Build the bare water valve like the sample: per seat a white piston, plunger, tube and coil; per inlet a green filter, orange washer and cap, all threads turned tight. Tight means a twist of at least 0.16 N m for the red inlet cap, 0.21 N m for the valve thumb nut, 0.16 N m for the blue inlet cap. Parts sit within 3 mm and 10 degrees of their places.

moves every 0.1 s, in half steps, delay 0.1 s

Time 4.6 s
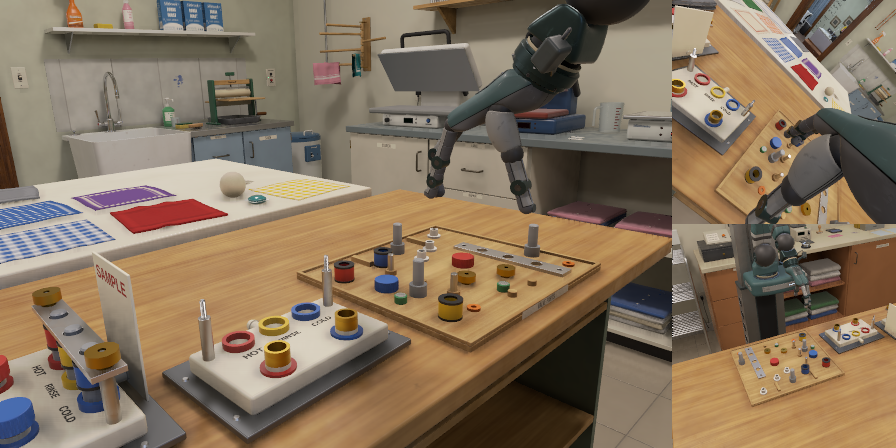C517 R539534390499600499432500573096t515488623i521606624m504606625e610428322

hold
R500496500
R500484500e500484500
R500470500e498468502
R500458500e500458500
R500448500e506458494
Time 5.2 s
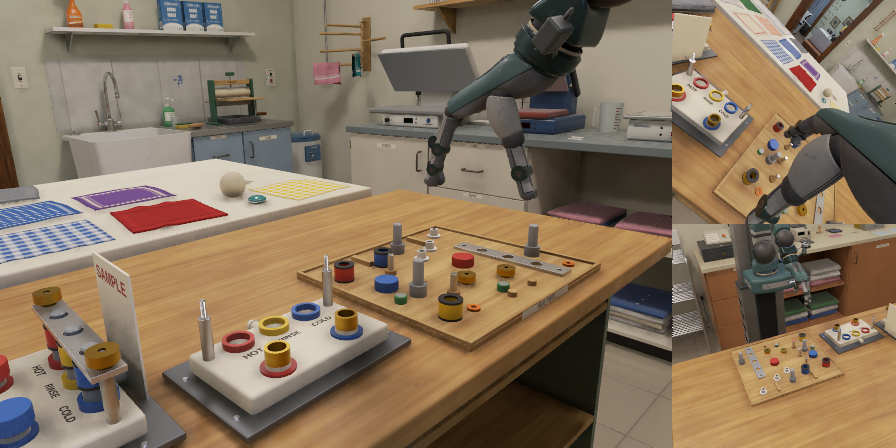C517 R539530390499600499432500573096t515488623i521606624m504606625e610425322

R500448500e506458494
R500456500e502460498
R500460502e500460500
R500462500e498460502
R500460500e500458500
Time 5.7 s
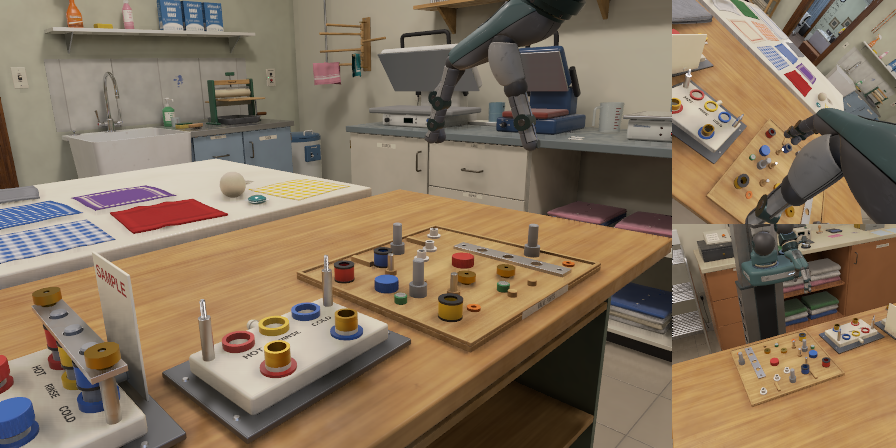C517 R539517390499600499432500573096t515488623i521606624m504606625e611414321

R500460500e500460500
R500462500e500460500
R500464500e498460502
R500470500e494460506
R500482500e494470508
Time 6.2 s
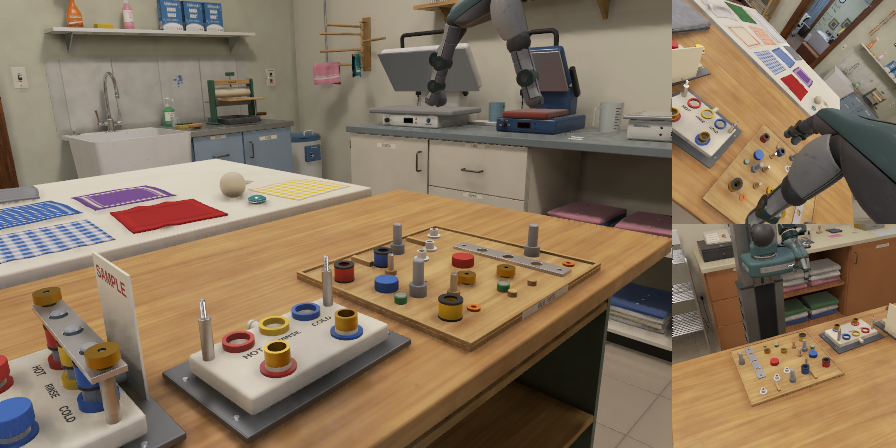C517 R539507390499600499432500573096t515488623i521606624m504606625e611403321

hold
hold
hold
hold
hold
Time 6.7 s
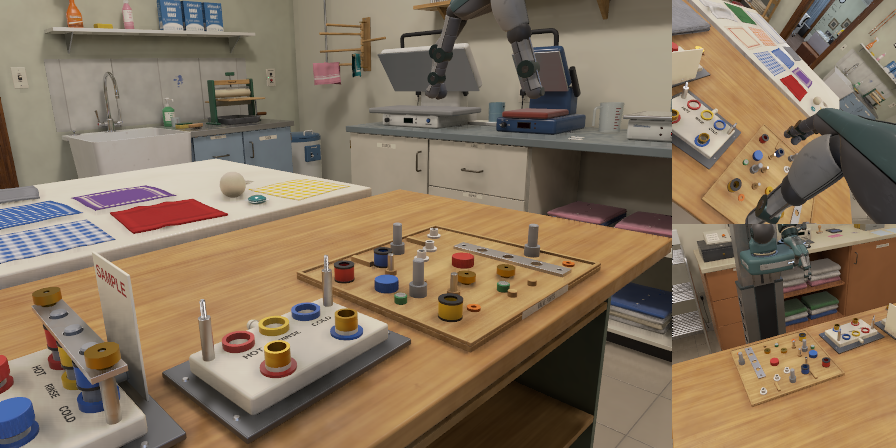C517 R539505390499600499432500573096t515488623i521606624m504606625e610399322

Rm500498500
Ri498500500m500481499
Ri496500500m500456485
Ri495500500m501444462
Rm502457456
Ri498500500m502481467
Rm501495486
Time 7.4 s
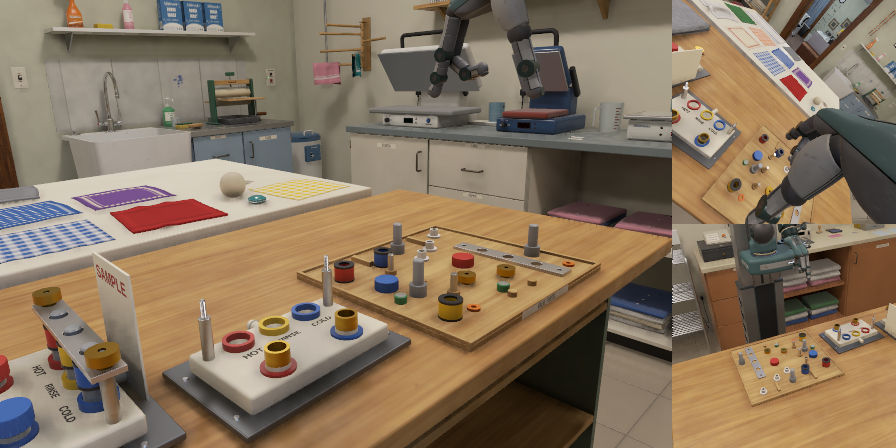C517 R539505390499600499432500573074t515488623i517605624m505548592e610399322

Rm501498493
Rt500501500i499499500m500500495
R508496506500502500500t500511501i499489501
R518488513500506500500t500514501
R539484529500514500500t500515501i500485501
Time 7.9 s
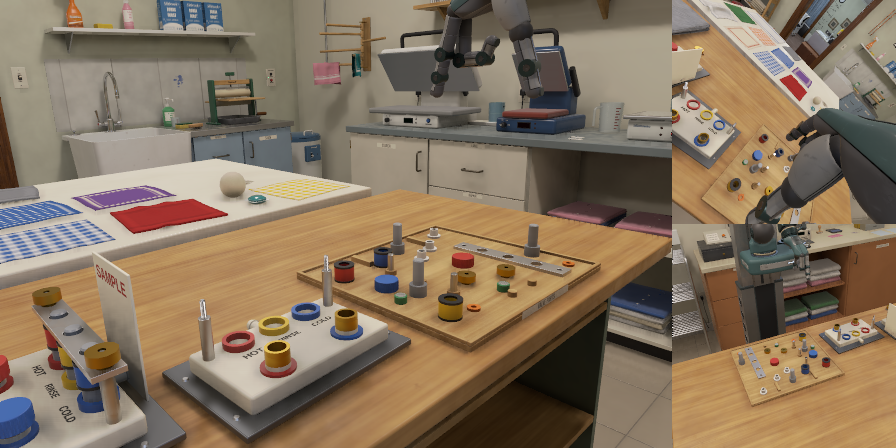C517 R539505391500600499432500573067t515491624i515602625m506544574e610399322

R563486546500524500500t500513500i500487500
R582488559500530500500t500513500i500487500
R592492563500532500500t500513500i500488500
R598494561500534498500t500512500i500488500
R604496559500534498500t500510500i500488500
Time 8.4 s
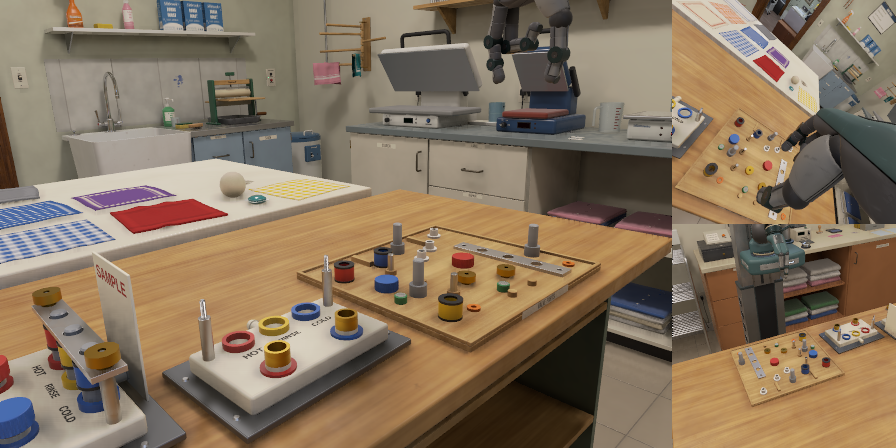C517 R553502401499600499447500585038t515510624i515582625m506544574e612399318

R606498557502534498500t500509500i500490500
R608500555502534498500t500508500i500495500
R610502551502534498500t500502500i500497500
R611502547500532498500i500499500
R613502542500532498500t500503499i500494499
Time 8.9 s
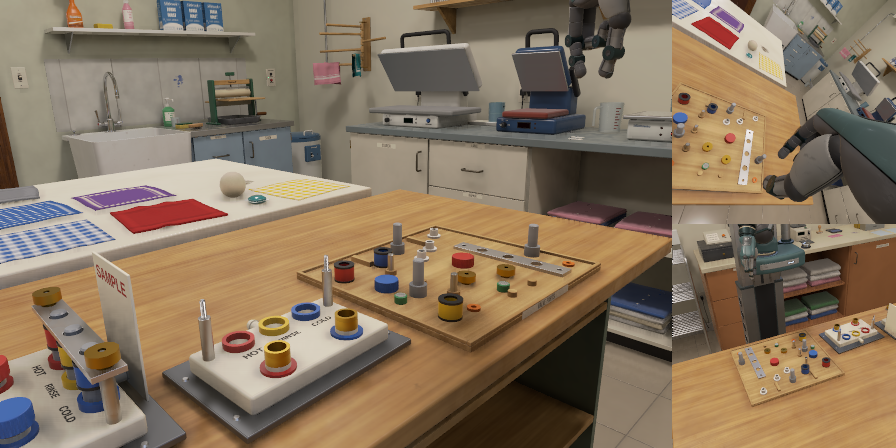C517 R582501416498600500479500598016t515525625i515568625m506544574e610399318

R617504538500532498500t500500499i500499500
R617504536502530498500t500504499i500496499
R617506532502530498500t500498500i500501500
R617506528500530498500t500503500i500497499
R619506524500528498500t500506499i501494499m500500497
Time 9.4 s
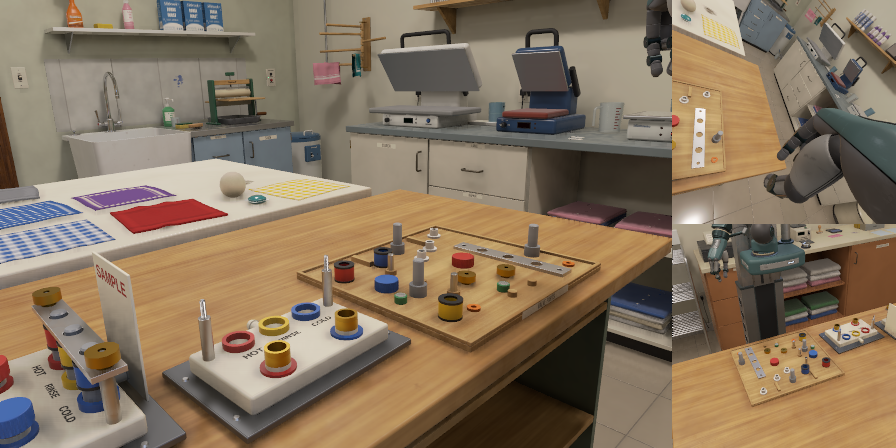C517 R610502426499600500508500600013t515526624i515565625m506544574e608399325

R619508522500528498500t500509498i501492498
R619510520500528498500m500500497
R620512516500526498500t500496502i499507502m500500502
R620512512500526498500i499509502
R618514510502524498500
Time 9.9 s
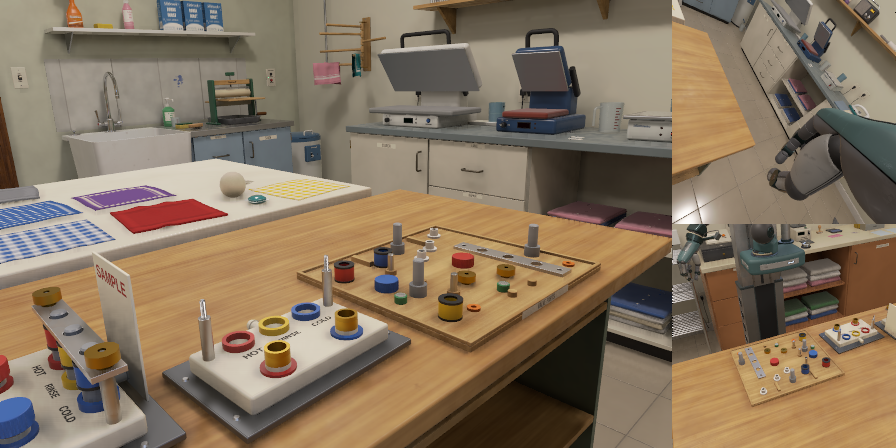C517 R640504432499600500533501595003t515533622i516559624m506544571e612400336

R618516508502522498500m500500502
R618520504500522498500t500499500m500500501
R618522502500522498500
R614528502500520498500
R612534499500520498500
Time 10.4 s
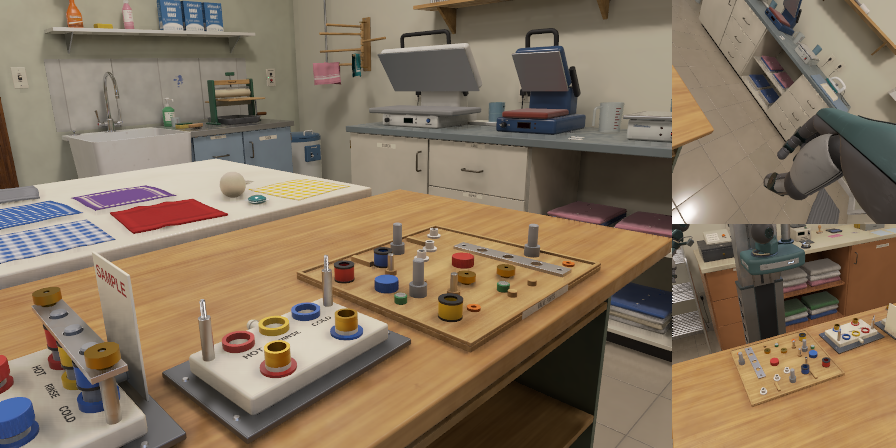C517 R670509434499600500552500585013t515527625i516567625m506544574e622403347

R608544497500518498500
R600554495500516498500
R578560492500512498500
R554560494500508498500
R532552495
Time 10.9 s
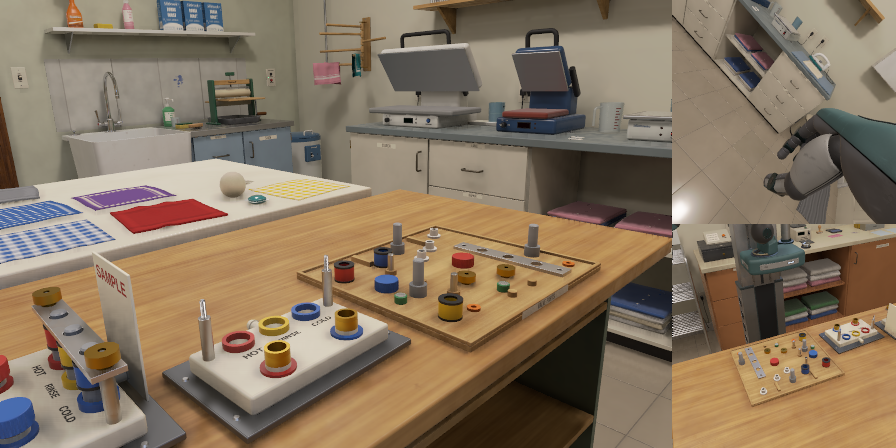C517 R696521434499600500565501576013t515527625i516567625m506544574e637412358

R514536496502502498500
R504520498
hold
R502502498500500500500
hold
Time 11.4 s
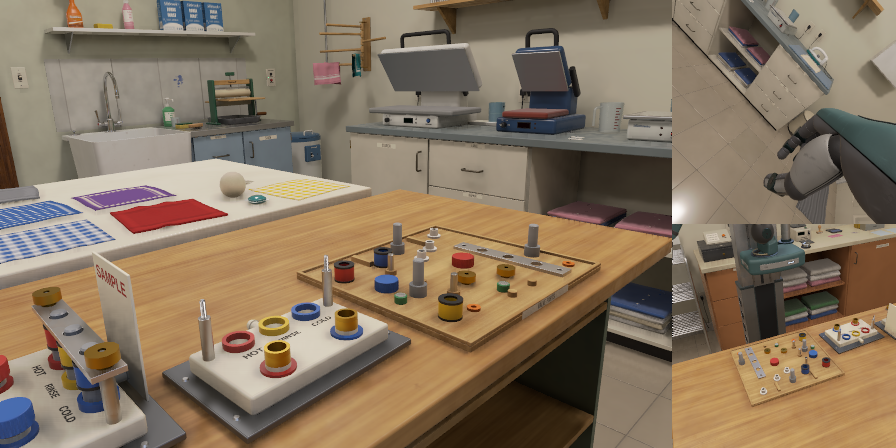C517 R700530433500600500566500575013t515527625i516567625m506544574e642416362

R500500500
B500500502
B500500506
B500500512
B500500519
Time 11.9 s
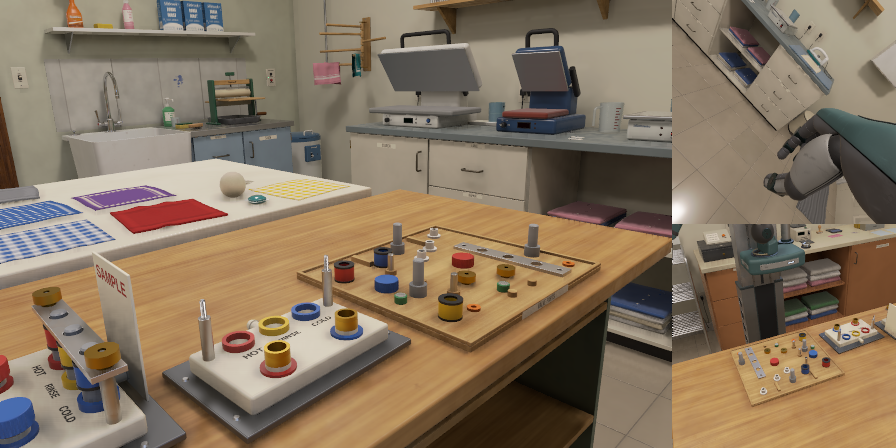C517 R699530434500600500566500575013t515527625i516567625m506544574e642416362

B500500526
R498498500 B500500532
B500500537
B500500542
B500500547
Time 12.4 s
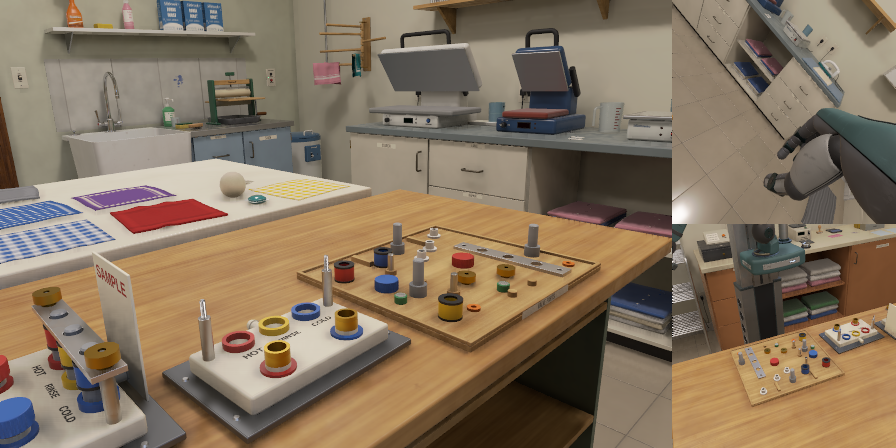C517 R686530441500600500558500582013t515527625i516567625m506544574e636416364

B500500553
R498500502 B500500558
B500500562
B500500566
B500500570
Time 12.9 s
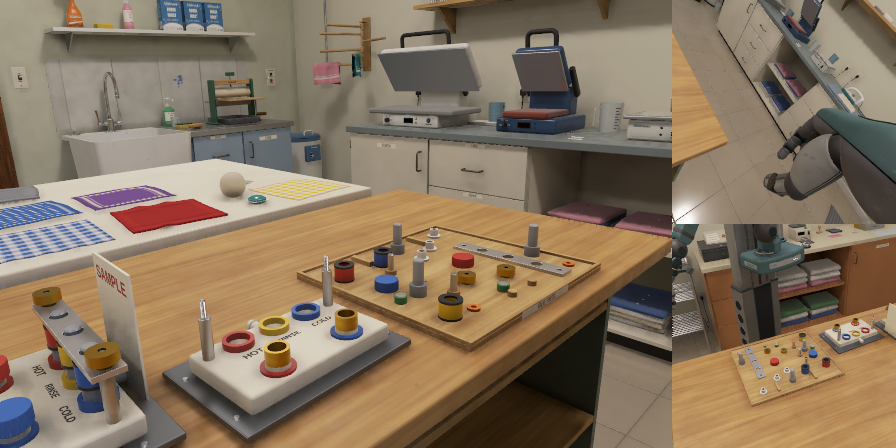C517 R658530453500600500540500592013t515527625i516567625m506544574e625416367

B500500573
B500500576
B500500579
B500500581
B500500583
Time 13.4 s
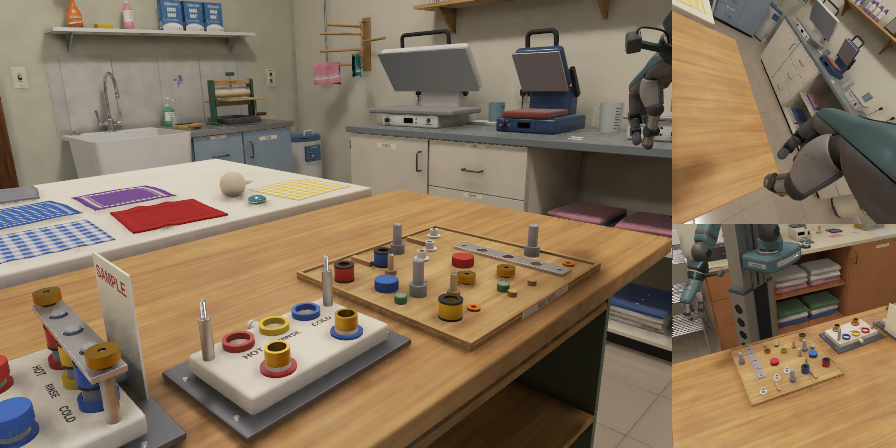C517 R618530458500600500513500599013t515527625i516567625m506544574e610416366

B500500584
B500500585
B500500586
B500500586
B500500585
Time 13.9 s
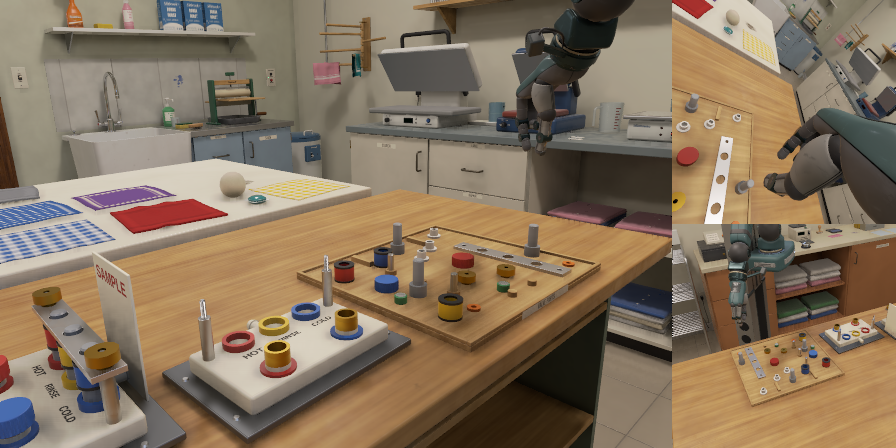C517 R572530451500600500481500598013t515527625i516567625m506544574e594416361

B500500583
B500500582
B500500580
B500500578
B500500575
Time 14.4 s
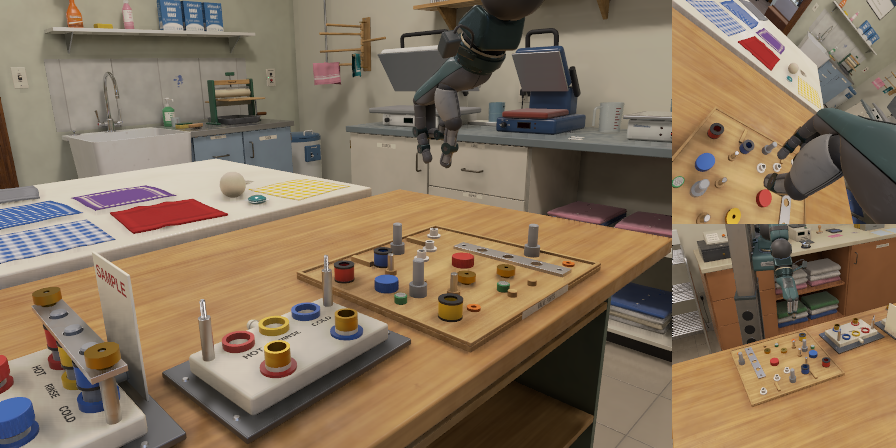C517 R531530430500600500451500587013t515527625i516567625m506544574e580416351

B500500572
B500500568
B500500564
B500500560
B500500555
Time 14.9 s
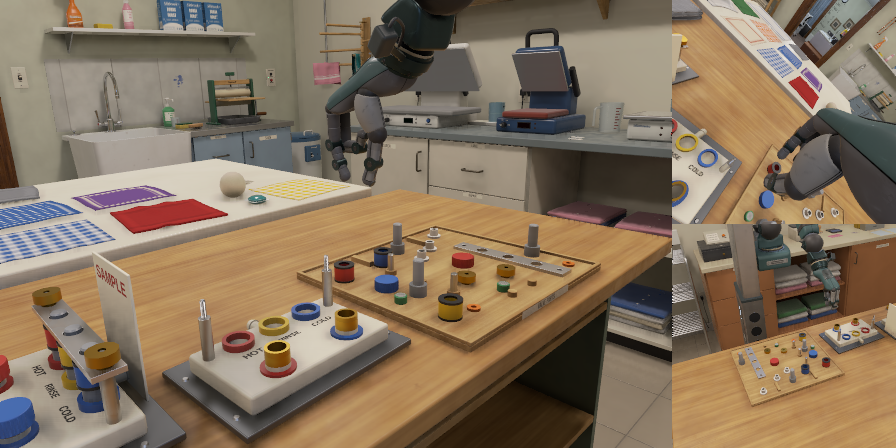C517 R504530402500600500430500571013t515527625i516567625m506544574e571416339

R500500500 B500500550
B500500544
B500500539
R500500500 B500500534
B500500528
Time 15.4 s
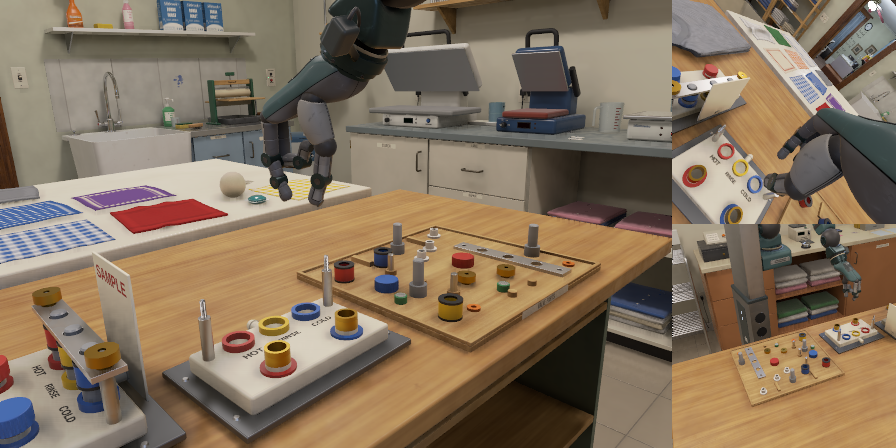C517 R489530380500600500418500557013t515527625i516567625m506544574e567416330

B500500522
R500500500 B500500516
R502500502 B500500510
B499500503
B493500497
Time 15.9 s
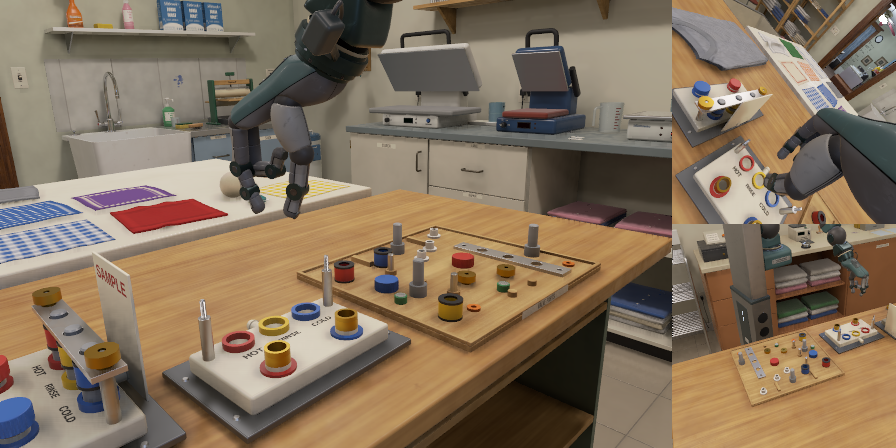C517 R485530370500600500414500551013t515527625i516567625m506544574e566416326

B483500492
B472500488
B461501484
B451501481
B444501479
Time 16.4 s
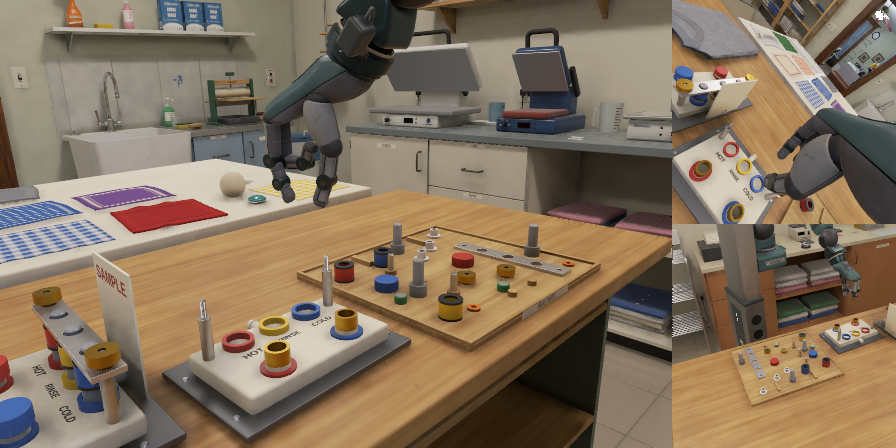C517 R493530383500600500416500554013t515527625i516567625m506544574e573416337

B439501477
B436502475
B434502475
B435501476
B438501477
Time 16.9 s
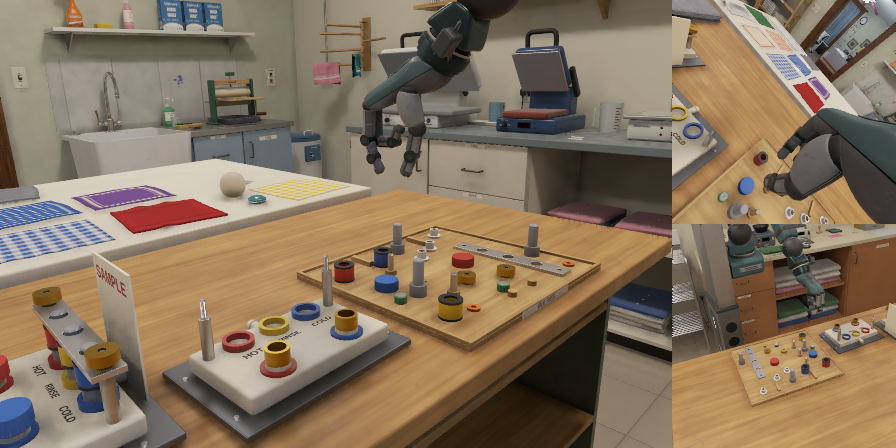C517 R518530417500600500420500560013t515527625i516567625m506544574e596416367

B443501477
B450501480
B458501484
R498500498 B468501488
B479500492
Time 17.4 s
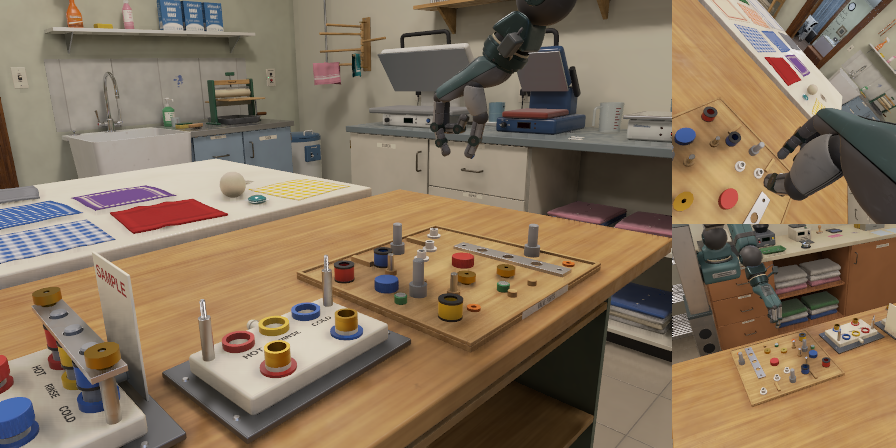C517 R548530451500600500426500567013t515527625i516567625m506544574e619416392

B490500497
hold
hold
hold
hold
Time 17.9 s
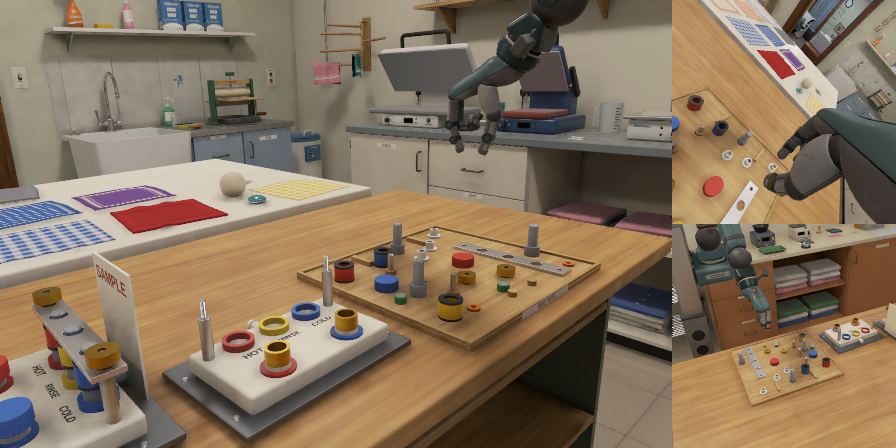C517 R553530456500600500427500568013t515527625i516567625m506544574e623416396

R492488500500498500500
R480480499500496500500
R460492501502492498500
R442512502502488498500
R432544502502486498500
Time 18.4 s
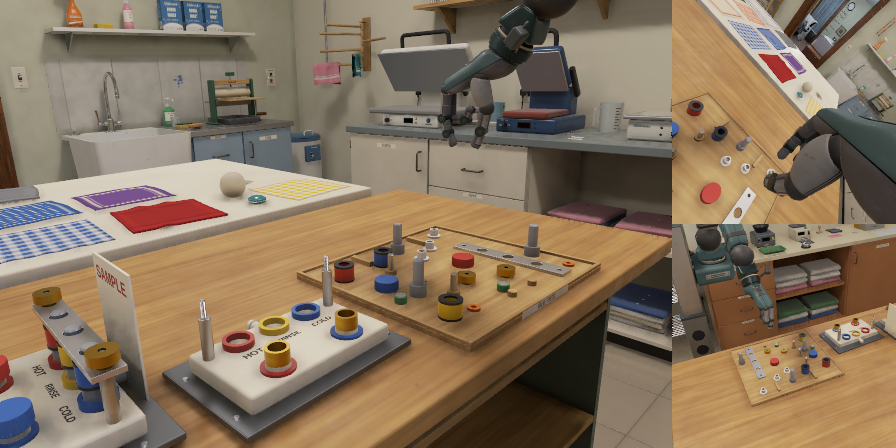C517 R549527456500600501425500566013t515527625i516567625m506544574e622416396

R436574500504486498500
R454592499504488498500
R470598499504490498500
R484588498504492498500
R492572498504494498500
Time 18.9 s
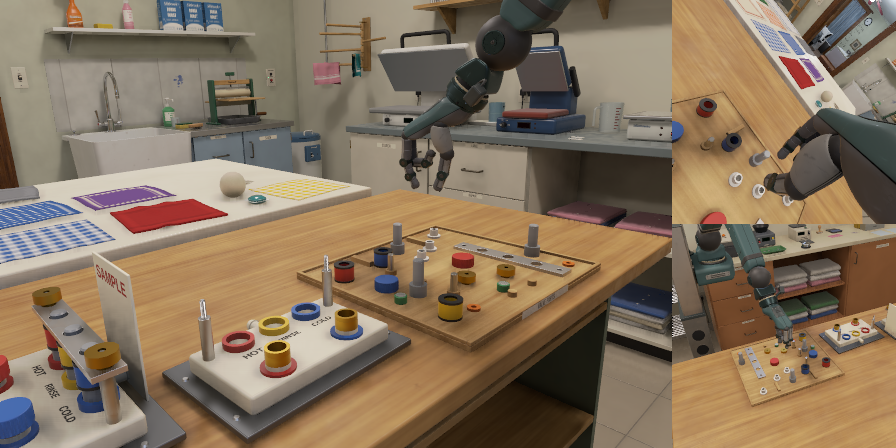C517 R535547457503600504418501557013t515527625i516567625m506544574e608431403

R496548498
R498528498
R500512498
hold
R500500500
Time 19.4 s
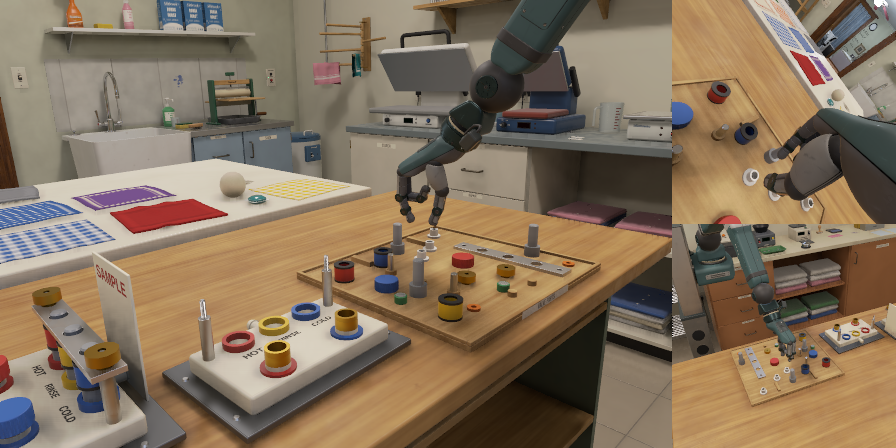C517 R534559457504600505416500554013t515527625i516567625m506544574e603439406

hold
R500502500
R500510500
R500522500
R500538500502500500500
R500550500
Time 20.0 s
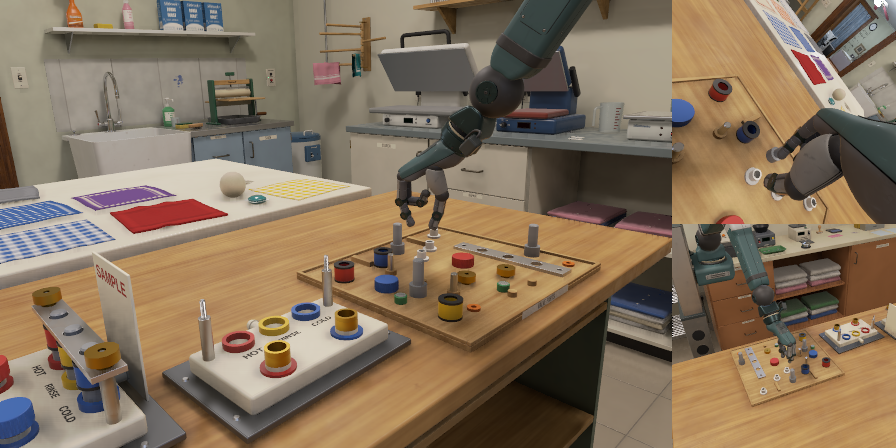C517 R534561457504600505416500554013t515527625i516567625m506544574e603441407

R500546500
R500536500500500500500
R502524500
R500514500
R500508500
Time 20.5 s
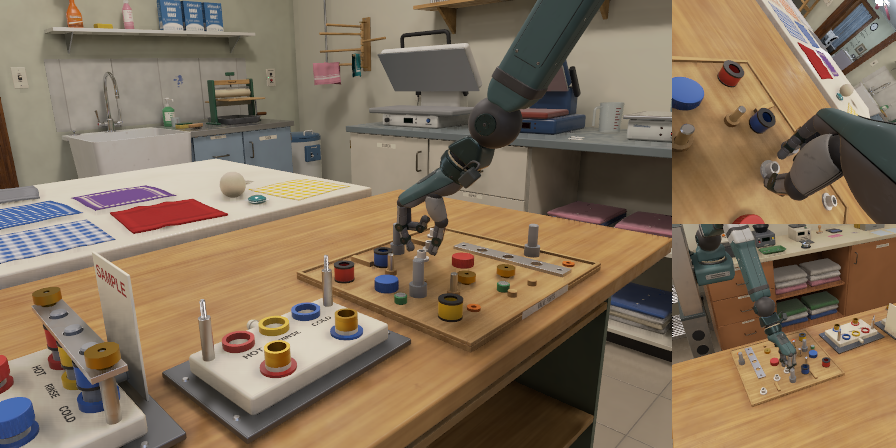C517 R534572457504600506416500554013t515527625i516567625m506544574e600448409

hold
hold
Rt500506500i500496500
hold
Rt500506500i500496500
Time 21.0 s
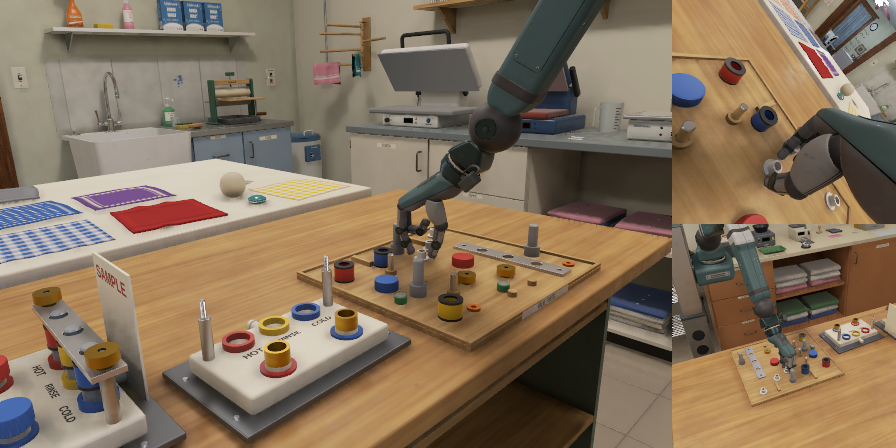C517 R534573457504600506416500554010t515529625i516565625m506544574e599449409

Rt500505500i500496500
Rt500505500i500496500
Rt500505500i500495500
Rt500503499i500497499
Rt500506498i501494498m500500498
Rt501510496i502490496m500500497
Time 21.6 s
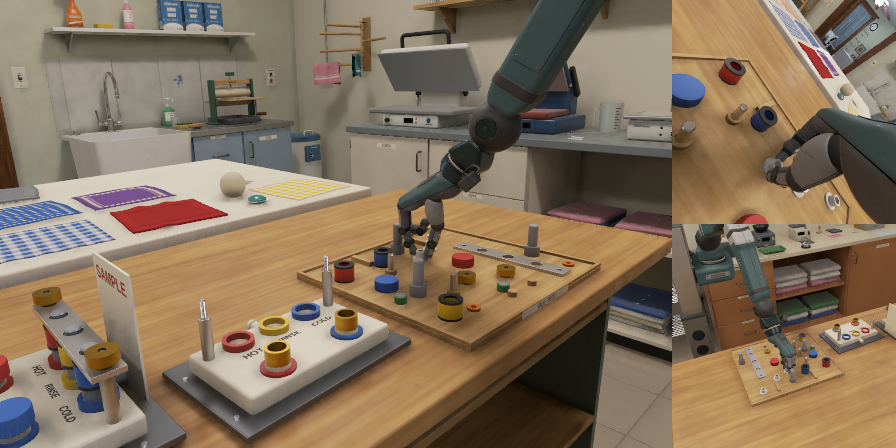C517 R534573457504600506416500554003t515535625i515561626m506544574e599449409

Rt501511496
Rt501512496i501490497m500500497
R500492500i501490497m500500497
R500480500t501511497m500500497
R500464498m500500497
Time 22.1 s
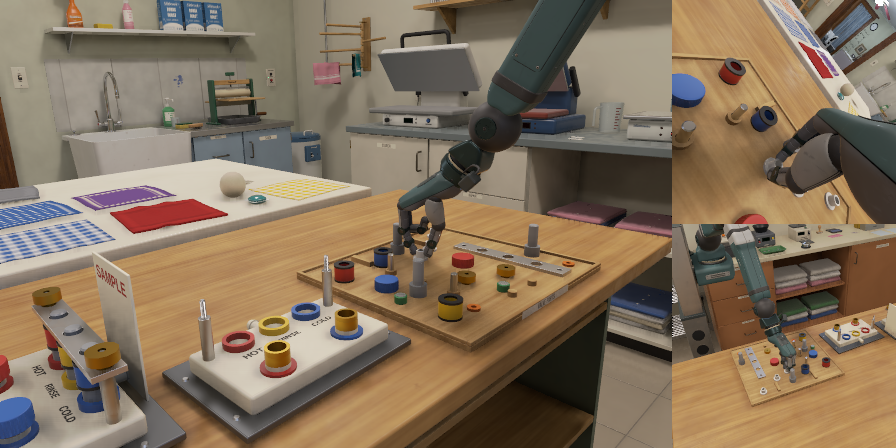C517 R534572457504600506416500554002t515536624i515561625m506544570e599449409

R500452498
R500450500m500500497
R500456500
R500468500m500500497
R500480500
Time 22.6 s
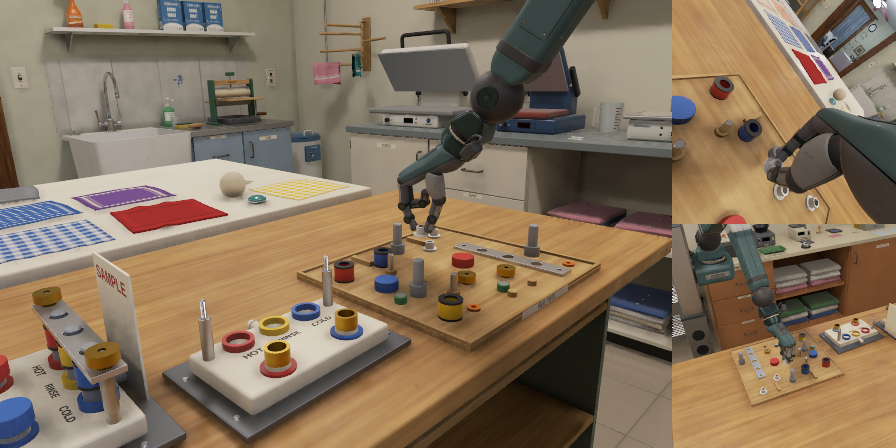C517 R534561457503600506416500554002t515536624i515561625m507544566e603441407

R500490500m500500497
hold
hold
R498488498
R494472492500498500500
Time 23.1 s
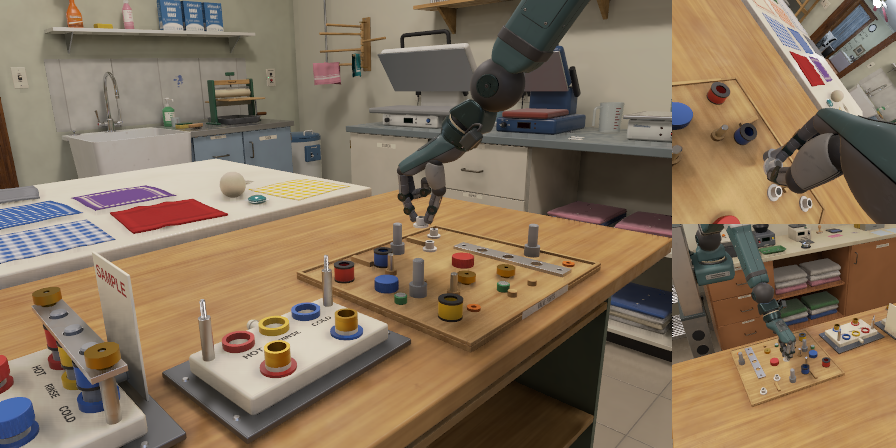C517 R534558457504600506416500554002t515536624i515561625m507544563e604439406

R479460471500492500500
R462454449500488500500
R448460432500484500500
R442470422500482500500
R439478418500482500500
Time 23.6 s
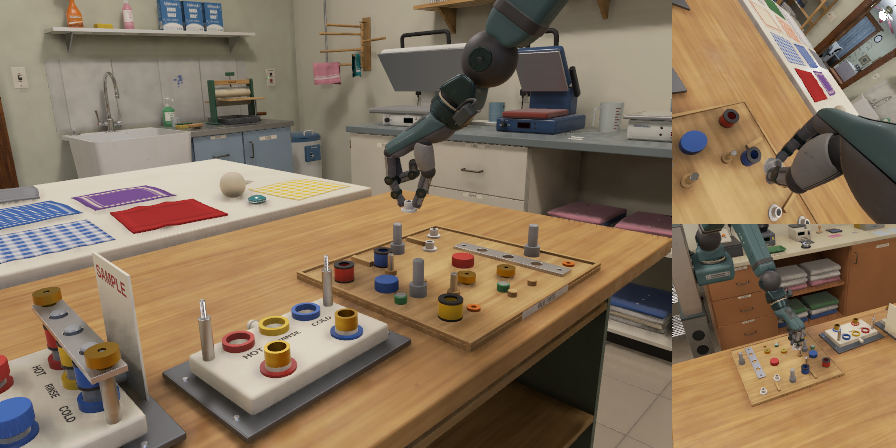C517 R527548447503600507412500547002t515536624i515561625m507544563e604433399

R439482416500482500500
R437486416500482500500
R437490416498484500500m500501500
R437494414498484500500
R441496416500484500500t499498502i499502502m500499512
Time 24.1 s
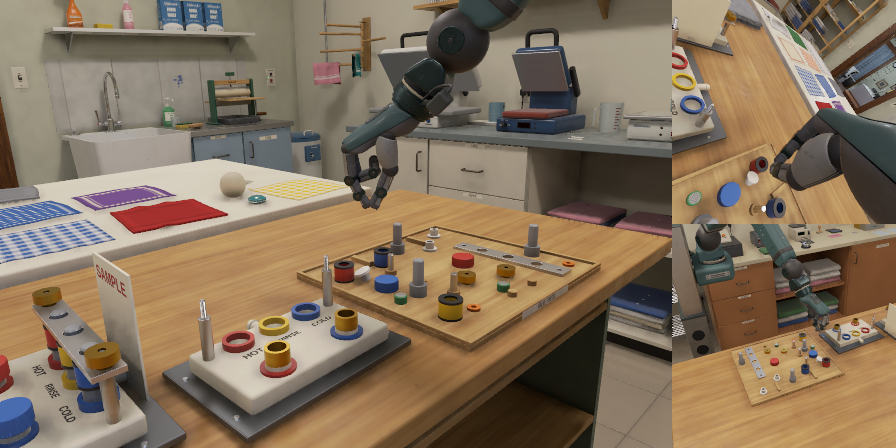C517 R510544426502600507405500531000t516542623i517554623m507544563e598433389

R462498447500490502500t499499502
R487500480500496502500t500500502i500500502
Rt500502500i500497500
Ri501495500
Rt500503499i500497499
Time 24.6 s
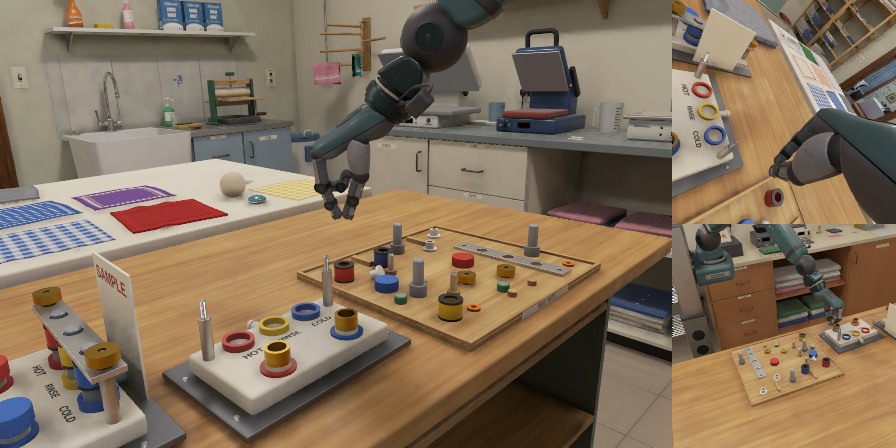C517 R501543414502600507403500524000t515541625i516556626m507543574e594436385

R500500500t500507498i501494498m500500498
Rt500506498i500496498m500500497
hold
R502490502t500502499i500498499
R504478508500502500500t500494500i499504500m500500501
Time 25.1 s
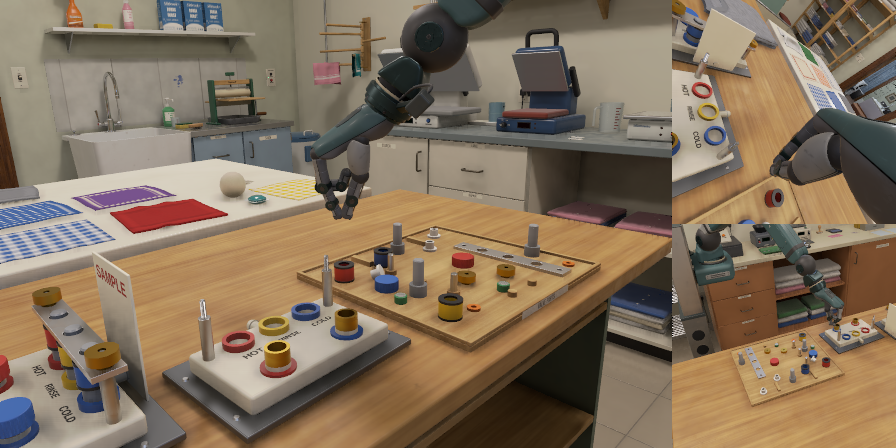C517 R501543414501600507403500524000t515543624i516554625m507543572e594436385

R515464526498508500500t500487500i499510500m500500502
R526454549498514500500t500487500i499510500
R538454569496518500500t500490500i499508500
R543462583496522502500
R547470590496524502500
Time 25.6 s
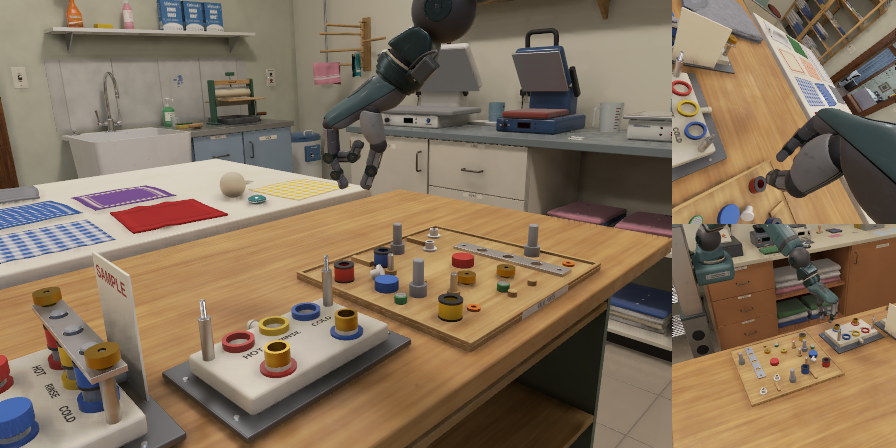C517 R507534424502600505405500533008t515530624i515564625m507543574e600430387

R549476592496524502500
R551482594496524502500
R551484594496526502500
R551486594496526502500
R551488596496526502500
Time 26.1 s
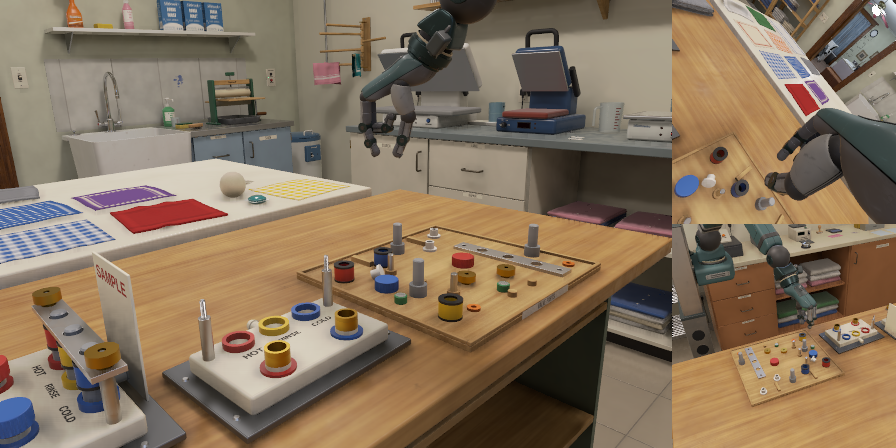C517 R520528447500600500416500554011t515529624i515565625m507543574e608426395

R551492596496526504500
R553494594496526504500
R553494594496526504500
R553496594496524504500
R553498594498524504500
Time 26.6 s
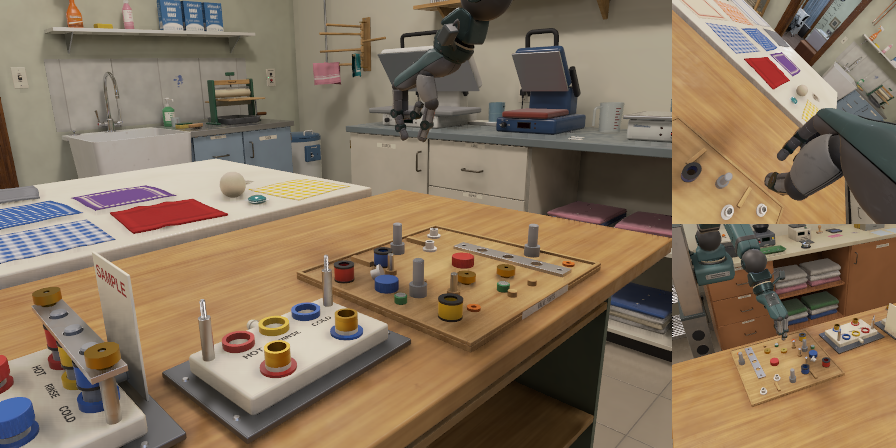C517 R533525472496600496431500573011t515529624i515565625m507543574e614428405

R553502594498524504500
R553502594498524504500
R553504594498522504500
R551506592498522504500
R549508588498520504500
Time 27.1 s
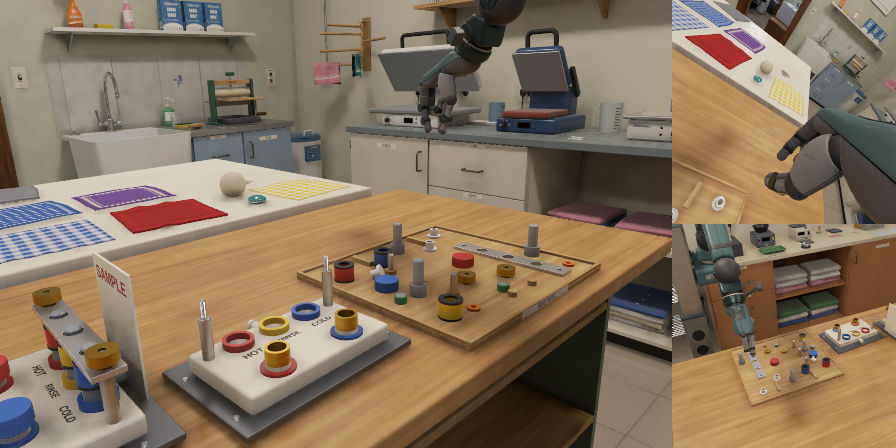C517 R547526497491599494449500586011t515529624i515565625m507543574e618433415

R544510577500516502500
R538512563500512502500
R527514543500508502500
R515514524502506502500
R506508510
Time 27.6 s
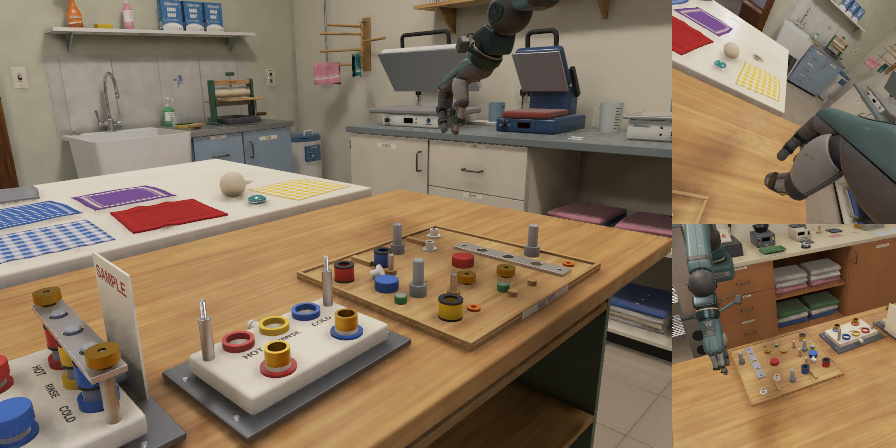C517 R557529515488599494462501592011t515529624i515565625m507543574e621442424

R504502502500500500500
R502500500
hold
hold
B502500500
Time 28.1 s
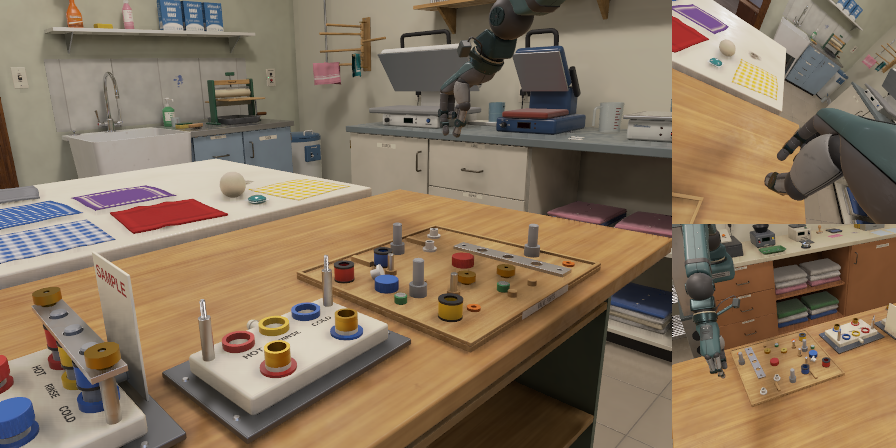C517 R558530517488599495463500593011t515529624i515565625m507543574e621443425

B507500500
B513500499
B519500499
B525500498
B531500498
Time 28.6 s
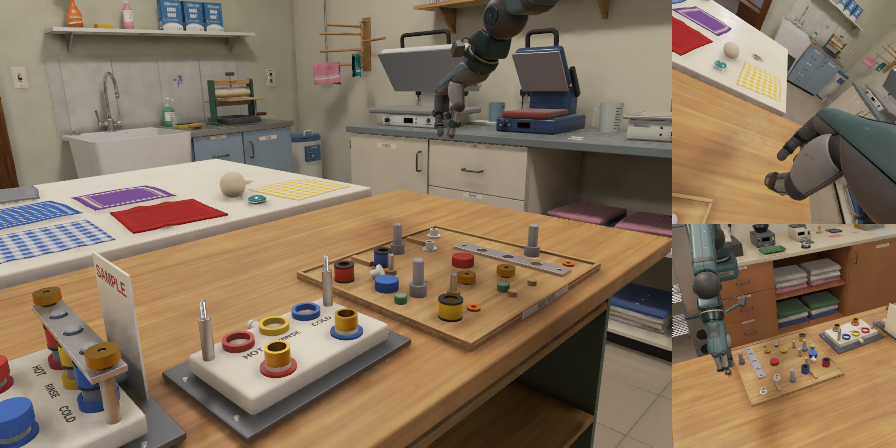C517 R554530513488599495463500593011t515529624i515565625m507543574e618443422

B536500497
B541500497
R500500500 B547500497
B552500496
B556500496
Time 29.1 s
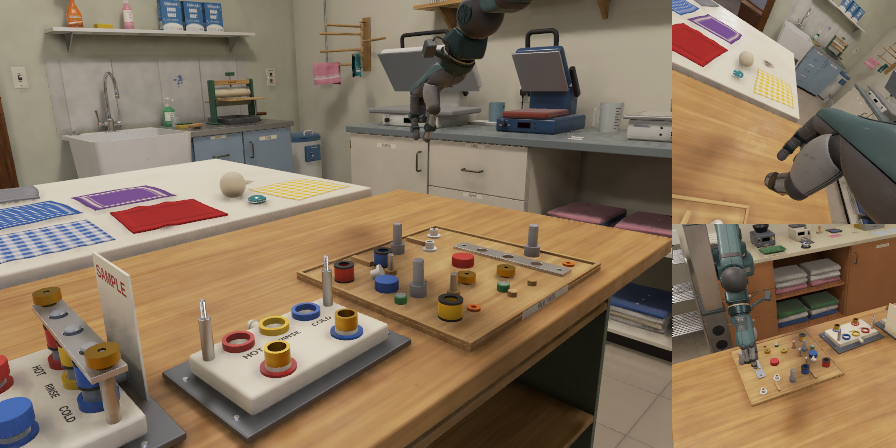C517 R539530500488599495464500593011t515529624i515565625m507543574e602443409

B559500496
B563500496
B566500495
B568499495
B570499494
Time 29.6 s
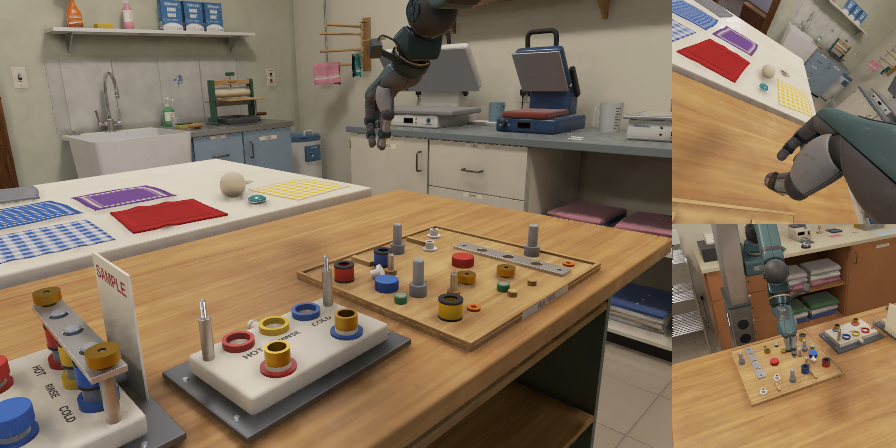C517 R515530479488599495465500594011t515529624i515565625m507543574e578443388

B572500496
B573500497
B573500495
B573499494
B573499495
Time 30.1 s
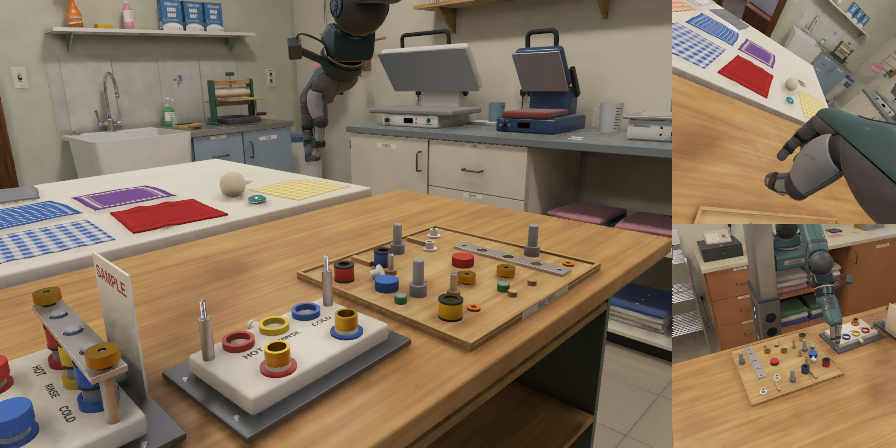C517 R490530458488599496467500594011t515529624i515565625m507543574e549443364

B572500496
B570500497
B568500495
B566499495
B563500495
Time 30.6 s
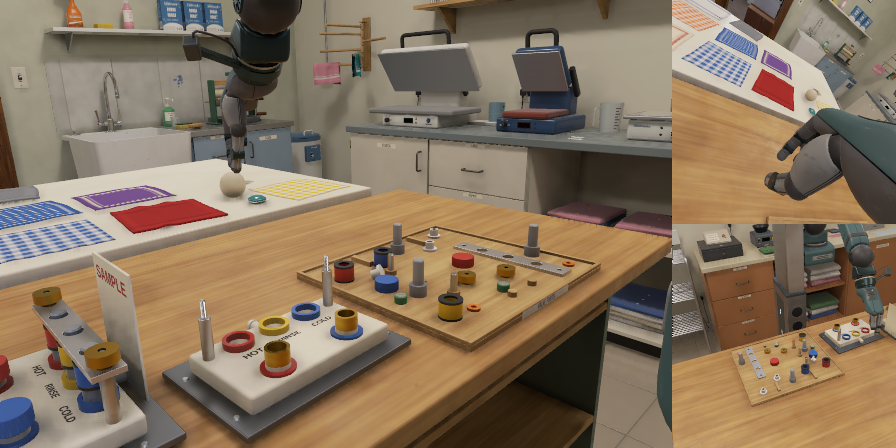C517 R460530434488599496469500595011t515529624i515565625m507543574e520443341

B559500497
B554500497
B550500496
B546500496
B541500497
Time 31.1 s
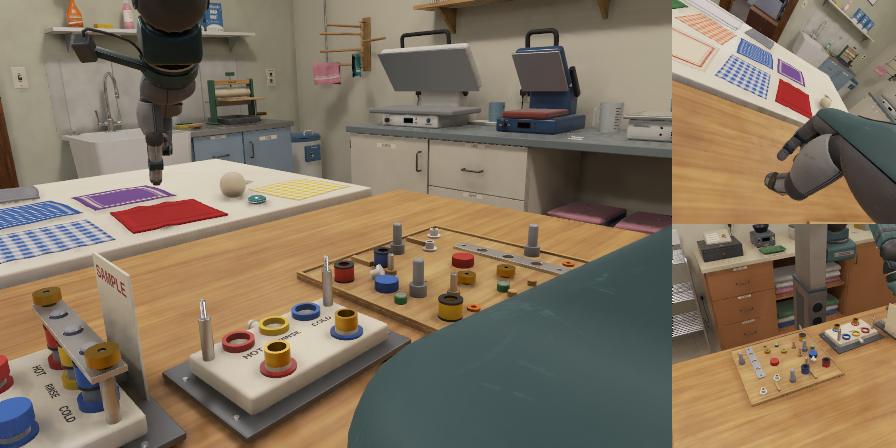C517 R438530417488599496470500595011t515529624i515565625m507543574e496443323

B536500497
B530500498
B524500498
B518500499
B513500499
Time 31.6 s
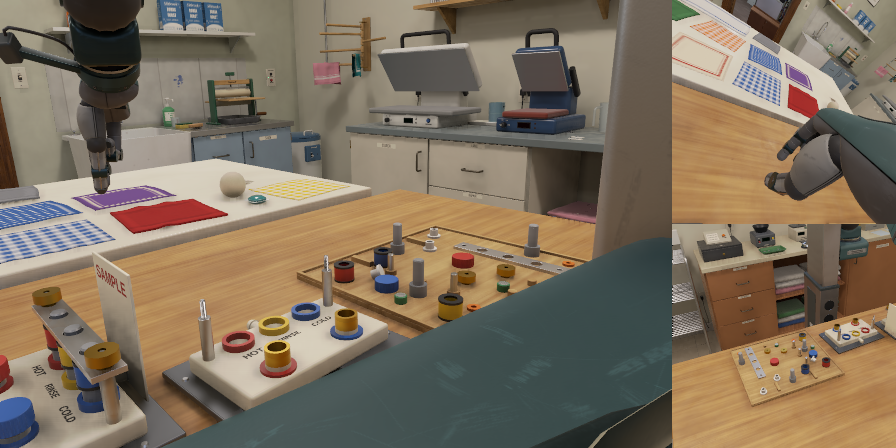C517 R426530408488599496471500596011t515529624i515565625m507543574e481443312

B507500499
B502500496
B499500485
B499500470
R502500500 B500500456
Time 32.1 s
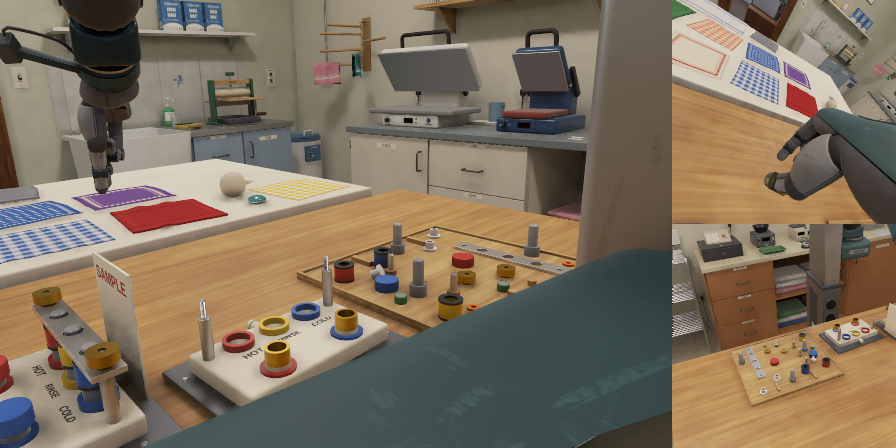C517 R429530410488599496474500597011t515529624i515565625m507543574e480443311

R502500500 B500500444
B500500435
R502500502 B500500430
B500500428
B500500429
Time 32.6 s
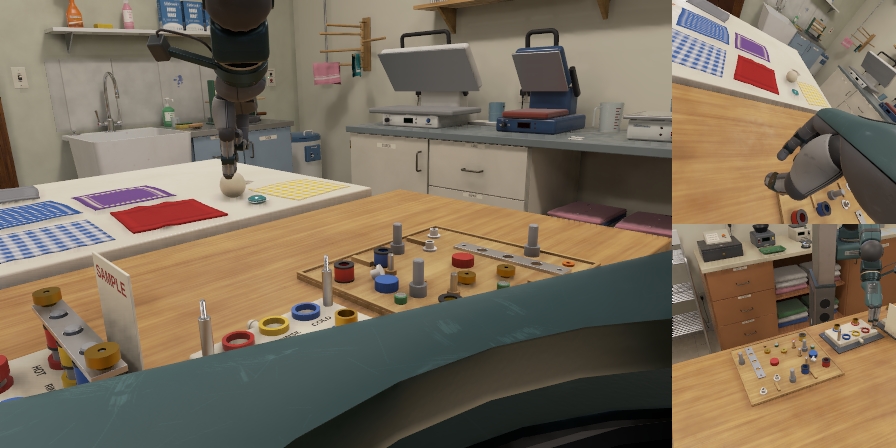C517 R468530428487599499497500600011t515529624i515565625m507543574e493443319

B500500433
B500500440
B500500450
B500500462
R498498498 B500500477
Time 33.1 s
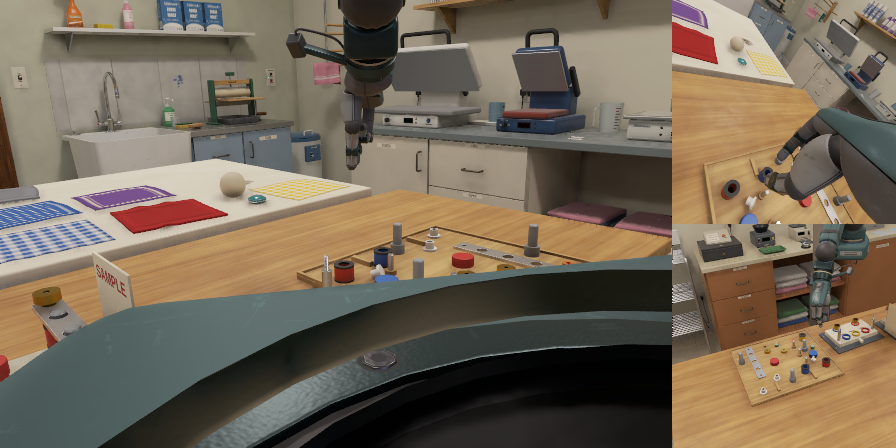C517 R509530436487599502519500598011t515529624i515565625m507543574e510443324

B500500491
R498500500
hold
R500500500
hold
hold
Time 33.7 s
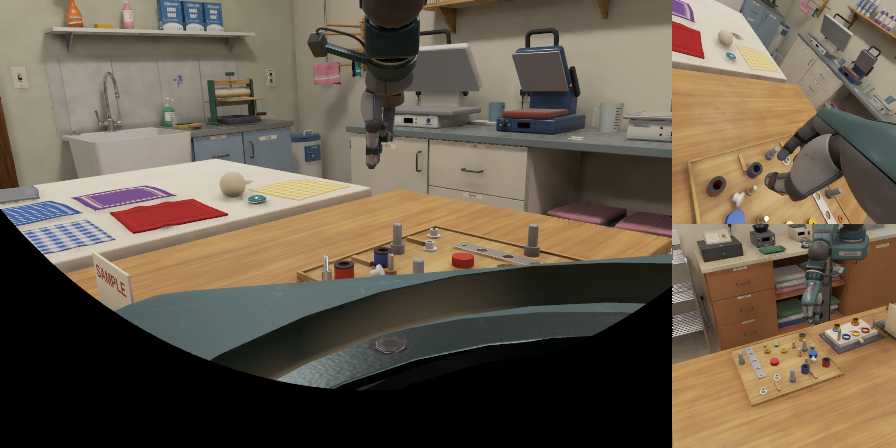C517 R513530436487599503522500598011t515529624i515565625m507543574e513443325

hold
R500502500
R504512498
R506528498
R508556498500502500500
R508582498
R504596498
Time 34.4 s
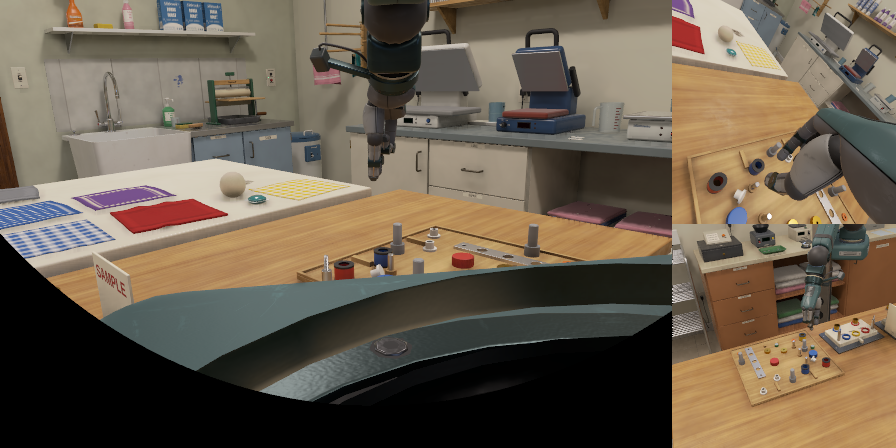C517 R514536436487599503522500597011t515529624i515565625m507543574e514446326

R502594500
R502582500
R502566500
R500544498
R500526498
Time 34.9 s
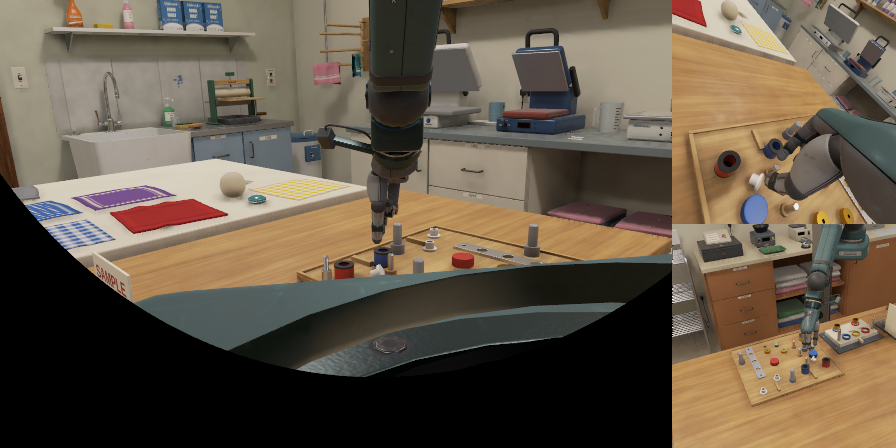C517 R515559436487599502523501597011t515529624i515565625m507543574e514459332

hold
R500502500
hold
hold
R494506502
R490514504502498500500
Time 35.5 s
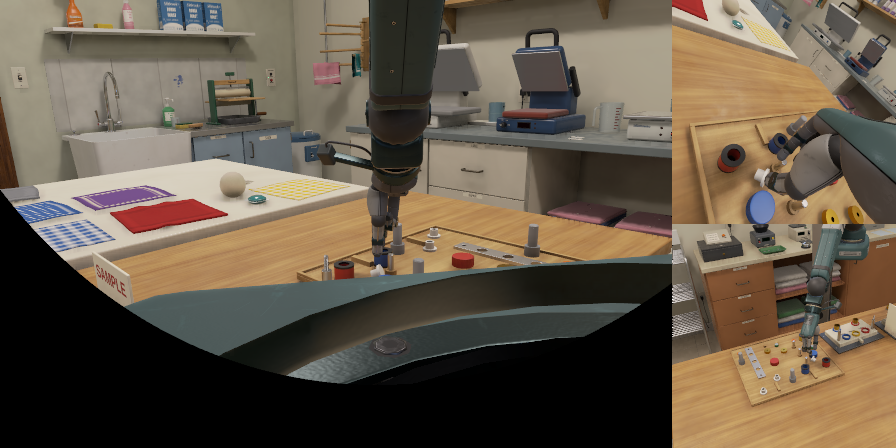C517 R515563436487599503523500597011t515529624i515565625m507543574e514462332

R492518504
R496518502
R498518500
R498518500
R500520500
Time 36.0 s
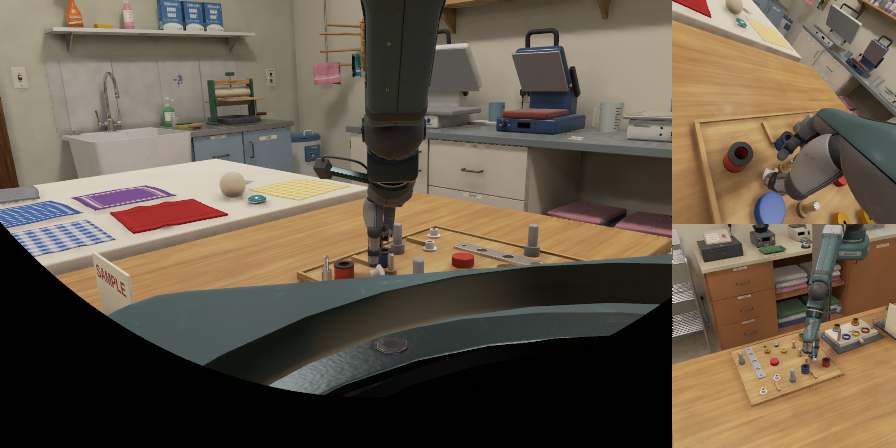C517 R513568436487599503522499598011t515529624i515565625m507543574e513465333

R500520500
R500518500
R500516498
R500514498
R500510500
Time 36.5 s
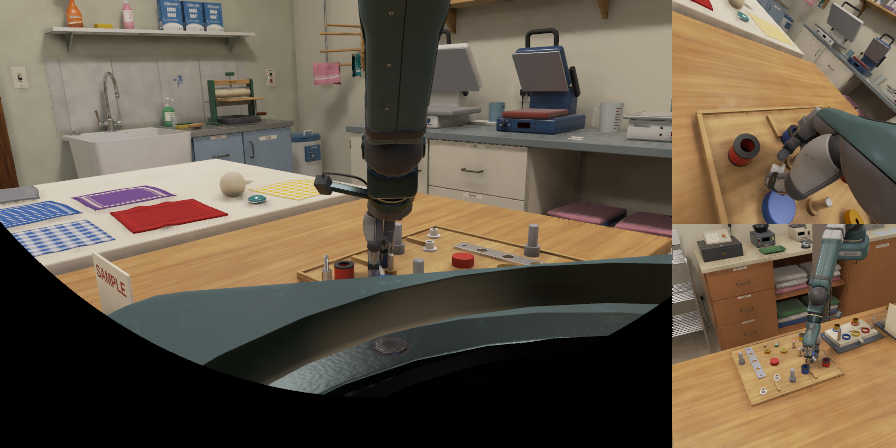C517 R513573436487599503522500598011t515529624i515565625m507543574e513469334

R500506502
hold
hold
R500500498t500505500i500495500
hold
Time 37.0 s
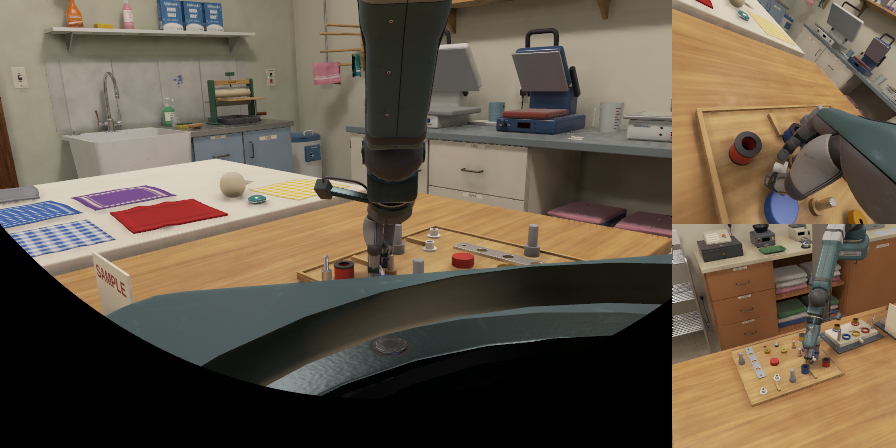C517 R513574437487599503522499598011t515529624i515565625m507543574e513471334

Ri501495500
Rt500504500i501495500
Rt500501500i500498500
Rt500504498i500495498m500500499
Rt501508497i501491496m500500497
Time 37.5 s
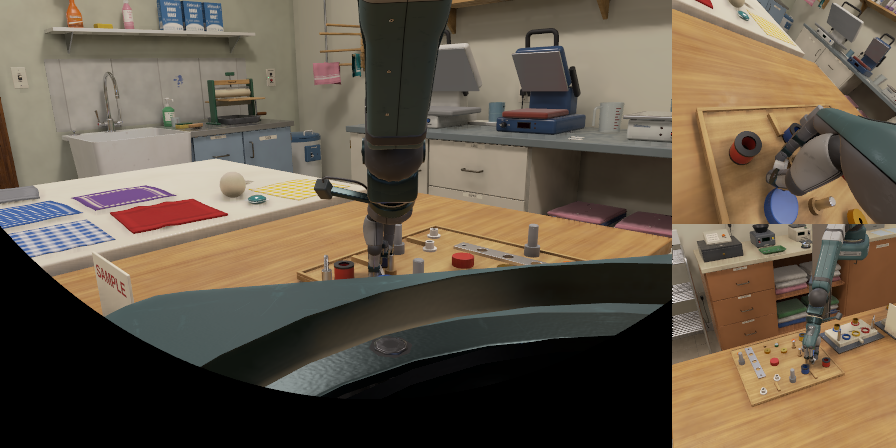C517 R513574436487599503522499598004t515533625i516560626m507543574e513471334

Rt501509497
R500498500t501509498m500500497
R500490500i501492498m500500497
R500476500t501510498m500500497
R500450500t501510497m500500497
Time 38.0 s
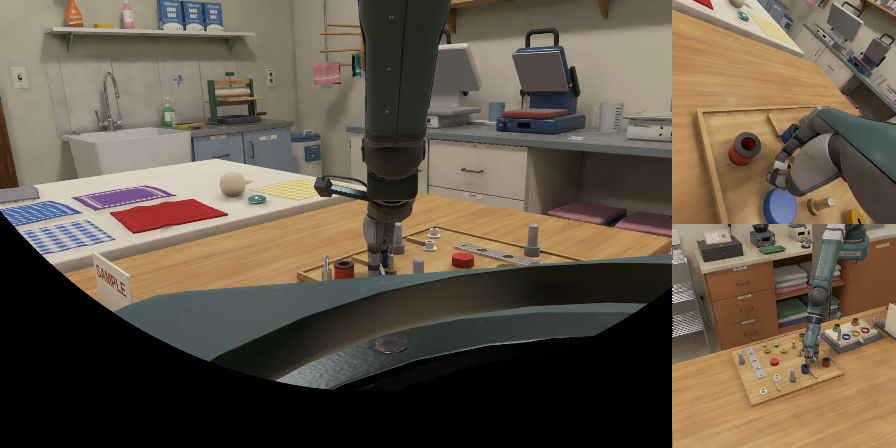C517 R513573436487599503522500598003t515533624i516559625m507544569e513470334

R500424500m500500497
R500406500i502491497m500500497
R500396500m500500497
R500394500
R500396500m500501498
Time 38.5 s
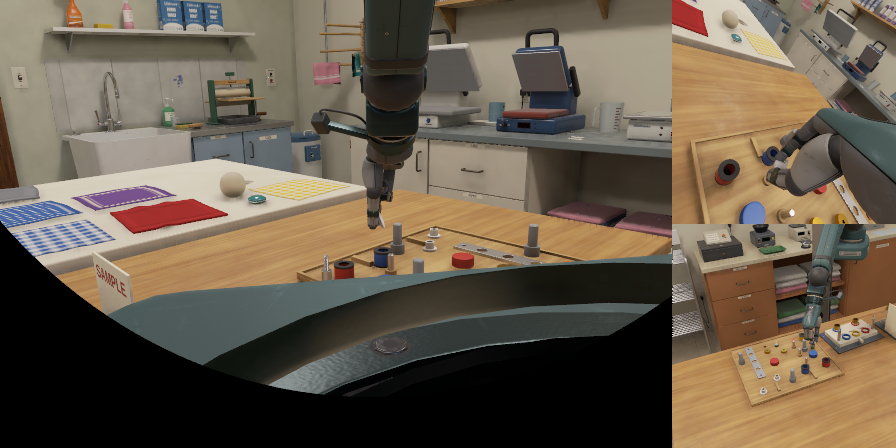C517 R513550437487599504522499598002t515534624i516559625m507544565e513455330

R500412500
R500428500
R500452500
R500472500
R498486500
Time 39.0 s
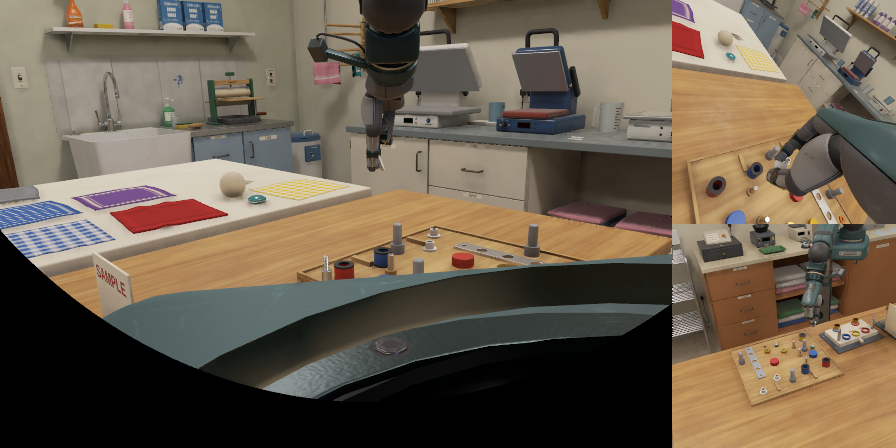C517 R513530436487599504522499598003t515534624i517559625m507545564e513443325

hold
R500500500
hold
B500500501
B500500507
B500500520
R498500500 B500500535
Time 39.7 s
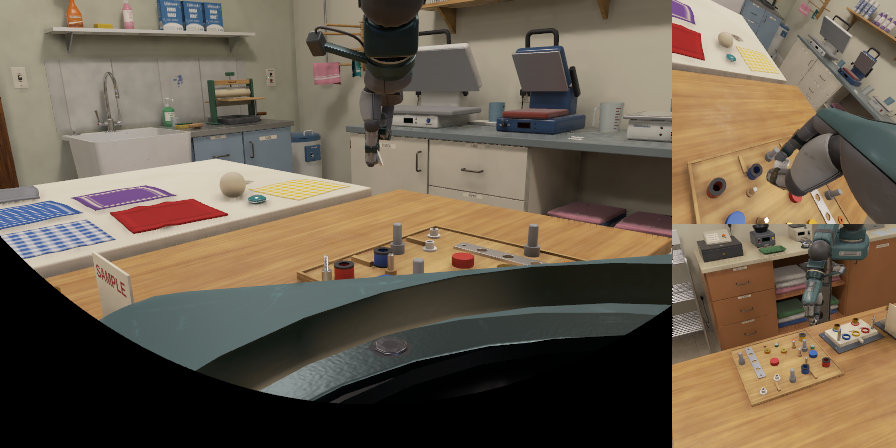C517 R513529436487599503522499598003t515534624i517559625m507545564e513443325

R496500500 B500500549
B500500559
B500500566
R500500498 B500500571
R498500498 B500500573
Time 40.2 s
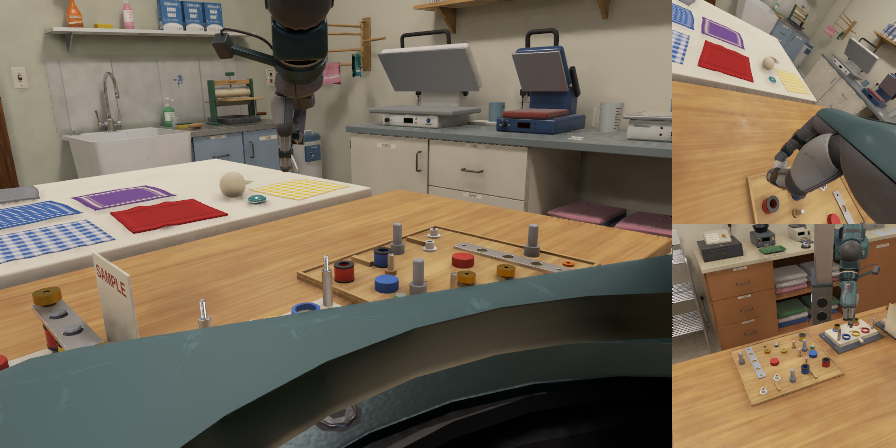C517 R477529431487599501503499600003t515534624i517559625m507545564e499443321

B500500572
B500500568
B500500561
B500500551
R502500500t502509497m500500499 B500500539
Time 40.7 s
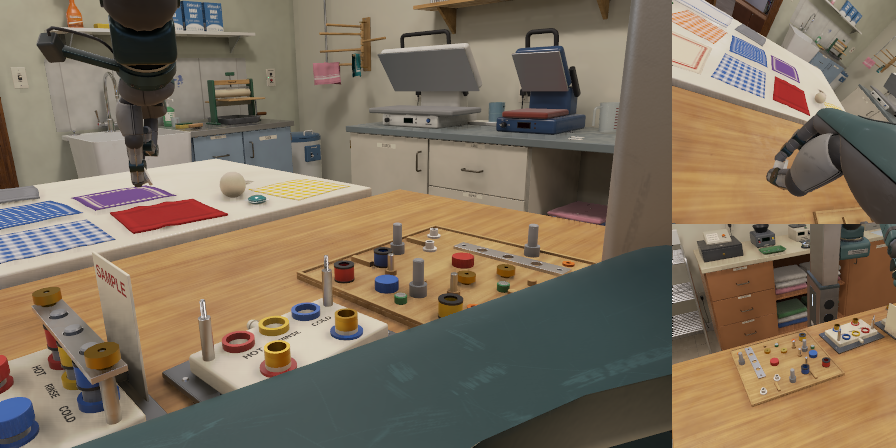C517 R432529412487599497476499597003t515534624i517559625m507545564e482443312

R502500502 B500500525
B500500511
R502500502 B497500502
B492500499
B486500499
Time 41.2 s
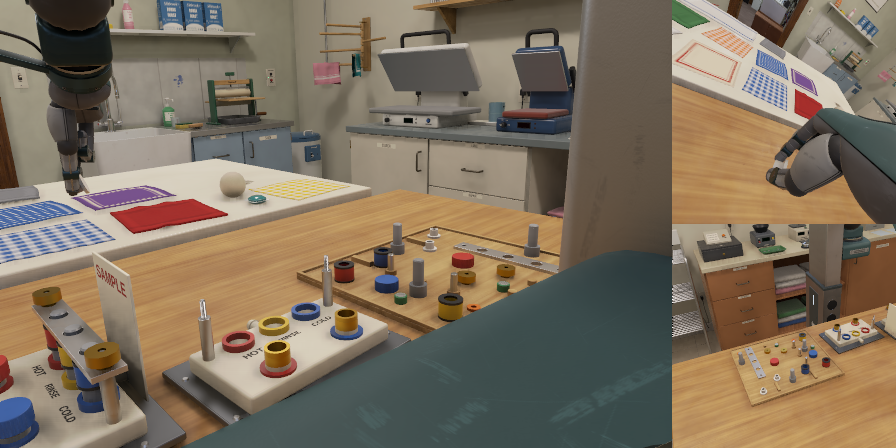C517 R420529405487599496468499595003t516534624i517559625m507545563e477443309

B480500500
B473500501
B467500501
B462500501
B458500501
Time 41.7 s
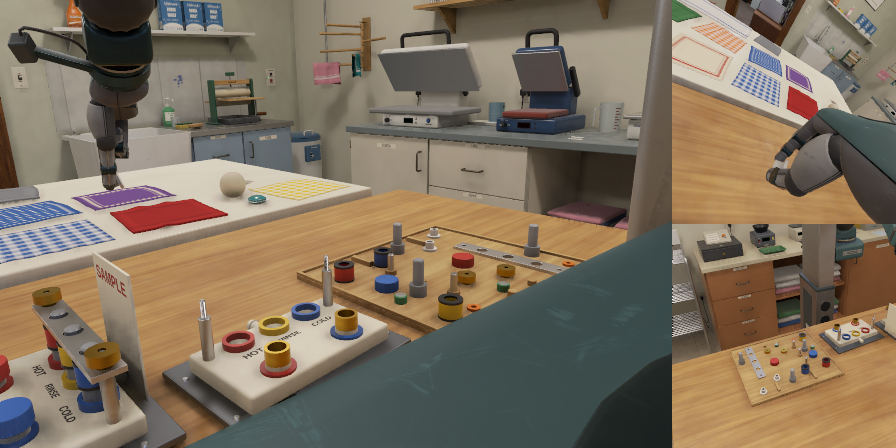C517 R430529412487599496468499595003t516534624i517559625m507545563e487443316

B453500502
B447500502
B443500502
B440500502
B436500502
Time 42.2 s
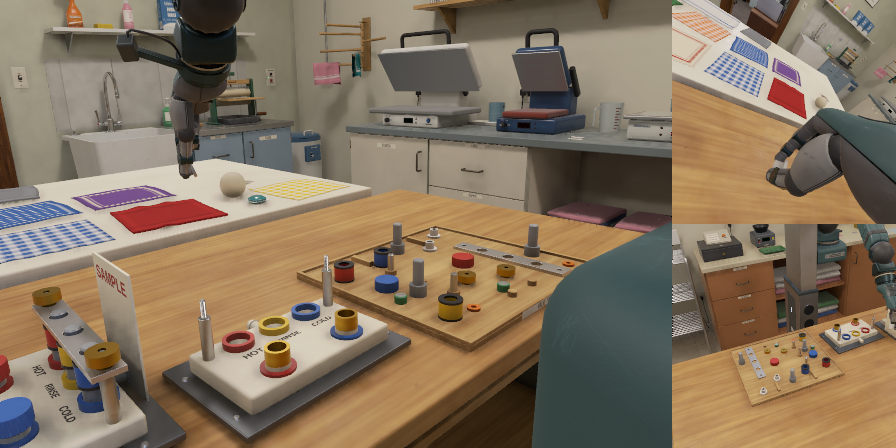C517 R450529428487599496468499595003t516534624i517559625m507545563e508443333

B433500503
B431500503
B429500502
B428500502
B427500503
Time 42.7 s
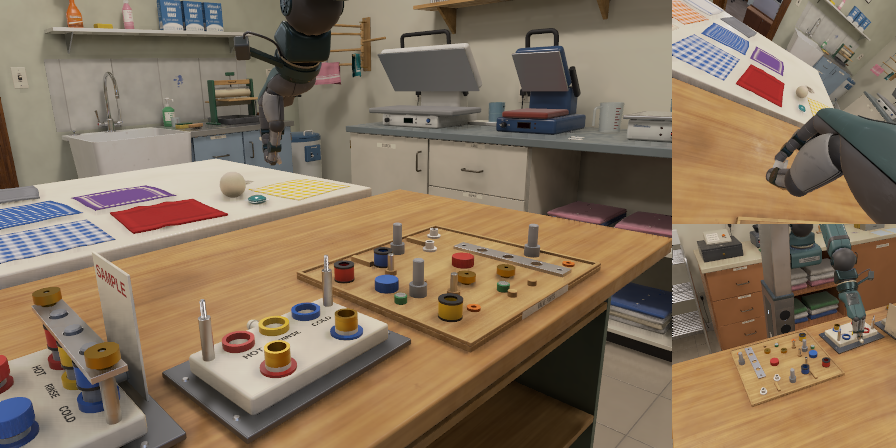C517 R477529450487599496467499594003t516534624i517559625m507545563e536443355

B427500503
B427500503
B428500502
B428500502
B430500502
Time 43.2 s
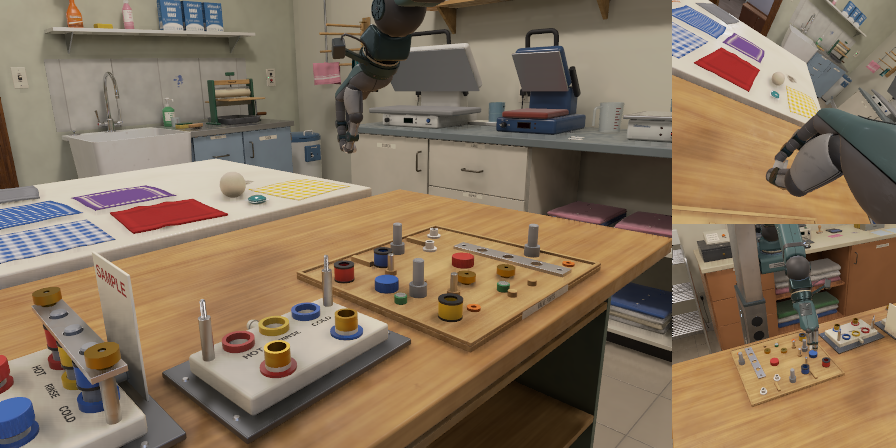C517 R507529474487599496466499594003t516534624i517559625m507545563e567443380

B433500503
B436500503
B439500502
B443500502
B447500502
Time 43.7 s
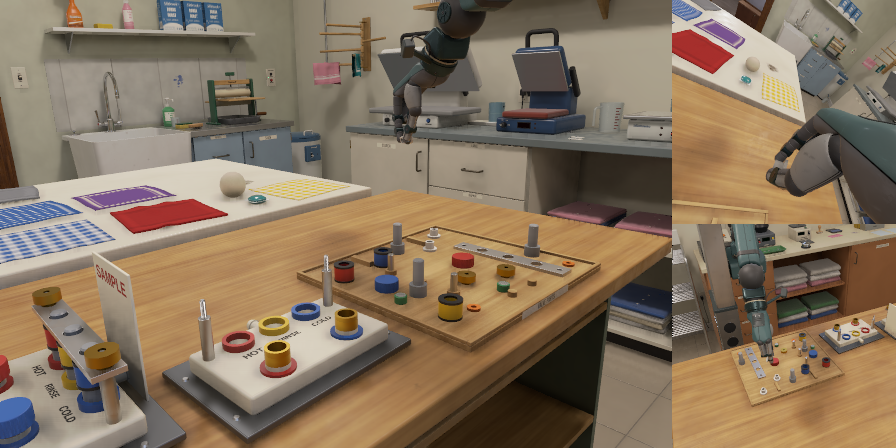C517 R534529496487599496466499594003t516534624i517559625m507545563e594443402

B451500502
B456500501
B461500501
B467500501
B472500501
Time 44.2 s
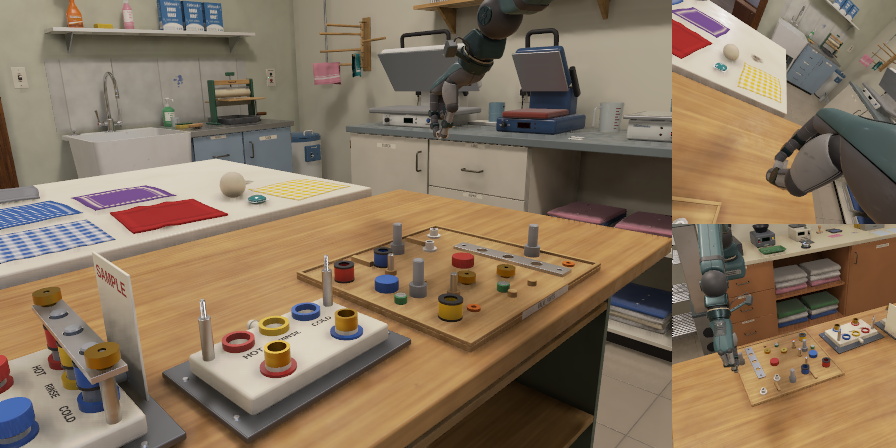C517 R553529512487599496465499594003t516534624i517559625m507545563e613443418

B479500501
B485500500
B491500500
hold
hold
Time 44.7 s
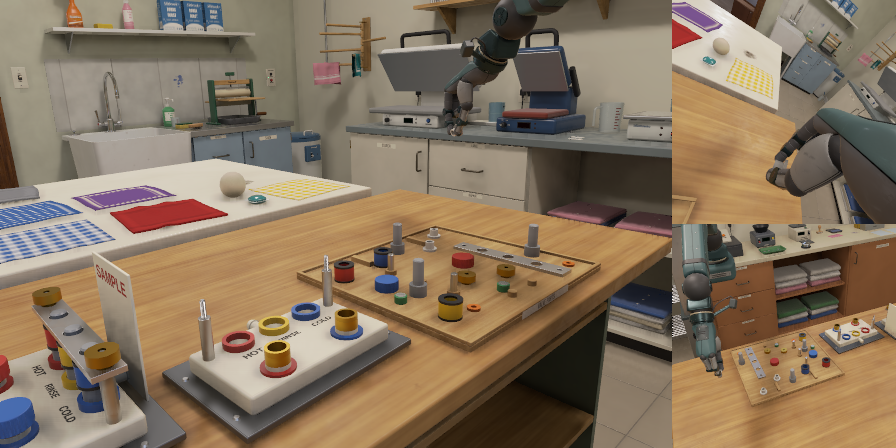C517 R560529519487599496465499594003t516534624i517559625m507545563e621443425

R500498498 B500500500
R502492498500504502500
R504486496498508506500
R506482488498512508500
R509484480496514510500
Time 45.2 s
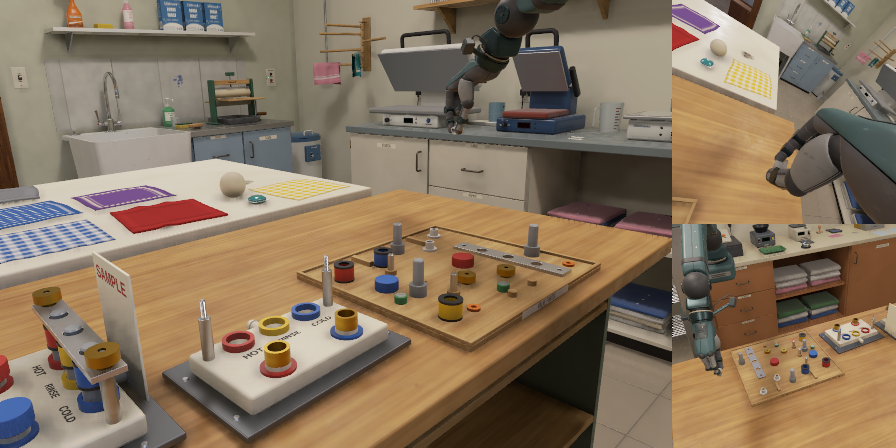C517 R561528518485599496467499595003t516534624i517559625m507545563e622441424

R513490474496516514500
R513496472496518516500
R513500472495520518500
R513504474495522518500
R515510474497522520500
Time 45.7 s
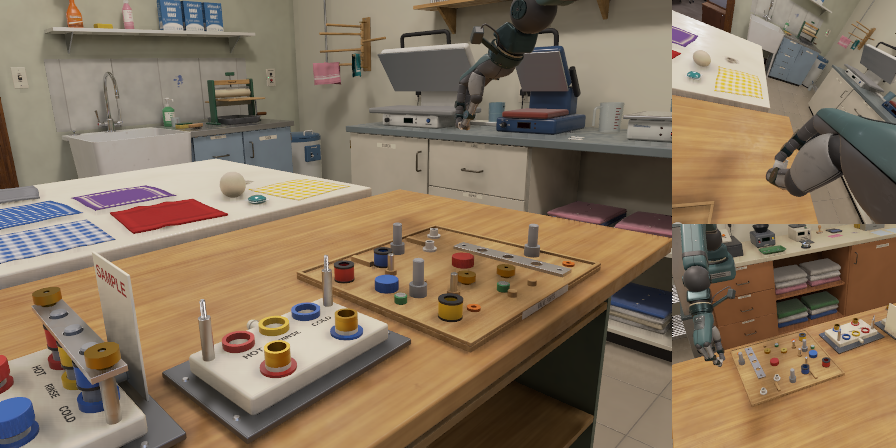C517 R563526511472596496483499599003t516534624i517559625m507545563e625433420

R515514474499522522500
R513516474499522524500
R513520476499522526500
R511524480501522528500
R511526480501520528500
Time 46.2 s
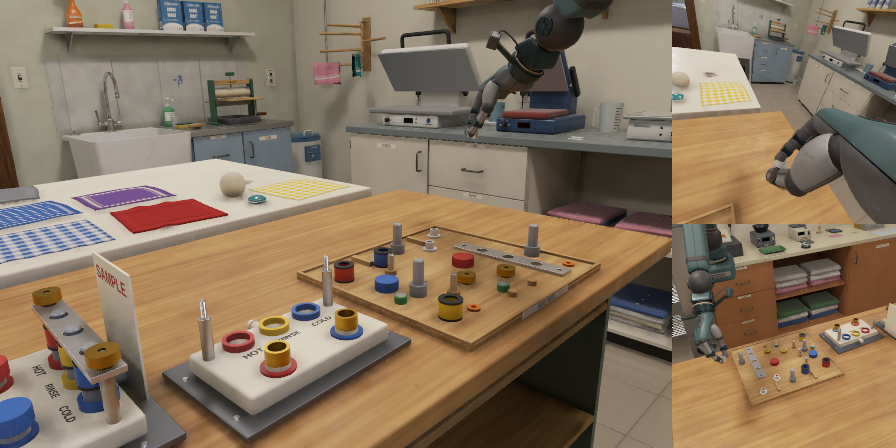C517 R566529505451587503504499600003t516534624i517559625m507545563e627428417

R511526480503518528500
R509526482505518530500
R508530484505516530500
R508534484507514530500
R508536486507514530500
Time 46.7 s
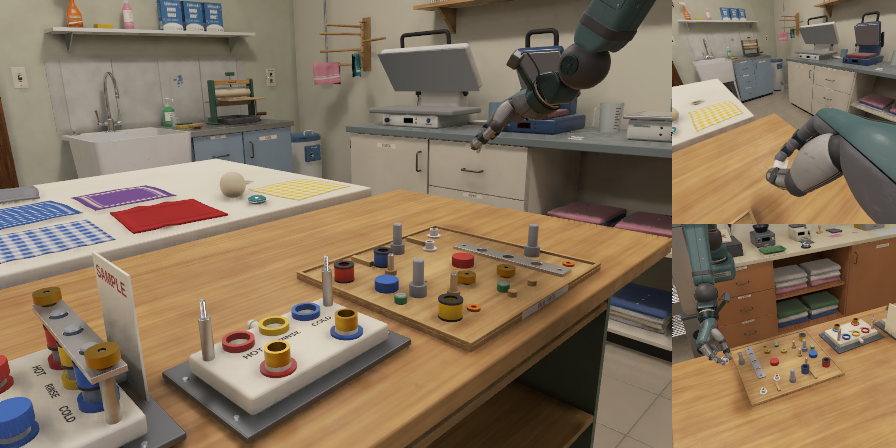C517 R568536501431570516522499597003t516534624i517559625m507545563e626431418

R506538486509512532500
R506540488511510532500
R506546488511510532500
R504554490511508532500
R502562492511506532500
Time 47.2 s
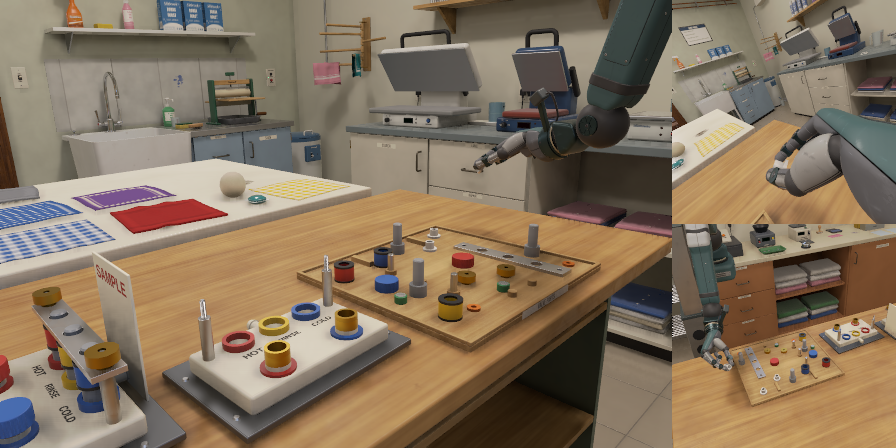C517 R569544498417548529532499595003t516534624i517559625m507545563e622443425

R502578494509504524500
R504588498505502516500
R502580500504502508500
R502566500
R502546498
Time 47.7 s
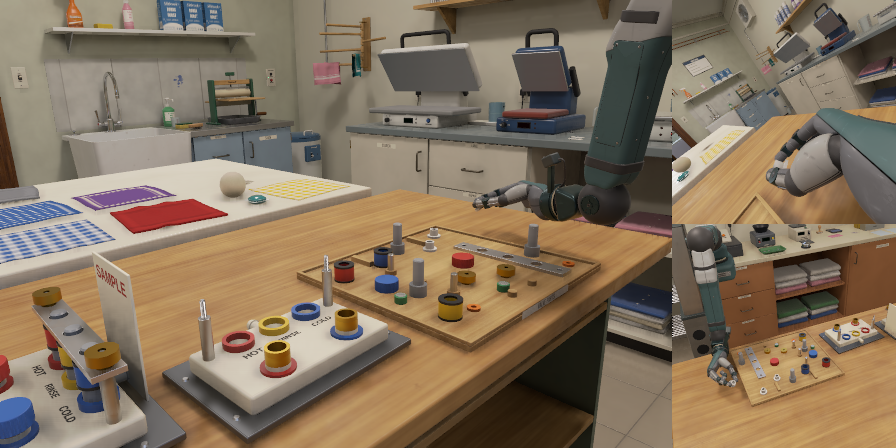C517 R569565497410526535537499593003t516534624i517559625m507545563e617469433

R502526500
R502512500
hold
hold
hold
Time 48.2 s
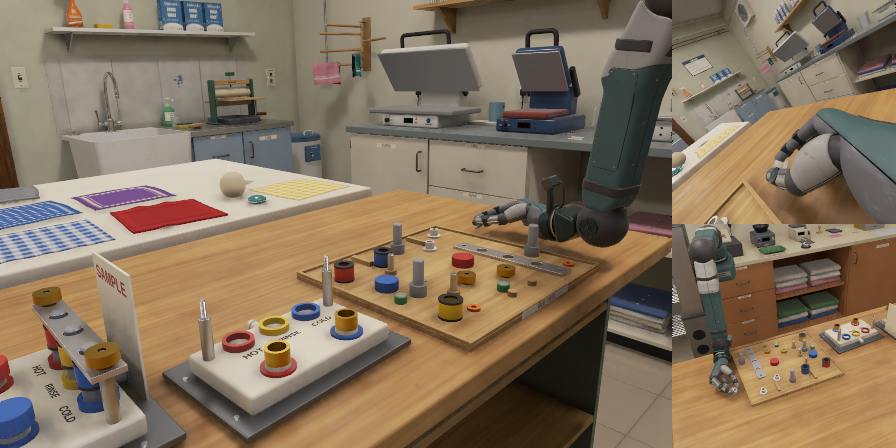C517 R569572497410526536537499593003t516534624i517559625m507545563e616476434

R500500500
R500504500
R500506500
R500506502
R500506502
R500506500
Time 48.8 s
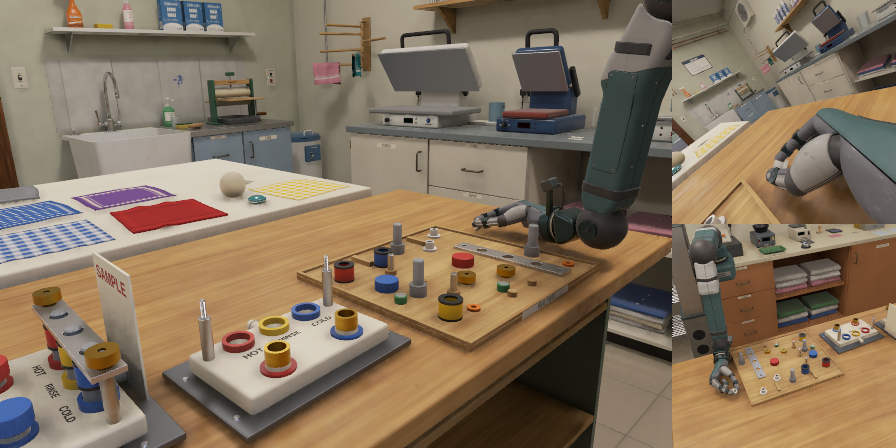C517 R569574497410526536537499593003t516534624i517559625m507545563e616477434

R500506500
R500506500
hold
hold
hold
Rt500505499i500495499
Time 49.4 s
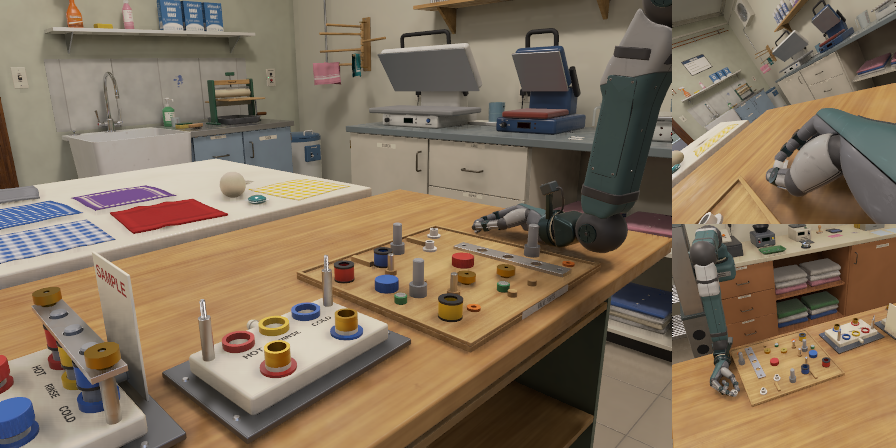C517 R569575497410526536537499593003t516534624i517559625m507545563e616479434

Rt500501500i500499500
Rt500498500i500502500
Rt500496500i500504500
Rt500493500i500508500m500500502
Rt499493500i499507500m500497504
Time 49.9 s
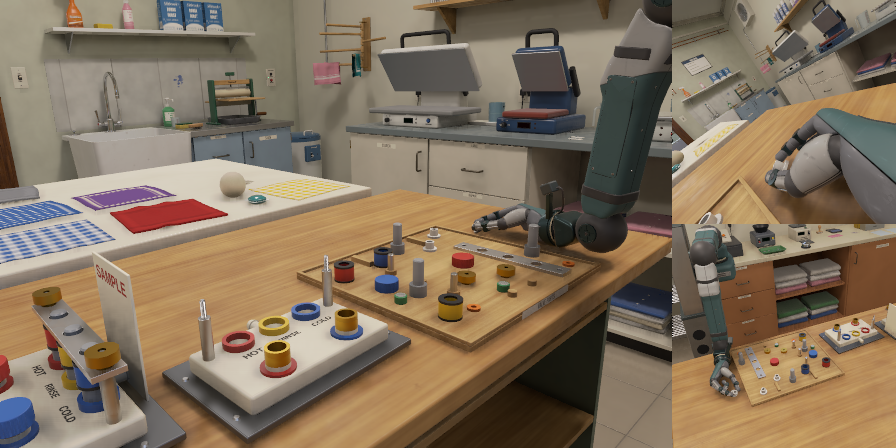C517 R569575497410526536537499593006t516532624i516561625m507545563e616479434

Rt499496500m499499509
Rm499499507
Rm500501506
Rm500500502
R500496500m500500502
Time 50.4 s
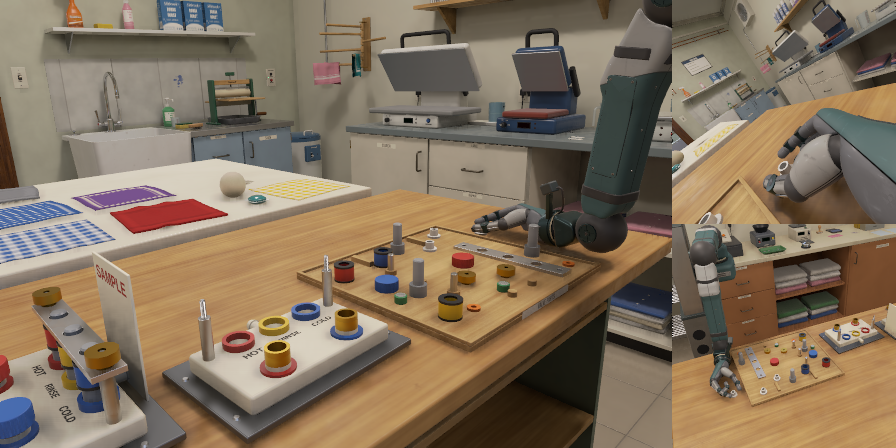C517 R569575497410526536537499593015t515526624i515569626m506543572e616479434

R500488500m500500502
R500474500
R500458500
R500450500
R500450500
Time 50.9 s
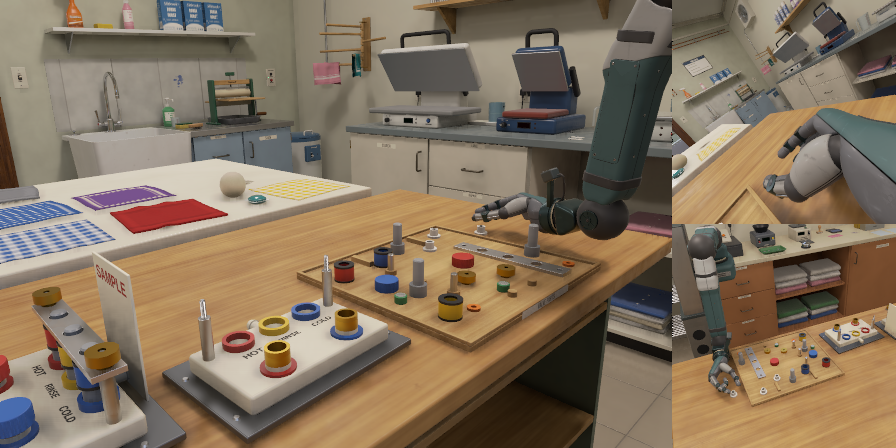C517 R569568497410526536537499593015t515526624i515569626m507543574e617473434

R500460500
R500472500
R498484500500500502500
hold
hold
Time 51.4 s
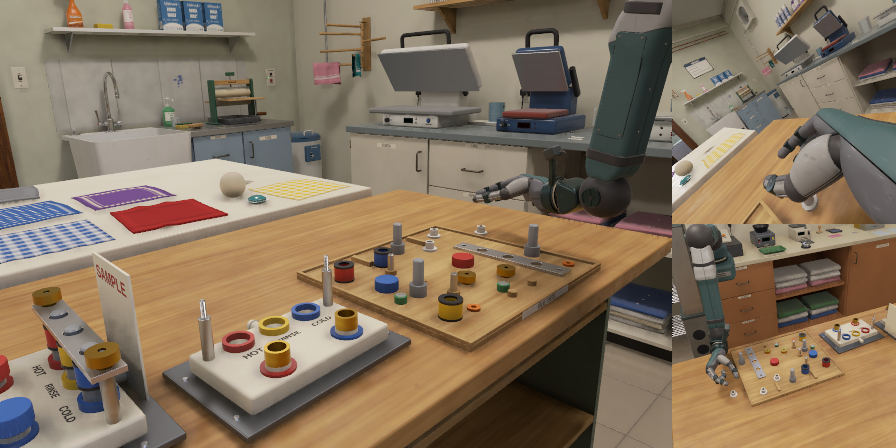C517 R569560497410526536537500593015t515526624i515569626m507543574e617464432

hold
R500494500
R500488500
hold
hold
R500500498
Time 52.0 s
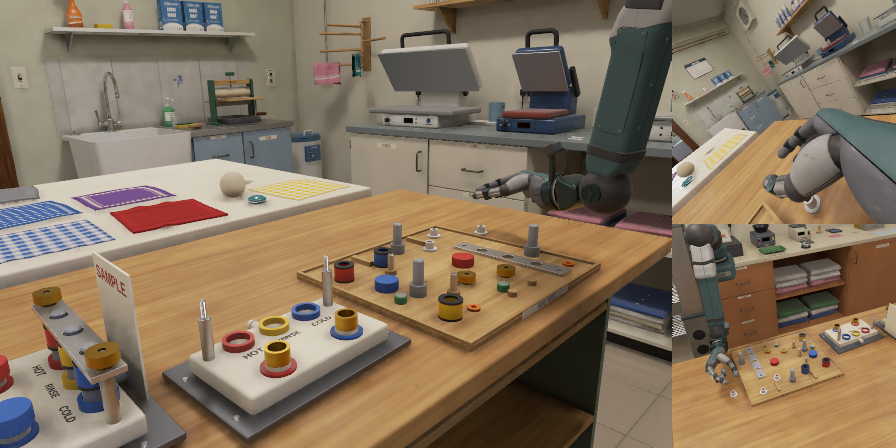C517 R569559497410526536537500593015t515526624i515569626m507543574e618463432

hold
R500498500500500498500i500499500
R500498500498500494500t500504499i500495499m500500499
R500498500496498490500t500499500i500499500m500501500
R500496502493498482500t500503499i500496499
R500494502489496474500t501506499i501494499m500500498
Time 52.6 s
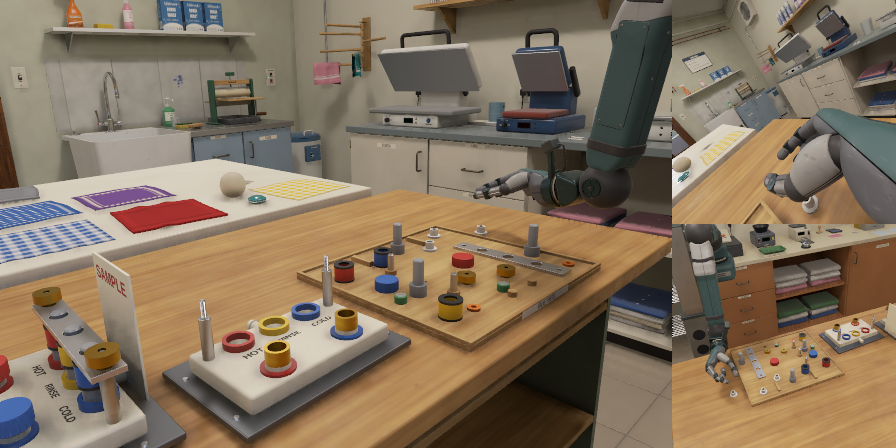C517 R569559497412532534536499593013t515527624i515566625m507543573e618461432

R500494500489492468500t501508499i501492498m500500497
R498494500489490466500m500500497
R498494502489490466500t499495501i499505501m500500502
R498494502489488466500m500500502
R500494502491486468500
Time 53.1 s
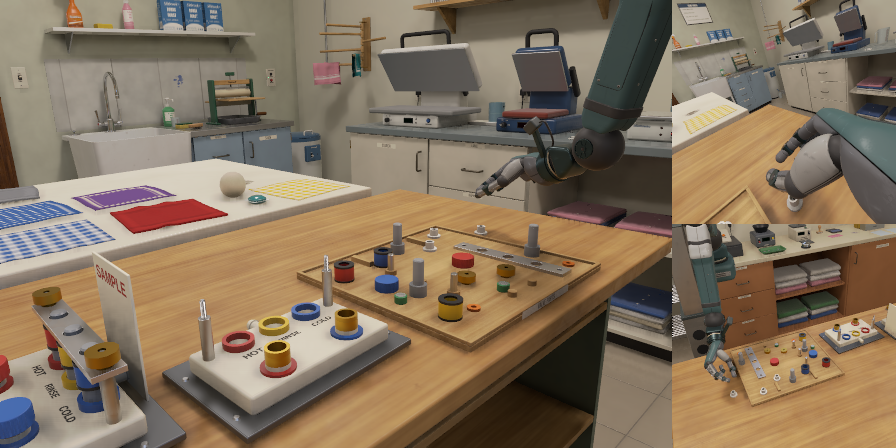C517 R570558497423560523528499596007t516531623i516562624m507543572e620449428

R498496502493484468500m500500502
R498496502493482468500
R498496502493482468500
R498496502495480470500i500501500
R496496504497478470500
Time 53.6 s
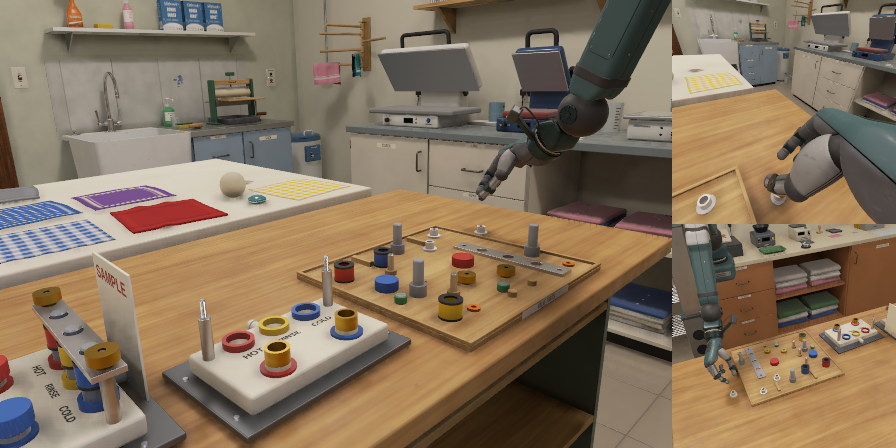C517 R570558497442581508513500599013t515527624i515566625m507543575e622442425

R496496502499478472500
R498498502501476472500
R498498502501474474500
R496498500501474474500
R496498500503474476500
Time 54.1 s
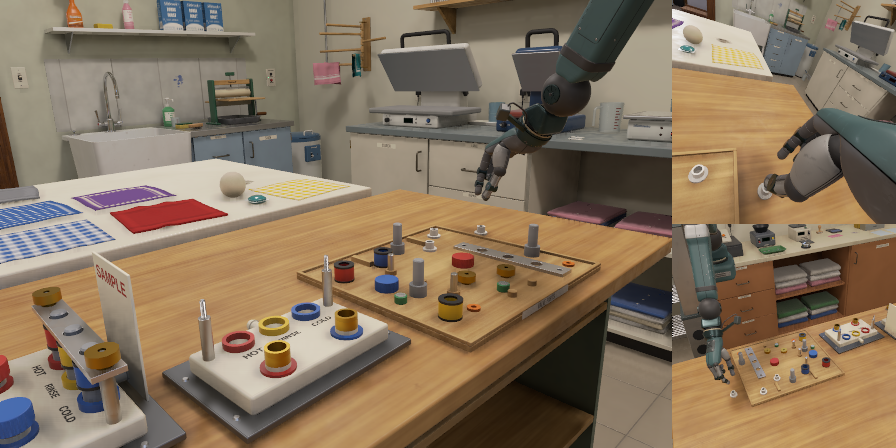C517 R570558497465594497490500600013t515527624i515567625m507543575e622440424

R496500500505472476500
R496500500507472478500
R496500500507472478500
R498500500507472480500
R498500498509472482500
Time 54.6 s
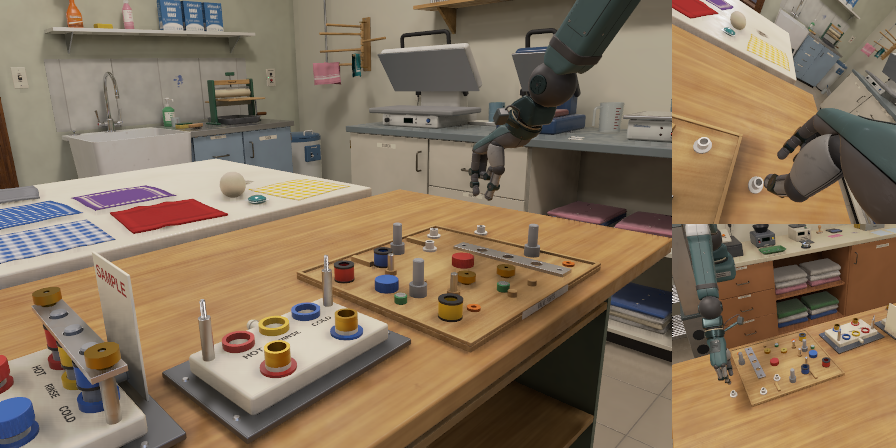C517 R570558497485599495467500594013t515527624i515567625m507543575e621441424

R498500498506476484500
R498500500506482488500
R498502500504488492500
R500504498502492494500
hold
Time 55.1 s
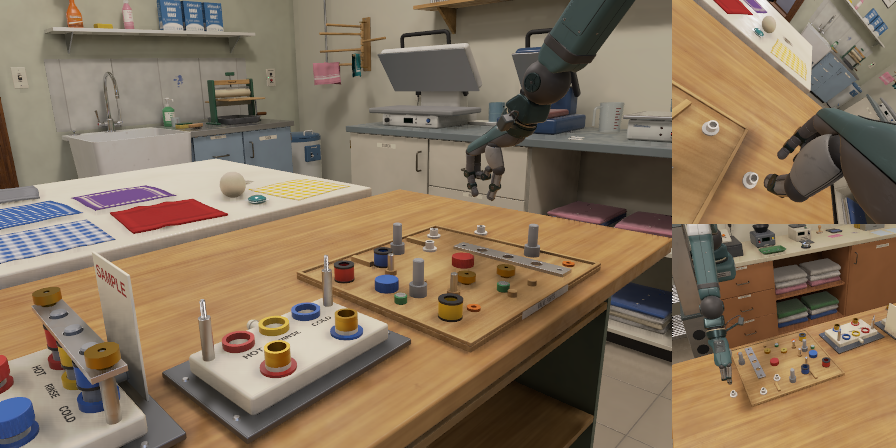C517 R570558497499600499448500585013t515527624i515567625m507543575e620441423

R500500500
hold
hold
R498512502
R498526502
R500544502502500500500
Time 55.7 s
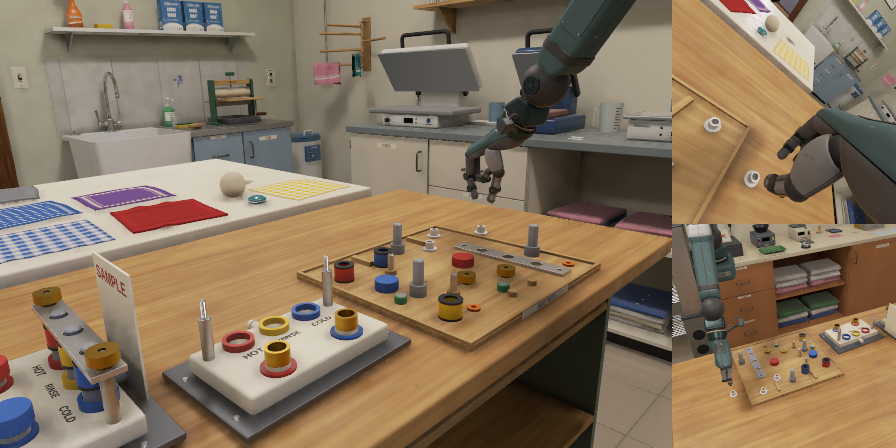C517 R570560497500600499447501585013t515527624i515567625m507543575e620442424

R500558500
R500554500
R500540500
R500528498500500500500
R500518498
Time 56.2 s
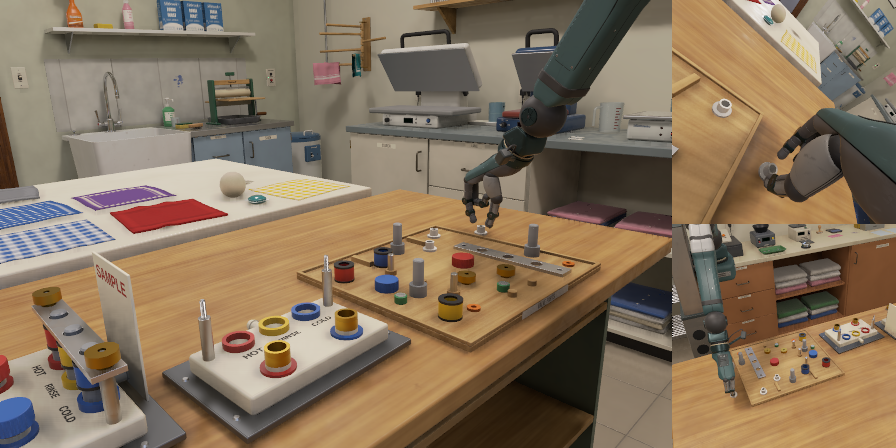C517 R570572497500600500447500585013t515527624i515567625m507543575e618451428

R500508500
hold
hold
Rt500504500i500496500
R500500500
Ri500496500
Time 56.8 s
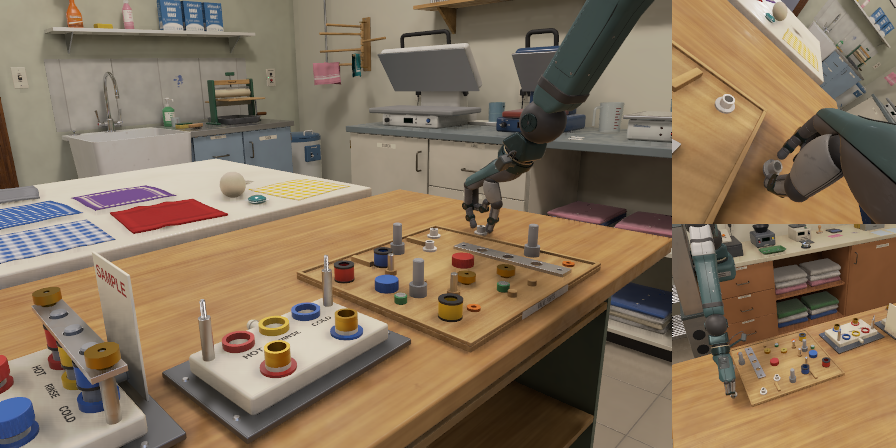C517 R570575497500600500447500585013t515527624i515566625m507543575e617453428

Rt500503500i500496500
Rt500503500i500496500
Rt500503500i500496500
Rt500503500i501495500
Rt500501500i500498500
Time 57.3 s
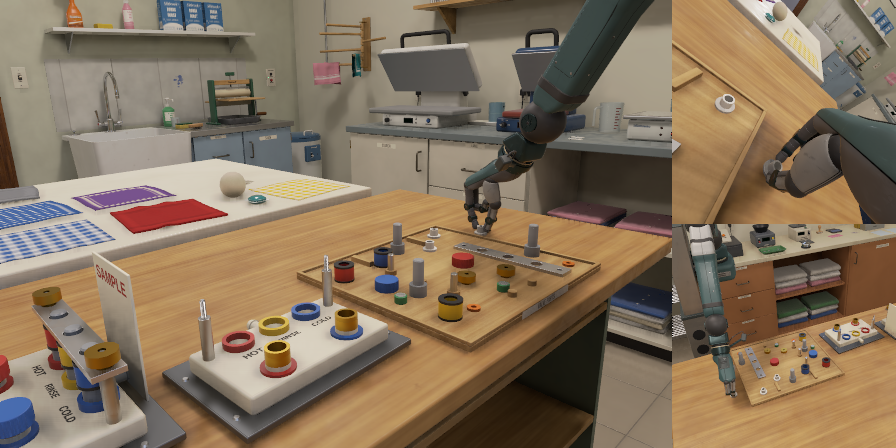C517 R570575497500600500447500585005t515532624i515560625m507543575e617453428

Rt501504499i501495498m500500498
Rt501509497i501492496m500500497
R500498500t501510497i502491497
R500490500t501510497m500500497
R500480500m500500497
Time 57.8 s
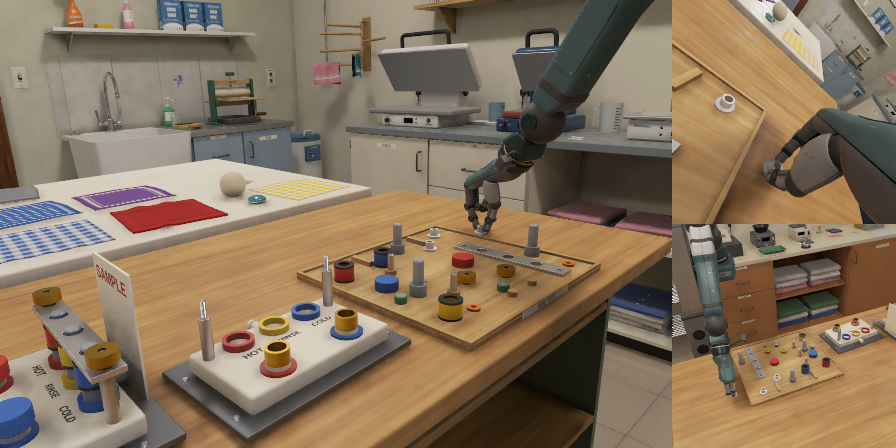C517 R570575497500600500447500585003t515533624i516558625m507544572e617453428

R500460500i501490497m500500497
R500444500m500500497
R500442498
R500450500i501491497m500500497
R500464500
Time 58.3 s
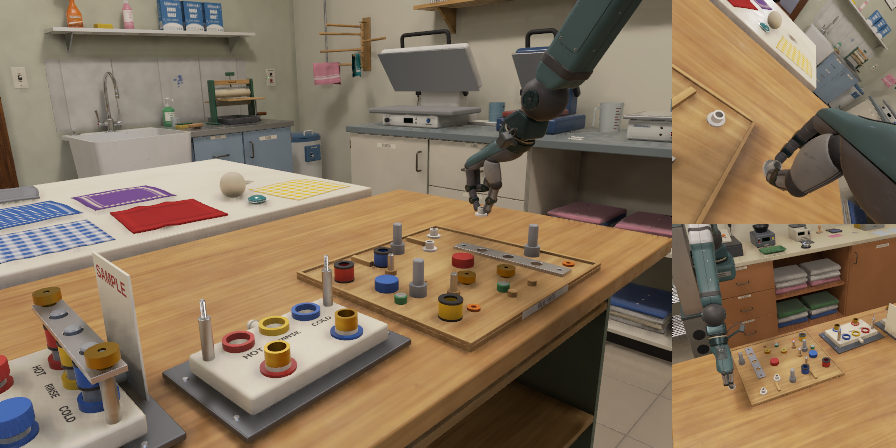C517 R570565497500600500447500585003t516533624i516558625m507544568e619445425

R500476500m500500497
hold
Rm500500497
hold
hold
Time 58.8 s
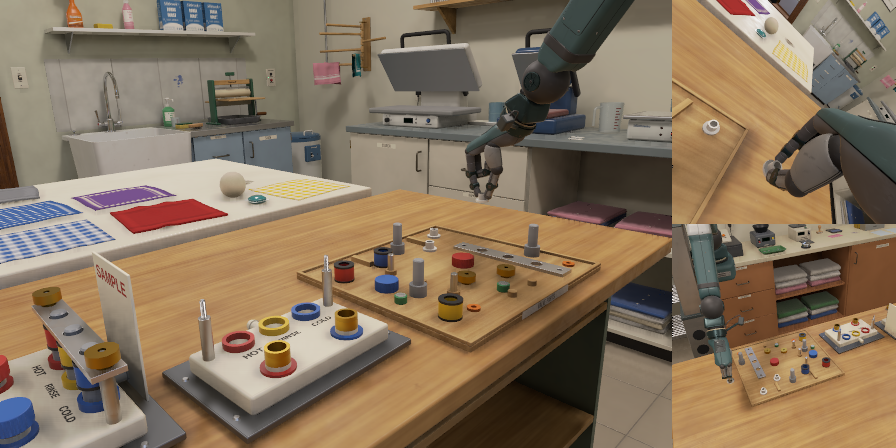C517 R570558497500600500447500585003t516533624i516558625m507544564e620441423

R496486496m500501499
R490472488500498500500
R473464465500492500500
R454462443500486500500
R440466428500484500500
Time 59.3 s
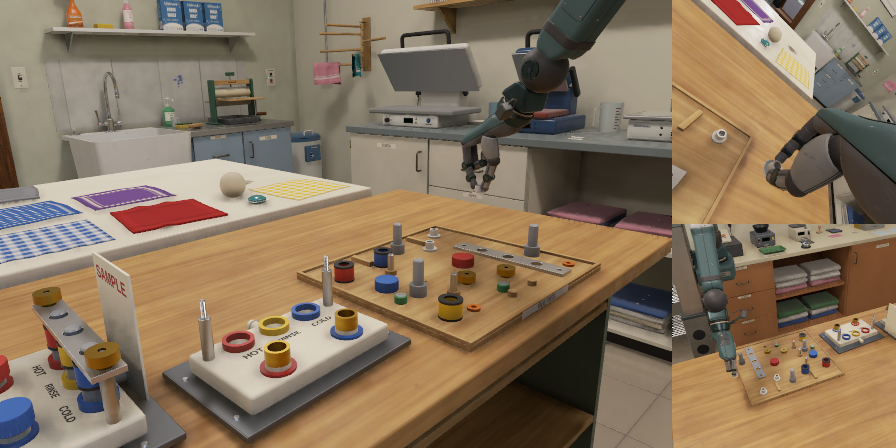C517 R566552492500600500444500583003t516533624i516558625m507545562e620438420

R434474420500482500500
R433480416500482500500
R431484414500482500500
R429486414498480500500
R429488414498480500500
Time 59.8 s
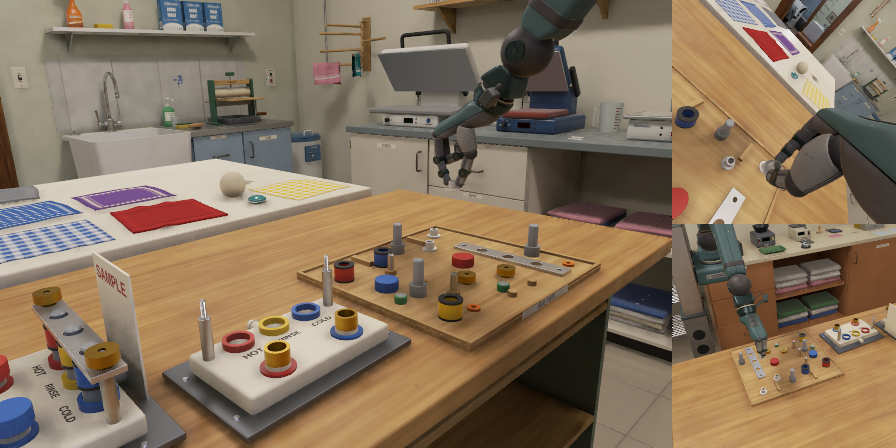C517 R548546471500600500430500572003t516533624i516558625m507545562e614431409

R431492412500480500500
R431492412500480500500
R429492412500480500500
R429494414500482502500
R431496412500482502500
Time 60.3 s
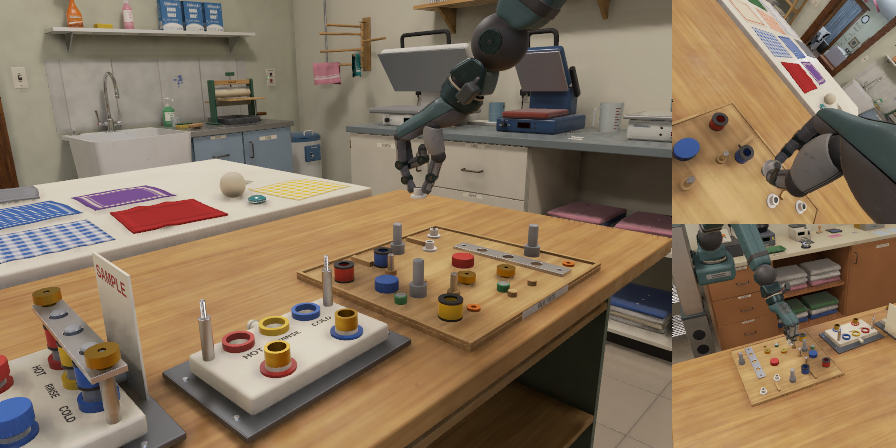C517 R530544448500600500418500557003t516533624i516558625m507545562e607429399

R431498412500480500500
R431498412500480500500
R429498412498482500500
R431500412498482500500
R431500412500482502500
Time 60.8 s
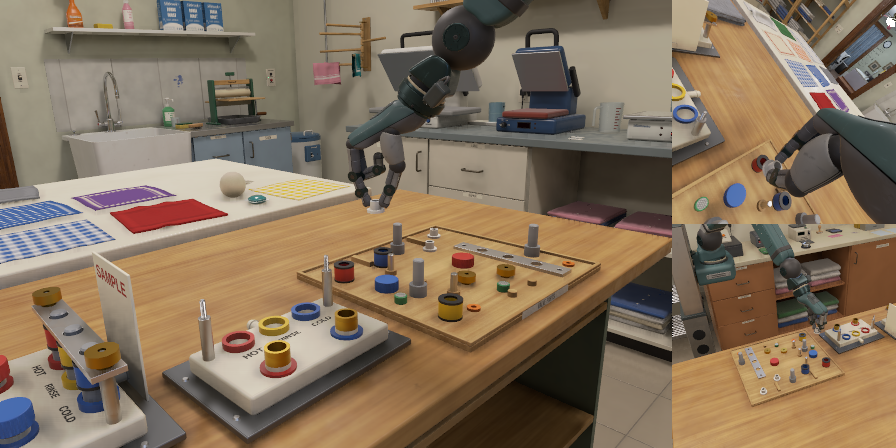C517 R513543427500600500410500543003t516533624i516558625m507545562e599431390

R431502412500482502500
R431504412500482500500
R433506412500484500500
R433506414500484502500
R437508418500486502500
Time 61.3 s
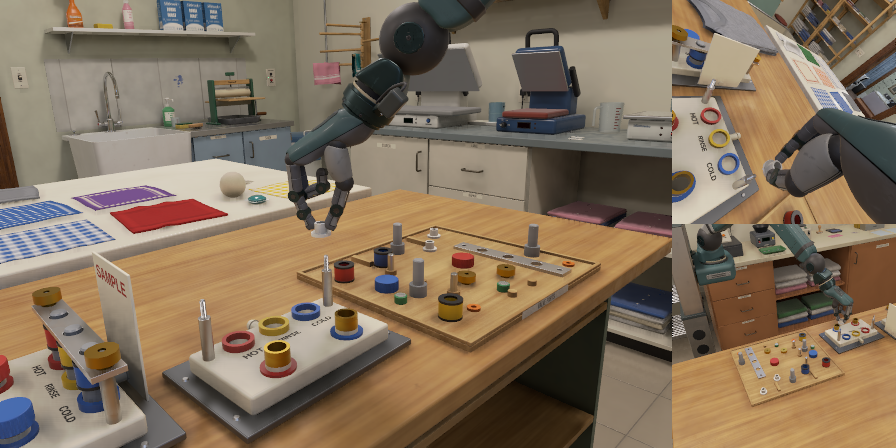C517 R492544402500600500404500526003t516533624i516558625m507545562e590438381

R442512426500488500500
R456518443500490500500
R469526459500492502500
R485538478
R496550492
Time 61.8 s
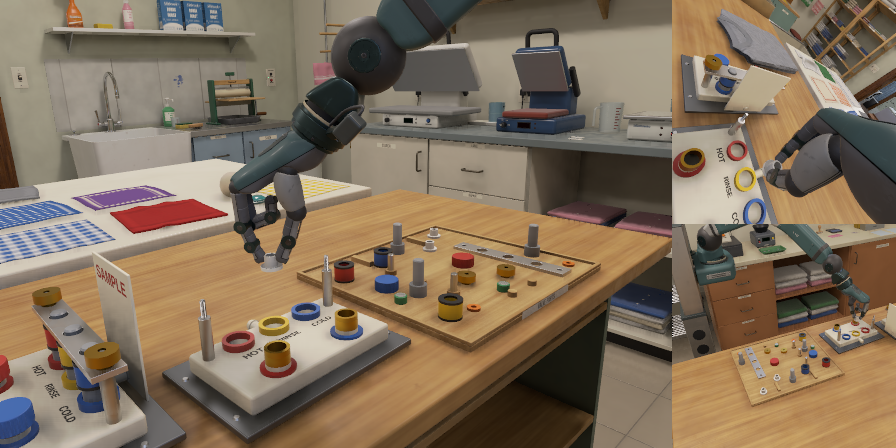C517 R480548388500600500401500517003t516533624i516558625m507545562e583449374

R500544498
R500528500
R500512500
hold
hold
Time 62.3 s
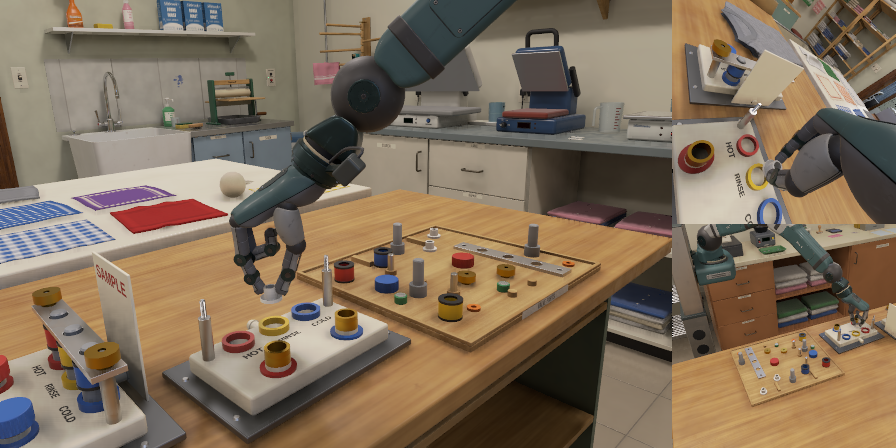C517 R480557387499600500401499517003t516533624i516558625m507545562e580455374

hold
R500504500
R500508500
R500510500
R500510500
R500510500
R500510500
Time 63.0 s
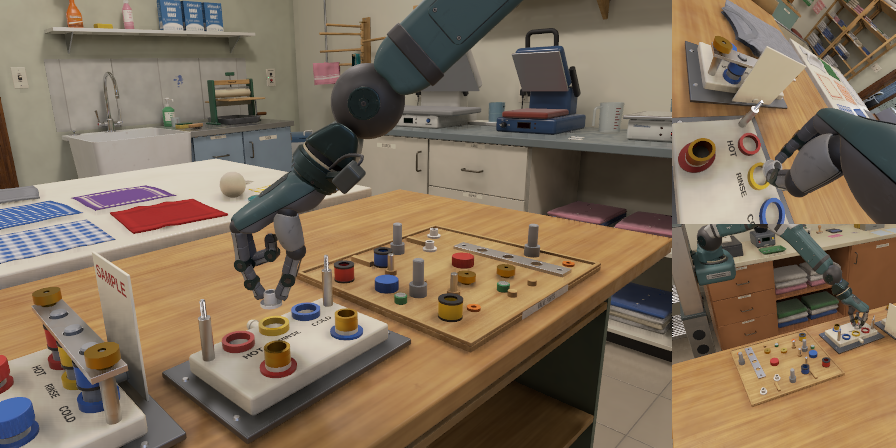C517 R479559387499600500401499517003t516533624i516558625m507545562e580456374

R502510500
R502510500
R500510500
R500510500
R500510500
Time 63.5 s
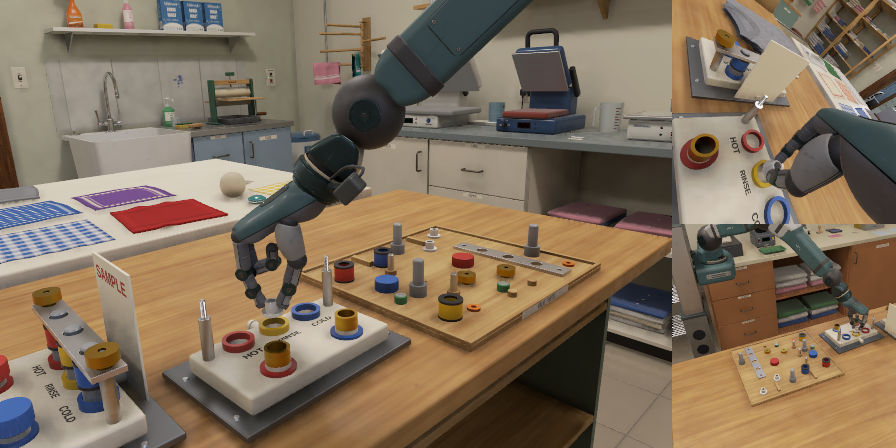C517 R480562387499600500401499517003t516533624i516558625m507545562e579458374

R500508500
R500508500
R500510500
R500510500
R500508500
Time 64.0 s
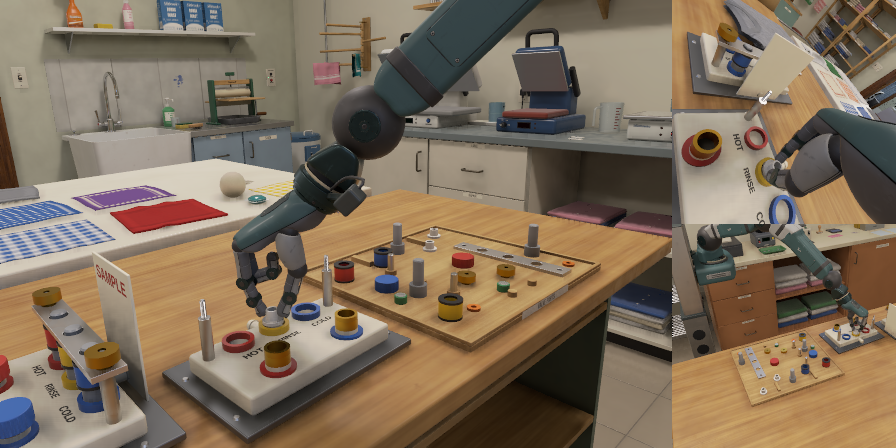C517 R480565387499600500401499517003t516533624i516558625m507545562e579460374

hold
R500502500
hold
hold
Rt500507498i501493498
Rt500502499i500498499
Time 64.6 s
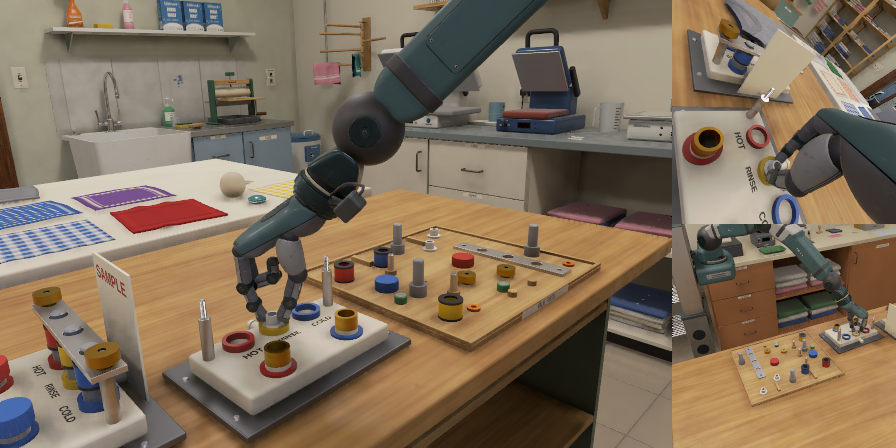C517 R479566387499600500401499517003t515533624i516558625m507545562e578461374

Rt500499500i500501500
Rt500497500i499503500
Rt500495500i499505500
Ri500504500
Rt500498500i500504500m500499503
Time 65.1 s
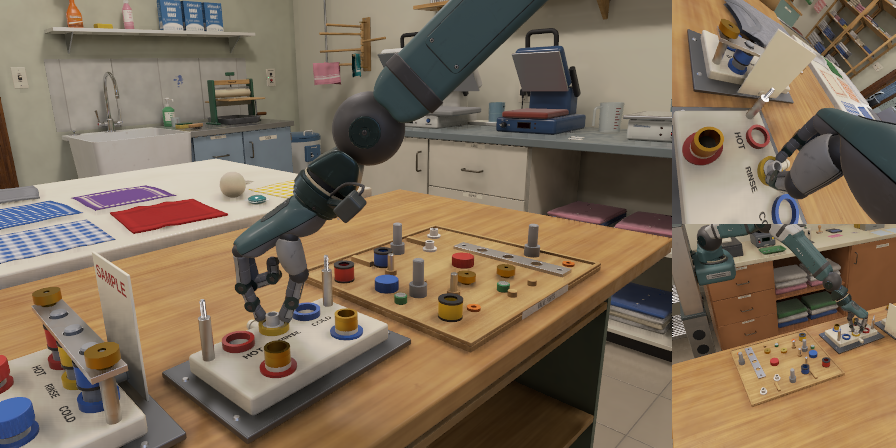C517 R479566387499600500401499517008t515530624i515562625m507545562e578461374

Rm500499504
R500498500i500502500m500497506
R500488500m499500507
R500472500t500499500m499501505
R500448500m500500503
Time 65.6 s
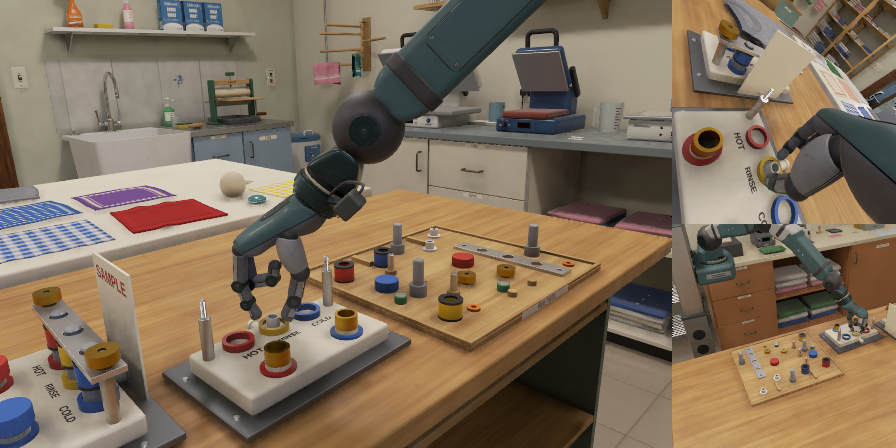C517 R479566387499600500401499517011t515528624i515566625m507543567e579460374

R500430500m500500502
R504432502500500498500m500500502
R506442508m500500502
R519460527500504498500m500500502
R535474547500508500500
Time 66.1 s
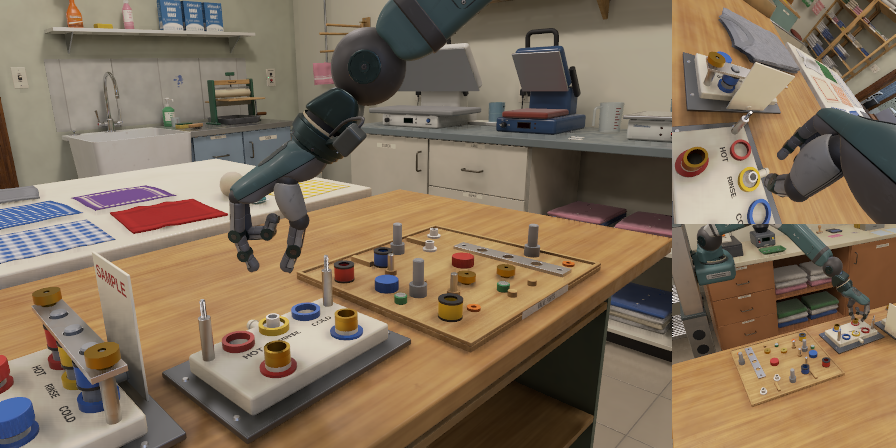C517 R480549387500600500401500517012t515527624i515566625m506543573e583449374

R548484566500512500500m500501501
R556488580500514500500
R559492584500516500500
R561494586500516500500
R561498586500516498500
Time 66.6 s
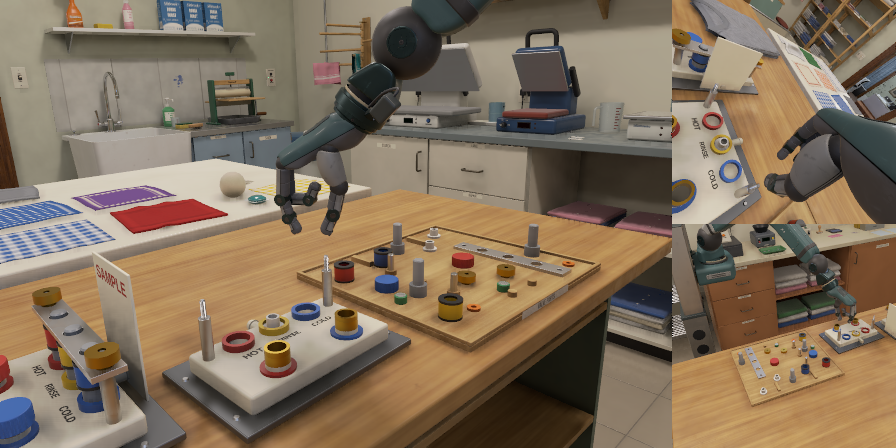C517 R491545403499600500403499526013t515527624i515566625m507544574e590439381

R559500586500516498500
R559502588500518500500
R561504588500518500500
R561504586500518498500
R561506586500518498500
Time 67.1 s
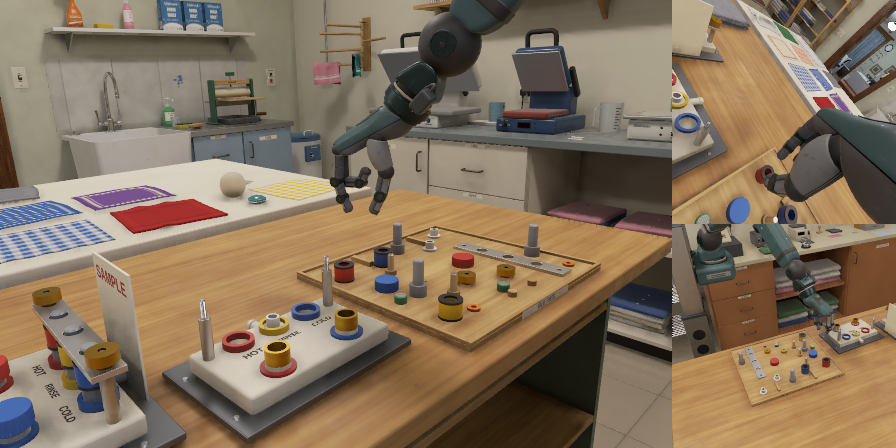C517 R509545428499600500410499543013t515527624i515566625m507544574e597434390

R561510586500518500500
R561512588500518500500
R561514588500518500500
R561518586500518500500
R559524582500516500500
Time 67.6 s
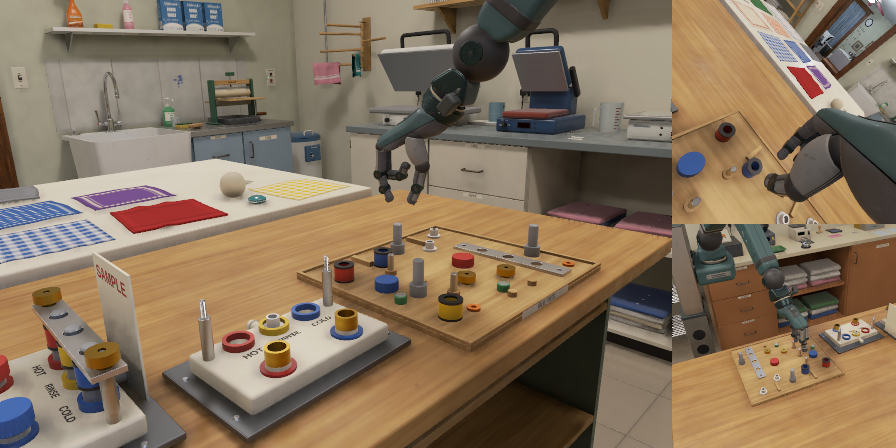C517 R526548450500600500419500558013t515527624i515566625m507544574e603434400

R556530576500516498500
R544534561500512500500
R533534545502508500500
R519530527502504500500
R510522512500502500500
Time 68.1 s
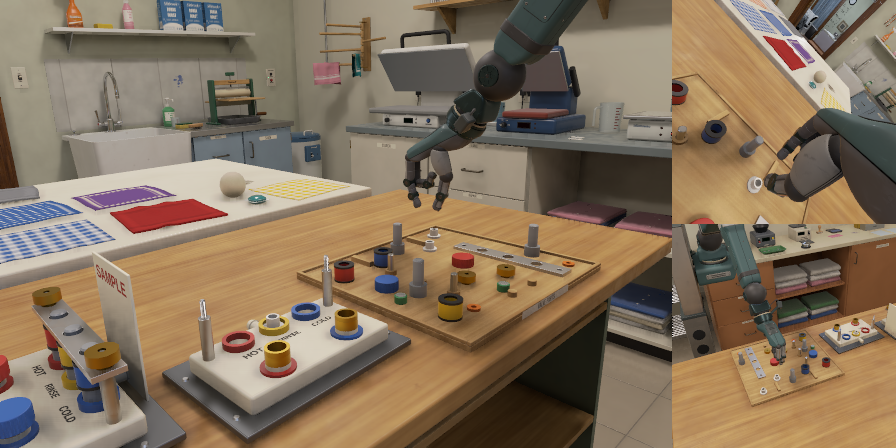C517 R538556468500600500427500568013t515527624i515566625m507544574e606439410

R504510504
hold
hold
hold
R500510500
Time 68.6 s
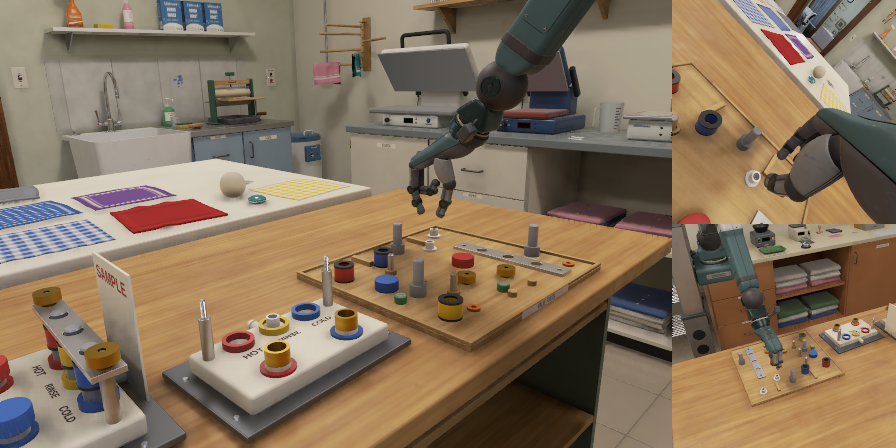C517 R540559469500600500427500569013t515527624i515566625m507544574e606441411

R500524500
R500540500
R500548500
R502546500
R502536500
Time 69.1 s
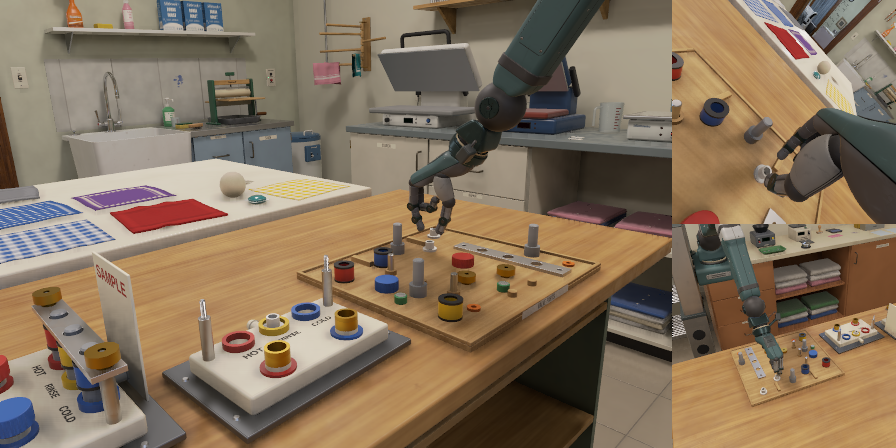C517 R540566469500600500427500569013t515527624i515566625m507544574e604446413

R500524500
R500516500
R500508500
hold
hold
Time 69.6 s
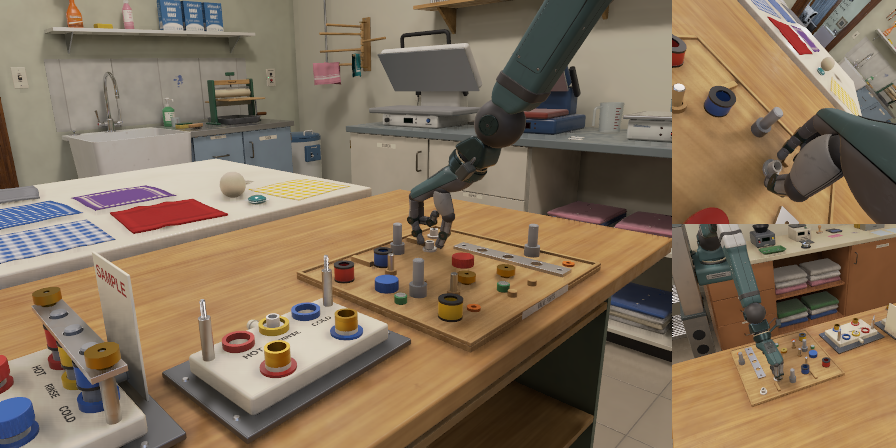C517 R540573469500600500427500569013t515527624i515566625m507544574e602451415

Rt500503501i500495500
hold
Rt500504500i500495500
Rt500506500i500495500
Ri500495500
Rt500505500i501494500
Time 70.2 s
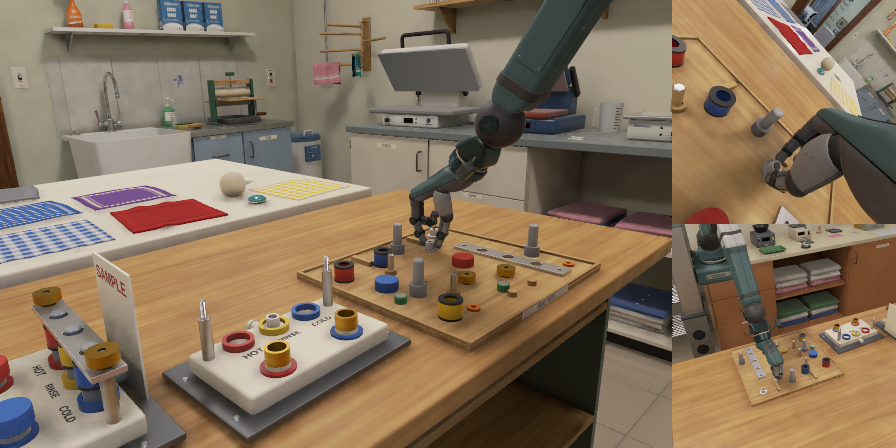C517 R540573469500600500427500569005t515532625i515560626m507544574e602451415

Rt500502499i500497499
Rt501506497i501493497m500500498
Rt501510496i502490496m500500497
Rt501511497
R500496500m500500497
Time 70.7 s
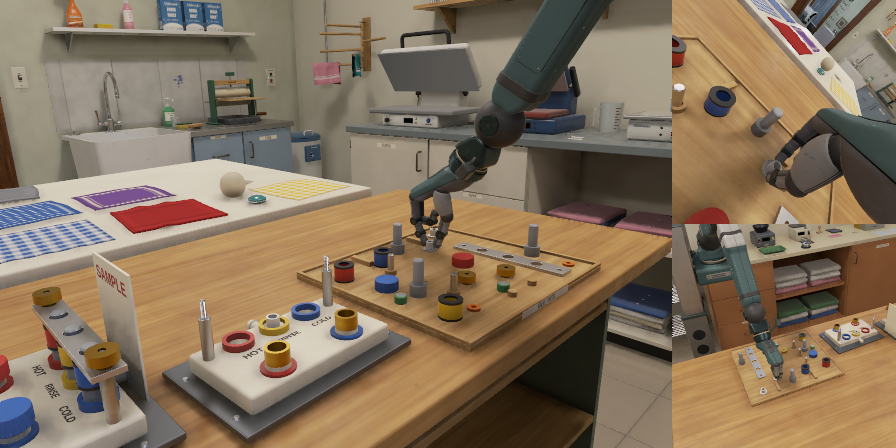C517 R540573469500600500427500569003t515533624i516558625m507544573e602451415

R500488500m500500497
R500474500m500500497
R500458500m500500497
R500448500
R500450500m500500497
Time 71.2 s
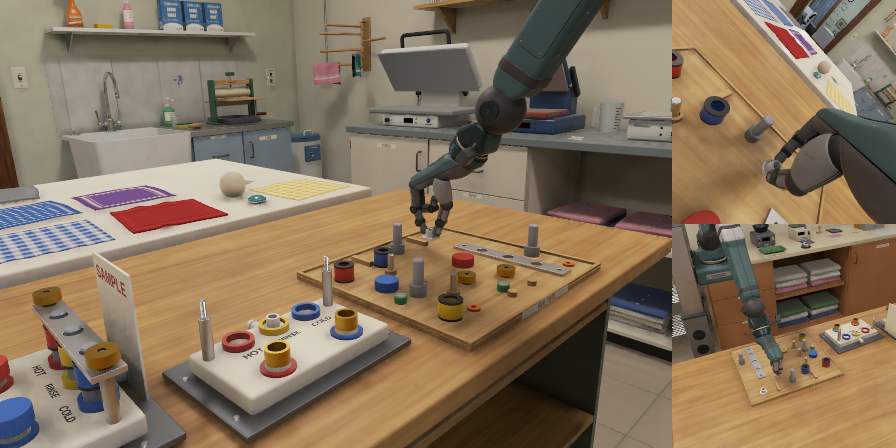C517 R540567469500600500427500569003t515533624i516558625m507544568e604447413

R500460500
R500474500m500500497
R500486500
Rm500501497
R500498500
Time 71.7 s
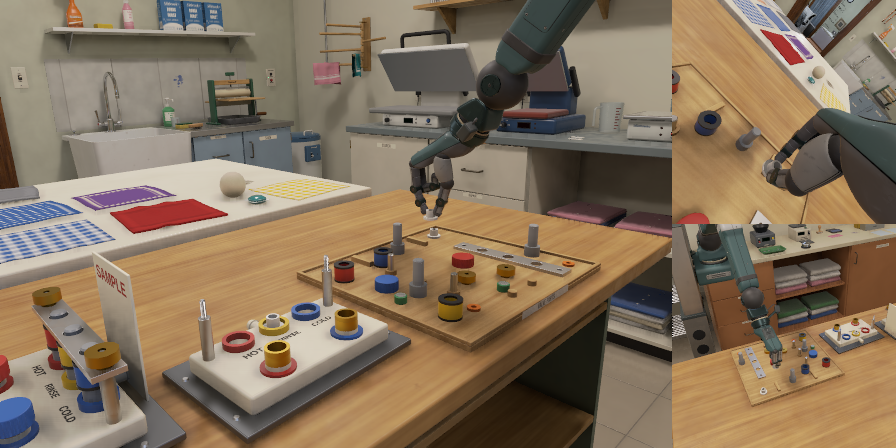C517 R540558469500600500427500569003t515533624i516558625m507544564e606441411

hold
hold
R498486496
R492472488500498500500
R475462465500492500500
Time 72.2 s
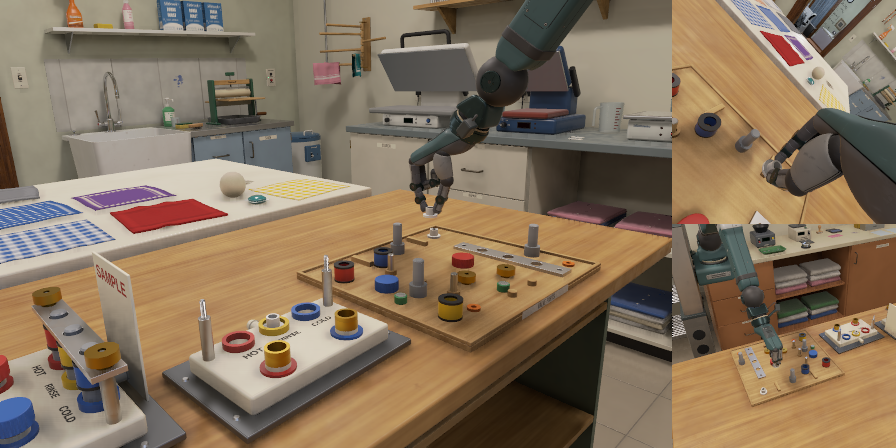C517 R539556469500600500427500569003t515533624i516558625m507545563e607440411

R458460443500488500500
R444462426500484500500
R439472416500482500500
R435478412500480500500t502510497
R433484412500482500500
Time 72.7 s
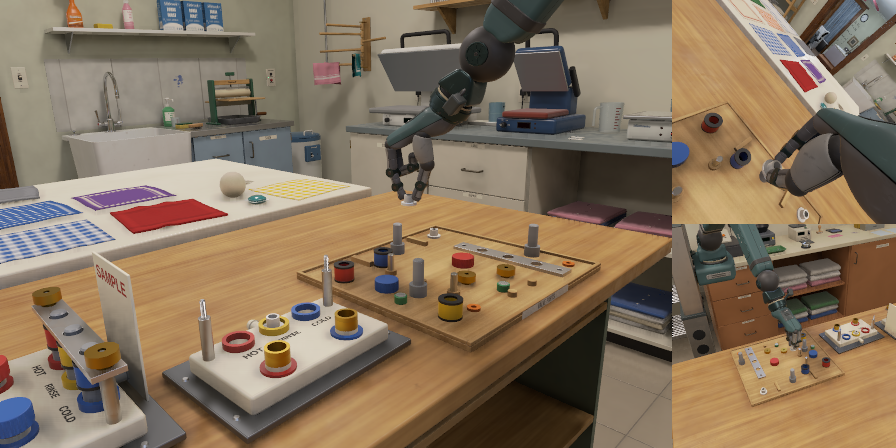C517 R526547451500600500418500558003t515533624i516558625m507545563e604433402

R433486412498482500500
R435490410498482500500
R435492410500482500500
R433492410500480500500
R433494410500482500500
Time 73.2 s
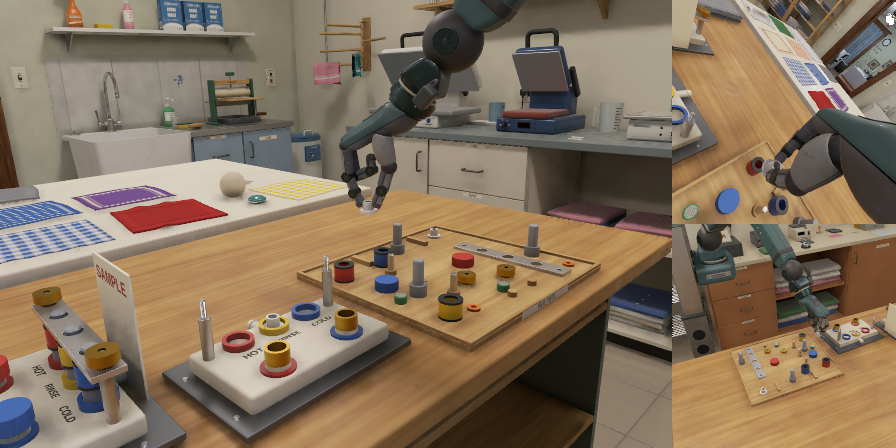C517 R509544428500600500410500543003t516533624i516558625m507545563e598434391

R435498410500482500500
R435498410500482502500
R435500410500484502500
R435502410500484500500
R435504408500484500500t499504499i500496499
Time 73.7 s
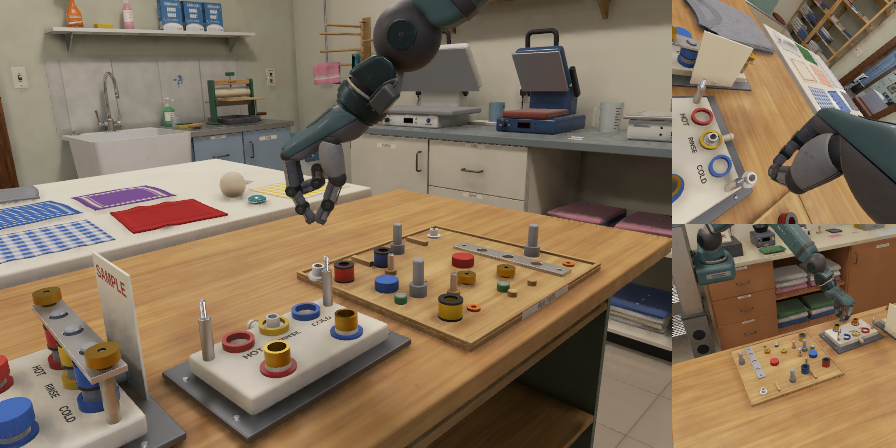C517 R491543405500600500404500527000t517540622i517552623m507545563e590439382

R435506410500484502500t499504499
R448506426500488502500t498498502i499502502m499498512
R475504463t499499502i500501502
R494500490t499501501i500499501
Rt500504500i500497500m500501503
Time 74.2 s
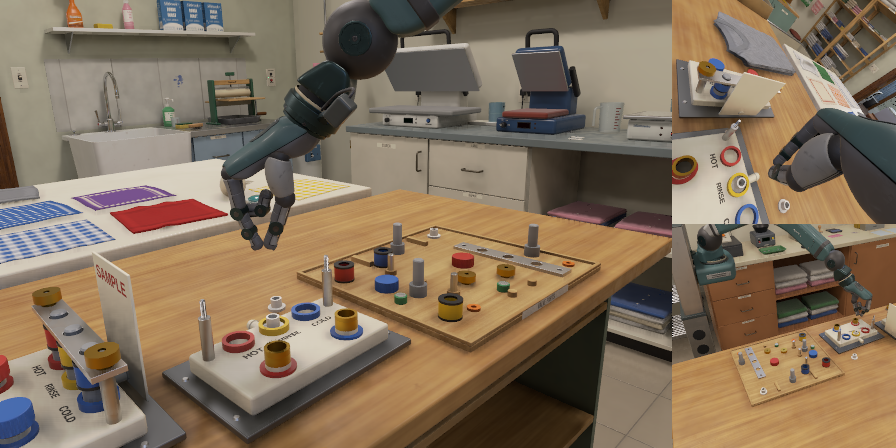C517 R478544388500600500401500517000t515539624i516554625m506543571e583448374

R500500500500500500500t500501500i500499500
R500498502t500501499i500499499
R500486510t500497500i500503500
R499476528500504500500t500491500i499510500
R496476558500510500500t500488500i498514500
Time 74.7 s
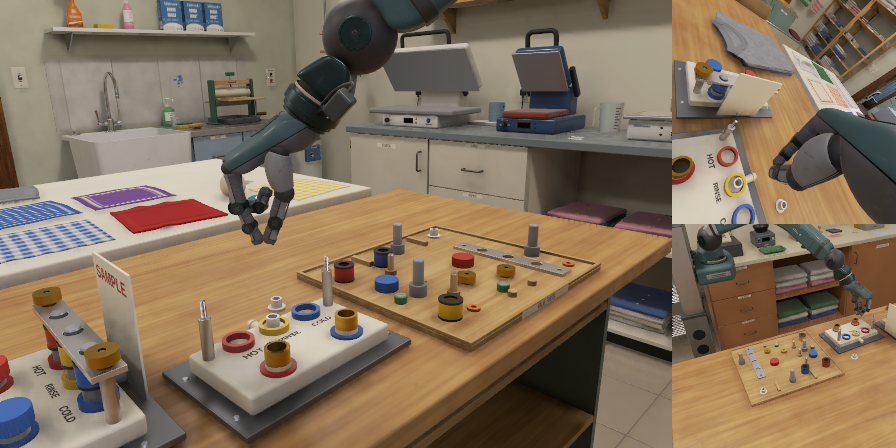C517 R478542390500600500402500518000t515538624i516554625m506544574e583448374

R493484584500512500500t500490500i499511500
R493502600500514500500
R495520596500514500500
R496534574500510500500
R496540550500508500500
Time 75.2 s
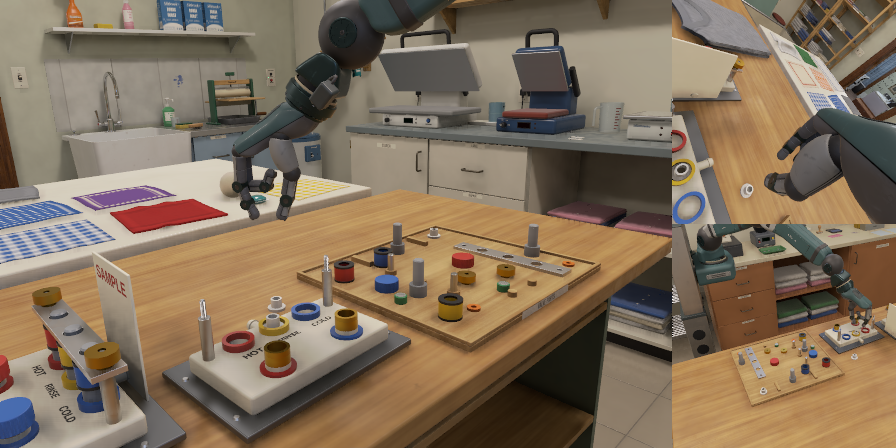C517 R477543412500600500404500529012t515527624i515566625m506544574e583453383

R499534526
R500522510
R500510504
hold
hold
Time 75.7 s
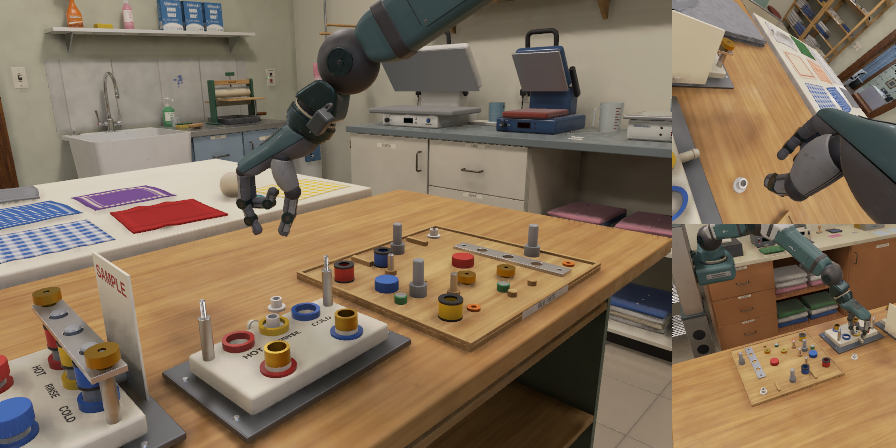C517 R476549417500600500405500531013t515527624i515566625m506544574e581461386

hold
R502512500
R502528500
R502550500
R500566500
R500576498
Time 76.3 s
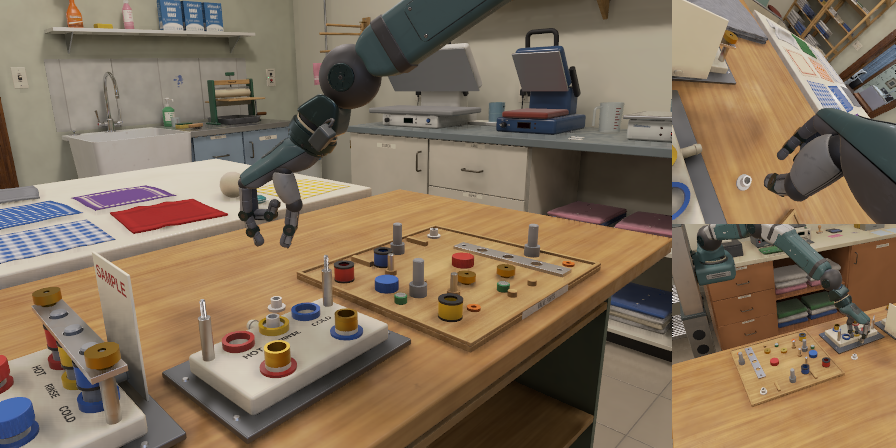C517 R477555417500600500405500531013t515527624i515566625m506544574e581464387

R500572500500500502500
R500558500
R500542500
R500530500
R502520500
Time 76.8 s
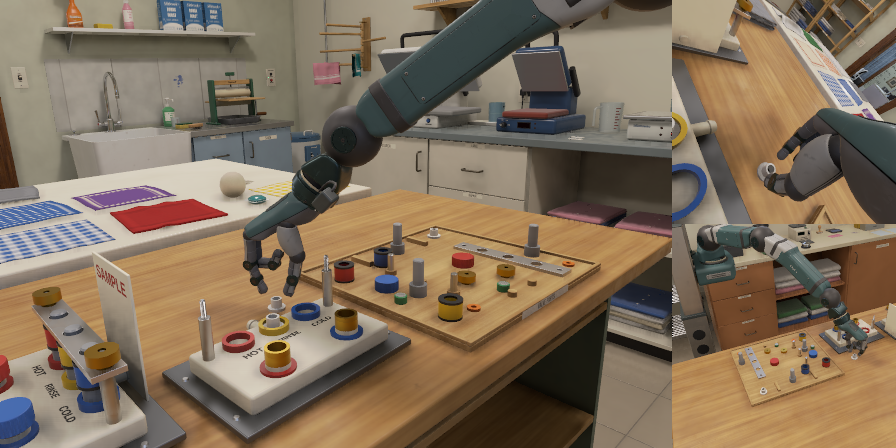C517 R477572417500600500405500532013t515527624i515566625m506544574e579477387

R500508500
hold
hold
Rt500505500i500495500
hold
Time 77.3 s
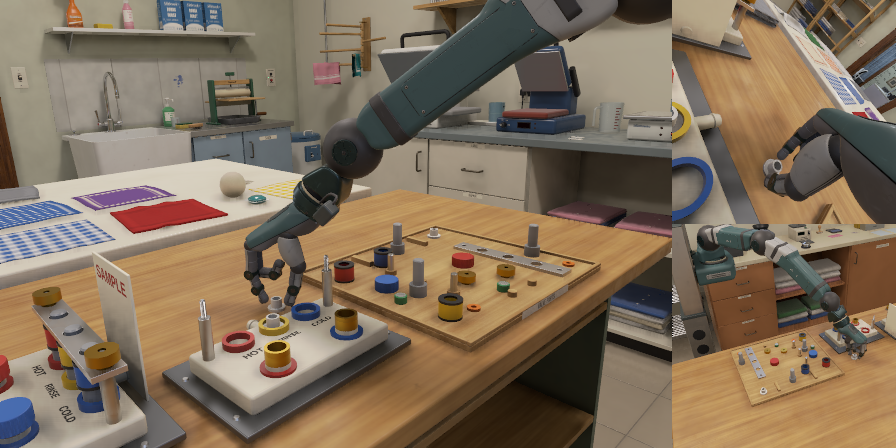C517 R477575417500600500405500532013t515527624i515566625m506544574e578479387

Rt500505500i500495500
Rt500504500i500494500
Rt500504500i500494500
Rt500499500i500498500
Rt501504499i501496498m500500499
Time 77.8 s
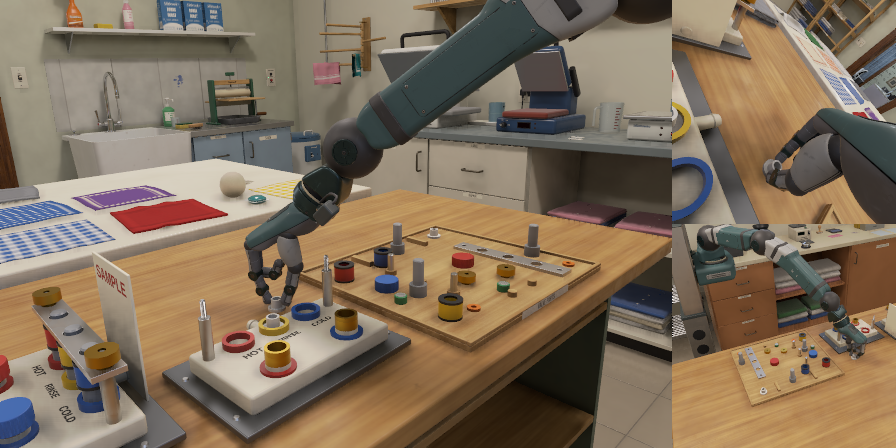C517 R477575417500600500405500532004t515532625i515559626m506544574e578479387

Rt501508498i502492497m500500497
R500498500t501512496i502490496
R500490500i501491497m500500497
R500480500i501490497m500500497
R500460500m500500497
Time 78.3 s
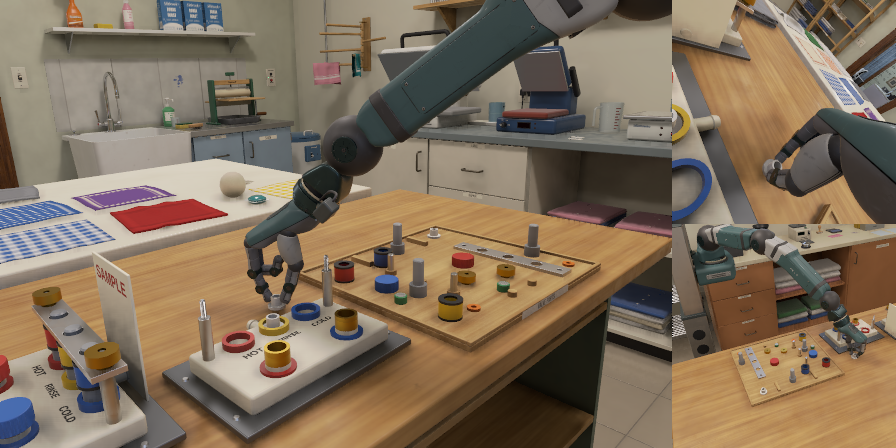C517 R477573417500600500405500532003t515533624i516559625m506544571e579478387

R500438500m500500497
R502424500
R502420500m500500497
R500430500
R500446500
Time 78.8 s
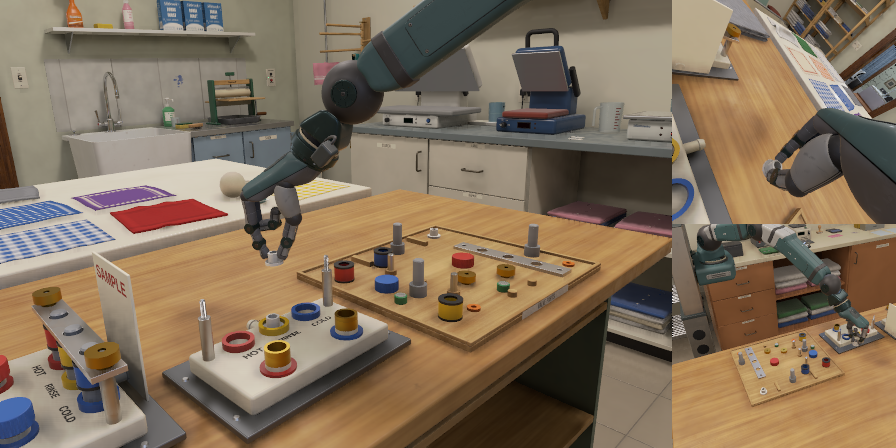C517 R477558417499600500405499532003t515534624i516559626m506544568e580465387

R500464500m500500497
R498476500
R500490500
hold
hold
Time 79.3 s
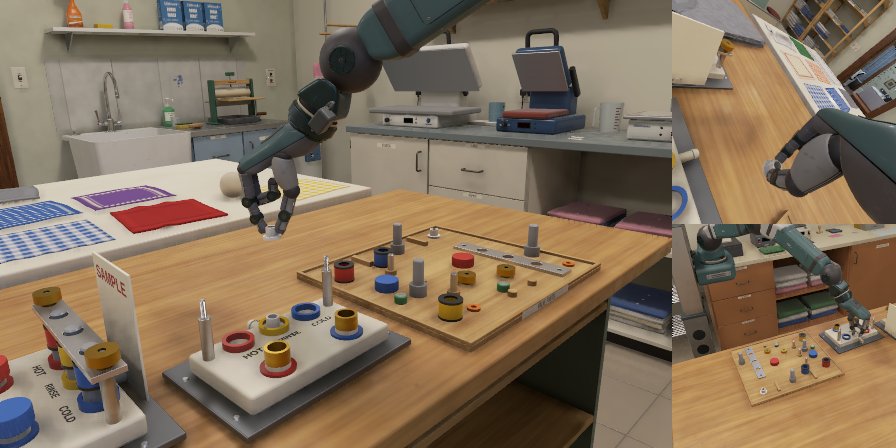C517 R477548417500600500405500532003t515534624i516559626m506544564e582460386

R500490494
R498478484500498500500
R493474460500492500500
R490476432502488500500
R487482414500486502500
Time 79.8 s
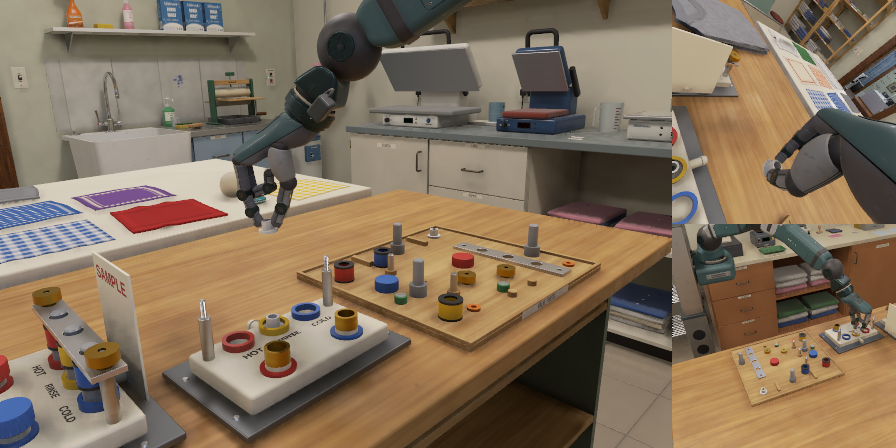C517 R476544411500600500404500528003t515534624i516559626m506544564e582457384

R487490404500486502500
R487500402500484500500
R487508404500484500500
R489516414500488500500
R490524430500490502500
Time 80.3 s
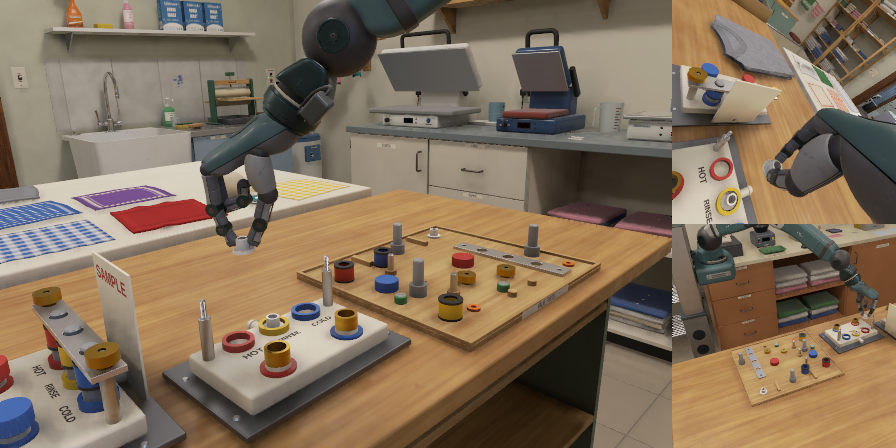C517 R472544386499600501401499514003t515534624i516559626m506544564e581453374

R493540456500494502500
R497554480
R498558492
R500554498500500500500
R500540498
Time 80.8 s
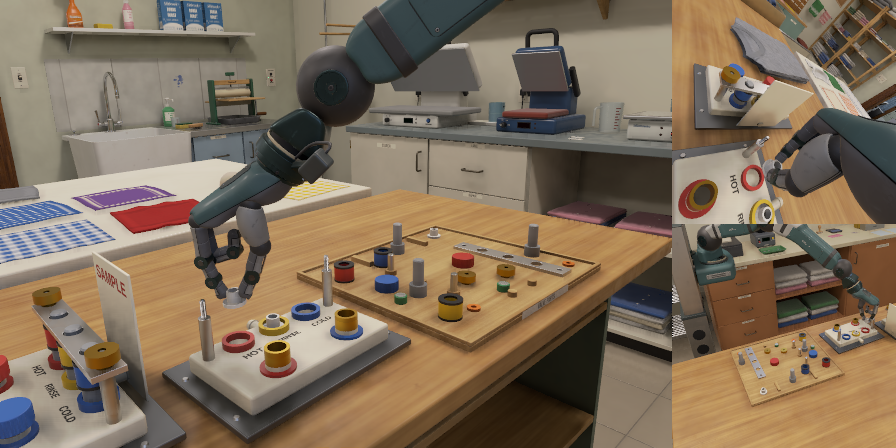C517 R471556378498600501401498511003t515534624i516559626m506544564e578460370

R500526500
hold
hold
hold
hold
R500502498
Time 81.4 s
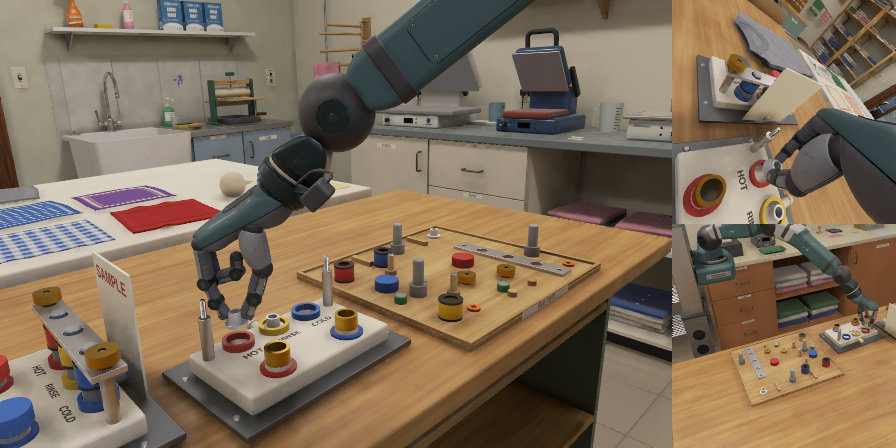C517 R471561378498600501401498511003t515534624i516559626m506544564e577465370

R502506498500498502500
R502510498
R500510498
R500510500500500500500
R500510500
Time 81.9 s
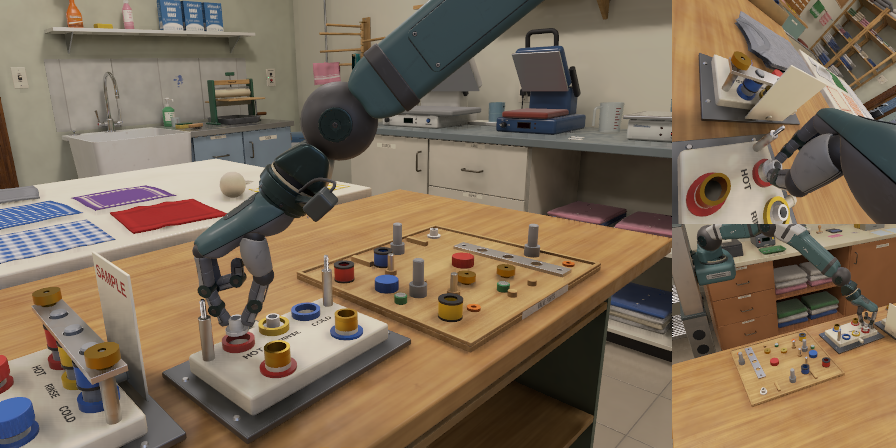C517 R471563378497600501401497510003t515534624i516559626m506544564e577465370

R500508500
R500508500
R500508500
R500510500
hold
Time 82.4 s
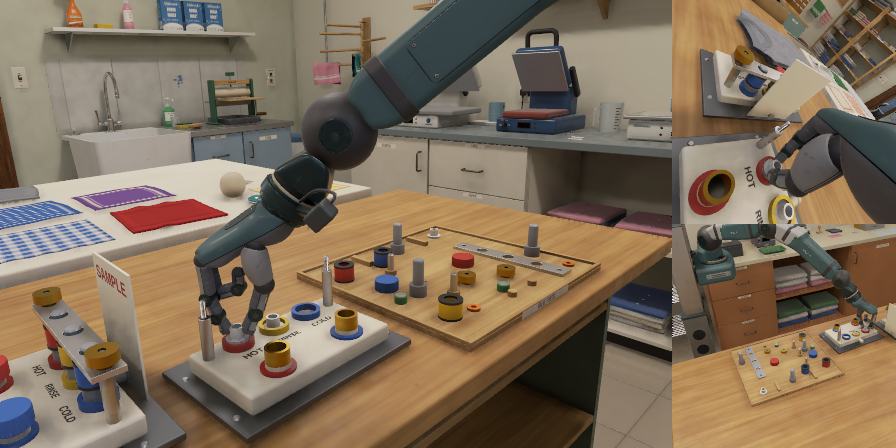C517 R471565378497600501401497510003t515534624i516559626m506544564e576467370

R500504500
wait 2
Rt501507498i501491497m500501499
Rt500502499i500497499m500500499
Rt500499500i500501500m500499500
Rt500497500i500503500m500499501
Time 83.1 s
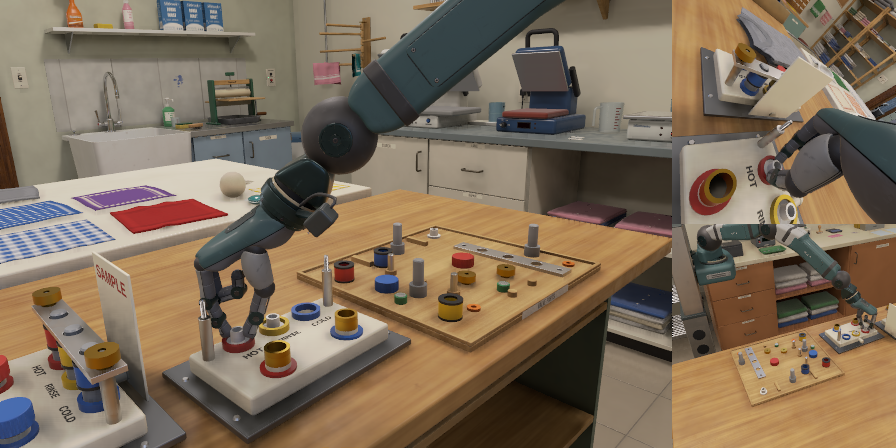C517 R471566378497600501401497510004t515533624i516559626m506545563e576468370

Rt500495500i499505500
Rt500494500i499507499m500500502
Rt500494501m500500507
Rt500499501i500503500
R500496500m500500504
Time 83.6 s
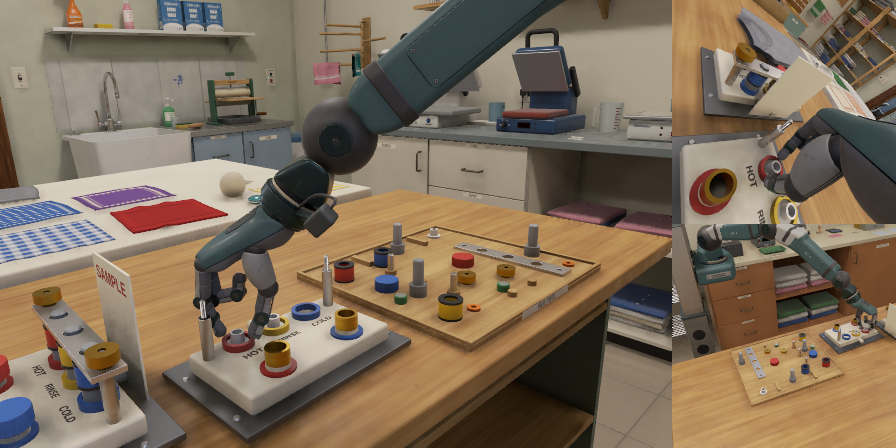C517 R471566378497600501401497510014t515526624i515567625m506543568e576468370

R500486500m500500502
R500470500i500499500m500500502
R502446500
R502428500m500500502
R502430504t500499500m500500502
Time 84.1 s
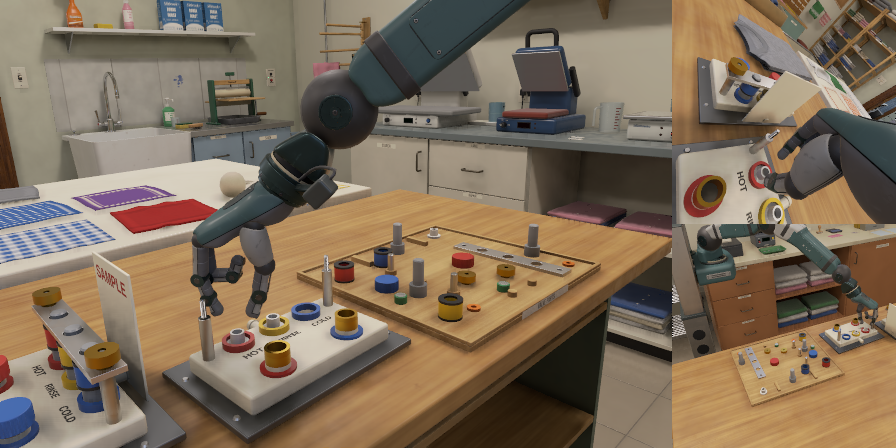C517 R471560378497600501401497510013t515527625i515567625m507543571e577463370

R508444512500502500500m500500502
R521462533500506500500
R536476557500510500500
R550484576500512498500
R557490586500514498500
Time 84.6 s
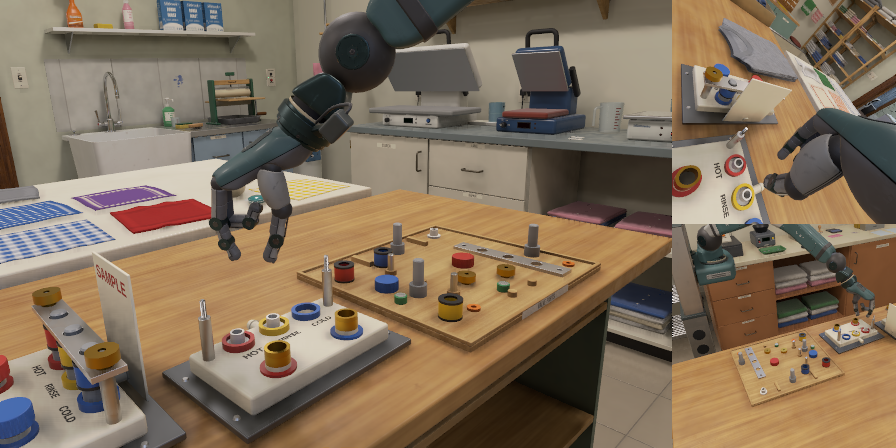C517 R476546385497600501401497514013t515527625i515567625m507543574e582451372

R559492590500516498500
R559494592500518498500
R559496594500518500500
R559498594500518500500
R561500594500516498500
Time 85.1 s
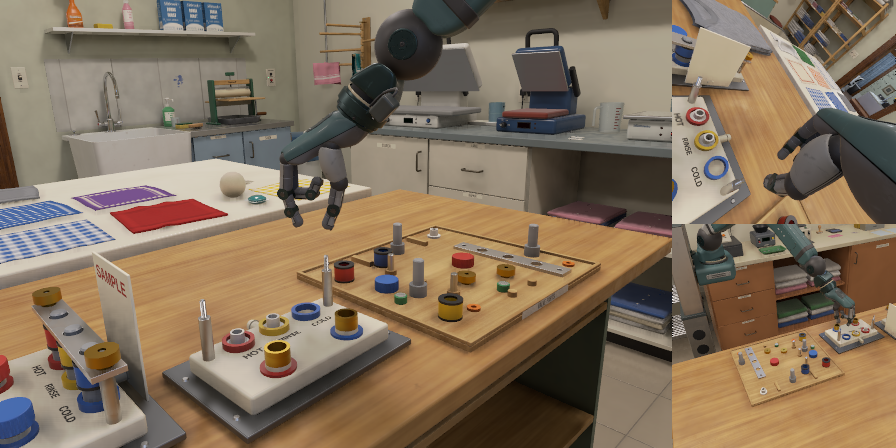C517 R493544411497600501405497531013t515526625i515567625m507543574e589440382

R559500592500516498500
R561502592500518498500
R559502594500518498500
R559504594500518498500
R561506594500520498500
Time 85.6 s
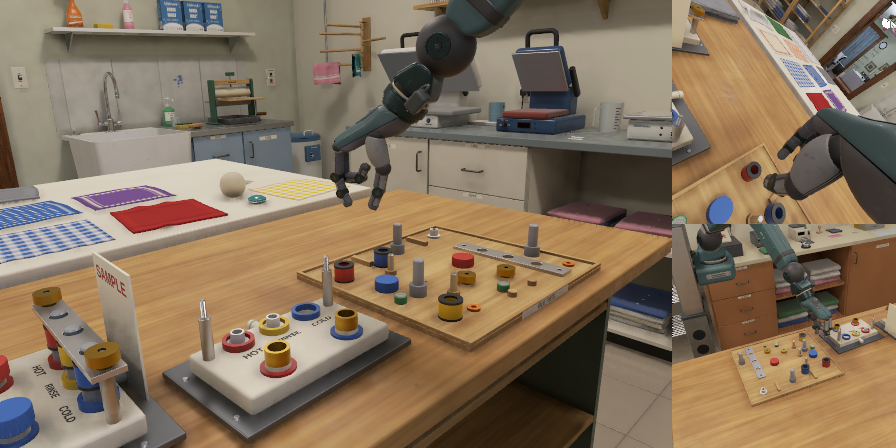C517 R509545435499600501411498546013t515526625i515567625m507543574e596436392

R561506594500520500500
R561508592500518500500
R561510592500518498500
R561512592500518498500
R561514592500518500500
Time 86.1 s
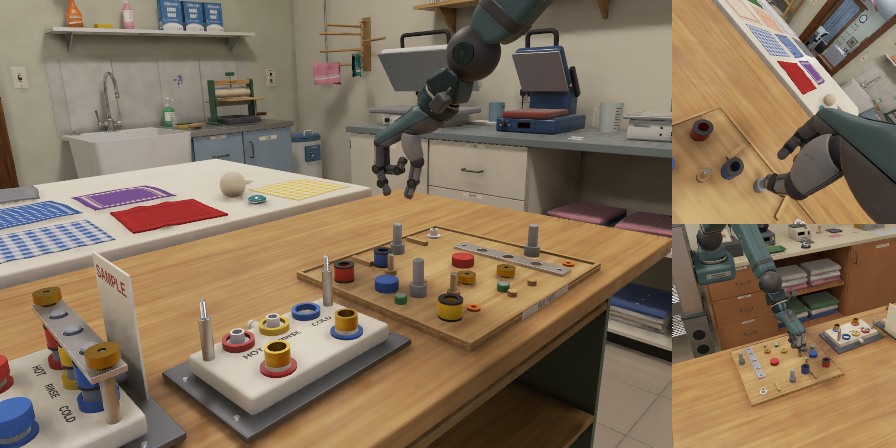C517 R525547459500600500421499561013t515526625i515567625m507543574e603436403

R561518592500518500500
R559522590500518500500
R555526584500516500500
R546530569500514500500
R536532553500510500500
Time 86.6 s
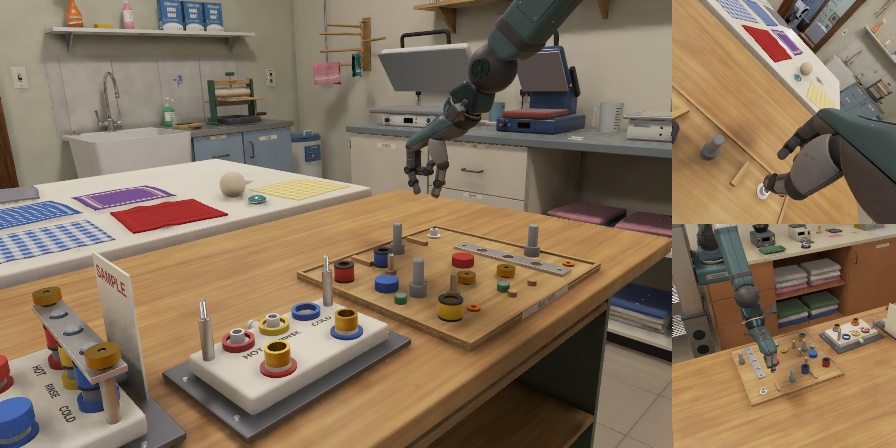C517 R539552480500600500431500572013t515526625i515567625m507543574e608442414

R523528533
R512522514500502500500
R506512504
R502502502
hold
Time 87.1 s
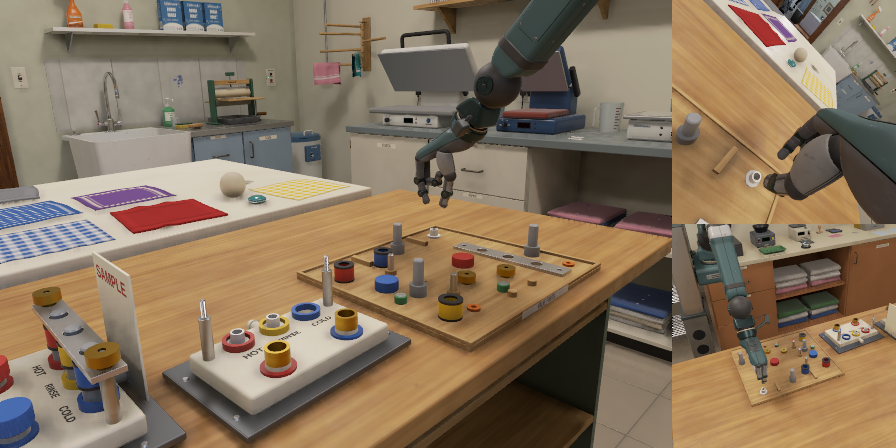C517 R545559488500600500435500576013t515526625i515567625m507543574e609447419

hold
R500510500
R500524500
R500540500
R500550500
R502546500
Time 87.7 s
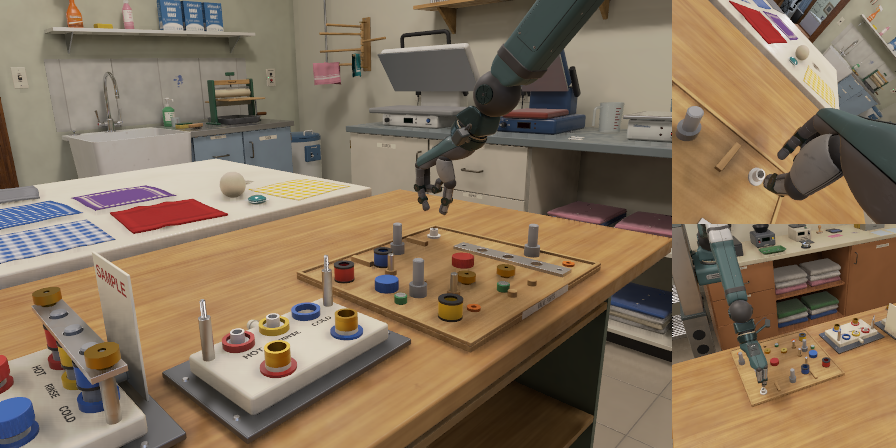C517 R545562488500600500435500576013t515526625i515567625m507543574e608451420

R500534500
R500524500
R500518500
hold
hold
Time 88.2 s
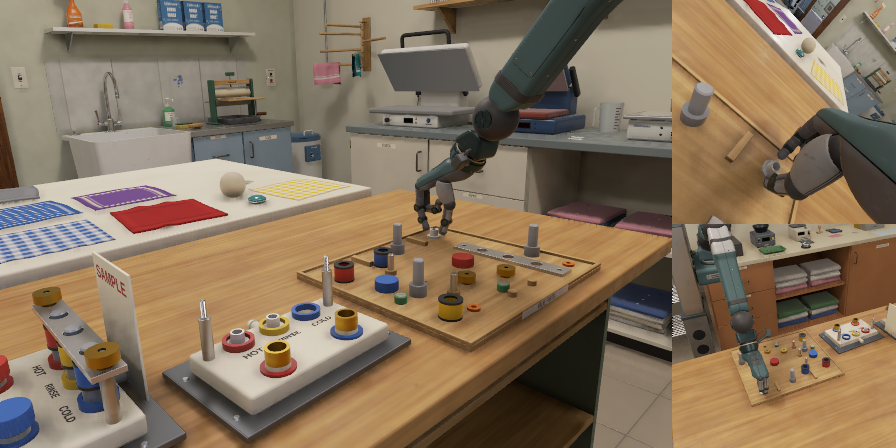C517 R545572488500600500435500576013t515526625i515567625m507543574e607457422

Rt500507500i500495500
hold
Ri500495500
Rt500506500i501494500
Rt500506500
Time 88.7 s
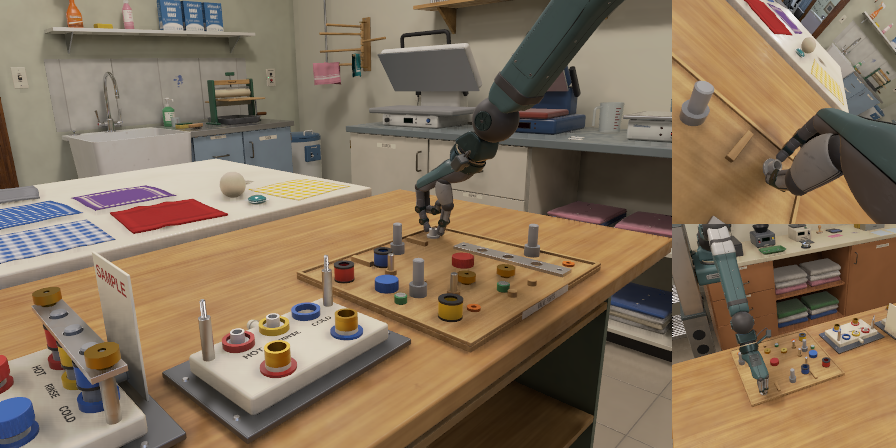C517 R545573488500600500435500576005t515532625i515562626m507543574e607457422

Rt500502499i500498499
Rt501506498i501494498m500500499
Rt501510496i501490496m500500497
Rt501511496
R500492500t501511496i502489496m500500497
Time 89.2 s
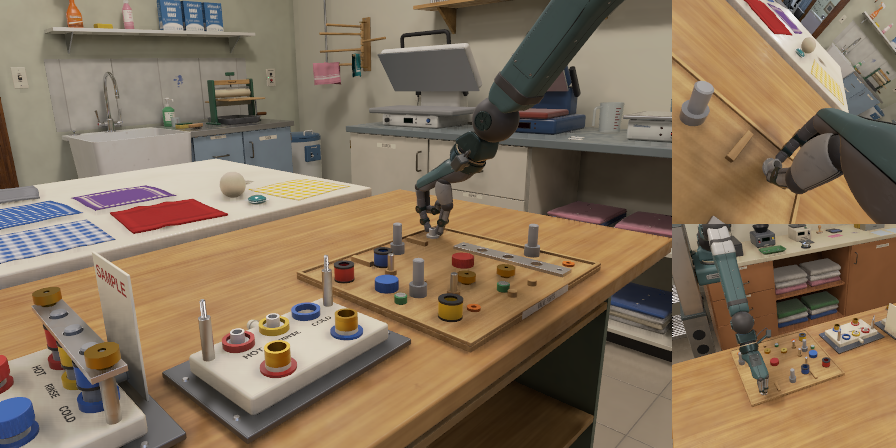C517 R545573488500600500435500576002t515535625i516560625m507543573e607457422

R500482500m500500497
R502464500t501509498i502491498m500500497
R502452498500500500500t501506499i501495499m500500497
R500450498t500505499m500500497
R500454500
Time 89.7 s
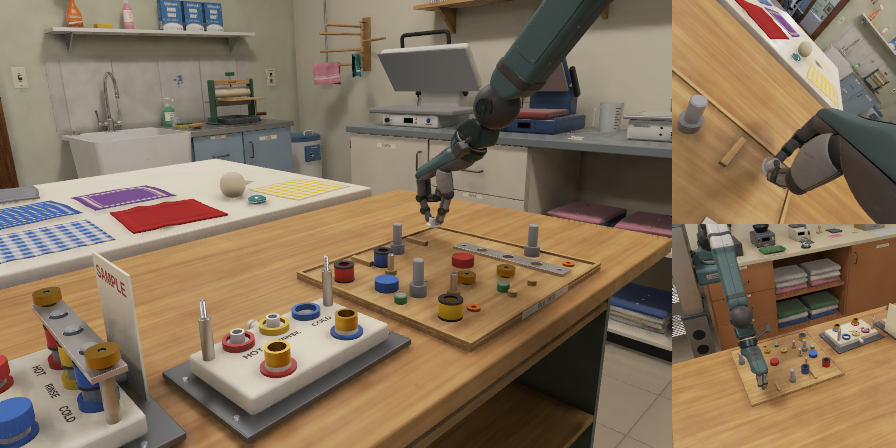C517 R545566488500600500435500576002t515535624i516560626m507544568e608452421

R500468500
R500480500
R500490500
hold
hold
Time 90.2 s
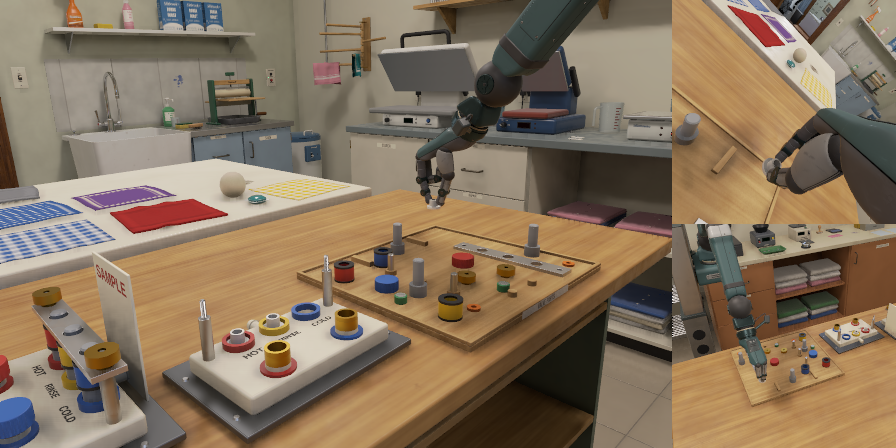C517 R545558488500600500435500576002t515534625i516560626m507544566e609447419

hold
R498488498
R492474490500498500500
R481462467500494500500
R468458443500488500500
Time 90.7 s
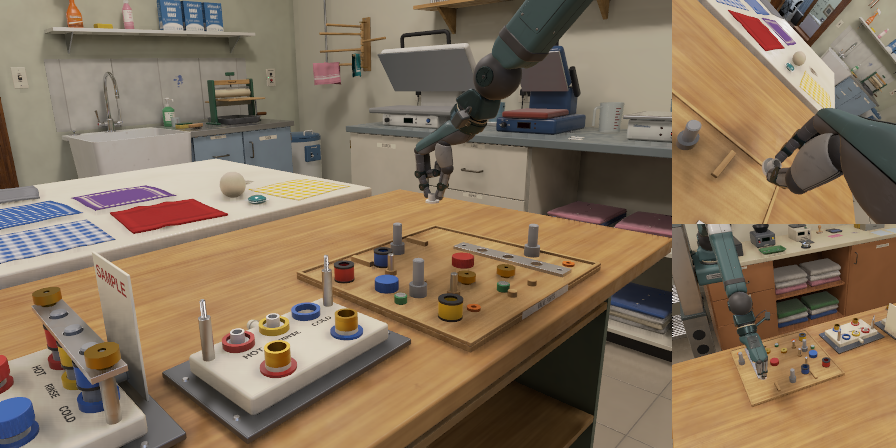C517 R544554487500600500434500575002t515534625i516560626m507544566e610445418

R454462425500486500500
R449470414500484500500t502505499m500500501
R447478412500482500500
R447484410500482500500t501506498
R445488408498482500500i500494498m500501499
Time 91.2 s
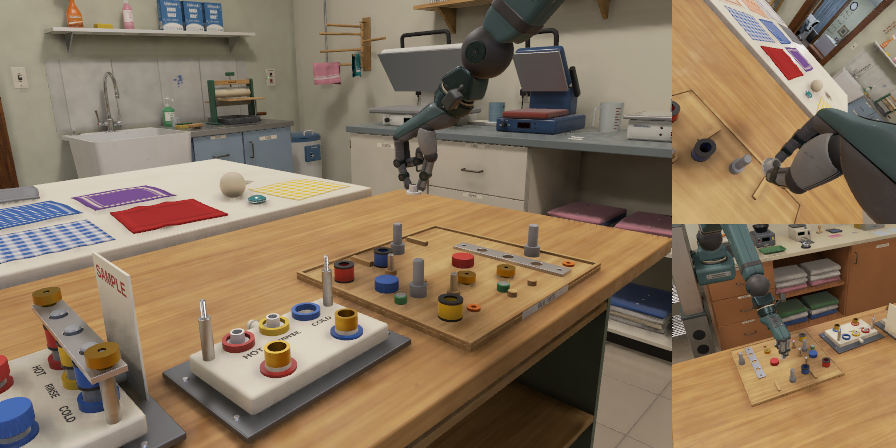C517 R531546466500600501424499565003t516534625i516560626m507544567e607436407

R445488408498482500500i500495498
R445490408500482500500
R445494406500482500500
R445496406498482500500i501494499m500499501
R445496408498482500500
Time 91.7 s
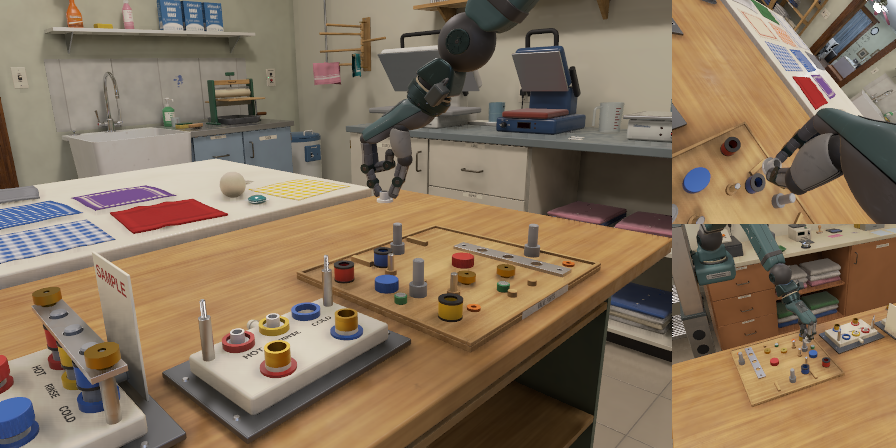C517 R517543442500600500414500551003t516535624i516561625m507545566e601433397

R445498408500482500500
R445500406500482502500
R445502406500482500500
R445504406500482500500
R445506408500484500500
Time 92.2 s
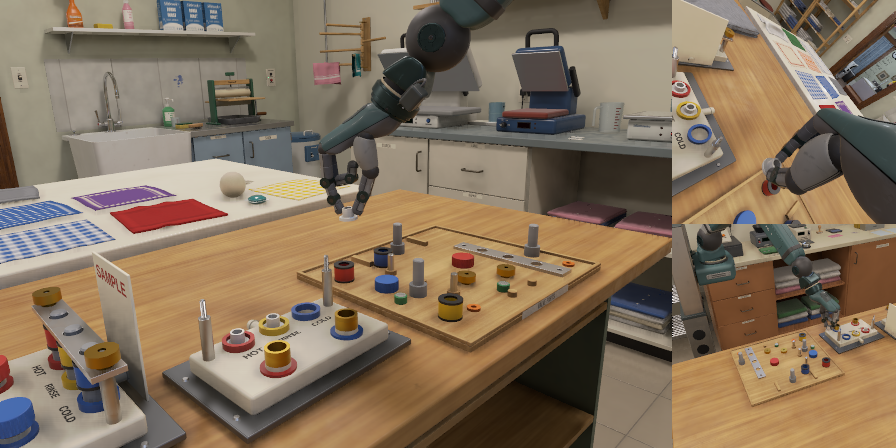C517 R502543417500600501406500535002t516535624i516561626m507544567e595435387

R449510412500484500500
R456512423500486500500
R464516437500490502500
R477530459500494502500
R489544478
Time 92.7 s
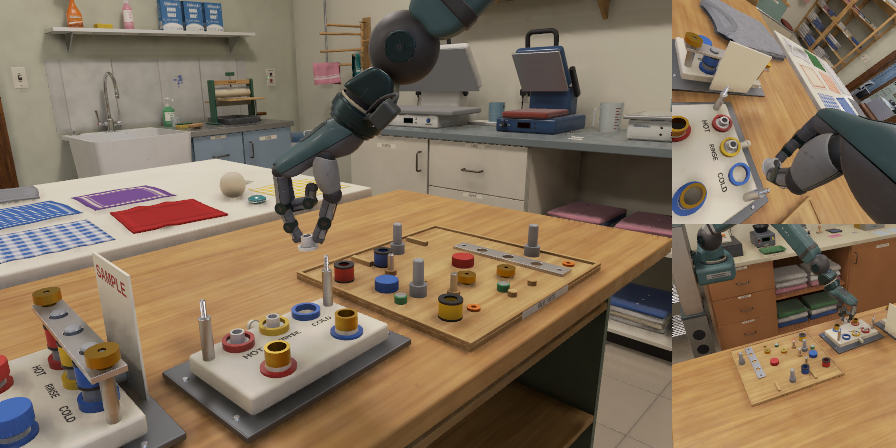C517 R490547398500600500403500523002t516535624i516561626m507544567e588441379

R494554490
R498556496500500500500t500505499
R500544500
R502528500
hold
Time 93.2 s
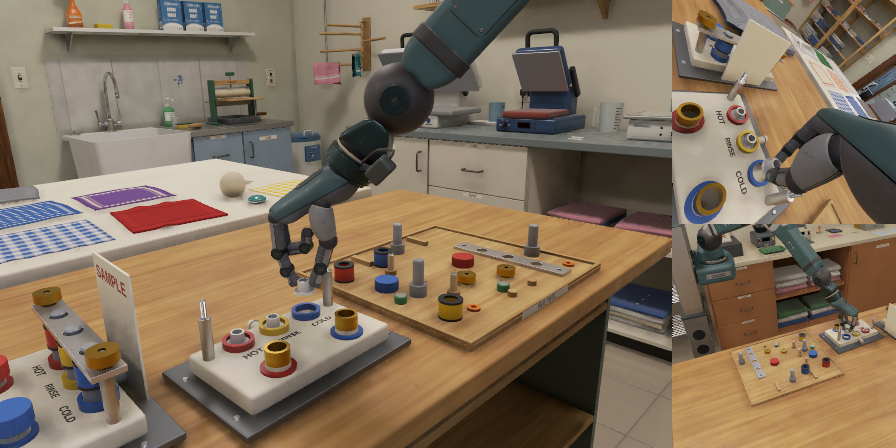C517 R489560396500600500402500522003t516534625i516560626m507544567e583450378

hold
R500500500
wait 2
R500504500
R500508498502498502500
R500510498
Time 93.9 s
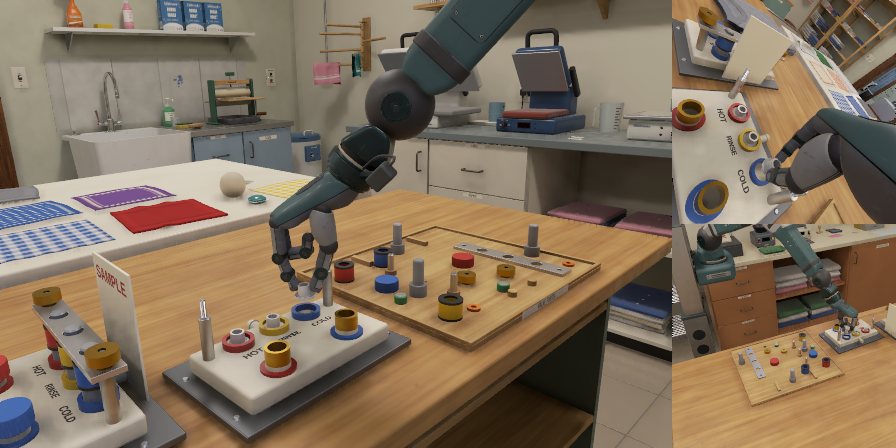C517 R489561396500600500402500522003t516534625i516560626m507544567e583451378

R500508500
R500508500
R500510500
R500510500
R500510500
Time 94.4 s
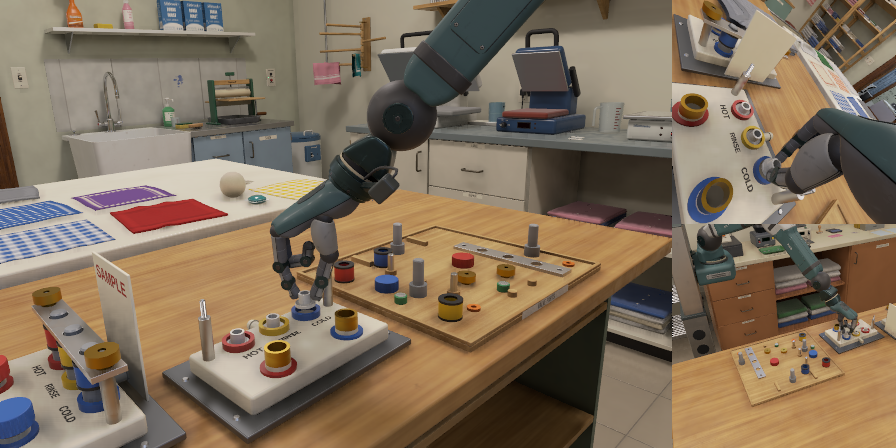C517 R489564396499600501402499521003t516534625i516560626m507544567e582452378

R502510500
R502508500
R500504500
hold
R500500500
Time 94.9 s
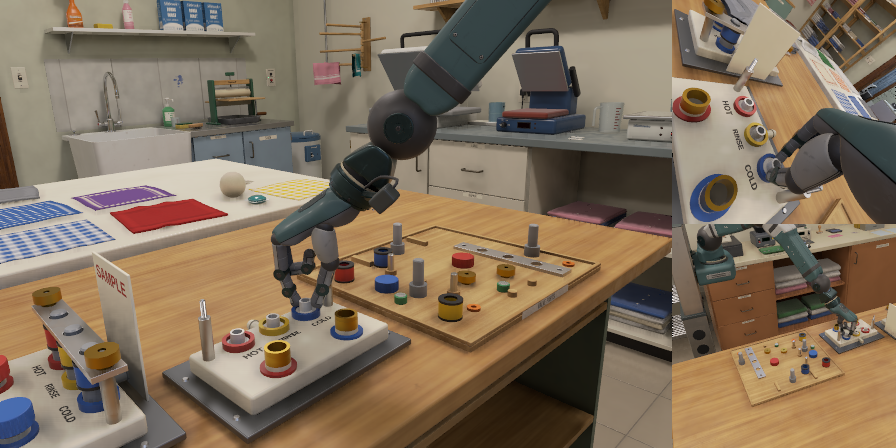C517 R489566396499600501402499521003t516534625i516560626m507544567e582454379

hold
Rt499504499i500496499
Rt500501500i500499500
Rt500499500i500501500
Rt500497500i500503500
Rt501495500i500505500
Rt500493499i500506499m500500502
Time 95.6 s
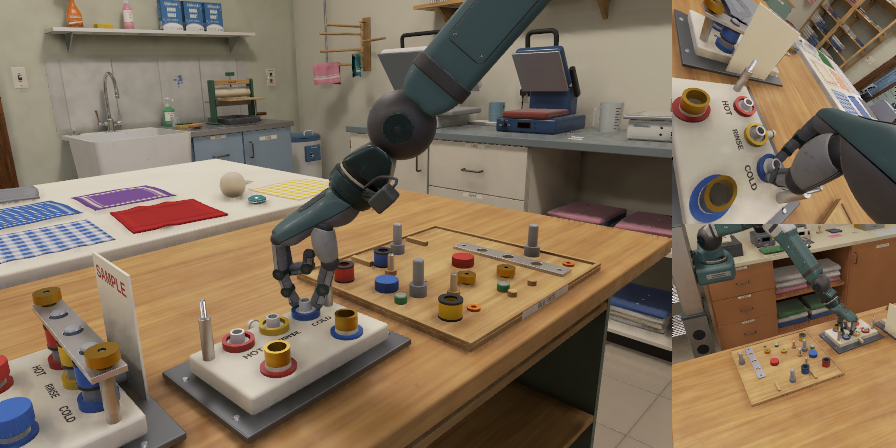C517 R489566396499600501402499521005t516533625i515562626m507544567e582454379

Rt500495500i500503500m500499504
Rm500498504
R500498500m499499504
R500488500t500501500
R500472500
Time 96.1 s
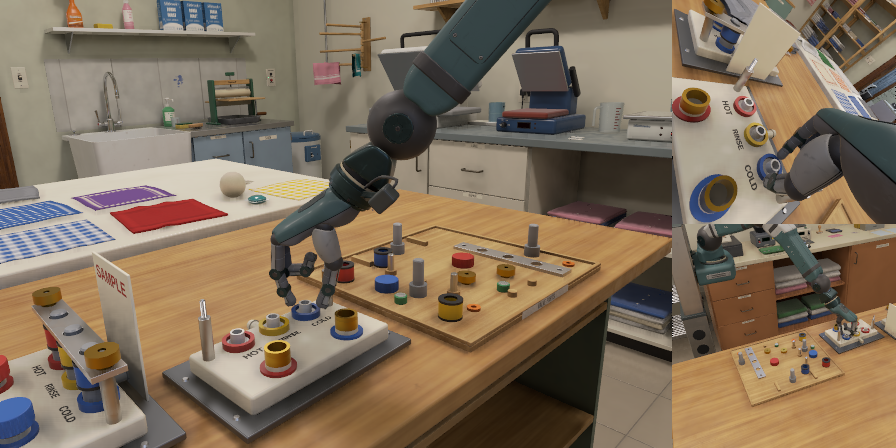C517 R489566396499600501402499521013t516527625i516567626m507542571e582454379

R500448500m500501502
R502430500t500501499i500497499
R504430500t500505499i500493498m500501501
R510440504498502500500t499500500i500498500m500501501
R530456515498506500500t500503499i500497499m500501500
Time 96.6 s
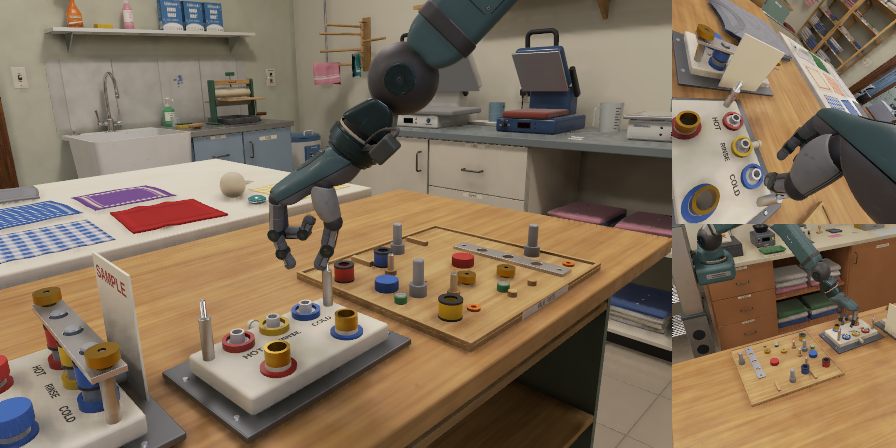C517 R489552396499600501402498521010t516529624i516564625m506543574e586445378

R553470526498508500500t500507498i501494498m500500497
R575482536498512500500t501510498i501491497
R587492543496516500500t501507499m500500497
R593500545496518500500t500503500i500497500m500500497
R593504545496518500500t499492502i499508503m500500502
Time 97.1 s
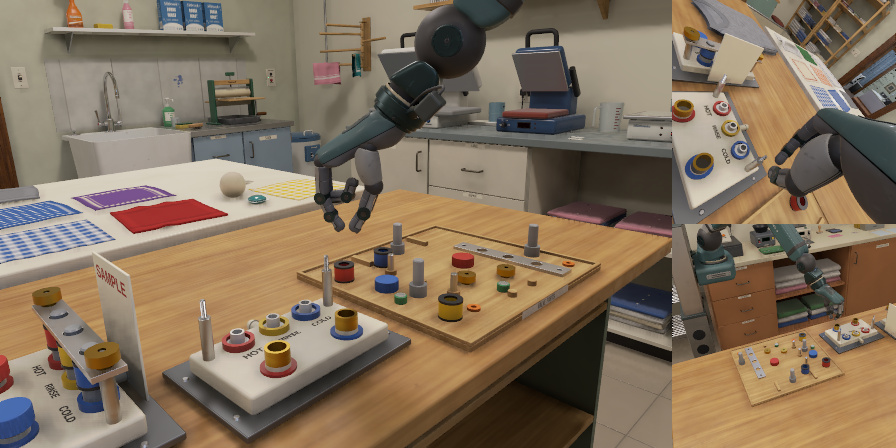C517 R505545403498600499405498531000t516538622i517555623m506543571e595431380

R593512547496520500500m500499503
R591520547496520500500m500500505
R585528545496520500500m500500502
R577536540496518500500m500501501
R561542530498514498500
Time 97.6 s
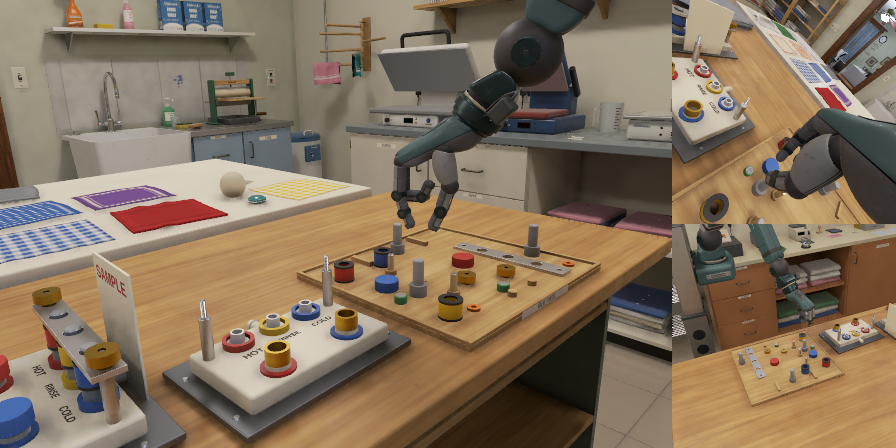C517 R529549414496600495412499548007t515530624i516563625m506543574e604424386

R541544521498508498500
R522536513500506500500
R510524506
hold
R502504502
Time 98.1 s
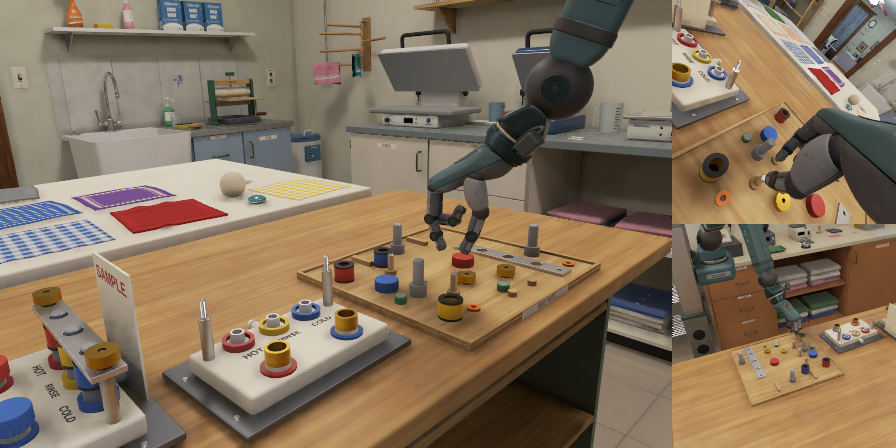C517 R539558419496600494416499555008t515530624i516563626m506544574e603428391

hold
hold
R502502498502496498500
R504508498504492496500
R504514498508488494500
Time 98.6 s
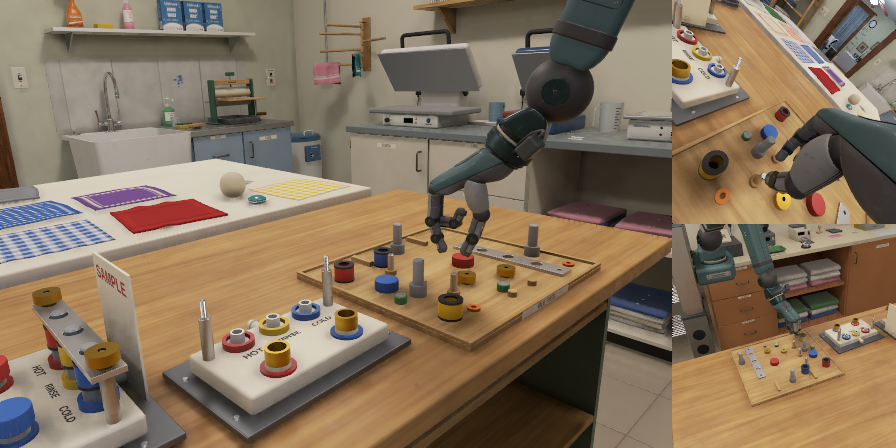C517 R539559419496600495416500554008t515530624i516563626m506544574e603428391

R500520500508486496500
R500532500506490498500
R500542498
R500536500
R500524500
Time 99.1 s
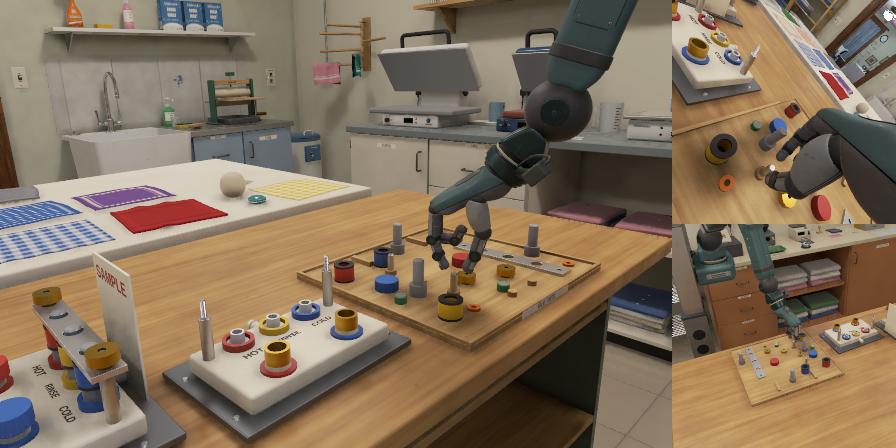C517 R540565419500600500411500546008t515530624i516563626m506544574e599433392

R502512500
R500502500500500500500
hold
Rt500505500i500495500
hold
Ri500494500
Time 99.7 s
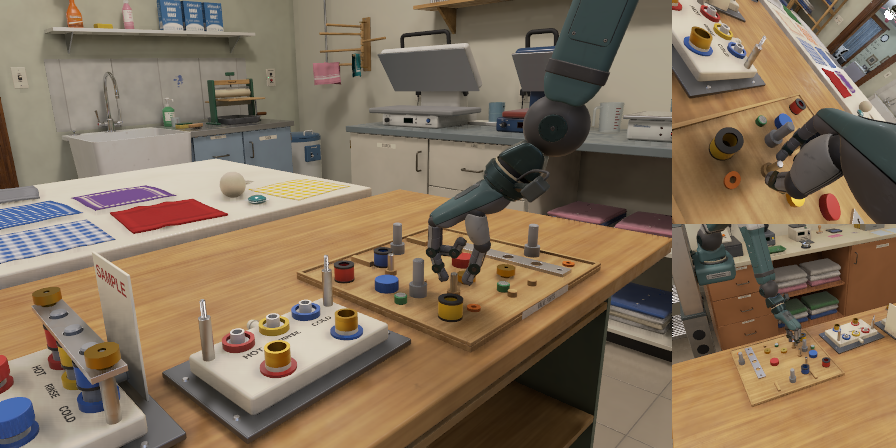C517 R540570419500600500411500546007t515531624i516563626m506544574e597436393

Rt500504500i501494500
Rt500504500i501494500
Rt500500499i500497499
Rt500504498i501494497m500500499
Rt501508497i502491496m500500497
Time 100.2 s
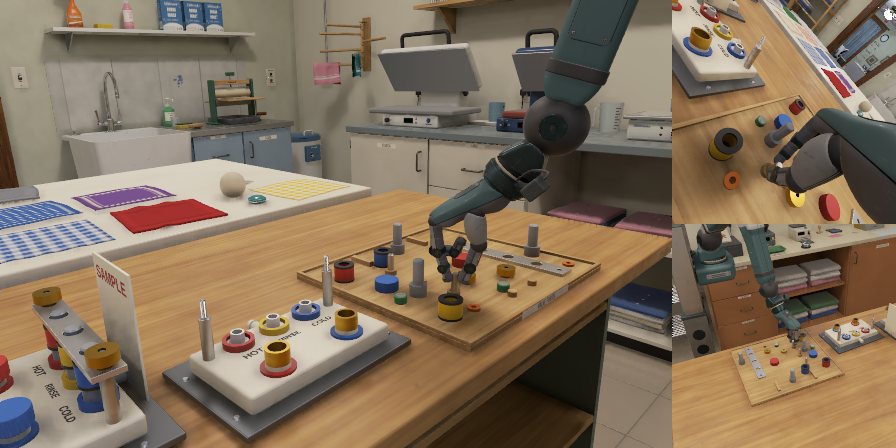C517 R540569419500600500411500546000t515535625i516557626m506544574e597436393

Rt501511497i502490496
R500492500m500500497
R500482500m500500497
R500464500m500500497
R502452500m500500497
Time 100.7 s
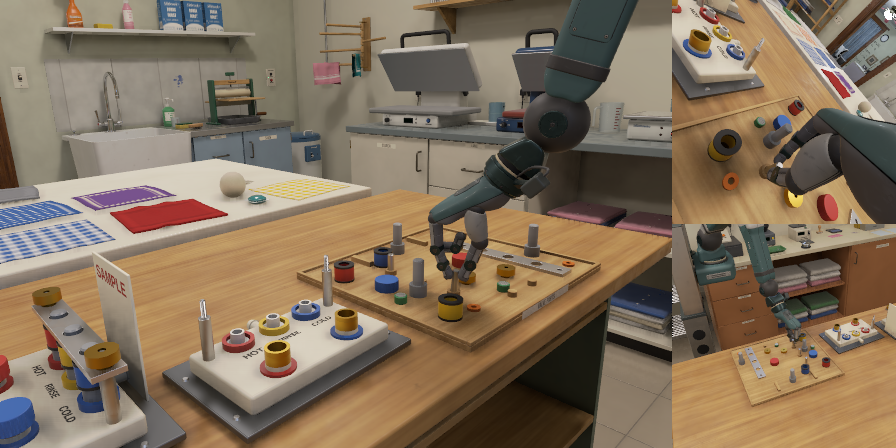C517 R540568419500600500411500546000t515535624i517556625m506544571e598434393

R502448500
R500454500m500500497
R498468500
R500480498
Ri501491497m500500497
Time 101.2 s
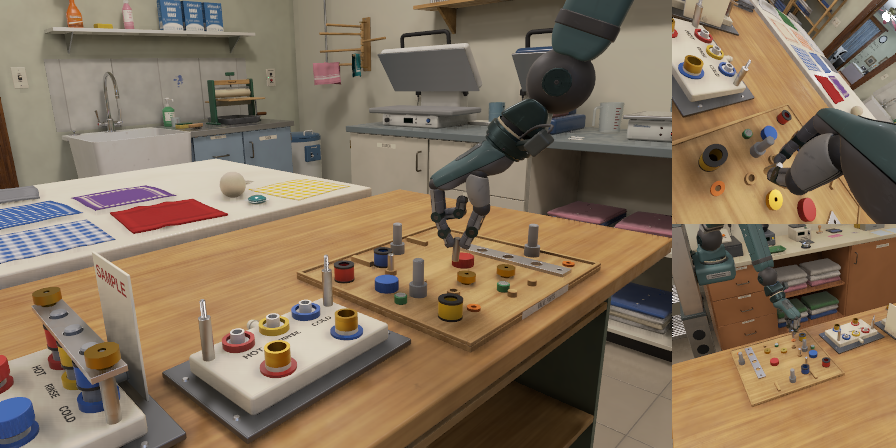C517 R540557419500600500411500546000t515535624i517556625m506544567e604426390

R500498500
hold
hold
R498486498
R492470496500498500500
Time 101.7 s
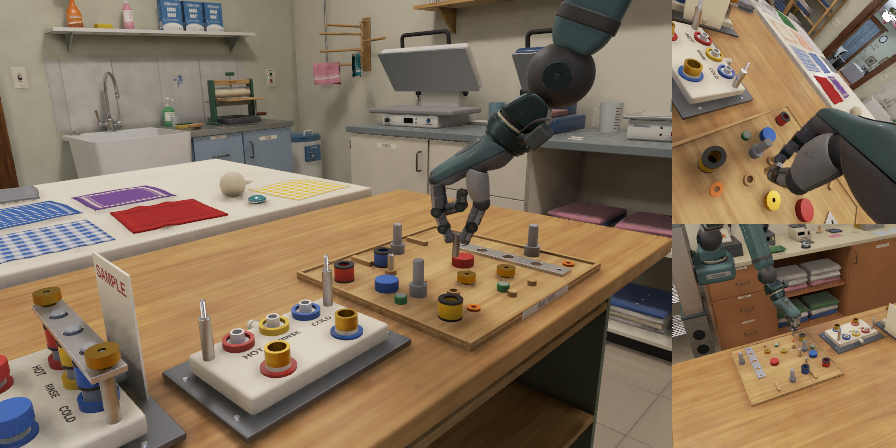C517 R540555419500600500411500546000t515536624i516556625m507544563e605425389

R469456483500494500500
R445450468500490500500
R423456458500486498500
R413468453500484498500
R410478449500484500500
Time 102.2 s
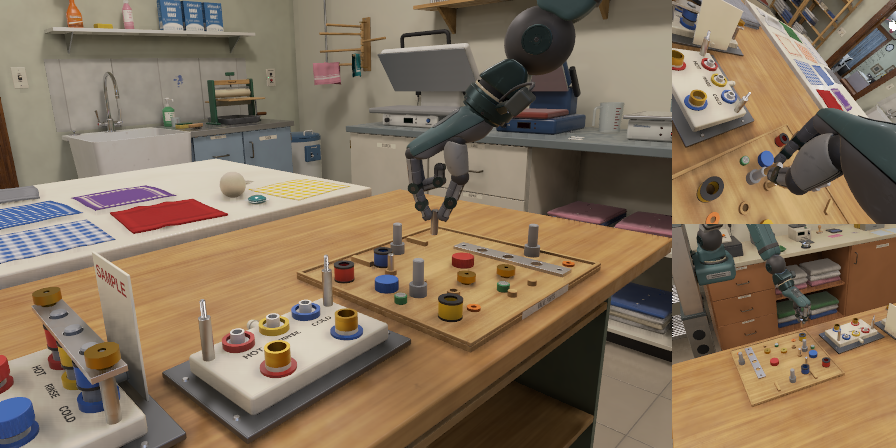C517 R529544413500600500408500540000t515536624i516556625m507544563e606422384

R408484447500486500500
R408488447500486500500
R406492445500486500500
R406498445500486500500
R408502447500488500500
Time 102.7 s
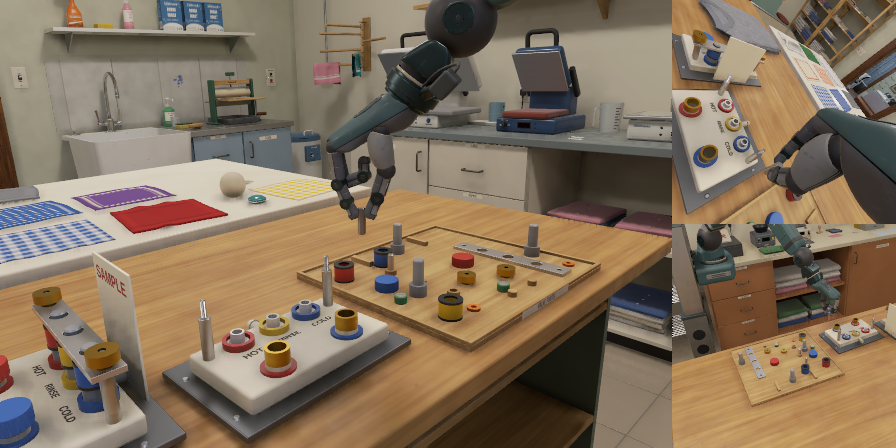C517 R507540402502600500404501527000t515536624i516556625m507544563e596429378

R414508449500490500500
R421514454500490500500t502509497m500501499
R441522464
R461530477500496502500
R480542487
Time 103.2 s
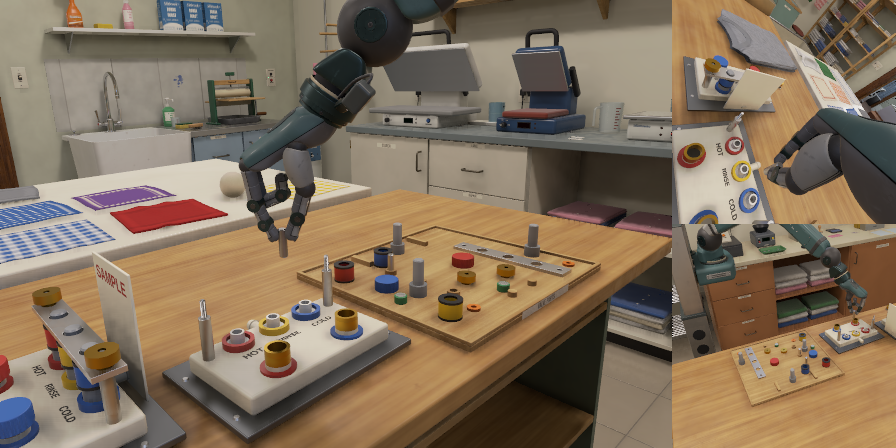C517 R483543388503600500401503517000t516536624i516556625m507545563e585445374

R494550496
R500542500
R500528500
R500512500
hold
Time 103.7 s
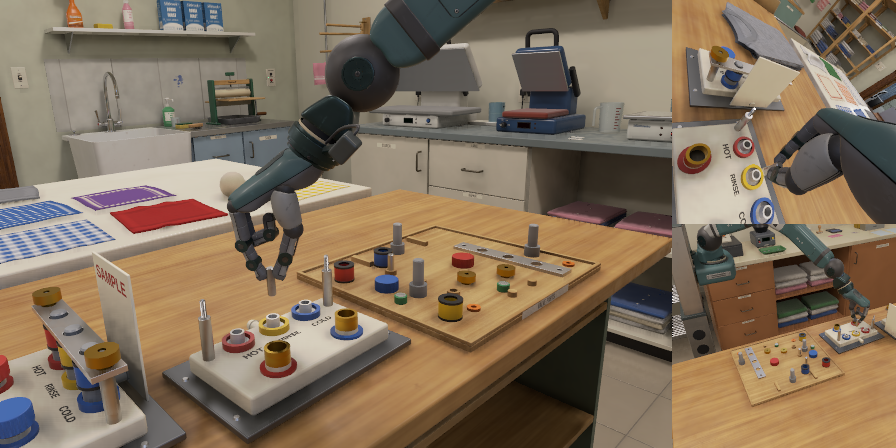C517 R480553387502600500401502516000t516536624i516556625m507545562e581453374

hold
R500500500
R500504498502498500500
R500508498502496498500
R498510498
R498508500
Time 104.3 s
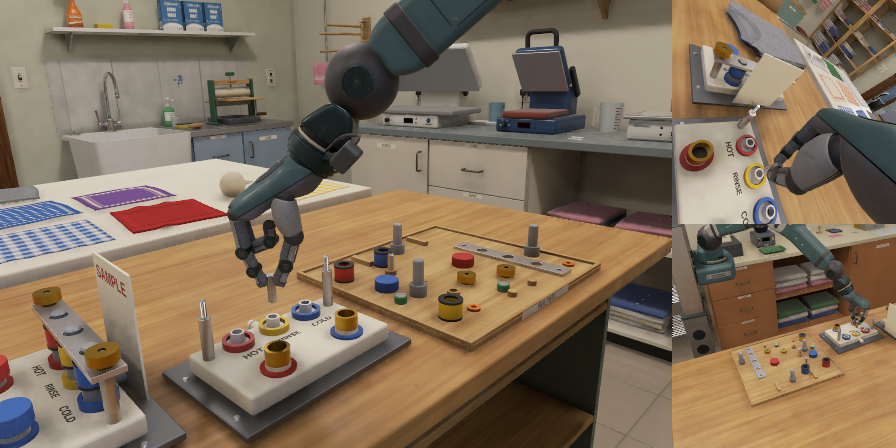C517 R480555387503600501401503514000t516536624i516556625m507545562e581454374

R500508500
R502510500
R500510500
R500510500
R500508500
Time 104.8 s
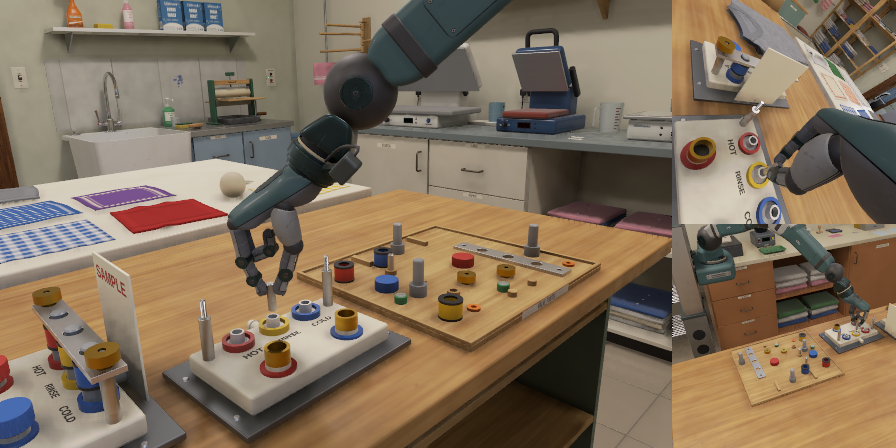C517 R480558387503600501401503514000t516536624i516556625m507545562e580456374

R500508500
R500506500
R500504500
R500502500
R502504500
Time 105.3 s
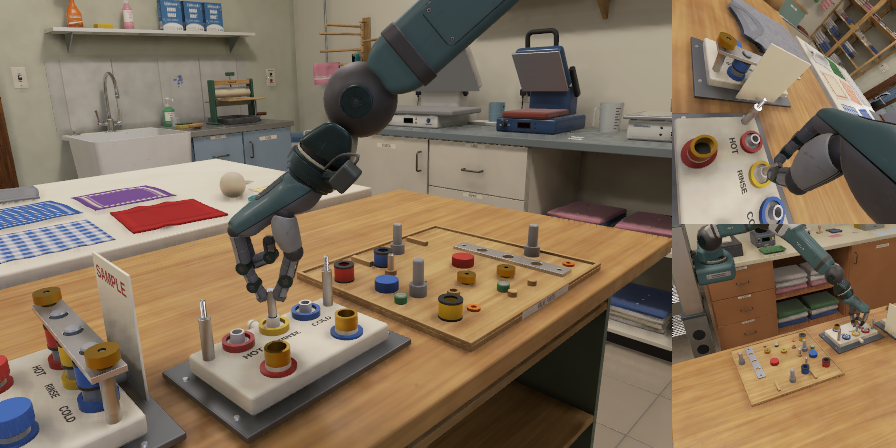C517 R479560387503600501401503514000t516536624i516556625m507545562e580457374

hold
R500504500
hold
R500504500
R500506500
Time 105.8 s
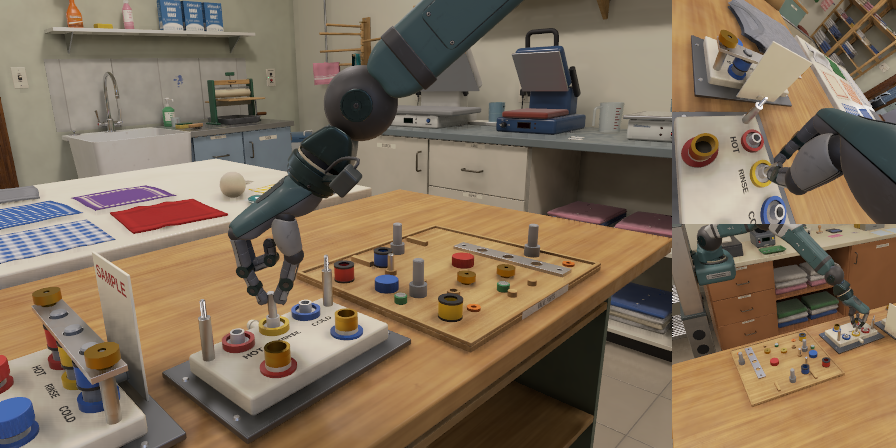C517 R480561387503600501401503514000t516536624i516556625m507545562e579458374

R500508500
R500508500
R500506500
hold
R500500500
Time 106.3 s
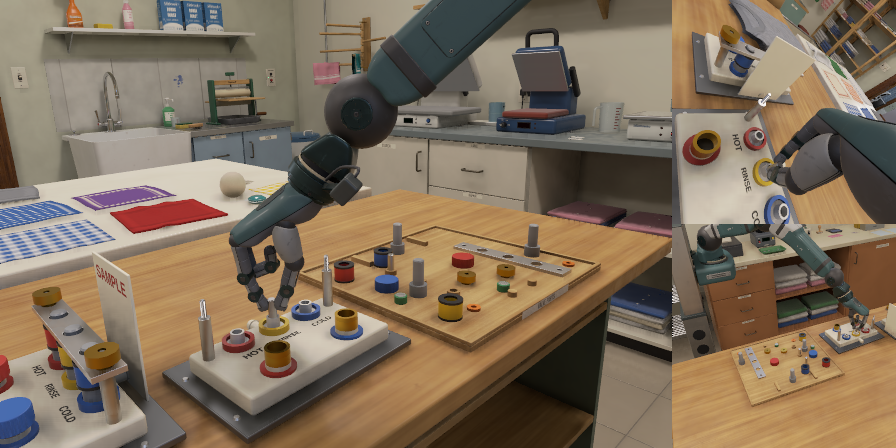C517 R480563387503600501401503514000t516536624i516556625m507545562e579459374

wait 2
Rt501504499i501495499
Rt500500501i500499500
Rt500498500i500502500
Rt500496500i499504500
Rt500496499i499504499
hold
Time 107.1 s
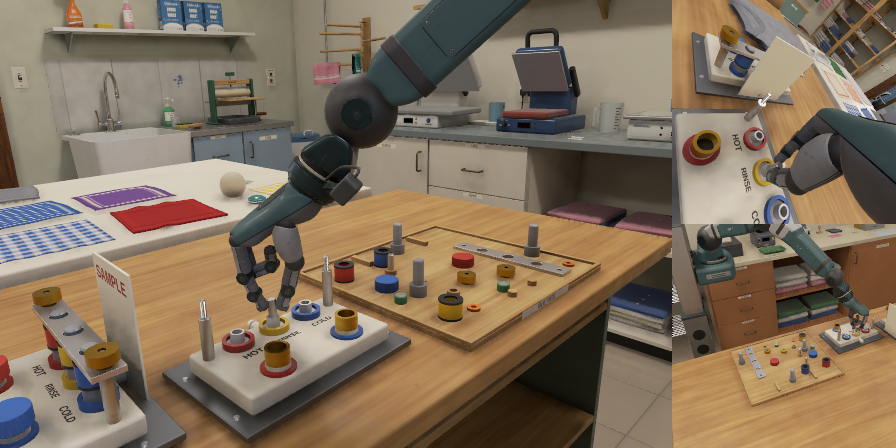C517 R480563387503600501401503514003t516534624i516558626m507545562e579459374

Rt500499500i500504500m500499505
Rm500499504
R500492500m500499508
R500478500t500500501m500500505
R500458500
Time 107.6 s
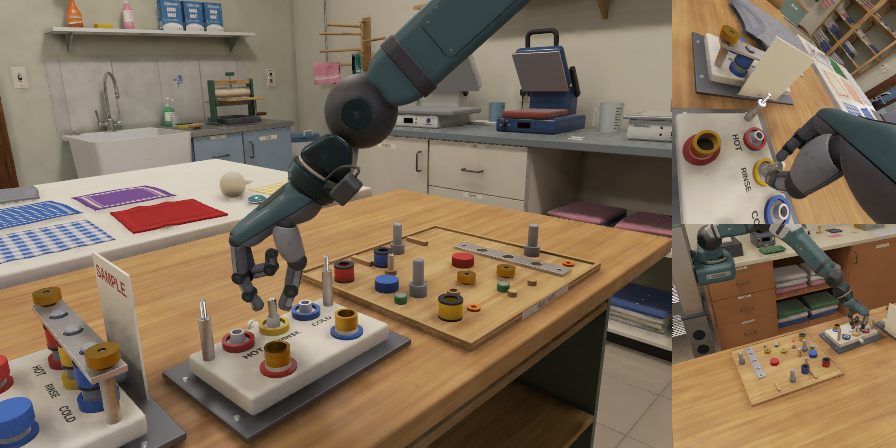C517 R480562387503600501401503514007t516531624i516563626m507544567e579459374

R502438500m500500502
R506434506t500499500m500500502
R513448520500502500500
R529466541500508500500m499500502
R546476565500512500500m499500502
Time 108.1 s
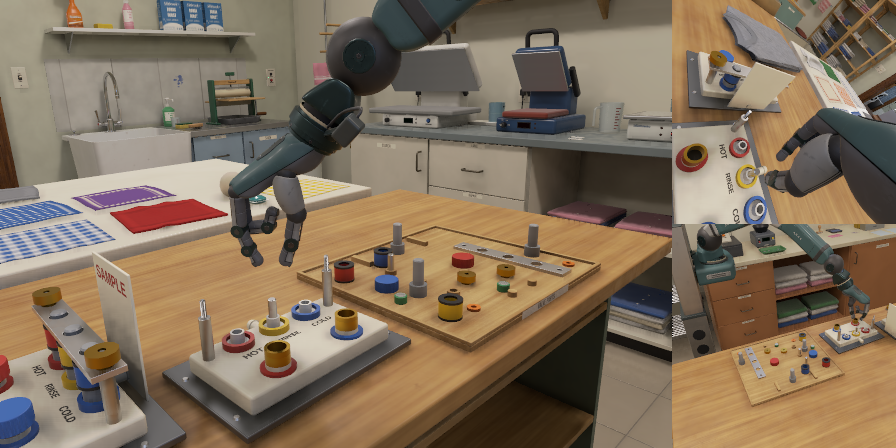C517 R481548388503600501401502515008t516530625i516564626m507544572e583449374

R559486582500516500500
R565492590500518502500m500500501
R565500592500518502500
R565504592500518500500
R565510592500520500500
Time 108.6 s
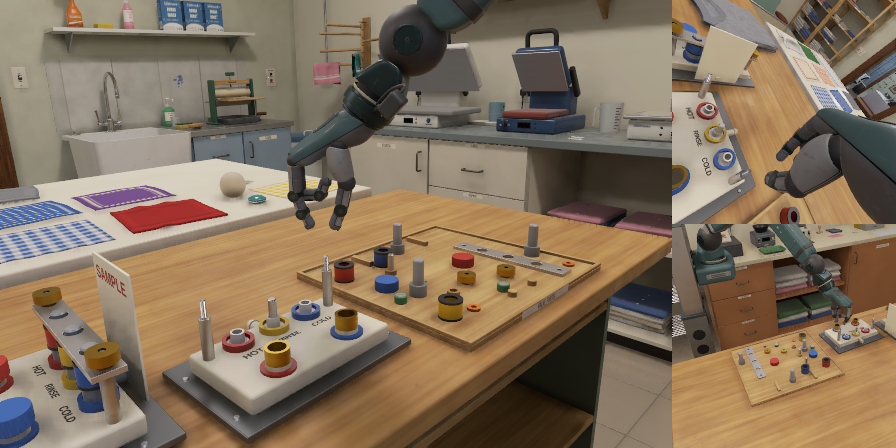C517 R496545409501600501404501529008t516530625i516564626m506543574e591438383

R565514592500520500500
R563522590500520500500
R561528586500518500500
R554536576500516500500
R540544559500512500500
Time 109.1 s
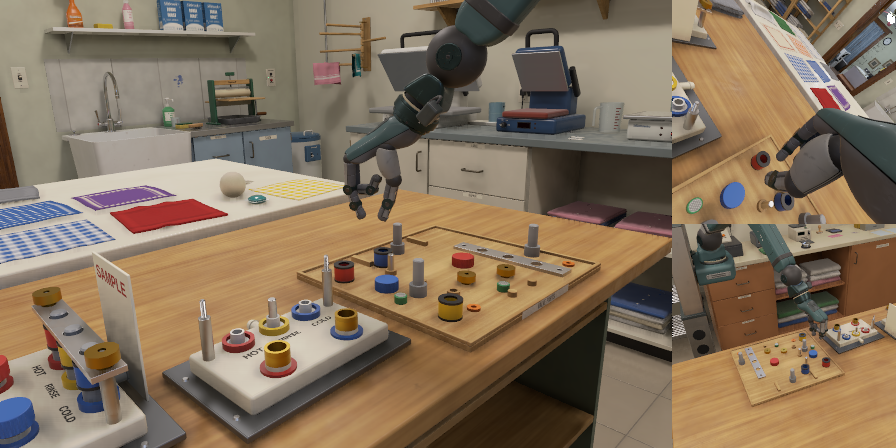C517 R513549433500600500411500546008t516530625i516564626m506543574e597436393

R525542539500508502500
R513530518
R508518508
R502506504500500500500
R500502502
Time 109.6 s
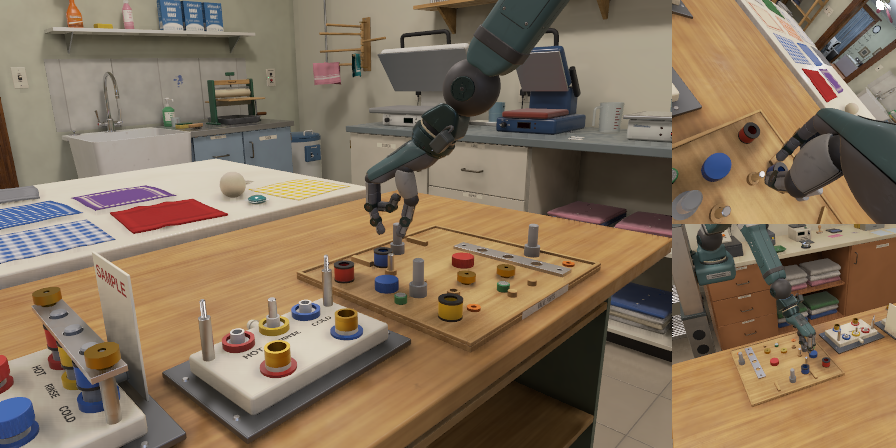C517 R520558441500600500415500552008t516530625i516564626m506543574e597441399

hold
hold
R500514500
R500530500
R500540500
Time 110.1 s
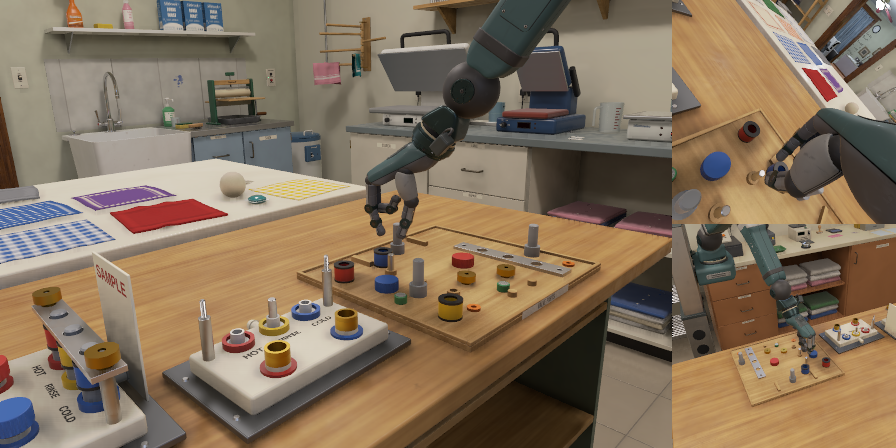C517 R520559442500600500415500552008t516530625i516564626m506543574e596442399

R500542498
R500534498
R500522500
R500510500
hold
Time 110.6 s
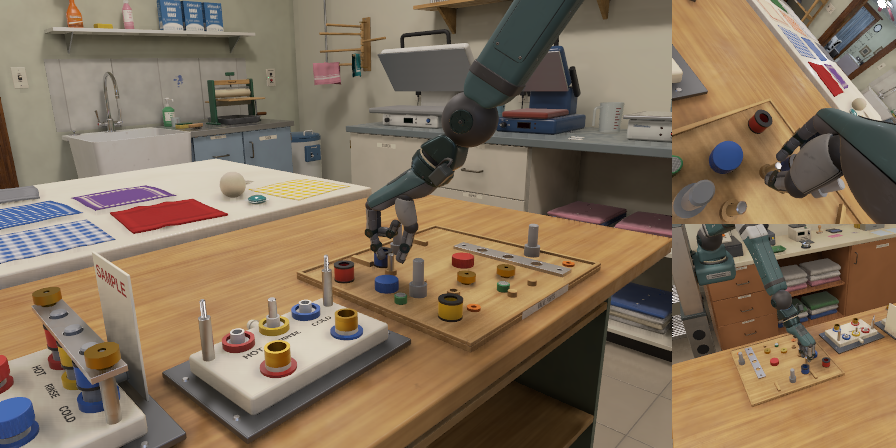C517 R519569442500600500415500552008t516530625i516564626m506543574e593448401

hold
Rt500506500i500495500
hold
Ri500494500
Rt500505500i501494500
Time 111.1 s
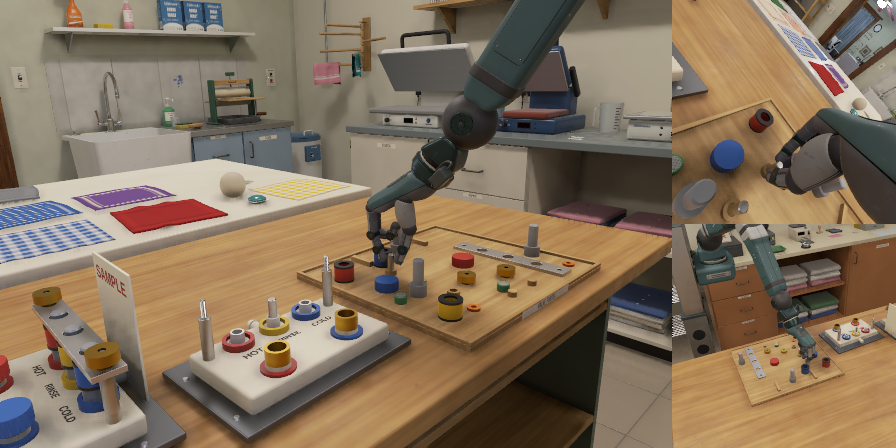C517 R520570442500600500415500552003t516534625i516560626m506543574e593448401

Rt500505500i501494500
Rt500503499i501497499
Rt500507497i501493497m500500498
Rt501511495i502490495m500500497
Rt501511496m500500497
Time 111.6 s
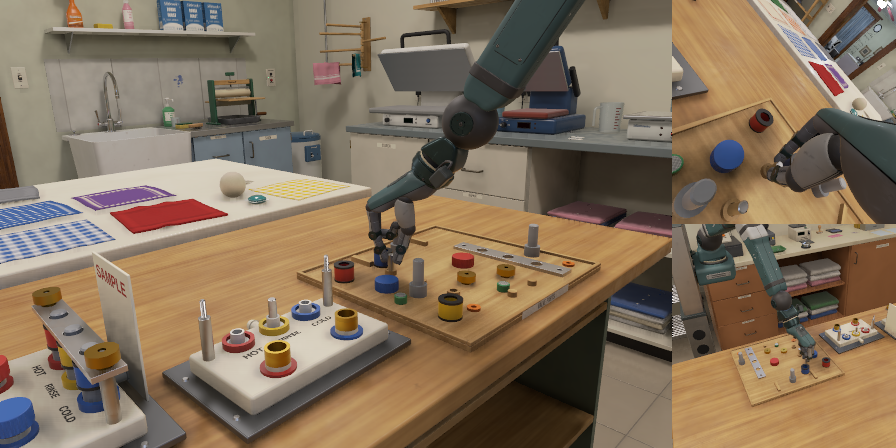C517 R520570442500600500415500552000t515536625i516557626m506544573e593448401

R500492500i501489496m500500497
R500480500m500500497
R500464500m500500497
R500452500m500500497
R500448500
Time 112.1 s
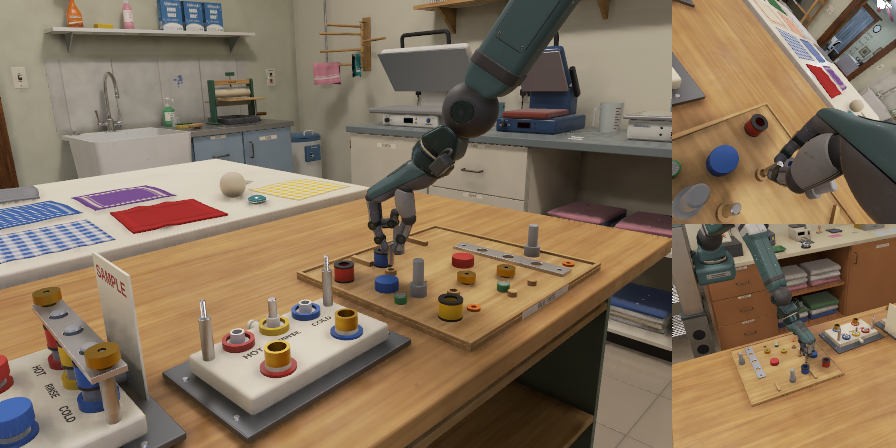C517 R519564442500600500415500552000t515537624i516557625m506544568e594445400

R500454500m500500497
R500468500
R500480500m500500497
R500490500
hold
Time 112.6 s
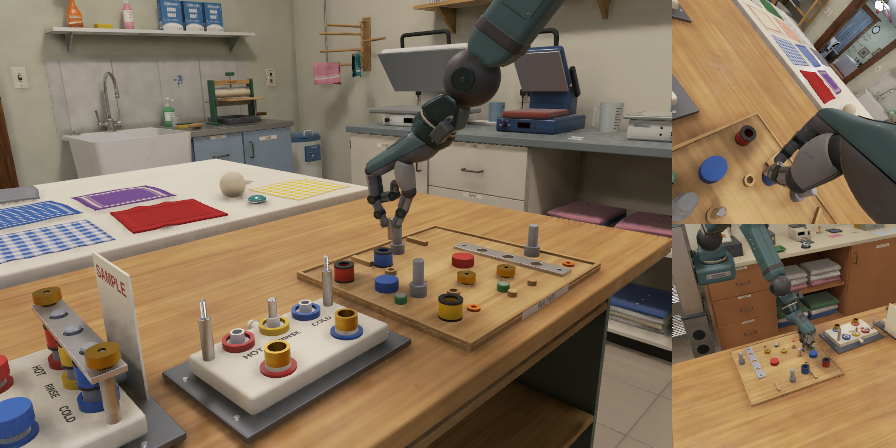C517 R520555442500600500415500552000t515537624i516557625m506544565e598439398

Rm500501498
hold
R500498500
R498486498
R494472492500498500500
R479458471500492500500
R462452449500488500500
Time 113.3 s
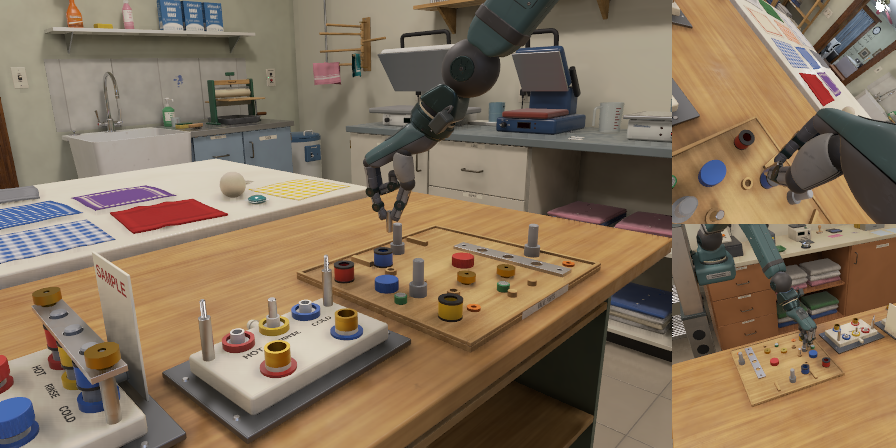C517 R519552441500600500414500552000t515537624i516557625m506545562e599437397

R448458430500486500500
R440468420500484500500
R437478416500482500500
R437482414500482500500
R437488412498484500500
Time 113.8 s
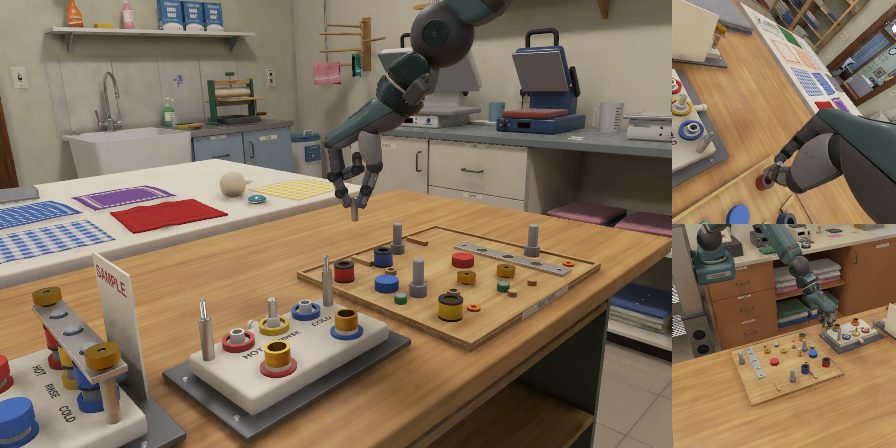C517 R504542421500600500407500538000t515537624i516557625m506545562e596434388

R435492412498484500500
R435494414500484500500
R437498414500484500500
R437500412500484500500
R437504412500484500500
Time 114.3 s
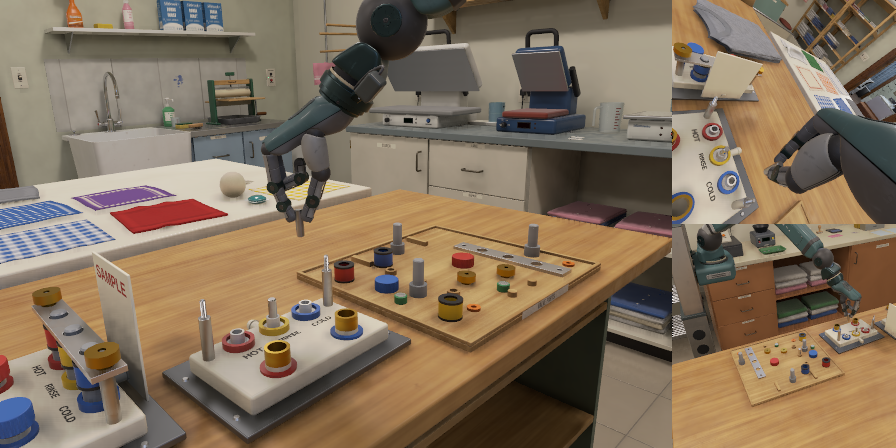C517 R486540398501600500403501523000t515537624i516557625m506545562e589440379

R441510418500486500500
R446514426500488502500
R460520443498492502500
R473528459498494500500
R485542480
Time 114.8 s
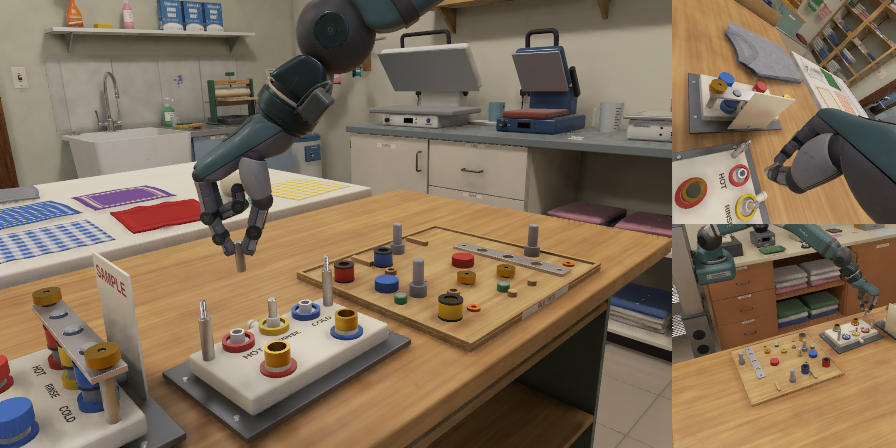C517 R472544380501600500401501512000t515537624i516557625m506545562e581453371

R494550492t503511497
R500542498500500502500
R502526500
R502512500
hold
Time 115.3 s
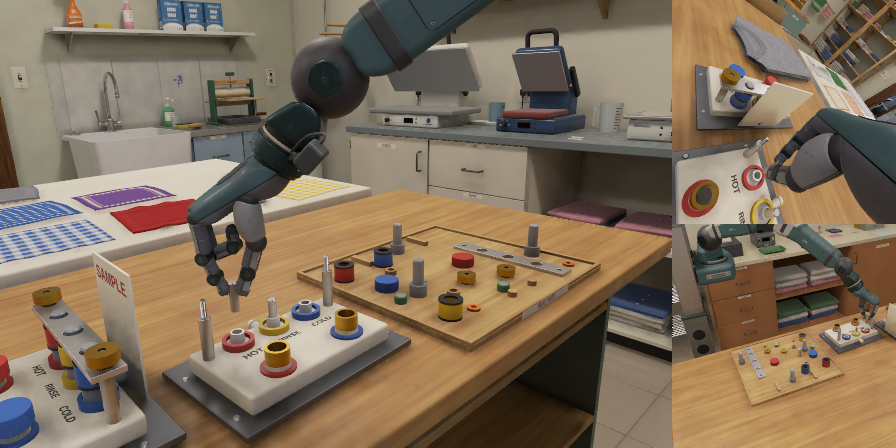C517 R471554378501600500401501511000t517537624i516557625m506545562e578461370

hold
R500500500
R500504500t500510497
R498508500
R498510500
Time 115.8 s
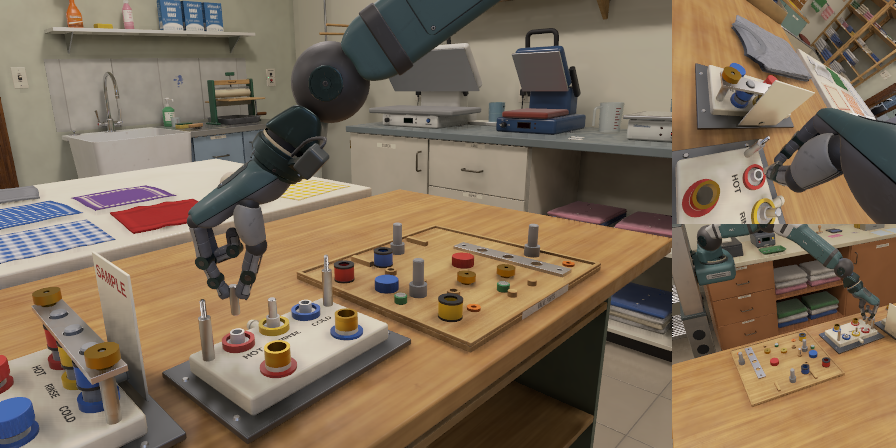C517 R471555378501600500401501511000t517537624i516557625m506545562e578461370

R500510500
R500508500
R500508500
R500510500
R500510500
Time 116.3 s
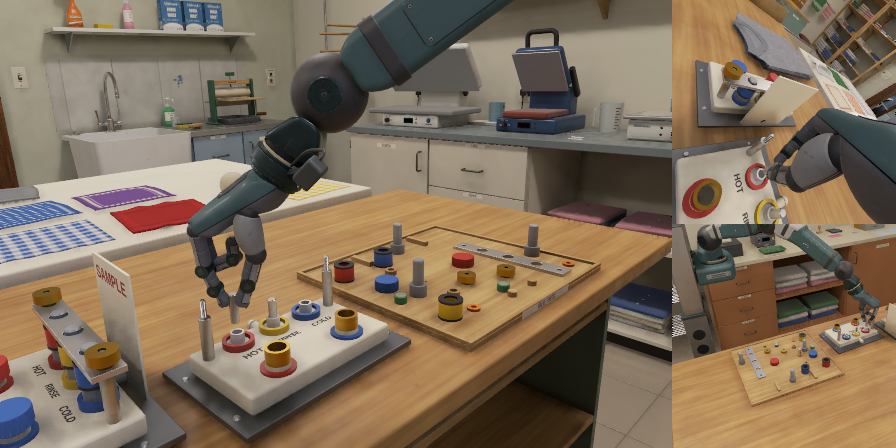C517 R471557378501600500401501511000t516537624i516557625m506545562e577463370

R500508500
R500508500
R500506500
R500504500
R500504500
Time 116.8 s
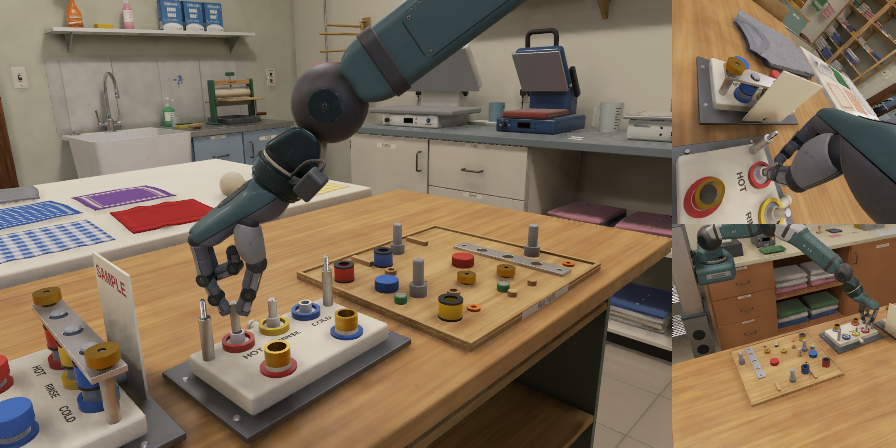C517 R471559378501600500401501511000t516537624i516557625m506545562e577465370

hold
R500502498
R500504498
R502504500
R500504502
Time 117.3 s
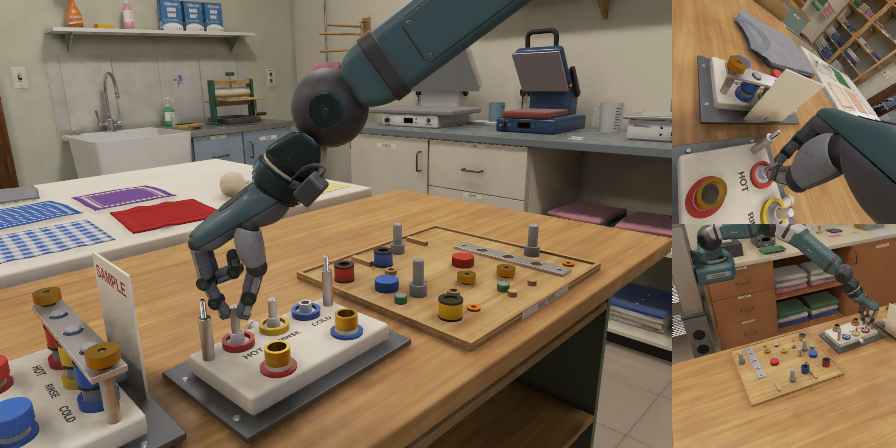C517 R471561378501600500401501511000t516537624i516557625m506545562e577466370

R500504500
R500506500
R500508500
R500508500
hold
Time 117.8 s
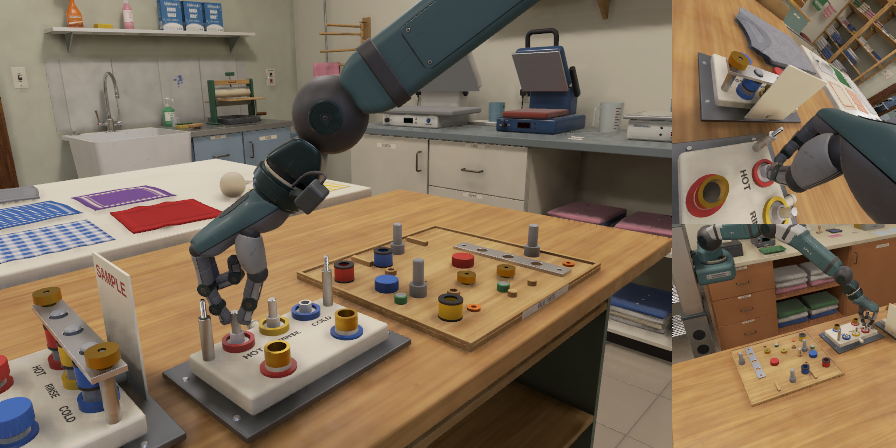C517 R471562378501600500401501511000t516537624i516557625m506545562e576467370

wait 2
Rt500506498i501495498
Rt500501500i500499500
Rt500498500i500502500
Rt500496500i499504500
Rt500494500i499505500m500500502
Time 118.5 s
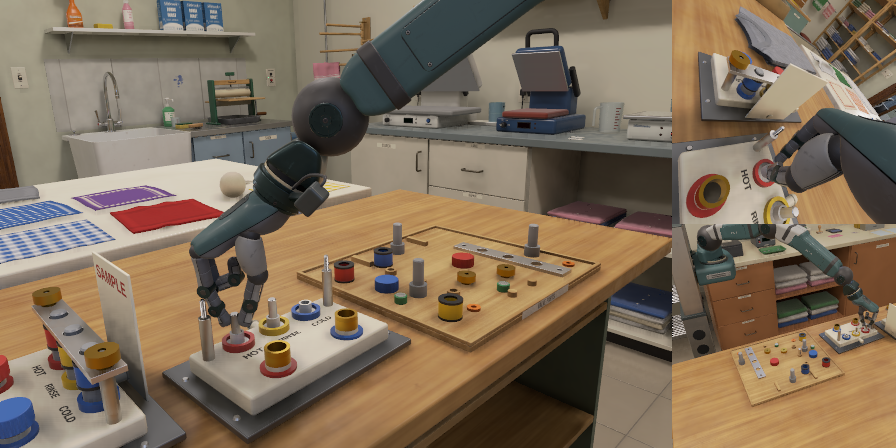C517 R471563378501600500401501511001t516535625i516558626m506545562e576467370

Ri499505500m500497504
Rm500500506
Rt499499500i500501500m500498506
R500492500m500500507
R500480500
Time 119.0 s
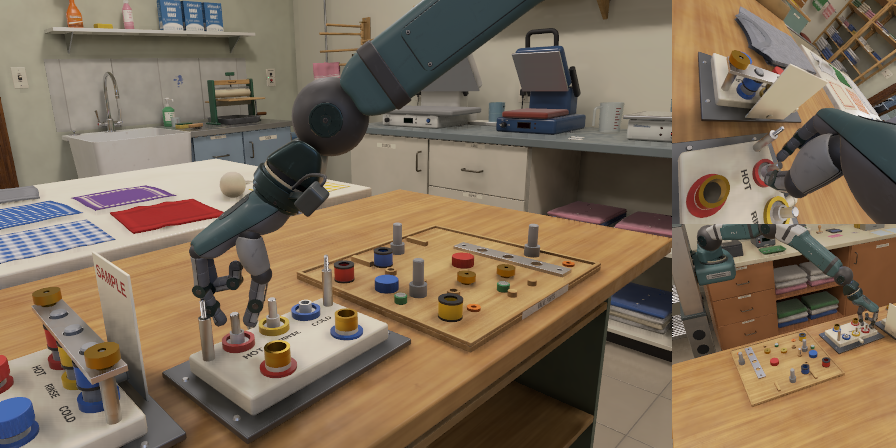C517 R471563378501600500401501511009t516530625i515564626m506544568e576467370

R500460500m500501504
R500438500
R508434506
R518448515500502500500
R535466531500506500500
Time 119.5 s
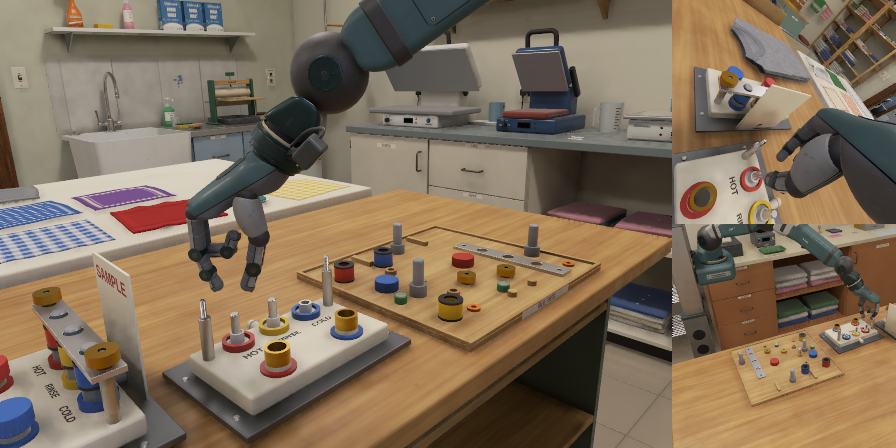C517 R471551378501600500401501511009t515530625i515563626m506544574e579459370

R556478552500510500500
R574484566500512500500
R580490575500514498500
R580496575500514498500
R580502575500514500500
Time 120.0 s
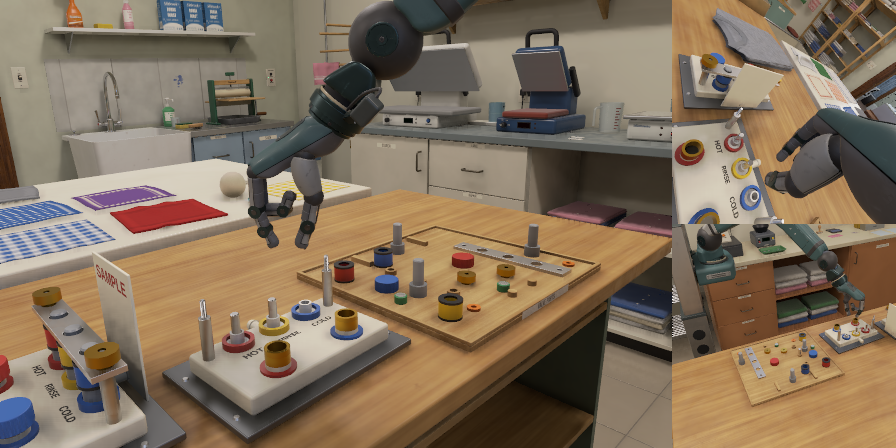C517 R485545390500600500402500519009t515530625i515563626m506544574e587442376

R582504577500516500500
R582506577500516498500
R582510577500516498500
R580516577500516500500
R580522575500516500500
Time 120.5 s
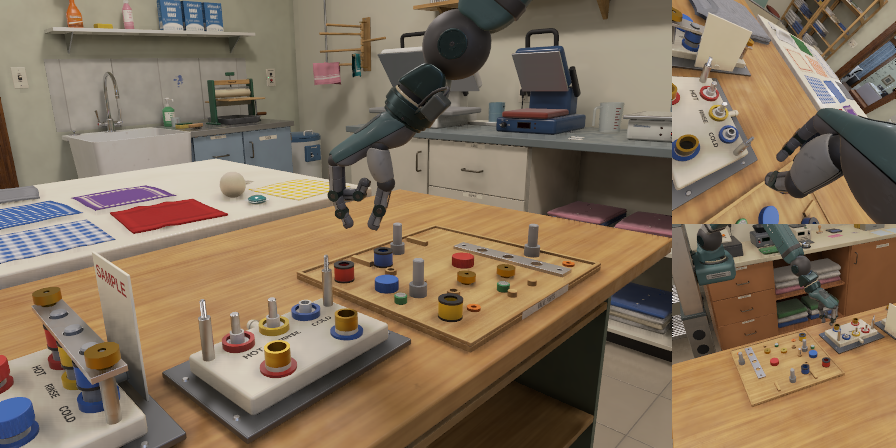C517 R509546412500600500406500535009t515530625i515563626m506544574e596432384

R576528572500516500500
R566536562500516500500
R552540550500512498500
R535538533500508498500
R517530519
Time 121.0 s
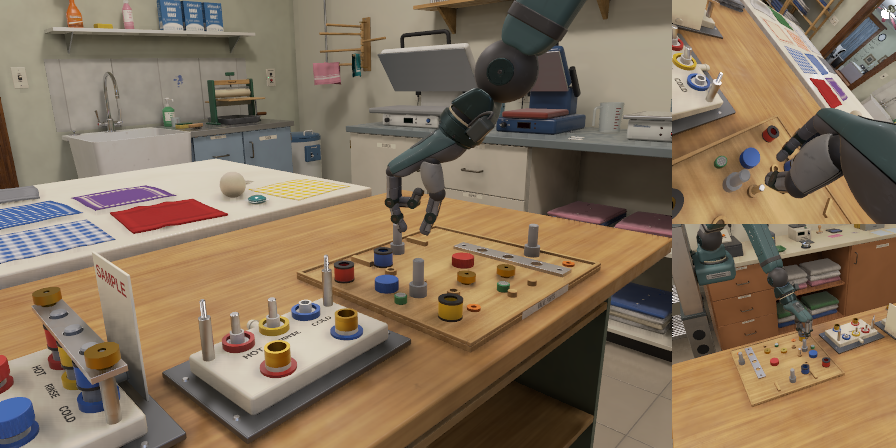C517 R527554428500600500412500548009t515530625i515563626m506544574e601431393

R508520508
hold
hold
hold
R500514500
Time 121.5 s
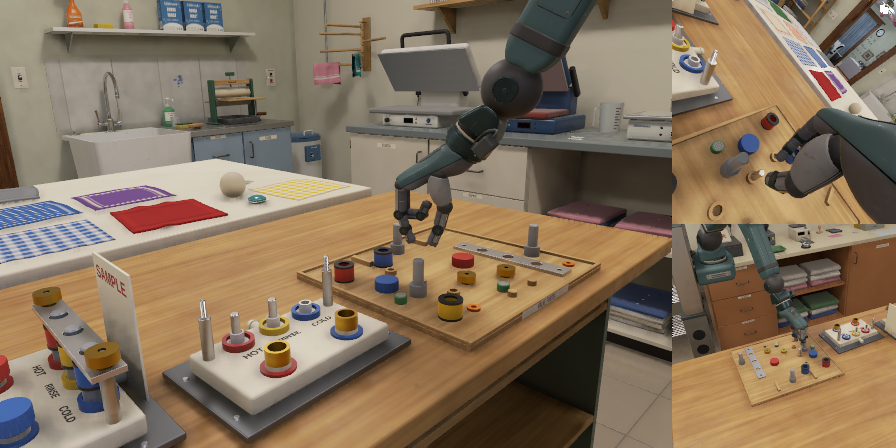C517 R530559431500600500413500550009t515530625i515563626m506544574e600434395

R498530500
R498540500
R500542500
R502534500
R500524500
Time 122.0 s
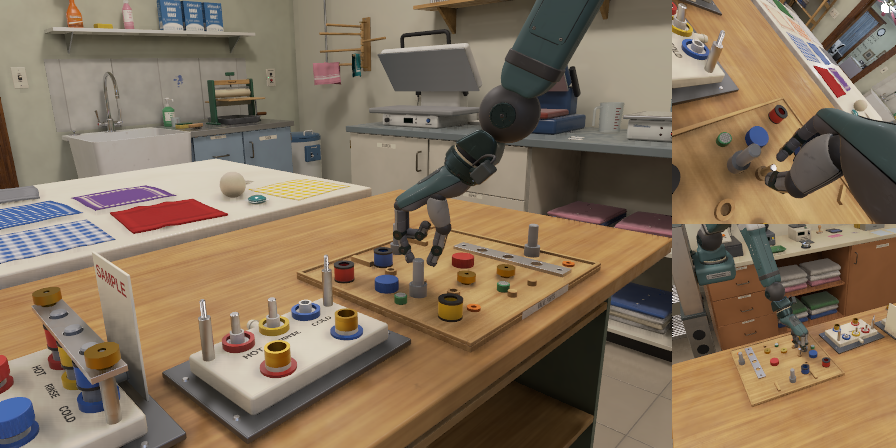C517 R530568431501600500413501550009t515530625i515563626m506544574e597439397

R500510500
hold
hold
R500500500t500506500i500494500
hold
Rt500506500i501494500
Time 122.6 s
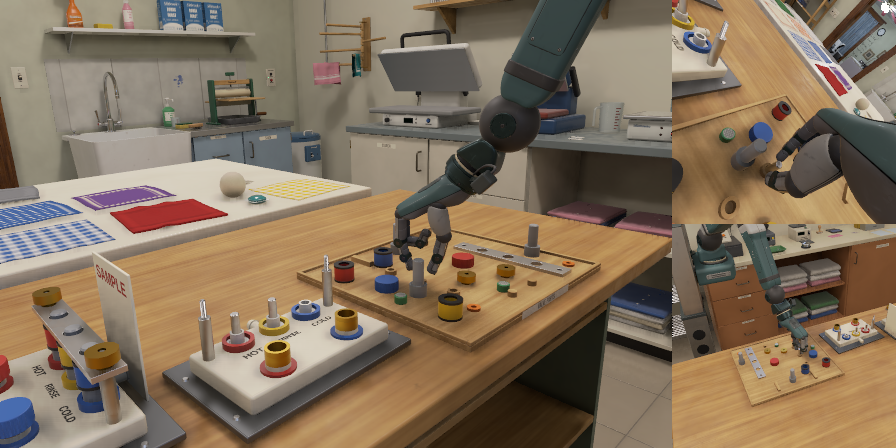C517 R530570431500600500413500550007t515531625i515562626m506544574e595441397

Rt500506500i501494500
Rt500502500i501496500
Rt501505498i501495498
Rt501508496i501491496m500500497
Rt501512496i501489496
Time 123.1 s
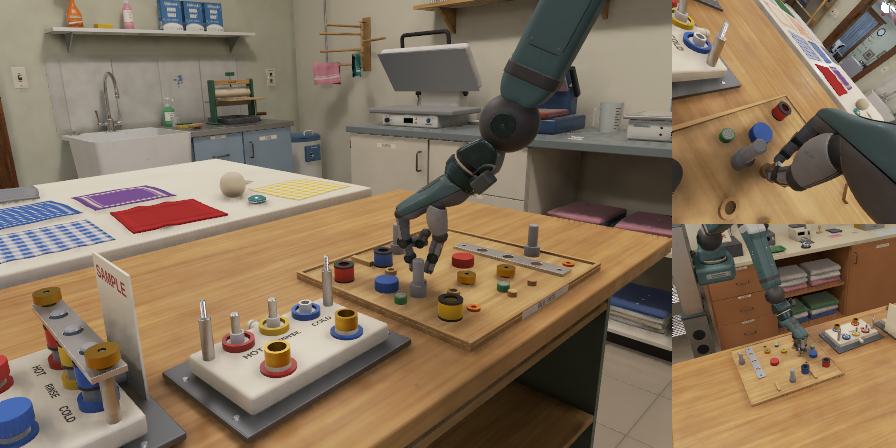C517 R530570431500600500413500550000t515535625i516557626m506544574e595441397

R500498500t501511496m500500497
R500490500t501511497m500500497
R500482500i502489496m500500497
R500466500t501510497m500500497
R500452500
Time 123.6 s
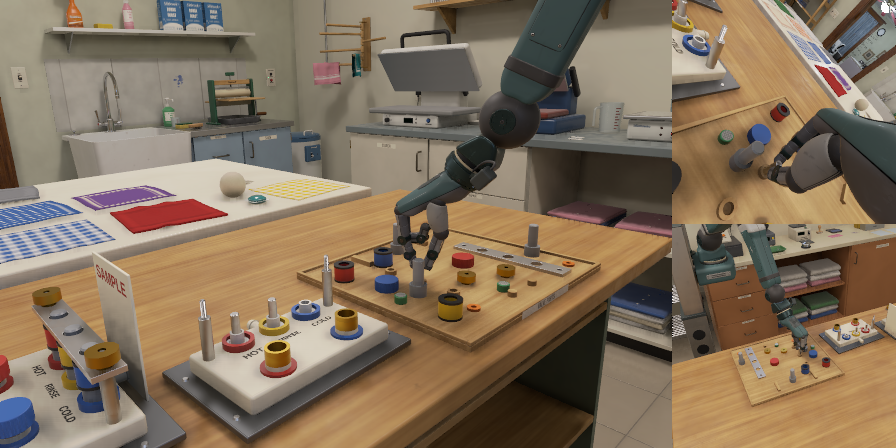C517 R530568431500600500413500550000t515537624i516556626m507544569e596440397

R500448498i502490496m500500497
R500454500
R500466500500500500500
R500480500m500500497
R500492500
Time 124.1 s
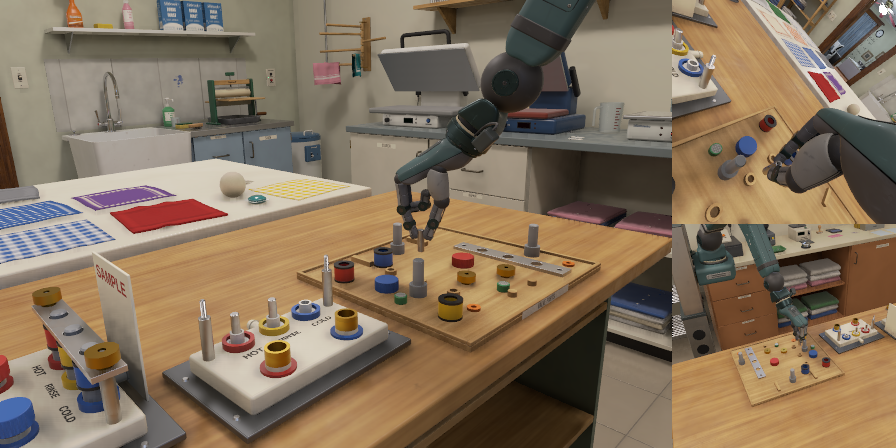C517 R530556431500600500413500550000t515536624i517556625m507544566e601432394

hold
R500498500m500501499
hold
R500498500
R498488498
R494472494500498500500
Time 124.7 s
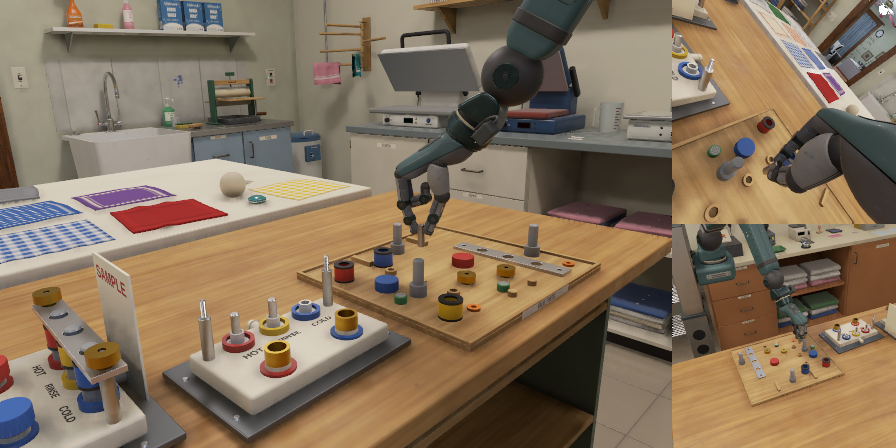C517 R530555431500600500413500550000t515536624i517556625m507545563e602431394

R479456481500494500500
R459448465500490500500
R440452448500486500500
R430464440500484500500
R424476434500484500500
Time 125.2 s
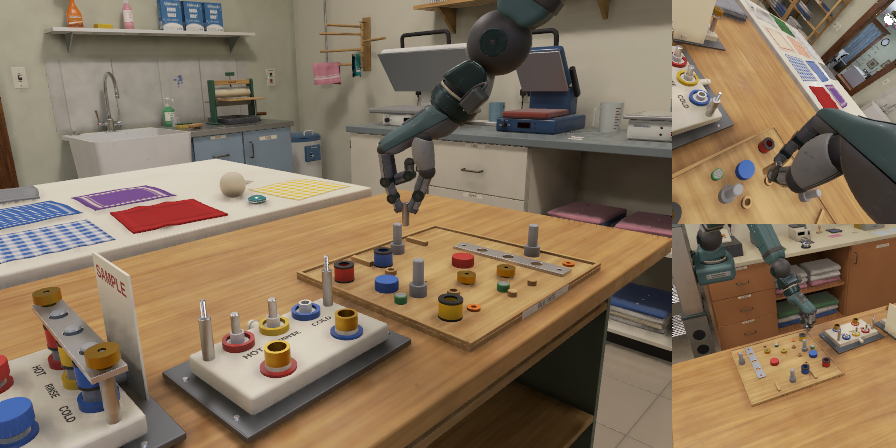C517 R523545425500600500411500545000t515536624i517556625m507545563e603427388

R422484432500484500500
R422492430500484502500
R422498430500486502500
R426506434500486500500
R434514440500488500500
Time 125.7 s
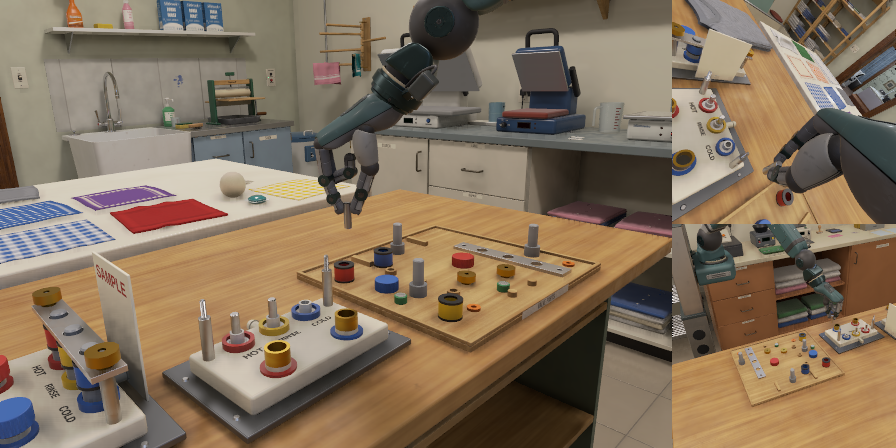C517 R501540406500600500404500529000t515536624i517556625m507545563e595432381

R451524454500492502500
R469534471500494502500t502511497
R485544484
R494550494
R500540498
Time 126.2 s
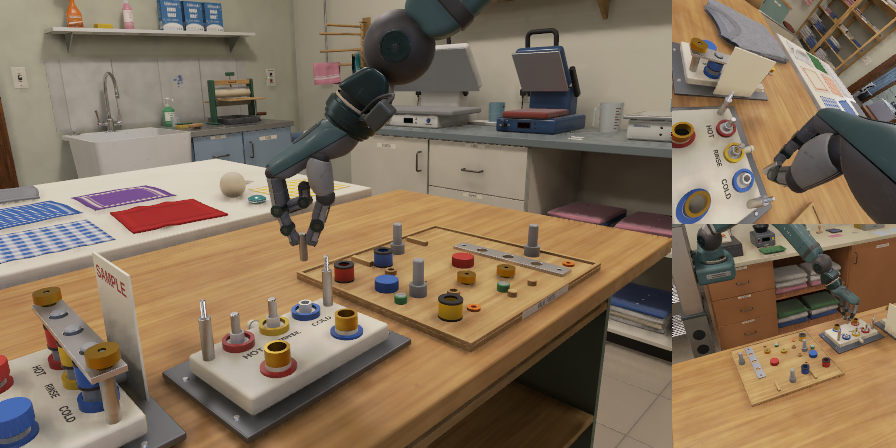C517 R489548396500600500402500522000t516536624i517556625m507545563e587443377

R502526500
R502512500
hold
R500500500
hold
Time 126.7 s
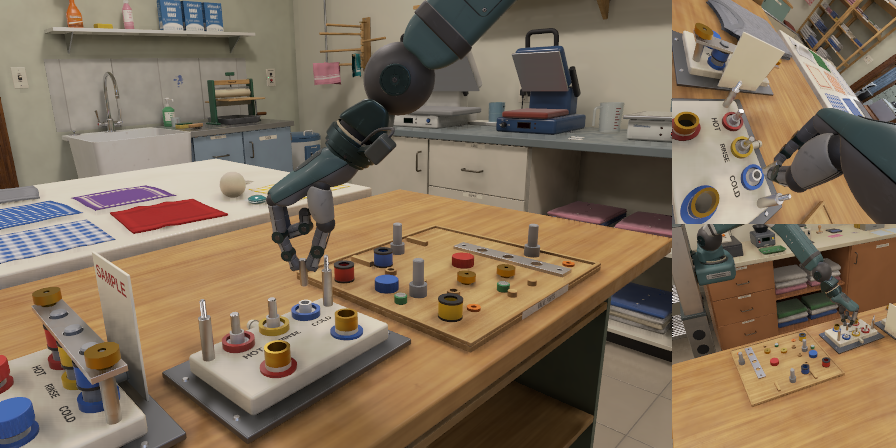C517 R489554396500600500402500522000t516537624i517556625m507545563e585446378

hold
R500504500
R498508500
R498510500
R500508500
R500508500
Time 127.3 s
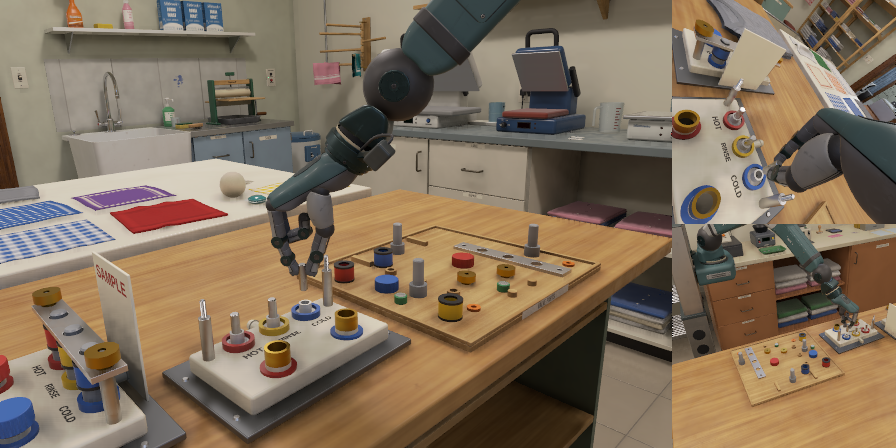C517 R488556396500600500402500522000t516537624i517556625m507545563e584448378

R500510500
R500510500
R500508500
R500508500
R500508500
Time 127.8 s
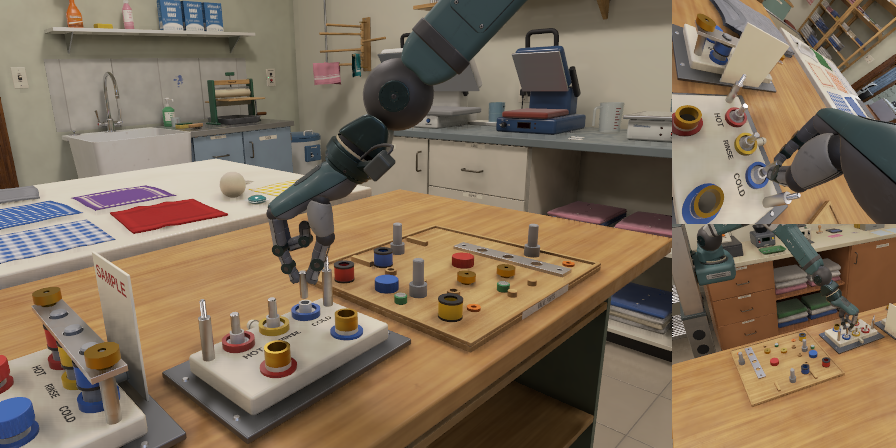C517 R489558396500600500402500522000t516537624i517556625m507545563e584449378

R500506500
R500504500
hold
R502504500
hold
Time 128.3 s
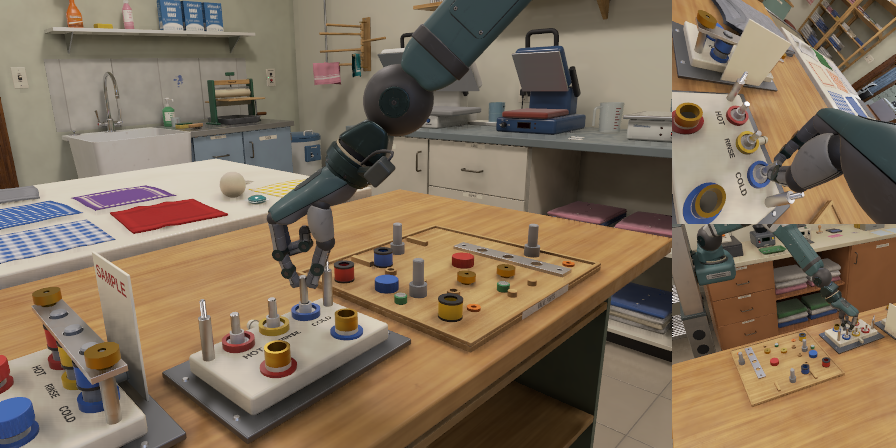C517 R488560396500600500402500522000t516537624i517556625m507545563e583450378

R500504500
hold
R500504500
R500506500
R500508500
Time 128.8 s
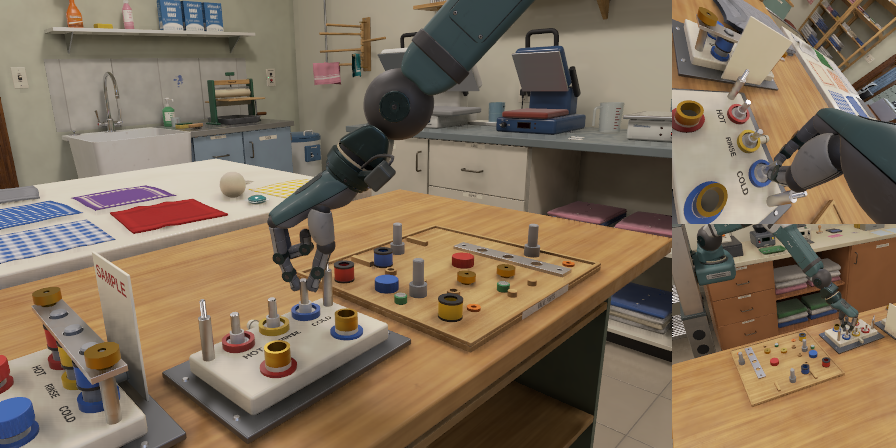C517 R489561396500600500402500522000t516537624i517556625m507545563e583451378

R500506500
R500506500
hold
hold
hold
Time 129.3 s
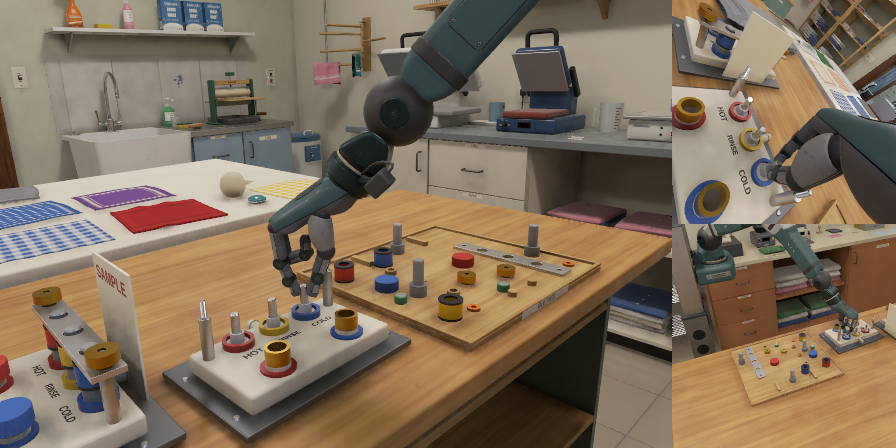C517 R488562396500600500402500522000t516537624i517556625m507545563e582452378

hold
Rt501505498i500495498
Rt500499500i500499500
Rt500498500i500502500
Rt500496500i500504500
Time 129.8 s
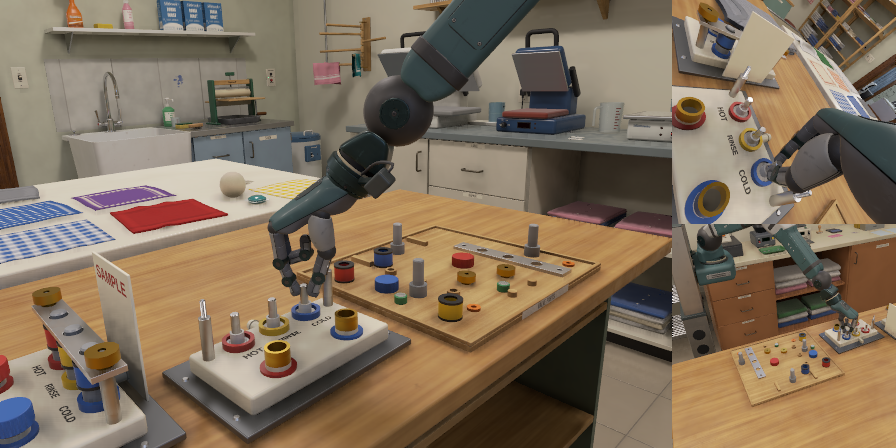C517 R488562396500600500402500522000t516536624i516557626m507545563e582452378

Rt500495500i499506500m500500502
Rm500500504
Rm500497506
Rm500499504
R500494500m500498505
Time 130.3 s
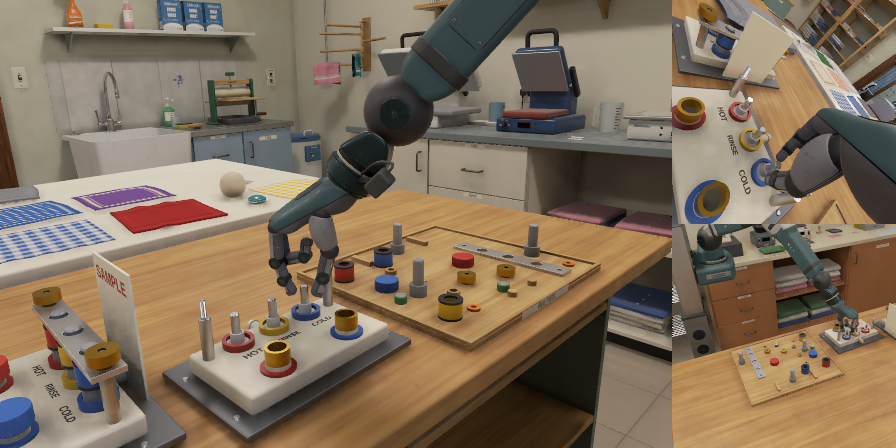C517 R488562396500600500402500522008t515530625i515563626m507543568e582452378

R500480500
R502458500m500499503
R500436500m500500502
R508432504500502500500t500497500i500503500
R524444513m499501502
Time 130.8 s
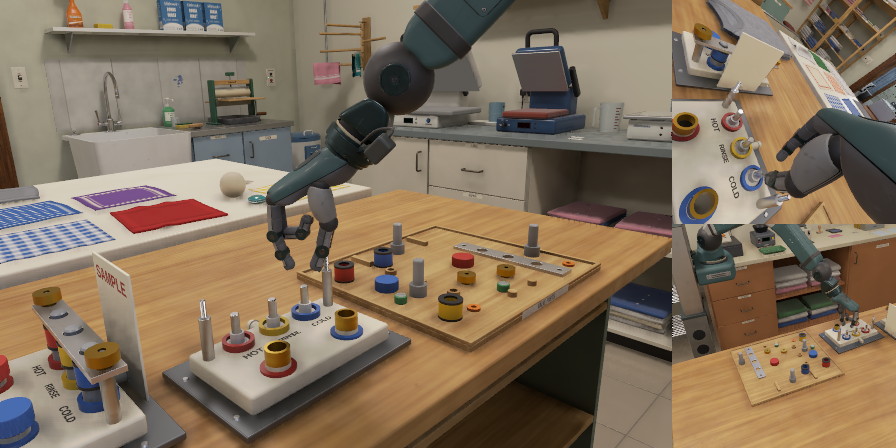C517 R489552396499600500403499522008t515530625i515564626m507542572e585446378

R545460529500506498500
R569476546500512498500
R584488557500514500500m500501501
R592498561500514500500
R592508563500516498500
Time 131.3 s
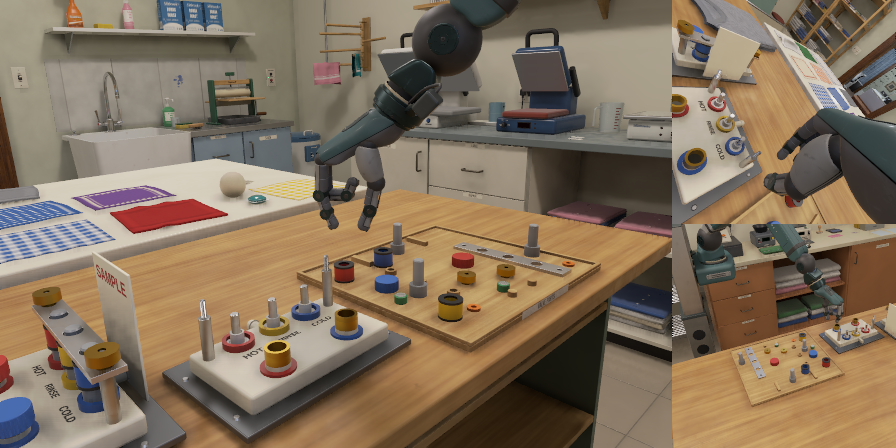C517 R505544407499600500405499531013t515527625i515566626m506543574e594433381

R588518561500516498500
R578526554500514500500
R563534544500512500500
R541536529500508498500
R519530517
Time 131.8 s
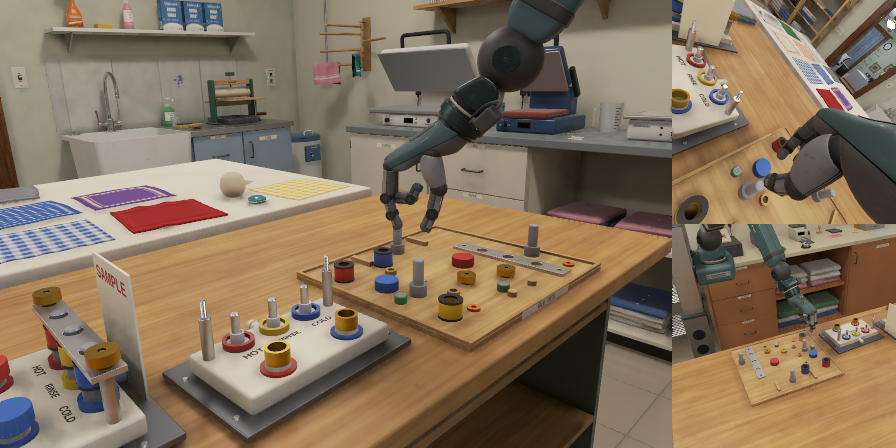C517 R526551420499600500410499543013t515527625i515567626m506544574e601428388

R508520508
hold
hold
hold
hold
R500510500
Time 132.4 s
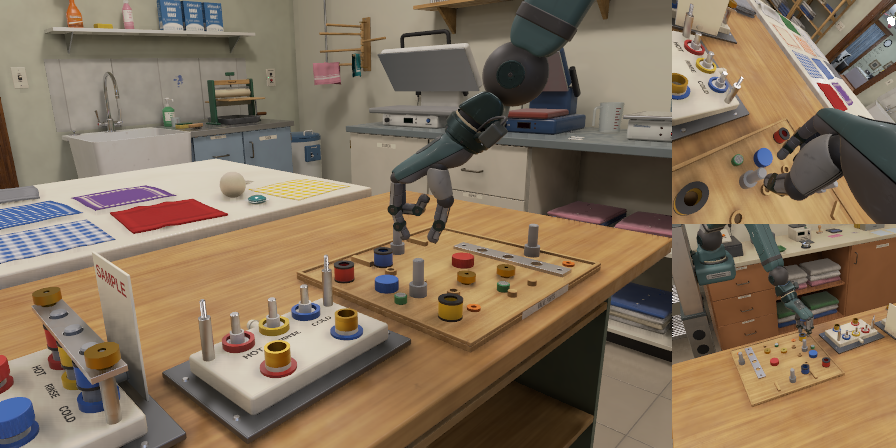C517 R527554421500600500410500544013t515527625i515567626m506544574e601430390

R500524500
R498540500
R498548500
R500544500
R502534500
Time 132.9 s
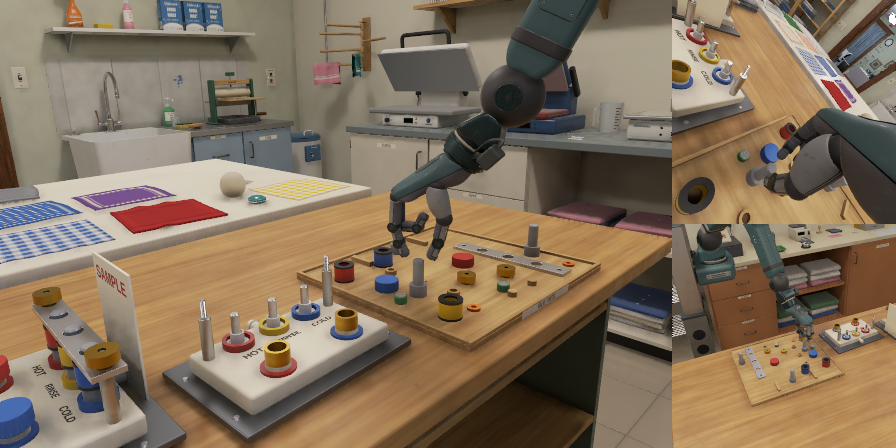C517 R527562421500600500410500544013t515527625i515567626m506544574e597435391

R502524500
R500516500
hold
R500504498
Rt500506500i500493500
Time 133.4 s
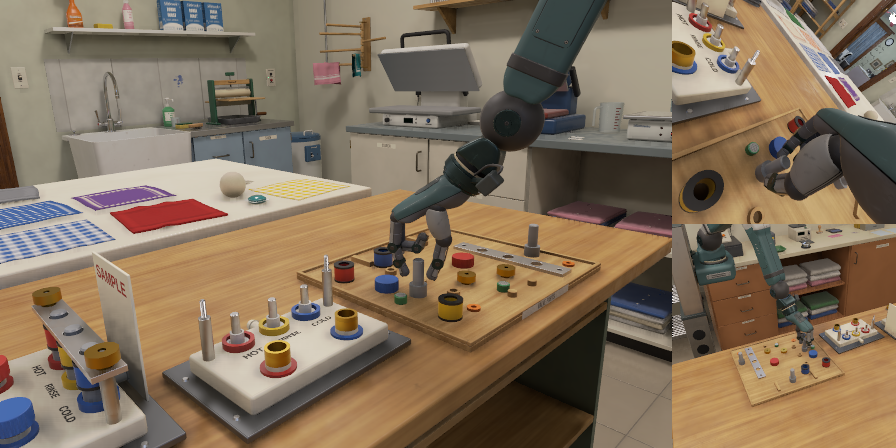C517 R527568421500600500410500544013t515527625i515567626m506544574e594439393

R500500500
Ri500493500
Rt500505500i501492500
Rt500502499i501496499
Rt500507498i501492497m500500498
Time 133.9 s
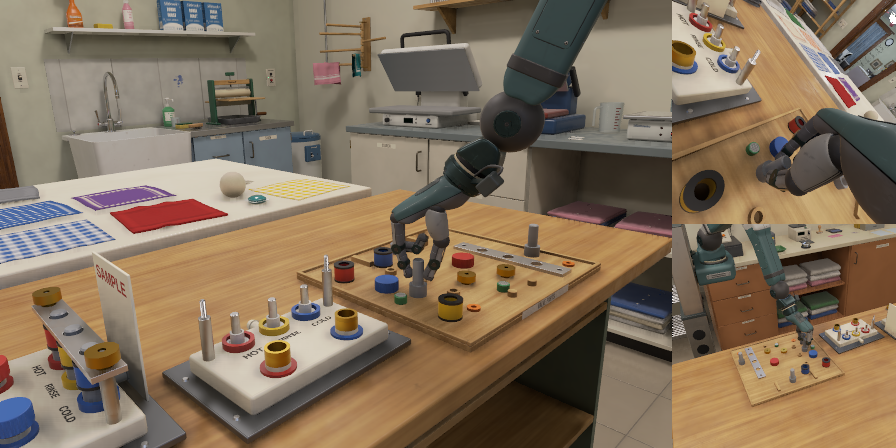C517 R527568421500600500410500544005t515532625i515560627m506544574e594439393

Rt501512496i502488495m500500497
Rt501515495i502487495m500500497
R500498500m500500497
R500490500m500500497
R500482500t502513496i502486495m500500497
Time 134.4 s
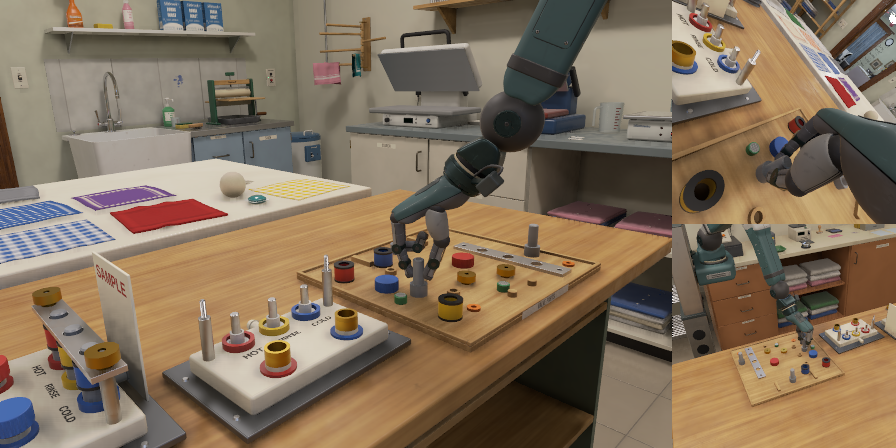C517 R527568421500600500410500544003t515533624i516558626m506544571e594439392

R502466500m500500497
R502452500
R500448500m500500497
R500454500
R498468500
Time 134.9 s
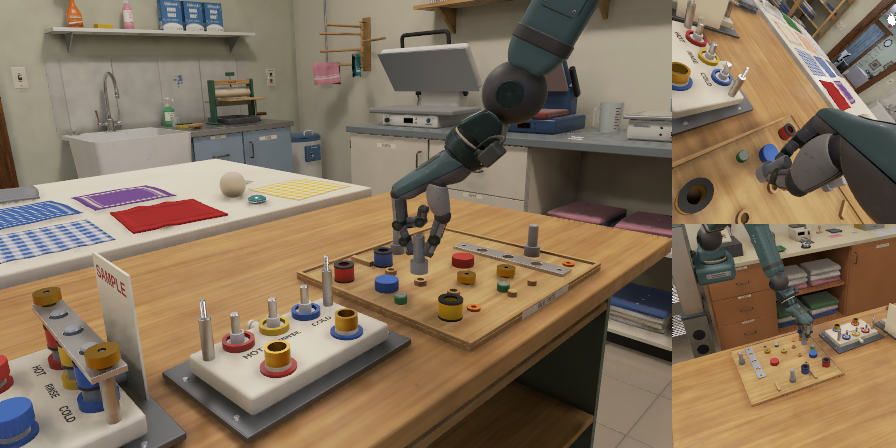C517 R527558421500600500410500544003t515533624i516558626m506544567e599432390

R500480500m500500497
R500490500
hold
hold
R498488498
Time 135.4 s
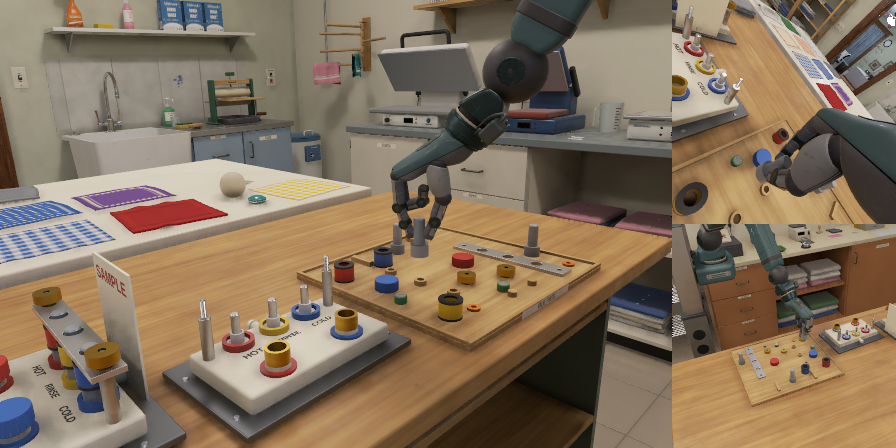C517 R527553421500600500410500544003t515533624i516558626m506544564e601429389

R492472494
R475456481500496500500
R455450467500490500500
R437454454500486500500
R426466446500486500500
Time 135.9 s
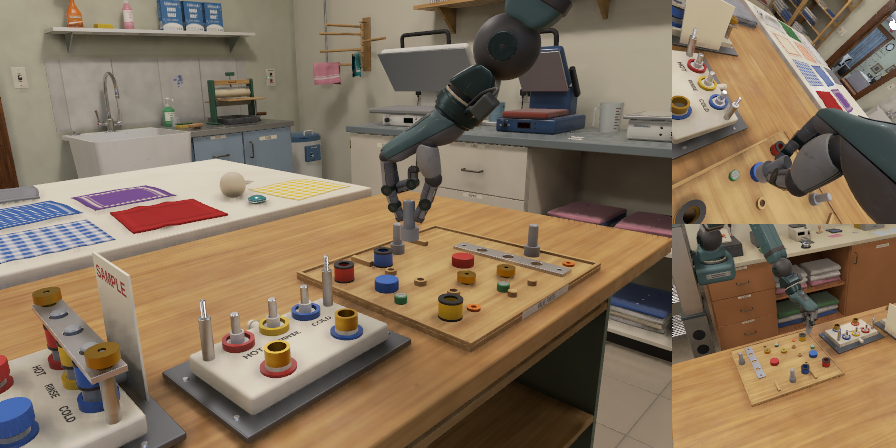C517 R523546418500600500409500541003t515533624i516558626m506544564e603426386

R420476439500486500500
R418484437500486502500
R416490437500486502500
R416496437500486500500
R418502437500486500500
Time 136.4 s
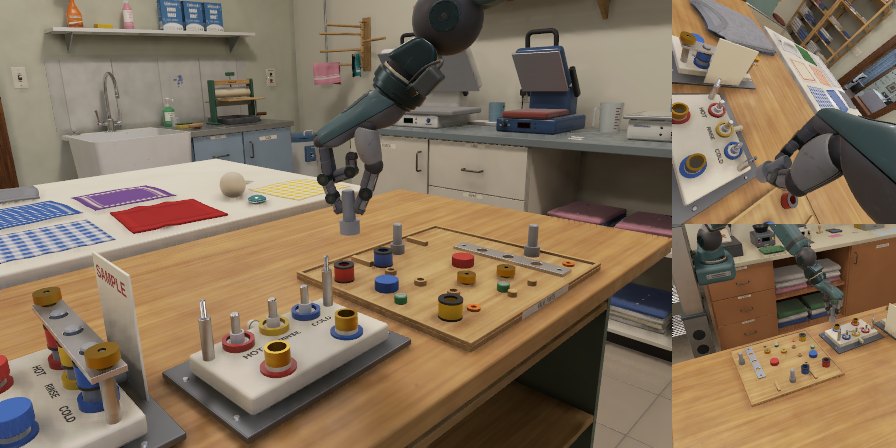C517 R501539402500600500404500527003t515533624i516558626m506544564e595431379

R424508440500488502500
R434514448500490502500
R447520460500492502500
R469532475
R488542488500498502500
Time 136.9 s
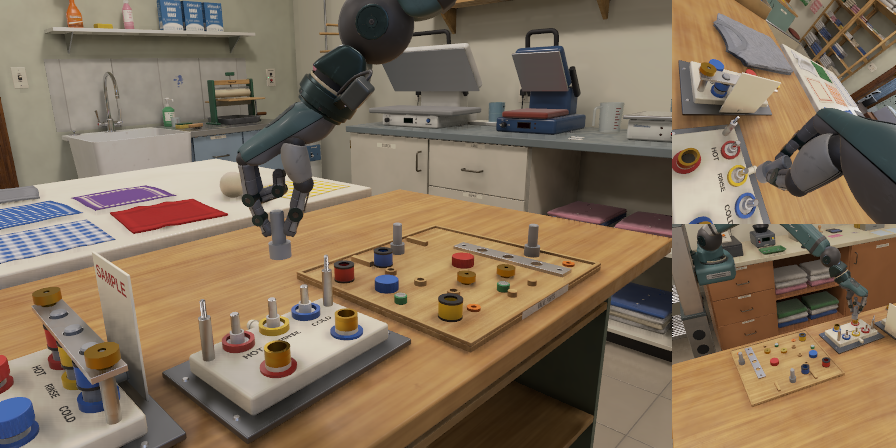C517 R483541389500600500402500518003t515533624i516558626m506544564e585444374

R496536496
R498522500
R500512500
R502504500
hold
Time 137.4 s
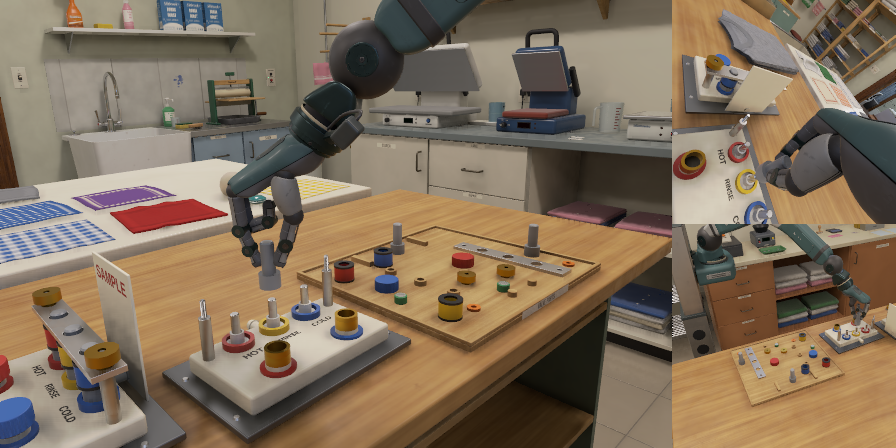C517 R479549387500600500401499516003t515533624i516558626m506544564e582450374

hold
hold
R500502500
R500504498
R500504498
R500506498
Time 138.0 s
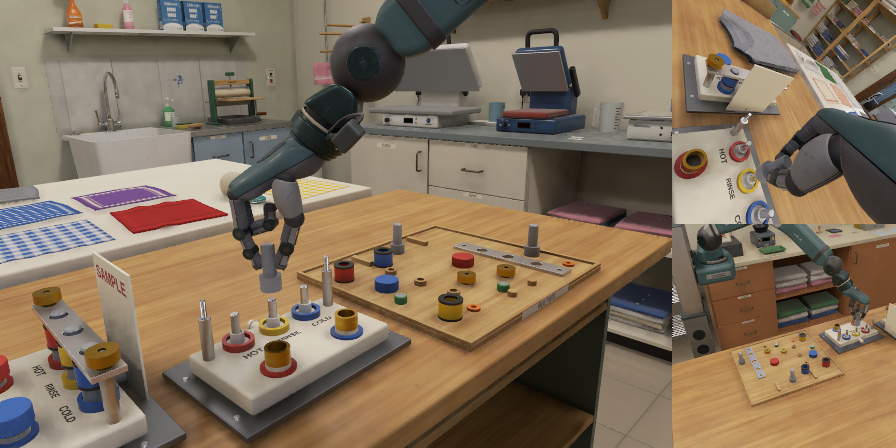C517 R480550387499600500401499516003t515533624i516558626m506544564e582450374

R500508500
R500510500
R502510500
R502510500
R500510500
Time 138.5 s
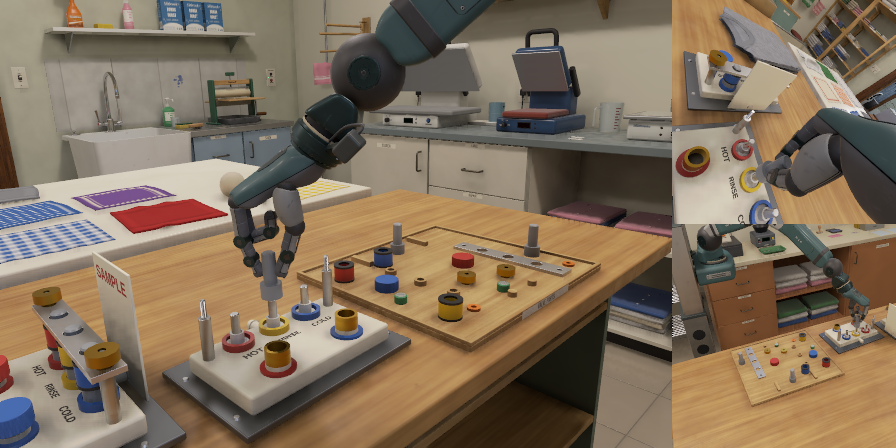C517 R480552387499600500401499516003t515533624i516558626m506544564e582451374

R500510500
R500510500
R500512500
R500512500
R500510500
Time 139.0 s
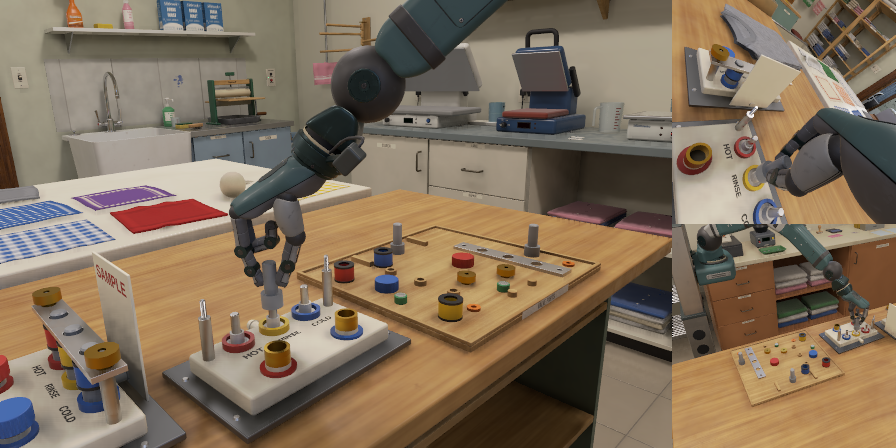C517 R480555387499600500401499516003t515533624i516558626m506544564e581453374

R500510500
R500510500
R500510500
R500510500t503514496i502487495m500501499
R500510500
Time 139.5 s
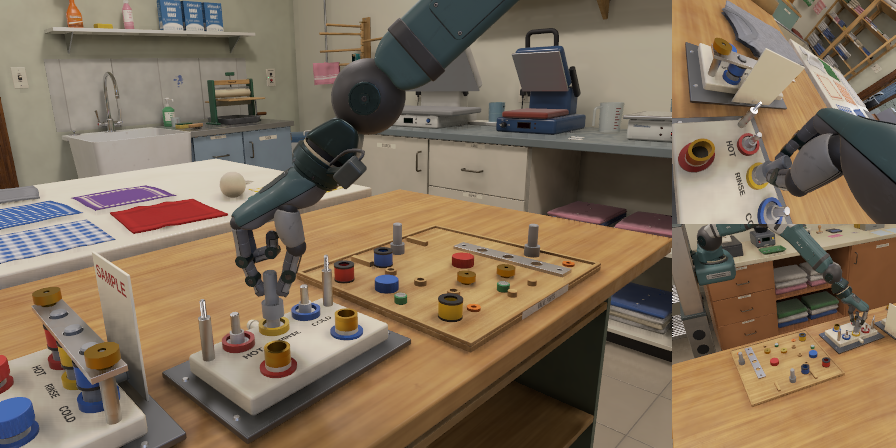C517 R480558387499600500401499516003t515533624i516558626m506544564e580455374

R500510500
R500512500
R500510500
R500506500
hold
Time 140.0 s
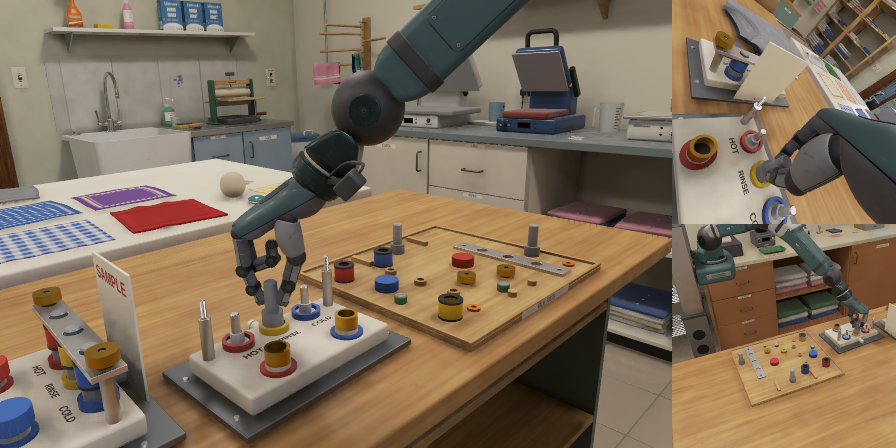C517 R480561387499600500401499516003t517533624i516558625m506545563e580457374

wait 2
Rt500507498i501493498
Rt499500500i500499500
Rt500498500i500502500
Rt500496500i499504500
Rt500494500i499507500m500500502
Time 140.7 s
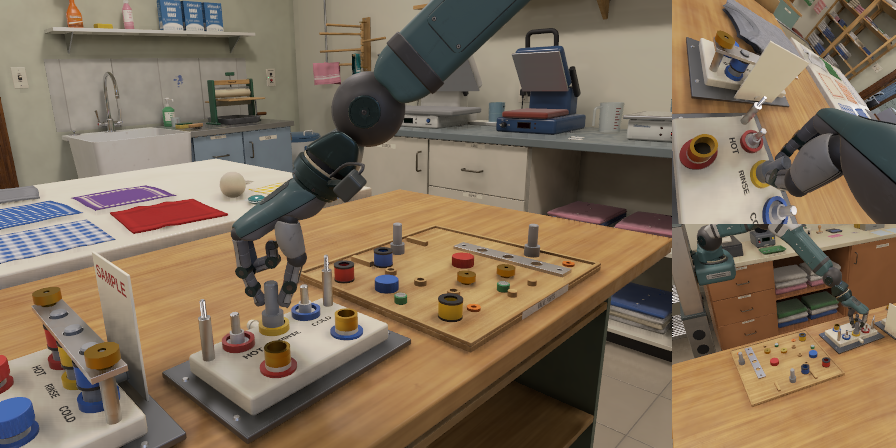C517 R480561387499600500401499516006t516531625i516560626m506545563e580457374

Ri500507500m500498506
Rt499498500i500504500m500499505
Rm500499507
Rm500500505
Rm500500505
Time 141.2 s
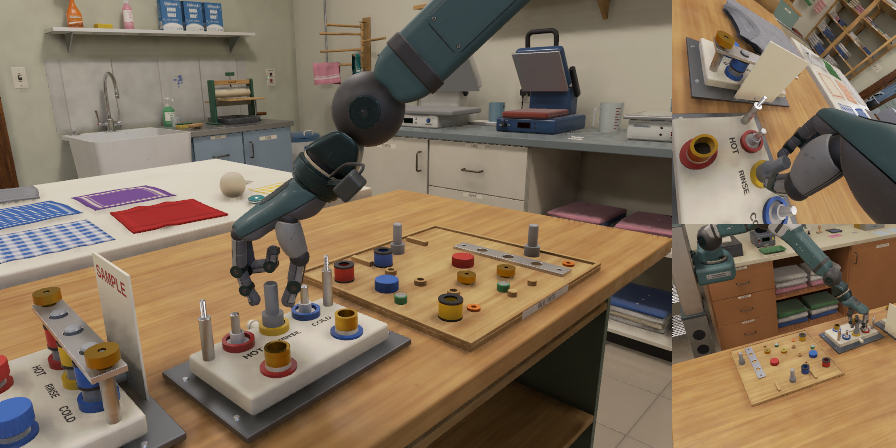C517 R480561387499600500401499516013t515527625i515567626m507544570e580457374

R502492498
R502480498m500500502
R500462500
R500444500
R504440508
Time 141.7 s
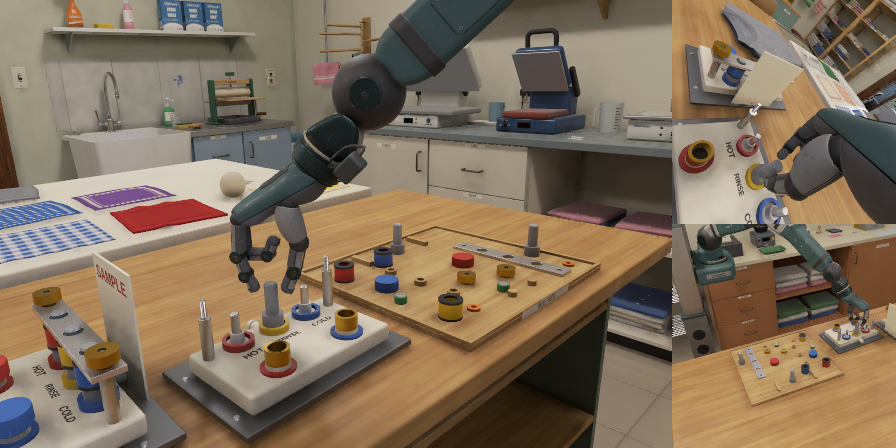C517 R480555387499600500401499516013t515527625i515567626m507543574e581454374

R513454524500504500500
R525470547500508500500
R538480571500512500500
R547484588500516500500
R553490594500518498500
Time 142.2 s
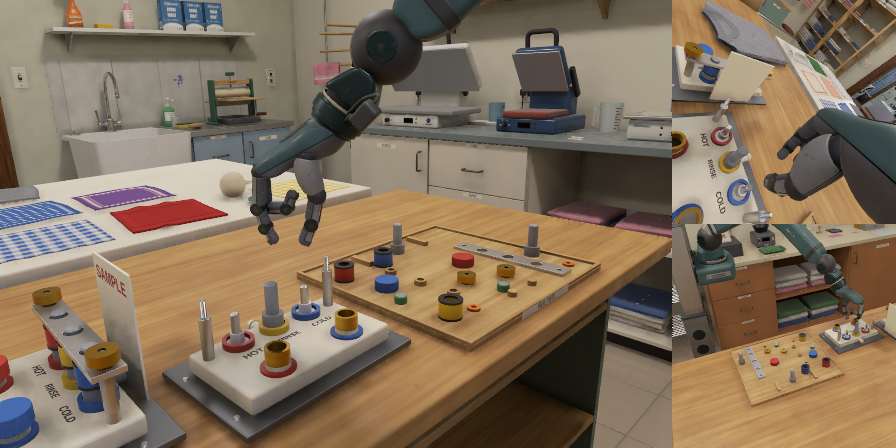C517 R486545398499600500403499523013t515527624i515567626m507543574e586444377

R553494596500518498500
R551496596500518498500
R553500596500518500500
R553502598500518500500
R553504598500516498500
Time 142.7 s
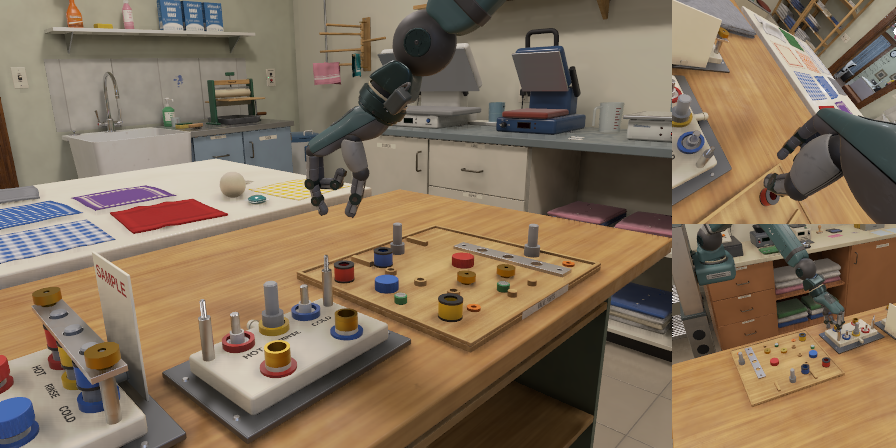C517 R501544424499600500408499539013t515527624i515567626m507543574e593438388

R553504596500516498500
R553506598500518500500
R553510598500518500500
R553514596500518500500
R551518592500518500500
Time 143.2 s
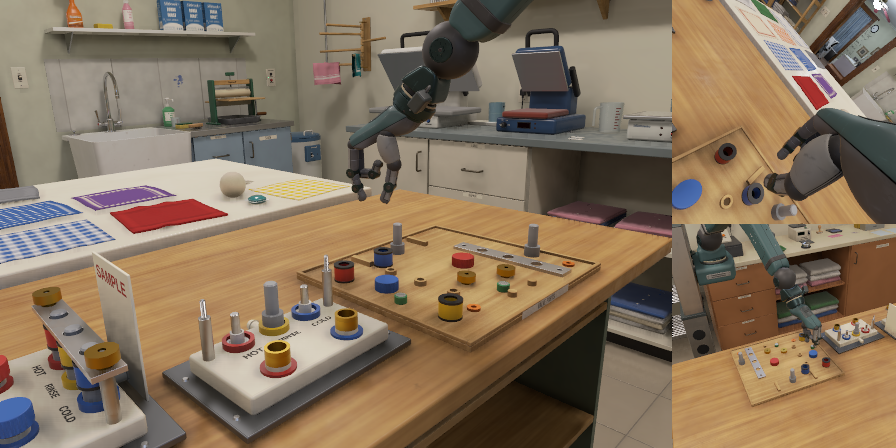C517 R515546449500600500416500554013t515527624i515567626m507543574e598438398

R545524581500514500500
R538526567502512500500
R527526547502508500500
R515522526500504500500
R508516510
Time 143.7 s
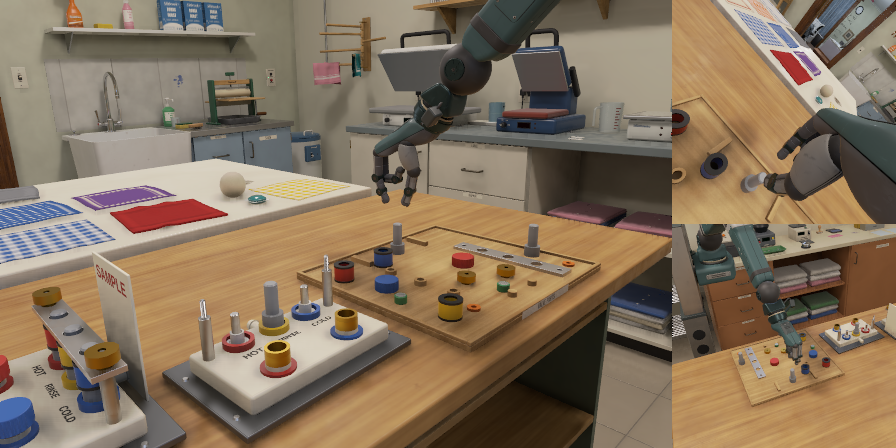C517 R524553466500600500423500563013t515527624i515567626m507543574e601443408

R502508502
hold
hold
R500510500
R500522500
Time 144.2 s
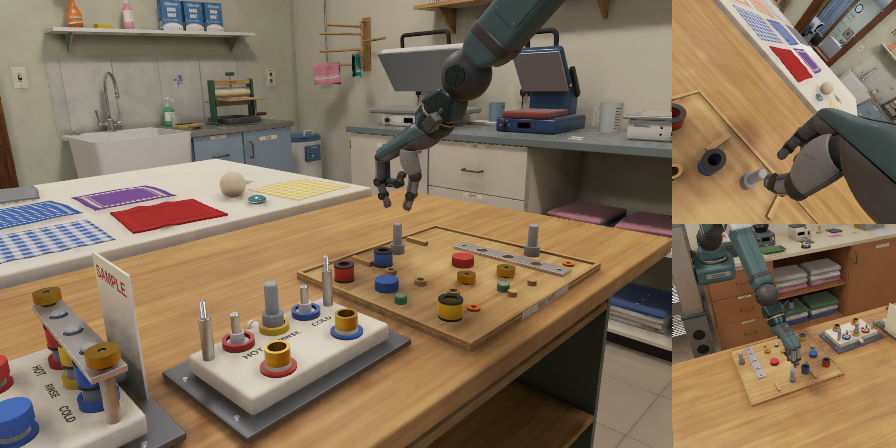C517 R525554467500600500423500564013t515527624i515567626m507543574e601445409

R500538500
R500550500
R500546500
R500534500
R502524500
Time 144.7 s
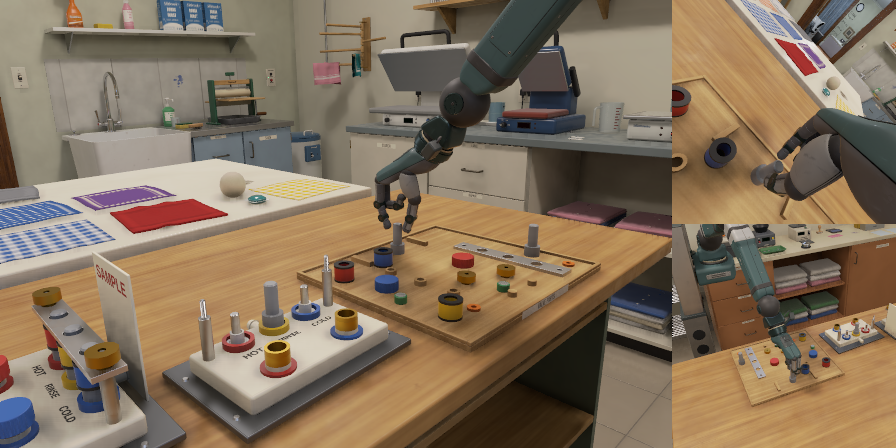C517 R525565467500600500423500564013t515527624i515567626m507543574e599451411

R500516500
R500508500
hold
Rt500506500i500494500
hold
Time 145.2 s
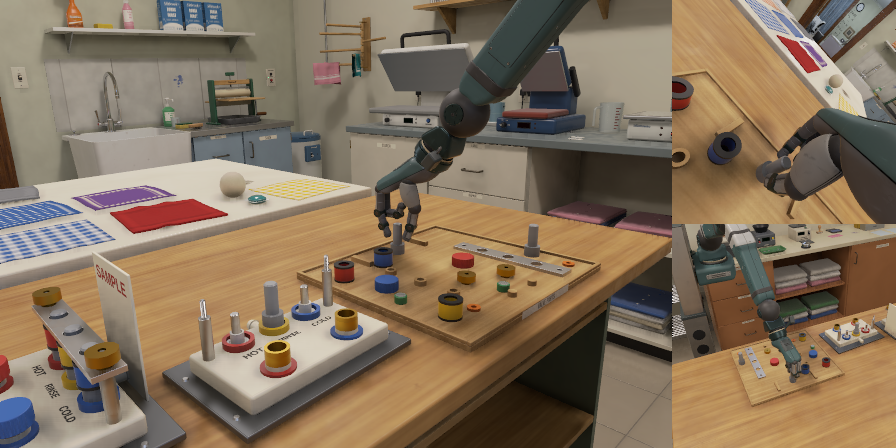C517 R525568467500600500423500564013t515527625i515567626m507543574e598454412

Ri500493500
R500500500500500500500t500505500i501493500
Rt500505500i501493500
Rt500504499i501495498
Rt501509497i502491496m500500498
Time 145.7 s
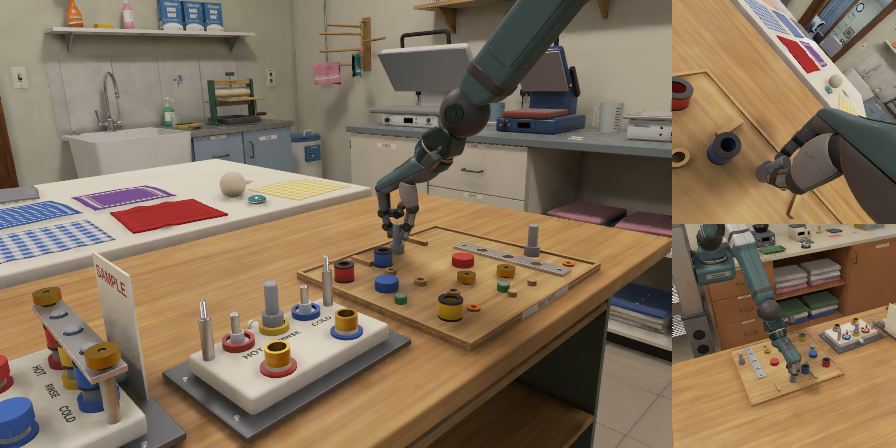C517 R525568467500600500423500564004t515532625i516559627m507544574e598454412

Rt501514495i502487494m500500497
R500498500
R500492500t501514495i502487495m500500497
R500482500m500500497
R500466500m500500497
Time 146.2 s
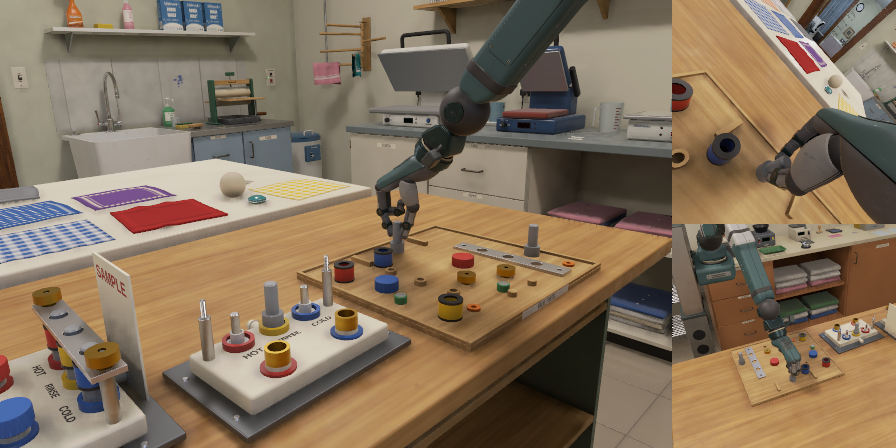C517 R525567467500600500423500564003t515533624i516559625m507544570e598453411

R500452500
R500448500t502513496m500500497
R502454498
R500466500
R500480500i502487496m500500497
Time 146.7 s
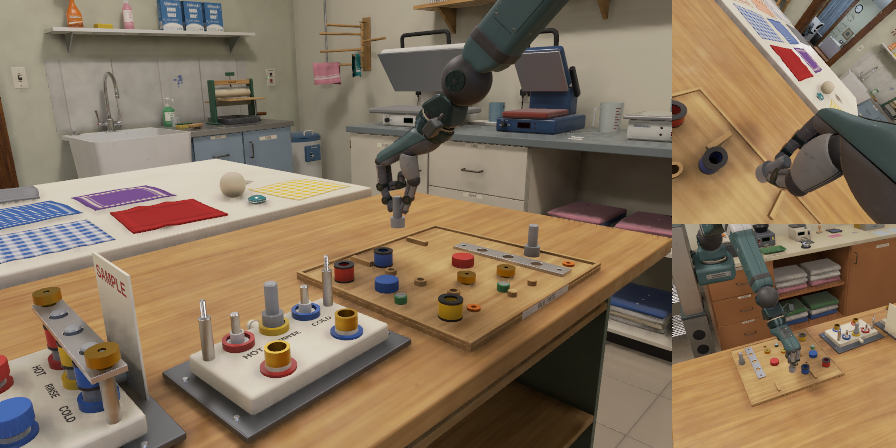C517 R525555467500600500423500564003t515534624i516558625m507544566e601446409

R500492500
R500496500
Rm500501498
hold
R500498500
R498486496
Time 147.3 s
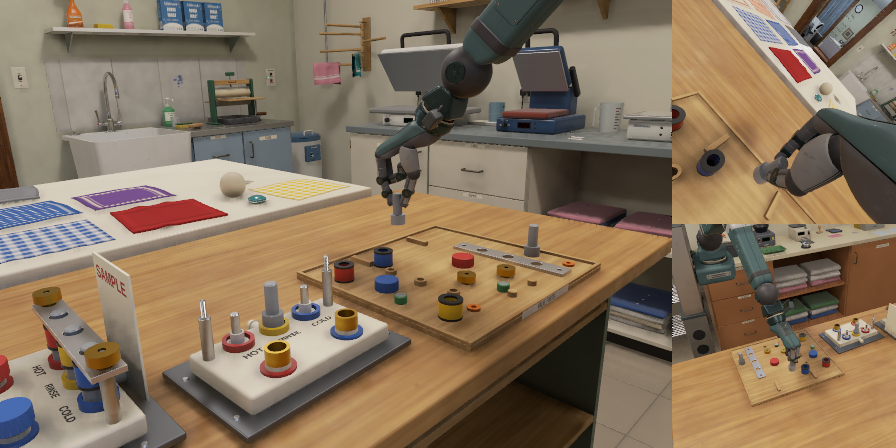C517 R525553467500600500423500564003t515534624i516559626m507545563e601444409

R492472488500498500500
R477460463500492500500
R462456437500488500500
R453462418500484500500
R447470410500482500500
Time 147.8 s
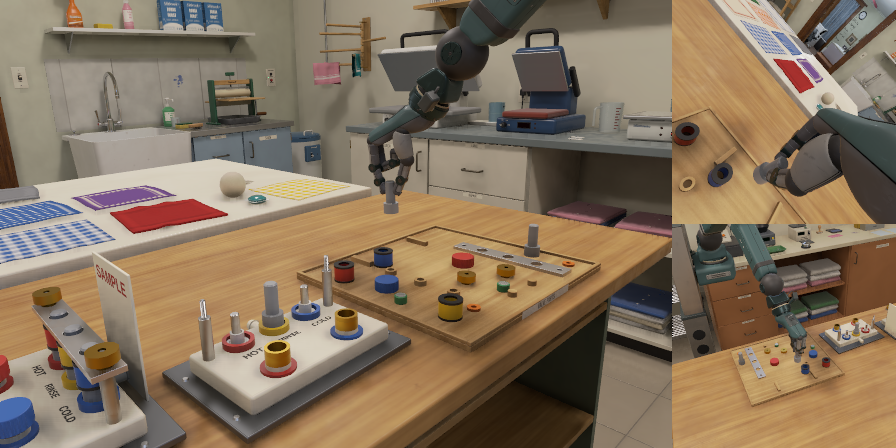C517 R520545460500600500420500560003t515534624i516559626m507545562e601439404

R443478406500482500500
R441482404500482500500
R441488402500482500500
R441490402498482500500
R441492402498482500500
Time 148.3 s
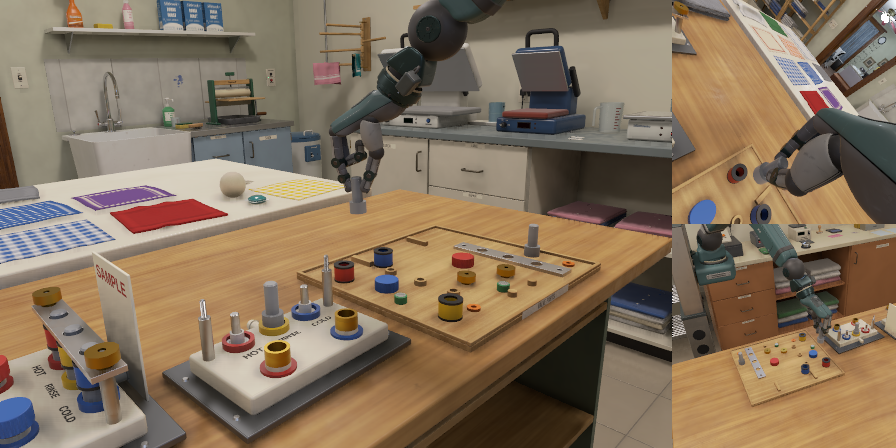C517 R505539435500600500411500545003t515534624i516559626m507545562e597436393

R441494402500482500500
R441498402500482500500
R441498400500482502500t503514496
R443500400500484502500
R441502402500484500500
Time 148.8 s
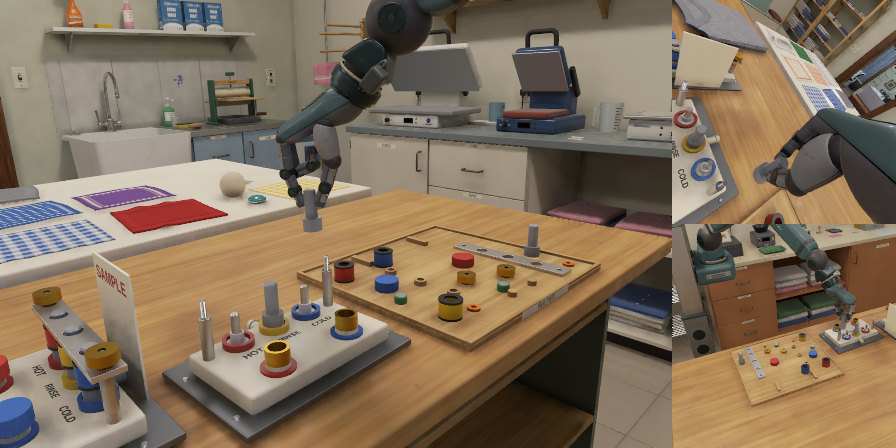C517 R489538409500600500404500529003t516534624i516559626m507545562e590440382

R443506402500484500500
R445510404500484502500
R451512414500486502500
R460516431500490500500
R473528455500494500500
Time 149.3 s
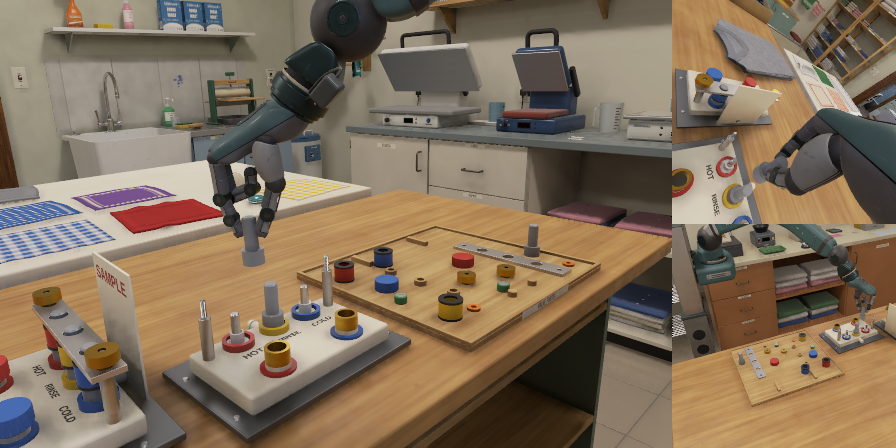C517 R474540385500600500401500515003t517534624i516559626m507545562e582450372

R487538478
R496536490500498502500
R500526496
R500514498
R500504500
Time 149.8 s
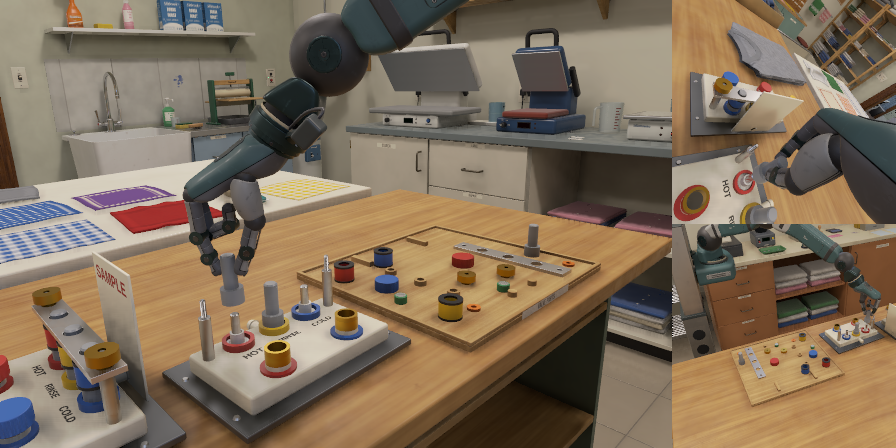C517 R470548379500600500401500511003t517534624i516559626m507545562e579458370

hold
hold
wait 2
R502502500
R502504498500500502500
R502504498
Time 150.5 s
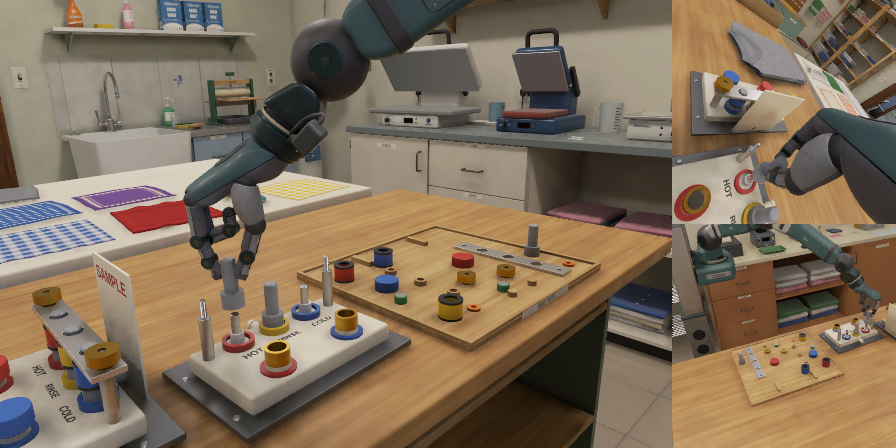C517 R470549379499600500401499511003t517534624i516559626m507545562e579458370

R502506498500498502500
R502508498
R502510498t501513496i502486495
R502510500500500500500
R500510500
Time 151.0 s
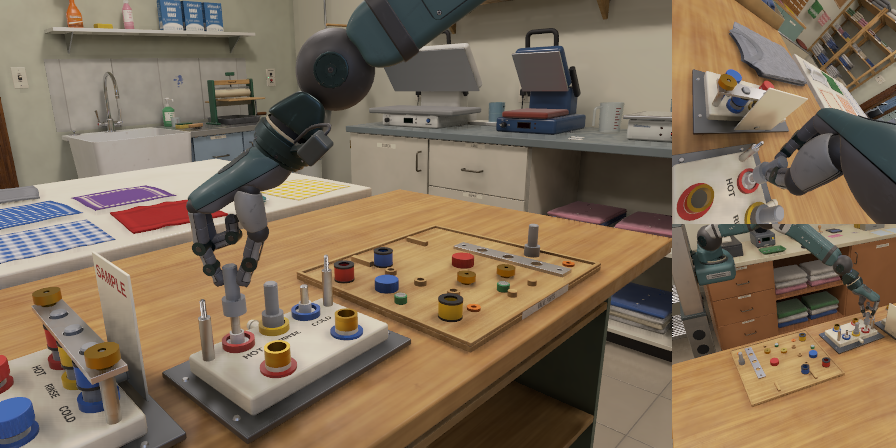C517 R471551378498600501401498511003t517534624i516559626m507545562e579458370

R500510500
R500510500
R500510500
R500510500
R500510500
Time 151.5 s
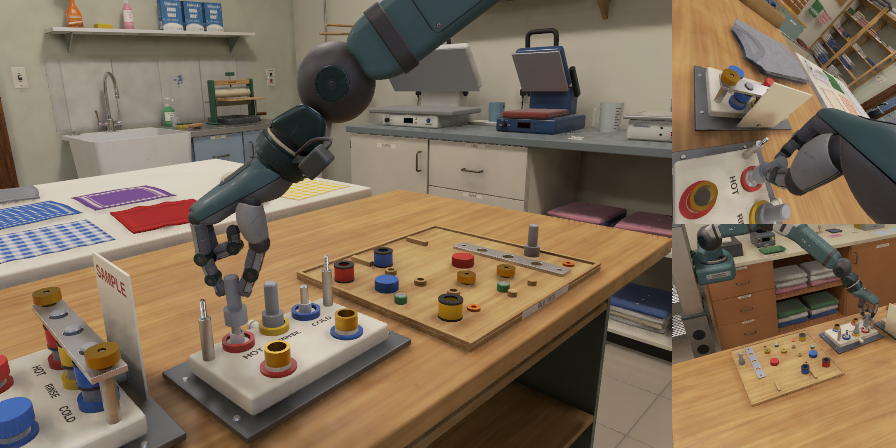C517 R471554378498600501401498511003t517534624i516559626m507545562e578460370

R500512500
R500512500
R500510500
R500510500
R500510500
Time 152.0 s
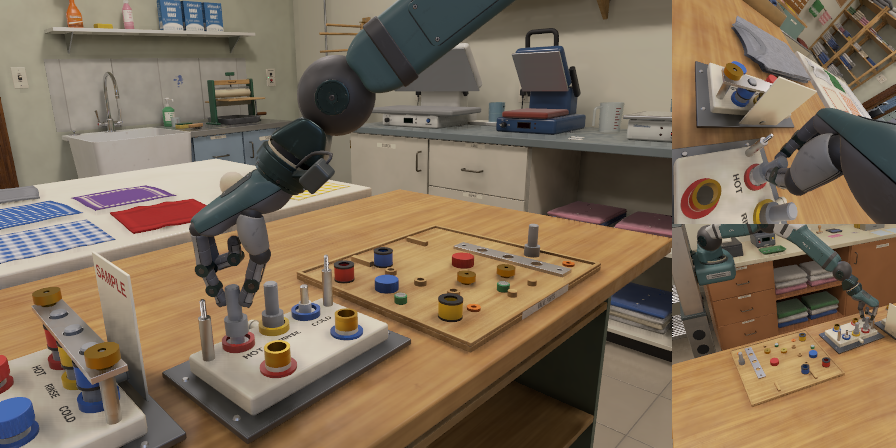C517 R471557378498600501401498511003t517534624i516559626m507545562e578462370

R500510500
R500510500
hold
R500502500
hold
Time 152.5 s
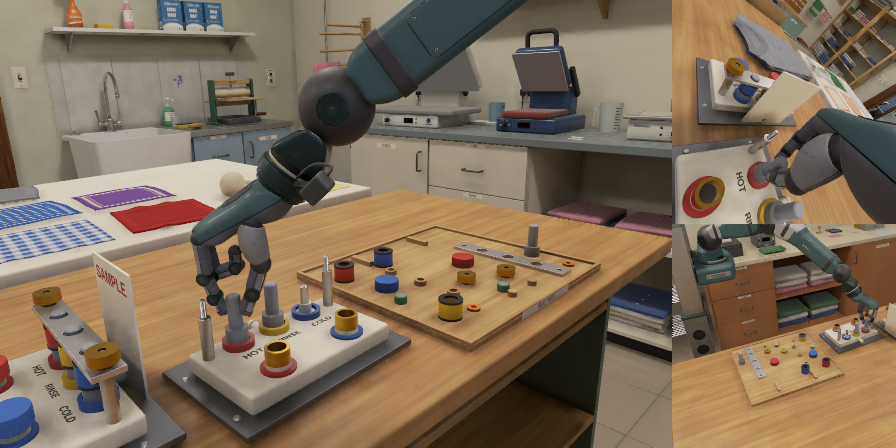C517 R471559378498600501401498511003t517534624i516559626m507545562e577464370

hold
Rt500507498i501493498
Rt500501500i500499500
Rt500498500i500502500
Rt500496500i499504500
Rt500493499i500507499m500500502
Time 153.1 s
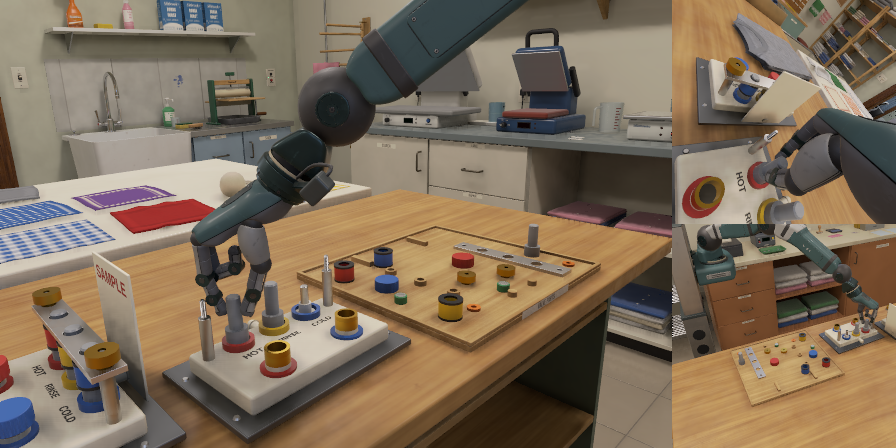C517 R471559378498600501401498511005t516532625i516560626m507545562e577464370

Rt499494500i499506499m500497504
Rt499497500m500500506
Rt499500500i499501500m500500506
R500494500m499500506
R500482500m499500505
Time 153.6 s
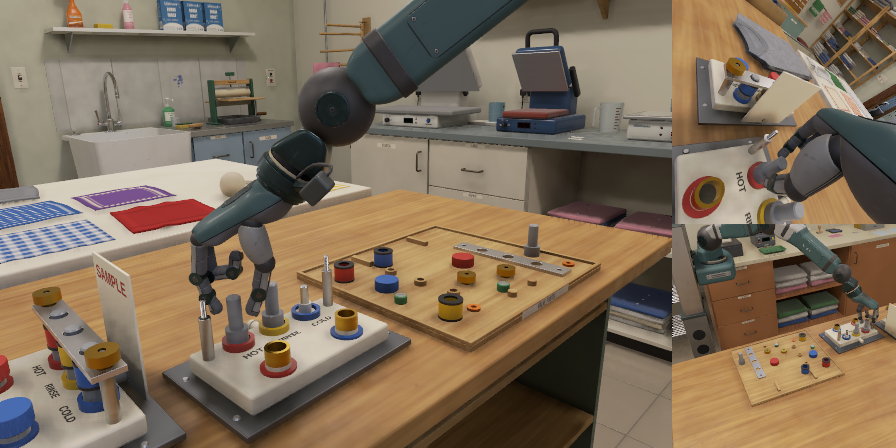C517 R471559378498600501401498511014t515527624i515567625m507544569e577464370

R500464500m500499504
R502448500m500500502
R510448506500502500500m500500502
R525462519500504500500
R545476535500506500500
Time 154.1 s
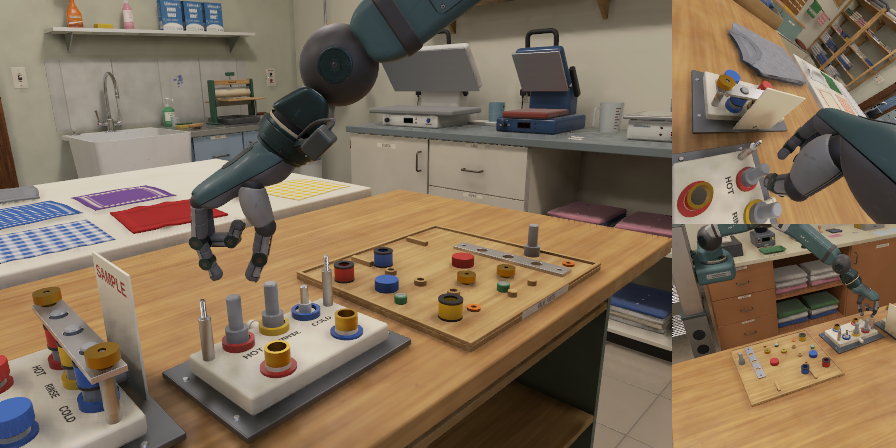C517 R472549379498600500401498512013t515527624i515567625m506543574e579456370

R566482550500508500500
R580486559500510498500
R584490561500512498500
R584494563500514498500
R584496565500514498500
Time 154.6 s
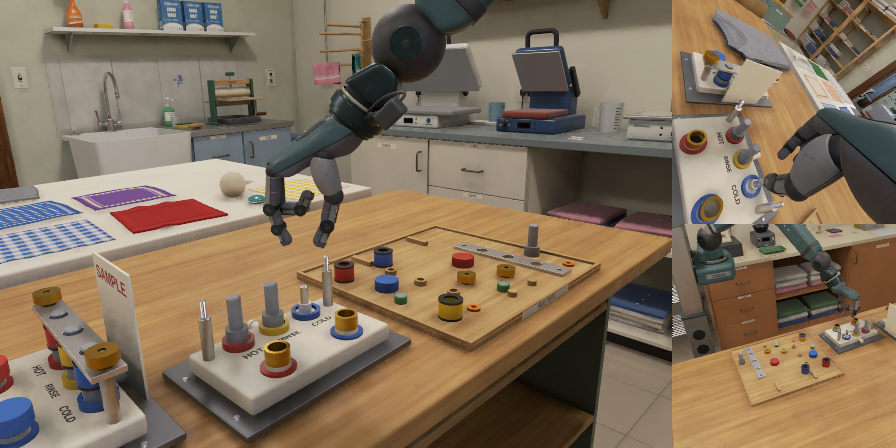C517 R492545393497600501402497521013t515527624i515567625m506543574e588439375

R584496565500514498500
R584498565500514498500
R584500565500516498500
R584500567500516498500
R584500567500518498500
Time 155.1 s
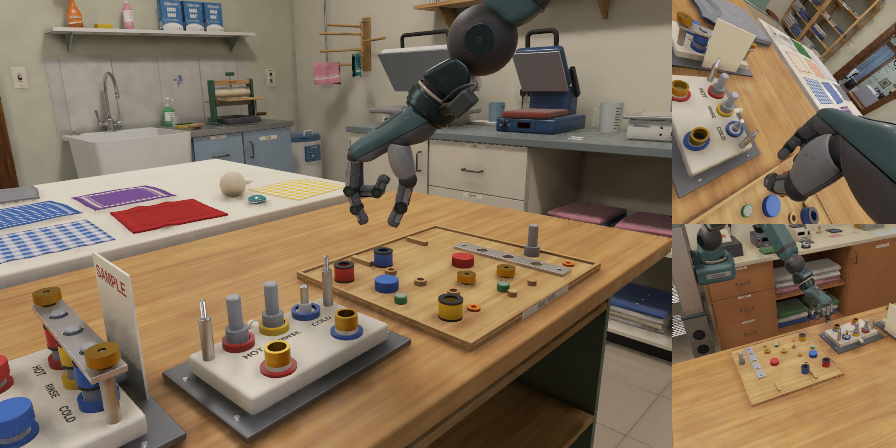C517 R515544410498600501406498534013t515527624i515567625m506543574e599428382

R584500565500518498500
R584502565500518498500
R586504567500518498500
R586504567500520498500
R586504567500520500500
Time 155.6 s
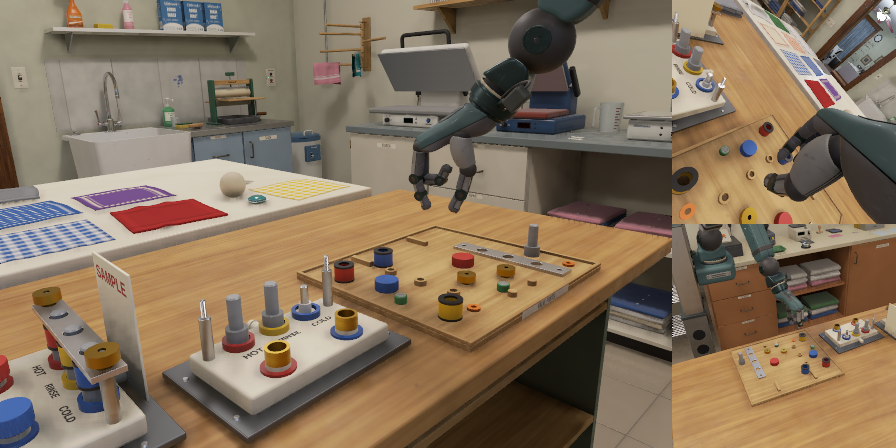C517 R538545426499600500413499550013t515527624i515567625m506543574e609422389

R584506565500520500500
R586508565500522498500
R586508567500522498500
R586510567500522498500
R586514565500522498500
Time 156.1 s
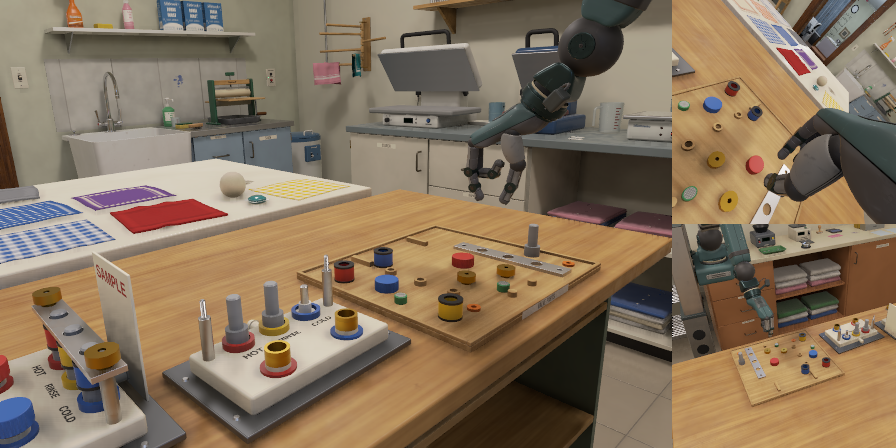C517 R560547443499600500425499566013t515527624i515567625m506543574e618419396

R584518563500522500500
R574520556500520500500
R561522546500516500500
R543522533500512500500
R525520519
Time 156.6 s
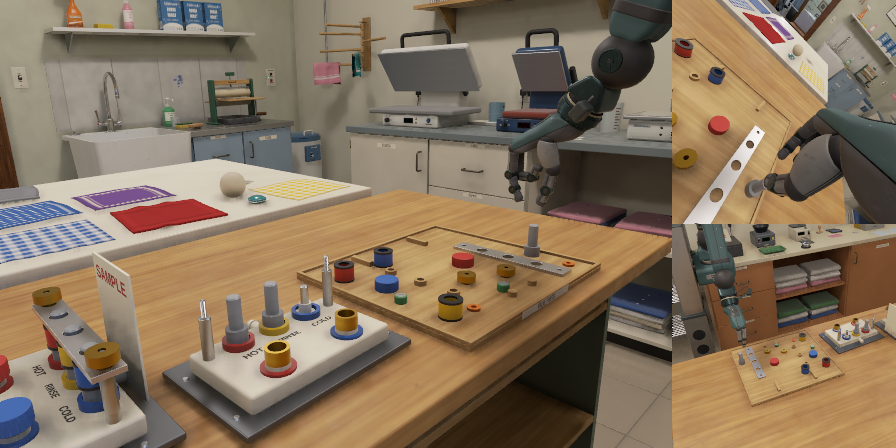C517 R579552456499600500439500579013t515527624i515567625m506543574e624420405

R512514510500502498500
R506506504
hold
hold
hold
R500510502
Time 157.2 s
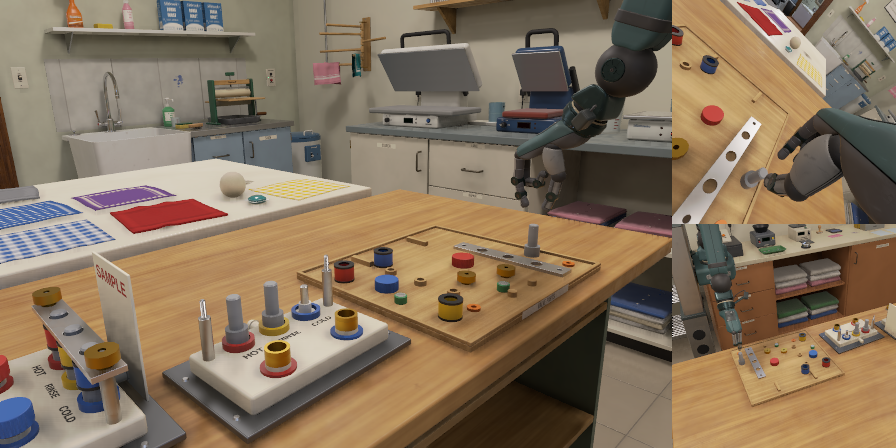C517 R581554458500600500440500580013t515527624i515567625m506543574e624422407

R500522502
R500538502
R500548500
R500546500
R500534500
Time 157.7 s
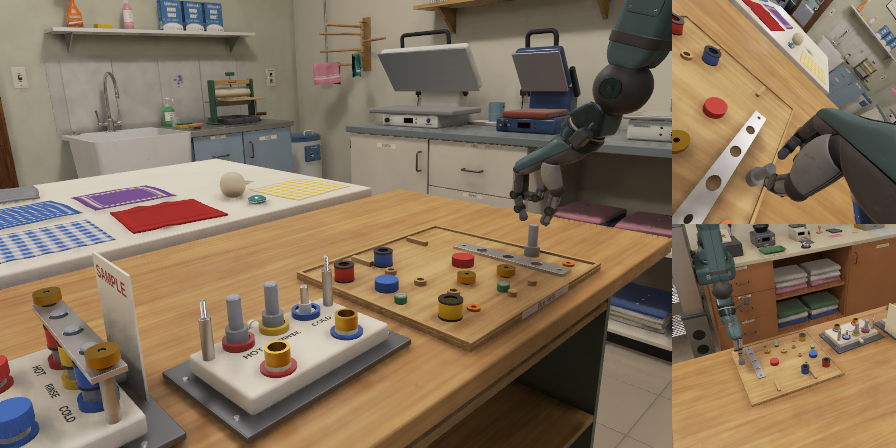C517 R581562459500600500440501580013t515527624i515567625m506543574e621427412

R500524500
R500516500
R500508500
hold
hold
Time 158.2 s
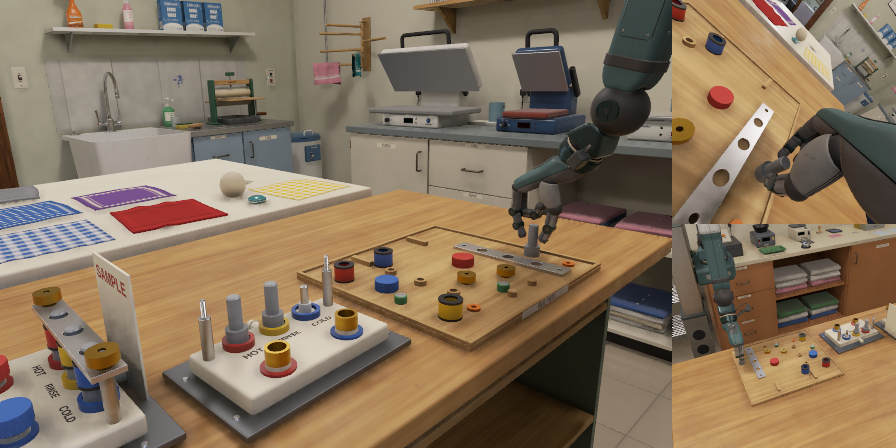C517 R581568459500600500440500580013t515527624i515567625m506543574e619432415

Rt500504500i500495500
hold
Ri501495500
Rt500503500i501495500
Rt500503500i501495500
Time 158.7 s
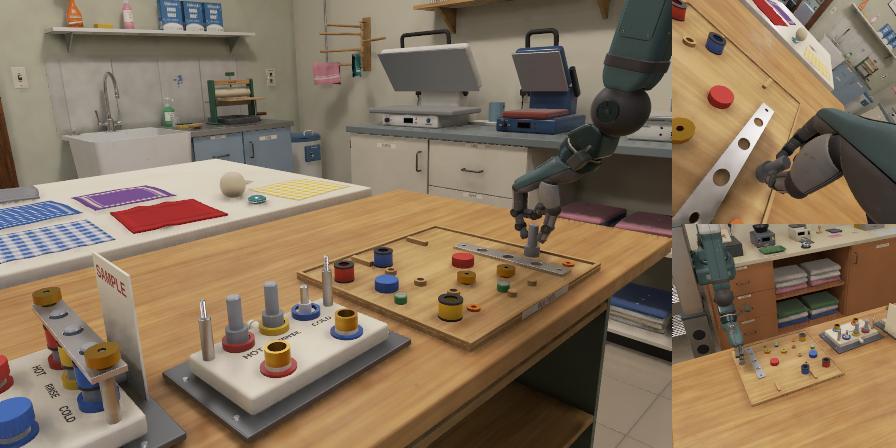C517 R581568459500600500440500580007t515531624i516562625m506543574e619432415

Rt499503500i500495500
Rt500501500i500497499
Rt501506498i501493497m500500498
Rt502511497i502489496m500500497
Rt501513496i502489496
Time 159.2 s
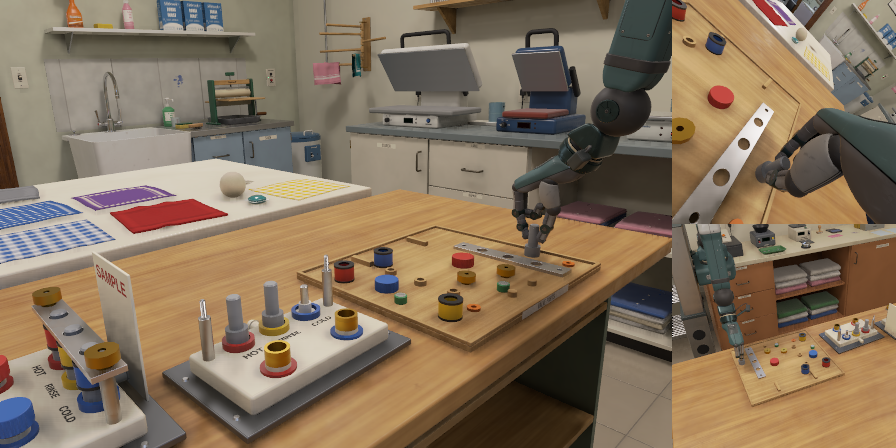C517 R581568459500600500440500580004t515531624i516559625m506543574e619432415

R500498500t501513496i502489496m500500497
R500492500m500500497
R500482500m500500497
R500470498i501488496m500500497
R500462500
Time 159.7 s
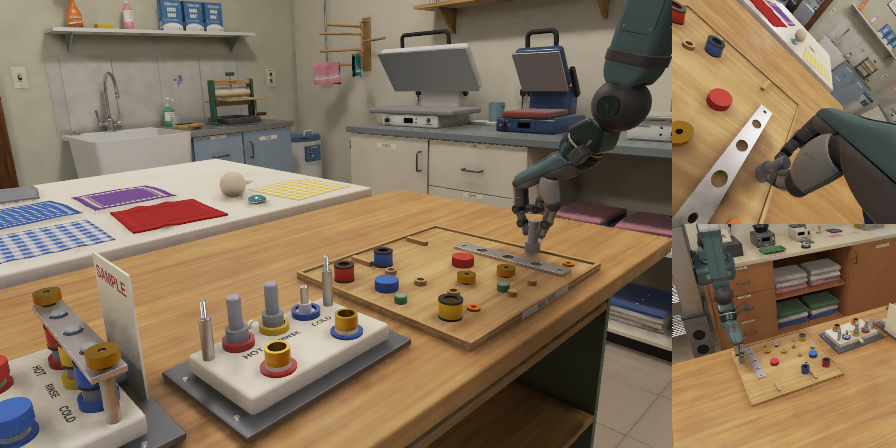C517 R581566459500600500440500580003t516533624i517558625m506544569e619431414

R500468500m500500497
R500478500
Rm500500497
R500498500
hold
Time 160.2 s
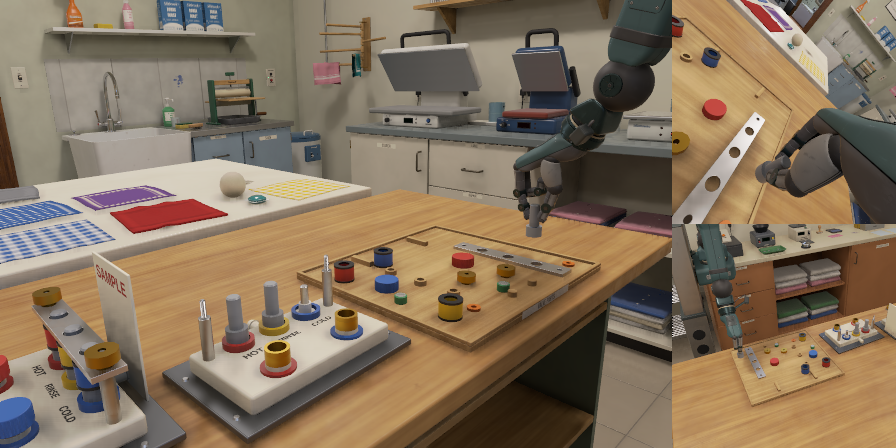C517 R581559459500600500440500580003t516533624i516558625m506544565e622426410

Rm500501498
R500498500
R498484498
R490470492500498500500
R469454477500492500500
R447446462500486500500
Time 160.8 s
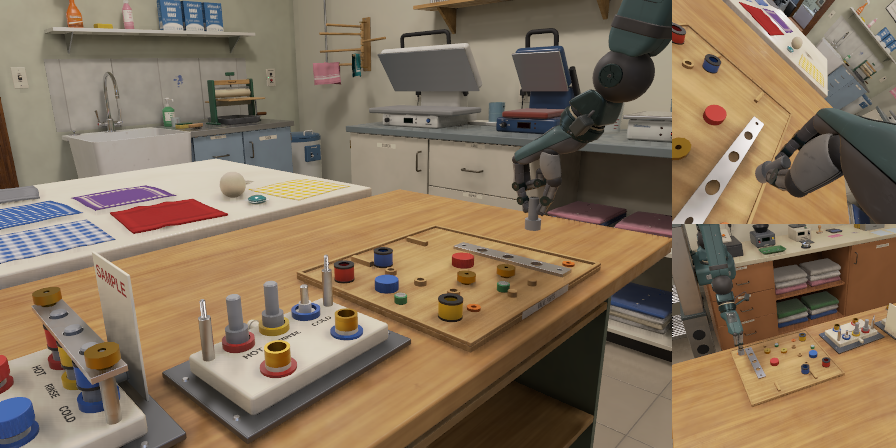C517 R580555457500600500439500579003t516533624i516558625m506545563e623423408

R427450452500480500500
R416458443500478500500
R412468439500478500500
R410474437500478502500
R408480435500478502500
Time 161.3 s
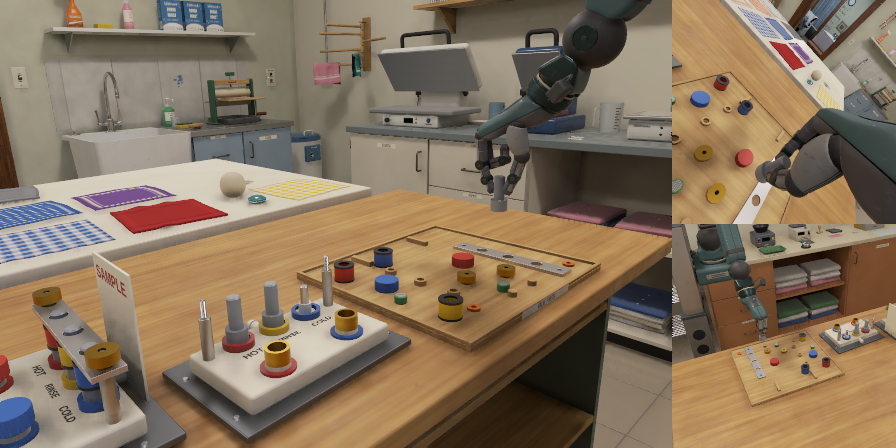C517 R559543444500600500425500566003t516533624i516558625m506545563e620417397

R408484435500478500500
R408486435500478500500
R406488433500478500500
R408492433500480500500
R408494433500482502500
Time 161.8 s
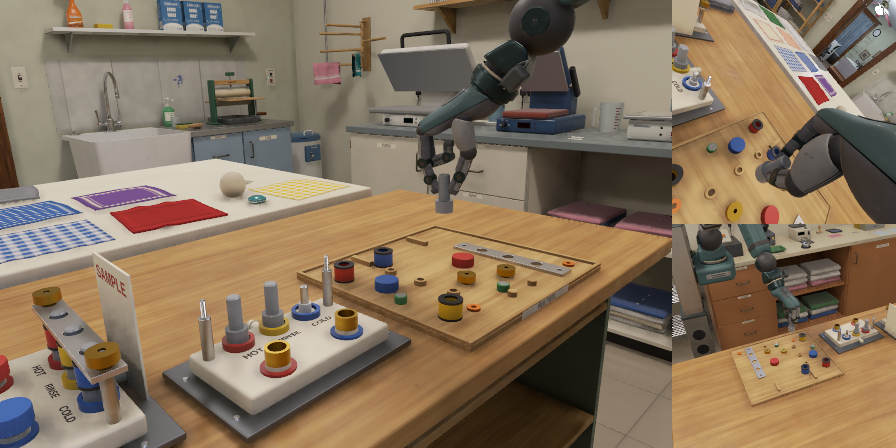C517 R535539427501600500413500549003t516533624i516558625m506545563e612419389

R410496435500482502500
R410498435500482500500
R408500433500484500500
R408502433500484502500
R410506435500484502500
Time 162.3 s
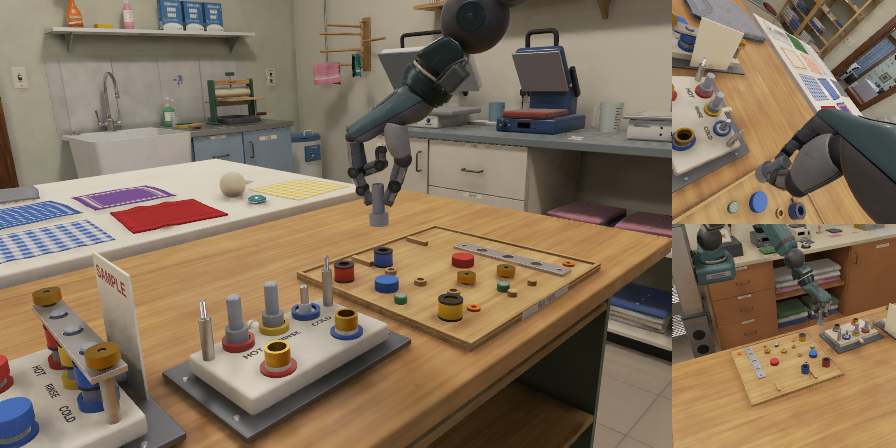C517 R510539411501600500406501534003t516533624i516558625m506545563e601426383

R414508437500486502500
R426512444500488502500
R439516454500492500500
R461528471500494500500
R480538485
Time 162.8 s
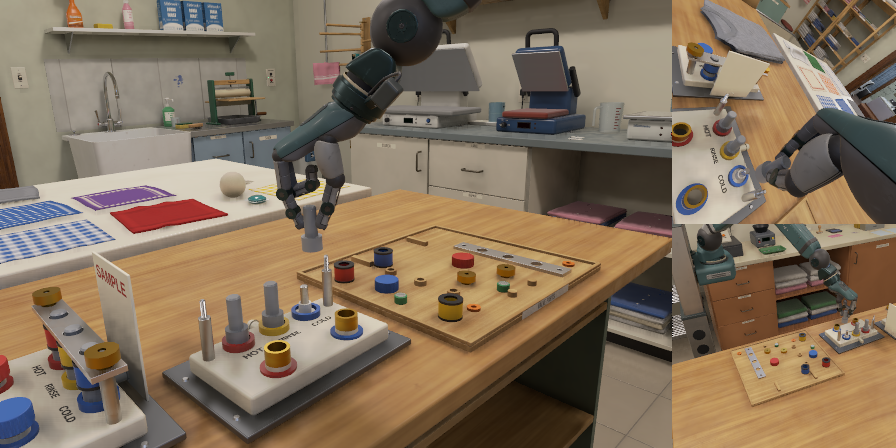C517 R490542397501600500403501523003t516533624i516558625m506545563e590438378

R494534494500500502500
R498524498
hold
R502504500
hold
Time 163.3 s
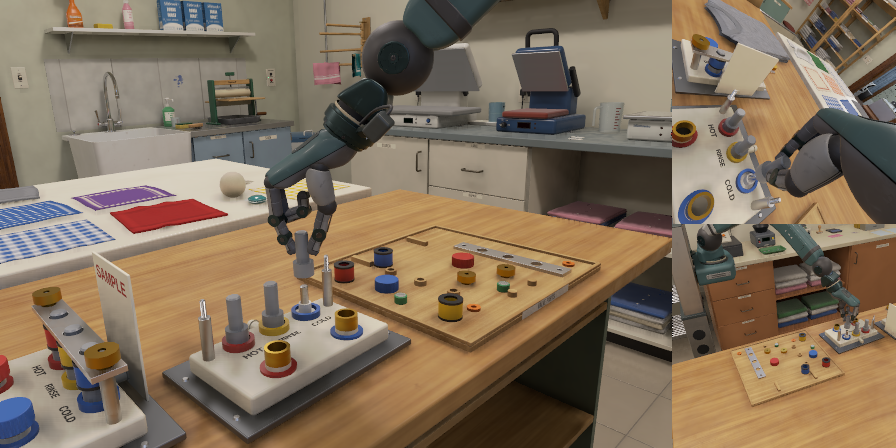C517 R488549396500600500403500522003t516533624i516558625m506545563e586444377

R500500500
hold
R500504498
R500508498
R500510498
R500510500
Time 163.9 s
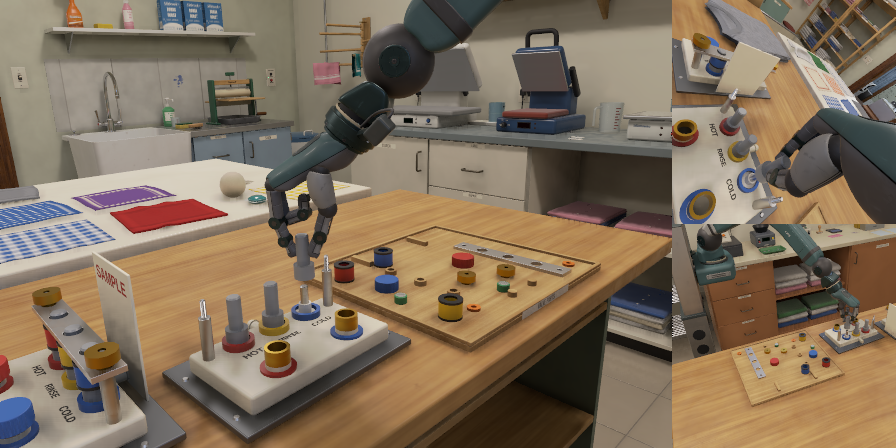C517 R489550396500600500403500522003t516533624i516558625m506545563e586444377

R500512500
R500512500
R500510500
R500510500
R500512500
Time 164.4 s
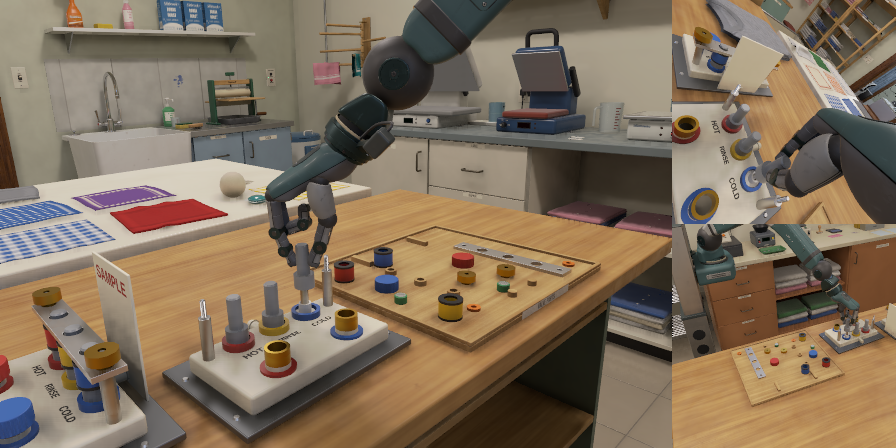C517 R488553396500600500403500522003t516533624i516558625m506545563e585446378

R500512500
R500510500
R500510500
R500510500
R500510500
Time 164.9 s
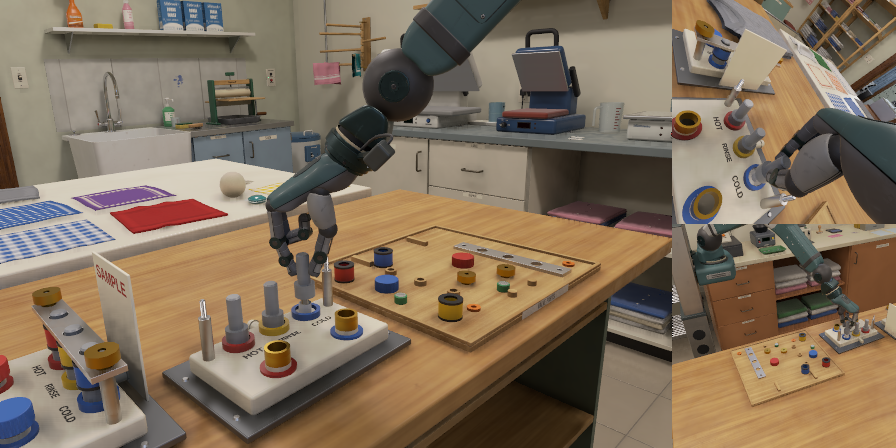C517 R488556396500600500403500522003t516533624i516558625m506545563e584448378

R500510500
R500510500
R500510500
R500512500
R500512500
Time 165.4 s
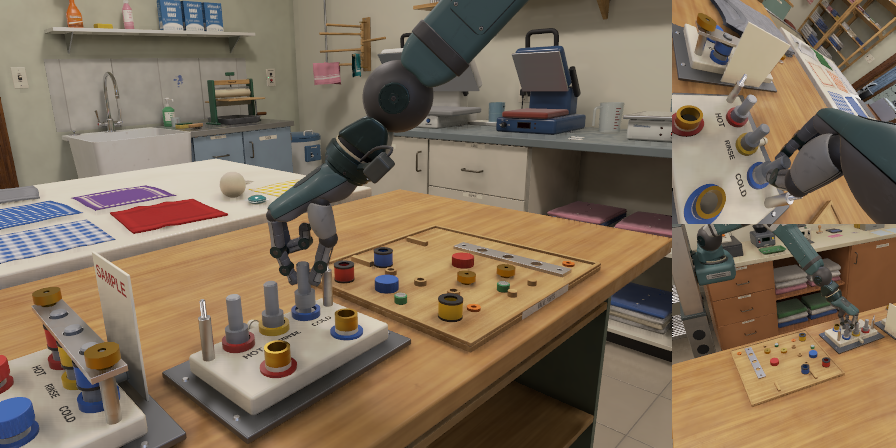C517 R488559396500600500403500522003t516533624i516558625m506545563e583450378

R502510500
R502506498
hold
R500500500t500512496
hold
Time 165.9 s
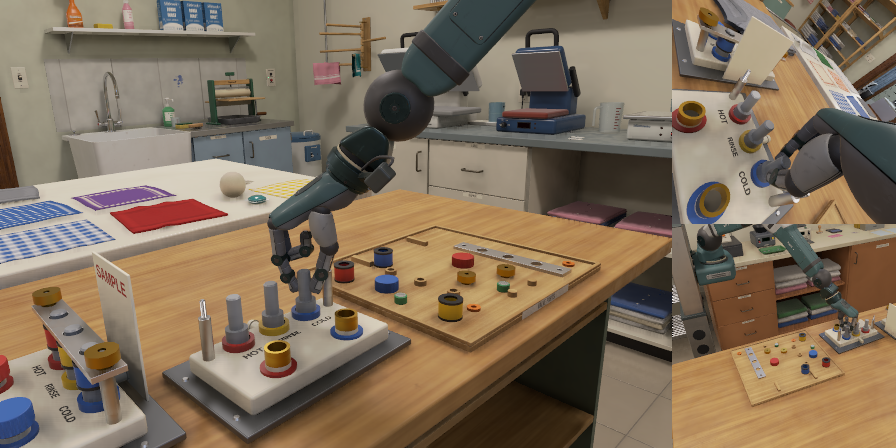C517 R489561396500600500403500522003t516533624i516558625m506545563e583451378

Rt500509497i502491497
Rt500503499i500497499
Rt501499500i500501500
Rt501497500i500503500
Rt501495500i500505500
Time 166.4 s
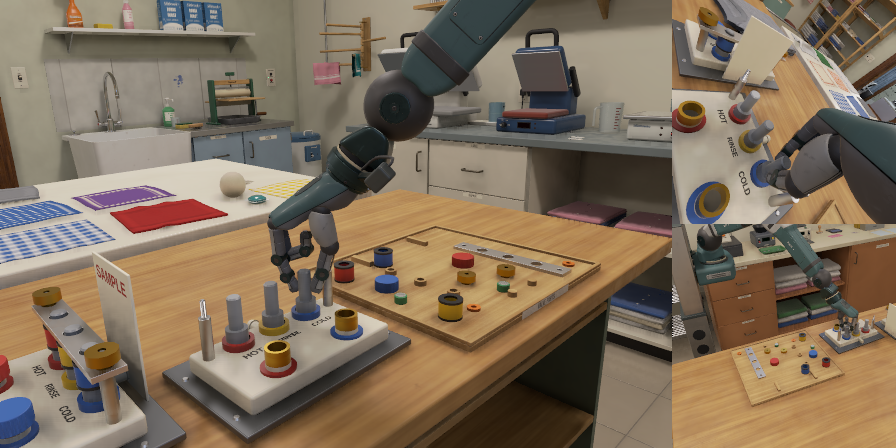C517 R489561396500600500403500522004t515532624i516559625m506545563e583451378

hold
Rt500498500i499504500m500500502
Ri499503500m500497504
R500498500m500499507
R500488500m500500504
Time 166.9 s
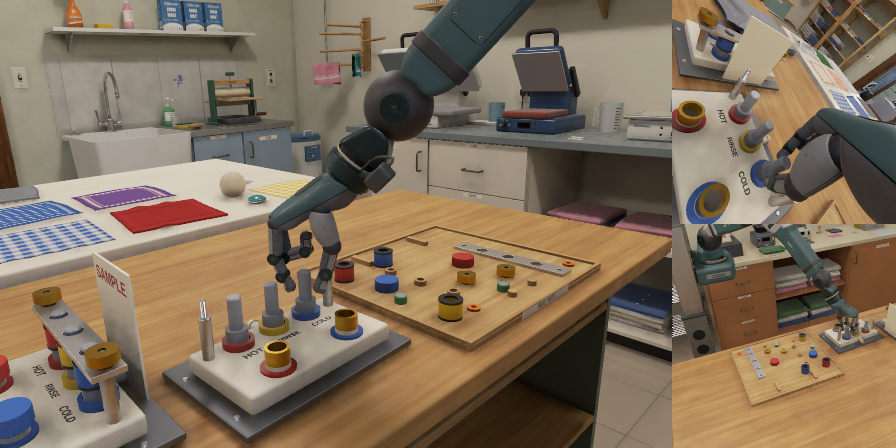C517 R489561396500600500403500522012t516528624i515564625m506545564e583451378

R500474500m500500503
R500452500m500500502
R502436500t499493501i500506500
R516438502t499491501i500508500m500500502
R532450505500502500500m500500502
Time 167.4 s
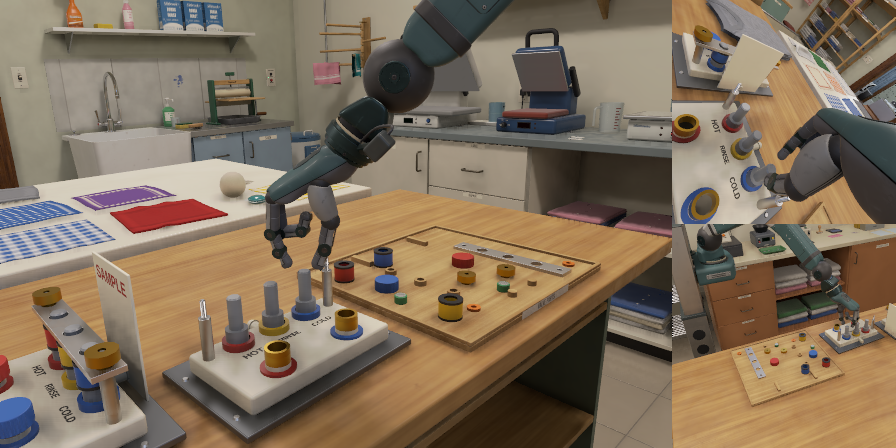C517 R489552396500600500403500522013t516527624i515567625m507543570e586445377

R560464510500504500500t500496500i500504500m500500502
R584476515500506500500m500501503
R598490517500506498500
R600502517500508498500
R598516517500508498500
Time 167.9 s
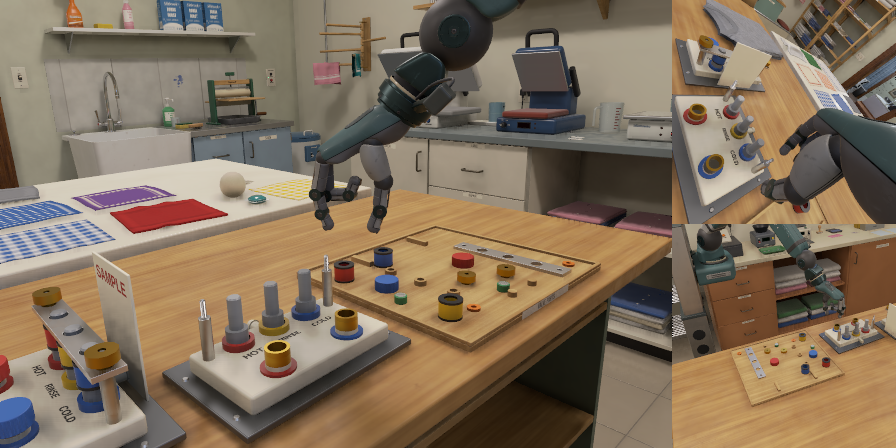C517 R506543398499600500403499526025t515519625i515575625m507544574e596429378

R596526517500508498500
R588538517500508498500
R576550514500508500500
R554554512500506500500
R532552507
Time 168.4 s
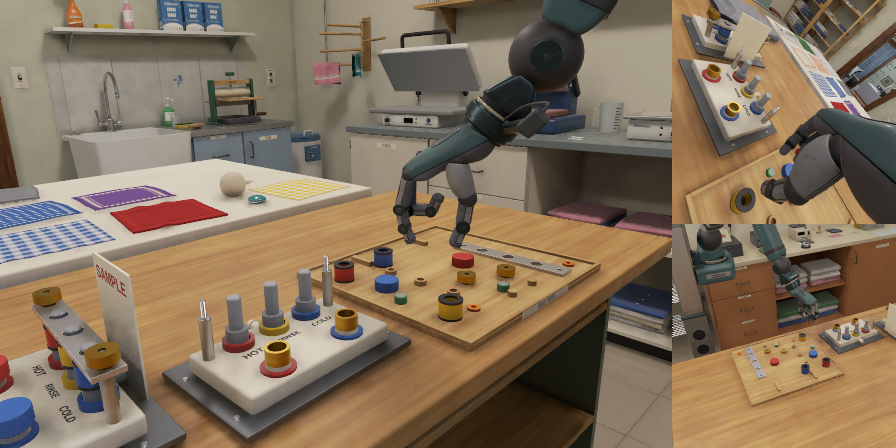C517 R529549402499600500405499533025t515519625i515575625m507544574e603424381

R516540502500502498500
R506526502
hold
R500504500
R500500500
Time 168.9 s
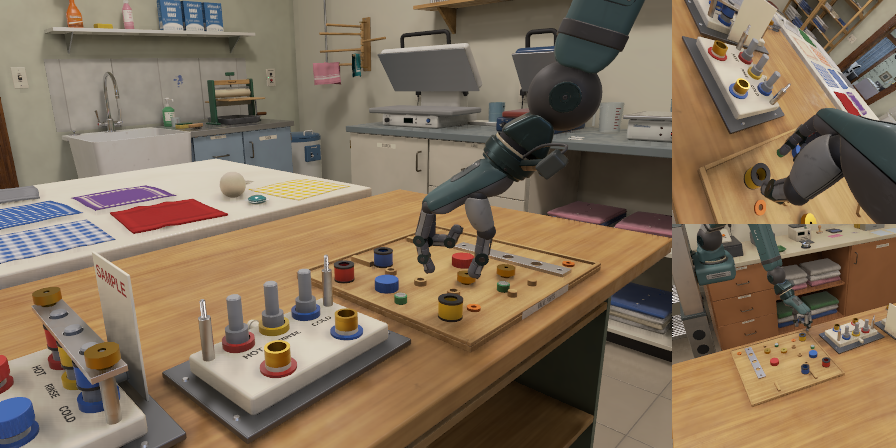C517 R535560403500600500406500535025t515519625i515575625m507544574e599428383

hold
hold
hold
R500516500
R500534500
R498544500
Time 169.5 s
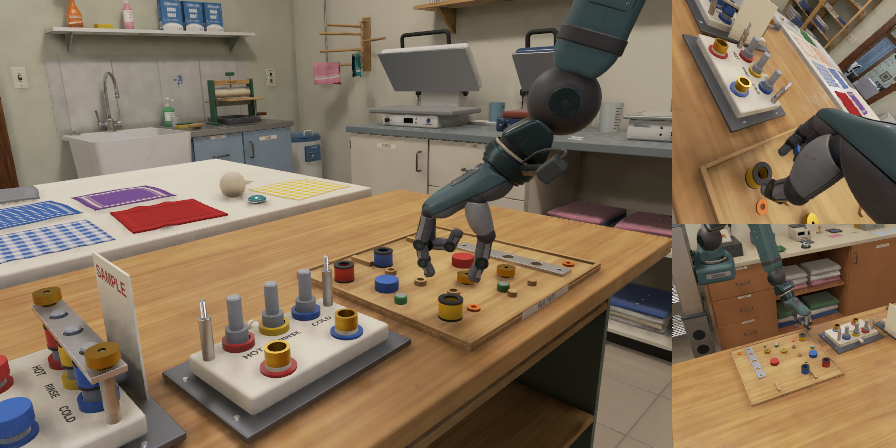C517 R535563403500600500406500535025t515519625i515575625m507544574e598429383

R500546500
R500538500
R500524500
hold
R502504500
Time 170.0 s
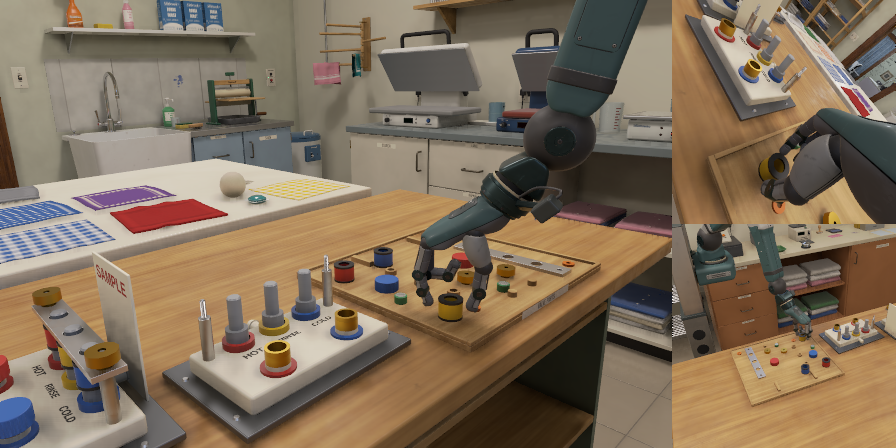C517 R535572403500600500406500535025t515519625i515575625m507544574e593437386

R500500500
Rt500506500i500495500
hold
Rt500506500i500495500
Rt500505500i500494500
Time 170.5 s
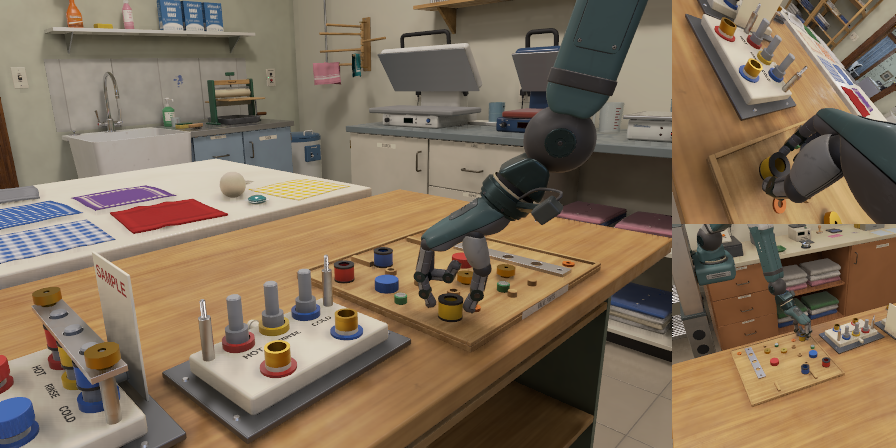C517 R535572403500600500406500535019t515524625i515571626m507544574e593437386

Rt500505500i500494500
Rt500501500i500498500
Rt501506498i501495498m500500499
Rt501511497i501490497m500500497
Rt501514496i502487496
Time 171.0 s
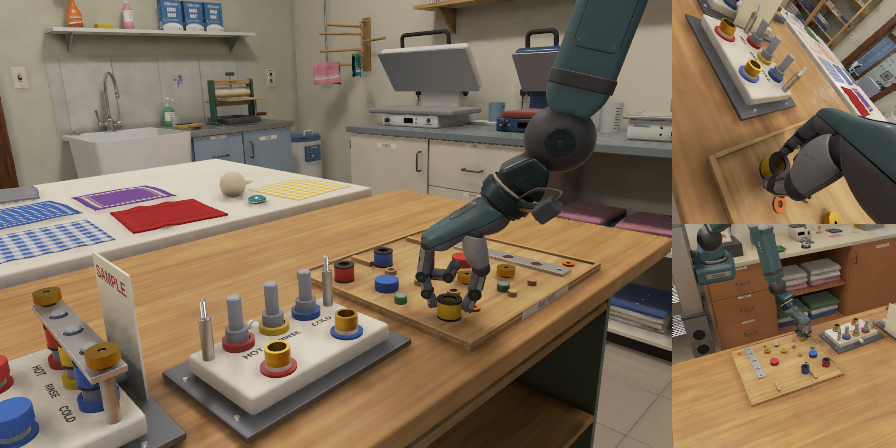C517 R535572403500600500406500535015t515526625i515568625m507544574e593437386

Rm500500497
R500492500i502487497m500500497
R500480500m500500497
R500464500m500500497
R502448498
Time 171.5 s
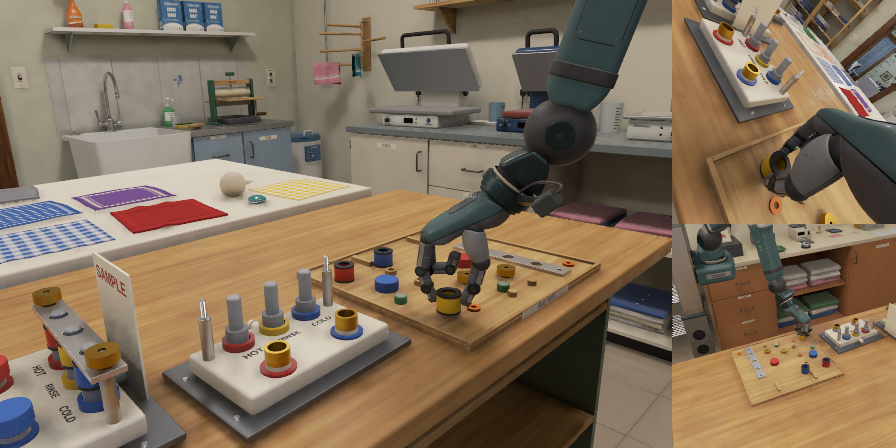C517 R535569403500600500406500535013t515527624i516567625m507544569e594436385

R500446498m500500497
R500458500
R500478500t502512497m500500497
R500490500
R500498500m500501498
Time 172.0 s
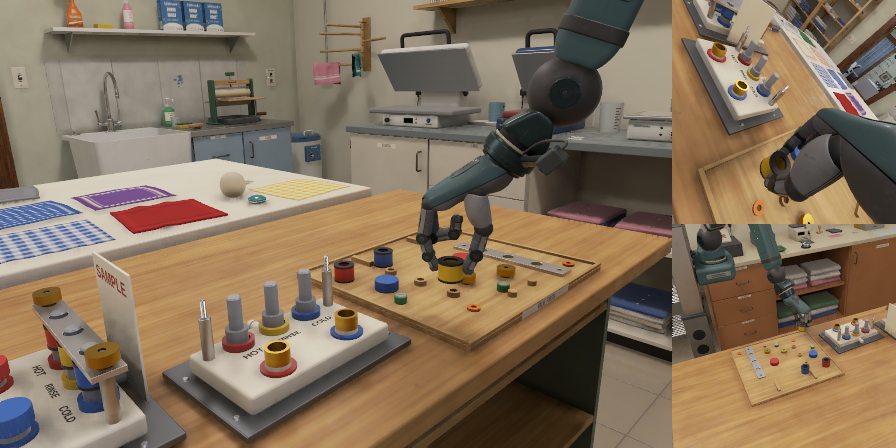C517 R535559403500600500406500535014t515527624i516567625m507544565e600428383

hold
hold
R498484500
R494466498500498500500
R476446491500496500500
R454432487500494500500
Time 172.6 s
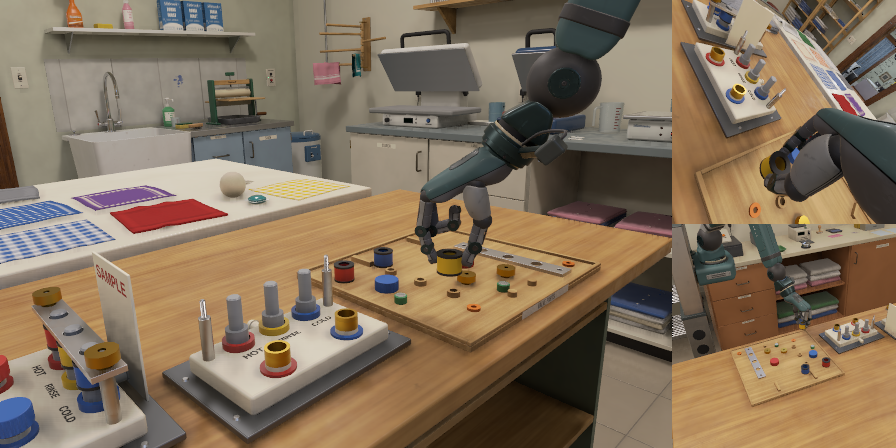C517 R534555403500600500406500535014t515527624i516567625m507545563e602425382

R431436480500492500500
R413448473500490500500
R403464469500490500500
R399476467500490500500
R397486467500490500500
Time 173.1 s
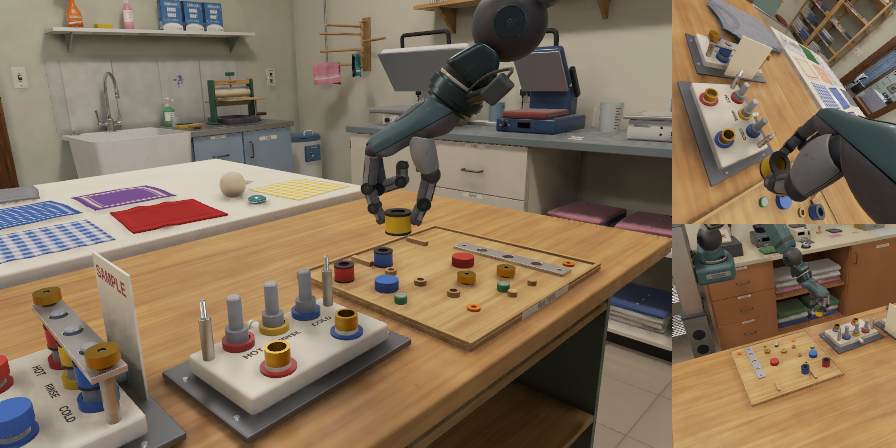C517 R515541398500600500404500527014t515527624i516567625m507545563e602424377

R399496467500490502500
R401508467500490502500
R405518469500492502500
R423530476500494502500
R447536482500496502500
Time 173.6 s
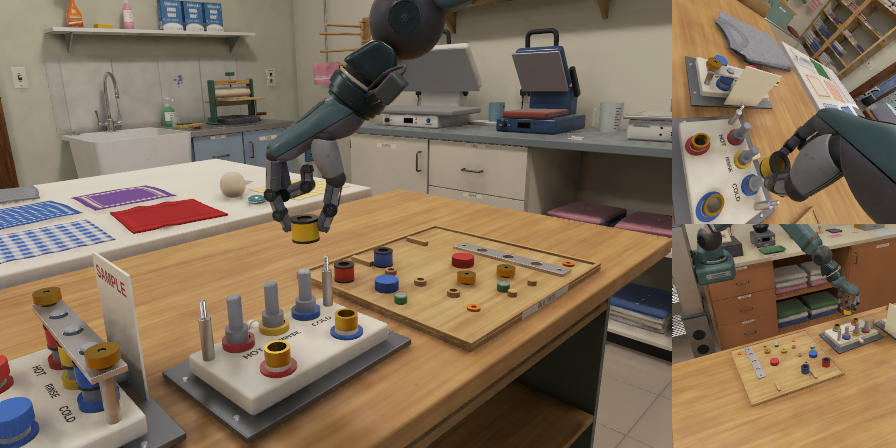C517 R488541389501600500402501518014t515527624i516567625m507545563e589439374

R472532489
R490524496
R498514498
hold
R500500500
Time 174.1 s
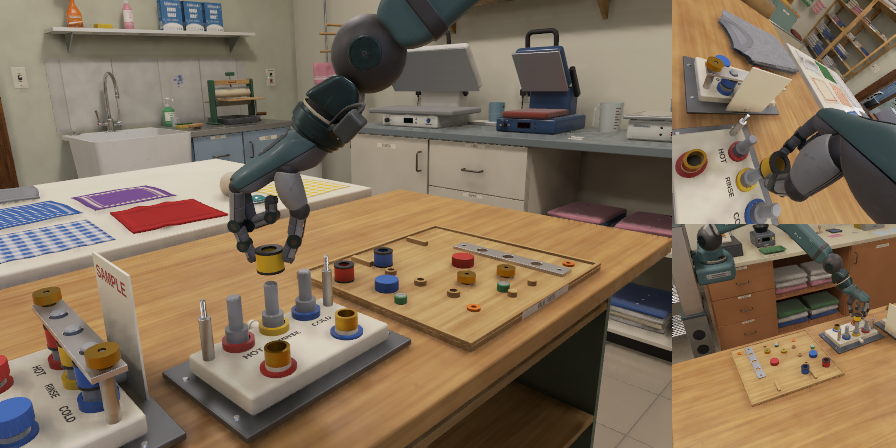C517 R480548387500600500401500517014t515527624i516567625m507545563e583448373

hold
hold
R500502500
R500504498
R498504498
R498504498
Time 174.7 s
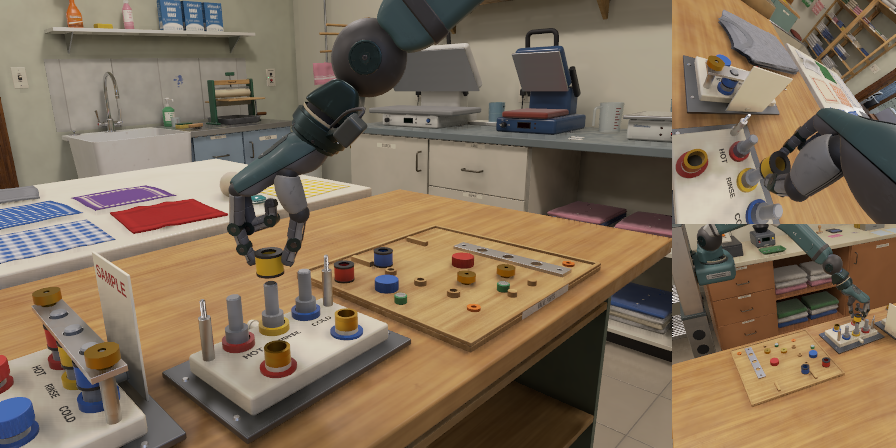C517 R480549387500600500401500517014t515527624i516567625m507545563e583449373

R500508500
R500510500
R500510500
R500510500
R500510500t503513497m500500499
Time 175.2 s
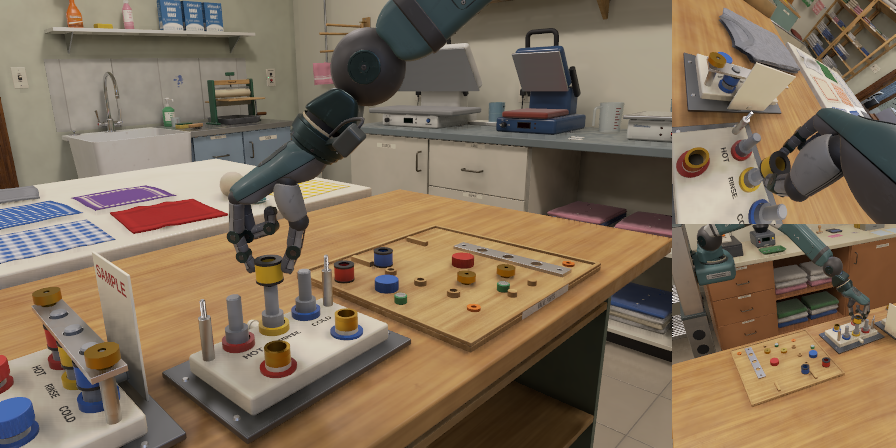C517 R480551387500600500401500517014t515527624i516567625m507545563e582450373

R500510500
R500508500
R500508500
R500510500
R502510500
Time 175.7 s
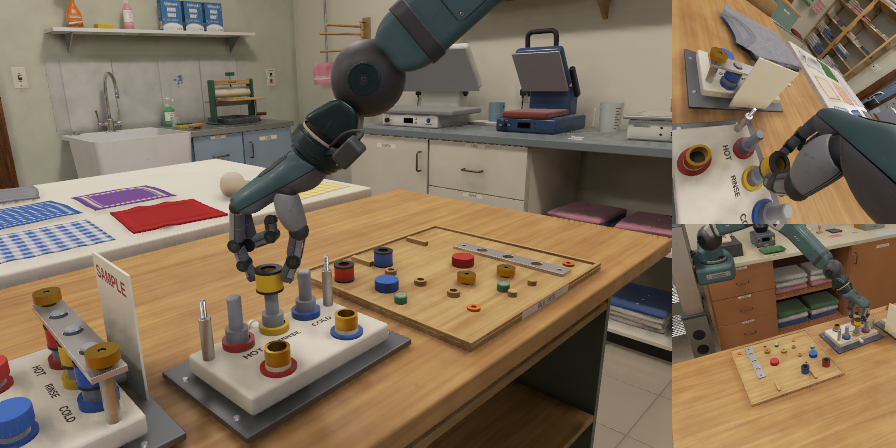C517 R480554387500600500401500517014t516527624i516567625m507545563e581452374

R502510500
R500510500
R500510500
R500510500
R500510500
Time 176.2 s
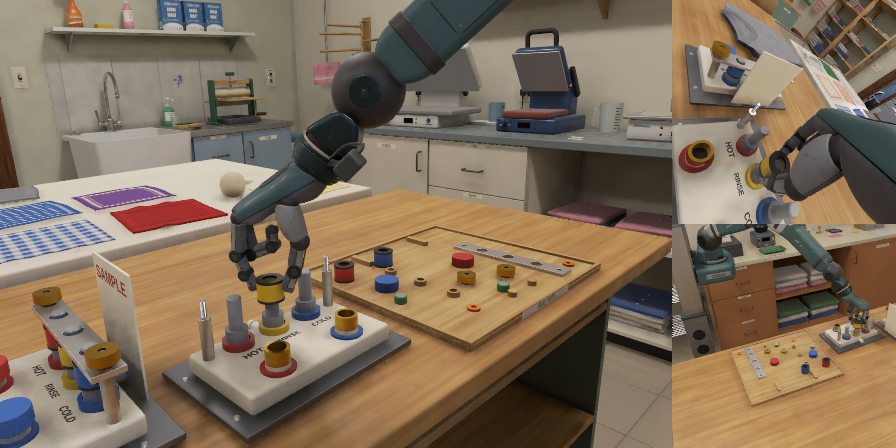C517 R480557387500600500401500517014t516527624i516567625m507545563e581454374

R500510500
R500510500
R500510500
R500510500
R500508498
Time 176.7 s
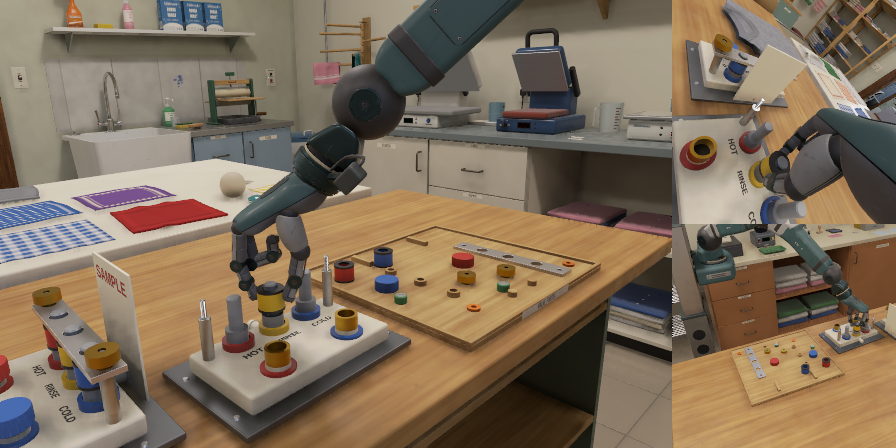C517 R480559387500600500401500517014t516527624i516567625m507545563e580456374

R500504498
Rt500513497
hold
hold
Rt501506499i501494499
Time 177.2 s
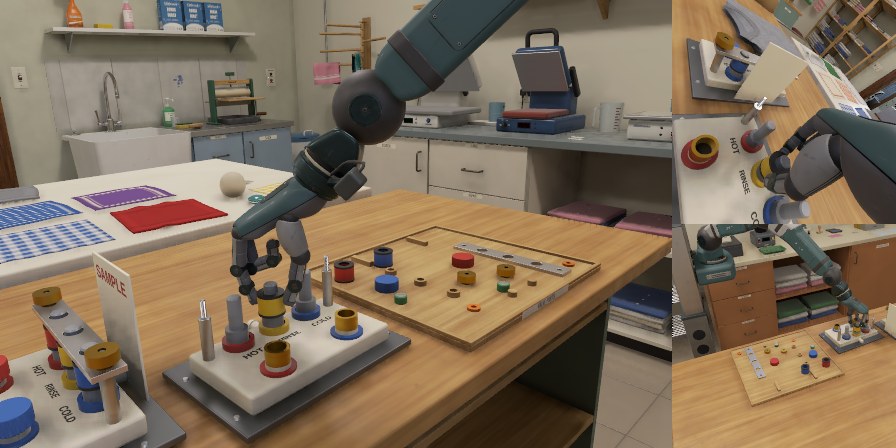C517 R480561386500600500401500517014t515527624i516567625m507545563e580457374

Rt501500500i500499500
Rt501498500i500502500
Rt501496500i500504500
Rt500494500i500506500m500499503
Rt500494500m500499507
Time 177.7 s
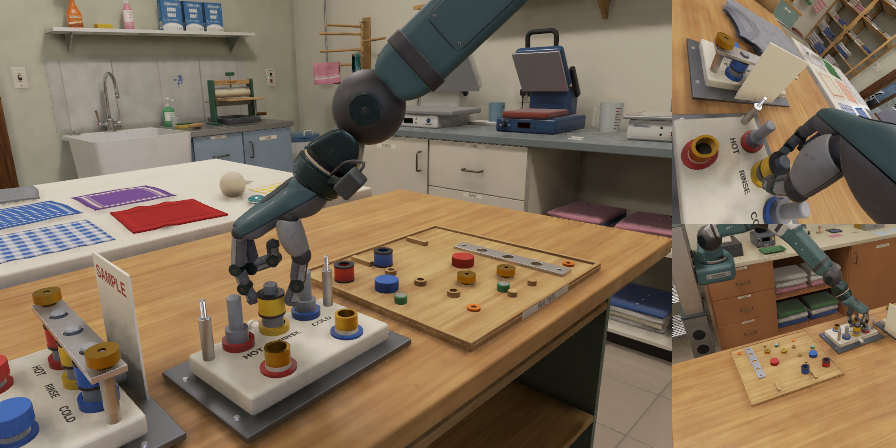C517 R480561386500600500401500517019t516524624i516571625m507545563e580457374

Rt500496500m500498507
Rm499499507
R500492500m499500505
R500480500m500501504
R500460500
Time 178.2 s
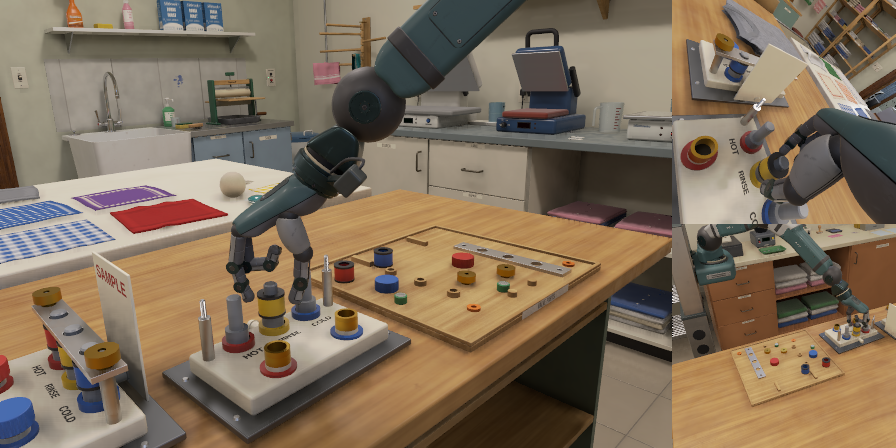C517 R480559387500600500401500517025t516519624i515575626m506543572e580456374

R502440500
R506434512
R515446534500506498500
R524462561500510500500
R533476585500514500500
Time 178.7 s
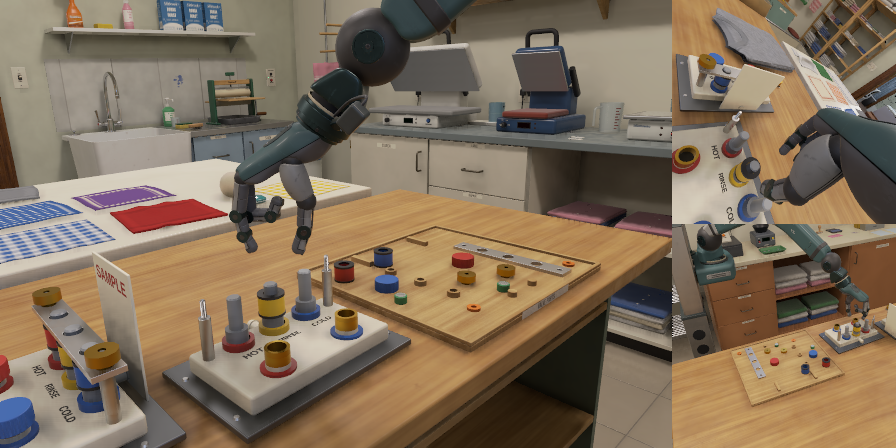C517 R482545392500600500402500519025t516519624i515575626m507544574e584447375

R539488597500516500500
R541498601500518500500
R541510603500518498500
R541520603500518498500
R539532599500516500500
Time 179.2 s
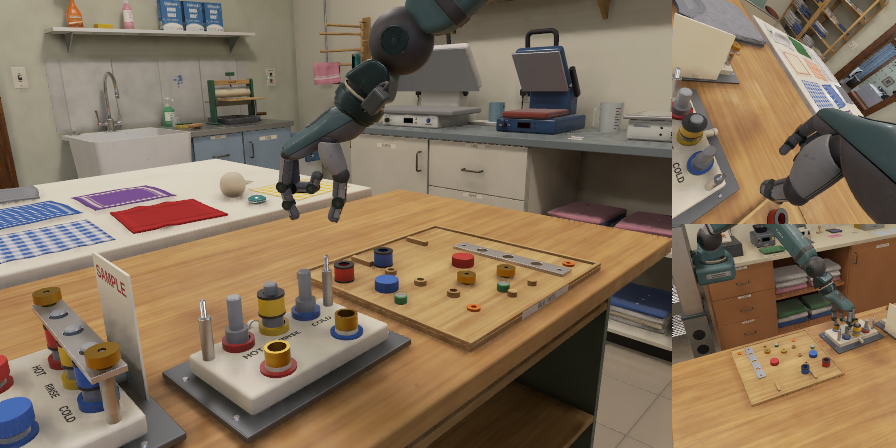C517 R493544417500600500406500534025t516519624i515575626m507544574e589442385

R537544591500516500500
R530554575500512500500
R520558553502508500500
R513550530502504500500
R508536514
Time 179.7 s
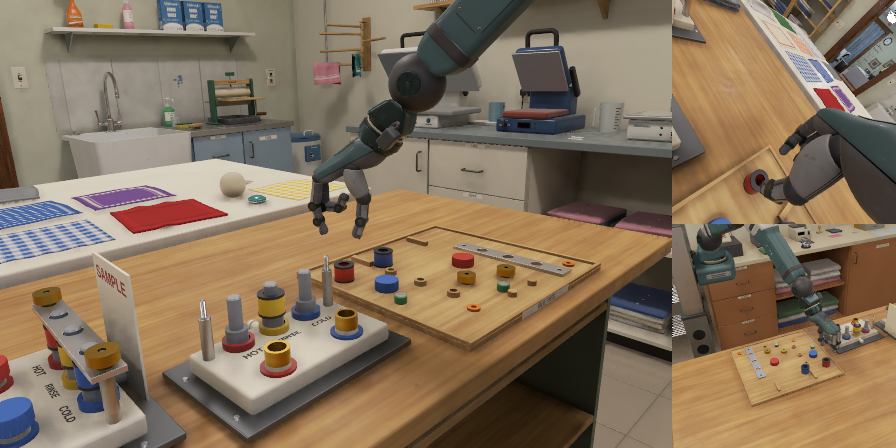C517 R500556436500600500410500545025t516519624i515575626m507544574e590449395

R504520504
hold
hold
R500500500
hold
R500508500
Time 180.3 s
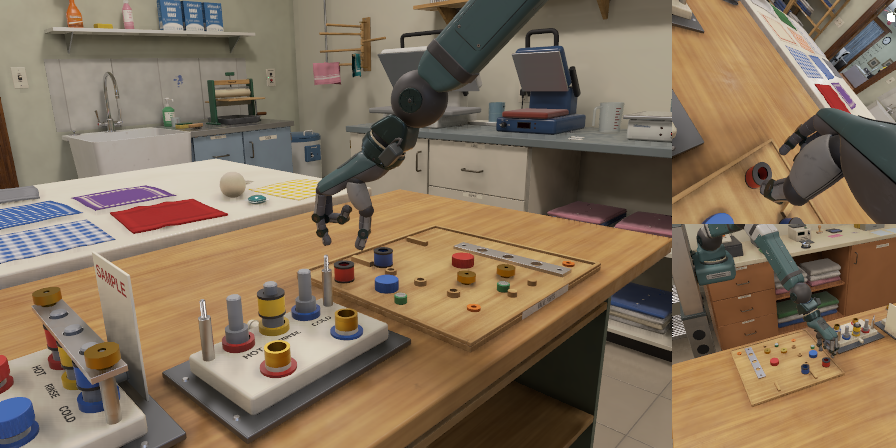C517 R501561438500600500411500545025t516519624i515575626m507544574e589452397

R500522500
R500534500
R500542500
R500538500
R500528500
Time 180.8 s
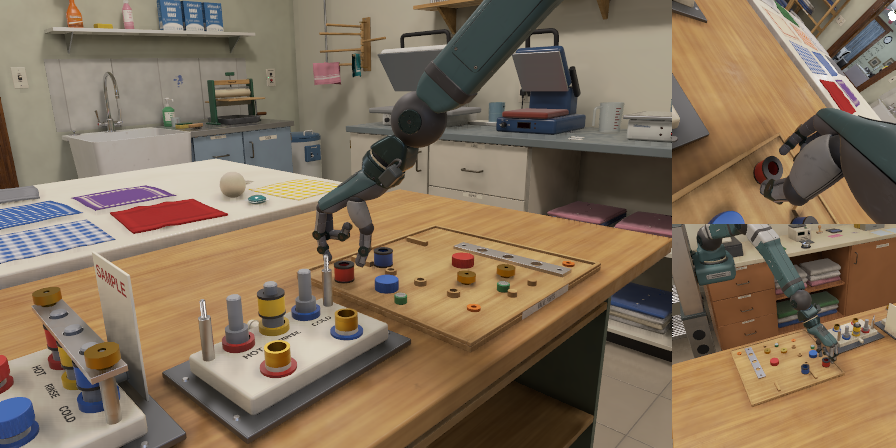C517 R501568438500600500411500545025t516519624i515575626m507544574e587457398

R500516500
R500506500
hold
Rt500505500i500494500
hold
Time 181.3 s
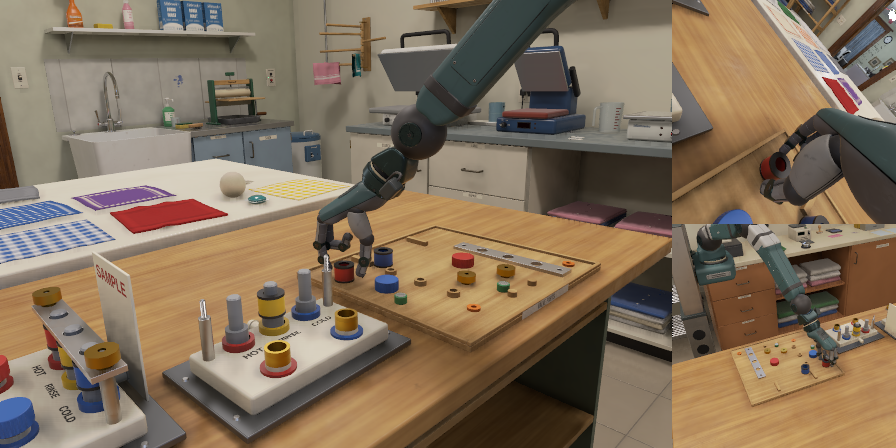C517 R501572438500600500411500545025t516519624i515575626m507544574e586460398

Rt499505500
Rt499505500i499494500
Ri500494500
Rt500504500i500494500
Ri501496499
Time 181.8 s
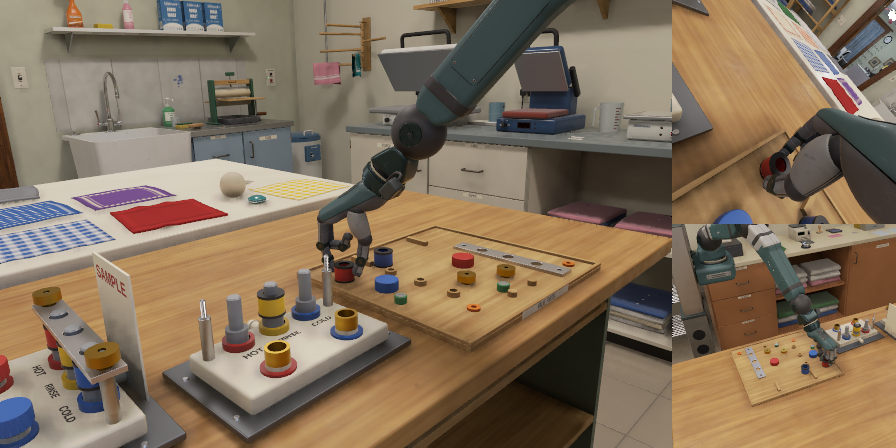C517 R501572438500600500411500545015t515525625i515567626m507544574e586460398

Rt501509498i501492498m500500498
Rt501514496i502487496m500500497
hold
R500498500t501515496i502485495m500500497
R500490500i502485496m500500497
R500480500m500500497
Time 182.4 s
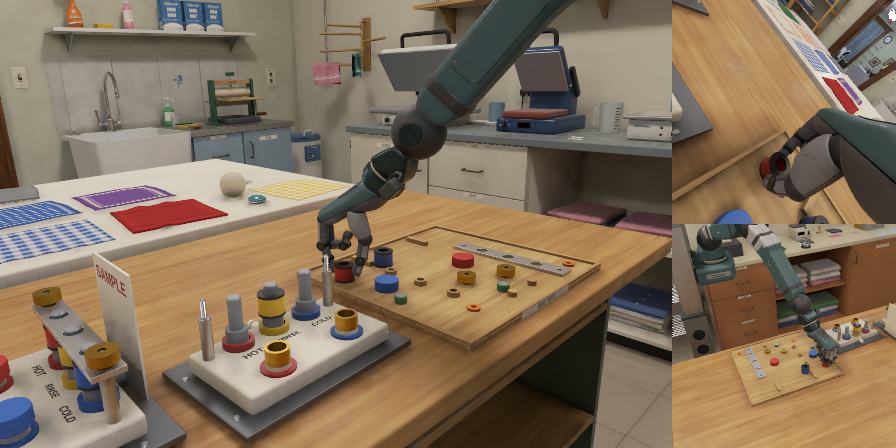C517 R501572438500600500411500545013t515526624i515566626m507544571e586460398

R500468500
R500462500m500500497
R500468500
R500478500
R500490500m500500497
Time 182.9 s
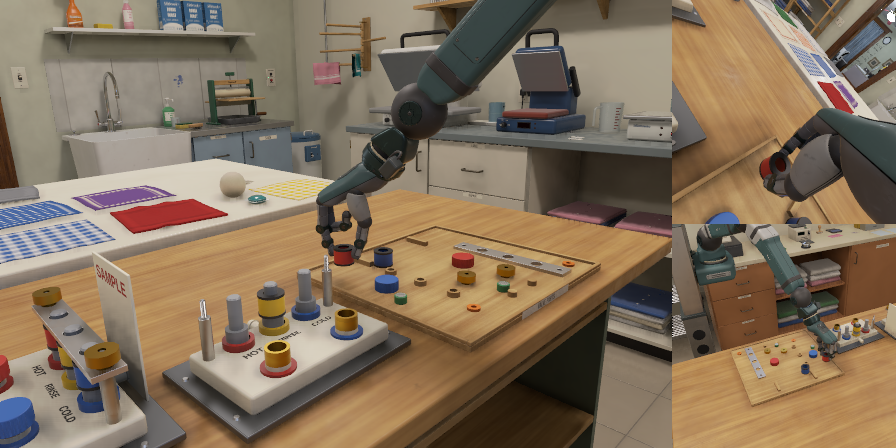C517 R501564438500600500411500545013t515526624i515566626m507544566e588455397

R500496500
hold
Rm500501498
R500496500
R500484498
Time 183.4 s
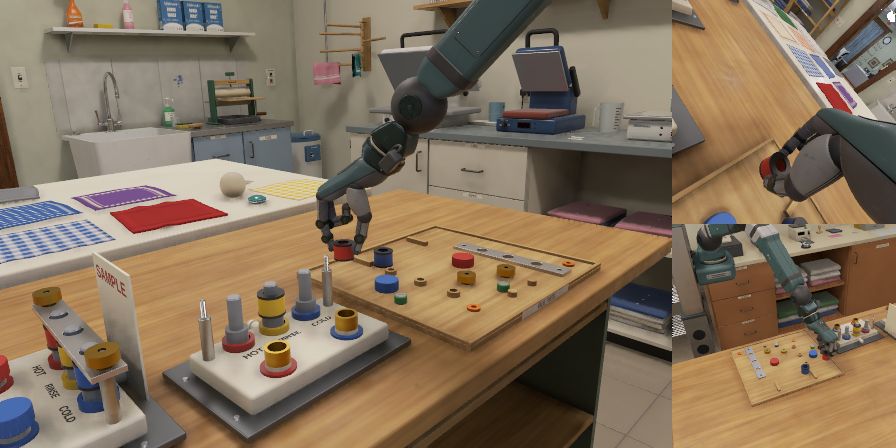C517 R501563438500600500411500545014t515526624i515566626m507545563e588454397

R498466494
R491442482500498500500
R483422465500494500500
R472422443500490500500
R464434425500488500500
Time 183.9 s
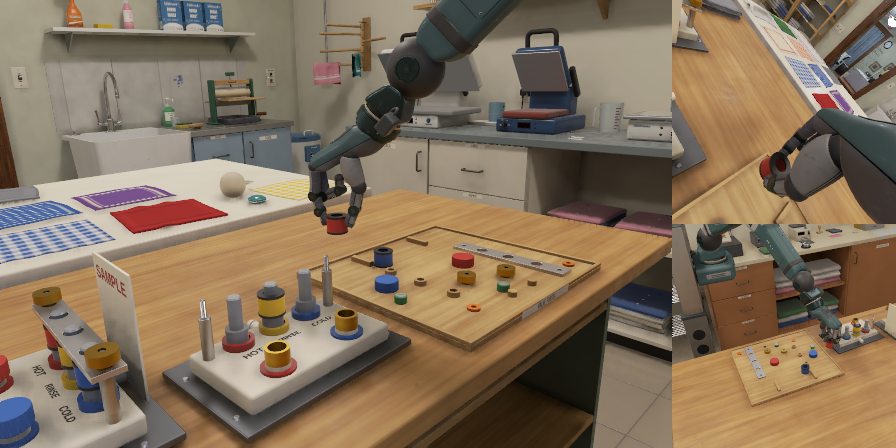C517 R499551434500600500410500543014t515526624i515566626m507545562e590446394

R459450413500484498500
R455462409500484498500
R451472404500484500500
R451482400500484500500
R451494398500484500500
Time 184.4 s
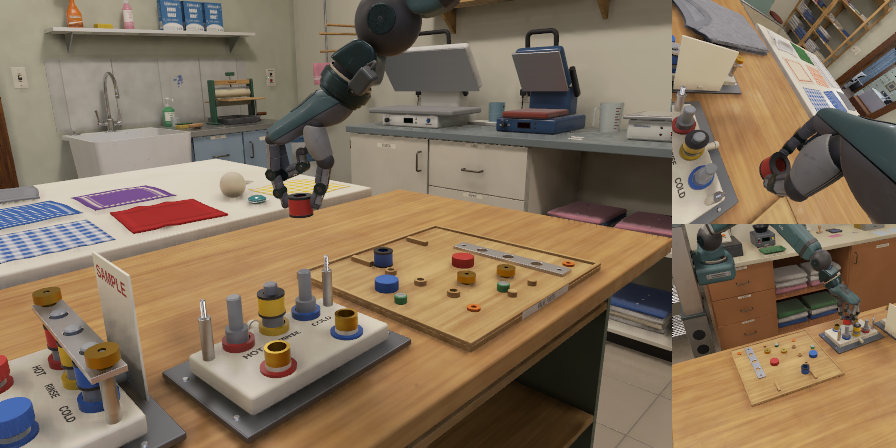C517 R486538409500600500404500528014t515526624i515566626m507545562e589442383

R451502398500484500500
R453514402500484500500
R455522407500486502500
R464534425500488502500
R476540447500492500500
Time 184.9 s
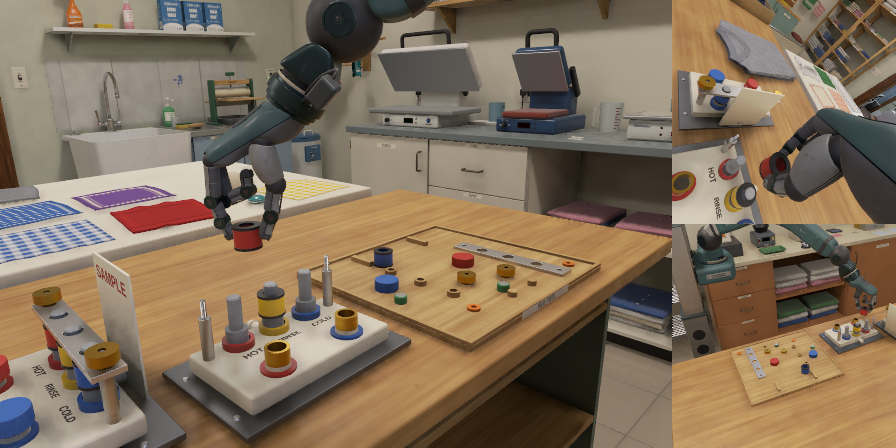C517 R473541383500600500401500514014t515526624i515566626m507545562e582450373

R487536472
R494524488
R500512496500500502500
hold
hold
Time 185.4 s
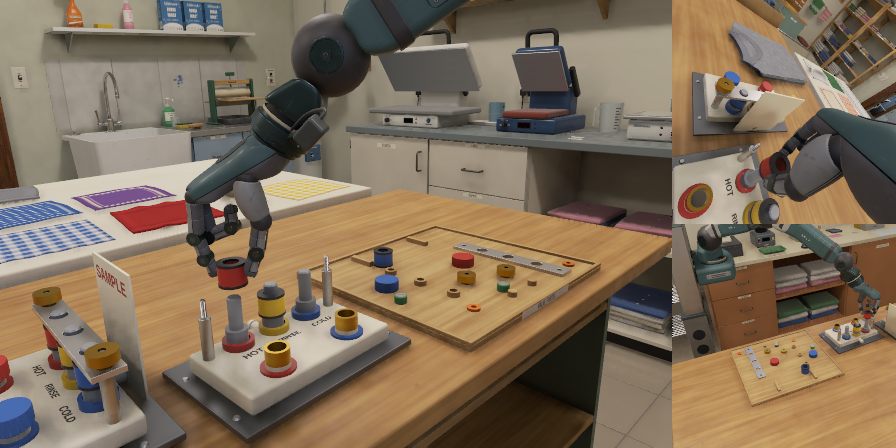C517 R471548378500600500401500511014t515526624i515566626m507545562e579457370

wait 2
R500504500
R498508498
R498510498
R500510500
R500510500
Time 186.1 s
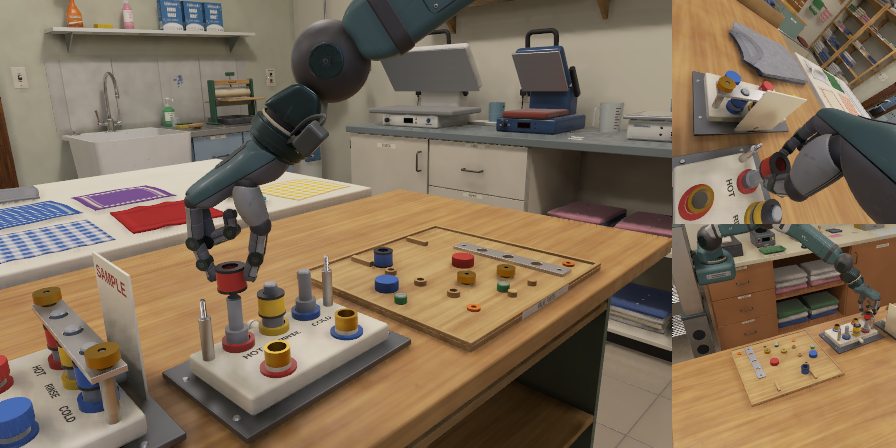C517 R471550378500600500401500511014t515526624i515566626m507545562e579458370

R500510500
R500510500
R500510500
R500510500
R500510500
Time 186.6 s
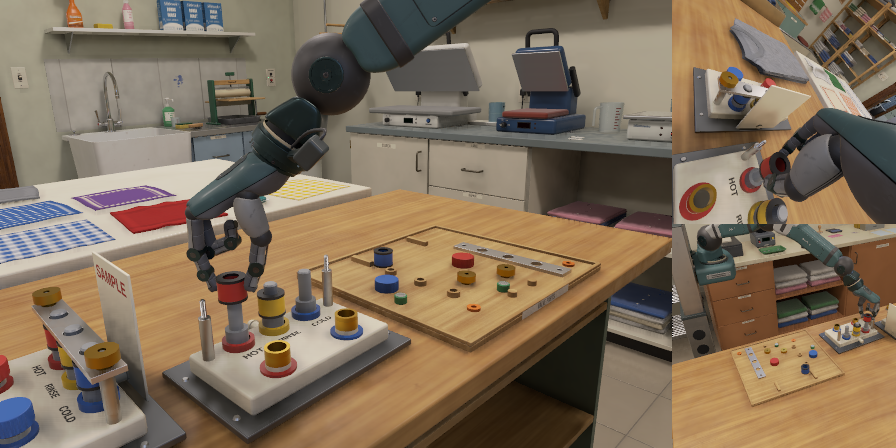C517 R471553378500600500401500511014t515526624i515566626m507545562e578460370

R502510500
R502510500
R500510500
R500510500
R500508500
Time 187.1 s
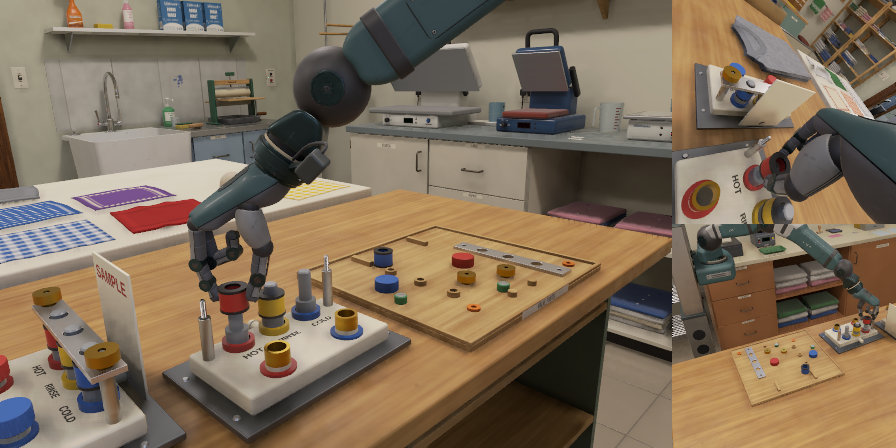C517 R471555378500600500401500511014t515526624i515566626m507545562e578462370

R500508500
R500510500
R500510500
R500510500
R500510500
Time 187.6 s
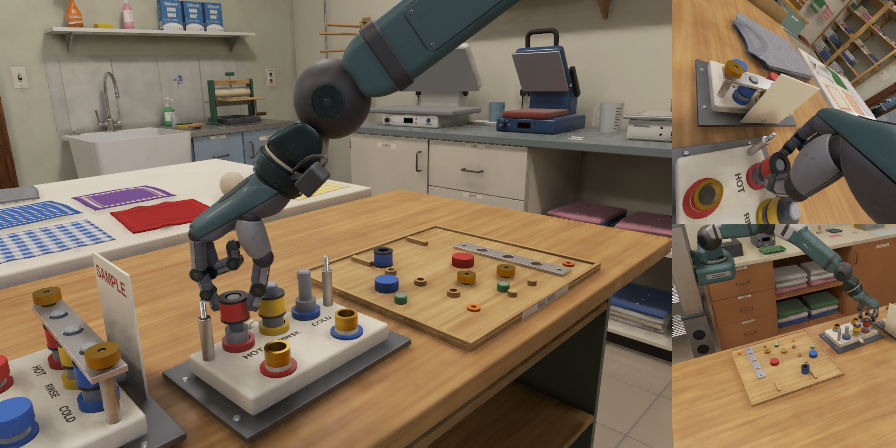C517 R471558378500600500401500511014t515526624i515566626m507545562e577464370

R500510500
R500508500
hold
R500502500
hold
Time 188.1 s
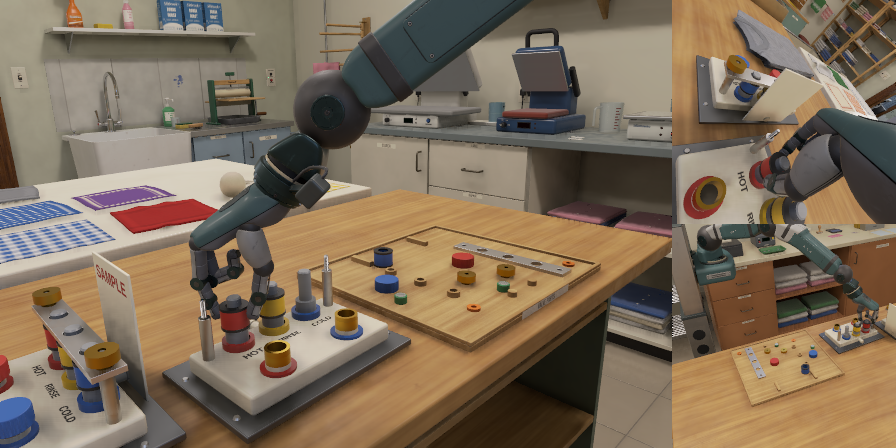C517 R471561378500600500401500511014t515526624i515566626m507545562e577465370

hold
Rt501511498i502489497
Rt500504499i500496499
Rt500499500i500501500
Rt500497500i500503500
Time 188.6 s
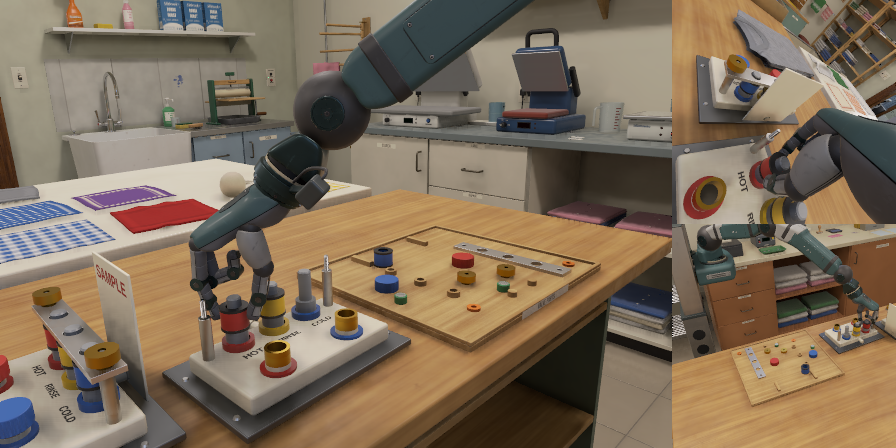C517 R471561378500600500401500511015t515526625i516566626m507545562e577466370

Rt500495500i500505500
Rt500492500i500509500m500499505
Rt500495500i500507500m500498507
Rt500498500i500503500m499499508
Rm499500507
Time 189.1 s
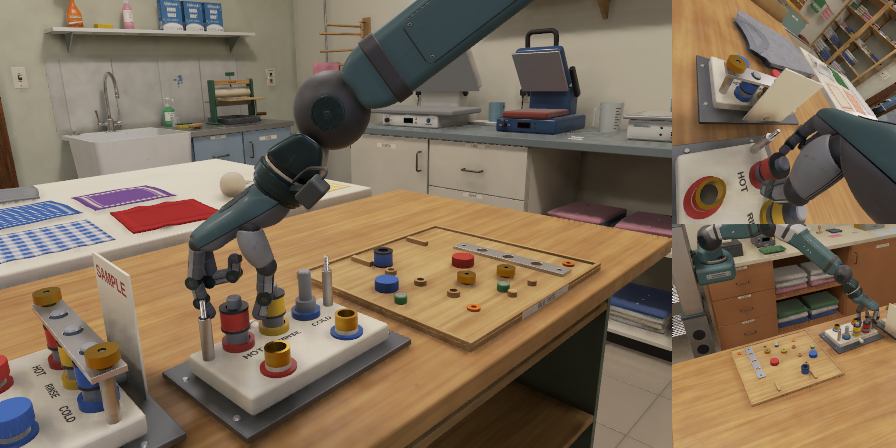C517 R471561378500600500401500511026t515518625i515575626m507544568e577466370

Rt500501500
R502498498m500500503
R502488498m500500502
R500472500
R500452502
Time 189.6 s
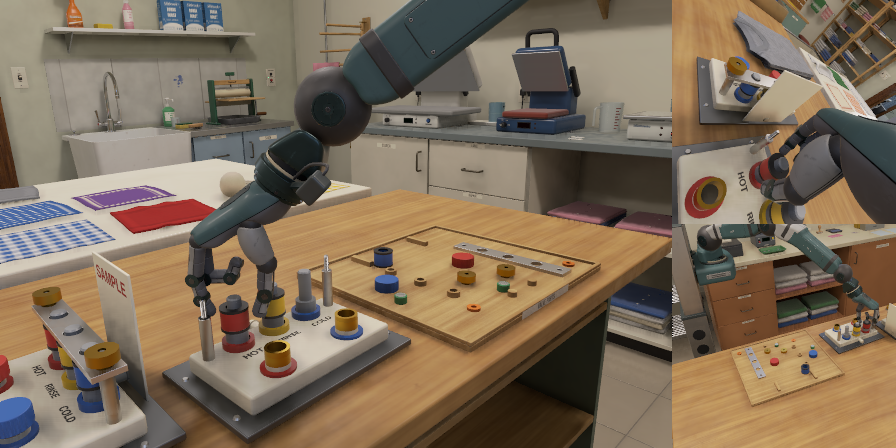C517 R471559378500600500401500511025t515519624i515575626m506543574e577465370

R502440504
R510446514500502500500
R519462533500504500500
R534476557500510498500
R548484578500514498500
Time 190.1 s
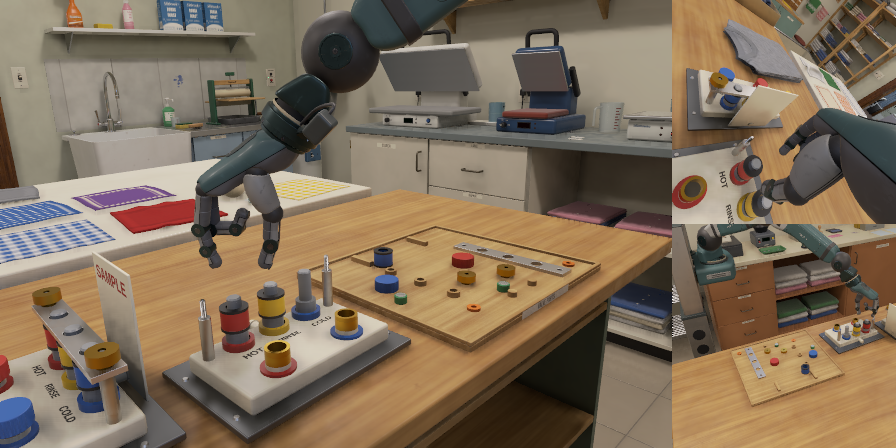C517 R474547383500600500401500514025t515519624i515575626m506544574e580454371

R553490588500514500500
R555494590500516500500
R557498592500516500500
R557502594500516498500
R555504594500516498500
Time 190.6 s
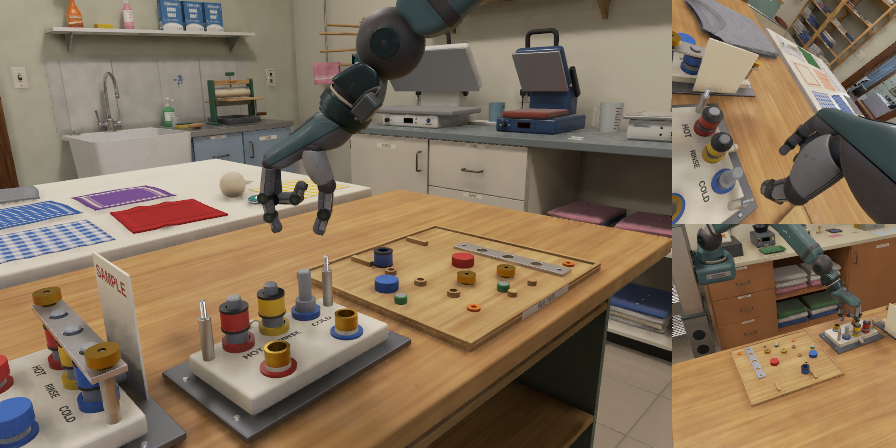C517 R489545406499600500404499528025t515519624i515575626m506544574e587443380

R555506594500516500500
R557510592500516500500
R557514592500518500500
R555518594500518500500
R555522592500516500500
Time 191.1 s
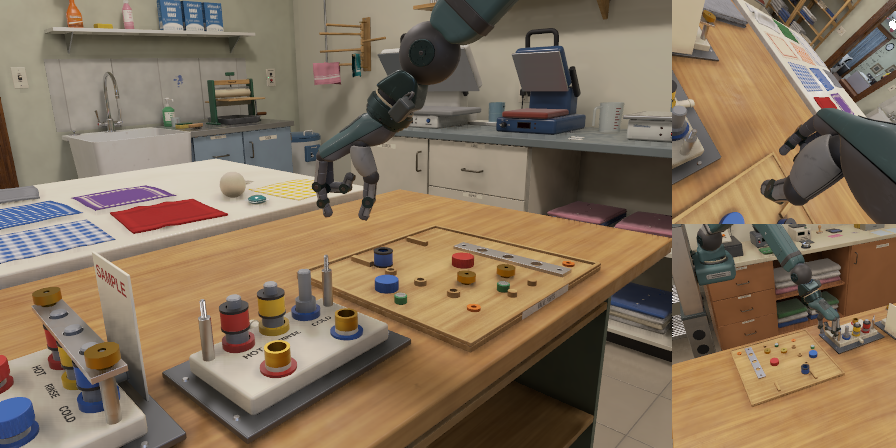C517 R502547428500600500409500542025t515519624i515575626m506544574e593440391

R553530588500516498500
R549536582500516500500
R540542563500512500500
R529542545500508500500
R515534524
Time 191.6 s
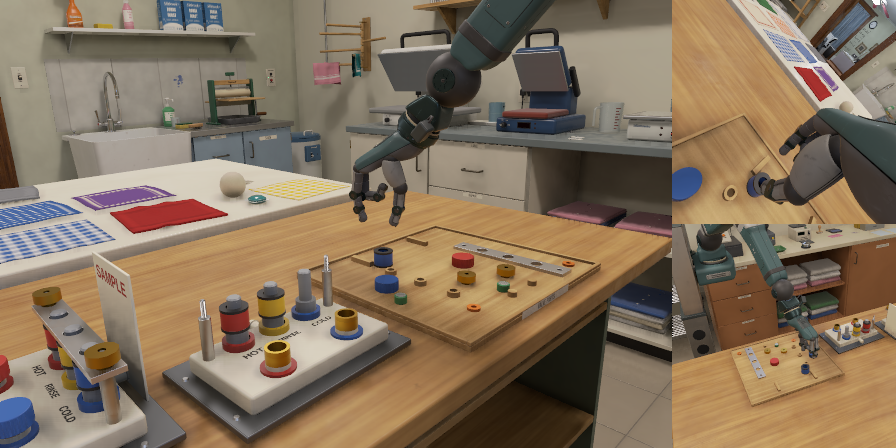C517 R516557450500600499417500555025t515519624i515575626m506544574e596444401

R508524510
R504512504500500500500
hold
R500500500
hold
R500502500
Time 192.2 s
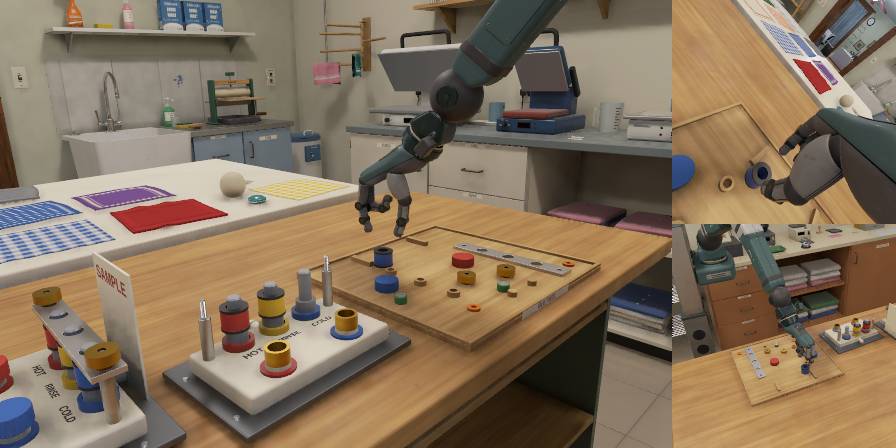C517 R517561452500600500417500556025t515519624i515575626m506544574e596447404

R500514500
R500528500
R500540500
R500542500
R500534498
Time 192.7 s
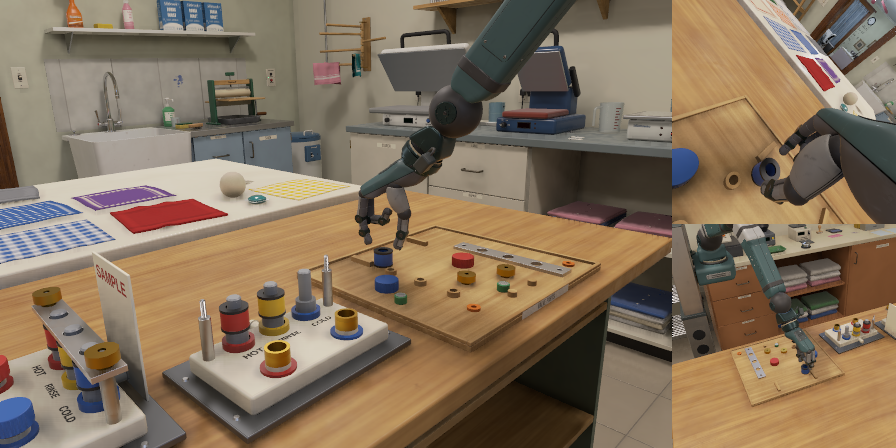C517 R517568452500600500417500556025t515519624i515575626m506544574e594451405

R500522500
R500510500
hold
Rt500505500i500493500
hold
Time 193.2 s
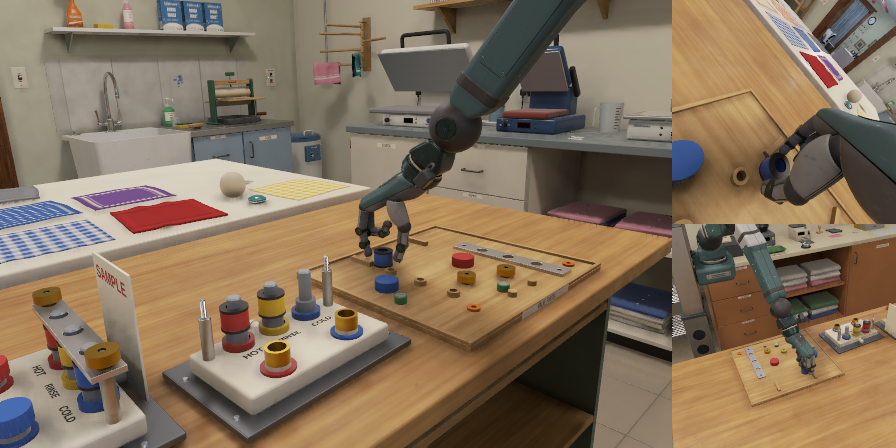C517 R517572452500600500417500556025t515519624i515575626m506544574e593455406

Rt500505500i500493499
Rt500505500i500492499
hold
Rt500504499
Rt500509498i501491498m500500497
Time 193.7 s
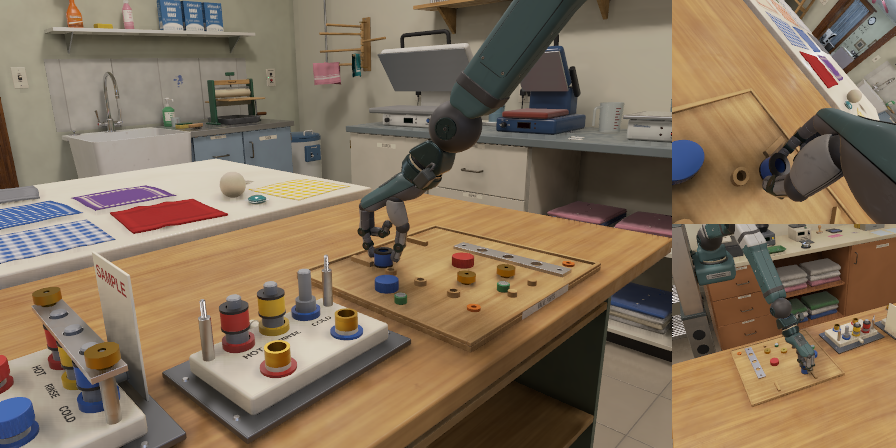C517 R517572452500600500417500556016t515524625i515567626m506544574e593455406

Rt501513496i502487496
Rm500500497
R500492500t501514497i502486496m500500497
R500482500m500500497
R500468500m500500497
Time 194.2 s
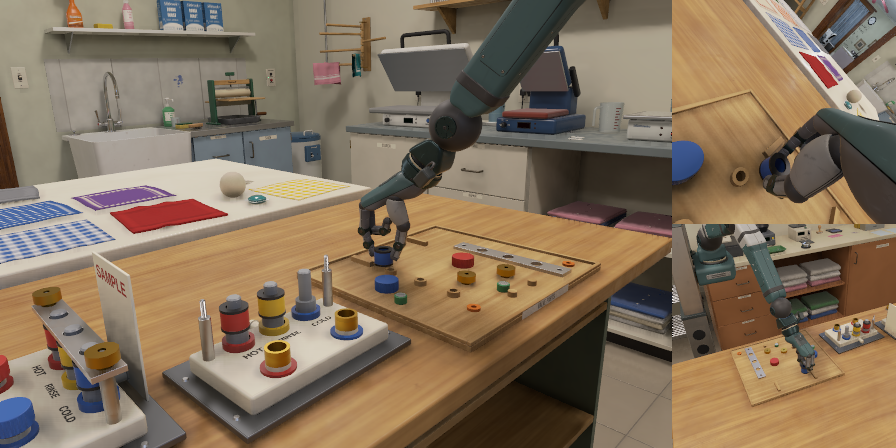C517 R517571452500600500417500556014t515525624i515565625m506544570e593455406

R500460500m500500497
R500468500
R500480500m500500497
R500490500
Rm500500497
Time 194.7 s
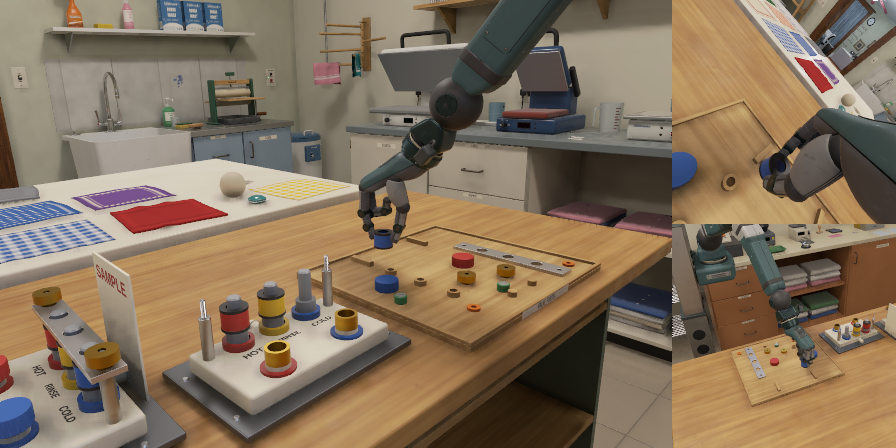C517 R517564452500600500417500556014t515525624i515566625m506544566e595449404

hold
hold
R500486498m500501499
R498470494500498500500
R491452480500496500500
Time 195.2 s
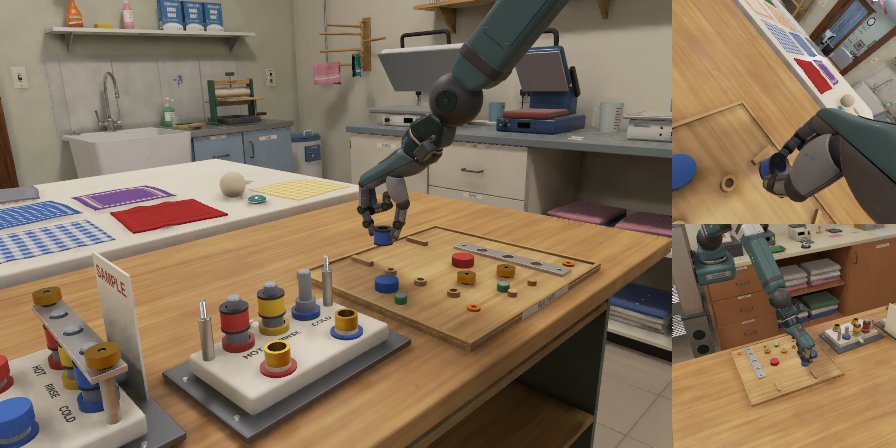C517 R517561452500600500417500556014t516525624i515566625m506544563e595448404

R481440461500492500500
R472440441500488500500
R464450427500486500500
R459462419500486500500
R455470415500484500500
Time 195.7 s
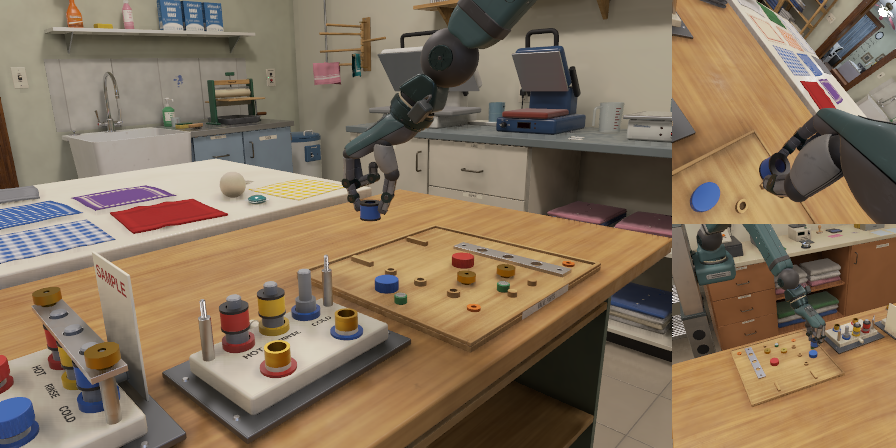C517 R510547438500600500412500548015t516525624i515566625m506545563e597439396

R455478411500484500500
R455484409500484500500
R455492407500484500500
R455498407500484500500
R455502411500484500500t500514496
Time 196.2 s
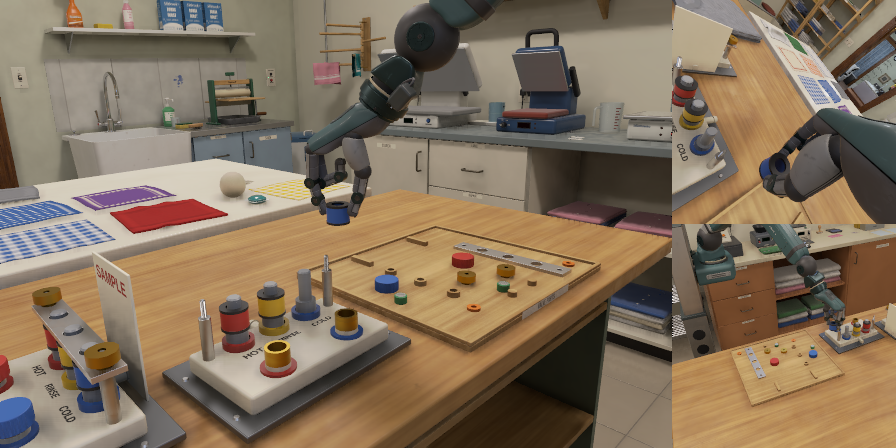C517 R498543415500600500406500534015t516525624i515566625m506545563e593437386

R459506417500484500500
R466514429500488500500
R476520445498492500500
R485518468500496500500
R494516486500498500500
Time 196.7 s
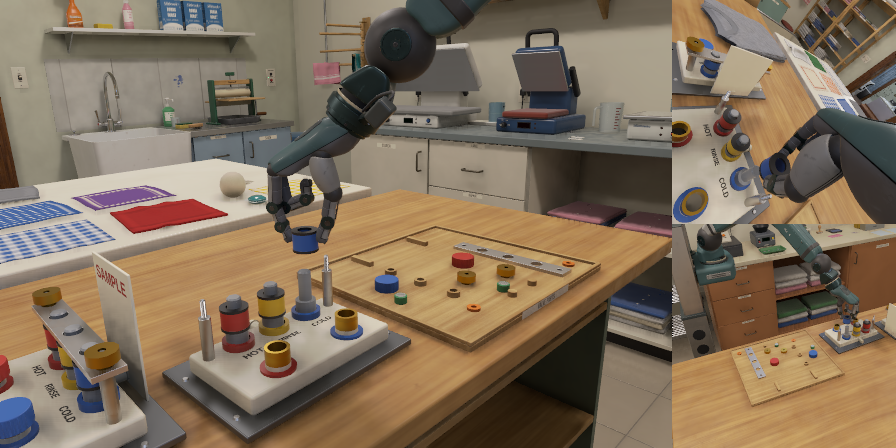C517 R489546398500600500403500523015t515526624i515566625m506545563e588441378

R498508496
hold
hold
hold
R500504500
R500508498
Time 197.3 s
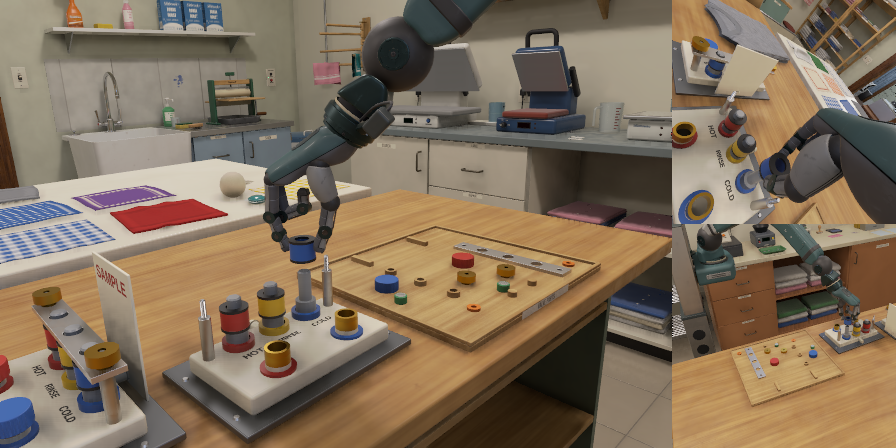C517 R489548396500600500403500522015t515526624i515566625m506545563e587443377

R500510498
R500510498
R500510500
R500510500
R500510500
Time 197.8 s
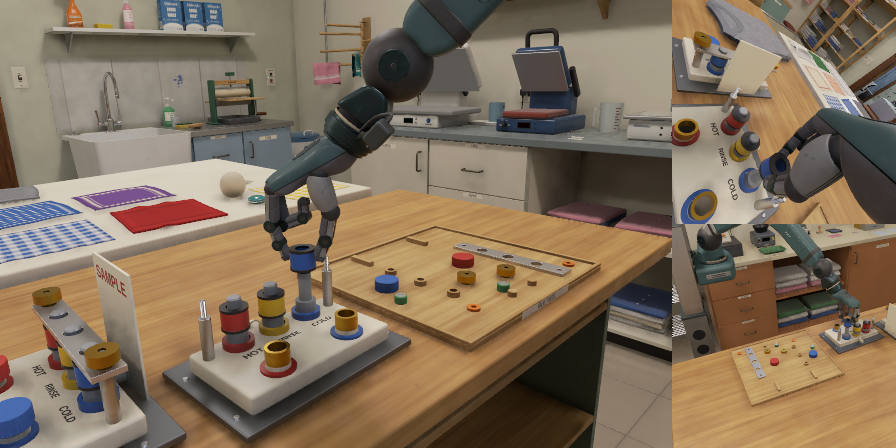C517 R488551395500600500403500522015t515526624i515566625m506545563e586445377

R500510500
R500510500
R500510500
R500510500
R500510500
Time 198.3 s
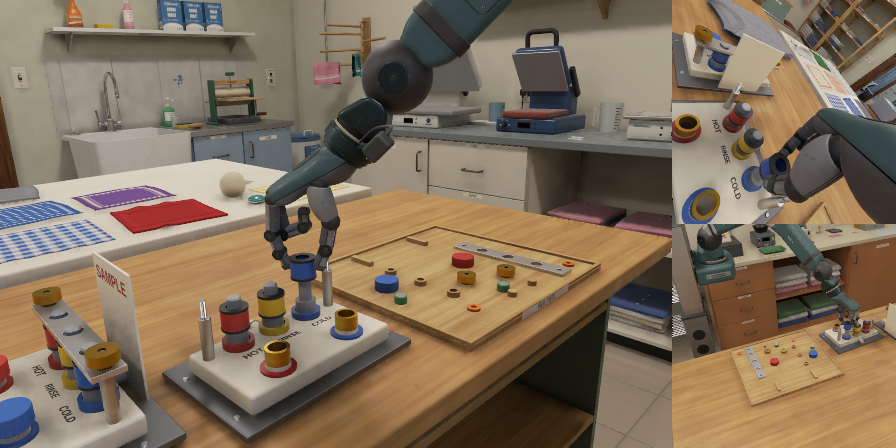C517 R488554395500600500403500522015t515526624i515566625m506545563e585446378

R500510500
R500510500
R500510500
R500510500
R500510500
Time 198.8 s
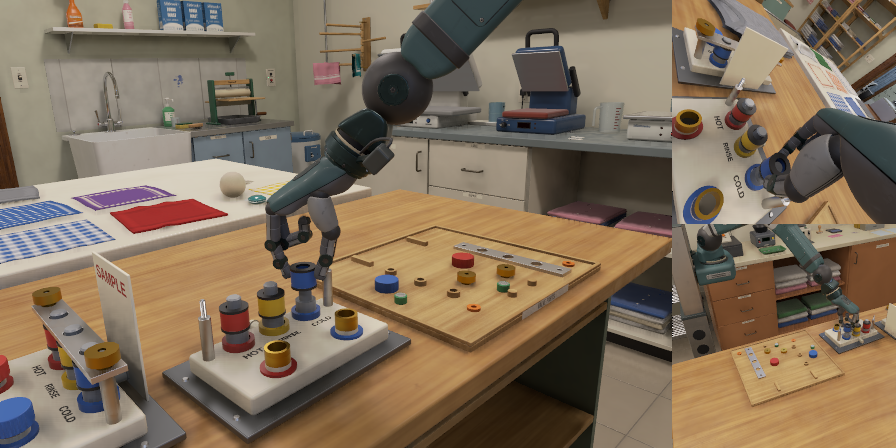C517 R488557396500600500403500522015t515526624i515566625m506545563e584448378

R500510500
R500508500
R500508500
R502510500
R502510498
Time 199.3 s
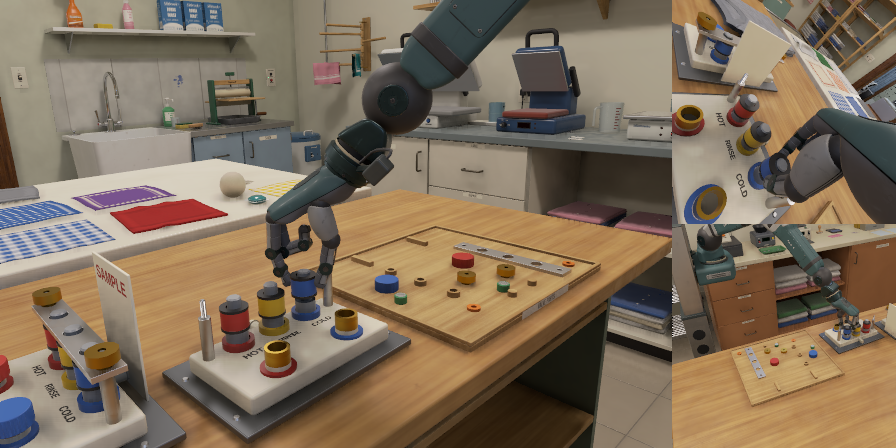C517 R488560396500600500403500522015t515526624i515566625m506545563e583450378

R500506498
R500502500
hold
hold
Rt499511498i501489498
Rt500504499i501496499
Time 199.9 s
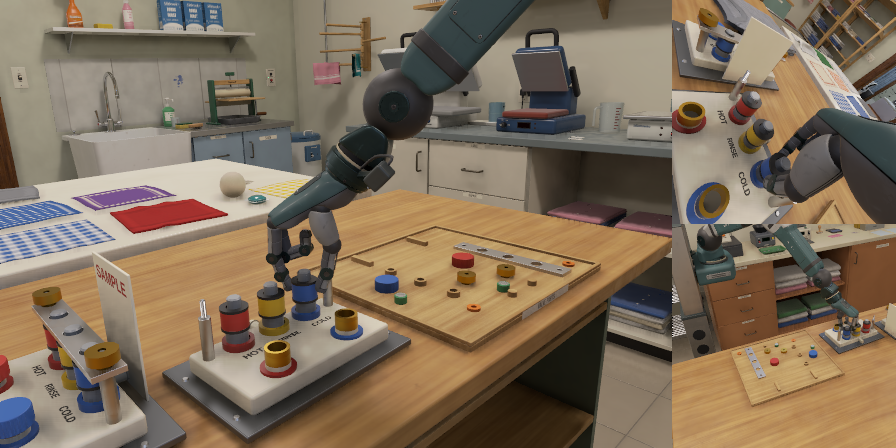C517 R489561396500600500403500522015t515526624i515566625m506545563e583451378

Rt500499500i500501500
Rt500497500i500503500
Rt500495500i500505500
Rt500493500i500508500m500499505
Rt500496500i500506500m500498507
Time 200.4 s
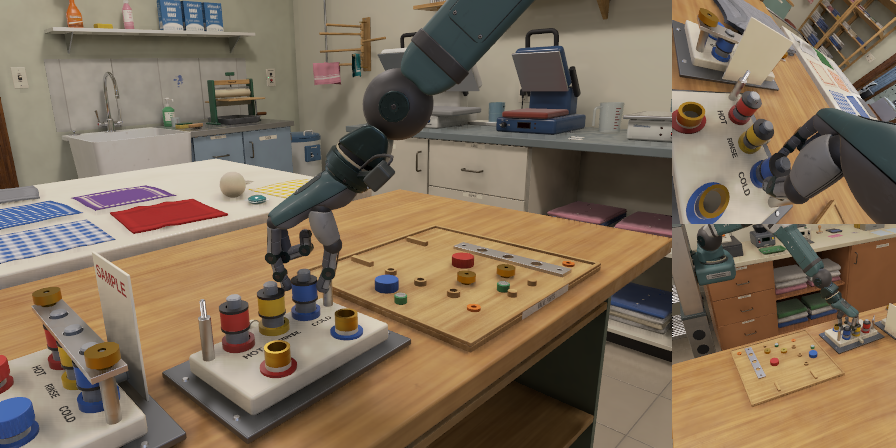C517 R489561396500600500403500522019t515523624i515569626m506545563e583451378

Rt500499500i500503500m500499509
R500498500
R500488500m500501504
R500474500
R500454500m500500502
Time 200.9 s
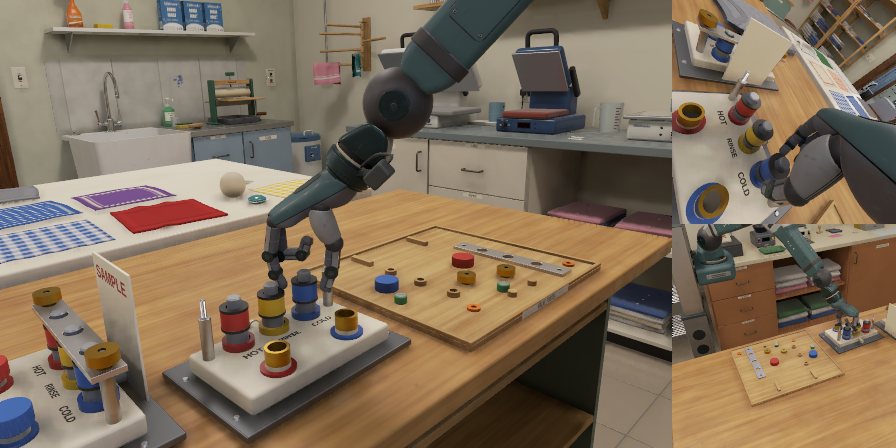C517 R488560396500600500403500522025t515519624i515575626m506543572e583450378

R502440500t500505500i500493499
R512444506
R526456515500504500500i500494500
R549470532500508500500t501500500i500499500
R571482544500510500500t501504499i501496499m500500499
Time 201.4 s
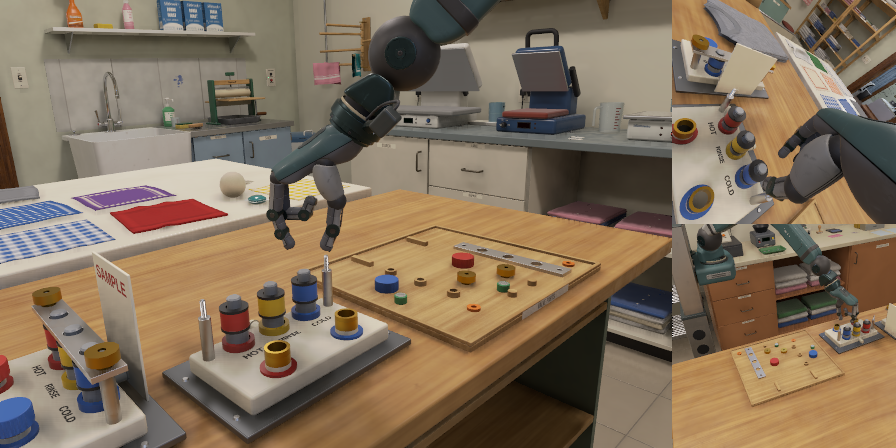C517 R491547397500600500403500523017t515524624i515569625m506543574e588441378

R580496551500512500500t500502500i500499500m500501500
R582508553500512498500t500503499i500496499
R578522550500512498500t500506499i500492499m500500497
R571534546500512498500t500498500i500501500m500500501
R553540536500510500500t500502500i500499500m500499500
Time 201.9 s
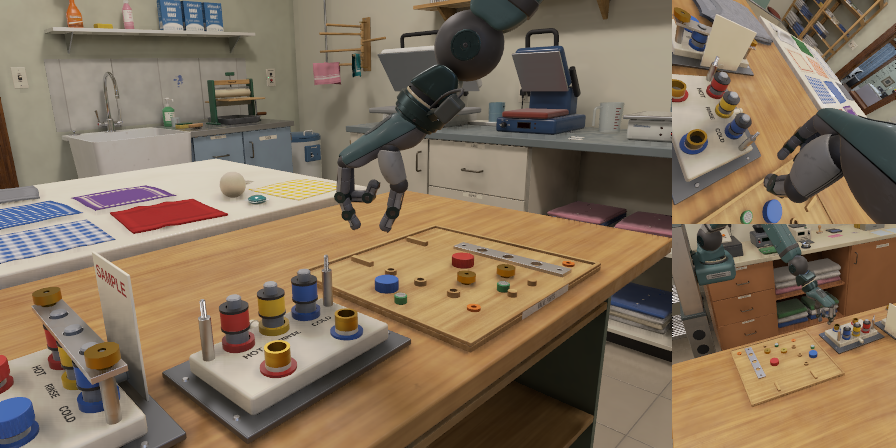C517 R510546408500600500405500533013t516527624i515566625m506544574e597430383

R535542523500506500500t499497501i499505501m500500502
R518536513
R508524506
hold
R500502500i500501500
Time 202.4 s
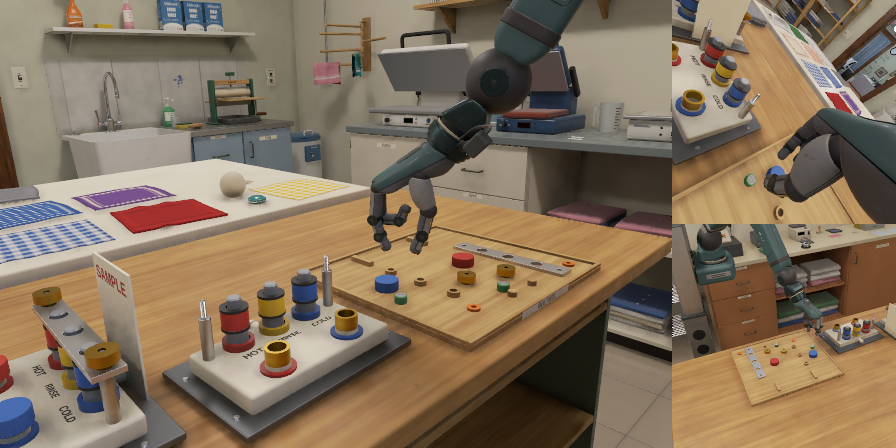C517 R520556415500600500408500539014t515526624i515567625m506544574e597433387

hold
hold
R500512500
R500528500
R500548500
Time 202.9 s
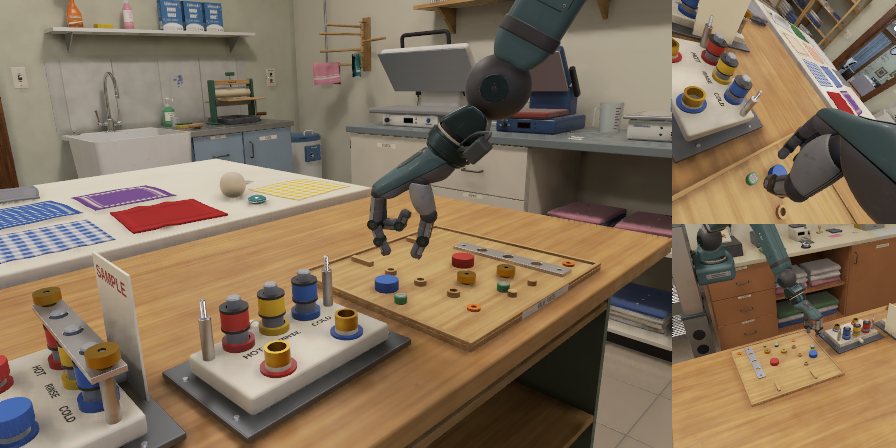C517 R520558415500600500408500538015t515526624i515568625m506544574e596434387

R500562500500500500500
R500558500
R500544500
R502530500
R500518500
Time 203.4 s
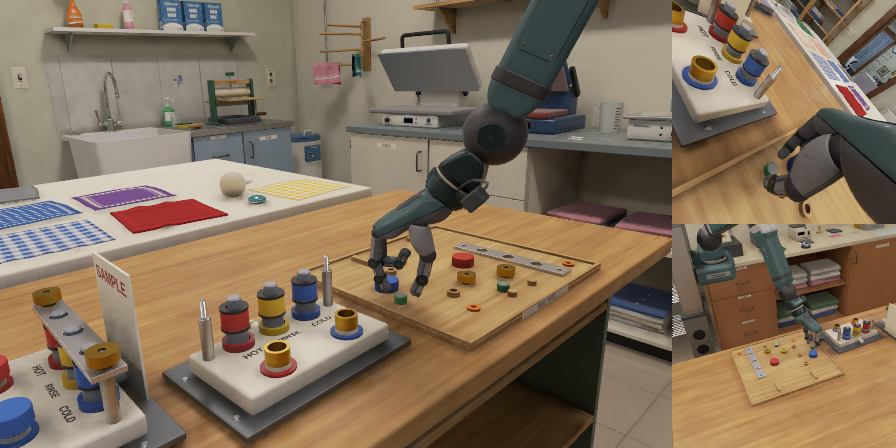C517 R520572415500600500408500538015t515526624i515568625m506544574e590443390

R500508500
hold
Rt500505500i500496500
hold
Ri500495500
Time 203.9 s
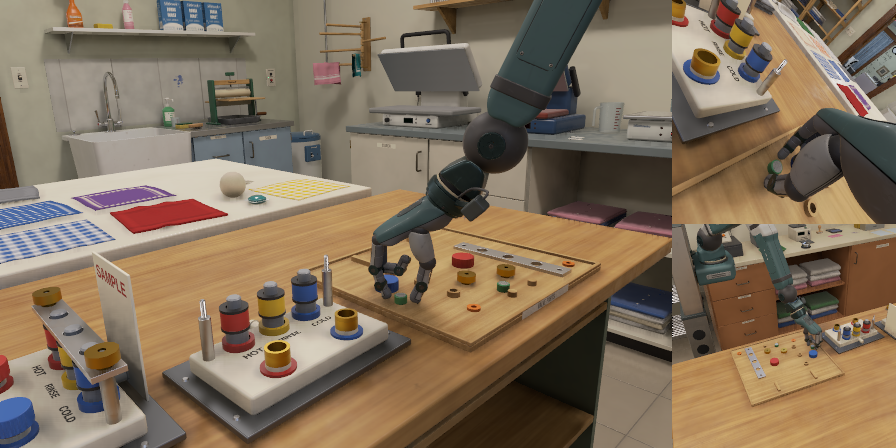C517 R520574415500600500408500538014t515526624i515567625m506544574e589445390

Rt500504500i500495500
Rt500504500i500495500
Rt500504500i501495500
Rt500502499i500497499
Rt501506498i501493498m500500498
Rt501510497i502490496m500500497
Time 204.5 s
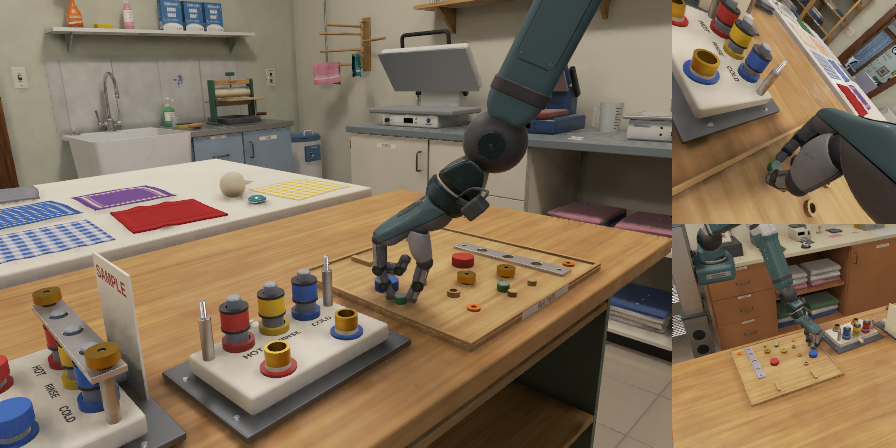C517 R520574415500600500408500538006t515532625i515561626m506544574e589445390

hold
Rt501511497i502490497m500500497
R500492500m500500497
R500478500m500500497
R500458500i501490497m500500497
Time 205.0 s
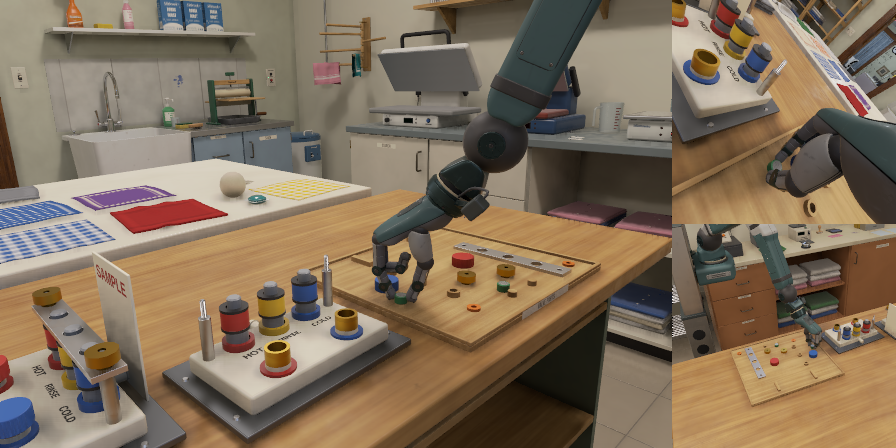C517 R520573415500600500408500538005t515532624i516560625m507544570e590445390

R500442500
R500440500m500500497
R500448500
R500462500m500500497
R500476500
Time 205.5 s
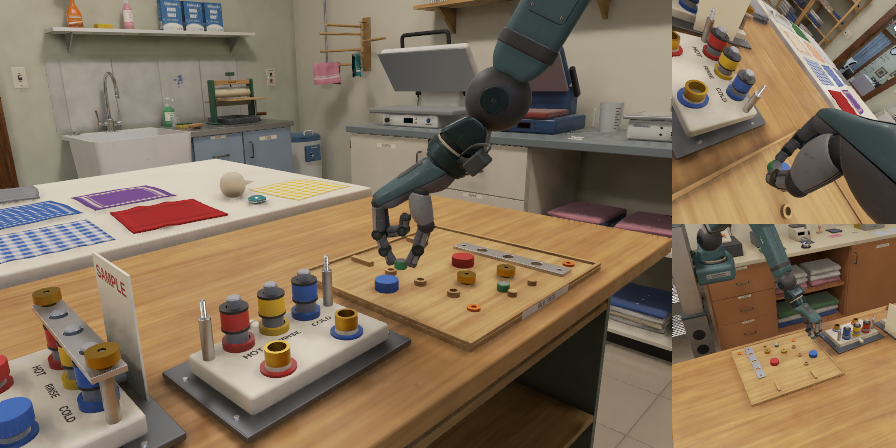C517 R520560415500600500408500538005t515532624i516560625m507544566e595435388

hold
Rm500501498
hold
hold
R498484498
R494466492500498500500
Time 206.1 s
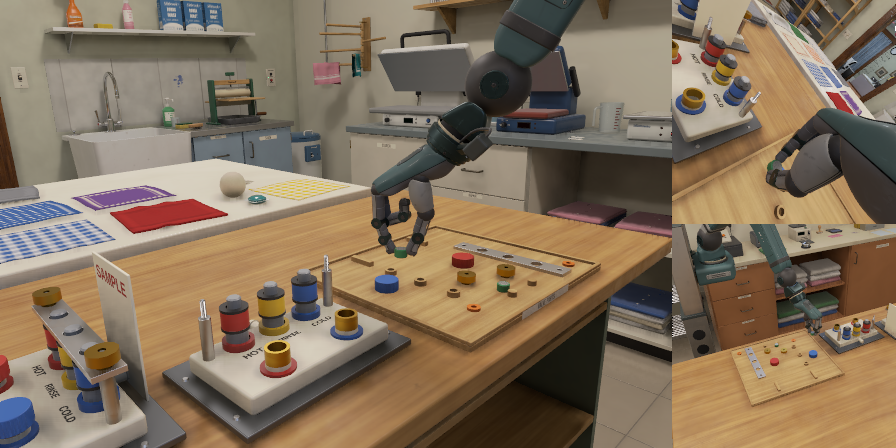C517 R520557415500600500408500538005t515532624i516560625m507545563e596433387

R481450473500494500500
R464442451500490500500
R448448430500484500500
R441460418500482500500
R437474414500482500500
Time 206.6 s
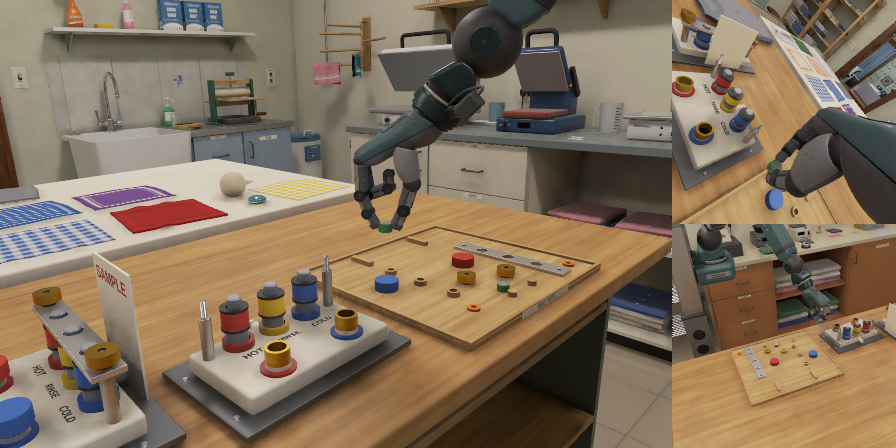C517 R513544405500600500405500531005t515532624i516560625m507545563e599428381

R435484410500482500500
R435496408500482500500
R435502408500484500500
R435510410500484500500
R439520414500486500500
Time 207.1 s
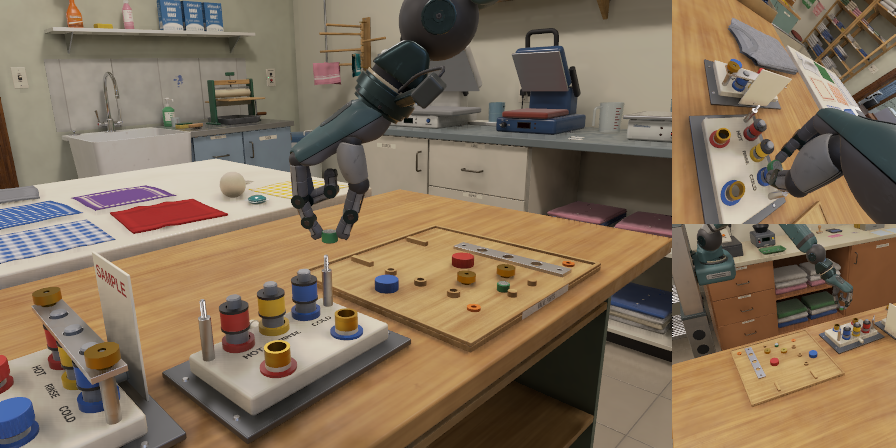C517 R497541384500600500401500516005t515532624i516560625m507545563e592433371

R450532428500488502500
R464544447500492502500
R481554471
R494558488
R500548496
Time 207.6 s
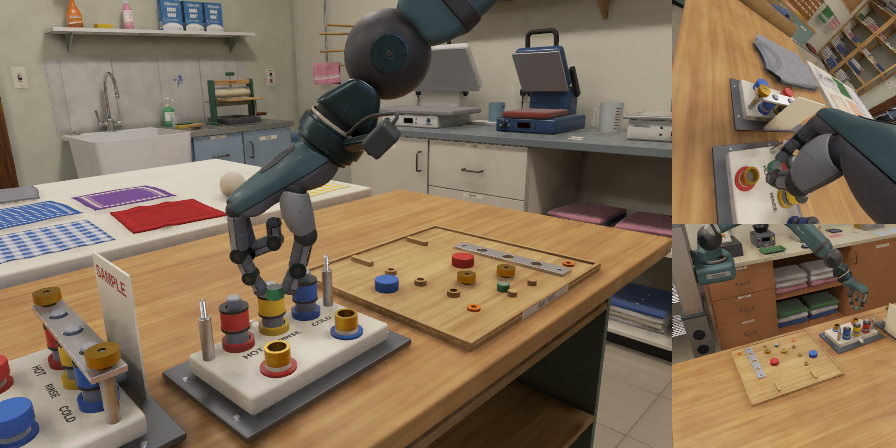C517 R484550366501600500400501505005t515532624i516560625m507545563e583446365

R500530500
R500512500
hold
R500500500
hold
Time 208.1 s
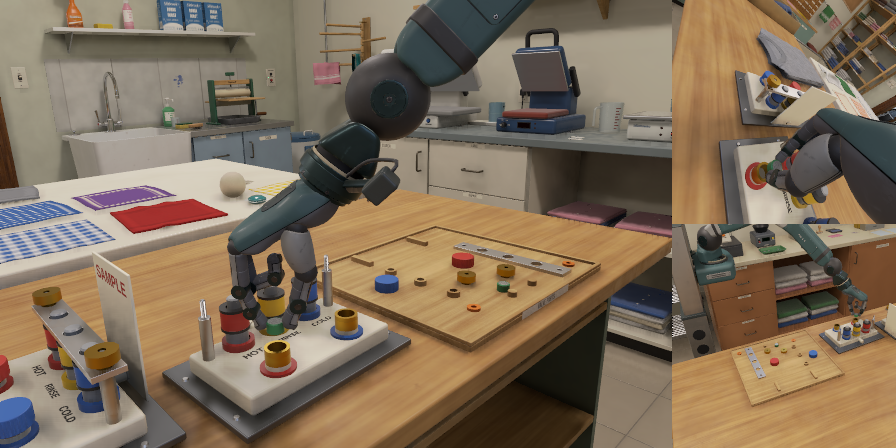C517 R483558366500600500400500505005t515532624i516560625m507545563e581450365

hold
R500504498500498500500
R502508498
R500510498
R500510500500500500500
R500510500
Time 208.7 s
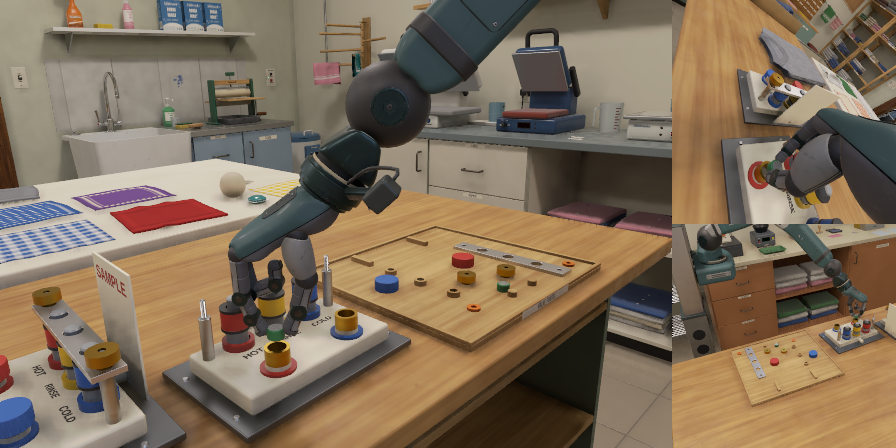C517 R483560365500600500400500505005t515532624i516560625m507545563e581451364

R500510500
R500510500t502511497
R500510500
hold
R502502500
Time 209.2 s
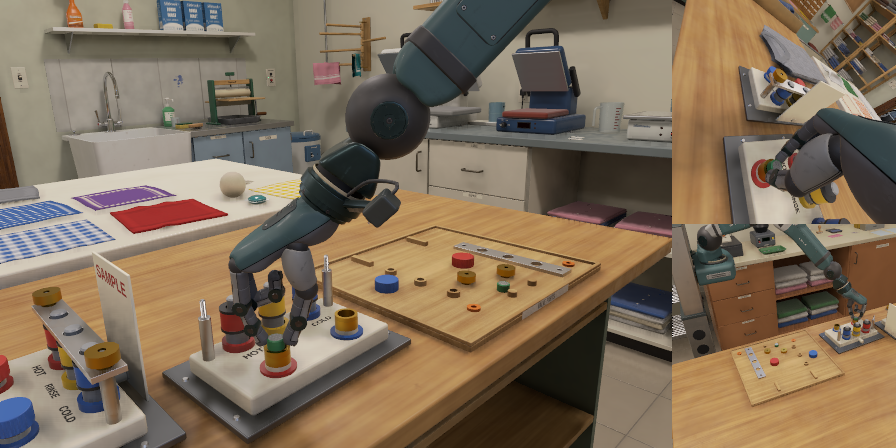C517 R483562365500600500400500505005t516532624i516560625m507545563e580453364

hold
R500500500
Rt501508498i501493498
Rt500503499i500498499
Rt500499500i500501500
Rt500497500i500503500
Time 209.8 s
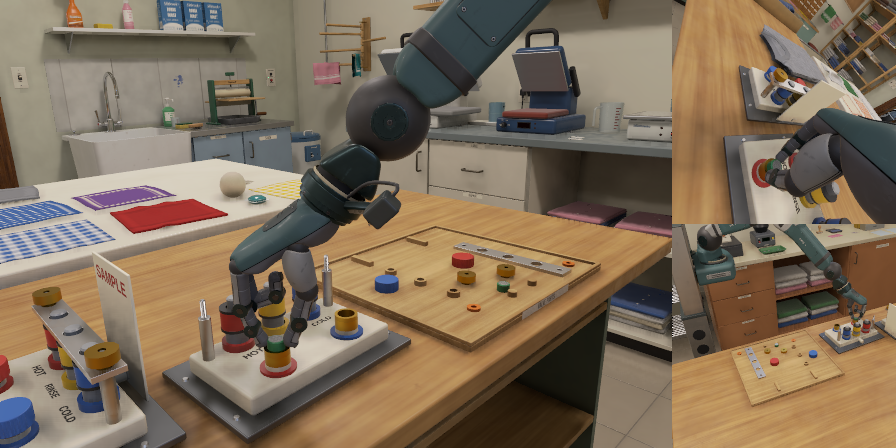C517 R483562365500600500400500505006t516532624i516561625m507545563e580453364

Rt500495500i500505500
Rt500494500i500506500m500499505
Rt499497500i499504500m500499504
Rm500498508
R500498500m500500507
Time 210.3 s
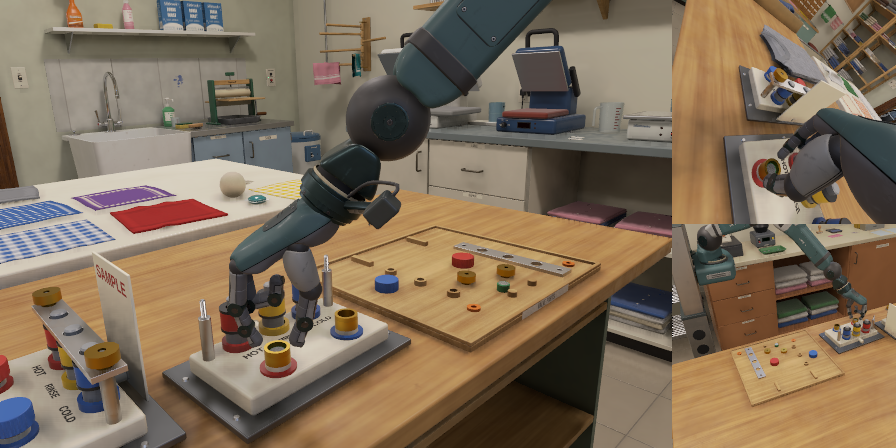C517 R483562365500600500400500505015t516526624i515568625m507544567e580453364

R500488500
R500472500m499501503
R502452500m499500502
R502436500
R508442506m500500501
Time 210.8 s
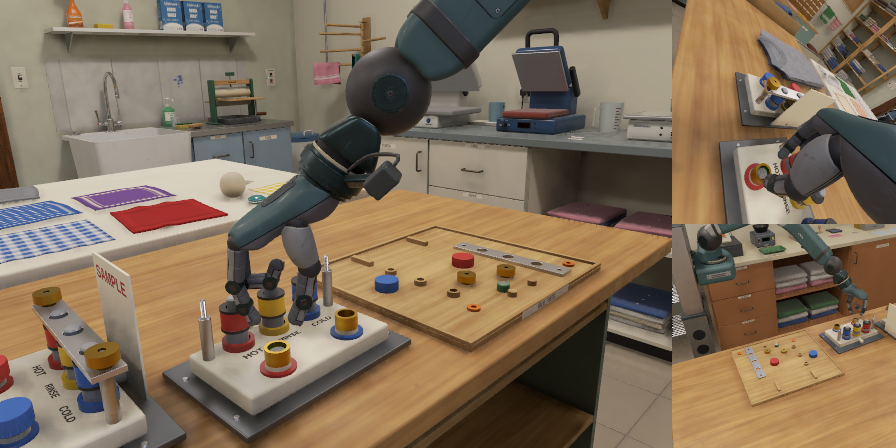C517 R484555365500600500400500505014t515526624i515568625m506543573e582449364

R521458517502500500500
R543472533504498500500
R563480548508498498500
R576488556510498498500
R582494561510496498500
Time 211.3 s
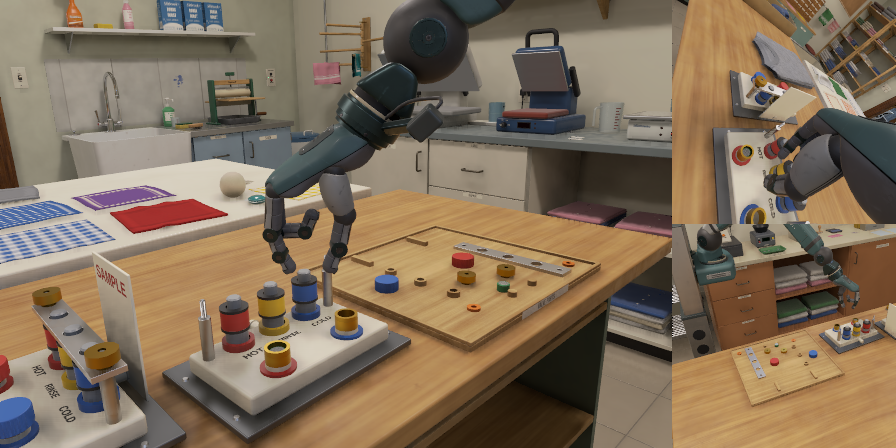C517 R494545374500600505400500504014t515526624i515568625m506543574e589437367

R582498563512496498500
R582500565514496498500
R582504565514494498500
R582506565516494498500
R584508565516496498500
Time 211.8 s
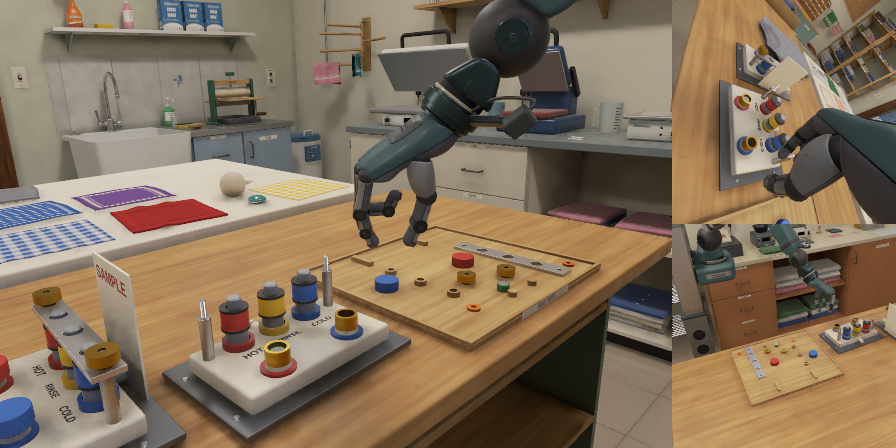C517 R517545390500599517400500499014t515526624i515568625m506543574e599425373

R582512565516498500500
R582516565516498500500
R582518563514500498500
R580522563514502498500
R580530563514504498500
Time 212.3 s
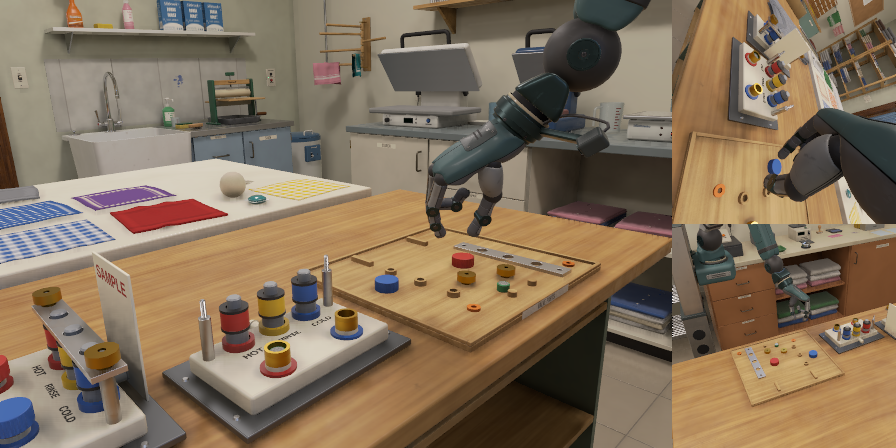C517 R537548405499596529400500498014t515526624i515568625m506543574e607420380

R576538560512506498500
R568546554510508500500
R551548542508506500500
R535548529506504498500
R519538517
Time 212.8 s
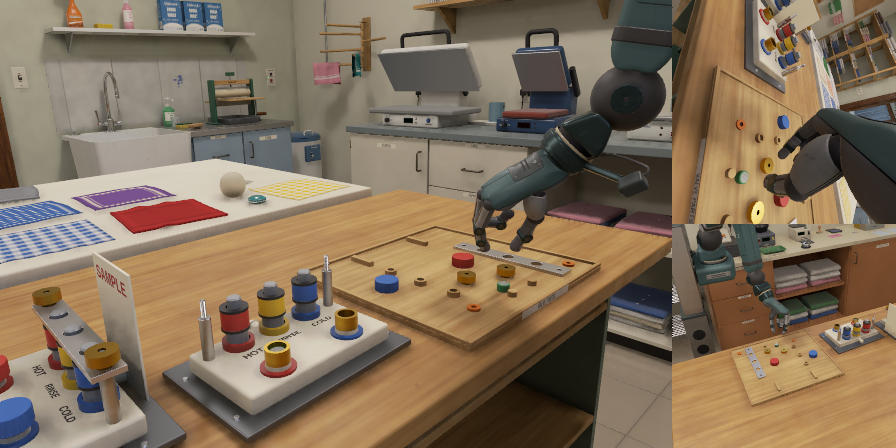C517 R556560420501592539400500503014t515526624i515568625m506543574e606425390

R508524508502500500500
R504512502
hold
R500500500
hold
R500500500
R502510500
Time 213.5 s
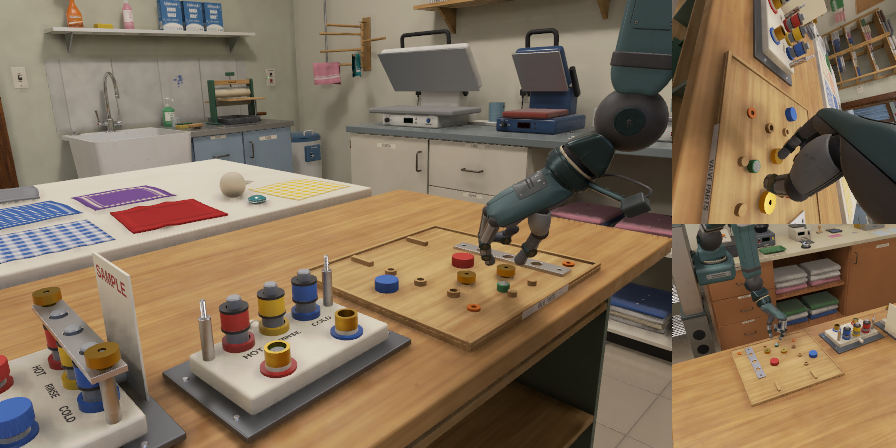C517 R558565422501591541400500503014t515526624i515568625m506543574e603429393

R504524500
R502534500
R500536500
R500528500
R500518498
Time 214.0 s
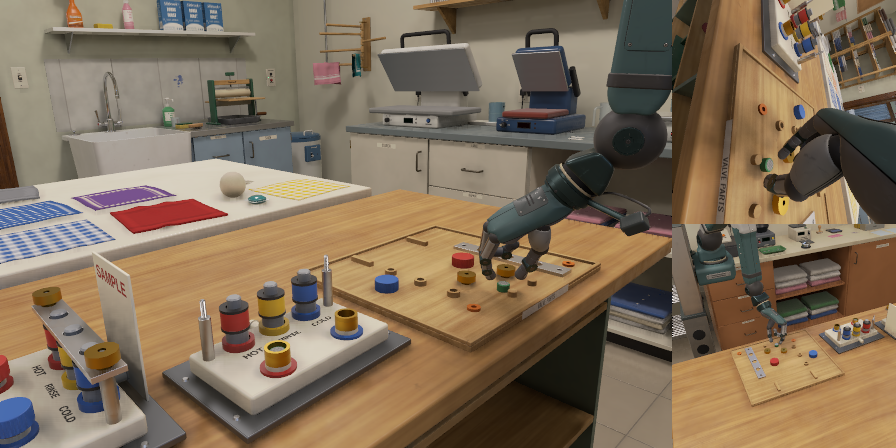C517 R559570422502591541400500503014t515526624i515568625m506543574e599435396

R500510498
R500504500
hold
Rt500505500i500495500
hold
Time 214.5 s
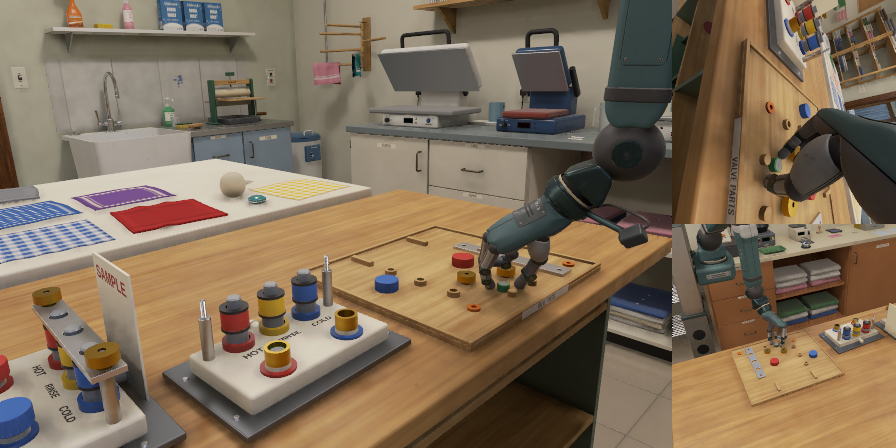C517 R559574422501591541400500503014t515526624i515568625m506543574e598437397

Ri501494500
Rt500504500i501494500
Rt500504500i501494500
Rt500500499i500498500
Rt500504499i500495498m500500499
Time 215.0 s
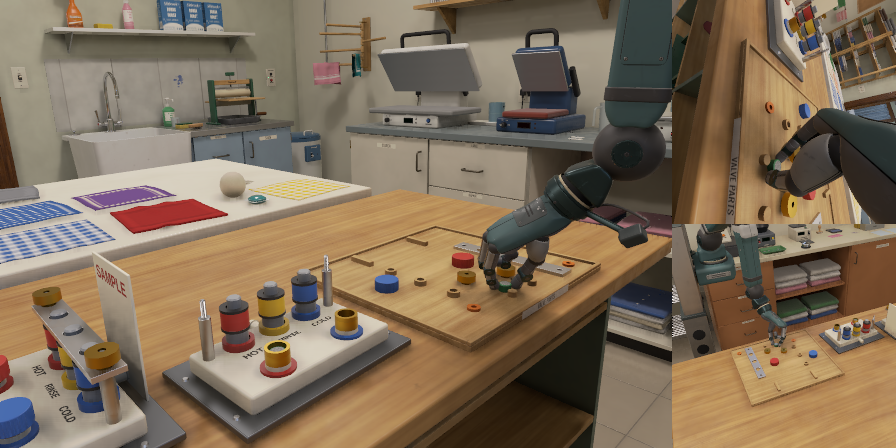C517 R559574422501591541400500503006t515531625i516561626m506544574e598437396

Rt501508498i501492497m500500497
R500498500t501511497i502490496
R500490500m500500497
R500482500t501511497i502490497m500500497
R500472500i501490497m500500497
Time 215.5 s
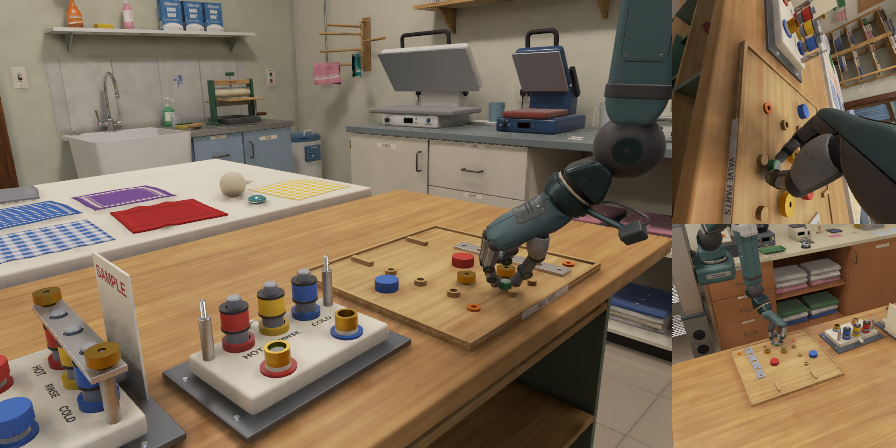C517 R559573422501591541400500503005t515532624i516560625m506544571e598436396

R500464500m500500497
R500468500
R500478500m500500497
R500490500
hold
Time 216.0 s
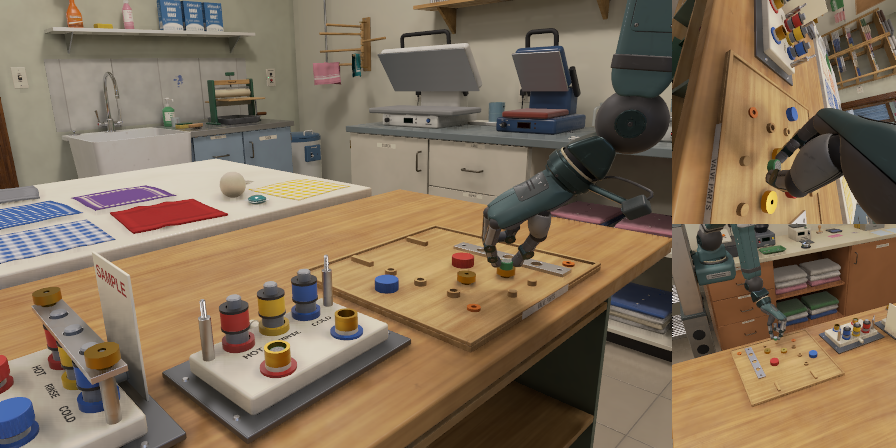C517 R558566422501591541400500503005t515532624i516560625m506544567e603430394

Rm500500497
hold
R500498500
R498484500
R494468496500498500500
R477450483500494500500
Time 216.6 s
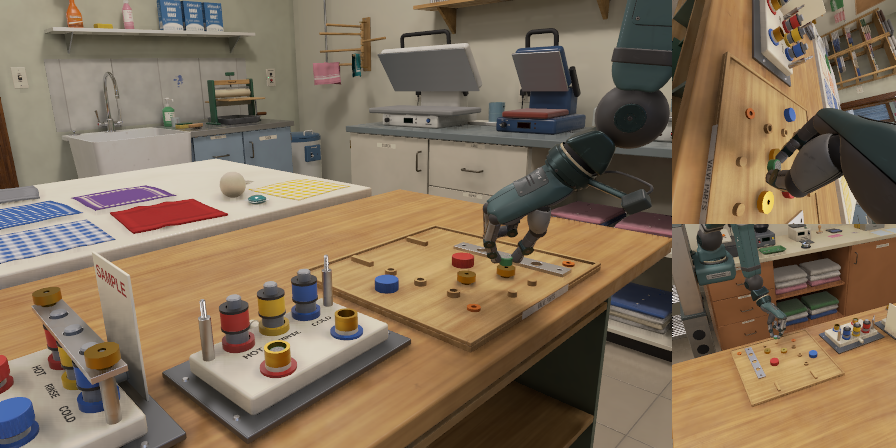C517 R558563422501591541400500503005t515532624i516560625m507544563e604428393

R455436469500488500500
R437440456500484500500
R426452446500482500500
R416464441500480500500
R414472437500480500500
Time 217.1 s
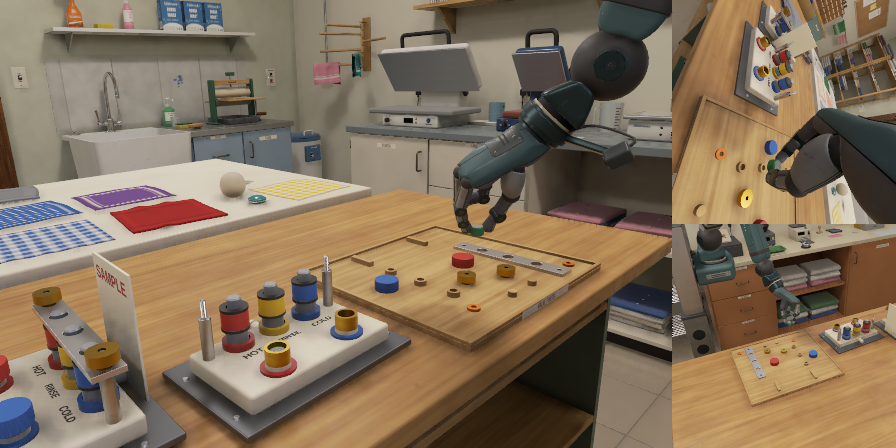C517 R543549411496591541401500490005t515532624i516560625m507544563e608420383

R412480435500482500500
R412486435500482500500
R412494435500484500500
R412498435500484502500
R414504435500486502500
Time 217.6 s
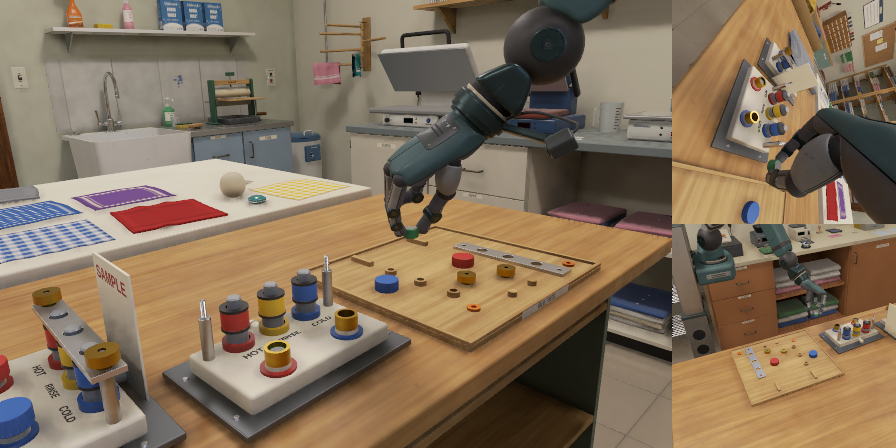C517 R519545395490591539404501473005t515532624i516560625m507544563e602423375

R420510439500488502500
R437520452500490500500
R457528465500492500500
R477540479
R492550492
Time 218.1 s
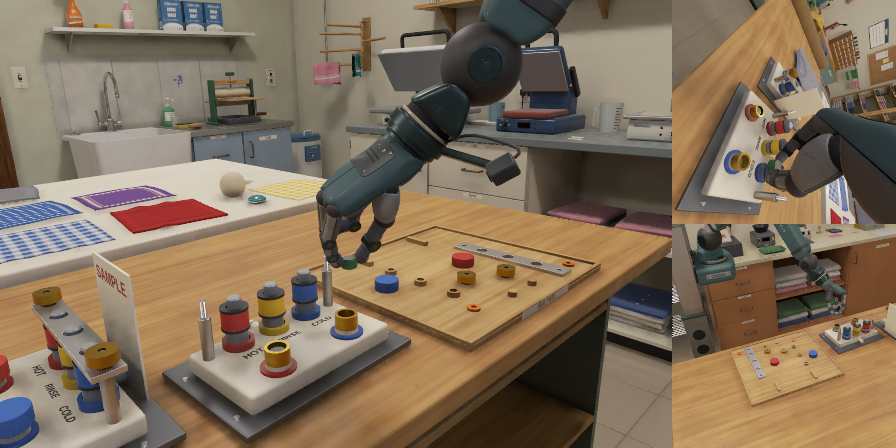C517 R502550383486591538407501464005t515532624i516560625m507544563e592432370

R500544498
R500528498
R500512498
hold
R502500500
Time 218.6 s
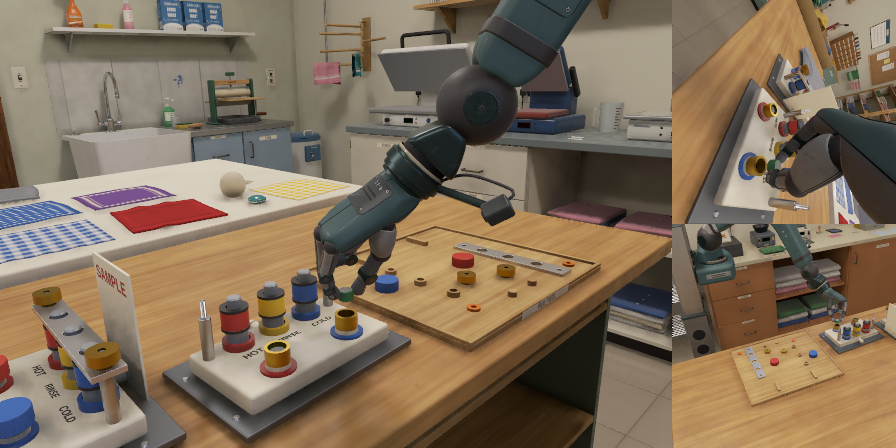C517 R501558383485591538407500464005t515532624i516560625m507544563e588439370

hold
R500500500
R500504498
R500508498
R500510498
R500510500
R500510500
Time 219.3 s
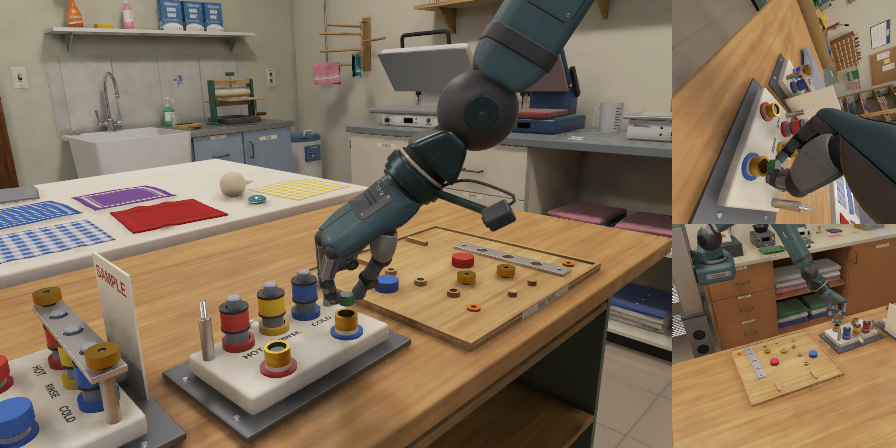C517 R501559382486591538407500464005t515532624i516560625m507544563e587439370

R500510500
R500510500
R500510500
hold
R500502500
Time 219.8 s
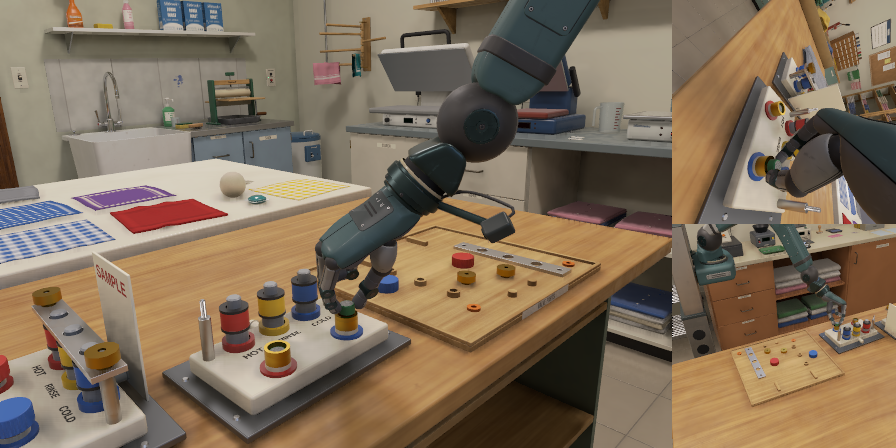C517 R501562382485591538407500464005t515532624i516560625m507544563e586441370

hold
hold
Rt500508498i501493498m500501499
Rt500503499i500497499m500501500
Rt500499500i500501500m500499500
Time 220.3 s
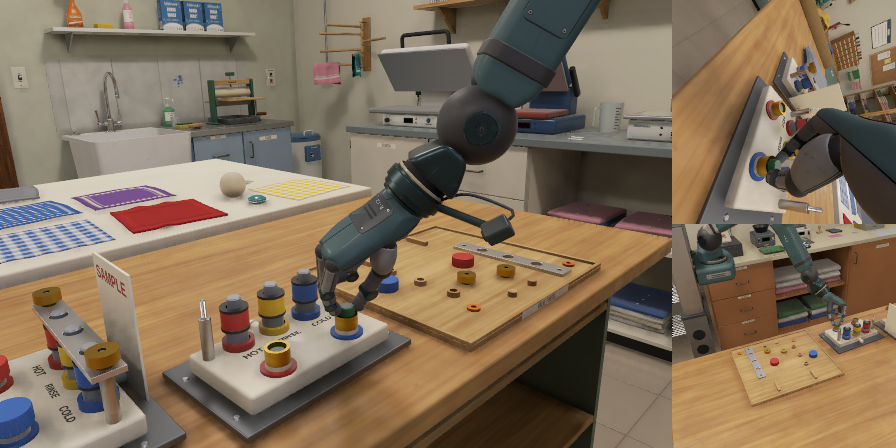C517 R501563382485591538407500464005t515532624i516560625m507544563e586442370

Rt500497500i500503500m500499501
Rt500495500i500505500
Rt500495500i500506500m500501504
Rt500497500i500504500m500500504
Rm500500508
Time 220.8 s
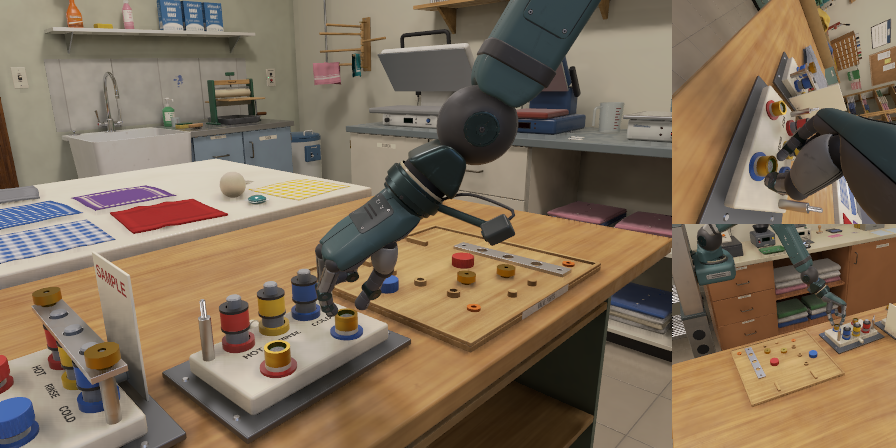C517 R501563382485591538407500464012t515527624i515565625m507544564e586442370

R500498500
R500486500m500500505
R500472500
R500452500m500500502
R502436500t500501500
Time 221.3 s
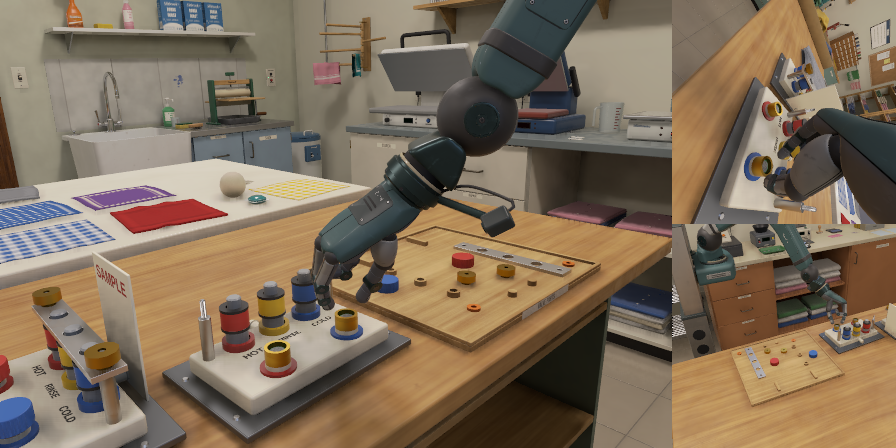C517 R501560383485591538407500464014t515526624i516567625m507544573e587440370

R512442506500502500500t500505499i500496499
R523458519498506502500t501500500i499500500
R545474537498510502500t500503499i500496499
R564482552498516502500t501506499i501494499m500500497
R578488560496520502500t500508498i501491498
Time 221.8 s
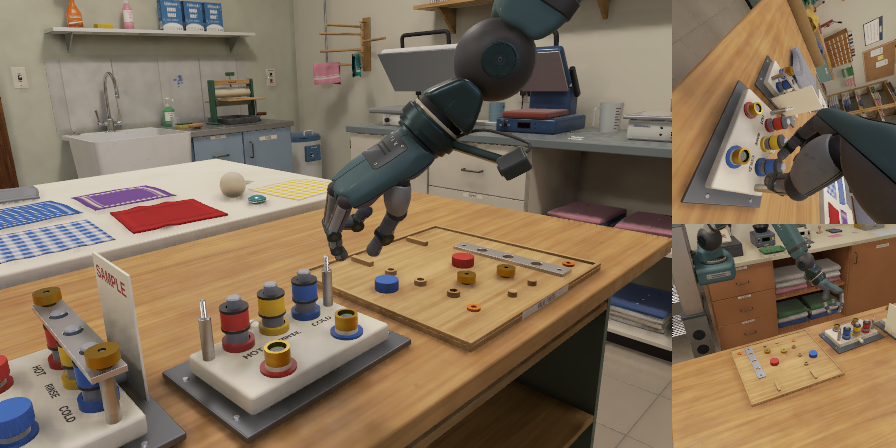C517 R507547386486591538405499468011t515528624i515566625m507544574e595429371

R584492567496522504500m500500497
R584498569496524504500t499495501i499505501m499500502
R584500571496524504500
R586502571496526506500
R586504569496526506500t500497501m500500502
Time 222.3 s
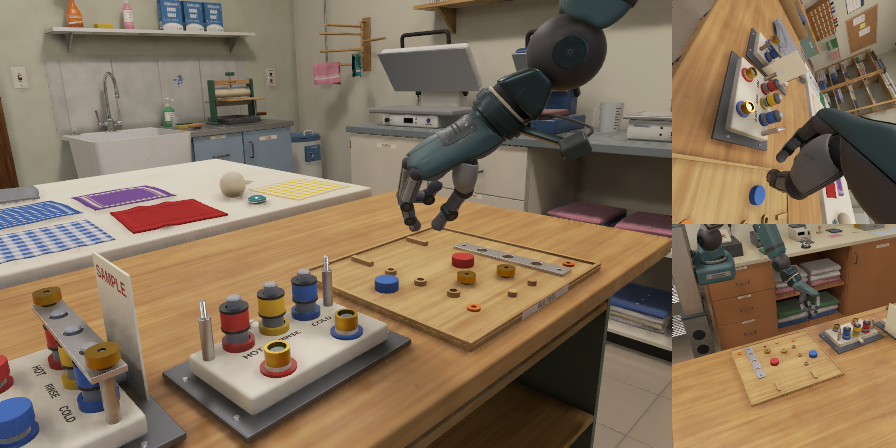C517 R527545401489593536401494485004t515533623i516561624m506544572e605421378

R586506569496528506500m500500501
R584508571496528506500
R584512571498528508500
R586514571498530508500
R586516569498530506500
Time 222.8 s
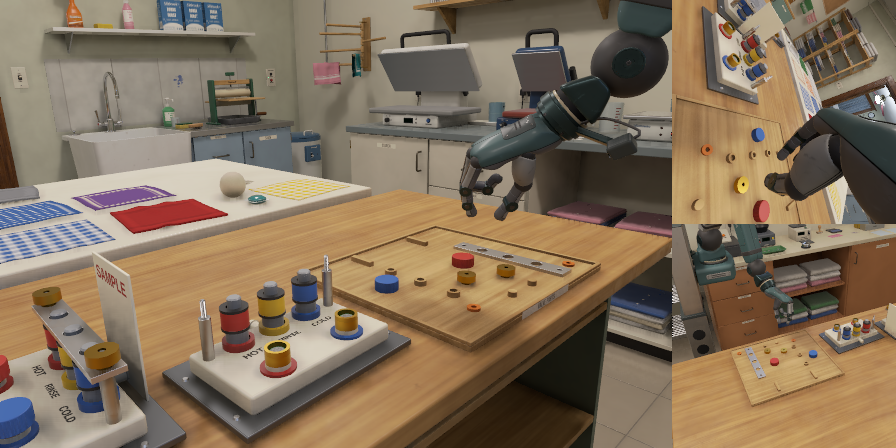C517 R552547420492593535402486514012t515528624i515565625m506544574e612418387

R586520569498530506500
R584526569498530506500
R584530567500530506500
R580538565500528506500
R572546558500526506500
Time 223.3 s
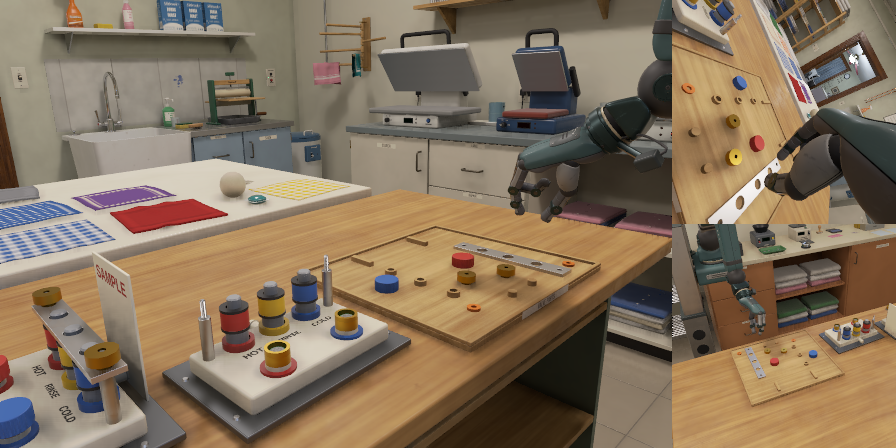C517 R574553437496594534411481541012t515528624i515565625m506544574e617421400

R555550544502520504500
R539550531502514502500
R521540517
R510526506500504500500
R504512502
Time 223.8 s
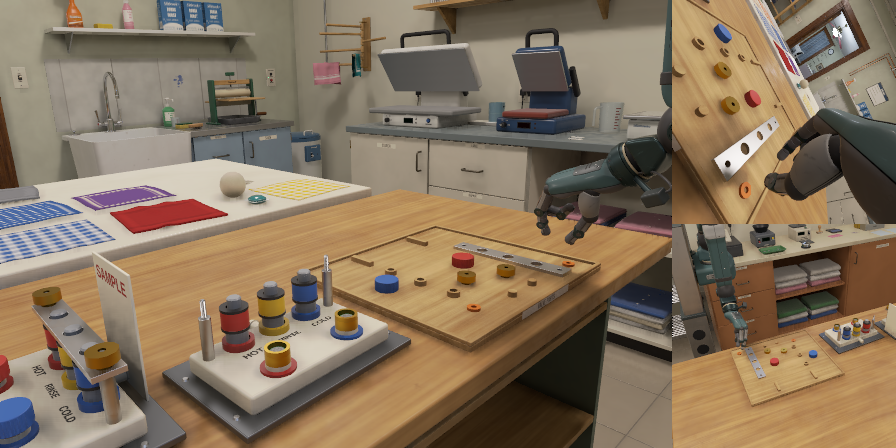C517 R587565447498594535419478555012t515528624i515565625m506544574e616433413

hold
hold
hold
R500502500
R500506500
R498508500
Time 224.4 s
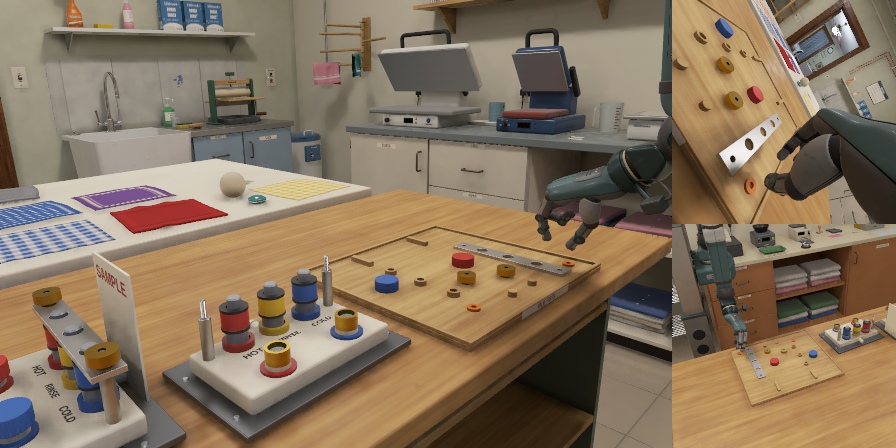C517 R588567448498594535420478555012t515528624i515565625m506544574e615435415

R498510500
R500512500
R500512500
R500510500
R500508500
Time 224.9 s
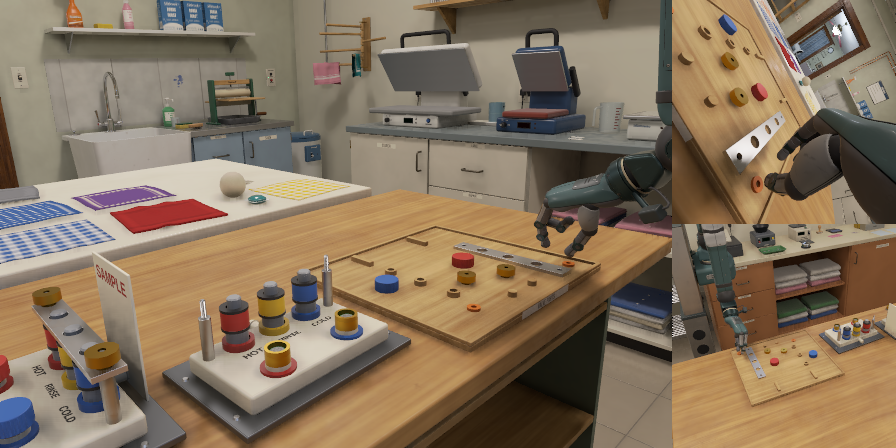C517 R588570448498594535420478555012t515528624i515565625m506544574e614438416

R500508498
R500508500
R500508500
R500508500
R500508500
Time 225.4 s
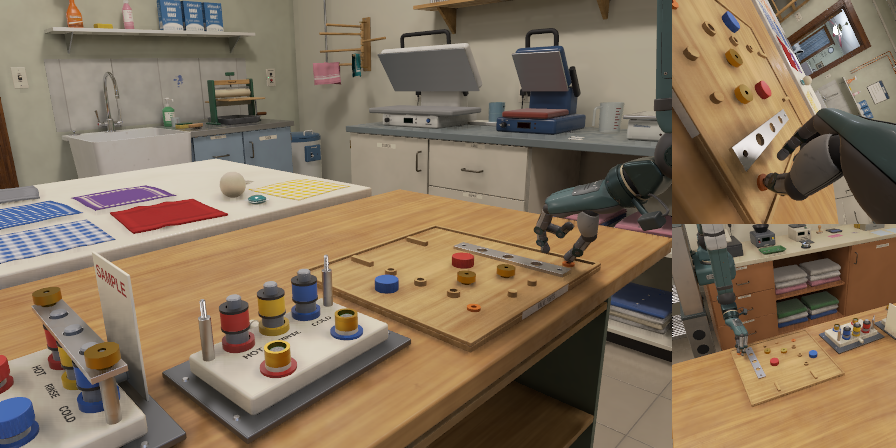C517 R588572448498594535420478555012t515528624i515565625m506544574e613440417

R500508500
R498510500
R498500500
Rt501498501
hold
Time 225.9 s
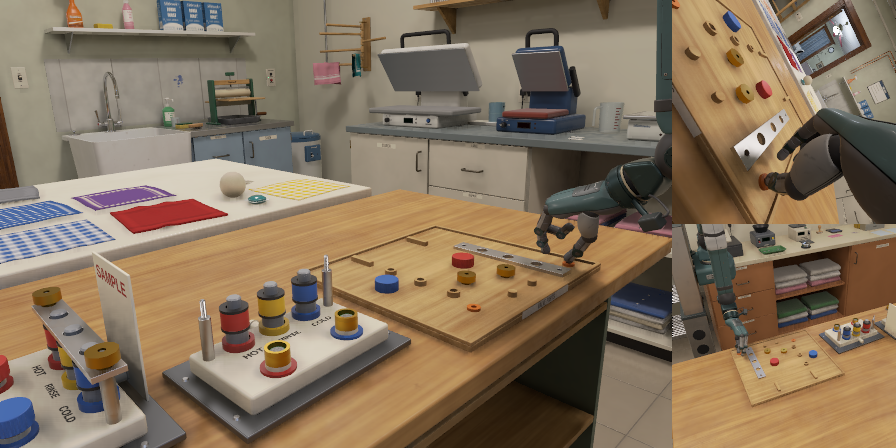C517 R588573448498594535420478555011t515529624i515565625m506544574e613440417

hold
hold
Rt501498500
R498500502
R492500508
R488500512
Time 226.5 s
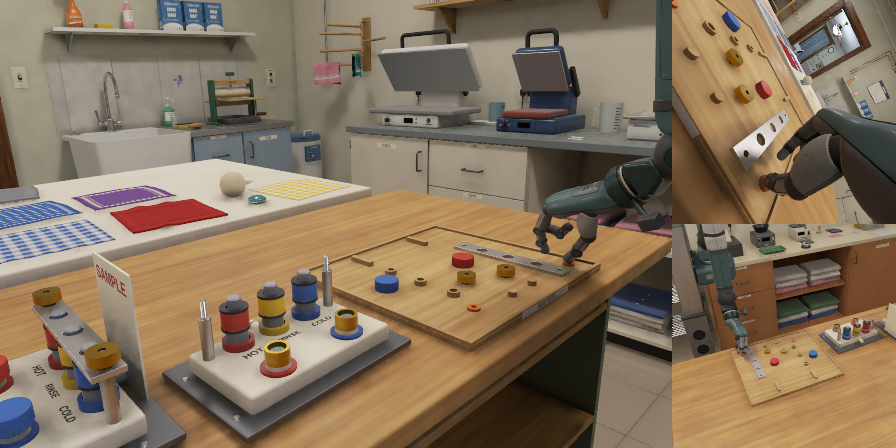C517 R587573448498594535420478555012t515527624i515565625m506544574e613440417

R488500512
R492500508
R496500504
R500496500t500501500
R500488500
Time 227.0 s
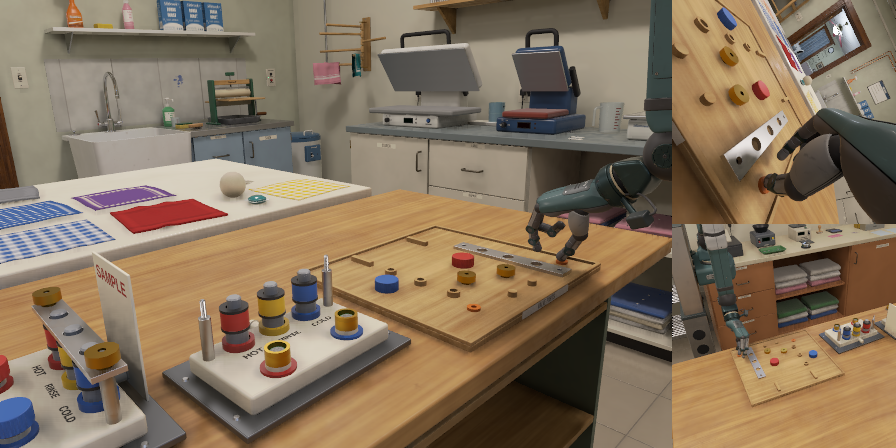C517 R585572450498594535420478555013t515527624i515565625m506544574e613440417

R500476500
R500462500
R500462500
R500472500500500500500
R500484500
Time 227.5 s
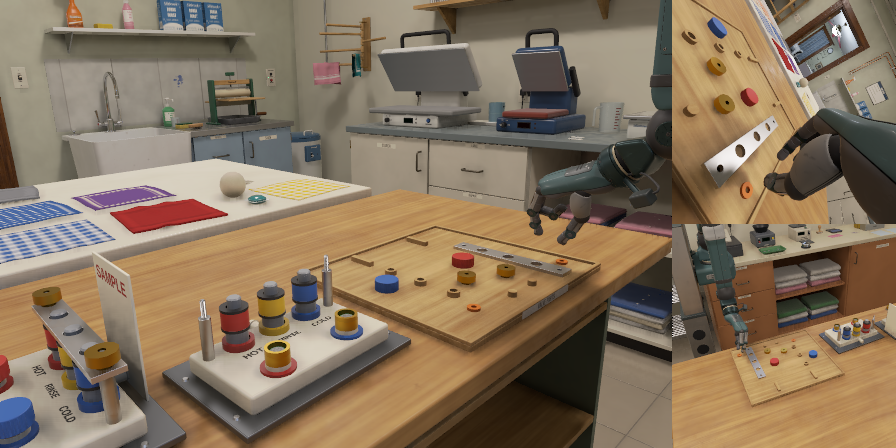C517 R585565450498594535420478555012t515527624i515565625m506544574e616434414

hold
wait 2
Rt500499500i500503501
Rt499491502i499510502
Rt499479502i499526502
Rt500467500i500530500
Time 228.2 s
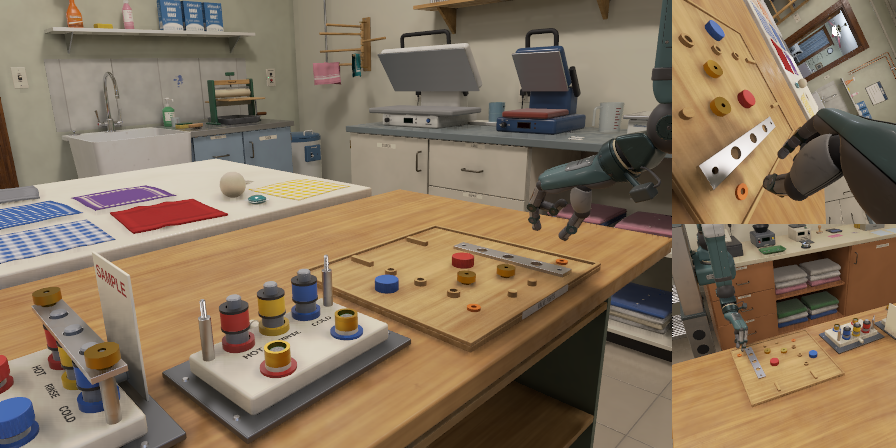C517 R585563450498594535420478555019t515523626i515571627m506544574e617432413

Rt501472498i500528497
Rt501481497i501517496
Rt500490497
hold
hold
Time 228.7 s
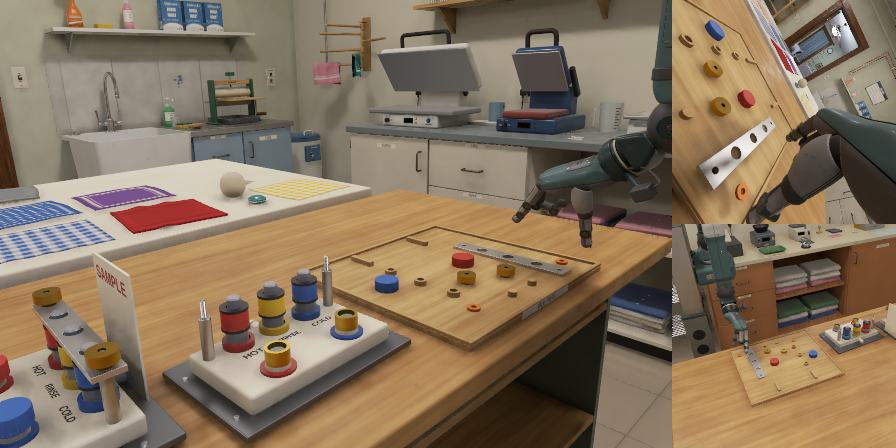C517 R585563450498594535420478555068t515490624i515603625m506544574e617432413

hold
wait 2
Rt500502501i500498501
R500496500498502500500t500515501i500487501
R502492500494504502500t500517499
R506494500492506502500i500489496
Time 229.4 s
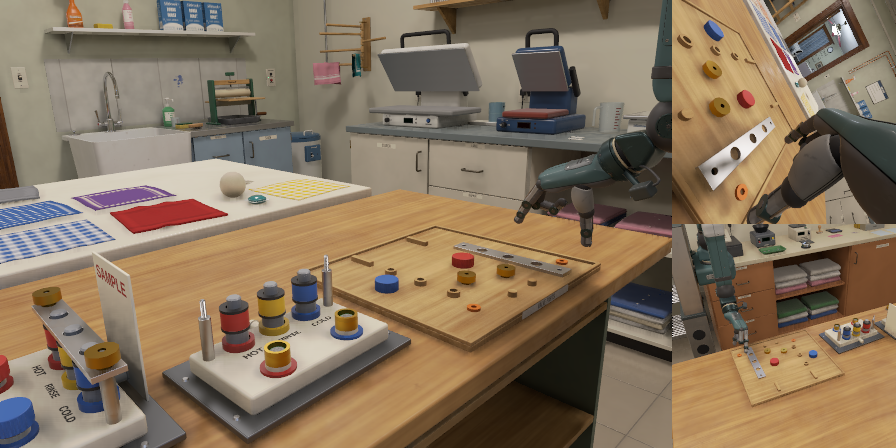C517 R585563450498594534420478556058t515496625i515595626m506544574e617431413

R508496500490508502500t500509493i500491488
R508496500488510502500t501511486i501489482
R508498500488510502500t501510485i501490486
R508498500490510502500t501511489i501490493
R508500500490510504500t501511495i501490499
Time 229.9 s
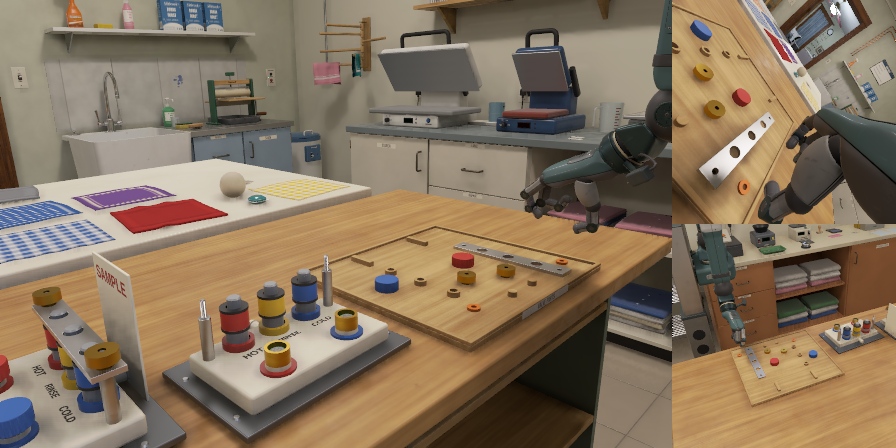C517 R587562450499597524426483565030t516515610i516577608m506544574e619428411

R508502500488512504500i500495499
R508502500488512504500t500503499i500496499
R506502500488512504500i500498500
R506502500488512504500t500499500
R506502502488512504500t500501500i500500501
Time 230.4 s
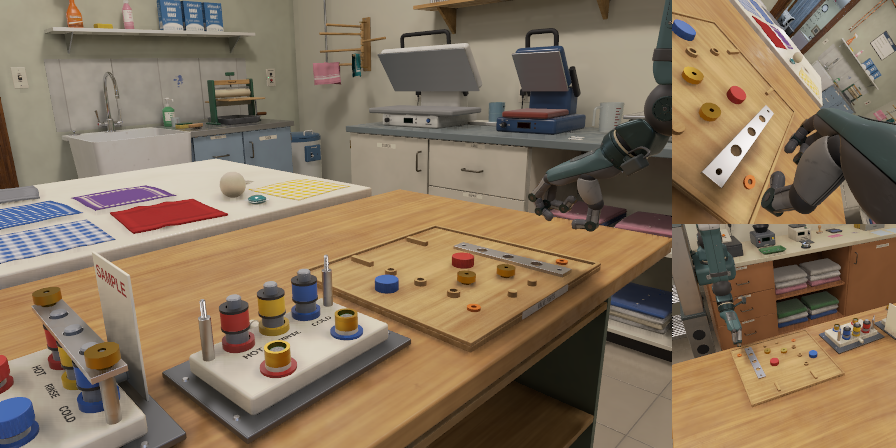C517 R589563449497599515433487573018t517524606i517569607m506544574e621427411

R506504502488514504500i500497499m500500499
R506504502490514506500t500502500i500499500m501500500
R506506500490514506500i500497499m500500499
R506506500490514504500i500501500m500500501
R506506500490514504500
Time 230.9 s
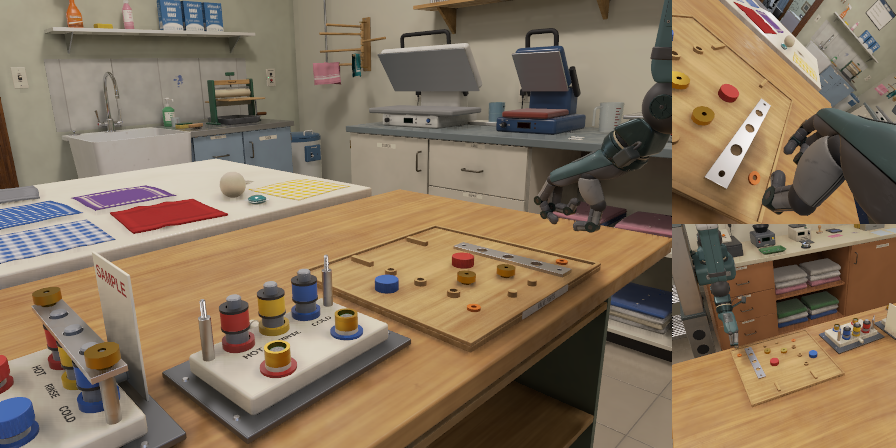C517 R591564449494600504445493583015t517525606i517567608m506544574e622427412

R504508500490514506500
R504510502490516506500
R504512502490516506500
R504516500492514506500
R502518500496508504500
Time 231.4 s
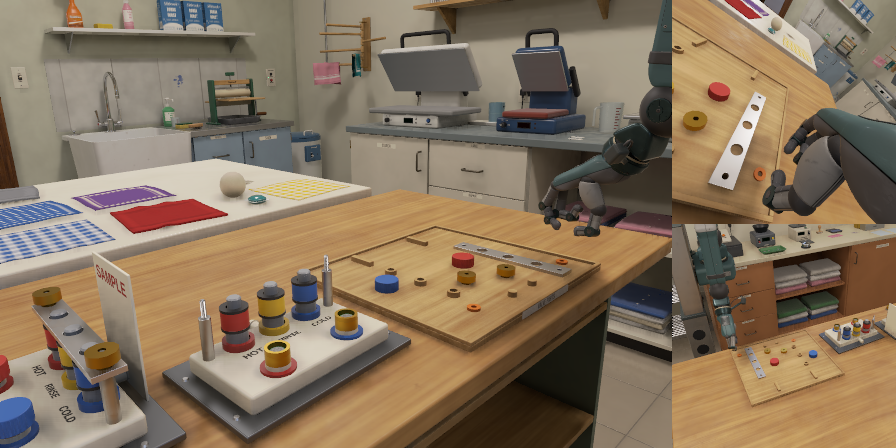C517 R591566449489599496456499590015t517526606i517568608m506544575e623428414

R500518500
R500512500
R500504500
hold
hold
R494506496500498500500t500502500i500498500m500500499
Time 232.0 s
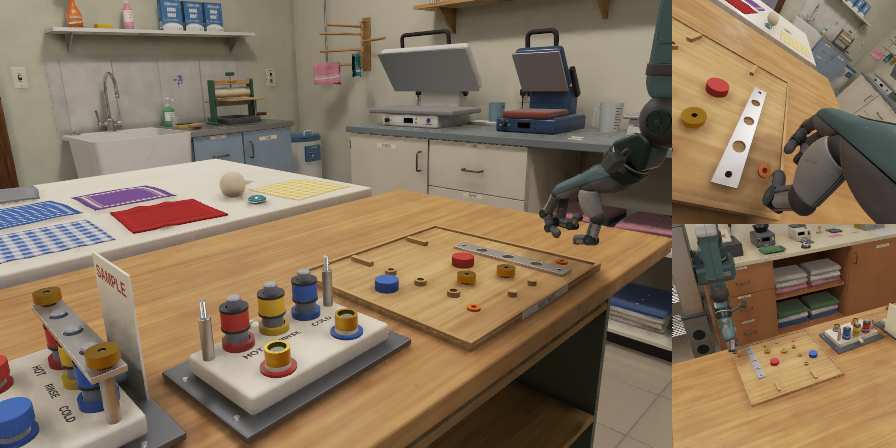C517 R591570449487599495459500591015t517526606i517568608m506544575e621431416

R490512494t501504499i501496499m500500497
R492524496500498500500t500501500i500499500m500500499
R496532498m500500501
R498528498
R498518498
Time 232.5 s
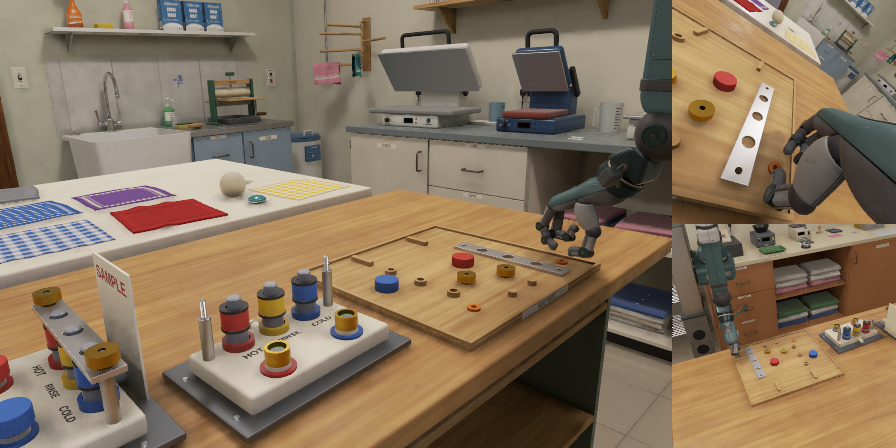C517 R590575448487599494458500591013t517527606i517567608m506543574e619436418

R500508500
hold
hold
hold
R500502500
R500506500
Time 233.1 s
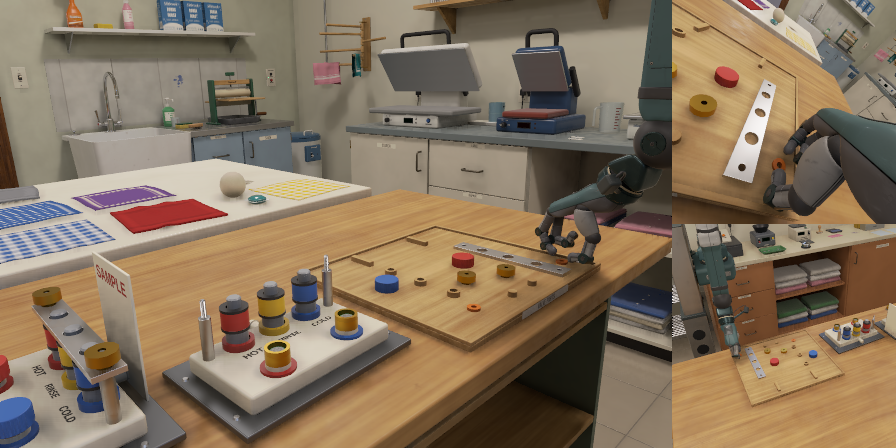C517 R590577448487599494458500591013t517527606i517567608m506544574e618438419

R500508500
R500508500
R500510500
R500510500
R500500500
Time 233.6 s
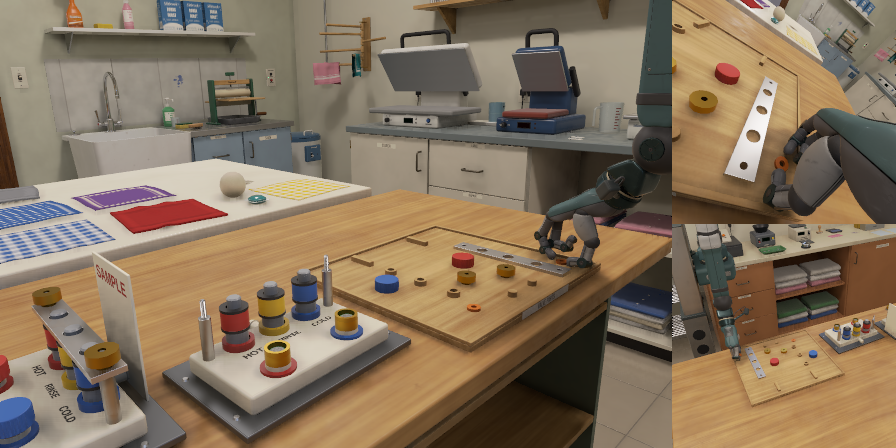C517 R590579448487599494458500591013t517527606i517567608m506544574e617440420

R500498498
hold
hold
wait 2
Rt501505500i501495500
hold
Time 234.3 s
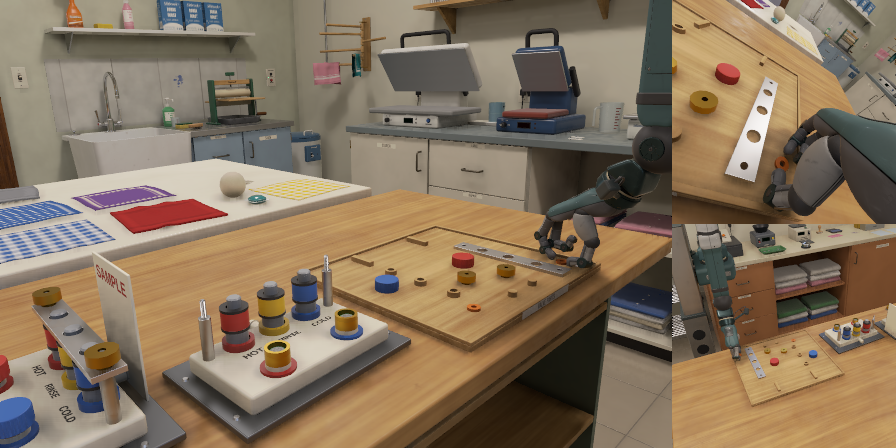C517 R590579448487599494458500591013t517527606i517567608m506544574e617440420

Ri501495500
Ri500495500
Rt500501500i500495500
Rt500501500i500495500
Rt500499500i500499500
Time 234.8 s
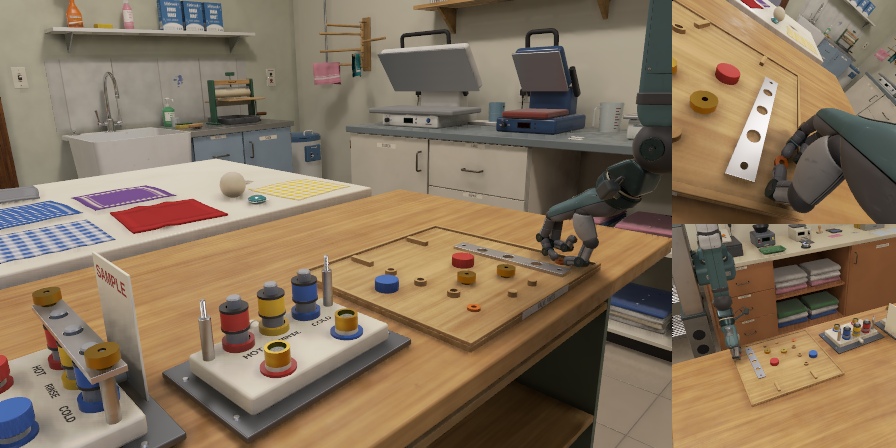C517 R590579448487599494458500591005t518532606i518560608m506544574e617440420

R500502498t500501498i500498498m500500498
Rt500503498m500500497
R500502500t500504498i501496498m500500497
R500502500m500500497
R500504502t500503499m500500497
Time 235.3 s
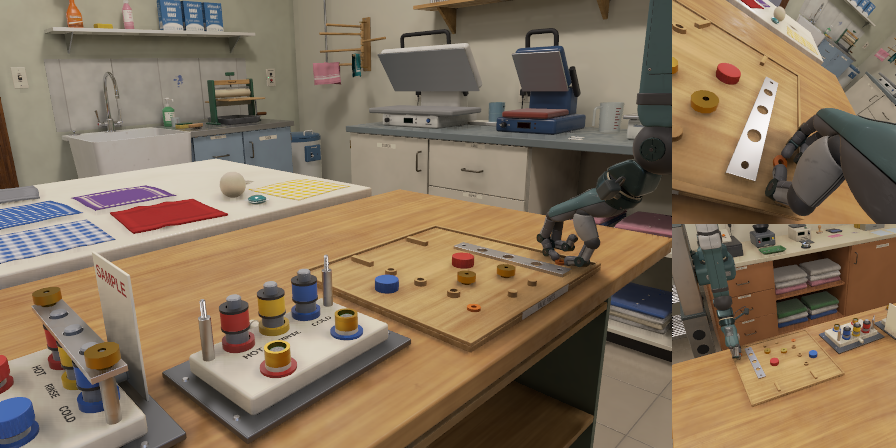C517 R590579448487599494458500591004t518532606i518560608m506544572e617440420

Rm500500497
Rm500500497
R500502500
Rm500500497
hold
hold
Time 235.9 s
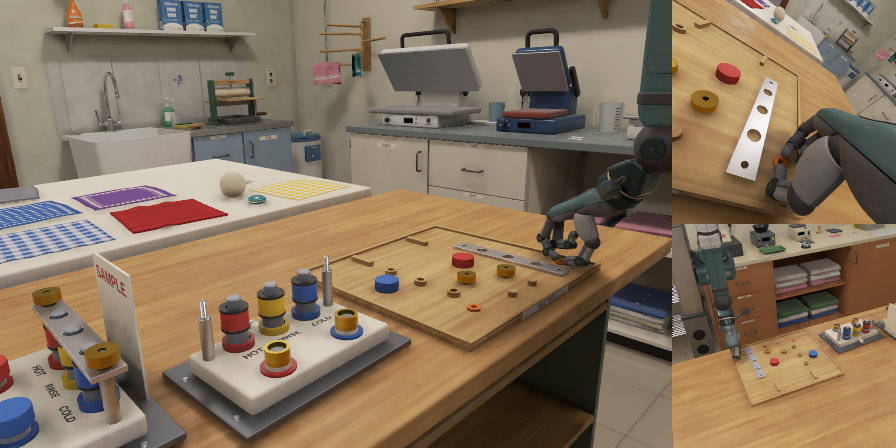C517 R590579448487599494458500591004t518532606i518560608m506544566e617440420

R498498502
R498492502m500501499
R500482500
R502474498
R500464500
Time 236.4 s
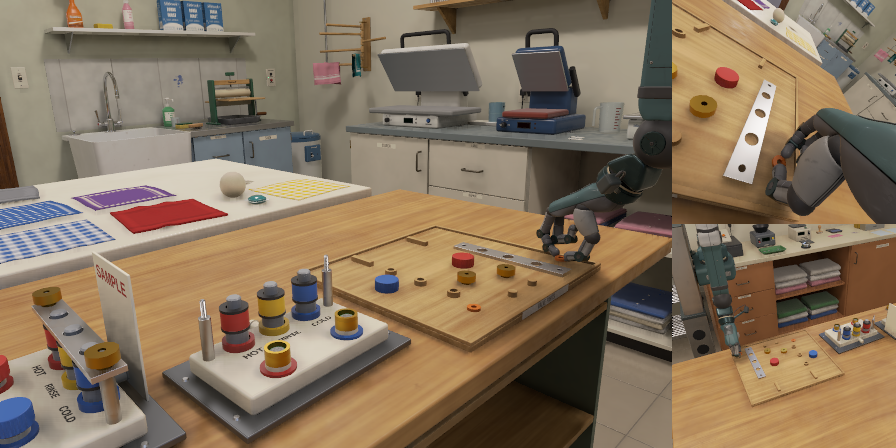C517 R590576448487599494458500591005t518532607i519559608m506545565e618438419

R500458502
R500466500
R500478500
R498490500
hold
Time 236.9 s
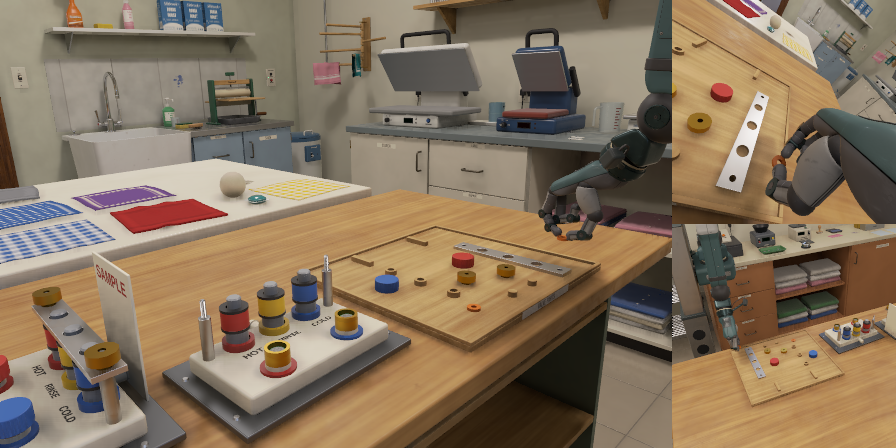C517 R590568448487599494458500591005t518532607i519559608m506545565e621430414

R500500500
hold
R500498500
R498486498500498500500
R492470494
R475452481500492500500
R453442463500484498500
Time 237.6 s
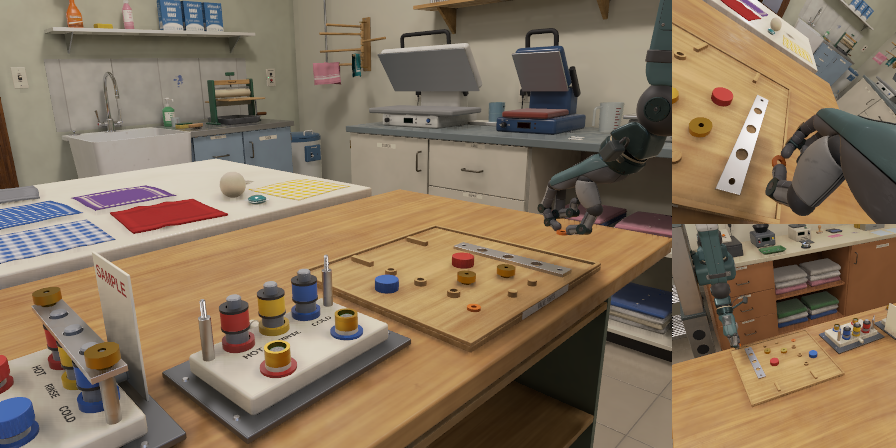C517 R589565448487599494457500590005t518532607i519559608m506545565e622427412

R434448448500478498500
R422458440500476500500
R416466435498474500500
R414472433498474500500
R412478431500474500500
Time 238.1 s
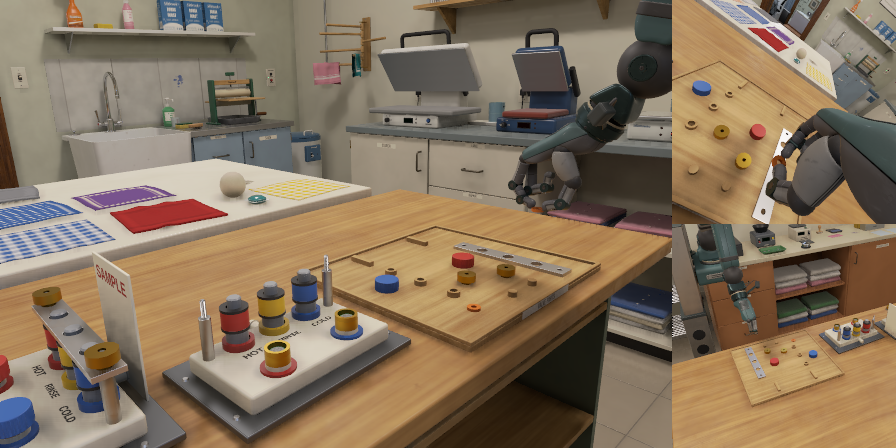C517 R572552435490599492440500580005t518532607i519559608m506545565e620418397

R410482431500476502500
R412486431498476502500
R412488429498476500500
R410490429500476500500
R412490429500478502500
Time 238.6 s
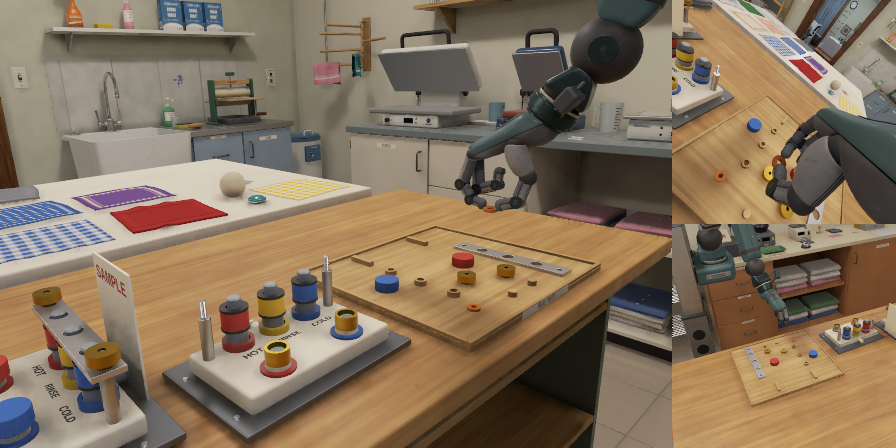C517 R549547417492599489423501564005t518532607i519559608m506545565e613418387

R412492427498480502500
R412494429498480500500
R412494429500480500500
R414496429500482502500
R414498429500484502500
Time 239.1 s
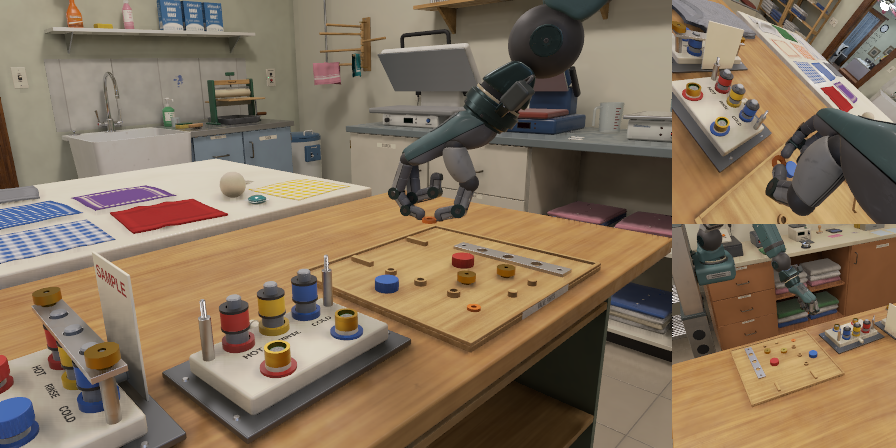C517 R525545399495599488412501547005t518532607i519559608m506545565e604422379

R414500429500484502500
R414502431500484500500
R414504431500486500500
R416506431500486502500
R418508433500488502500
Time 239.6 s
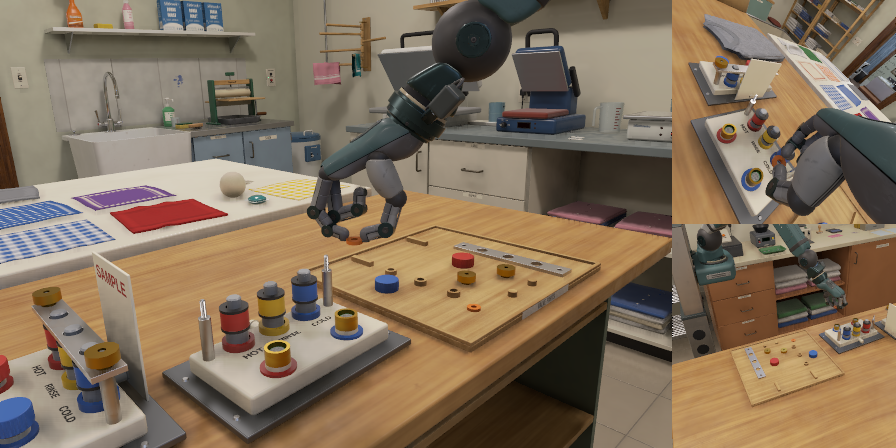C517 R502545381497599487406501533005t518532607i519559608m506545565e593431372

R428510442500490502500
R441516452500492502500
R463528469
R481542483500498500500
R492554494
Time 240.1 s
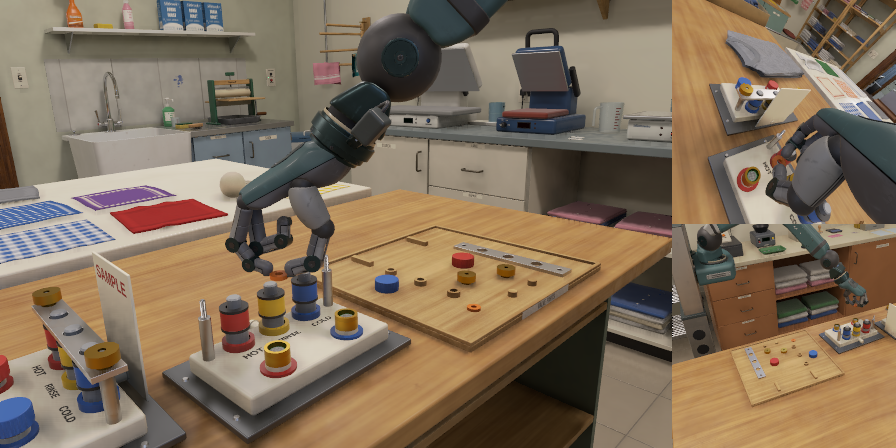C517 R484550368497599487403501525005t518532607i519559608m506545565e584444366

R498560498500500502500
R502548500
R502528500
R500512500
hold
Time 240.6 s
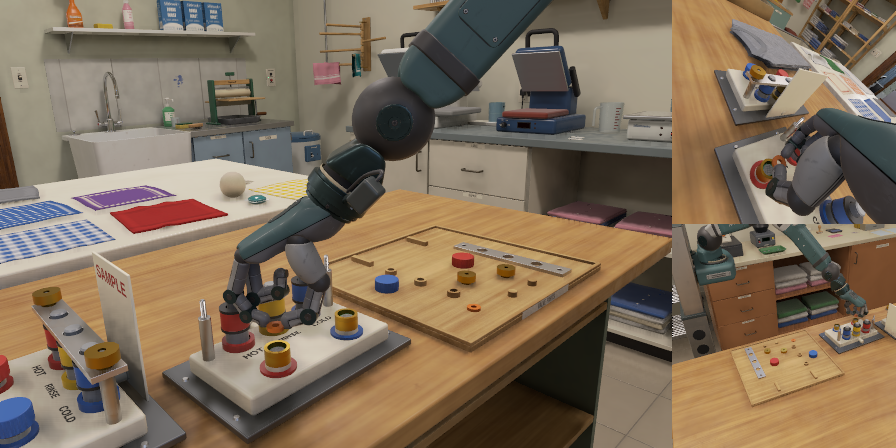C517 R483562367497599487403500524005t518532607i519559608m506545565e580453366

hold
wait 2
R500502498
R500506498
R500506498
R500506498
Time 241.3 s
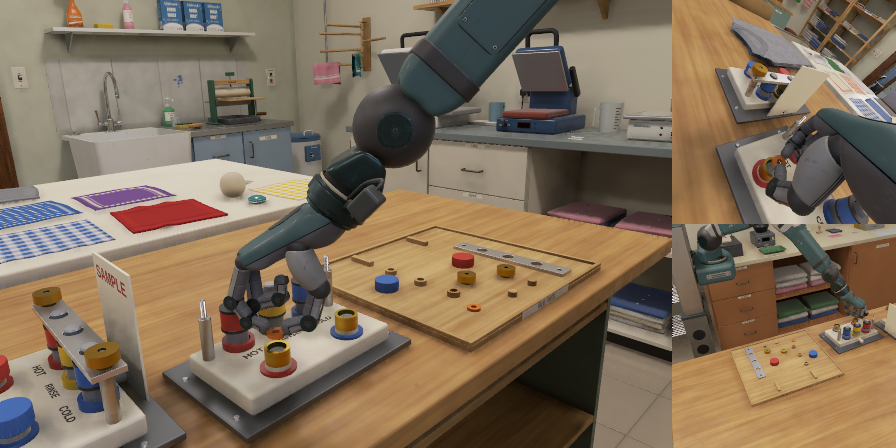C517 R483564367497599487403500524005t518532607i519559608m506545565e580454366

R500506498
R500508500
R500510500
R500510500
R500510500
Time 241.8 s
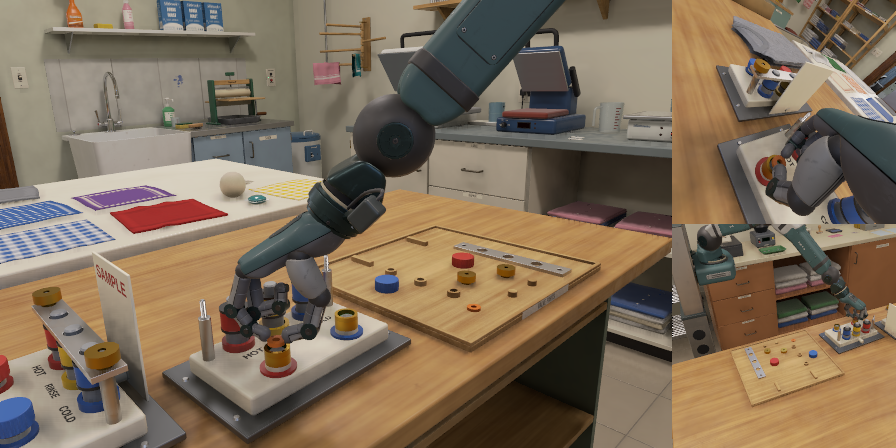C517 R483566366497599486403500524005t518532607i519559608m506545565e579455366

hold
hold
hold
Ri500497499
Rt500501500i500499500
Rt500499500i500501500
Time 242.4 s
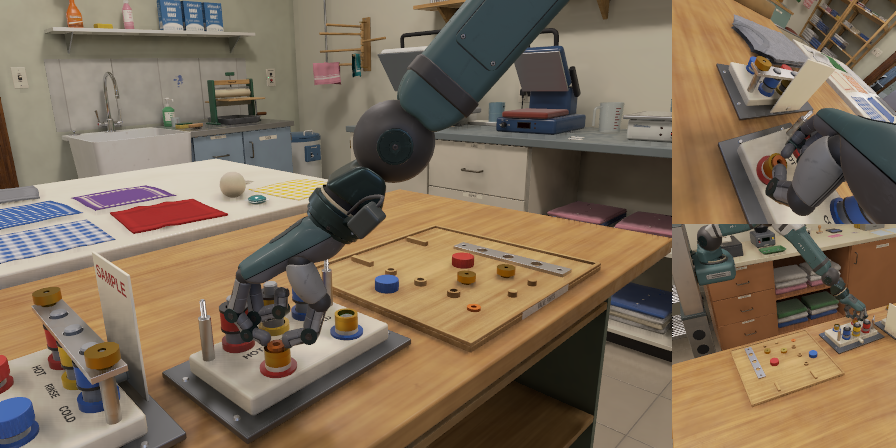C517 R483567366497599487403500524005t518532607i518559608m506545565e579456366

Rt500496501i500503500
R500502500t500495500i500506499
Rt500495501i499507500m500499504
Rt499496501m500499507
Rt499497500m500499507
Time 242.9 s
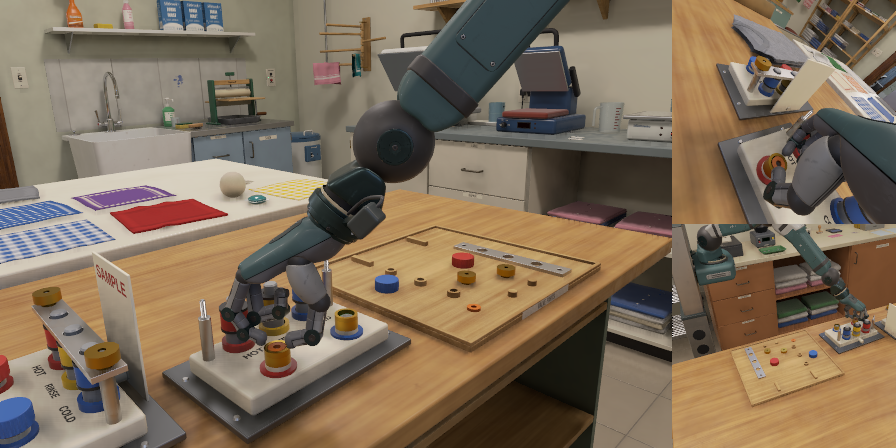C517 R483567366497599487403500524011t518528607i518565608m506544565e579456366

R502498500m500500505
R500488500m500500503
R500470500t500501500m500500502
R500446500t500501500
R500424500t500500499i500501500
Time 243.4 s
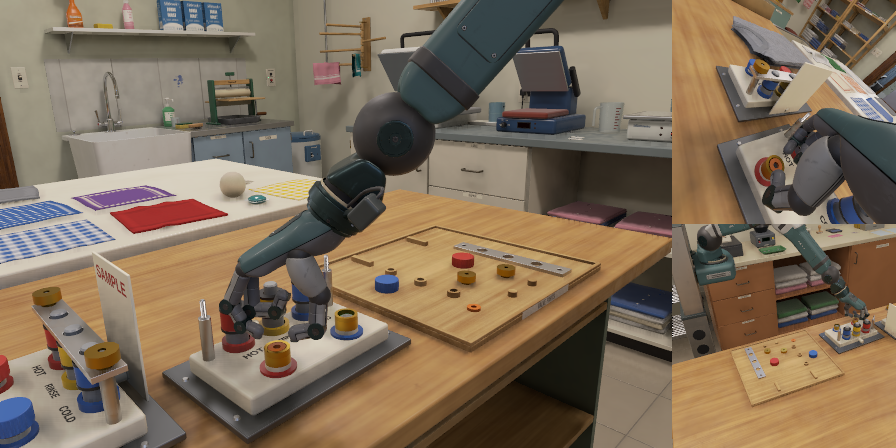C517 R483564366497599487403500524014t517526607i517567608m506543573e580454366

R504424500
R510434506t500499500
R529452521502502498500
R553466538502504498500
R570478550504504498500
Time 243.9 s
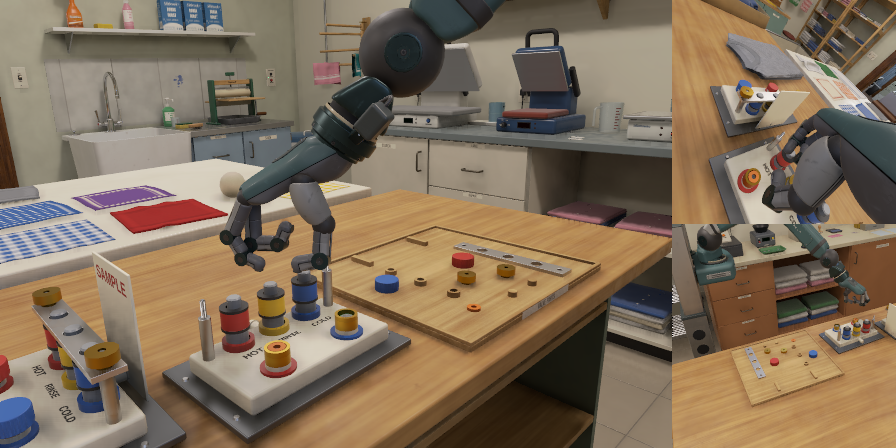C517 R487547368497599487403500525015t517526606i517568608m506543574e586441366

R582486557504504498500
R586494561504506498500
R586502563506506498500
R586508563506506496500
R584514563506506496500
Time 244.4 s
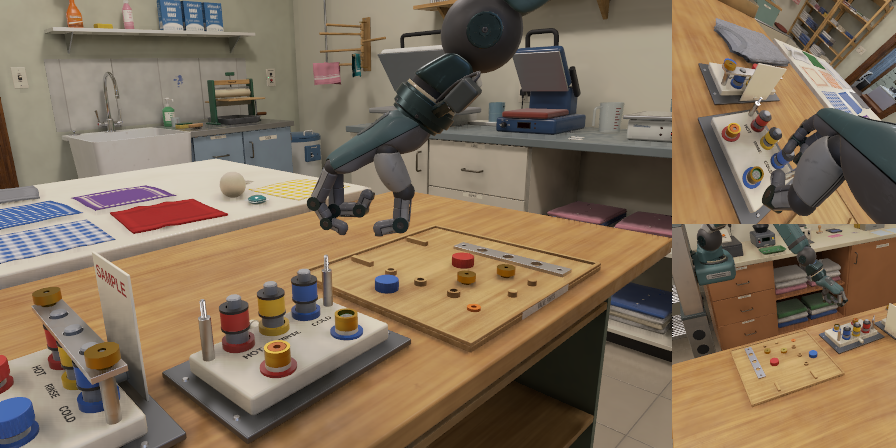C517 R506543382497600491404500529015t517526606i517568608m506543574e597427372

R584520563506506496500
R584524561506508496500
R580534561506508498500
R576544556506508498500
R568558550504508496500
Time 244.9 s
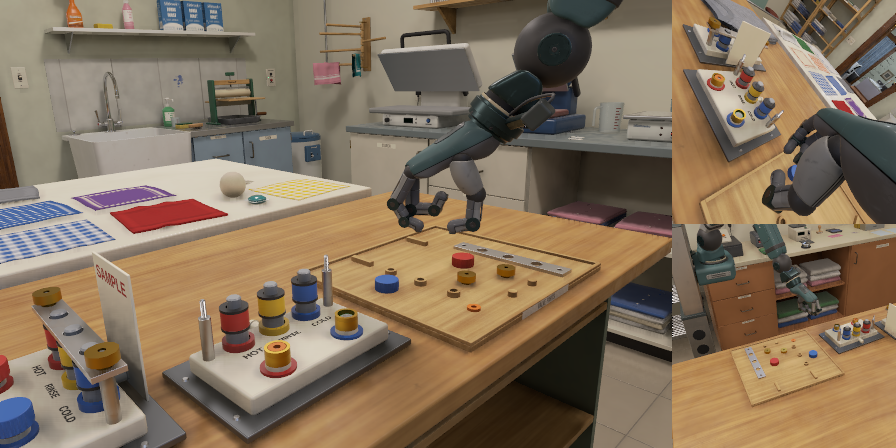C517 R531549399498600497407500536015t517526606i517568608m506543574e604422379

R557566544504508496500
R537568529
R520562515
R508544506
R502526504
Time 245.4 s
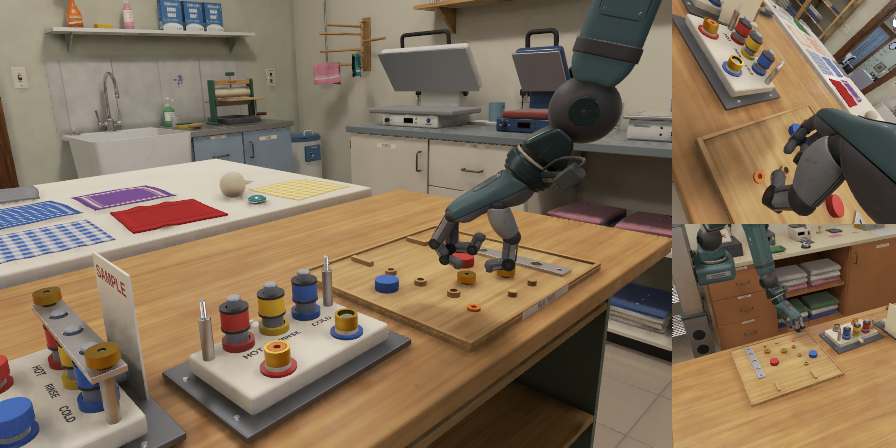C517 R544566408500600500409500541015t517526606i517568608m506543574e599431388

R502512502
hold
R500500500
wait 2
R500508500
R500516500
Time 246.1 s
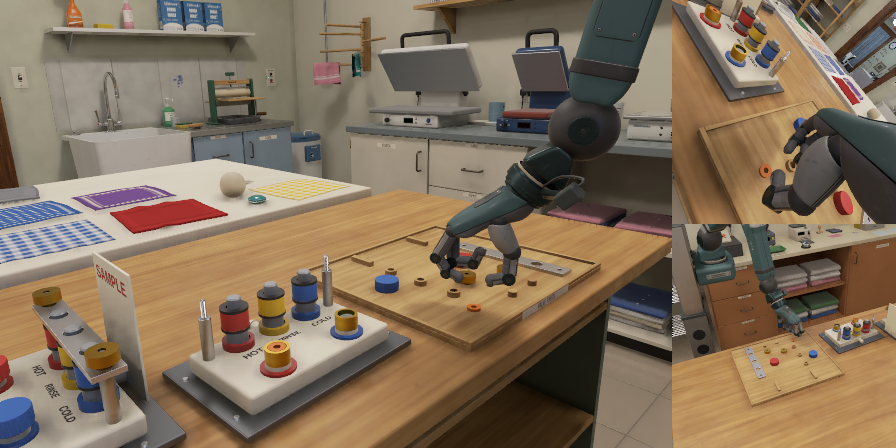C517 R544570408500600500409500541015t517526606i517568608m506543574e597433389

R498526500
R498530500
R500524500
R502514500
R502508500
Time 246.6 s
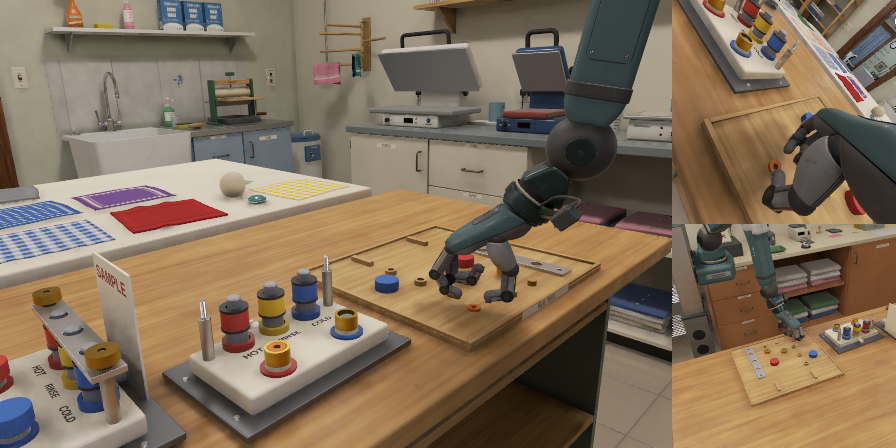C517 R544576408501600500409501541015t517526606i517568608m506543574e594439390

hold
hold
hold
R500500500
R500504500
R500508500
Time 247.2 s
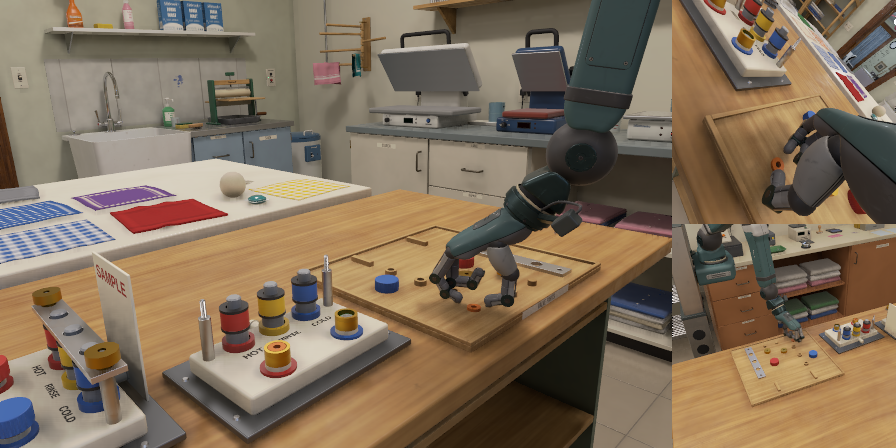C517 R544577408500600500409500541015t517526606i517568608m506543574e593439390

R500510500
R500510500
R500510500
R500508500
R500500500500500500500
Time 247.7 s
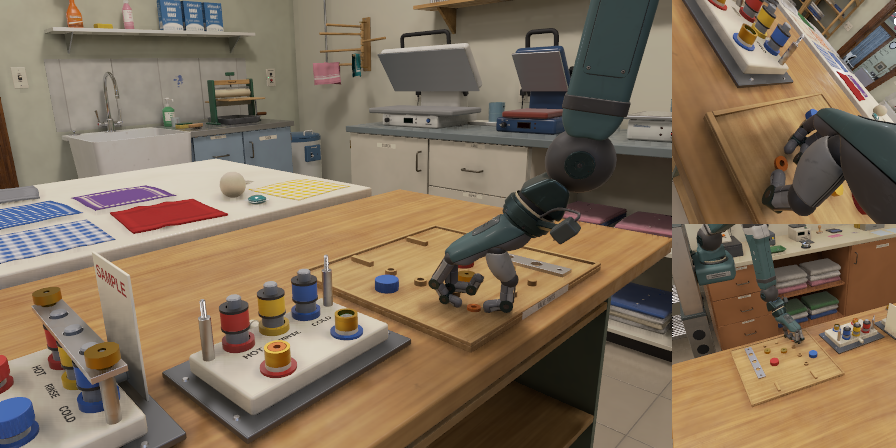C517 R544579409500600500409500541015t517525606i518567607m506543574e592441391

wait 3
Ri499501501
hold
Rt500501500i499500501
Rt500505500i500495500
hold
R502502500i500495500
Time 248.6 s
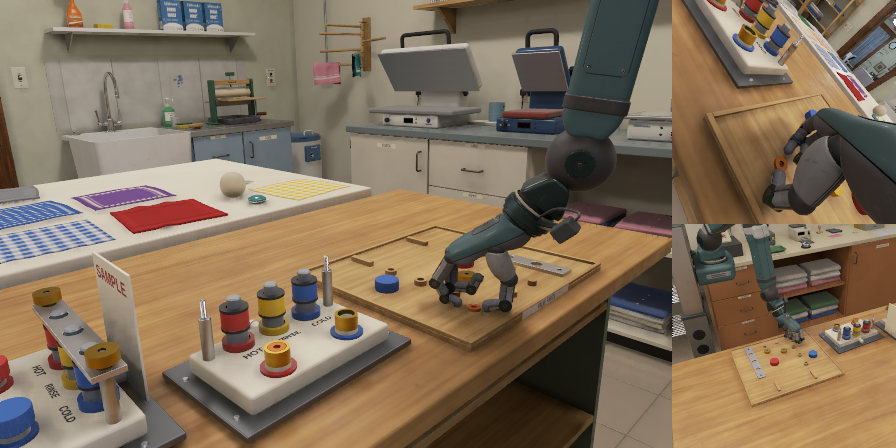C517 R544579409500600500409500541012t517528607i517566608m506543574e592441391

Rt500502500i500495500
Rt500502500i500495500
Rt500497500i501495500
Ri501495500
Ri501495500
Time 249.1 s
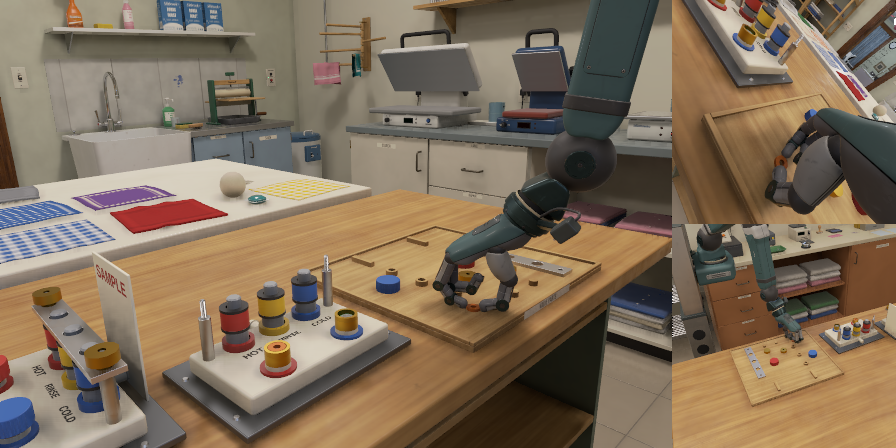C517 R544579409500600500409500541007t517530607i518560608m506543574e592441391

Ri500495500
Ri500495500
Ri500495500
R500504500t500503499i500499499
Rt501505498i501498497m500500497
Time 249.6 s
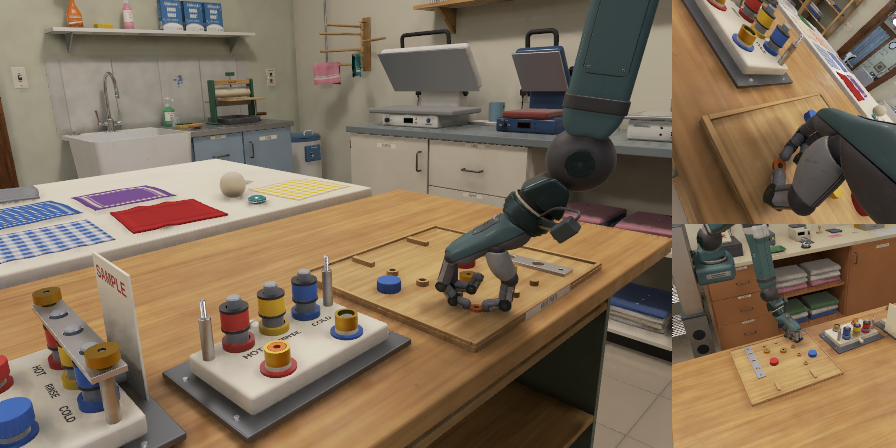C517 R544579409500600500409500541007t517527607i519555609m506543574e592441391

R502504498
R500502500t500503499i501496498m500500497
Rm500500497
Rm500500497
hold
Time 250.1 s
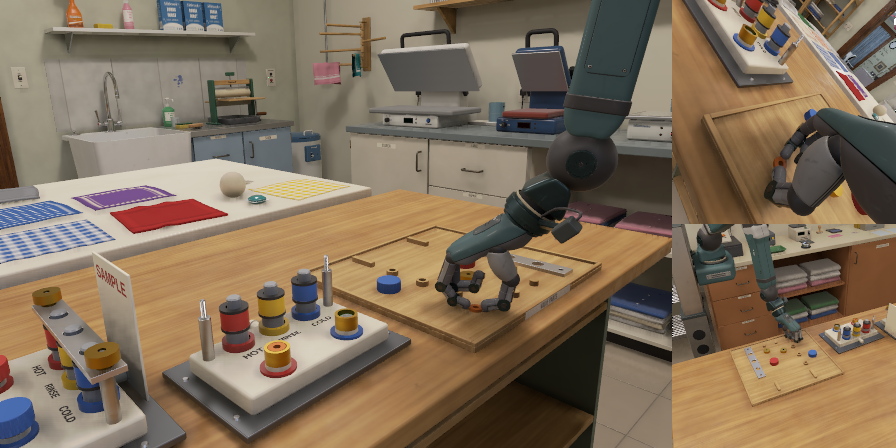C517 R544579408500600500409500541005t518530606i519558608m506543570e592441391

Rm500500497
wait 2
R498500500m500501498
R498496500
R498486500
R500476502
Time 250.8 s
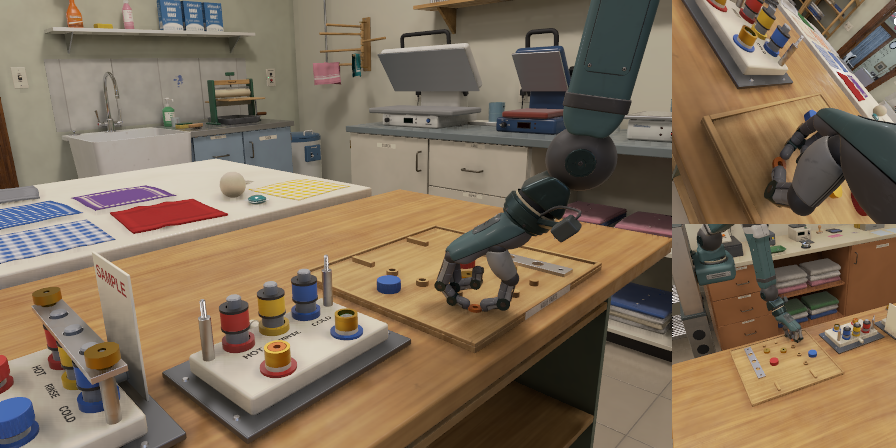C517 R544578408500600500409500541006t518530607i519557608m506544565e592441391

R500466502
R500458500
R498462500
R500474500
R500486500
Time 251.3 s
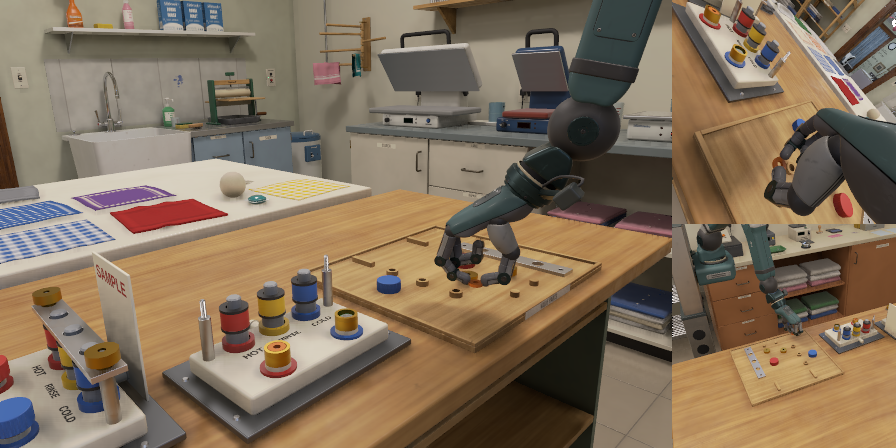C517 R544569409500600500409500541006t518530607i519557608m506545565e597434389

hold
hold
R500498500
R500486500
R496468498
R482444489500496500500
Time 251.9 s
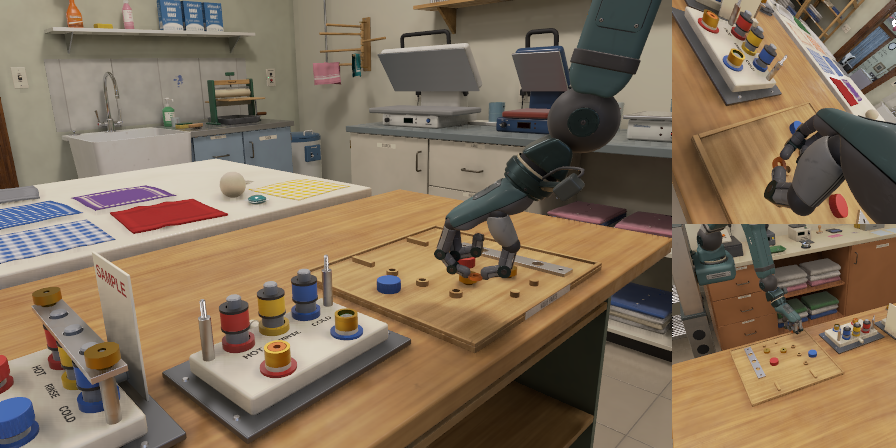C517 R544567409500600500409500541006t518530607i519557608m506545565e599431388

R465426479500492500500
R443428466500488500500
R425440456500486500500
R413456451500484500500
R410468447500484500500
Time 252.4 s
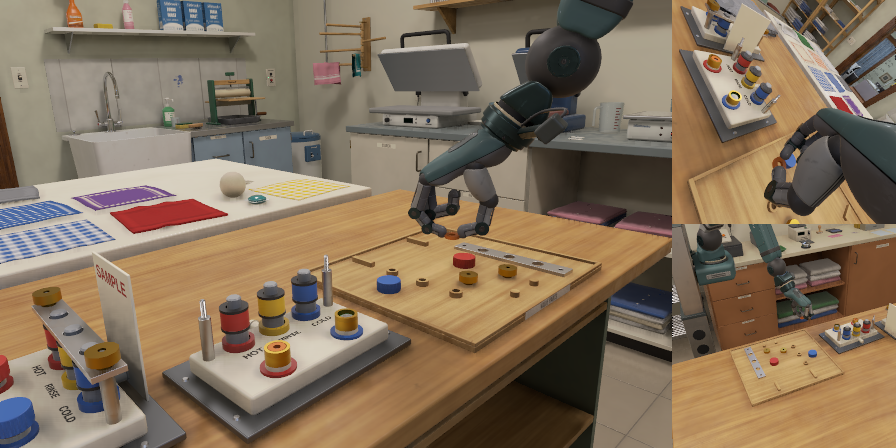C517 R534551403500600500406500535006t518530607i519557608m506545565e604423380

R408482443500486500500
R408494443500486500500
R416506449500488500500
R427516456500490502500
R453532471
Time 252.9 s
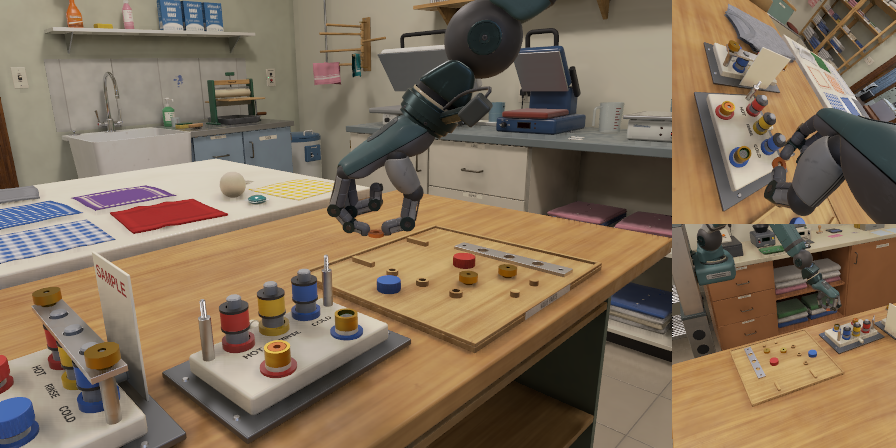C517 R508546389501600500402501520006t518530607i519557608m506545565e596429374

R477548483500498502500
R490558492
R496560498
R500548500
R502530500
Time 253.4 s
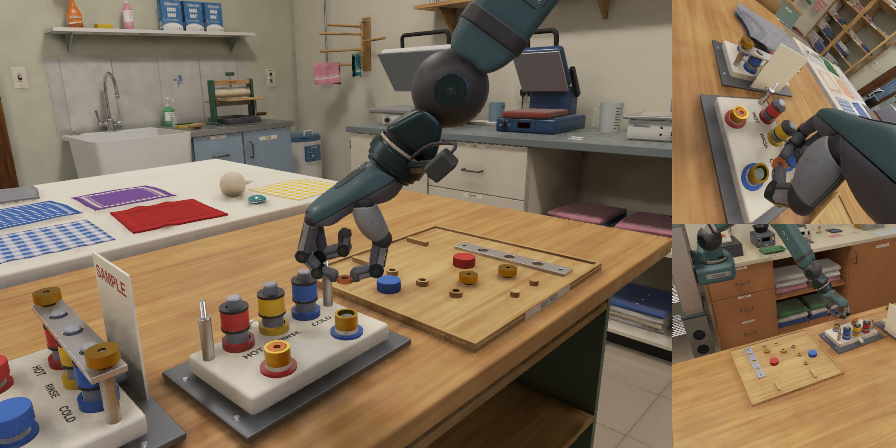C517 R500559384500600500401500517006t518530607i519557608m506545565e587440373

R502514500
hold
hold
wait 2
R500502498
R498506498
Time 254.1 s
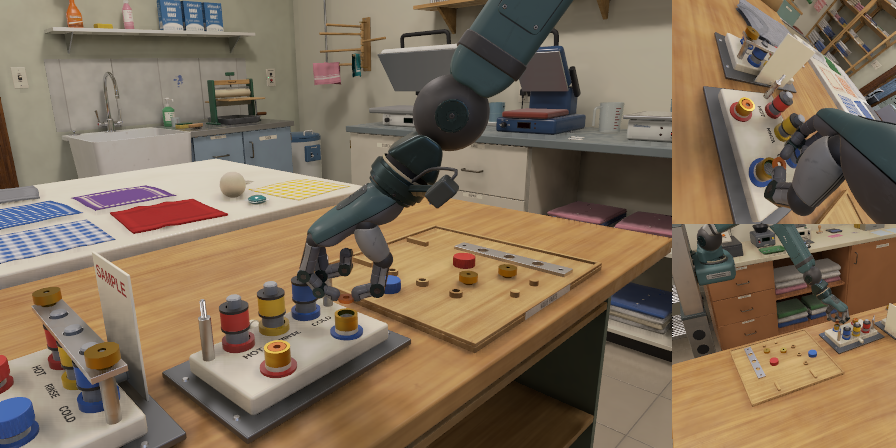C517 R501563384500600500401500517006t518530607i519557608m506545565e586443373

R498506498500498500500
R500506498
R500506498500500500500t499501499i501495497
R500508498
R500510500
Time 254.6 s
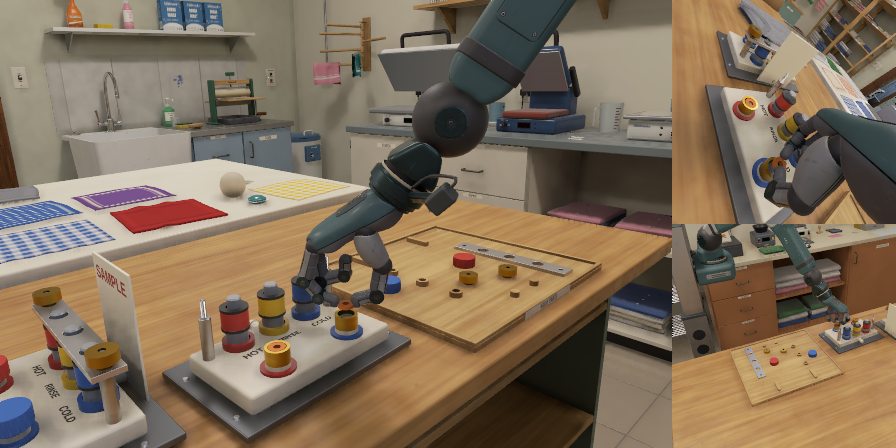C517 R500565384500600500401500517006t518530607i519557608m506545565e585444373

R500510500
R500508500
R502506500
hold
hold
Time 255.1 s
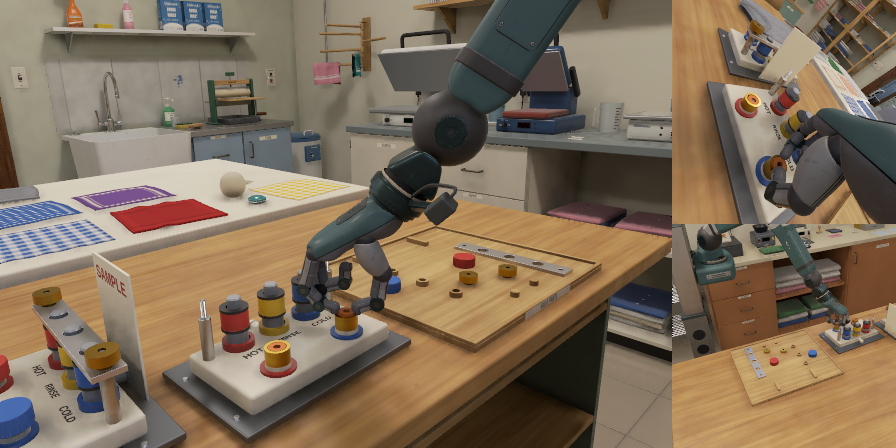C517 R500567384500600500401500517006t517529607i519557608m506545565e584446373

R500500500
hold
Rt499501499i500498499
Rt500501500i500499500
Rt500498500i500502500
Rt500495501i500505500
Rt500493501i499511500m500499502
Rt500498500i499509500m500499505
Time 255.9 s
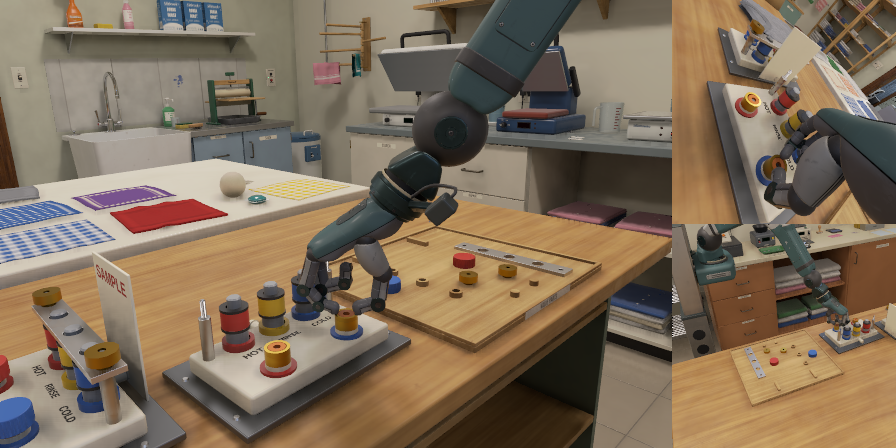C517 R500567384500600500401500517007t517529607i519558608m506545565e584446373

Rt500500499i499505500m500500506
Rt500503499m500500506
R500494500t500502499m500500505
R500482500
R500462500
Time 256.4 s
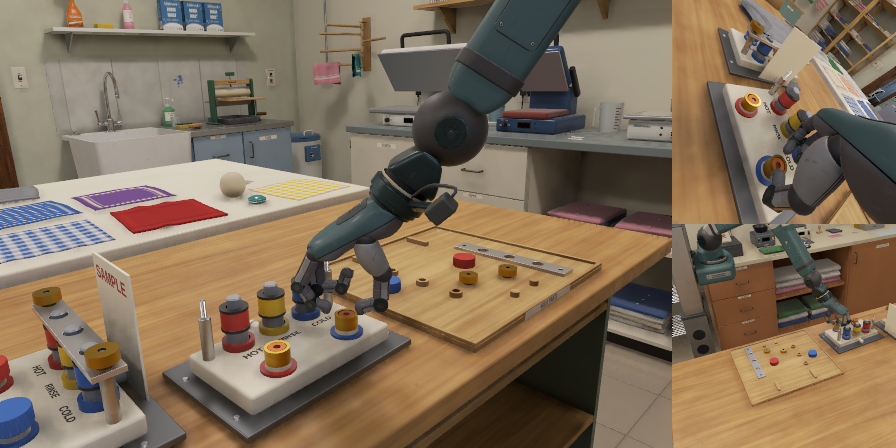C517 R500566384500600500401500517014t517526607i518567608m506544572e584446373

R500440500
R500430500
R500434500
R500448500
R498466500
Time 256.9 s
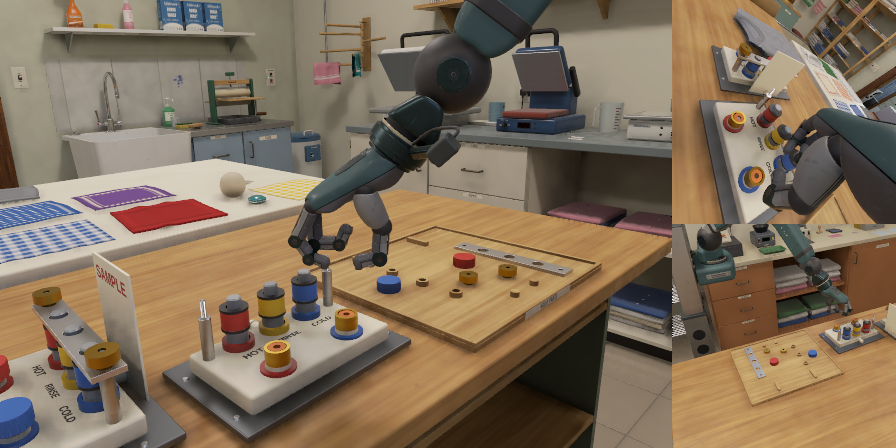C517 R501552384500600500401500517013t517527607i518567608m506543574e590436372

R500482500
hold
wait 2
Rt500499501i499501502
Rt501494508i498509510
Rt500481517i497523517
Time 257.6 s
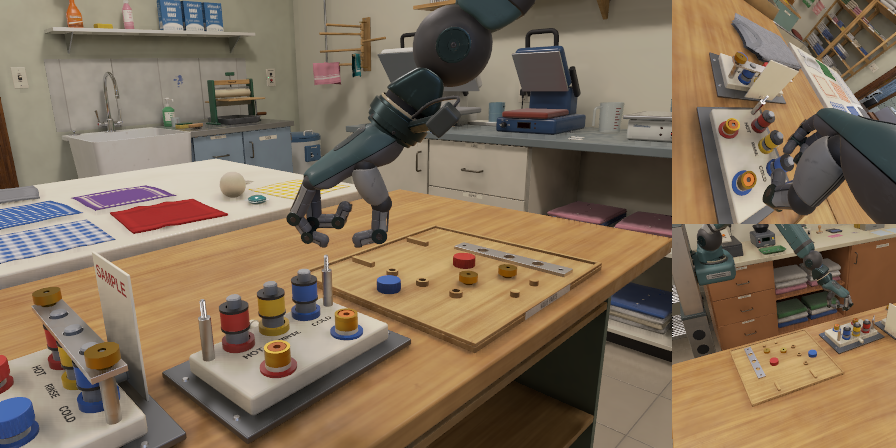C517 R501547384500600500401500517013t517527607i518567608m506543574e592433372

Rt501472516i498531513
Rt498468508i500525505
Rt499479501i501513500
Rt498490499i501508499
Rt498495499
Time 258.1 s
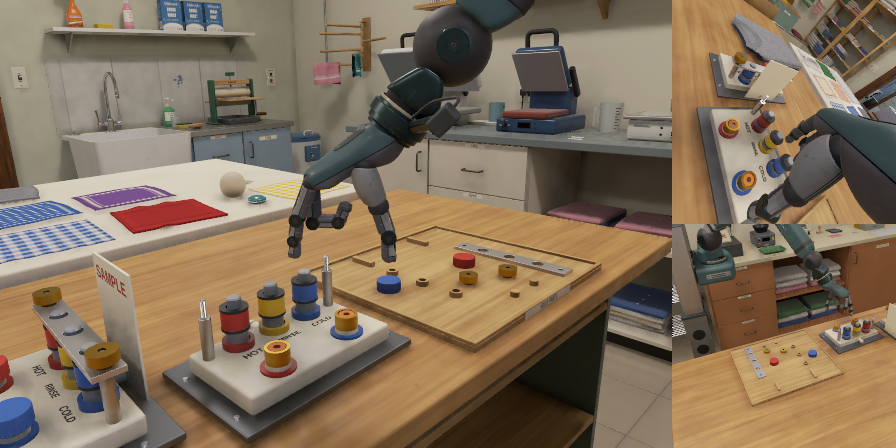C517 R500547384500600500401500517065t517492624i515601624m506543574e592433372

hold
hold
R502490508500502500500t500516502i499488502
R507480522500504500500t500512502
R518478551500510500500t500514501i500486501
R530484577500514500500t500509500i500489500
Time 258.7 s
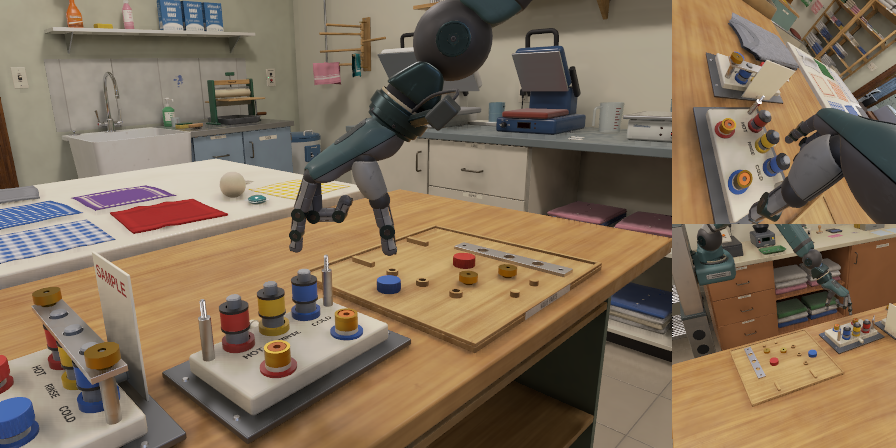C517 R501545386500600500402500518056t515498625i515596626m506543574e593432373

R535494593500518500500t500509500i500490500
R537508599500518500500t500509500i500489500
R537522599500518500500t500509500i500490500
R535532597500518500500t500508500i500496500
R533548589500516498500t500498500i500499500
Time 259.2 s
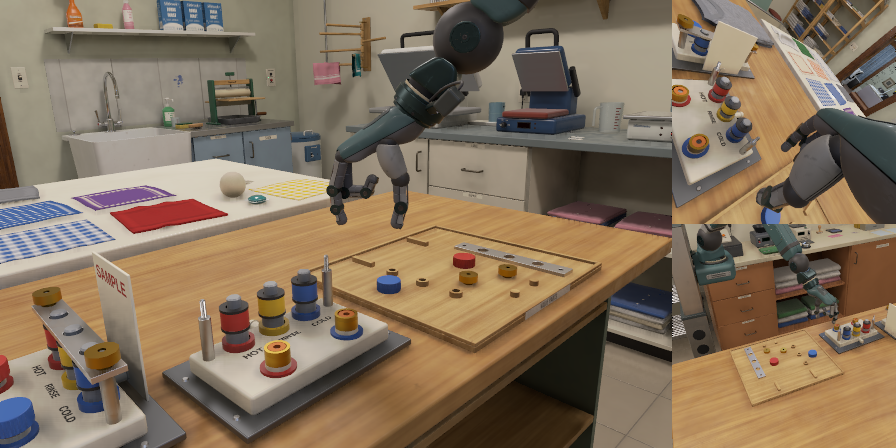C517 R510545409500600500406500533035t515511625i515580626m506543574e597430383

R528560577500514500500t500502499i500494499m500500499
R520566555500510500500t500502500i500498500m500500501
R513560532
R508544514502502500500t500503500i500498500m500500501
R502526506i500501500
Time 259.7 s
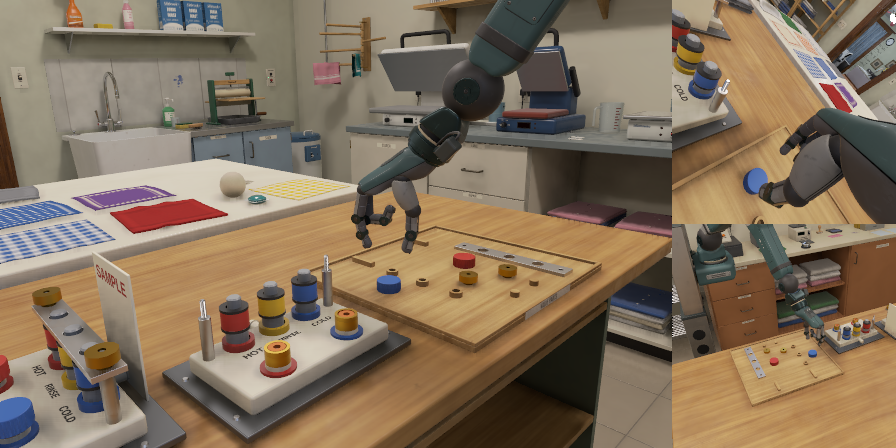C517 R516560426501600500410501544029t515516625i515576625m506543574e594439392

R502512502
R500504502
hold
hold
R502512498
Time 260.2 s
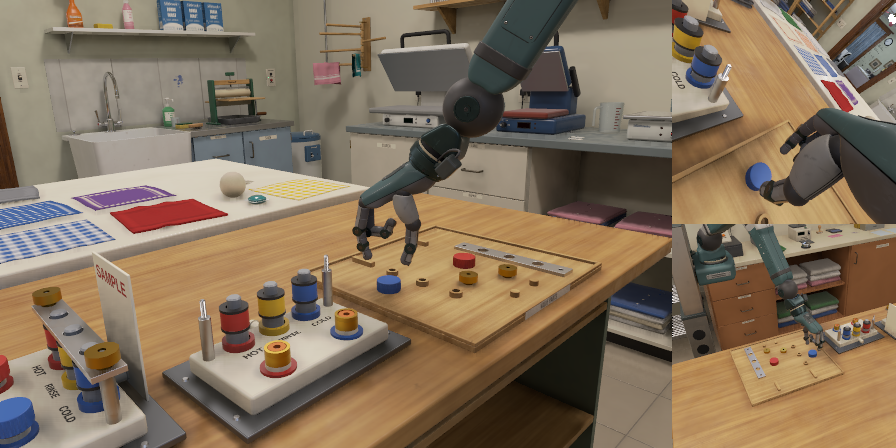C517 R517564427500600500410500544027t515517625i515577625m506543575e593442394

R504528496
R502538496
R500540498
R500532500
R502520500
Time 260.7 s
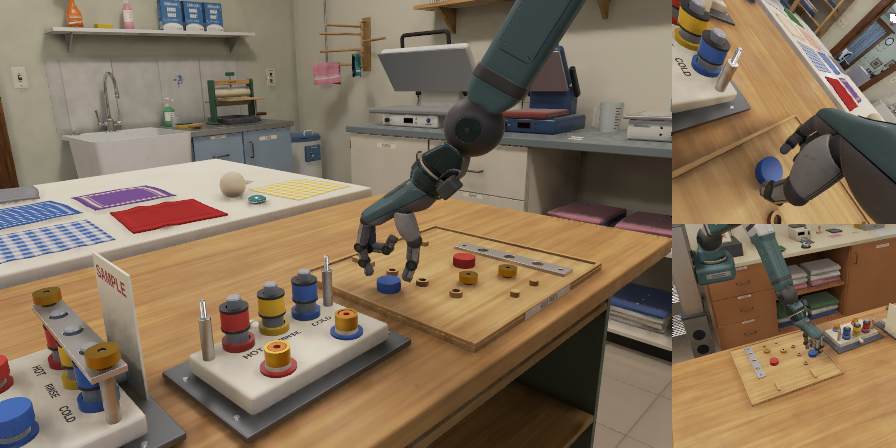C517 R517571427500600500410500544027t515517625i515577625m506543575e590447395

R502510500
hold
hold
Rt500505500i500495500
hold
Rt500505500i500495500
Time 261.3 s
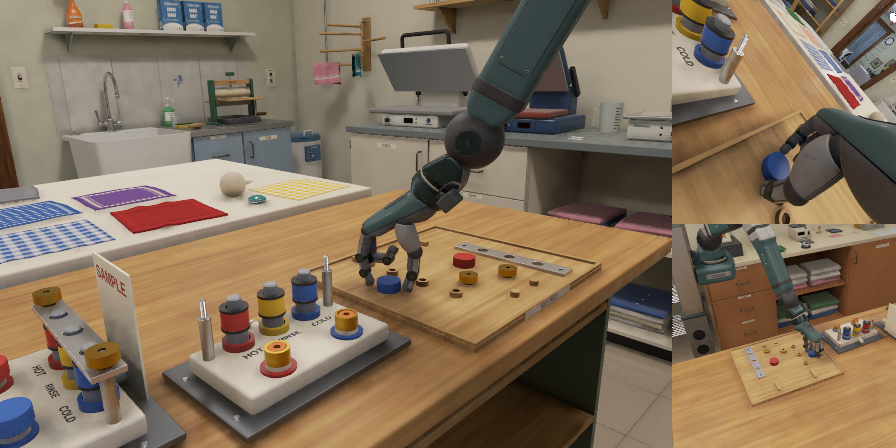C517 R517574427500600500410500544026t515518625i515576625m506543575e590449395

Rt500505500i500494500
Rt500505500i500494500
Rt500505500i500494500
Rt500504499i501495499m500500499
Rt500509497i501491497m500500497
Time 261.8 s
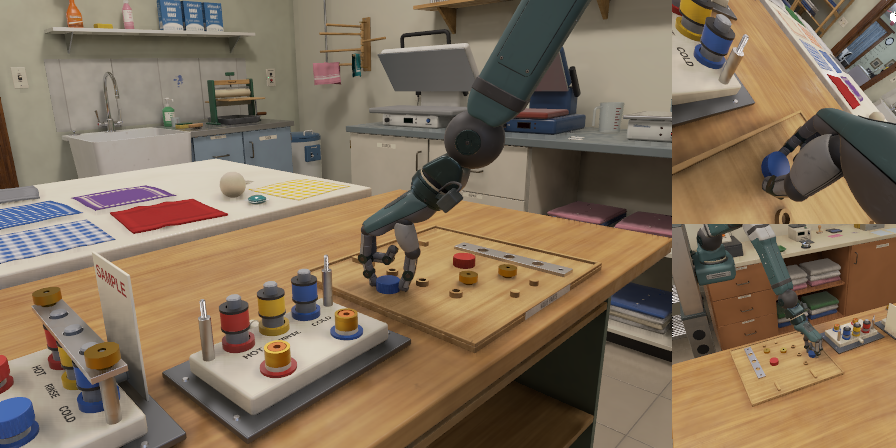C517 R517574427500600500410500544018t515524625i515569626m507543575e590449395

Rt501514496i502487496
R500492500m500500497
R500482500m500500497
R500470500m500500497
R500462498i501487497m500500497
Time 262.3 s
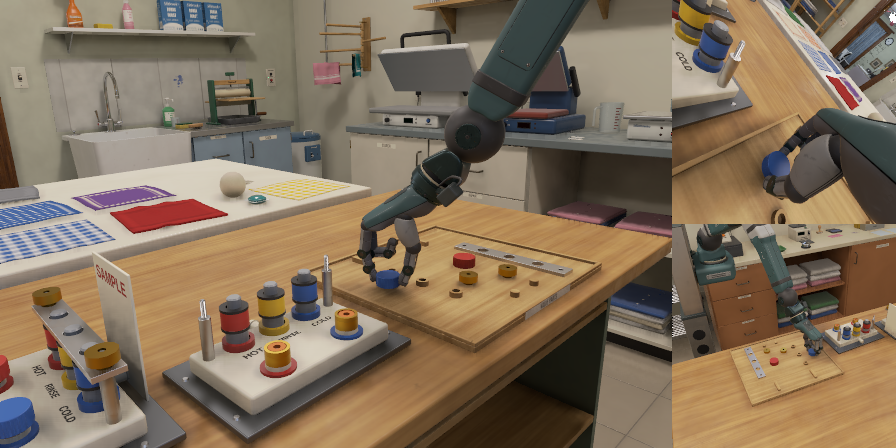C517 R517571427500600500410500544016t515525624i515568625m507544570e590448395

R500466500
R500480500m500500497
R500490500
Ri502487497m500500497
hold
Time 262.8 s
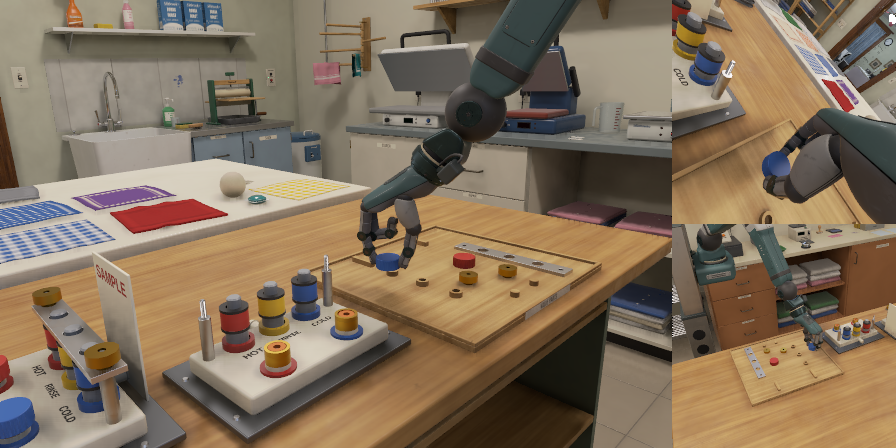C517 R517565427500600500410500544016t515525624i515568625m507544566e593443394

Rm500501497
R500498500
R498484498500500500500
R498466494
R493442480500496500500
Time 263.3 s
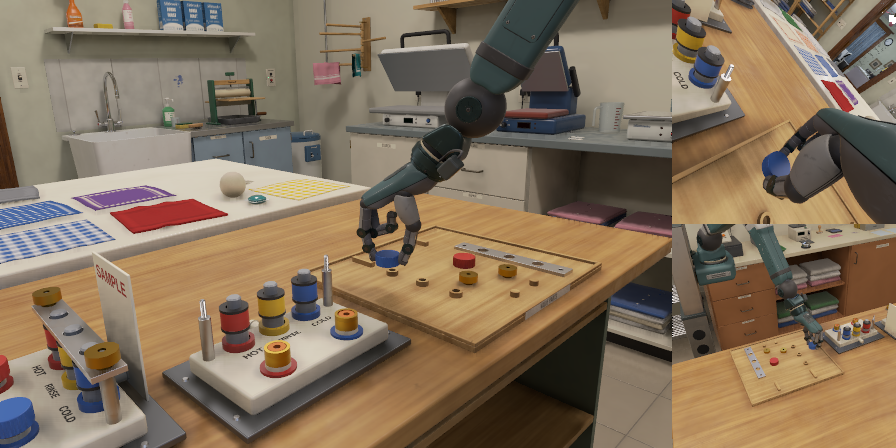C517 R517563426500600500410500544017t515525624i515569625m507545563e593442393

R485426460500492500500
R478426435500488500500
R471438417500484500500
R465458405500482498500
R463474399498482498500
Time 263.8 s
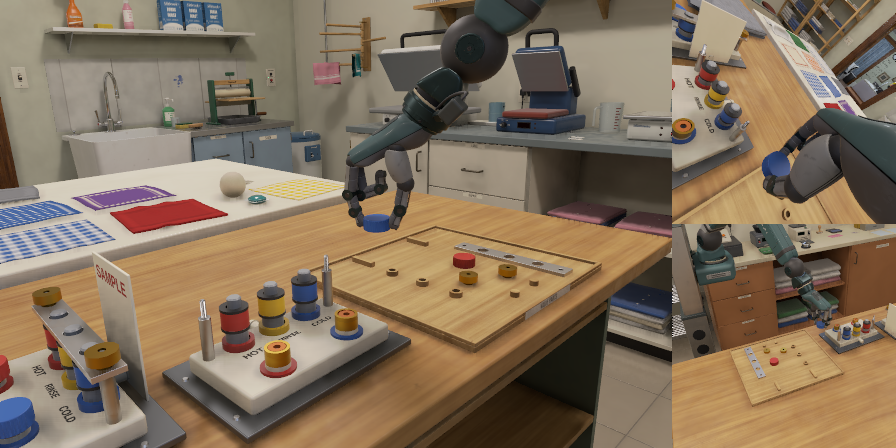C517 R511546411500600500406500534017t515525624i515568625m507545563e598431385

R463490397500480500500
R463504397500480500500
R469520413500484500500
R478536435498490500500
R487548464498494502500
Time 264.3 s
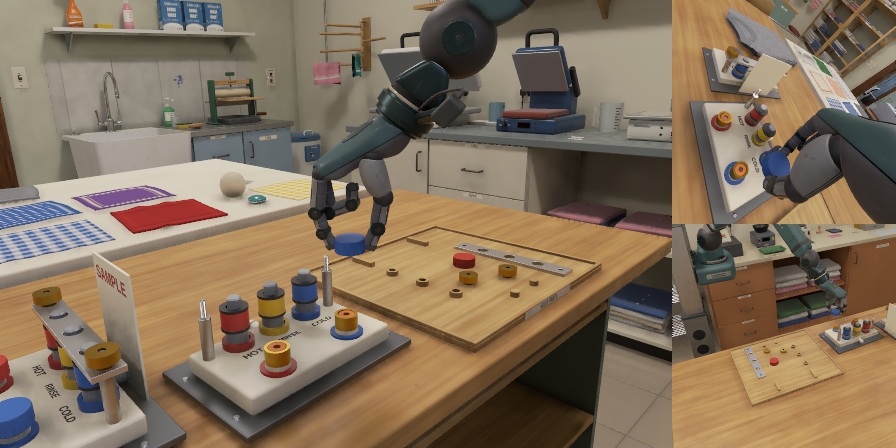C517 R502546387501600500402501518017t515525624i515568625m507545563e594431374

R495556484
R500546496500500500500
R500530498500500500500
R500514500
hold
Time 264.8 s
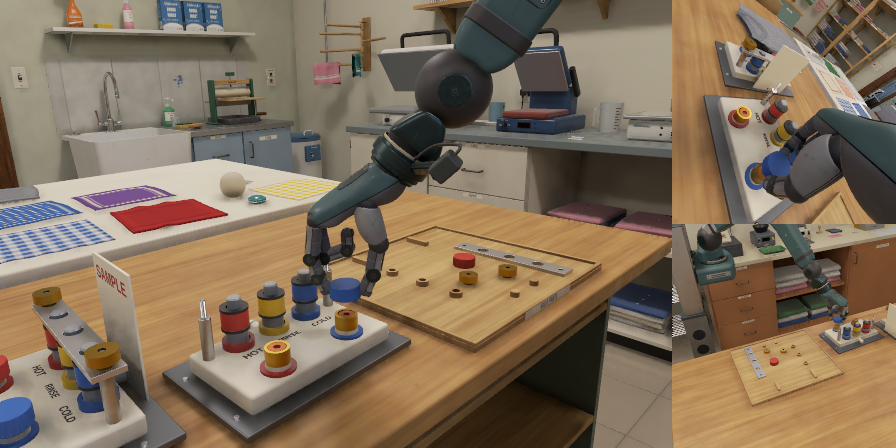C517 R501558383500600500401500516017t515525624i515568625m507545563e588439373

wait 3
R500502498
R500506498
R500506498
R500506500
R500508500
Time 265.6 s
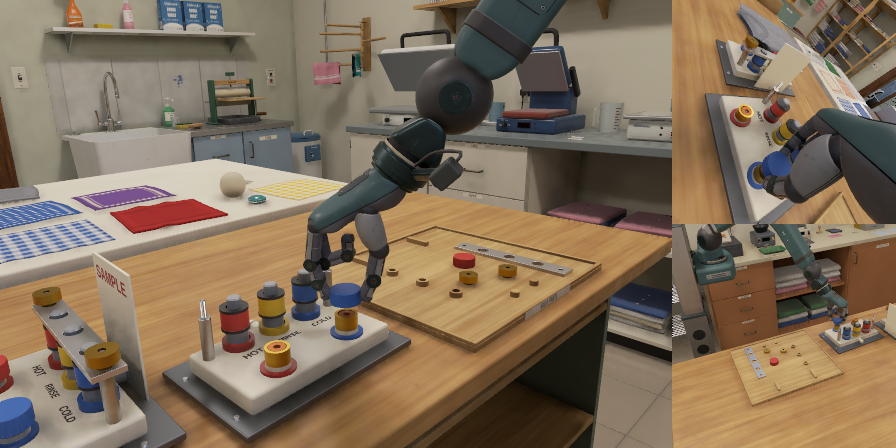C517 R501559383500600500401500516017t515525624i515568625m507545563e588440373

R500512500
R500512500
R500512500
R500510500
R500510500
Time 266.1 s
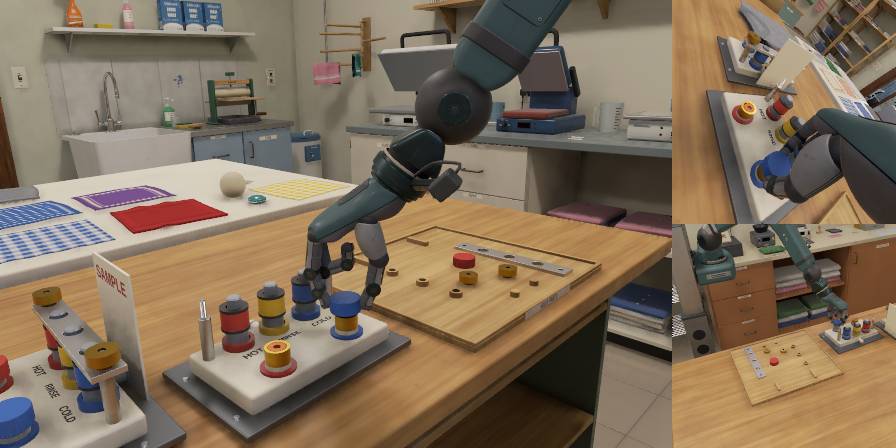C517 R501561383500600500401500516017t515525624i515568625m507545563e586442373

R500510500
R502510500
hold
hold
R500500500
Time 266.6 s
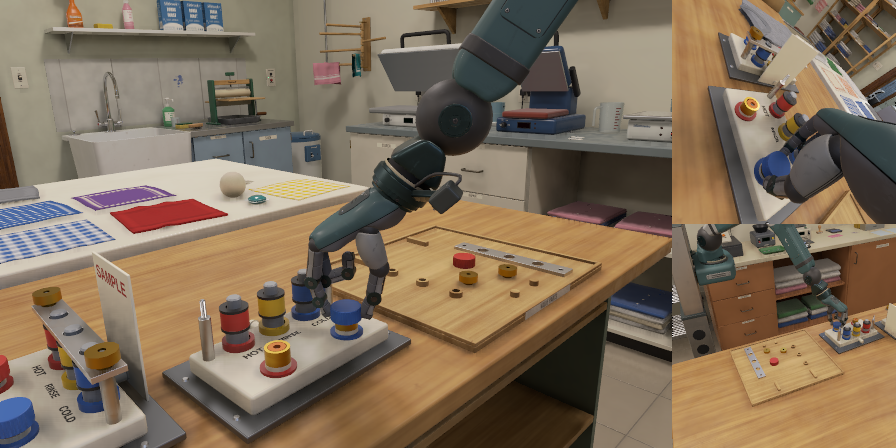C517 R501564383500600500401500516017t515524624i515569625m507545563e586443373

hold
Rt500507498i501493498m500500501
Rt500496500i500504500m500500502
Rt498495500i502505500m500500503
Rt492497500i508503500m500500503
Rt485503500i514498500
Rt483508500i517493500m500500502
Rt488510500i512491500
Rt497511500i503490499m500500502
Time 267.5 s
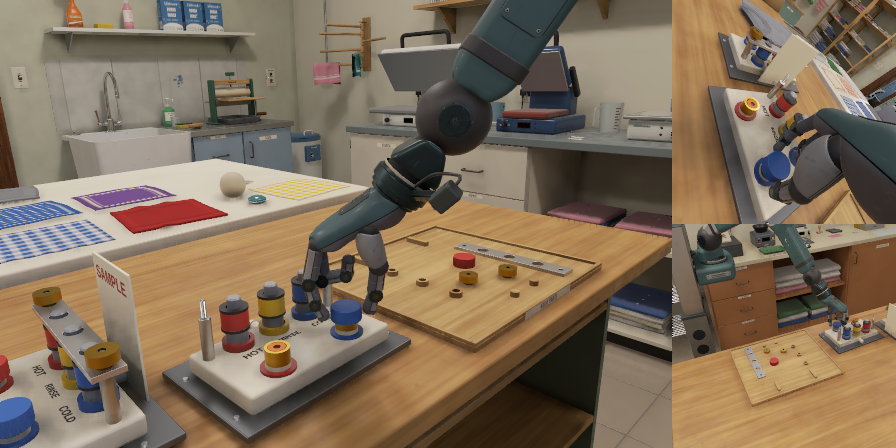C517 R501564383500600500401500516019t501523624i528570625m507545567e586443373

Rt507513500i495487498
Rt511514499i492486496
Rt512508500i493489497
Rt512508499
Rt513508499i492490496m500500501
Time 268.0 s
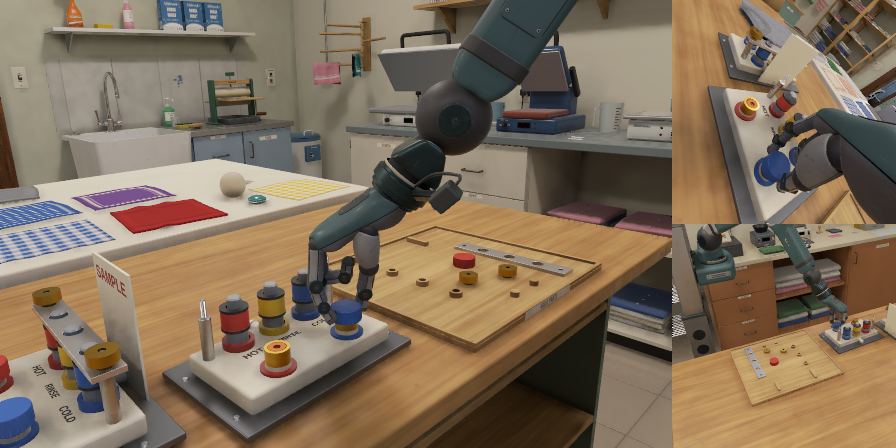C517 R501564383500600500401500516005t499533624i532561625m507545569e586443373

Rt513509498i491490496
Rt514509497i491490495
Rt514511497i491489496
Rt514512496i493488496
Rt513514496i494487496
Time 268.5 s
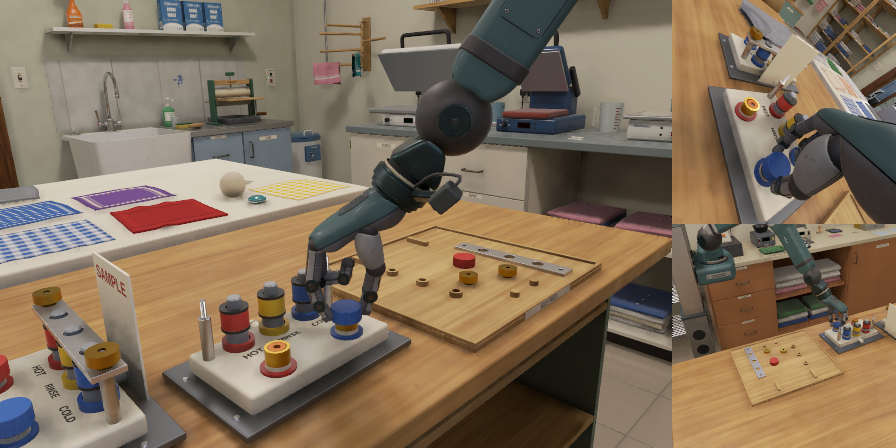C517 R501564383500600500401500516014t506526624i523566625m507545569e585443373

hold
Rt504499500i496502500
Rt502496500i498505500
Ri500505500
R500500500t495498500i505503500
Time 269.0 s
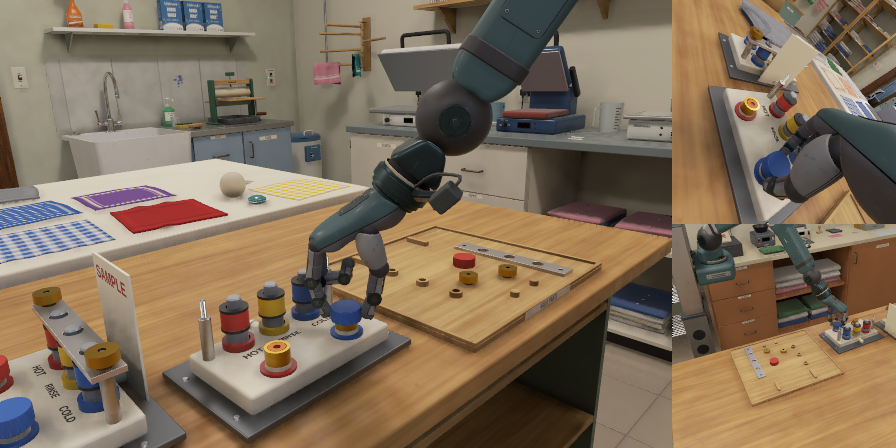C517 R501564383500600500401500516019t514523625i515569626m507545569e586443373

Rt487501500i512499500
Rt482506500i516494500
Rt485509499i515491499
Rt494510499i507490499
Rt504513499i498488498
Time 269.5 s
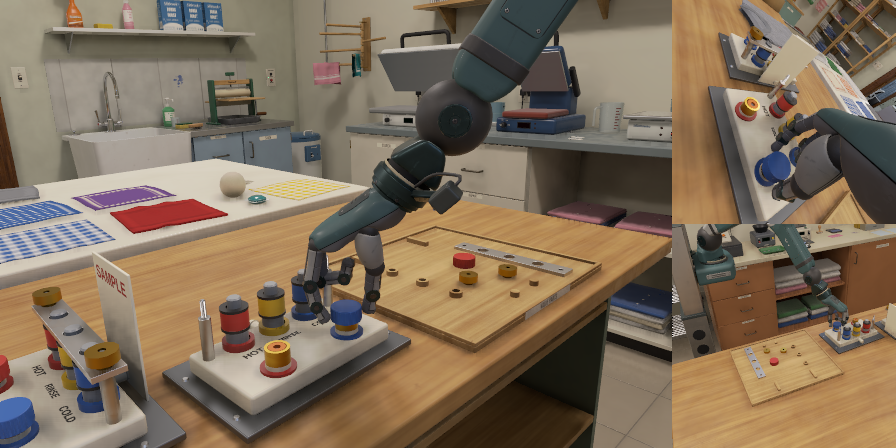C517 R501564383500600500401500516016t498525625i531568625m507545569e585443373

Rt510514499i492486497
Rt512509500
Rt512508500i493490497
Rt512508499i493490496
Rt513509498i492490496
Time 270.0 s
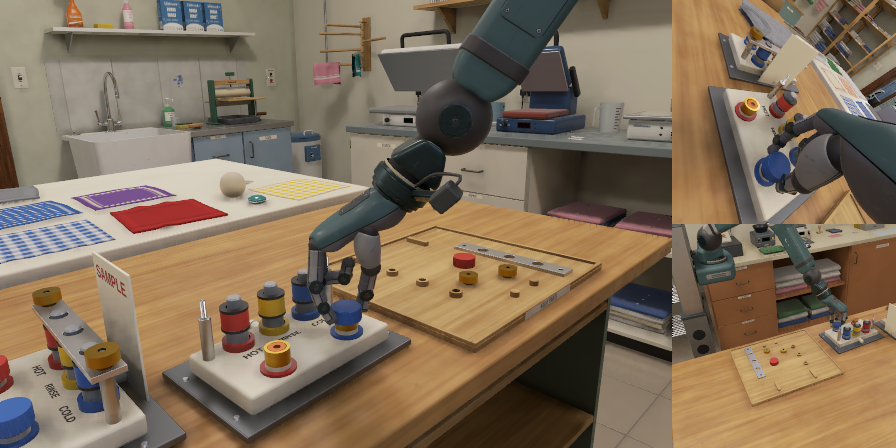C517 R501564383500600500401500516006t499531624i531561625m507545569e586443373

Rt513510498i491490496
Rt514511497i492490496
Rt514512497i492489496
Rt513514496i494488496
Rt512515496i495487496
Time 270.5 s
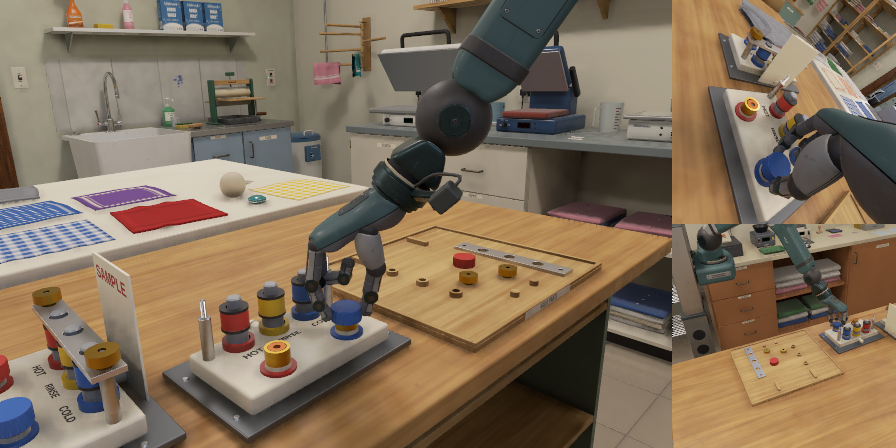C517 R501564383500600500401500516015t508526625i522567626m507545569e585443373

Rt505500499i496501499
Rt502497499i497503500
Rt501496499i499505500
Rt498497500i503503500
Rt491500500i510501500
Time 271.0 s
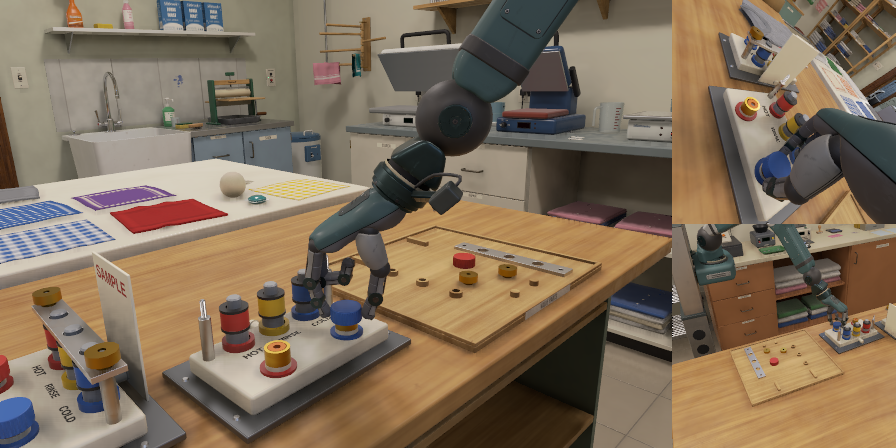C517 R501564383500600500401500516020t514522624i515570625m507545569e585443373

Rt484504500i515496500
Rt483509500i516492500
Rt489510500i510491500
Rt499512500i501489499
Rt509514499i494486497
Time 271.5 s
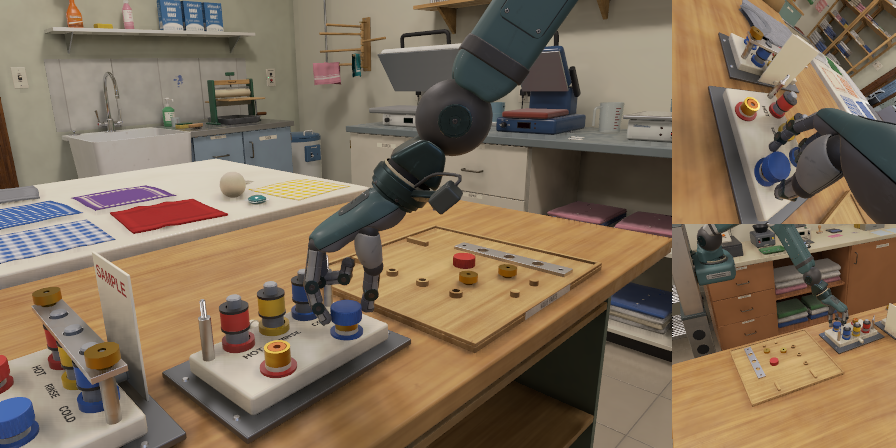C517 R501564383500600500401500516013t496527624i533566626m507545569e585443373

Rt511514499i491486496
Rt513508500i493490497
Rt513508499i493490496
Ri493490496
Rt513509498i492490496
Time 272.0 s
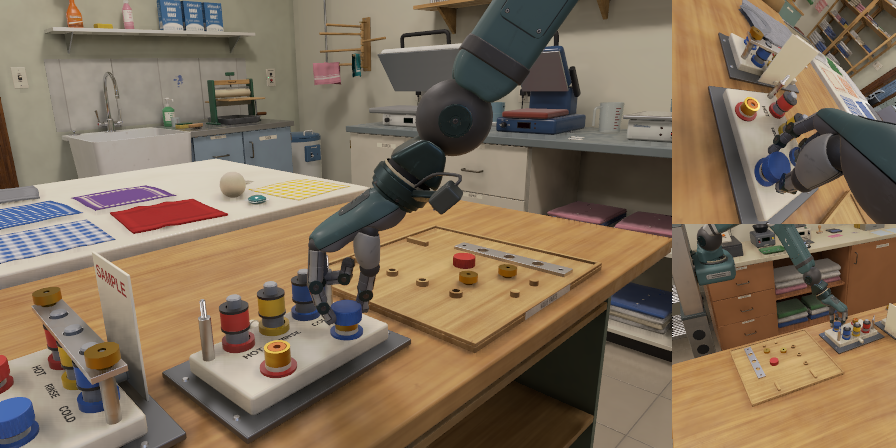C517 R501564383500600500401500516008t500531625i530562626m507545569e585443373

Rt514510497i492490496
Rt515511497i492489496
Rt514513496i492488496
Rt513514496
Ri496486496
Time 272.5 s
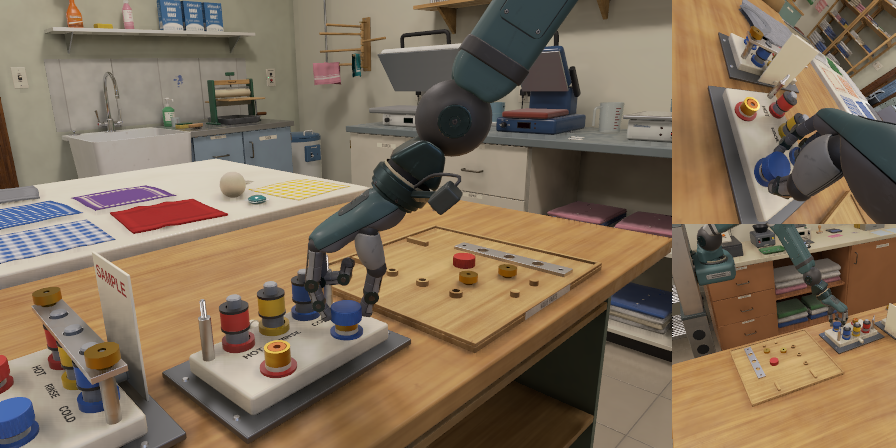C517 R501564383500600500401500516016t509525625i521567626m507545569e585443373

Rt503499499i497502499
Rt502496499i499505499
Rt500496500i501505500
R500500500t494498500i507502500
Rt486502500i513498500
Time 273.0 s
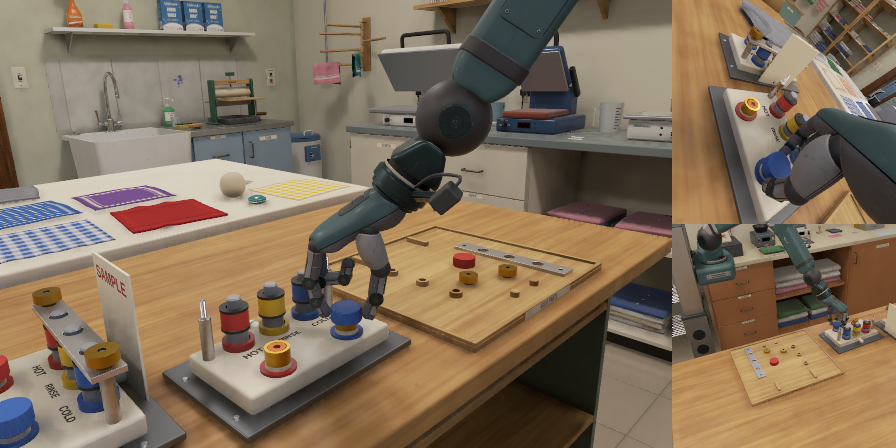C517 R501564383500600500401500516022t515521624i515572625m507545569e585443373

Rt482508500i516493500
Rt486510500i513491500
Rt496511500i505490500
Rt506513499i497488498
Rt511514498i492486496
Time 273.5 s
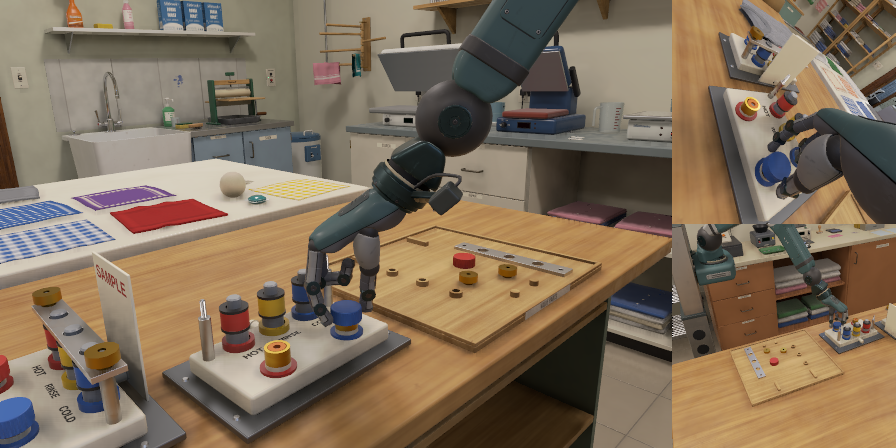C517 R501564383500600500401500516010t496529625i534564625m507545569e585444373

Rt513509500i493489497
Rt512508500i493490497
Rt512508499i492490496
Rt513509498i492490496
Rt514510497i492490495
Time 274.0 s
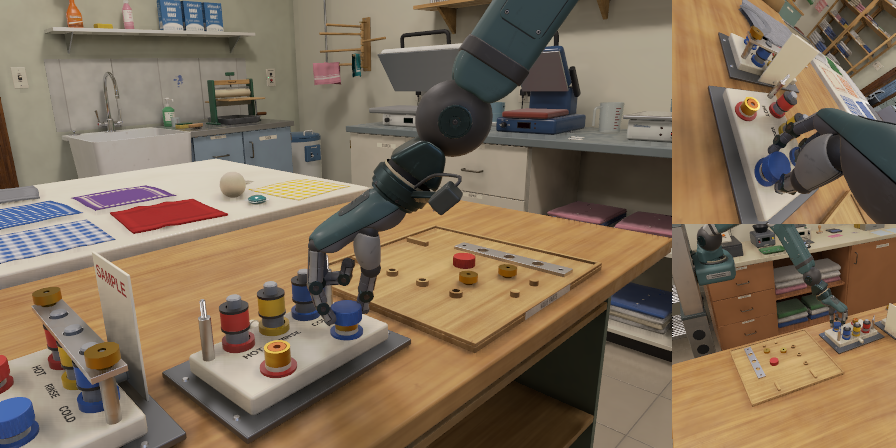C517 R501564383500600500401500516008t500530625i531562626m507545569e585444373

Rt515511497i492490496
Ri492489496
Rt513514496i493488496
Rt511515496i495487496
Rt505500499i496501500
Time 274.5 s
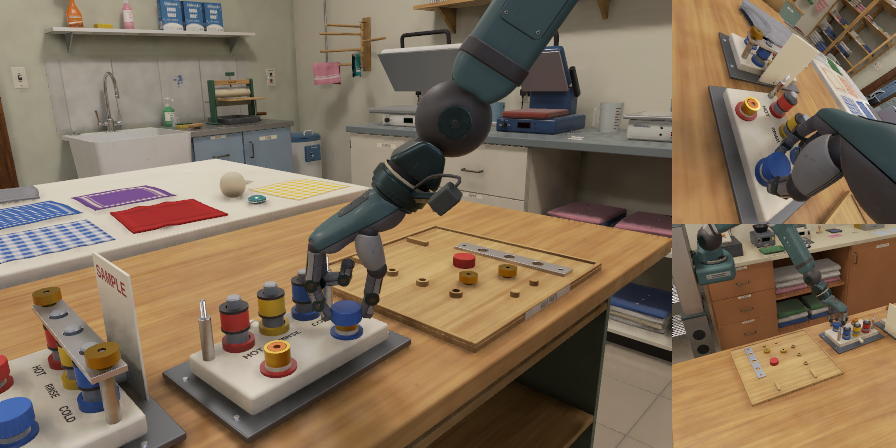C517 R501564383500600500401500516016t509525625i520567625m507545569e585444373

Rt503497499i498504500
Rt501496499i500505500
Rt497498500i504503500
Rt489501500i511500500
Rt483505500i516495500
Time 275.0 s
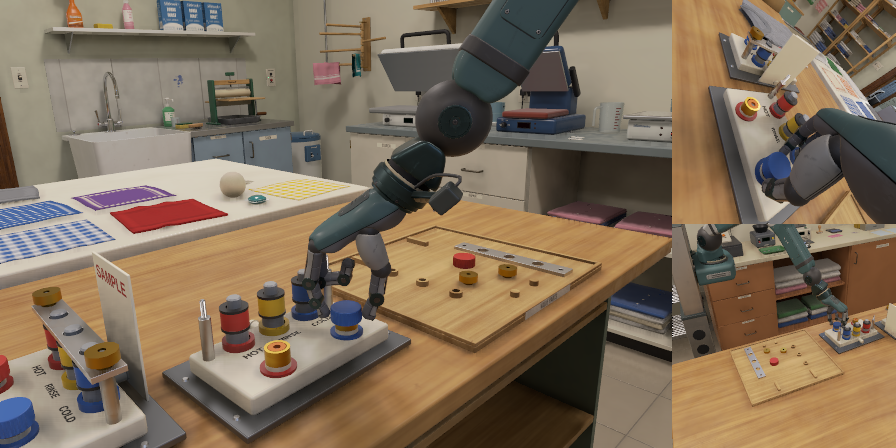C517 R501564383500600500401500516022t515521624i515572625m507545569e585444373

Rt483509500i515491500
Rt491510500i508491499
Rt502512500i499489499
Rt510515499i493486497
Rt511514498i492486496
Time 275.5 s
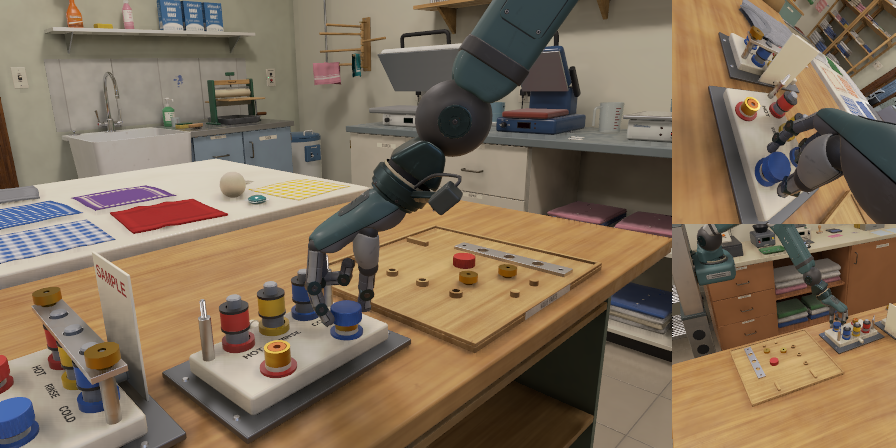C517 R501564383500600500401500516010t496529624i533564625m507545569e585444373

Rt512508500i493490497
Rt513508499i493490496
Rt514508499i493490496
Rt514509498i492490496
Rt515510497i492490496
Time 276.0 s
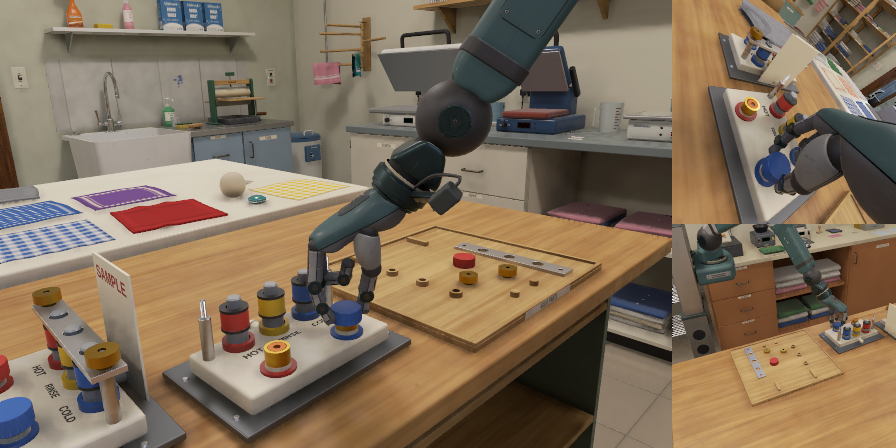C517 R501564383500600500401500516009t501530625i529563626m507545569e585444373

Rt515512496i492489495
Rt514513496i493488496
Rt512515496i494487496
Rt510515496
Rt503498500i497503500
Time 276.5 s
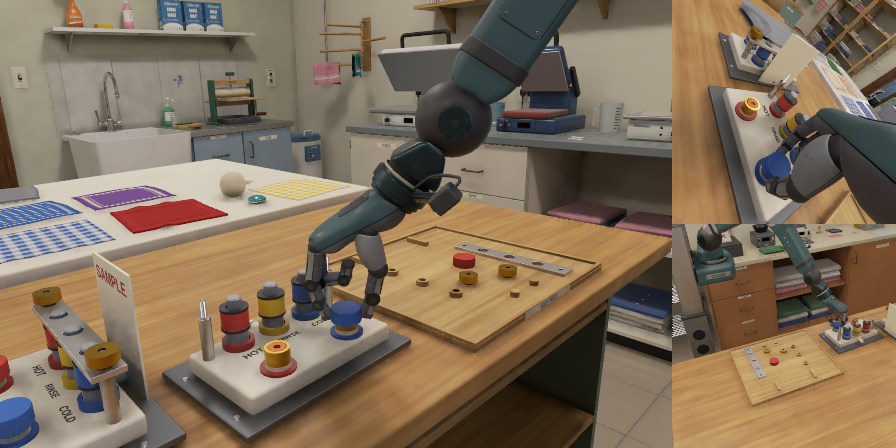C517 R501564383500600500401500516017t512524625i517568626m507545569e585444373

Rt502496500i499505500
Rt499496500i502505500
Rt493499500i508502500
Rt485503500i514497500
Rt483508500i517492500
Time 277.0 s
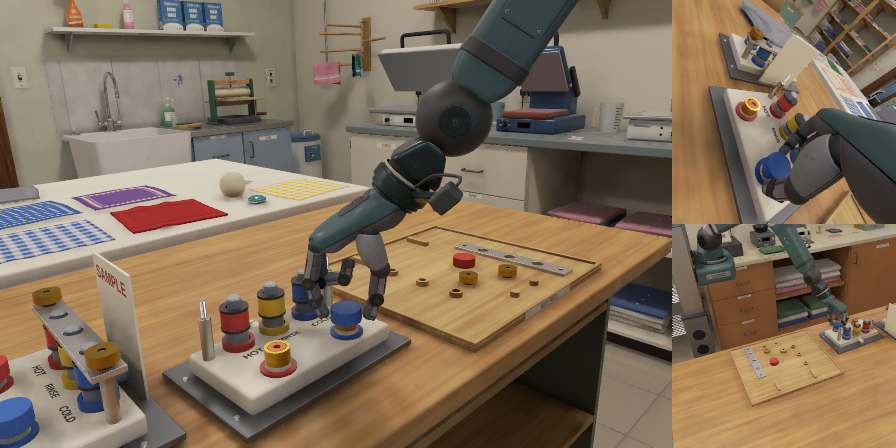C517 R501564383500600500401500516023t513520625i517573625m507545569e585444373

Rt488510499i512491499
Rt497511499i503490499
Rt507513499i495487497
Rt511514499i492486497
Rt512509500i493489497
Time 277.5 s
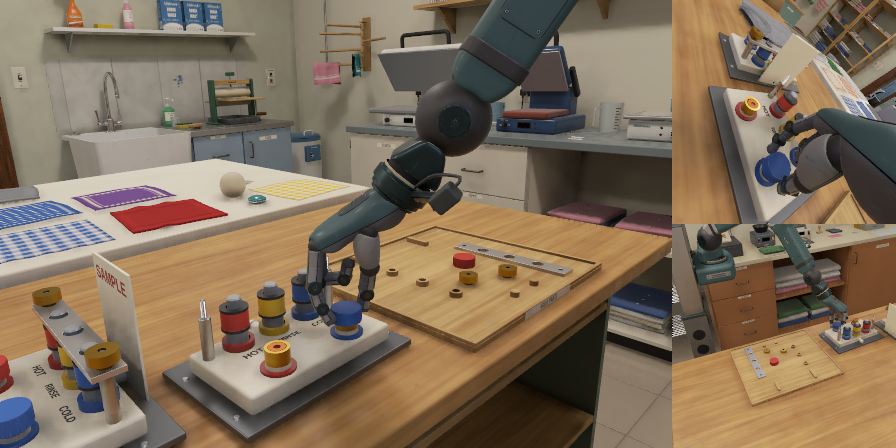C517 R501564383500600500401500516008t497531624i533562625m507545569e585444373

Rt512508500i493490497
Rt513508499i493490496
R500502500t513509498i492490496
Rt514510497i491490496
Rt514511497i491490496
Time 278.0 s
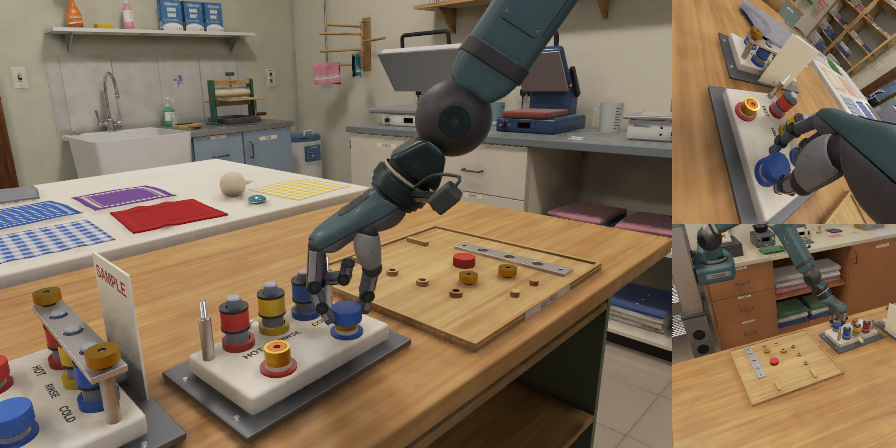C517 R501564383500600500401500516009t501529625i529563625m507545569e585444373

Rt514513496i492489495
Rt513514496i494487496
hold
Rt504499500i497501500
Rt502496500i499504500
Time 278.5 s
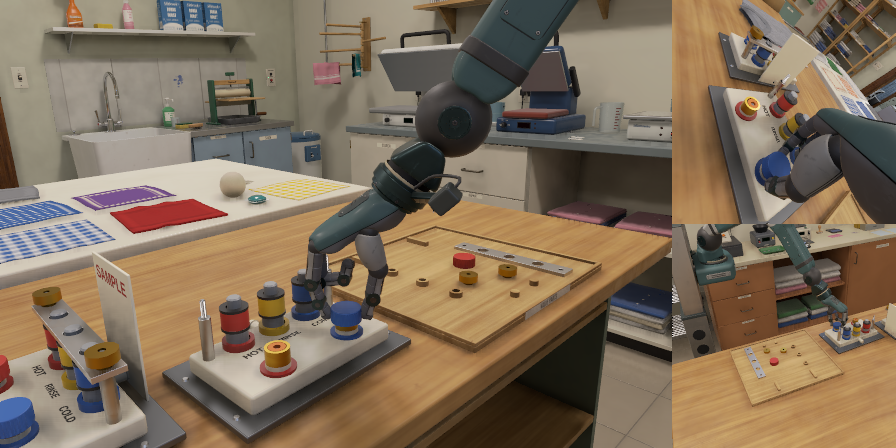C517 R501564383500600500401500516017t513524625i516568625m507545569e585444373

Ri500504500
Rt496498500i505503500
Rt488502500i512499500
Rt483506500i517494500
Rt484509499i515492499
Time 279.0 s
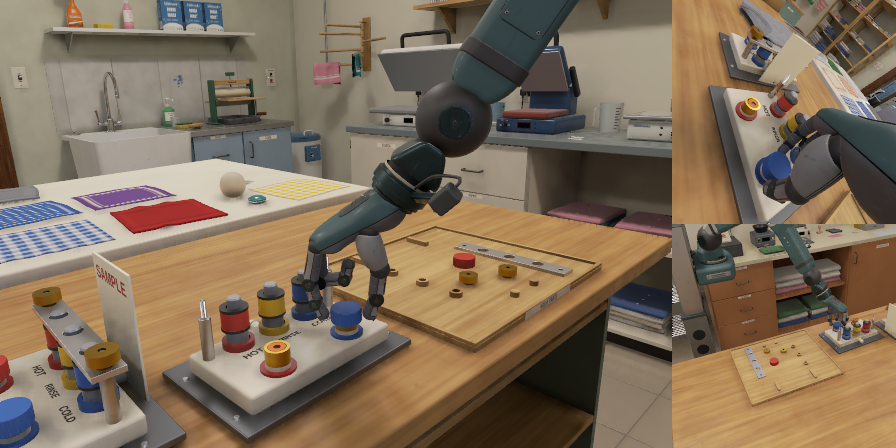C517 R501564383500600500401500516023t510521625i520572626m507545569e585444373

Rt493510499i507490499
Rt503512499i497488498
Rt510514499i492486497
Rt513509500
Ri493490497
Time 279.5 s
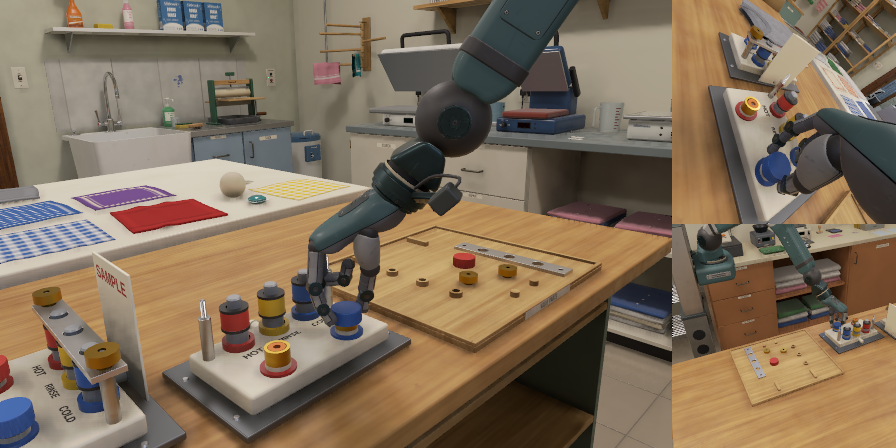C517 R501564383500600500401500516006t497532624i532561625m507545569e585444373

Rt512508499
Rt512509498i492490496
Rt514510498i492490496
Rt514511497i491490496
Rt514512497i492489496
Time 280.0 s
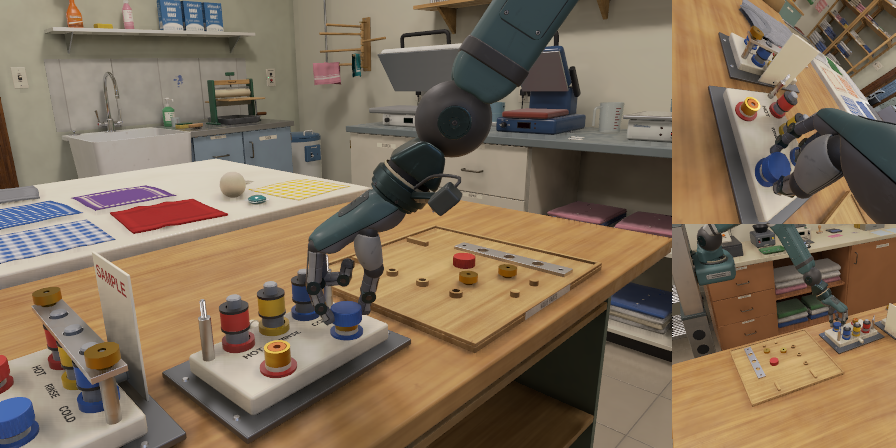C517 R501564383500600500401500516011t502528624i528564626m507545569e585444373

Rt514514496i494488496
Rt512515496i496486496
Rt506500499i496501499
Rt502498499i497503499
Rt501496500i499505500
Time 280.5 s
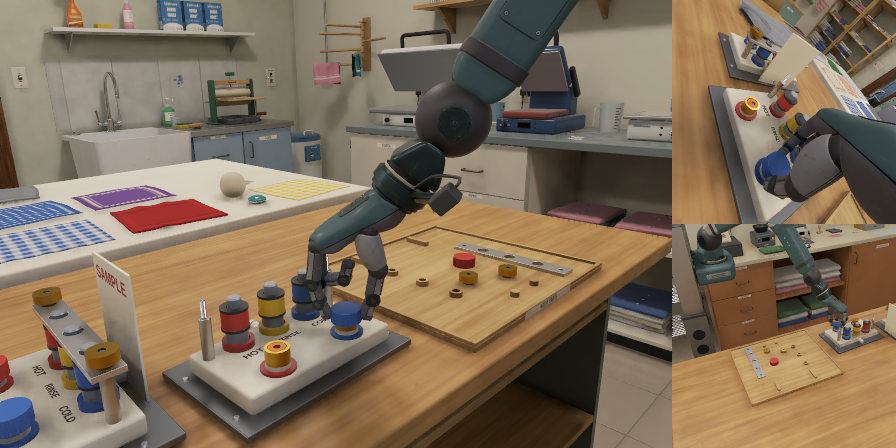C517 R501564383500600500401500516018t514524625i516569626m507545569e585444373

Rt498497500i503503500
Rt491500500i509500500
Rt484504500i515495500
Rt483508500i516492500
Rt489509500i510491500
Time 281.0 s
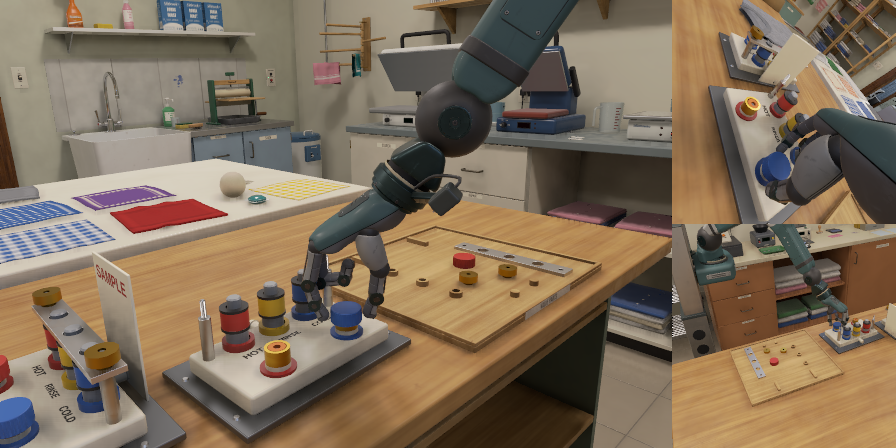C517 R501564383500600500401500516021t506521624i523571625m507545569e585444373

Rt500512500i502490499
Rt509514499i494487497
Rt512515498i492486496
Rt513509500i493489497
R500500500t512508499i493490496
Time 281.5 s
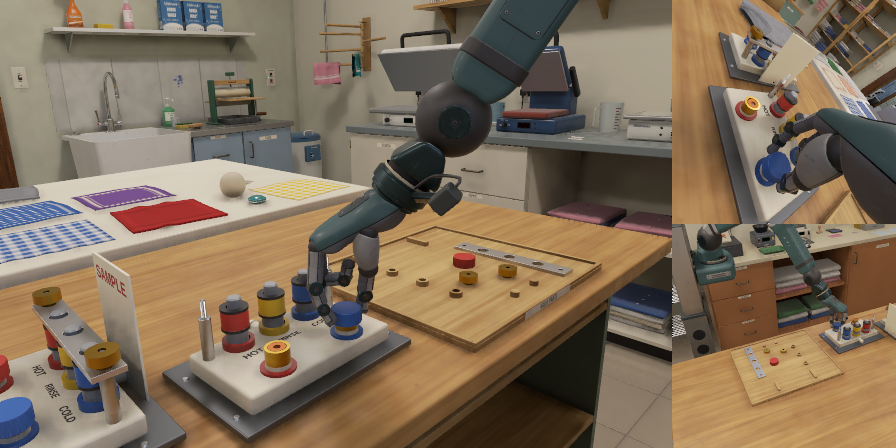C517 R501564383500600500401500516006t498532625i532561625m507545569e585444373

Rt513508499i492490496
Rt513509498i491490496
Rt514510497i491490496
Rt515512497i492489496
Rt514513496i493488496
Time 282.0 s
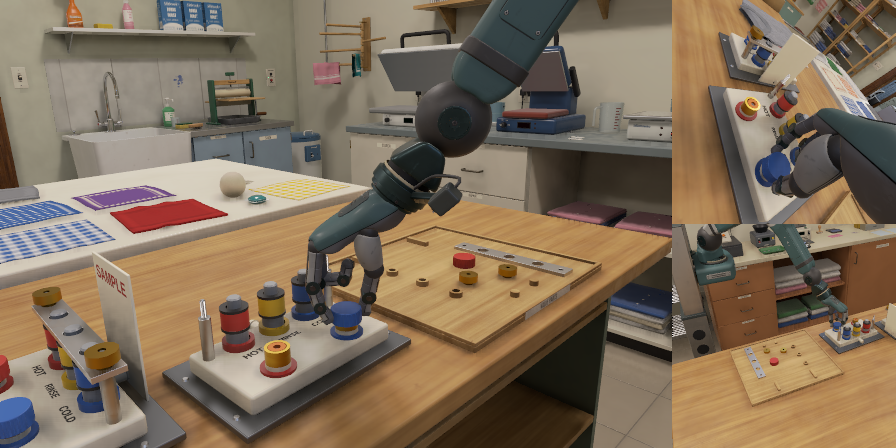C517 R501564383500600500401500516013t504527625i525565626m507545569e585444373

Ri494487496
Rt509515496
Rt503499499i497502499
Rt501496500i499505500
Rt499496500i501505500
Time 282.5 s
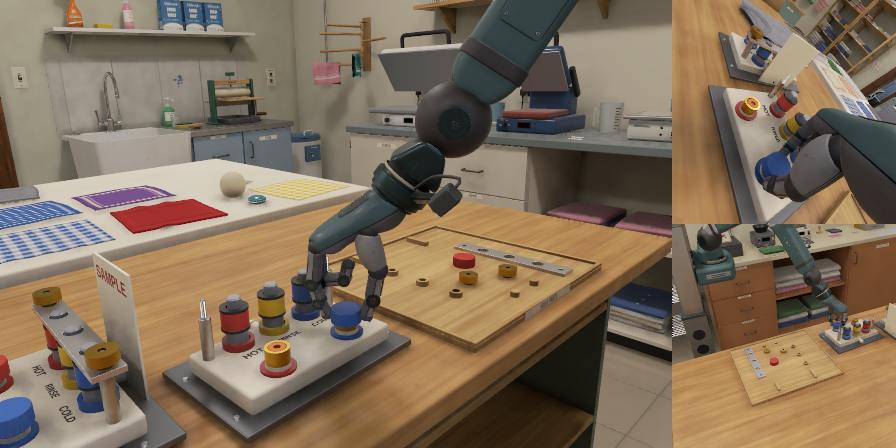C517 R501564383500600500401500516017t515524625i515568625m507545569e585444373

R500500500t494498500i507502500
Rt486502500i513498500
Rt483507500i517493500
Rt486509500i513491500
Rt495511499i505490499
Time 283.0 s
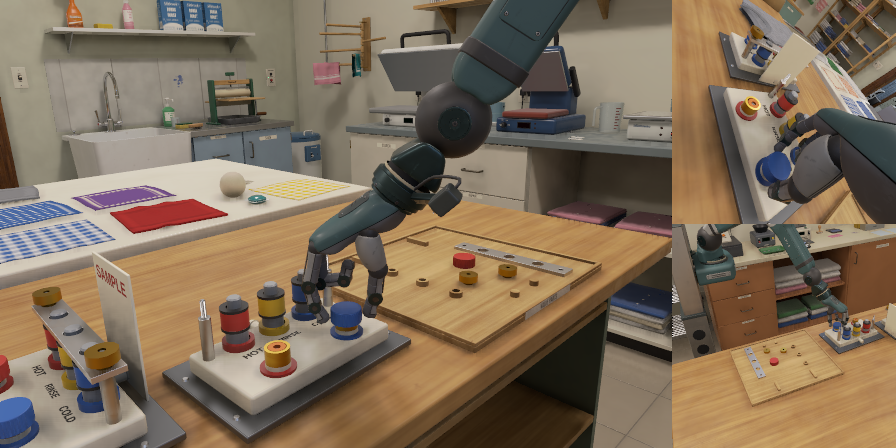C517 R501564383500600500401500516021t506521625i524571625m507545569e585444373

Rt505513499i496488498
Rt511515498i492486496
Rt513509500i493489497
Ri493490497
Rt513508499i492490496
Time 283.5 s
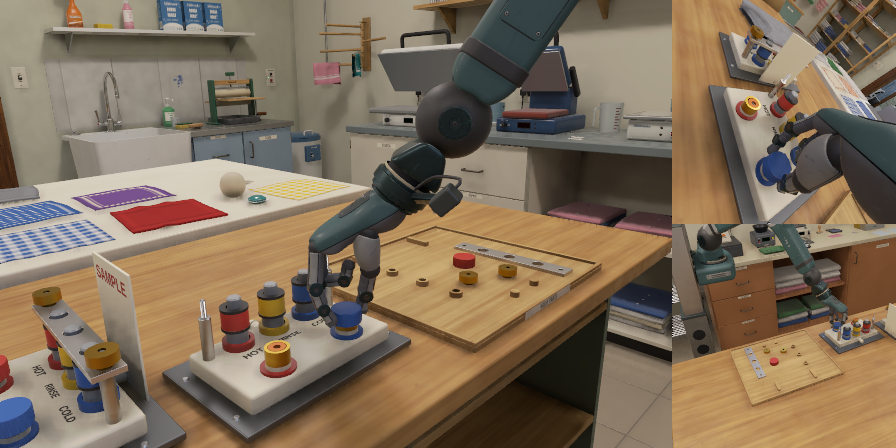C517 R501565383500600500401500516005t498533624i532561625m507545569e585444373

Rt513509498i492490496
Rt514510497i492490496
Rt514511497i492490496
Rt514512496i492489496
Rt513514496i493488496
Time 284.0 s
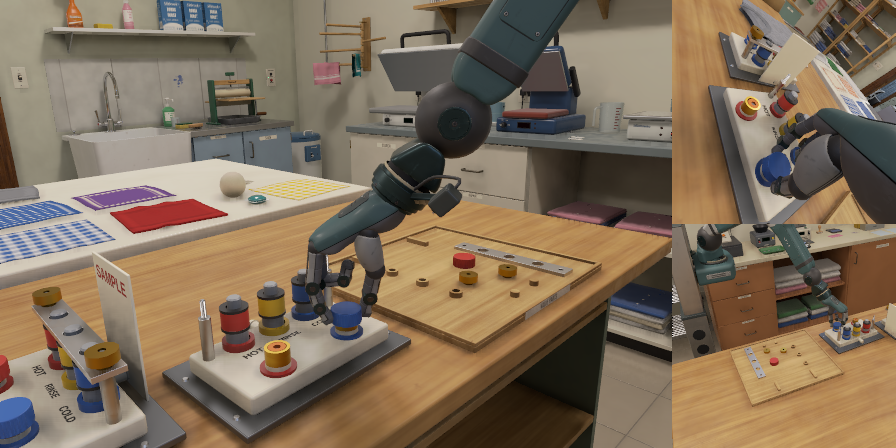C517 R501565383500600500401500516014t506526625i524566626m507545569e585444373

Rt511515496
Rt504500500i496501500
Rt502497500i499504500
Rt500496500i499505500
Rt497497499i504503499
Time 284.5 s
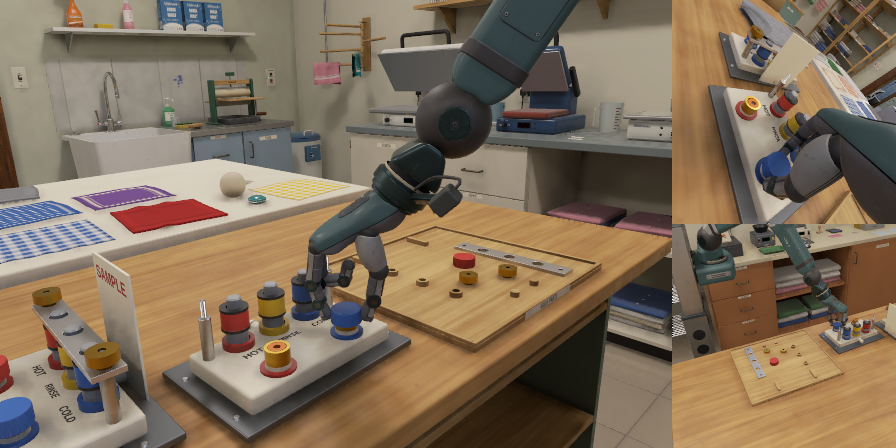C517 R501565383500600500401500516018t514523625i515569626m507545569e585444373

Rt489500500i510500500
Rt483505500i516495500
Rt484509500i516492500
Rt492510499i509491499
Rt502512499i500489498
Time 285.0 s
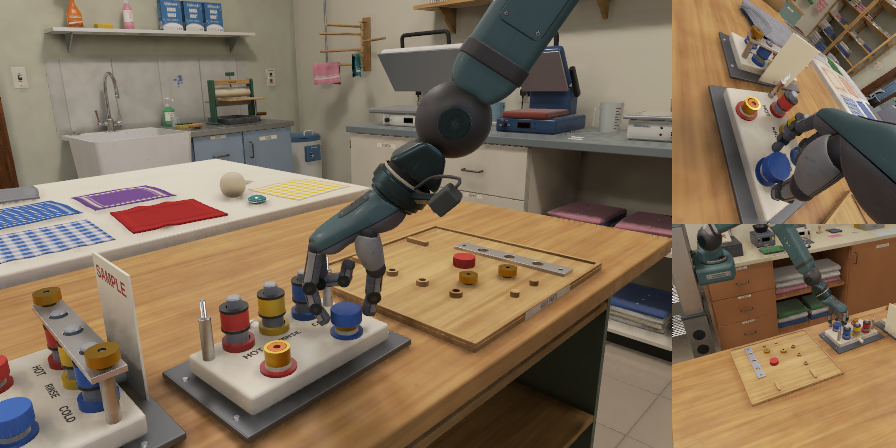C517 R501564383500600500401500516020t502523625i528570626m507545569e585444373

Rt509514499i492486497
Rt511514499i492486497
Rt512509500i493490497
Ri493491497
Rt513509498i492491496
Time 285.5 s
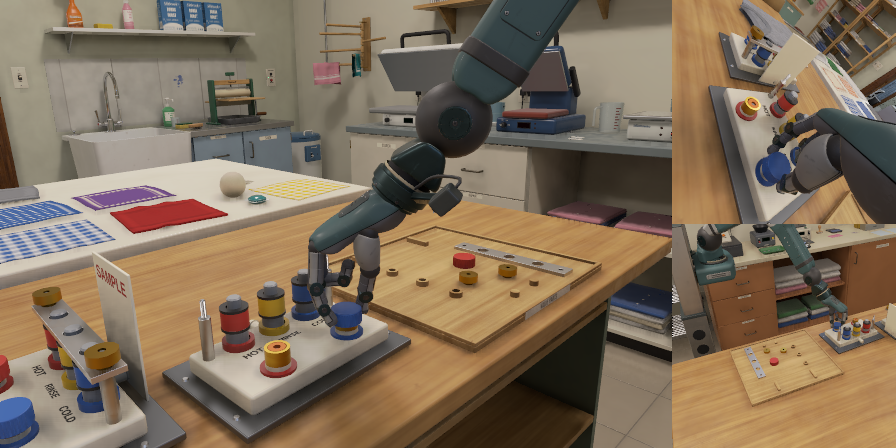C517 R501564383500600500401500516006t499532624i531561625m507545569e585444373

Rt514509498i492490496
Rt514510497i492490496
Rt514512497i492489496
Rt514514496i493488496
Ri495487496
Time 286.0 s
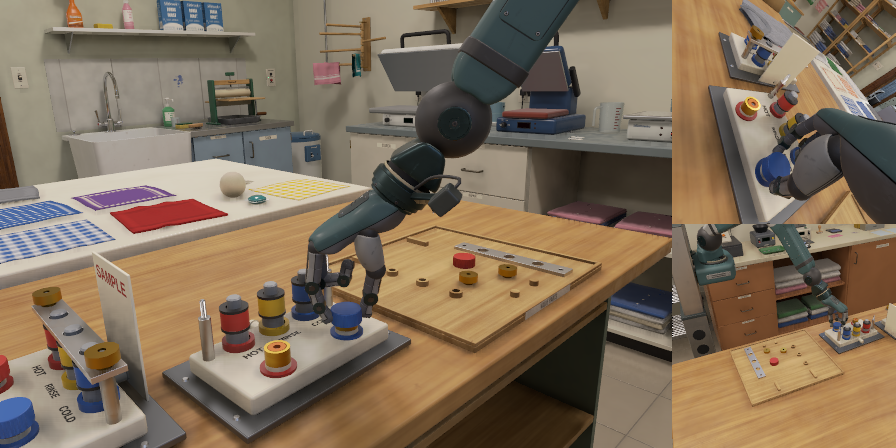C517 R501564383500600500401500516014t506526625i524566626m507545569e585444373

Rt509515495i497487496
Rt502498499i497503499
Rt501496500i499505500
Rt498496500i501505500
Rt492499500i508502500
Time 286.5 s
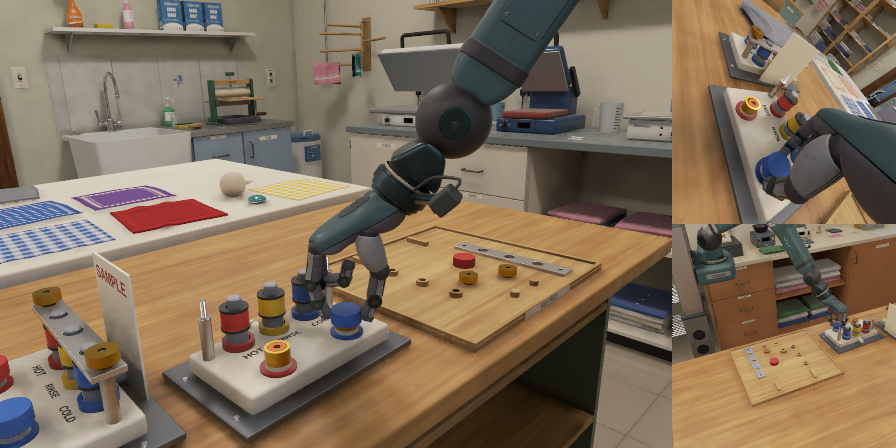C517 R501565383500600500401500516019t515523624i515569625m507545569e585444373

Rt485503500i514497500
Rt483508500i517492500
Rt488509500i512491500
Rt498511499i503490499
Rt507514499i495487497
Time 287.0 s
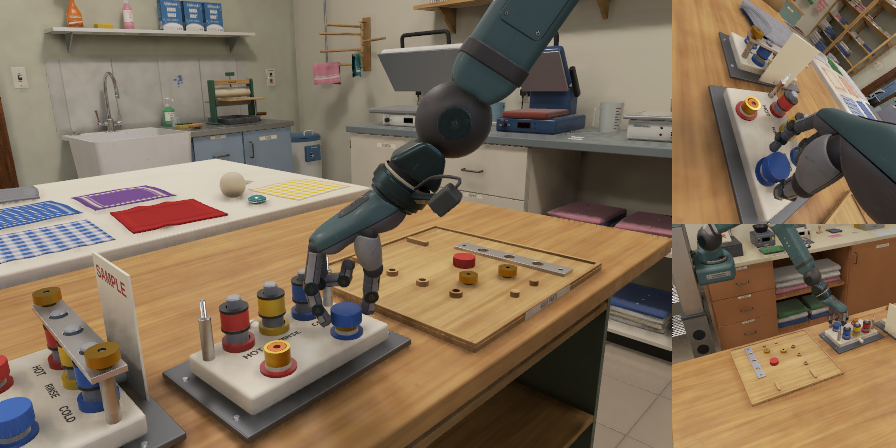C517 R501564383500600500401500516016t499525625i531568625m507545569e585444373

Rt511515498i492486496
R500500500t512509500i493490497
Rt512508500i493490497
Rt513508499i492490497
Rt513509498i492490496
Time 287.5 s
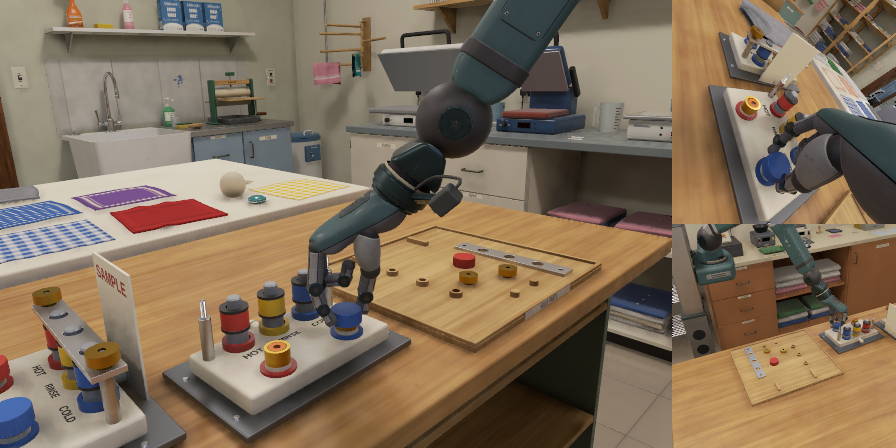C517 R501564383500600500401500516007t500531625i531562625m507545569e585444373

Rt514510497i492490496
Rt514511496i492490495
Rt514513496i492489496
Rt513514496
Ri496487496
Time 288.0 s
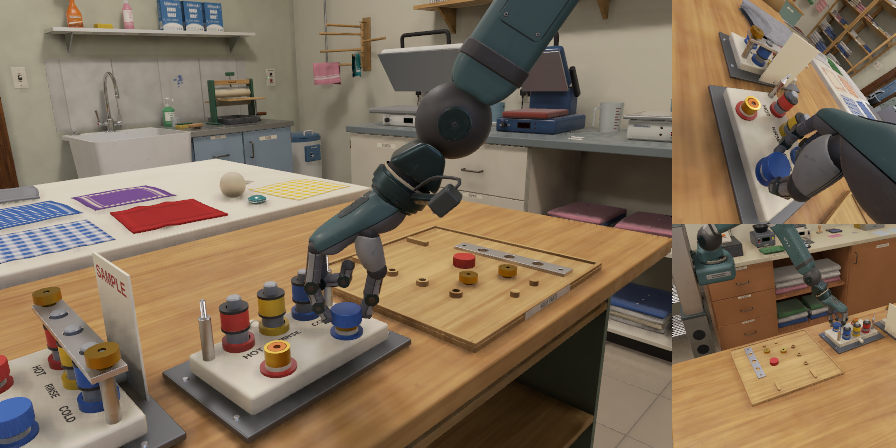C517 R501565383500600500401500516015t507526624i522566625m507545569e585444373

Rt504499500i497502500
Rt502496500i498505500
hold
R500500500t496498500i505503500
Rt488501500i512499500
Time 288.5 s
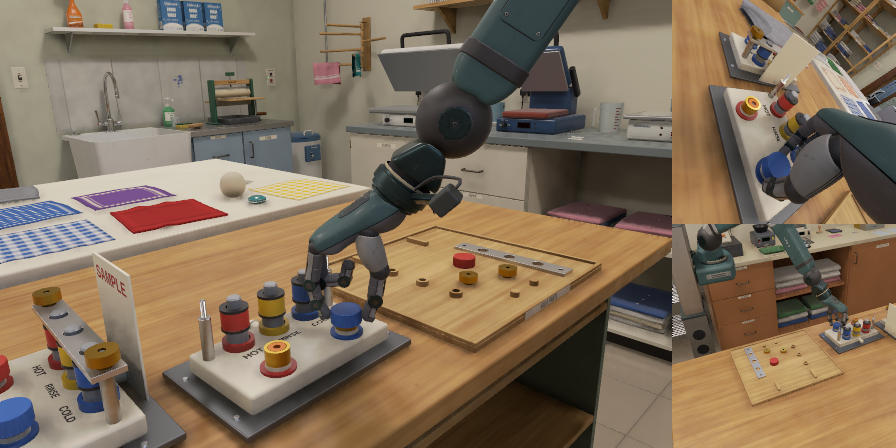C517 R501565383500600500401500516022t515522625i515572625m507545569e585444373

Rt483506500i517494500
Rt484509500i515491500
Rt493510499i507490499
Rt503513499i497488498
Rt510514499i492486497
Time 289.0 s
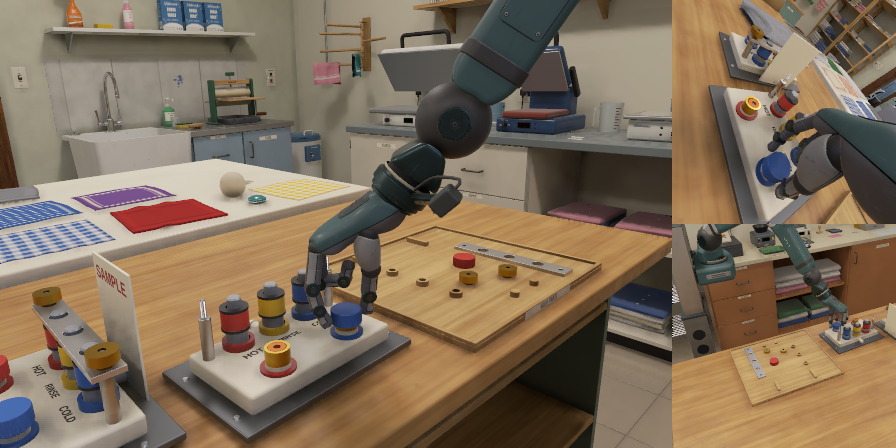C517 R501565383500600500401500516011t496528624i534565625m507545569e585444373

Rt512509500i492489497
Rt512508500i493490497
Rt513508499i493490496
Rt513509498i493491496
Rt513510497i492490495
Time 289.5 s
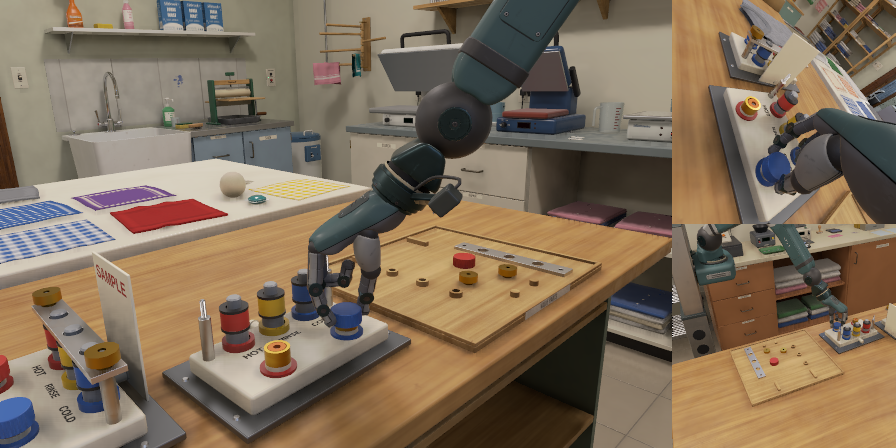C517 R501565383500600500401500516009t500530625i530562626m507545569e585444373

Rt514511497i492490496
Rt514512497i492489496
Rt513514496i493488496
Rt512515496i495487496
Rt505500499i495501500
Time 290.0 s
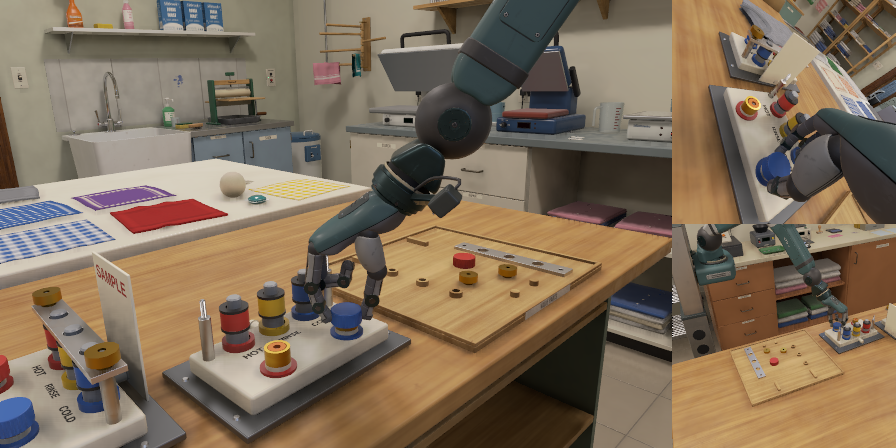C517 R501565383500600500401500516016t509525625i521567625m507545569e585444373

Rt503498499i498503500
Rt501496500i499505500
Rt498497500i503503500
Rt490500500i509501500
Rt484504500i515496500
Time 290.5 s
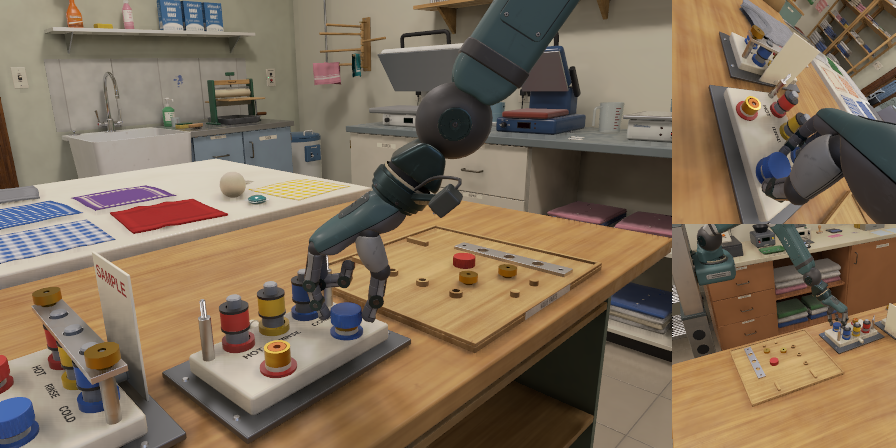C517 R501565383500600500401500516022t515521624i515572625m507545569e585444373

Rt483508500i516492500
Rt489509500i510491500
Rt500512500i502489499
Rt509515499i494487497
Rt512515499i492486496
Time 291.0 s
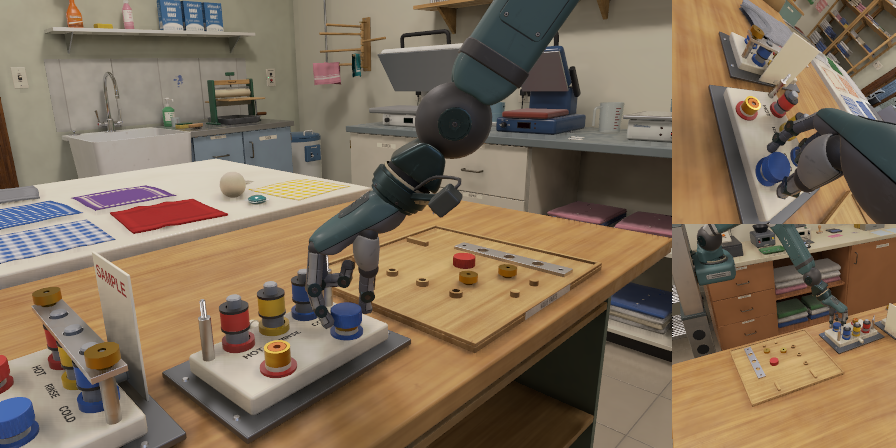C517 R501565383500600500401500516009t496529625i533563625m507545569e585444373

R500500500t513509500i493490497
Rt513508499i493490496
Ri492490496
Rt514509498i492490496
Rt514510497i492490496
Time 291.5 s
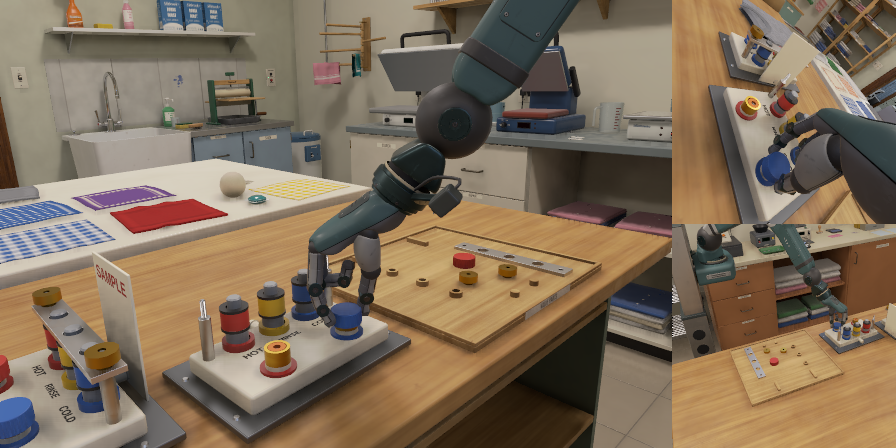C517 R501565383500600500401500516009t501530625i529563625m507545569e585444373

Rt515512496i492489495
Rt514513496i492488496
Rt512514496
Rt510515496i496487496
Rt503499499i497502499
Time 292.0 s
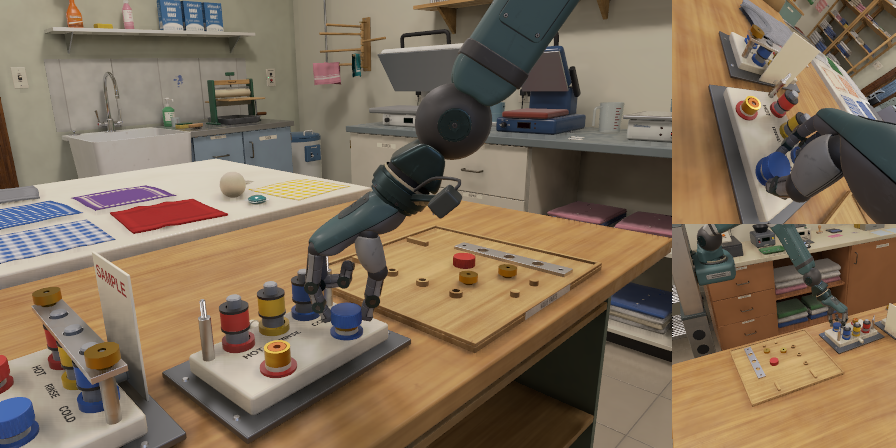C517 R501565383500600500401500516017t512524625i518568626m507545569e585444373

Rt502496500i499505500
Rt500496500i501505500
R500500500t494498500i507502500
Rt486502500i513498500
Rt482507500i516493500
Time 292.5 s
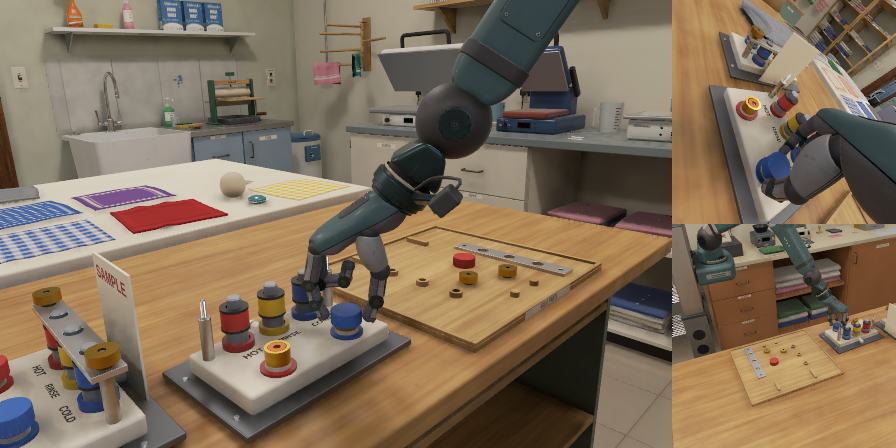C517 R501565383500600500401500516023t514520625i517573625m507545569e585444373

Rt486510500i513491500
Rt496511499i505490499
Rt505513499i496488498
Rt511514498i492486496
Rt513509500i493489497
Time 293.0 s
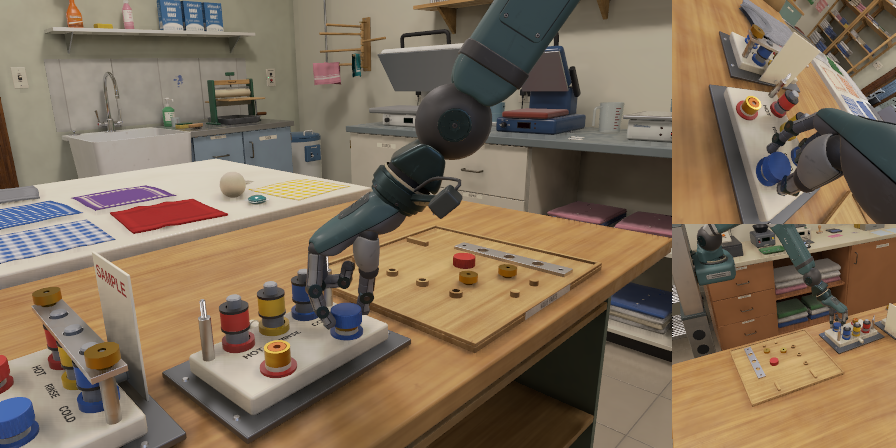C517 R501565383500600500401500516006t497531624i533561625m507545569e585444373

Ri493490497
Rt513508499
Rt513509498i492490496
Rt514510497i492490496
Rt514511497i491490496
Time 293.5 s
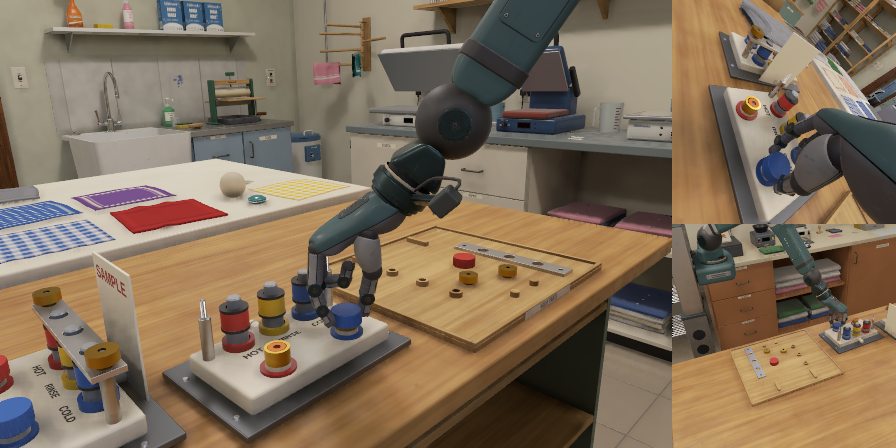C517 R501565383500600500401500516010t502529625i529563626m507545569e585444373

Rt514513496i492489495
Rt513514496i493488496
Rt511515496
Rt505500500i497501500
Rt502497500i499504500
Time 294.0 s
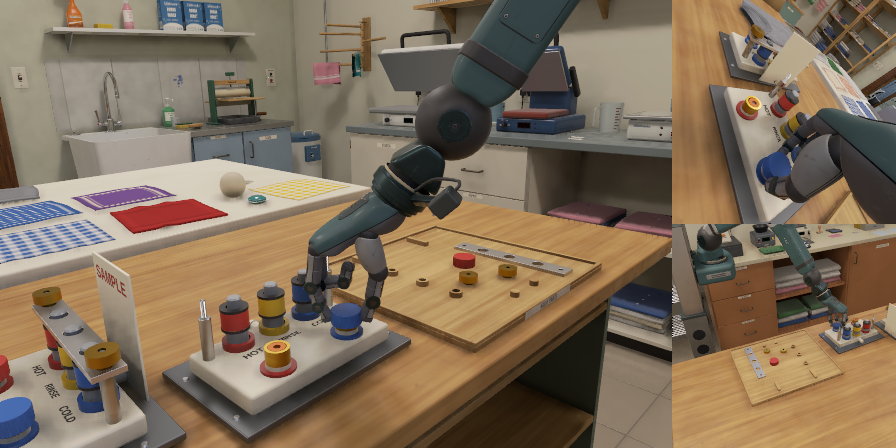C517 R501565383500600500401500516017t512524625i517568625m507545569e585444373

Rt501496500i500505500
Rt497498500i504503500
Rt489501500i510500500
Rt483505500i516495500
Rt483509499i515492499
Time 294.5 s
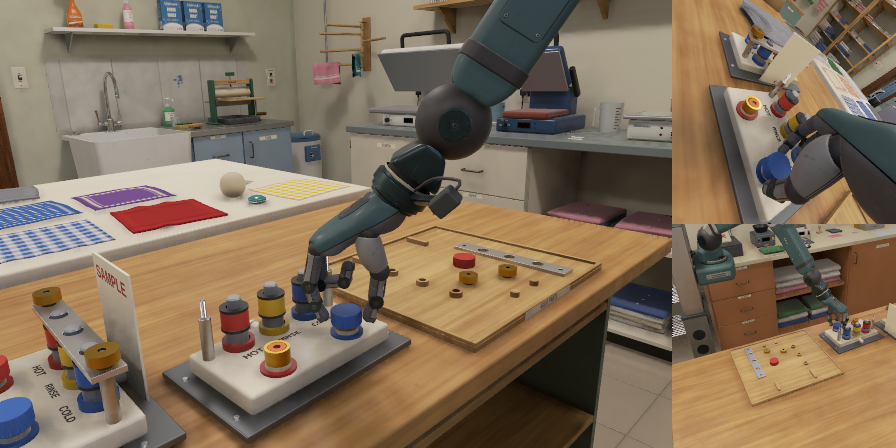C517 R501565383500600500401500516023t513521625i517573626m507545569e585444373

Rt491510499i508491499
Rt502512499i500489498
Rt509514499i493486497
Rt511513499i492486497
R500500500t512508500i493490498
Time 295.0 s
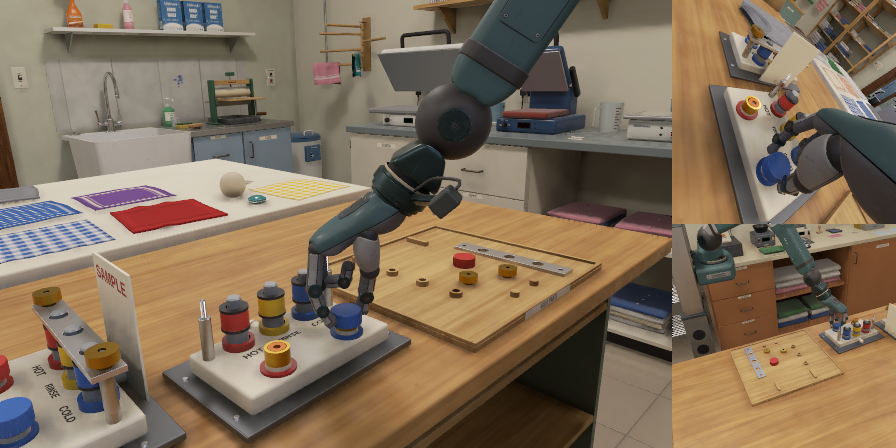C517 R501565383500600500401500516006t498532624i532561624m507545569e585444373

Rt513508500i493490497
Rt514508499i493491496
Rt514509498i492490496
Rt515510497i492490496
Rt515512496i492489495
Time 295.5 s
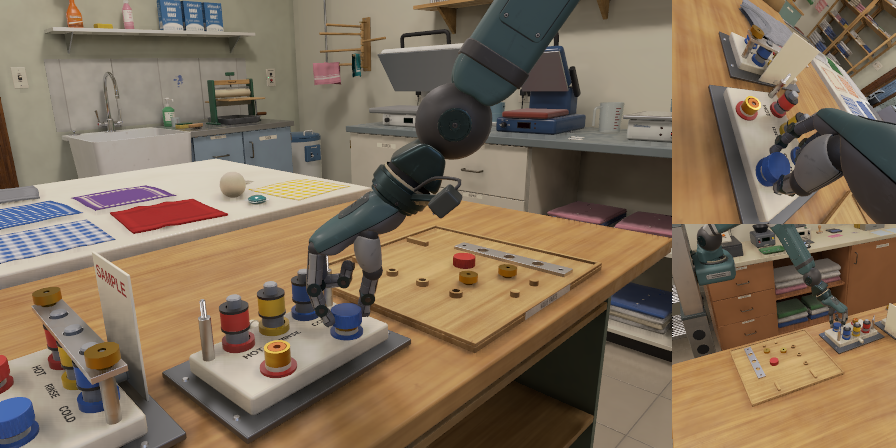C517 R501565383500600500401500516011t502528625i527564626m507545569e585444373

Rt514513496i493488496
Rt512515496i494487496
hold
Rt503498500i497503500
Rt501496500i499505500
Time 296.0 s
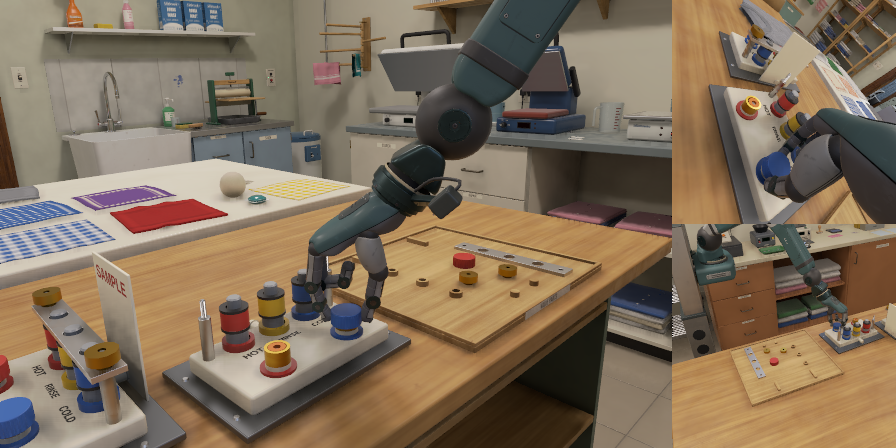C517 R501565383500600500401500516017t514524625i515568625m507545569e585444373

Rt499496500i502505500
Rt492499500i508502500
Rt486503500i515497500
Rt483508500i517492500
Rt488509499i512491499
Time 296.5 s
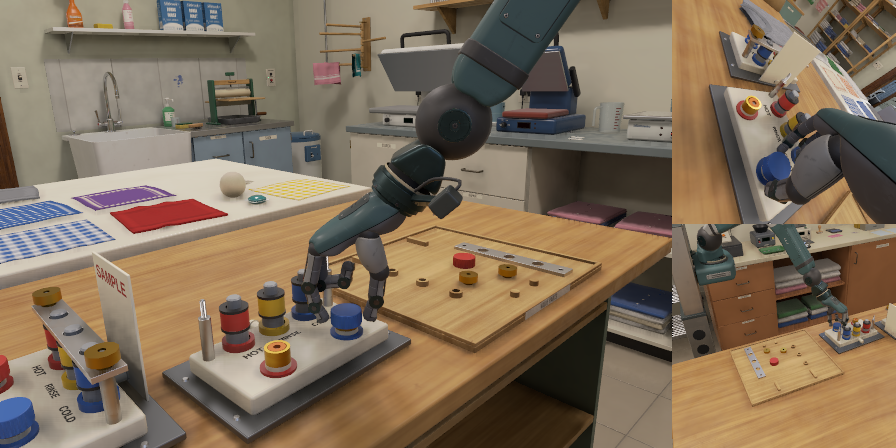C517 R501565383500600500401500516022t507521625i522572626m507545569e585444373

Rt497511499i503490499
Rt507514499i495487498
Rt511514499i492486497
Rt512509500i493489497
Rt512508499i493490496
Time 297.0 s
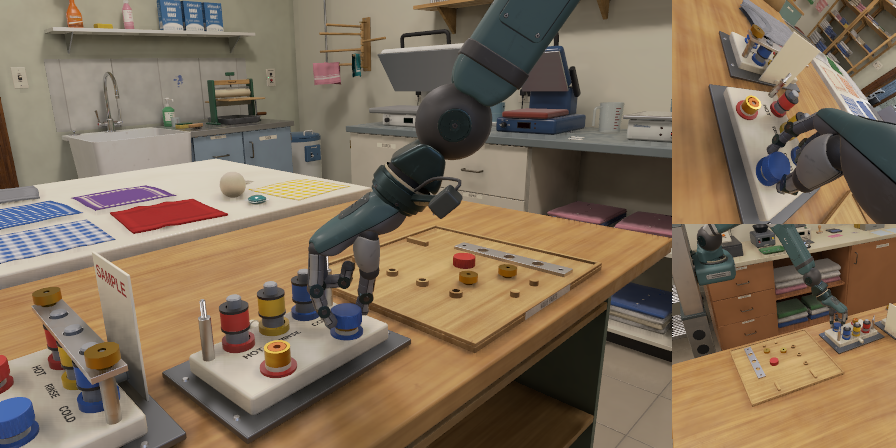C517 R501565383500600500401500516006t498532624i532561625m507545569e585444373

Rt512508499i492490496
Rt513509498i491490496
Rt514510497i492490496
Rt514511497i492490496
Rt514513496i493488495
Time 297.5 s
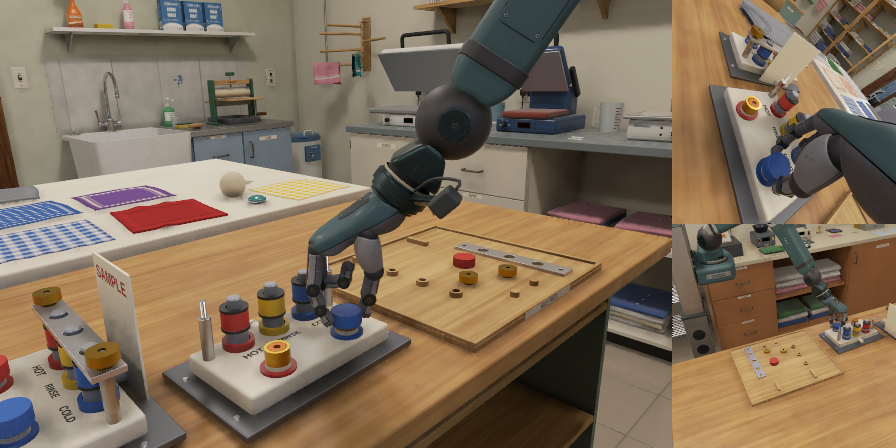C517 R501565383500600500401500516012t503527625i525565626m507545569e585444373

Rt513514496i494487496
Rt511515496i496486496
Rt504500500i496501500
Rt502497500i498504500
Rt500496500i500505500
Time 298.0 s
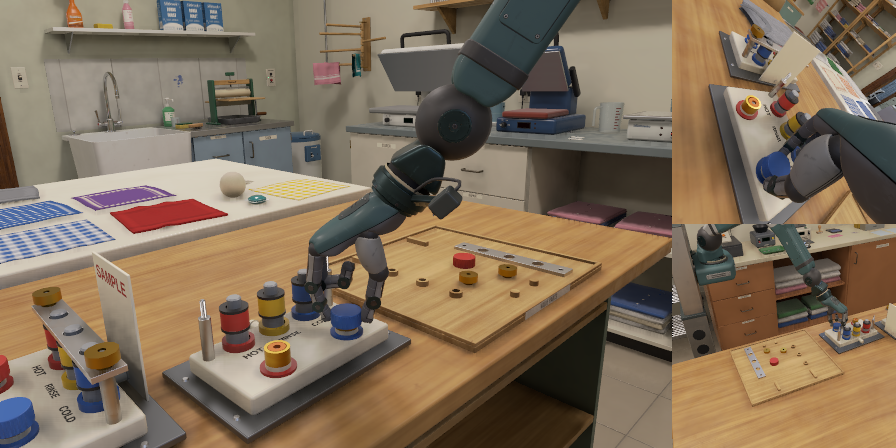C517 R501565383500600500401500516018t514524625i515569626m507545569e585444373

R500500500t496498499i506503499
Rt488501500i512499500
Rt483506500i517494500
Rt484509500i515491500
Rt493510499i507490499
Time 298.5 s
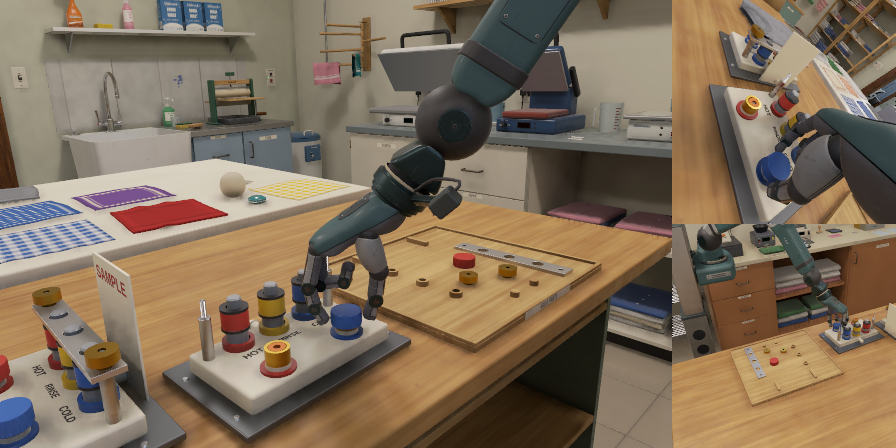C517 R501565383500600500401500516021t504522625i526571626m507545569e585444373

Rt504513499i498488498
Rt511515499i492486497
Rt513509500i492489497
hold
Rt513508499i493490496
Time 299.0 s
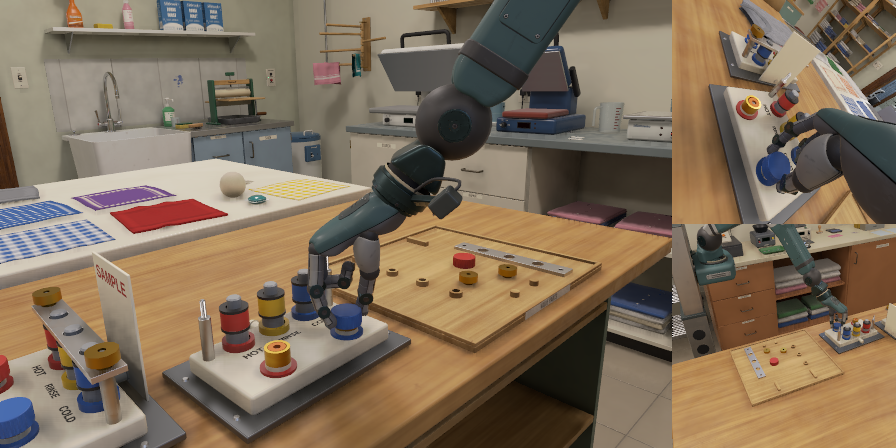C517 R501565383500600500401500516006t499532624i532561625m507545569e585444373

Rt513509498i492490496
Rt514510498i492490496
Rt514511497i491490496
Rt514512496i492489495
Rt514514496i493488496
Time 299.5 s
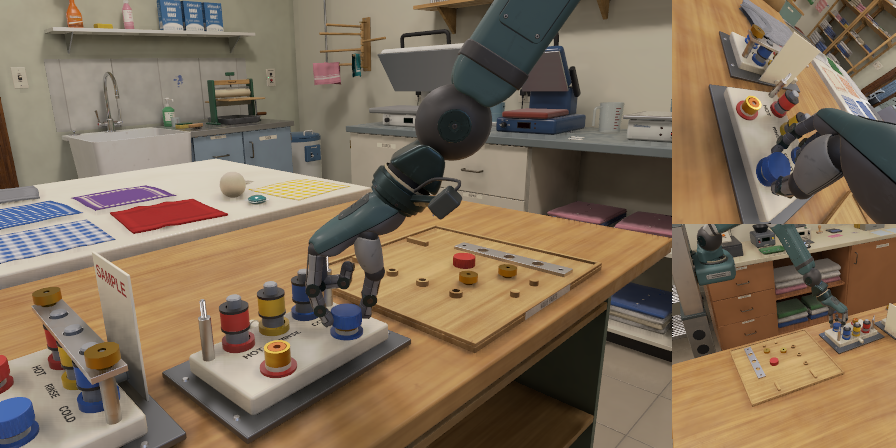C517 R501565383500600500401500516013t505526625i525566626m507545569e585444373

Rt512515496i495487496
Rt505500500i496501500
Rt502498500i498503500
Rt501496500i500504500
R500500500t498497500i503503500
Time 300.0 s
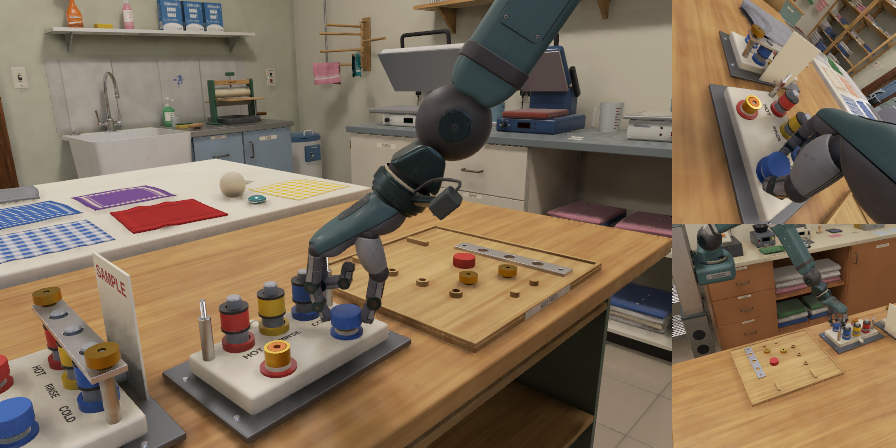C517 R501565383500600500401500516018t514523625i515569625m507545569e585444373

Rt491500500i510500500
Rt484504500i515496500
Rt483508499i516492499
Rt489509499i510491499
Rt499511500i501490499
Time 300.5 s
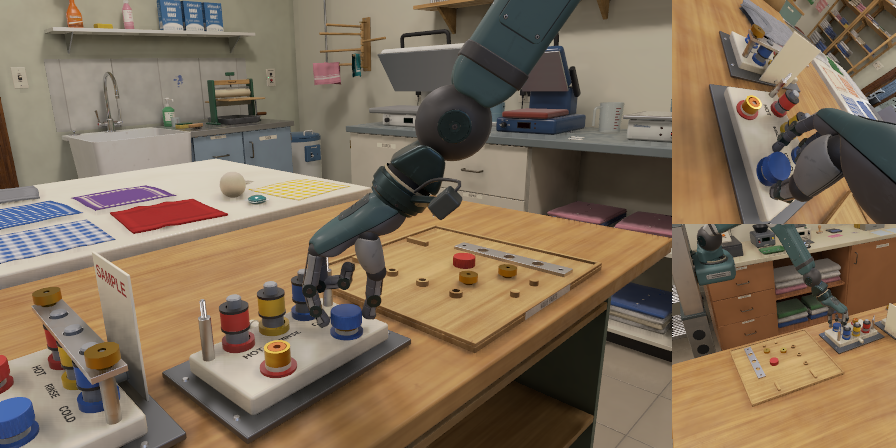C517 R501565383500600500401500516018t500524625i530569625m507545569e585444373

Rt508514500i494487498
Rt511514499i491486497
Rt512509499i493490497
Rt512508499i493490496
Rt513509499i493490496
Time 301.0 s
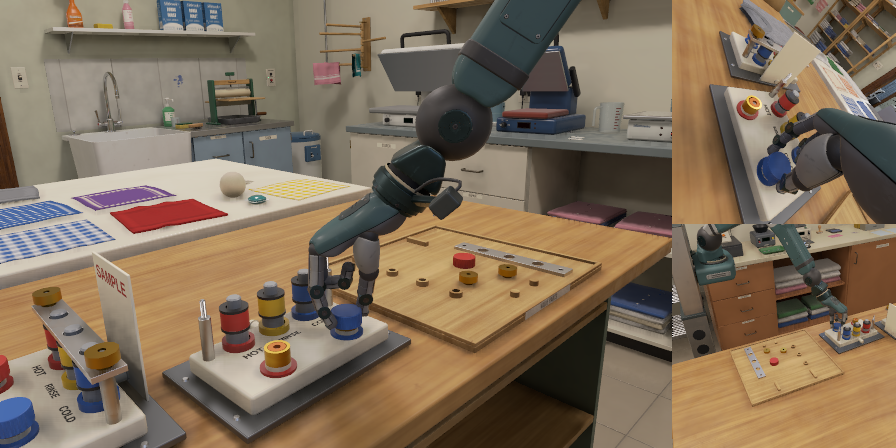C517 R501565383500600500401500516007t499531625i531561626m507545569e585444373

Rt514510498i492490496
Rt514511497i491490496
Rt514512496i492489495
Rt513513496i493488496
Rt512515496i495487496
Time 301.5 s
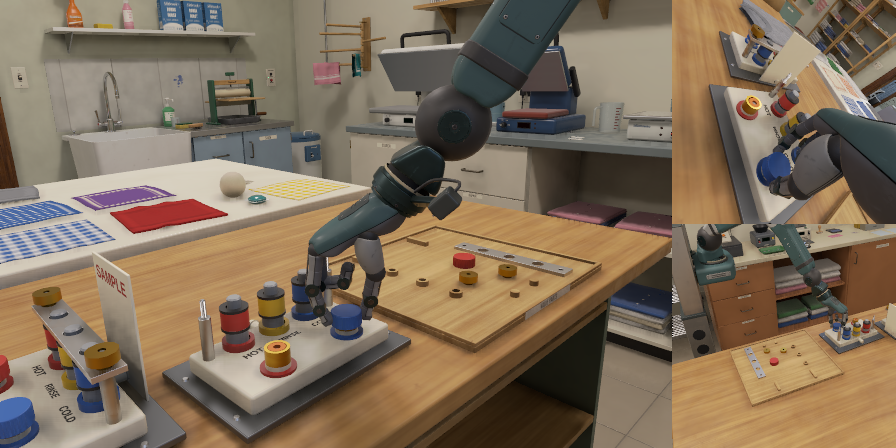C517 R501565383500600500401500516015t507526625i522567626m507545569e585444373

hold
Rt503499500i497502500
Rt501496499i499505500
Rt500496499i501505500
Rt494498500i507502500
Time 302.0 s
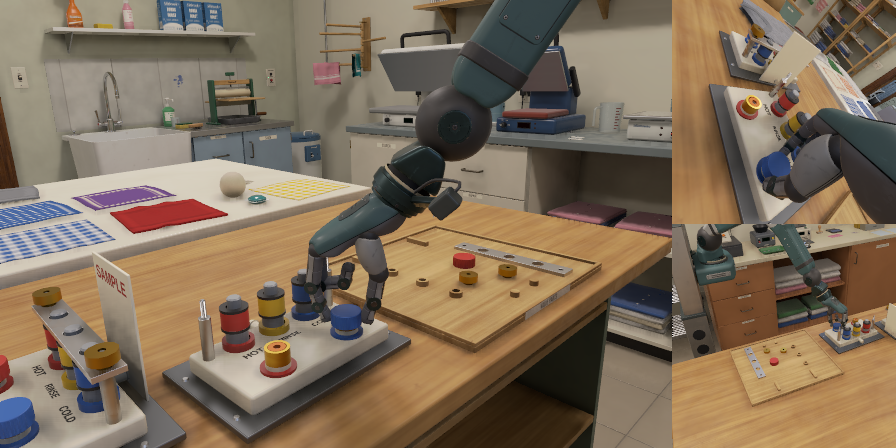C517 R501565383500600500401500516020t514523625i515570625m507545569e585444373

Rt486502500i513498500
Rt482507500i516493500
Rt486510500i513491500
Rt496511500i505490499
Rt505513500i496488498
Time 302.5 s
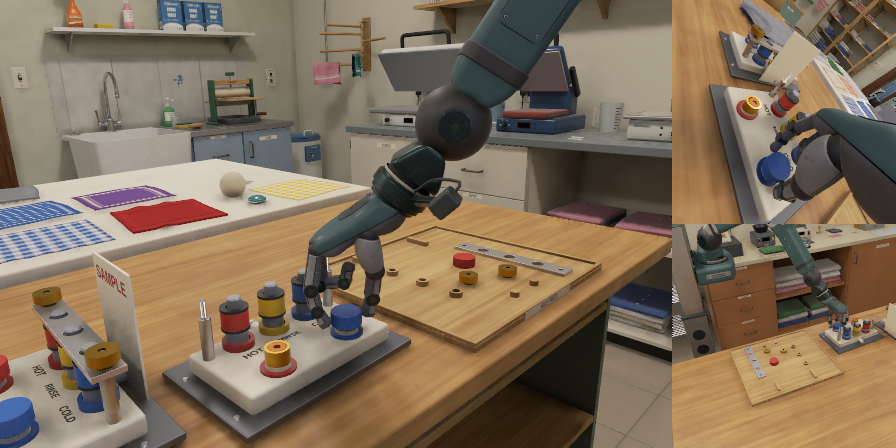C517 R501565383500600500401500516015t497525625i532567626m507545569e585444373

Rt511515499i492486496
Rt513509500i493489497
Rt513508499
Rt513508499i493490497
Rt513509498i492490496
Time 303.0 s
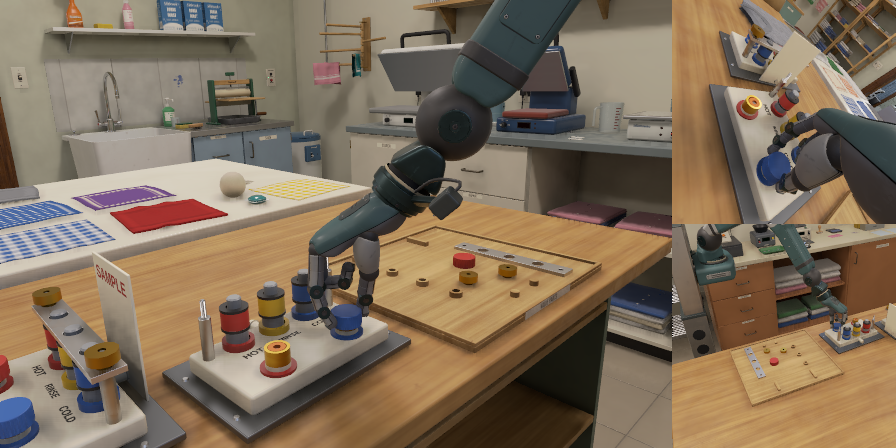C517 R501565383500600500401500516007t499531625i531561625m507545569e585444373

Rt514510497i491490495
Rt514511496i491490495
Rt514513496i492489495
Rt513514496i494488496
Rt511515496i496487496
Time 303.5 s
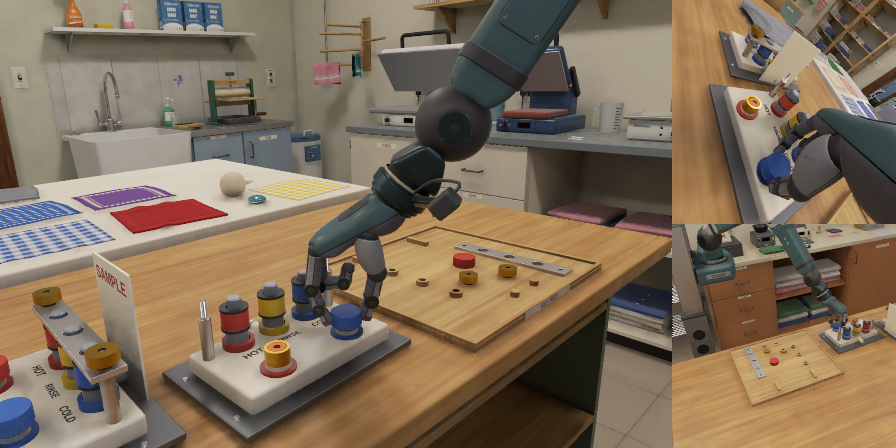C517 R501565383500600500401500516015t508525624i521567625m507545569e585444373

Rt504500500i496501500
Rt502497500i497504500
Rt501496499i499505500
Rt497497499i504503500
Rt489500500i511500500
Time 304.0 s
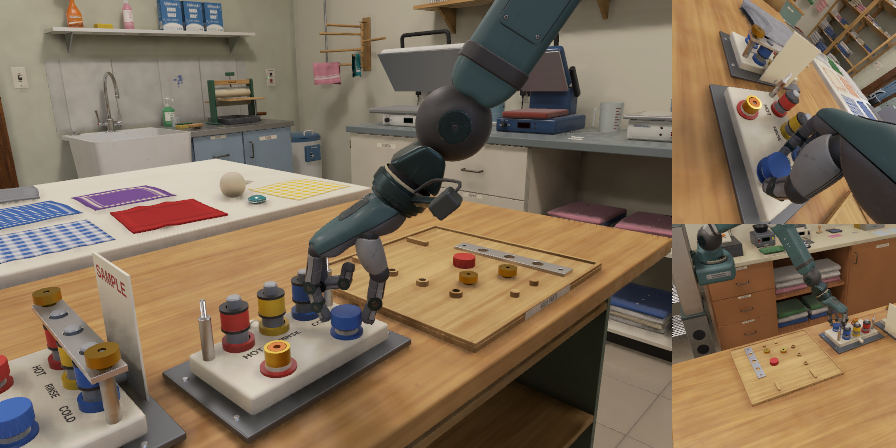C517 R501565383500600500401500516021t514522624i515571625m507545569e585444373

Rt483505500i516495500
Rt484509500i516492500
Rt492510500i509491500
R500502500t502512500i500489499
Rt509514499i492486497
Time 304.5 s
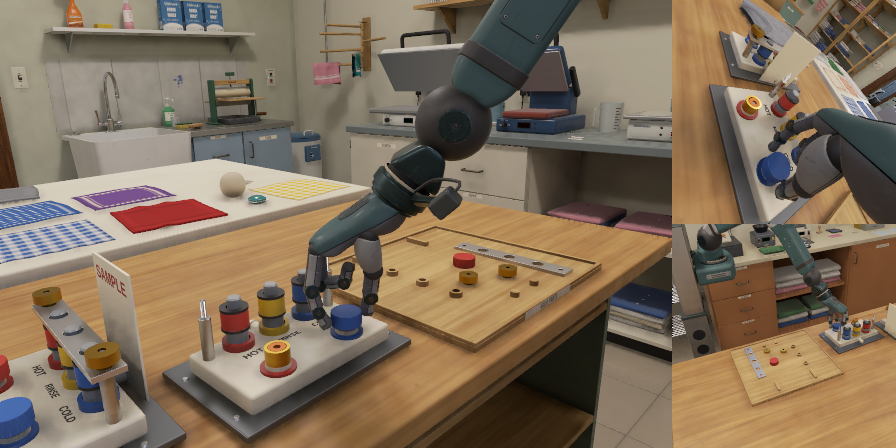C517 R501565383500600500401500516013t496527624i534566625m507545569e585444373

Rt511514499i492486496
Rt512509500i493490497
Rt513508499i493491496
Rt514508499i492491496
Rt514509498i492491496
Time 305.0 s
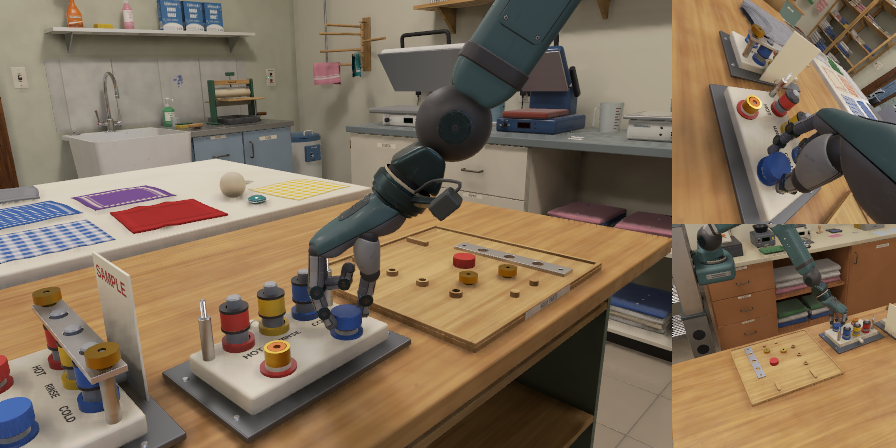C517 R501565383500600500401500516007t499531625i531561625m507545569e585444373

Rt514511497i492490496
Rt514512496i492489496
Rt513513496i493488496
Rt512515496i495487496
R502498502i497487496
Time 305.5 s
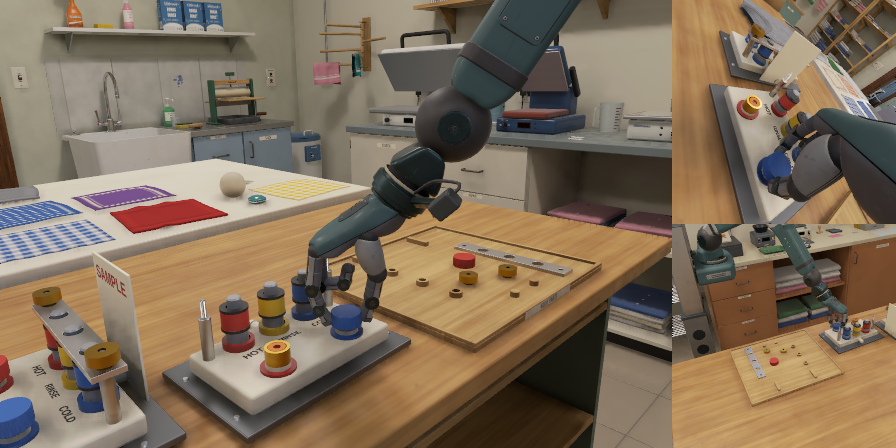C517 R501566383500600500401500516015t508525625i521567626m507545569e585445373

Rt506498500i497503500
Rt505495500i498506500
Rt503496500i501505500
Rt494499500i507502500
Rt486504500i514497500
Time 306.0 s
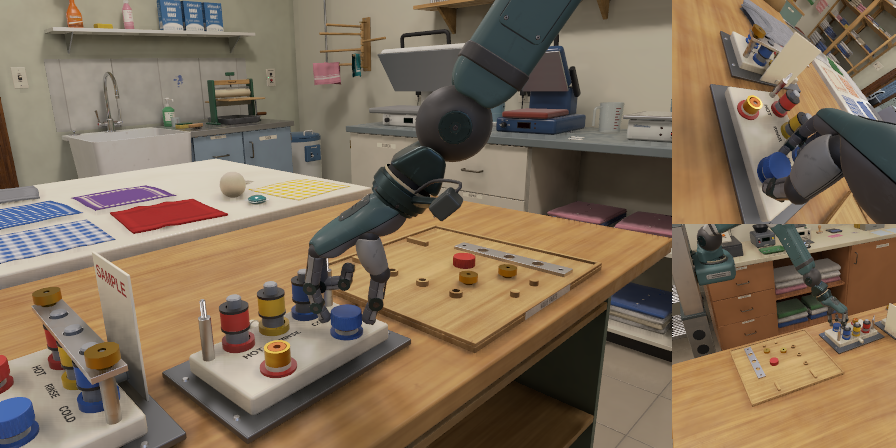C517 R501565383500600500401500516022t514521624i516572625m507545569e585444373

Rt482508500i516492500
R500500500t488509499i512491499
Rt497511500i503490499
Rt507513499i495487497
Rt511514499i492486497
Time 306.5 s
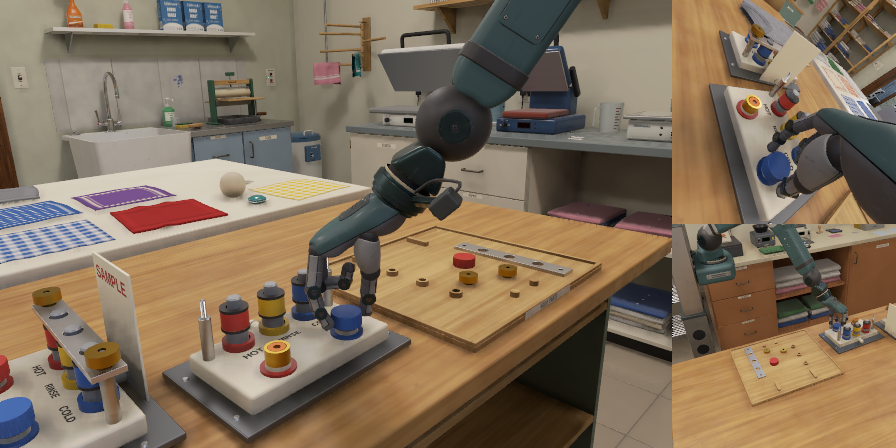C517 R501565383500600500401500516009t496529624i534563625m507545569e585444373

Rt513509499i493489497
Ri492490497
Rt513508499i492490496
Rt513509498i492490496
Rt515510498i492490496
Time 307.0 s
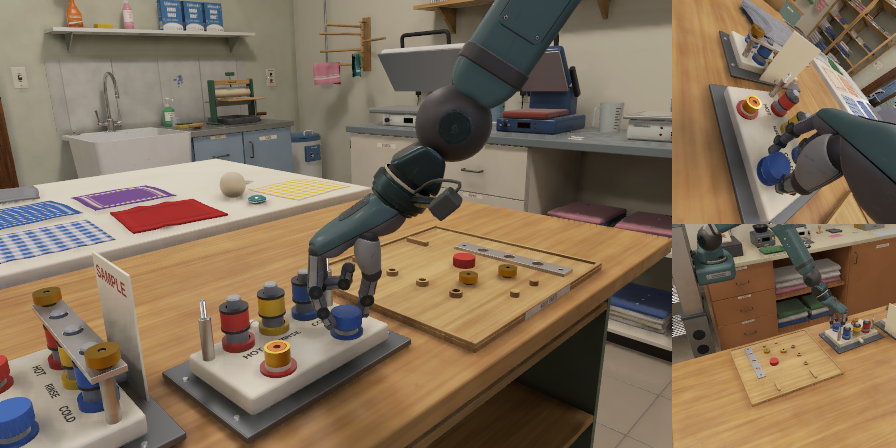C517 R501565383500600500401500516008t499530624i529562626m507545569e585444373

Rt517510497i492490496
Rt518511497i492490496
Rt518512497i493489496
Rt518513497
Rt513497501i495503500
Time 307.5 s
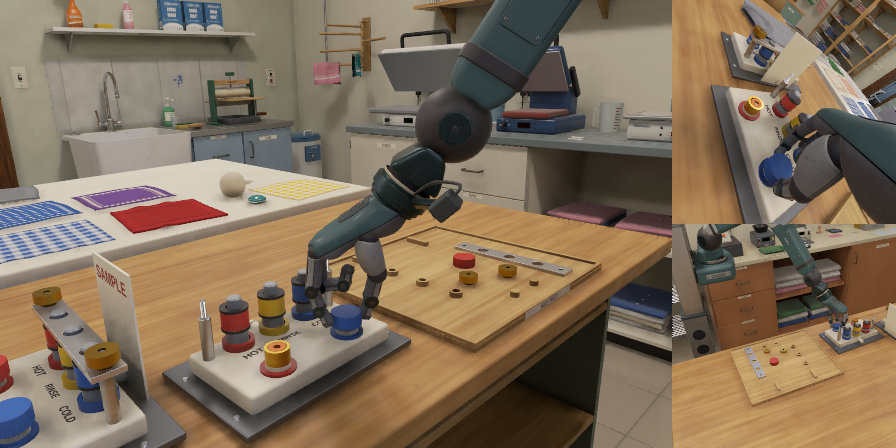C517 R501566382500600500401500516013t502527623i521566625m507545569e585445373

Rt511495501i496506500
Rt509495501i498506500
Rt498498500i504503500
Rt488501500i512499500
Rt483506500i517494500
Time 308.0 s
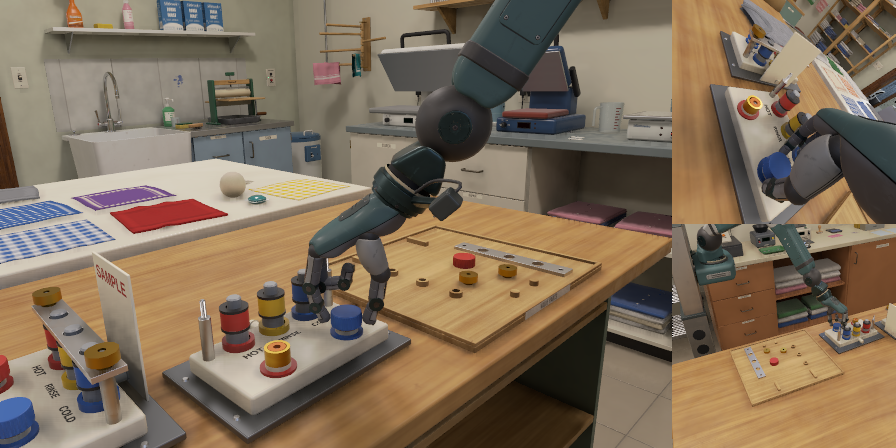C517 R501565383500600500401500516023t514521624i516572625m507545569e585444373

Rt484509500i515492500
Rt493510500i506491499
Rt503513499i497488498
Rt511515499i492485497
Rt513510500i493489497
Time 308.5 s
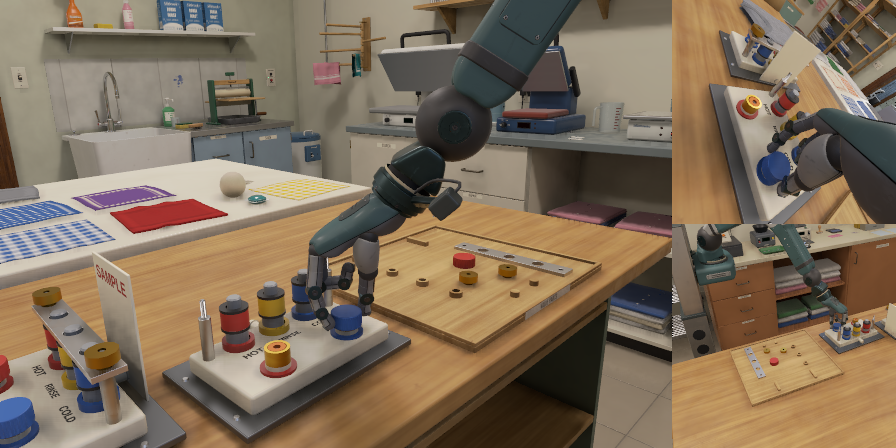C517 R501565383500600500401500516007t497531625i533562625m507545569e585444373

Ri493490497
Rt513508499i493490496
Rt513508498i492490496
Rt515509498i492490496
Rt517509498i492490496
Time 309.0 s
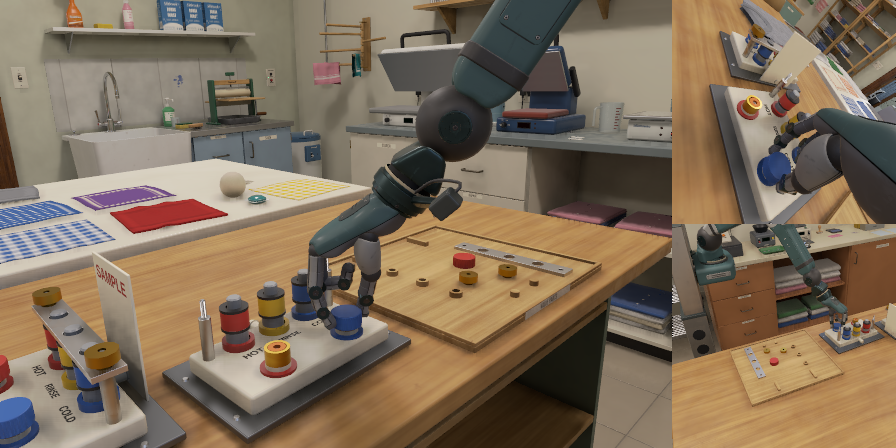C517 R501565383500600500401500516007t499531624i529562625m507545569e585444373

Rt518510498i492490496
Rt520510498i492490496
hold
Rt517511498i496489496
Rt516505500i498494498
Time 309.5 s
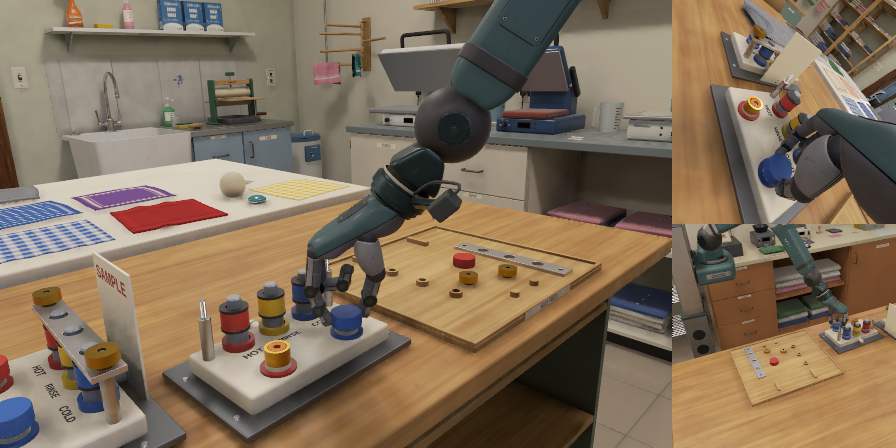C517 R501566382500600500401500516012t499528623i519566625m507545569e585445373

Rt515496502i497503500
Rt516493502i498507500
hold
hold
hold
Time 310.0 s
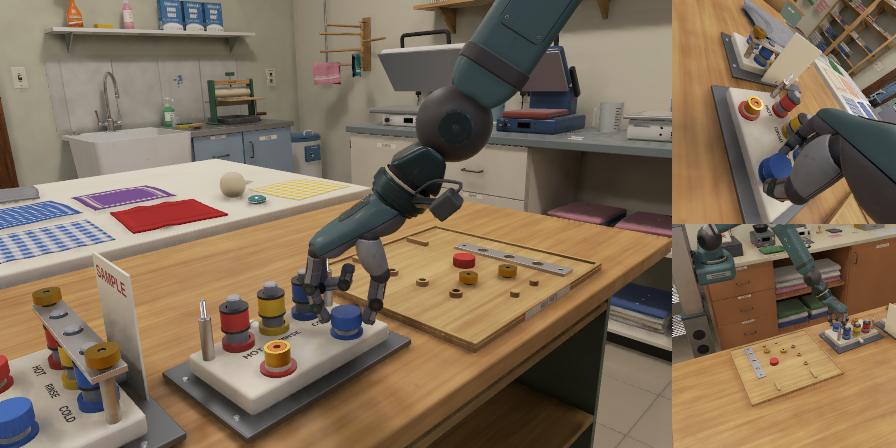C517 R501565382500600500401500516022t514521624i515572625m507545569e585444373

hold
hold
Rm500499504
Rm499499505
Rt500498500i500502500
Rm500500502
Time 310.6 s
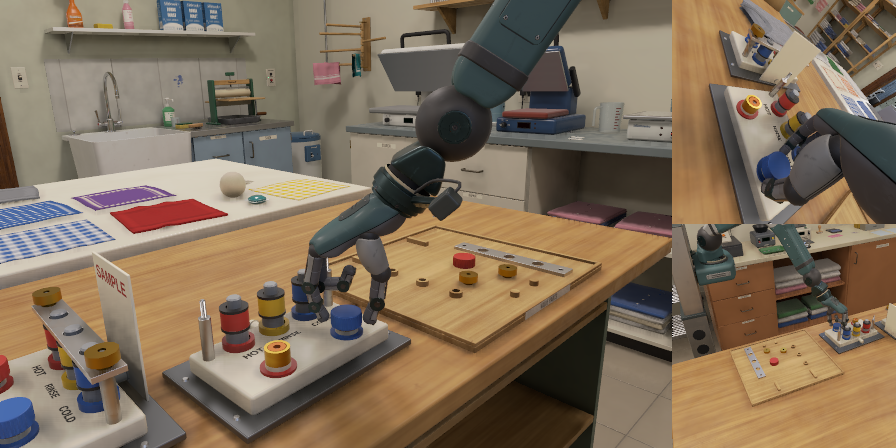C517 R501565383500600500401500516023t515520624i515573625m506543573e585444373

R500502500
hold
R500502500
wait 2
R500502500
hold
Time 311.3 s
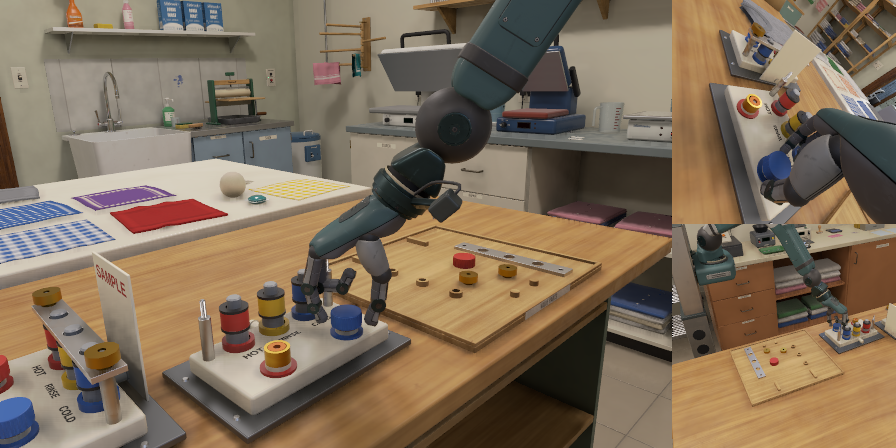C517 R501566383500600500401500516026t515519624i515575625m506544574e585445373

hold
R500502500
hold
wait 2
R500502500
hold
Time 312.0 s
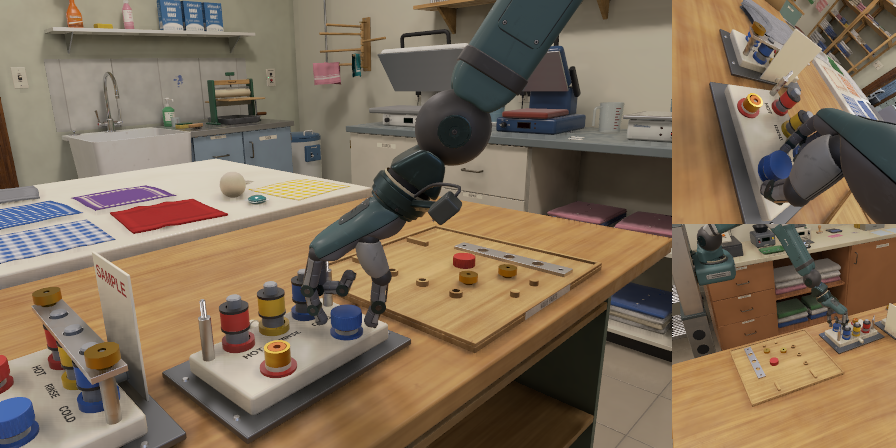C517 R501566383500600500401500516026t515519624i515575625m506544574e585445373

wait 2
R502498500
R500496500
R500494500
hold
R500496500
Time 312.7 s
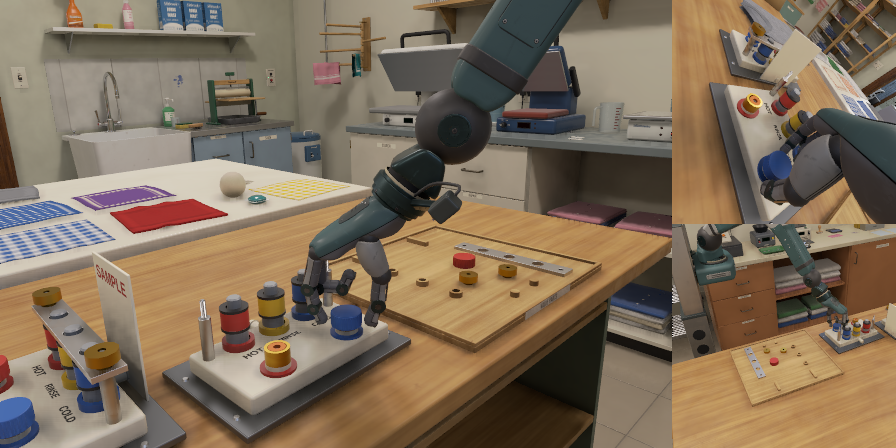C517 R501566383500600500401500516026t515519624i515575625m506544574e585445373

hold
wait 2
Rt500505500i500496500
hold
Rt500505500i500496500
Rt500504500i500496500
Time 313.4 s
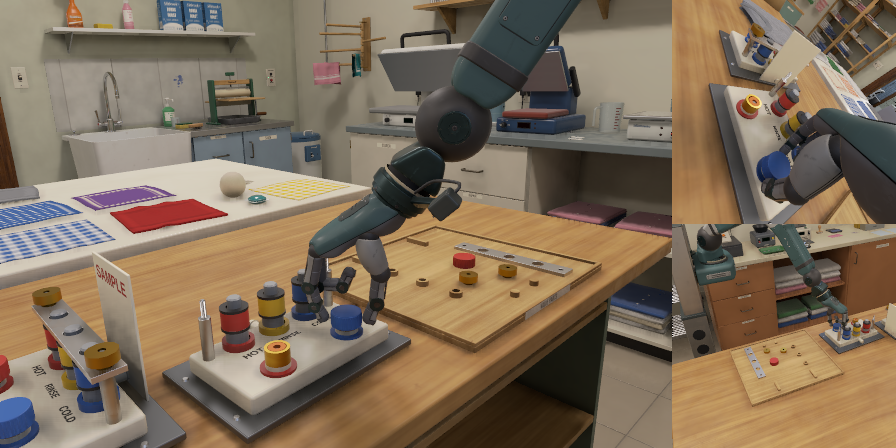C517 R501566383500600500401500516021t515522624i515573625m507544574e585445373

Rt500499500i500496500
Ri500496500
Rt500502500i500498500
Rt501509499i501494499m500500498
Rt501514497i502489497m500500497
Rt501514497i502488497m500500497
Rt500514497i501487497m500500497
Rm500500497
Rm500500497
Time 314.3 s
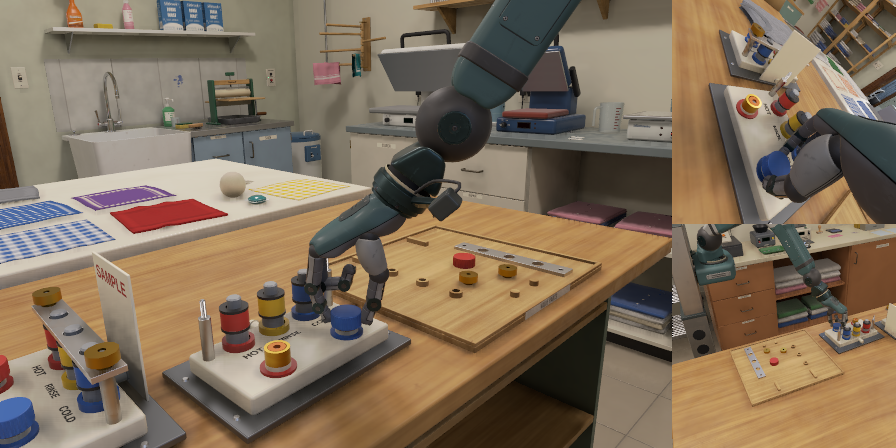C517 R501566383500600500401500516016t516524624i516568625m507544571e585445373

Rt501514497m500500497
hold
Rm500500497
hold
Rm500500497
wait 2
Rt501507498i501493498m500500502
Rt500496500i500504500m500500503
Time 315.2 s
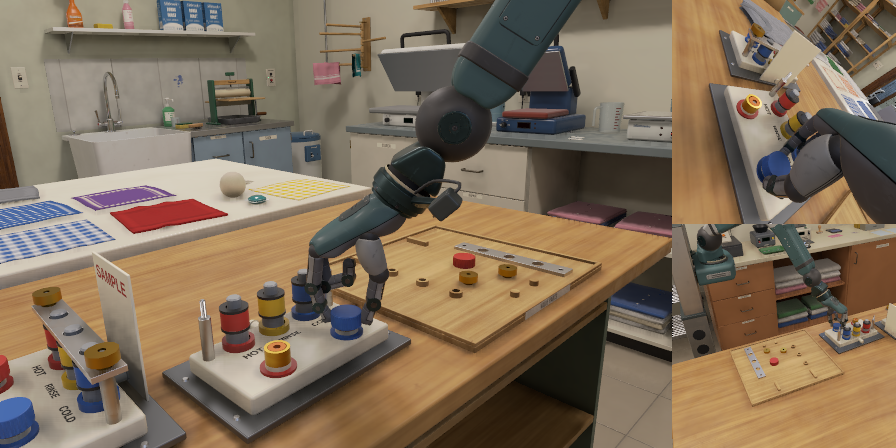C517 R501566383500600500401500516016t515525624i515568625m507544564e585445373

Rt498495500i502505500m500500504
Rt492498500i508503500m500500503
Rt485503500i514498500m500500503
Rt482508500i516493500
Rt488509500i512491500m500500502
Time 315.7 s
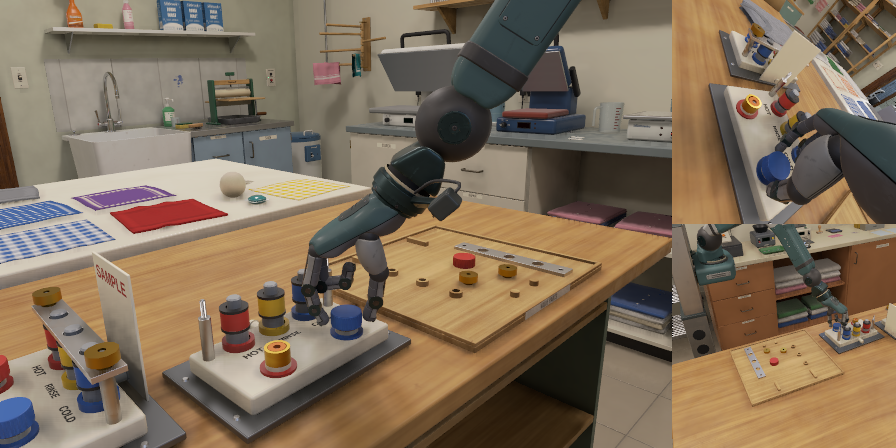C517 R501565383500600500401500516021t508521624i523572625m507544569e585445373

Rt497511500i503490499
Rt507513500i495487498
Rt511515499i492486496m500500501
Rt513509500i493489497
Rt512508499m500500501
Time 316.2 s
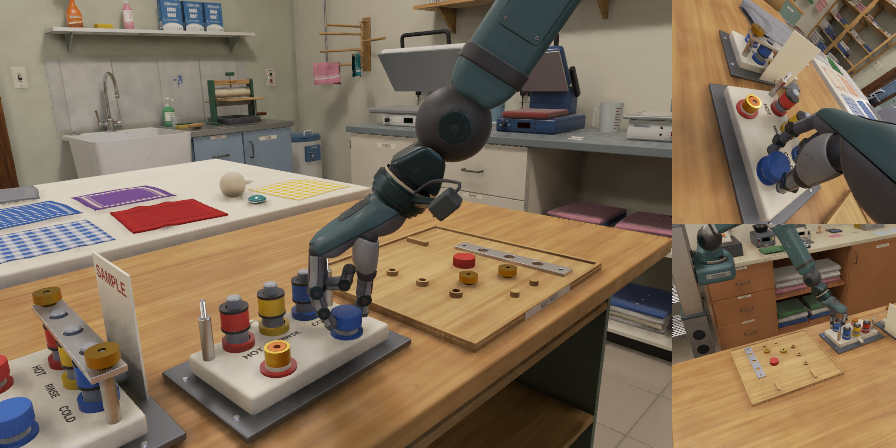C517 R501566383500600500401500516005t498532625i532561625m507544571e585445373

Rt513508499i492490496
Rt514509498i492490496
Rt515509498i491491496m500500501
Rt517509498i491491496
R502498504t519510498i492490496
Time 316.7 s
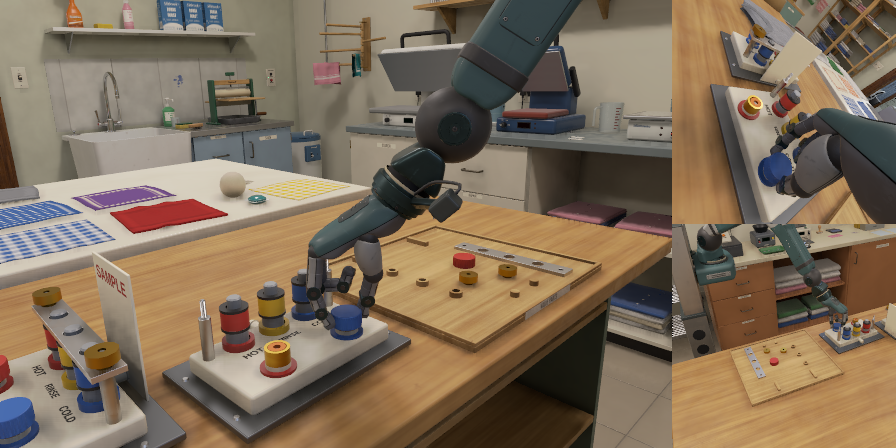C517 R501566383500600500401500516008t499530623i527563625m507543572e585445373

Rt520511498i492489496
Rt520511498
Rt516495502i495503500
Rt516492502i497506500
Rt515493502i499507500
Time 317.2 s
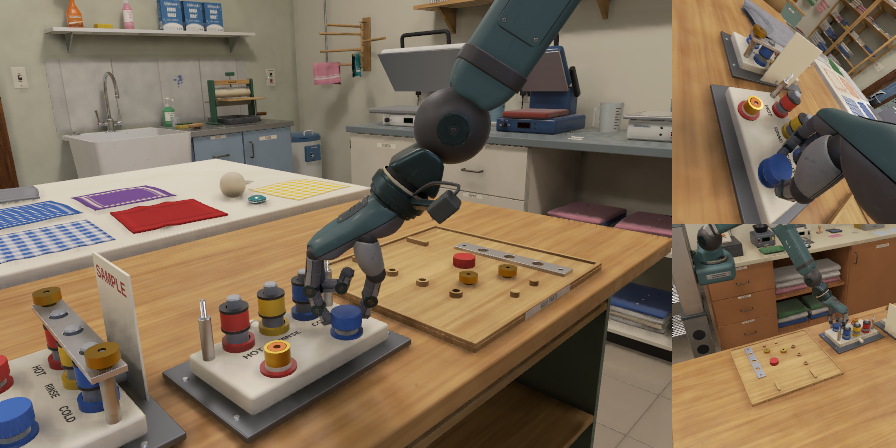C517 R501566382500600500401500516013t500527623i516567625m507543572e585445373

Rt501498500i505503500
Rt489502500i512499500
Rt483506500i517494500
Rt485509500i515492500
R500500500t493510500i506490500
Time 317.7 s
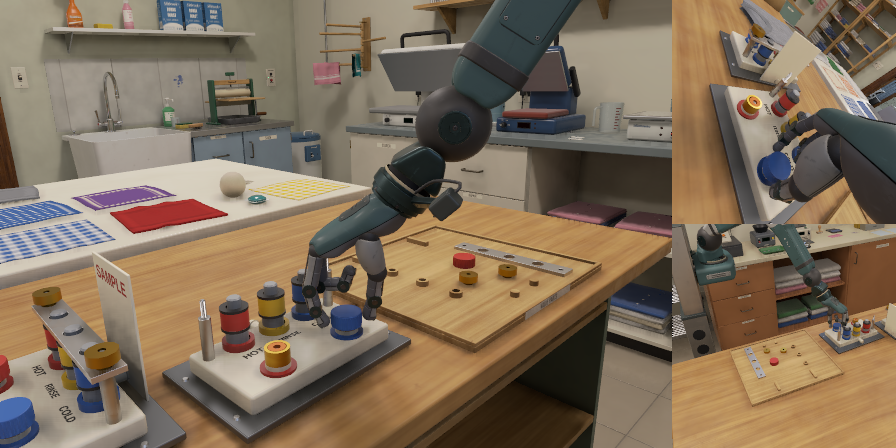C517 R501565383500600500401500516020t504522625i526571625m507543572e585444373

Rt504513499i498488498
Rt511515499i492485497
Rt513510500i493489497
Ri493490497
Rt512508499i492490496
Rt513509499i492490496
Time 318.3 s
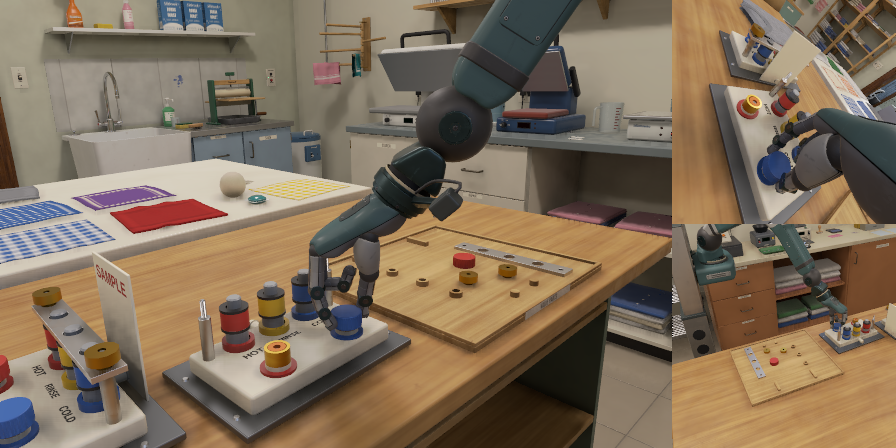C517 R501566383500600500401500516006t499532625i531561626m507543572e585445373

Rt515509498i492491496
Rt517509498i492491496
Rt519510497i492491496
Rt520510498i492490496
Rt521511498i493490496
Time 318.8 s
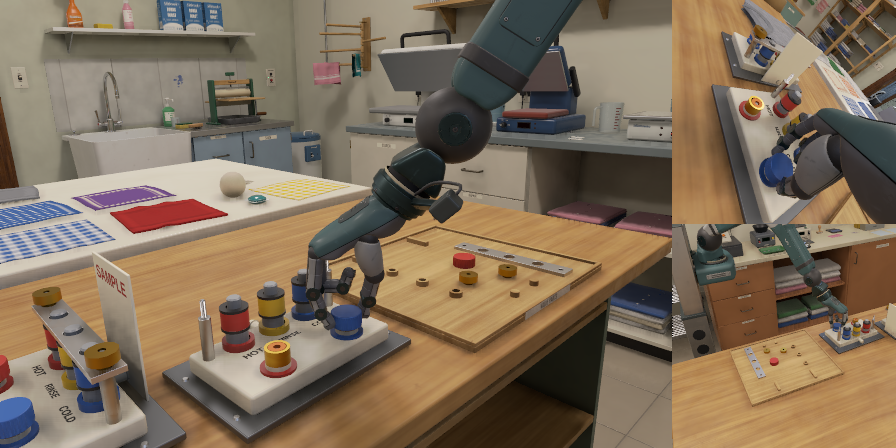C517 R501566382500600500401500516009t498529623i524564625m507543572e585445373

Rt514513498i495490497
Rt512508499i496495498
Rt511499500i498503500
Rt510495500i498506500
hold
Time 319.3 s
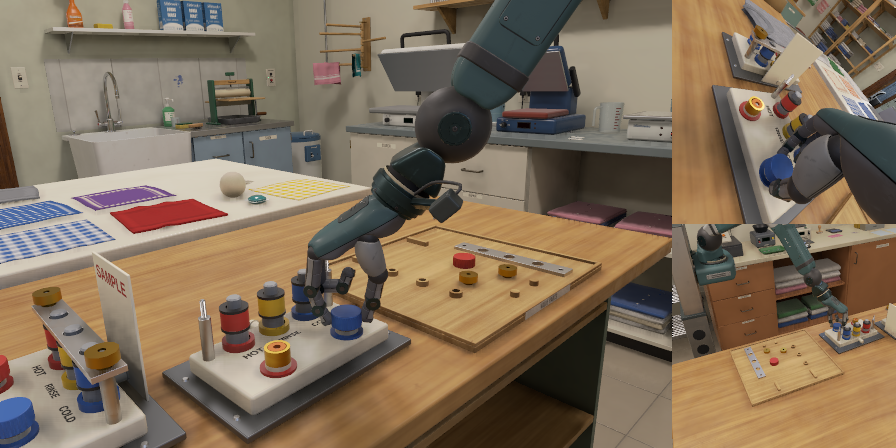C517 R501566382500600500401500516017t507524624i516568625m507543572e585445373

Ri499503500
hold
hold
hold
Rm500500501
Rm499500502
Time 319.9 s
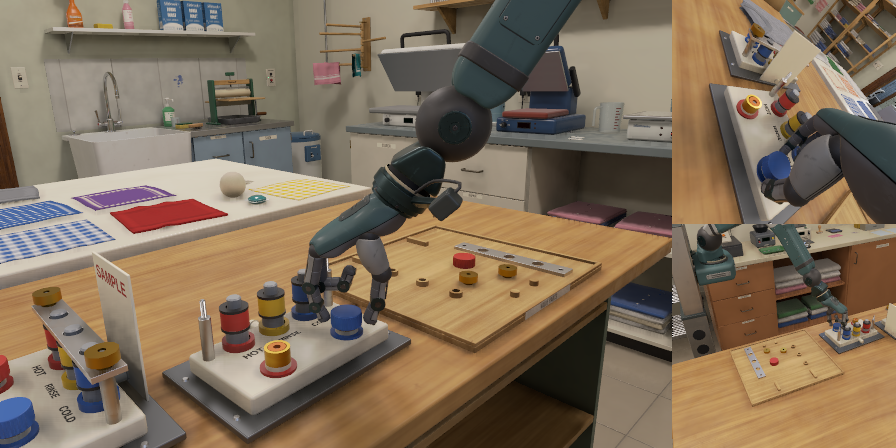C517 R501565383500600500401500516023t515520624i515573625m507543573e585445373

Rt500498500i500503500
Rm500500501
hold
R500490500
R500476500
R500454500
R502434500
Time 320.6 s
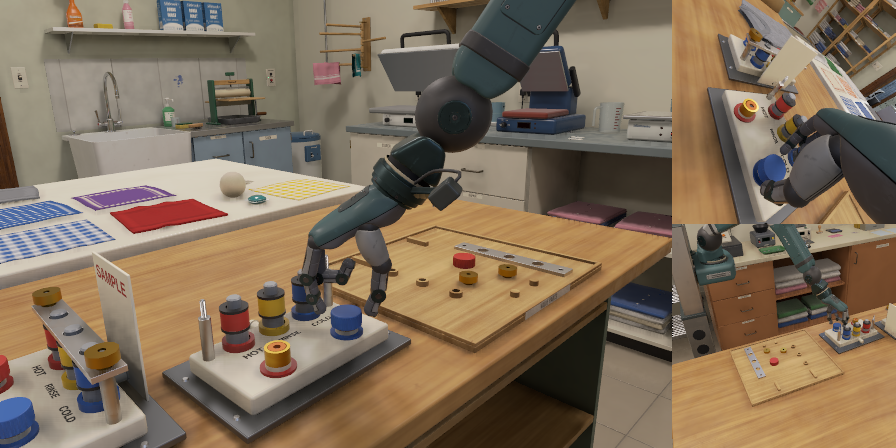C517 R501562383500600500401500516026t515518624i515576625m506543574e586443373

R504430502
R506440508
R519458529500506500500
R536472553500512500500
R552482572500514500500
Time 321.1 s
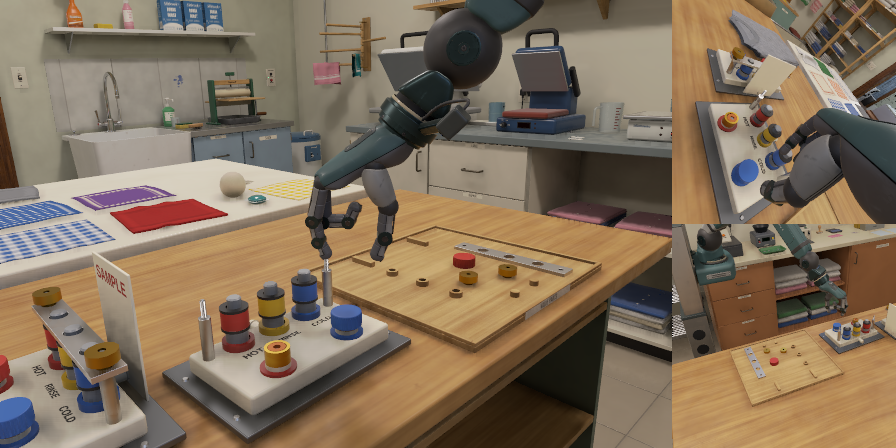C517 R503547386500600500402500518026t515518624i515576625m506543574e593432373

R559490582500516500500
R563496586500518498500
R563500588500520498500
R563504590500520500500
R563508590500520500500
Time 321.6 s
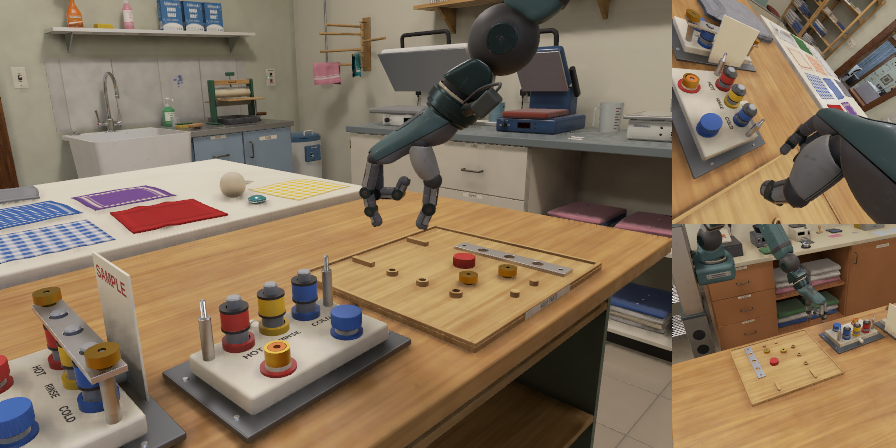C517 R519545407500600500406500534026t515518624i515576625m506543574e601425381

R563510590500520498500
R563514590500520498500
R563520590500520500500
R563526588502520500500
R559532584502520500500
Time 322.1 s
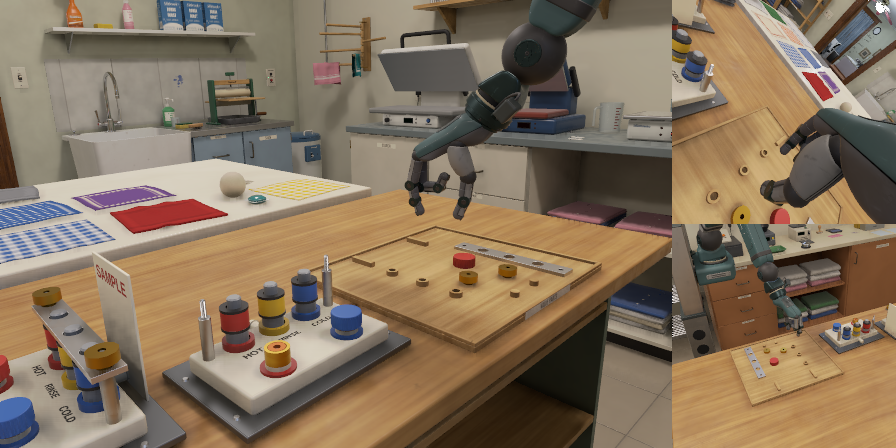C517 R536548430500600500414500551026t515518624i515576625m506543574e607425392

R556540580500520500500
R546548563500516500500
R533550547502510500500
R521542527
R510530512500502500500
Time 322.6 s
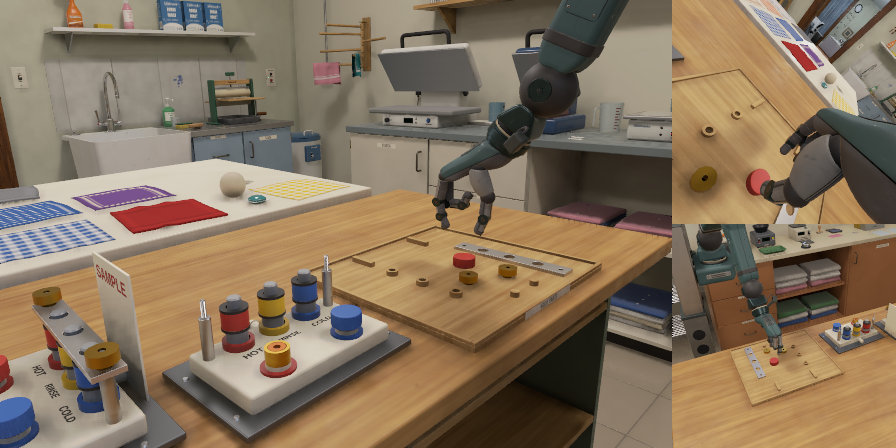C517 R549561448500600500423500564026t515518624i515576625m506543574e608431403

R504516504
hold
R502500500500500500500
hold
hold
R502510500
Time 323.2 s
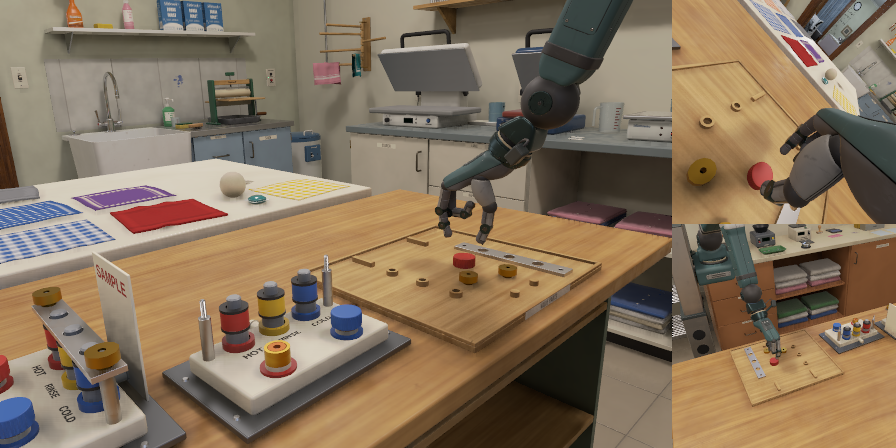C517 R550564449500600500424500565026t515518624i515576625m506543574e607434406

R504522500
R502532500
R500538500
R500536500
R502526500
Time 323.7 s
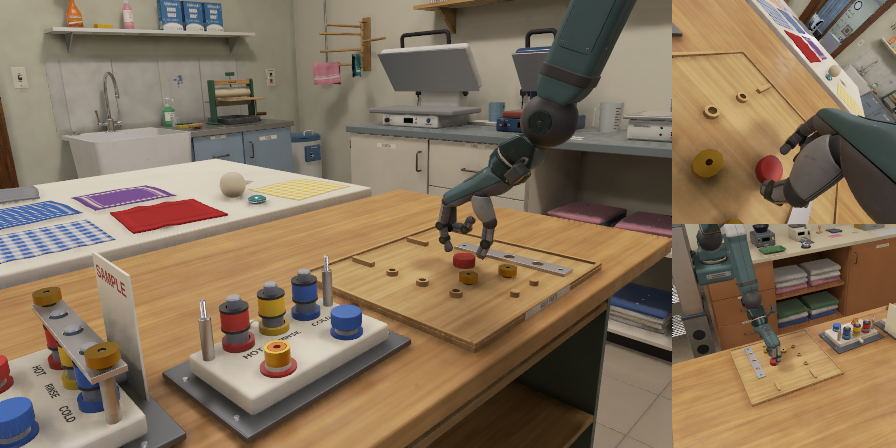C517 R550571449500600500424500565026t515518624i515576625m506543574e604439408

R500512500500500500500
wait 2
R500500500t500502500i500498500
Rt500505500i500495500
hold
Ri500495500
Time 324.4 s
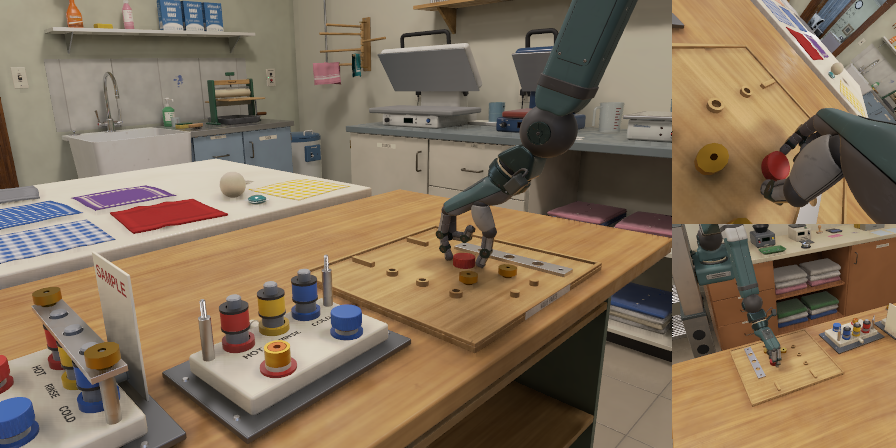C517 R550574449500600500424500565024t515520624i515574625m506543574e603442409

Rt500503500i500495500
hold
Rt500499500i500499500
Rt500505499i501495499m500500499
Rt500510498i501490497m500500497
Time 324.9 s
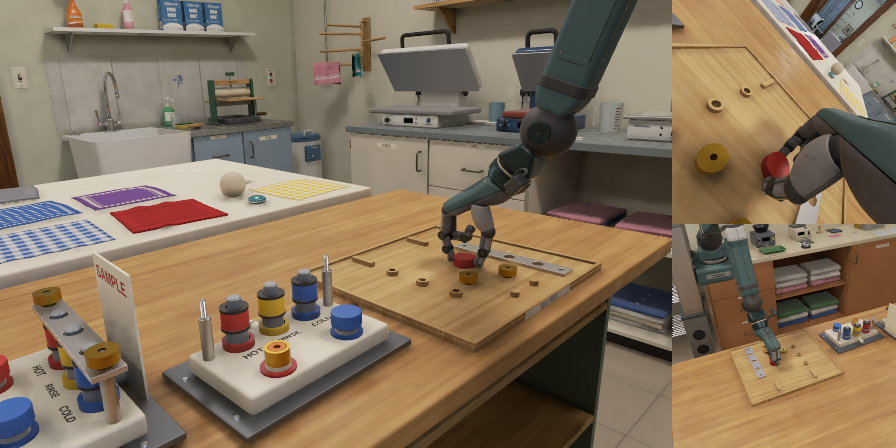C517 R550574449500600500424500565019t515522624i515570626m507543574e603442409

Rt501513498i502488497
Rm500500497
R500494500t501513497i501489497m500500497
R500484500t501512497m500500497
R500472500i501488497m500500497
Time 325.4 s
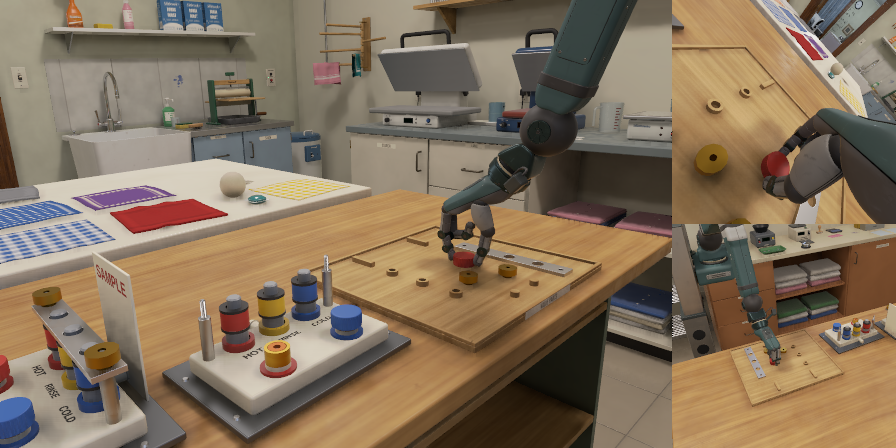C517 R550573449500600500424500565017t515524624i515568625m507544570e603441409

R500464500
R500466500m500500497
R502476498
R500486500m500500497
hold
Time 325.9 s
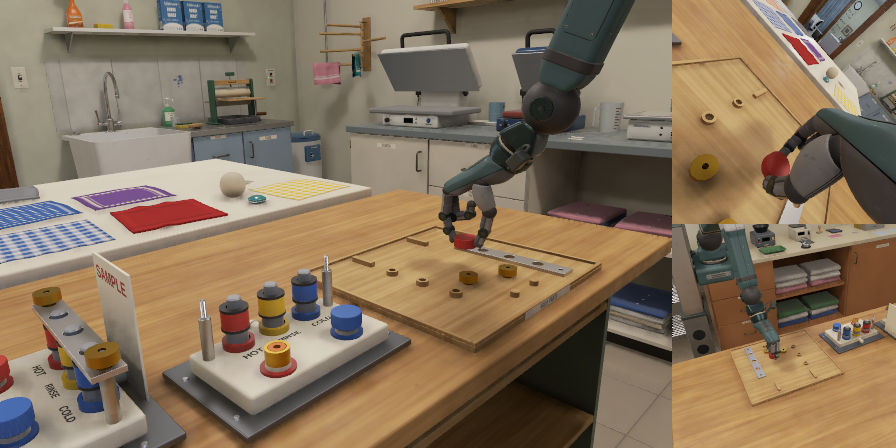C517 R551565449500600500424500565017t515524624i515568625m507544566e606436406

hold
R498486496m500501498
R492470490500498500500
R479454471500492500500
R462444451500486500500
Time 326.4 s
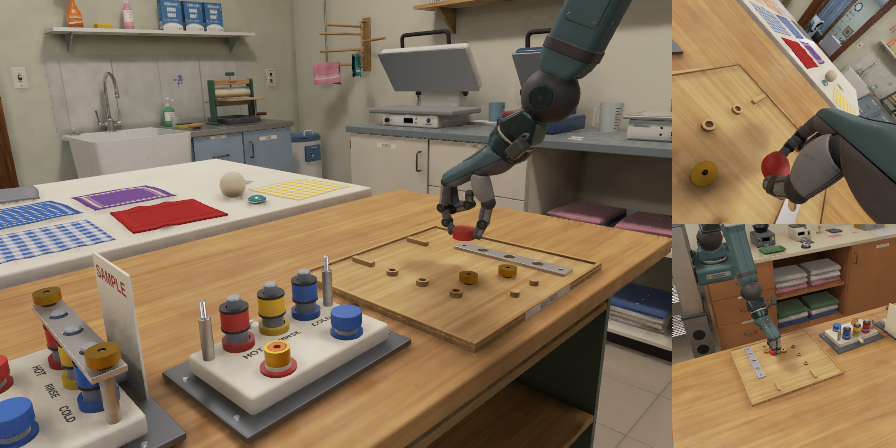C517 R549561448500600500423500564017t515524624i515568625m507544563e607433405

R448448432500482500500
R438458422500480500500
R435470418498480500500
R433476414498480500500
R433480412500480500500
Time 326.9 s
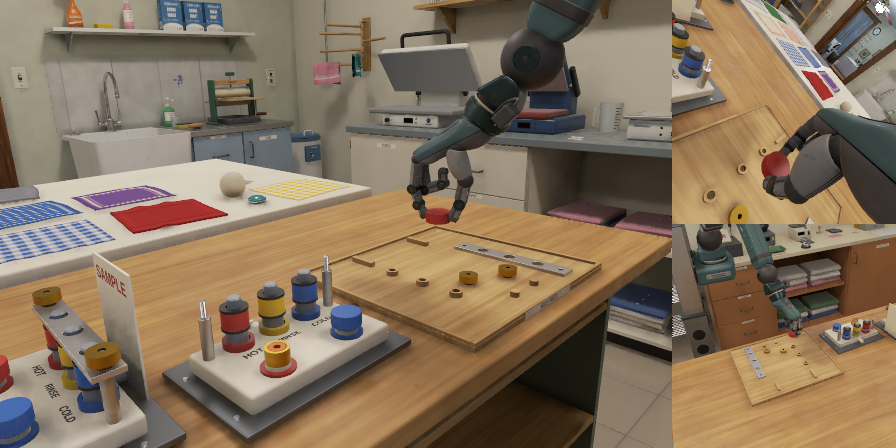C517 R534549429500600500413500550017t515524624i515568625m507545563e606426393

R431482412500478500500
R431486412500480500500
R431490412500480500500
R433494410500480500500
R433494410500482502500
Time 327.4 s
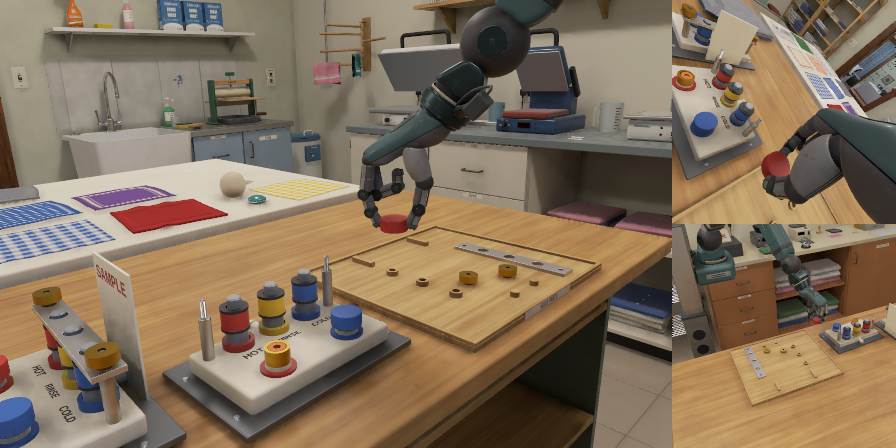C517 R517545408501600500406501533017t515524624i515568625m507545563e600427382

R431496412498482502500
R431498412498482500500
R433502410500484500500
R433504412500484502500
R437506414500484502500
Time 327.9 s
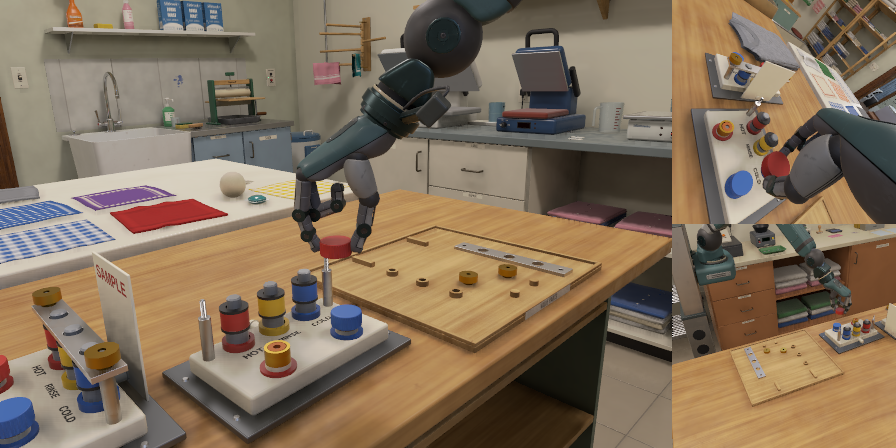C517 R499545385501600500401501517017t515524624i515568625m507545563e592433373

R440510420500486502500
R452516434500490500500
R465524453500492500500
R481536473
R494548490
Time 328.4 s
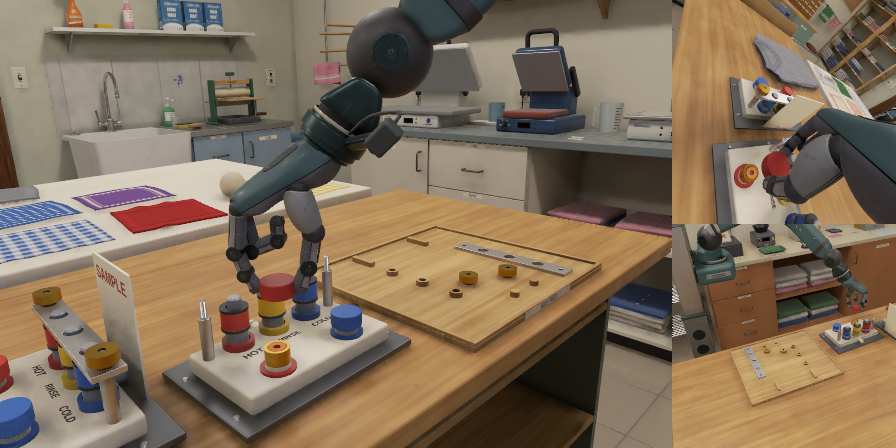C517 R484550366501600500400501505017t515524624i515568625m507545563e584444365

R500542498
R500526500
R500512500
hold
hold
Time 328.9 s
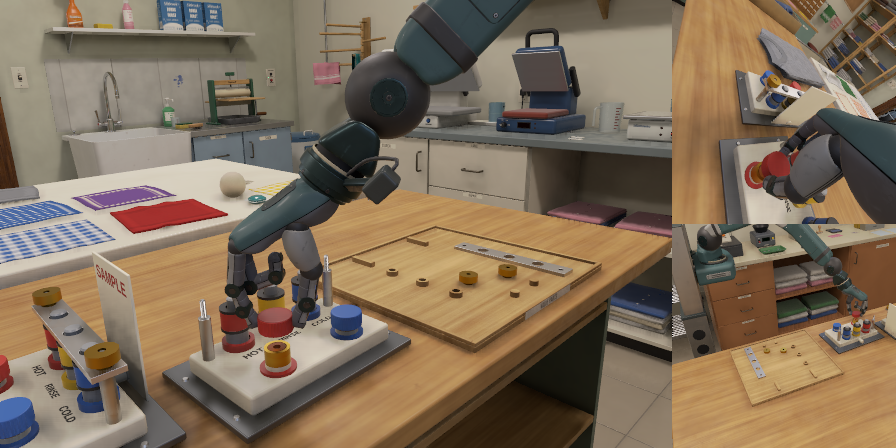C517 R484557366500600500400500505017t515524624i515568625m507545563e581450365

hold
R502502498
R500506496
R500508498
R500510500
R500510500
R500508500
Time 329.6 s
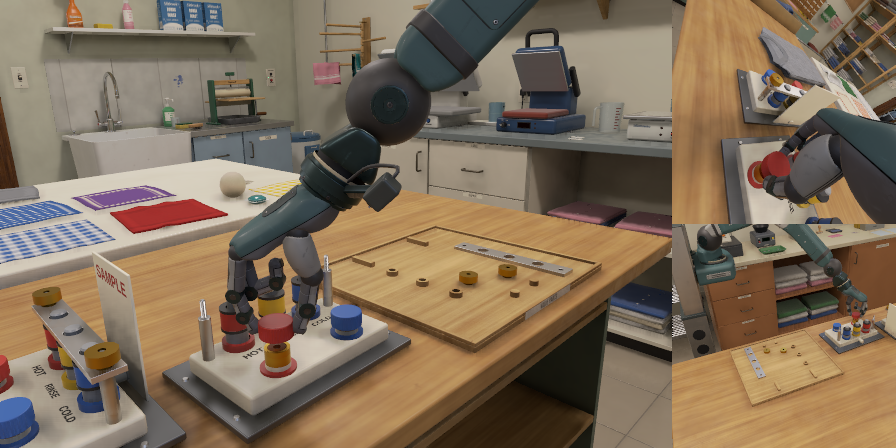C517 R484559366500600500400500505017t515524624i515568625m507545563e581451365

R500508500
R500510500
R500510500
R500510500
R502508500
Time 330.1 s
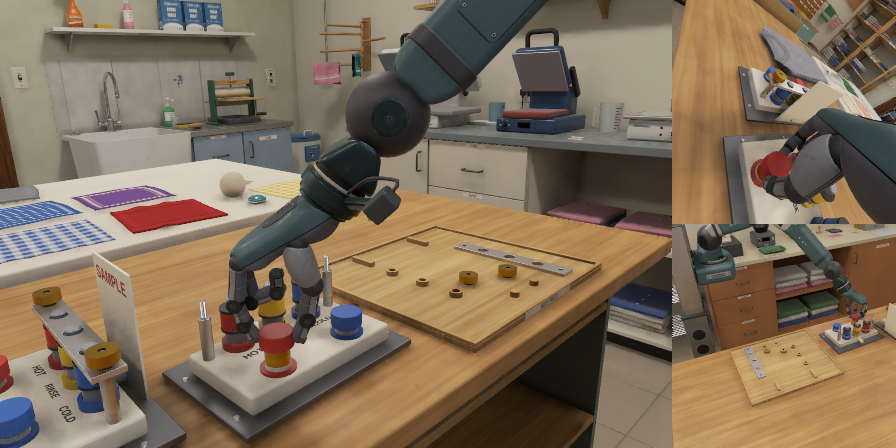C517 R484562366500600500400500505017t515524624i515568625m507545563e580453365

R502508500
R500506500
R500504498
hold
hold
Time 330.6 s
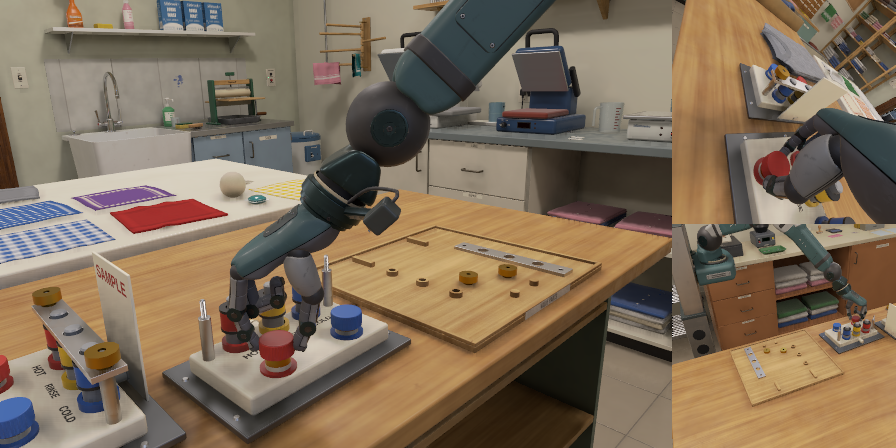C517 R484564365500600500400500505017t515525624i515569625m507545563e580454365

R500500500500500500500t501513497m500500501
Rt500500499i500500499m500500502
Rt500495500i500505500m500500503
Rt495496500i504504500
Rt488499500i512500500m500500502
Rt483505500i517495500m500500502
Rt484509500i516492500
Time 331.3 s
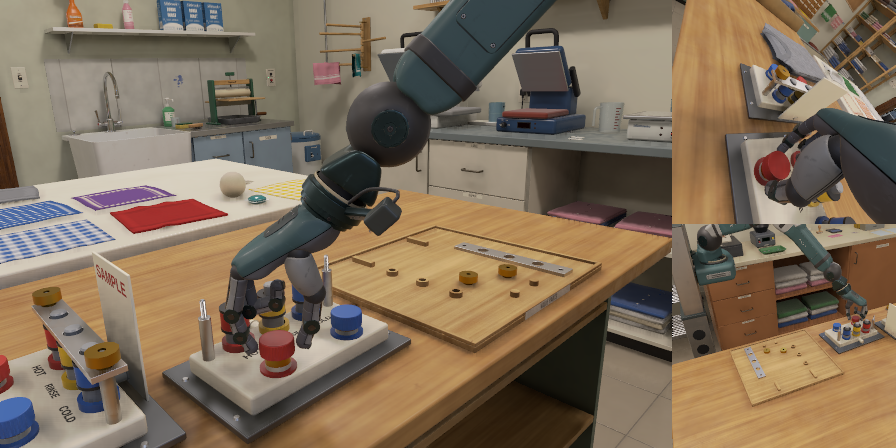C517 R484564365500600500400500505022t511521624i519572625m507545566e580454365

Rt492510500i507491500m500500502
Rt502512500i498489499
Rt510514499i492486497
Rt513509500
Ri493490497m500500501
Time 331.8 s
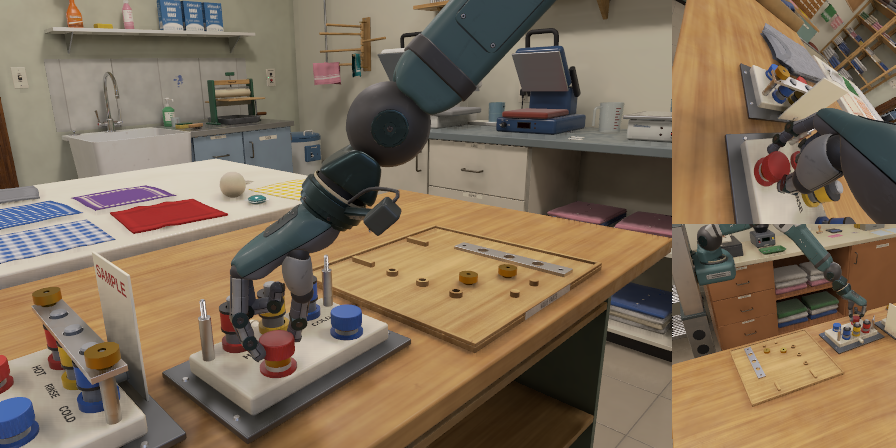C517 R484564365500600500400500505005t498533624i532562625m507544568e580454365

Rt512508499i493490496
Rt512509498i492490496
Rt513509497i492490495
Rt514510497i492489496
Rt514511496i492488495
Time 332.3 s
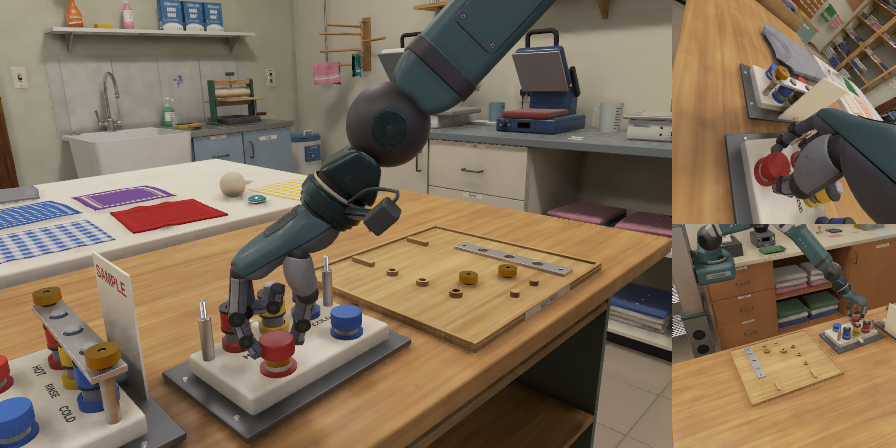C517 R484564365500600500400500505012t504528624i526566625m507544569e580454365

Rt513513496i493488496
Rt511514496i494487496
Rt505500500i496501500
Rt502497500i498503500
Rt501495500i500505500
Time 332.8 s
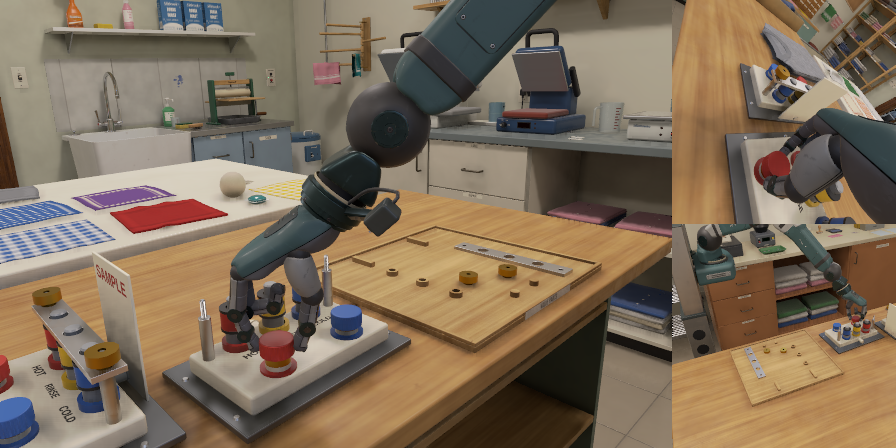C517 R484564365500600500400500505018t514524624i515569625m507544569e580454365

Rt498497500i502503500
Rt492499500i509501500
Rt485504500i515496500
Rt483508500i517492500
Rt488510499i511491499
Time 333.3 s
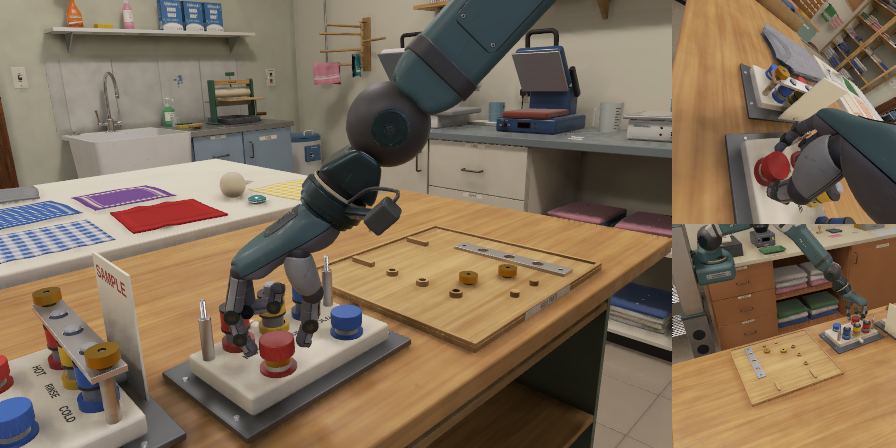C517 R484564365500600500400500505020t504522624i527571625m507544569e580454365

Rt498511499i502490499
Rt508514499i494487497
Rt511514499i491486497
Rt512508500i493489497
Ri493490497
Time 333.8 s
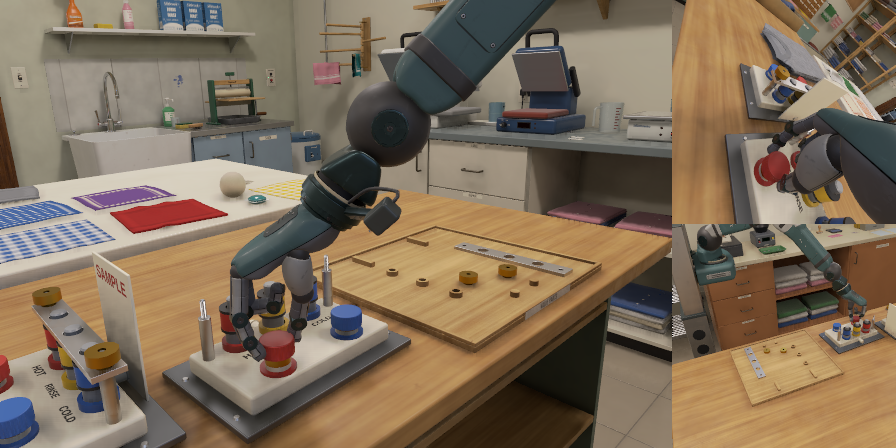C517 R484564365500600500400500505005t498533624i531562625m507544569e580454365

Rt513508499i493490496
Rt513509498i491490496
Rt514510497i491490496
Rt514511496i491489495
Rt514512496i493488496
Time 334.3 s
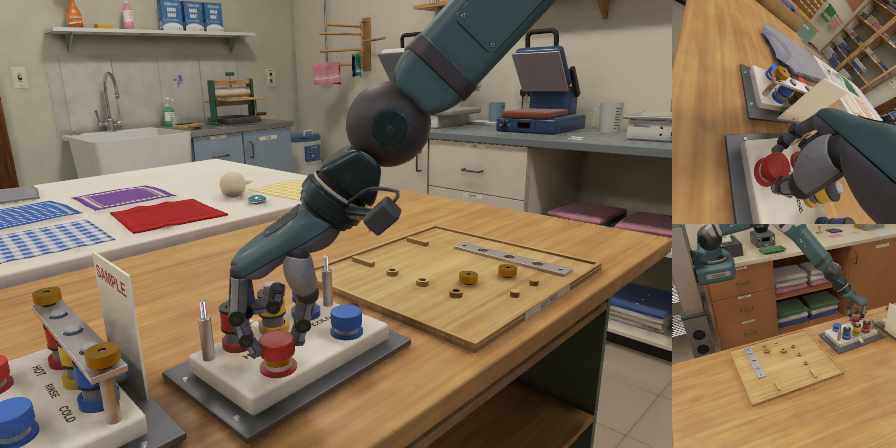C517 R483564365500600500400500505013t505527625i524566626m507544569e580454364

Rt512514496i494487496
Rt510515496
Rt503499499i497502499
Rt501496499i499505499
R500500500t500496500i501505500
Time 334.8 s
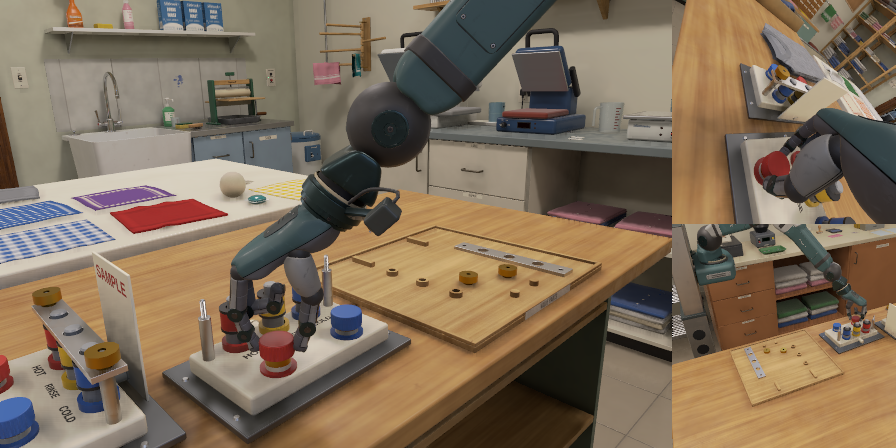C517 R484564365500600500400500505018t515524624i515570625m507544569e580454365

Rt494498500i506502500
Rt487502500i513498500
Rt482507500i516493500
Rt485508500i514492500
Rt495510500i506491500
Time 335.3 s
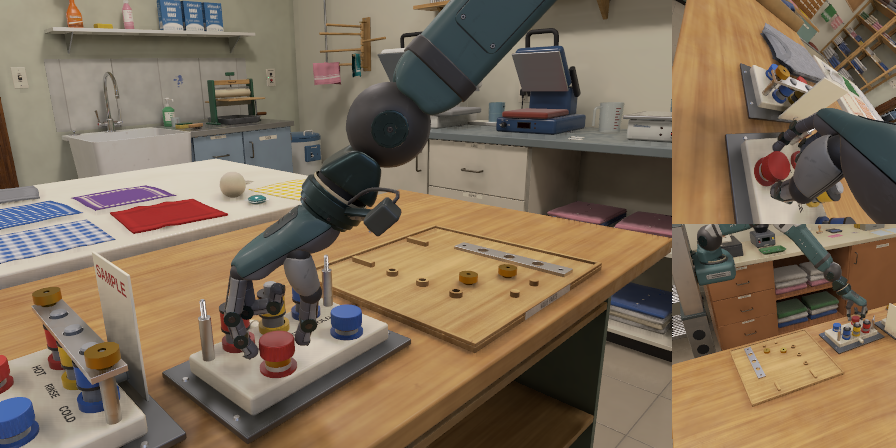C517 R484564365500600500400500505017t500524624i530569625m507544569e580454365

Rt505513499i497488498
Rt511515499i492485497
Rt512509500i492489497
hold
Rt512508499
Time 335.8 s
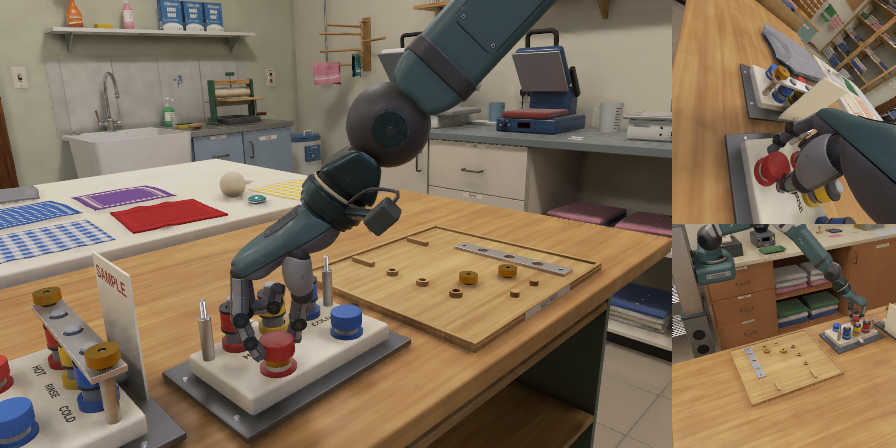C517 R484564365500600500400500505006t499532624i531562625m507544569e580454365

Rt513509498i493490496
Rt514510497i492490496
Rt514510496i491490495
Rt514512496i491489495
Rt513513496i493488496
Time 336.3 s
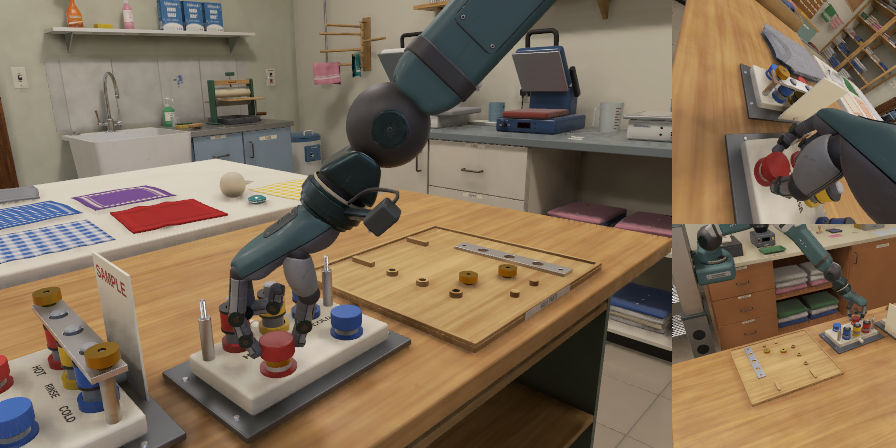C517 R483564365500600500400500505014t507527624i523567625m507544569e580454365

Rt511514496i495487496
Rt505500500i496501500
Rt502497500i498503500
Rt501496500i499505500
Rt497497500i503503500
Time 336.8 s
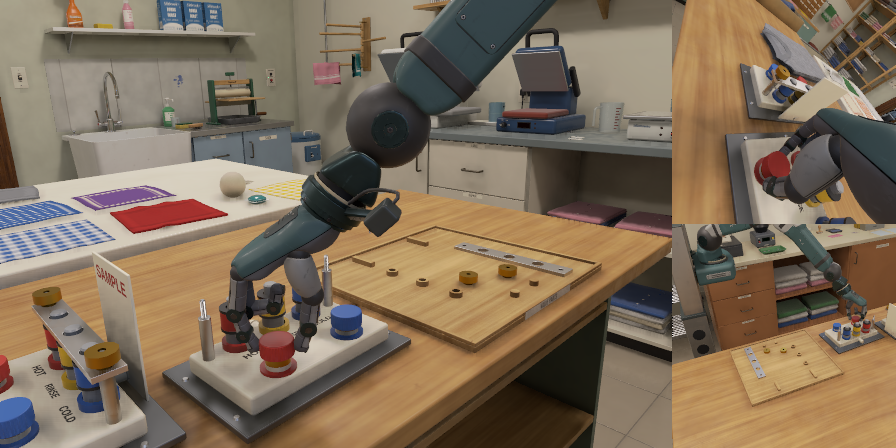C517 R484564365500600500400500505020t515523624i515571625m507544569e580454365

Rt490500500i510500500
Rt484505500i516495500
Rt483509499i516492499
Rt490510499i509491499
Rt500511500i500489499
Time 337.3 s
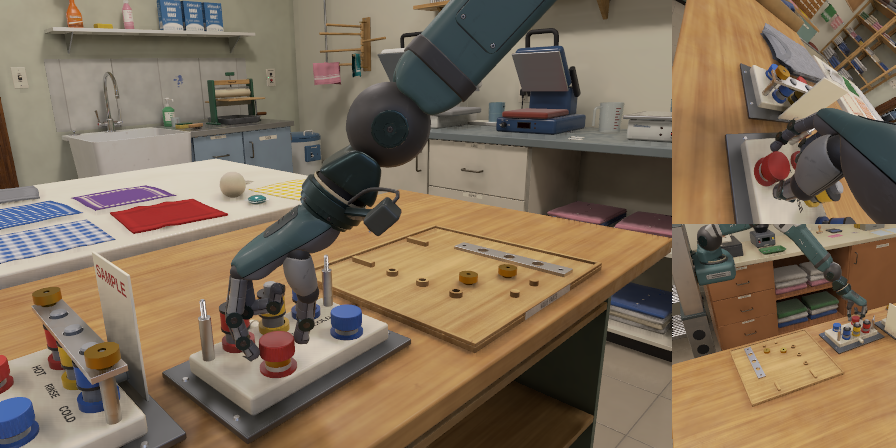C517 R484564365500600500400500505015t498526624i532567625m507544569e580454365

Rt509514499i494487497
Rt511514499i492486497
Rt512508499i493490497
Rt513507499i493490497
Ri492490496
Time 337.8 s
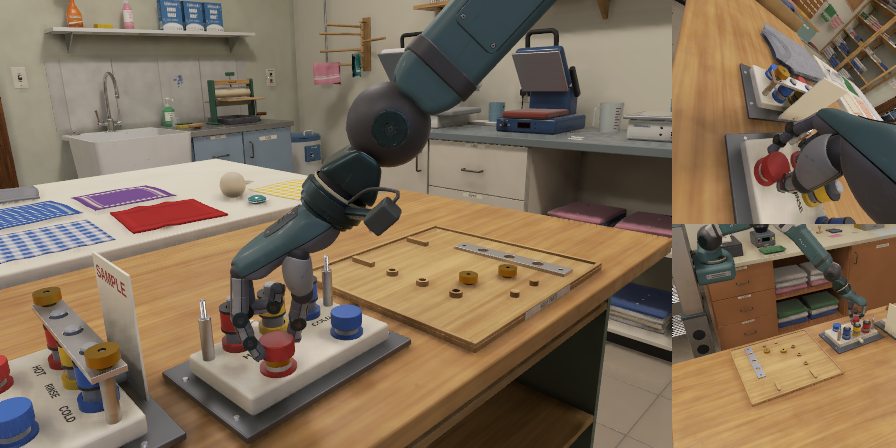C517 R484564365500600500400500505005t499533624i531562625m507544569e580454365

Rt514509498i492490496
Rt514510497i491490495
Rt515511496i492489495
Rt514513496i493488496
Rt512514496i495487496
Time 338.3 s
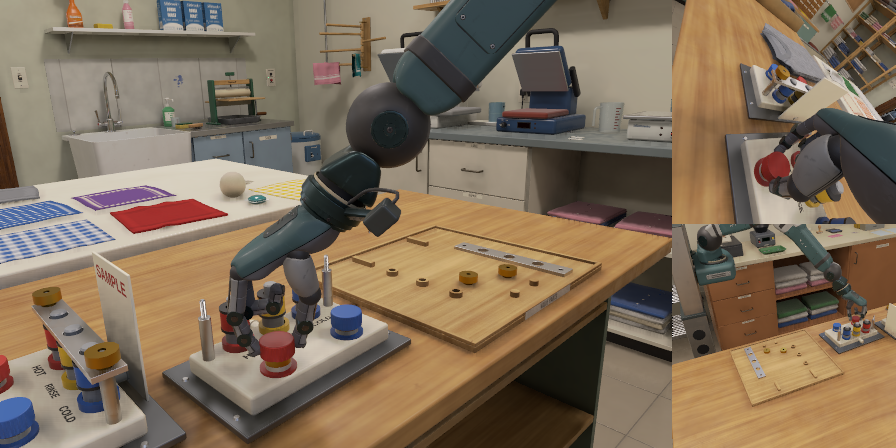C517 R483564365500600500400500505015t508526624i521567625m507544569e580454365

Rt510515496
Rt503498500i497502500
Rt502496499i499505500
Rt500496499i501505500
R500500500t493498500i507502500
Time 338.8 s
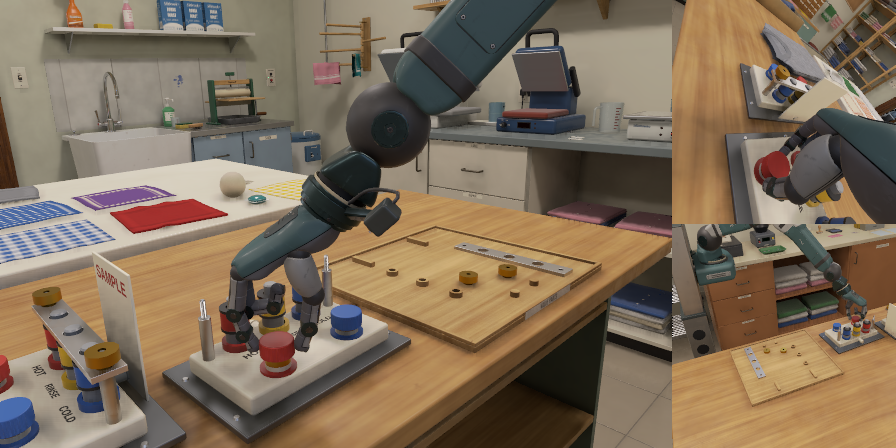C517 R484564365500600500400500505021t515522624i515571625m507544569e580454365

Rt486503500i514497500
Rt482508500i517493500
Rt487510500i513491500
Rt496511500i504490499
Rt506513500i495487498
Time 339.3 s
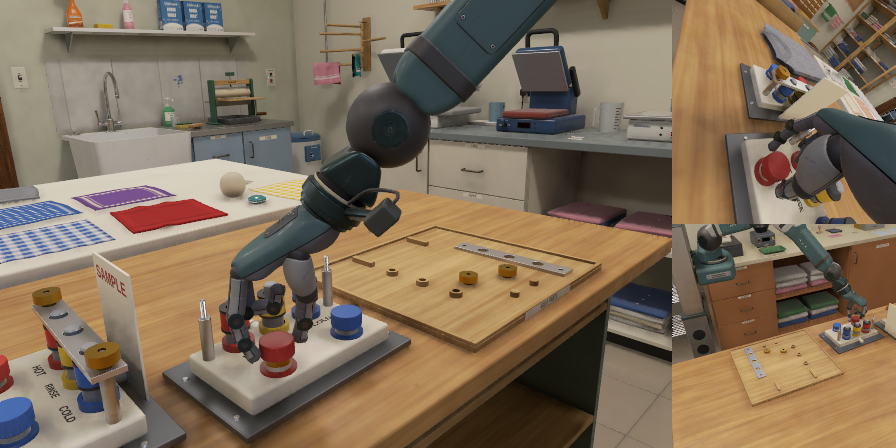C517 R484564365500600500400500505012t496528624i534566625m507544569e580454365

Rt511514498i491486496
Rt512508500i492489497
Rt512508499i493490496
Rt513508499i493490496
Rt513509498i492490496
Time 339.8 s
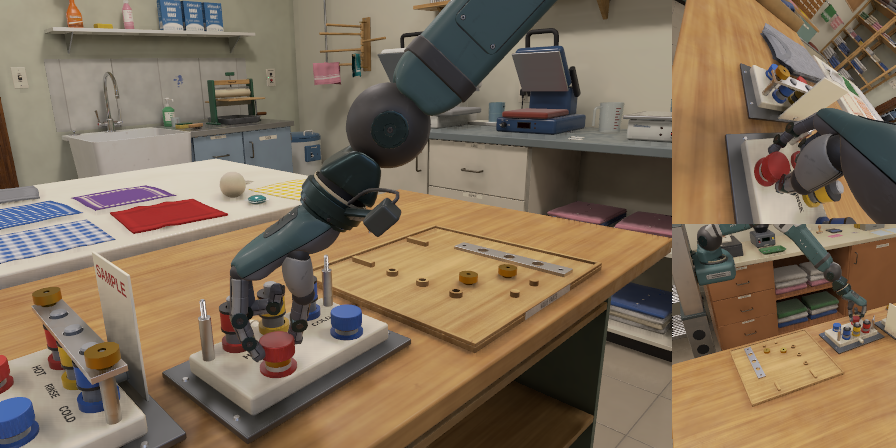C517 R483564365500600500400500505008t500531624i530563625m507544569e580454365

Rt514510497i492490496
Rt514511497i491489496
Rt514512496i492488496
Rt513514496i494487496
Ri496487496
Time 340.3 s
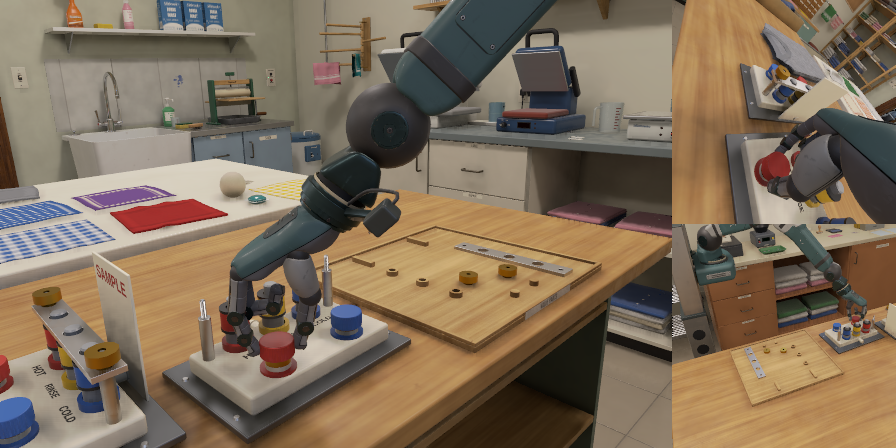C517 R483564365500600500400500505016t510525624i519568626m507544569e580454364

Rt504500499i497501499
Rt502497499i498504499
Rt501496500i500505500
R500500500t496497500i504503500
Rt489501500i512499500
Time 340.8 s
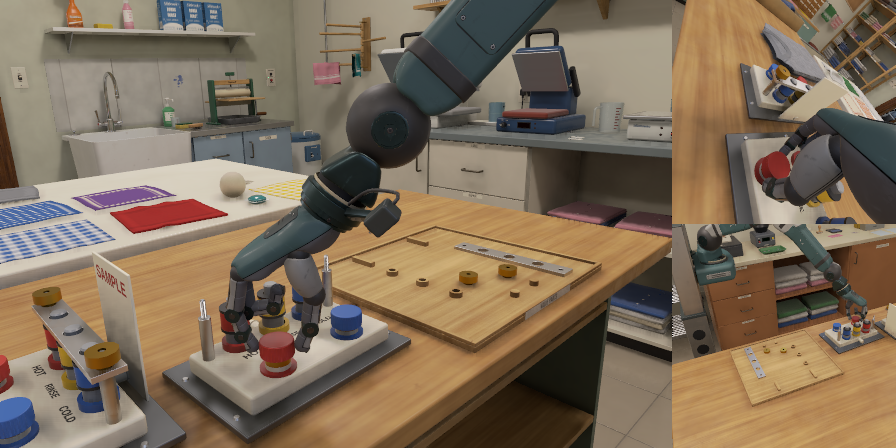C517 R484564365500600500400500505022t515521624i515573625m507544569e580454365

Rt483506500i517494500
Rt484509500i516492500
Rt492510500i507491500
Rt502512499i498489498
Rt510514499i492486497
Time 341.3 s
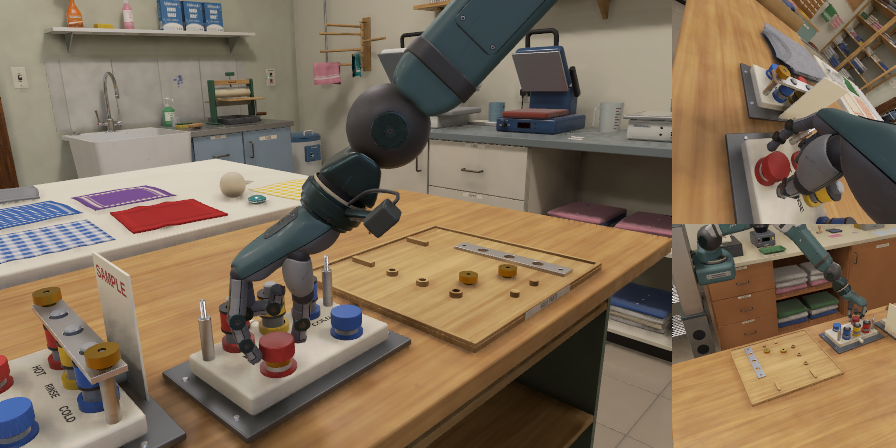C517 R484564365500600500400500505010t496529624i534564625m507544569e580454365

Rt513510500
Rt512508500i493490497
Rt512508499i493490496
Rt513508498i492490496
Rt514509497i492490496
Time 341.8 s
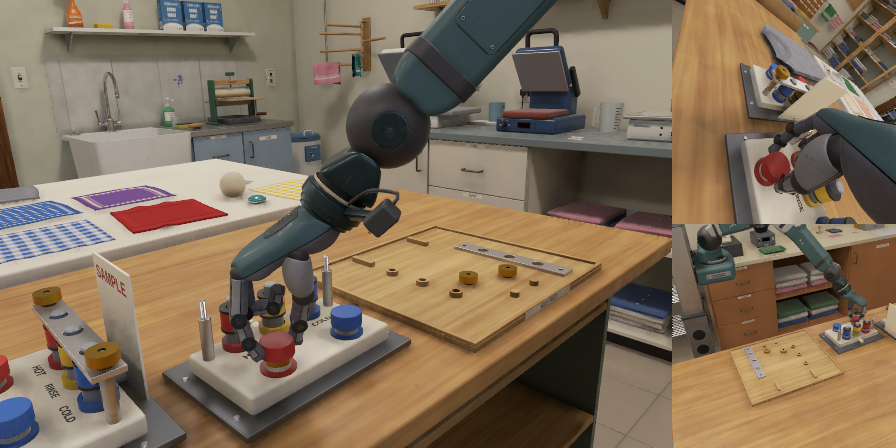C517 R483564365500600500400500505009t501530625i530563625m507544569e580454365

Rt514510497i491490496
Rt514512496i492489495
Rt513513496i493488496
Rt511515496i495487496
Rt505500500i495501500
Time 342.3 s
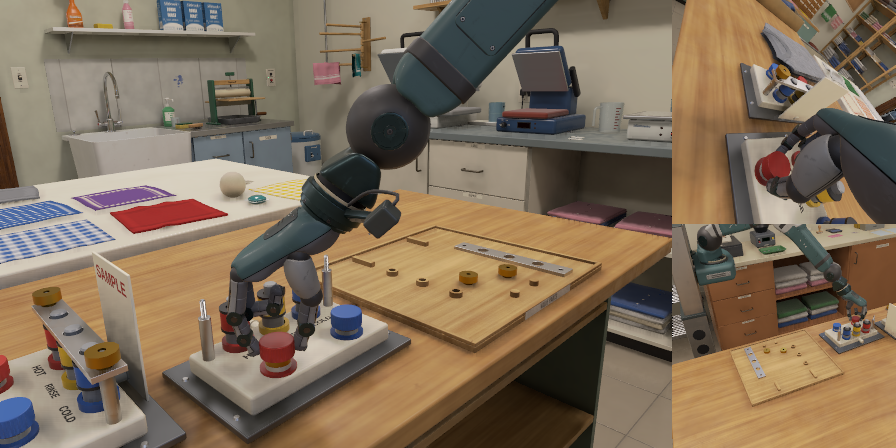C517 R483564365500600500400500505016t511525624i518568625m507544569e579455365

Rt503498500i498503500
Rt502496499i500505500
Rt499497500i502503500
Rt492499500i509501500
Rt485504500i515496500
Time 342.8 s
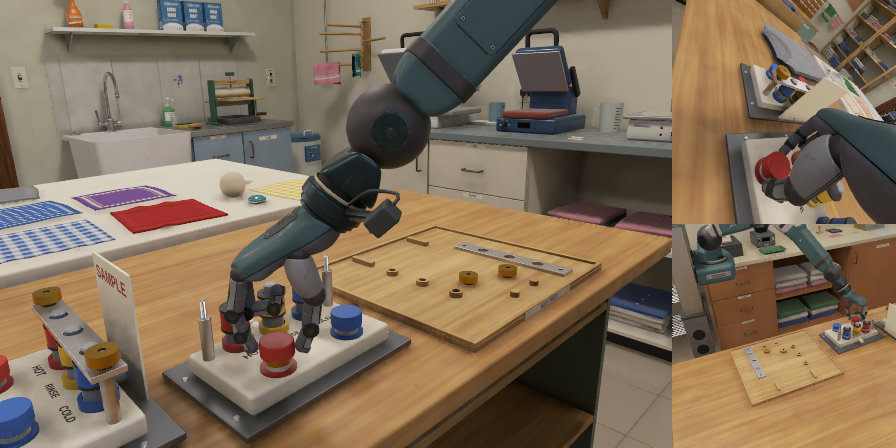C517 R484564365500600500400500505022t515521624i515573625m507544569e580454365

Rt483508500i517492500
Rt488510500i511491500
Rt498511500i502489499
Rt508514499i494487497
Rt511514498i491486496
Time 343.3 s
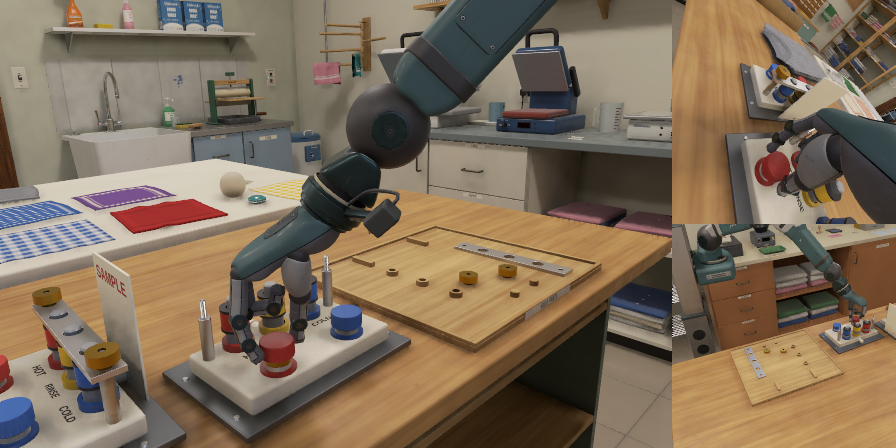C517 R484564365500600500400500505007t497531625i533562625m507544569e580454365

Rt512508499i492489497
Rt512508499i493490496
Rt513508499i493490496
Rt513509498i492490496
Rt514510497i491490496
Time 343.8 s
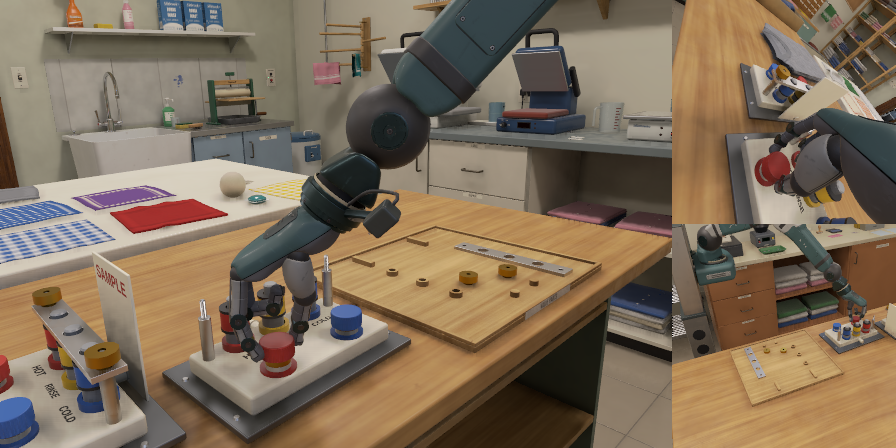C517 R483564365500600500400500505009t501530624i529564625m507544569e580455365

Rt515511496i492489495
Rt514513496i493488496
Rt513514496i495487496
Ri496486496
Rt504499500i497501500
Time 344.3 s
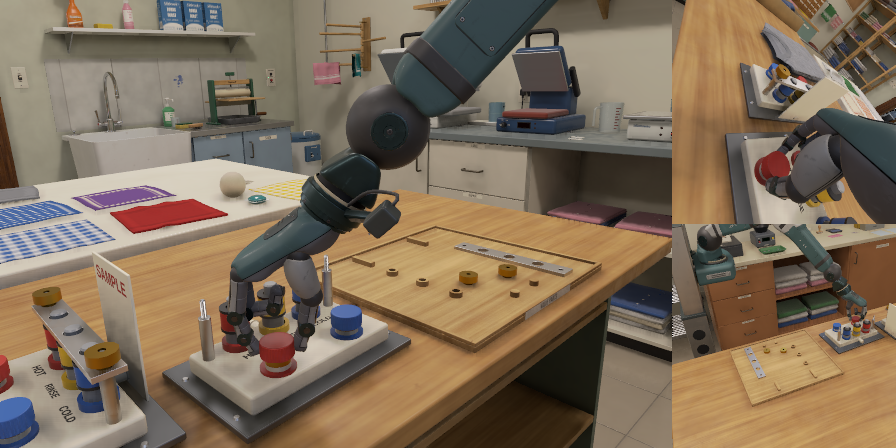C517 R483564366500600500400500505017t512525624i517568625m507544569e579455365

Rt502496500i499504500
Rt500496500i501505500
Rt495498500i506503500
Rt487502500i512498500
Rt483507500i517493500
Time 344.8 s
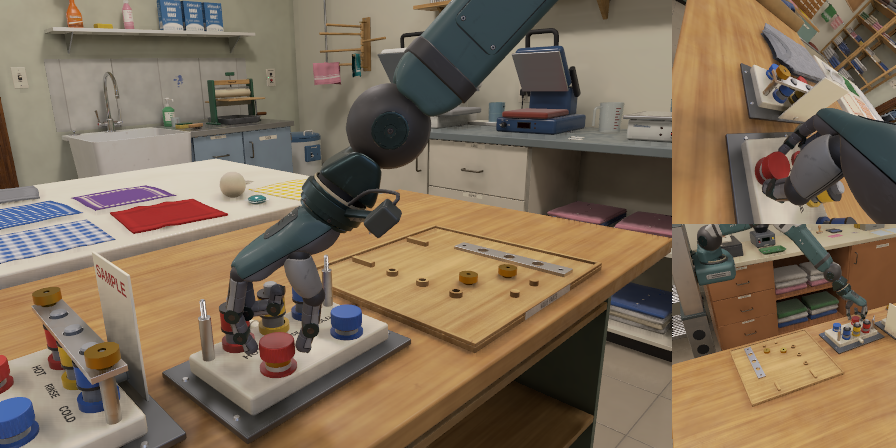C517 R484564365500600500400500505023t514521624i517573625m507544569e580454364

Rt485509499i514491499
Rt494510499i506491499
Rt504512499i497488498
Rt510514499i492486497
Rt512509500
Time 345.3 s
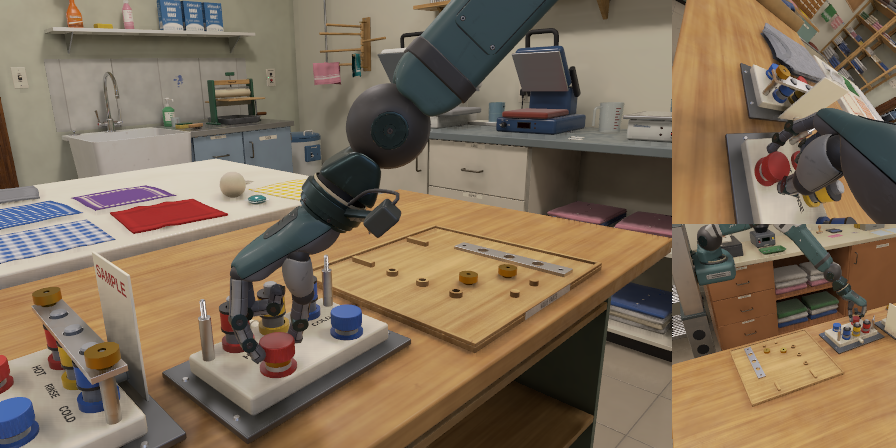C517 R484564365500600500400500505007t497531624i533562625m507544569e580454365

Rt512508500i493490497
Rt513508499i493490496
Rt513508498i491490496
R502502500t514509497i491490495
Rt515510497i491490496
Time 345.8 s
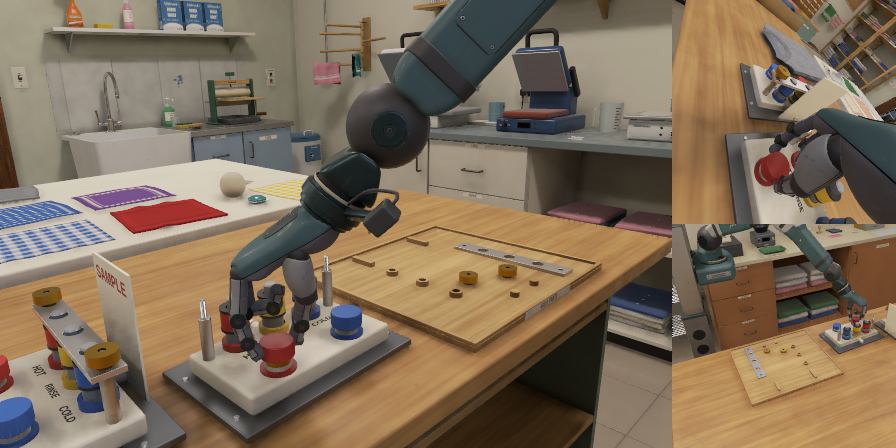C517 R483564365500600500400500505009t501530624i529564625m507544569e580454365

Rt514512497i492488496
Rt513513496i493487496
Rt510514496i495486496
Rt504499499i496500499
Rt502497500i499503500
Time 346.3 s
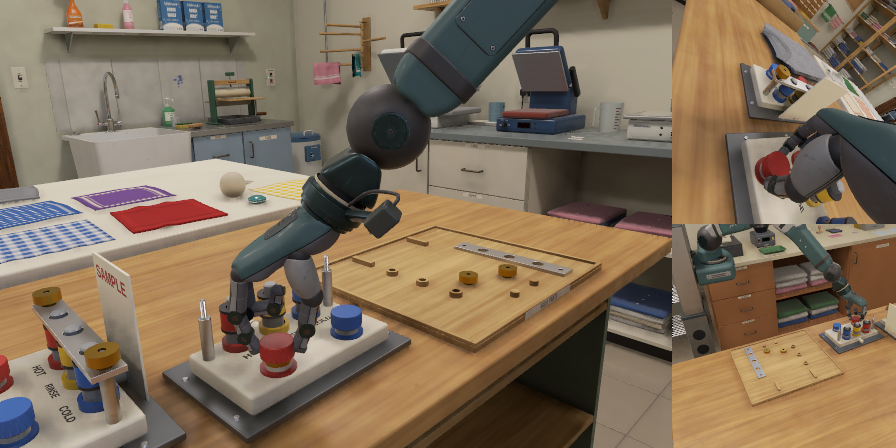C517 R484564365500600500400500505017t515525624i515569625m507544569e580454365

Rt500495500i500504500
R500500500t497497500i504503500
Rt490500500i510500500
Rt484505500i516495500
Rt483508500i516492500
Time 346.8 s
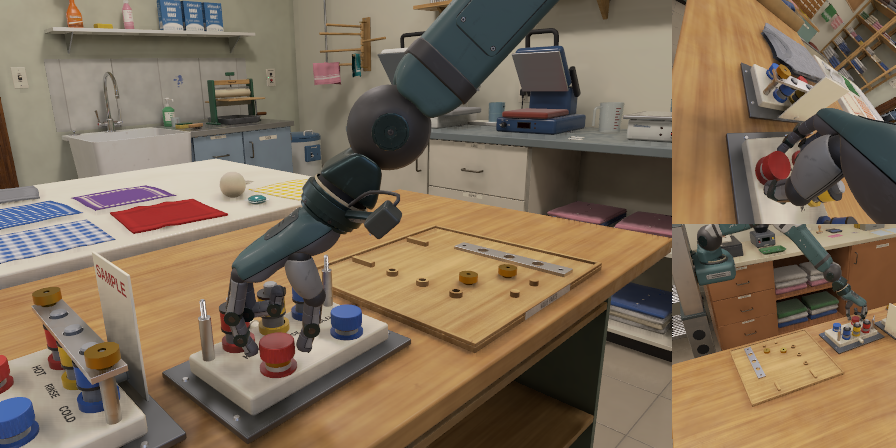C517 R484564365500600500400500505022t509521624i522572625m507544569e580455365

Rt490509500i509491500
Rt500512499i500489498
Rt509514499i493486497
Rt511514498i492486496
Rt512508500i493490497
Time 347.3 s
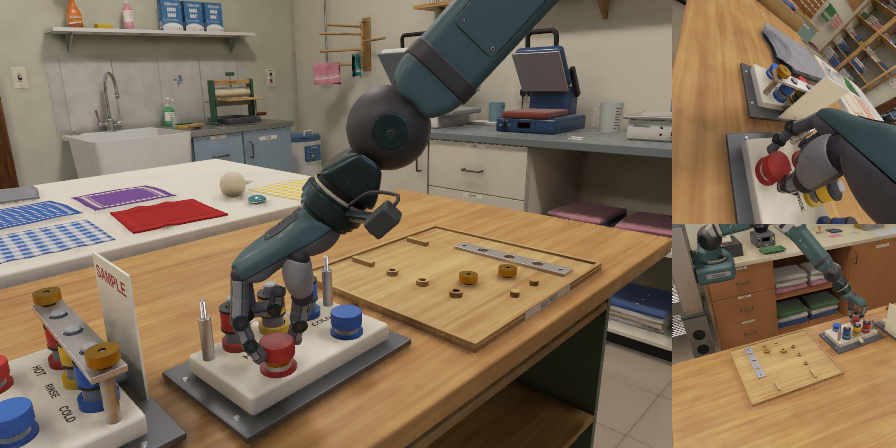C517 R484564365500600500400500505005t498533624i532562625m507544569e579455365

Rt513507499i493490496
Ri492490496
Rt513509498i491490496
Rt514510497i491490496
Rt514511496i491489495
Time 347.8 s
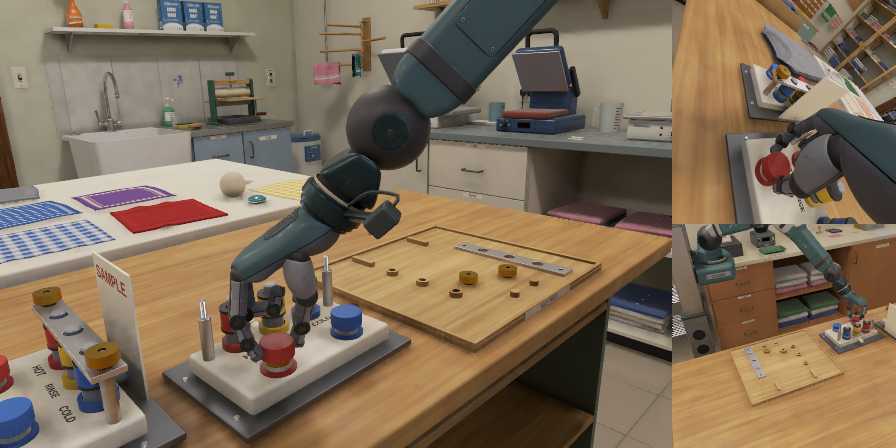C517 R484564365500600500400500505010t502529624i528564625m507544569e579455364

Rt514513496i493488496
Rt512514496i495487496
Ri497486496
Rt503498500i498502500
Rt500495499i499505500
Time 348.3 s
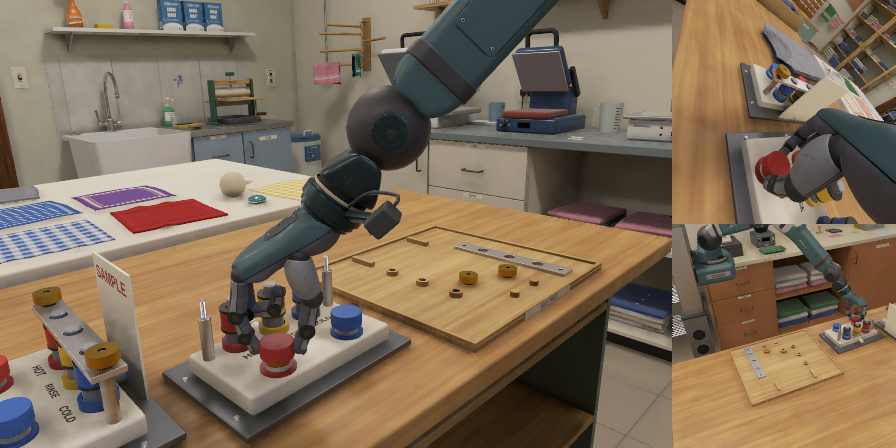C517 R484565365500600500400500505016t515525624i515569625m507544569e579455365

Rt498495499i501505500
Rt492498500i507502500
Rt486503500i514497500
Rt482508500i517492500
Rt487510500i513491500
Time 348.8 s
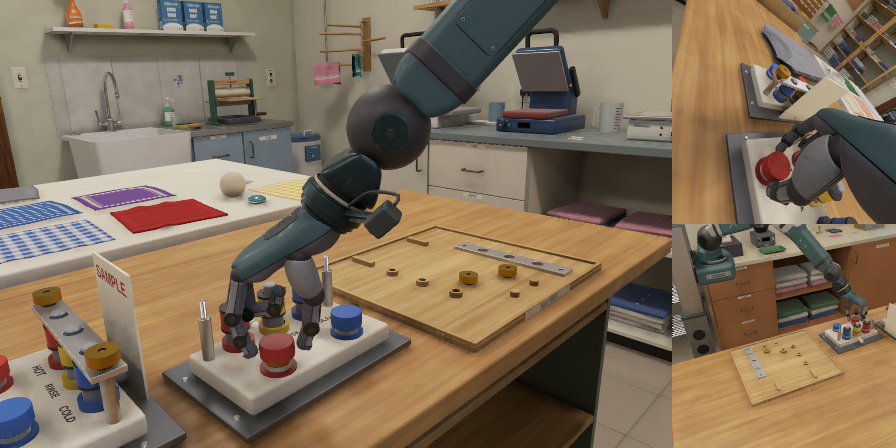C517 R484564365500600500400500505021t505522624i525572625m507544569e580455365

Rt496511500i504490499
Rt506513499i495488497
Rt511514498i491486496
Rt513508500i493489497
Rt512507500i493490497
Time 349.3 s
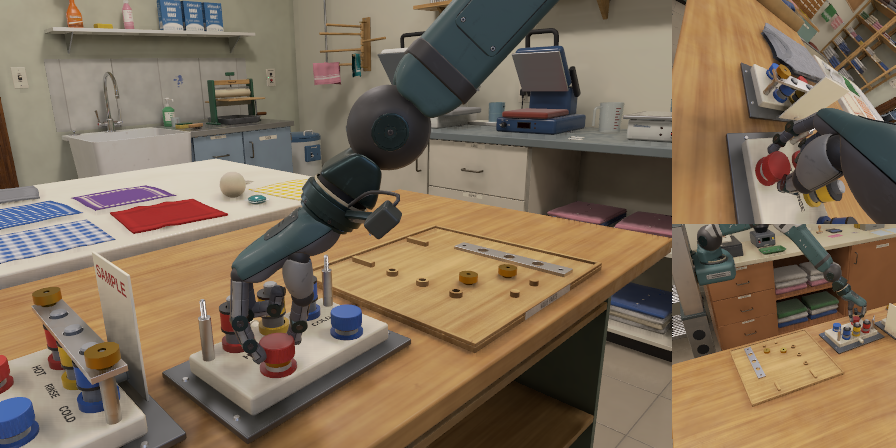C517 R484564365500600500400500505005t498533624i531562625m507544569e579455364

Rt513508499
Rt513509498i492490496
Rt514510497i492490496
Rt514511496i491489495
Rt514512496i492488496
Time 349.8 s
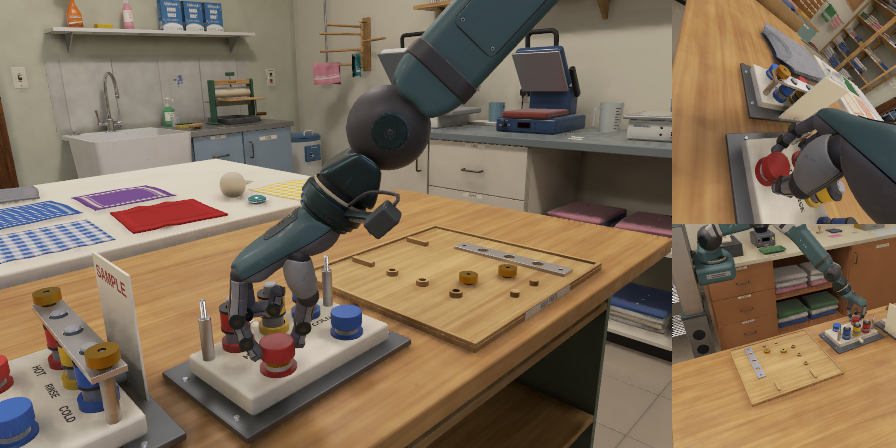C517 R484564365500600500400500505013t505528624i525566626m507544569e579455364

Rt513513496i494487496
Ri496486496
Rt504499500i497501500
Rt502496500i499504500
Rt500496500i500505500
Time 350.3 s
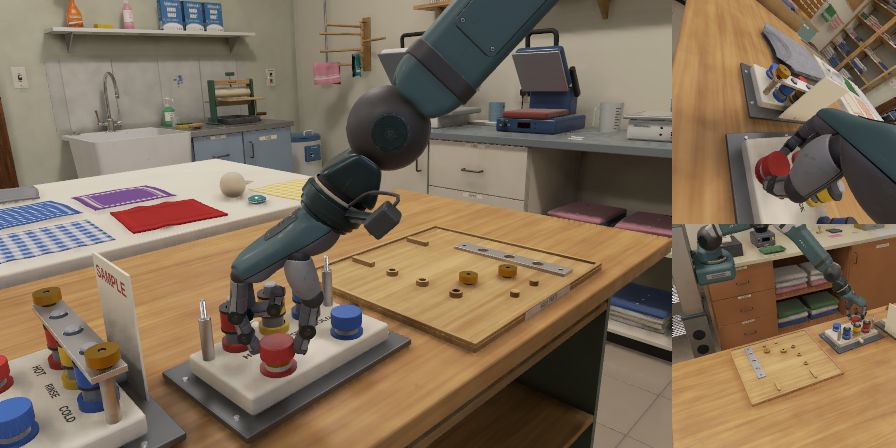C517 R484564365500600500400500505018t515524624i515569625m507544569e579455365

R500500500t496497499i505503499
Rt488501500i511499500
Rt483506500i517494500
Rt483509500i515492500
Rt492510499i508491499
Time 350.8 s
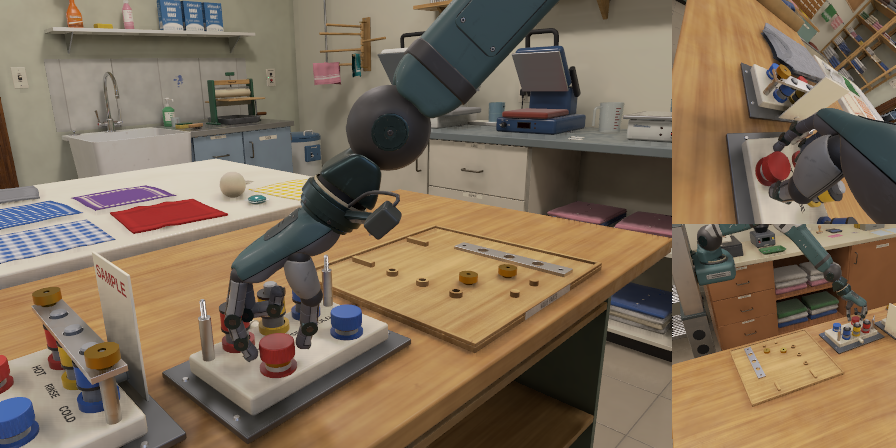C517 R484564365500600500400500505019t502523624i529570625m507544569e579455364

Rt502512499i498489498
Rt510514499i492486497
Rt513509500
Ri493490497
Rt512508499
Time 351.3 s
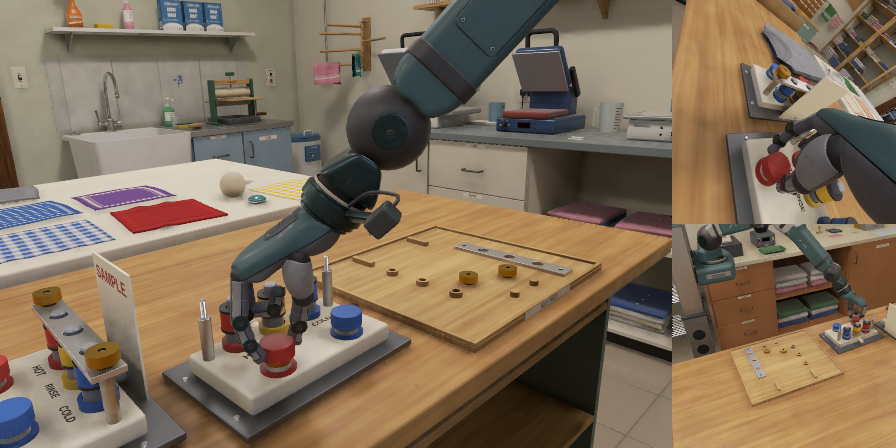C517 R484564365500600500400500505006t499532624i531562625m507544569e579455364

Rt512509498i492490496
Rt513509497i492490496
Rt514510497i491490496
Rt514512497i492489496
Rt514513496i493488496
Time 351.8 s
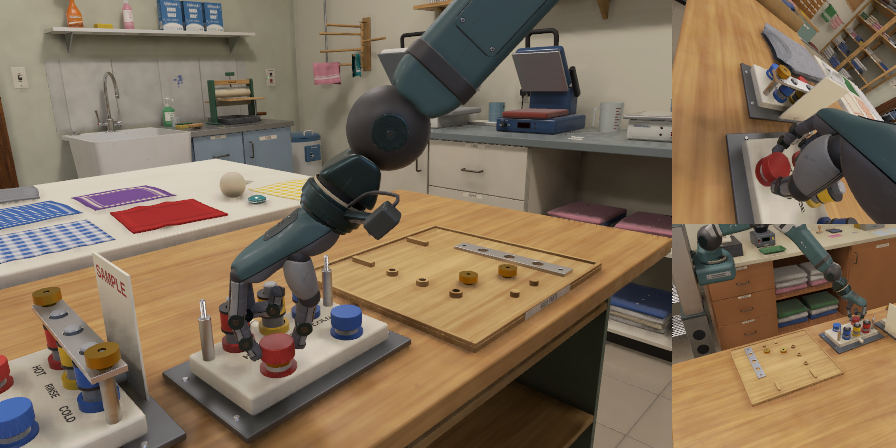C517 R483564365500600500400500505014t506526624i523566625m507544569e579455364

Ri495487496
Rt506500499i496501499
Rt503498500i498503500
Rt501496500i499505500
Rt499497500i502503500
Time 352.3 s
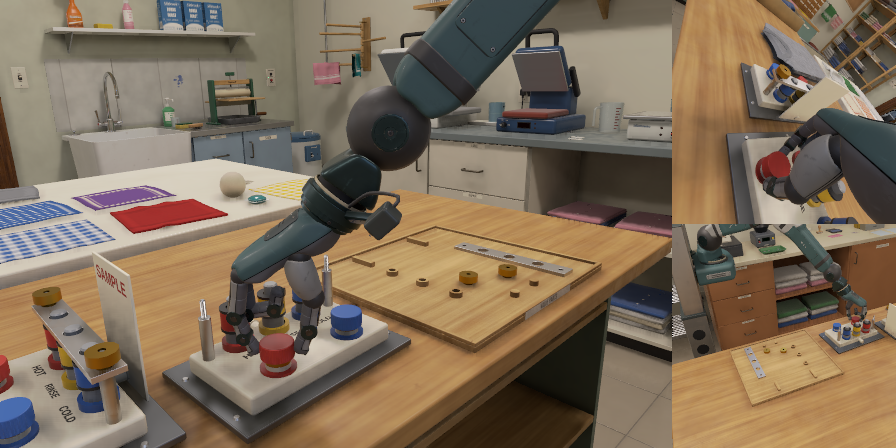C517 R484565365500600500400500505020t515523624i515571625m507544569e579455364

R500500502t491499500i508501500
Rt485504500i515496500
Rt483508500i517492500
Rt488509499i511491499
Rt498511500i502490499
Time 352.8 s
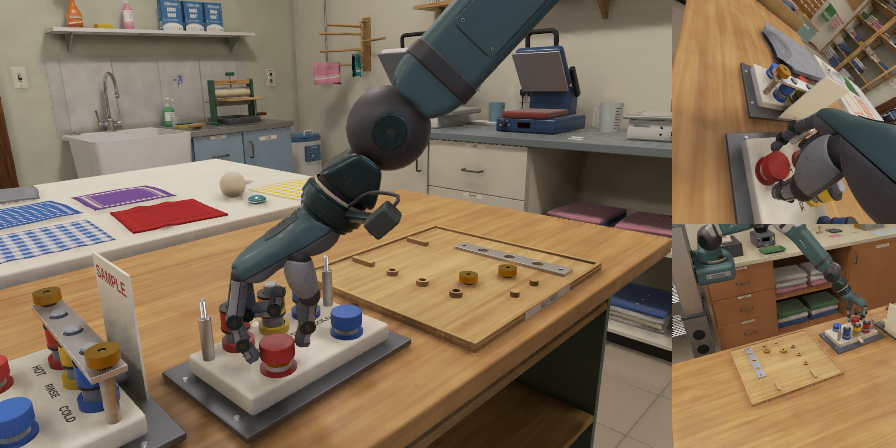C517 R484565365500600500400500505016t499525624i532568625m507544569e579455365

Rt507514499i494487497
Rt511514499i492486497
Rt512508499i493489497
Rt512507499i493490497
Rt513507499i492490496
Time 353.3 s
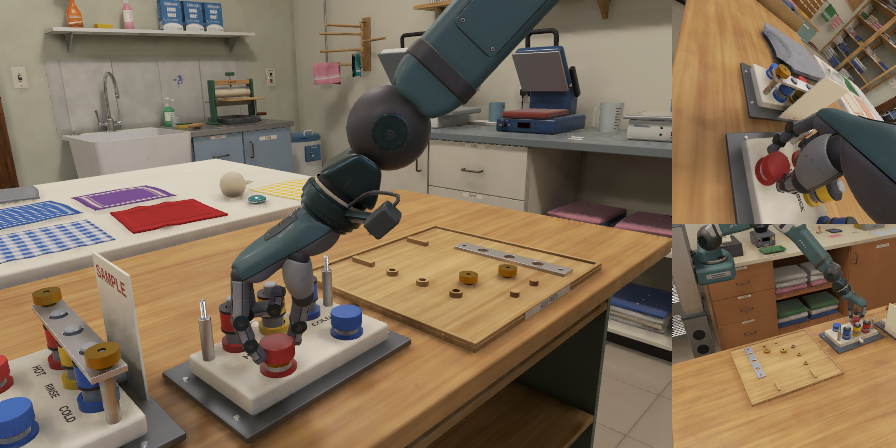C517 R484564365500600500400500505006t500532624i531562625m507544569e579455365

Rt513509498i492490496
Rt514510497i492490495
Rt514511496i491489495
Rt514512496i492488496
Rt513514496i494487496
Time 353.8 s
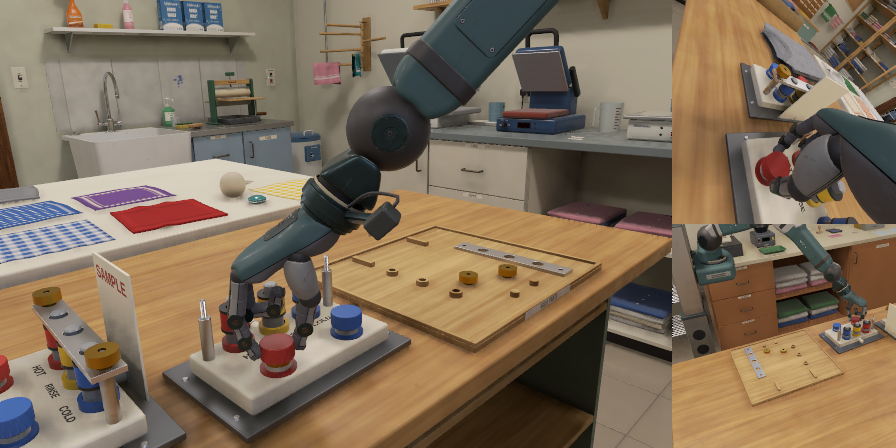C517 R484565365500600500400500505014t506527624i524567625m507544569e579455365

Ri496486496
Rt504499500i497502500
Rt501496500i498505500
Rt500496499i501505500
R500500500t494498500i506502500
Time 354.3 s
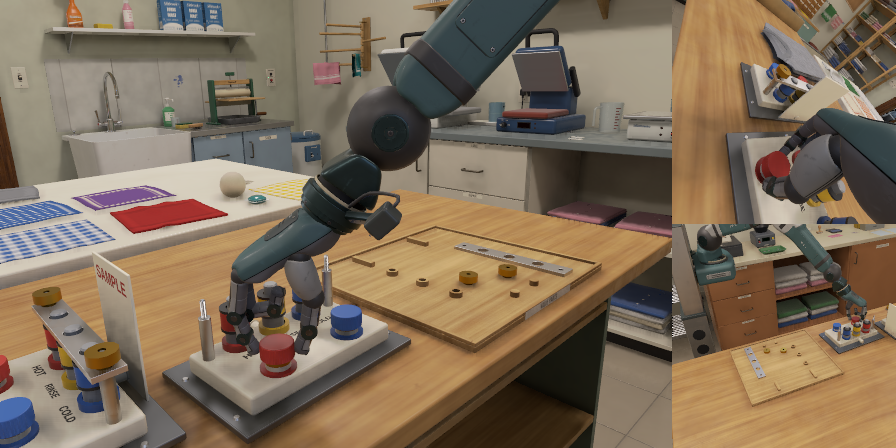C517 R484565365500600500400500505020t515523624i515571625m507544569e579455365

Rt487502500i513498500
Rt483507500i517493500
Rt485509500i514492500
Rt494510499i505490499
Rt505512499i497488498
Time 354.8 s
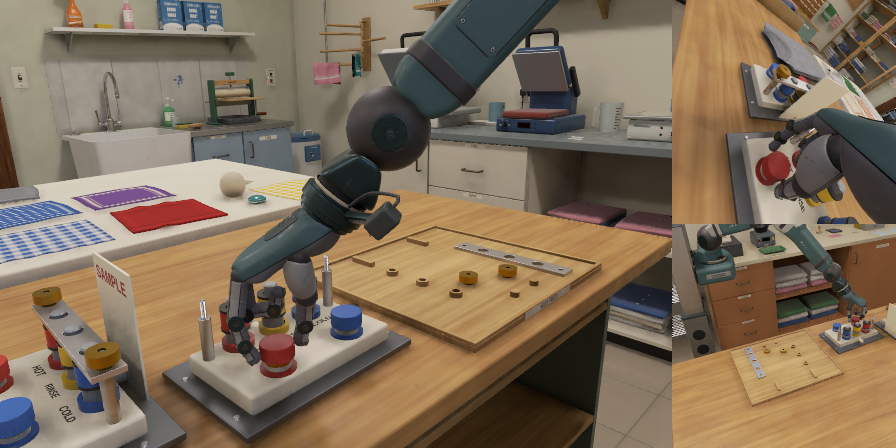C517 R484565365500600500400500505013t496527624i534566625m507544569e579455365

Rt511515498i492486496
Rt513509500i493489497
Rt512508500i493490497
Rt512508499i492490496
Rt513508498i492490496
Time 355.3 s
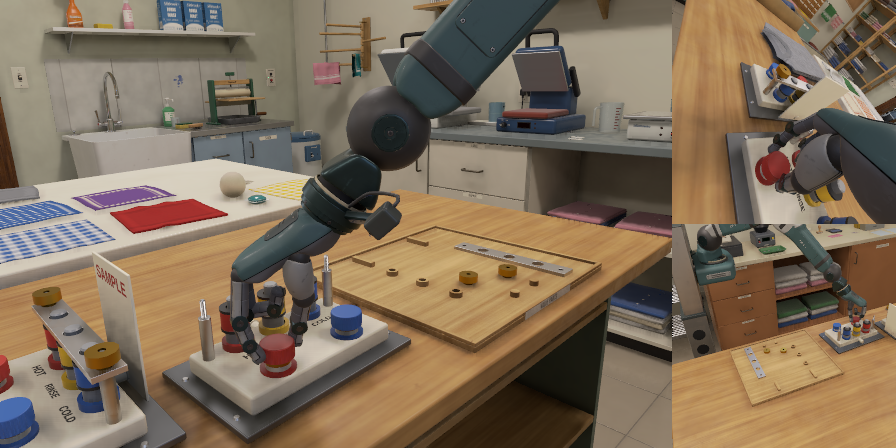C517 R484565365500600500400500505007t500531624i531563625m507544569e579455365

Rt513509497i491490496
Rt514510497i492489496
Rt514512496i492488496
Rt513514496i494487496
Rt511515496i495487496
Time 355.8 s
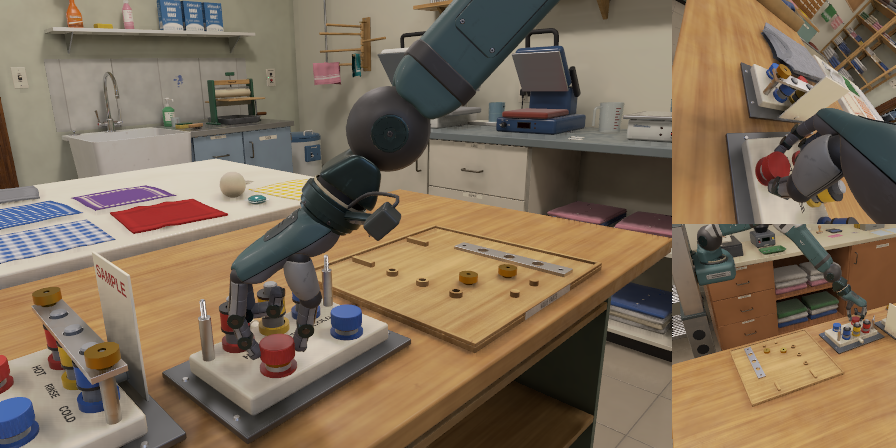C517 R483565365500600500400500505016t509525624i520568625m507544569e579455365

Rt505500499i497501499
Rt502497499i498503499
Rt501496500i500505500
Rt497497500i503503500
Rt490500500i510500500
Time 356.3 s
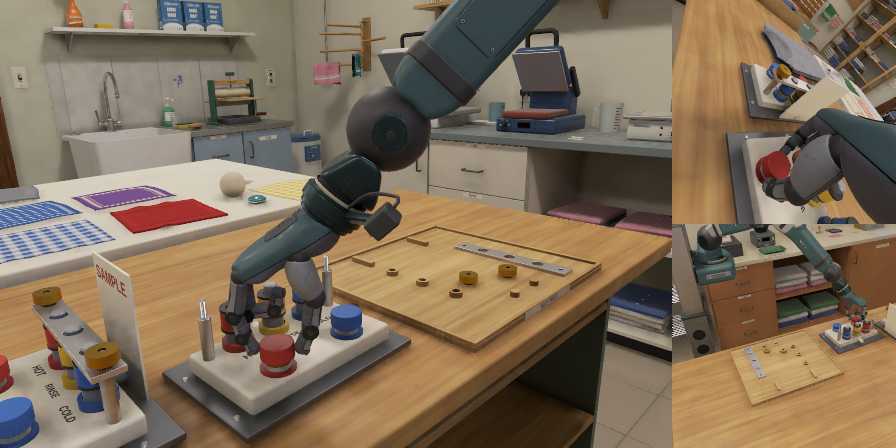C517 R484565365500600500400500505022t515521624i515572625m507544569e579455365

Rt484505500i516495500
Rt483509500i516492500
Rt490510500i509491500
Rt500512500i500489499
Rt509514499i493486497
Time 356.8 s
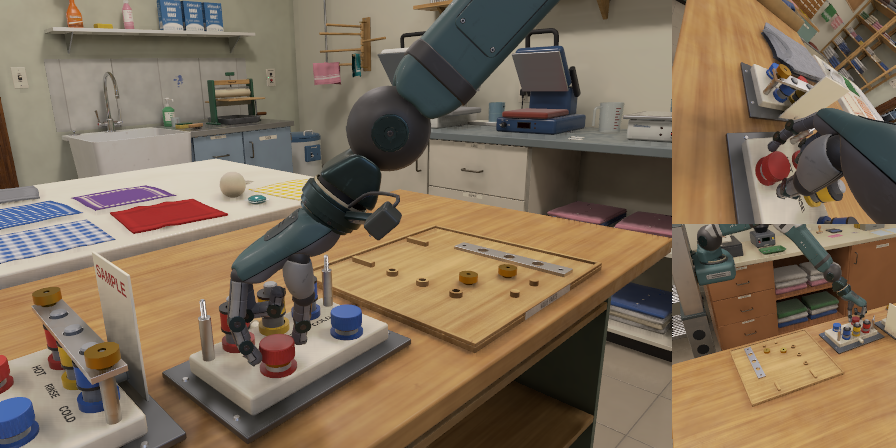C517 R484565365500600500400500505010t496529624i534565625m507544569e579455365

Rt511514498i492486496
Rt512508499i493489497
Rt512507499i493490496
Rt513508499i492490496
Rt514509498i492490496
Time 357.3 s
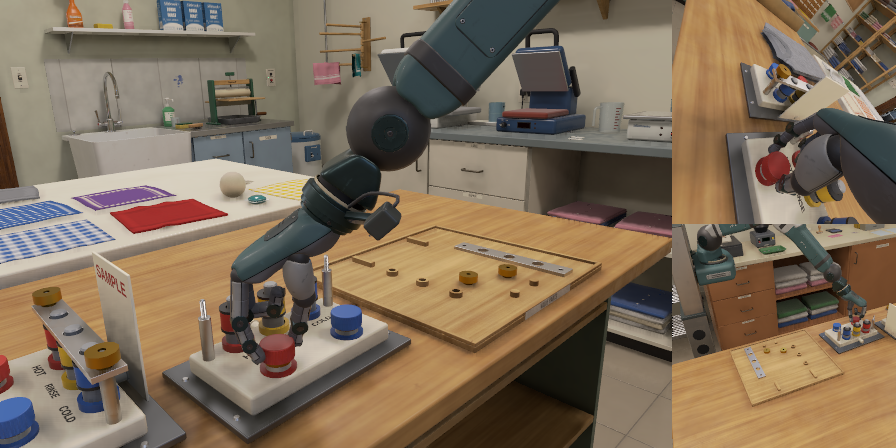C517 R484565365500600500400500505008t500531624i530563625m507544569e579455365

Rt515510497i492490496
Rt515511496i492489495
Rt514513496i492488496
Rt512514496
Rt510515496i497486496
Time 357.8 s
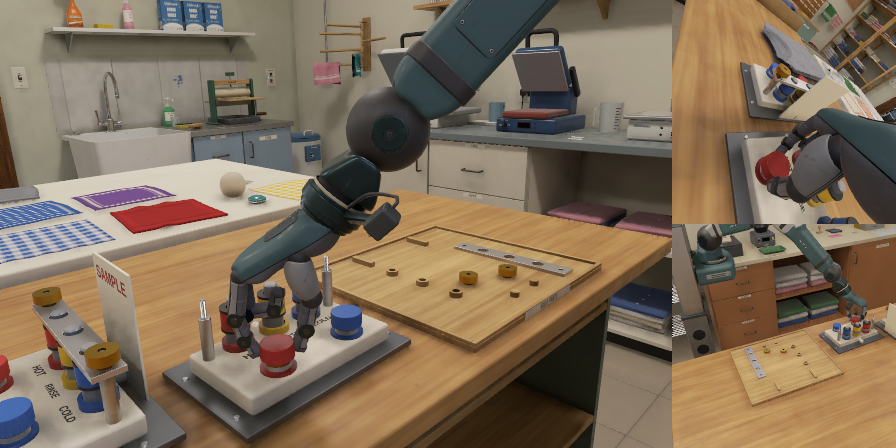C517 R484565366500600500400500505016t511525624i518568625m507544569e579455365

Rt504498500i498502500
Rt502495500i499504500
Rt499496500i501504500
R500500500t493498500i507502500
Rt486503500i514497500
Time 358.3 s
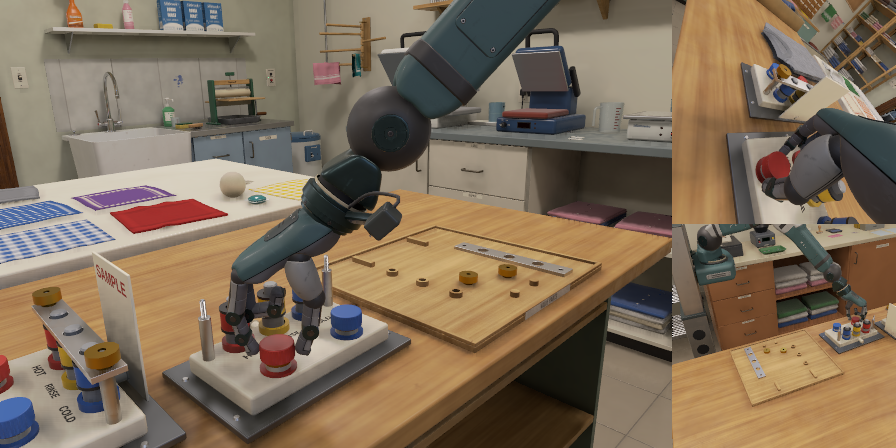C517 R484565365500600500400500505022t514521624i516572625m507544569e579455365

Rt483507500i517493500
Rt487509499i513491499
Rt496511499i504490499
Rt506513499i496488498
Rt511514499i492486497
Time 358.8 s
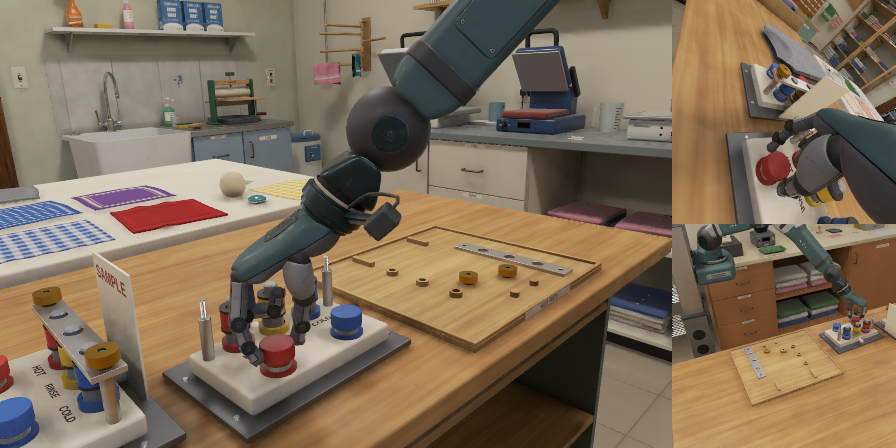C517 R484565365500600500400500505010t496529624i534564625m507544569e579455365

Rt512509500i492489497
Rt512508500
Rt512508499i492490496
Rt513509498i492490496
Rt514510497i491490495
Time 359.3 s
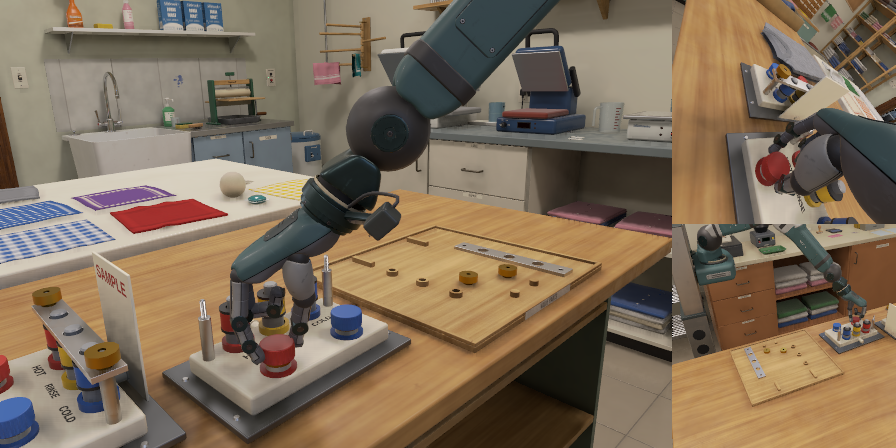C517 R483565365500600500400500505008t500530624i530563625m507544569e579455365

Rt514511496i491489495
Rt514512496i492488495
Rt513513496i494487496
Rt511515496i496486496
Rt504499500i497501500
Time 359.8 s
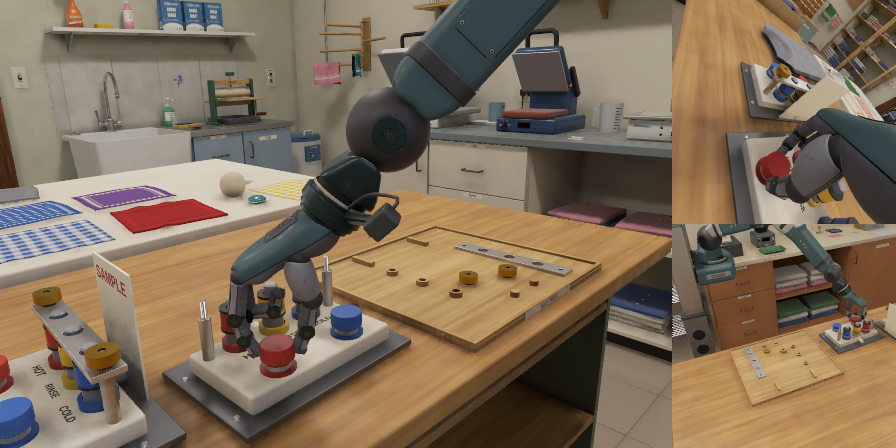C517 R484565365500600500400500505016t513525624i517568625m507544569e579455365

Rt501496500i499504500
Rt500495499i500505500
R500500500t495497500i504503500
Rt488501500i511499500
Rt483506500i517494500
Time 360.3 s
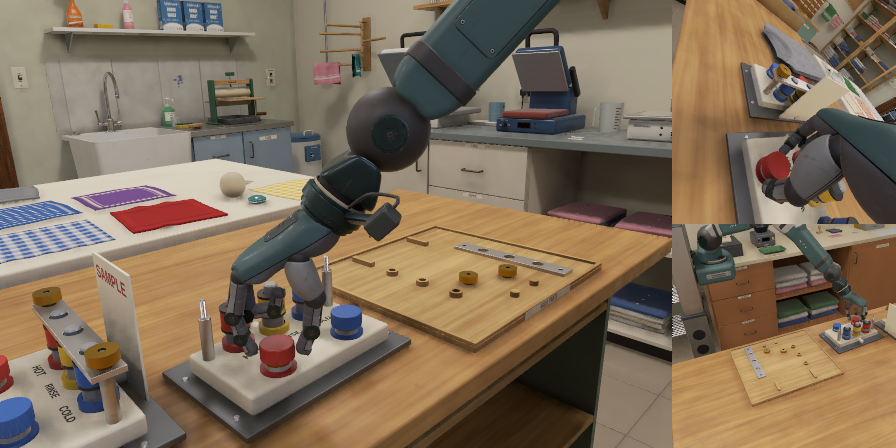C517 R484565365500600500400500505024t513520624i517573625m507544569e579455365

Rt484509500i516491500
Rt492510500i508491500
Rt502512499i498489498
Rt510515499i492486497
Rt513510500i492488497
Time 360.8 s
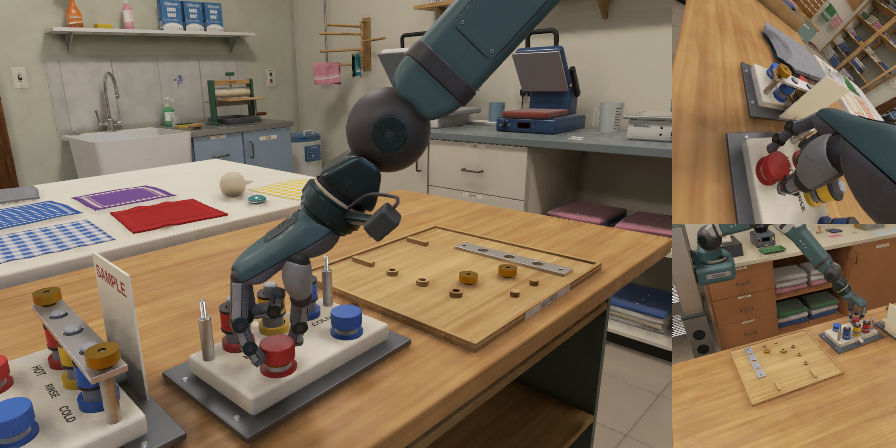C517 R484565365500600500400500505006t497532624i533562625m507544569e579455365

Rt512508500i493490497
Rt513508499i493490496
Rt513509498i493490496
Rt513510497i492490495
Rt514510496i492490495
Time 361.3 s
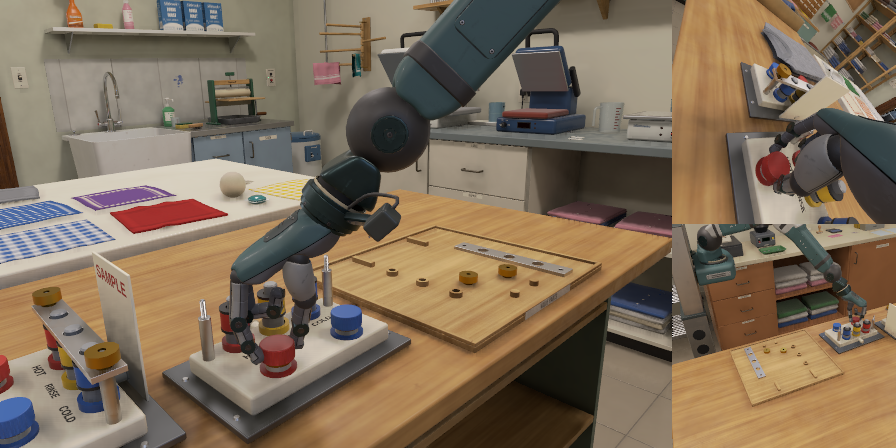C517 R483565365500600500400500505010t502529625i528564625m507544569e579455365

Rt514512496i492489496
Rt513513496i492488496
Rt512514496
Rt505500500i495501500
Rt502498499i498503500
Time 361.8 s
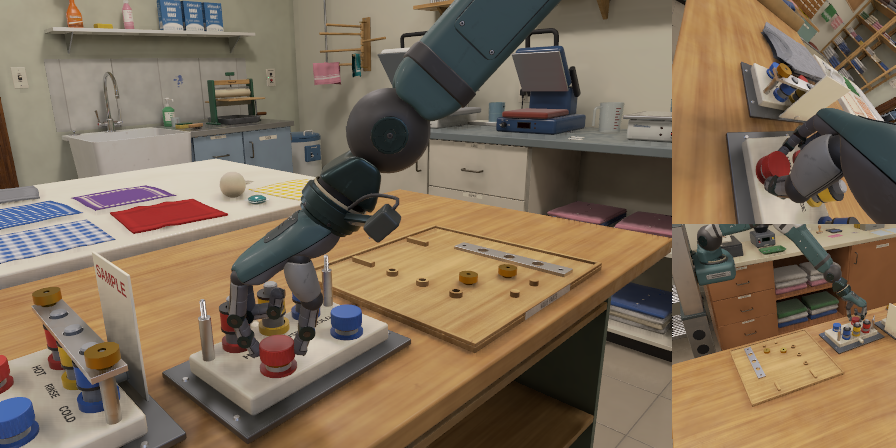C517 R484565365500600500400500505016t513525624i517568625m507544569e579455365

Rt501496499i499505500
Rt499497500i502503500
Rt492499500i509501500
Rt485504500i515496500
Rt482508500i516492500
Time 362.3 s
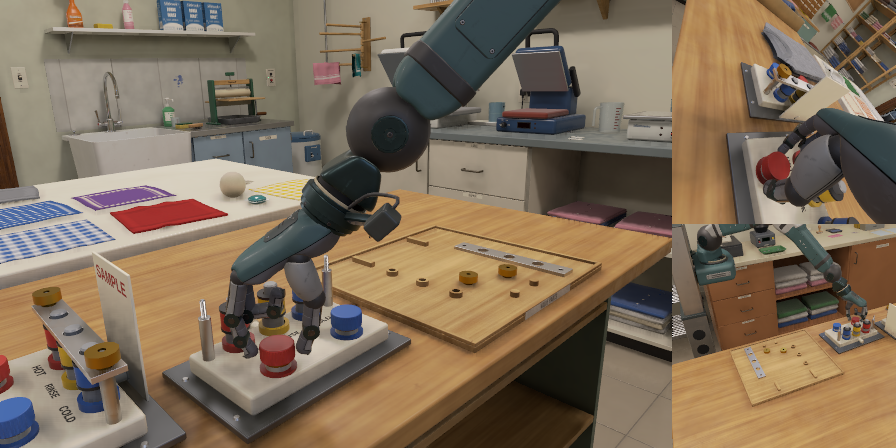C517 R484565365500600500400500505023t510521624i521573625m507544569e579455365

Rt488509500i511491500
Rt498511500i502490499
Rt508514499i495487497
Rt511514498i491486496
Rt512508500i493490497
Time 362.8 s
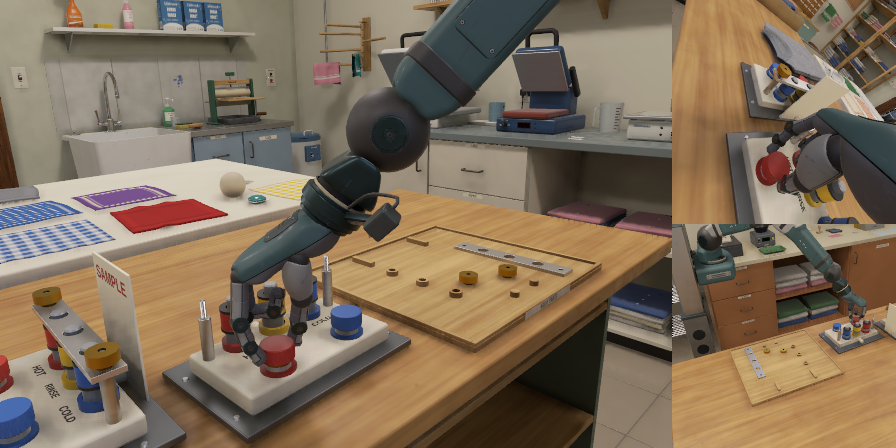C517 R484565365500600500400500505005t498533624i532561625m507544569e579455365

R500500500t512508500i493490497
Rt513508499i493490496
Rt513509498i492490496
Rt514510497i491490496
Rt514511496i491489495
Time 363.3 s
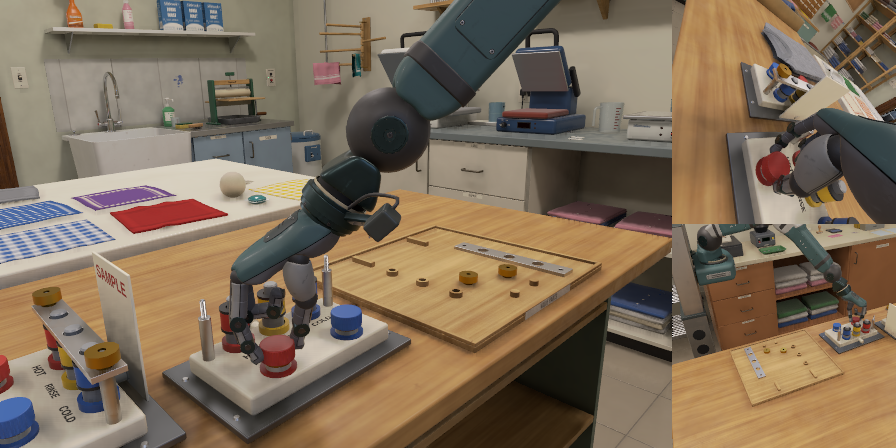C517 R483565365500600500400500505010t502529624i528564625m507544569e579455365

Rt514512496i492488496
Rt512514496i494487496
Rt510515496
Rt503499500i497502500
Rt501496500i499505500
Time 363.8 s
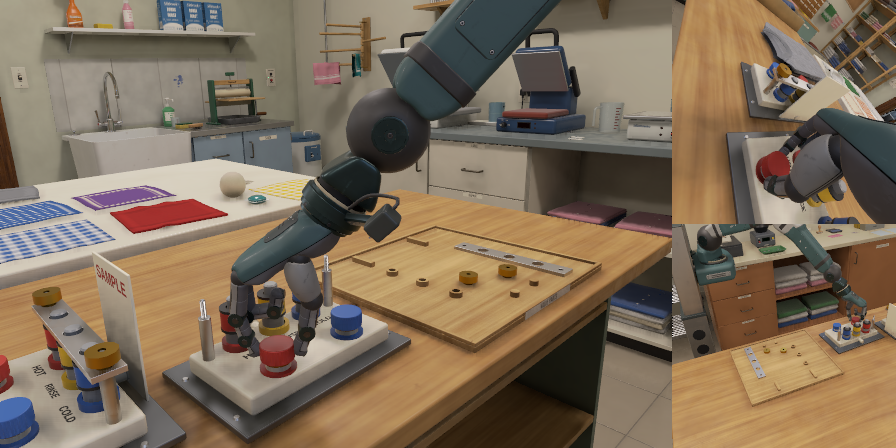C517 R484565365500600500400500505016t514525624i516568625m507544569e579455365

Ri501505500
Rt495498499i506502499
Rt487501500i513498500
Rt482506500i516493500
Rt485508500i514492500
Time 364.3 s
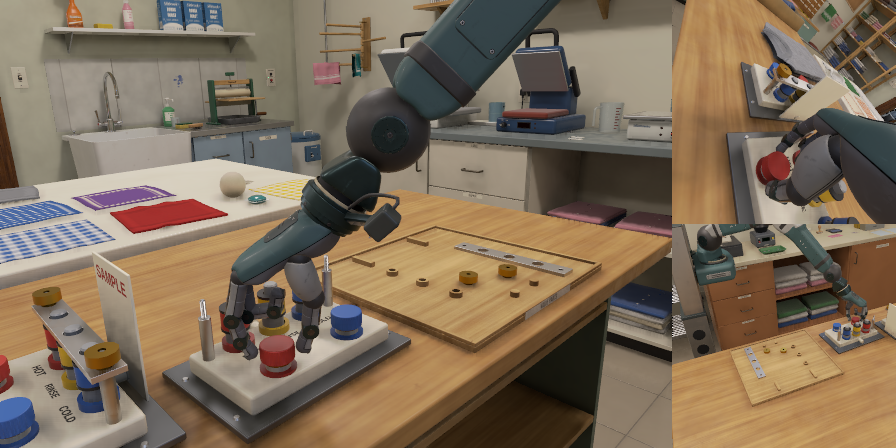C517 R484565365500600500400500505022t510521624i521572625m507544569e579455365

Rt494511499i505491499
Rt505513499i497488498
Rt511515499i492486497
Rt512509500i493489497
Rt512508500i493490497
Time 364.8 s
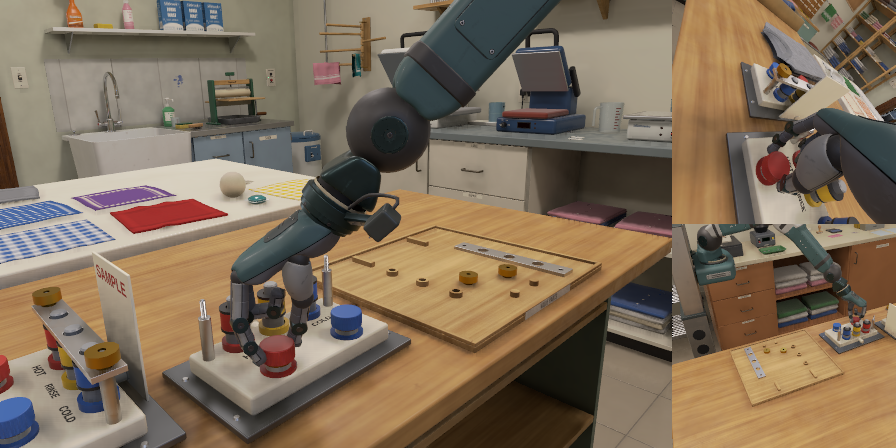C517 R484565365500600500400500505006t499532624i532562625m507544569e579455365

Rt512508499
Rt513509498i492490496
Rt514510497i492490496
Rt514510496i491490495
Rt514512496i492489495
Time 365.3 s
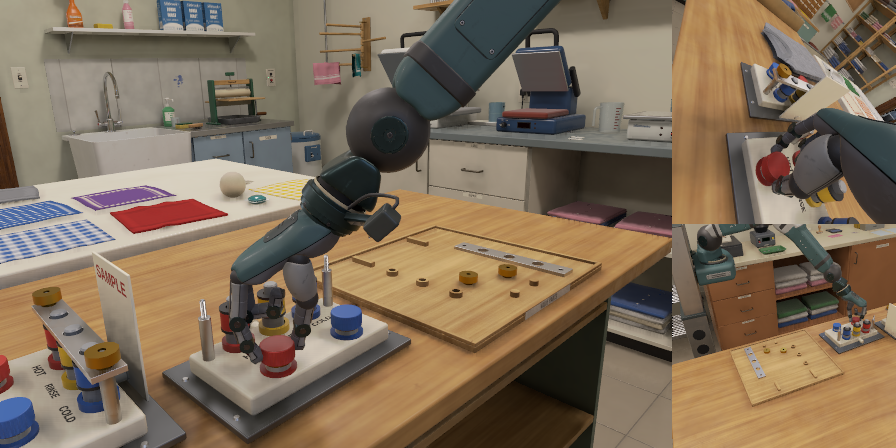C517 R483565365500600500400500505012t504528624i526565625m507544569e579455365

Rt513513496i493488496
Rt511514496i495487496
Rt505500500i496501500
Rt502497500i498503500
Rt501496499i500505500
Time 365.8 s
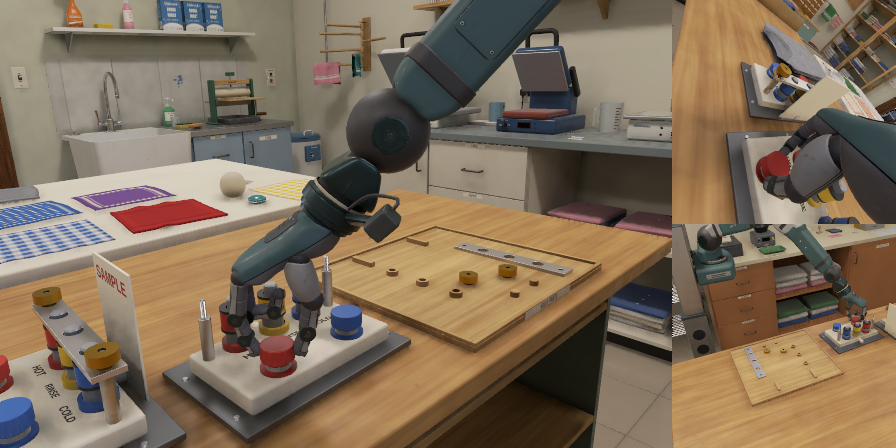C517 R484565365500600500400500505018t514524624i515569625m507544569e579455365

R500500500t497497499i503503500
Rt490500500i510500500
Rt484505500i516495500
Rt483509500i516492500
Rt490510500i509491500
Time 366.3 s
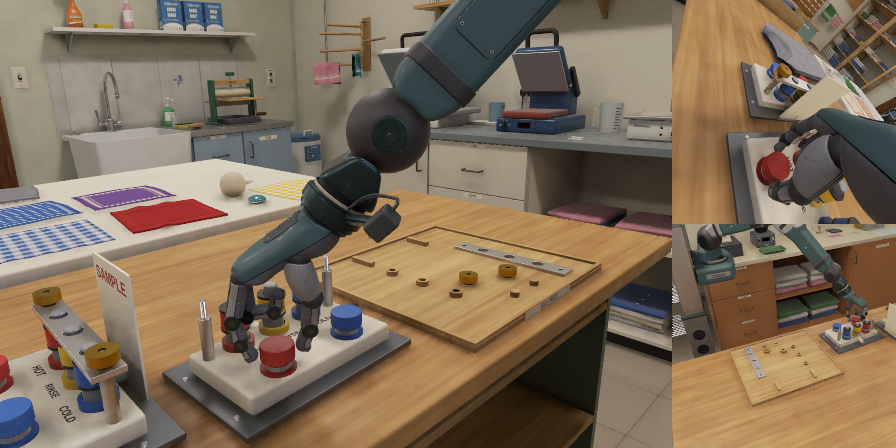C517 R484565365500600500400500505019t503523624i528570625m507544569e579455365

Rt500511500i500489499
Rt509514499i493487497
Rt511514499i492486496
Rt512508500i493490497
Rt512508499
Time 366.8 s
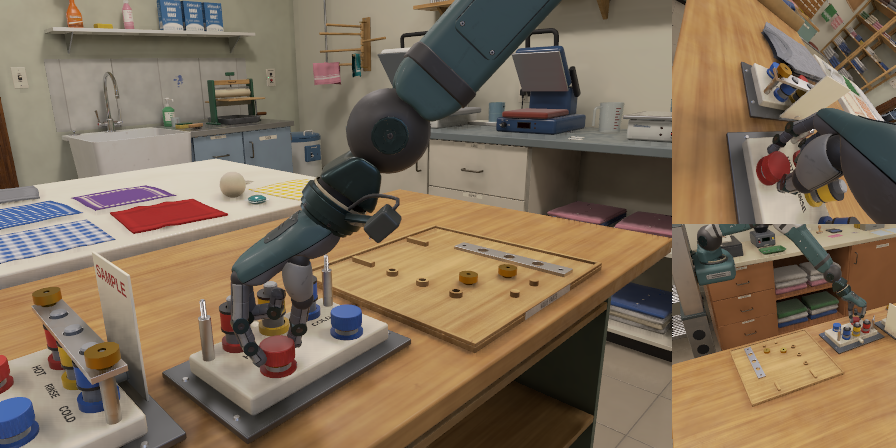C517 R484565365500600500400500505005t498533624i531561625m507544569e579455365

Rt513508498i492490496
Rt514509497i492490495
Rt514510497i491490495
Rt515511497i492489496
Rt514513496i493488496
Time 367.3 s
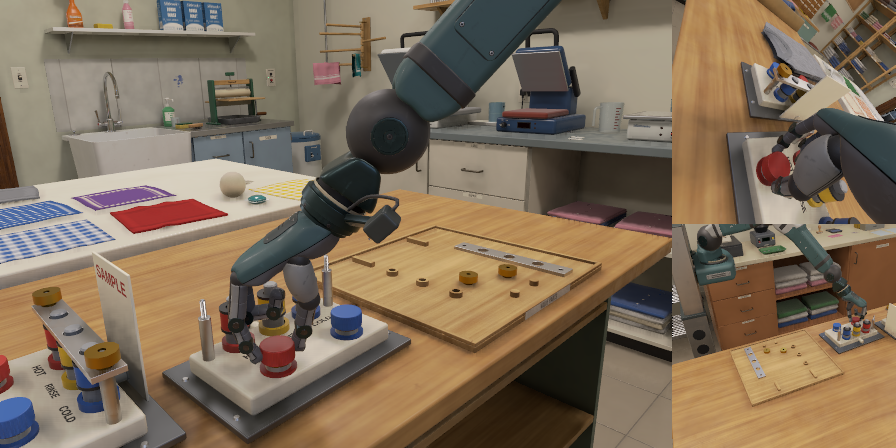C517 R483565365500600500400500505013t505527624i524566625m507544569e579455365

Rt512514496i494487496
Rt510515496
Rt504498500i497503500
Rt501496499i499505500
Rt499496499i501505500
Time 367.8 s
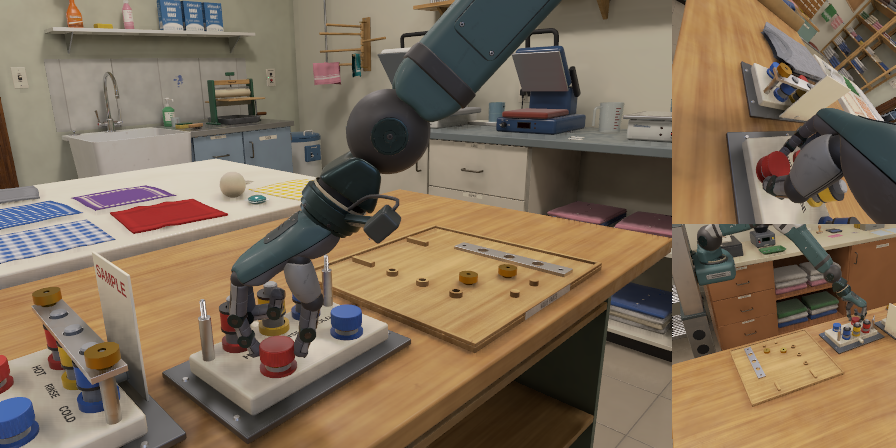C517 R484565365500600500400500505019t515523624i515570625m507544569e579455365

Rt492498500i507502500
Rt486503500i514497500
Rt482508500i517493500
Rt487510500i513491500
Rt496511500i504490499
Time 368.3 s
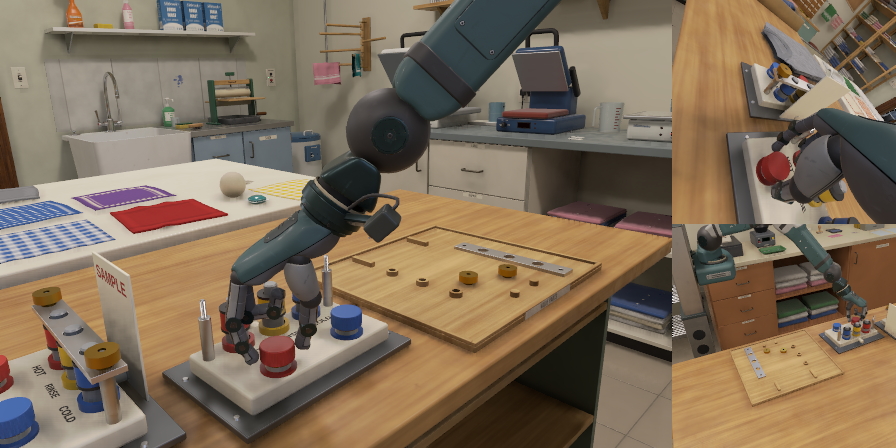C517 R484565365500600500400500505017t499525624i531568625m507544569e579455365

Rt506513499i495487497
Rt511514498i491486496
Rt513509500i493490497
R500500500t512508500i493490497
Rt513508499
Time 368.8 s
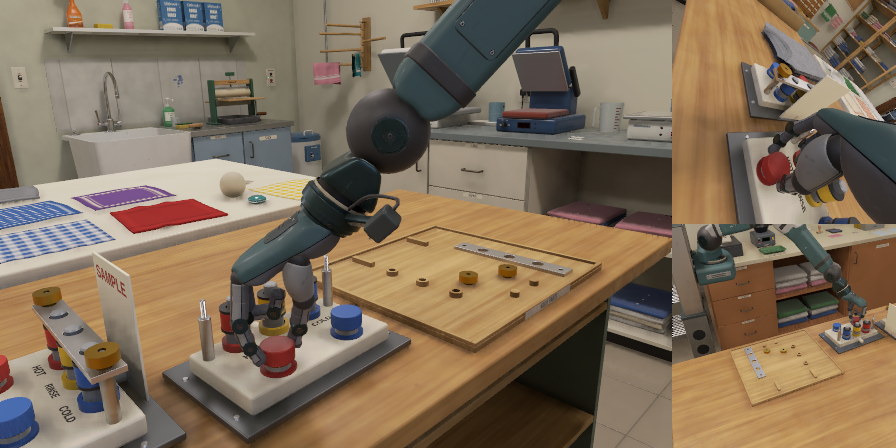C517 R484565365500600500400500505006t499532624i531562625m507544569e579455365

Rt513509498i492490496
Rt514510497i492490496
Rt514511496i491490495
Rt514512496i492489496
Rt514513496i493488496
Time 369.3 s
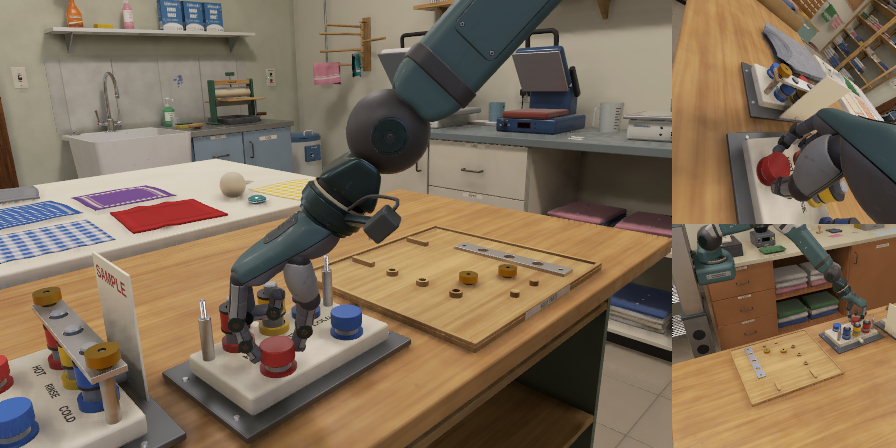C517 R483565365500600500400500504014t505527624i523566625m507544569e579455364

Rt514514496
Rt509499500i496502500
Rt508496500i498505500
Rt506496500i498506500
Rt498498500i504503500
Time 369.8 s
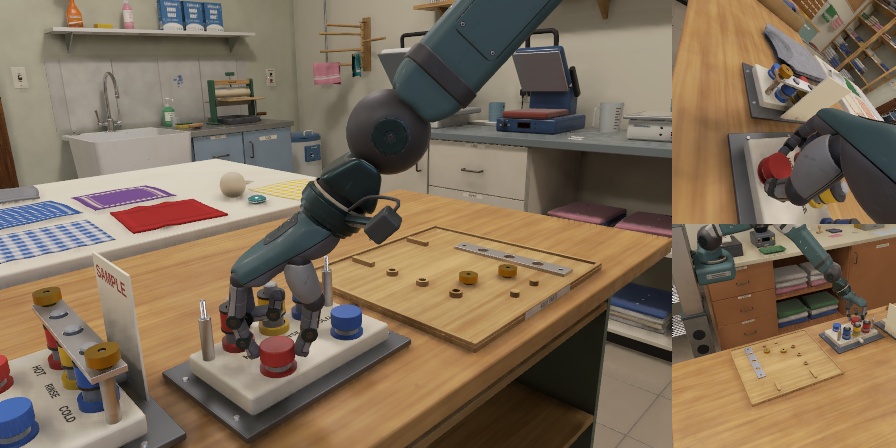C517 R484565365500600500400500504020t514522624i515571625m507544569e579455364

Rt489501500i511499500
Rt483506500i517494500
Rt484509500i515492500
Rt492510500i507491499
Rt503512500i499489498
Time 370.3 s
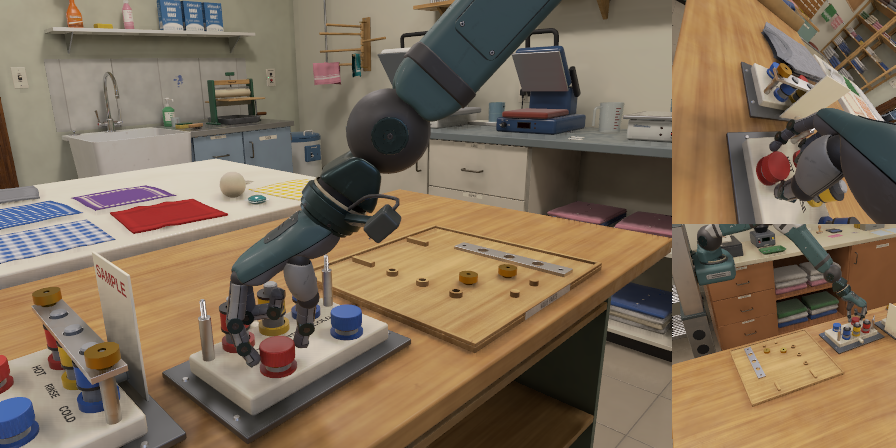C517 R484565365500600500400500505014t497527624i533567625m507544569e579455365

Rt510514499i493486497
Rt513509500i493489497
Ri493490497
Rt512507499i492490496
Rt513508498i492490496
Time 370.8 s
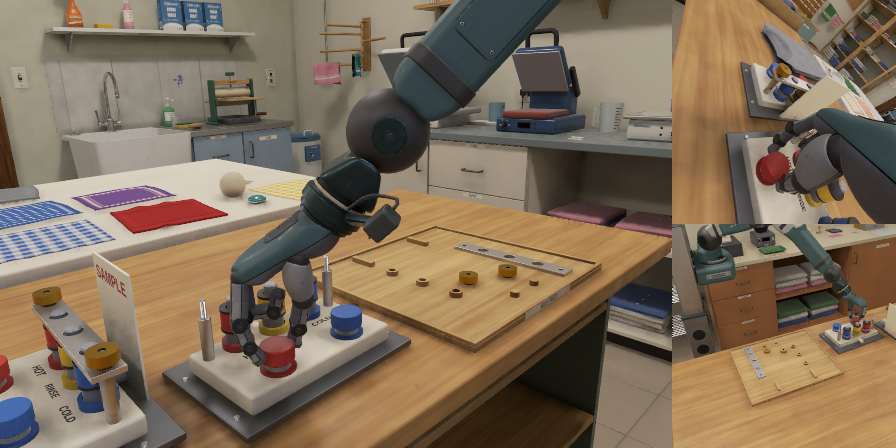C517 R483565365500600500400500505006t499532624i531562625m507544569e579455365

Rt514509498i491490496
Rt516509497i492490496
Rt518510497i492490496
Rt519511497i493490496
R502498506i494489496
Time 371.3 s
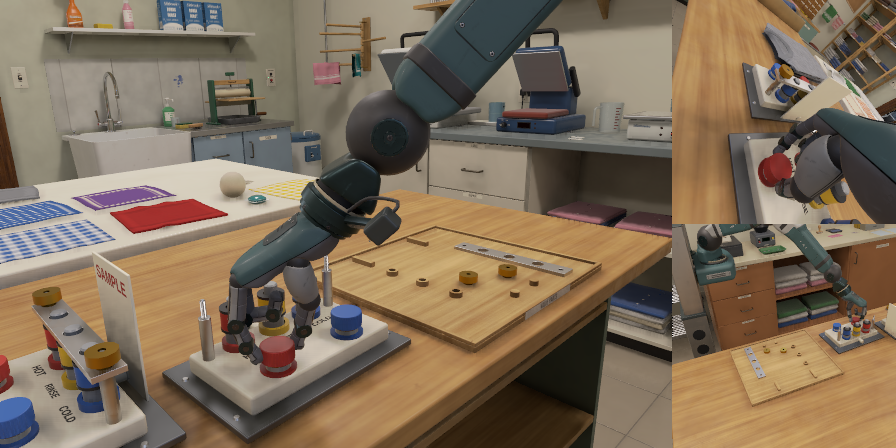C517 R483565365500600500400500504012t500528622i522565625m507544569e579455364

Rt514497501i494503500
Rt514495501i496505500
Rt512494501i497507500
Rt502497500i501504500
Rt492499500i508501500
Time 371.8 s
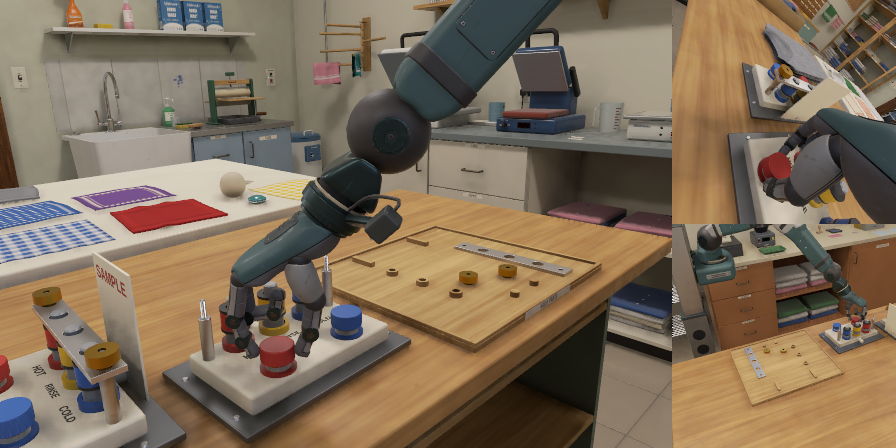C517 R484565365500600500400500504022t514521624i515572625m507544569e579455364

Rt485504500i515496500
Rt483508500i517492500
Rt489510500i511491500
Rt499511500i502489499
Rt507514499i494487497
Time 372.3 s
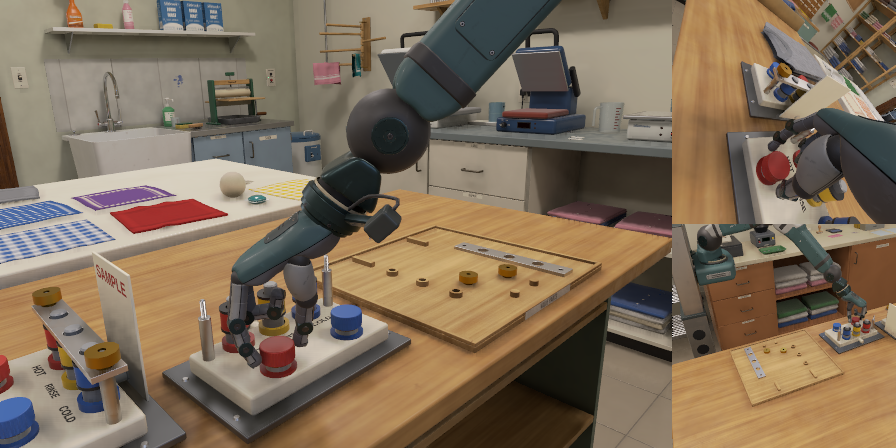C517 R484565365500600500400500505012t496528624i534565625m507544569e579455365

Rt511514499i492486496
Rt512508500i493489497
R500500500i493490497
Rt513508499i492490496
Rt514508498i491490496
Rt516508497i491491495
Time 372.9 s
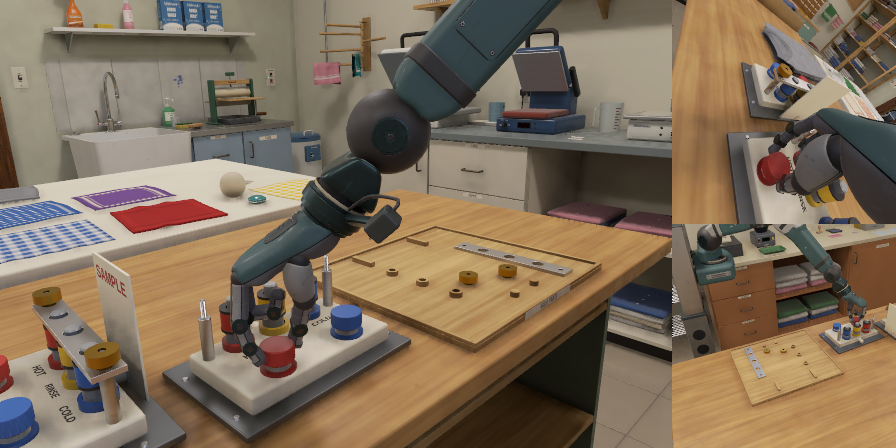C517 R484565365500600500400500504007t499532624i529563625m507544569e579455364

Rt518509497i491490496
Rt519510497i492490496
Rt519511498i493489497
R504498504500502500500t519512498
Rt514510498i497490497
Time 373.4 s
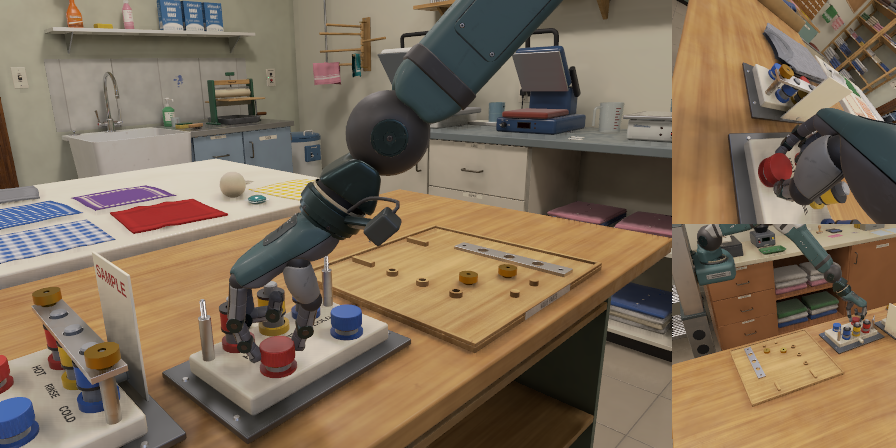C517 R483566365500600500400500504013t502527622i519567625m507544569e579456364

Rt514501501i498498499
Rt513494502i498505500
Rt512493501i499506500
Rt507496500
hold
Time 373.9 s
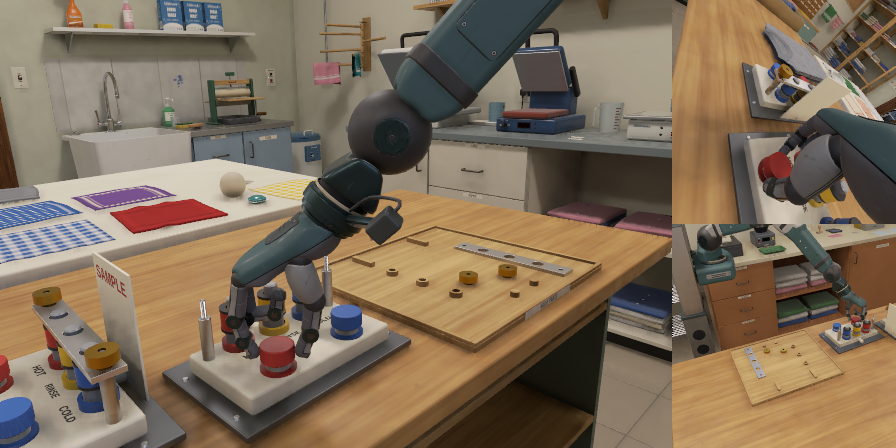C517 R484565365500600500400500504021t514522624i515572625m507544569e579455364

hold
hold
Rm500500502
Rt500500501m500499505
hold
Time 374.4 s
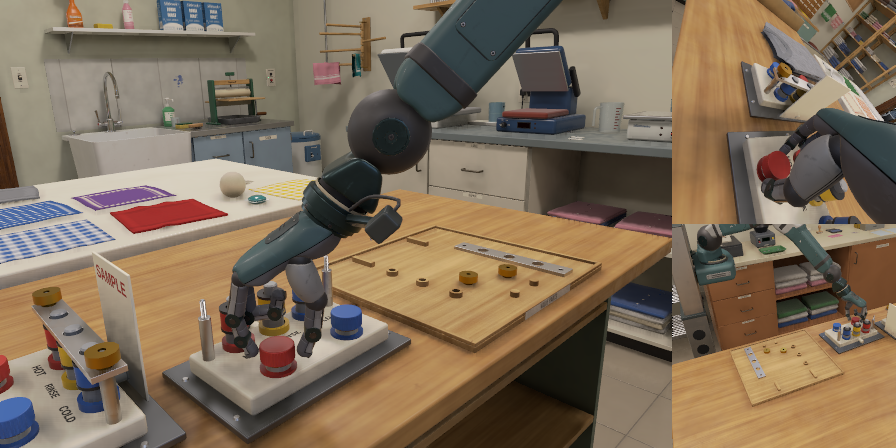C517 R484565365500600500400500505024t516520624i515574625m507544570e579455365

Rt500498500i500502500
Rt500498500
R500502500
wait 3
R500502500
hold
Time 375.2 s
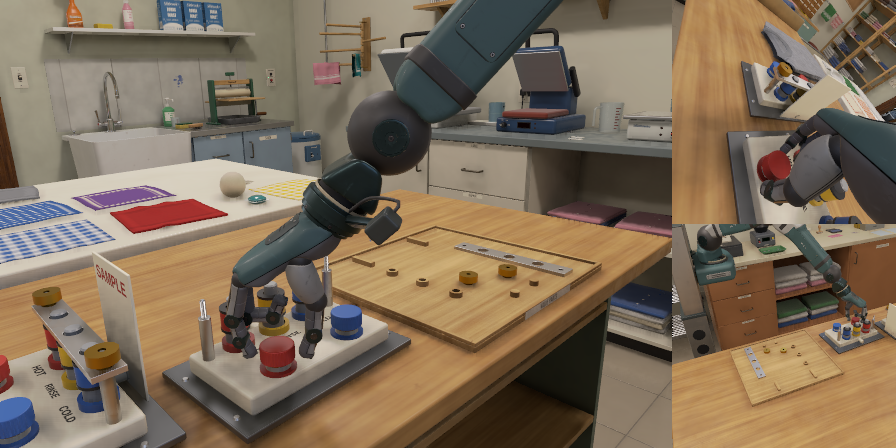C517 R484566365500600500400500505026t515518624i515576625m507543574e579455365

hold
R500502500
hold
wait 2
R500500500
R500502500
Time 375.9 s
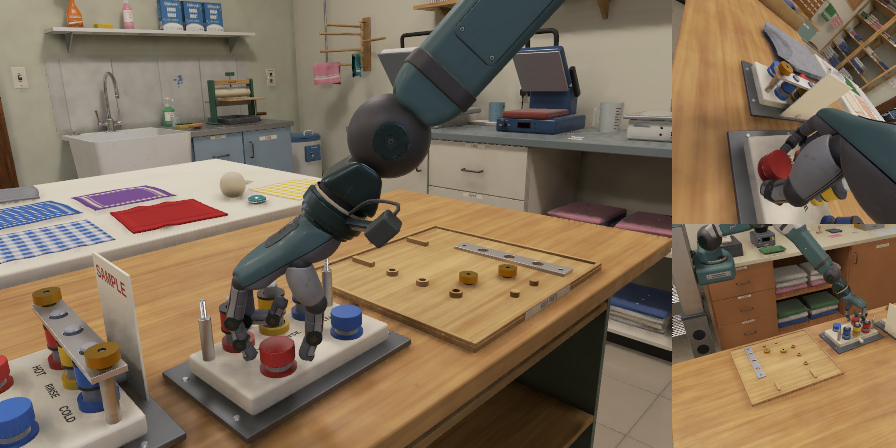C517 R484566366500600500400500505026t515518624i515576625m507543574e579456365

hold
hold
R500498500
R500496500
R500496500
R500496498
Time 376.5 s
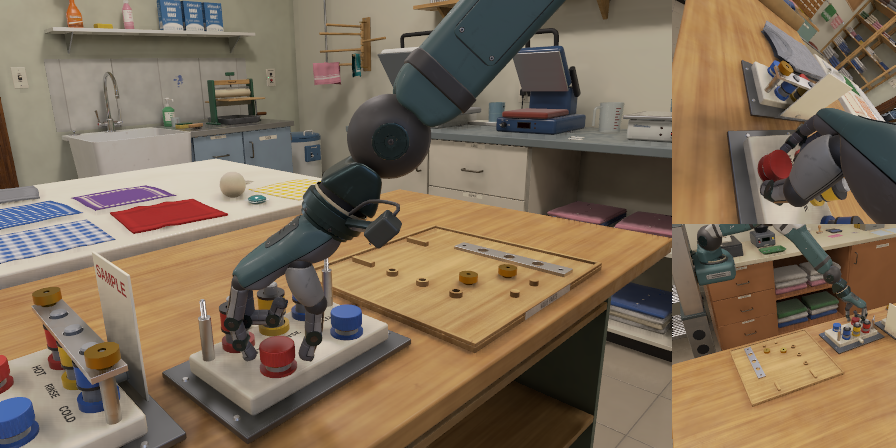C517 R484566366500600500400500505026t515518624i515576625m507543574e579456365

R500496498
R500496500
hold
hold
hold
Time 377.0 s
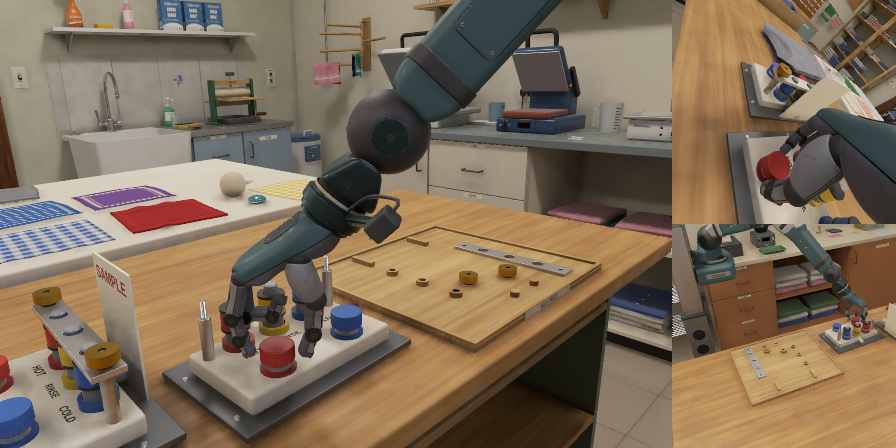C517 R484565365500600500400500505026t515518624i515576625m507543574e579455365

Rt500505500i500496500
hold
Ri500496500
Rt500504500i500496500
Ri500496500
Rt500499500i500496500
Rt500502500i500498500
Rt500507499i501494499m500500498
Rt500512497i501489497m500500497
Rt501513497i502488497m500500497
Rt501513497i502487497m500500497
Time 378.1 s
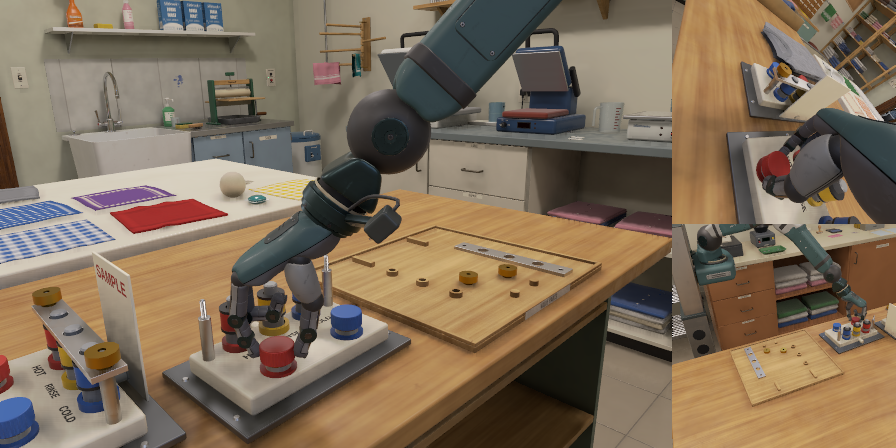C517 R484565365500600500400500505017t515524624i515569625m507543573e579455365

Rm500500497
Rm500500497
Rm500500497
hold
Rm500500497
hold
Rm500500497
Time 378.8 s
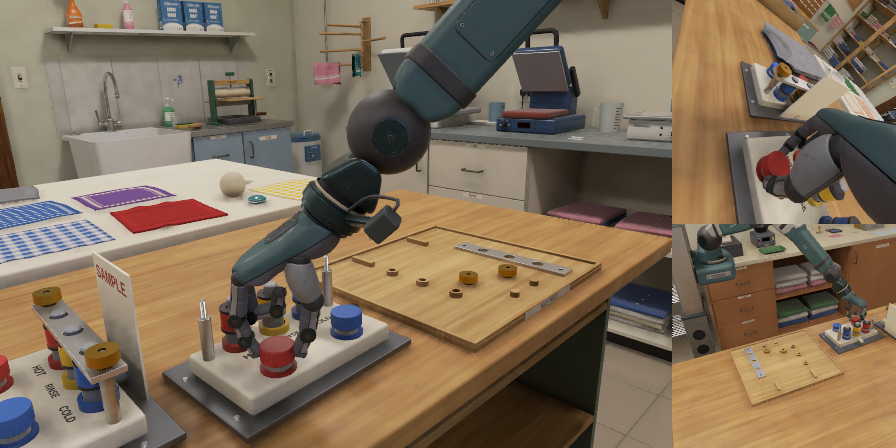C517 R484565366500600500400500505016t515525624i516569625m507544566e579455365

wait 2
Rt501507498i501493498m500500502
Rt500496500i500504500m500500503
Rt498495500i502505500m500500504
Rt492497500i507503500m500500503
Rt486502500i513498500m500500503
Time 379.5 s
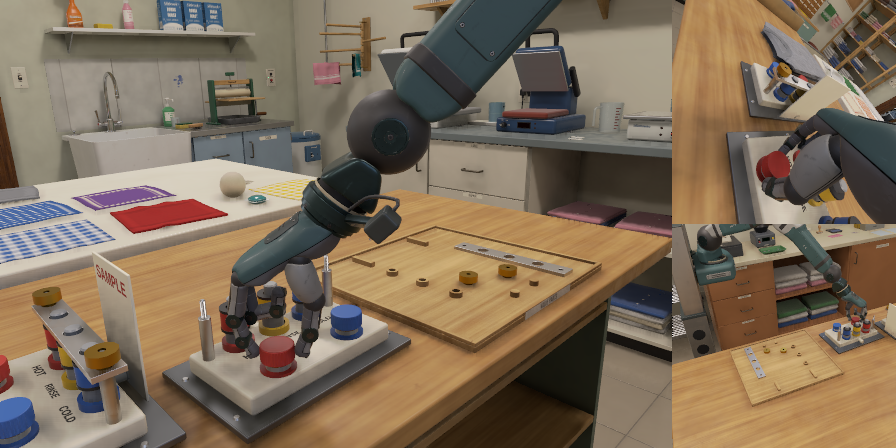C517 R484565365500600500400500505022t515521624i517572625m507543567e579455365

Rt484507500i516493500
Rt488508500i511492500m500500502
Rt498510500i503490499
Rt507513499i495487497
Rt511515498i492486496m500500501
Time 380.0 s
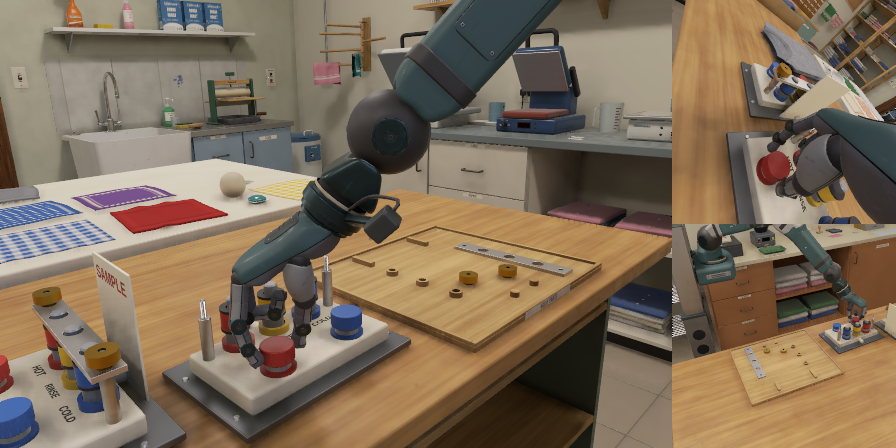C517 R484565365500600500400500505008t499530624i533563625m507543570e579455365

Rt512510499i493489497
Ri493490497m500500501
Rt513509499i492490497
Rt514509498i492490496
Rt516510498i491490496
Rt517511497i491490496
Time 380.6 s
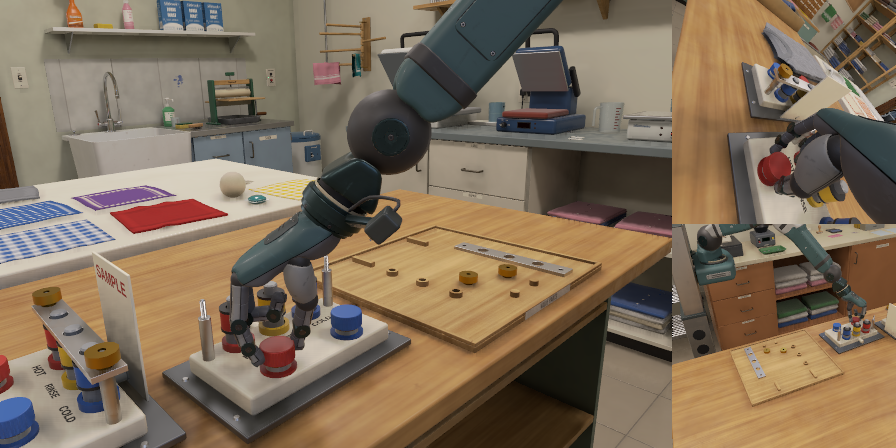C517 R484565365500600500400500504009t501529624i528564625m507543571e579455364

Rt518511497i492489496m500500501
Rt518512497i493488496
Rt518513497
Rt515497501i495503500
Rt514495501i496506500
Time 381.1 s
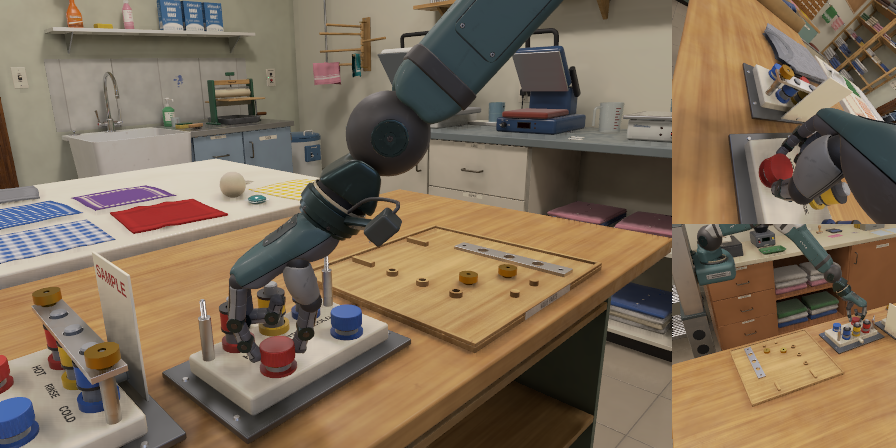C517 R483566364500600500400500504015t504525623i517567625m507543572e579455364

Ri497506500
Rt498497500i504503500
Rt488501500i512499500
Rt482505500i517495500
Rt484508500i515493500
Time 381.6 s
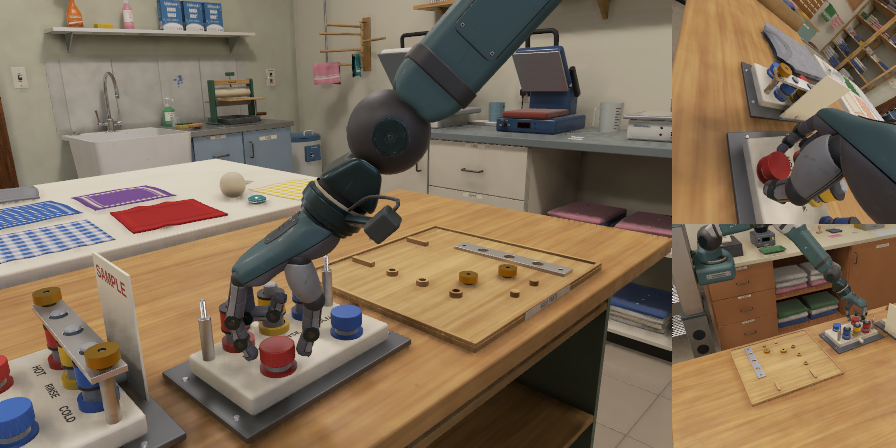C517 R484565365500600500400500505022t512521624i519573625m507543572e579455365

Rt493509500i507491500
Rt503512499i498488498
Rt510515498i493485496
Rt512510499i493488496
Ri493489497
Rt512509499i492490496
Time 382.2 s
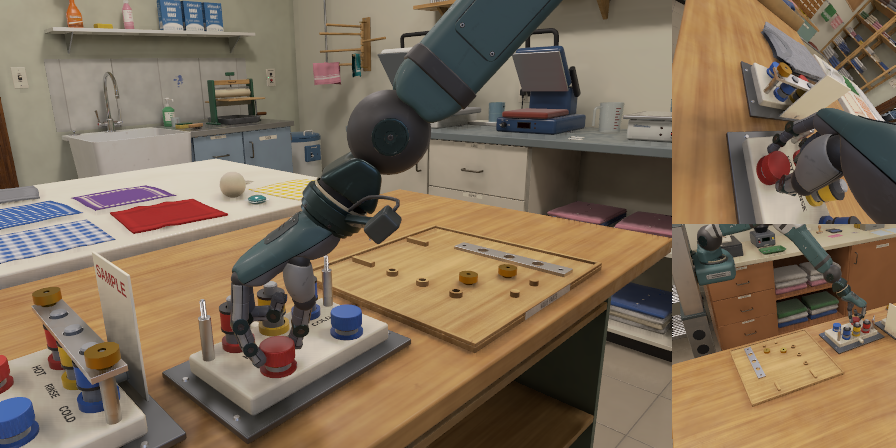C517 R484565365500600500400500505006t500532624i532562625m507543572e579455365

Rt513509498i491490496
Rt515509498i491490496
Rt517510497i492489496
Rt518511497i493489496
Rt518512497i493488496
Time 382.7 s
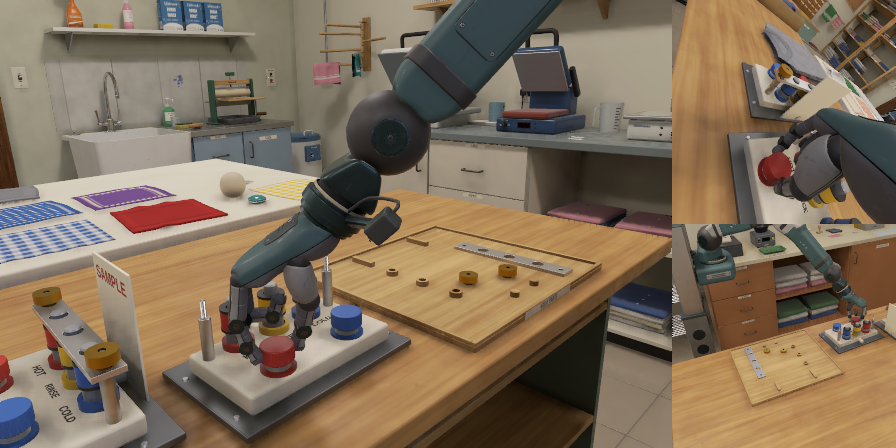C517 R483566365500600500400500504011t502528623i524565625m507543572e579455364

Rt518513497i494488496
Rt514512498
Rt514507499i498494498
Rt514498501i497503500
Rt514495501i497506500
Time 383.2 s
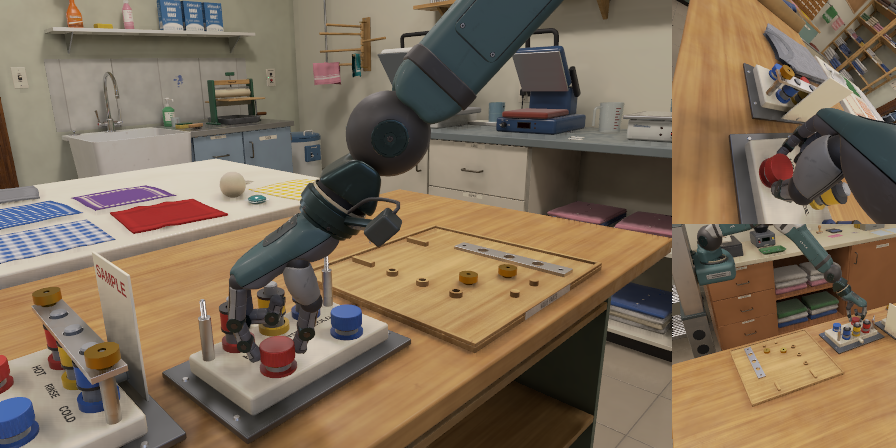C517 R483566364500600500400500504016t504525623i517568625m507543572e579456364

hold
Rt502497500i500503500
Ri501501500
Ri502501500
Ri499500500
Rt499500500i499500500m500500502
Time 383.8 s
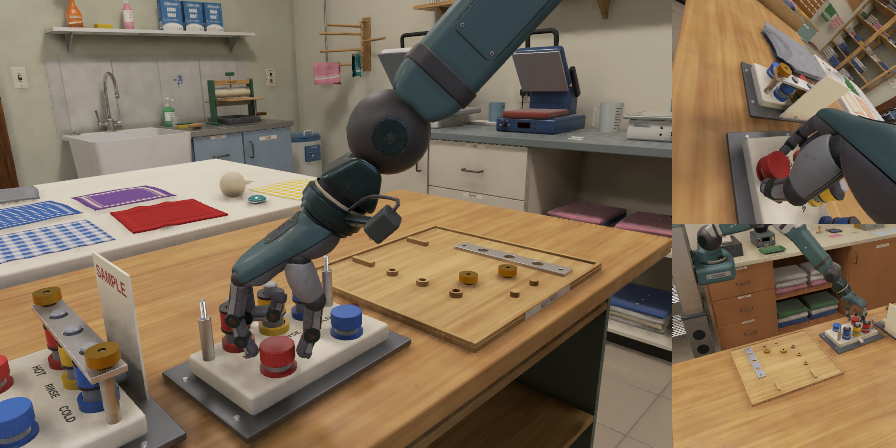C517 R484565365500600500400500505023t516520624i516573625m507543572e579455365

hold
Rt499498500i501502500m499500502
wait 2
R500490500i500501500
R500476500
R500448500
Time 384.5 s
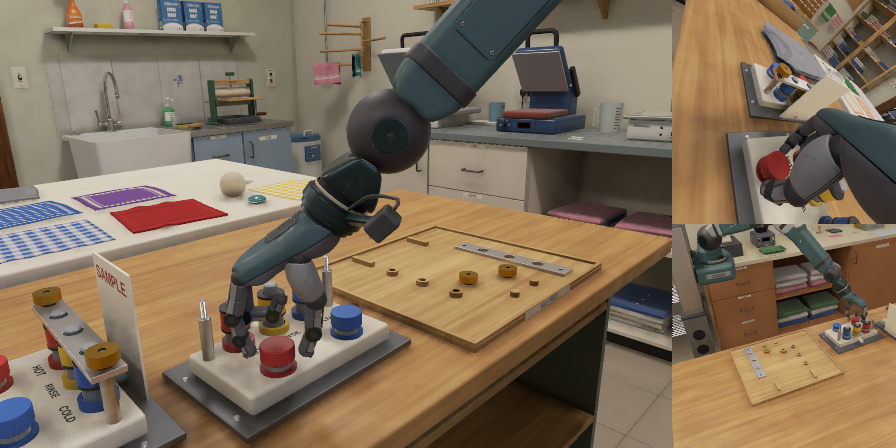C517 R484565365500600500400500505026t515518624i516575625m506543574e579455365

R500420500
R502404500
R500396500
R500406500
R500422498
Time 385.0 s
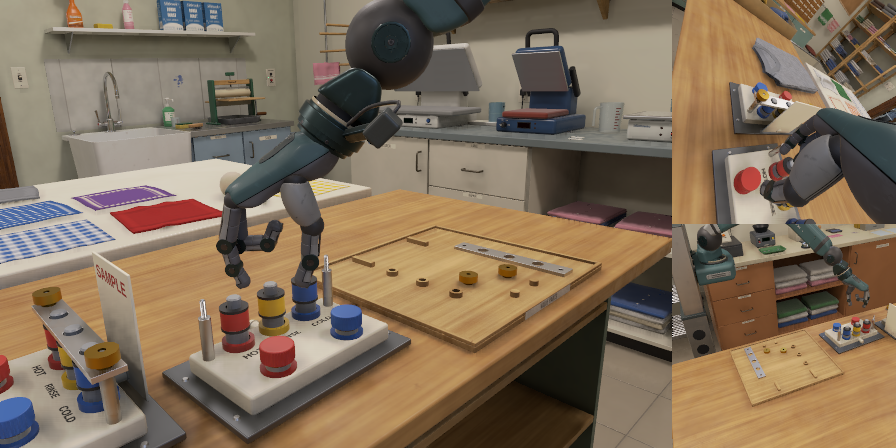C517 R484544366500600500400500505026t515518624i515576625m506543574e586442364

R500444498
R500464500
R500482500
hold
hold
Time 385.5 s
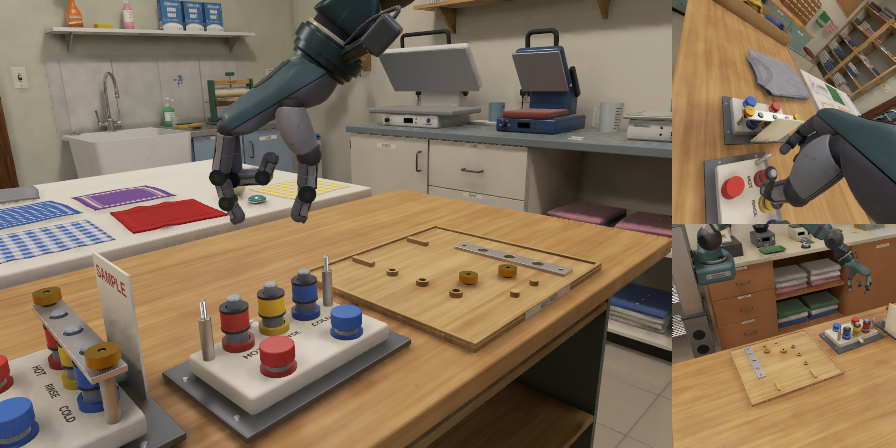C517 R484530365500600500400500505026t515518624i515576625m506543574e590435364

hold
Rt500498501i500503501
Rt499491502i499511502
Rt500480501i500519501
Rt500476499i500521499
Rt500479497i500519497
Rt500487497
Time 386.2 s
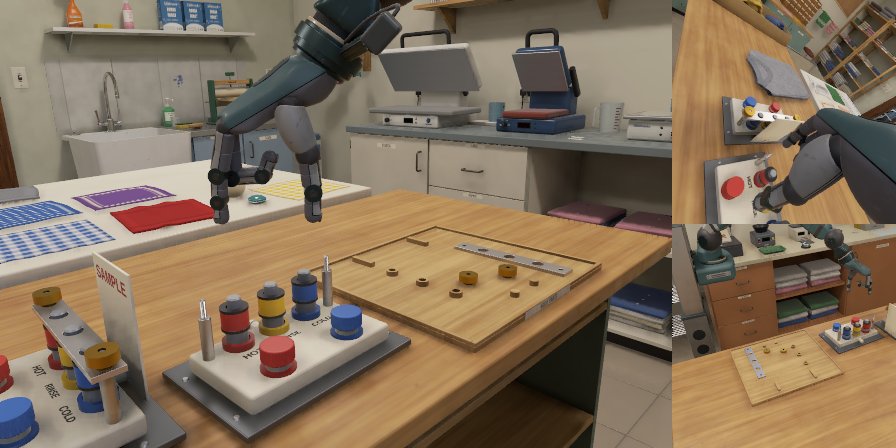C517 R484530365500600500400500505053t515501626i515594627m506543574e590435364

hold
hold
hold
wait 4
B504500499
B512500499
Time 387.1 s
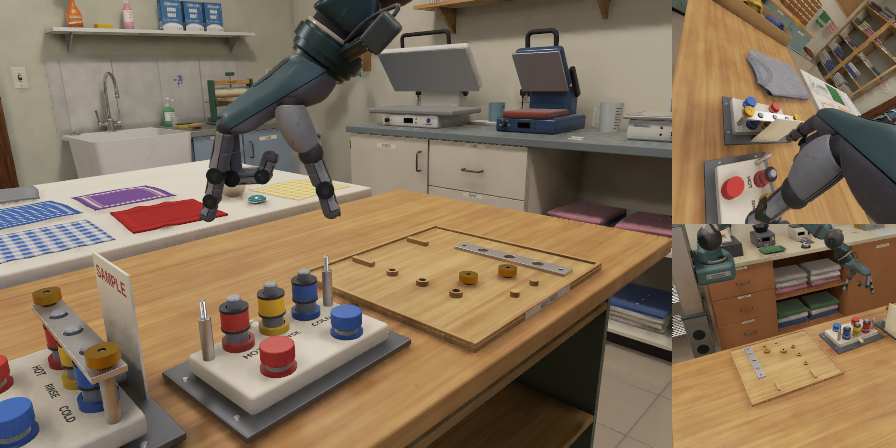C517 R484530365500600500400500505070t515488623i515603624m506543574e590435364

B520500498
B527500497
B534500495
B541500494
B548500494
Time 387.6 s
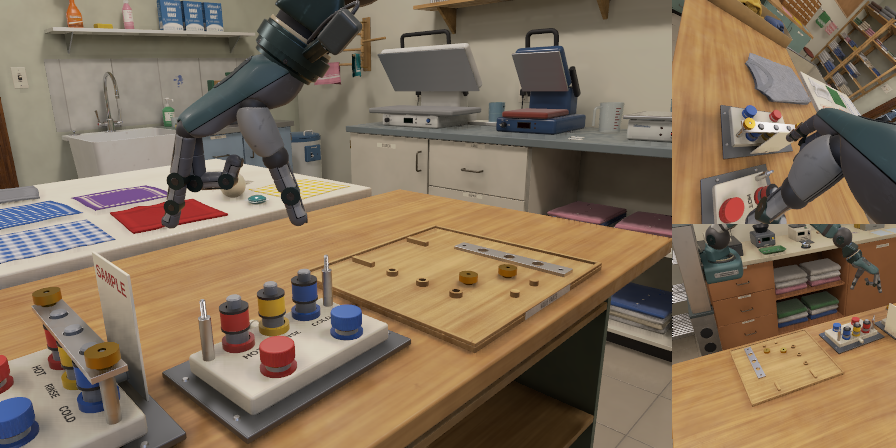C517 R476530360500600500400500505070t515488623i515603624m506543574e581435357

B554500494
B558500493
B562499492
B566499491
B568499493
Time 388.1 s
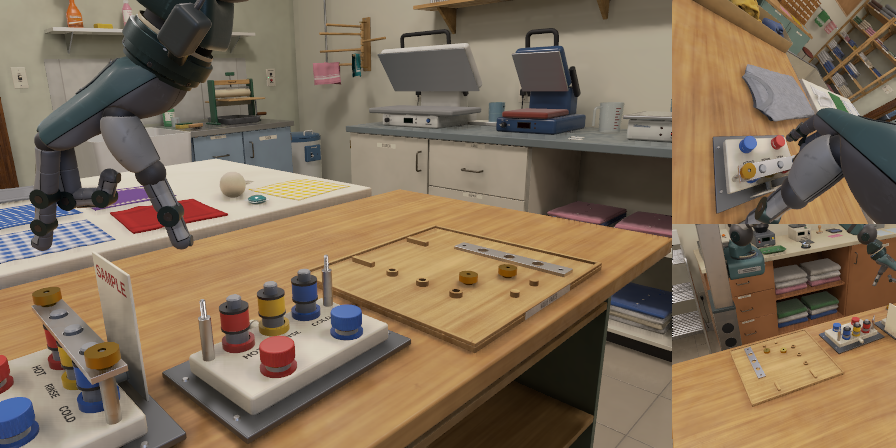C517 R452530346500600500400500508070t515488623i515603624m506543574e558435341

B570500493
B571499492
B571499491
B571499492
B570500494
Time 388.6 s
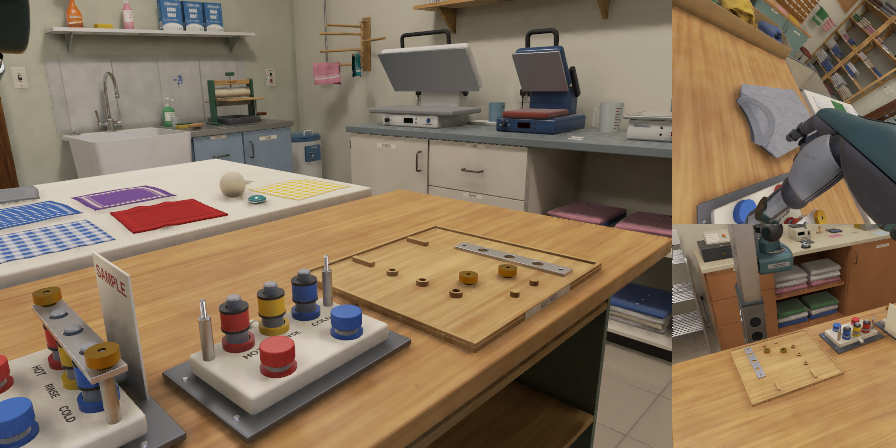C517 R421530329500600500401500512070t515488623i515603624m506543574e527435320

B567500493
B563500492
B559499492
B555499493
B549500495
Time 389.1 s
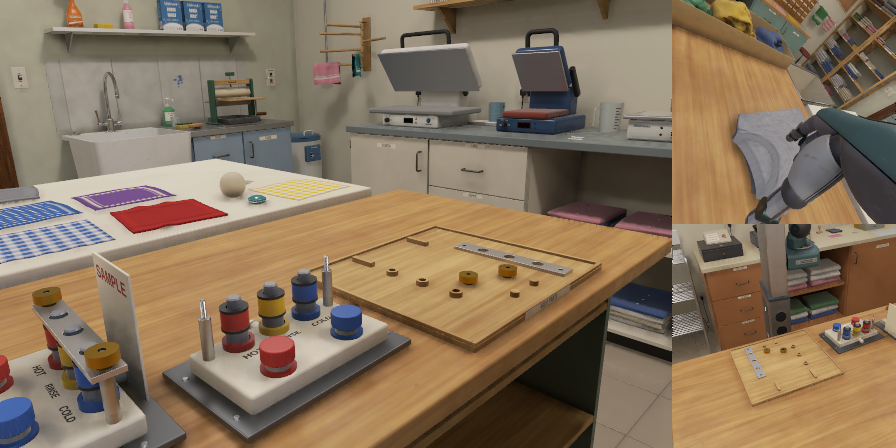C517 R393530313500600500401500514070t515488623i515603624m506543574e498435302

B543500497
B536500496
B529500496
B521500497
B514500498
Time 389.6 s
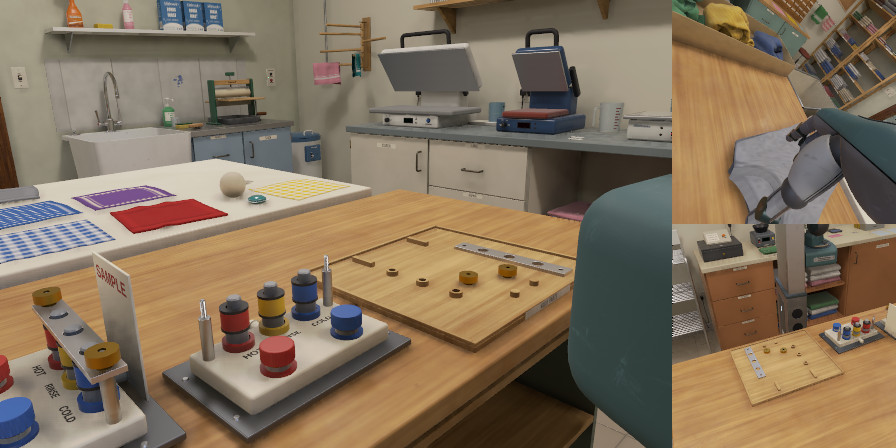C517 R374530303500600500401500516070t515488623i515603624m506543574e480435290

hold
B501500494
B500500483
B500500468
R498502502 B500500455
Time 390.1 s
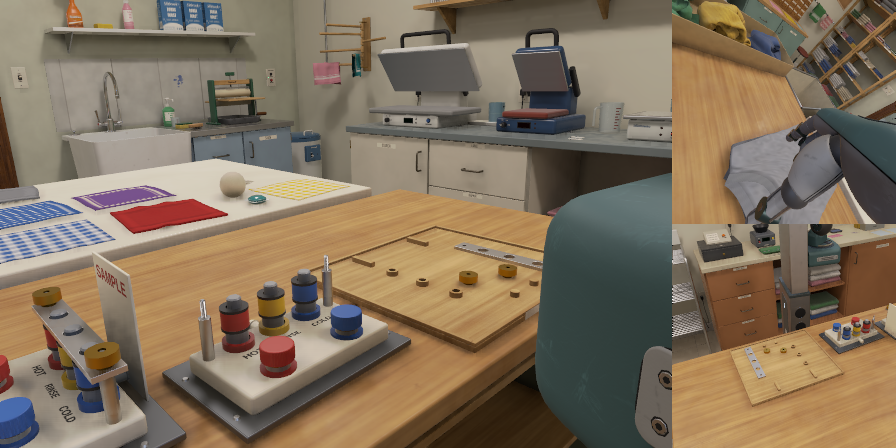C517 R372530306500600500402500518070t515488623i515603624m506543574e477435290

R500500504 B500500444
B500500436
B500500430
R500500500 B500500426
B500500427
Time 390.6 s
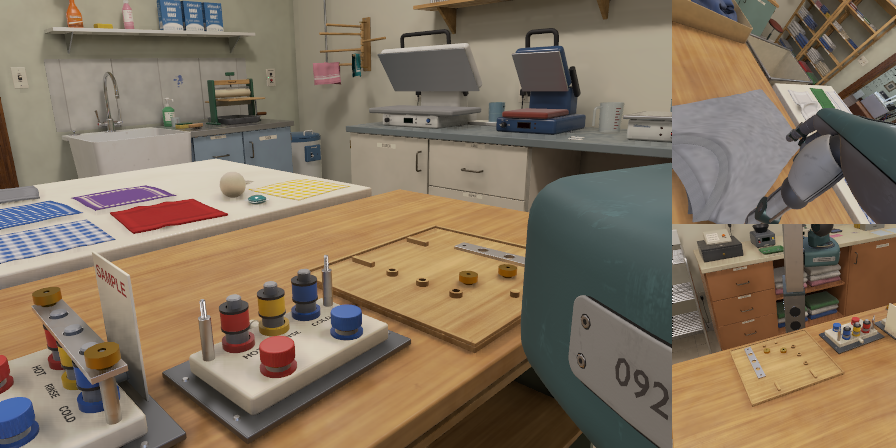C517 R381530346500600500408500539070t515488623i515603624m506543574e480435308

B500500430
B500500435
B500500444
B500500455
B500500467
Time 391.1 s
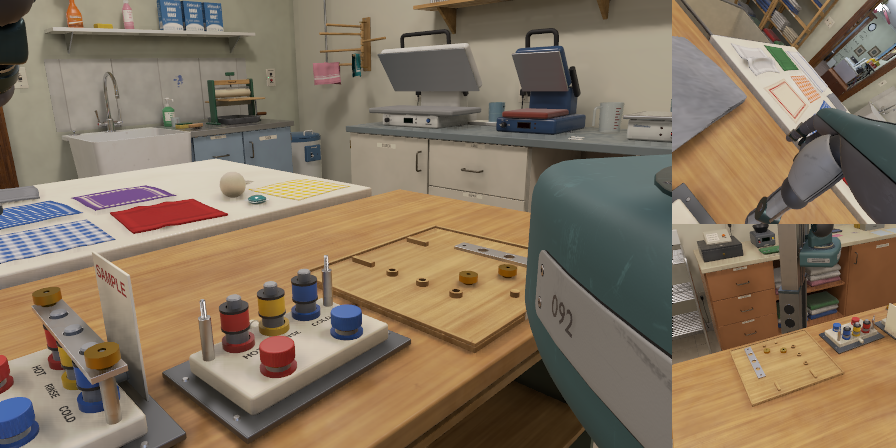C517 R402530389500600500421500561070t515488623i515603624m506543574e488435327

R500500498 B500500481
R498500498
R498498498
hold
hold
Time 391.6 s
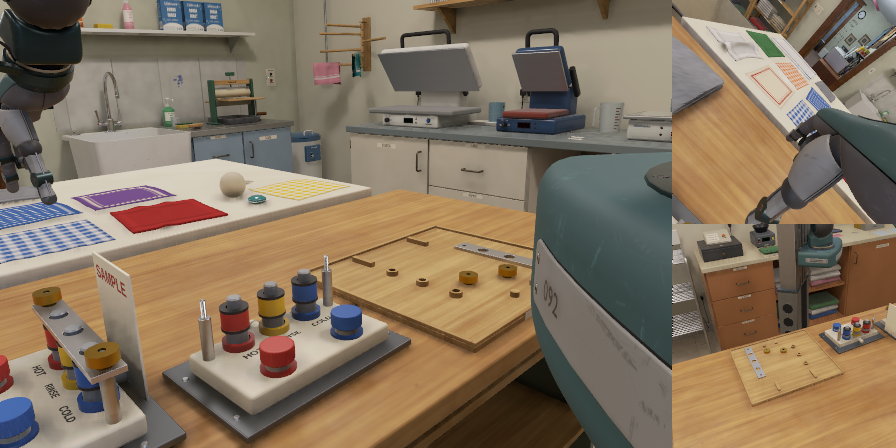C517 R408530398500600500425500566070t515488623i515603624m506543574e491435331

hold
hold
hold
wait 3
R512494504500502500500t500508502i500495501
R528486509498506502500t500516501i500487501
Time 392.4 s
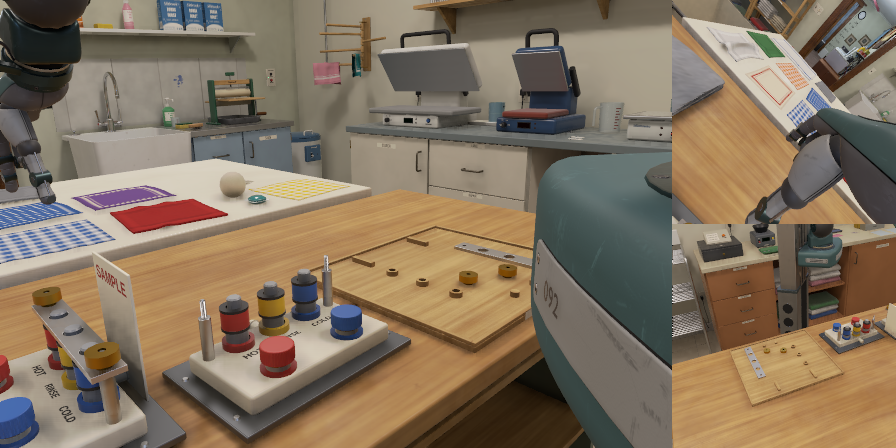C517 R409530398500600500425500566070t515488623i515603625m506543574e491435331

R555484520498514502500t500516499
R581486529496520504500t500512496
R597490535496524504500t500509490i500493490
R603494537496526504500t500511484i500490484
R605498539496528506500t501510486i501490483
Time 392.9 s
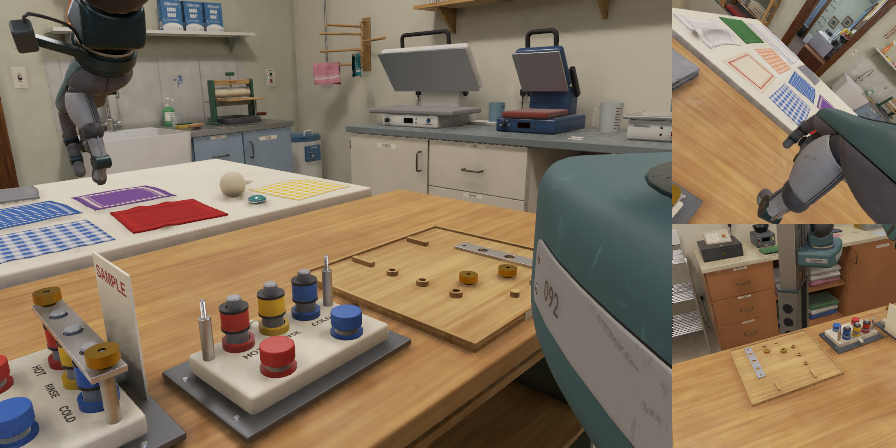C517 R427526405496600497437500577040t515509618i515585622m506543574e499427331

R605500539496530506500t500504492i501492490
R607500541494530506500t500503497i501497496
R607500539496532508500t499500500i500501500
R607504539496532508500t500504499i500498499m500500499
R607504539496534508500t500501500i500499500m501500500
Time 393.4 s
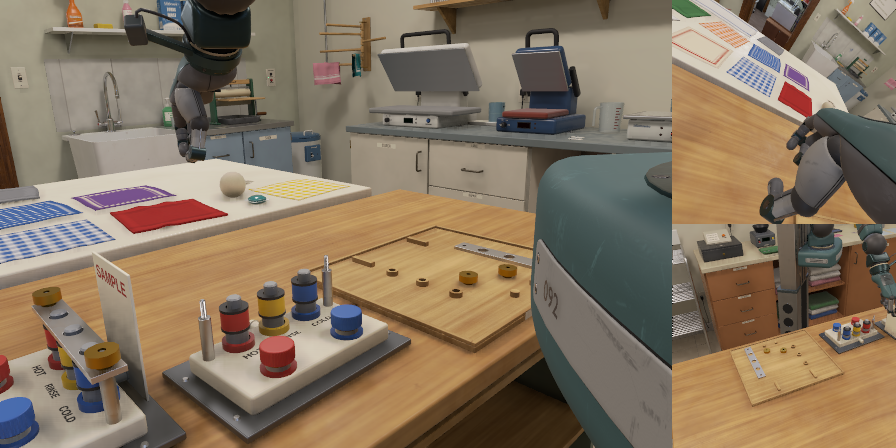C517 R455526414488599495462500592028t516517607i516577608m506543574e512421333

R607506539496534510500t501503499i501496499m500500499
R607508537498534510500t501501500i500499500m500500501
R607510535500534510500
R605510537500534510500
R605512537500534510500
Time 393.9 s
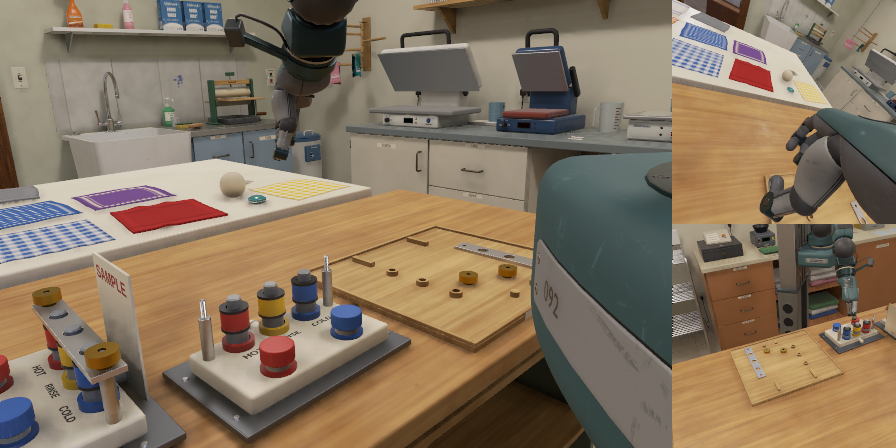C517 R480528423478598498490500599024t516519607i516574607m506543574e523418335

R607514535500534510500
R607514535502534512500
R607516535502534512500
R607518535504532510500
R607520535504532510500
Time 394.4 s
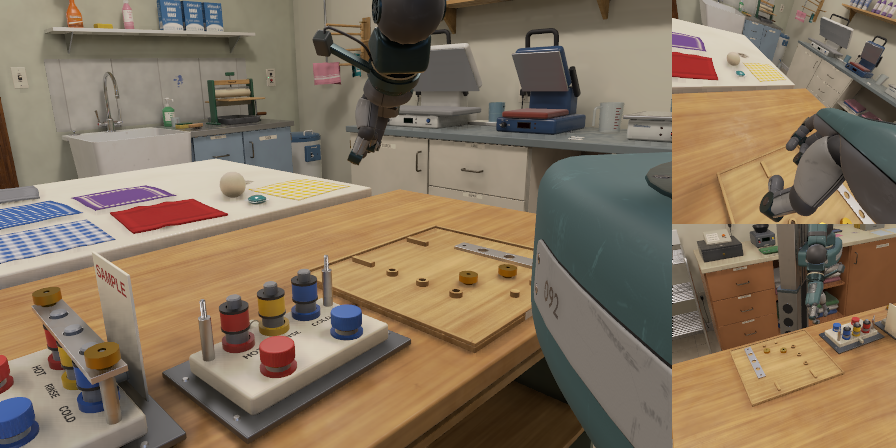C517 R510532434467594508525500597024t517519607i516574607m506543575e533420340

R605524533504530510500
R603524533506530508500
R603528533506528508500
R603532533506528508500
R601536533506526508500
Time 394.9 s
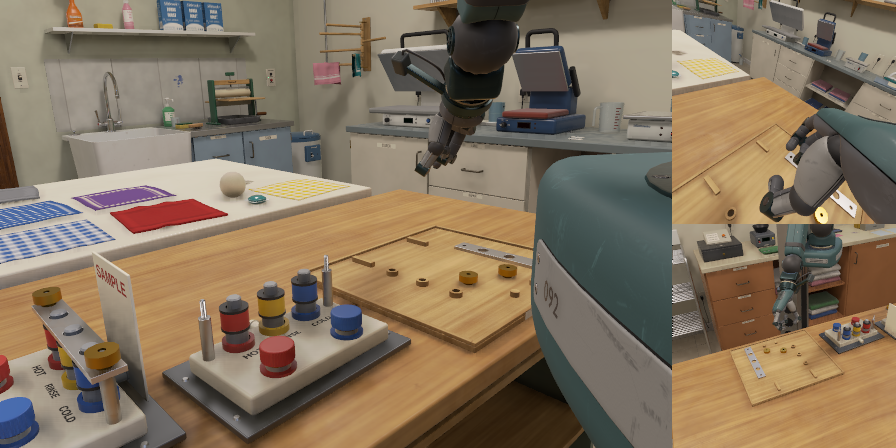C517 R537539443463590522551500586024t517519607i516574607m506543575e543425347

R599542531506524506500
R597550529506522506500
R591558527506522506500
R579568522506518504500
R565576518504514504500
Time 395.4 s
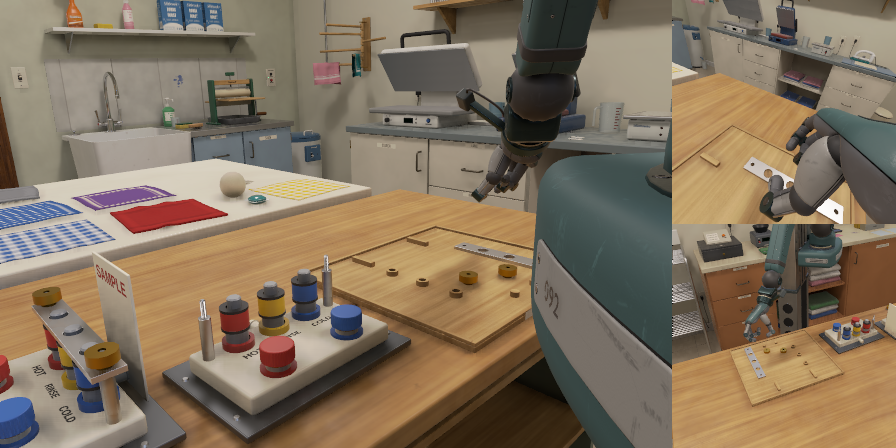C517 R562552452463586534568500573024t517519607i516574607m506543575e554438356

R544574511504510502500
R524564507504506502500
R510546500
R506528498
R504512500
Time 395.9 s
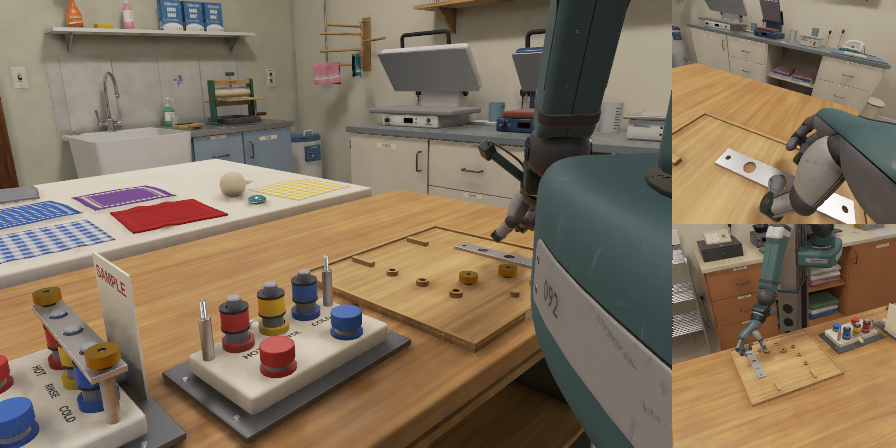C517 R569568454464585539573500568024t517519607i516574607m506543575e559453363

hold
R500500498
hold
R500500500
R500506500
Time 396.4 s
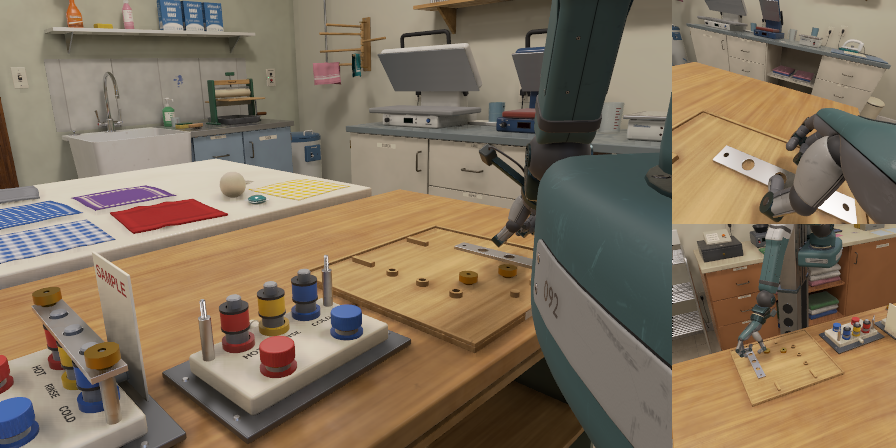C517 R570570454464585539573500568024t517519607i516574607m506543575e559454363

R500516498
R500526498
R500530498
R500524500
R500514500
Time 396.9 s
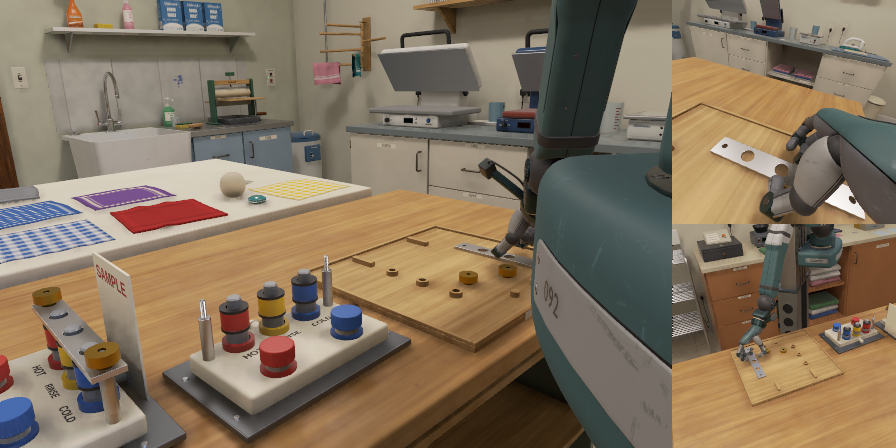C517 R570575454464585539573500568024t517519607i516574607m506543575e560458365

R500506500
hold
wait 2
R500502500
R500506500
R500508500
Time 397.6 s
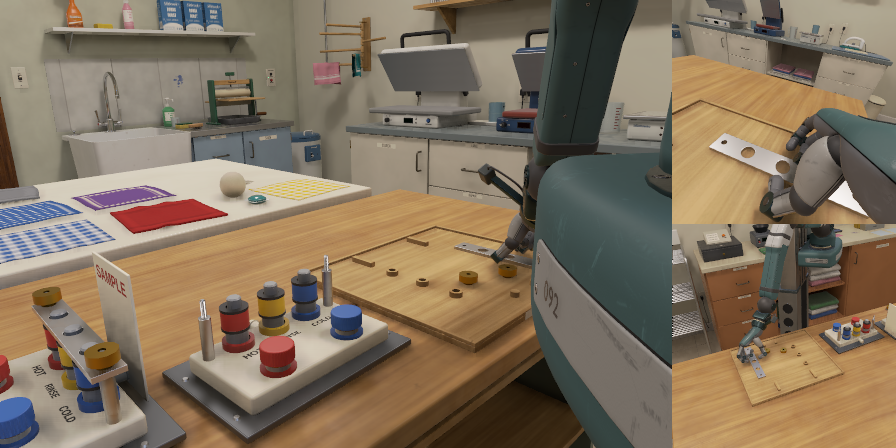C517 R570577454464585539573500568024t517519607i516574607m506543575e560460365

R500510500
R500510498
R500508498
R500508500
hold
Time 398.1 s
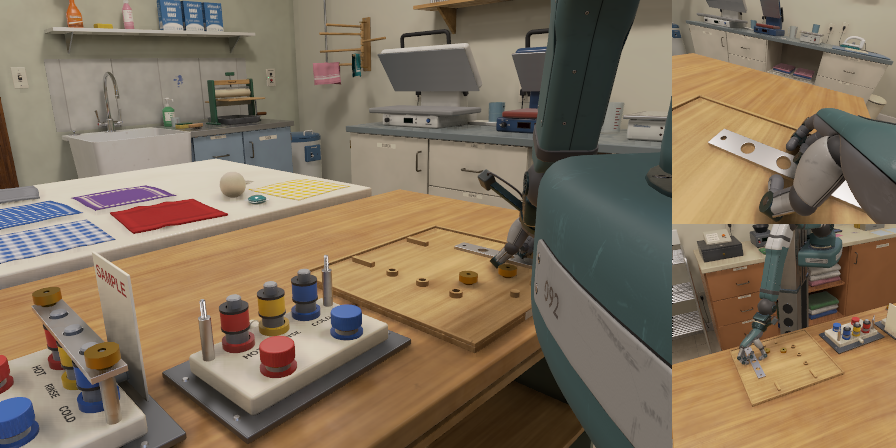C517 R570579454464585539573500568024t517520606i516574607m506543575e560462366

R500500500t500499500
hold
Rt499499500i500501500
Rt500499500i500501501
Rt500500501
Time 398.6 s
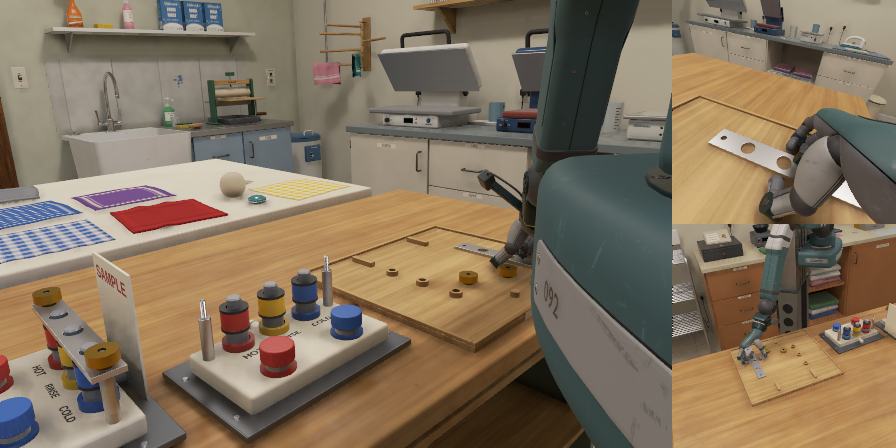C517 R570579454464585539573500568025t517519607i517574608m506543575e560462366

Rt499500500
Rt500504500i501495500
R502502500
Rt500504500i500495500
Ri500495500
Ri500495500
R500502500500500500500t499499500i501495500
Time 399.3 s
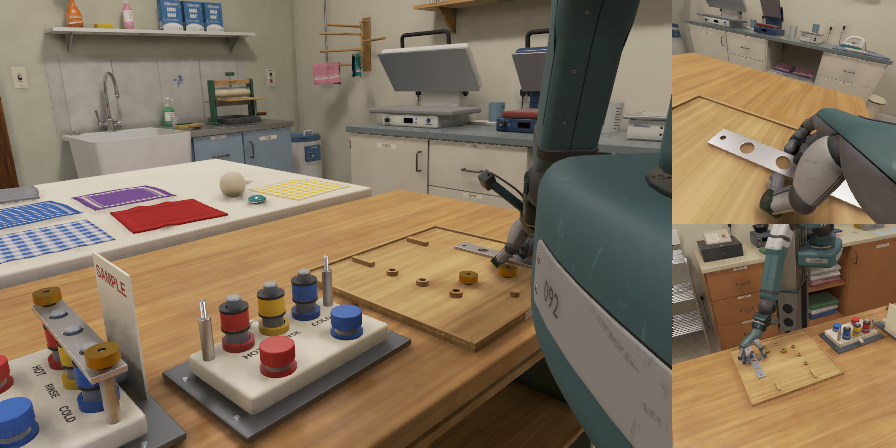C517 R570579454464585539573500568019t518522606i517569608m506543575e560462366

Rt499501499i500499499
Rt499505499i500497498m500500498
R500502500t500508498i501494497m500500497
Rt500510498i501492497m500500497
Rt500509498i501491497m500500497
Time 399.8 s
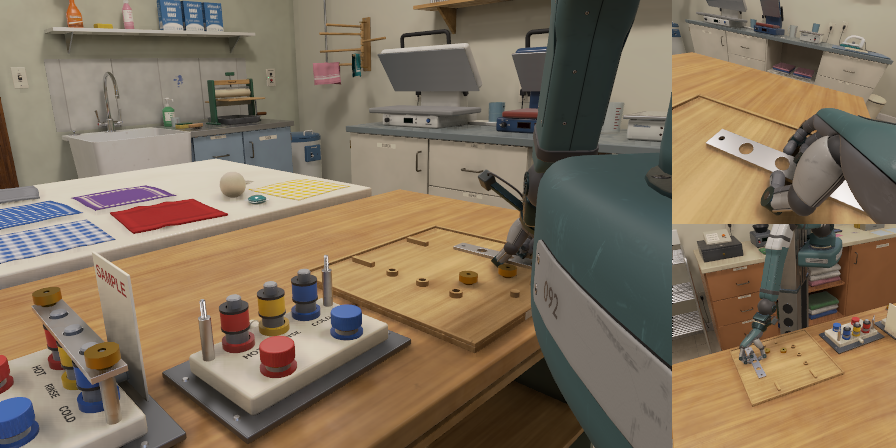C517 R570579454464585539573500568015t518524606i518565607m506543573e560462366

Rt500509497m500500497
Ri502490496m500500497
Rm500500497
hold
Rm500500497
hold
Ri501490496m500500497
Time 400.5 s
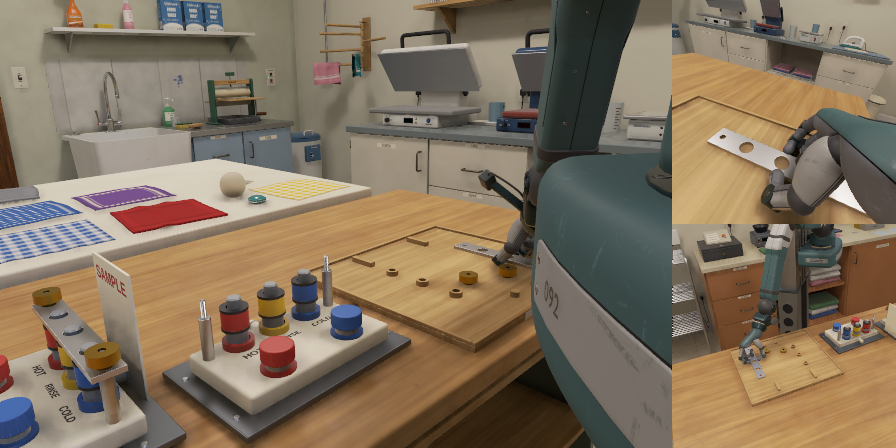C517 R570579454464585539573500568014t518525607i518566608m506543567e560462366

R500496500
R500486500
R500472502t499507496i502491496m500501498
R498458500t498504498i501493498
R498442500t499503498i501494498
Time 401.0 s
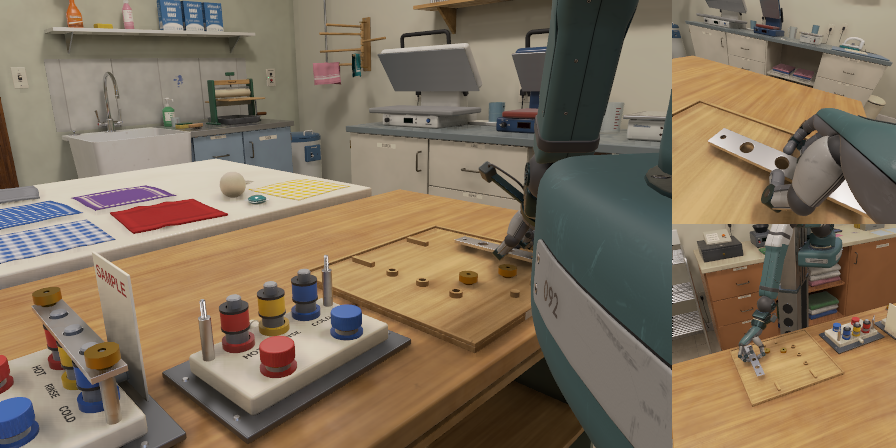C517 R570576454464585539573500568014t518526607i517566608m506544564e560459365

R500434500t499504498i501493497m500501500
R500434500t500505497i502492496
R498434500t500506497i502491496
R498434500i502490495
R498436500t500508496i501489495
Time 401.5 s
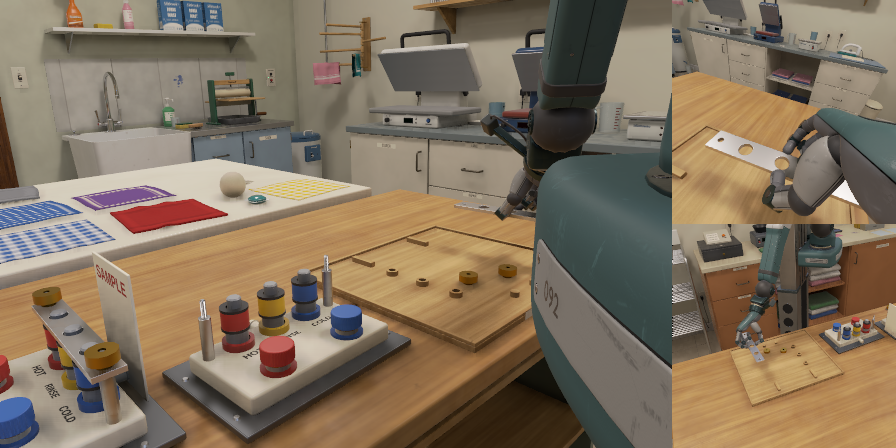C517 R570557454464585539573500568015t517526607i518566608m506545563e559446360

R500440502
R498450502
R498466500i502490495
R498482500
R500492502
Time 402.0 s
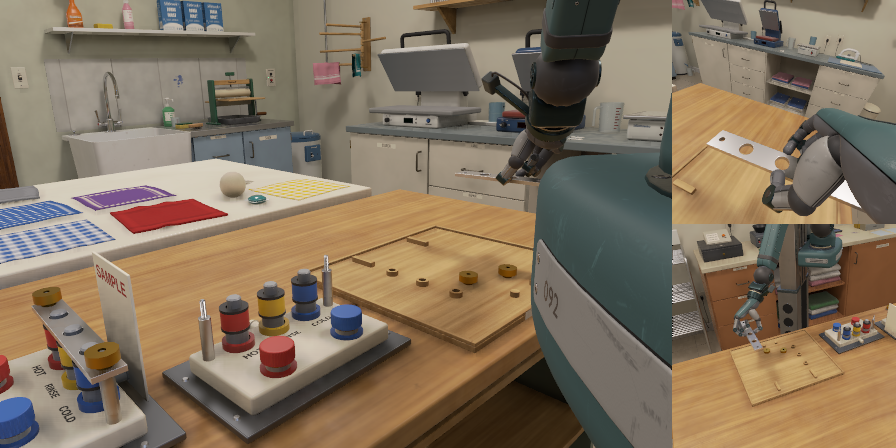C517 R570544454464585539573500568015t517526607i517566608m506545563e558437355

hold
hold
hold
R500484498
R500466498
R500448500
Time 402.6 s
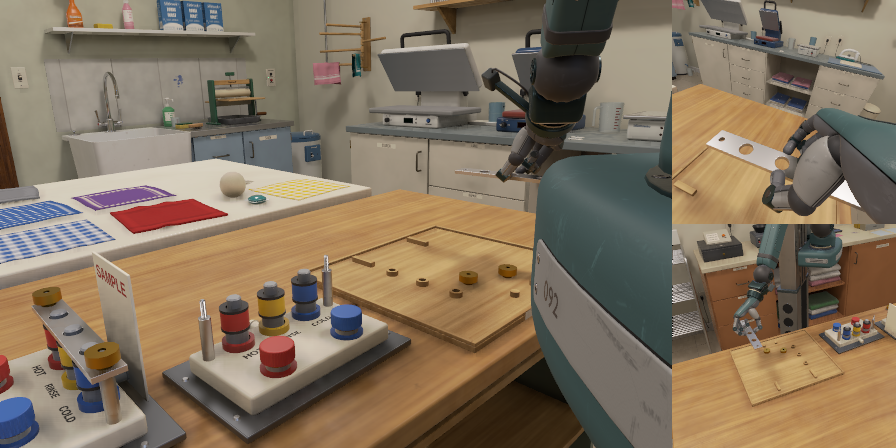C517 R570544454464585539573500568015t517526607i517566608m506545563e557435354

R500440500
R500450500
R500470500
R500486500
hold
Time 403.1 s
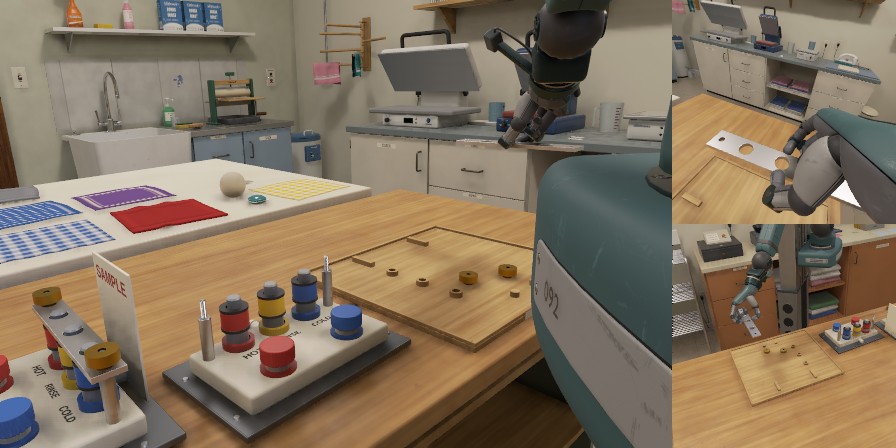C517 R570531454464585539573500568015t517526607i518566608m506545563e556428348

hold
hold
B500500503
B500500511
B500500524
R498500500 B500500537
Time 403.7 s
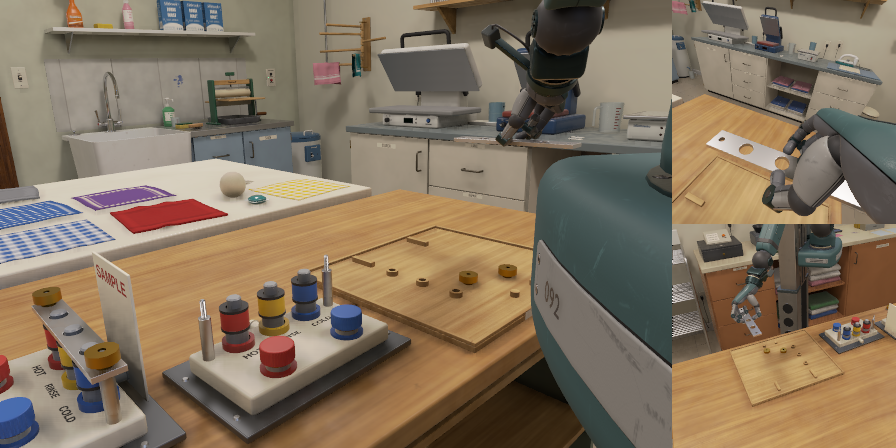C517 R569530454464585539573500569015t517526607i518566608m506545563e555428348

B500500547
R498500500 B500500556
B500500565
R498498498 B500500571
B500500575
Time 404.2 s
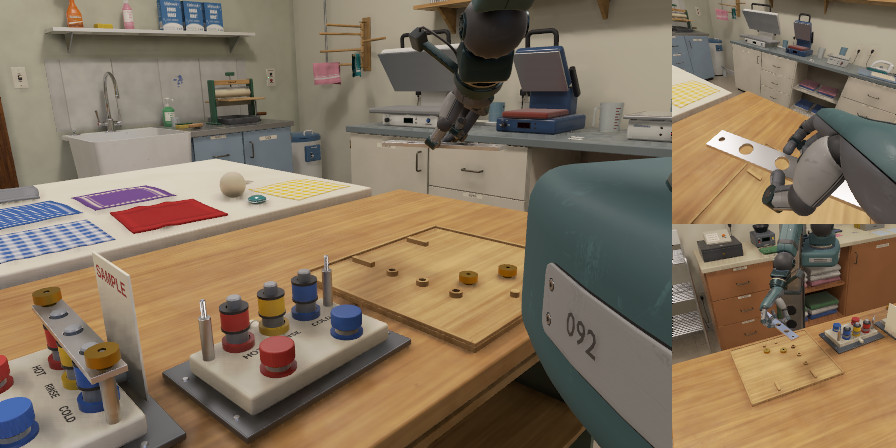C517 R540530454458585532560500580015t517526607i518566608m506545563e544428347

R500498500500500500500 B500500577
R500500500 B500500576
B500500574
B500500570
B500500565
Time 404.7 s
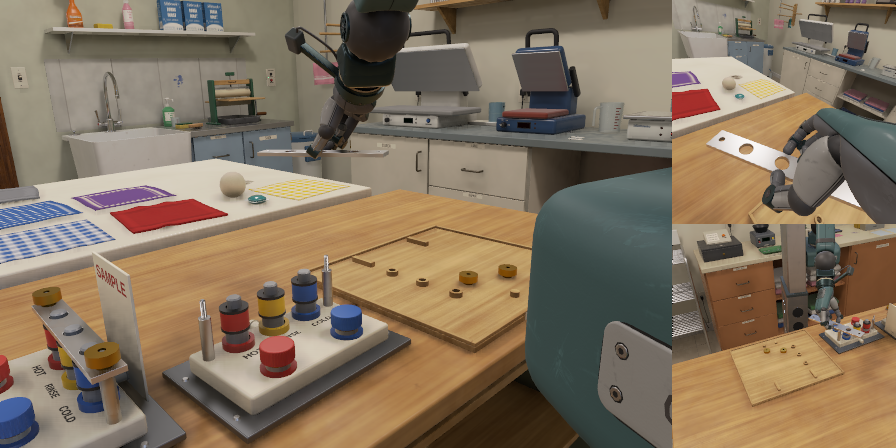C517 R489530440450585517533500595015t517526607i518566608m506545563e527428340

B500500556
B500500547
B500500535
R502498500 B500500524
B500500511
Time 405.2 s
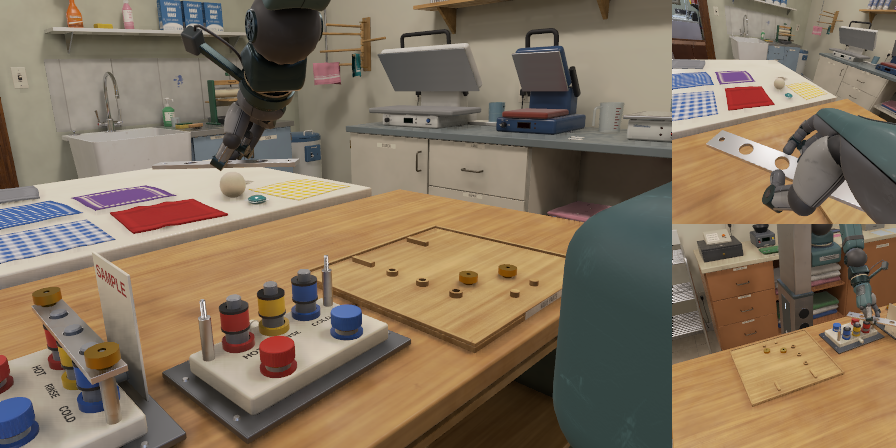C517 R461530424448585507514500599015t517526607i518566608m506545563e517428333

R502500502 B498500503
B492500499
B484500499
B476500500
B469500500
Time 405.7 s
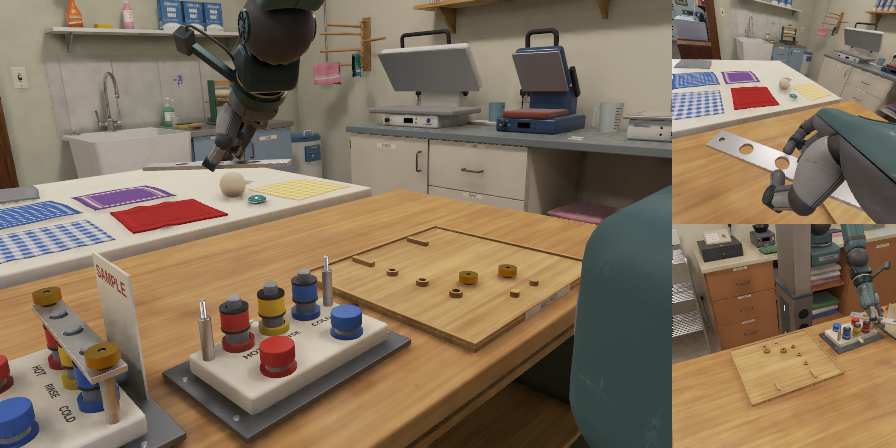C517 R460530424448585506511500599015t517526607i518566608m506545563e519428334

B462500500
B455500500
B450500500
B445500500
B440500500
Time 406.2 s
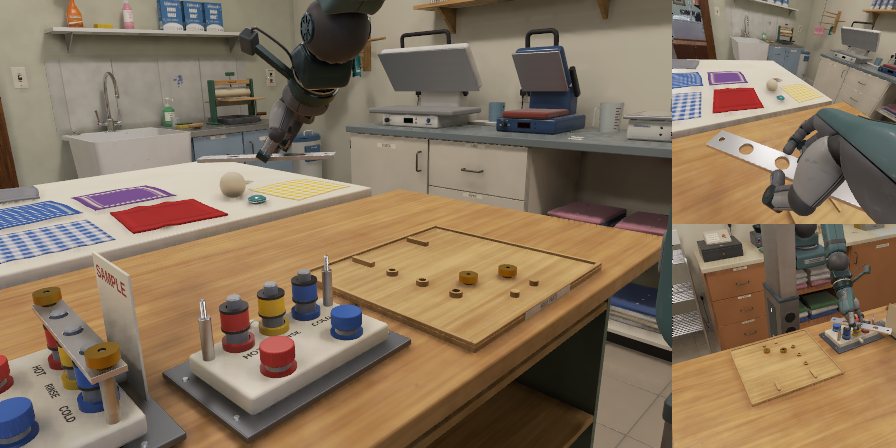C517 R476530438447585506511500599015t517526607i518566608m506545563e535428349

B436500500
B433500500
B430500500
B429500500
B429500500
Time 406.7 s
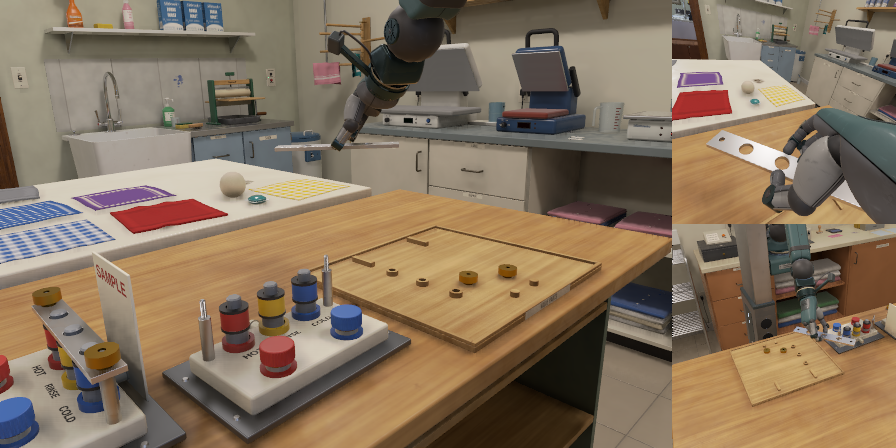C517 R502530462447585506511500599015t517526607i518566608m506545563e561428373

B428500500
B429500500
B431500500
B435500501
B437500501
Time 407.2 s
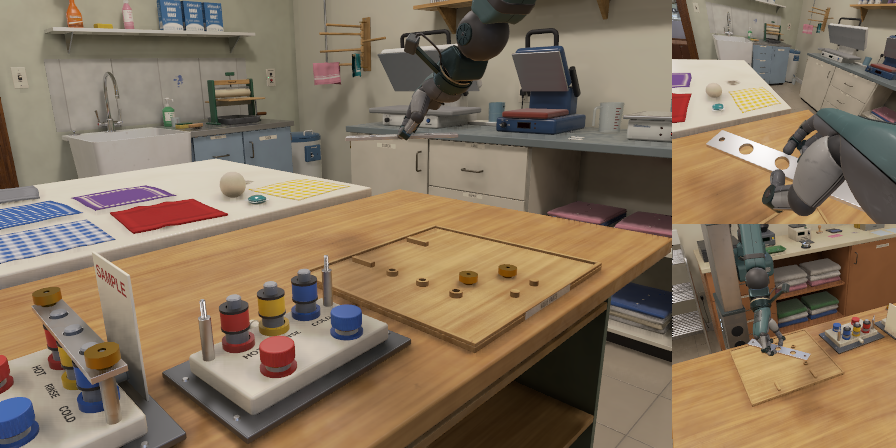C517 R528530486447585506511500599015t517526607i518566608m506545563e589428399

B441500500
B446500500
B452500500
B458500500
B464500500
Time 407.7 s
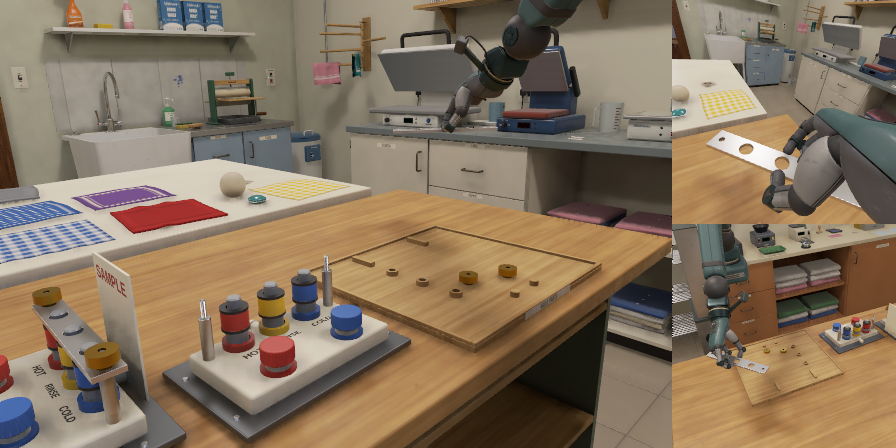C517 R554530509447585506511500599015t517526607i518566608m506545563e612428419

B471500500
B479500500
B487500500
B494500500
hold
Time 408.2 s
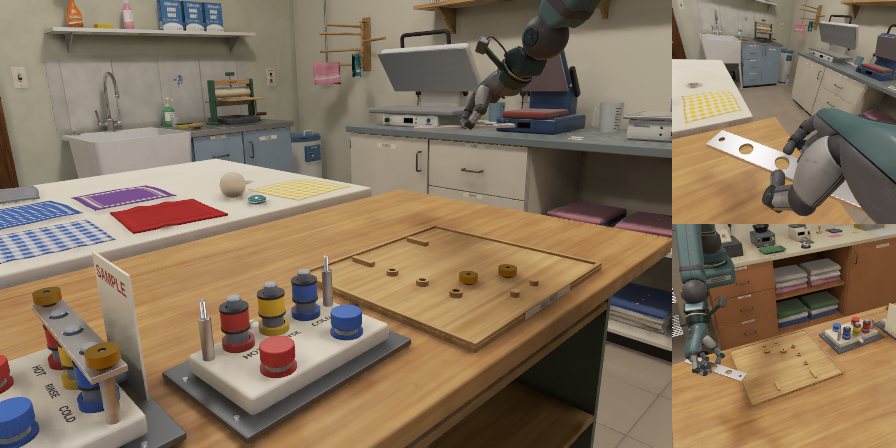C517 R564530519447585506511500599015t517526607i518566608m506545563e623428429

hold
hold
hold
R494492490500498500500
R483486473500496500500
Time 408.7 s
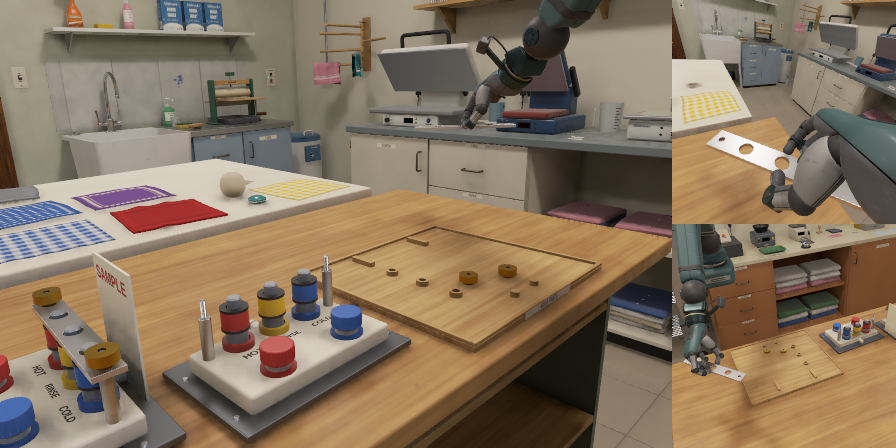C517 R564530519447585506511500599015t517526607i518566608m506545563e623428429

R468484449500492500500
R454484429500488500500
R447488416500484500500
R441490410500484500500
R439492406498482500500
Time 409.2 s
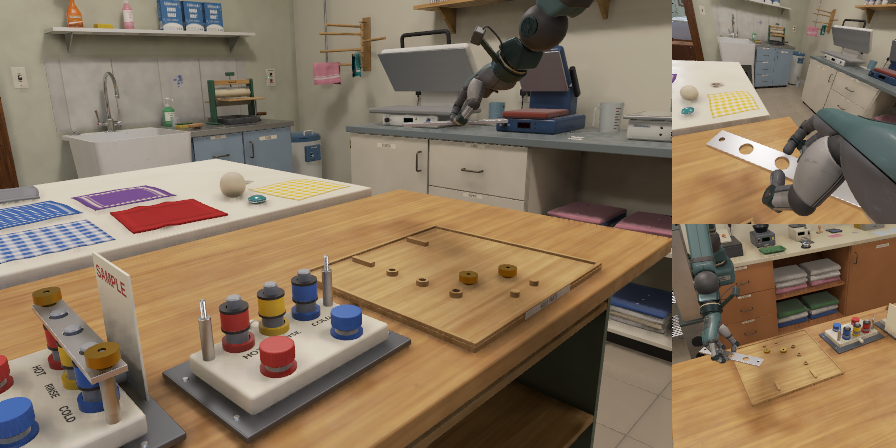C517 R555527504447585501502500600015t517526607i518566608m506545563e621423422

R439494406498482500500
R439496406498482502500
R439498406498482502500
R437498408498482500500
R437500406498480500500
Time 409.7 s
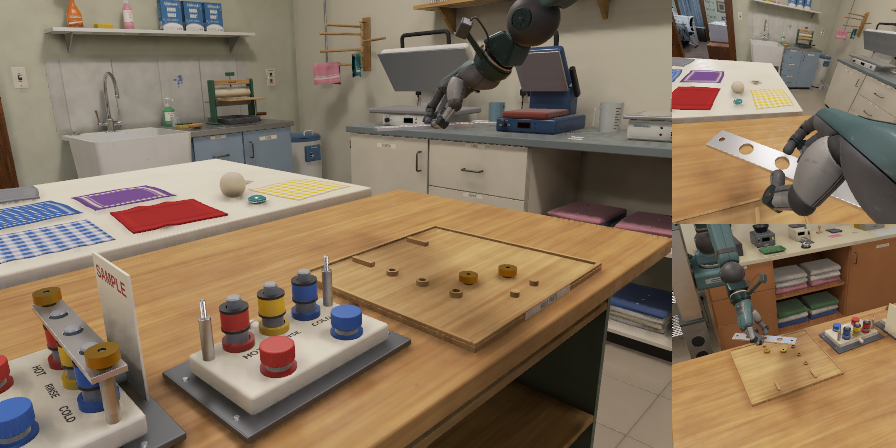C517 R539525479447584492486501599015t517526607i518566608m506545563e616419412

R439502404500480500500
R439500406500480502500
R439500406498482502500
R439502406498482500500
R439504406498480500500
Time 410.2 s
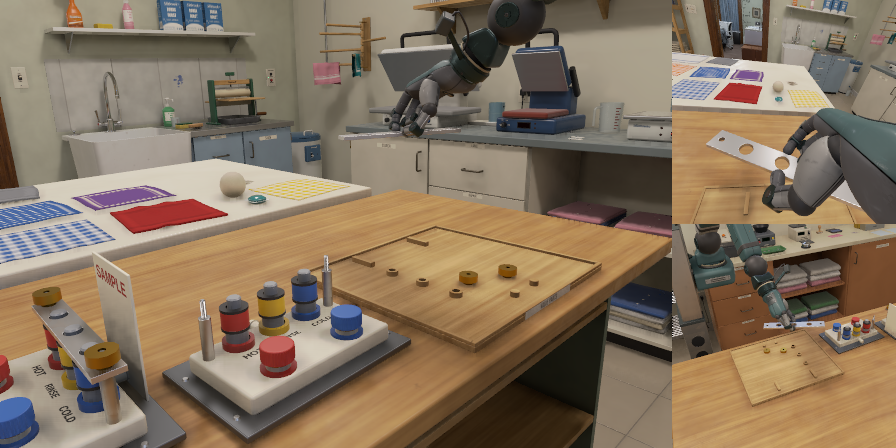C517 R525526457449584483470501595015t517526607i518566608m506545563e610418404

R439504406498480500500t501508497i502489495
R439506406498482500500
R441508406498482502500
R441508406498482502500
R441510404498482500500
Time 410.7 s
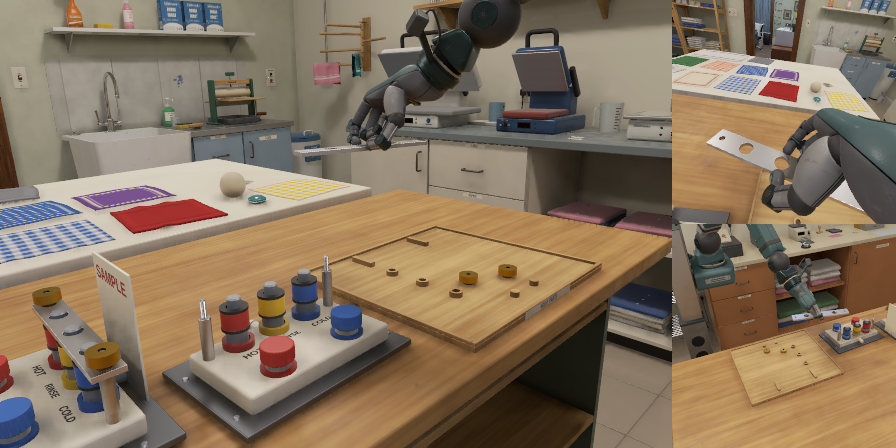C517 R507527430453584472452503587015t518526607i518566608m506545563e603420396

R439510404500482500500
R441512406500482502500
R443516408500482502500
R443520410498484500500
R445526414498486500500
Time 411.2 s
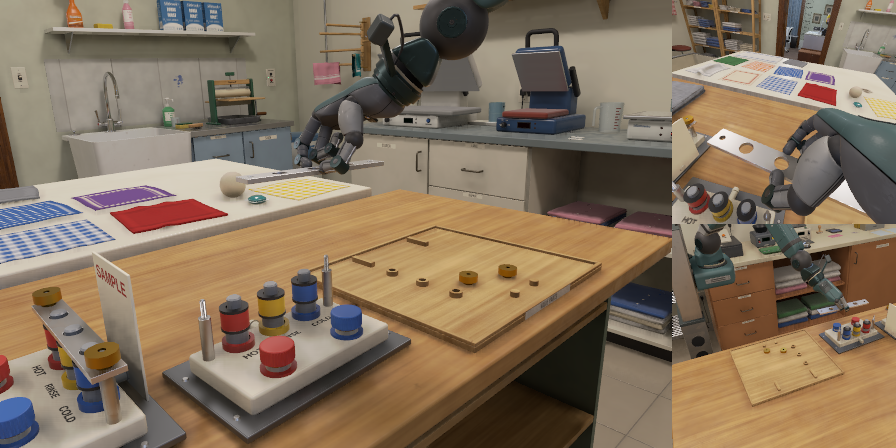C517 R491531405459583463437503578015t518525608i518566608m506545563e594426388

R450534422500486500500
R466542443500490502500
R481550465500494502500
R493558484
R498562496
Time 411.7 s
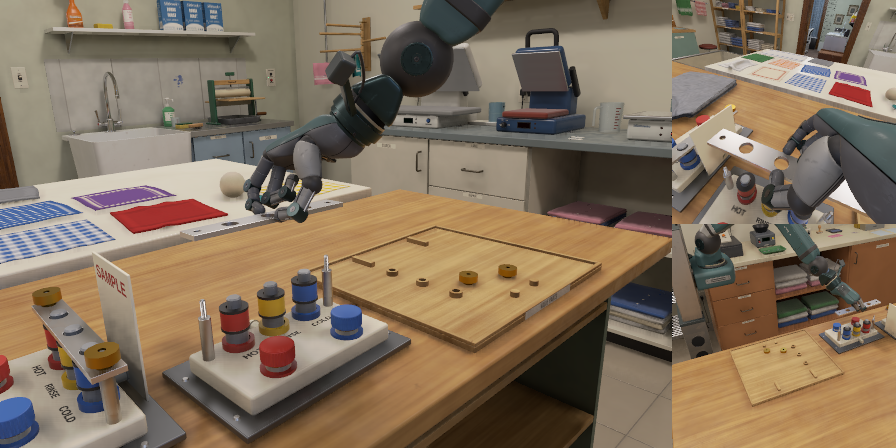C517 R480541387463583459429503571015t518525608i518566608m506545563e584436382

R500548500
R500528500
R500512500
hold
hold
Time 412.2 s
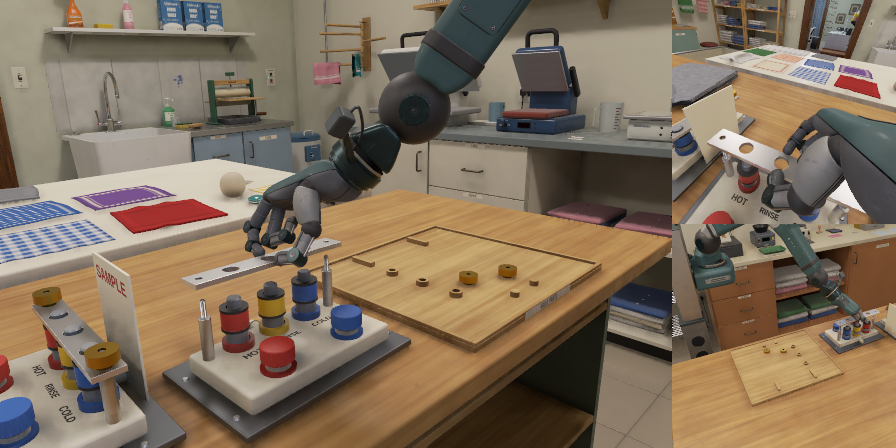C517 R479552386463583459429503570015t518525608i518566608m506545563e580444382

hold
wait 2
R502502500502498498500
R502506500504496496500
R500508500
R500506500
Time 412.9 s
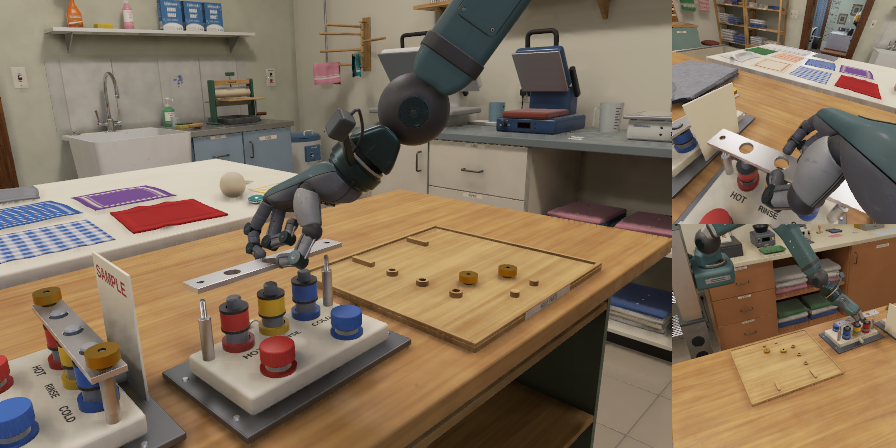C517 R480553387464584459428503569015t518525608i518566608m506545563e579444382

R500504500
R502504500
R502504500
hold
R500500500
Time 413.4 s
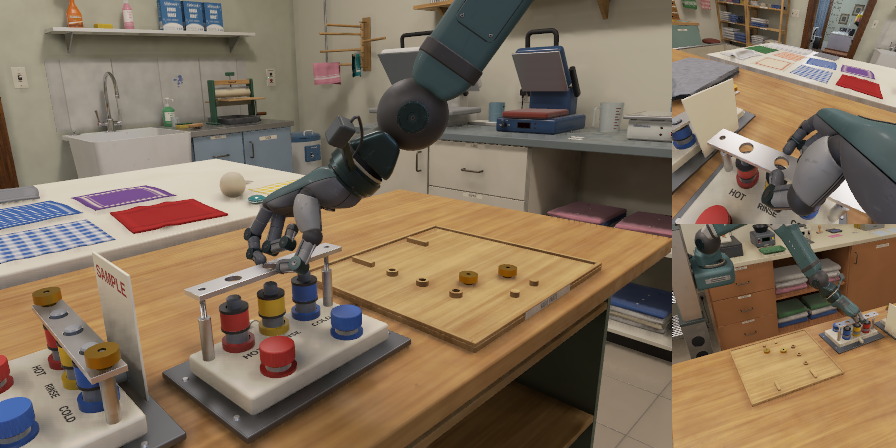C517 R480554387465584459428503569015t518525608i518566608m506545563e579445383

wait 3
R498500498
hold
hold
R502502500
R502506500
R500508500
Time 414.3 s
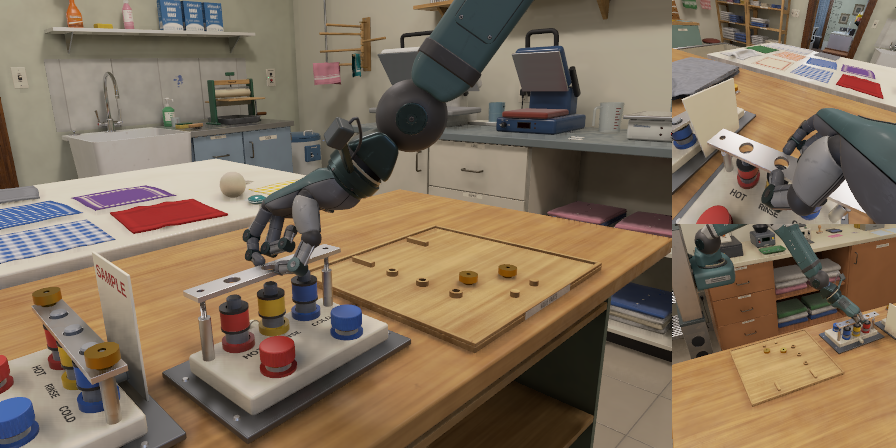C517 R479555386465584459428503569015t518525608i518566608m506545563e579445382

R500506500
R500502500
R500500500
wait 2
R500500500
R500502500
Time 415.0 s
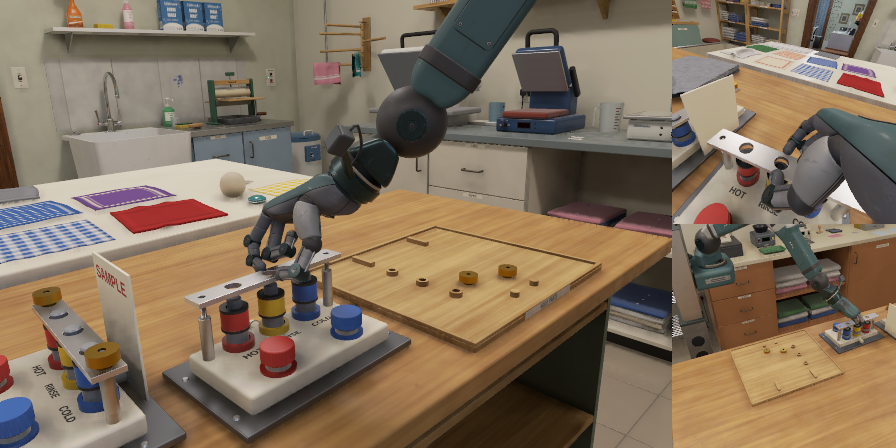C517 R479556386465584459428503569015t518525608i518566608m506545563e578446382

R500506500
R500508500
R500508500
R500508500
R500510500
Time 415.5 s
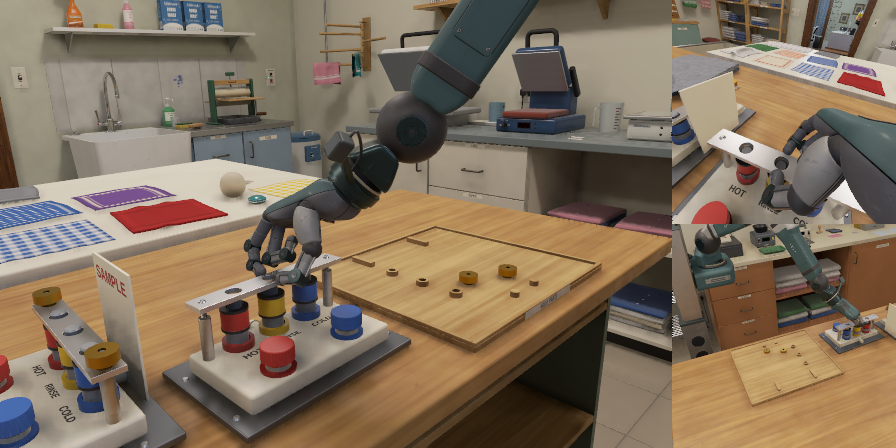C517 R479558386465584459428503569015t518525608i518566608m506545563e578448383

R500510500
R502508500
R502504500
hold
hold
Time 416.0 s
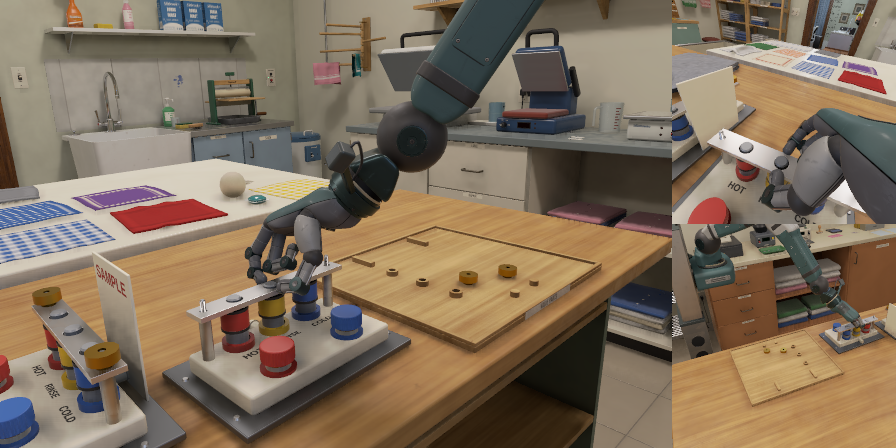C517 R480560386465584459428503569015t518525608i518566608m506545563e577449383

Rt500506498i501492497
Rt500502499i500497499
Rt500499500i500501500
Rt500496501i500503500
Rt500494500i500506500
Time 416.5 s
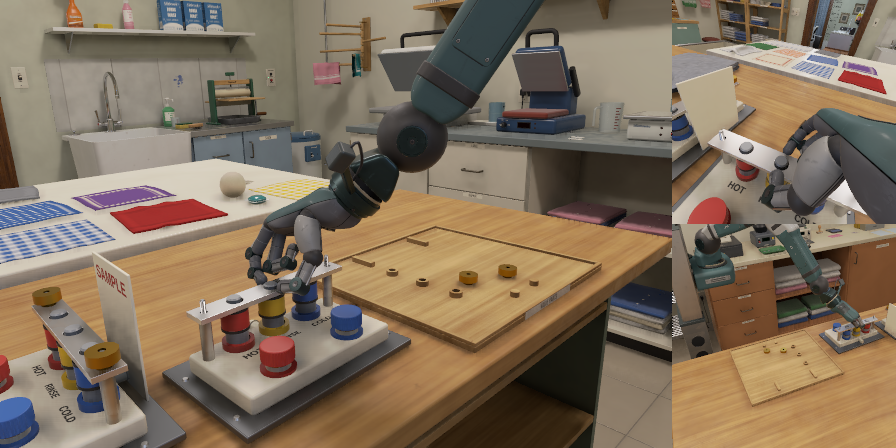C517 R480560386465584459428503569015t518525608i517566608m506545563e577449383

Rt499492499i499510499m500499505
Rt499496499i499507499m500500506
Rt498499499m500500506
R500498500m500500506
R500486500m500499505
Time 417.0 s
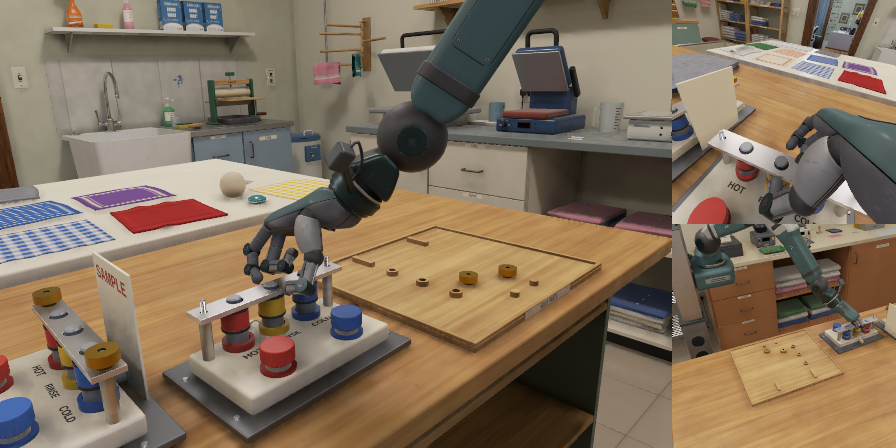C517 R480560386465584459428503569027t517518607i517575607m506545569e577449383

R500470500m500499504
R500452500
R500442500
R500454500
R500470500
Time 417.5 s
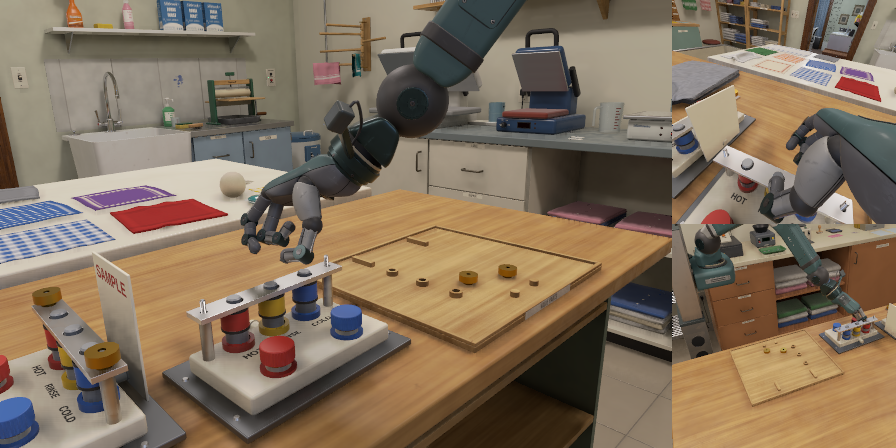C517 R480551386465584459428503569026t516519607i517575607m506544574e580443382

R500486498
R500496498
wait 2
Rt500499501i499501502
Rt501495508i498507510
Rt503485515i498518516
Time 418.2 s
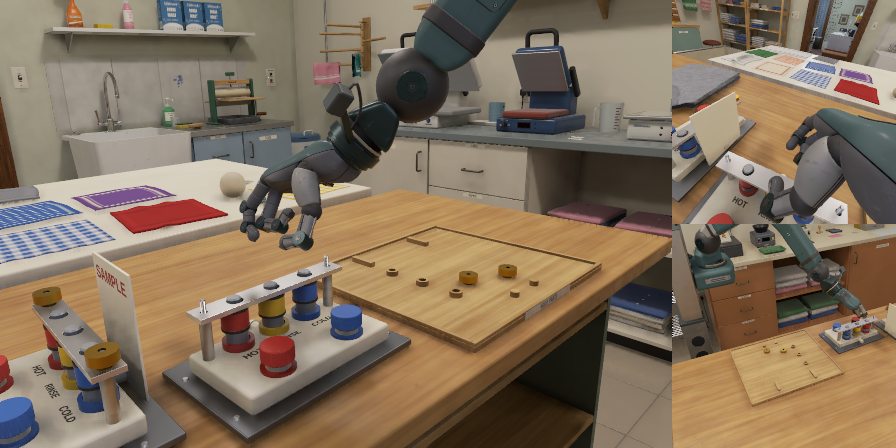C517 R480547386465584459428503569027t516518607i516576609m506544574e582440382

Rt499476515i499524514
Rt498475509i501518507
Rt498484502
Ri501505499
Rt499497500
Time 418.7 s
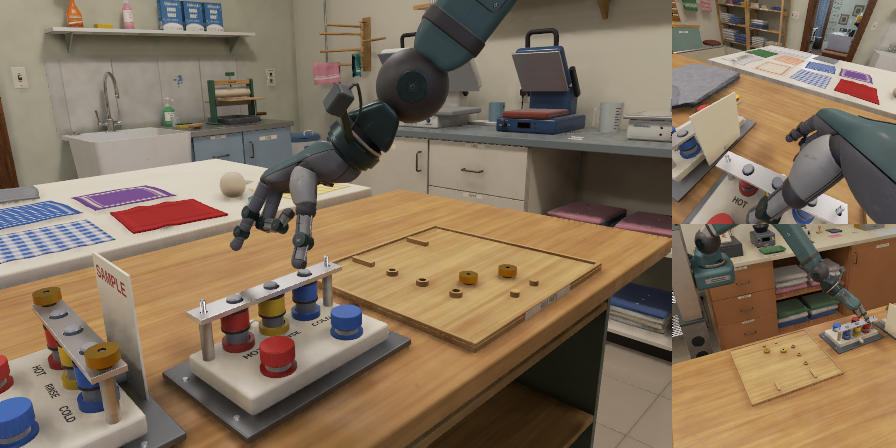C517 R480547386465584459428503569067t516491624i515602625m506544574e582440382

hold
Rt500499500
hold
R504496504t500511501i500488501
R512486508502500500500
R531480519504500496500t500513501i500488501
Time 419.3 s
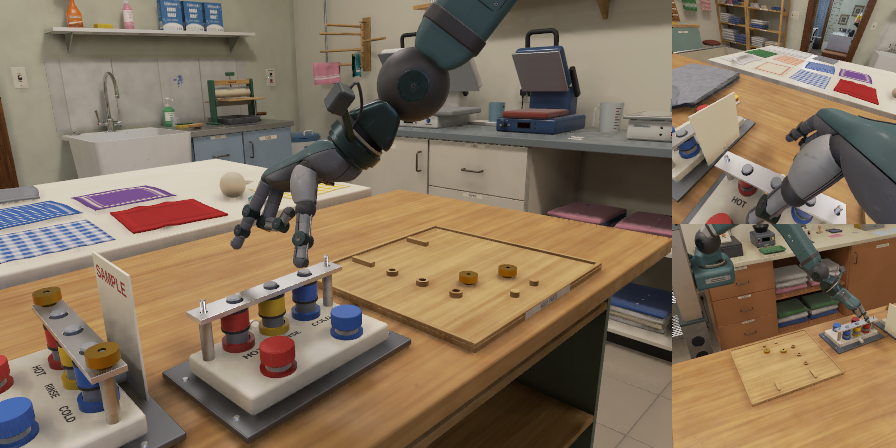C517 R480547387465584459428503569068t515490624i515602625m506544574e582440382

R557482536508500494500t500512500i500488500
R575486548510498492500t500513500i500488500
R582490553512496488500t500512500i500489500
R584494555514494486500t500512500i500488500
R584500557516492487500t500511500i500495500
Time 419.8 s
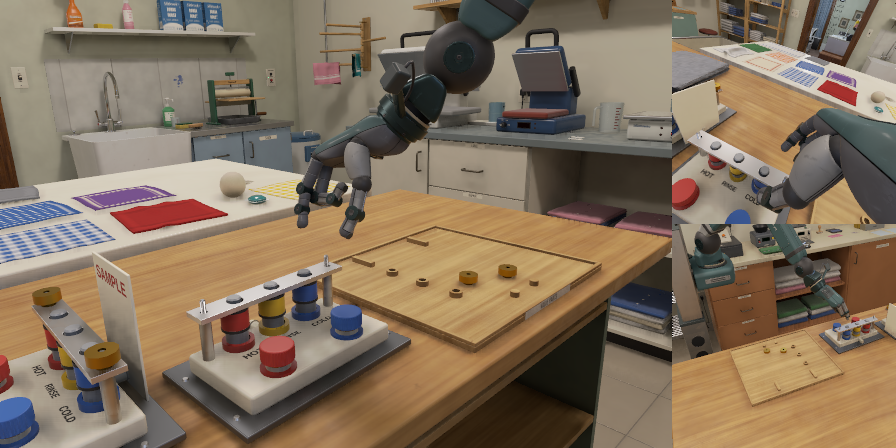C517 R498542398472590467427502568035t515512624i515580626m506544574e590429386

R584504557518490485500i500495500
R584508557518488485500t500499500i500497500
R584512557520486485500t500503499i500491499m500500499
R584516557520486485500t500501500i500497500m500500501
R582522555518488487500t500508499i500494499m500500499
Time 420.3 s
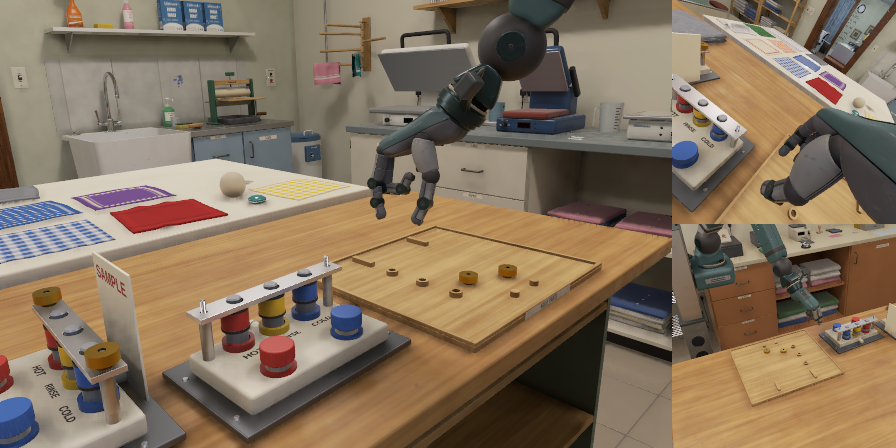C517 R522545413487597481420501560022t515520624i515570625m506544573e599422392

R582528555518488489500t500501500i500503500m500500501
R578538552518490489500
R574548550516492491500
R561554540512494492500
R541554527508496494500
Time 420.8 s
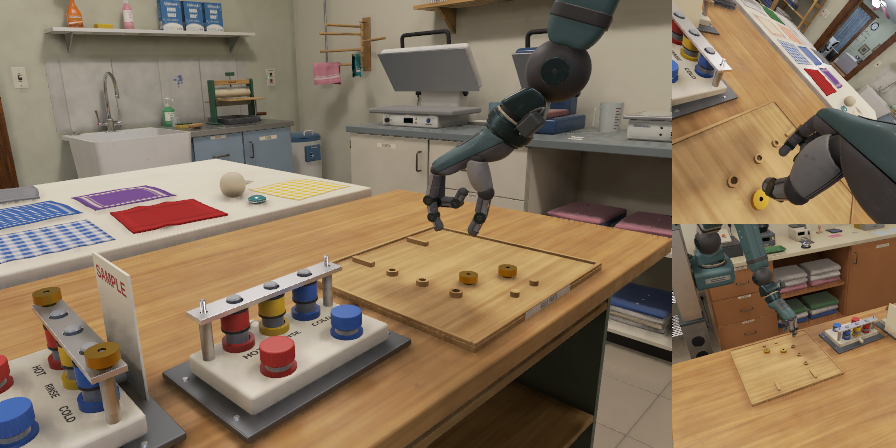C517 R543555427497600496415500552021t515522624i516572625m506544574e603421399

R523546517506496496500
R512532510
R504518504502498500500
hold
hold
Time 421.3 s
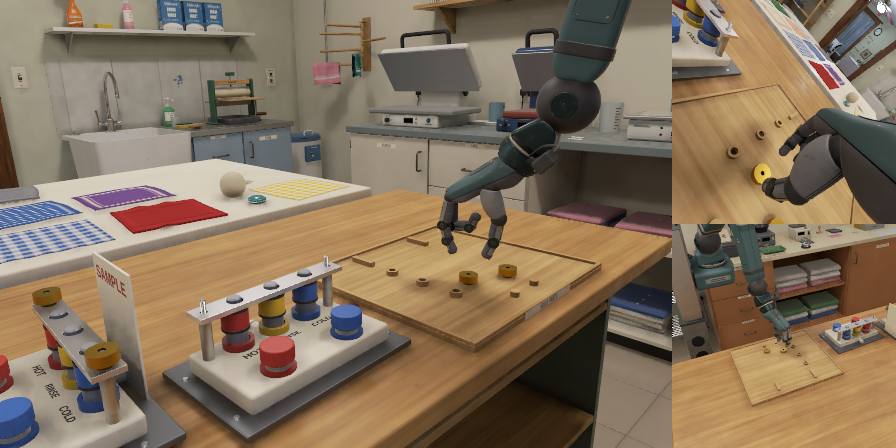C517 R548564430500600500413500550021t515522624i516573625m506544574e599428405

R500500500
hold
R500506500
R500518500
R500530500
R500538500
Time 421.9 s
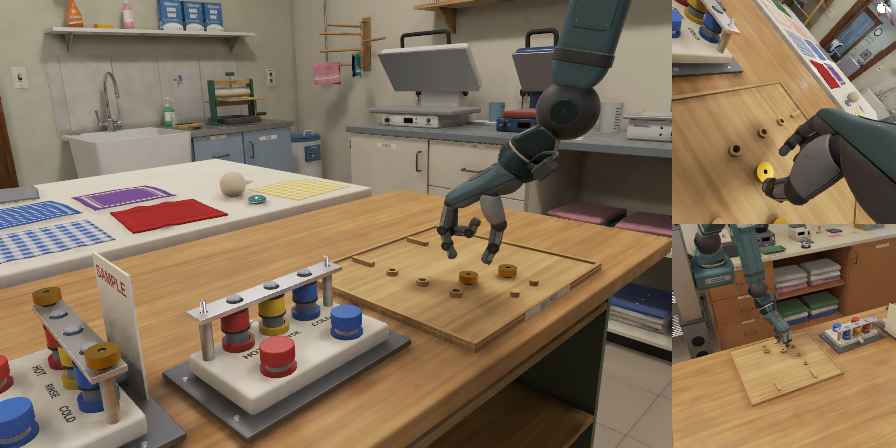C517 R547567430500600500413500550021t515522624i516573625m506544574e597429406

R500536500
R500526500
R500514500500500500500
hold
hold
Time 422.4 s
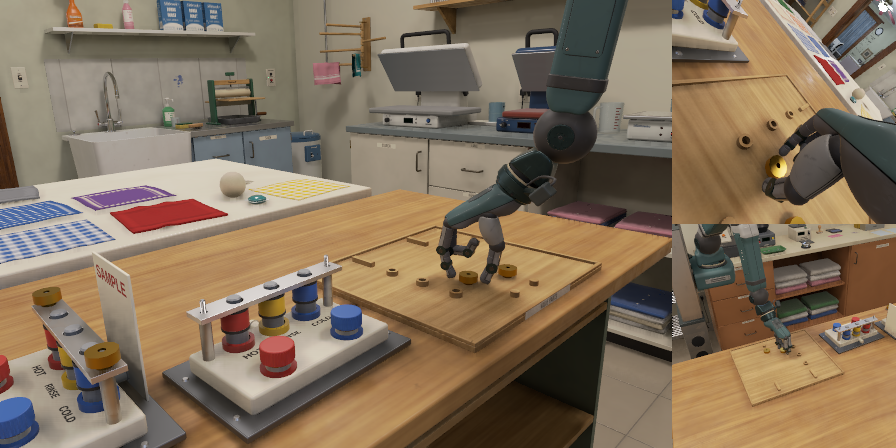C517 R547574430500600500413500550021t515522624i516573625m506544574e593436408

R500500500t500504500i499496500
hold
Ri500496500
Rt500503500i500495500
Rt500503500
Ri500496500
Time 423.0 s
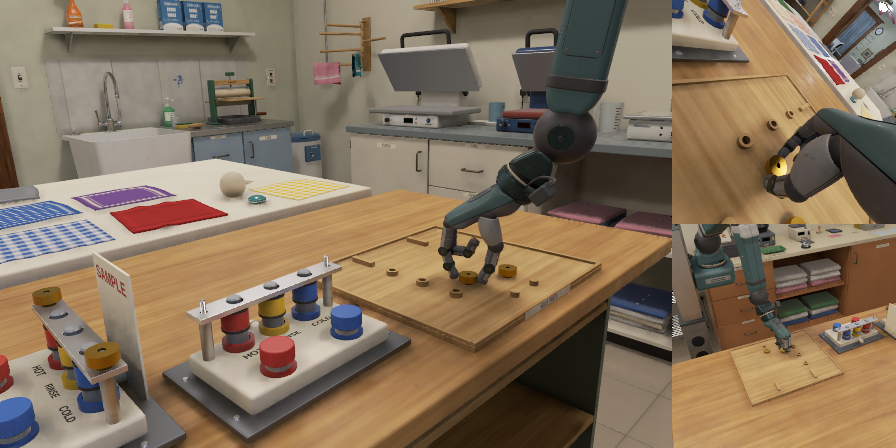C517 R547574430500600500413500550015t515526624i515568625m506543574e593436408

Rt500503500i500495500
Rt500501500i500498500
Rt501504499i501495499m500500499
Rt501509498i502492497m500500497
Rt501510497i502491497
R500492500t501511497i501490497m500500497
R500480500m500500497
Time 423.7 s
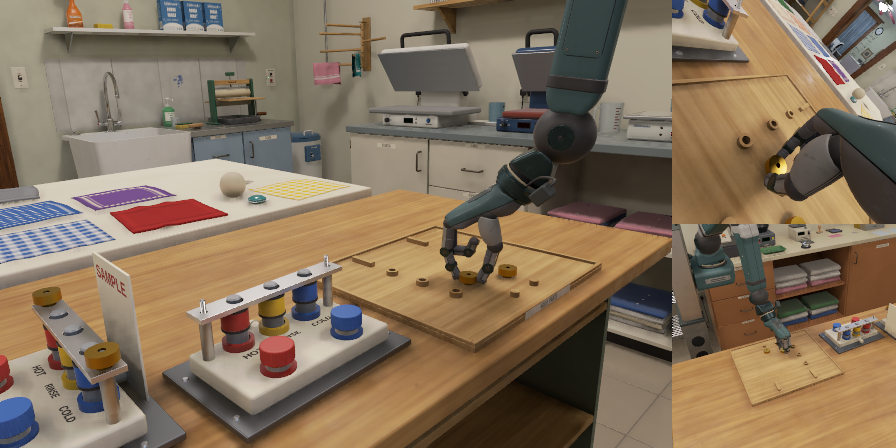C517 R547574430500600500413500550011t515528624i516564625m506544572e593436408

R500468500m500500497
R500462500m500500497
R500468500
R500478500m500500497
hold
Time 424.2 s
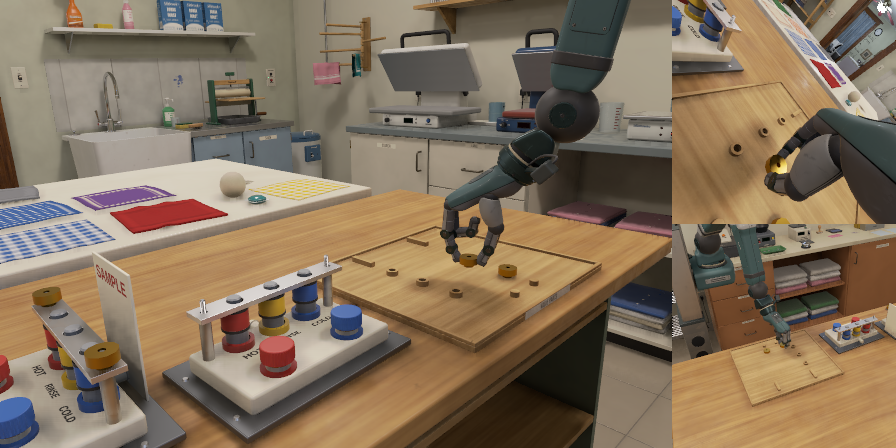C517 R547566430500600500413500550011t516528624i515564625m506544568e597430406

hold
Rm500500497
hold
R500496500
R498484498m500501499
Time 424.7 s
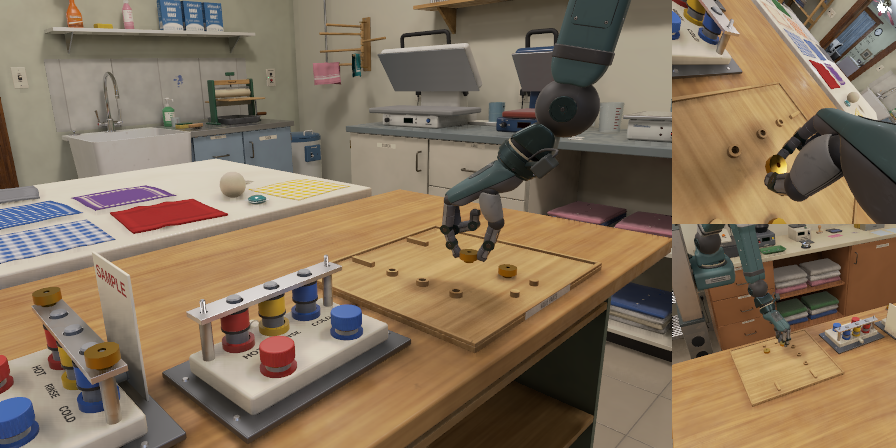C517 R547565430500600500413500550011t516528624i515564625m506544563e598429405

R496468496
R484444490500496500500
R471424479500492498500
R453422467500488498500
R439430456500486500500
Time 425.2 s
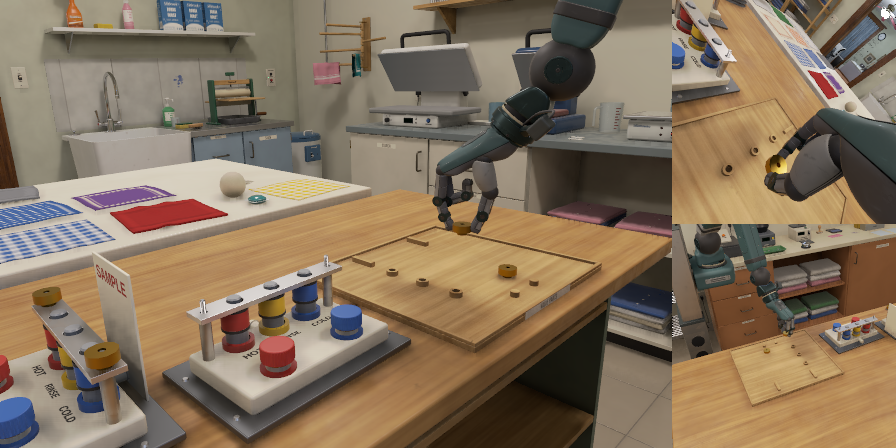C517 R543551427500600500411500546011t516528624i515564625m506545563e604421400

R430440448500484500500
R422448442500482500500
R418460439500482500500
R416466439500484500500
R416472437500484502500
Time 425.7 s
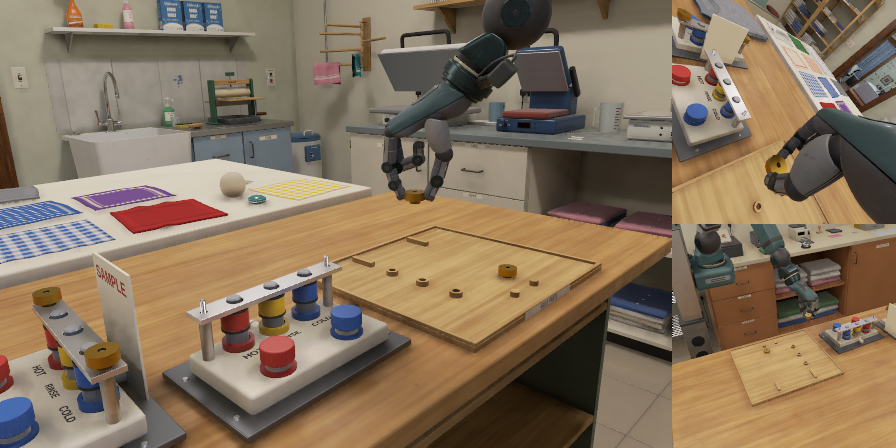C517 R523537413501600500405500531011t516528624i515564625m506545563e605417390

R416476435500484502500
R414480433500484500500
R414484433500486500500
R414488435500486502500
R412490435500488502500
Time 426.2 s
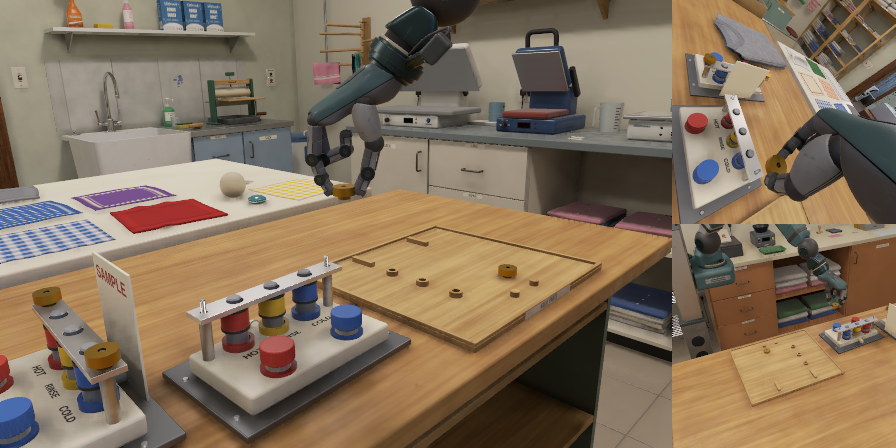C517 R499531396501600500401501517011t516528624i515564625m506545563e597422384

R412494435500488502500
R414498435500488500500
R416502435500488500500
R418504437500490502500
R428510446500492502500
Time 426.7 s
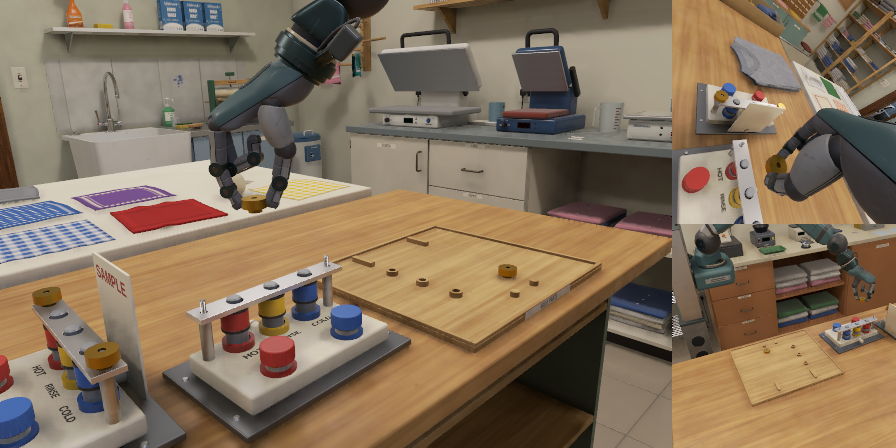C517 R476531380501600500400501506011t516528624i515564625m506545563e584436378

R441516456500494502500
R463530473500496502500
R480544485
R492556494
R498558498
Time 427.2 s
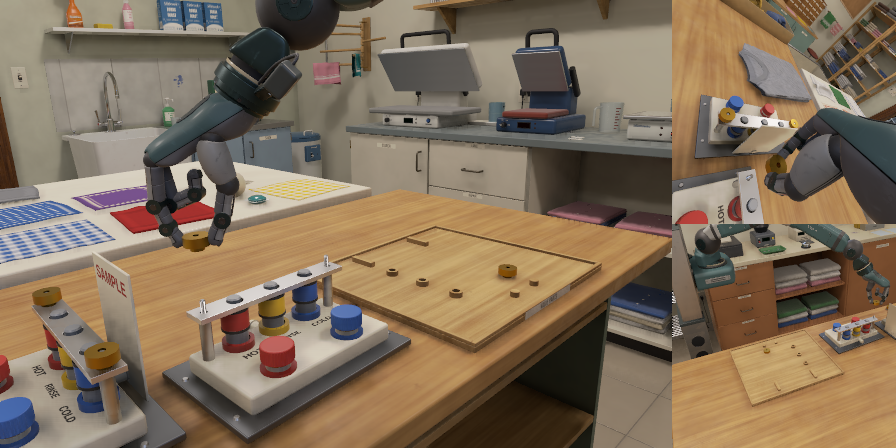C517 R464539372501600500400501501011t516528624i515564625m506545563e575452374

R502546500
R502528500
R500512500
hold
hold
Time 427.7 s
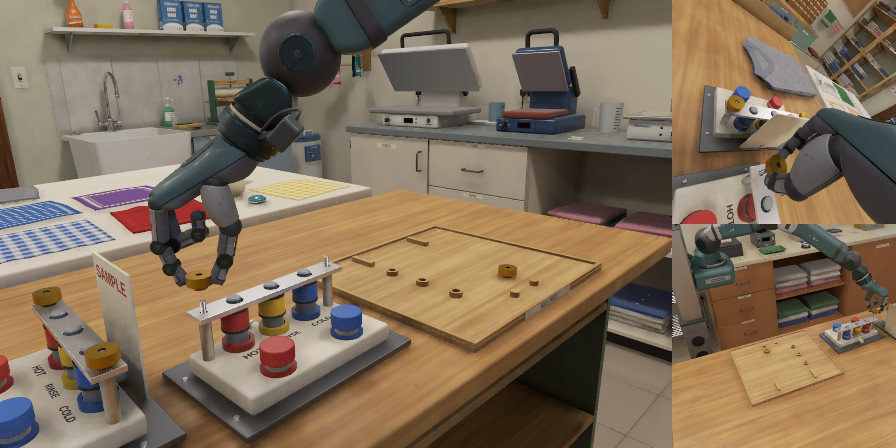C517 R464548371500600500400500501011t516528624i515564625m506545563e573458374

hold
R502502498
R500506498
R500508498
R500510498
R500510500
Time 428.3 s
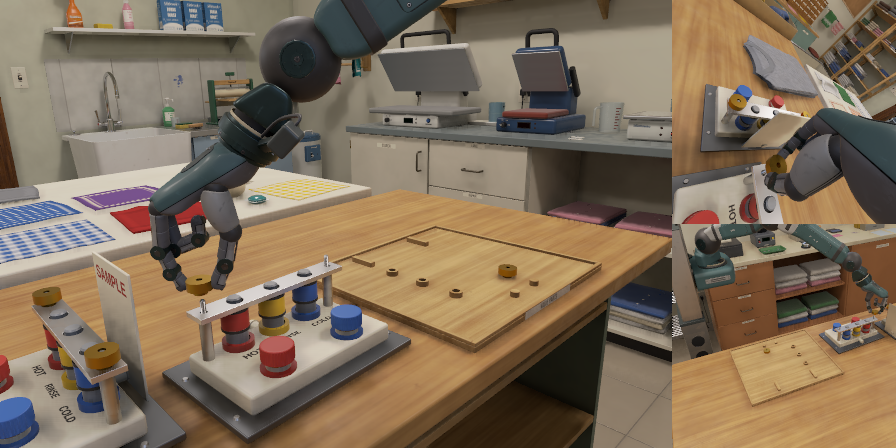C517 R464549371500600500400500501011t516528624i515564625m506545563e573458374

R500510500
R500510500
R500510500
R500510500
R500510500
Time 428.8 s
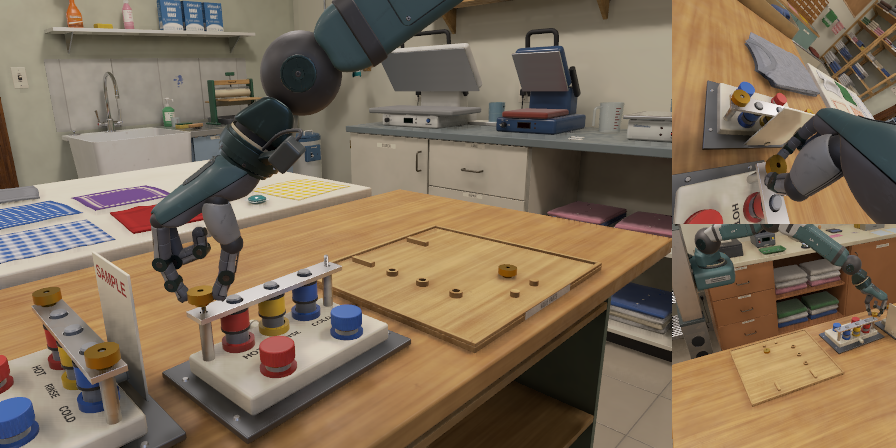C517 R464552371500600500400500501011t516528624i515564625m506545563e572460374

R500508500
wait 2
Rt501505499i501495499m500500501
Rt500496500i500504500m500500502
Rt498495500i501505500m500500503
Rt493497500i507503500m500500503
Rt487502500i512498500
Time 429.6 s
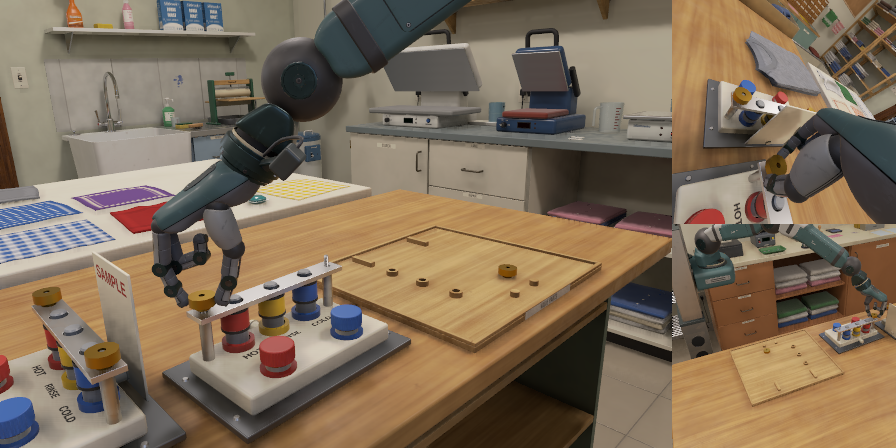C517 R464553371500600500400500501015t515525624i516567625m506545564e572461374

Rt485506500i514494500m500500502
Rt489508500i510492500
Rt498509500i503491499m500500502
Rt506512499i496489498
Rt510512499i493488497
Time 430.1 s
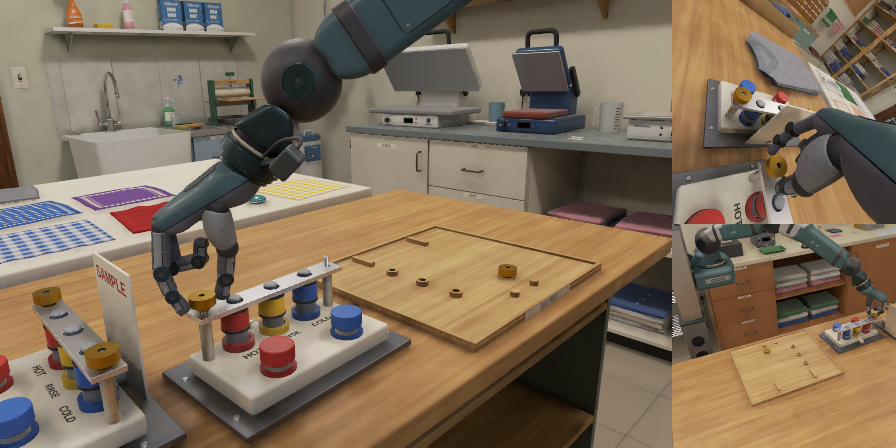C517 R464554371500600500400500501006t499531624i531560625m506545568e572461374

Rt510507499i494492497
Ri494492497
Rt510506499m500500501
Rt511507498i494492496
Rt512508497i493492496
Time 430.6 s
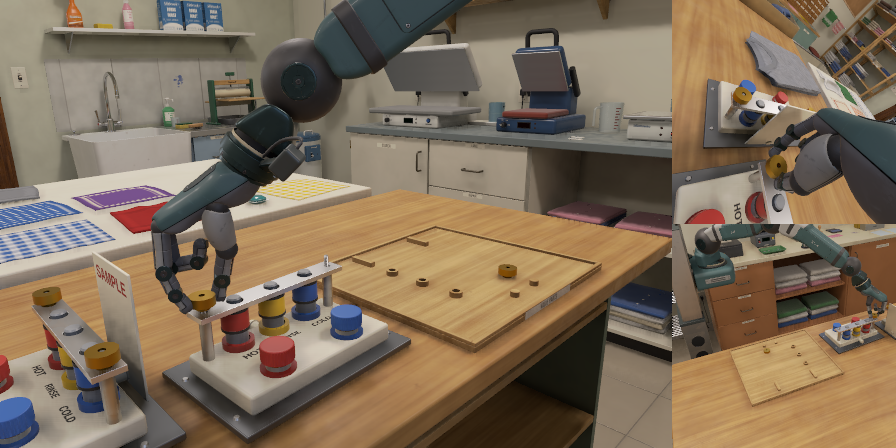C517 R464554371500600500400500501004t503532624i527559625m506545569e572461374

Rt513509497i493492496
Rt512510497i493491497
Rt511512497
Rt510513497i497489497
Rt505500500i498501500
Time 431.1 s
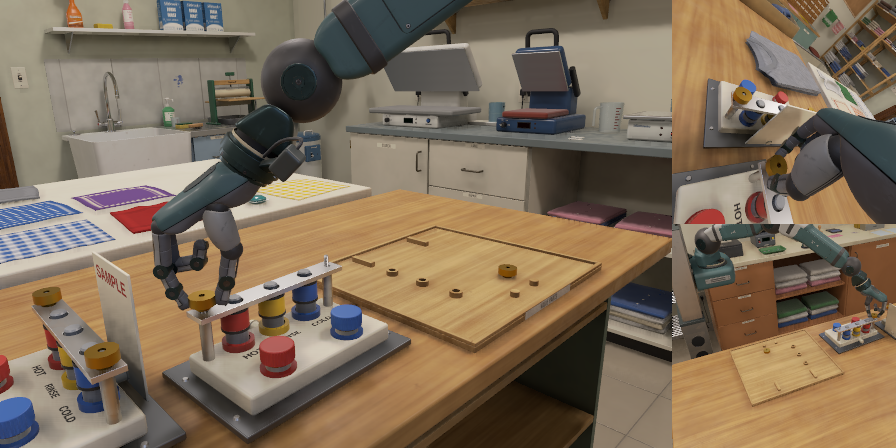C517 R464554371500600500400500501011t511528624i518563625m506545569e572461374

Rt503497499i498504499
Rt502496499i499504499
Rt496498499i503503499
Rt489501500i510500500
Rt484505500i515495500
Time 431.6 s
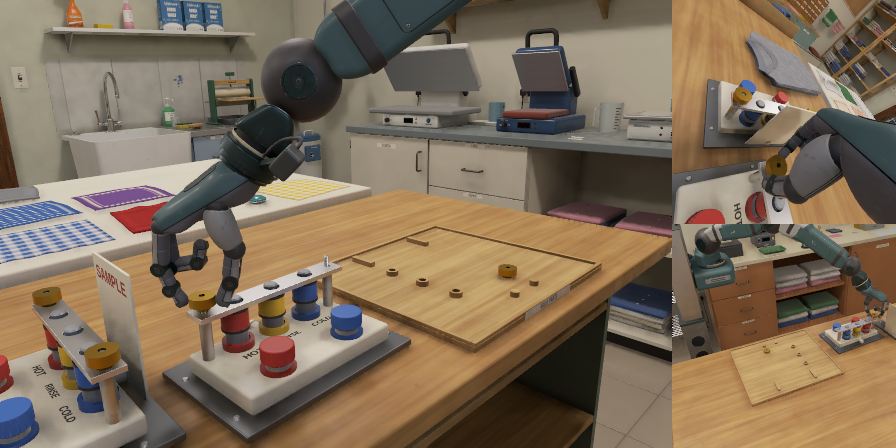C517 R464554371500600500400500501017t517524624i515567625m506545569e572461374

Rt485508500i514493500
Rt493509500i506492500
Rt502511500i498490499
Rt509512499i494488497
Rt511508499i494490497
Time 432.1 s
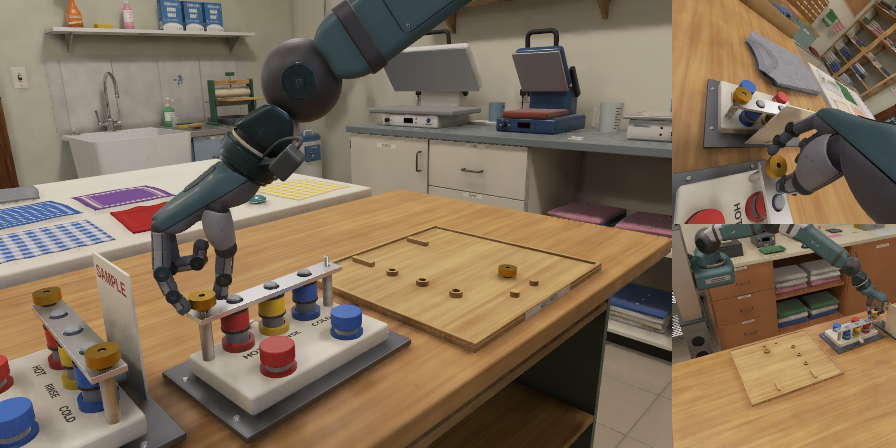C517 R464554371500600500400500501004t500533624i530560625m506545569e572461374

hold
Rt510507499i494492497
Rt511507498i494492496
Rt512507497i493492496
Rt513508497i493491496
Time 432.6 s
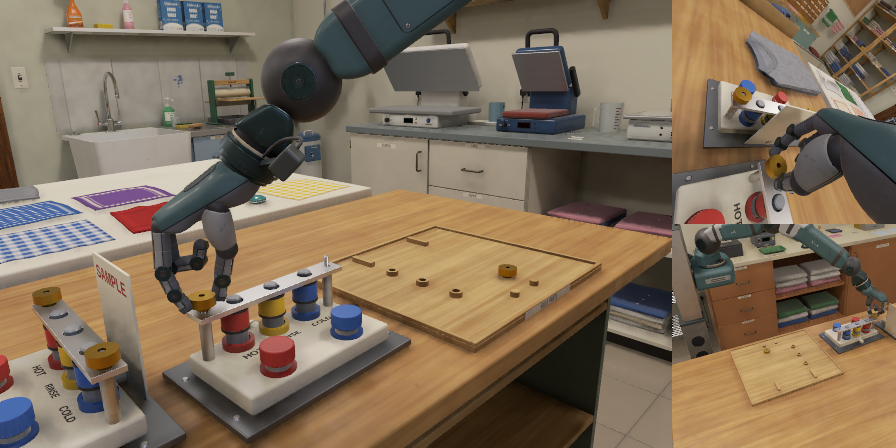C517 R464554371500600500400500501005t503533624i527560625m506545569e572461374

Rt513510497i493491497
Rt512511497i494490497
Rt511512497
Rt506500500i497500500
R500498498500500500500t504498500i499503500
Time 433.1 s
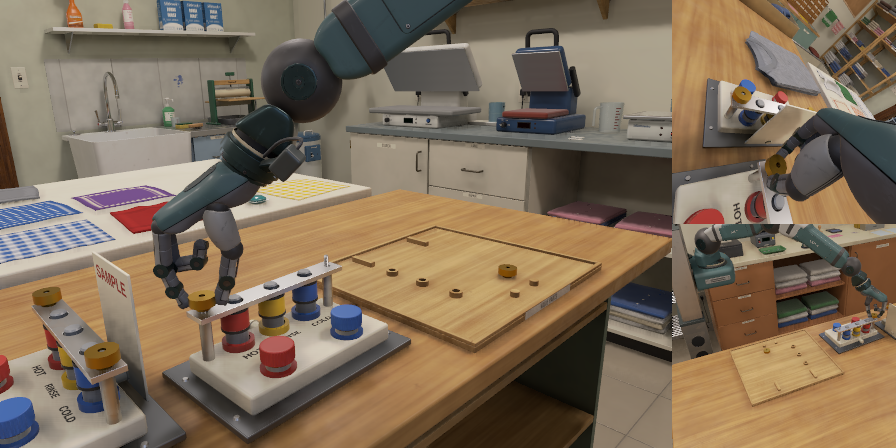C517 R464554371500600500400500501011t513528624i516564625m506545569e572461374

Rt503496500i499504500
R500500500t500497499i501503499
Rt493499499i508501499
Rt485504500i513497500
Rt484507500i515493500
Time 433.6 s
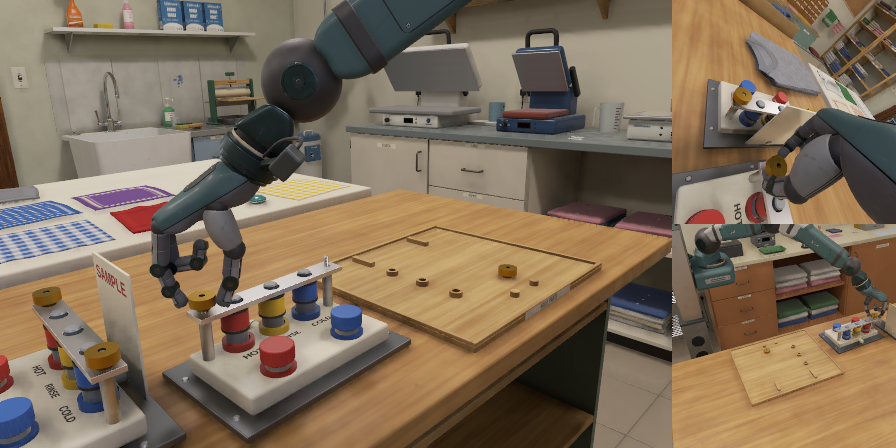C517 R464554371500600500400500501018t514524624i517568625m506545569e572461374

Rt490509500i510492500
Rt499510500i501491499
Rt507512499i495489498
Rt509512499i493488497
Rt510507499i494491497
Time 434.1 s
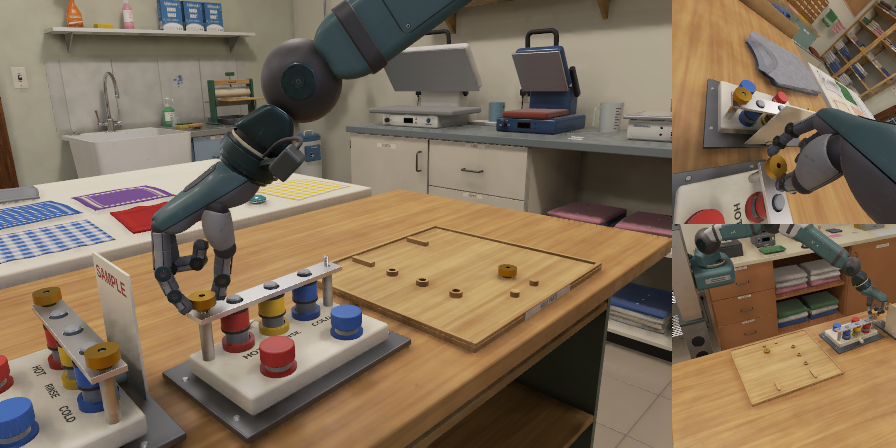C517 R464554371500600500400500501004t500533624i530559625m506545569e572461374

Rt510506499i494492497
Rt511507498i494492496
Rt511508498i494492496
Rt511508497i493492496
Rt512509497i493491496
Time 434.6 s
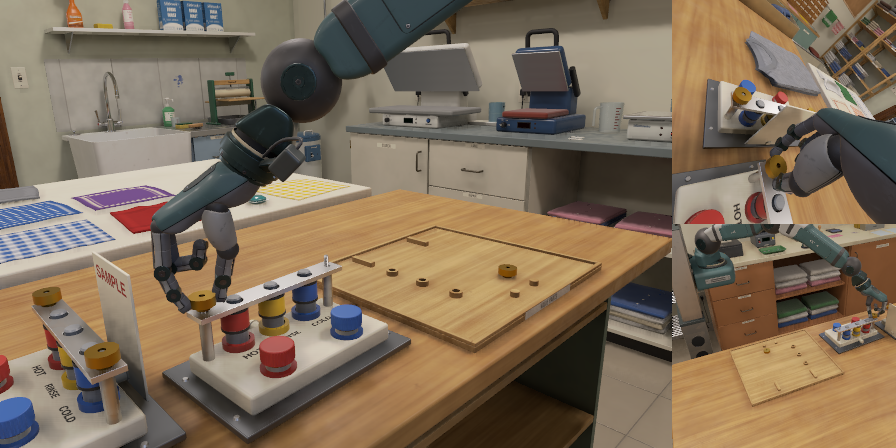C517 R464554371500600500400500501006t504531624i526560625m506545569e572461374

Rt512511496i494490496
Ri496489497
Rt508513496
Rt503499500i498502500
Rt502496500i499505500
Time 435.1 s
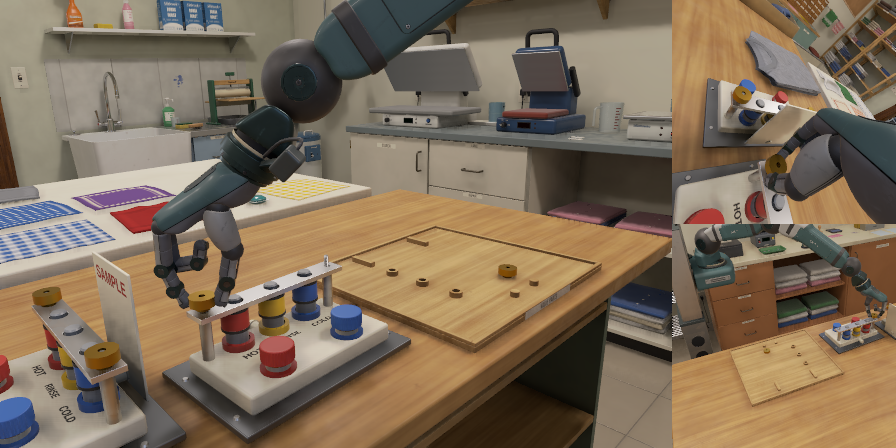C517 R464554371500600500400500501011t515528624i515564625m506545569e572461374

Rt500496500
Rt495498500i505503500
Rt488501500i512499500
Rt484506500i516494500
Rt487508500i512492500
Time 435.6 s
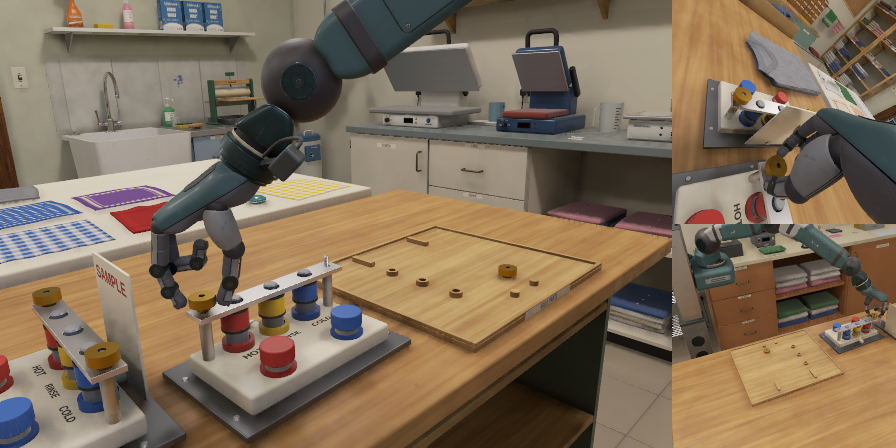C517 R464554371500600500400500501017t511524624i520568625m506545569e572461374

Rt495509499i504491499
Rt504511499i497490498
Rt509512498i493488496
Rt510507500i494491498
Ri495492497
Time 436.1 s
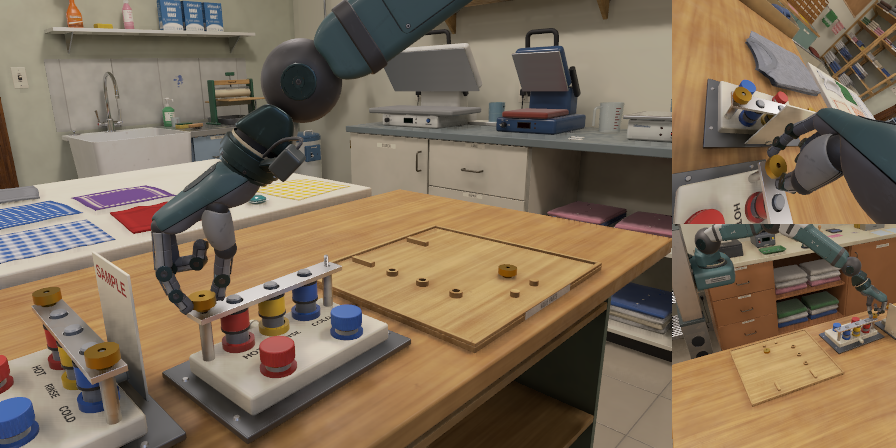C517 R464554371500600500400500501002t502534624i529558625m506545569e572461374

Rt510506499i495492497
Rt511507498i494492496
Rt512508497i493493496
Rt512508497i492492496
Rt512510497
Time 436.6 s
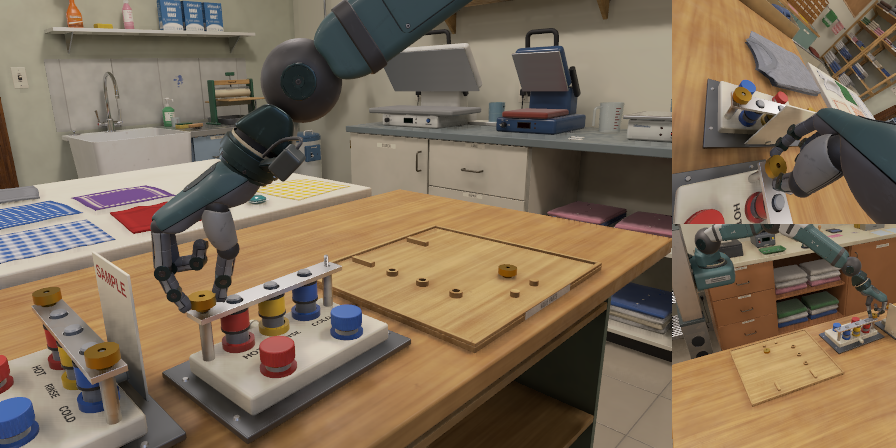C517 R464554371500600500400500501006t505531624i526560625m506545569e572461374

Rt511511497i495490497
Rt510513496
Rt505500499i497501500
Rt503497500i498504500
Rt502496500i499505500
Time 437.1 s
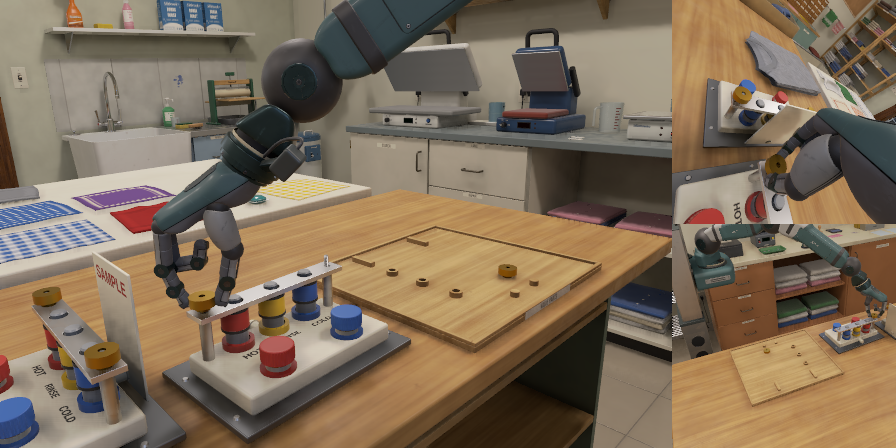C517 R464554371500600500400500501012t515527624i516564625m506545569e572461374

Rt498497500i502504500
Rt491500500i509501500
Rt484504500i514496500
Rt484508500i514492500
Rt491509499i508492499
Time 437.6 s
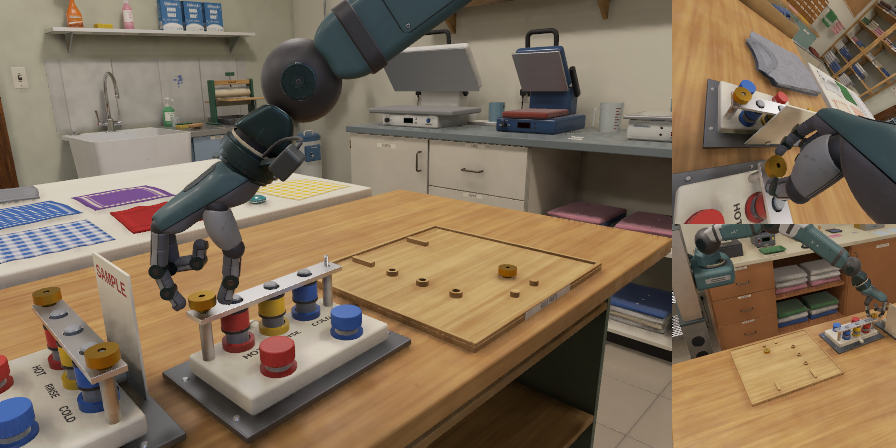C517 R464554371500600500400500501017t508524624i523568625m506545569e572461374

Rt501511499i500490498
Rt508512499i494488497
Rt509511499i493489497
Rt510507500i494492498
Rt510507499
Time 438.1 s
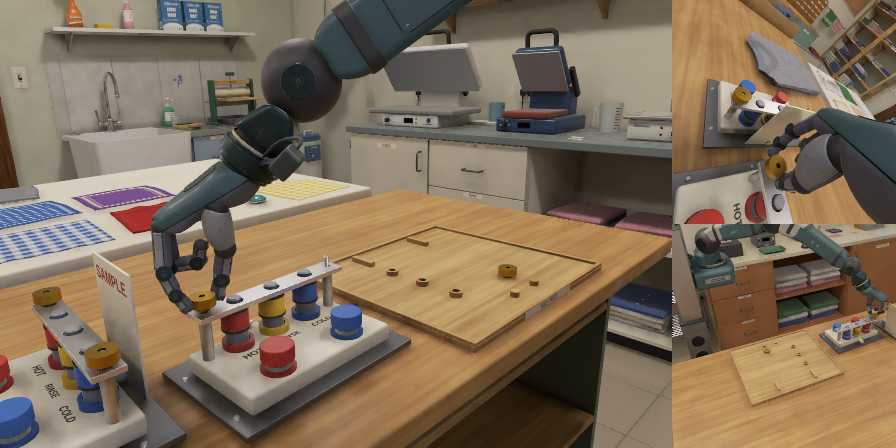C517 R464554371500600500400500501002t501534624i529558625m506545569e572461374

Rt511507498i494492496
Rt512507497i494492496
Rt513508497i493492496
Rt513509497i493491496
Rt512511497i494490497
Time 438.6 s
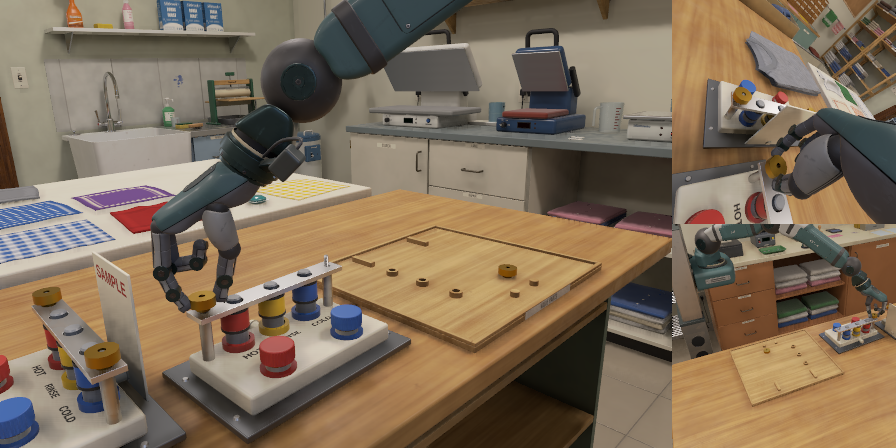C517 R464554371500600500400500501008t506530624i523562625m506545569e572461374

Rt511513497
Ri499489497
Rt504499500i498502500
Rt503496499i499505499
Rt500496499
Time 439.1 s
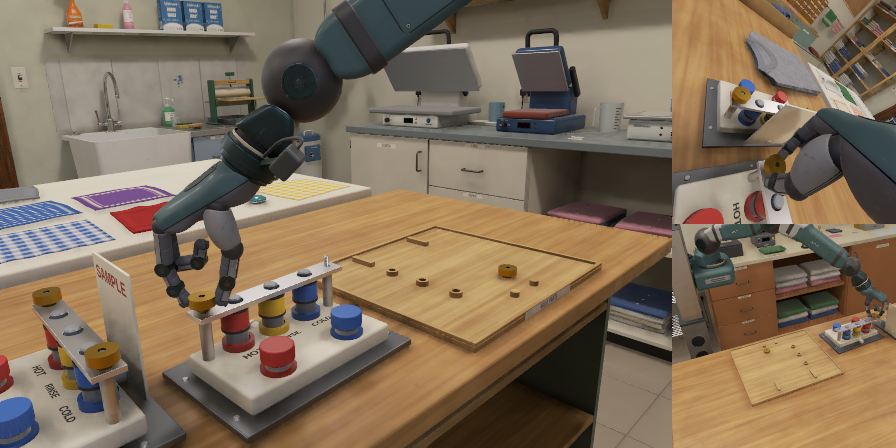C517 R464554371500600500400500501012t515527625i515564625m506545569e572461374

R500500498t494499500i506502500
Rt487503500i513498500
Rt484507500i516494500
Rt488508500i511492500
Rt497509499i503491499
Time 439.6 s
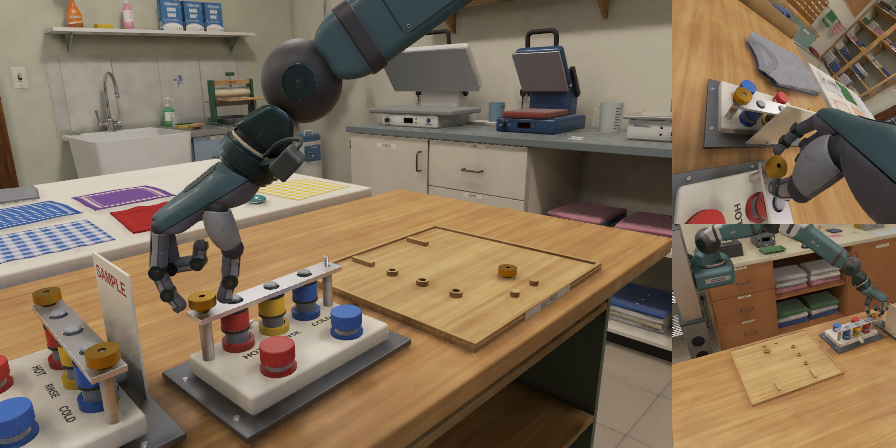C517 R464554371500600500400500501016t507525624i524567625m506545569e572461374

Rt506511499i496489498
Rt510512499i493488497
Rt510508500i494491498
Rt510507499i494492497
Rt511507499i494492497
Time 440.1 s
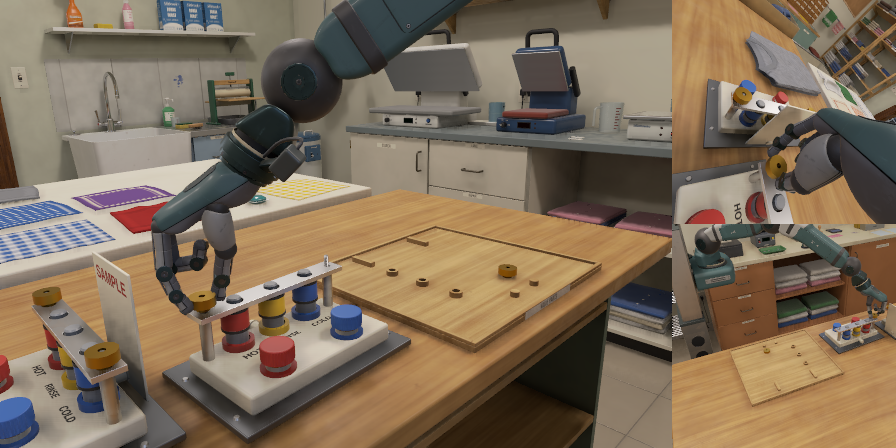C517 R464554371500600500400500501003t501533624i529558625m506545569e572461374

Rt511508498i493492496
Rt512509497i493492496
Rt512510497i493491496
Rt512511496i494490496
Rt510512496
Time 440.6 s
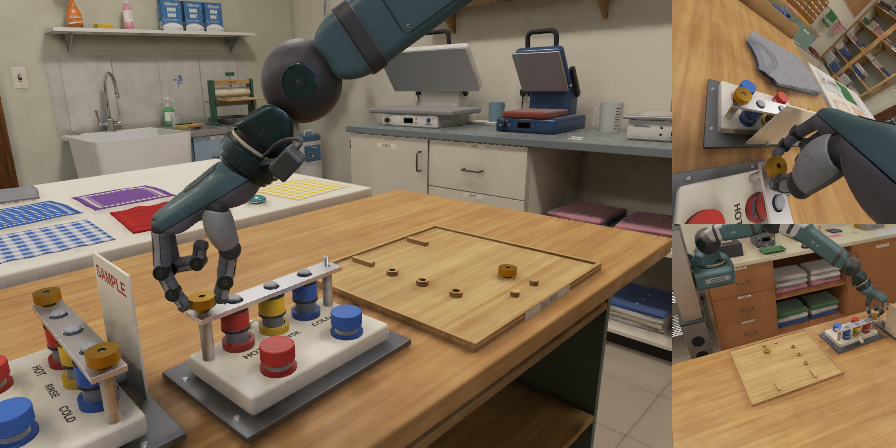C517 R464554371500600500400500501010t509529624i521563625m506545569e572461374

Rt508513496i498489497
Rt503500500i498501500
Rt502496500i498504500
Ri499505500
R500500500t496497499i503503499
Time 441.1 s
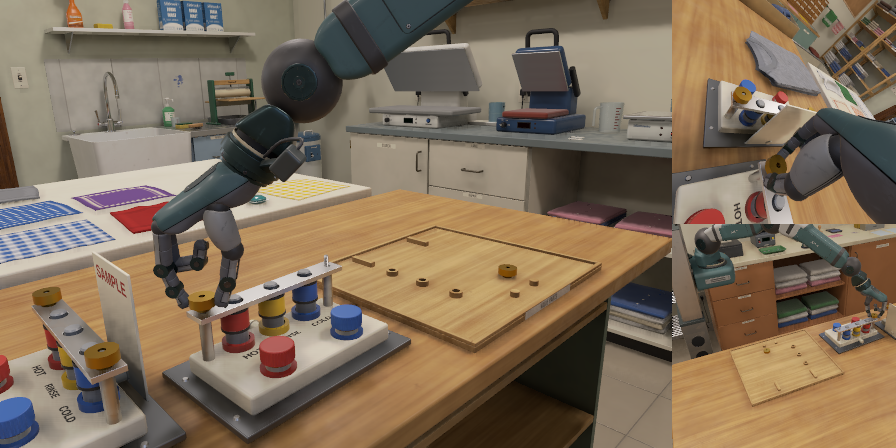C517 R464554371500600500400500501014t516526624i515565625m506545569e572461374

Rt489501500i510500500
Rt484505500i515495500
Rt485508500i514493500
Rt493509499i506492499
Rt502511499i498490498
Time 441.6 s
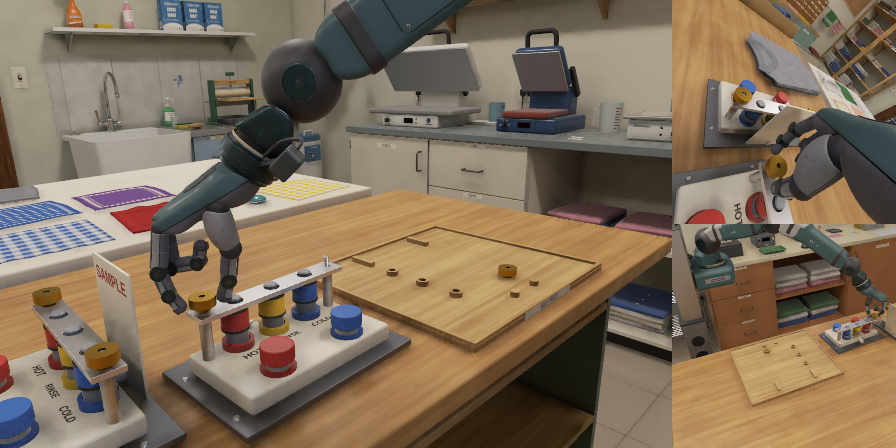C517 R464554371500600500400500501012t501528624i529564625m506545569e572461374

Rt509512499i494488497
Rt511508500i494491498
hold
Rt510506499i494493497
Rt510507498
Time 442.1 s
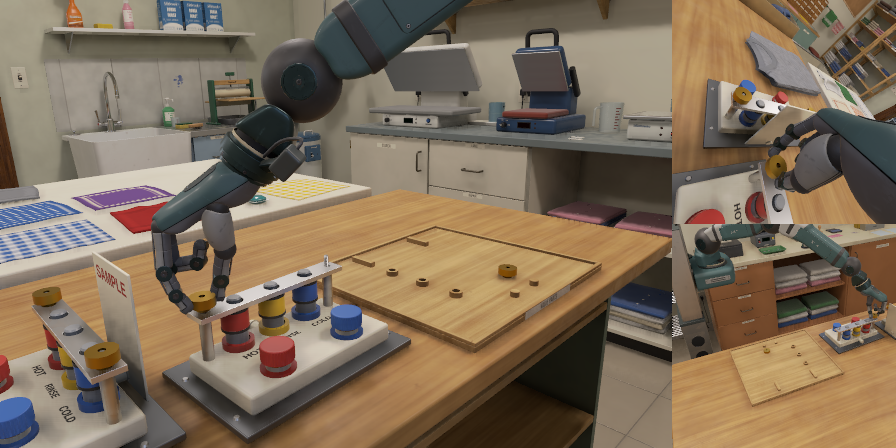C517 R464554371500600500400500501003t503534624i528559625m506545569e572461374

Rt512507497i494492496
Rt512508497i493492496
Rt513509497i493491497
Rt512511497i494490497
hold
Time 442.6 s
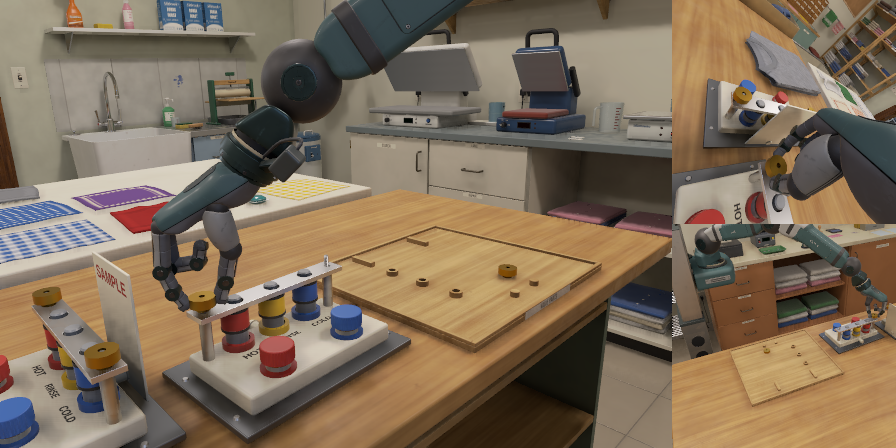C517 R464554371500600500400500501010t509529624i520563625m506545569e572461374

Rt505500500i497501500
Rt503498500i499503500
Rt502496499i499505499
Rt499497499i501504499
Rt492499500i508502500
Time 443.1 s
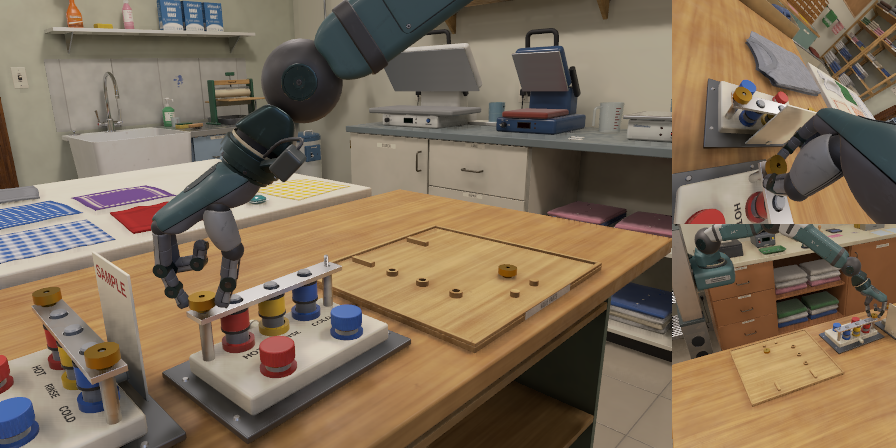C517 R464554371500600500400500501015t516526624i515566625m506545569e572461374

Rt485503500i513497500
Rt484507500i515493500
Rt490509500i510492500
Rt499510499i501491499
Rt507512499i495488498
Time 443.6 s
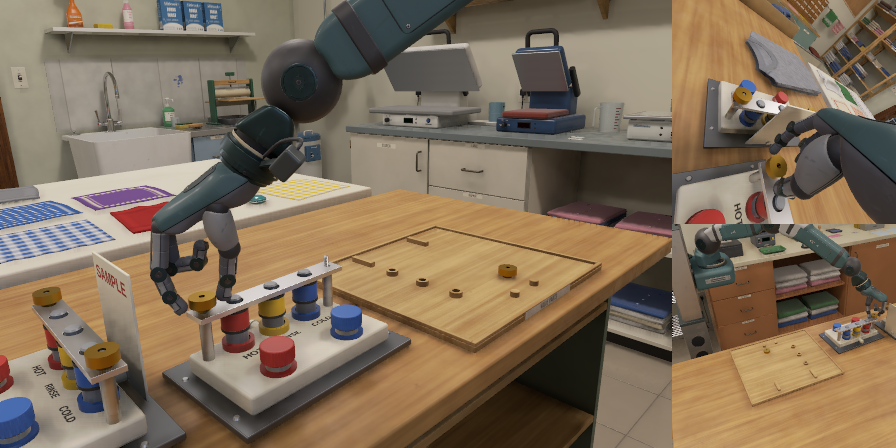C517 R464554371500600500400500501009t500529624i531563625m506545569e572461374

Rt509512499i493488497
Rt510507500i495492498
Rt510507499i495492497
Rt511507498i494492496
Rt511507497i493492496
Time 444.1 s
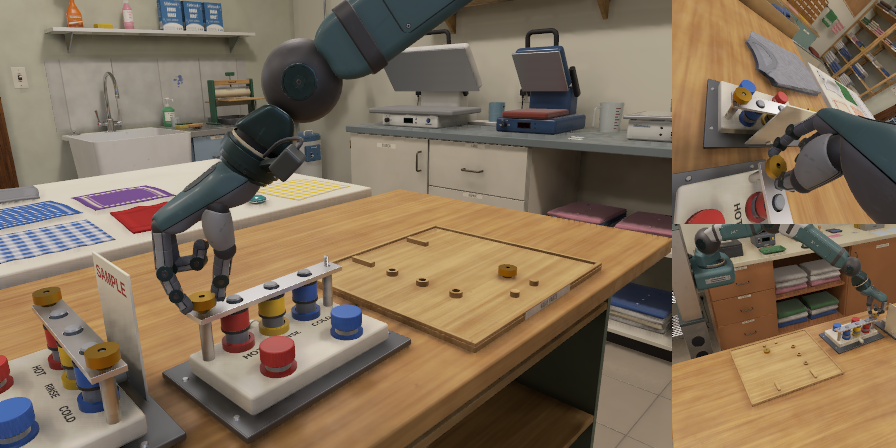C517 R464554371500600500400500501003t502534624i528558625m506545569e572461374

Rt513508497i493492496
Rt513509497i493492496
Rt513511497i494491496
hold
Rt509513496i498489497
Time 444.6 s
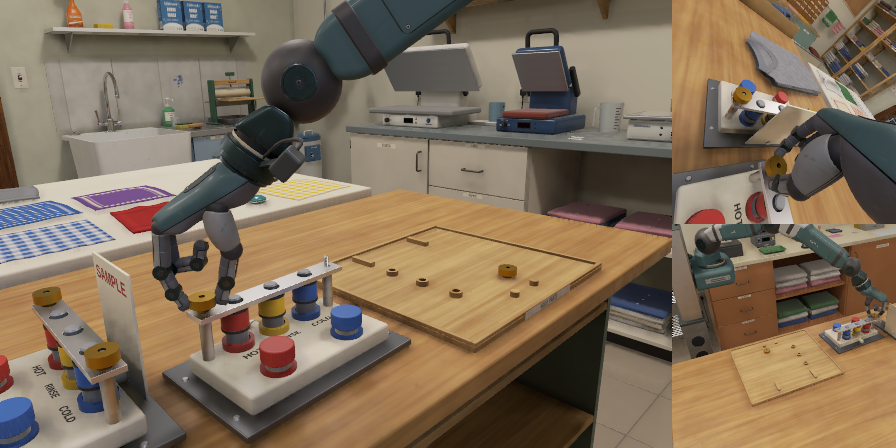C517 R464554371500600500400500501010t509528624i520563625m506545569e572461374

Rt505499499i498502500
Rt504496499i499504500
Rt501497500i499504500
Rt495498500i505503500
Rt487502500i511499500
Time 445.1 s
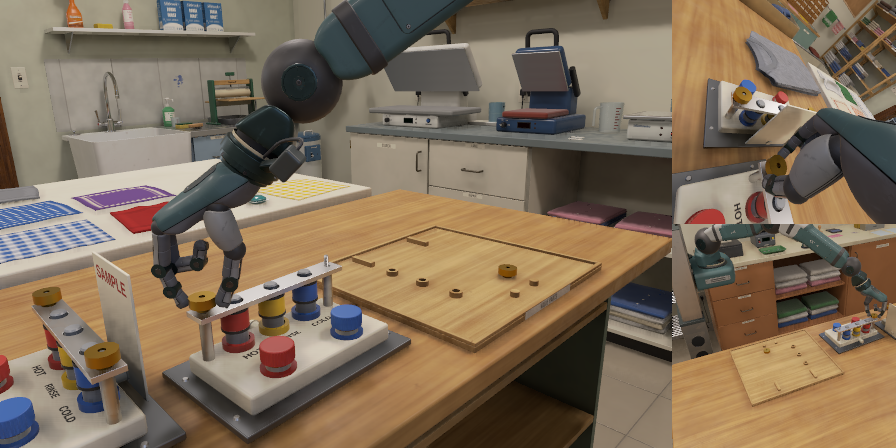C517 R464554371500600500400500501017t517524624i515567625m506545569e572461374

Rt483506500i515494500
Rt487509500i512492500
Rt496509500i505491499
Rt504511499i497490498
Rt509512499i493488497
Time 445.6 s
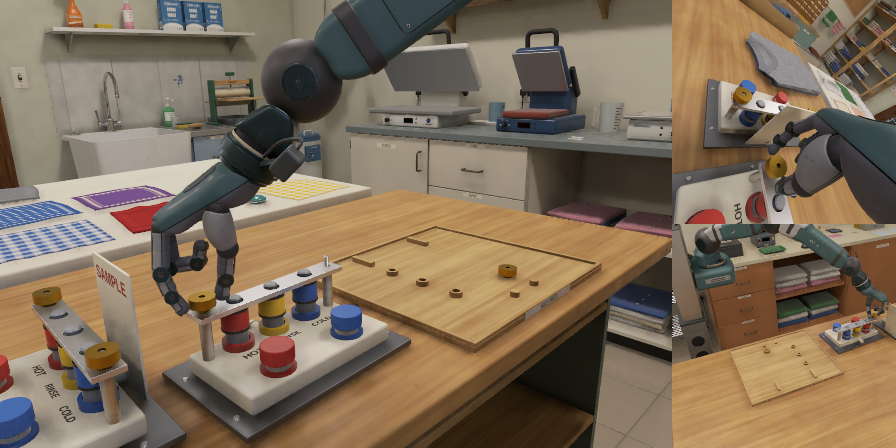C517 R464554371500600500400500501007t499531624i531561625m506545569e572461374

Rt510508499i494491497
Rt510507499
Rt510507499i494492497
Rt511508498i493492496
Rt512508497i493492496
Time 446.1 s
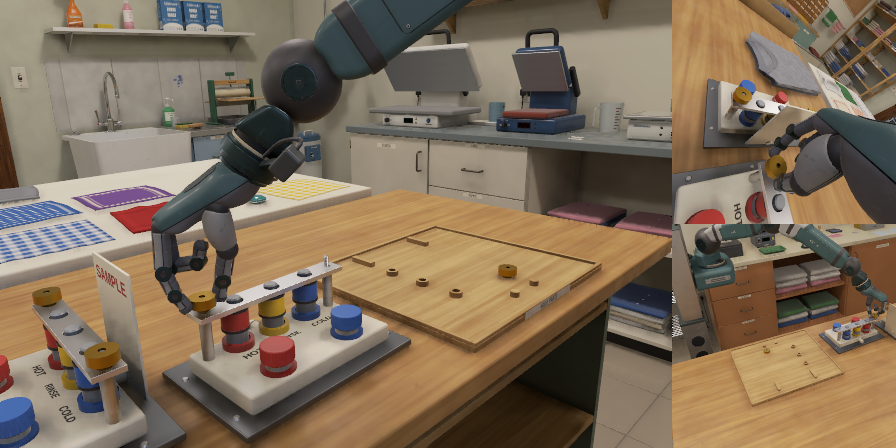C517 R464554371500600500400500501006t503532624i527560625m506545569e572461374

Rt513509497i493491496
Rt513511497i494490497
Rt512512497i495489497
Rt510513496
Rt505500499i498500499
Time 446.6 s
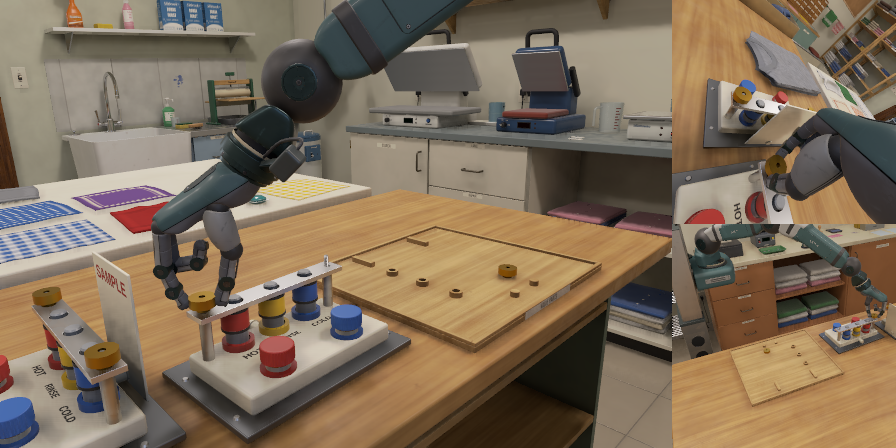C517 R464554371500600500400500501012t513528624i517564626m506545569e572461374

Rt503497499i499503499
Rt501496500i499504500
Rt497497500i502503500
Rt490500500i509500500
Rt484504500i514496500
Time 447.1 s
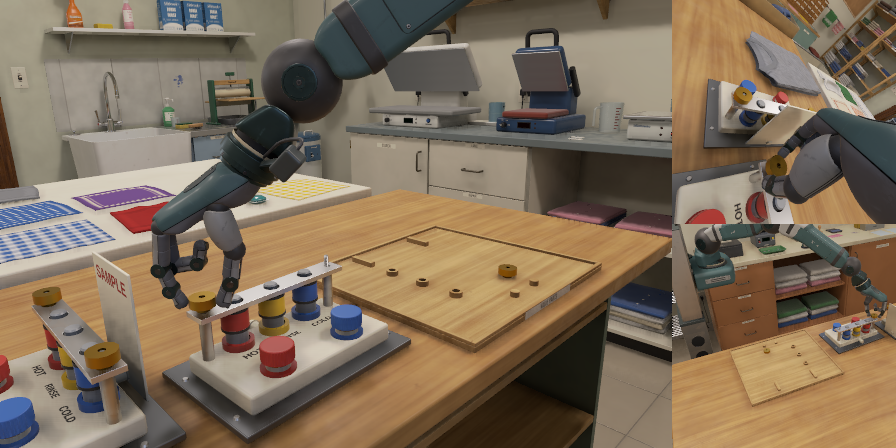C517 R464554371500600500400500501018t515524624i516568625m506545569e572461374

Rt484508500i514493500
Rt492509500i508492500
Rt501511499i500490498
Rt508512499i494488497
Rt509511499i493489497
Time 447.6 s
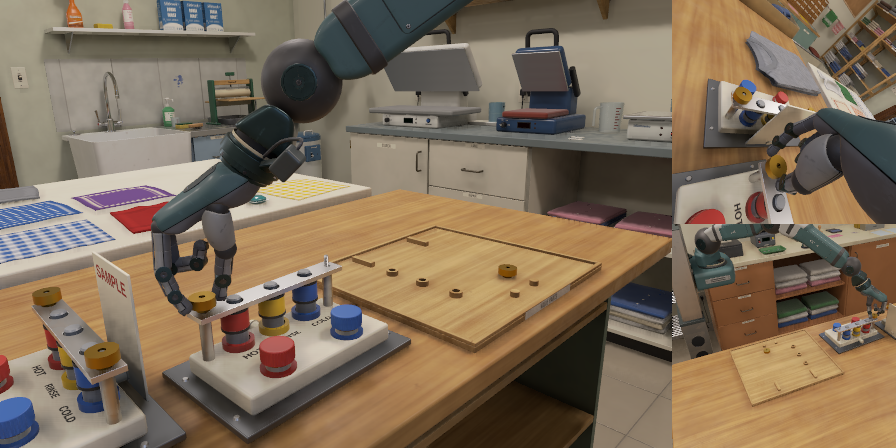C517 R464554371500600500400500501002t501534624i530558625m506545569e572461374

R500500500t510507500i495492498
Rt510506499i494493497
Rt511507498
Rt511507497i493493496
Rt512508497i493492496
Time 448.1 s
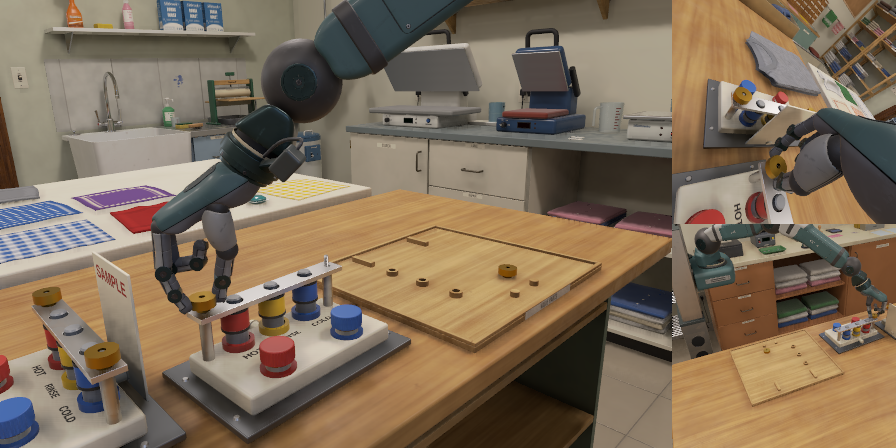C517 R464554371500600500400500501006t504532624i526560625m506545569e572461374

Rt512509497i493491496
Rt511511497i494490497
Rt510512497
Rt508513496i499489497
Rt504498500i499503500
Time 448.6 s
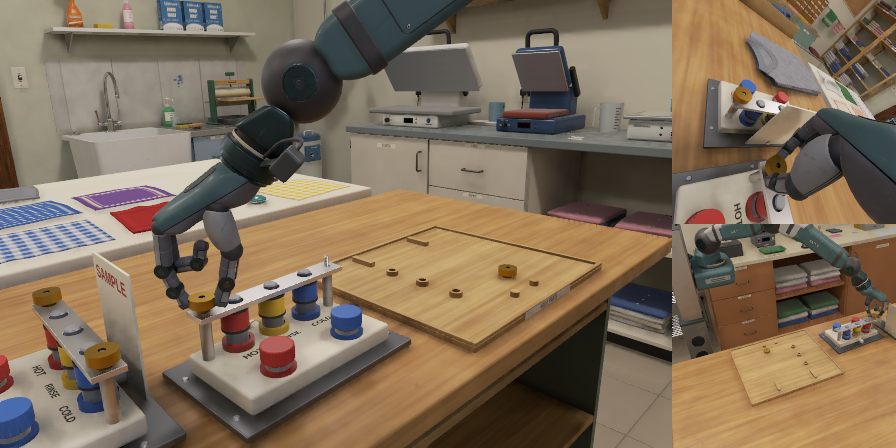C517 R464554371500600500400500501011t515528624i516564625m506545569e572461374

Rt502496500i499505500
Rt500496500i500505500
Rt493498500i506502500
Rt486502499i512498499
Rt483506499i515494499
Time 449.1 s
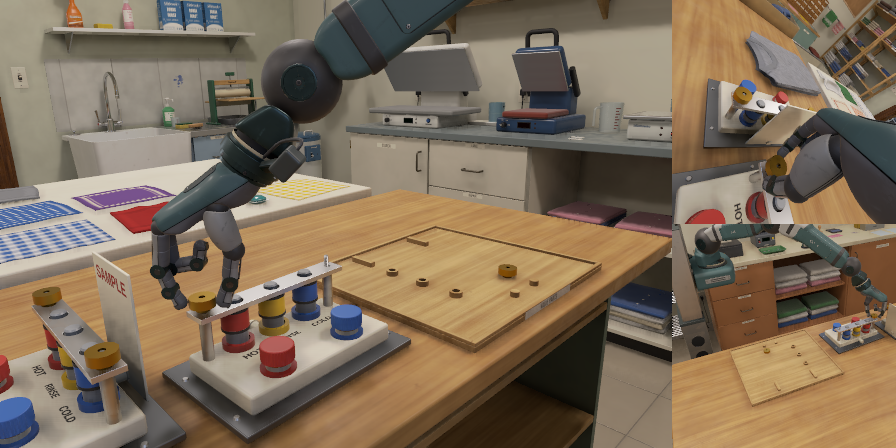C517 R464554371500600500400500501017t513524624i518568625m506545569e572461374

Rt488508500i511493500
Rt497509500i503491500
Rt506512499i496489498
Rt509513498i493487496
Rt510507499i495492497
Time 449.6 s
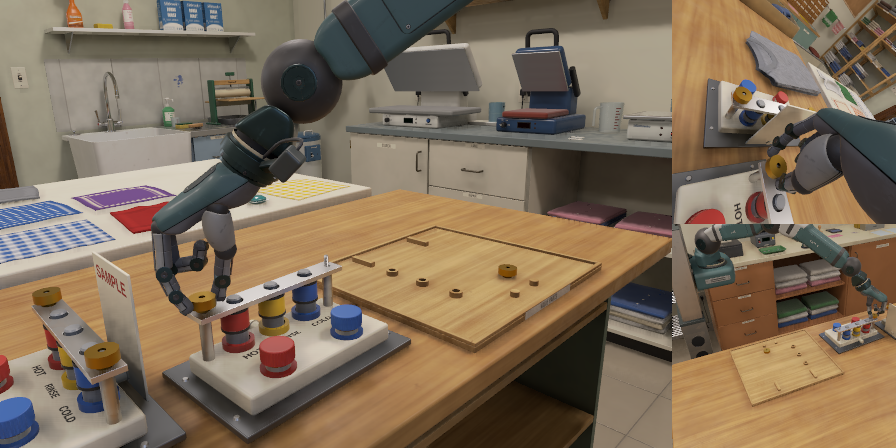C517 R464554371500600500400500501002t502534624i529558625m506545569e572461374

Ri495492497
Rt510506499i494492497
Rt511507498i493493496
Rt512508497i493492496
Rt513509497i493492496
Rt513510497i494491497
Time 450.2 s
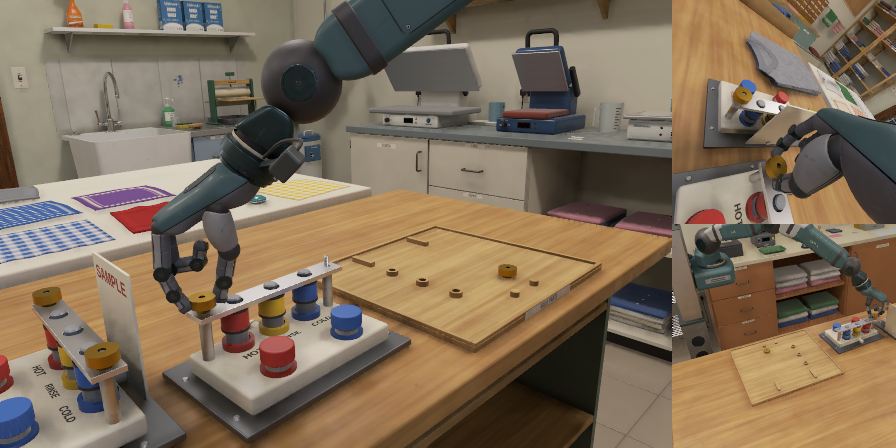C517 R464554371500600500400500501008t506530624i524561625m506545569e572461374

Ri495490497
Rt510513497
Rt504500500i498501500
Rt503497499i499504500
Rt502497499i500505500
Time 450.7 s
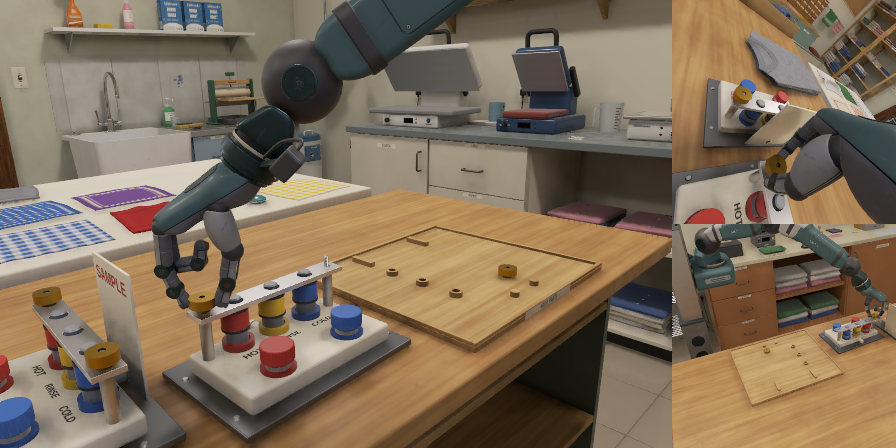C517 R464554371500600500400500501012t515527624i515564625m506545569e572461374

Rt497498499i504503499
Rt489501500i510500500
Rt483505500i514495500
Rt485508500i514493500
Rt493509500i506491499
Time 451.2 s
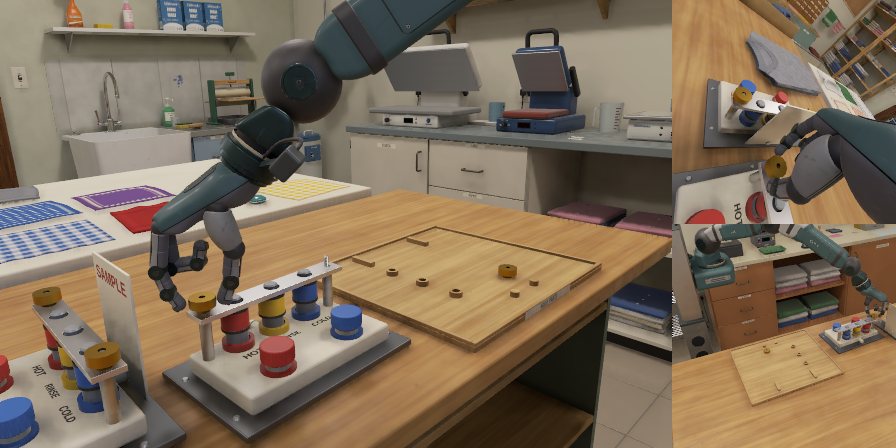C517 R464554371500600500400500501016t507525624i524567625m506545569e572461374

Rt503511499i499490498
Rt508512499i493488497
Rt511508500
hold
Rt511507499i495492497
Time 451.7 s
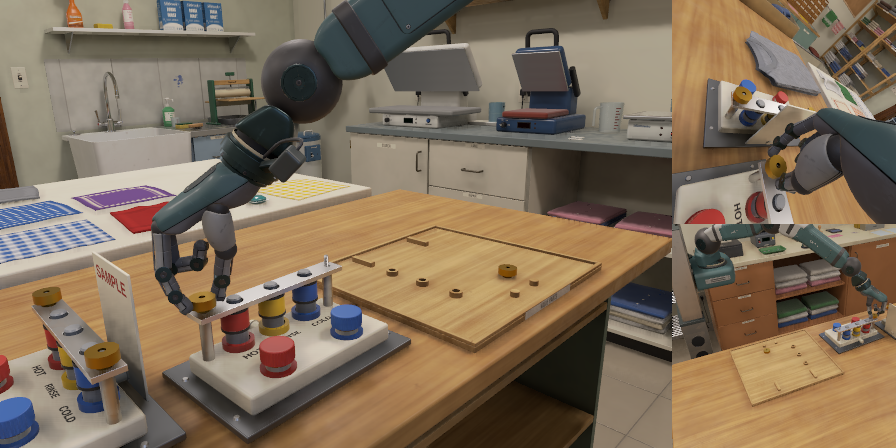C517 R464554371500600500400500501003t501533624i529559625m506545569e572461374

Rt511508498i494492497
Rt512508497i493492496
Rt513509497i492492496
Rt514510497i493491496
Ri494490497
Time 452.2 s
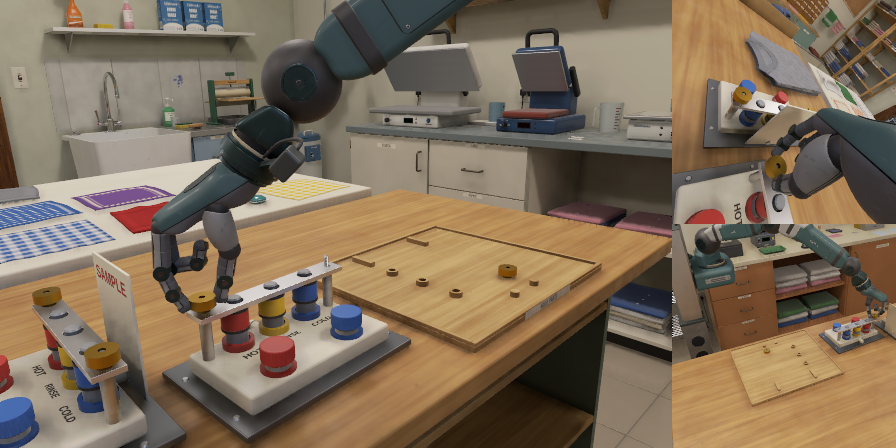C517 R464554371500600500400500501009t506530624i523562625m506545569e572461374

Rt511512497
Rt505500499i497500500
Rt504498499i499502500
Rt502496499i499504499
Rt499497500i501503500
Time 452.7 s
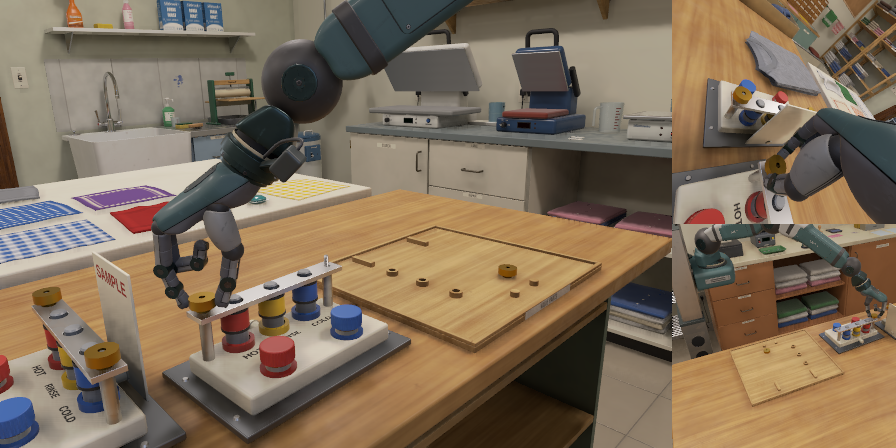C517 R464554371500600500400500501014t516526624i515566625m506545569e572461374

R500500500t492499500i507501500
Rt485504500i513497500
Rt484507500i515493500
Rt490509500i510492500
Rt499510500i502491499
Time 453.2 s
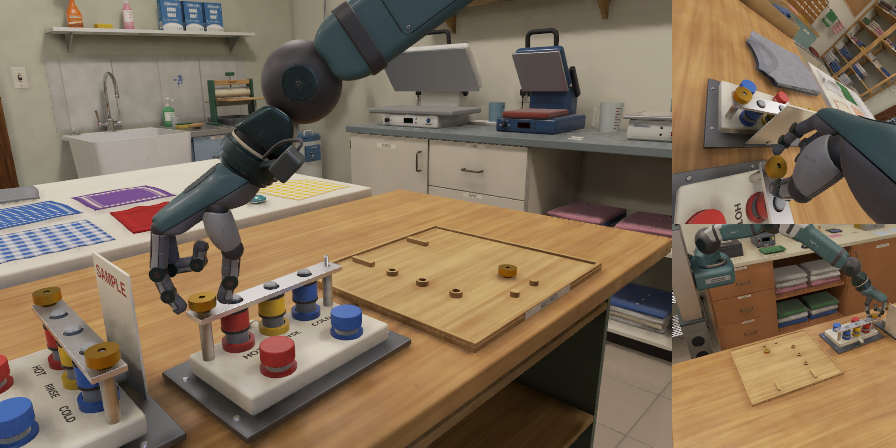C517 R464554371500600500400500501013t503527624i527565625m506545569e572461374

Rt507512499i495489497
Rt509512498i493488496
Rt510507499i494492497
Rt510506499
Rt511506499i494493497
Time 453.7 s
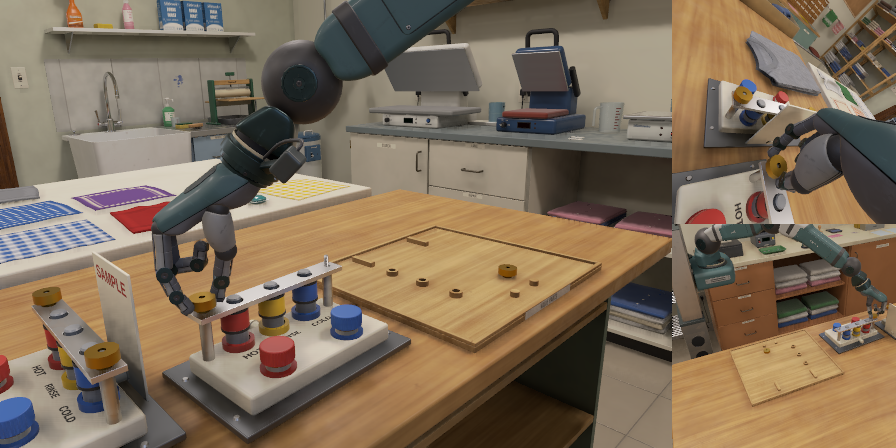C517 R464554371500600500400500501002t502534624i529558625m506545569e572461374

Rt511507498i493493497
Rt512508497i493492496
Rt512509497i493491496
Rt511511496
Rt510512497i496490497
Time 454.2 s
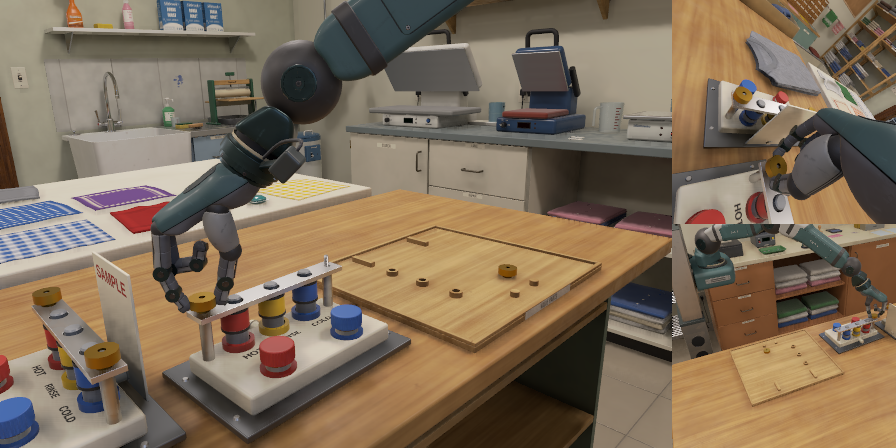C517 R464554371500600500400500501010t509529624i521562625m506545569e572462374

Rt508513496
Rt504499500i498502500
Rt502496500i499505500
hold
Rt495498500i505503500
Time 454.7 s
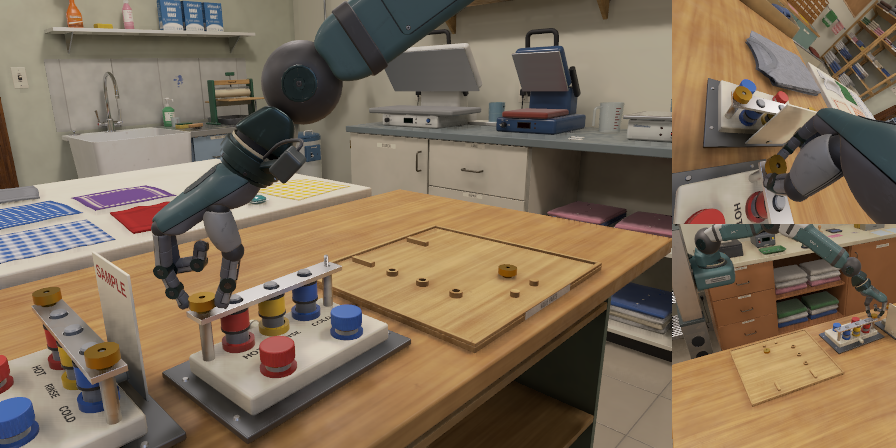C517 R464554371500600500400500501014t516526624i515565625m506545569e572461374

Rt487501500i511499500
Rt483506500i515494500
Rt487508500i512492500
Rt496509499i505491499
Rt504511499i497490498
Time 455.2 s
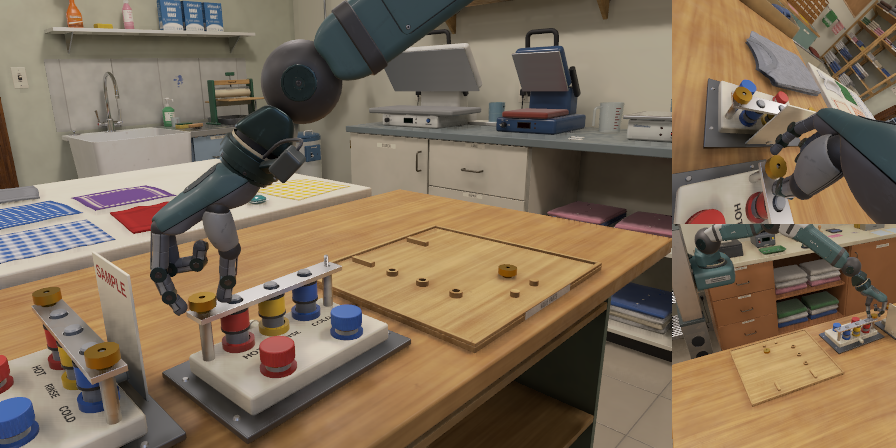C517 R464554371500600500400500501011t501528625i530563625m506545569e572461374

Rt509512499i493488497
Rt510508500i494492498
Rt510507499i495492497
Ri495493497
Rt511507497i494493496
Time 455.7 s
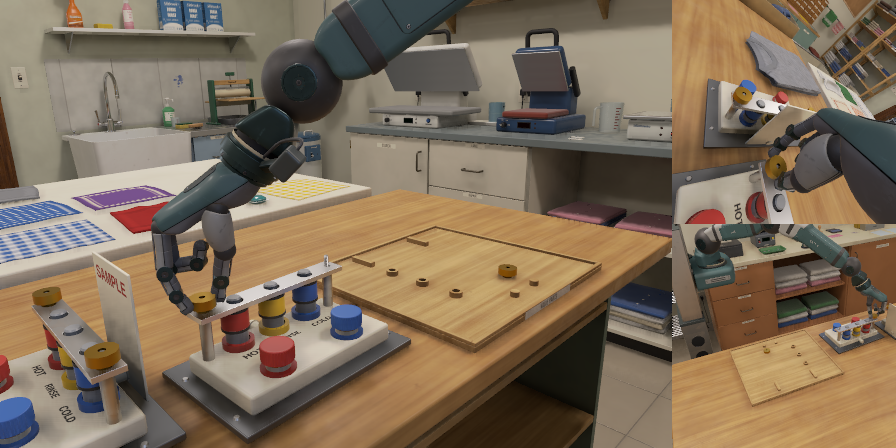C517 R464554371500600500400500501003t503533625i528558625m506545569e572461374

Rt512508497i493492496
Rt512509497i493492496
Rt512510497i494491497
Rt511512497i495490497
Rt510513496
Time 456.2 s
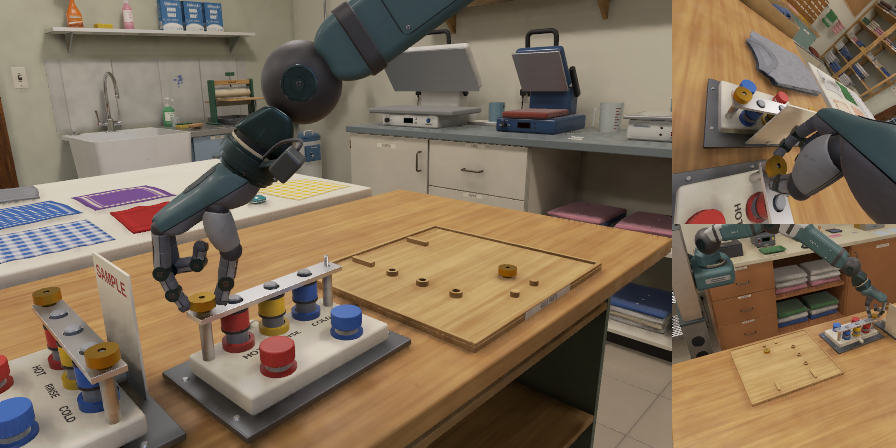C517 R464554371500600500400500501010t509529624i521562625m506545569e572461374

Rt505500500i497501500
Rt504497500i499504500
R500500500t502496500i499505500
Rt498497499i502503499
Rt490500499i509500499
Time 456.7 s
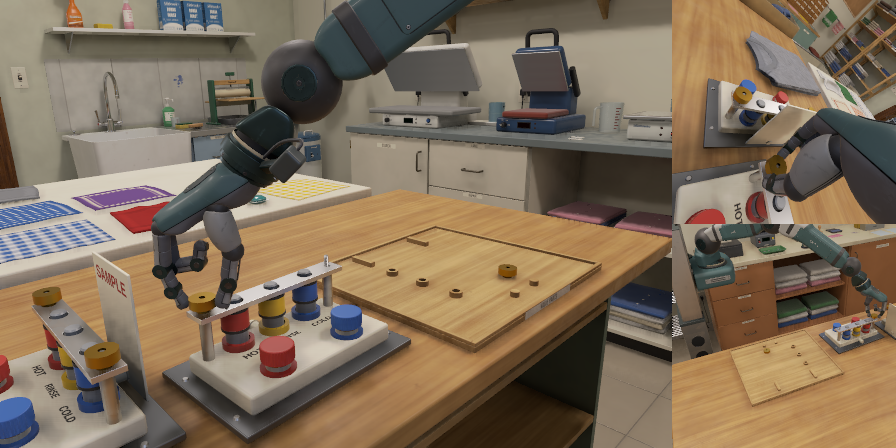C517 R464554371500600500400500501016t517525625i515567625m506545569e572461374

Rt484505500i514496500
Rt484508500i514493500
Rt492509500i508492500
Rt501510499i500490498
Rt508512499i494488498
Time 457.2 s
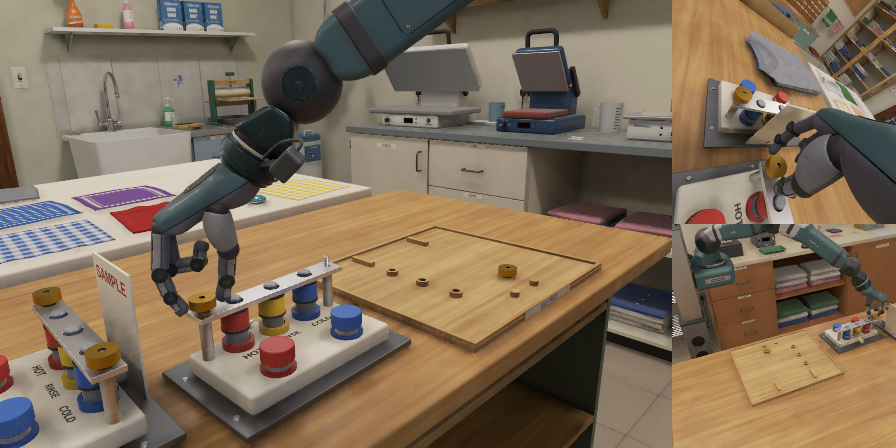C517 R464554371500600500400500501010t500529624i530563625m506545569e572461374

Rt509511499i493489497
Rt510507499i494492497
Rt510507499
Rt511507498i494492496
Rt512508498i494492497
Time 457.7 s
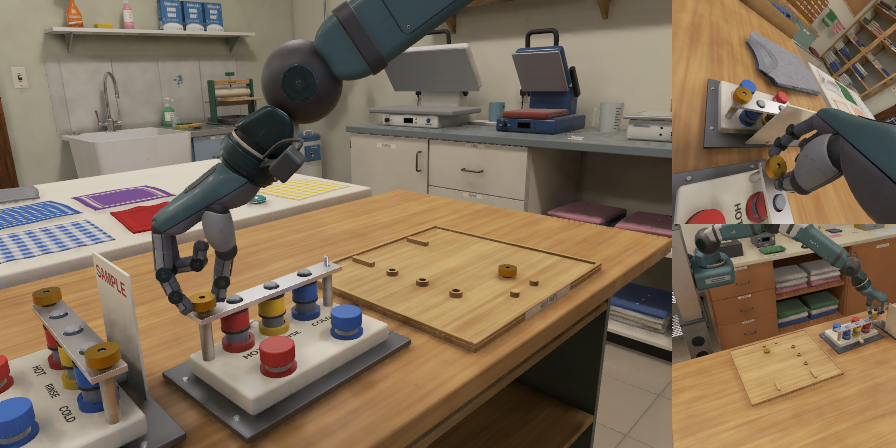C517 R464554371500600500400500501004t502533624i528559625m506545569e572461374

Rt513508497i493492496
Rt513510497i493491496
Rt513511496i494490496
Ri496489497
Rt509513496
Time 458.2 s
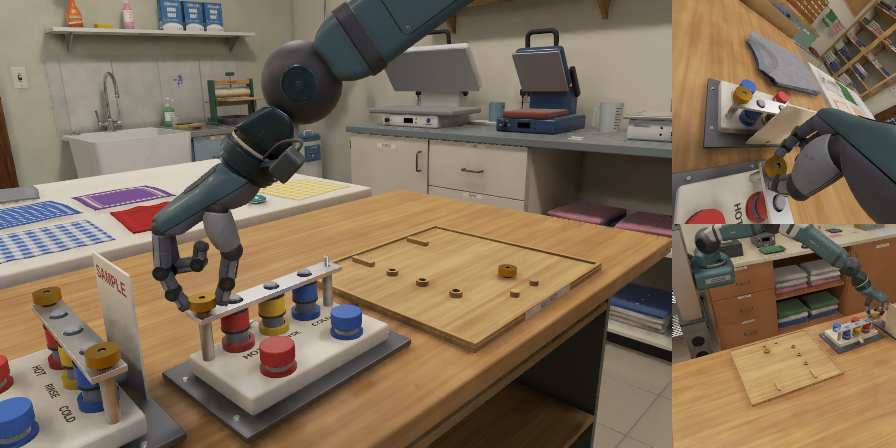C517 R464554371500600500400500501012t511527624i518564625m506545569e572461374

Rt504499500i499502500
Rt503496500i499505500
Rt500496500i500504500
Rt494499500i506502500
Rt486503500i512497500
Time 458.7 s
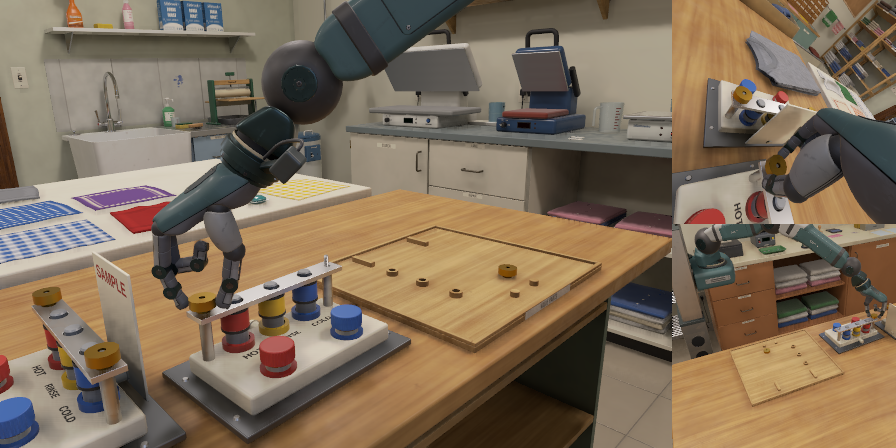C517 R464554371500600500400500501017t517524624i515568625m506545569e572461374

Rt483507500i515493500
Rt488508499i511492499
Rt497509500i503491499
Rt506511499i496489498
Rt509512499i493488497
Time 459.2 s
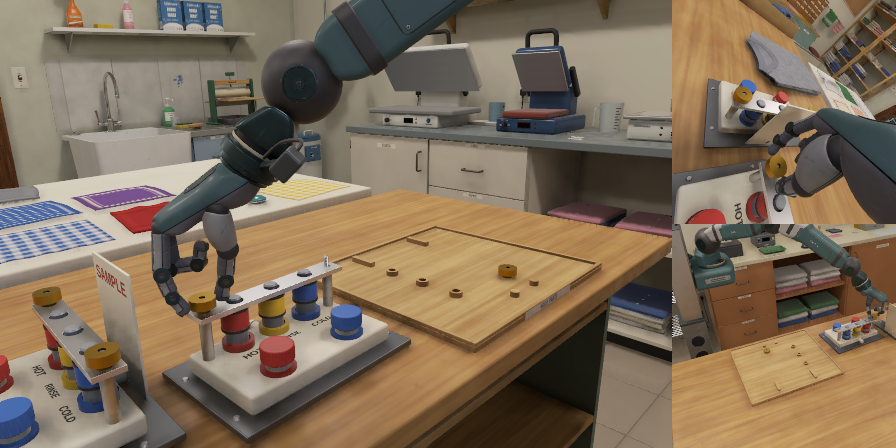C517 R464554371500600500400500501006t499531624i531560625m506545569e572461374

Rt510508499i494491497
Rt510507499i494492497
Rt511507499
Rt511508498i493492496
Rt512508497i493492496
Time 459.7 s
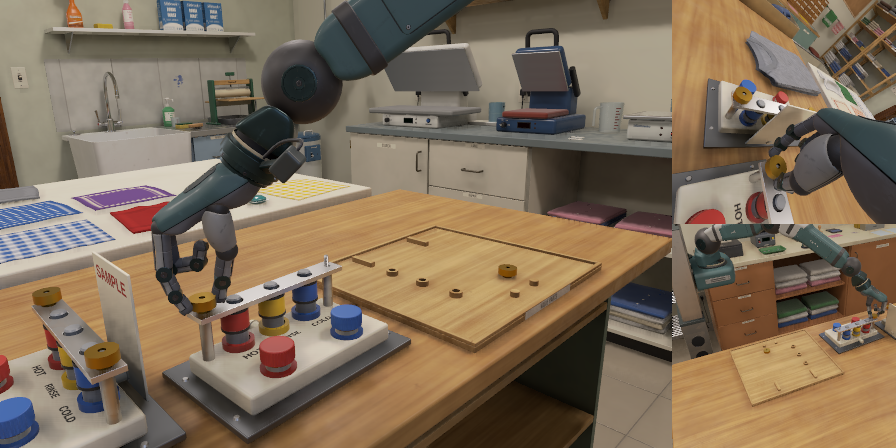C517 R464554371500600500400500501005t504532624i527560626m506545569e572461374

Rt512509497i493491496
Rt511511496i494490496
Rt510512496
hold
Rt504499500i498501500
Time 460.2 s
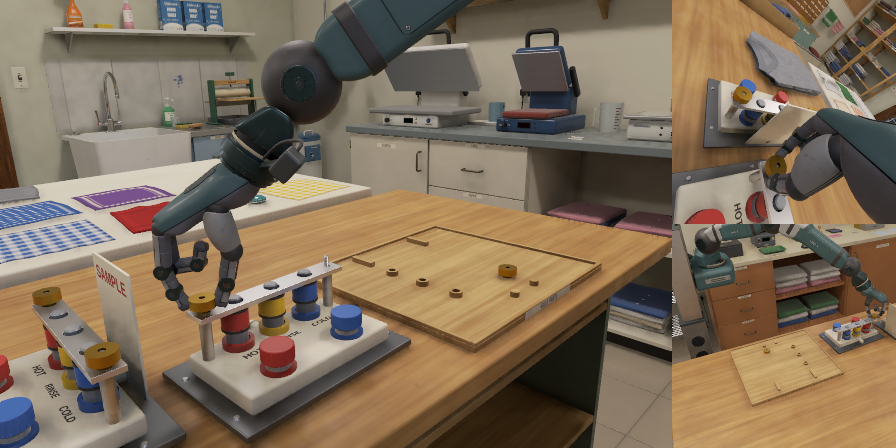C517 R464554371500600500400500501011t513528624i517564625m506545569e572461374

Rt503496500i499504500
Rt502496500i499505500
Rt496497500i503503500
Rt489501500i510500500
Rt483505500i514495500
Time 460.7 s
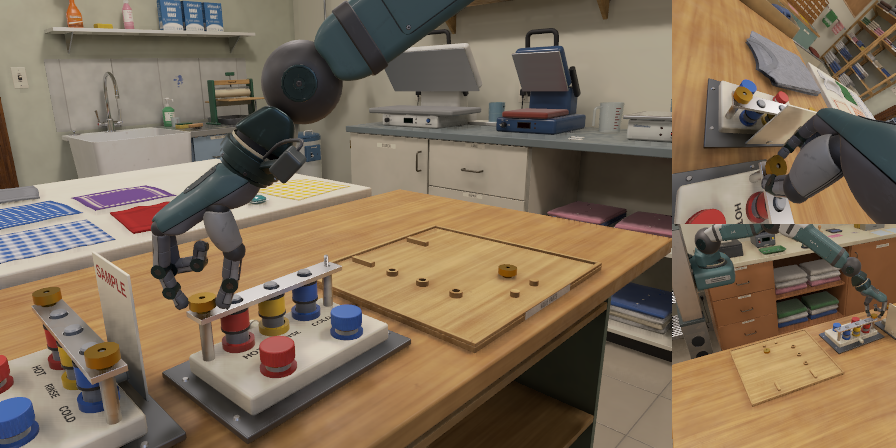C517 R464554371500600500400500501017t516524624i516568625m506545569e572461374

Rt485508500i514493500
Rt493509499i506492499
Rt503511499i499490498
Rt509512499i494488497
Rt510508500i494491498
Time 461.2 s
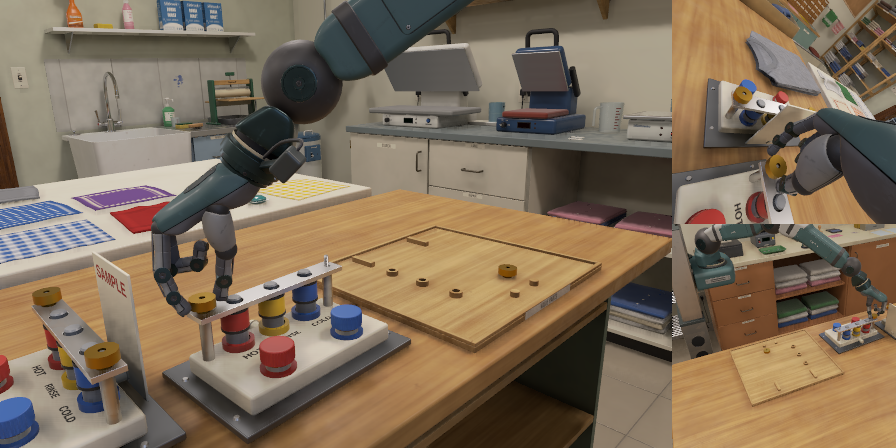C517 R464554371500600500400500501003t500533624i530559625m506545569e572461374

Rt509506499
Rt510506499i494493497
Rt511507498i494492496
Rt511507498i493492496
Rt512508497i493492496
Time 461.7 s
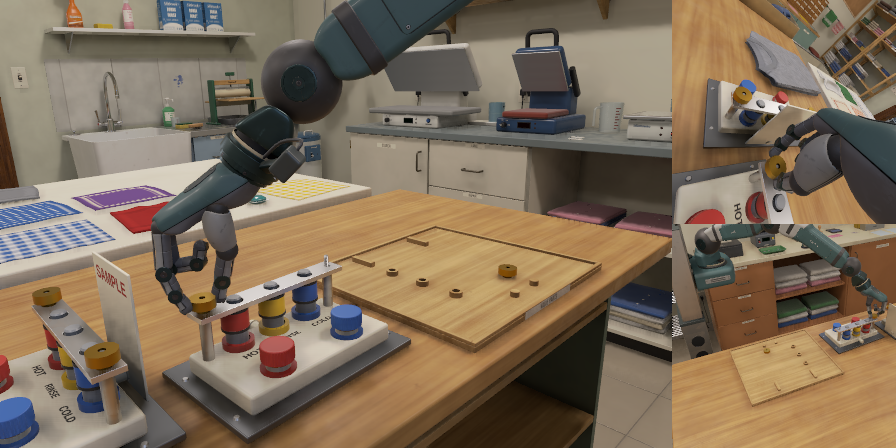C517 R464554371500600500400500501004t504532624i527559625m506545569e572461374

Rt512510497i493491497
Rt512511496i495490496
Ri497489497
Rt505500500i498501500
Rt503498500i498503500
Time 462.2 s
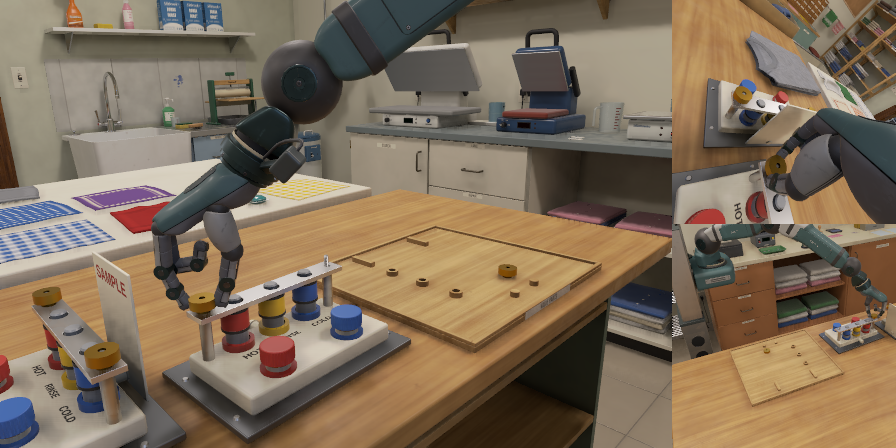C517 R464554371500600500400500501011t513528624i517563625m506545569e572461374

Rt502496500i499505500
Rt499497499i501504499
Rt492499500i508501500
Rt485503500i513497500
Rt484507500i515493500
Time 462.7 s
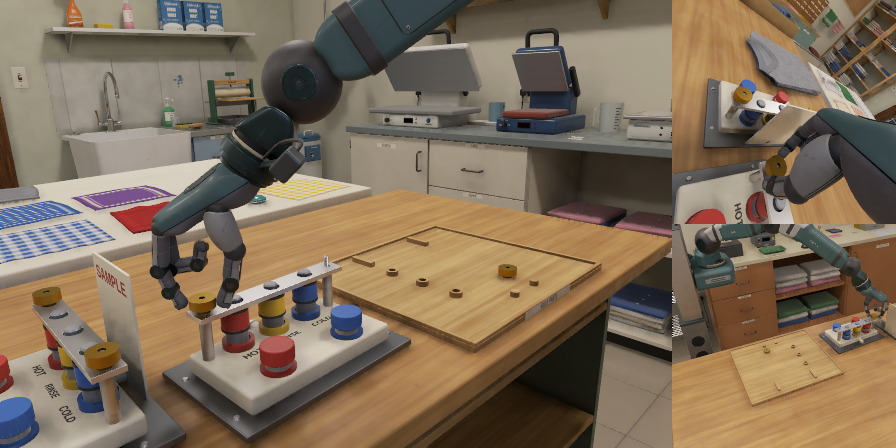C517 R464554371500600500400500501018t514524624i517568625m506545569e572461374

Rt490509500i510492500
Rt499510500i501491499
Rt507512499i495489498
Rt509512498i493488496
Rt510507499i495492497
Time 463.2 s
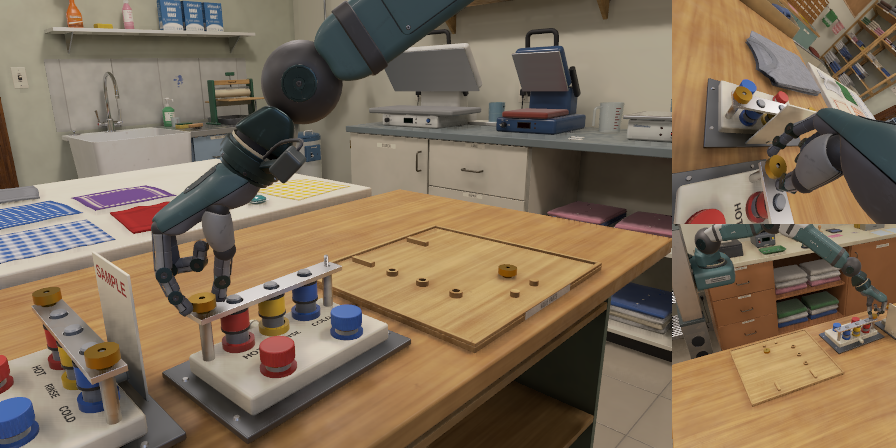C517 R464554371500600500400500501003t501534624i530558625m506545569e572461374

R500500500i495492497
Rt511506499i494492497
Rt511507498i493493497
Rt512508497i492492496
Rt513509497i493492496
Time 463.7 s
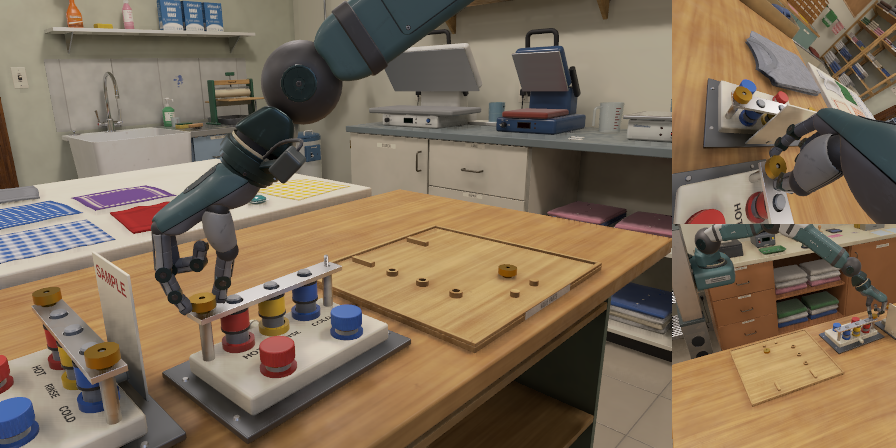C517 R464554371500600500400500501006t504531624i526560625m506545569e572461374

Rt512511496i494490496
Rt511512496
Rt509513496i498489497
Rt505500500i498502500
Rt504497500i499505500
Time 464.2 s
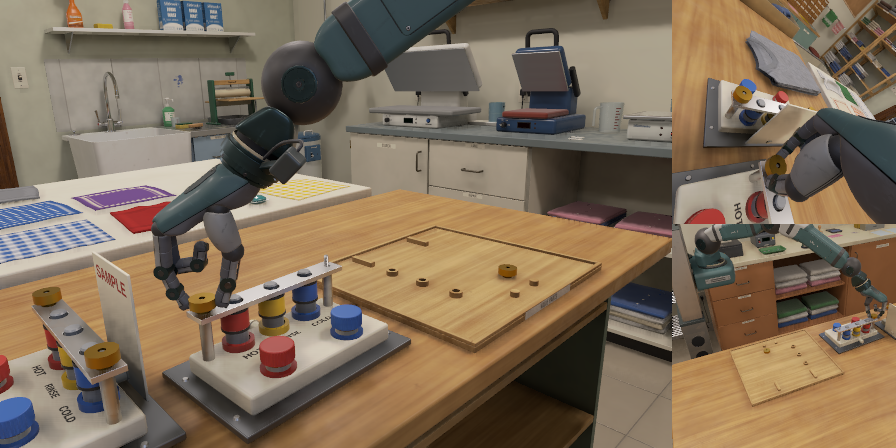C517 R464554371500600500400500501012t514527624i516564625m506545569e572462374

Rt501497500
Rt495498500i505502500
Rt487502500i511498500
Rt483506500i515494500
Rt487508499i512492499
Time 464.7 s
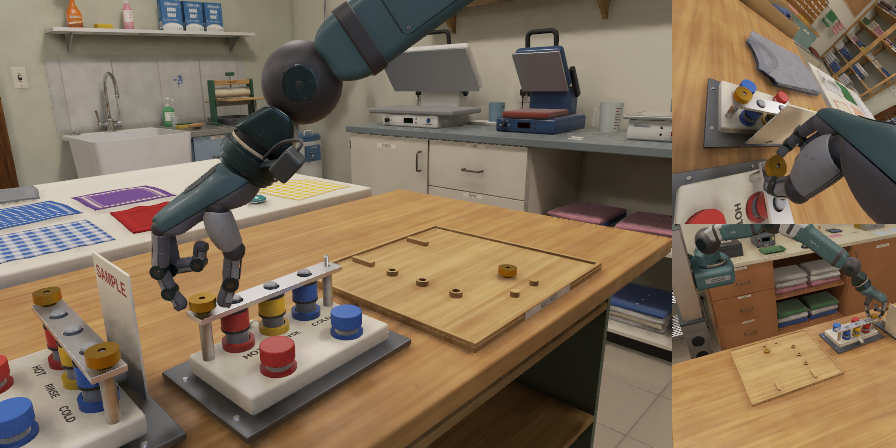C517 R464554371500600500400500501017t511524624i520568625m506545569e572461374

Rt496509499i505492499
Rt504511499i497490498
Rt509512499i493488497
Rt510508500i494491498
Rt510507499i494491497
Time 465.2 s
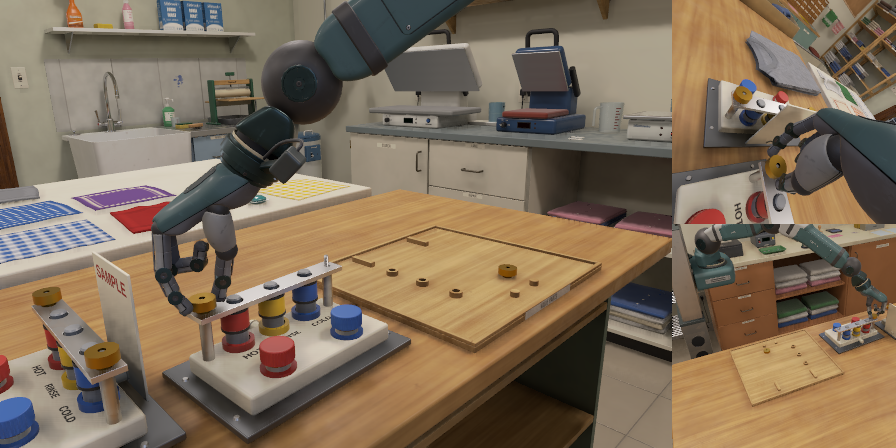C517 R464554371500600500400500501003t501533624i530559625m506545569e572461374

Rt510507499i494492497
Rt511508498i494492496
Rt512508498i493491496
Rt513509497i493491496
Rt513510497i494490496
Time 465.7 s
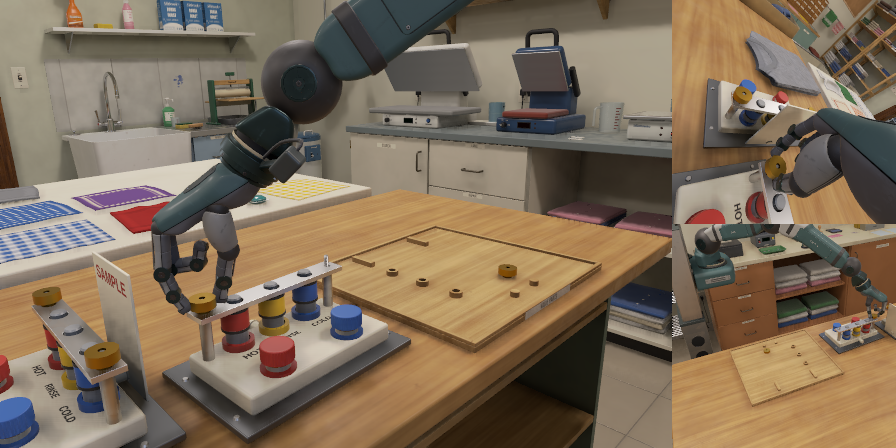C517 R464554371500600500400500501007t505531624i524562625m506545569e572461374

Rt512511496i495489496
hold
Rt504500500i497500500
Rt502497500i499503500
Rt501496500i499505500
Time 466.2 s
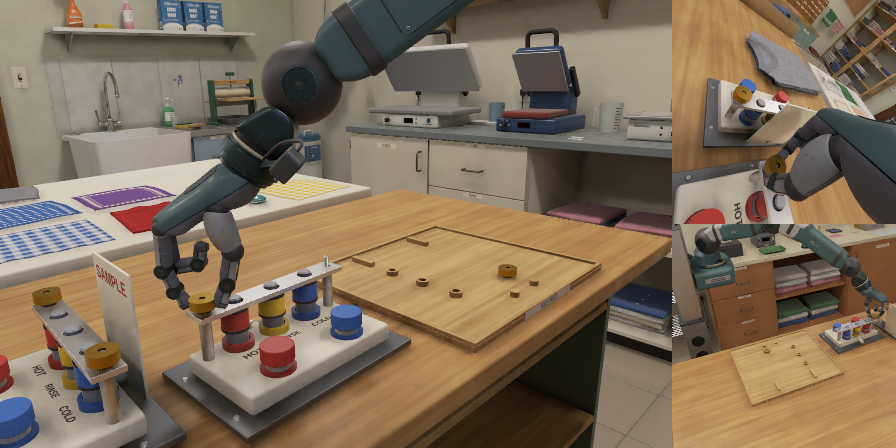C517 R464554371500600500400500501012t516527624i515564625m506545569e572461374

Rt498497499i503503499
Rt490500500i509500500
Rt484504500i514496500
Rt484508500i514493500
Rt492509500i508492500
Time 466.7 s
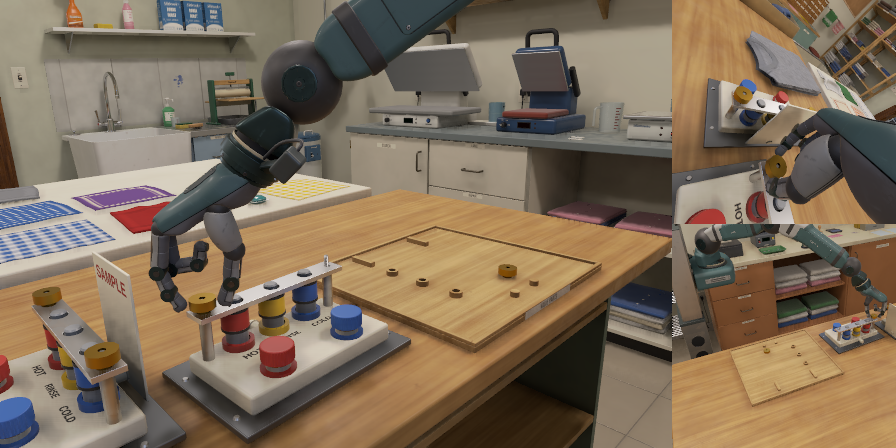C517 R464554371500600500400500501016t508525624i523567625m506545569e572461374

Rt501510499i500490498
Rt508512499i494488497
Rt509511499i493489497
R500500500t510506500i495492498
Rt510506499i494493497
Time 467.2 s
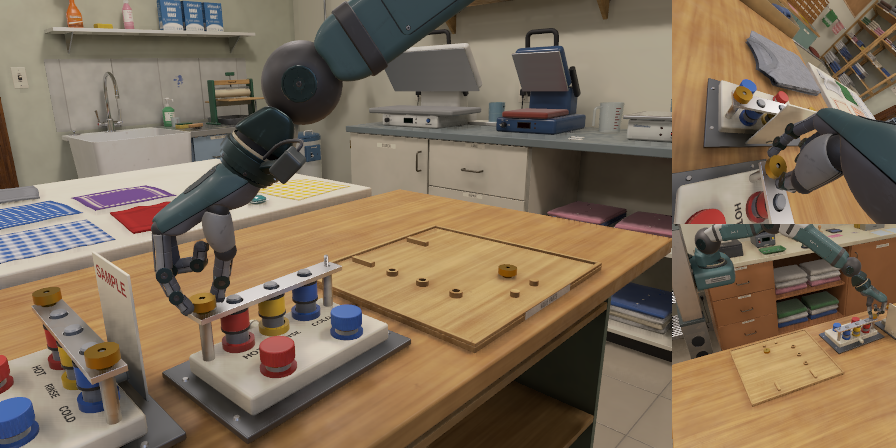C517 R464554371500600500400500501002t501535624i529558624m506545569e572461374

Rt511506498
Rt511507497i493492496
Rt512508497i494492496
Rt512509497i493491496
Rt511511497i494490497
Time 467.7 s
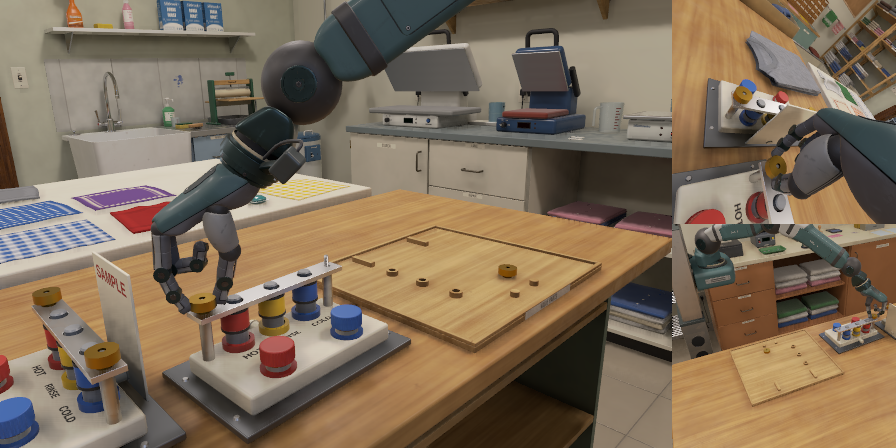C517 R464554371500600500400500501008t507530624i523562625m506545569e572462374

Rt510512497
Rt508513496i499489497
Rt504498500i499503500
Rt502496500i499505500
Rt500496500i500505500
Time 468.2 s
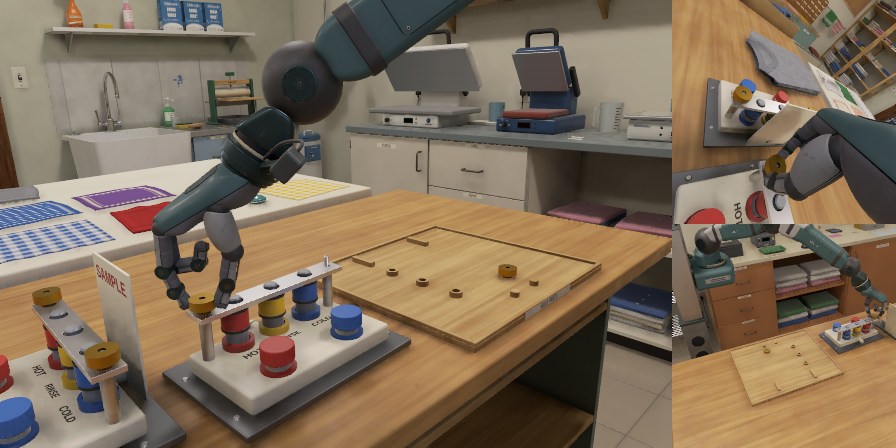C517 R464554371500600500400500501012t516527624i515564625m506545569e572461374

Rt493498500i506502500
Rt486502500i512498500
Rt483506500i515494500
Rt488508499i511492499
Rt497510499i503491499
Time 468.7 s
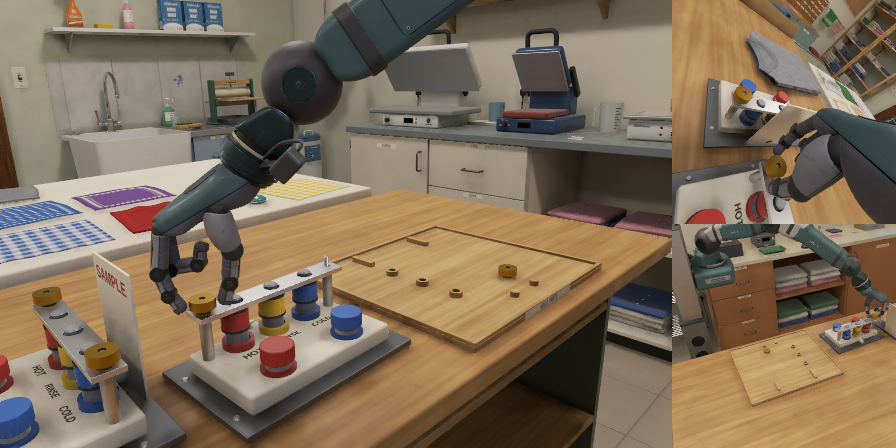C517 R464554371500600500400500501016t507525625i524567625m506545569e572462374

Rt506512499i496489498
Rt509512499i493488497
Rt510507500i494491498
Rt510507499i495492497
Rt511507499i495492497
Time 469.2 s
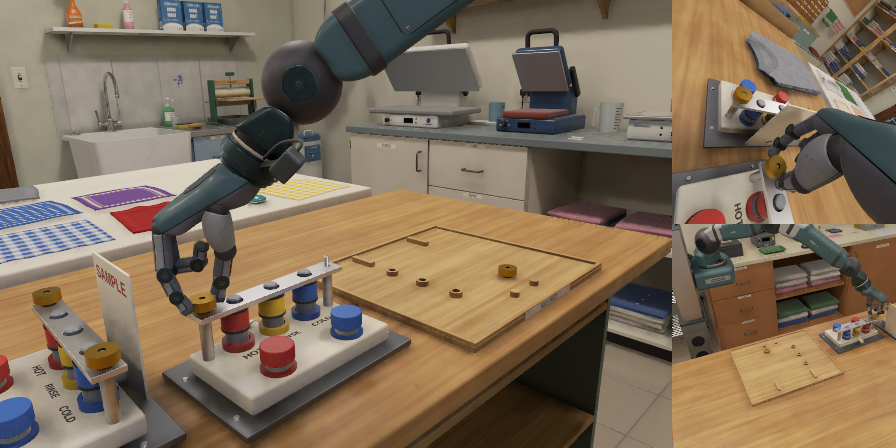C517 R464554371500600500400500501002t502534624i528558625m506545569e572462374

Rt511507498i494492496
Rt512508497i493492496
Rt513509497i493492496
Rt513510497i494491496
Rt512511496i495490496
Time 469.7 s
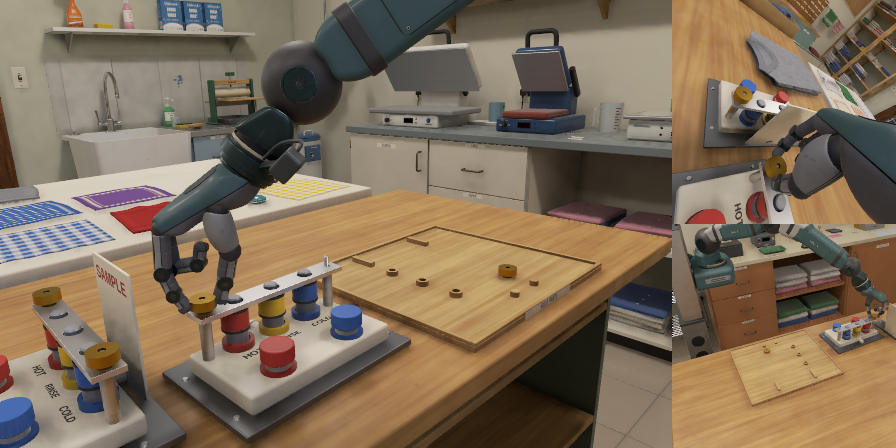C517 R464554371500600500400500501009t507529624i522562625m506545569e572462374

Rt510513496
Rt505500500i497501500
Rt504497500i499504500
Rt502496500i499505500
Rt497498500i504503500
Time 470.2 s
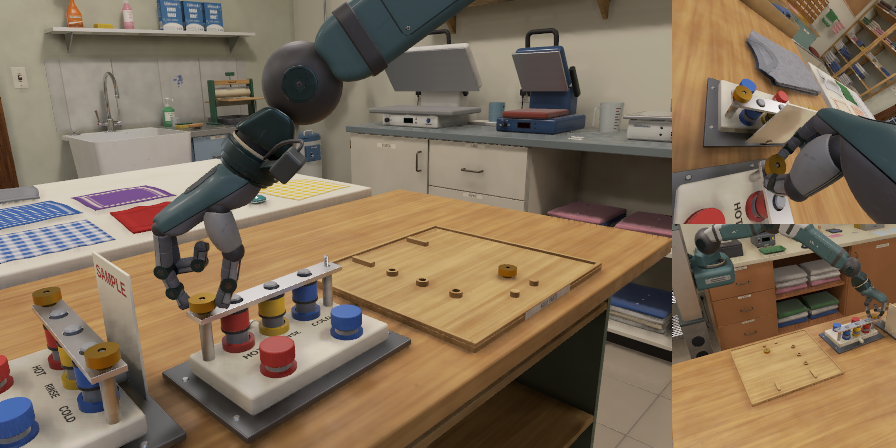C517 R464554371500600500400500501014t516526624i515566625m506545569e572462374

Rt489501500i510500500
Rt484505500i515495500
Rt485508500i514492500
Rt493509499i506491499
Rt502511499i498490498
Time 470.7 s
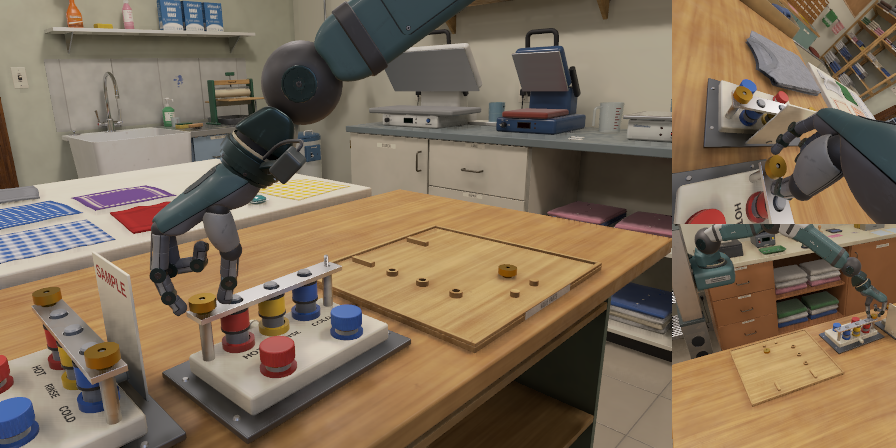C517 R464554371500600500400500501012t502527625i530564625m506545569e572462374

Rt509512498i493488497
Rt511508499
Ri494491497
Rt510507499
Rt511508498i494492496
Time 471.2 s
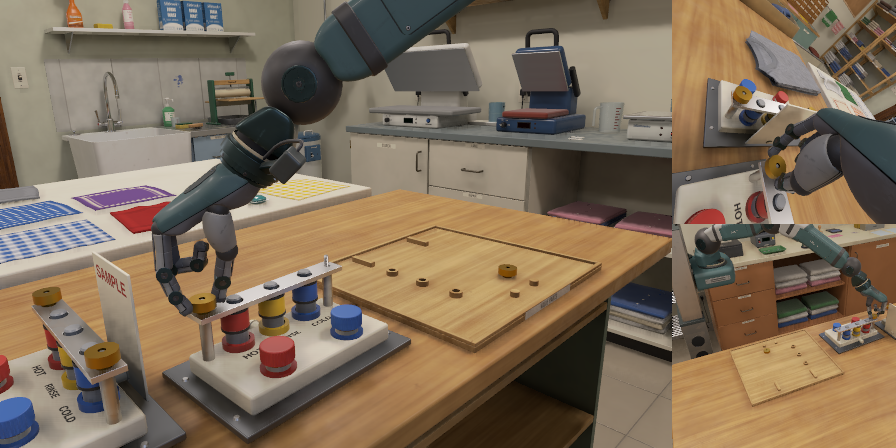C517 R464554371500600500400500501004t502533624i529559625m506545569e572462374

Rt512508498i493492496
Rt513509497i492492496
Rt513510497i493491496
Rt512511497i494489497
Rt510512497
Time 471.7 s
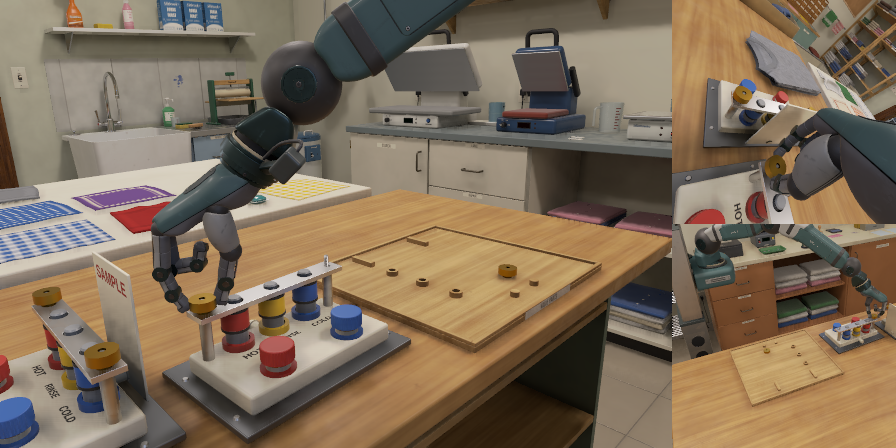C517 R464554371500600500400500501010t508529624i521563625m506545569e572462374

Rt505500500i497500500
Rt503498499i500502499
Rt502496499i500504499
Rt499497499i501503499
R500500500t492499500i507501500
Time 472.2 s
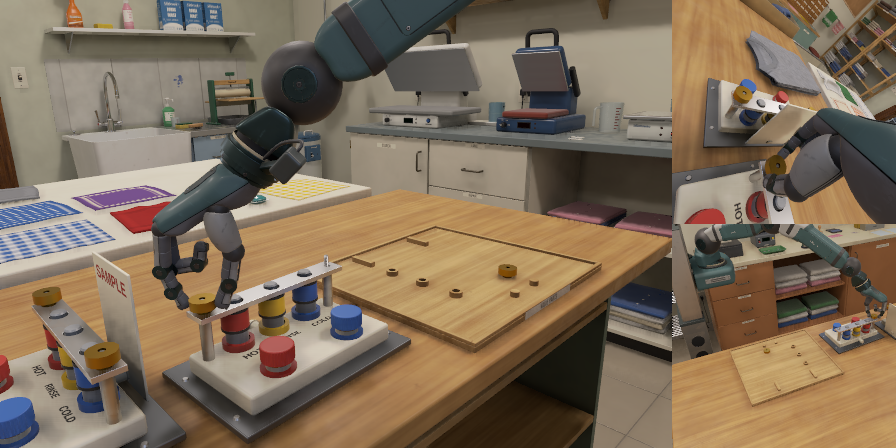C517 R464554371500600500400500501015t516525624i515566625m506545569e572462374

Rt485503500i513497500
Rt484507500i515493500
Rt490509500i510492500
Rt499510500i502491499
Rt507512499i495489498
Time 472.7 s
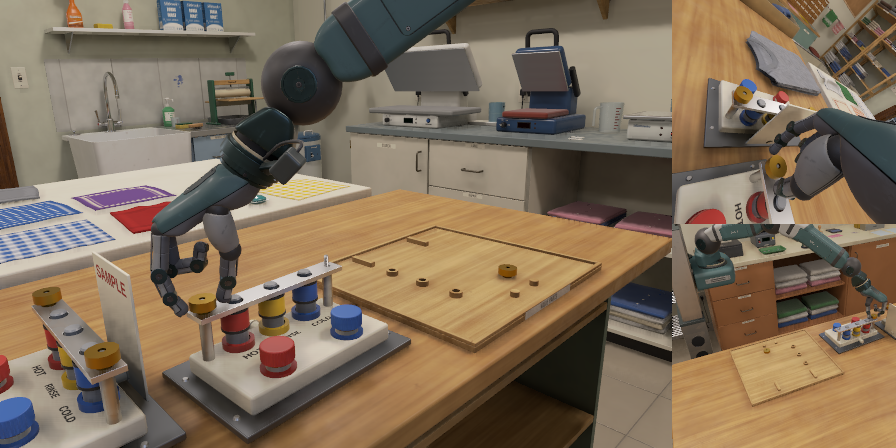C517 R464554371500600500400500501011t501528624i530564625m506545569e572462374

Rt509512499i493488497
Rt510507500i494492498
Rt510506499
Rt511506499i494493497
Rt511507497i493493496
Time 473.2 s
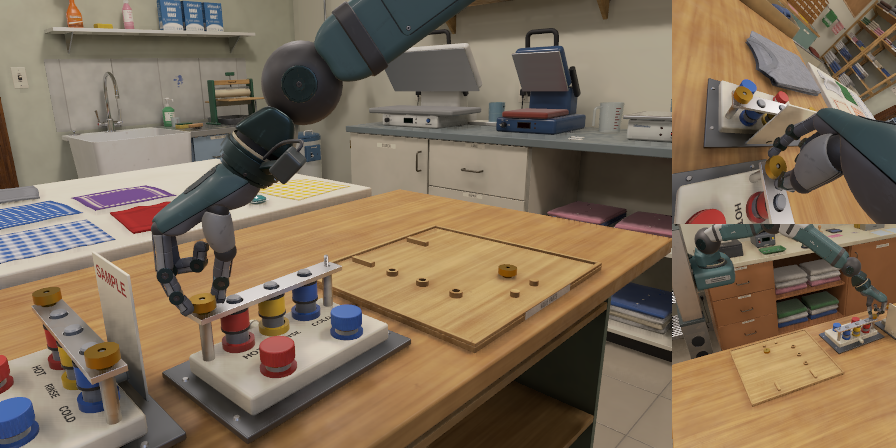C517 R464554371500600500400500501003t503533624i528559625m506545569e572462374

Rt512508497i493492496
Rt512509497i493492496
Rt511511497i494490497
Rt510512497
Rt508513496
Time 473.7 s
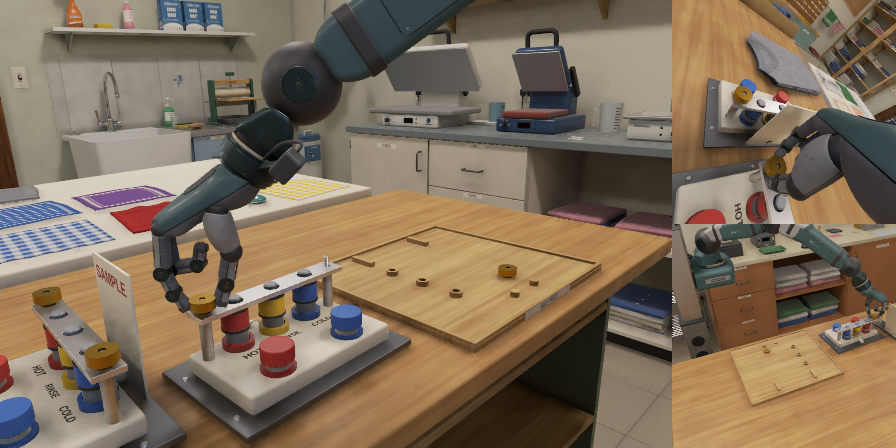C517 R464554371500600500400500501011t511528624i518563625m506545569e572462374

Rt504499499i499502499
Rt502496499i499505499
hold
Rt495498500i505503500
Rt487501500i511499500
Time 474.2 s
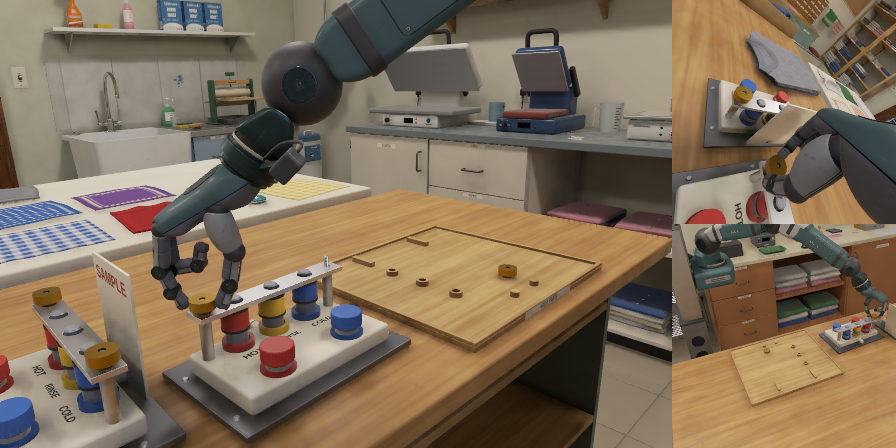C517 R464554371500600500400500501016t517525624i515567624m506545569e572462374

Rt483506500i515494500
Rt487508500i512492500
Rt496509500i505491500
Rt504511499i497490498
Rt509512499i493488497
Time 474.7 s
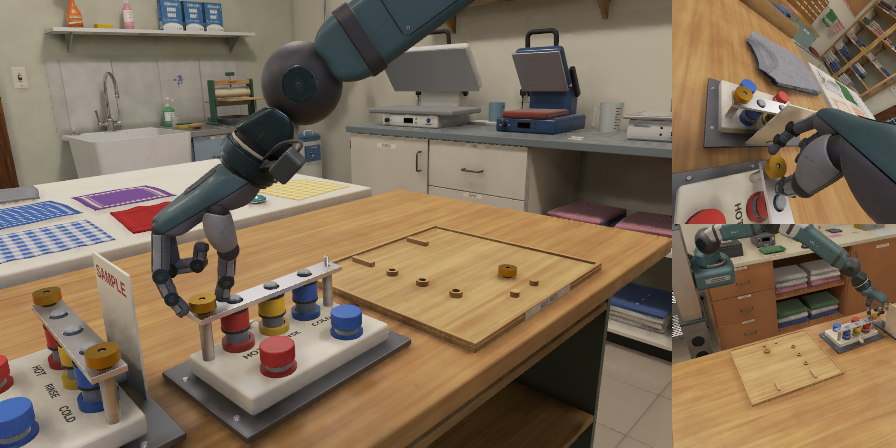C517 R464554371500600500400500501007t500531624i531561625m506545569e572462374

Rt510508500i494491498
Rt510507499i495492497
Rt510507499i494492497
Rt511507498i494493496
Rt512508497i493492496
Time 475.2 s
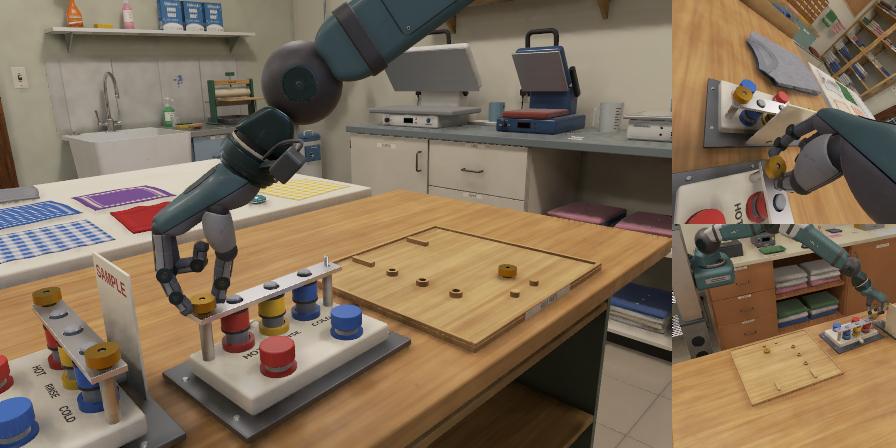C517 R464554371500600500400500501004t503533624i527559625m506545569e572462374

Rt512509497i493492496
Rt512510497i493491497
Rt511512497
Rt510513496
Rt505500499i498501500
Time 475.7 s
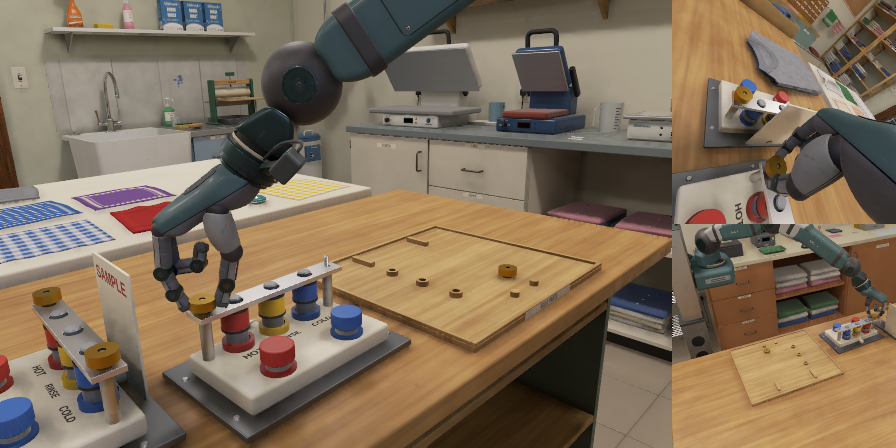C517 R464554371500600500400500501011t512528625i517564625m506545569e572462374

Rt503497499i498503500
Rt502496500i499505500
Rt497498500i502503500
Rt490500500i509501500
Rt484504500i514496500
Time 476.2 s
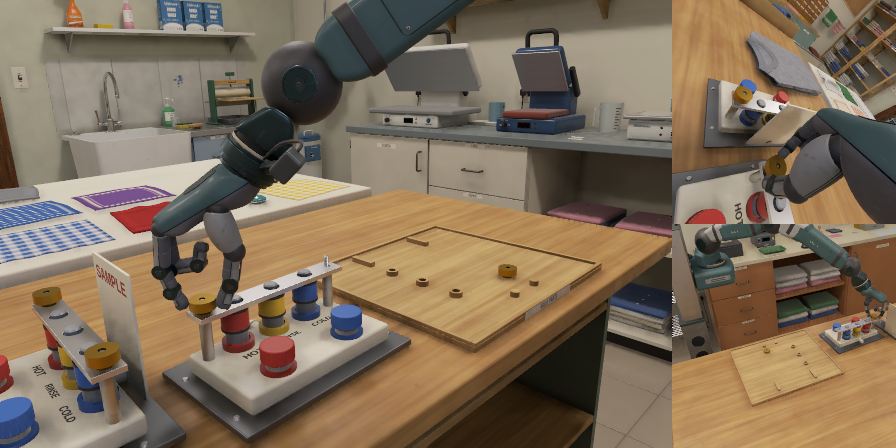C517 R464554371500600500400500501017t516524624i515568625m506545569e572462374

Rt485508500i515493500
Rt492509500i508492499
Rt501511499i500490498
Rt508512499i494488497
Rt509511499i493488497
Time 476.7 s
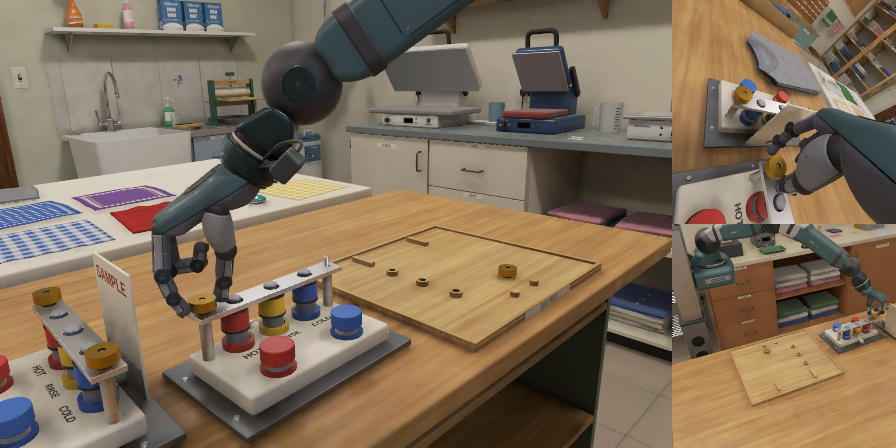C517 R464554371500600500400500501006t499531624i532561625m506545569e572462374

Rt510507499i494492497
Rt510507499i494492497
Rt511507498i494492496
Rt512508497i493492496
Rt513508497i493492496
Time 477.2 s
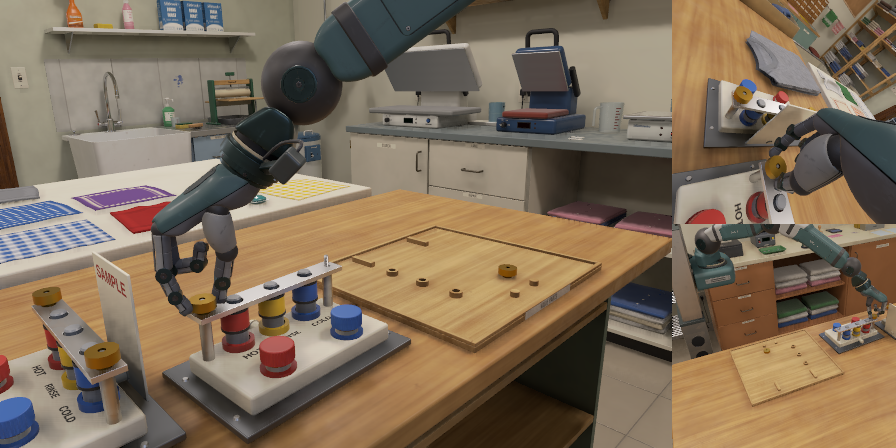C517 R464554371500600500400500501005t503532624i527560625m506545569e572462374

Rt513510497i493491496
Rt512511497i494490497
Rt511513497
Rt509513496
Rt504499500i499502500
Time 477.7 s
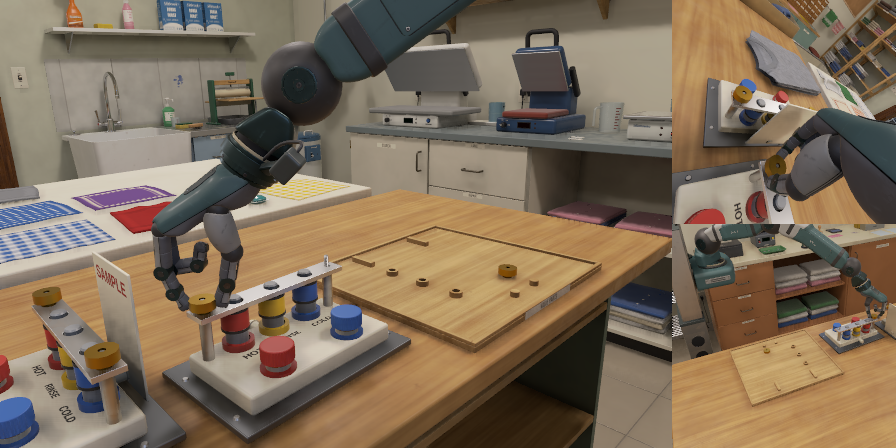C517 R464554371500600500400500501012t512528624i517564625m506545569e572462374

Rt503496500i499505500
Rt501496500i500504500
Rt495498499i506502499
Rt487503499i513498499
Rt484507500i516494500
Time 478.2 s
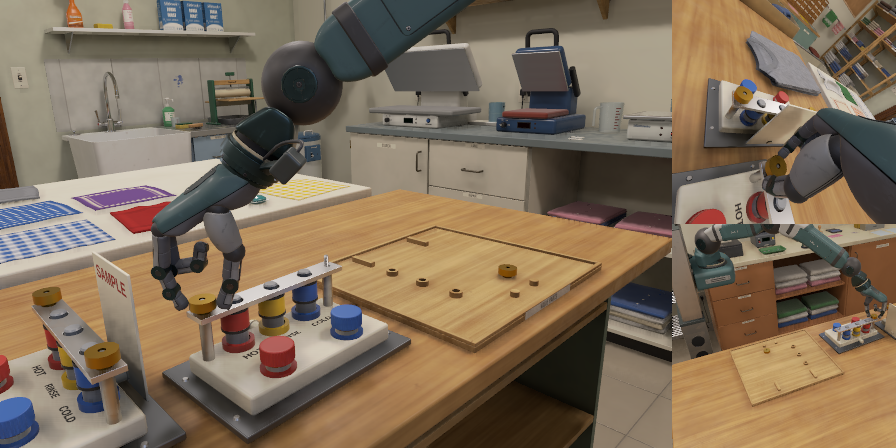C517 R464554371500600500400500501017t516524624i515568625m506545569e572462374

Rt488508500i511492500
Rt497509500i503491499
Rt505511499i495489498
Rt509512499i493488497
Rt510508500i494491498
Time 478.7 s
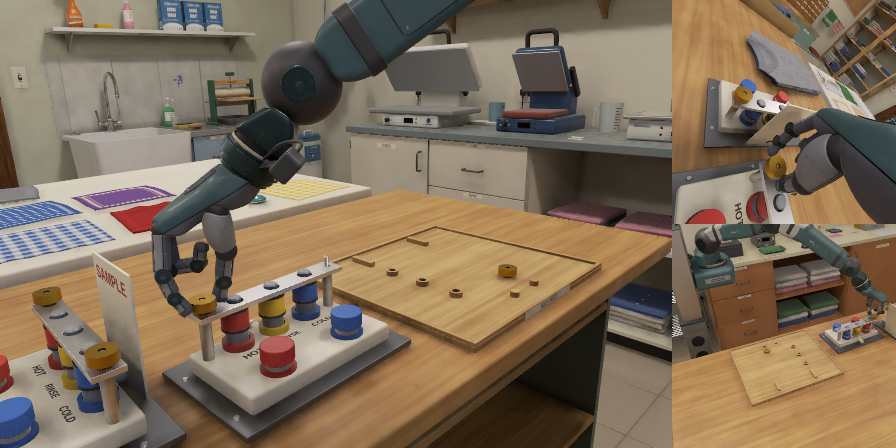C517 R464554371500600500400500501004t500533624i530559625m506545569e572462374

Rt511507499i495492497
Ri494492497
Rt512508498i494492496
Rt512508497i493492496
Rt513509497i493491496
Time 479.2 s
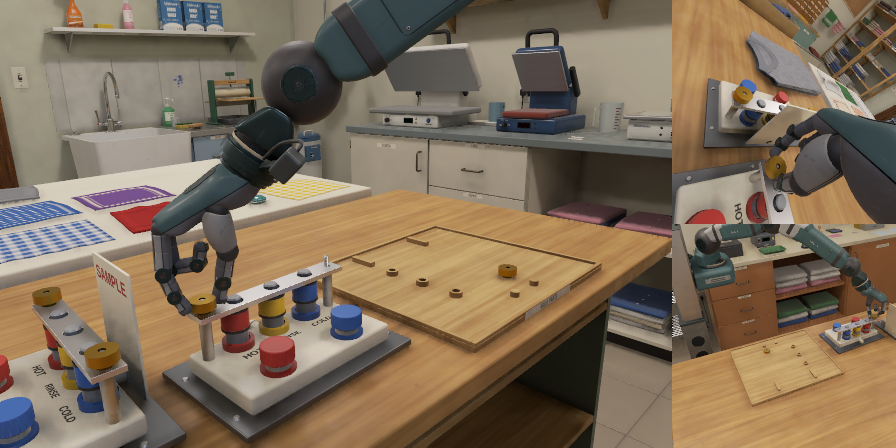C517 R464554371500600500400500501006t503532624i527560626m506545569e572462374

Rt513510496i493490496
Rt512511497
Rt511512497i497489497
Rt508499500i498501500
Rt507496500i498504500
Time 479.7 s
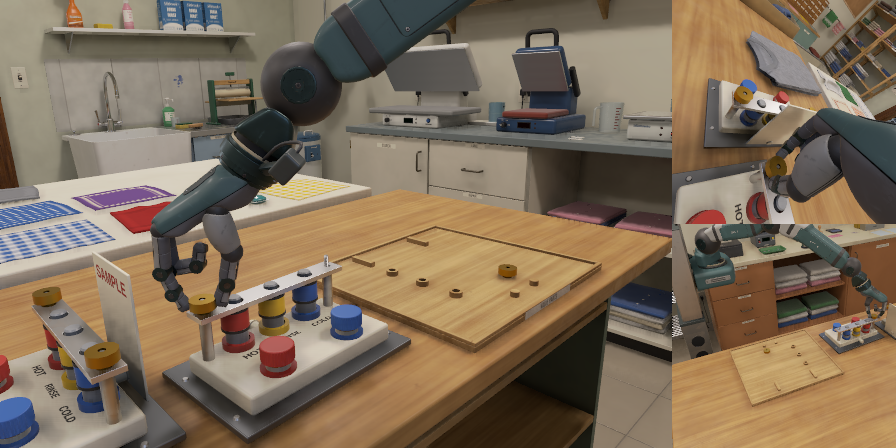C517 R464554371500600500400500501011t510528624i516564625m506545569e572462374

Ri499505500
R500500500t499498500i503503500
Rt490501500i510500500
Rt484505500i515495500
Rt485508500i514493500
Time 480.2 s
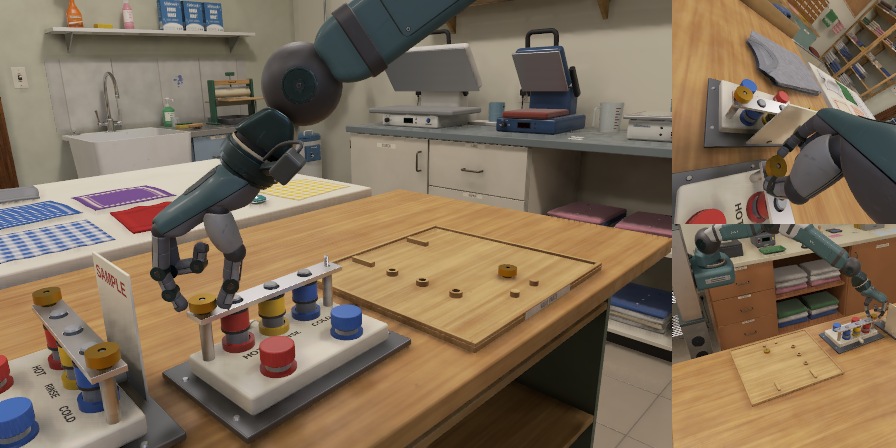C517 R464554371500600500400500501017t512524624i519568625m506545569e572462374

Rt493509500i506492499
Rt502511499i498490498
Rt509512499i494488497
Rt511508499i494490497
Ri494491497
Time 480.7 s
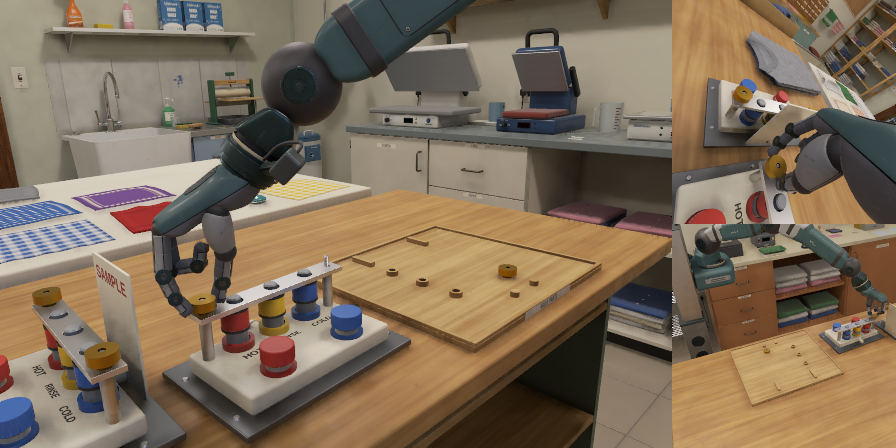C517 R464554371500600500400500501003t501534624i530559625m506545569e572462374

Rt510507499i494492497
Rt511507498i494492496
Rt512507498i493492496
Rt514508497i493492496
Rt514509498i493492497
Rt515510497i494491497
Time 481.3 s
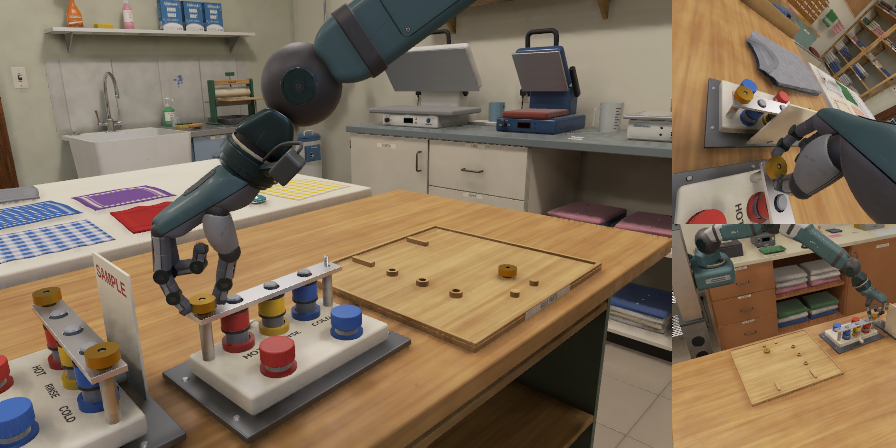C517 R464554371500600500400500501007t504531623i523561625m506545569e572462374

hold
Rt511499500i496502500
Rt510497500i498504500
Rt509496500i499506500
Rt502497500i501503500
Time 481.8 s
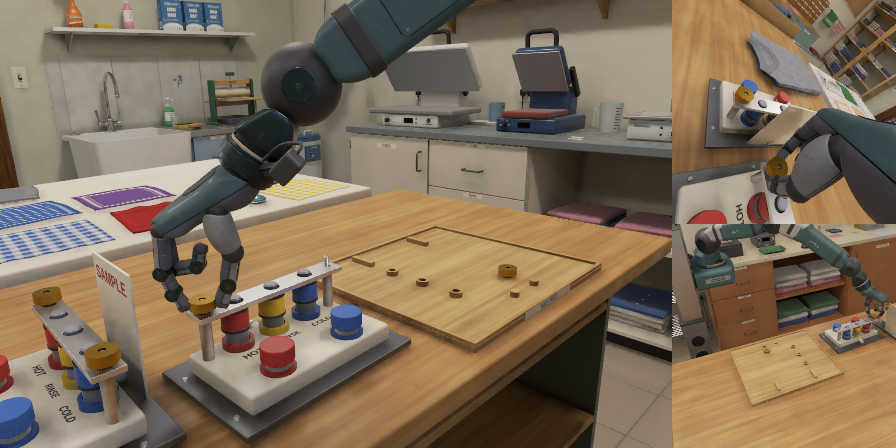C517 R464554371500600500400500501014t513526624i515565625m506545569e572462374

Rt493499500i508501500
Rt485503500i513496500
Rt484507500i515493500
Rt490509500i509492499
Rt499510500i501491499
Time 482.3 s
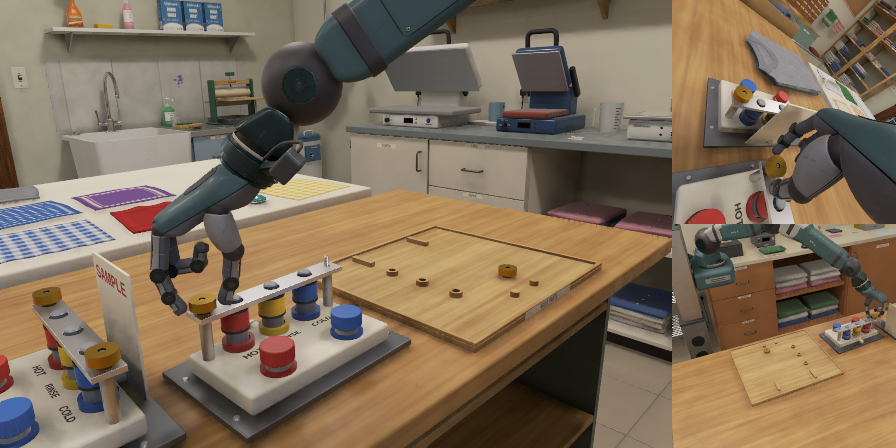C517 R464554371500600500400500501014t503526624i528565625m506545569e572462374

Rt507512499i495489497
Rt509512499i493488497
Rt510507499i494491497
hold
Rt511506499i494492497
Rt512507498i493492496
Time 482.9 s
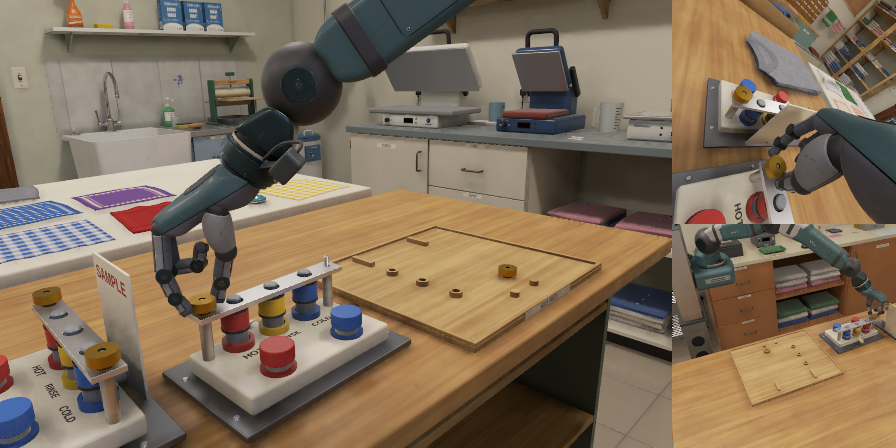C517 R464554371500600500400500501003t501534624i528559625m506545569e572462374

Rt514507498i493492496
Rt515507497i493491496
Rt516508498i494491497
Rt516509498
Rt516509498
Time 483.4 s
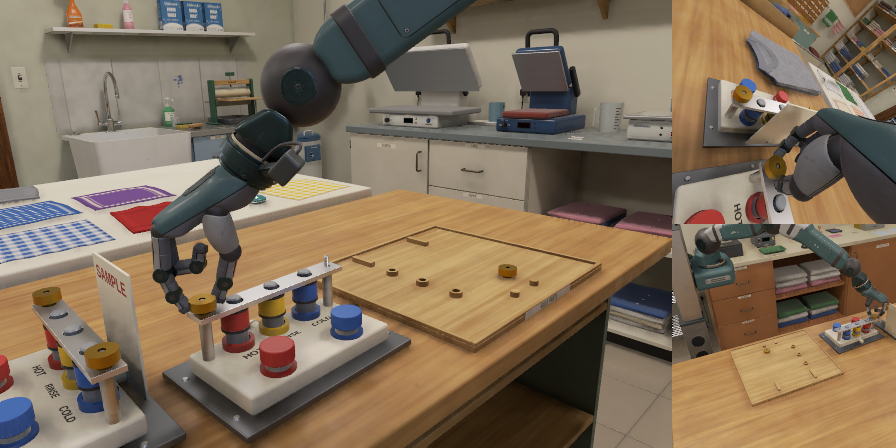C517 R464555371500600500400500501006t503532622i519562625m506545569e572462374

Rt513506499i499493498
Rt513499500i498500499
Rt513494501i498506500
Ri498505500
Rt504497500
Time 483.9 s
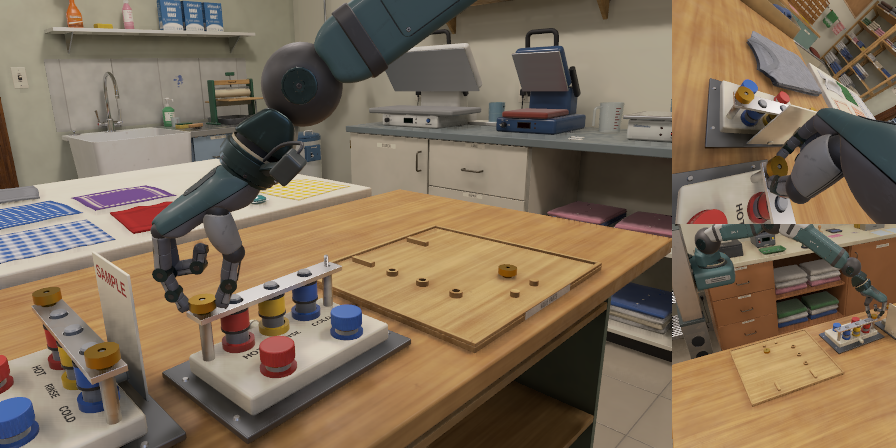C517 R464554371500600500400500501012t511527623i516564625m506545569e572462373

Rt500499500
Ri500501500
Rt500501500i501500500
Rt499500500i500501500m500500502
Rt499500501i500501500
Rm500500502
Rt499498501i500502500m500500502
hold
R500502500m500500502
hold
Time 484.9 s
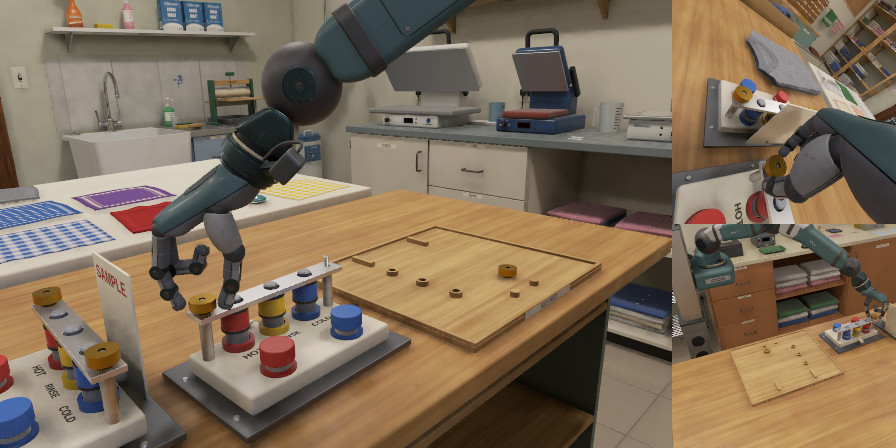C517 R464554371500600500400500501020t515523625i515571625m507544572e572462374

Rm500499501
Rm500499501
R500502500
hold
R500502500
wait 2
R500504500
Rt500500499
R500500500
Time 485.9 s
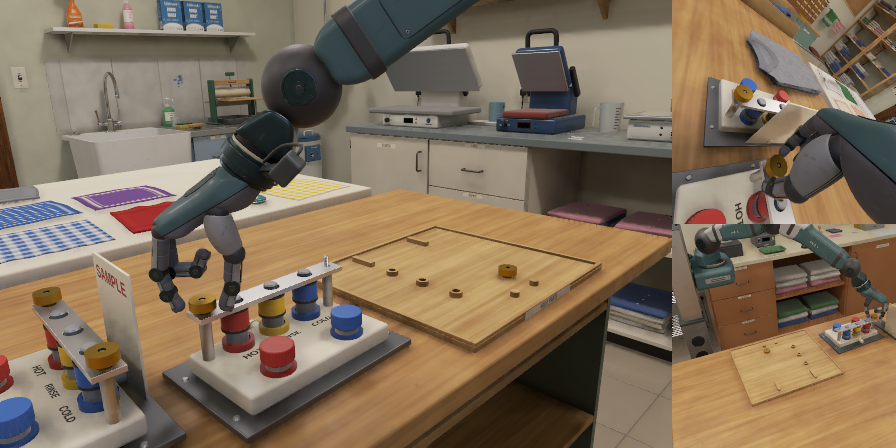C517 R464555371500600500400500501020t515522625i515571625m507543574e572462374

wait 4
Rt500500501
Rt500503501i500495500
Rt500504500
R502500500t500505500
Rt500505500i500495500
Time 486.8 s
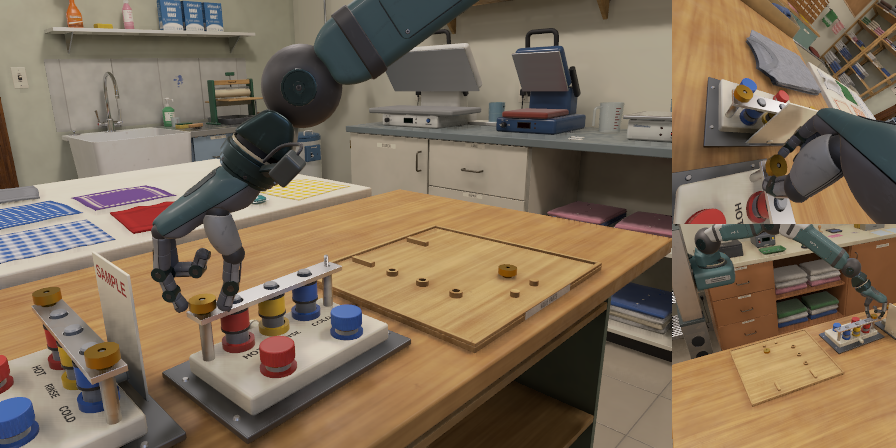C517 R464555371500600500400500501016t515524624i515568625m507543574e572462374

Rt500504500i500495500
Rt500502500i499500500
R500502500t500504499i500496499
R500504500t500509498i501491498m500500497
Rt501512497i502488497
Rm500500497
Rt501513497i502487497m500500497
Rm500500497
R500504498i502487496m500500497
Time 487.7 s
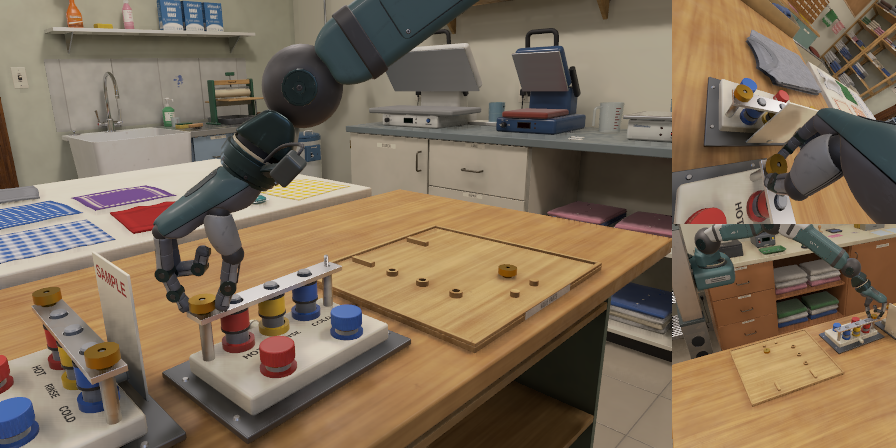C517 R464555371500600500400500501012t515528624i515565626m507544571e572462374

hold
Rm500500497
hold
hold
Rm500500497
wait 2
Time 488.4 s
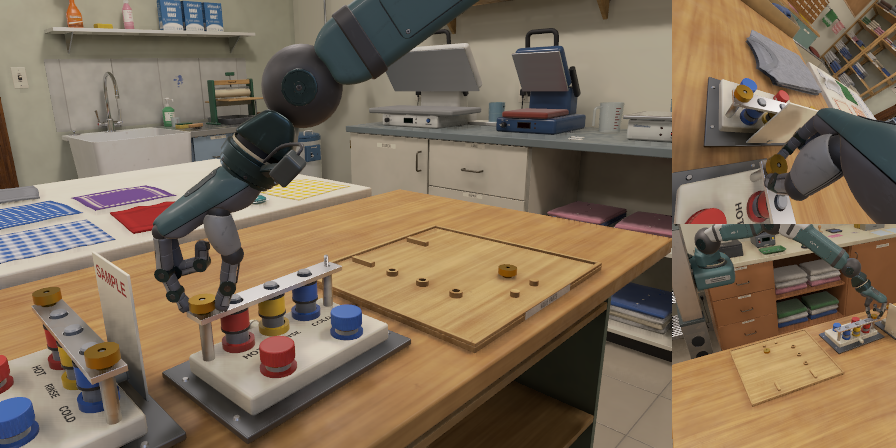C517 R464555371500600500400500501012t515528624i515565625m507544565e572462374

Rm500501499
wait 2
R500500500t501509498i501491498
Rt500503499i500497499
Rt500499500i500501500
Rt500496500i500503500
Rt500495500i500505500m500499501
Rt500495500i500505500m500499505
Rm500498507
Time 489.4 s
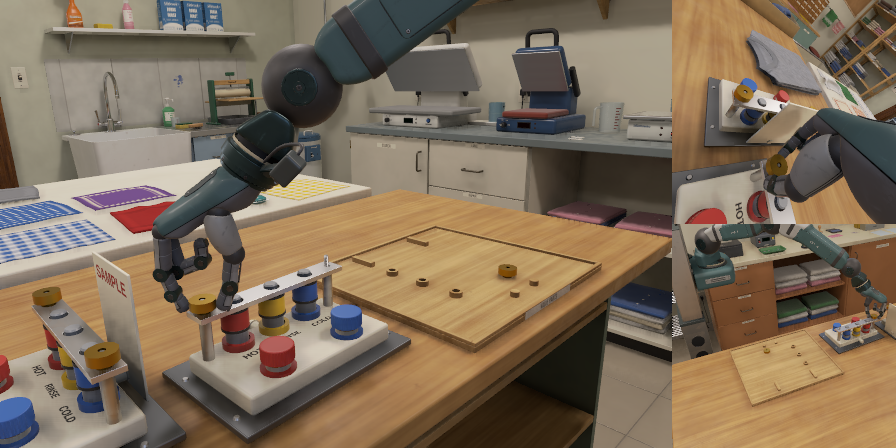C517 R464555371500600500400500501016t514525624i515567626m507545563e572462374

Rt501500500i500501500m499500508
Rm499500506
R500500498504496500500m500501504
R500498498508490500500m500500502
R500498496510486500500m500500502
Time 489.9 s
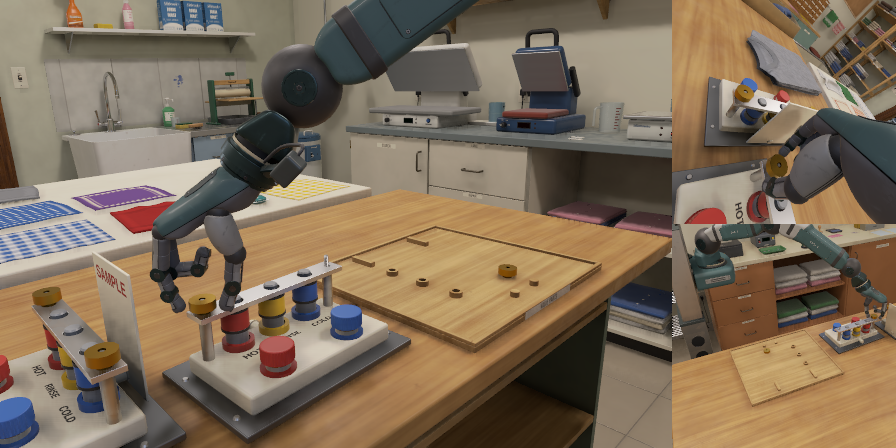C517 R464555371500600501400500500020t515522624i515571626m506543573e572462374

R500498496512484500500m500500501
R502500498510486500500
R502500498506492500500
hold
R500498500
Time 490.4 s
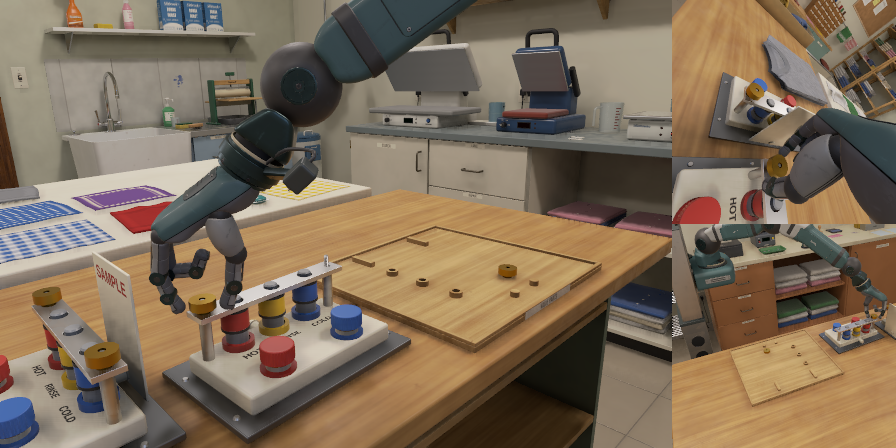C517 R464555371499600509401500488020t515522624i515571626m506543574e572462373

hold
hold
Rt500505500i500494500
hold
Rt500505500i500494500
Rt500504500i501494500
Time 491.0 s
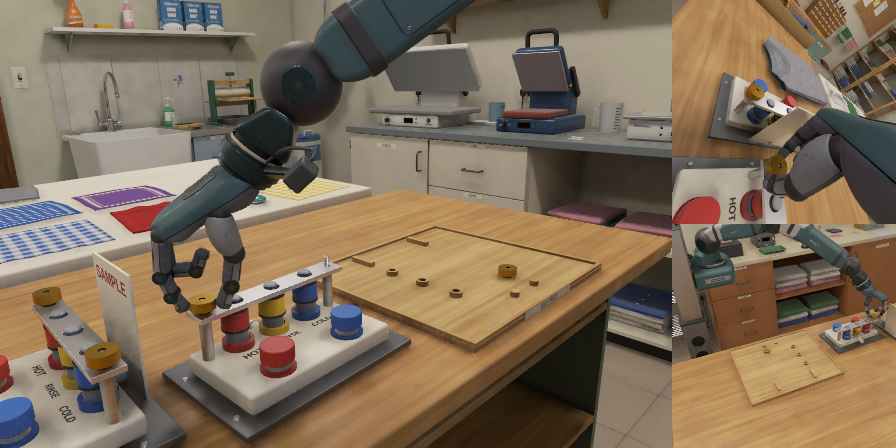C517 R464554371499600509401500488014t515526624i515567626m506543574e572462373

Rt500501499i500497499
Rt500507498i501492497m500500499
Rt501513497i502487496m500500497
R500500500t501516496i502484495
Rm500500497
Rm500500497
Rt502515496m500500497
Rm500500497
hold
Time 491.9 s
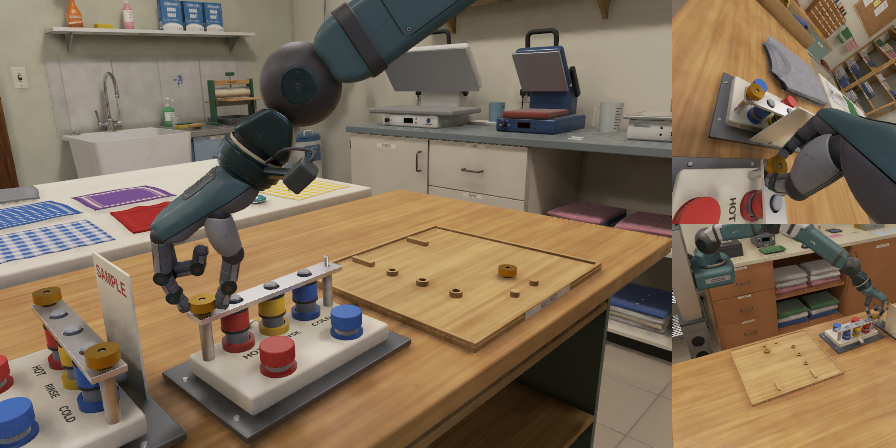C517 R464555371499600509401500488011t515528624i515564625m507543570e572462373

Rm500500497
hold
Rm500500497
hold
hold
Rm500501498
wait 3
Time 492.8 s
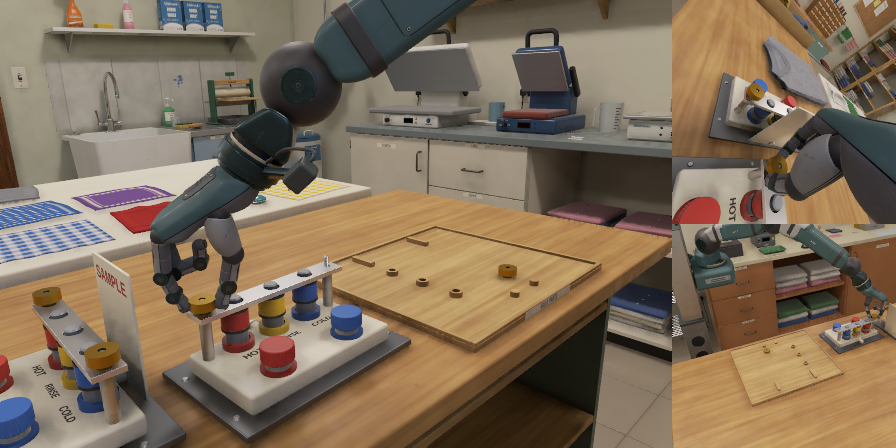C517 R464555371499600509401500488011t515528624i515564625m507544563e572462373

hold
Rt501514496i502487496m500500501
Rt500500499i500500499m500500502
Rt500495500i501505500m500500503
Rt495496500i504504500
Rt489500500i510500500m500500502
Rt485505500i514495500m500500502
Rt487508500i513493500
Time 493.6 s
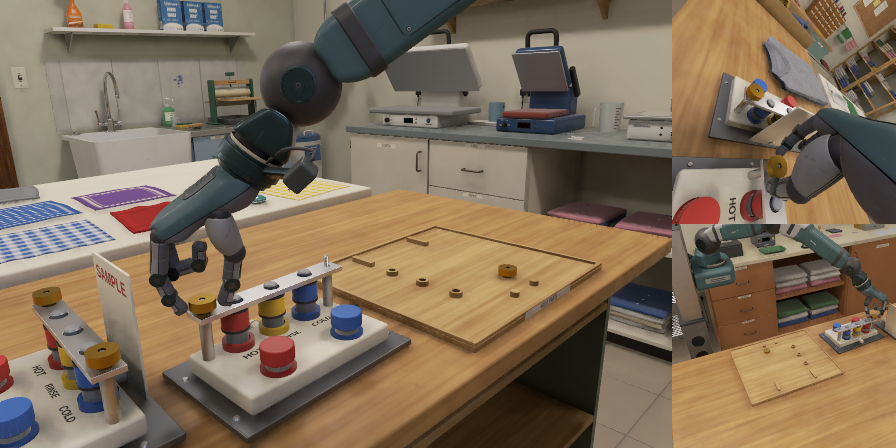C517 R464554371499600509401500488016t507525624i522567625m507544566e572462373

Rt495509500i505491499m500500502
Rt505513500i497488498
Rt512516498i492484495
Rt515510499i493488496m500500501
hold
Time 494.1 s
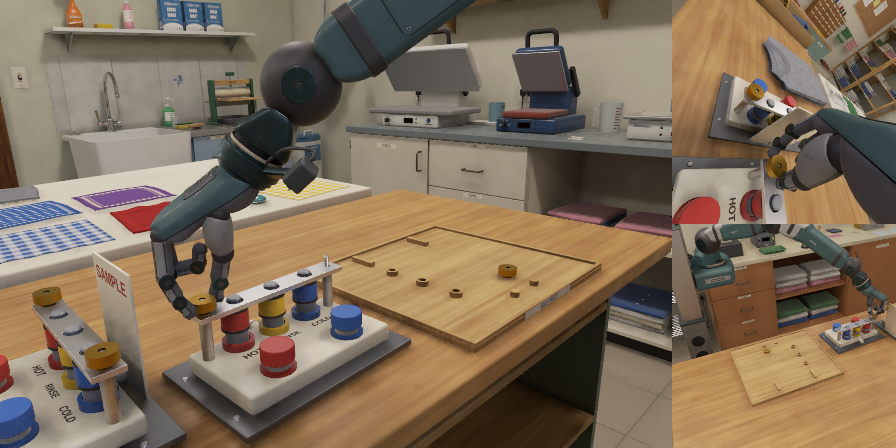C517 R464554371499600509401500488001t501535624i529557625m507544568e572462373

Rt514509498i493489495
Rt514510498
Rt515511497i493488495
Rt517512497i494488495
Rt518513496i494488495m500500501
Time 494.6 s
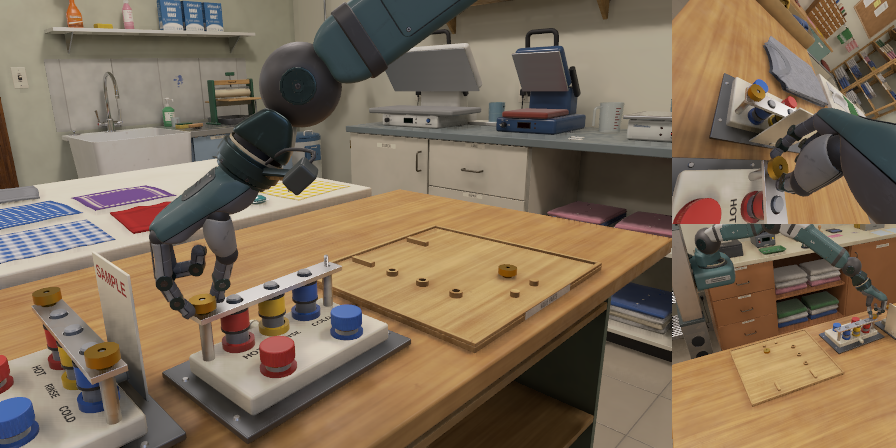C517 R464555370499600509401500488003t500533623i525559625m507544569e572462373

Ri495488495
Rt519515496
Rt514497501i495504500
Rt514495501i496507500
Rt514494501i497508500
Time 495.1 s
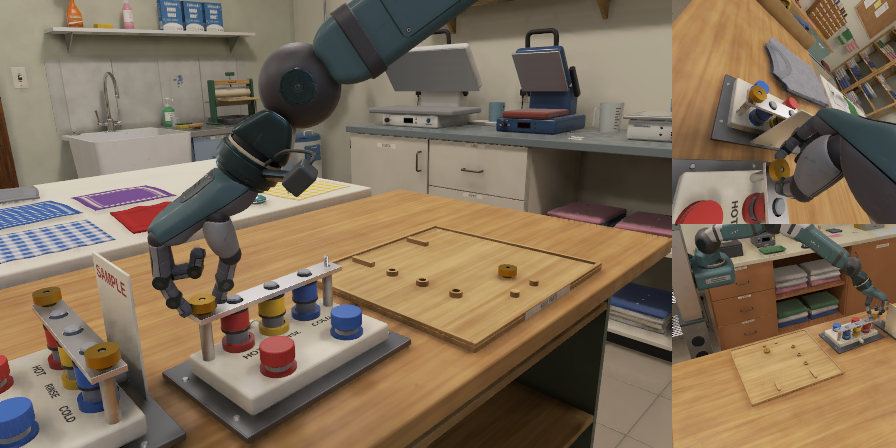C517 R464555369499600509401500487011t503527623i517563625m507544570e572462372

Rt504497500i501504500
R500500504500500500500t494499500i508501500
Rt487504500i513496500
Rt485508500i514493500
Rt491509500i508492500
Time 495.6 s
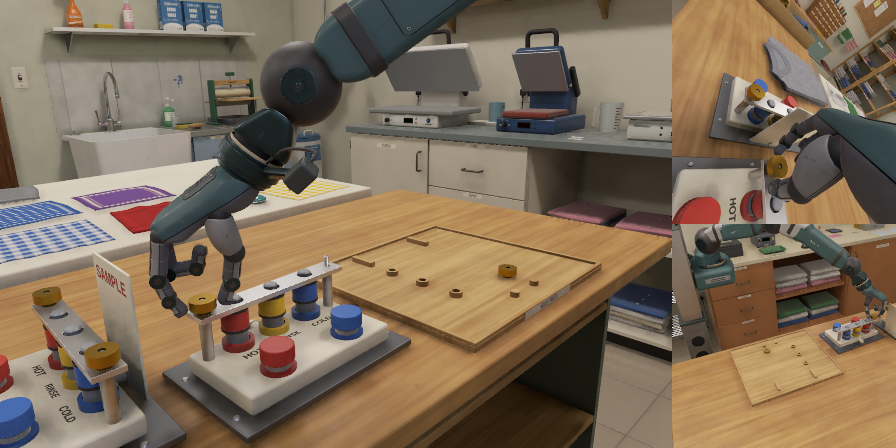C517 R464554371499600509401500488015t505526624i525566625m507544570e572462373

Rt501511500i500489499
Rt510515499i493485496
Rt513516498i492484495
Rt514510499i494488496
Ri494489495
Rt514510498i493489495
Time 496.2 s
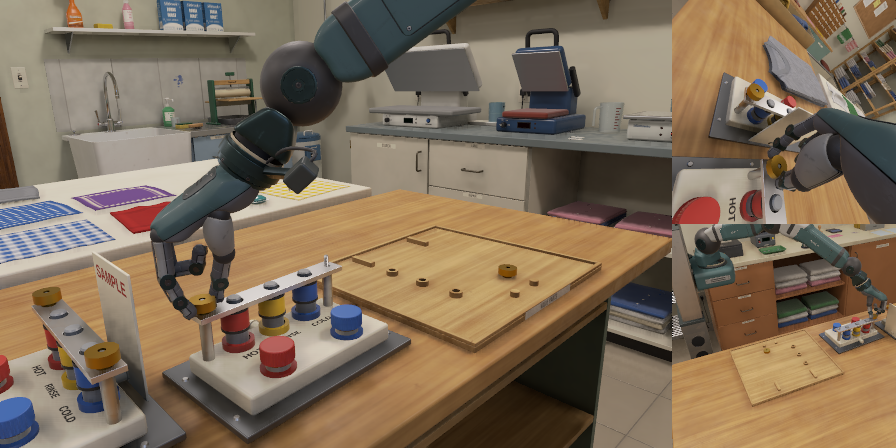C517 R464554371499600509401500488001t502534624i529558625m507544570e572462373

Rt514511497i492488494
Rt515512496i493488494
Rt517513496i494488494
Rt518514496i495488495
Rt518515496i496487495
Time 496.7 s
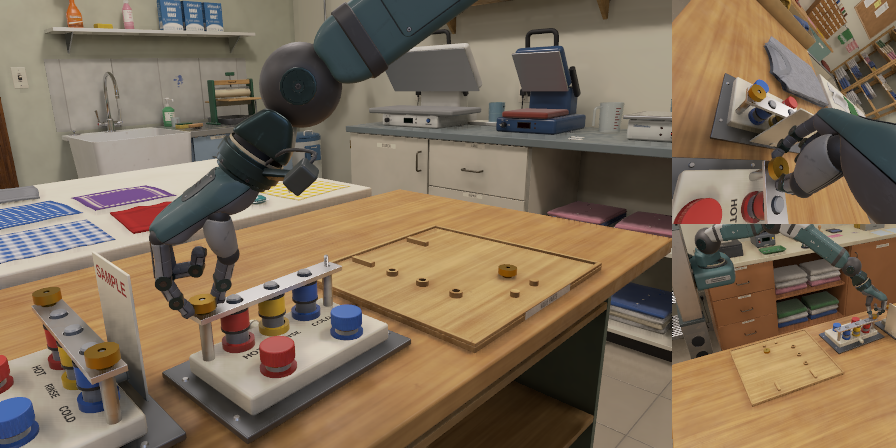C517 R464555370499600509401500487005t501532623i522560625m507544570e572462373

Ri497487495
Rt514512497i498490496
Rt514502500i498500499
Rt514494501i498508500
Ri498508501
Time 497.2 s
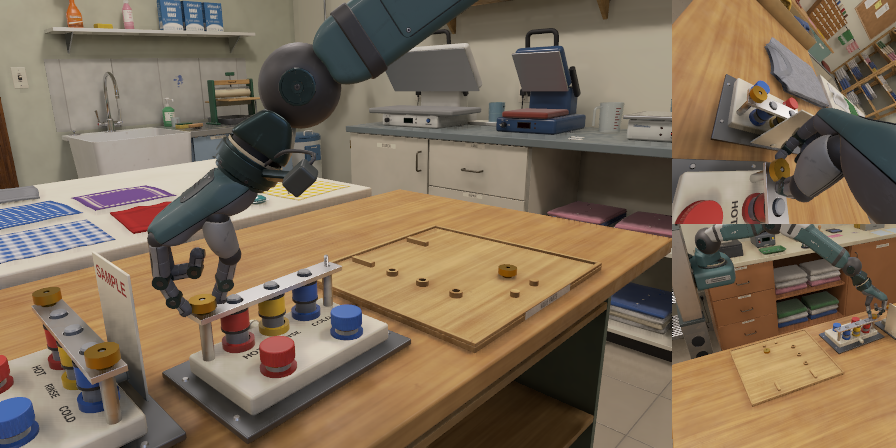C517 R464555369499600510401500487008t501529623i517561624m507544570e572462372

hold
hold
hold
hold
Rm500500502
Ri500501500m499499504
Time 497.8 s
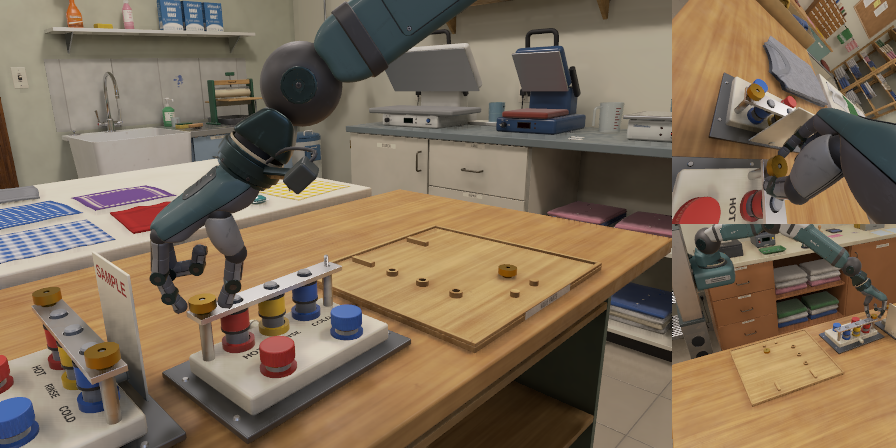C517 R464554371499600509401500488018t515524624i515569625m507544570e572462373

hold
Rt501499501i500502500m500500502
Rm500500501
Rm500500501
R500500502496504500500
R500500502492510500500
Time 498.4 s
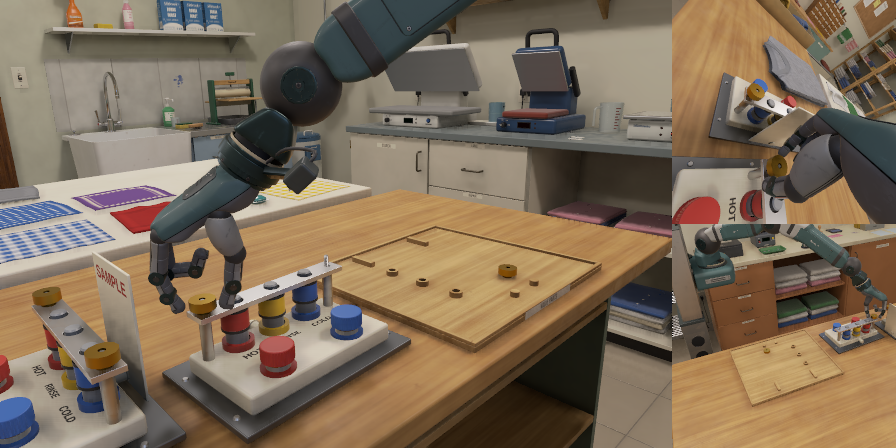C517 R464554371499600509401500488019t515523625i516571625m506543574e572462373

R500500504488518500500
R500500504484522500500
R500498504482524501500
R500498504482524501500
R502500504486520502500
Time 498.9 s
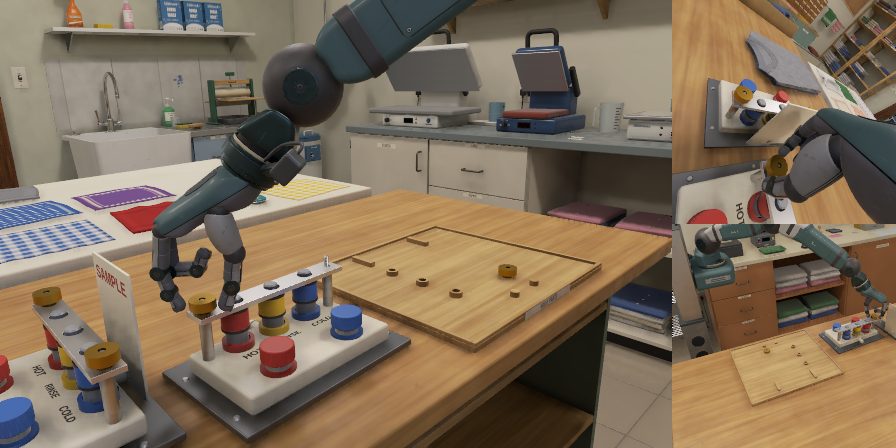C517 R464554371500600498400500504019t515523625i516571625m506543574e572461374

R502502502488516502500
R500500500492510500500
R500500500496506500500
hold
hold
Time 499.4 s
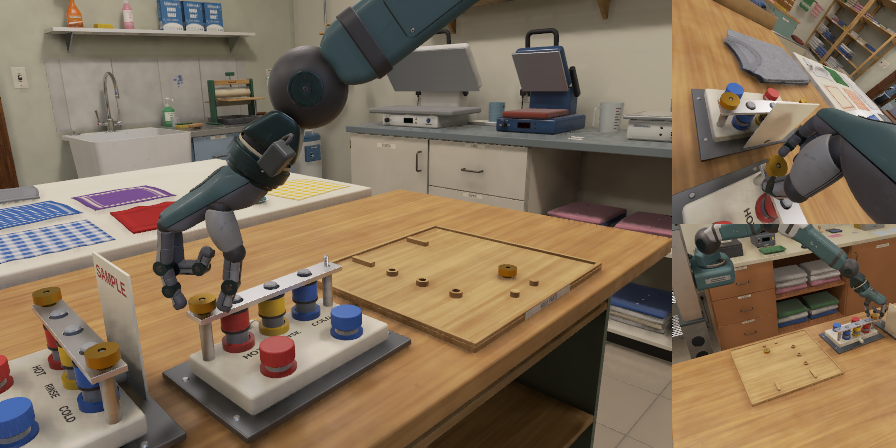C517 R464554371498599488402500517019t515523625i516571625m506543574e572461374

Rt500505500i500497500
Rt500506500i500495500
Rt500506500
Rt500501500i500495500
Ri500495500
Rt500503499i500499500
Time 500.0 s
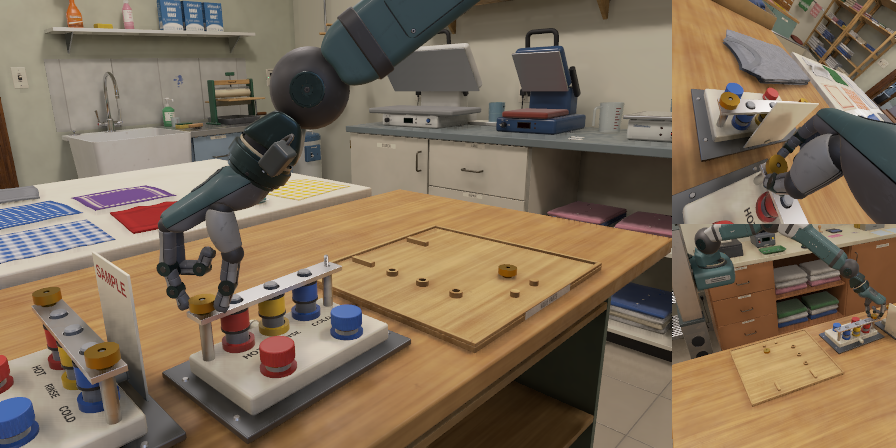C517 R464554371498599488402500518013t515527625i516567626m506543574e572460374

Rt500510497i500494498m500500499
Rt501516496i501489496m500500497
Rt501518495i502485495
Rm500500497
Rt502517495m500500497
Rm500500497
Rm500500497
hold
Rm500500497
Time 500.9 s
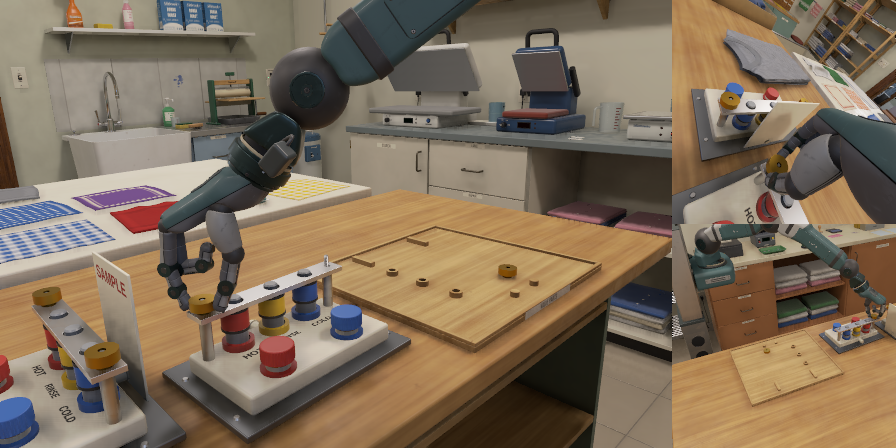C517 R464555371498599488402500518010t515529624i516565625m506544568e572460374

hold
hold
Rm500500497
hold
hold
Rm500501499
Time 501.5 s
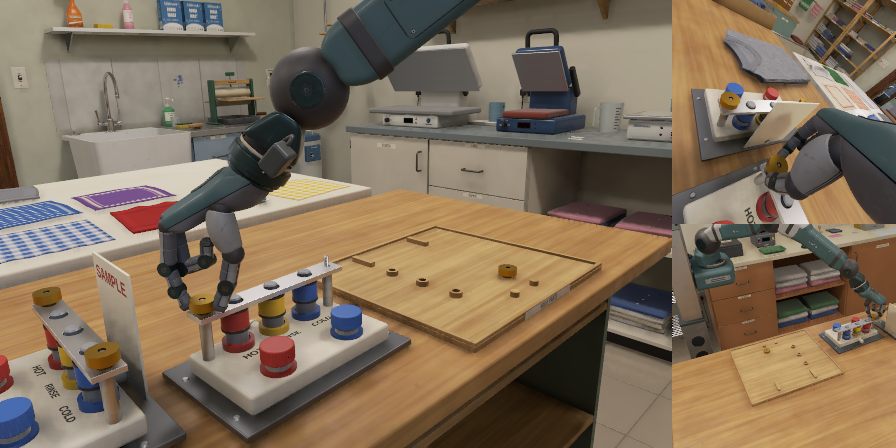C517 R464555371498599488402500518011t515529624i516565625m506544563e572460374

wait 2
Rt501511497i501489497m500499501
Rt500498500i500502500m500499502
Rt499495500i501505500m500499503
Rt494497500i506504500m500500503
Rt488502500i511499500m500500503
Rt485506500i514494500
Rt488509500i511492500m500500502
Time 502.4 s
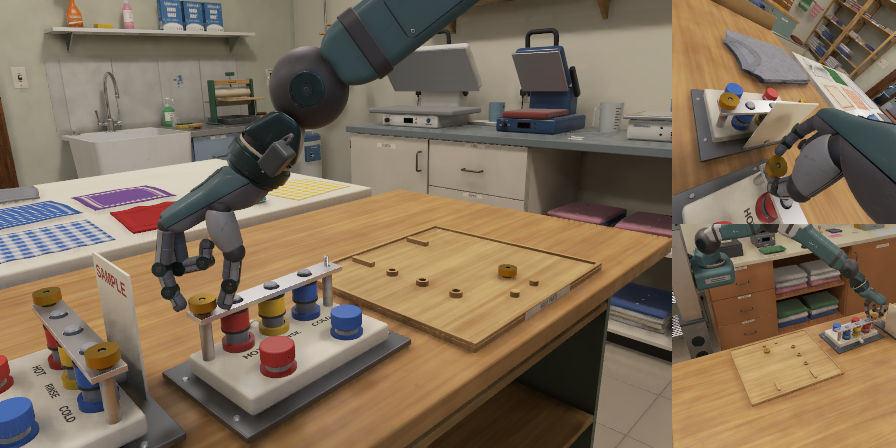C517 R464554371498599488402500518015t506526625i524568625m506543567e572460374

Rt497510500i503491499
Rt507514499i496487497
Rt513516498i492484495m500500501
Rt515510499i493488496
Rm500500501
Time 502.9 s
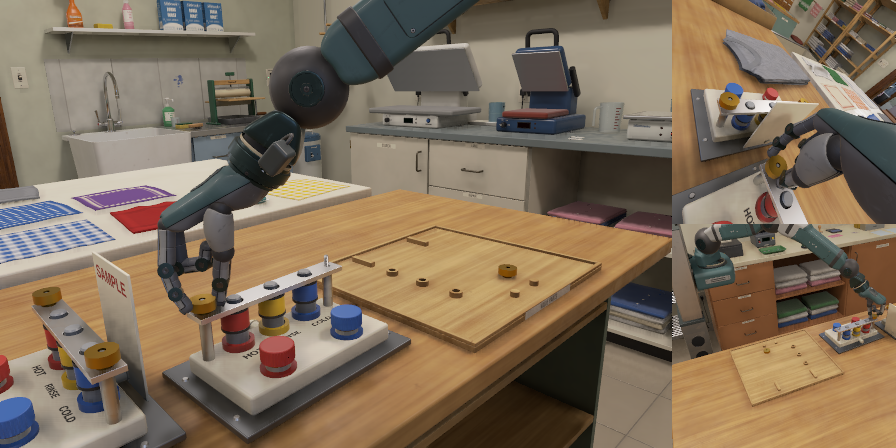C517 R464554371498599488402500518000t501536625i529558625m506543569e572460374

Rt514509498i493489495
Rt515510497i493489495
Rt516511496i492488494
Rt518511496
Rt519512496i494488494
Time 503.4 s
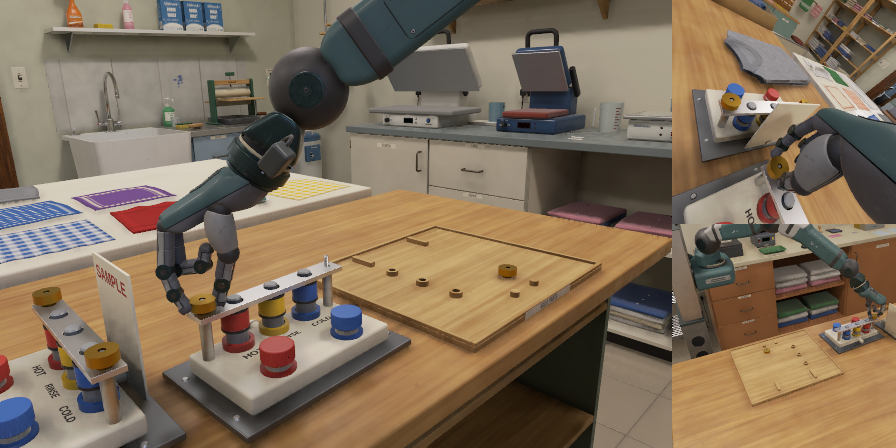C517 R464555370498599488402500517002t500534623i524560625m506543569e572461374

Ri495487495m500500501
Rt519513497
Rt513494502i496503501
Rt513491502i497506500
Rt513491502i498507500
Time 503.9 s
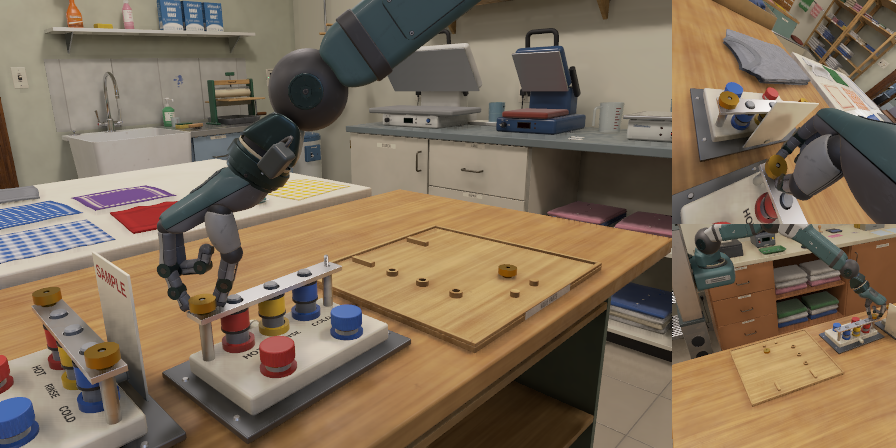C517 R464555371498599488402500518007t504531623i516564625m506543570e572461374

R502498498500500500500t505496501i502504500
R500500502t492500500i509500500
Rt485505500i514495500
Rt485508500i515492500
Rt492509500i508491500
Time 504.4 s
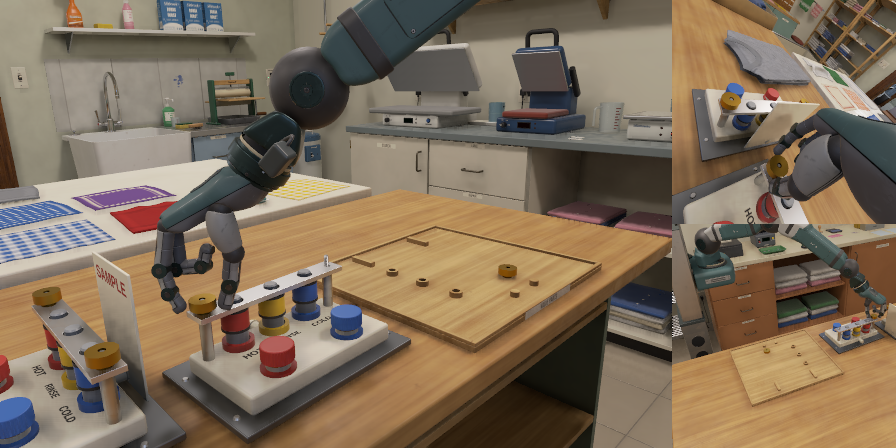C517 R464554371498599488402500517013t504527625i526566625m506543570e572460374

Rt503512499i499488498
Rt511516498i492485495
Rt513516497i491485494
Rt514509499i493489496
hold
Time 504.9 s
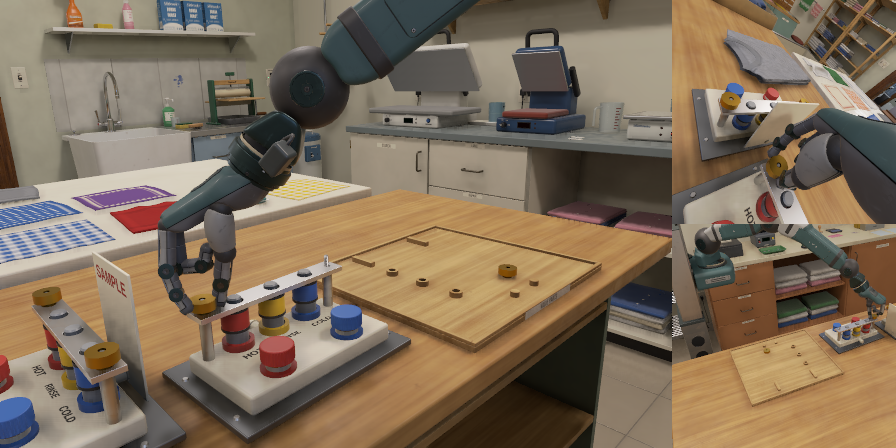C517 R465554371498599488402500517000t501536624i528558625m506543570e572460374

Rt514509498i494489495
Rt515510498i494489495
Rt515511497i493489494
Rt517511497i494489495
Ri494488495
Rt518512497i495488495
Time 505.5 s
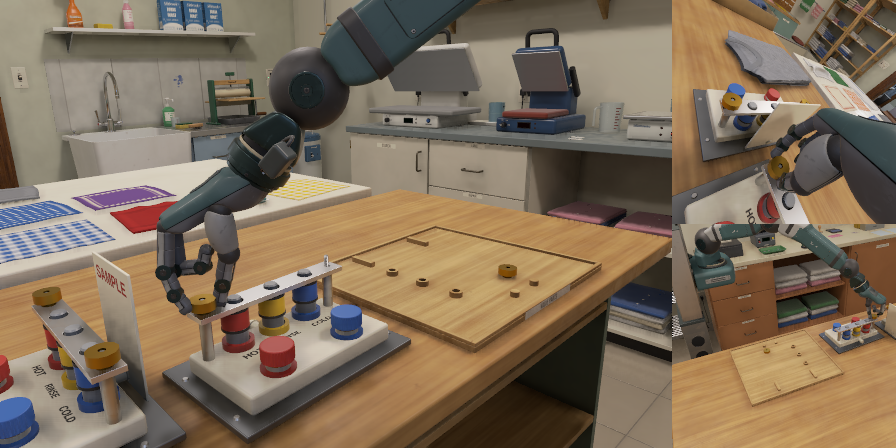C517 R464555370498599488401500517002t500534623i524560624m506543570e572460374

hold
Rt514508499i498493497
Rt511498502i499503500
Rt510492502i500509501
Rt511492502
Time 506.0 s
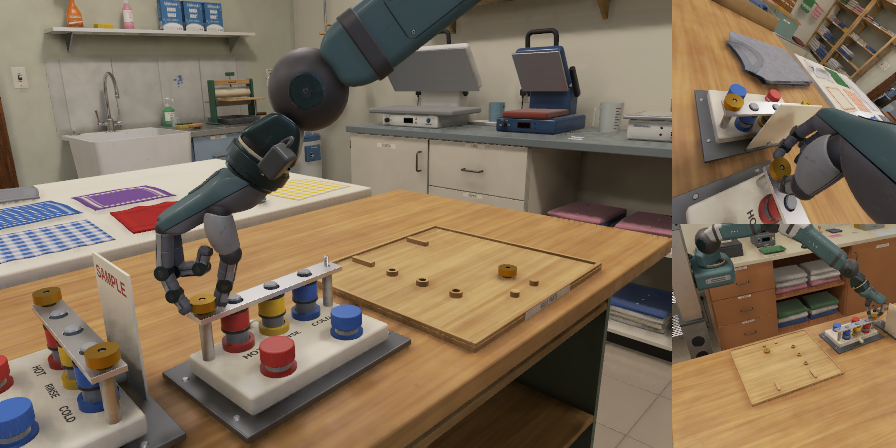C517 R464555370498599488401500517004t498533622i521560624m506543570e572461374

Rt508495501i498505500
R500500504t505497500i496502500
Rt505499500i495501500
Rt499500500i501500500
Rt502500500i499500500m500500502
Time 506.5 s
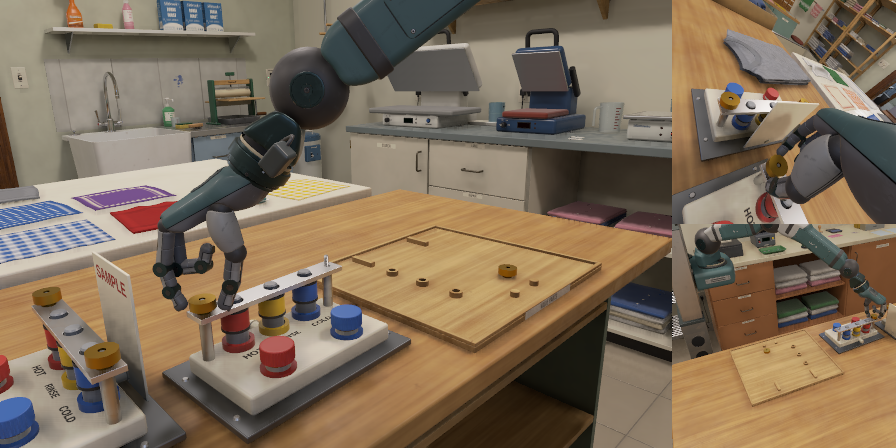C517 R464554371498599488402500518017t512524624i517569625m506543570e572460374

Rt503500500i498500500m500500504
hold
Rt502497500i498502500
hold
R500492500t500498500i500502500
R500480500
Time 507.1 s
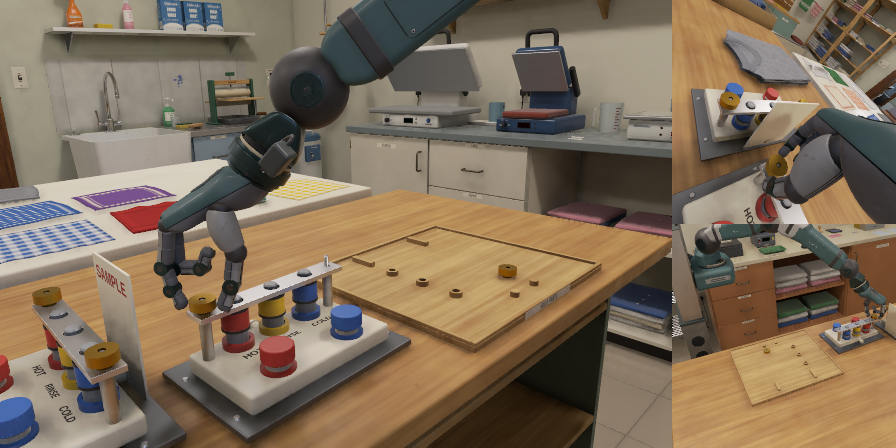C517 R464554371498599488402500518020t515522624i515571625m506543574e572460374

R500458500
R500432500
R502422500t500499500
R502426500
R512442508
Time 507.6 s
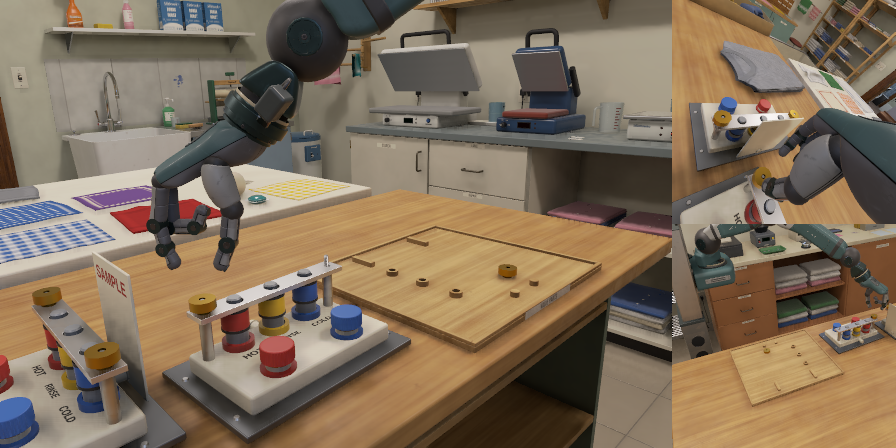C517 R464543371497599488402499518021t515522624i515572625m506543574e575452374

R531464521500502500500
R553478536500504500500
R575484548502506498500
R586490557502508498500
R588496559502508498500
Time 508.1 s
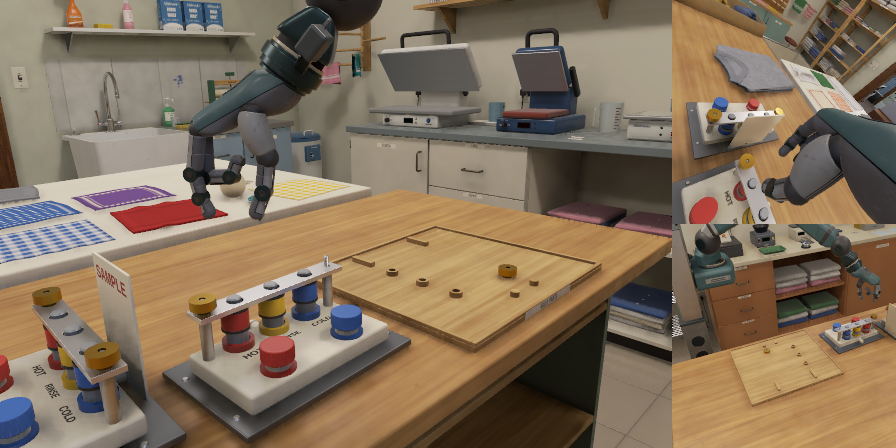C517 R475532378497599489402499520022t515521624i515572625m506543574e583437377

R588500561502508498500
R588502559504508498500
R588504559504508498500
R588506561504508496500
R588508561504510496500
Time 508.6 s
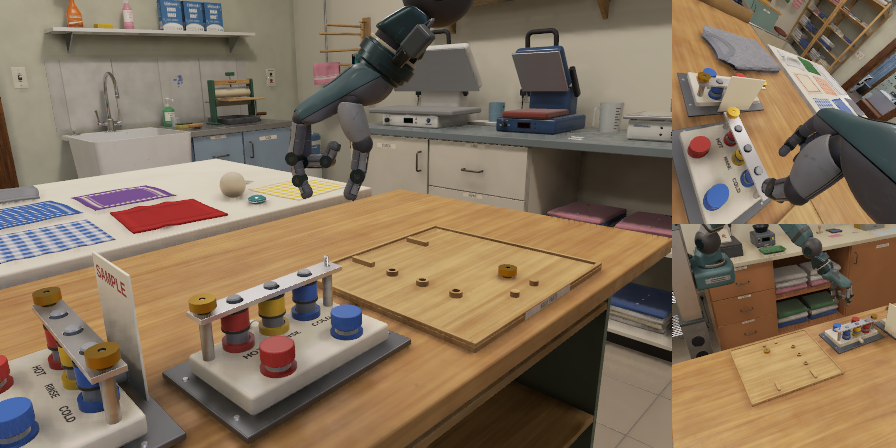C517 R500531394497600492404499528022t515521624i515572625m506543574e596422382

R588510561504510498500
R588514561504510498500
R588516561502512496500
R588520561502514496500
R586522561504514498500
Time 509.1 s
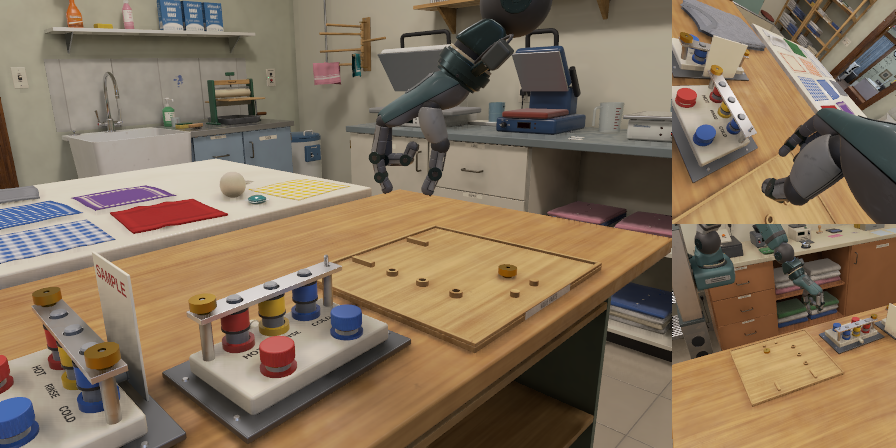C517 R524535409498600495407500537022t515521624i515572625m506543574e607415388

R586526561504514498500
R586532559504514496500
R584538557502516498500
R580544557502516498500
R576554554502516498500
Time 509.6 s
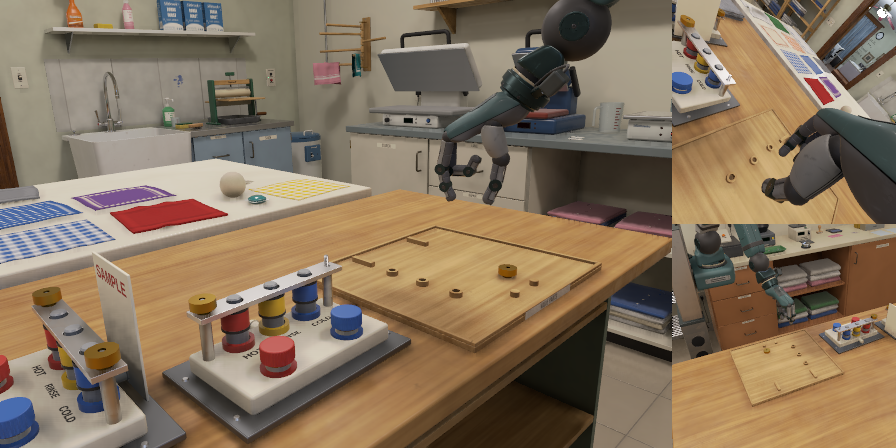C517 R547543424498600498413500550022t515521624i515572625m506543574e612413395

R569564548502514498500
R553566538502510498500
R535564525502508498500
R521552517
R510534508
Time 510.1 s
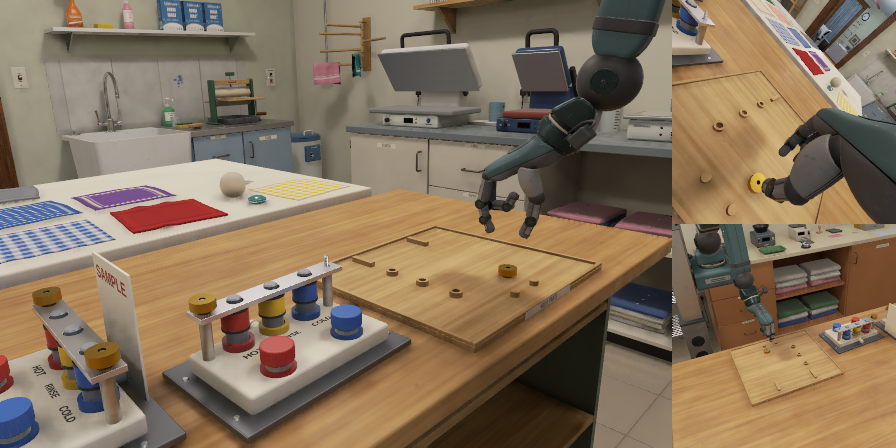C517 R563559434500600499420500560022t515521624i515572625m506543574e607422407

R504518504
hold
R500502500
hold
hold
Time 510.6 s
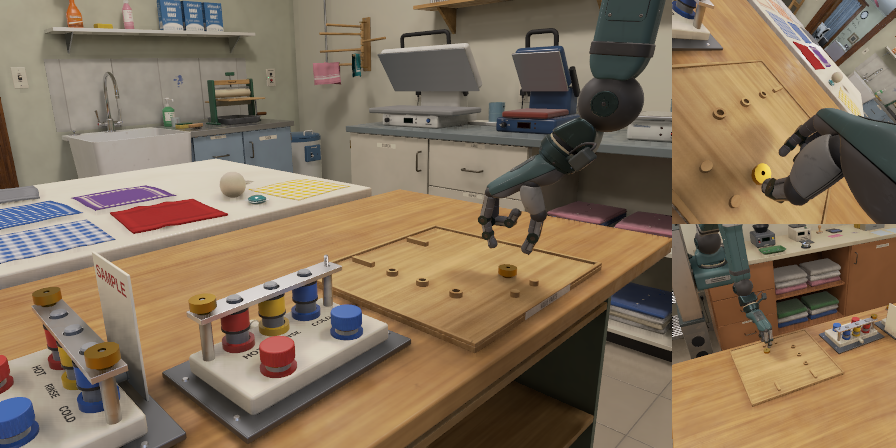C517 R564564436500600500420500560022t515521624i515572625m506543574e604426410

R500512500
R500526500
R500534500
R500536500
R502530500
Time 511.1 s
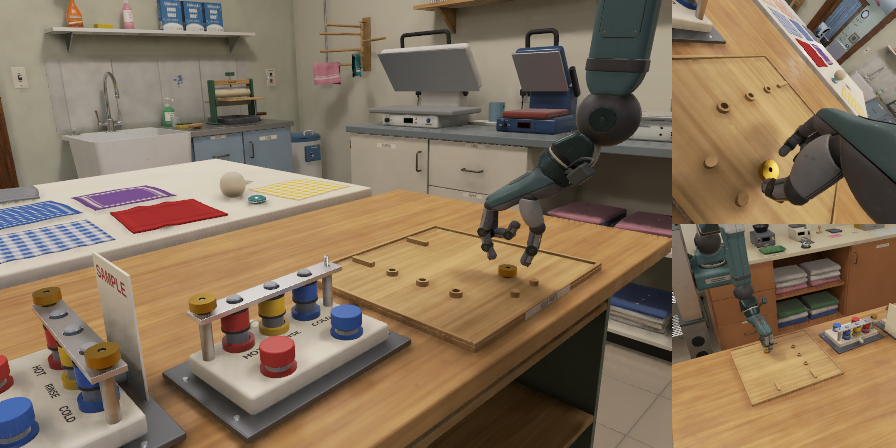C517 R564570436500600500420500560022t515521624i515572625m506543574e602430412

R500520500
R500510500
hold
hold
Rt500505500i500496500
hold
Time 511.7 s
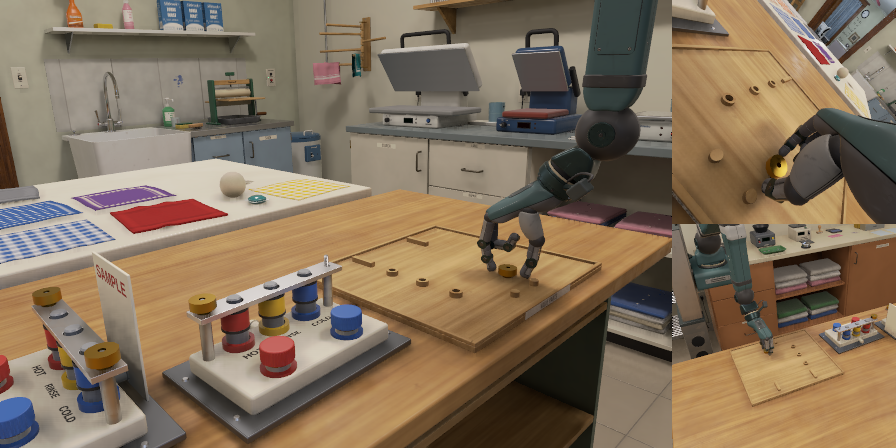C517 R564574436500600500420500560022t515521624i515572625m506543574e599434414

Ri500496500
Rt500504500i500496500
Rt500504500i500496500
Ri500496500
Rt500499500i499500500
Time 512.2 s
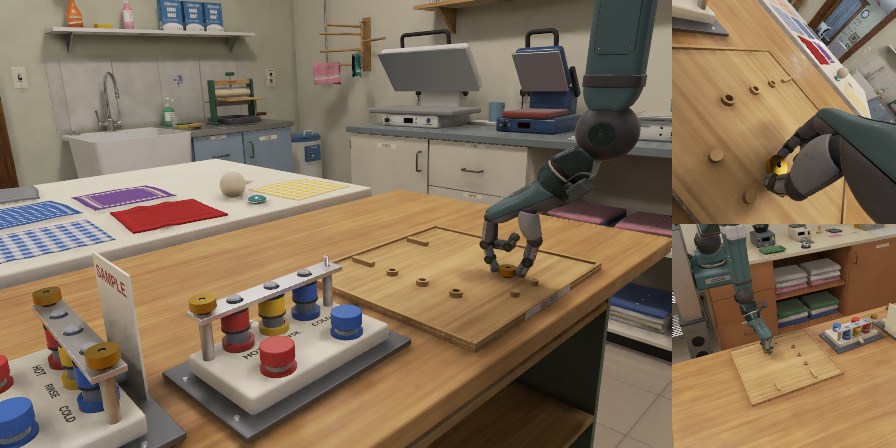C517 R564574436500600500420500560012t515527624i516566625m506543574e599434414

Rt500503499i500496499m500500499
Rt501507498i501493498m500500497
Rt501510497i502490497
Rm500500497
R500492500t501509498m500500497
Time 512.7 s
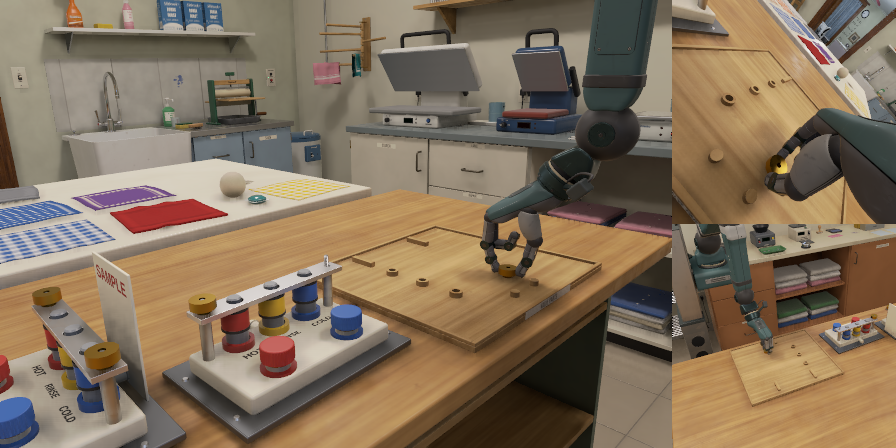C517 R564574436500600500420500560011t515529624i516565625m506544572e599434414

R500480500m500500497
R500468500m500500497
R500462498m500500497
R500468500
R500480500m500500497
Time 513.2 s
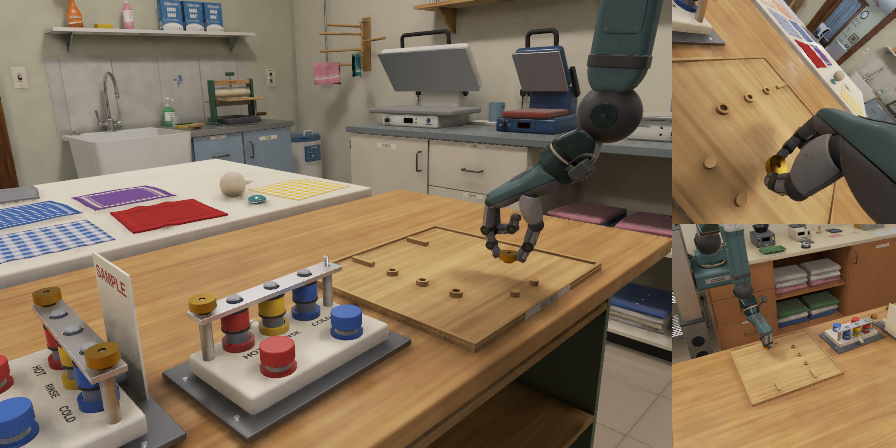C517 R564568435500600500420500560011t515528624i516565625m507544567e602429411

R500490500
hold
Rm500501498
hold
R500498500
R498484500500498500500
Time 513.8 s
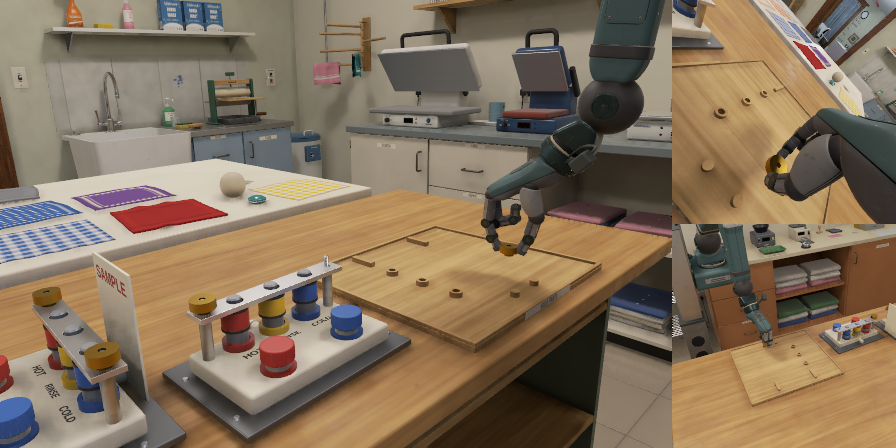C517 R564565435500600500420500560011t515528624i516565625m507545563e604426410

R492468496
R470448485500492500500
R449434474500486500500
R427438464500482500500
R413450455500480500500
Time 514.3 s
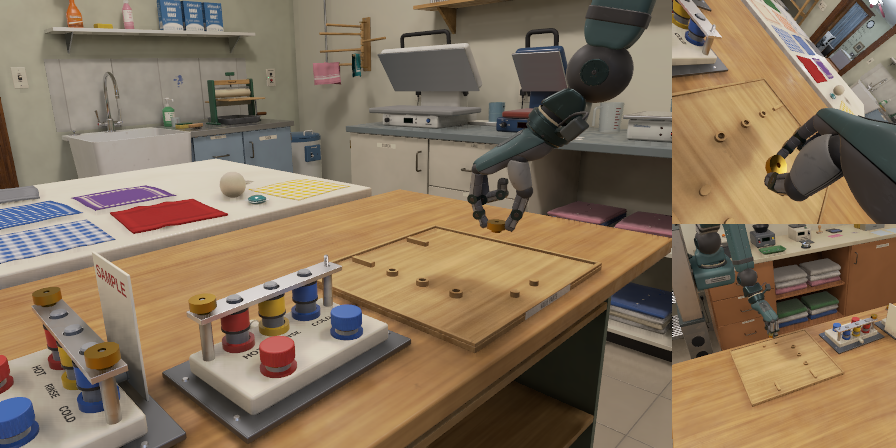C517 R556553432500600500416500554011t515528624i516565625m507545563e608419403

R403464451498480500500
R402472449498480500500
R400480449500480500500
R400486449500482502500
R400490447500484502500
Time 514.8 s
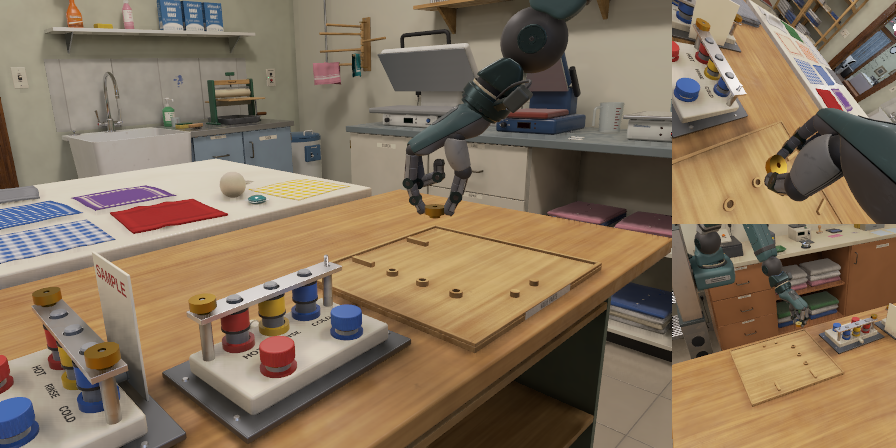C517 R530544420501600500407501537011t515528624i516565625m507545563e604418394

R400494447500484502500
R402500447500486500500
R404506449500486500500
R417512457500488502500
R435514466500492502500
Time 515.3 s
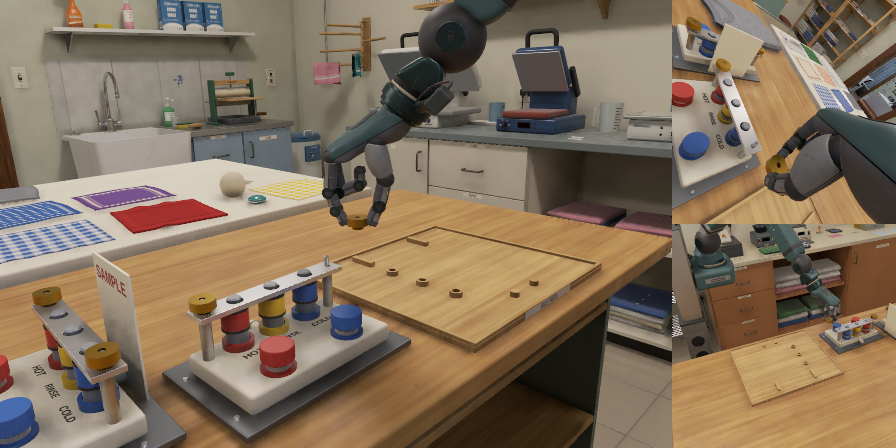C517 R503544407501600500403501523011t515528624i516565625m507545563e593427389

R459516477
R478514487500498502500
R492510494
hold
hold
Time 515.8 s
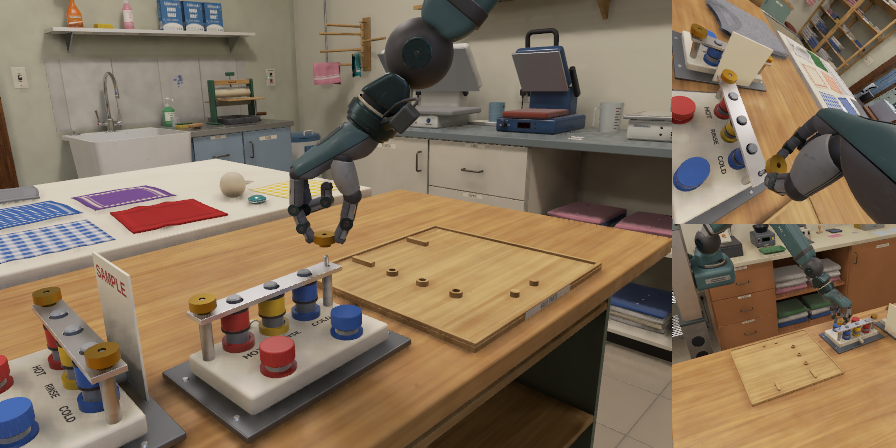C517 R495548403500600500402500520011t515528624i516565625m507545563e586434387

hold
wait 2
R500504498
R500506498
R500506498
R500506498
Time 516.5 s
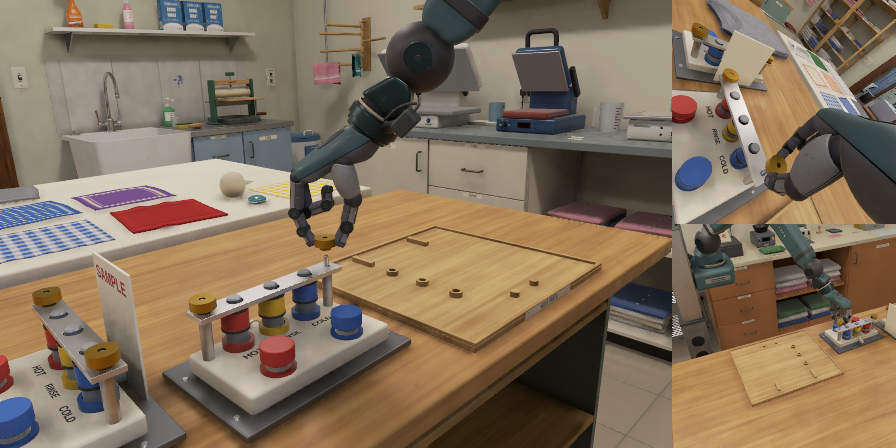C517 R495549402500600500402500520011t515528624i516565625m507545563e586435387

R500508500
R500510500
R500510500
R502510500
R502510500
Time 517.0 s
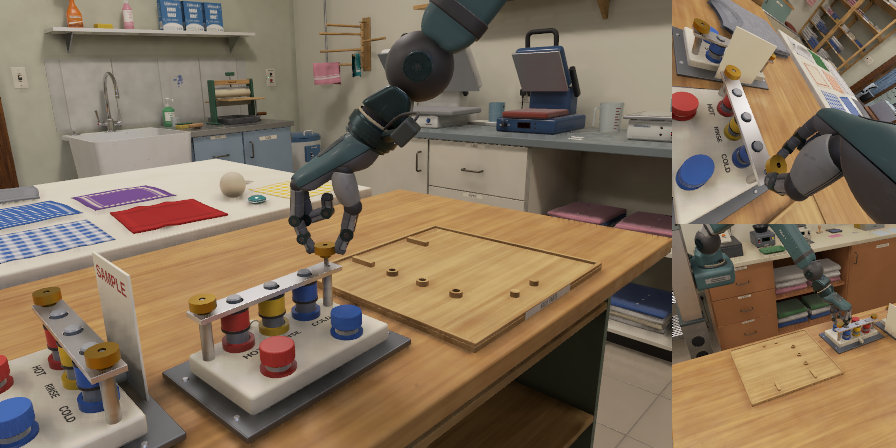C517 R495551402500600500402500520011t515528624i516565625m507545563e585436387

R500510500
R500508500
R500504500
hold
hold
Rt501505499i501495499m500500501
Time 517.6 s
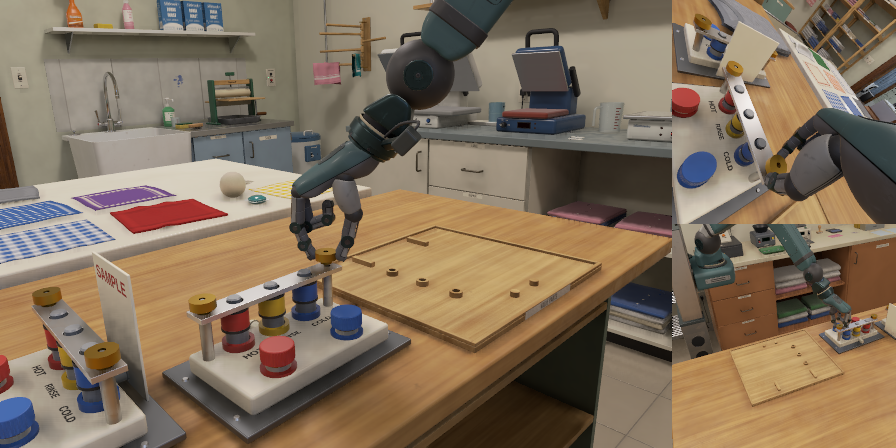C517 R495553402500600500402500520011t515528624i516565625m507545563e584437387

Rt500496500i500504500m500500502
Rt498495500i502505500m500500503
Rt493497500i507503500m500500503
Rt487502500i512498500m500500503
Rt485507500i514493500
Rt489509500i509492500
Rt498510500i502491499m500500501
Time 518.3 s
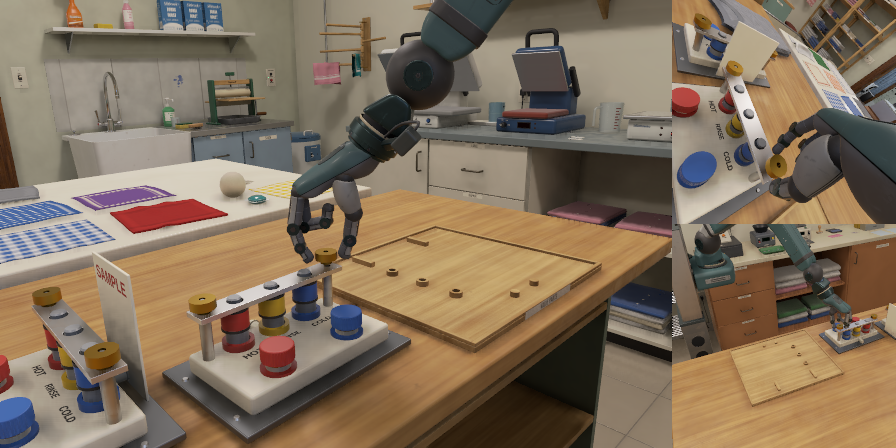C517 R495553402500600500402500520013t504527624i528566625m507545568e584437387

Rt506511499i495489498
Rt510512499i493488497m500500501
Rt510506499i494492497
Rt510506499m500500501
Rt510506499i494493497
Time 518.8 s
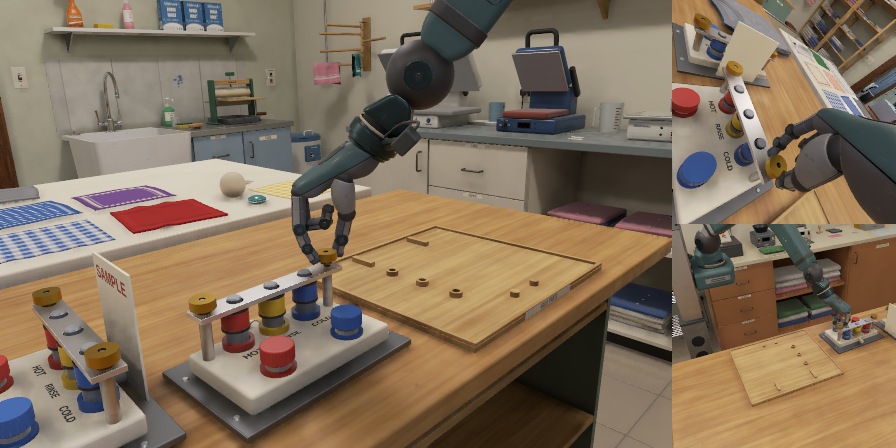C517 R495553402500600500402500520001t502535624i529558625m507545569e584437387

Rt511507498i494493496
Rt512507497i493493496
Rt513508497i493492496
Rt513509497i494491497m500500501
Rt512511497i495490497
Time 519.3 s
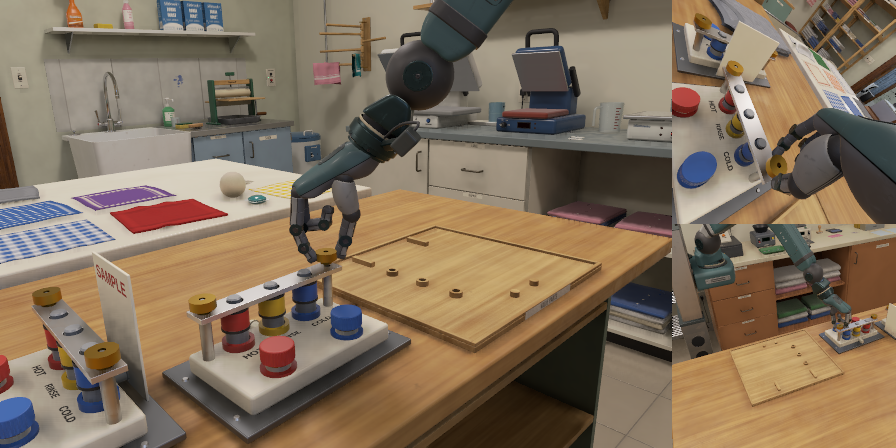C517 R495554402500600500402500520009t508530624i522563625m507545569e584437387

hold
Rt505499500i497501500
Rt503496500i498504500
Ri499505500
Rt496497500i504503500
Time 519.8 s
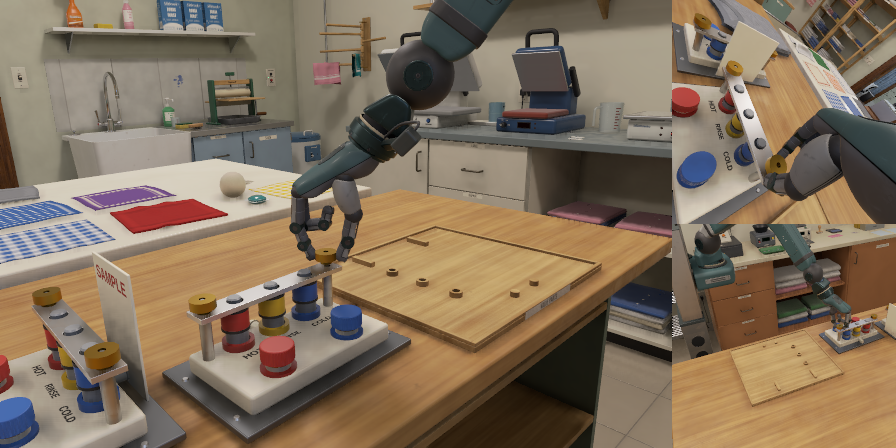C517 R495553402500600500402500520014t516526624i515566625m507545570e584437387

Rt489501500i511499500
Rt483505500i515494500
Rt485508499i514492499
Rt493509499i506492499
Rt503511499i498490498
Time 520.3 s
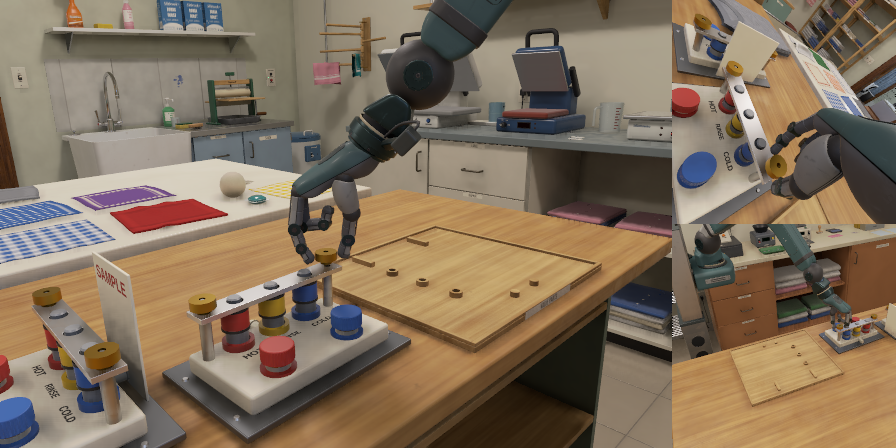C517 R495553402500600500402500520011t501528624i530564625m507545570e584437387

Rt509512499i493488497
Rt511508500
Ri494492498
Rt510507499i494492497
Rt511507498i493493497
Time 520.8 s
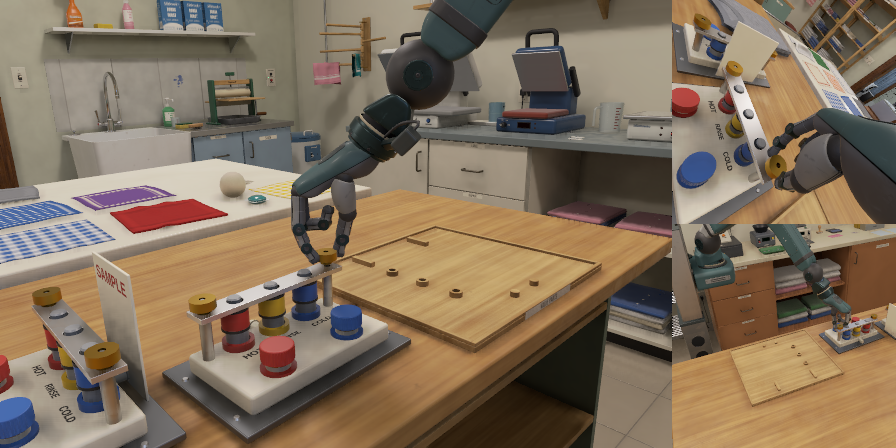C517 R495553402500600500402500520003t502534624i529559625m507545570e584437387

Rt512507497i493492496
Rt513508497i493492496
Rt513510497i493491496
Rt512511497i494490497
Rt511512497
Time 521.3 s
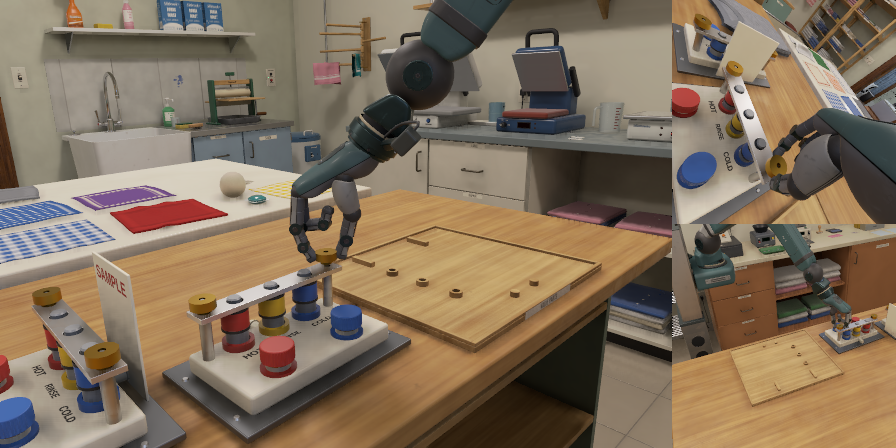C517 R495553402500600500402500520010t509529624i521563625m507545570e584437387

Rt506501500i497500500
Rt504498499i498502499
Rt502496499i498504499
Rt499497499i502503499
R500500500t492499500i509501500
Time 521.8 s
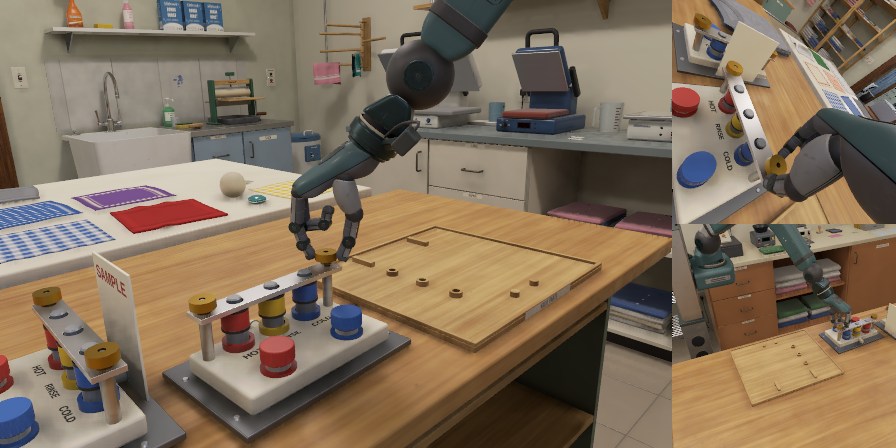C517 R495553402500600500402500520015t516526624i515567625m507545570e584437387

Rt485504500i514496500
Rt484508500i515492500
Rt490509500i509492500
Rt499510500i501491499
Rt507512499i495489498
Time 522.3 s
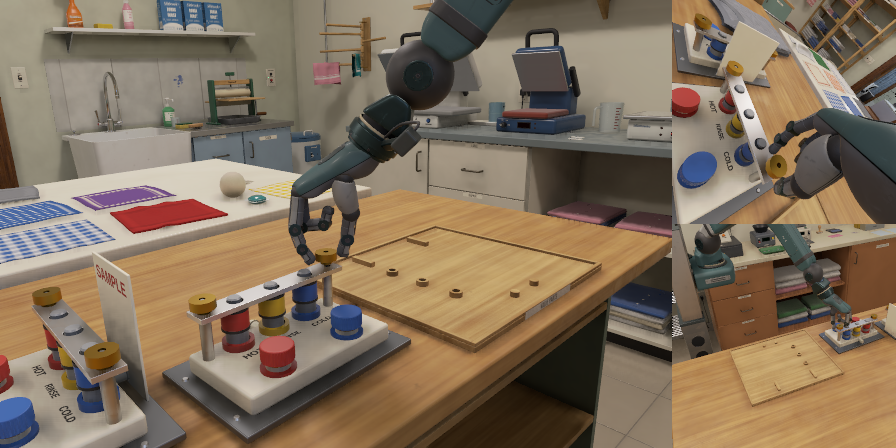C517 R495553402500600500402500520011t501529624i530564625m507545570e584437387

Rt510512499i493488497
Rt510507500i494492498
Rt510506499i494492497
Rt511507498i494493496
Rt512507497i494492496
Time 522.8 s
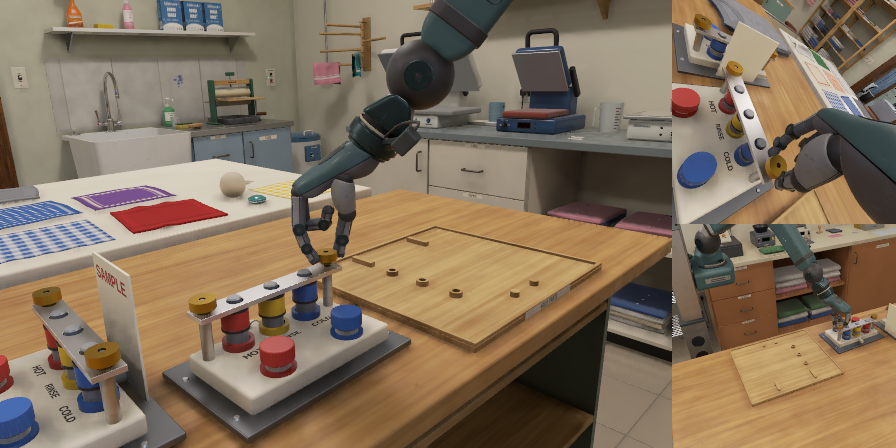C517 R495553402500600500402500520003t502533625i528559625m507545570e584437387

Rt512508497i493492496
Rt512509497i492492497
Rt512510497
Rt510512497i495490497
Rt509512497
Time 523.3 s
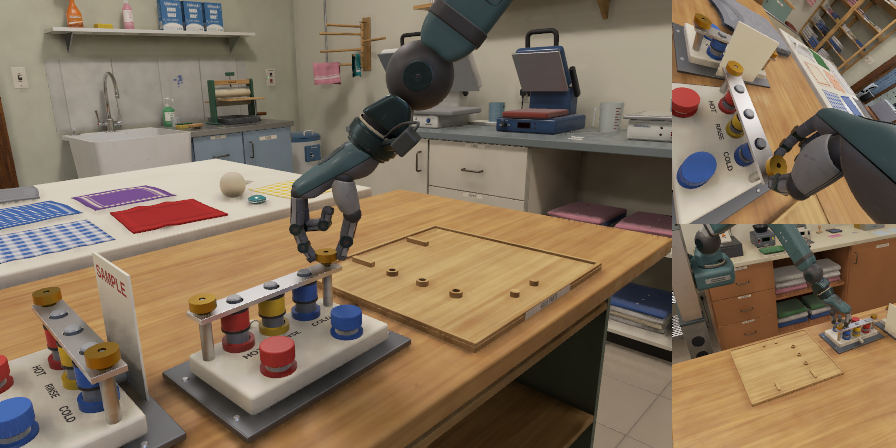C517 R495554402500600500402500520010t511529624i519564625m507545570e584437387

Rt503499500i497502500
Rt502496500i498505500
Rt500496499i500505499
Rt495497499i506503499
Rt487501500i512498500
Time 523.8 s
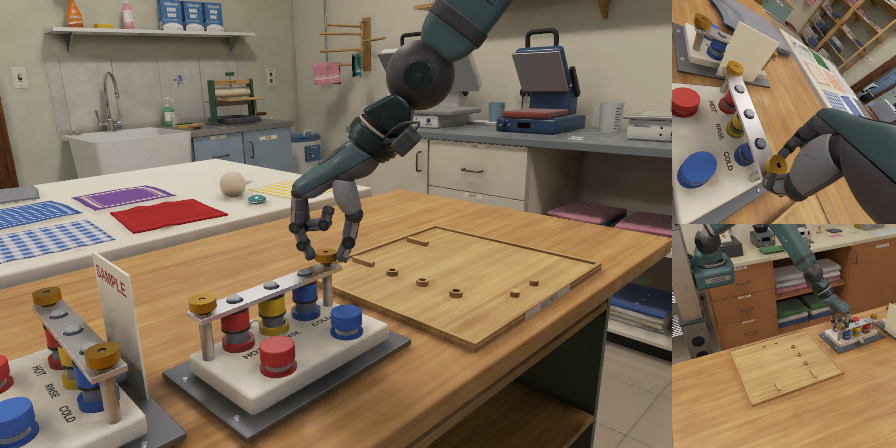C517 R495553402500600500402500520016t517525624i515568625m507545570e584437387

Rt483506500i515494500
Rt487509500i512492500
Rt496510499i505491499
Rt505511499i497490498
Rt509512499i493488497
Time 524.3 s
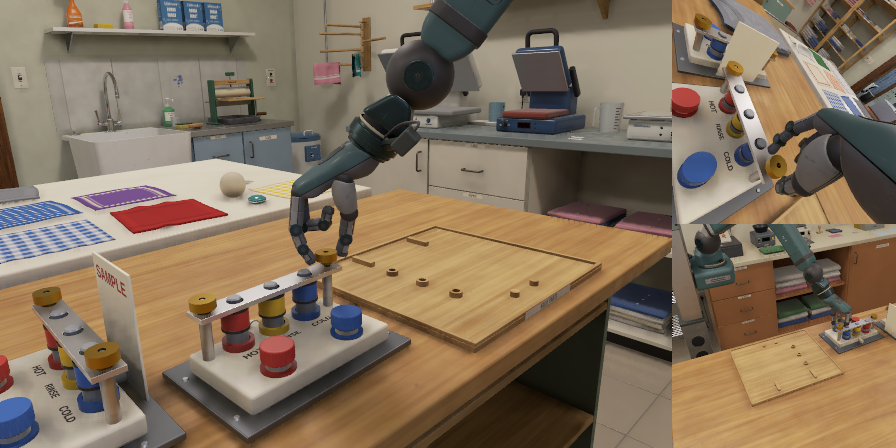C517 R495553402500600500402500520006t499532624i532561625m507545570e584437387

Rt510507500i494492498
hold
Rt510506499i494493497
Rt511506498i494493497
Rt512507497i493493496
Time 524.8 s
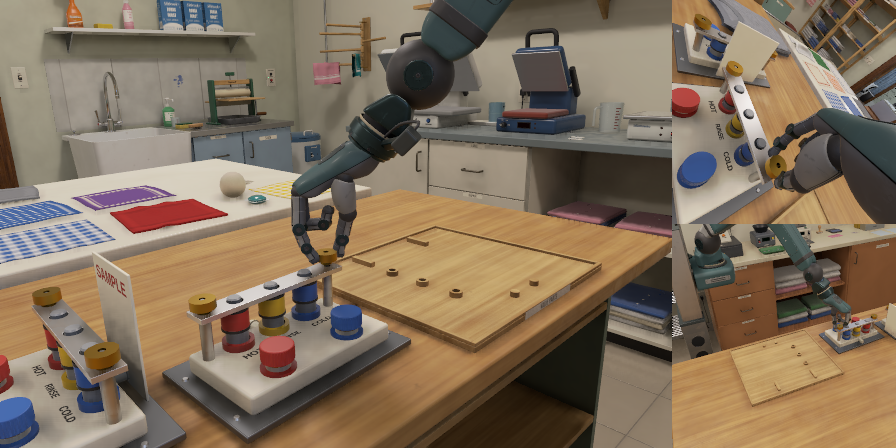C517 R495553402500600500402500520003t503534624i528559625m507545570e584437387

Rt512508497i493492496
Rt512509497i493491497
Rt511511497i494490497
Rt510512497
Rt505500500i497501500
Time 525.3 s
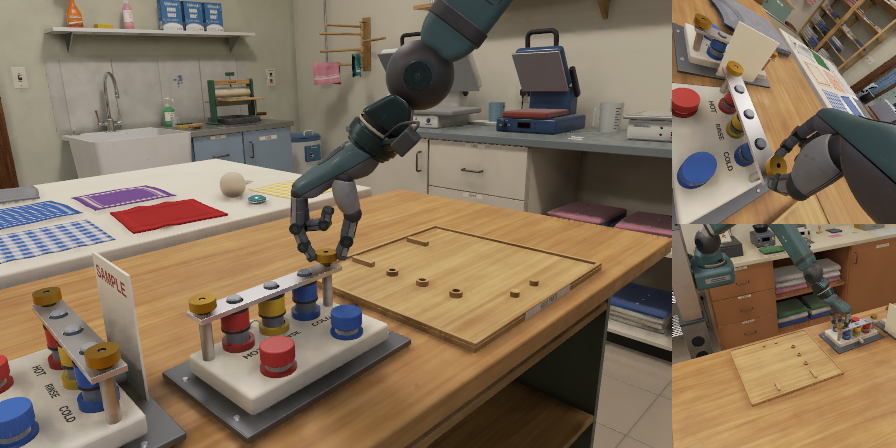C517 R495553402500600500402500520011t512528624i518564625m507545570e584437387

Rt503497500i498504500
Rt502496499i499505499
Rt497497499i503503499
Rt490500500i510500500
R500500500t484504500i515495500
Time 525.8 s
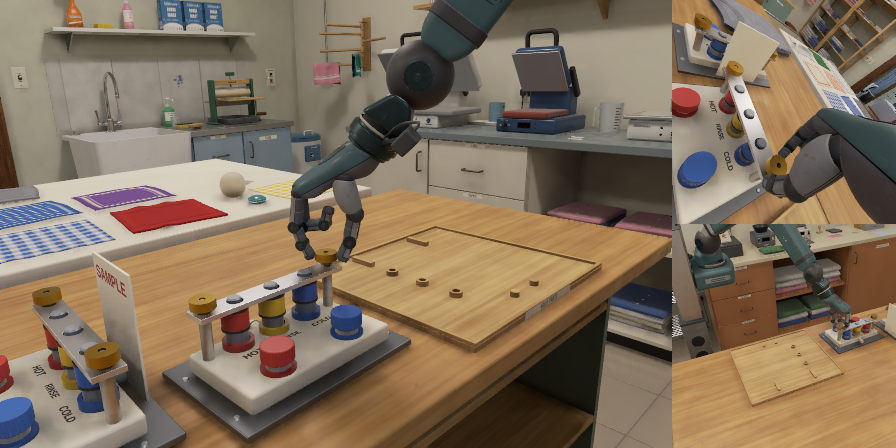C517 R495553402500600500402500520017t516525624i515568624m507545570e584437387

Rt485508500i515492500
Rt492509500i508492500
Rt501511500i499491499
Rt508512499i493488497
Rt510511499i493489497
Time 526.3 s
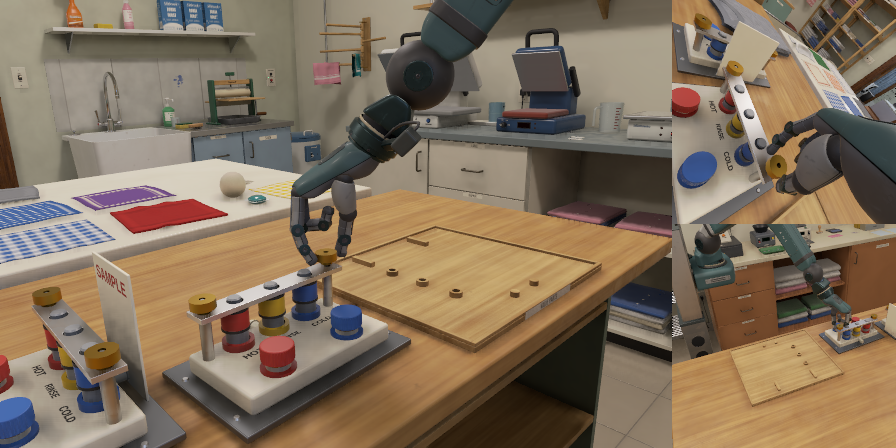C517 R495553402500600500402500520004t500533624i532560625m507545570e584437387

Rt510507499i494492497
Rt510506499
Rt511506498i494492496
Rt512507498i493492497
Rt513508497i493492496
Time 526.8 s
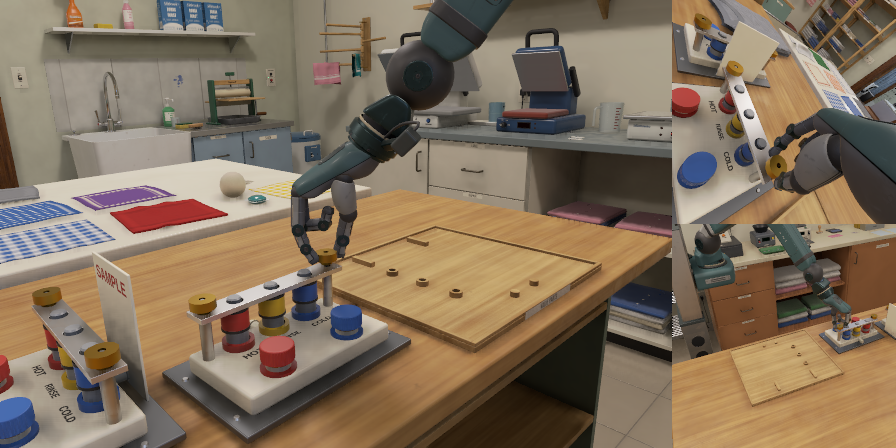C517 R495554402500600500402500520004t503533624i528560625m507545570e584437387

Rt513509497i493492496
Rt513511496i494490496
Ri495489497
Rt509513497
Rt504499500i498502500
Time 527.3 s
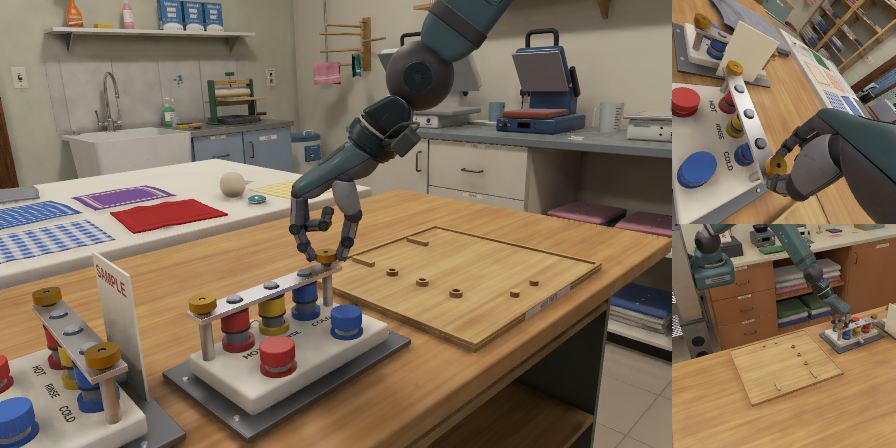C517 R495554402500600500402500520012t513528624i517565625m507545570e584438387

Rt502496500i499504500
Rt499496499i501504499
Rt494499500i507502500
Rt487503500i513497500
Rt484507500i516493500
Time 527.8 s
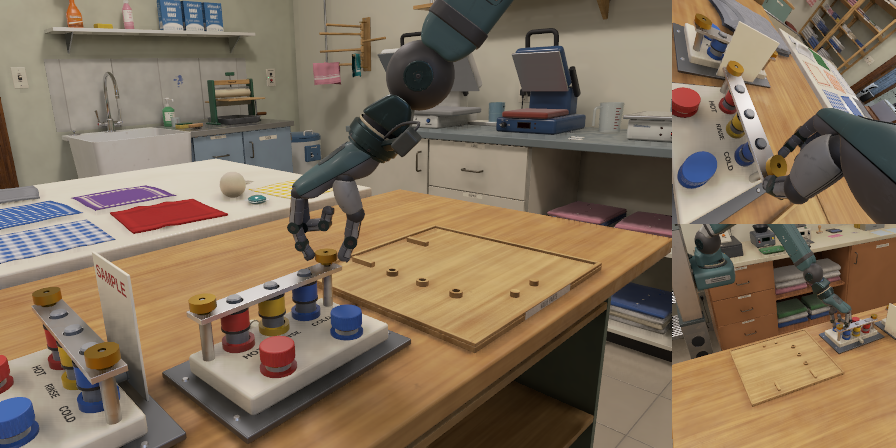C517 R495553402500600500402500520018t514524624i517569625m507545570e584437387

Rt488509500i511492500
Rt497510500i503491499
Rt506511499i496489498
Rt510512498i493488496
Rt510507499i494492497
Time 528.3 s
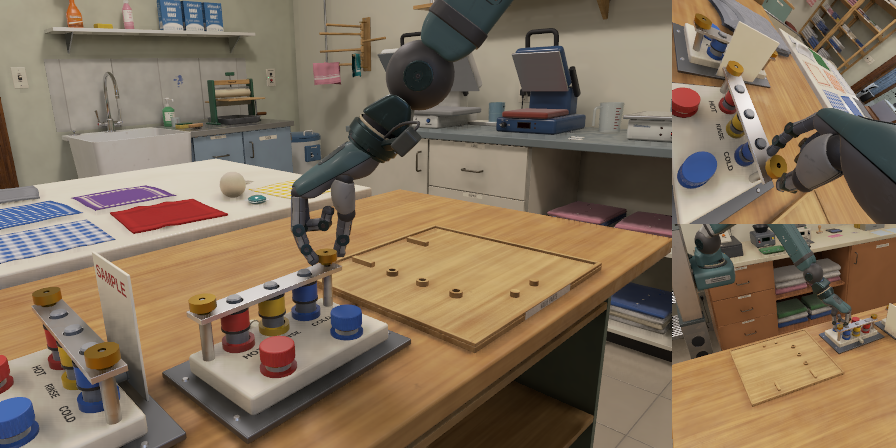C517 R495553402500600500402500520002t500534624i531558625m507545570e584437387

Rt510506499i494493497
R500500500t511506499i494493497
Rt511507498i493493497
Rt512508498i493493497
Rt512509497i493492496
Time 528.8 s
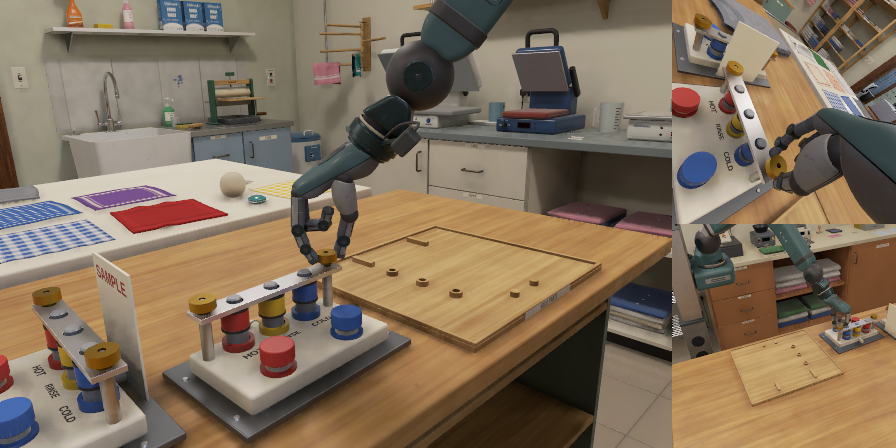C517 R495554402500600500402500520005t505532624i526560625m507545570e584437387

Rt512510496i494491496
Rt511511496i495490496
Ri497489497
Rt504499500i497501500
Rt502496500i498504500
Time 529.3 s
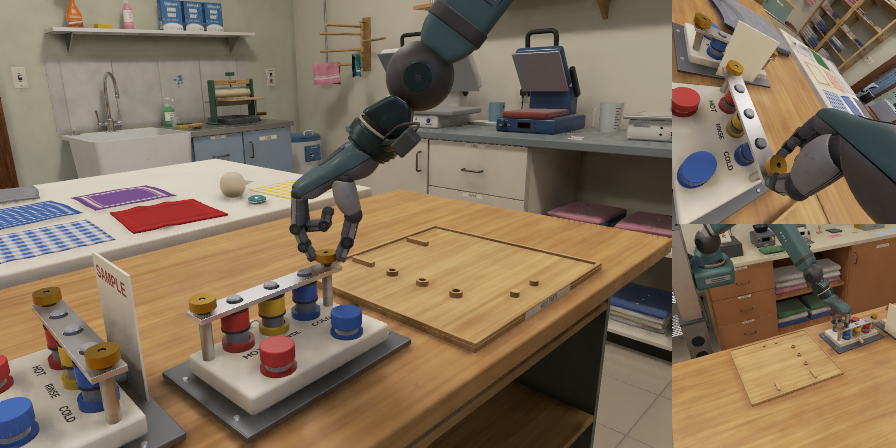C517 R495554402500600500402500520011t514528624i517564625m507545570e584438387

Rt501496500i499505500
Rt496497500i504503500
Rt489501500i511500500
Rt484505500i516495500
Rt485508500i514492500
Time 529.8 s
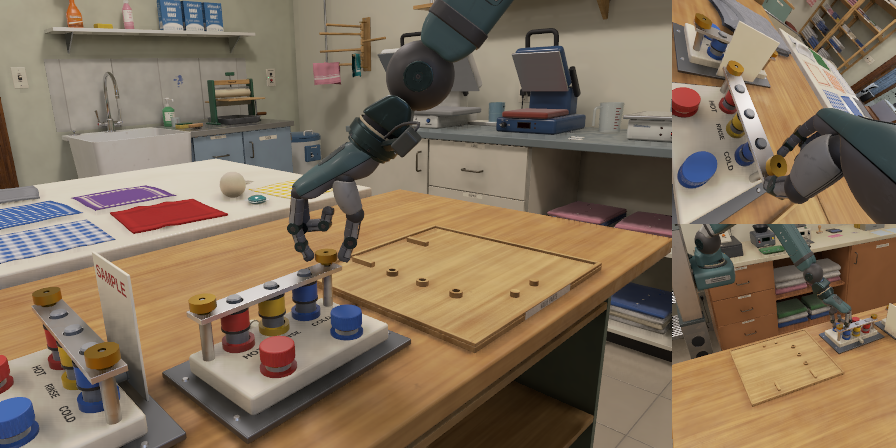C517 R495554402500600500402500520017t512524624i519569625m507545570e584437387

Rt493509499i506491499
Rt503511499i498490498
Rt509512499i493488497
Rt511507500
Ri495492498
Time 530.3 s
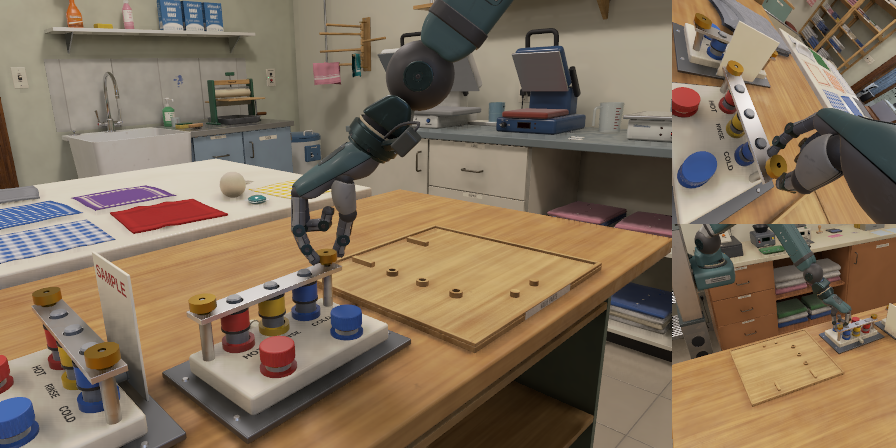C517 R495554402500600500402500520001t501535624i530558624m507545570e584437387

Rt510506499i494493497
Rt510506498i493493496
Rt512507497i493493496
Rt512508497i493492496
Rt513509497i494491497
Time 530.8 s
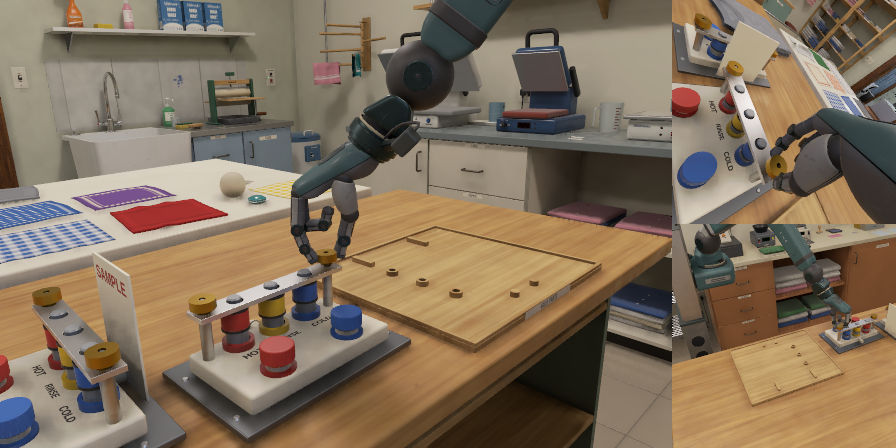C517 R495554402500600500402500520005t504532624i526561625m507545570e584437387

Rt512511497i494490497
hold
Rt506500500i496501500
Rt504498500i498503500
Rt502496499i498504499
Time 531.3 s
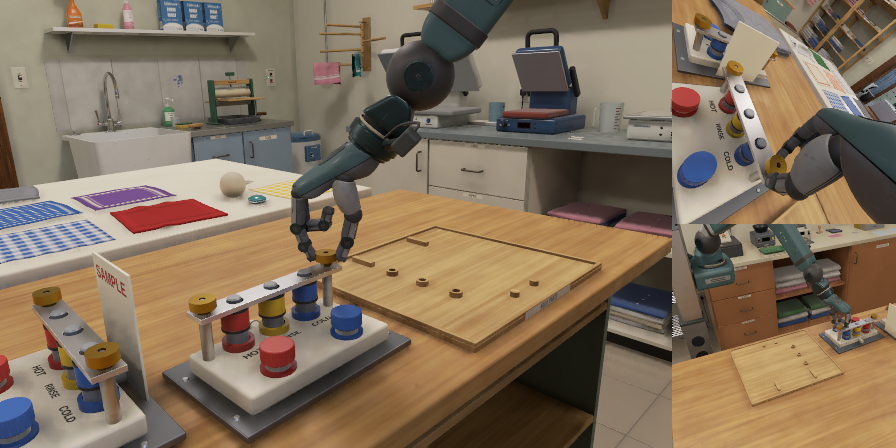C517 R495554402500600500402500520012t515528624i516565625m507545570e584437387

Rt499497499i502503499
Rt491499500i508501500
Rt485503500i514497500
Rt484507500i515493500
Rt490509500i509492500
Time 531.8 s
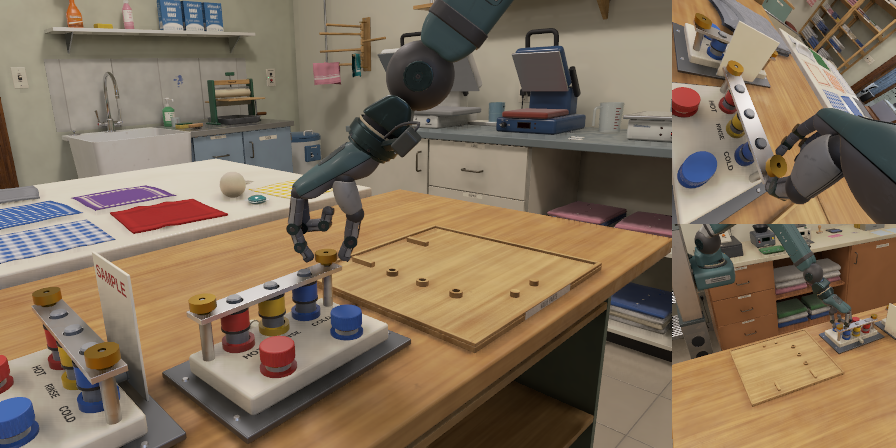C517 R495554402500600500402500520016t509525624i523568625m507545570e584437387

Rt499510500i501491499
Rt507512499i495489497
Rt510512499i493488497
Rt510507499i494491497
Rt510506499i494492497
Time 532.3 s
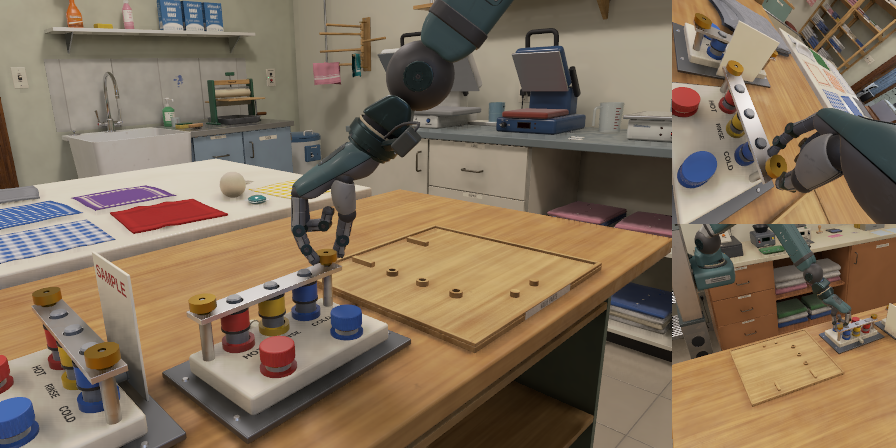C517 R496554402500600500402500520002t501535624i530559625m507545570e584438387

Rt511506499i494492497
Rt512507498i494492497
Rt512508497i493492496
Rt513509497i493492496
Rt513510497i493491496
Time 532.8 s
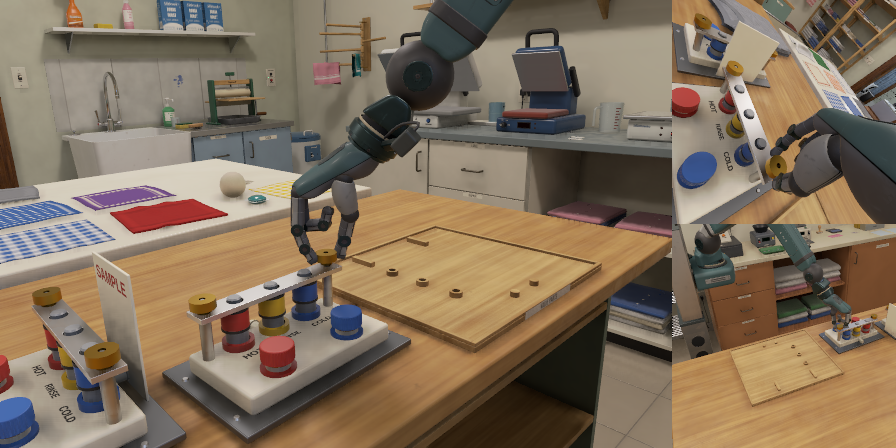C517 R495554402500600500402500520007t505531624i525562625m507545570e584438387

Rt512512497i495490497
hold
Rt505499500i498501500
Rt503496499i498504499
Rt501496499i500504499
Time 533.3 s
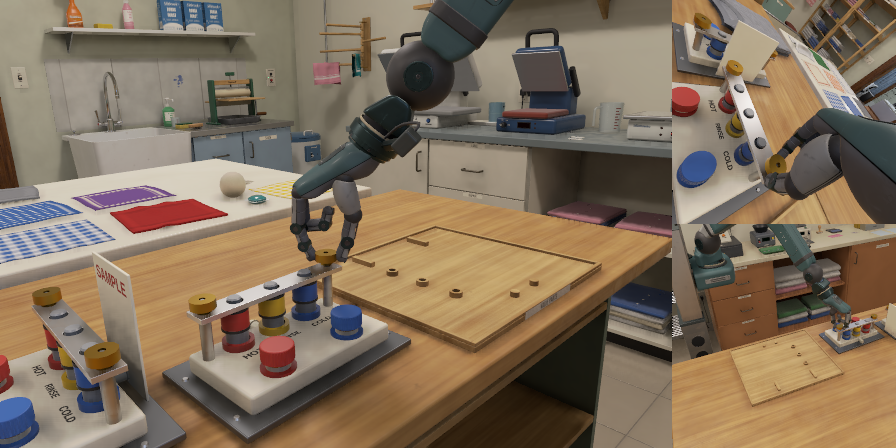C517 R496554402500600500402500520013t515527625i516566625m507545570e584438387

Rt495498499i505502499
Rt487502500i512498500
Rt484507500i516494500
Rt487509500i512492500
Rt496509500i505491500
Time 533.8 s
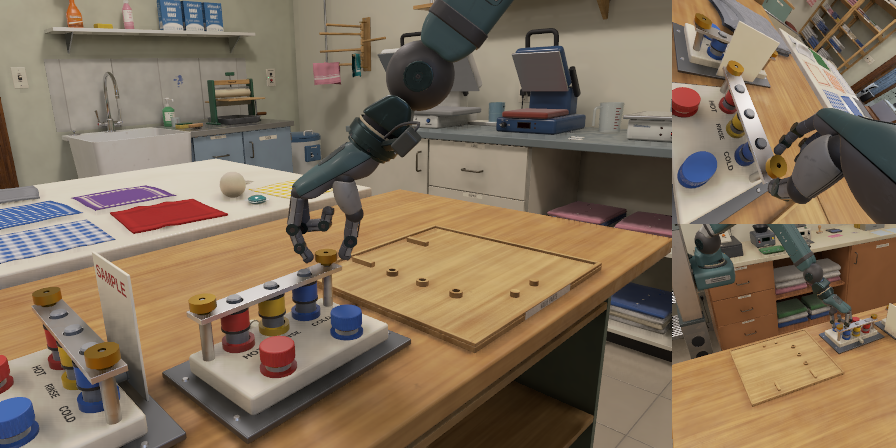C517 R495554402500600500402500520015t505526624i526567625m507545570e584437387

Rt504511499i496489498
Rt509512499i493488497
Rt511508500i494491498
Ri494492498
Rt511507499i494493497
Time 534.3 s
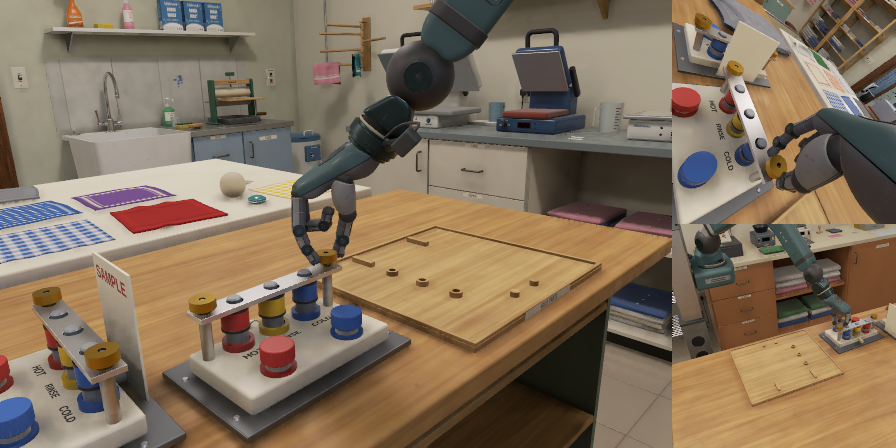C517 R495554402500600500402500520002t501534624i530558625m507545570e584437387

Rt511507498i493492496
Rt512508497i493492496
Rt512509497i493492496
Rt512510496i494491496
Rt511511496i495490496
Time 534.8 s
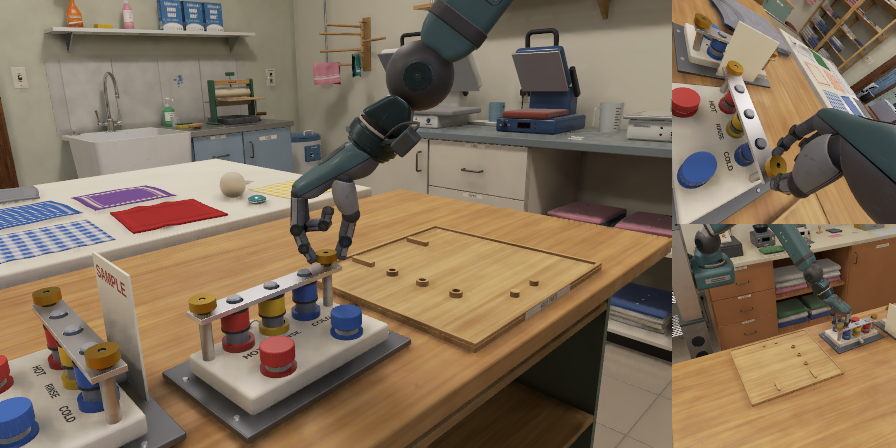C517 R495554402500600500402500520009t508530625i523563625m507545570e584437387

Rt509512496
Rt504500500i497501500
Rt502497500i498504500
Rt501495500i498505500
R500500500t497497500i502503500
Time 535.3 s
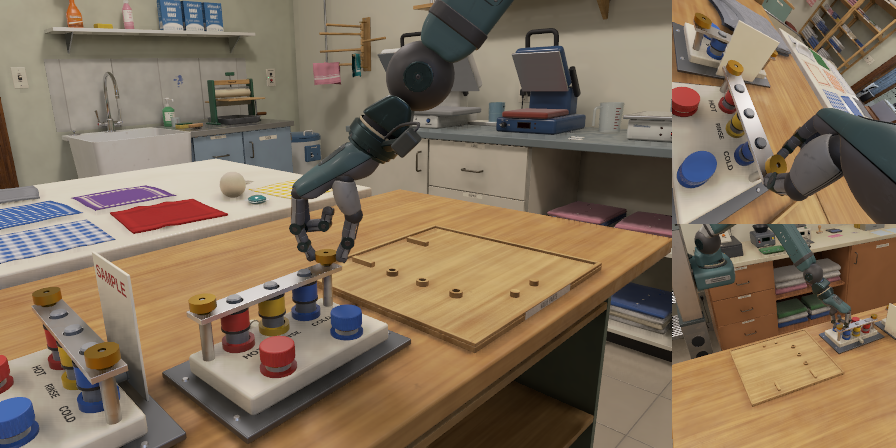C517 R495554402500600500402500520013t516527624i516566625m507545570e584438387

Rt490500500i509500500
Rt484505500i515495500
Rt485508500i515492500
Rt492509499i508492499
Rt501510499i499490498
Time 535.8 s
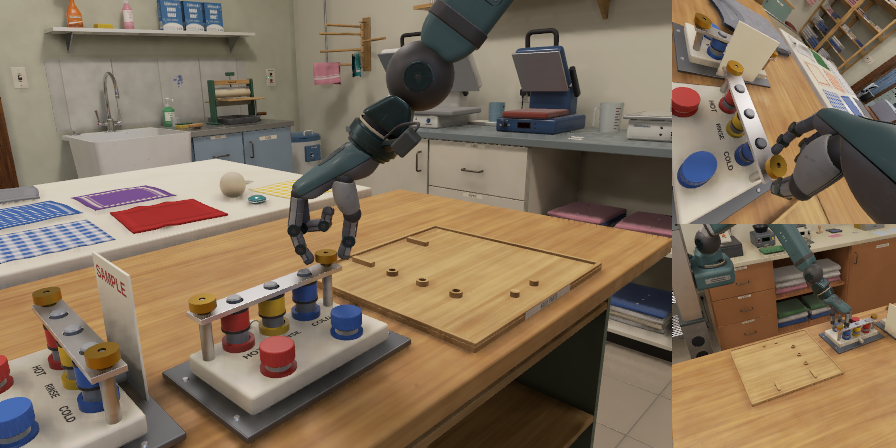C517 R495554402500600500402500520012t502528624i529565625m507545570e584438387

Rt508512499i494489497
Rt509511499i493489497
Rt510506500i495492498
Rt510506499i494493497
Rt511506499i494493497
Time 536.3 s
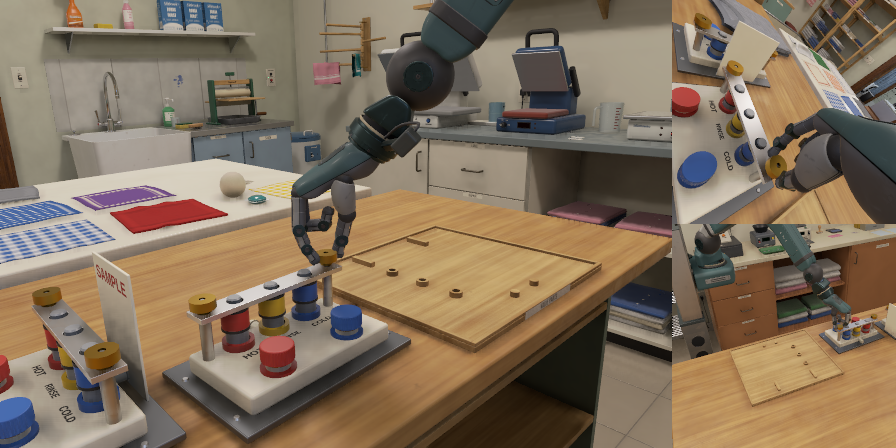C517 R495554402500600500402500520001t502535624i529558625m507545570e584438387

Rt511507498i493493497
Rt512508497i493492496
Rt513509496i494492496
Rt512510496i494490496
Rt511511497
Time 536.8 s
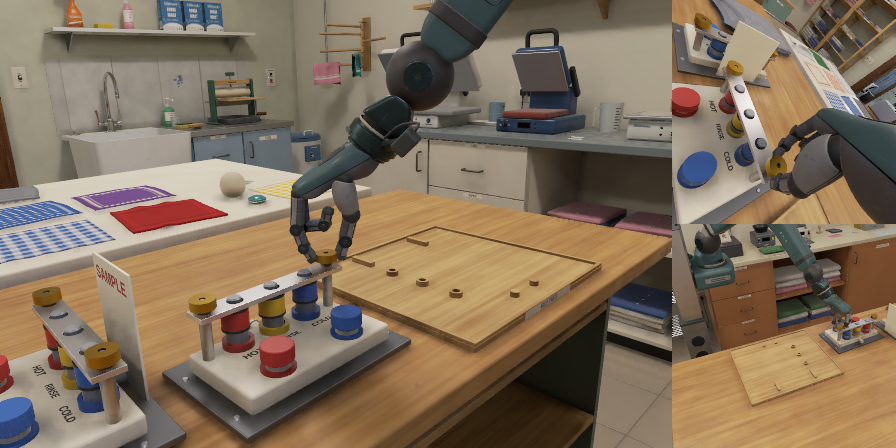C517 R495554402500600500402500520009t509530624i521563625m507545570e584438387

hold
Rt504498500i498503500
Rt502496500i498505500
Rt500496499i501505500
Rt493498500i507502500
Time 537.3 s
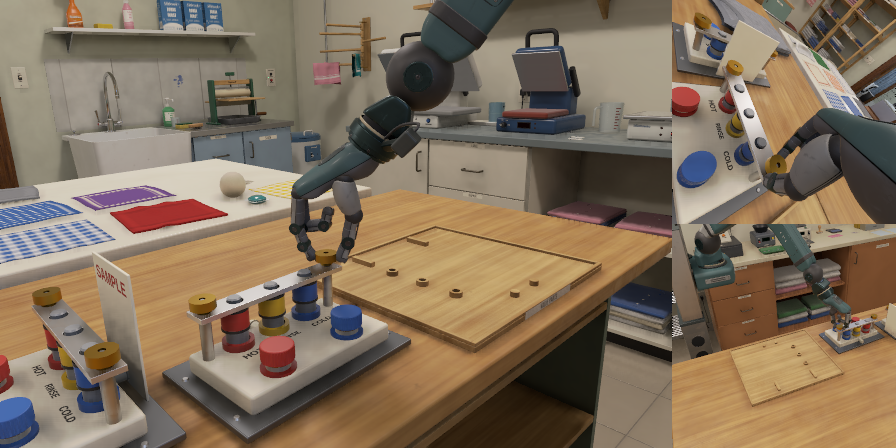C517 R495554402500600500402500520014t517526624i515566625m507545570e584438387

Rt486503500i513498500
Rt483507500i515493500
Rt488509500i510492500
Rt497510499i503491499
Rt506511499i496489498
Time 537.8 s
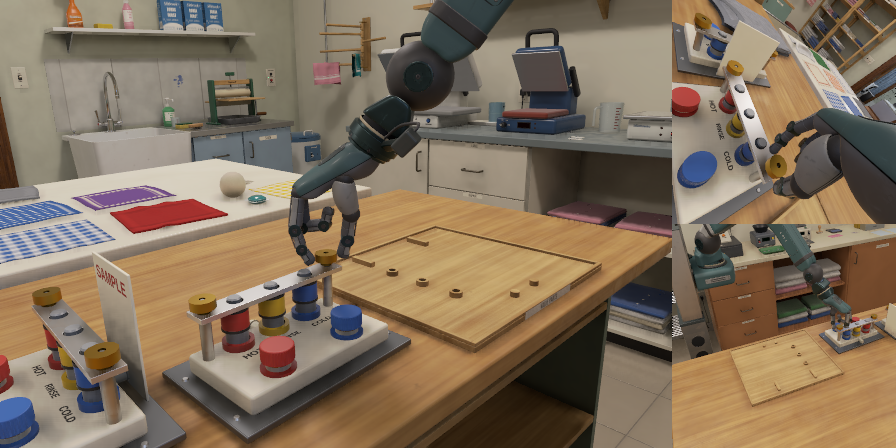C517 R495554402500600500402500520009t500529624i531563625m507545570e584438387

Rt510512499i493488497
Rt510507500i494491498
Rt510506499i494492497
Rt511506499i494492497
Rt512507498i494493496
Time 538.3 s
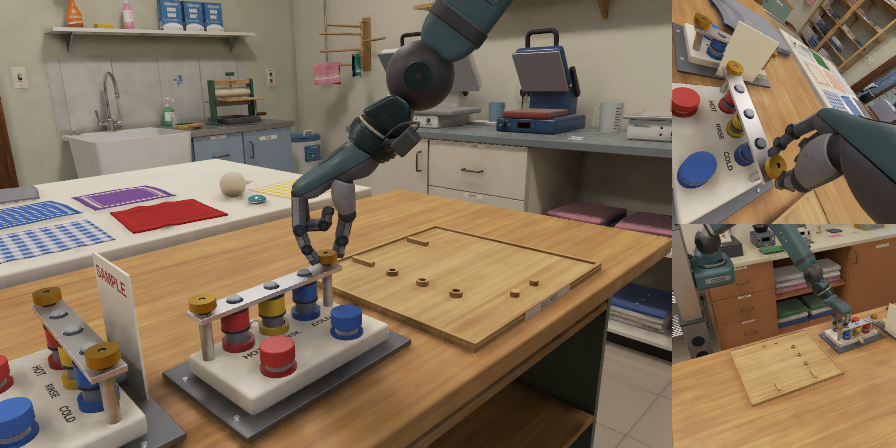C517 R495554402500600500402500520002t502534624i529559625m507545570e584438387

Rt512508497i493492496
Rt513509497i493492496
Rt513510497i493491496
Rt512511497i494490497
hold
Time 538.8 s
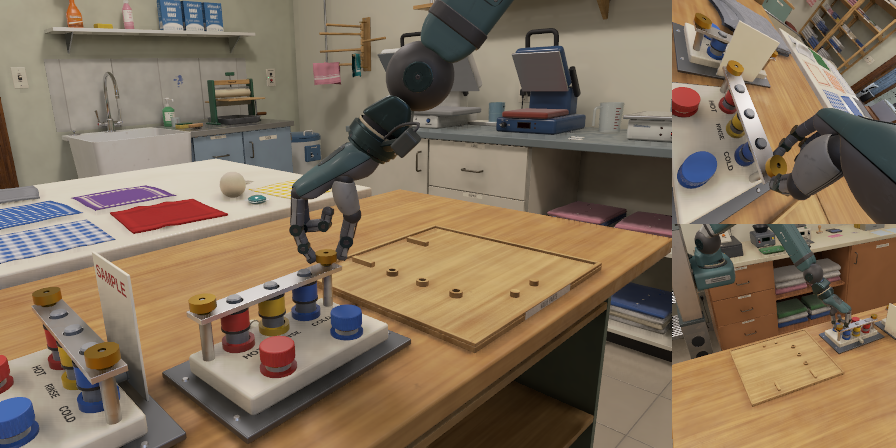C517 R495554402500600500402500520010t509529624i520564625m507545570e584438387

Rt505500500i497501500
Rt503497499i499503499
Rt502496499i500504499
Rt497498499i505502499
Rt489501500i511499500
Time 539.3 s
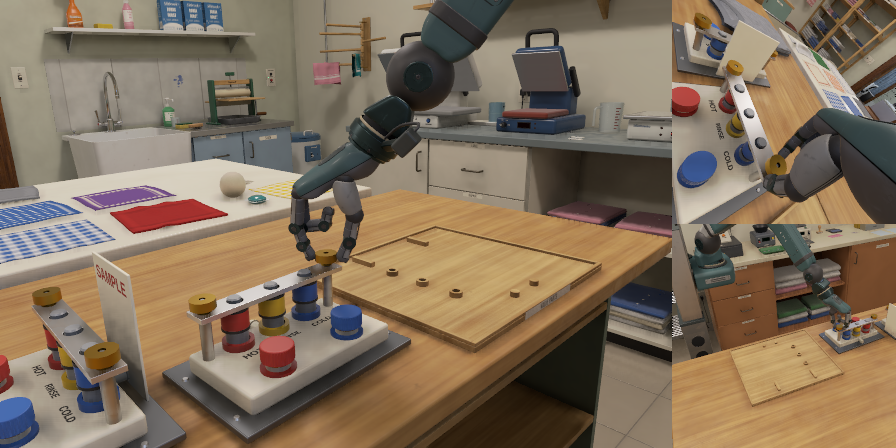C517 R495554402500600500402500520016t516525624i515568625m507545570e584438387

R500500500t484505500i515495500
Rt485508500i513493500
Rt493509500i506492500
Rt503511500i498490499
Rt509512499i493488497
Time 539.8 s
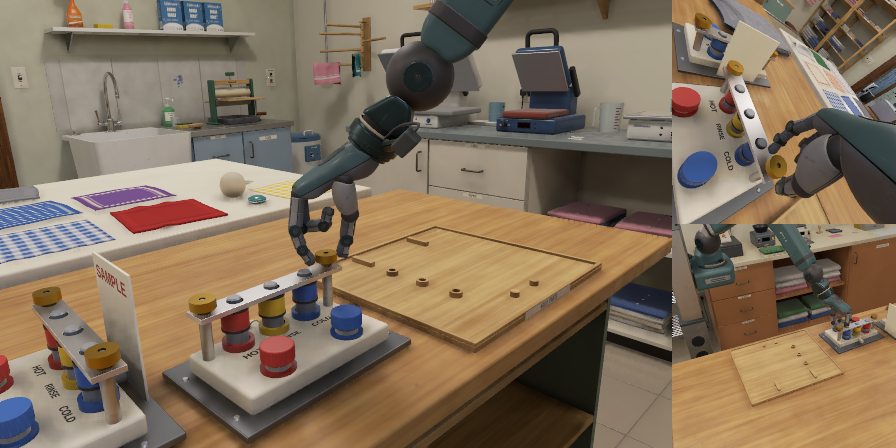C517 R495554402500600500402500520007t499531624i532562625m507545570e584438387

Rt511508500
Rt511507499
Ri495492497
Rt511507498i494492497
Rt512508497i493492496
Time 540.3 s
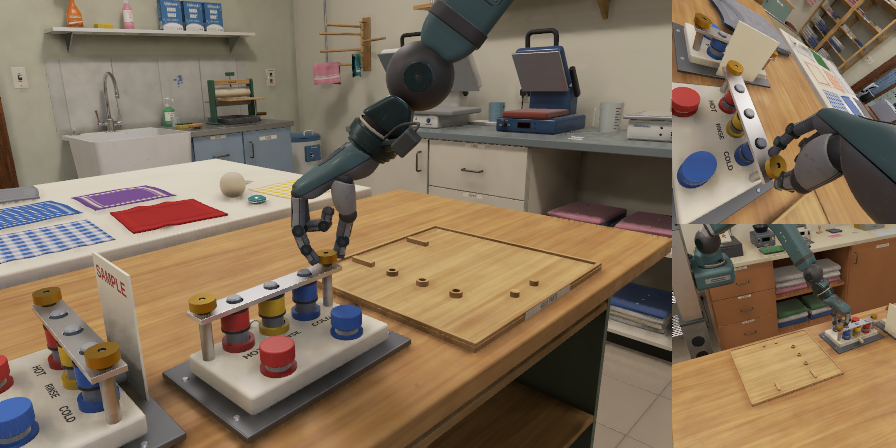C517 R495554402500600500402500520004t503533624i529559625m507545570e584438387

Rt512508497i492492496
Rt513510497i493491496
Ri494490497
Rt510512497i496489497
Rt505500499i497501500
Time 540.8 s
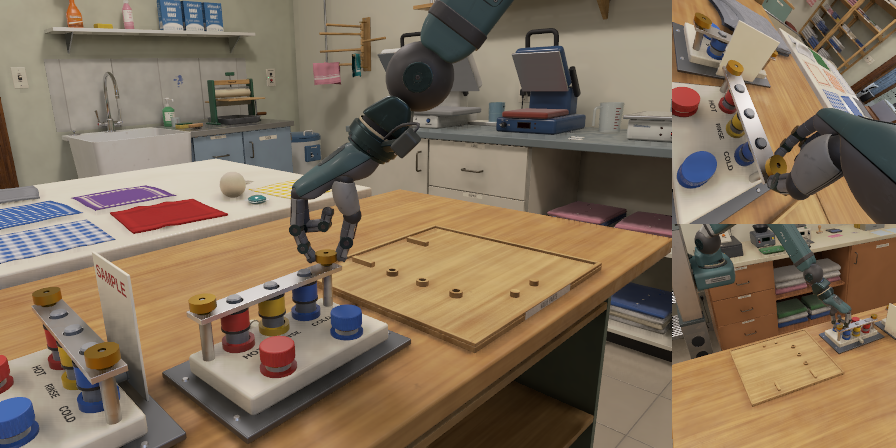C517 R495554402500600500402500520010t512529624i519564625m507545570e584438387

Rt503497499i498503499
Rt502495499i499505499
Rt499497500i502503500
Rt491499500i508501500
Rt485504500i514496500
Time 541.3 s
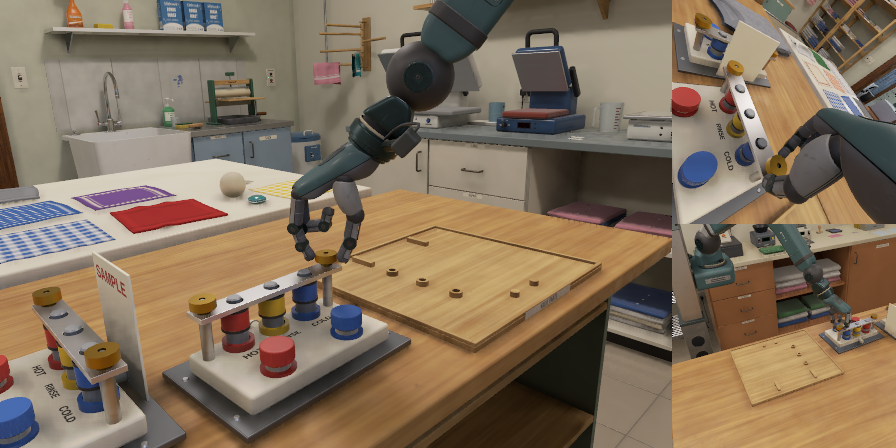C517 R495554402500600500402500520017t517524624i515569624m507545570e584438387

Rt484508500i515493500
Rt490509500i509492500
Rt499510500i501491499
Rt507512499i495488498
Rt510512499i493488497
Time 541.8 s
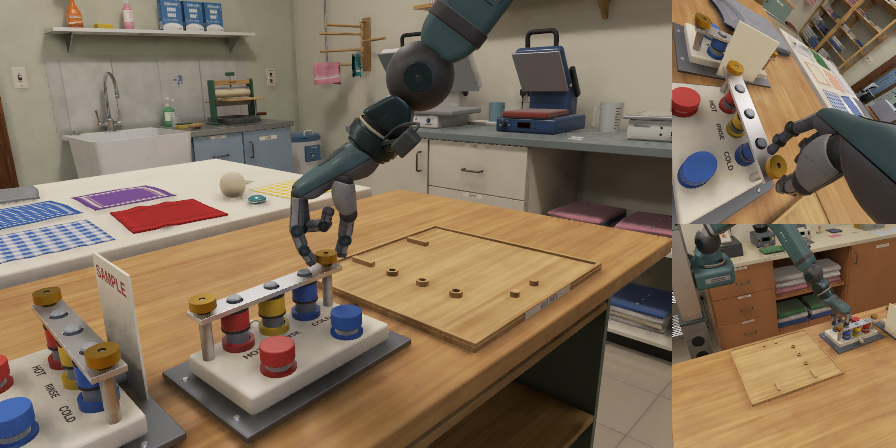C517 R495554402500600500402500520005t499533624i532560625m507545570e584438387

Rt510506500i494492498
Rt510506499i494493497
Rt511506498
Rt512507497i494493496
Rt512508497i493493496
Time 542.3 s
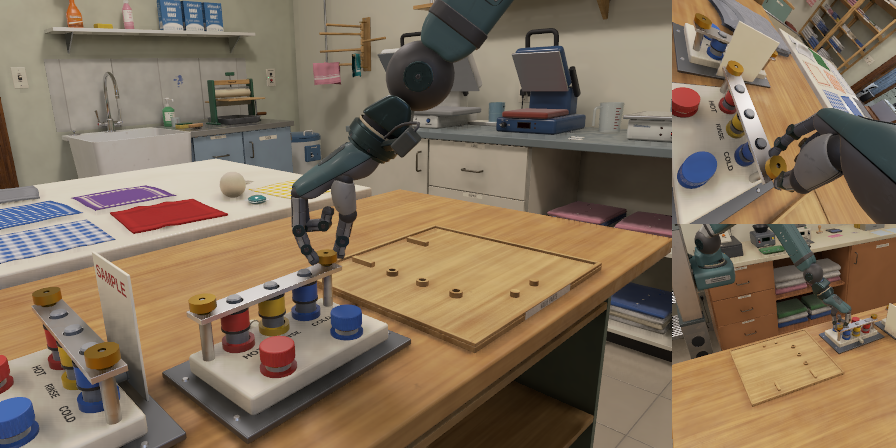C517 R495554402500600500402500520004t504533624i527559625m507545570e584438387

Rt512509497i492492496
Rt512510497i493491497
Rt511511497i495490497
hold
Rt504499500i498502500
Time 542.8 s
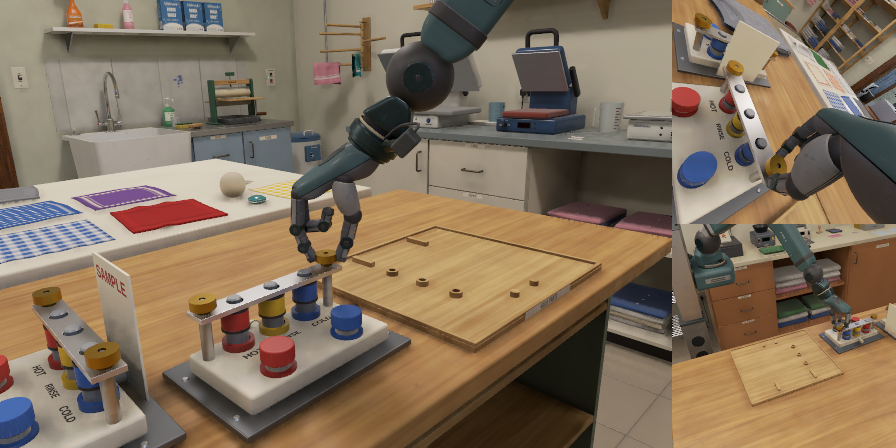C517 R495554402500600500402500520011t513528624i517564625m507545570e584438387

Rt502496500i499505500
Rt500496500i500505500
Rt494498500i505502500
Rt487501500i512498500
Rt484506500i516494500
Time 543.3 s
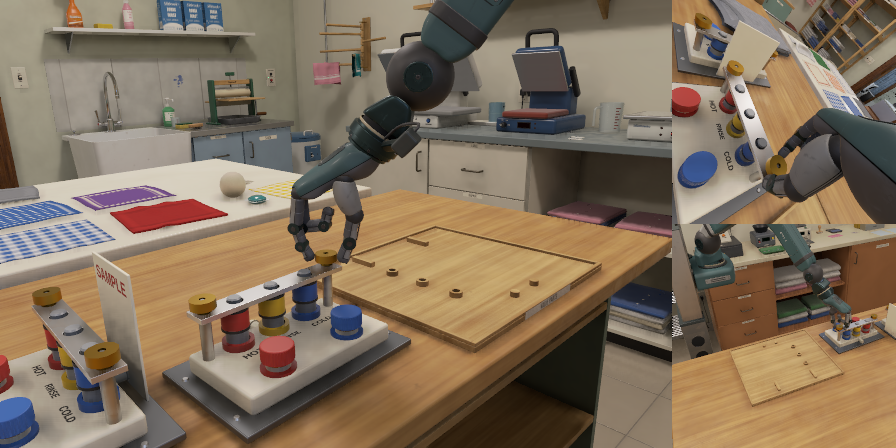C517 R495554402500600500402500520017t516525624i515569625m507545570e584438387

Rt487509499i512492499
Rt496510499i505491499
Rt505511499i497489498
Rt509512499i493488497
Rt510507500i493491498
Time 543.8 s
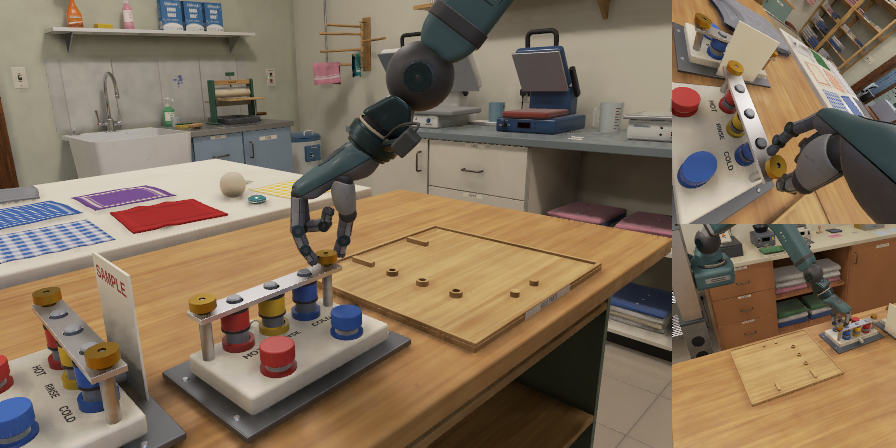C517 R495554402500600500402500520002t500534624i531559624m507545570e584438387

Rt510507499i494492497
Rt510507499i494492497
Rt511507498i494492496
Rt512508497i493492496
Rt513509497i493492496
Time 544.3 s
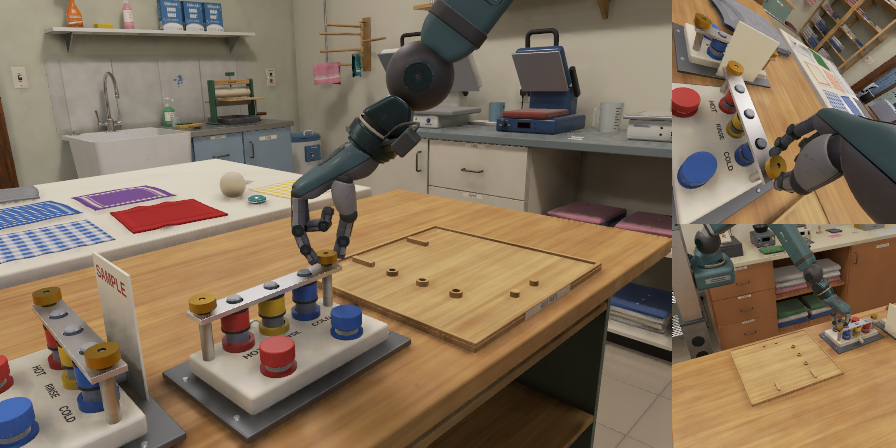C517 R495554402500600500402500520004t503533624i527560625m507545570e584438387

Rt513510497i493491496
Rt512511497
Rt511513496i497489496
Rt506500500i497500500
Rt504497500i498503500
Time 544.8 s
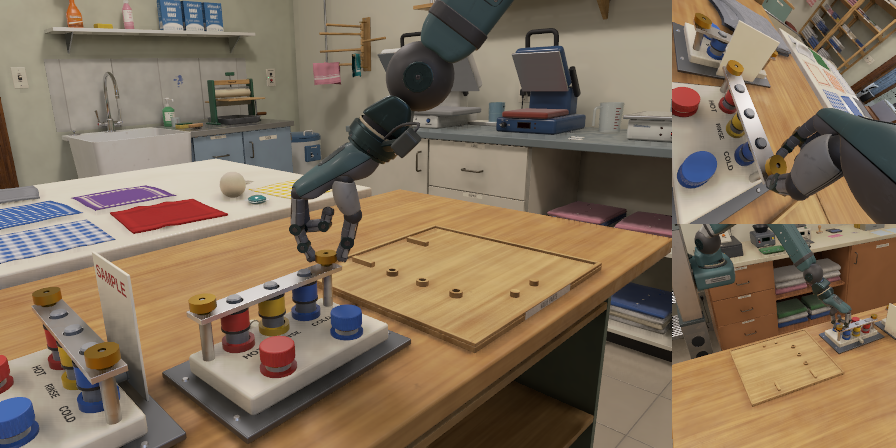C517 R495554402500600500402500520012t513528624i517565625m507545570e584438387

Rt502496500i498504500
Rt498498499i503503499
Rt490500499i509500499
Rt484505500i515495500
Rt485508500i515492500
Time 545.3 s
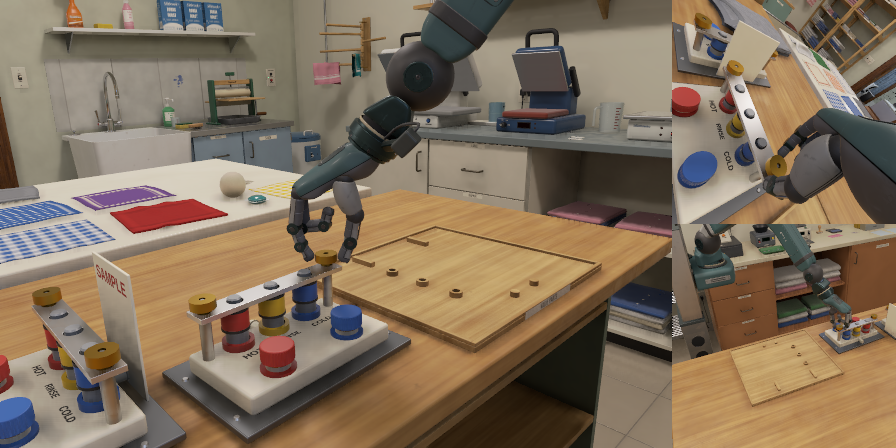C517 R495554402500600500402500520017t513524624i518569624m507545570e584438387

Rt492509500i508492500
Rt501511499i499490499
Rt508512499i494489498
Rt509511499i493489497
Rt510507499i494492497
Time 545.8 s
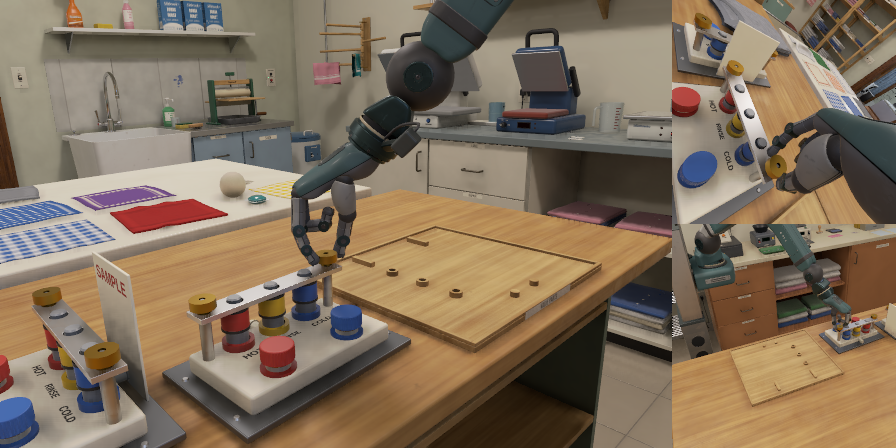C517 R495554402500600500402500520002t501534624i530558625m507545570e584438387

Rt511506499
Rt512507498i494493496
Rt512508498i493492496
Rt512509497i493492496
Rt512510497i493491497
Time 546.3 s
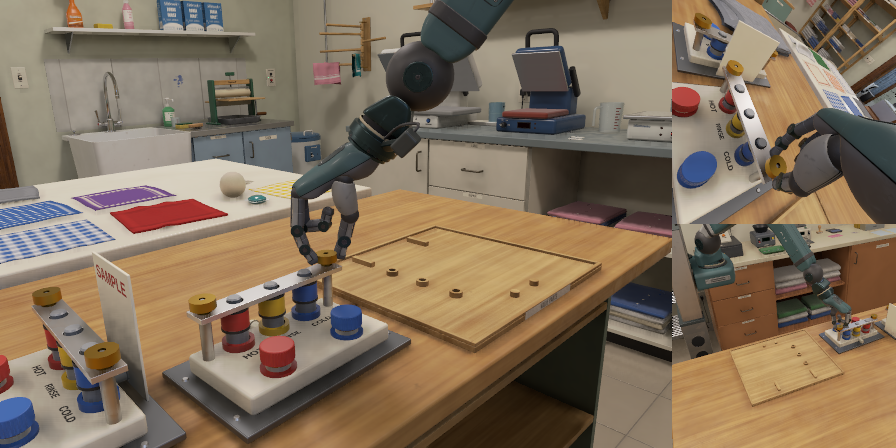C517 R495554402500600500402500520007t505531624i526561625m507545570e584438387

Rt511511496i494490496
Rt510512496
hold
Rt503498500i498502500
Rt502495500i498505500
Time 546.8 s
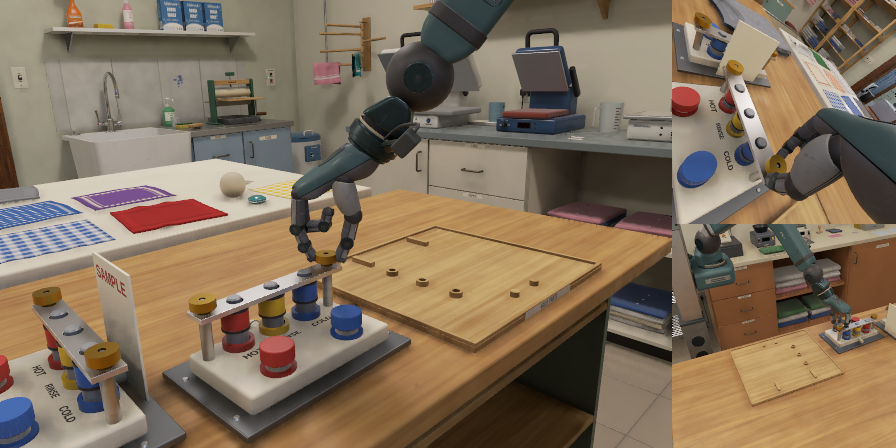C517 R495554402500600500402500520011t515528624i516564625m507545570e584438387

Rt499496500i500505500
R500500500t493498500i506502500
Rt486503500i513497500
Rt484507500i516493500
Rt489509500i511492500
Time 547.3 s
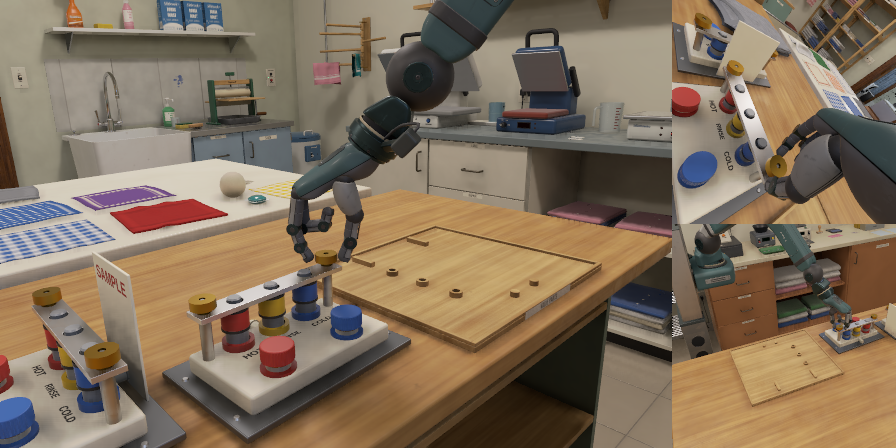C517 R495554402500600500402500520017t512524624i519569625m507545570e584438387

Rt498510499i503491499
Rt506511499i496489498
Rt509512499i493488497
Rt510507500i494492498
Rt510506499i494493497
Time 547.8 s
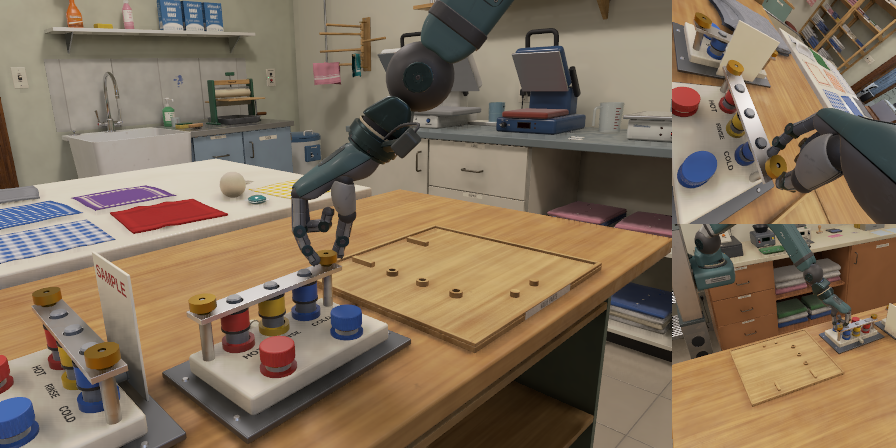C517 R495554402500600500402500520001t502535624i530557625m507545570e584438387

Rt511506499i494493497
Rt511507498i494493496
Rt512508497i493493496
Rt512509497i493492496
Rt512510497i493491497
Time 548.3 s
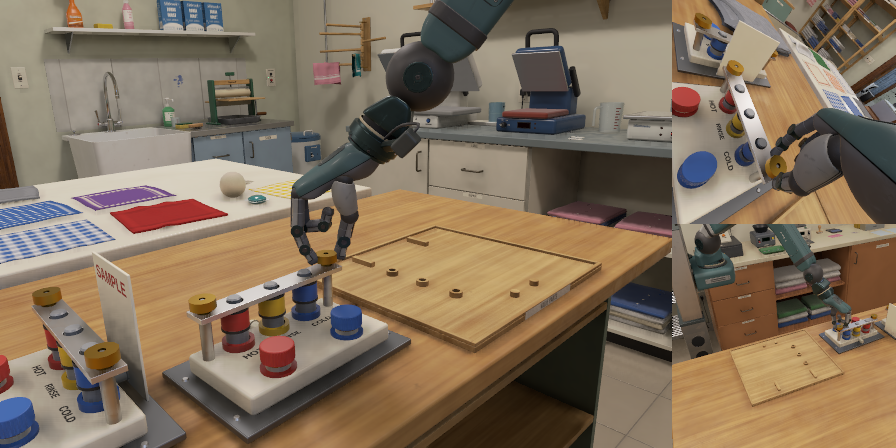C517 R495554402500600500402500520007t506531624i525561625m507545570e584438387

Rt511511497i495490497
hold
Rt505499499i498501500
Rt503496499i499504500
Rt501496499i499505499
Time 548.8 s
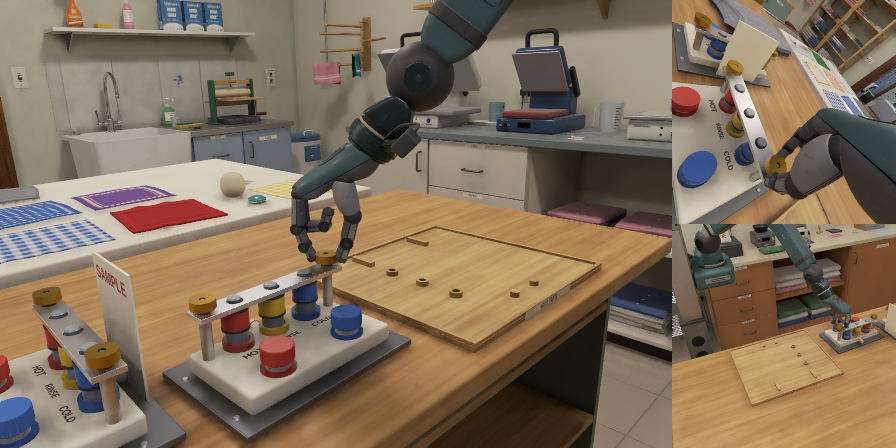C517 R495554402500600500402500520012t515528625i516565625m507545570e584438387

Rt496497500i504503500
Rt488501500i510500500
Rt484506500i515495500
Rt485508500i514492500
Rt494509500i507491499
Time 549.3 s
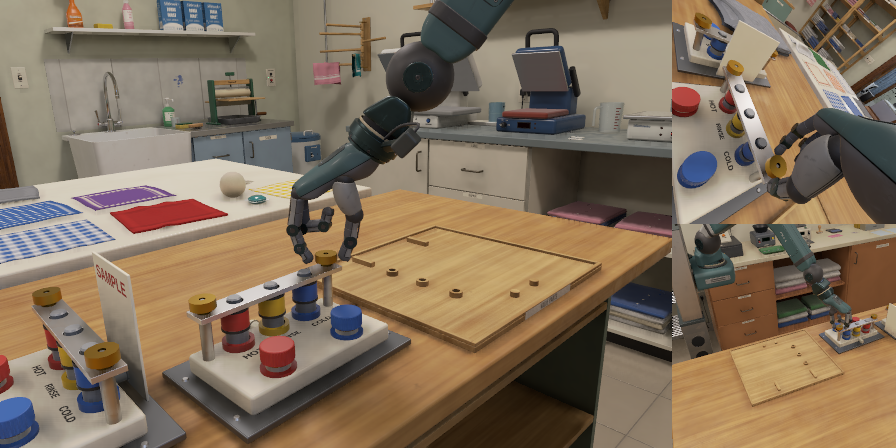C517 R495554402500600500402500520015t506526624i525567625m507545570e584438387

Rt503511499i498490498
Rt509512499i493488497
Rt510508500i493491498
Rt510507500
Rt510507499i494492497
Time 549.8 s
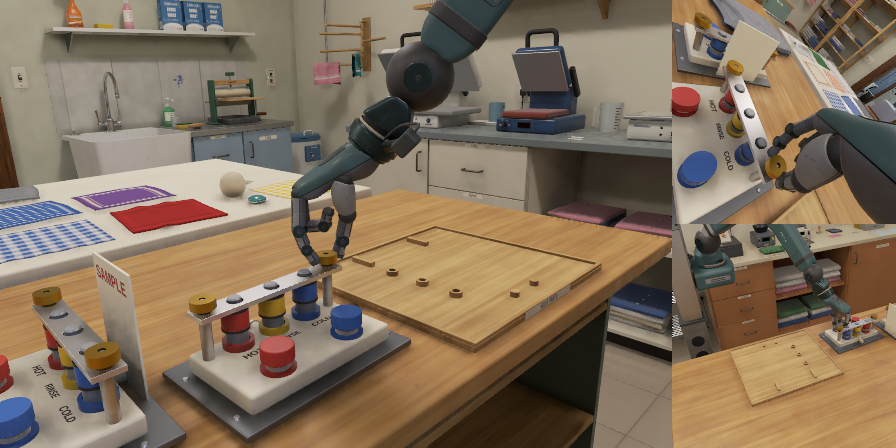C517 R495554402500600500402500520002t502534624i529558625m507545570e584438387

Rt511507498i494493496
Rt512507497i493493496
Rt513508497i493492496
Rt513510497i493491497
Rt512511497i494490497
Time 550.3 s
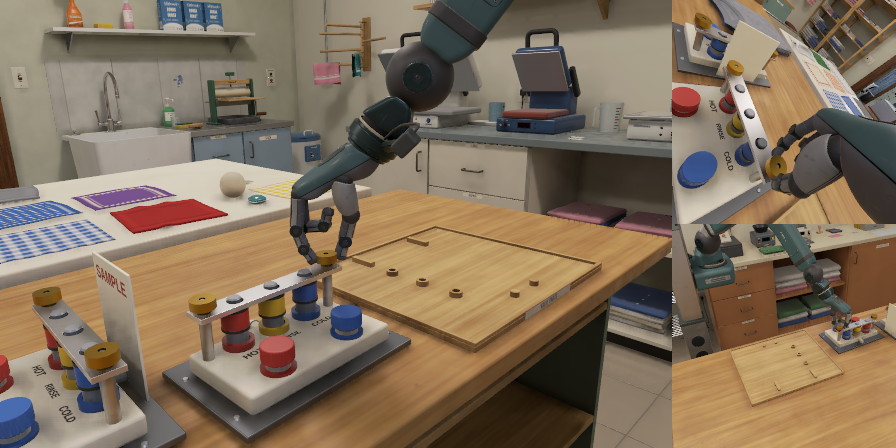C517 R495554402500600500402500520009t507530624i523562625m507545570e584438387

Rt510513496
Rt506501499i497500499
Rt504498499i499503499
Rt503497500i499504500
Rt499498500i502503500
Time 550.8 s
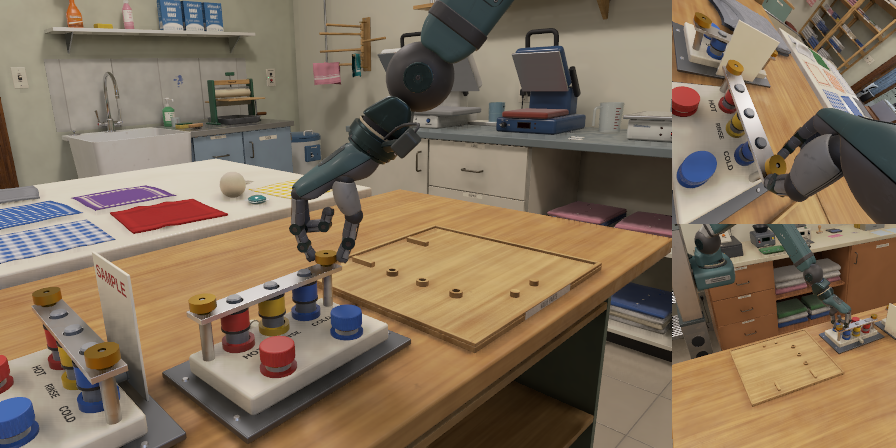C517 R495554402500600500402500520014t515526624i515566625m507545570e584438387

R500500500t491500500i508501500
Rt485504500i514496500
Rt484507500i515493500
Rt490508500i509492500
Rt499510500i501491499
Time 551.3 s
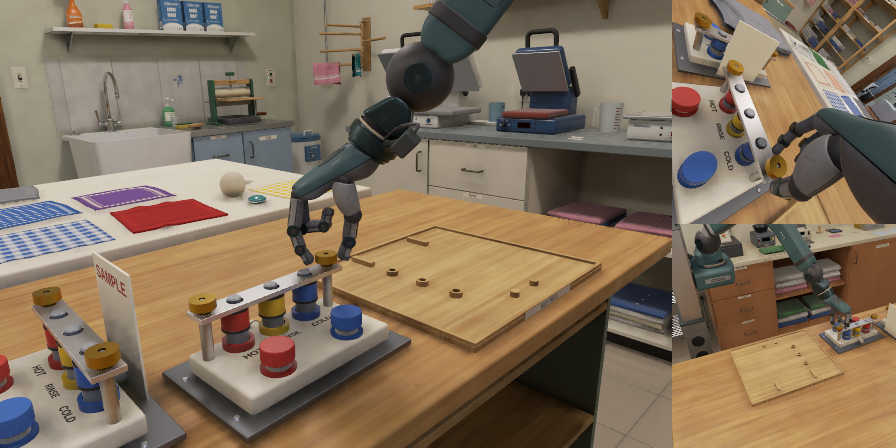C517 R495554402500600500402500520013t503527624i528565625m507545570e584438387

Rt507512499i495489498
Rt510512498i493488496
Rt510507499i494491497
Rt511507499i494492497
Ri494492497
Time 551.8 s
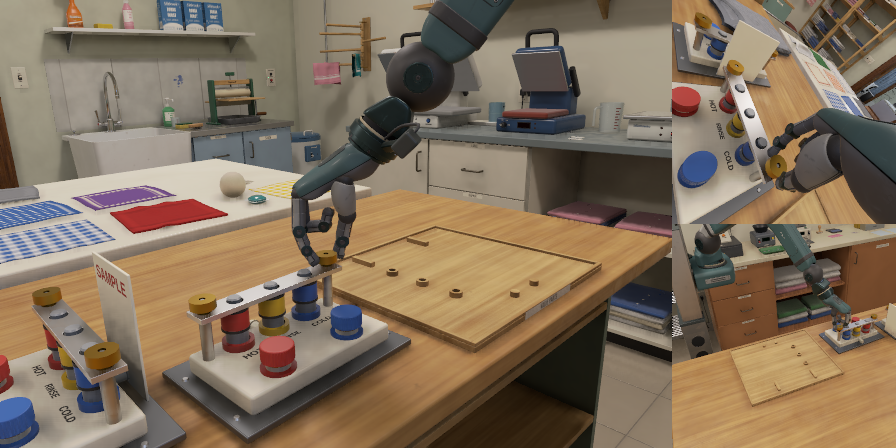C517 R495554402500600500402500520003t501534624i529559625m507545570e584438387

Rt512508498i493492496
Rt513508497i493492496
Rt513509497i493491496
Rt512511496i494490496
Rt510512496i495489496
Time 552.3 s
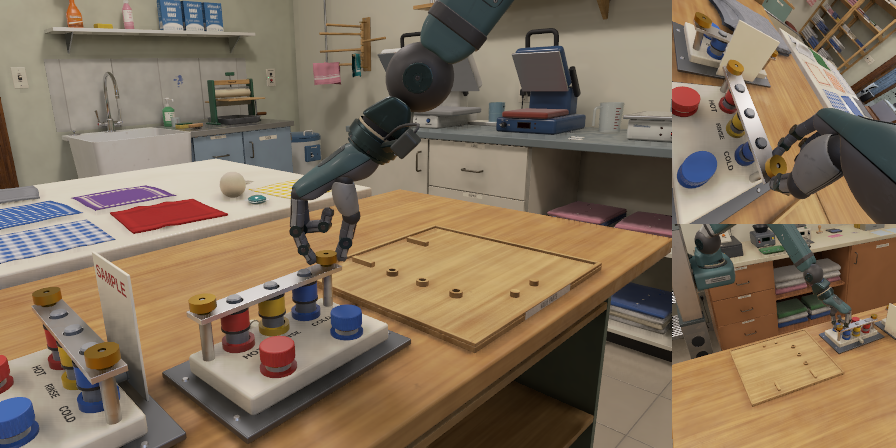C517 R495554402500600500402500520010t509529624i522563625m507545570e584438387

Rt508513496
Rt503499500i497502500
Rt502496500i499505500
Rt500496500i500505500
Rt495498500i506502500
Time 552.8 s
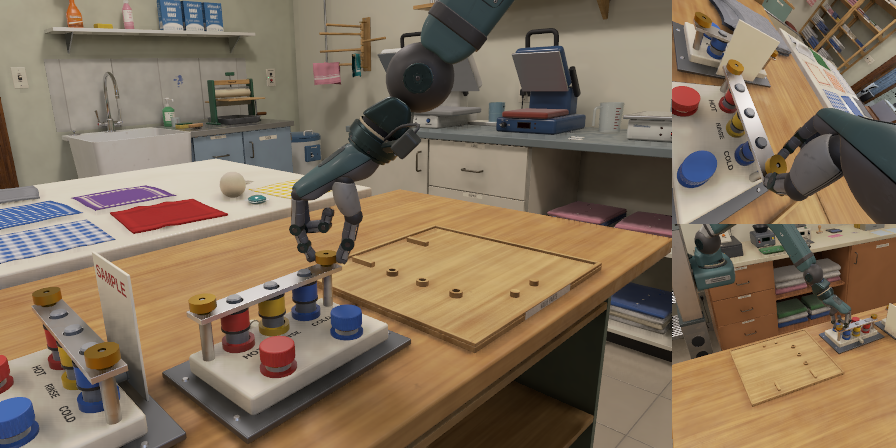C517 R495554402500600500402500520013t516527624i515565625m507545570e584438387

Rt487502500i512498500
Rt484506500i516494500
Rt487508500i512492500
Rt495509499i504491499
Rt504511499i496489498
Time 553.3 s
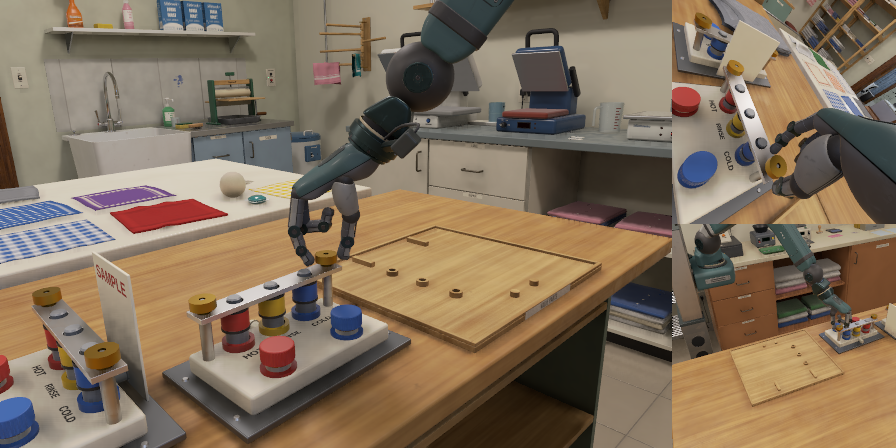C517 R495554402500600500402500520010t501529625i531564625m507545570e584438387

Rt509512499i493488497
Rt510507500i494492498
Rt510506499
Rt511506499i495493497
Rt511507498i494493496
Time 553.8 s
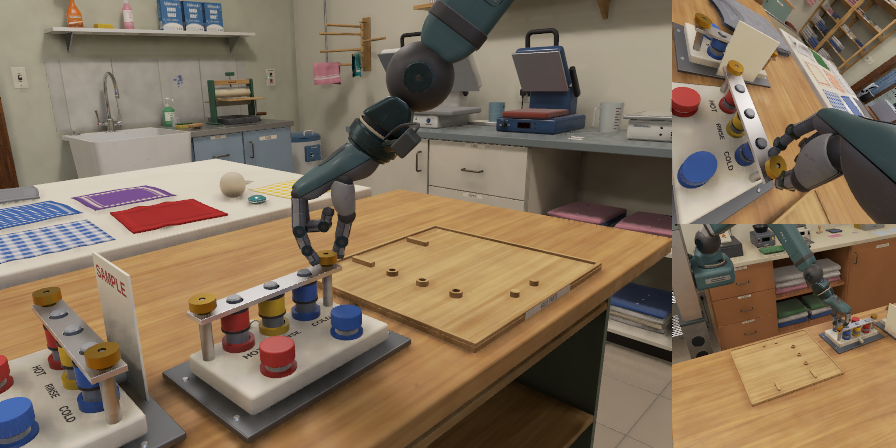C517 R495554402500600500402500520002t502534624i529558625m507545570e584438387

Rt512507497i493493496
Rt513508497i493492496
Rt512509497i493491497
Rt511511497
Rt510512497i497490497
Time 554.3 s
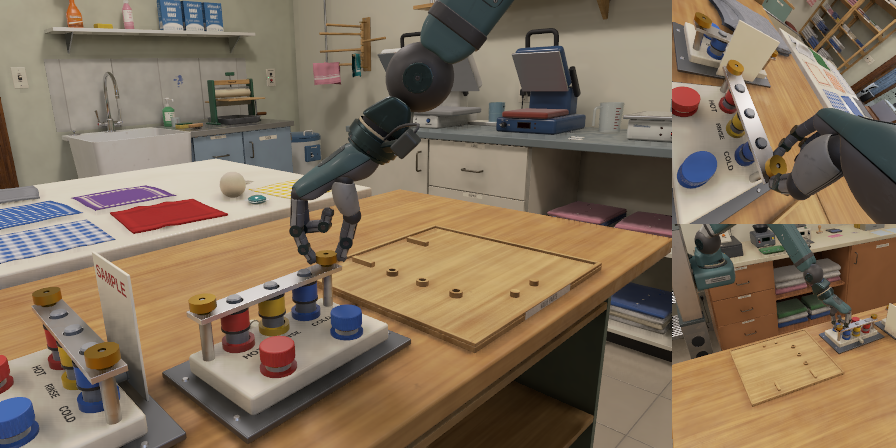C517 R495554402500600500402500520009t509529624i522563625m507545570e584438387

Rt505500500i497501500
Rt503497500i498504500
Rt502496499i498505499
Rt497497499i502503499
Rt490500500i509500500
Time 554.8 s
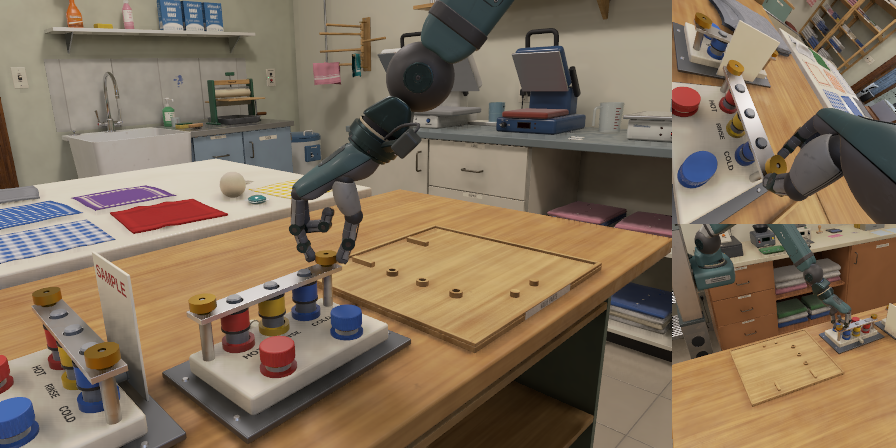C517 R495554402500600500402500520015t517526624i515567625m507545570e584438387

Rt484504500i515496500
Rt485508500i515493500
Rt492509500i508492500
Rt501510500i500490499
Rt508512499i494488498
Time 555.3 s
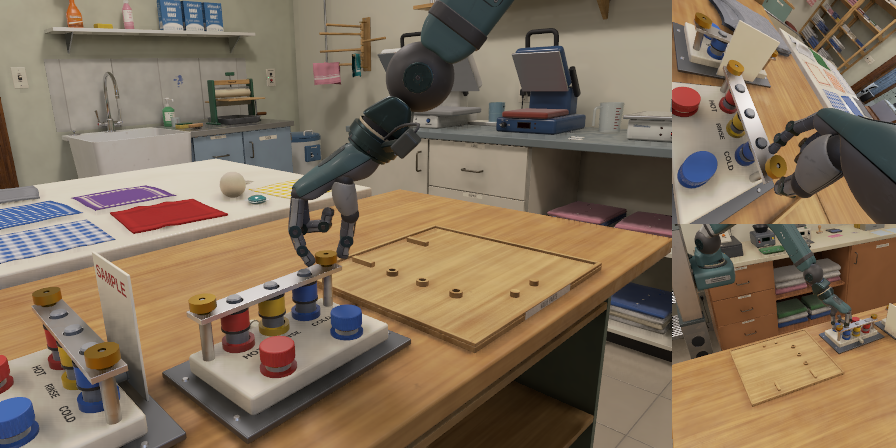C517 R495554402500600500402500520010t500529624i531564625m507545570e584438387

Rt509511499i493488497
Rt510507499i494492497
Rt510506499
Rt511506498i494493496
Rt512507497i493493496
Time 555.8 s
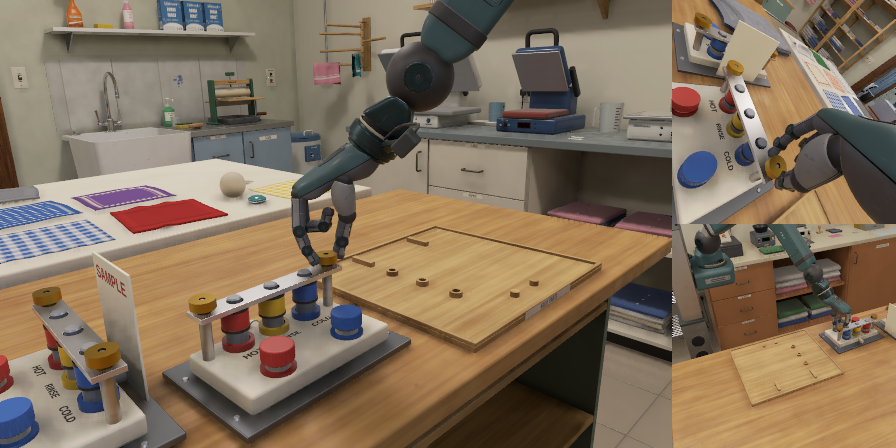C517 R495554402500600500402500520003t502534624i528559625m507545570e584438387

Rt513508497i493493496
Rt513509497i493492496
Rt512511497i493490497
Rt511512497
hold
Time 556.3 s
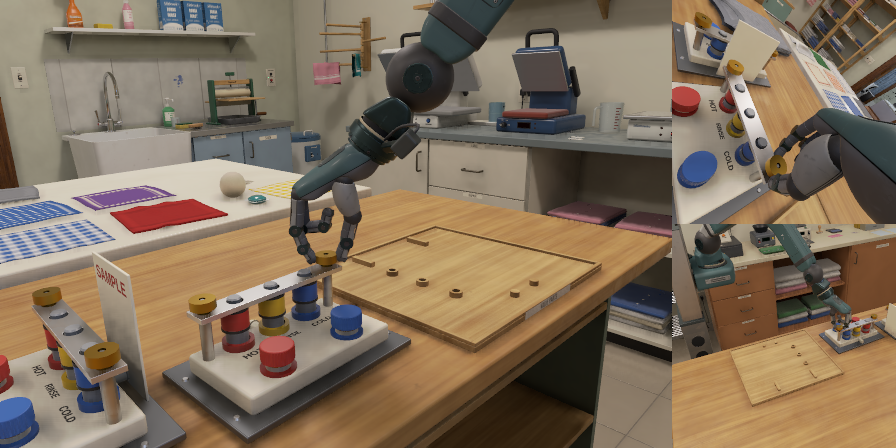C517 R495554402500600500402500520010t510529624i521563625m507545570e584438387

Rt504499500i498502500
Rt502496499i499504499
Rt500496499i501504499
Rt493499500i507502500
Rt486503500i513498500
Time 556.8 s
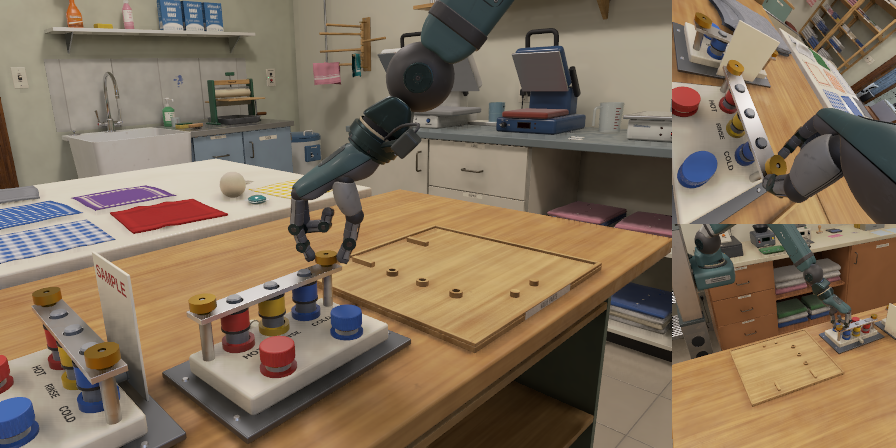C517 R495554402500600500402500520016t516525624i515568624m507545570e584438387

Rt484507500i516493500
Rt489509500i511492500
Rt498510499i503491499
Rt505511499i495489498
Rt509512499i492488497
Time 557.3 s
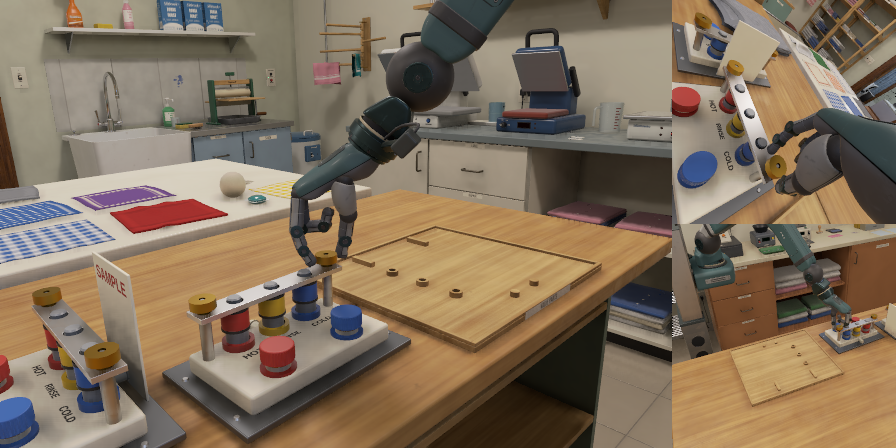C517 R495554402500600500402500520008t499531624i532562625m507545570e584438387

Rt511507500i494491498
Rt511507499i495492497
Rt511507499i494492497
Rt512508498i493492496
Rt512509497i492492496
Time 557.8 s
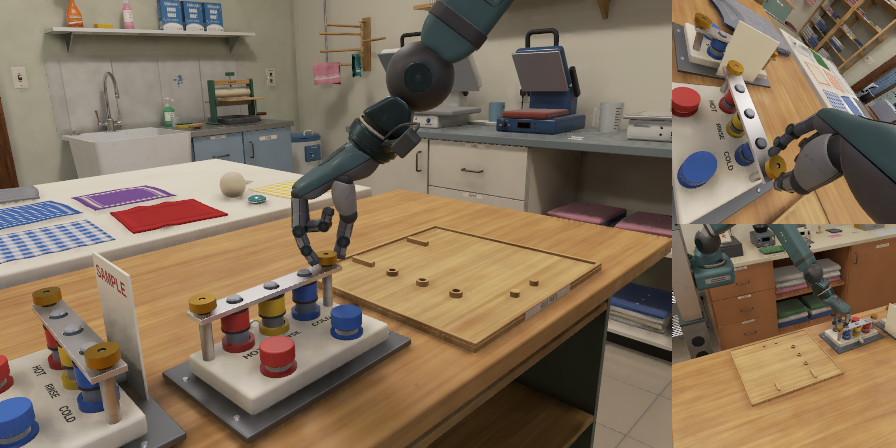C517 R495554402500600500402500520005t503532624i528560625m507545570e584438387

Rt512510497i493491496
Rt512511496i494490496
Rt510512496i495489496
Rt509513496
Rt503499500i497501500
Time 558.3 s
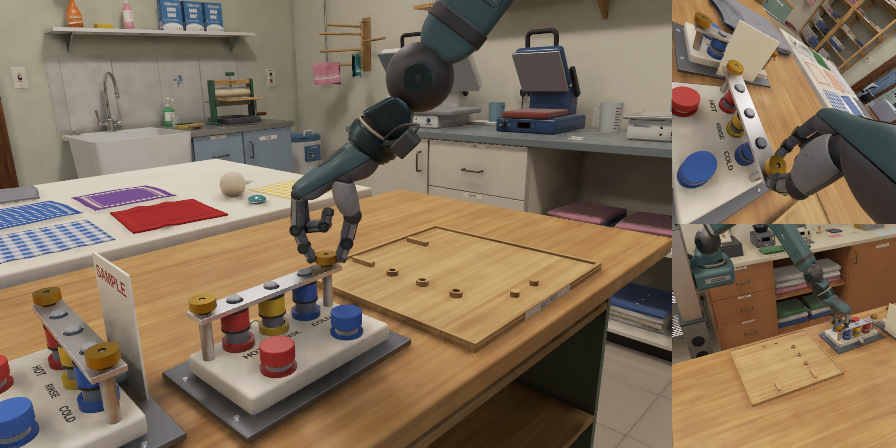C517 R495554402500600500402500520011t513528624i518564625m507545570e584438387

Rt502496500i499504500
Ri500505500
Rt496497500i505503500
Rt488501500i511500500
Rt483505500i515495500
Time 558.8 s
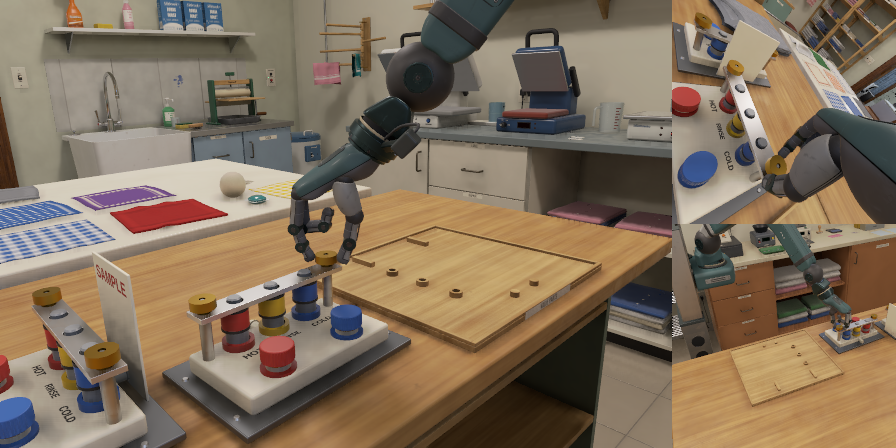C517 R495554402500600500402500520017t516525624i516569625m507545570e584438387

Rt485508499i513492499
Rt494509499i506491499
Rt503511499i498490498
Rt509512499i494488498
Rt511508500i494491498
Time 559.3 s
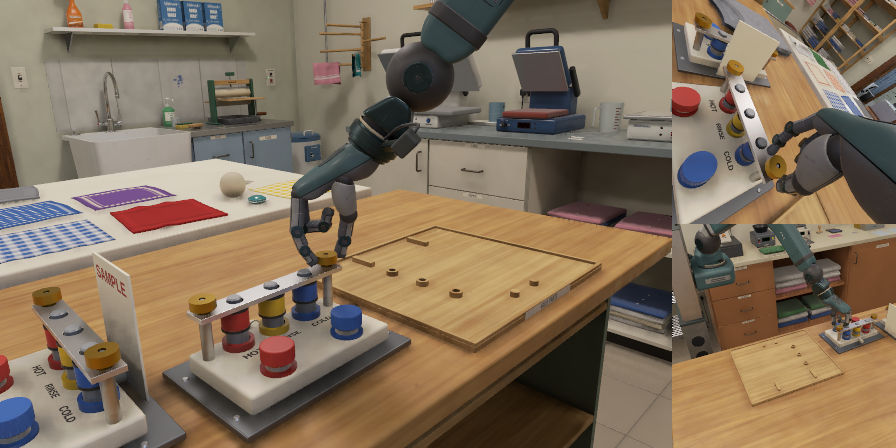C517 R495554402500600500402500520003t500534624i531559624m507545570e584438387

hold
Rt510506499i494493497
Rt511507498i494493497
Rt512507497i493493496
Rt512508497i492493496
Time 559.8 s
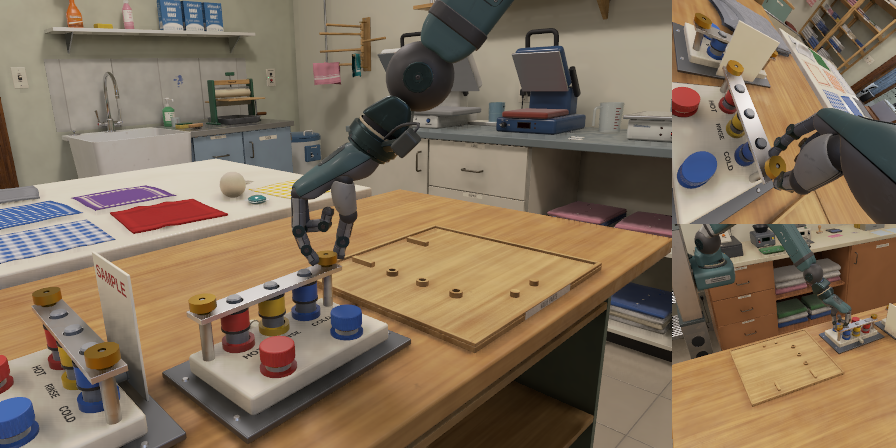C517 R495554402500600500402500520004t504533624i527559625m507545570e584438387

Rt513509497i493492496
Ri494491497
Rt510512497
Rt505500500i497501500
Rt503497500i498503500
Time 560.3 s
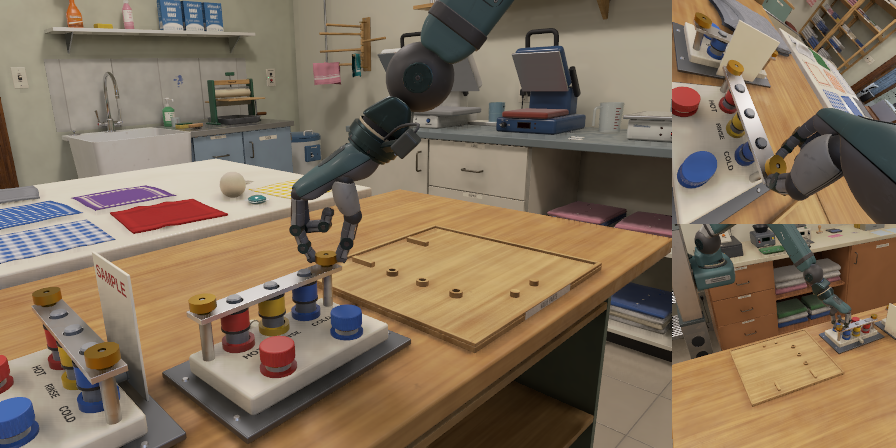C517 R495554402500600500402500520011t514528624i517564625m507545570e584438387

Rt502496500i498505500
Rt499497500i502503500
Rt492499500i508501500
Rt485504500i514496500
Rt484507499i515493499
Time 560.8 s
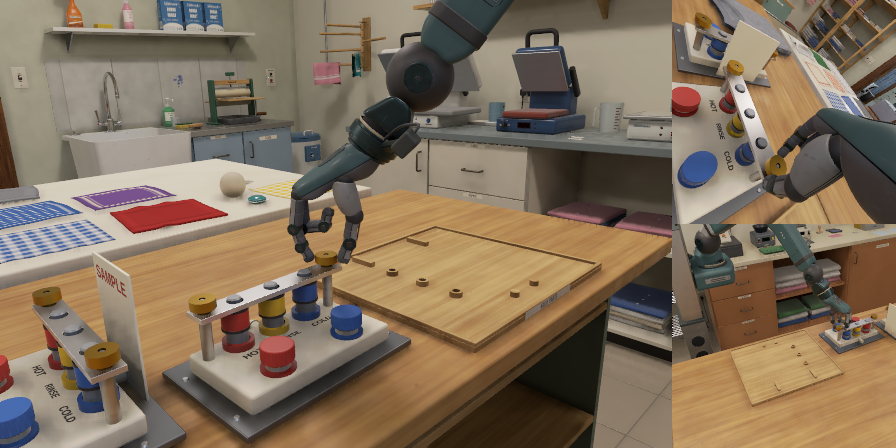C517 R495554402500600500402500520017t514524625i518569625m507545570e584438387

Rt490509499i509492499
Rt499510499i501491499
Rt507511499i495489498
Rt509511499i493488497
Rt510507500i494492498
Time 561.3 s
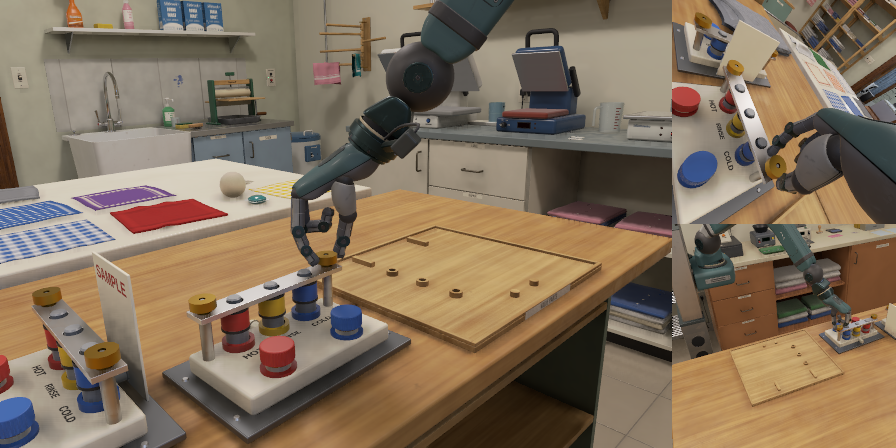C517 R495554402500600500402500520002t501534624i530558624m507545570e584438387

Rt510506499
Rt511506499i494493497
R500502500t512507498i494493496
Rt512508497i493493496
Rt513509497i493492496
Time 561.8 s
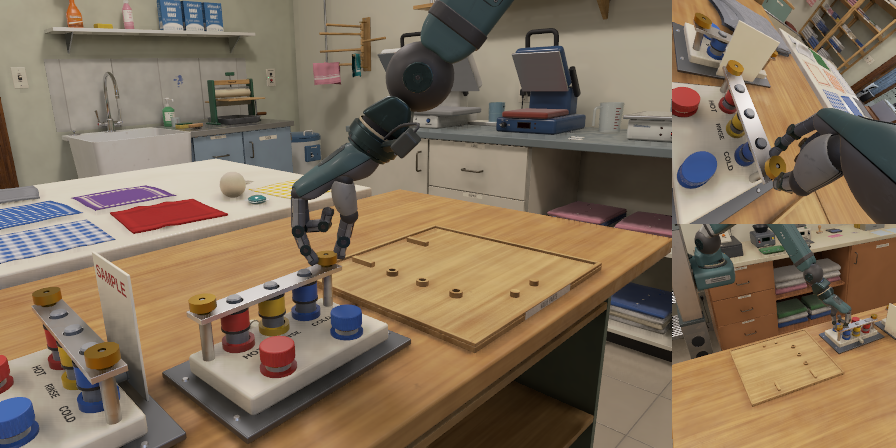C517 R495554402500600500402500520005t504532624i527560625m507545570e584438387

Rt513510497i493491497
Ri495490497
Rt510513497i497489497
Rt504499500i497502500
Rt503496499i498504499
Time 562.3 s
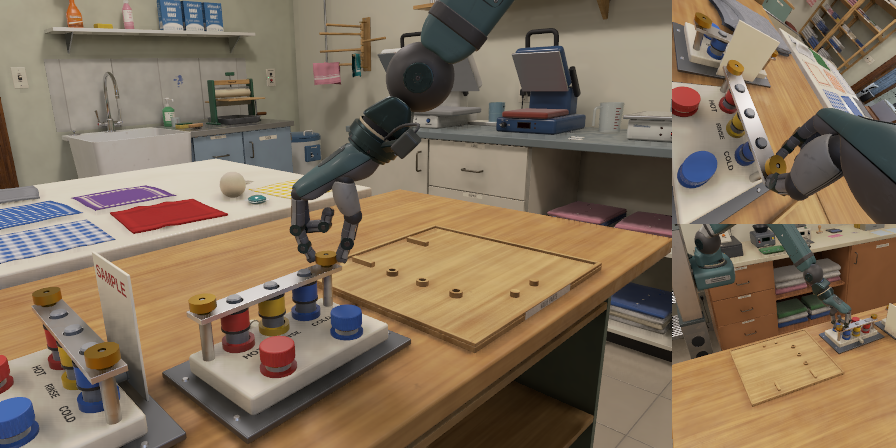C517 R495554402500600500402500520012t514528625i516565625m507545570e584438387

Rt501496499i500504499
Rt495498500i506502500
Rt487502500i512499500
Rt484507500i516494500
Rt487509500i512492500
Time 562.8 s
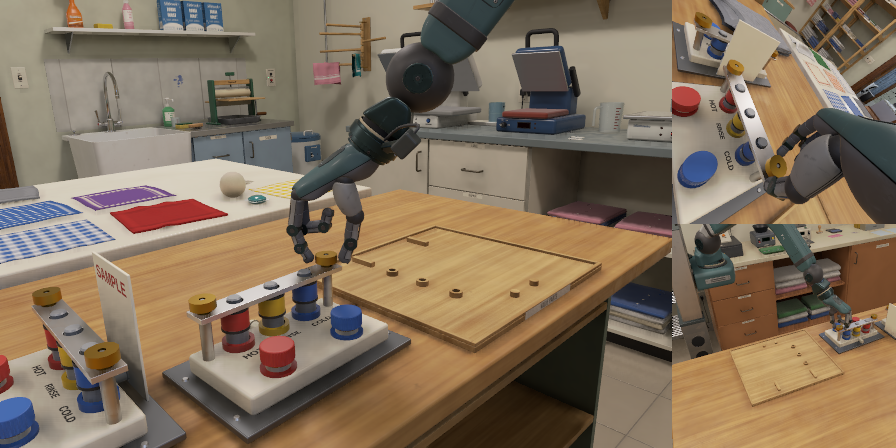C517 R495554402500600500402500520018t514524624i518569625m507545570e584438387

Rt496509500i505491500
Rt504511499i496489498
Rt509512499i492488497
Rt511508499i494491497
Ri494492497
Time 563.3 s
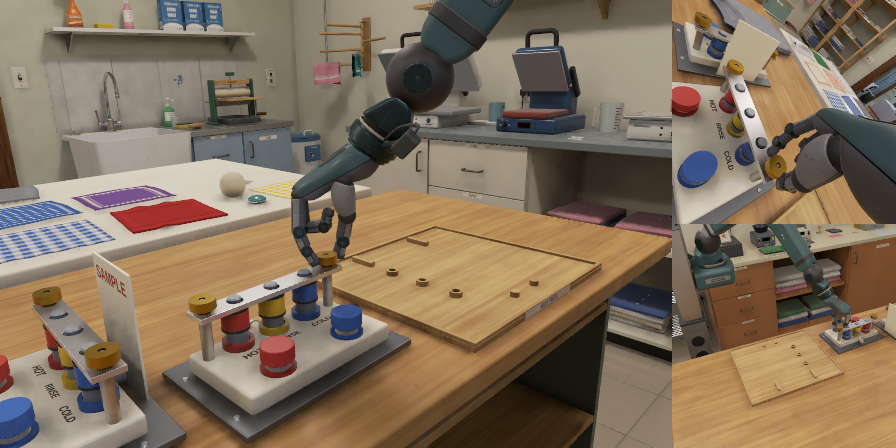C517 R495554402500600500402500520003t501534624i529559625m507545570e584438387

Rt511507499
Rt511508498i493492496
Rt512508497i493492496
Rt513509497i493492496
Rt513510496i493490496
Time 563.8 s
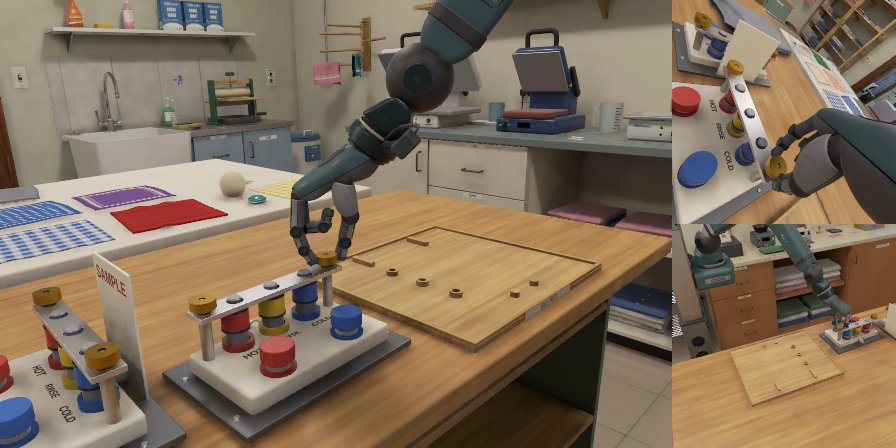C517 R495554402500600500402500520008t505530624i524563625m507545570e584438387

Rt512512496i494489496
Rt509513496
Rt504500500i497501500
Rt502497500i499504500
Rt501496500i499505500
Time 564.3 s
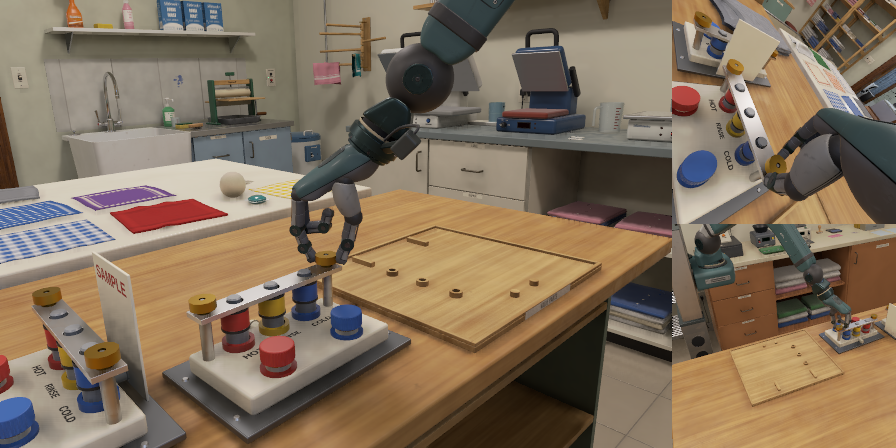C517 R495554402500600500402500520013t516527624i515565625m507545570e584438388

Rt497497500i503503500
Rt490500500i510500500
Rt484505500i515495500
Rt485508500i515492500
Rt492509499i508492499
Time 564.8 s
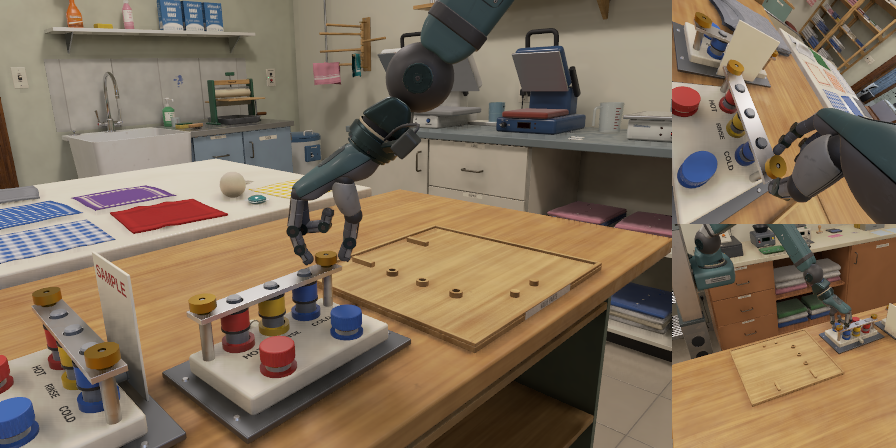C517 R495554402500600500402500520014t504526624i527566625m507545570e584438387

Rt501510499i499490498
Rt508512499i494488497
Rt509511499i493489497
Rt510507500i495493498
Rt510506499i494493497
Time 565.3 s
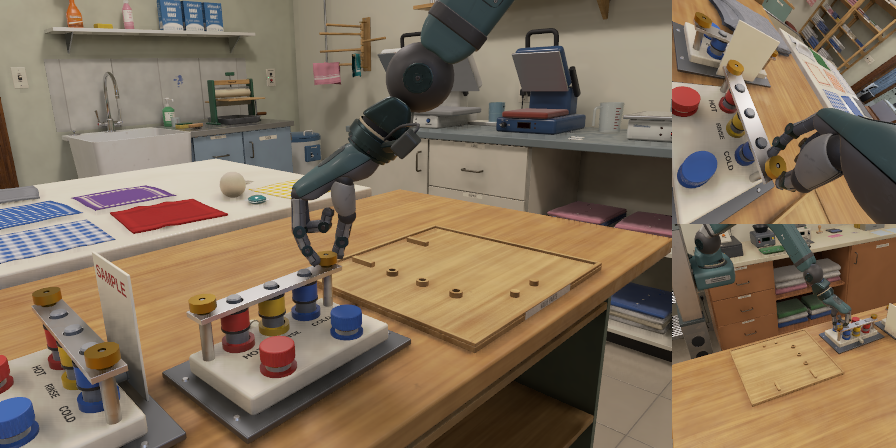C517 R495554402500600500402500520001t501535624i529557624m507545570e584438387

Rt511506498i494493497
Rt512507498i493493497
Rt512508497i493493496
Rt513509497i493492496
Rt512510497i494491497
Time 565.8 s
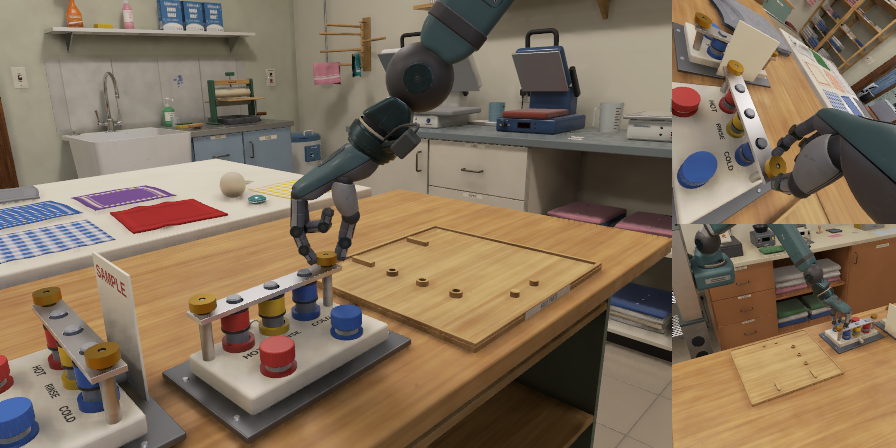C517 R495554402500600500402500520008t507530624i523562625m507545570e584438387

Rt511511497i495490497
hold
Rt505498500i497503500
Rt505495500i499505500
Rt502496500i501505500
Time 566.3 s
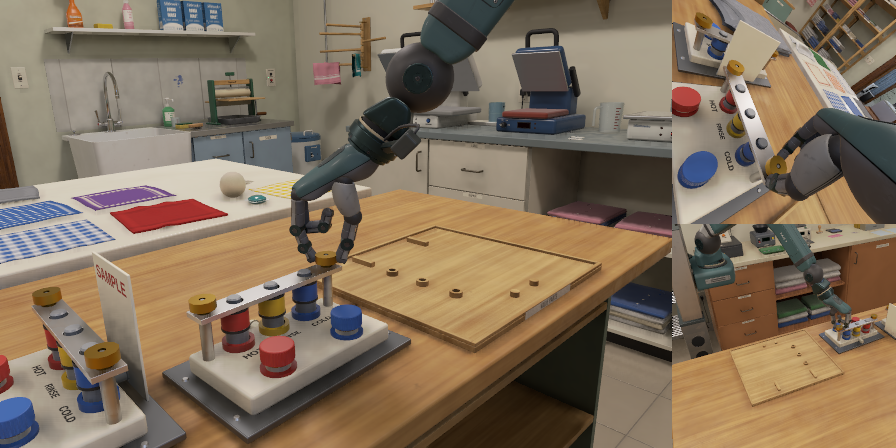C517 R495554402500600500402500520012t513528624i515564625m507545570e584438387

Rt494498500i507502500
Rt486503500i513498500
Rt483507500i515493500
Rt489509499i511492499
Rt498510499i503491499
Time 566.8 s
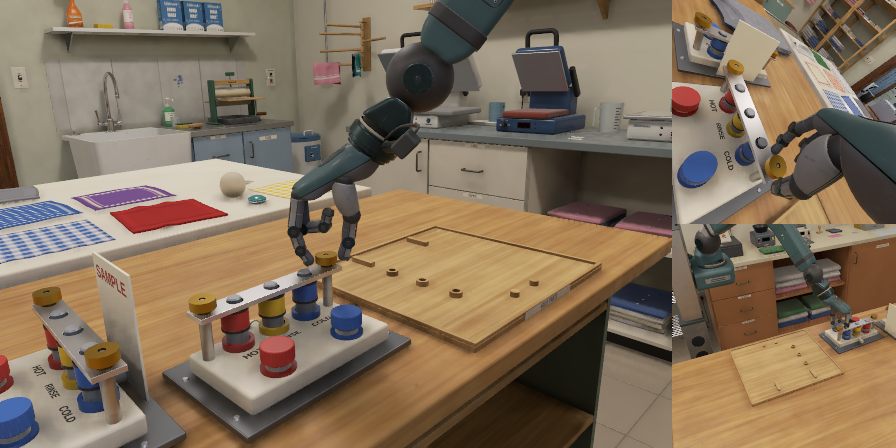C517 R495554402500600500402500520014t504526625i527566625m507545570e584438387

Rt506511499i496489498
Rt509512499i493488497
Rt510507500i494492498
hold
Rt511506499i494493497
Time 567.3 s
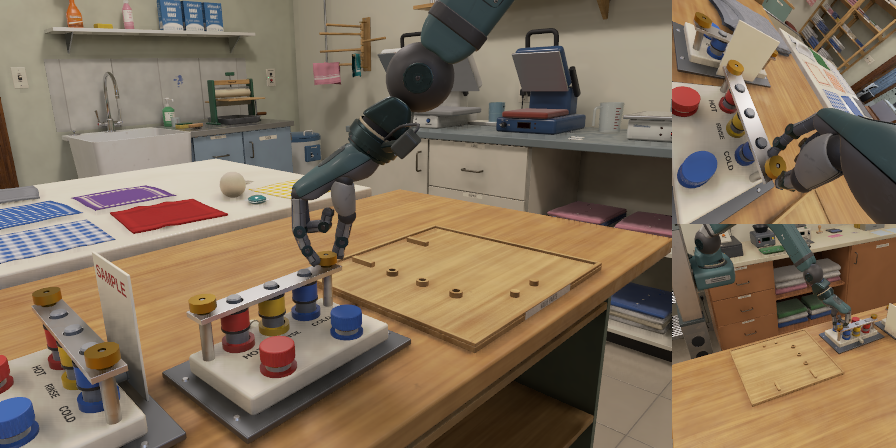C517 R495554402500600500402500520001t502535624i529558625m507545570e584438387

Rt511506498i493493497
Rt513507497i493493496
Rt514507497i493493496
Rt515509497i493492496
Rt515510498
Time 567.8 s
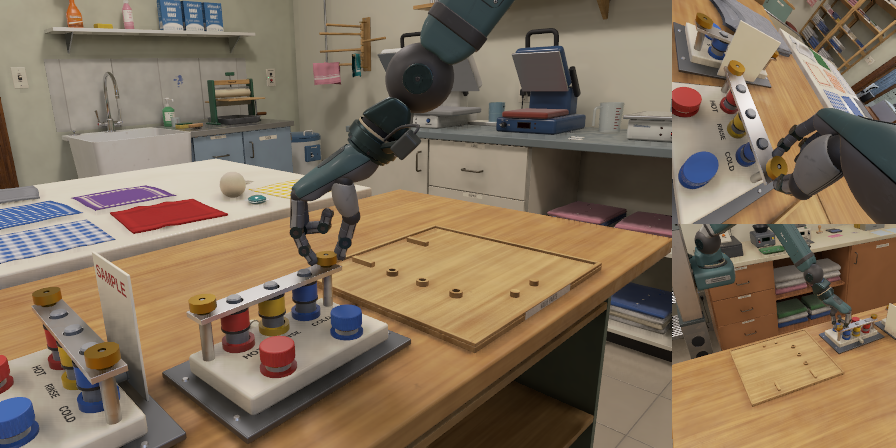C517 R495554402500600500402500520006t504532623i523561625m507545570e584438387

Ri496491497
Rt511498500i496503500
Rt511495500i497506500
Rt509495500
Rt500498500i504503500
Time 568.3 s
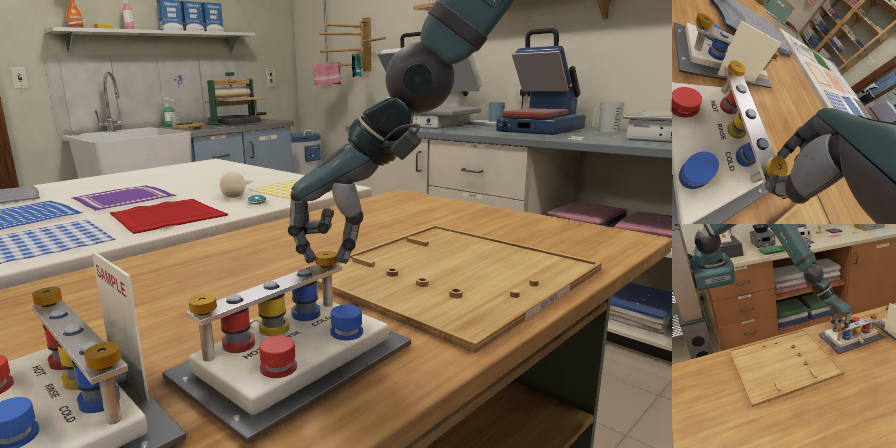C517 R495554402500600500402500520015t515525624i515567625m507545570e584438387

Rt490501500i511499500
Rt484506500i515495500
Rt485508500i514492500
Rt493509500i506491500
Rt502511500i498490499
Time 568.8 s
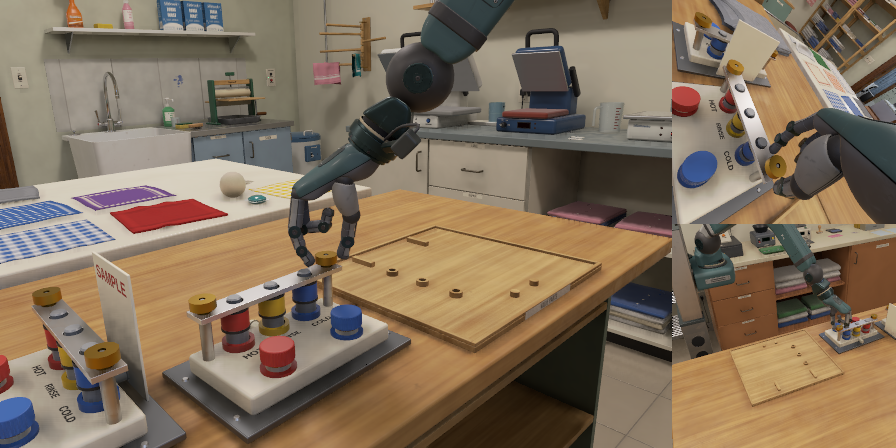C517 R495554402500600500402500520009t500529624i532563625m507545570e584438387

Rt509512499i493488497
Rt511508499
Ri494492497
Rt511507499i494492497
Rt511507498i493492496
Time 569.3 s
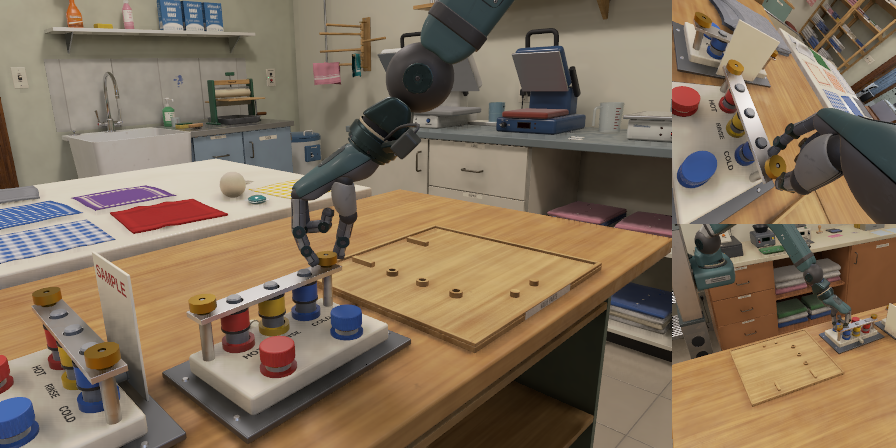C517 R495554402500600500402500520003t502533624i529559625m507545570e584438388

Rt513507498i493492496
Rt514508497i493492496
Rt514509497i493492496
Rt514510498i494491497
Rt514510498i495490497
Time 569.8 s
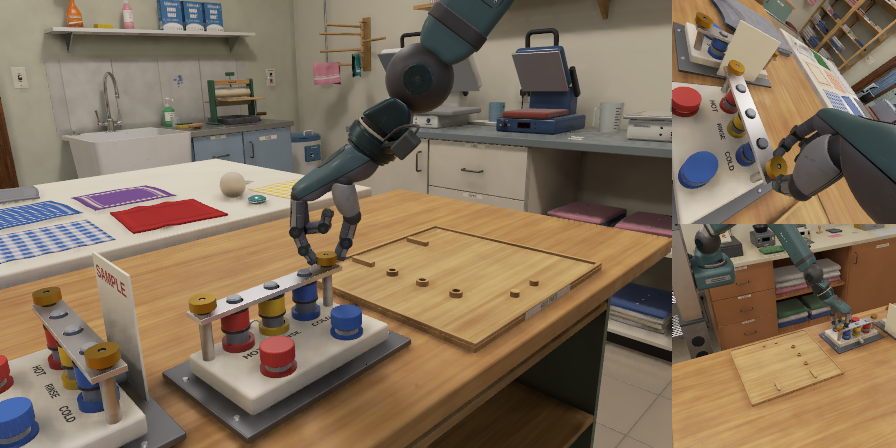C517 R495554402500600500402500520008t506530623i520562625m507545570e584438387

Rt511510498i498490497
Rt510505499i498495498
R502500504t510498500i498503499
Rt510495500i498506500
hold
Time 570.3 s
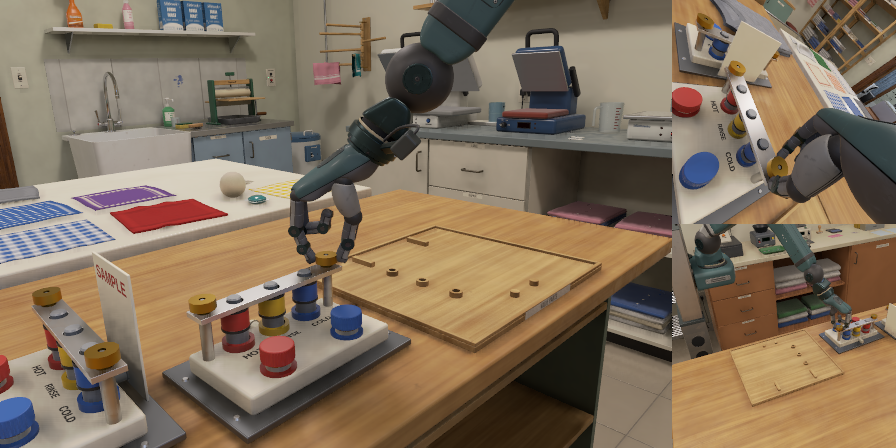C517 R495554402500600500402500520014t512526624i516566624m507545570e584438387

Rt502498500
Ri501501500
Rt499499500
Rt500501500i499500500
Rt499500501i499500501m500499503
Rm500499504
Rt499498500i500502500
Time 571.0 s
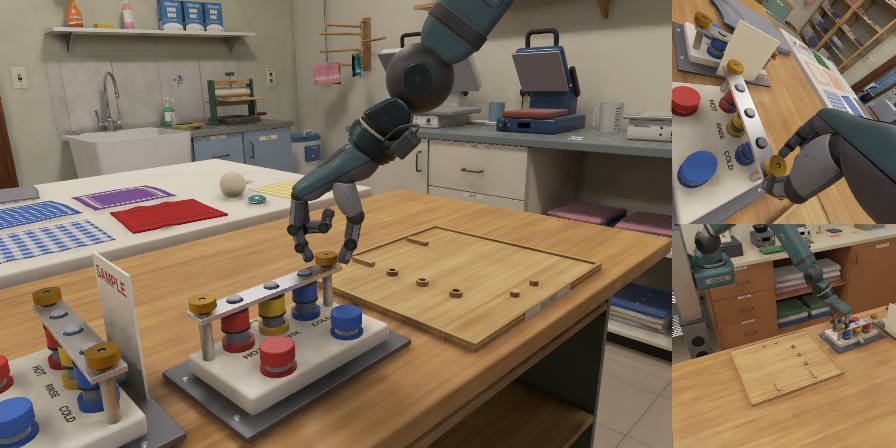C517 R495554402500600500402500520018t516524624i515570625m507544572e584438387

hold
hold
R500502500t500499500
hold
R500502500
hold
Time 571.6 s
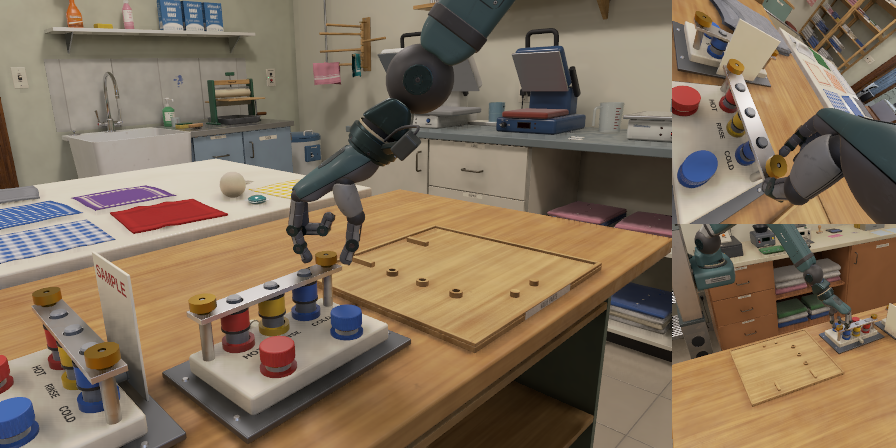C517 R495555402500600500402500520021t515522624i515572625m507544574e584438388

hold
R500502500
hold
R500502500
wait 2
R500502500
hold
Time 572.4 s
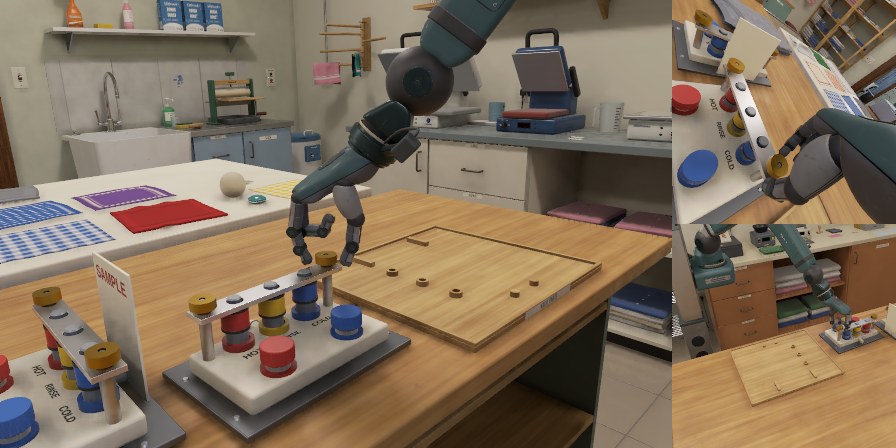C517 R495555402500600500402500520021t515522624i515572625m507544574e584438388

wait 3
R500498498
R500496498
R502496500
R502496500
R500496500
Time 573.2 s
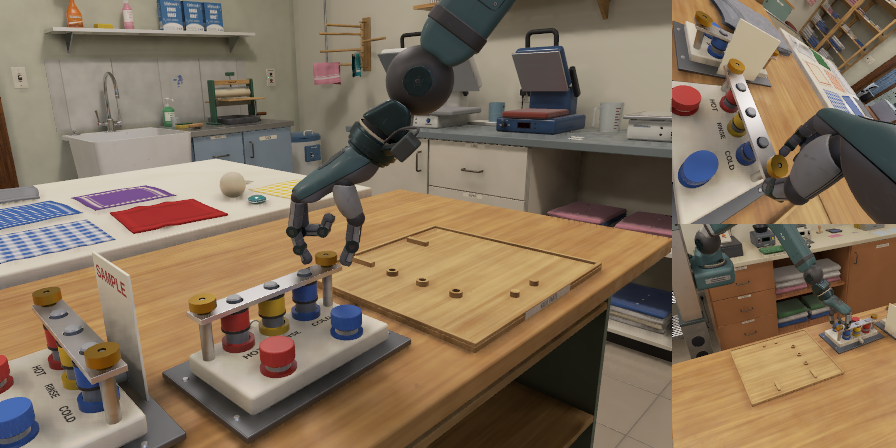C517 R495555402500600500402500520021t515522624i515572625m507544574e584438388

hold
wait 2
Rt500505500i500496500
hold
Ri500496500
Rt500504500i500496500
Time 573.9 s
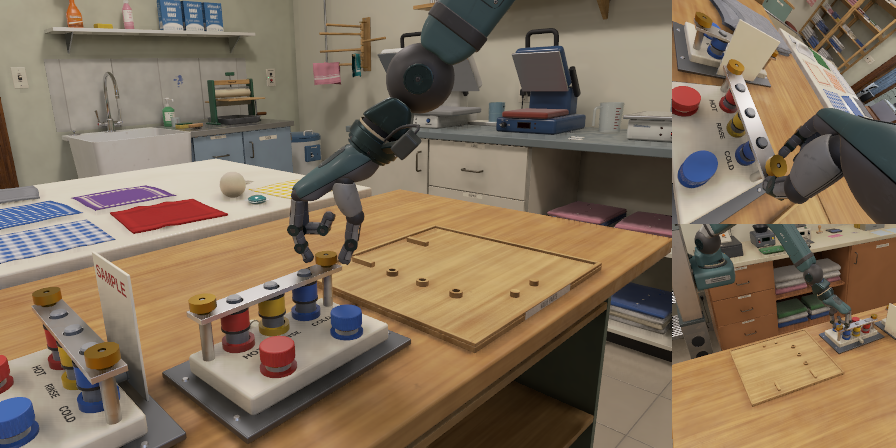C517 R495554402500600500402500520018t515524624i515570625m507544574e584438387

Rt500499500i500496500
Ri500496500
Rt500503499
Rt500508498i501494498m500500498
Rt500507499m500500497
Rt500507499i501494498m500500497
Rm500500497
Rm500500497
Rt501507499i501493499m500500497
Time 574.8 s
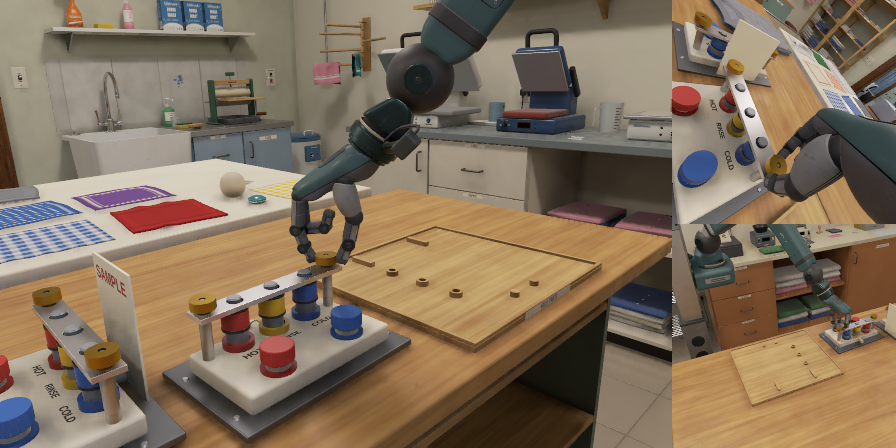C517 R495554402500600500402500520012t515527624i515566625m507544570e584438387

Rm500500497
Rm500500497
Rt500508498m500500497
R500500500m500500497
Ri501492498m500500497
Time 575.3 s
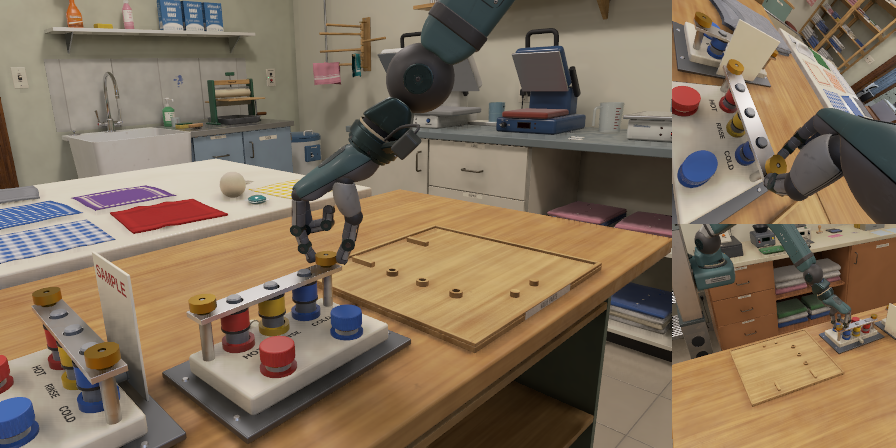C517 R496554402500600500402500520012t515527624i515566625m507544566e584438388

Rm500501498
Rt500508498
Rt500504499i501496499
Rt500501500i500501500m500499501
Rt500498500i500502500
Rt500496500i500504500
Rt500496500i500504500
Rm500500501
Rt500499500m500500505
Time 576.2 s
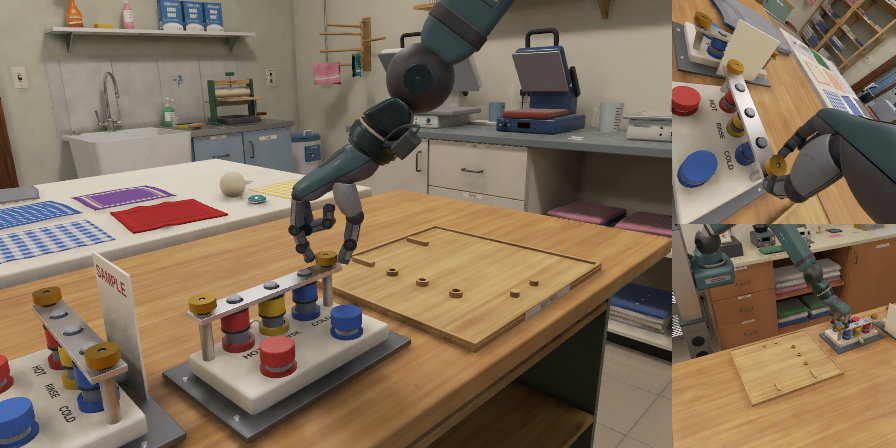C517 R495554402500600500402500520018t515524624i515569625m507544564e584438388

Rm500500506
R500500500498502500500m499500506
R500500500496506500500m499500505
R500500502492512502500
R500500502488520504500
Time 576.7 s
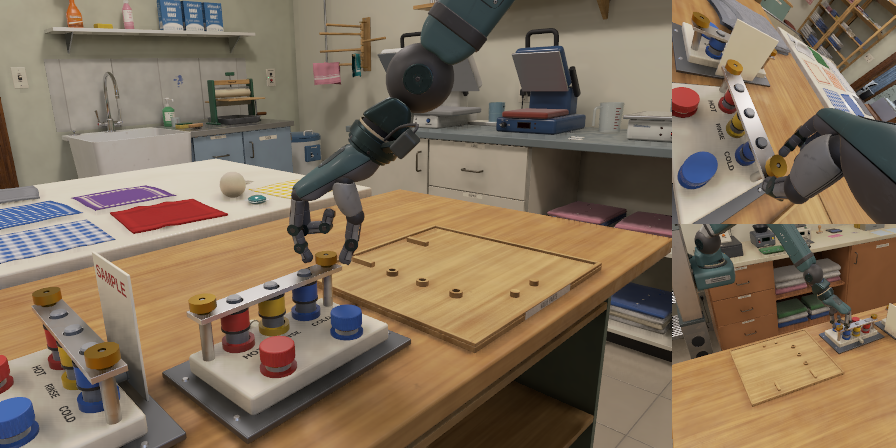C517 R495554402500600499403500522019t515523624i515571626m506543571e584438388

R502500502486522506500m500500502
R502500502486520506500
R500500502490516504500
R500500502494510502500
R500500500496506502500
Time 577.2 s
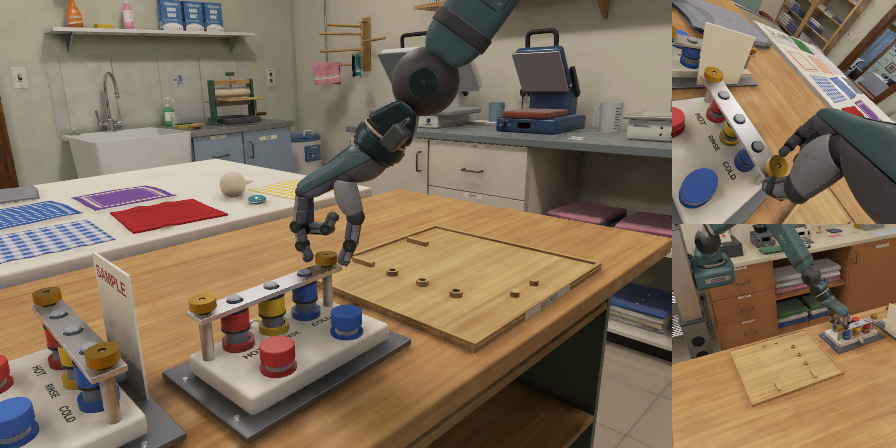C517 R495554402495599487408500539019t515523624i515571626m506543574e584438388

R500500500
hold
hold
Rt500505500i500494500
hold
Ri500494500
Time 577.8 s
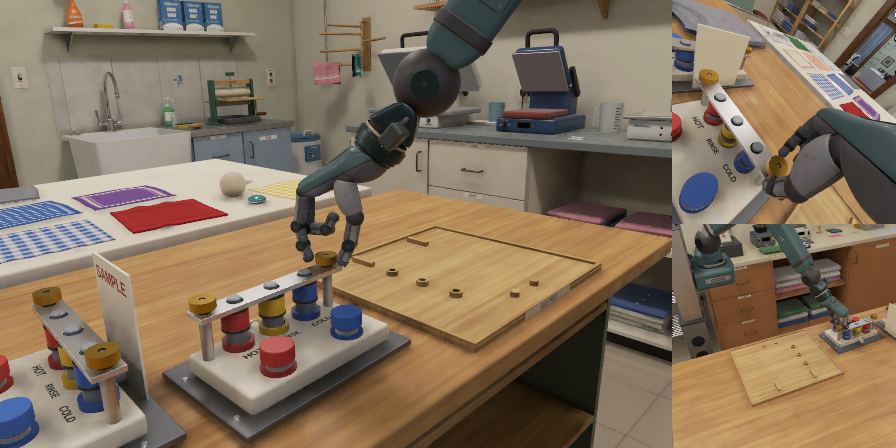C517 R495554402494599486409500541016t515525624i515569626m506543574e584438388

Rt500504500i500494500
Rt500499500i500494500
Rt500502499i500496499
Rt500509498i501491497m500501498
Rt501516496i502486495m500500497
Rt501517496i502485495m500500497
Ri502484495m500500497
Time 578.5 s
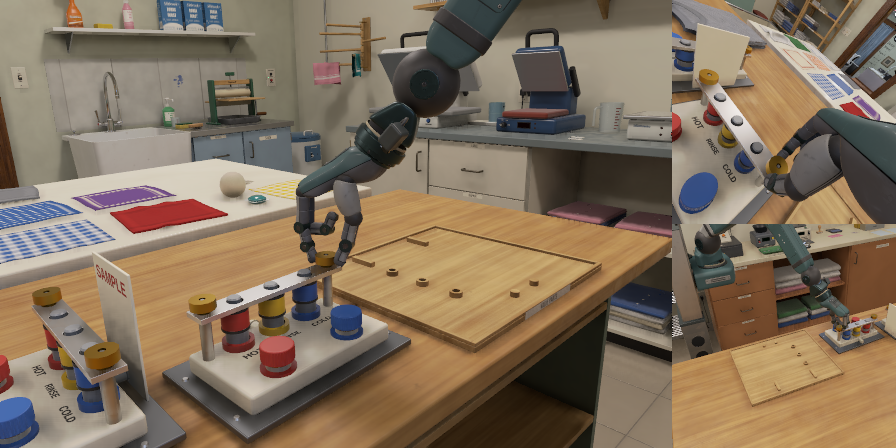C517 R495554402494599486409500541012t515527624i515564626m506544573e584438388

Ri503484495m500500497
Rm500500497
Rm500500497
hold
Rm500500497
hold
Rm500500497
hold
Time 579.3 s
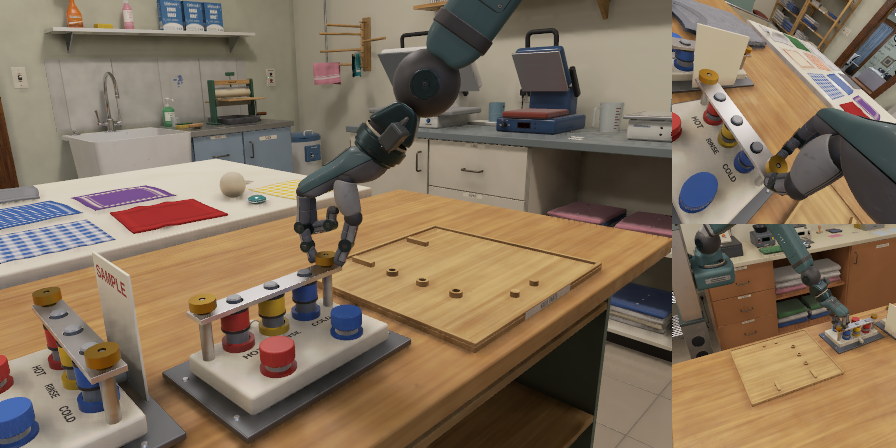C517 R495554402494599486409500541011t516528624i516563626m506544566e584438388

hold
Rm500501498
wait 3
Rt501509498i501492498m500500501
Rt500496500i500504500m500500503
Rt498495500i502505500
Rt493497500i507503500m500500503
Rt487502500i512498500
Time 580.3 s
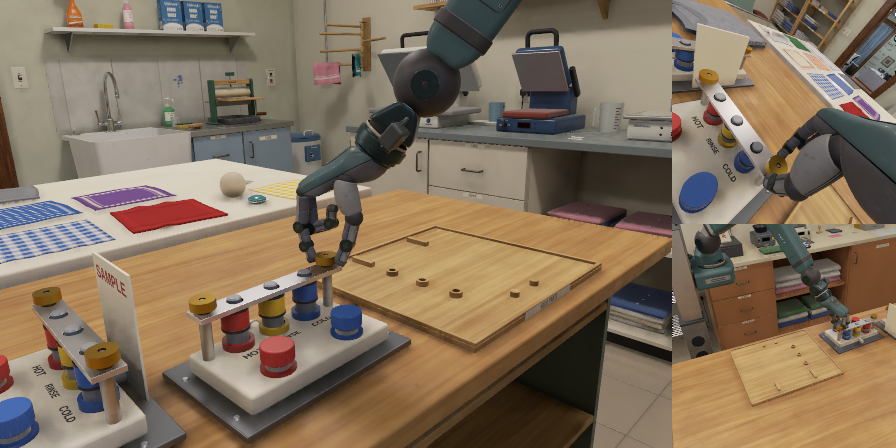C517 R495554402494599486409500541014t516526624i516566626m506545564e584438388

Rt485507500i514493500m500499502
Rt490508500i510492500
Rt499510500i501490499m500500502
Rt509514499i494486497
Rt513516498i491484495
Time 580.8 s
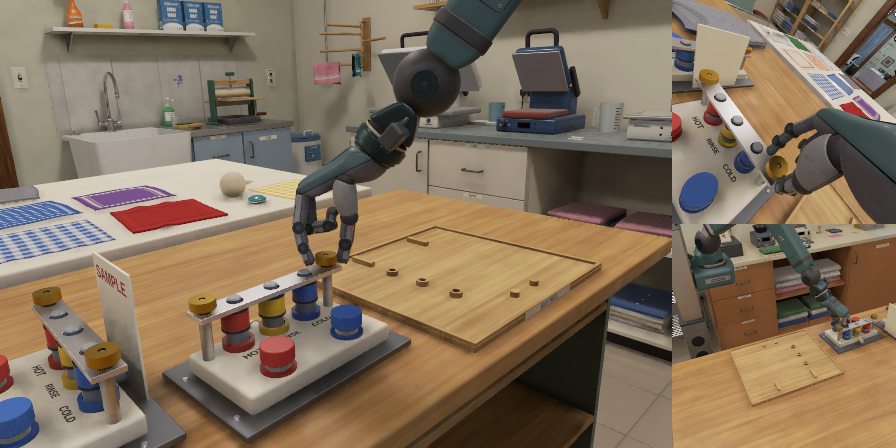C517 R495554402494599486409500541005t500532625i532560626m506544568e584438388

Rt514511499i493488496m500500501
Rt514510498i493488495
Rt514511497i493488494
Rt514512497i492488494
Rt515513496
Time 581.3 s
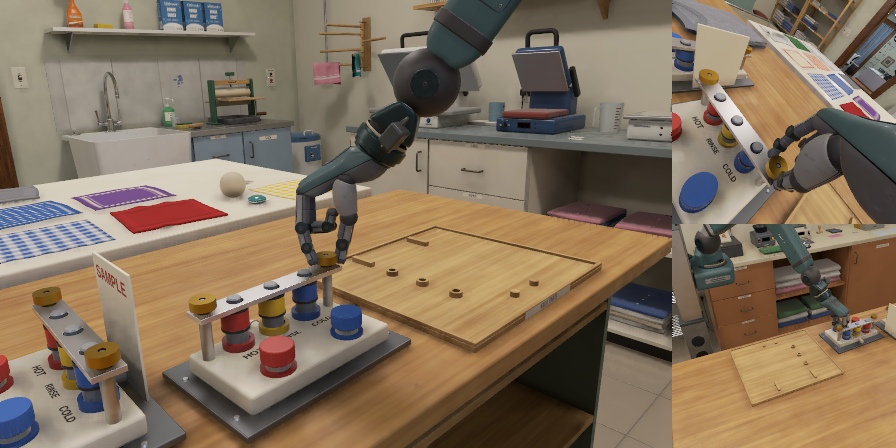C517 R495554402494599486409500541004t503532625i528558626m506544569e584438388

Rt516514496i493487494
Rt517514495
Ri495486494m500500501
Rt518516496
Rt514497501i496503500
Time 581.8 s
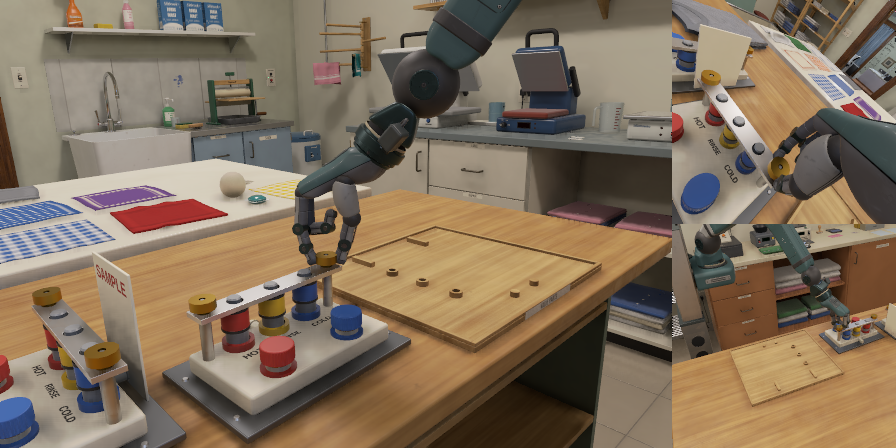C517 R495555402494599486409500541007t503531623i520561625m506544569e584438388

Rt514494501i497506500
Ri498506500
Rt500497500i503503500
Rt489501500i510499500
Rt484505500i515495500
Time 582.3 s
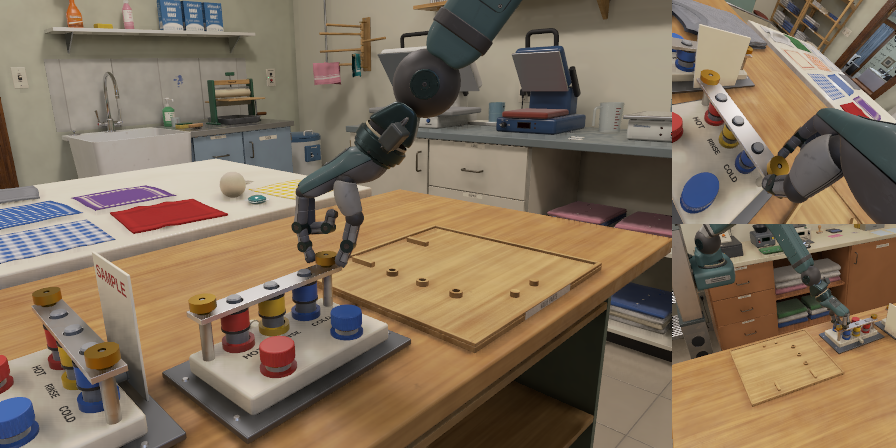C517 R495554402494599486409500541017t516524624i516568626m506544570e584438388

Rt486508500i514492500
Rt494509500i506491499
Rt505513499i497487497
Rt511516498i491484495
Rt515511499
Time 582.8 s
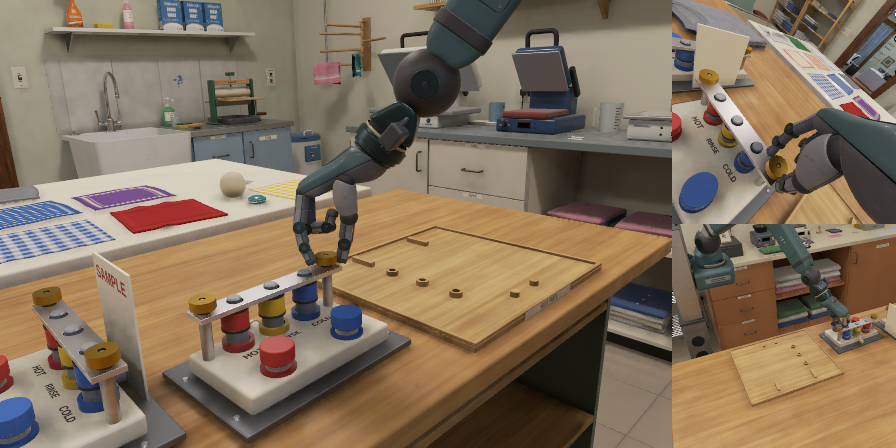C517 R495554402494599486409500541005t500532625i531559625m506544570e584438388

Ri493488496
Rt514511498i493488495
Rt514512497
Rt515512496i493487494
Rt515513496i493487494
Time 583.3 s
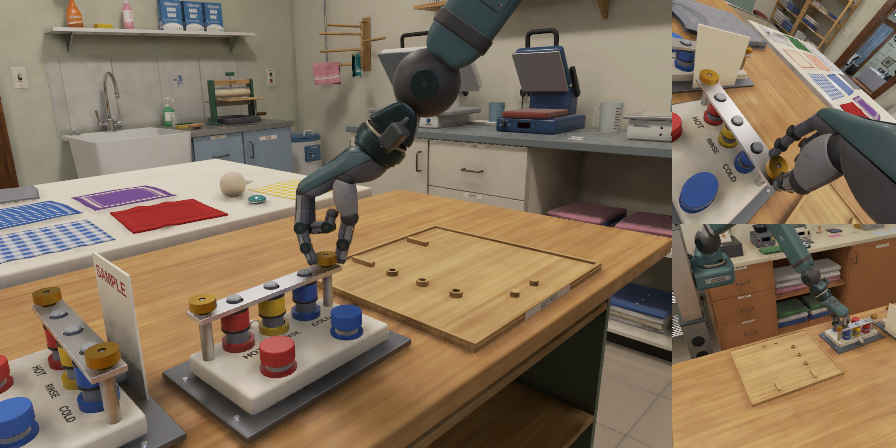C517 R495554402494599486409500541004t503532624i527559626m506544570e584438388

Rt516514496i493487494
hold
Rt516515496i496485495
Rt512515496i498485495
Rt512508498i498492497
Rt512498500i499502499
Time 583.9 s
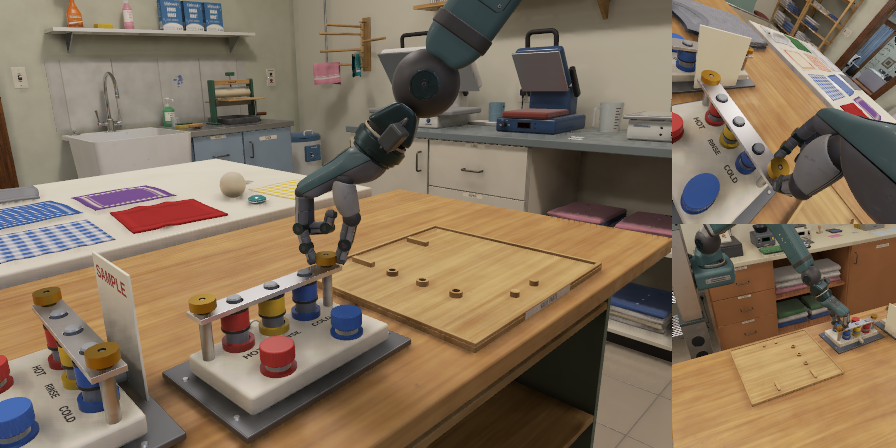C517 R495554402494599486409500541008t504530623i518562626m506544570e584438388

Rt511493501i499506500
hold
Ri499503500
Rt502499500
hold
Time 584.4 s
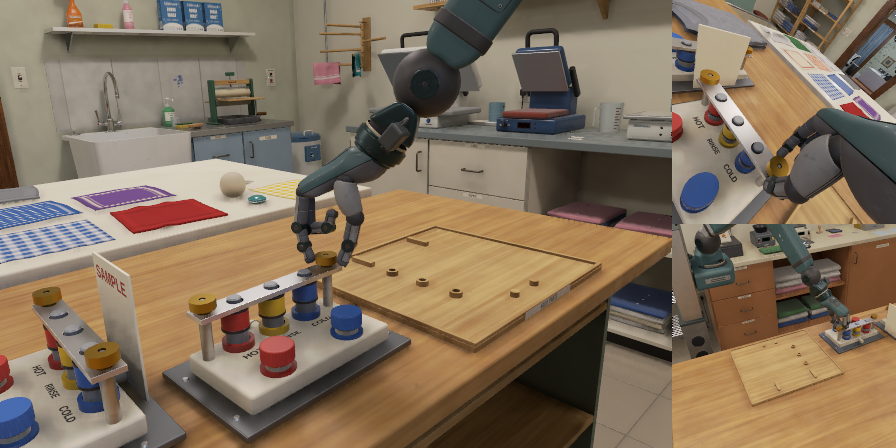C517 R495554402494599486409500541017t514524624i517567626m506544570e584438388

Rt499500500
Rt500501500i499501500m500499503
Rm500499504
Rt501499500i499503500
Rt500499500
hold
R500500500502496498500
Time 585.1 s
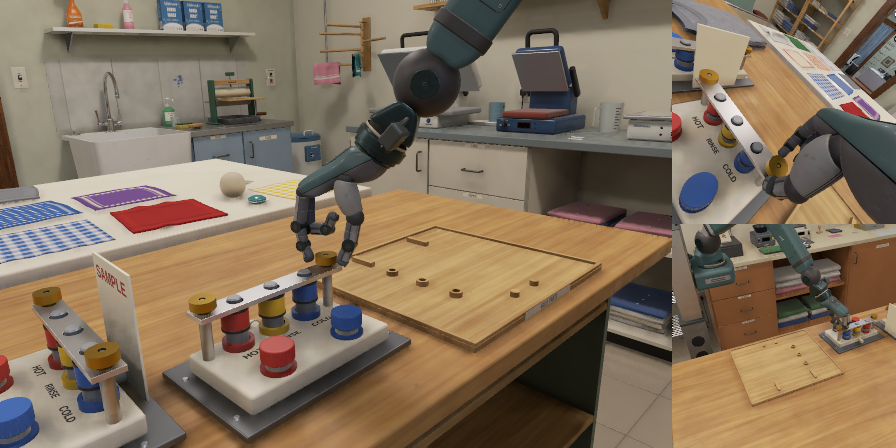C517 R495554402494599486409500541019t515523624i515571626m506543574e584438388

R500500498506492498500
R500500498510484496500
R500498498516478495500
R498498496518472495500
R498500496520470495500
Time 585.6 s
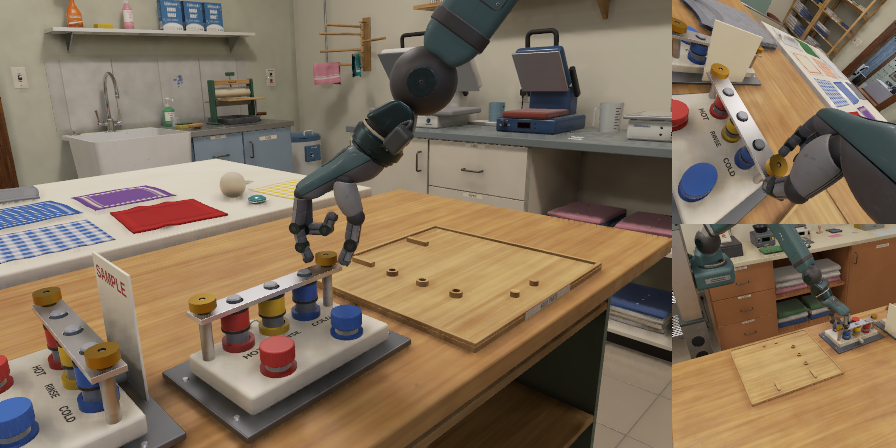C517 R496554402498600493405500531019t515523624i515571626m506543574e584438388

R500502496518474497500
R500500496516478498500
R500500496512484498500
R500500498506490500500
R500500500504496500500
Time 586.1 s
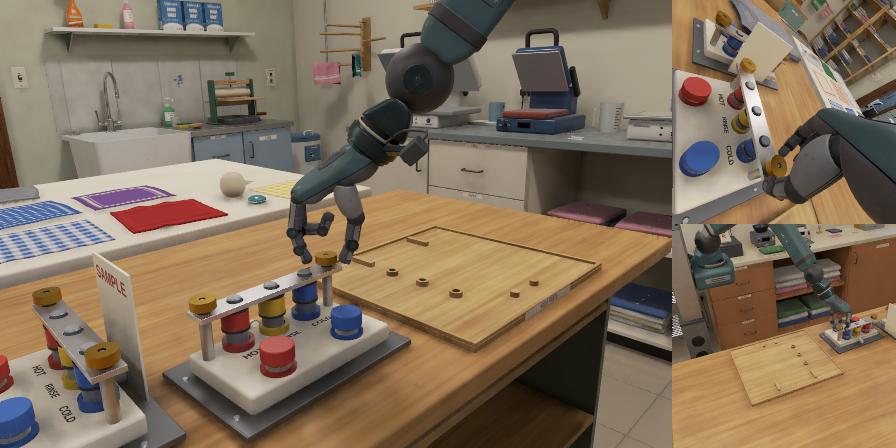C517 R495554402501600508400500510019t515523624i515571626m506543574e584438387

hold
hold
Rt500505500i500495500
hold
Ri500495500
R500500500500500500500t500504500i500494500
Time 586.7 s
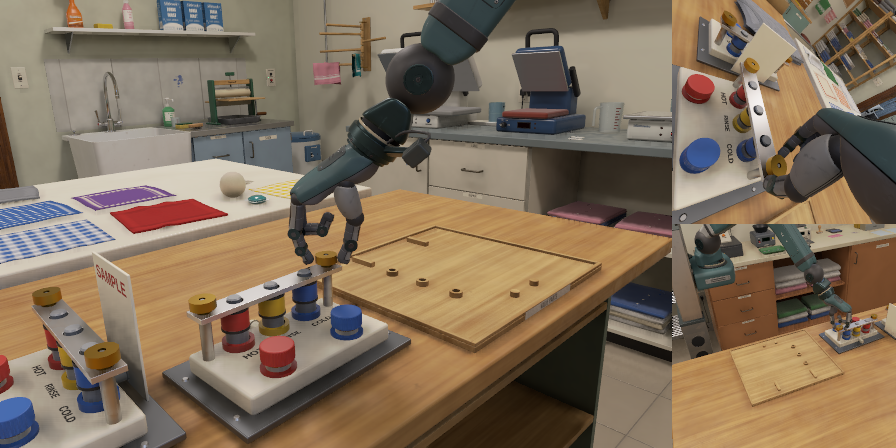C517 R495554402500600510400500507016t515525624i515569626m506543574e584438387

Rt500499500i500494500
Rt500503499i500496499
Rt501510498i501491497m500500498
Rt501516496i502486495m500500497
Rt501516495i502486495m500500497
Rt502517495i503484495m500500497
Ri502485495m500500497
Rt502516496m500500497
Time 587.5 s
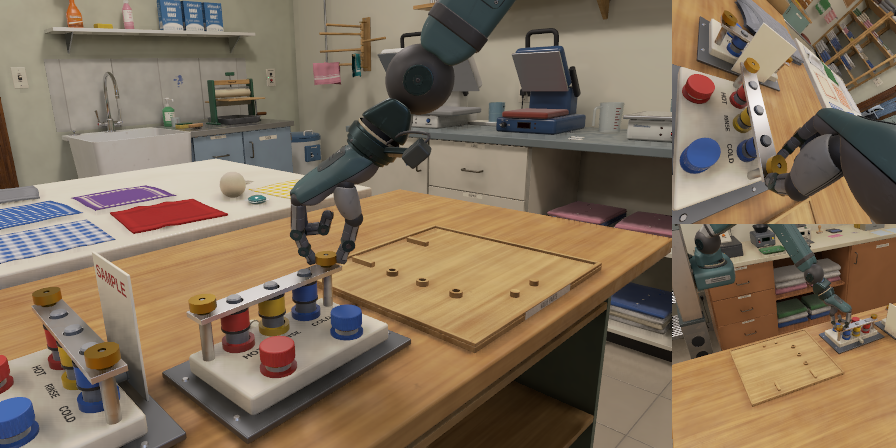C517 R495555402500600510400500507010t515528624i516564625m507543570e584438387

Rm500500497
hold
Rm500500497
hold
Rm500500497
hold
hold
Rm500501499
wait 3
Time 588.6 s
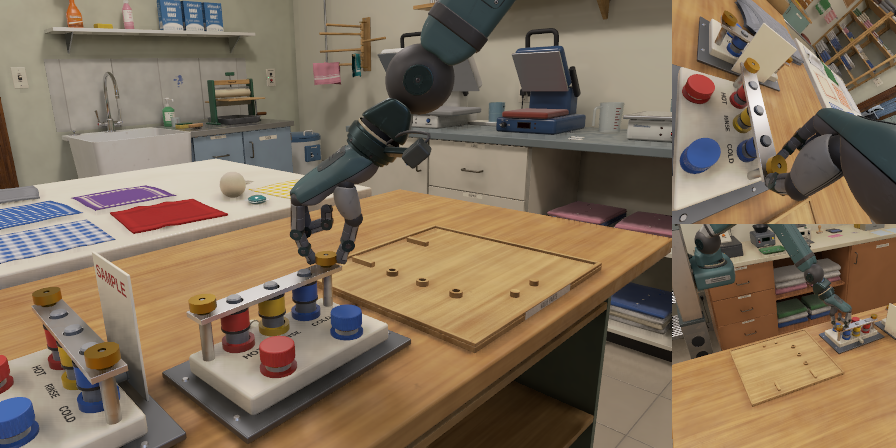C517 R495555402500600510400500507011t514528624i515564625m507544563e584438387

Rt501513497i502488497m500500501
Rt500499500i500501500m500500502
Rt499495500i501505500m500500503
Rt495496500i505504500
Rt489500500i511500500m500500503
Rt485506500i514495500
Rt487508500i512492500
Rt496510500i504491499m500500501
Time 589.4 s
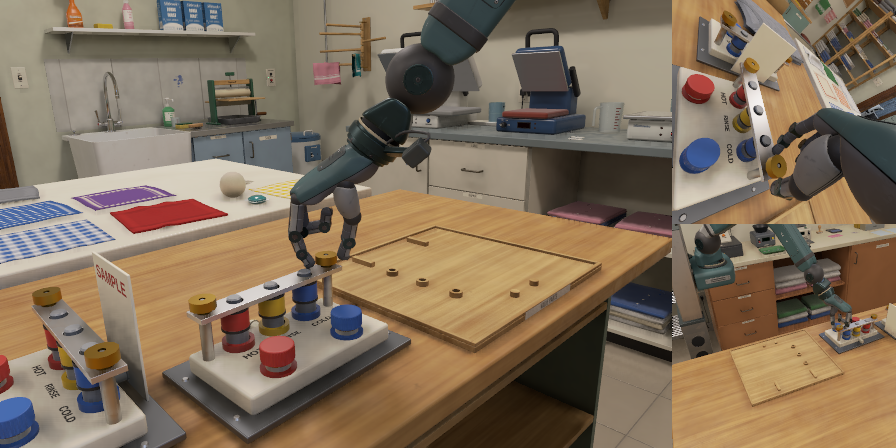C517 R495554402500600510400500507013t502527625i528565626m507544567e584438387

Rt506513499i496487497m500500501
Rt513516498i492484495
Rt515510499i493488496m500500501
hold
Rt514509498i493488495
Rt515510498i493488495m500500501
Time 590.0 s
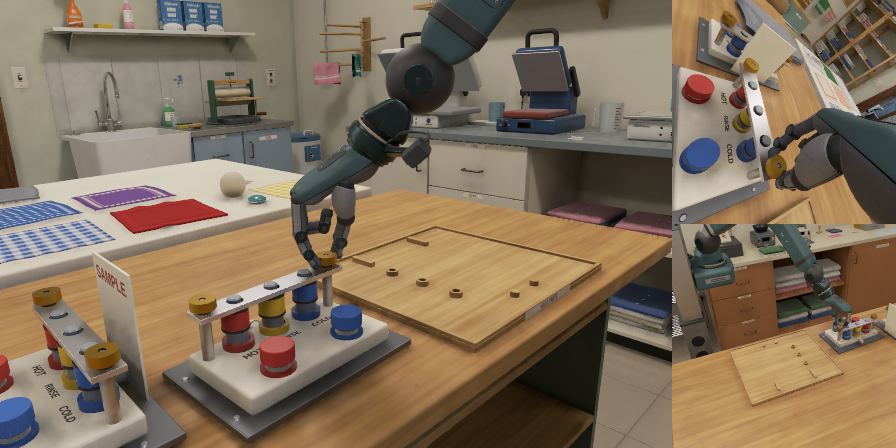C517 R495554402500600510400500507001t501535624i529558625m507544569e584438387

R502500500t516511496i493488494
Rt517512496i493488494
Rt518513496
Ri495488495
Rt520514497
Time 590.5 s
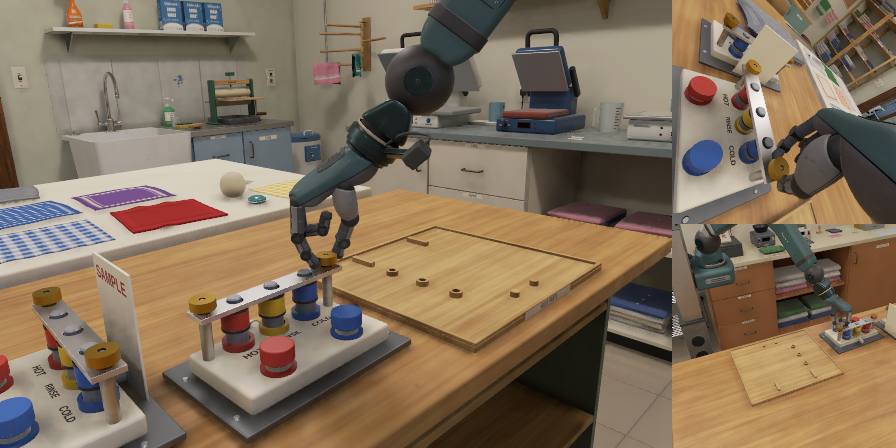C517 R495555401500600510400500506004t499532622i522559624m507544570e584438386

Rt516496502i494505501
Rt517494502i496508501
Rt516493502i496509501
Rt504497500i502504500
Rt492500500i508500500
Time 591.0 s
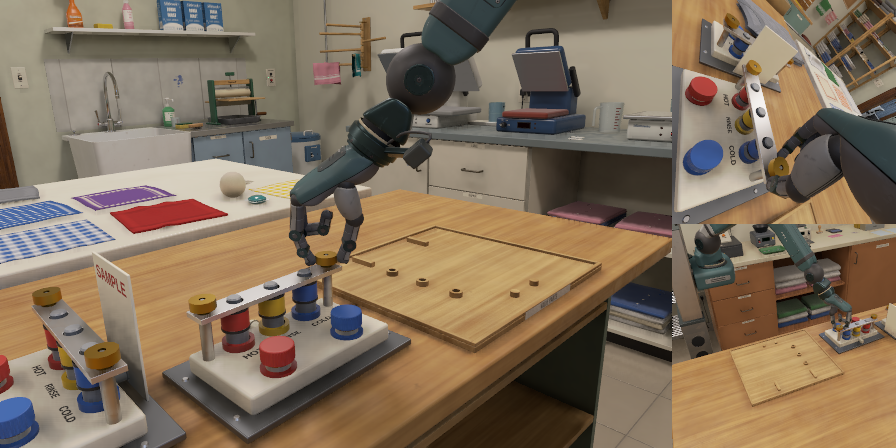C517 R495554401500600510400500506015t513526624i515567625m507544570e584438386

Rt486505500i513495500
Rt486508500i514493500
Rt493509500i508492499
Rt502511500i499489498
Rt511515499i493485496
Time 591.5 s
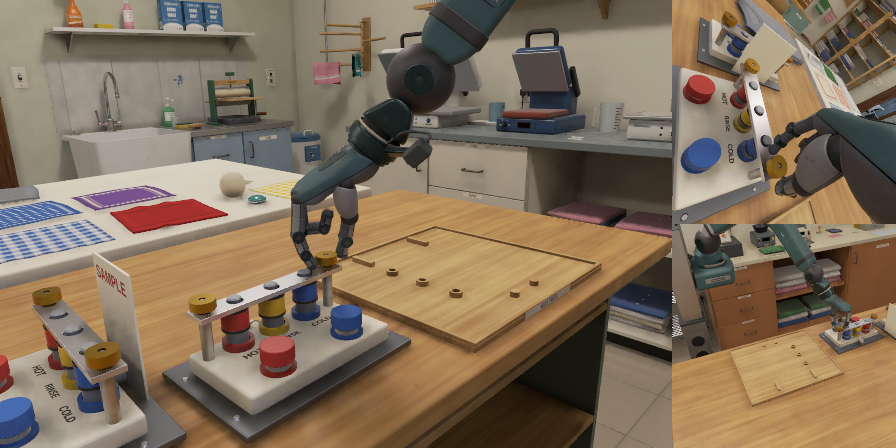C517 R496554402500600510400500507010t499529624i530563626m507544570e584438387

Rt513515498i492484495
Rt514509499i493488496
hold
Rt514509498i493489495
Rt515511497i493488494
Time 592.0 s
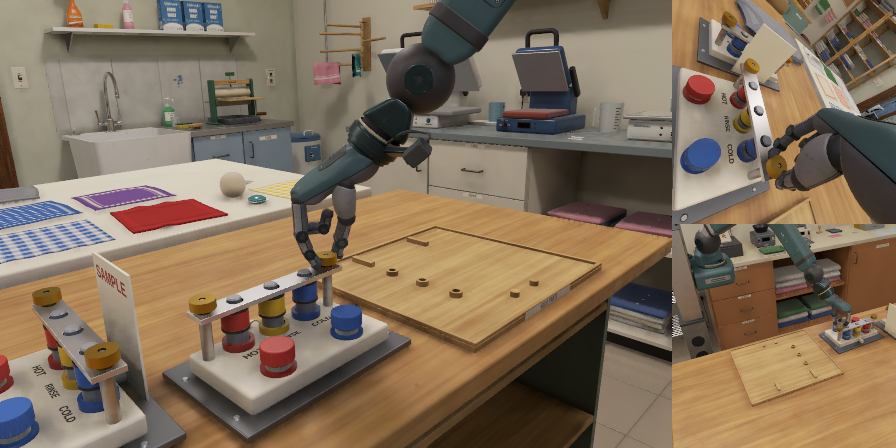C517 R495554402500600510400500507002t501534624i528558626m507544570e584438387

Rt516512496
Rt517512496i494488494
R502498506i495488495
Rt519514497
hold
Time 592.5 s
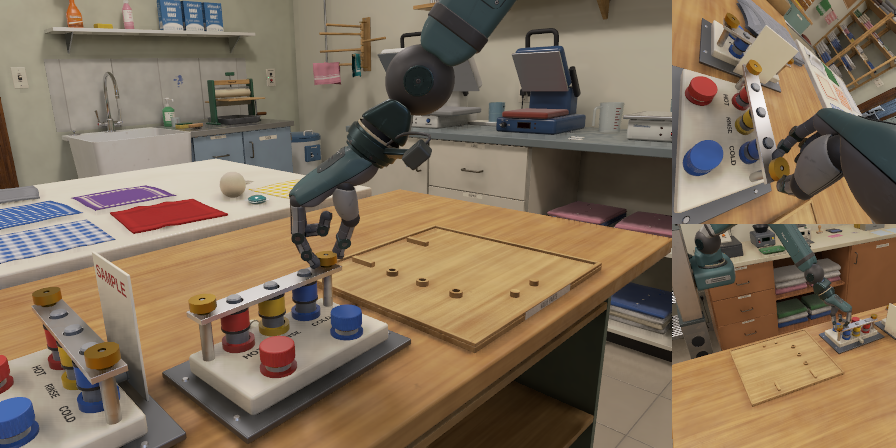C517 R495555401500600510400500506004t499532622i522559625m507544570e584438386

Rt516510499i498493497
Rt514500501i498503500
Rt513493502i498509501
Ri498509501
Rt508496500i498506500
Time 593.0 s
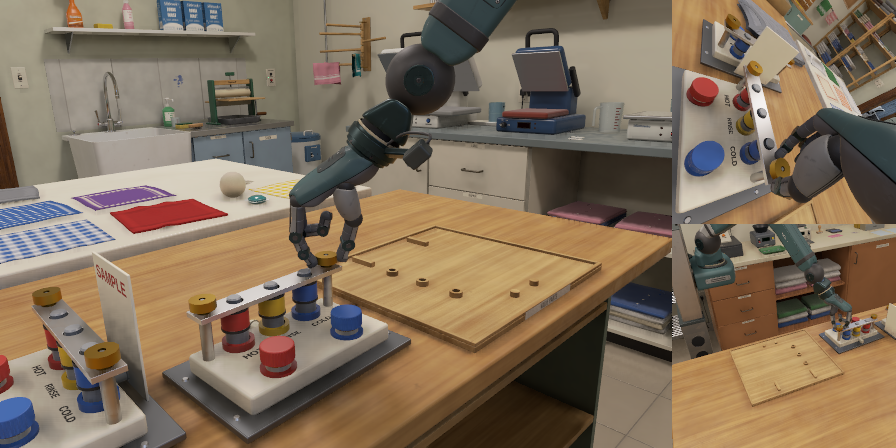C517 R495554401500600510400500506013t508526624i519565625m507544570e584438386

Rt504498500i498502500
Ri498501500
Rt499500500i501500500
Rt501500500i499500500m500500502
Rt502501500m499499505
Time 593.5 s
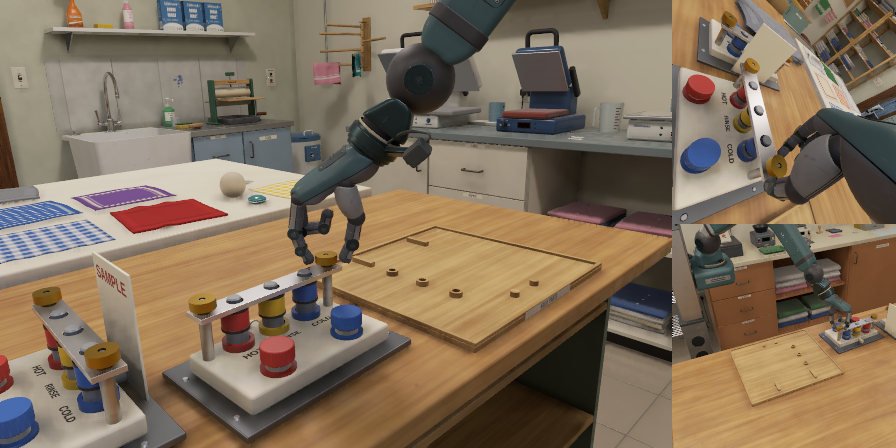C517 R496554402500600510400500507018t513524624i517569625m507544570e584438387

Ri498501500
Rt501498500i499503500m500500502
Rm500500501
R500494500
R500484500
R500464500498502500500t501489500i500511500
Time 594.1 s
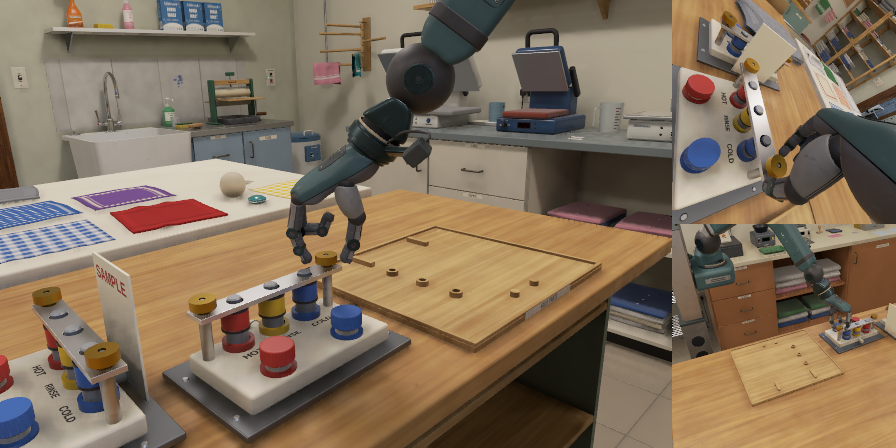C517 R496554402500600510400500507020t515522624i515572625m506544574e584438387

R500438500496504500500t501486500i500514500
R496418496494508500500t500488500
R492412492490512502500
R488422486490512502500
R485442478492508500500
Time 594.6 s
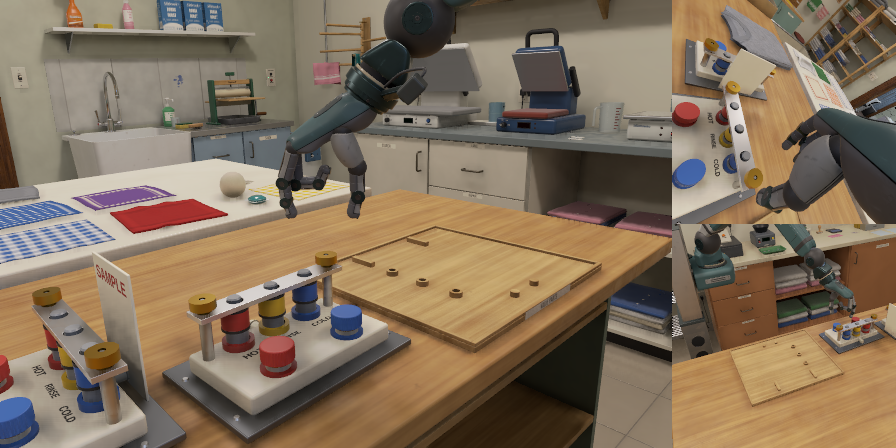C517 R495537401500600505401500513040t515509624i515585625m506543575e591429385

R485466476494504500500
R487490482
R492502488498500500500
hold
R500502498
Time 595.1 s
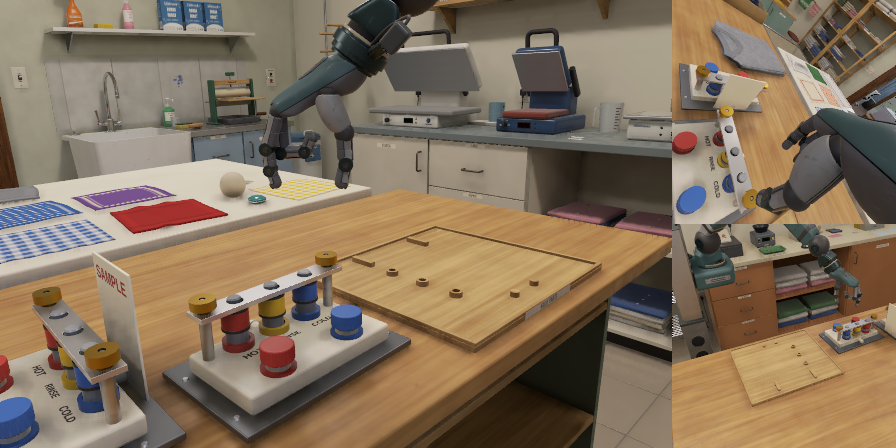C517 R491529396500600500401500516041t515508624i515586625m506543575e592427383

hold
hold
hold
hold
hold
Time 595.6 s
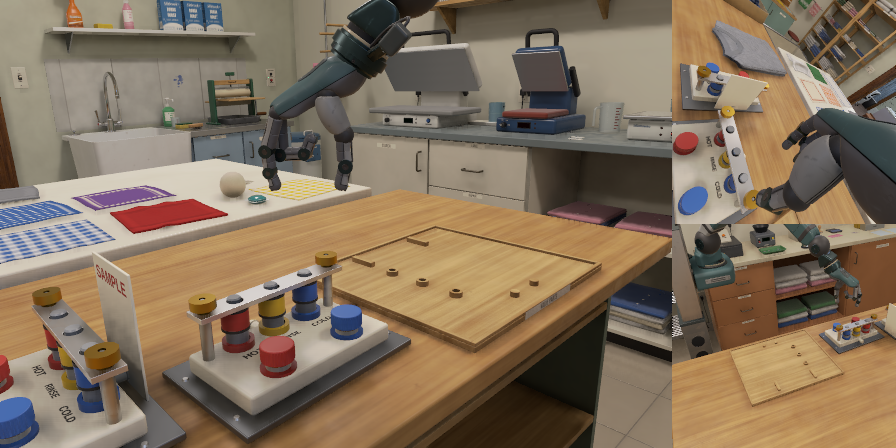C517 R491529396500600500401500516041t515508624i515586625m506543575e592427383

hold
hold
hold
hold
hold
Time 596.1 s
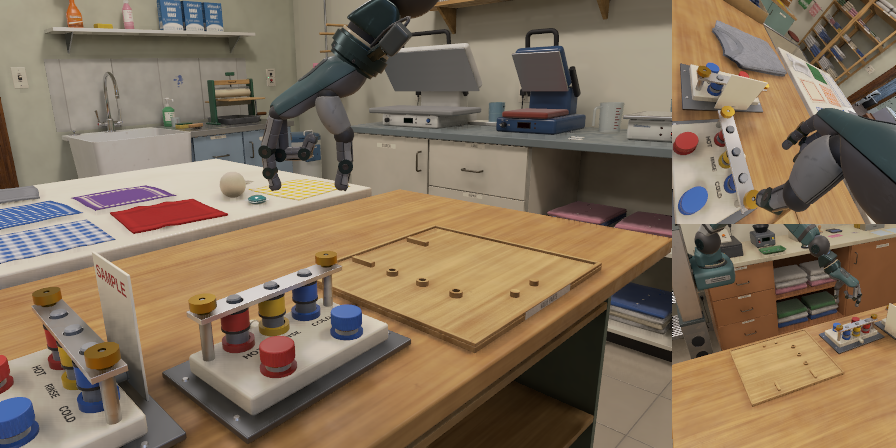C517 R491529396500600500401500516041t515508624i515586625m506543575e592427383

done
